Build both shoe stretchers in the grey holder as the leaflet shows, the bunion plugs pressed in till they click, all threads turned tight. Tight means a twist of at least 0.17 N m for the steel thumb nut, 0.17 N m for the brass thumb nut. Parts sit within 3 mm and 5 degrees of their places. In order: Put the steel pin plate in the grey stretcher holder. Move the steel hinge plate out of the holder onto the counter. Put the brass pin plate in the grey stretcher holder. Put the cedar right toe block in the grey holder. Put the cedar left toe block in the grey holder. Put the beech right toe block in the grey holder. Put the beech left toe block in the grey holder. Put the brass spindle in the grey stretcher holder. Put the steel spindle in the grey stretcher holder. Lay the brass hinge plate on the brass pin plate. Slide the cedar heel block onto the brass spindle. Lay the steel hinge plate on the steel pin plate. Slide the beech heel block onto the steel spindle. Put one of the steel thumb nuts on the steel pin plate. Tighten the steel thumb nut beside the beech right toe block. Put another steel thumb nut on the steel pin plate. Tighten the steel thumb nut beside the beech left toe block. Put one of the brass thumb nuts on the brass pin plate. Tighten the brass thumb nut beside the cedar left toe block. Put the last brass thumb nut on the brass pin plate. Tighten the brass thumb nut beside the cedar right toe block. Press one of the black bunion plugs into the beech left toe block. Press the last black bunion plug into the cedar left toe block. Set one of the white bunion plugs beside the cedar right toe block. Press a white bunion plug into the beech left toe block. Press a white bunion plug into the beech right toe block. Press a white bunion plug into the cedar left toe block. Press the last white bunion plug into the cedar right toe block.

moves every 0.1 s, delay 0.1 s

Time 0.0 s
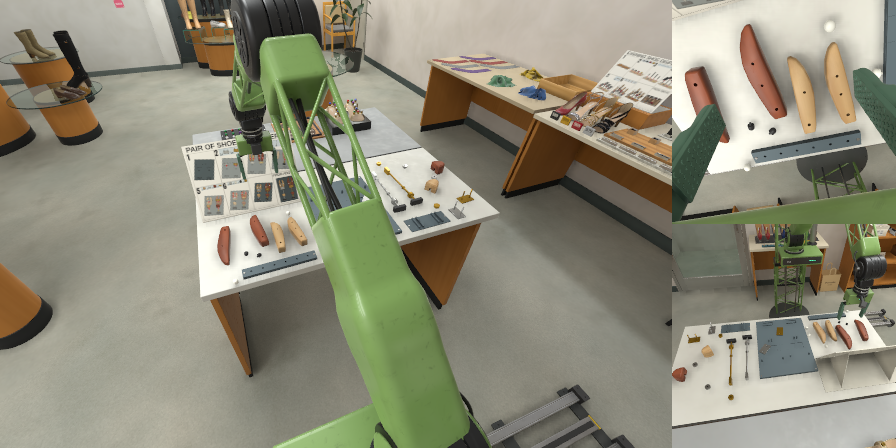C542 R438652480500600500593500536104e481527393

hold
B500501496
B500504485
B500508471
B500511457
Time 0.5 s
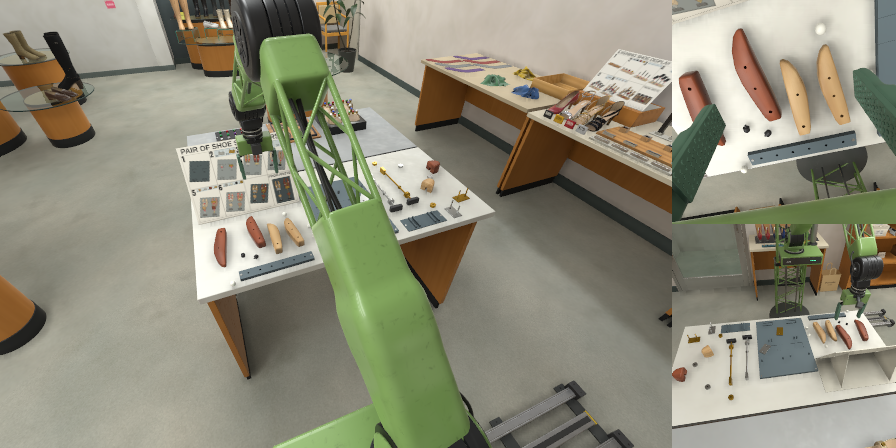C542 R438652480500600500593500536104e480527392

B499514446
B499517437
B498519431
B496519428
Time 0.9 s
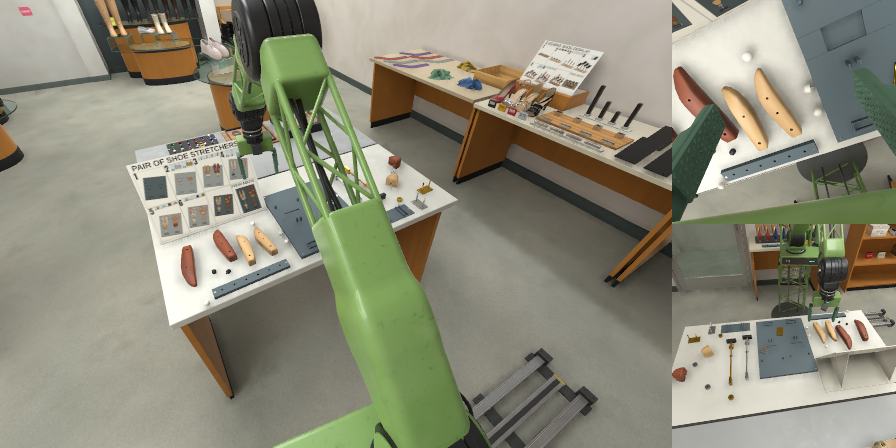C542 R438652480500600500593500536104e479527391

B496518428
B496517432
B495515439
B494512448
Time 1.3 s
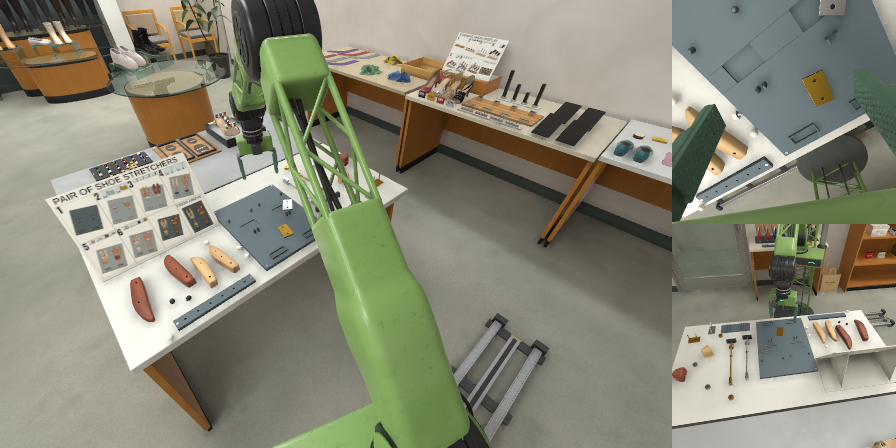C542 R438652480500600500593500536104e479527392

B496509460
B498506474
B498503488
hold
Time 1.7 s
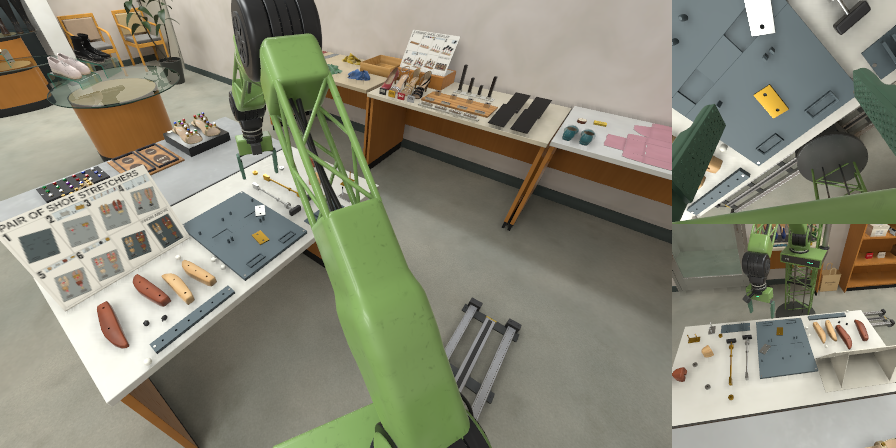C542 R438652480500600500593500536104e481527392

hold
hold
hold
hold
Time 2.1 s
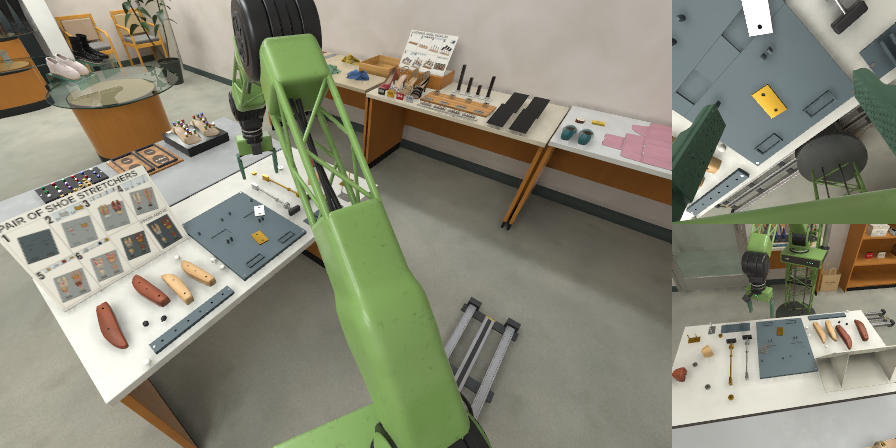C542 R438652480500600500593500536104e481527393

hold
R506503505500499500470
R513505510500498500500
R517508513500497500500
R518509514500497500500
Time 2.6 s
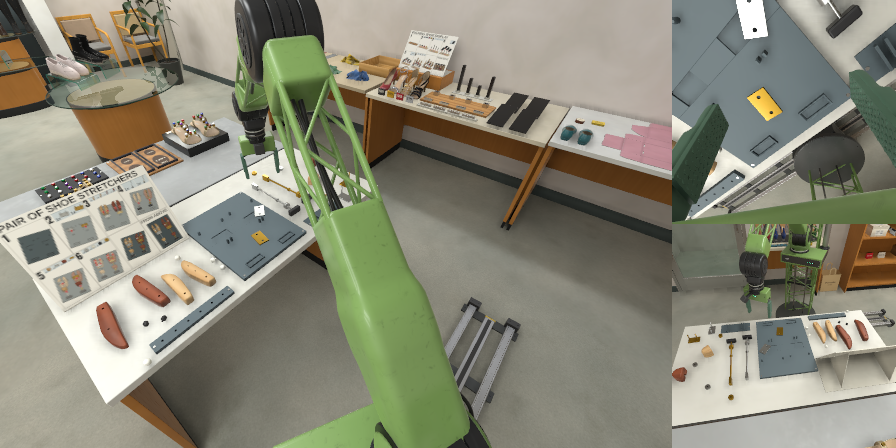C542 R440653482500600500593500537092e483528394

R524511519500496500500
R531514524500495500500
R536516527500495500500
R538517529500494500500
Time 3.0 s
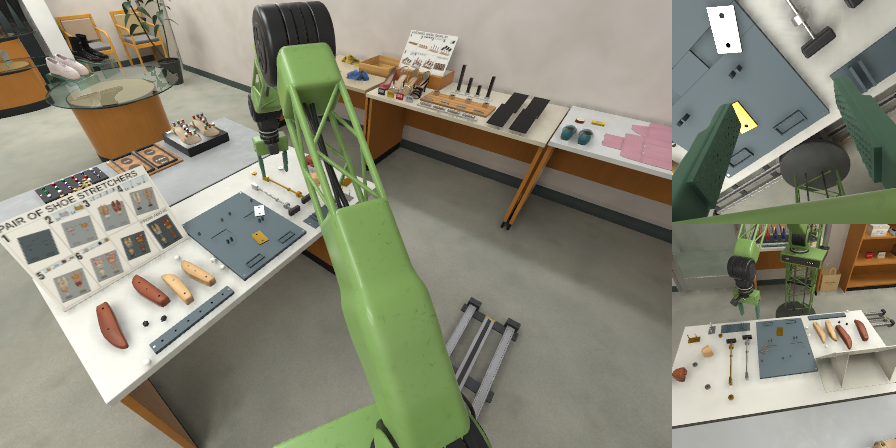C542 R451658491500600500590500543074e488533401

R539518530500493500500
R538517530501494500500
R538518529501494500500
R539517529500494500500
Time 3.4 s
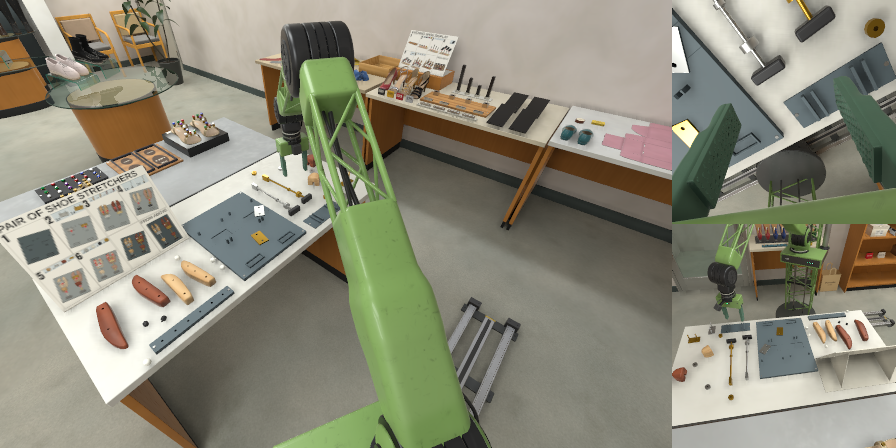C542 R468666504500600500586500551074e497541410

R539518530500494500500
R538518530501494500500
R538517529501494500500
R538517530500493500500
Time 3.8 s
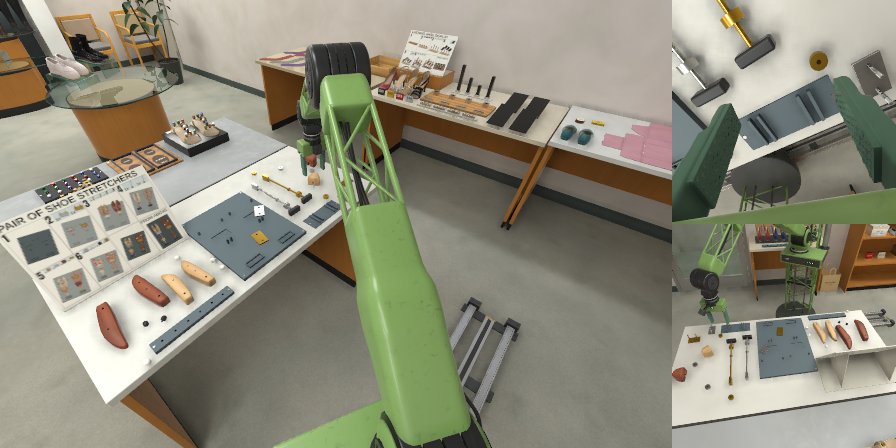C542 R485674517500600500581500559074e507552420

R539518531500493500500
R539519530500494499500
R538517529501494499500
R538517529501494500500
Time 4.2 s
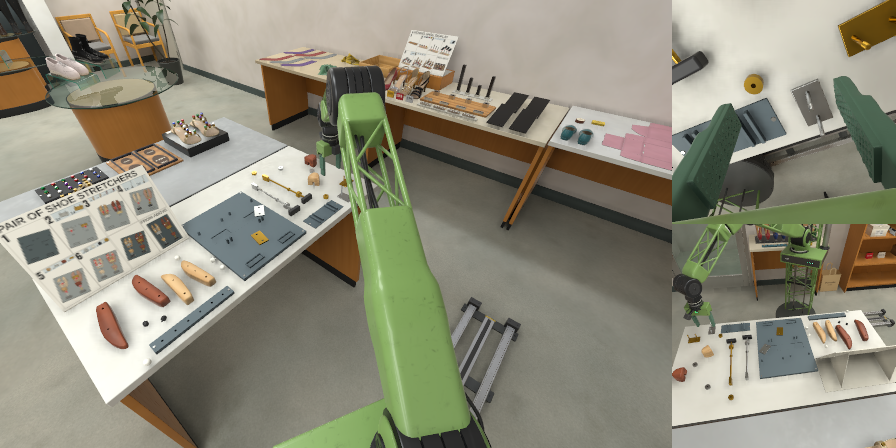C542 R502681530500600499574501567074e517566429

R537517528501494500500
R534516526500495500500
R525512520500496500500
R519509514501497500500
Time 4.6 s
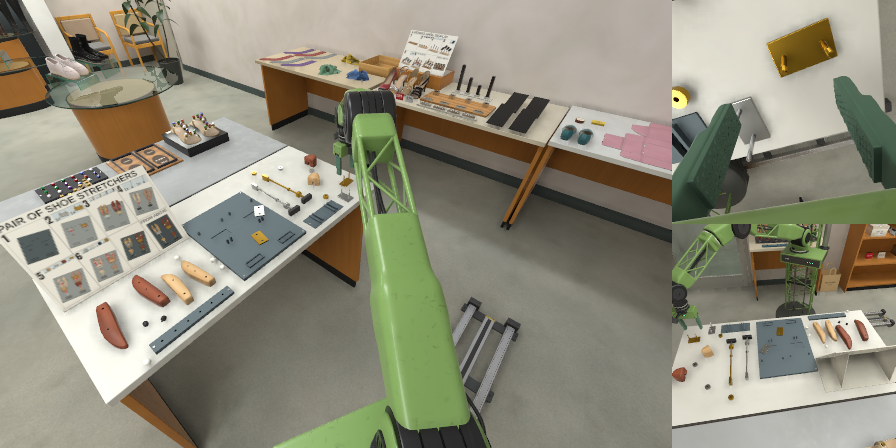C542 R518688542500600499568501573074e527582436

R509504508
R503502502
hold
hold
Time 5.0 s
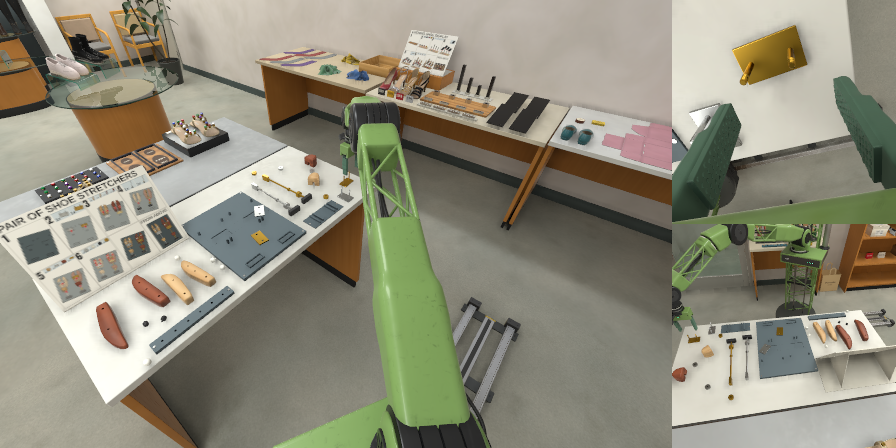C542 R523691546500600500566500575074e530588438

R497497491500513500500
R494495481500526500500
R493492476500532500500
R493494476500533500500
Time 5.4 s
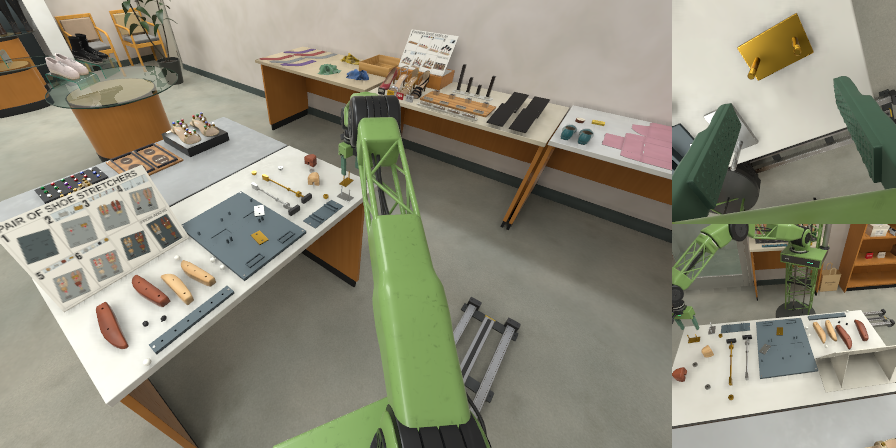C542 R522690542500600500579500561074e529581436

R493496475500533500500
R493495474500534500500
R493498475499534500500
R493501476499534500500
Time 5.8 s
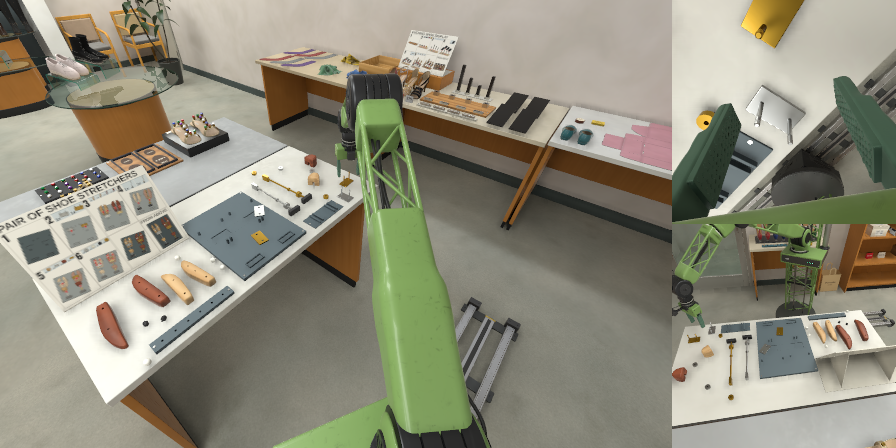C542 R519688531500600501599500514074e527567431

R493504476500534500500
R494506476500533500500
R494508477499530501500
R495508481499525501500
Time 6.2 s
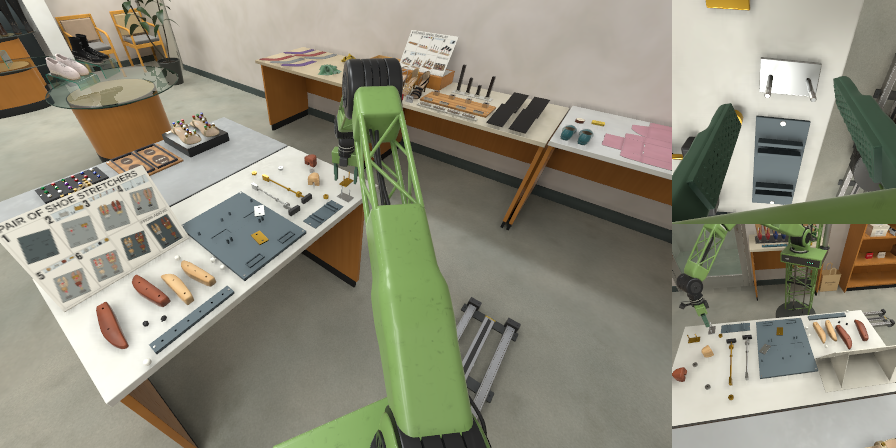C542 R516689521500600501593500463074e525559426

R497503489500514500500
hold
hold
R500501500500500500500
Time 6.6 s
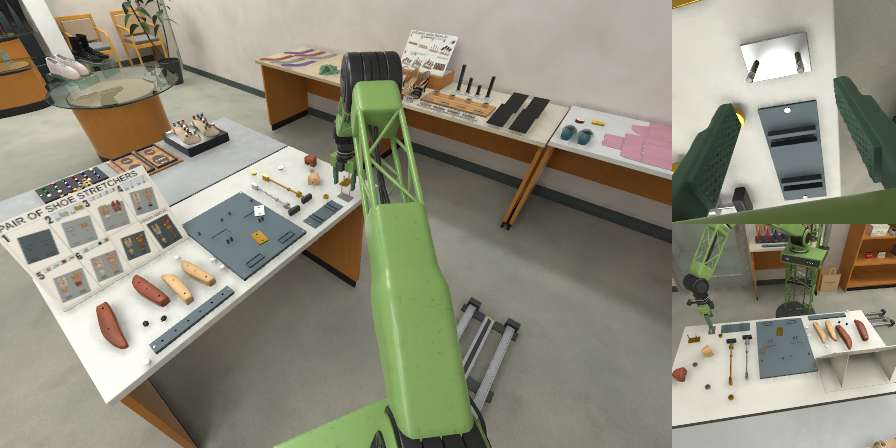C542 R514691515500600500582500442074e524556425

hold
R500501501500501500488
R503507507500503500500
R505514511500505500500
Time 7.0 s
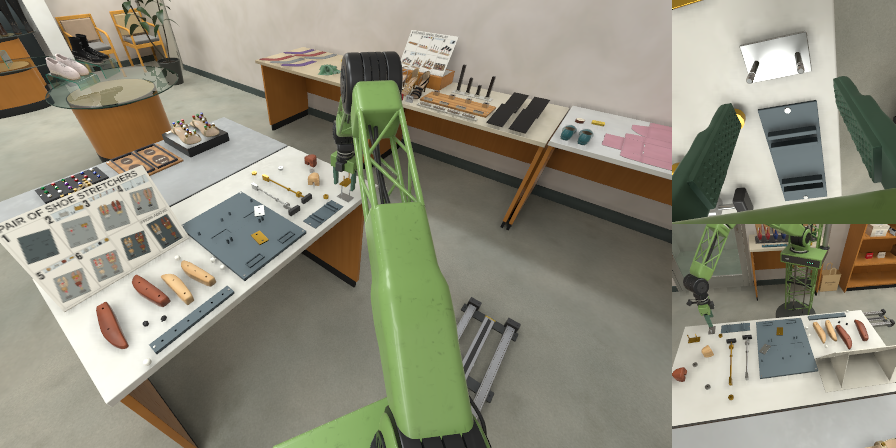C542 R514691515500600500581500442071e524556425

R504520509
R502521504500501500500
R501521502
R500518501
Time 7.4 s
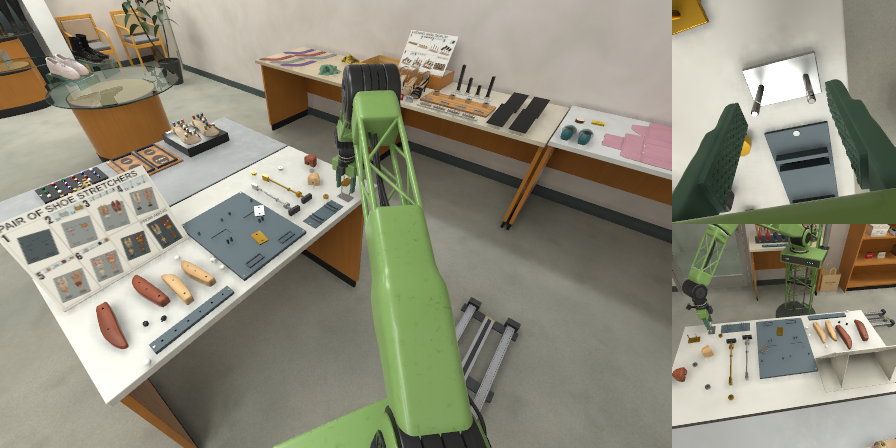C542 R516699519500600500579500438062e525564429

R500510500
hold
hold
R500500500500500500474
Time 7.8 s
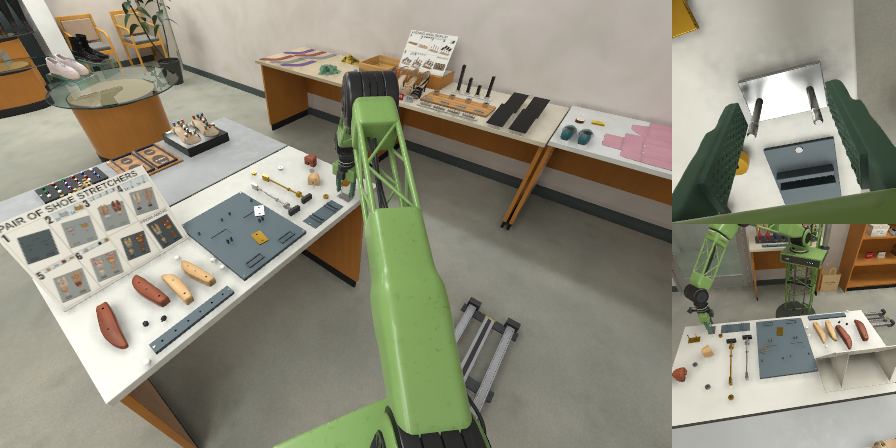C542 R516704519500600500579500438062e525567430

hold
hold
hold
hold
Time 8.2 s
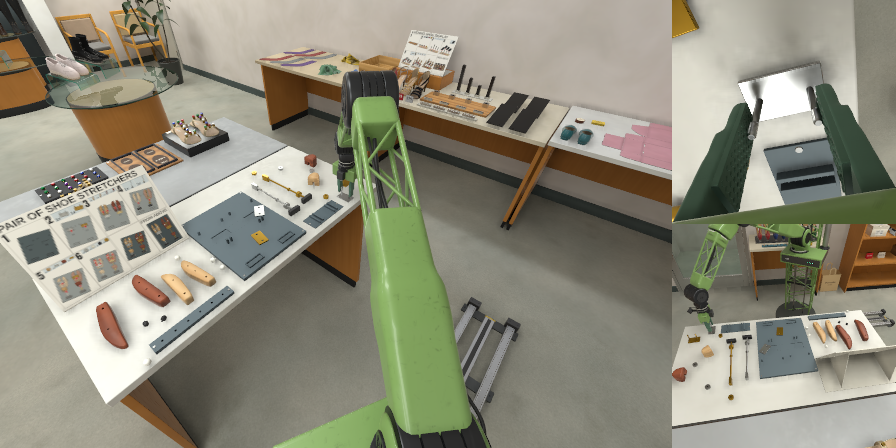C542 R516704519500600500579500438047e525567430

hold
R500496500
R500488500
R500482500
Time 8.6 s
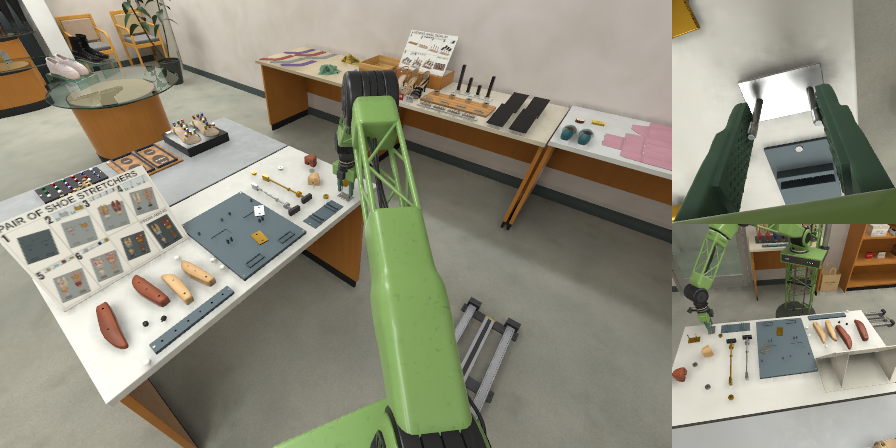C542 R516703519500600500579500438047e525567430

R500482499
R500488500
R500494500
hold
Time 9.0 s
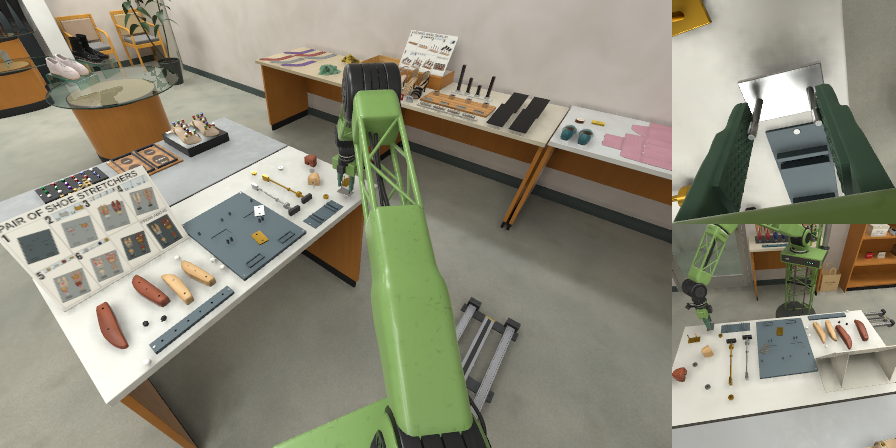C542 R516696519500600500579500438047e525562428

hold
R496488498500499500500
R490478495500497500500
R475480487500491500500
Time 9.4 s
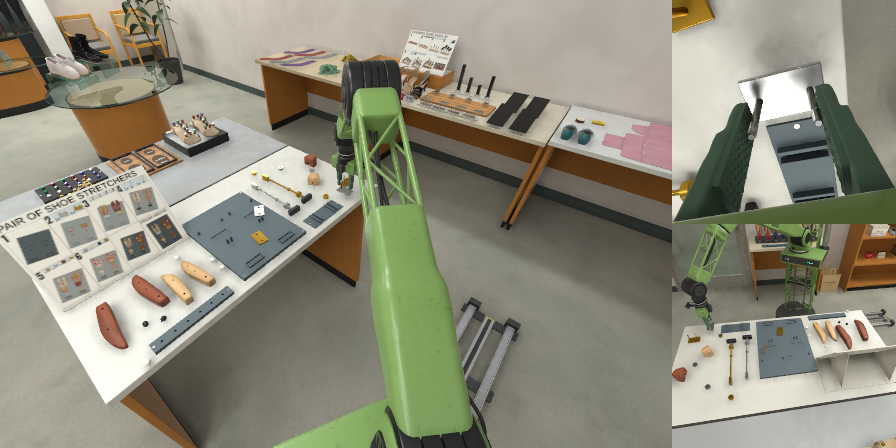C542 R515693518500600500579500439047e525561427

R460491479500485500500
R453495475500482500500
R452494474500482500500
R452495475499482500500
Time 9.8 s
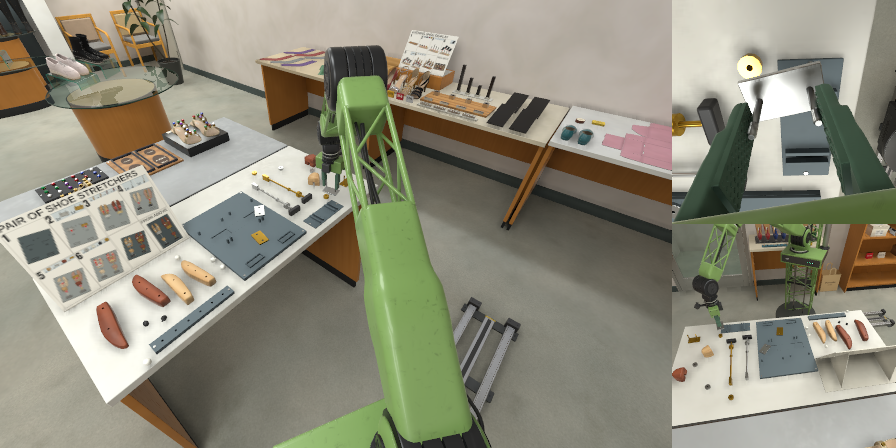C542 R498689509500600501591501458047e515553422

R452496475499482500500
R452496474500482500500
R452494474500482500500
R452495474500483500500
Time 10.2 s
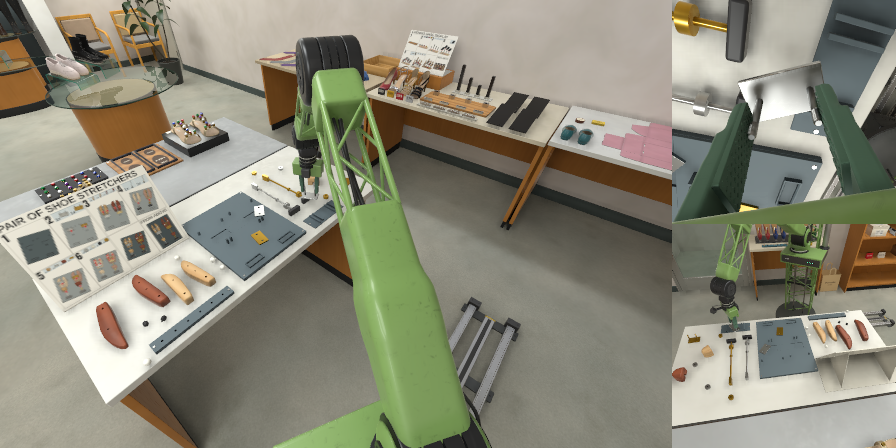C542 R476687498500600500599500485047e502547415

R452496475500483500500
R452495475500482500500
R452495475499482500500
R452497474499482500500
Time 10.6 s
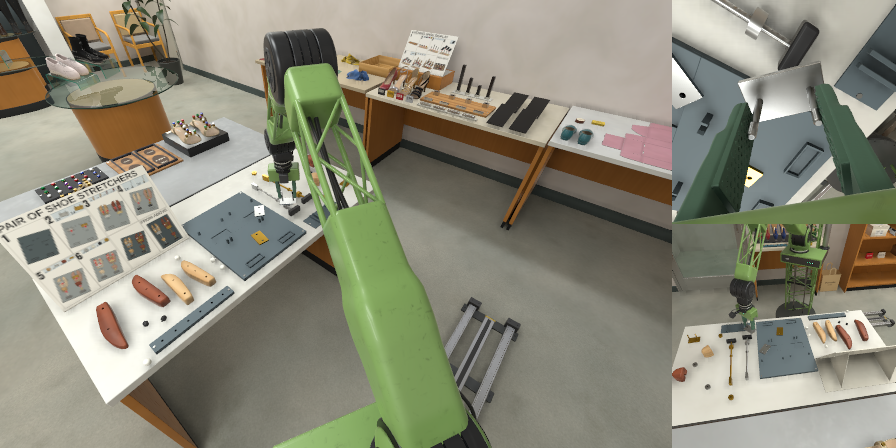C542 R455685487500600501599500512047e488543408

R452499474500482500500
R451499474500482501500
R452499475500482501500
R452500475500482500500
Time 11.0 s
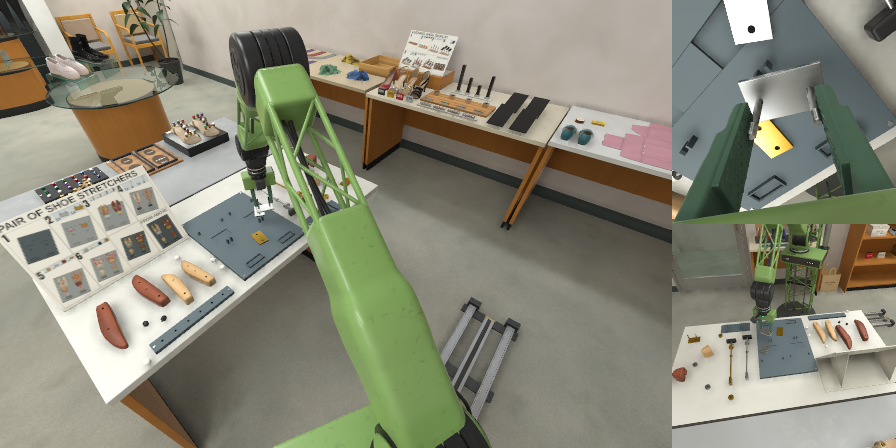C542 R434684475500600500592500539047e475542401

R451500474500482500500
R451499474500482500500
R453499475500482500500
R454501476500483500500
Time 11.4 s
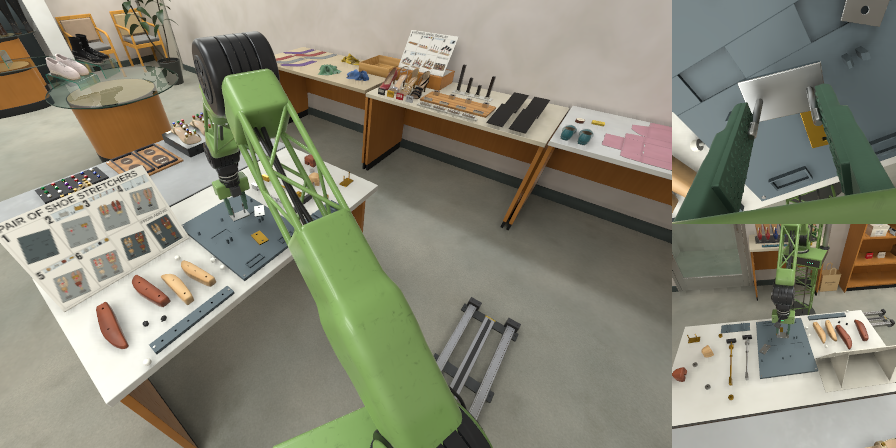C542 R412684464500600501578500563047e461542394

R457505477500484500500
R471516484500489500500
R486527493500495501500
R496530499
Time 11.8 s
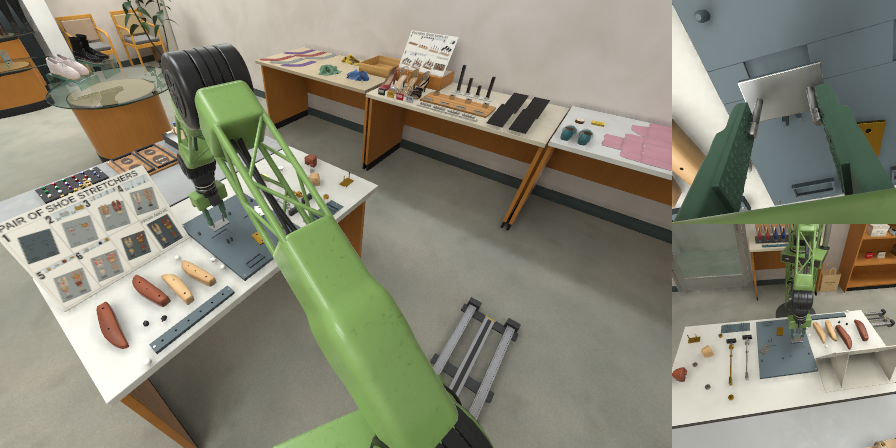C542 R397689455500600501564499577047e450546389

R499524500
R500512500500500500500
R501504500
hold
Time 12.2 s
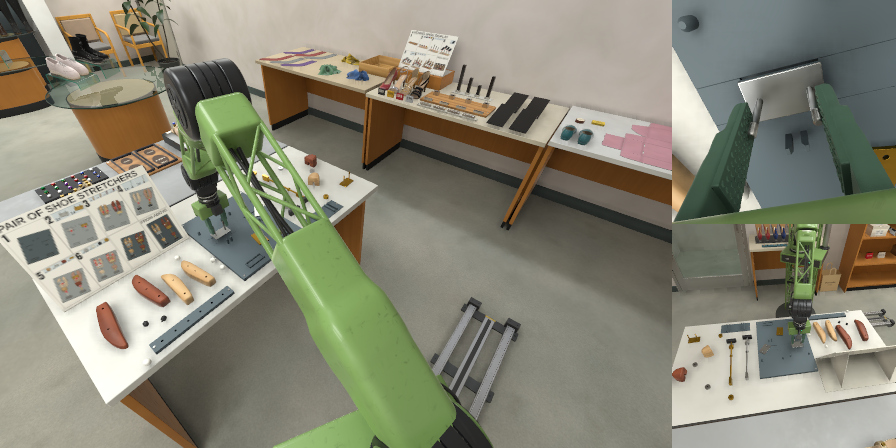C542 R397698455500600500563500577047e447552391

hold
R501501498504500501500
R501503497508500503500
R501503497506500502500
R501504499
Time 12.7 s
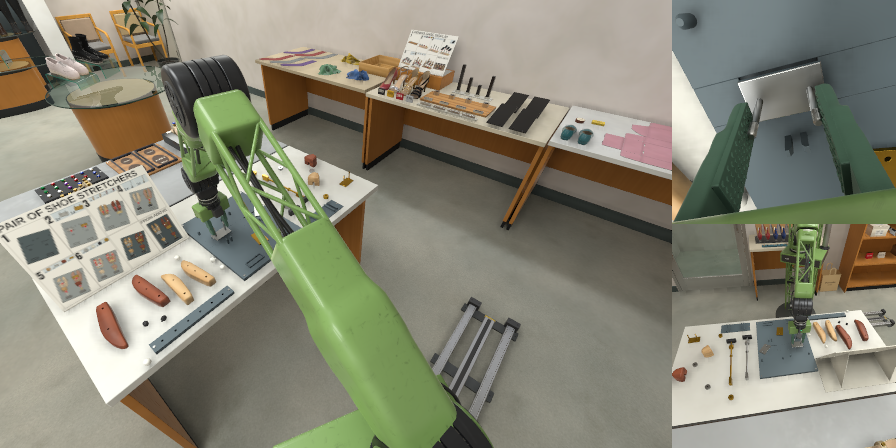C542 R397699455498600506563497577047e447550390

R500503499
R500500498
R500501499496500499500
R500503501492500497500
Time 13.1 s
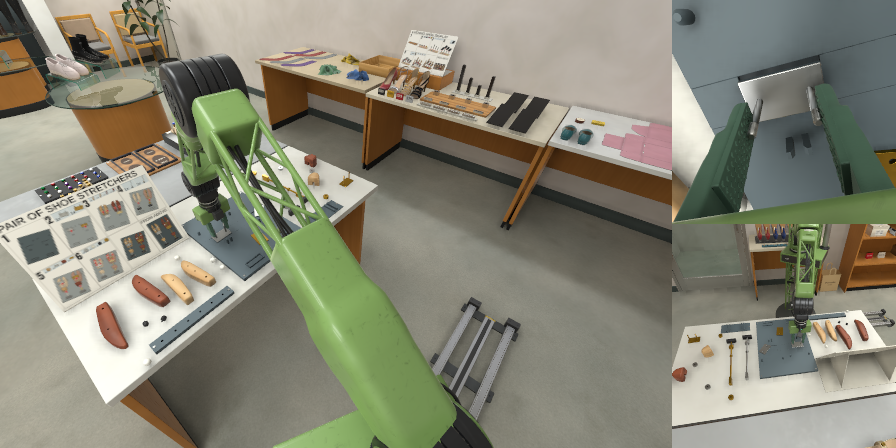C542 R397700454497600508563496577047e447550389

R500504502494500498500
R500503501
R500503500
hold
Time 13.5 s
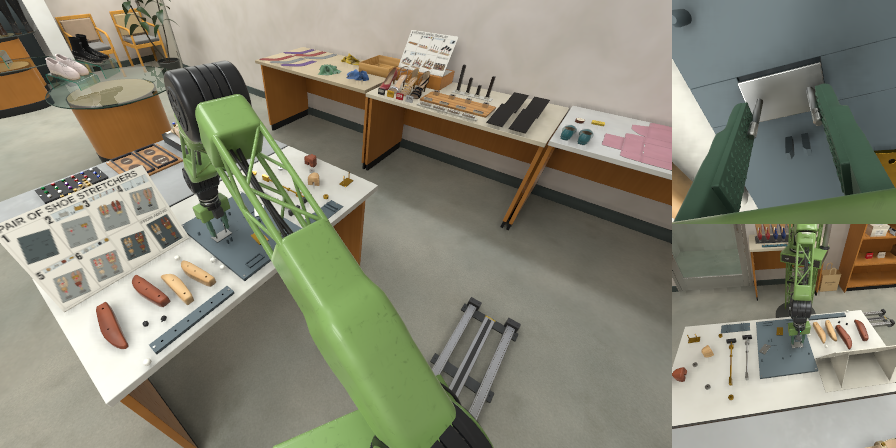C542 R397700454500600500563500577047e447554392

R500503500
hold
R500502500
R500497500
R500491500
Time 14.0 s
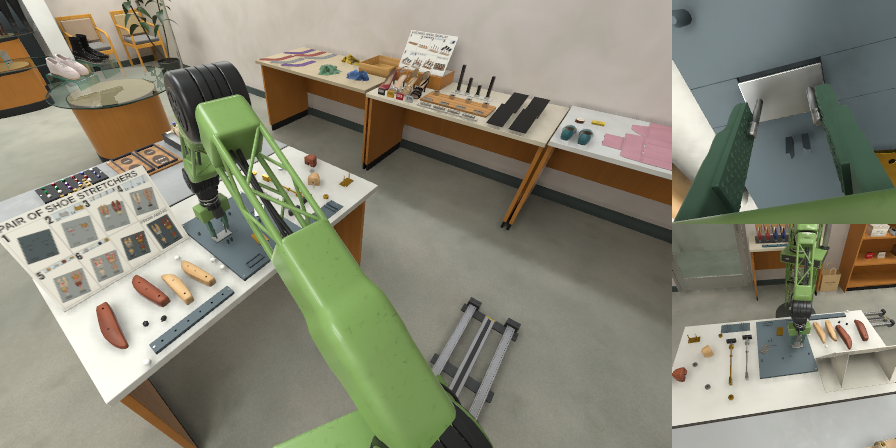C542 R397700454500600500563500577047e447554392

R500491500
hold
hold
hold
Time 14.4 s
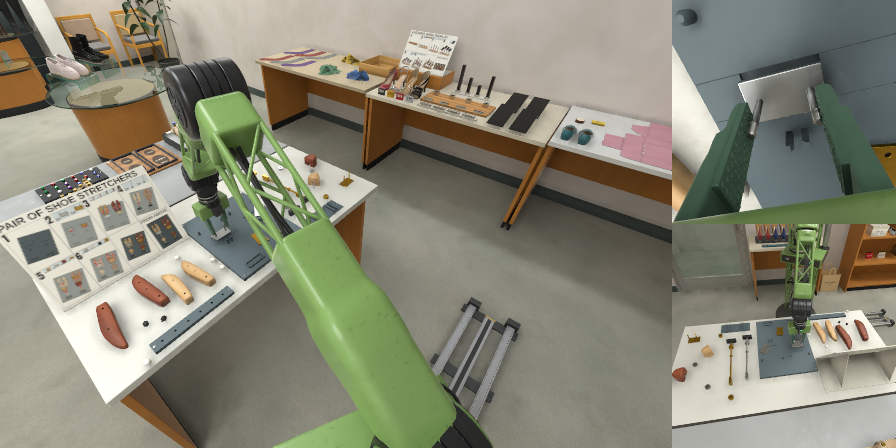C542 R397698454500600500563500577047e447552391

R499501501504500501500
R499504501508500503500
R500504500506500502500
R500503500
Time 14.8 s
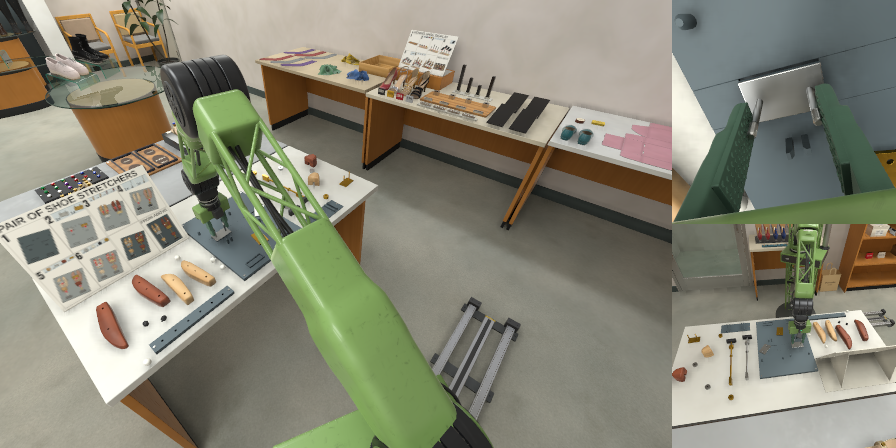C542 R397699455497600507563496577047e447551390

R500503499501500500500
R500501498500500500500
R500500499496500499500
R500503500492500498500
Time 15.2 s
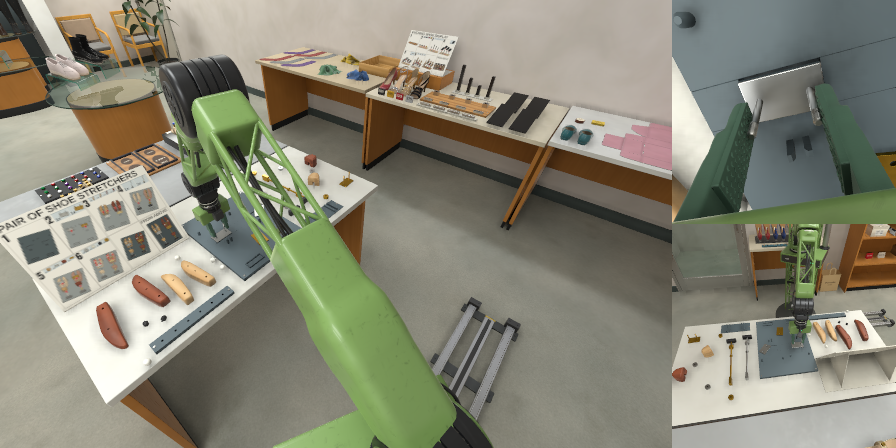C542 R397700454497600508563496577047e447551390

R500504501494500498500
R500503501
hold
R500500500
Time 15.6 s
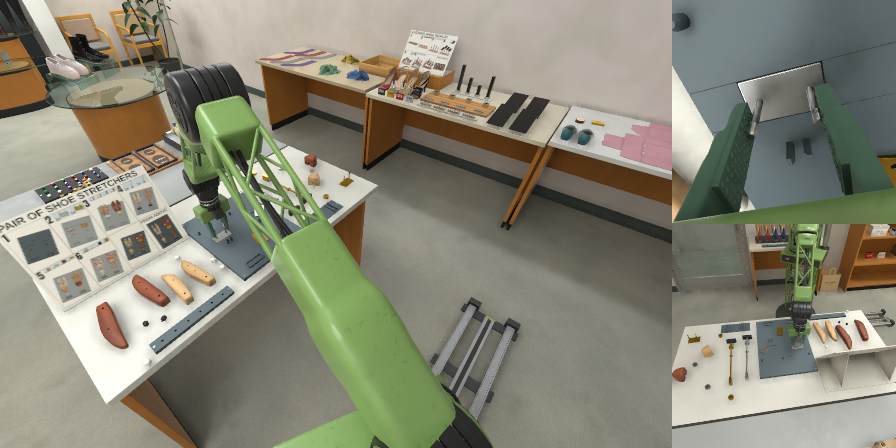C542 R397702455500600501563500577047e446554392

hold
hold
R500501500500500500511
hold
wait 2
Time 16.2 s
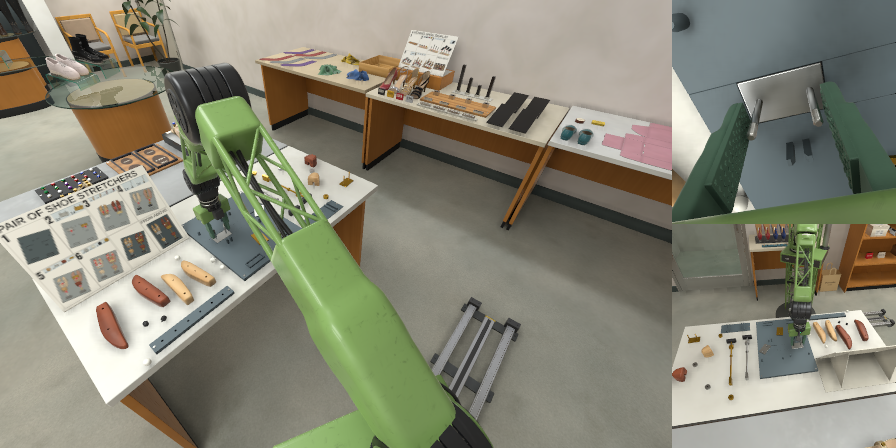C542 R397702455499600500563500577058e446555392

R500493500
R500482500
R502471502500501500504
R506466506500503500500
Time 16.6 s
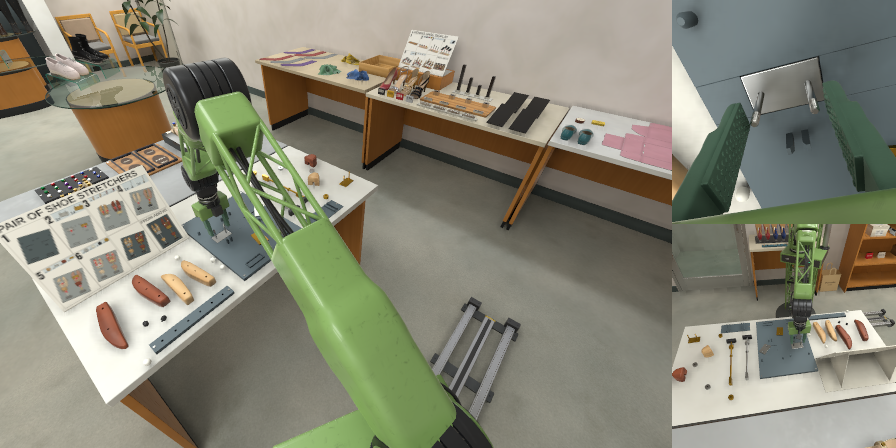C542 R397697455500600501564500577060e447552391

R514473514500507500500
R524487524500513500500
R531499531499517500500
R533504533499518500500
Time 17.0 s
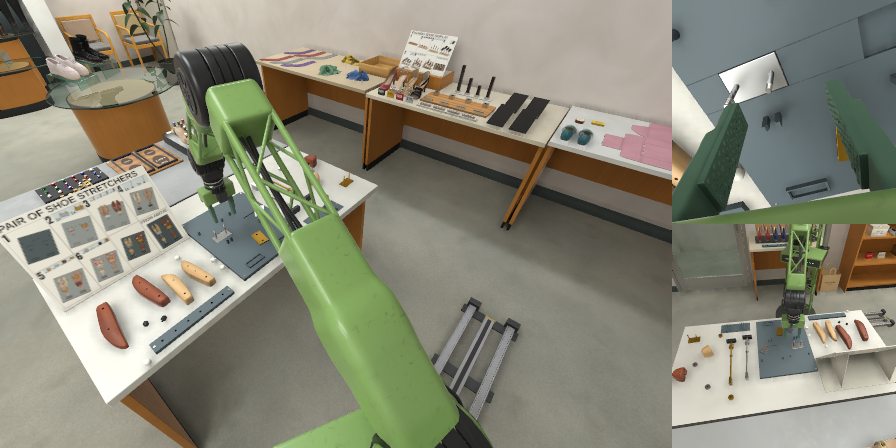C542 R405687463500600501574500567062e454546391

R534507532500517500500
R534512532500517500500
R532515531500517500500
R530516530500516499500
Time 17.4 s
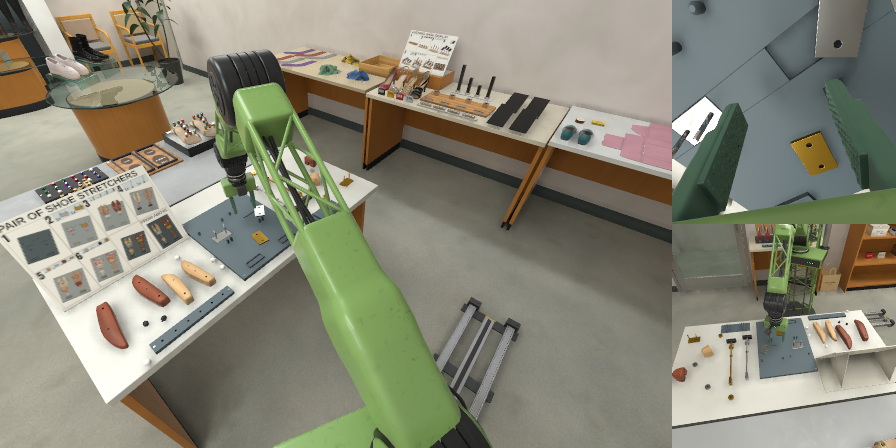C542 R419691477499600500589501545062e463551401

R525516524500513499500
R515517515500508500500
R507513506
R501506502
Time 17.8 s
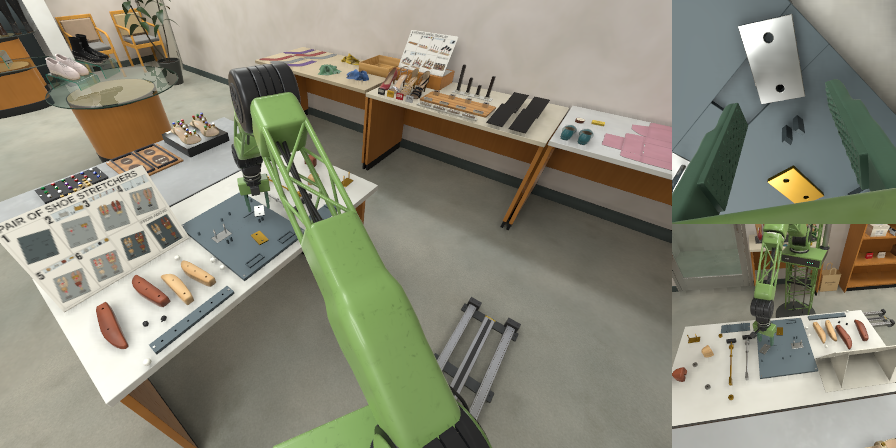C542 R428699486500600499595500530062e469558409

R500501500501500500500
hold
hold
R496505508500503500488
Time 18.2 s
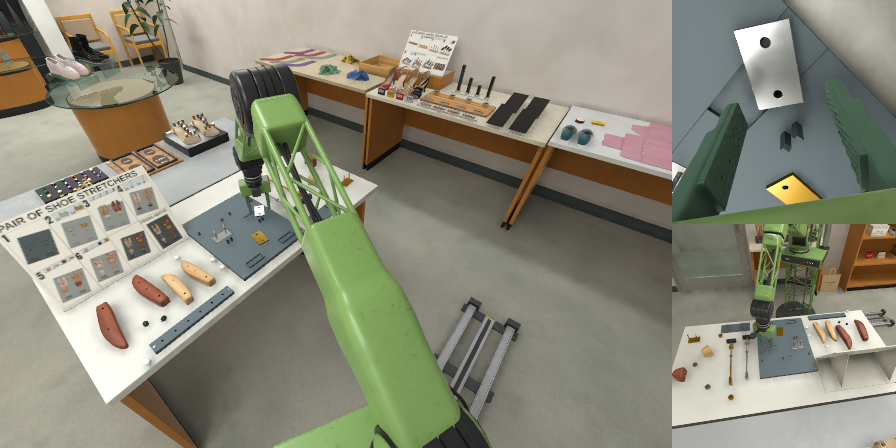C542 R429699486500600500595500530062e469559409

R492511515500505500500
R493518513500504500500
R497518505
R500511501
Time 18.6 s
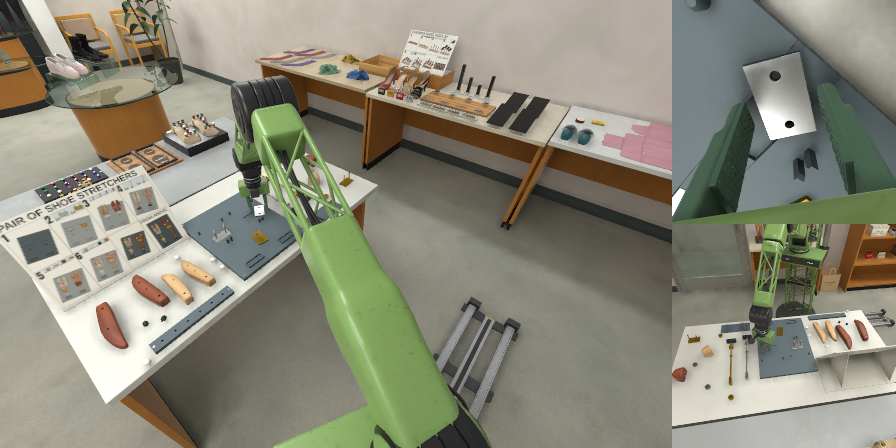C542 R426705490500600500597500525050e467566412

hold
hold
hold
R500502500500500500490
R500502500500500500490
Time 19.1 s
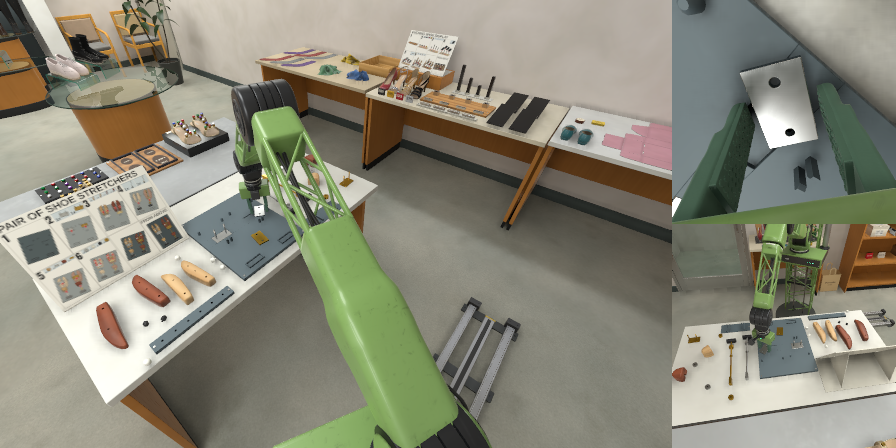C542 R426706491500600500597500524050e467568413

R500502500500500500490
R500500500500500500488
hold
hold
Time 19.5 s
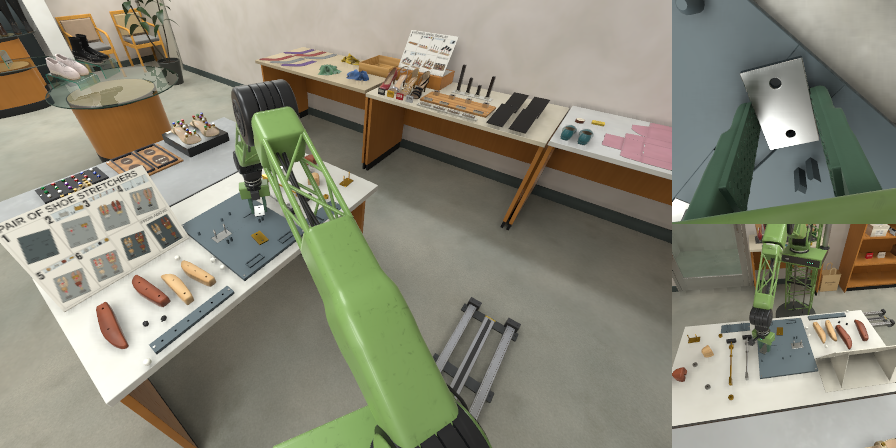C542 R426707490500600500597500524040e467568413

hold
hold
R500493500
R500481500
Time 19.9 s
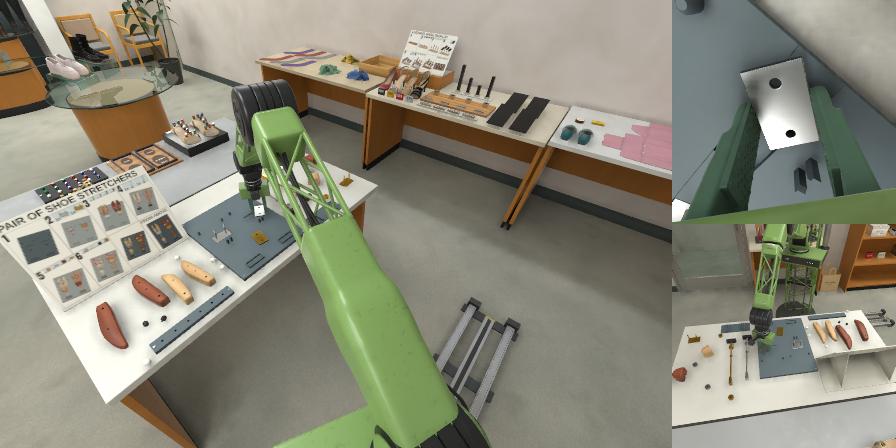C542 R426707490500600500597500524039e467568413

R500473500
R500473500
R500481500
R500491500
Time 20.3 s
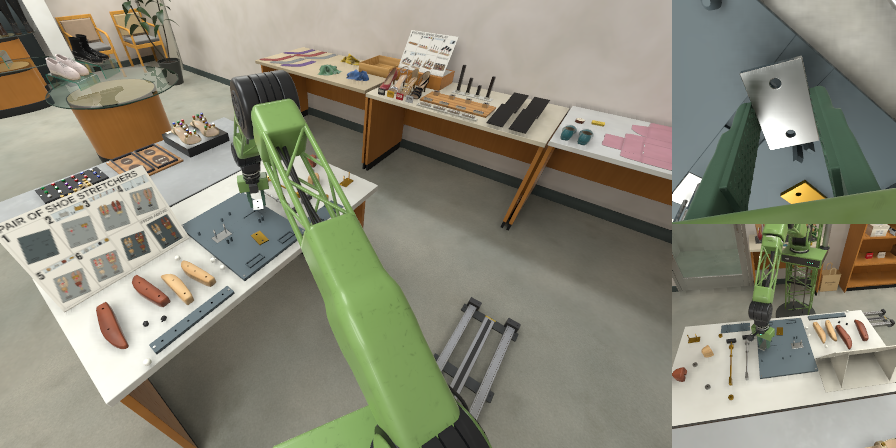C542 R426697490500600500597500524039e468562410

hold
hold
hold
R511499504
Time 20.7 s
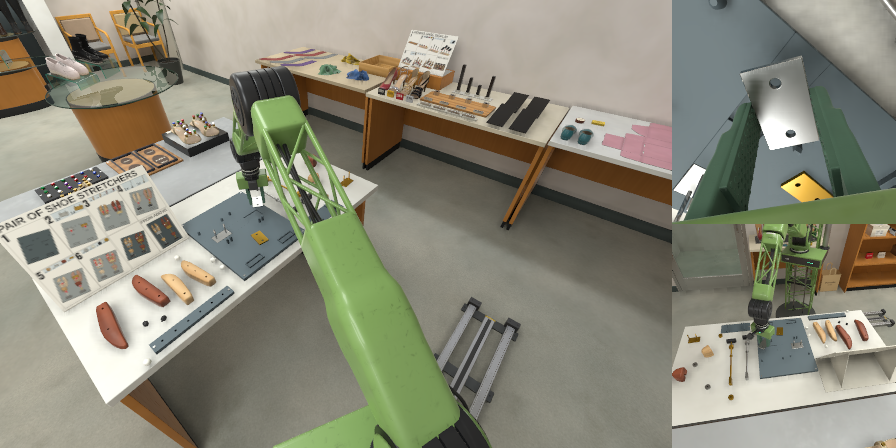C542 R426695490500600500597500525039e469560410

R524500509
R537500513
R543500515
R547500516
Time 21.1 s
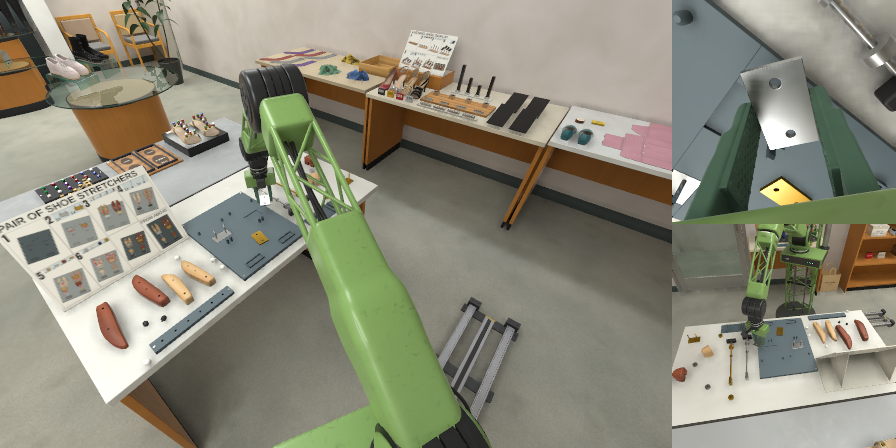C542 R436695494500600500597500524039e474560412

R548499517
R549500518
R549500517
R548500517
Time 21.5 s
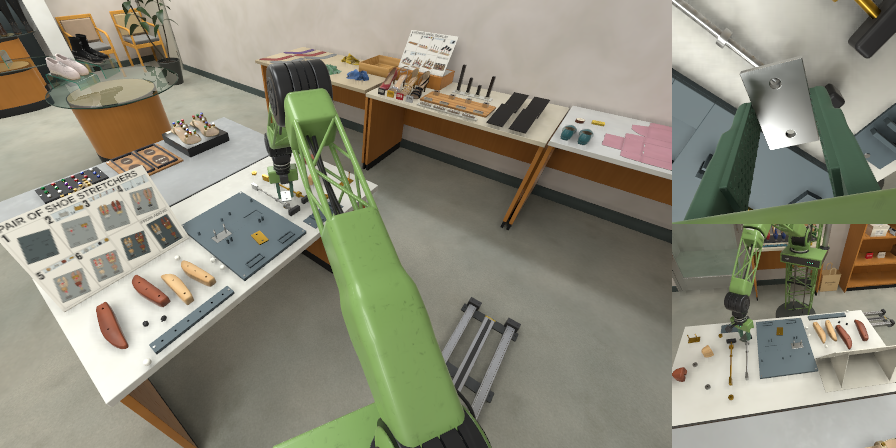C542 R456695501500600500597500525039e488559417

R548499517
R549500518
R549500518
R548501517
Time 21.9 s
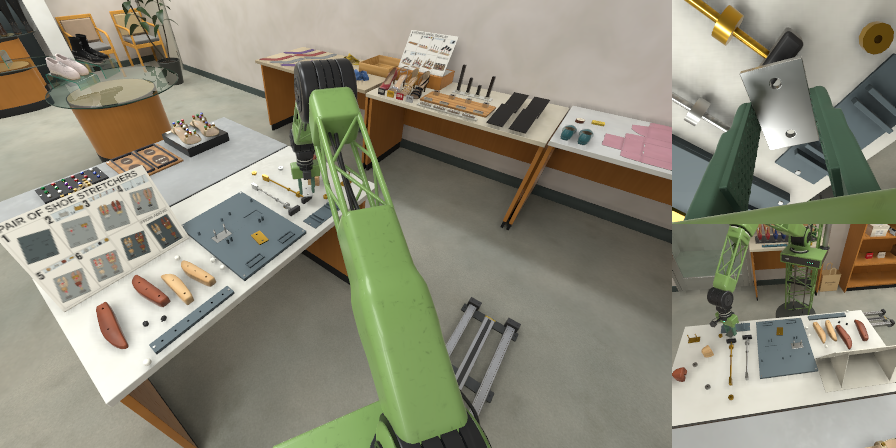C542 R478695509500600500597500525039e501559422

R548501517
R549503517
R548504517
R545506516
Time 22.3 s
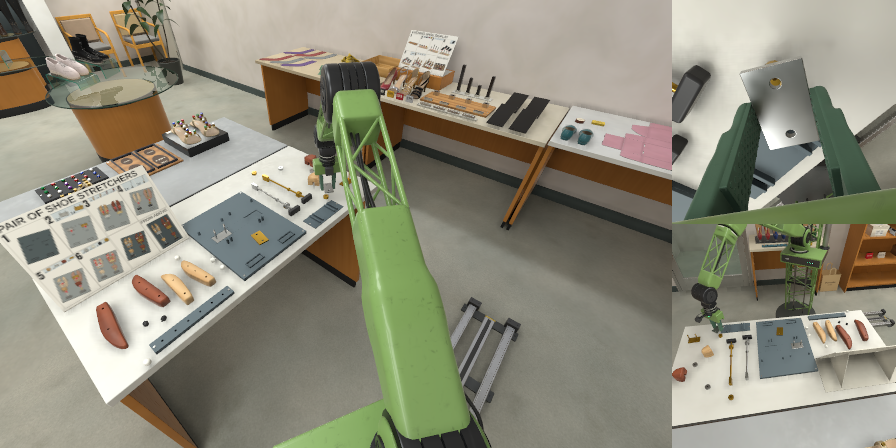C542 R499696517500600500597500525039e515562426

R540508514
R526517509
R511525504
R502524502
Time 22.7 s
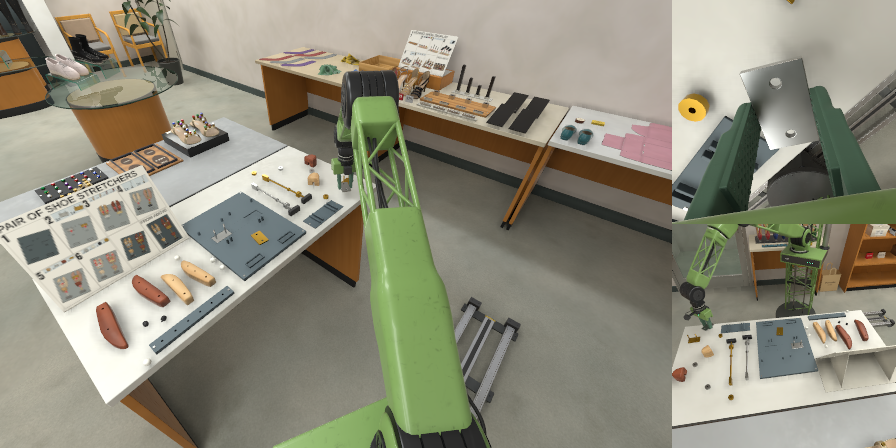C542 R516700523500600500597500524039e525568431

R501516500
R501512499
R500510500
R500506501
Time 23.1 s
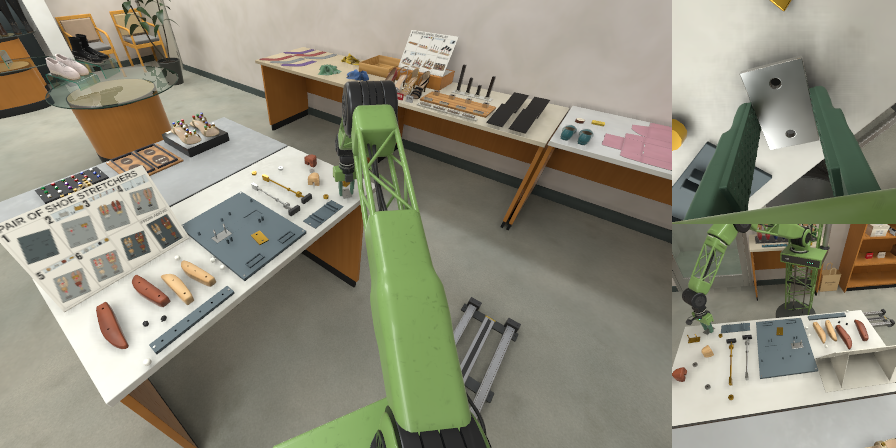C542 R517709523500600500597500525039e525574433

hold
hold
R500501500500500500510
R500501500500500500507
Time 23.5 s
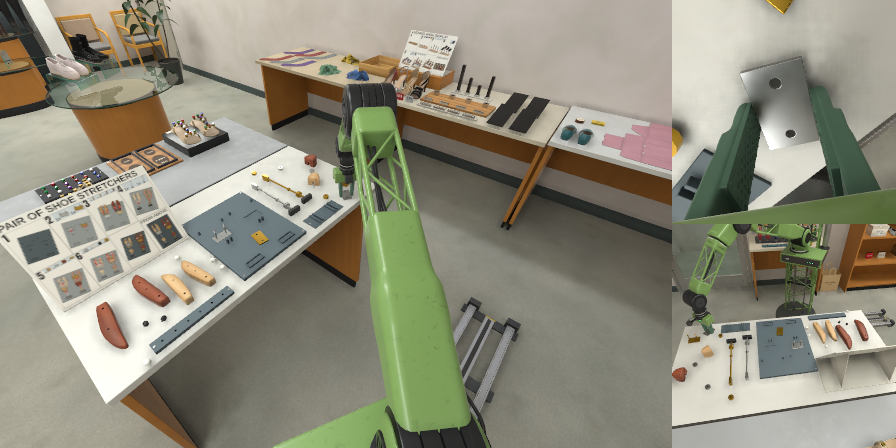C542 R517710523500600500597500524039e525575433

hold
hold
R499500499
R499491500
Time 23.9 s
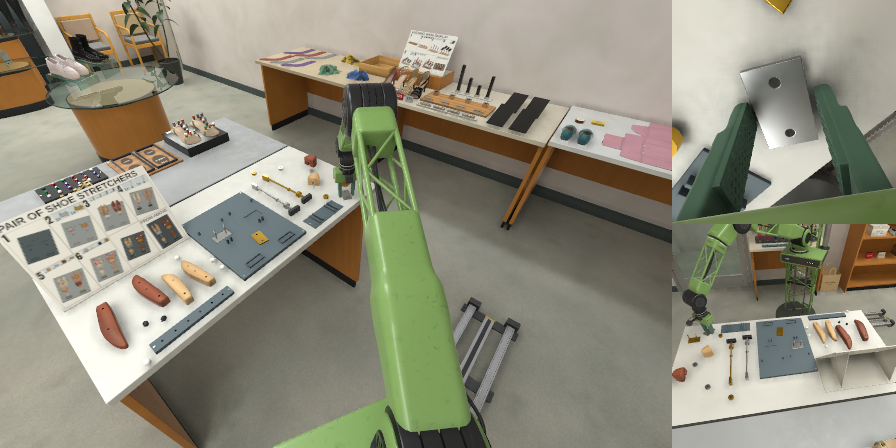C542 R517710523500600500597500524046e525575433

R500480501500499500528
R501476504500496500500
R502481507500493500500
R503489512500490500500
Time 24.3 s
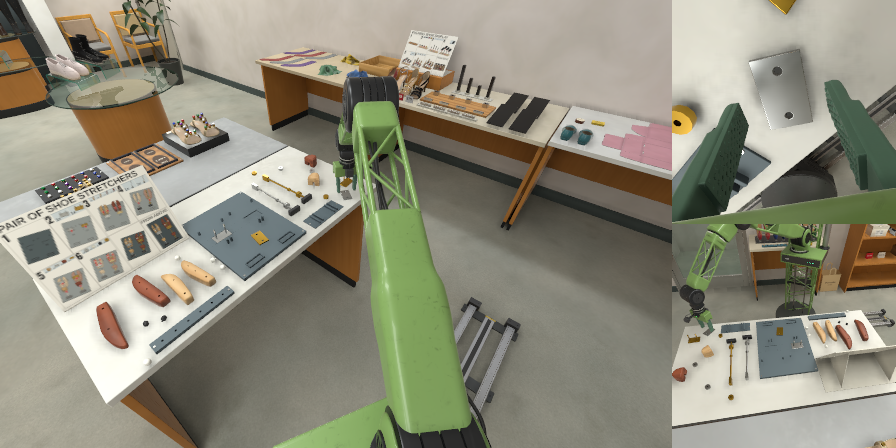C542 R517702524500600500596500529068e526571432

R503491515500487500500
R504493517500484500500
R504493518500483500500
R504492519500483500500
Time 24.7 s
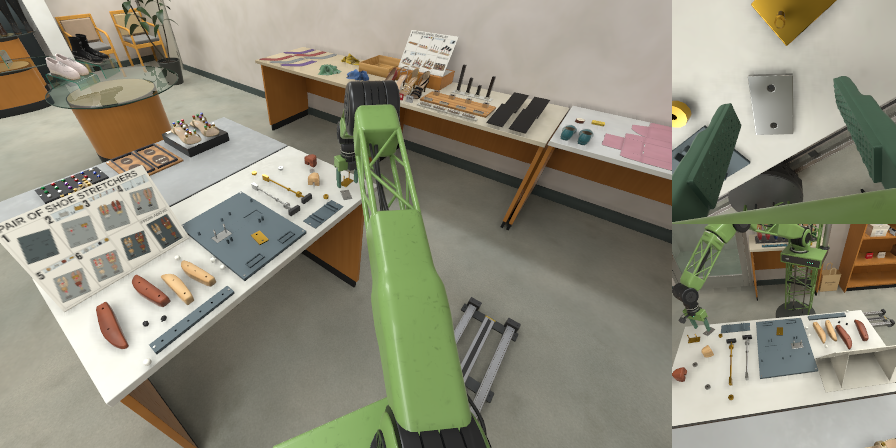C542 R518698531500600500588500548074e527573433

R504492520500483500500
R504493520500482500500
R504493519500483500500
R503493518500484500500
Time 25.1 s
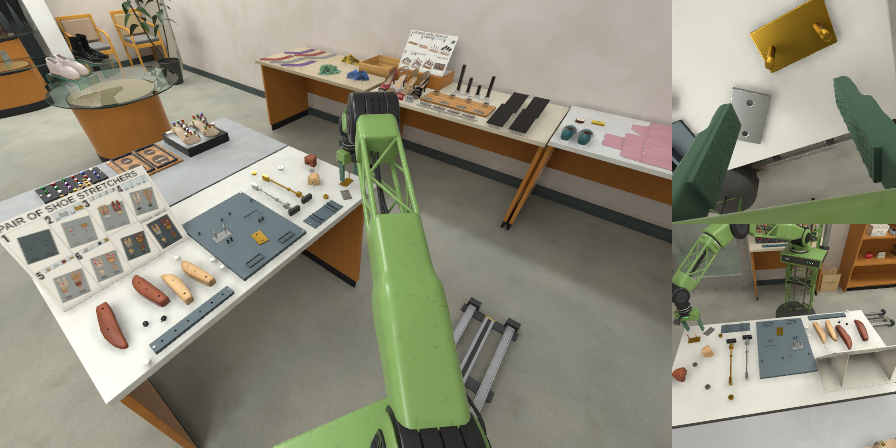C542 R520695539500600499572500570074e528580435

R503494516501485500500
R502496510501491500500
hold
hold
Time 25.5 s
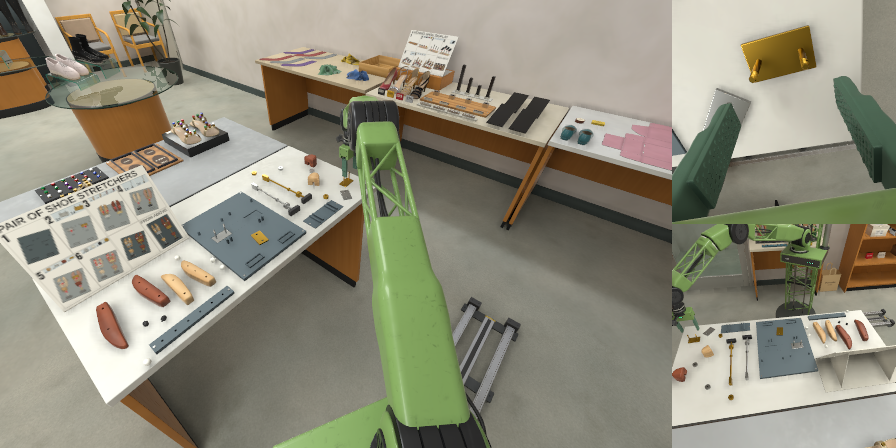C542 R521692545500600500559500581074e529587438

hold
R494505504500500500488
R489511509
R490518507
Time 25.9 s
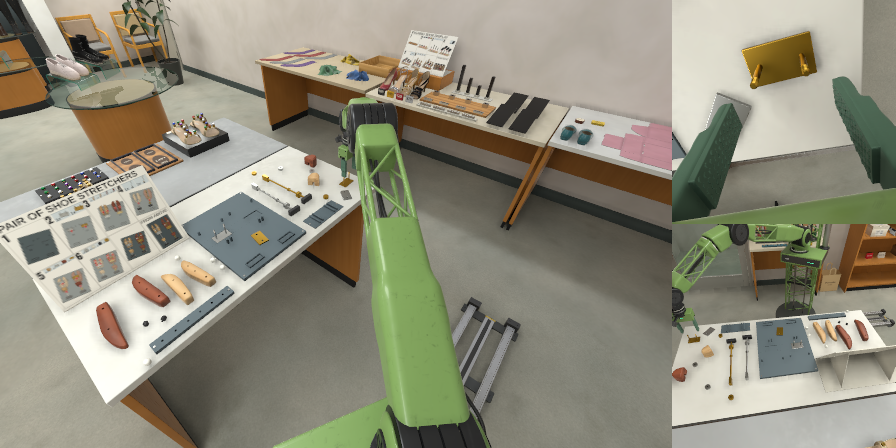C542 R520694546500600500559500581068e528588438

R496519503
R499519501
R499518501
R500511500
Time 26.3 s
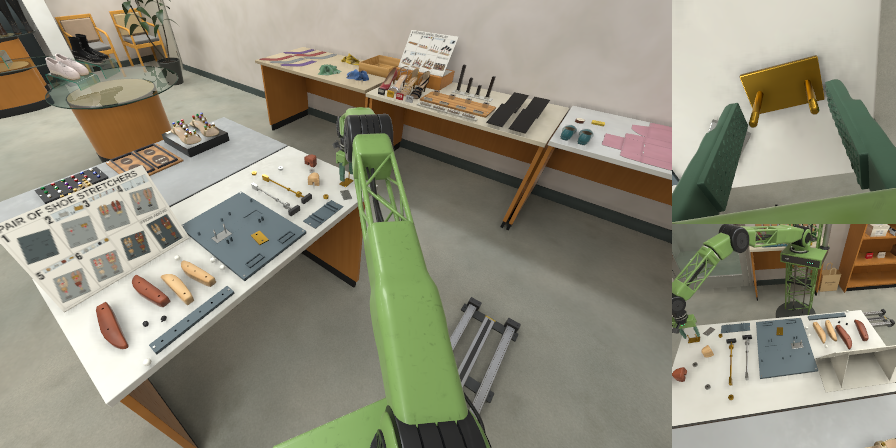C542 R518702548500600500559500581062e527596440

hold
hold
R500499500500500500474
hold
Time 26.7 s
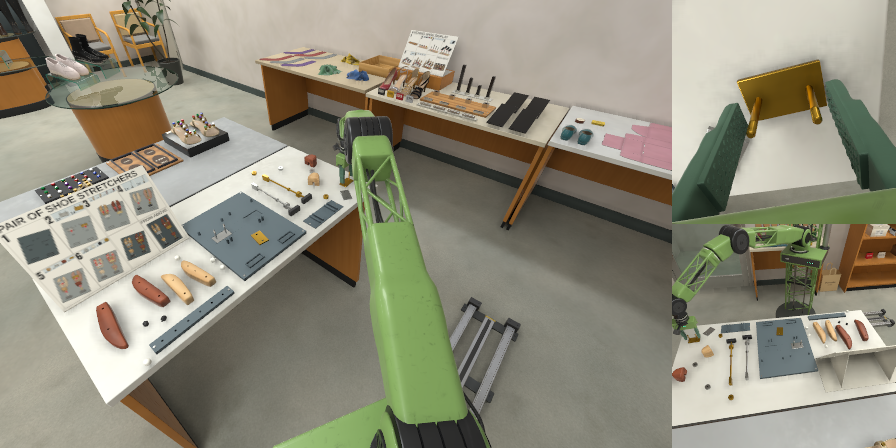C542 R518704548500600500559500581062e527598441

hold
hold
hold
hold
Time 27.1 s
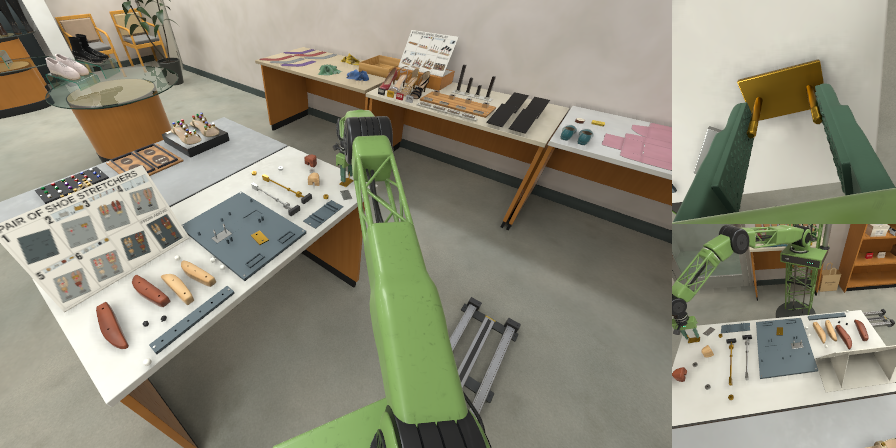C542 R518704548500600500559500581047e527598440

R500499500
R500492500
R500484500
R500481500
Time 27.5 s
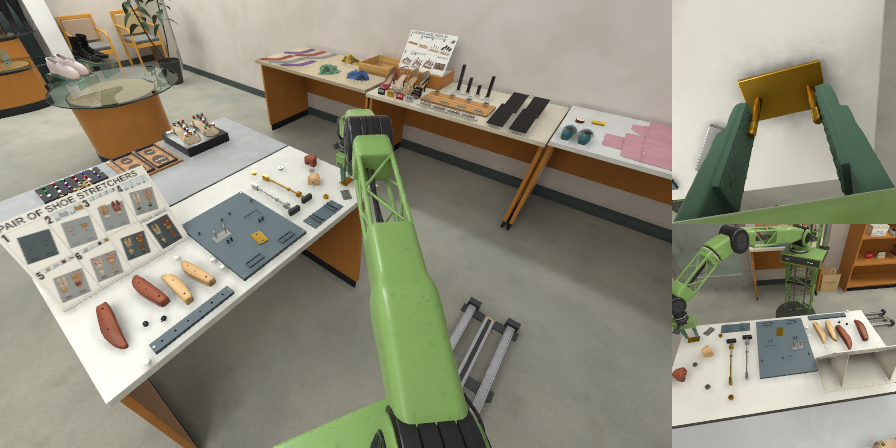C542 R518702548500600500559500581047e527597440

R500485500
R500491500
hold
hold
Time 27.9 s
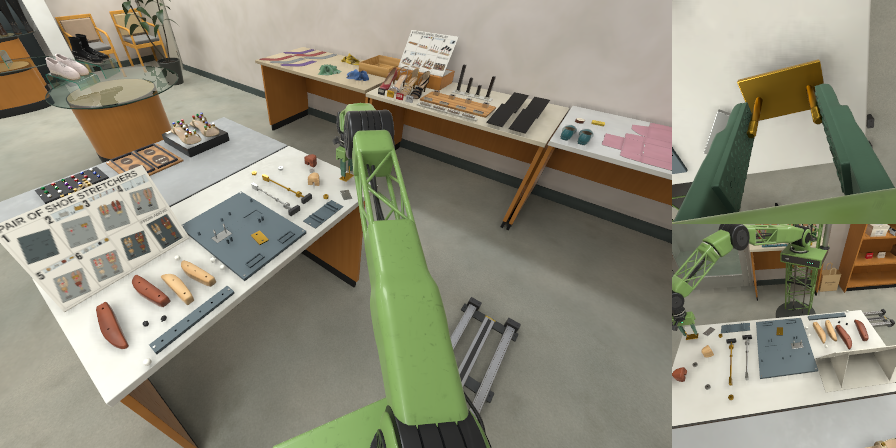C542 R518696548500600500559500581047e527594439

hold
R489496493
R477491485
R466486478500501500500
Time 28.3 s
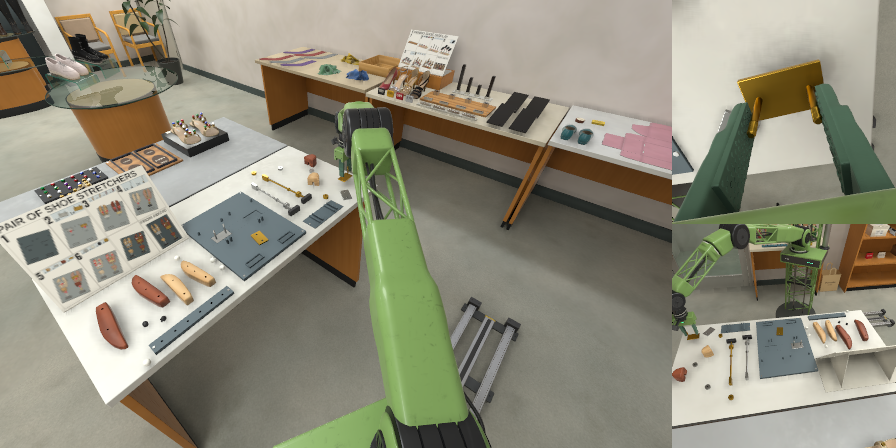C542 R514695545500600500559500581047e526592439

R460486473
R455489471
R454491470
R455494470500501500500
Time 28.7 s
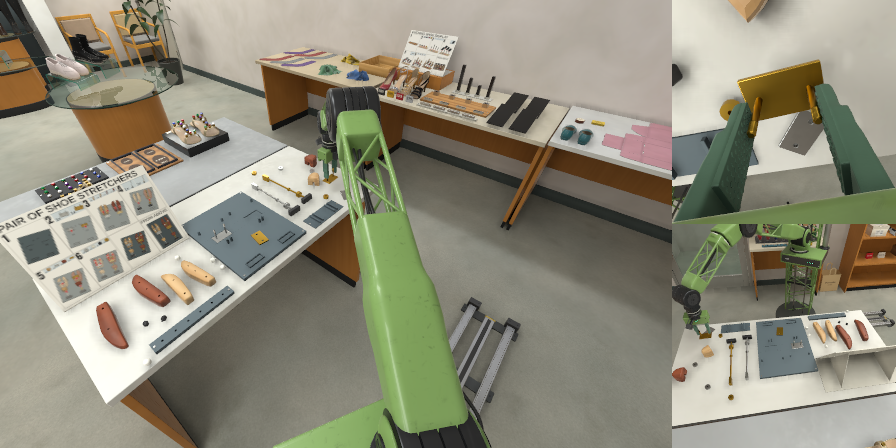C542 R496690534500600500559500580047e516577433

R454495469
R454496469499501500500
R453498470
R454499470500501500500
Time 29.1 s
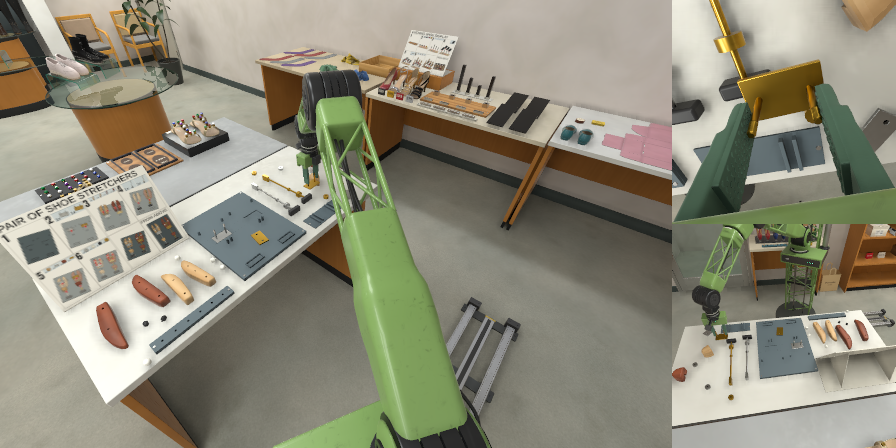C542 R476689520500600500561500580047e503566426

R454499470
R454499470
R454502470499501500500
R453502470
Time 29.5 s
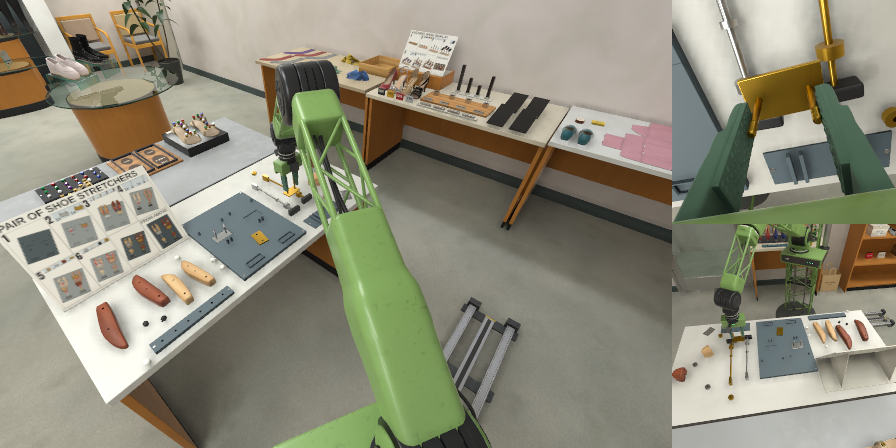C542 R456689507500600500561500579047e490559419

R453501470
R454504469500501500500
R455507470
R457511472
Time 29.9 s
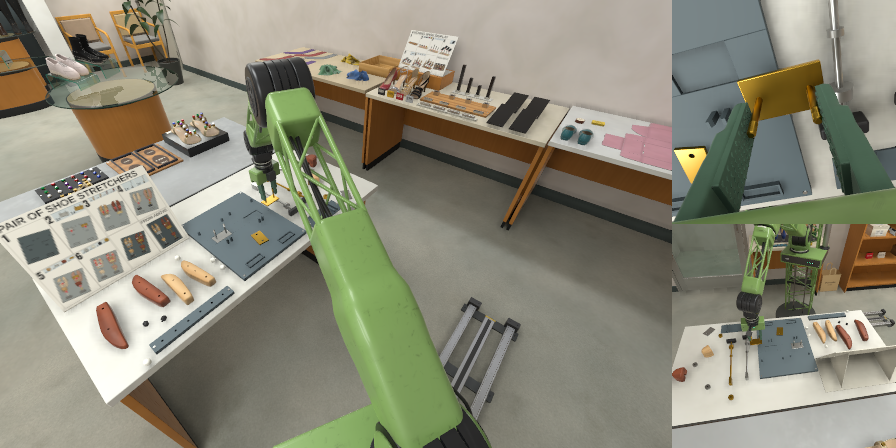C542 R435690493500600500563500578047e476557412

R461513475
R474516483500501501500
R486517491
R496510496
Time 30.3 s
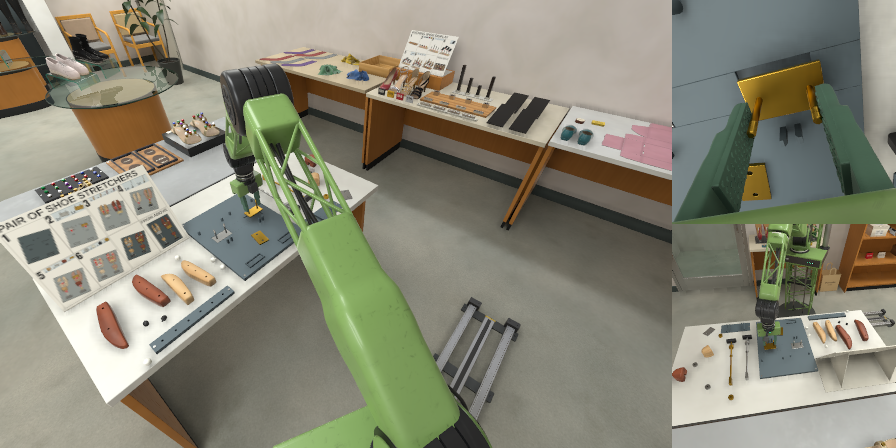C542 R422697484500600500563500577047e465558407

R498503499
R500499500
hold
R500500500501500500500
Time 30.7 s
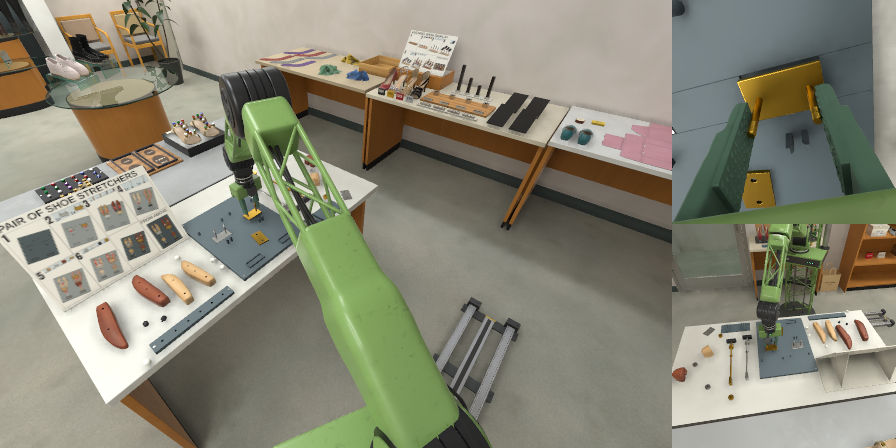C542 R421699484500600500563500577047e464560407

R500501500504500501500
R500502500507500502500
R501503500506500501500
R500502499
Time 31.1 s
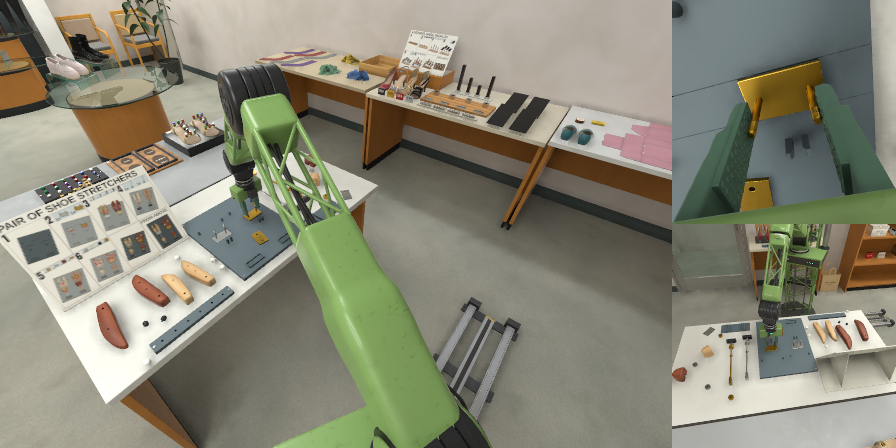C542 R421700484498600507564496577047e464558406

R500502498
R500501498
R500502499496500499500
R500503501492500498500
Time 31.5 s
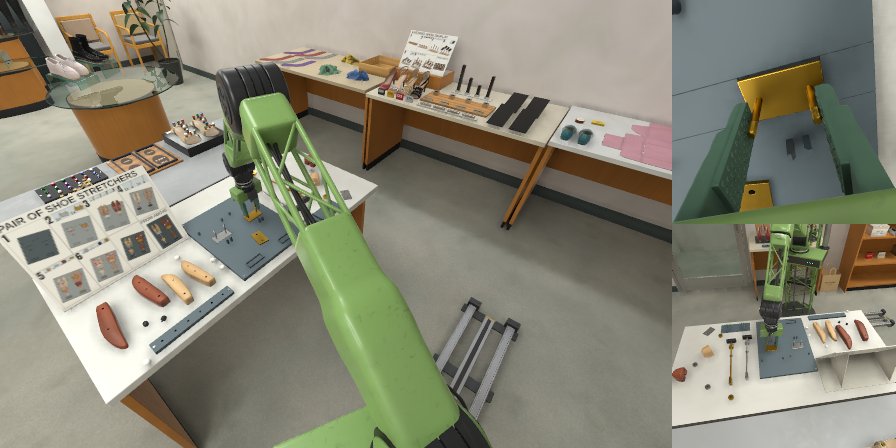C542 R421700483498600508563495577047e464557406

R500504501493500498500
R500503501
hold
R500501500
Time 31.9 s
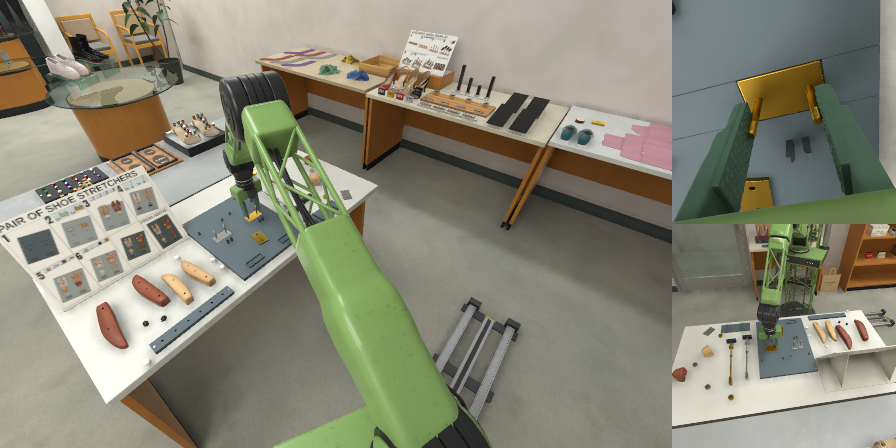C542 R421702484501600500563500577047e464562408

hold
hold
R500502500501500500511
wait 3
R500502500500500500500
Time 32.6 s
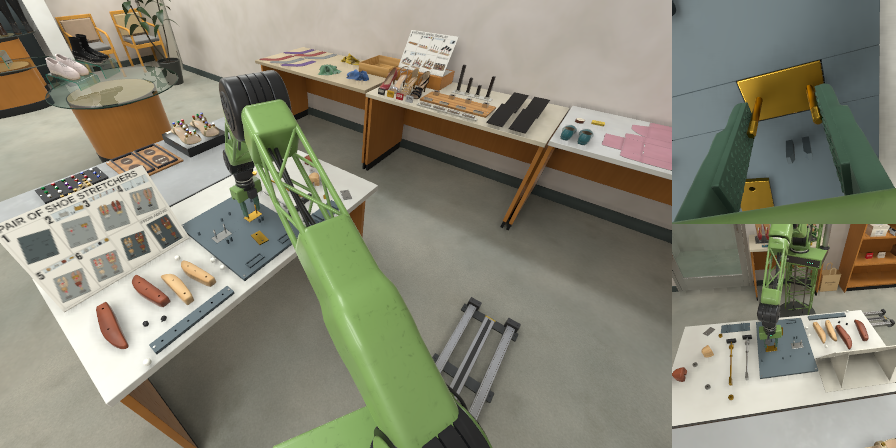C542 R421702484500600500563500577047e463562408

hold
hold
hold
R500495500
R500486500
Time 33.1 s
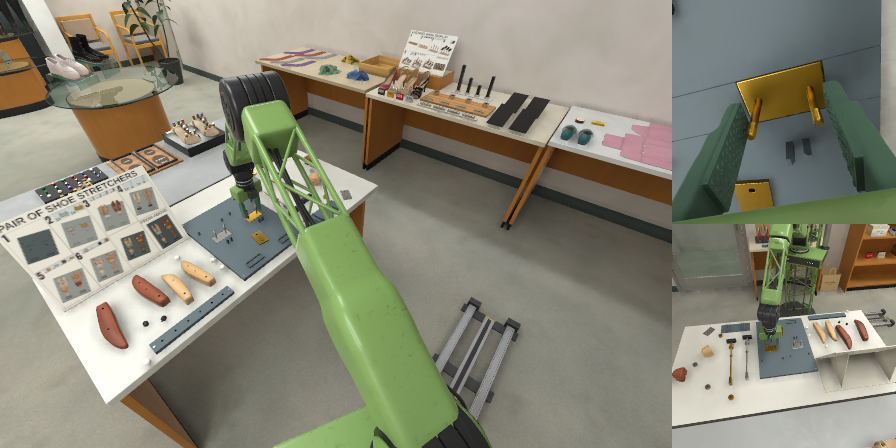C542 R421702483500600500563500577058e463562408

R500477500
R500473500
R500474500
R500478500
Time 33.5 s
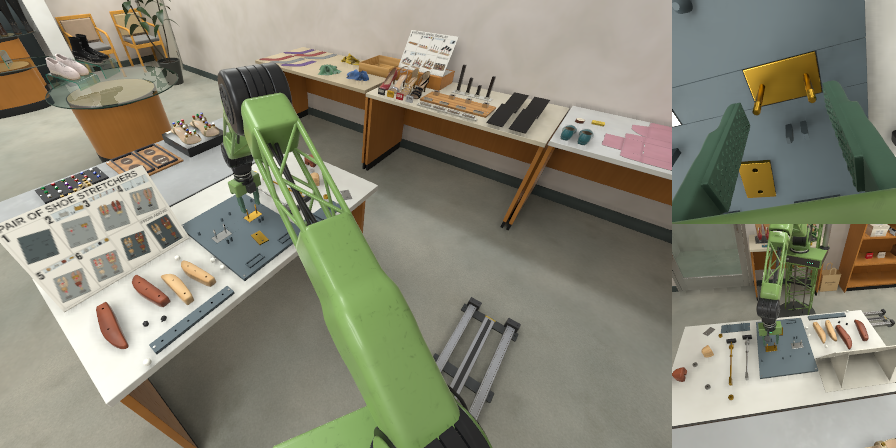C542 R421693483500600500563500577058e465557406

R500487500
R500495500
hold
R500500500
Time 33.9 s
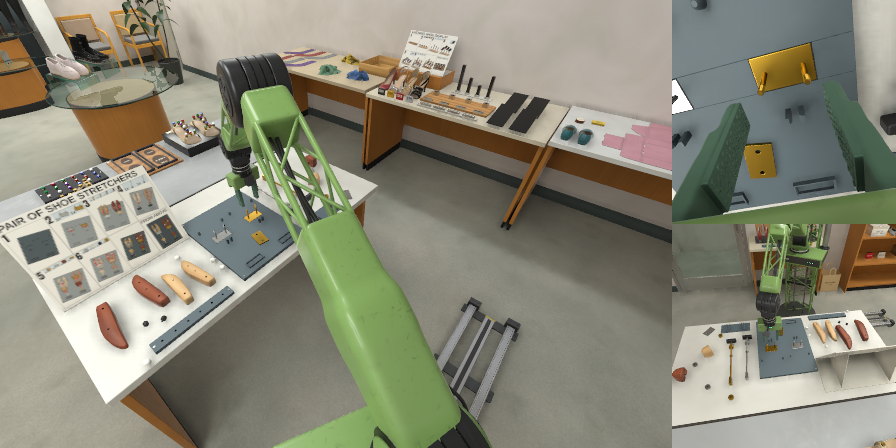C542 R421687483500600500563500577058e466553404

hold
B501499502
B503495506
B506489513
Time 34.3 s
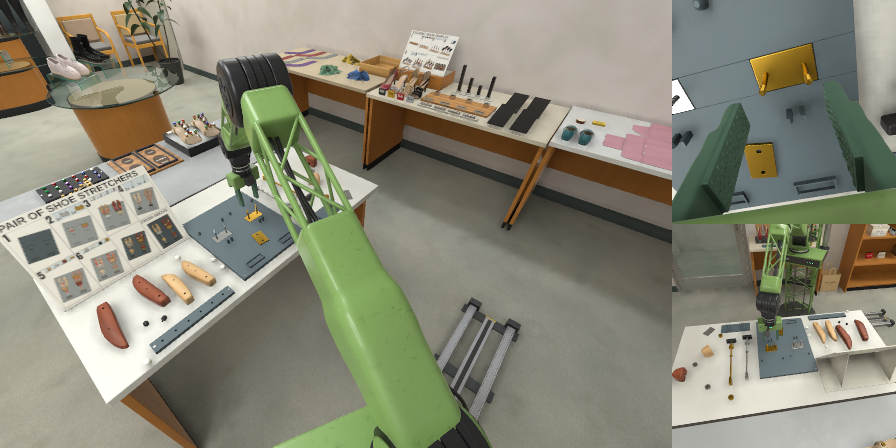C542 R421687483500600500563500577058e466553404

B509483519
B512478526
B515472532
B517466538
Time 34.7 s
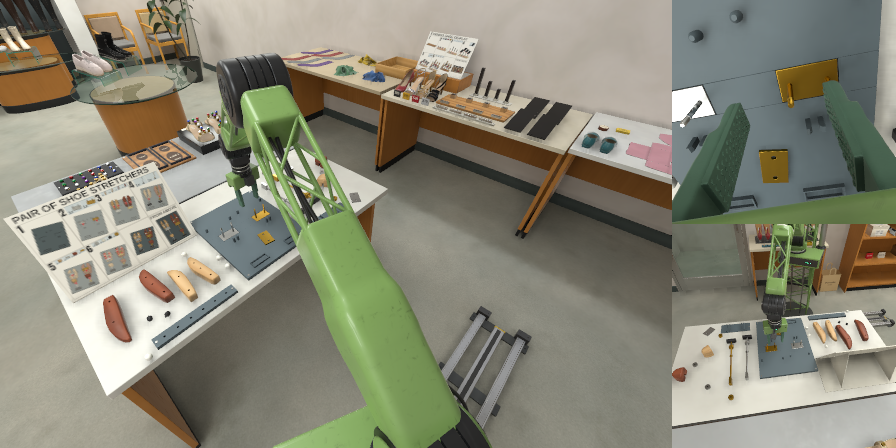C542 R421687483500600500563500577058e467553404

B518461543
B519456548
R500500500 B519451552
B518446555
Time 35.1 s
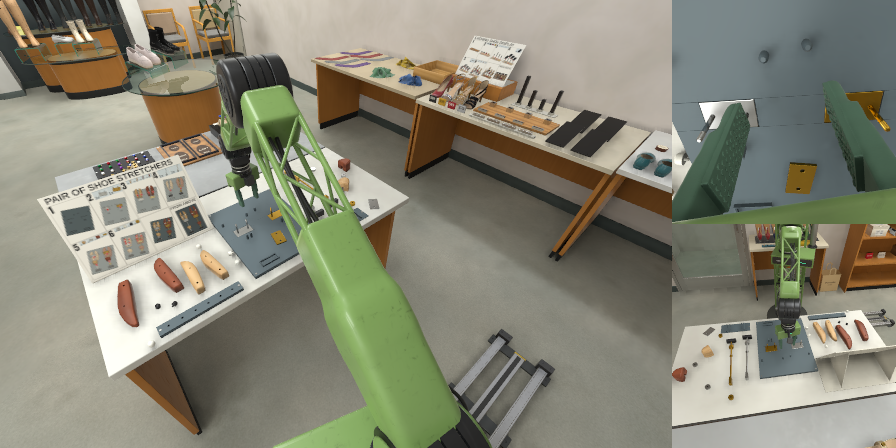C542 R421687483501600500563500577058e467553404

B518441558
B516438561
B513435562
B510434563
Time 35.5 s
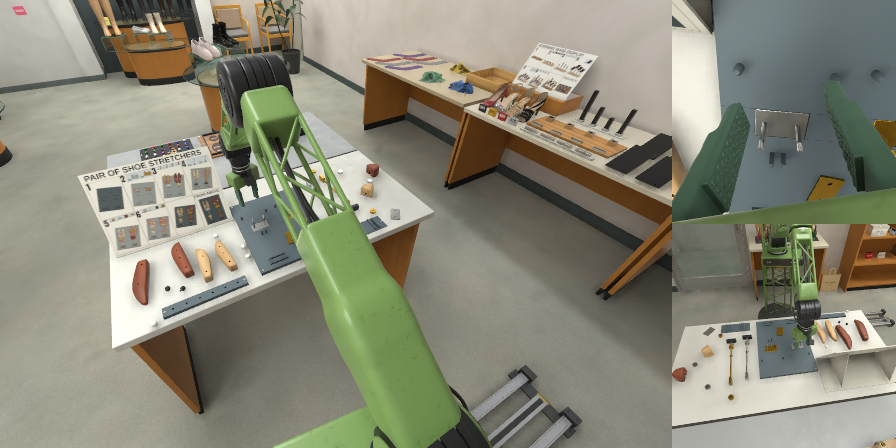C542 R421687483501600500563500577058e466553404

B507434564
B504434563
B501435561
B497438559
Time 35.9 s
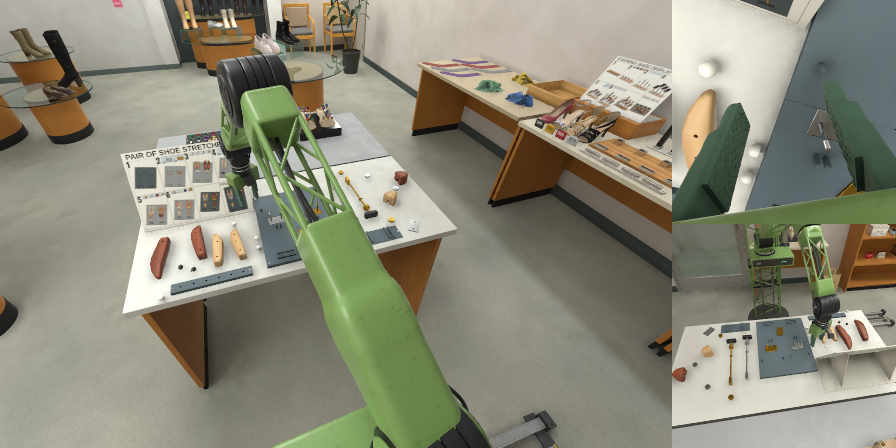C542 R421687483501600500563500577058e466553405

B494442557
B493446553
B492450549
B490456545
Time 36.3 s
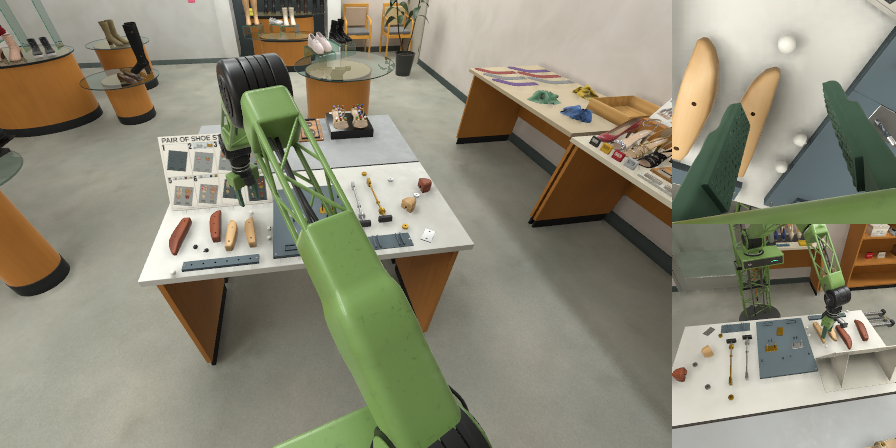C542 R421687483501600500563500577058e466553405

B490462540
B491468534
B491474528
B493480522
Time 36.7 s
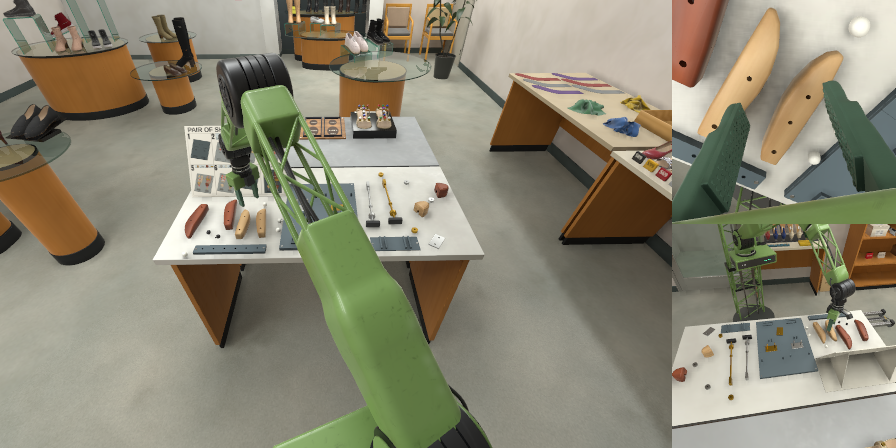C542 R421687483501600500563500577058e466553405

B495486515
B497492508
hold
hold
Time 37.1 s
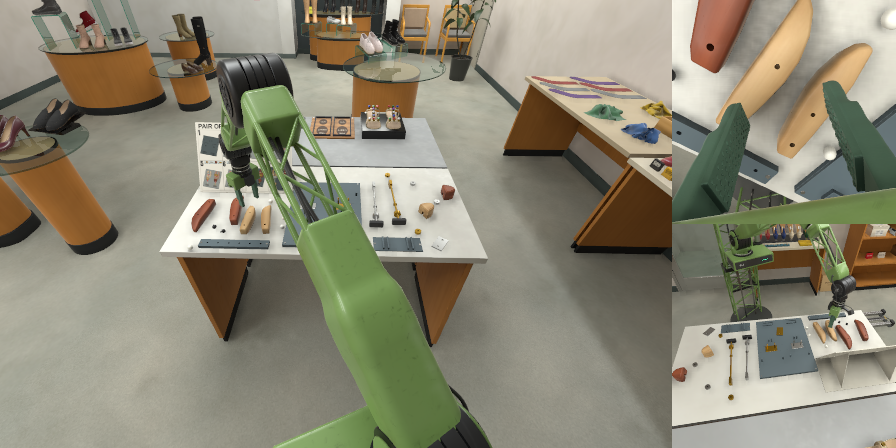C542 R421687484500600500563500577058e466553404

R488502501500487500510
R476504503500473500500
R470507503500467500500
R470507503500465500500
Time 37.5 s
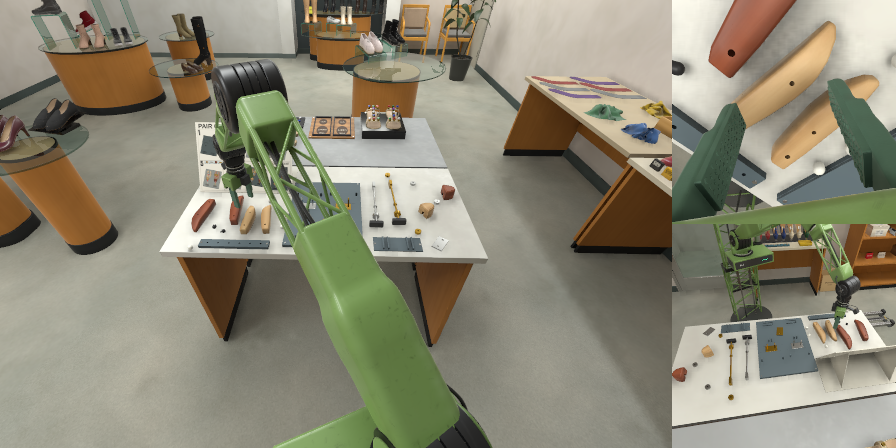C542 R414688484500600500541500591068e463556404

R469505503500464500500
R468506504500464500500
R469507504500464500500
R468506504500464500500
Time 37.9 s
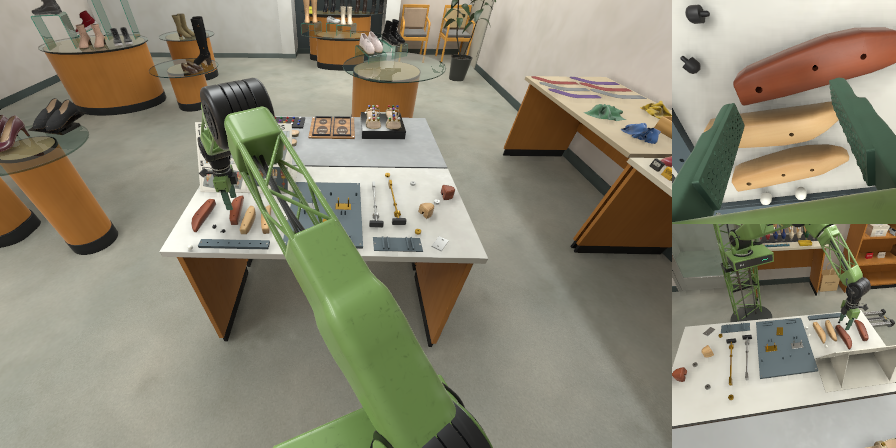C542 R400691486501600500487500599068e455565404

R468506503500464500500
R469507503500464501500
R469507503500464501500
R468506504500464500500
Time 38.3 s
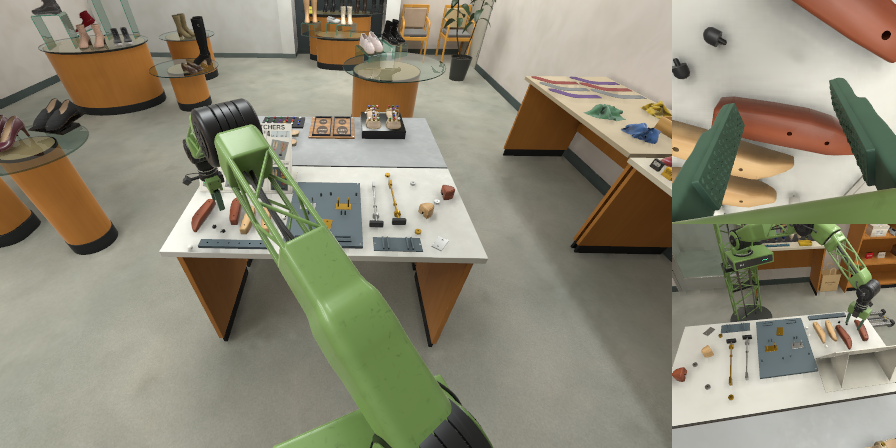C542 R386693487500600500437500577068e447575404

R468507504500464500500
R469507503500465501500
R472505503500468501500
R477504503500474500500
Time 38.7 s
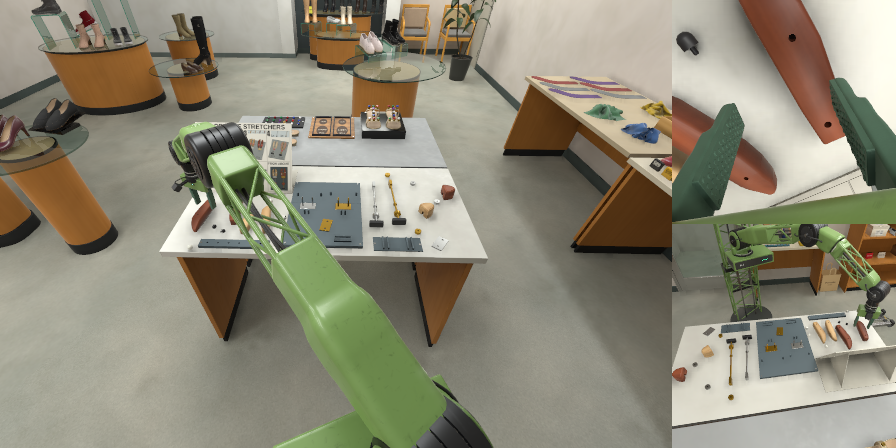C542 R373696488500600500406500534068e439589404

R487503502501485500500
hold
hold
R500501500
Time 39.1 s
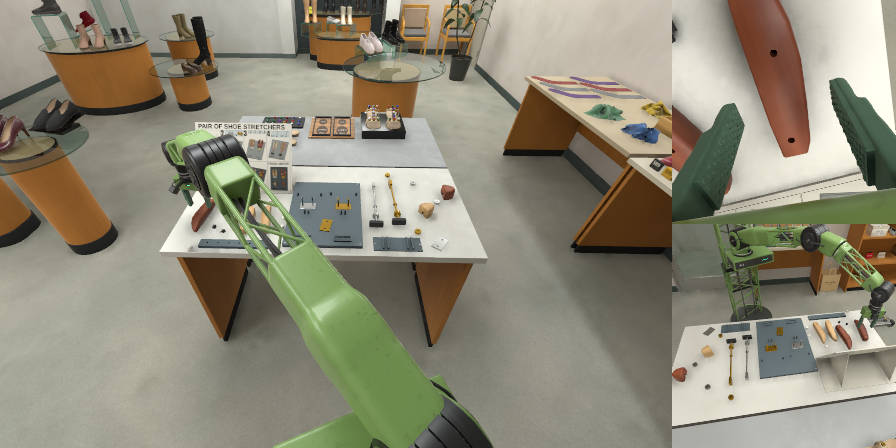C542 R368697489500600500401500515068e436596404

hold
hold
hold
hold
hold
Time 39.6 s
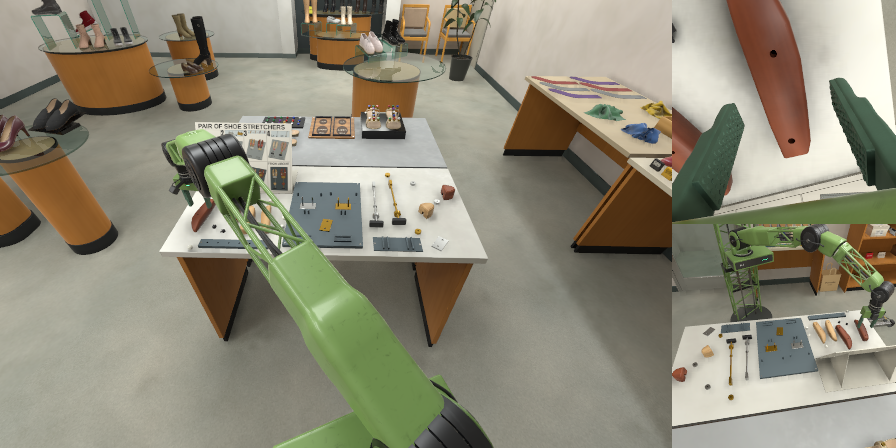C542 R368697489500600500401500515068e436596404

R499503493500500500488
R498508486
R498512486
R499515491499501500500
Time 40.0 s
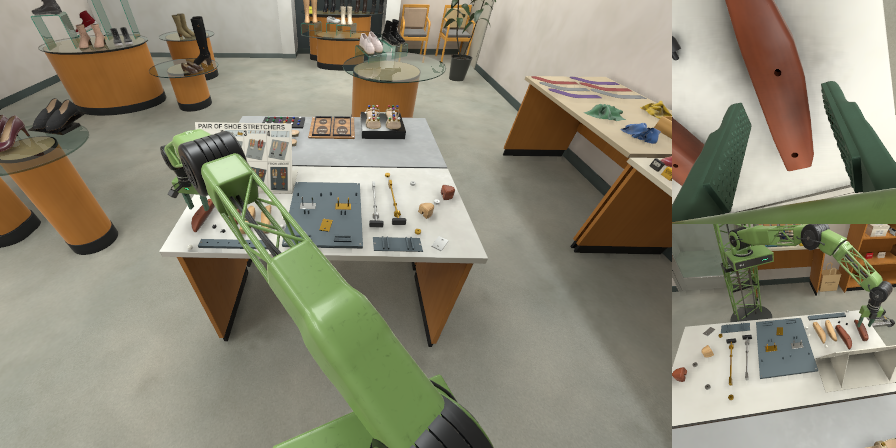C542 R367699485500600501401500515056e435593402

R500516496
R501514499500500500500
R501508500
hold
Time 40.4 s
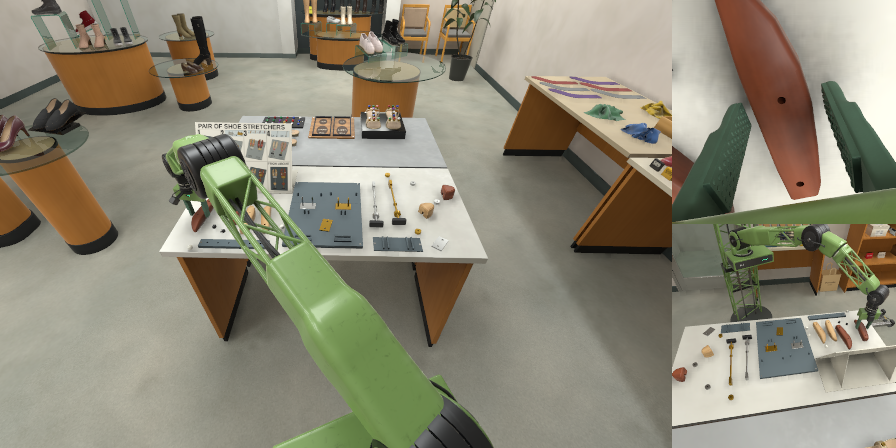C542 R367706483500600500401500516056e434595402

hold
R500500500500500500474
hold
hold
hold
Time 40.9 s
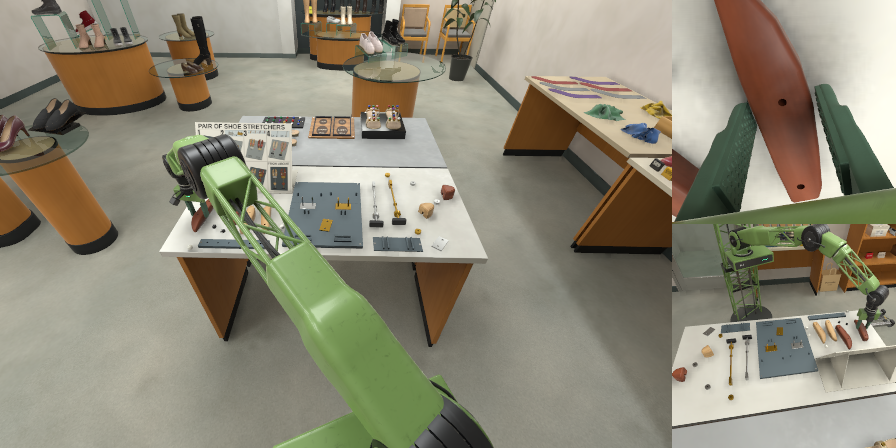C542 R367706484500600500401500516041e434595402

hold
hold
R500495500
R500487500
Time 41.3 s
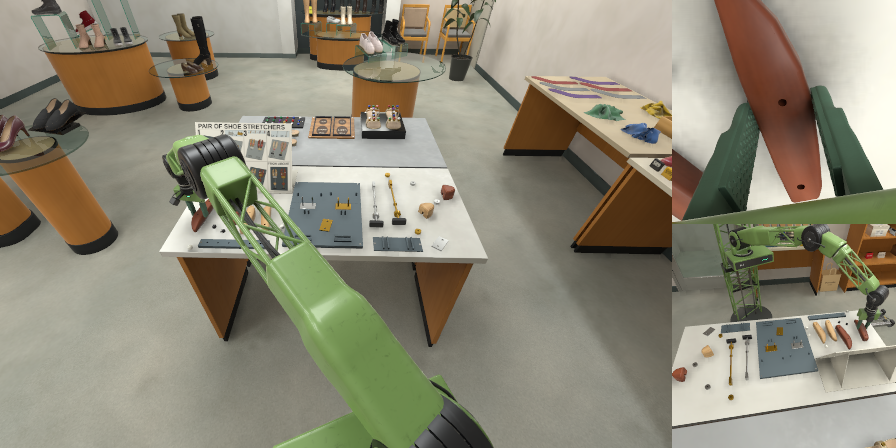C542 R367706483500600500401500516040e434595402

R500482500
R500482500
R500488500
R500495500
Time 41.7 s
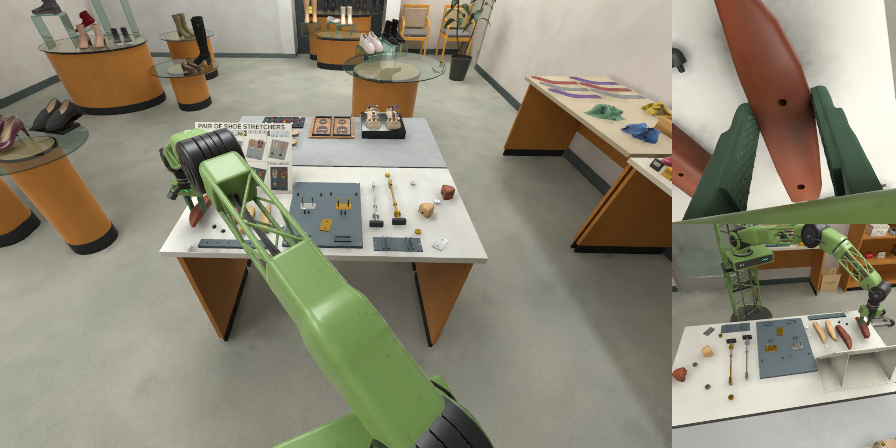C542 R367699483500600500401500516040e435591401

hold
hold
hold
R508490502500505500500
R519481504500511500500
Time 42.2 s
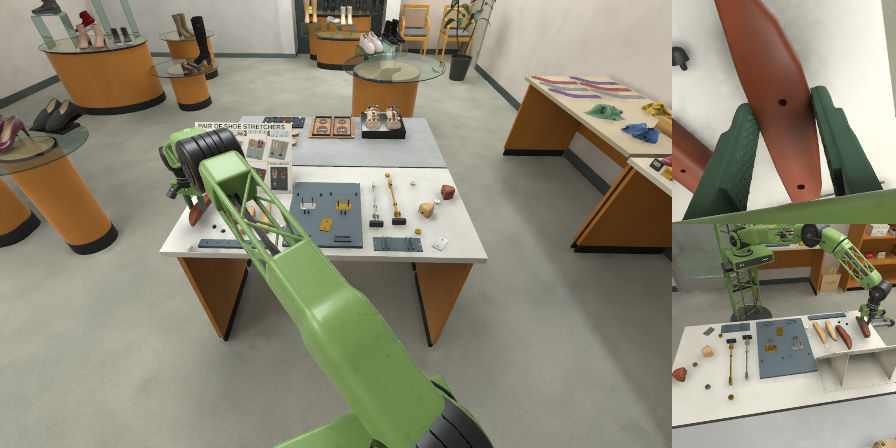C542 R367698484500600500401500516040e435591401

R534477507500519500500
R545482510500526500500
R555487513500531500500
R562491513500535500500
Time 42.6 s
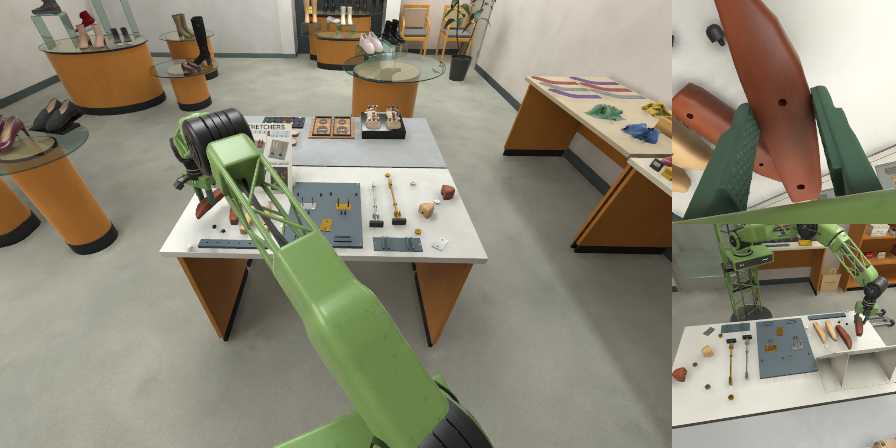C542 R381690487500600500409500542040e444578403

R564494513500536500500
R564494514500536500500
R563493514499536499500
R563493514499536499500
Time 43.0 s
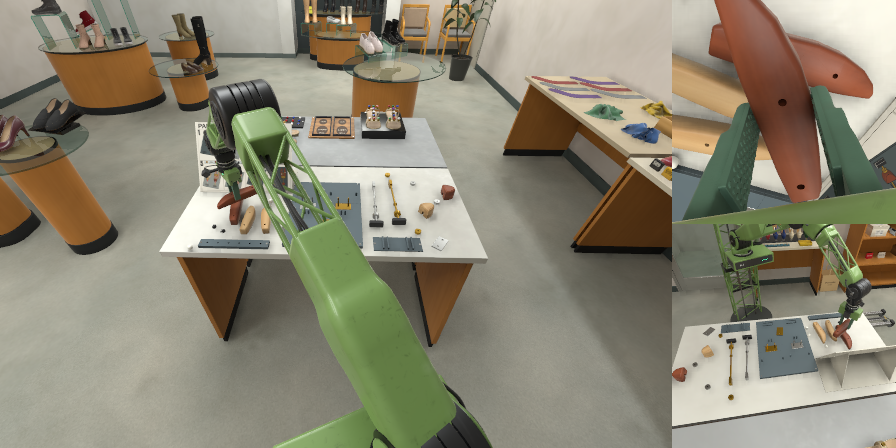C542 R409687493499600501445499583040e460565407

R563493514500536500500
R564494513500536500500
R564496514500536500500
R564497514500536499500
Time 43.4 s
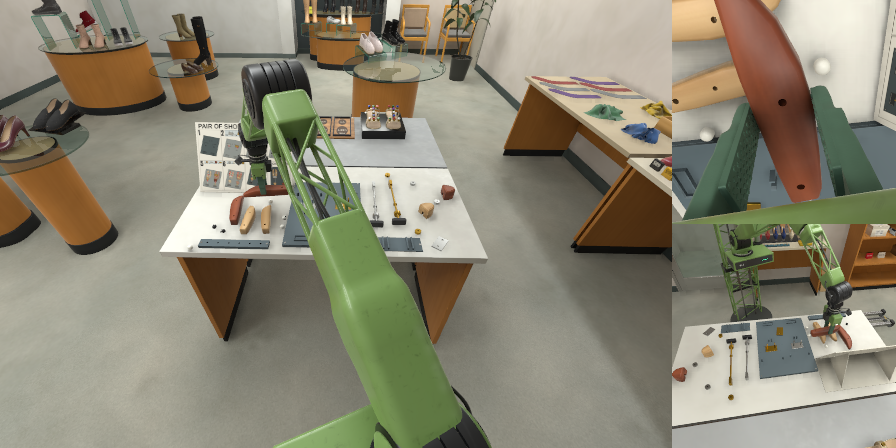C542 R436684499499600500497500600040e477557412

R564498514500536499500
R563499514500536500500
R563500513500536500500
R563500513499536500500
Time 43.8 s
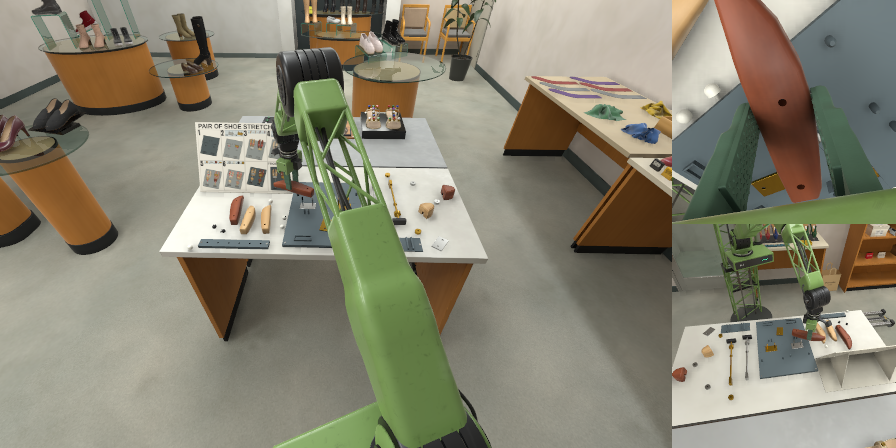C542 R465684505500600500550500586040e494552416

R563500514499537500500
R564500514500536499500
R564499514500536499500
R562499514500535500500
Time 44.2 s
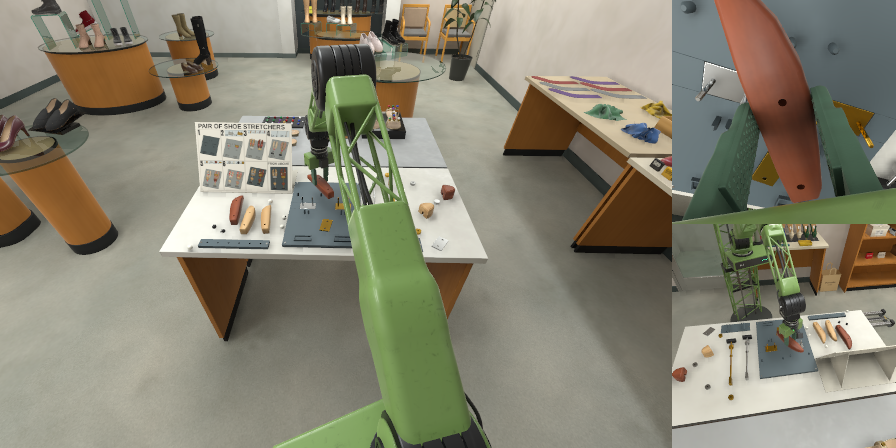C542 R493684511500600500589500546040e511552420

R556501512500532500500
R547502510500528499500
R530509506500518499500
R513517503500507500500
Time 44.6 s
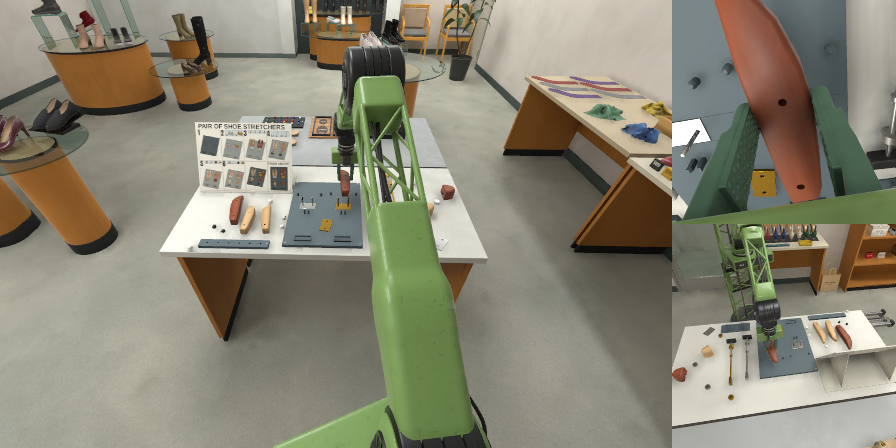C542 R517684517500600500600500499040e526553424

R503512501
hold
hold
hold
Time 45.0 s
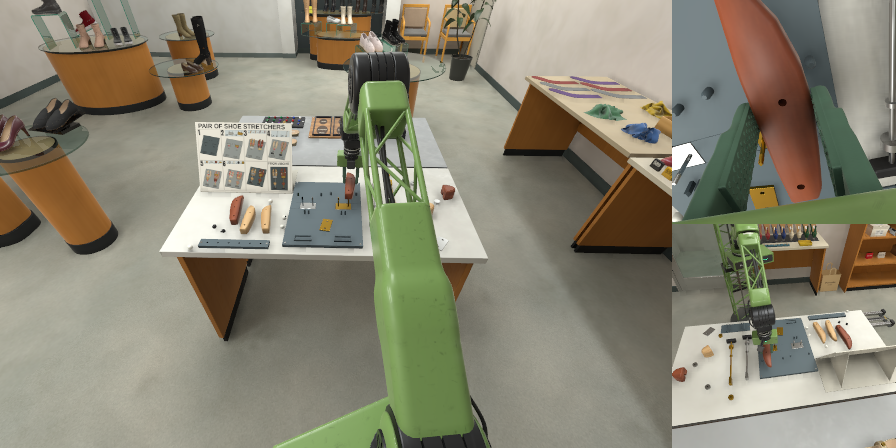C542 R521689517500600500600500492040e528556425

R500501500
hold
hold
R500501500
hold
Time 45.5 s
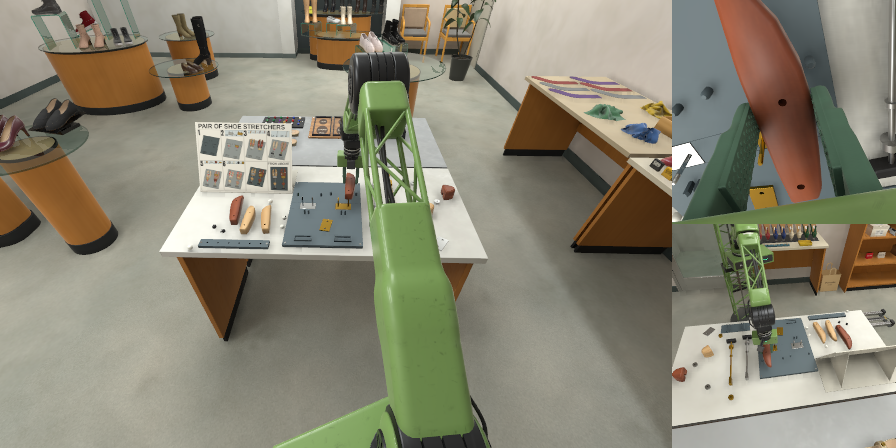C542 R521689517500600500600500493040e528556425

hold
hold
R500501500
R500503500
R500504500
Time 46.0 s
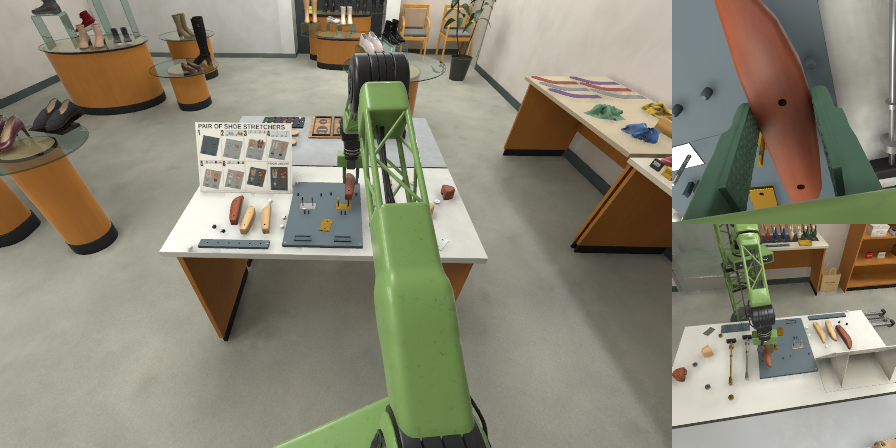C542 R521689517500600500600500493040e528557425

R500503500
R500503500
R500503500
R500503500
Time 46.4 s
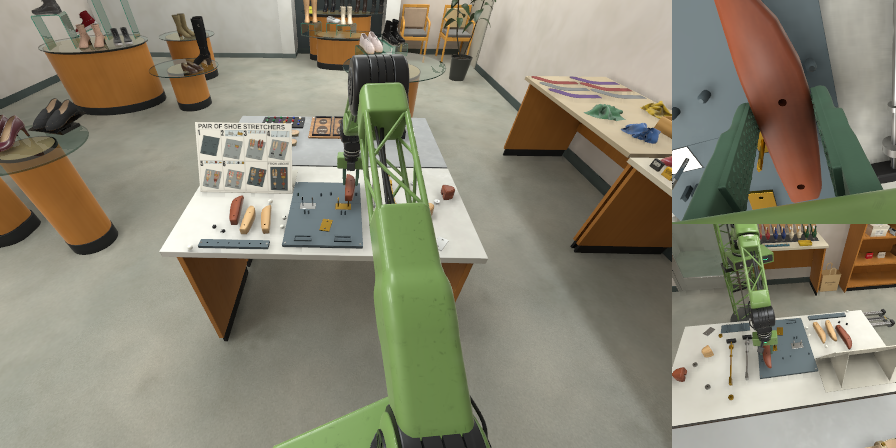C542 R521691517500600500600500493040e528558426

R500502500
R500501500
hold
hold
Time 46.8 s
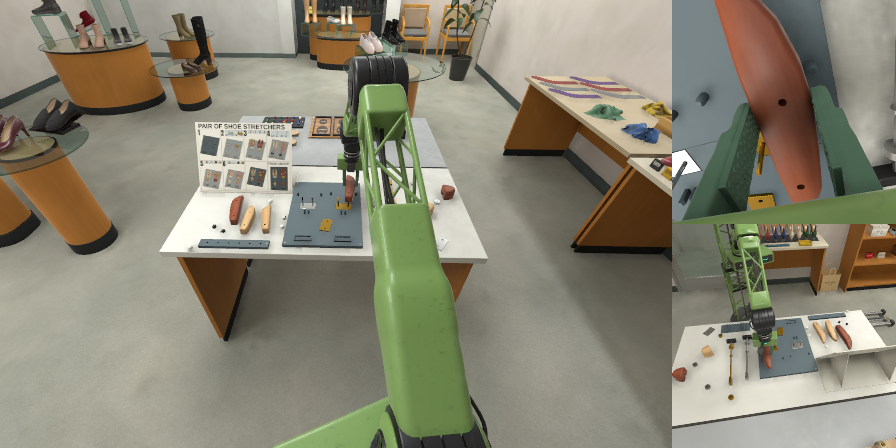C542 R521692517500600500600500493040e528559426

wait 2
R500502500
R500505500
R499505500
R499503499
R500502499
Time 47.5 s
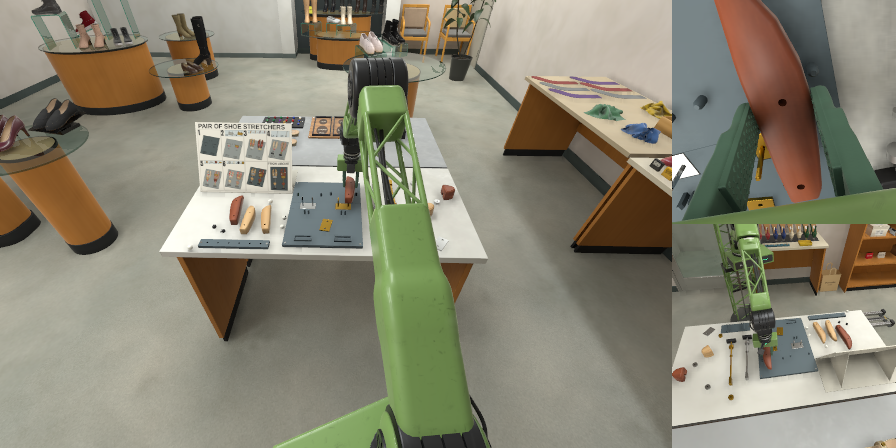C542 R521694517500600500600500493040e528560427

R501502500
R501503500501501500500
hold
R500502500
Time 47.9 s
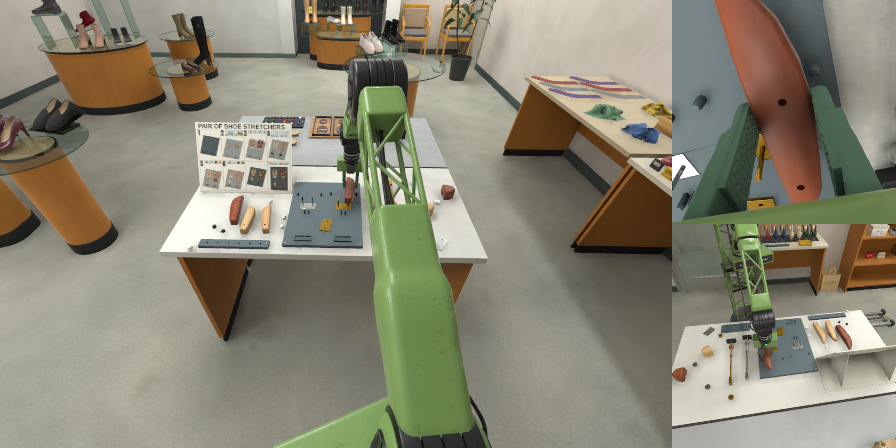C542 R521694517500600499600500492040e528560427

hold
hold
hold
hold
R500507500
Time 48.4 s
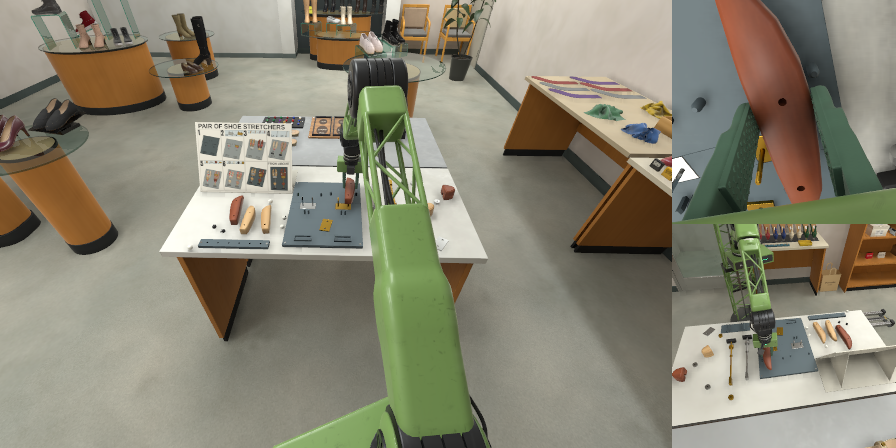C542 R521695517500600500600500492040e528560427

R500514501501500500500
R500516501
R500511500502500500500
R500508500
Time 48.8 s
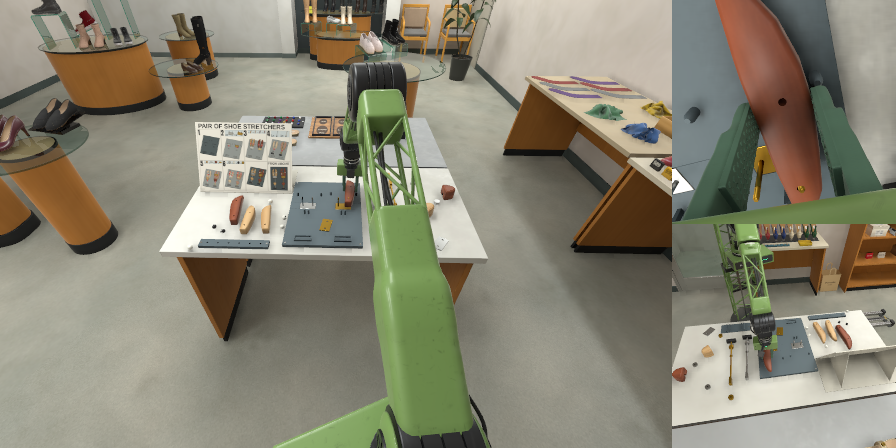C542 R521700517500600501600500492040e528562428

R500506500
hold
hold
R500501500500500500510
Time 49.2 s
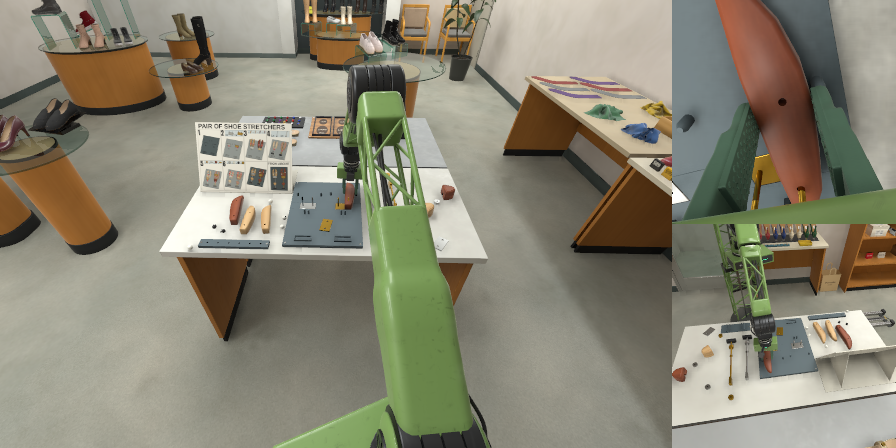C542 R521702518500600503600500492040e528563429

R500501500500500500507
hold
hold
R500499500
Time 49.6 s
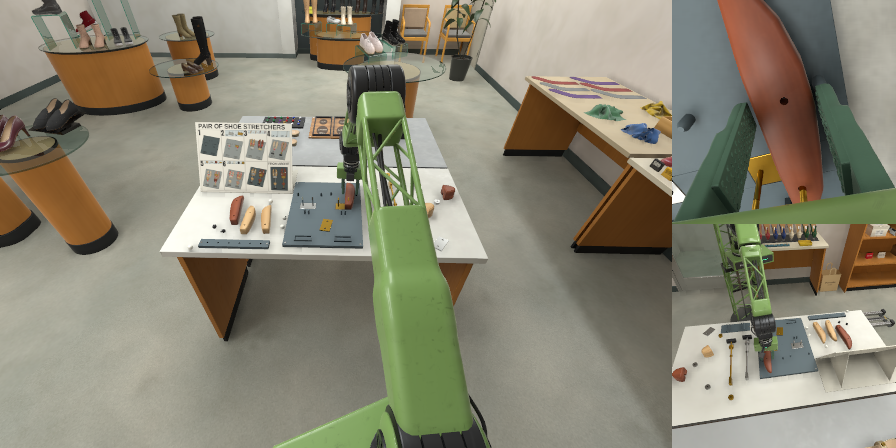C542 R521702518500600503600500492047e528563429

R500488500
R499475500500500500520
R492471498
R484477496499499500500
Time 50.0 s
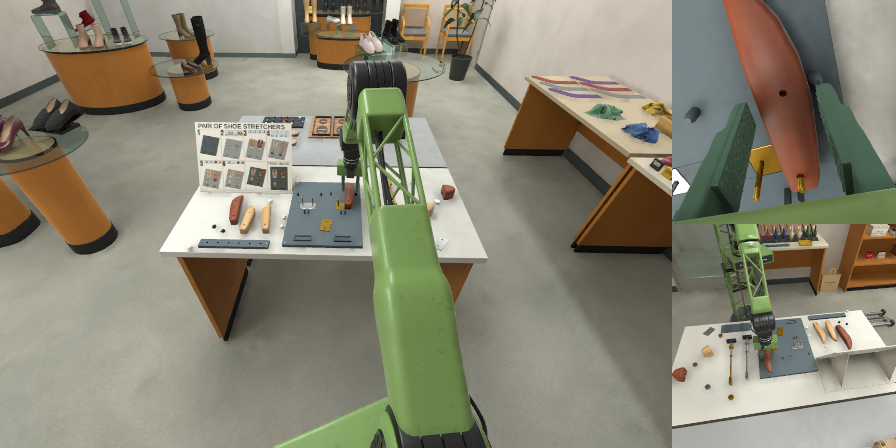C542 R520697518500600503600500492051e528560427

R474486493499498500500
R466493491
R456497489500498500500
R450497488500497500500
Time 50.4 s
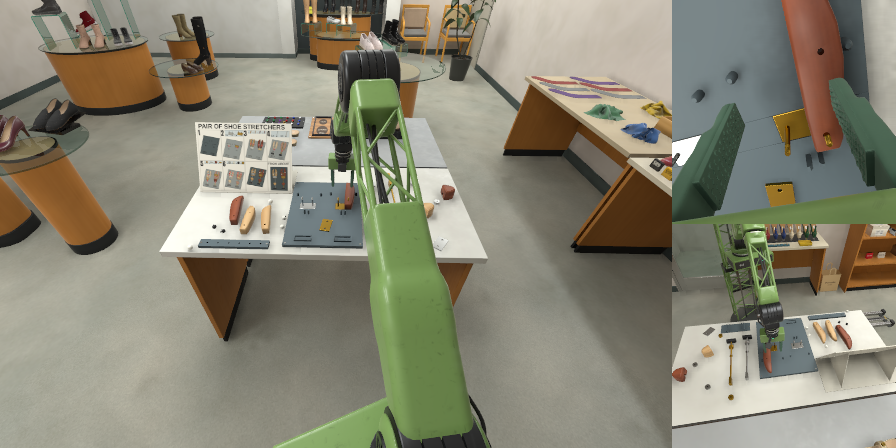C542 R510690515500600502600500494067e521555424

R447495486500497500500
R447496487499498500500
R447497487499498500500
R447497487500497500500
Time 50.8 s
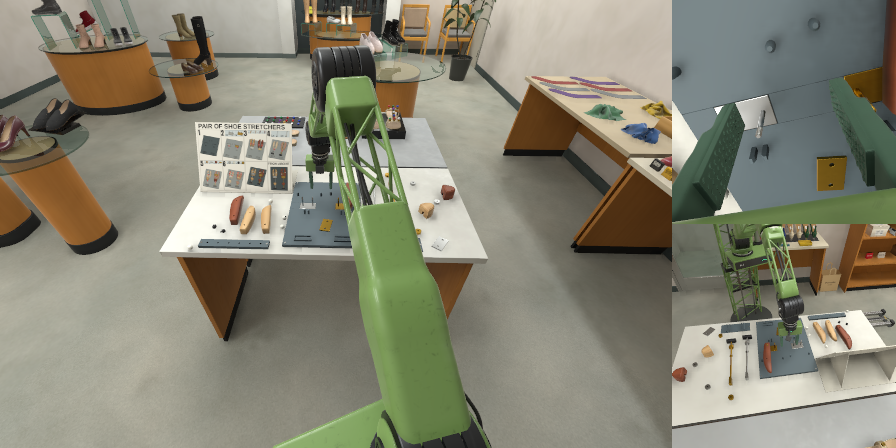C542 R487688509500600502600500498067e507553420

R447497486500497500500
R448499486499497500500
R448502487
R447503487500498501500
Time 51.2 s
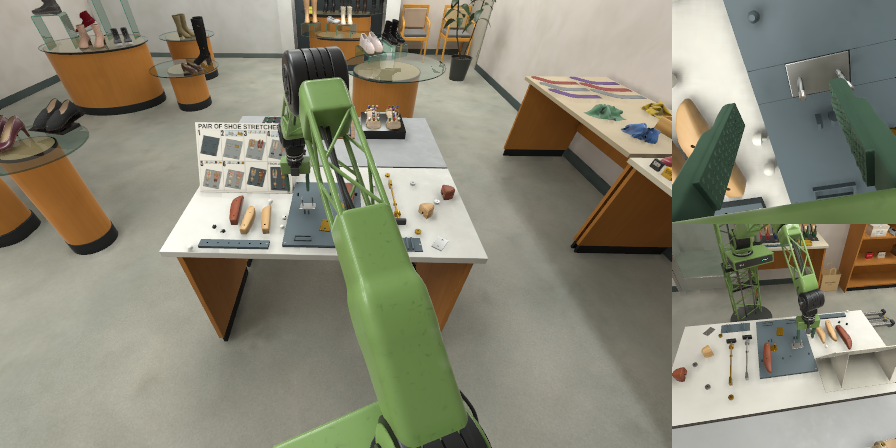C542 R464687503500600501600500502067e493553416

R447504487500497501500
R448506487500497500500
R448508487500497500500
R447508486499498500500
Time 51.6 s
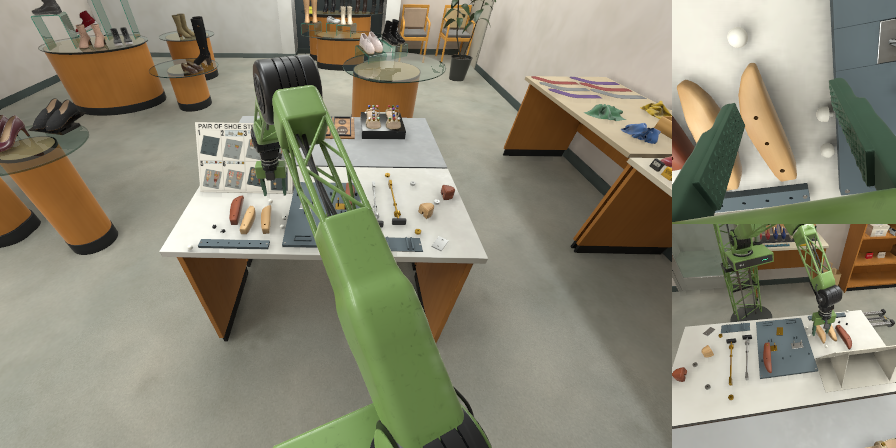C542 R441689497500600501600500506067e478556412

R447508487499498500500
R448508487500497500500
R451508487500497501500
R454508489500498501500
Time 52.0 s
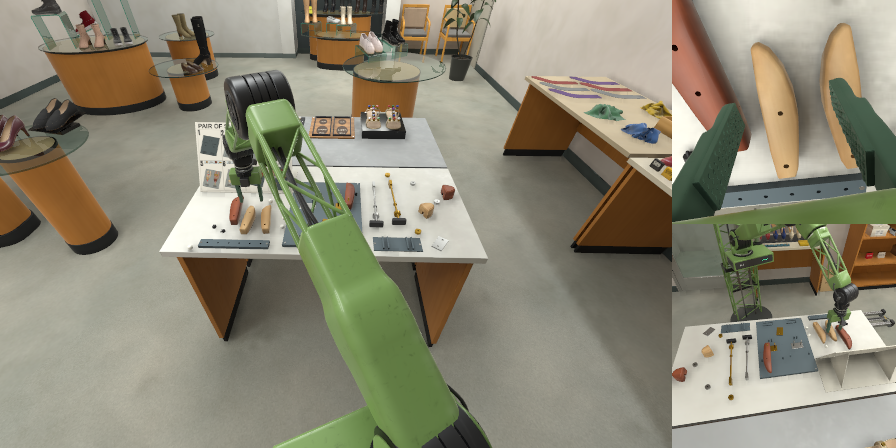C542 R418693491501600500600499510067e464563409

R464510492
R475510493500499500500
R488505497
R496501499
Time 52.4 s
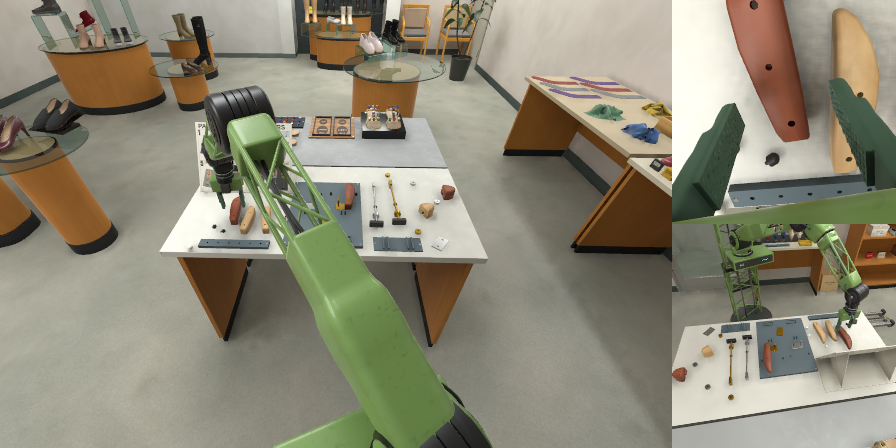C542 R402697487500600500599500512067e454570406

hold
hold
R500503511500500500488
R499506521500501500500
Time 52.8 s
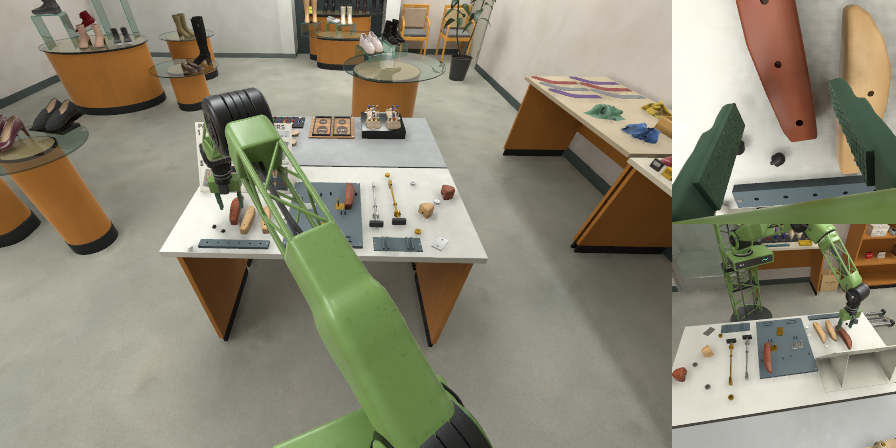C542 R401697487500600500599500512067e453570406

R499512524
R499513521
R500516513500501500500
R500517505
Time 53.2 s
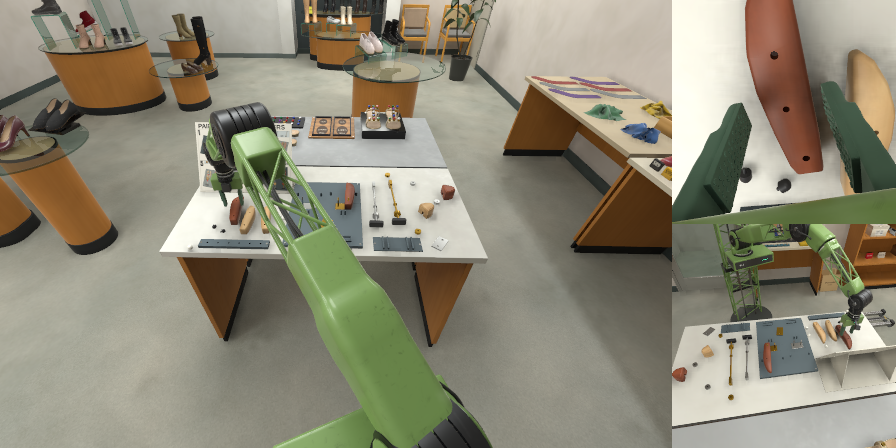C542 R400701496500600500599500511055e454581411

R500510501
R500503500
hold
hold
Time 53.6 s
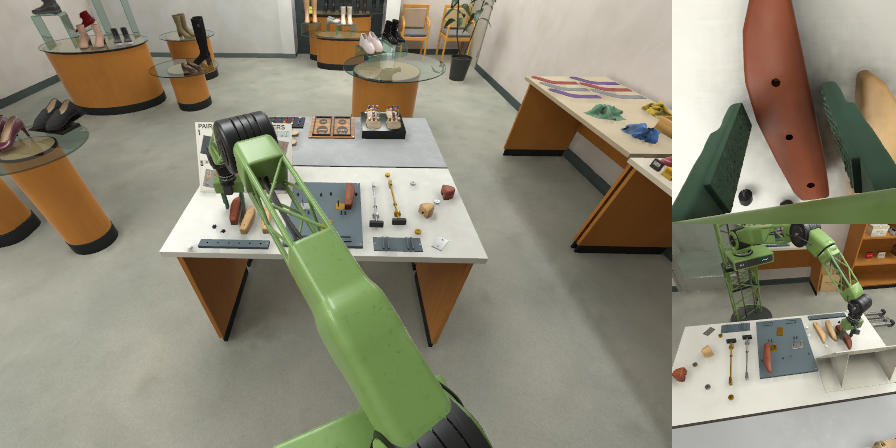C542 R400706497500600500599500510055e453585412

R500500500500500500474
hold
hold
hold
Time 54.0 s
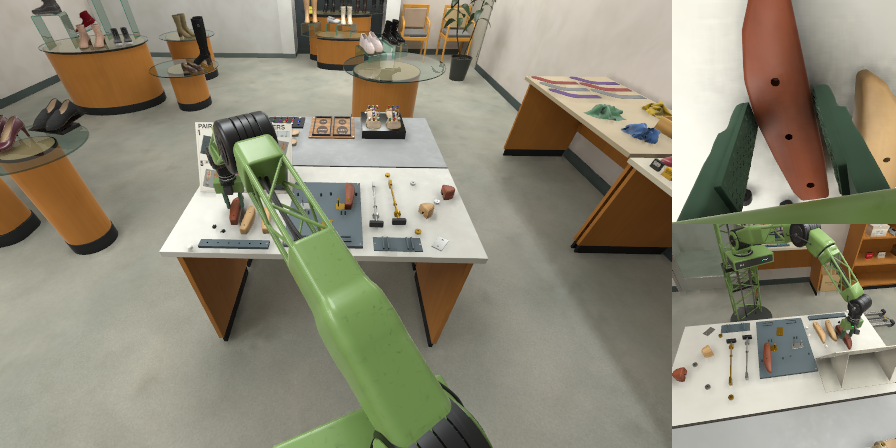C542 R400706497500600500599500510041e453585412

hold
hold
R500498500
R500491500
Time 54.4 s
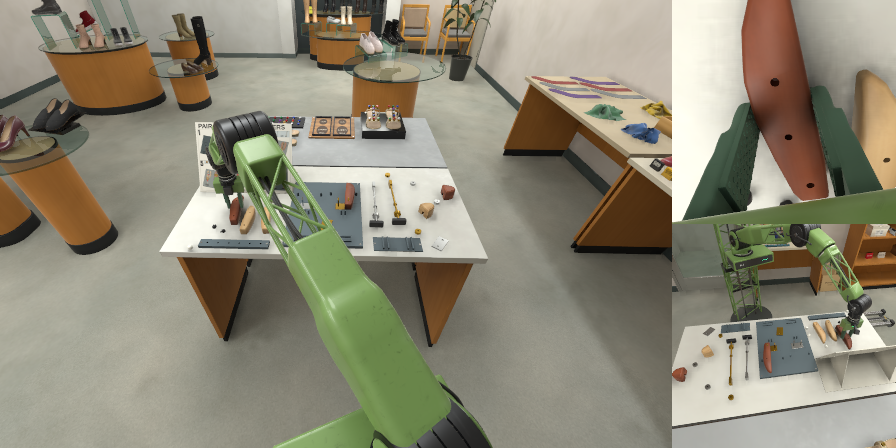C542 R400706497500600500599500510040e453585412

R500484500
R500482500
R500485500
R500491500
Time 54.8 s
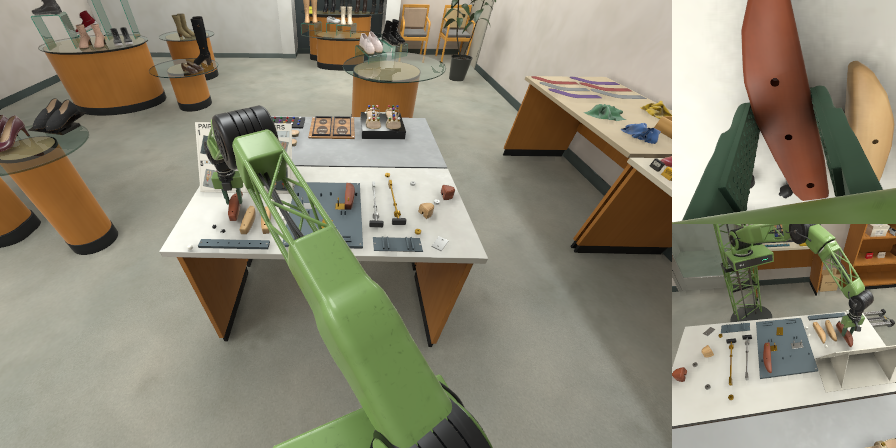C542 R400700497500600500599500510040e454582411

hold
hold
hold
R501487500
R505475501
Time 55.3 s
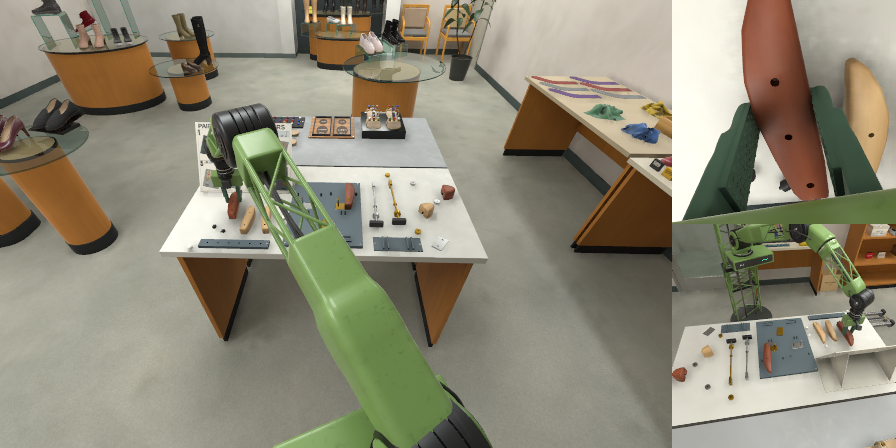C542 R400698497500600500599500510040e454580411

R522474504
R540483508500501500500
R550490509
R553490509500501500500
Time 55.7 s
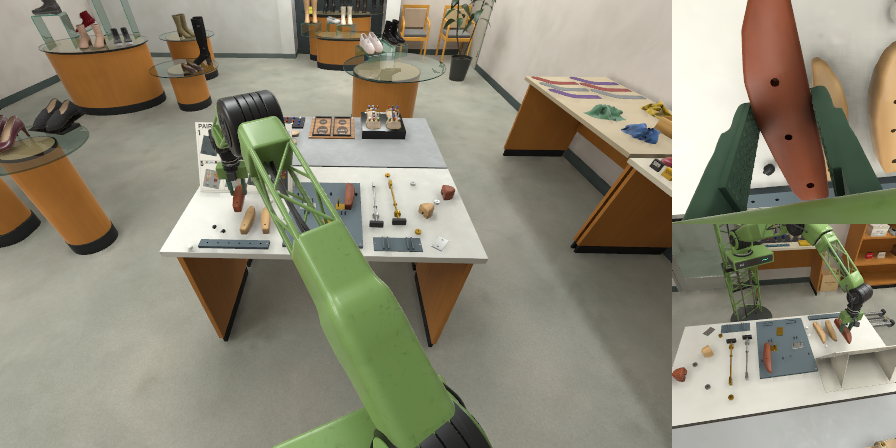C542 R409689499500600500600500510040e461571411

R553492510500501500500
R553492510
R553492510499501500500
R553492510
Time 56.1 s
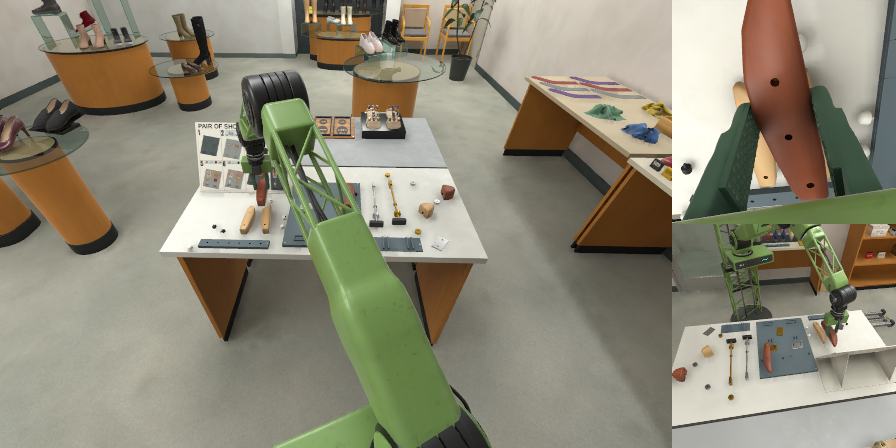C542 R433686503500600500600500508040e475562414

R553494510500501500500
R553495510500502499500
R554497510
R554501511500501500500
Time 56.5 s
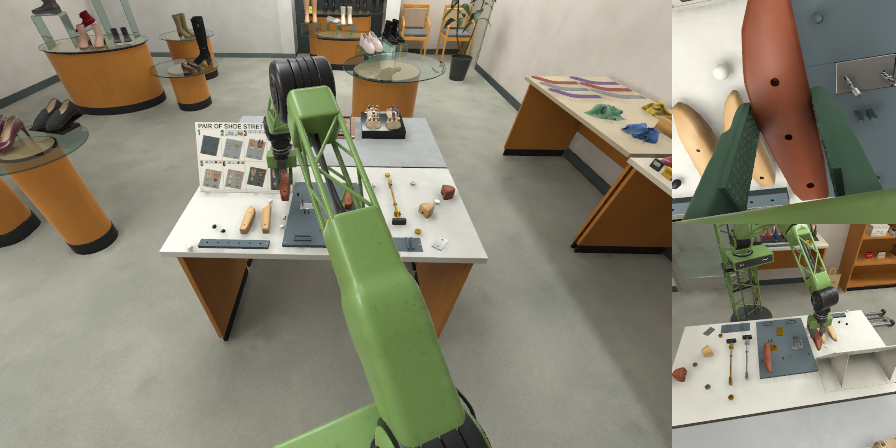C542 R456683508500600500600500506040e489557417

R553502510500501500500
R553502510
R553503510500501500500
R554503510499502500500
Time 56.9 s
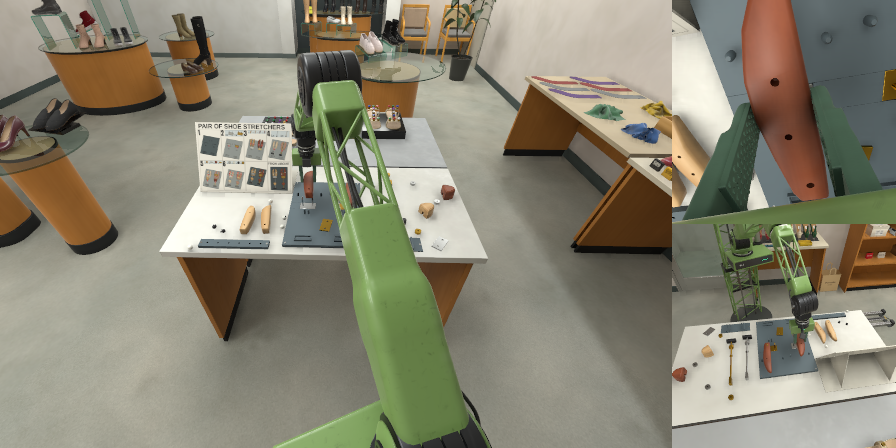C542 R480683513500600500600500505040e503555420

R551503510
R546504509
R532510506
R517514503
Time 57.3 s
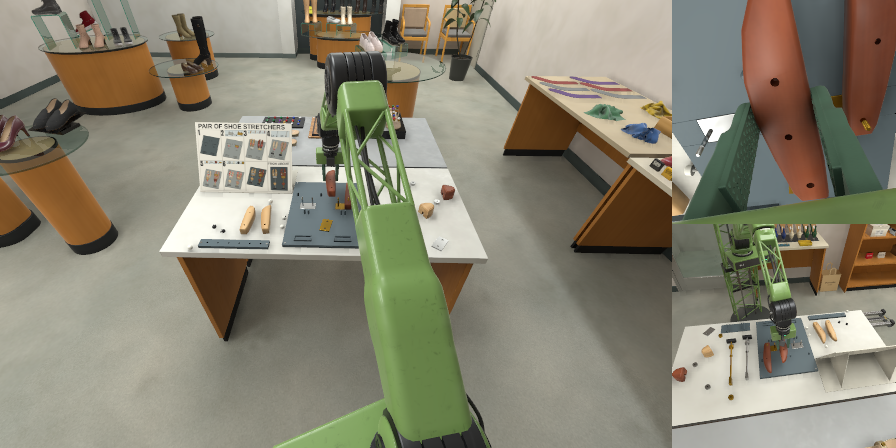C542 R502685517499600499600501503040e517556424

R505511501
hold
R500498500501501500500
hold
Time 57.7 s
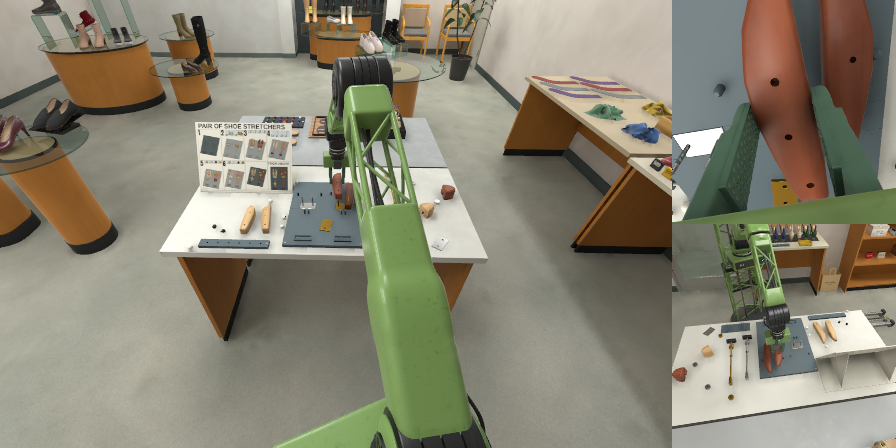C542 R506689518500600499600500503040e520559425

R500500500500500500500
hold
R500502499
R500503499
R500504500
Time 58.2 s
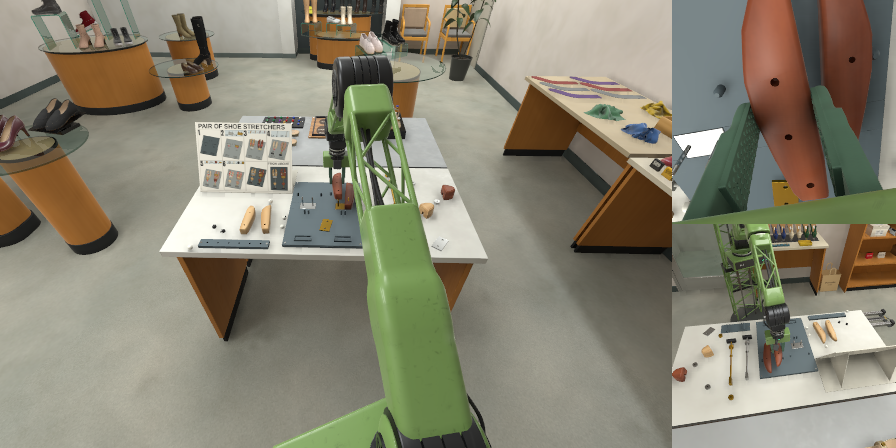C542 R506690518500600500600500503040e520558425

R500504500
R500503500
R500503500
R500503500
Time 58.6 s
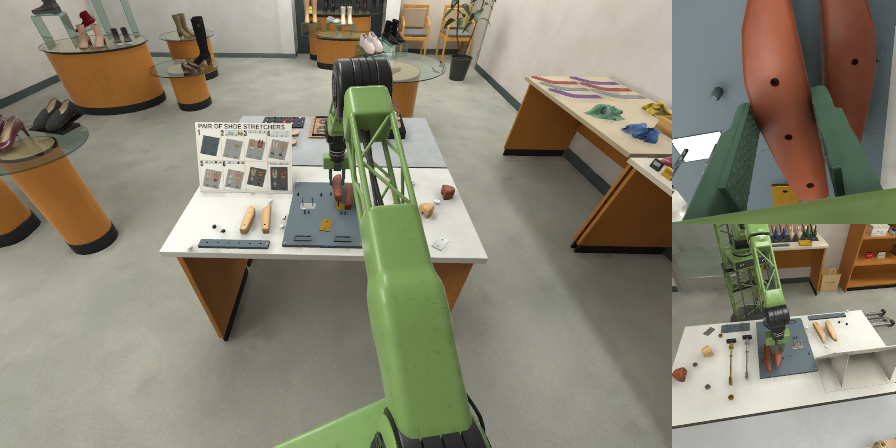C542 R506691518500600499600500503040e520559426

R500503500
hold
hold
hold
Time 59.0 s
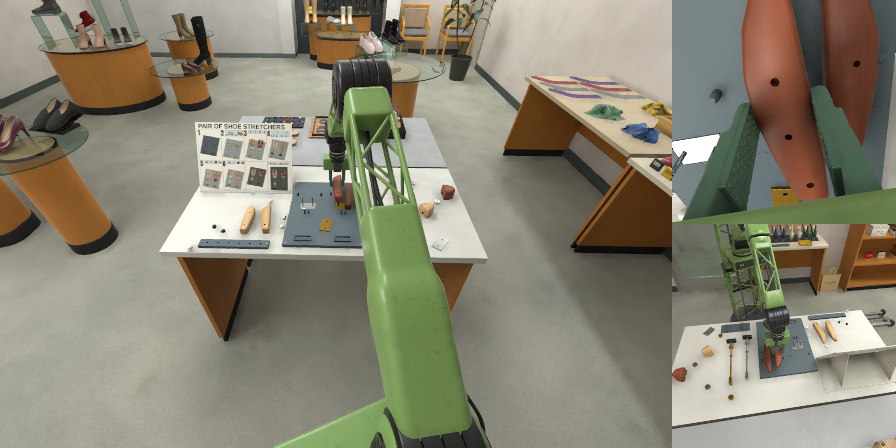C542 R506692518500600499600500503040e520560426

R500503500
R500505500
R499505500
R499503499
hold
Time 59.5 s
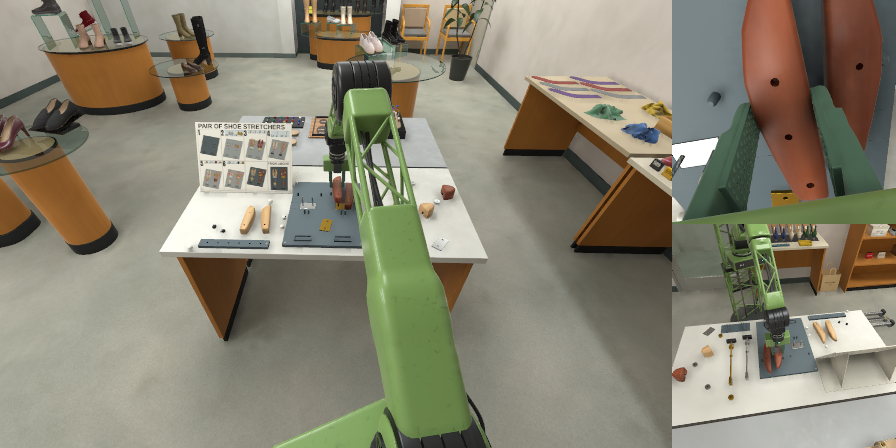C542 R506694518500600499600500503040e519561427

R501501500
R501501500
R500502500
hold
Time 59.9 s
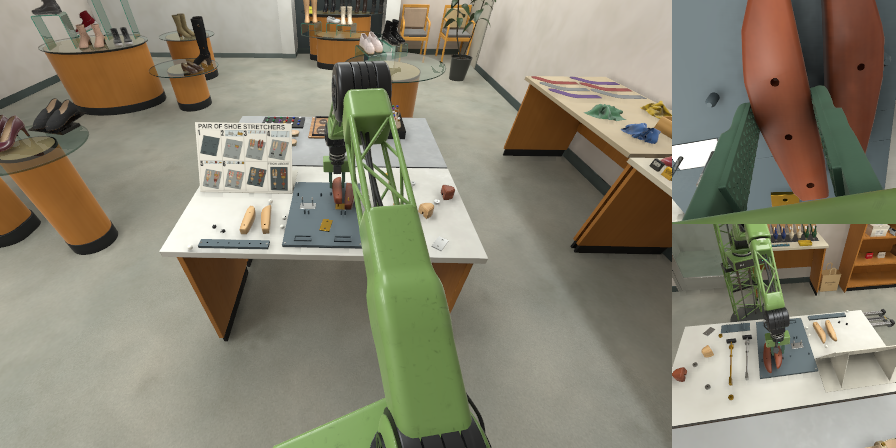C542 R506695517500600499600500503040e519561427

hold
hold
hold
R500507500
R500514500
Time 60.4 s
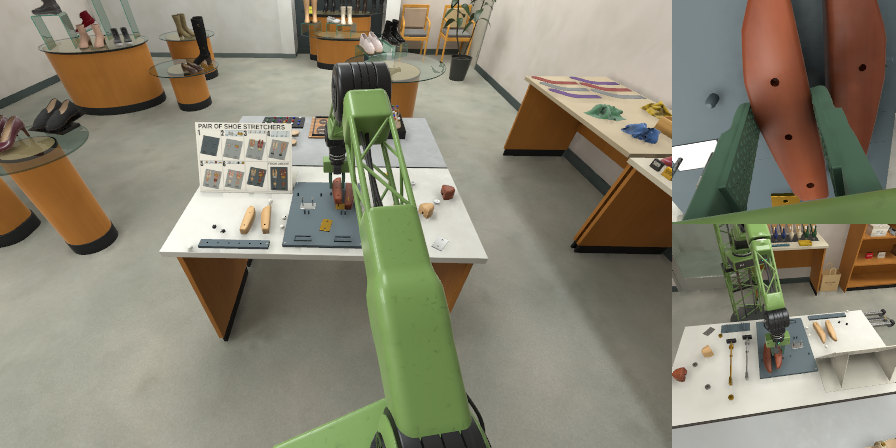C542 R506695518500600500600500503040e519562427

R500515501
R500511500
R500508500
R500507500
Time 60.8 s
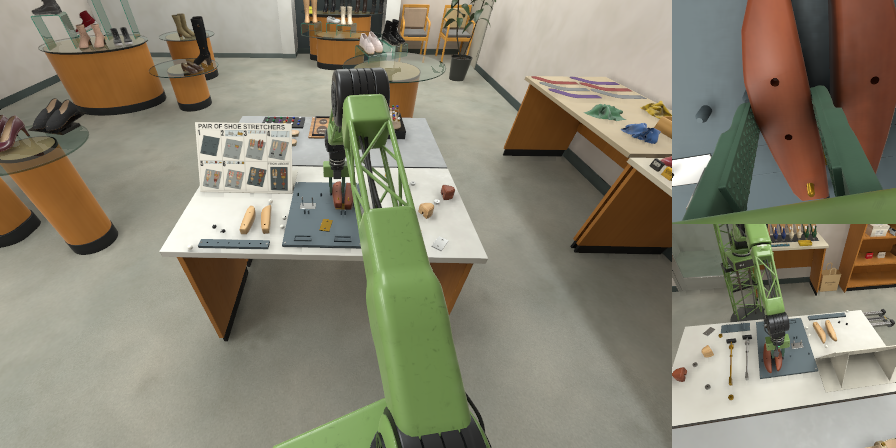C542 R506701518500600499600500503040e519565429

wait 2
R500501500
hold
R500501500500500500510
R500501500500500500507
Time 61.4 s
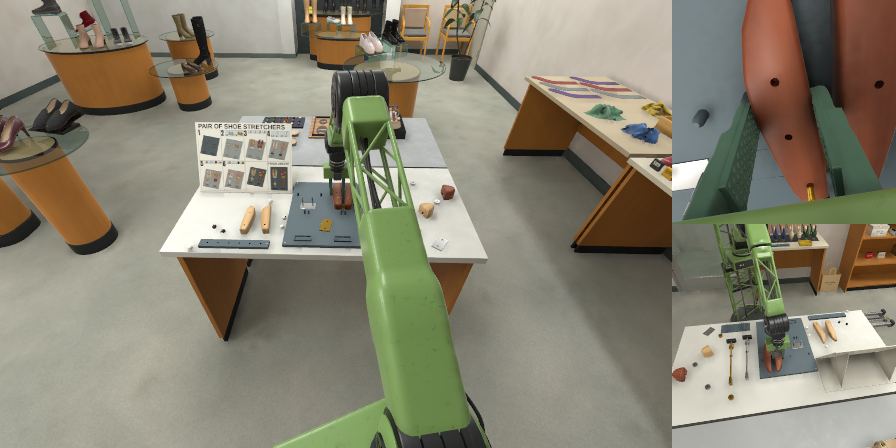C542 R506702518500600499600500503040e519566429

hold
hold
R500499500
R499489500
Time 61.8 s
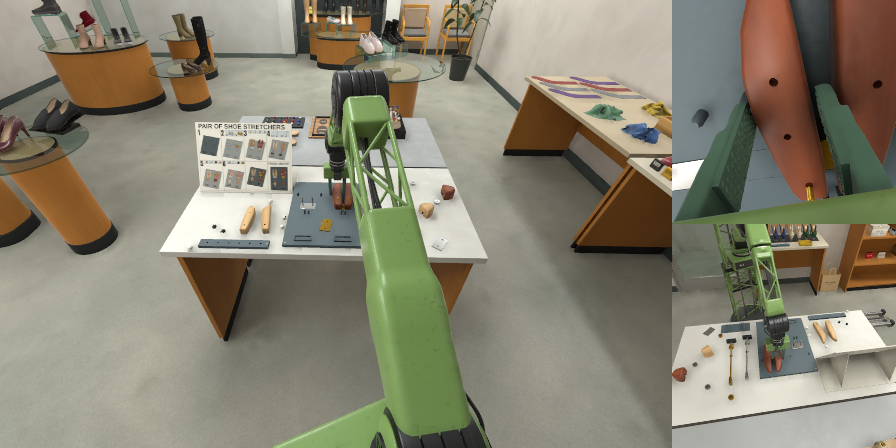C542 R506702518500600499600500503047e519566429

R498476500500500500516
R491470495
R482473490500501500500
R470481484500502500500
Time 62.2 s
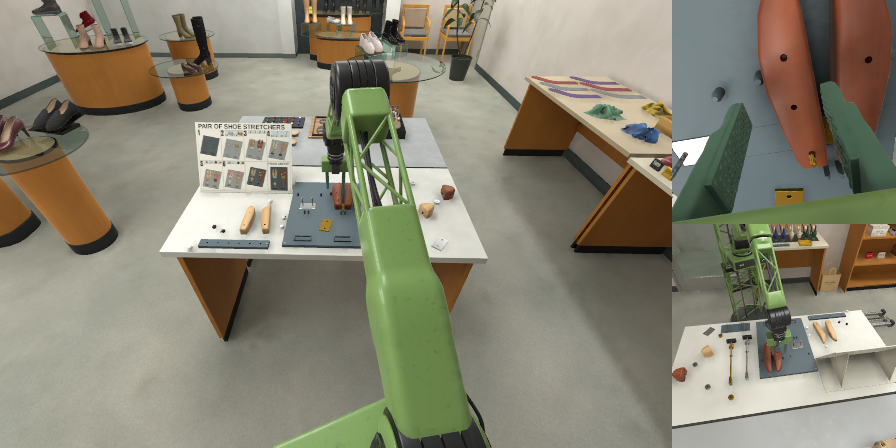C542 R503693516500600500600500502061e518560426

R463488480500502500500
R457494477499503500500
R454497476499503500500
R453498475500503500500
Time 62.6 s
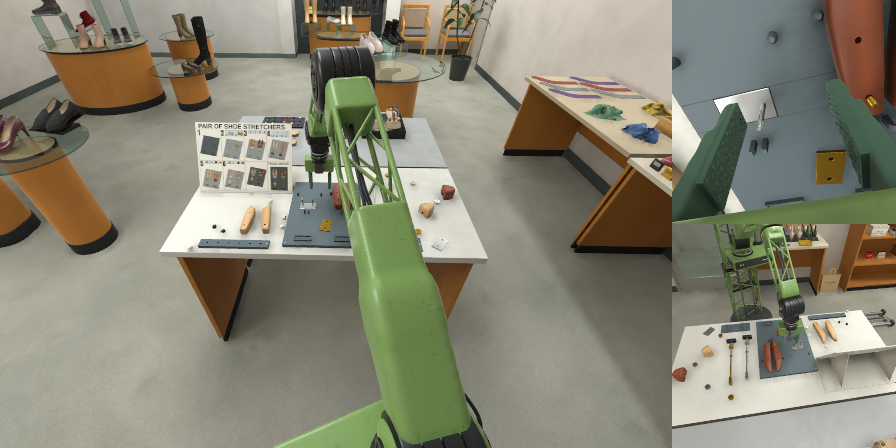C542 R487688507500600499600500498063e509553420

R453500474500503500500
R453501475500503500500
R453501475500503500500
R453502475500503500500
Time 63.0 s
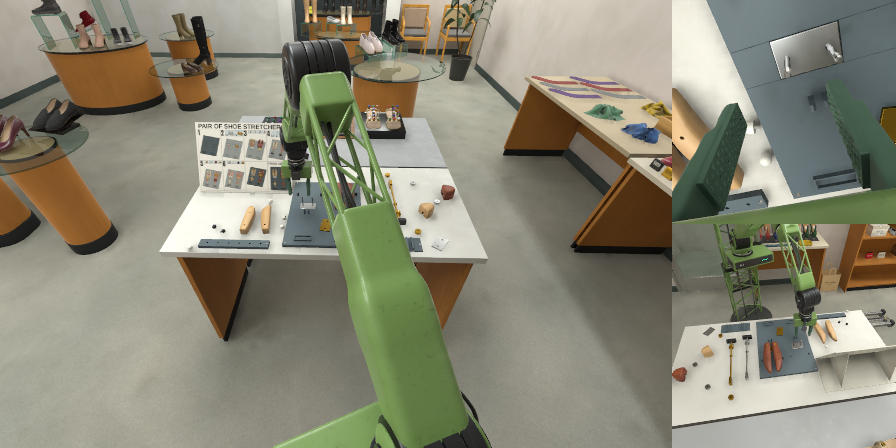C542 R466688496500600500600500494063e495549414

R453505475
R453508475500502500500
R454508475500503501500
R454508475500503501500
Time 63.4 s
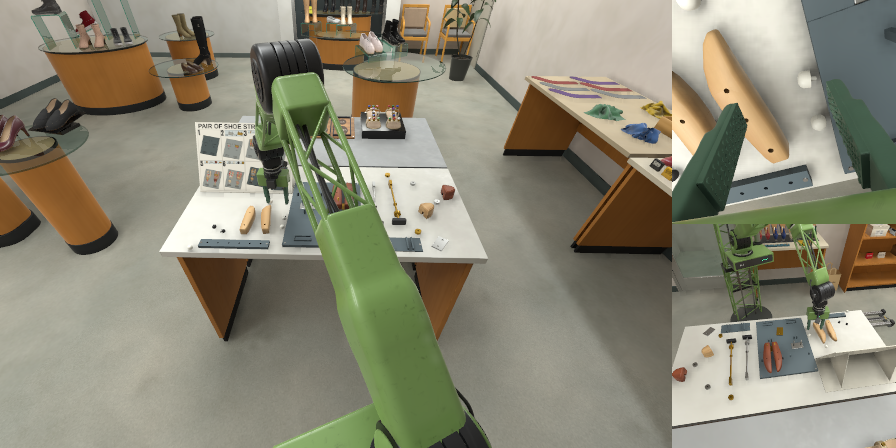C542 R445690485500600500600500490063e482548409

R454508476500503500500
R455508477500503500500
R459509478500502500500
R469509483500502500500
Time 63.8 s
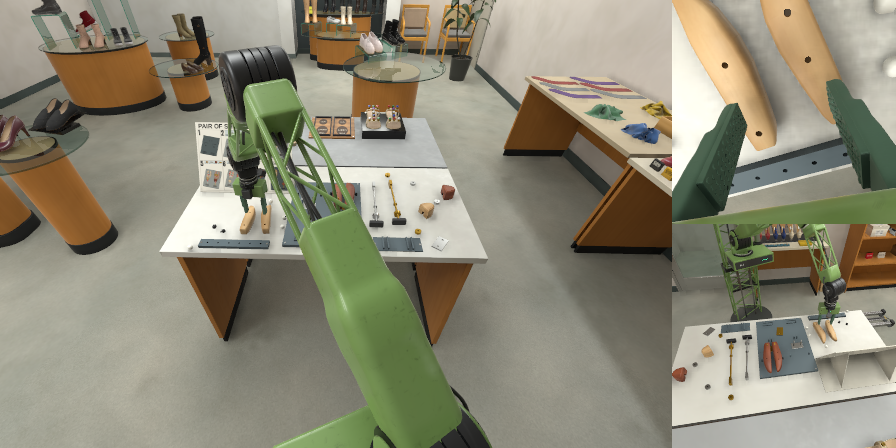C542 R426694474500600500599500485063e468549403

R478509488
R490506495
R497502498
hold
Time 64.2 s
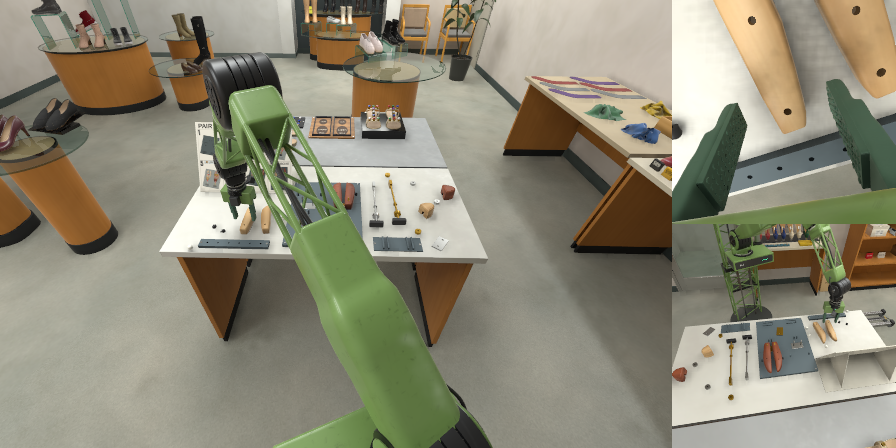C542 R418697470500600500599500484063e461552400

R500500500
R500501502500500500488
R500503512500497500500
R501505522500494500500
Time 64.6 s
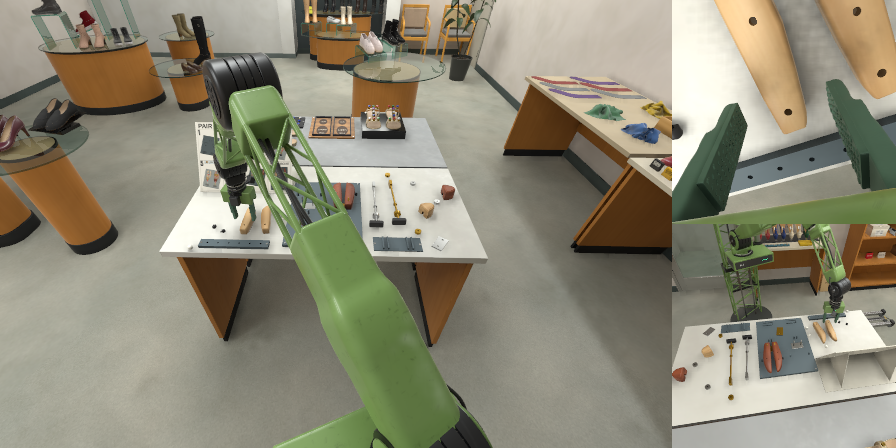C542 R417697471500600500599500485059e461552401

R501510526500493500500
R500513523500493500500
R500517514
R500518505
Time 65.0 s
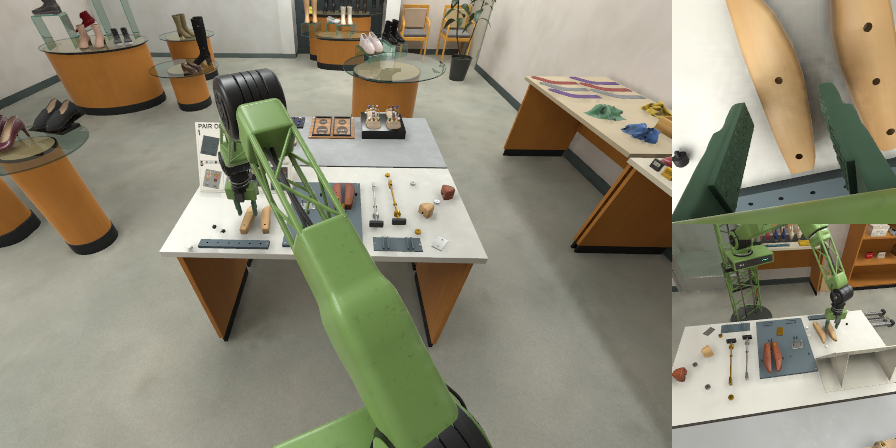C542 R418702481500600500600500495051e462560406

R500511501
hold
R500500500500499501500
R500500500500499501474
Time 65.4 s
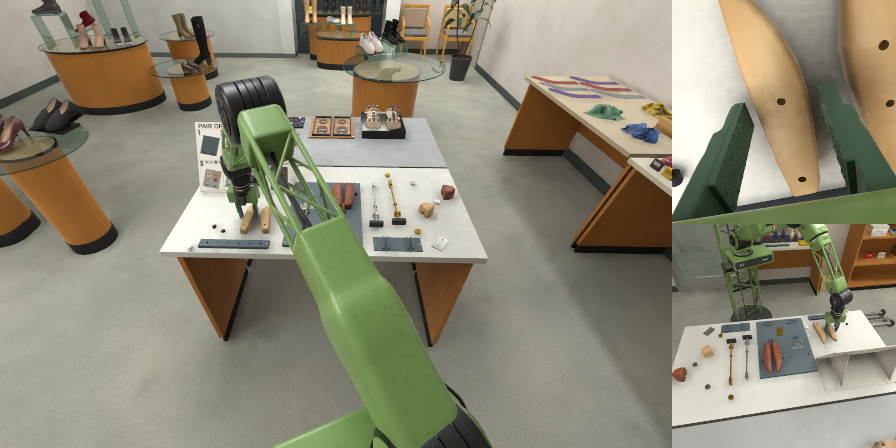C542 R418706481500600500600500495051e461565408

R500500500500500500500
hold
hold
hold
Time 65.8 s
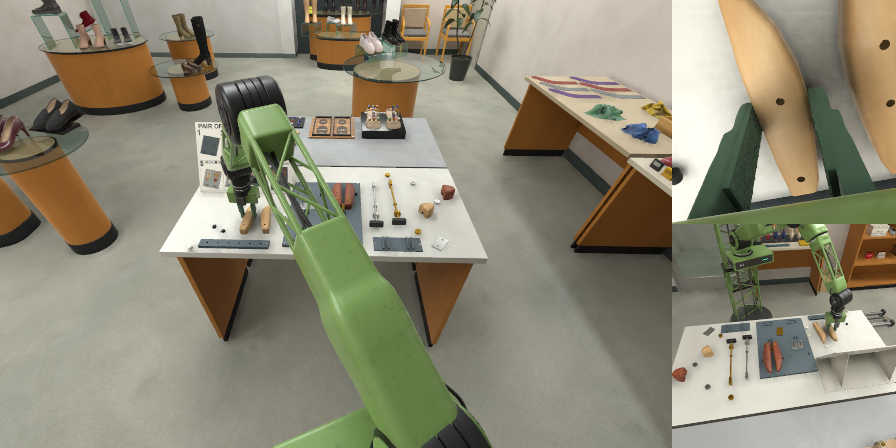C542 R418706481500600500600500495036e461564408

hold
R501498500
R501490500
R500482500
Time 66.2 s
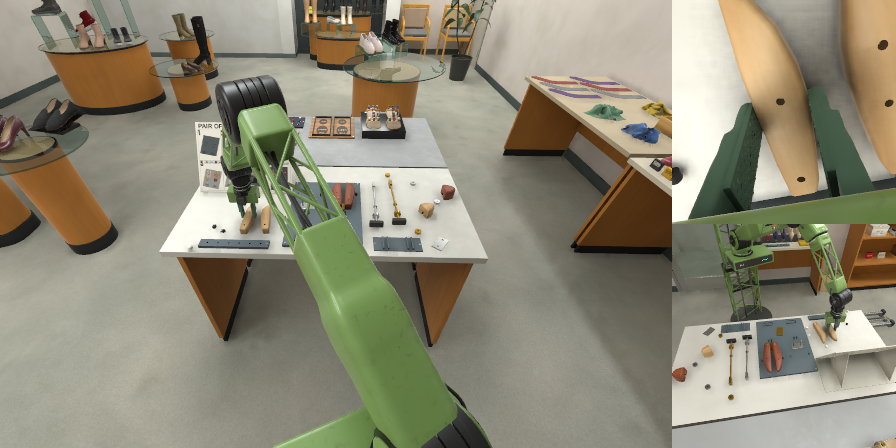C542 R418705481500600500600500495036e461564408

R499480500
R500483500
R500490500
hold
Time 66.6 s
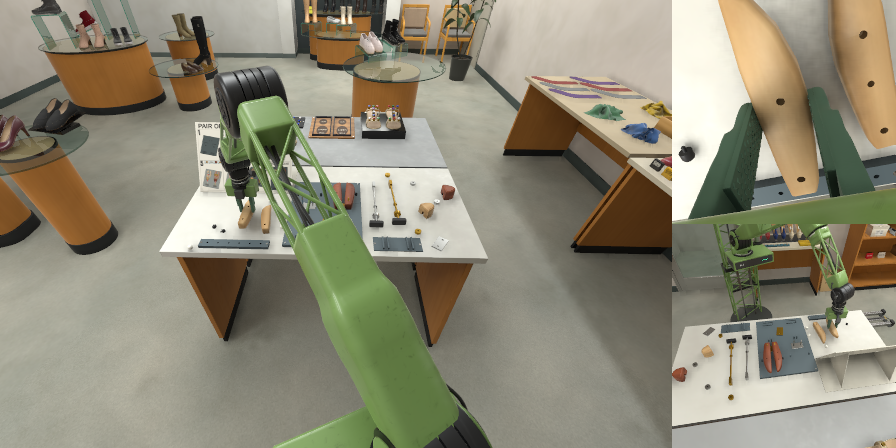C542 R418698481500600500600500495036e462559406

hold
hold
hold
hold
R506491503
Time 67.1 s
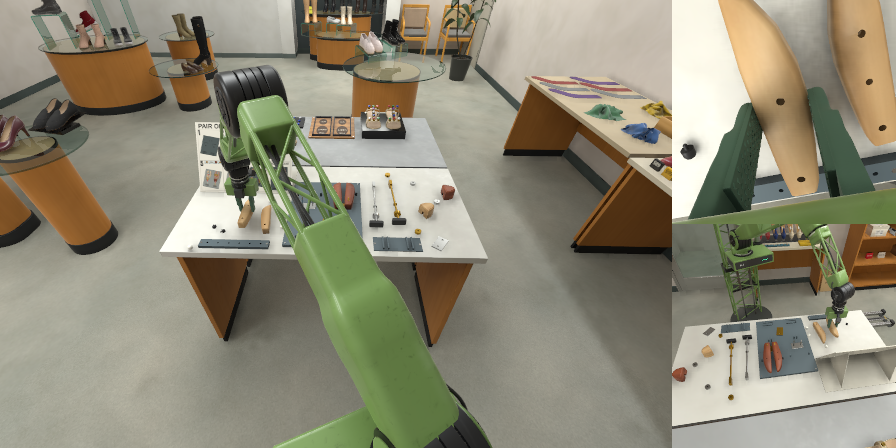C542 R418697481500600500600500495036e462559406

R514482507
R527482514
R538489520500501500500
R545492524
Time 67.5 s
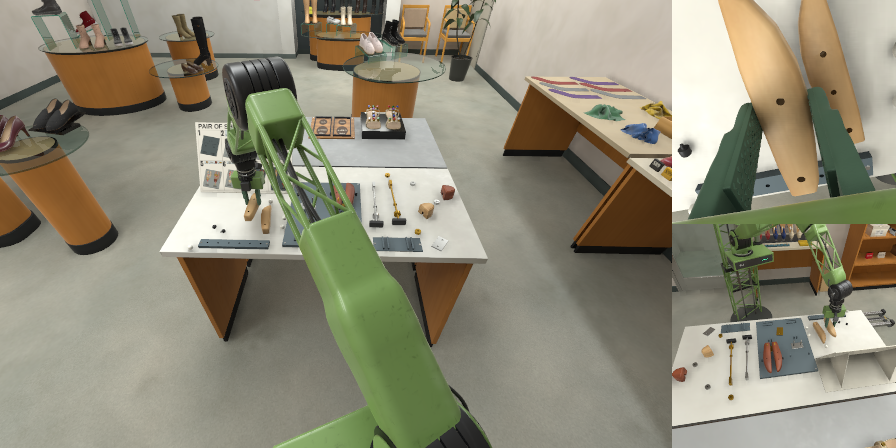C542 R426691486500600500600500495036e467555406

R547490524500501500500
R547490525
R547491525
R547491525500501500500
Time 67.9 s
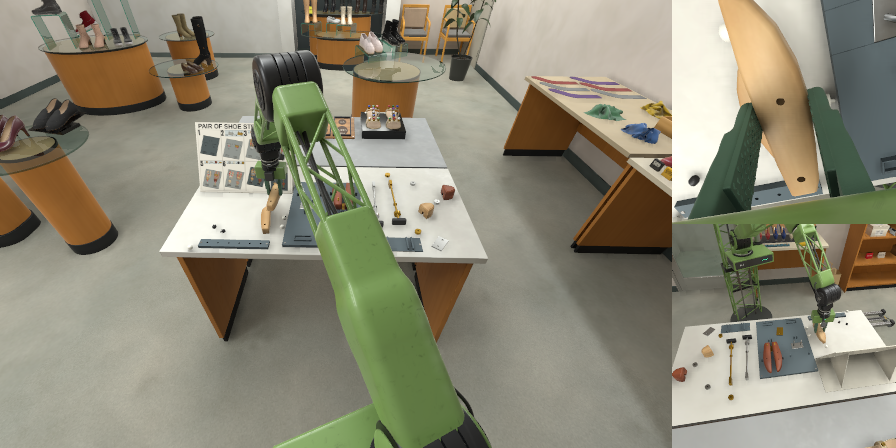C542 R447687497499600500600501494036e481553412

R547492524
R547495525500501499500
R547497525
R545500524500501500500
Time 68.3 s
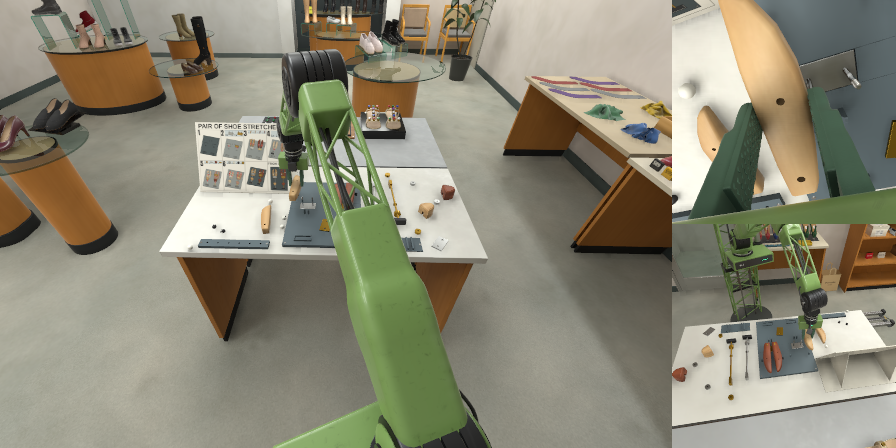C542 R467684508500600500600500493036e494554417

R541503522
R527511514
R512516506
R502511501
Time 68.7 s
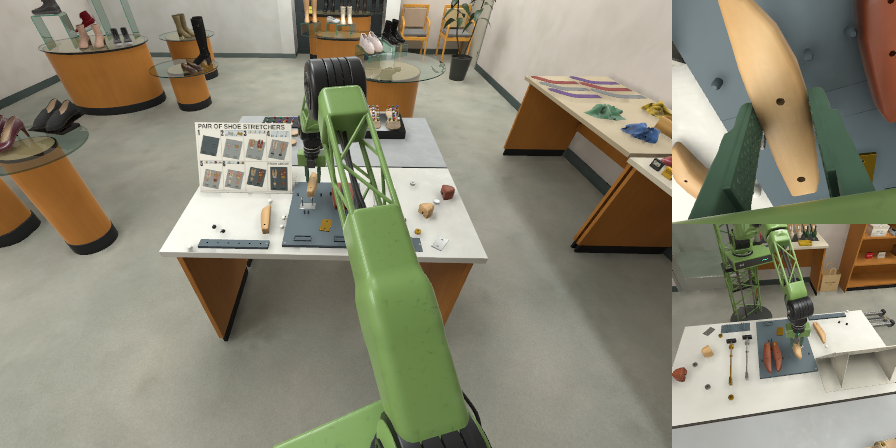C542 R482688515499600500600501492036e505558422

R500503500
R500500500
hold
hold
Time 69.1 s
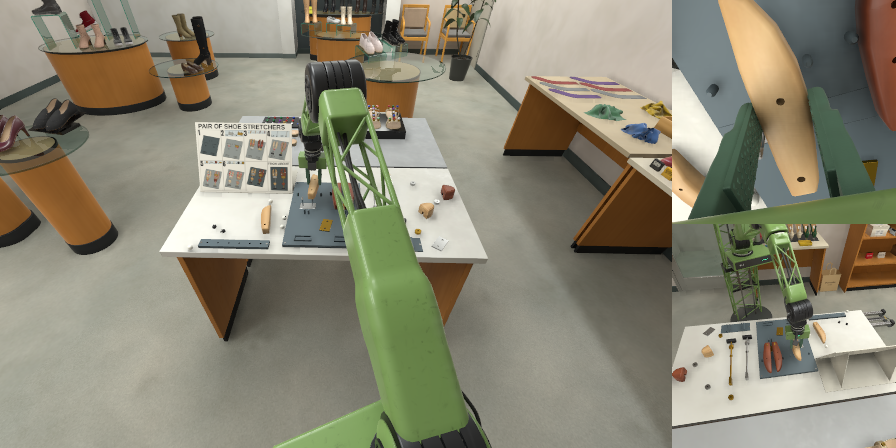C542 R482689516500600500600500492036e505560423

R500502500499500500500
R500504500
R500505500
R500503499
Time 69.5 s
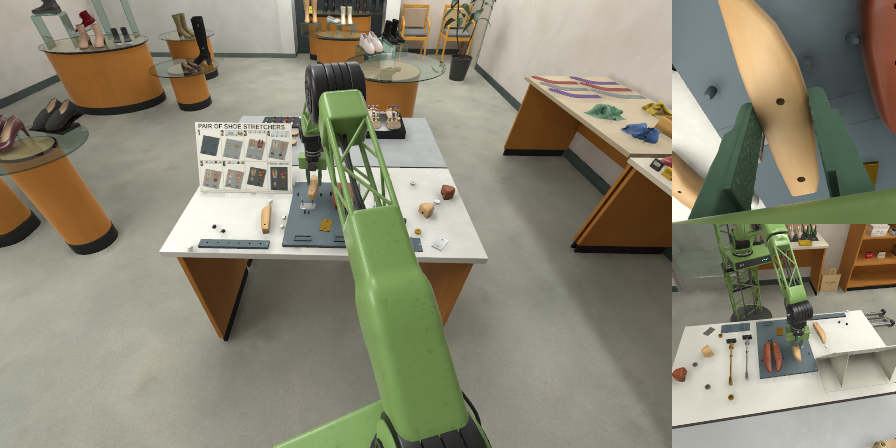C542 R483691516500600499600500492036e505561424

R500503500
R500503500
R500503500
R500502500
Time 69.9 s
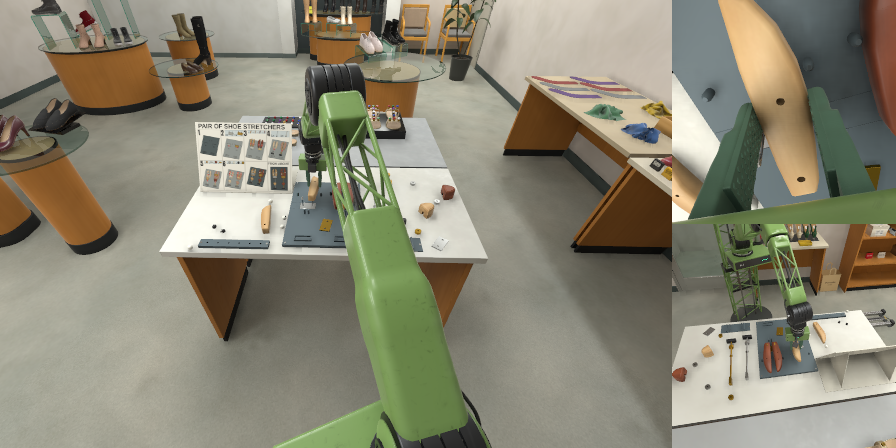C542 R483692516500600499600500492036e505562424

R500502500
hold
hold
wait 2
R500502501
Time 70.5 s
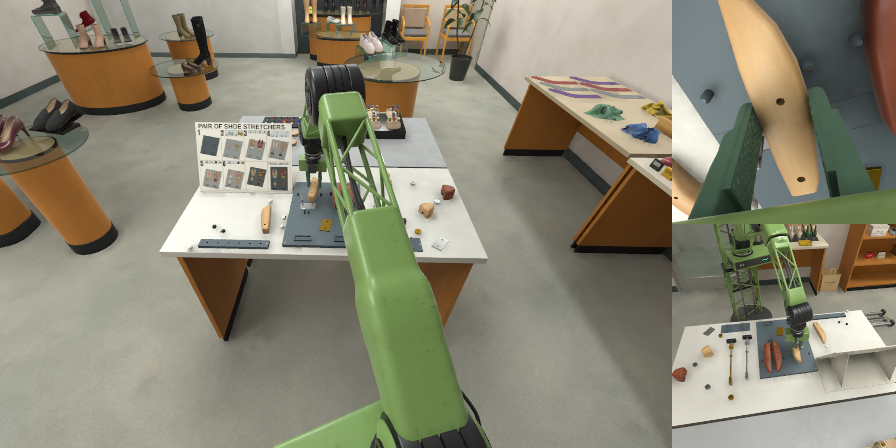C542 R483693516500600499600500492036e505563425

R500504501
R500505500
R499503499
R500502499
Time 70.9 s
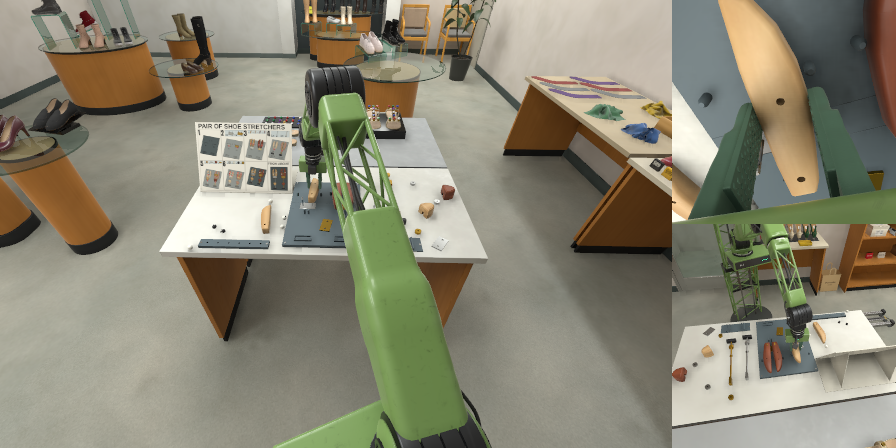C542 R482694516500600499600500492036e505564425

hold
R501501500
R500501500
hold
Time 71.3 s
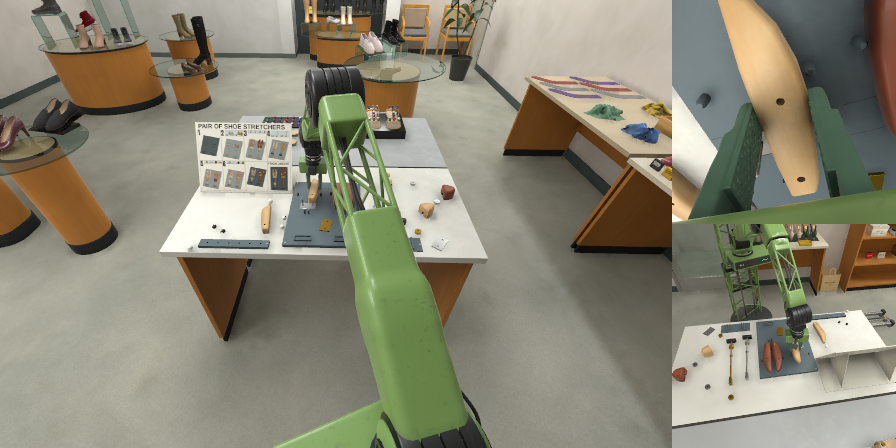C542 R483695516500600499600500492036e505564425

hold
R500500500
hold
R500501500
R500507500
R500514500
R500515500
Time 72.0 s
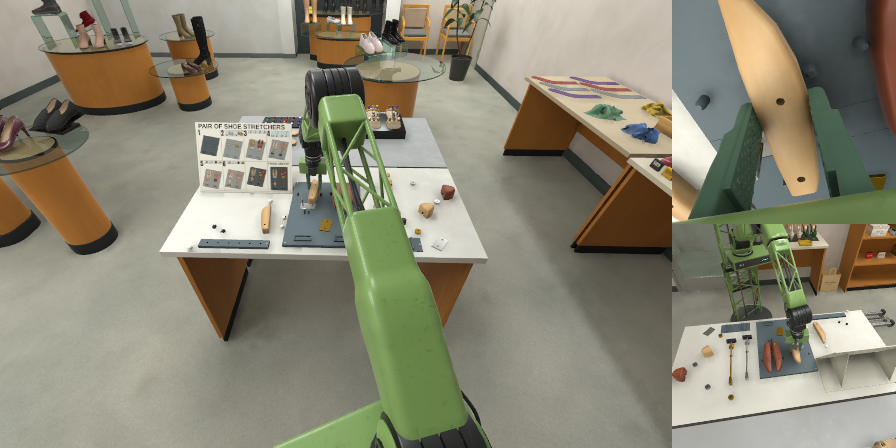C542 R483697516500600499600500492036e504565426

R500511500
R500508500
R500507500
hold
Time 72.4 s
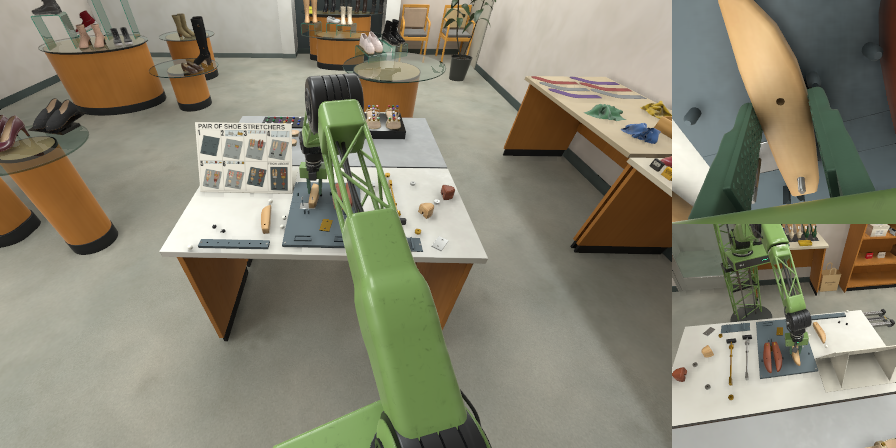C542 R483702516500600499600500492036e504568427

hold
R500502500500500500510
R500502500500500500507
hold
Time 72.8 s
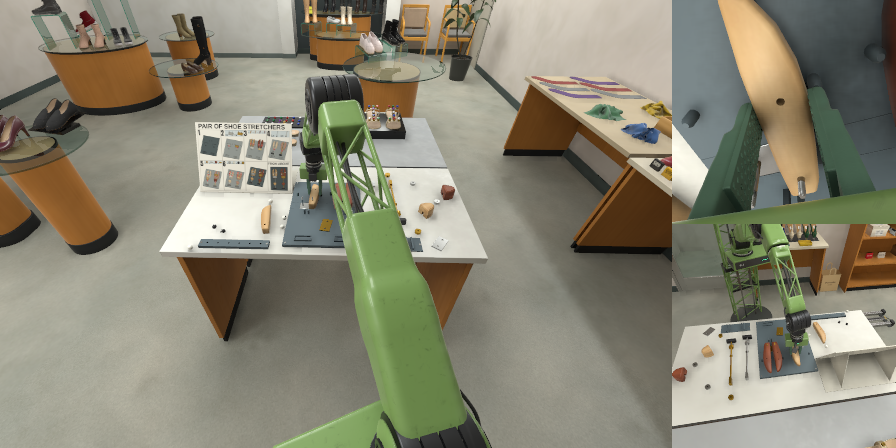C542 R482703516499600499600501492038e504569427

hold
R500500500
R501489500
R500476499500500500520
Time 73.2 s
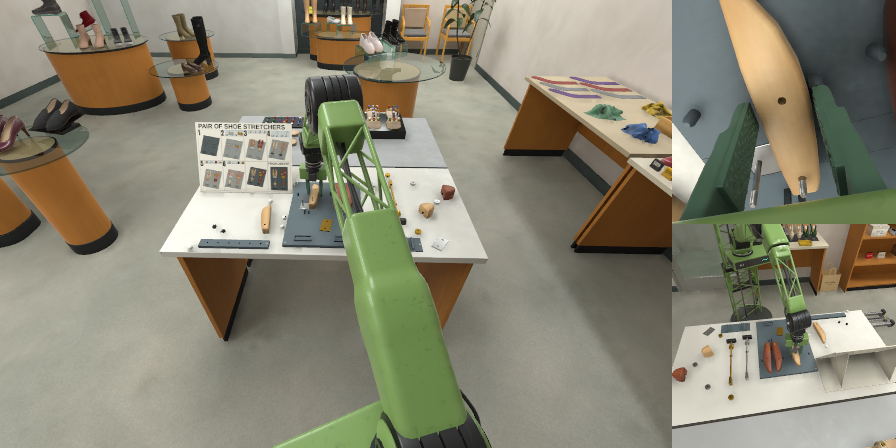C542 R482702515500600499600500492043e504568427

R494469494
R487473489500499500500
R479480483500497500500
R474486476500496500500
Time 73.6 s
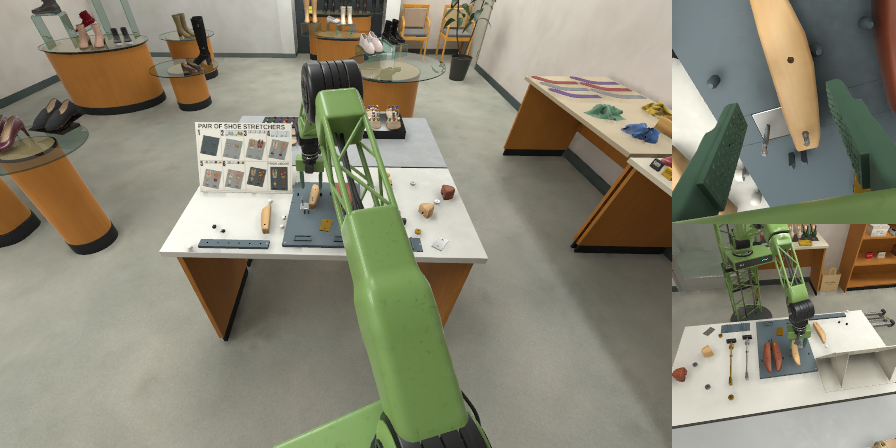C542 R479690512499600500600500493063e503560423

R467493470500496500500
R461498466500495500500
R459502464500495500500
R459505464500495500500
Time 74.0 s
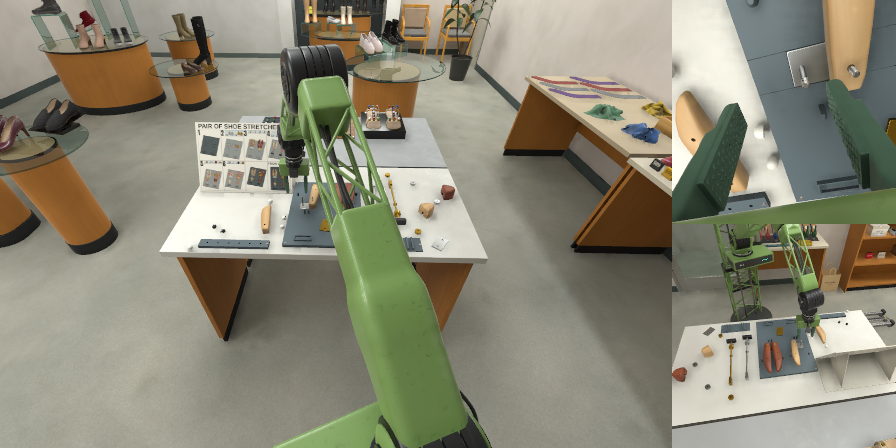C542 R463688499500600500600500500063e494551415

R460510464500495500500
R461513465499495500500
R463515467499495500500
R465515470500496500500
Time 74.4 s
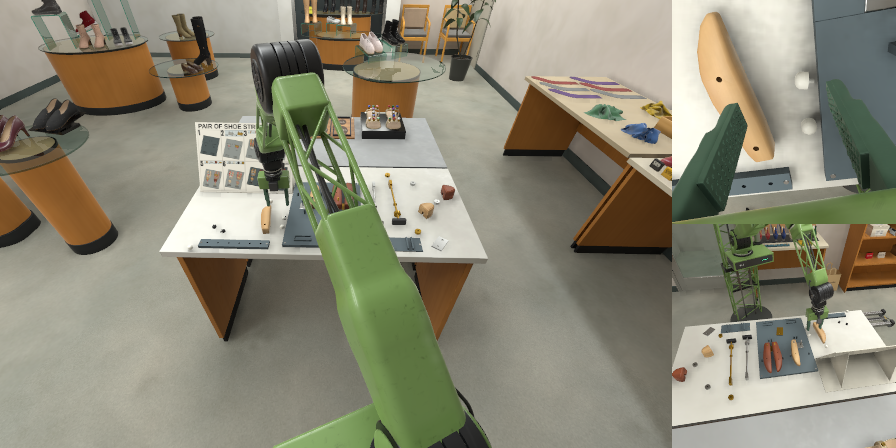C542 R446692483500600500600500508063e482548409

R472513475500497500500
R481509483500498500500
R491506491
hold
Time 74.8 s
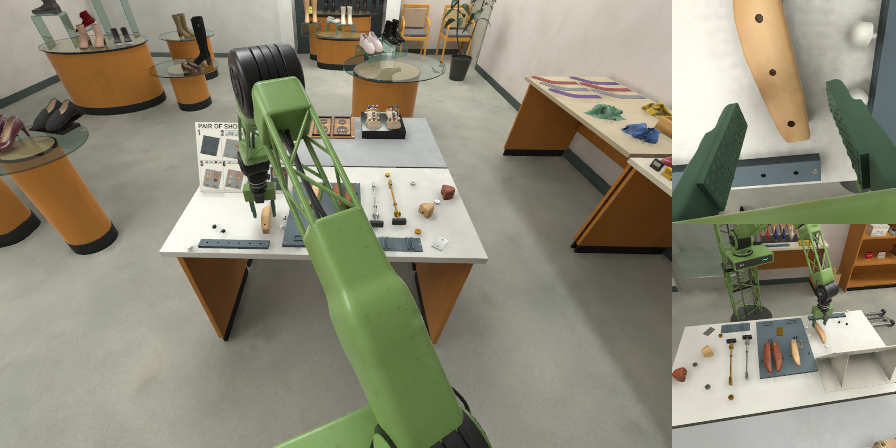C542 R436698473500600500599500512063e472549405

hold
hold
R500499500500499500500
R500500502500499500488
R499502510
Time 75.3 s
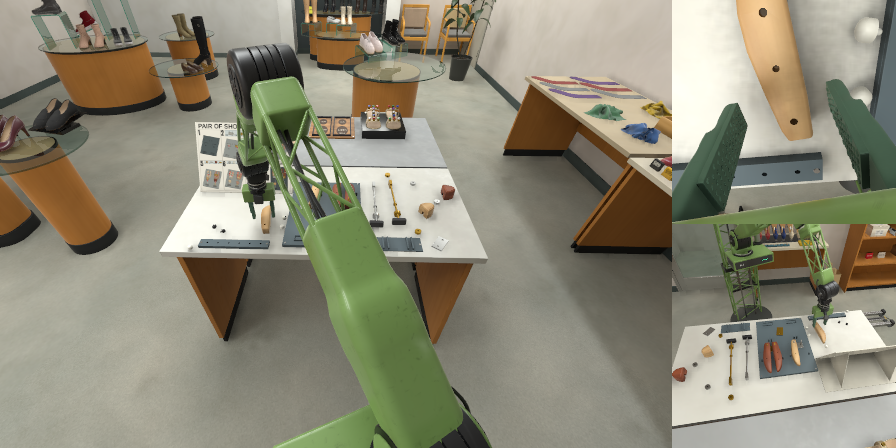C542 R435698473500600500599500513063e471549404

R498506518
R497511519
R498514516
R499515510
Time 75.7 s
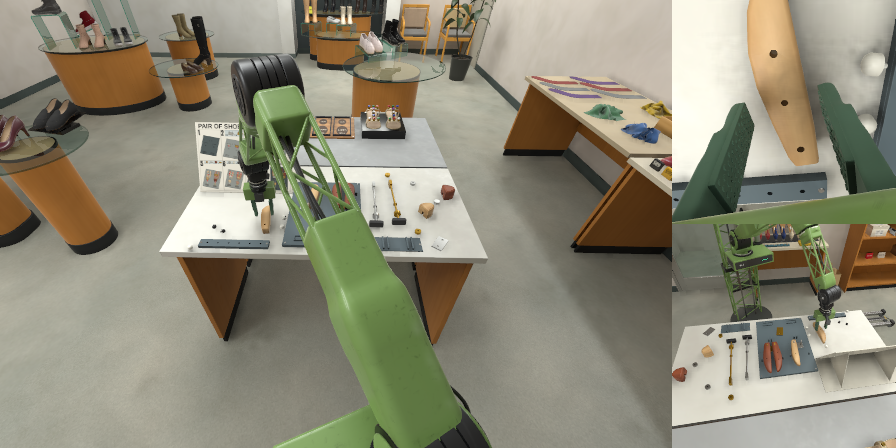C542 R434701480500600500599500513051e471554408

R500516504
R500510501
hold
hold
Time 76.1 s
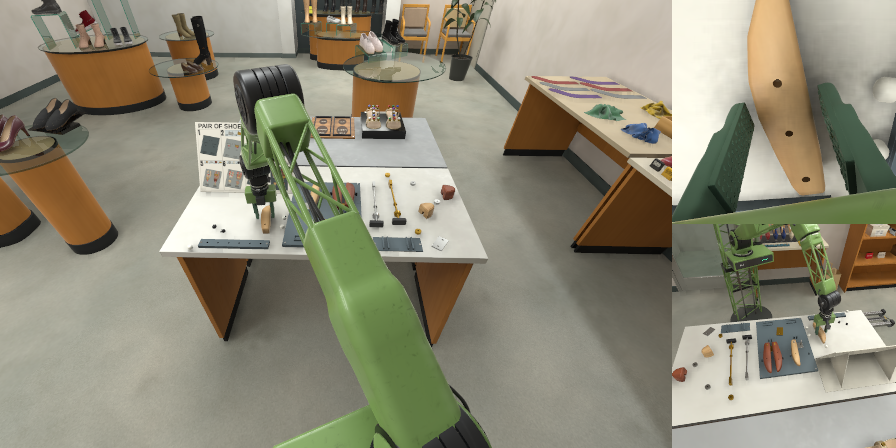C542 R434706482500600500599500513051e471560410

R500500500500500500474
hold
hold
hold
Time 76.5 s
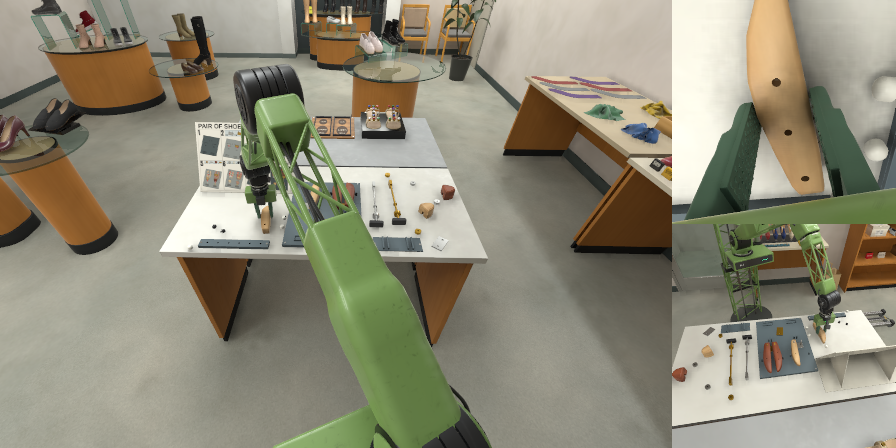C542 R434706482500600500599500513036e471560410

hold
hold
R500498500
R500492500
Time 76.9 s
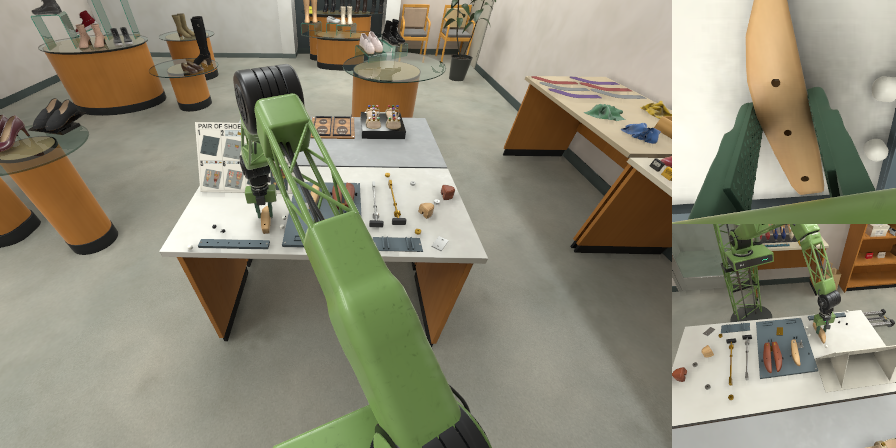C542 R434706482500600500599500513036e471560410

R500485500
R500482500
R500484500
R500491500
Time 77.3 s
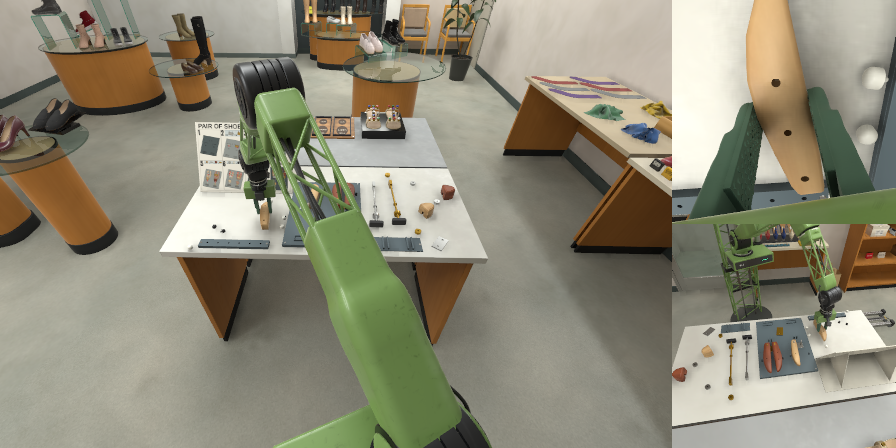C542 R434700482500600500599500513036e471556409

hold
hold
R508496508500501500500
R518490517
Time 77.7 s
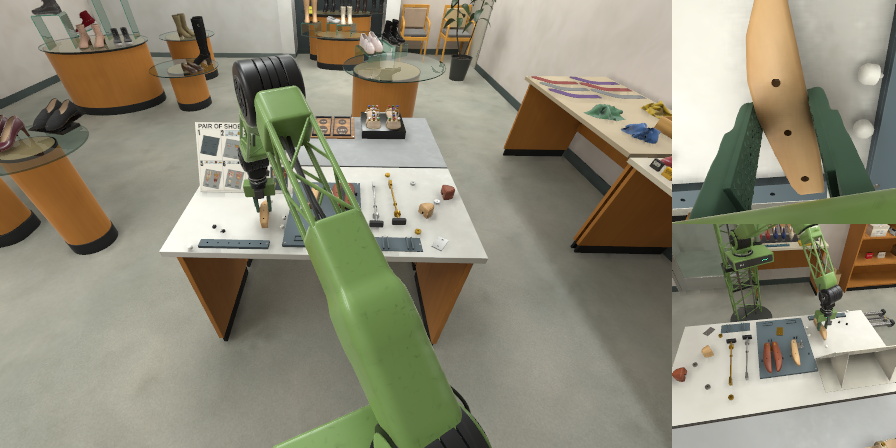C542 R434698482500600500599500513036e472555408

R527486525500502501500
R531484529500503500500
R534482533500503500500
R534482533500502500500
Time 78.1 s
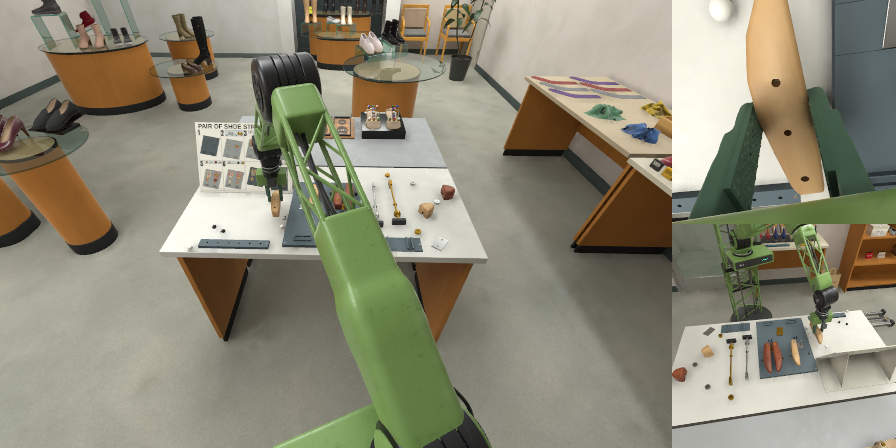C542 R446692494500600500600500509035e480554412

R535482533500502500500
R536484534500503500500
R535492533500503500500
R531500530500502500500
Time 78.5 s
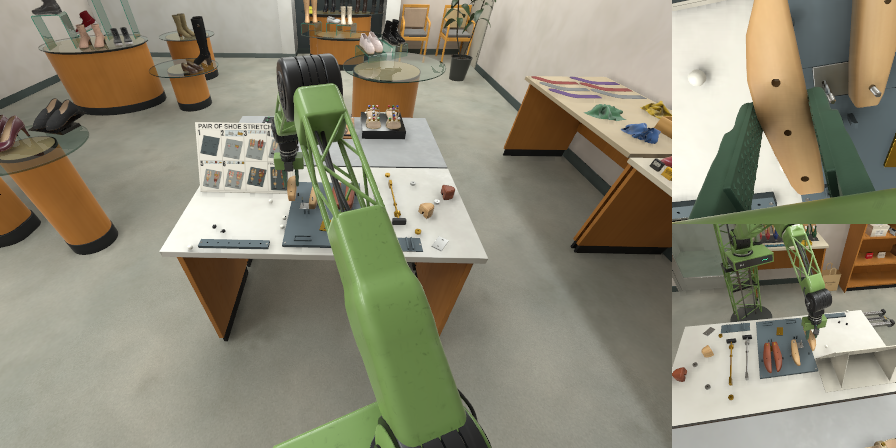C542 R462685509499600500600501505036e491556417

R520510520
R509516508
R502512502
hold
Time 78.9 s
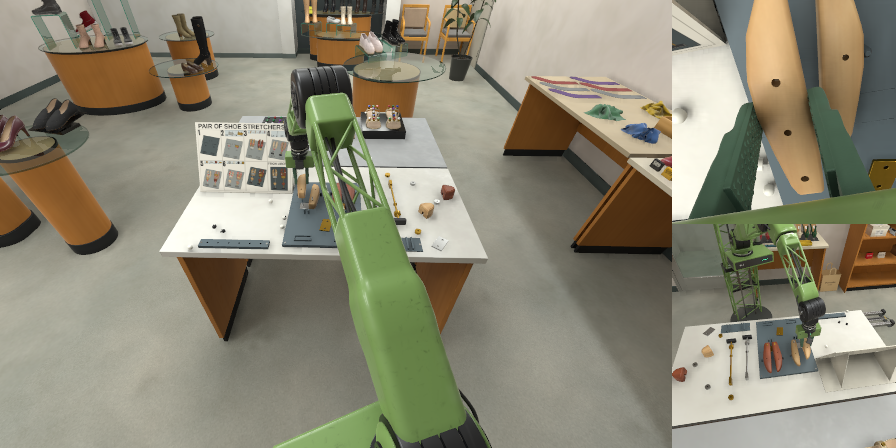C542 R469689516499600499600501504036e497563423

hold
hold
R500502500500501500500
R500504500
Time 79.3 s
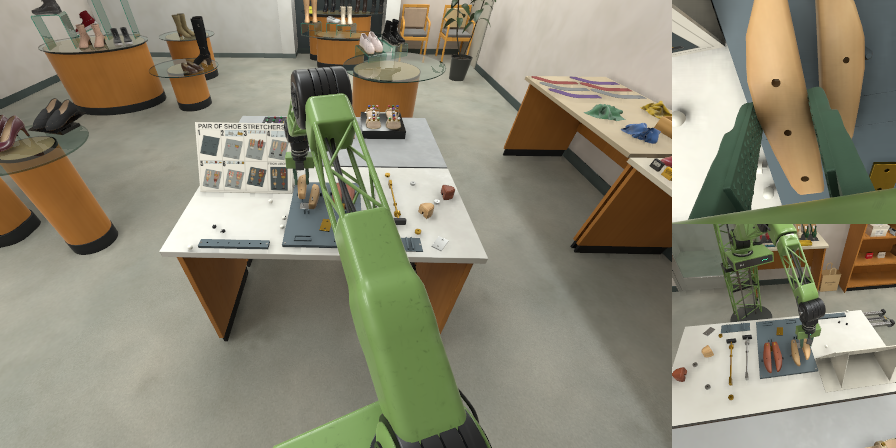C542 R469690516499600500600501504036e497563423

R500504500
R500504500
R500503500
R500503500
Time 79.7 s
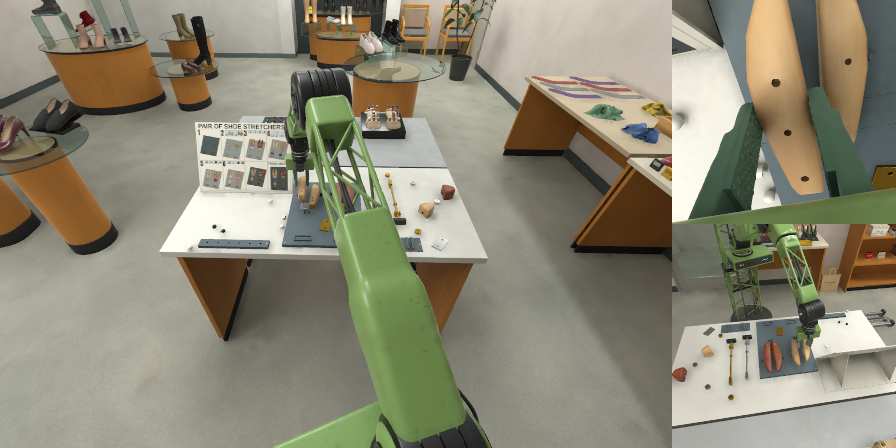C542 R469691516499600500600501503036e497564423

R500503500
R500503500
hold
hold
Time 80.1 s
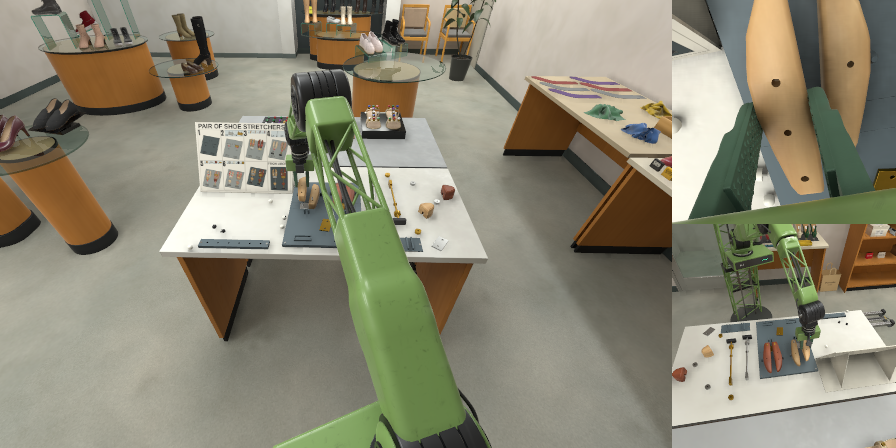C542 R469693516499600500600501503036e497565424

hold
hold
R500503501
R500505501
R500505500
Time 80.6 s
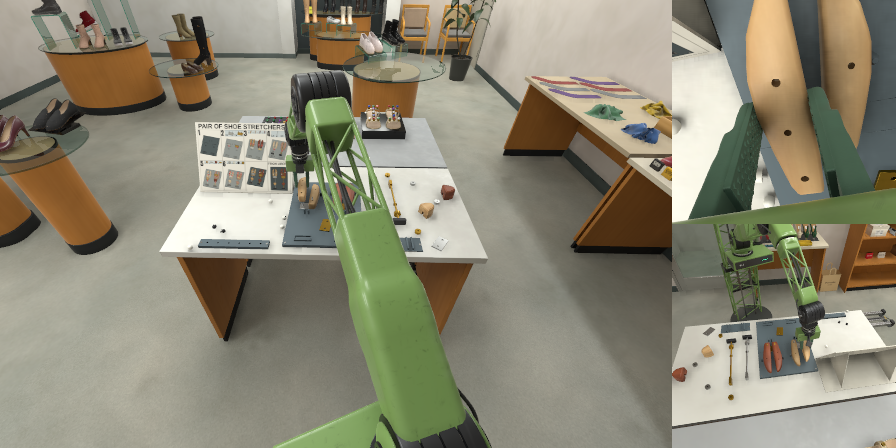C542 R469693516499600500600501503036e497566424

R500503499
R500502499
R501503499
R501503500
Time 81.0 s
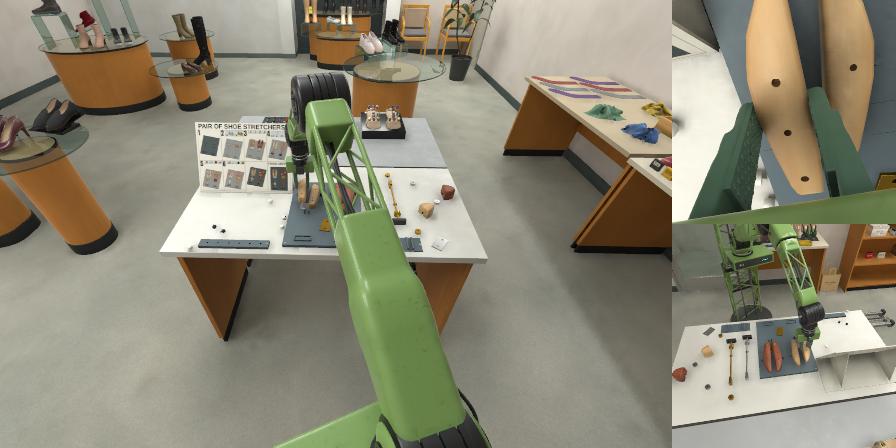C542 R469694516499600499600501503036e497567424

R500502500
R499500500
hold
hold
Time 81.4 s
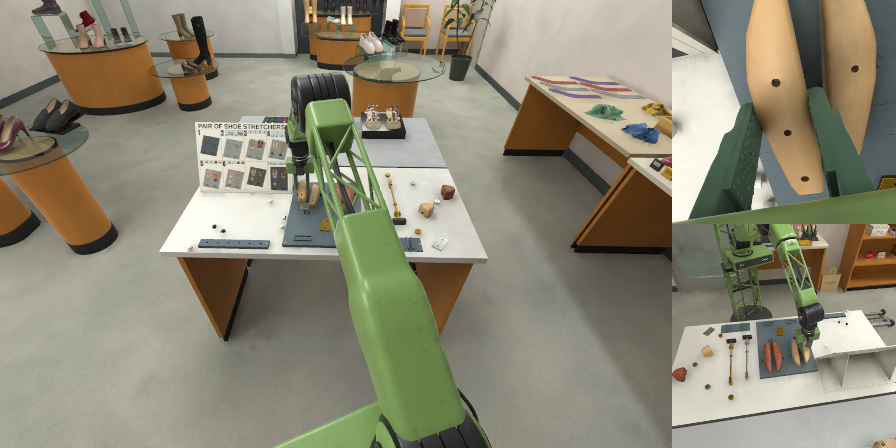C542 R469695516499600500600501503036e497567424

R500507500
R500514500
R500516501
R500511500
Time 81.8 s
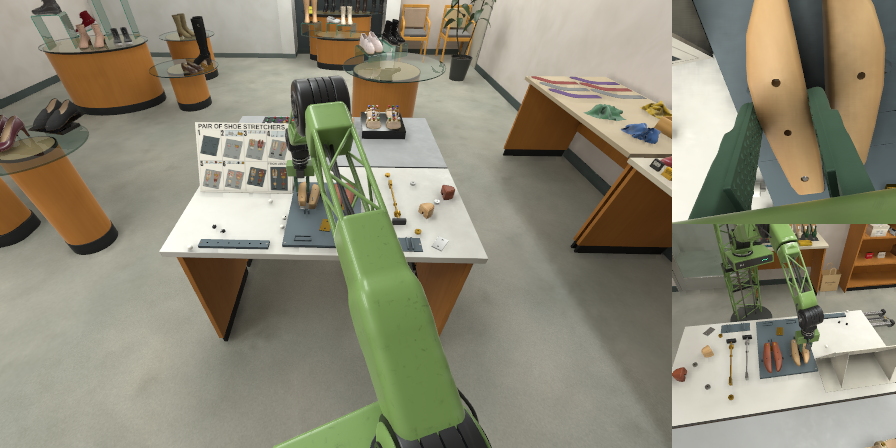C542 R469700516499600499600501503036e496569425

R500508500
R500507500
hold
hold
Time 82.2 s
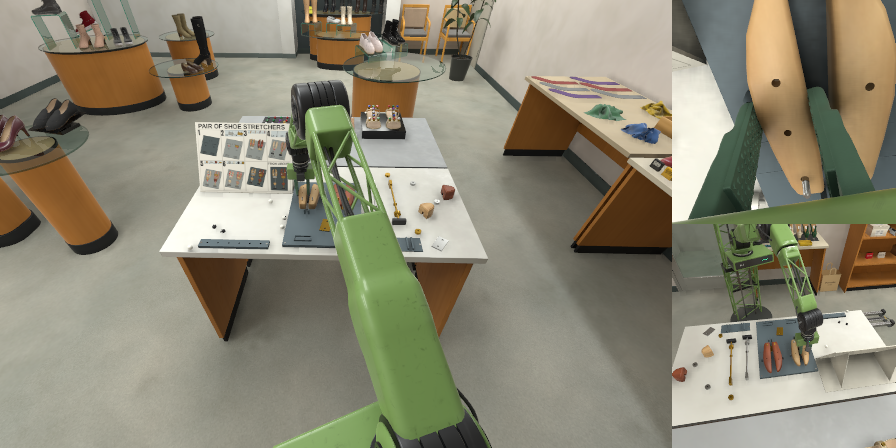C542 R469703516500600500600500503036e496572426

hold
R500502500500500500510
R500502500500500500507
hold
hold
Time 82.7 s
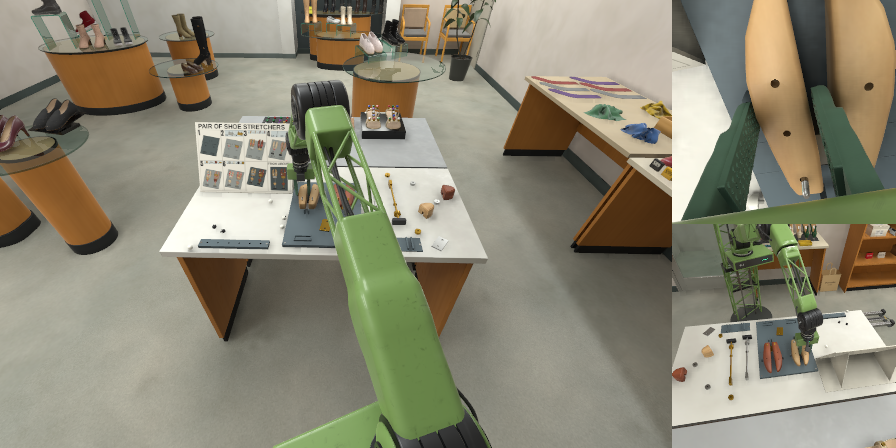C542 R469703516500600500600500503043e496572426

R500495500
R500484500
R500475500
R500474500
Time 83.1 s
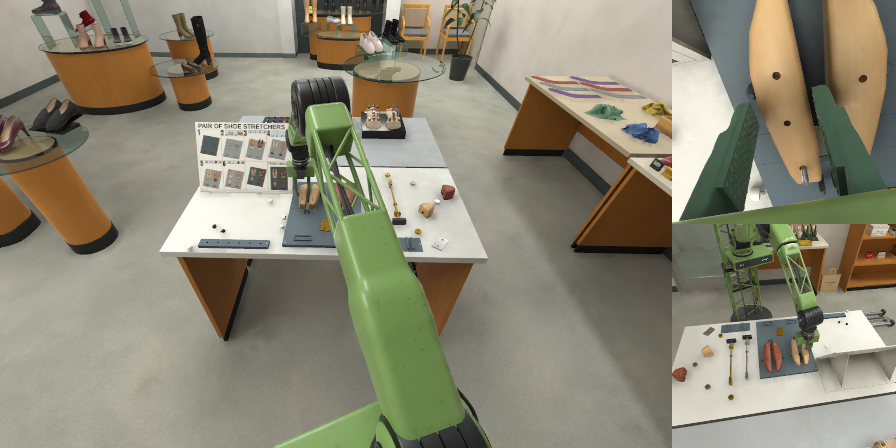C542 R469698516500600500600500503043e496570426

R500482500
R500492500
hold
hold
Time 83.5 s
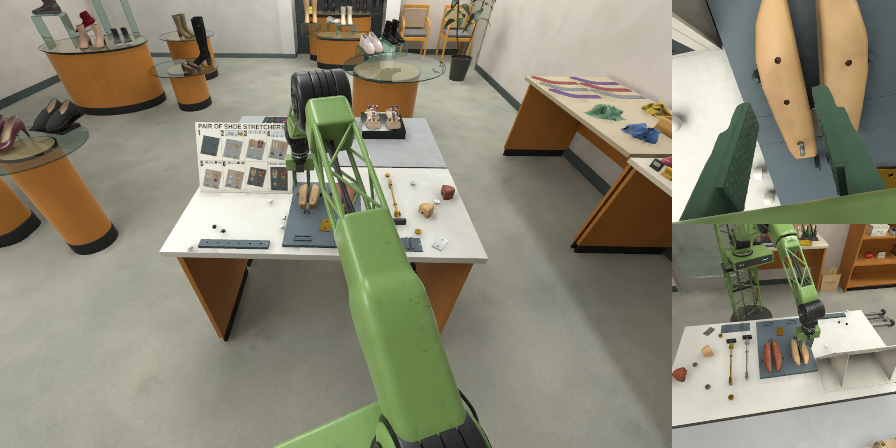C542 R469692516500600500600500503043e497565423

hold
B498497495
B496490481
B493482463
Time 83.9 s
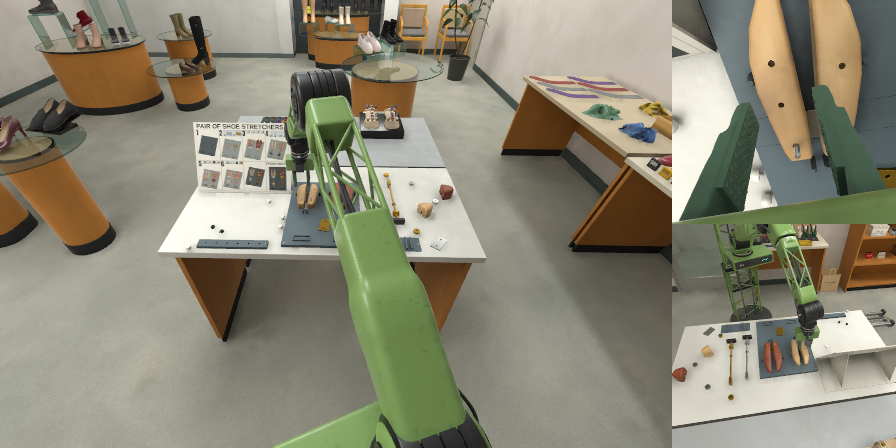C542 R469692516500600500600500503043e496565423

B490476450
B491473448
B493476455
B496485470
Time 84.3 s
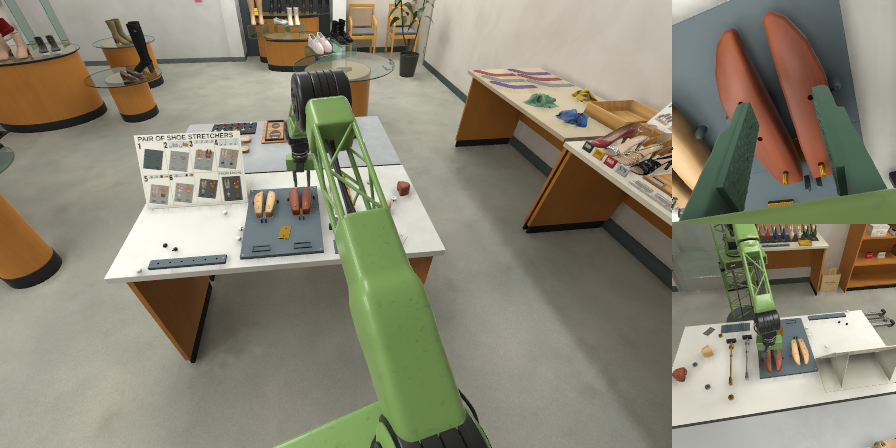C542 R469692516499600500600501503043e492565422

hold
hold
hold
hold
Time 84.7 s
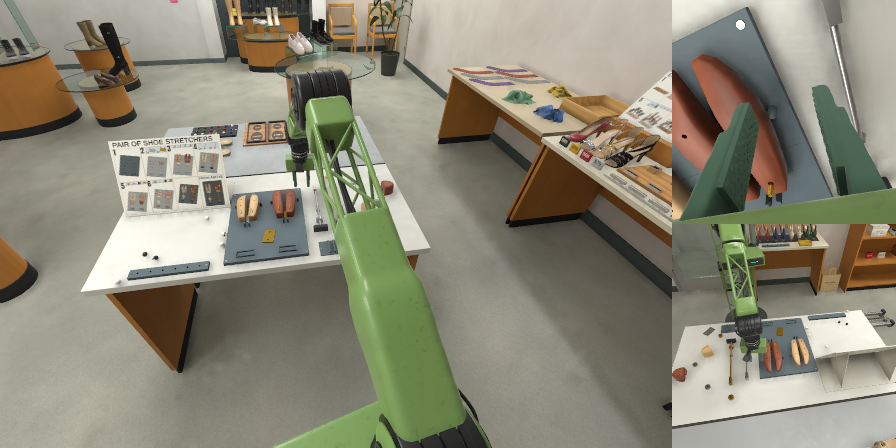C542 R469692516499600500600501503043e497565424

hold
hold
R511501494500499500493
R524503487500497500500
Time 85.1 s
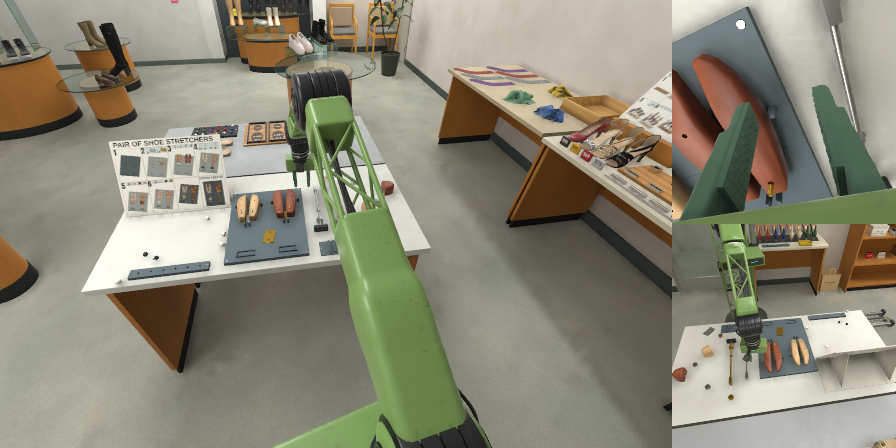C542 R470692516500600500600500503043e497565424

R536504481500496500500
R541505477500495500500
R545506474500494500500
R546505474500494500500
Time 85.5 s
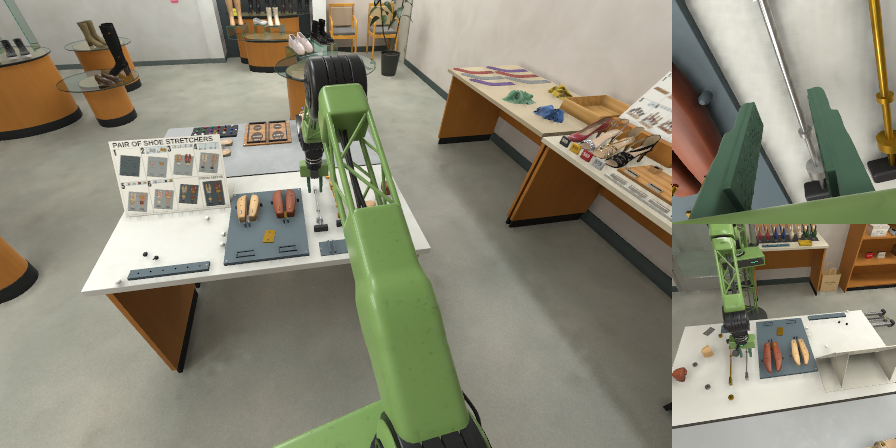C542 R486694507499600500599501510036e505557422

R545506475500495499500
R541506477500495499500
R533504482499496500500
R523503488499497500500
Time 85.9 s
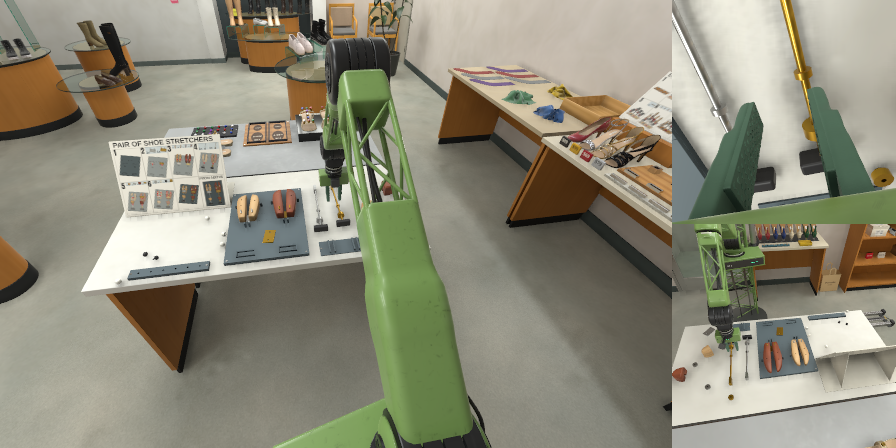C542 R505697497500600500598500518036e516549420

R512502493
hold
hold
hold
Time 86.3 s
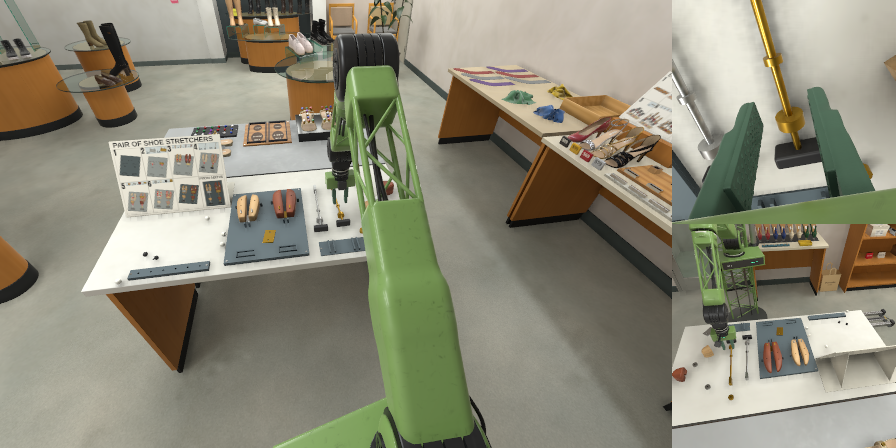C542 R509697494500600500598500520036e520547419

R498504509500500500488
R496507518
R494512522
R494513521
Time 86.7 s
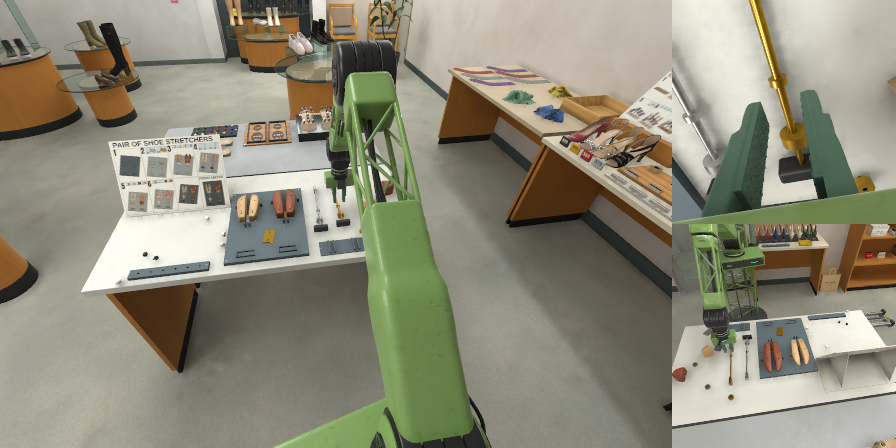C542 R508700499500600500598500520024e520550421

R496517515
R498519508
R500518502
R500515500
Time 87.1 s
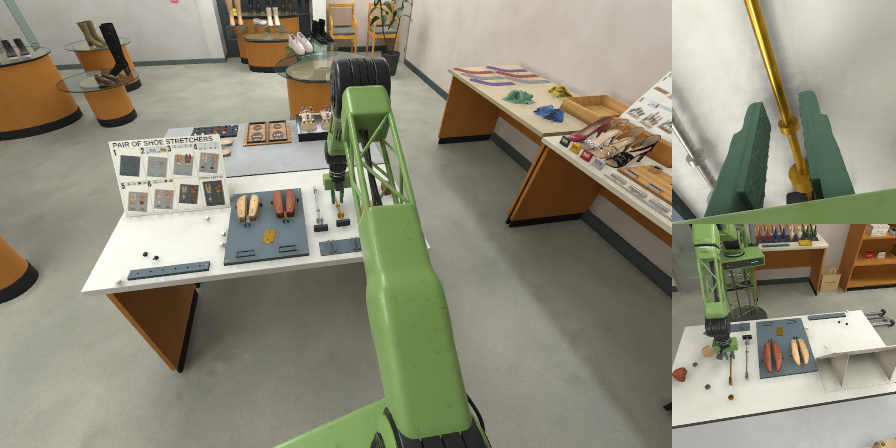C542 R507707504500600500598500520024e518559426

R500510500
hold
hold
R500499500500500500476
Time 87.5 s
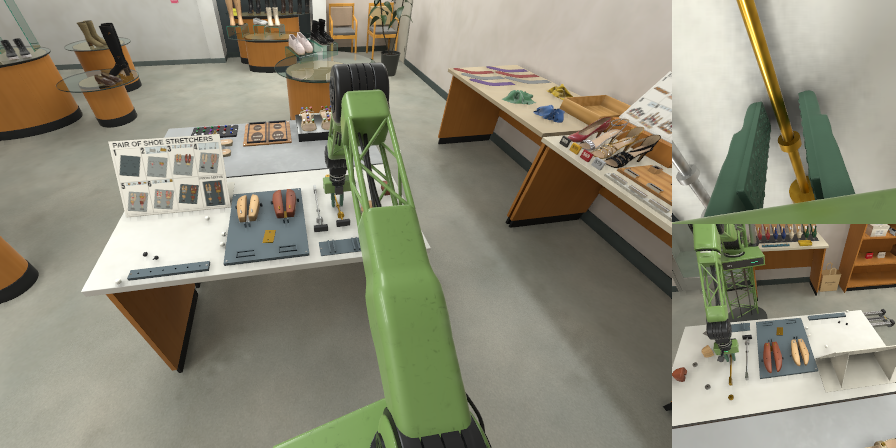C542 R507710504500600500598500520024e518562427

hold
hold
hold
hold
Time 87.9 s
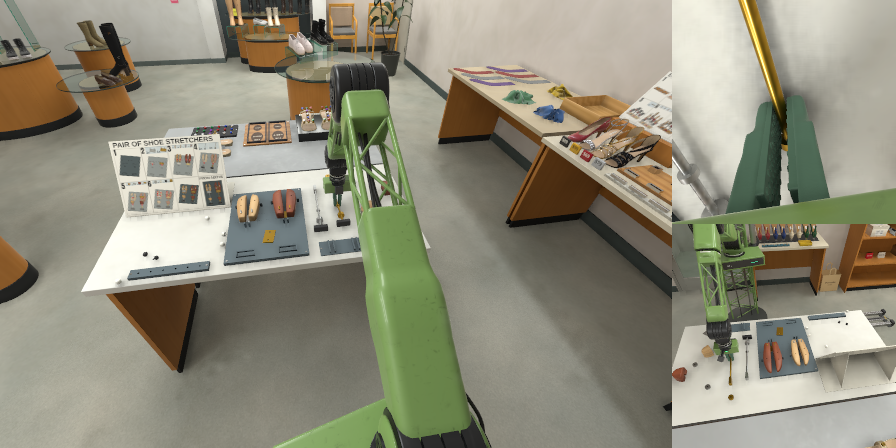C542 R507710505500600500598500520007e518562427

hold
R500498500
R500492500
R500484499
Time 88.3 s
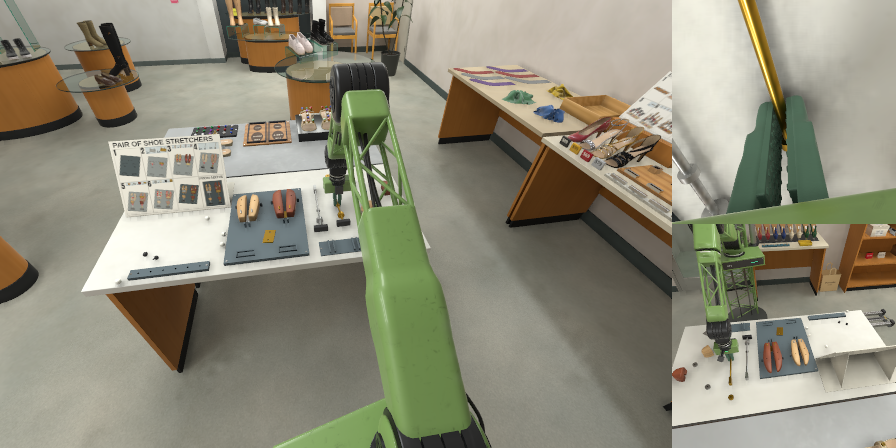C542 R507710504500600500598500520007e518562427

R500482499
R500484500
R500490500
R500496500
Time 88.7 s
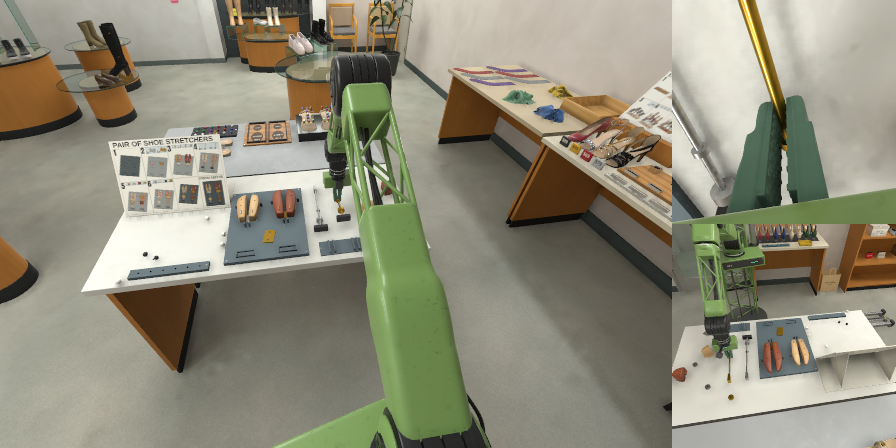C542 R507703504500600500598500520007e519557425

hold
hold
R493490494
R483481488
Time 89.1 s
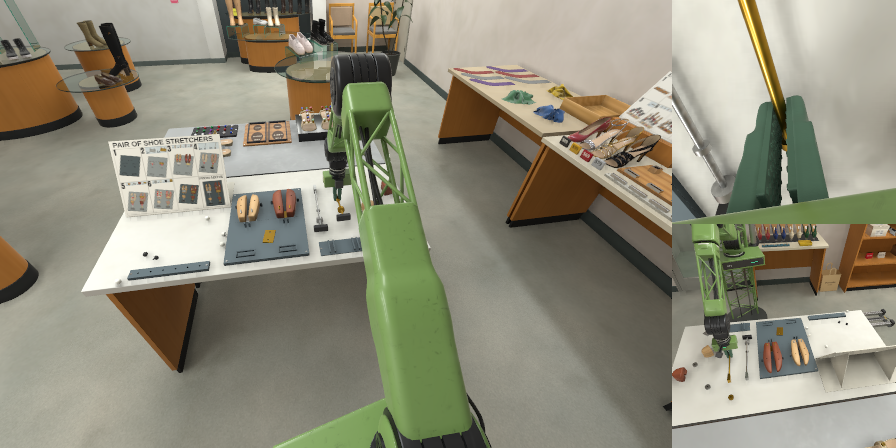C542 R506703504500600500598500520007e518557424

R472480480500501499500
R464486474
R458490470499501500500
R457491469
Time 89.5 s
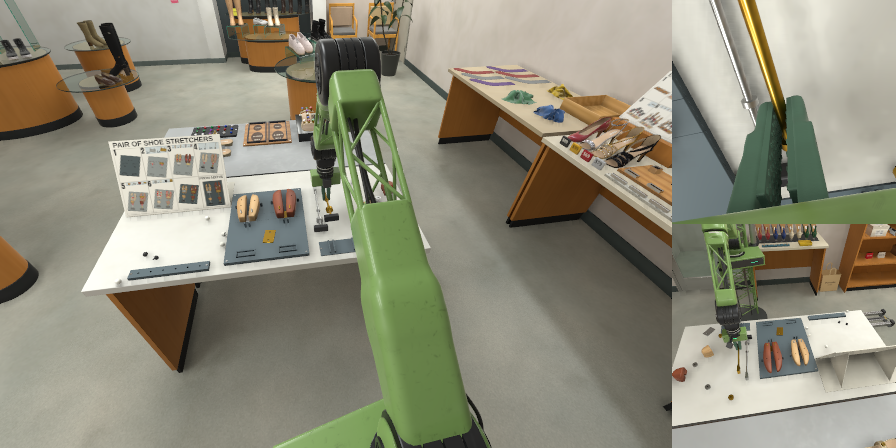C542 R493696495500600501598499519007e511548418

R457492469
R456493469
R456492469499501500500
R457495469
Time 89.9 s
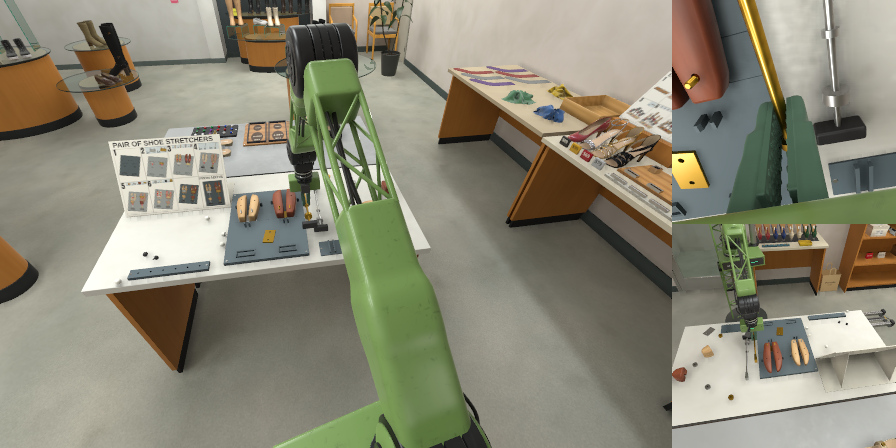C542 R474692481500600500598500518007e498541411

R460499472500501500500
R466504475
R479513485
R492519494
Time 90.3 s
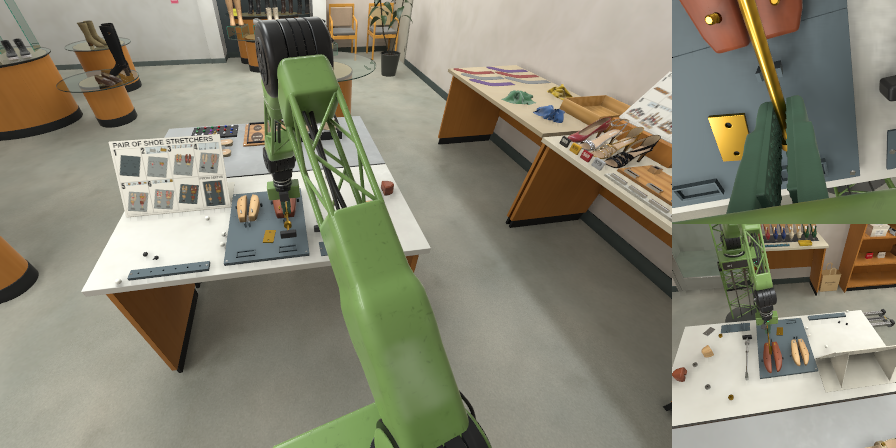C542 R458693470501600501599499517007e486538404

R499513499
R500503500
hold
hold
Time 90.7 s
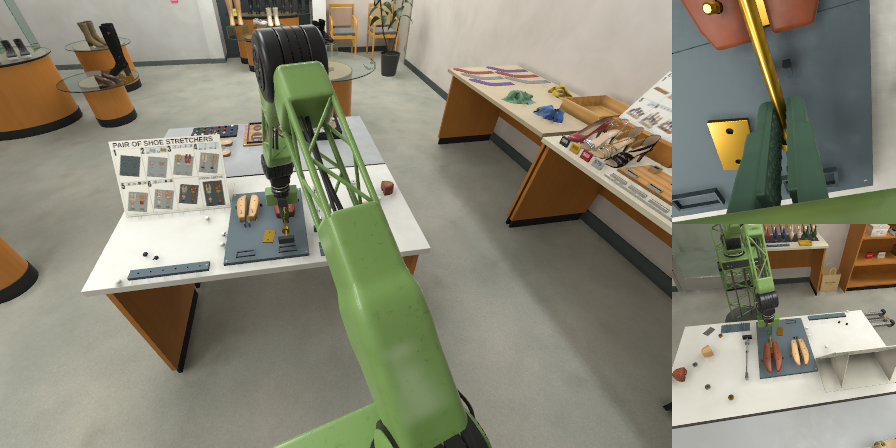C542 R457698469500600500599500517007e484541405

R501502500
R500504500
R500506501
R500506500
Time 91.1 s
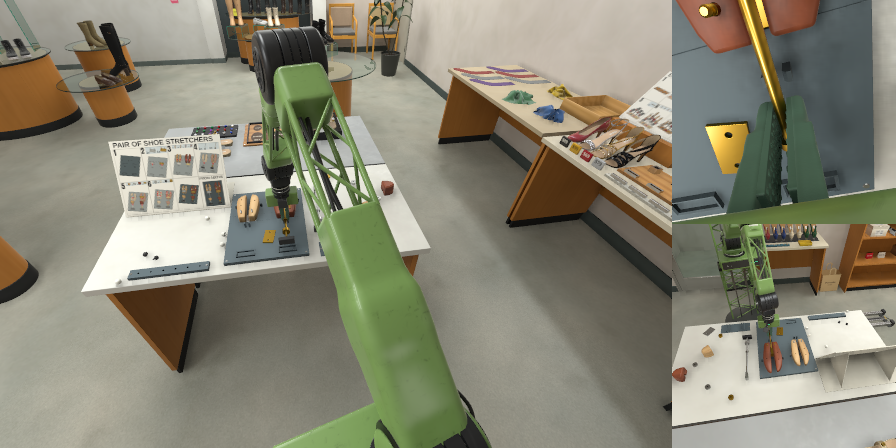C542 R457699469500600500599500517007e484542406

R500507500
R500510500
R500512500
R500511500
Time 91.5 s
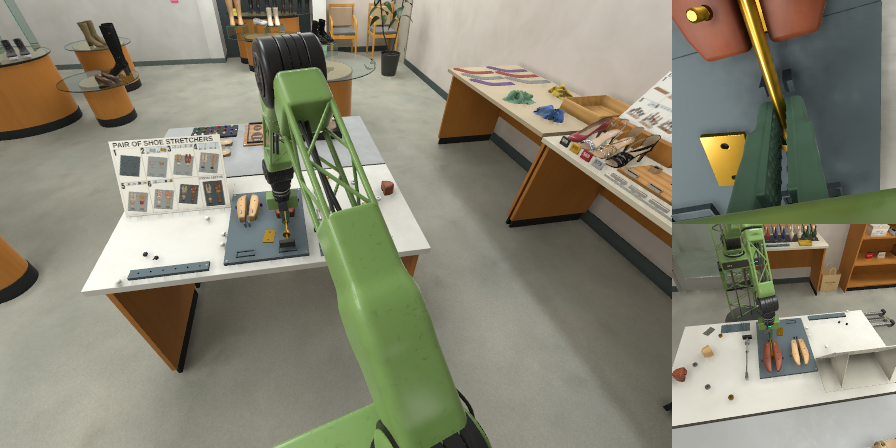C542 R457703469500600500599500517007e483545407

R500509500
R500507499
R500504500
hold
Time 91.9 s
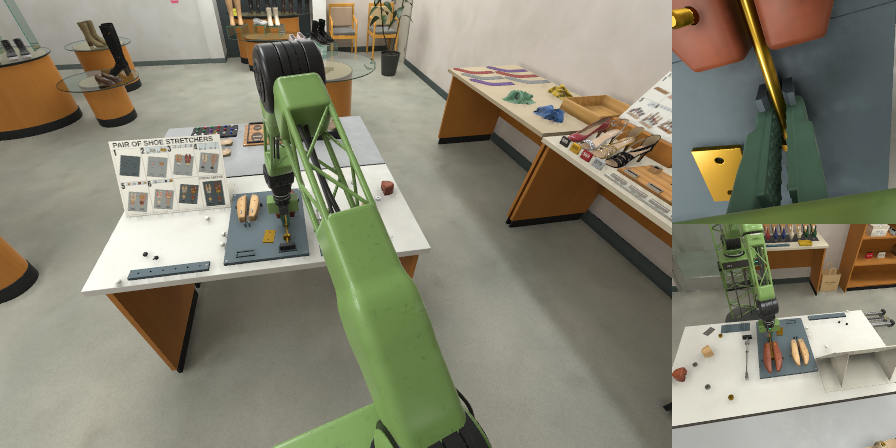C542 R457707469500600500599500517007e482548409

hold
R500501500500500500513
hold
hold
hold
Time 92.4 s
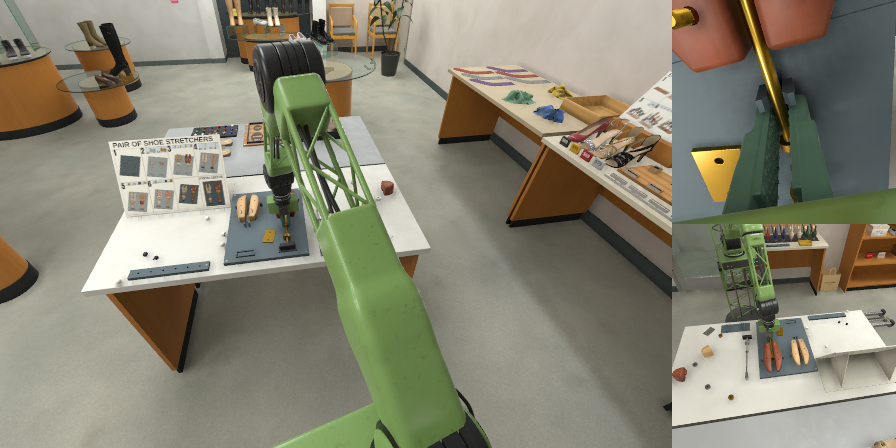C542 R457707469500600500599500517015e482548409

R500494500
R500483500
R503473501500500500516
R507468504
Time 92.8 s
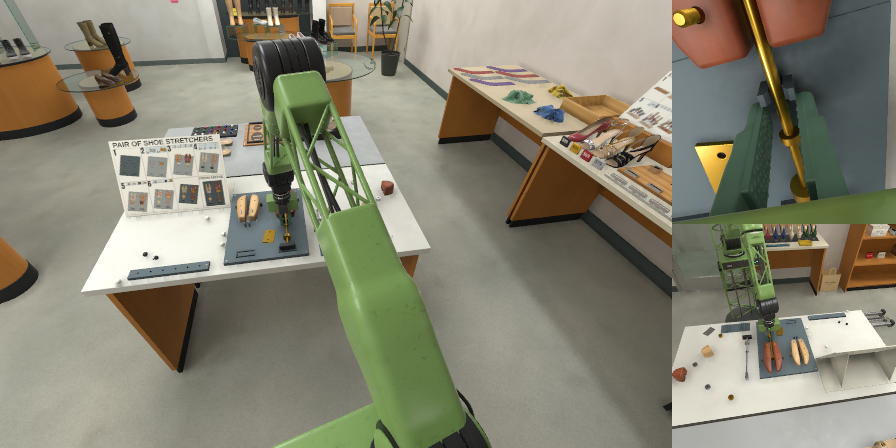C542 R457704469500600500599500517020e483546408

R515474509
R526486514500501500500
R534496520
R540499524499501500500
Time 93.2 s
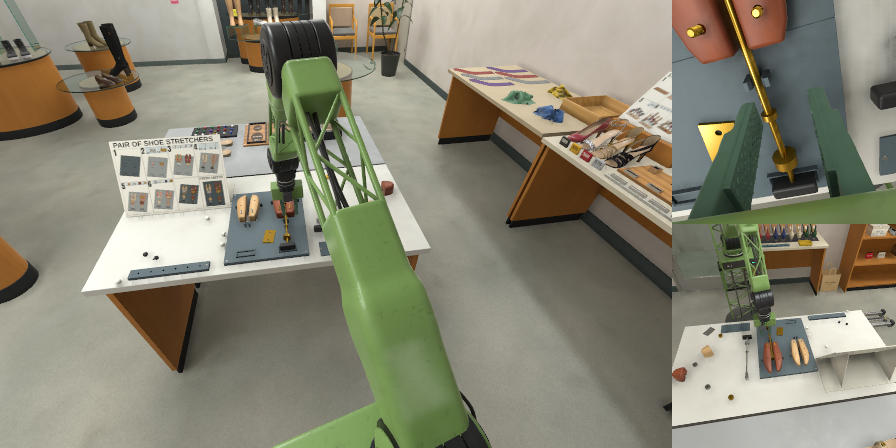C542 R463693473500600500599500516036e489539406

R541503524500501500500
R538509522500501500500
R532511518500501500500
R524510514
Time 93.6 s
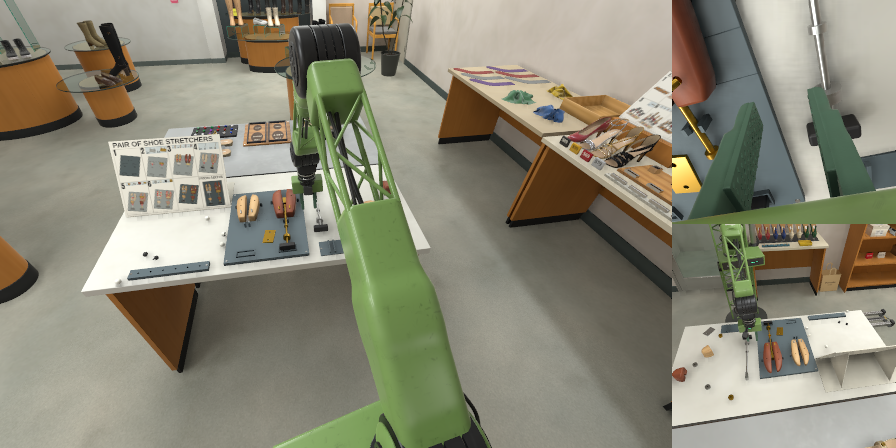C542 R481695483500600500599500515036e501543412

R514506508
R506503503
hold
R500500500
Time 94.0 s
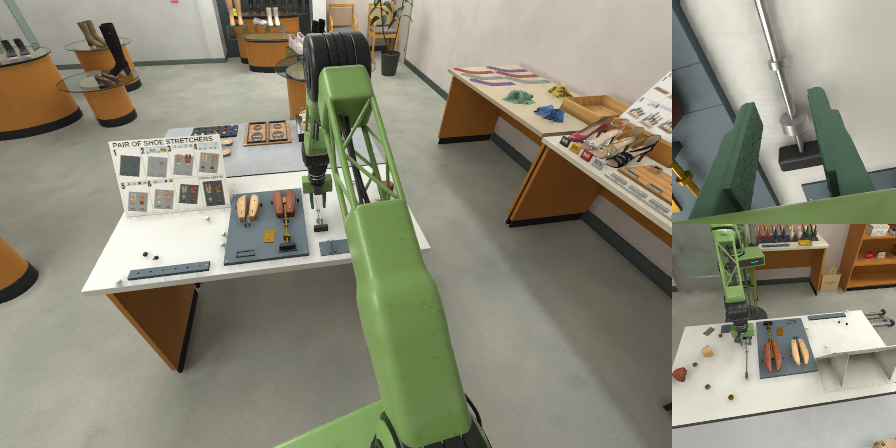C542 R488698487500600500599500514036e506546415

hold
hold
hold
R499499500
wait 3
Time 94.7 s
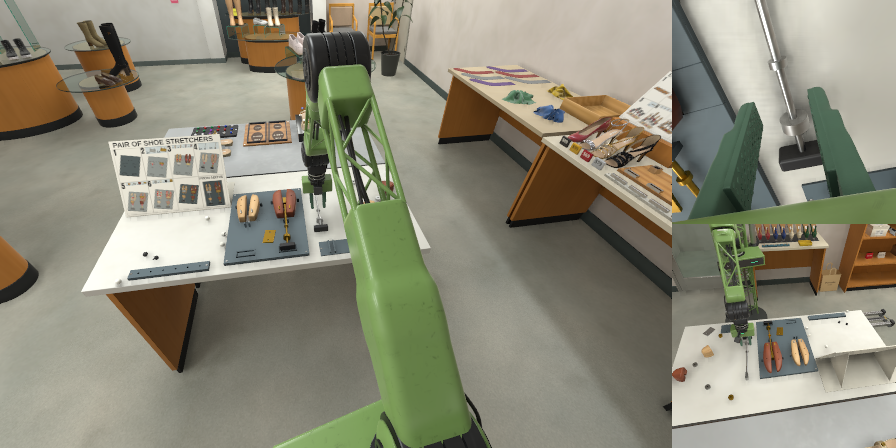C542 R488698487500600500599500514036e505545415

R499505513500500500488
R497511524
R497518524
R498520517
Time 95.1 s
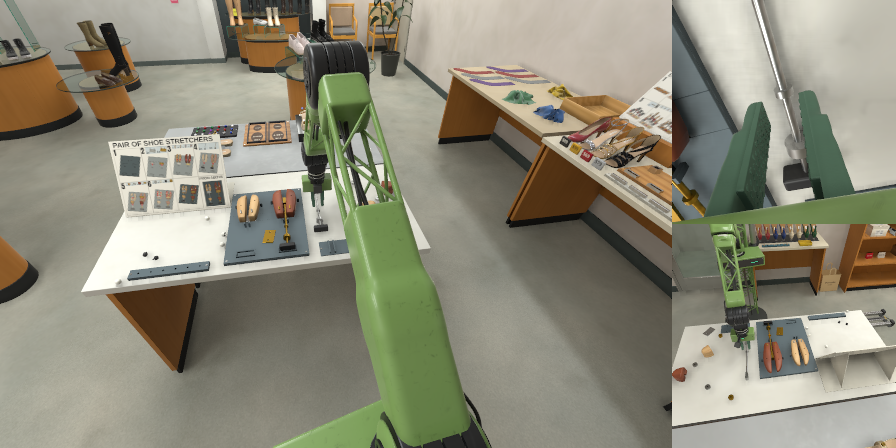C542 R487701493500600500599500514024e505550418

R499522509
R499522503
R499513500
hold
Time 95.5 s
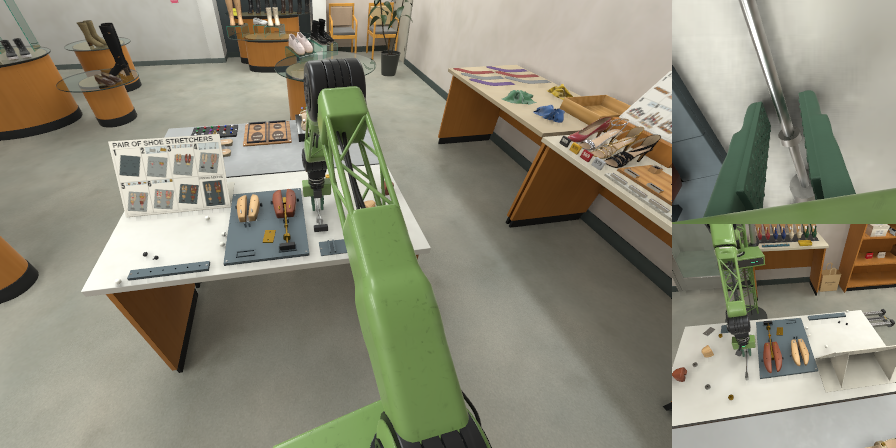C542 R486710497500600500599500514024e504559423

hold
R501500499500500500476
hold
R500500500
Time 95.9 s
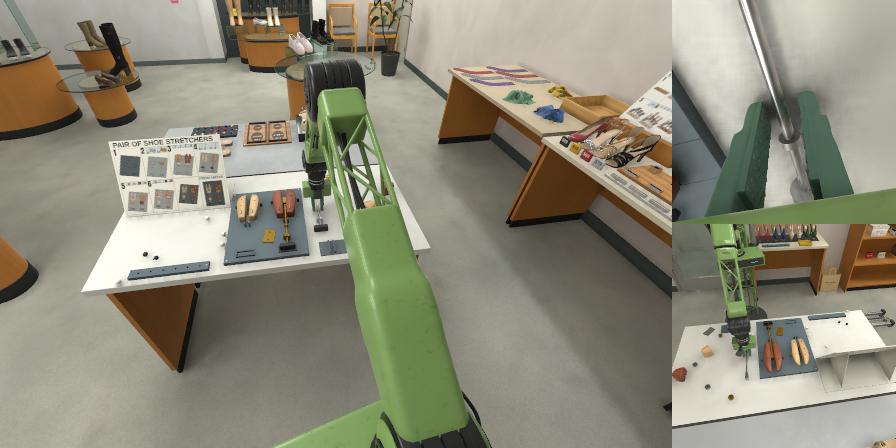C542 R486710497500600500599500514019e504560423

hold
hold
hold
R500498500
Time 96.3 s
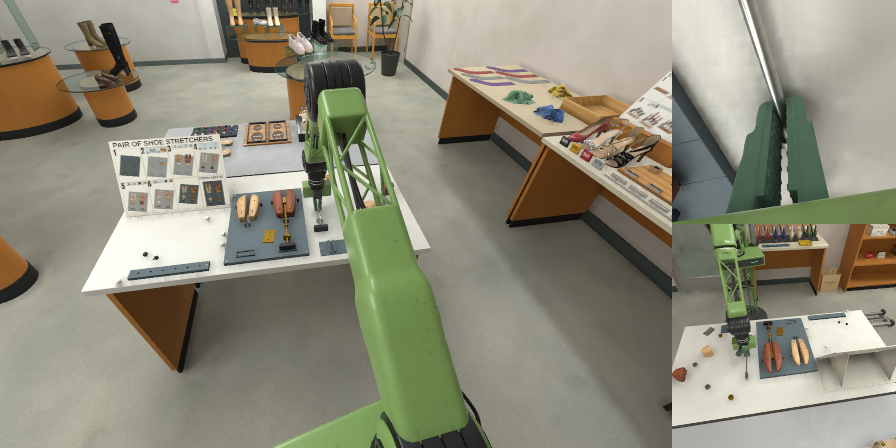C542 R486710497500600500599500514007e504560423

R500491500
R500484500
R500482500
R500484500
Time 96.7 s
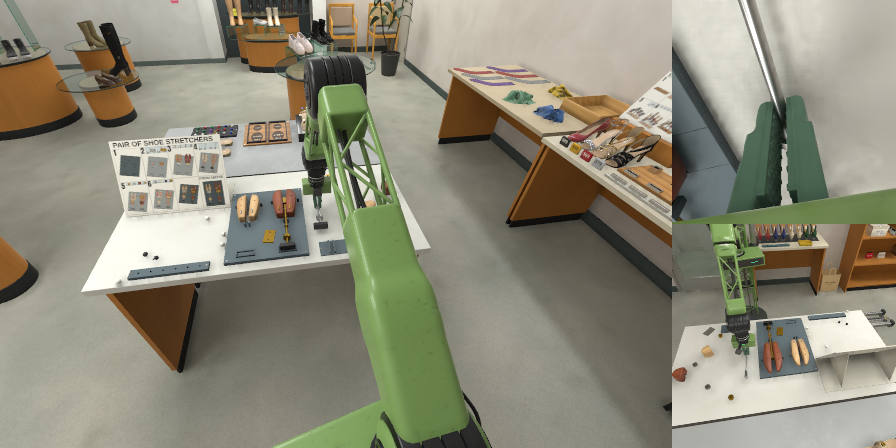C542 R486706497500600500599500514007e505557422

R500491500
hold
R500500500
hold
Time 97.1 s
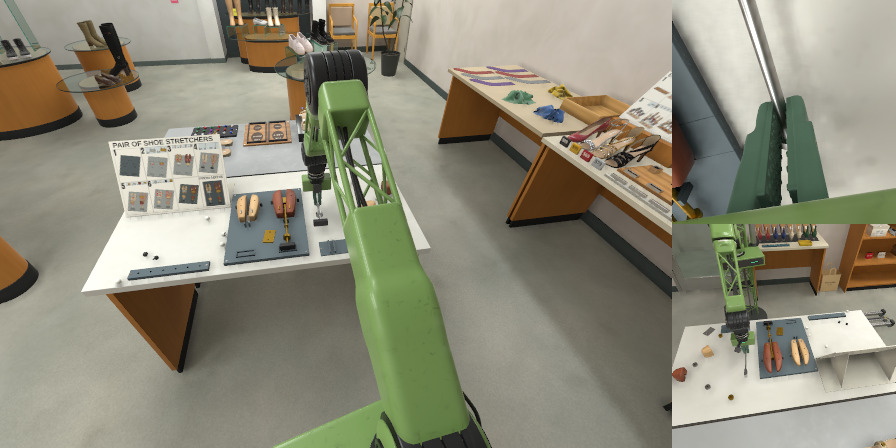C542 R486703497500600500599500514007e505555420

R499497499
R492492496
R483485491
R474478486
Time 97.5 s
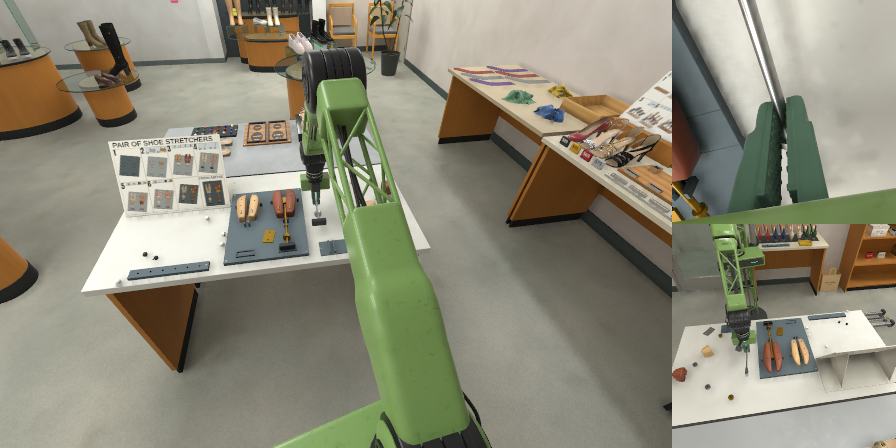C542 R484701496500600500599500514007e504553420

R469475484
R463478481499499500500
R460484479
R457492478
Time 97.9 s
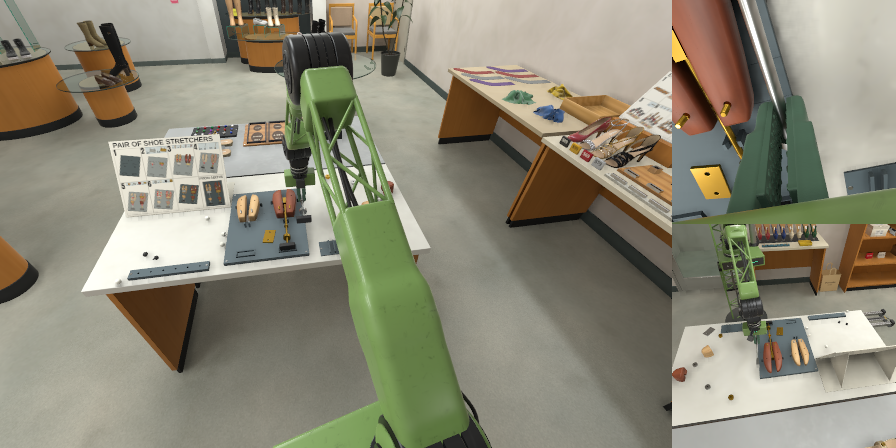C542 R469691488500600500599500515007e496546413

R456496478
R456499478500499500500
R457501478
R457501477
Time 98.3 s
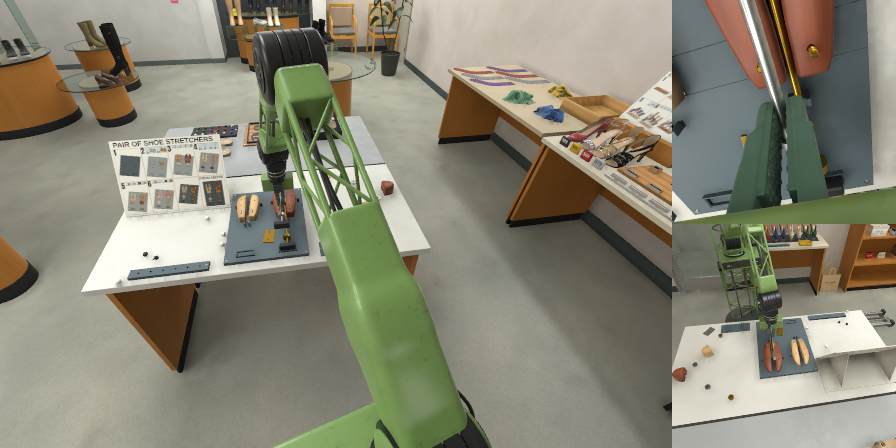C542 R450690478500600500599500516007e484543406

R456501477
R456501477
R457501478
R462504480
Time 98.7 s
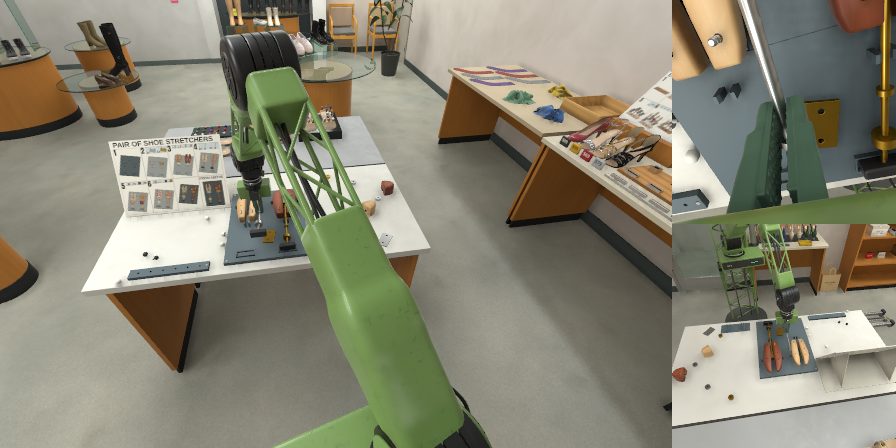C542 R431691468500600500599500516007e471543400

R468508484499499500500
R482514491
R494517496
R500511499500500501500
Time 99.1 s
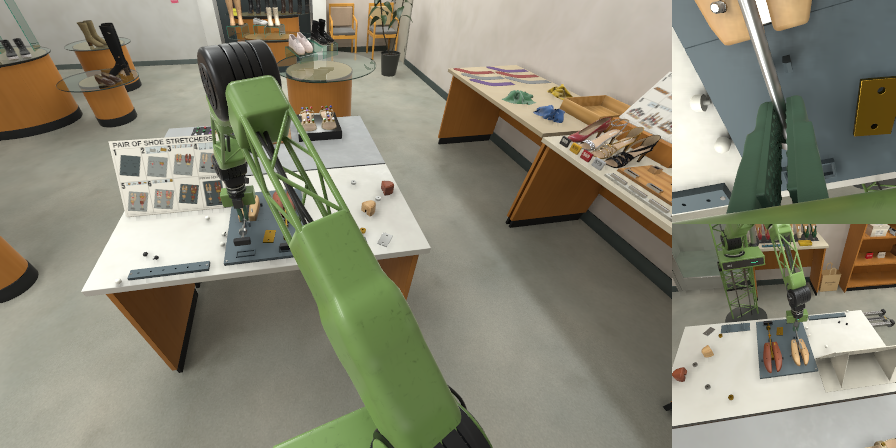C542 R420695462501600500599499516007e462546397

R500504500
hold
hold
R501502500
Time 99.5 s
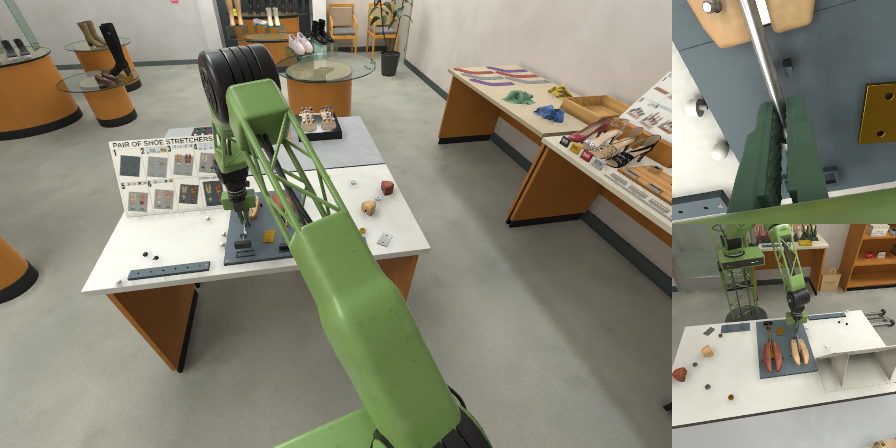C542 R420698462500600500599500516007e461548398

R501503500
R500505501
R500506500
R500508500
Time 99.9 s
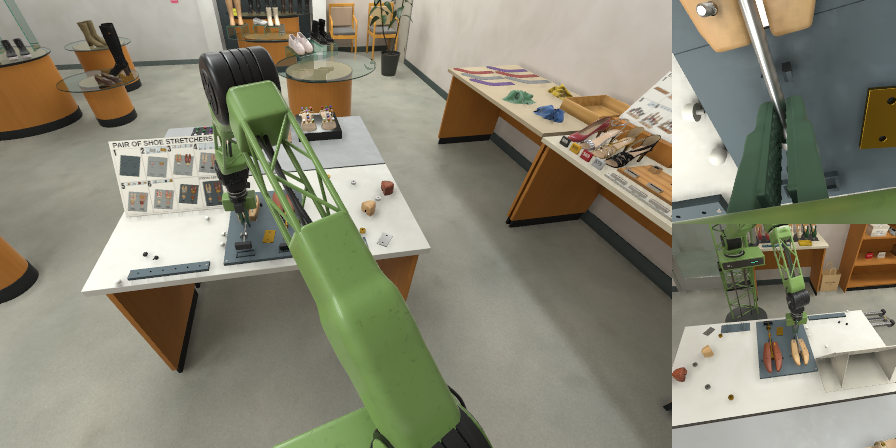C542 R420700463500600500599500516007e461549398

R500510500
R500511500
R500512500
R500510500
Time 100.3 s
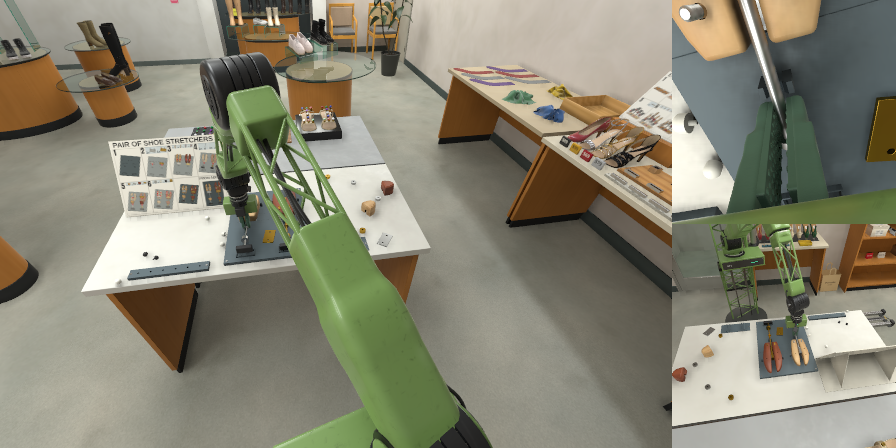C542 R420704463500600500599500516007e460552400

R500507500
hold
hold
R500501500500500500513
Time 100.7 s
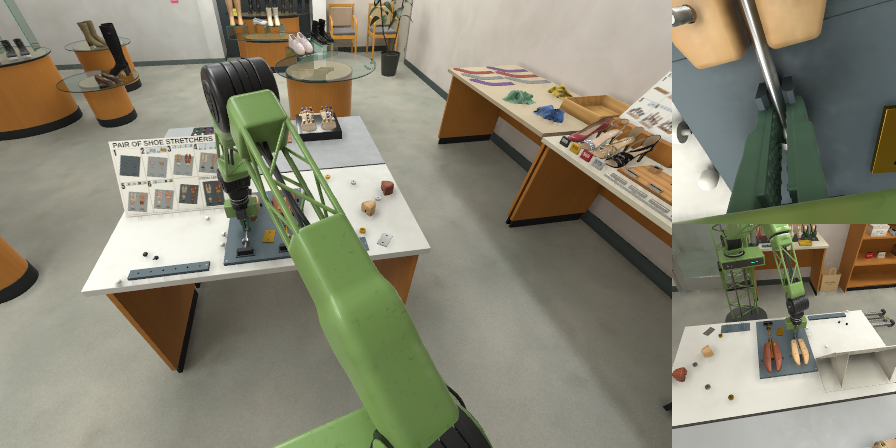C542 R420707463500600500599500516007e459554401

hold
hold
hold
R500498499
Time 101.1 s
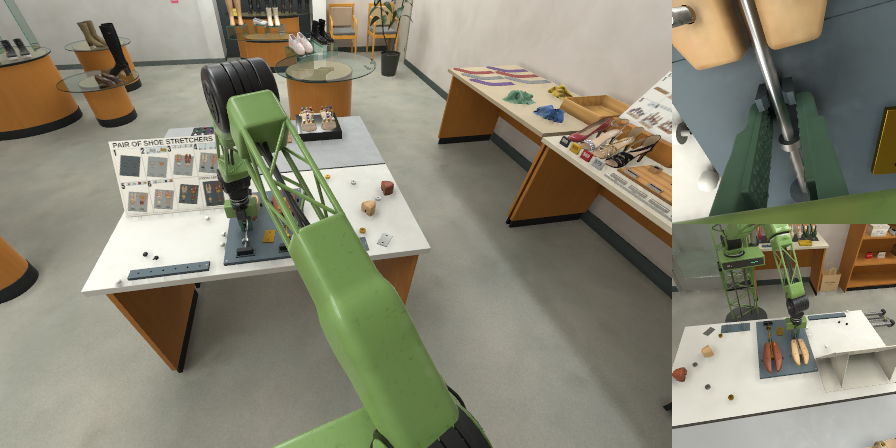C542 R420707463500600500599500516020e459554401

R500489500
R501478500
R501472499
R502474499500500500540
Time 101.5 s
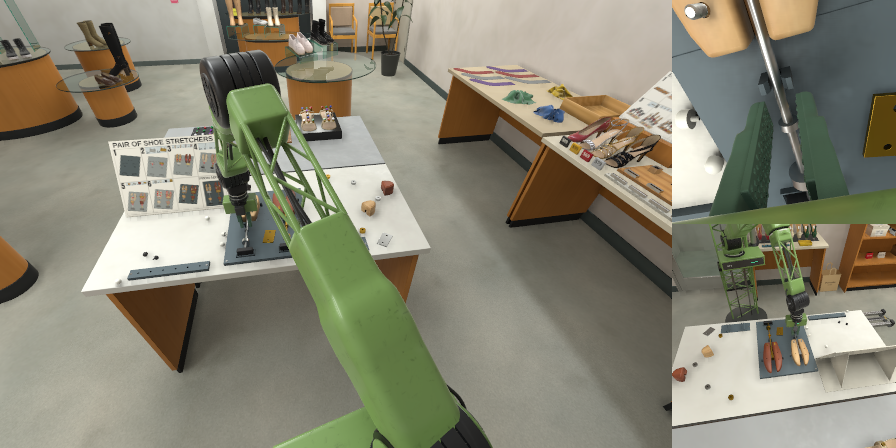C542 R420700462500600500599500516020e460551399

R504480498500501500540
R506488496500502500540
R508495495500502499540
R510498494500502499540
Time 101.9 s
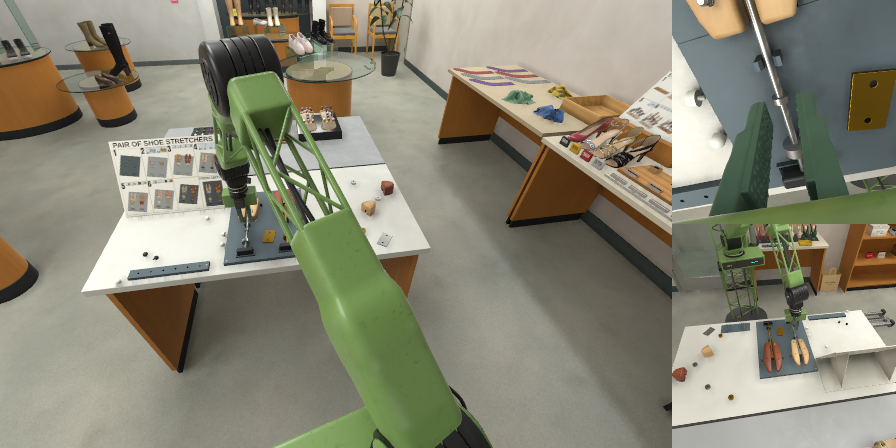C542 R422693461500600500599500515020e463544396

R513499492500502500540
R516500491500503500538
R523501486500505500500
R530501481500506500500
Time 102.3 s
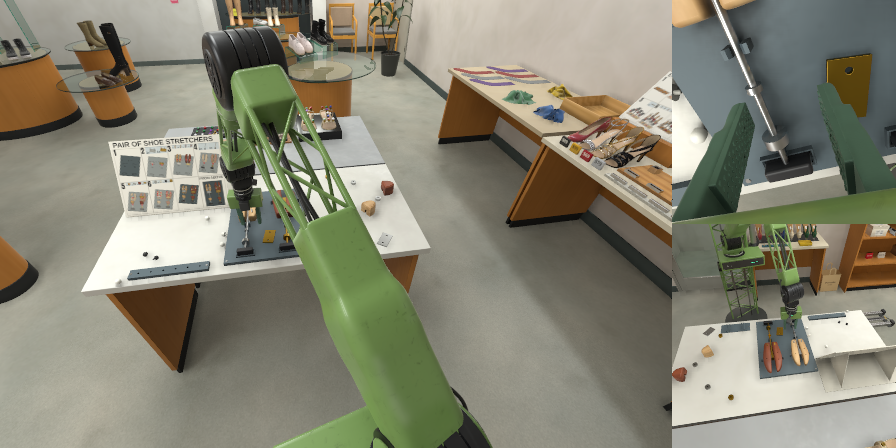C542 R428693457500600500599500510057e466541395

R533504480500507500500
R530511481499507500500
R519516488
R507517495500501500500
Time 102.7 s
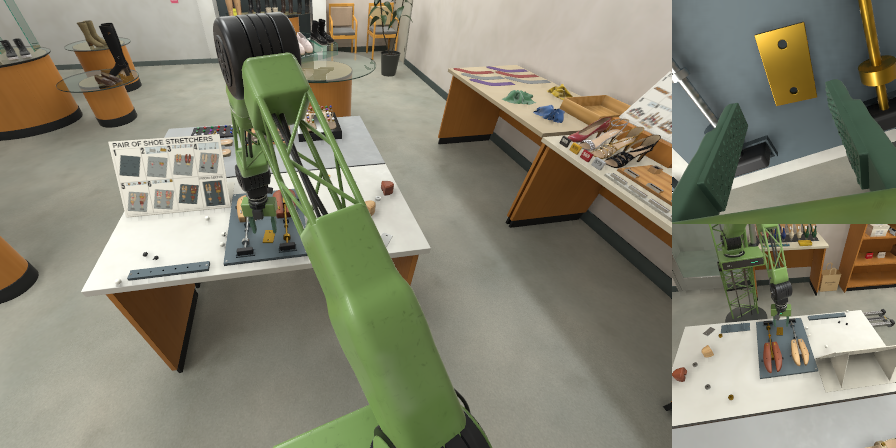C542 R442696449500600500600500500062e472535395

R501512499
hold
hold
hold
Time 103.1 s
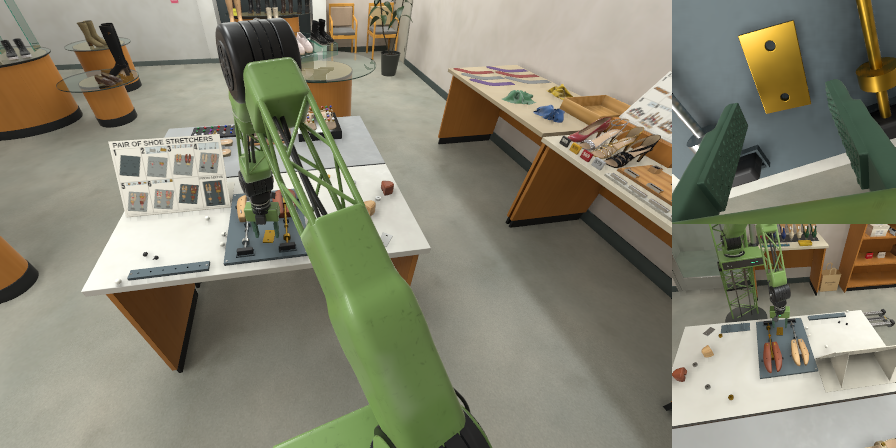C542 R442700449500600500600500500062e472538397

R500505509500500500488
R501510515
R501515512
R500515505
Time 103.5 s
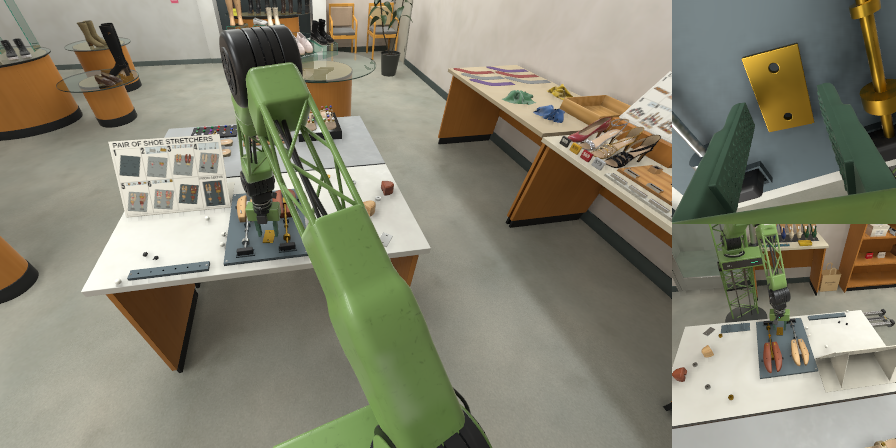C542 R443703452500600500600500500050e472541398

R500510501
hold
hold
R500501500500500500478
hold
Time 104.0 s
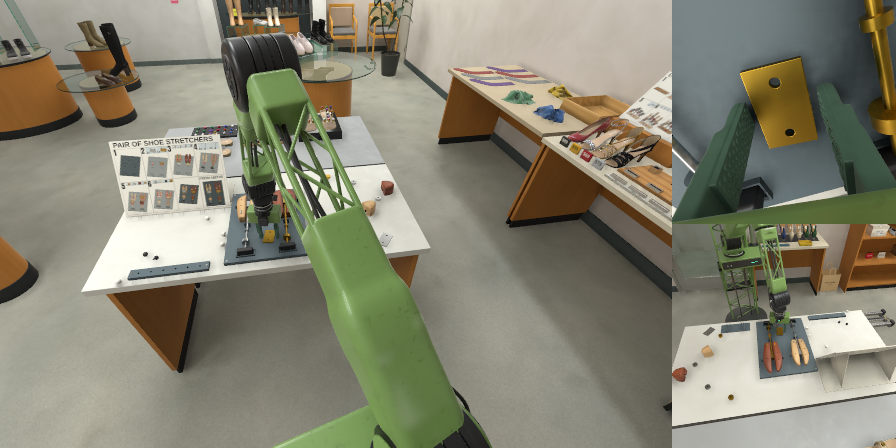C542 R443706453500600500600500500050e471544401

hold
R500500500
hold
hold
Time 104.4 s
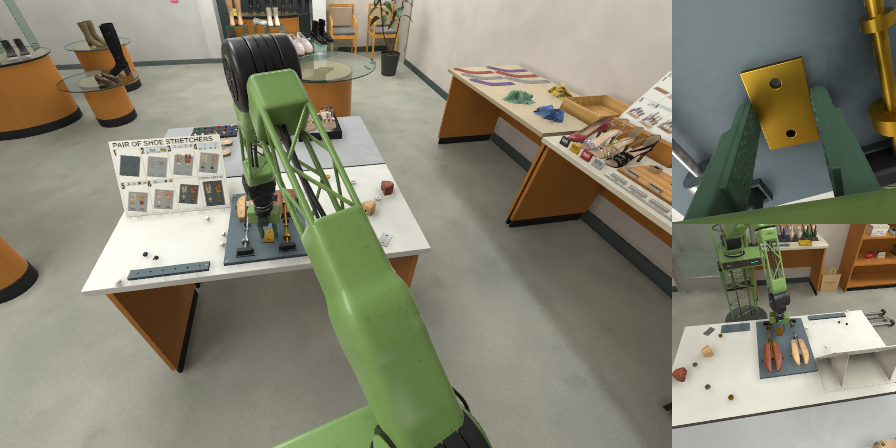C542 R443707453500600500600500500039e471544401

R500499500
R500492500
R500484500
R500481500
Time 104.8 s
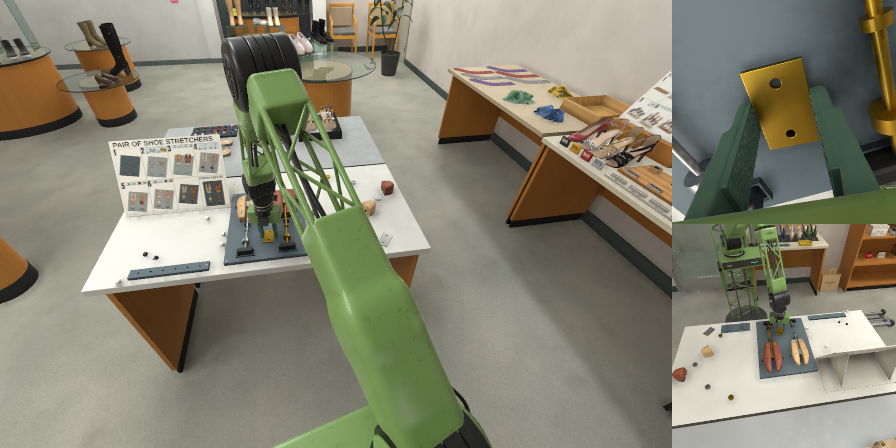C542 R443705453500600500600500500039e471543400

R500485500
R500491500
hold
hold
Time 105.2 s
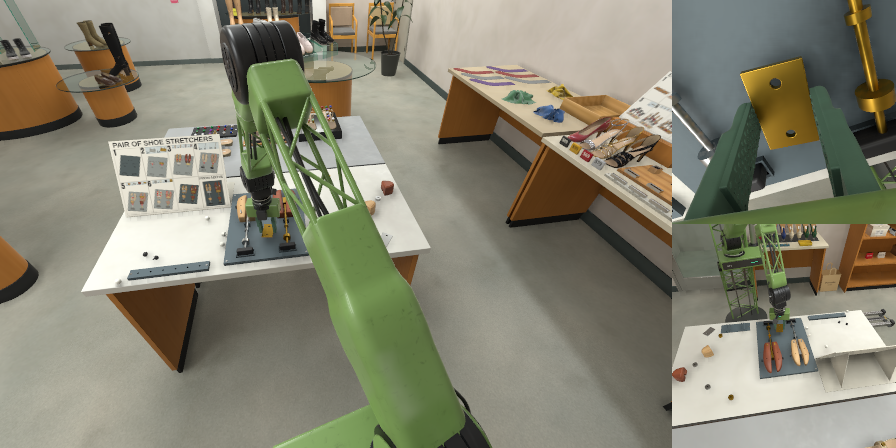C542 R443699453500600500600500500039e473539398

hold
R502491507500509500500
R505483515500518500500
R508483521500525500500
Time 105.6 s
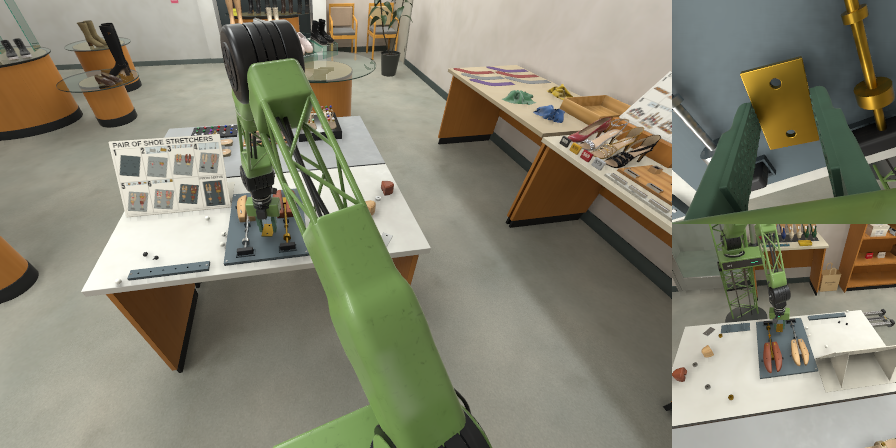C542 R443698454500600500600500495039e474538398

R508487525500530500500
R508489527500532500500
R510489527500533500500
R510491526500533500500
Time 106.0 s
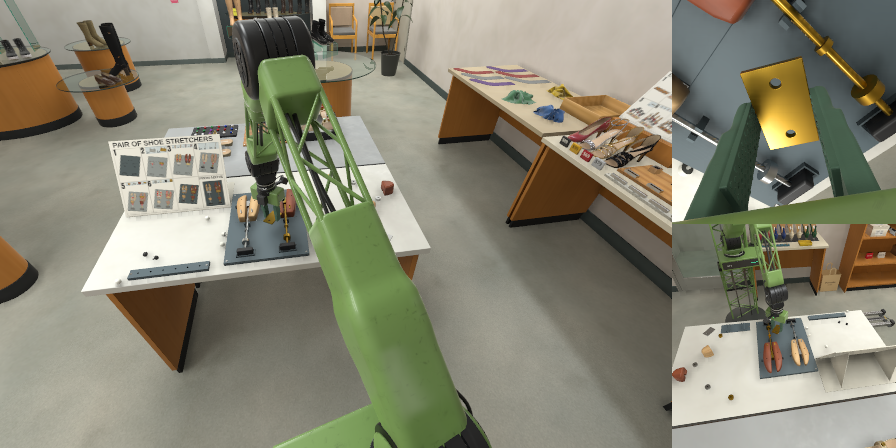C542 R446691465500600500588500453039e478538400

R509494527500532500500
R509497527500532500500
R509499527501533500500
R509501525501532500500
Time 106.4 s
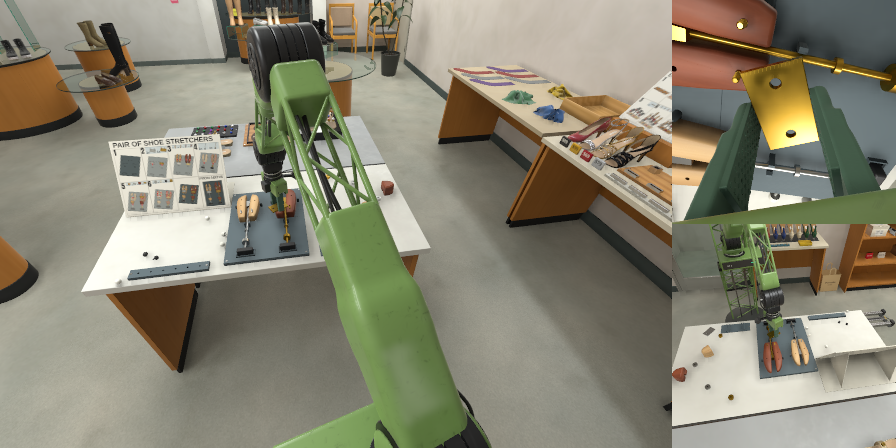C542 R451688477500600499555499416039e483541404

R508504523500529500500
R505510515500518500500
R501514506
R500510500501501500500
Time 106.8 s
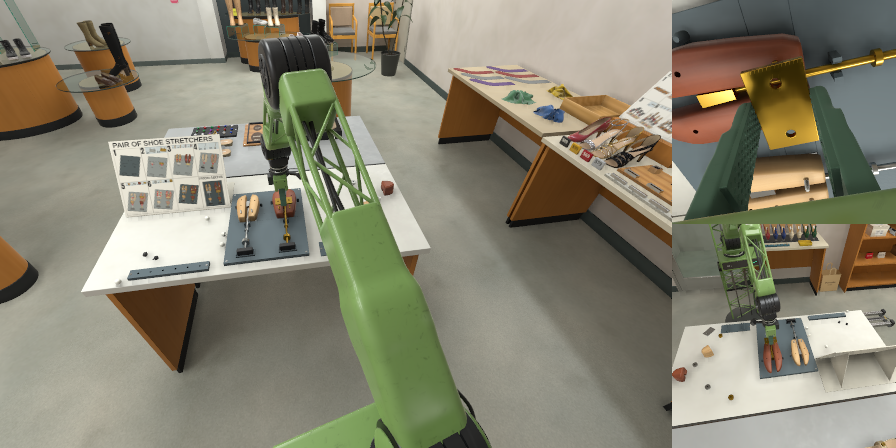C542 R454690486500600499518499402039e485547409

R500504500
hold
hold
R500502500
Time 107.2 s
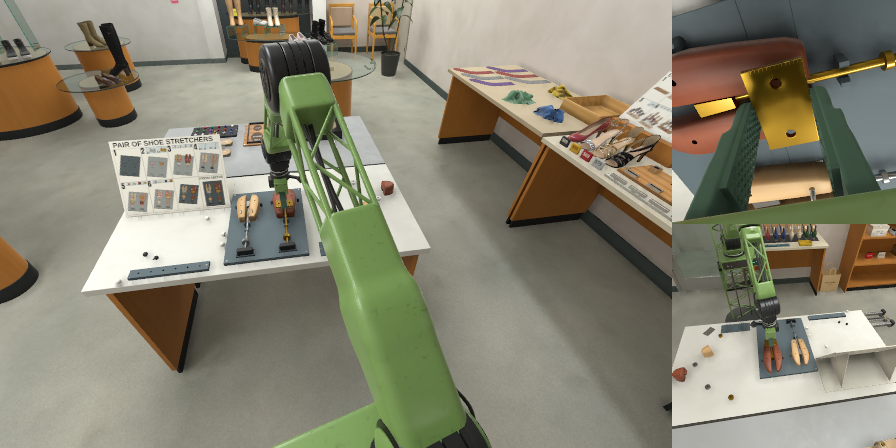C542 R454693486500600500517500401039e485548410

R500504500499500500500
R500505500
R500505500
R500506500
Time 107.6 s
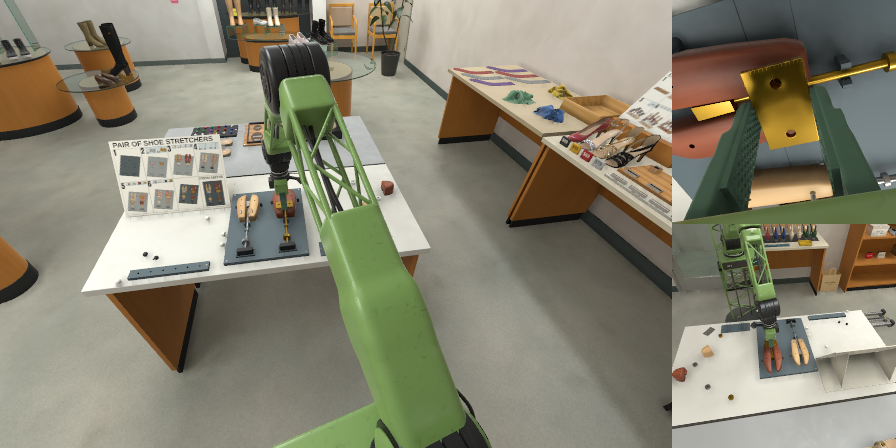C542 R454695486500600499517499401039e485550411

R500508500
R500509500
R500508500
R500505500
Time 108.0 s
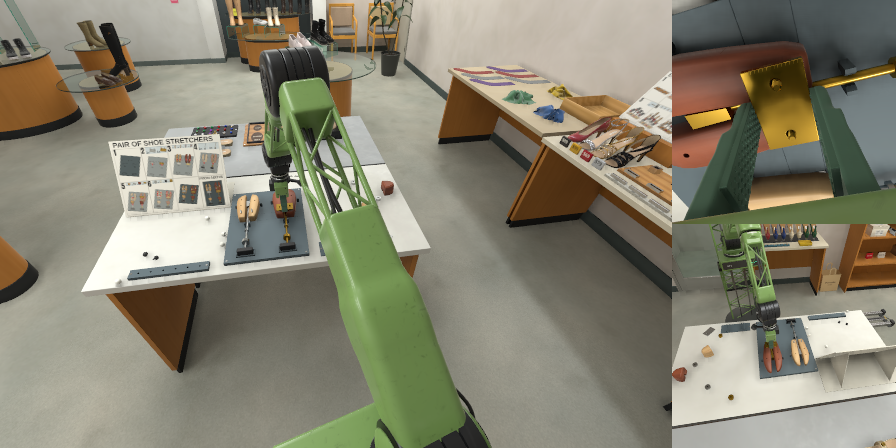C542 R454698486500600499517499401039e484552412

hold
hold
hold
R500501500500500500510
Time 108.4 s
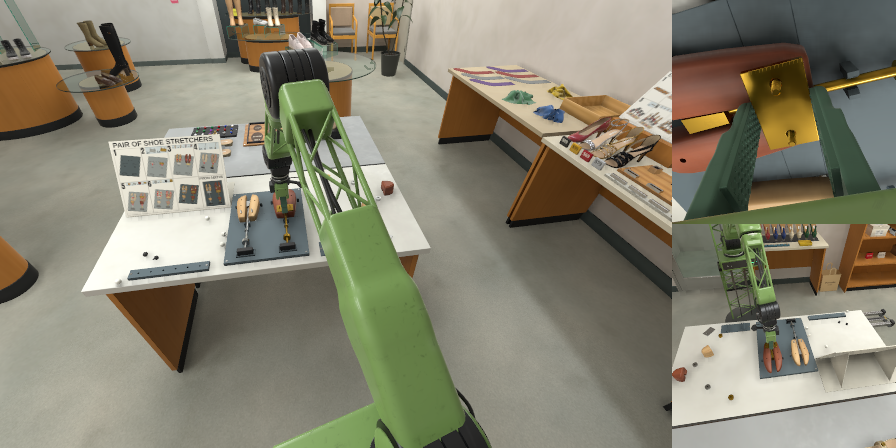C542 R454699486500600499517499401039e484552412

R500501500500500500507
hold
hold
R500500500
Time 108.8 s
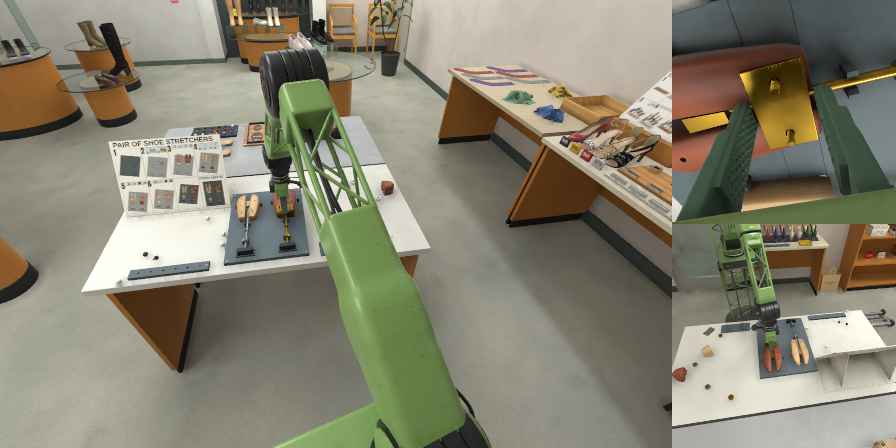C542 R454699486500600500517500401046e484552412

R500489500
R502477501
R513474508
R526480516
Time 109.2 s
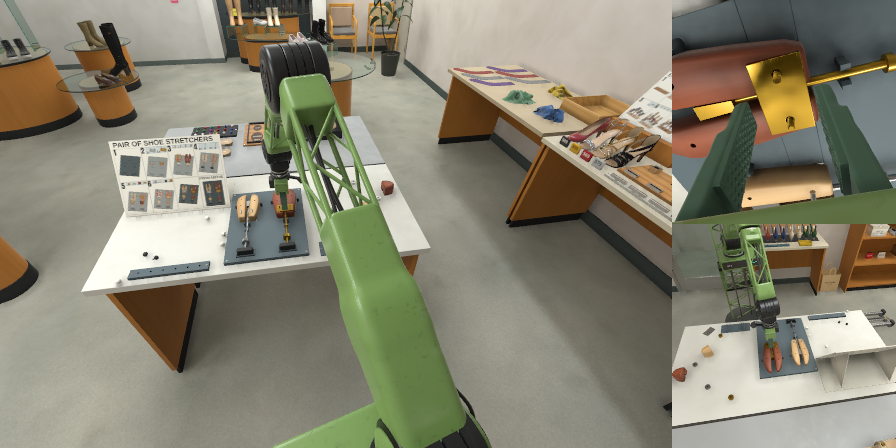C542 R455692487500600500517500401046e485549411

R537490522
R543496525
R545501527
R545501527
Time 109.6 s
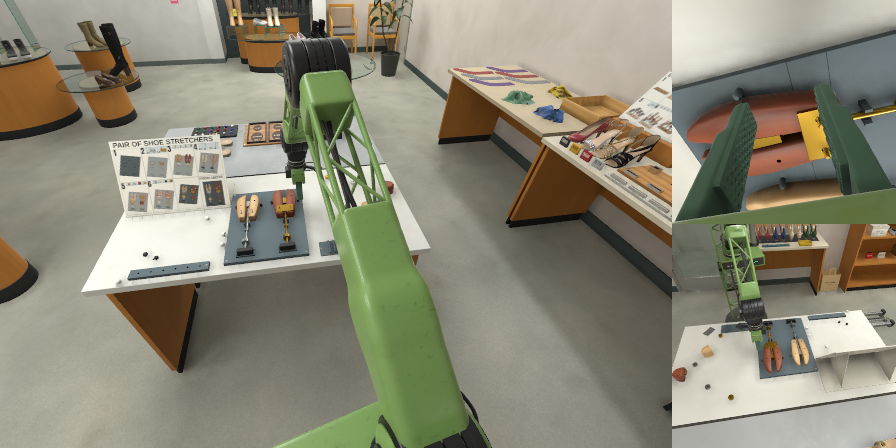C542 R471689497500600499517499401046e495548414

R545500526
R545501527
R545502527
R545502527
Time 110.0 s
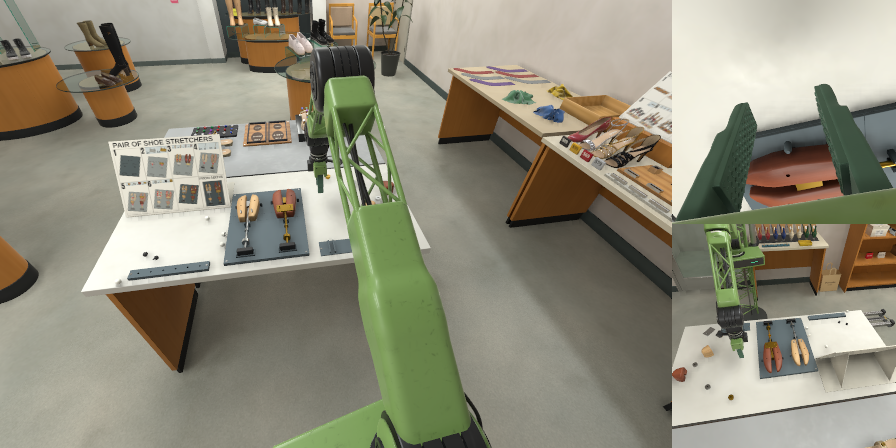C542 R491689509500600499517499401046e508552420

R545501527
R545502527
R543502525
R539501523
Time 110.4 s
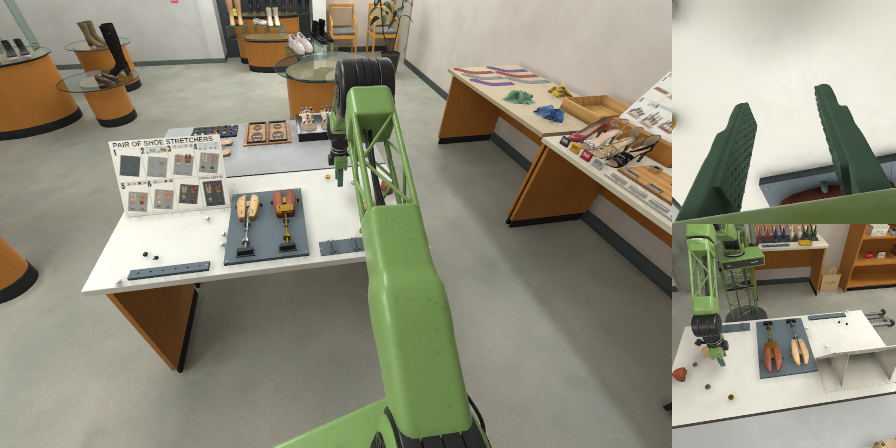C542 R511690520500600499517499401046e521559426

R531501518
R522501513
R511500507
hold
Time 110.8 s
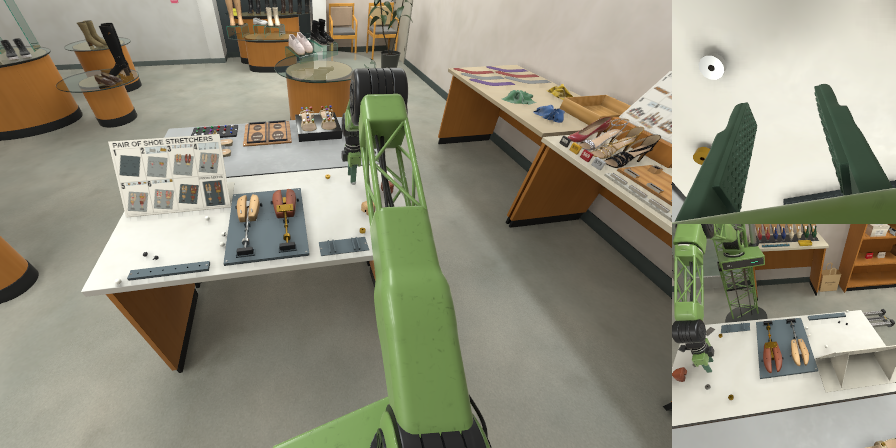C542 R523690528500600499517499401046e530565430

hold
hold
B500500499
B499495489
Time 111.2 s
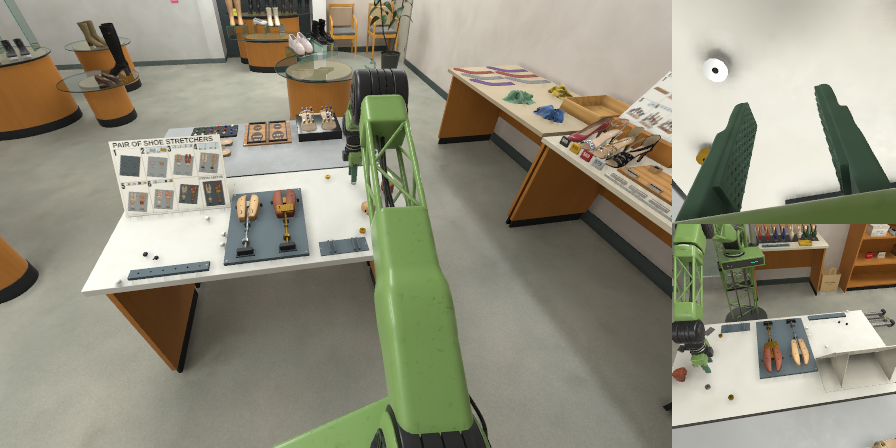C542 R523690528500600499517499401046e530566430

B497486473
B496479461
B496479461
B498486473
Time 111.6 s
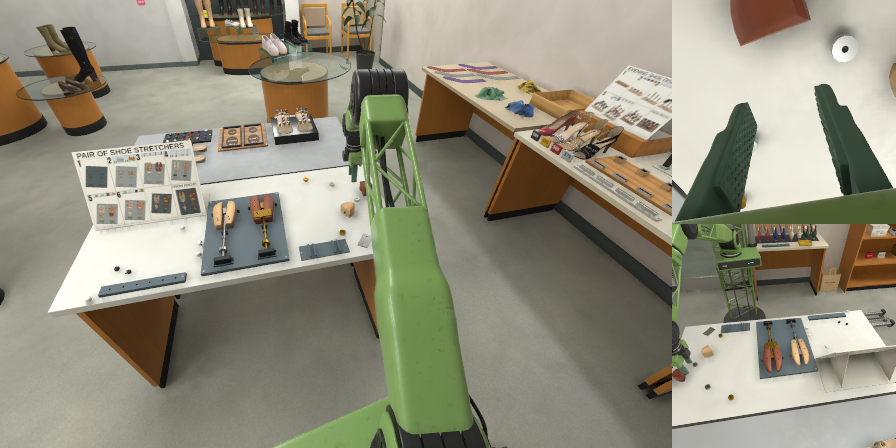C542 R523690528500600499516499401046e526566429

hold
hold
hold
hold
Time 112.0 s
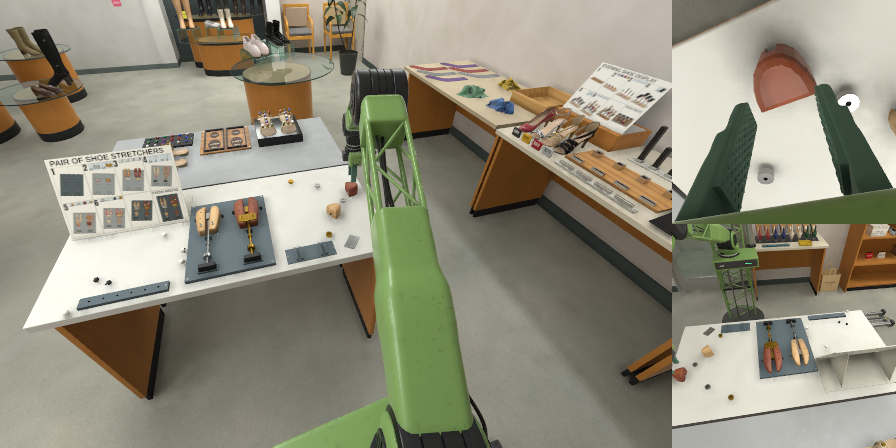C542 R523690528500600499517500401046e531566430

hold
hold
R500500500500495500540
R500501500500490500500
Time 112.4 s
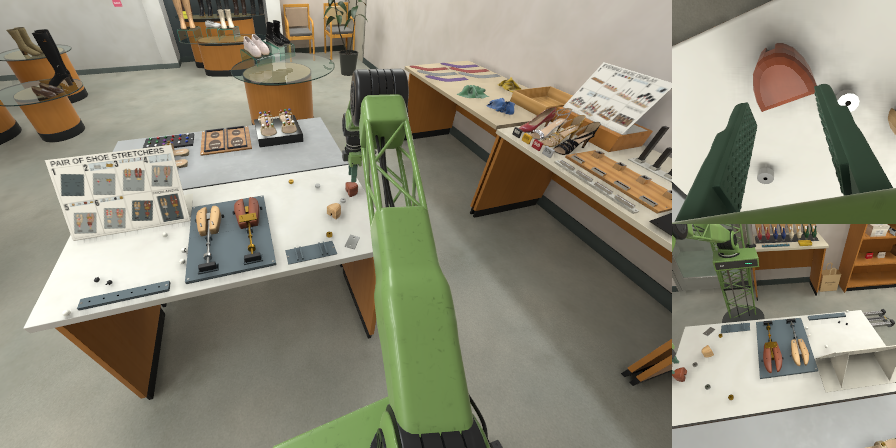C542 R523690528500600499518499402047e530566430

R500501500500488500500
R500502500500486500500
R501502500500477500500
R501503500500469500500
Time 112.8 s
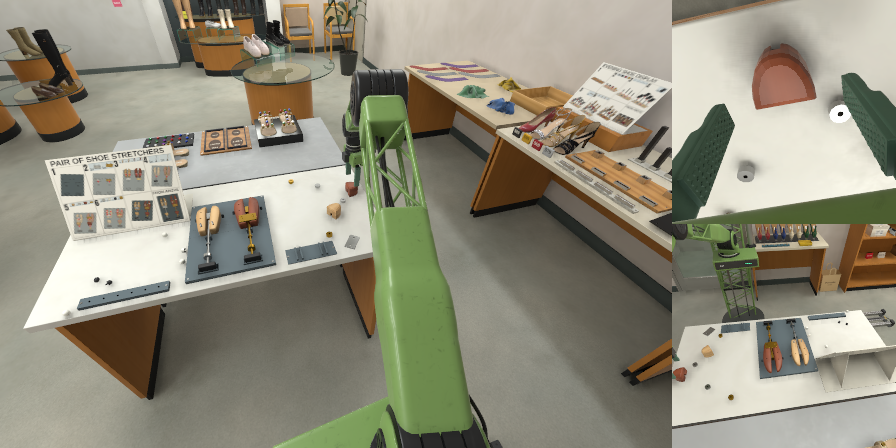C542 R523691528500600499538499408086e530566430

R501503500500466500500
R500503500500465500500
R501503500500464500500
R501503500500464500500
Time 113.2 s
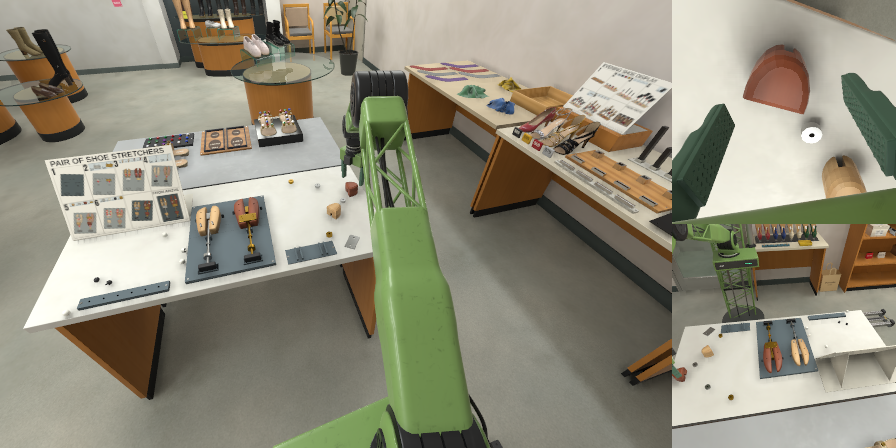C542 R523692528500600499580500439086e530567430

R501503501500465500500
R500502501500468500500
R500501500500480500500
hold
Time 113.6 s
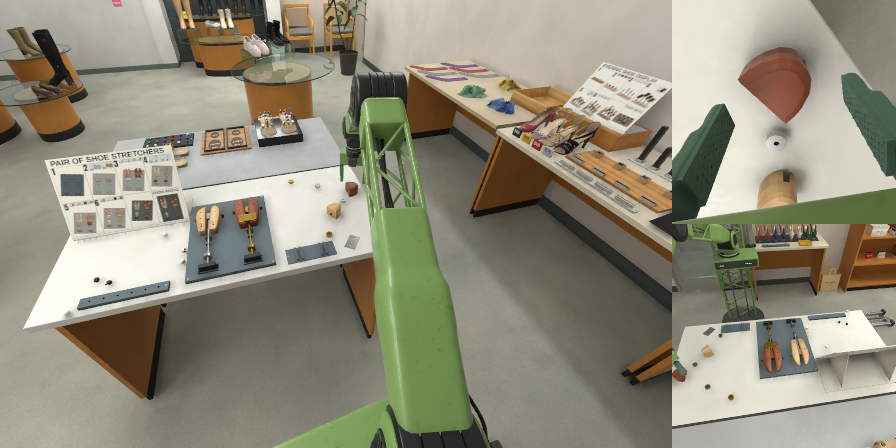C542 R524693528500600500599500485086e530568431

hold
hold
R500500500500484501500
R501501500500468501500
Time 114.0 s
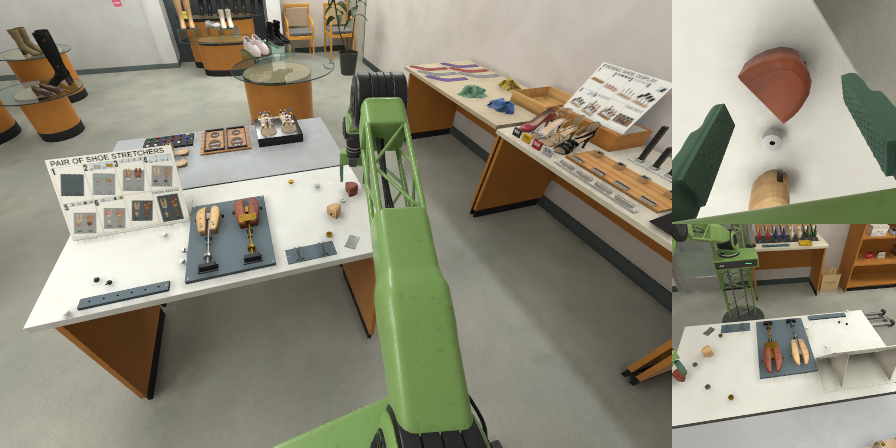C542 R524693528500600500600500490086e530568431

R501501501500463500500
R500501501500463500500
R500500500500463500500
R501500500500463500500
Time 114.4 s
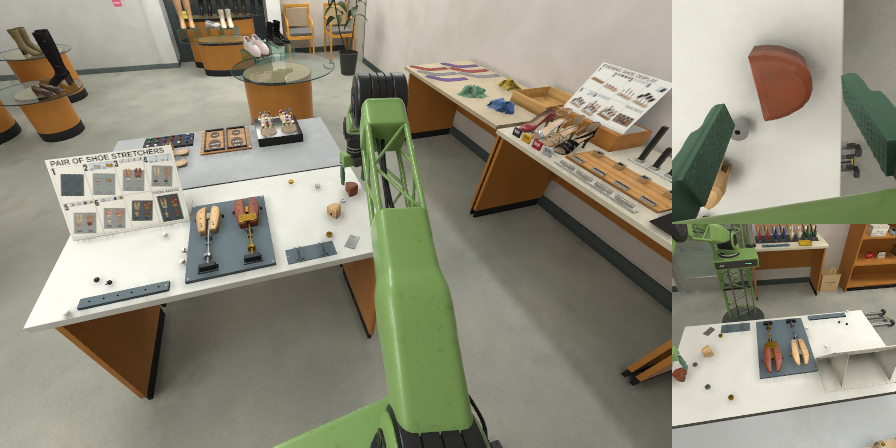C542 R524693528500600500589500545086e531568431

R501500501500463500500
R501501501500463500500
R501501501500463500500
R500500501501463500500
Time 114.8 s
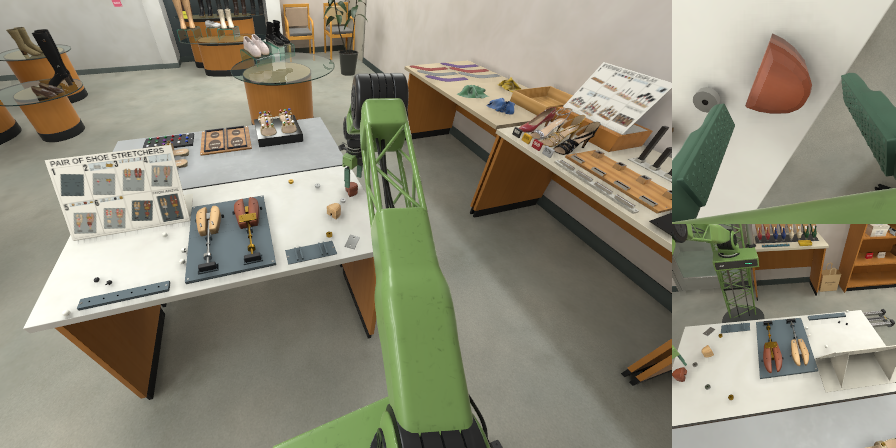C542 R524694528500600499551500586086e531569431

R500501500501463500500
R501500500500463500500
R501501501500464500500
R500501501500466500500
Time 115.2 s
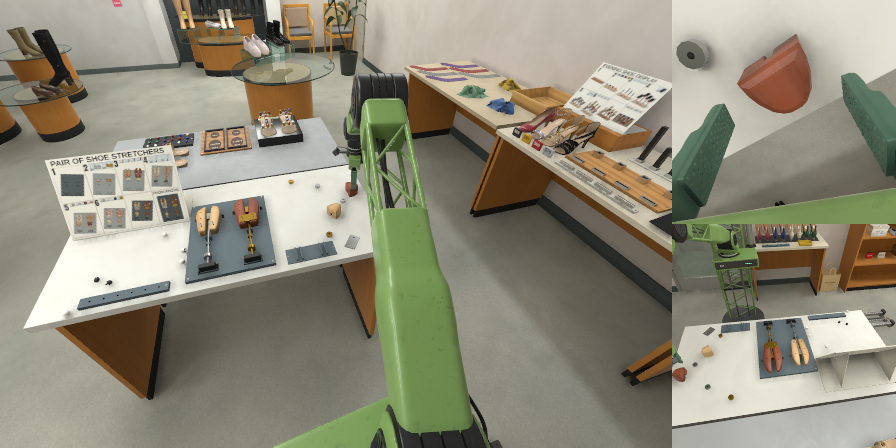C542 R525694529500600500497500600086e531568431

R500500500500479500500
R500500500500493500500
hold
hold
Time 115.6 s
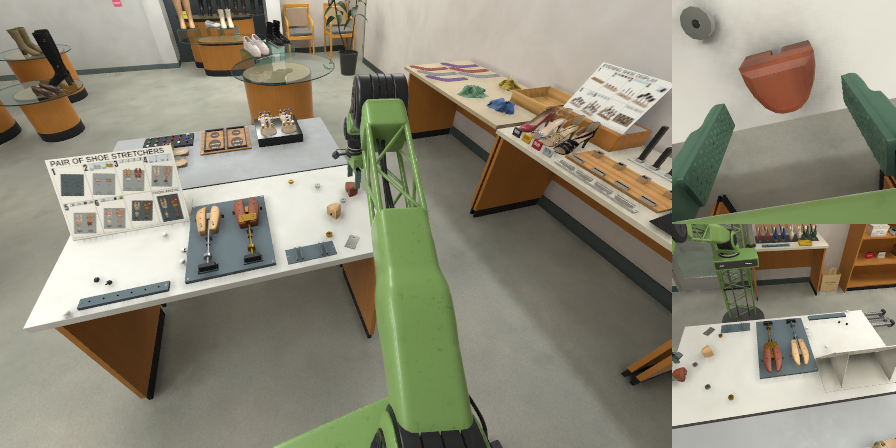C542 R525694529500600500471500596086e531569431

R493504498500500500488
R487508496
R488515496
R495519498
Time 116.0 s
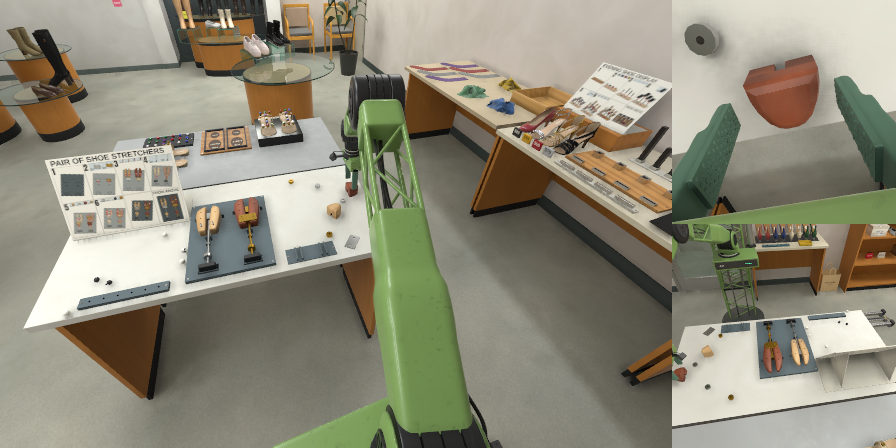C542 R521696528500600500471500596074e529569431

R499520500
R499517500
R499509500
hold
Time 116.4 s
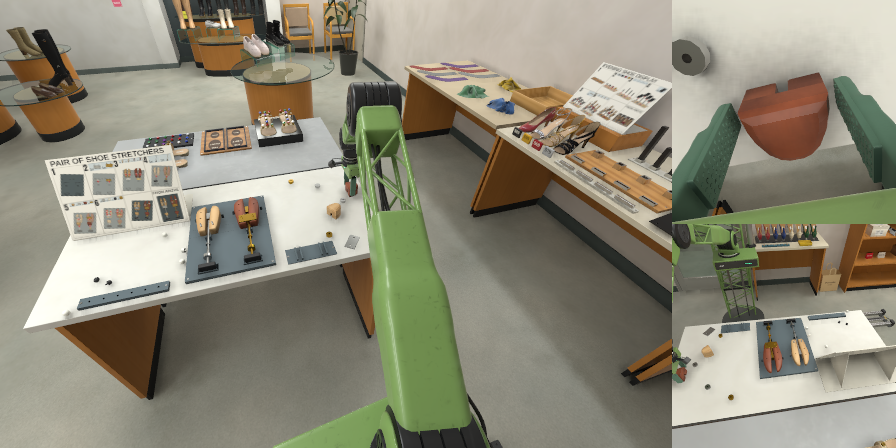C542 R520704527500600500471500596074e528574433

hold
R500500500500500500474
hold
hold
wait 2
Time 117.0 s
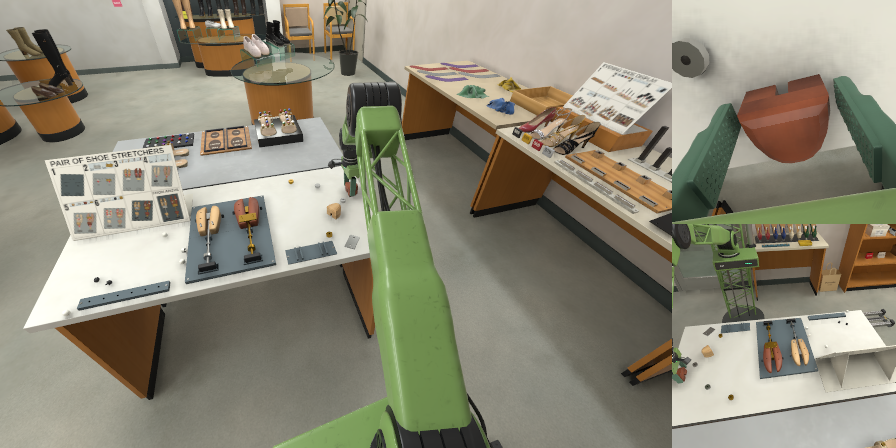C542 R520704527500600500471500596074e528574433

hold
hold
hold
hold
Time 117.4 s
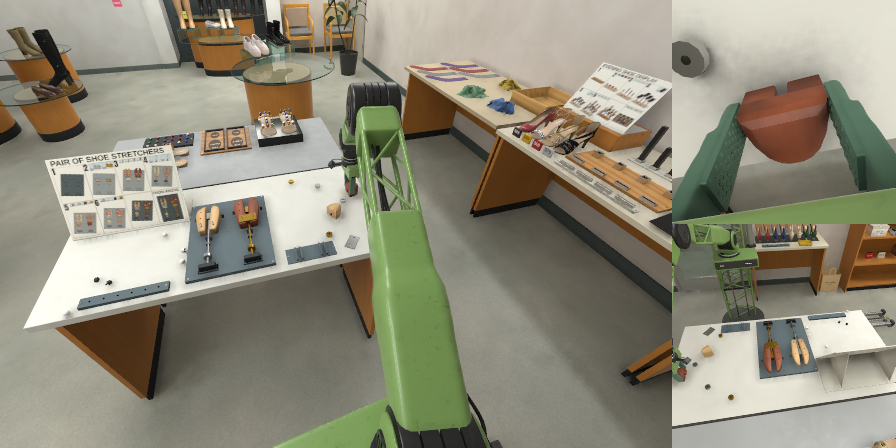C542 R520704527500600500471500596059e528574433

hold
R500496500
R500488500
R500482500
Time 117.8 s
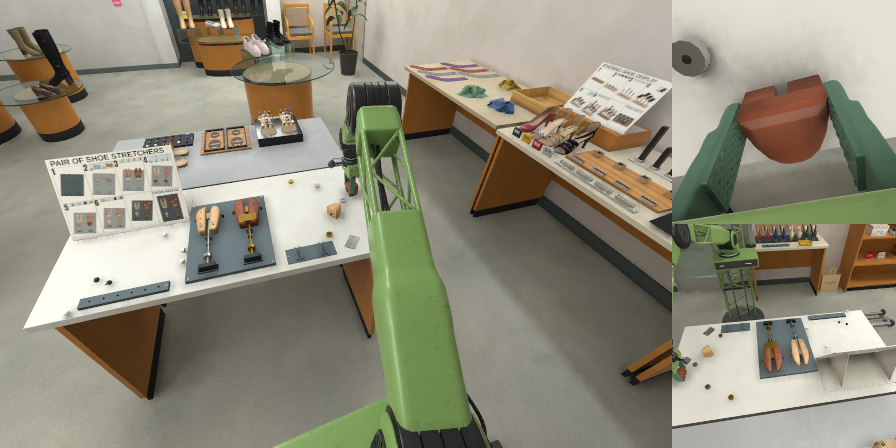C542 R520703527500600500471500596059e528574433

R500482500
R500488500
hold
hold
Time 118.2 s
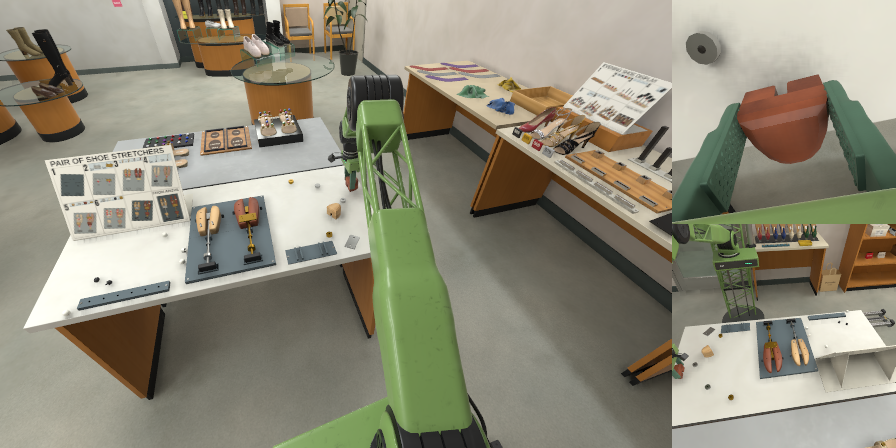C542 R520697527500600500471500596059e528570431

hold
R491496493500504500500
R481491484500509500500
R472486476500513499500
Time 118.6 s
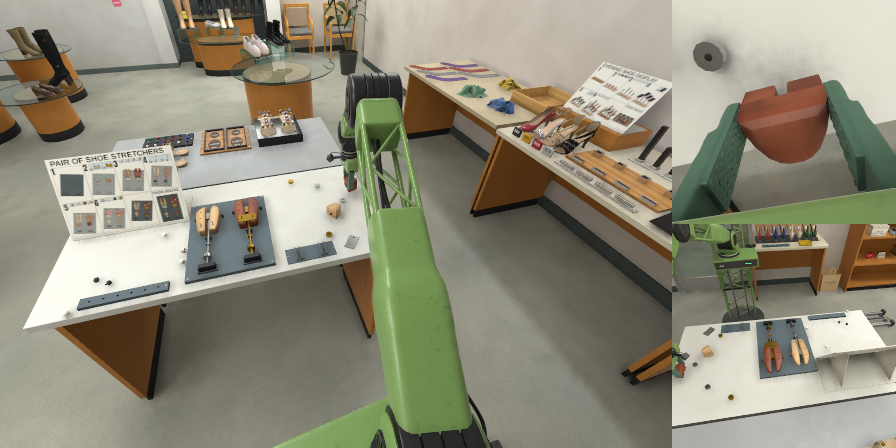C542 R518696525500600500475500597059e527568431

R467485471500516500500
R464485469499518500500
R464484468499518500500
R463487468500518500500
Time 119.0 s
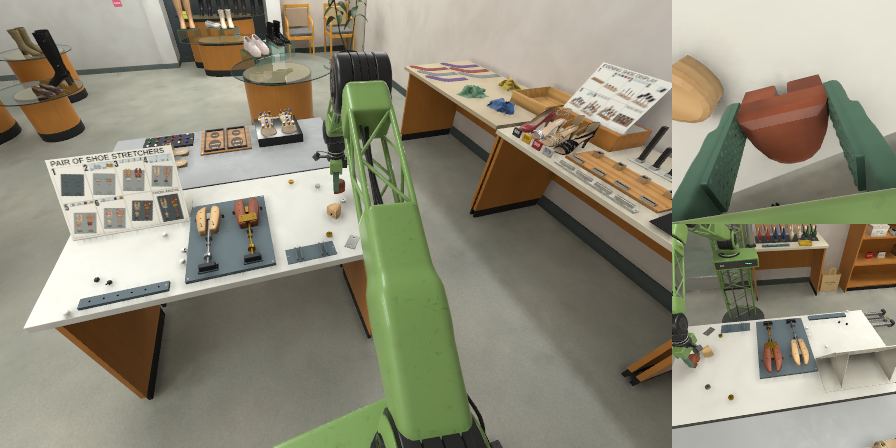C542 R503689513500600500500500600059e518556424

R463490468500518500500
R462495468499518500500
R463499469499518500500
R463500469500517500500
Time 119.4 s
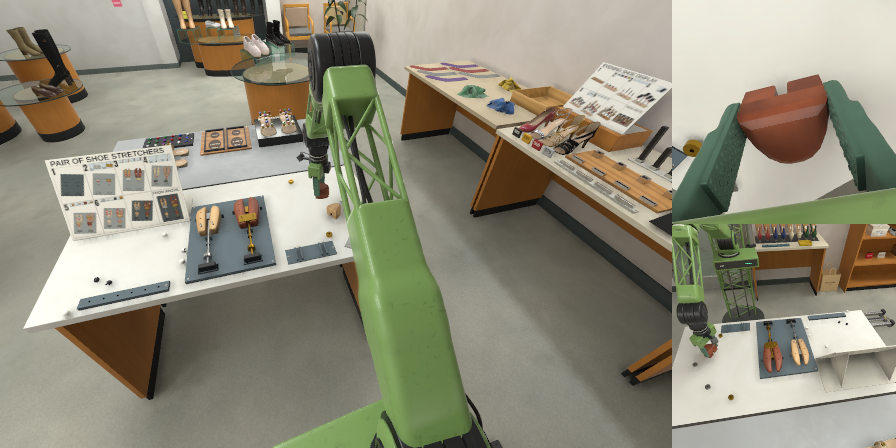C542 R487686498501600500528500596059e508546416

R463500469500517501500
R463500468500518501500
R463501468499518500500
R462500468499518500500
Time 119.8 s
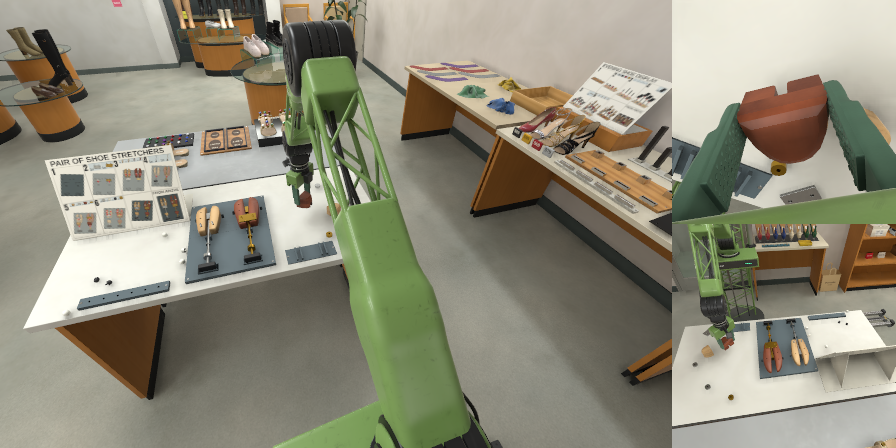C542 R470687484500600501553500585059e497540409

R463500468500518500500
R464500469500517500500
R463501468500517500500
R463501468500518500500
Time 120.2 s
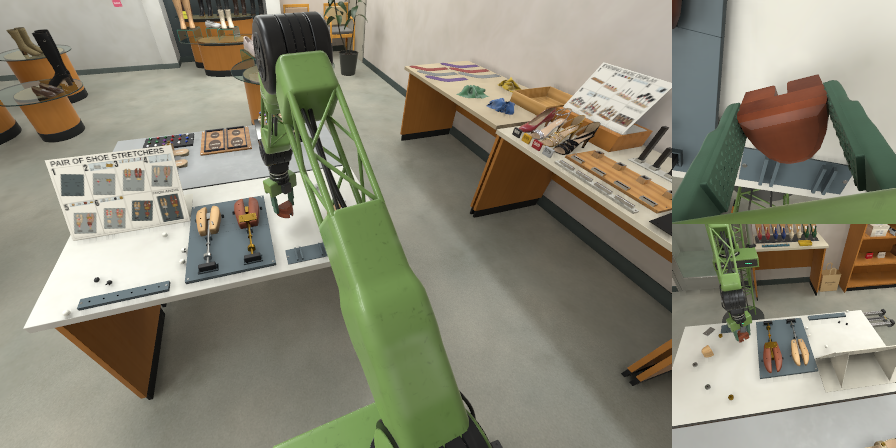C542 R454687470500600500573499568059e486536402

R463500468500518501500
R463500469499518501500
R463501469499518500500
R465502470500517500500
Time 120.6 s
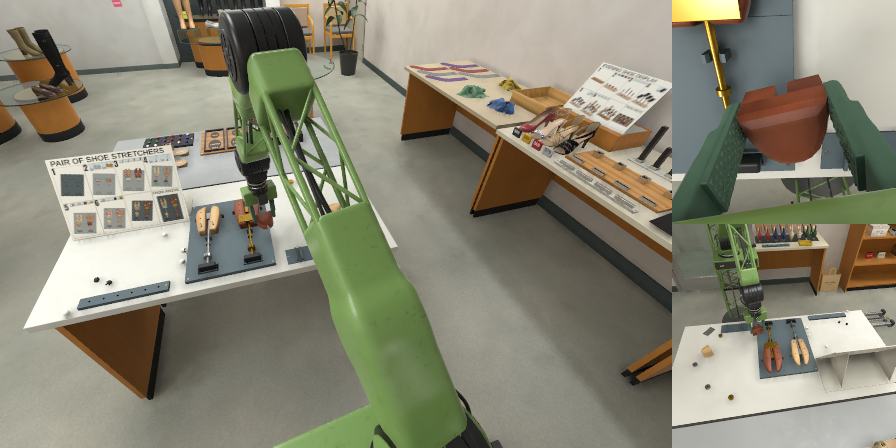C542 R438687456500600500589500545059e474533394

R469504473500515500500
R480511483500510500500
R492517493
R498513498
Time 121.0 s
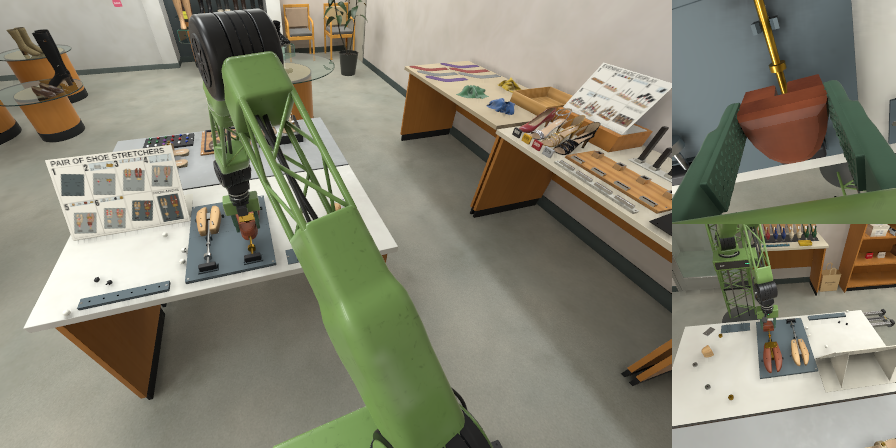C542 R427691447501600501596499527059e465534389

hold
R500499500
hold
hold
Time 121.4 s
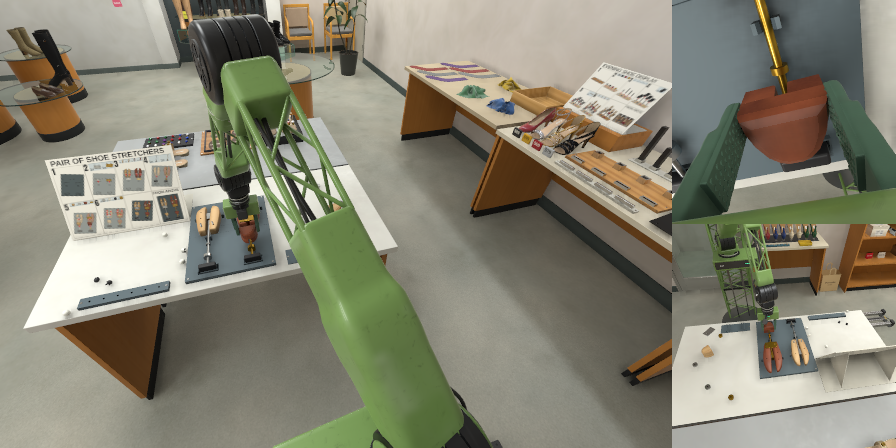C542 R427693447500600501596500527059e464536390

hold
R500502500
R500505499499500501500
R500507499
R500508500
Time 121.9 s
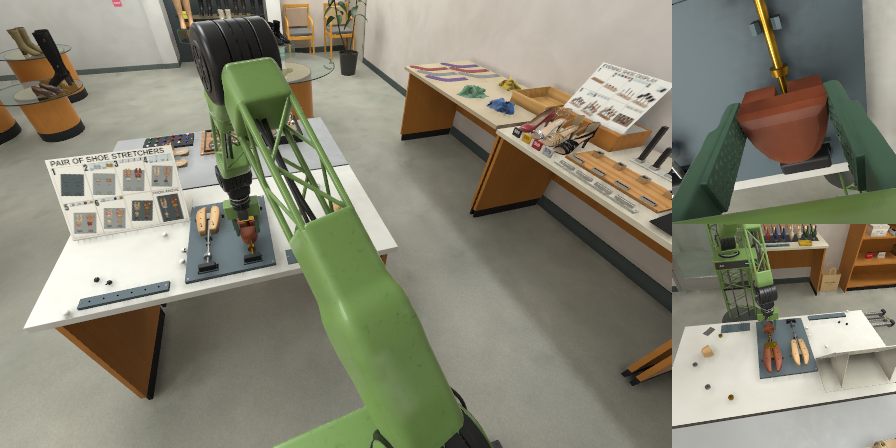C542 R427694446500600500596501527059e464536390

R499511500
R500514500
R500513500
R500509500
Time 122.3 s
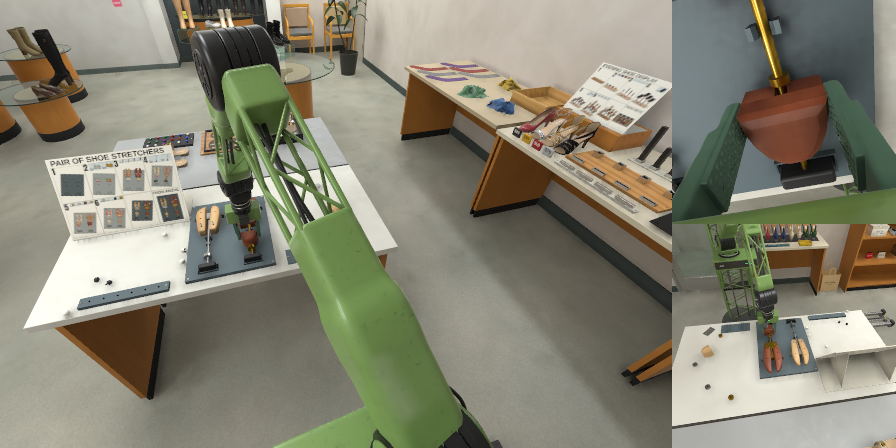C542 R427699446499600500596501527059e463540392

R500505500
hold
hold
R500502500500500500511
hold
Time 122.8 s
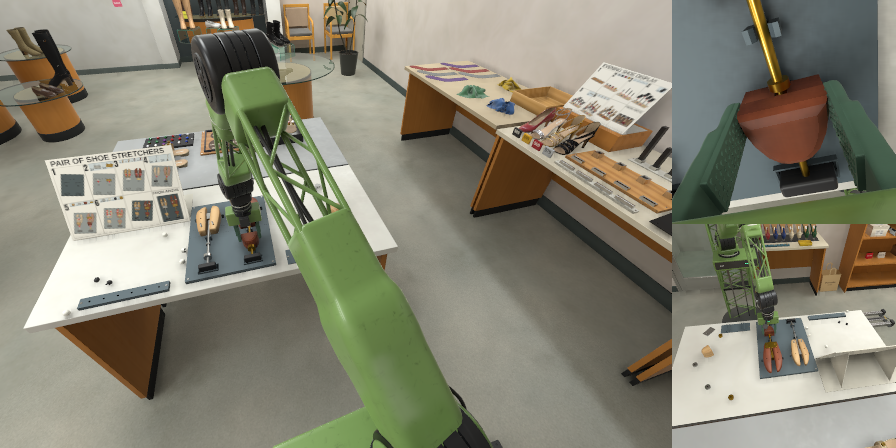C542 R427701447500600500596500527059e462541393

hold
hold
R500493500
R500479500
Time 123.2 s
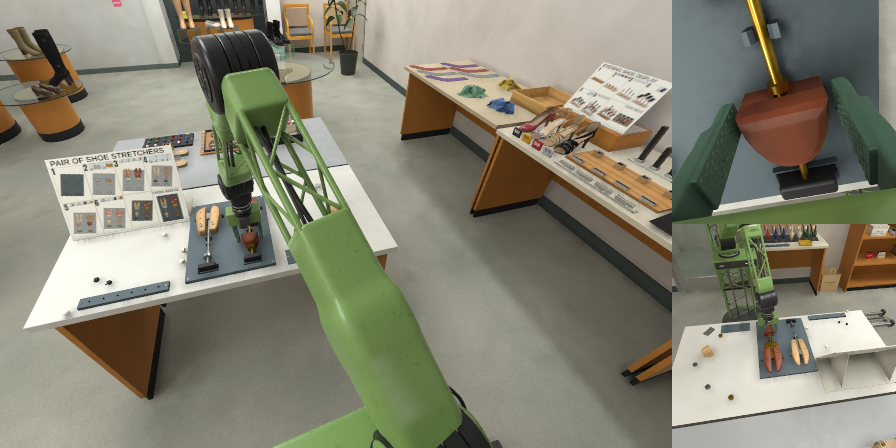C542 R427701447500600500596500527070e462542393

R505470500
R515468499
R529477500
R544489500
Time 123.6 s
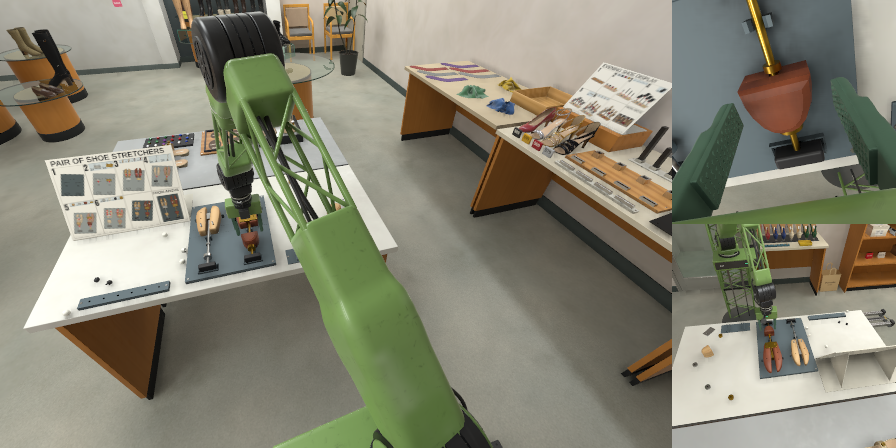C542 R430690446500600500596500527070e466533389

R553499499
R555502499
R554504499
R554506499
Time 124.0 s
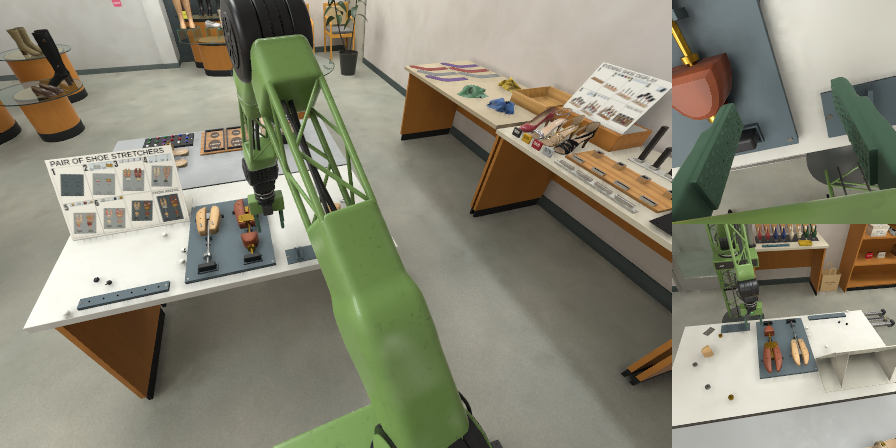C542 R451688446499600500596501527070e480527391

R554507499
R554507499
R554508499
R554508499
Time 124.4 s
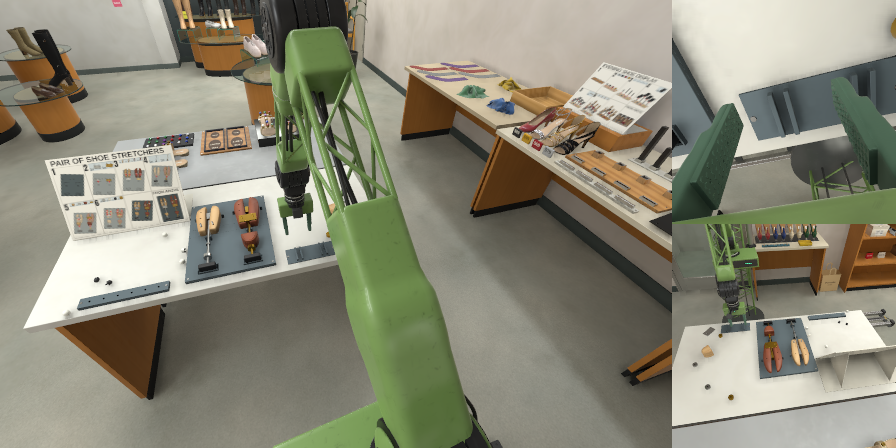C542 R475691446499600500596501527070e494525396

R554508500
R554508499
R554508499
R554508499
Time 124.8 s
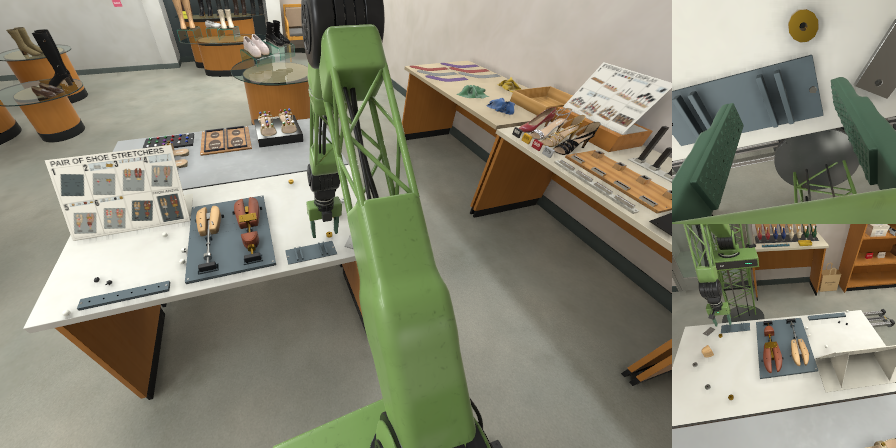C542 R498694446499600500596501527070e510525401

R553508499
R551507499
R543506499
R533505499
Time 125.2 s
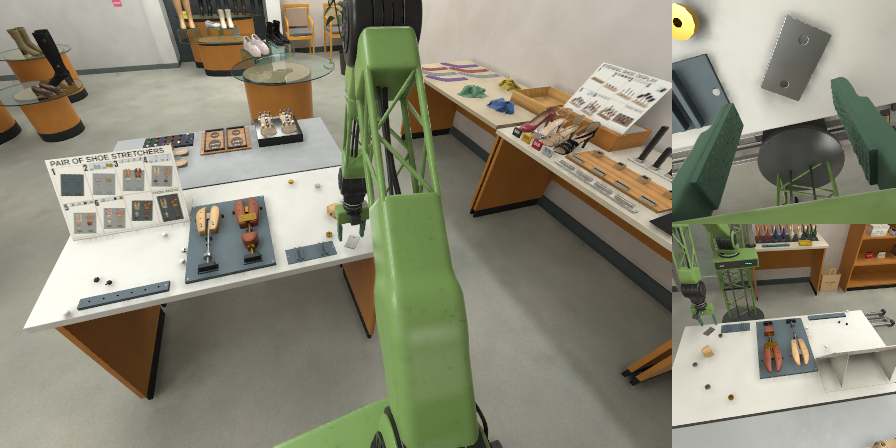C542 R522698445499600500596501528070e527526405

R520503500
R509501500
hold
hold
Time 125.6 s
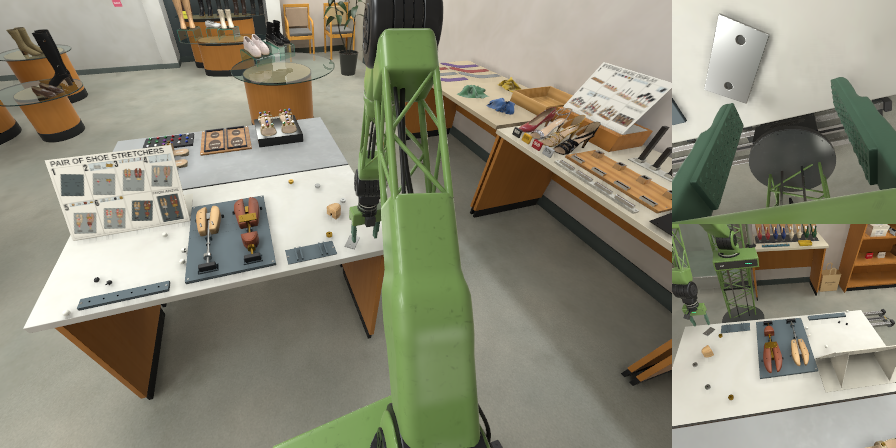C542 R532699445499600500596501527070e534527406

hold
B500496505
B499486519
B497472536
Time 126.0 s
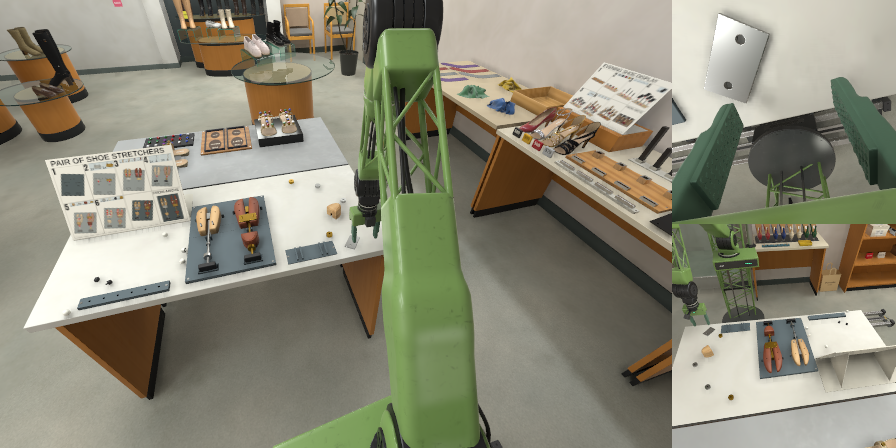C542 R532699445500600500596500528070e534527406

B496464547
B495464546
R499500500 B495473535
B497487517
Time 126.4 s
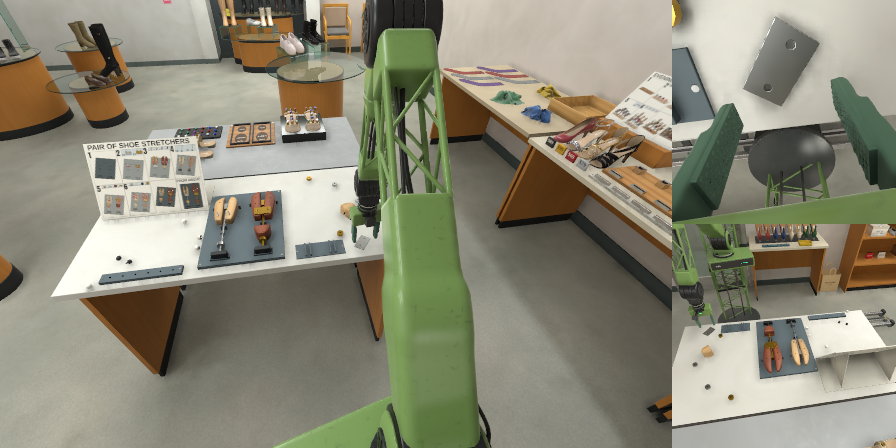C542 R532699445500600500596500527070e534527406

hold
hold
hold
hold
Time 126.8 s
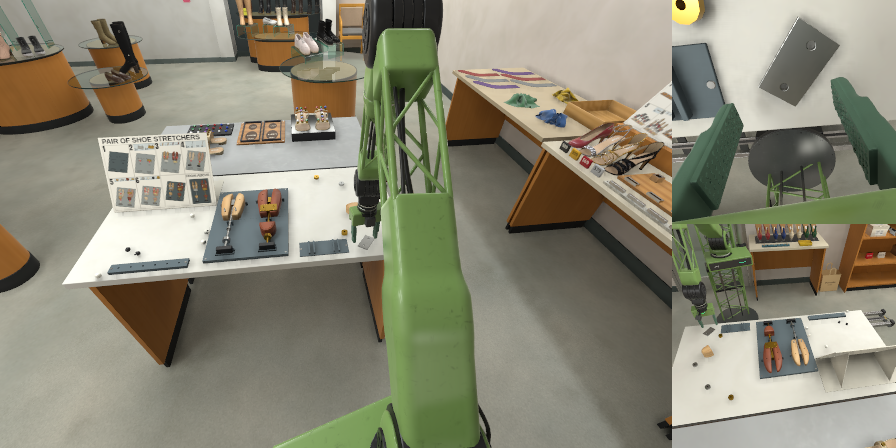C542 R531699445500600500596500527070e534527406

hold
R500500500500507500492
R500501500500515500500
R500501500500517500500
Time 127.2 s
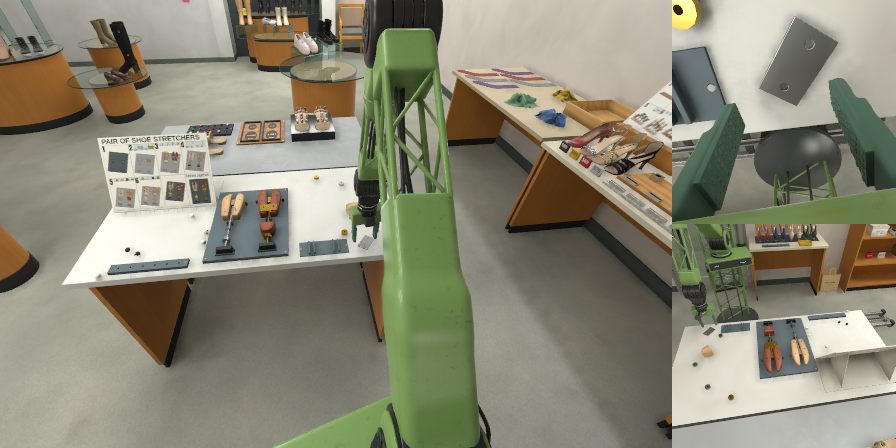C542 R531699445500600500598500520062e534527406

R500501500500517500500
R500501500500517500500
R500501501500517500500
R500501501500517500500
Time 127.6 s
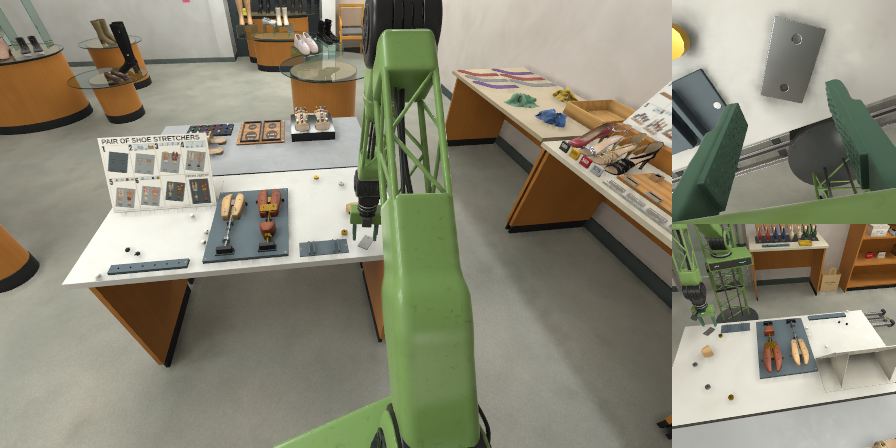C542 R531700445500600500600500494062e534527407

R501501500500517500500
R501501500500517500500
R500501500500517500500
R499501500500516500500
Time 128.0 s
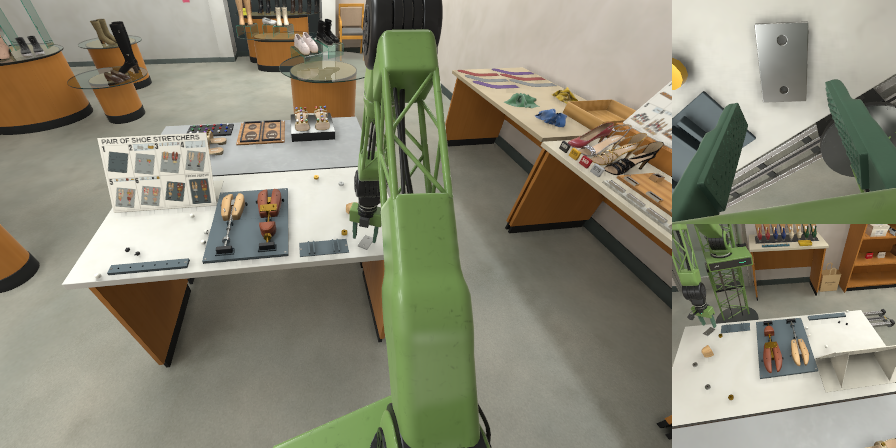C542 R532700445500600500595500468062e534528407

R500503500500515500500
R500508500500510500500
R500511500
R500508500
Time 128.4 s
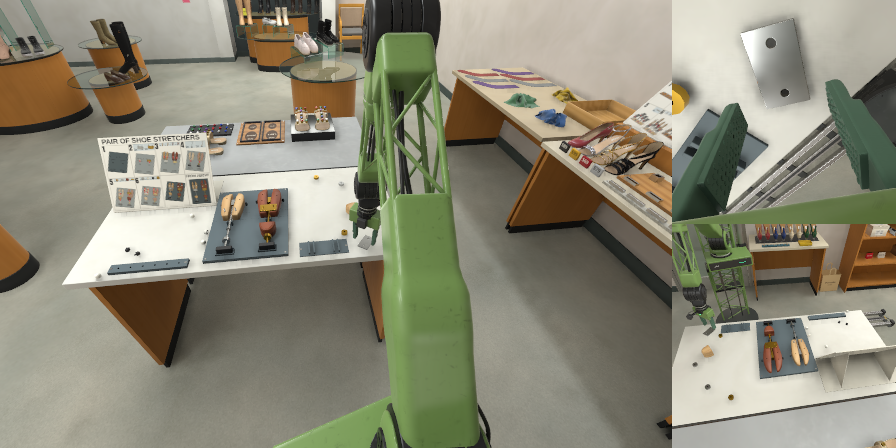C542 R532703445500600500587500451062e534529408

hold
hold
hold
R505504508500501500488
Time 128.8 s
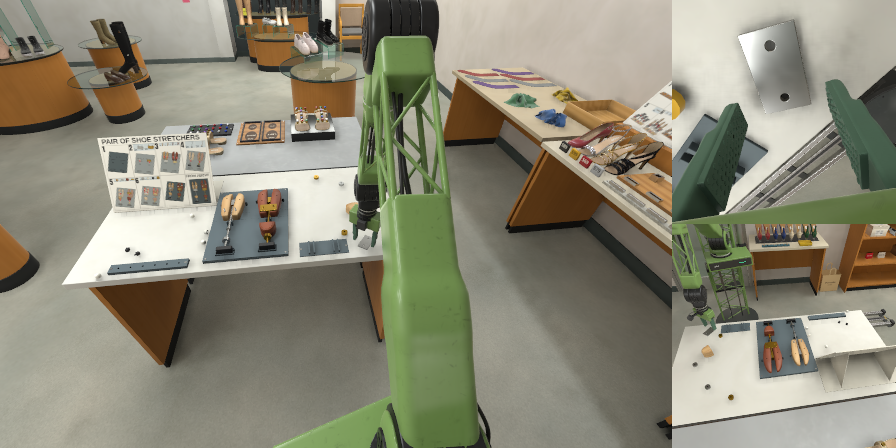C542 R532704445500600500587500451062e534531409

R508509514
R506515511
R502516504
R501510501
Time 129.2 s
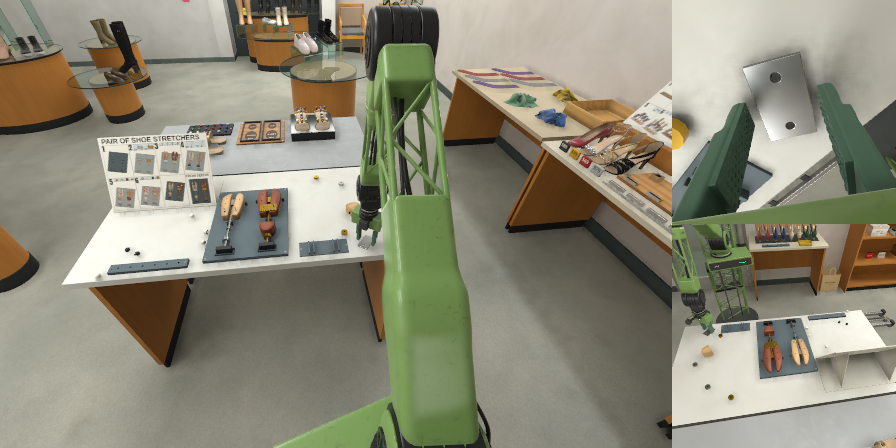C542 R534709449500600500587500450050e536535412

R501503500
hold
R500502500
hold
R500502500500500500478
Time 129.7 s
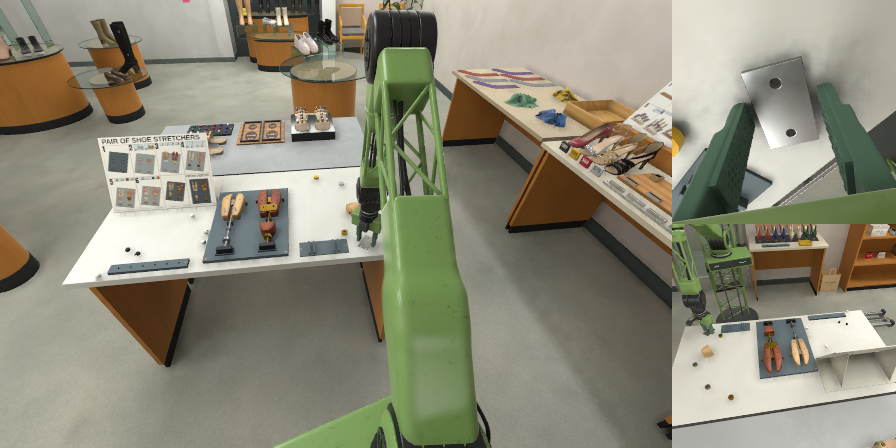C542 R534710449500600500587500451050e536536414

hold
hold
hold
hold
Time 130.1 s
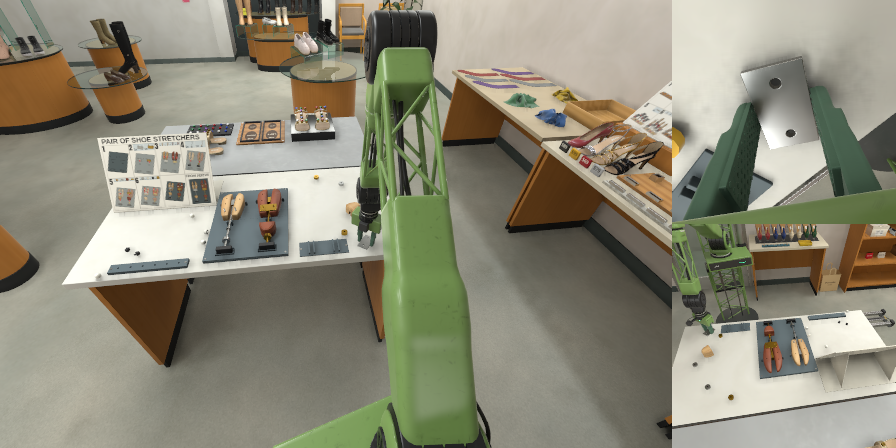C542 R534710449500600500587500450039e536537414

hold
R501497500
R501489500
R500482499
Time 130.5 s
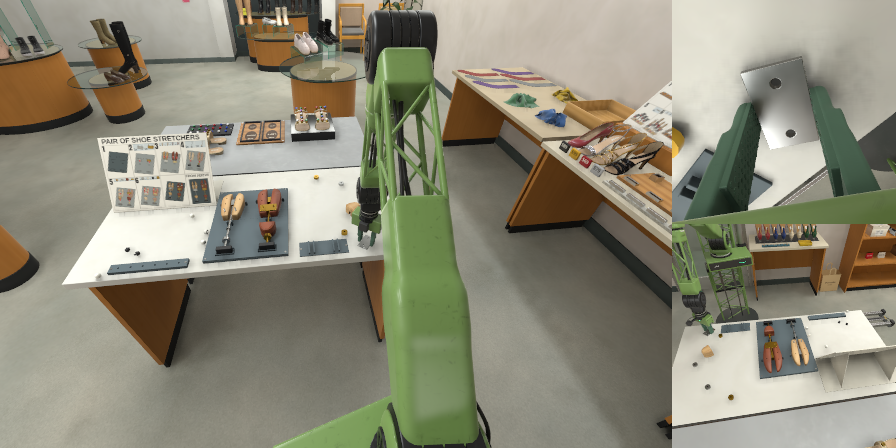C542 R534710449500600500587500451039e536536413

R499481500
R500488500
R500495500
hold
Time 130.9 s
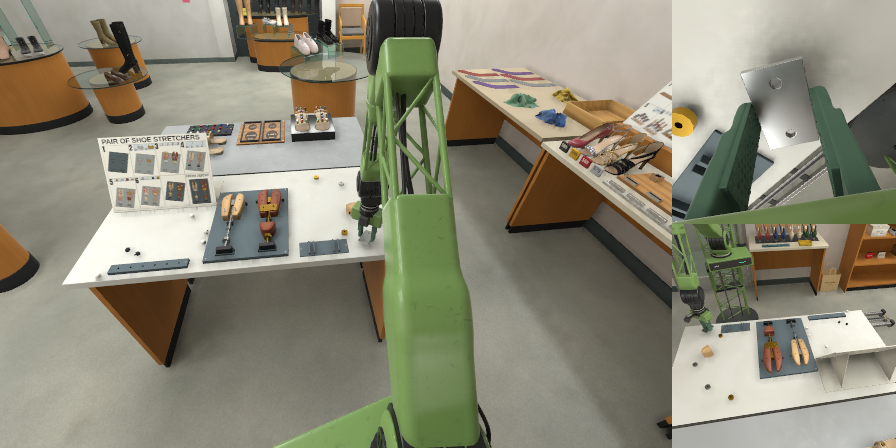C542 R534703449500600500587500451039e536531410

hold
hold
R489492503500502500500
R477486506500505500500
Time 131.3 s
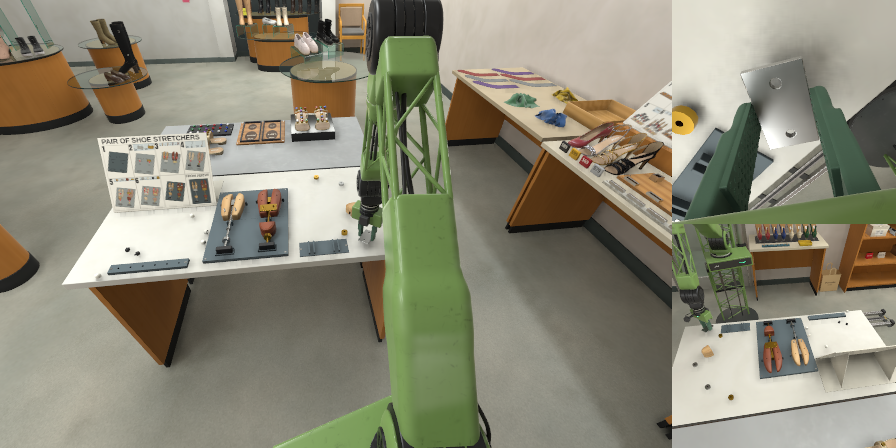C542 R534702449500600500587500450039e535531409

R463485509500507500500
R454490511500509500500
R448493512500510500500
R447493513500510500500
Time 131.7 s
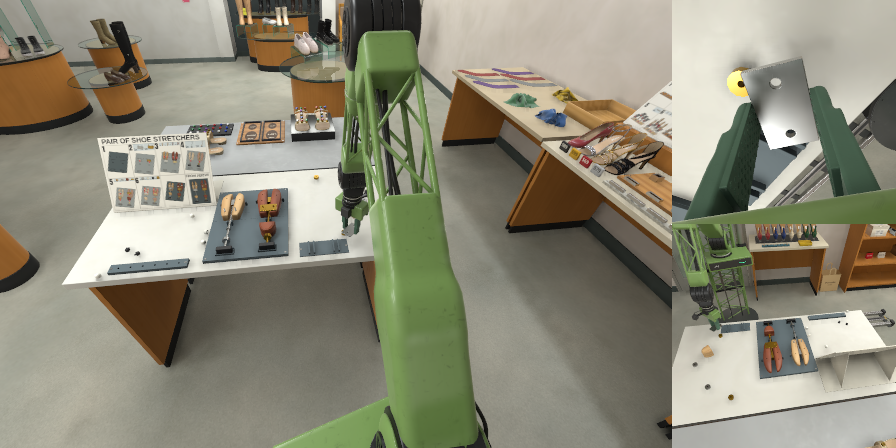C542 R516697453500600500580500440039e525528406

R447493513500511501500
R447493513500511501500
R447493513500510501500
R447493514500510500500
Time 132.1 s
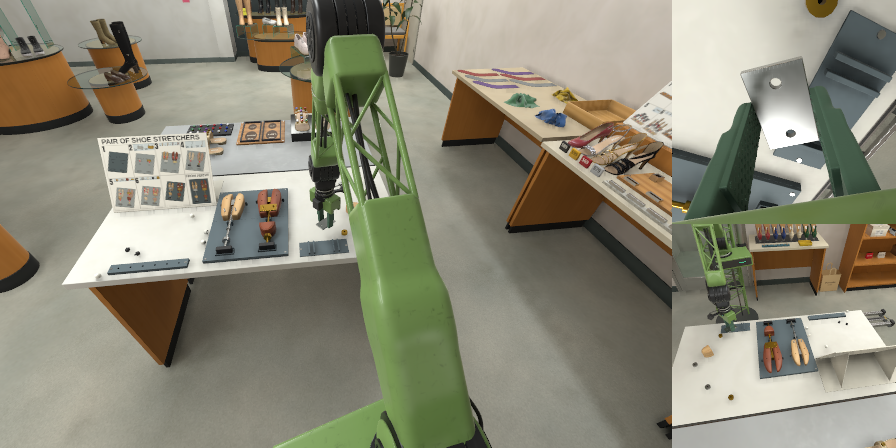C542 R493694459500600499569500428039e509529405

R447493514501510500500
R447493513501510501500
R448493513500511501500
R448494513500511500500
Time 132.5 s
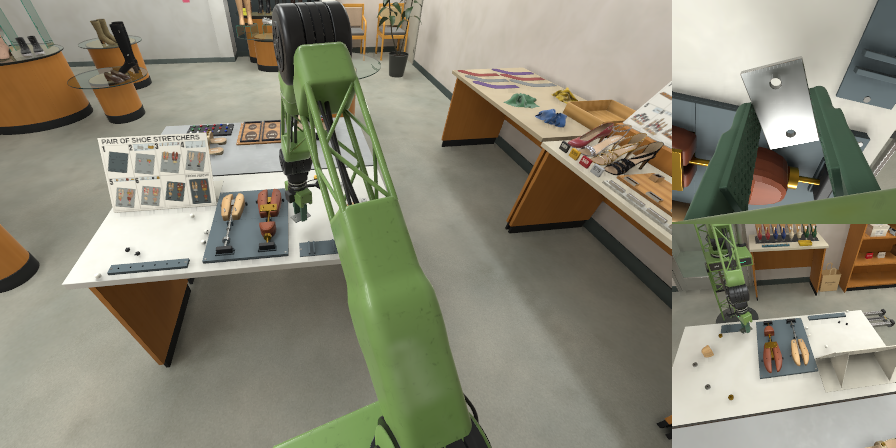C542 R469691465500600500557500418039e495532403

R447496513500510500500
R446497513500510501500
R447498513500511501500
R447498513500511500500
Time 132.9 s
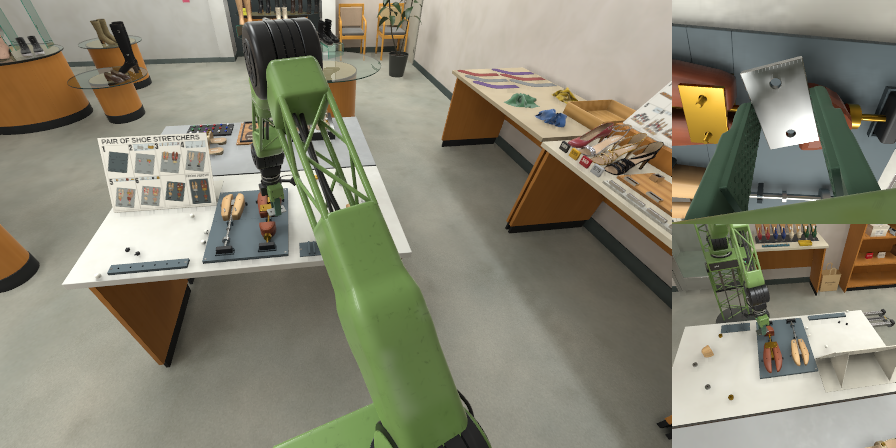C542 R446689471499600499543500410039e481538402

R447498514501510500500
R447499514501510501500
R446499513500510501500
R447500513500510500500
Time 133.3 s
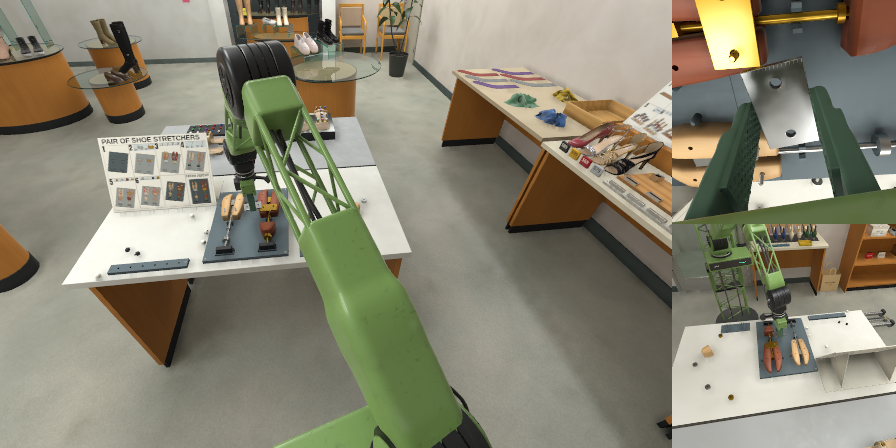C542 R423688477499600500528500404039e468547401

R449500513501510500500
R454502511501509501500
R470510507500506501500
R486517504500503501500
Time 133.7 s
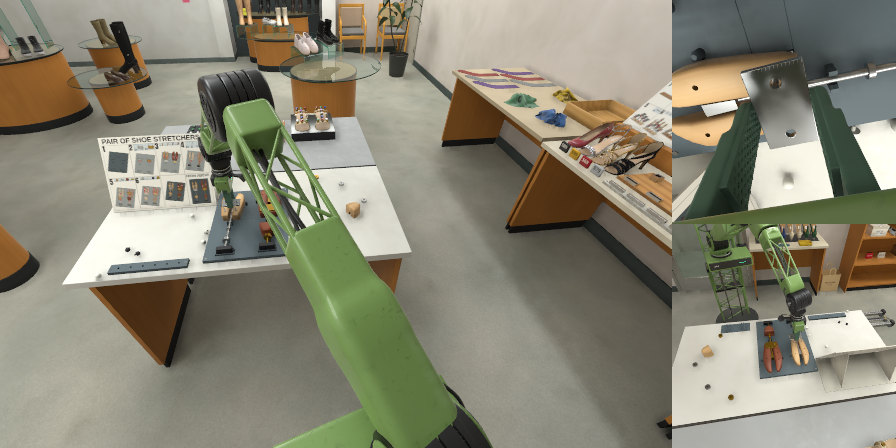C542 R402689482499600500514500401039e456559402

R497512502
R500503500
hold
hold
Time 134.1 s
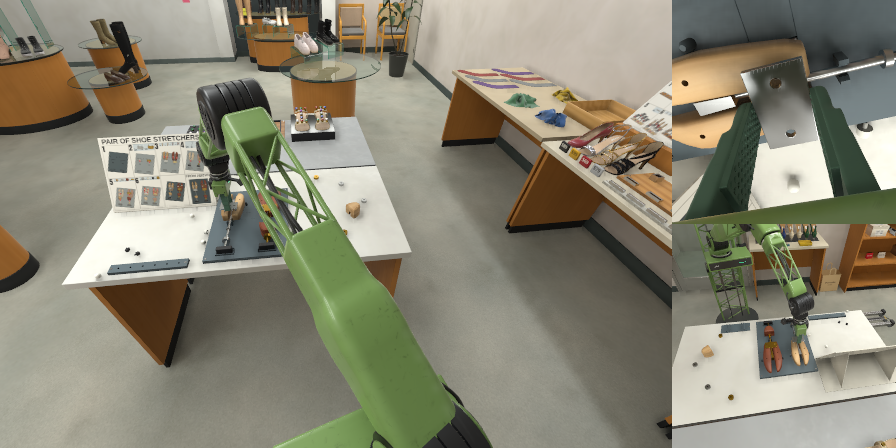C542 R400693482499600500512500401039e453564403

hold
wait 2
R501499501
hold
hold
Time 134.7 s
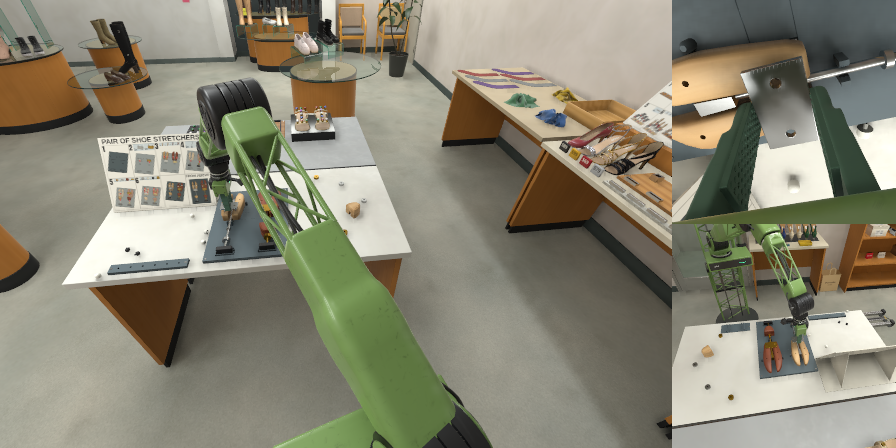C542 R400693482499600500512500401039e454564403

hold
R499502499
R499504499500500499500
R500506500
R500506500
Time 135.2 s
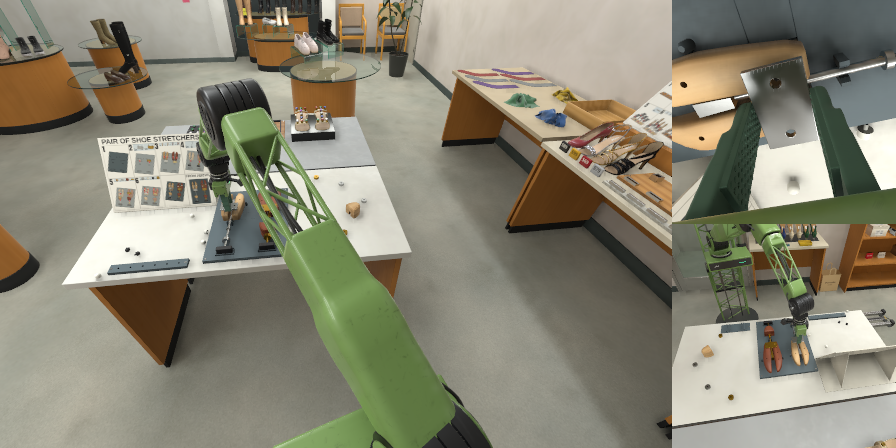C542 R400694482499600500512500401039e453565403

R500506500
R500507500
R500508500
R500508500
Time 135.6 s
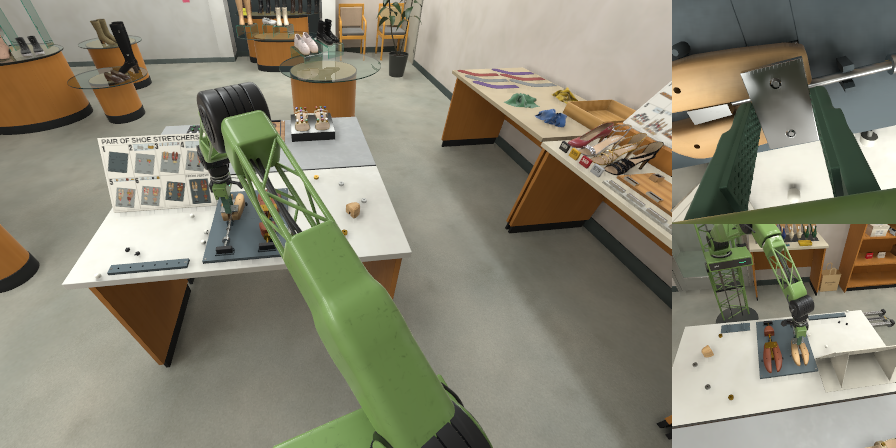C542 R400697482500600500512500401039e453567404

hold
R500501500
hold
hold
R500500500500500500510
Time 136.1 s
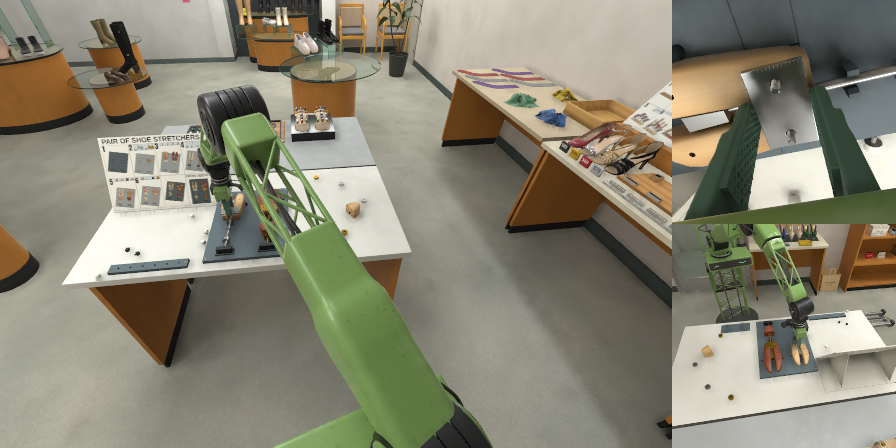C542 R400699482500600500512500401039e452568404

R500500500500500500507
hold
hold
R500495500
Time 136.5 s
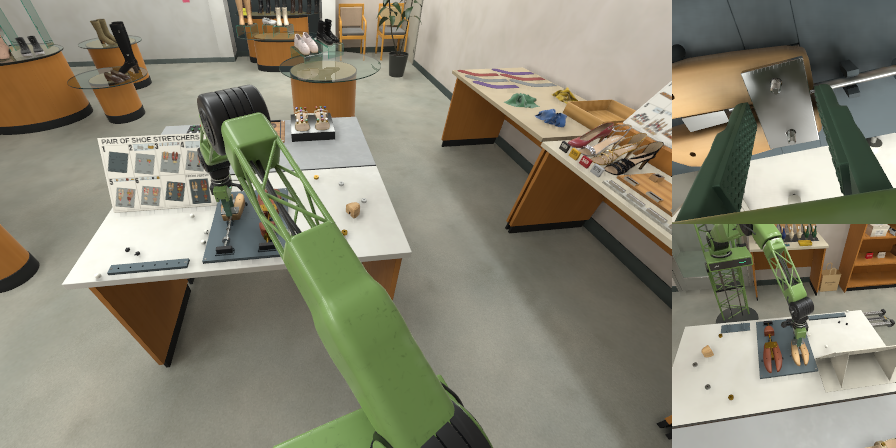C542 R400699482500600500512500401046e452568404

R501483500
R503478500500498500534
R507482501500494500500
R511490501500490500500
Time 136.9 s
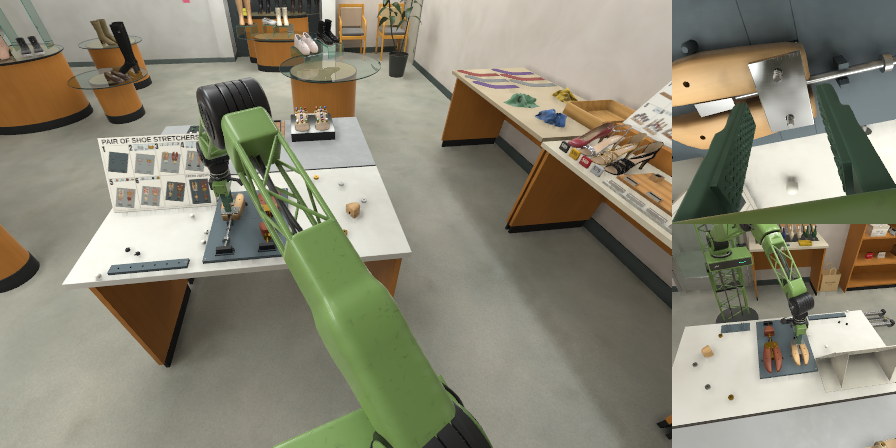C542 R401692482500600500515500401053e453564403

R514494501500488500500
R519496501500483500500
R527499503500477500500
R535496503500472500500
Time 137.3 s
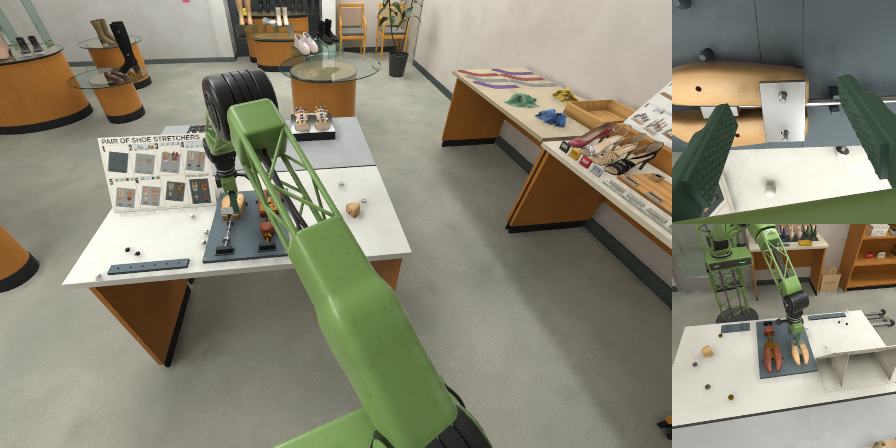C542 R408690483500600500537500407080e458560403

R540495503500468500500
R541495504500466500500
R542496504500465500500
R542495503500464500500
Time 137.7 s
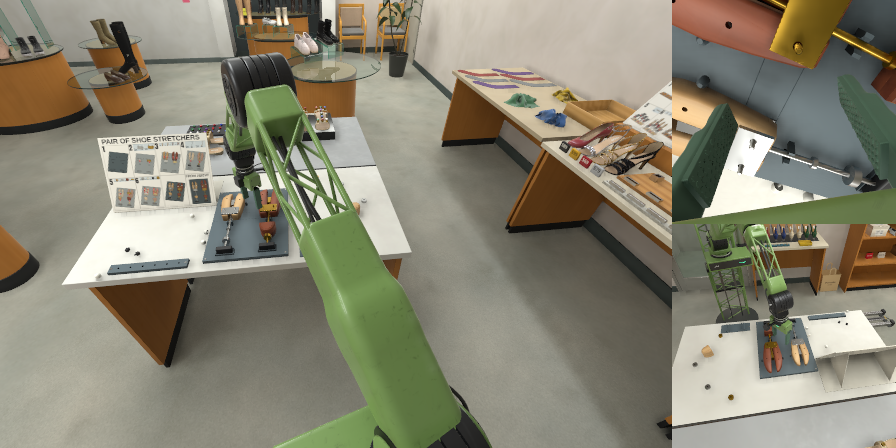C542 R425688484499600500577501436080e468553405

R543496503500464499500
R543498504500465499500
R542499504500465500500
R542500503500465500500
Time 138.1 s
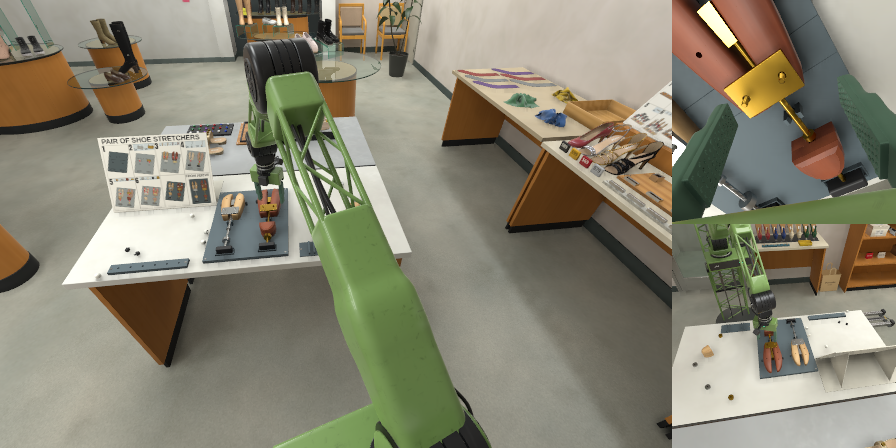C542 R444687486499600500599501485080e479547407

R542501503500465500500
R542500504500465499500
R543501504500465499500
R542502504500464500500
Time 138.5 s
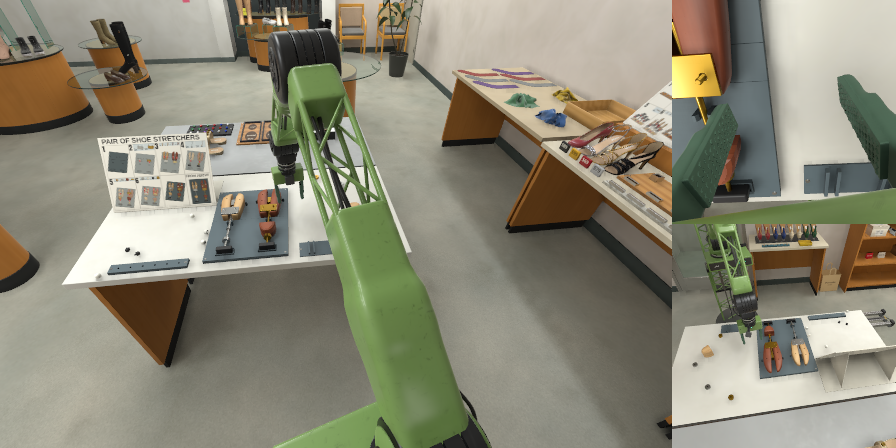C542 R463687488500600500593500538080e490543409

R543503503500464500500
R542503503500465500500
R542503503500465499500
R543503504500465499500
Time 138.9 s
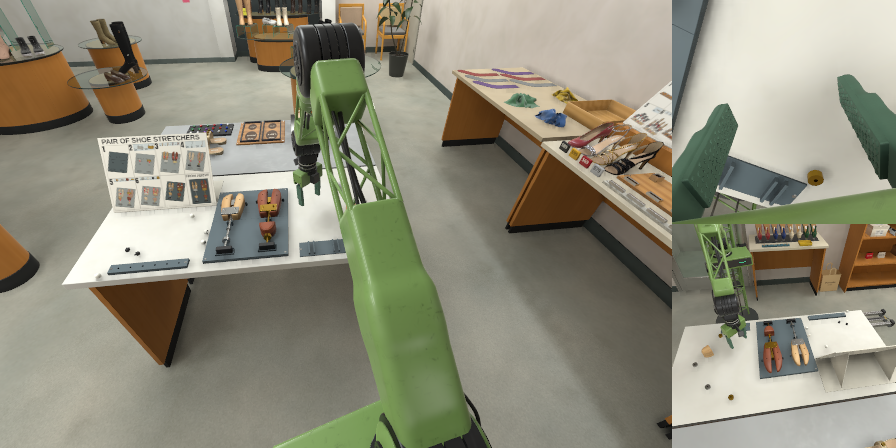C542 R482688489499600500560501580080e502542412

R542502504500465500500
R542503503500465500500
R542503503500465500500
R542503503500464500500
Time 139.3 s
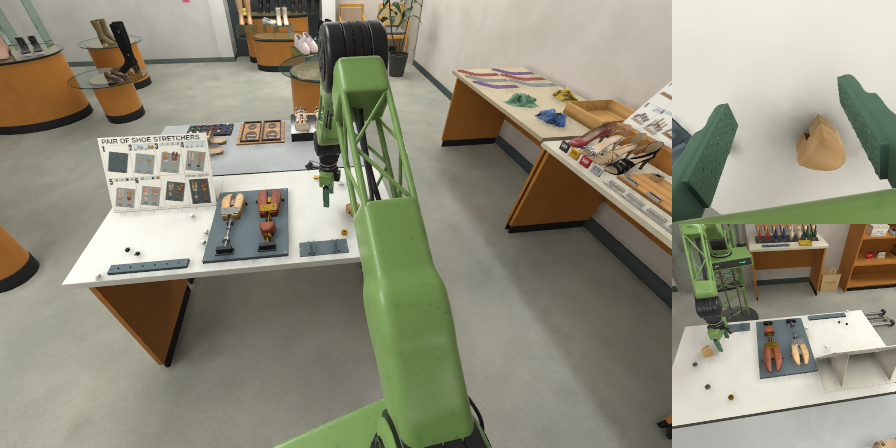C542 R500689491500600500510500600080e513541414

R542503504500465499500
R541504504501466499500
R537506503500469500500
R530509502500475500500
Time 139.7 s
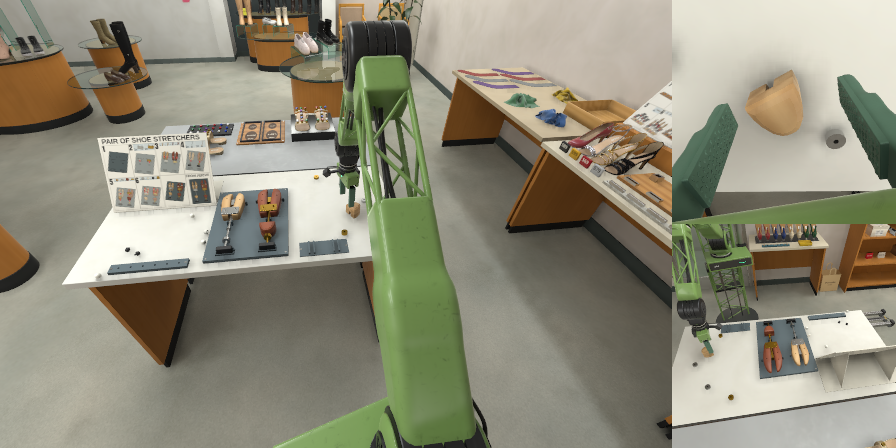C542 R519691492500600500458500591080e525541416

R519509502500483500500
R508504501
hold
hold
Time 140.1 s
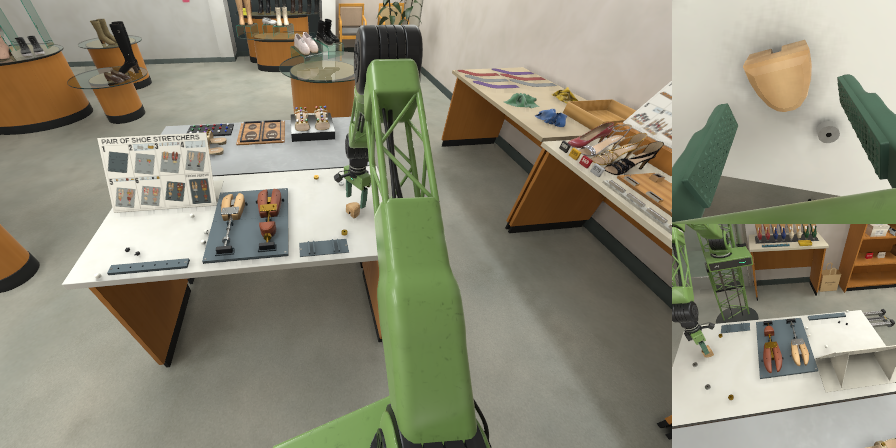C542 R525694493500600500441500580080e531543418

hold
R494505495500500500488
R488511491
R490516493
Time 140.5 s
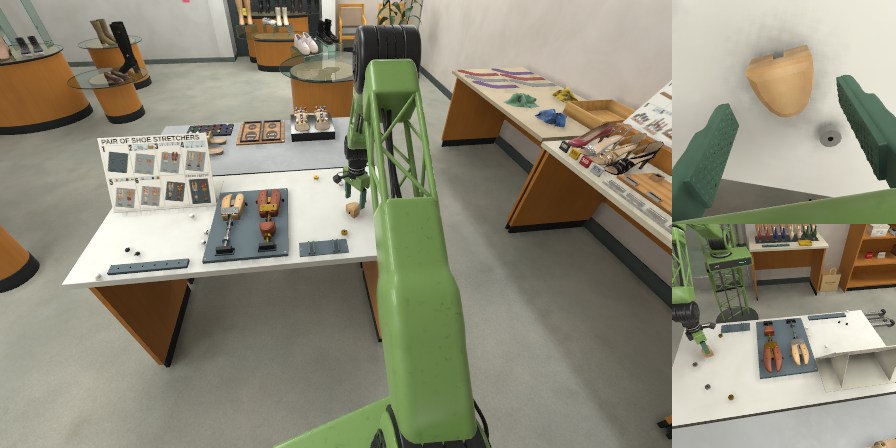C542 R524695492500600500441500581074e530543418

R495519497
R499520499
R500517500
R500510500
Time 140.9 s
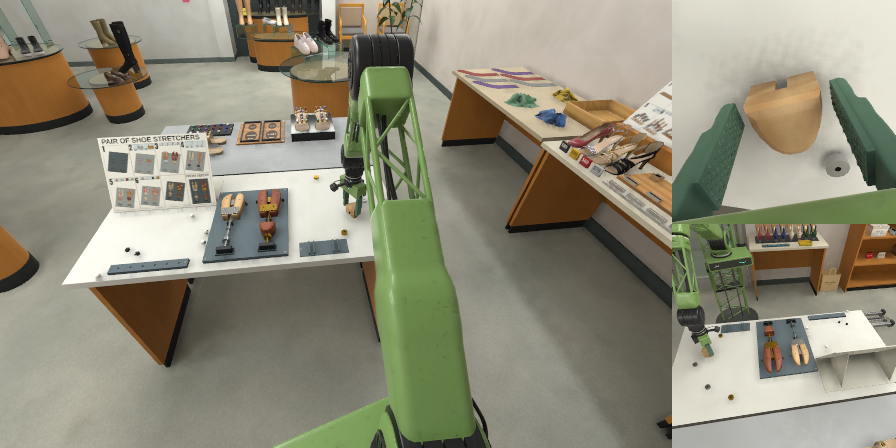C542 R522703490500600500441500580068e528547420

R500503500
hold
R500500500500500500474
hold
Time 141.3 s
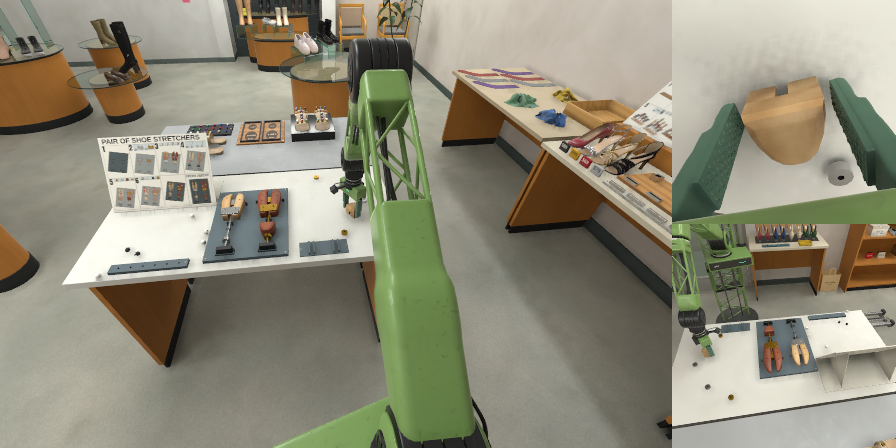C542 R522705490500600500441500581068e528549421

hold
hold
hold
hold
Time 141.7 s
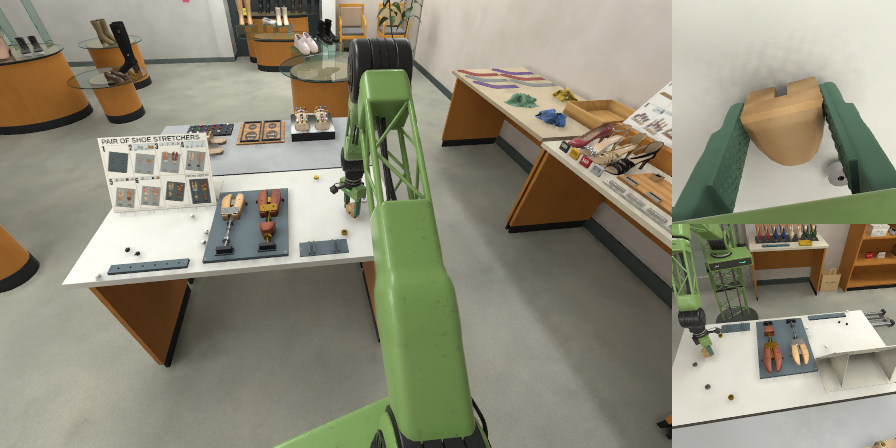C542 R522705490500600500441500580053e528549421

R500498500
R500491500
R500484500
R500482500
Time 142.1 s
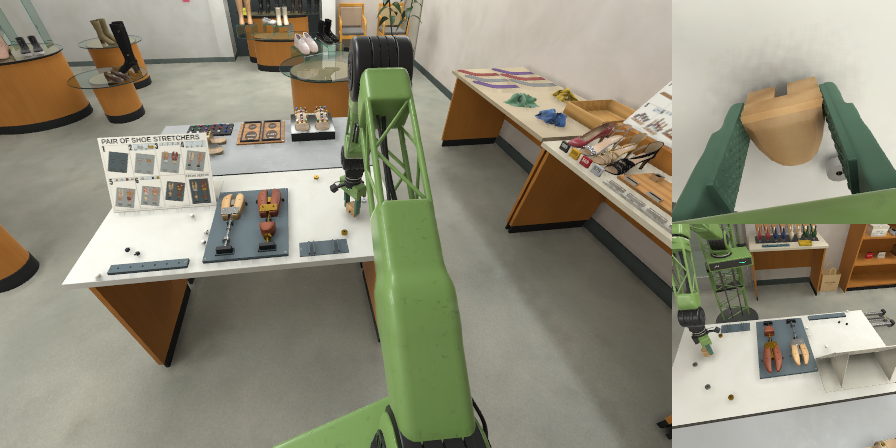C542 R522702490500600500441500581053e528548420

R500486500
R500492500
hold
hold
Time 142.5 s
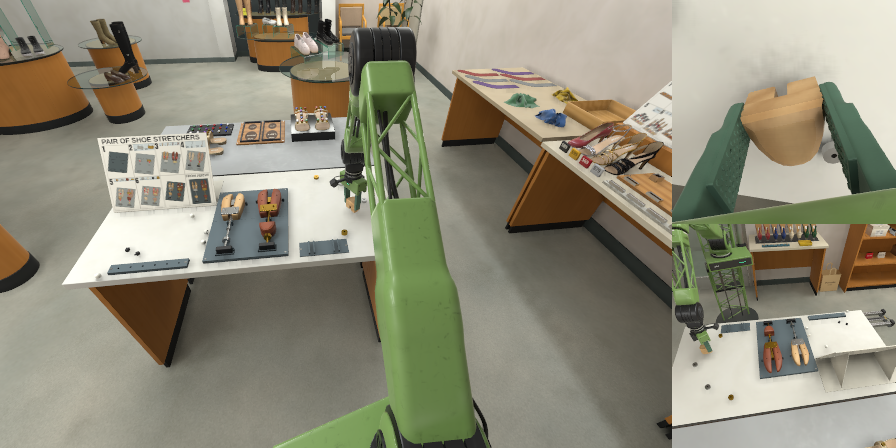C542 R522697490500600500441500580053e528544418

hold
R489497497500506500500
R476495493500512500500
R462492489500518499500
R453491487500523499500
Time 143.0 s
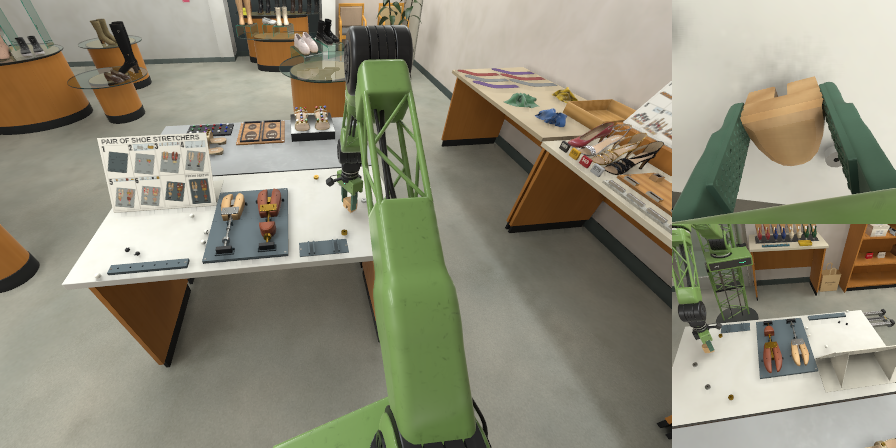C542 R517696489500600500448500586053e525543417

R446490485500527500500
R443489484500529501500
R441488483500530500500
R440488483500530500500
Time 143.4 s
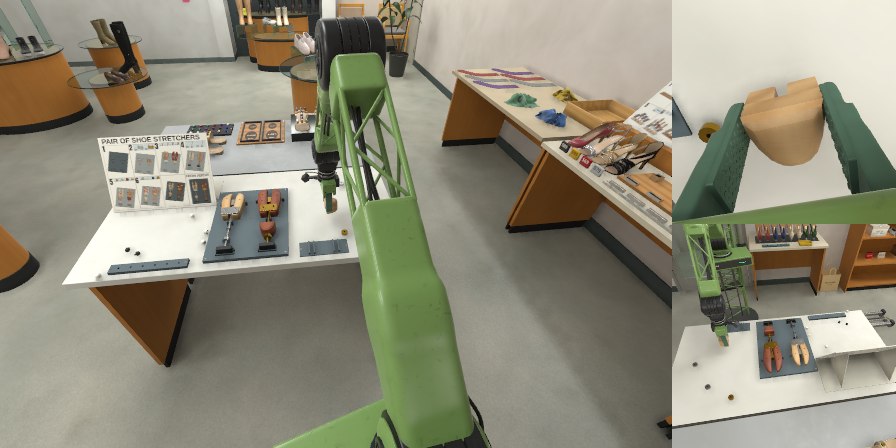C542 R494692482500600500485500599053e510538412

R440489483500530500500
R441489483500530501500
R440489483500530501500
R440490483500531500500
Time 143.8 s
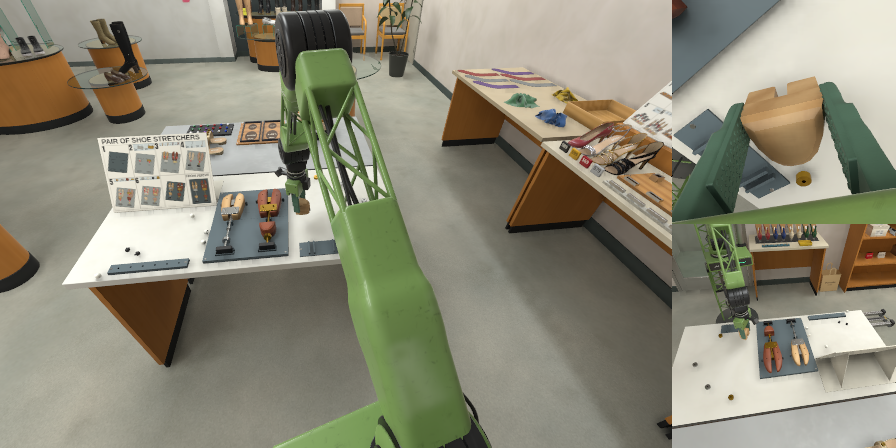C542 R468687475500600500531500595053e493535404

R439493483500531500500
R439496483500531501500
R440498483500531501500
R440500484500530500500
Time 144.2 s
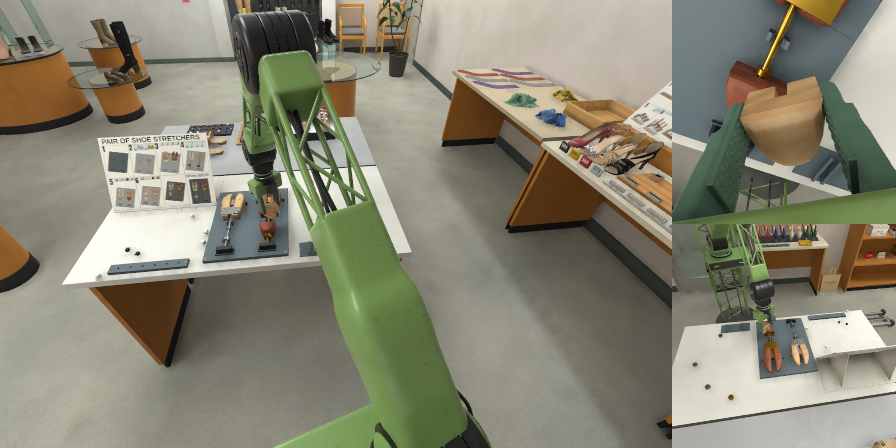C542 R441684467500600500571500570053e477535397

R440504483500530500500
R442508484500530501500
R450510486500526501500
R460512489500521501500
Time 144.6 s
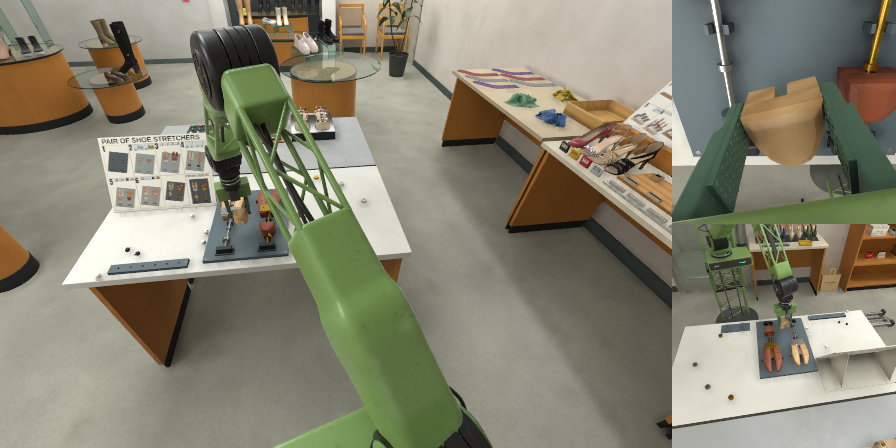C542 R415685460500600500595500531053e460540392

R477517493500512501500
R492519498
R499512500
R500504500500500500500
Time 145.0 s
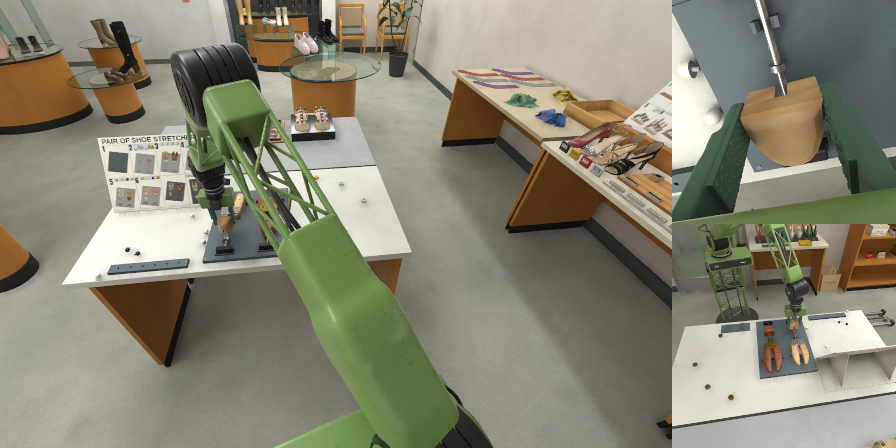C542 R403692456500600500599500512053e452547391

hold
hold
R499502500
R499504500
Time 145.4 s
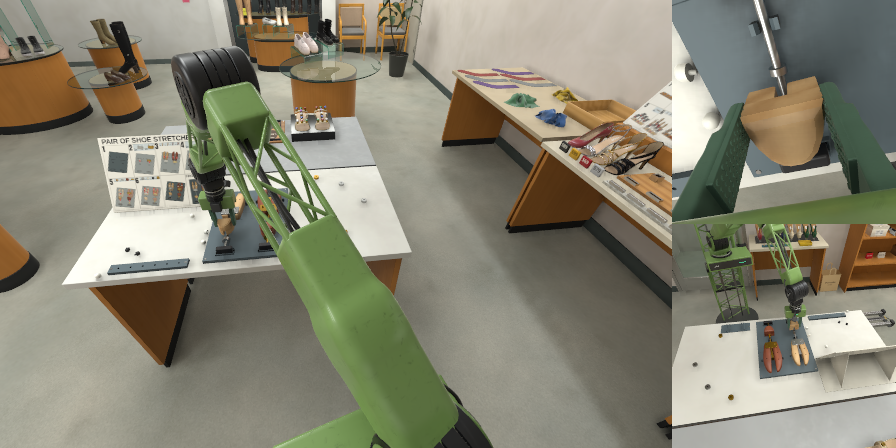C542 R403693456500600500599500512053e452548391

R499507500
R500508500
R500511500
R500514500
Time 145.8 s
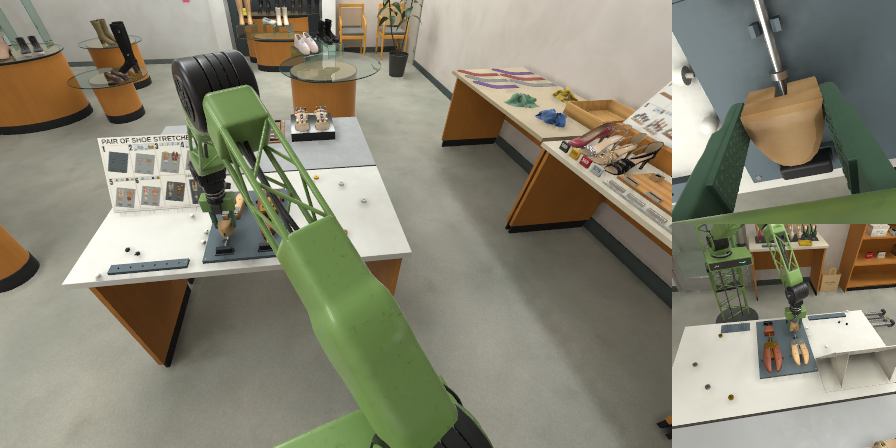C542 R403696456500600500599500512053e451550392

R500513500
R500510500
hold
R500501500
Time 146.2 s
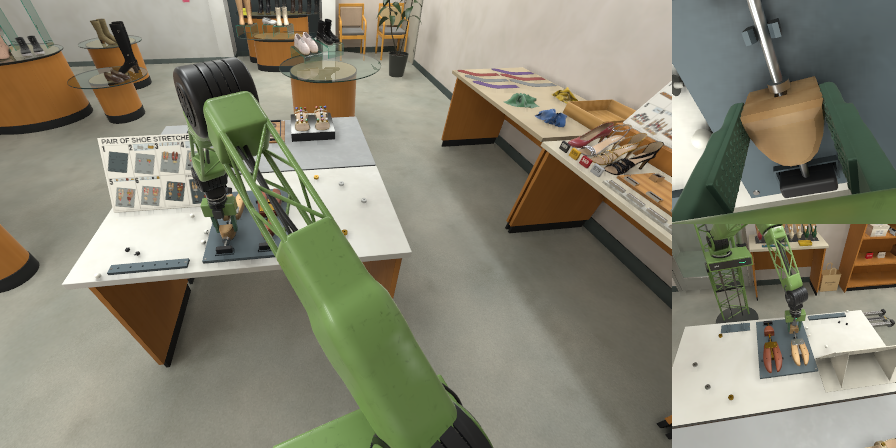C542 R403701456500600500599500512053e450553394

hold
hold
R500501500500500500511
hold
hold
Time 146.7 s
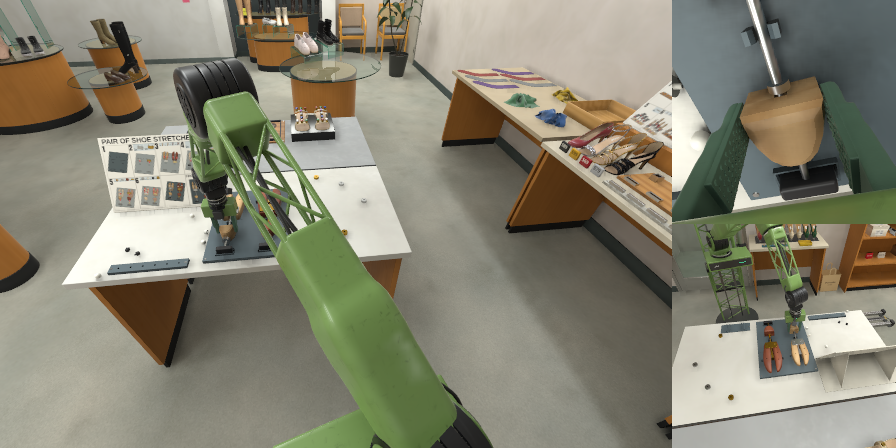C542 R403702456500600500599500512059e450553394

hold
R500493500
R500481500
R503471501500501500482
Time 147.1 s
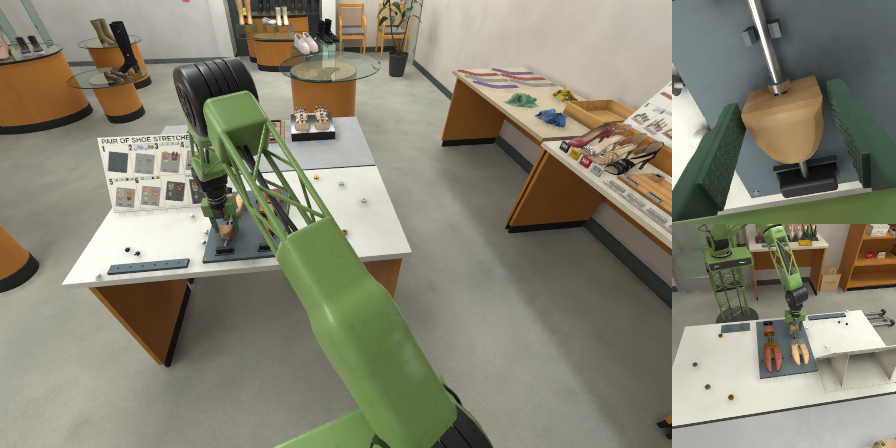C542 R403700456500600500599500512064e450552393

R507468502
R516475506
R527488510500501500500
R537498514500502500500
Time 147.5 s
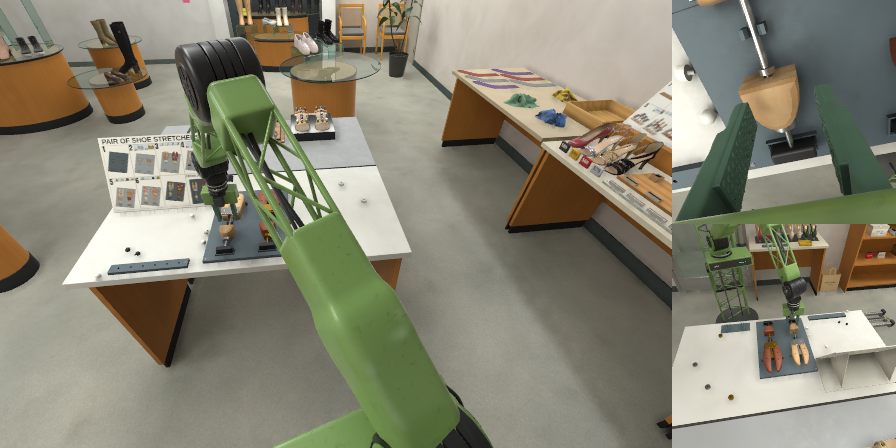C542 R408688459500600501599500511046e455544391

R544501516500503500500
R548500518500503500500
R549502519499503499500
R549503519500503499500
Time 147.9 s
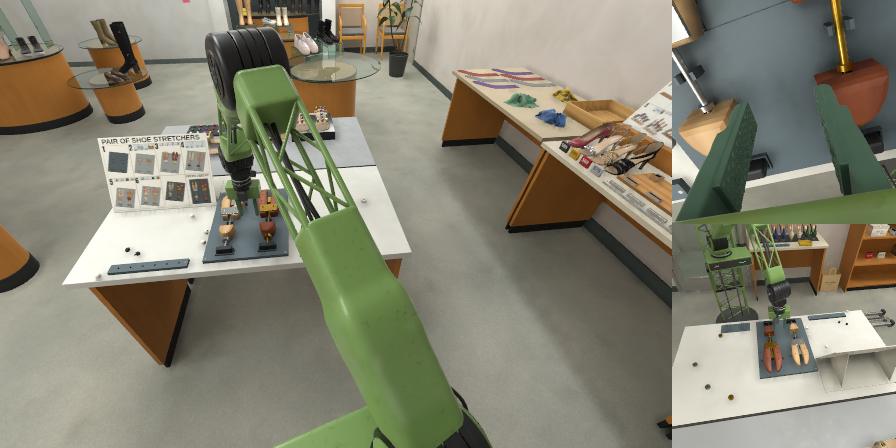C542 R428688466500600500600500507046e466541396

R549503518500503500500
R550503518500503500500
R549504519500503500500
R549504518500502500500
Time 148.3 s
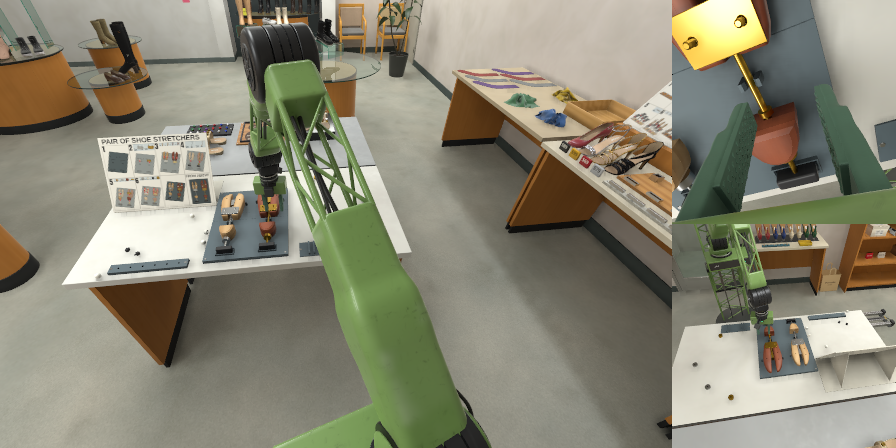C542 R449690474500600500600500502046e480540403

R549504518500502500500
R549505518500503499500
R549507518500503499500
R549507518500503500500
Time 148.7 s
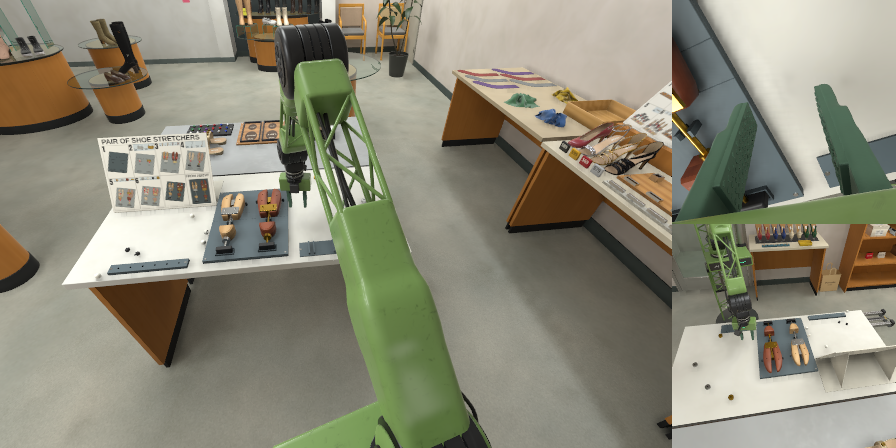C542 R471692482500600500600500498046e494541409

R549507518500503500500
R548507518500503500500
R548508518500503500500
R549508518500502500500
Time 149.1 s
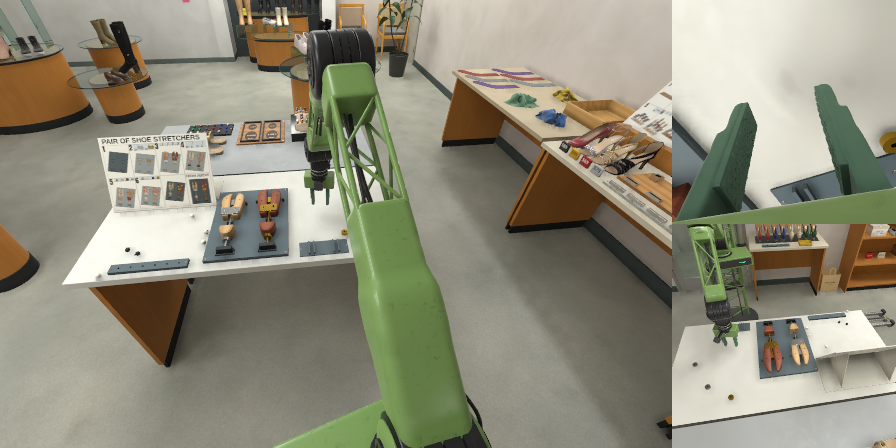C542 R492695490500600500600500494046e508544415

R549507518500502499500
R549507519501503499500
R549508519501503500500
R548507518500503500500
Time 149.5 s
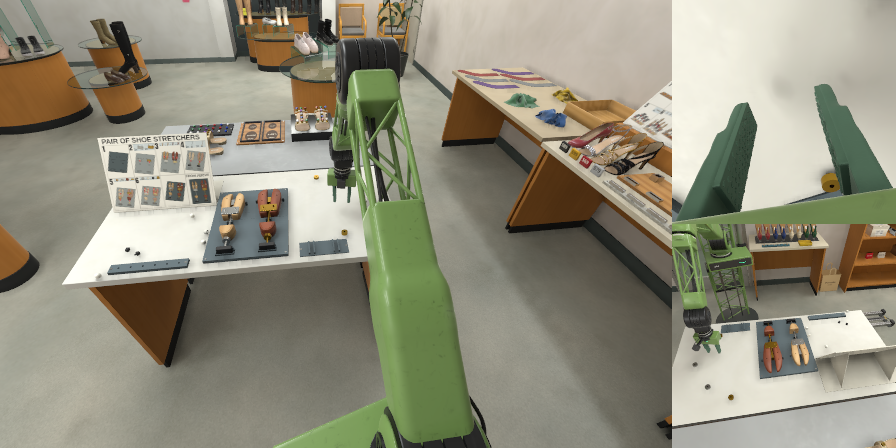C542 R514698498500600500599500490046e522549420

R545506517500503500500
R538506514500502500500
R529504510
R517502507501501499500
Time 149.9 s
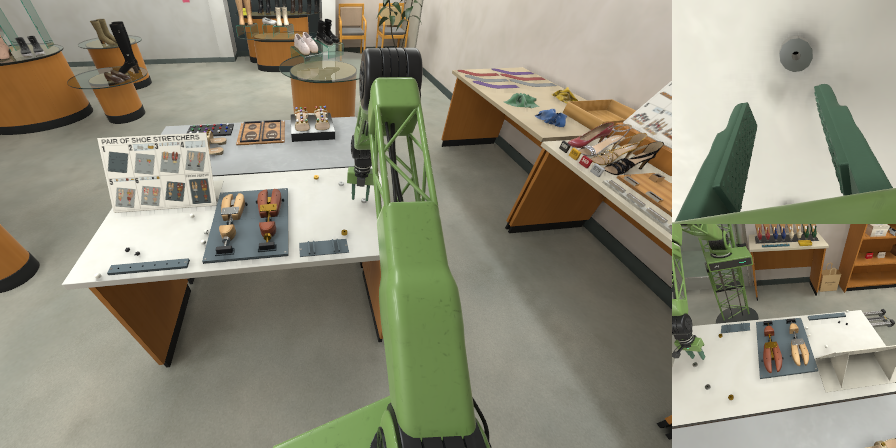C542 R532701505499600499599501486046e534554424

R507501503
R502501500500500500500
hold
R500500500
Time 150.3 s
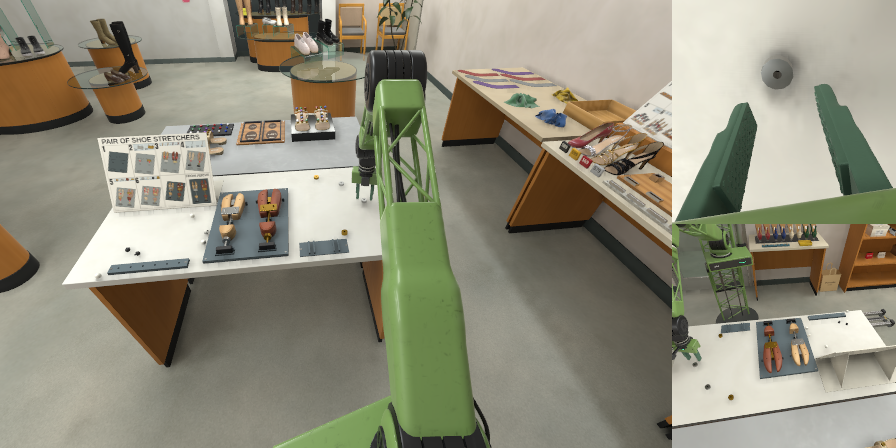C542 R536701506500600500599500486046e537555425

R500504504500500500488
R501511512
R502518514
R501521508
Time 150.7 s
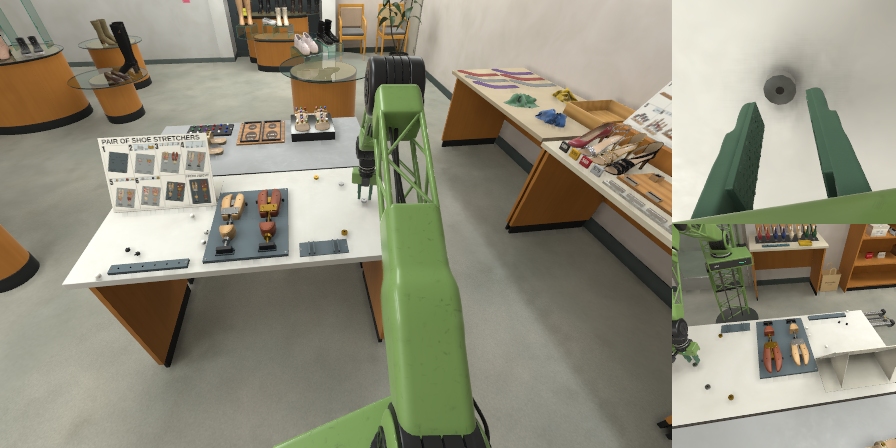C542 R536705509500600500599500486034e538559427

R500516502
hold
R500501500
R500499500500500500478
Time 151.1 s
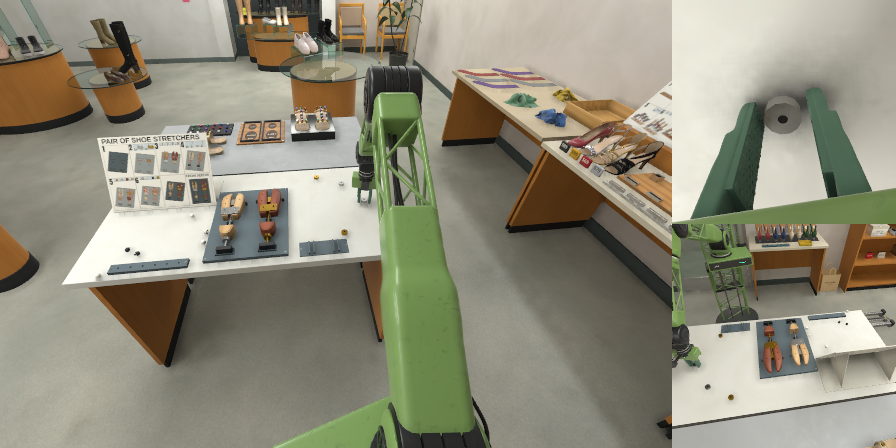C542 R536710511500600500599500486034e538564430

hold
R500500500
hold
hold
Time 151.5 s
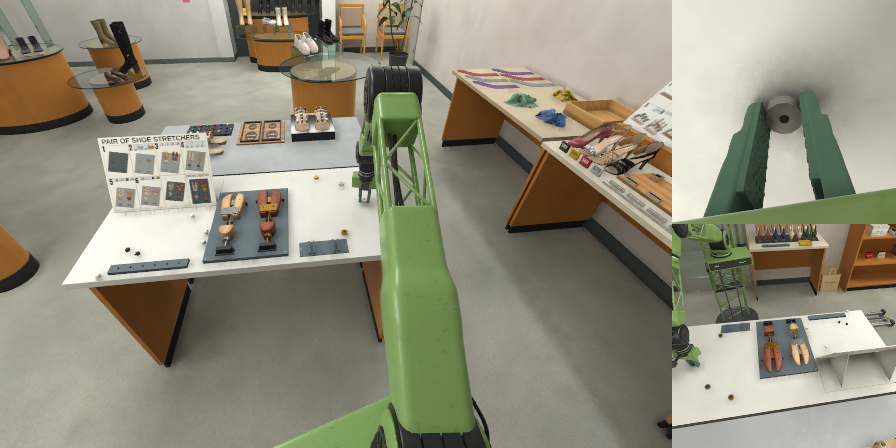C542 R536710511500600500599500486024e538564430

hold
R500499500
R500492500
R500484500
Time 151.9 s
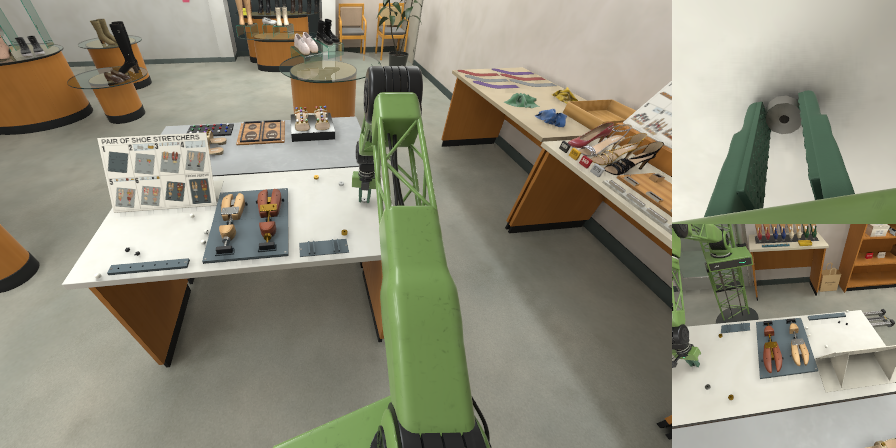C542 R536710511500600500599500486023e538564429

R500482500
R500485500
R500492500
hold
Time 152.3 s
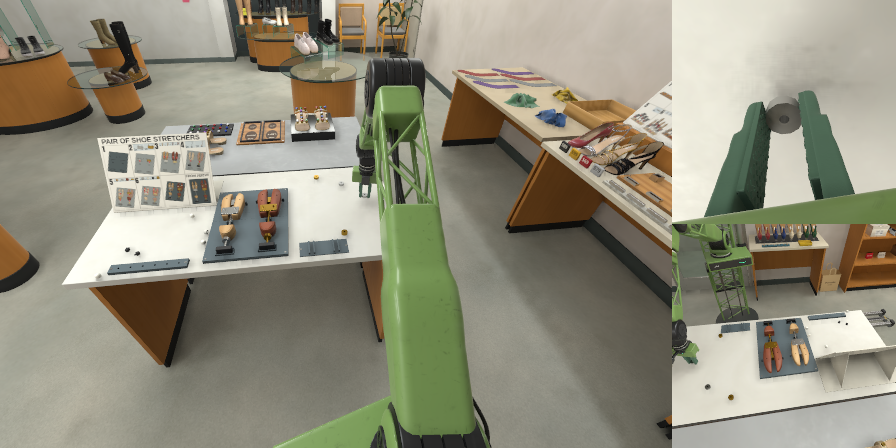C542 R536703511500600500599500486023e538560427

hold
hold
hold
R487498497500491500500
R473496494500481500500
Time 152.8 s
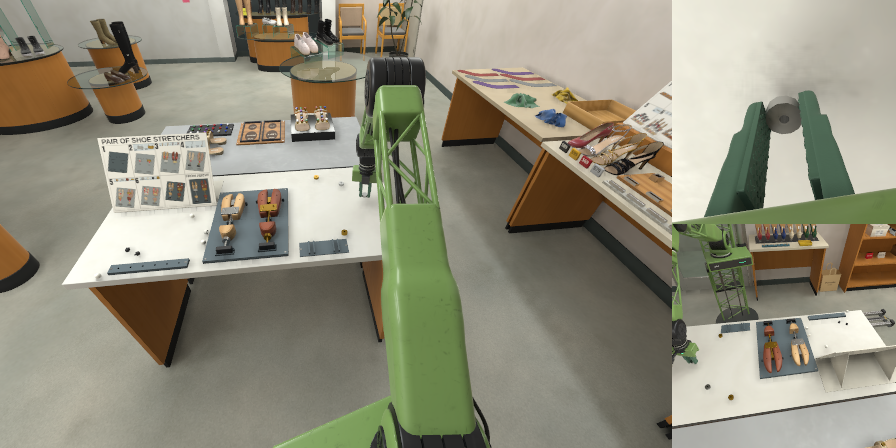C542 R536702511500600500599500486023e538559427

R461493492500473499500
R455492491500467500500
R450492489500464500500
R449492489500464500500
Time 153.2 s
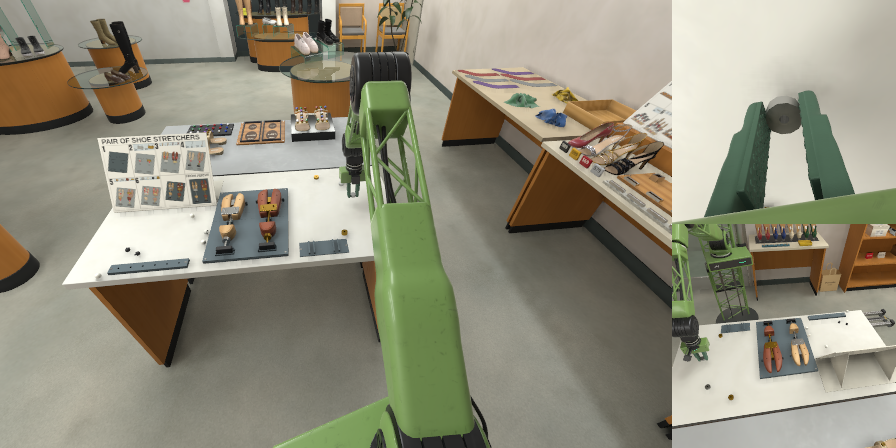C542 R521700507500600500597500525023e528556425

R449492490500464501500
R450491489500463501500
R449491489500463500500
R448492489500463500500
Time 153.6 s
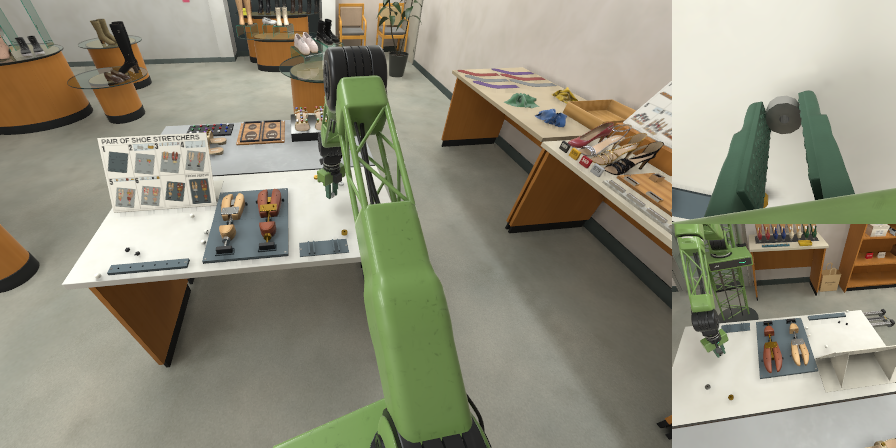C542 R498696503500600500569500573023e513552421

R449493489500464500500
R450492489500464500500
R449491489500463500500
R449492490500463500500
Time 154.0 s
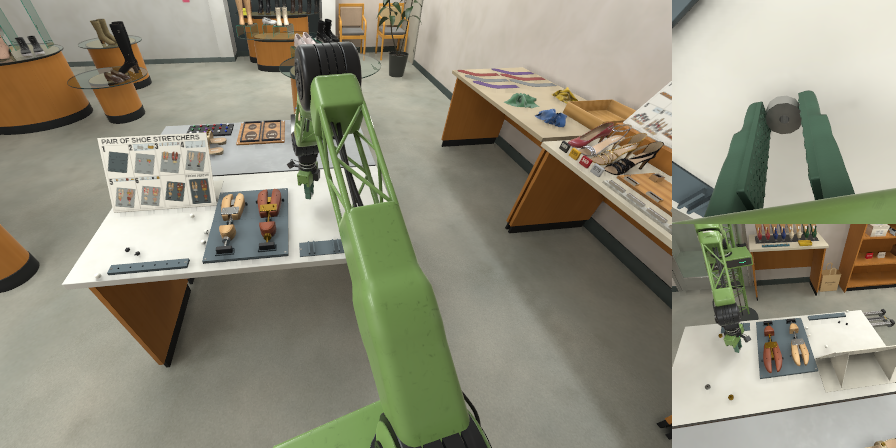C542 R476693498500600500520500598023e499550417

R449492490500464500500
R449492489500464500500
R449494489500463500500
R450496489500463500500
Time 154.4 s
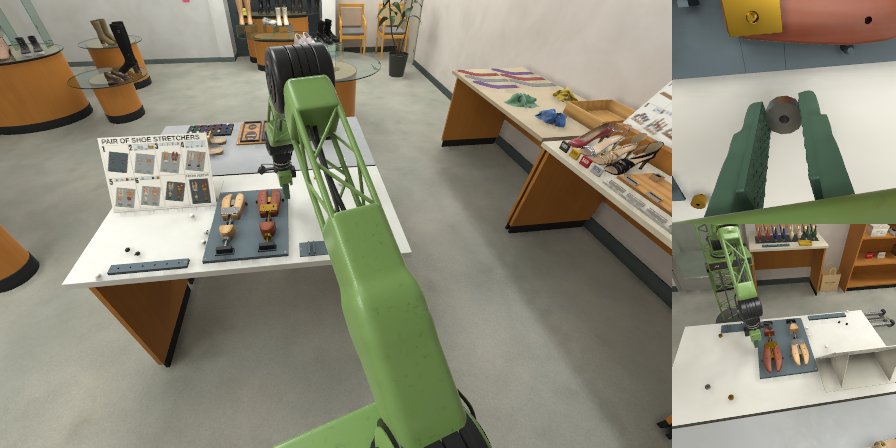C542 R453689493500600500464500593023e485550411

R450499490499463501500
R449500489500463501500
R449501489500464500500
R449500489500464500500
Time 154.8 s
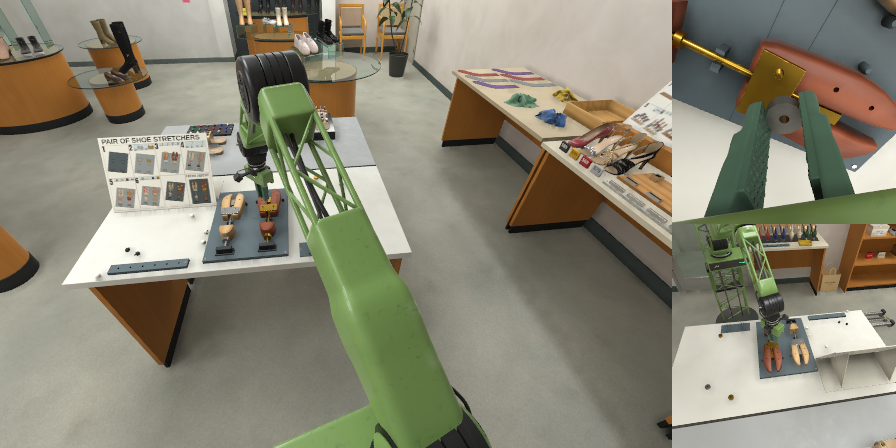C542 R431688488500600500419500559023e472553407

R451502490500464500500
R455504491500467501500
R469510494500478501500
R484514497500489500500
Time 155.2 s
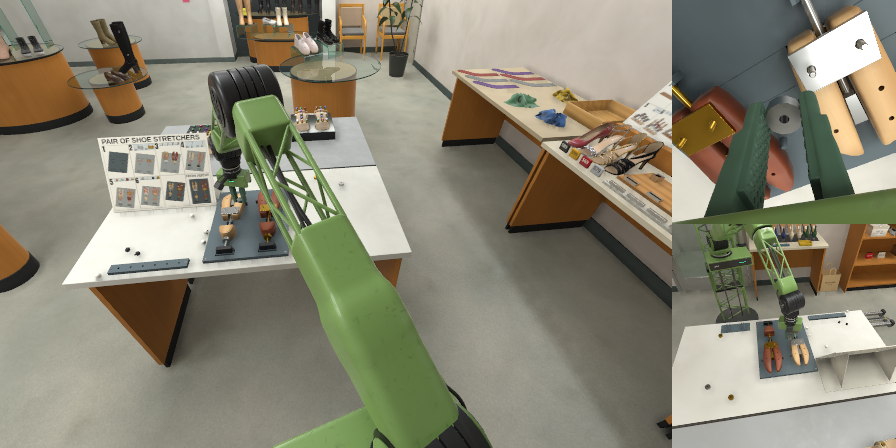C542 R410689484500600500400500510023e459559404

R495510499500496500500
hold
hold
hold
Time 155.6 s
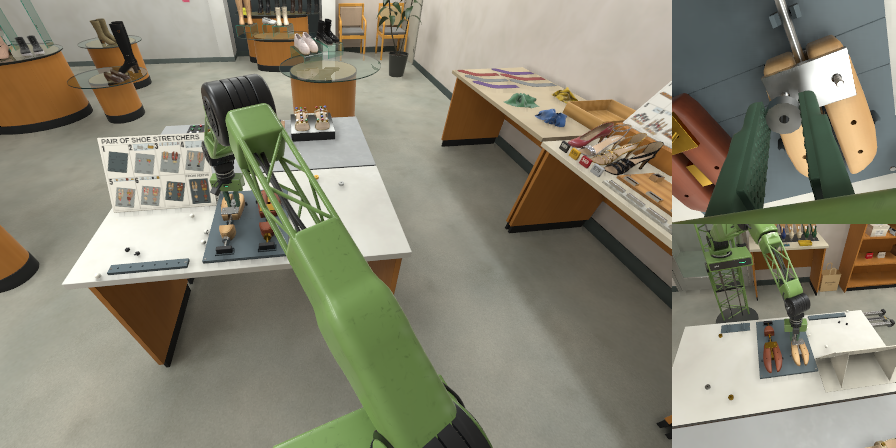C542 R405693483500600500400500499023e456563404

R500503500
R500505500
R499506500
R500506500
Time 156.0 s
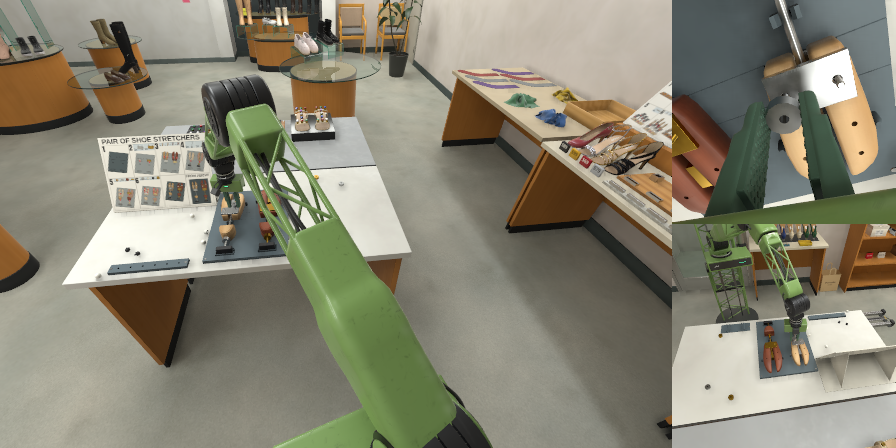C542 R405694483500600500400500500023e456563404

R500506500
R500507500
hold
hold
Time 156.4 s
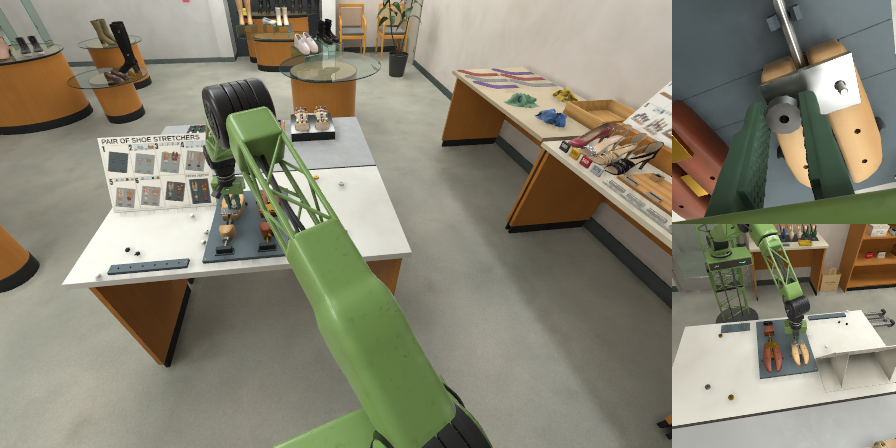C542 R405697483500600500400500500023e456565405

R500502500500517500500
R500502500500534500500
R500502500500540500500
R500502500500541500500
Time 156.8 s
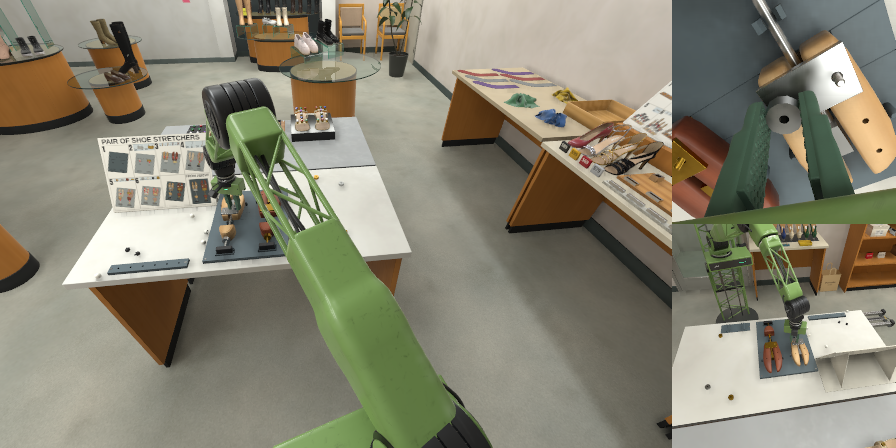C542 R405697483500600500403500524023e455565405

R500502500500541500500
R500502500500541500500
R500502500500541500500
R500502500500541500500
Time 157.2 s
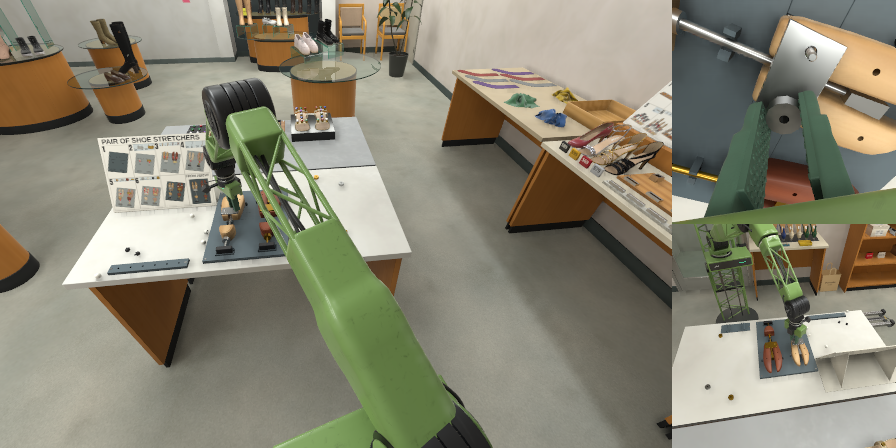C542 R405697483500600500435500576023e455565405

R500502500500541500500
R500502500500542500500
R500502500500542500500
R500502500500541500500
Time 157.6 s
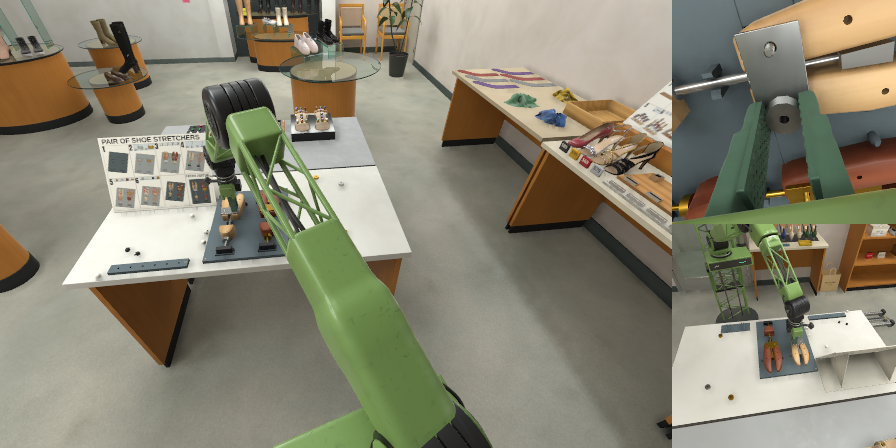C542 R405697483500600500491500600023e455565405

R500502500500541500500
R500502500500541500500
R500502500500541500500
R500502500500541500500
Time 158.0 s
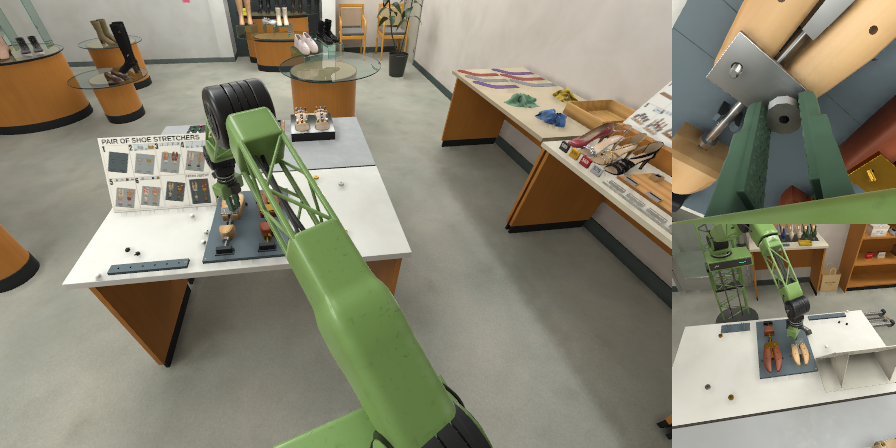C542 R405697483500600500551500586023e455565405

R500502500500541500500
R500502500500541500500
R500502500500541500500
R500502500500541500500
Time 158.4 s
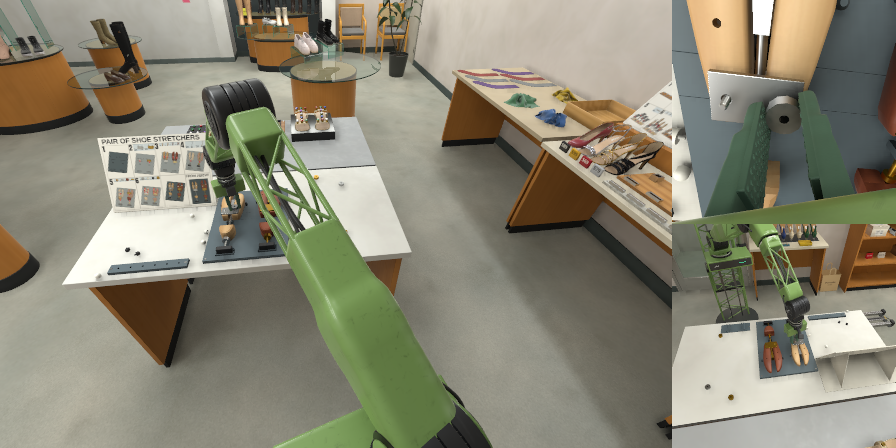C542 R405697483500600500591500541023e455565405

R500502500500541500500
R500502500500541500500
R500502500500541500500
R500502500500542500500
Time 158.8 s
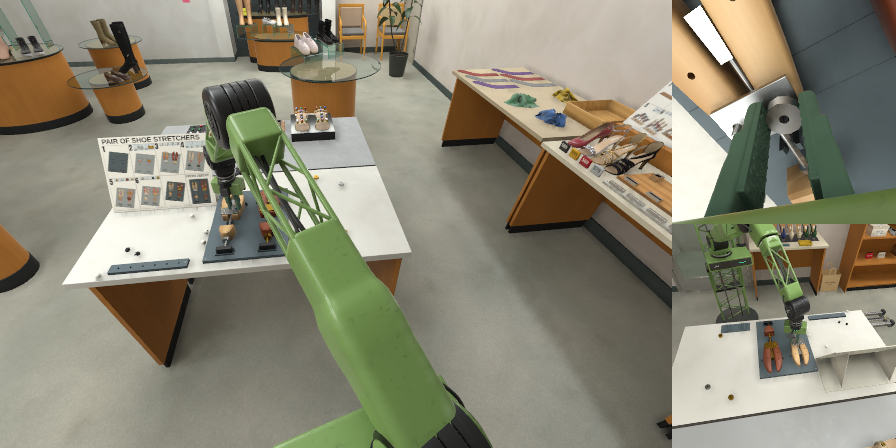C542 R405697483500600500598500481023e455565405

R500502500500542500500
R500502500500541500500
R500502500500541500500
R500502500500541500500
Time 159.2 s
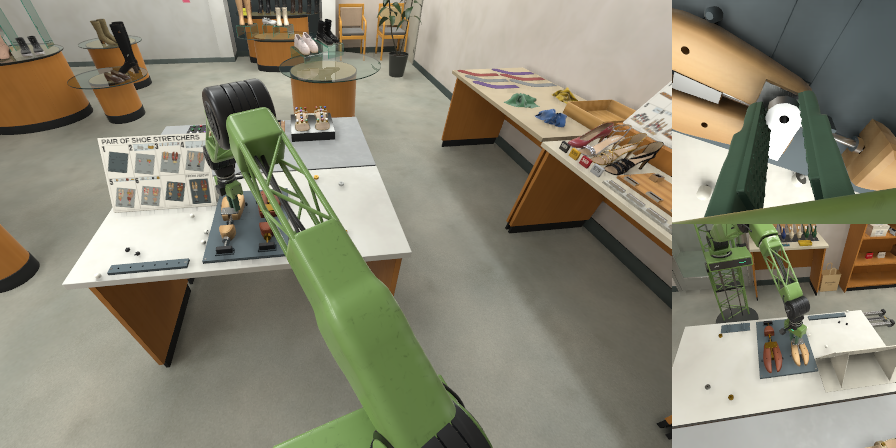C542 R405697483500600500568500427023e455565405

R500502500501541500500
R500502500501541500500
R500502500500541500500
R500502500500541500500
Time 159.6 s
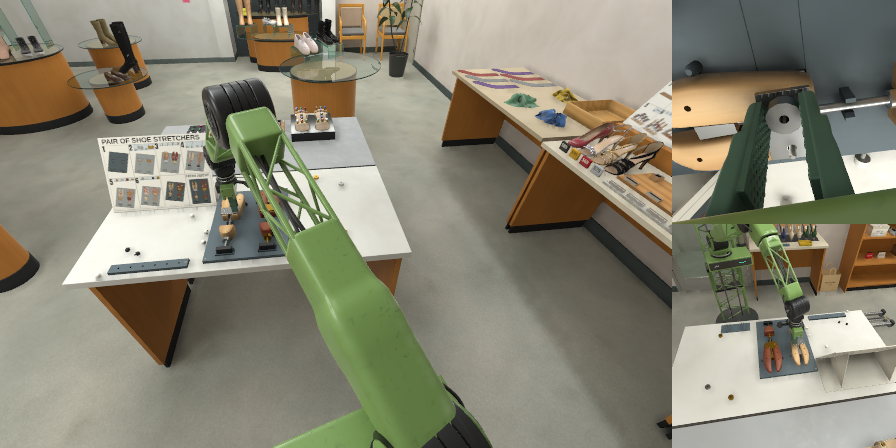C542 R405697483500600500513500401023e455565405

R500502500500541500500
R500502500500541500500
R500502500500533500510
R500502500501517500506
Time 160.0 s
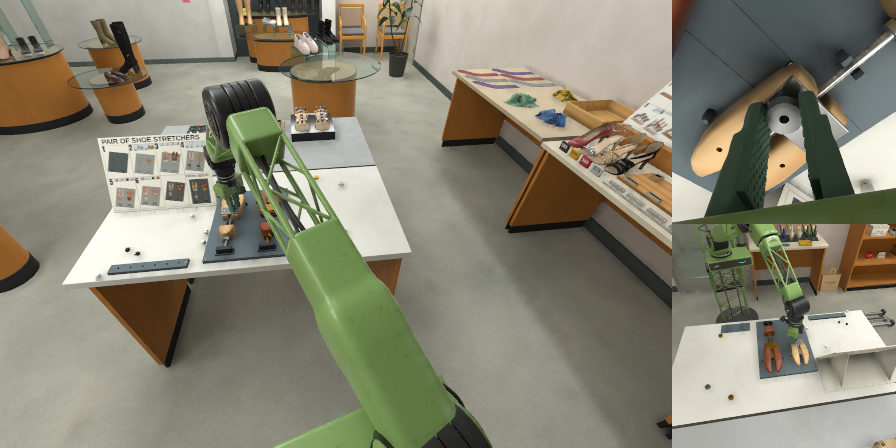C542 R405697483500600500454500411023e455565405

hold
R500500500500501500500
R500499500500492500500
R500499500500476500500
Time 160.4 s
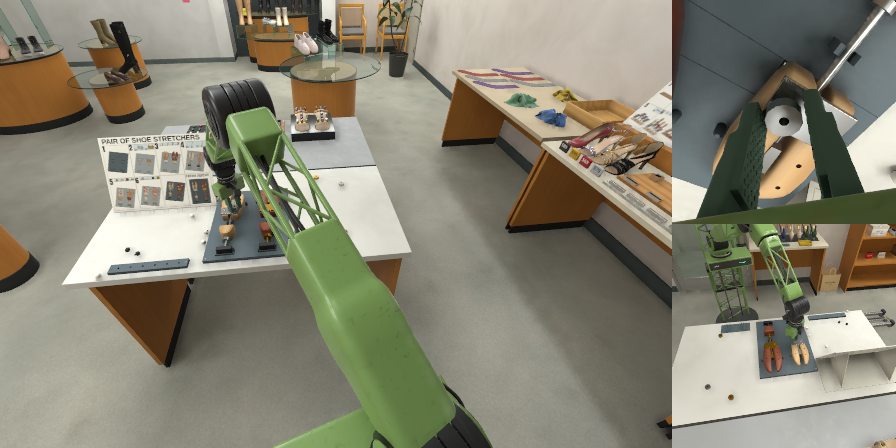C542 R405697483500600500441500419029e455565405

R500498500500464500500
R500499501500460500500
R500500501500460500500
R500500500500460500500
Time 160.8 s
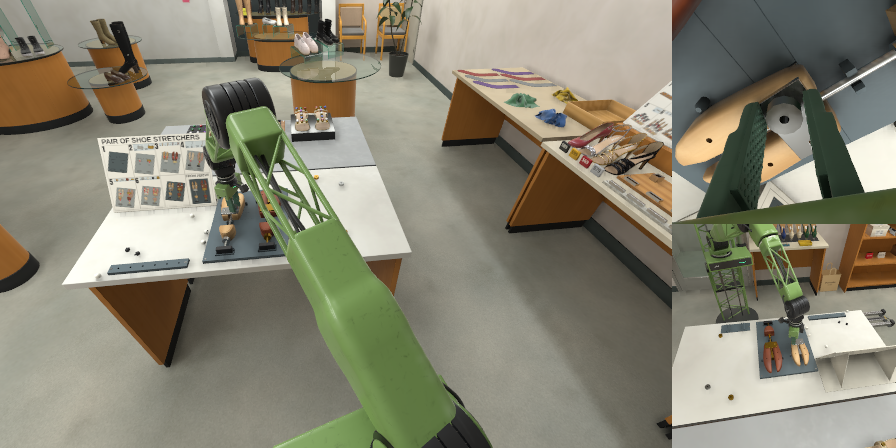C542 R405697483500600500484500401029e456565405

R500501500500459500500
R500500500500459500500
R500500500500460499500
R500500500500460499500
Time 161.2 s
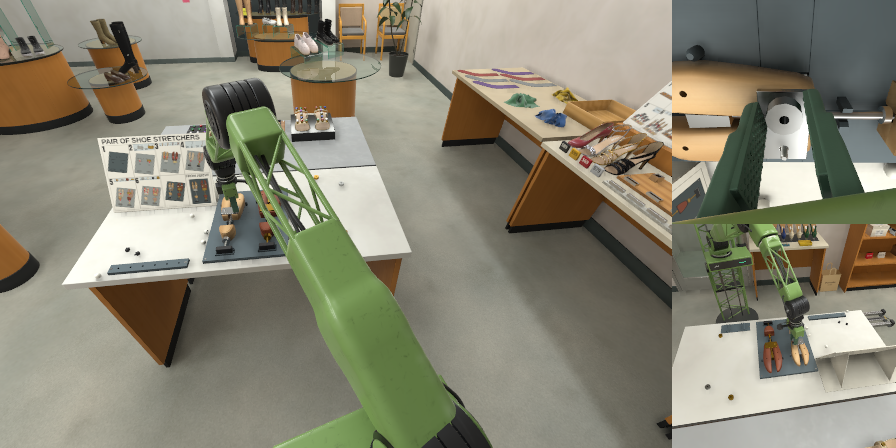C542 R405697483500600500545500411029e456565405

R499500500500460500500
R500500500500460500500
R500500500500460500500
R500500500499459500500
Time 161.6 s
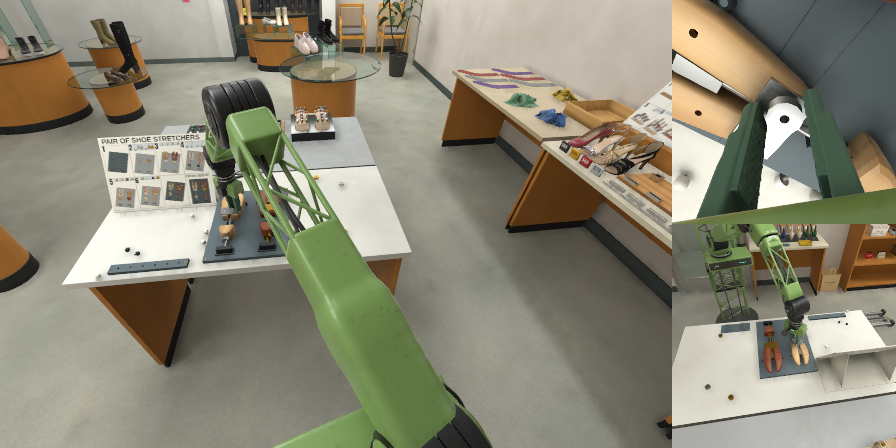C542 R405697483500600501588500452029e455565405

R500500500499459500500
R500500500500460500500
R500500499500460500500
R500500500500460500500
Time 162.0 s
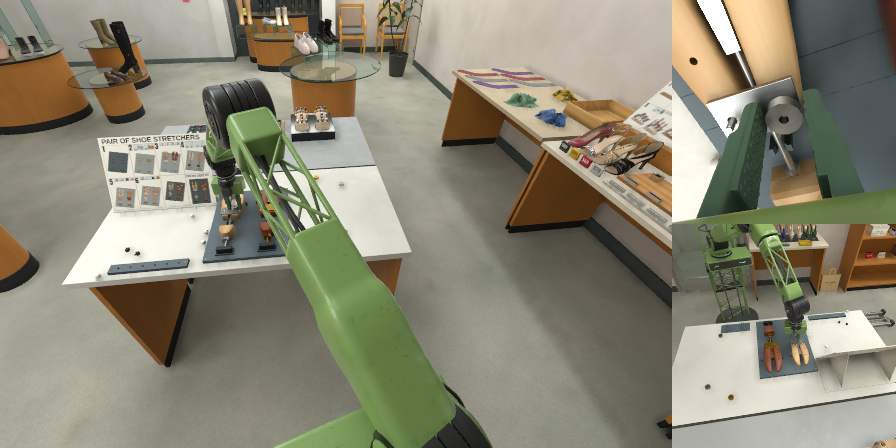C542 R405697483500600500599500513029e456565405

R500500500500460500500
R500500500500459500500
R500500500500459500500
R500501500500460500500
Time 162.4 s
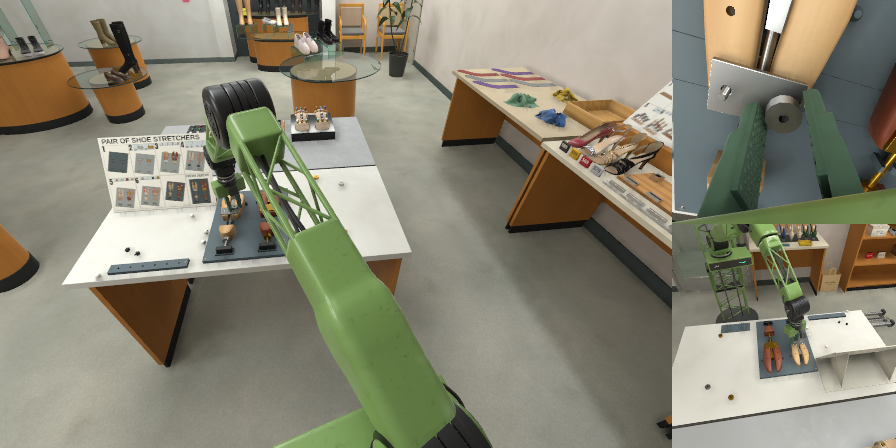C542 R405697483500600500573500568029e456565405

R500501500500460500500
R500500500500460500500
R500499500500460500500
R500500500500459500500
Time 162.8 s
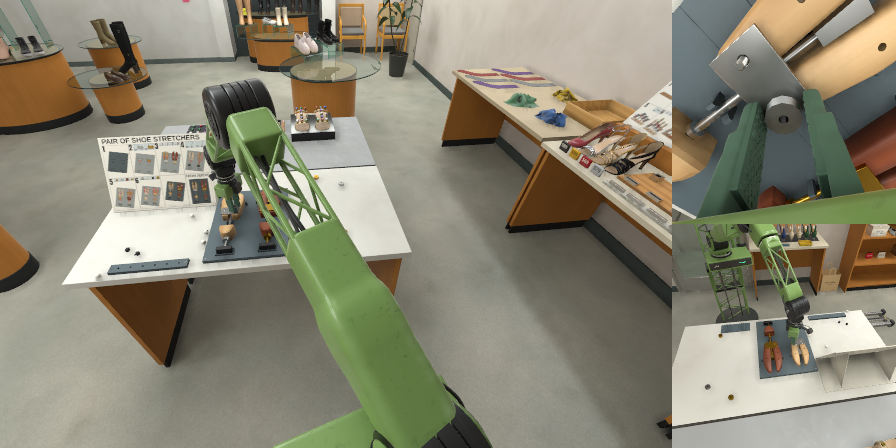C542 R405697483500600500521500598029e456565405

R500500500500459500500
R500500500500460500500
R500500500500460500500
R500500500500460500500
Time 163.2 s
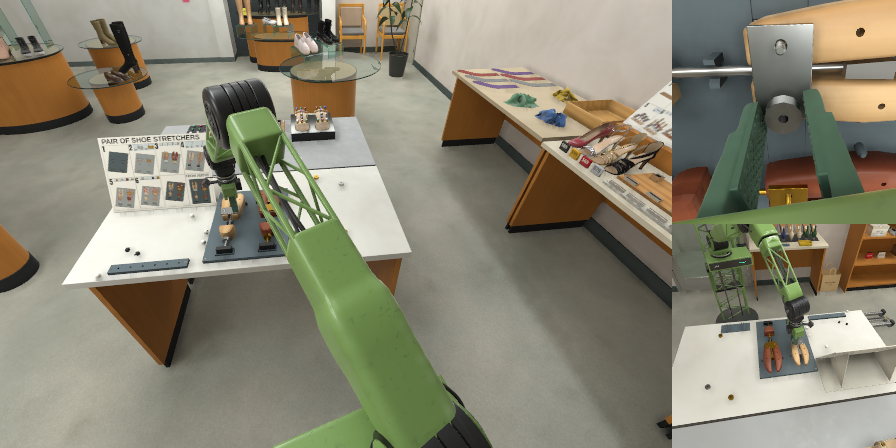C542 R405697483500600500460500592029e456565405

R500500500500460500500
R500500500501460500500
R500500500501459500500
R500500500500459500500
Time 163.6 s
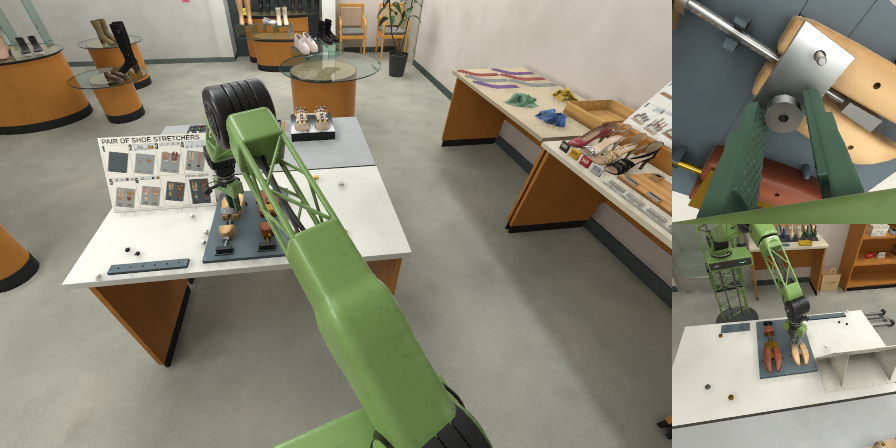C542 R405697483500600500414500552029e455565405

R500500500500460500500
R500500500500465500500
R500500500500477500500
R500500500500489500500
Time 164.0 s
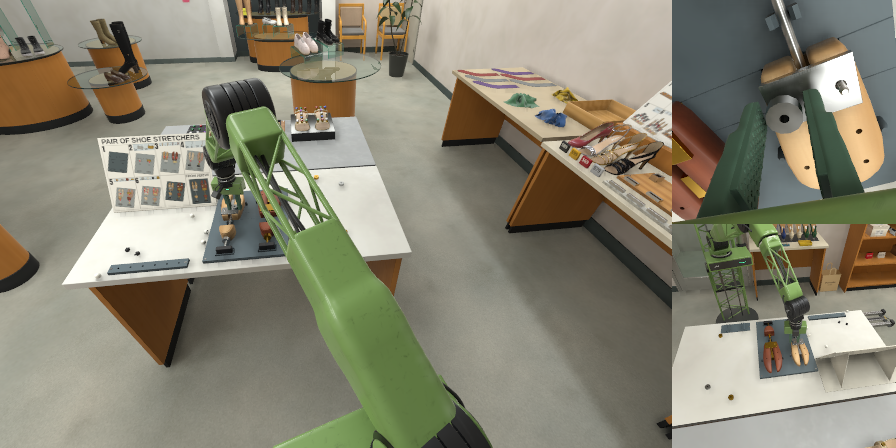C542 R405697483500600500400500495029e456565405

hold
hold
R500500500500500500500
hold
R500500500500500500483
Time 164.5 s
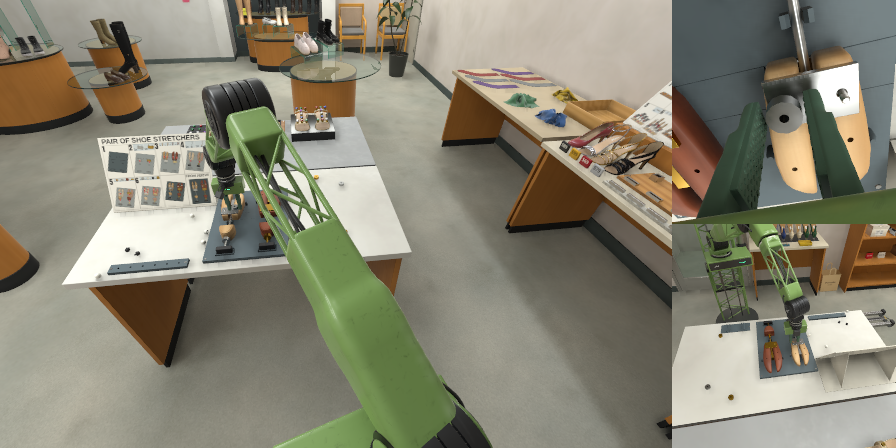C542 R405697483500600500401500485029e456565405

hold
hold
hold
hold
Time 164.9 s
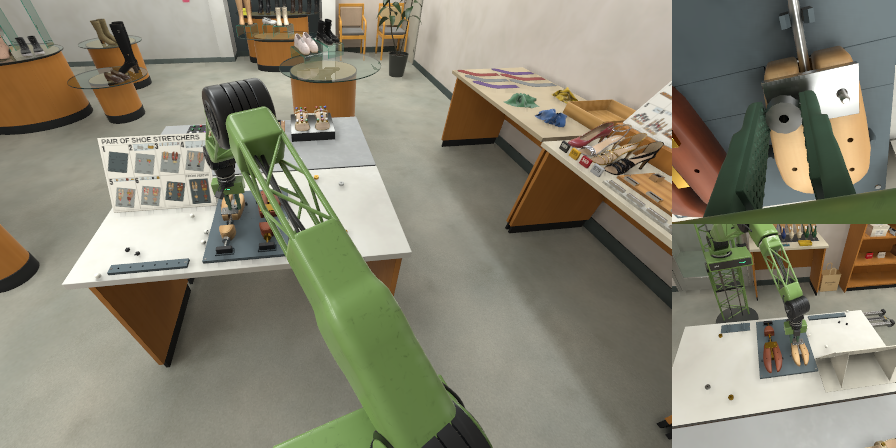C542 R405697483500600500401500485024e456565405

hold
R500500500500506500500
R500500500500522500500
R500500500500536500500
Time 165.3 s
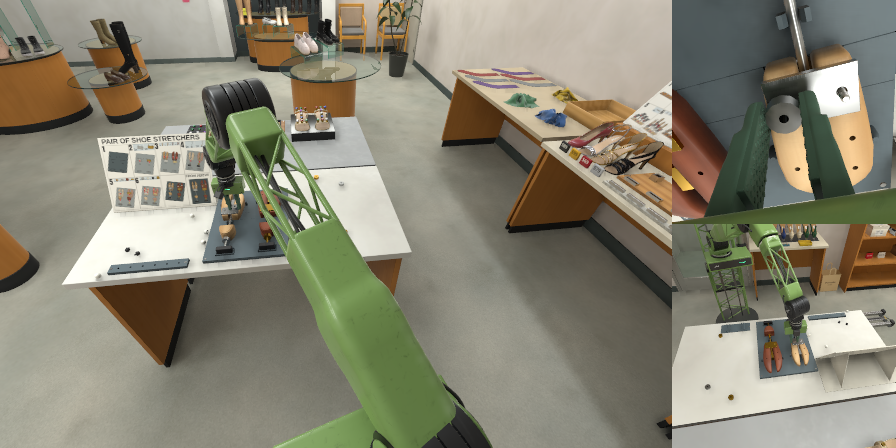C542 R405697483500600500400500493023e455565405

R500500500500540500500
R500500500500540500500
R500500500500540500500
R500500500500541500500
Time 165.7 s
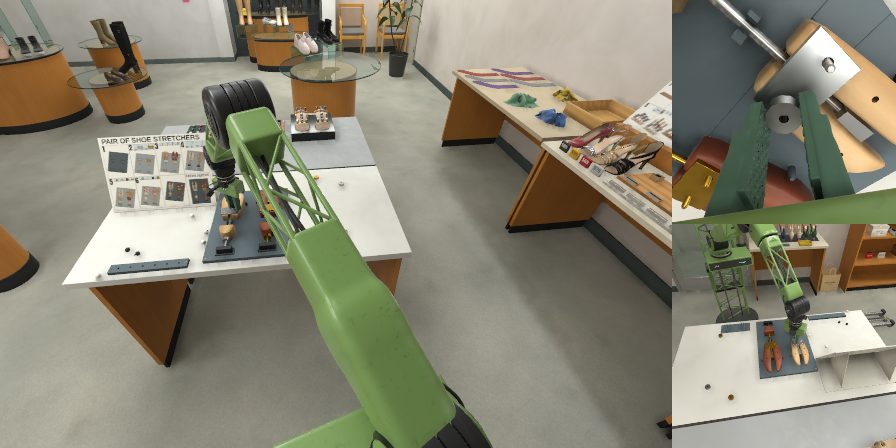C542 R405697483500600500414500551023e455565405

R500500500500541500500
R500500500500540500500
R500500500500540500500
R500500500500540500500
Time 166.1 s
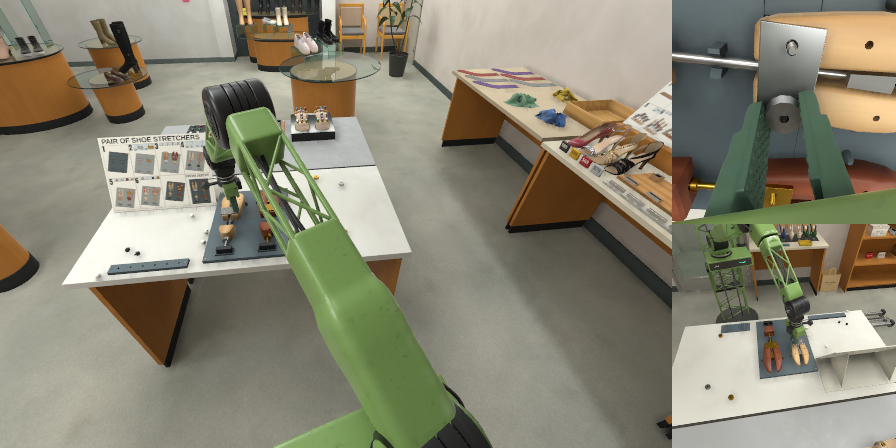C542 R405697483500600500460500592023e455565405

R500500500500541500500
R500500500500541500500
R500500500500540500500
R500500500500540500500
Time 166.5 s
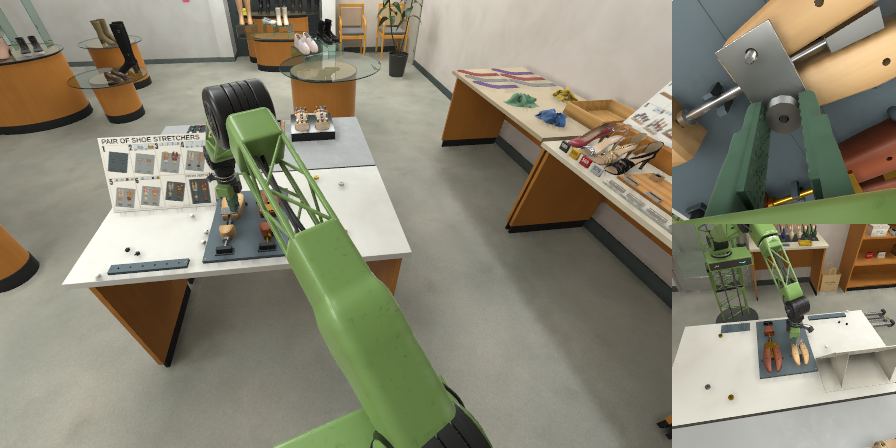C542 R405697483500600500521500598023e455565405

R500500500500541500500
R500500500500541500500
R500500500500540500500
R500500500501540500500
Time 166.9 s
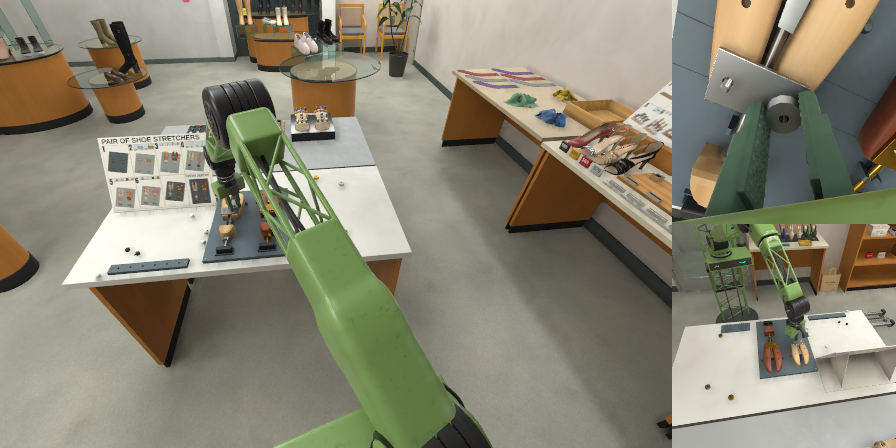C542 R405697483500600500574500568023e455565405

R500500500501540500500
R500500500500540500500
R500500501500541500500
R500500501500541500500
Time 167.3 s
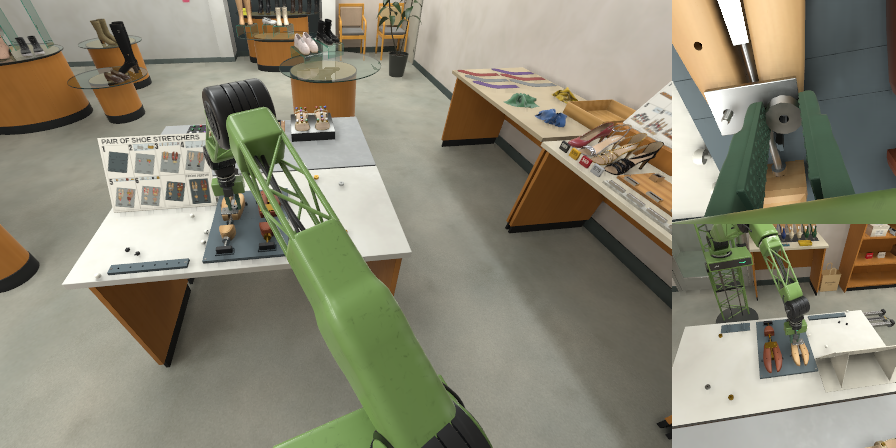C542 R405697483500600500599500513023e455565405

R500500500500540500500
R500500500501540500500
R500500500501541500500
R500500500500541500500
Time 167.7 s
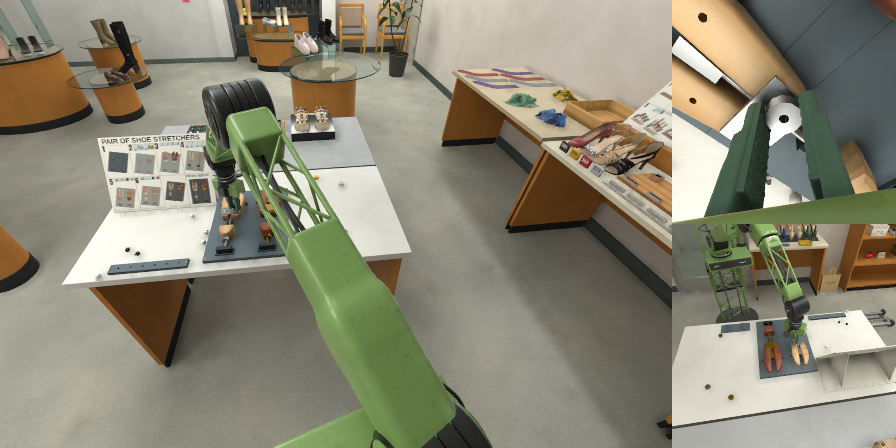C542 R405697483500600500588500453023e456565405

R500500500500540500500
R500500500500540500500
R500500500500540500500
R500500500500540500500
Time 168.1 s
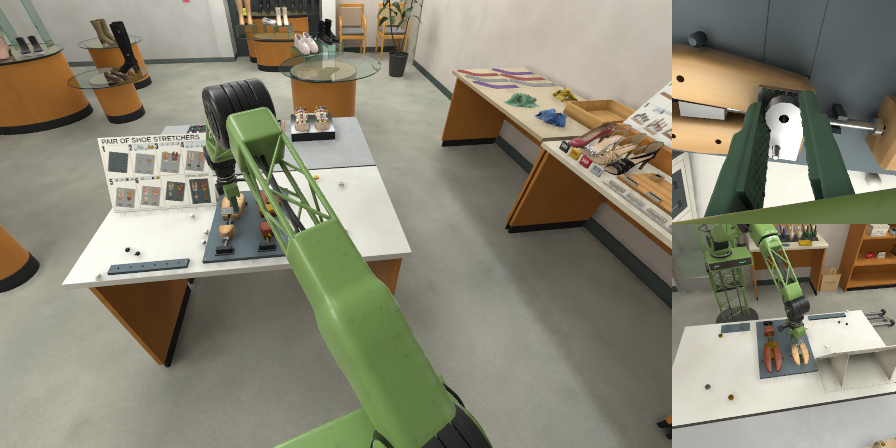C542 R405697483500600500544500410023e455565405

R500500500500541500500
R500500500500541500500
R500500500500540500500
R500500500500540500500
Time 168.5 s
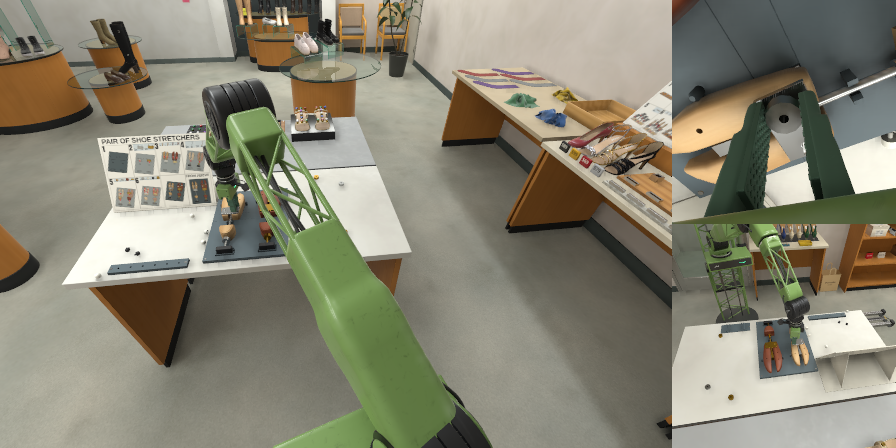C542 R405697483500600500484500401023e455565405

R500500500500537500500
R500500500500524500500
R500500500500512500510
R500500500500505500505
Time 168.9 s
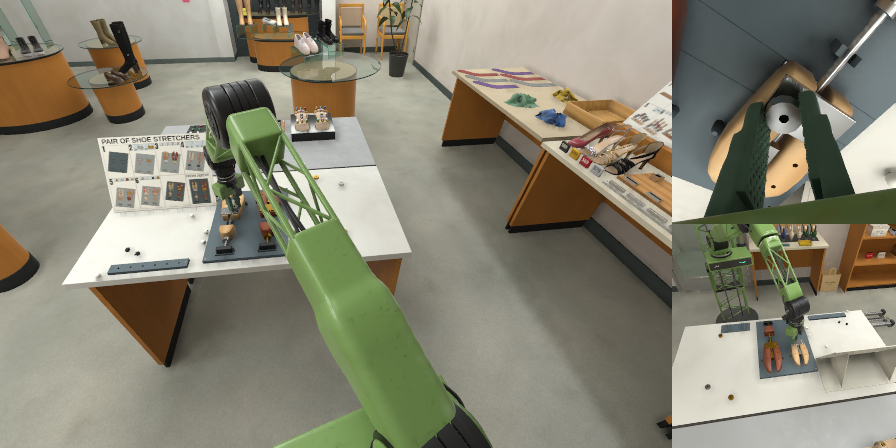C542 R405697483500600500443500418024e455565405

hold
hold
R500500500500494500500
R500500500500479500500
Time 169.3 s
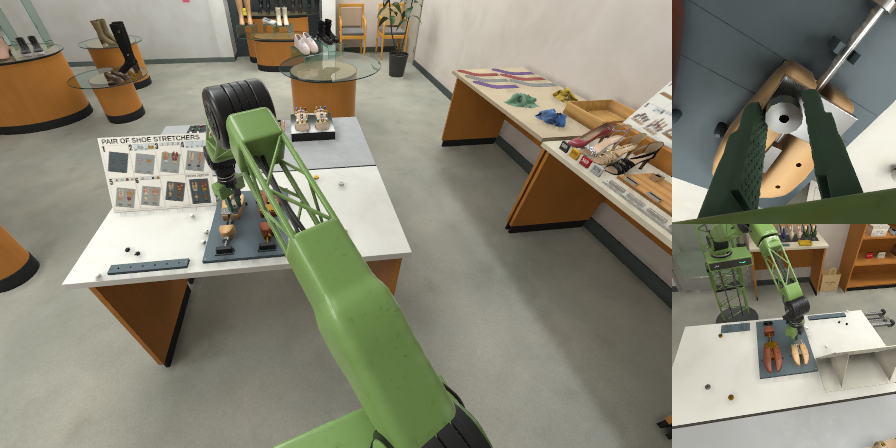C542 R405697483500600500441500419029e455565405

R500500500500466500500
R500500500500460500500
R500500500500459500500
R500500500500460500500
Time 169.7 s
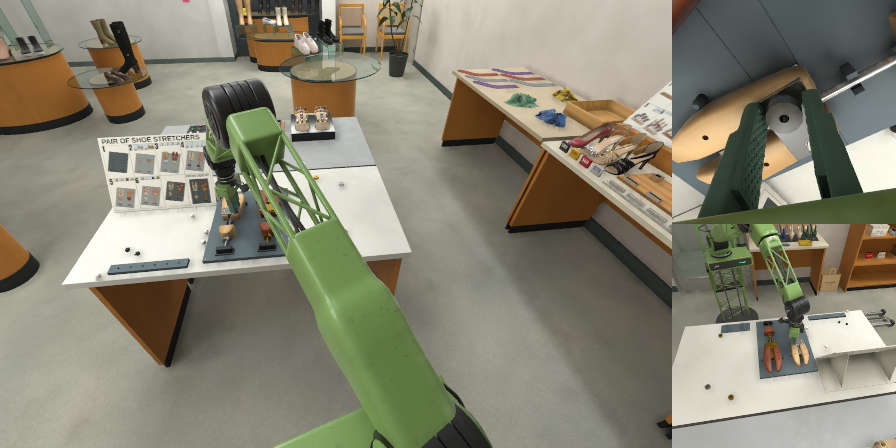C542 R405697483500600500489500401029e455565405

R500500500500460500500
R500500500500460500500
R500500500500460500500
R500500500500459500500
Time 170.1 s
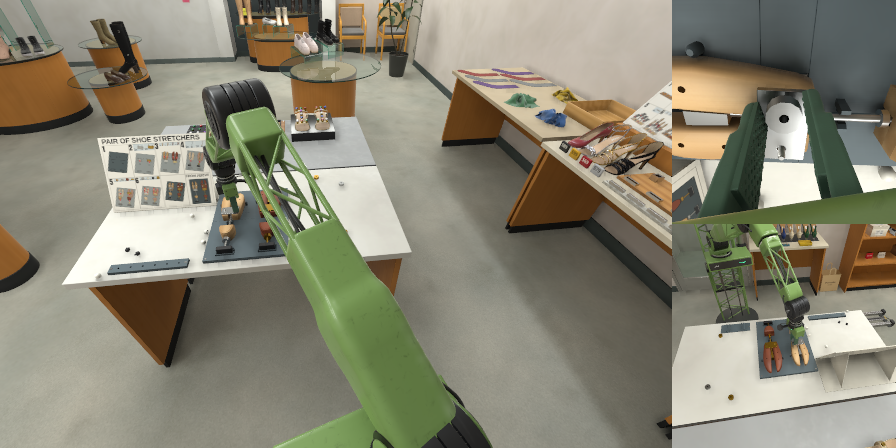C542 R405697483500600500548500412029e455565405

R500500500500459500500
R500500500500460500500
R500500500500460500500
R500500500500460500500
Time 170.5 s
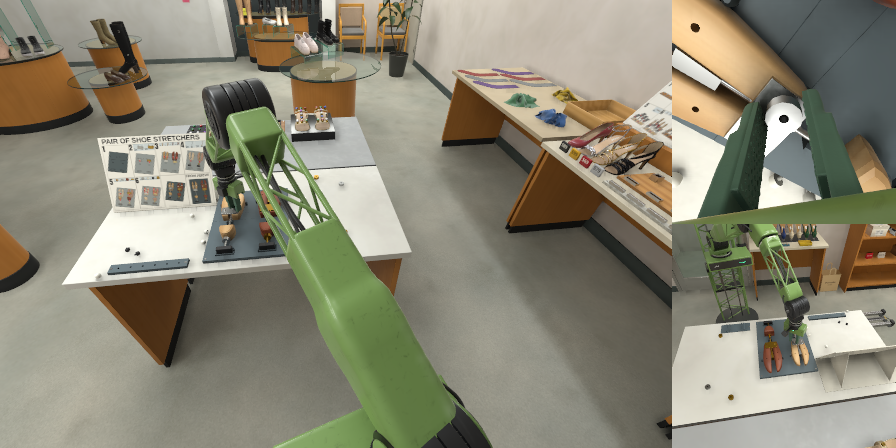C542 R405697483500600500590500457029e456565405

R500500500500460500500
R500500500500459500500
R500500500500459500500
R500500500500460500500
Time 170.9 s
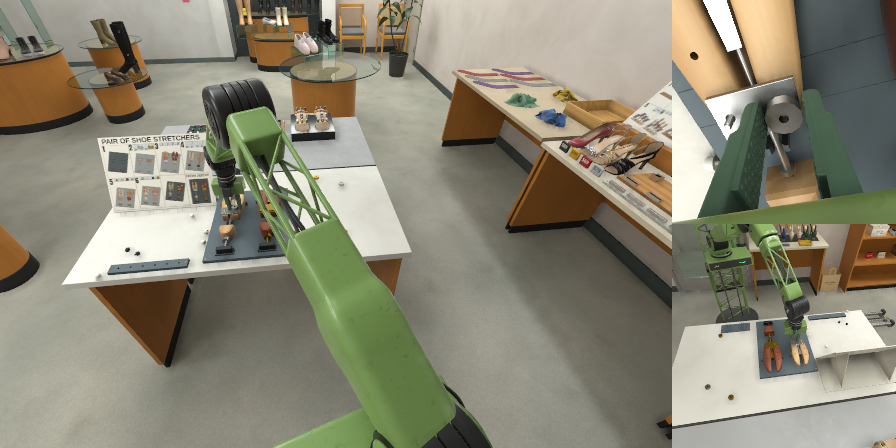C542 R405697483500600500598500518029e456565405

R500500500500460499500
R500500500500460499500
R500500500500460500500
R500500500500460500500
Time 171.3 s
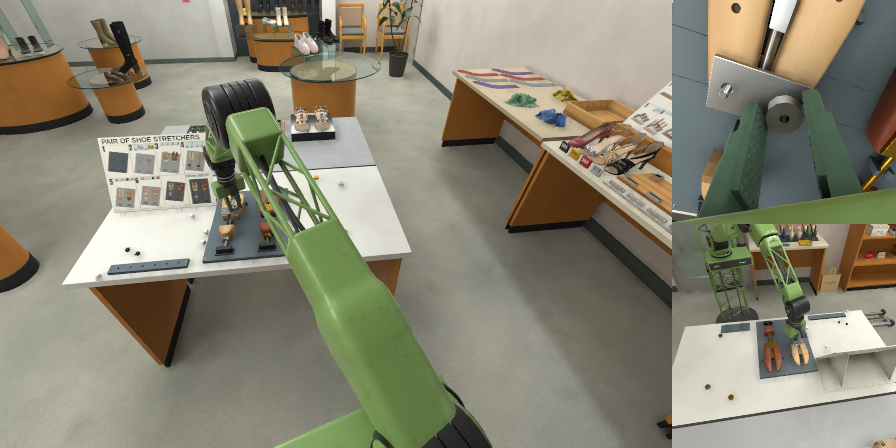C542 R405697483500600500570500571029e455565405

R500500500500459500500
R500501500500459500500
R500500500500460500500
R500500500500460500500
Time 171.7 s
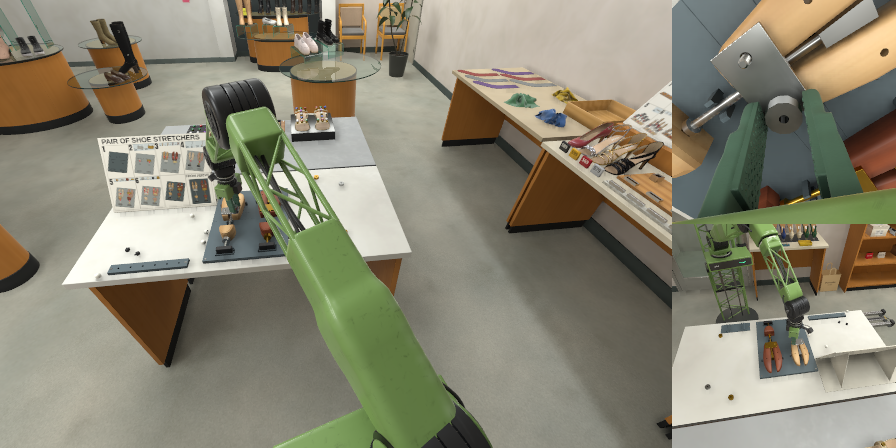C542 R405697483500600500516500599029e455565405

R500500500500460500500
R500500500500460500500
R500500500500459500500
R500500500500459499500
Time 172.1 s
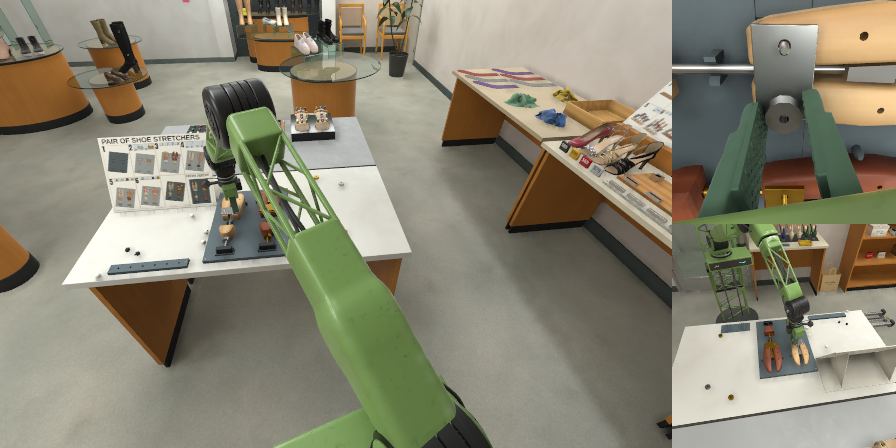C542 R405697483500600500456500590029e456565405

R500500500500460499500
R500500500500460500500
R500500500500460500500
R500500500500460500500
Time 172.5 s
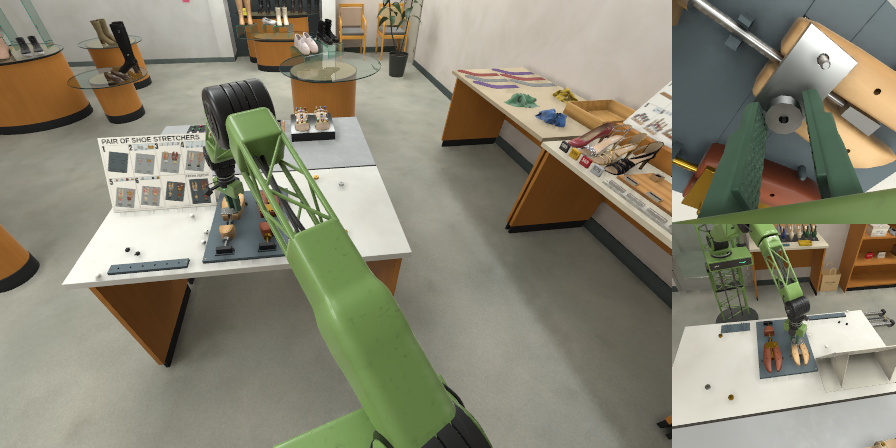C542 R405697483500600500412500547029e455565405

R500500500500459500500
R500500500500462500500
R500500500500475500500
R500500500500488500500
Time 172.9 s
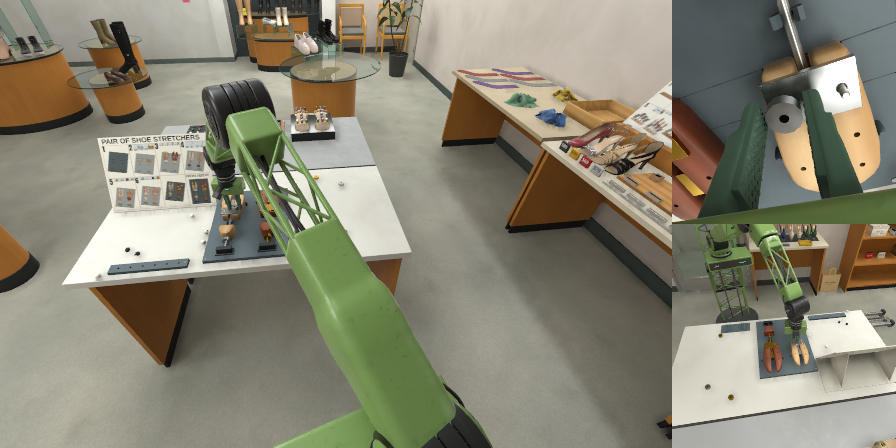C542 R405697483500600500400500492029e455565405

R500500500500495500500
hold
hold
hold
R500500500500500500484
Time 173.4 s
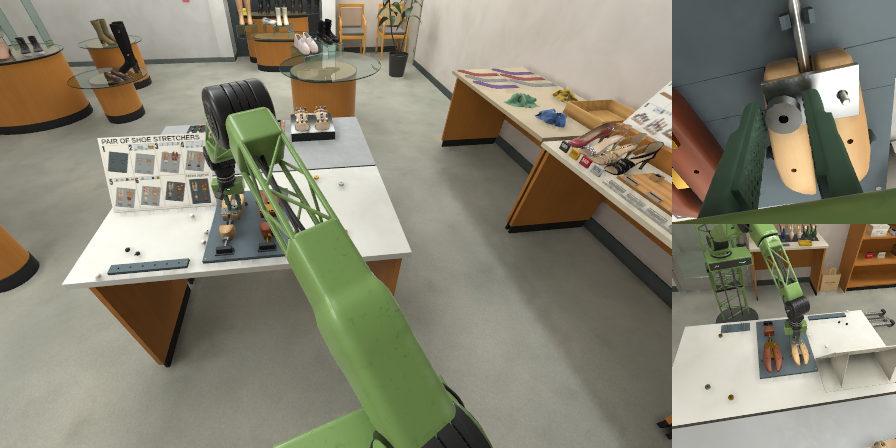C542 R405697483500600500401500485029e455565405

hold
hold
hold
hold
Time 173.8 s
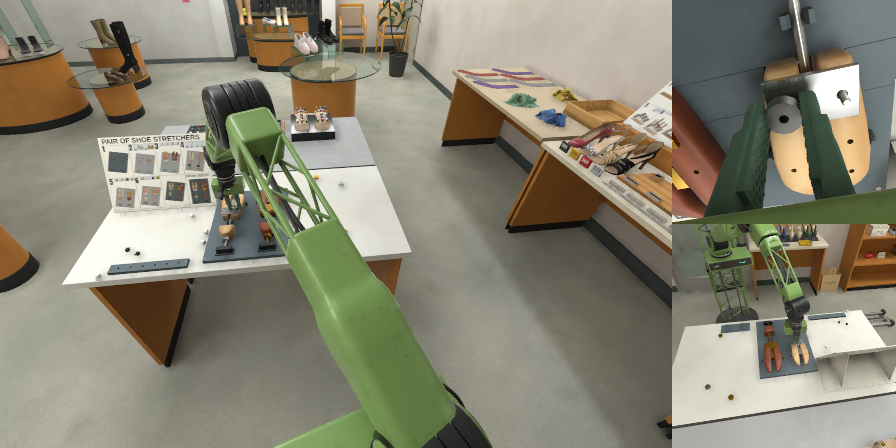C542 R405697483500600500401500485024e455565405

hold
R500500500500504500500
R500500500500519500500
R500500500500534500500
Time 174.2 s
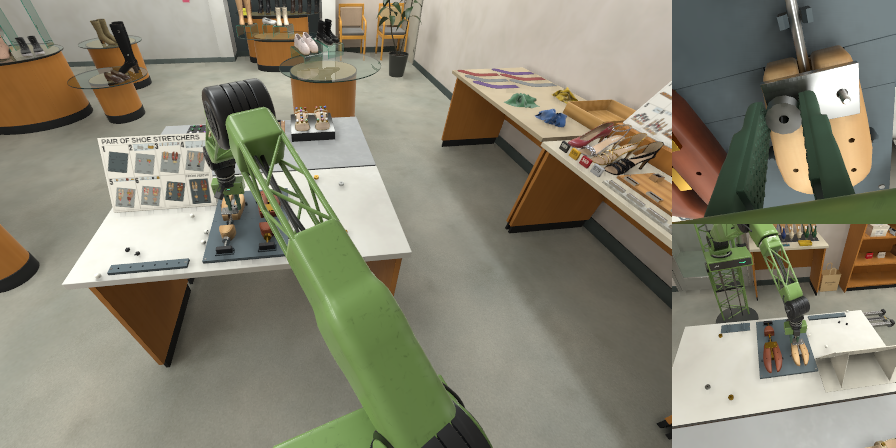C542 R405697483500600500400500491023e455565405

R500500500500540500500
R500500500500540500500
R500500500500540500500
R500500500500540500500
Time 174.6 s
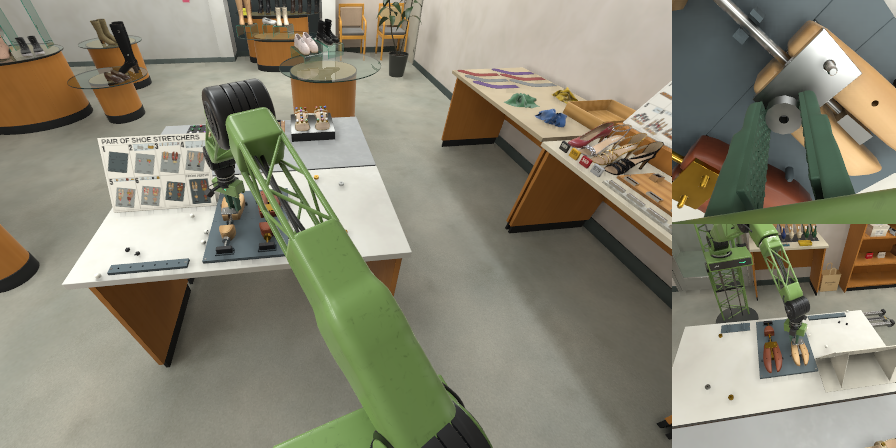C542 R405697483500600500413500549023e455565405

R500500500500540500500
R500500500500541500500
R500500500500541500500
R500500500500540500500
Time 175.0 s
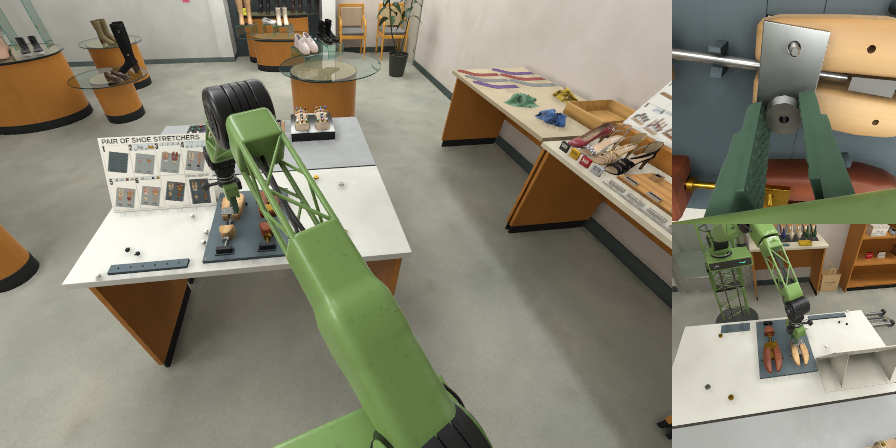C542 R405697483500600500457500590023e455565405

R500500500500540500500
R500500500500541500500
R500500500500541500500
R500500500501540500500
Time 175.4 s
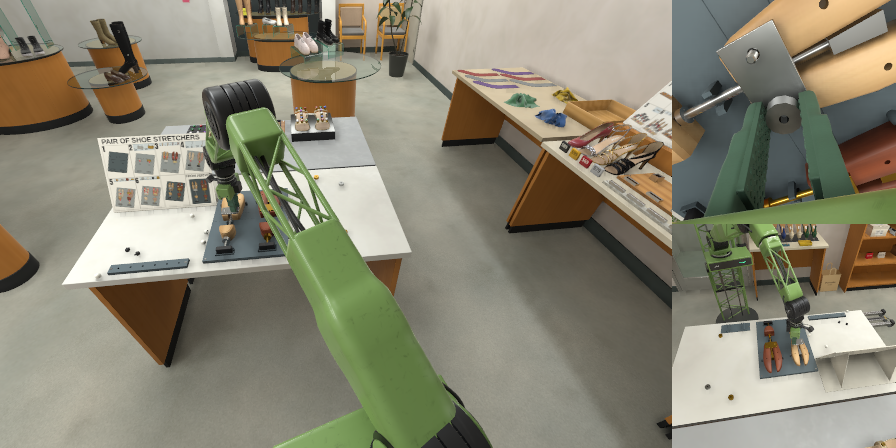C542 R405697483500600500518500598023e455565405

R500500500501540500500
R500500501500540500500
R500500501500540500500
R500500500501541500500
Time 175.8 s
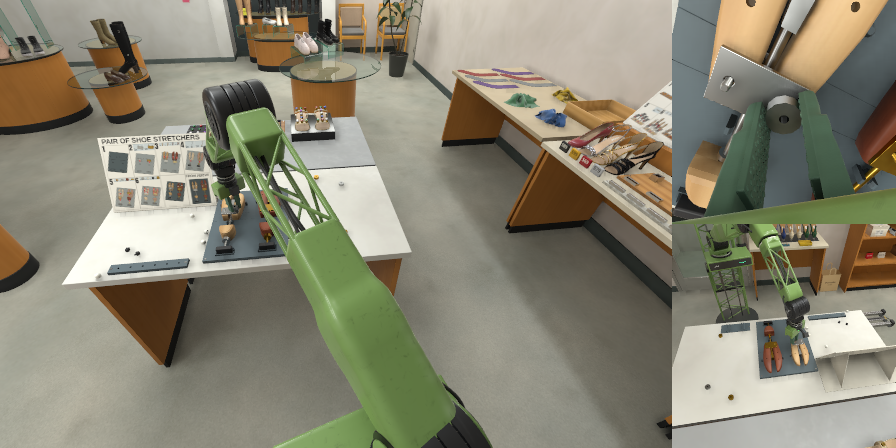C542 R405697483500600500571500570023e455565405

R500500500501541500500
R500500500500540500500
R500500500500540500500
R500500500500541500500
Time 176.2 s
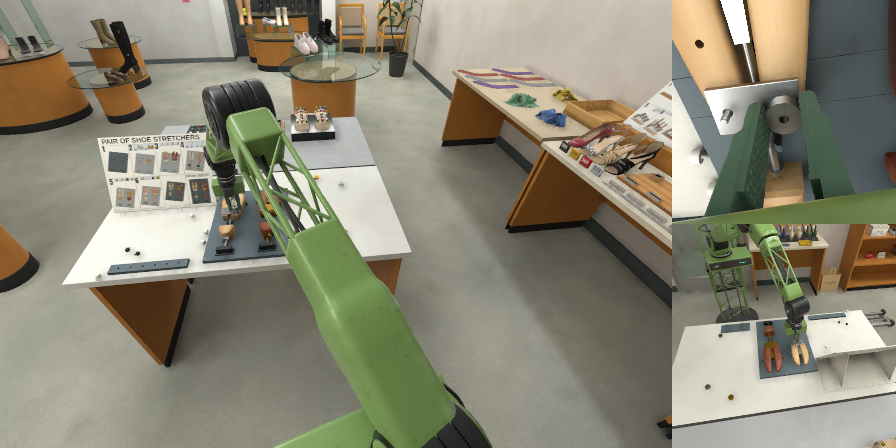C542 R405697483500600500599500516023e455565405

R500500500500541500500
R500500501500540500500
R500500501500540500500
R500500500500540500500
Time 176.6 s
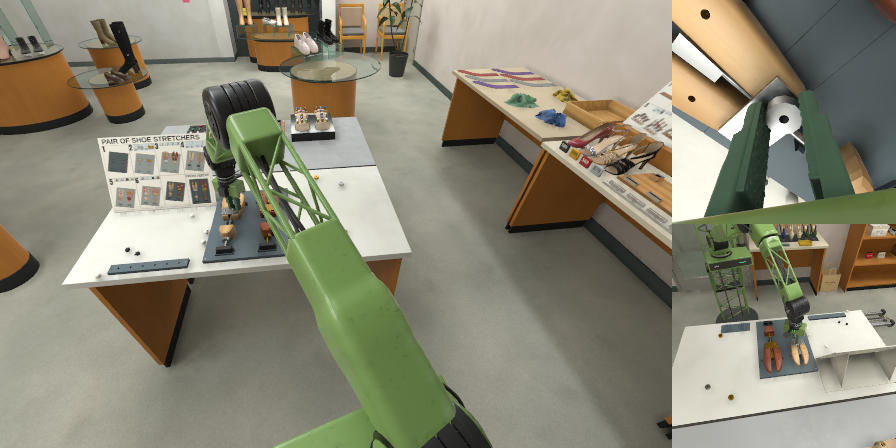C542 R405698483500600500590500456023e455565405

R500500500501540500500
R500500500500541500500
R500500500500541500500
R500500500500540500500
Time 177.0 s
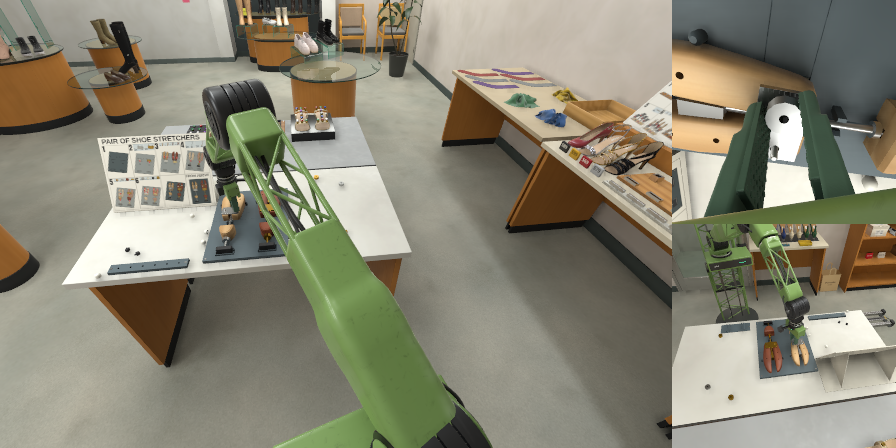C542 R405698483500600500547500412023e455565405

R500500500500540500500
R500500500500541500500
R500500500500541500500
R500500500500540500500
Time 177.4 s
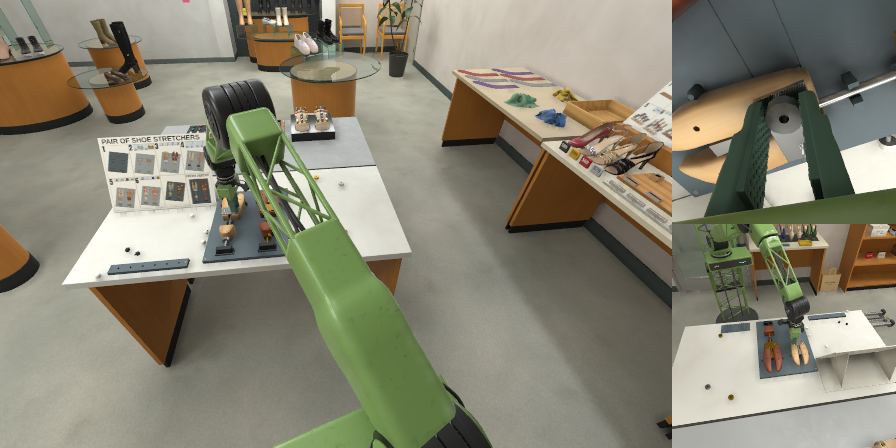C542 R405698483500600500487500401023e455565405

R500500500500538500500
R500500500500527500500
R500500500500514500510
R500500500500506500505
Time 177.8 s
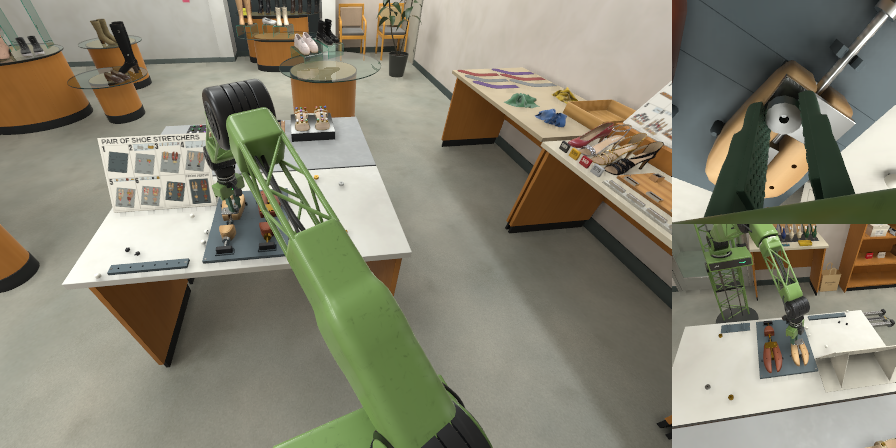C542 R405698483500600500443500418023e455565405

hold
hold
R500500500500497500500
R500500500500482500500
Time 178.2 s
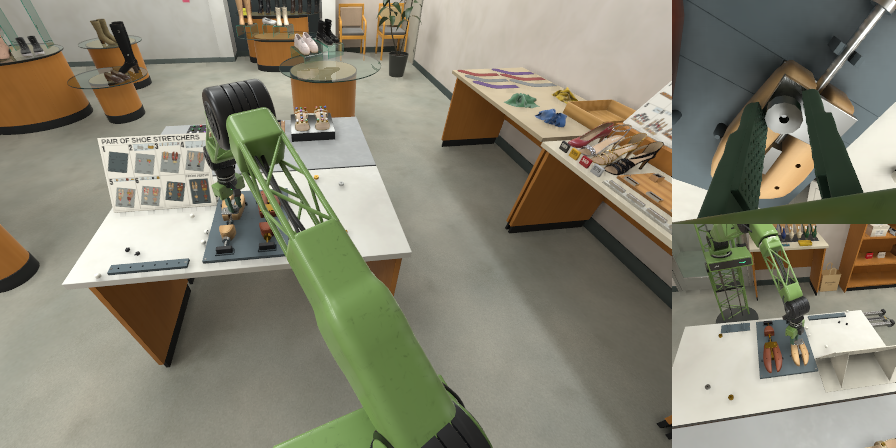C542 R405698483500600500441500419029e455565405

R500500500500467500500
R500500500500461500500
R500500500500460500500
R500500500500459500500
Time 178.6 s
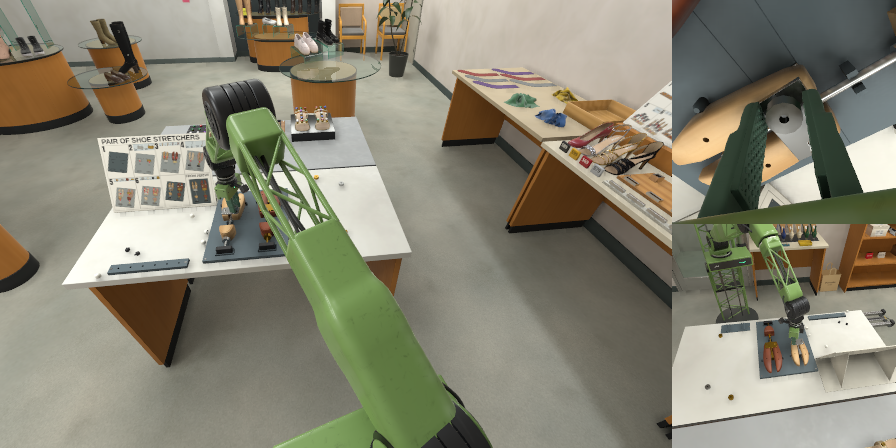C542 R405698483500600500485500401029e455565405

R500500500500459500500
R500500500500460500500
R500500500500460500500
R500500500500460500500
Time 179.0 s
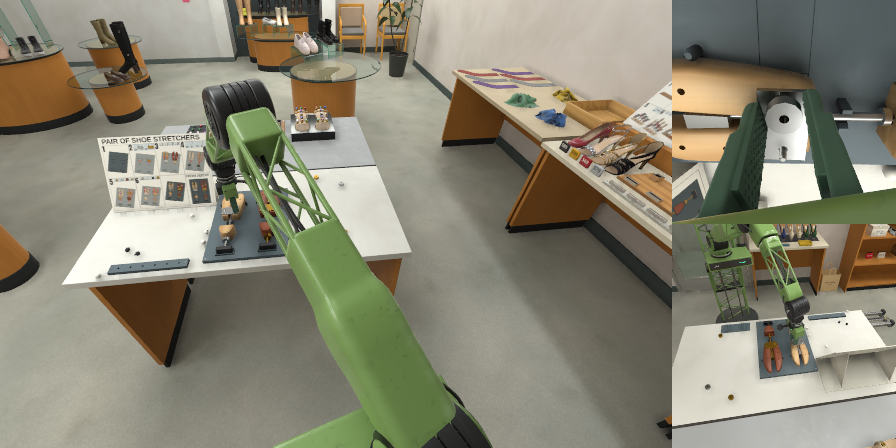C542 R405698483500600500546500411029e455565405

R500500500500460500500
R500500500500459500500
R500500500500459500500
R500500500500460500500
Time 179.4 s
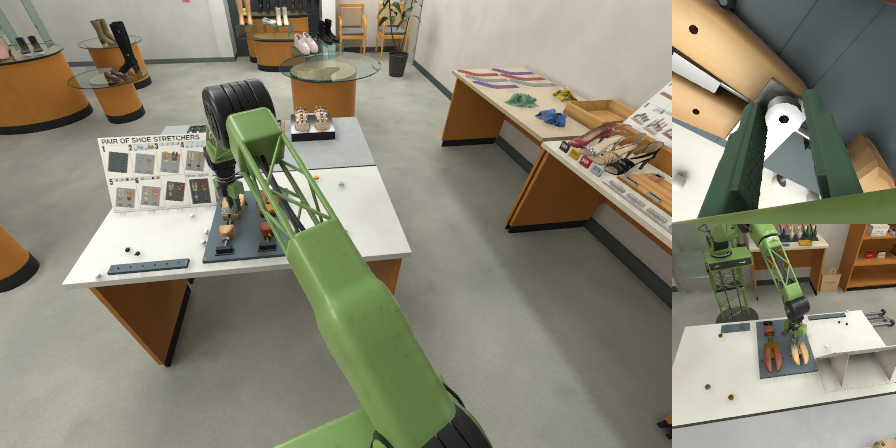C542 R405698483500600500589500454029e455565405

R500500500500460500500
R500500500500460500500
R500500500500460500500
R500500500500460500500
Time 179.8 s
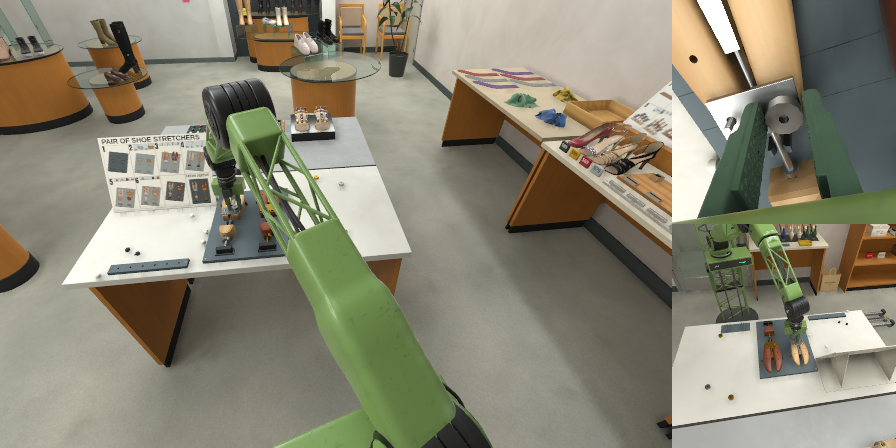C542 R405698483500600500599500514029e456565405

R500500500500459499500
R500500500500459499500
R500500500500460500500
R500500500500460500500
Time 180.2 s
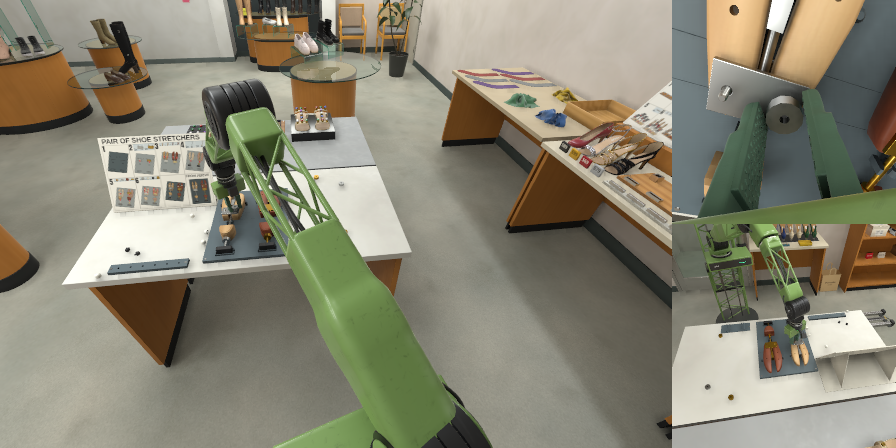C542 R405698483500600500572500569029e455565405

R500500500500460500500
R500500500500460500500
R500500500500459500500
R500500500500459500500
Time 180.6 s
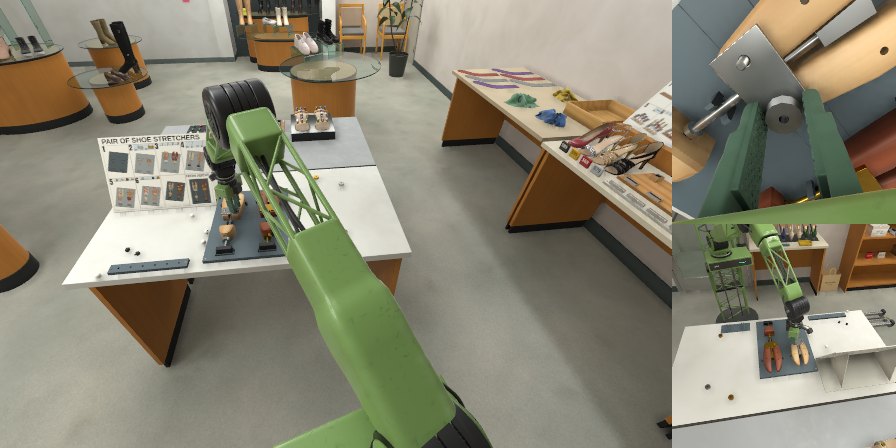C542 R405698483500600500519500598029e455565405

R500500500500460500500
R500500500500460500500
R500500500500460499500
R500500500500460499500
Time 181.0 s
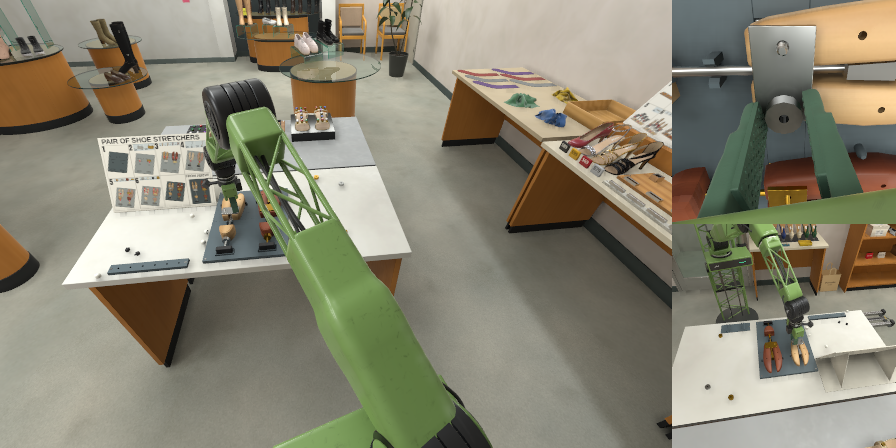C542 R405697483500600500458500591029e456565405

R500500500500459500500
R500500500500459500500
R500500500500460500500
R500500500500460500500
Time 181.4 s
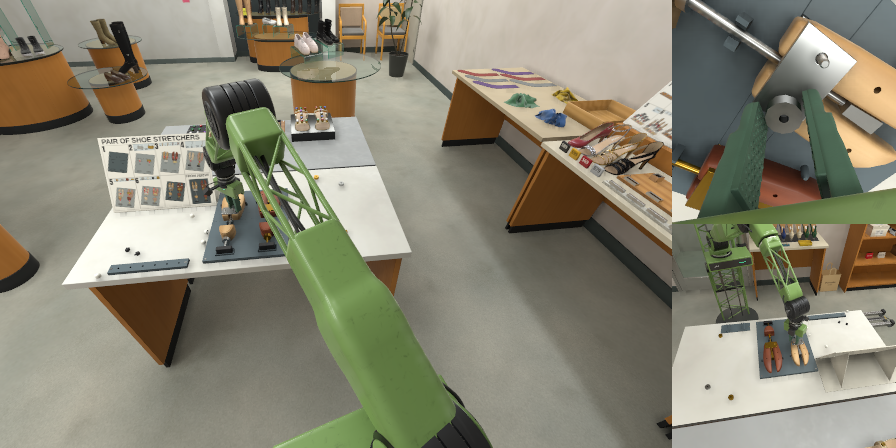C542 R405698483500600500413500550029e455565405

R500500500500460500500
R500500500500461500500
R500500500500472500500
R500500500500485500500
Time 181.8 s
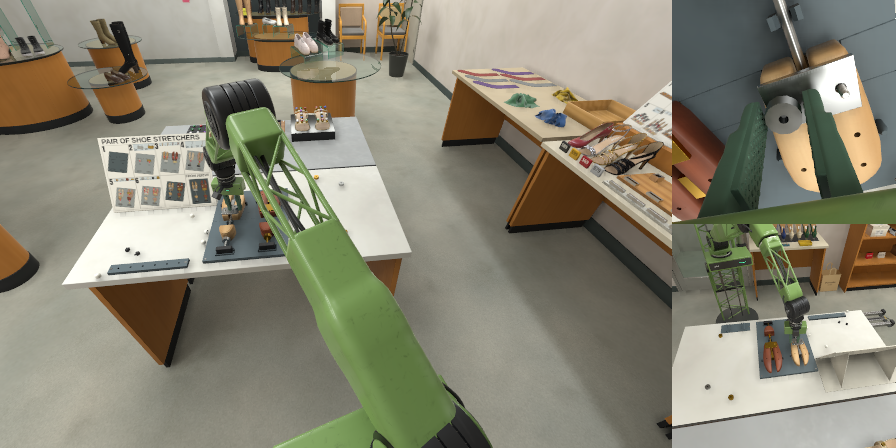C542 R405698483500600500400500494029e455565405

R500500500500494500500
hold
hold
R500500500500500500484
hold
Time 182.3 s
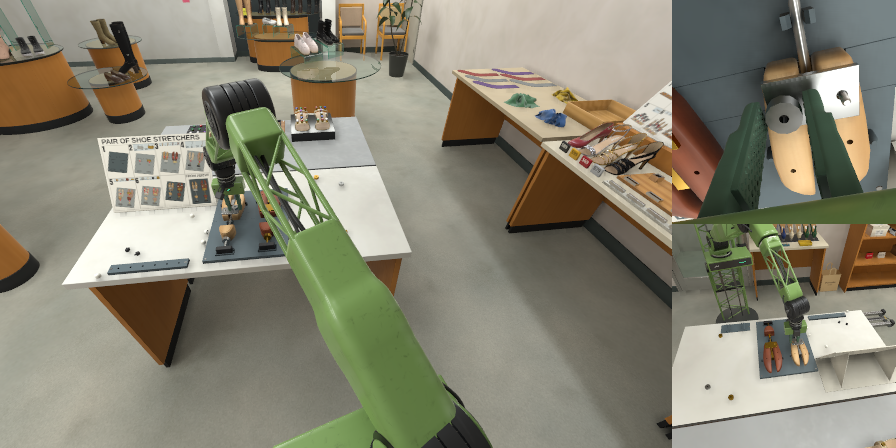C542 R405697483500600500401500485029e455565405

hold
hold
hold
hold
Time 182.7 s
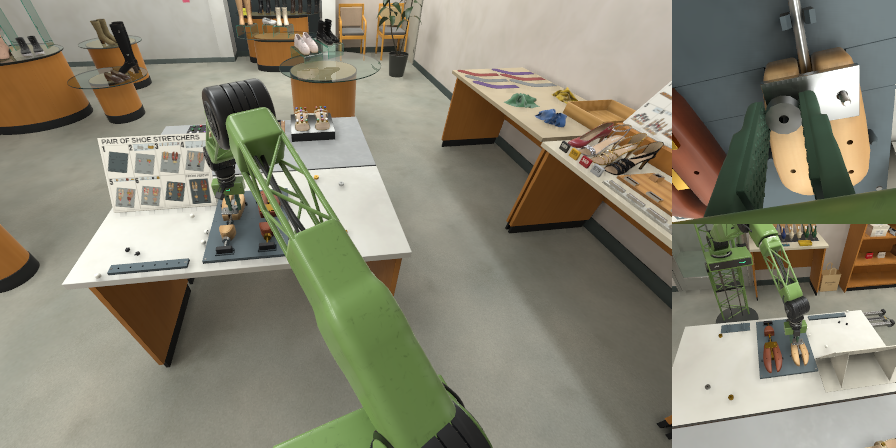C542 R405698483500600500401500485024e455565405

R500500500500508500500
R500500500500524500500
R500500500500536500500
R500500500500540500500
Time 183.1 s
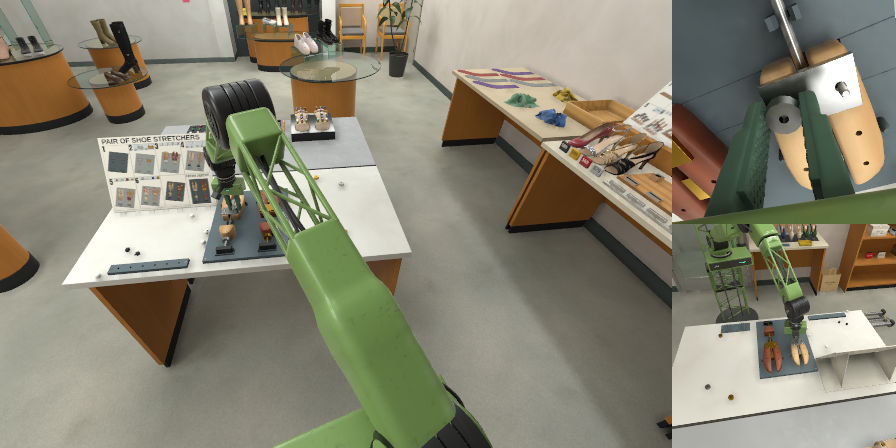C542 R405698483500600500400500509023e455565405

R500500500500540500500
R500500500500540500500
R500500500500541500500
R500500500500541500500
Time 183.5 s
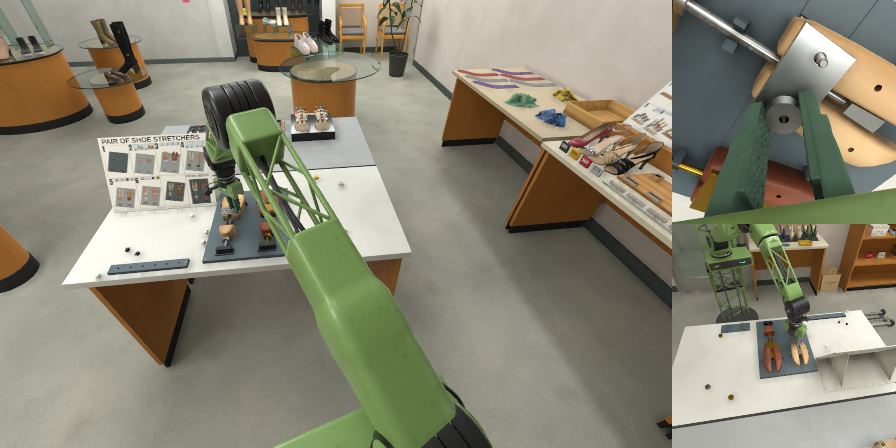C542 R405698483500600500424500565023e455565405

R500500500500540500500
R500500500500540500500
R500500500500541500500
R500500500500541500500
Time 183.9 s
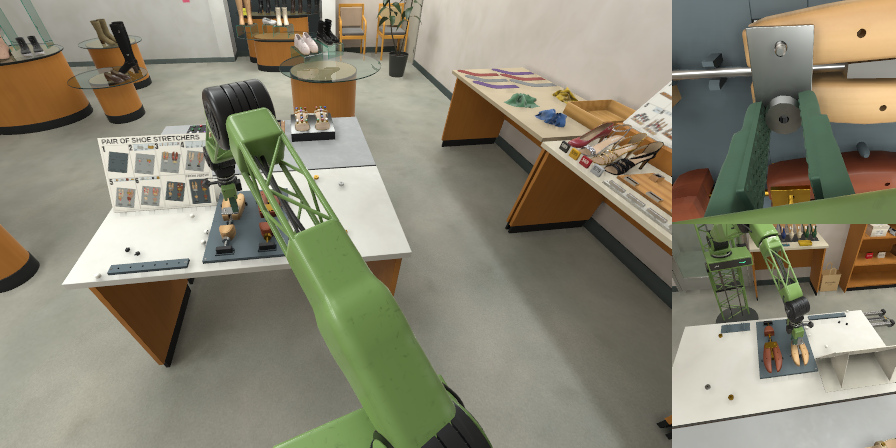C542 R405698483500600500476500597023e455565405

R500500500500540500500
R500500500500540500500
R500500500501540500500
R500500500501540500500
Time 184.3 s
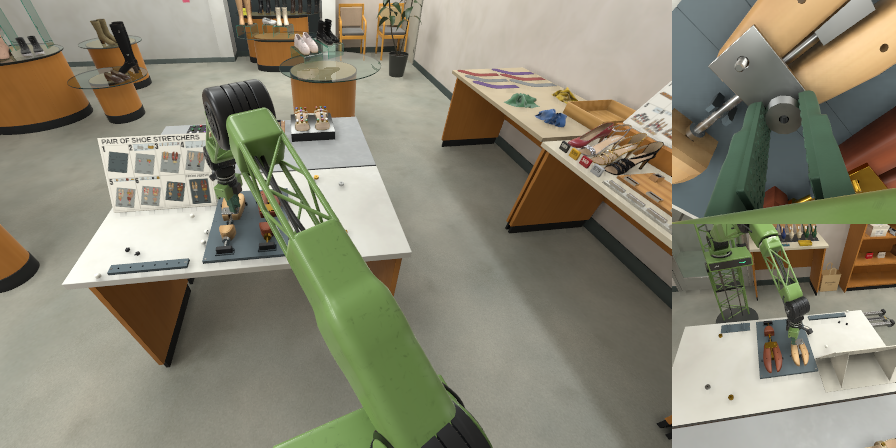C542 R405698483500600500537500593023e455565405

R500500501500541500500
R500500501500541500500
R500500500501540500500
R500500500501540500500
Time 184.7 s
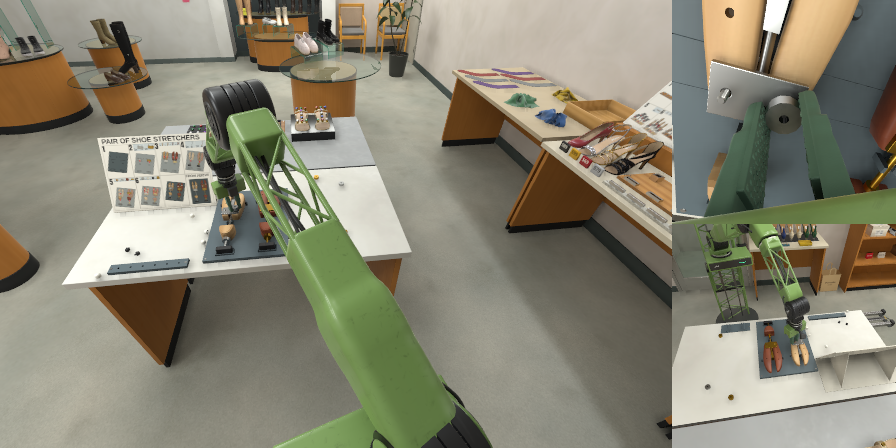C542 R405698483500600500584500554023e455566405

R500500500500541500500
R500500500500541500500
R500500500500540500500
R500500500500540500500
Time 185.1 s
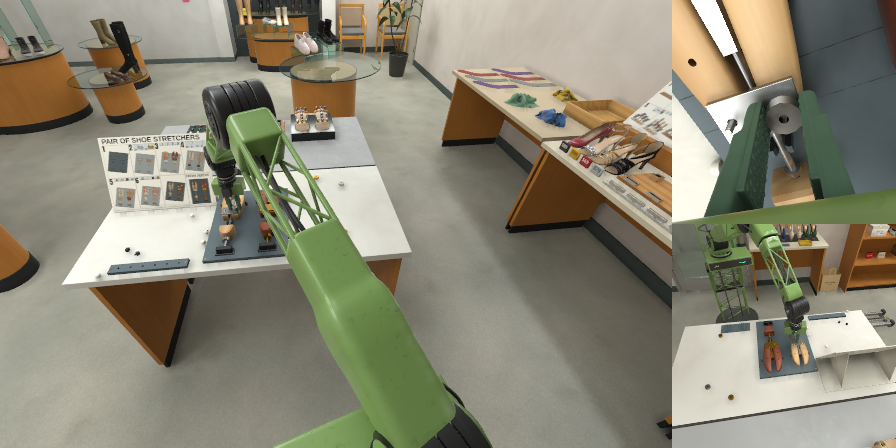C542 R405698483500600500600500495023e455565405

R500500501500540500500
R500500500500540500500
R500500500500541500500
R500500500500541500500
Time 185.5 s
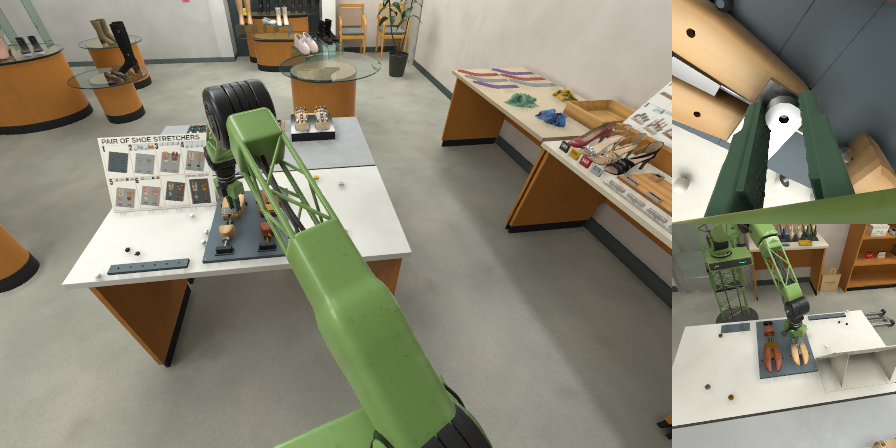C542 R405698483500600500579500439023e455565405

R500500500500540500500
R500500500500540500500
R500500500500541500500
R500500500500541500500
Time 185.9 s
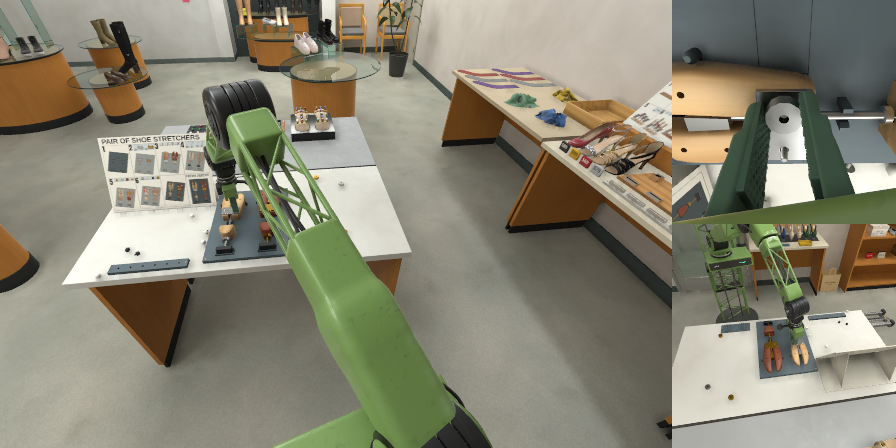C542 R405698483500600500528500404023e455565405

R500500500500540500500
R500500500500540500500
R500500500500540500500
R500500500500535500500
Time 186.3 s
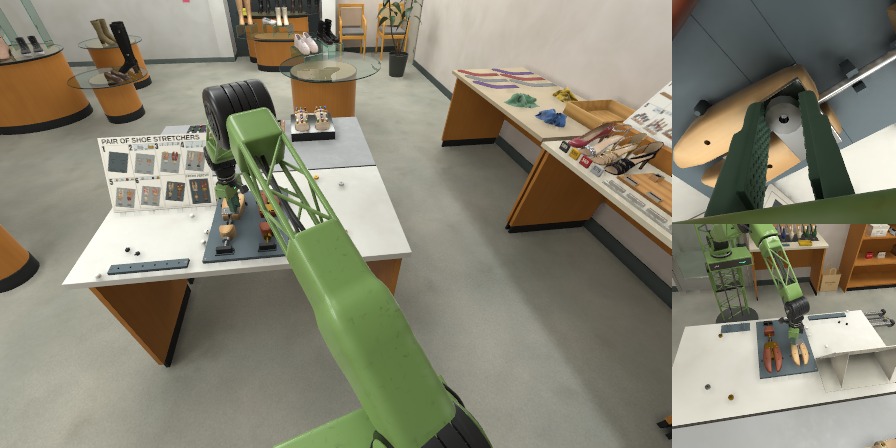C542 R405698483500600500468500405023e455565405

R500500500500523500500
R500500500500512500510
R500500500500504500505
hold
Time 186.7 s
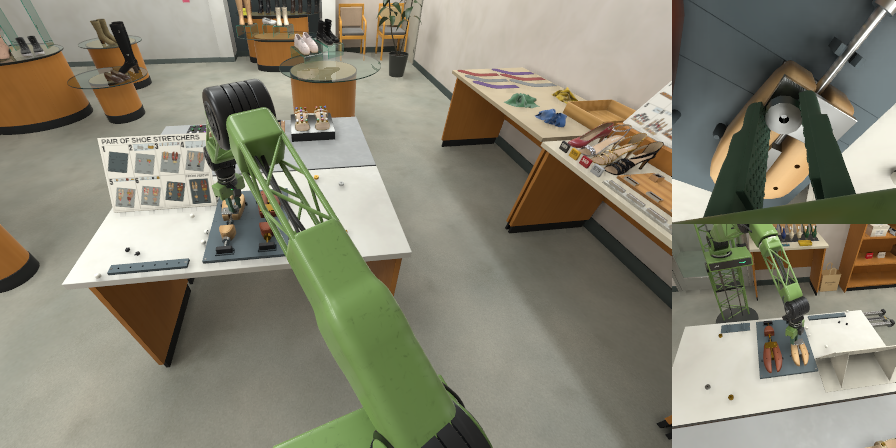C542 R405698483500600500441500420028e455565405

hold
R500500500500494500500
R500500500500478500500
R500500500500465500500
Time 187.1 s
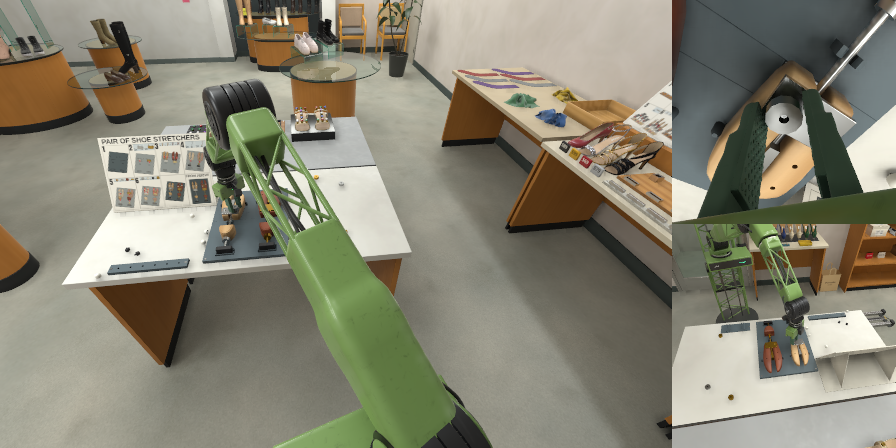C542 R405698483500600500448500415029e455565405

R500500500500460500500
R500500500500459500500
R500500500500459500500
R500500500500460500500
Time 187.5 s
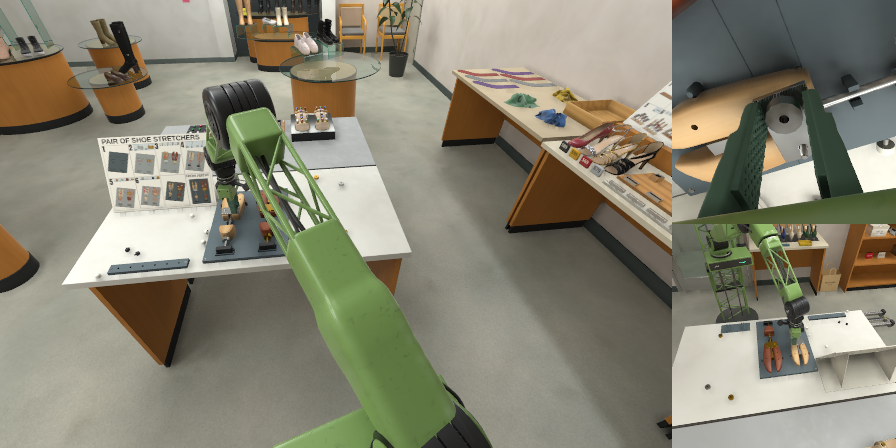C542 R405698483500600500506500400029e455565405

R500500500500460500500
R500500500500460500500
R500500500500460500500
R500500500500459500500
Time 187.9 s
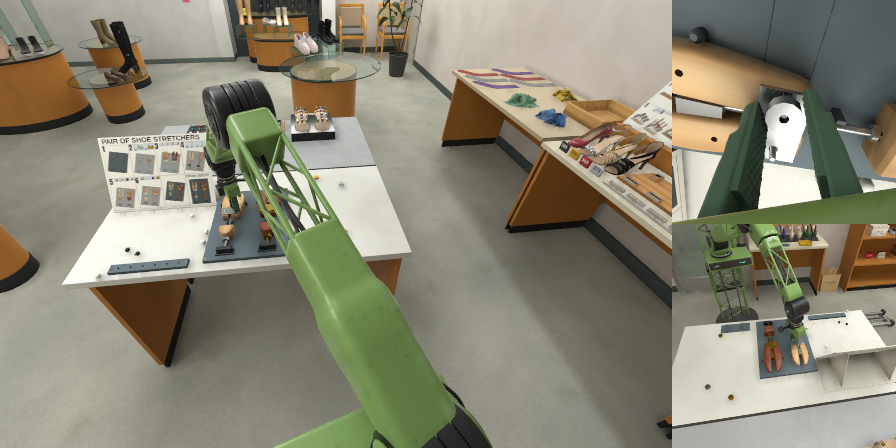C542 R405698483500600500562500422029e455565405

R500500500500459500500
R500500500500460500500
R500500500500460500500
R500500500500460500500
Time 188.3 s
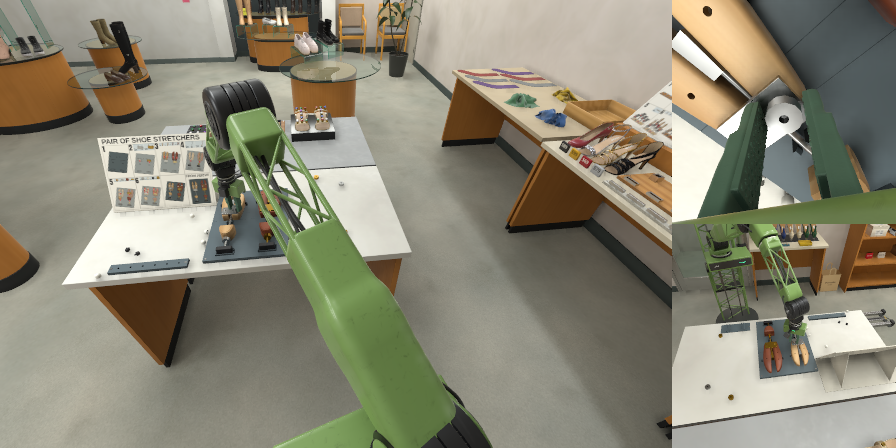C542 R405698483500600500596500473029e456565405

R500500500500460500500
R500500500500459500500
R500500500500459500500
R500500500500460499500
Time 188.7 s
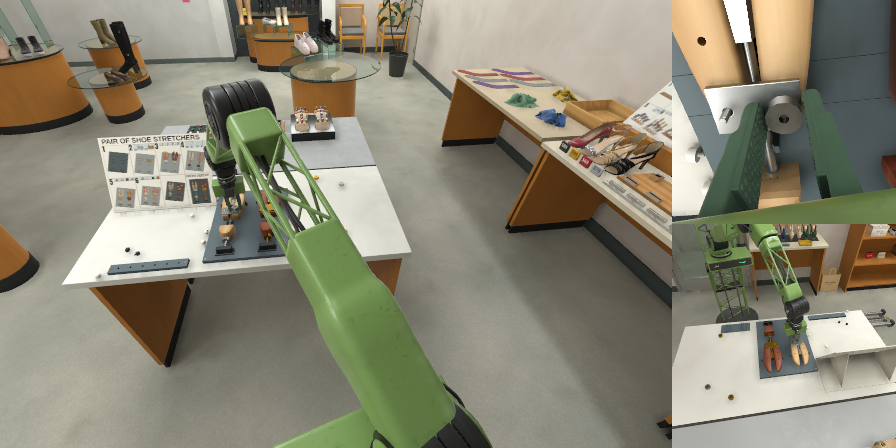C542 R405698483500600500594500534029e456565405

R500500500500460499500
R499500500500460500500
R500500500500460500500
R500500500500460500500
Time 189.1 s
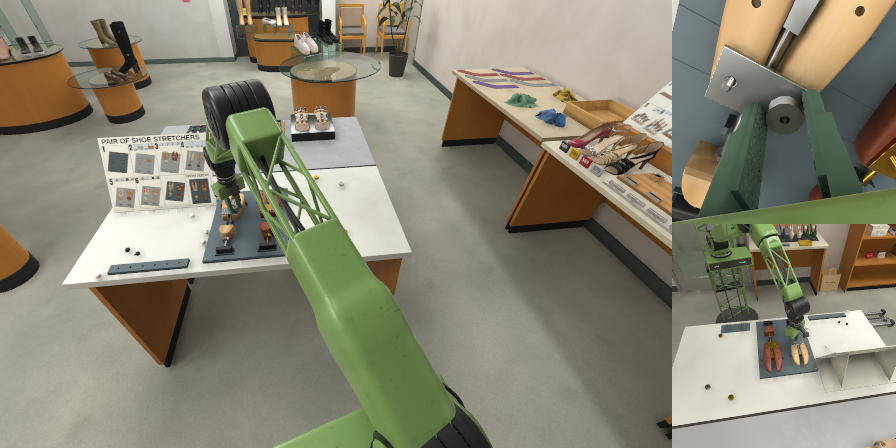C542 R405698483500600500557500582029e455565405

R500500500500459500500
R500500500500459500500
R500500500500460500500
R500500500500460500500
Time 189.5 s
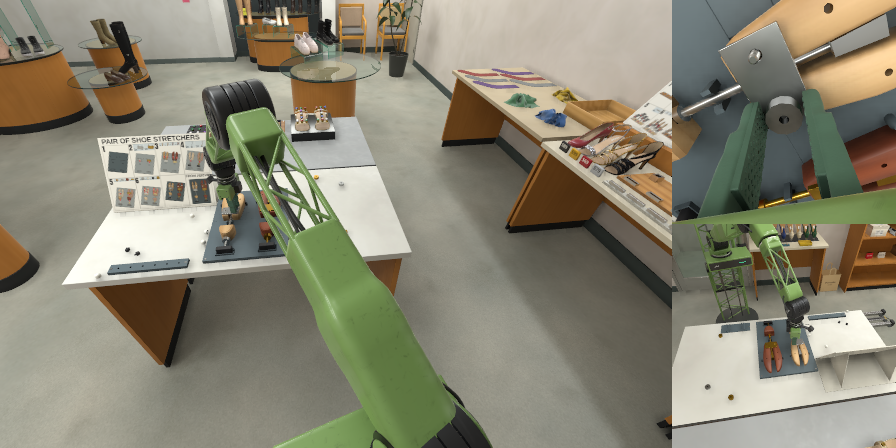C542 R405698483500600500499500600029e455565405

R500500500500460500500
R500500500500460500500
R500500500500459500500
R500500500500459500500
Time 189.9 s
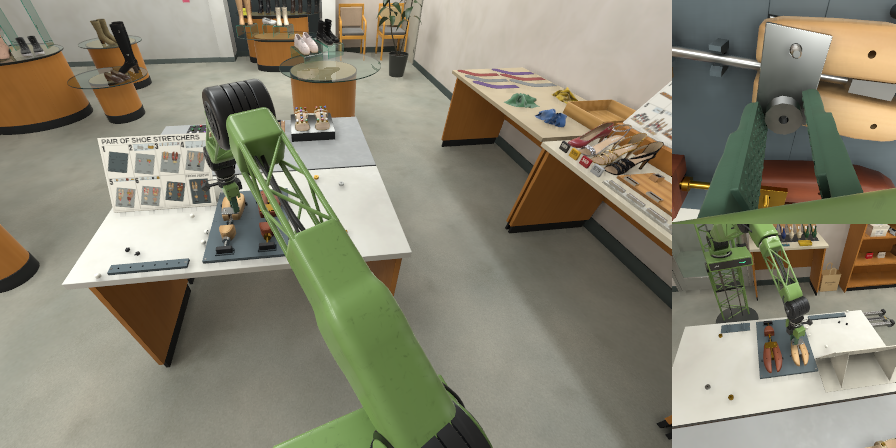C542 R405698483500600500441500581029e455565405

R500500500500460500500
R500500500500460500500
R500500500500460500500
R500500500500460500500
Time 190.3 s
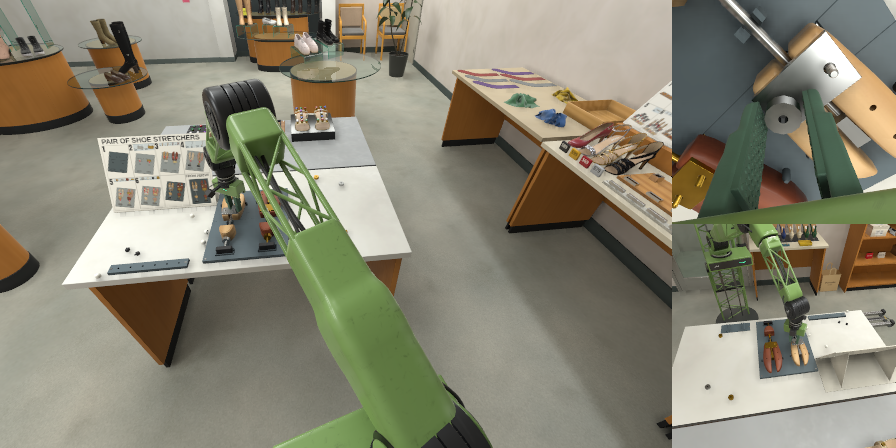C542 R405698483500600500405500532029e455565405

R500500500500464500500
R500500500500476500500
R500500500500488500500
R500500500500495500500
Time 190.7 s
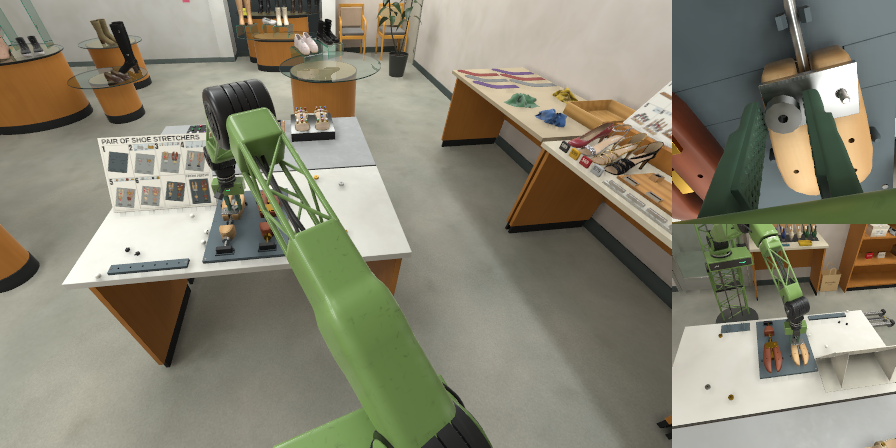C542 R405698483500600500401500487029e455565405

hold
hold
R500500500500500500484
hold
hold
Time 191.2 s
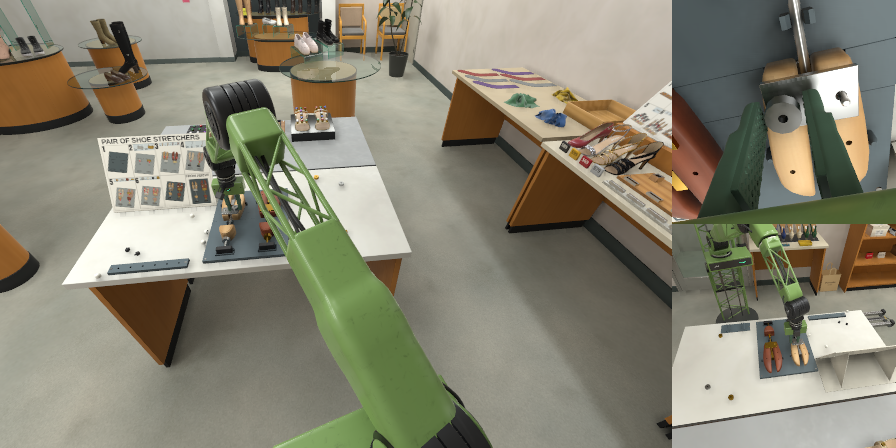C542 R405698483500600500401500485028e455565405

hold
hold
hold
R500500500500506500500
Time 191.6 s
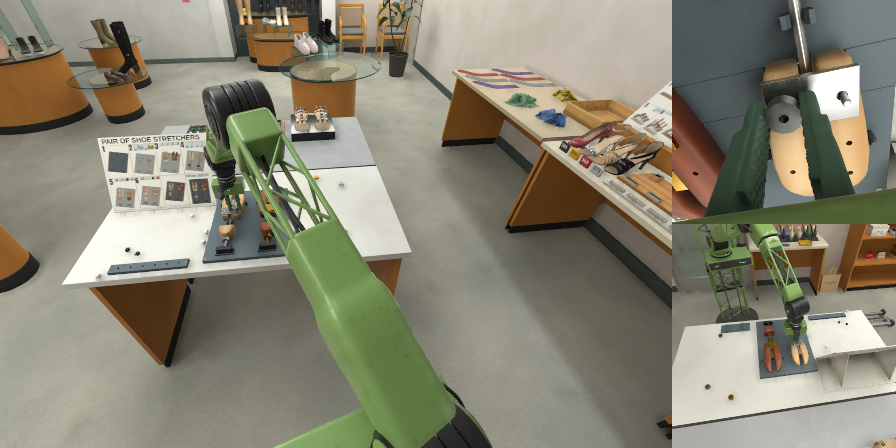C542 R405698483500600500401500485024e455565405

R500500500500521500500
R500500500500534500500
R500500500500540500500
R500500500500541500500
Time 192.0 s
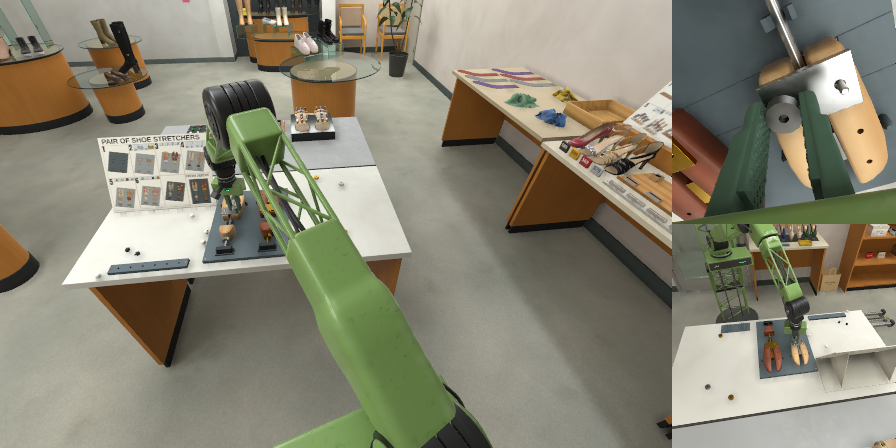C542 R405698483500600500401500513023e455565405

R500500500500540500500
R500500500500540500500
R500500500500540500500
R500500500500540500500
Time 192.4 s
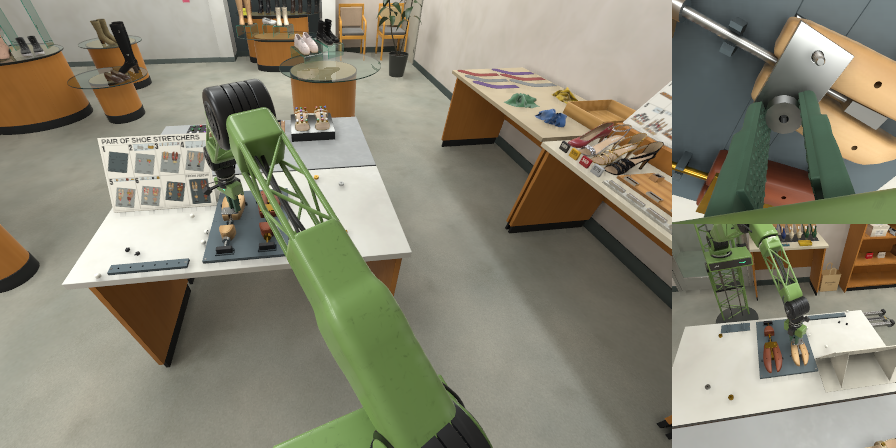C542 R405698483500600500427500569023e455565405

R500500500500541500500
R500500500500541500500
R500500500500540500500
R500500500500540500500
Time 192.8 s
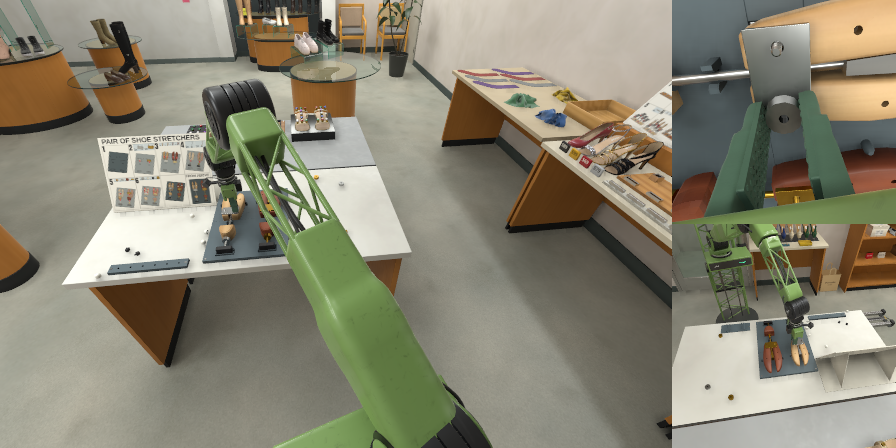C542 R405698483500600500481500598023e455565405

R500500500500541500500
R500500500500541500500
R500500501500540500500
R500500501500540500500
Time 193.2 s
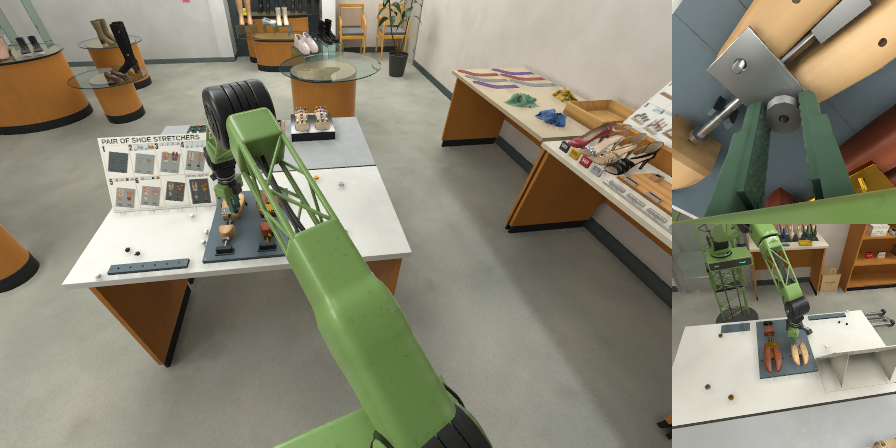C542 R405698483500600500541500591023e455565405

R500500500500540500500
R500500500500540500500
R500500500500541500500
R500500500500541500500
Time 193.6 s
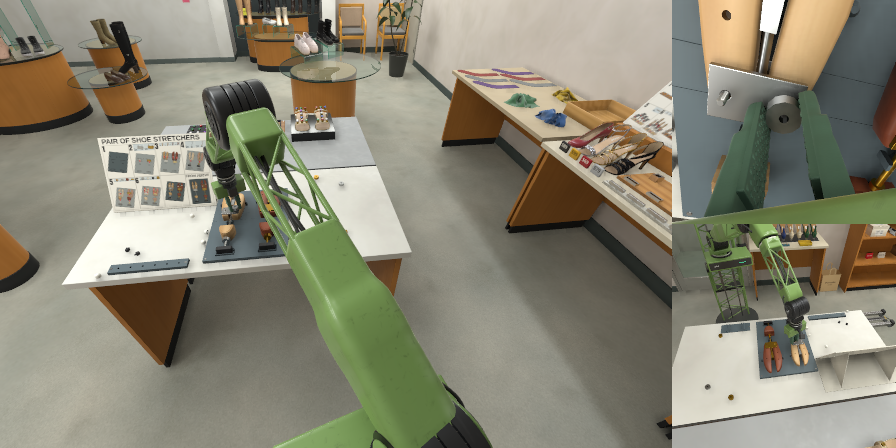C542 R405698483500600500586500551023e455565405

R500500500500540500500
R500500500500540500500
R500500500500541500500
R500500500500541500500
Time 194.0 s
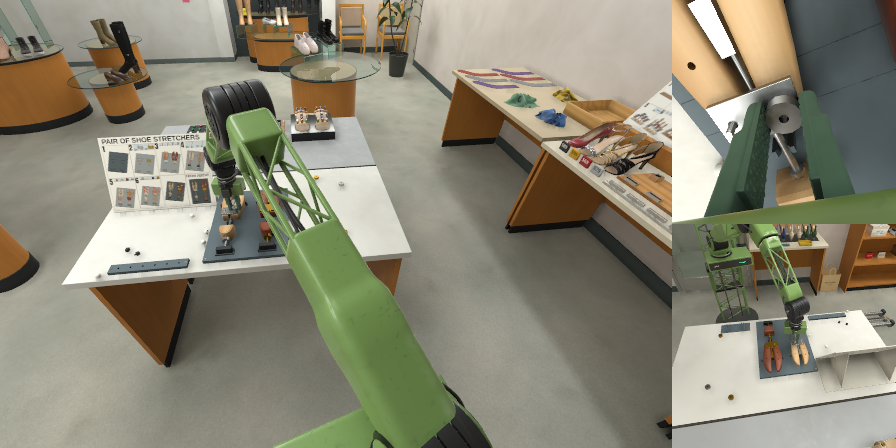C542 R405698483500600500600500491023e455565405

R500500500500541500500
R500500501500541500500
R500500501500541500500
R500500500500541500500
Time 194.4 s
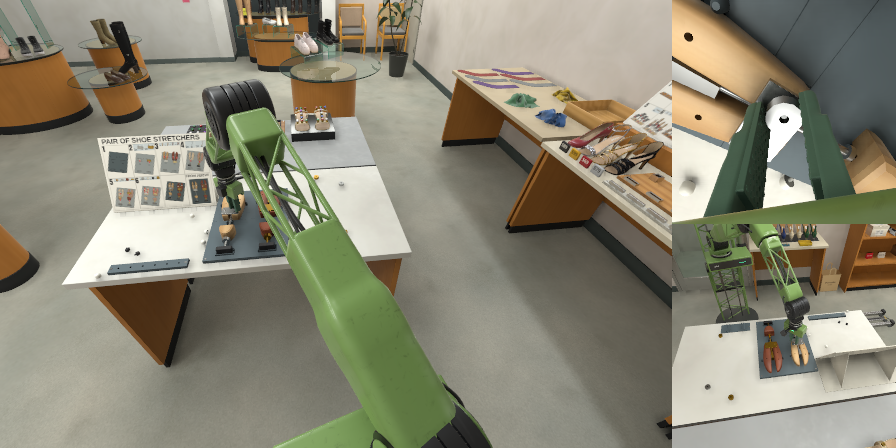C542 R405698483500600500576500435024e455566405

R499500500501540500500
R499500500501541500500
R499500500500541500500
R499500500500532500500
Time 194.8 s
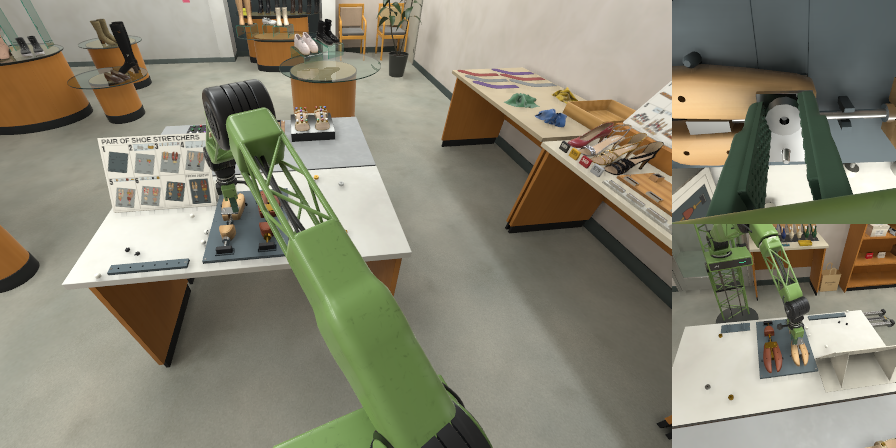C542 R405698483500600500525500403022e455565405

R500500501500517500500
hold
hold
R500500500501518500500
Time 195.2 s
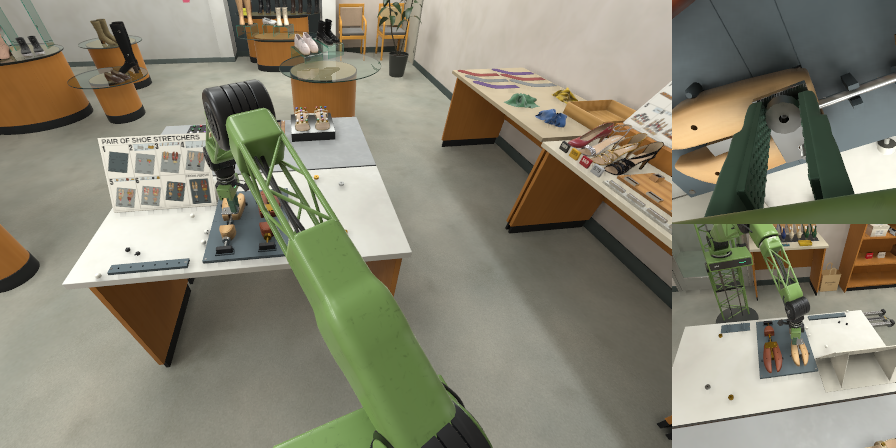C542 R405698483500600500497500400023e455566405

R500500500501534500500
R500500500500528500500
R500500501500512500500
hold
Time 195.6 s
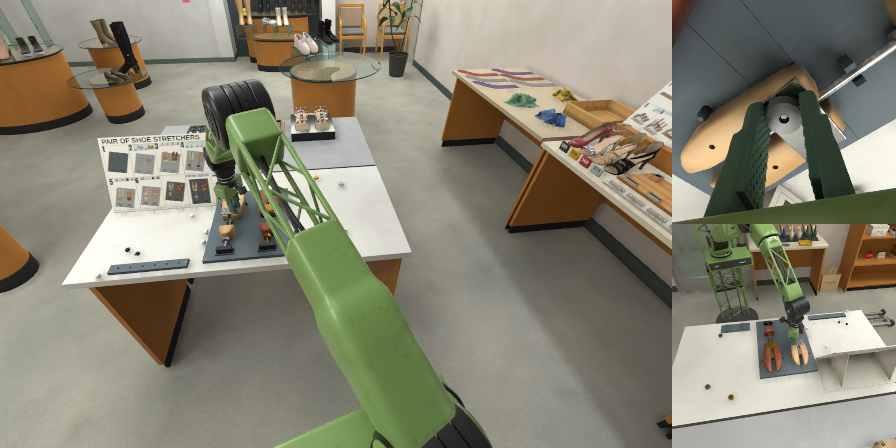C542 R405698483500600500464500407024e455565405

hold
R500500500500500500510
R500500500500500500507
hold
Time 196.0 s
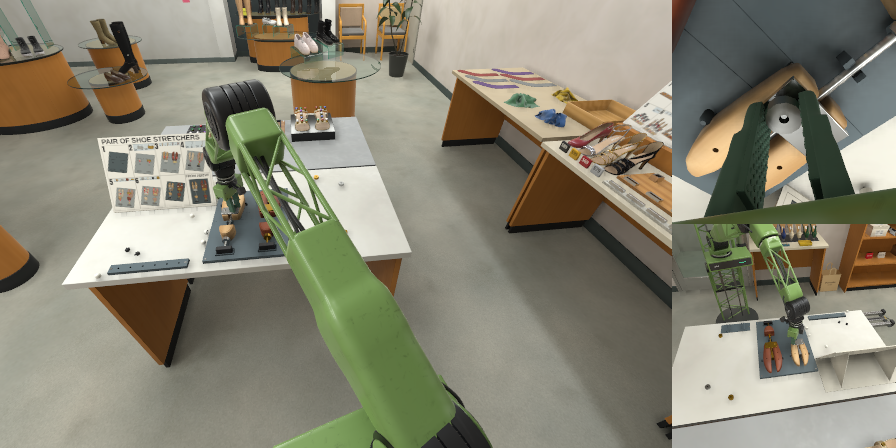C542 R405698483501600500462500408026e455566405

hold
R500496500
R500484500
R503475502500498500516
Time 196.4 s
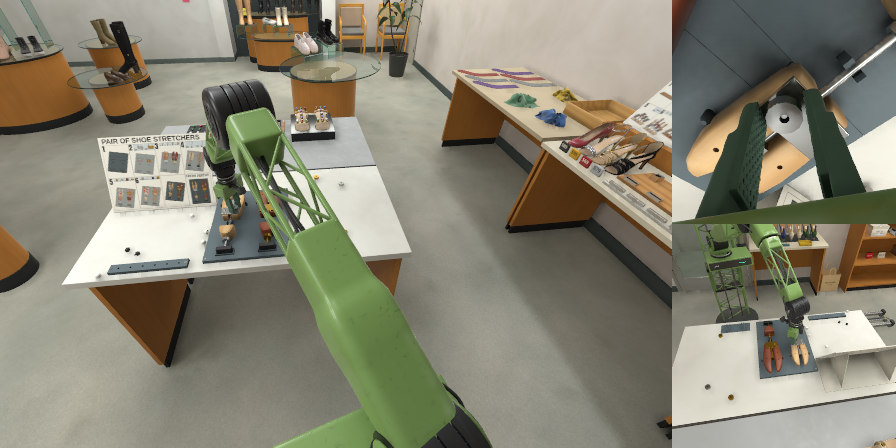C542 R405697483501600500462500408030e455565405

R512475506500494500500
R523483512500488500500
R535493518500482500500
R544499523500478500500
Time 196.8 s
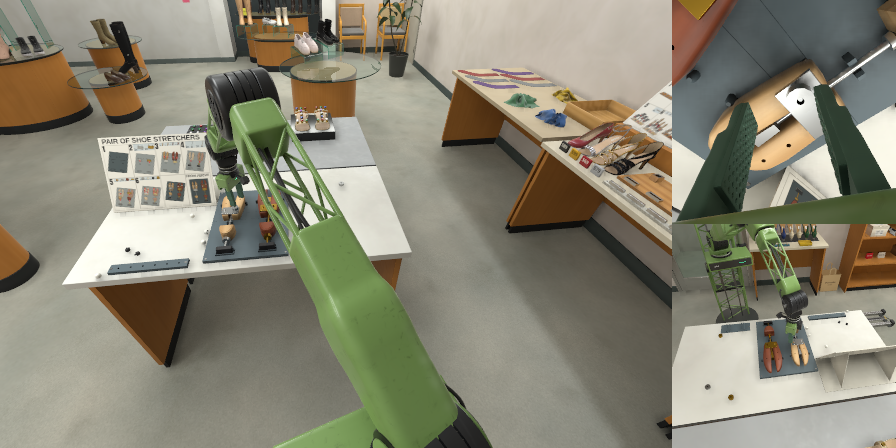C542 R410688486500600500471500404046e460559404

R552501527500474500500
R557502529500471500500
R559505530500470500500
R558507531500470500500
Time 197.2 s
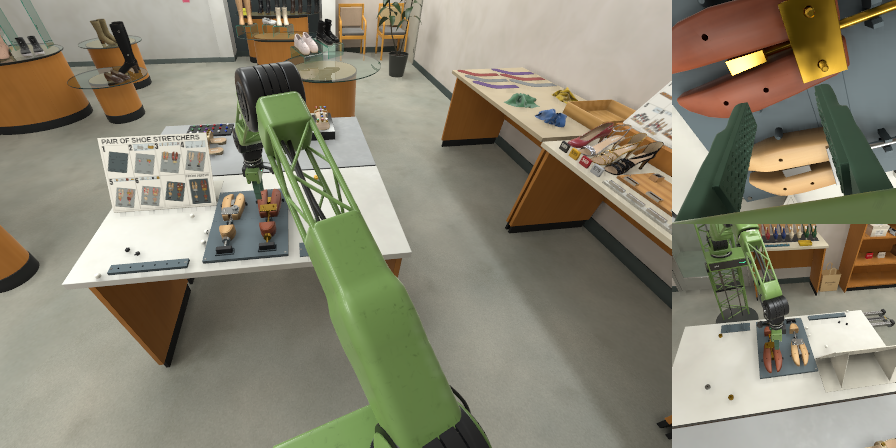C542 R432688497500600500510500400046e474558411

R558509530500470500500
R558510529500470500500
R558511530500471500500
R558510530500471500500
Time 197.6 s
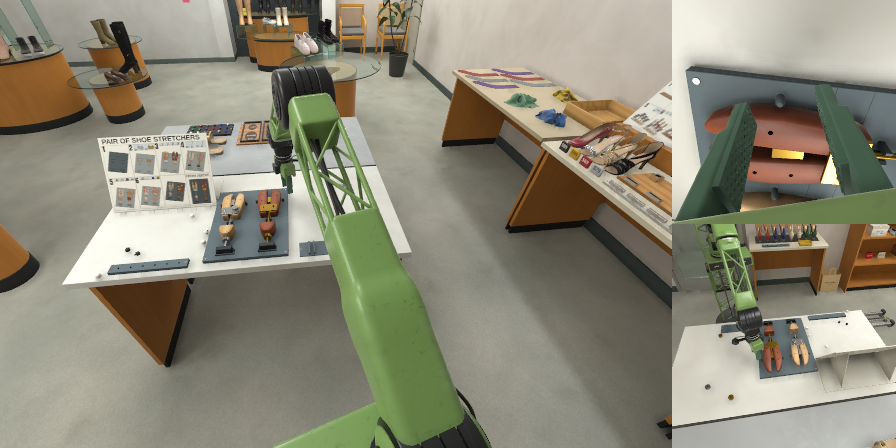C542 R458692510500600500553500415046e489563420

R558510529500470499500
R558511530500470499500
R557511530500470500500
R556511528500471500500
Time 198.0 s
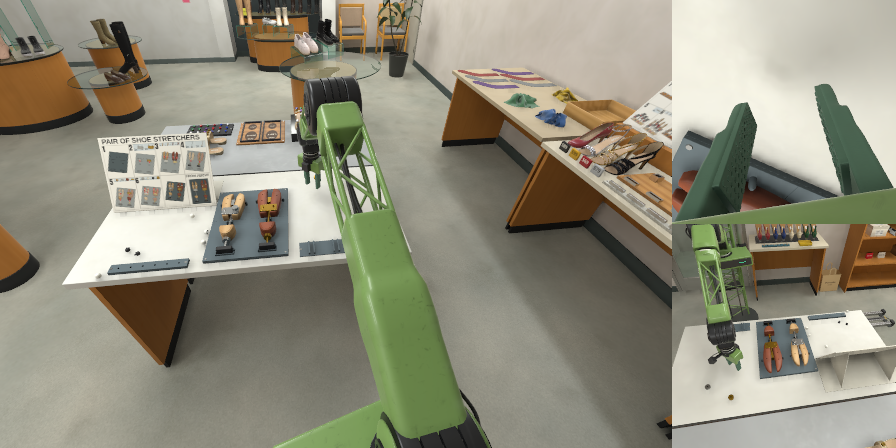C542 R483696523500600500585500447046e505571428

R550509526501474500500
R543508522501479500500
R532506517501484500500
R521505511500489500500
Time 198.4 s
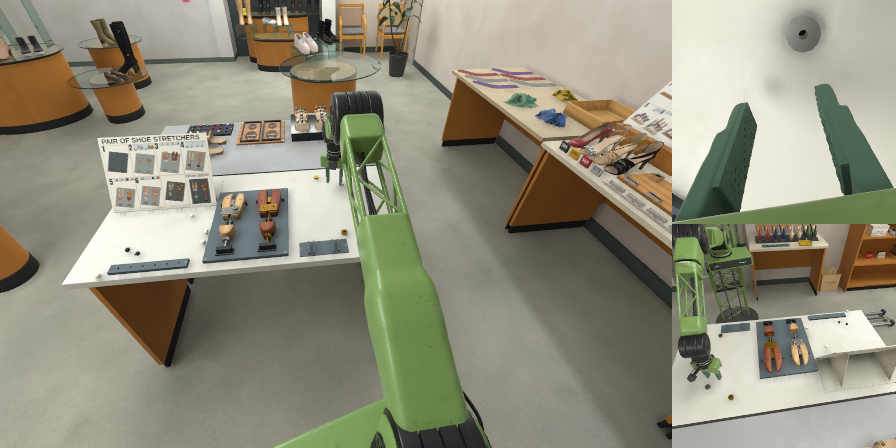C542 R506700535500600500599500483046e519581435

R510502505500495499500
hold
R499499500
R500501500500500500500
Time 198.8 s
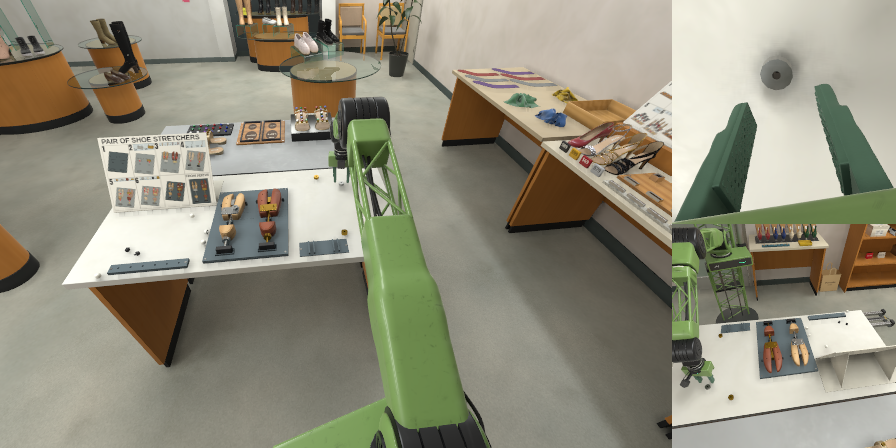C542 R511701538500600500600500493046e523584436

hold
hold
R500507508500498500488
R501515515500496500500
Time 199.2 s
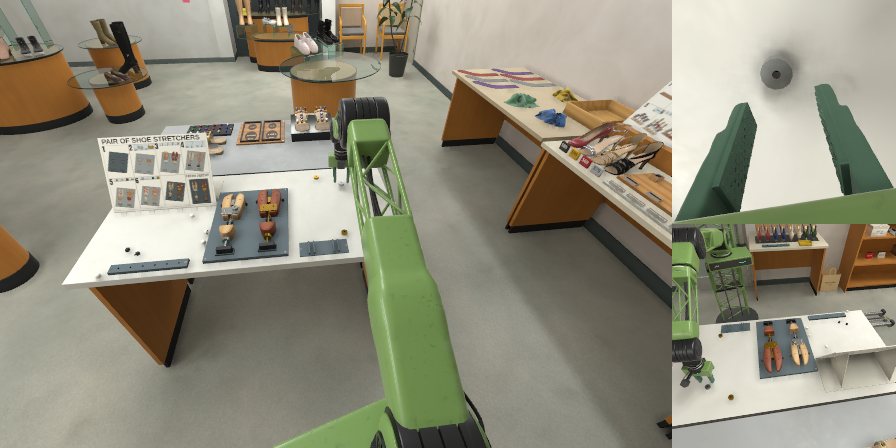C542 R511701538500600500600500494046e523584436

R501522512500497500500
R501519505
R500511501
hold
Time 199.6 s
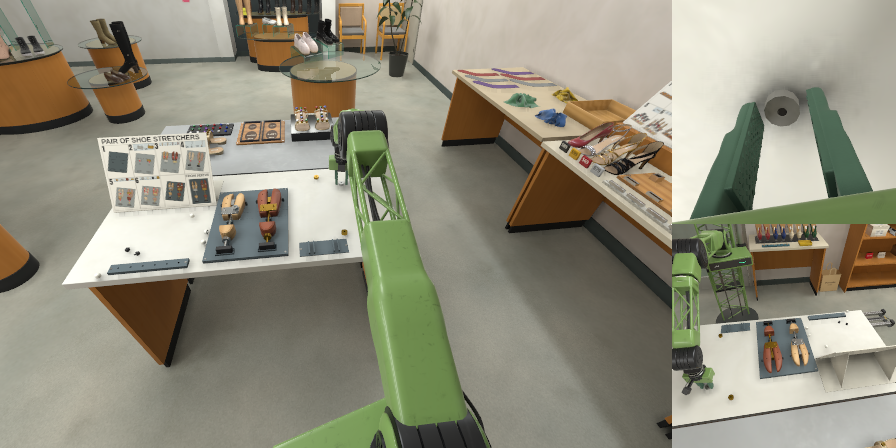C542 R512709542500600500600500497034e523594439

hold
R500500500500500500478
R500501500
hold
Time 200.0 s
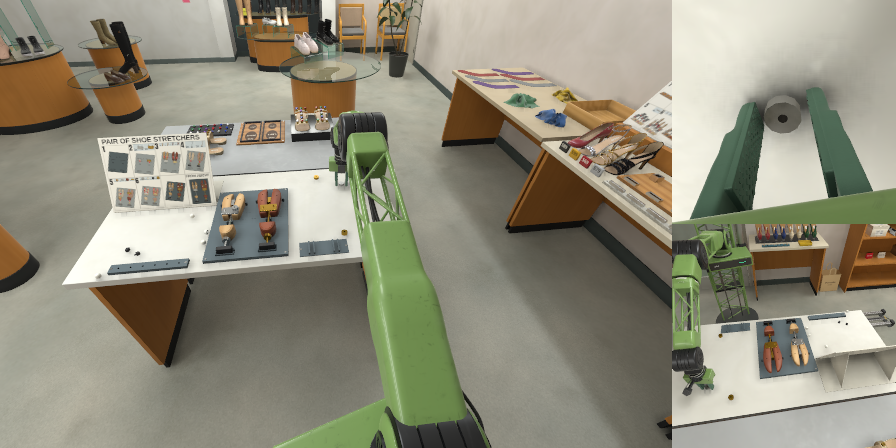C542 R512710542500600500600500497034e523595439

hold
hold
hold
R500498500
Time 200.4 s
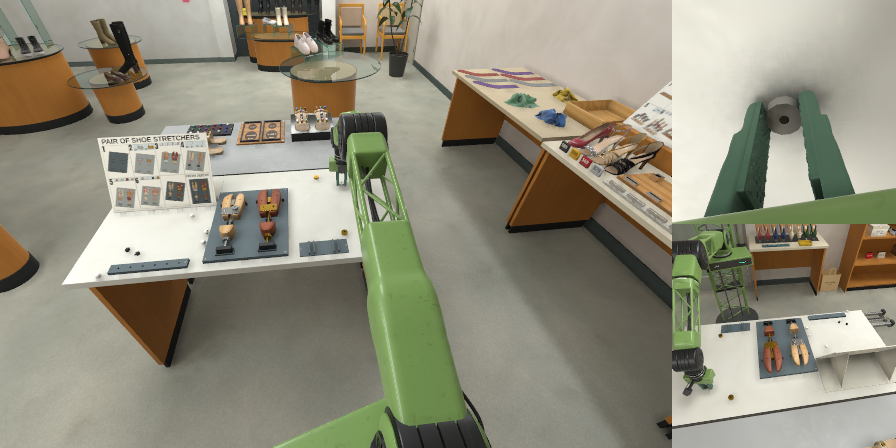C542 R512710542500600500600500497023e523595439

R500491500
R500484500
R500482500
R500486500
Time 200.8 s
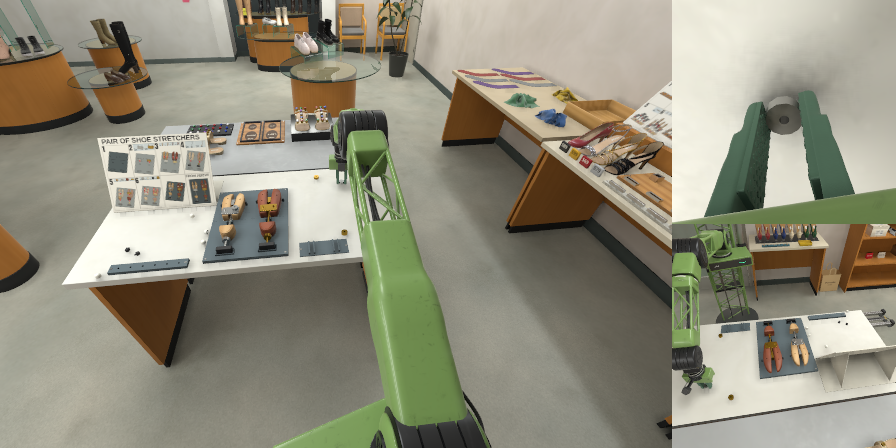C542 R512706542500600500600500497023e523593439

R500492500
hold
hold
hold
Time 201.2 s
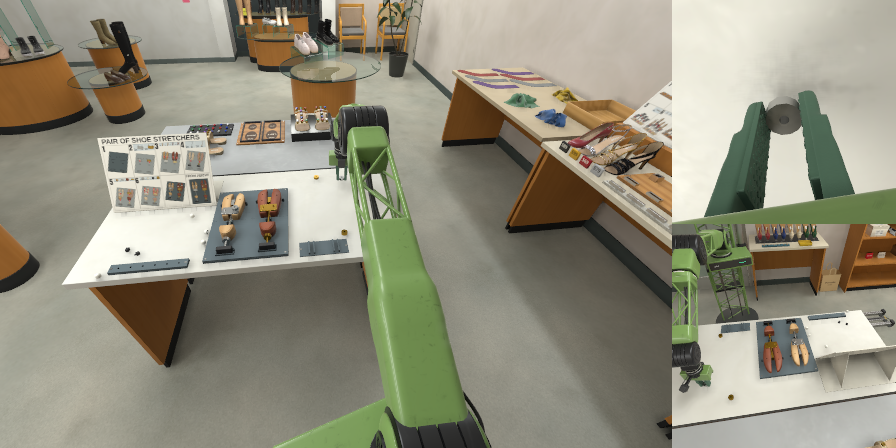C542 R512702542500600500600500497023e523590438

R489498494500491500500
R476496488500481500500
R465493482500474500500
R460492479500468500500
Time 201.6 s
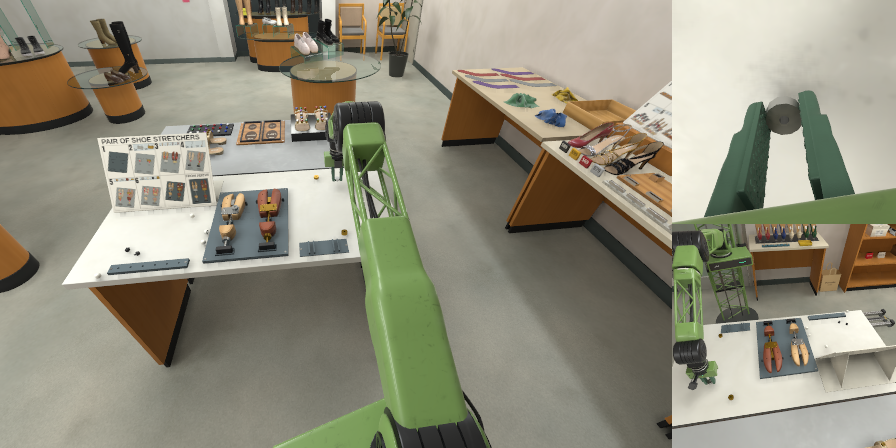C542 R505701539500600500599500517023e520587437

R455492476500465500500
R454490476500465500500
R454491476499464500500
R454491476499464500500
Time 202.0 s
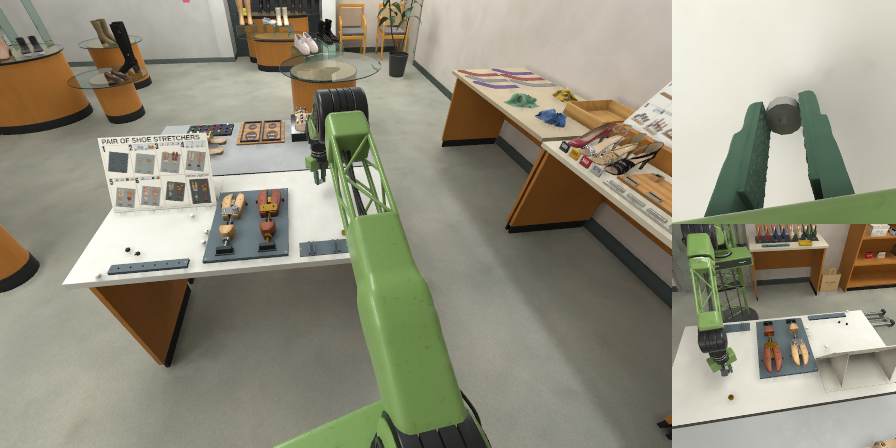C542 R485698529500600501577500564023e508577431

R454492476500464500500
R453491476500464500500
R454491476499464500500
R454492476499465500500
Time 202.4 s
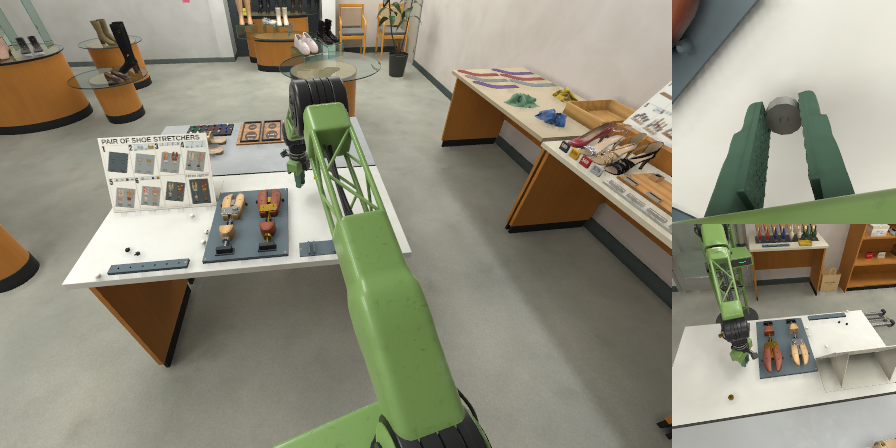C542 R465694518500600500531500595023e495569425

R454493476500465500500
R453493476500464500500
R454495476500464500500
R454495476500464501500
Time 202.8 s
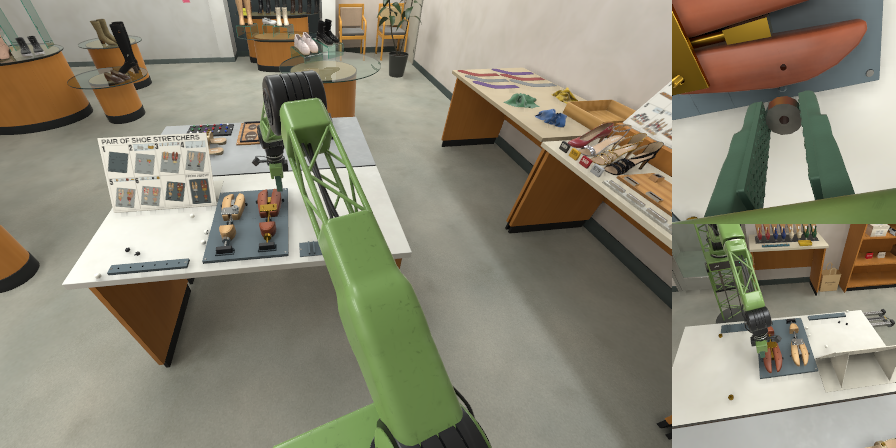C542 R444691507501600500477500597023e483565418

R454494476500464501500
R454495476500464500500
R454496476500464500500
R454495476499465500500
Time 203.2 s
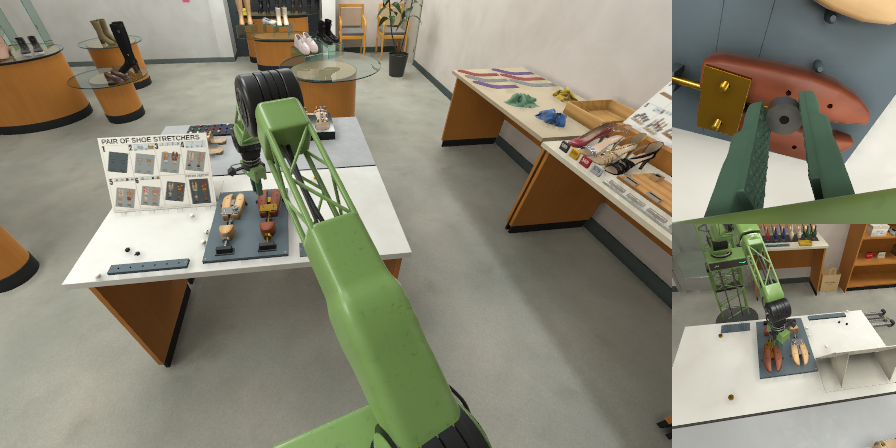C542 R424689496500600500429500570023e470562412

R454496476499465500500
R454499477500464500500
R456501478500465500500
R461504480500469501500
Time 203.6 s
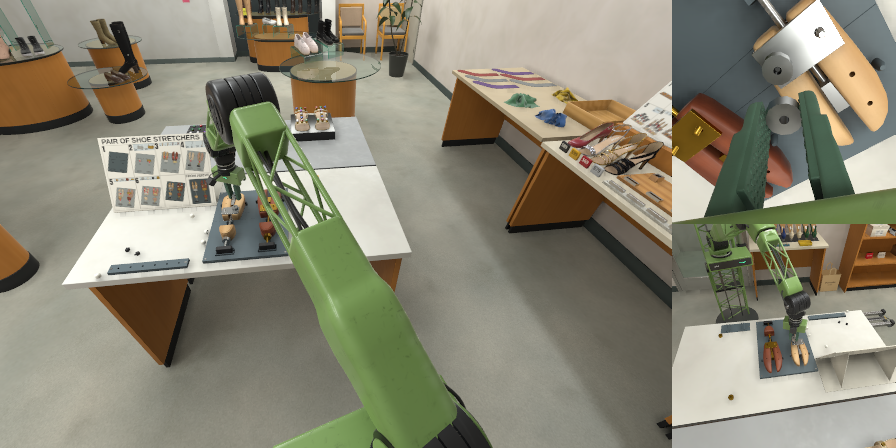C542 R404688486500600500403500523023e458562405

R476512487500481501500
R490517495500493500500
R498513499
hold
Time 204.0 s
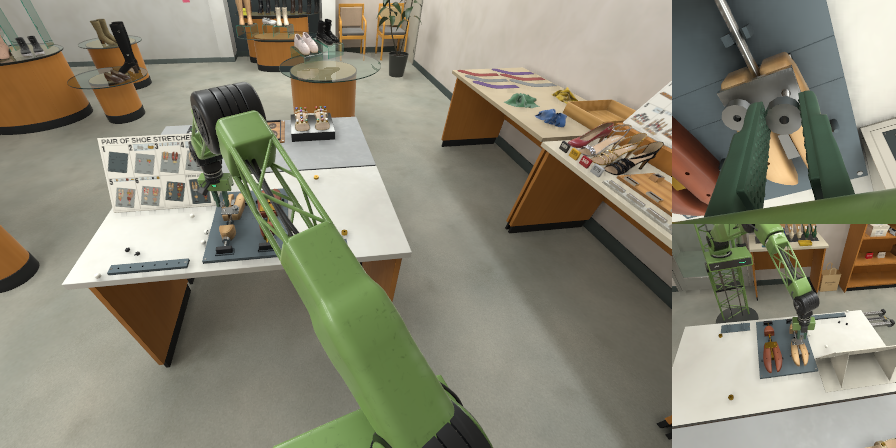C542 R395693481500600500400500499023e451566402

hold
hold
hold
hold
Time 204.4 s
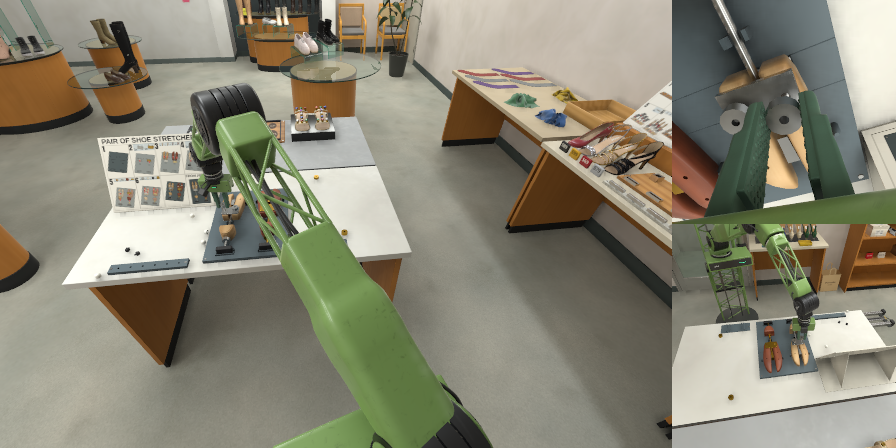C542 R395693481500600500400500500023e450567402

R499502500
R499505500
R499507500
R500506500
R500506500
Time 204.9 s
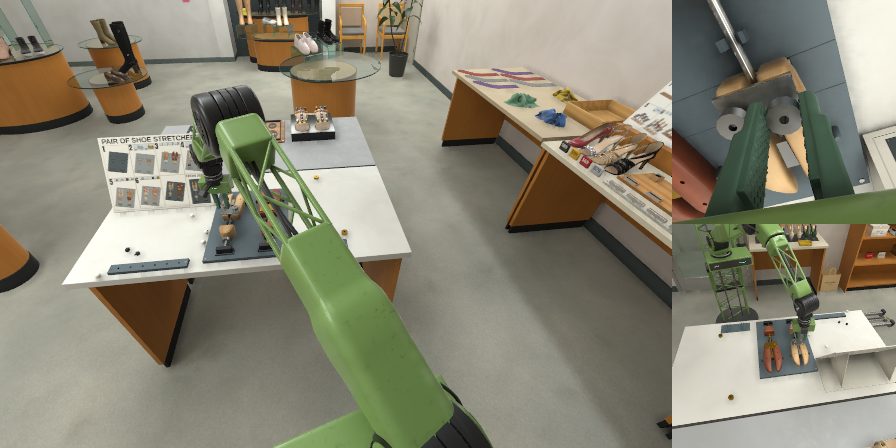C542 R395695481500600500400500500023e450568402

R500506500
R500504500
hold
hold
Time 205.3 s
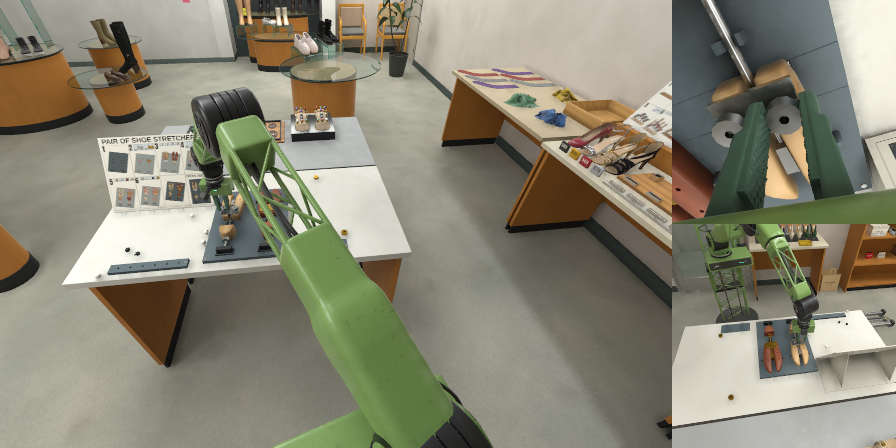C542 R395697481500600500400500500023e450569403

R500502500500517500500
R500502500500534500500
R500502500500540500500
R500502500500541500500
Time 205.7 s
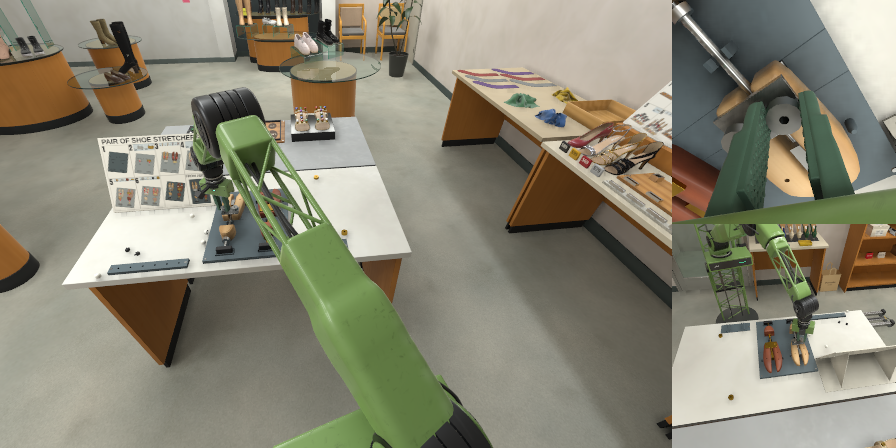C542 R395697481500600500405500532023e450569403

R500502500500541500500
R500502500500541500500
R500502500500542500500
R500502500500542500500
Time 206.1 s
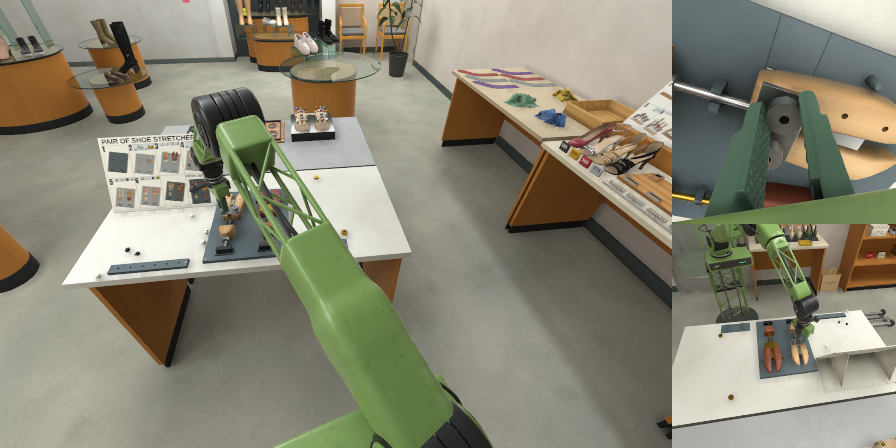C542 R394697481500600500441500581023e450569403

R500502500500541500500
R500502500500541500500
R500502500500541500500
R500502500500541500500
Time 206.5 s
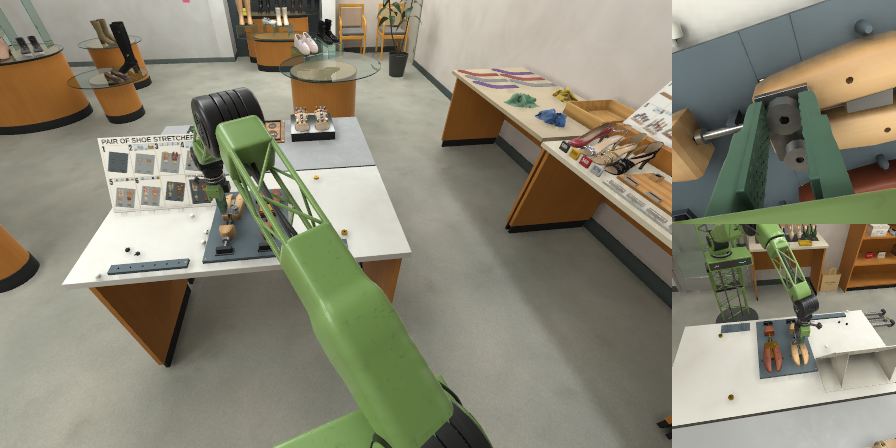C542 R394697481500600500499500600023e450569403

R500502500500541500500
R500502500500541500500
R500502500500541500500
R500502500500541500500
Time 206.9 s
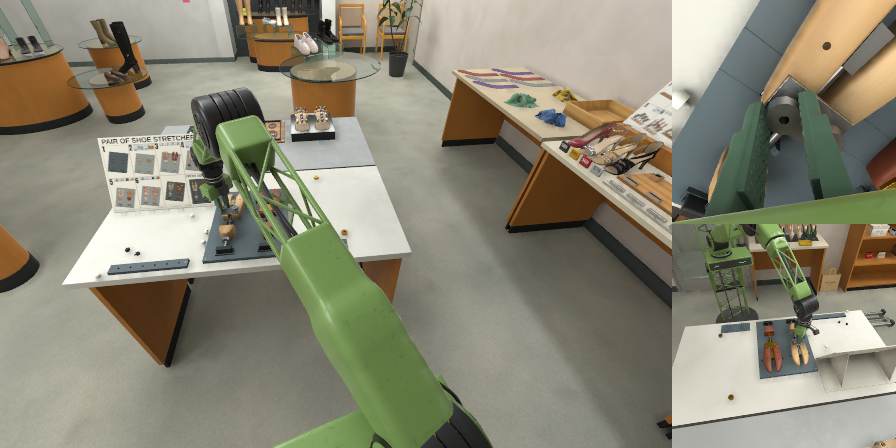C542 R394697481500600500557500582023e449569403

R500502500500541500500
R500502500500541500500
R500502500500541500500
R500502500500541501500
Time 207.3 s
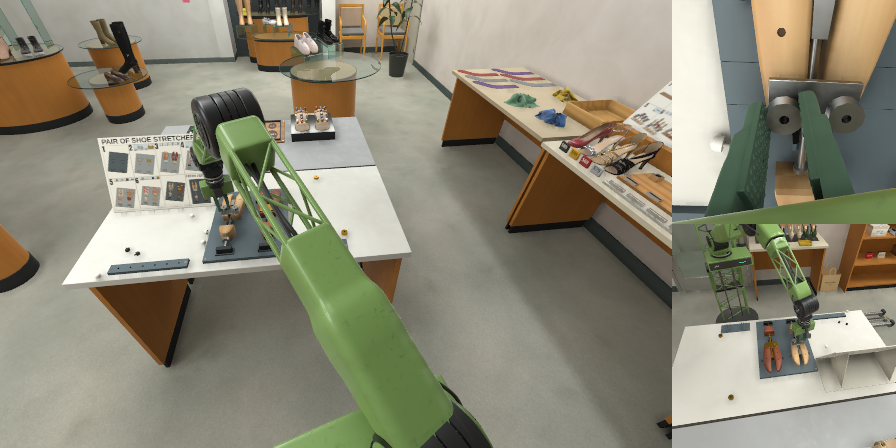C542 R395697482500600500594500534023e449569403

R500502500500541501500
R500502500500541500500
R500502500500541500500
R500502500500541500500
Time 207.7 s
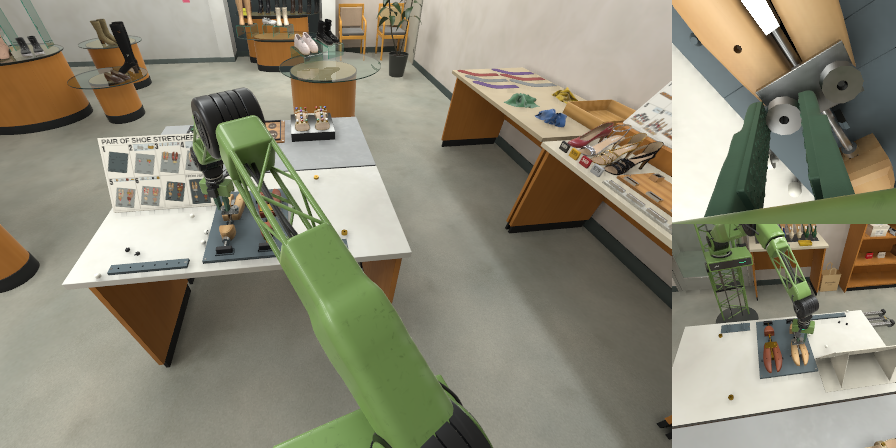C542 R395697482500600500596500473023e450569403

R500502500500541500500
R500502500500541500500
R500502500500542500500
R500502500500542500500
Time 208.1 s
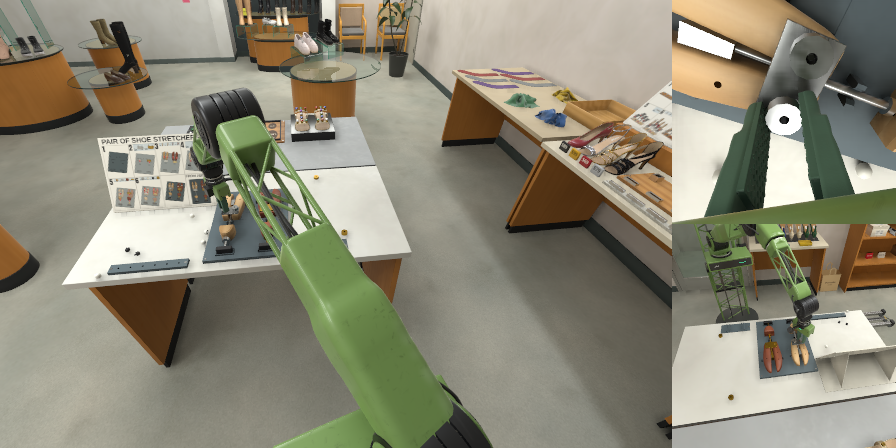C542 R395697482500600500563500422023e450569403

R500502500500541501500
R500501500500541500500
R500502500500541500500
R500502500500541500500
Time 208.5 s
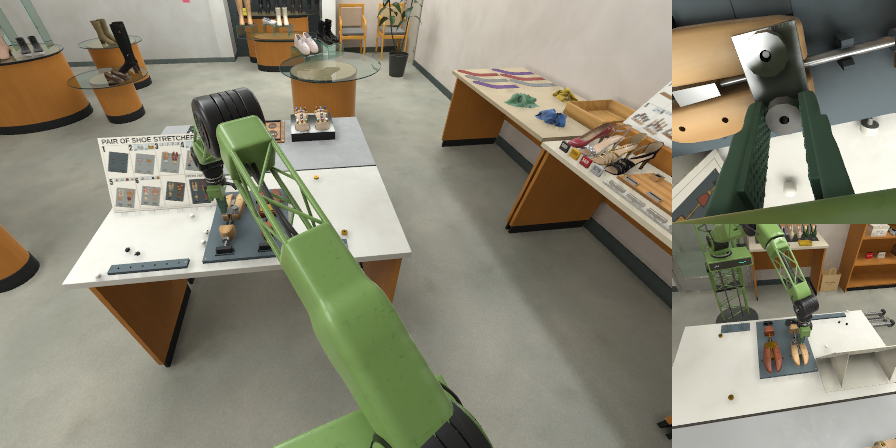C542 R395697481500600500505500400023e450569403

R500501500500541500500
R500501499500540500510
R500502499500529500506
R500501500500512500500
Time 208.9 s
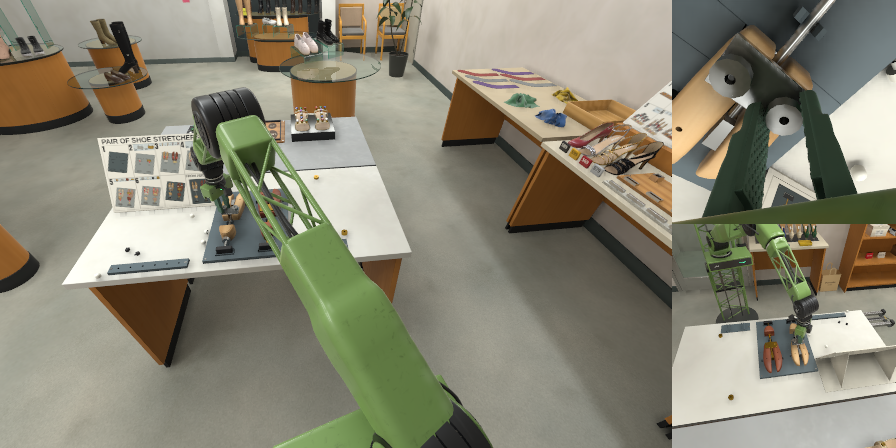C542 R395697481500600500448500414029e450569403

R500499500500492500500
R500499500500473500500
R500499500500462500500
R500499501500459500500
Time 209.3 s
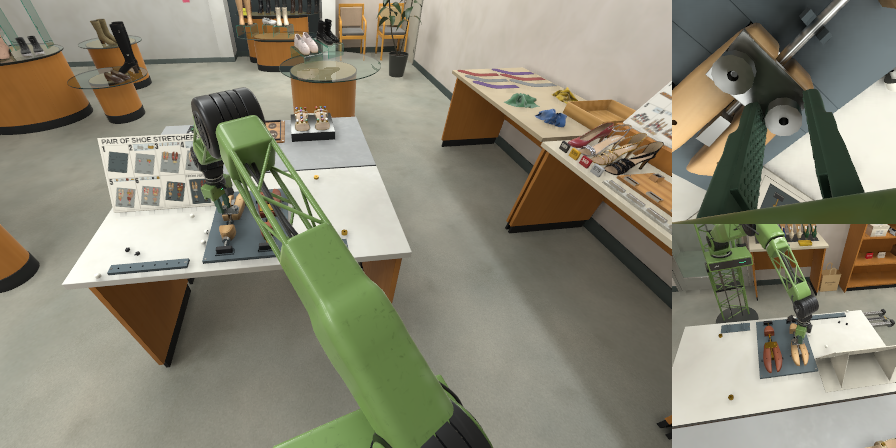C542 R395697481500600500468500405029e450569403

R500499500500459500500
R500500500500460500500
R500501500500460500500
R500500500500460500500
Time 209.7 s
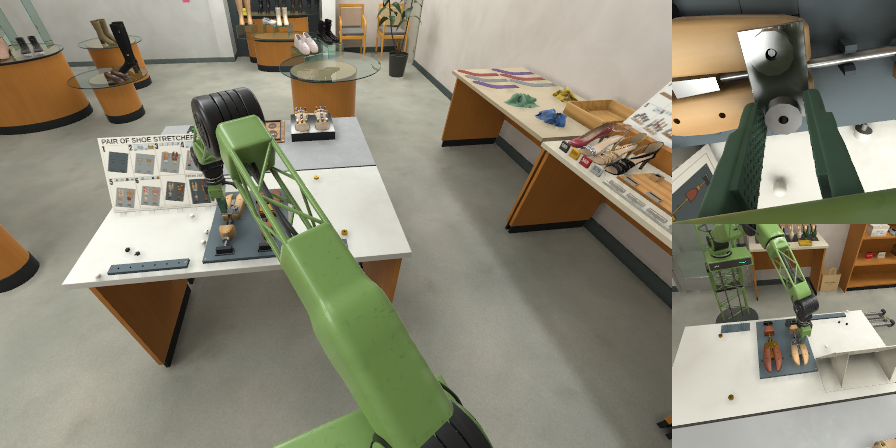C542 R395697481500600500529500404029e450569403

R500500500500460500500
R500500500500459500500
R500500500500459500500
R500500500500460500500
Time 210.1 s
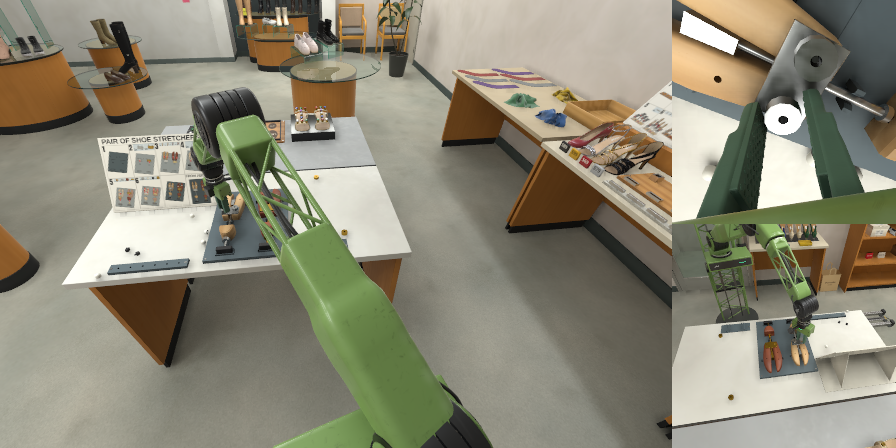C542 R395697481500600500579500439029e450569403

R500500500500460500500
R500500500500460500500
R500500500500460500500
R500500500500459500500
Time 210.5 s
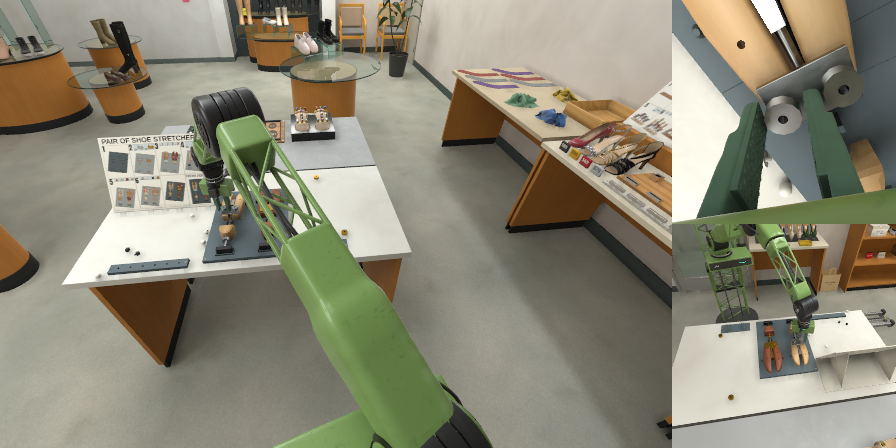C542 R395697481500600500600500496029e450569403

R500500500500459500500
R500500500500460500500
R500500500500460500500
R500500500500460500500
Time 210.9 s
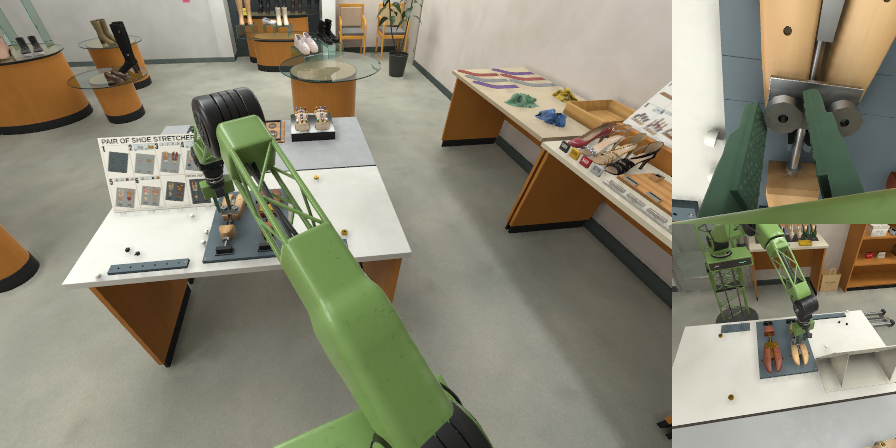C542 R395697481500600500584500555029e450569403

R500500500500460500500
R500500500500459500500
R500500500500459500500
R500500500501460500500
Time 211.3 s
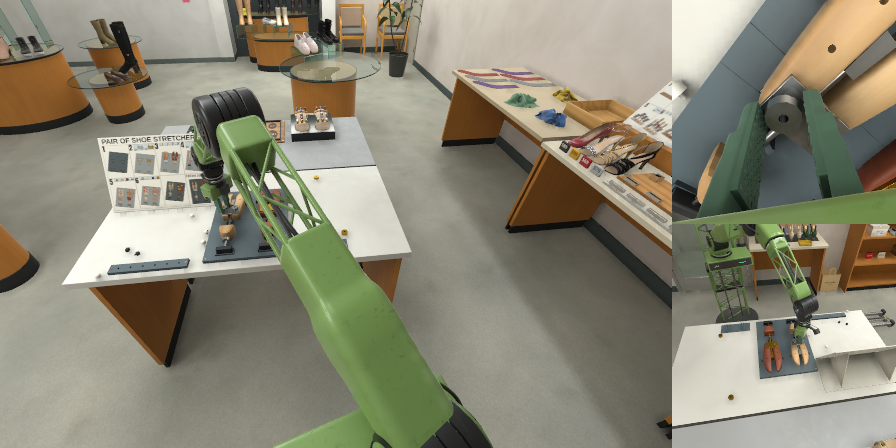C542 R395697481500600500536500593029e450569403

R500500500501460500500
R500500500500460500500
R500500500500460500500
R500500500500460500500
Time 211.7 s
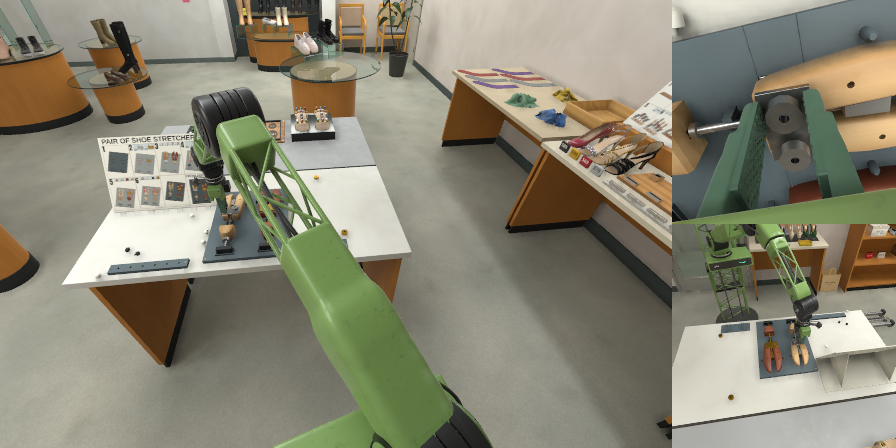C542 R395697481500600500476500597029e450569403

R500500500500459499500
R500501500500459499500
R499500500500460500500
R500499500500460500500
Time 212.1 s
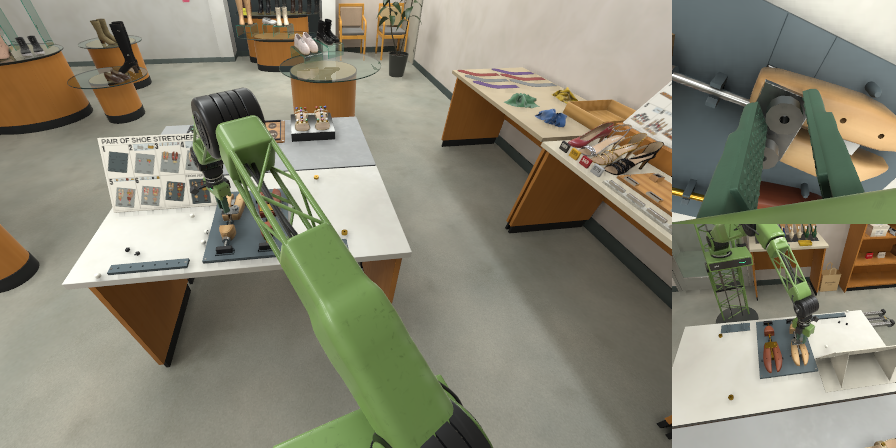C542 R395697481500600500424500565029e450569403

R500500500500460500500
R500500500500460500500
R500500500500459500500
R500500500500467500500
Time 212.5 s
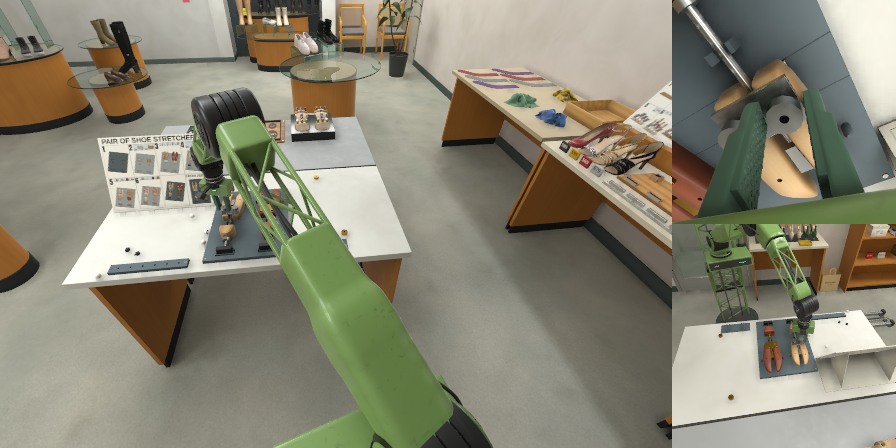C542 R395697481500600500400500509029e450569403

R500500500500480500500
R500500500500491500500
hold
hold
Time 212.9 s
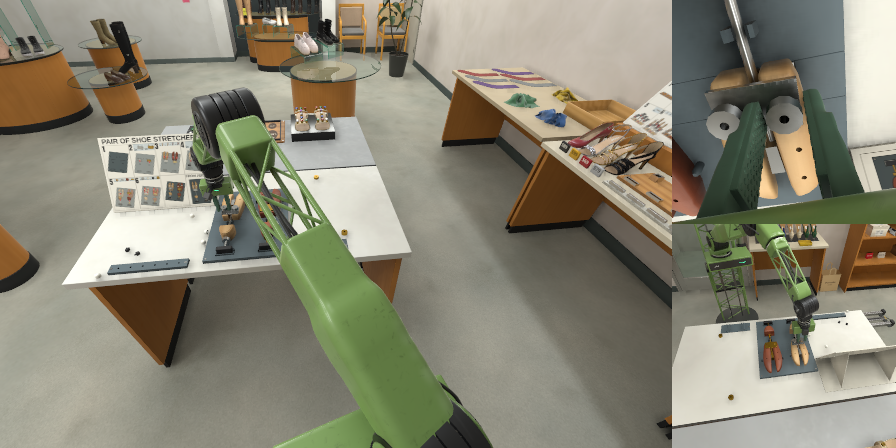C542 R395697481500600500402500481029e450569403

R500500500500500500483
hold
hold
hold
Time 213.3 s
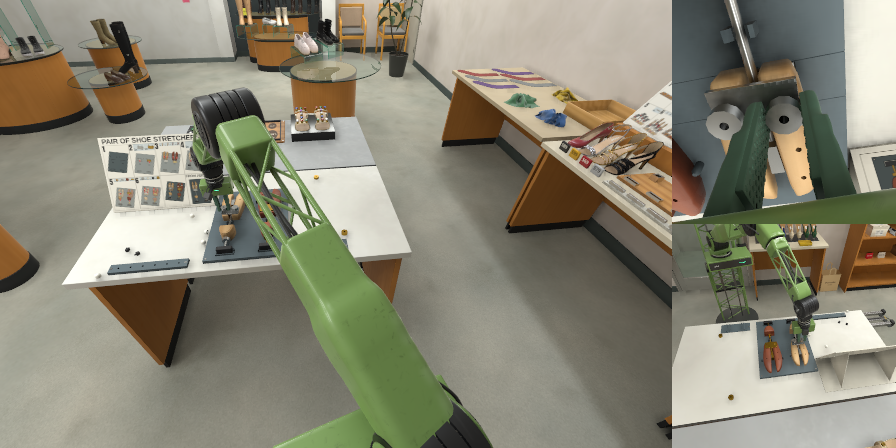C542 R395697481500600500402500481024e450569403

hold
hold
R500500500500503500500
R500500500500517500500
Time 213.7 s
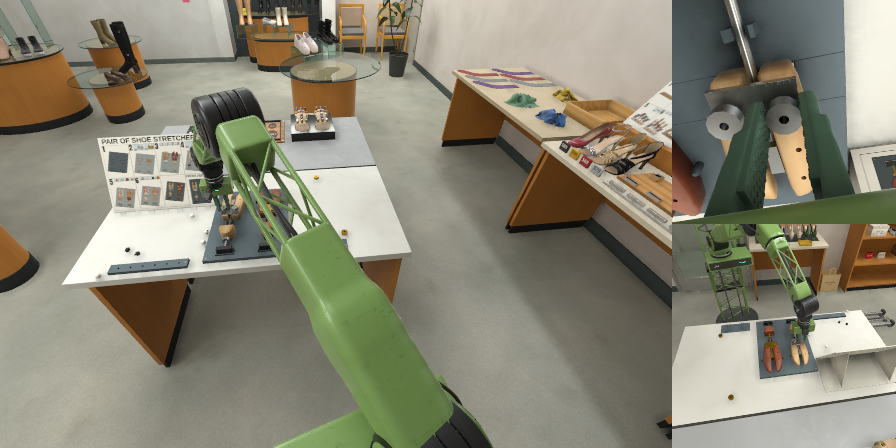C542 R395697481500600500402500482024e450569403

R500500500500532500500
R500500500500539500500
R500500500500541501500
R500500500500541501500
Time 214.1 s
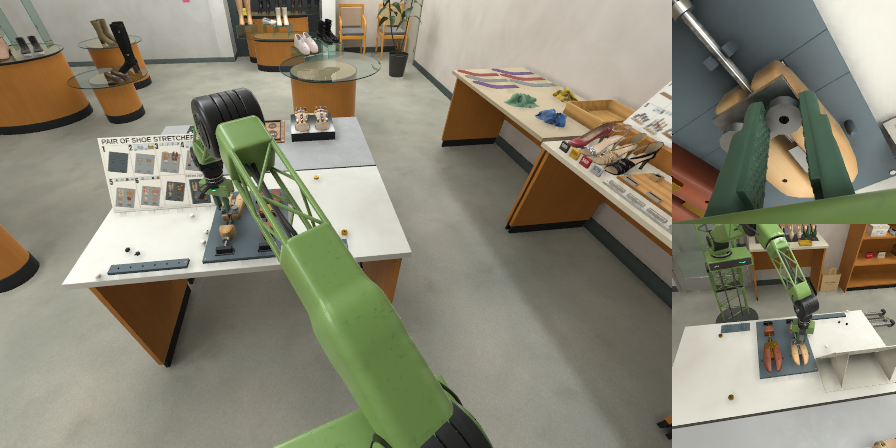C542 R395697481500600500404500530024e450569403

R500500500500540500500
R500500500500540500500
R500500500500540500500
R500500500500541500500
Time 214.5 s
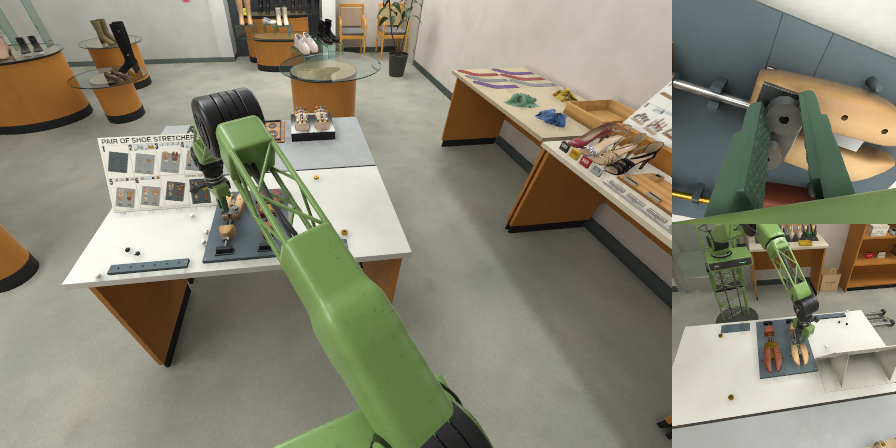C542 R395697481500600500439500579024e450569403

R500500500500541500500
R500500500500540500500
R500500500500540500500
R500500500501540500500
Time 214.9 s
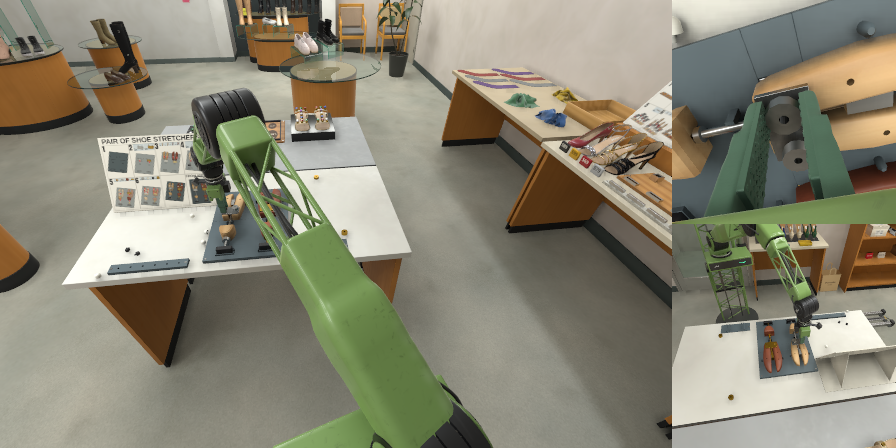C542 R395697481500600500497500600024e450569403

R500500500501541500500
R500500500500541500500
R500500500500540500500
R500500500500540500500
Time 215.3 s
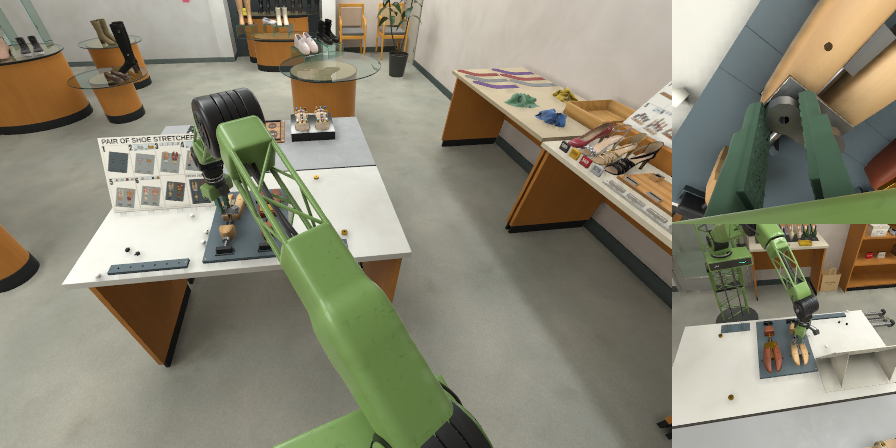C542 R395697481500600500556500583024e450569403

R500500500500540500500
R500500500500541500500
R500500500500541500500
R500500500500540500500
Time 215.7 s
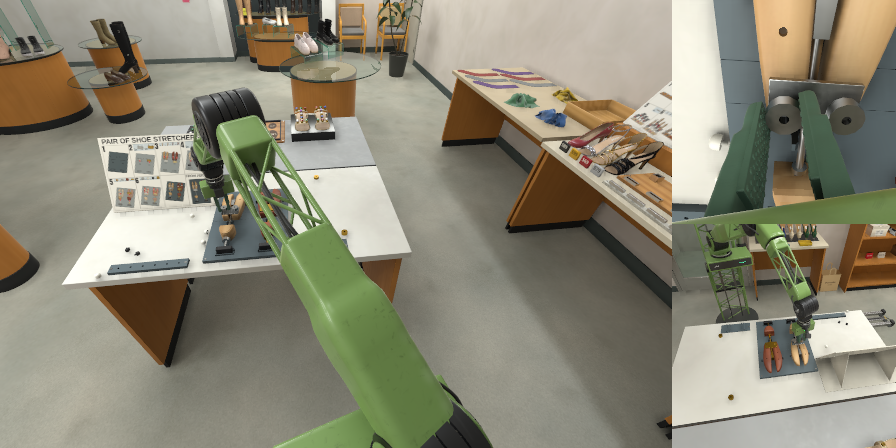C542 R395697481500600500594500535024e450569403

R500500500500540500500
R500500500500540500500
R500500500500541500500
R500500500500541500500
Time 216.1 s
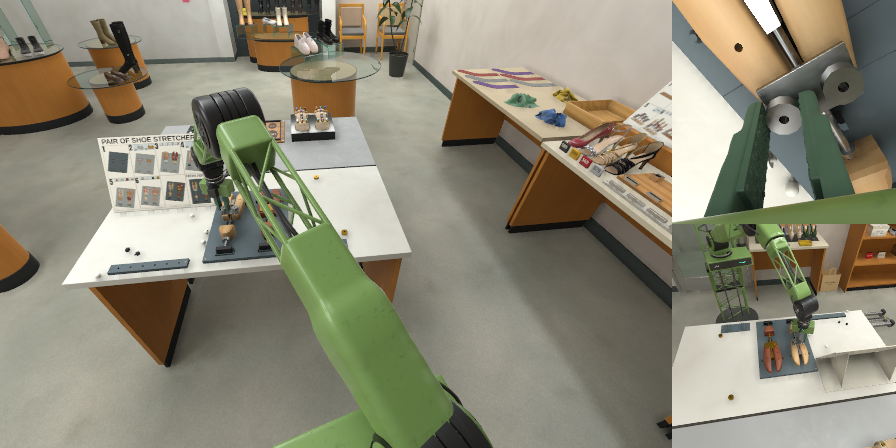C542 R395697481500600500597500475024e450569403

R500500500500540500500
R500500500500540500500
R500500500500540500500
R500500500500541500500
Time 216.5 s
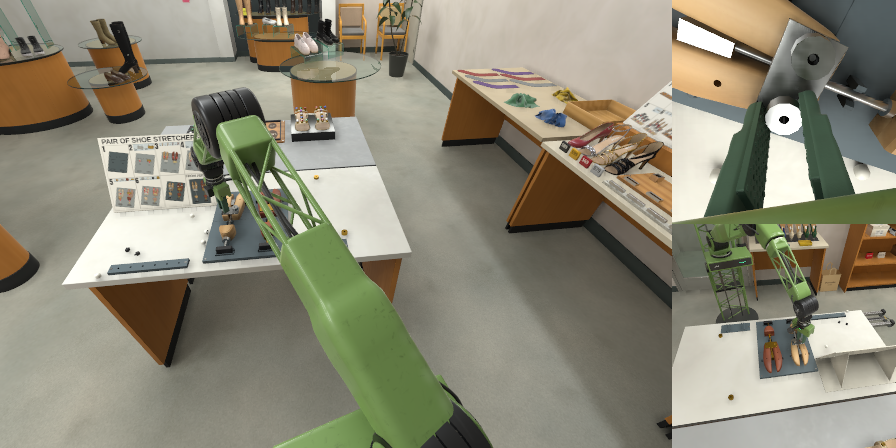C542 R395697481500600500564500423024e450569403

R500500500500541500500
R500500500500540500500
R500500500500540500500
R500500500500540500500
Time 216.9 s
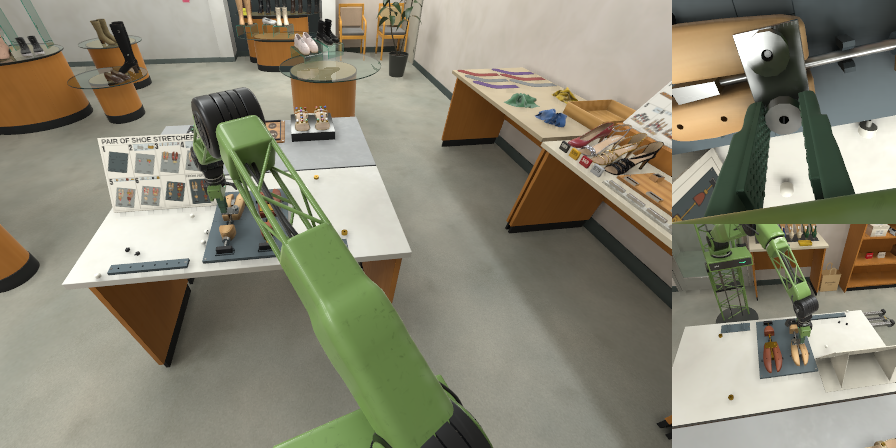C542 R395697481500600500508500400024e450569403

R500500500500541500500
R500500500500539500500
R500500500500528500500
R500500500500515500510
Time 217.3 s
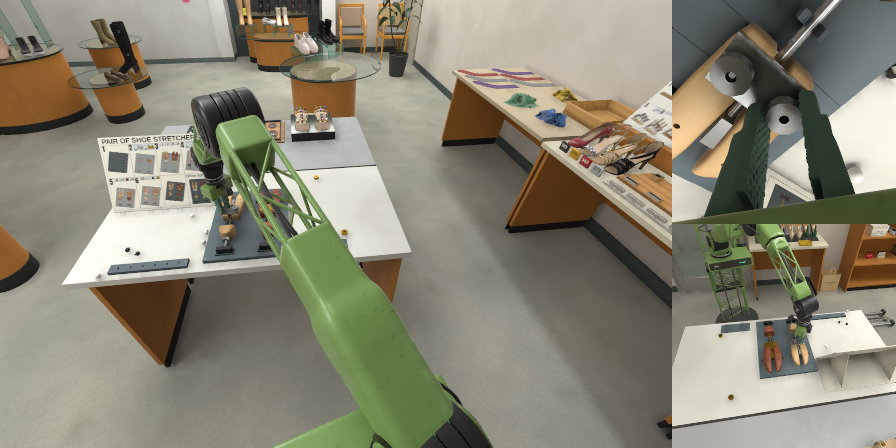C542 R395697481500600500451500413024e450569403

R500500500500506500505
R500500500500502500500
hold
R500500500500498500500
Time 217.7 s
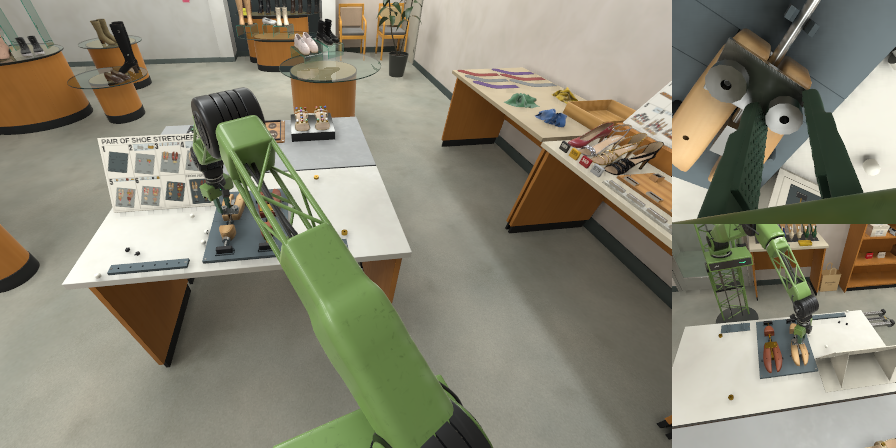C542 R395697481500600500443500418029e450569403

R500500500500484500500
R500500500500468500500
R500500500500461500500
R500500500500460500500
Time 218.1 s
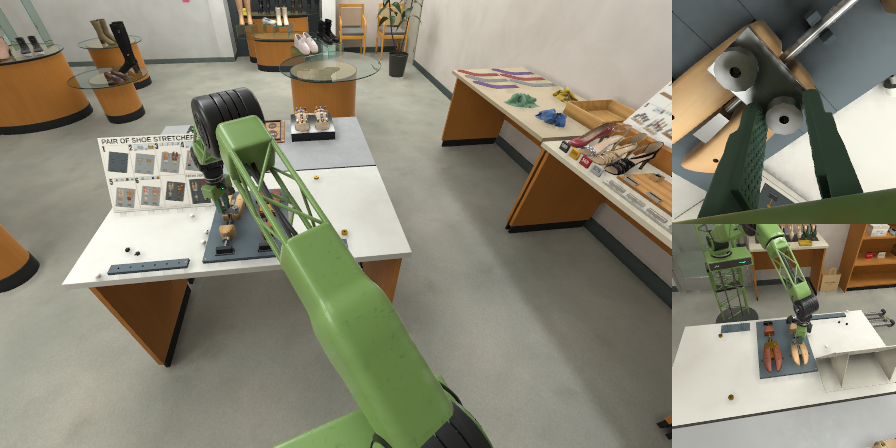C542 R395697481500600500473500404029e450569403

R500500500500460500500
R500500500500460500500
R500500500500459500500
R500500500500459500500
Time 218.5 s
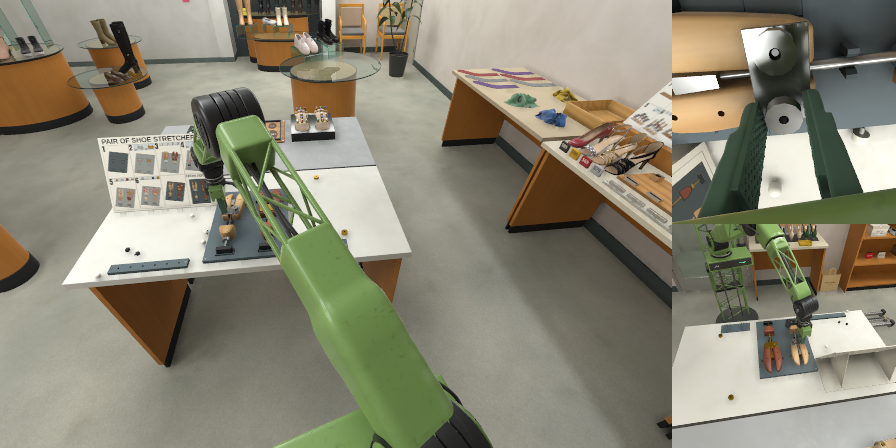C542 R395697481500600500533500406029e450569403

R500500500500460500500
R500500500500460500500
R500500500500460500500
R500500500500460500500
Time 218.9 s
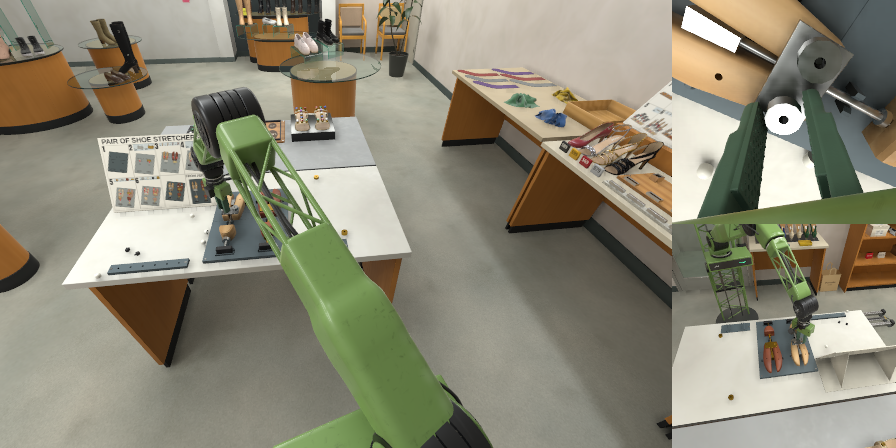C542 R395697481500600500582500443029e450569403

R500500500500459500500
R500500500500459500500
R500500500500460500500
R500500500500460500500
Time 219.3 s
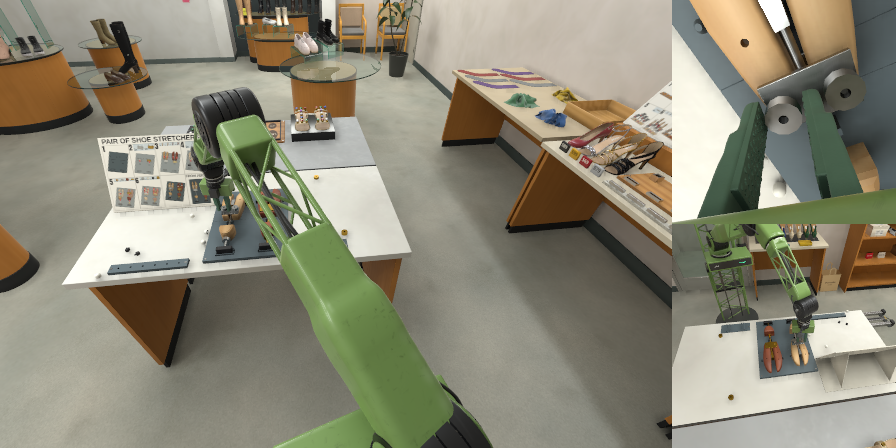C542 R395697481499600500600501501029e450569403

R500500500500460499500
R500500500500460499500
R499500500500460500500
R500500500500459500500
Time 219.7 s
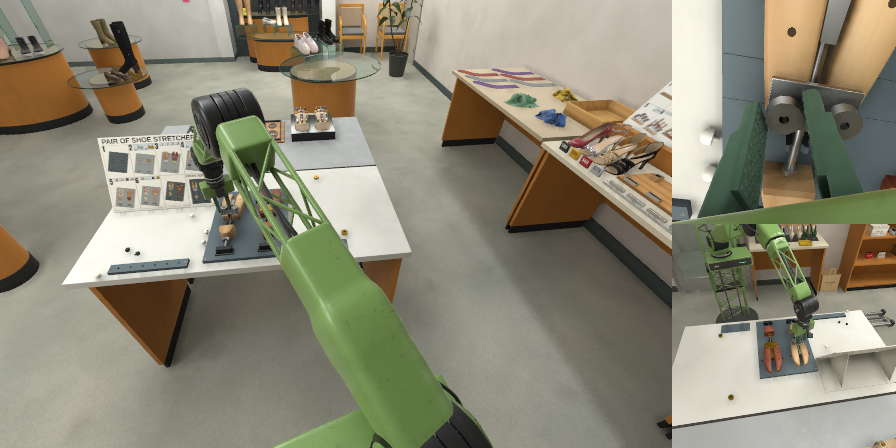C542 R395697481500600500581500558029e450569403

R500500500500459500500
R500500500500460500500
R500500500500460500500
R500500500500460500500
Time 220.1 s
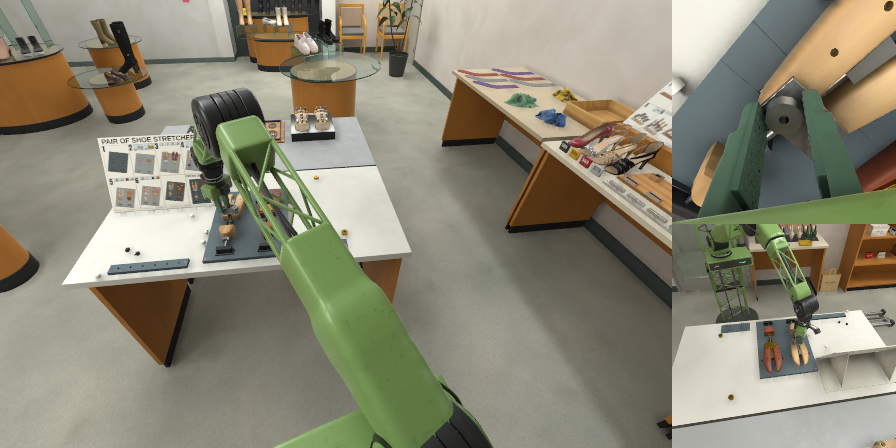C542 R395697481500600500532500595029e450569403

R500500500500460500500
R500500500500459500500
R500500500500459500500
R500500500500460500500
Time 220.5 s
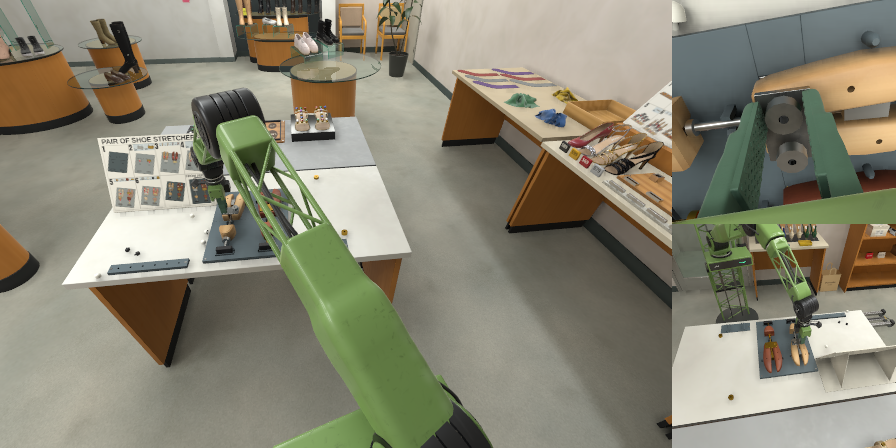C542 R395697481500600500471500596029e450569403

R500500500500460500500
R500500500500460500500
R500500500500460500500
R500500500500459500500
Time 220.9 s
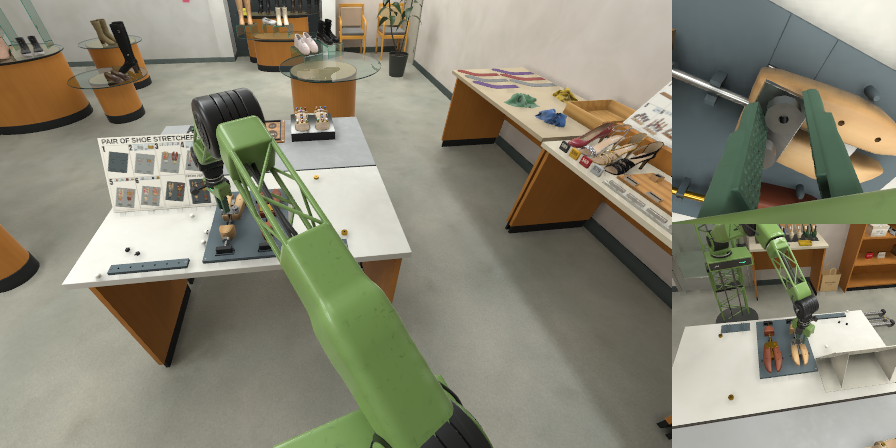C542 R395697481500600500421500561029e450569403

R500500500500459500500
R500500500500460500500
R500500500500461500500
R500500500500471500500
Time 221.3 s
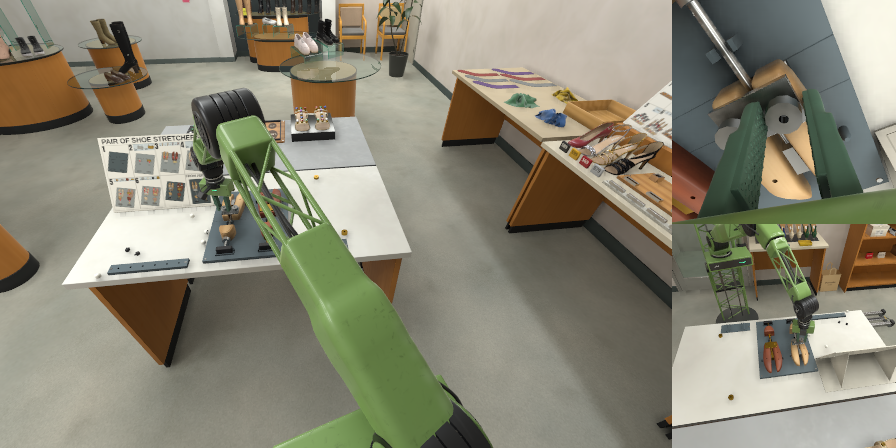C542 R395697481500600500400500504029e450569403

R500500500500484500500
R500500500500493500500
hold
hold
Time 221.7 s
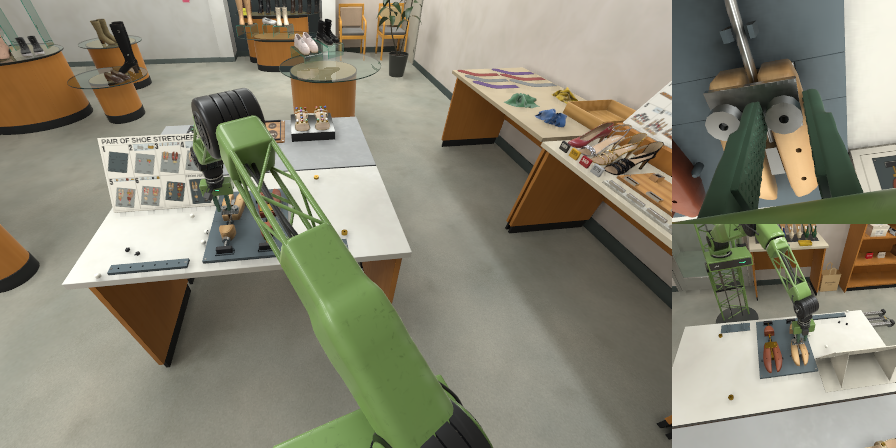C542 R395697481500600500402500481029e450569403

R500500500500500500484
hold
hold
hold
hold
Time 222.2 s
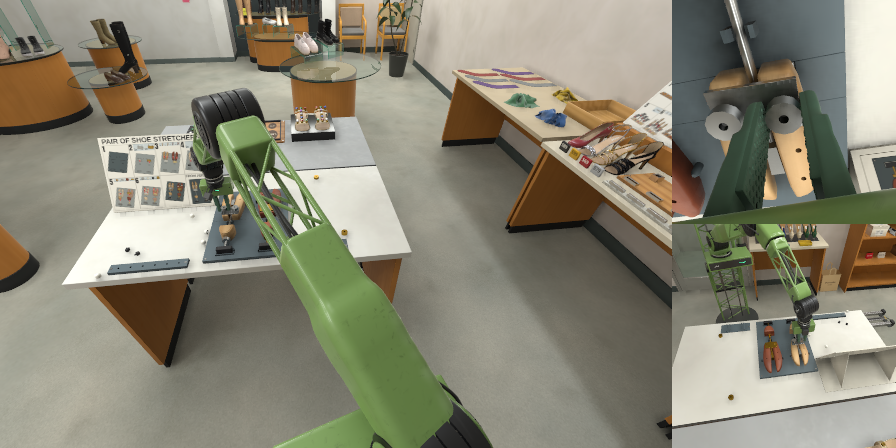C542 R395697481500600500402500481024e450569403

hold
R500500500500507500500
R500500500500523500500
R500500500500535500500
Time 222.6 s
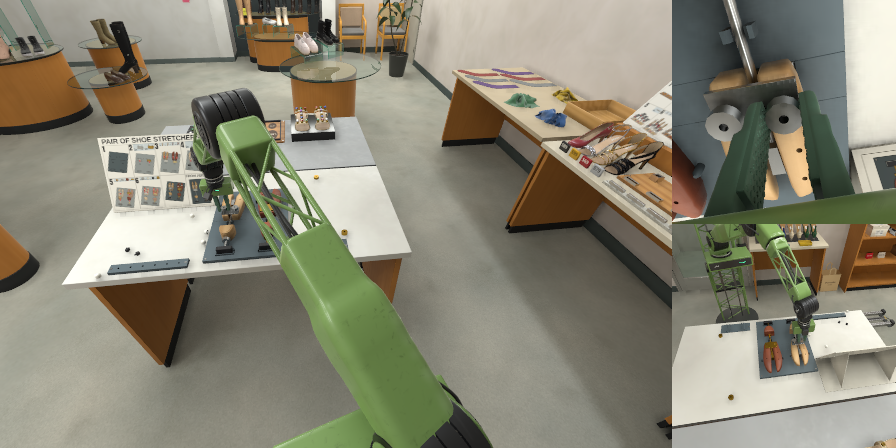C542 R395697481500600500401500485024e450569403

R500500500500539500500
R500500500500540500500
R500500500500541500500
R500500500500541500500
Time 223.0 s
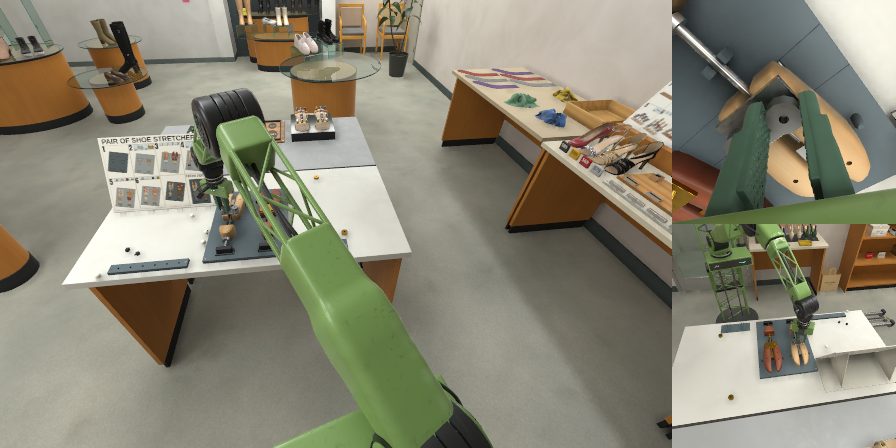C542 R395697481500600500409500541024e450569403

R500500500500540500500
R500500500500540500500
R500500500500541500500
R500500500500541500500
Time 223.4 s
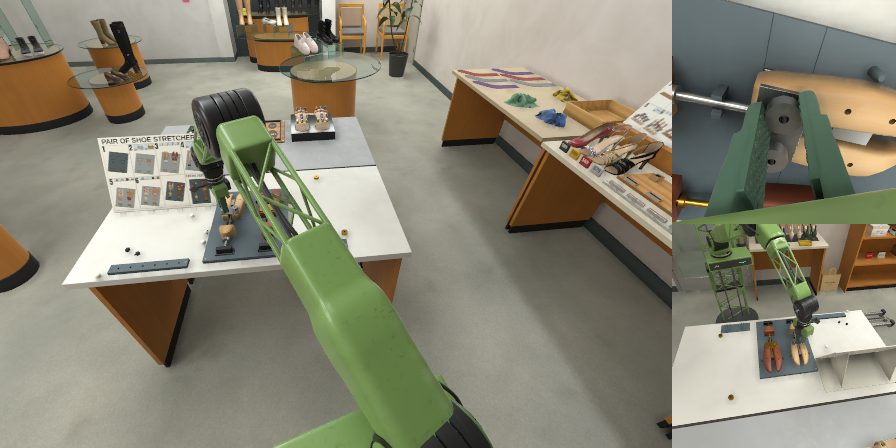C542 R395697481500600500450500586024e450569403

R500500500500540500500
R500500500500540500500
R500500500500540500500
R500500500500540500500
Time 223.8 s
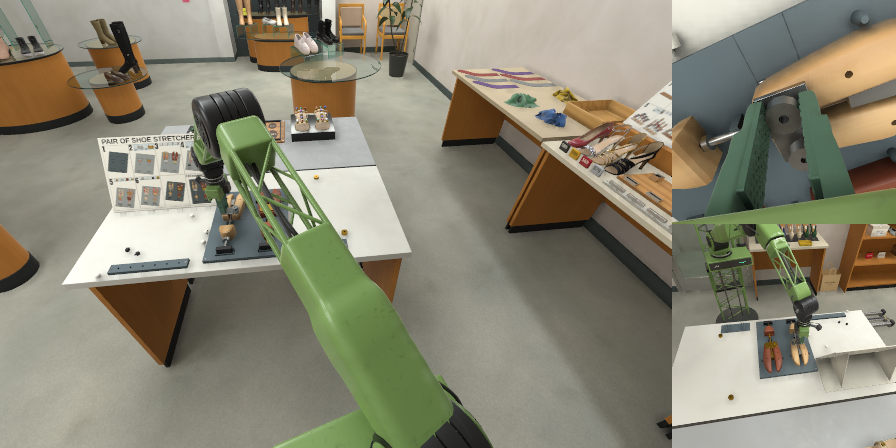C542 R395698481500600500509500600024e450569403

R500500500500541500500
R500500500500541500500
R500500500500540500500
R500500500500540500500
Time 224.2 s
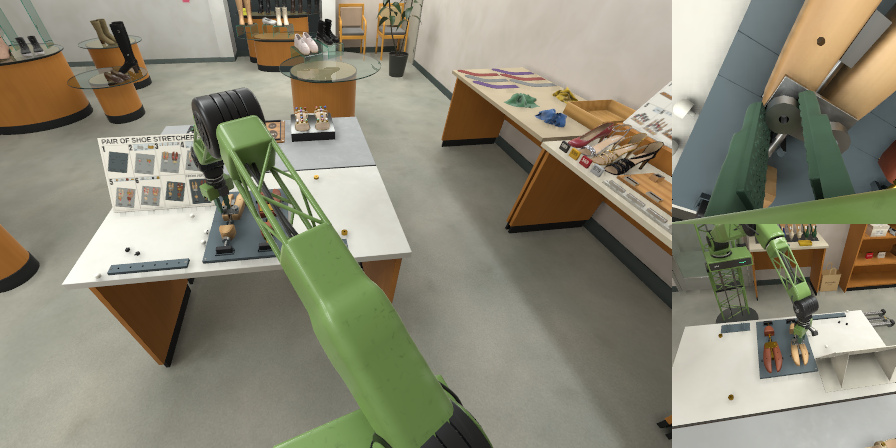C542 R395698481500600500565500576024e450569403

R500500500500541500500
R500500500500541500500
R500500500500540500500
R500500500500540500500
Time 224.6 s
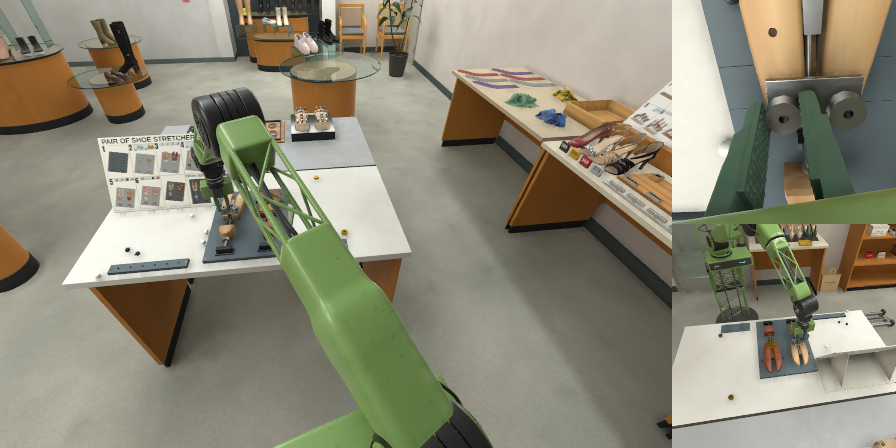C542 R395698481500600500597500523024e450569403

R500500500500540500500
R500500500500540500500
R500500500500541500500
R500500500500541500500
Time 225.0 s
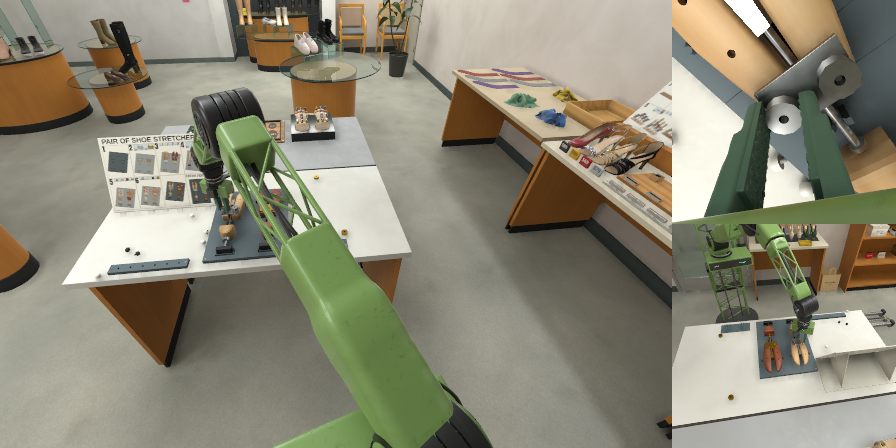C542 R395698481500600500593500463024e450569403

R500500500500540500500
R500500500500540500500
R500500500500541500500
R500500500500541500500
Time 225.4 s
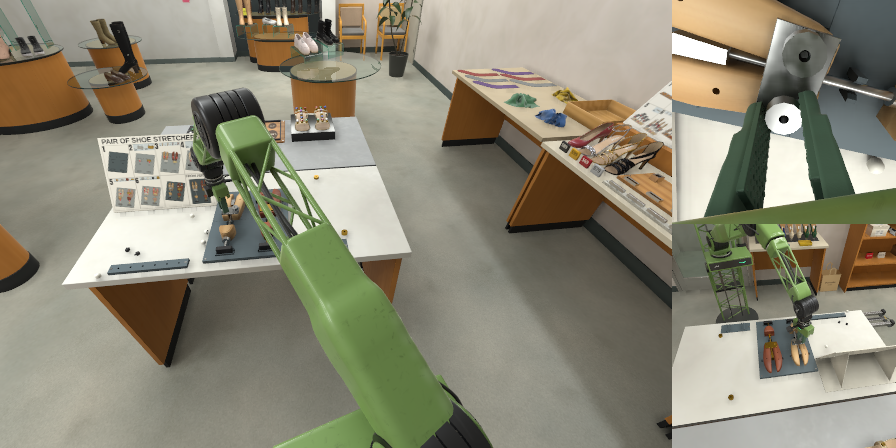C542 R395698481500600500554500416024e450569403

R500500500500540500500
R500500500500540500500
R500500500500540500500
R500500500500541500500
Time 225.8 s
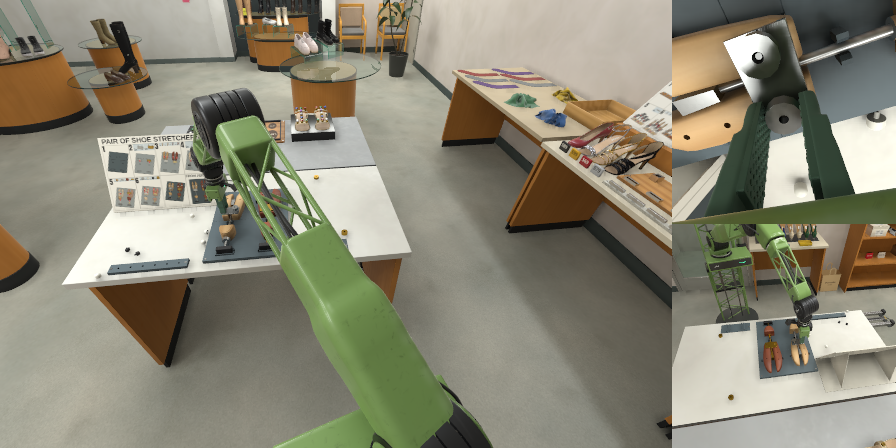C542 R395698481500600500495500400024e449569403

R500500500500537500500
R500500500500524500500
R500500500500512500510
R500500500500504500505
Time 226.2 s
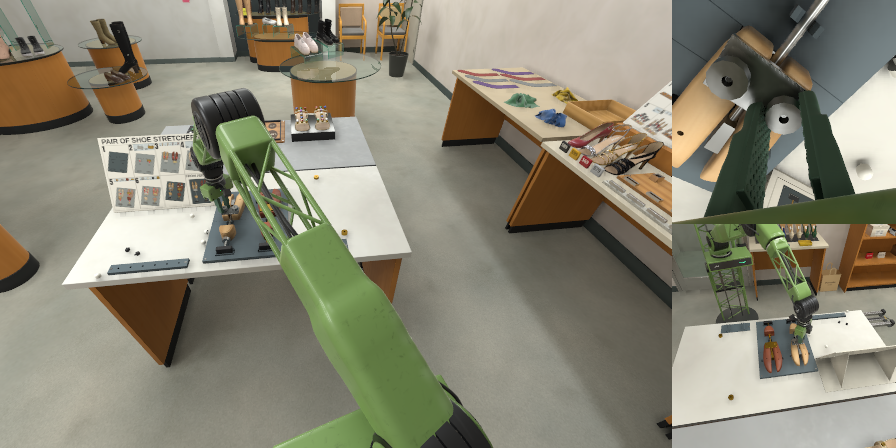C542 R395698481500600500447500415024e449569403

hold
hold
R500500500500495500500
R500500500500480500500
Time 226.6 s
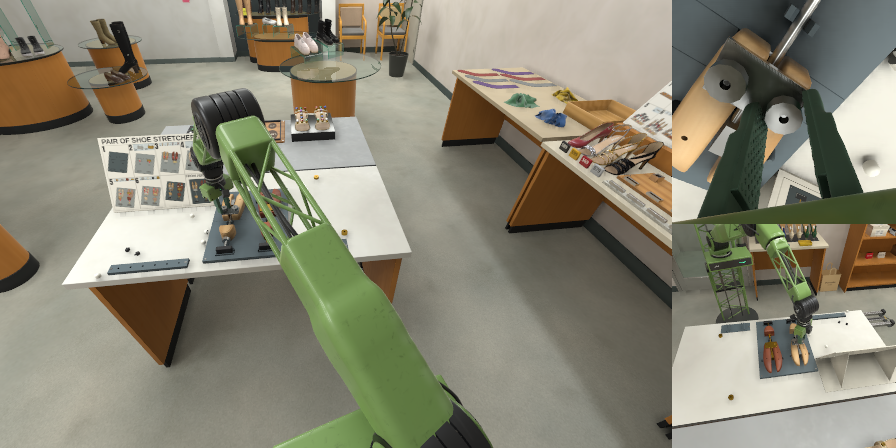C542 R395698481500600500444500417029e449569403

R500500500500466500500
R500500500500460500500
R500500500500459500500
R500500500500460500500
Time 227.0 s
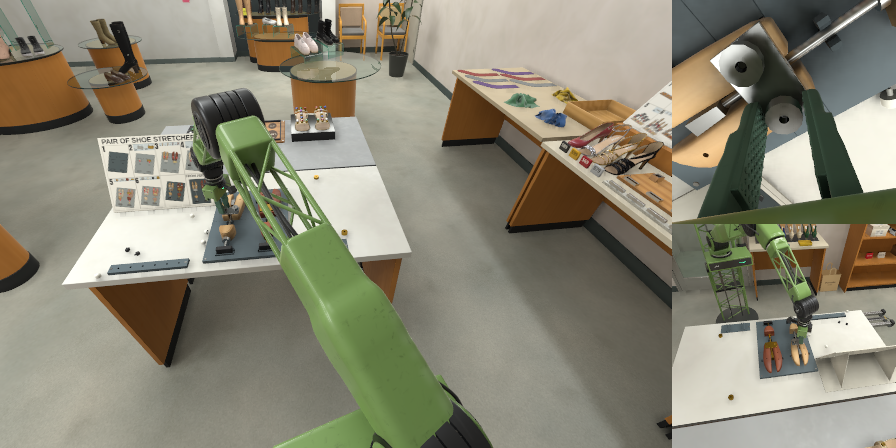C542 R395698481500600500484500401029e449569403

R500500500500460500500
R500500500500459500500
R500500500500459500500
R500500500500460500500
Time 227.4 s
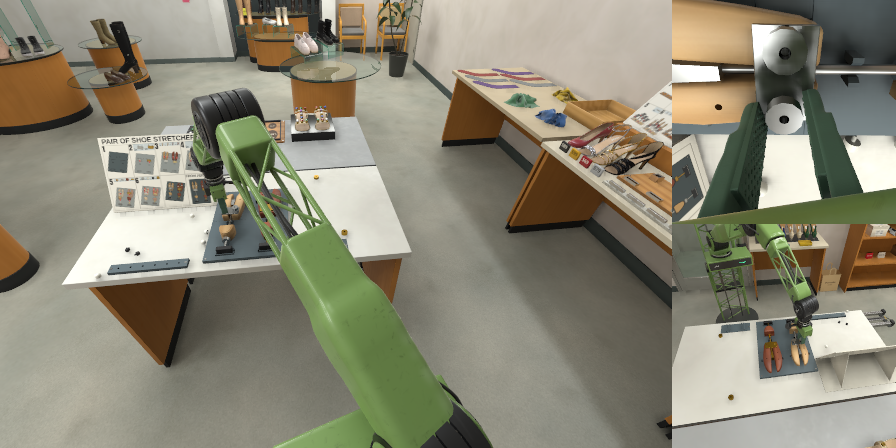C542 R395698481500600500545500411029e449569403

R500500500500460500500
R500500500500460500500
R500500500500460500500
R500500500500460500500
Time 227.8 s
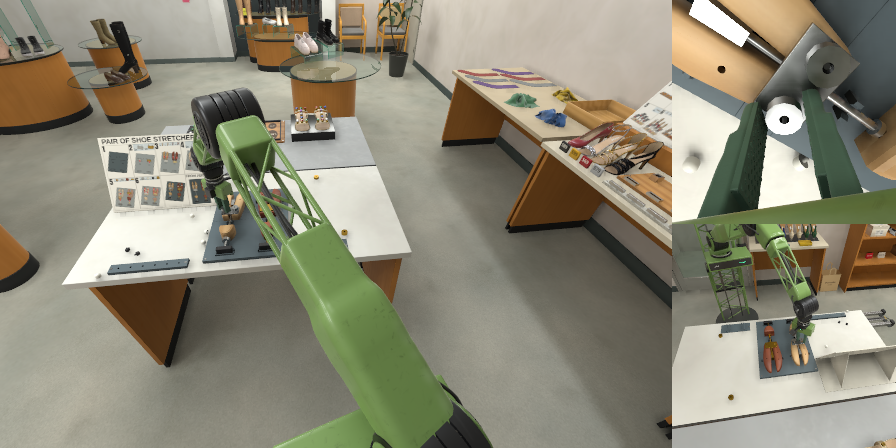C542 R395698481500600500588500453029e450569403

R500500500500459500500
R500500500500459500500
R500500500500460500500
R500500500500460500500
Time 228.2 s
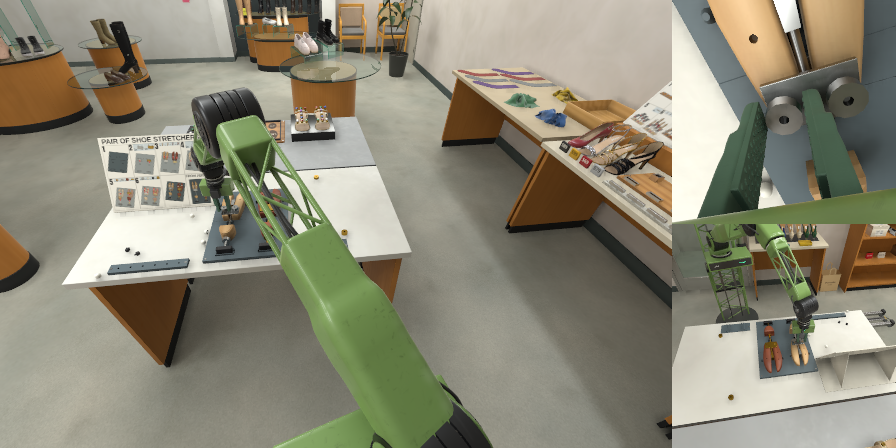C542 R395698481500600500599500513029e450569403

R500500500500460499500
R500500500500460499500
R500500500500459500500
R500500500500459500500
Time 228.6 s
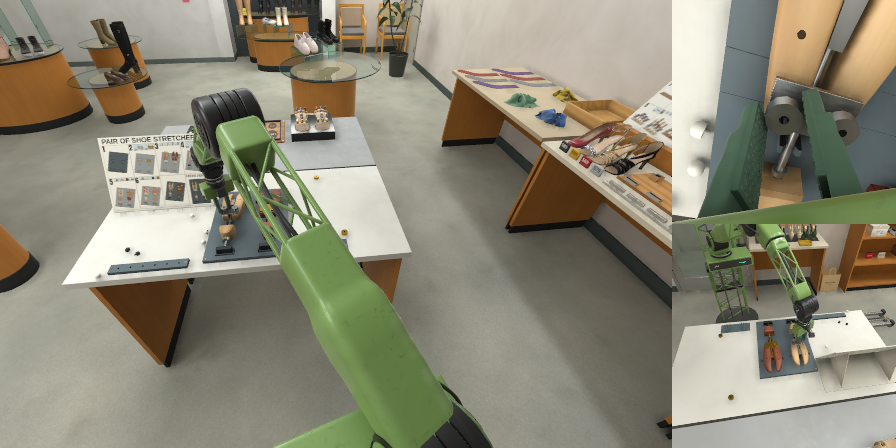C542 R395698481500600500573500568029e450569403

R500500500500460500500
R500500500500460500500
R500500500500460500500
R500500500500460500500
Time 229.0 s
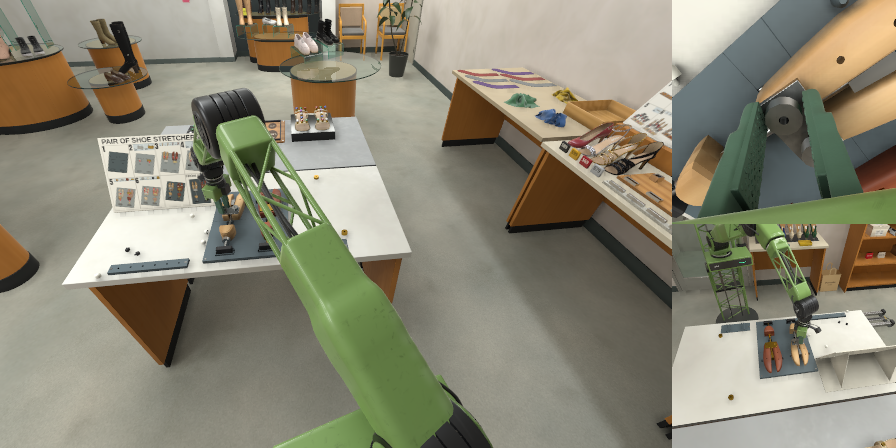C542 R395698481500600500520500598029e450569403

R500500500500459500500
R500500500500459500500
R500500500500460500500
R500500500500460500500
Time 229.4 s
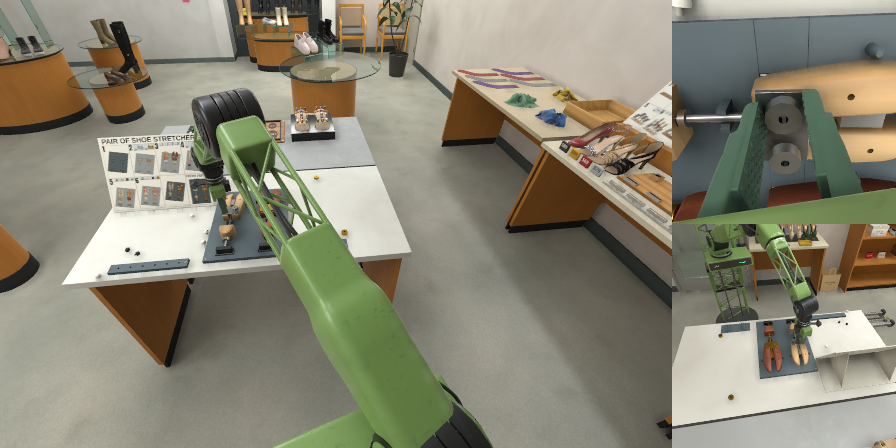C542 R395698481500600500459500591029e450569403

R500500500500460500500
R500500500500460500500
R500500500500460500500
R500500500500459500500
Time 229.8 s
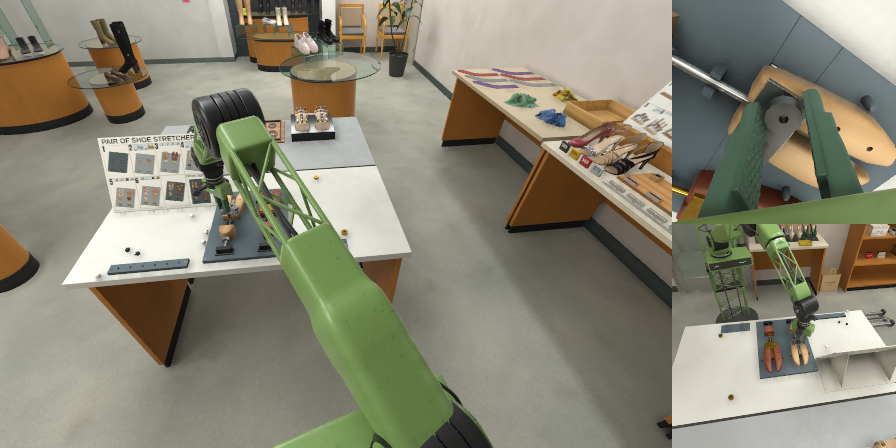C542 R395698481500600500414500551029e450569403

R500500500501459500500
R500500500501463500500
R500499499500475500500
R500500500500487500500
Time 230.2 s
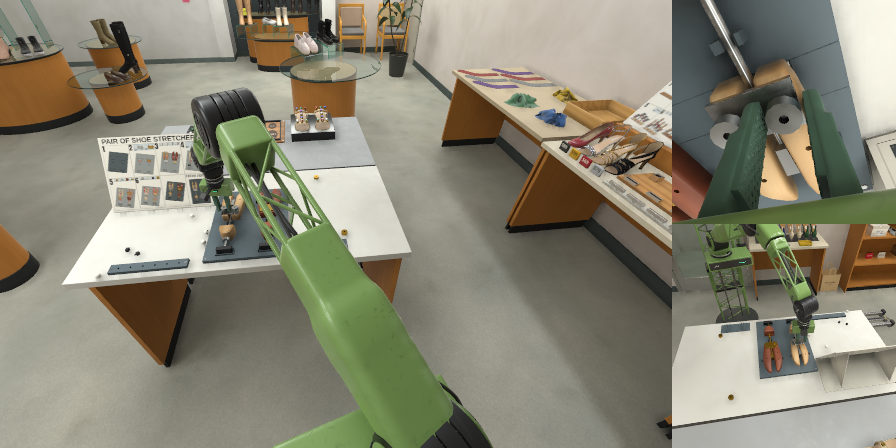C542 R395698481500600501400500493029e450569403

R500500500500495500500
R500500500
hold
hold
R500500500500500500484
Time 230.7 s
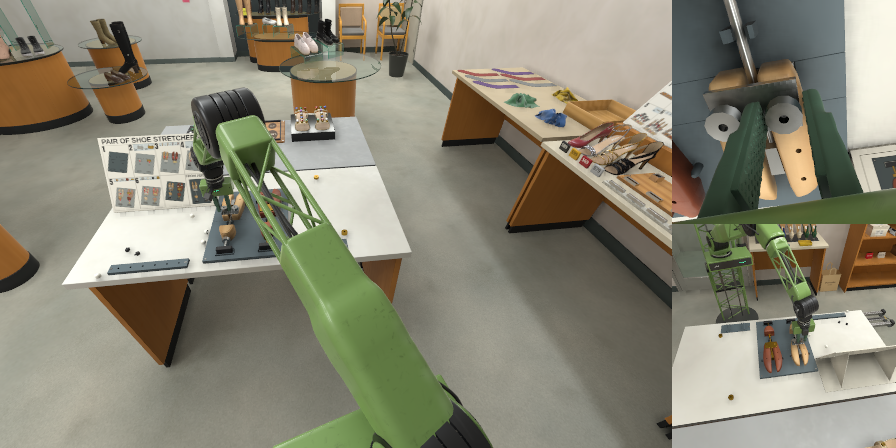C542 R395698481500600500402500481029e450569403

hold
hold
hold
hold
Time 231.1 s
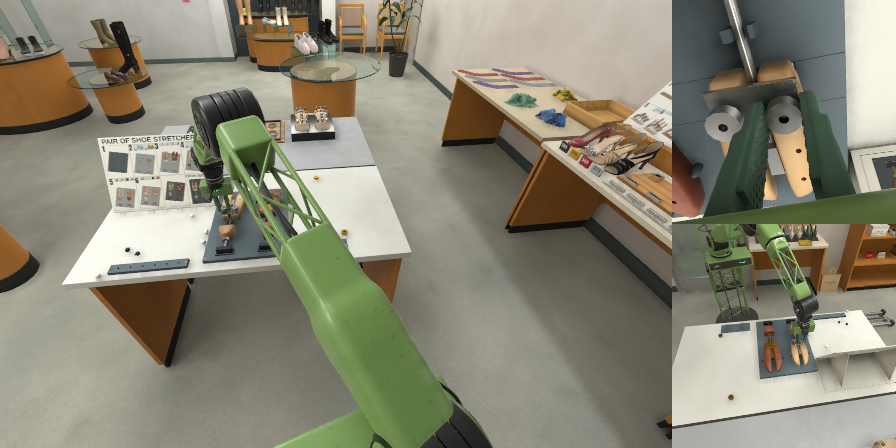C542 R395698481500600500402500481024e450569403

hold
R500500500500504500500
R500500500500519500500
R500500500500534500500
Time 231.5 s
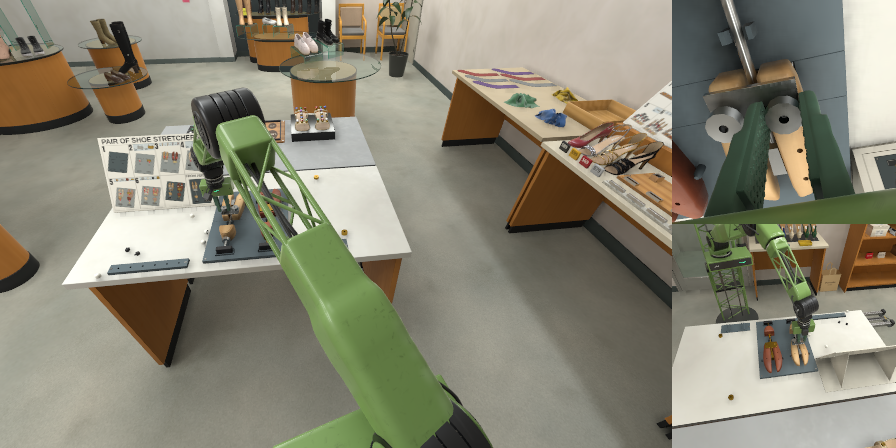C542 R395698481500600500401500487024e450569403

R500500500500539500500
R500500500500540500500
R500500500500541500500
R500500500500541500500
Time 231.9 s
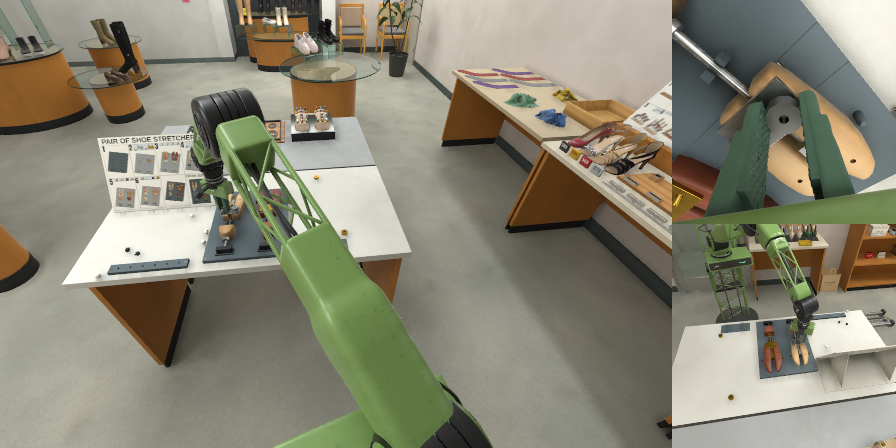C542 R395698481500600500411500545024e450569403

R500500500500540500500
R500500500500540500500
R500500500500540500500
R500500500500540501500
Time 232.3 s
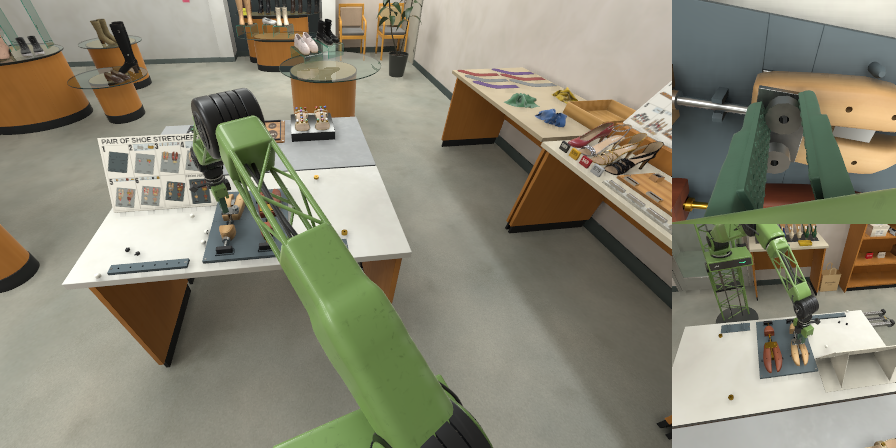C542 R395698481500600500454500589024e449569403

R500500500500541501500
R500500500500541500500
R500500500500540500500
R500500500500540500500
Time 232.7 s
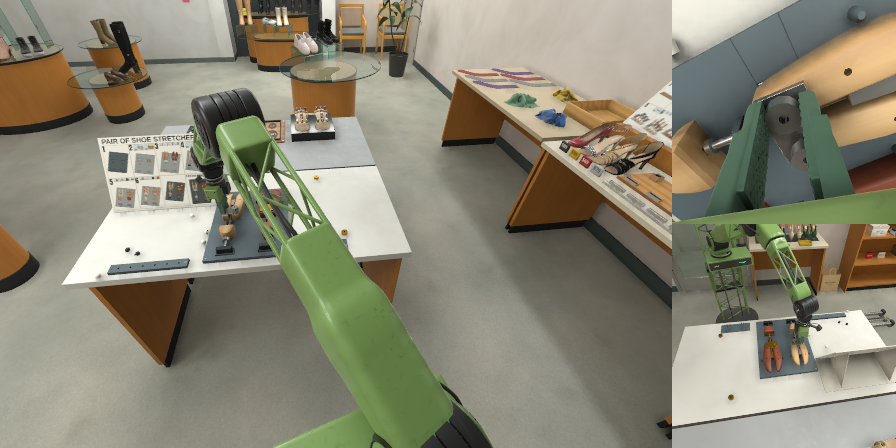C542 R395698481500600500514500599024e450569403

R500500500500541500500
R500500500500541500500
R500500500500540500500
R500500500500540500500
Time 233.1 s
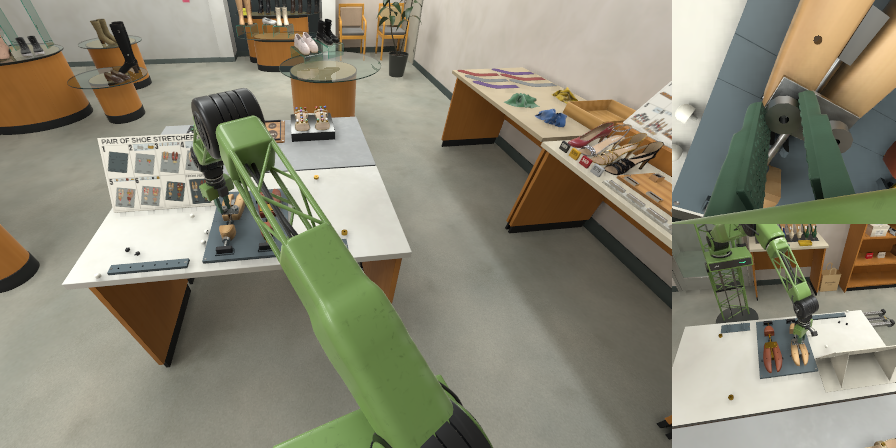C542 R395698481500600500569500572024e450569403

R500500500500540500500
R500500500500540500500
R500500500500541500500
R500500500500541500500
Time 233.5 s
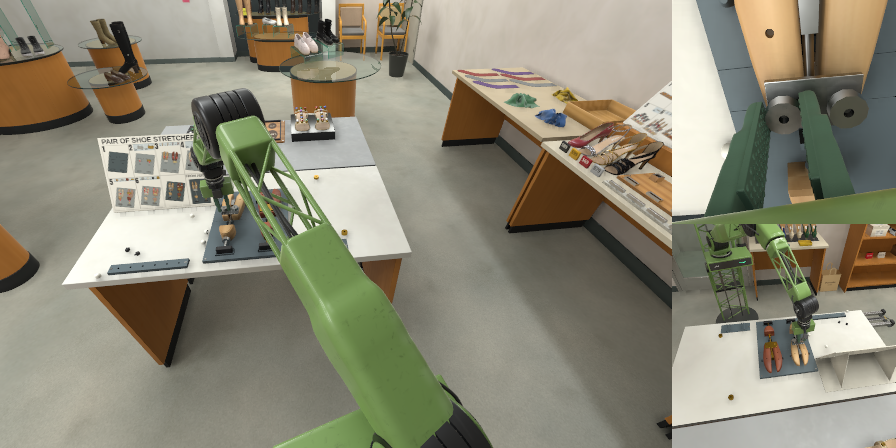C542 R395698481500600500598500519024e450569403

R500500500500540500500
R500500500500540500500
R500500500500541500500
R500500500500541500500
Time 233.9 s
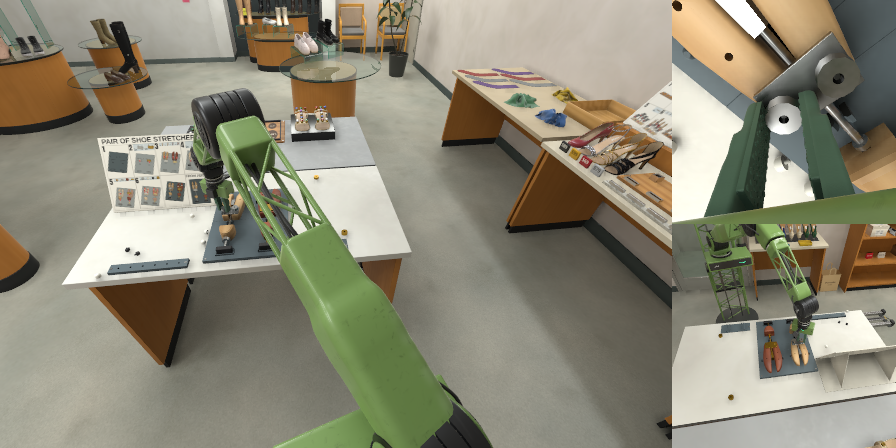C542 R395698481500600500591500459024e450569403

R500500500500540500500
R500500500500540500500
R500500500500540500500
R500500500500541500500
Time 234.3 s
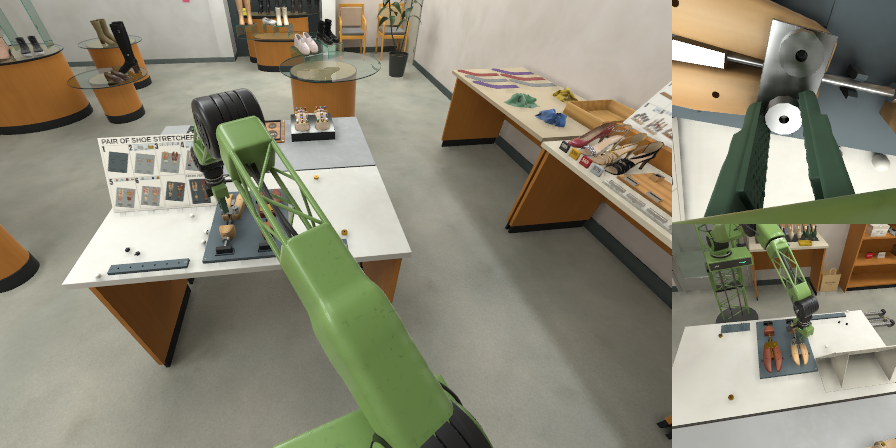C542 R395698481500600500550500414024e450570403

R500500500500541500500
R500500500500540500500
R500500500500540500500
R500500500500540500500
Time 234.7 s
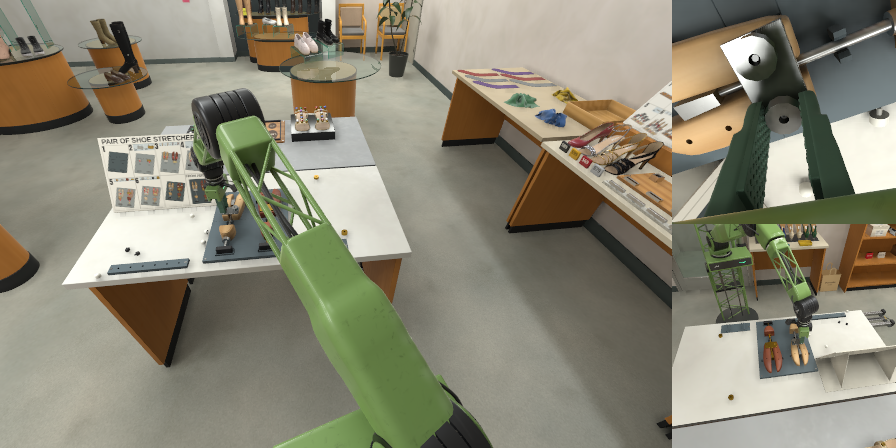C542 R395698481500600500491500400024e450570403

R500500500500538500500
R500500500500527500500
R500500500500514500510
R500500500500506500505
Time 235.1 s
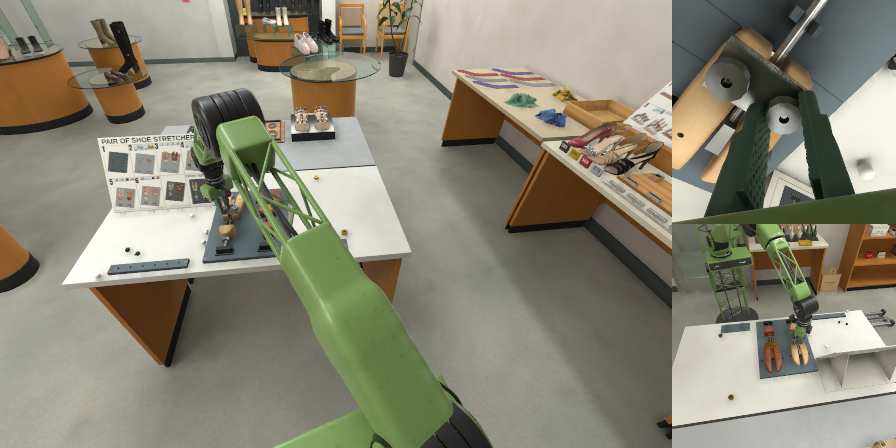C542 R395698481500600500446500416024e450569403

hold
hold
R500500500500497500500
R500500500500483500500
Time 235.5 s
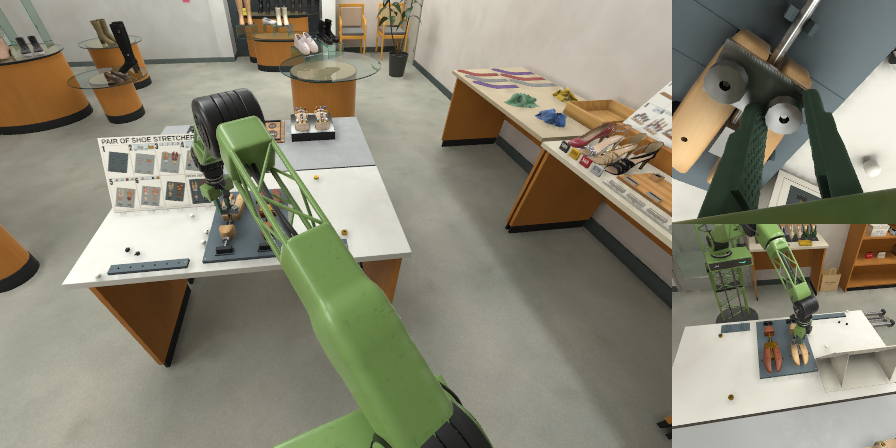C542 R395698481500600500444500417029e450569403

R500500500500467500500
R500500500500460500500
R500500500500460500500
R500500500500460500500
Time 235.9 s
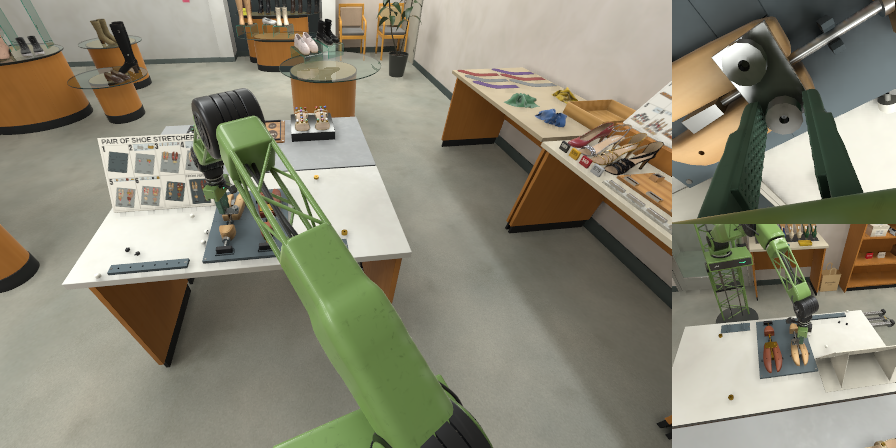C542 R395698481500600500489500401029e450569403

R500500500500459500500
R500500500500459500500
R500500500500460500500
R500500500500460500500
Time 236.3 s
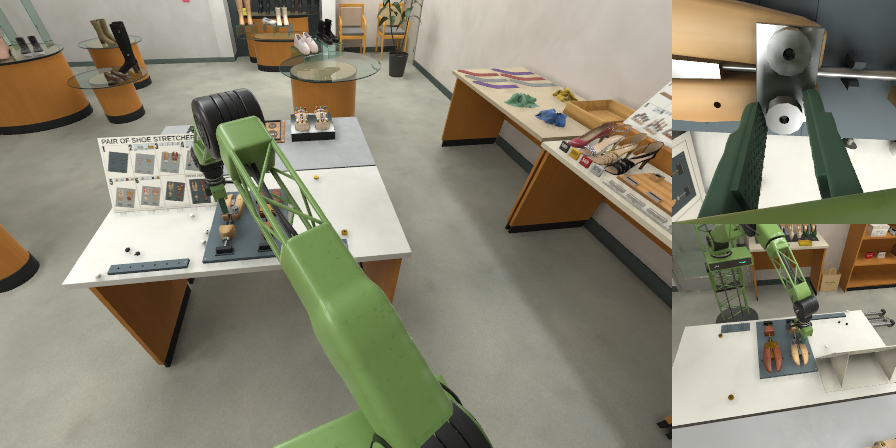C542 R395698481500600500549500413029e450569403

R500500500500460500500
R500500500500460500500
R500500500500460500500
R500500500500459500500
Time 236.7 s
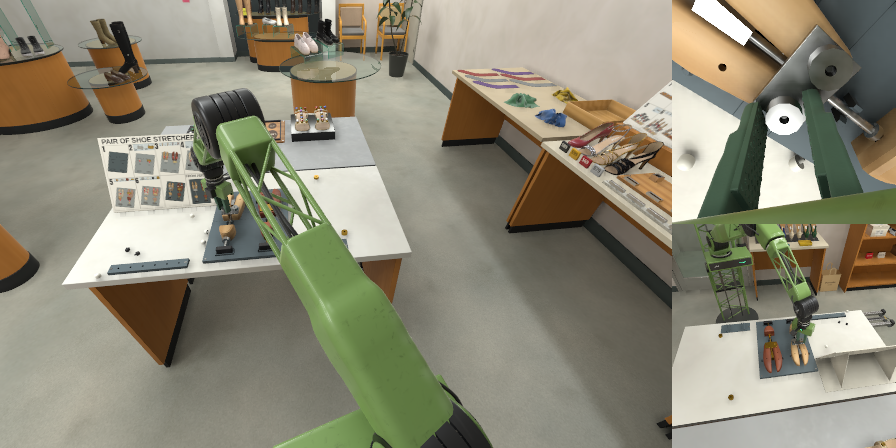C542 R395698481500600500590500457029e450569403

R500500500500459500500
R500500500500460500500
R500500500500460500500
R500500500500460500500
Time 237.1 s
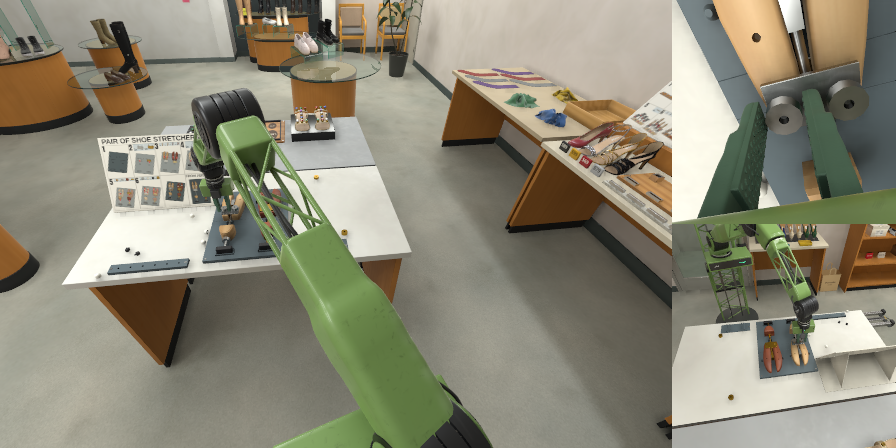C542 R395698481500600500598500518029e450569403

R500500500500460500500
R500500500500460500500
R500500500500459500500
R500500500500459500500
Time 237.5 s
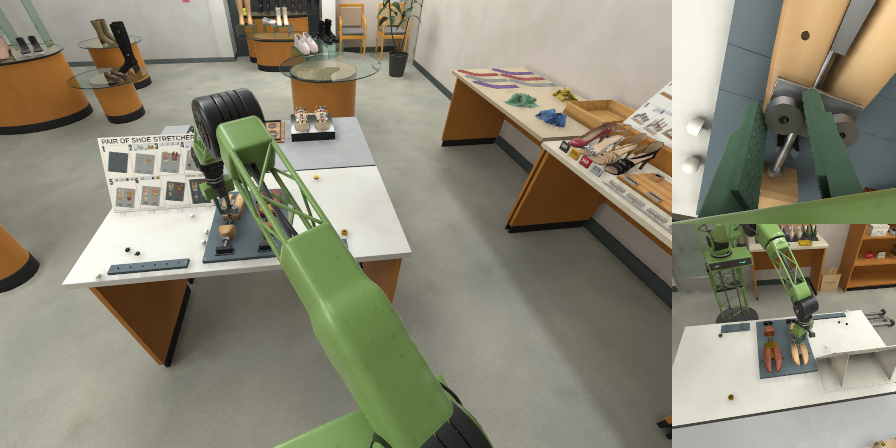C542 R395698481500600500570500571029e450569403

R500500500500460500500
R500500500500460500500
R500500500500460500500
R500500500500460500500
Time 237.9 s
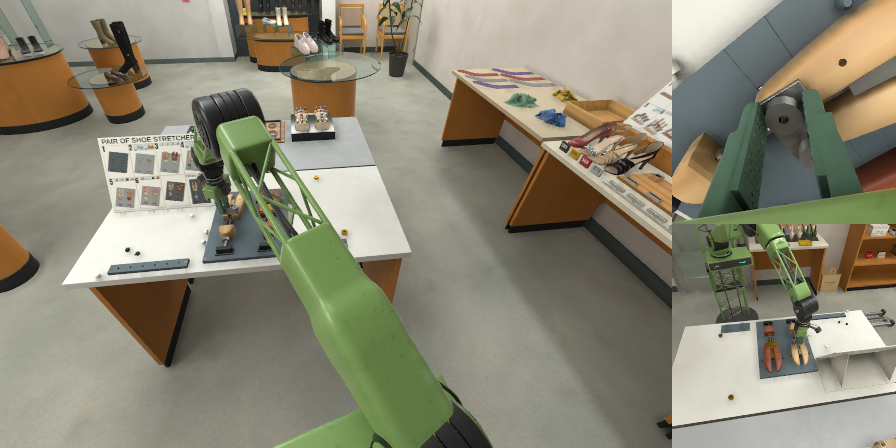C542 R395698481500600500515500599029e450569403

R500500500500459500500
R500500500501459500500
R500500500501460500500
R500500500500460500500
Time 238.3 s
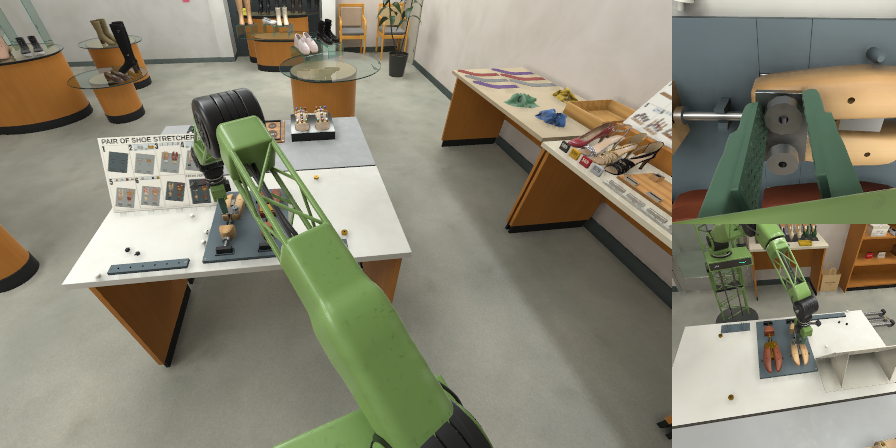C542 R395698481500600500455500589029e450569403

R500500500500460500500
R500500500500460500500
R500499500500459500500
R500500500500459500500
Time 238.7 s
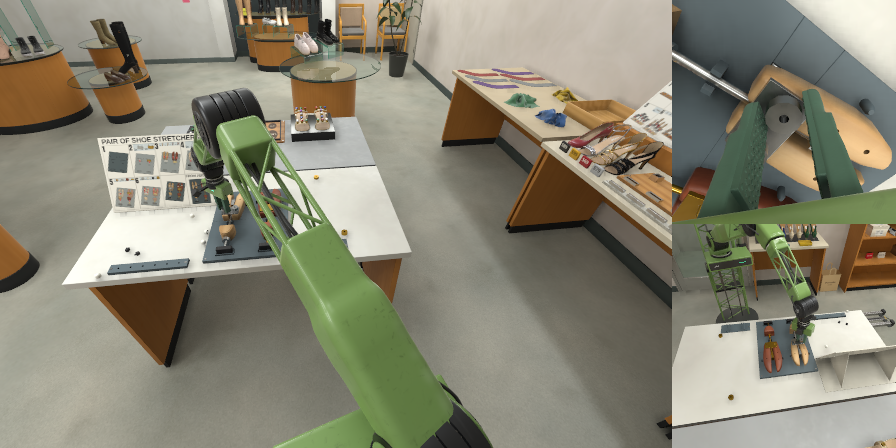C542 R395698481500600500412500547029e450569403

R500500500500460500500
R500500500500462500500
R500501500500472500500
R500500500500485500500
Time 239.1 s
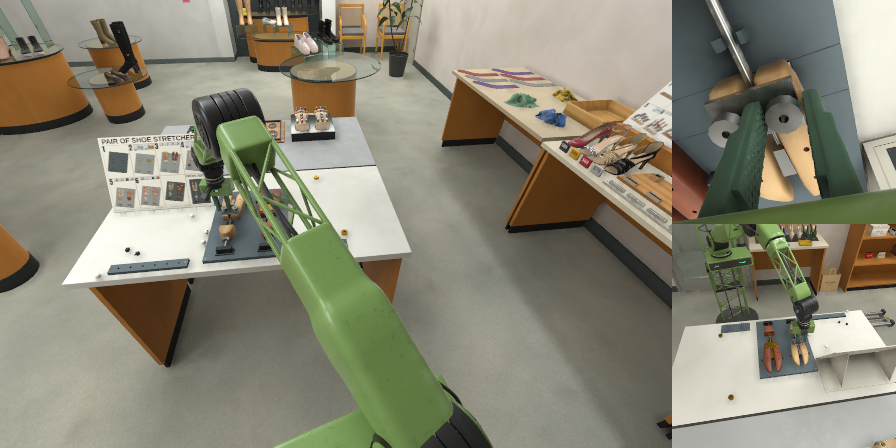C542 R395698481500600500400500490029e450569403

R500500500500494500500
hold
hold
hold
R500500500500500500484
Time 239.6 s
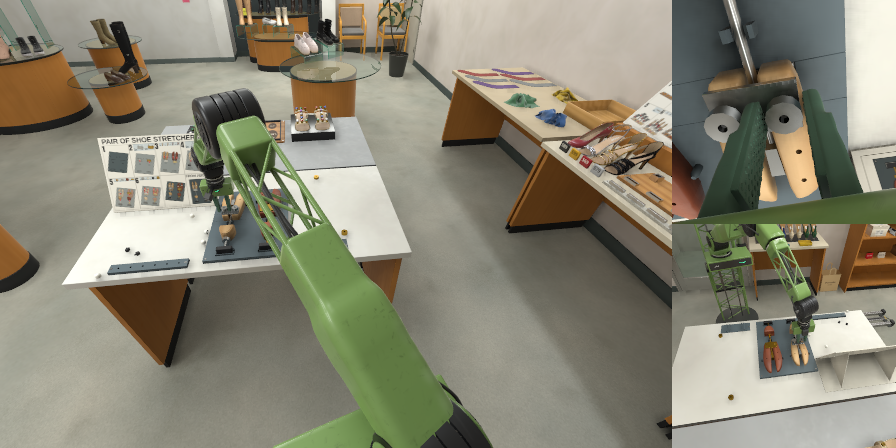C542 R395698481500600500402500482029e450570403

hold
hold
hold
hold
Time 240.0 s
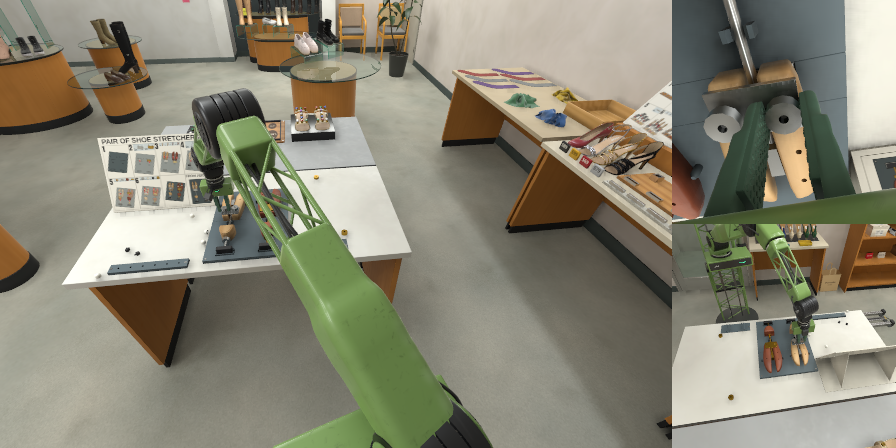C542 R395698481500600500402500481024e450570403

hold
R500500500500508500500
R500500500500524500500
R500500500500536500500
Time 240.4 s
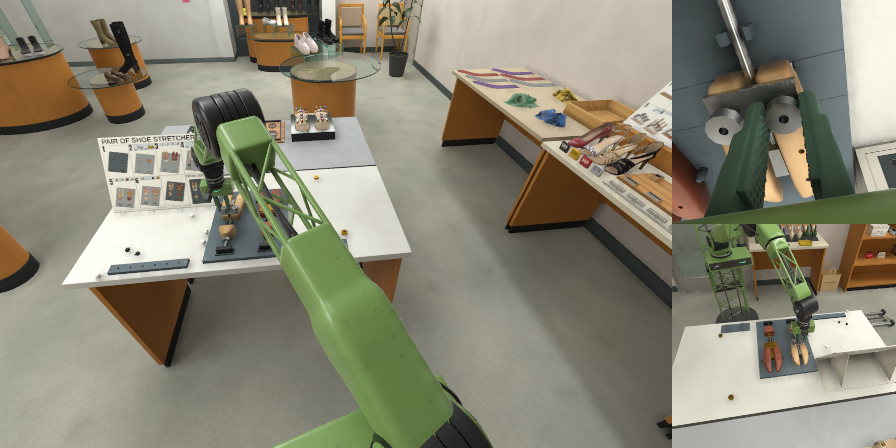C542 R395698481500600500400500491023e450570403

R500500500500540500500
R500500500500540500500
R500500500500540500500
R500500500500540500500
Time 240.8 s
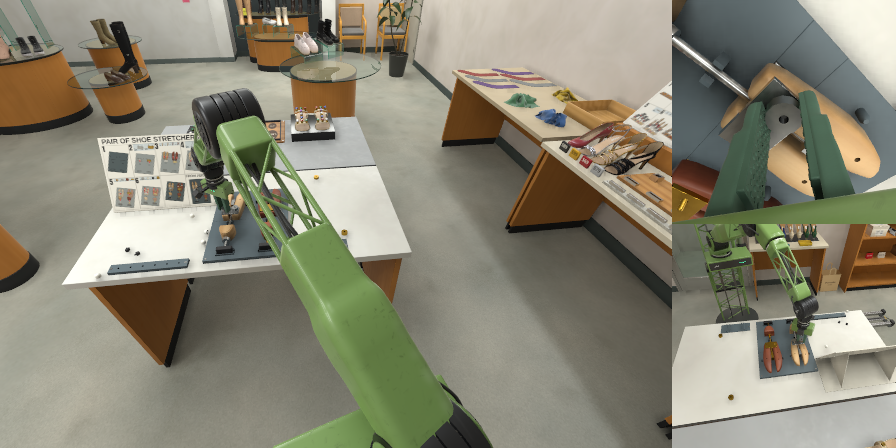C542 R395698481500600500413500549023e450570403

R500500500500541500500
R500500500500541500500
R499500500500540500500
R499500500500540500500
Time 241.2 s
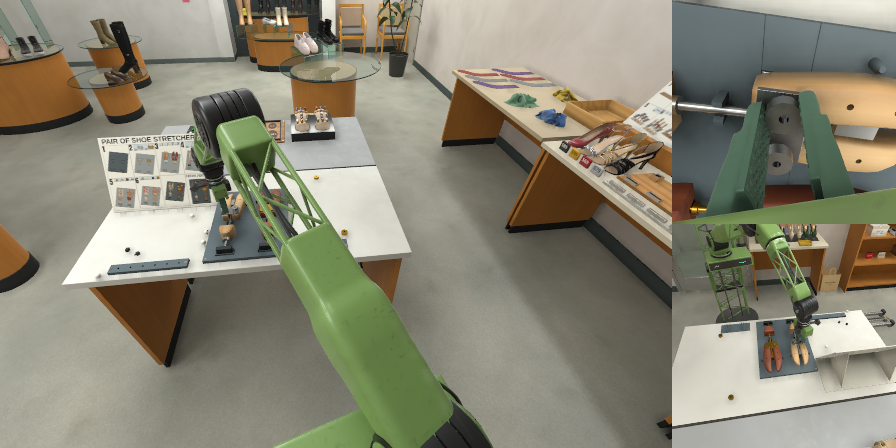C542 R395698481500600500458500591023e450569403

R500500500500541500500
R500500500500541500500
R500500500500540500500
R500500500500540500500
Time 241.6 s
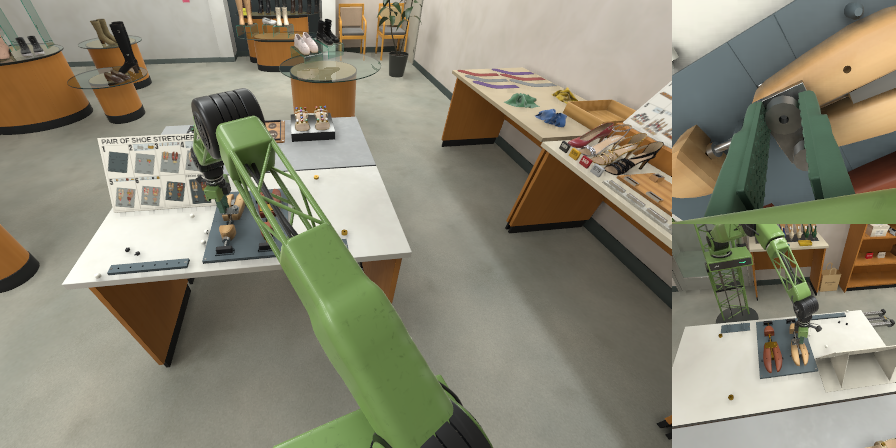C542 R395698481500600500519500598023e450569403

R500500500500540500500
R500500500500540500500
R500500500500541500500
R500500500500541500500
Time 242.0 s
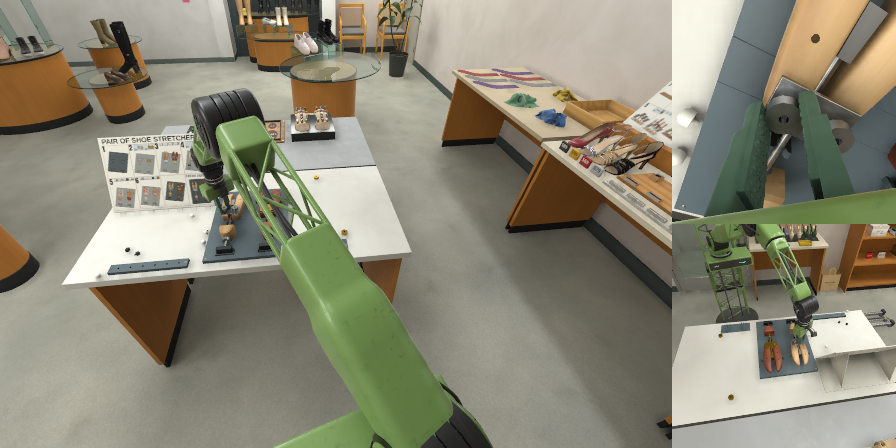C542 R395698481500600500572500569023e449570403

R500500500500540500500
R500499500500540500500
R500499500500541501500
R500499500500541501500
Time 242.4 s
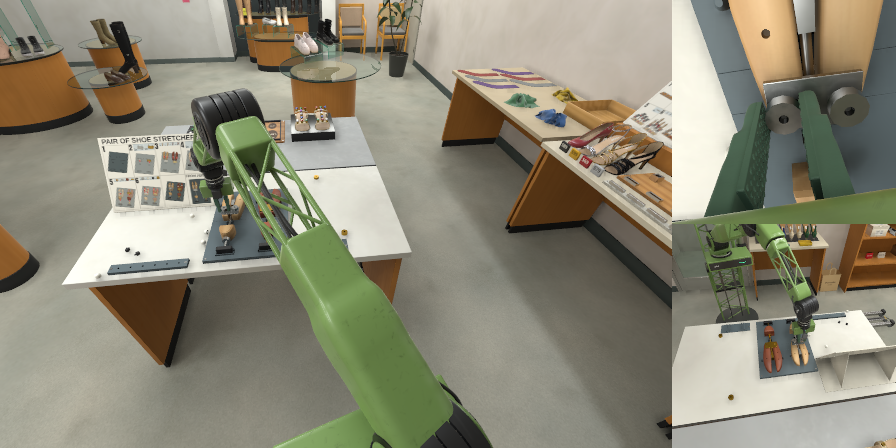C542 R395698481500600500599500515023e449570403

R500500500500540500500
R500500500500540500500
R500500500500541500500
R500499500500541500500
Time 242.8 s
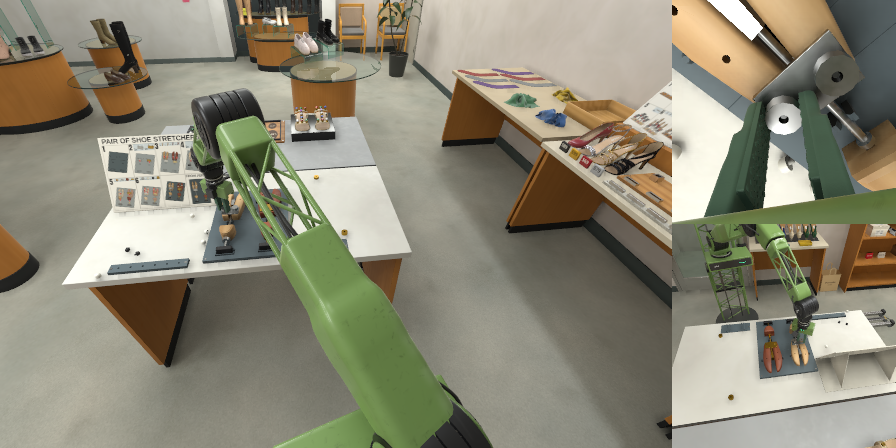C542 R395698481500600500589500455023e449570403

R500499500500541500500
R500499500500540500500
R500499500500540500500
R500499500500541500500
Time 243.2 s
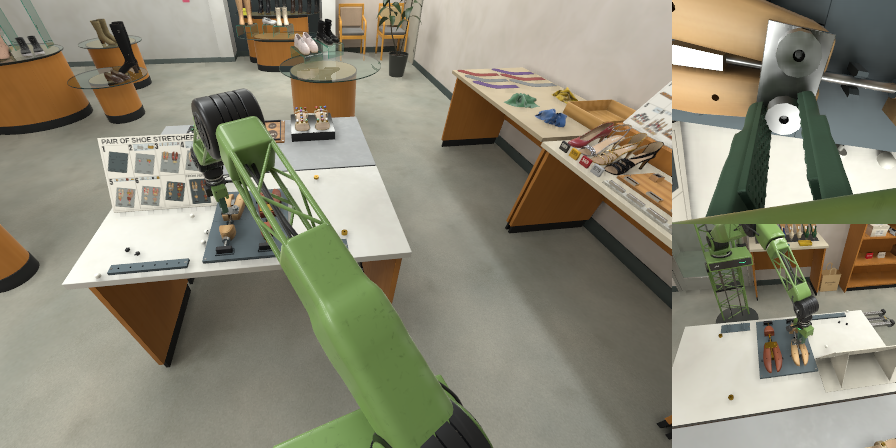C542 R395698481500600500547500412022e449570403

R500499500500542500500
R501499500500533500500
R501499500500517500500
R500500500
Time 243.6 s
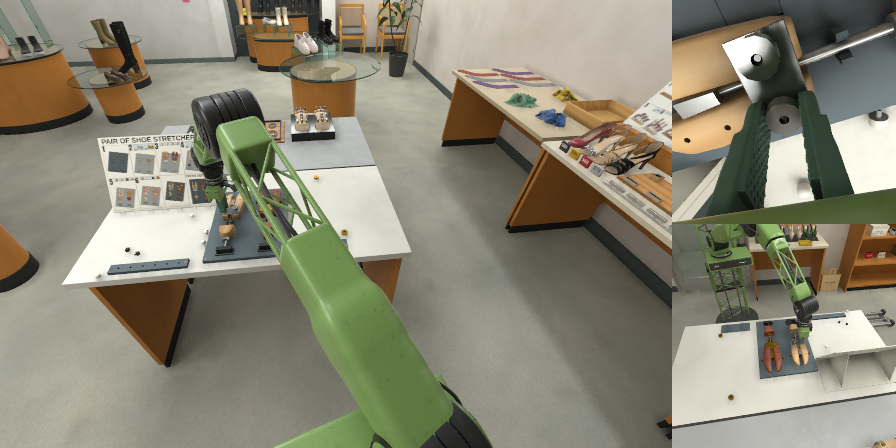C542 R395698481500600500498500400023e450570403

hold
hold
R500500500500518500500
R500500500500534500500
R500500500500529500500
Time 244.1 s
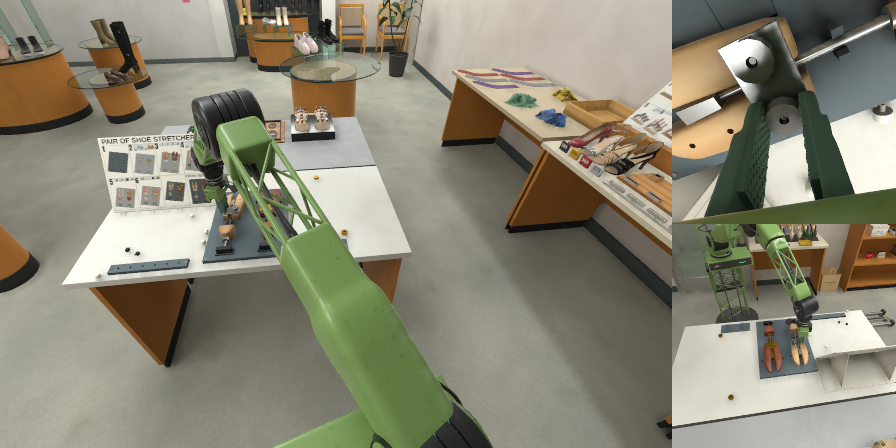C542 R395698481500600500487500401024e449570403

hold
hold
R500500500500501500510
R500500500500501500507
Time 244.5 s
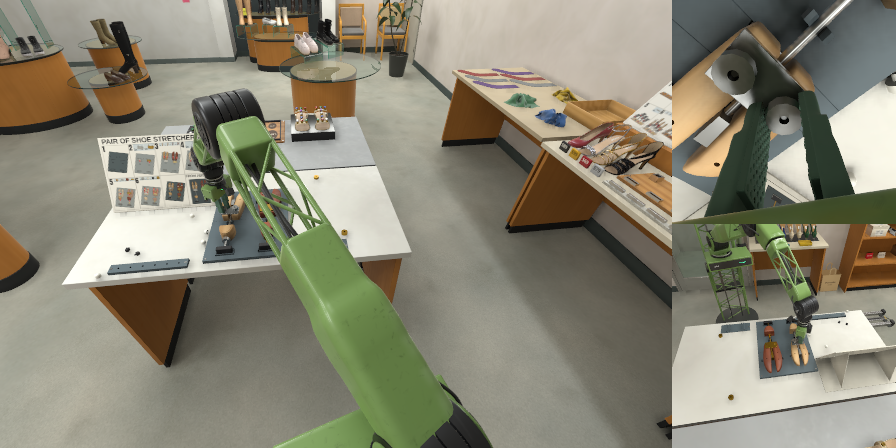C542 R395698481500600500462500407023e450570403

hold
hold
R500499500
R500491500
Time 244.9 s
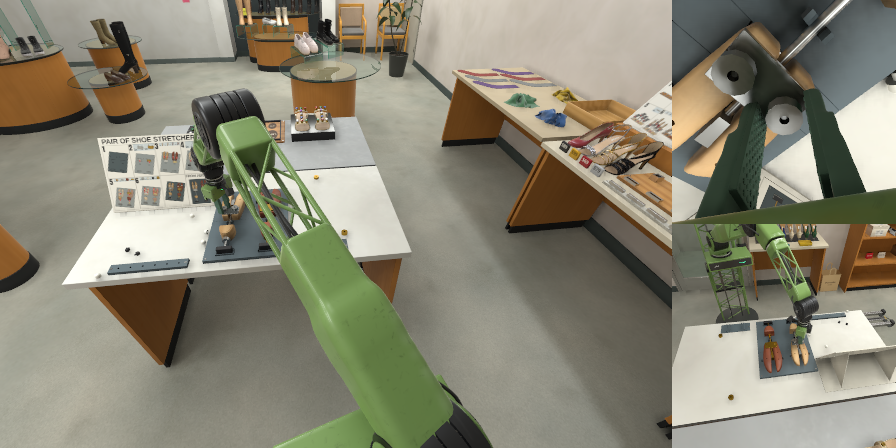C542 R395698481500600500461500408030e450570403

R500479500500499500516
R508474498500495500500
R519478496500489500500
R532487494500481500500
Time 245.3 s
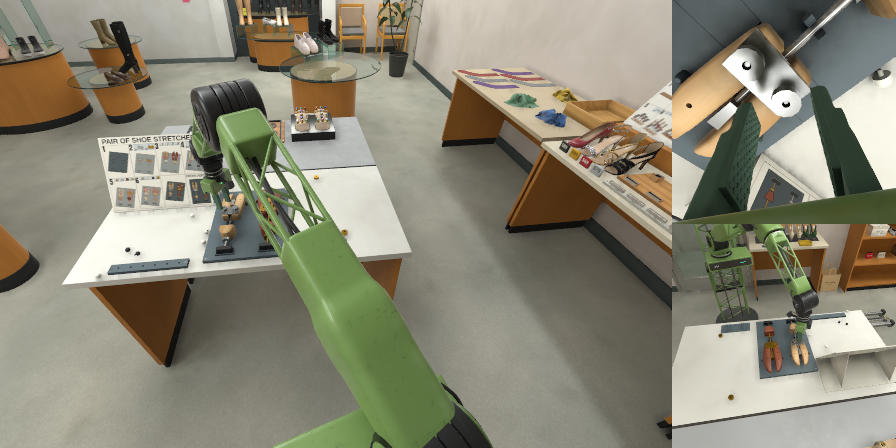C542 R397690481500600500467500406046e451564402

R542494492500474500500
R550499490500469500500
R554501489500467500500
R556502489500466500500
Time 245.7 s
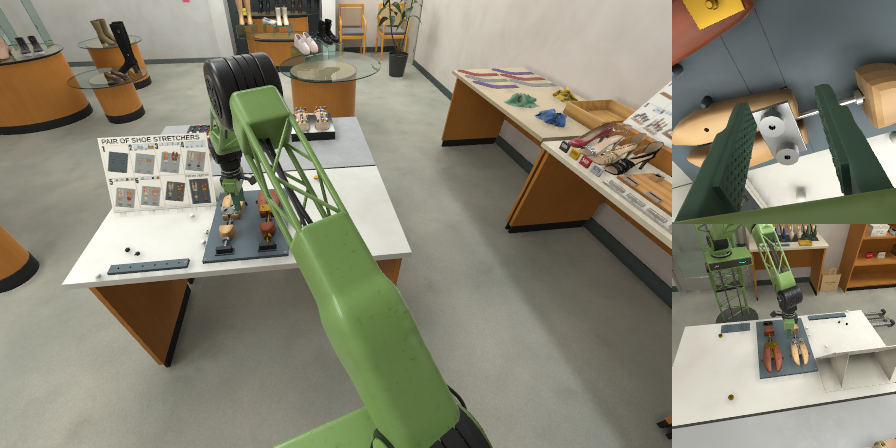C542 R416688477500600501507501400046e461552401

R556502488500466499500
R556502488500466499500
R556502489499466499500
R556505489499466499500
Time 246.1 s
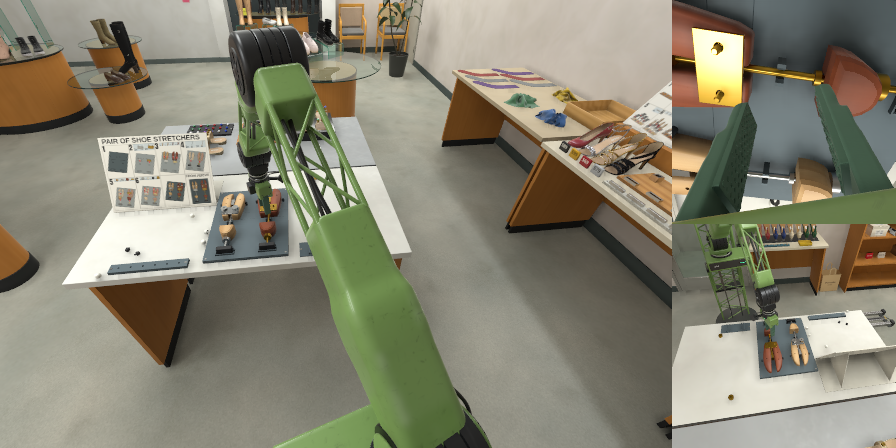C542 R441688472500600501556501417046e475541401

R555507489500466500500
R555508489500466500500
R554510489499466499500
R553510489499467499500
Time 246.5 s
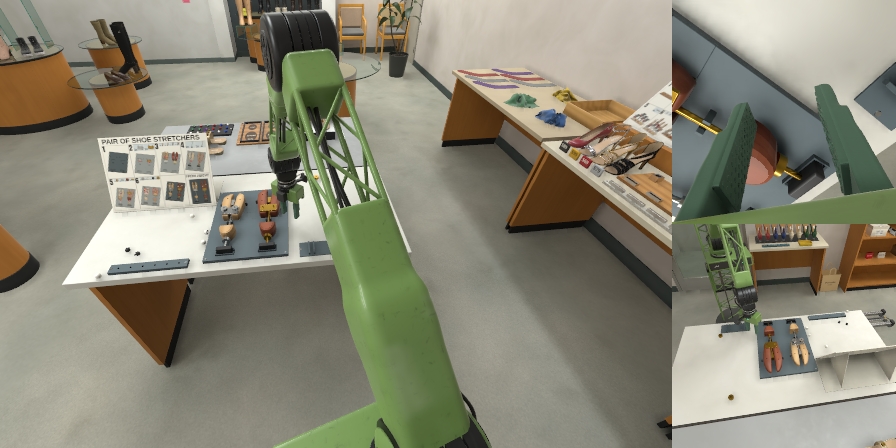C542 R465692467499600501590501456046e489535403

R553509489500467500500
R554509489500467500500
R553511489500468499500
R553510489500468499500
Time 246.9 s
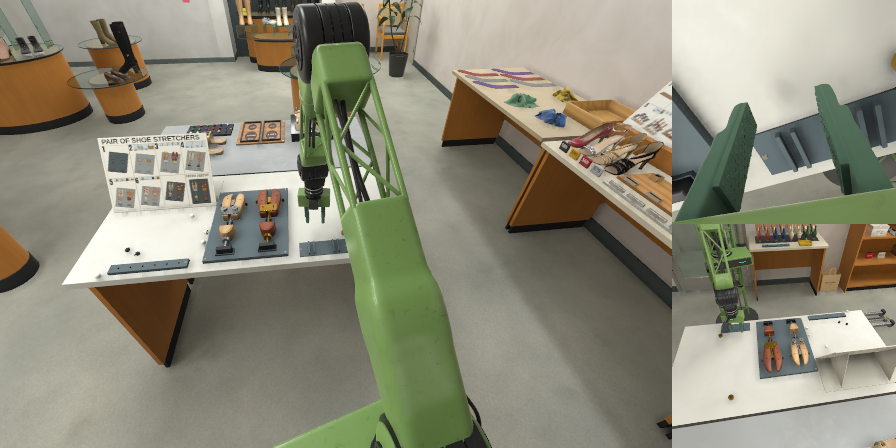C542 R489696462499600500600501505046e503533406

R551509489500468499500
R548509490500470500500
R539507492499476500500
R529505494499483499500
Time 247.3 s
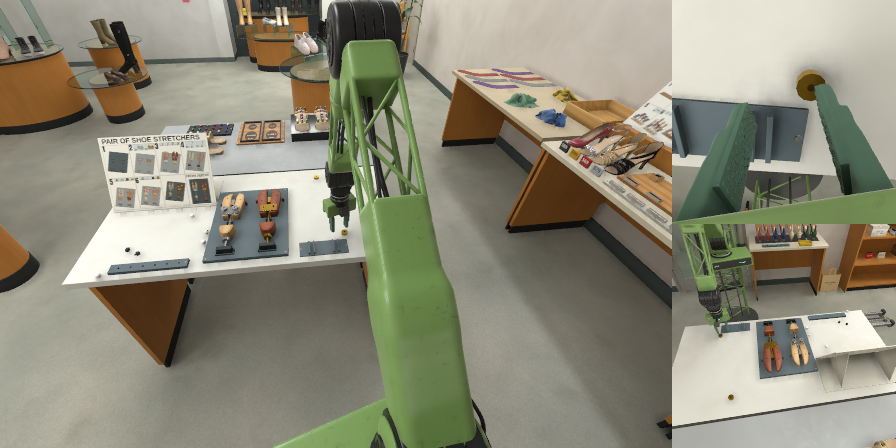C542 R511700458499600500587500549046e517532409

R516503497500490499500
hold
R501500500500499500500
hold
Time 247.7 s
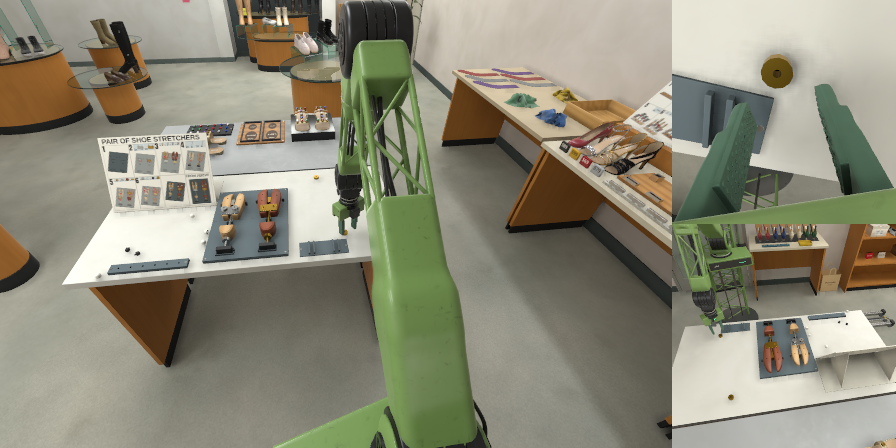C542 R517701457500600500580500560046e523533410

hold
R497499503500493500488
R495498507500486500500
R494499508500484500500
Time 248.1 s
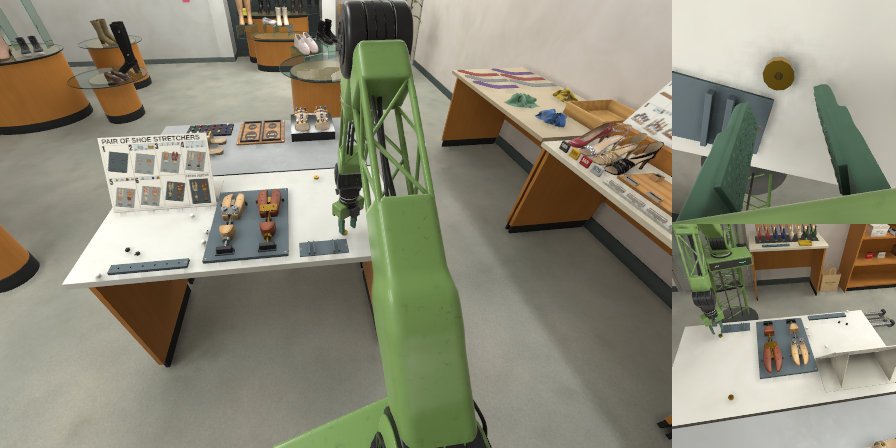C542 R516701458500600500575500566040e523533410

R495502507500485500500
R496510505500490500500
R498517502
R500520501
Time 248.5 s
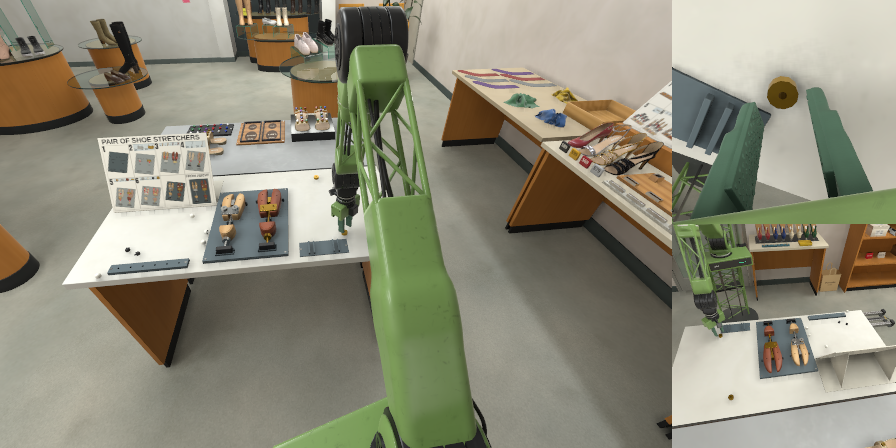C542 R514704460500600500562500578034e521535411

R500518500
R500512500
hold
hold
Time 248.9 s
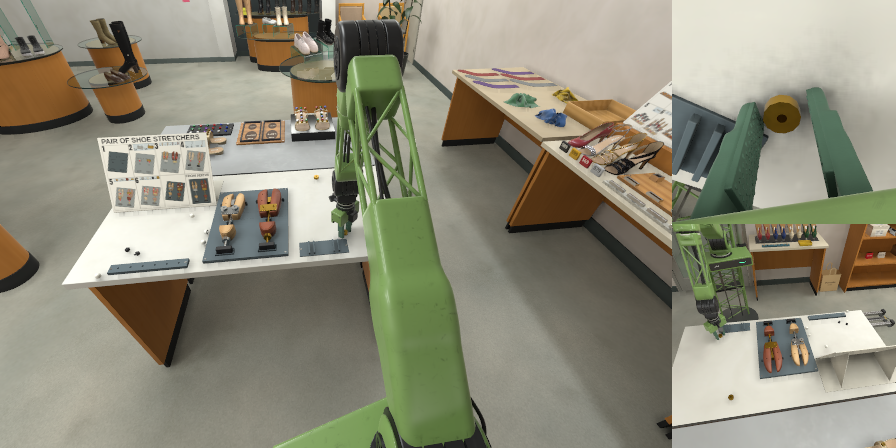C542 R514710460500600500562500578034e521541415

R500500500500500500478
R500500500
hold
hold
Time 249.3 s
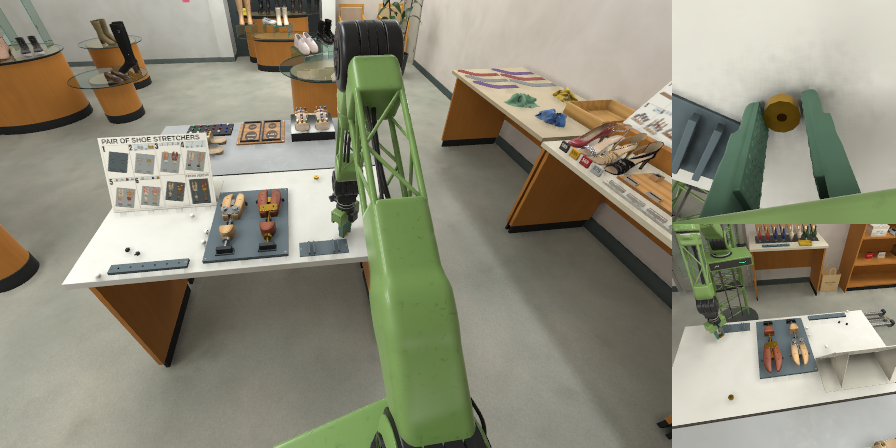C542 R514710461500600500562500578024e521541415

hold
hold
R500498500
R500488500
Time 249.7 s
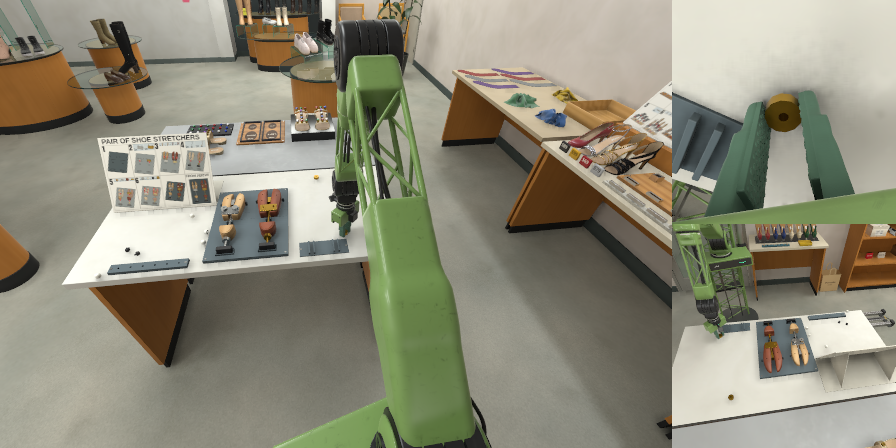C542 R514710460500600500562500578023e521540415

R500477500
R500474500
R500479500
R500488500
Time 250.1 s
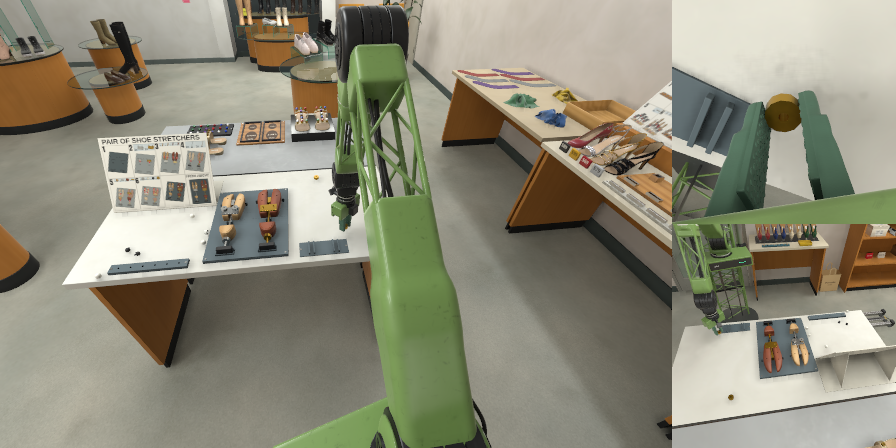C542 R514701461500600500562500578023e521535411

hold
R500500500
hold
R498499500500499500500
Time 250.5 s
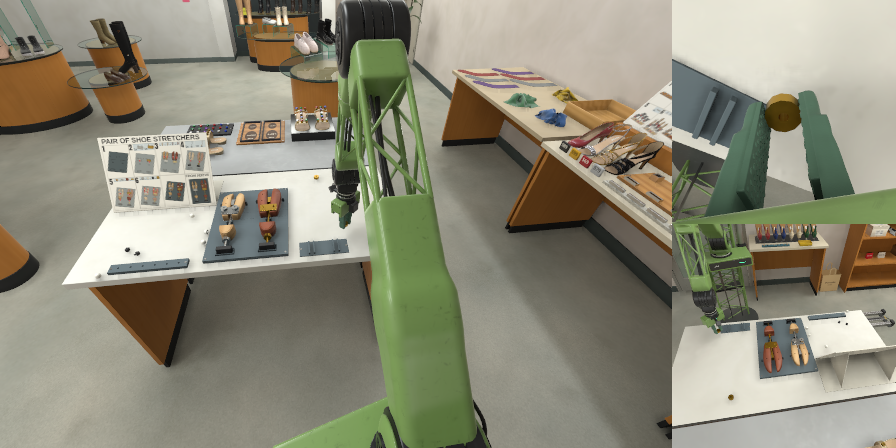C542 R514699460500600500562500578023e522532409

R487498504500490500500
R474496508500480500500
R463494512500471500500
R456494515500466500500
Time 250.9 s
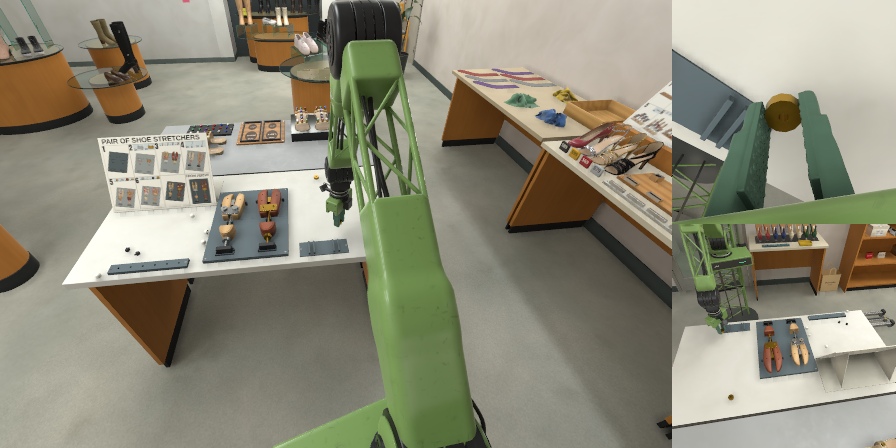C542 R506697463500600500545500590023e518532409

R452493515501464500500
R452493515501463500500
R452493515500462500500
R452493516500462500500
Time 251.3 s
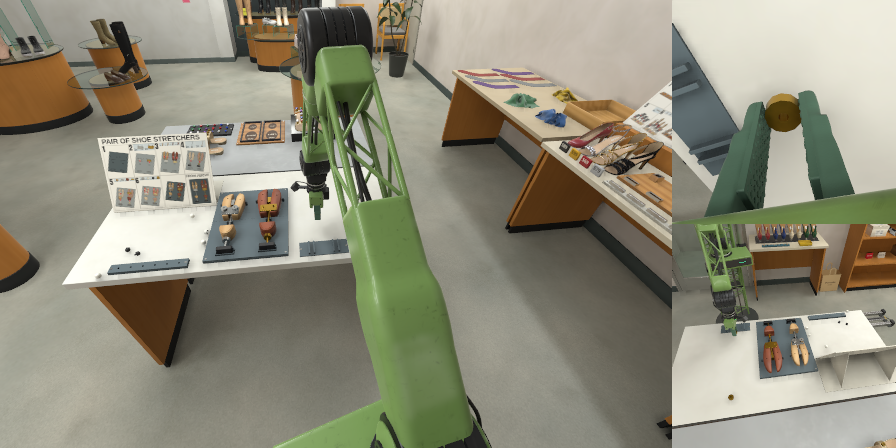C542 R486694469500600500490500600023e505535408

R452492515500463500500
R452492515500463501500
R452494515500462501500
R453494515500462500500
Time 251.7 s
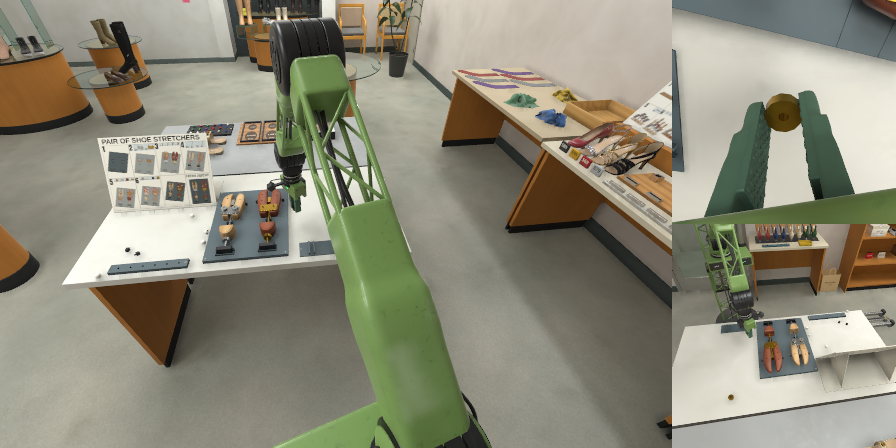C542 R464691476500600500437500578023e492539406

R452494515501463500500
R452497515501463501500
R454499515500464501500
R458501514500467500500
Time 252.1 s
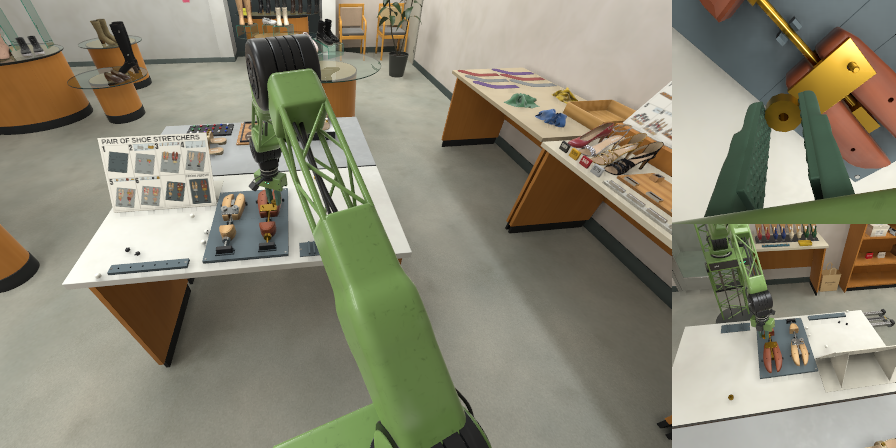C542 R443689483500600500405500531023e480545406

R471508510500477500500
R484513505500488501500
R495510502500495501500
R499503501
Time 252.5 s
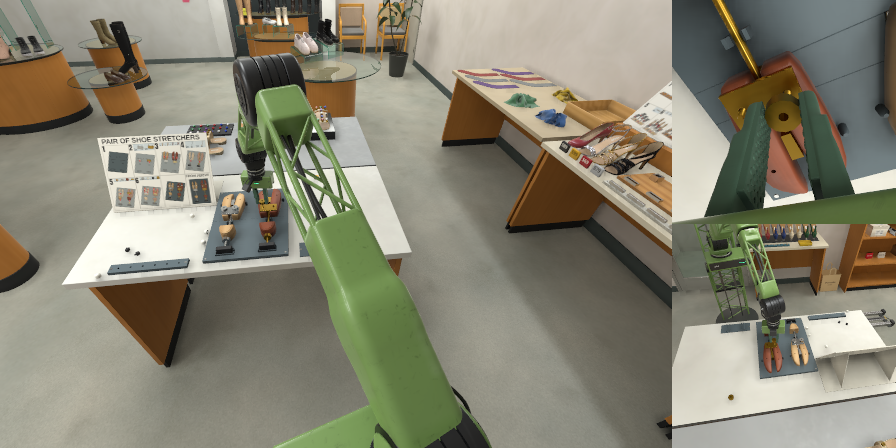C542 R432693486500600499400500502023e472554408

hold
R500500500
hold
R500502500
R499505500
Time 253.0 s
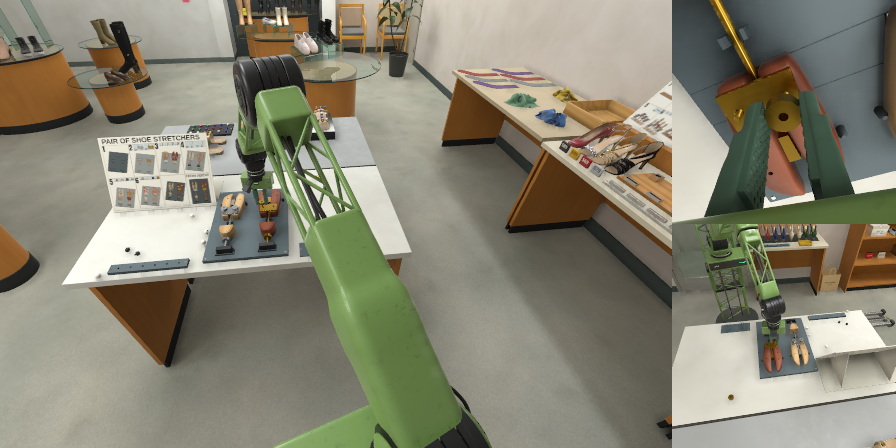C542 R432693486500600500400500501023e472555408

R499506500
R500506500
R500507500
R500507500
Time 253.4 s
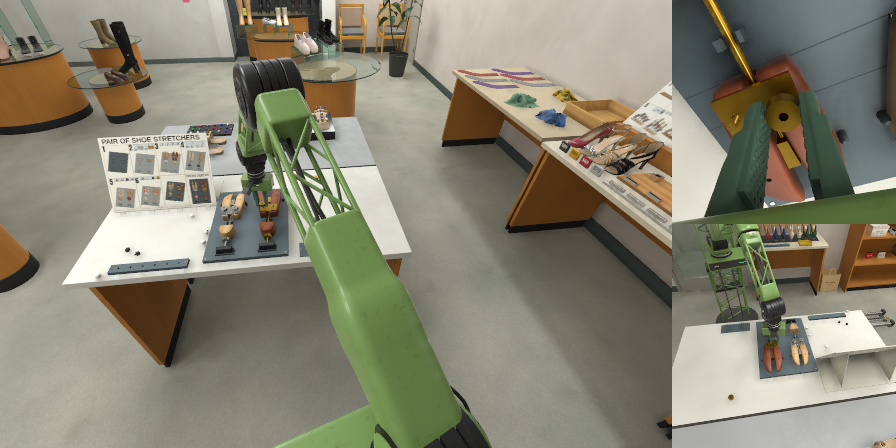C542 R432696486500600500400500501023e471556409

R500504499
hold
hold
R501502499500517499500
R501502499500534500500
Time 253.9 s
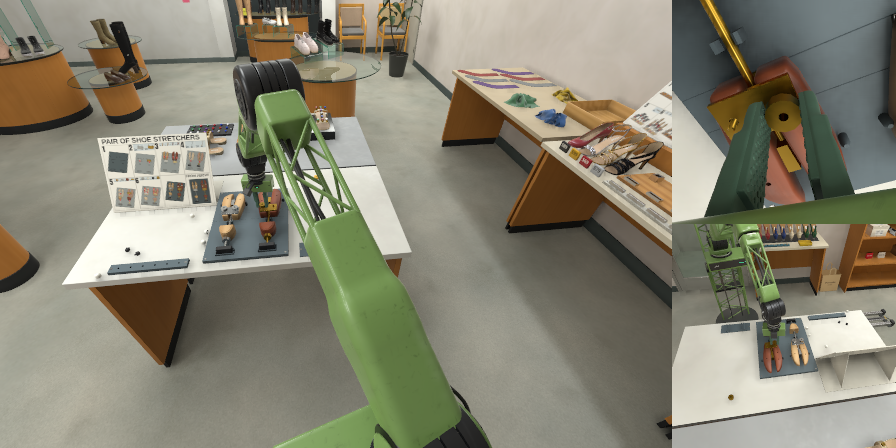C542 R432697486500600500400500501023e471557409

R501502499500541500500
R501502499500541499500
R500502499500541500500
R500502499500541500500
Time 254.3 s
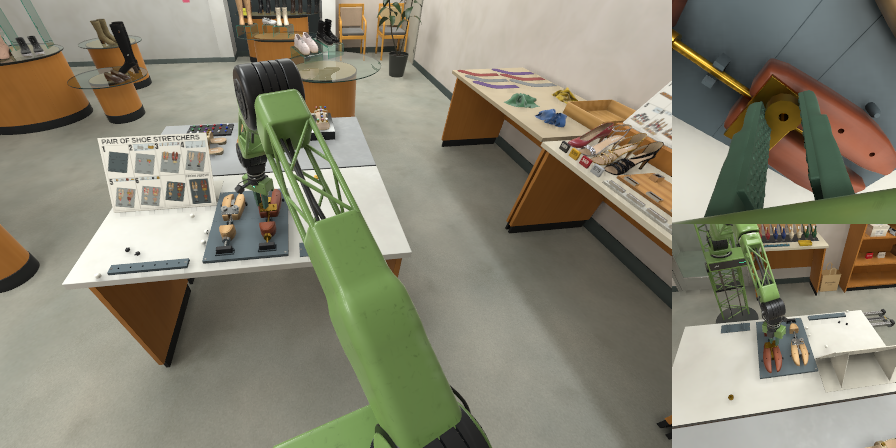C542 R432697486500600500416500554023e471557409

R500502499500541500500
R500502499500541500500
R500502499500541500500
R500502499500541500500
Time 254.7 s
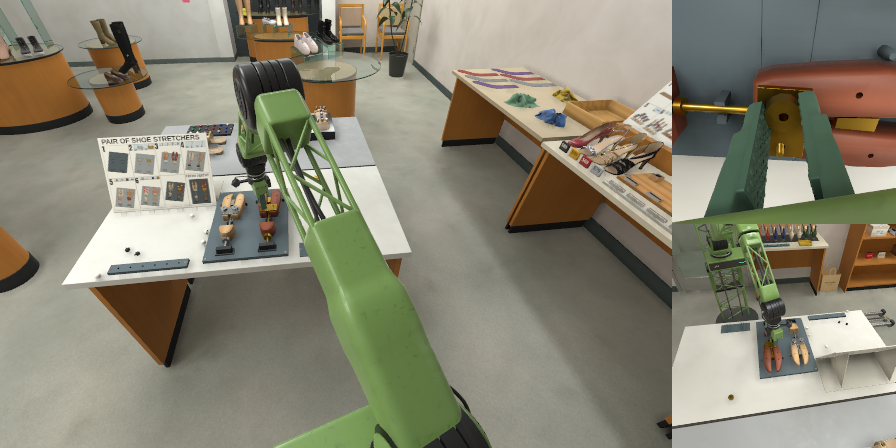C542 R432697486500600500463500593023e471556409

R500502500500541500500
R500502500500541500500
R499502500500541500500
R499502500500541500500
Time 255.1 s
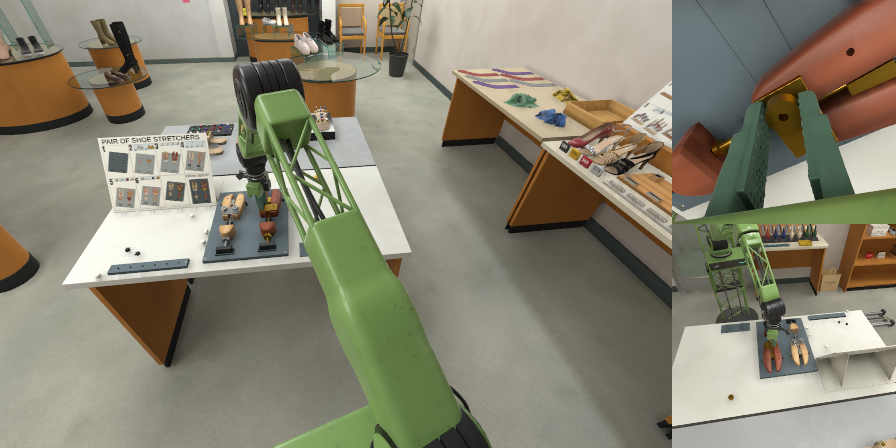C542 R432697486500600500524500597023e471557409

R499502500500542500500
R500502500500542500500
R500502500500541500500
R500502500500541500500
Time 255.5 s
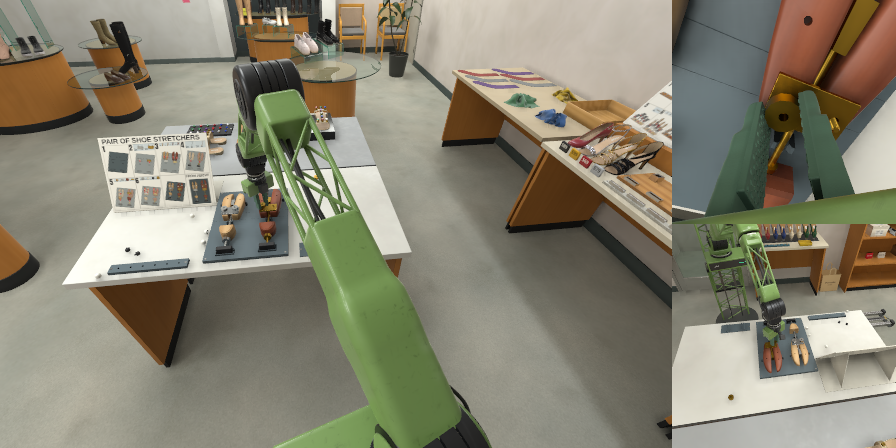C542 R432697486500600500576500565023e471557409

R500502500500541500500
R500502500501541500500
R500502500501541500500
R500502500500541500500
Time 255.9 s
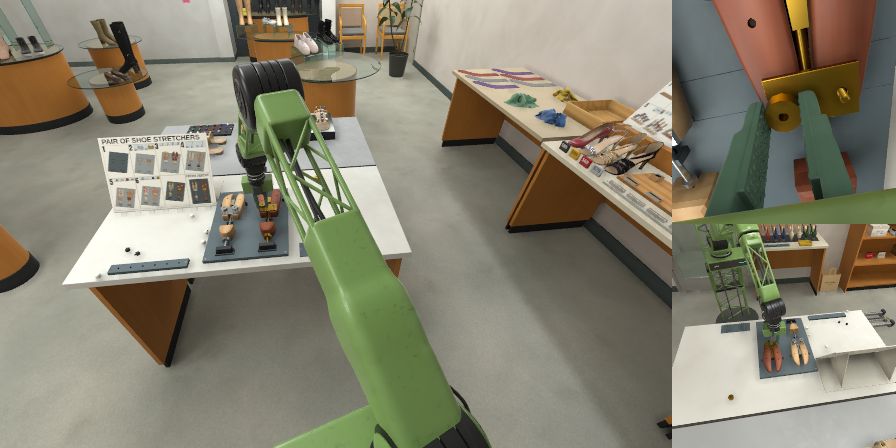C542 R432697486500600500600500509023e471556409

R500502500500541500500
R500502500500541500500
R500502500500541500500
R500502500500541500500
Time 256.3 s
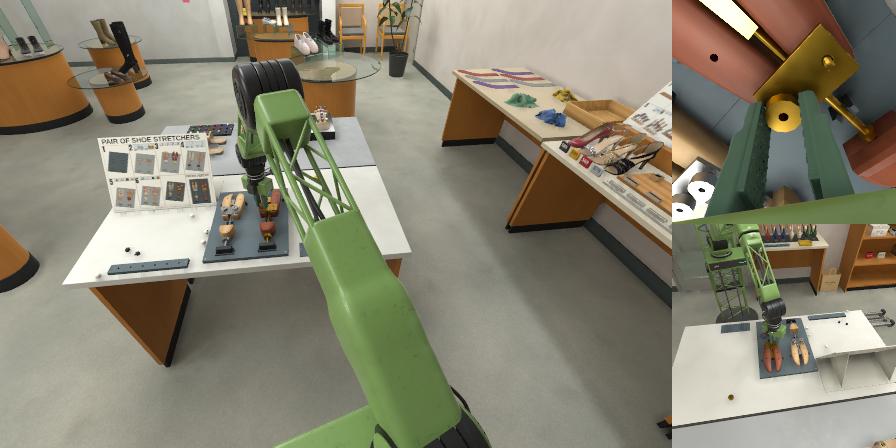C542 R432697486500600500586500450023e471557409

R500502500500541500500
R500502500500541500500
R500502500500541500500
R501502500500542500500
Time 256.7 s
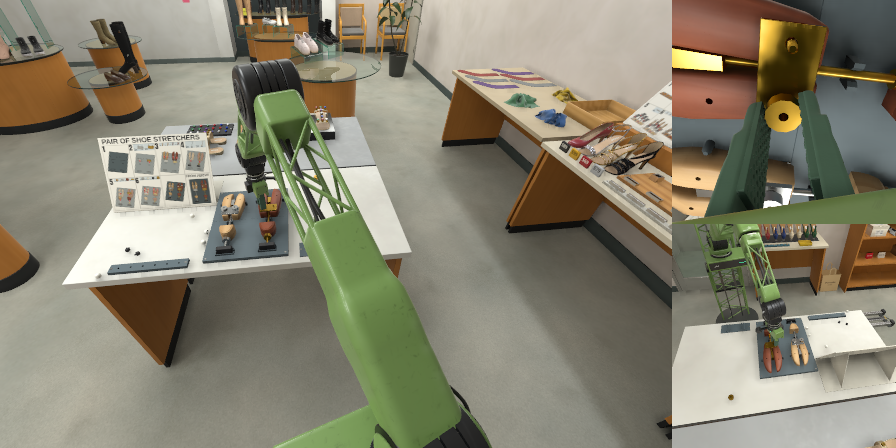C542 R432697486500600500541500409023e471557409

R501502500500542500500
R501502500500541500500
R500502500500541500500
R500502500500541500500
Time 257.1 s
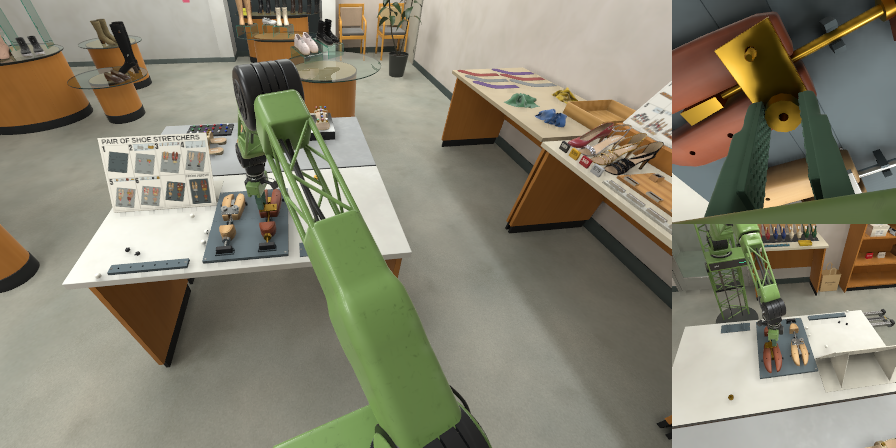C542 R432697486500600500480500402023e471557409

R501502500500539500500
R501502500500526500500
R500502500500510500510
R500502500500502500506
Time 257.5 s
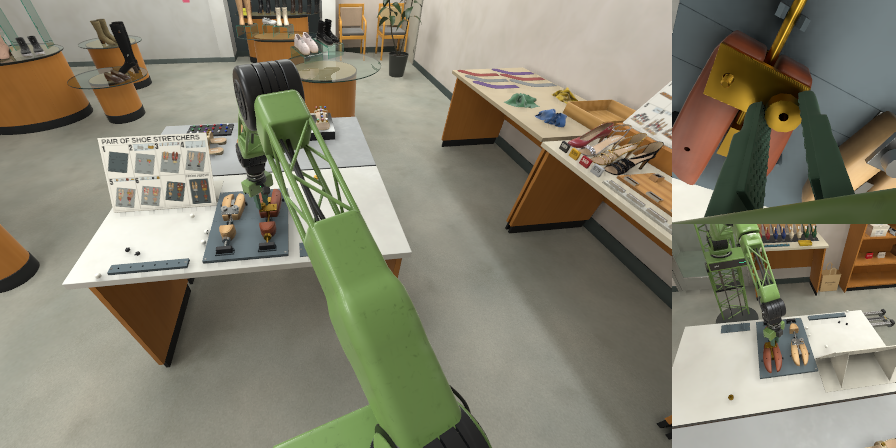C542 R432697486500600500434500425023e471557409

hold
hold
R500499500500498500500
R500500500500485500500
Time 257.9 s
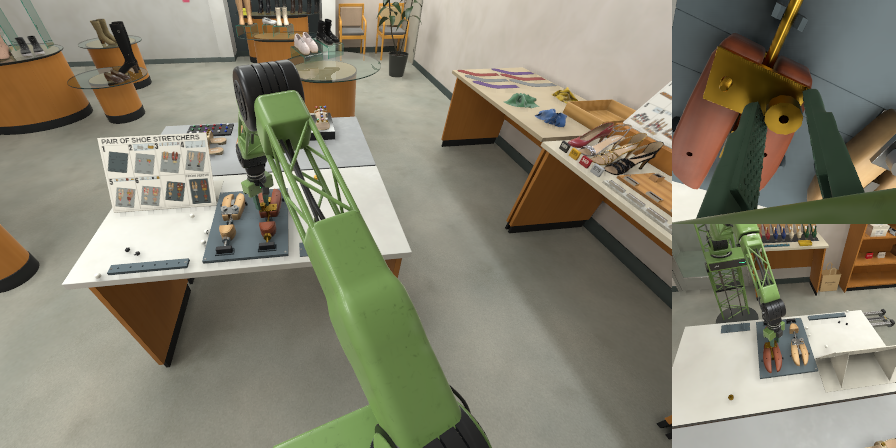C542 R432697486500600500433500426029e471557409

R501499499500469500500
R501499499500461500500
R500499500500460500500
R500500500500460500500
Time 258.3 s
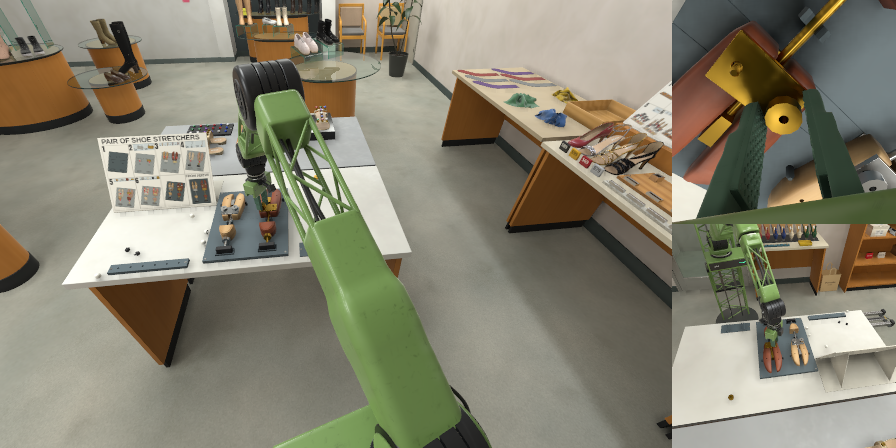C542 R432697486500600500466500406029e471557409

R500500500500459500500
R500500500500459500500
R500501500500460500500
R500500500500460500500
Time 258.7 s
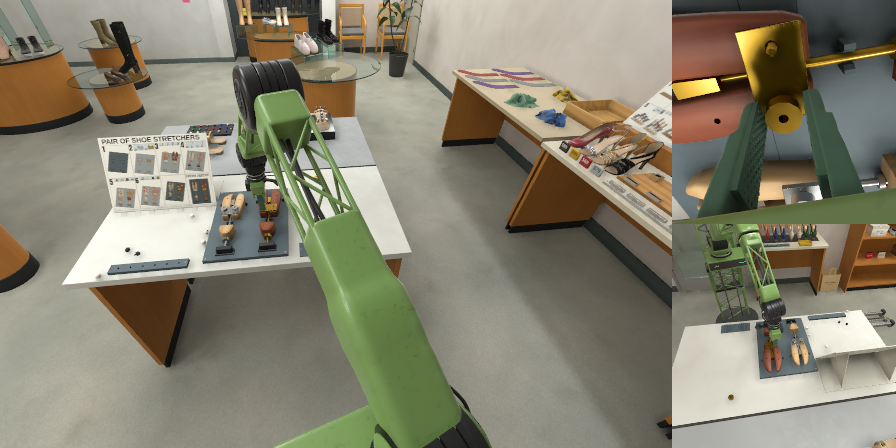C542 R432697486500600500528500404029e471557409

R500500500500460500500
R500500500500460500500
R500500500500460500500
R500500500500459500500
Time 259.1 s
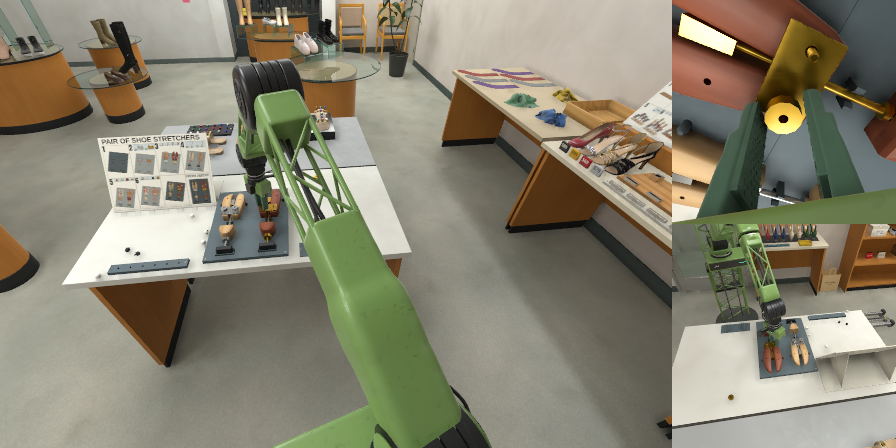C542 R432697486500600500578500437029e471557409

R500500500500459500500
R500500500500460500500
R500500500500460500500
R500500500500460500500
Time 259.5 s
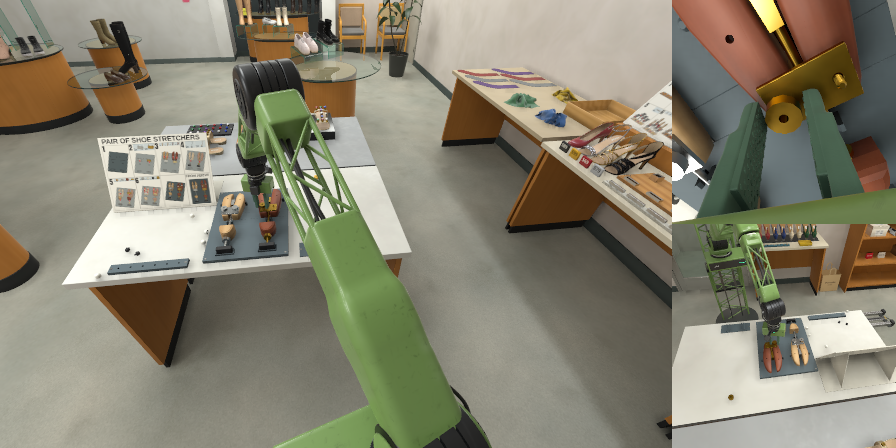C542 R432697486500600500600500494029e471557409

R500500500500460500500
R500500500500459499500
R500500500500459499500
R500501500500460500500
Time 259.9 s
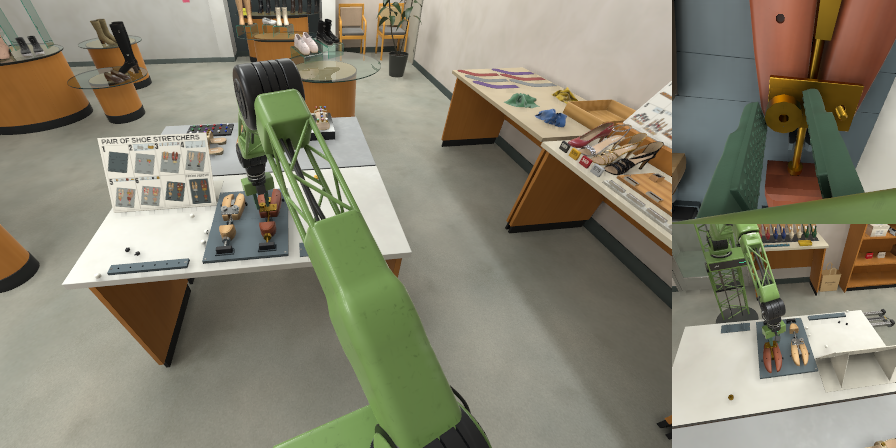C542 R432697486500600500584500553029e471557409

R500500500500460500500
R500500500500460500500
R500500500500460500500
R500500500500460500500
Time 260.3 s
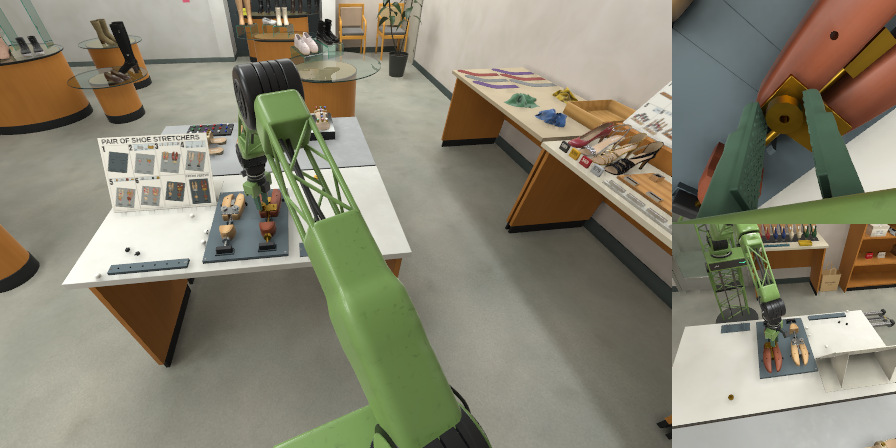C542 R432697486500600500538500592029e471557409

R500500500500459500500
R500500500500459500500
R500500500500460500500
R500500500500460499500
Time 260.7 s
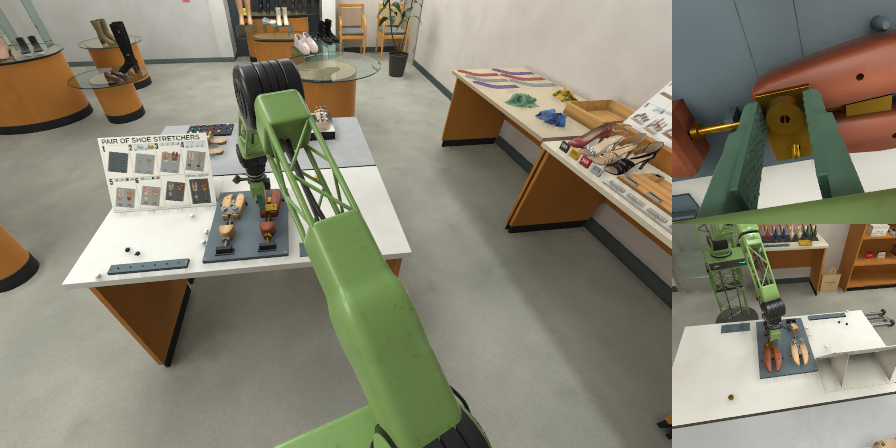C542 R432697486500600500477500597029e471557409

R500500500500460499500
R500500500500460500500
R500500500500459500500
R500500500500459500500
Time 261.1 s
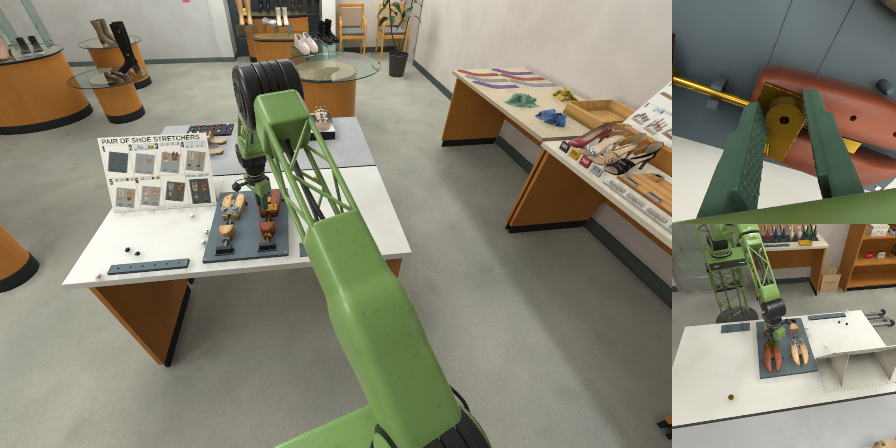C542 R432697486500600500425500566029e471557409

R500500500500460500500
R501500500500461500500
R500500500500471500500
R500500500500484500500
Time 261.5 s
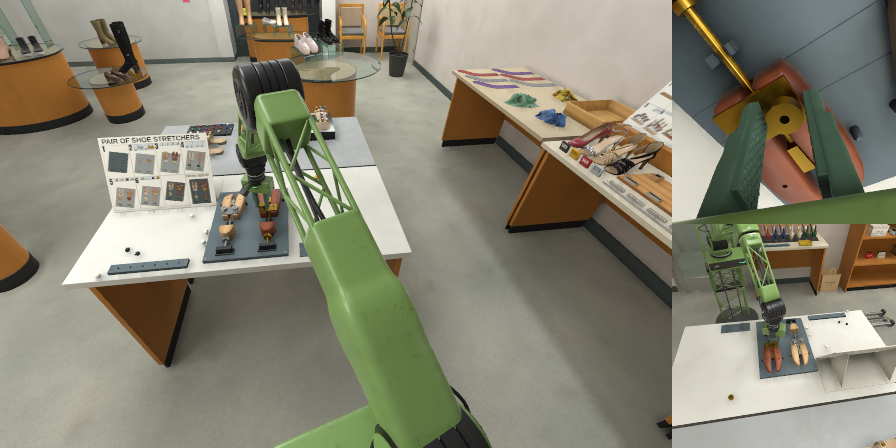C542 R432697486500600500401500511029e471557409

R500500500500493500500
hold
hold
R500500500500500500483
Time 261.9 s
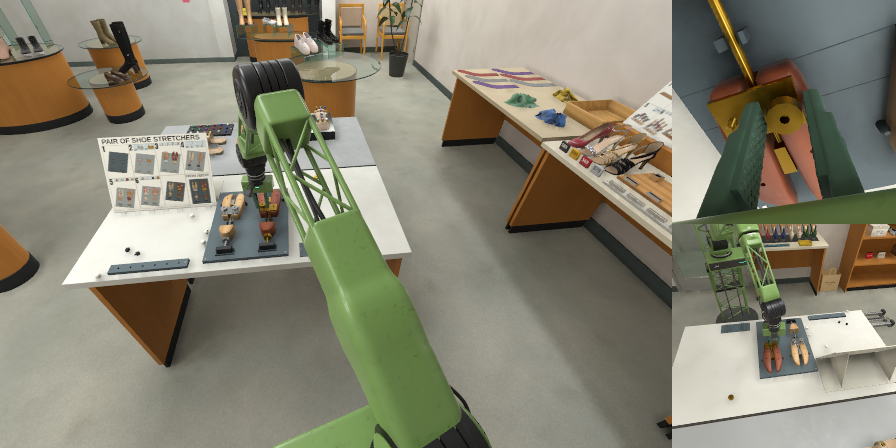C542 R432697486500600500400500495029e471557409

hold
hold
hold
hold
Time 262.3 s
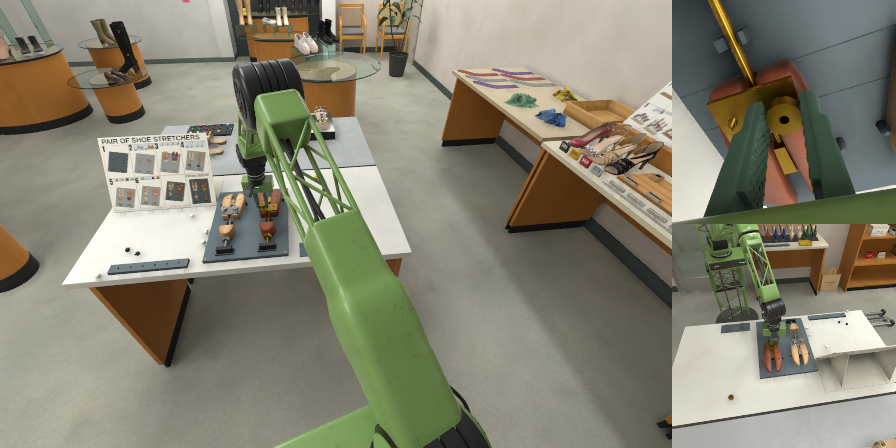C542 R432697486500600500400500495024e471557409

hold
R500500500500507500500
R500500500500522500500
R500500500500535500500
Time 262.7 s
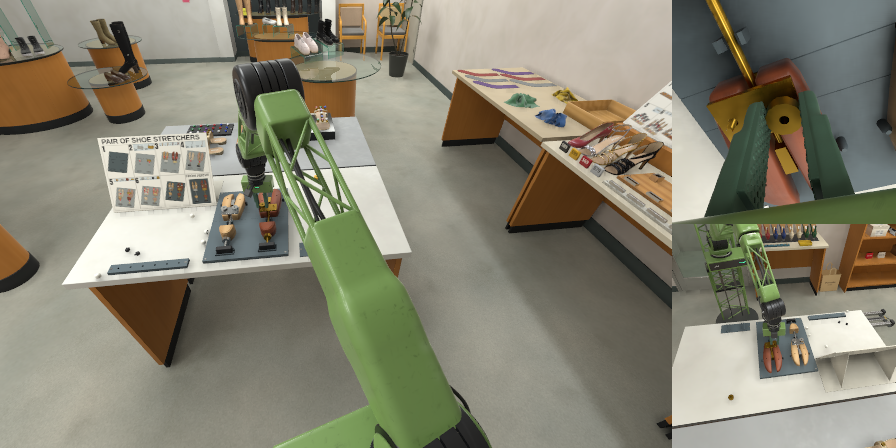C542 R432697486500600500400500499023e471557409

R500500500500540500500
R500500500500541500500
R500500500500540500500
R500500500500540500500
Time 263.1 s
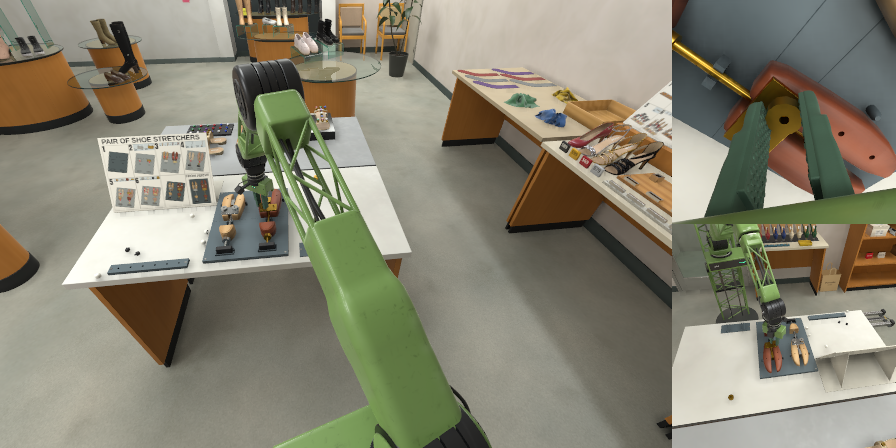C542 R432697486500600500416500554023e471557409

R500500500500541500500
R500500500500541500500
R500500500500540500500
R500500500500540500500
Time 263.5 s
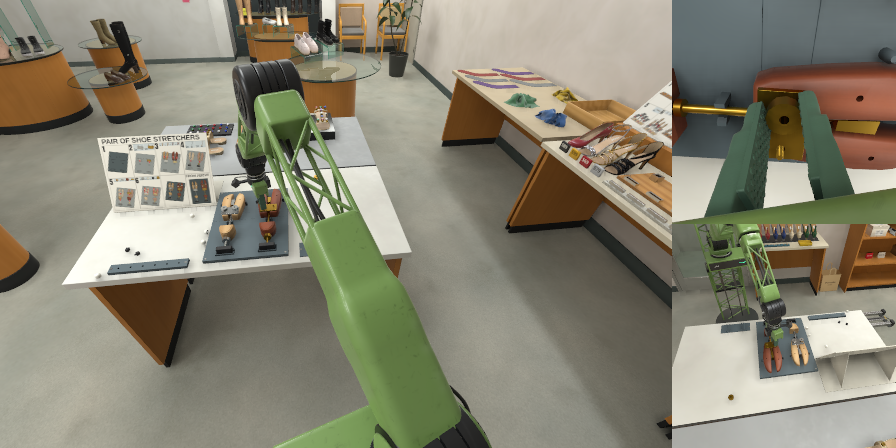C542 R432697486501600500463500593023e471557409

R500500500500540500500
R500500500500540500500
R500500500500541500500
R500500500501541500500
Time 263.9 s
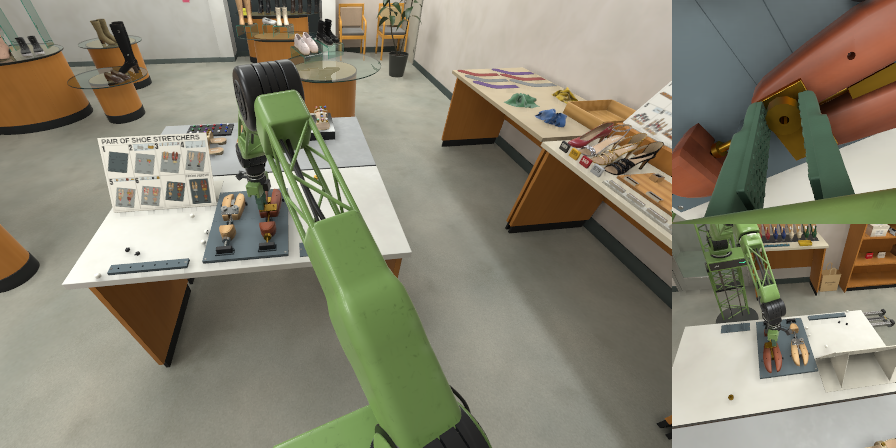C542 R432697486500600500523500597023e471557409

R500500500501540500500
R500500500500540500500
R500500500500541500500
R500500499500541500500
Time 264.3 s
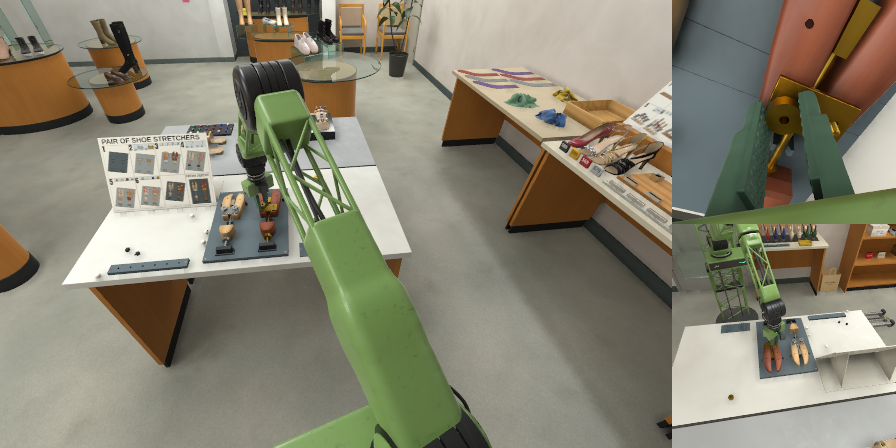C542 R432697486500600500575500566023e471557409

R500500499500540500500
R500500500500540500500
R500500500500540500500
R500500500500541500500
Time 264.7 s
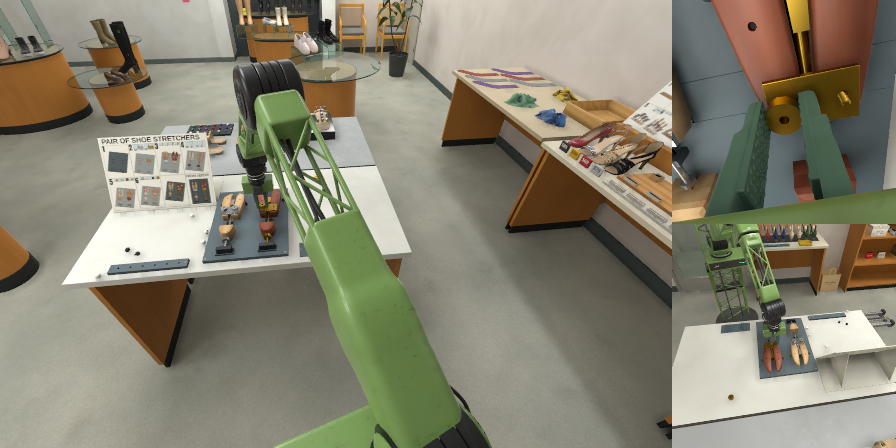C542 R432697486500600500600500510023e471557409

R500500500500541500500
R500500500501540500500
R500500500501540500500
R500500500500540500500
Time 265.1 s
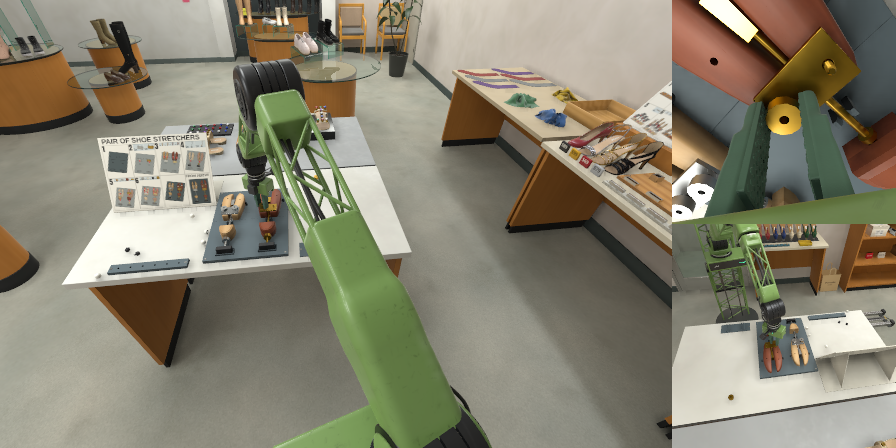C542 R432697486500600500587500450023e471557409

R500500500500541500500
R500500500500541500500
R499500500500540500500
R500500500500540500500
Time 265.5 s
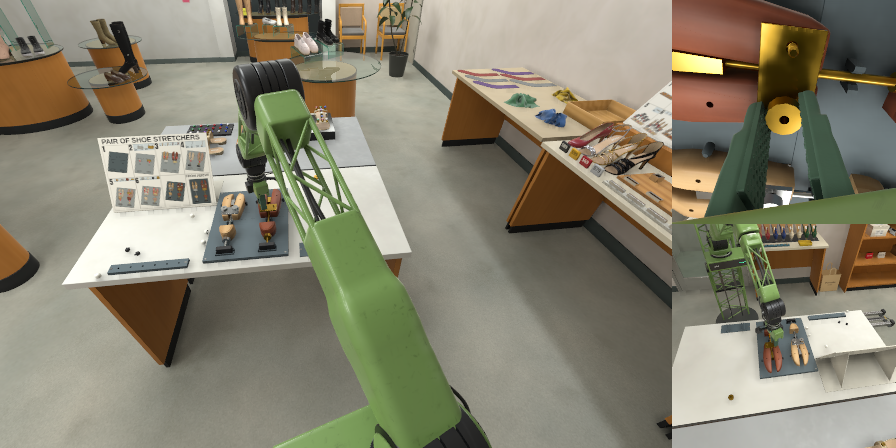C542 R432697486500600500541500409023e471557409

R500500500500540500500
R500500500500541500500
R500500500500541500500
R500500500500540500500
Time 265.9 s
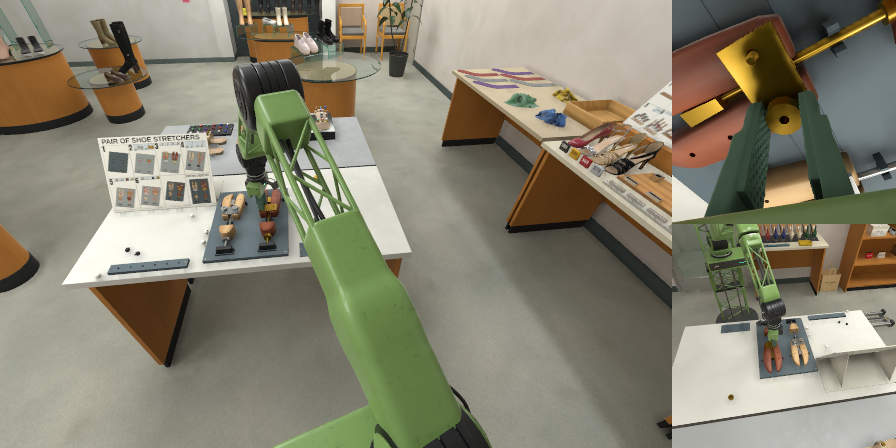C542 R432697486500600500481500402023e471557409

R500500500500536500500
R500500500500524500500
R500500500500512500510
R500500500500505500506
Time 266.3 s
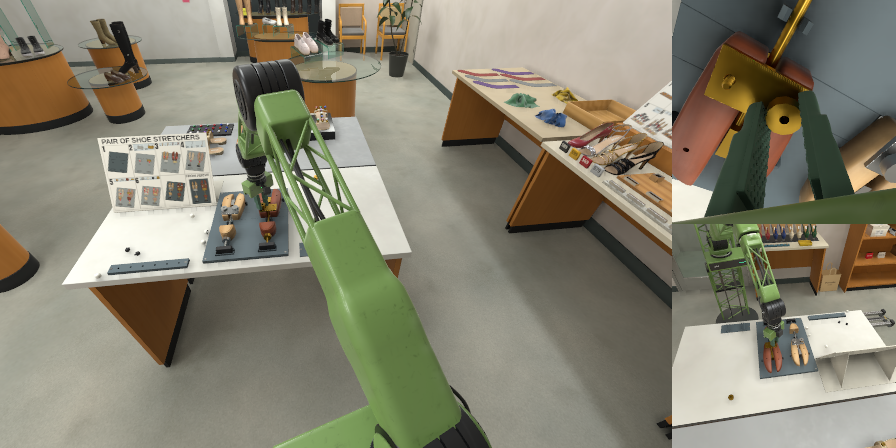C542 R432697486500600500436500423023e471557409

hold
hold
R500500500500494500500
R500500500500479500500
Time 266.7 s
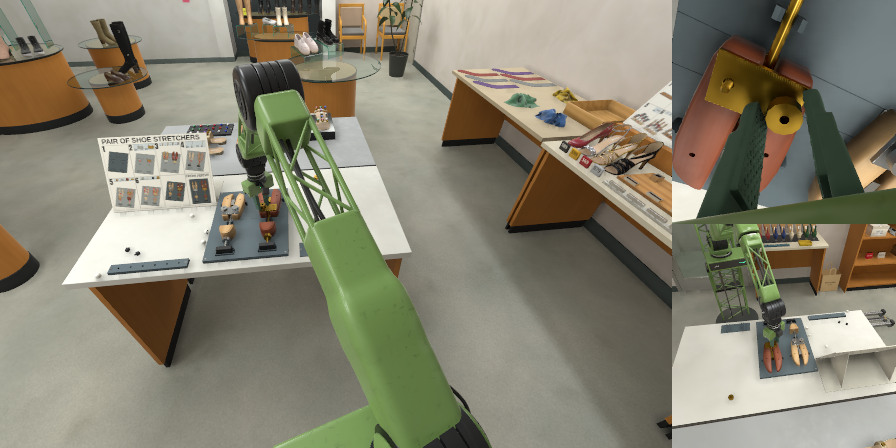C542 R432697486500600500432500426029e471557409

R500500500500466500500
R500500500500460500500
R500500500500459500500
R500500500500460500500
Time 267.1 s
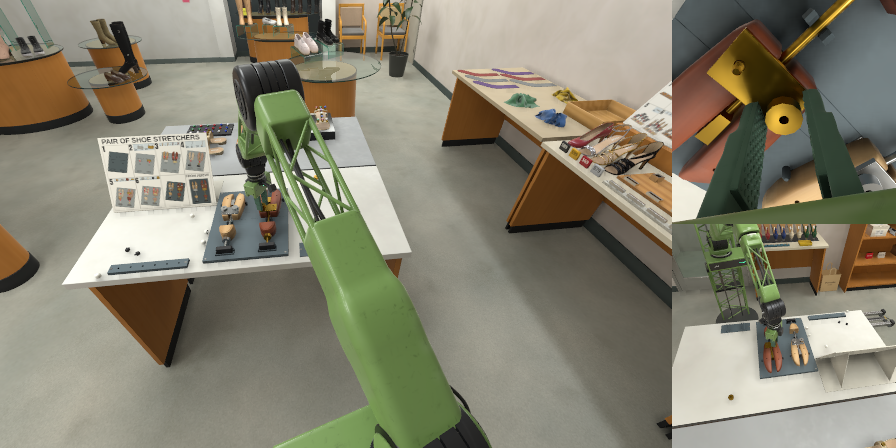C542 R432697486500600500471500404029e471557409

R500500500500460500500
R500500500500460500500
R500500500500460500500
R500500500500459500500
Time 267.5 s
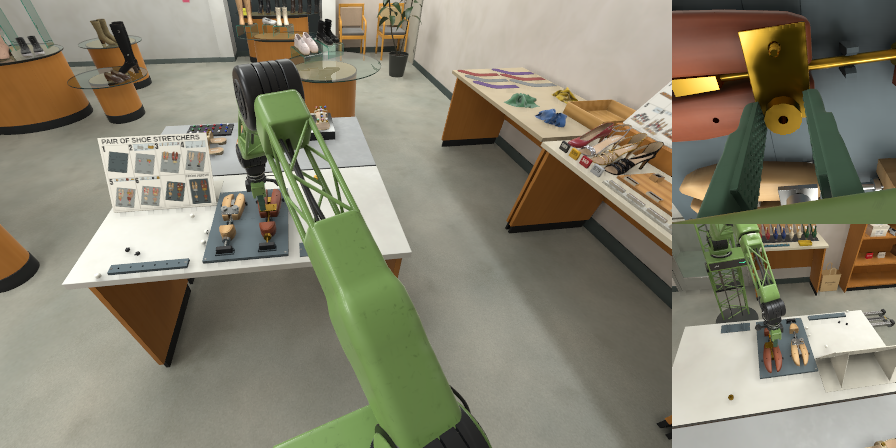C542 R432697486500600500531500405029e471557409

R500500500500459500500
R500500500500460500500
R500500500500460500500
R500500500500460500500
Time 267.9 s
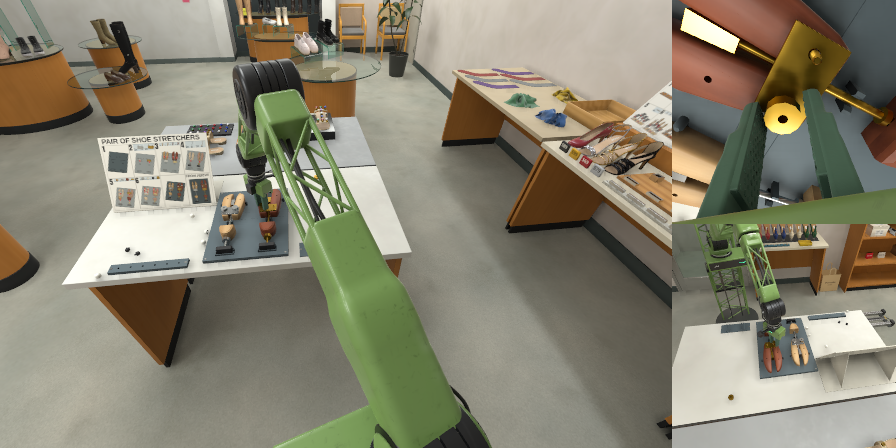C542 R432697486500600501581500441029e471557409

R500500500500460500500
R500500500500459499500
R500500500500459499500
R500500500499460500500
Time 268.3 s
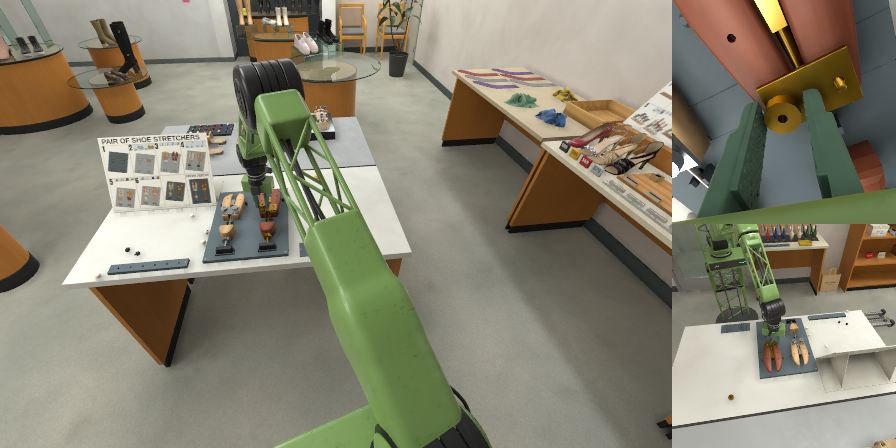C542 R432697486500600501600500499029e471557409

R500500500499460500500
R500500500500460500500
R500500500500460500500
R500500500500460500500
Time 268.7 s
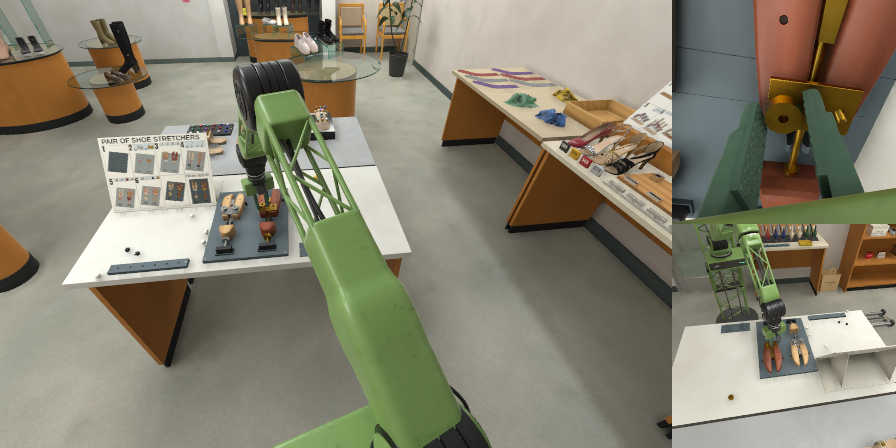C542 R432697486500600500582500557029e471557409

R500500500500459500500
R500500500500459500500
R500500500500460500500
R500500500500460500500
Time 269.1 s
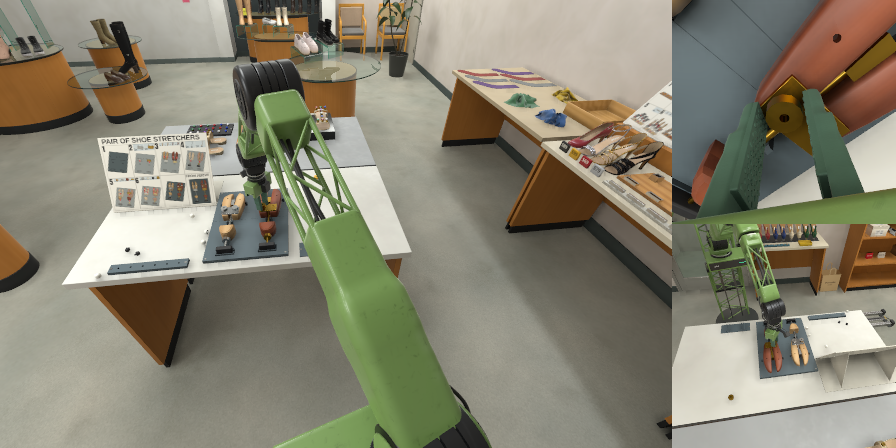C542 R432697486500600500533500594029e471557409

R500500500500460500500
R500500500500460500500
R500500500500459500500
R500500500500459500500
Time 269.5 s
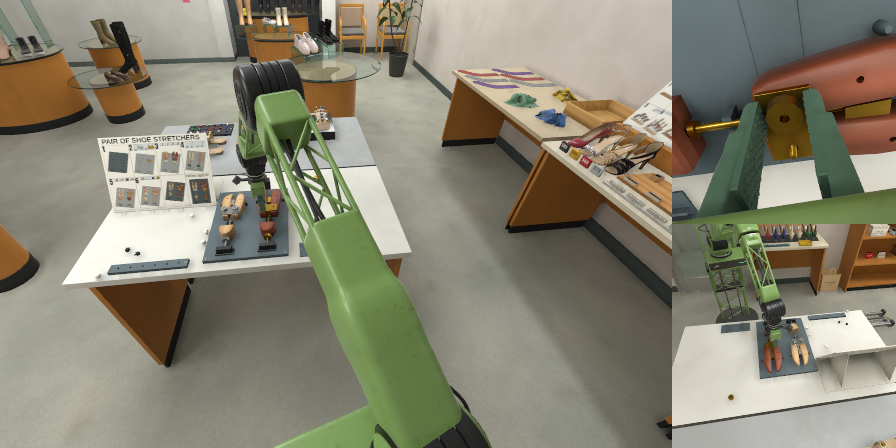C542 R432697486500600500473500596029e471557409

R500500500500460500500
R500500500500460500500
R500500500500460500500
R500500500500460500500
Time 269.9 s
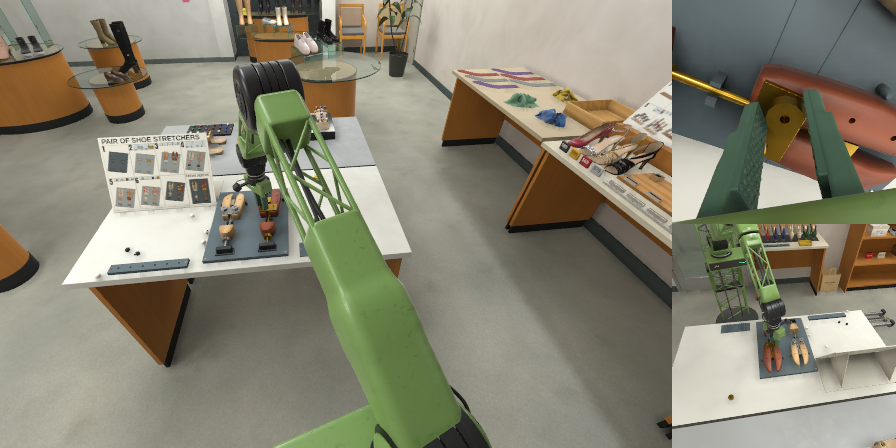C542 R432697486500600500422500562029e471557409

R500500500500460500500
R500500500500462500500
R500500500500474500500
R500500500500487500500
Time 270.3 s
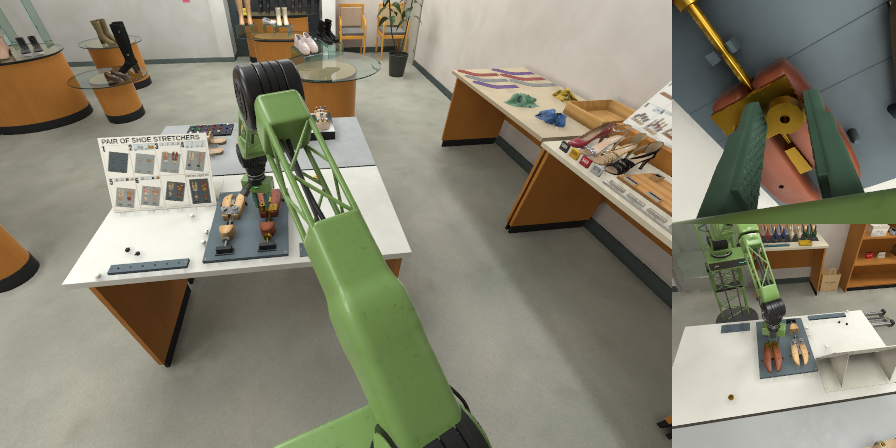C542 R432697486500600500400500507029e471557409

hold
R500500500
R500501500500500500500
hold
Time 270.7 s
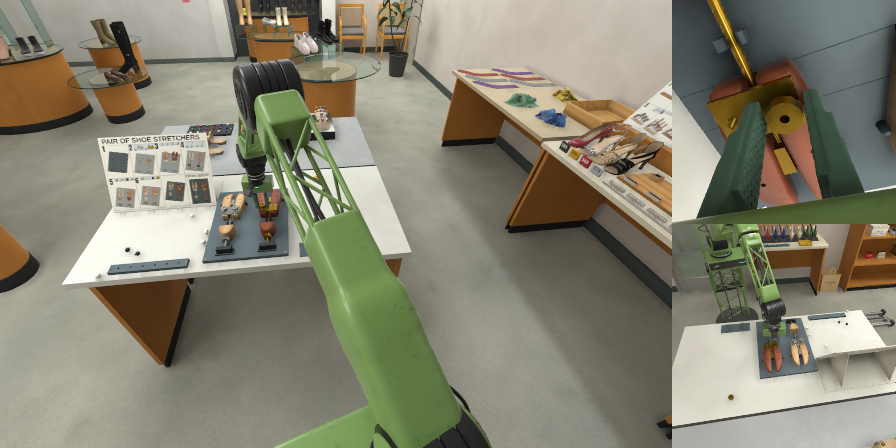C542 R432697486500600500400500496029e471557409

R500500500500500500483
hold
hold
hold
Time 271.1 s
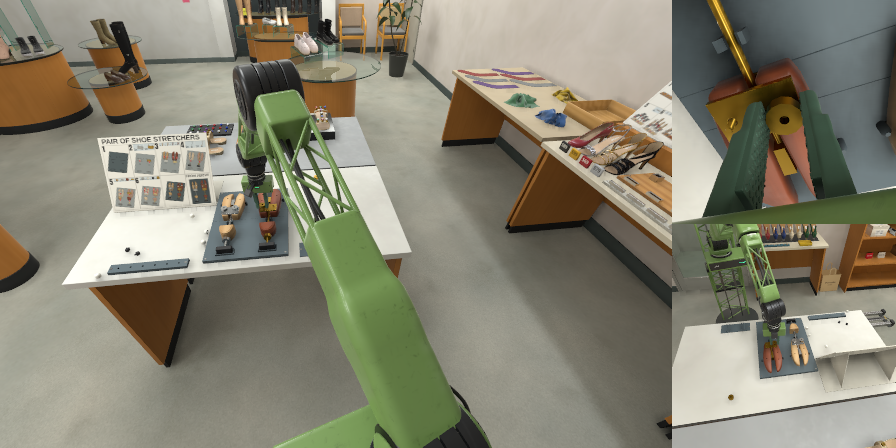C542 R432697486500600500400500495024e471557409

hold
hold
R500499500500504500500
R500499500500519500500
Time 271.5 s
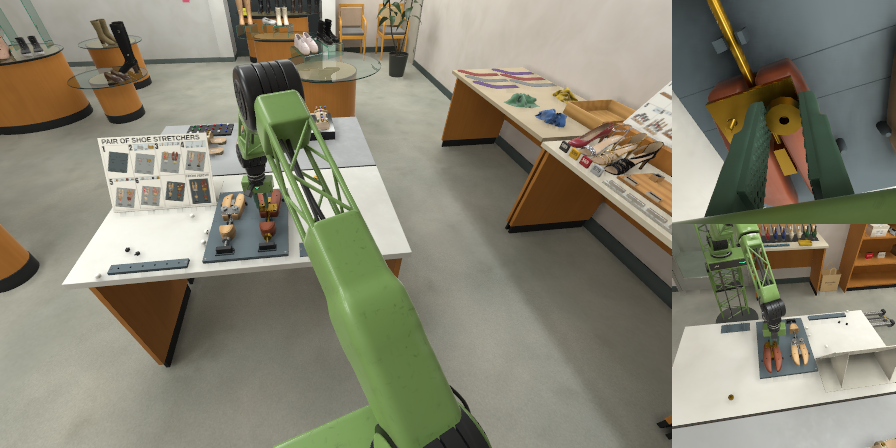C542 R432697486500600500400500495023e471557409

R500499500500534500500
R500500500500539500500
R500499500500540500500
R500499500500541500500
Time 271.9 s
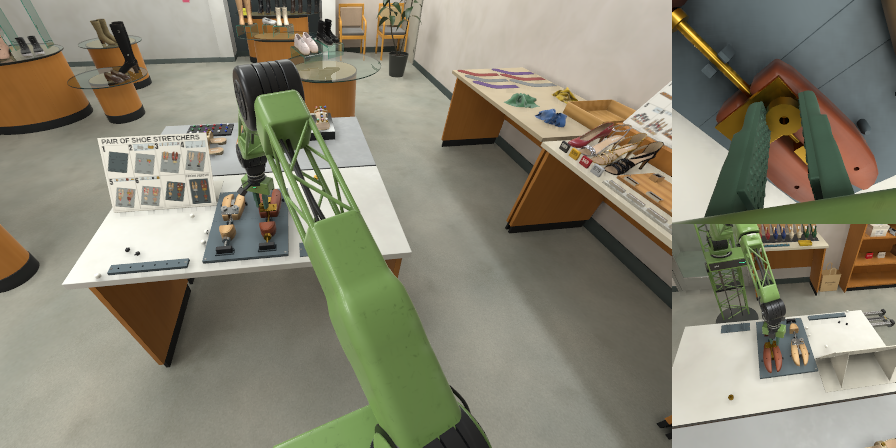C542 R432697486500600500407500537023e471557409

R500499500500541500500
R500500500500540500500
R500500500500540500500
R500499500500540500500
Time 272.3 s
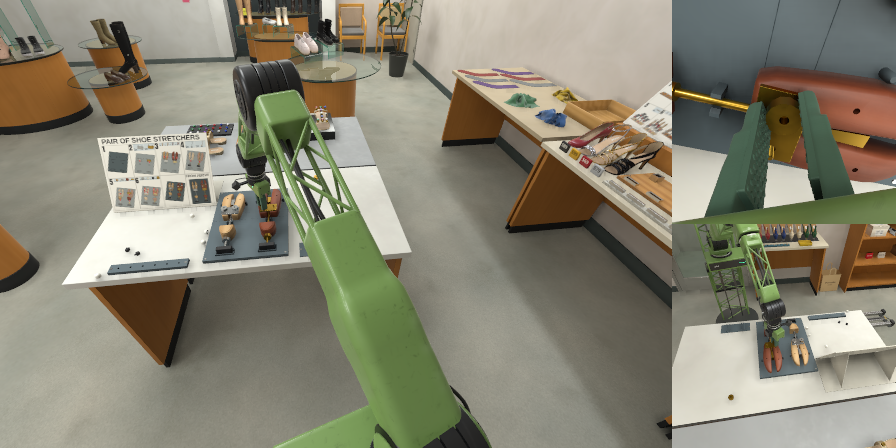C542 R432698486500600500446500584023e471557409

R500499500500540500500
R501500500500541500500
R501499500500541500500
R500499499500540500500
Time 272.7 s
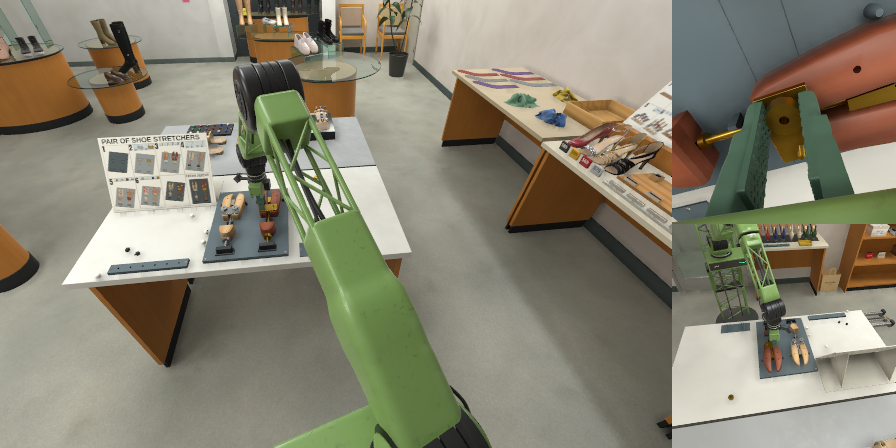C542 R432698486500600500505500600023e471557409

R500500499500540500500
R500500500500541500500
R500500500500541500500
R500500500500540500500
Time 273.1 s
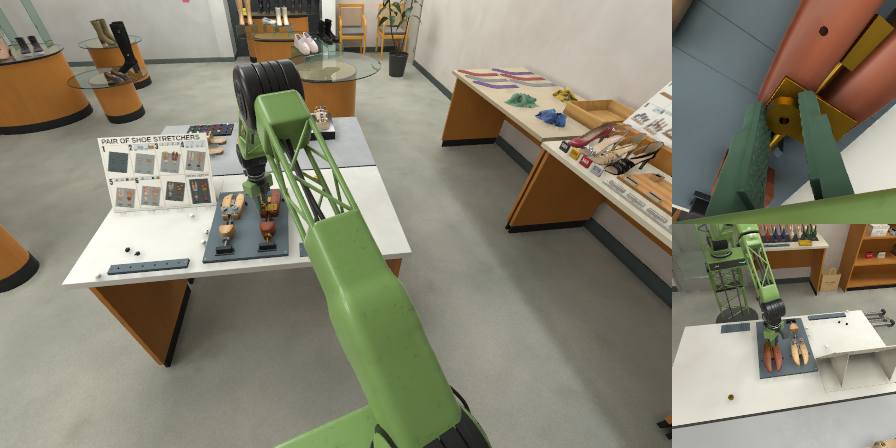C542 R432698486500600500562500578023e471557409

R500499500500540500500
R500500500500540500500
R500499500500540500500
R500499499500541500500
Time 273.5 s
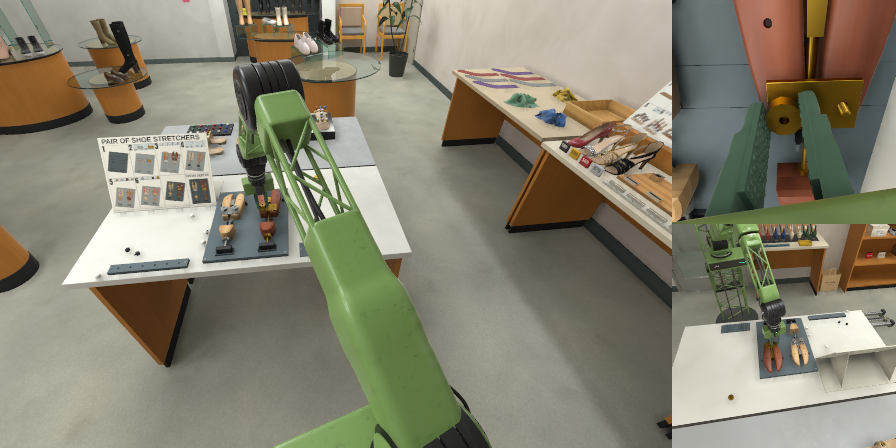C542 R432698486500600500596500528023e471557409

R500499499500541500500
R500500500500540500500
R500500500500540500500
R500500500500541500500
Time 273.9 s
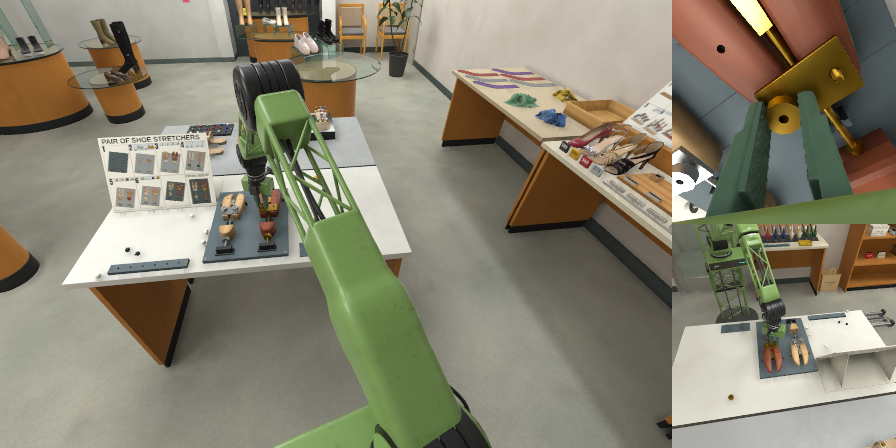C542 R432698486500600500594500467022e471557409

R500500500500541500500
R500500500500540500500
R500499500500540500500
R500499500500540500500
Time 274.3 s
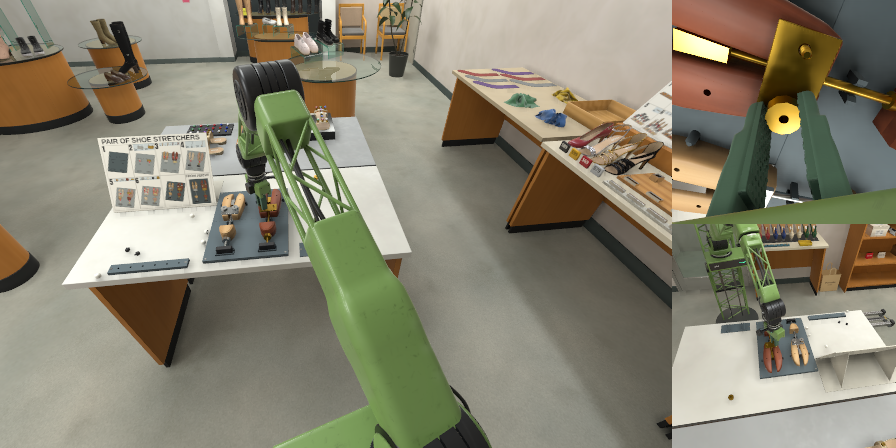C542 R432698486500600500558500418022e471557409

R500499500500541500500
R500499500500541500500
R500500500500540500500
R500500500500540500500
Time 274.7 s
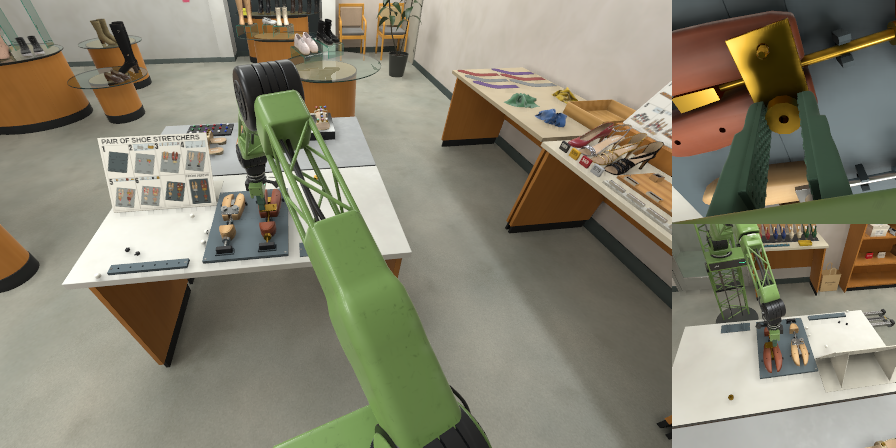C542 R432698486500600500499500400022e471557409

R500500500500540500500
R500500500500538500500
R500499500500527500500
R500499500500514500510
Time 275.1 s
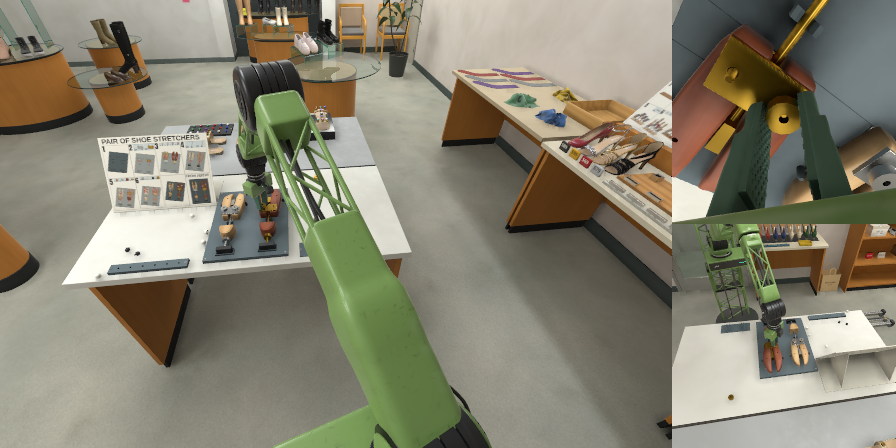C542 R432698486500600500443500418022e471557409

R500499499500506500507
hold
R500500500
R500501501500497500500
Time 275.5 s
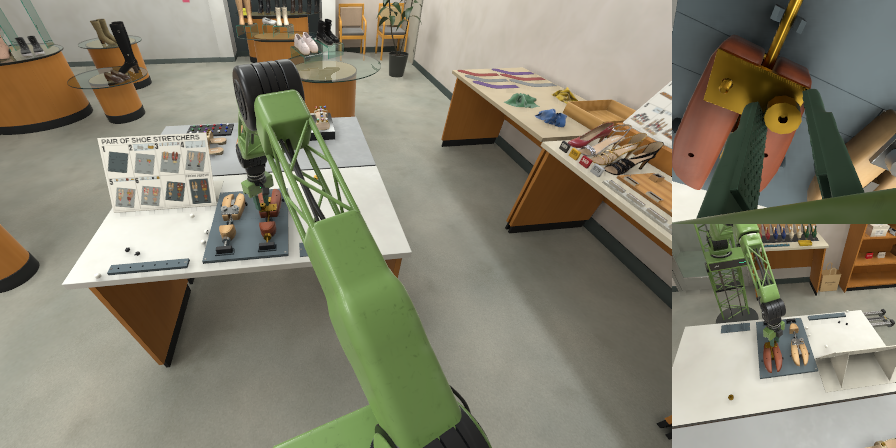C542 R432697486500600500432500426029e471557409

R500501500500483500500
R500500500500467500500
R500500500500460500500
R500500500500460500500
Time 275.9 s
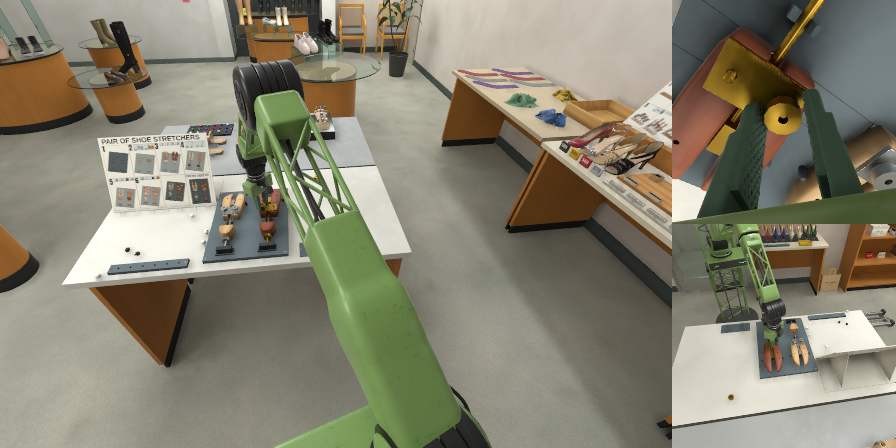C542 R432698486500600500454500411029e471557409

R500500500500460500500
R500500500500460500500
R500500500500460500500
R500500500500459500500
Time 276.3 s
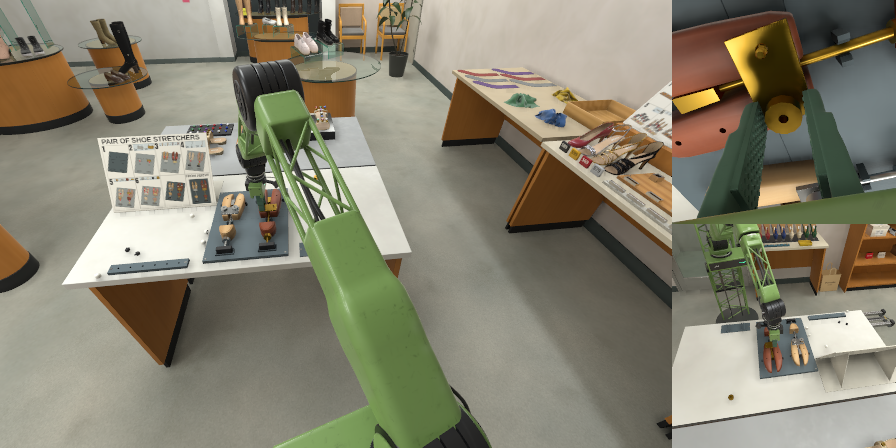C542 R432698486500600500513500401029e471557409

R500500500500459500500
R500500500500460500500
R500500500500460500500
R500500500500460500500
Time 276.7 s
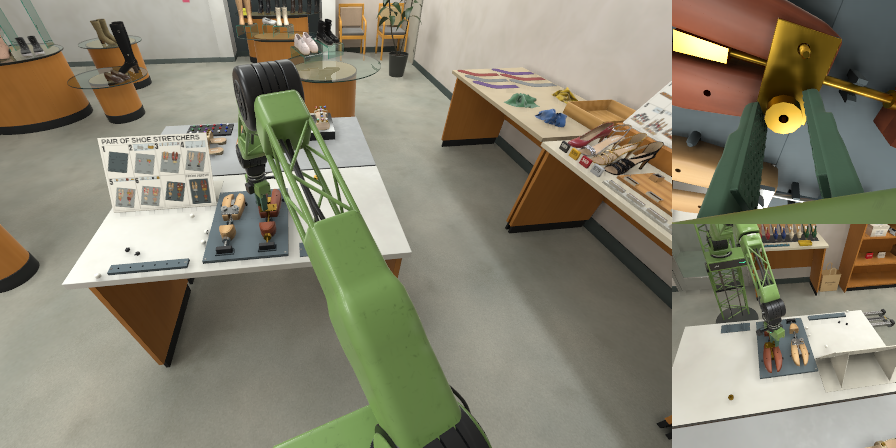C542 R432698486500600500569500427029e471557409

R500500500500460500500
R500500500500459500500
R500500500500459500500
R500500500500460500500
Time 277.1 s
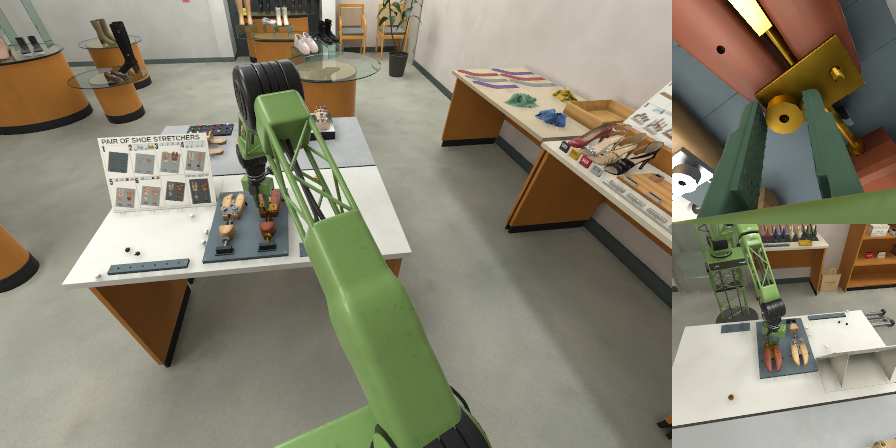C542 R432698486500600500598500481029e471557409

R500500500500460500500
R500500500500460500500
R500500500500460499500
R500500500500459499500
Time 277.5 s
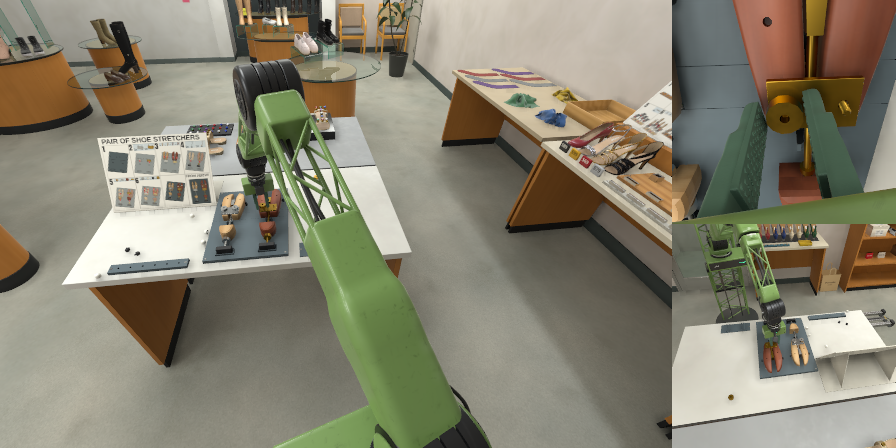C542 R432698486500600500591500541029e471557409

R500500500500459500500
R501500500500460500500
R500500500500460500500
R500500500500460500500
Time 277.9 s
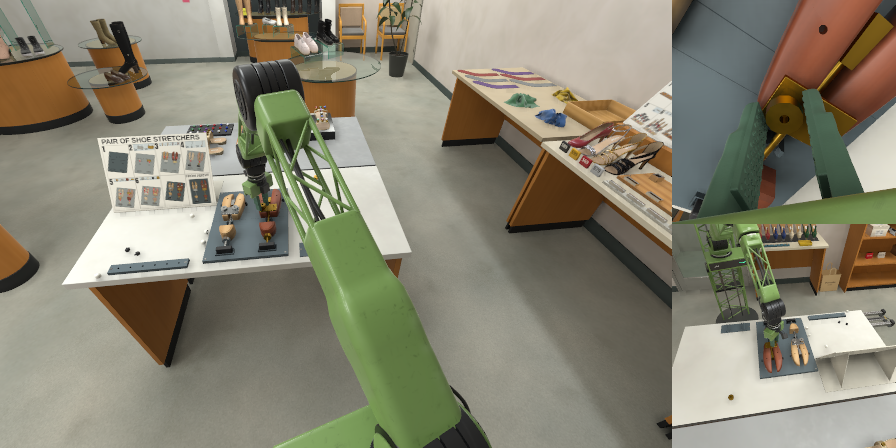C542 R432698486500600500550500586029e471557409

R500500500500460500500
R500500500500460500500
R500500500500459500500
R500500500500459500500
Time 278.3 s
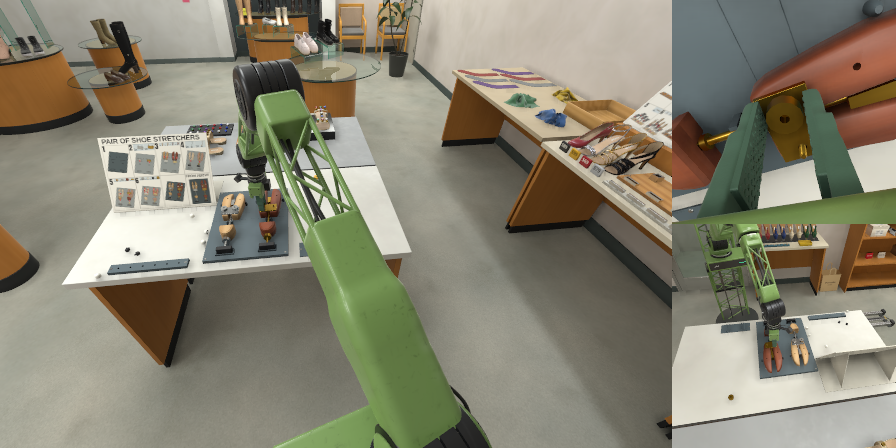C542 R432698486500600500491500600029e471557409

R500500500500460500500
R500500500500460499500
R500500500500460499500
R500500500500460500500
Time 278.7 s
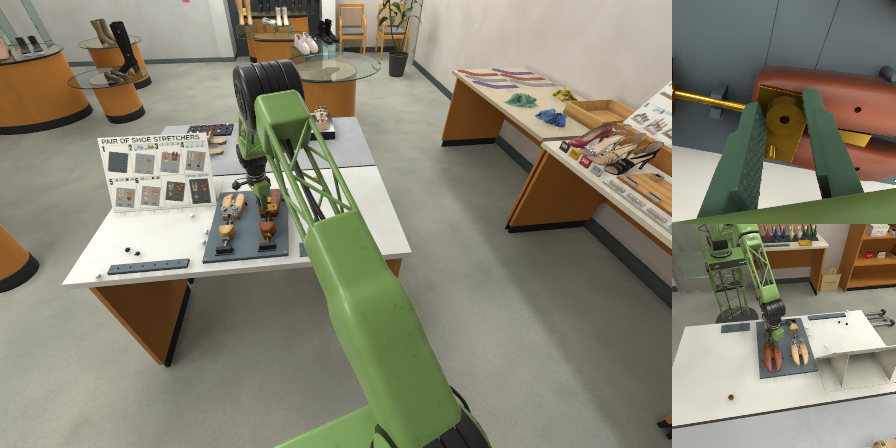C542 R432698486500600500435500576029e471557409

R500500500500459500500
R500500500500459500500
R500500500500461500500
R500500500500472500500
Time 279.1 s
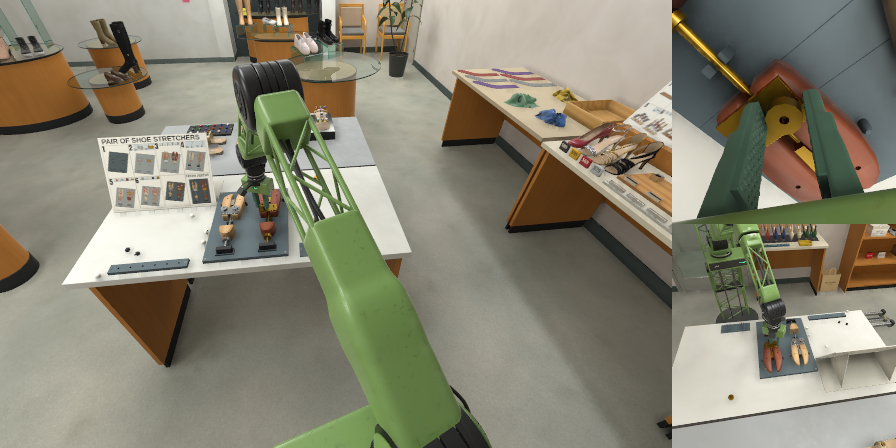C542 R432698486500600500403500524029e471557409

R500500500500485500500
R500500500500494500500
hold
hold
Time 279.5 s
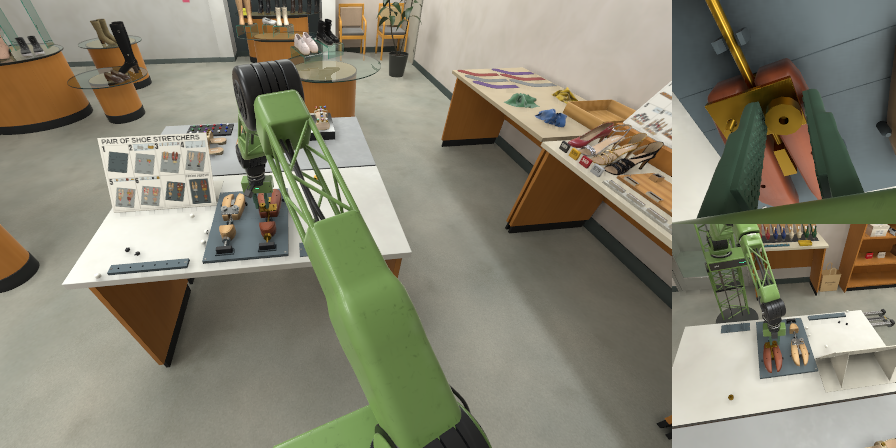C542 R432698486500600500400500495029e471557409

R500500500500501500483
hold
R500500500500500500500
hold
hold
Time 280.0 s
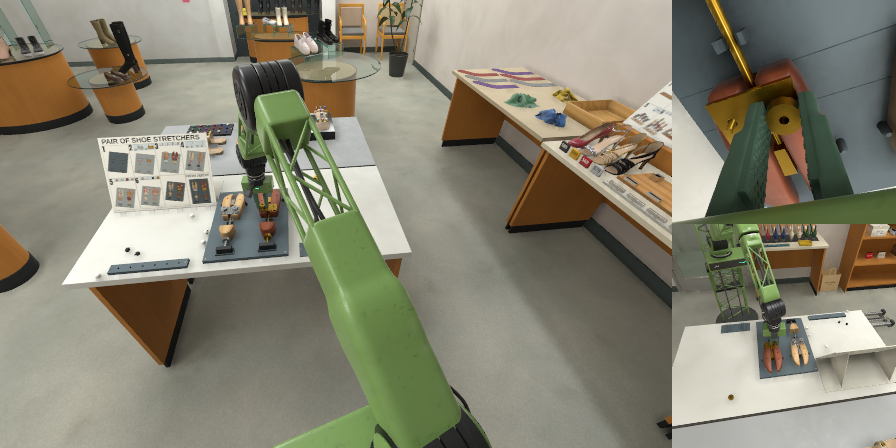C542 R432698486500600500400500496023e471557409

hold
R500500500500508500500
R500500500500524500500
R500500500500536500500
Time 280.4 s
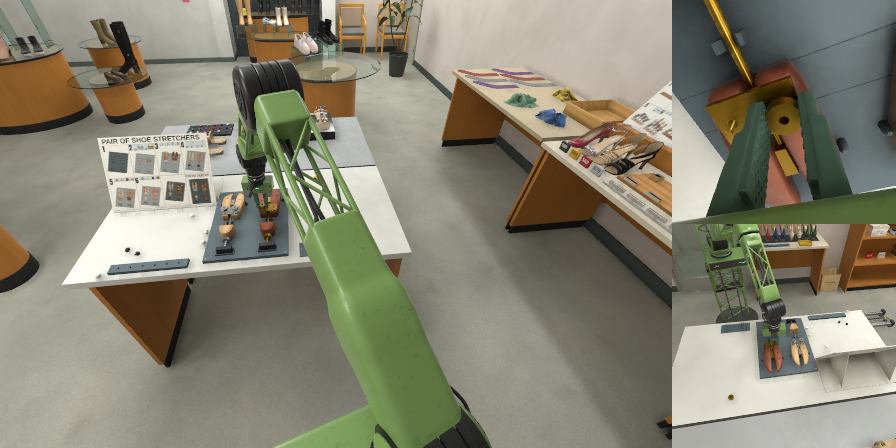C542 R432698486500600500400500500022e471557409

R500500500500540500500
R500500500500540500500
R500500500500540500500
R500500500500540500500
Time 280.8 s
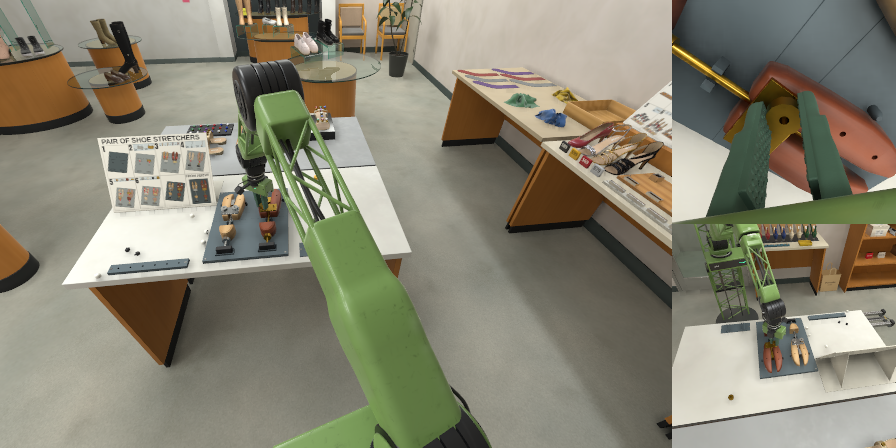C542 R432698486500600500416500555022e471557409

R500500500500541500500
R500500500500541500500
R500500500500540500500
R500500500500540500500
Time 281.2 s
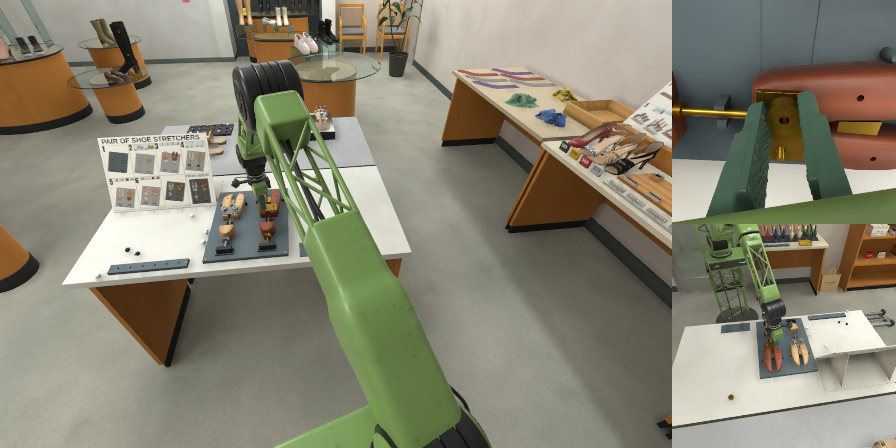C542 R432698486500600500464500593022e471557409

R500500500500541500500
R500500500500541500500
R501500500500540500500
R501500500501540500500
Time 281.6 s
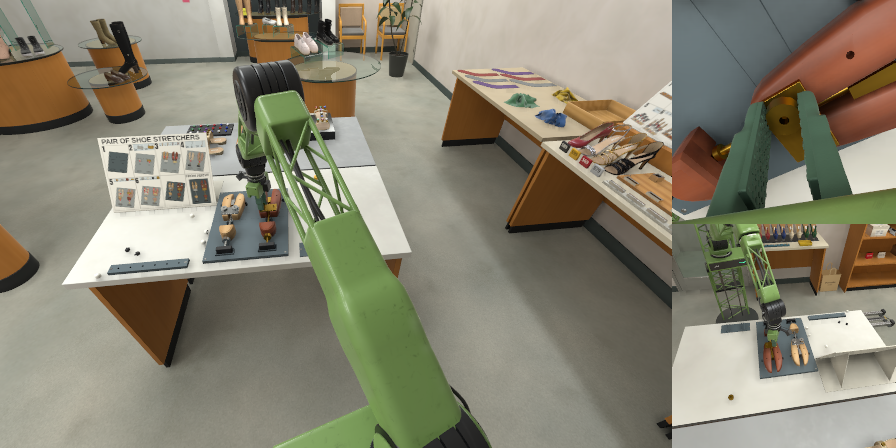C542 R432698486500600500525500597022e471557409

R500500500501540500500
R500500499500540500500
R500500500500541500500
R500500500500541500500
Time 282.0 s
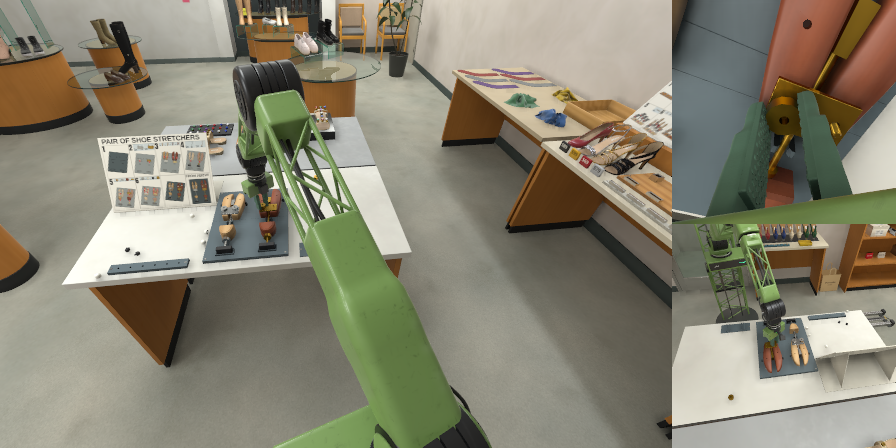C542 R432698486500600500576500565022e471557409

R500500500500540500500
R500500500500540500500
R500500500500541500500
R500500500500541500500
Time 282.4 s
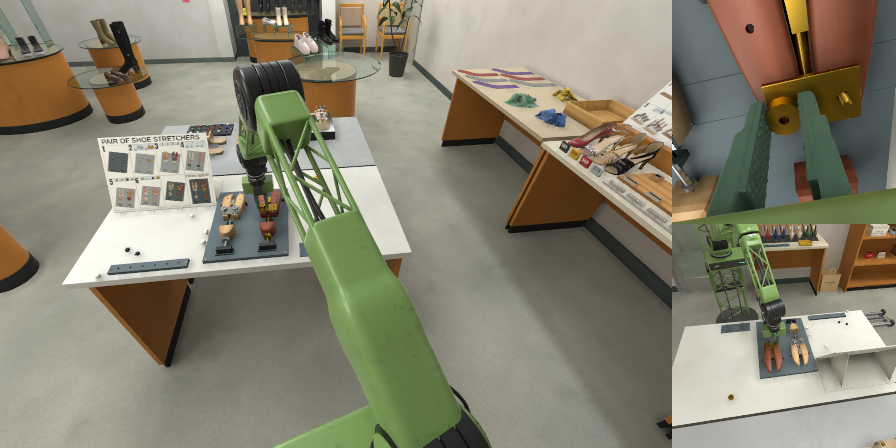C542 R432698486500600500600500508022e471557409

R500500499500540500500
R500500499500540500500
R500500500500540499500
R500500500500540499500
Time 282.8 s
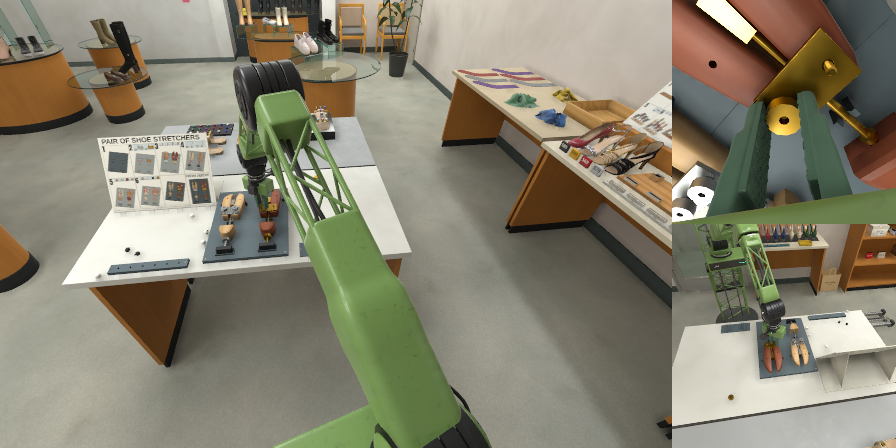C542 R432698486500600500586500449022e471557409

R500500500500541500500
R500500500500541500500
R500500500500540500500
R500500500500540500500
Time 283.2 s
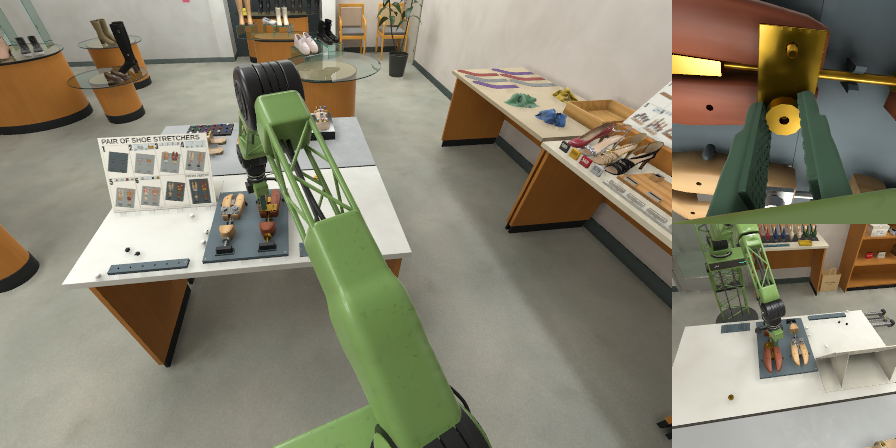C542 R432698486500600500540500408022e471557409

R500500500500541500500
R500500500500541499500
R500500500500540500500
R500500500500540500500
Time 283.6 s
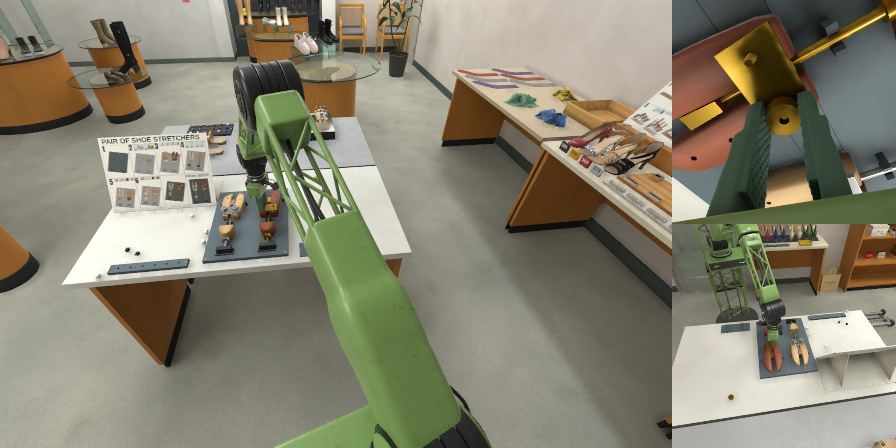C542 R432698486500600500479500402022e471557409

R500500500500535500500
R500500500500523500500
R500500500500511500510
R500500500500504500507
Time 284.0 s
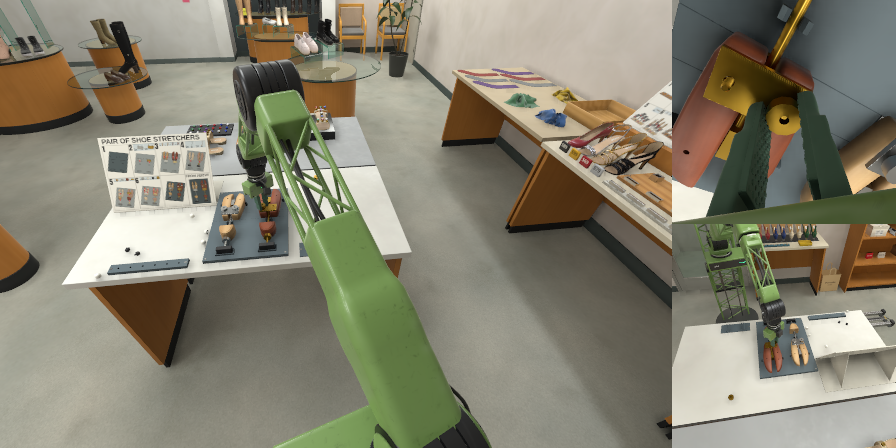C542 R432698486500600500435500424022e471557409

hold
hold
R500500500500493500500
R500500500500478500500
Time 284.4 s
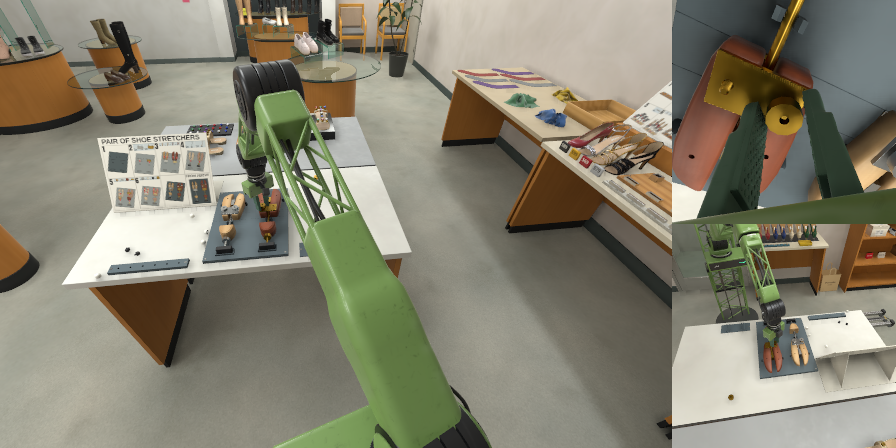C542 R432698486500600500433500426029e471557409

R500500500500465500500
R500500500500460500500
R500499500500459500500
R500499500500460500500
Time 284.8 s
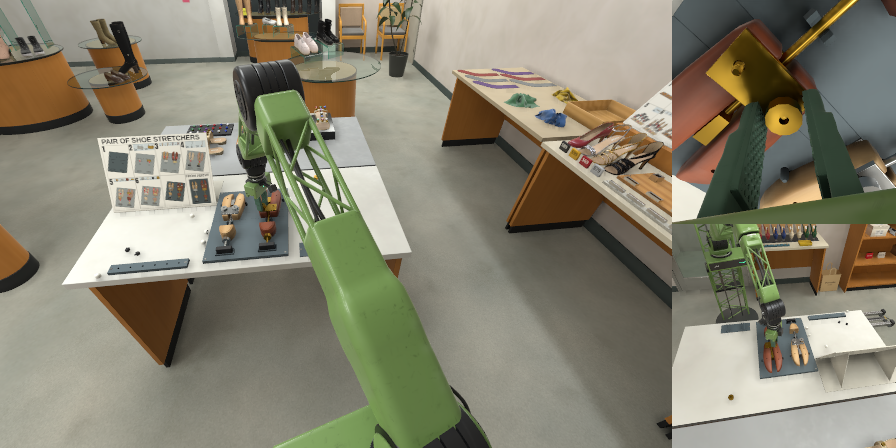C542 R432698486500600500472500404029e471557409

R500500500500460500500
R500501500500460500500
R500500500500460500500
R500500500500459500500
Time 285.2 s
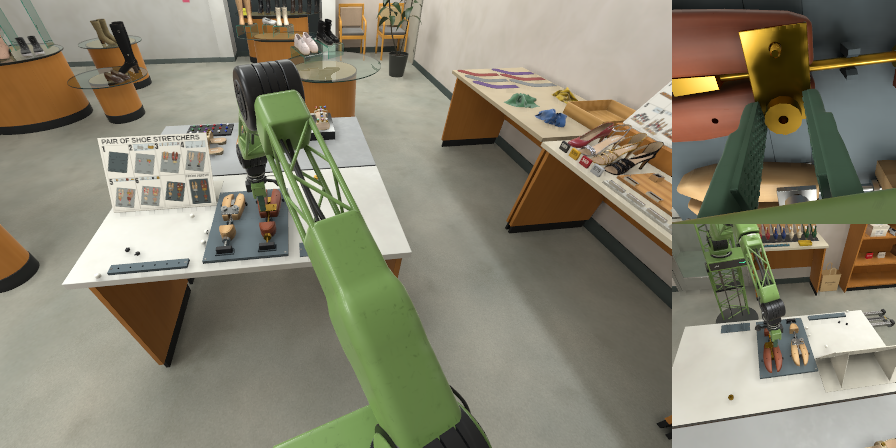C542 R432698486500600500533500406029e471557409

R500500500500459500500
R500500500500460499500
R500500500500460499500
R500500500500460500500
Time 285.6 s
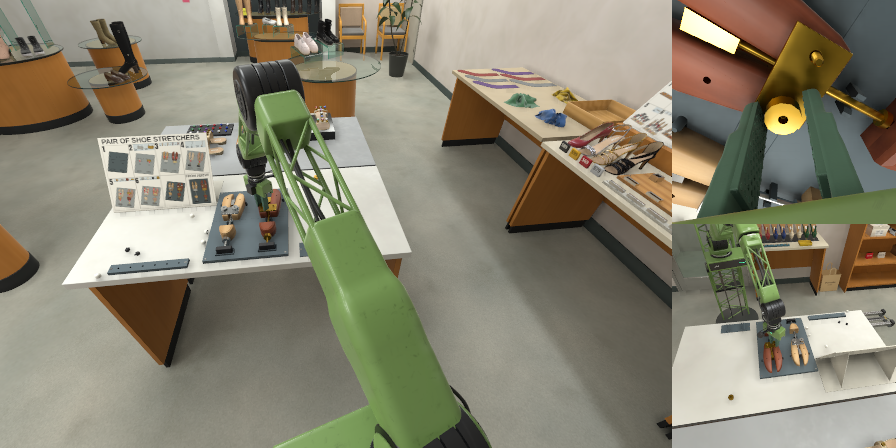C542 R432698486500600500582500442029e471557409

R500500500500460500500
R500500500500459500500
R500500500500459500500
R500500500500460500500
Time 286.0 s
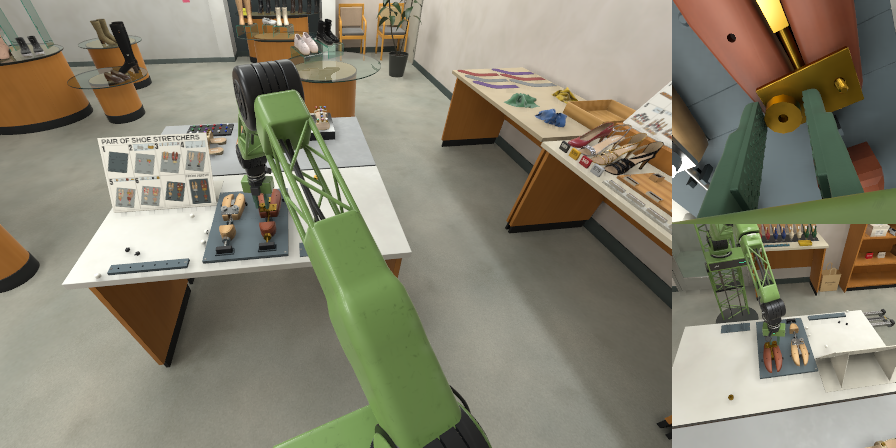C542 R432698486500600500600500501029e471557409

R500500500500460500500
R500500500500460500500
R500500500500460500500
R500500500500459500500
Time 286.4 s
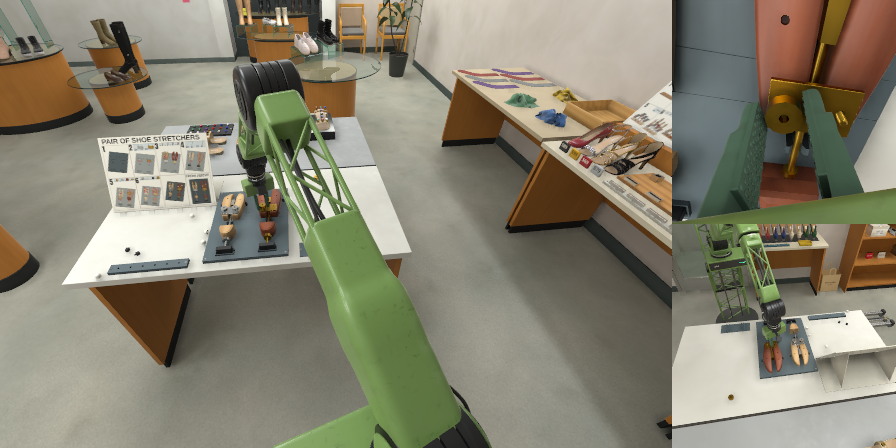C542 R432698486500600500581500558029e471557409

R500500500500459499500
R500500500500460499500
R500500500500460500500
R500500500500460500500
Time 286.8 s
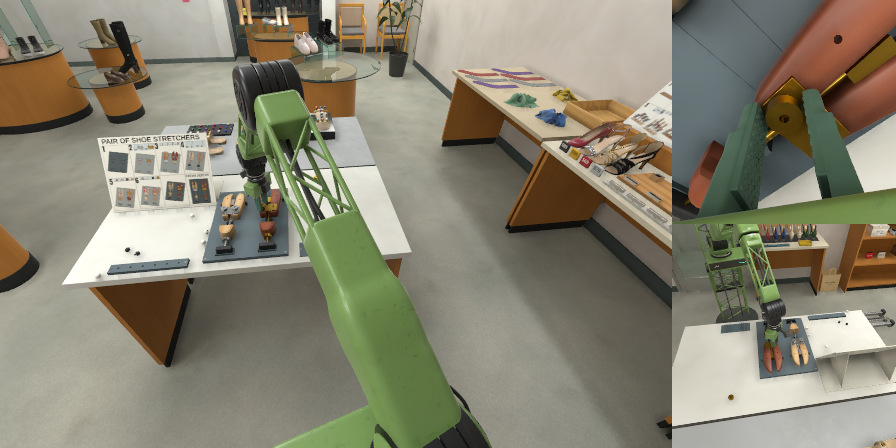C542 R432698486500600500532499595029e471557409

R500500500500460500500
R500500500500459500500
R500500500500459500500
R500500500500460500500
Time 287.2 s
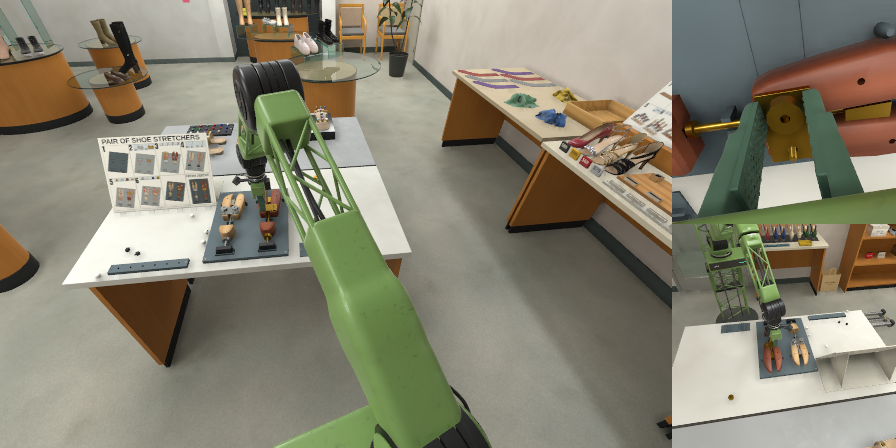C542 R432698486500600500471500596029e471557409

R500500500500460499500
R500500500500460499500
R500500500500460500500
R500500500500460500500
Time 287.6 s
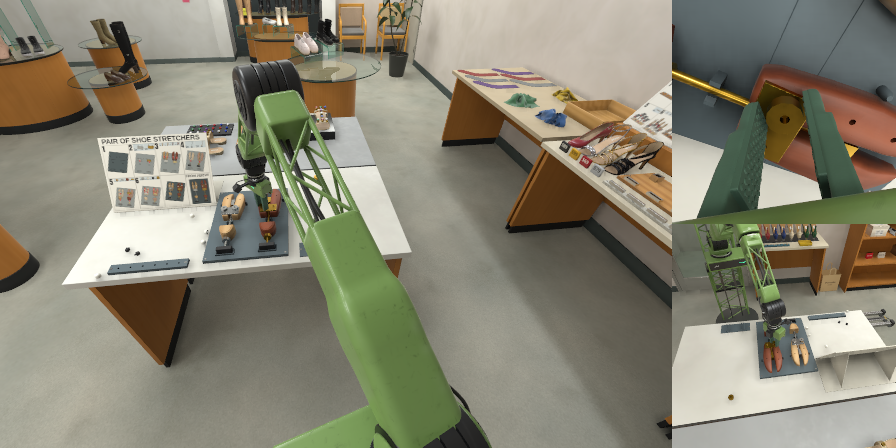C542 R432698486501600500421500561029e471557409

R500500500500459500500
R500500500500463500500
R500500500500476500500
R500500500500488500500
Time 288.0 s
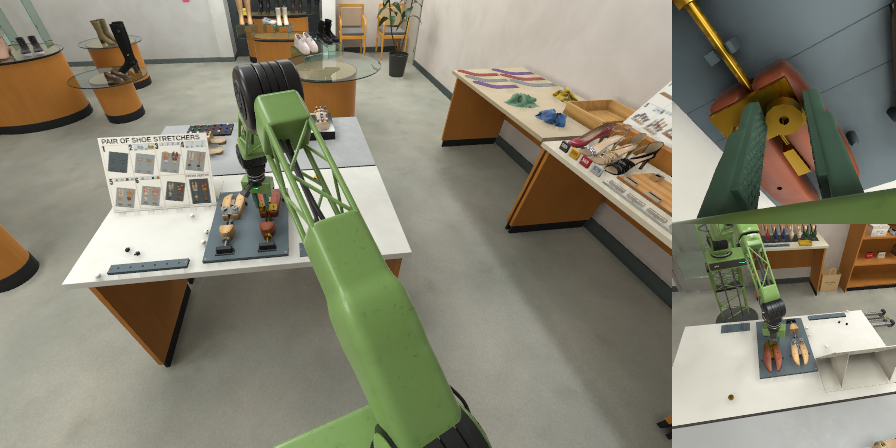C542 R432698486500600500400500506029e471557409

hold
hold
hold
R500500500500500500483
hold
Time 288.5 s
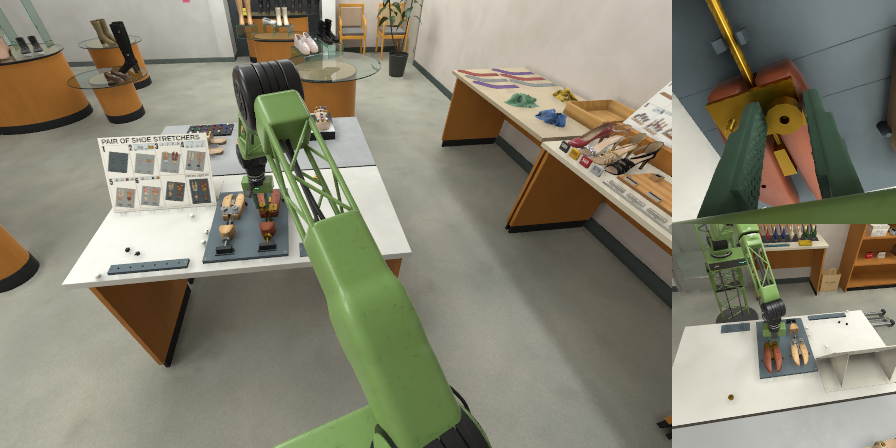C542 R432698486500600500400500495029e471557409

hold
hold
hold
hold
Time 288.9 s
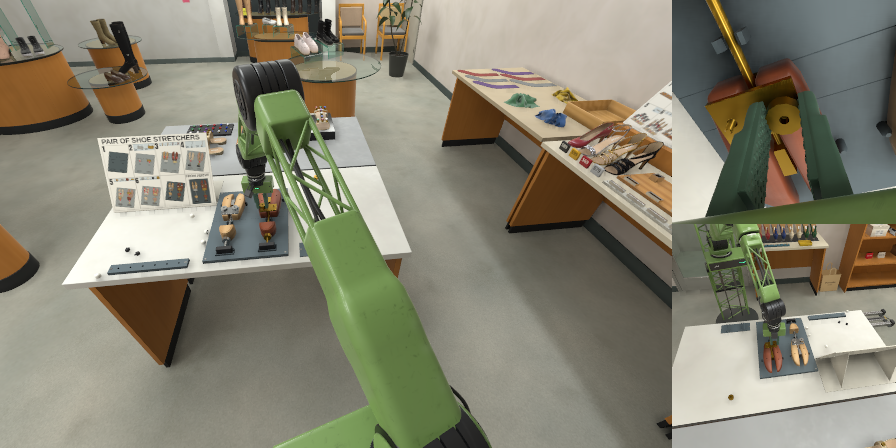C542 R432698486500600500400500495022e471557409

R500500500500501500500
R500500500500513500500
R500500500500529500500
R500500500500538500500
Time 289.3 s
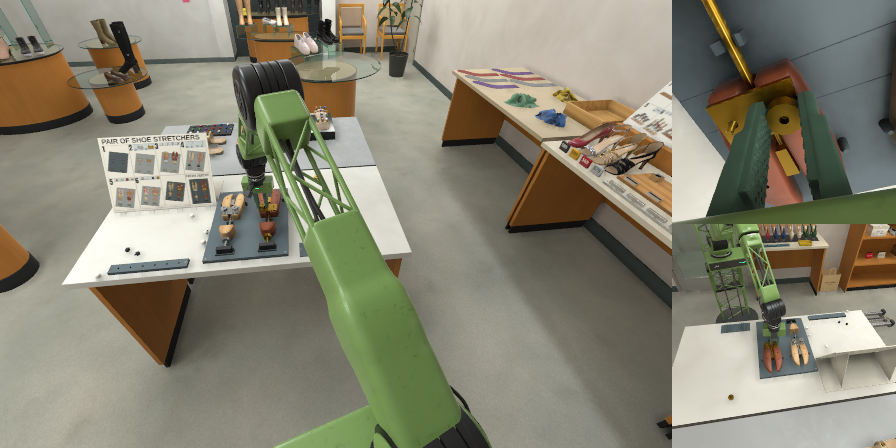C542 R432698486500600500400500503022e471557409

R500500500500540500500
R500500500500540500500
R500500500500540500500
R500500500500540500500
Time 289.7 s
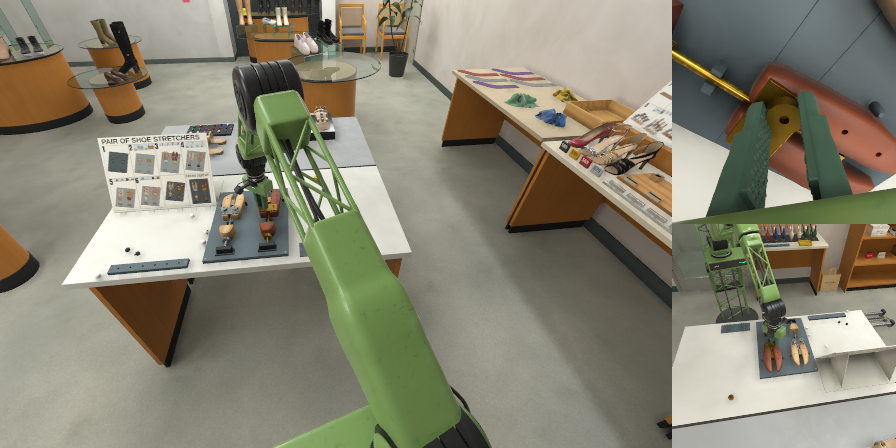C542 R432698486500600500419500559022e471557409

R500500500500541500500
R500500500500541500500
R501500500500540500500
R501500500500540500500
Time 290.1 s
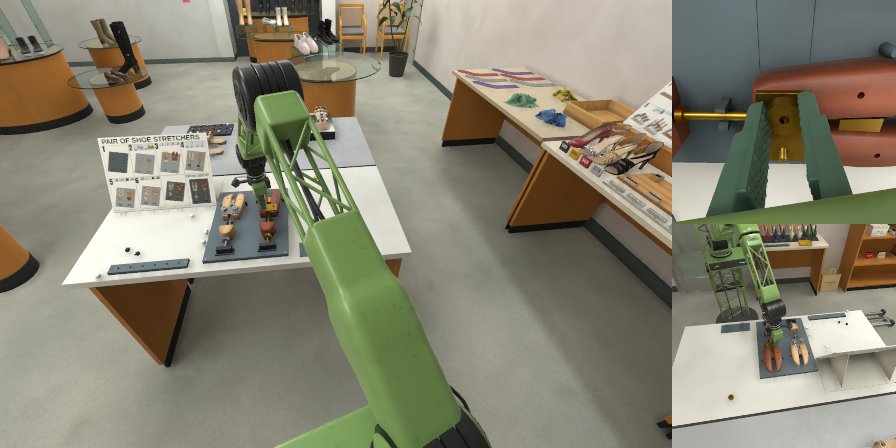C542 R432698486501600500468500595022e471557409

R500500500500541500500
R500500500500541500500
R500500500501540500500
R500500500501540500500
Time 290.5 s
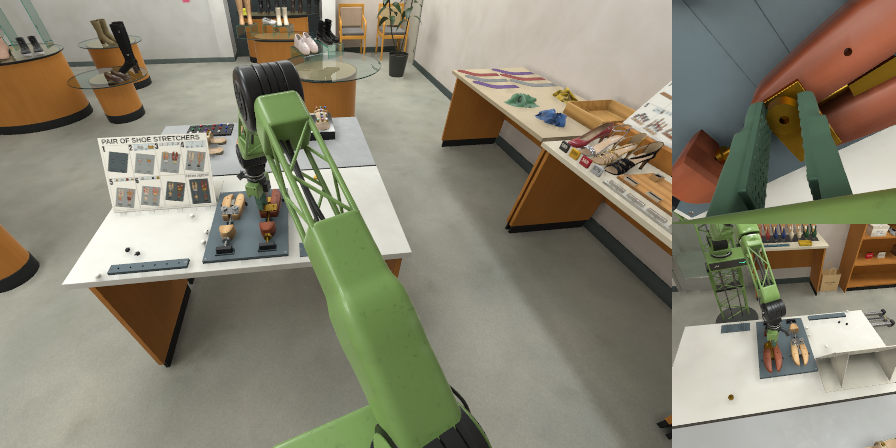C542 R432698486500600500530500596022e471557409

R500500500500540500500
R500500500500540500500
R500500499500541500500
R500500499501541500500
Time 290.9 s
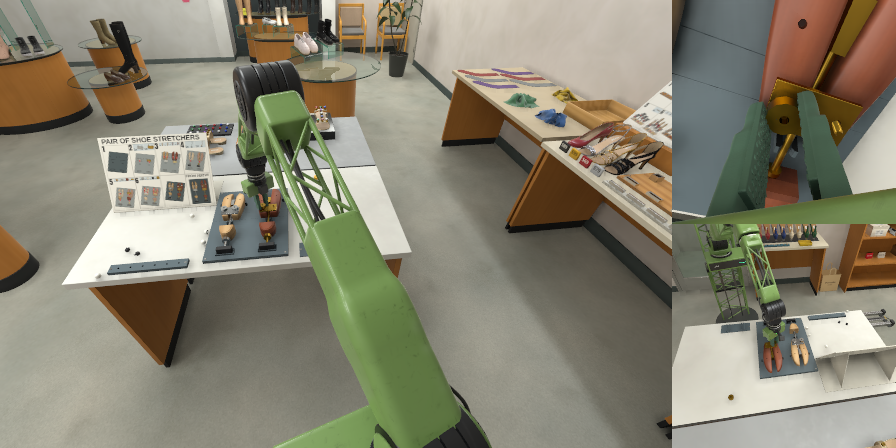C542 R432698486500600500579500561022e471557409

R500500500500540500500
R500500500500540500500
R500500500500541500500
R500500499500541500500
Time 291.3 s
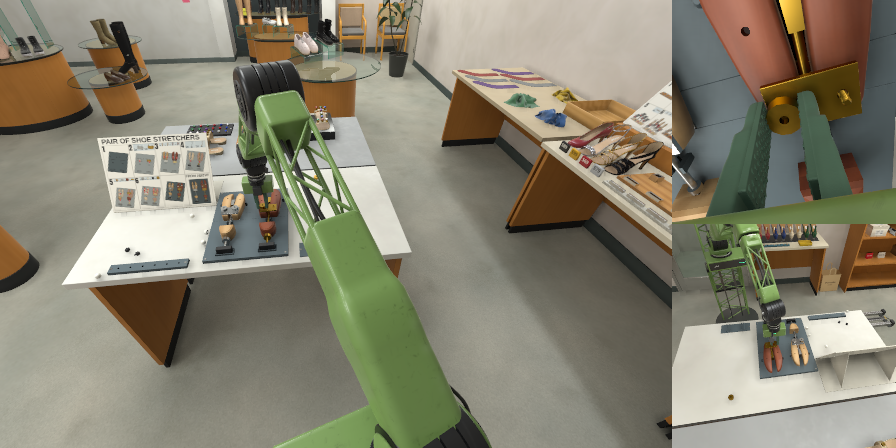C542 R432698486500600500600500504022e471557409

R500500499500540500500
R500500499500540500500
R500500500500541500500
R500500500500541500500
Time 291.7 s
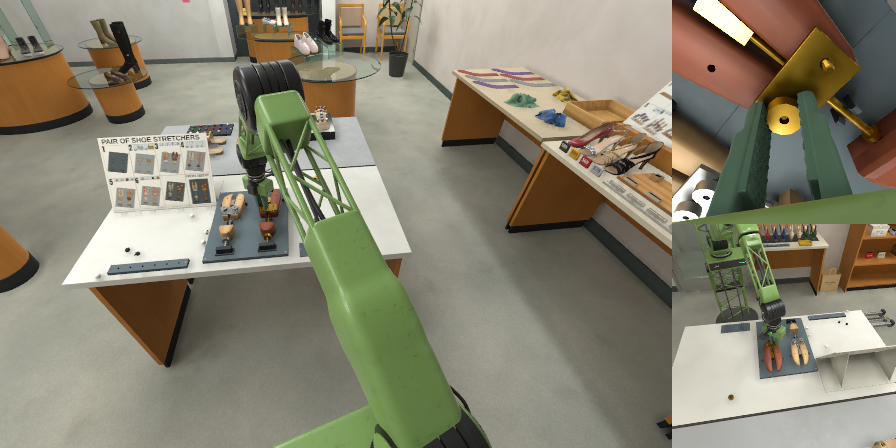C542 R432698486500600500584500445022e471557409

R500500499500541500500
R499500499500541500500
R499500499500541500500
R500500499500537500500
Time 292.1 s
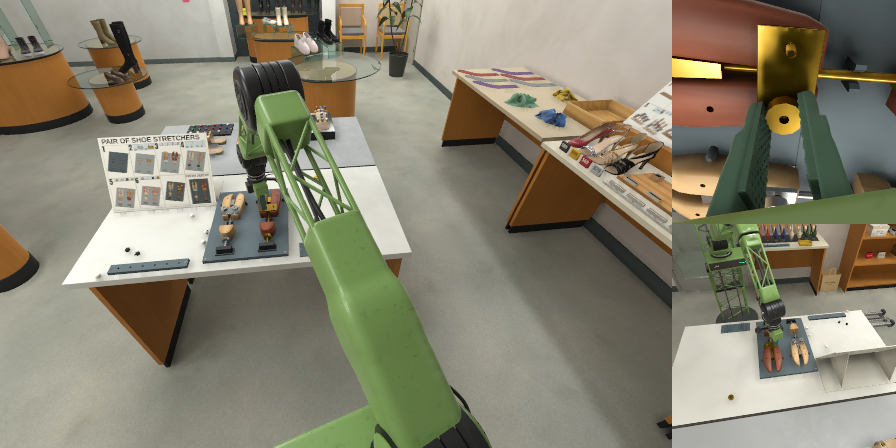C542 R432698486500600500538500407022e471557409

R501500499500531500500
R501500499500519500500
hold
hold
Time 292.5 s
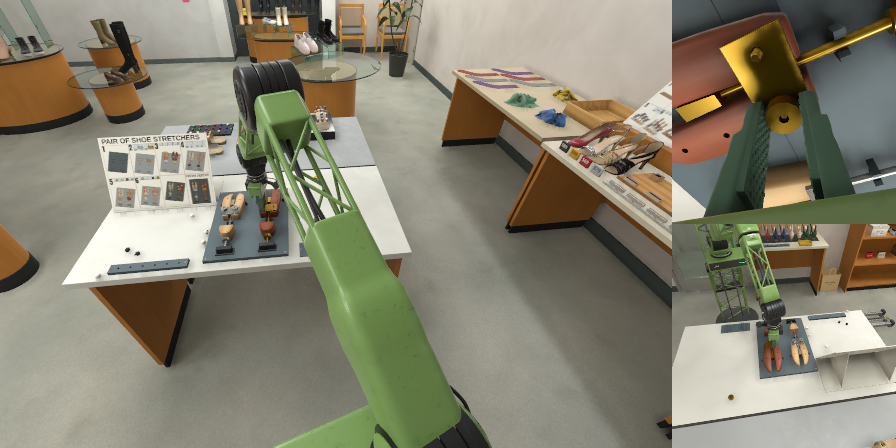C542 R432698486500600500495500400024e471557409

R500500499500517500500
R500500499500534500500
R500500500500528500500
R500500500
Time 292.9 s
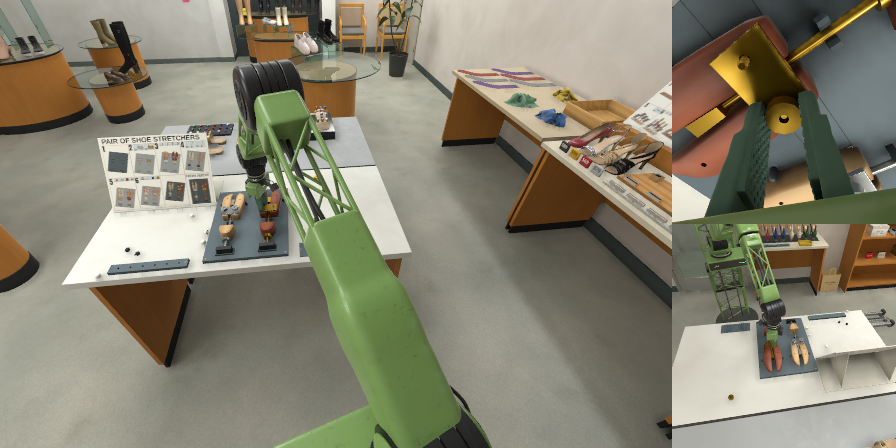C542 R432698486500600500469500405022e471557409

hold
hold
R500500499500501500510
R500500499500501500508
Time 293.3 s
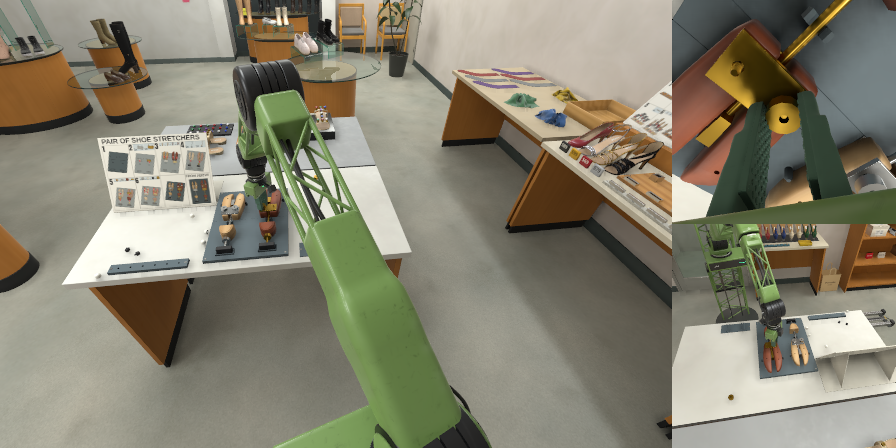C542 R432698486500600500461500408022e471557409

hold
hold
R500496500
R500485500
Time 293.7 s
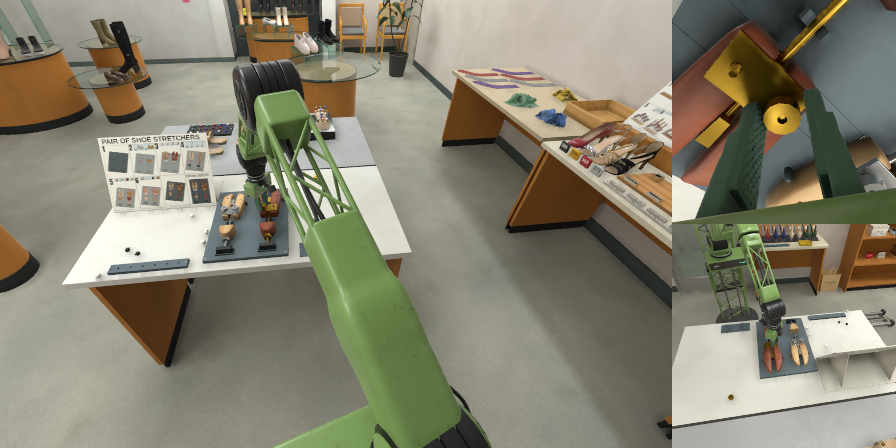C542 R432698486500600500460500408030e471557409

R502475502500498500516
R507476508500491500500
R512483515501483501500
R517492522501474501500
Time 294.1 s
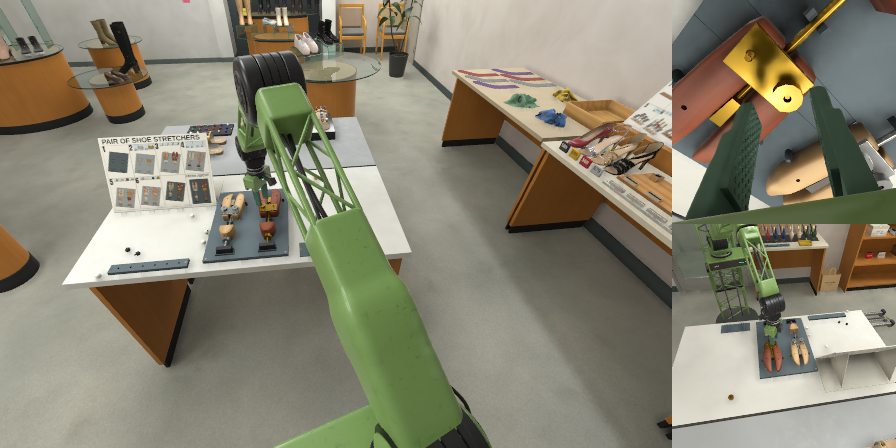C542 R433689487500600501466501406045e473552408

R521498526501468501500
R523504529502466501500
R524505529503465501500
R523505529503465500500
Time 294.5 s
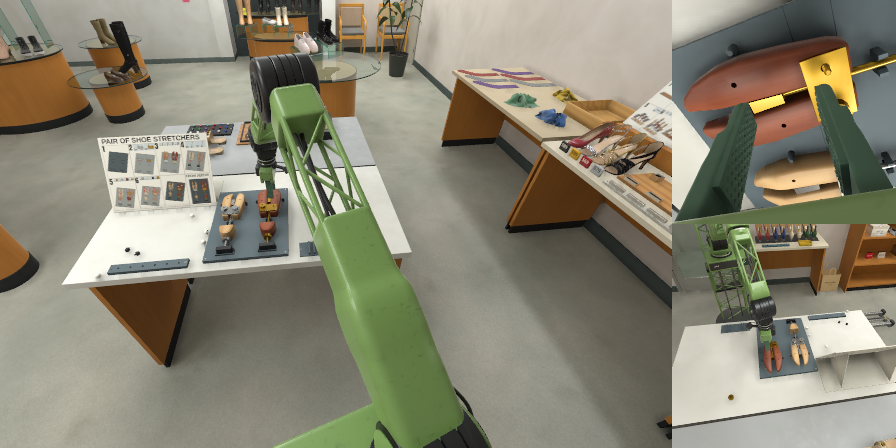C542 R442688498498600502510502401046e480555412

R523508528503466500500
R522508528503466500500
R523506529504465500500
R523508529504465500500
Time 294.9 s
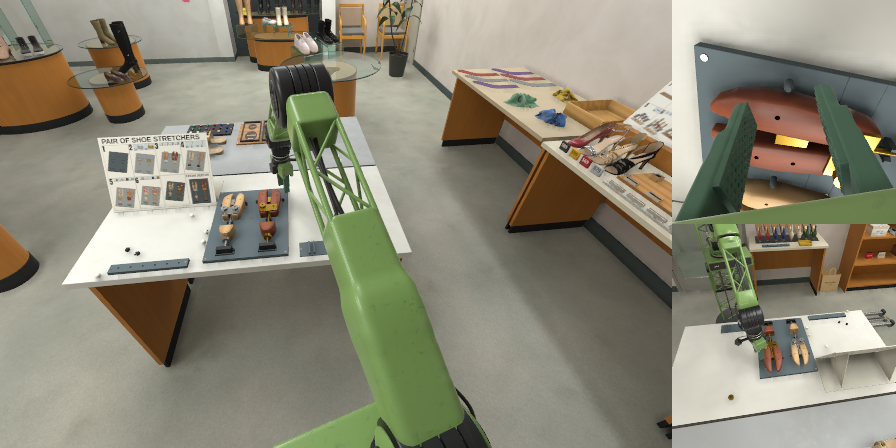C542 R452690511496600505559506420046e487561419

R524507528504466500500
R523507528504466499500
R523507529504466499500
R522508529504465499500
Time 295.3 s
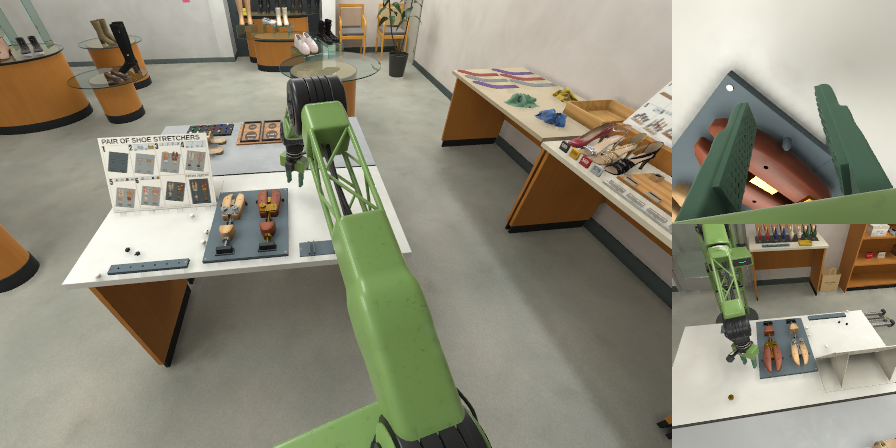C542 R462694524493600507592509461046e495570425

R524508529505464499500
R524507530506464499500
R524507530506464498500
R524507530506464498500
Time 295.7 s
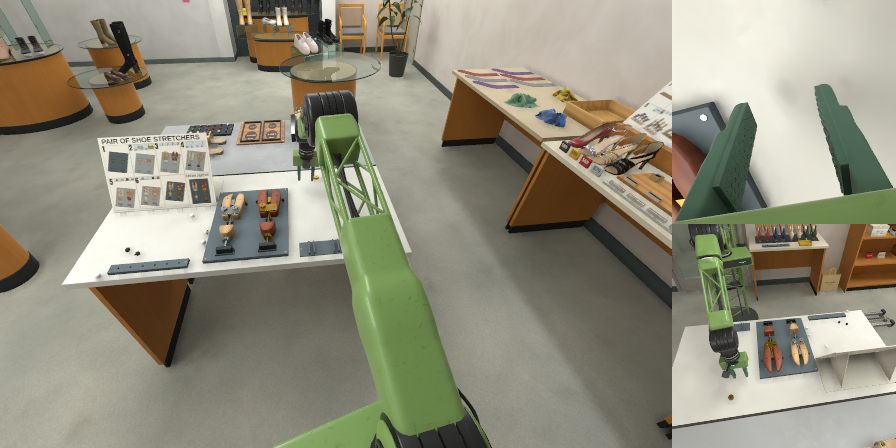C542 R472697536490599509599509515046e503580431

R524509530506465498500
R522507526505469498500
R516505521505475498500
R510503513503484499500
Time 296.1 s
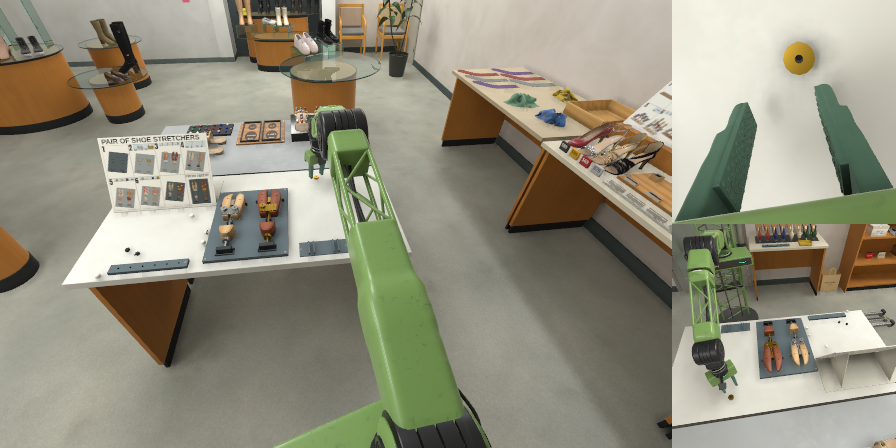C542 R483700549488599511578503562046e510593437

hold
hold
hold
R493508506501499500488
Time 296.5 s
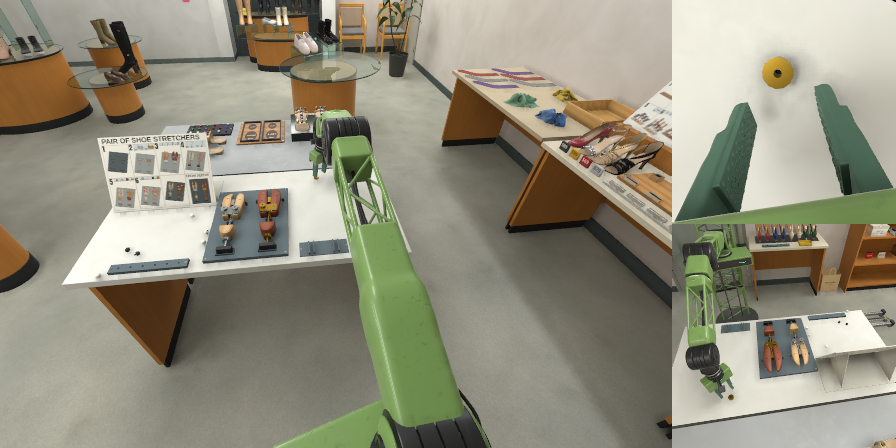C542 R485701552487598512568500573046e512598439

R488516512
R489521510500499500500
R496519504
R500511501
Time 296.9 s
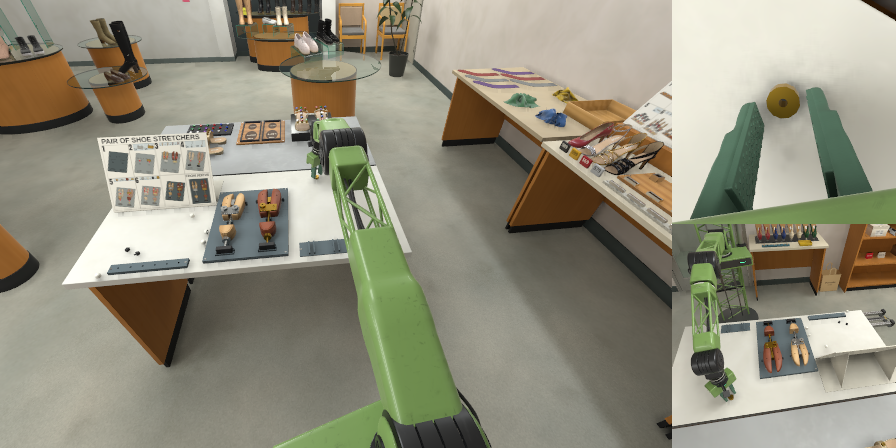C542 R482706555487598512567500574034e510608440

R500505501
R500500500
hold
hold
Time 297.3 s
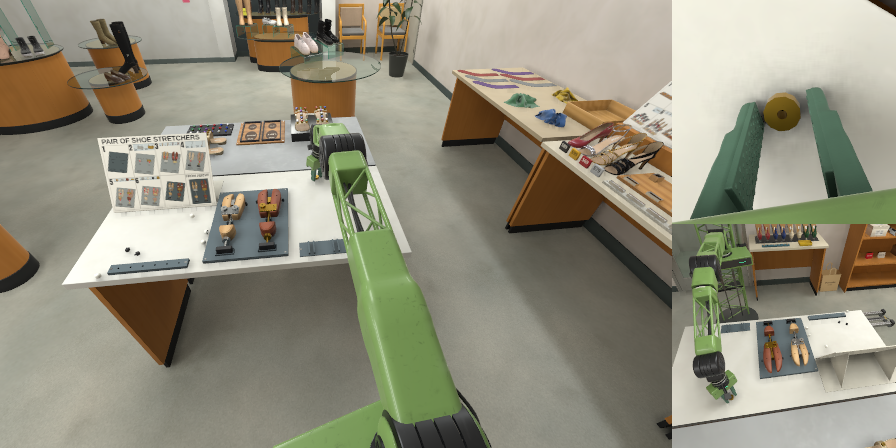C542 R481709556487598512567500574034e510611441

R500500500500500500478
hold
hold
hold
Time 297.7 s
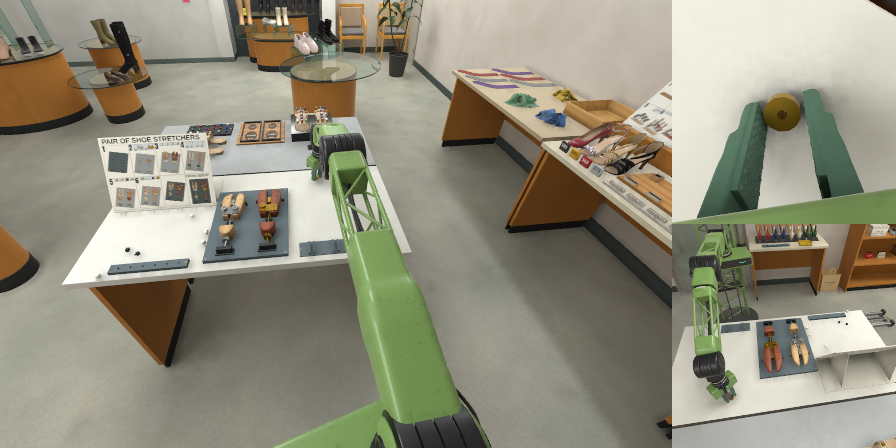C542 R481710556487598512567500574023e510611441

hold
hold
R500498500
R500491500
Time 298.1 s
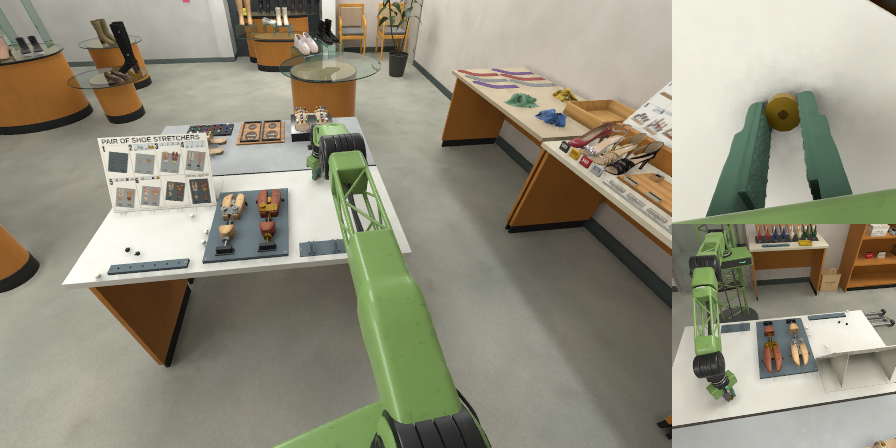C542 R481710556487598512567500574022e510611441

R500484500
R500482500
R500486500
R500492500
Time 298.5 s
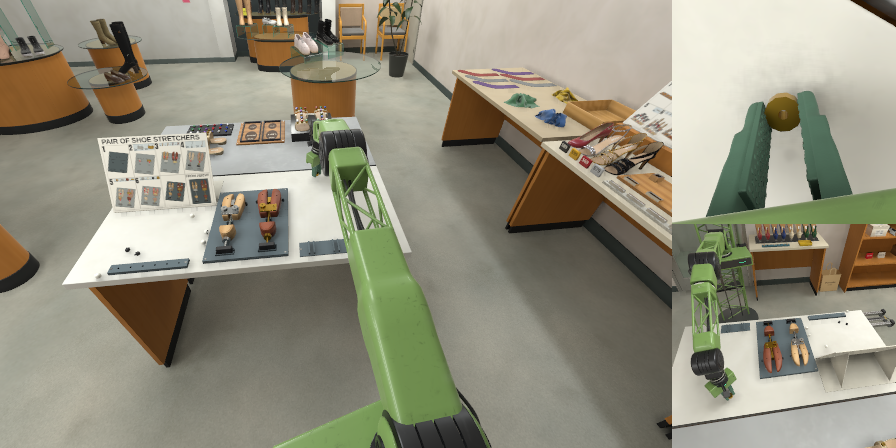C542 R481704556487598512567500574022e510607440

hold
hold
hold
R494498489500491499500
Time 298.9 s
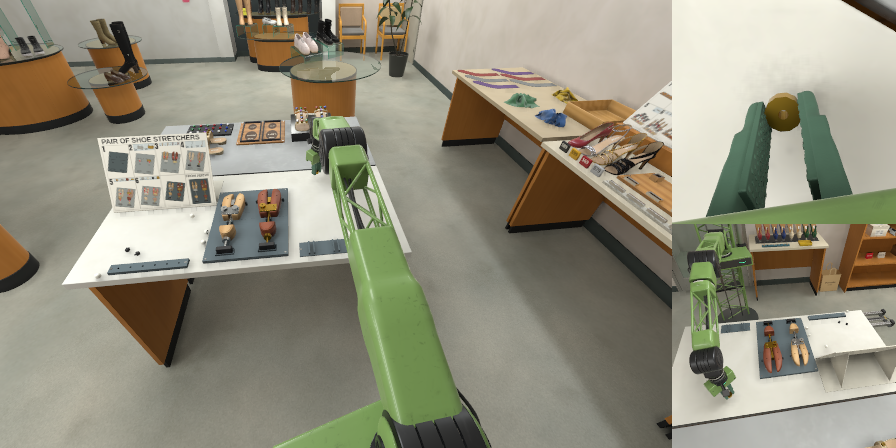C542 R481702556487598512567500574022e510606440

R487495477500481497500
R482491468500474496500
R479492462499469496500
R477491459498466496500
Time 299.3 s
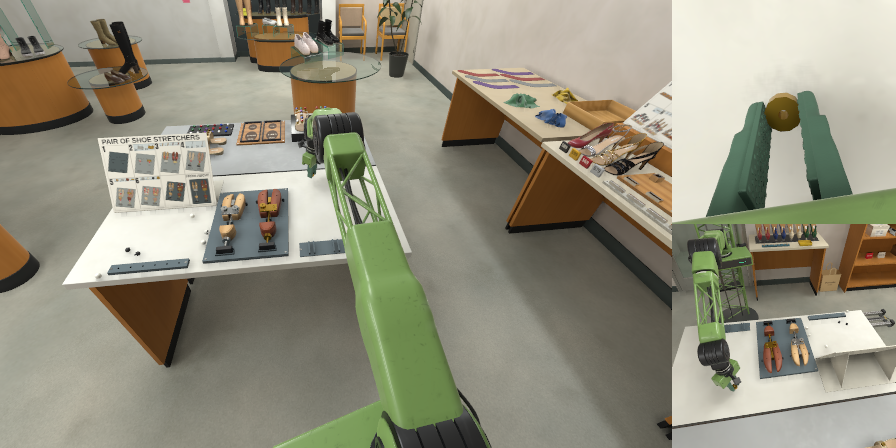C542 R475700545488599509542497591022e507594437

R477489459498465496500
R477491460498465497500
R476491459498465498500
R477490458497465499500
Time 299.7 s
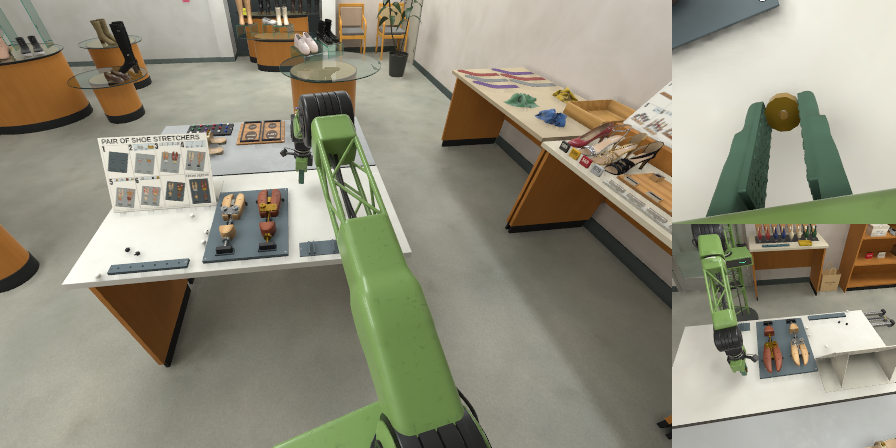C542 R465696527490600501490498599022e499579430

R477490459497465499500
R477491460497465500500
R476491459497465501500
R477490459497466502500
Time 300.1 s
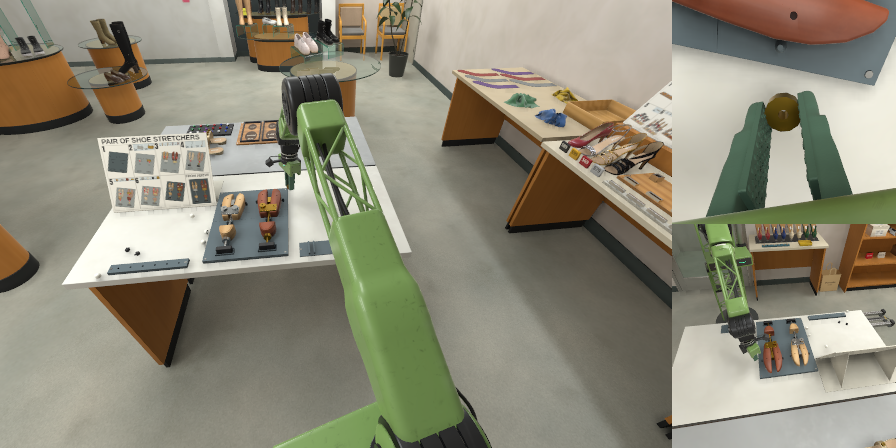C542 R455692509492599493440501580022e492567423

R477492459497466502500
R477495461497466503500
R479499464496469503500
R487506476497480502500
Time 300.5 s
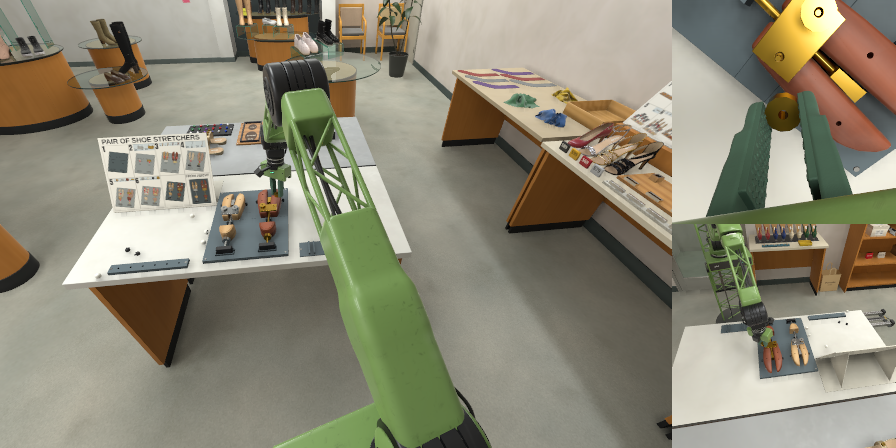C542 R445689492494599485408501540022e484558416

R493512488499490501500
R498511496
hold
R500499501
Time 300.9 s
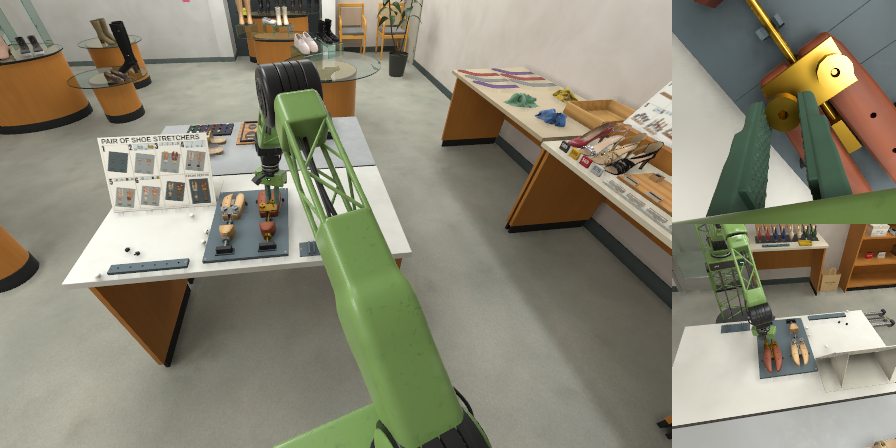C542 R443693486496598483403500526022e481558414

hold
R500501500
R500502499
R498504500
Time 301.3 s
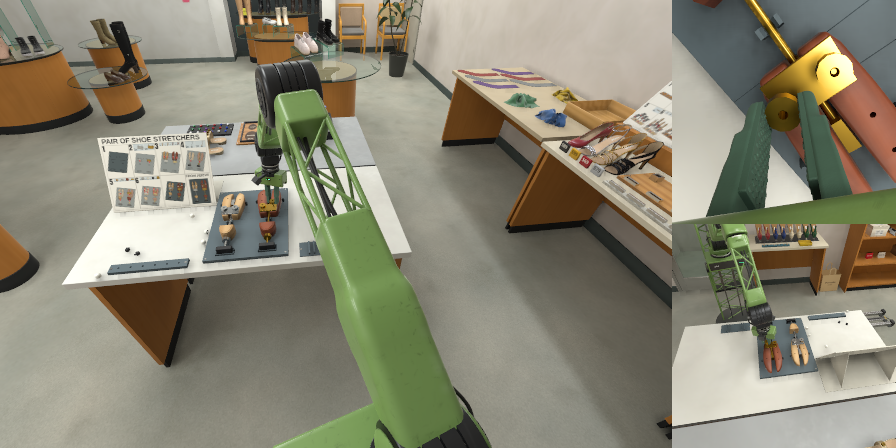C542 R442693487495598483404500526022e481558415

hold
R500501500
R501503499
R500506500
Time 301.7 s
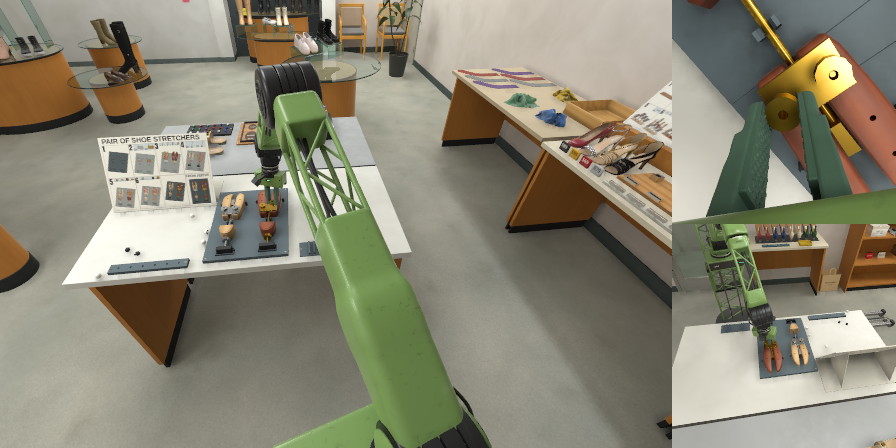C542 R442694487495598483404500526022e480559415

R500507500
R500506500
R500504500
hold
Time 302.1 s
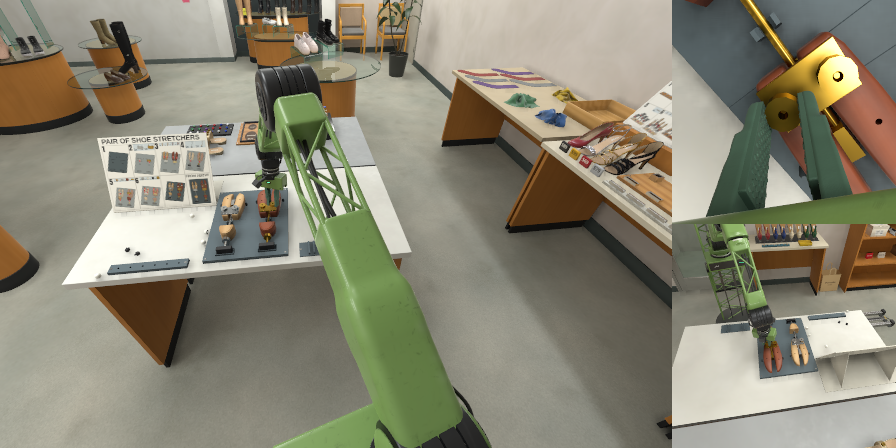C542 R442696487495598483404500526022e480561416

hold
R500502500
R499501500500500500510
R499501500500500500507
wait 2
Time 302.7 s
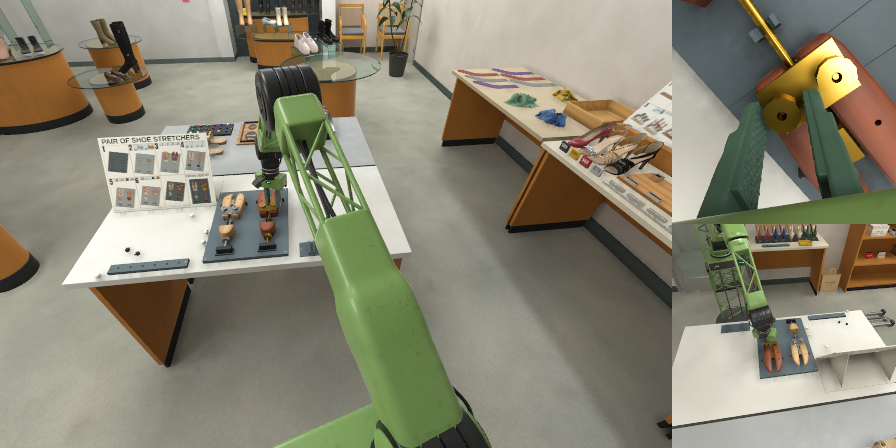C542 R442697487495598483404500526029e480561415

R501500500
R501500500504500499500
R500500501509500497500
R500500500512500497500
R500500502511500497500
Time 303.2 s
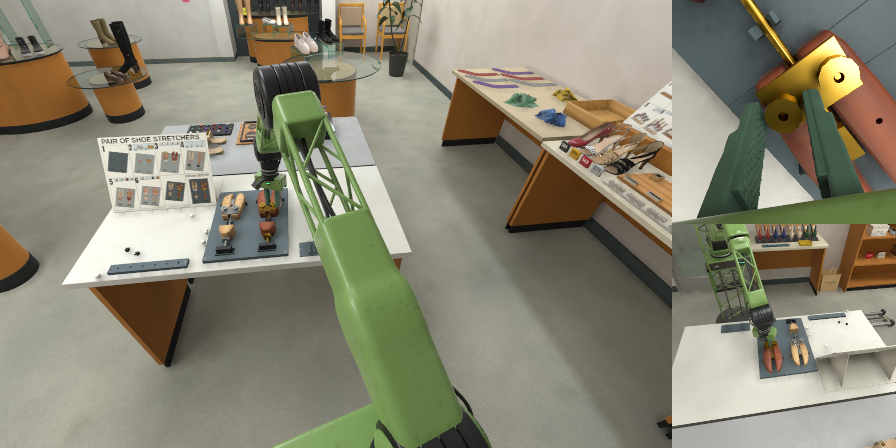C542 R442697487497599489404500526029e479558414

R500500501507500498500
hold
hold
R500499500500500500483
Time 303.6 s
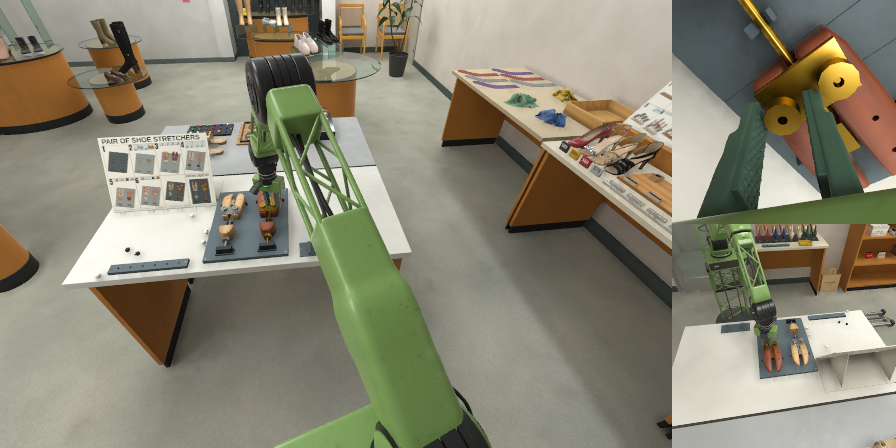C542 R442697487500600500404500526029e477554411

hold
R500500500
hold
hold
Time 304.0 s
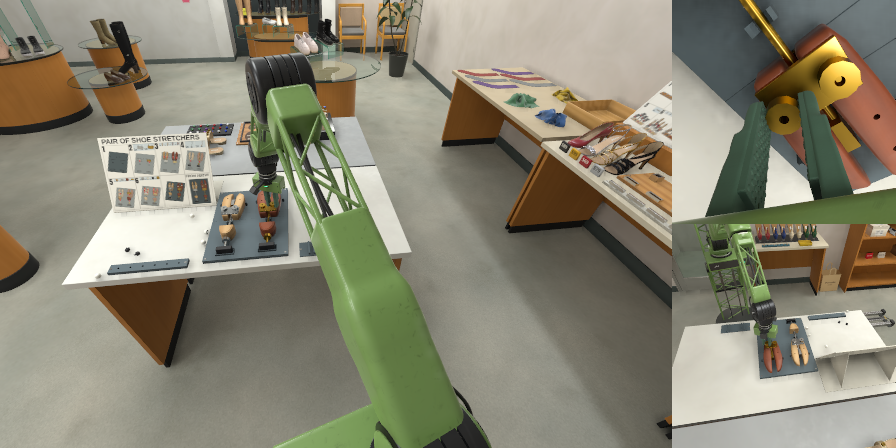C542 R442697487500600500404500526022e477554411

hold
R500501500500517500500
R500501500500533500500
R500501500500539500500
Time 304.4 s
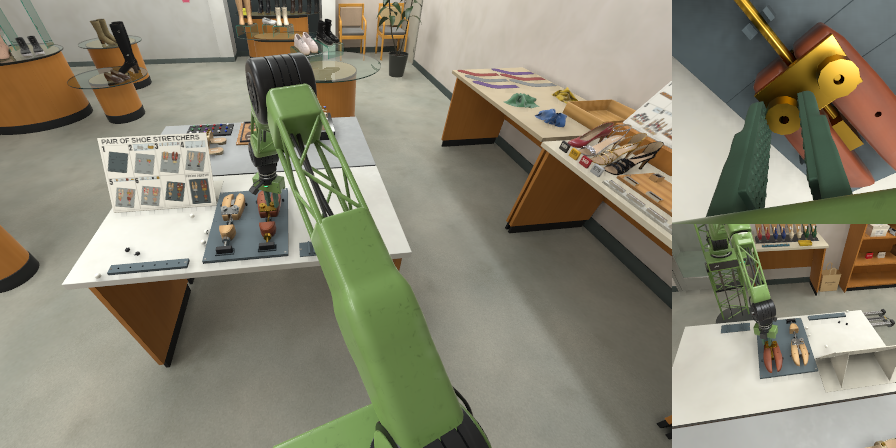C542 R442697487500600500407500536022e477554411

R500502500499540500500
R500502500499540500500
R500502500500540499500
R500502500500540499500
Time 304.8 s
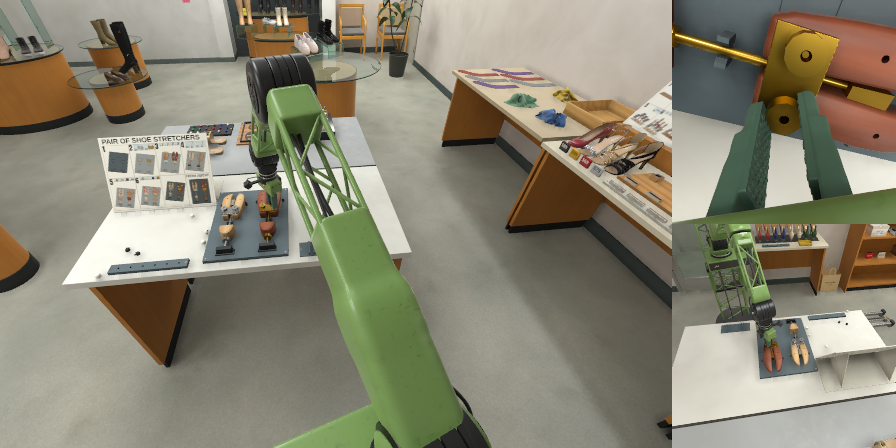C542 R442697487499600500444500583022e477554411

R500502500499541500500
R500502500500541500500
R500502500500540500500
R500502499499540500500
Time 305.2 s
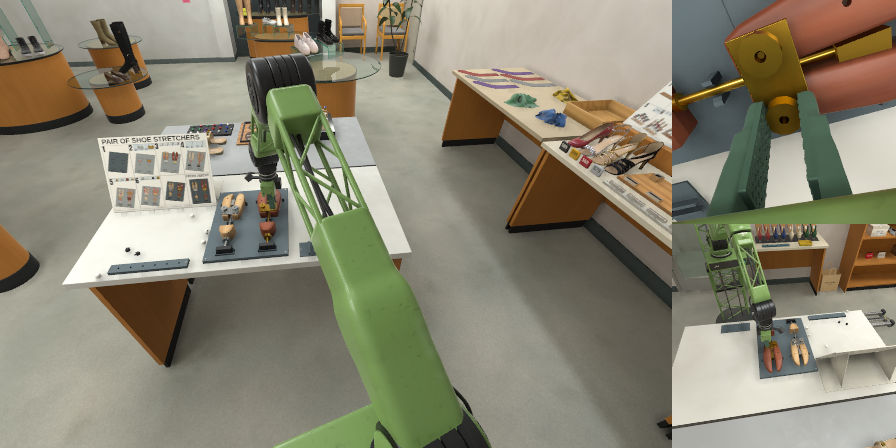C542 R442697487500600500502500600022e477554411

R500502500500541500500
R500501500500541500500
R500501500499540500500
R500502500500540500500
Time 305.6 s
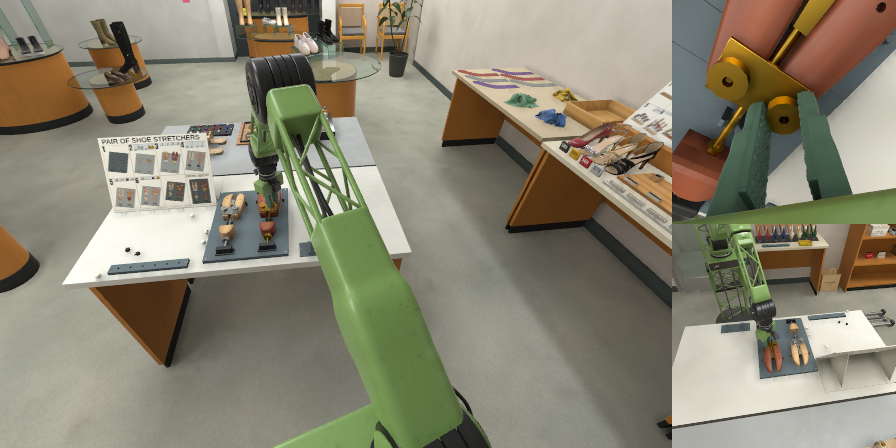C542 R442697487500600500560500580022e477555411

R500502500500540500500
R500502499500540500500
R500502500500541500500
R500502500500541500500
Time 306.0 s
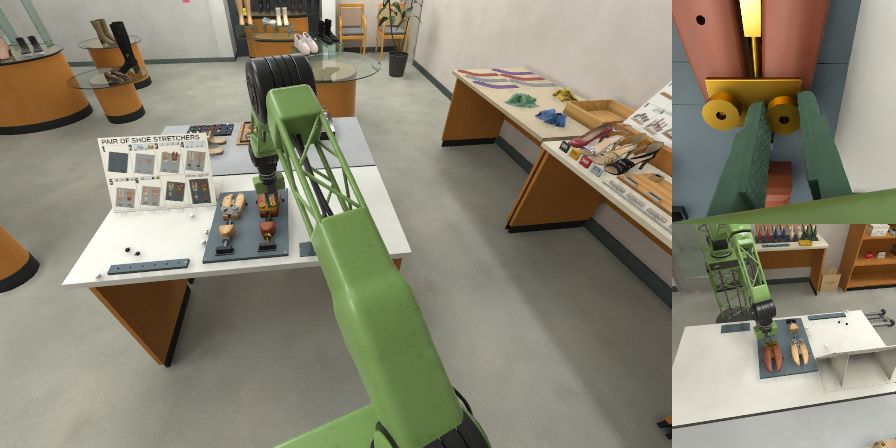C542 R442697487500600500595500531022e477554411

R500502500500540500500
R499502500500540500500
R499501500500541500500
R499502500500541500500
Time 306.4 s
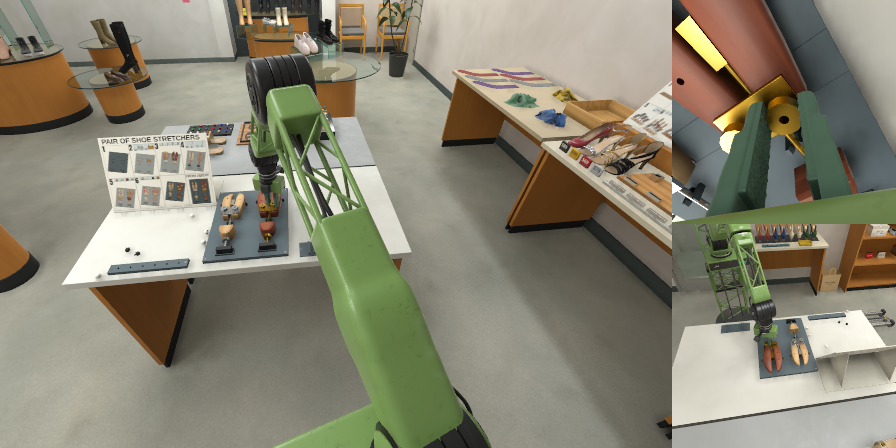C542 R442697487500600500595500470022e477555411

R500502500500540500500
R500502500500540500500
R499502500500541500500
R499502500500541500500
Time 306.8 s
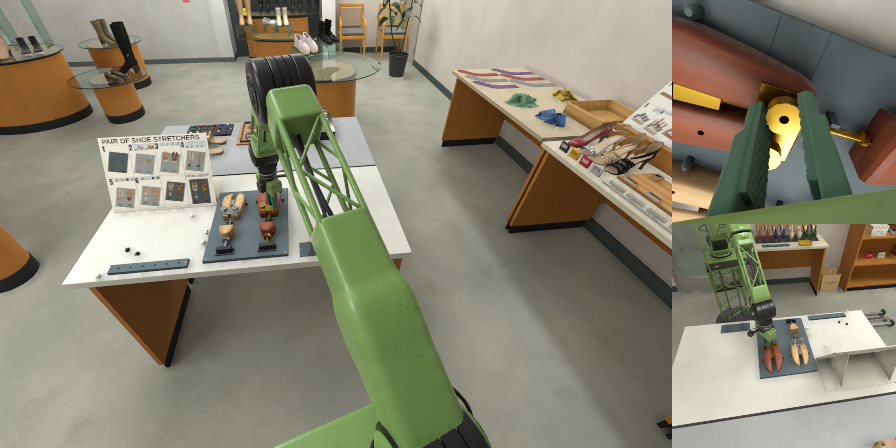C542 R442697487500600500560500420022e477555411

R499502500500540500500
R499502500500540500500
R499501500500540500500
R499501500500540500500
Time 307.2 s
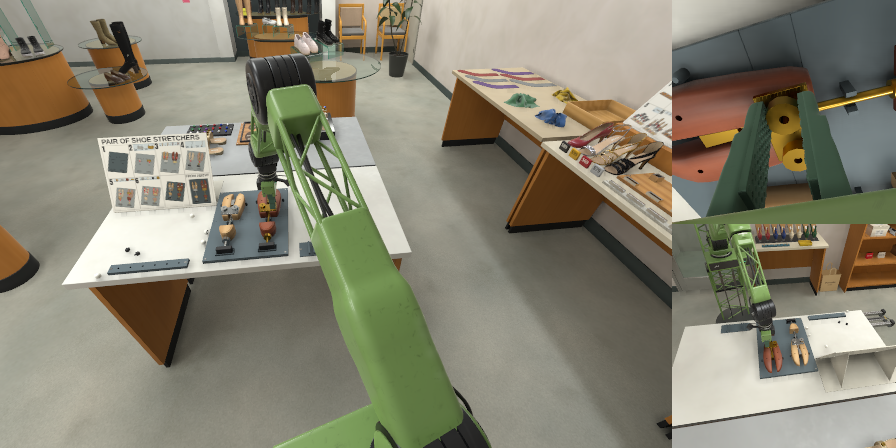C542 R442697487500600500502500400022e477555411

R499502500500541500500
R499502500500538500500
R499501500500532500500
R499501500500522500510
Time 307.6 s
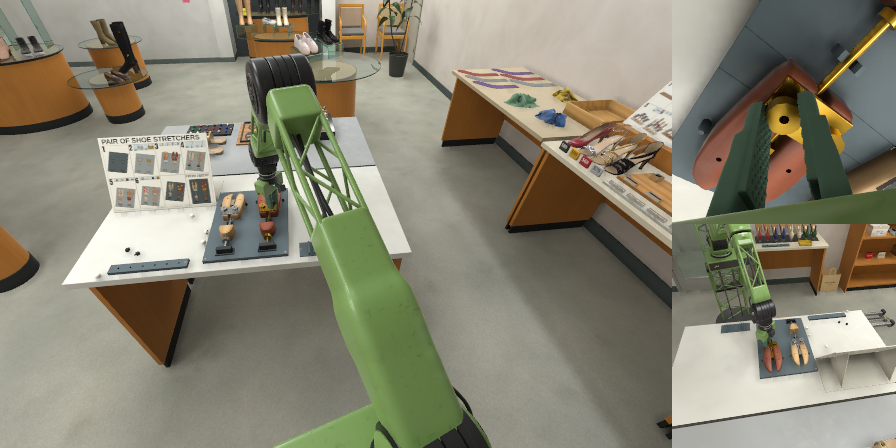C542 R442697487500600500445500416022e477555411

R499501500500510500507
hold
hold
R501500500500491500500
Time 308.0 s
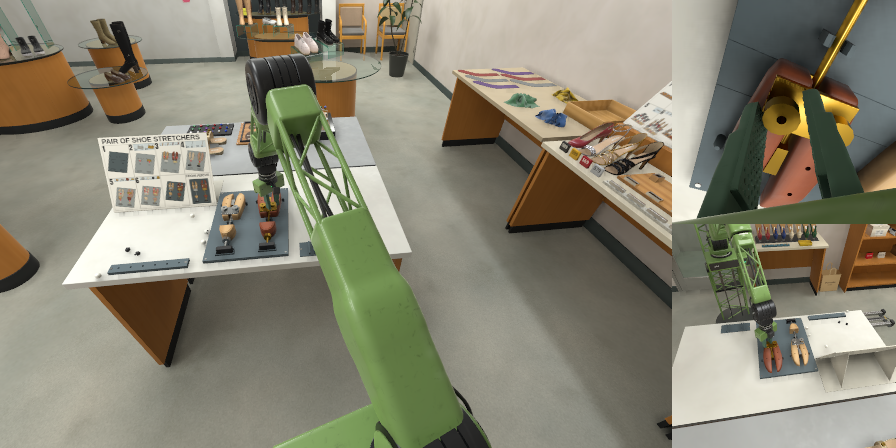C542 R442697487500600500429500429029e477555411

R500500500500474500500
R500499500500463500500
R500499500500460500500
R500500500500459500500
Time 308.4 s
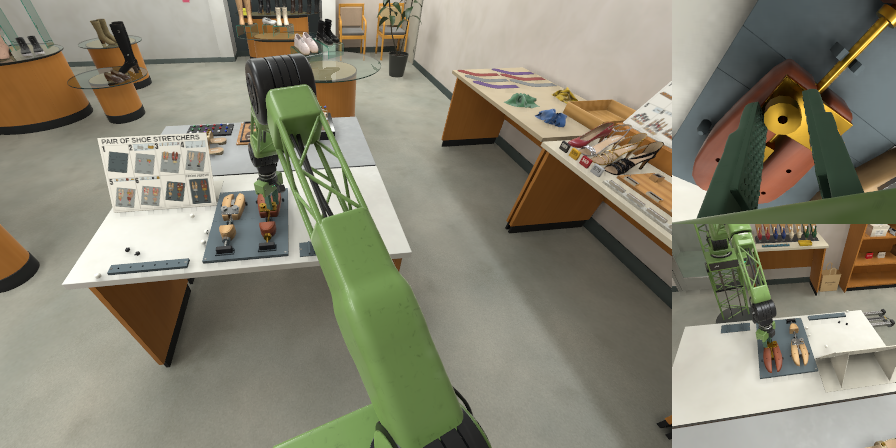C542 R442697487500600500457500410029e477555411

R500500500500459500500
R500500500500460500500
R500500500500460500500
R500500500500460500500
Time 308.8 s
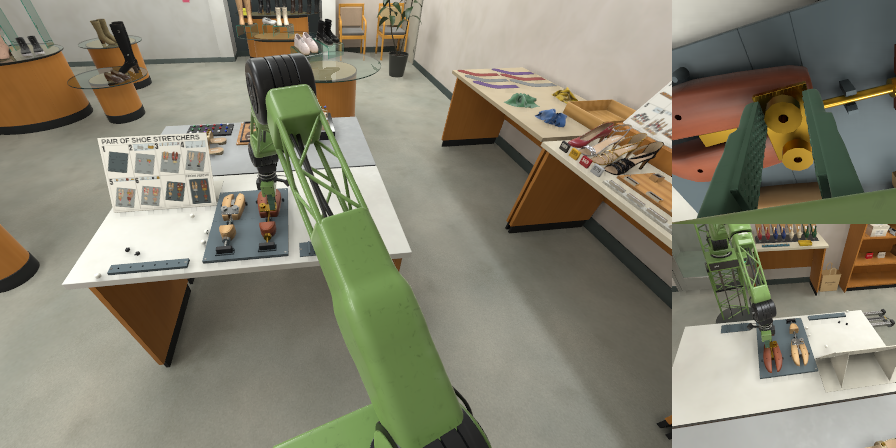C542 R442697487500600500517500401029e477555411

R500500500500460500500
R500500500500459500500
R500500500500459500500
R500500500500460500500
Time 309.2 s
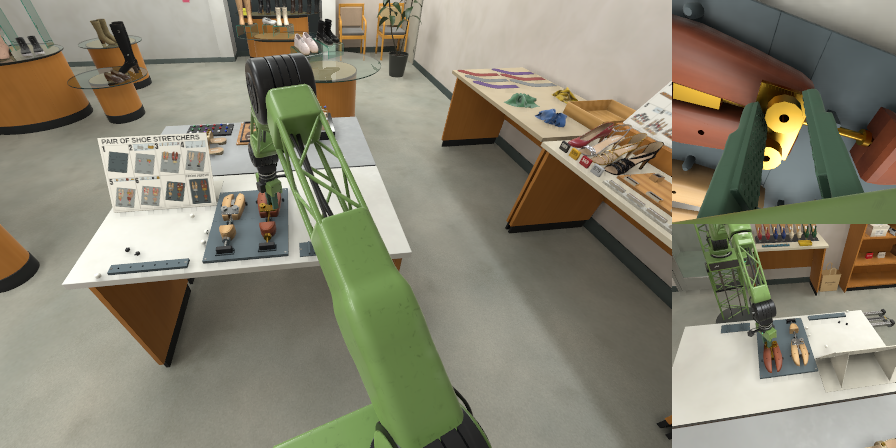C542 R442697487500600500571500430029e477554411

R500500500500460500500
R500500500500460500500
R500500500500460500500
R500500500500459500500
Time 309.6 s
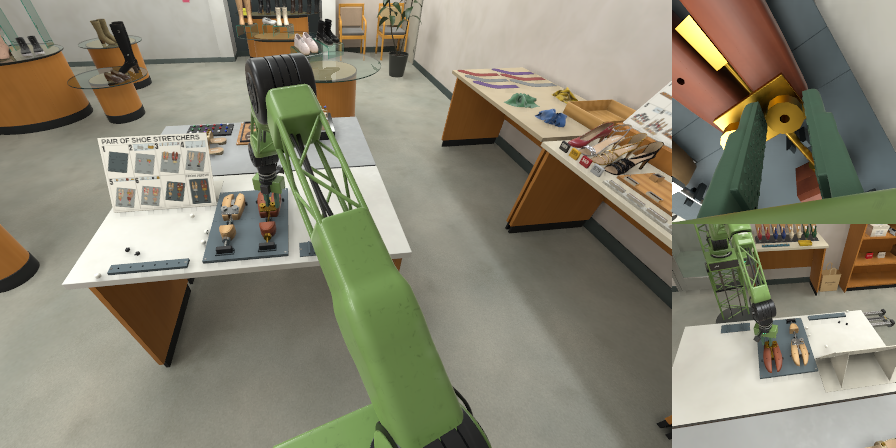C542 R442697487500600500599500484029e477554411

R500500500500459500500
R500500500500460500500
R500500500500460500500
R500500500500460500500
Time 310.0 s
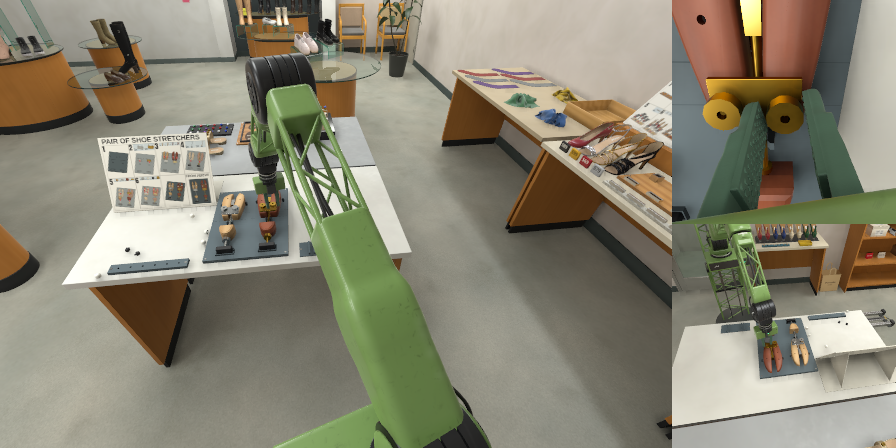C542 R442697487500600500590500544029e477554411

R500500500500460500500
R500500500500459500500
R500500500500459500500
R500500500500460500500
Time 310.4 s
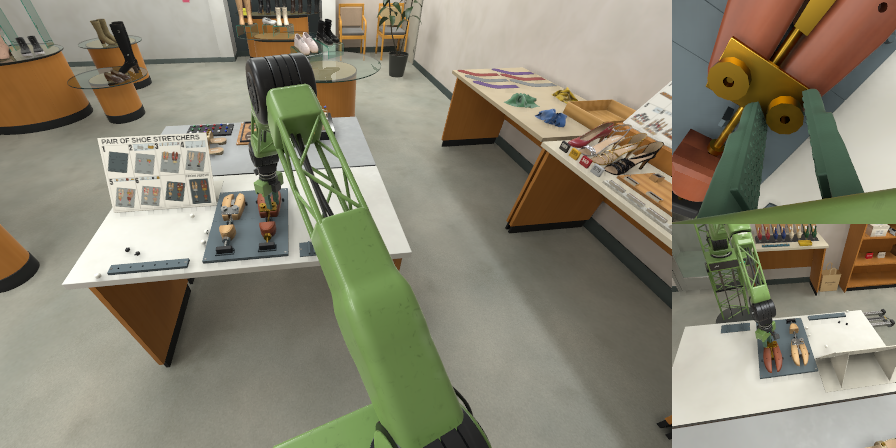C542 R442697487500600500547500588029e477554411

R500500500500460500500
R500500500500460500500
R500500500500460500500
R500500500500459500500
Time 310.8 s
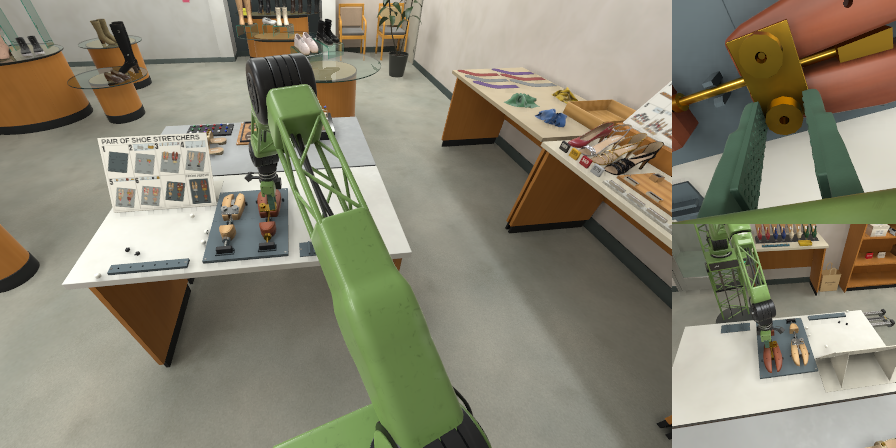C542 R442697487500600500487500599029e477555411

R500500500500459500500
R500500500500460500500
R500500500500460500500
R500500500500460500500
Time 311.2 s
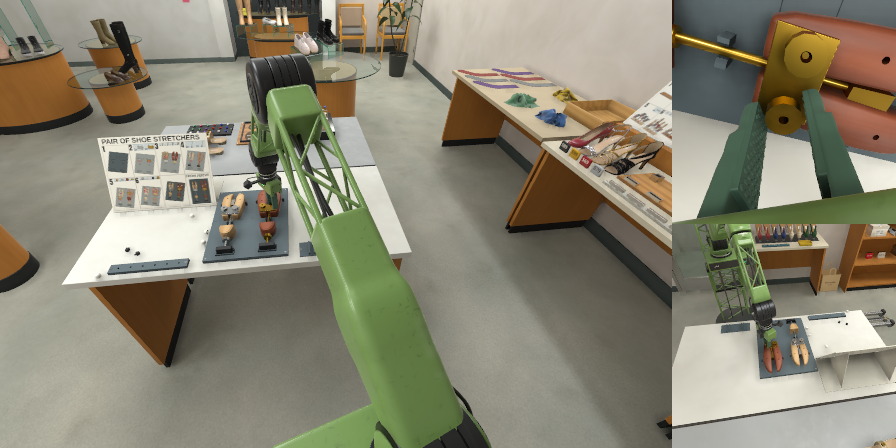C542 R442697487500600499432500573029e477555411

R500500500500460500500
R500500500501460500500
R500500500500466500500
R500500500500478500500
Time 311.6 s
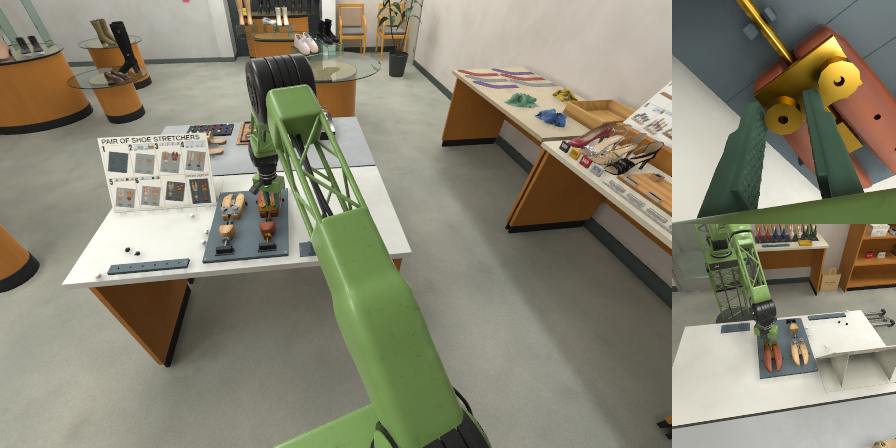C542 R442697487500600500402500521029e477555411

R500501500500490500500
R500500500500497500500
hold
hold
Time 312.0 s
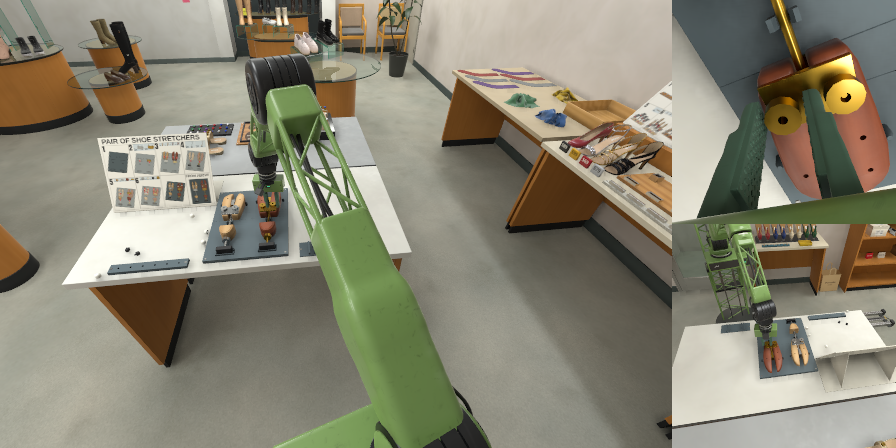C542 R442697487500600500400500499029e477555411

hold
R500500500500500500483
hold
hold
hold
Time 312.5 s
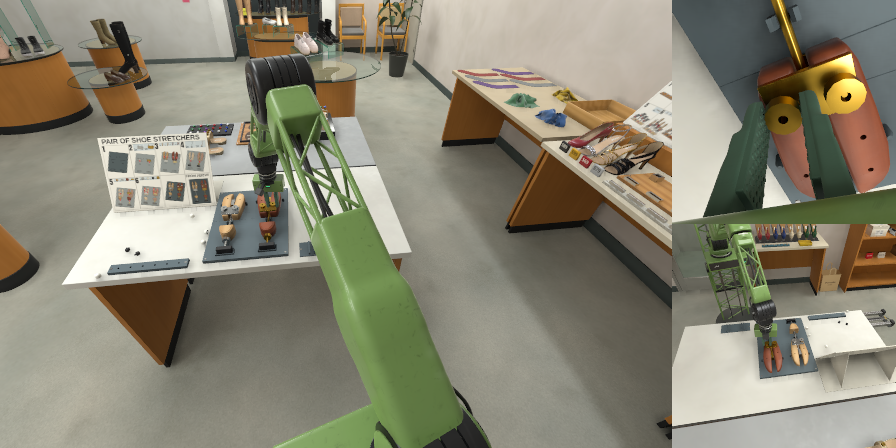C542 R442697487500600500400500499023e477555411

hold
hold
R500499500500508500500
R500500500500524500500
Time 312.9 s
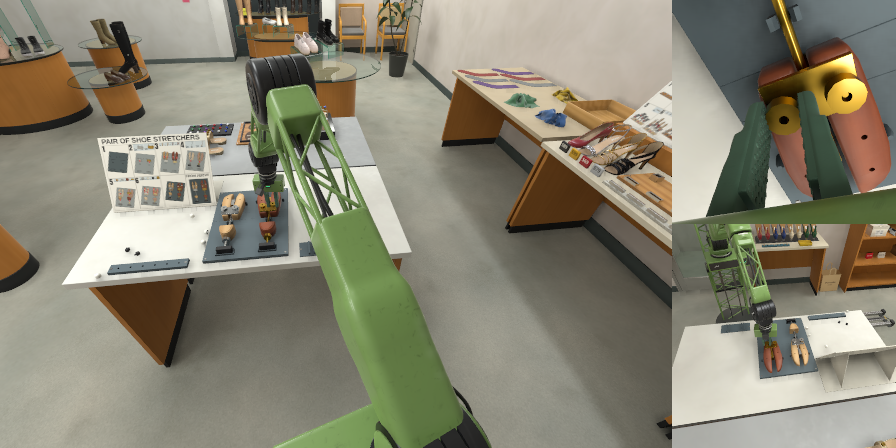C542 R442697487500600500400500500022e477555411

R500500500500536500500
R500499500500540500500
R500499500500540500500
R500499500500540500500
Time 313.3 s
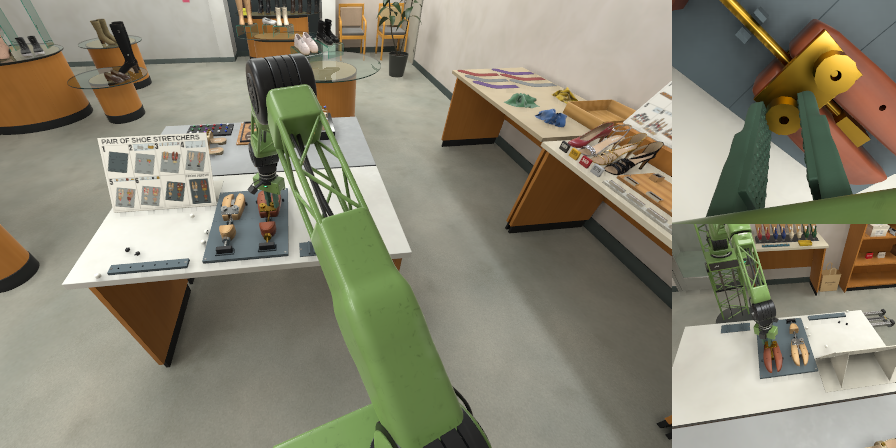C542 R442697487500600500411500545022e477555411

R500499500500540500500
R500499500500541500500
R500499500500541500500
R500499500500540500500
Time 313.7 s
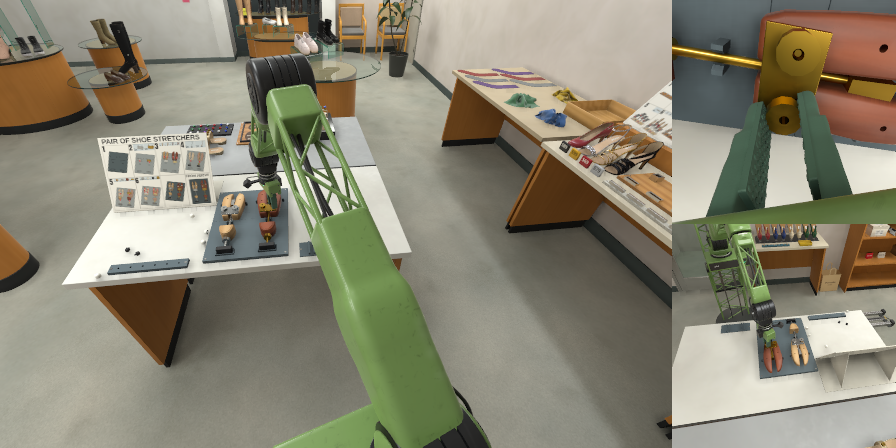C542 R442697487500600500454500589022e477555411

R500499500500540500500
R500499500500541500500
R500499500500541500500
R500499499500540500500
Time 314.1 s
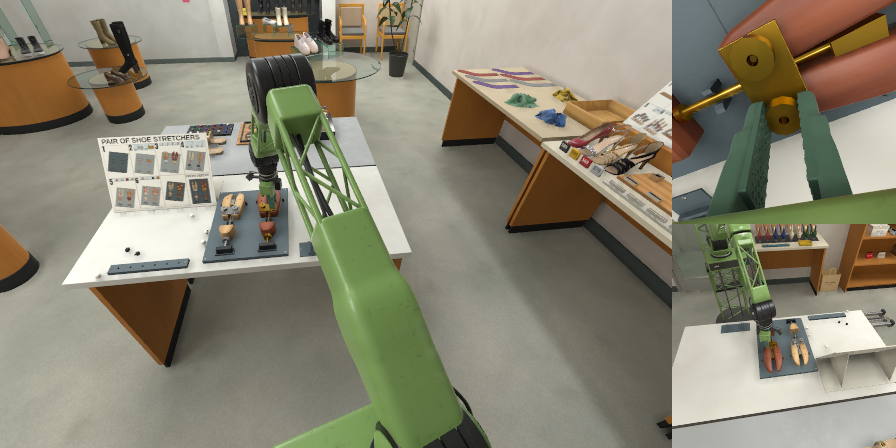C542 R442697487500600500514500599022e477555411

R500499499500540500500
R500499500499540500500
R500499500499540500500
R500500500500541500500
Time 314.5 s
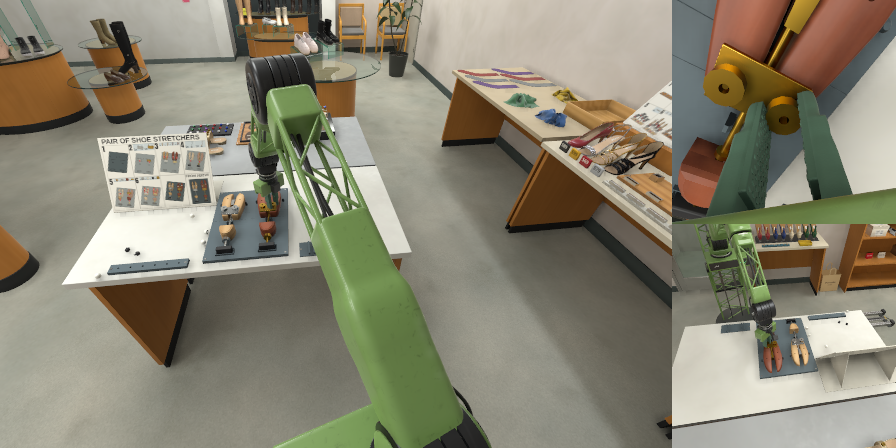C542 R442697487500600500568500573022e477555411

R500500500500541500500
R500499500500540500500
R500499500500540500500
R500499500500541500500
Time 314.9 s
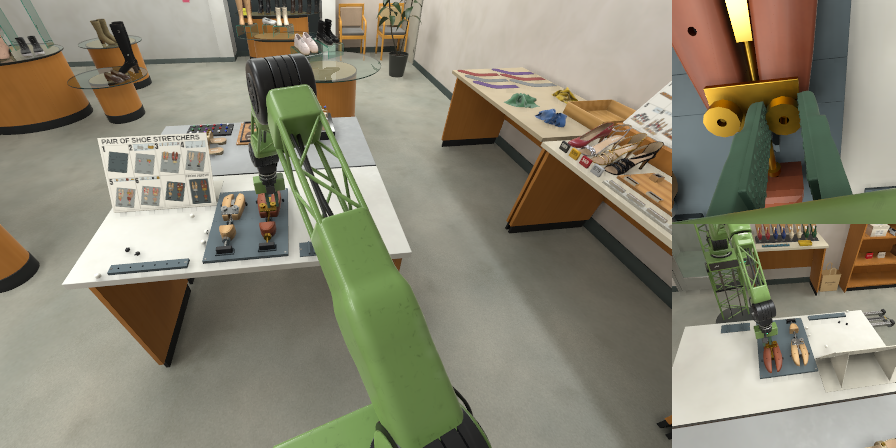C542 R442697487500600500598500520022e477555411

R499500500500541500500
R499499500500540500500
R500499500500540500500
R500500500500540500500
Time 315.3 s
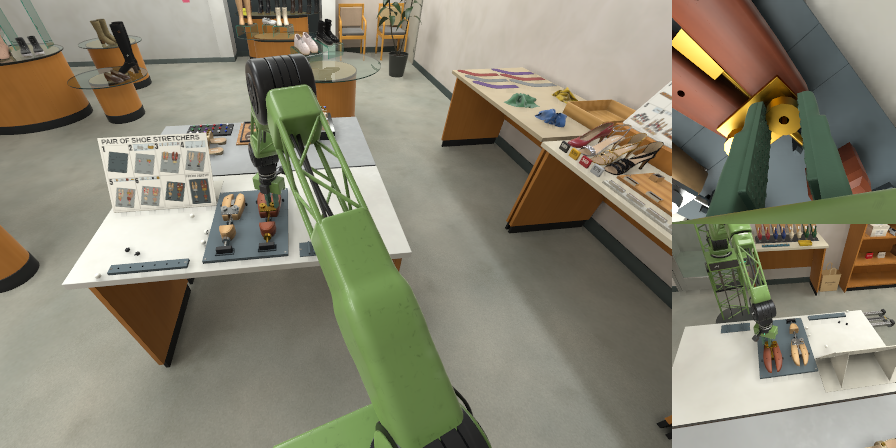C542 R442697487500600500591500459022e477555411

R500500500500541500500
R499500500500541500500
R499499500500540500500
R499499500500540500500
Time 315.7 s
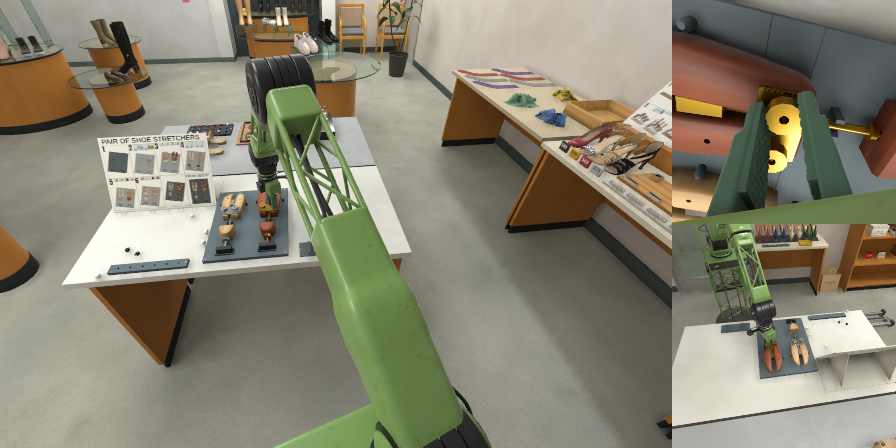C542 R442697487500600500550500413022e477555411

R500500500500540500500
R500500500500540500500
R499500500500541500500
R499499500500541500500
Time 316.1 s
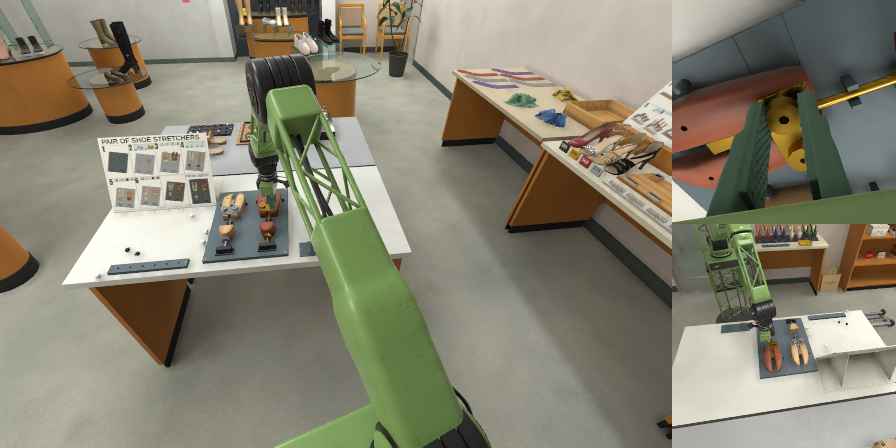C542 R442697487500600500491500400022e477555411

R499500500500540500500
R500500500500535500500
R500500500500523500500
R499499500500511500510
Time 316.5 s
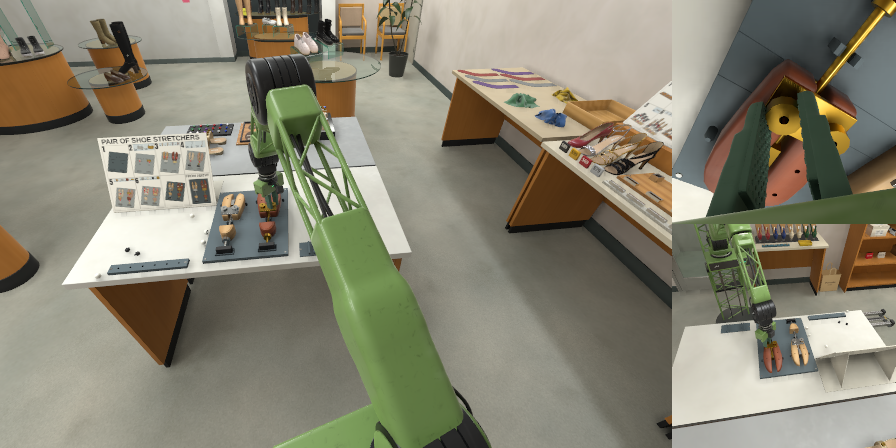C542 R442698487500600500437500422022e477555411

R499499500500504500507
hold
hold
R501501500500493500500
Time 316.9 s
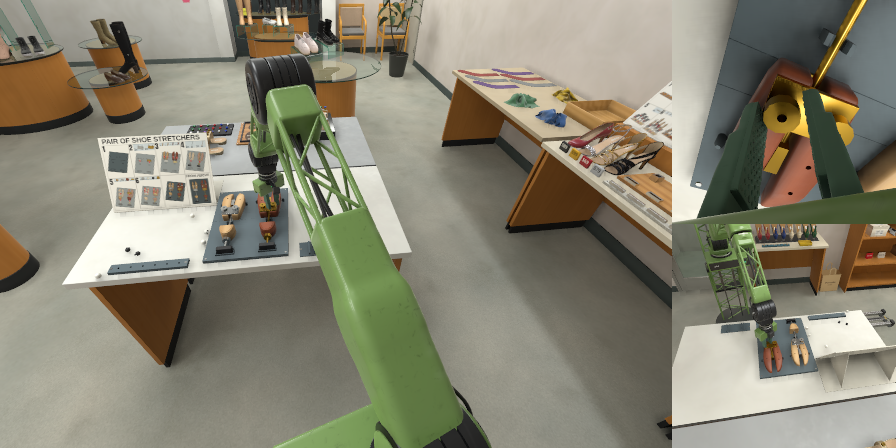C542 R442697487500600500429500429029e477555411

R500500500500477500500
R500500500500465500500
R500500500500460500500
R500500500500459500500
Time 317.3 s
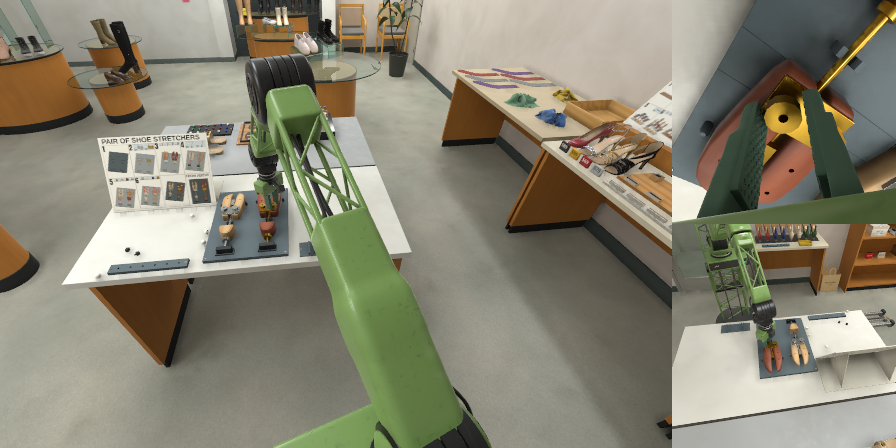C542 R442697487500600500454500411029e477555411

R500500500500460500500
R500500500500460500500
R500500500500460500500
R500500500500460500500
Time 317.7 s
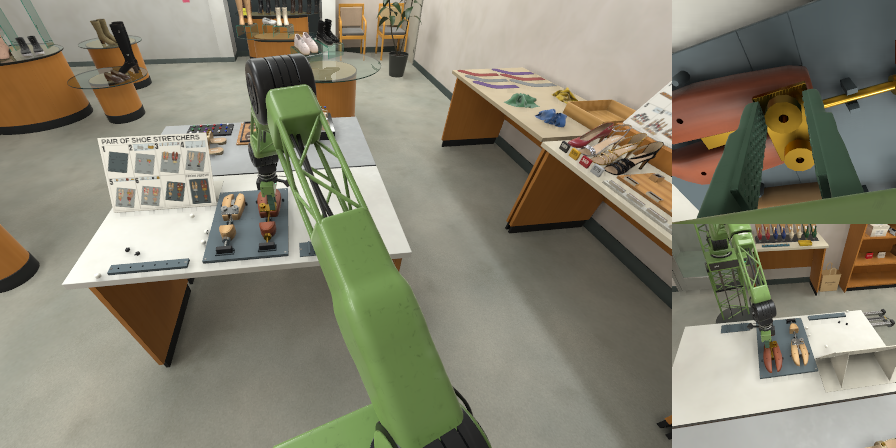C542 R442697487500600500514500401029e477555411

R500500500500459500500
R500500500500459500500
R500500500500460500500
R500500500500460500500
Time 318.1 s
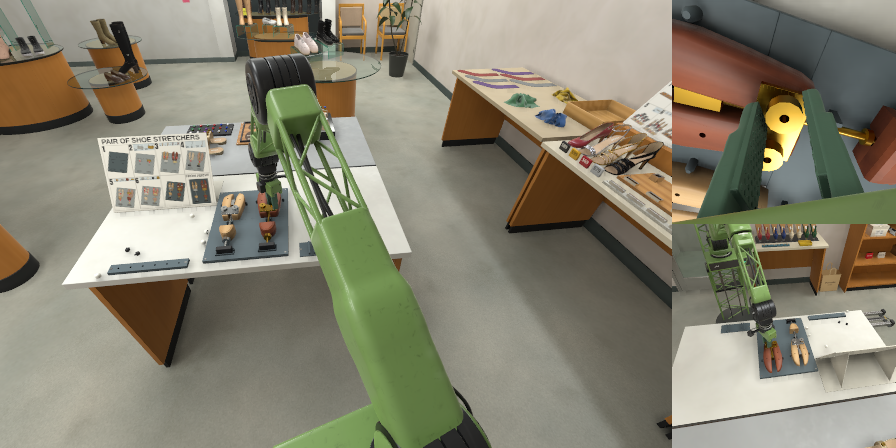C542 R442697487500600500569500428029e477555411

R500500500499460500500
R500500500499460500500
R500500500500459500500
R500500500500459500500
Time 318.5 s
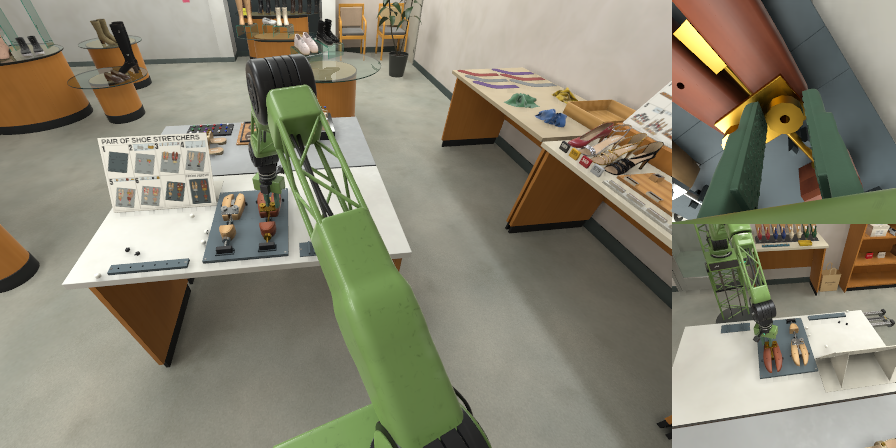C542 R442697487500600499598500481029e477555411

R500500500500460500500
R500500500500460500500
R500500499500460500500
R500500500500460500500
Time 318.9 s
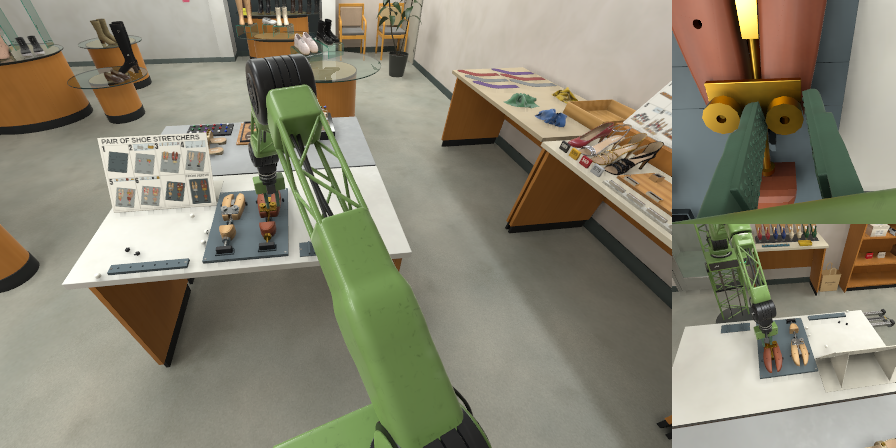C542 R442697487500600500591500542029e477555411

R500500500500460500500
R500500500500459500500
R500500500500459500500
R500500500500460500500
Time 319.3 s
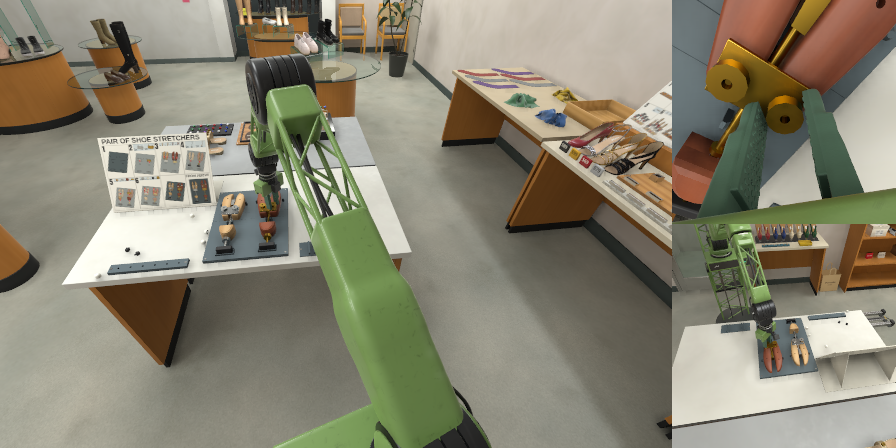C542 R442697487500600500550500587029e477555411

R500500500500460500500
R500500500500460500500
R500500500500460500500
R500500500500459500500
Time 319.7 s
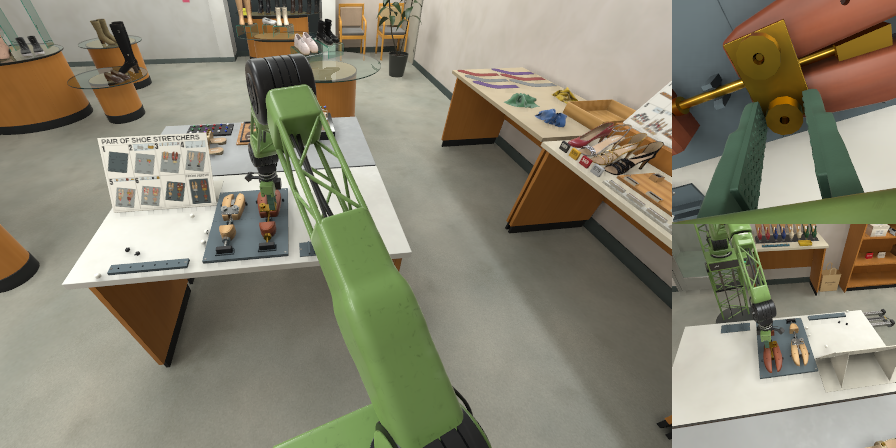C542 R442697487500600500490500600029e477555411

R500500500500459500500
R500500500500460500500
R500500500500460500500
R500500500500460500500
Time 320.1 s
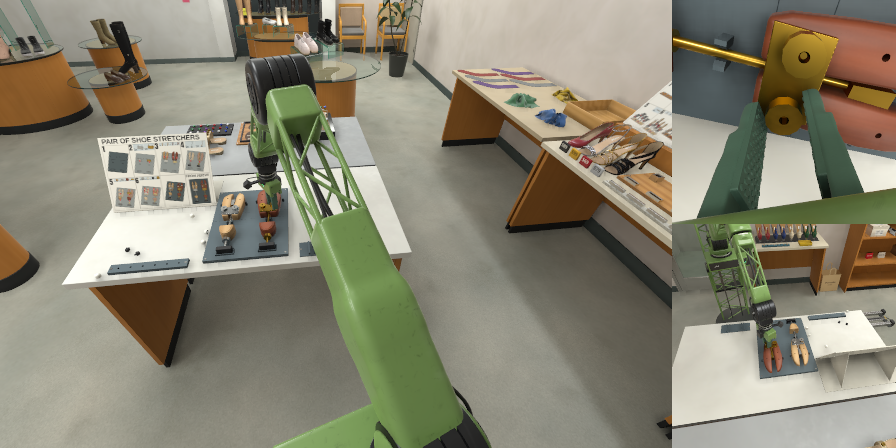C542 R442697487500600500434500575029e477555411

R500500500500460500500
R500500500500459500500
R500500500500463500500
R500500500500476500500
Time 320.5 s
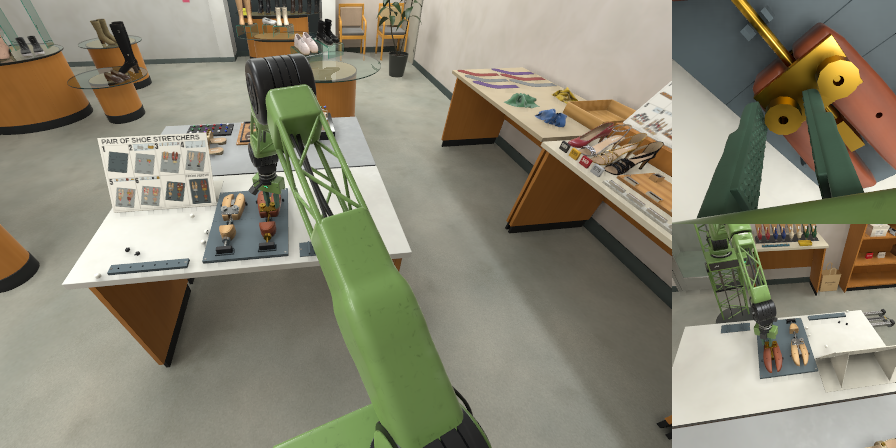C542 R442697487500600500403500523029e477555411

R500500500500489500500
R500500500500496500500
hold
hold
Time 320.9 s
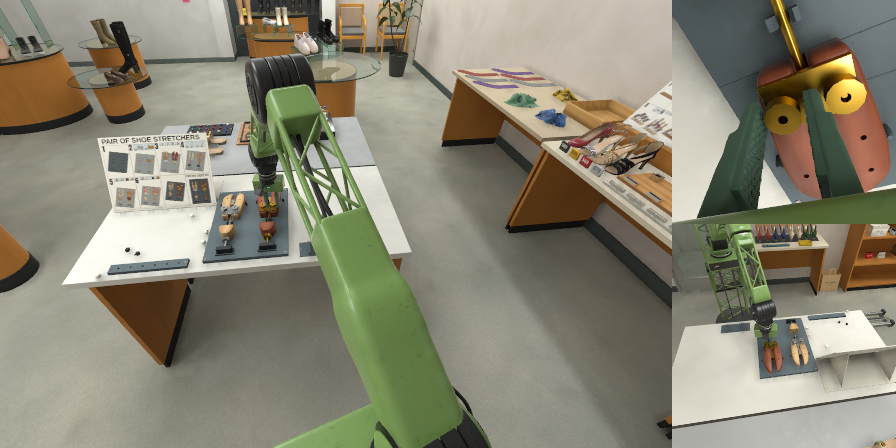C542 R442697487500600500400500499029e477555411

R500500500500500500483
hold
hold
hold
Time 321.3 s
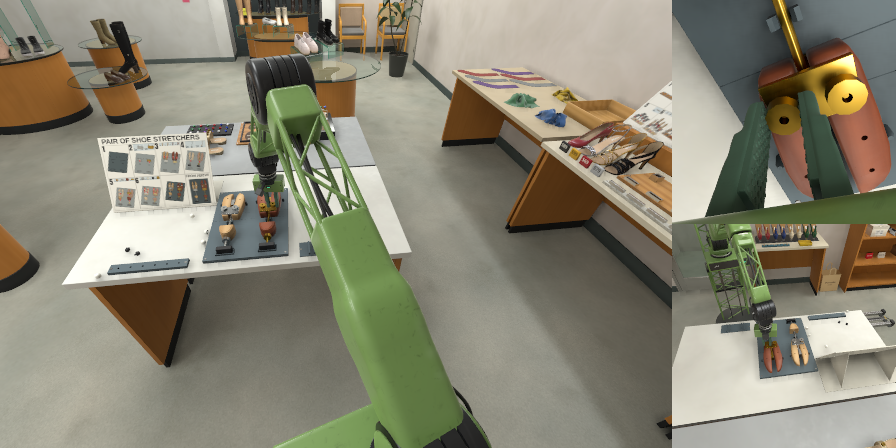C542 R442697487500600500400500499023e477555411

hold
hold
R500500500500505500500
R500500500500521500500
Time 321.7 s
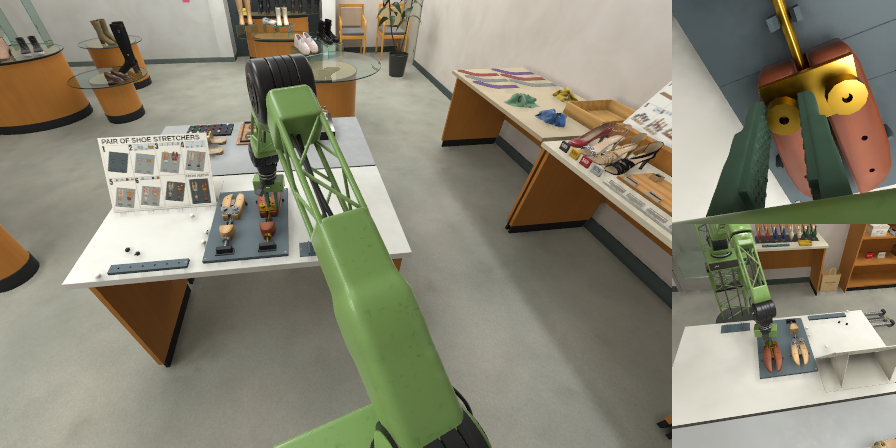C542 R442697487500600500400500500022e477555411

R500500500500535500500
R500500500500540500500
R500500500500540500500
R500500500500540500500
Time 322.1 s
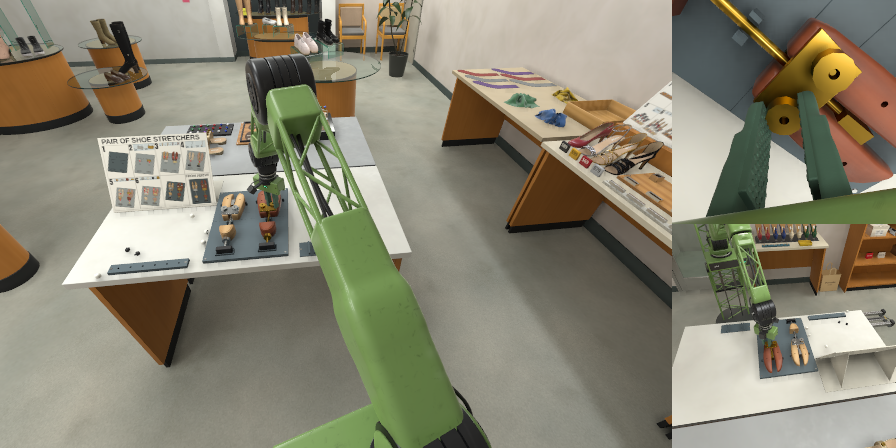C542 R442698487500600500413500549022e477555411

R500500500500540500500
R500500500500540500500
R500500500500541500500
R500500500500541500500
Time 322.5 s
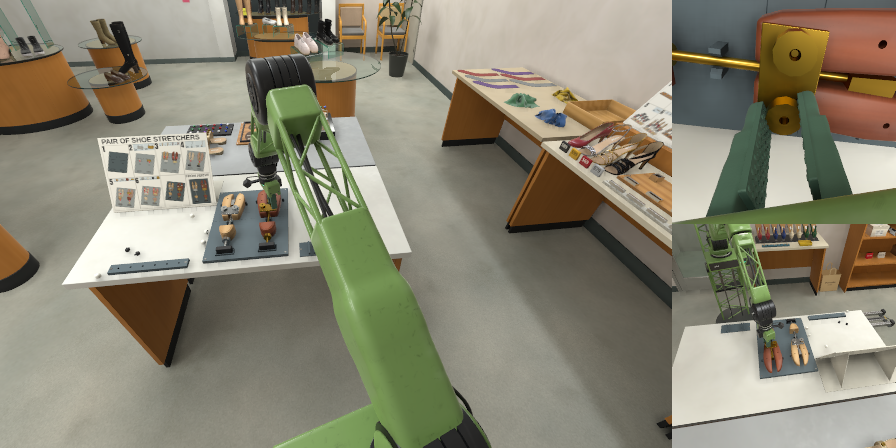C542 R442698487500600500457500591022e477555411

R500500500500540500500
R500500499500540500500
R500500499500541500500
R500500500500541500500
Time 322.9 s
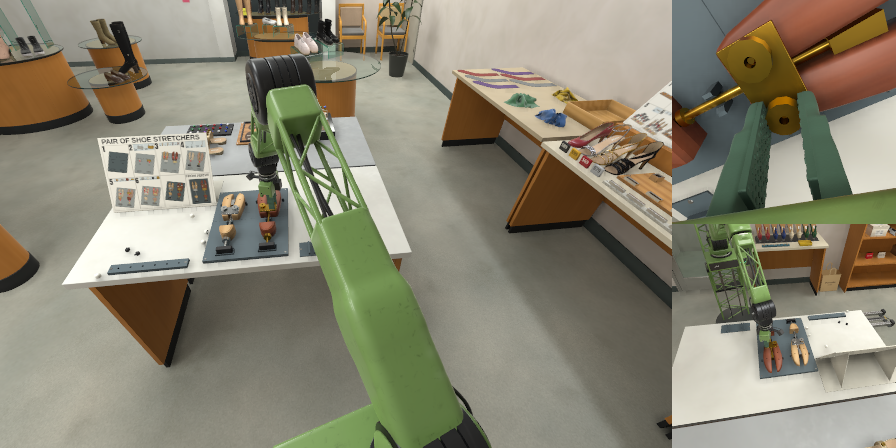C542 R442698487500600500518500598022e477555411

R500500500500540500500
R500500500500540500500
R500500500500540500500
R500500500500540500500
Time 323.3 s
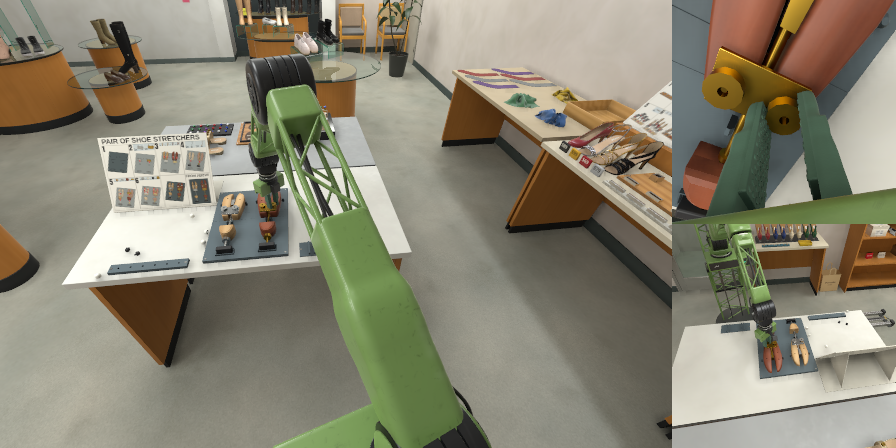C542 R442698487500600500572500570022e477555411

R500500500500541500500
R500500500500541500500
R500500500500540500500
R500500500500540500500
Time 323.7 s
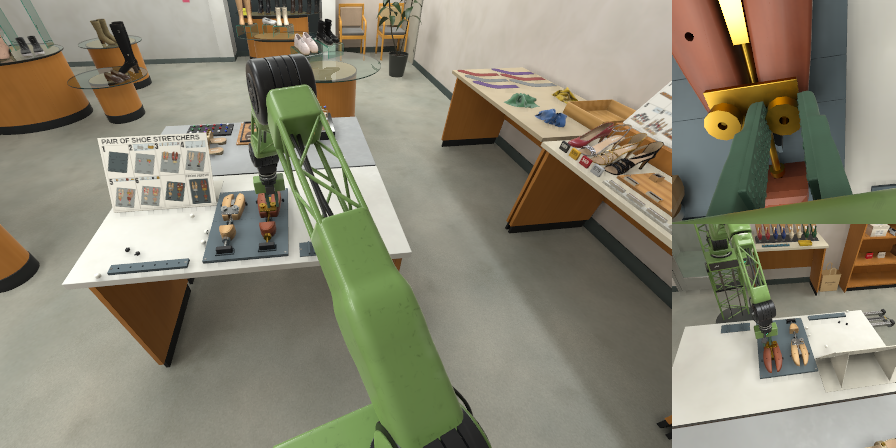C542 R442698487500600500599500515022e477555411

R499500500500541500500
R499500500500541500500
R499500500500540500500
R500500500500540500500
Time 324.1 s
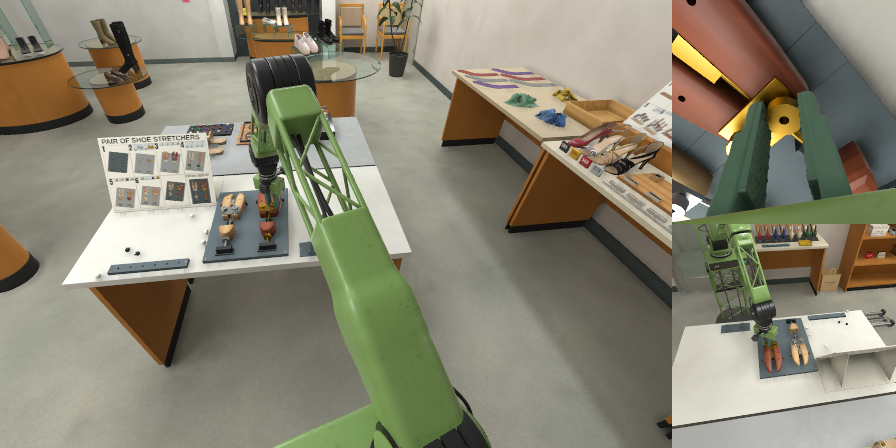C542 R442698487500600500589500455022e477555411

R500500500500540500500
R499500500500540500500
R499500500500541500500
R499500500500541500500
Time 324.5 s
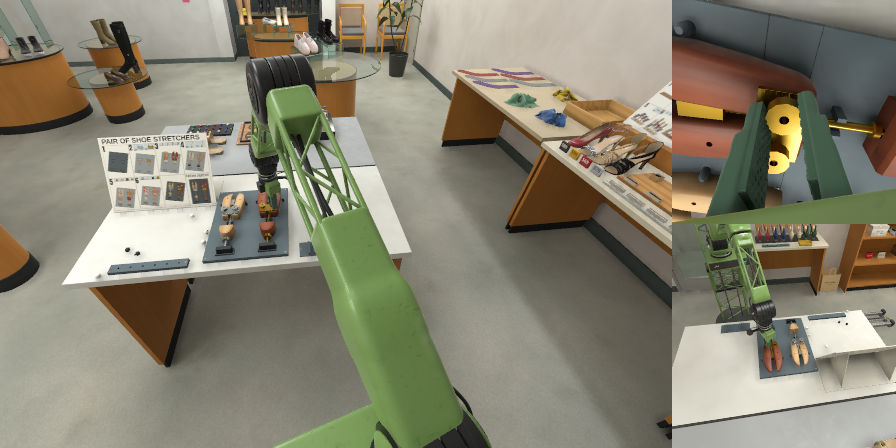C542 R442698487500600500547500412022e477555411

R499500500500540500500
R499500500500540500500
R499500500500541500500
R499500500500541500500
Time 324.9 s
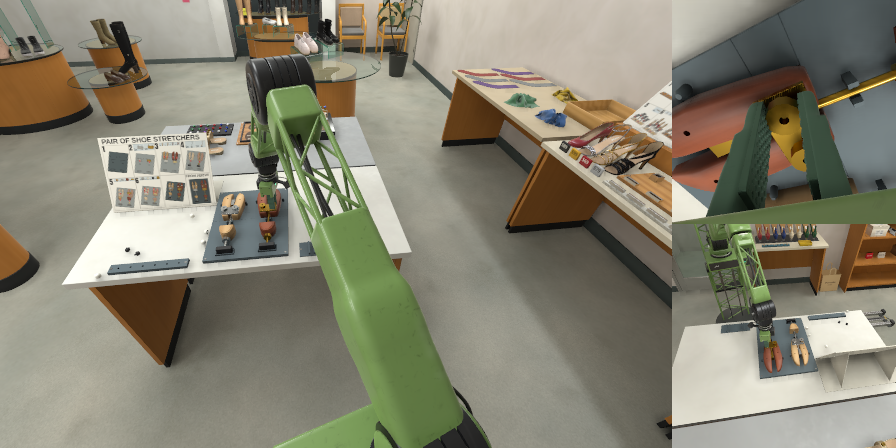C542 R442698487500600500486500401022e477555411

R499500500500540500500
R499500500500537500500
R499500500500525500500
R499500500500513500510
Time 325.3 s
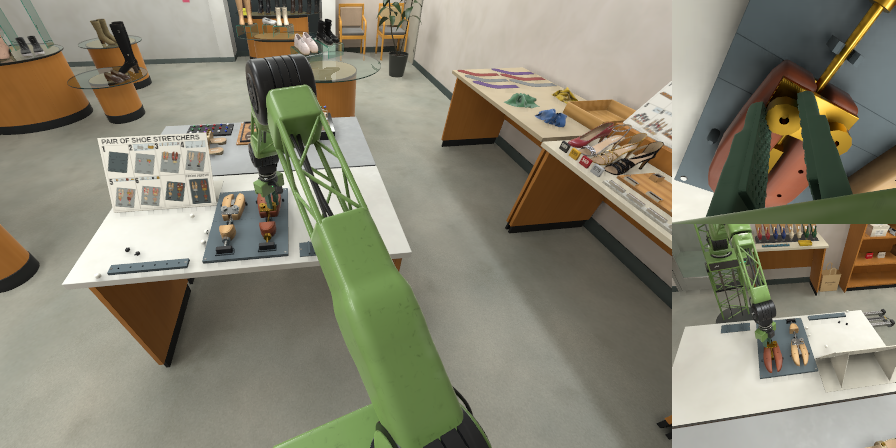C542 R442698487500600500435500424022e477555411

R499500500500505500507
hold
hold
R501500500500496500500
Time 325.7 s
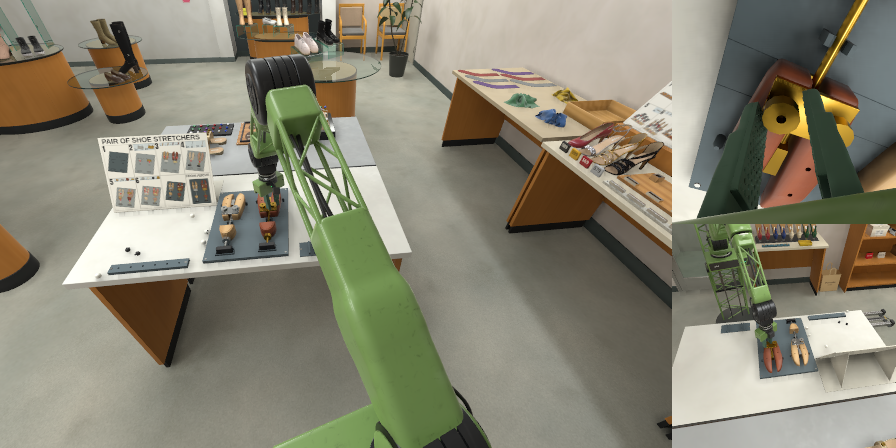C542 R442698487500600500430500429029e477555411

R501500500500481500500
R500500500500466500500
R500500500500461500500
R500500500500460500500
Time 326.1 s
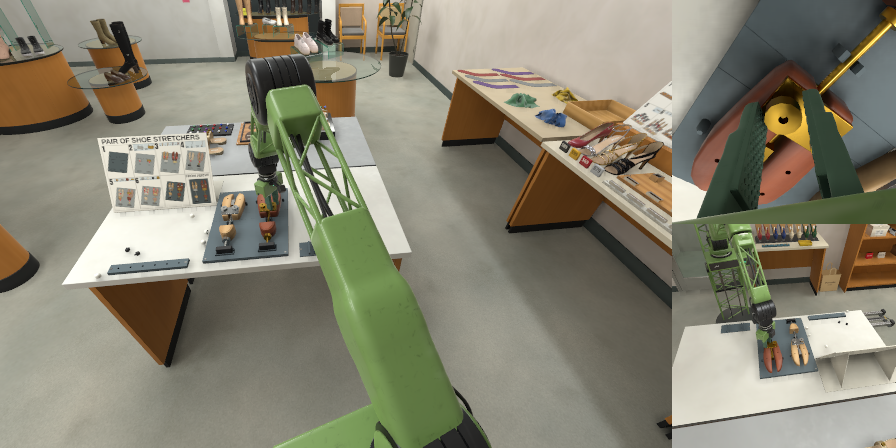C542 R442698487500600500458500409029e477555411

R500500500500459500500
R500500500500459500500
R500500500500460500500
R500500500500460500500
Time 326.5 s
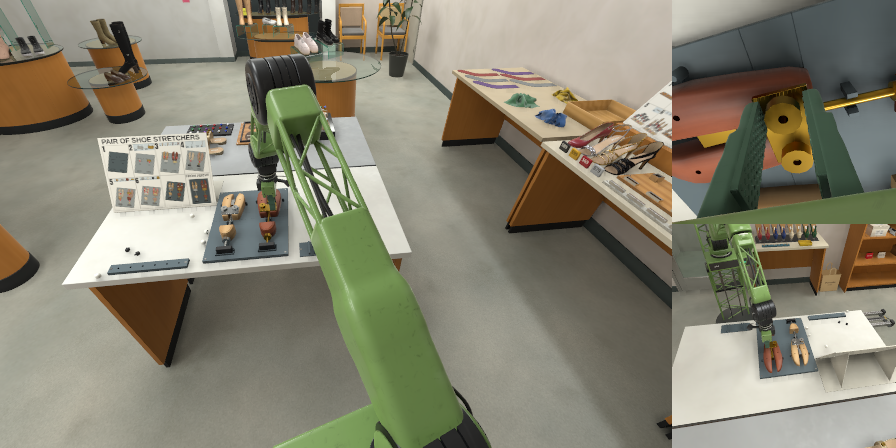C542 R442698487500600500519500402029e477555411

R500500500500460500500
R500500500499460500500
R500500500499460500500
R500500500500459500500
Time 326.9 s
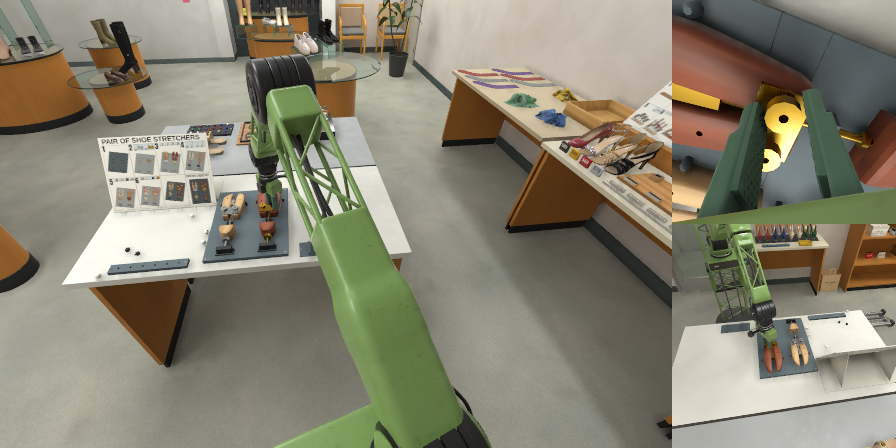C542 R442698487500600500572500431029e477555411

R500499500500459500500
R500500500500460500500
R500501500500460500500
R500500500500460500500
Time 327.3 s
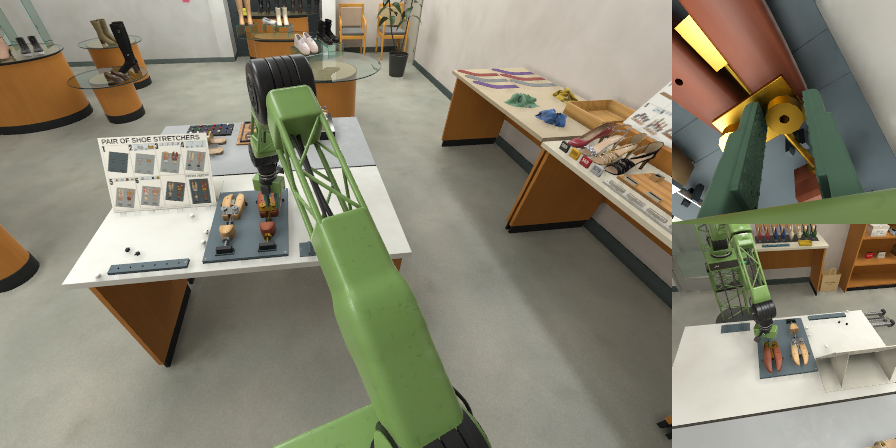C542 R442698487500600500599500486029e477555411

R500499500500460500500
R500500500500459500500
R500500500500459500500
R500500500500460500500
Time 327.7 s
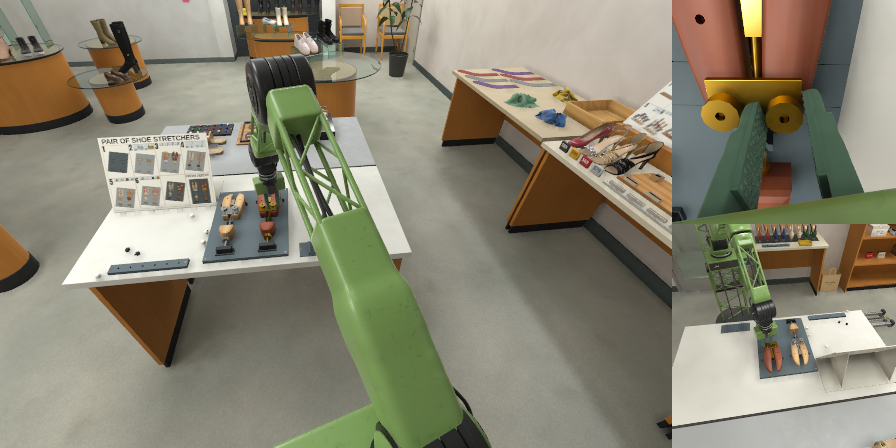C542 R442698487500600500589500546029e477555411

R500500500500460500500
R500500500500460500500
R500500500500460500500
R500500500500460500500
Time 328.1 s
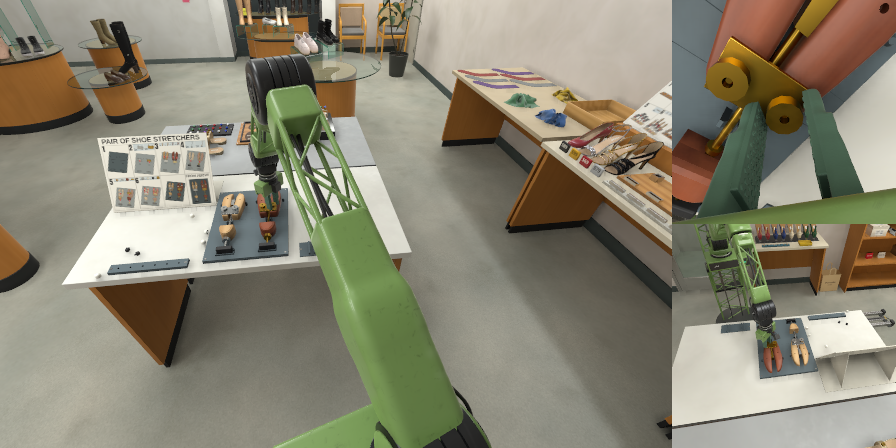C542 R442698487500600500546500589029e477555411

R500500500500459500500
R500500500500459500500
R500500500500460500500
R500500500500460500500
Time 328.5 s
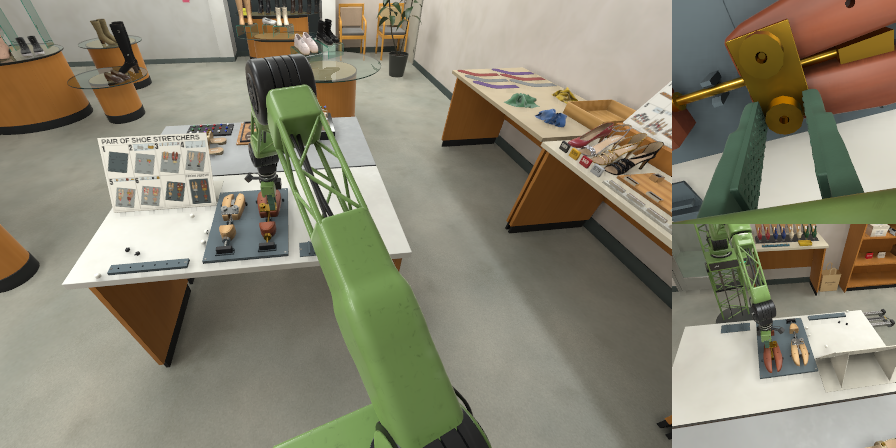C542 R442698487500600500486500599029e477555411

R500500500500460500500
R500500500500460500500
R500500500500459500500
R500500500500459500500
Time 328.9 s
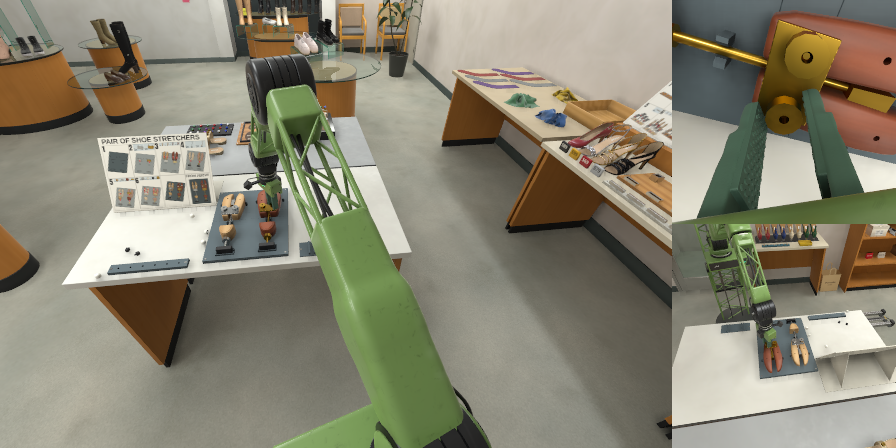C542 R442698487500600500431500572029e477555411

R500500500500460500500
R500500500500460500500
R500500500500462500500
R500500500500473500500
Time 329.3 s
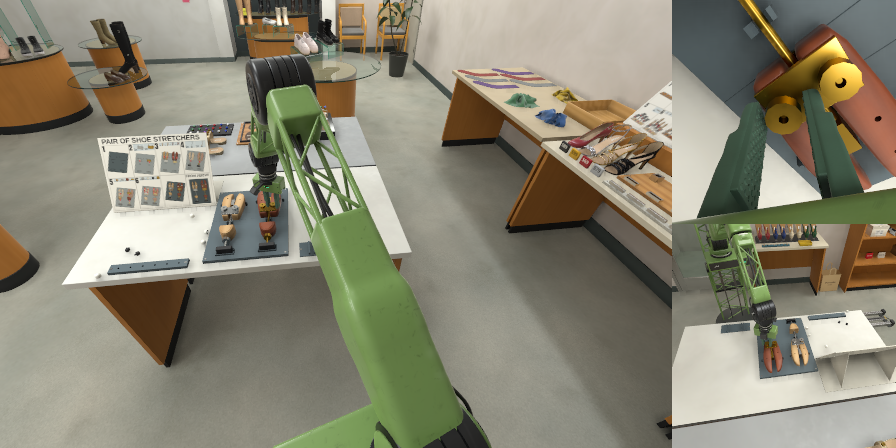C542 R442698487500600500402500519029e477555411

R500500500500486500500
R500500500500495500500
hold
R500500500500500500500
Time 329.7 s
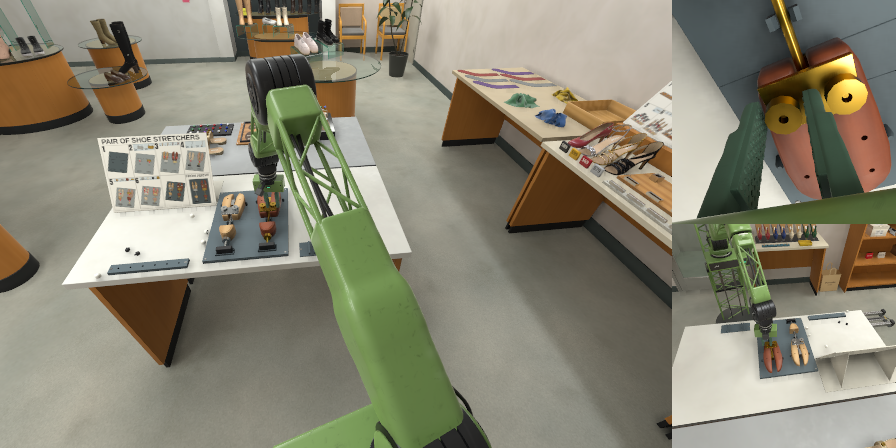C542 R442698487500600500400500499029e477555411

hold
R500500500500500500483
hold
hold
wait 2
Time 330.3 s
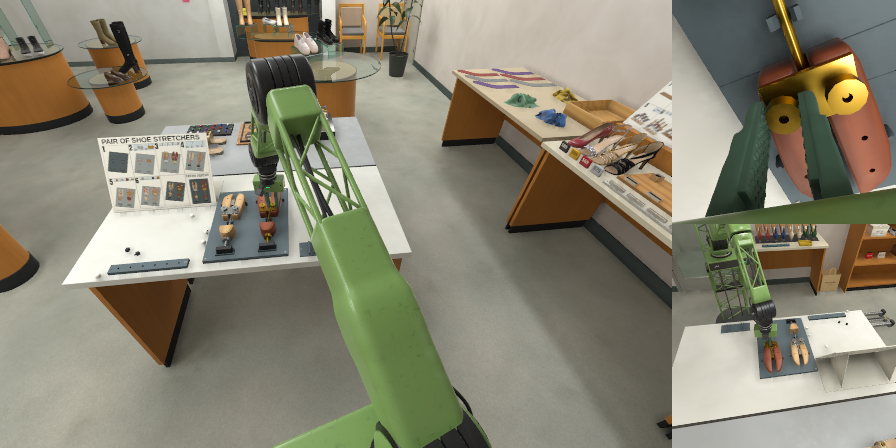C542 R442698487500600500400500499022e477555411

hold
R500500500500503500500
R500500500500517500500
R500500500500532500500
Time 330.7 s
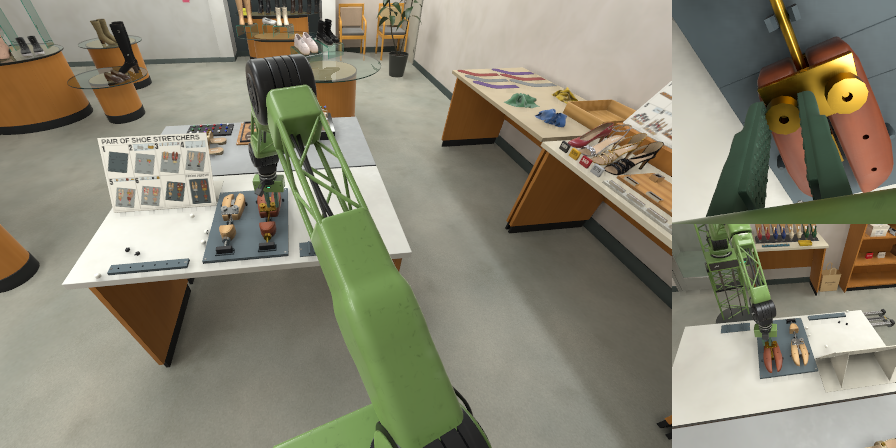C542 R442698487500600500400500505022e477555411

R500500500500539500500
R500500500500541500500
R500500499500541500500
R500500499500540500500
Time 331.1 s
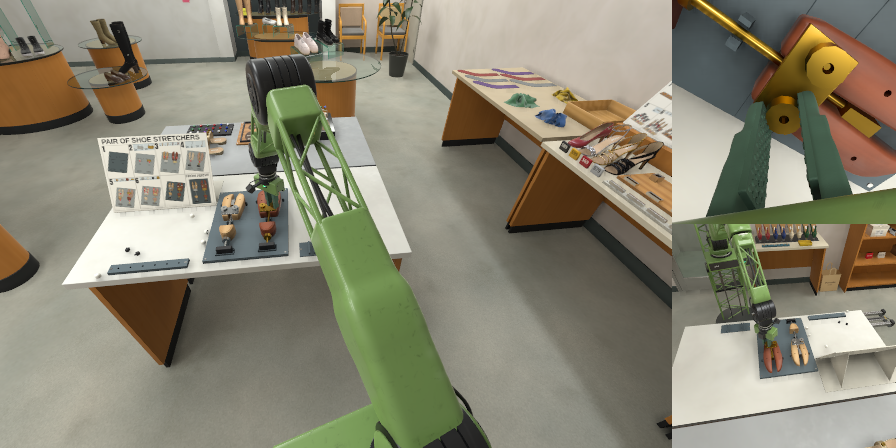C542 R442698487500600500420500560022e477555411

R500500500500540500500
R500500500500541500500
R500500500500541500500
R500500500500540500500
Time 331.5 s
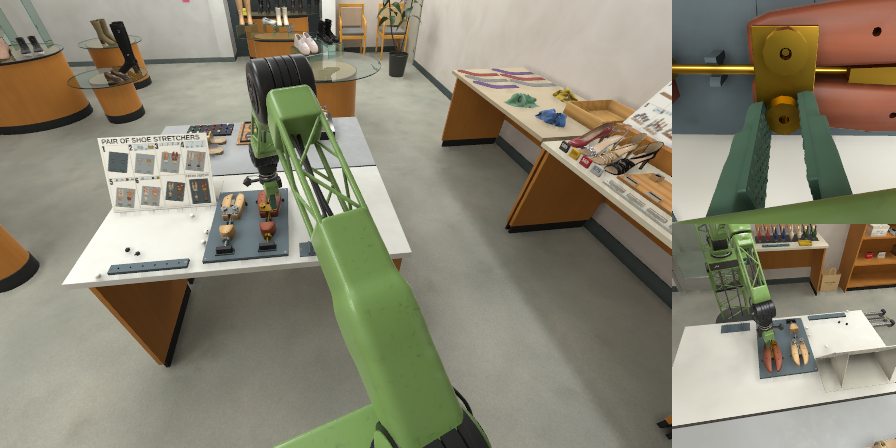C542 R442698487500600500470500595022e477555411

R500500500500540500500
R500500500500540500500
R500500500500540500500
R500500500500541500500
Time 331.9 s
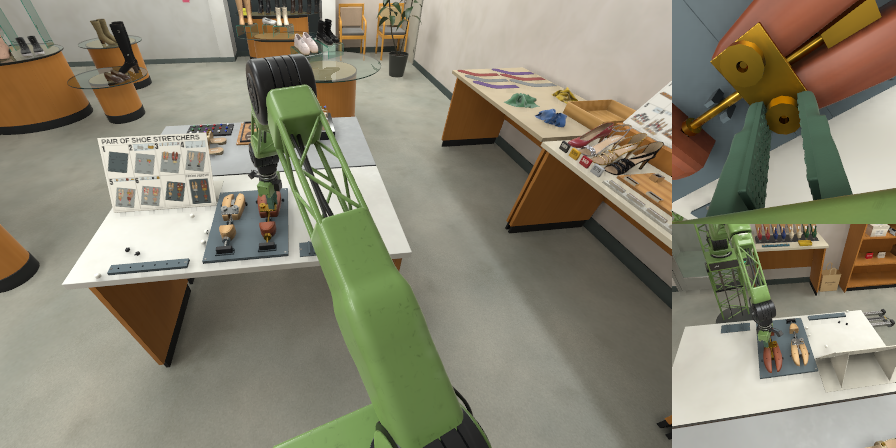C542 R442698487500600500530500595022e477555411

R500500500500541500500
R500500500500540500500
R500500500500540500500
R500500500500541500500
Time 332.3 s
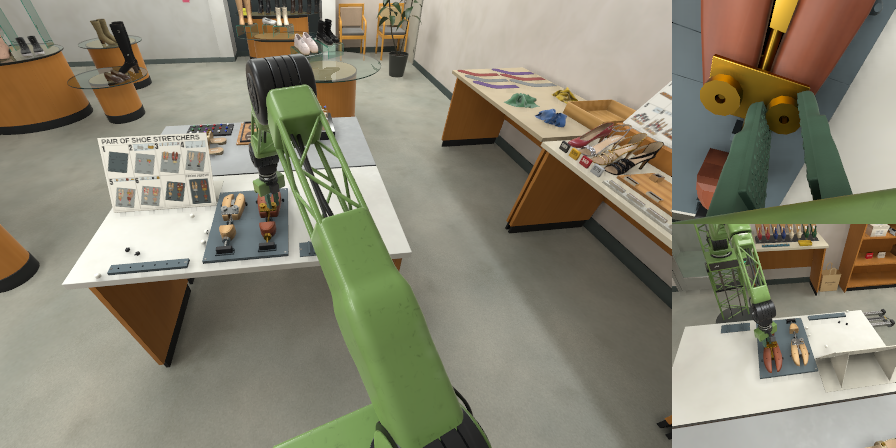C542 R442698487500600500580500560022e477555411

R500500500500541500500
R499500500500540500500
R499500500500540500500
R500500500500540500500
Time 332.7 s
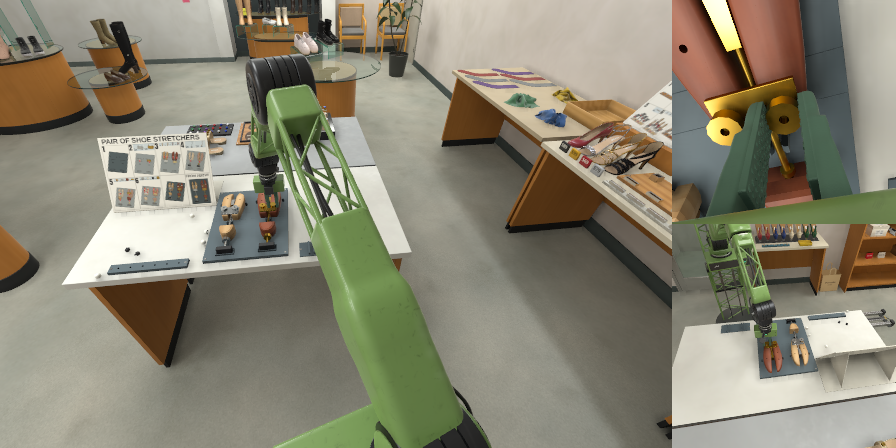C542 R442698487500600500600500503022e477555411

R500500500500540500500
R500500500500541500500
R499500500500541500500
R499500500500540500500
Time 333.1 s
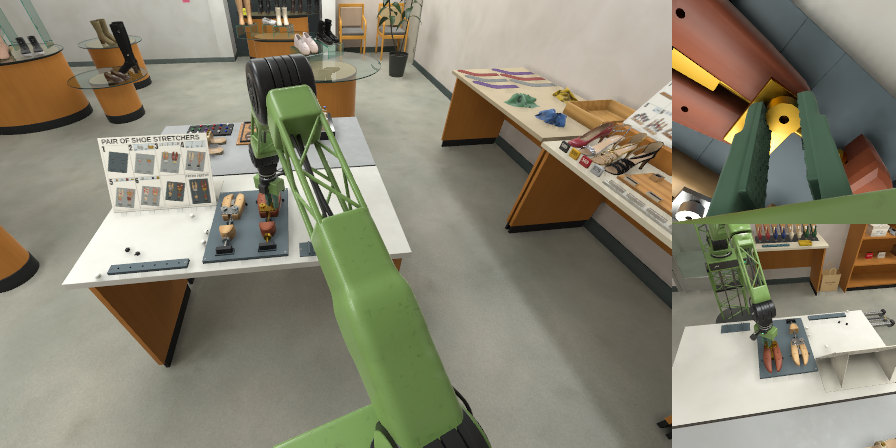C542 R442698487500600500583500444022e477555411

R499500500500540500500
R500500500500541500500
R500500500500541500500
R499500500500540500500
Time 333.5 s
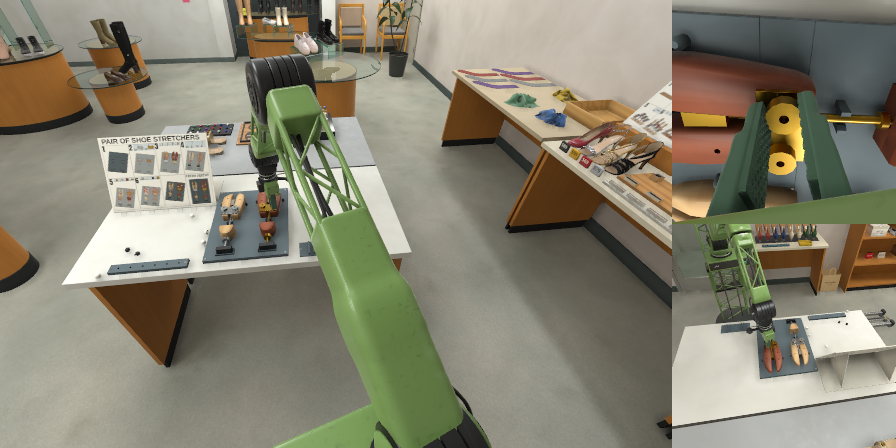C542 R442698487500600500535500406022e477555411

R499500500500540500500
R499500500500540500500
R500500500500541500500
R500500500500541500500
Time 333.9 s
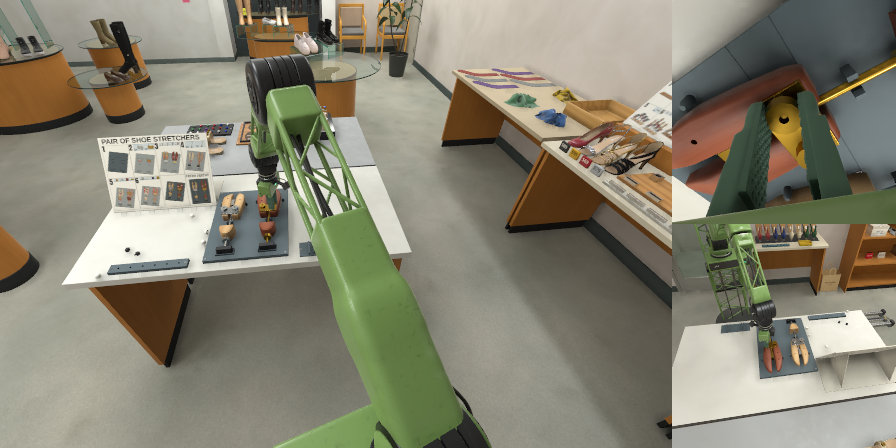C542 R442698487500600500474500403022e477555411

R499500500500539500500
R499500500500528500500
R499500500500515500510
R500500500500506500507
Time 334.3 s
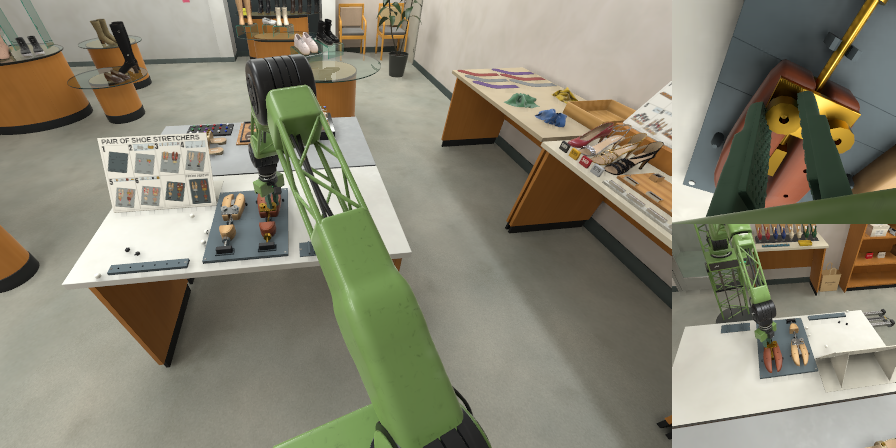C542 R442698487500600500432500427022e477555411

hold
hold
R500500500500498500500
R500500500500484500500
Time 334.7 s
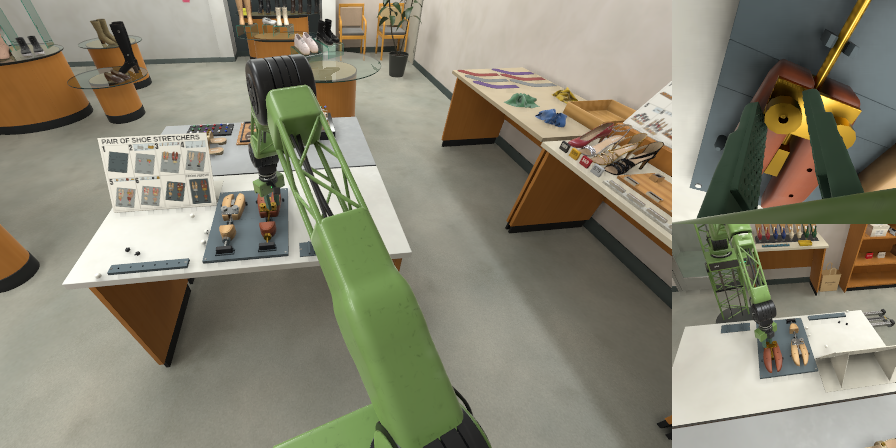C542 R442698487500600500430500429029e477555411

R500500500500468500500
R500500500500461500500
R500500500500460500500
R500500500500460500500
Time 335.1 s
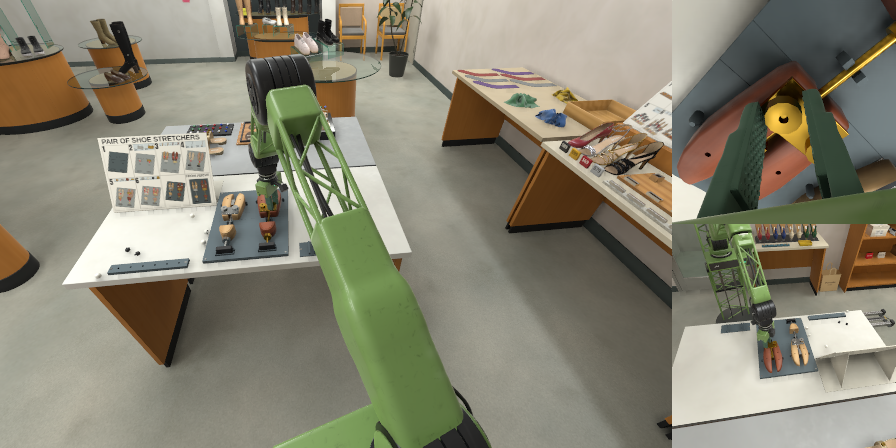C542 R442698487500600500470500405029e477555411

R500500500500460500500
R500500500500460500500
R500500500500459500500
R500500500500459500500
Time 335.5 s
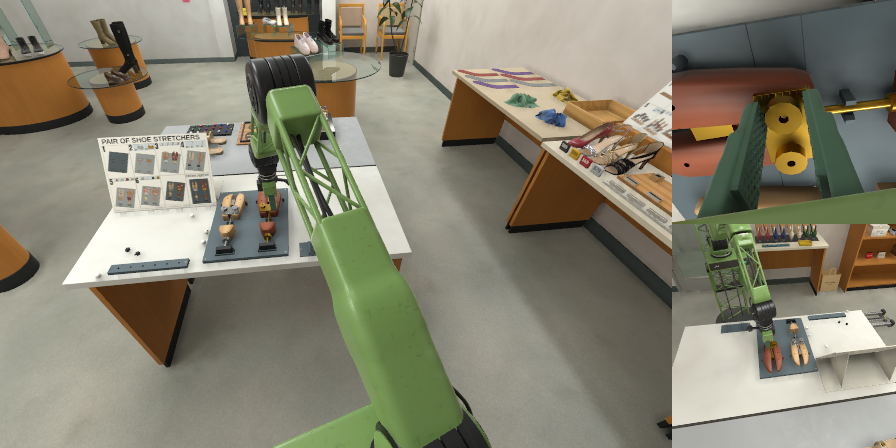C542 R442698487500600500531500405029e477555411

R500500500499460500500
R500500500499460500500
R500500500500460500500
R500500500500460500500
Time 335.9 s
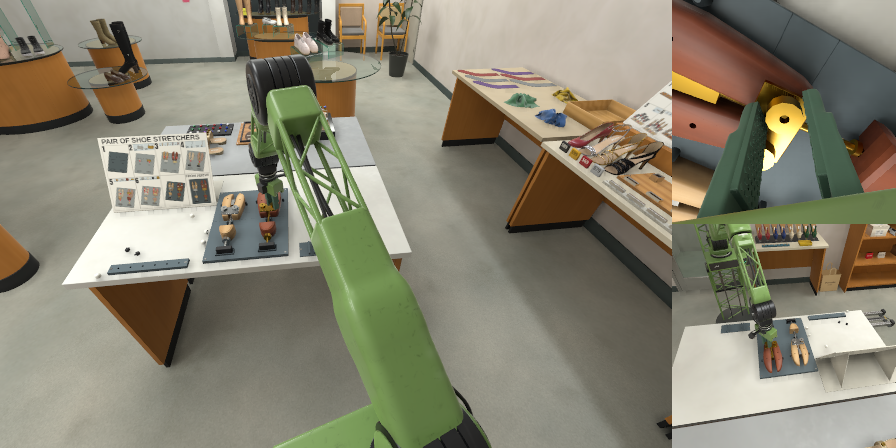C542 R442698487500600500580500440029e477555411

R500500500500459500500
R500500500500459500500
R500500499500460500500
R500500500500460500500
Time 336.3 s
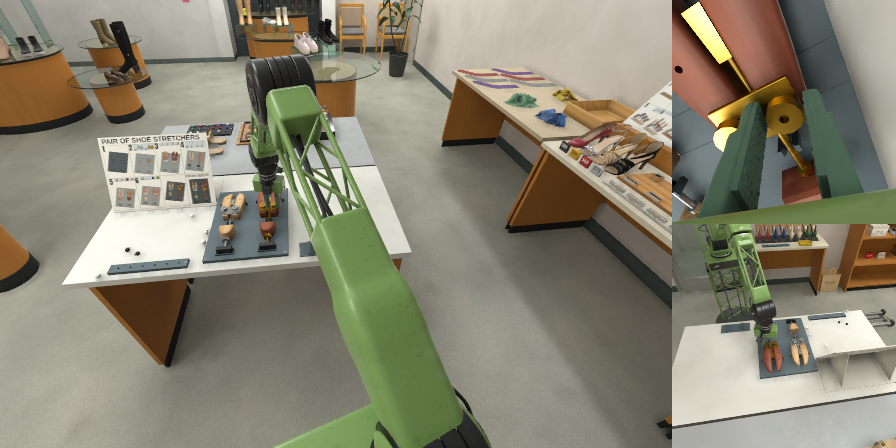C542 R442698487500600500600500498029e477555411

R500500500500460500500
R500500500500460500500
R500500500500459500500
R500500500500459500500
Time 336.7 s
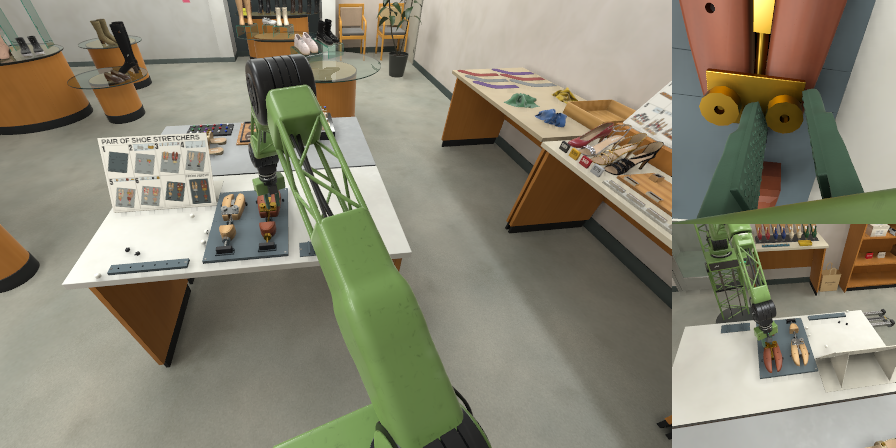C542 R442698487500600500583500556029e477555411

R500500500500460500500
R500500500500460500500
R500500500500460500500
R500500500500460500500
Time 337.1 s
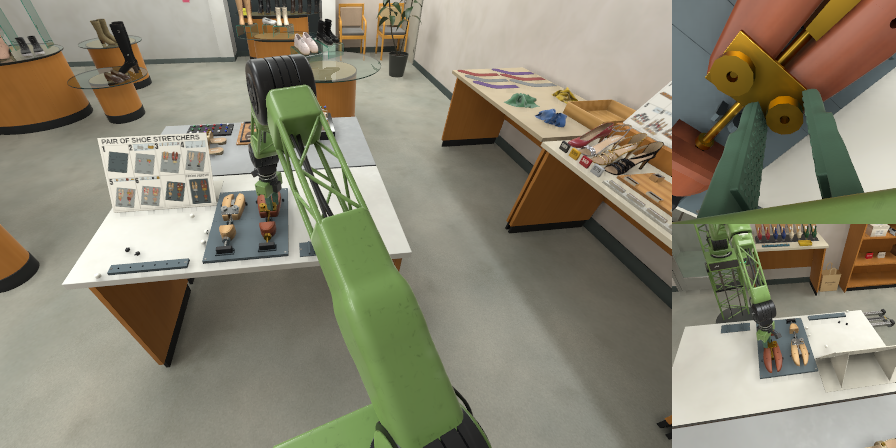C542 R442698487500600500534500594029e477555411

R500500500500460500500
R500500500500459500500
R500500500500459500500
R500500500500460500500
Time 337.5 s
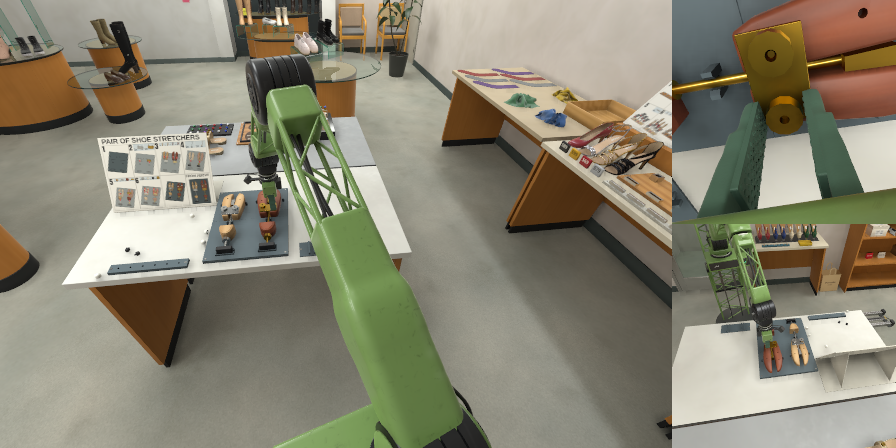C542 R442698487500600500473500596029e477555411

R500500500500460500500
R500500500500460500500
R500500500500460500500
R500500500500459500500
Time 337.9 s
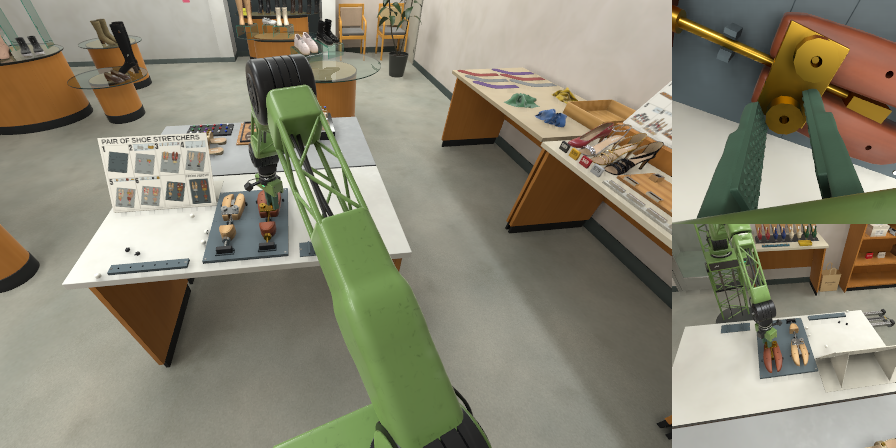C542 R442698487500600500423500563029e477555411

R500500500500459500500
R500500500500461500500
R500500500500471500500
R500500500500484500500
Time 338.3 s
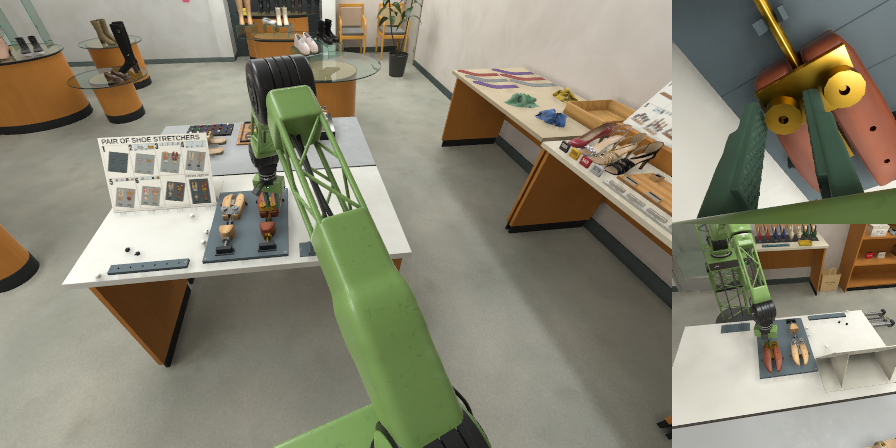C542 R442698487500600500400500509029e477555411

R500500500500493500500
hold
hold
R500500500500500500483
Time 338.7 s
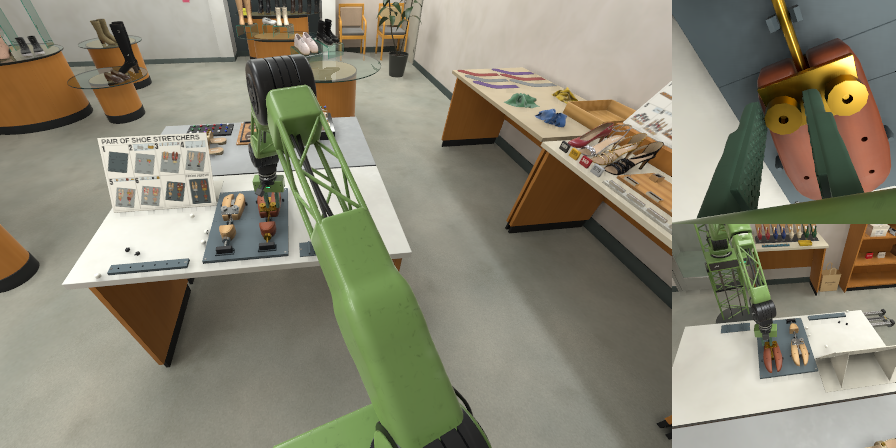C542 R442698487500600500400500499029e477555411

hold
hold
hold
R500500500500502500500
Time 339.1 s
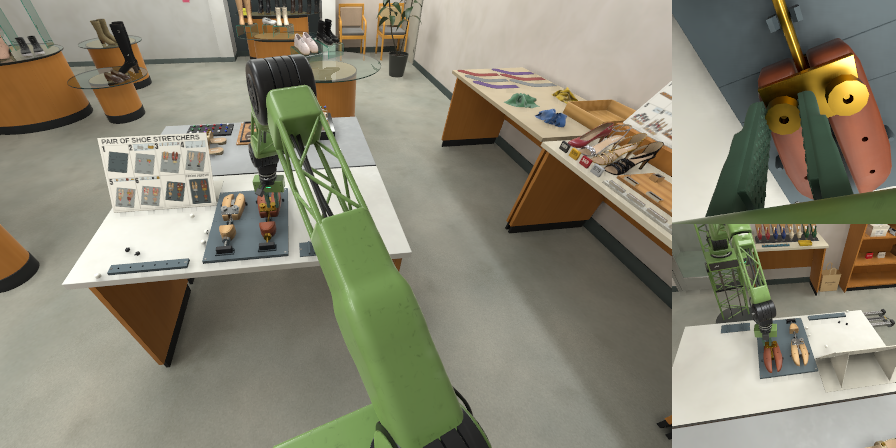C542 R442698487500600500400500499022e477555411

R500500500500514500500
R500500500500530500500
R500500500500539500500
R500500500500540500500
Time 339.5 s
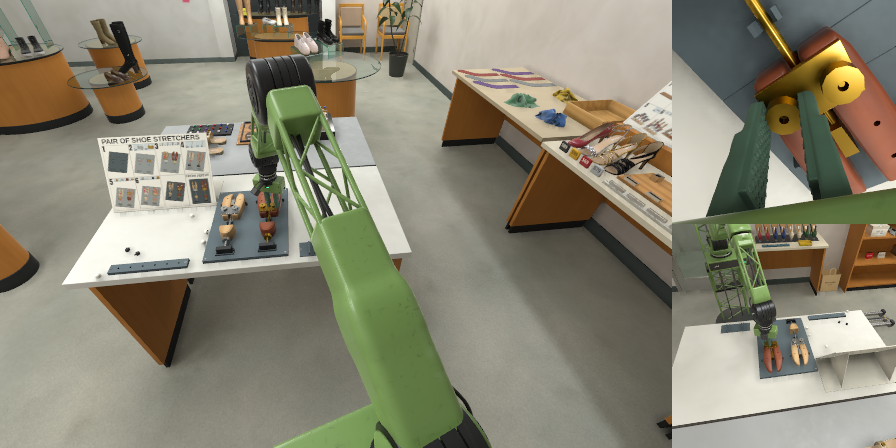C542 R442698487500600500404500529022e477555411

R500500500500540500500
R500500500500541500500
R500500500500541500500
R500500500500540500500
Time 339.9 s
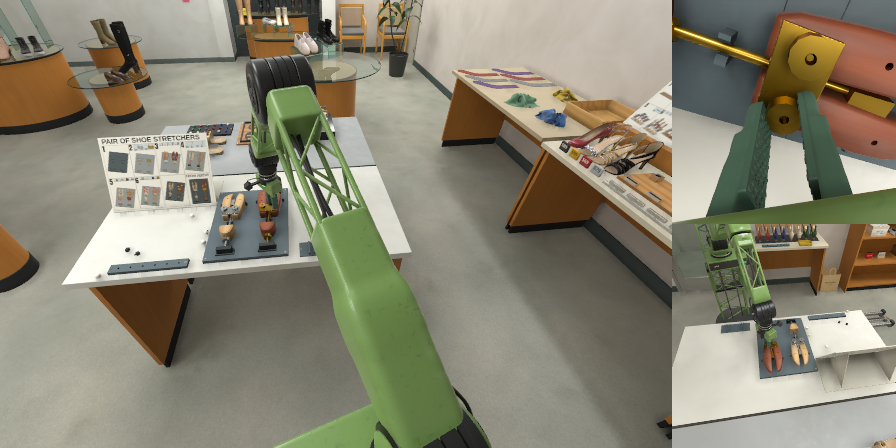C542 R442698487500600500439500580022e477555411

R500500500500540500500
R500500500500540500500
R500500500500541500500
R500500500500541500500
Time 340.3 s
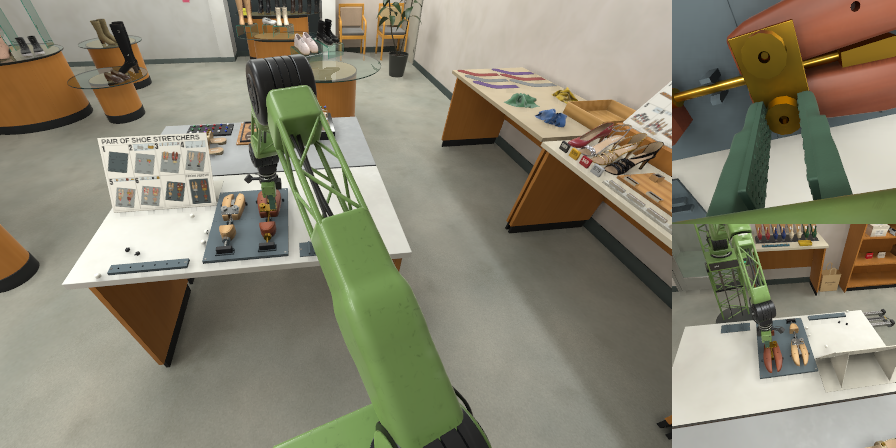C542 R442698487500600500496500600022e477555411

R500500499500540500500
R500500499500540500500
R500500500500540500500
R500500500500541500500
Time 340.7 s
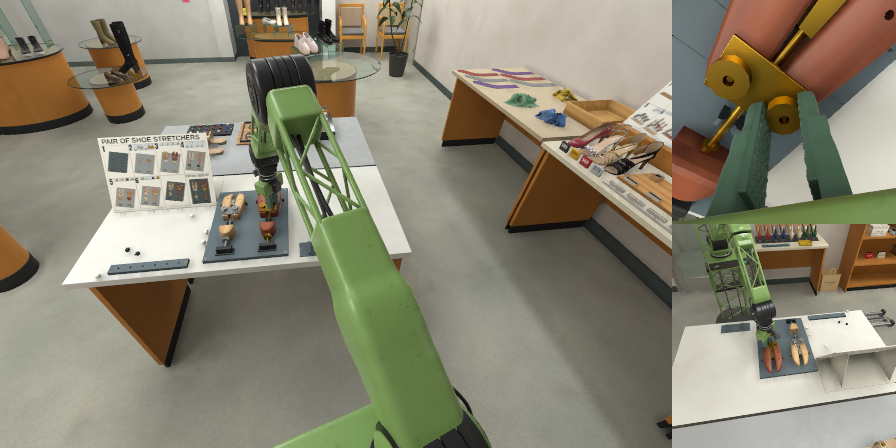C542 R442698487500600500555500583022e477555411

R500500500500541500500
R500500500500540500500
R500500500500540500500
R500500500500540500500
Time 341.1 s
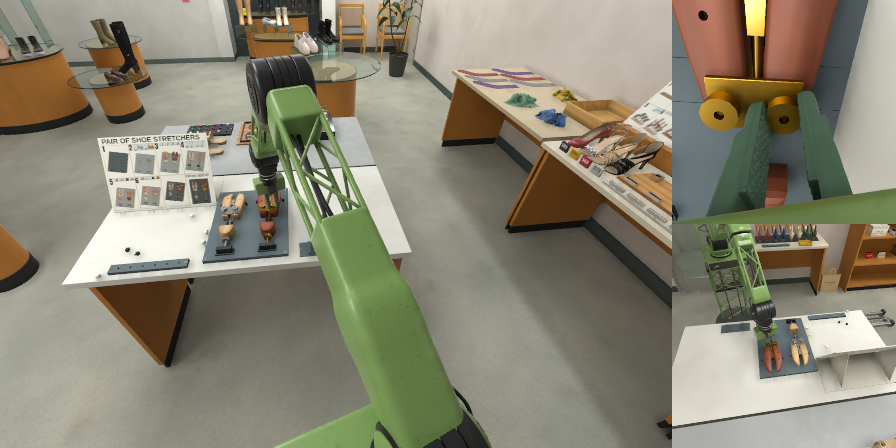C542 R442698487500600500593500536022e477555411

R500500500500541500500
R499500500500541500500
R499500500500540500500
R500500500500540500500
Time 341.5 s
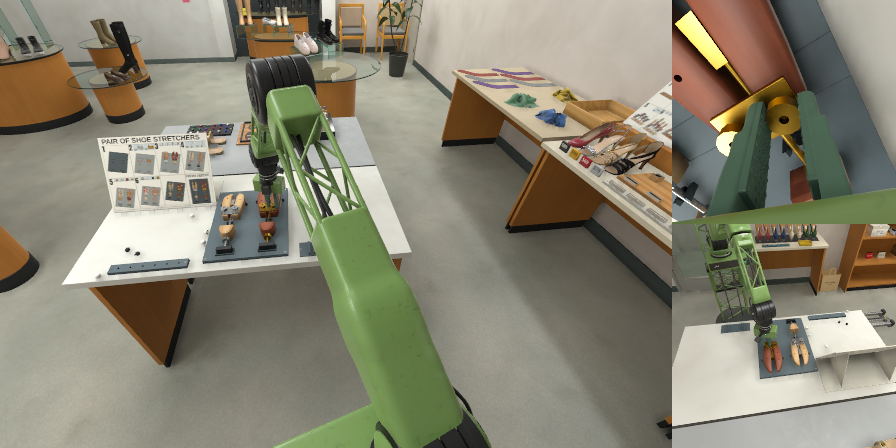C542 R442698487500600500597500475022e477555411

R500500500500541500500
R500500500500541500500
R499500500500541500500
R499500500500541500500
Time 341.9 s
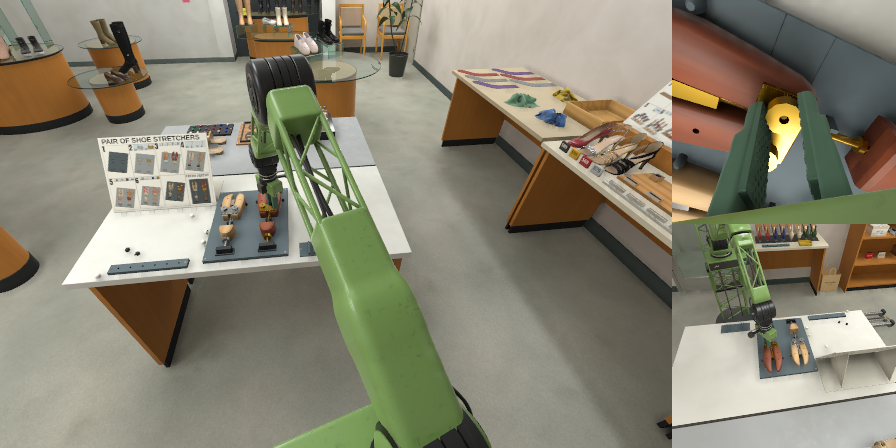C542 R442698487500600500565500424022e477555411

R499500500500541500500
R499500500500542500500
R500500500500543500500
R500500500500542500500
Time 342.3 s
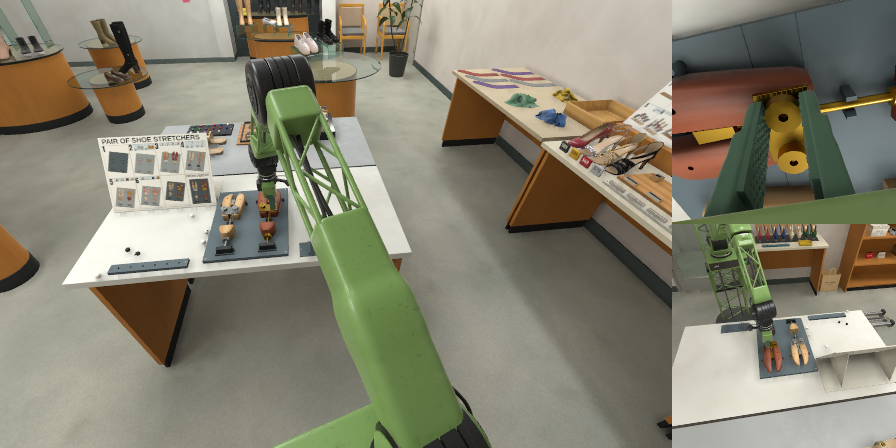C542 R442698487500600500509500400024e477555411

R500500500500534500500
R500500500500519500500
hold
R500500500500501500500
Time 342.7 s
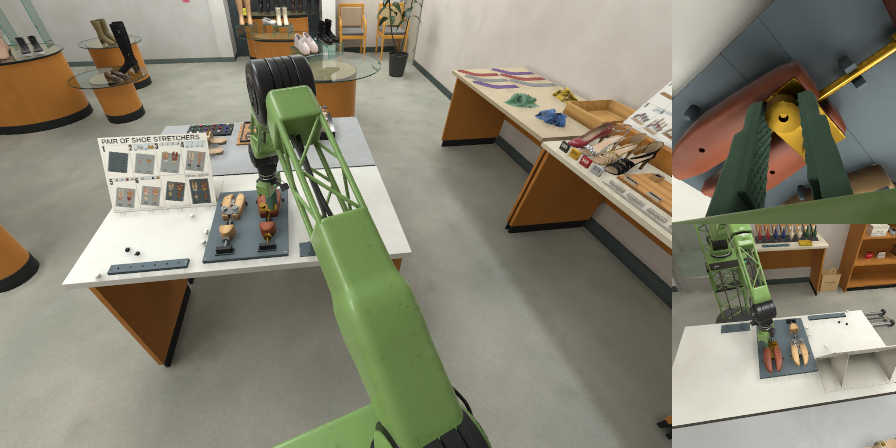C542 R442698487500600500469500405022e477555411

hold
hold
R500500500500516500500
R500500500500533500500
R500500499500528500500
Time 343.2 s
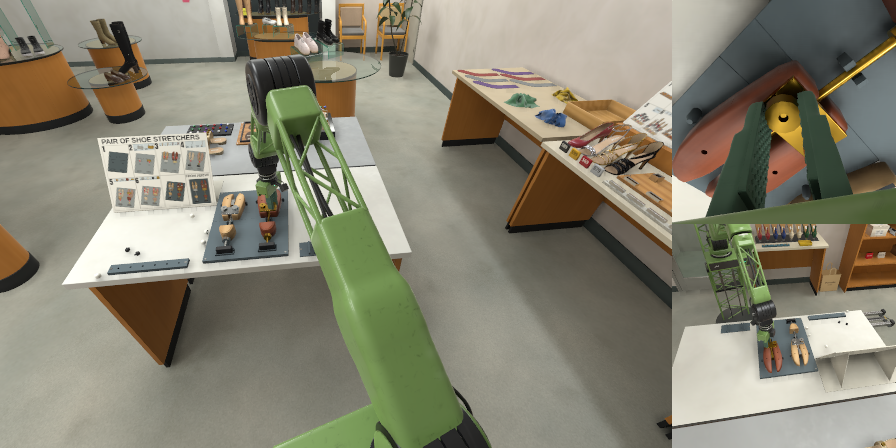C542 R442698487500600500460500408022e477555411

R500500499500513500500
hold
hold
R500500500500501500510
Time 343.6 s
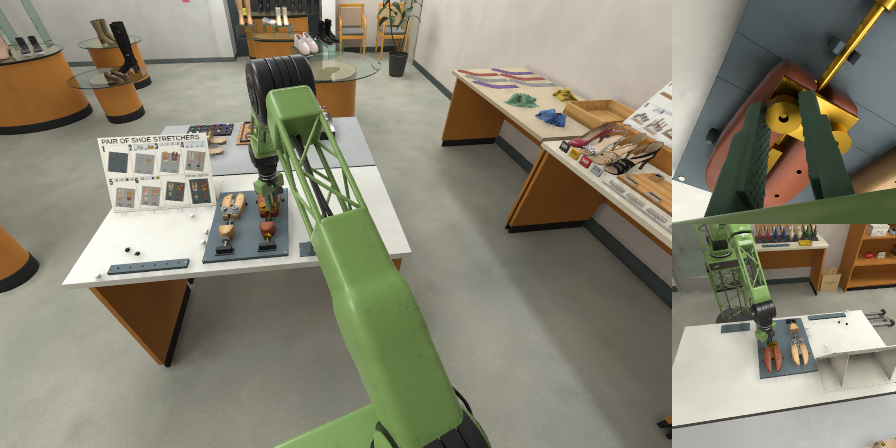C542 R442698487500600500439500421023e477555411

R500500499500501500507
hold
hold
R500496501
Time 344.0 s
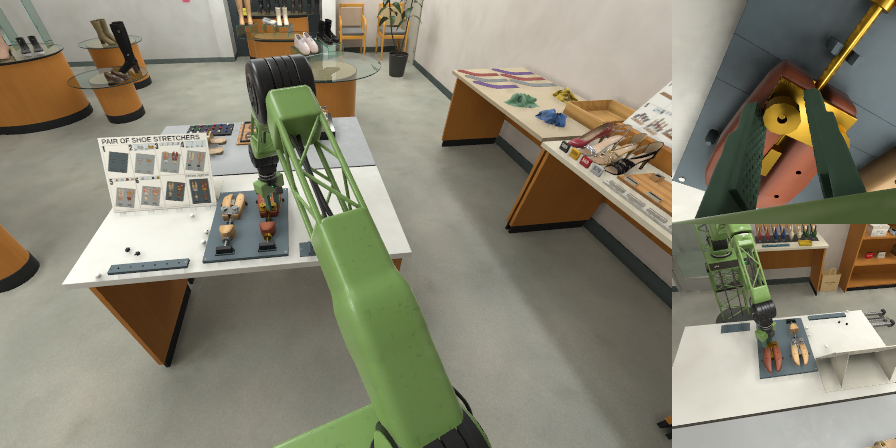C542 R442698487500600500439500421030e477555411

R500486501
R500477500
R500475499
R500481500
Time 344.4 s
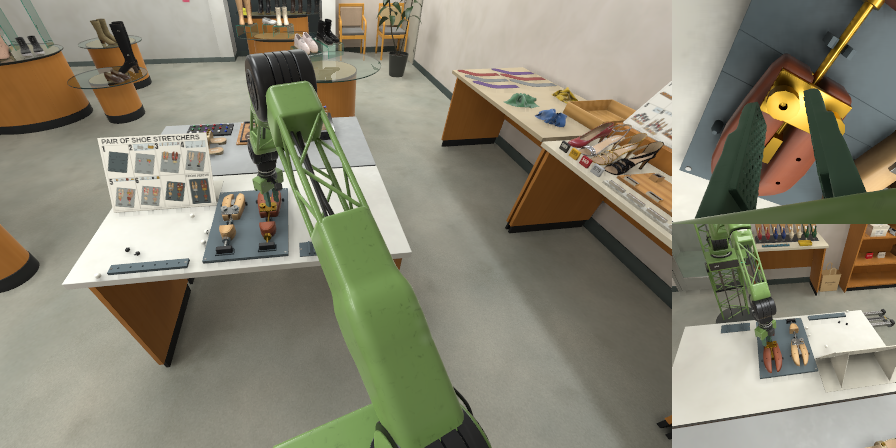C542 R442692487500600500439500421030e478552409

R500491500
R500497500
hold
hold
B501501502
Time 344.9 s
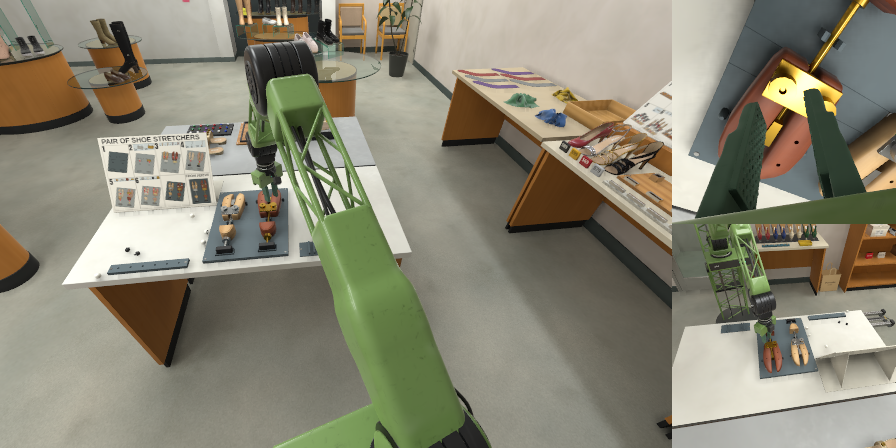C542 R442687487500600500439500421030e479548408

B502506512
B503514527
B505522544
B508527557
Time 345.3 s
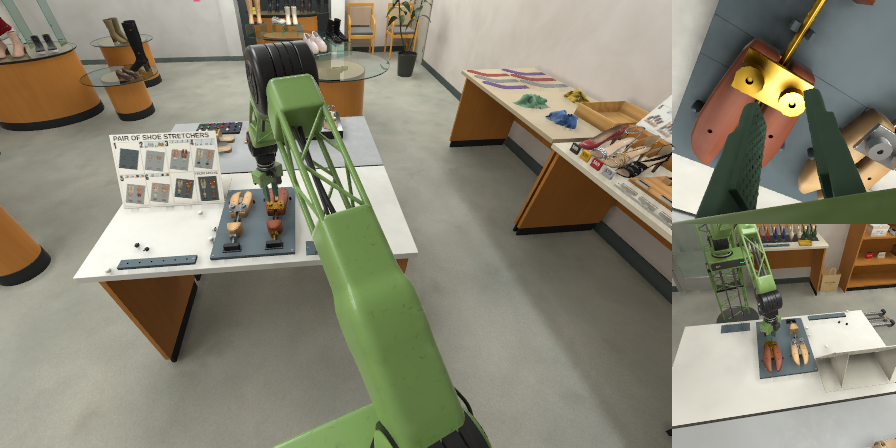C542 R442687487500600500439500421030e478548408

B511530564
B512531566
B512530563
B512525555
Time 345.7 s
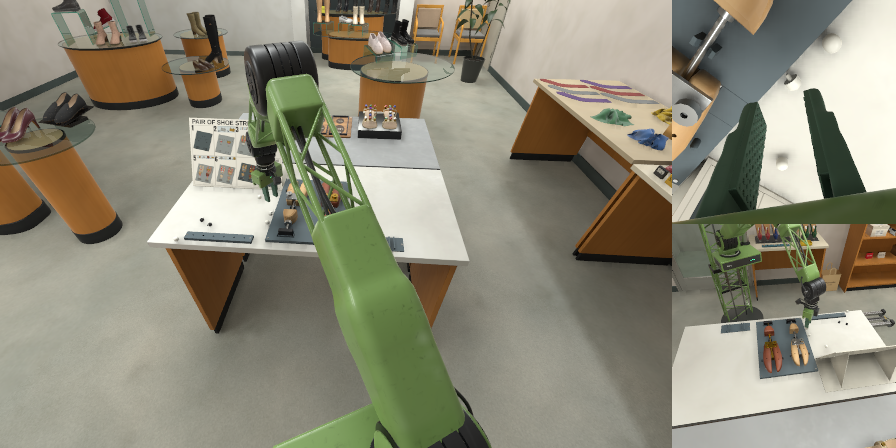C542 R442687487500600500439500421030e479548408

B511518542
B507511526
B502504510
hold
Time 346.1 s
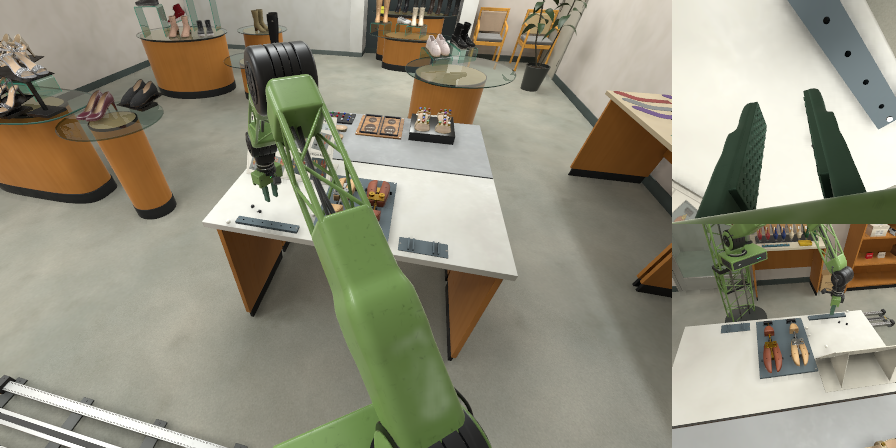C542 R442687487501600500439500421030e479548408

hold
hold
hold
hold
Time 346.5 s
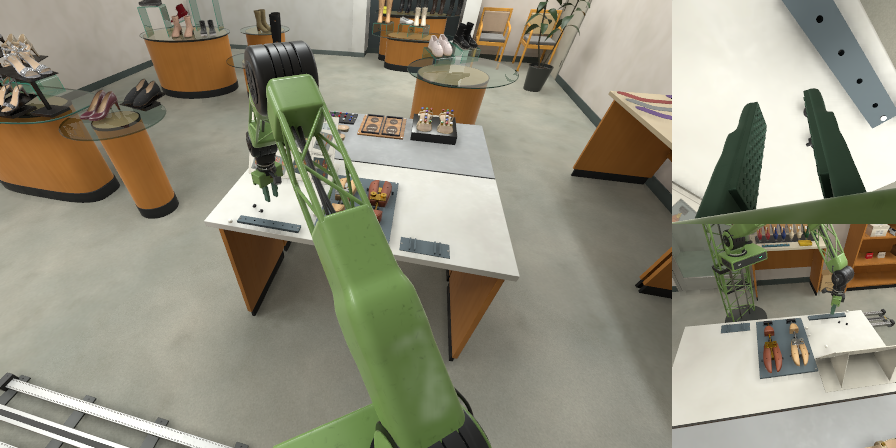C542 R442687487500600500439500421030e479548408

R499501500500498500504
R493504502502485499500
R486507505504471498500
R483509506505465496500
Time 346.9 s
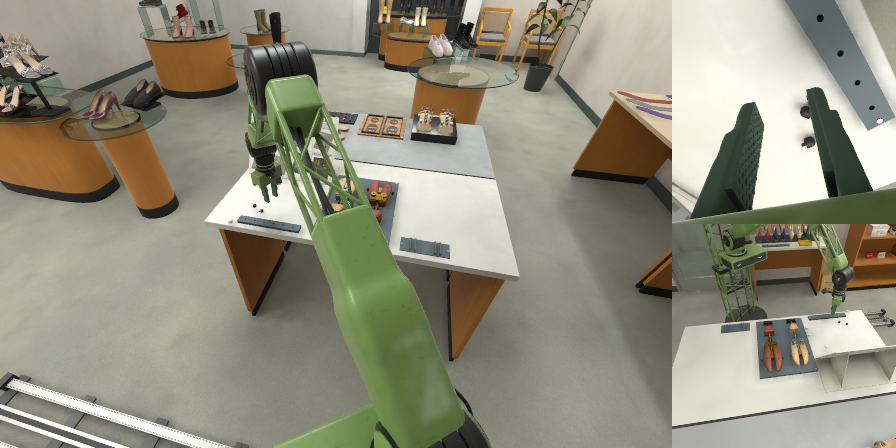C542 R441688488501600501446501416034e477549408

R483509506505464496500
R483509505505464496500
R483509506504465495500
R483509506504465493500
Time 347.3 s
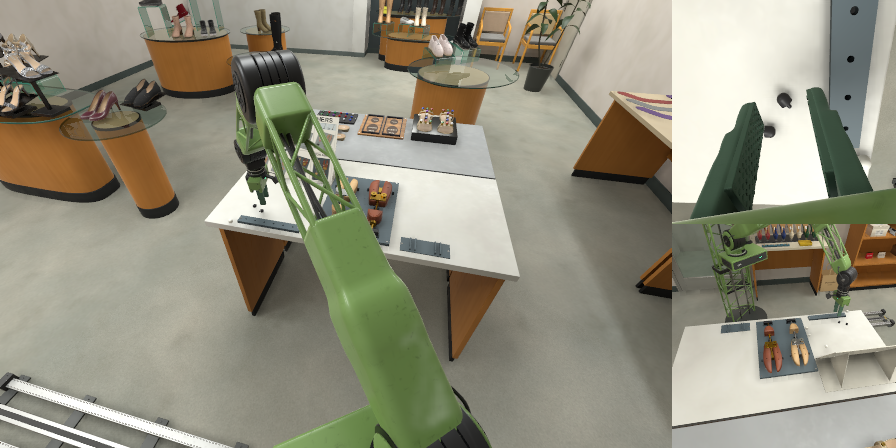C542 R433692490503599510498510400034e471553407

R483509506504465493500
R483508505504465493500
R484508506503465492500
R483509506503465491500
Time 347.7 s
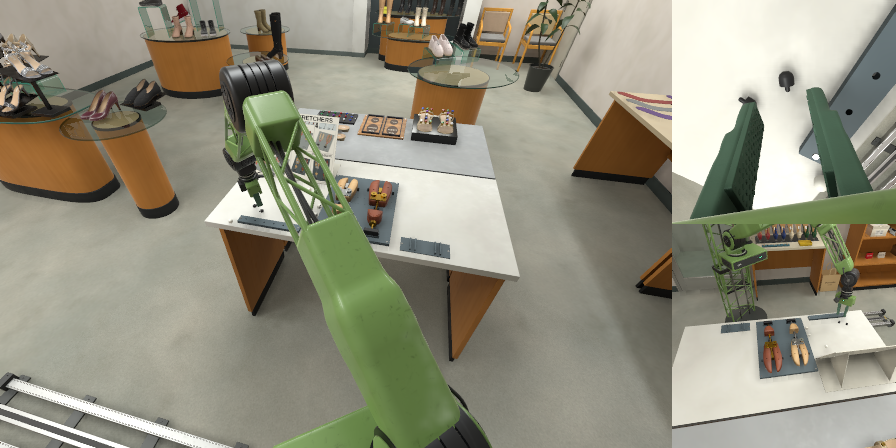C542 R426696493506598518551512415034e465557406

R483509506503466490500
R484508505503467490500
R485507505502470490500
R491504503502482494500
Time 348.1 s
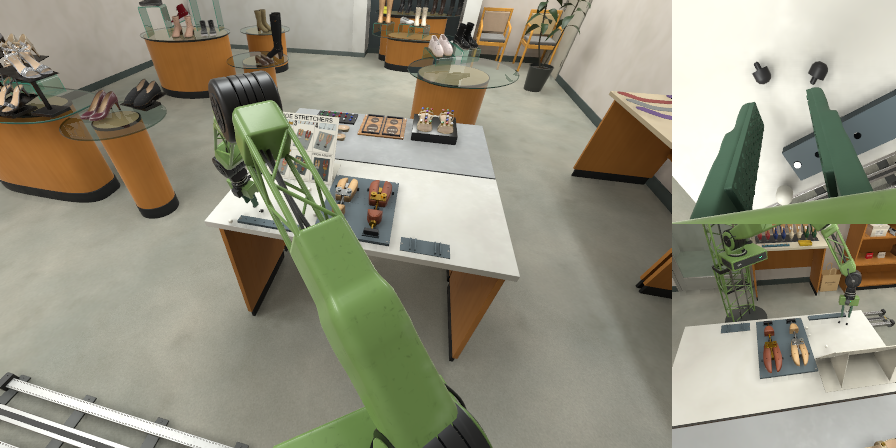C542 R419699495509596526588504453034e459562405

hold
R501499500500500500500
R500500500
hold
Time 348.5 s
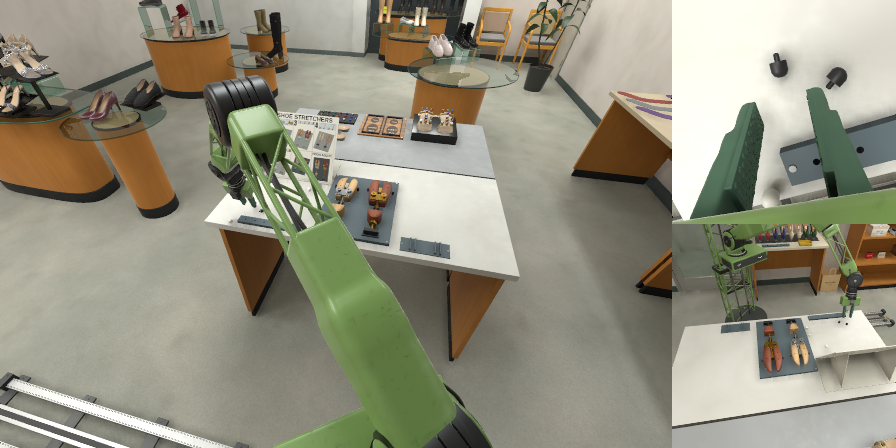C542 R416700496510595529595500467034e457564405

hold
hold
R502505506500500500488
R505509512
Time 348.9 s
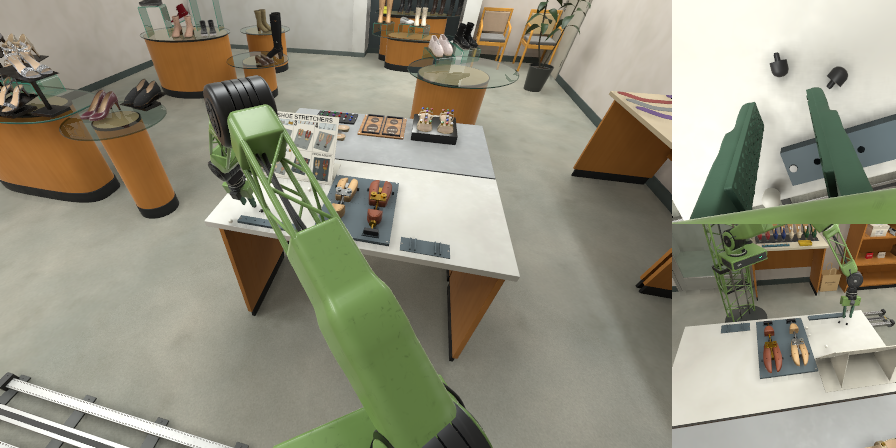C542 R416701496510595529594500467034e457564405

R505514514
R503516511
R501517505
R500514502
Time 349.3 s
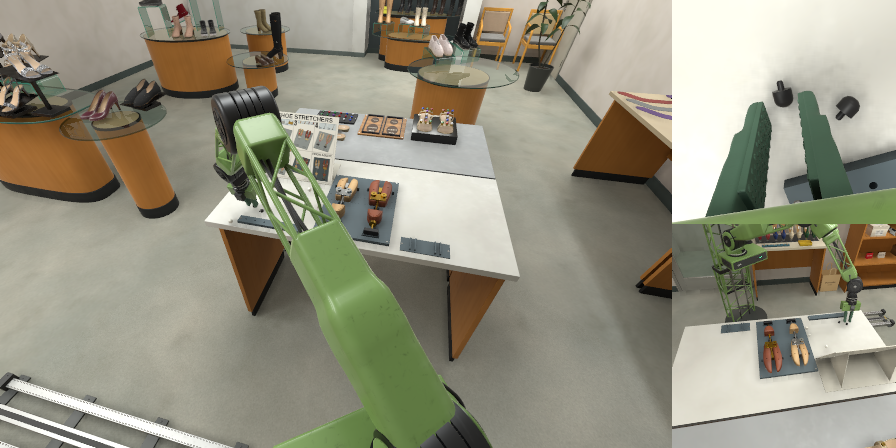C542 R418707501510595528594500467022e457570408

R500508500
hold
hold
R500500500500500500484
hold
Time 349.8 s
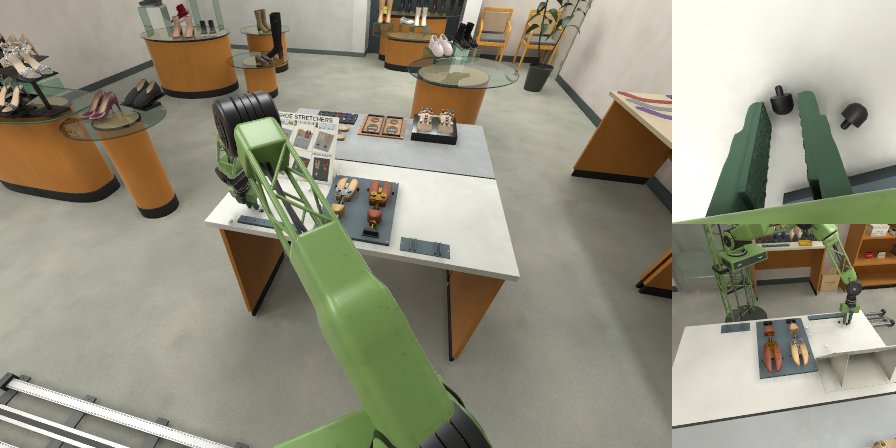C542 R418710501510595529594500467022e457573410

hold
hold
hold
hold
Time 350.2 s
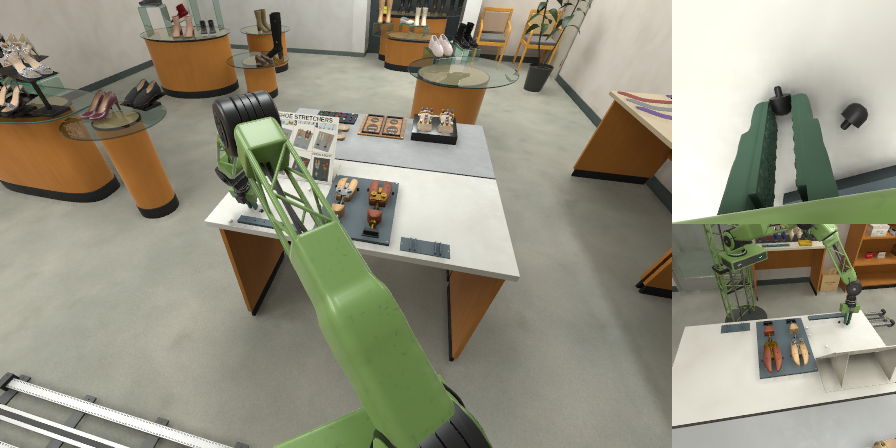C542 R418710501510595529594500467013e457573410

R500499500
R500492500
R500485500
R500482500
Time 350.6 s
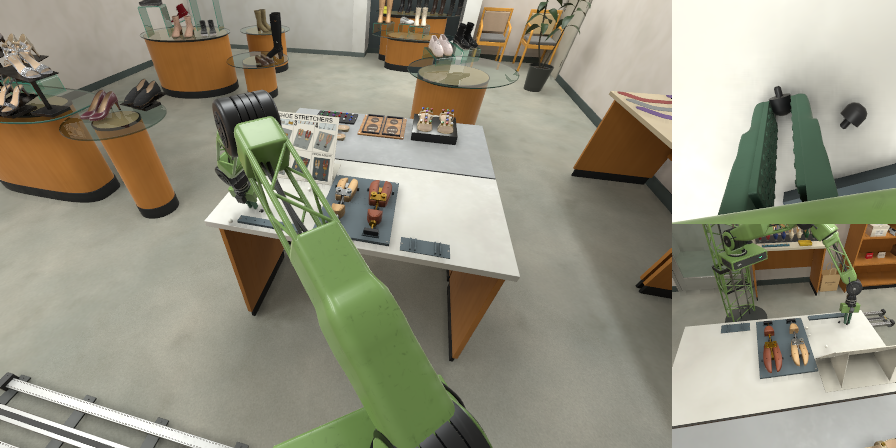C542 R418709501510595529594500467013e457572409

R500486500
R500492500
hold
hold
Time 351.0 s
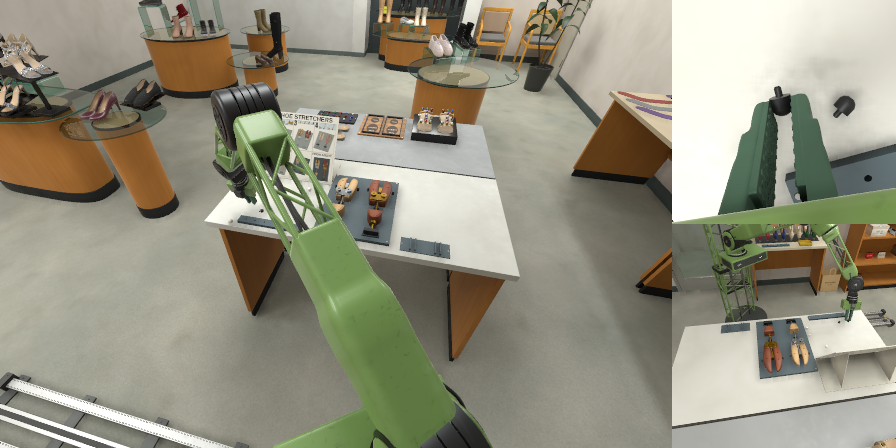C542 R418703501510595529594500467013e458568408

hold
R514498505500491493500
R528496511500482486500
R539494515499477481500
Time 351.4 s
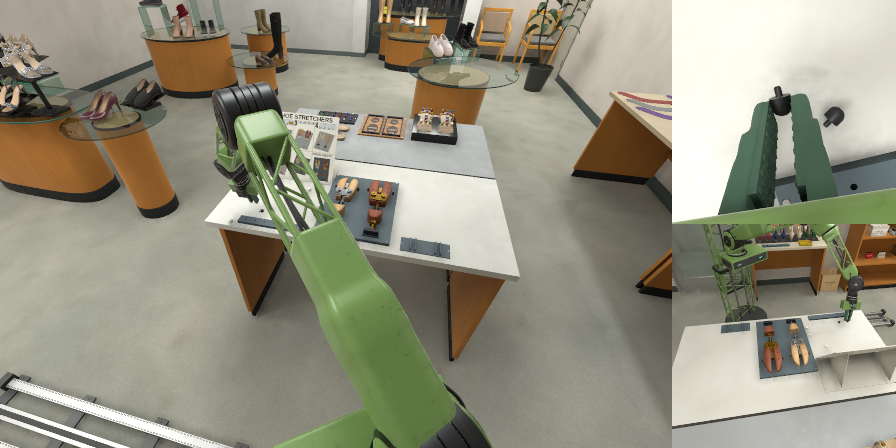C542 R422702503514594530597493476013e459568408

R544493517499473478500
R547493518497472476500
R548493518495473475500
R547493517494473474500
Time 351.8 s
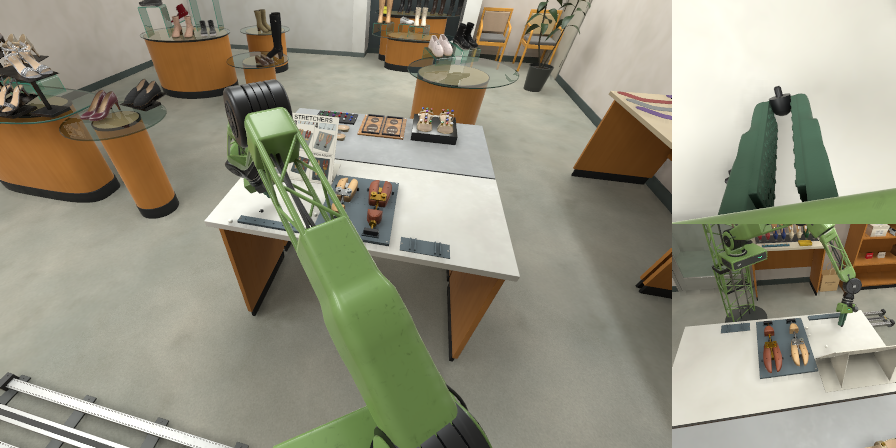C542 R441699510531588536591462516013e463567411

R547492517493474473500
R547492517491475473500
R547493518490476473500
R548492518489477472500
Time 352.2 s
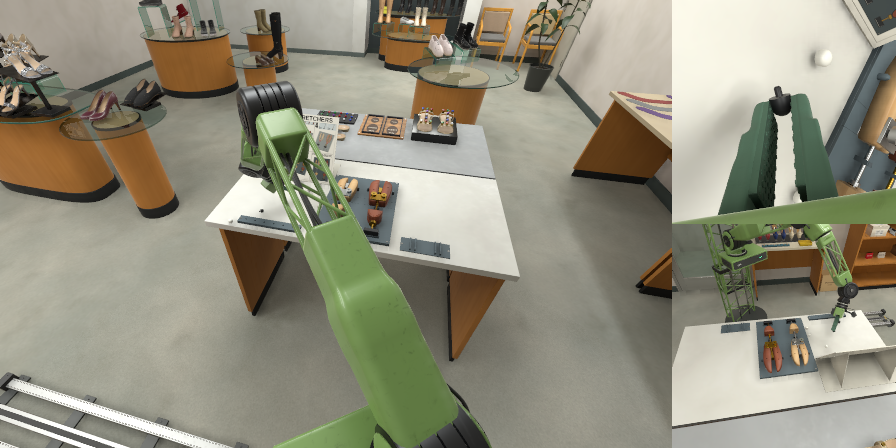C542 R462696518548577541556436553013e469569414

R547491517487478472500
R546492517486479472500
R547492517485480471500
R546491517484482471500
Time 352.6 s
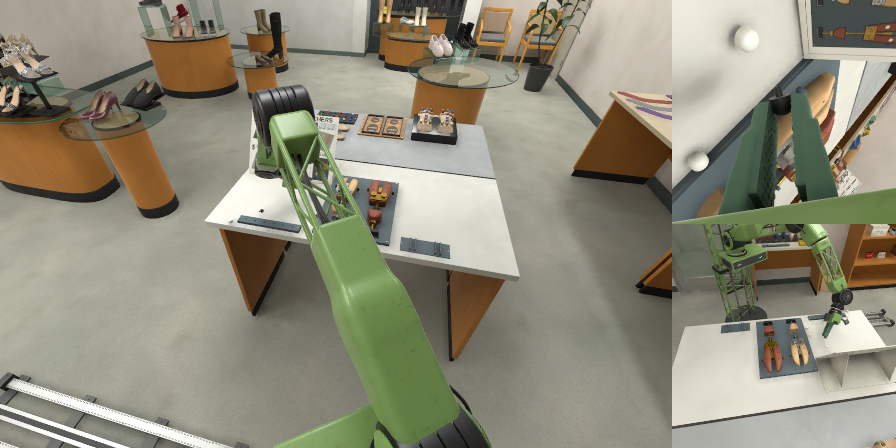C542 R482692526563562546506437577013e475572419

R545490517483484471500
R545491517482485471500
R545492517481486470500
R544494516480488470500
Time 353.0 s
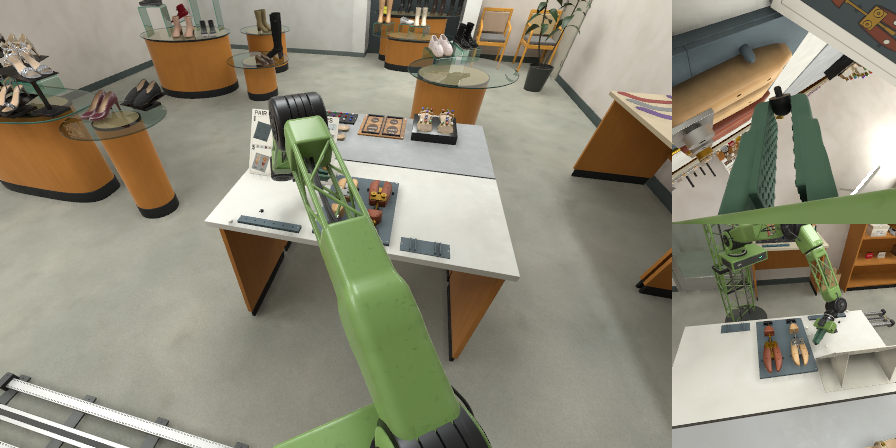C542 R503688533575545548464467587013e483578424

R538497514482490473500
R524509509489494483500
R510517503
R502514500
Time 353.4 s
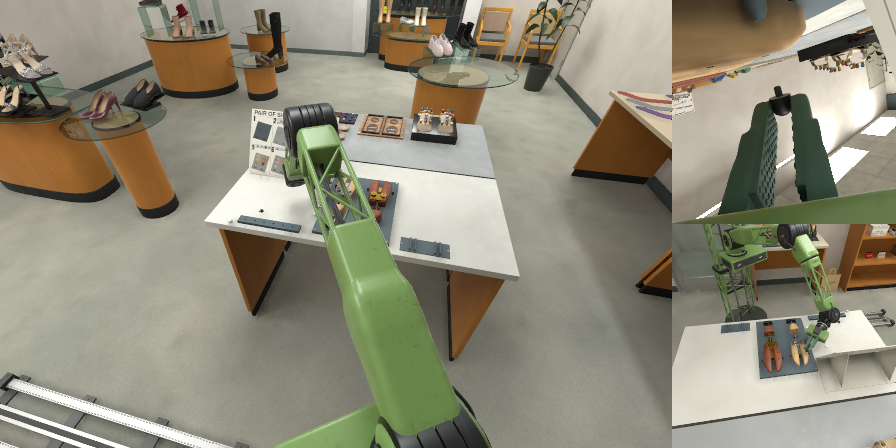C542 R516689538581531550448500585013e489586430

hold
hold
hold
R500502500
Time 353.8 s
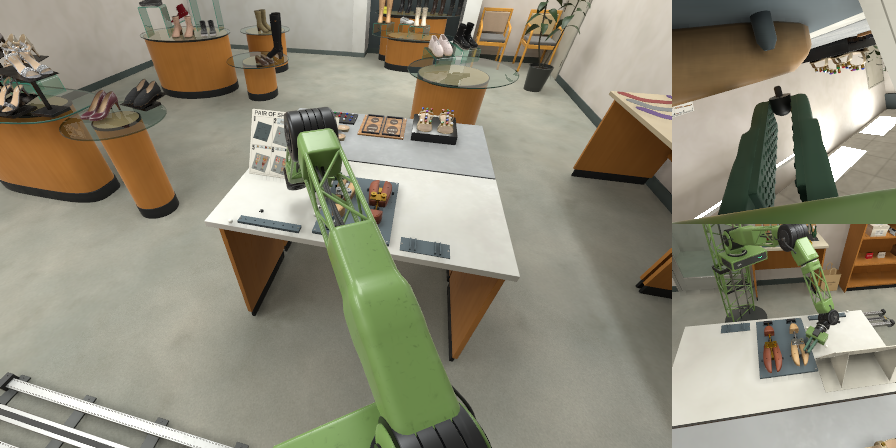C542 R516691538581530550448500585013e490589431

R500504500
R500504500
R501503500
R501502500
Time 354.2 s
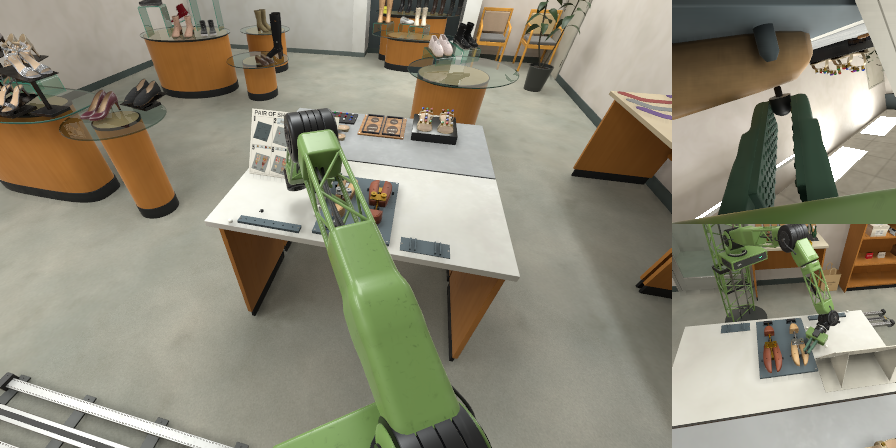C542 R516693538581530550448500585013e489590431

R501502501
R500502501
R500503500
hold
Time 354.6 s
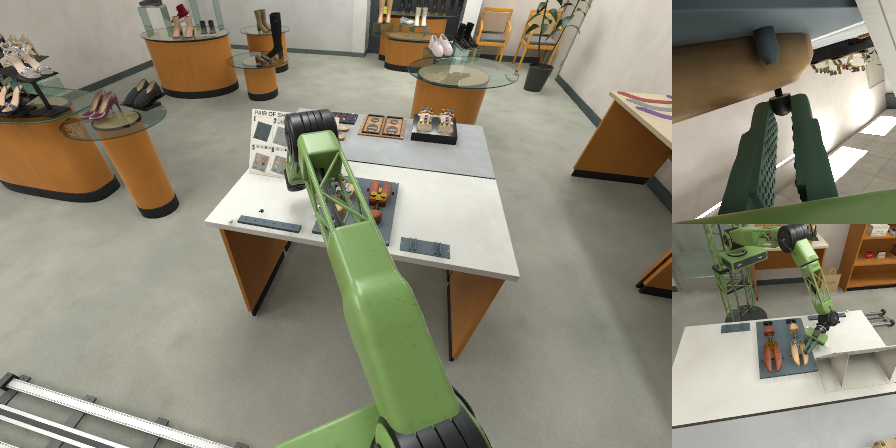C542 R516693539581530550448500585013e490591431

hold
hold
R500498500499500501500
R500494500
R500494500
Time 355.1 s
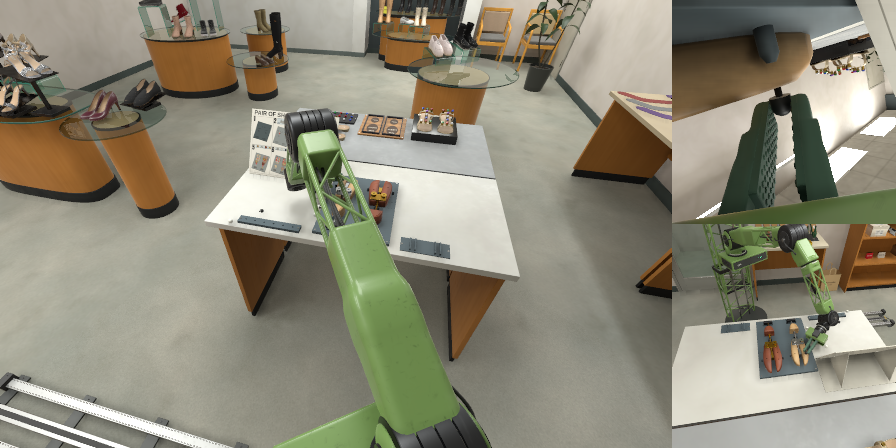C542 R516692539581531550448500585013e490590431

hold
R500500500
hold
hold
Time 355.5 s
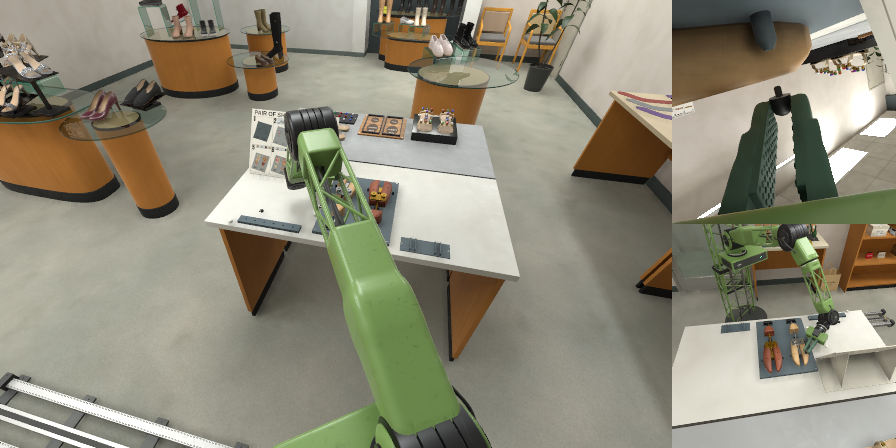C542 R516691539581531550448500585013e490589431

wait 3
R501501500
hold
R500500500
hold
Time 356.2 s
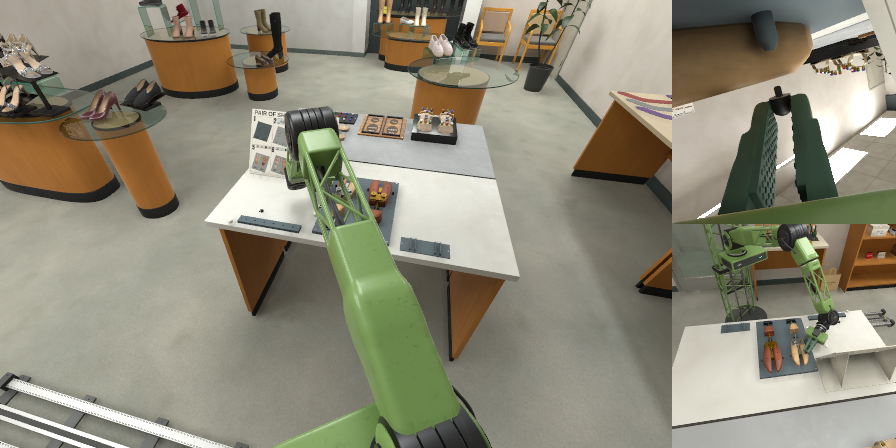C542 R517691539581531550448500585013e490589431

R500501500
R501503499500501499500
R501504499
R500503500
R500502500
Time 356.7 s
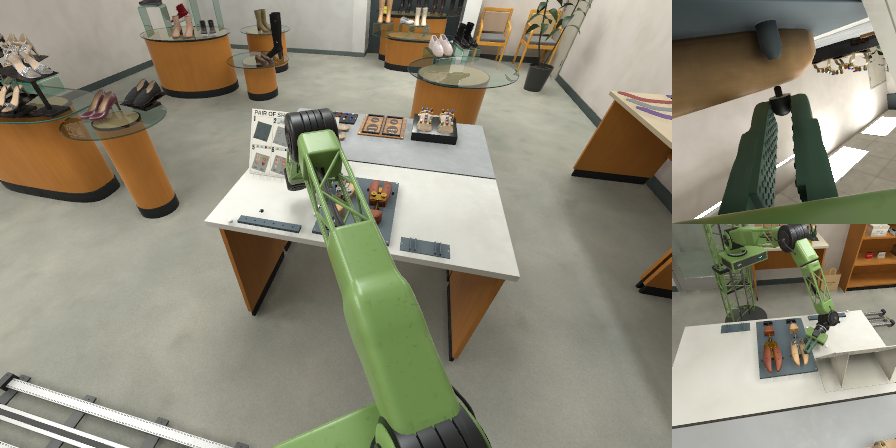C542 R517693538582530549449500586013e490590431

R501503500
R501503501
R500502500
hold
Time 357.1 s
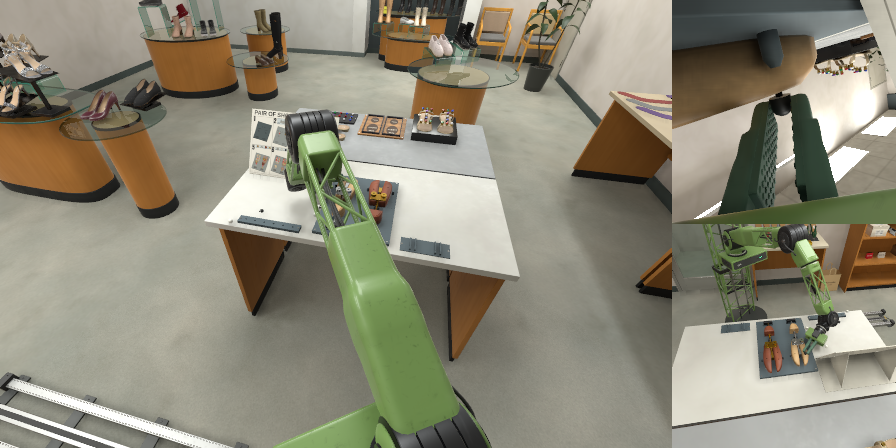C542 R517694538582530549449500586013e490591431

R500501500
hold
hold
hold
R500505500
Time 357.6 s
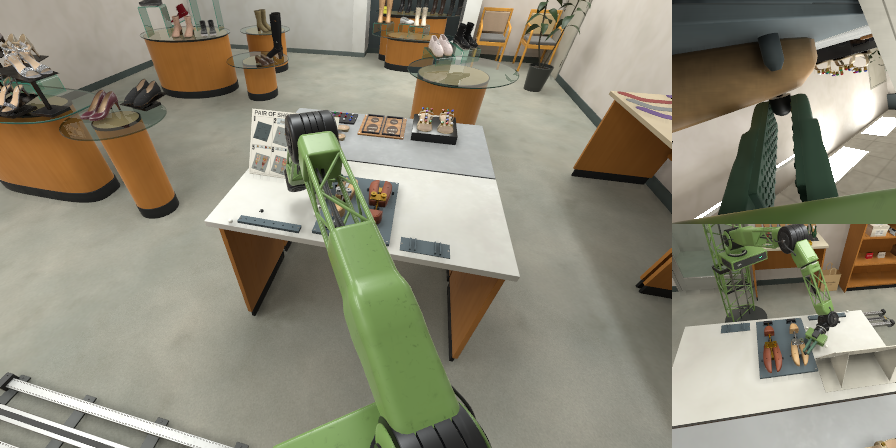C542 R517694538582530549449500586013e490591431

R500510500
R500508500
hold
R500508500
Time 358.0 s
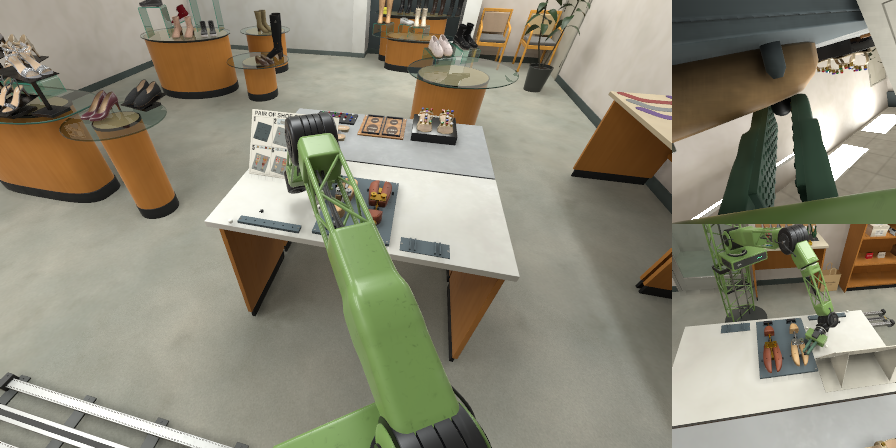C542 R517695539582529549449500586013e489593432

hold
R500507500
R500503500
R500499500
R500498500
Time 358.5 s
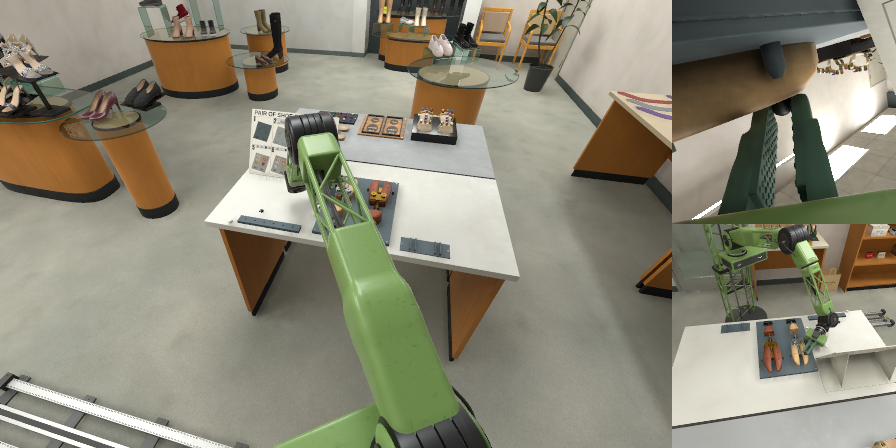C542 R517695538582530549449500586013e489592432

hold
R500498500
hold
hold
R499501501
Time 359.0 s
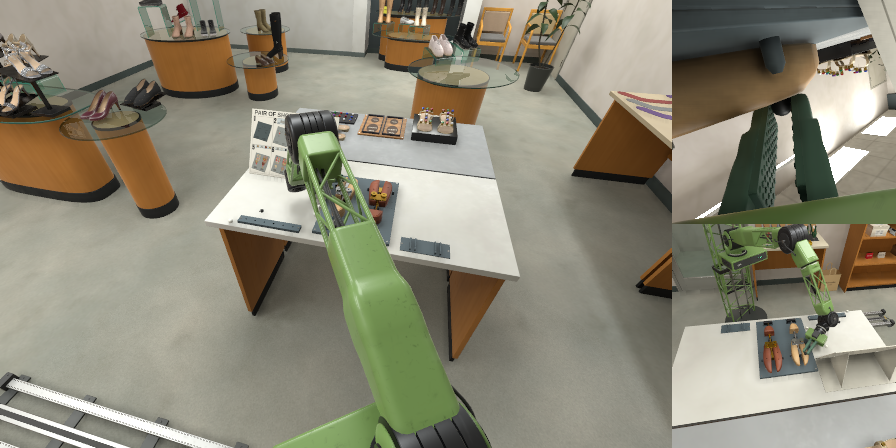C542 R517694538582530549449500586013e490591431

R498502501500500500510
R499501501500500500508
R499500500
hold
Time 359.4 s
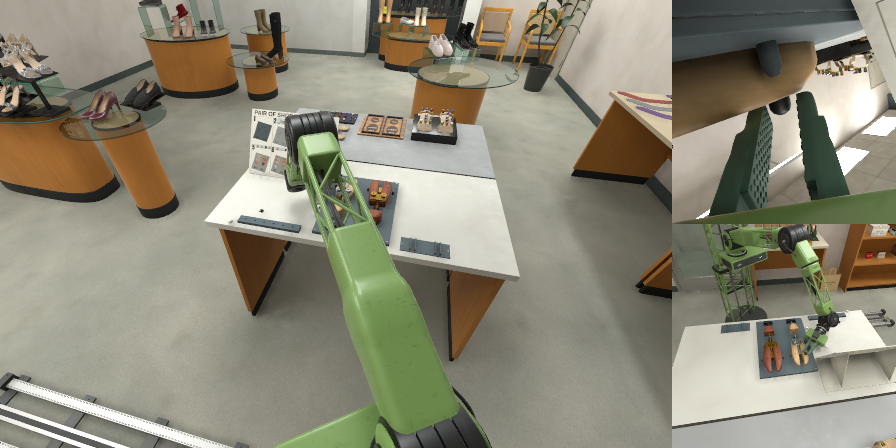C542 R516695539582530549449500586021e489592431

R500499500
R500492500
R500483500
R500476500
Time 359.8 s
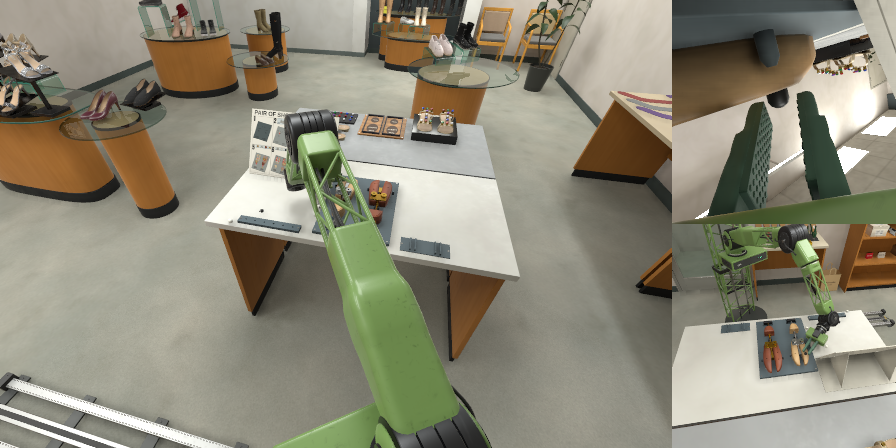C542 R516692538582530549449500586021e489591431

R500474500
R500477500
R500484500
R500491500
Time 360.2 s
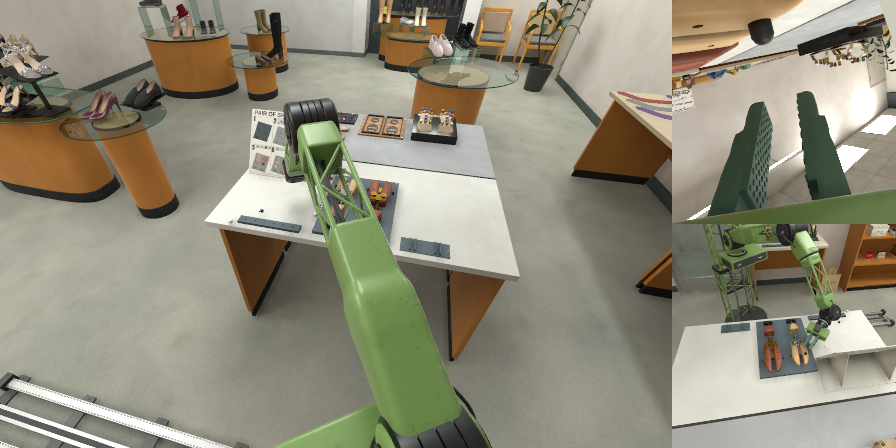C542 R516682539582530549448500586021e490583429

hold
hold
hold
B498496495
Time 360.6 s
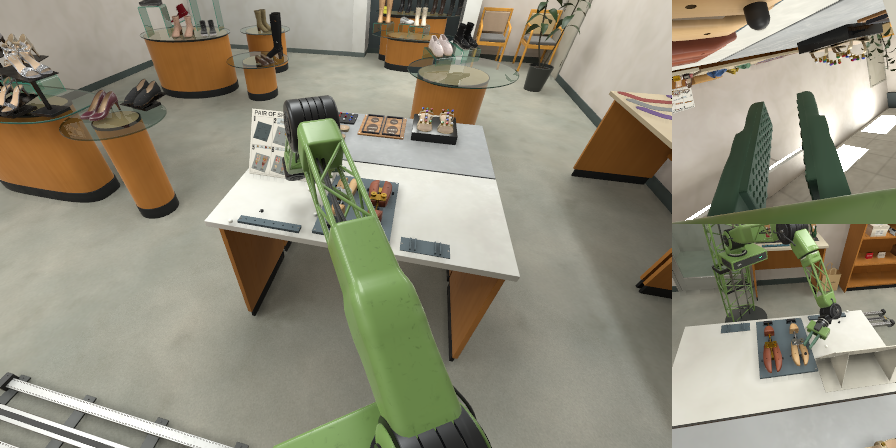C542 R516681538582530549449500586021e490581428

B491486482
B481473466
B475463453
B475459449
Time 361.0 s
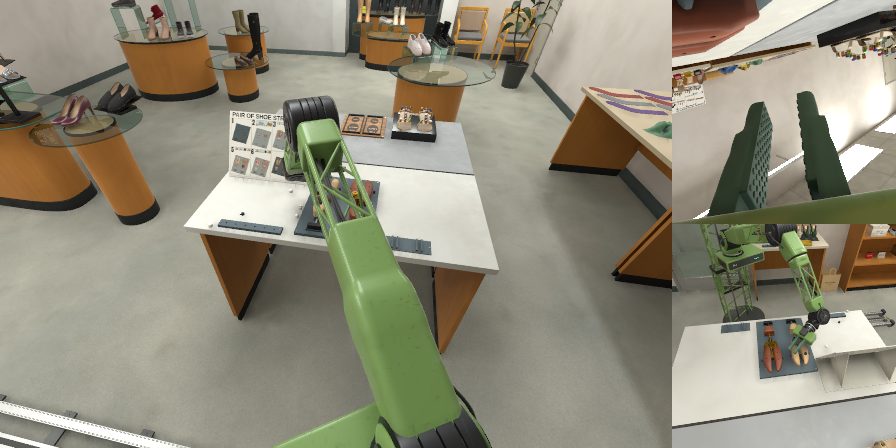C542 R516680538582530549449500586021e485581428

B479462454
B486472467
B494486484
hold
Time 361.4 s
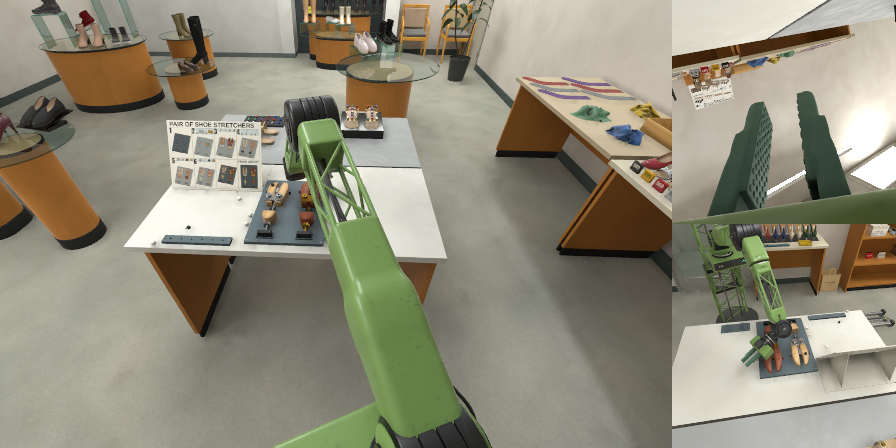C542 R516681539582531549449500586021e488581428

hold
hold
hold
hold
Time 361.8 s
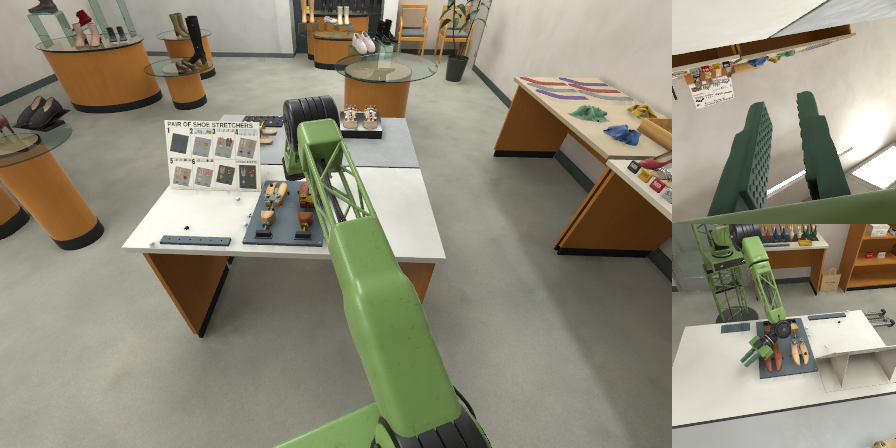C542 R516681538582530549449500586021e490581428

hold
R487501495498500503514
R473503488496500507500
R460503482494500510500
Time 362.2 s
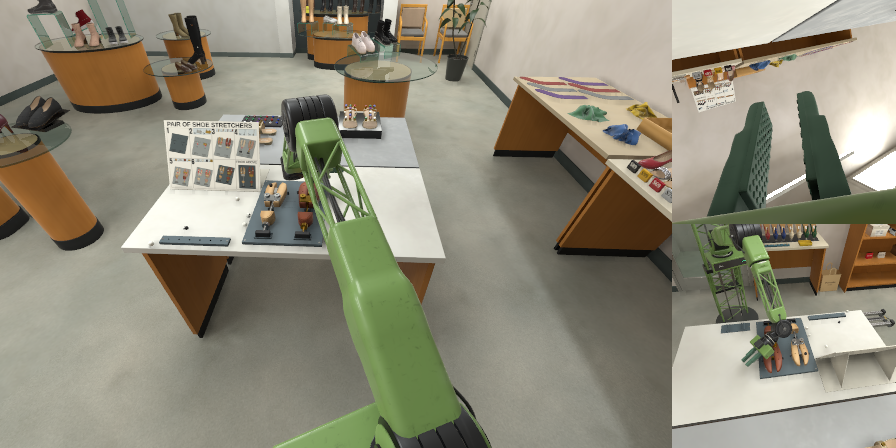C542 R513681537581534548449500586024e489580428

R453504480493500513500
R449504478492500514500
R447504477491500514500
R447504477491500515500
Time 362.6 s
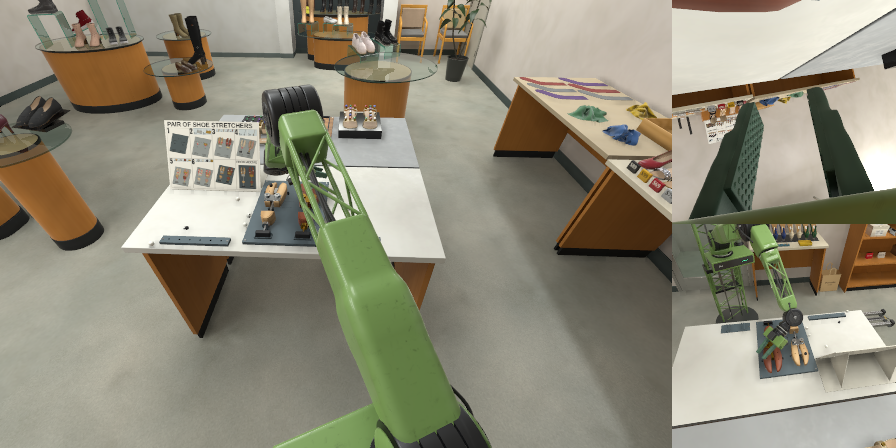C542 R492683528573553544448500586035e480573422

R447504476492500515500
R447504476492501514500
R445504477491501514500
R446503477491500515500
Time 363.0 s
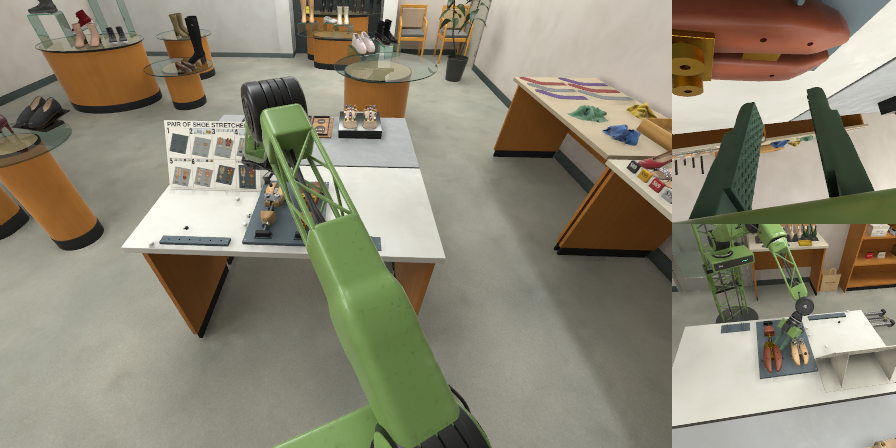C542 R468685517560572536449499586035e472567415

R446503476491500515500
R446503476491500515500
R445504476491500515500
R446504476492500514500
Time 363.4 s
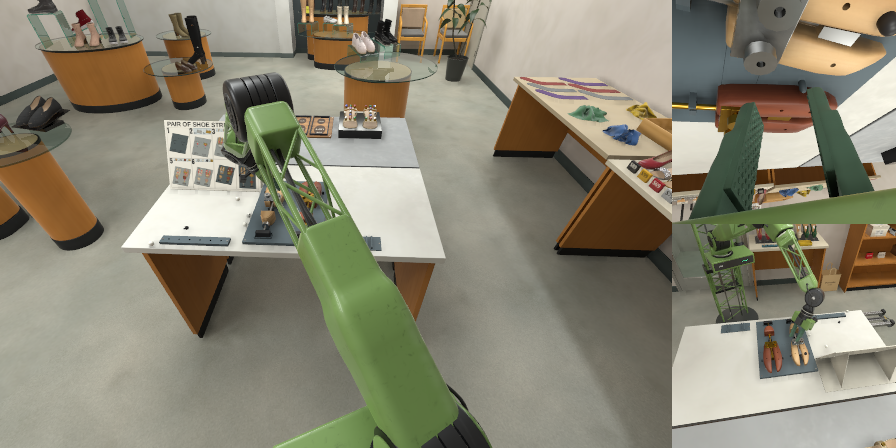C542 R444686506542587526449499586035e465563409

R445505476492500514500
R445508476491500515500
R446510476491500515500
R446513476491500514500
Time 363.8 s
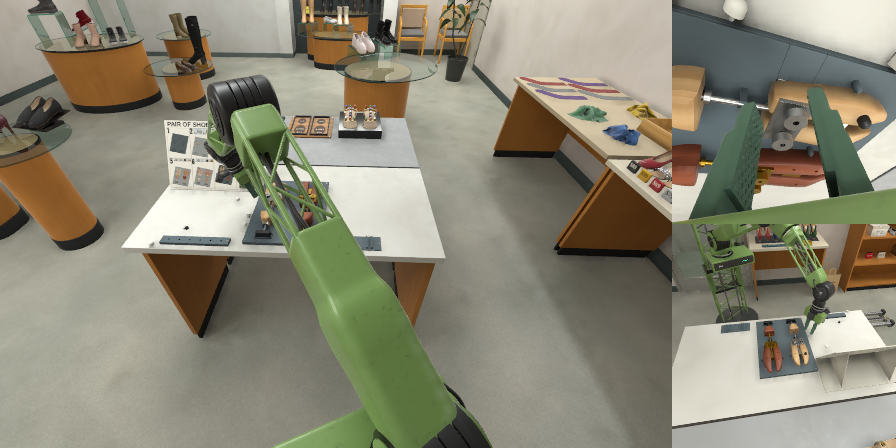C542 R420689496523596514449499586035e458564406

R446513476492500514500
R447513476492500515500
R446512476491500515500
R446511477491500514500
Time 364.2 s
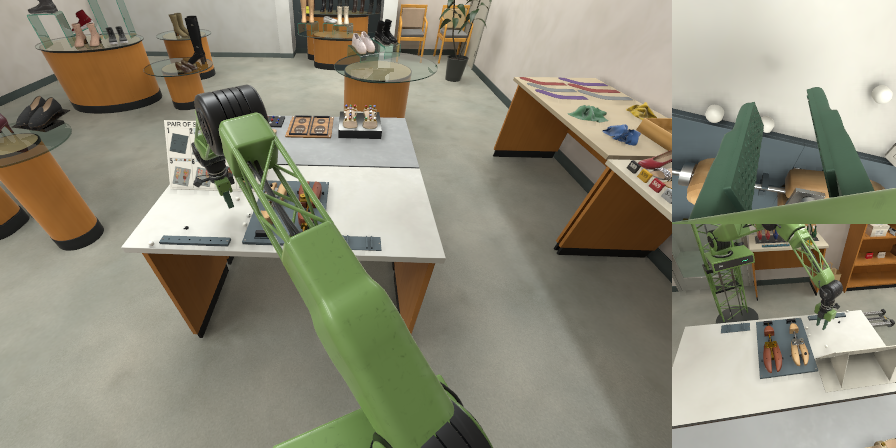C542 R397694485502600502449499586035e451568404

R447512476491500514500
R448511477492500514500
R452510479493501513500
R462507483494500511500
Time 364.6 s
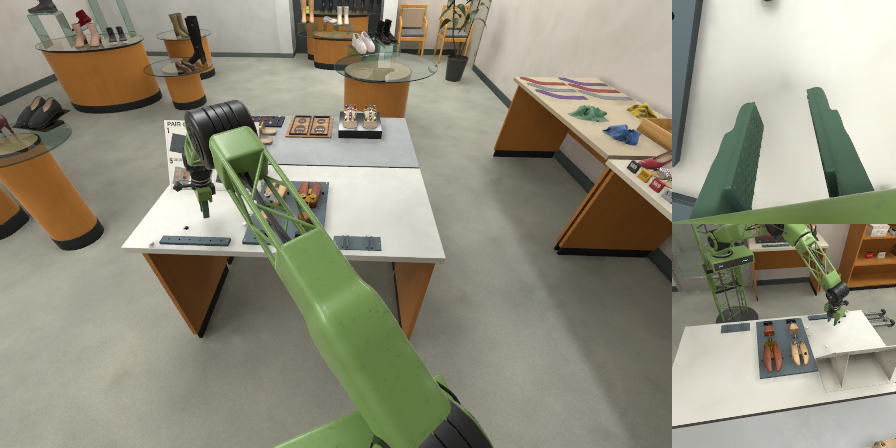C542 R374699475483598490449500586035e445575402

R473506488495500508500
R487503495
R496501498499500502500
R500500500
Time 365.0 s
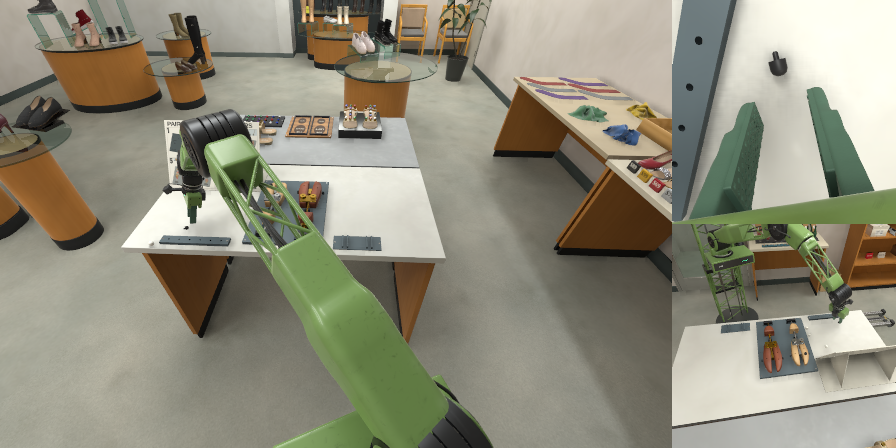C542 R364701470474595485450500586035e441580402

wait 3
R500500500
hold
hold
R493504496500500500488
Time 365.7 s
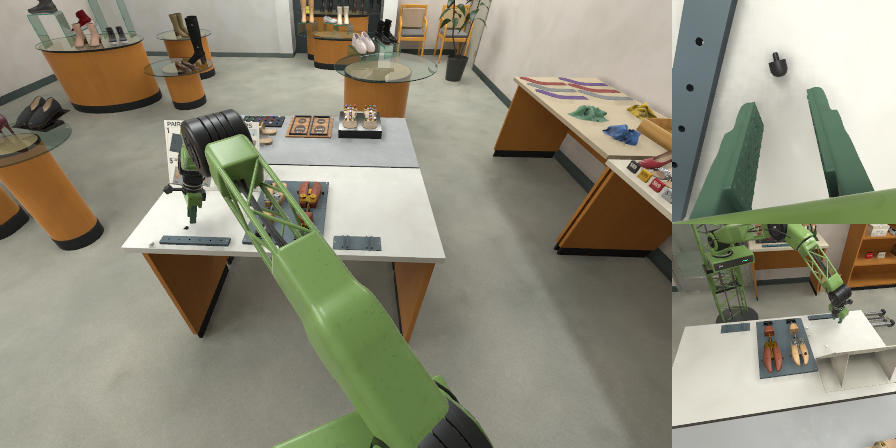C542 R364701470473595485450500586035e441580402

R488509493500499500500
R487514493
R491516495
R495516497
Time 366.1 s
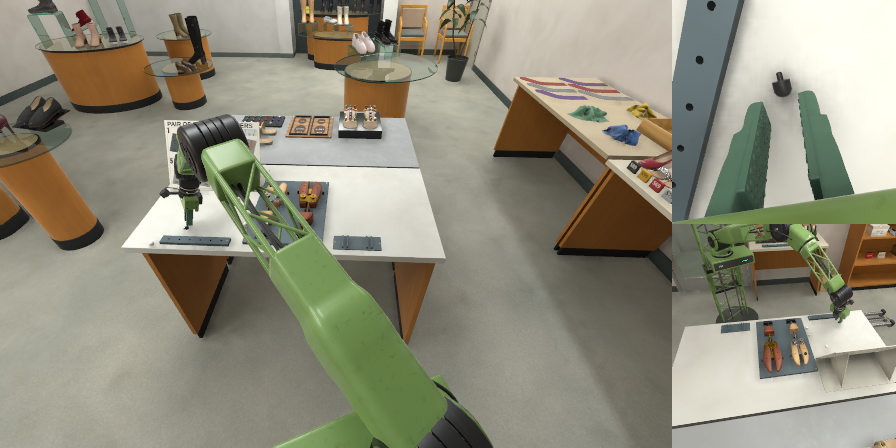C542 R360704468474595484449500586023e438584401

R498514499
R499509500
hold
hold
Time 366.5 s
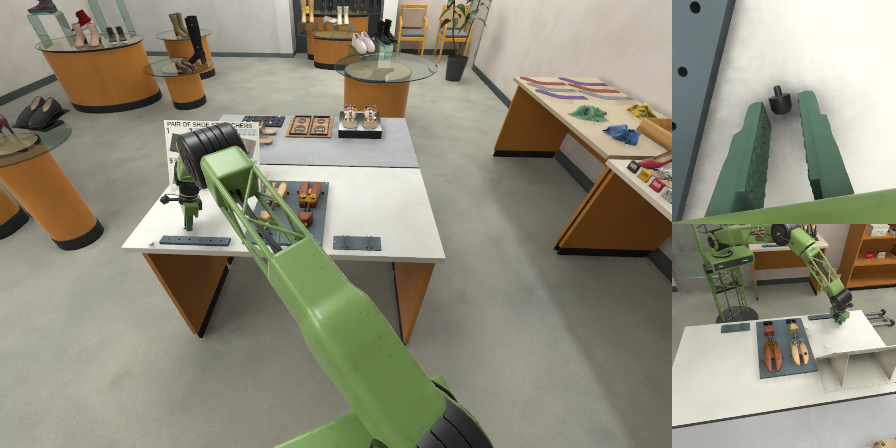C542 R358710467473595484449500586023e437588401

R500500500500500500483
hold
hold
hold
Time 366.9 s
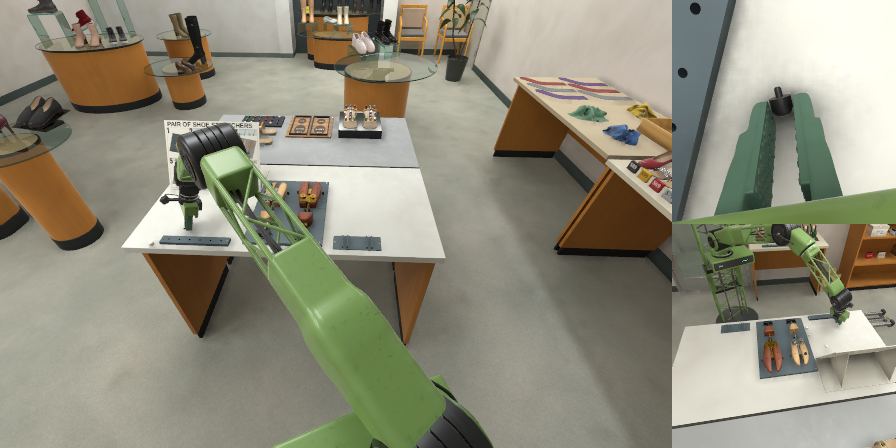C542 R358710467473595484449500586014e437588401

hold
hold
R500499500
R500492500
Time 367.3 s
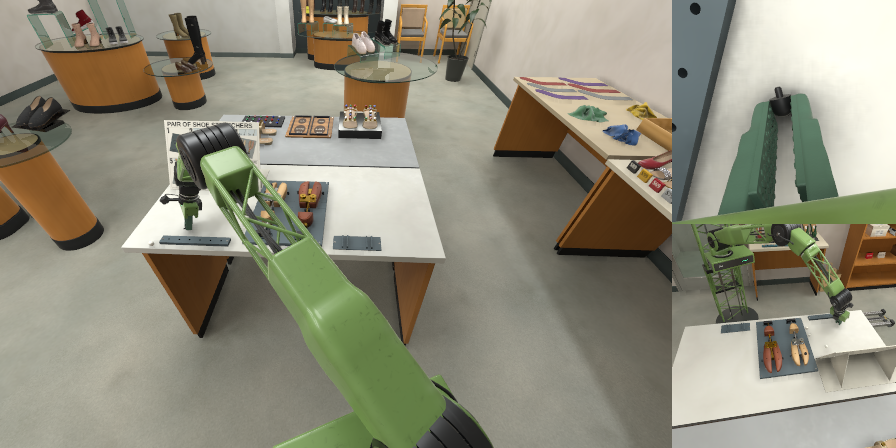C542 R358710467473595484449500586013e437588401

R500484500
R501482500
R500486500
R500492500
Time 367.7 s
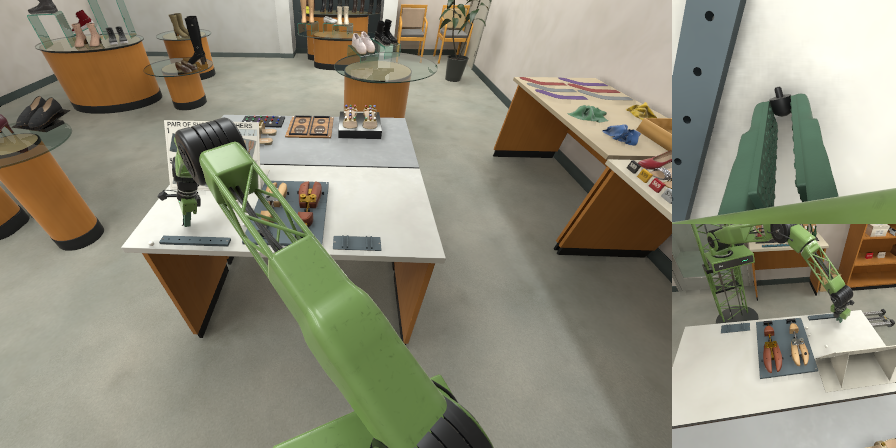C542 R358705467473595484449500586013e437584401

hold
hold
hold
R510497506498510501500
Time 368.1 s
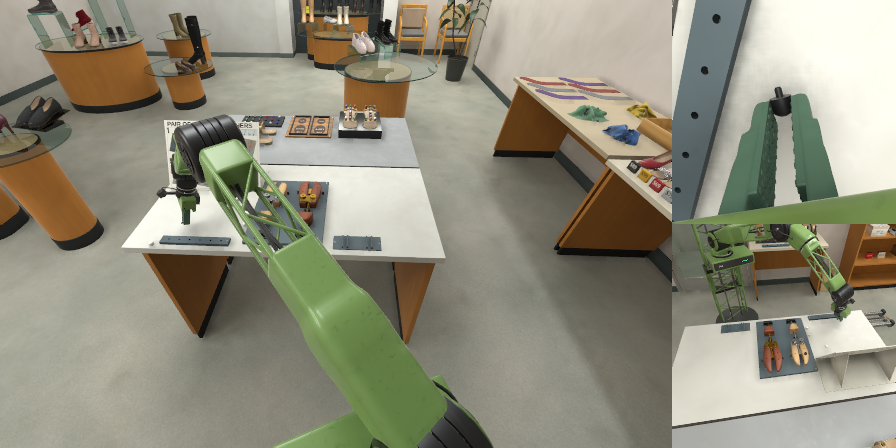C542 R358703467473595484449500586013e438583400

R521494512495521502500
R530490516492528504500
R533490519490532505500
R535489520488533505500
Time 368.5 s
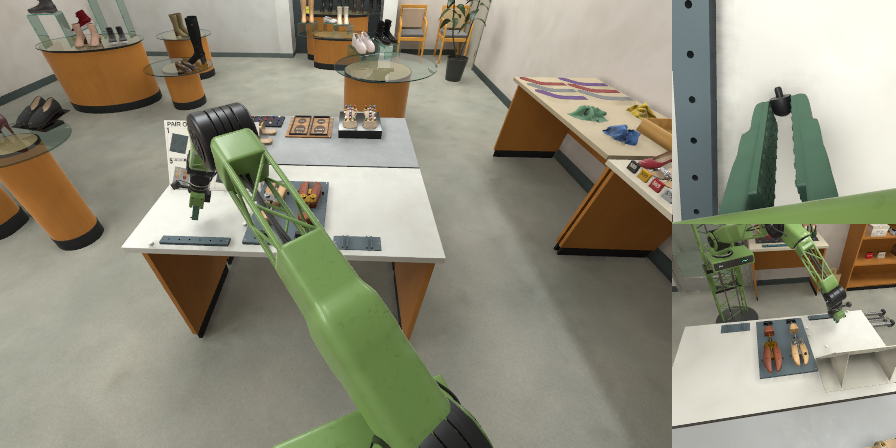C542 R368700473465593486480507598013e445577403

R536490520487533505500
R536490520486533505500
R535489520485532505500
R535490520484531506500
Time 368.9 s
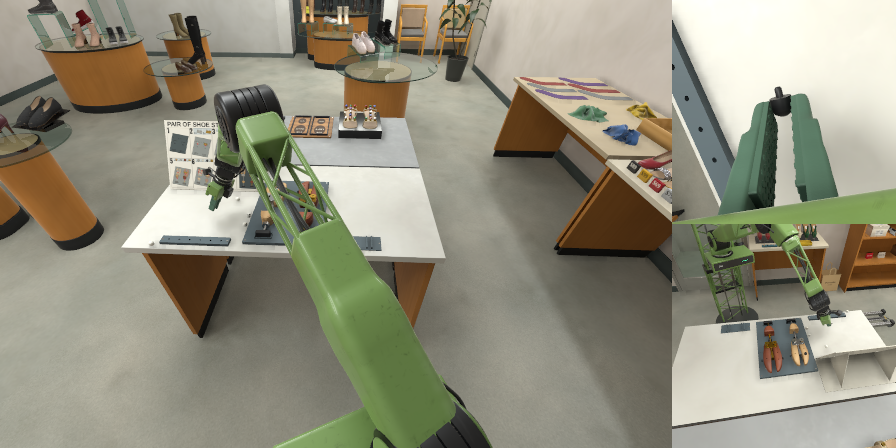C542 R384695482452587490528527592013e459569409

R535489520483531507500
R536489520481530507500
R536489520480529507500
R535490520479528507500
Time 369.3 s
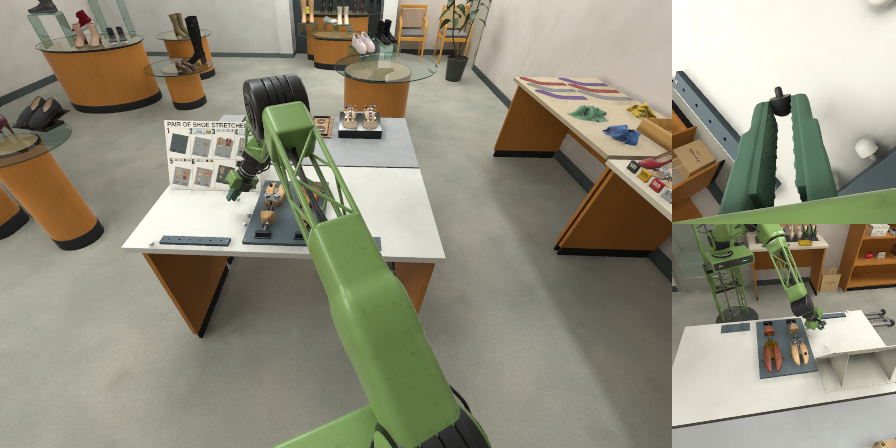C542 R399690490439579492561553559013e473565415

R535489519479528507500
R536489520478527507500
R536489520477526508500
R536492520476525509500
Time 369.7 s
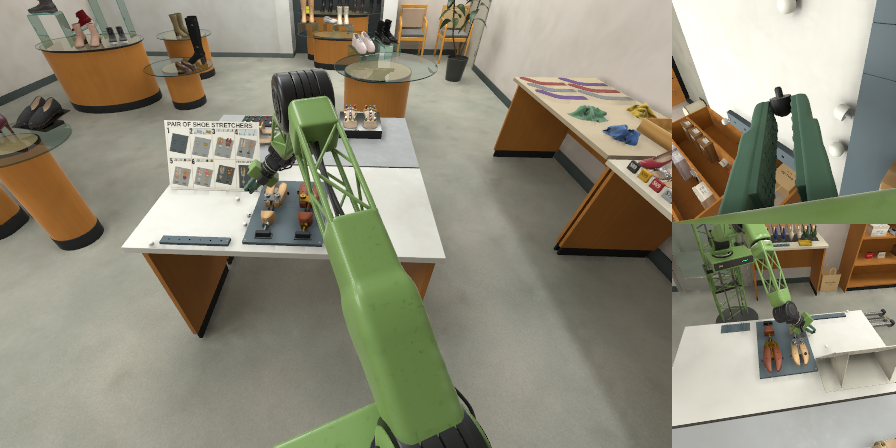C542 R415685499429570496569571509013e487564420

R536495519475524509500
R536497520474523509500
R536498520473522509500
R536500520472521510500
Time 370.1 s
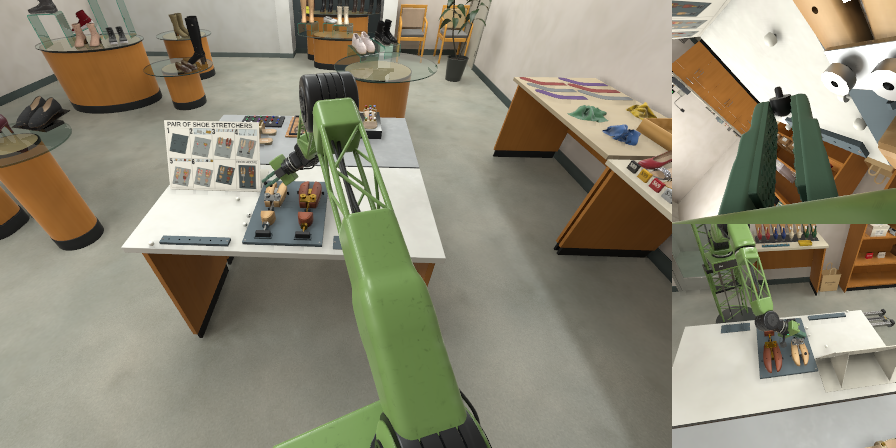C542 R431683508419559499554573457013e501567426

R536500520472520510500
R536501520471518510500
R536502519470517510500
R537502519470517510500
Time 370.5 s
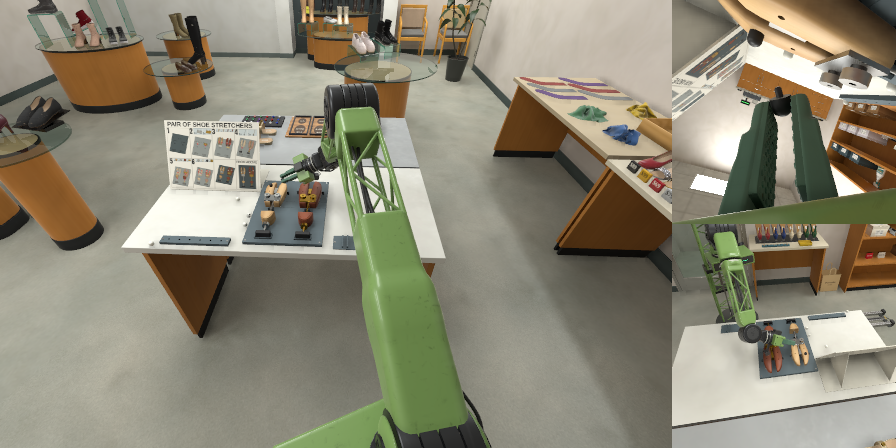C542 R447683517411546500526550417013e515575432

R537502519470516510500
R534506519471514510500
R529512516474511509500
R518517510484507506500
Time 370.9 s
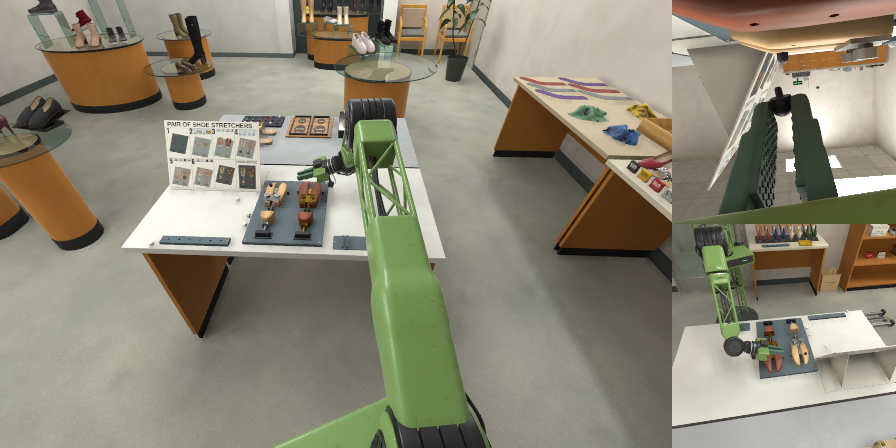C542 R462685525406534503500509400013e527585437

R506519503
R500513500
hold
hold
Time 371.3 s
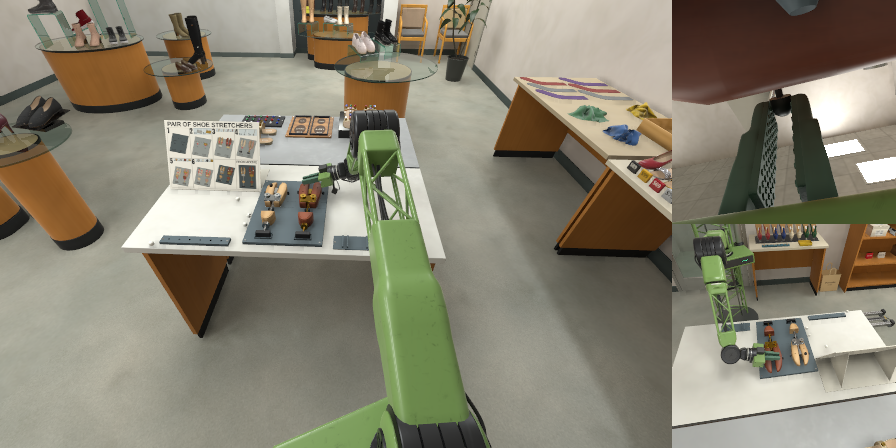C542 R465692527405531504496500400013e531593440

hold
R501503500
R501504501500501500500
R501503501
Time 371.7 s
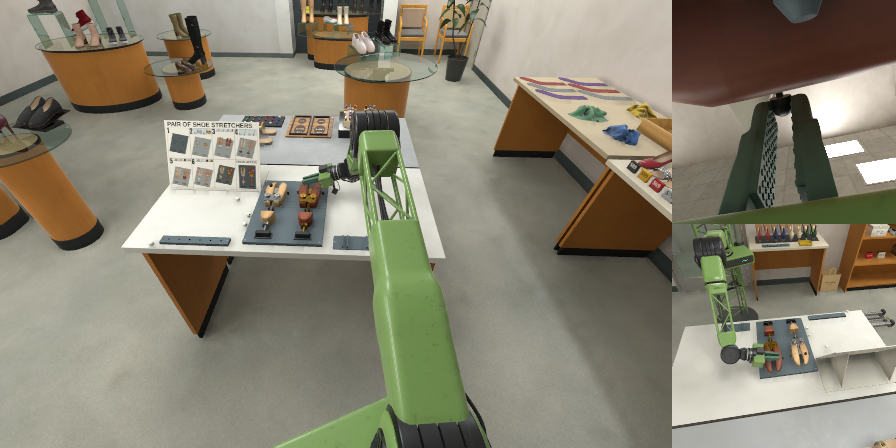C542 R466692527405531504496500400013e531594440

hold
R500501500
R499502500
R499502500
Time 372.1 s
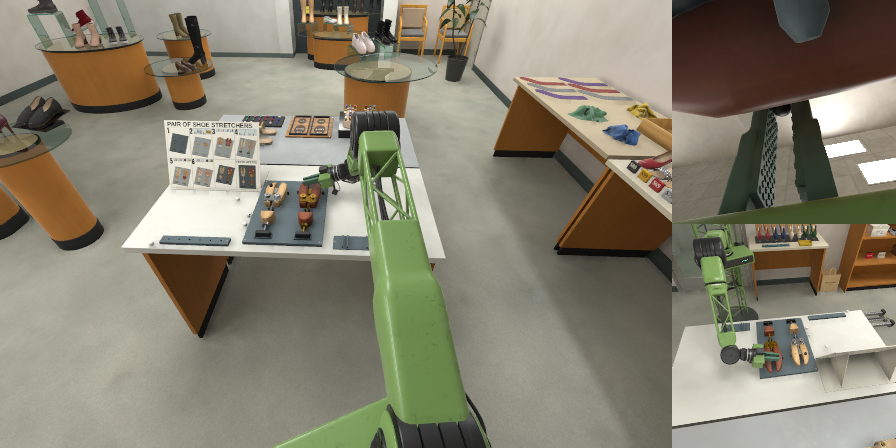C542 R466693527405531505495500400013e531594440

R499502500
R500502500
R500503500
hold
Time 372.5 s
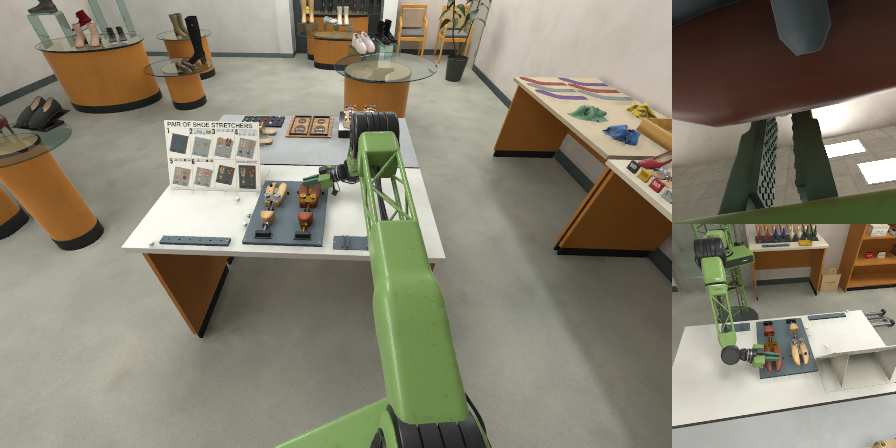C542 R465693527405531505495500400013e531595440

hold
hold
R500505500
R500509500
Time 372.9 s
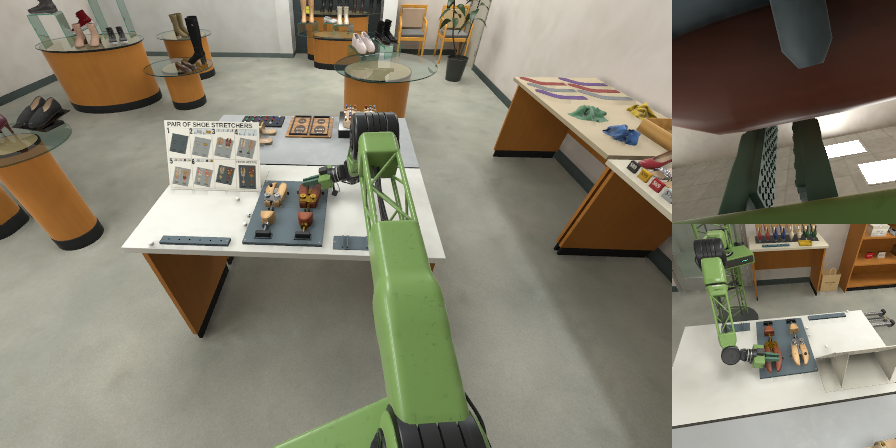C542 R465694527405531505495500400013e531595440

R500508501
hold
hold
R499503501
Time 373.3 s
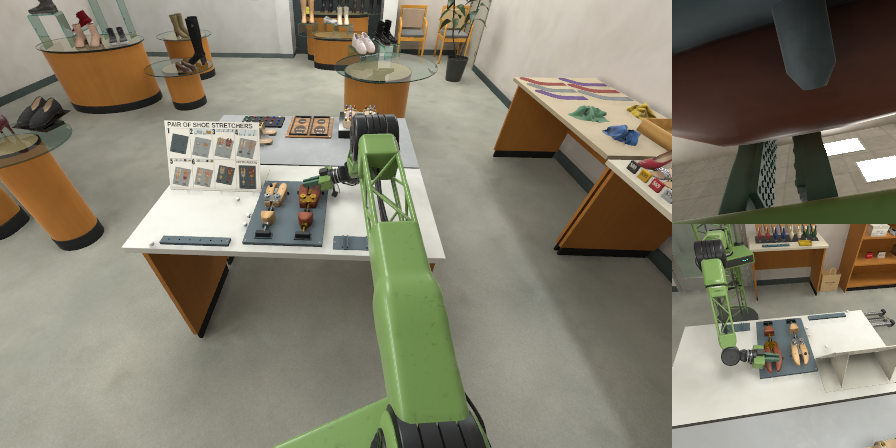C542 R466695527405530505495500400013e531597441

R499498501
hold
R500497501
hold
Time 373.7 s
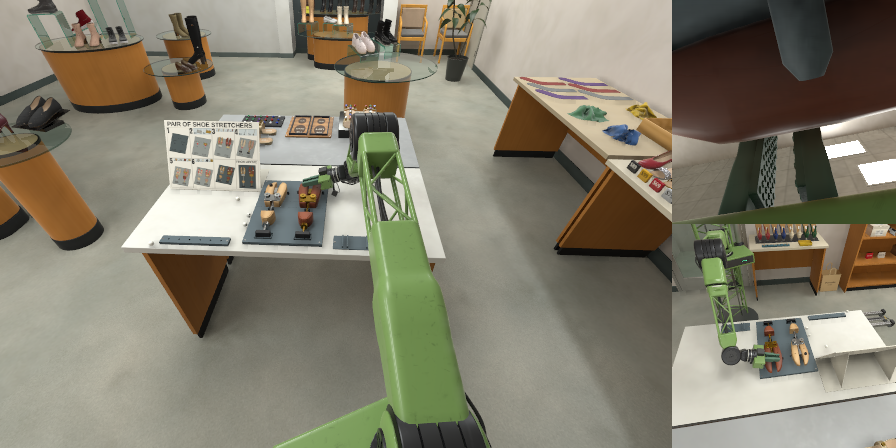C542 R465695527405531504495500400013e531595440

hold
R500500501
R500501501500501500510
R500501501500501500508
hold
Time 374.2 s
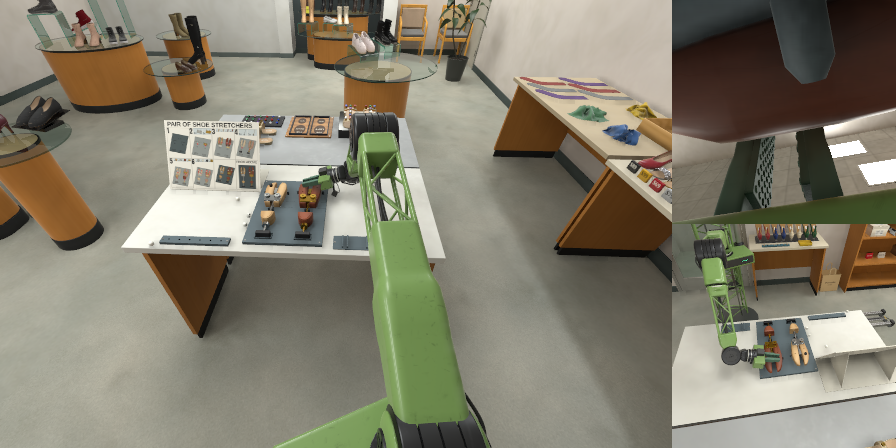C542 R465695527405531505495500400021e531595440

hold
R500498499
R500488499
R499477499501499499517
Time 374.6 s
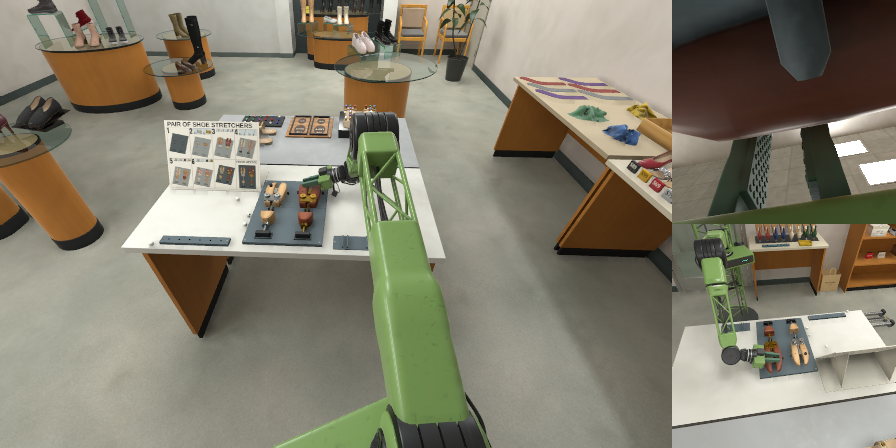C542 R465694527405531505494500400021e531595440

R496476497506497496500
R491484494512495492500
R486492489519491487500
R482497486524487483500
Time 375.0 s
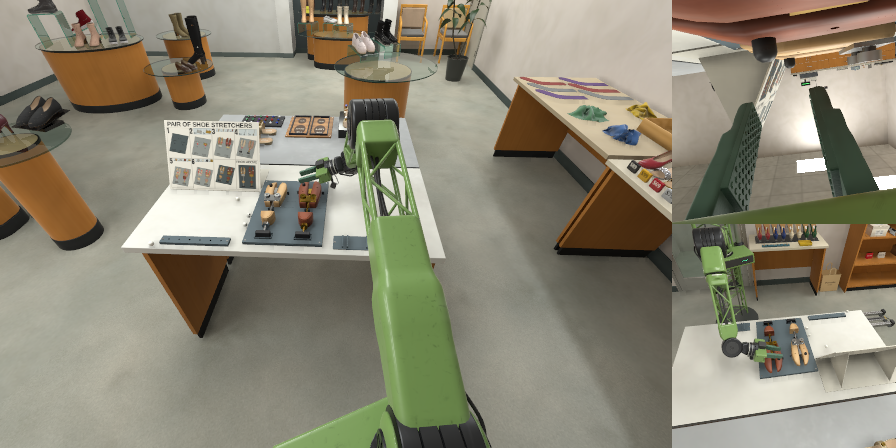C542 R463686525408538505501513401038e529585437

R480499485525484481500
R480500485525483481500
R480499484524481481500
R481498484523479480500
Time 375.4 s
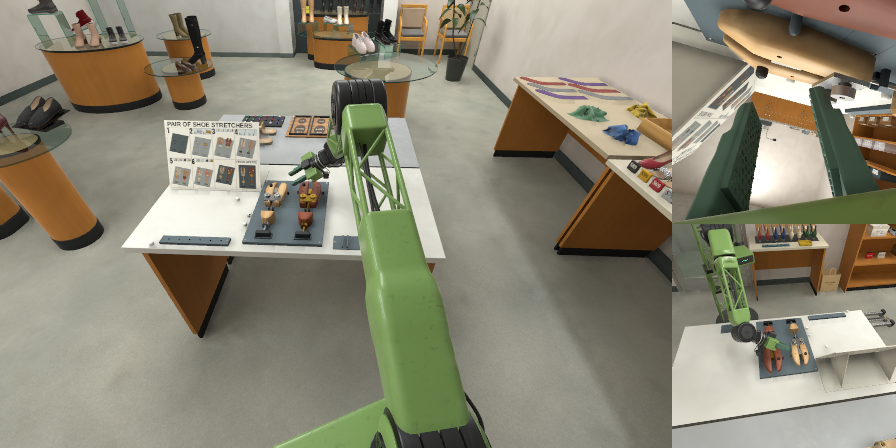C542 R454685518420561503532545417038e519572431

R481499485521477481500
R481498484519475481500
R481499484518474481500
R481497484517473482500
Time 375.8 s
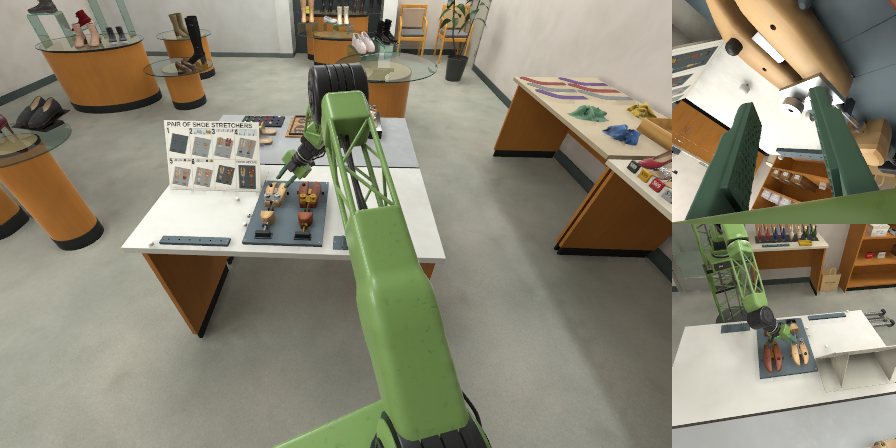C542 R446685511440580500570552452038e506562424

R482500484514472482500
R483502485512471482500
R482503484510470482500
R482504484508469482500
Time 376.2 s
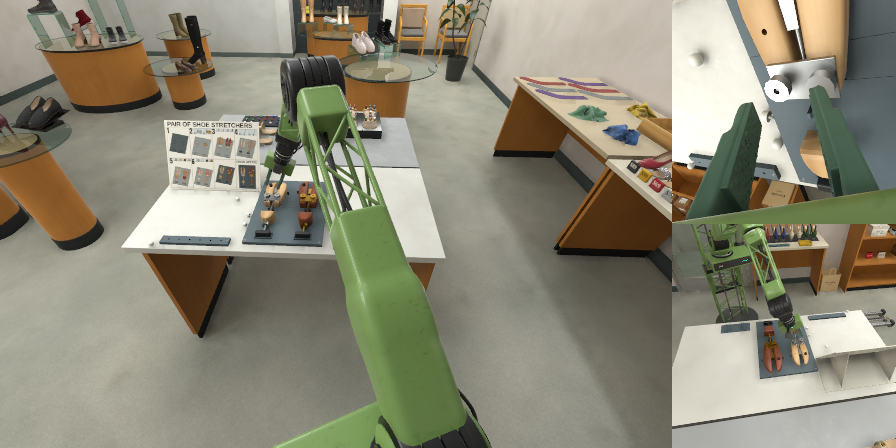C542 R438685504464593498593536499038e493557418

R482505484506469483500
R483505483504469483500
R483504484502468483500
R482504484499467483500
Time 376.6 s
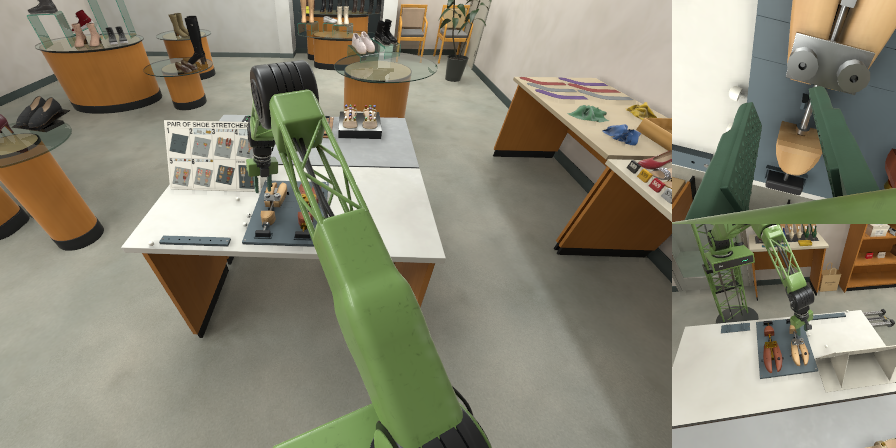C542 R430686497491599495588510546038e478558414

R483506484497468483500
R483511484495468484500
R483519484492468484500
R483526484491470484500
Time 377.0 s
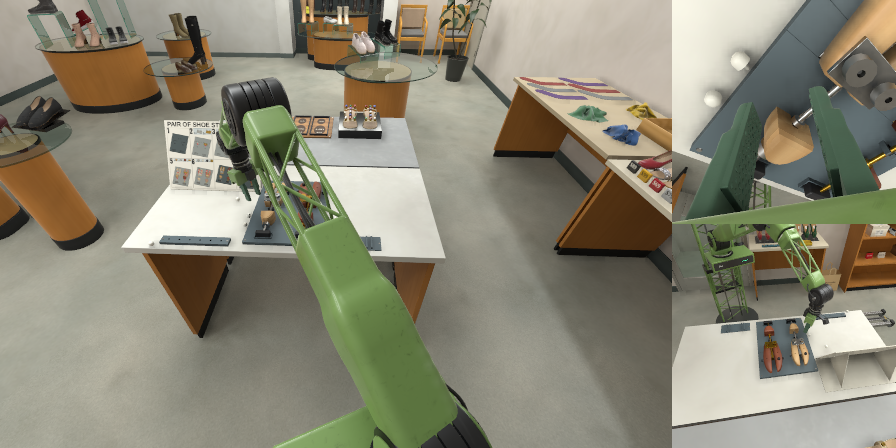C542 R423690490518598492556496583038e463566410

R486526487492476487500
R490519490493482491500
R495510495496490495500
hold
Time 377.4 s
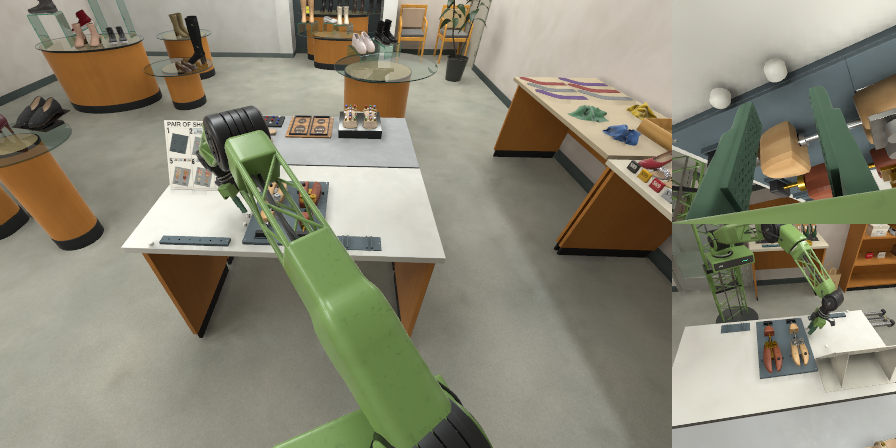C542 R417699485537592491525500597038e450581409

hold
hold
R496511501500502500488
R493520502500503500500
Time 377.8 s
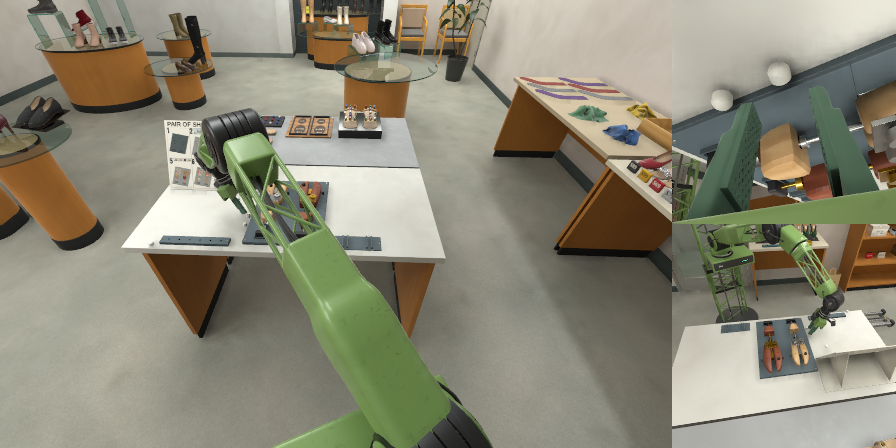C542 R417700485538592491524500597038e449582409

R495525502
R499520500
R500512500
hold
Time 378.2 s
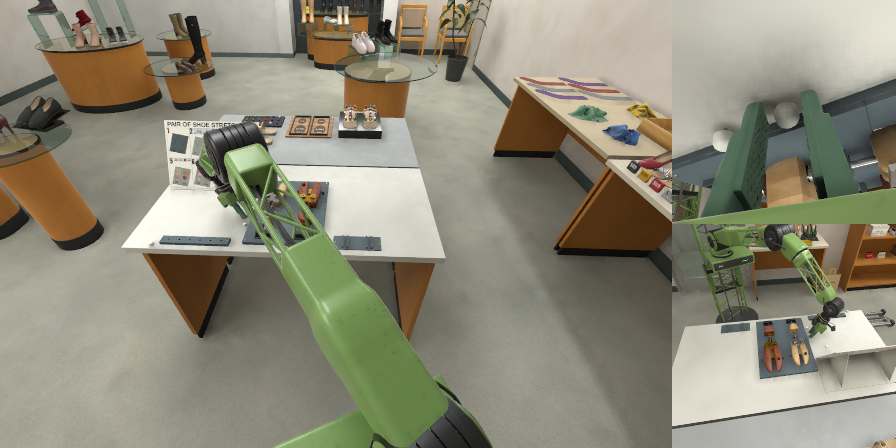C542 R415709486538592490526500596026e447590410

hold
R500501500500500500482
R500500500
hold
hold
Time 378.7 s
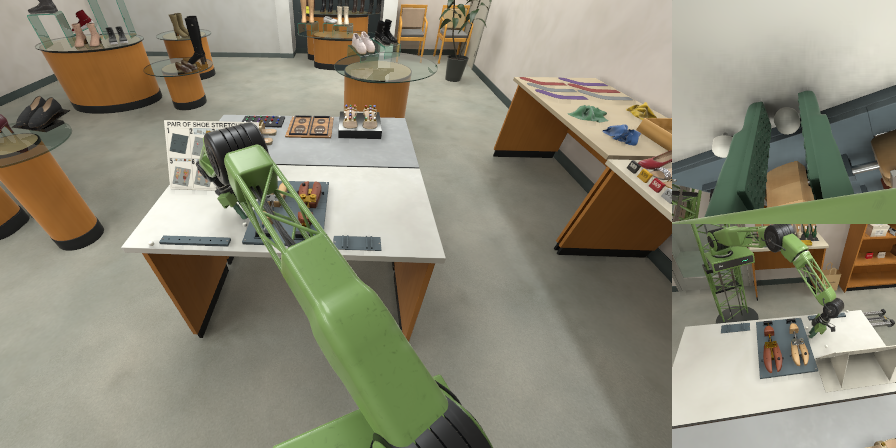C542 R415710486538592490526500596018e447591410

hold
hold
R500498500
R500490500
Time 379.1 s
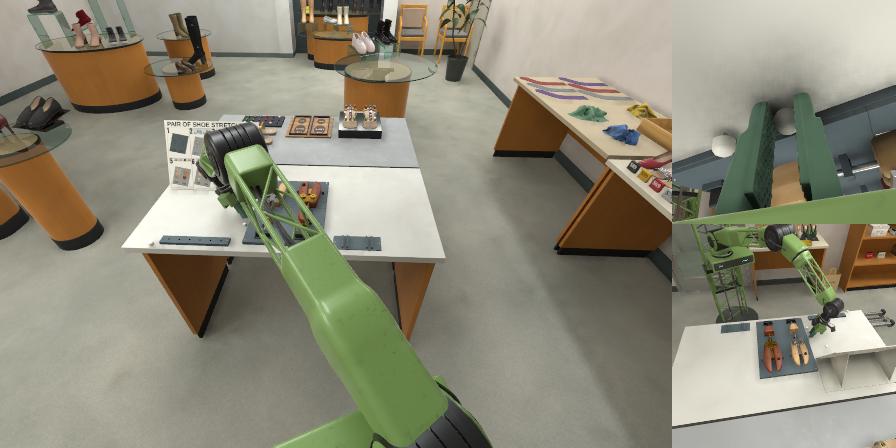C542 R415709486537592490526500596016e447591410

R500480500
R500477500
R500480500
R500489500
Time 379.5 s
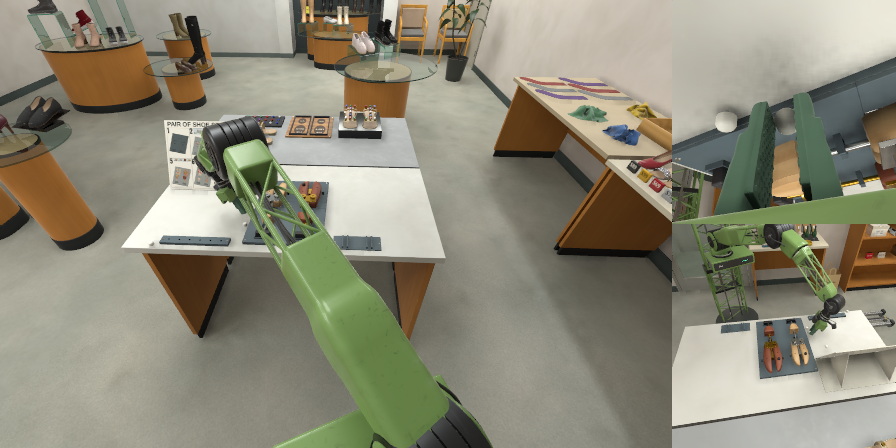C542 R415702486537592490526500596016e448586409

hold
hold
R506491503498499504500
R512481506496497508500
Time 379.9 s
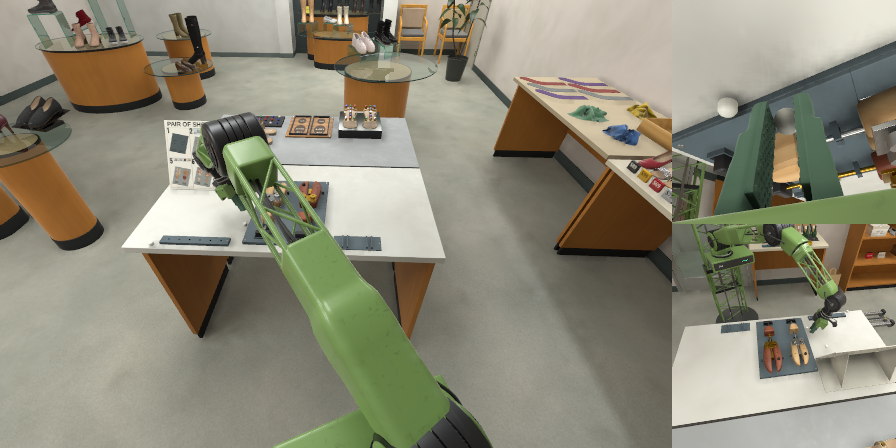C542 R415700486538592490526500596016e448585409

R521473510495496514500
R526473513493494518500
R534478518491491524500
R539487521490490528500
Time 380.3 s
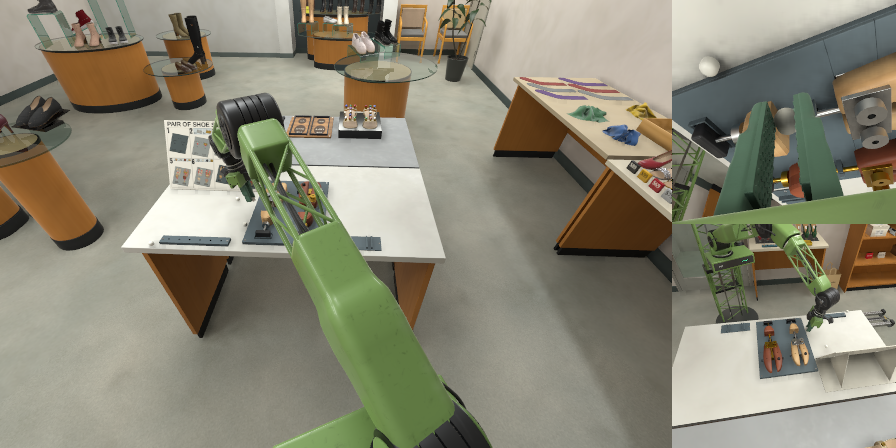C542 R423690490521597485519511598016e461573412

R542493523491490530500
R542496523493490531500
R543498523495490533500
R545499523496490534500
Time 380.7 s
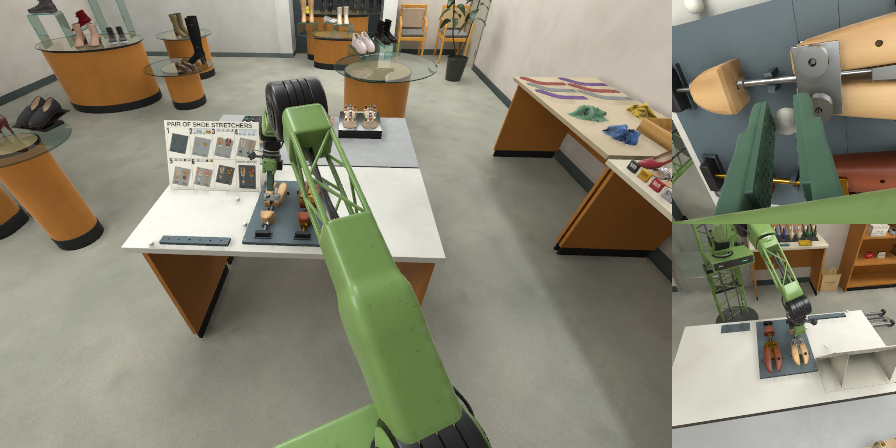C542 R441685499483595472494527596016e486569422

R546500524497490534500
R546501524497491534500
R546502524498492535500
R546502524500494535500
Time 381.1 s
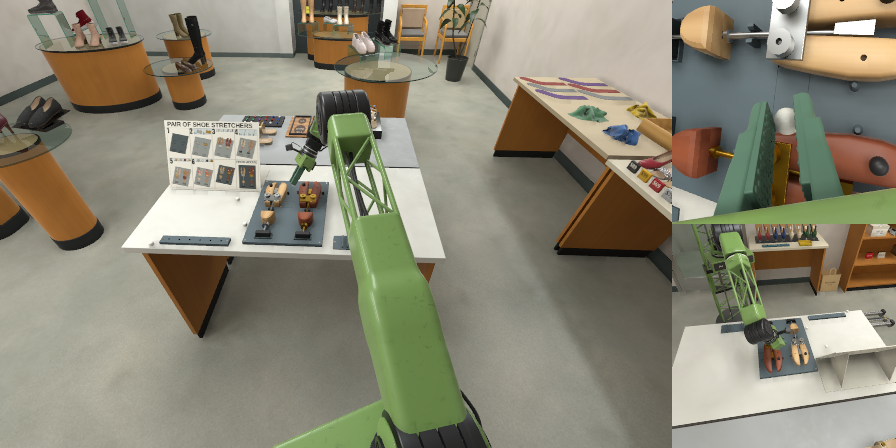C542 R460685510445575463467522592016e513581434

R542503522501495531500
R535505518501496527500
R521512511500498517500
R509518504500500507500
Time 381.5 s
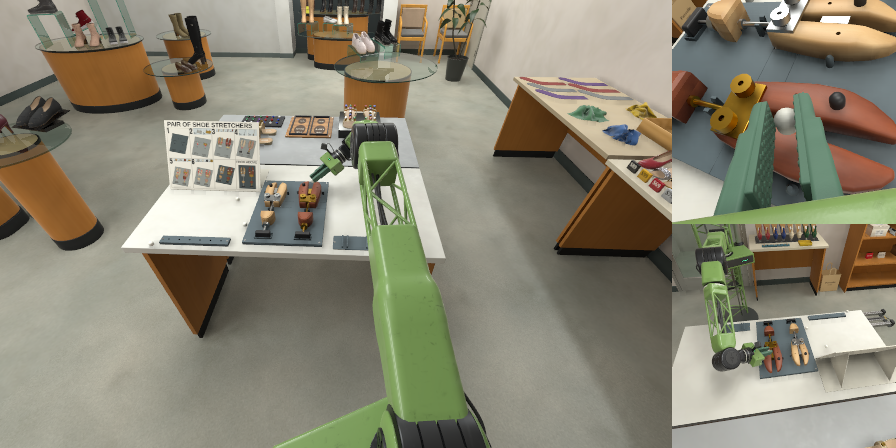C542 R478686519421544457454503589016e533606443

R501513500500500502500
hold
hold
hold
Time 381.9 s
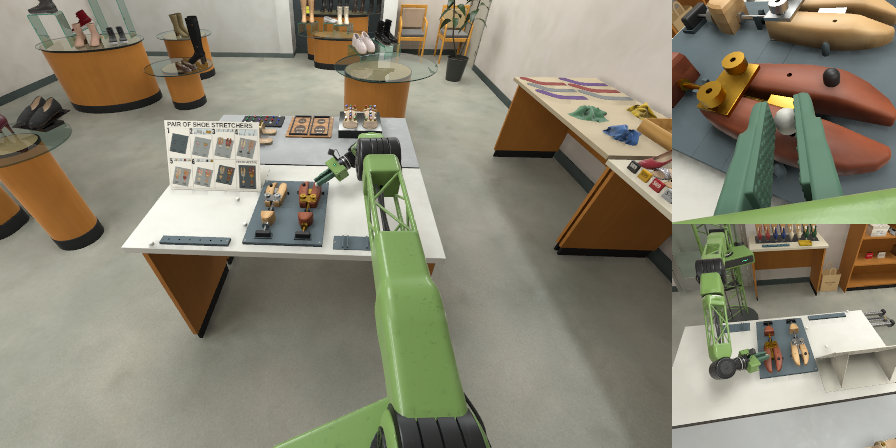C542 R481691520418539457453500588016e536615444

R495501499
R491502497
R489501496
R489501496
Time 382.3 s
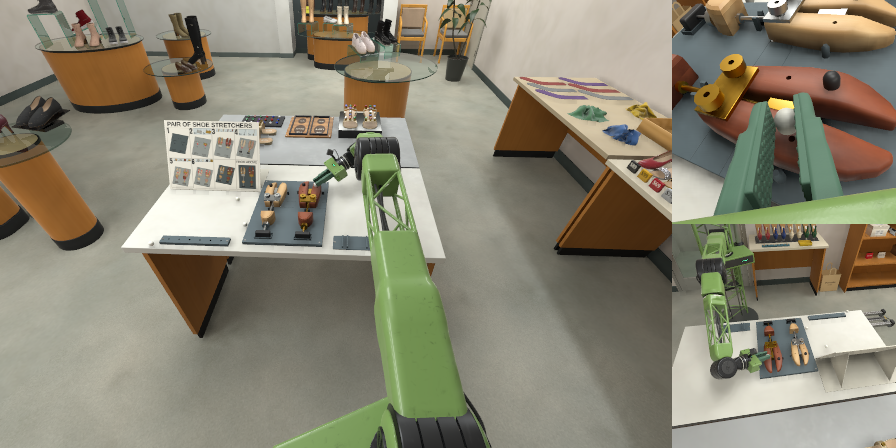C542 R479692519418539457453500589016e535614444

R489502496
R489502496
R489501496
R490501496
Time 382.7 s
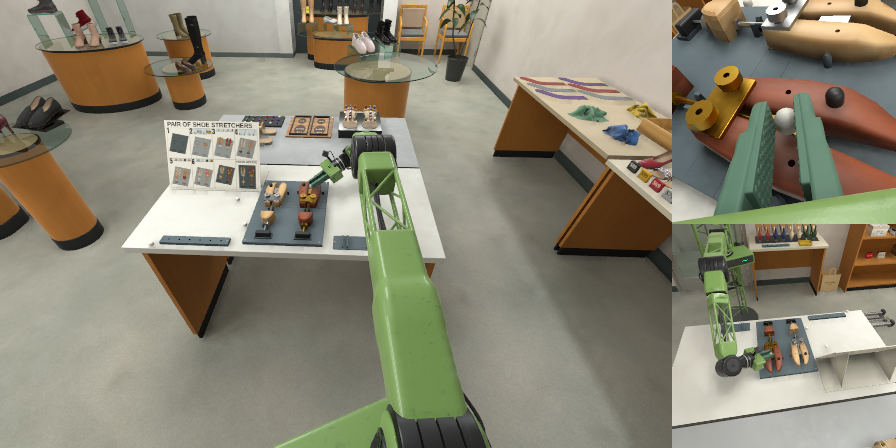C542 R474692518418539457453500589016e531612443

R494501498
R500500500
R512501505
R524502508
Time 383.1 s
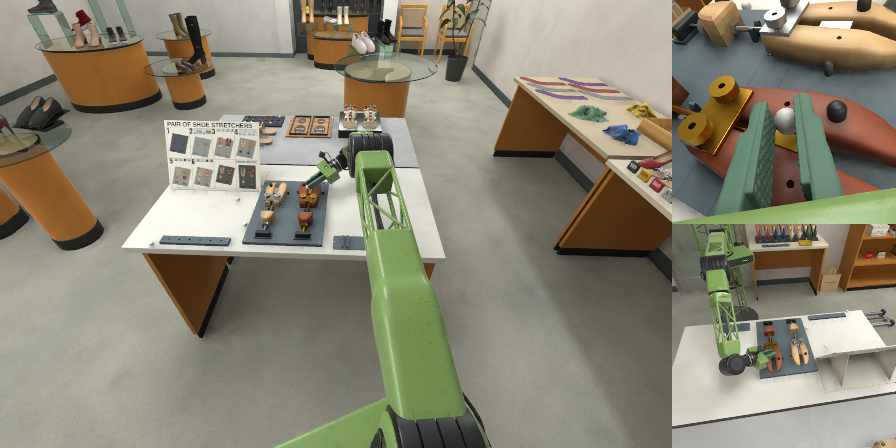C542 R471692517419539457453500588016e530611443

R529503510
R526502509
hold
R500502500
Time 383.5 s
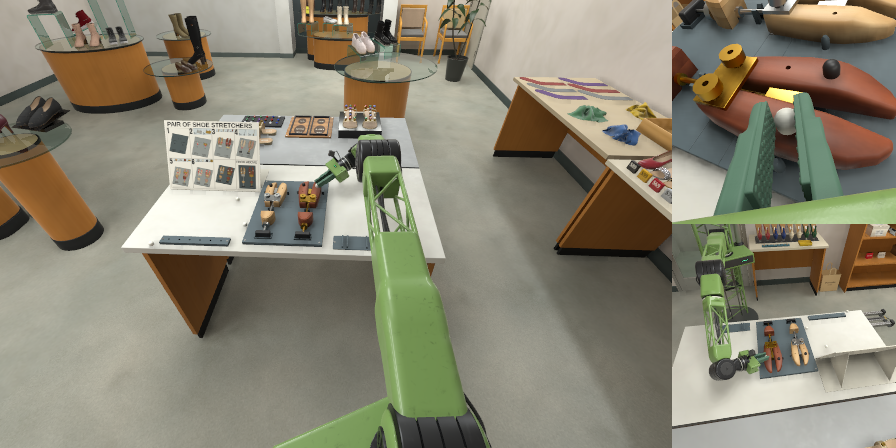C542 R482693521418539457453500588016e537617444

R492502497
R492503497
hold
hold
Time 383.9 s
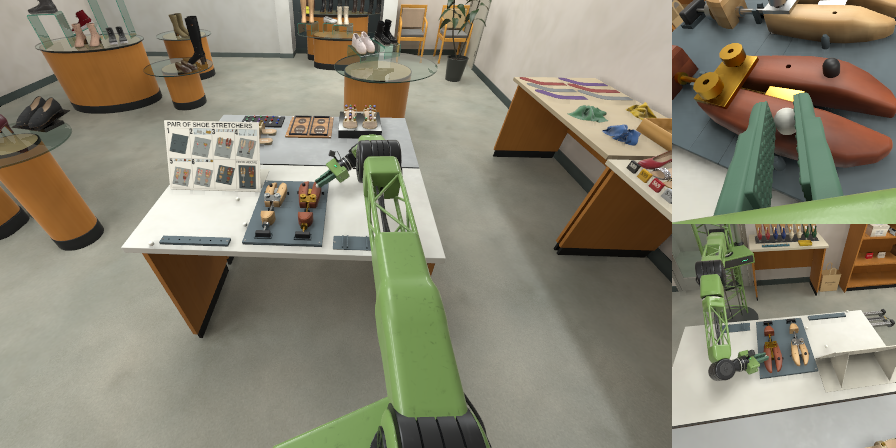C542 R481693520418539457453500588016e536617444

R498503500
hold
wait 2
R499498500
R499494500
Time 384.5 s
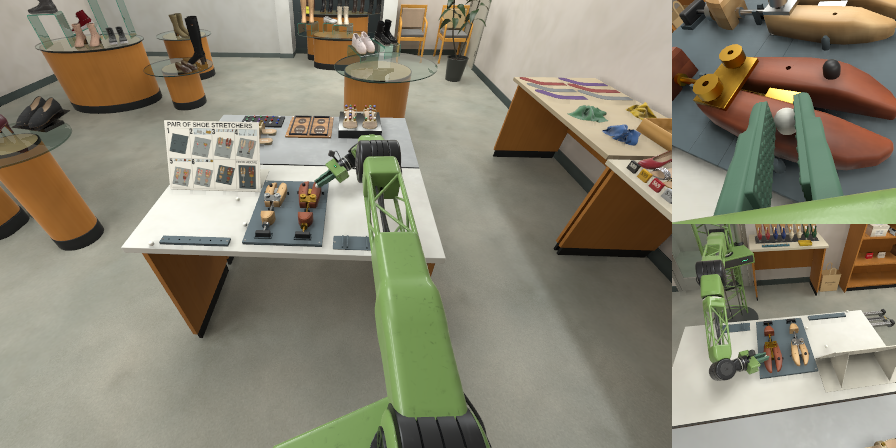C542 R481693520418539457453500588016e536617444

R499493500
hold
R500500500
hold
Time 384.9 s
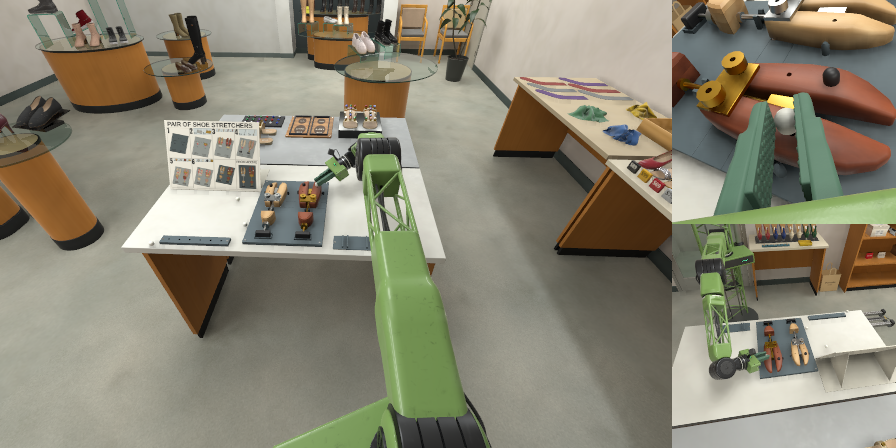C542 R481691520419539457453500588016e536615444

R499500499
R496501498
R492501497
R490501497
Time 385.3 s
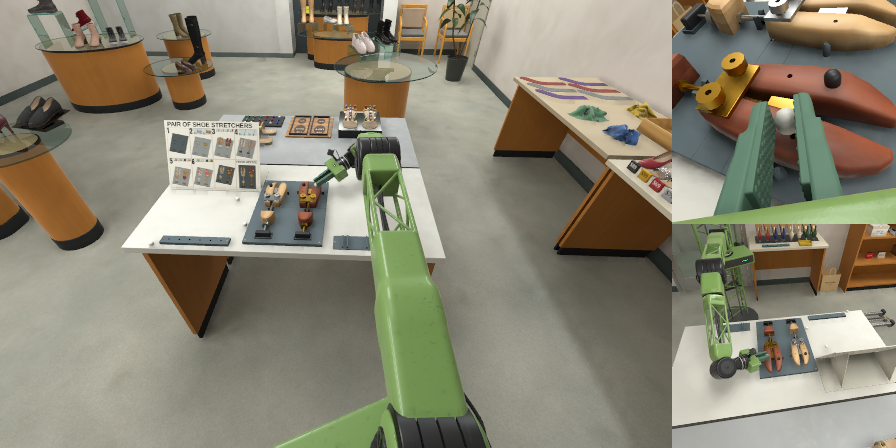C542 R480691520418539457454500589016e535614444

R489502497500499500500
R489502496
R490502496
R494501498
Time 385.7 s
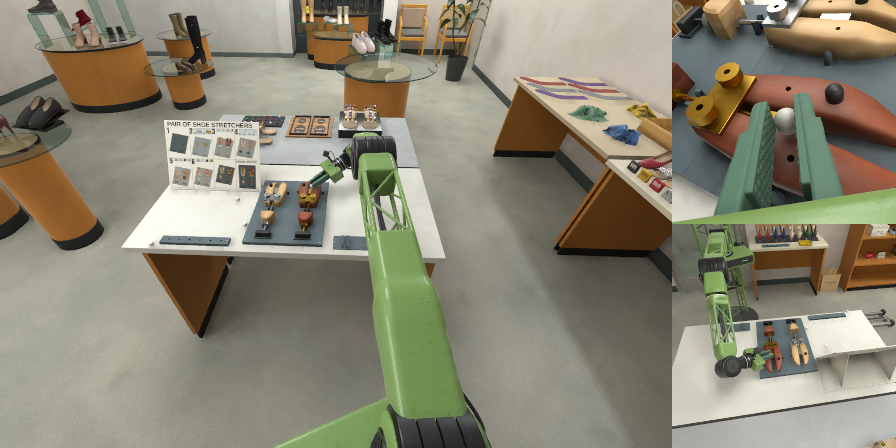C542 R475692518419539456453500588016e532614444

R500501500
R514502505
R527501509
R532503511
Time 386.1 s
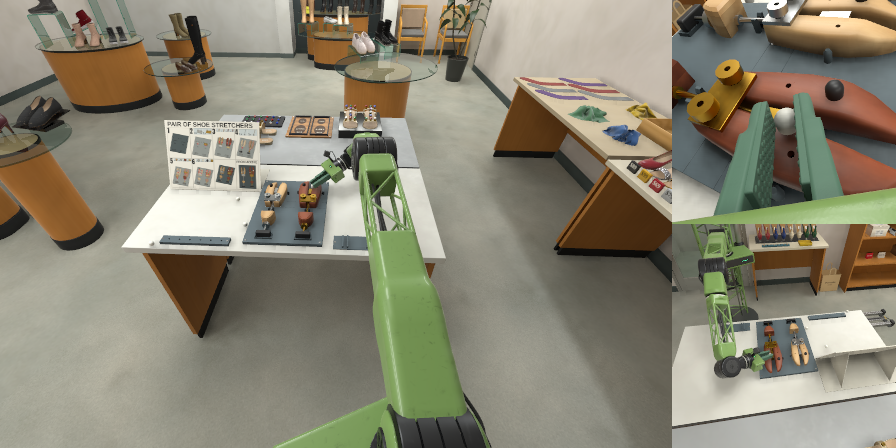C542 R478693519419539456453500588016e533614444

R529502510
hold
R499502500
R491500497
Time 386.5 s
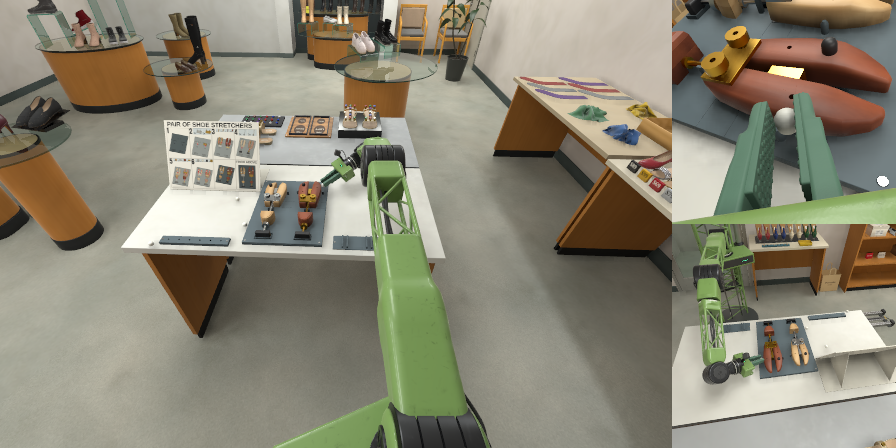C542 R487694522419539456453500588016e540621445

R492500498
R495501499
hold
hold
R497506499
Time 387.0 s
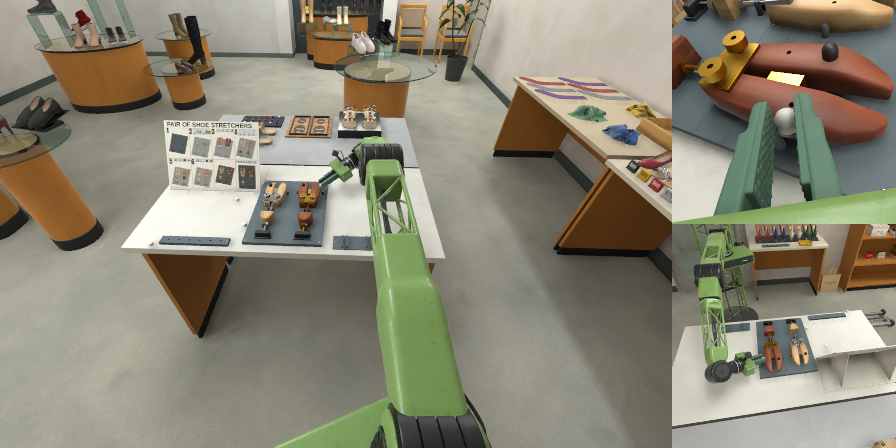C542 R485694522419539456453500588016e538620445

R497510499
R496509499
hold
hold
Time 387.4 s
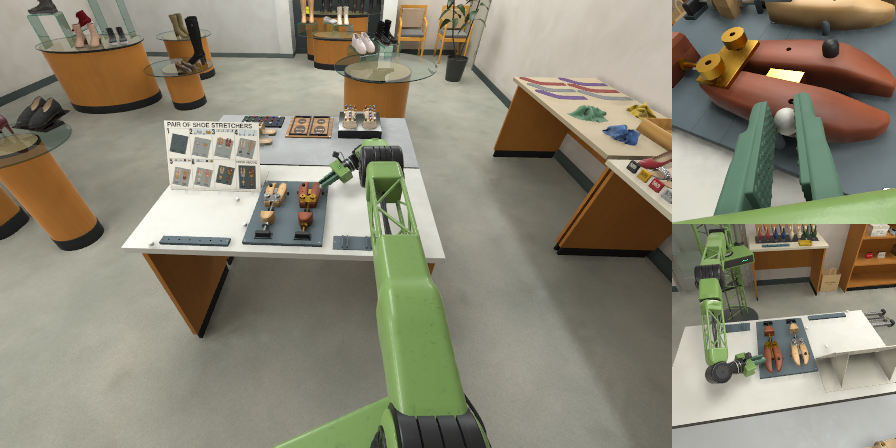C542 R485695522419538456453500588016e538622445

R496502499
R496498499
R496497499
hold
R496499500
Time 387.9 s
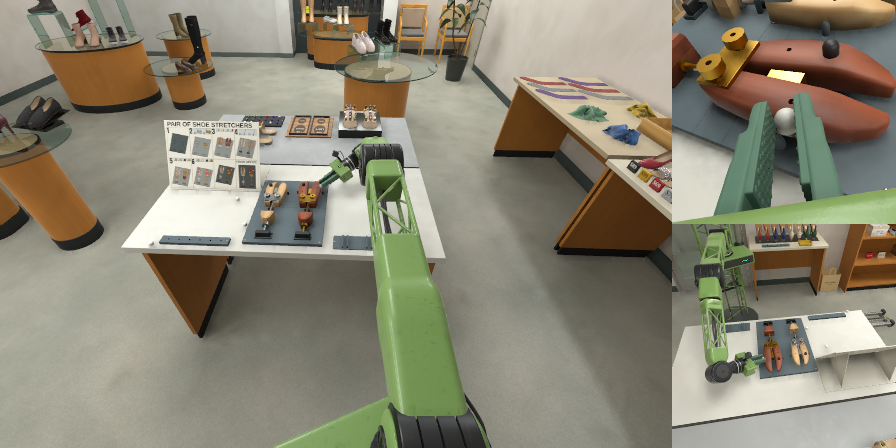C542 R485694521419539456453500588016e538620445

hold
hold
hold
R496501499
R497503499500500501510
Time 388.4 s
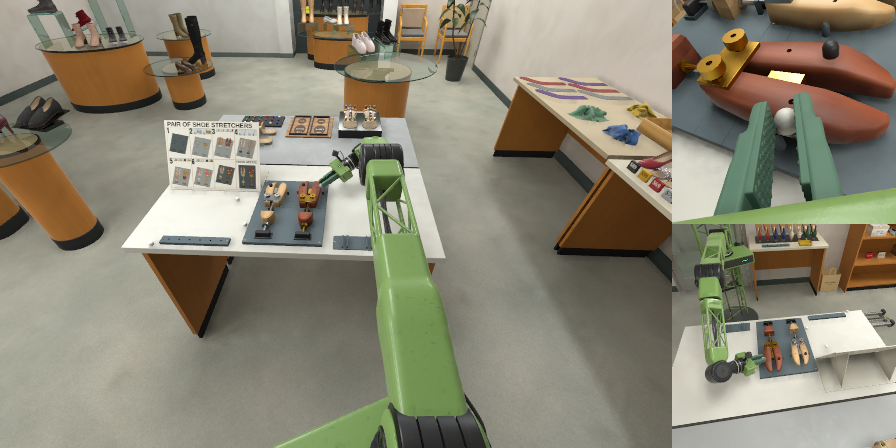C542 R485694521419540456453500588016e538620445

R497502499500500501507
hold
hold
R500498500
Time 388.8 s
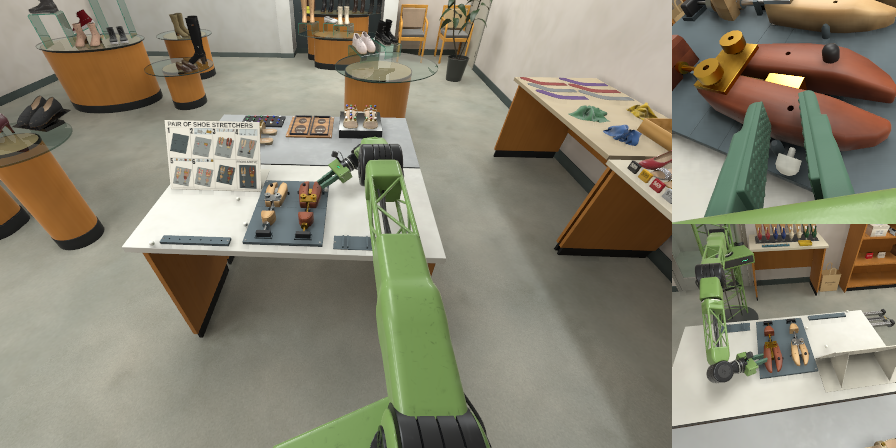C542 R485695521419539456453500588023e538620445

R499488500
R496477498500500499500
R483478493502500495500
R468486487505500491500
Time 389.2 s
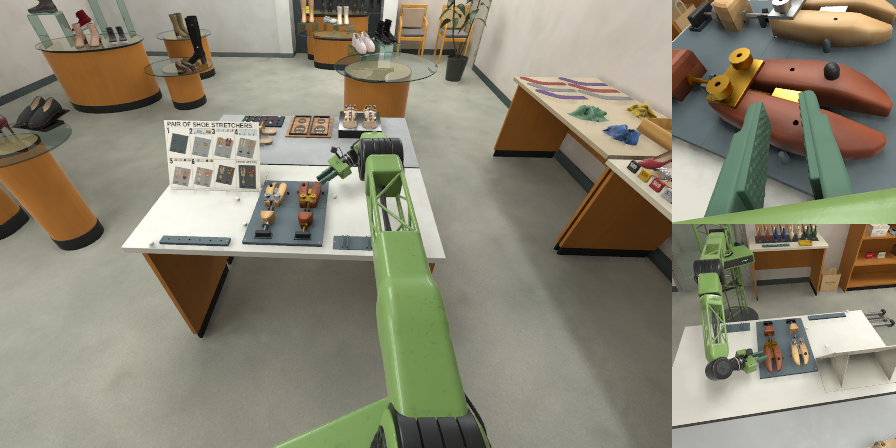C542 R483688521419540457453500588023e537615444

R458493483507500488500
R456497482507500486500
R455500482507500486500
R454500482507500486500
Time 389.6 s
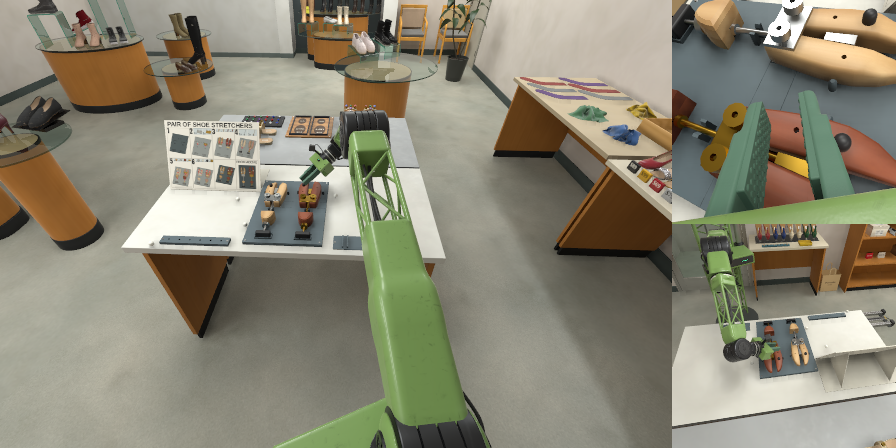C542 R465686513428558461453500588023e524594439

R454499482508500486500
R454499482508500486500
R455500482507500486500
R455502483507500486500
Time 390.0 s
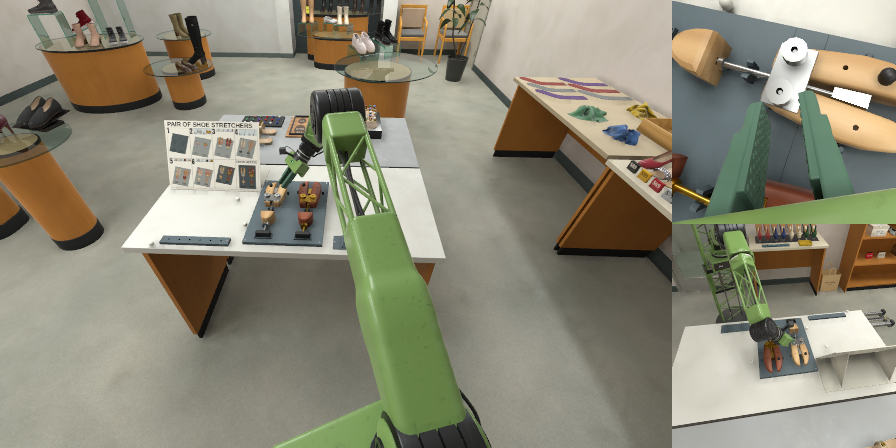C542 R444686505441575469453500588023e506577431

R455503483507500486500
R454502482508500486500
R455506482508500486500
R455508483507500486500
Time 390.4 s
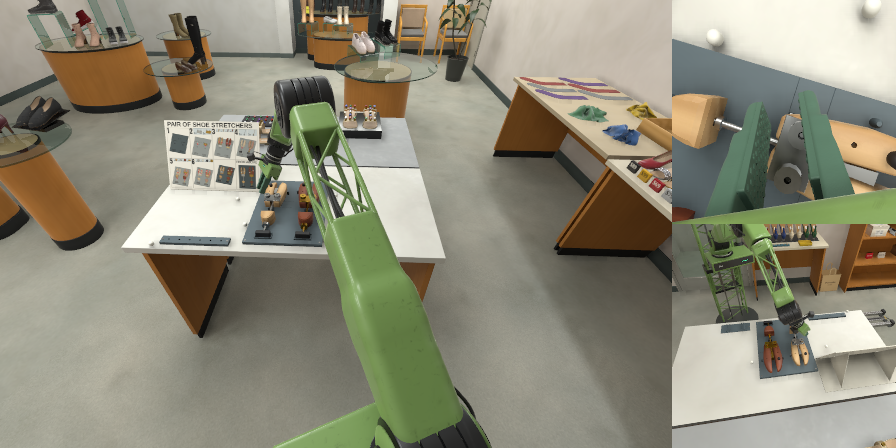C542 R424687497458588478453500588023e487568422

R456510483507500486500
R456510483507500487500
R456509482507500487500
R456510483507500487500
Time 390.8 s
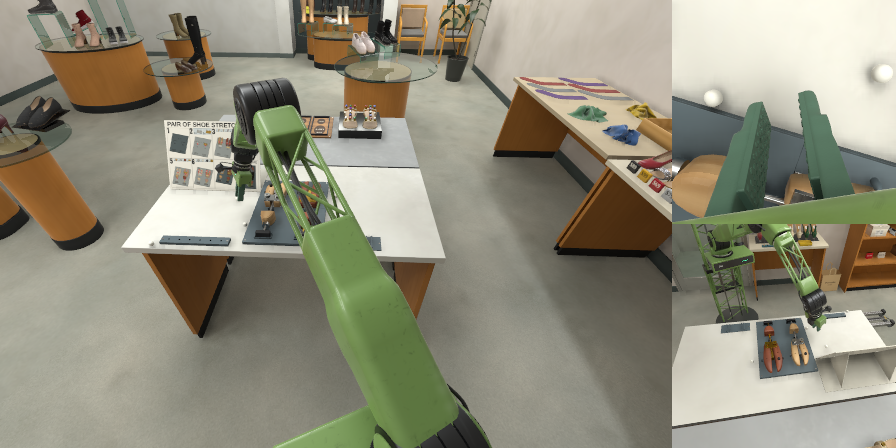C542 R405691490477597488453500588023e468567413

R457509484507500487500
R462508485507500488500
R470507488506500491500
R478505492504500493500
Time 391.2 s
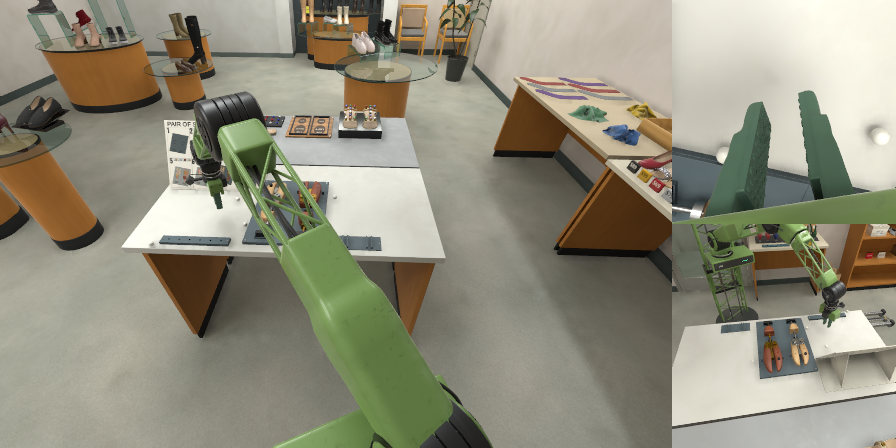C542 R388695483495600498453500588023e450572404

R489502496
hold
hold
hold
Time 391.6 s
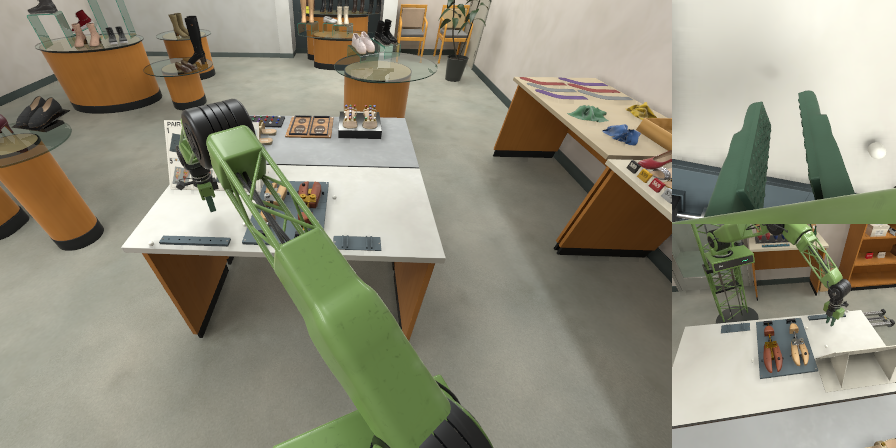C542 R383696481500600500453500588023e444574401

hold
hold
B501502505
B502506519
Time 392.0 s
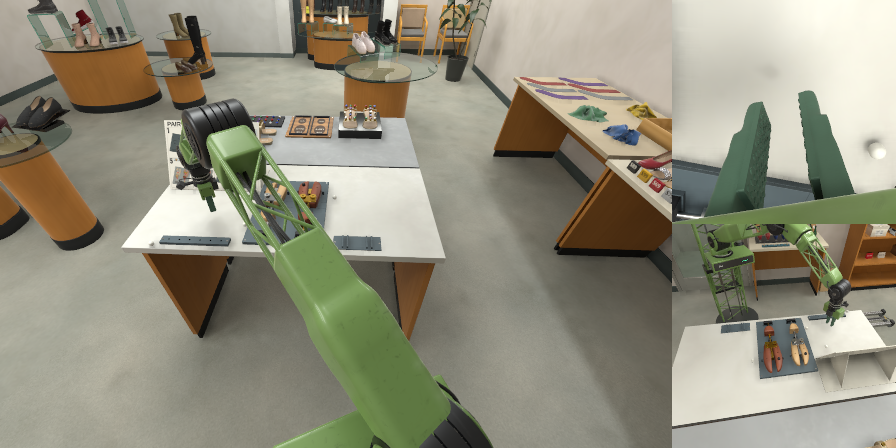C542 R383696481500600500453500588023e444574401

B504511537
B507514550
B508515553
B507513545
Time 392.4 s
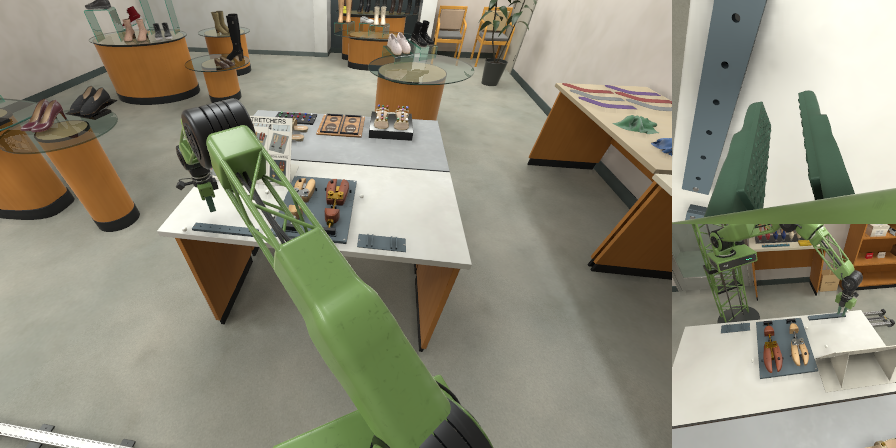C542 R383696481500600500453500588023e448574403

B505508529
B502503511
hold
hold
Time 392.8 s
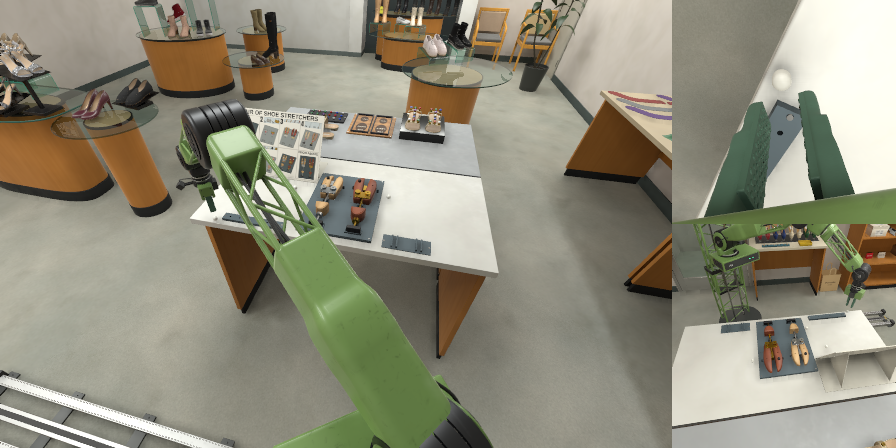C542 R383696481500600500453500588023e443574401

hold
hold
hold
R500501500500493500518
R500502500500487500500
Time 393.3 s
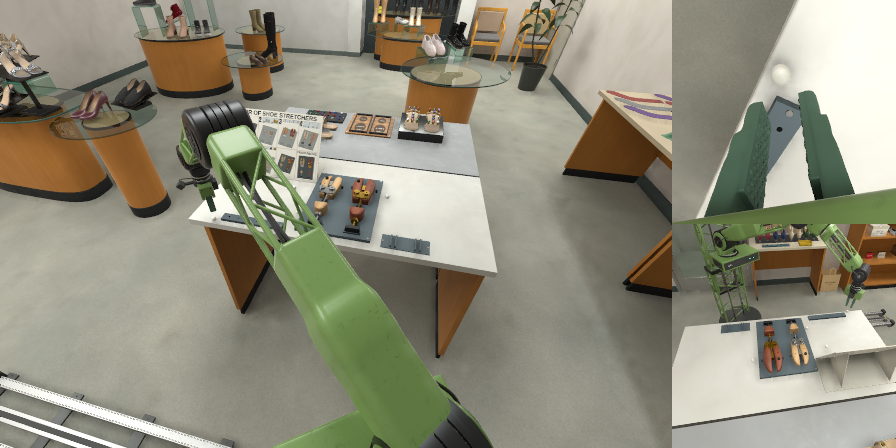C542 R383696481500600500453500588023e444574401

R500503500500485500500
R499503500500484500500
R499503500500484500500
R500503500500485500500
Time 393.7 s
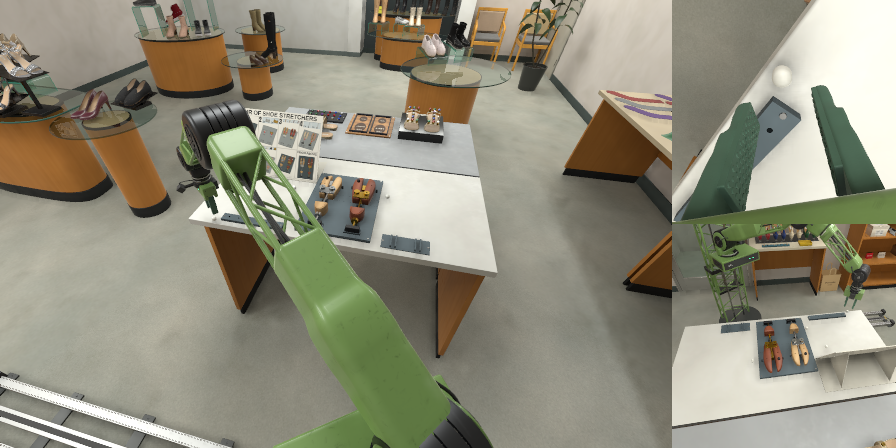C542 R383697481500600500435500576041e443575401

R500503500500485500500
R500503500500485500500
R500503500500485500500
R500503500500485500500
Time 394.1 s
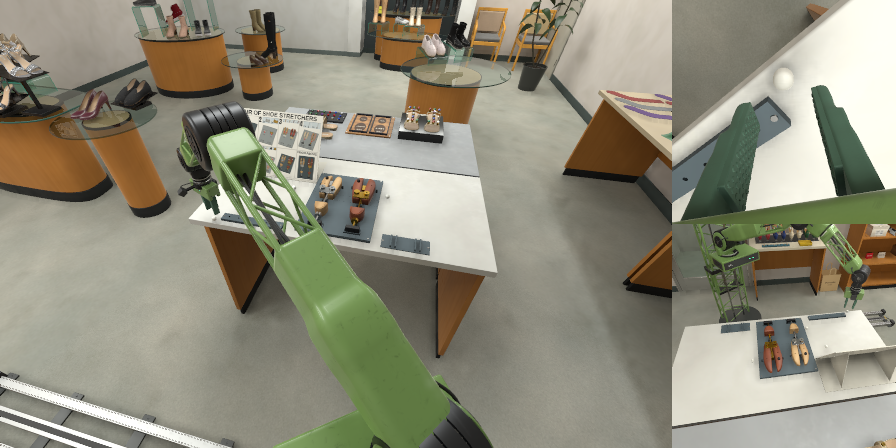C542 R383698481500600500419500559041e443576402

R500502500500491500500
hold
hold
hold
hold
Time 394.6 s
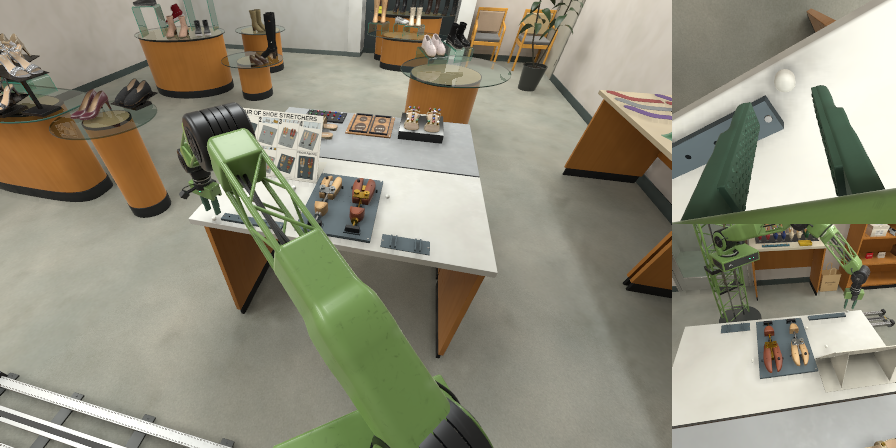C542 R383699481500600500412500547041e443576402

R499502499500507500488
R498504499500513500500
R498504499500515500500
R499504499500516500500
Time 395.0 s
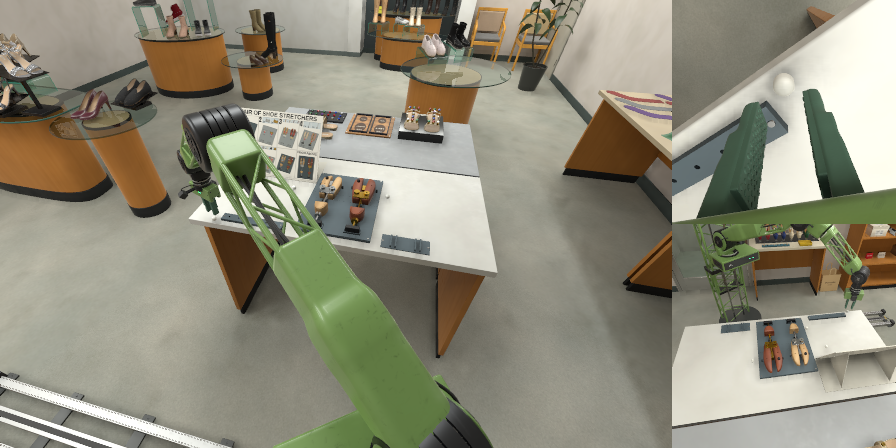C542 R383700481500600500418500558029e443577402

R499504499500516500500
R499504499500516500500
R499504499500516500500
R499504499500516500500
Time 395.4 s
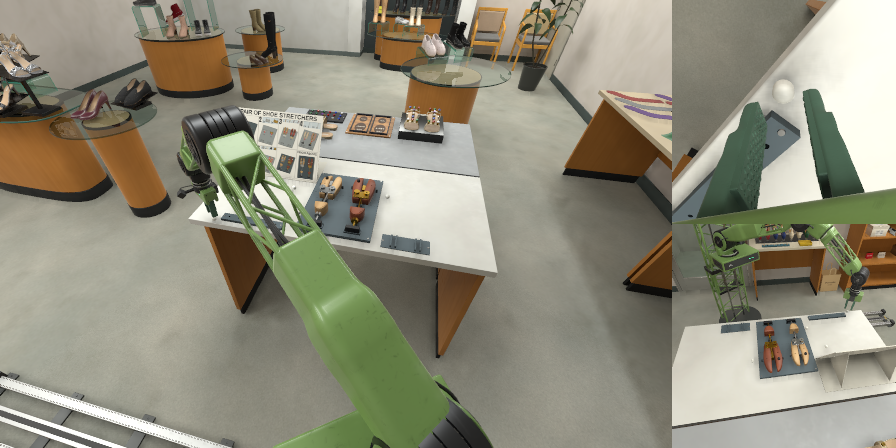C542 R382702480500600500435500576029e442578402

R499507500500514500500
R499510500500511500500
R500514500
R500516500
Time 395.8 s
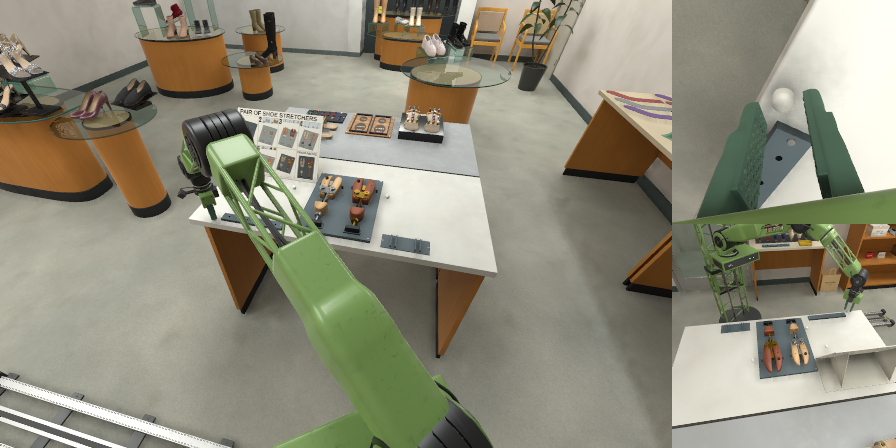C542 R382705480500600500451500587029e442580402

R500511500
hold
hold
R500499500500501500478
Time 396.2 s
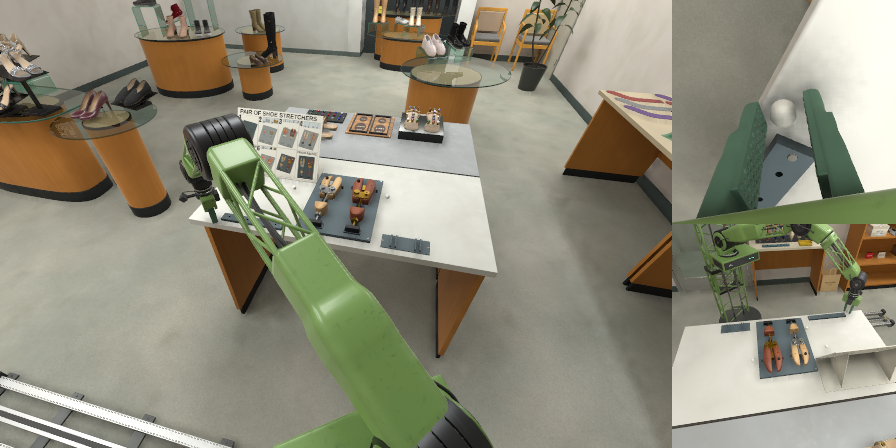C542 R382709480500600500450500587029e441583403

hold
hold
hold
hold
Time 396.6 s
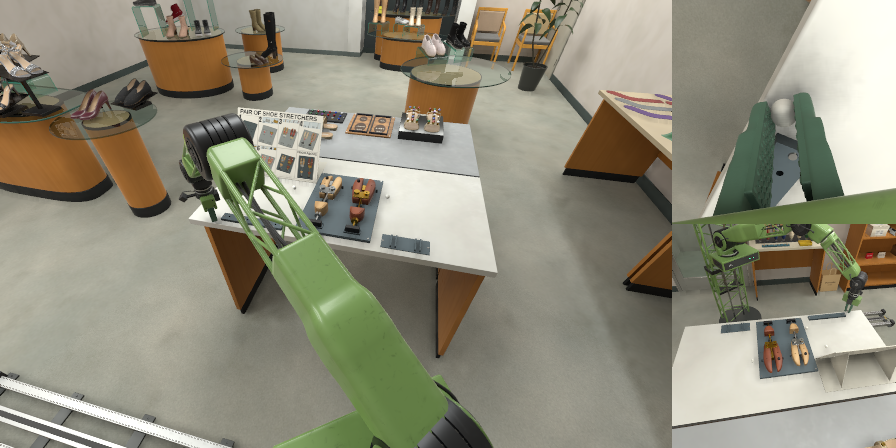C542 R382709480500600500451500587016e441583403

hold
R500498500
R500488500
R500477500
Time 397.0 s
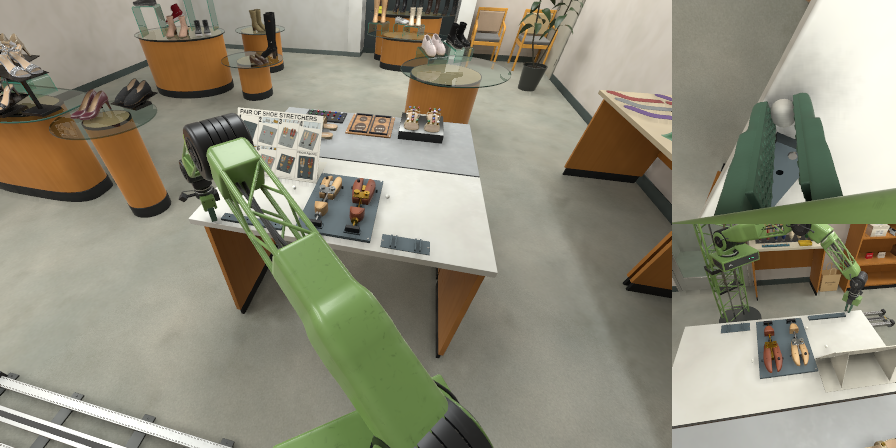C542 R382708480500600500451500587016e441583403

R501474500
R500479500
R500487500
hold
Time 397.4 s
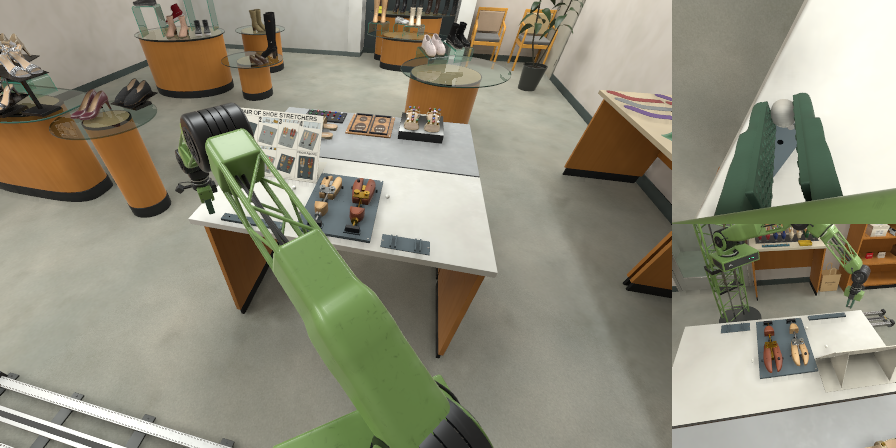C542 R382698480500600500451500587016e442576401

hold
hold
hold
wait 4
R512499506500501500500
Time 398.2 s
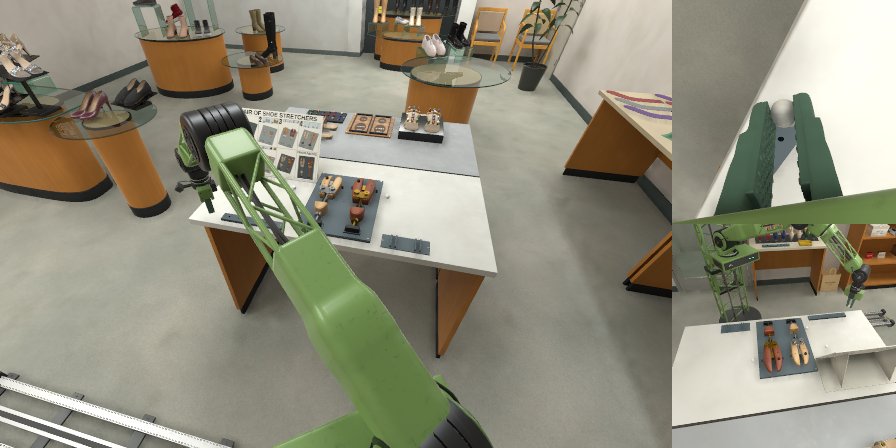C542 R382698480500600500451500587016e443576401

R525498512500503500500
R537497517500504500500
R544496519500505500500
R548495521500506500500
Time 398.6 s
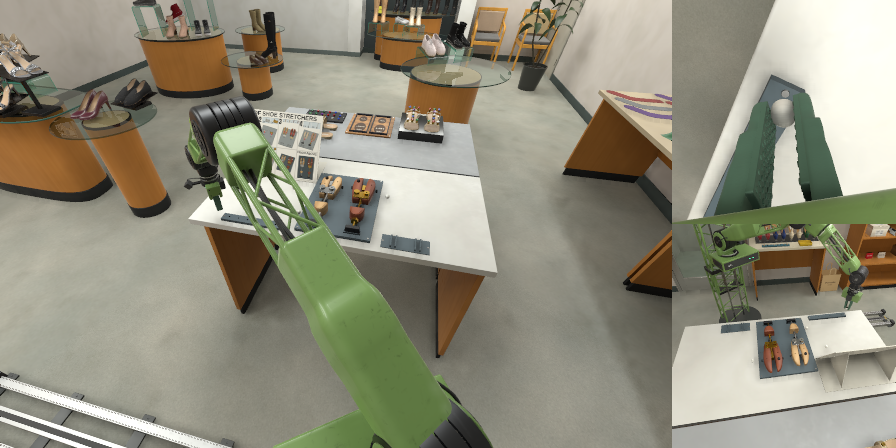C542 R392697484500600500454500589016e448573404

R549495522500506499500
R548496522500506499500
R549496522500506500500
R549496522500506500500
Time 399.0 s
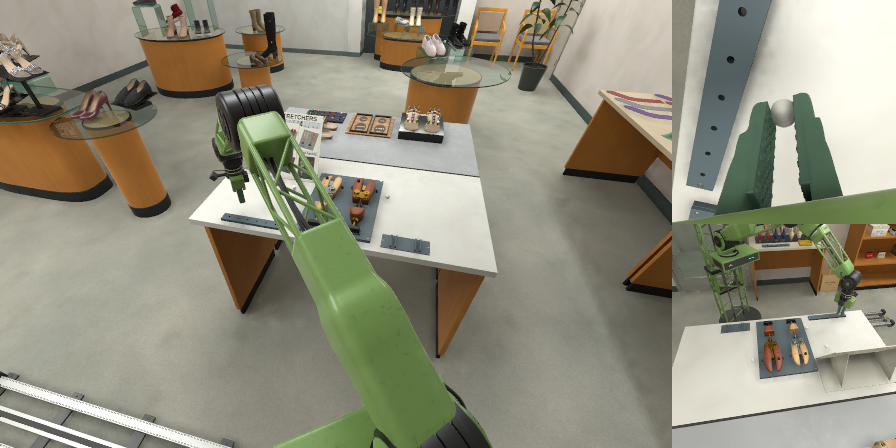C542 R413695494500600500463500593016e461569410

R548496523500506500500
R548496523500506500500
R549495522500506500500
R549495522500506499500
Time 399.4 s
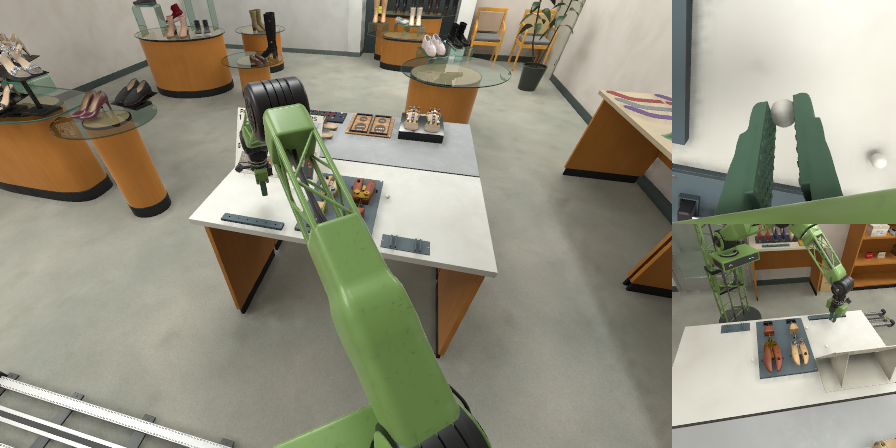C542 R434693504500600500472500596016e475567416

R549496522500506499500
R549497522500507500500
R549496522501507500500
R549496522501506500500
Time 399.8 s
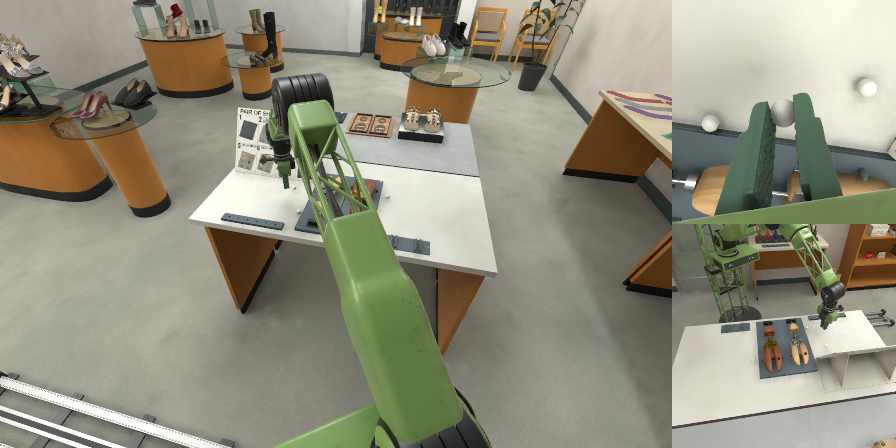C542 R456691514500600500481500598016e488567422

R548496522500506500500
R548497523500506500500
R548498522500506500500
R544501519500505500500
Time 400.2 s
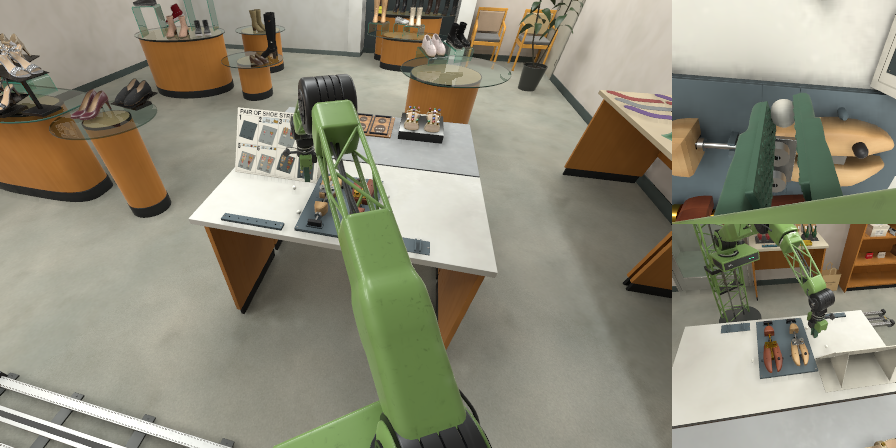C542 R477690524500600500490500600016e502569427

R536507516500504499500
R521516510500503499500
R507520504
R501513501
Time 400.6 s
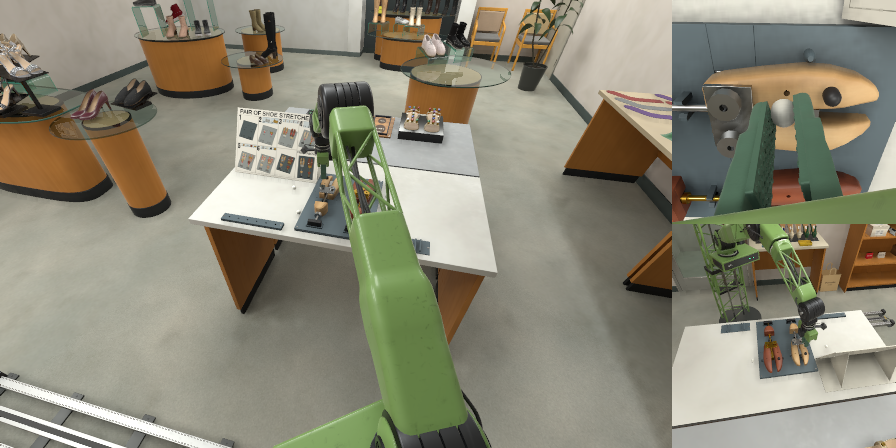C542 R492693531500600499497501600016e511574431

hold
hold
hold
R500503500500501500500
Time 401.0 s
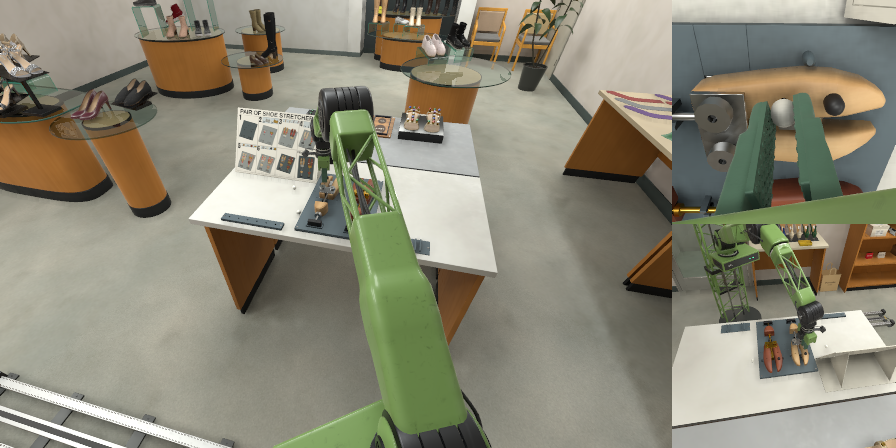C542 R493696531500600500497500600016e511576432

R500506500
R500507500500501501500
R500506500
hold
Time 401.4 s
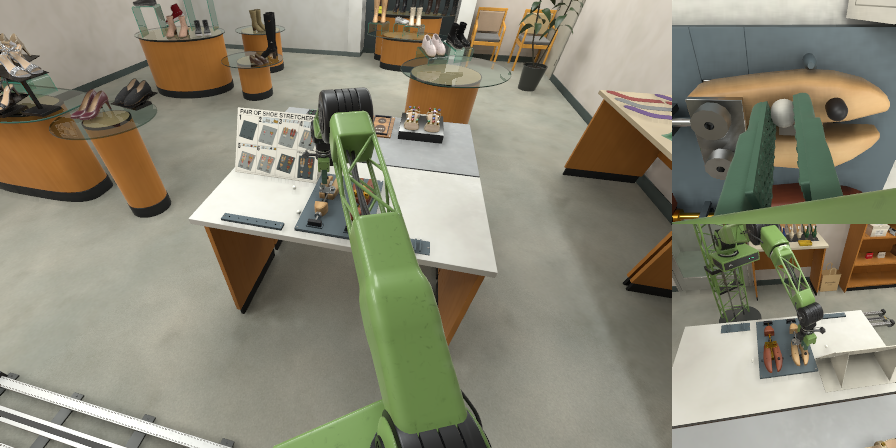C542 R493698531500600500498500600016e511577432

hold
hold
hold
hold
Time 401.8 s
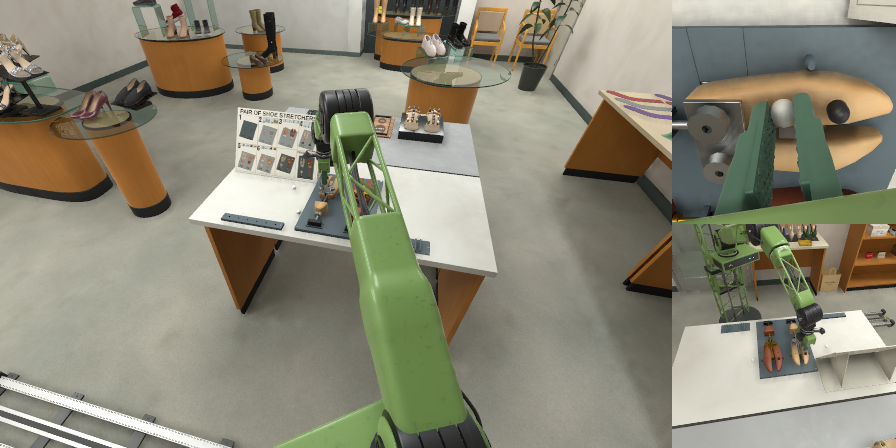C542 R493699531500600500499500600016e511578432

R500504500
R500507500
R500509501
R500511500
R500512500
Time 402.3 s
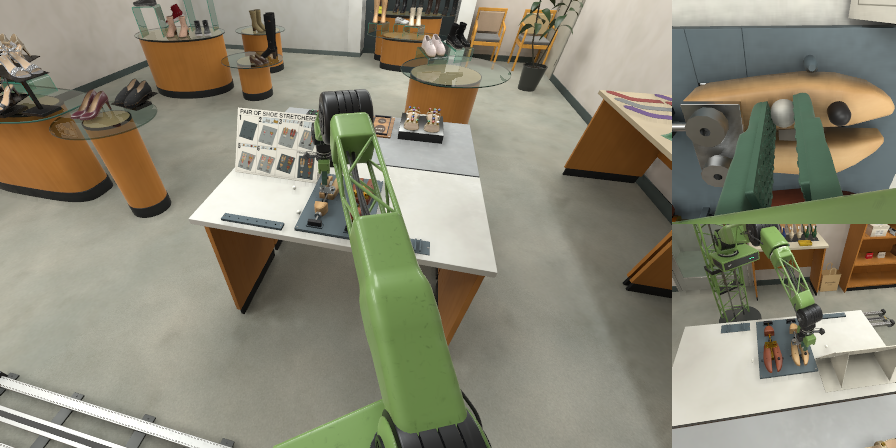C542 R493700531500600500499500600016e511579433

hold
hold
R500507501
R500504501
R500500501
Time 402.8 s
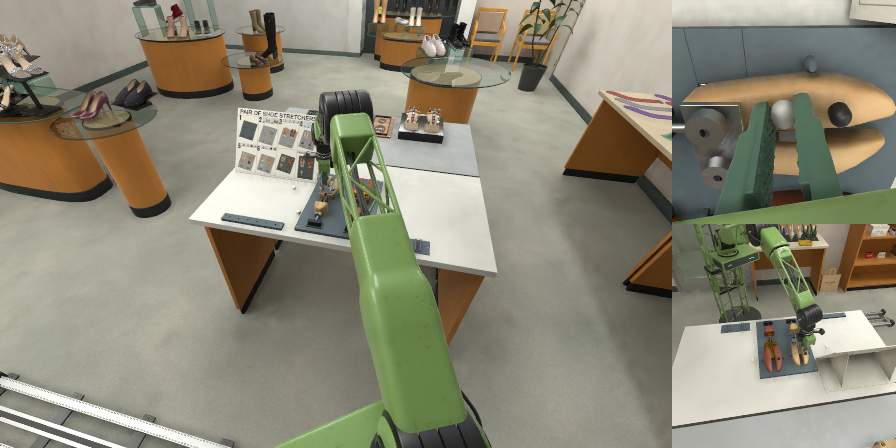C542 R493700531500600500499500600016e511579433

R500497501
R500496501
hold
hold
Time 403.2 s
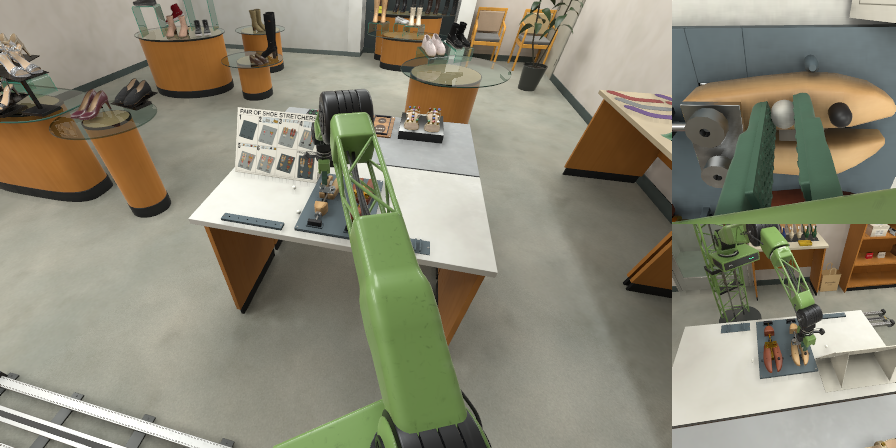C542 R493700531499600500499500600016e511578433

hold
R500499501
R499500501500500500510
R499500500500500500508
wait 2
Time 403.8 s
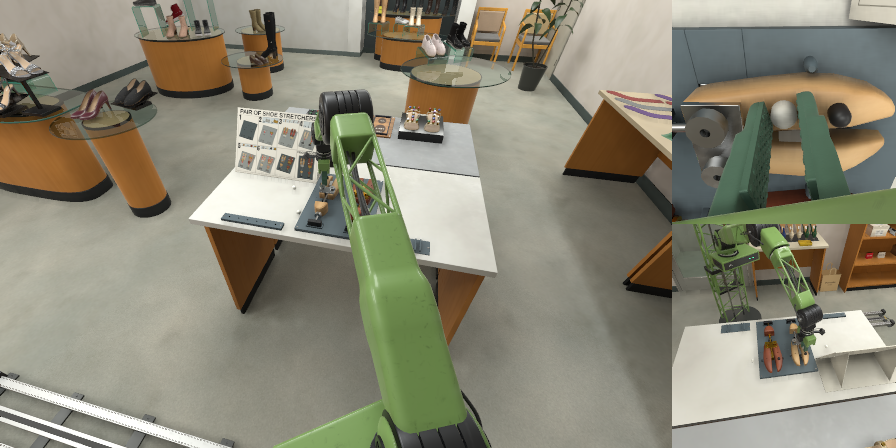C542 R493700531499600500499500600024e511578433

R500499500
R500489500
R500479500500500500518
R495472501
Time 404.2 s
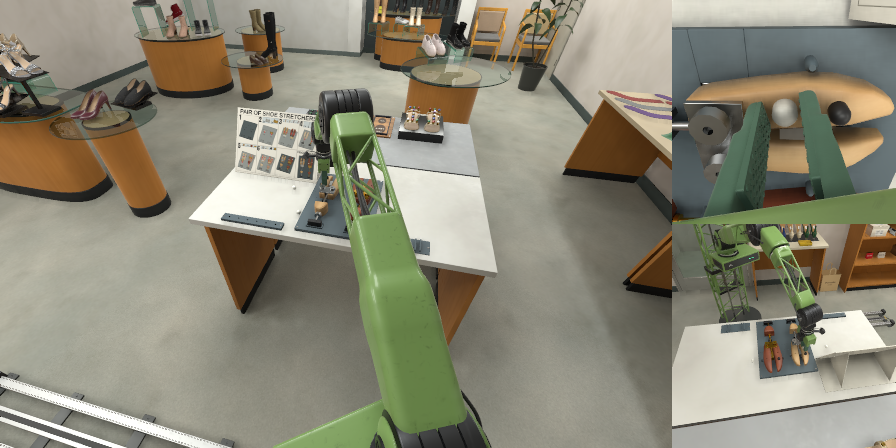C542 R493698531499600500499500600024e511577432

R489474502500499500500
R479485503500497499500
R470497503500497499500
R462511504500497500500
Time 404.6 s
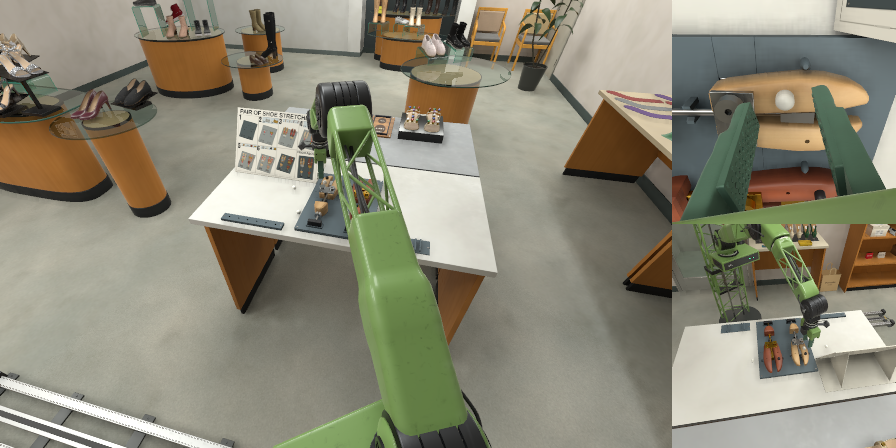C542 R488688532500600500497500600042e508573430

R460518505500496500500
R462522505500496500500
R465522505500496500500
R473518503
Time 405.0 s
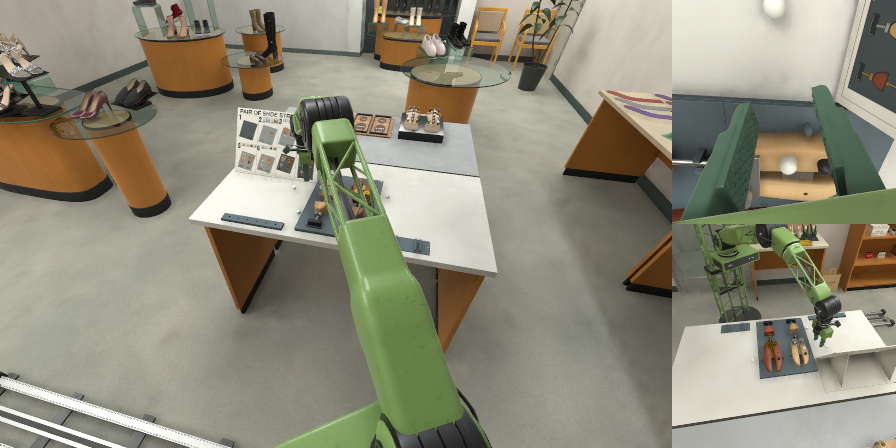C542 R471694533500600500491500600042e498584432

R481514502500498500500
R491506502
R497502501
hold
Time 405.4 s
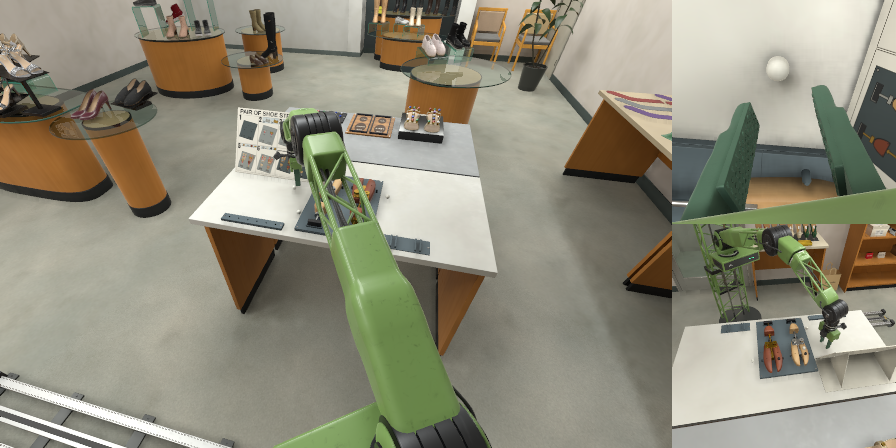C542 R462700534501600499488501599042e493593433

hold
R492508499501500500488
R485516498501499500500
R487521498500499500500
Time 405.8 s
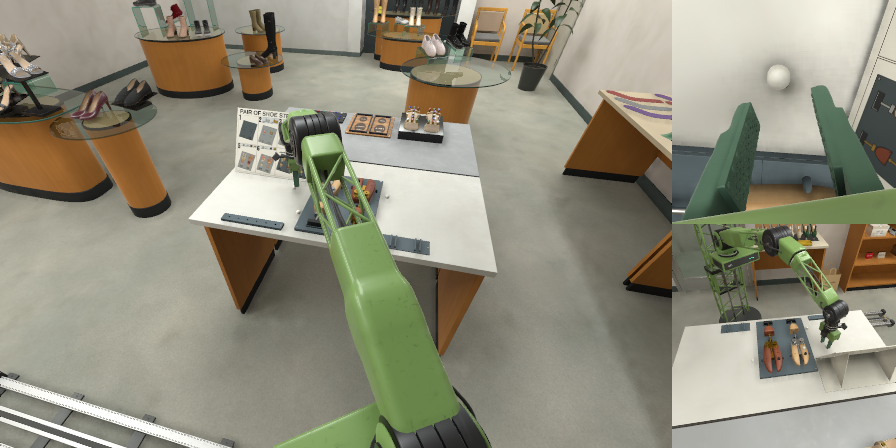C542 R460702534500600500488500599037e492593433

R496519499
R500512500
hold
hold
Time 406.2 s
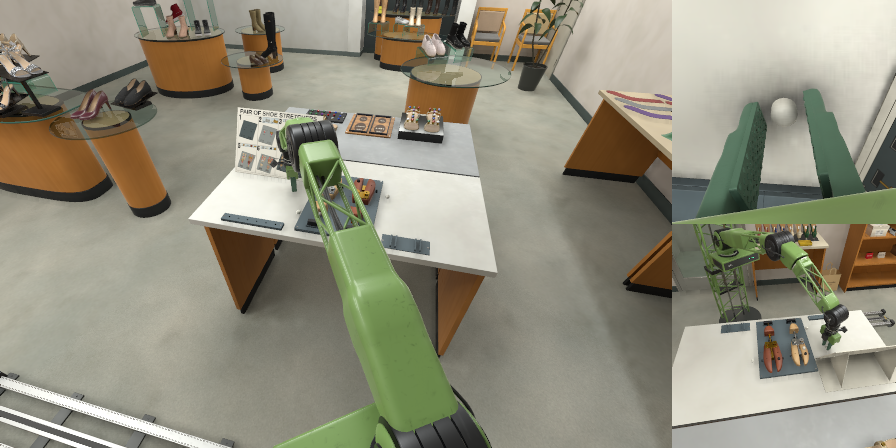C542 R458709534500600500487500599030e490599433

R501499500500500500478
hold
hold
hold
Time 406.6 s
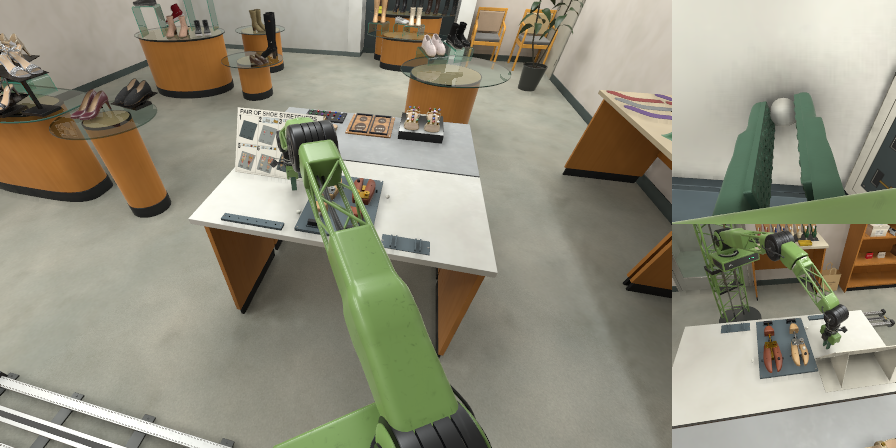C542 R458709534500600500487500599017e490599433

hold
hold
R500498500
R500492500
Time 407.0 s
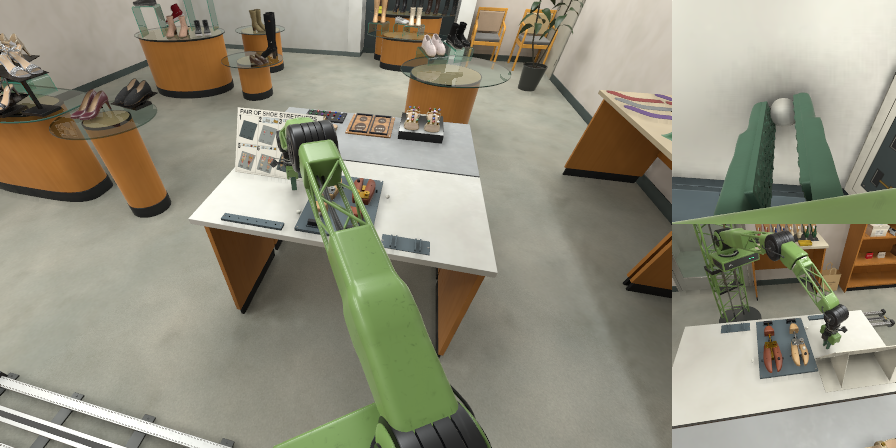C542 R458709534500600500487500599016e490599433

R500485500
R500483500
R500486500
R500492500
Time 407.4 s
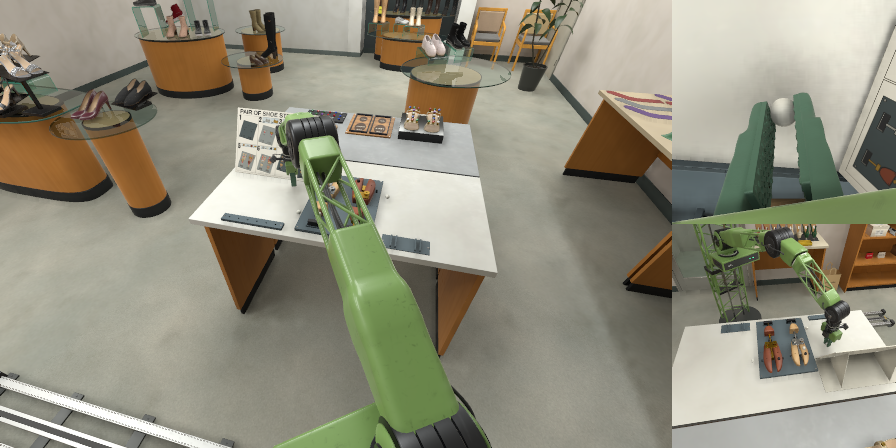C542 R458703534500600500487500599016e490595432

hold
hold
hold
R512494500500501500500
R525489500
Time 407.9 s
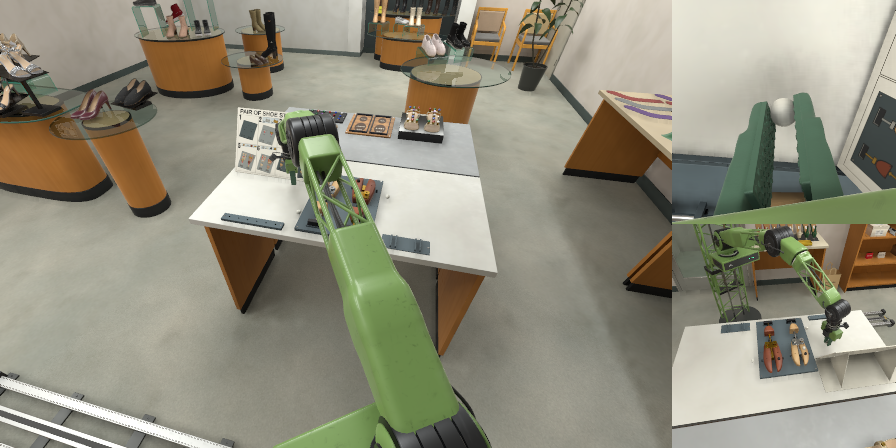C542 R458702534500600500487500599016e490594432

R537483500500502501500
R543482499500503500500
R548480500500503500500
R550481500500503500500
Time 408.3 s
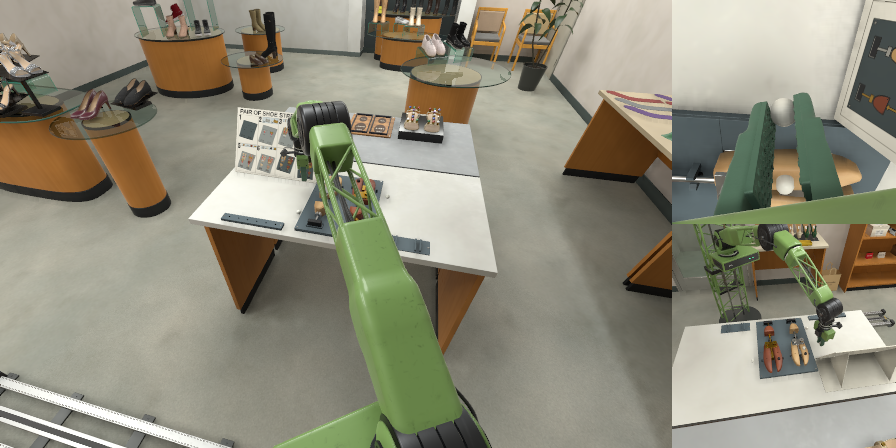C542 R472695534500600500490500600016e499584432

R552488500499503500500
R552495499499503499500
R549502500500503499500
R543508500500502500500
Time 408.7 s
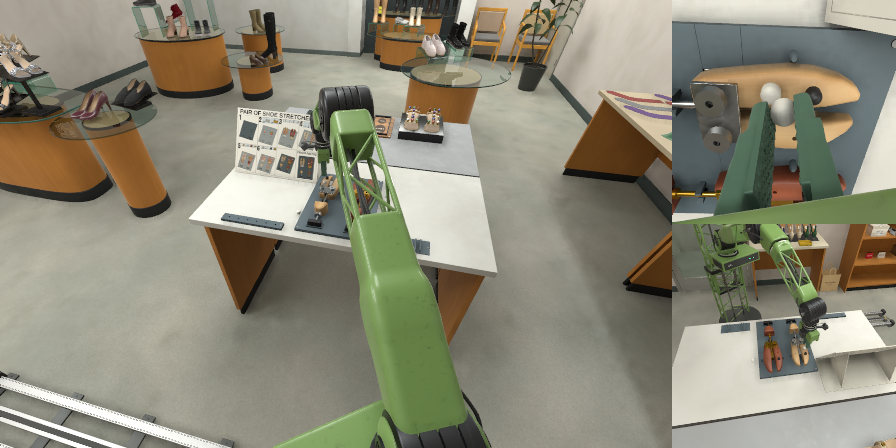C542 R495690534500600500495500600016e513575432

R527515500500501500500
R510520500
R501514500
hold
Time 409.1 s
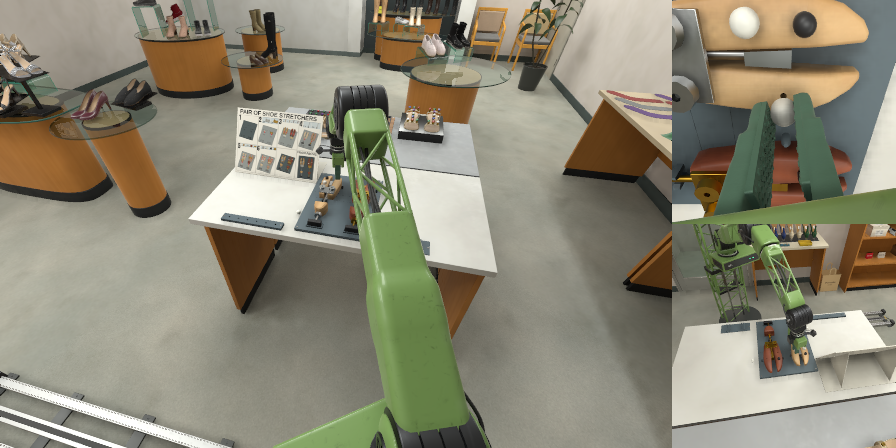C542 R507696534500600500497500600016e520577433

hold
hold
R500502500
R501504500500501500500
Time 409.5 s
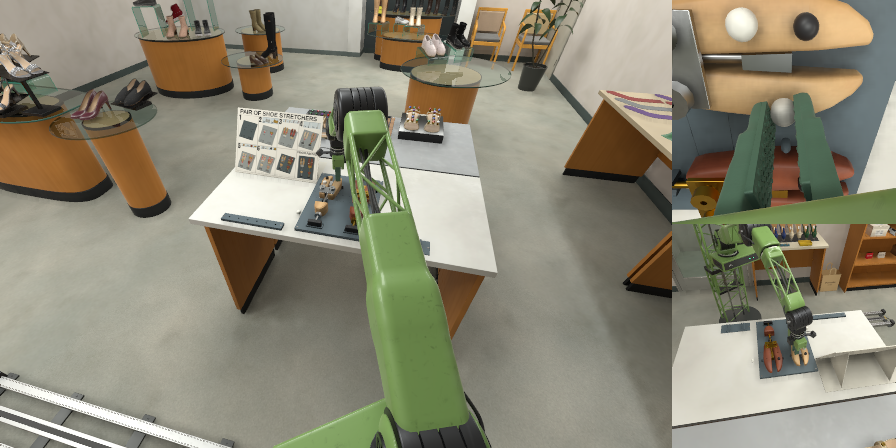C542 R507697534500600500497500600016e520577434

R501506500
R500506500
hold
hold
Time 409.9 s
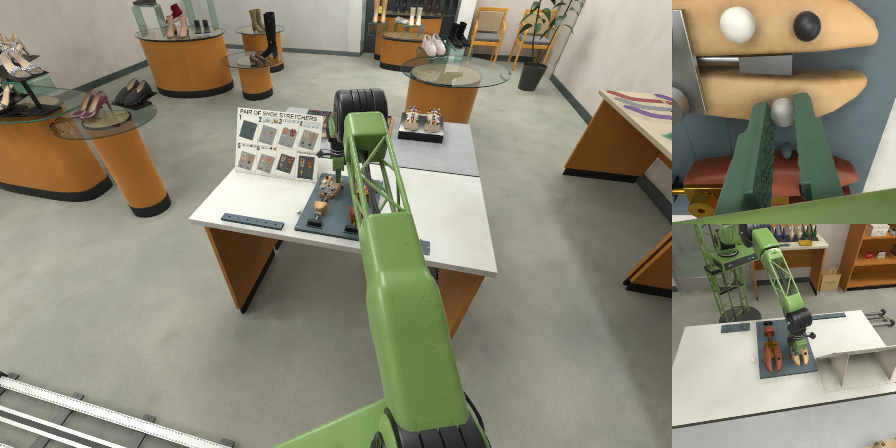C542 R508699534500600500498500600016e520578434

hold
R500504500
R500507500
R500509500
R500511500
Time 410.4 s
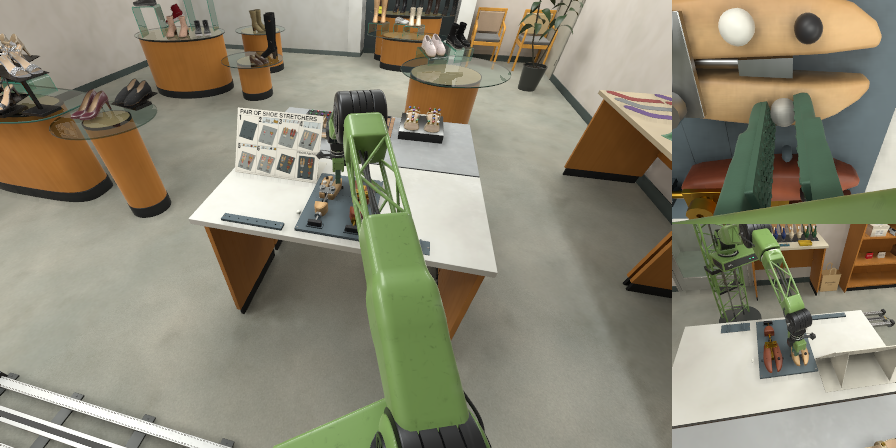C542 R508700534500600500498500600016e520579434

hold
hold
R500508500
R500504500
R500500500
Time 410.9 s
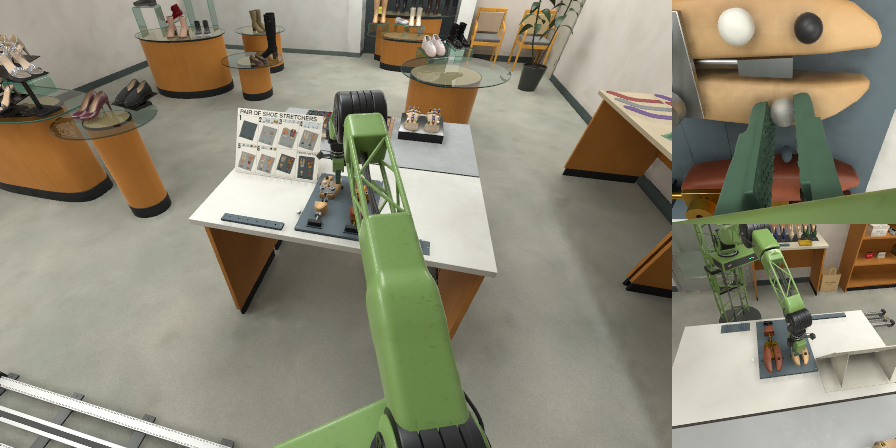C542 R508700534500600500498500600016e520579435

R500497500
hold
R500497501
hold
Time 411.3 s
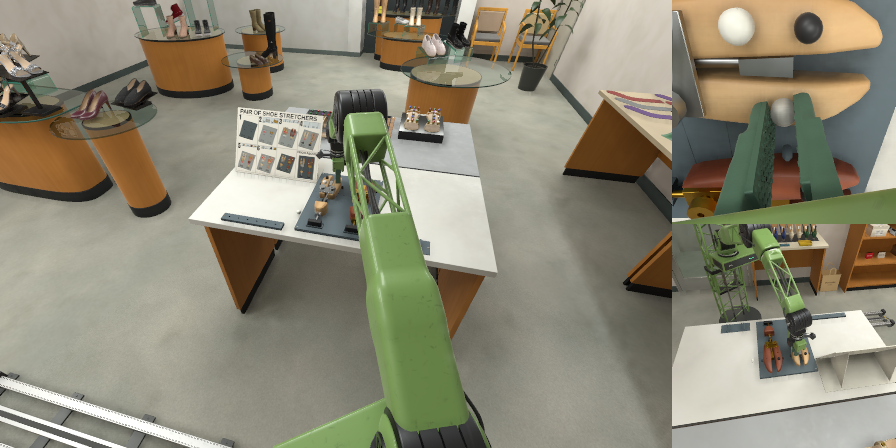C542 R508699534501600500498500600016e520579434

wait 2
R500499500
R499501500500500500510
R499501500500500500507
hold
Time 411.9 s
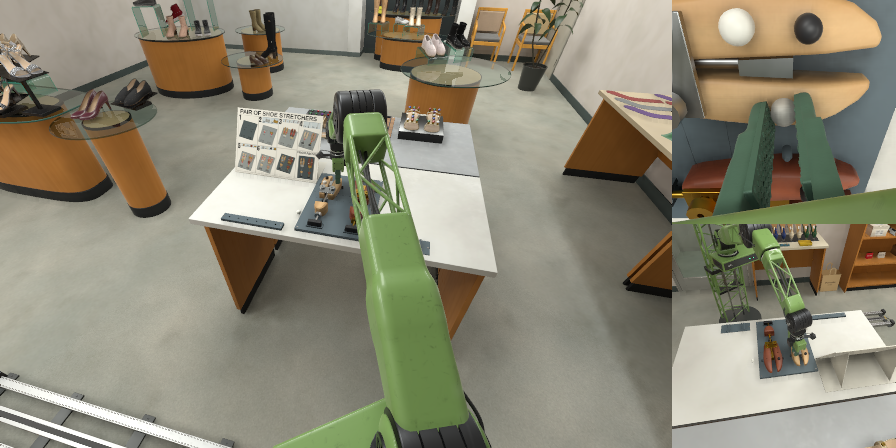C542 R507700534501600500498500600021e520579434

hold
R500499500
R500488500
R499476499500500501518
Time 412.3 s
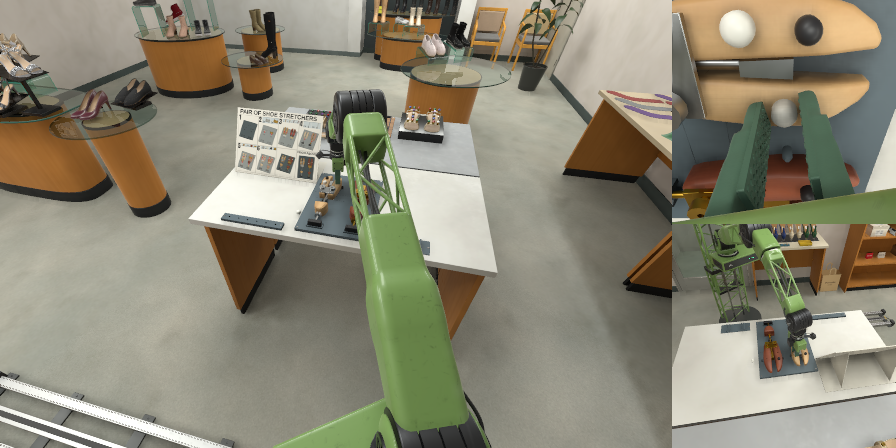C542 R507699534501600500498500600023e520579434

R495471494500501501500
R490476488500503500500
R483486480500505499500
R477494472499507500500
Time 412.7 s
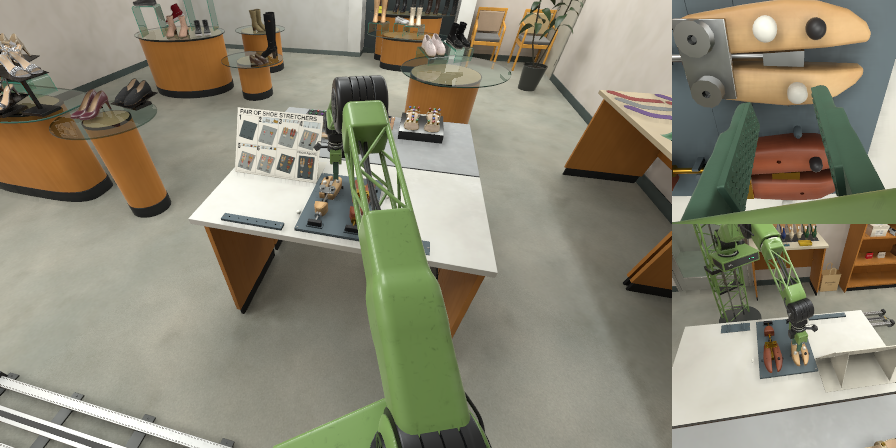C542 R504688530500600501501499600041e519570431

R471499466499509500500
R468500462500510500500
R465499461500510500500
R466501461500510500500
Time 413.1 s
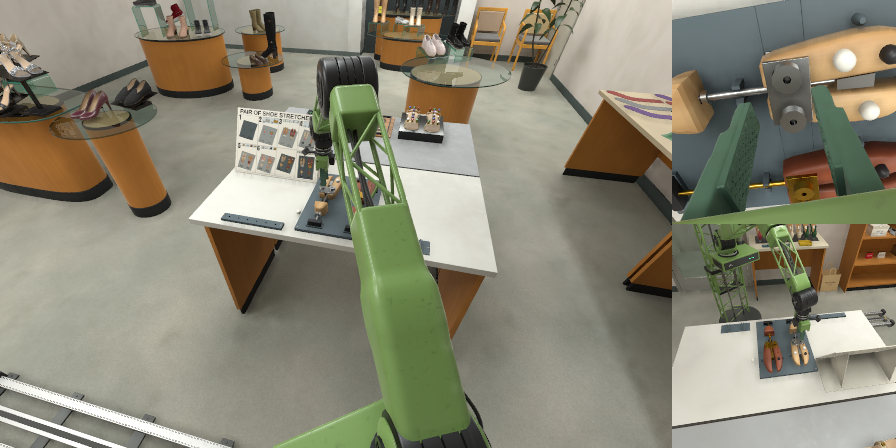C542 R491688515500600500515500599041e511558424

R467506461499510500500
R468510461499510500500
R471519466500508500500
R476525472500507500500
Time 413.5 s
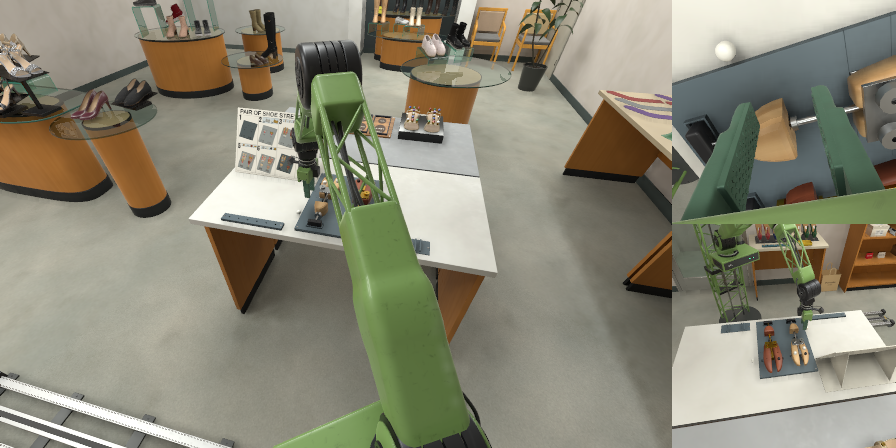C542 R477691498500600500529500596041e501549417

R483524480499505500500
R488517486499503500500
R494509492500502501500
R498503497
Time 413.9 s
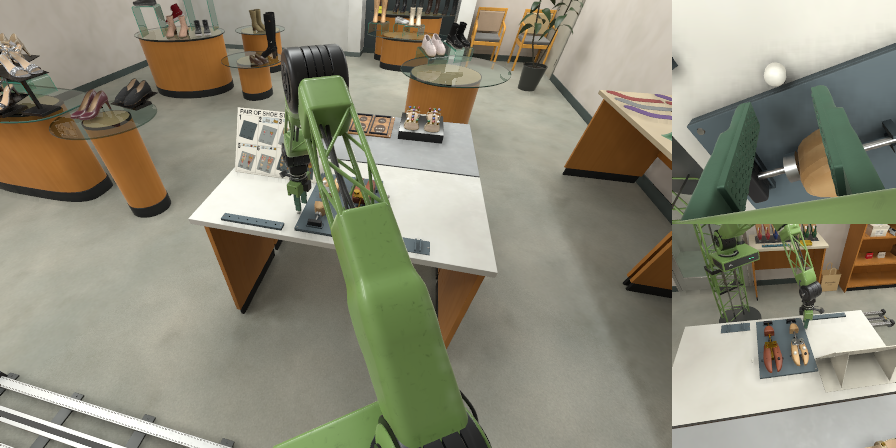C542 R470700490501600500536500593041e494551415

hold
hold
R493508503500500500488
R486515506
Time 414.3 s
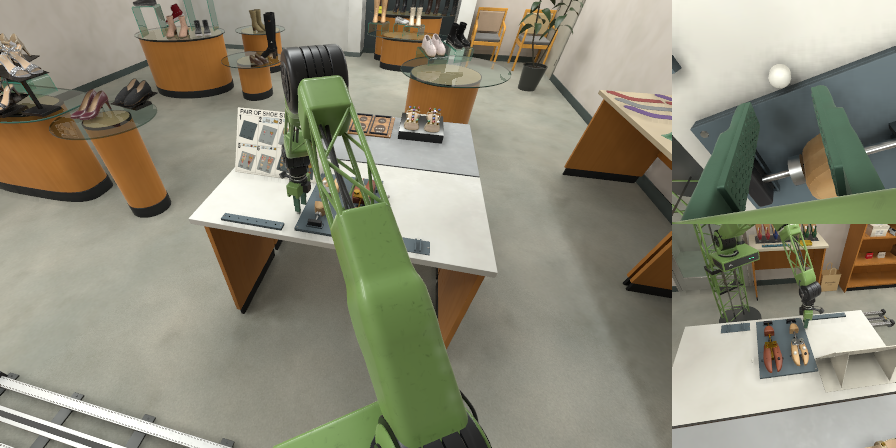C542 R469700490500600500536500593041e494551416

R488521505
R495519502
R499512500
R500504500
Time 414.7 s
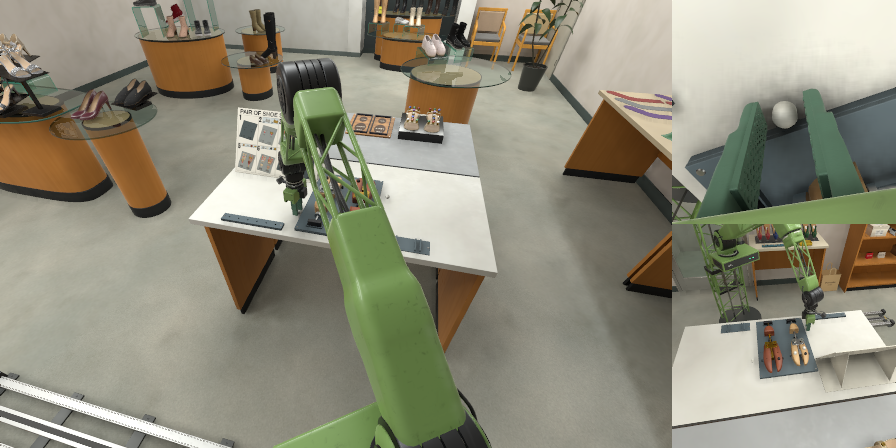C542 R466709491500600500536500593029e491558418

hold
R500500500500500500478
hold
hold
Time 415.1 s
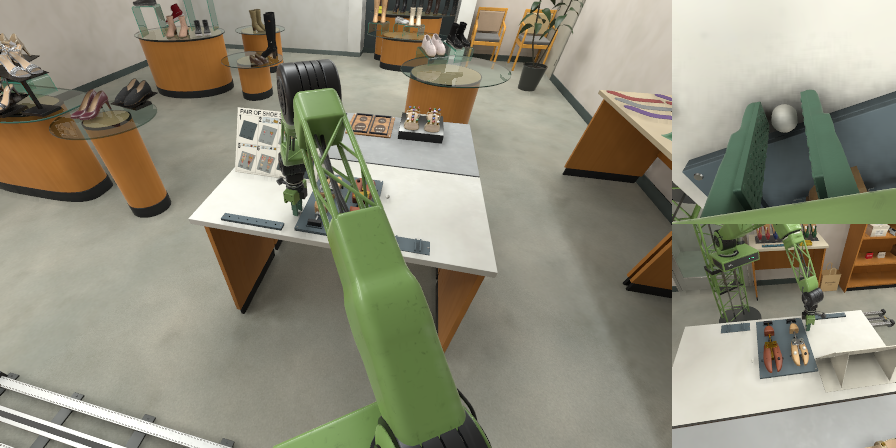C542 R466709491500600500536500593021e491559419

hold
hold
hold
R500498500
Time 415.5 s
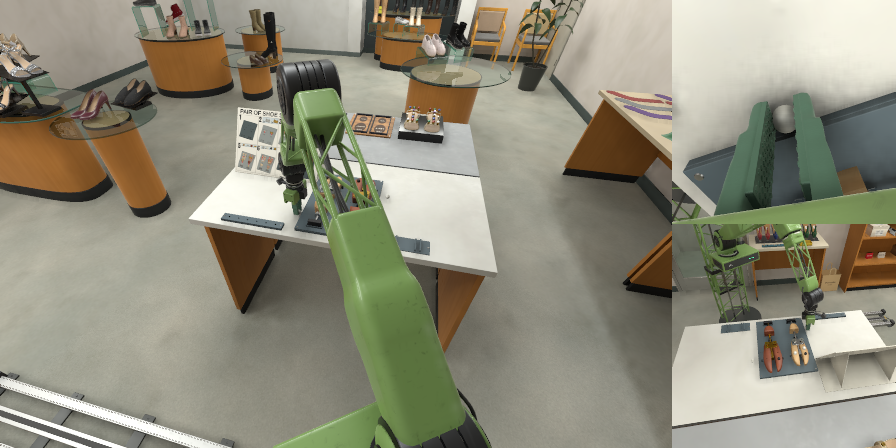C542 R466709491500600500536500593016e491559419

R500489500
R500481500
R500478500
R500482500
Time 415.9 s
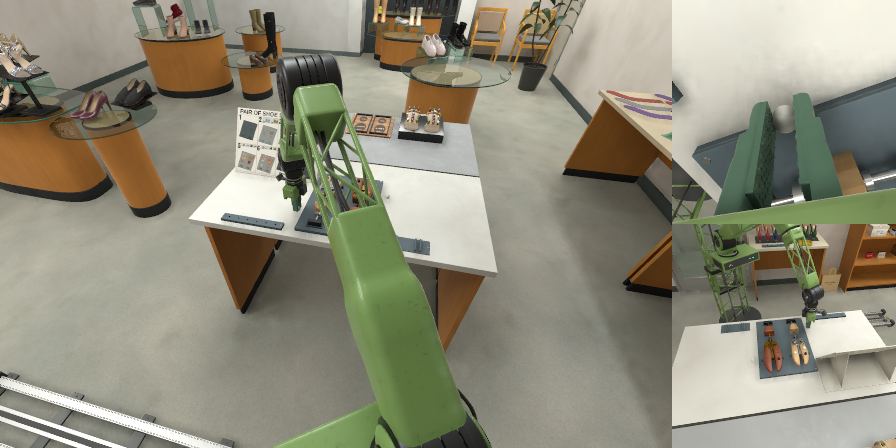C542 R465703491500600500536500593016e491556417

R500490500
hold
R500500500
hold
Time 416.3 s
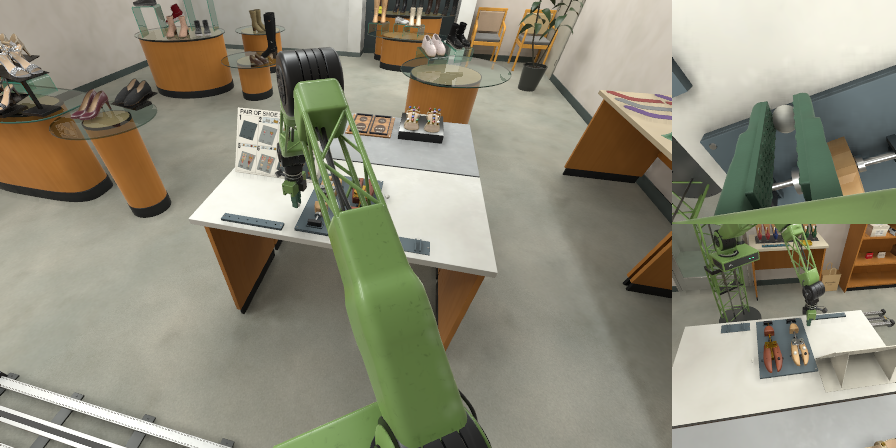C542 R466700491500600500536500593016e492553415

hold
hold
R509493505500501500500
R519484510500503500500
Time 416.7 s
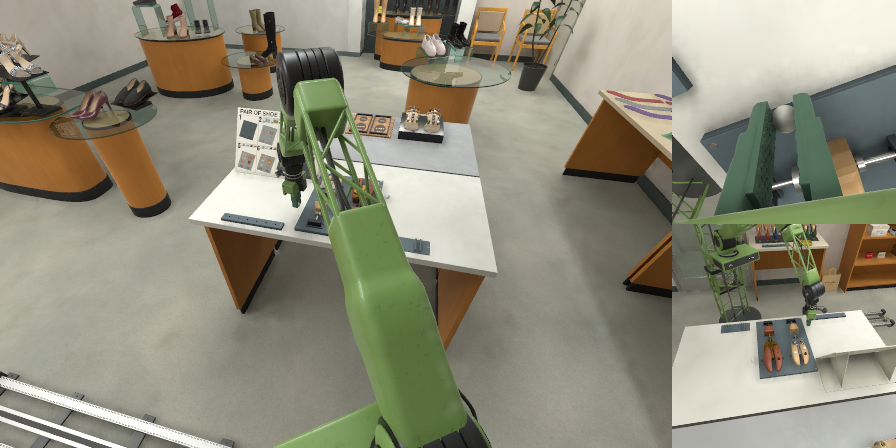C542 R466699491500600500536500593016e492552415

R528478515500505500500
R534478518500506500500
R541483522500507500500
R545490524500508500500
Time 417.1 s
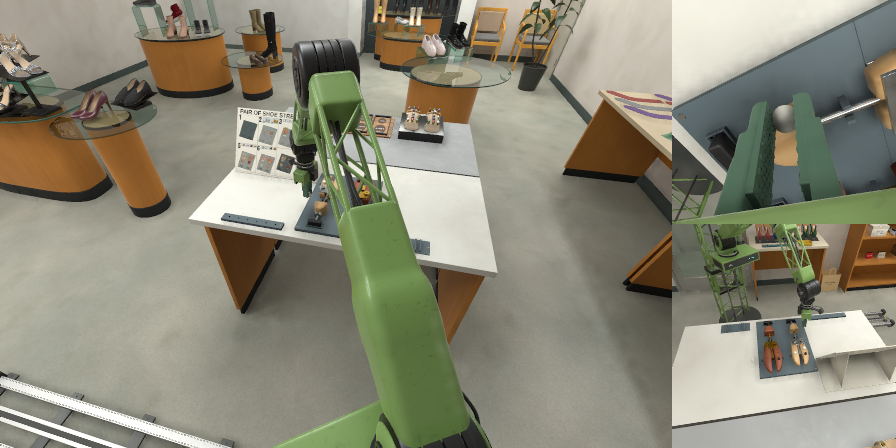C542 R479690498500600500543500590016e500549416

R546495525500508500500
R546495525500508499500
R546496525500508499500
R545501524500508500500
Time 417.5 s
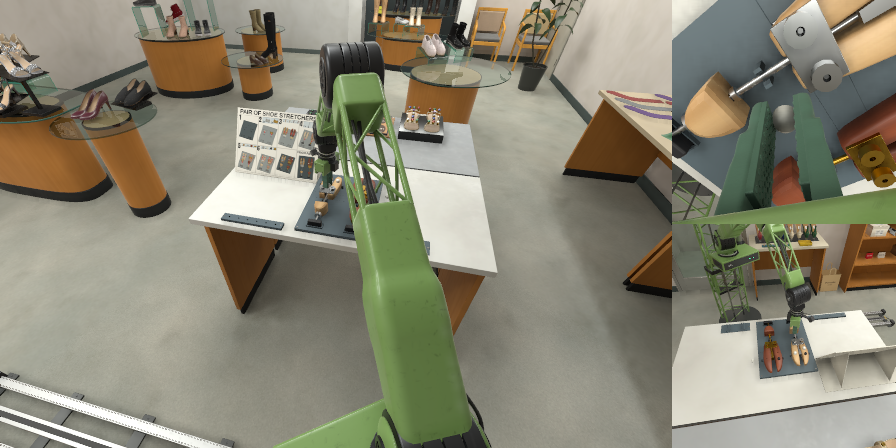C542 R499687509500600500554500584016e513551420

R545505524500508500500
R545506524500508500500
R543509523501508500500
R538513521501507500500
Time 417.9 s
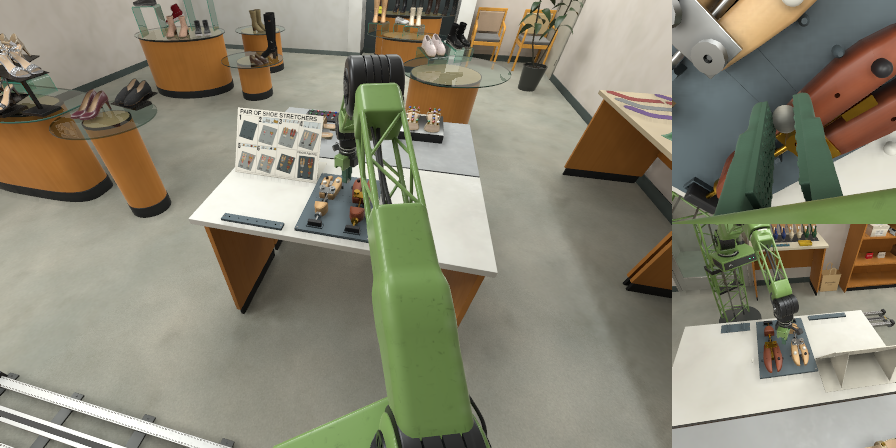C542 R519689520500600499564501577016e526558426

R524516513501504500500
R510519505500502499500
R502512501
hold
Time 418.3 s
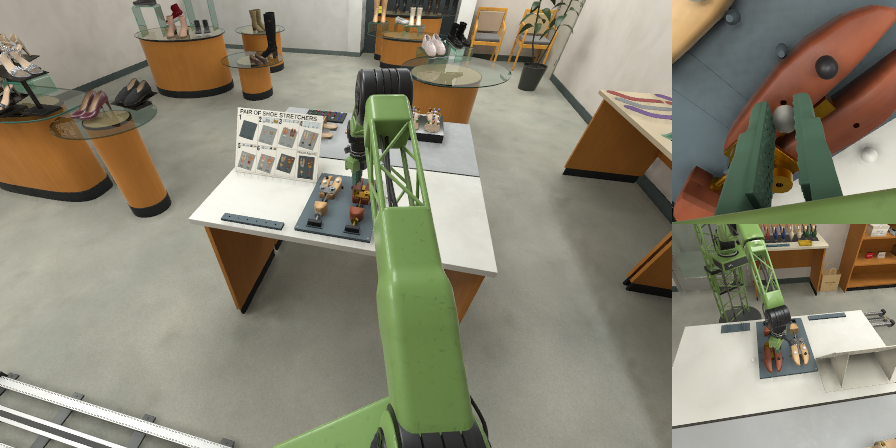C542 R528696525500600500569500573016e533566430

hold
hold
R499502500
R498504500500499501500
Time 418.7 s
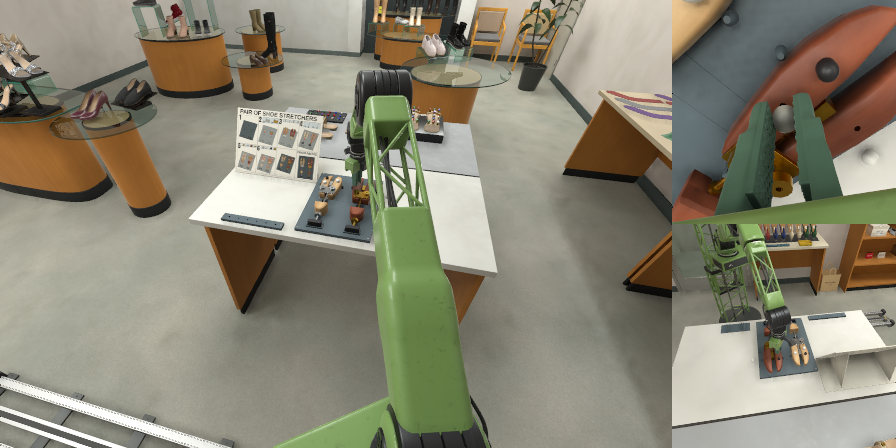C542 R528697525500600500569500573016e533567430

hold
R500501500
R500502500
R500505500
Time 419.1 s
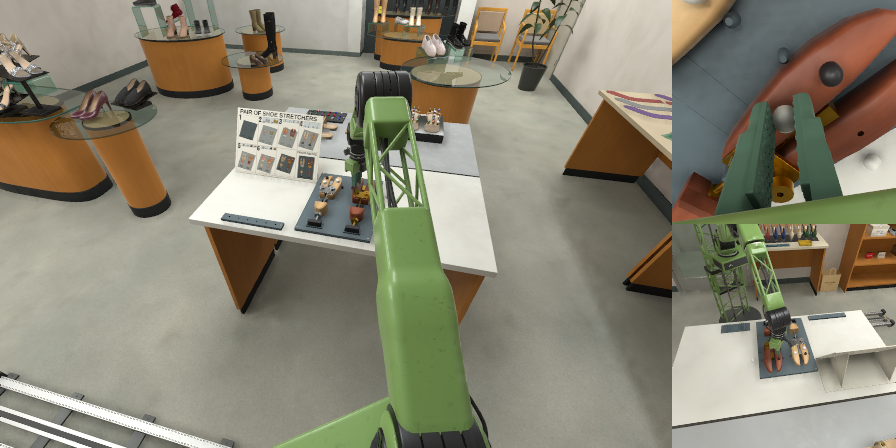C542 R528698525500600500568500573016e533567431

hold
hold
hold
R500504500
R500507500
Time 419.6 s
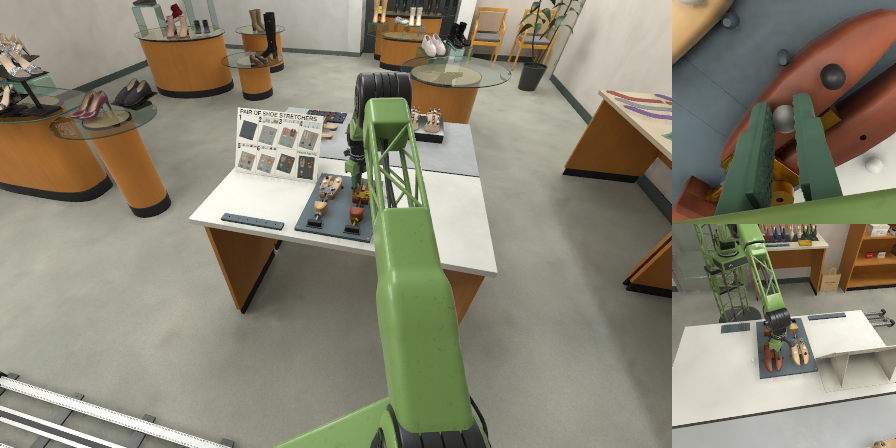C542 R528699525500600500568500573016e533568431

R500509500
R500510500
R500511500
hold
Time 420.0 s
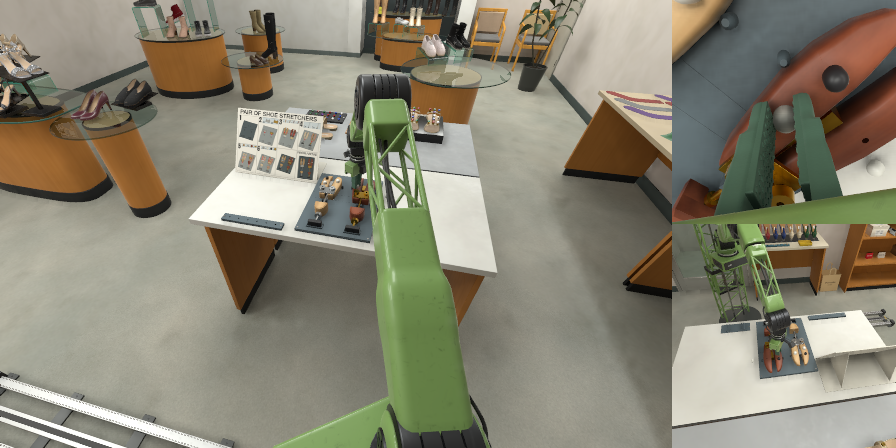C542 R528700525500600500568500573016e533569432

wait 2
R500507500
R500503500
R500500500
R500497500
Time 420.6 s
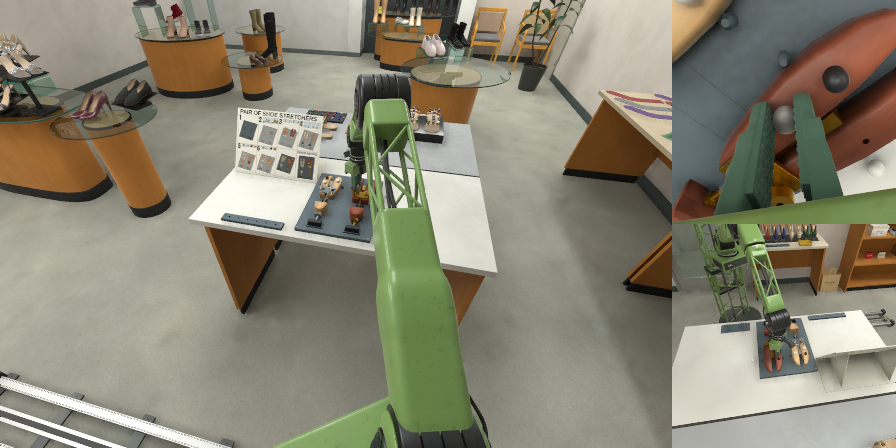C542 R528700525500600500568500573016e533569432

R500496500
hold
hold
hold
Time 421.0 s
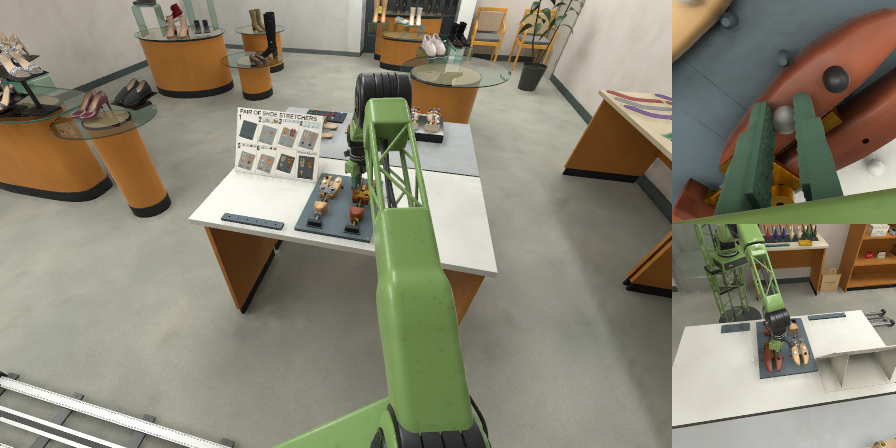C542 R528700524499600500568500573016e533568431

R500500500
R501501500500500500510
R501501500500500500508
hold
hold
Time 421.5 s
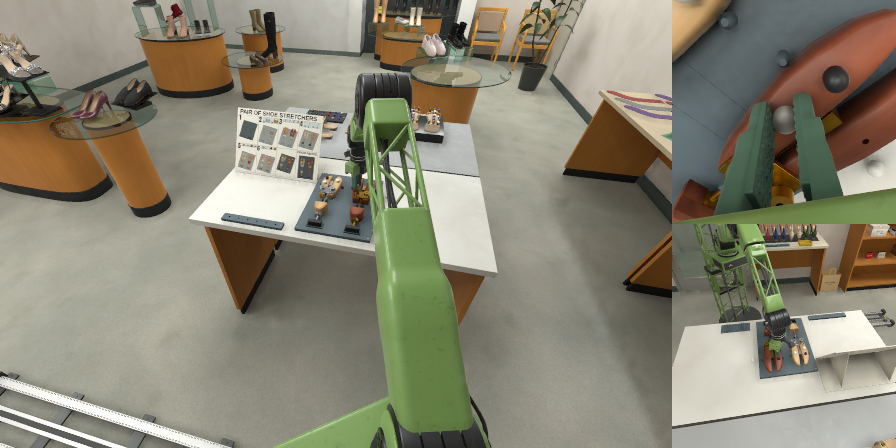C542 R528700525499600500568500573016e533568431

hold
hold
hold
hold
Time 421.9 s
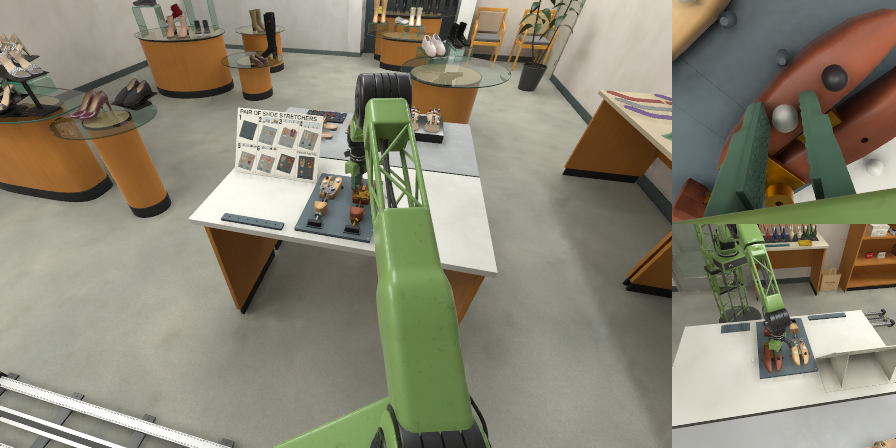C542 R528700525499600500568500573024e533568431

R500499500
R500489500
R497478499
R485475493
R471481487
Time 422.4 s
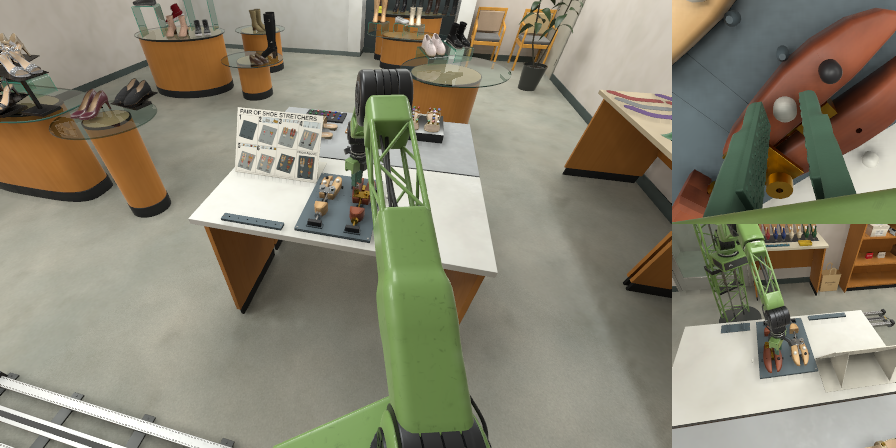C542 R527695524499600500568500573024e533565430

R460487483
R456492480
R454496480
R453498480
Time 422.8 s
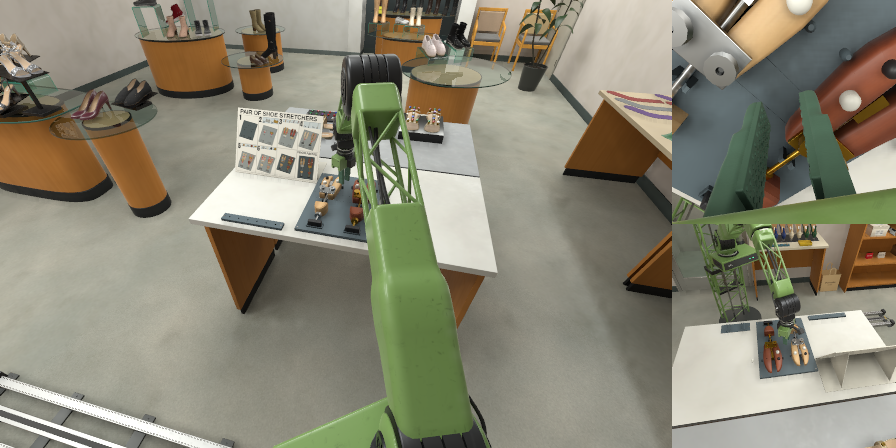C542 R512689517500600500568500573024e523557425

R453500480
R453500480
R455499481
R460499482
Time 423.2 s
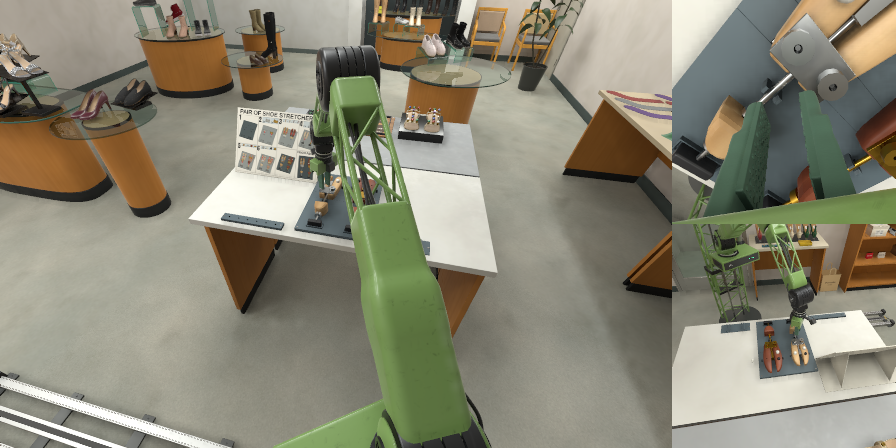C542 R491688508500600500568500573024e510552420

R469500486
R477500490
R488500495
hold
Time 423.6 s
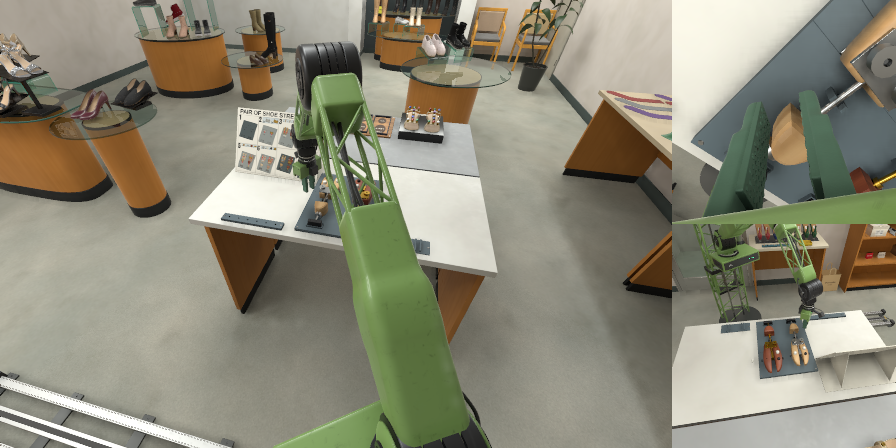C542 R477688502500600500568500573024e501550417

hold
hold
B500500499
B500500490
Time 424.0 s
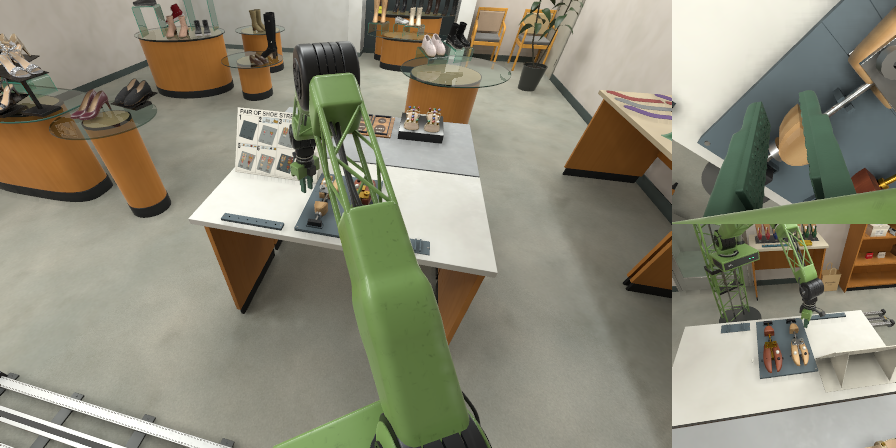C542 R476688502499600500568500573024e500550417

B500500475
B500500458
B500500445
B500500438
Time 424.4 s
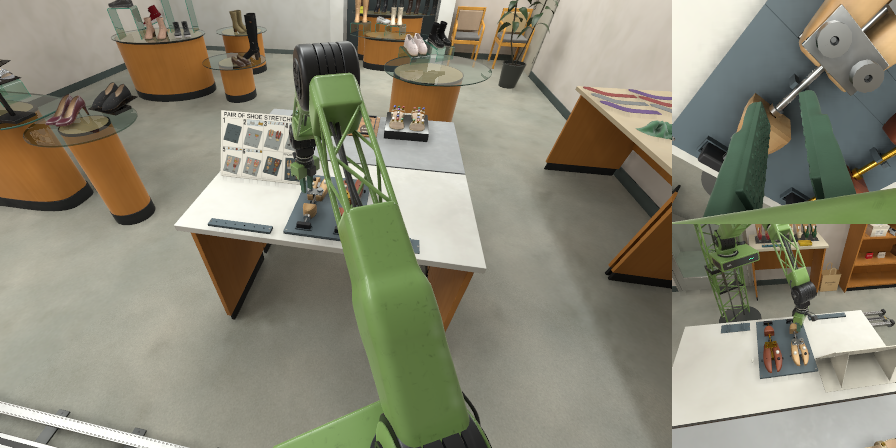C542 R476688502500600500568500573024e500550417

B500500435
B500500438
B500500447
B500500460
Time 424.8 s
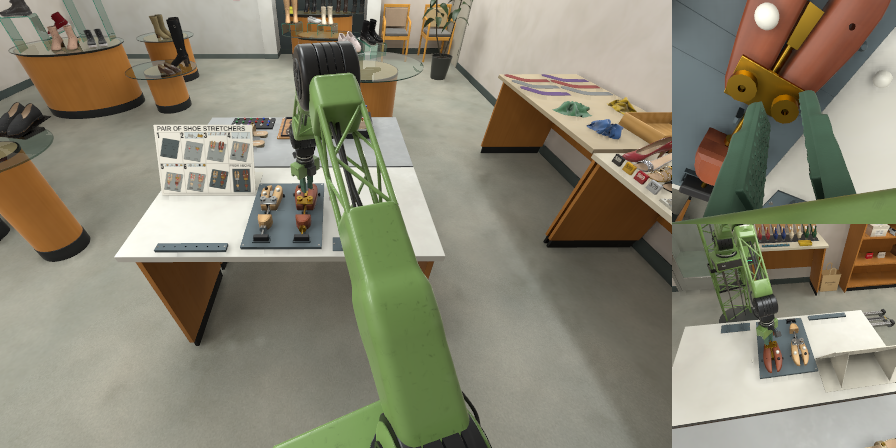C542 R476688502499600500568500573024e500550417

B500500476
hold
hold
hold
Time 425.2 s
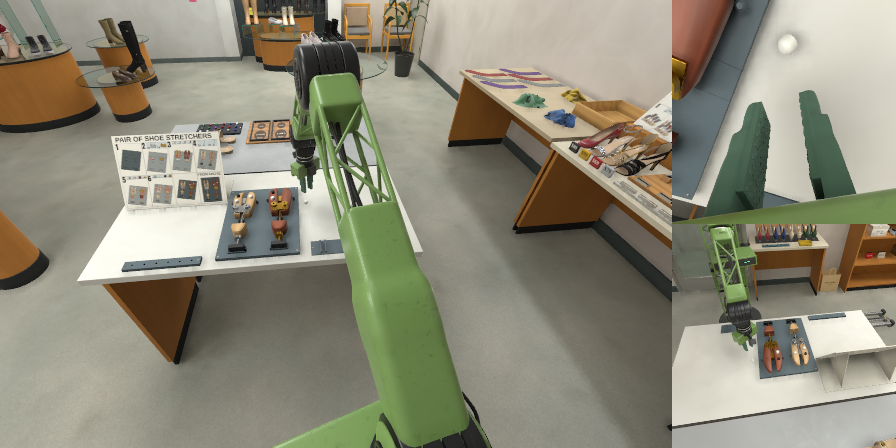C542 R476688502499600500568501573024e500550417

hold
hold
hold
R502500500500503500536
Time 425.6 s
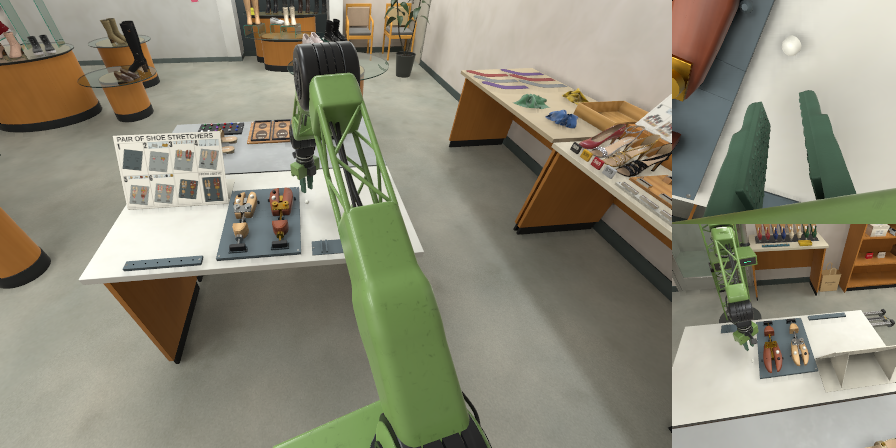C542 R476688502499600500568500573024e500550417

R503501501500506500500
R504501501500507500500
R504501501500506499500
R502500501500504499500
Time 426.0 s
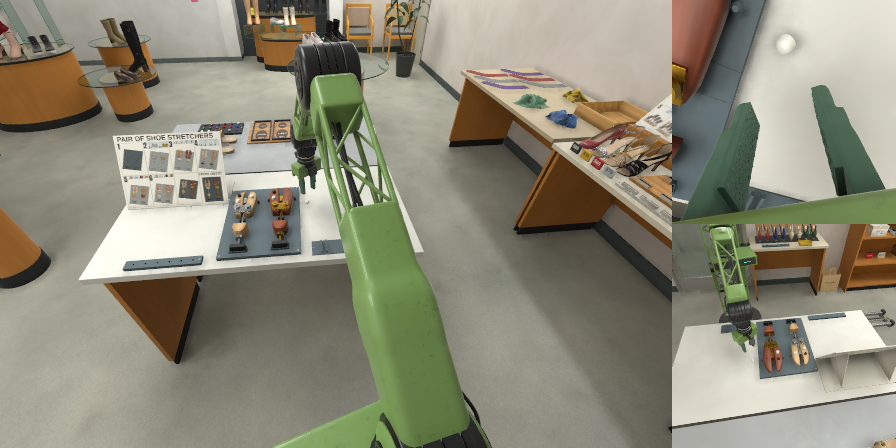C542 R477688502499600500573500568049e501550417

hold
hold
hold
R499501500500509500478
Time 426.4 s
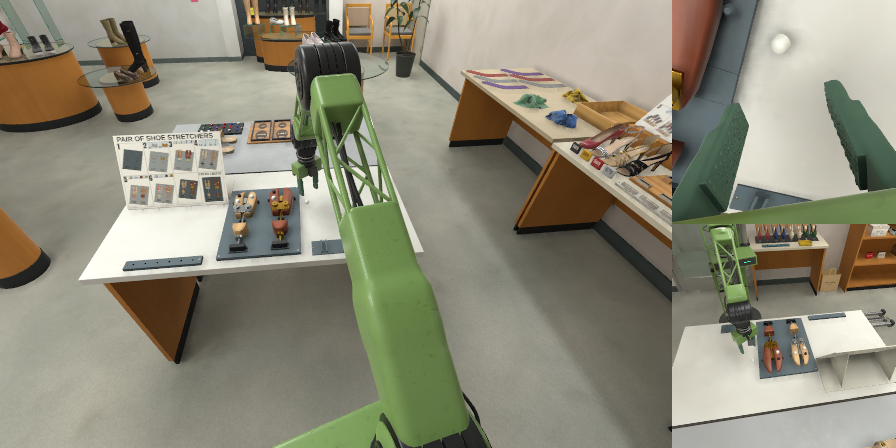C542 R477688502500600500575500566060e501550417

R497502500500519500500
R494503499501527500500
R493504499501533500500
R493504500501535500500
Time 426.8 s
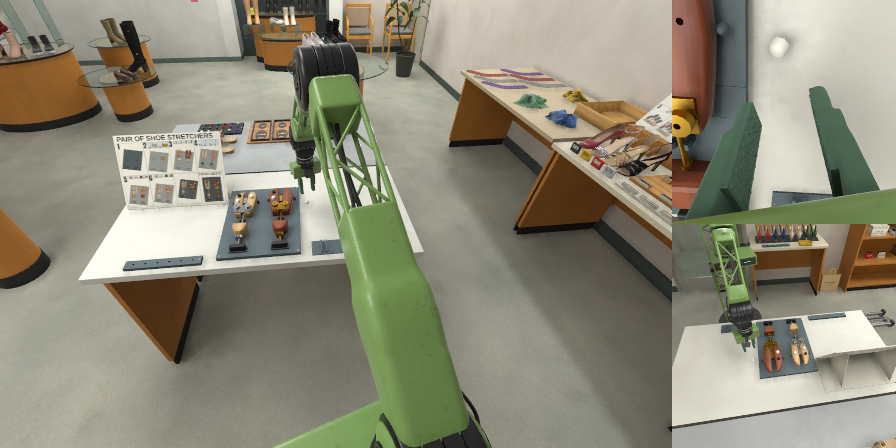C542 R476689502500600501592499539038e500551417

R494504500501536500500
R493504500501536500500
R493505500501535500500
R495510500501528501500
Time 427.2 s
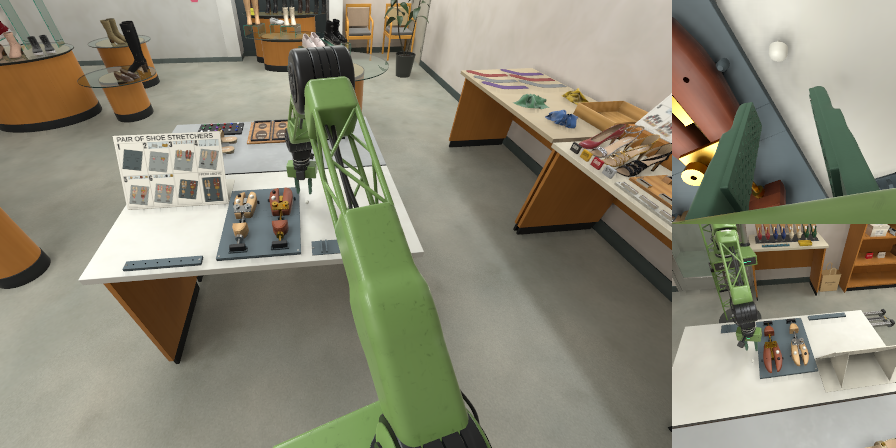C542 R473691502501600502599499485038e498552417

R497514499501519501500
R498519500501509500500
R499521500
R500514500500500500500
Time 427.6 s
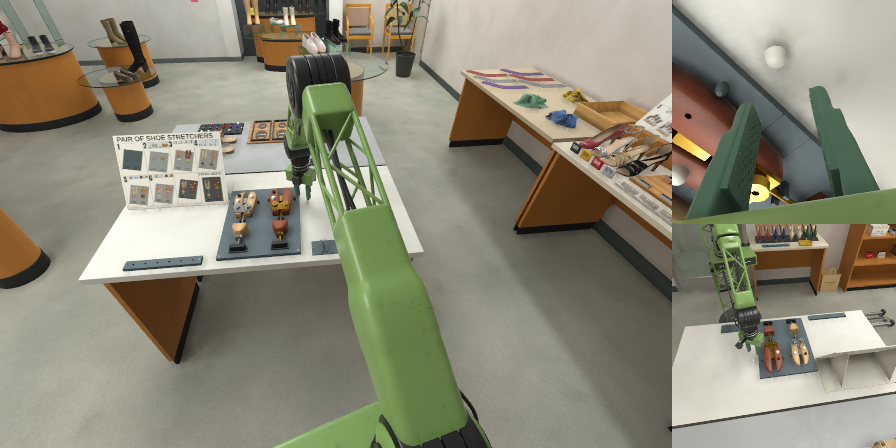C542 R471698502501600503592500462038e496556419

R500504500
hold
hold
hold
hold
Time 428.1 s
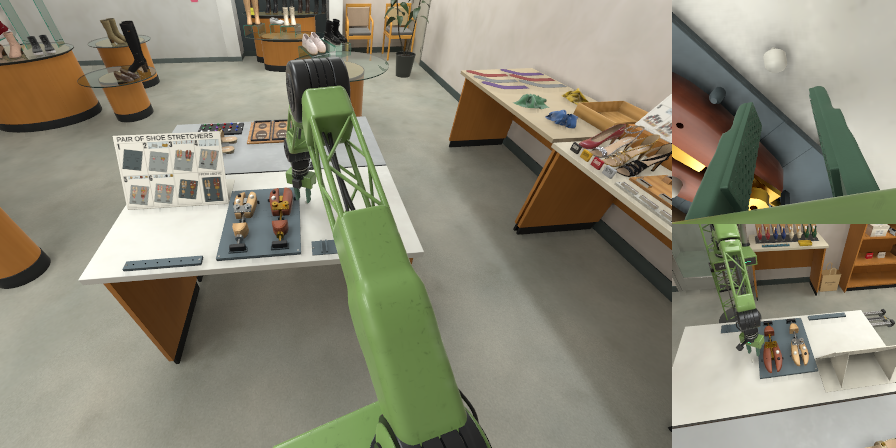C542 R471700502501600503592500462038e495558420

hold
hold
R500499500
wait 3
R503509508505500498484
R506517515509500496500
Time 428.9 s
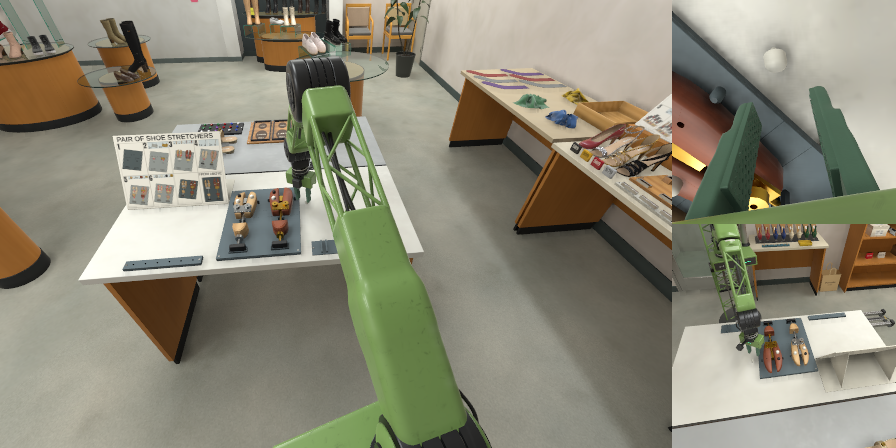C542 R471700502501600503592500462038e495558420

R504522512
R502520505
R501513501501500500500
R500504500
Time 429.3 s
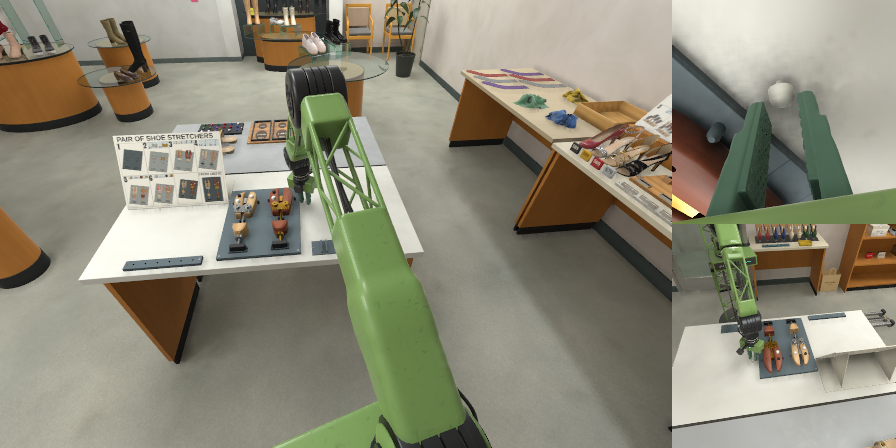C542 R473708506505599510592500462022e494563422

hold
hold
R500501500500500500486
R500500500
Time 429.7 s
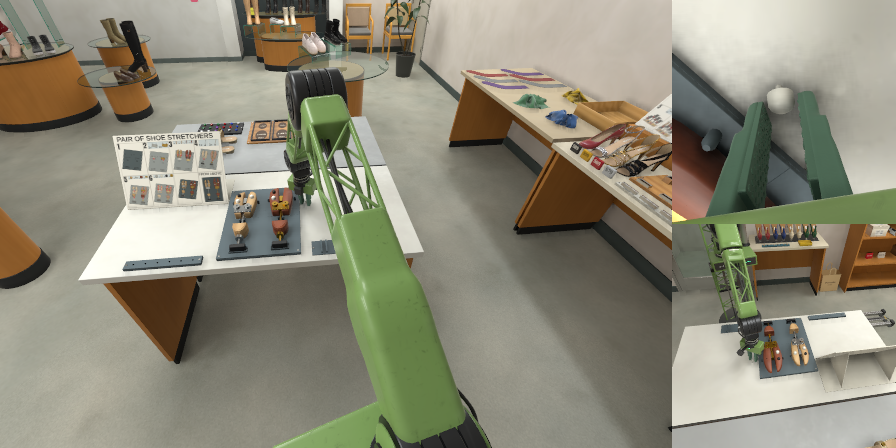C542 R473709506505599511592500462022e494564422

hold
hold
hold
hold
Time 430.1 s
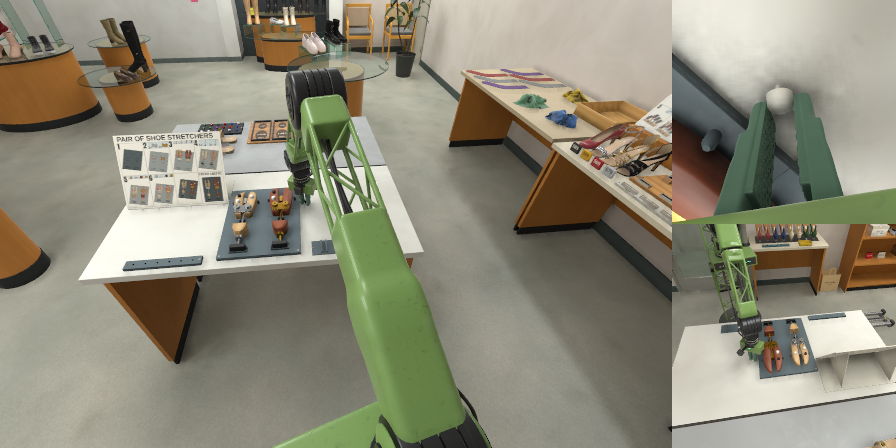C542 R473709506505599511592500462016e494564422

R500495500
R500487500
R500482500
R500483500
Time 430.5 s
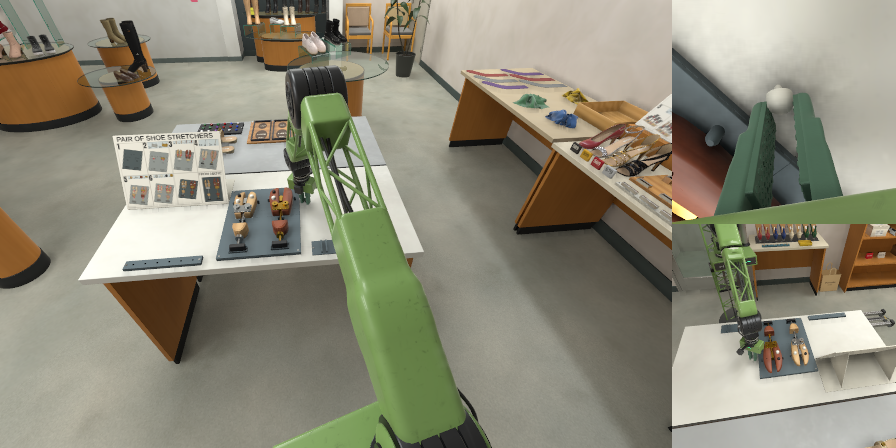C542 R473707506505599511592500462016e494562421

R500488500
hold
hold
hold
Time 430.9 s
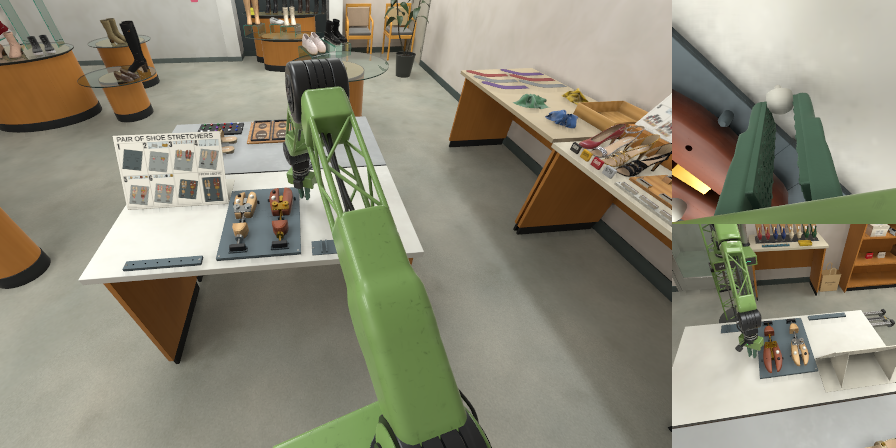C542 R473701506505599511592500462016e495559420

hold
R500488500
R499478500499500500500
R494477500495502503500
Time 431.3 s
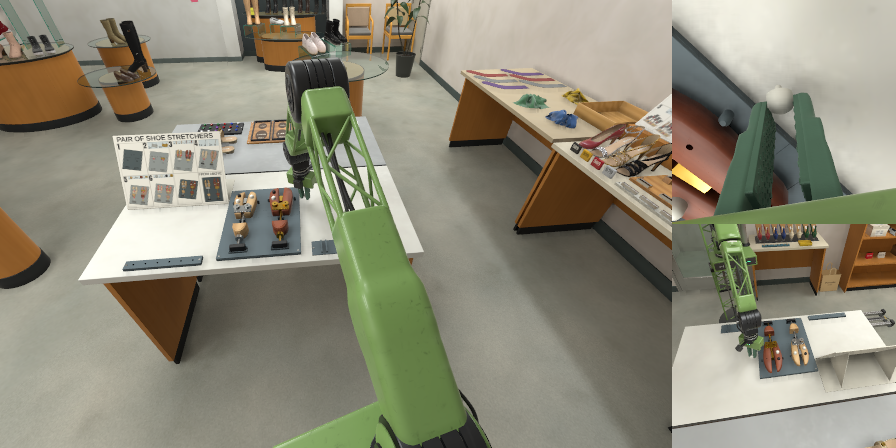C542 R473700506505599511592500462016e495557419

R489487501491504507500
R485493501487505510500
R483493500486506511500
R482494501485506510500
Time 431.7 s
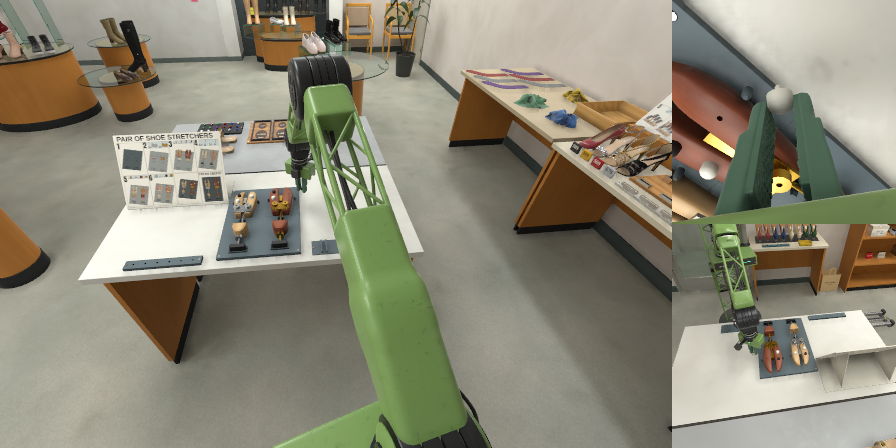C542 R469692507496600499590503457016e497558420

R483494501485506510500
R483495500484507510500
R483496501484507509500
R482498501484506509500
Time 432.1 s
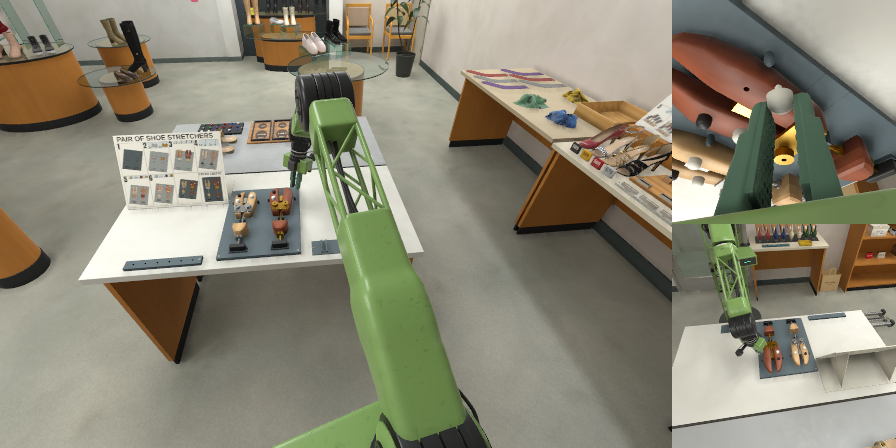C542 R461689507481596478585505447016e499568426

R483499501484505509500
R485501501485505508500
R487504500486505507500
R492511500
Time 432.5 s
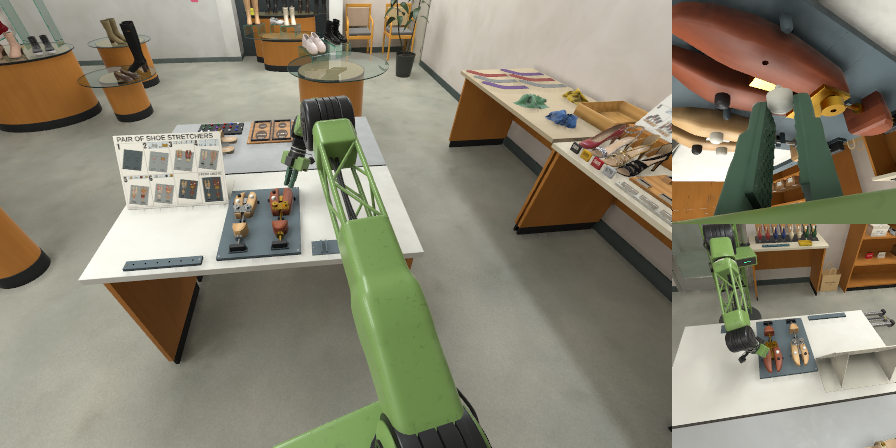C542 R454689507468586459580501440016e500584432

R497517500497501502500
R499512500
hold
R501500500
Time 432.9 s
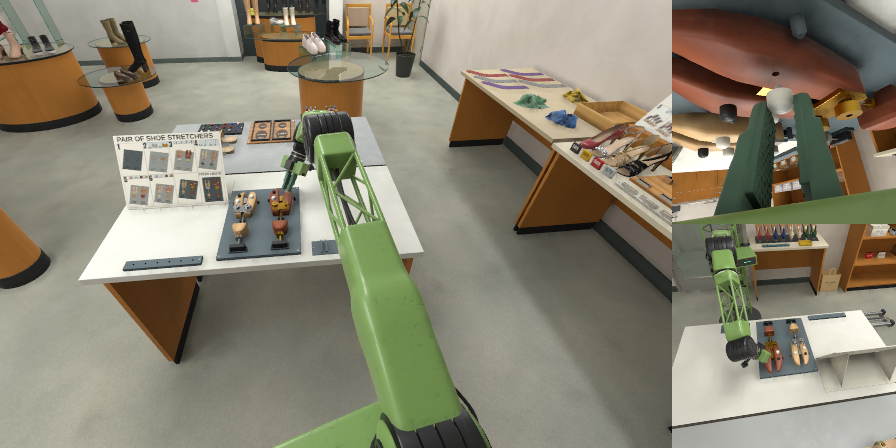C542 R451694507463581454578500438016e500594435

hold
hold
hold
R500502500
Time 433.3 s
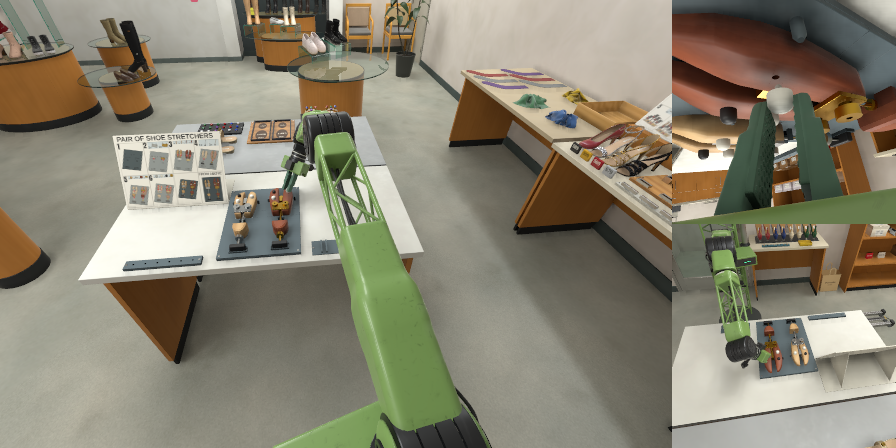C542 R452694507463581454578500438016e500594435

R499505500
R499507500
R500506500
R500504500
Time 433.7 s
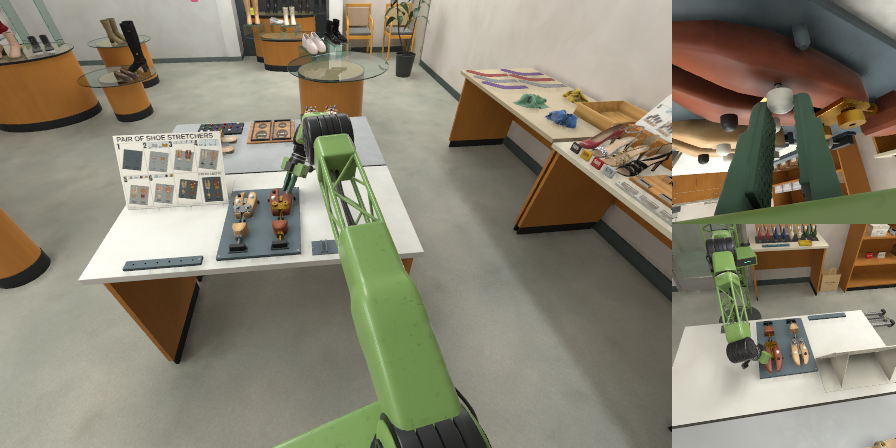C542 R451696507463581454578500438016e500595435

hold
hold
hold
R500503500
R500506500
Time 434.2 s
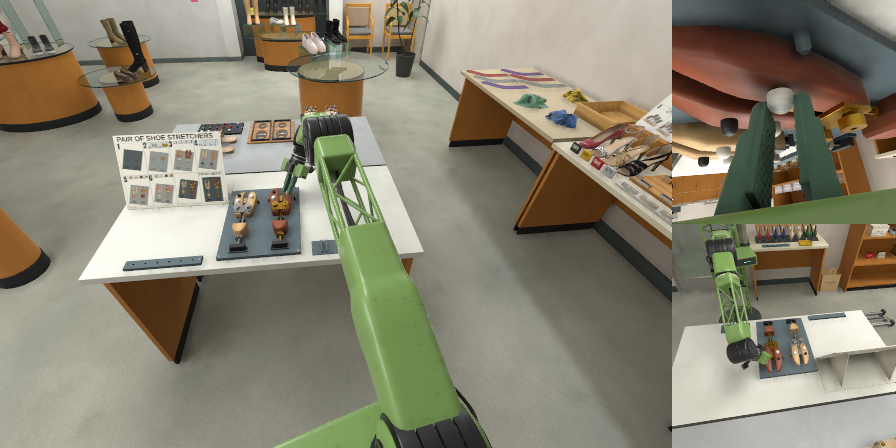C542 R451697507463581454578500438016e500595435

R500508500
R500510500
R500511500
hold
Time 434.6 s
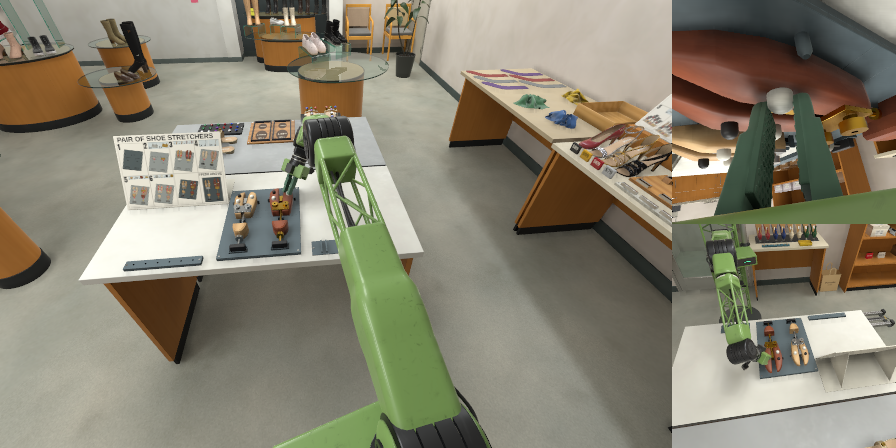C542 R451697508463581454578500438016e500597436

hold
R500507499
R500503499
R500500500
R500497500
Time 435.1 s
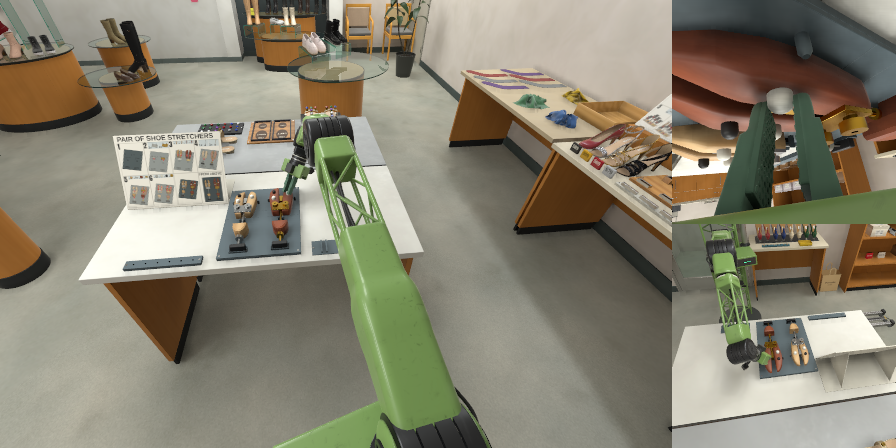C542 R451697507463581454578500438016e500596436

R500496500
hold
hold
hold
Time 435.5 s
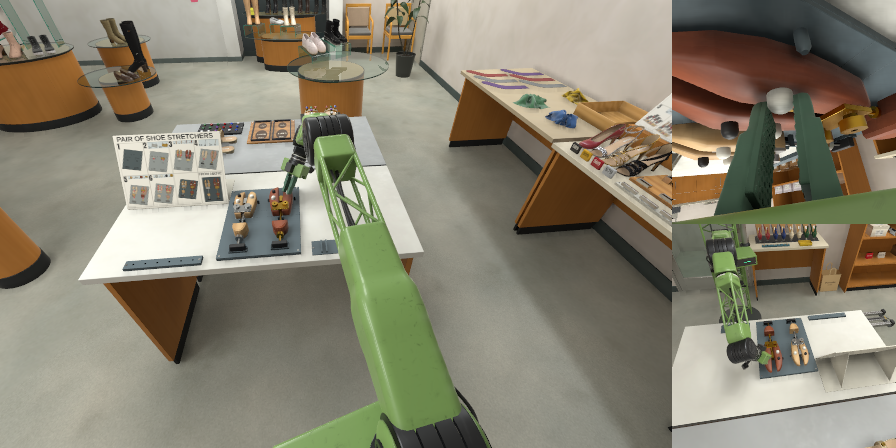C542 R451697507463581454578500438016e500595435

R501500500
R501502500500500500510
R501502500500500500508
hold
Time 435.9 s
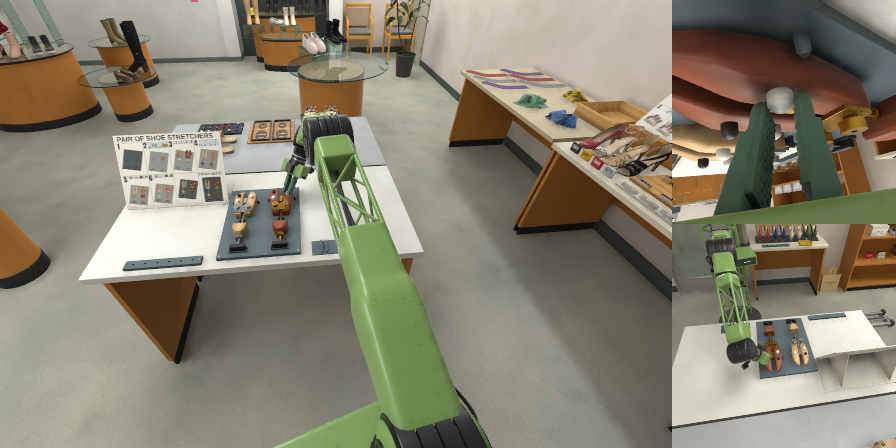C542 R452697507463581454578500438020e500595435

R500500500
R500498500
R500488500
R500478500500500500540
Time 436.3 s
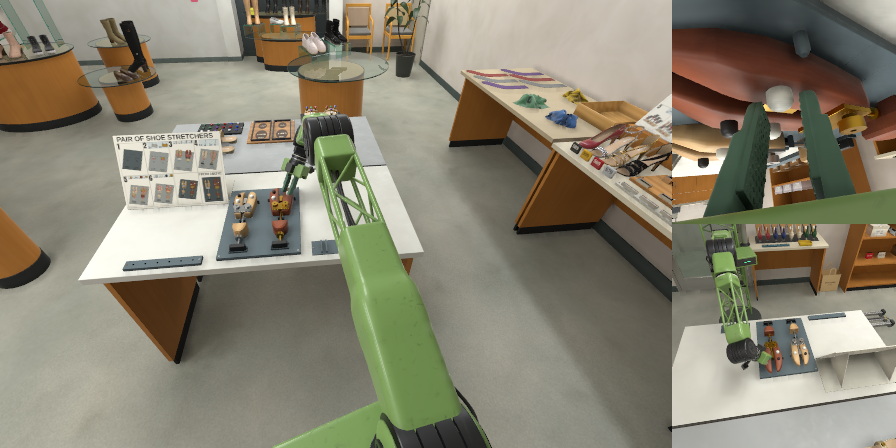C542 R452696507463581454578500438024e500595435

R499475498500500500540
R499480497500499500540
R499487497501499500540
R499492497502498500540
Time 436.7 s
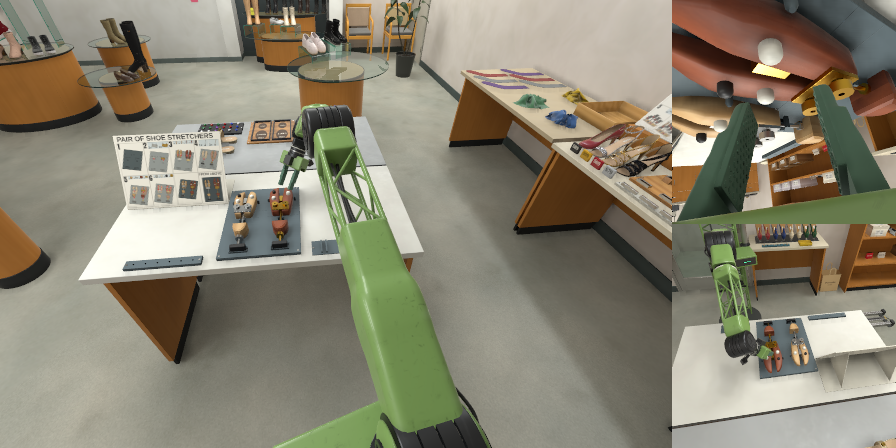C542 R451687506464581454579500438051e500589434

R499494495502498500540
R498497495502498500531
R498497495502498500500
R498497494502498500500
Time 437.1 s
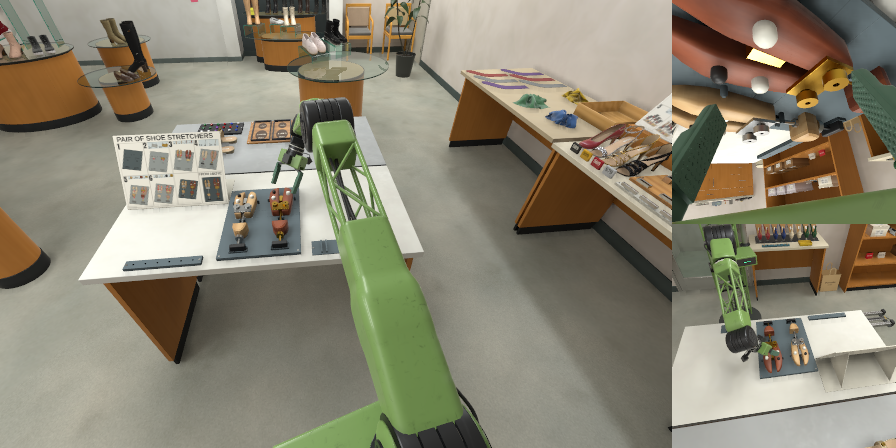C542 R451685505465583456581502441104e499583432

R498496494502498500500
R497496492503497500500
R495493485506494500500
R493489478508492499500
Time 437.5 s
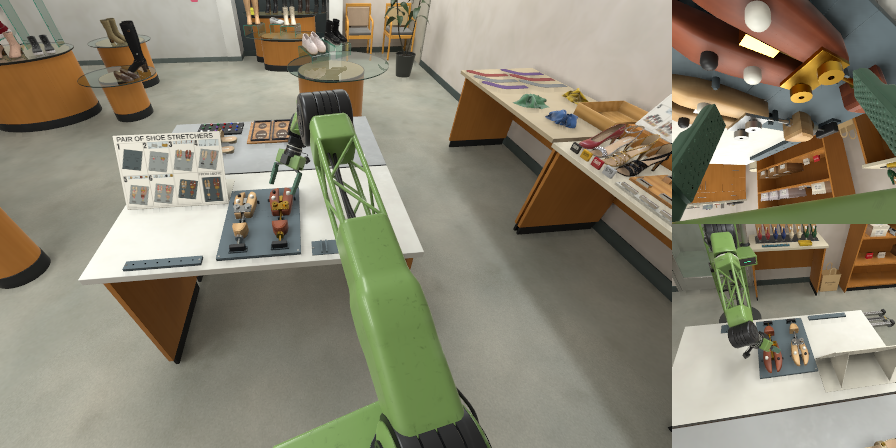C542 R450683501467584458583505444104e498578429

R491485471510490499500
R490485468512488499500
R490482466512486498500
R490482466512486497500
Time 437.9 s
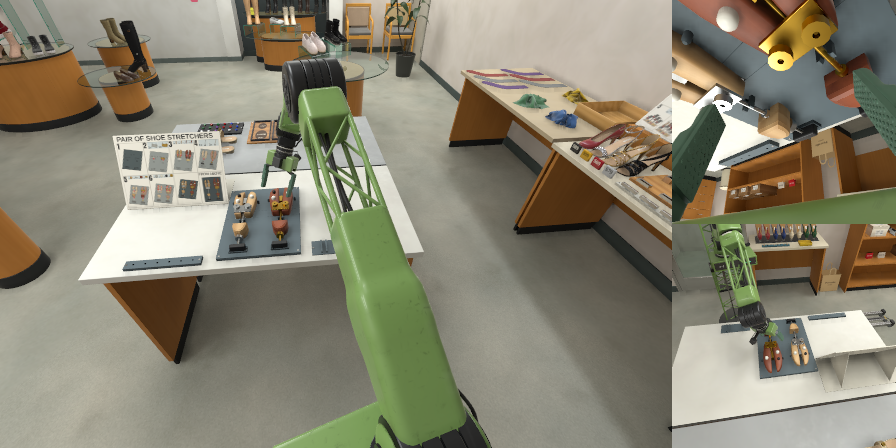C542 R445677488474591467591512460104e493558419

R490484467511486497500
R490482466511486497500
R489482467511486497500
R489482466510486496500
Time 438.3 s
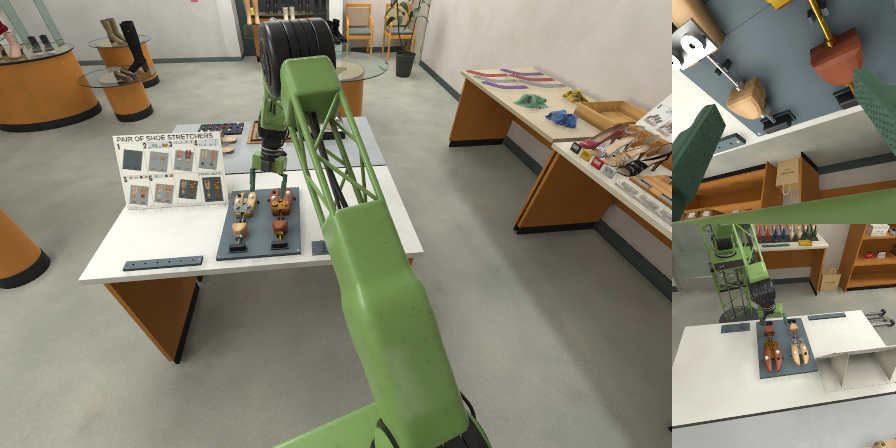C542 R441669473483596479598514483104e487539405

R489482466509486495500
R489482467509486495500
R490482467509485495500
R491483468508486495500
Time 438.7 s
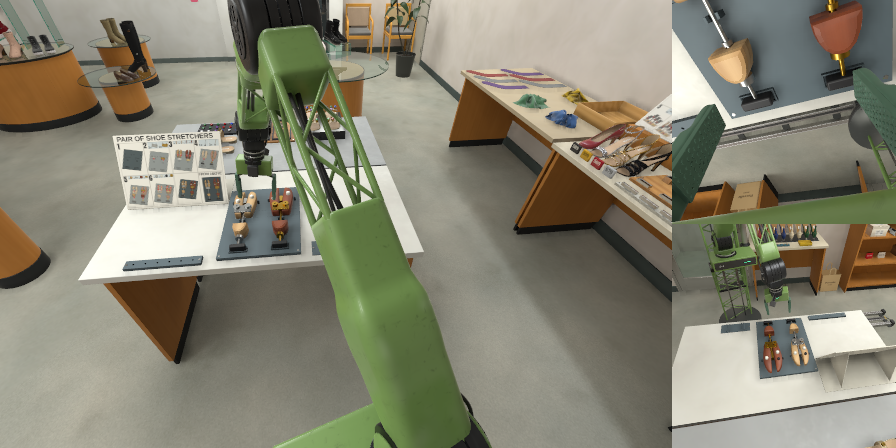C542 R436662458493599491599508506104e482524389

R492486473507489495500
R494490481505492496500
R496494490502495498500
R499498497
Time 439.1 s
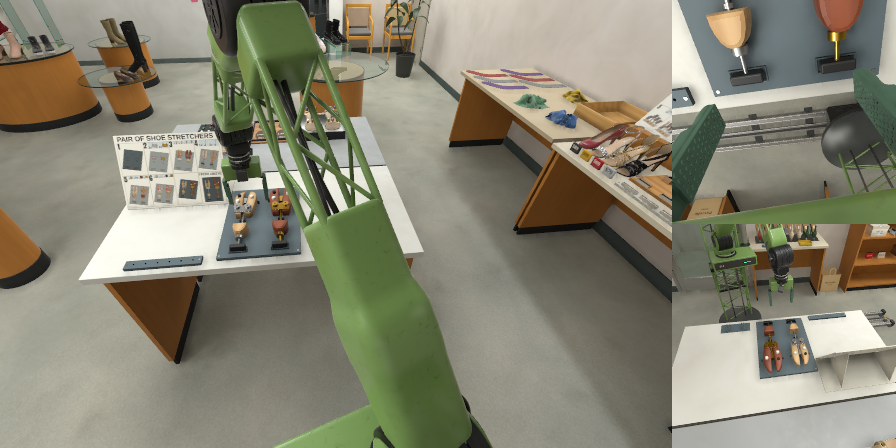C542 R433656448500600500597500522104e478514377

hold
hold
hold
hold
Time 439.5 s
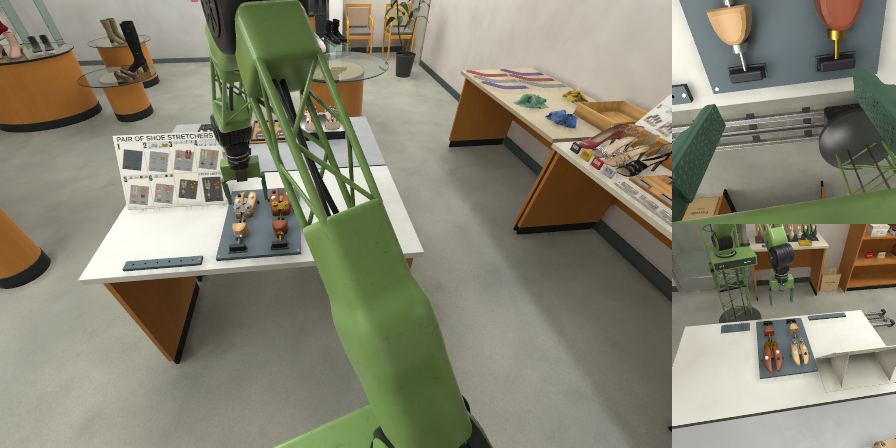C542 R433656448500600500597500523104e477513376

hold
hold
hold
hold
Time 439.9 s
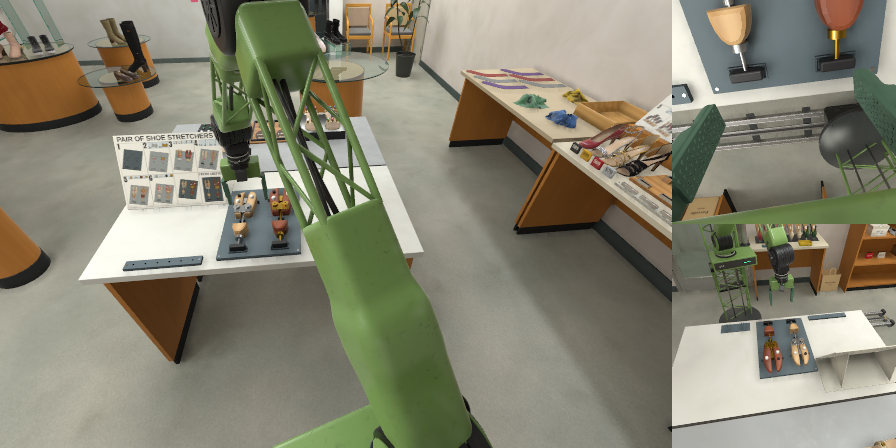C542 R433656448500600500597500523104e477513376

done
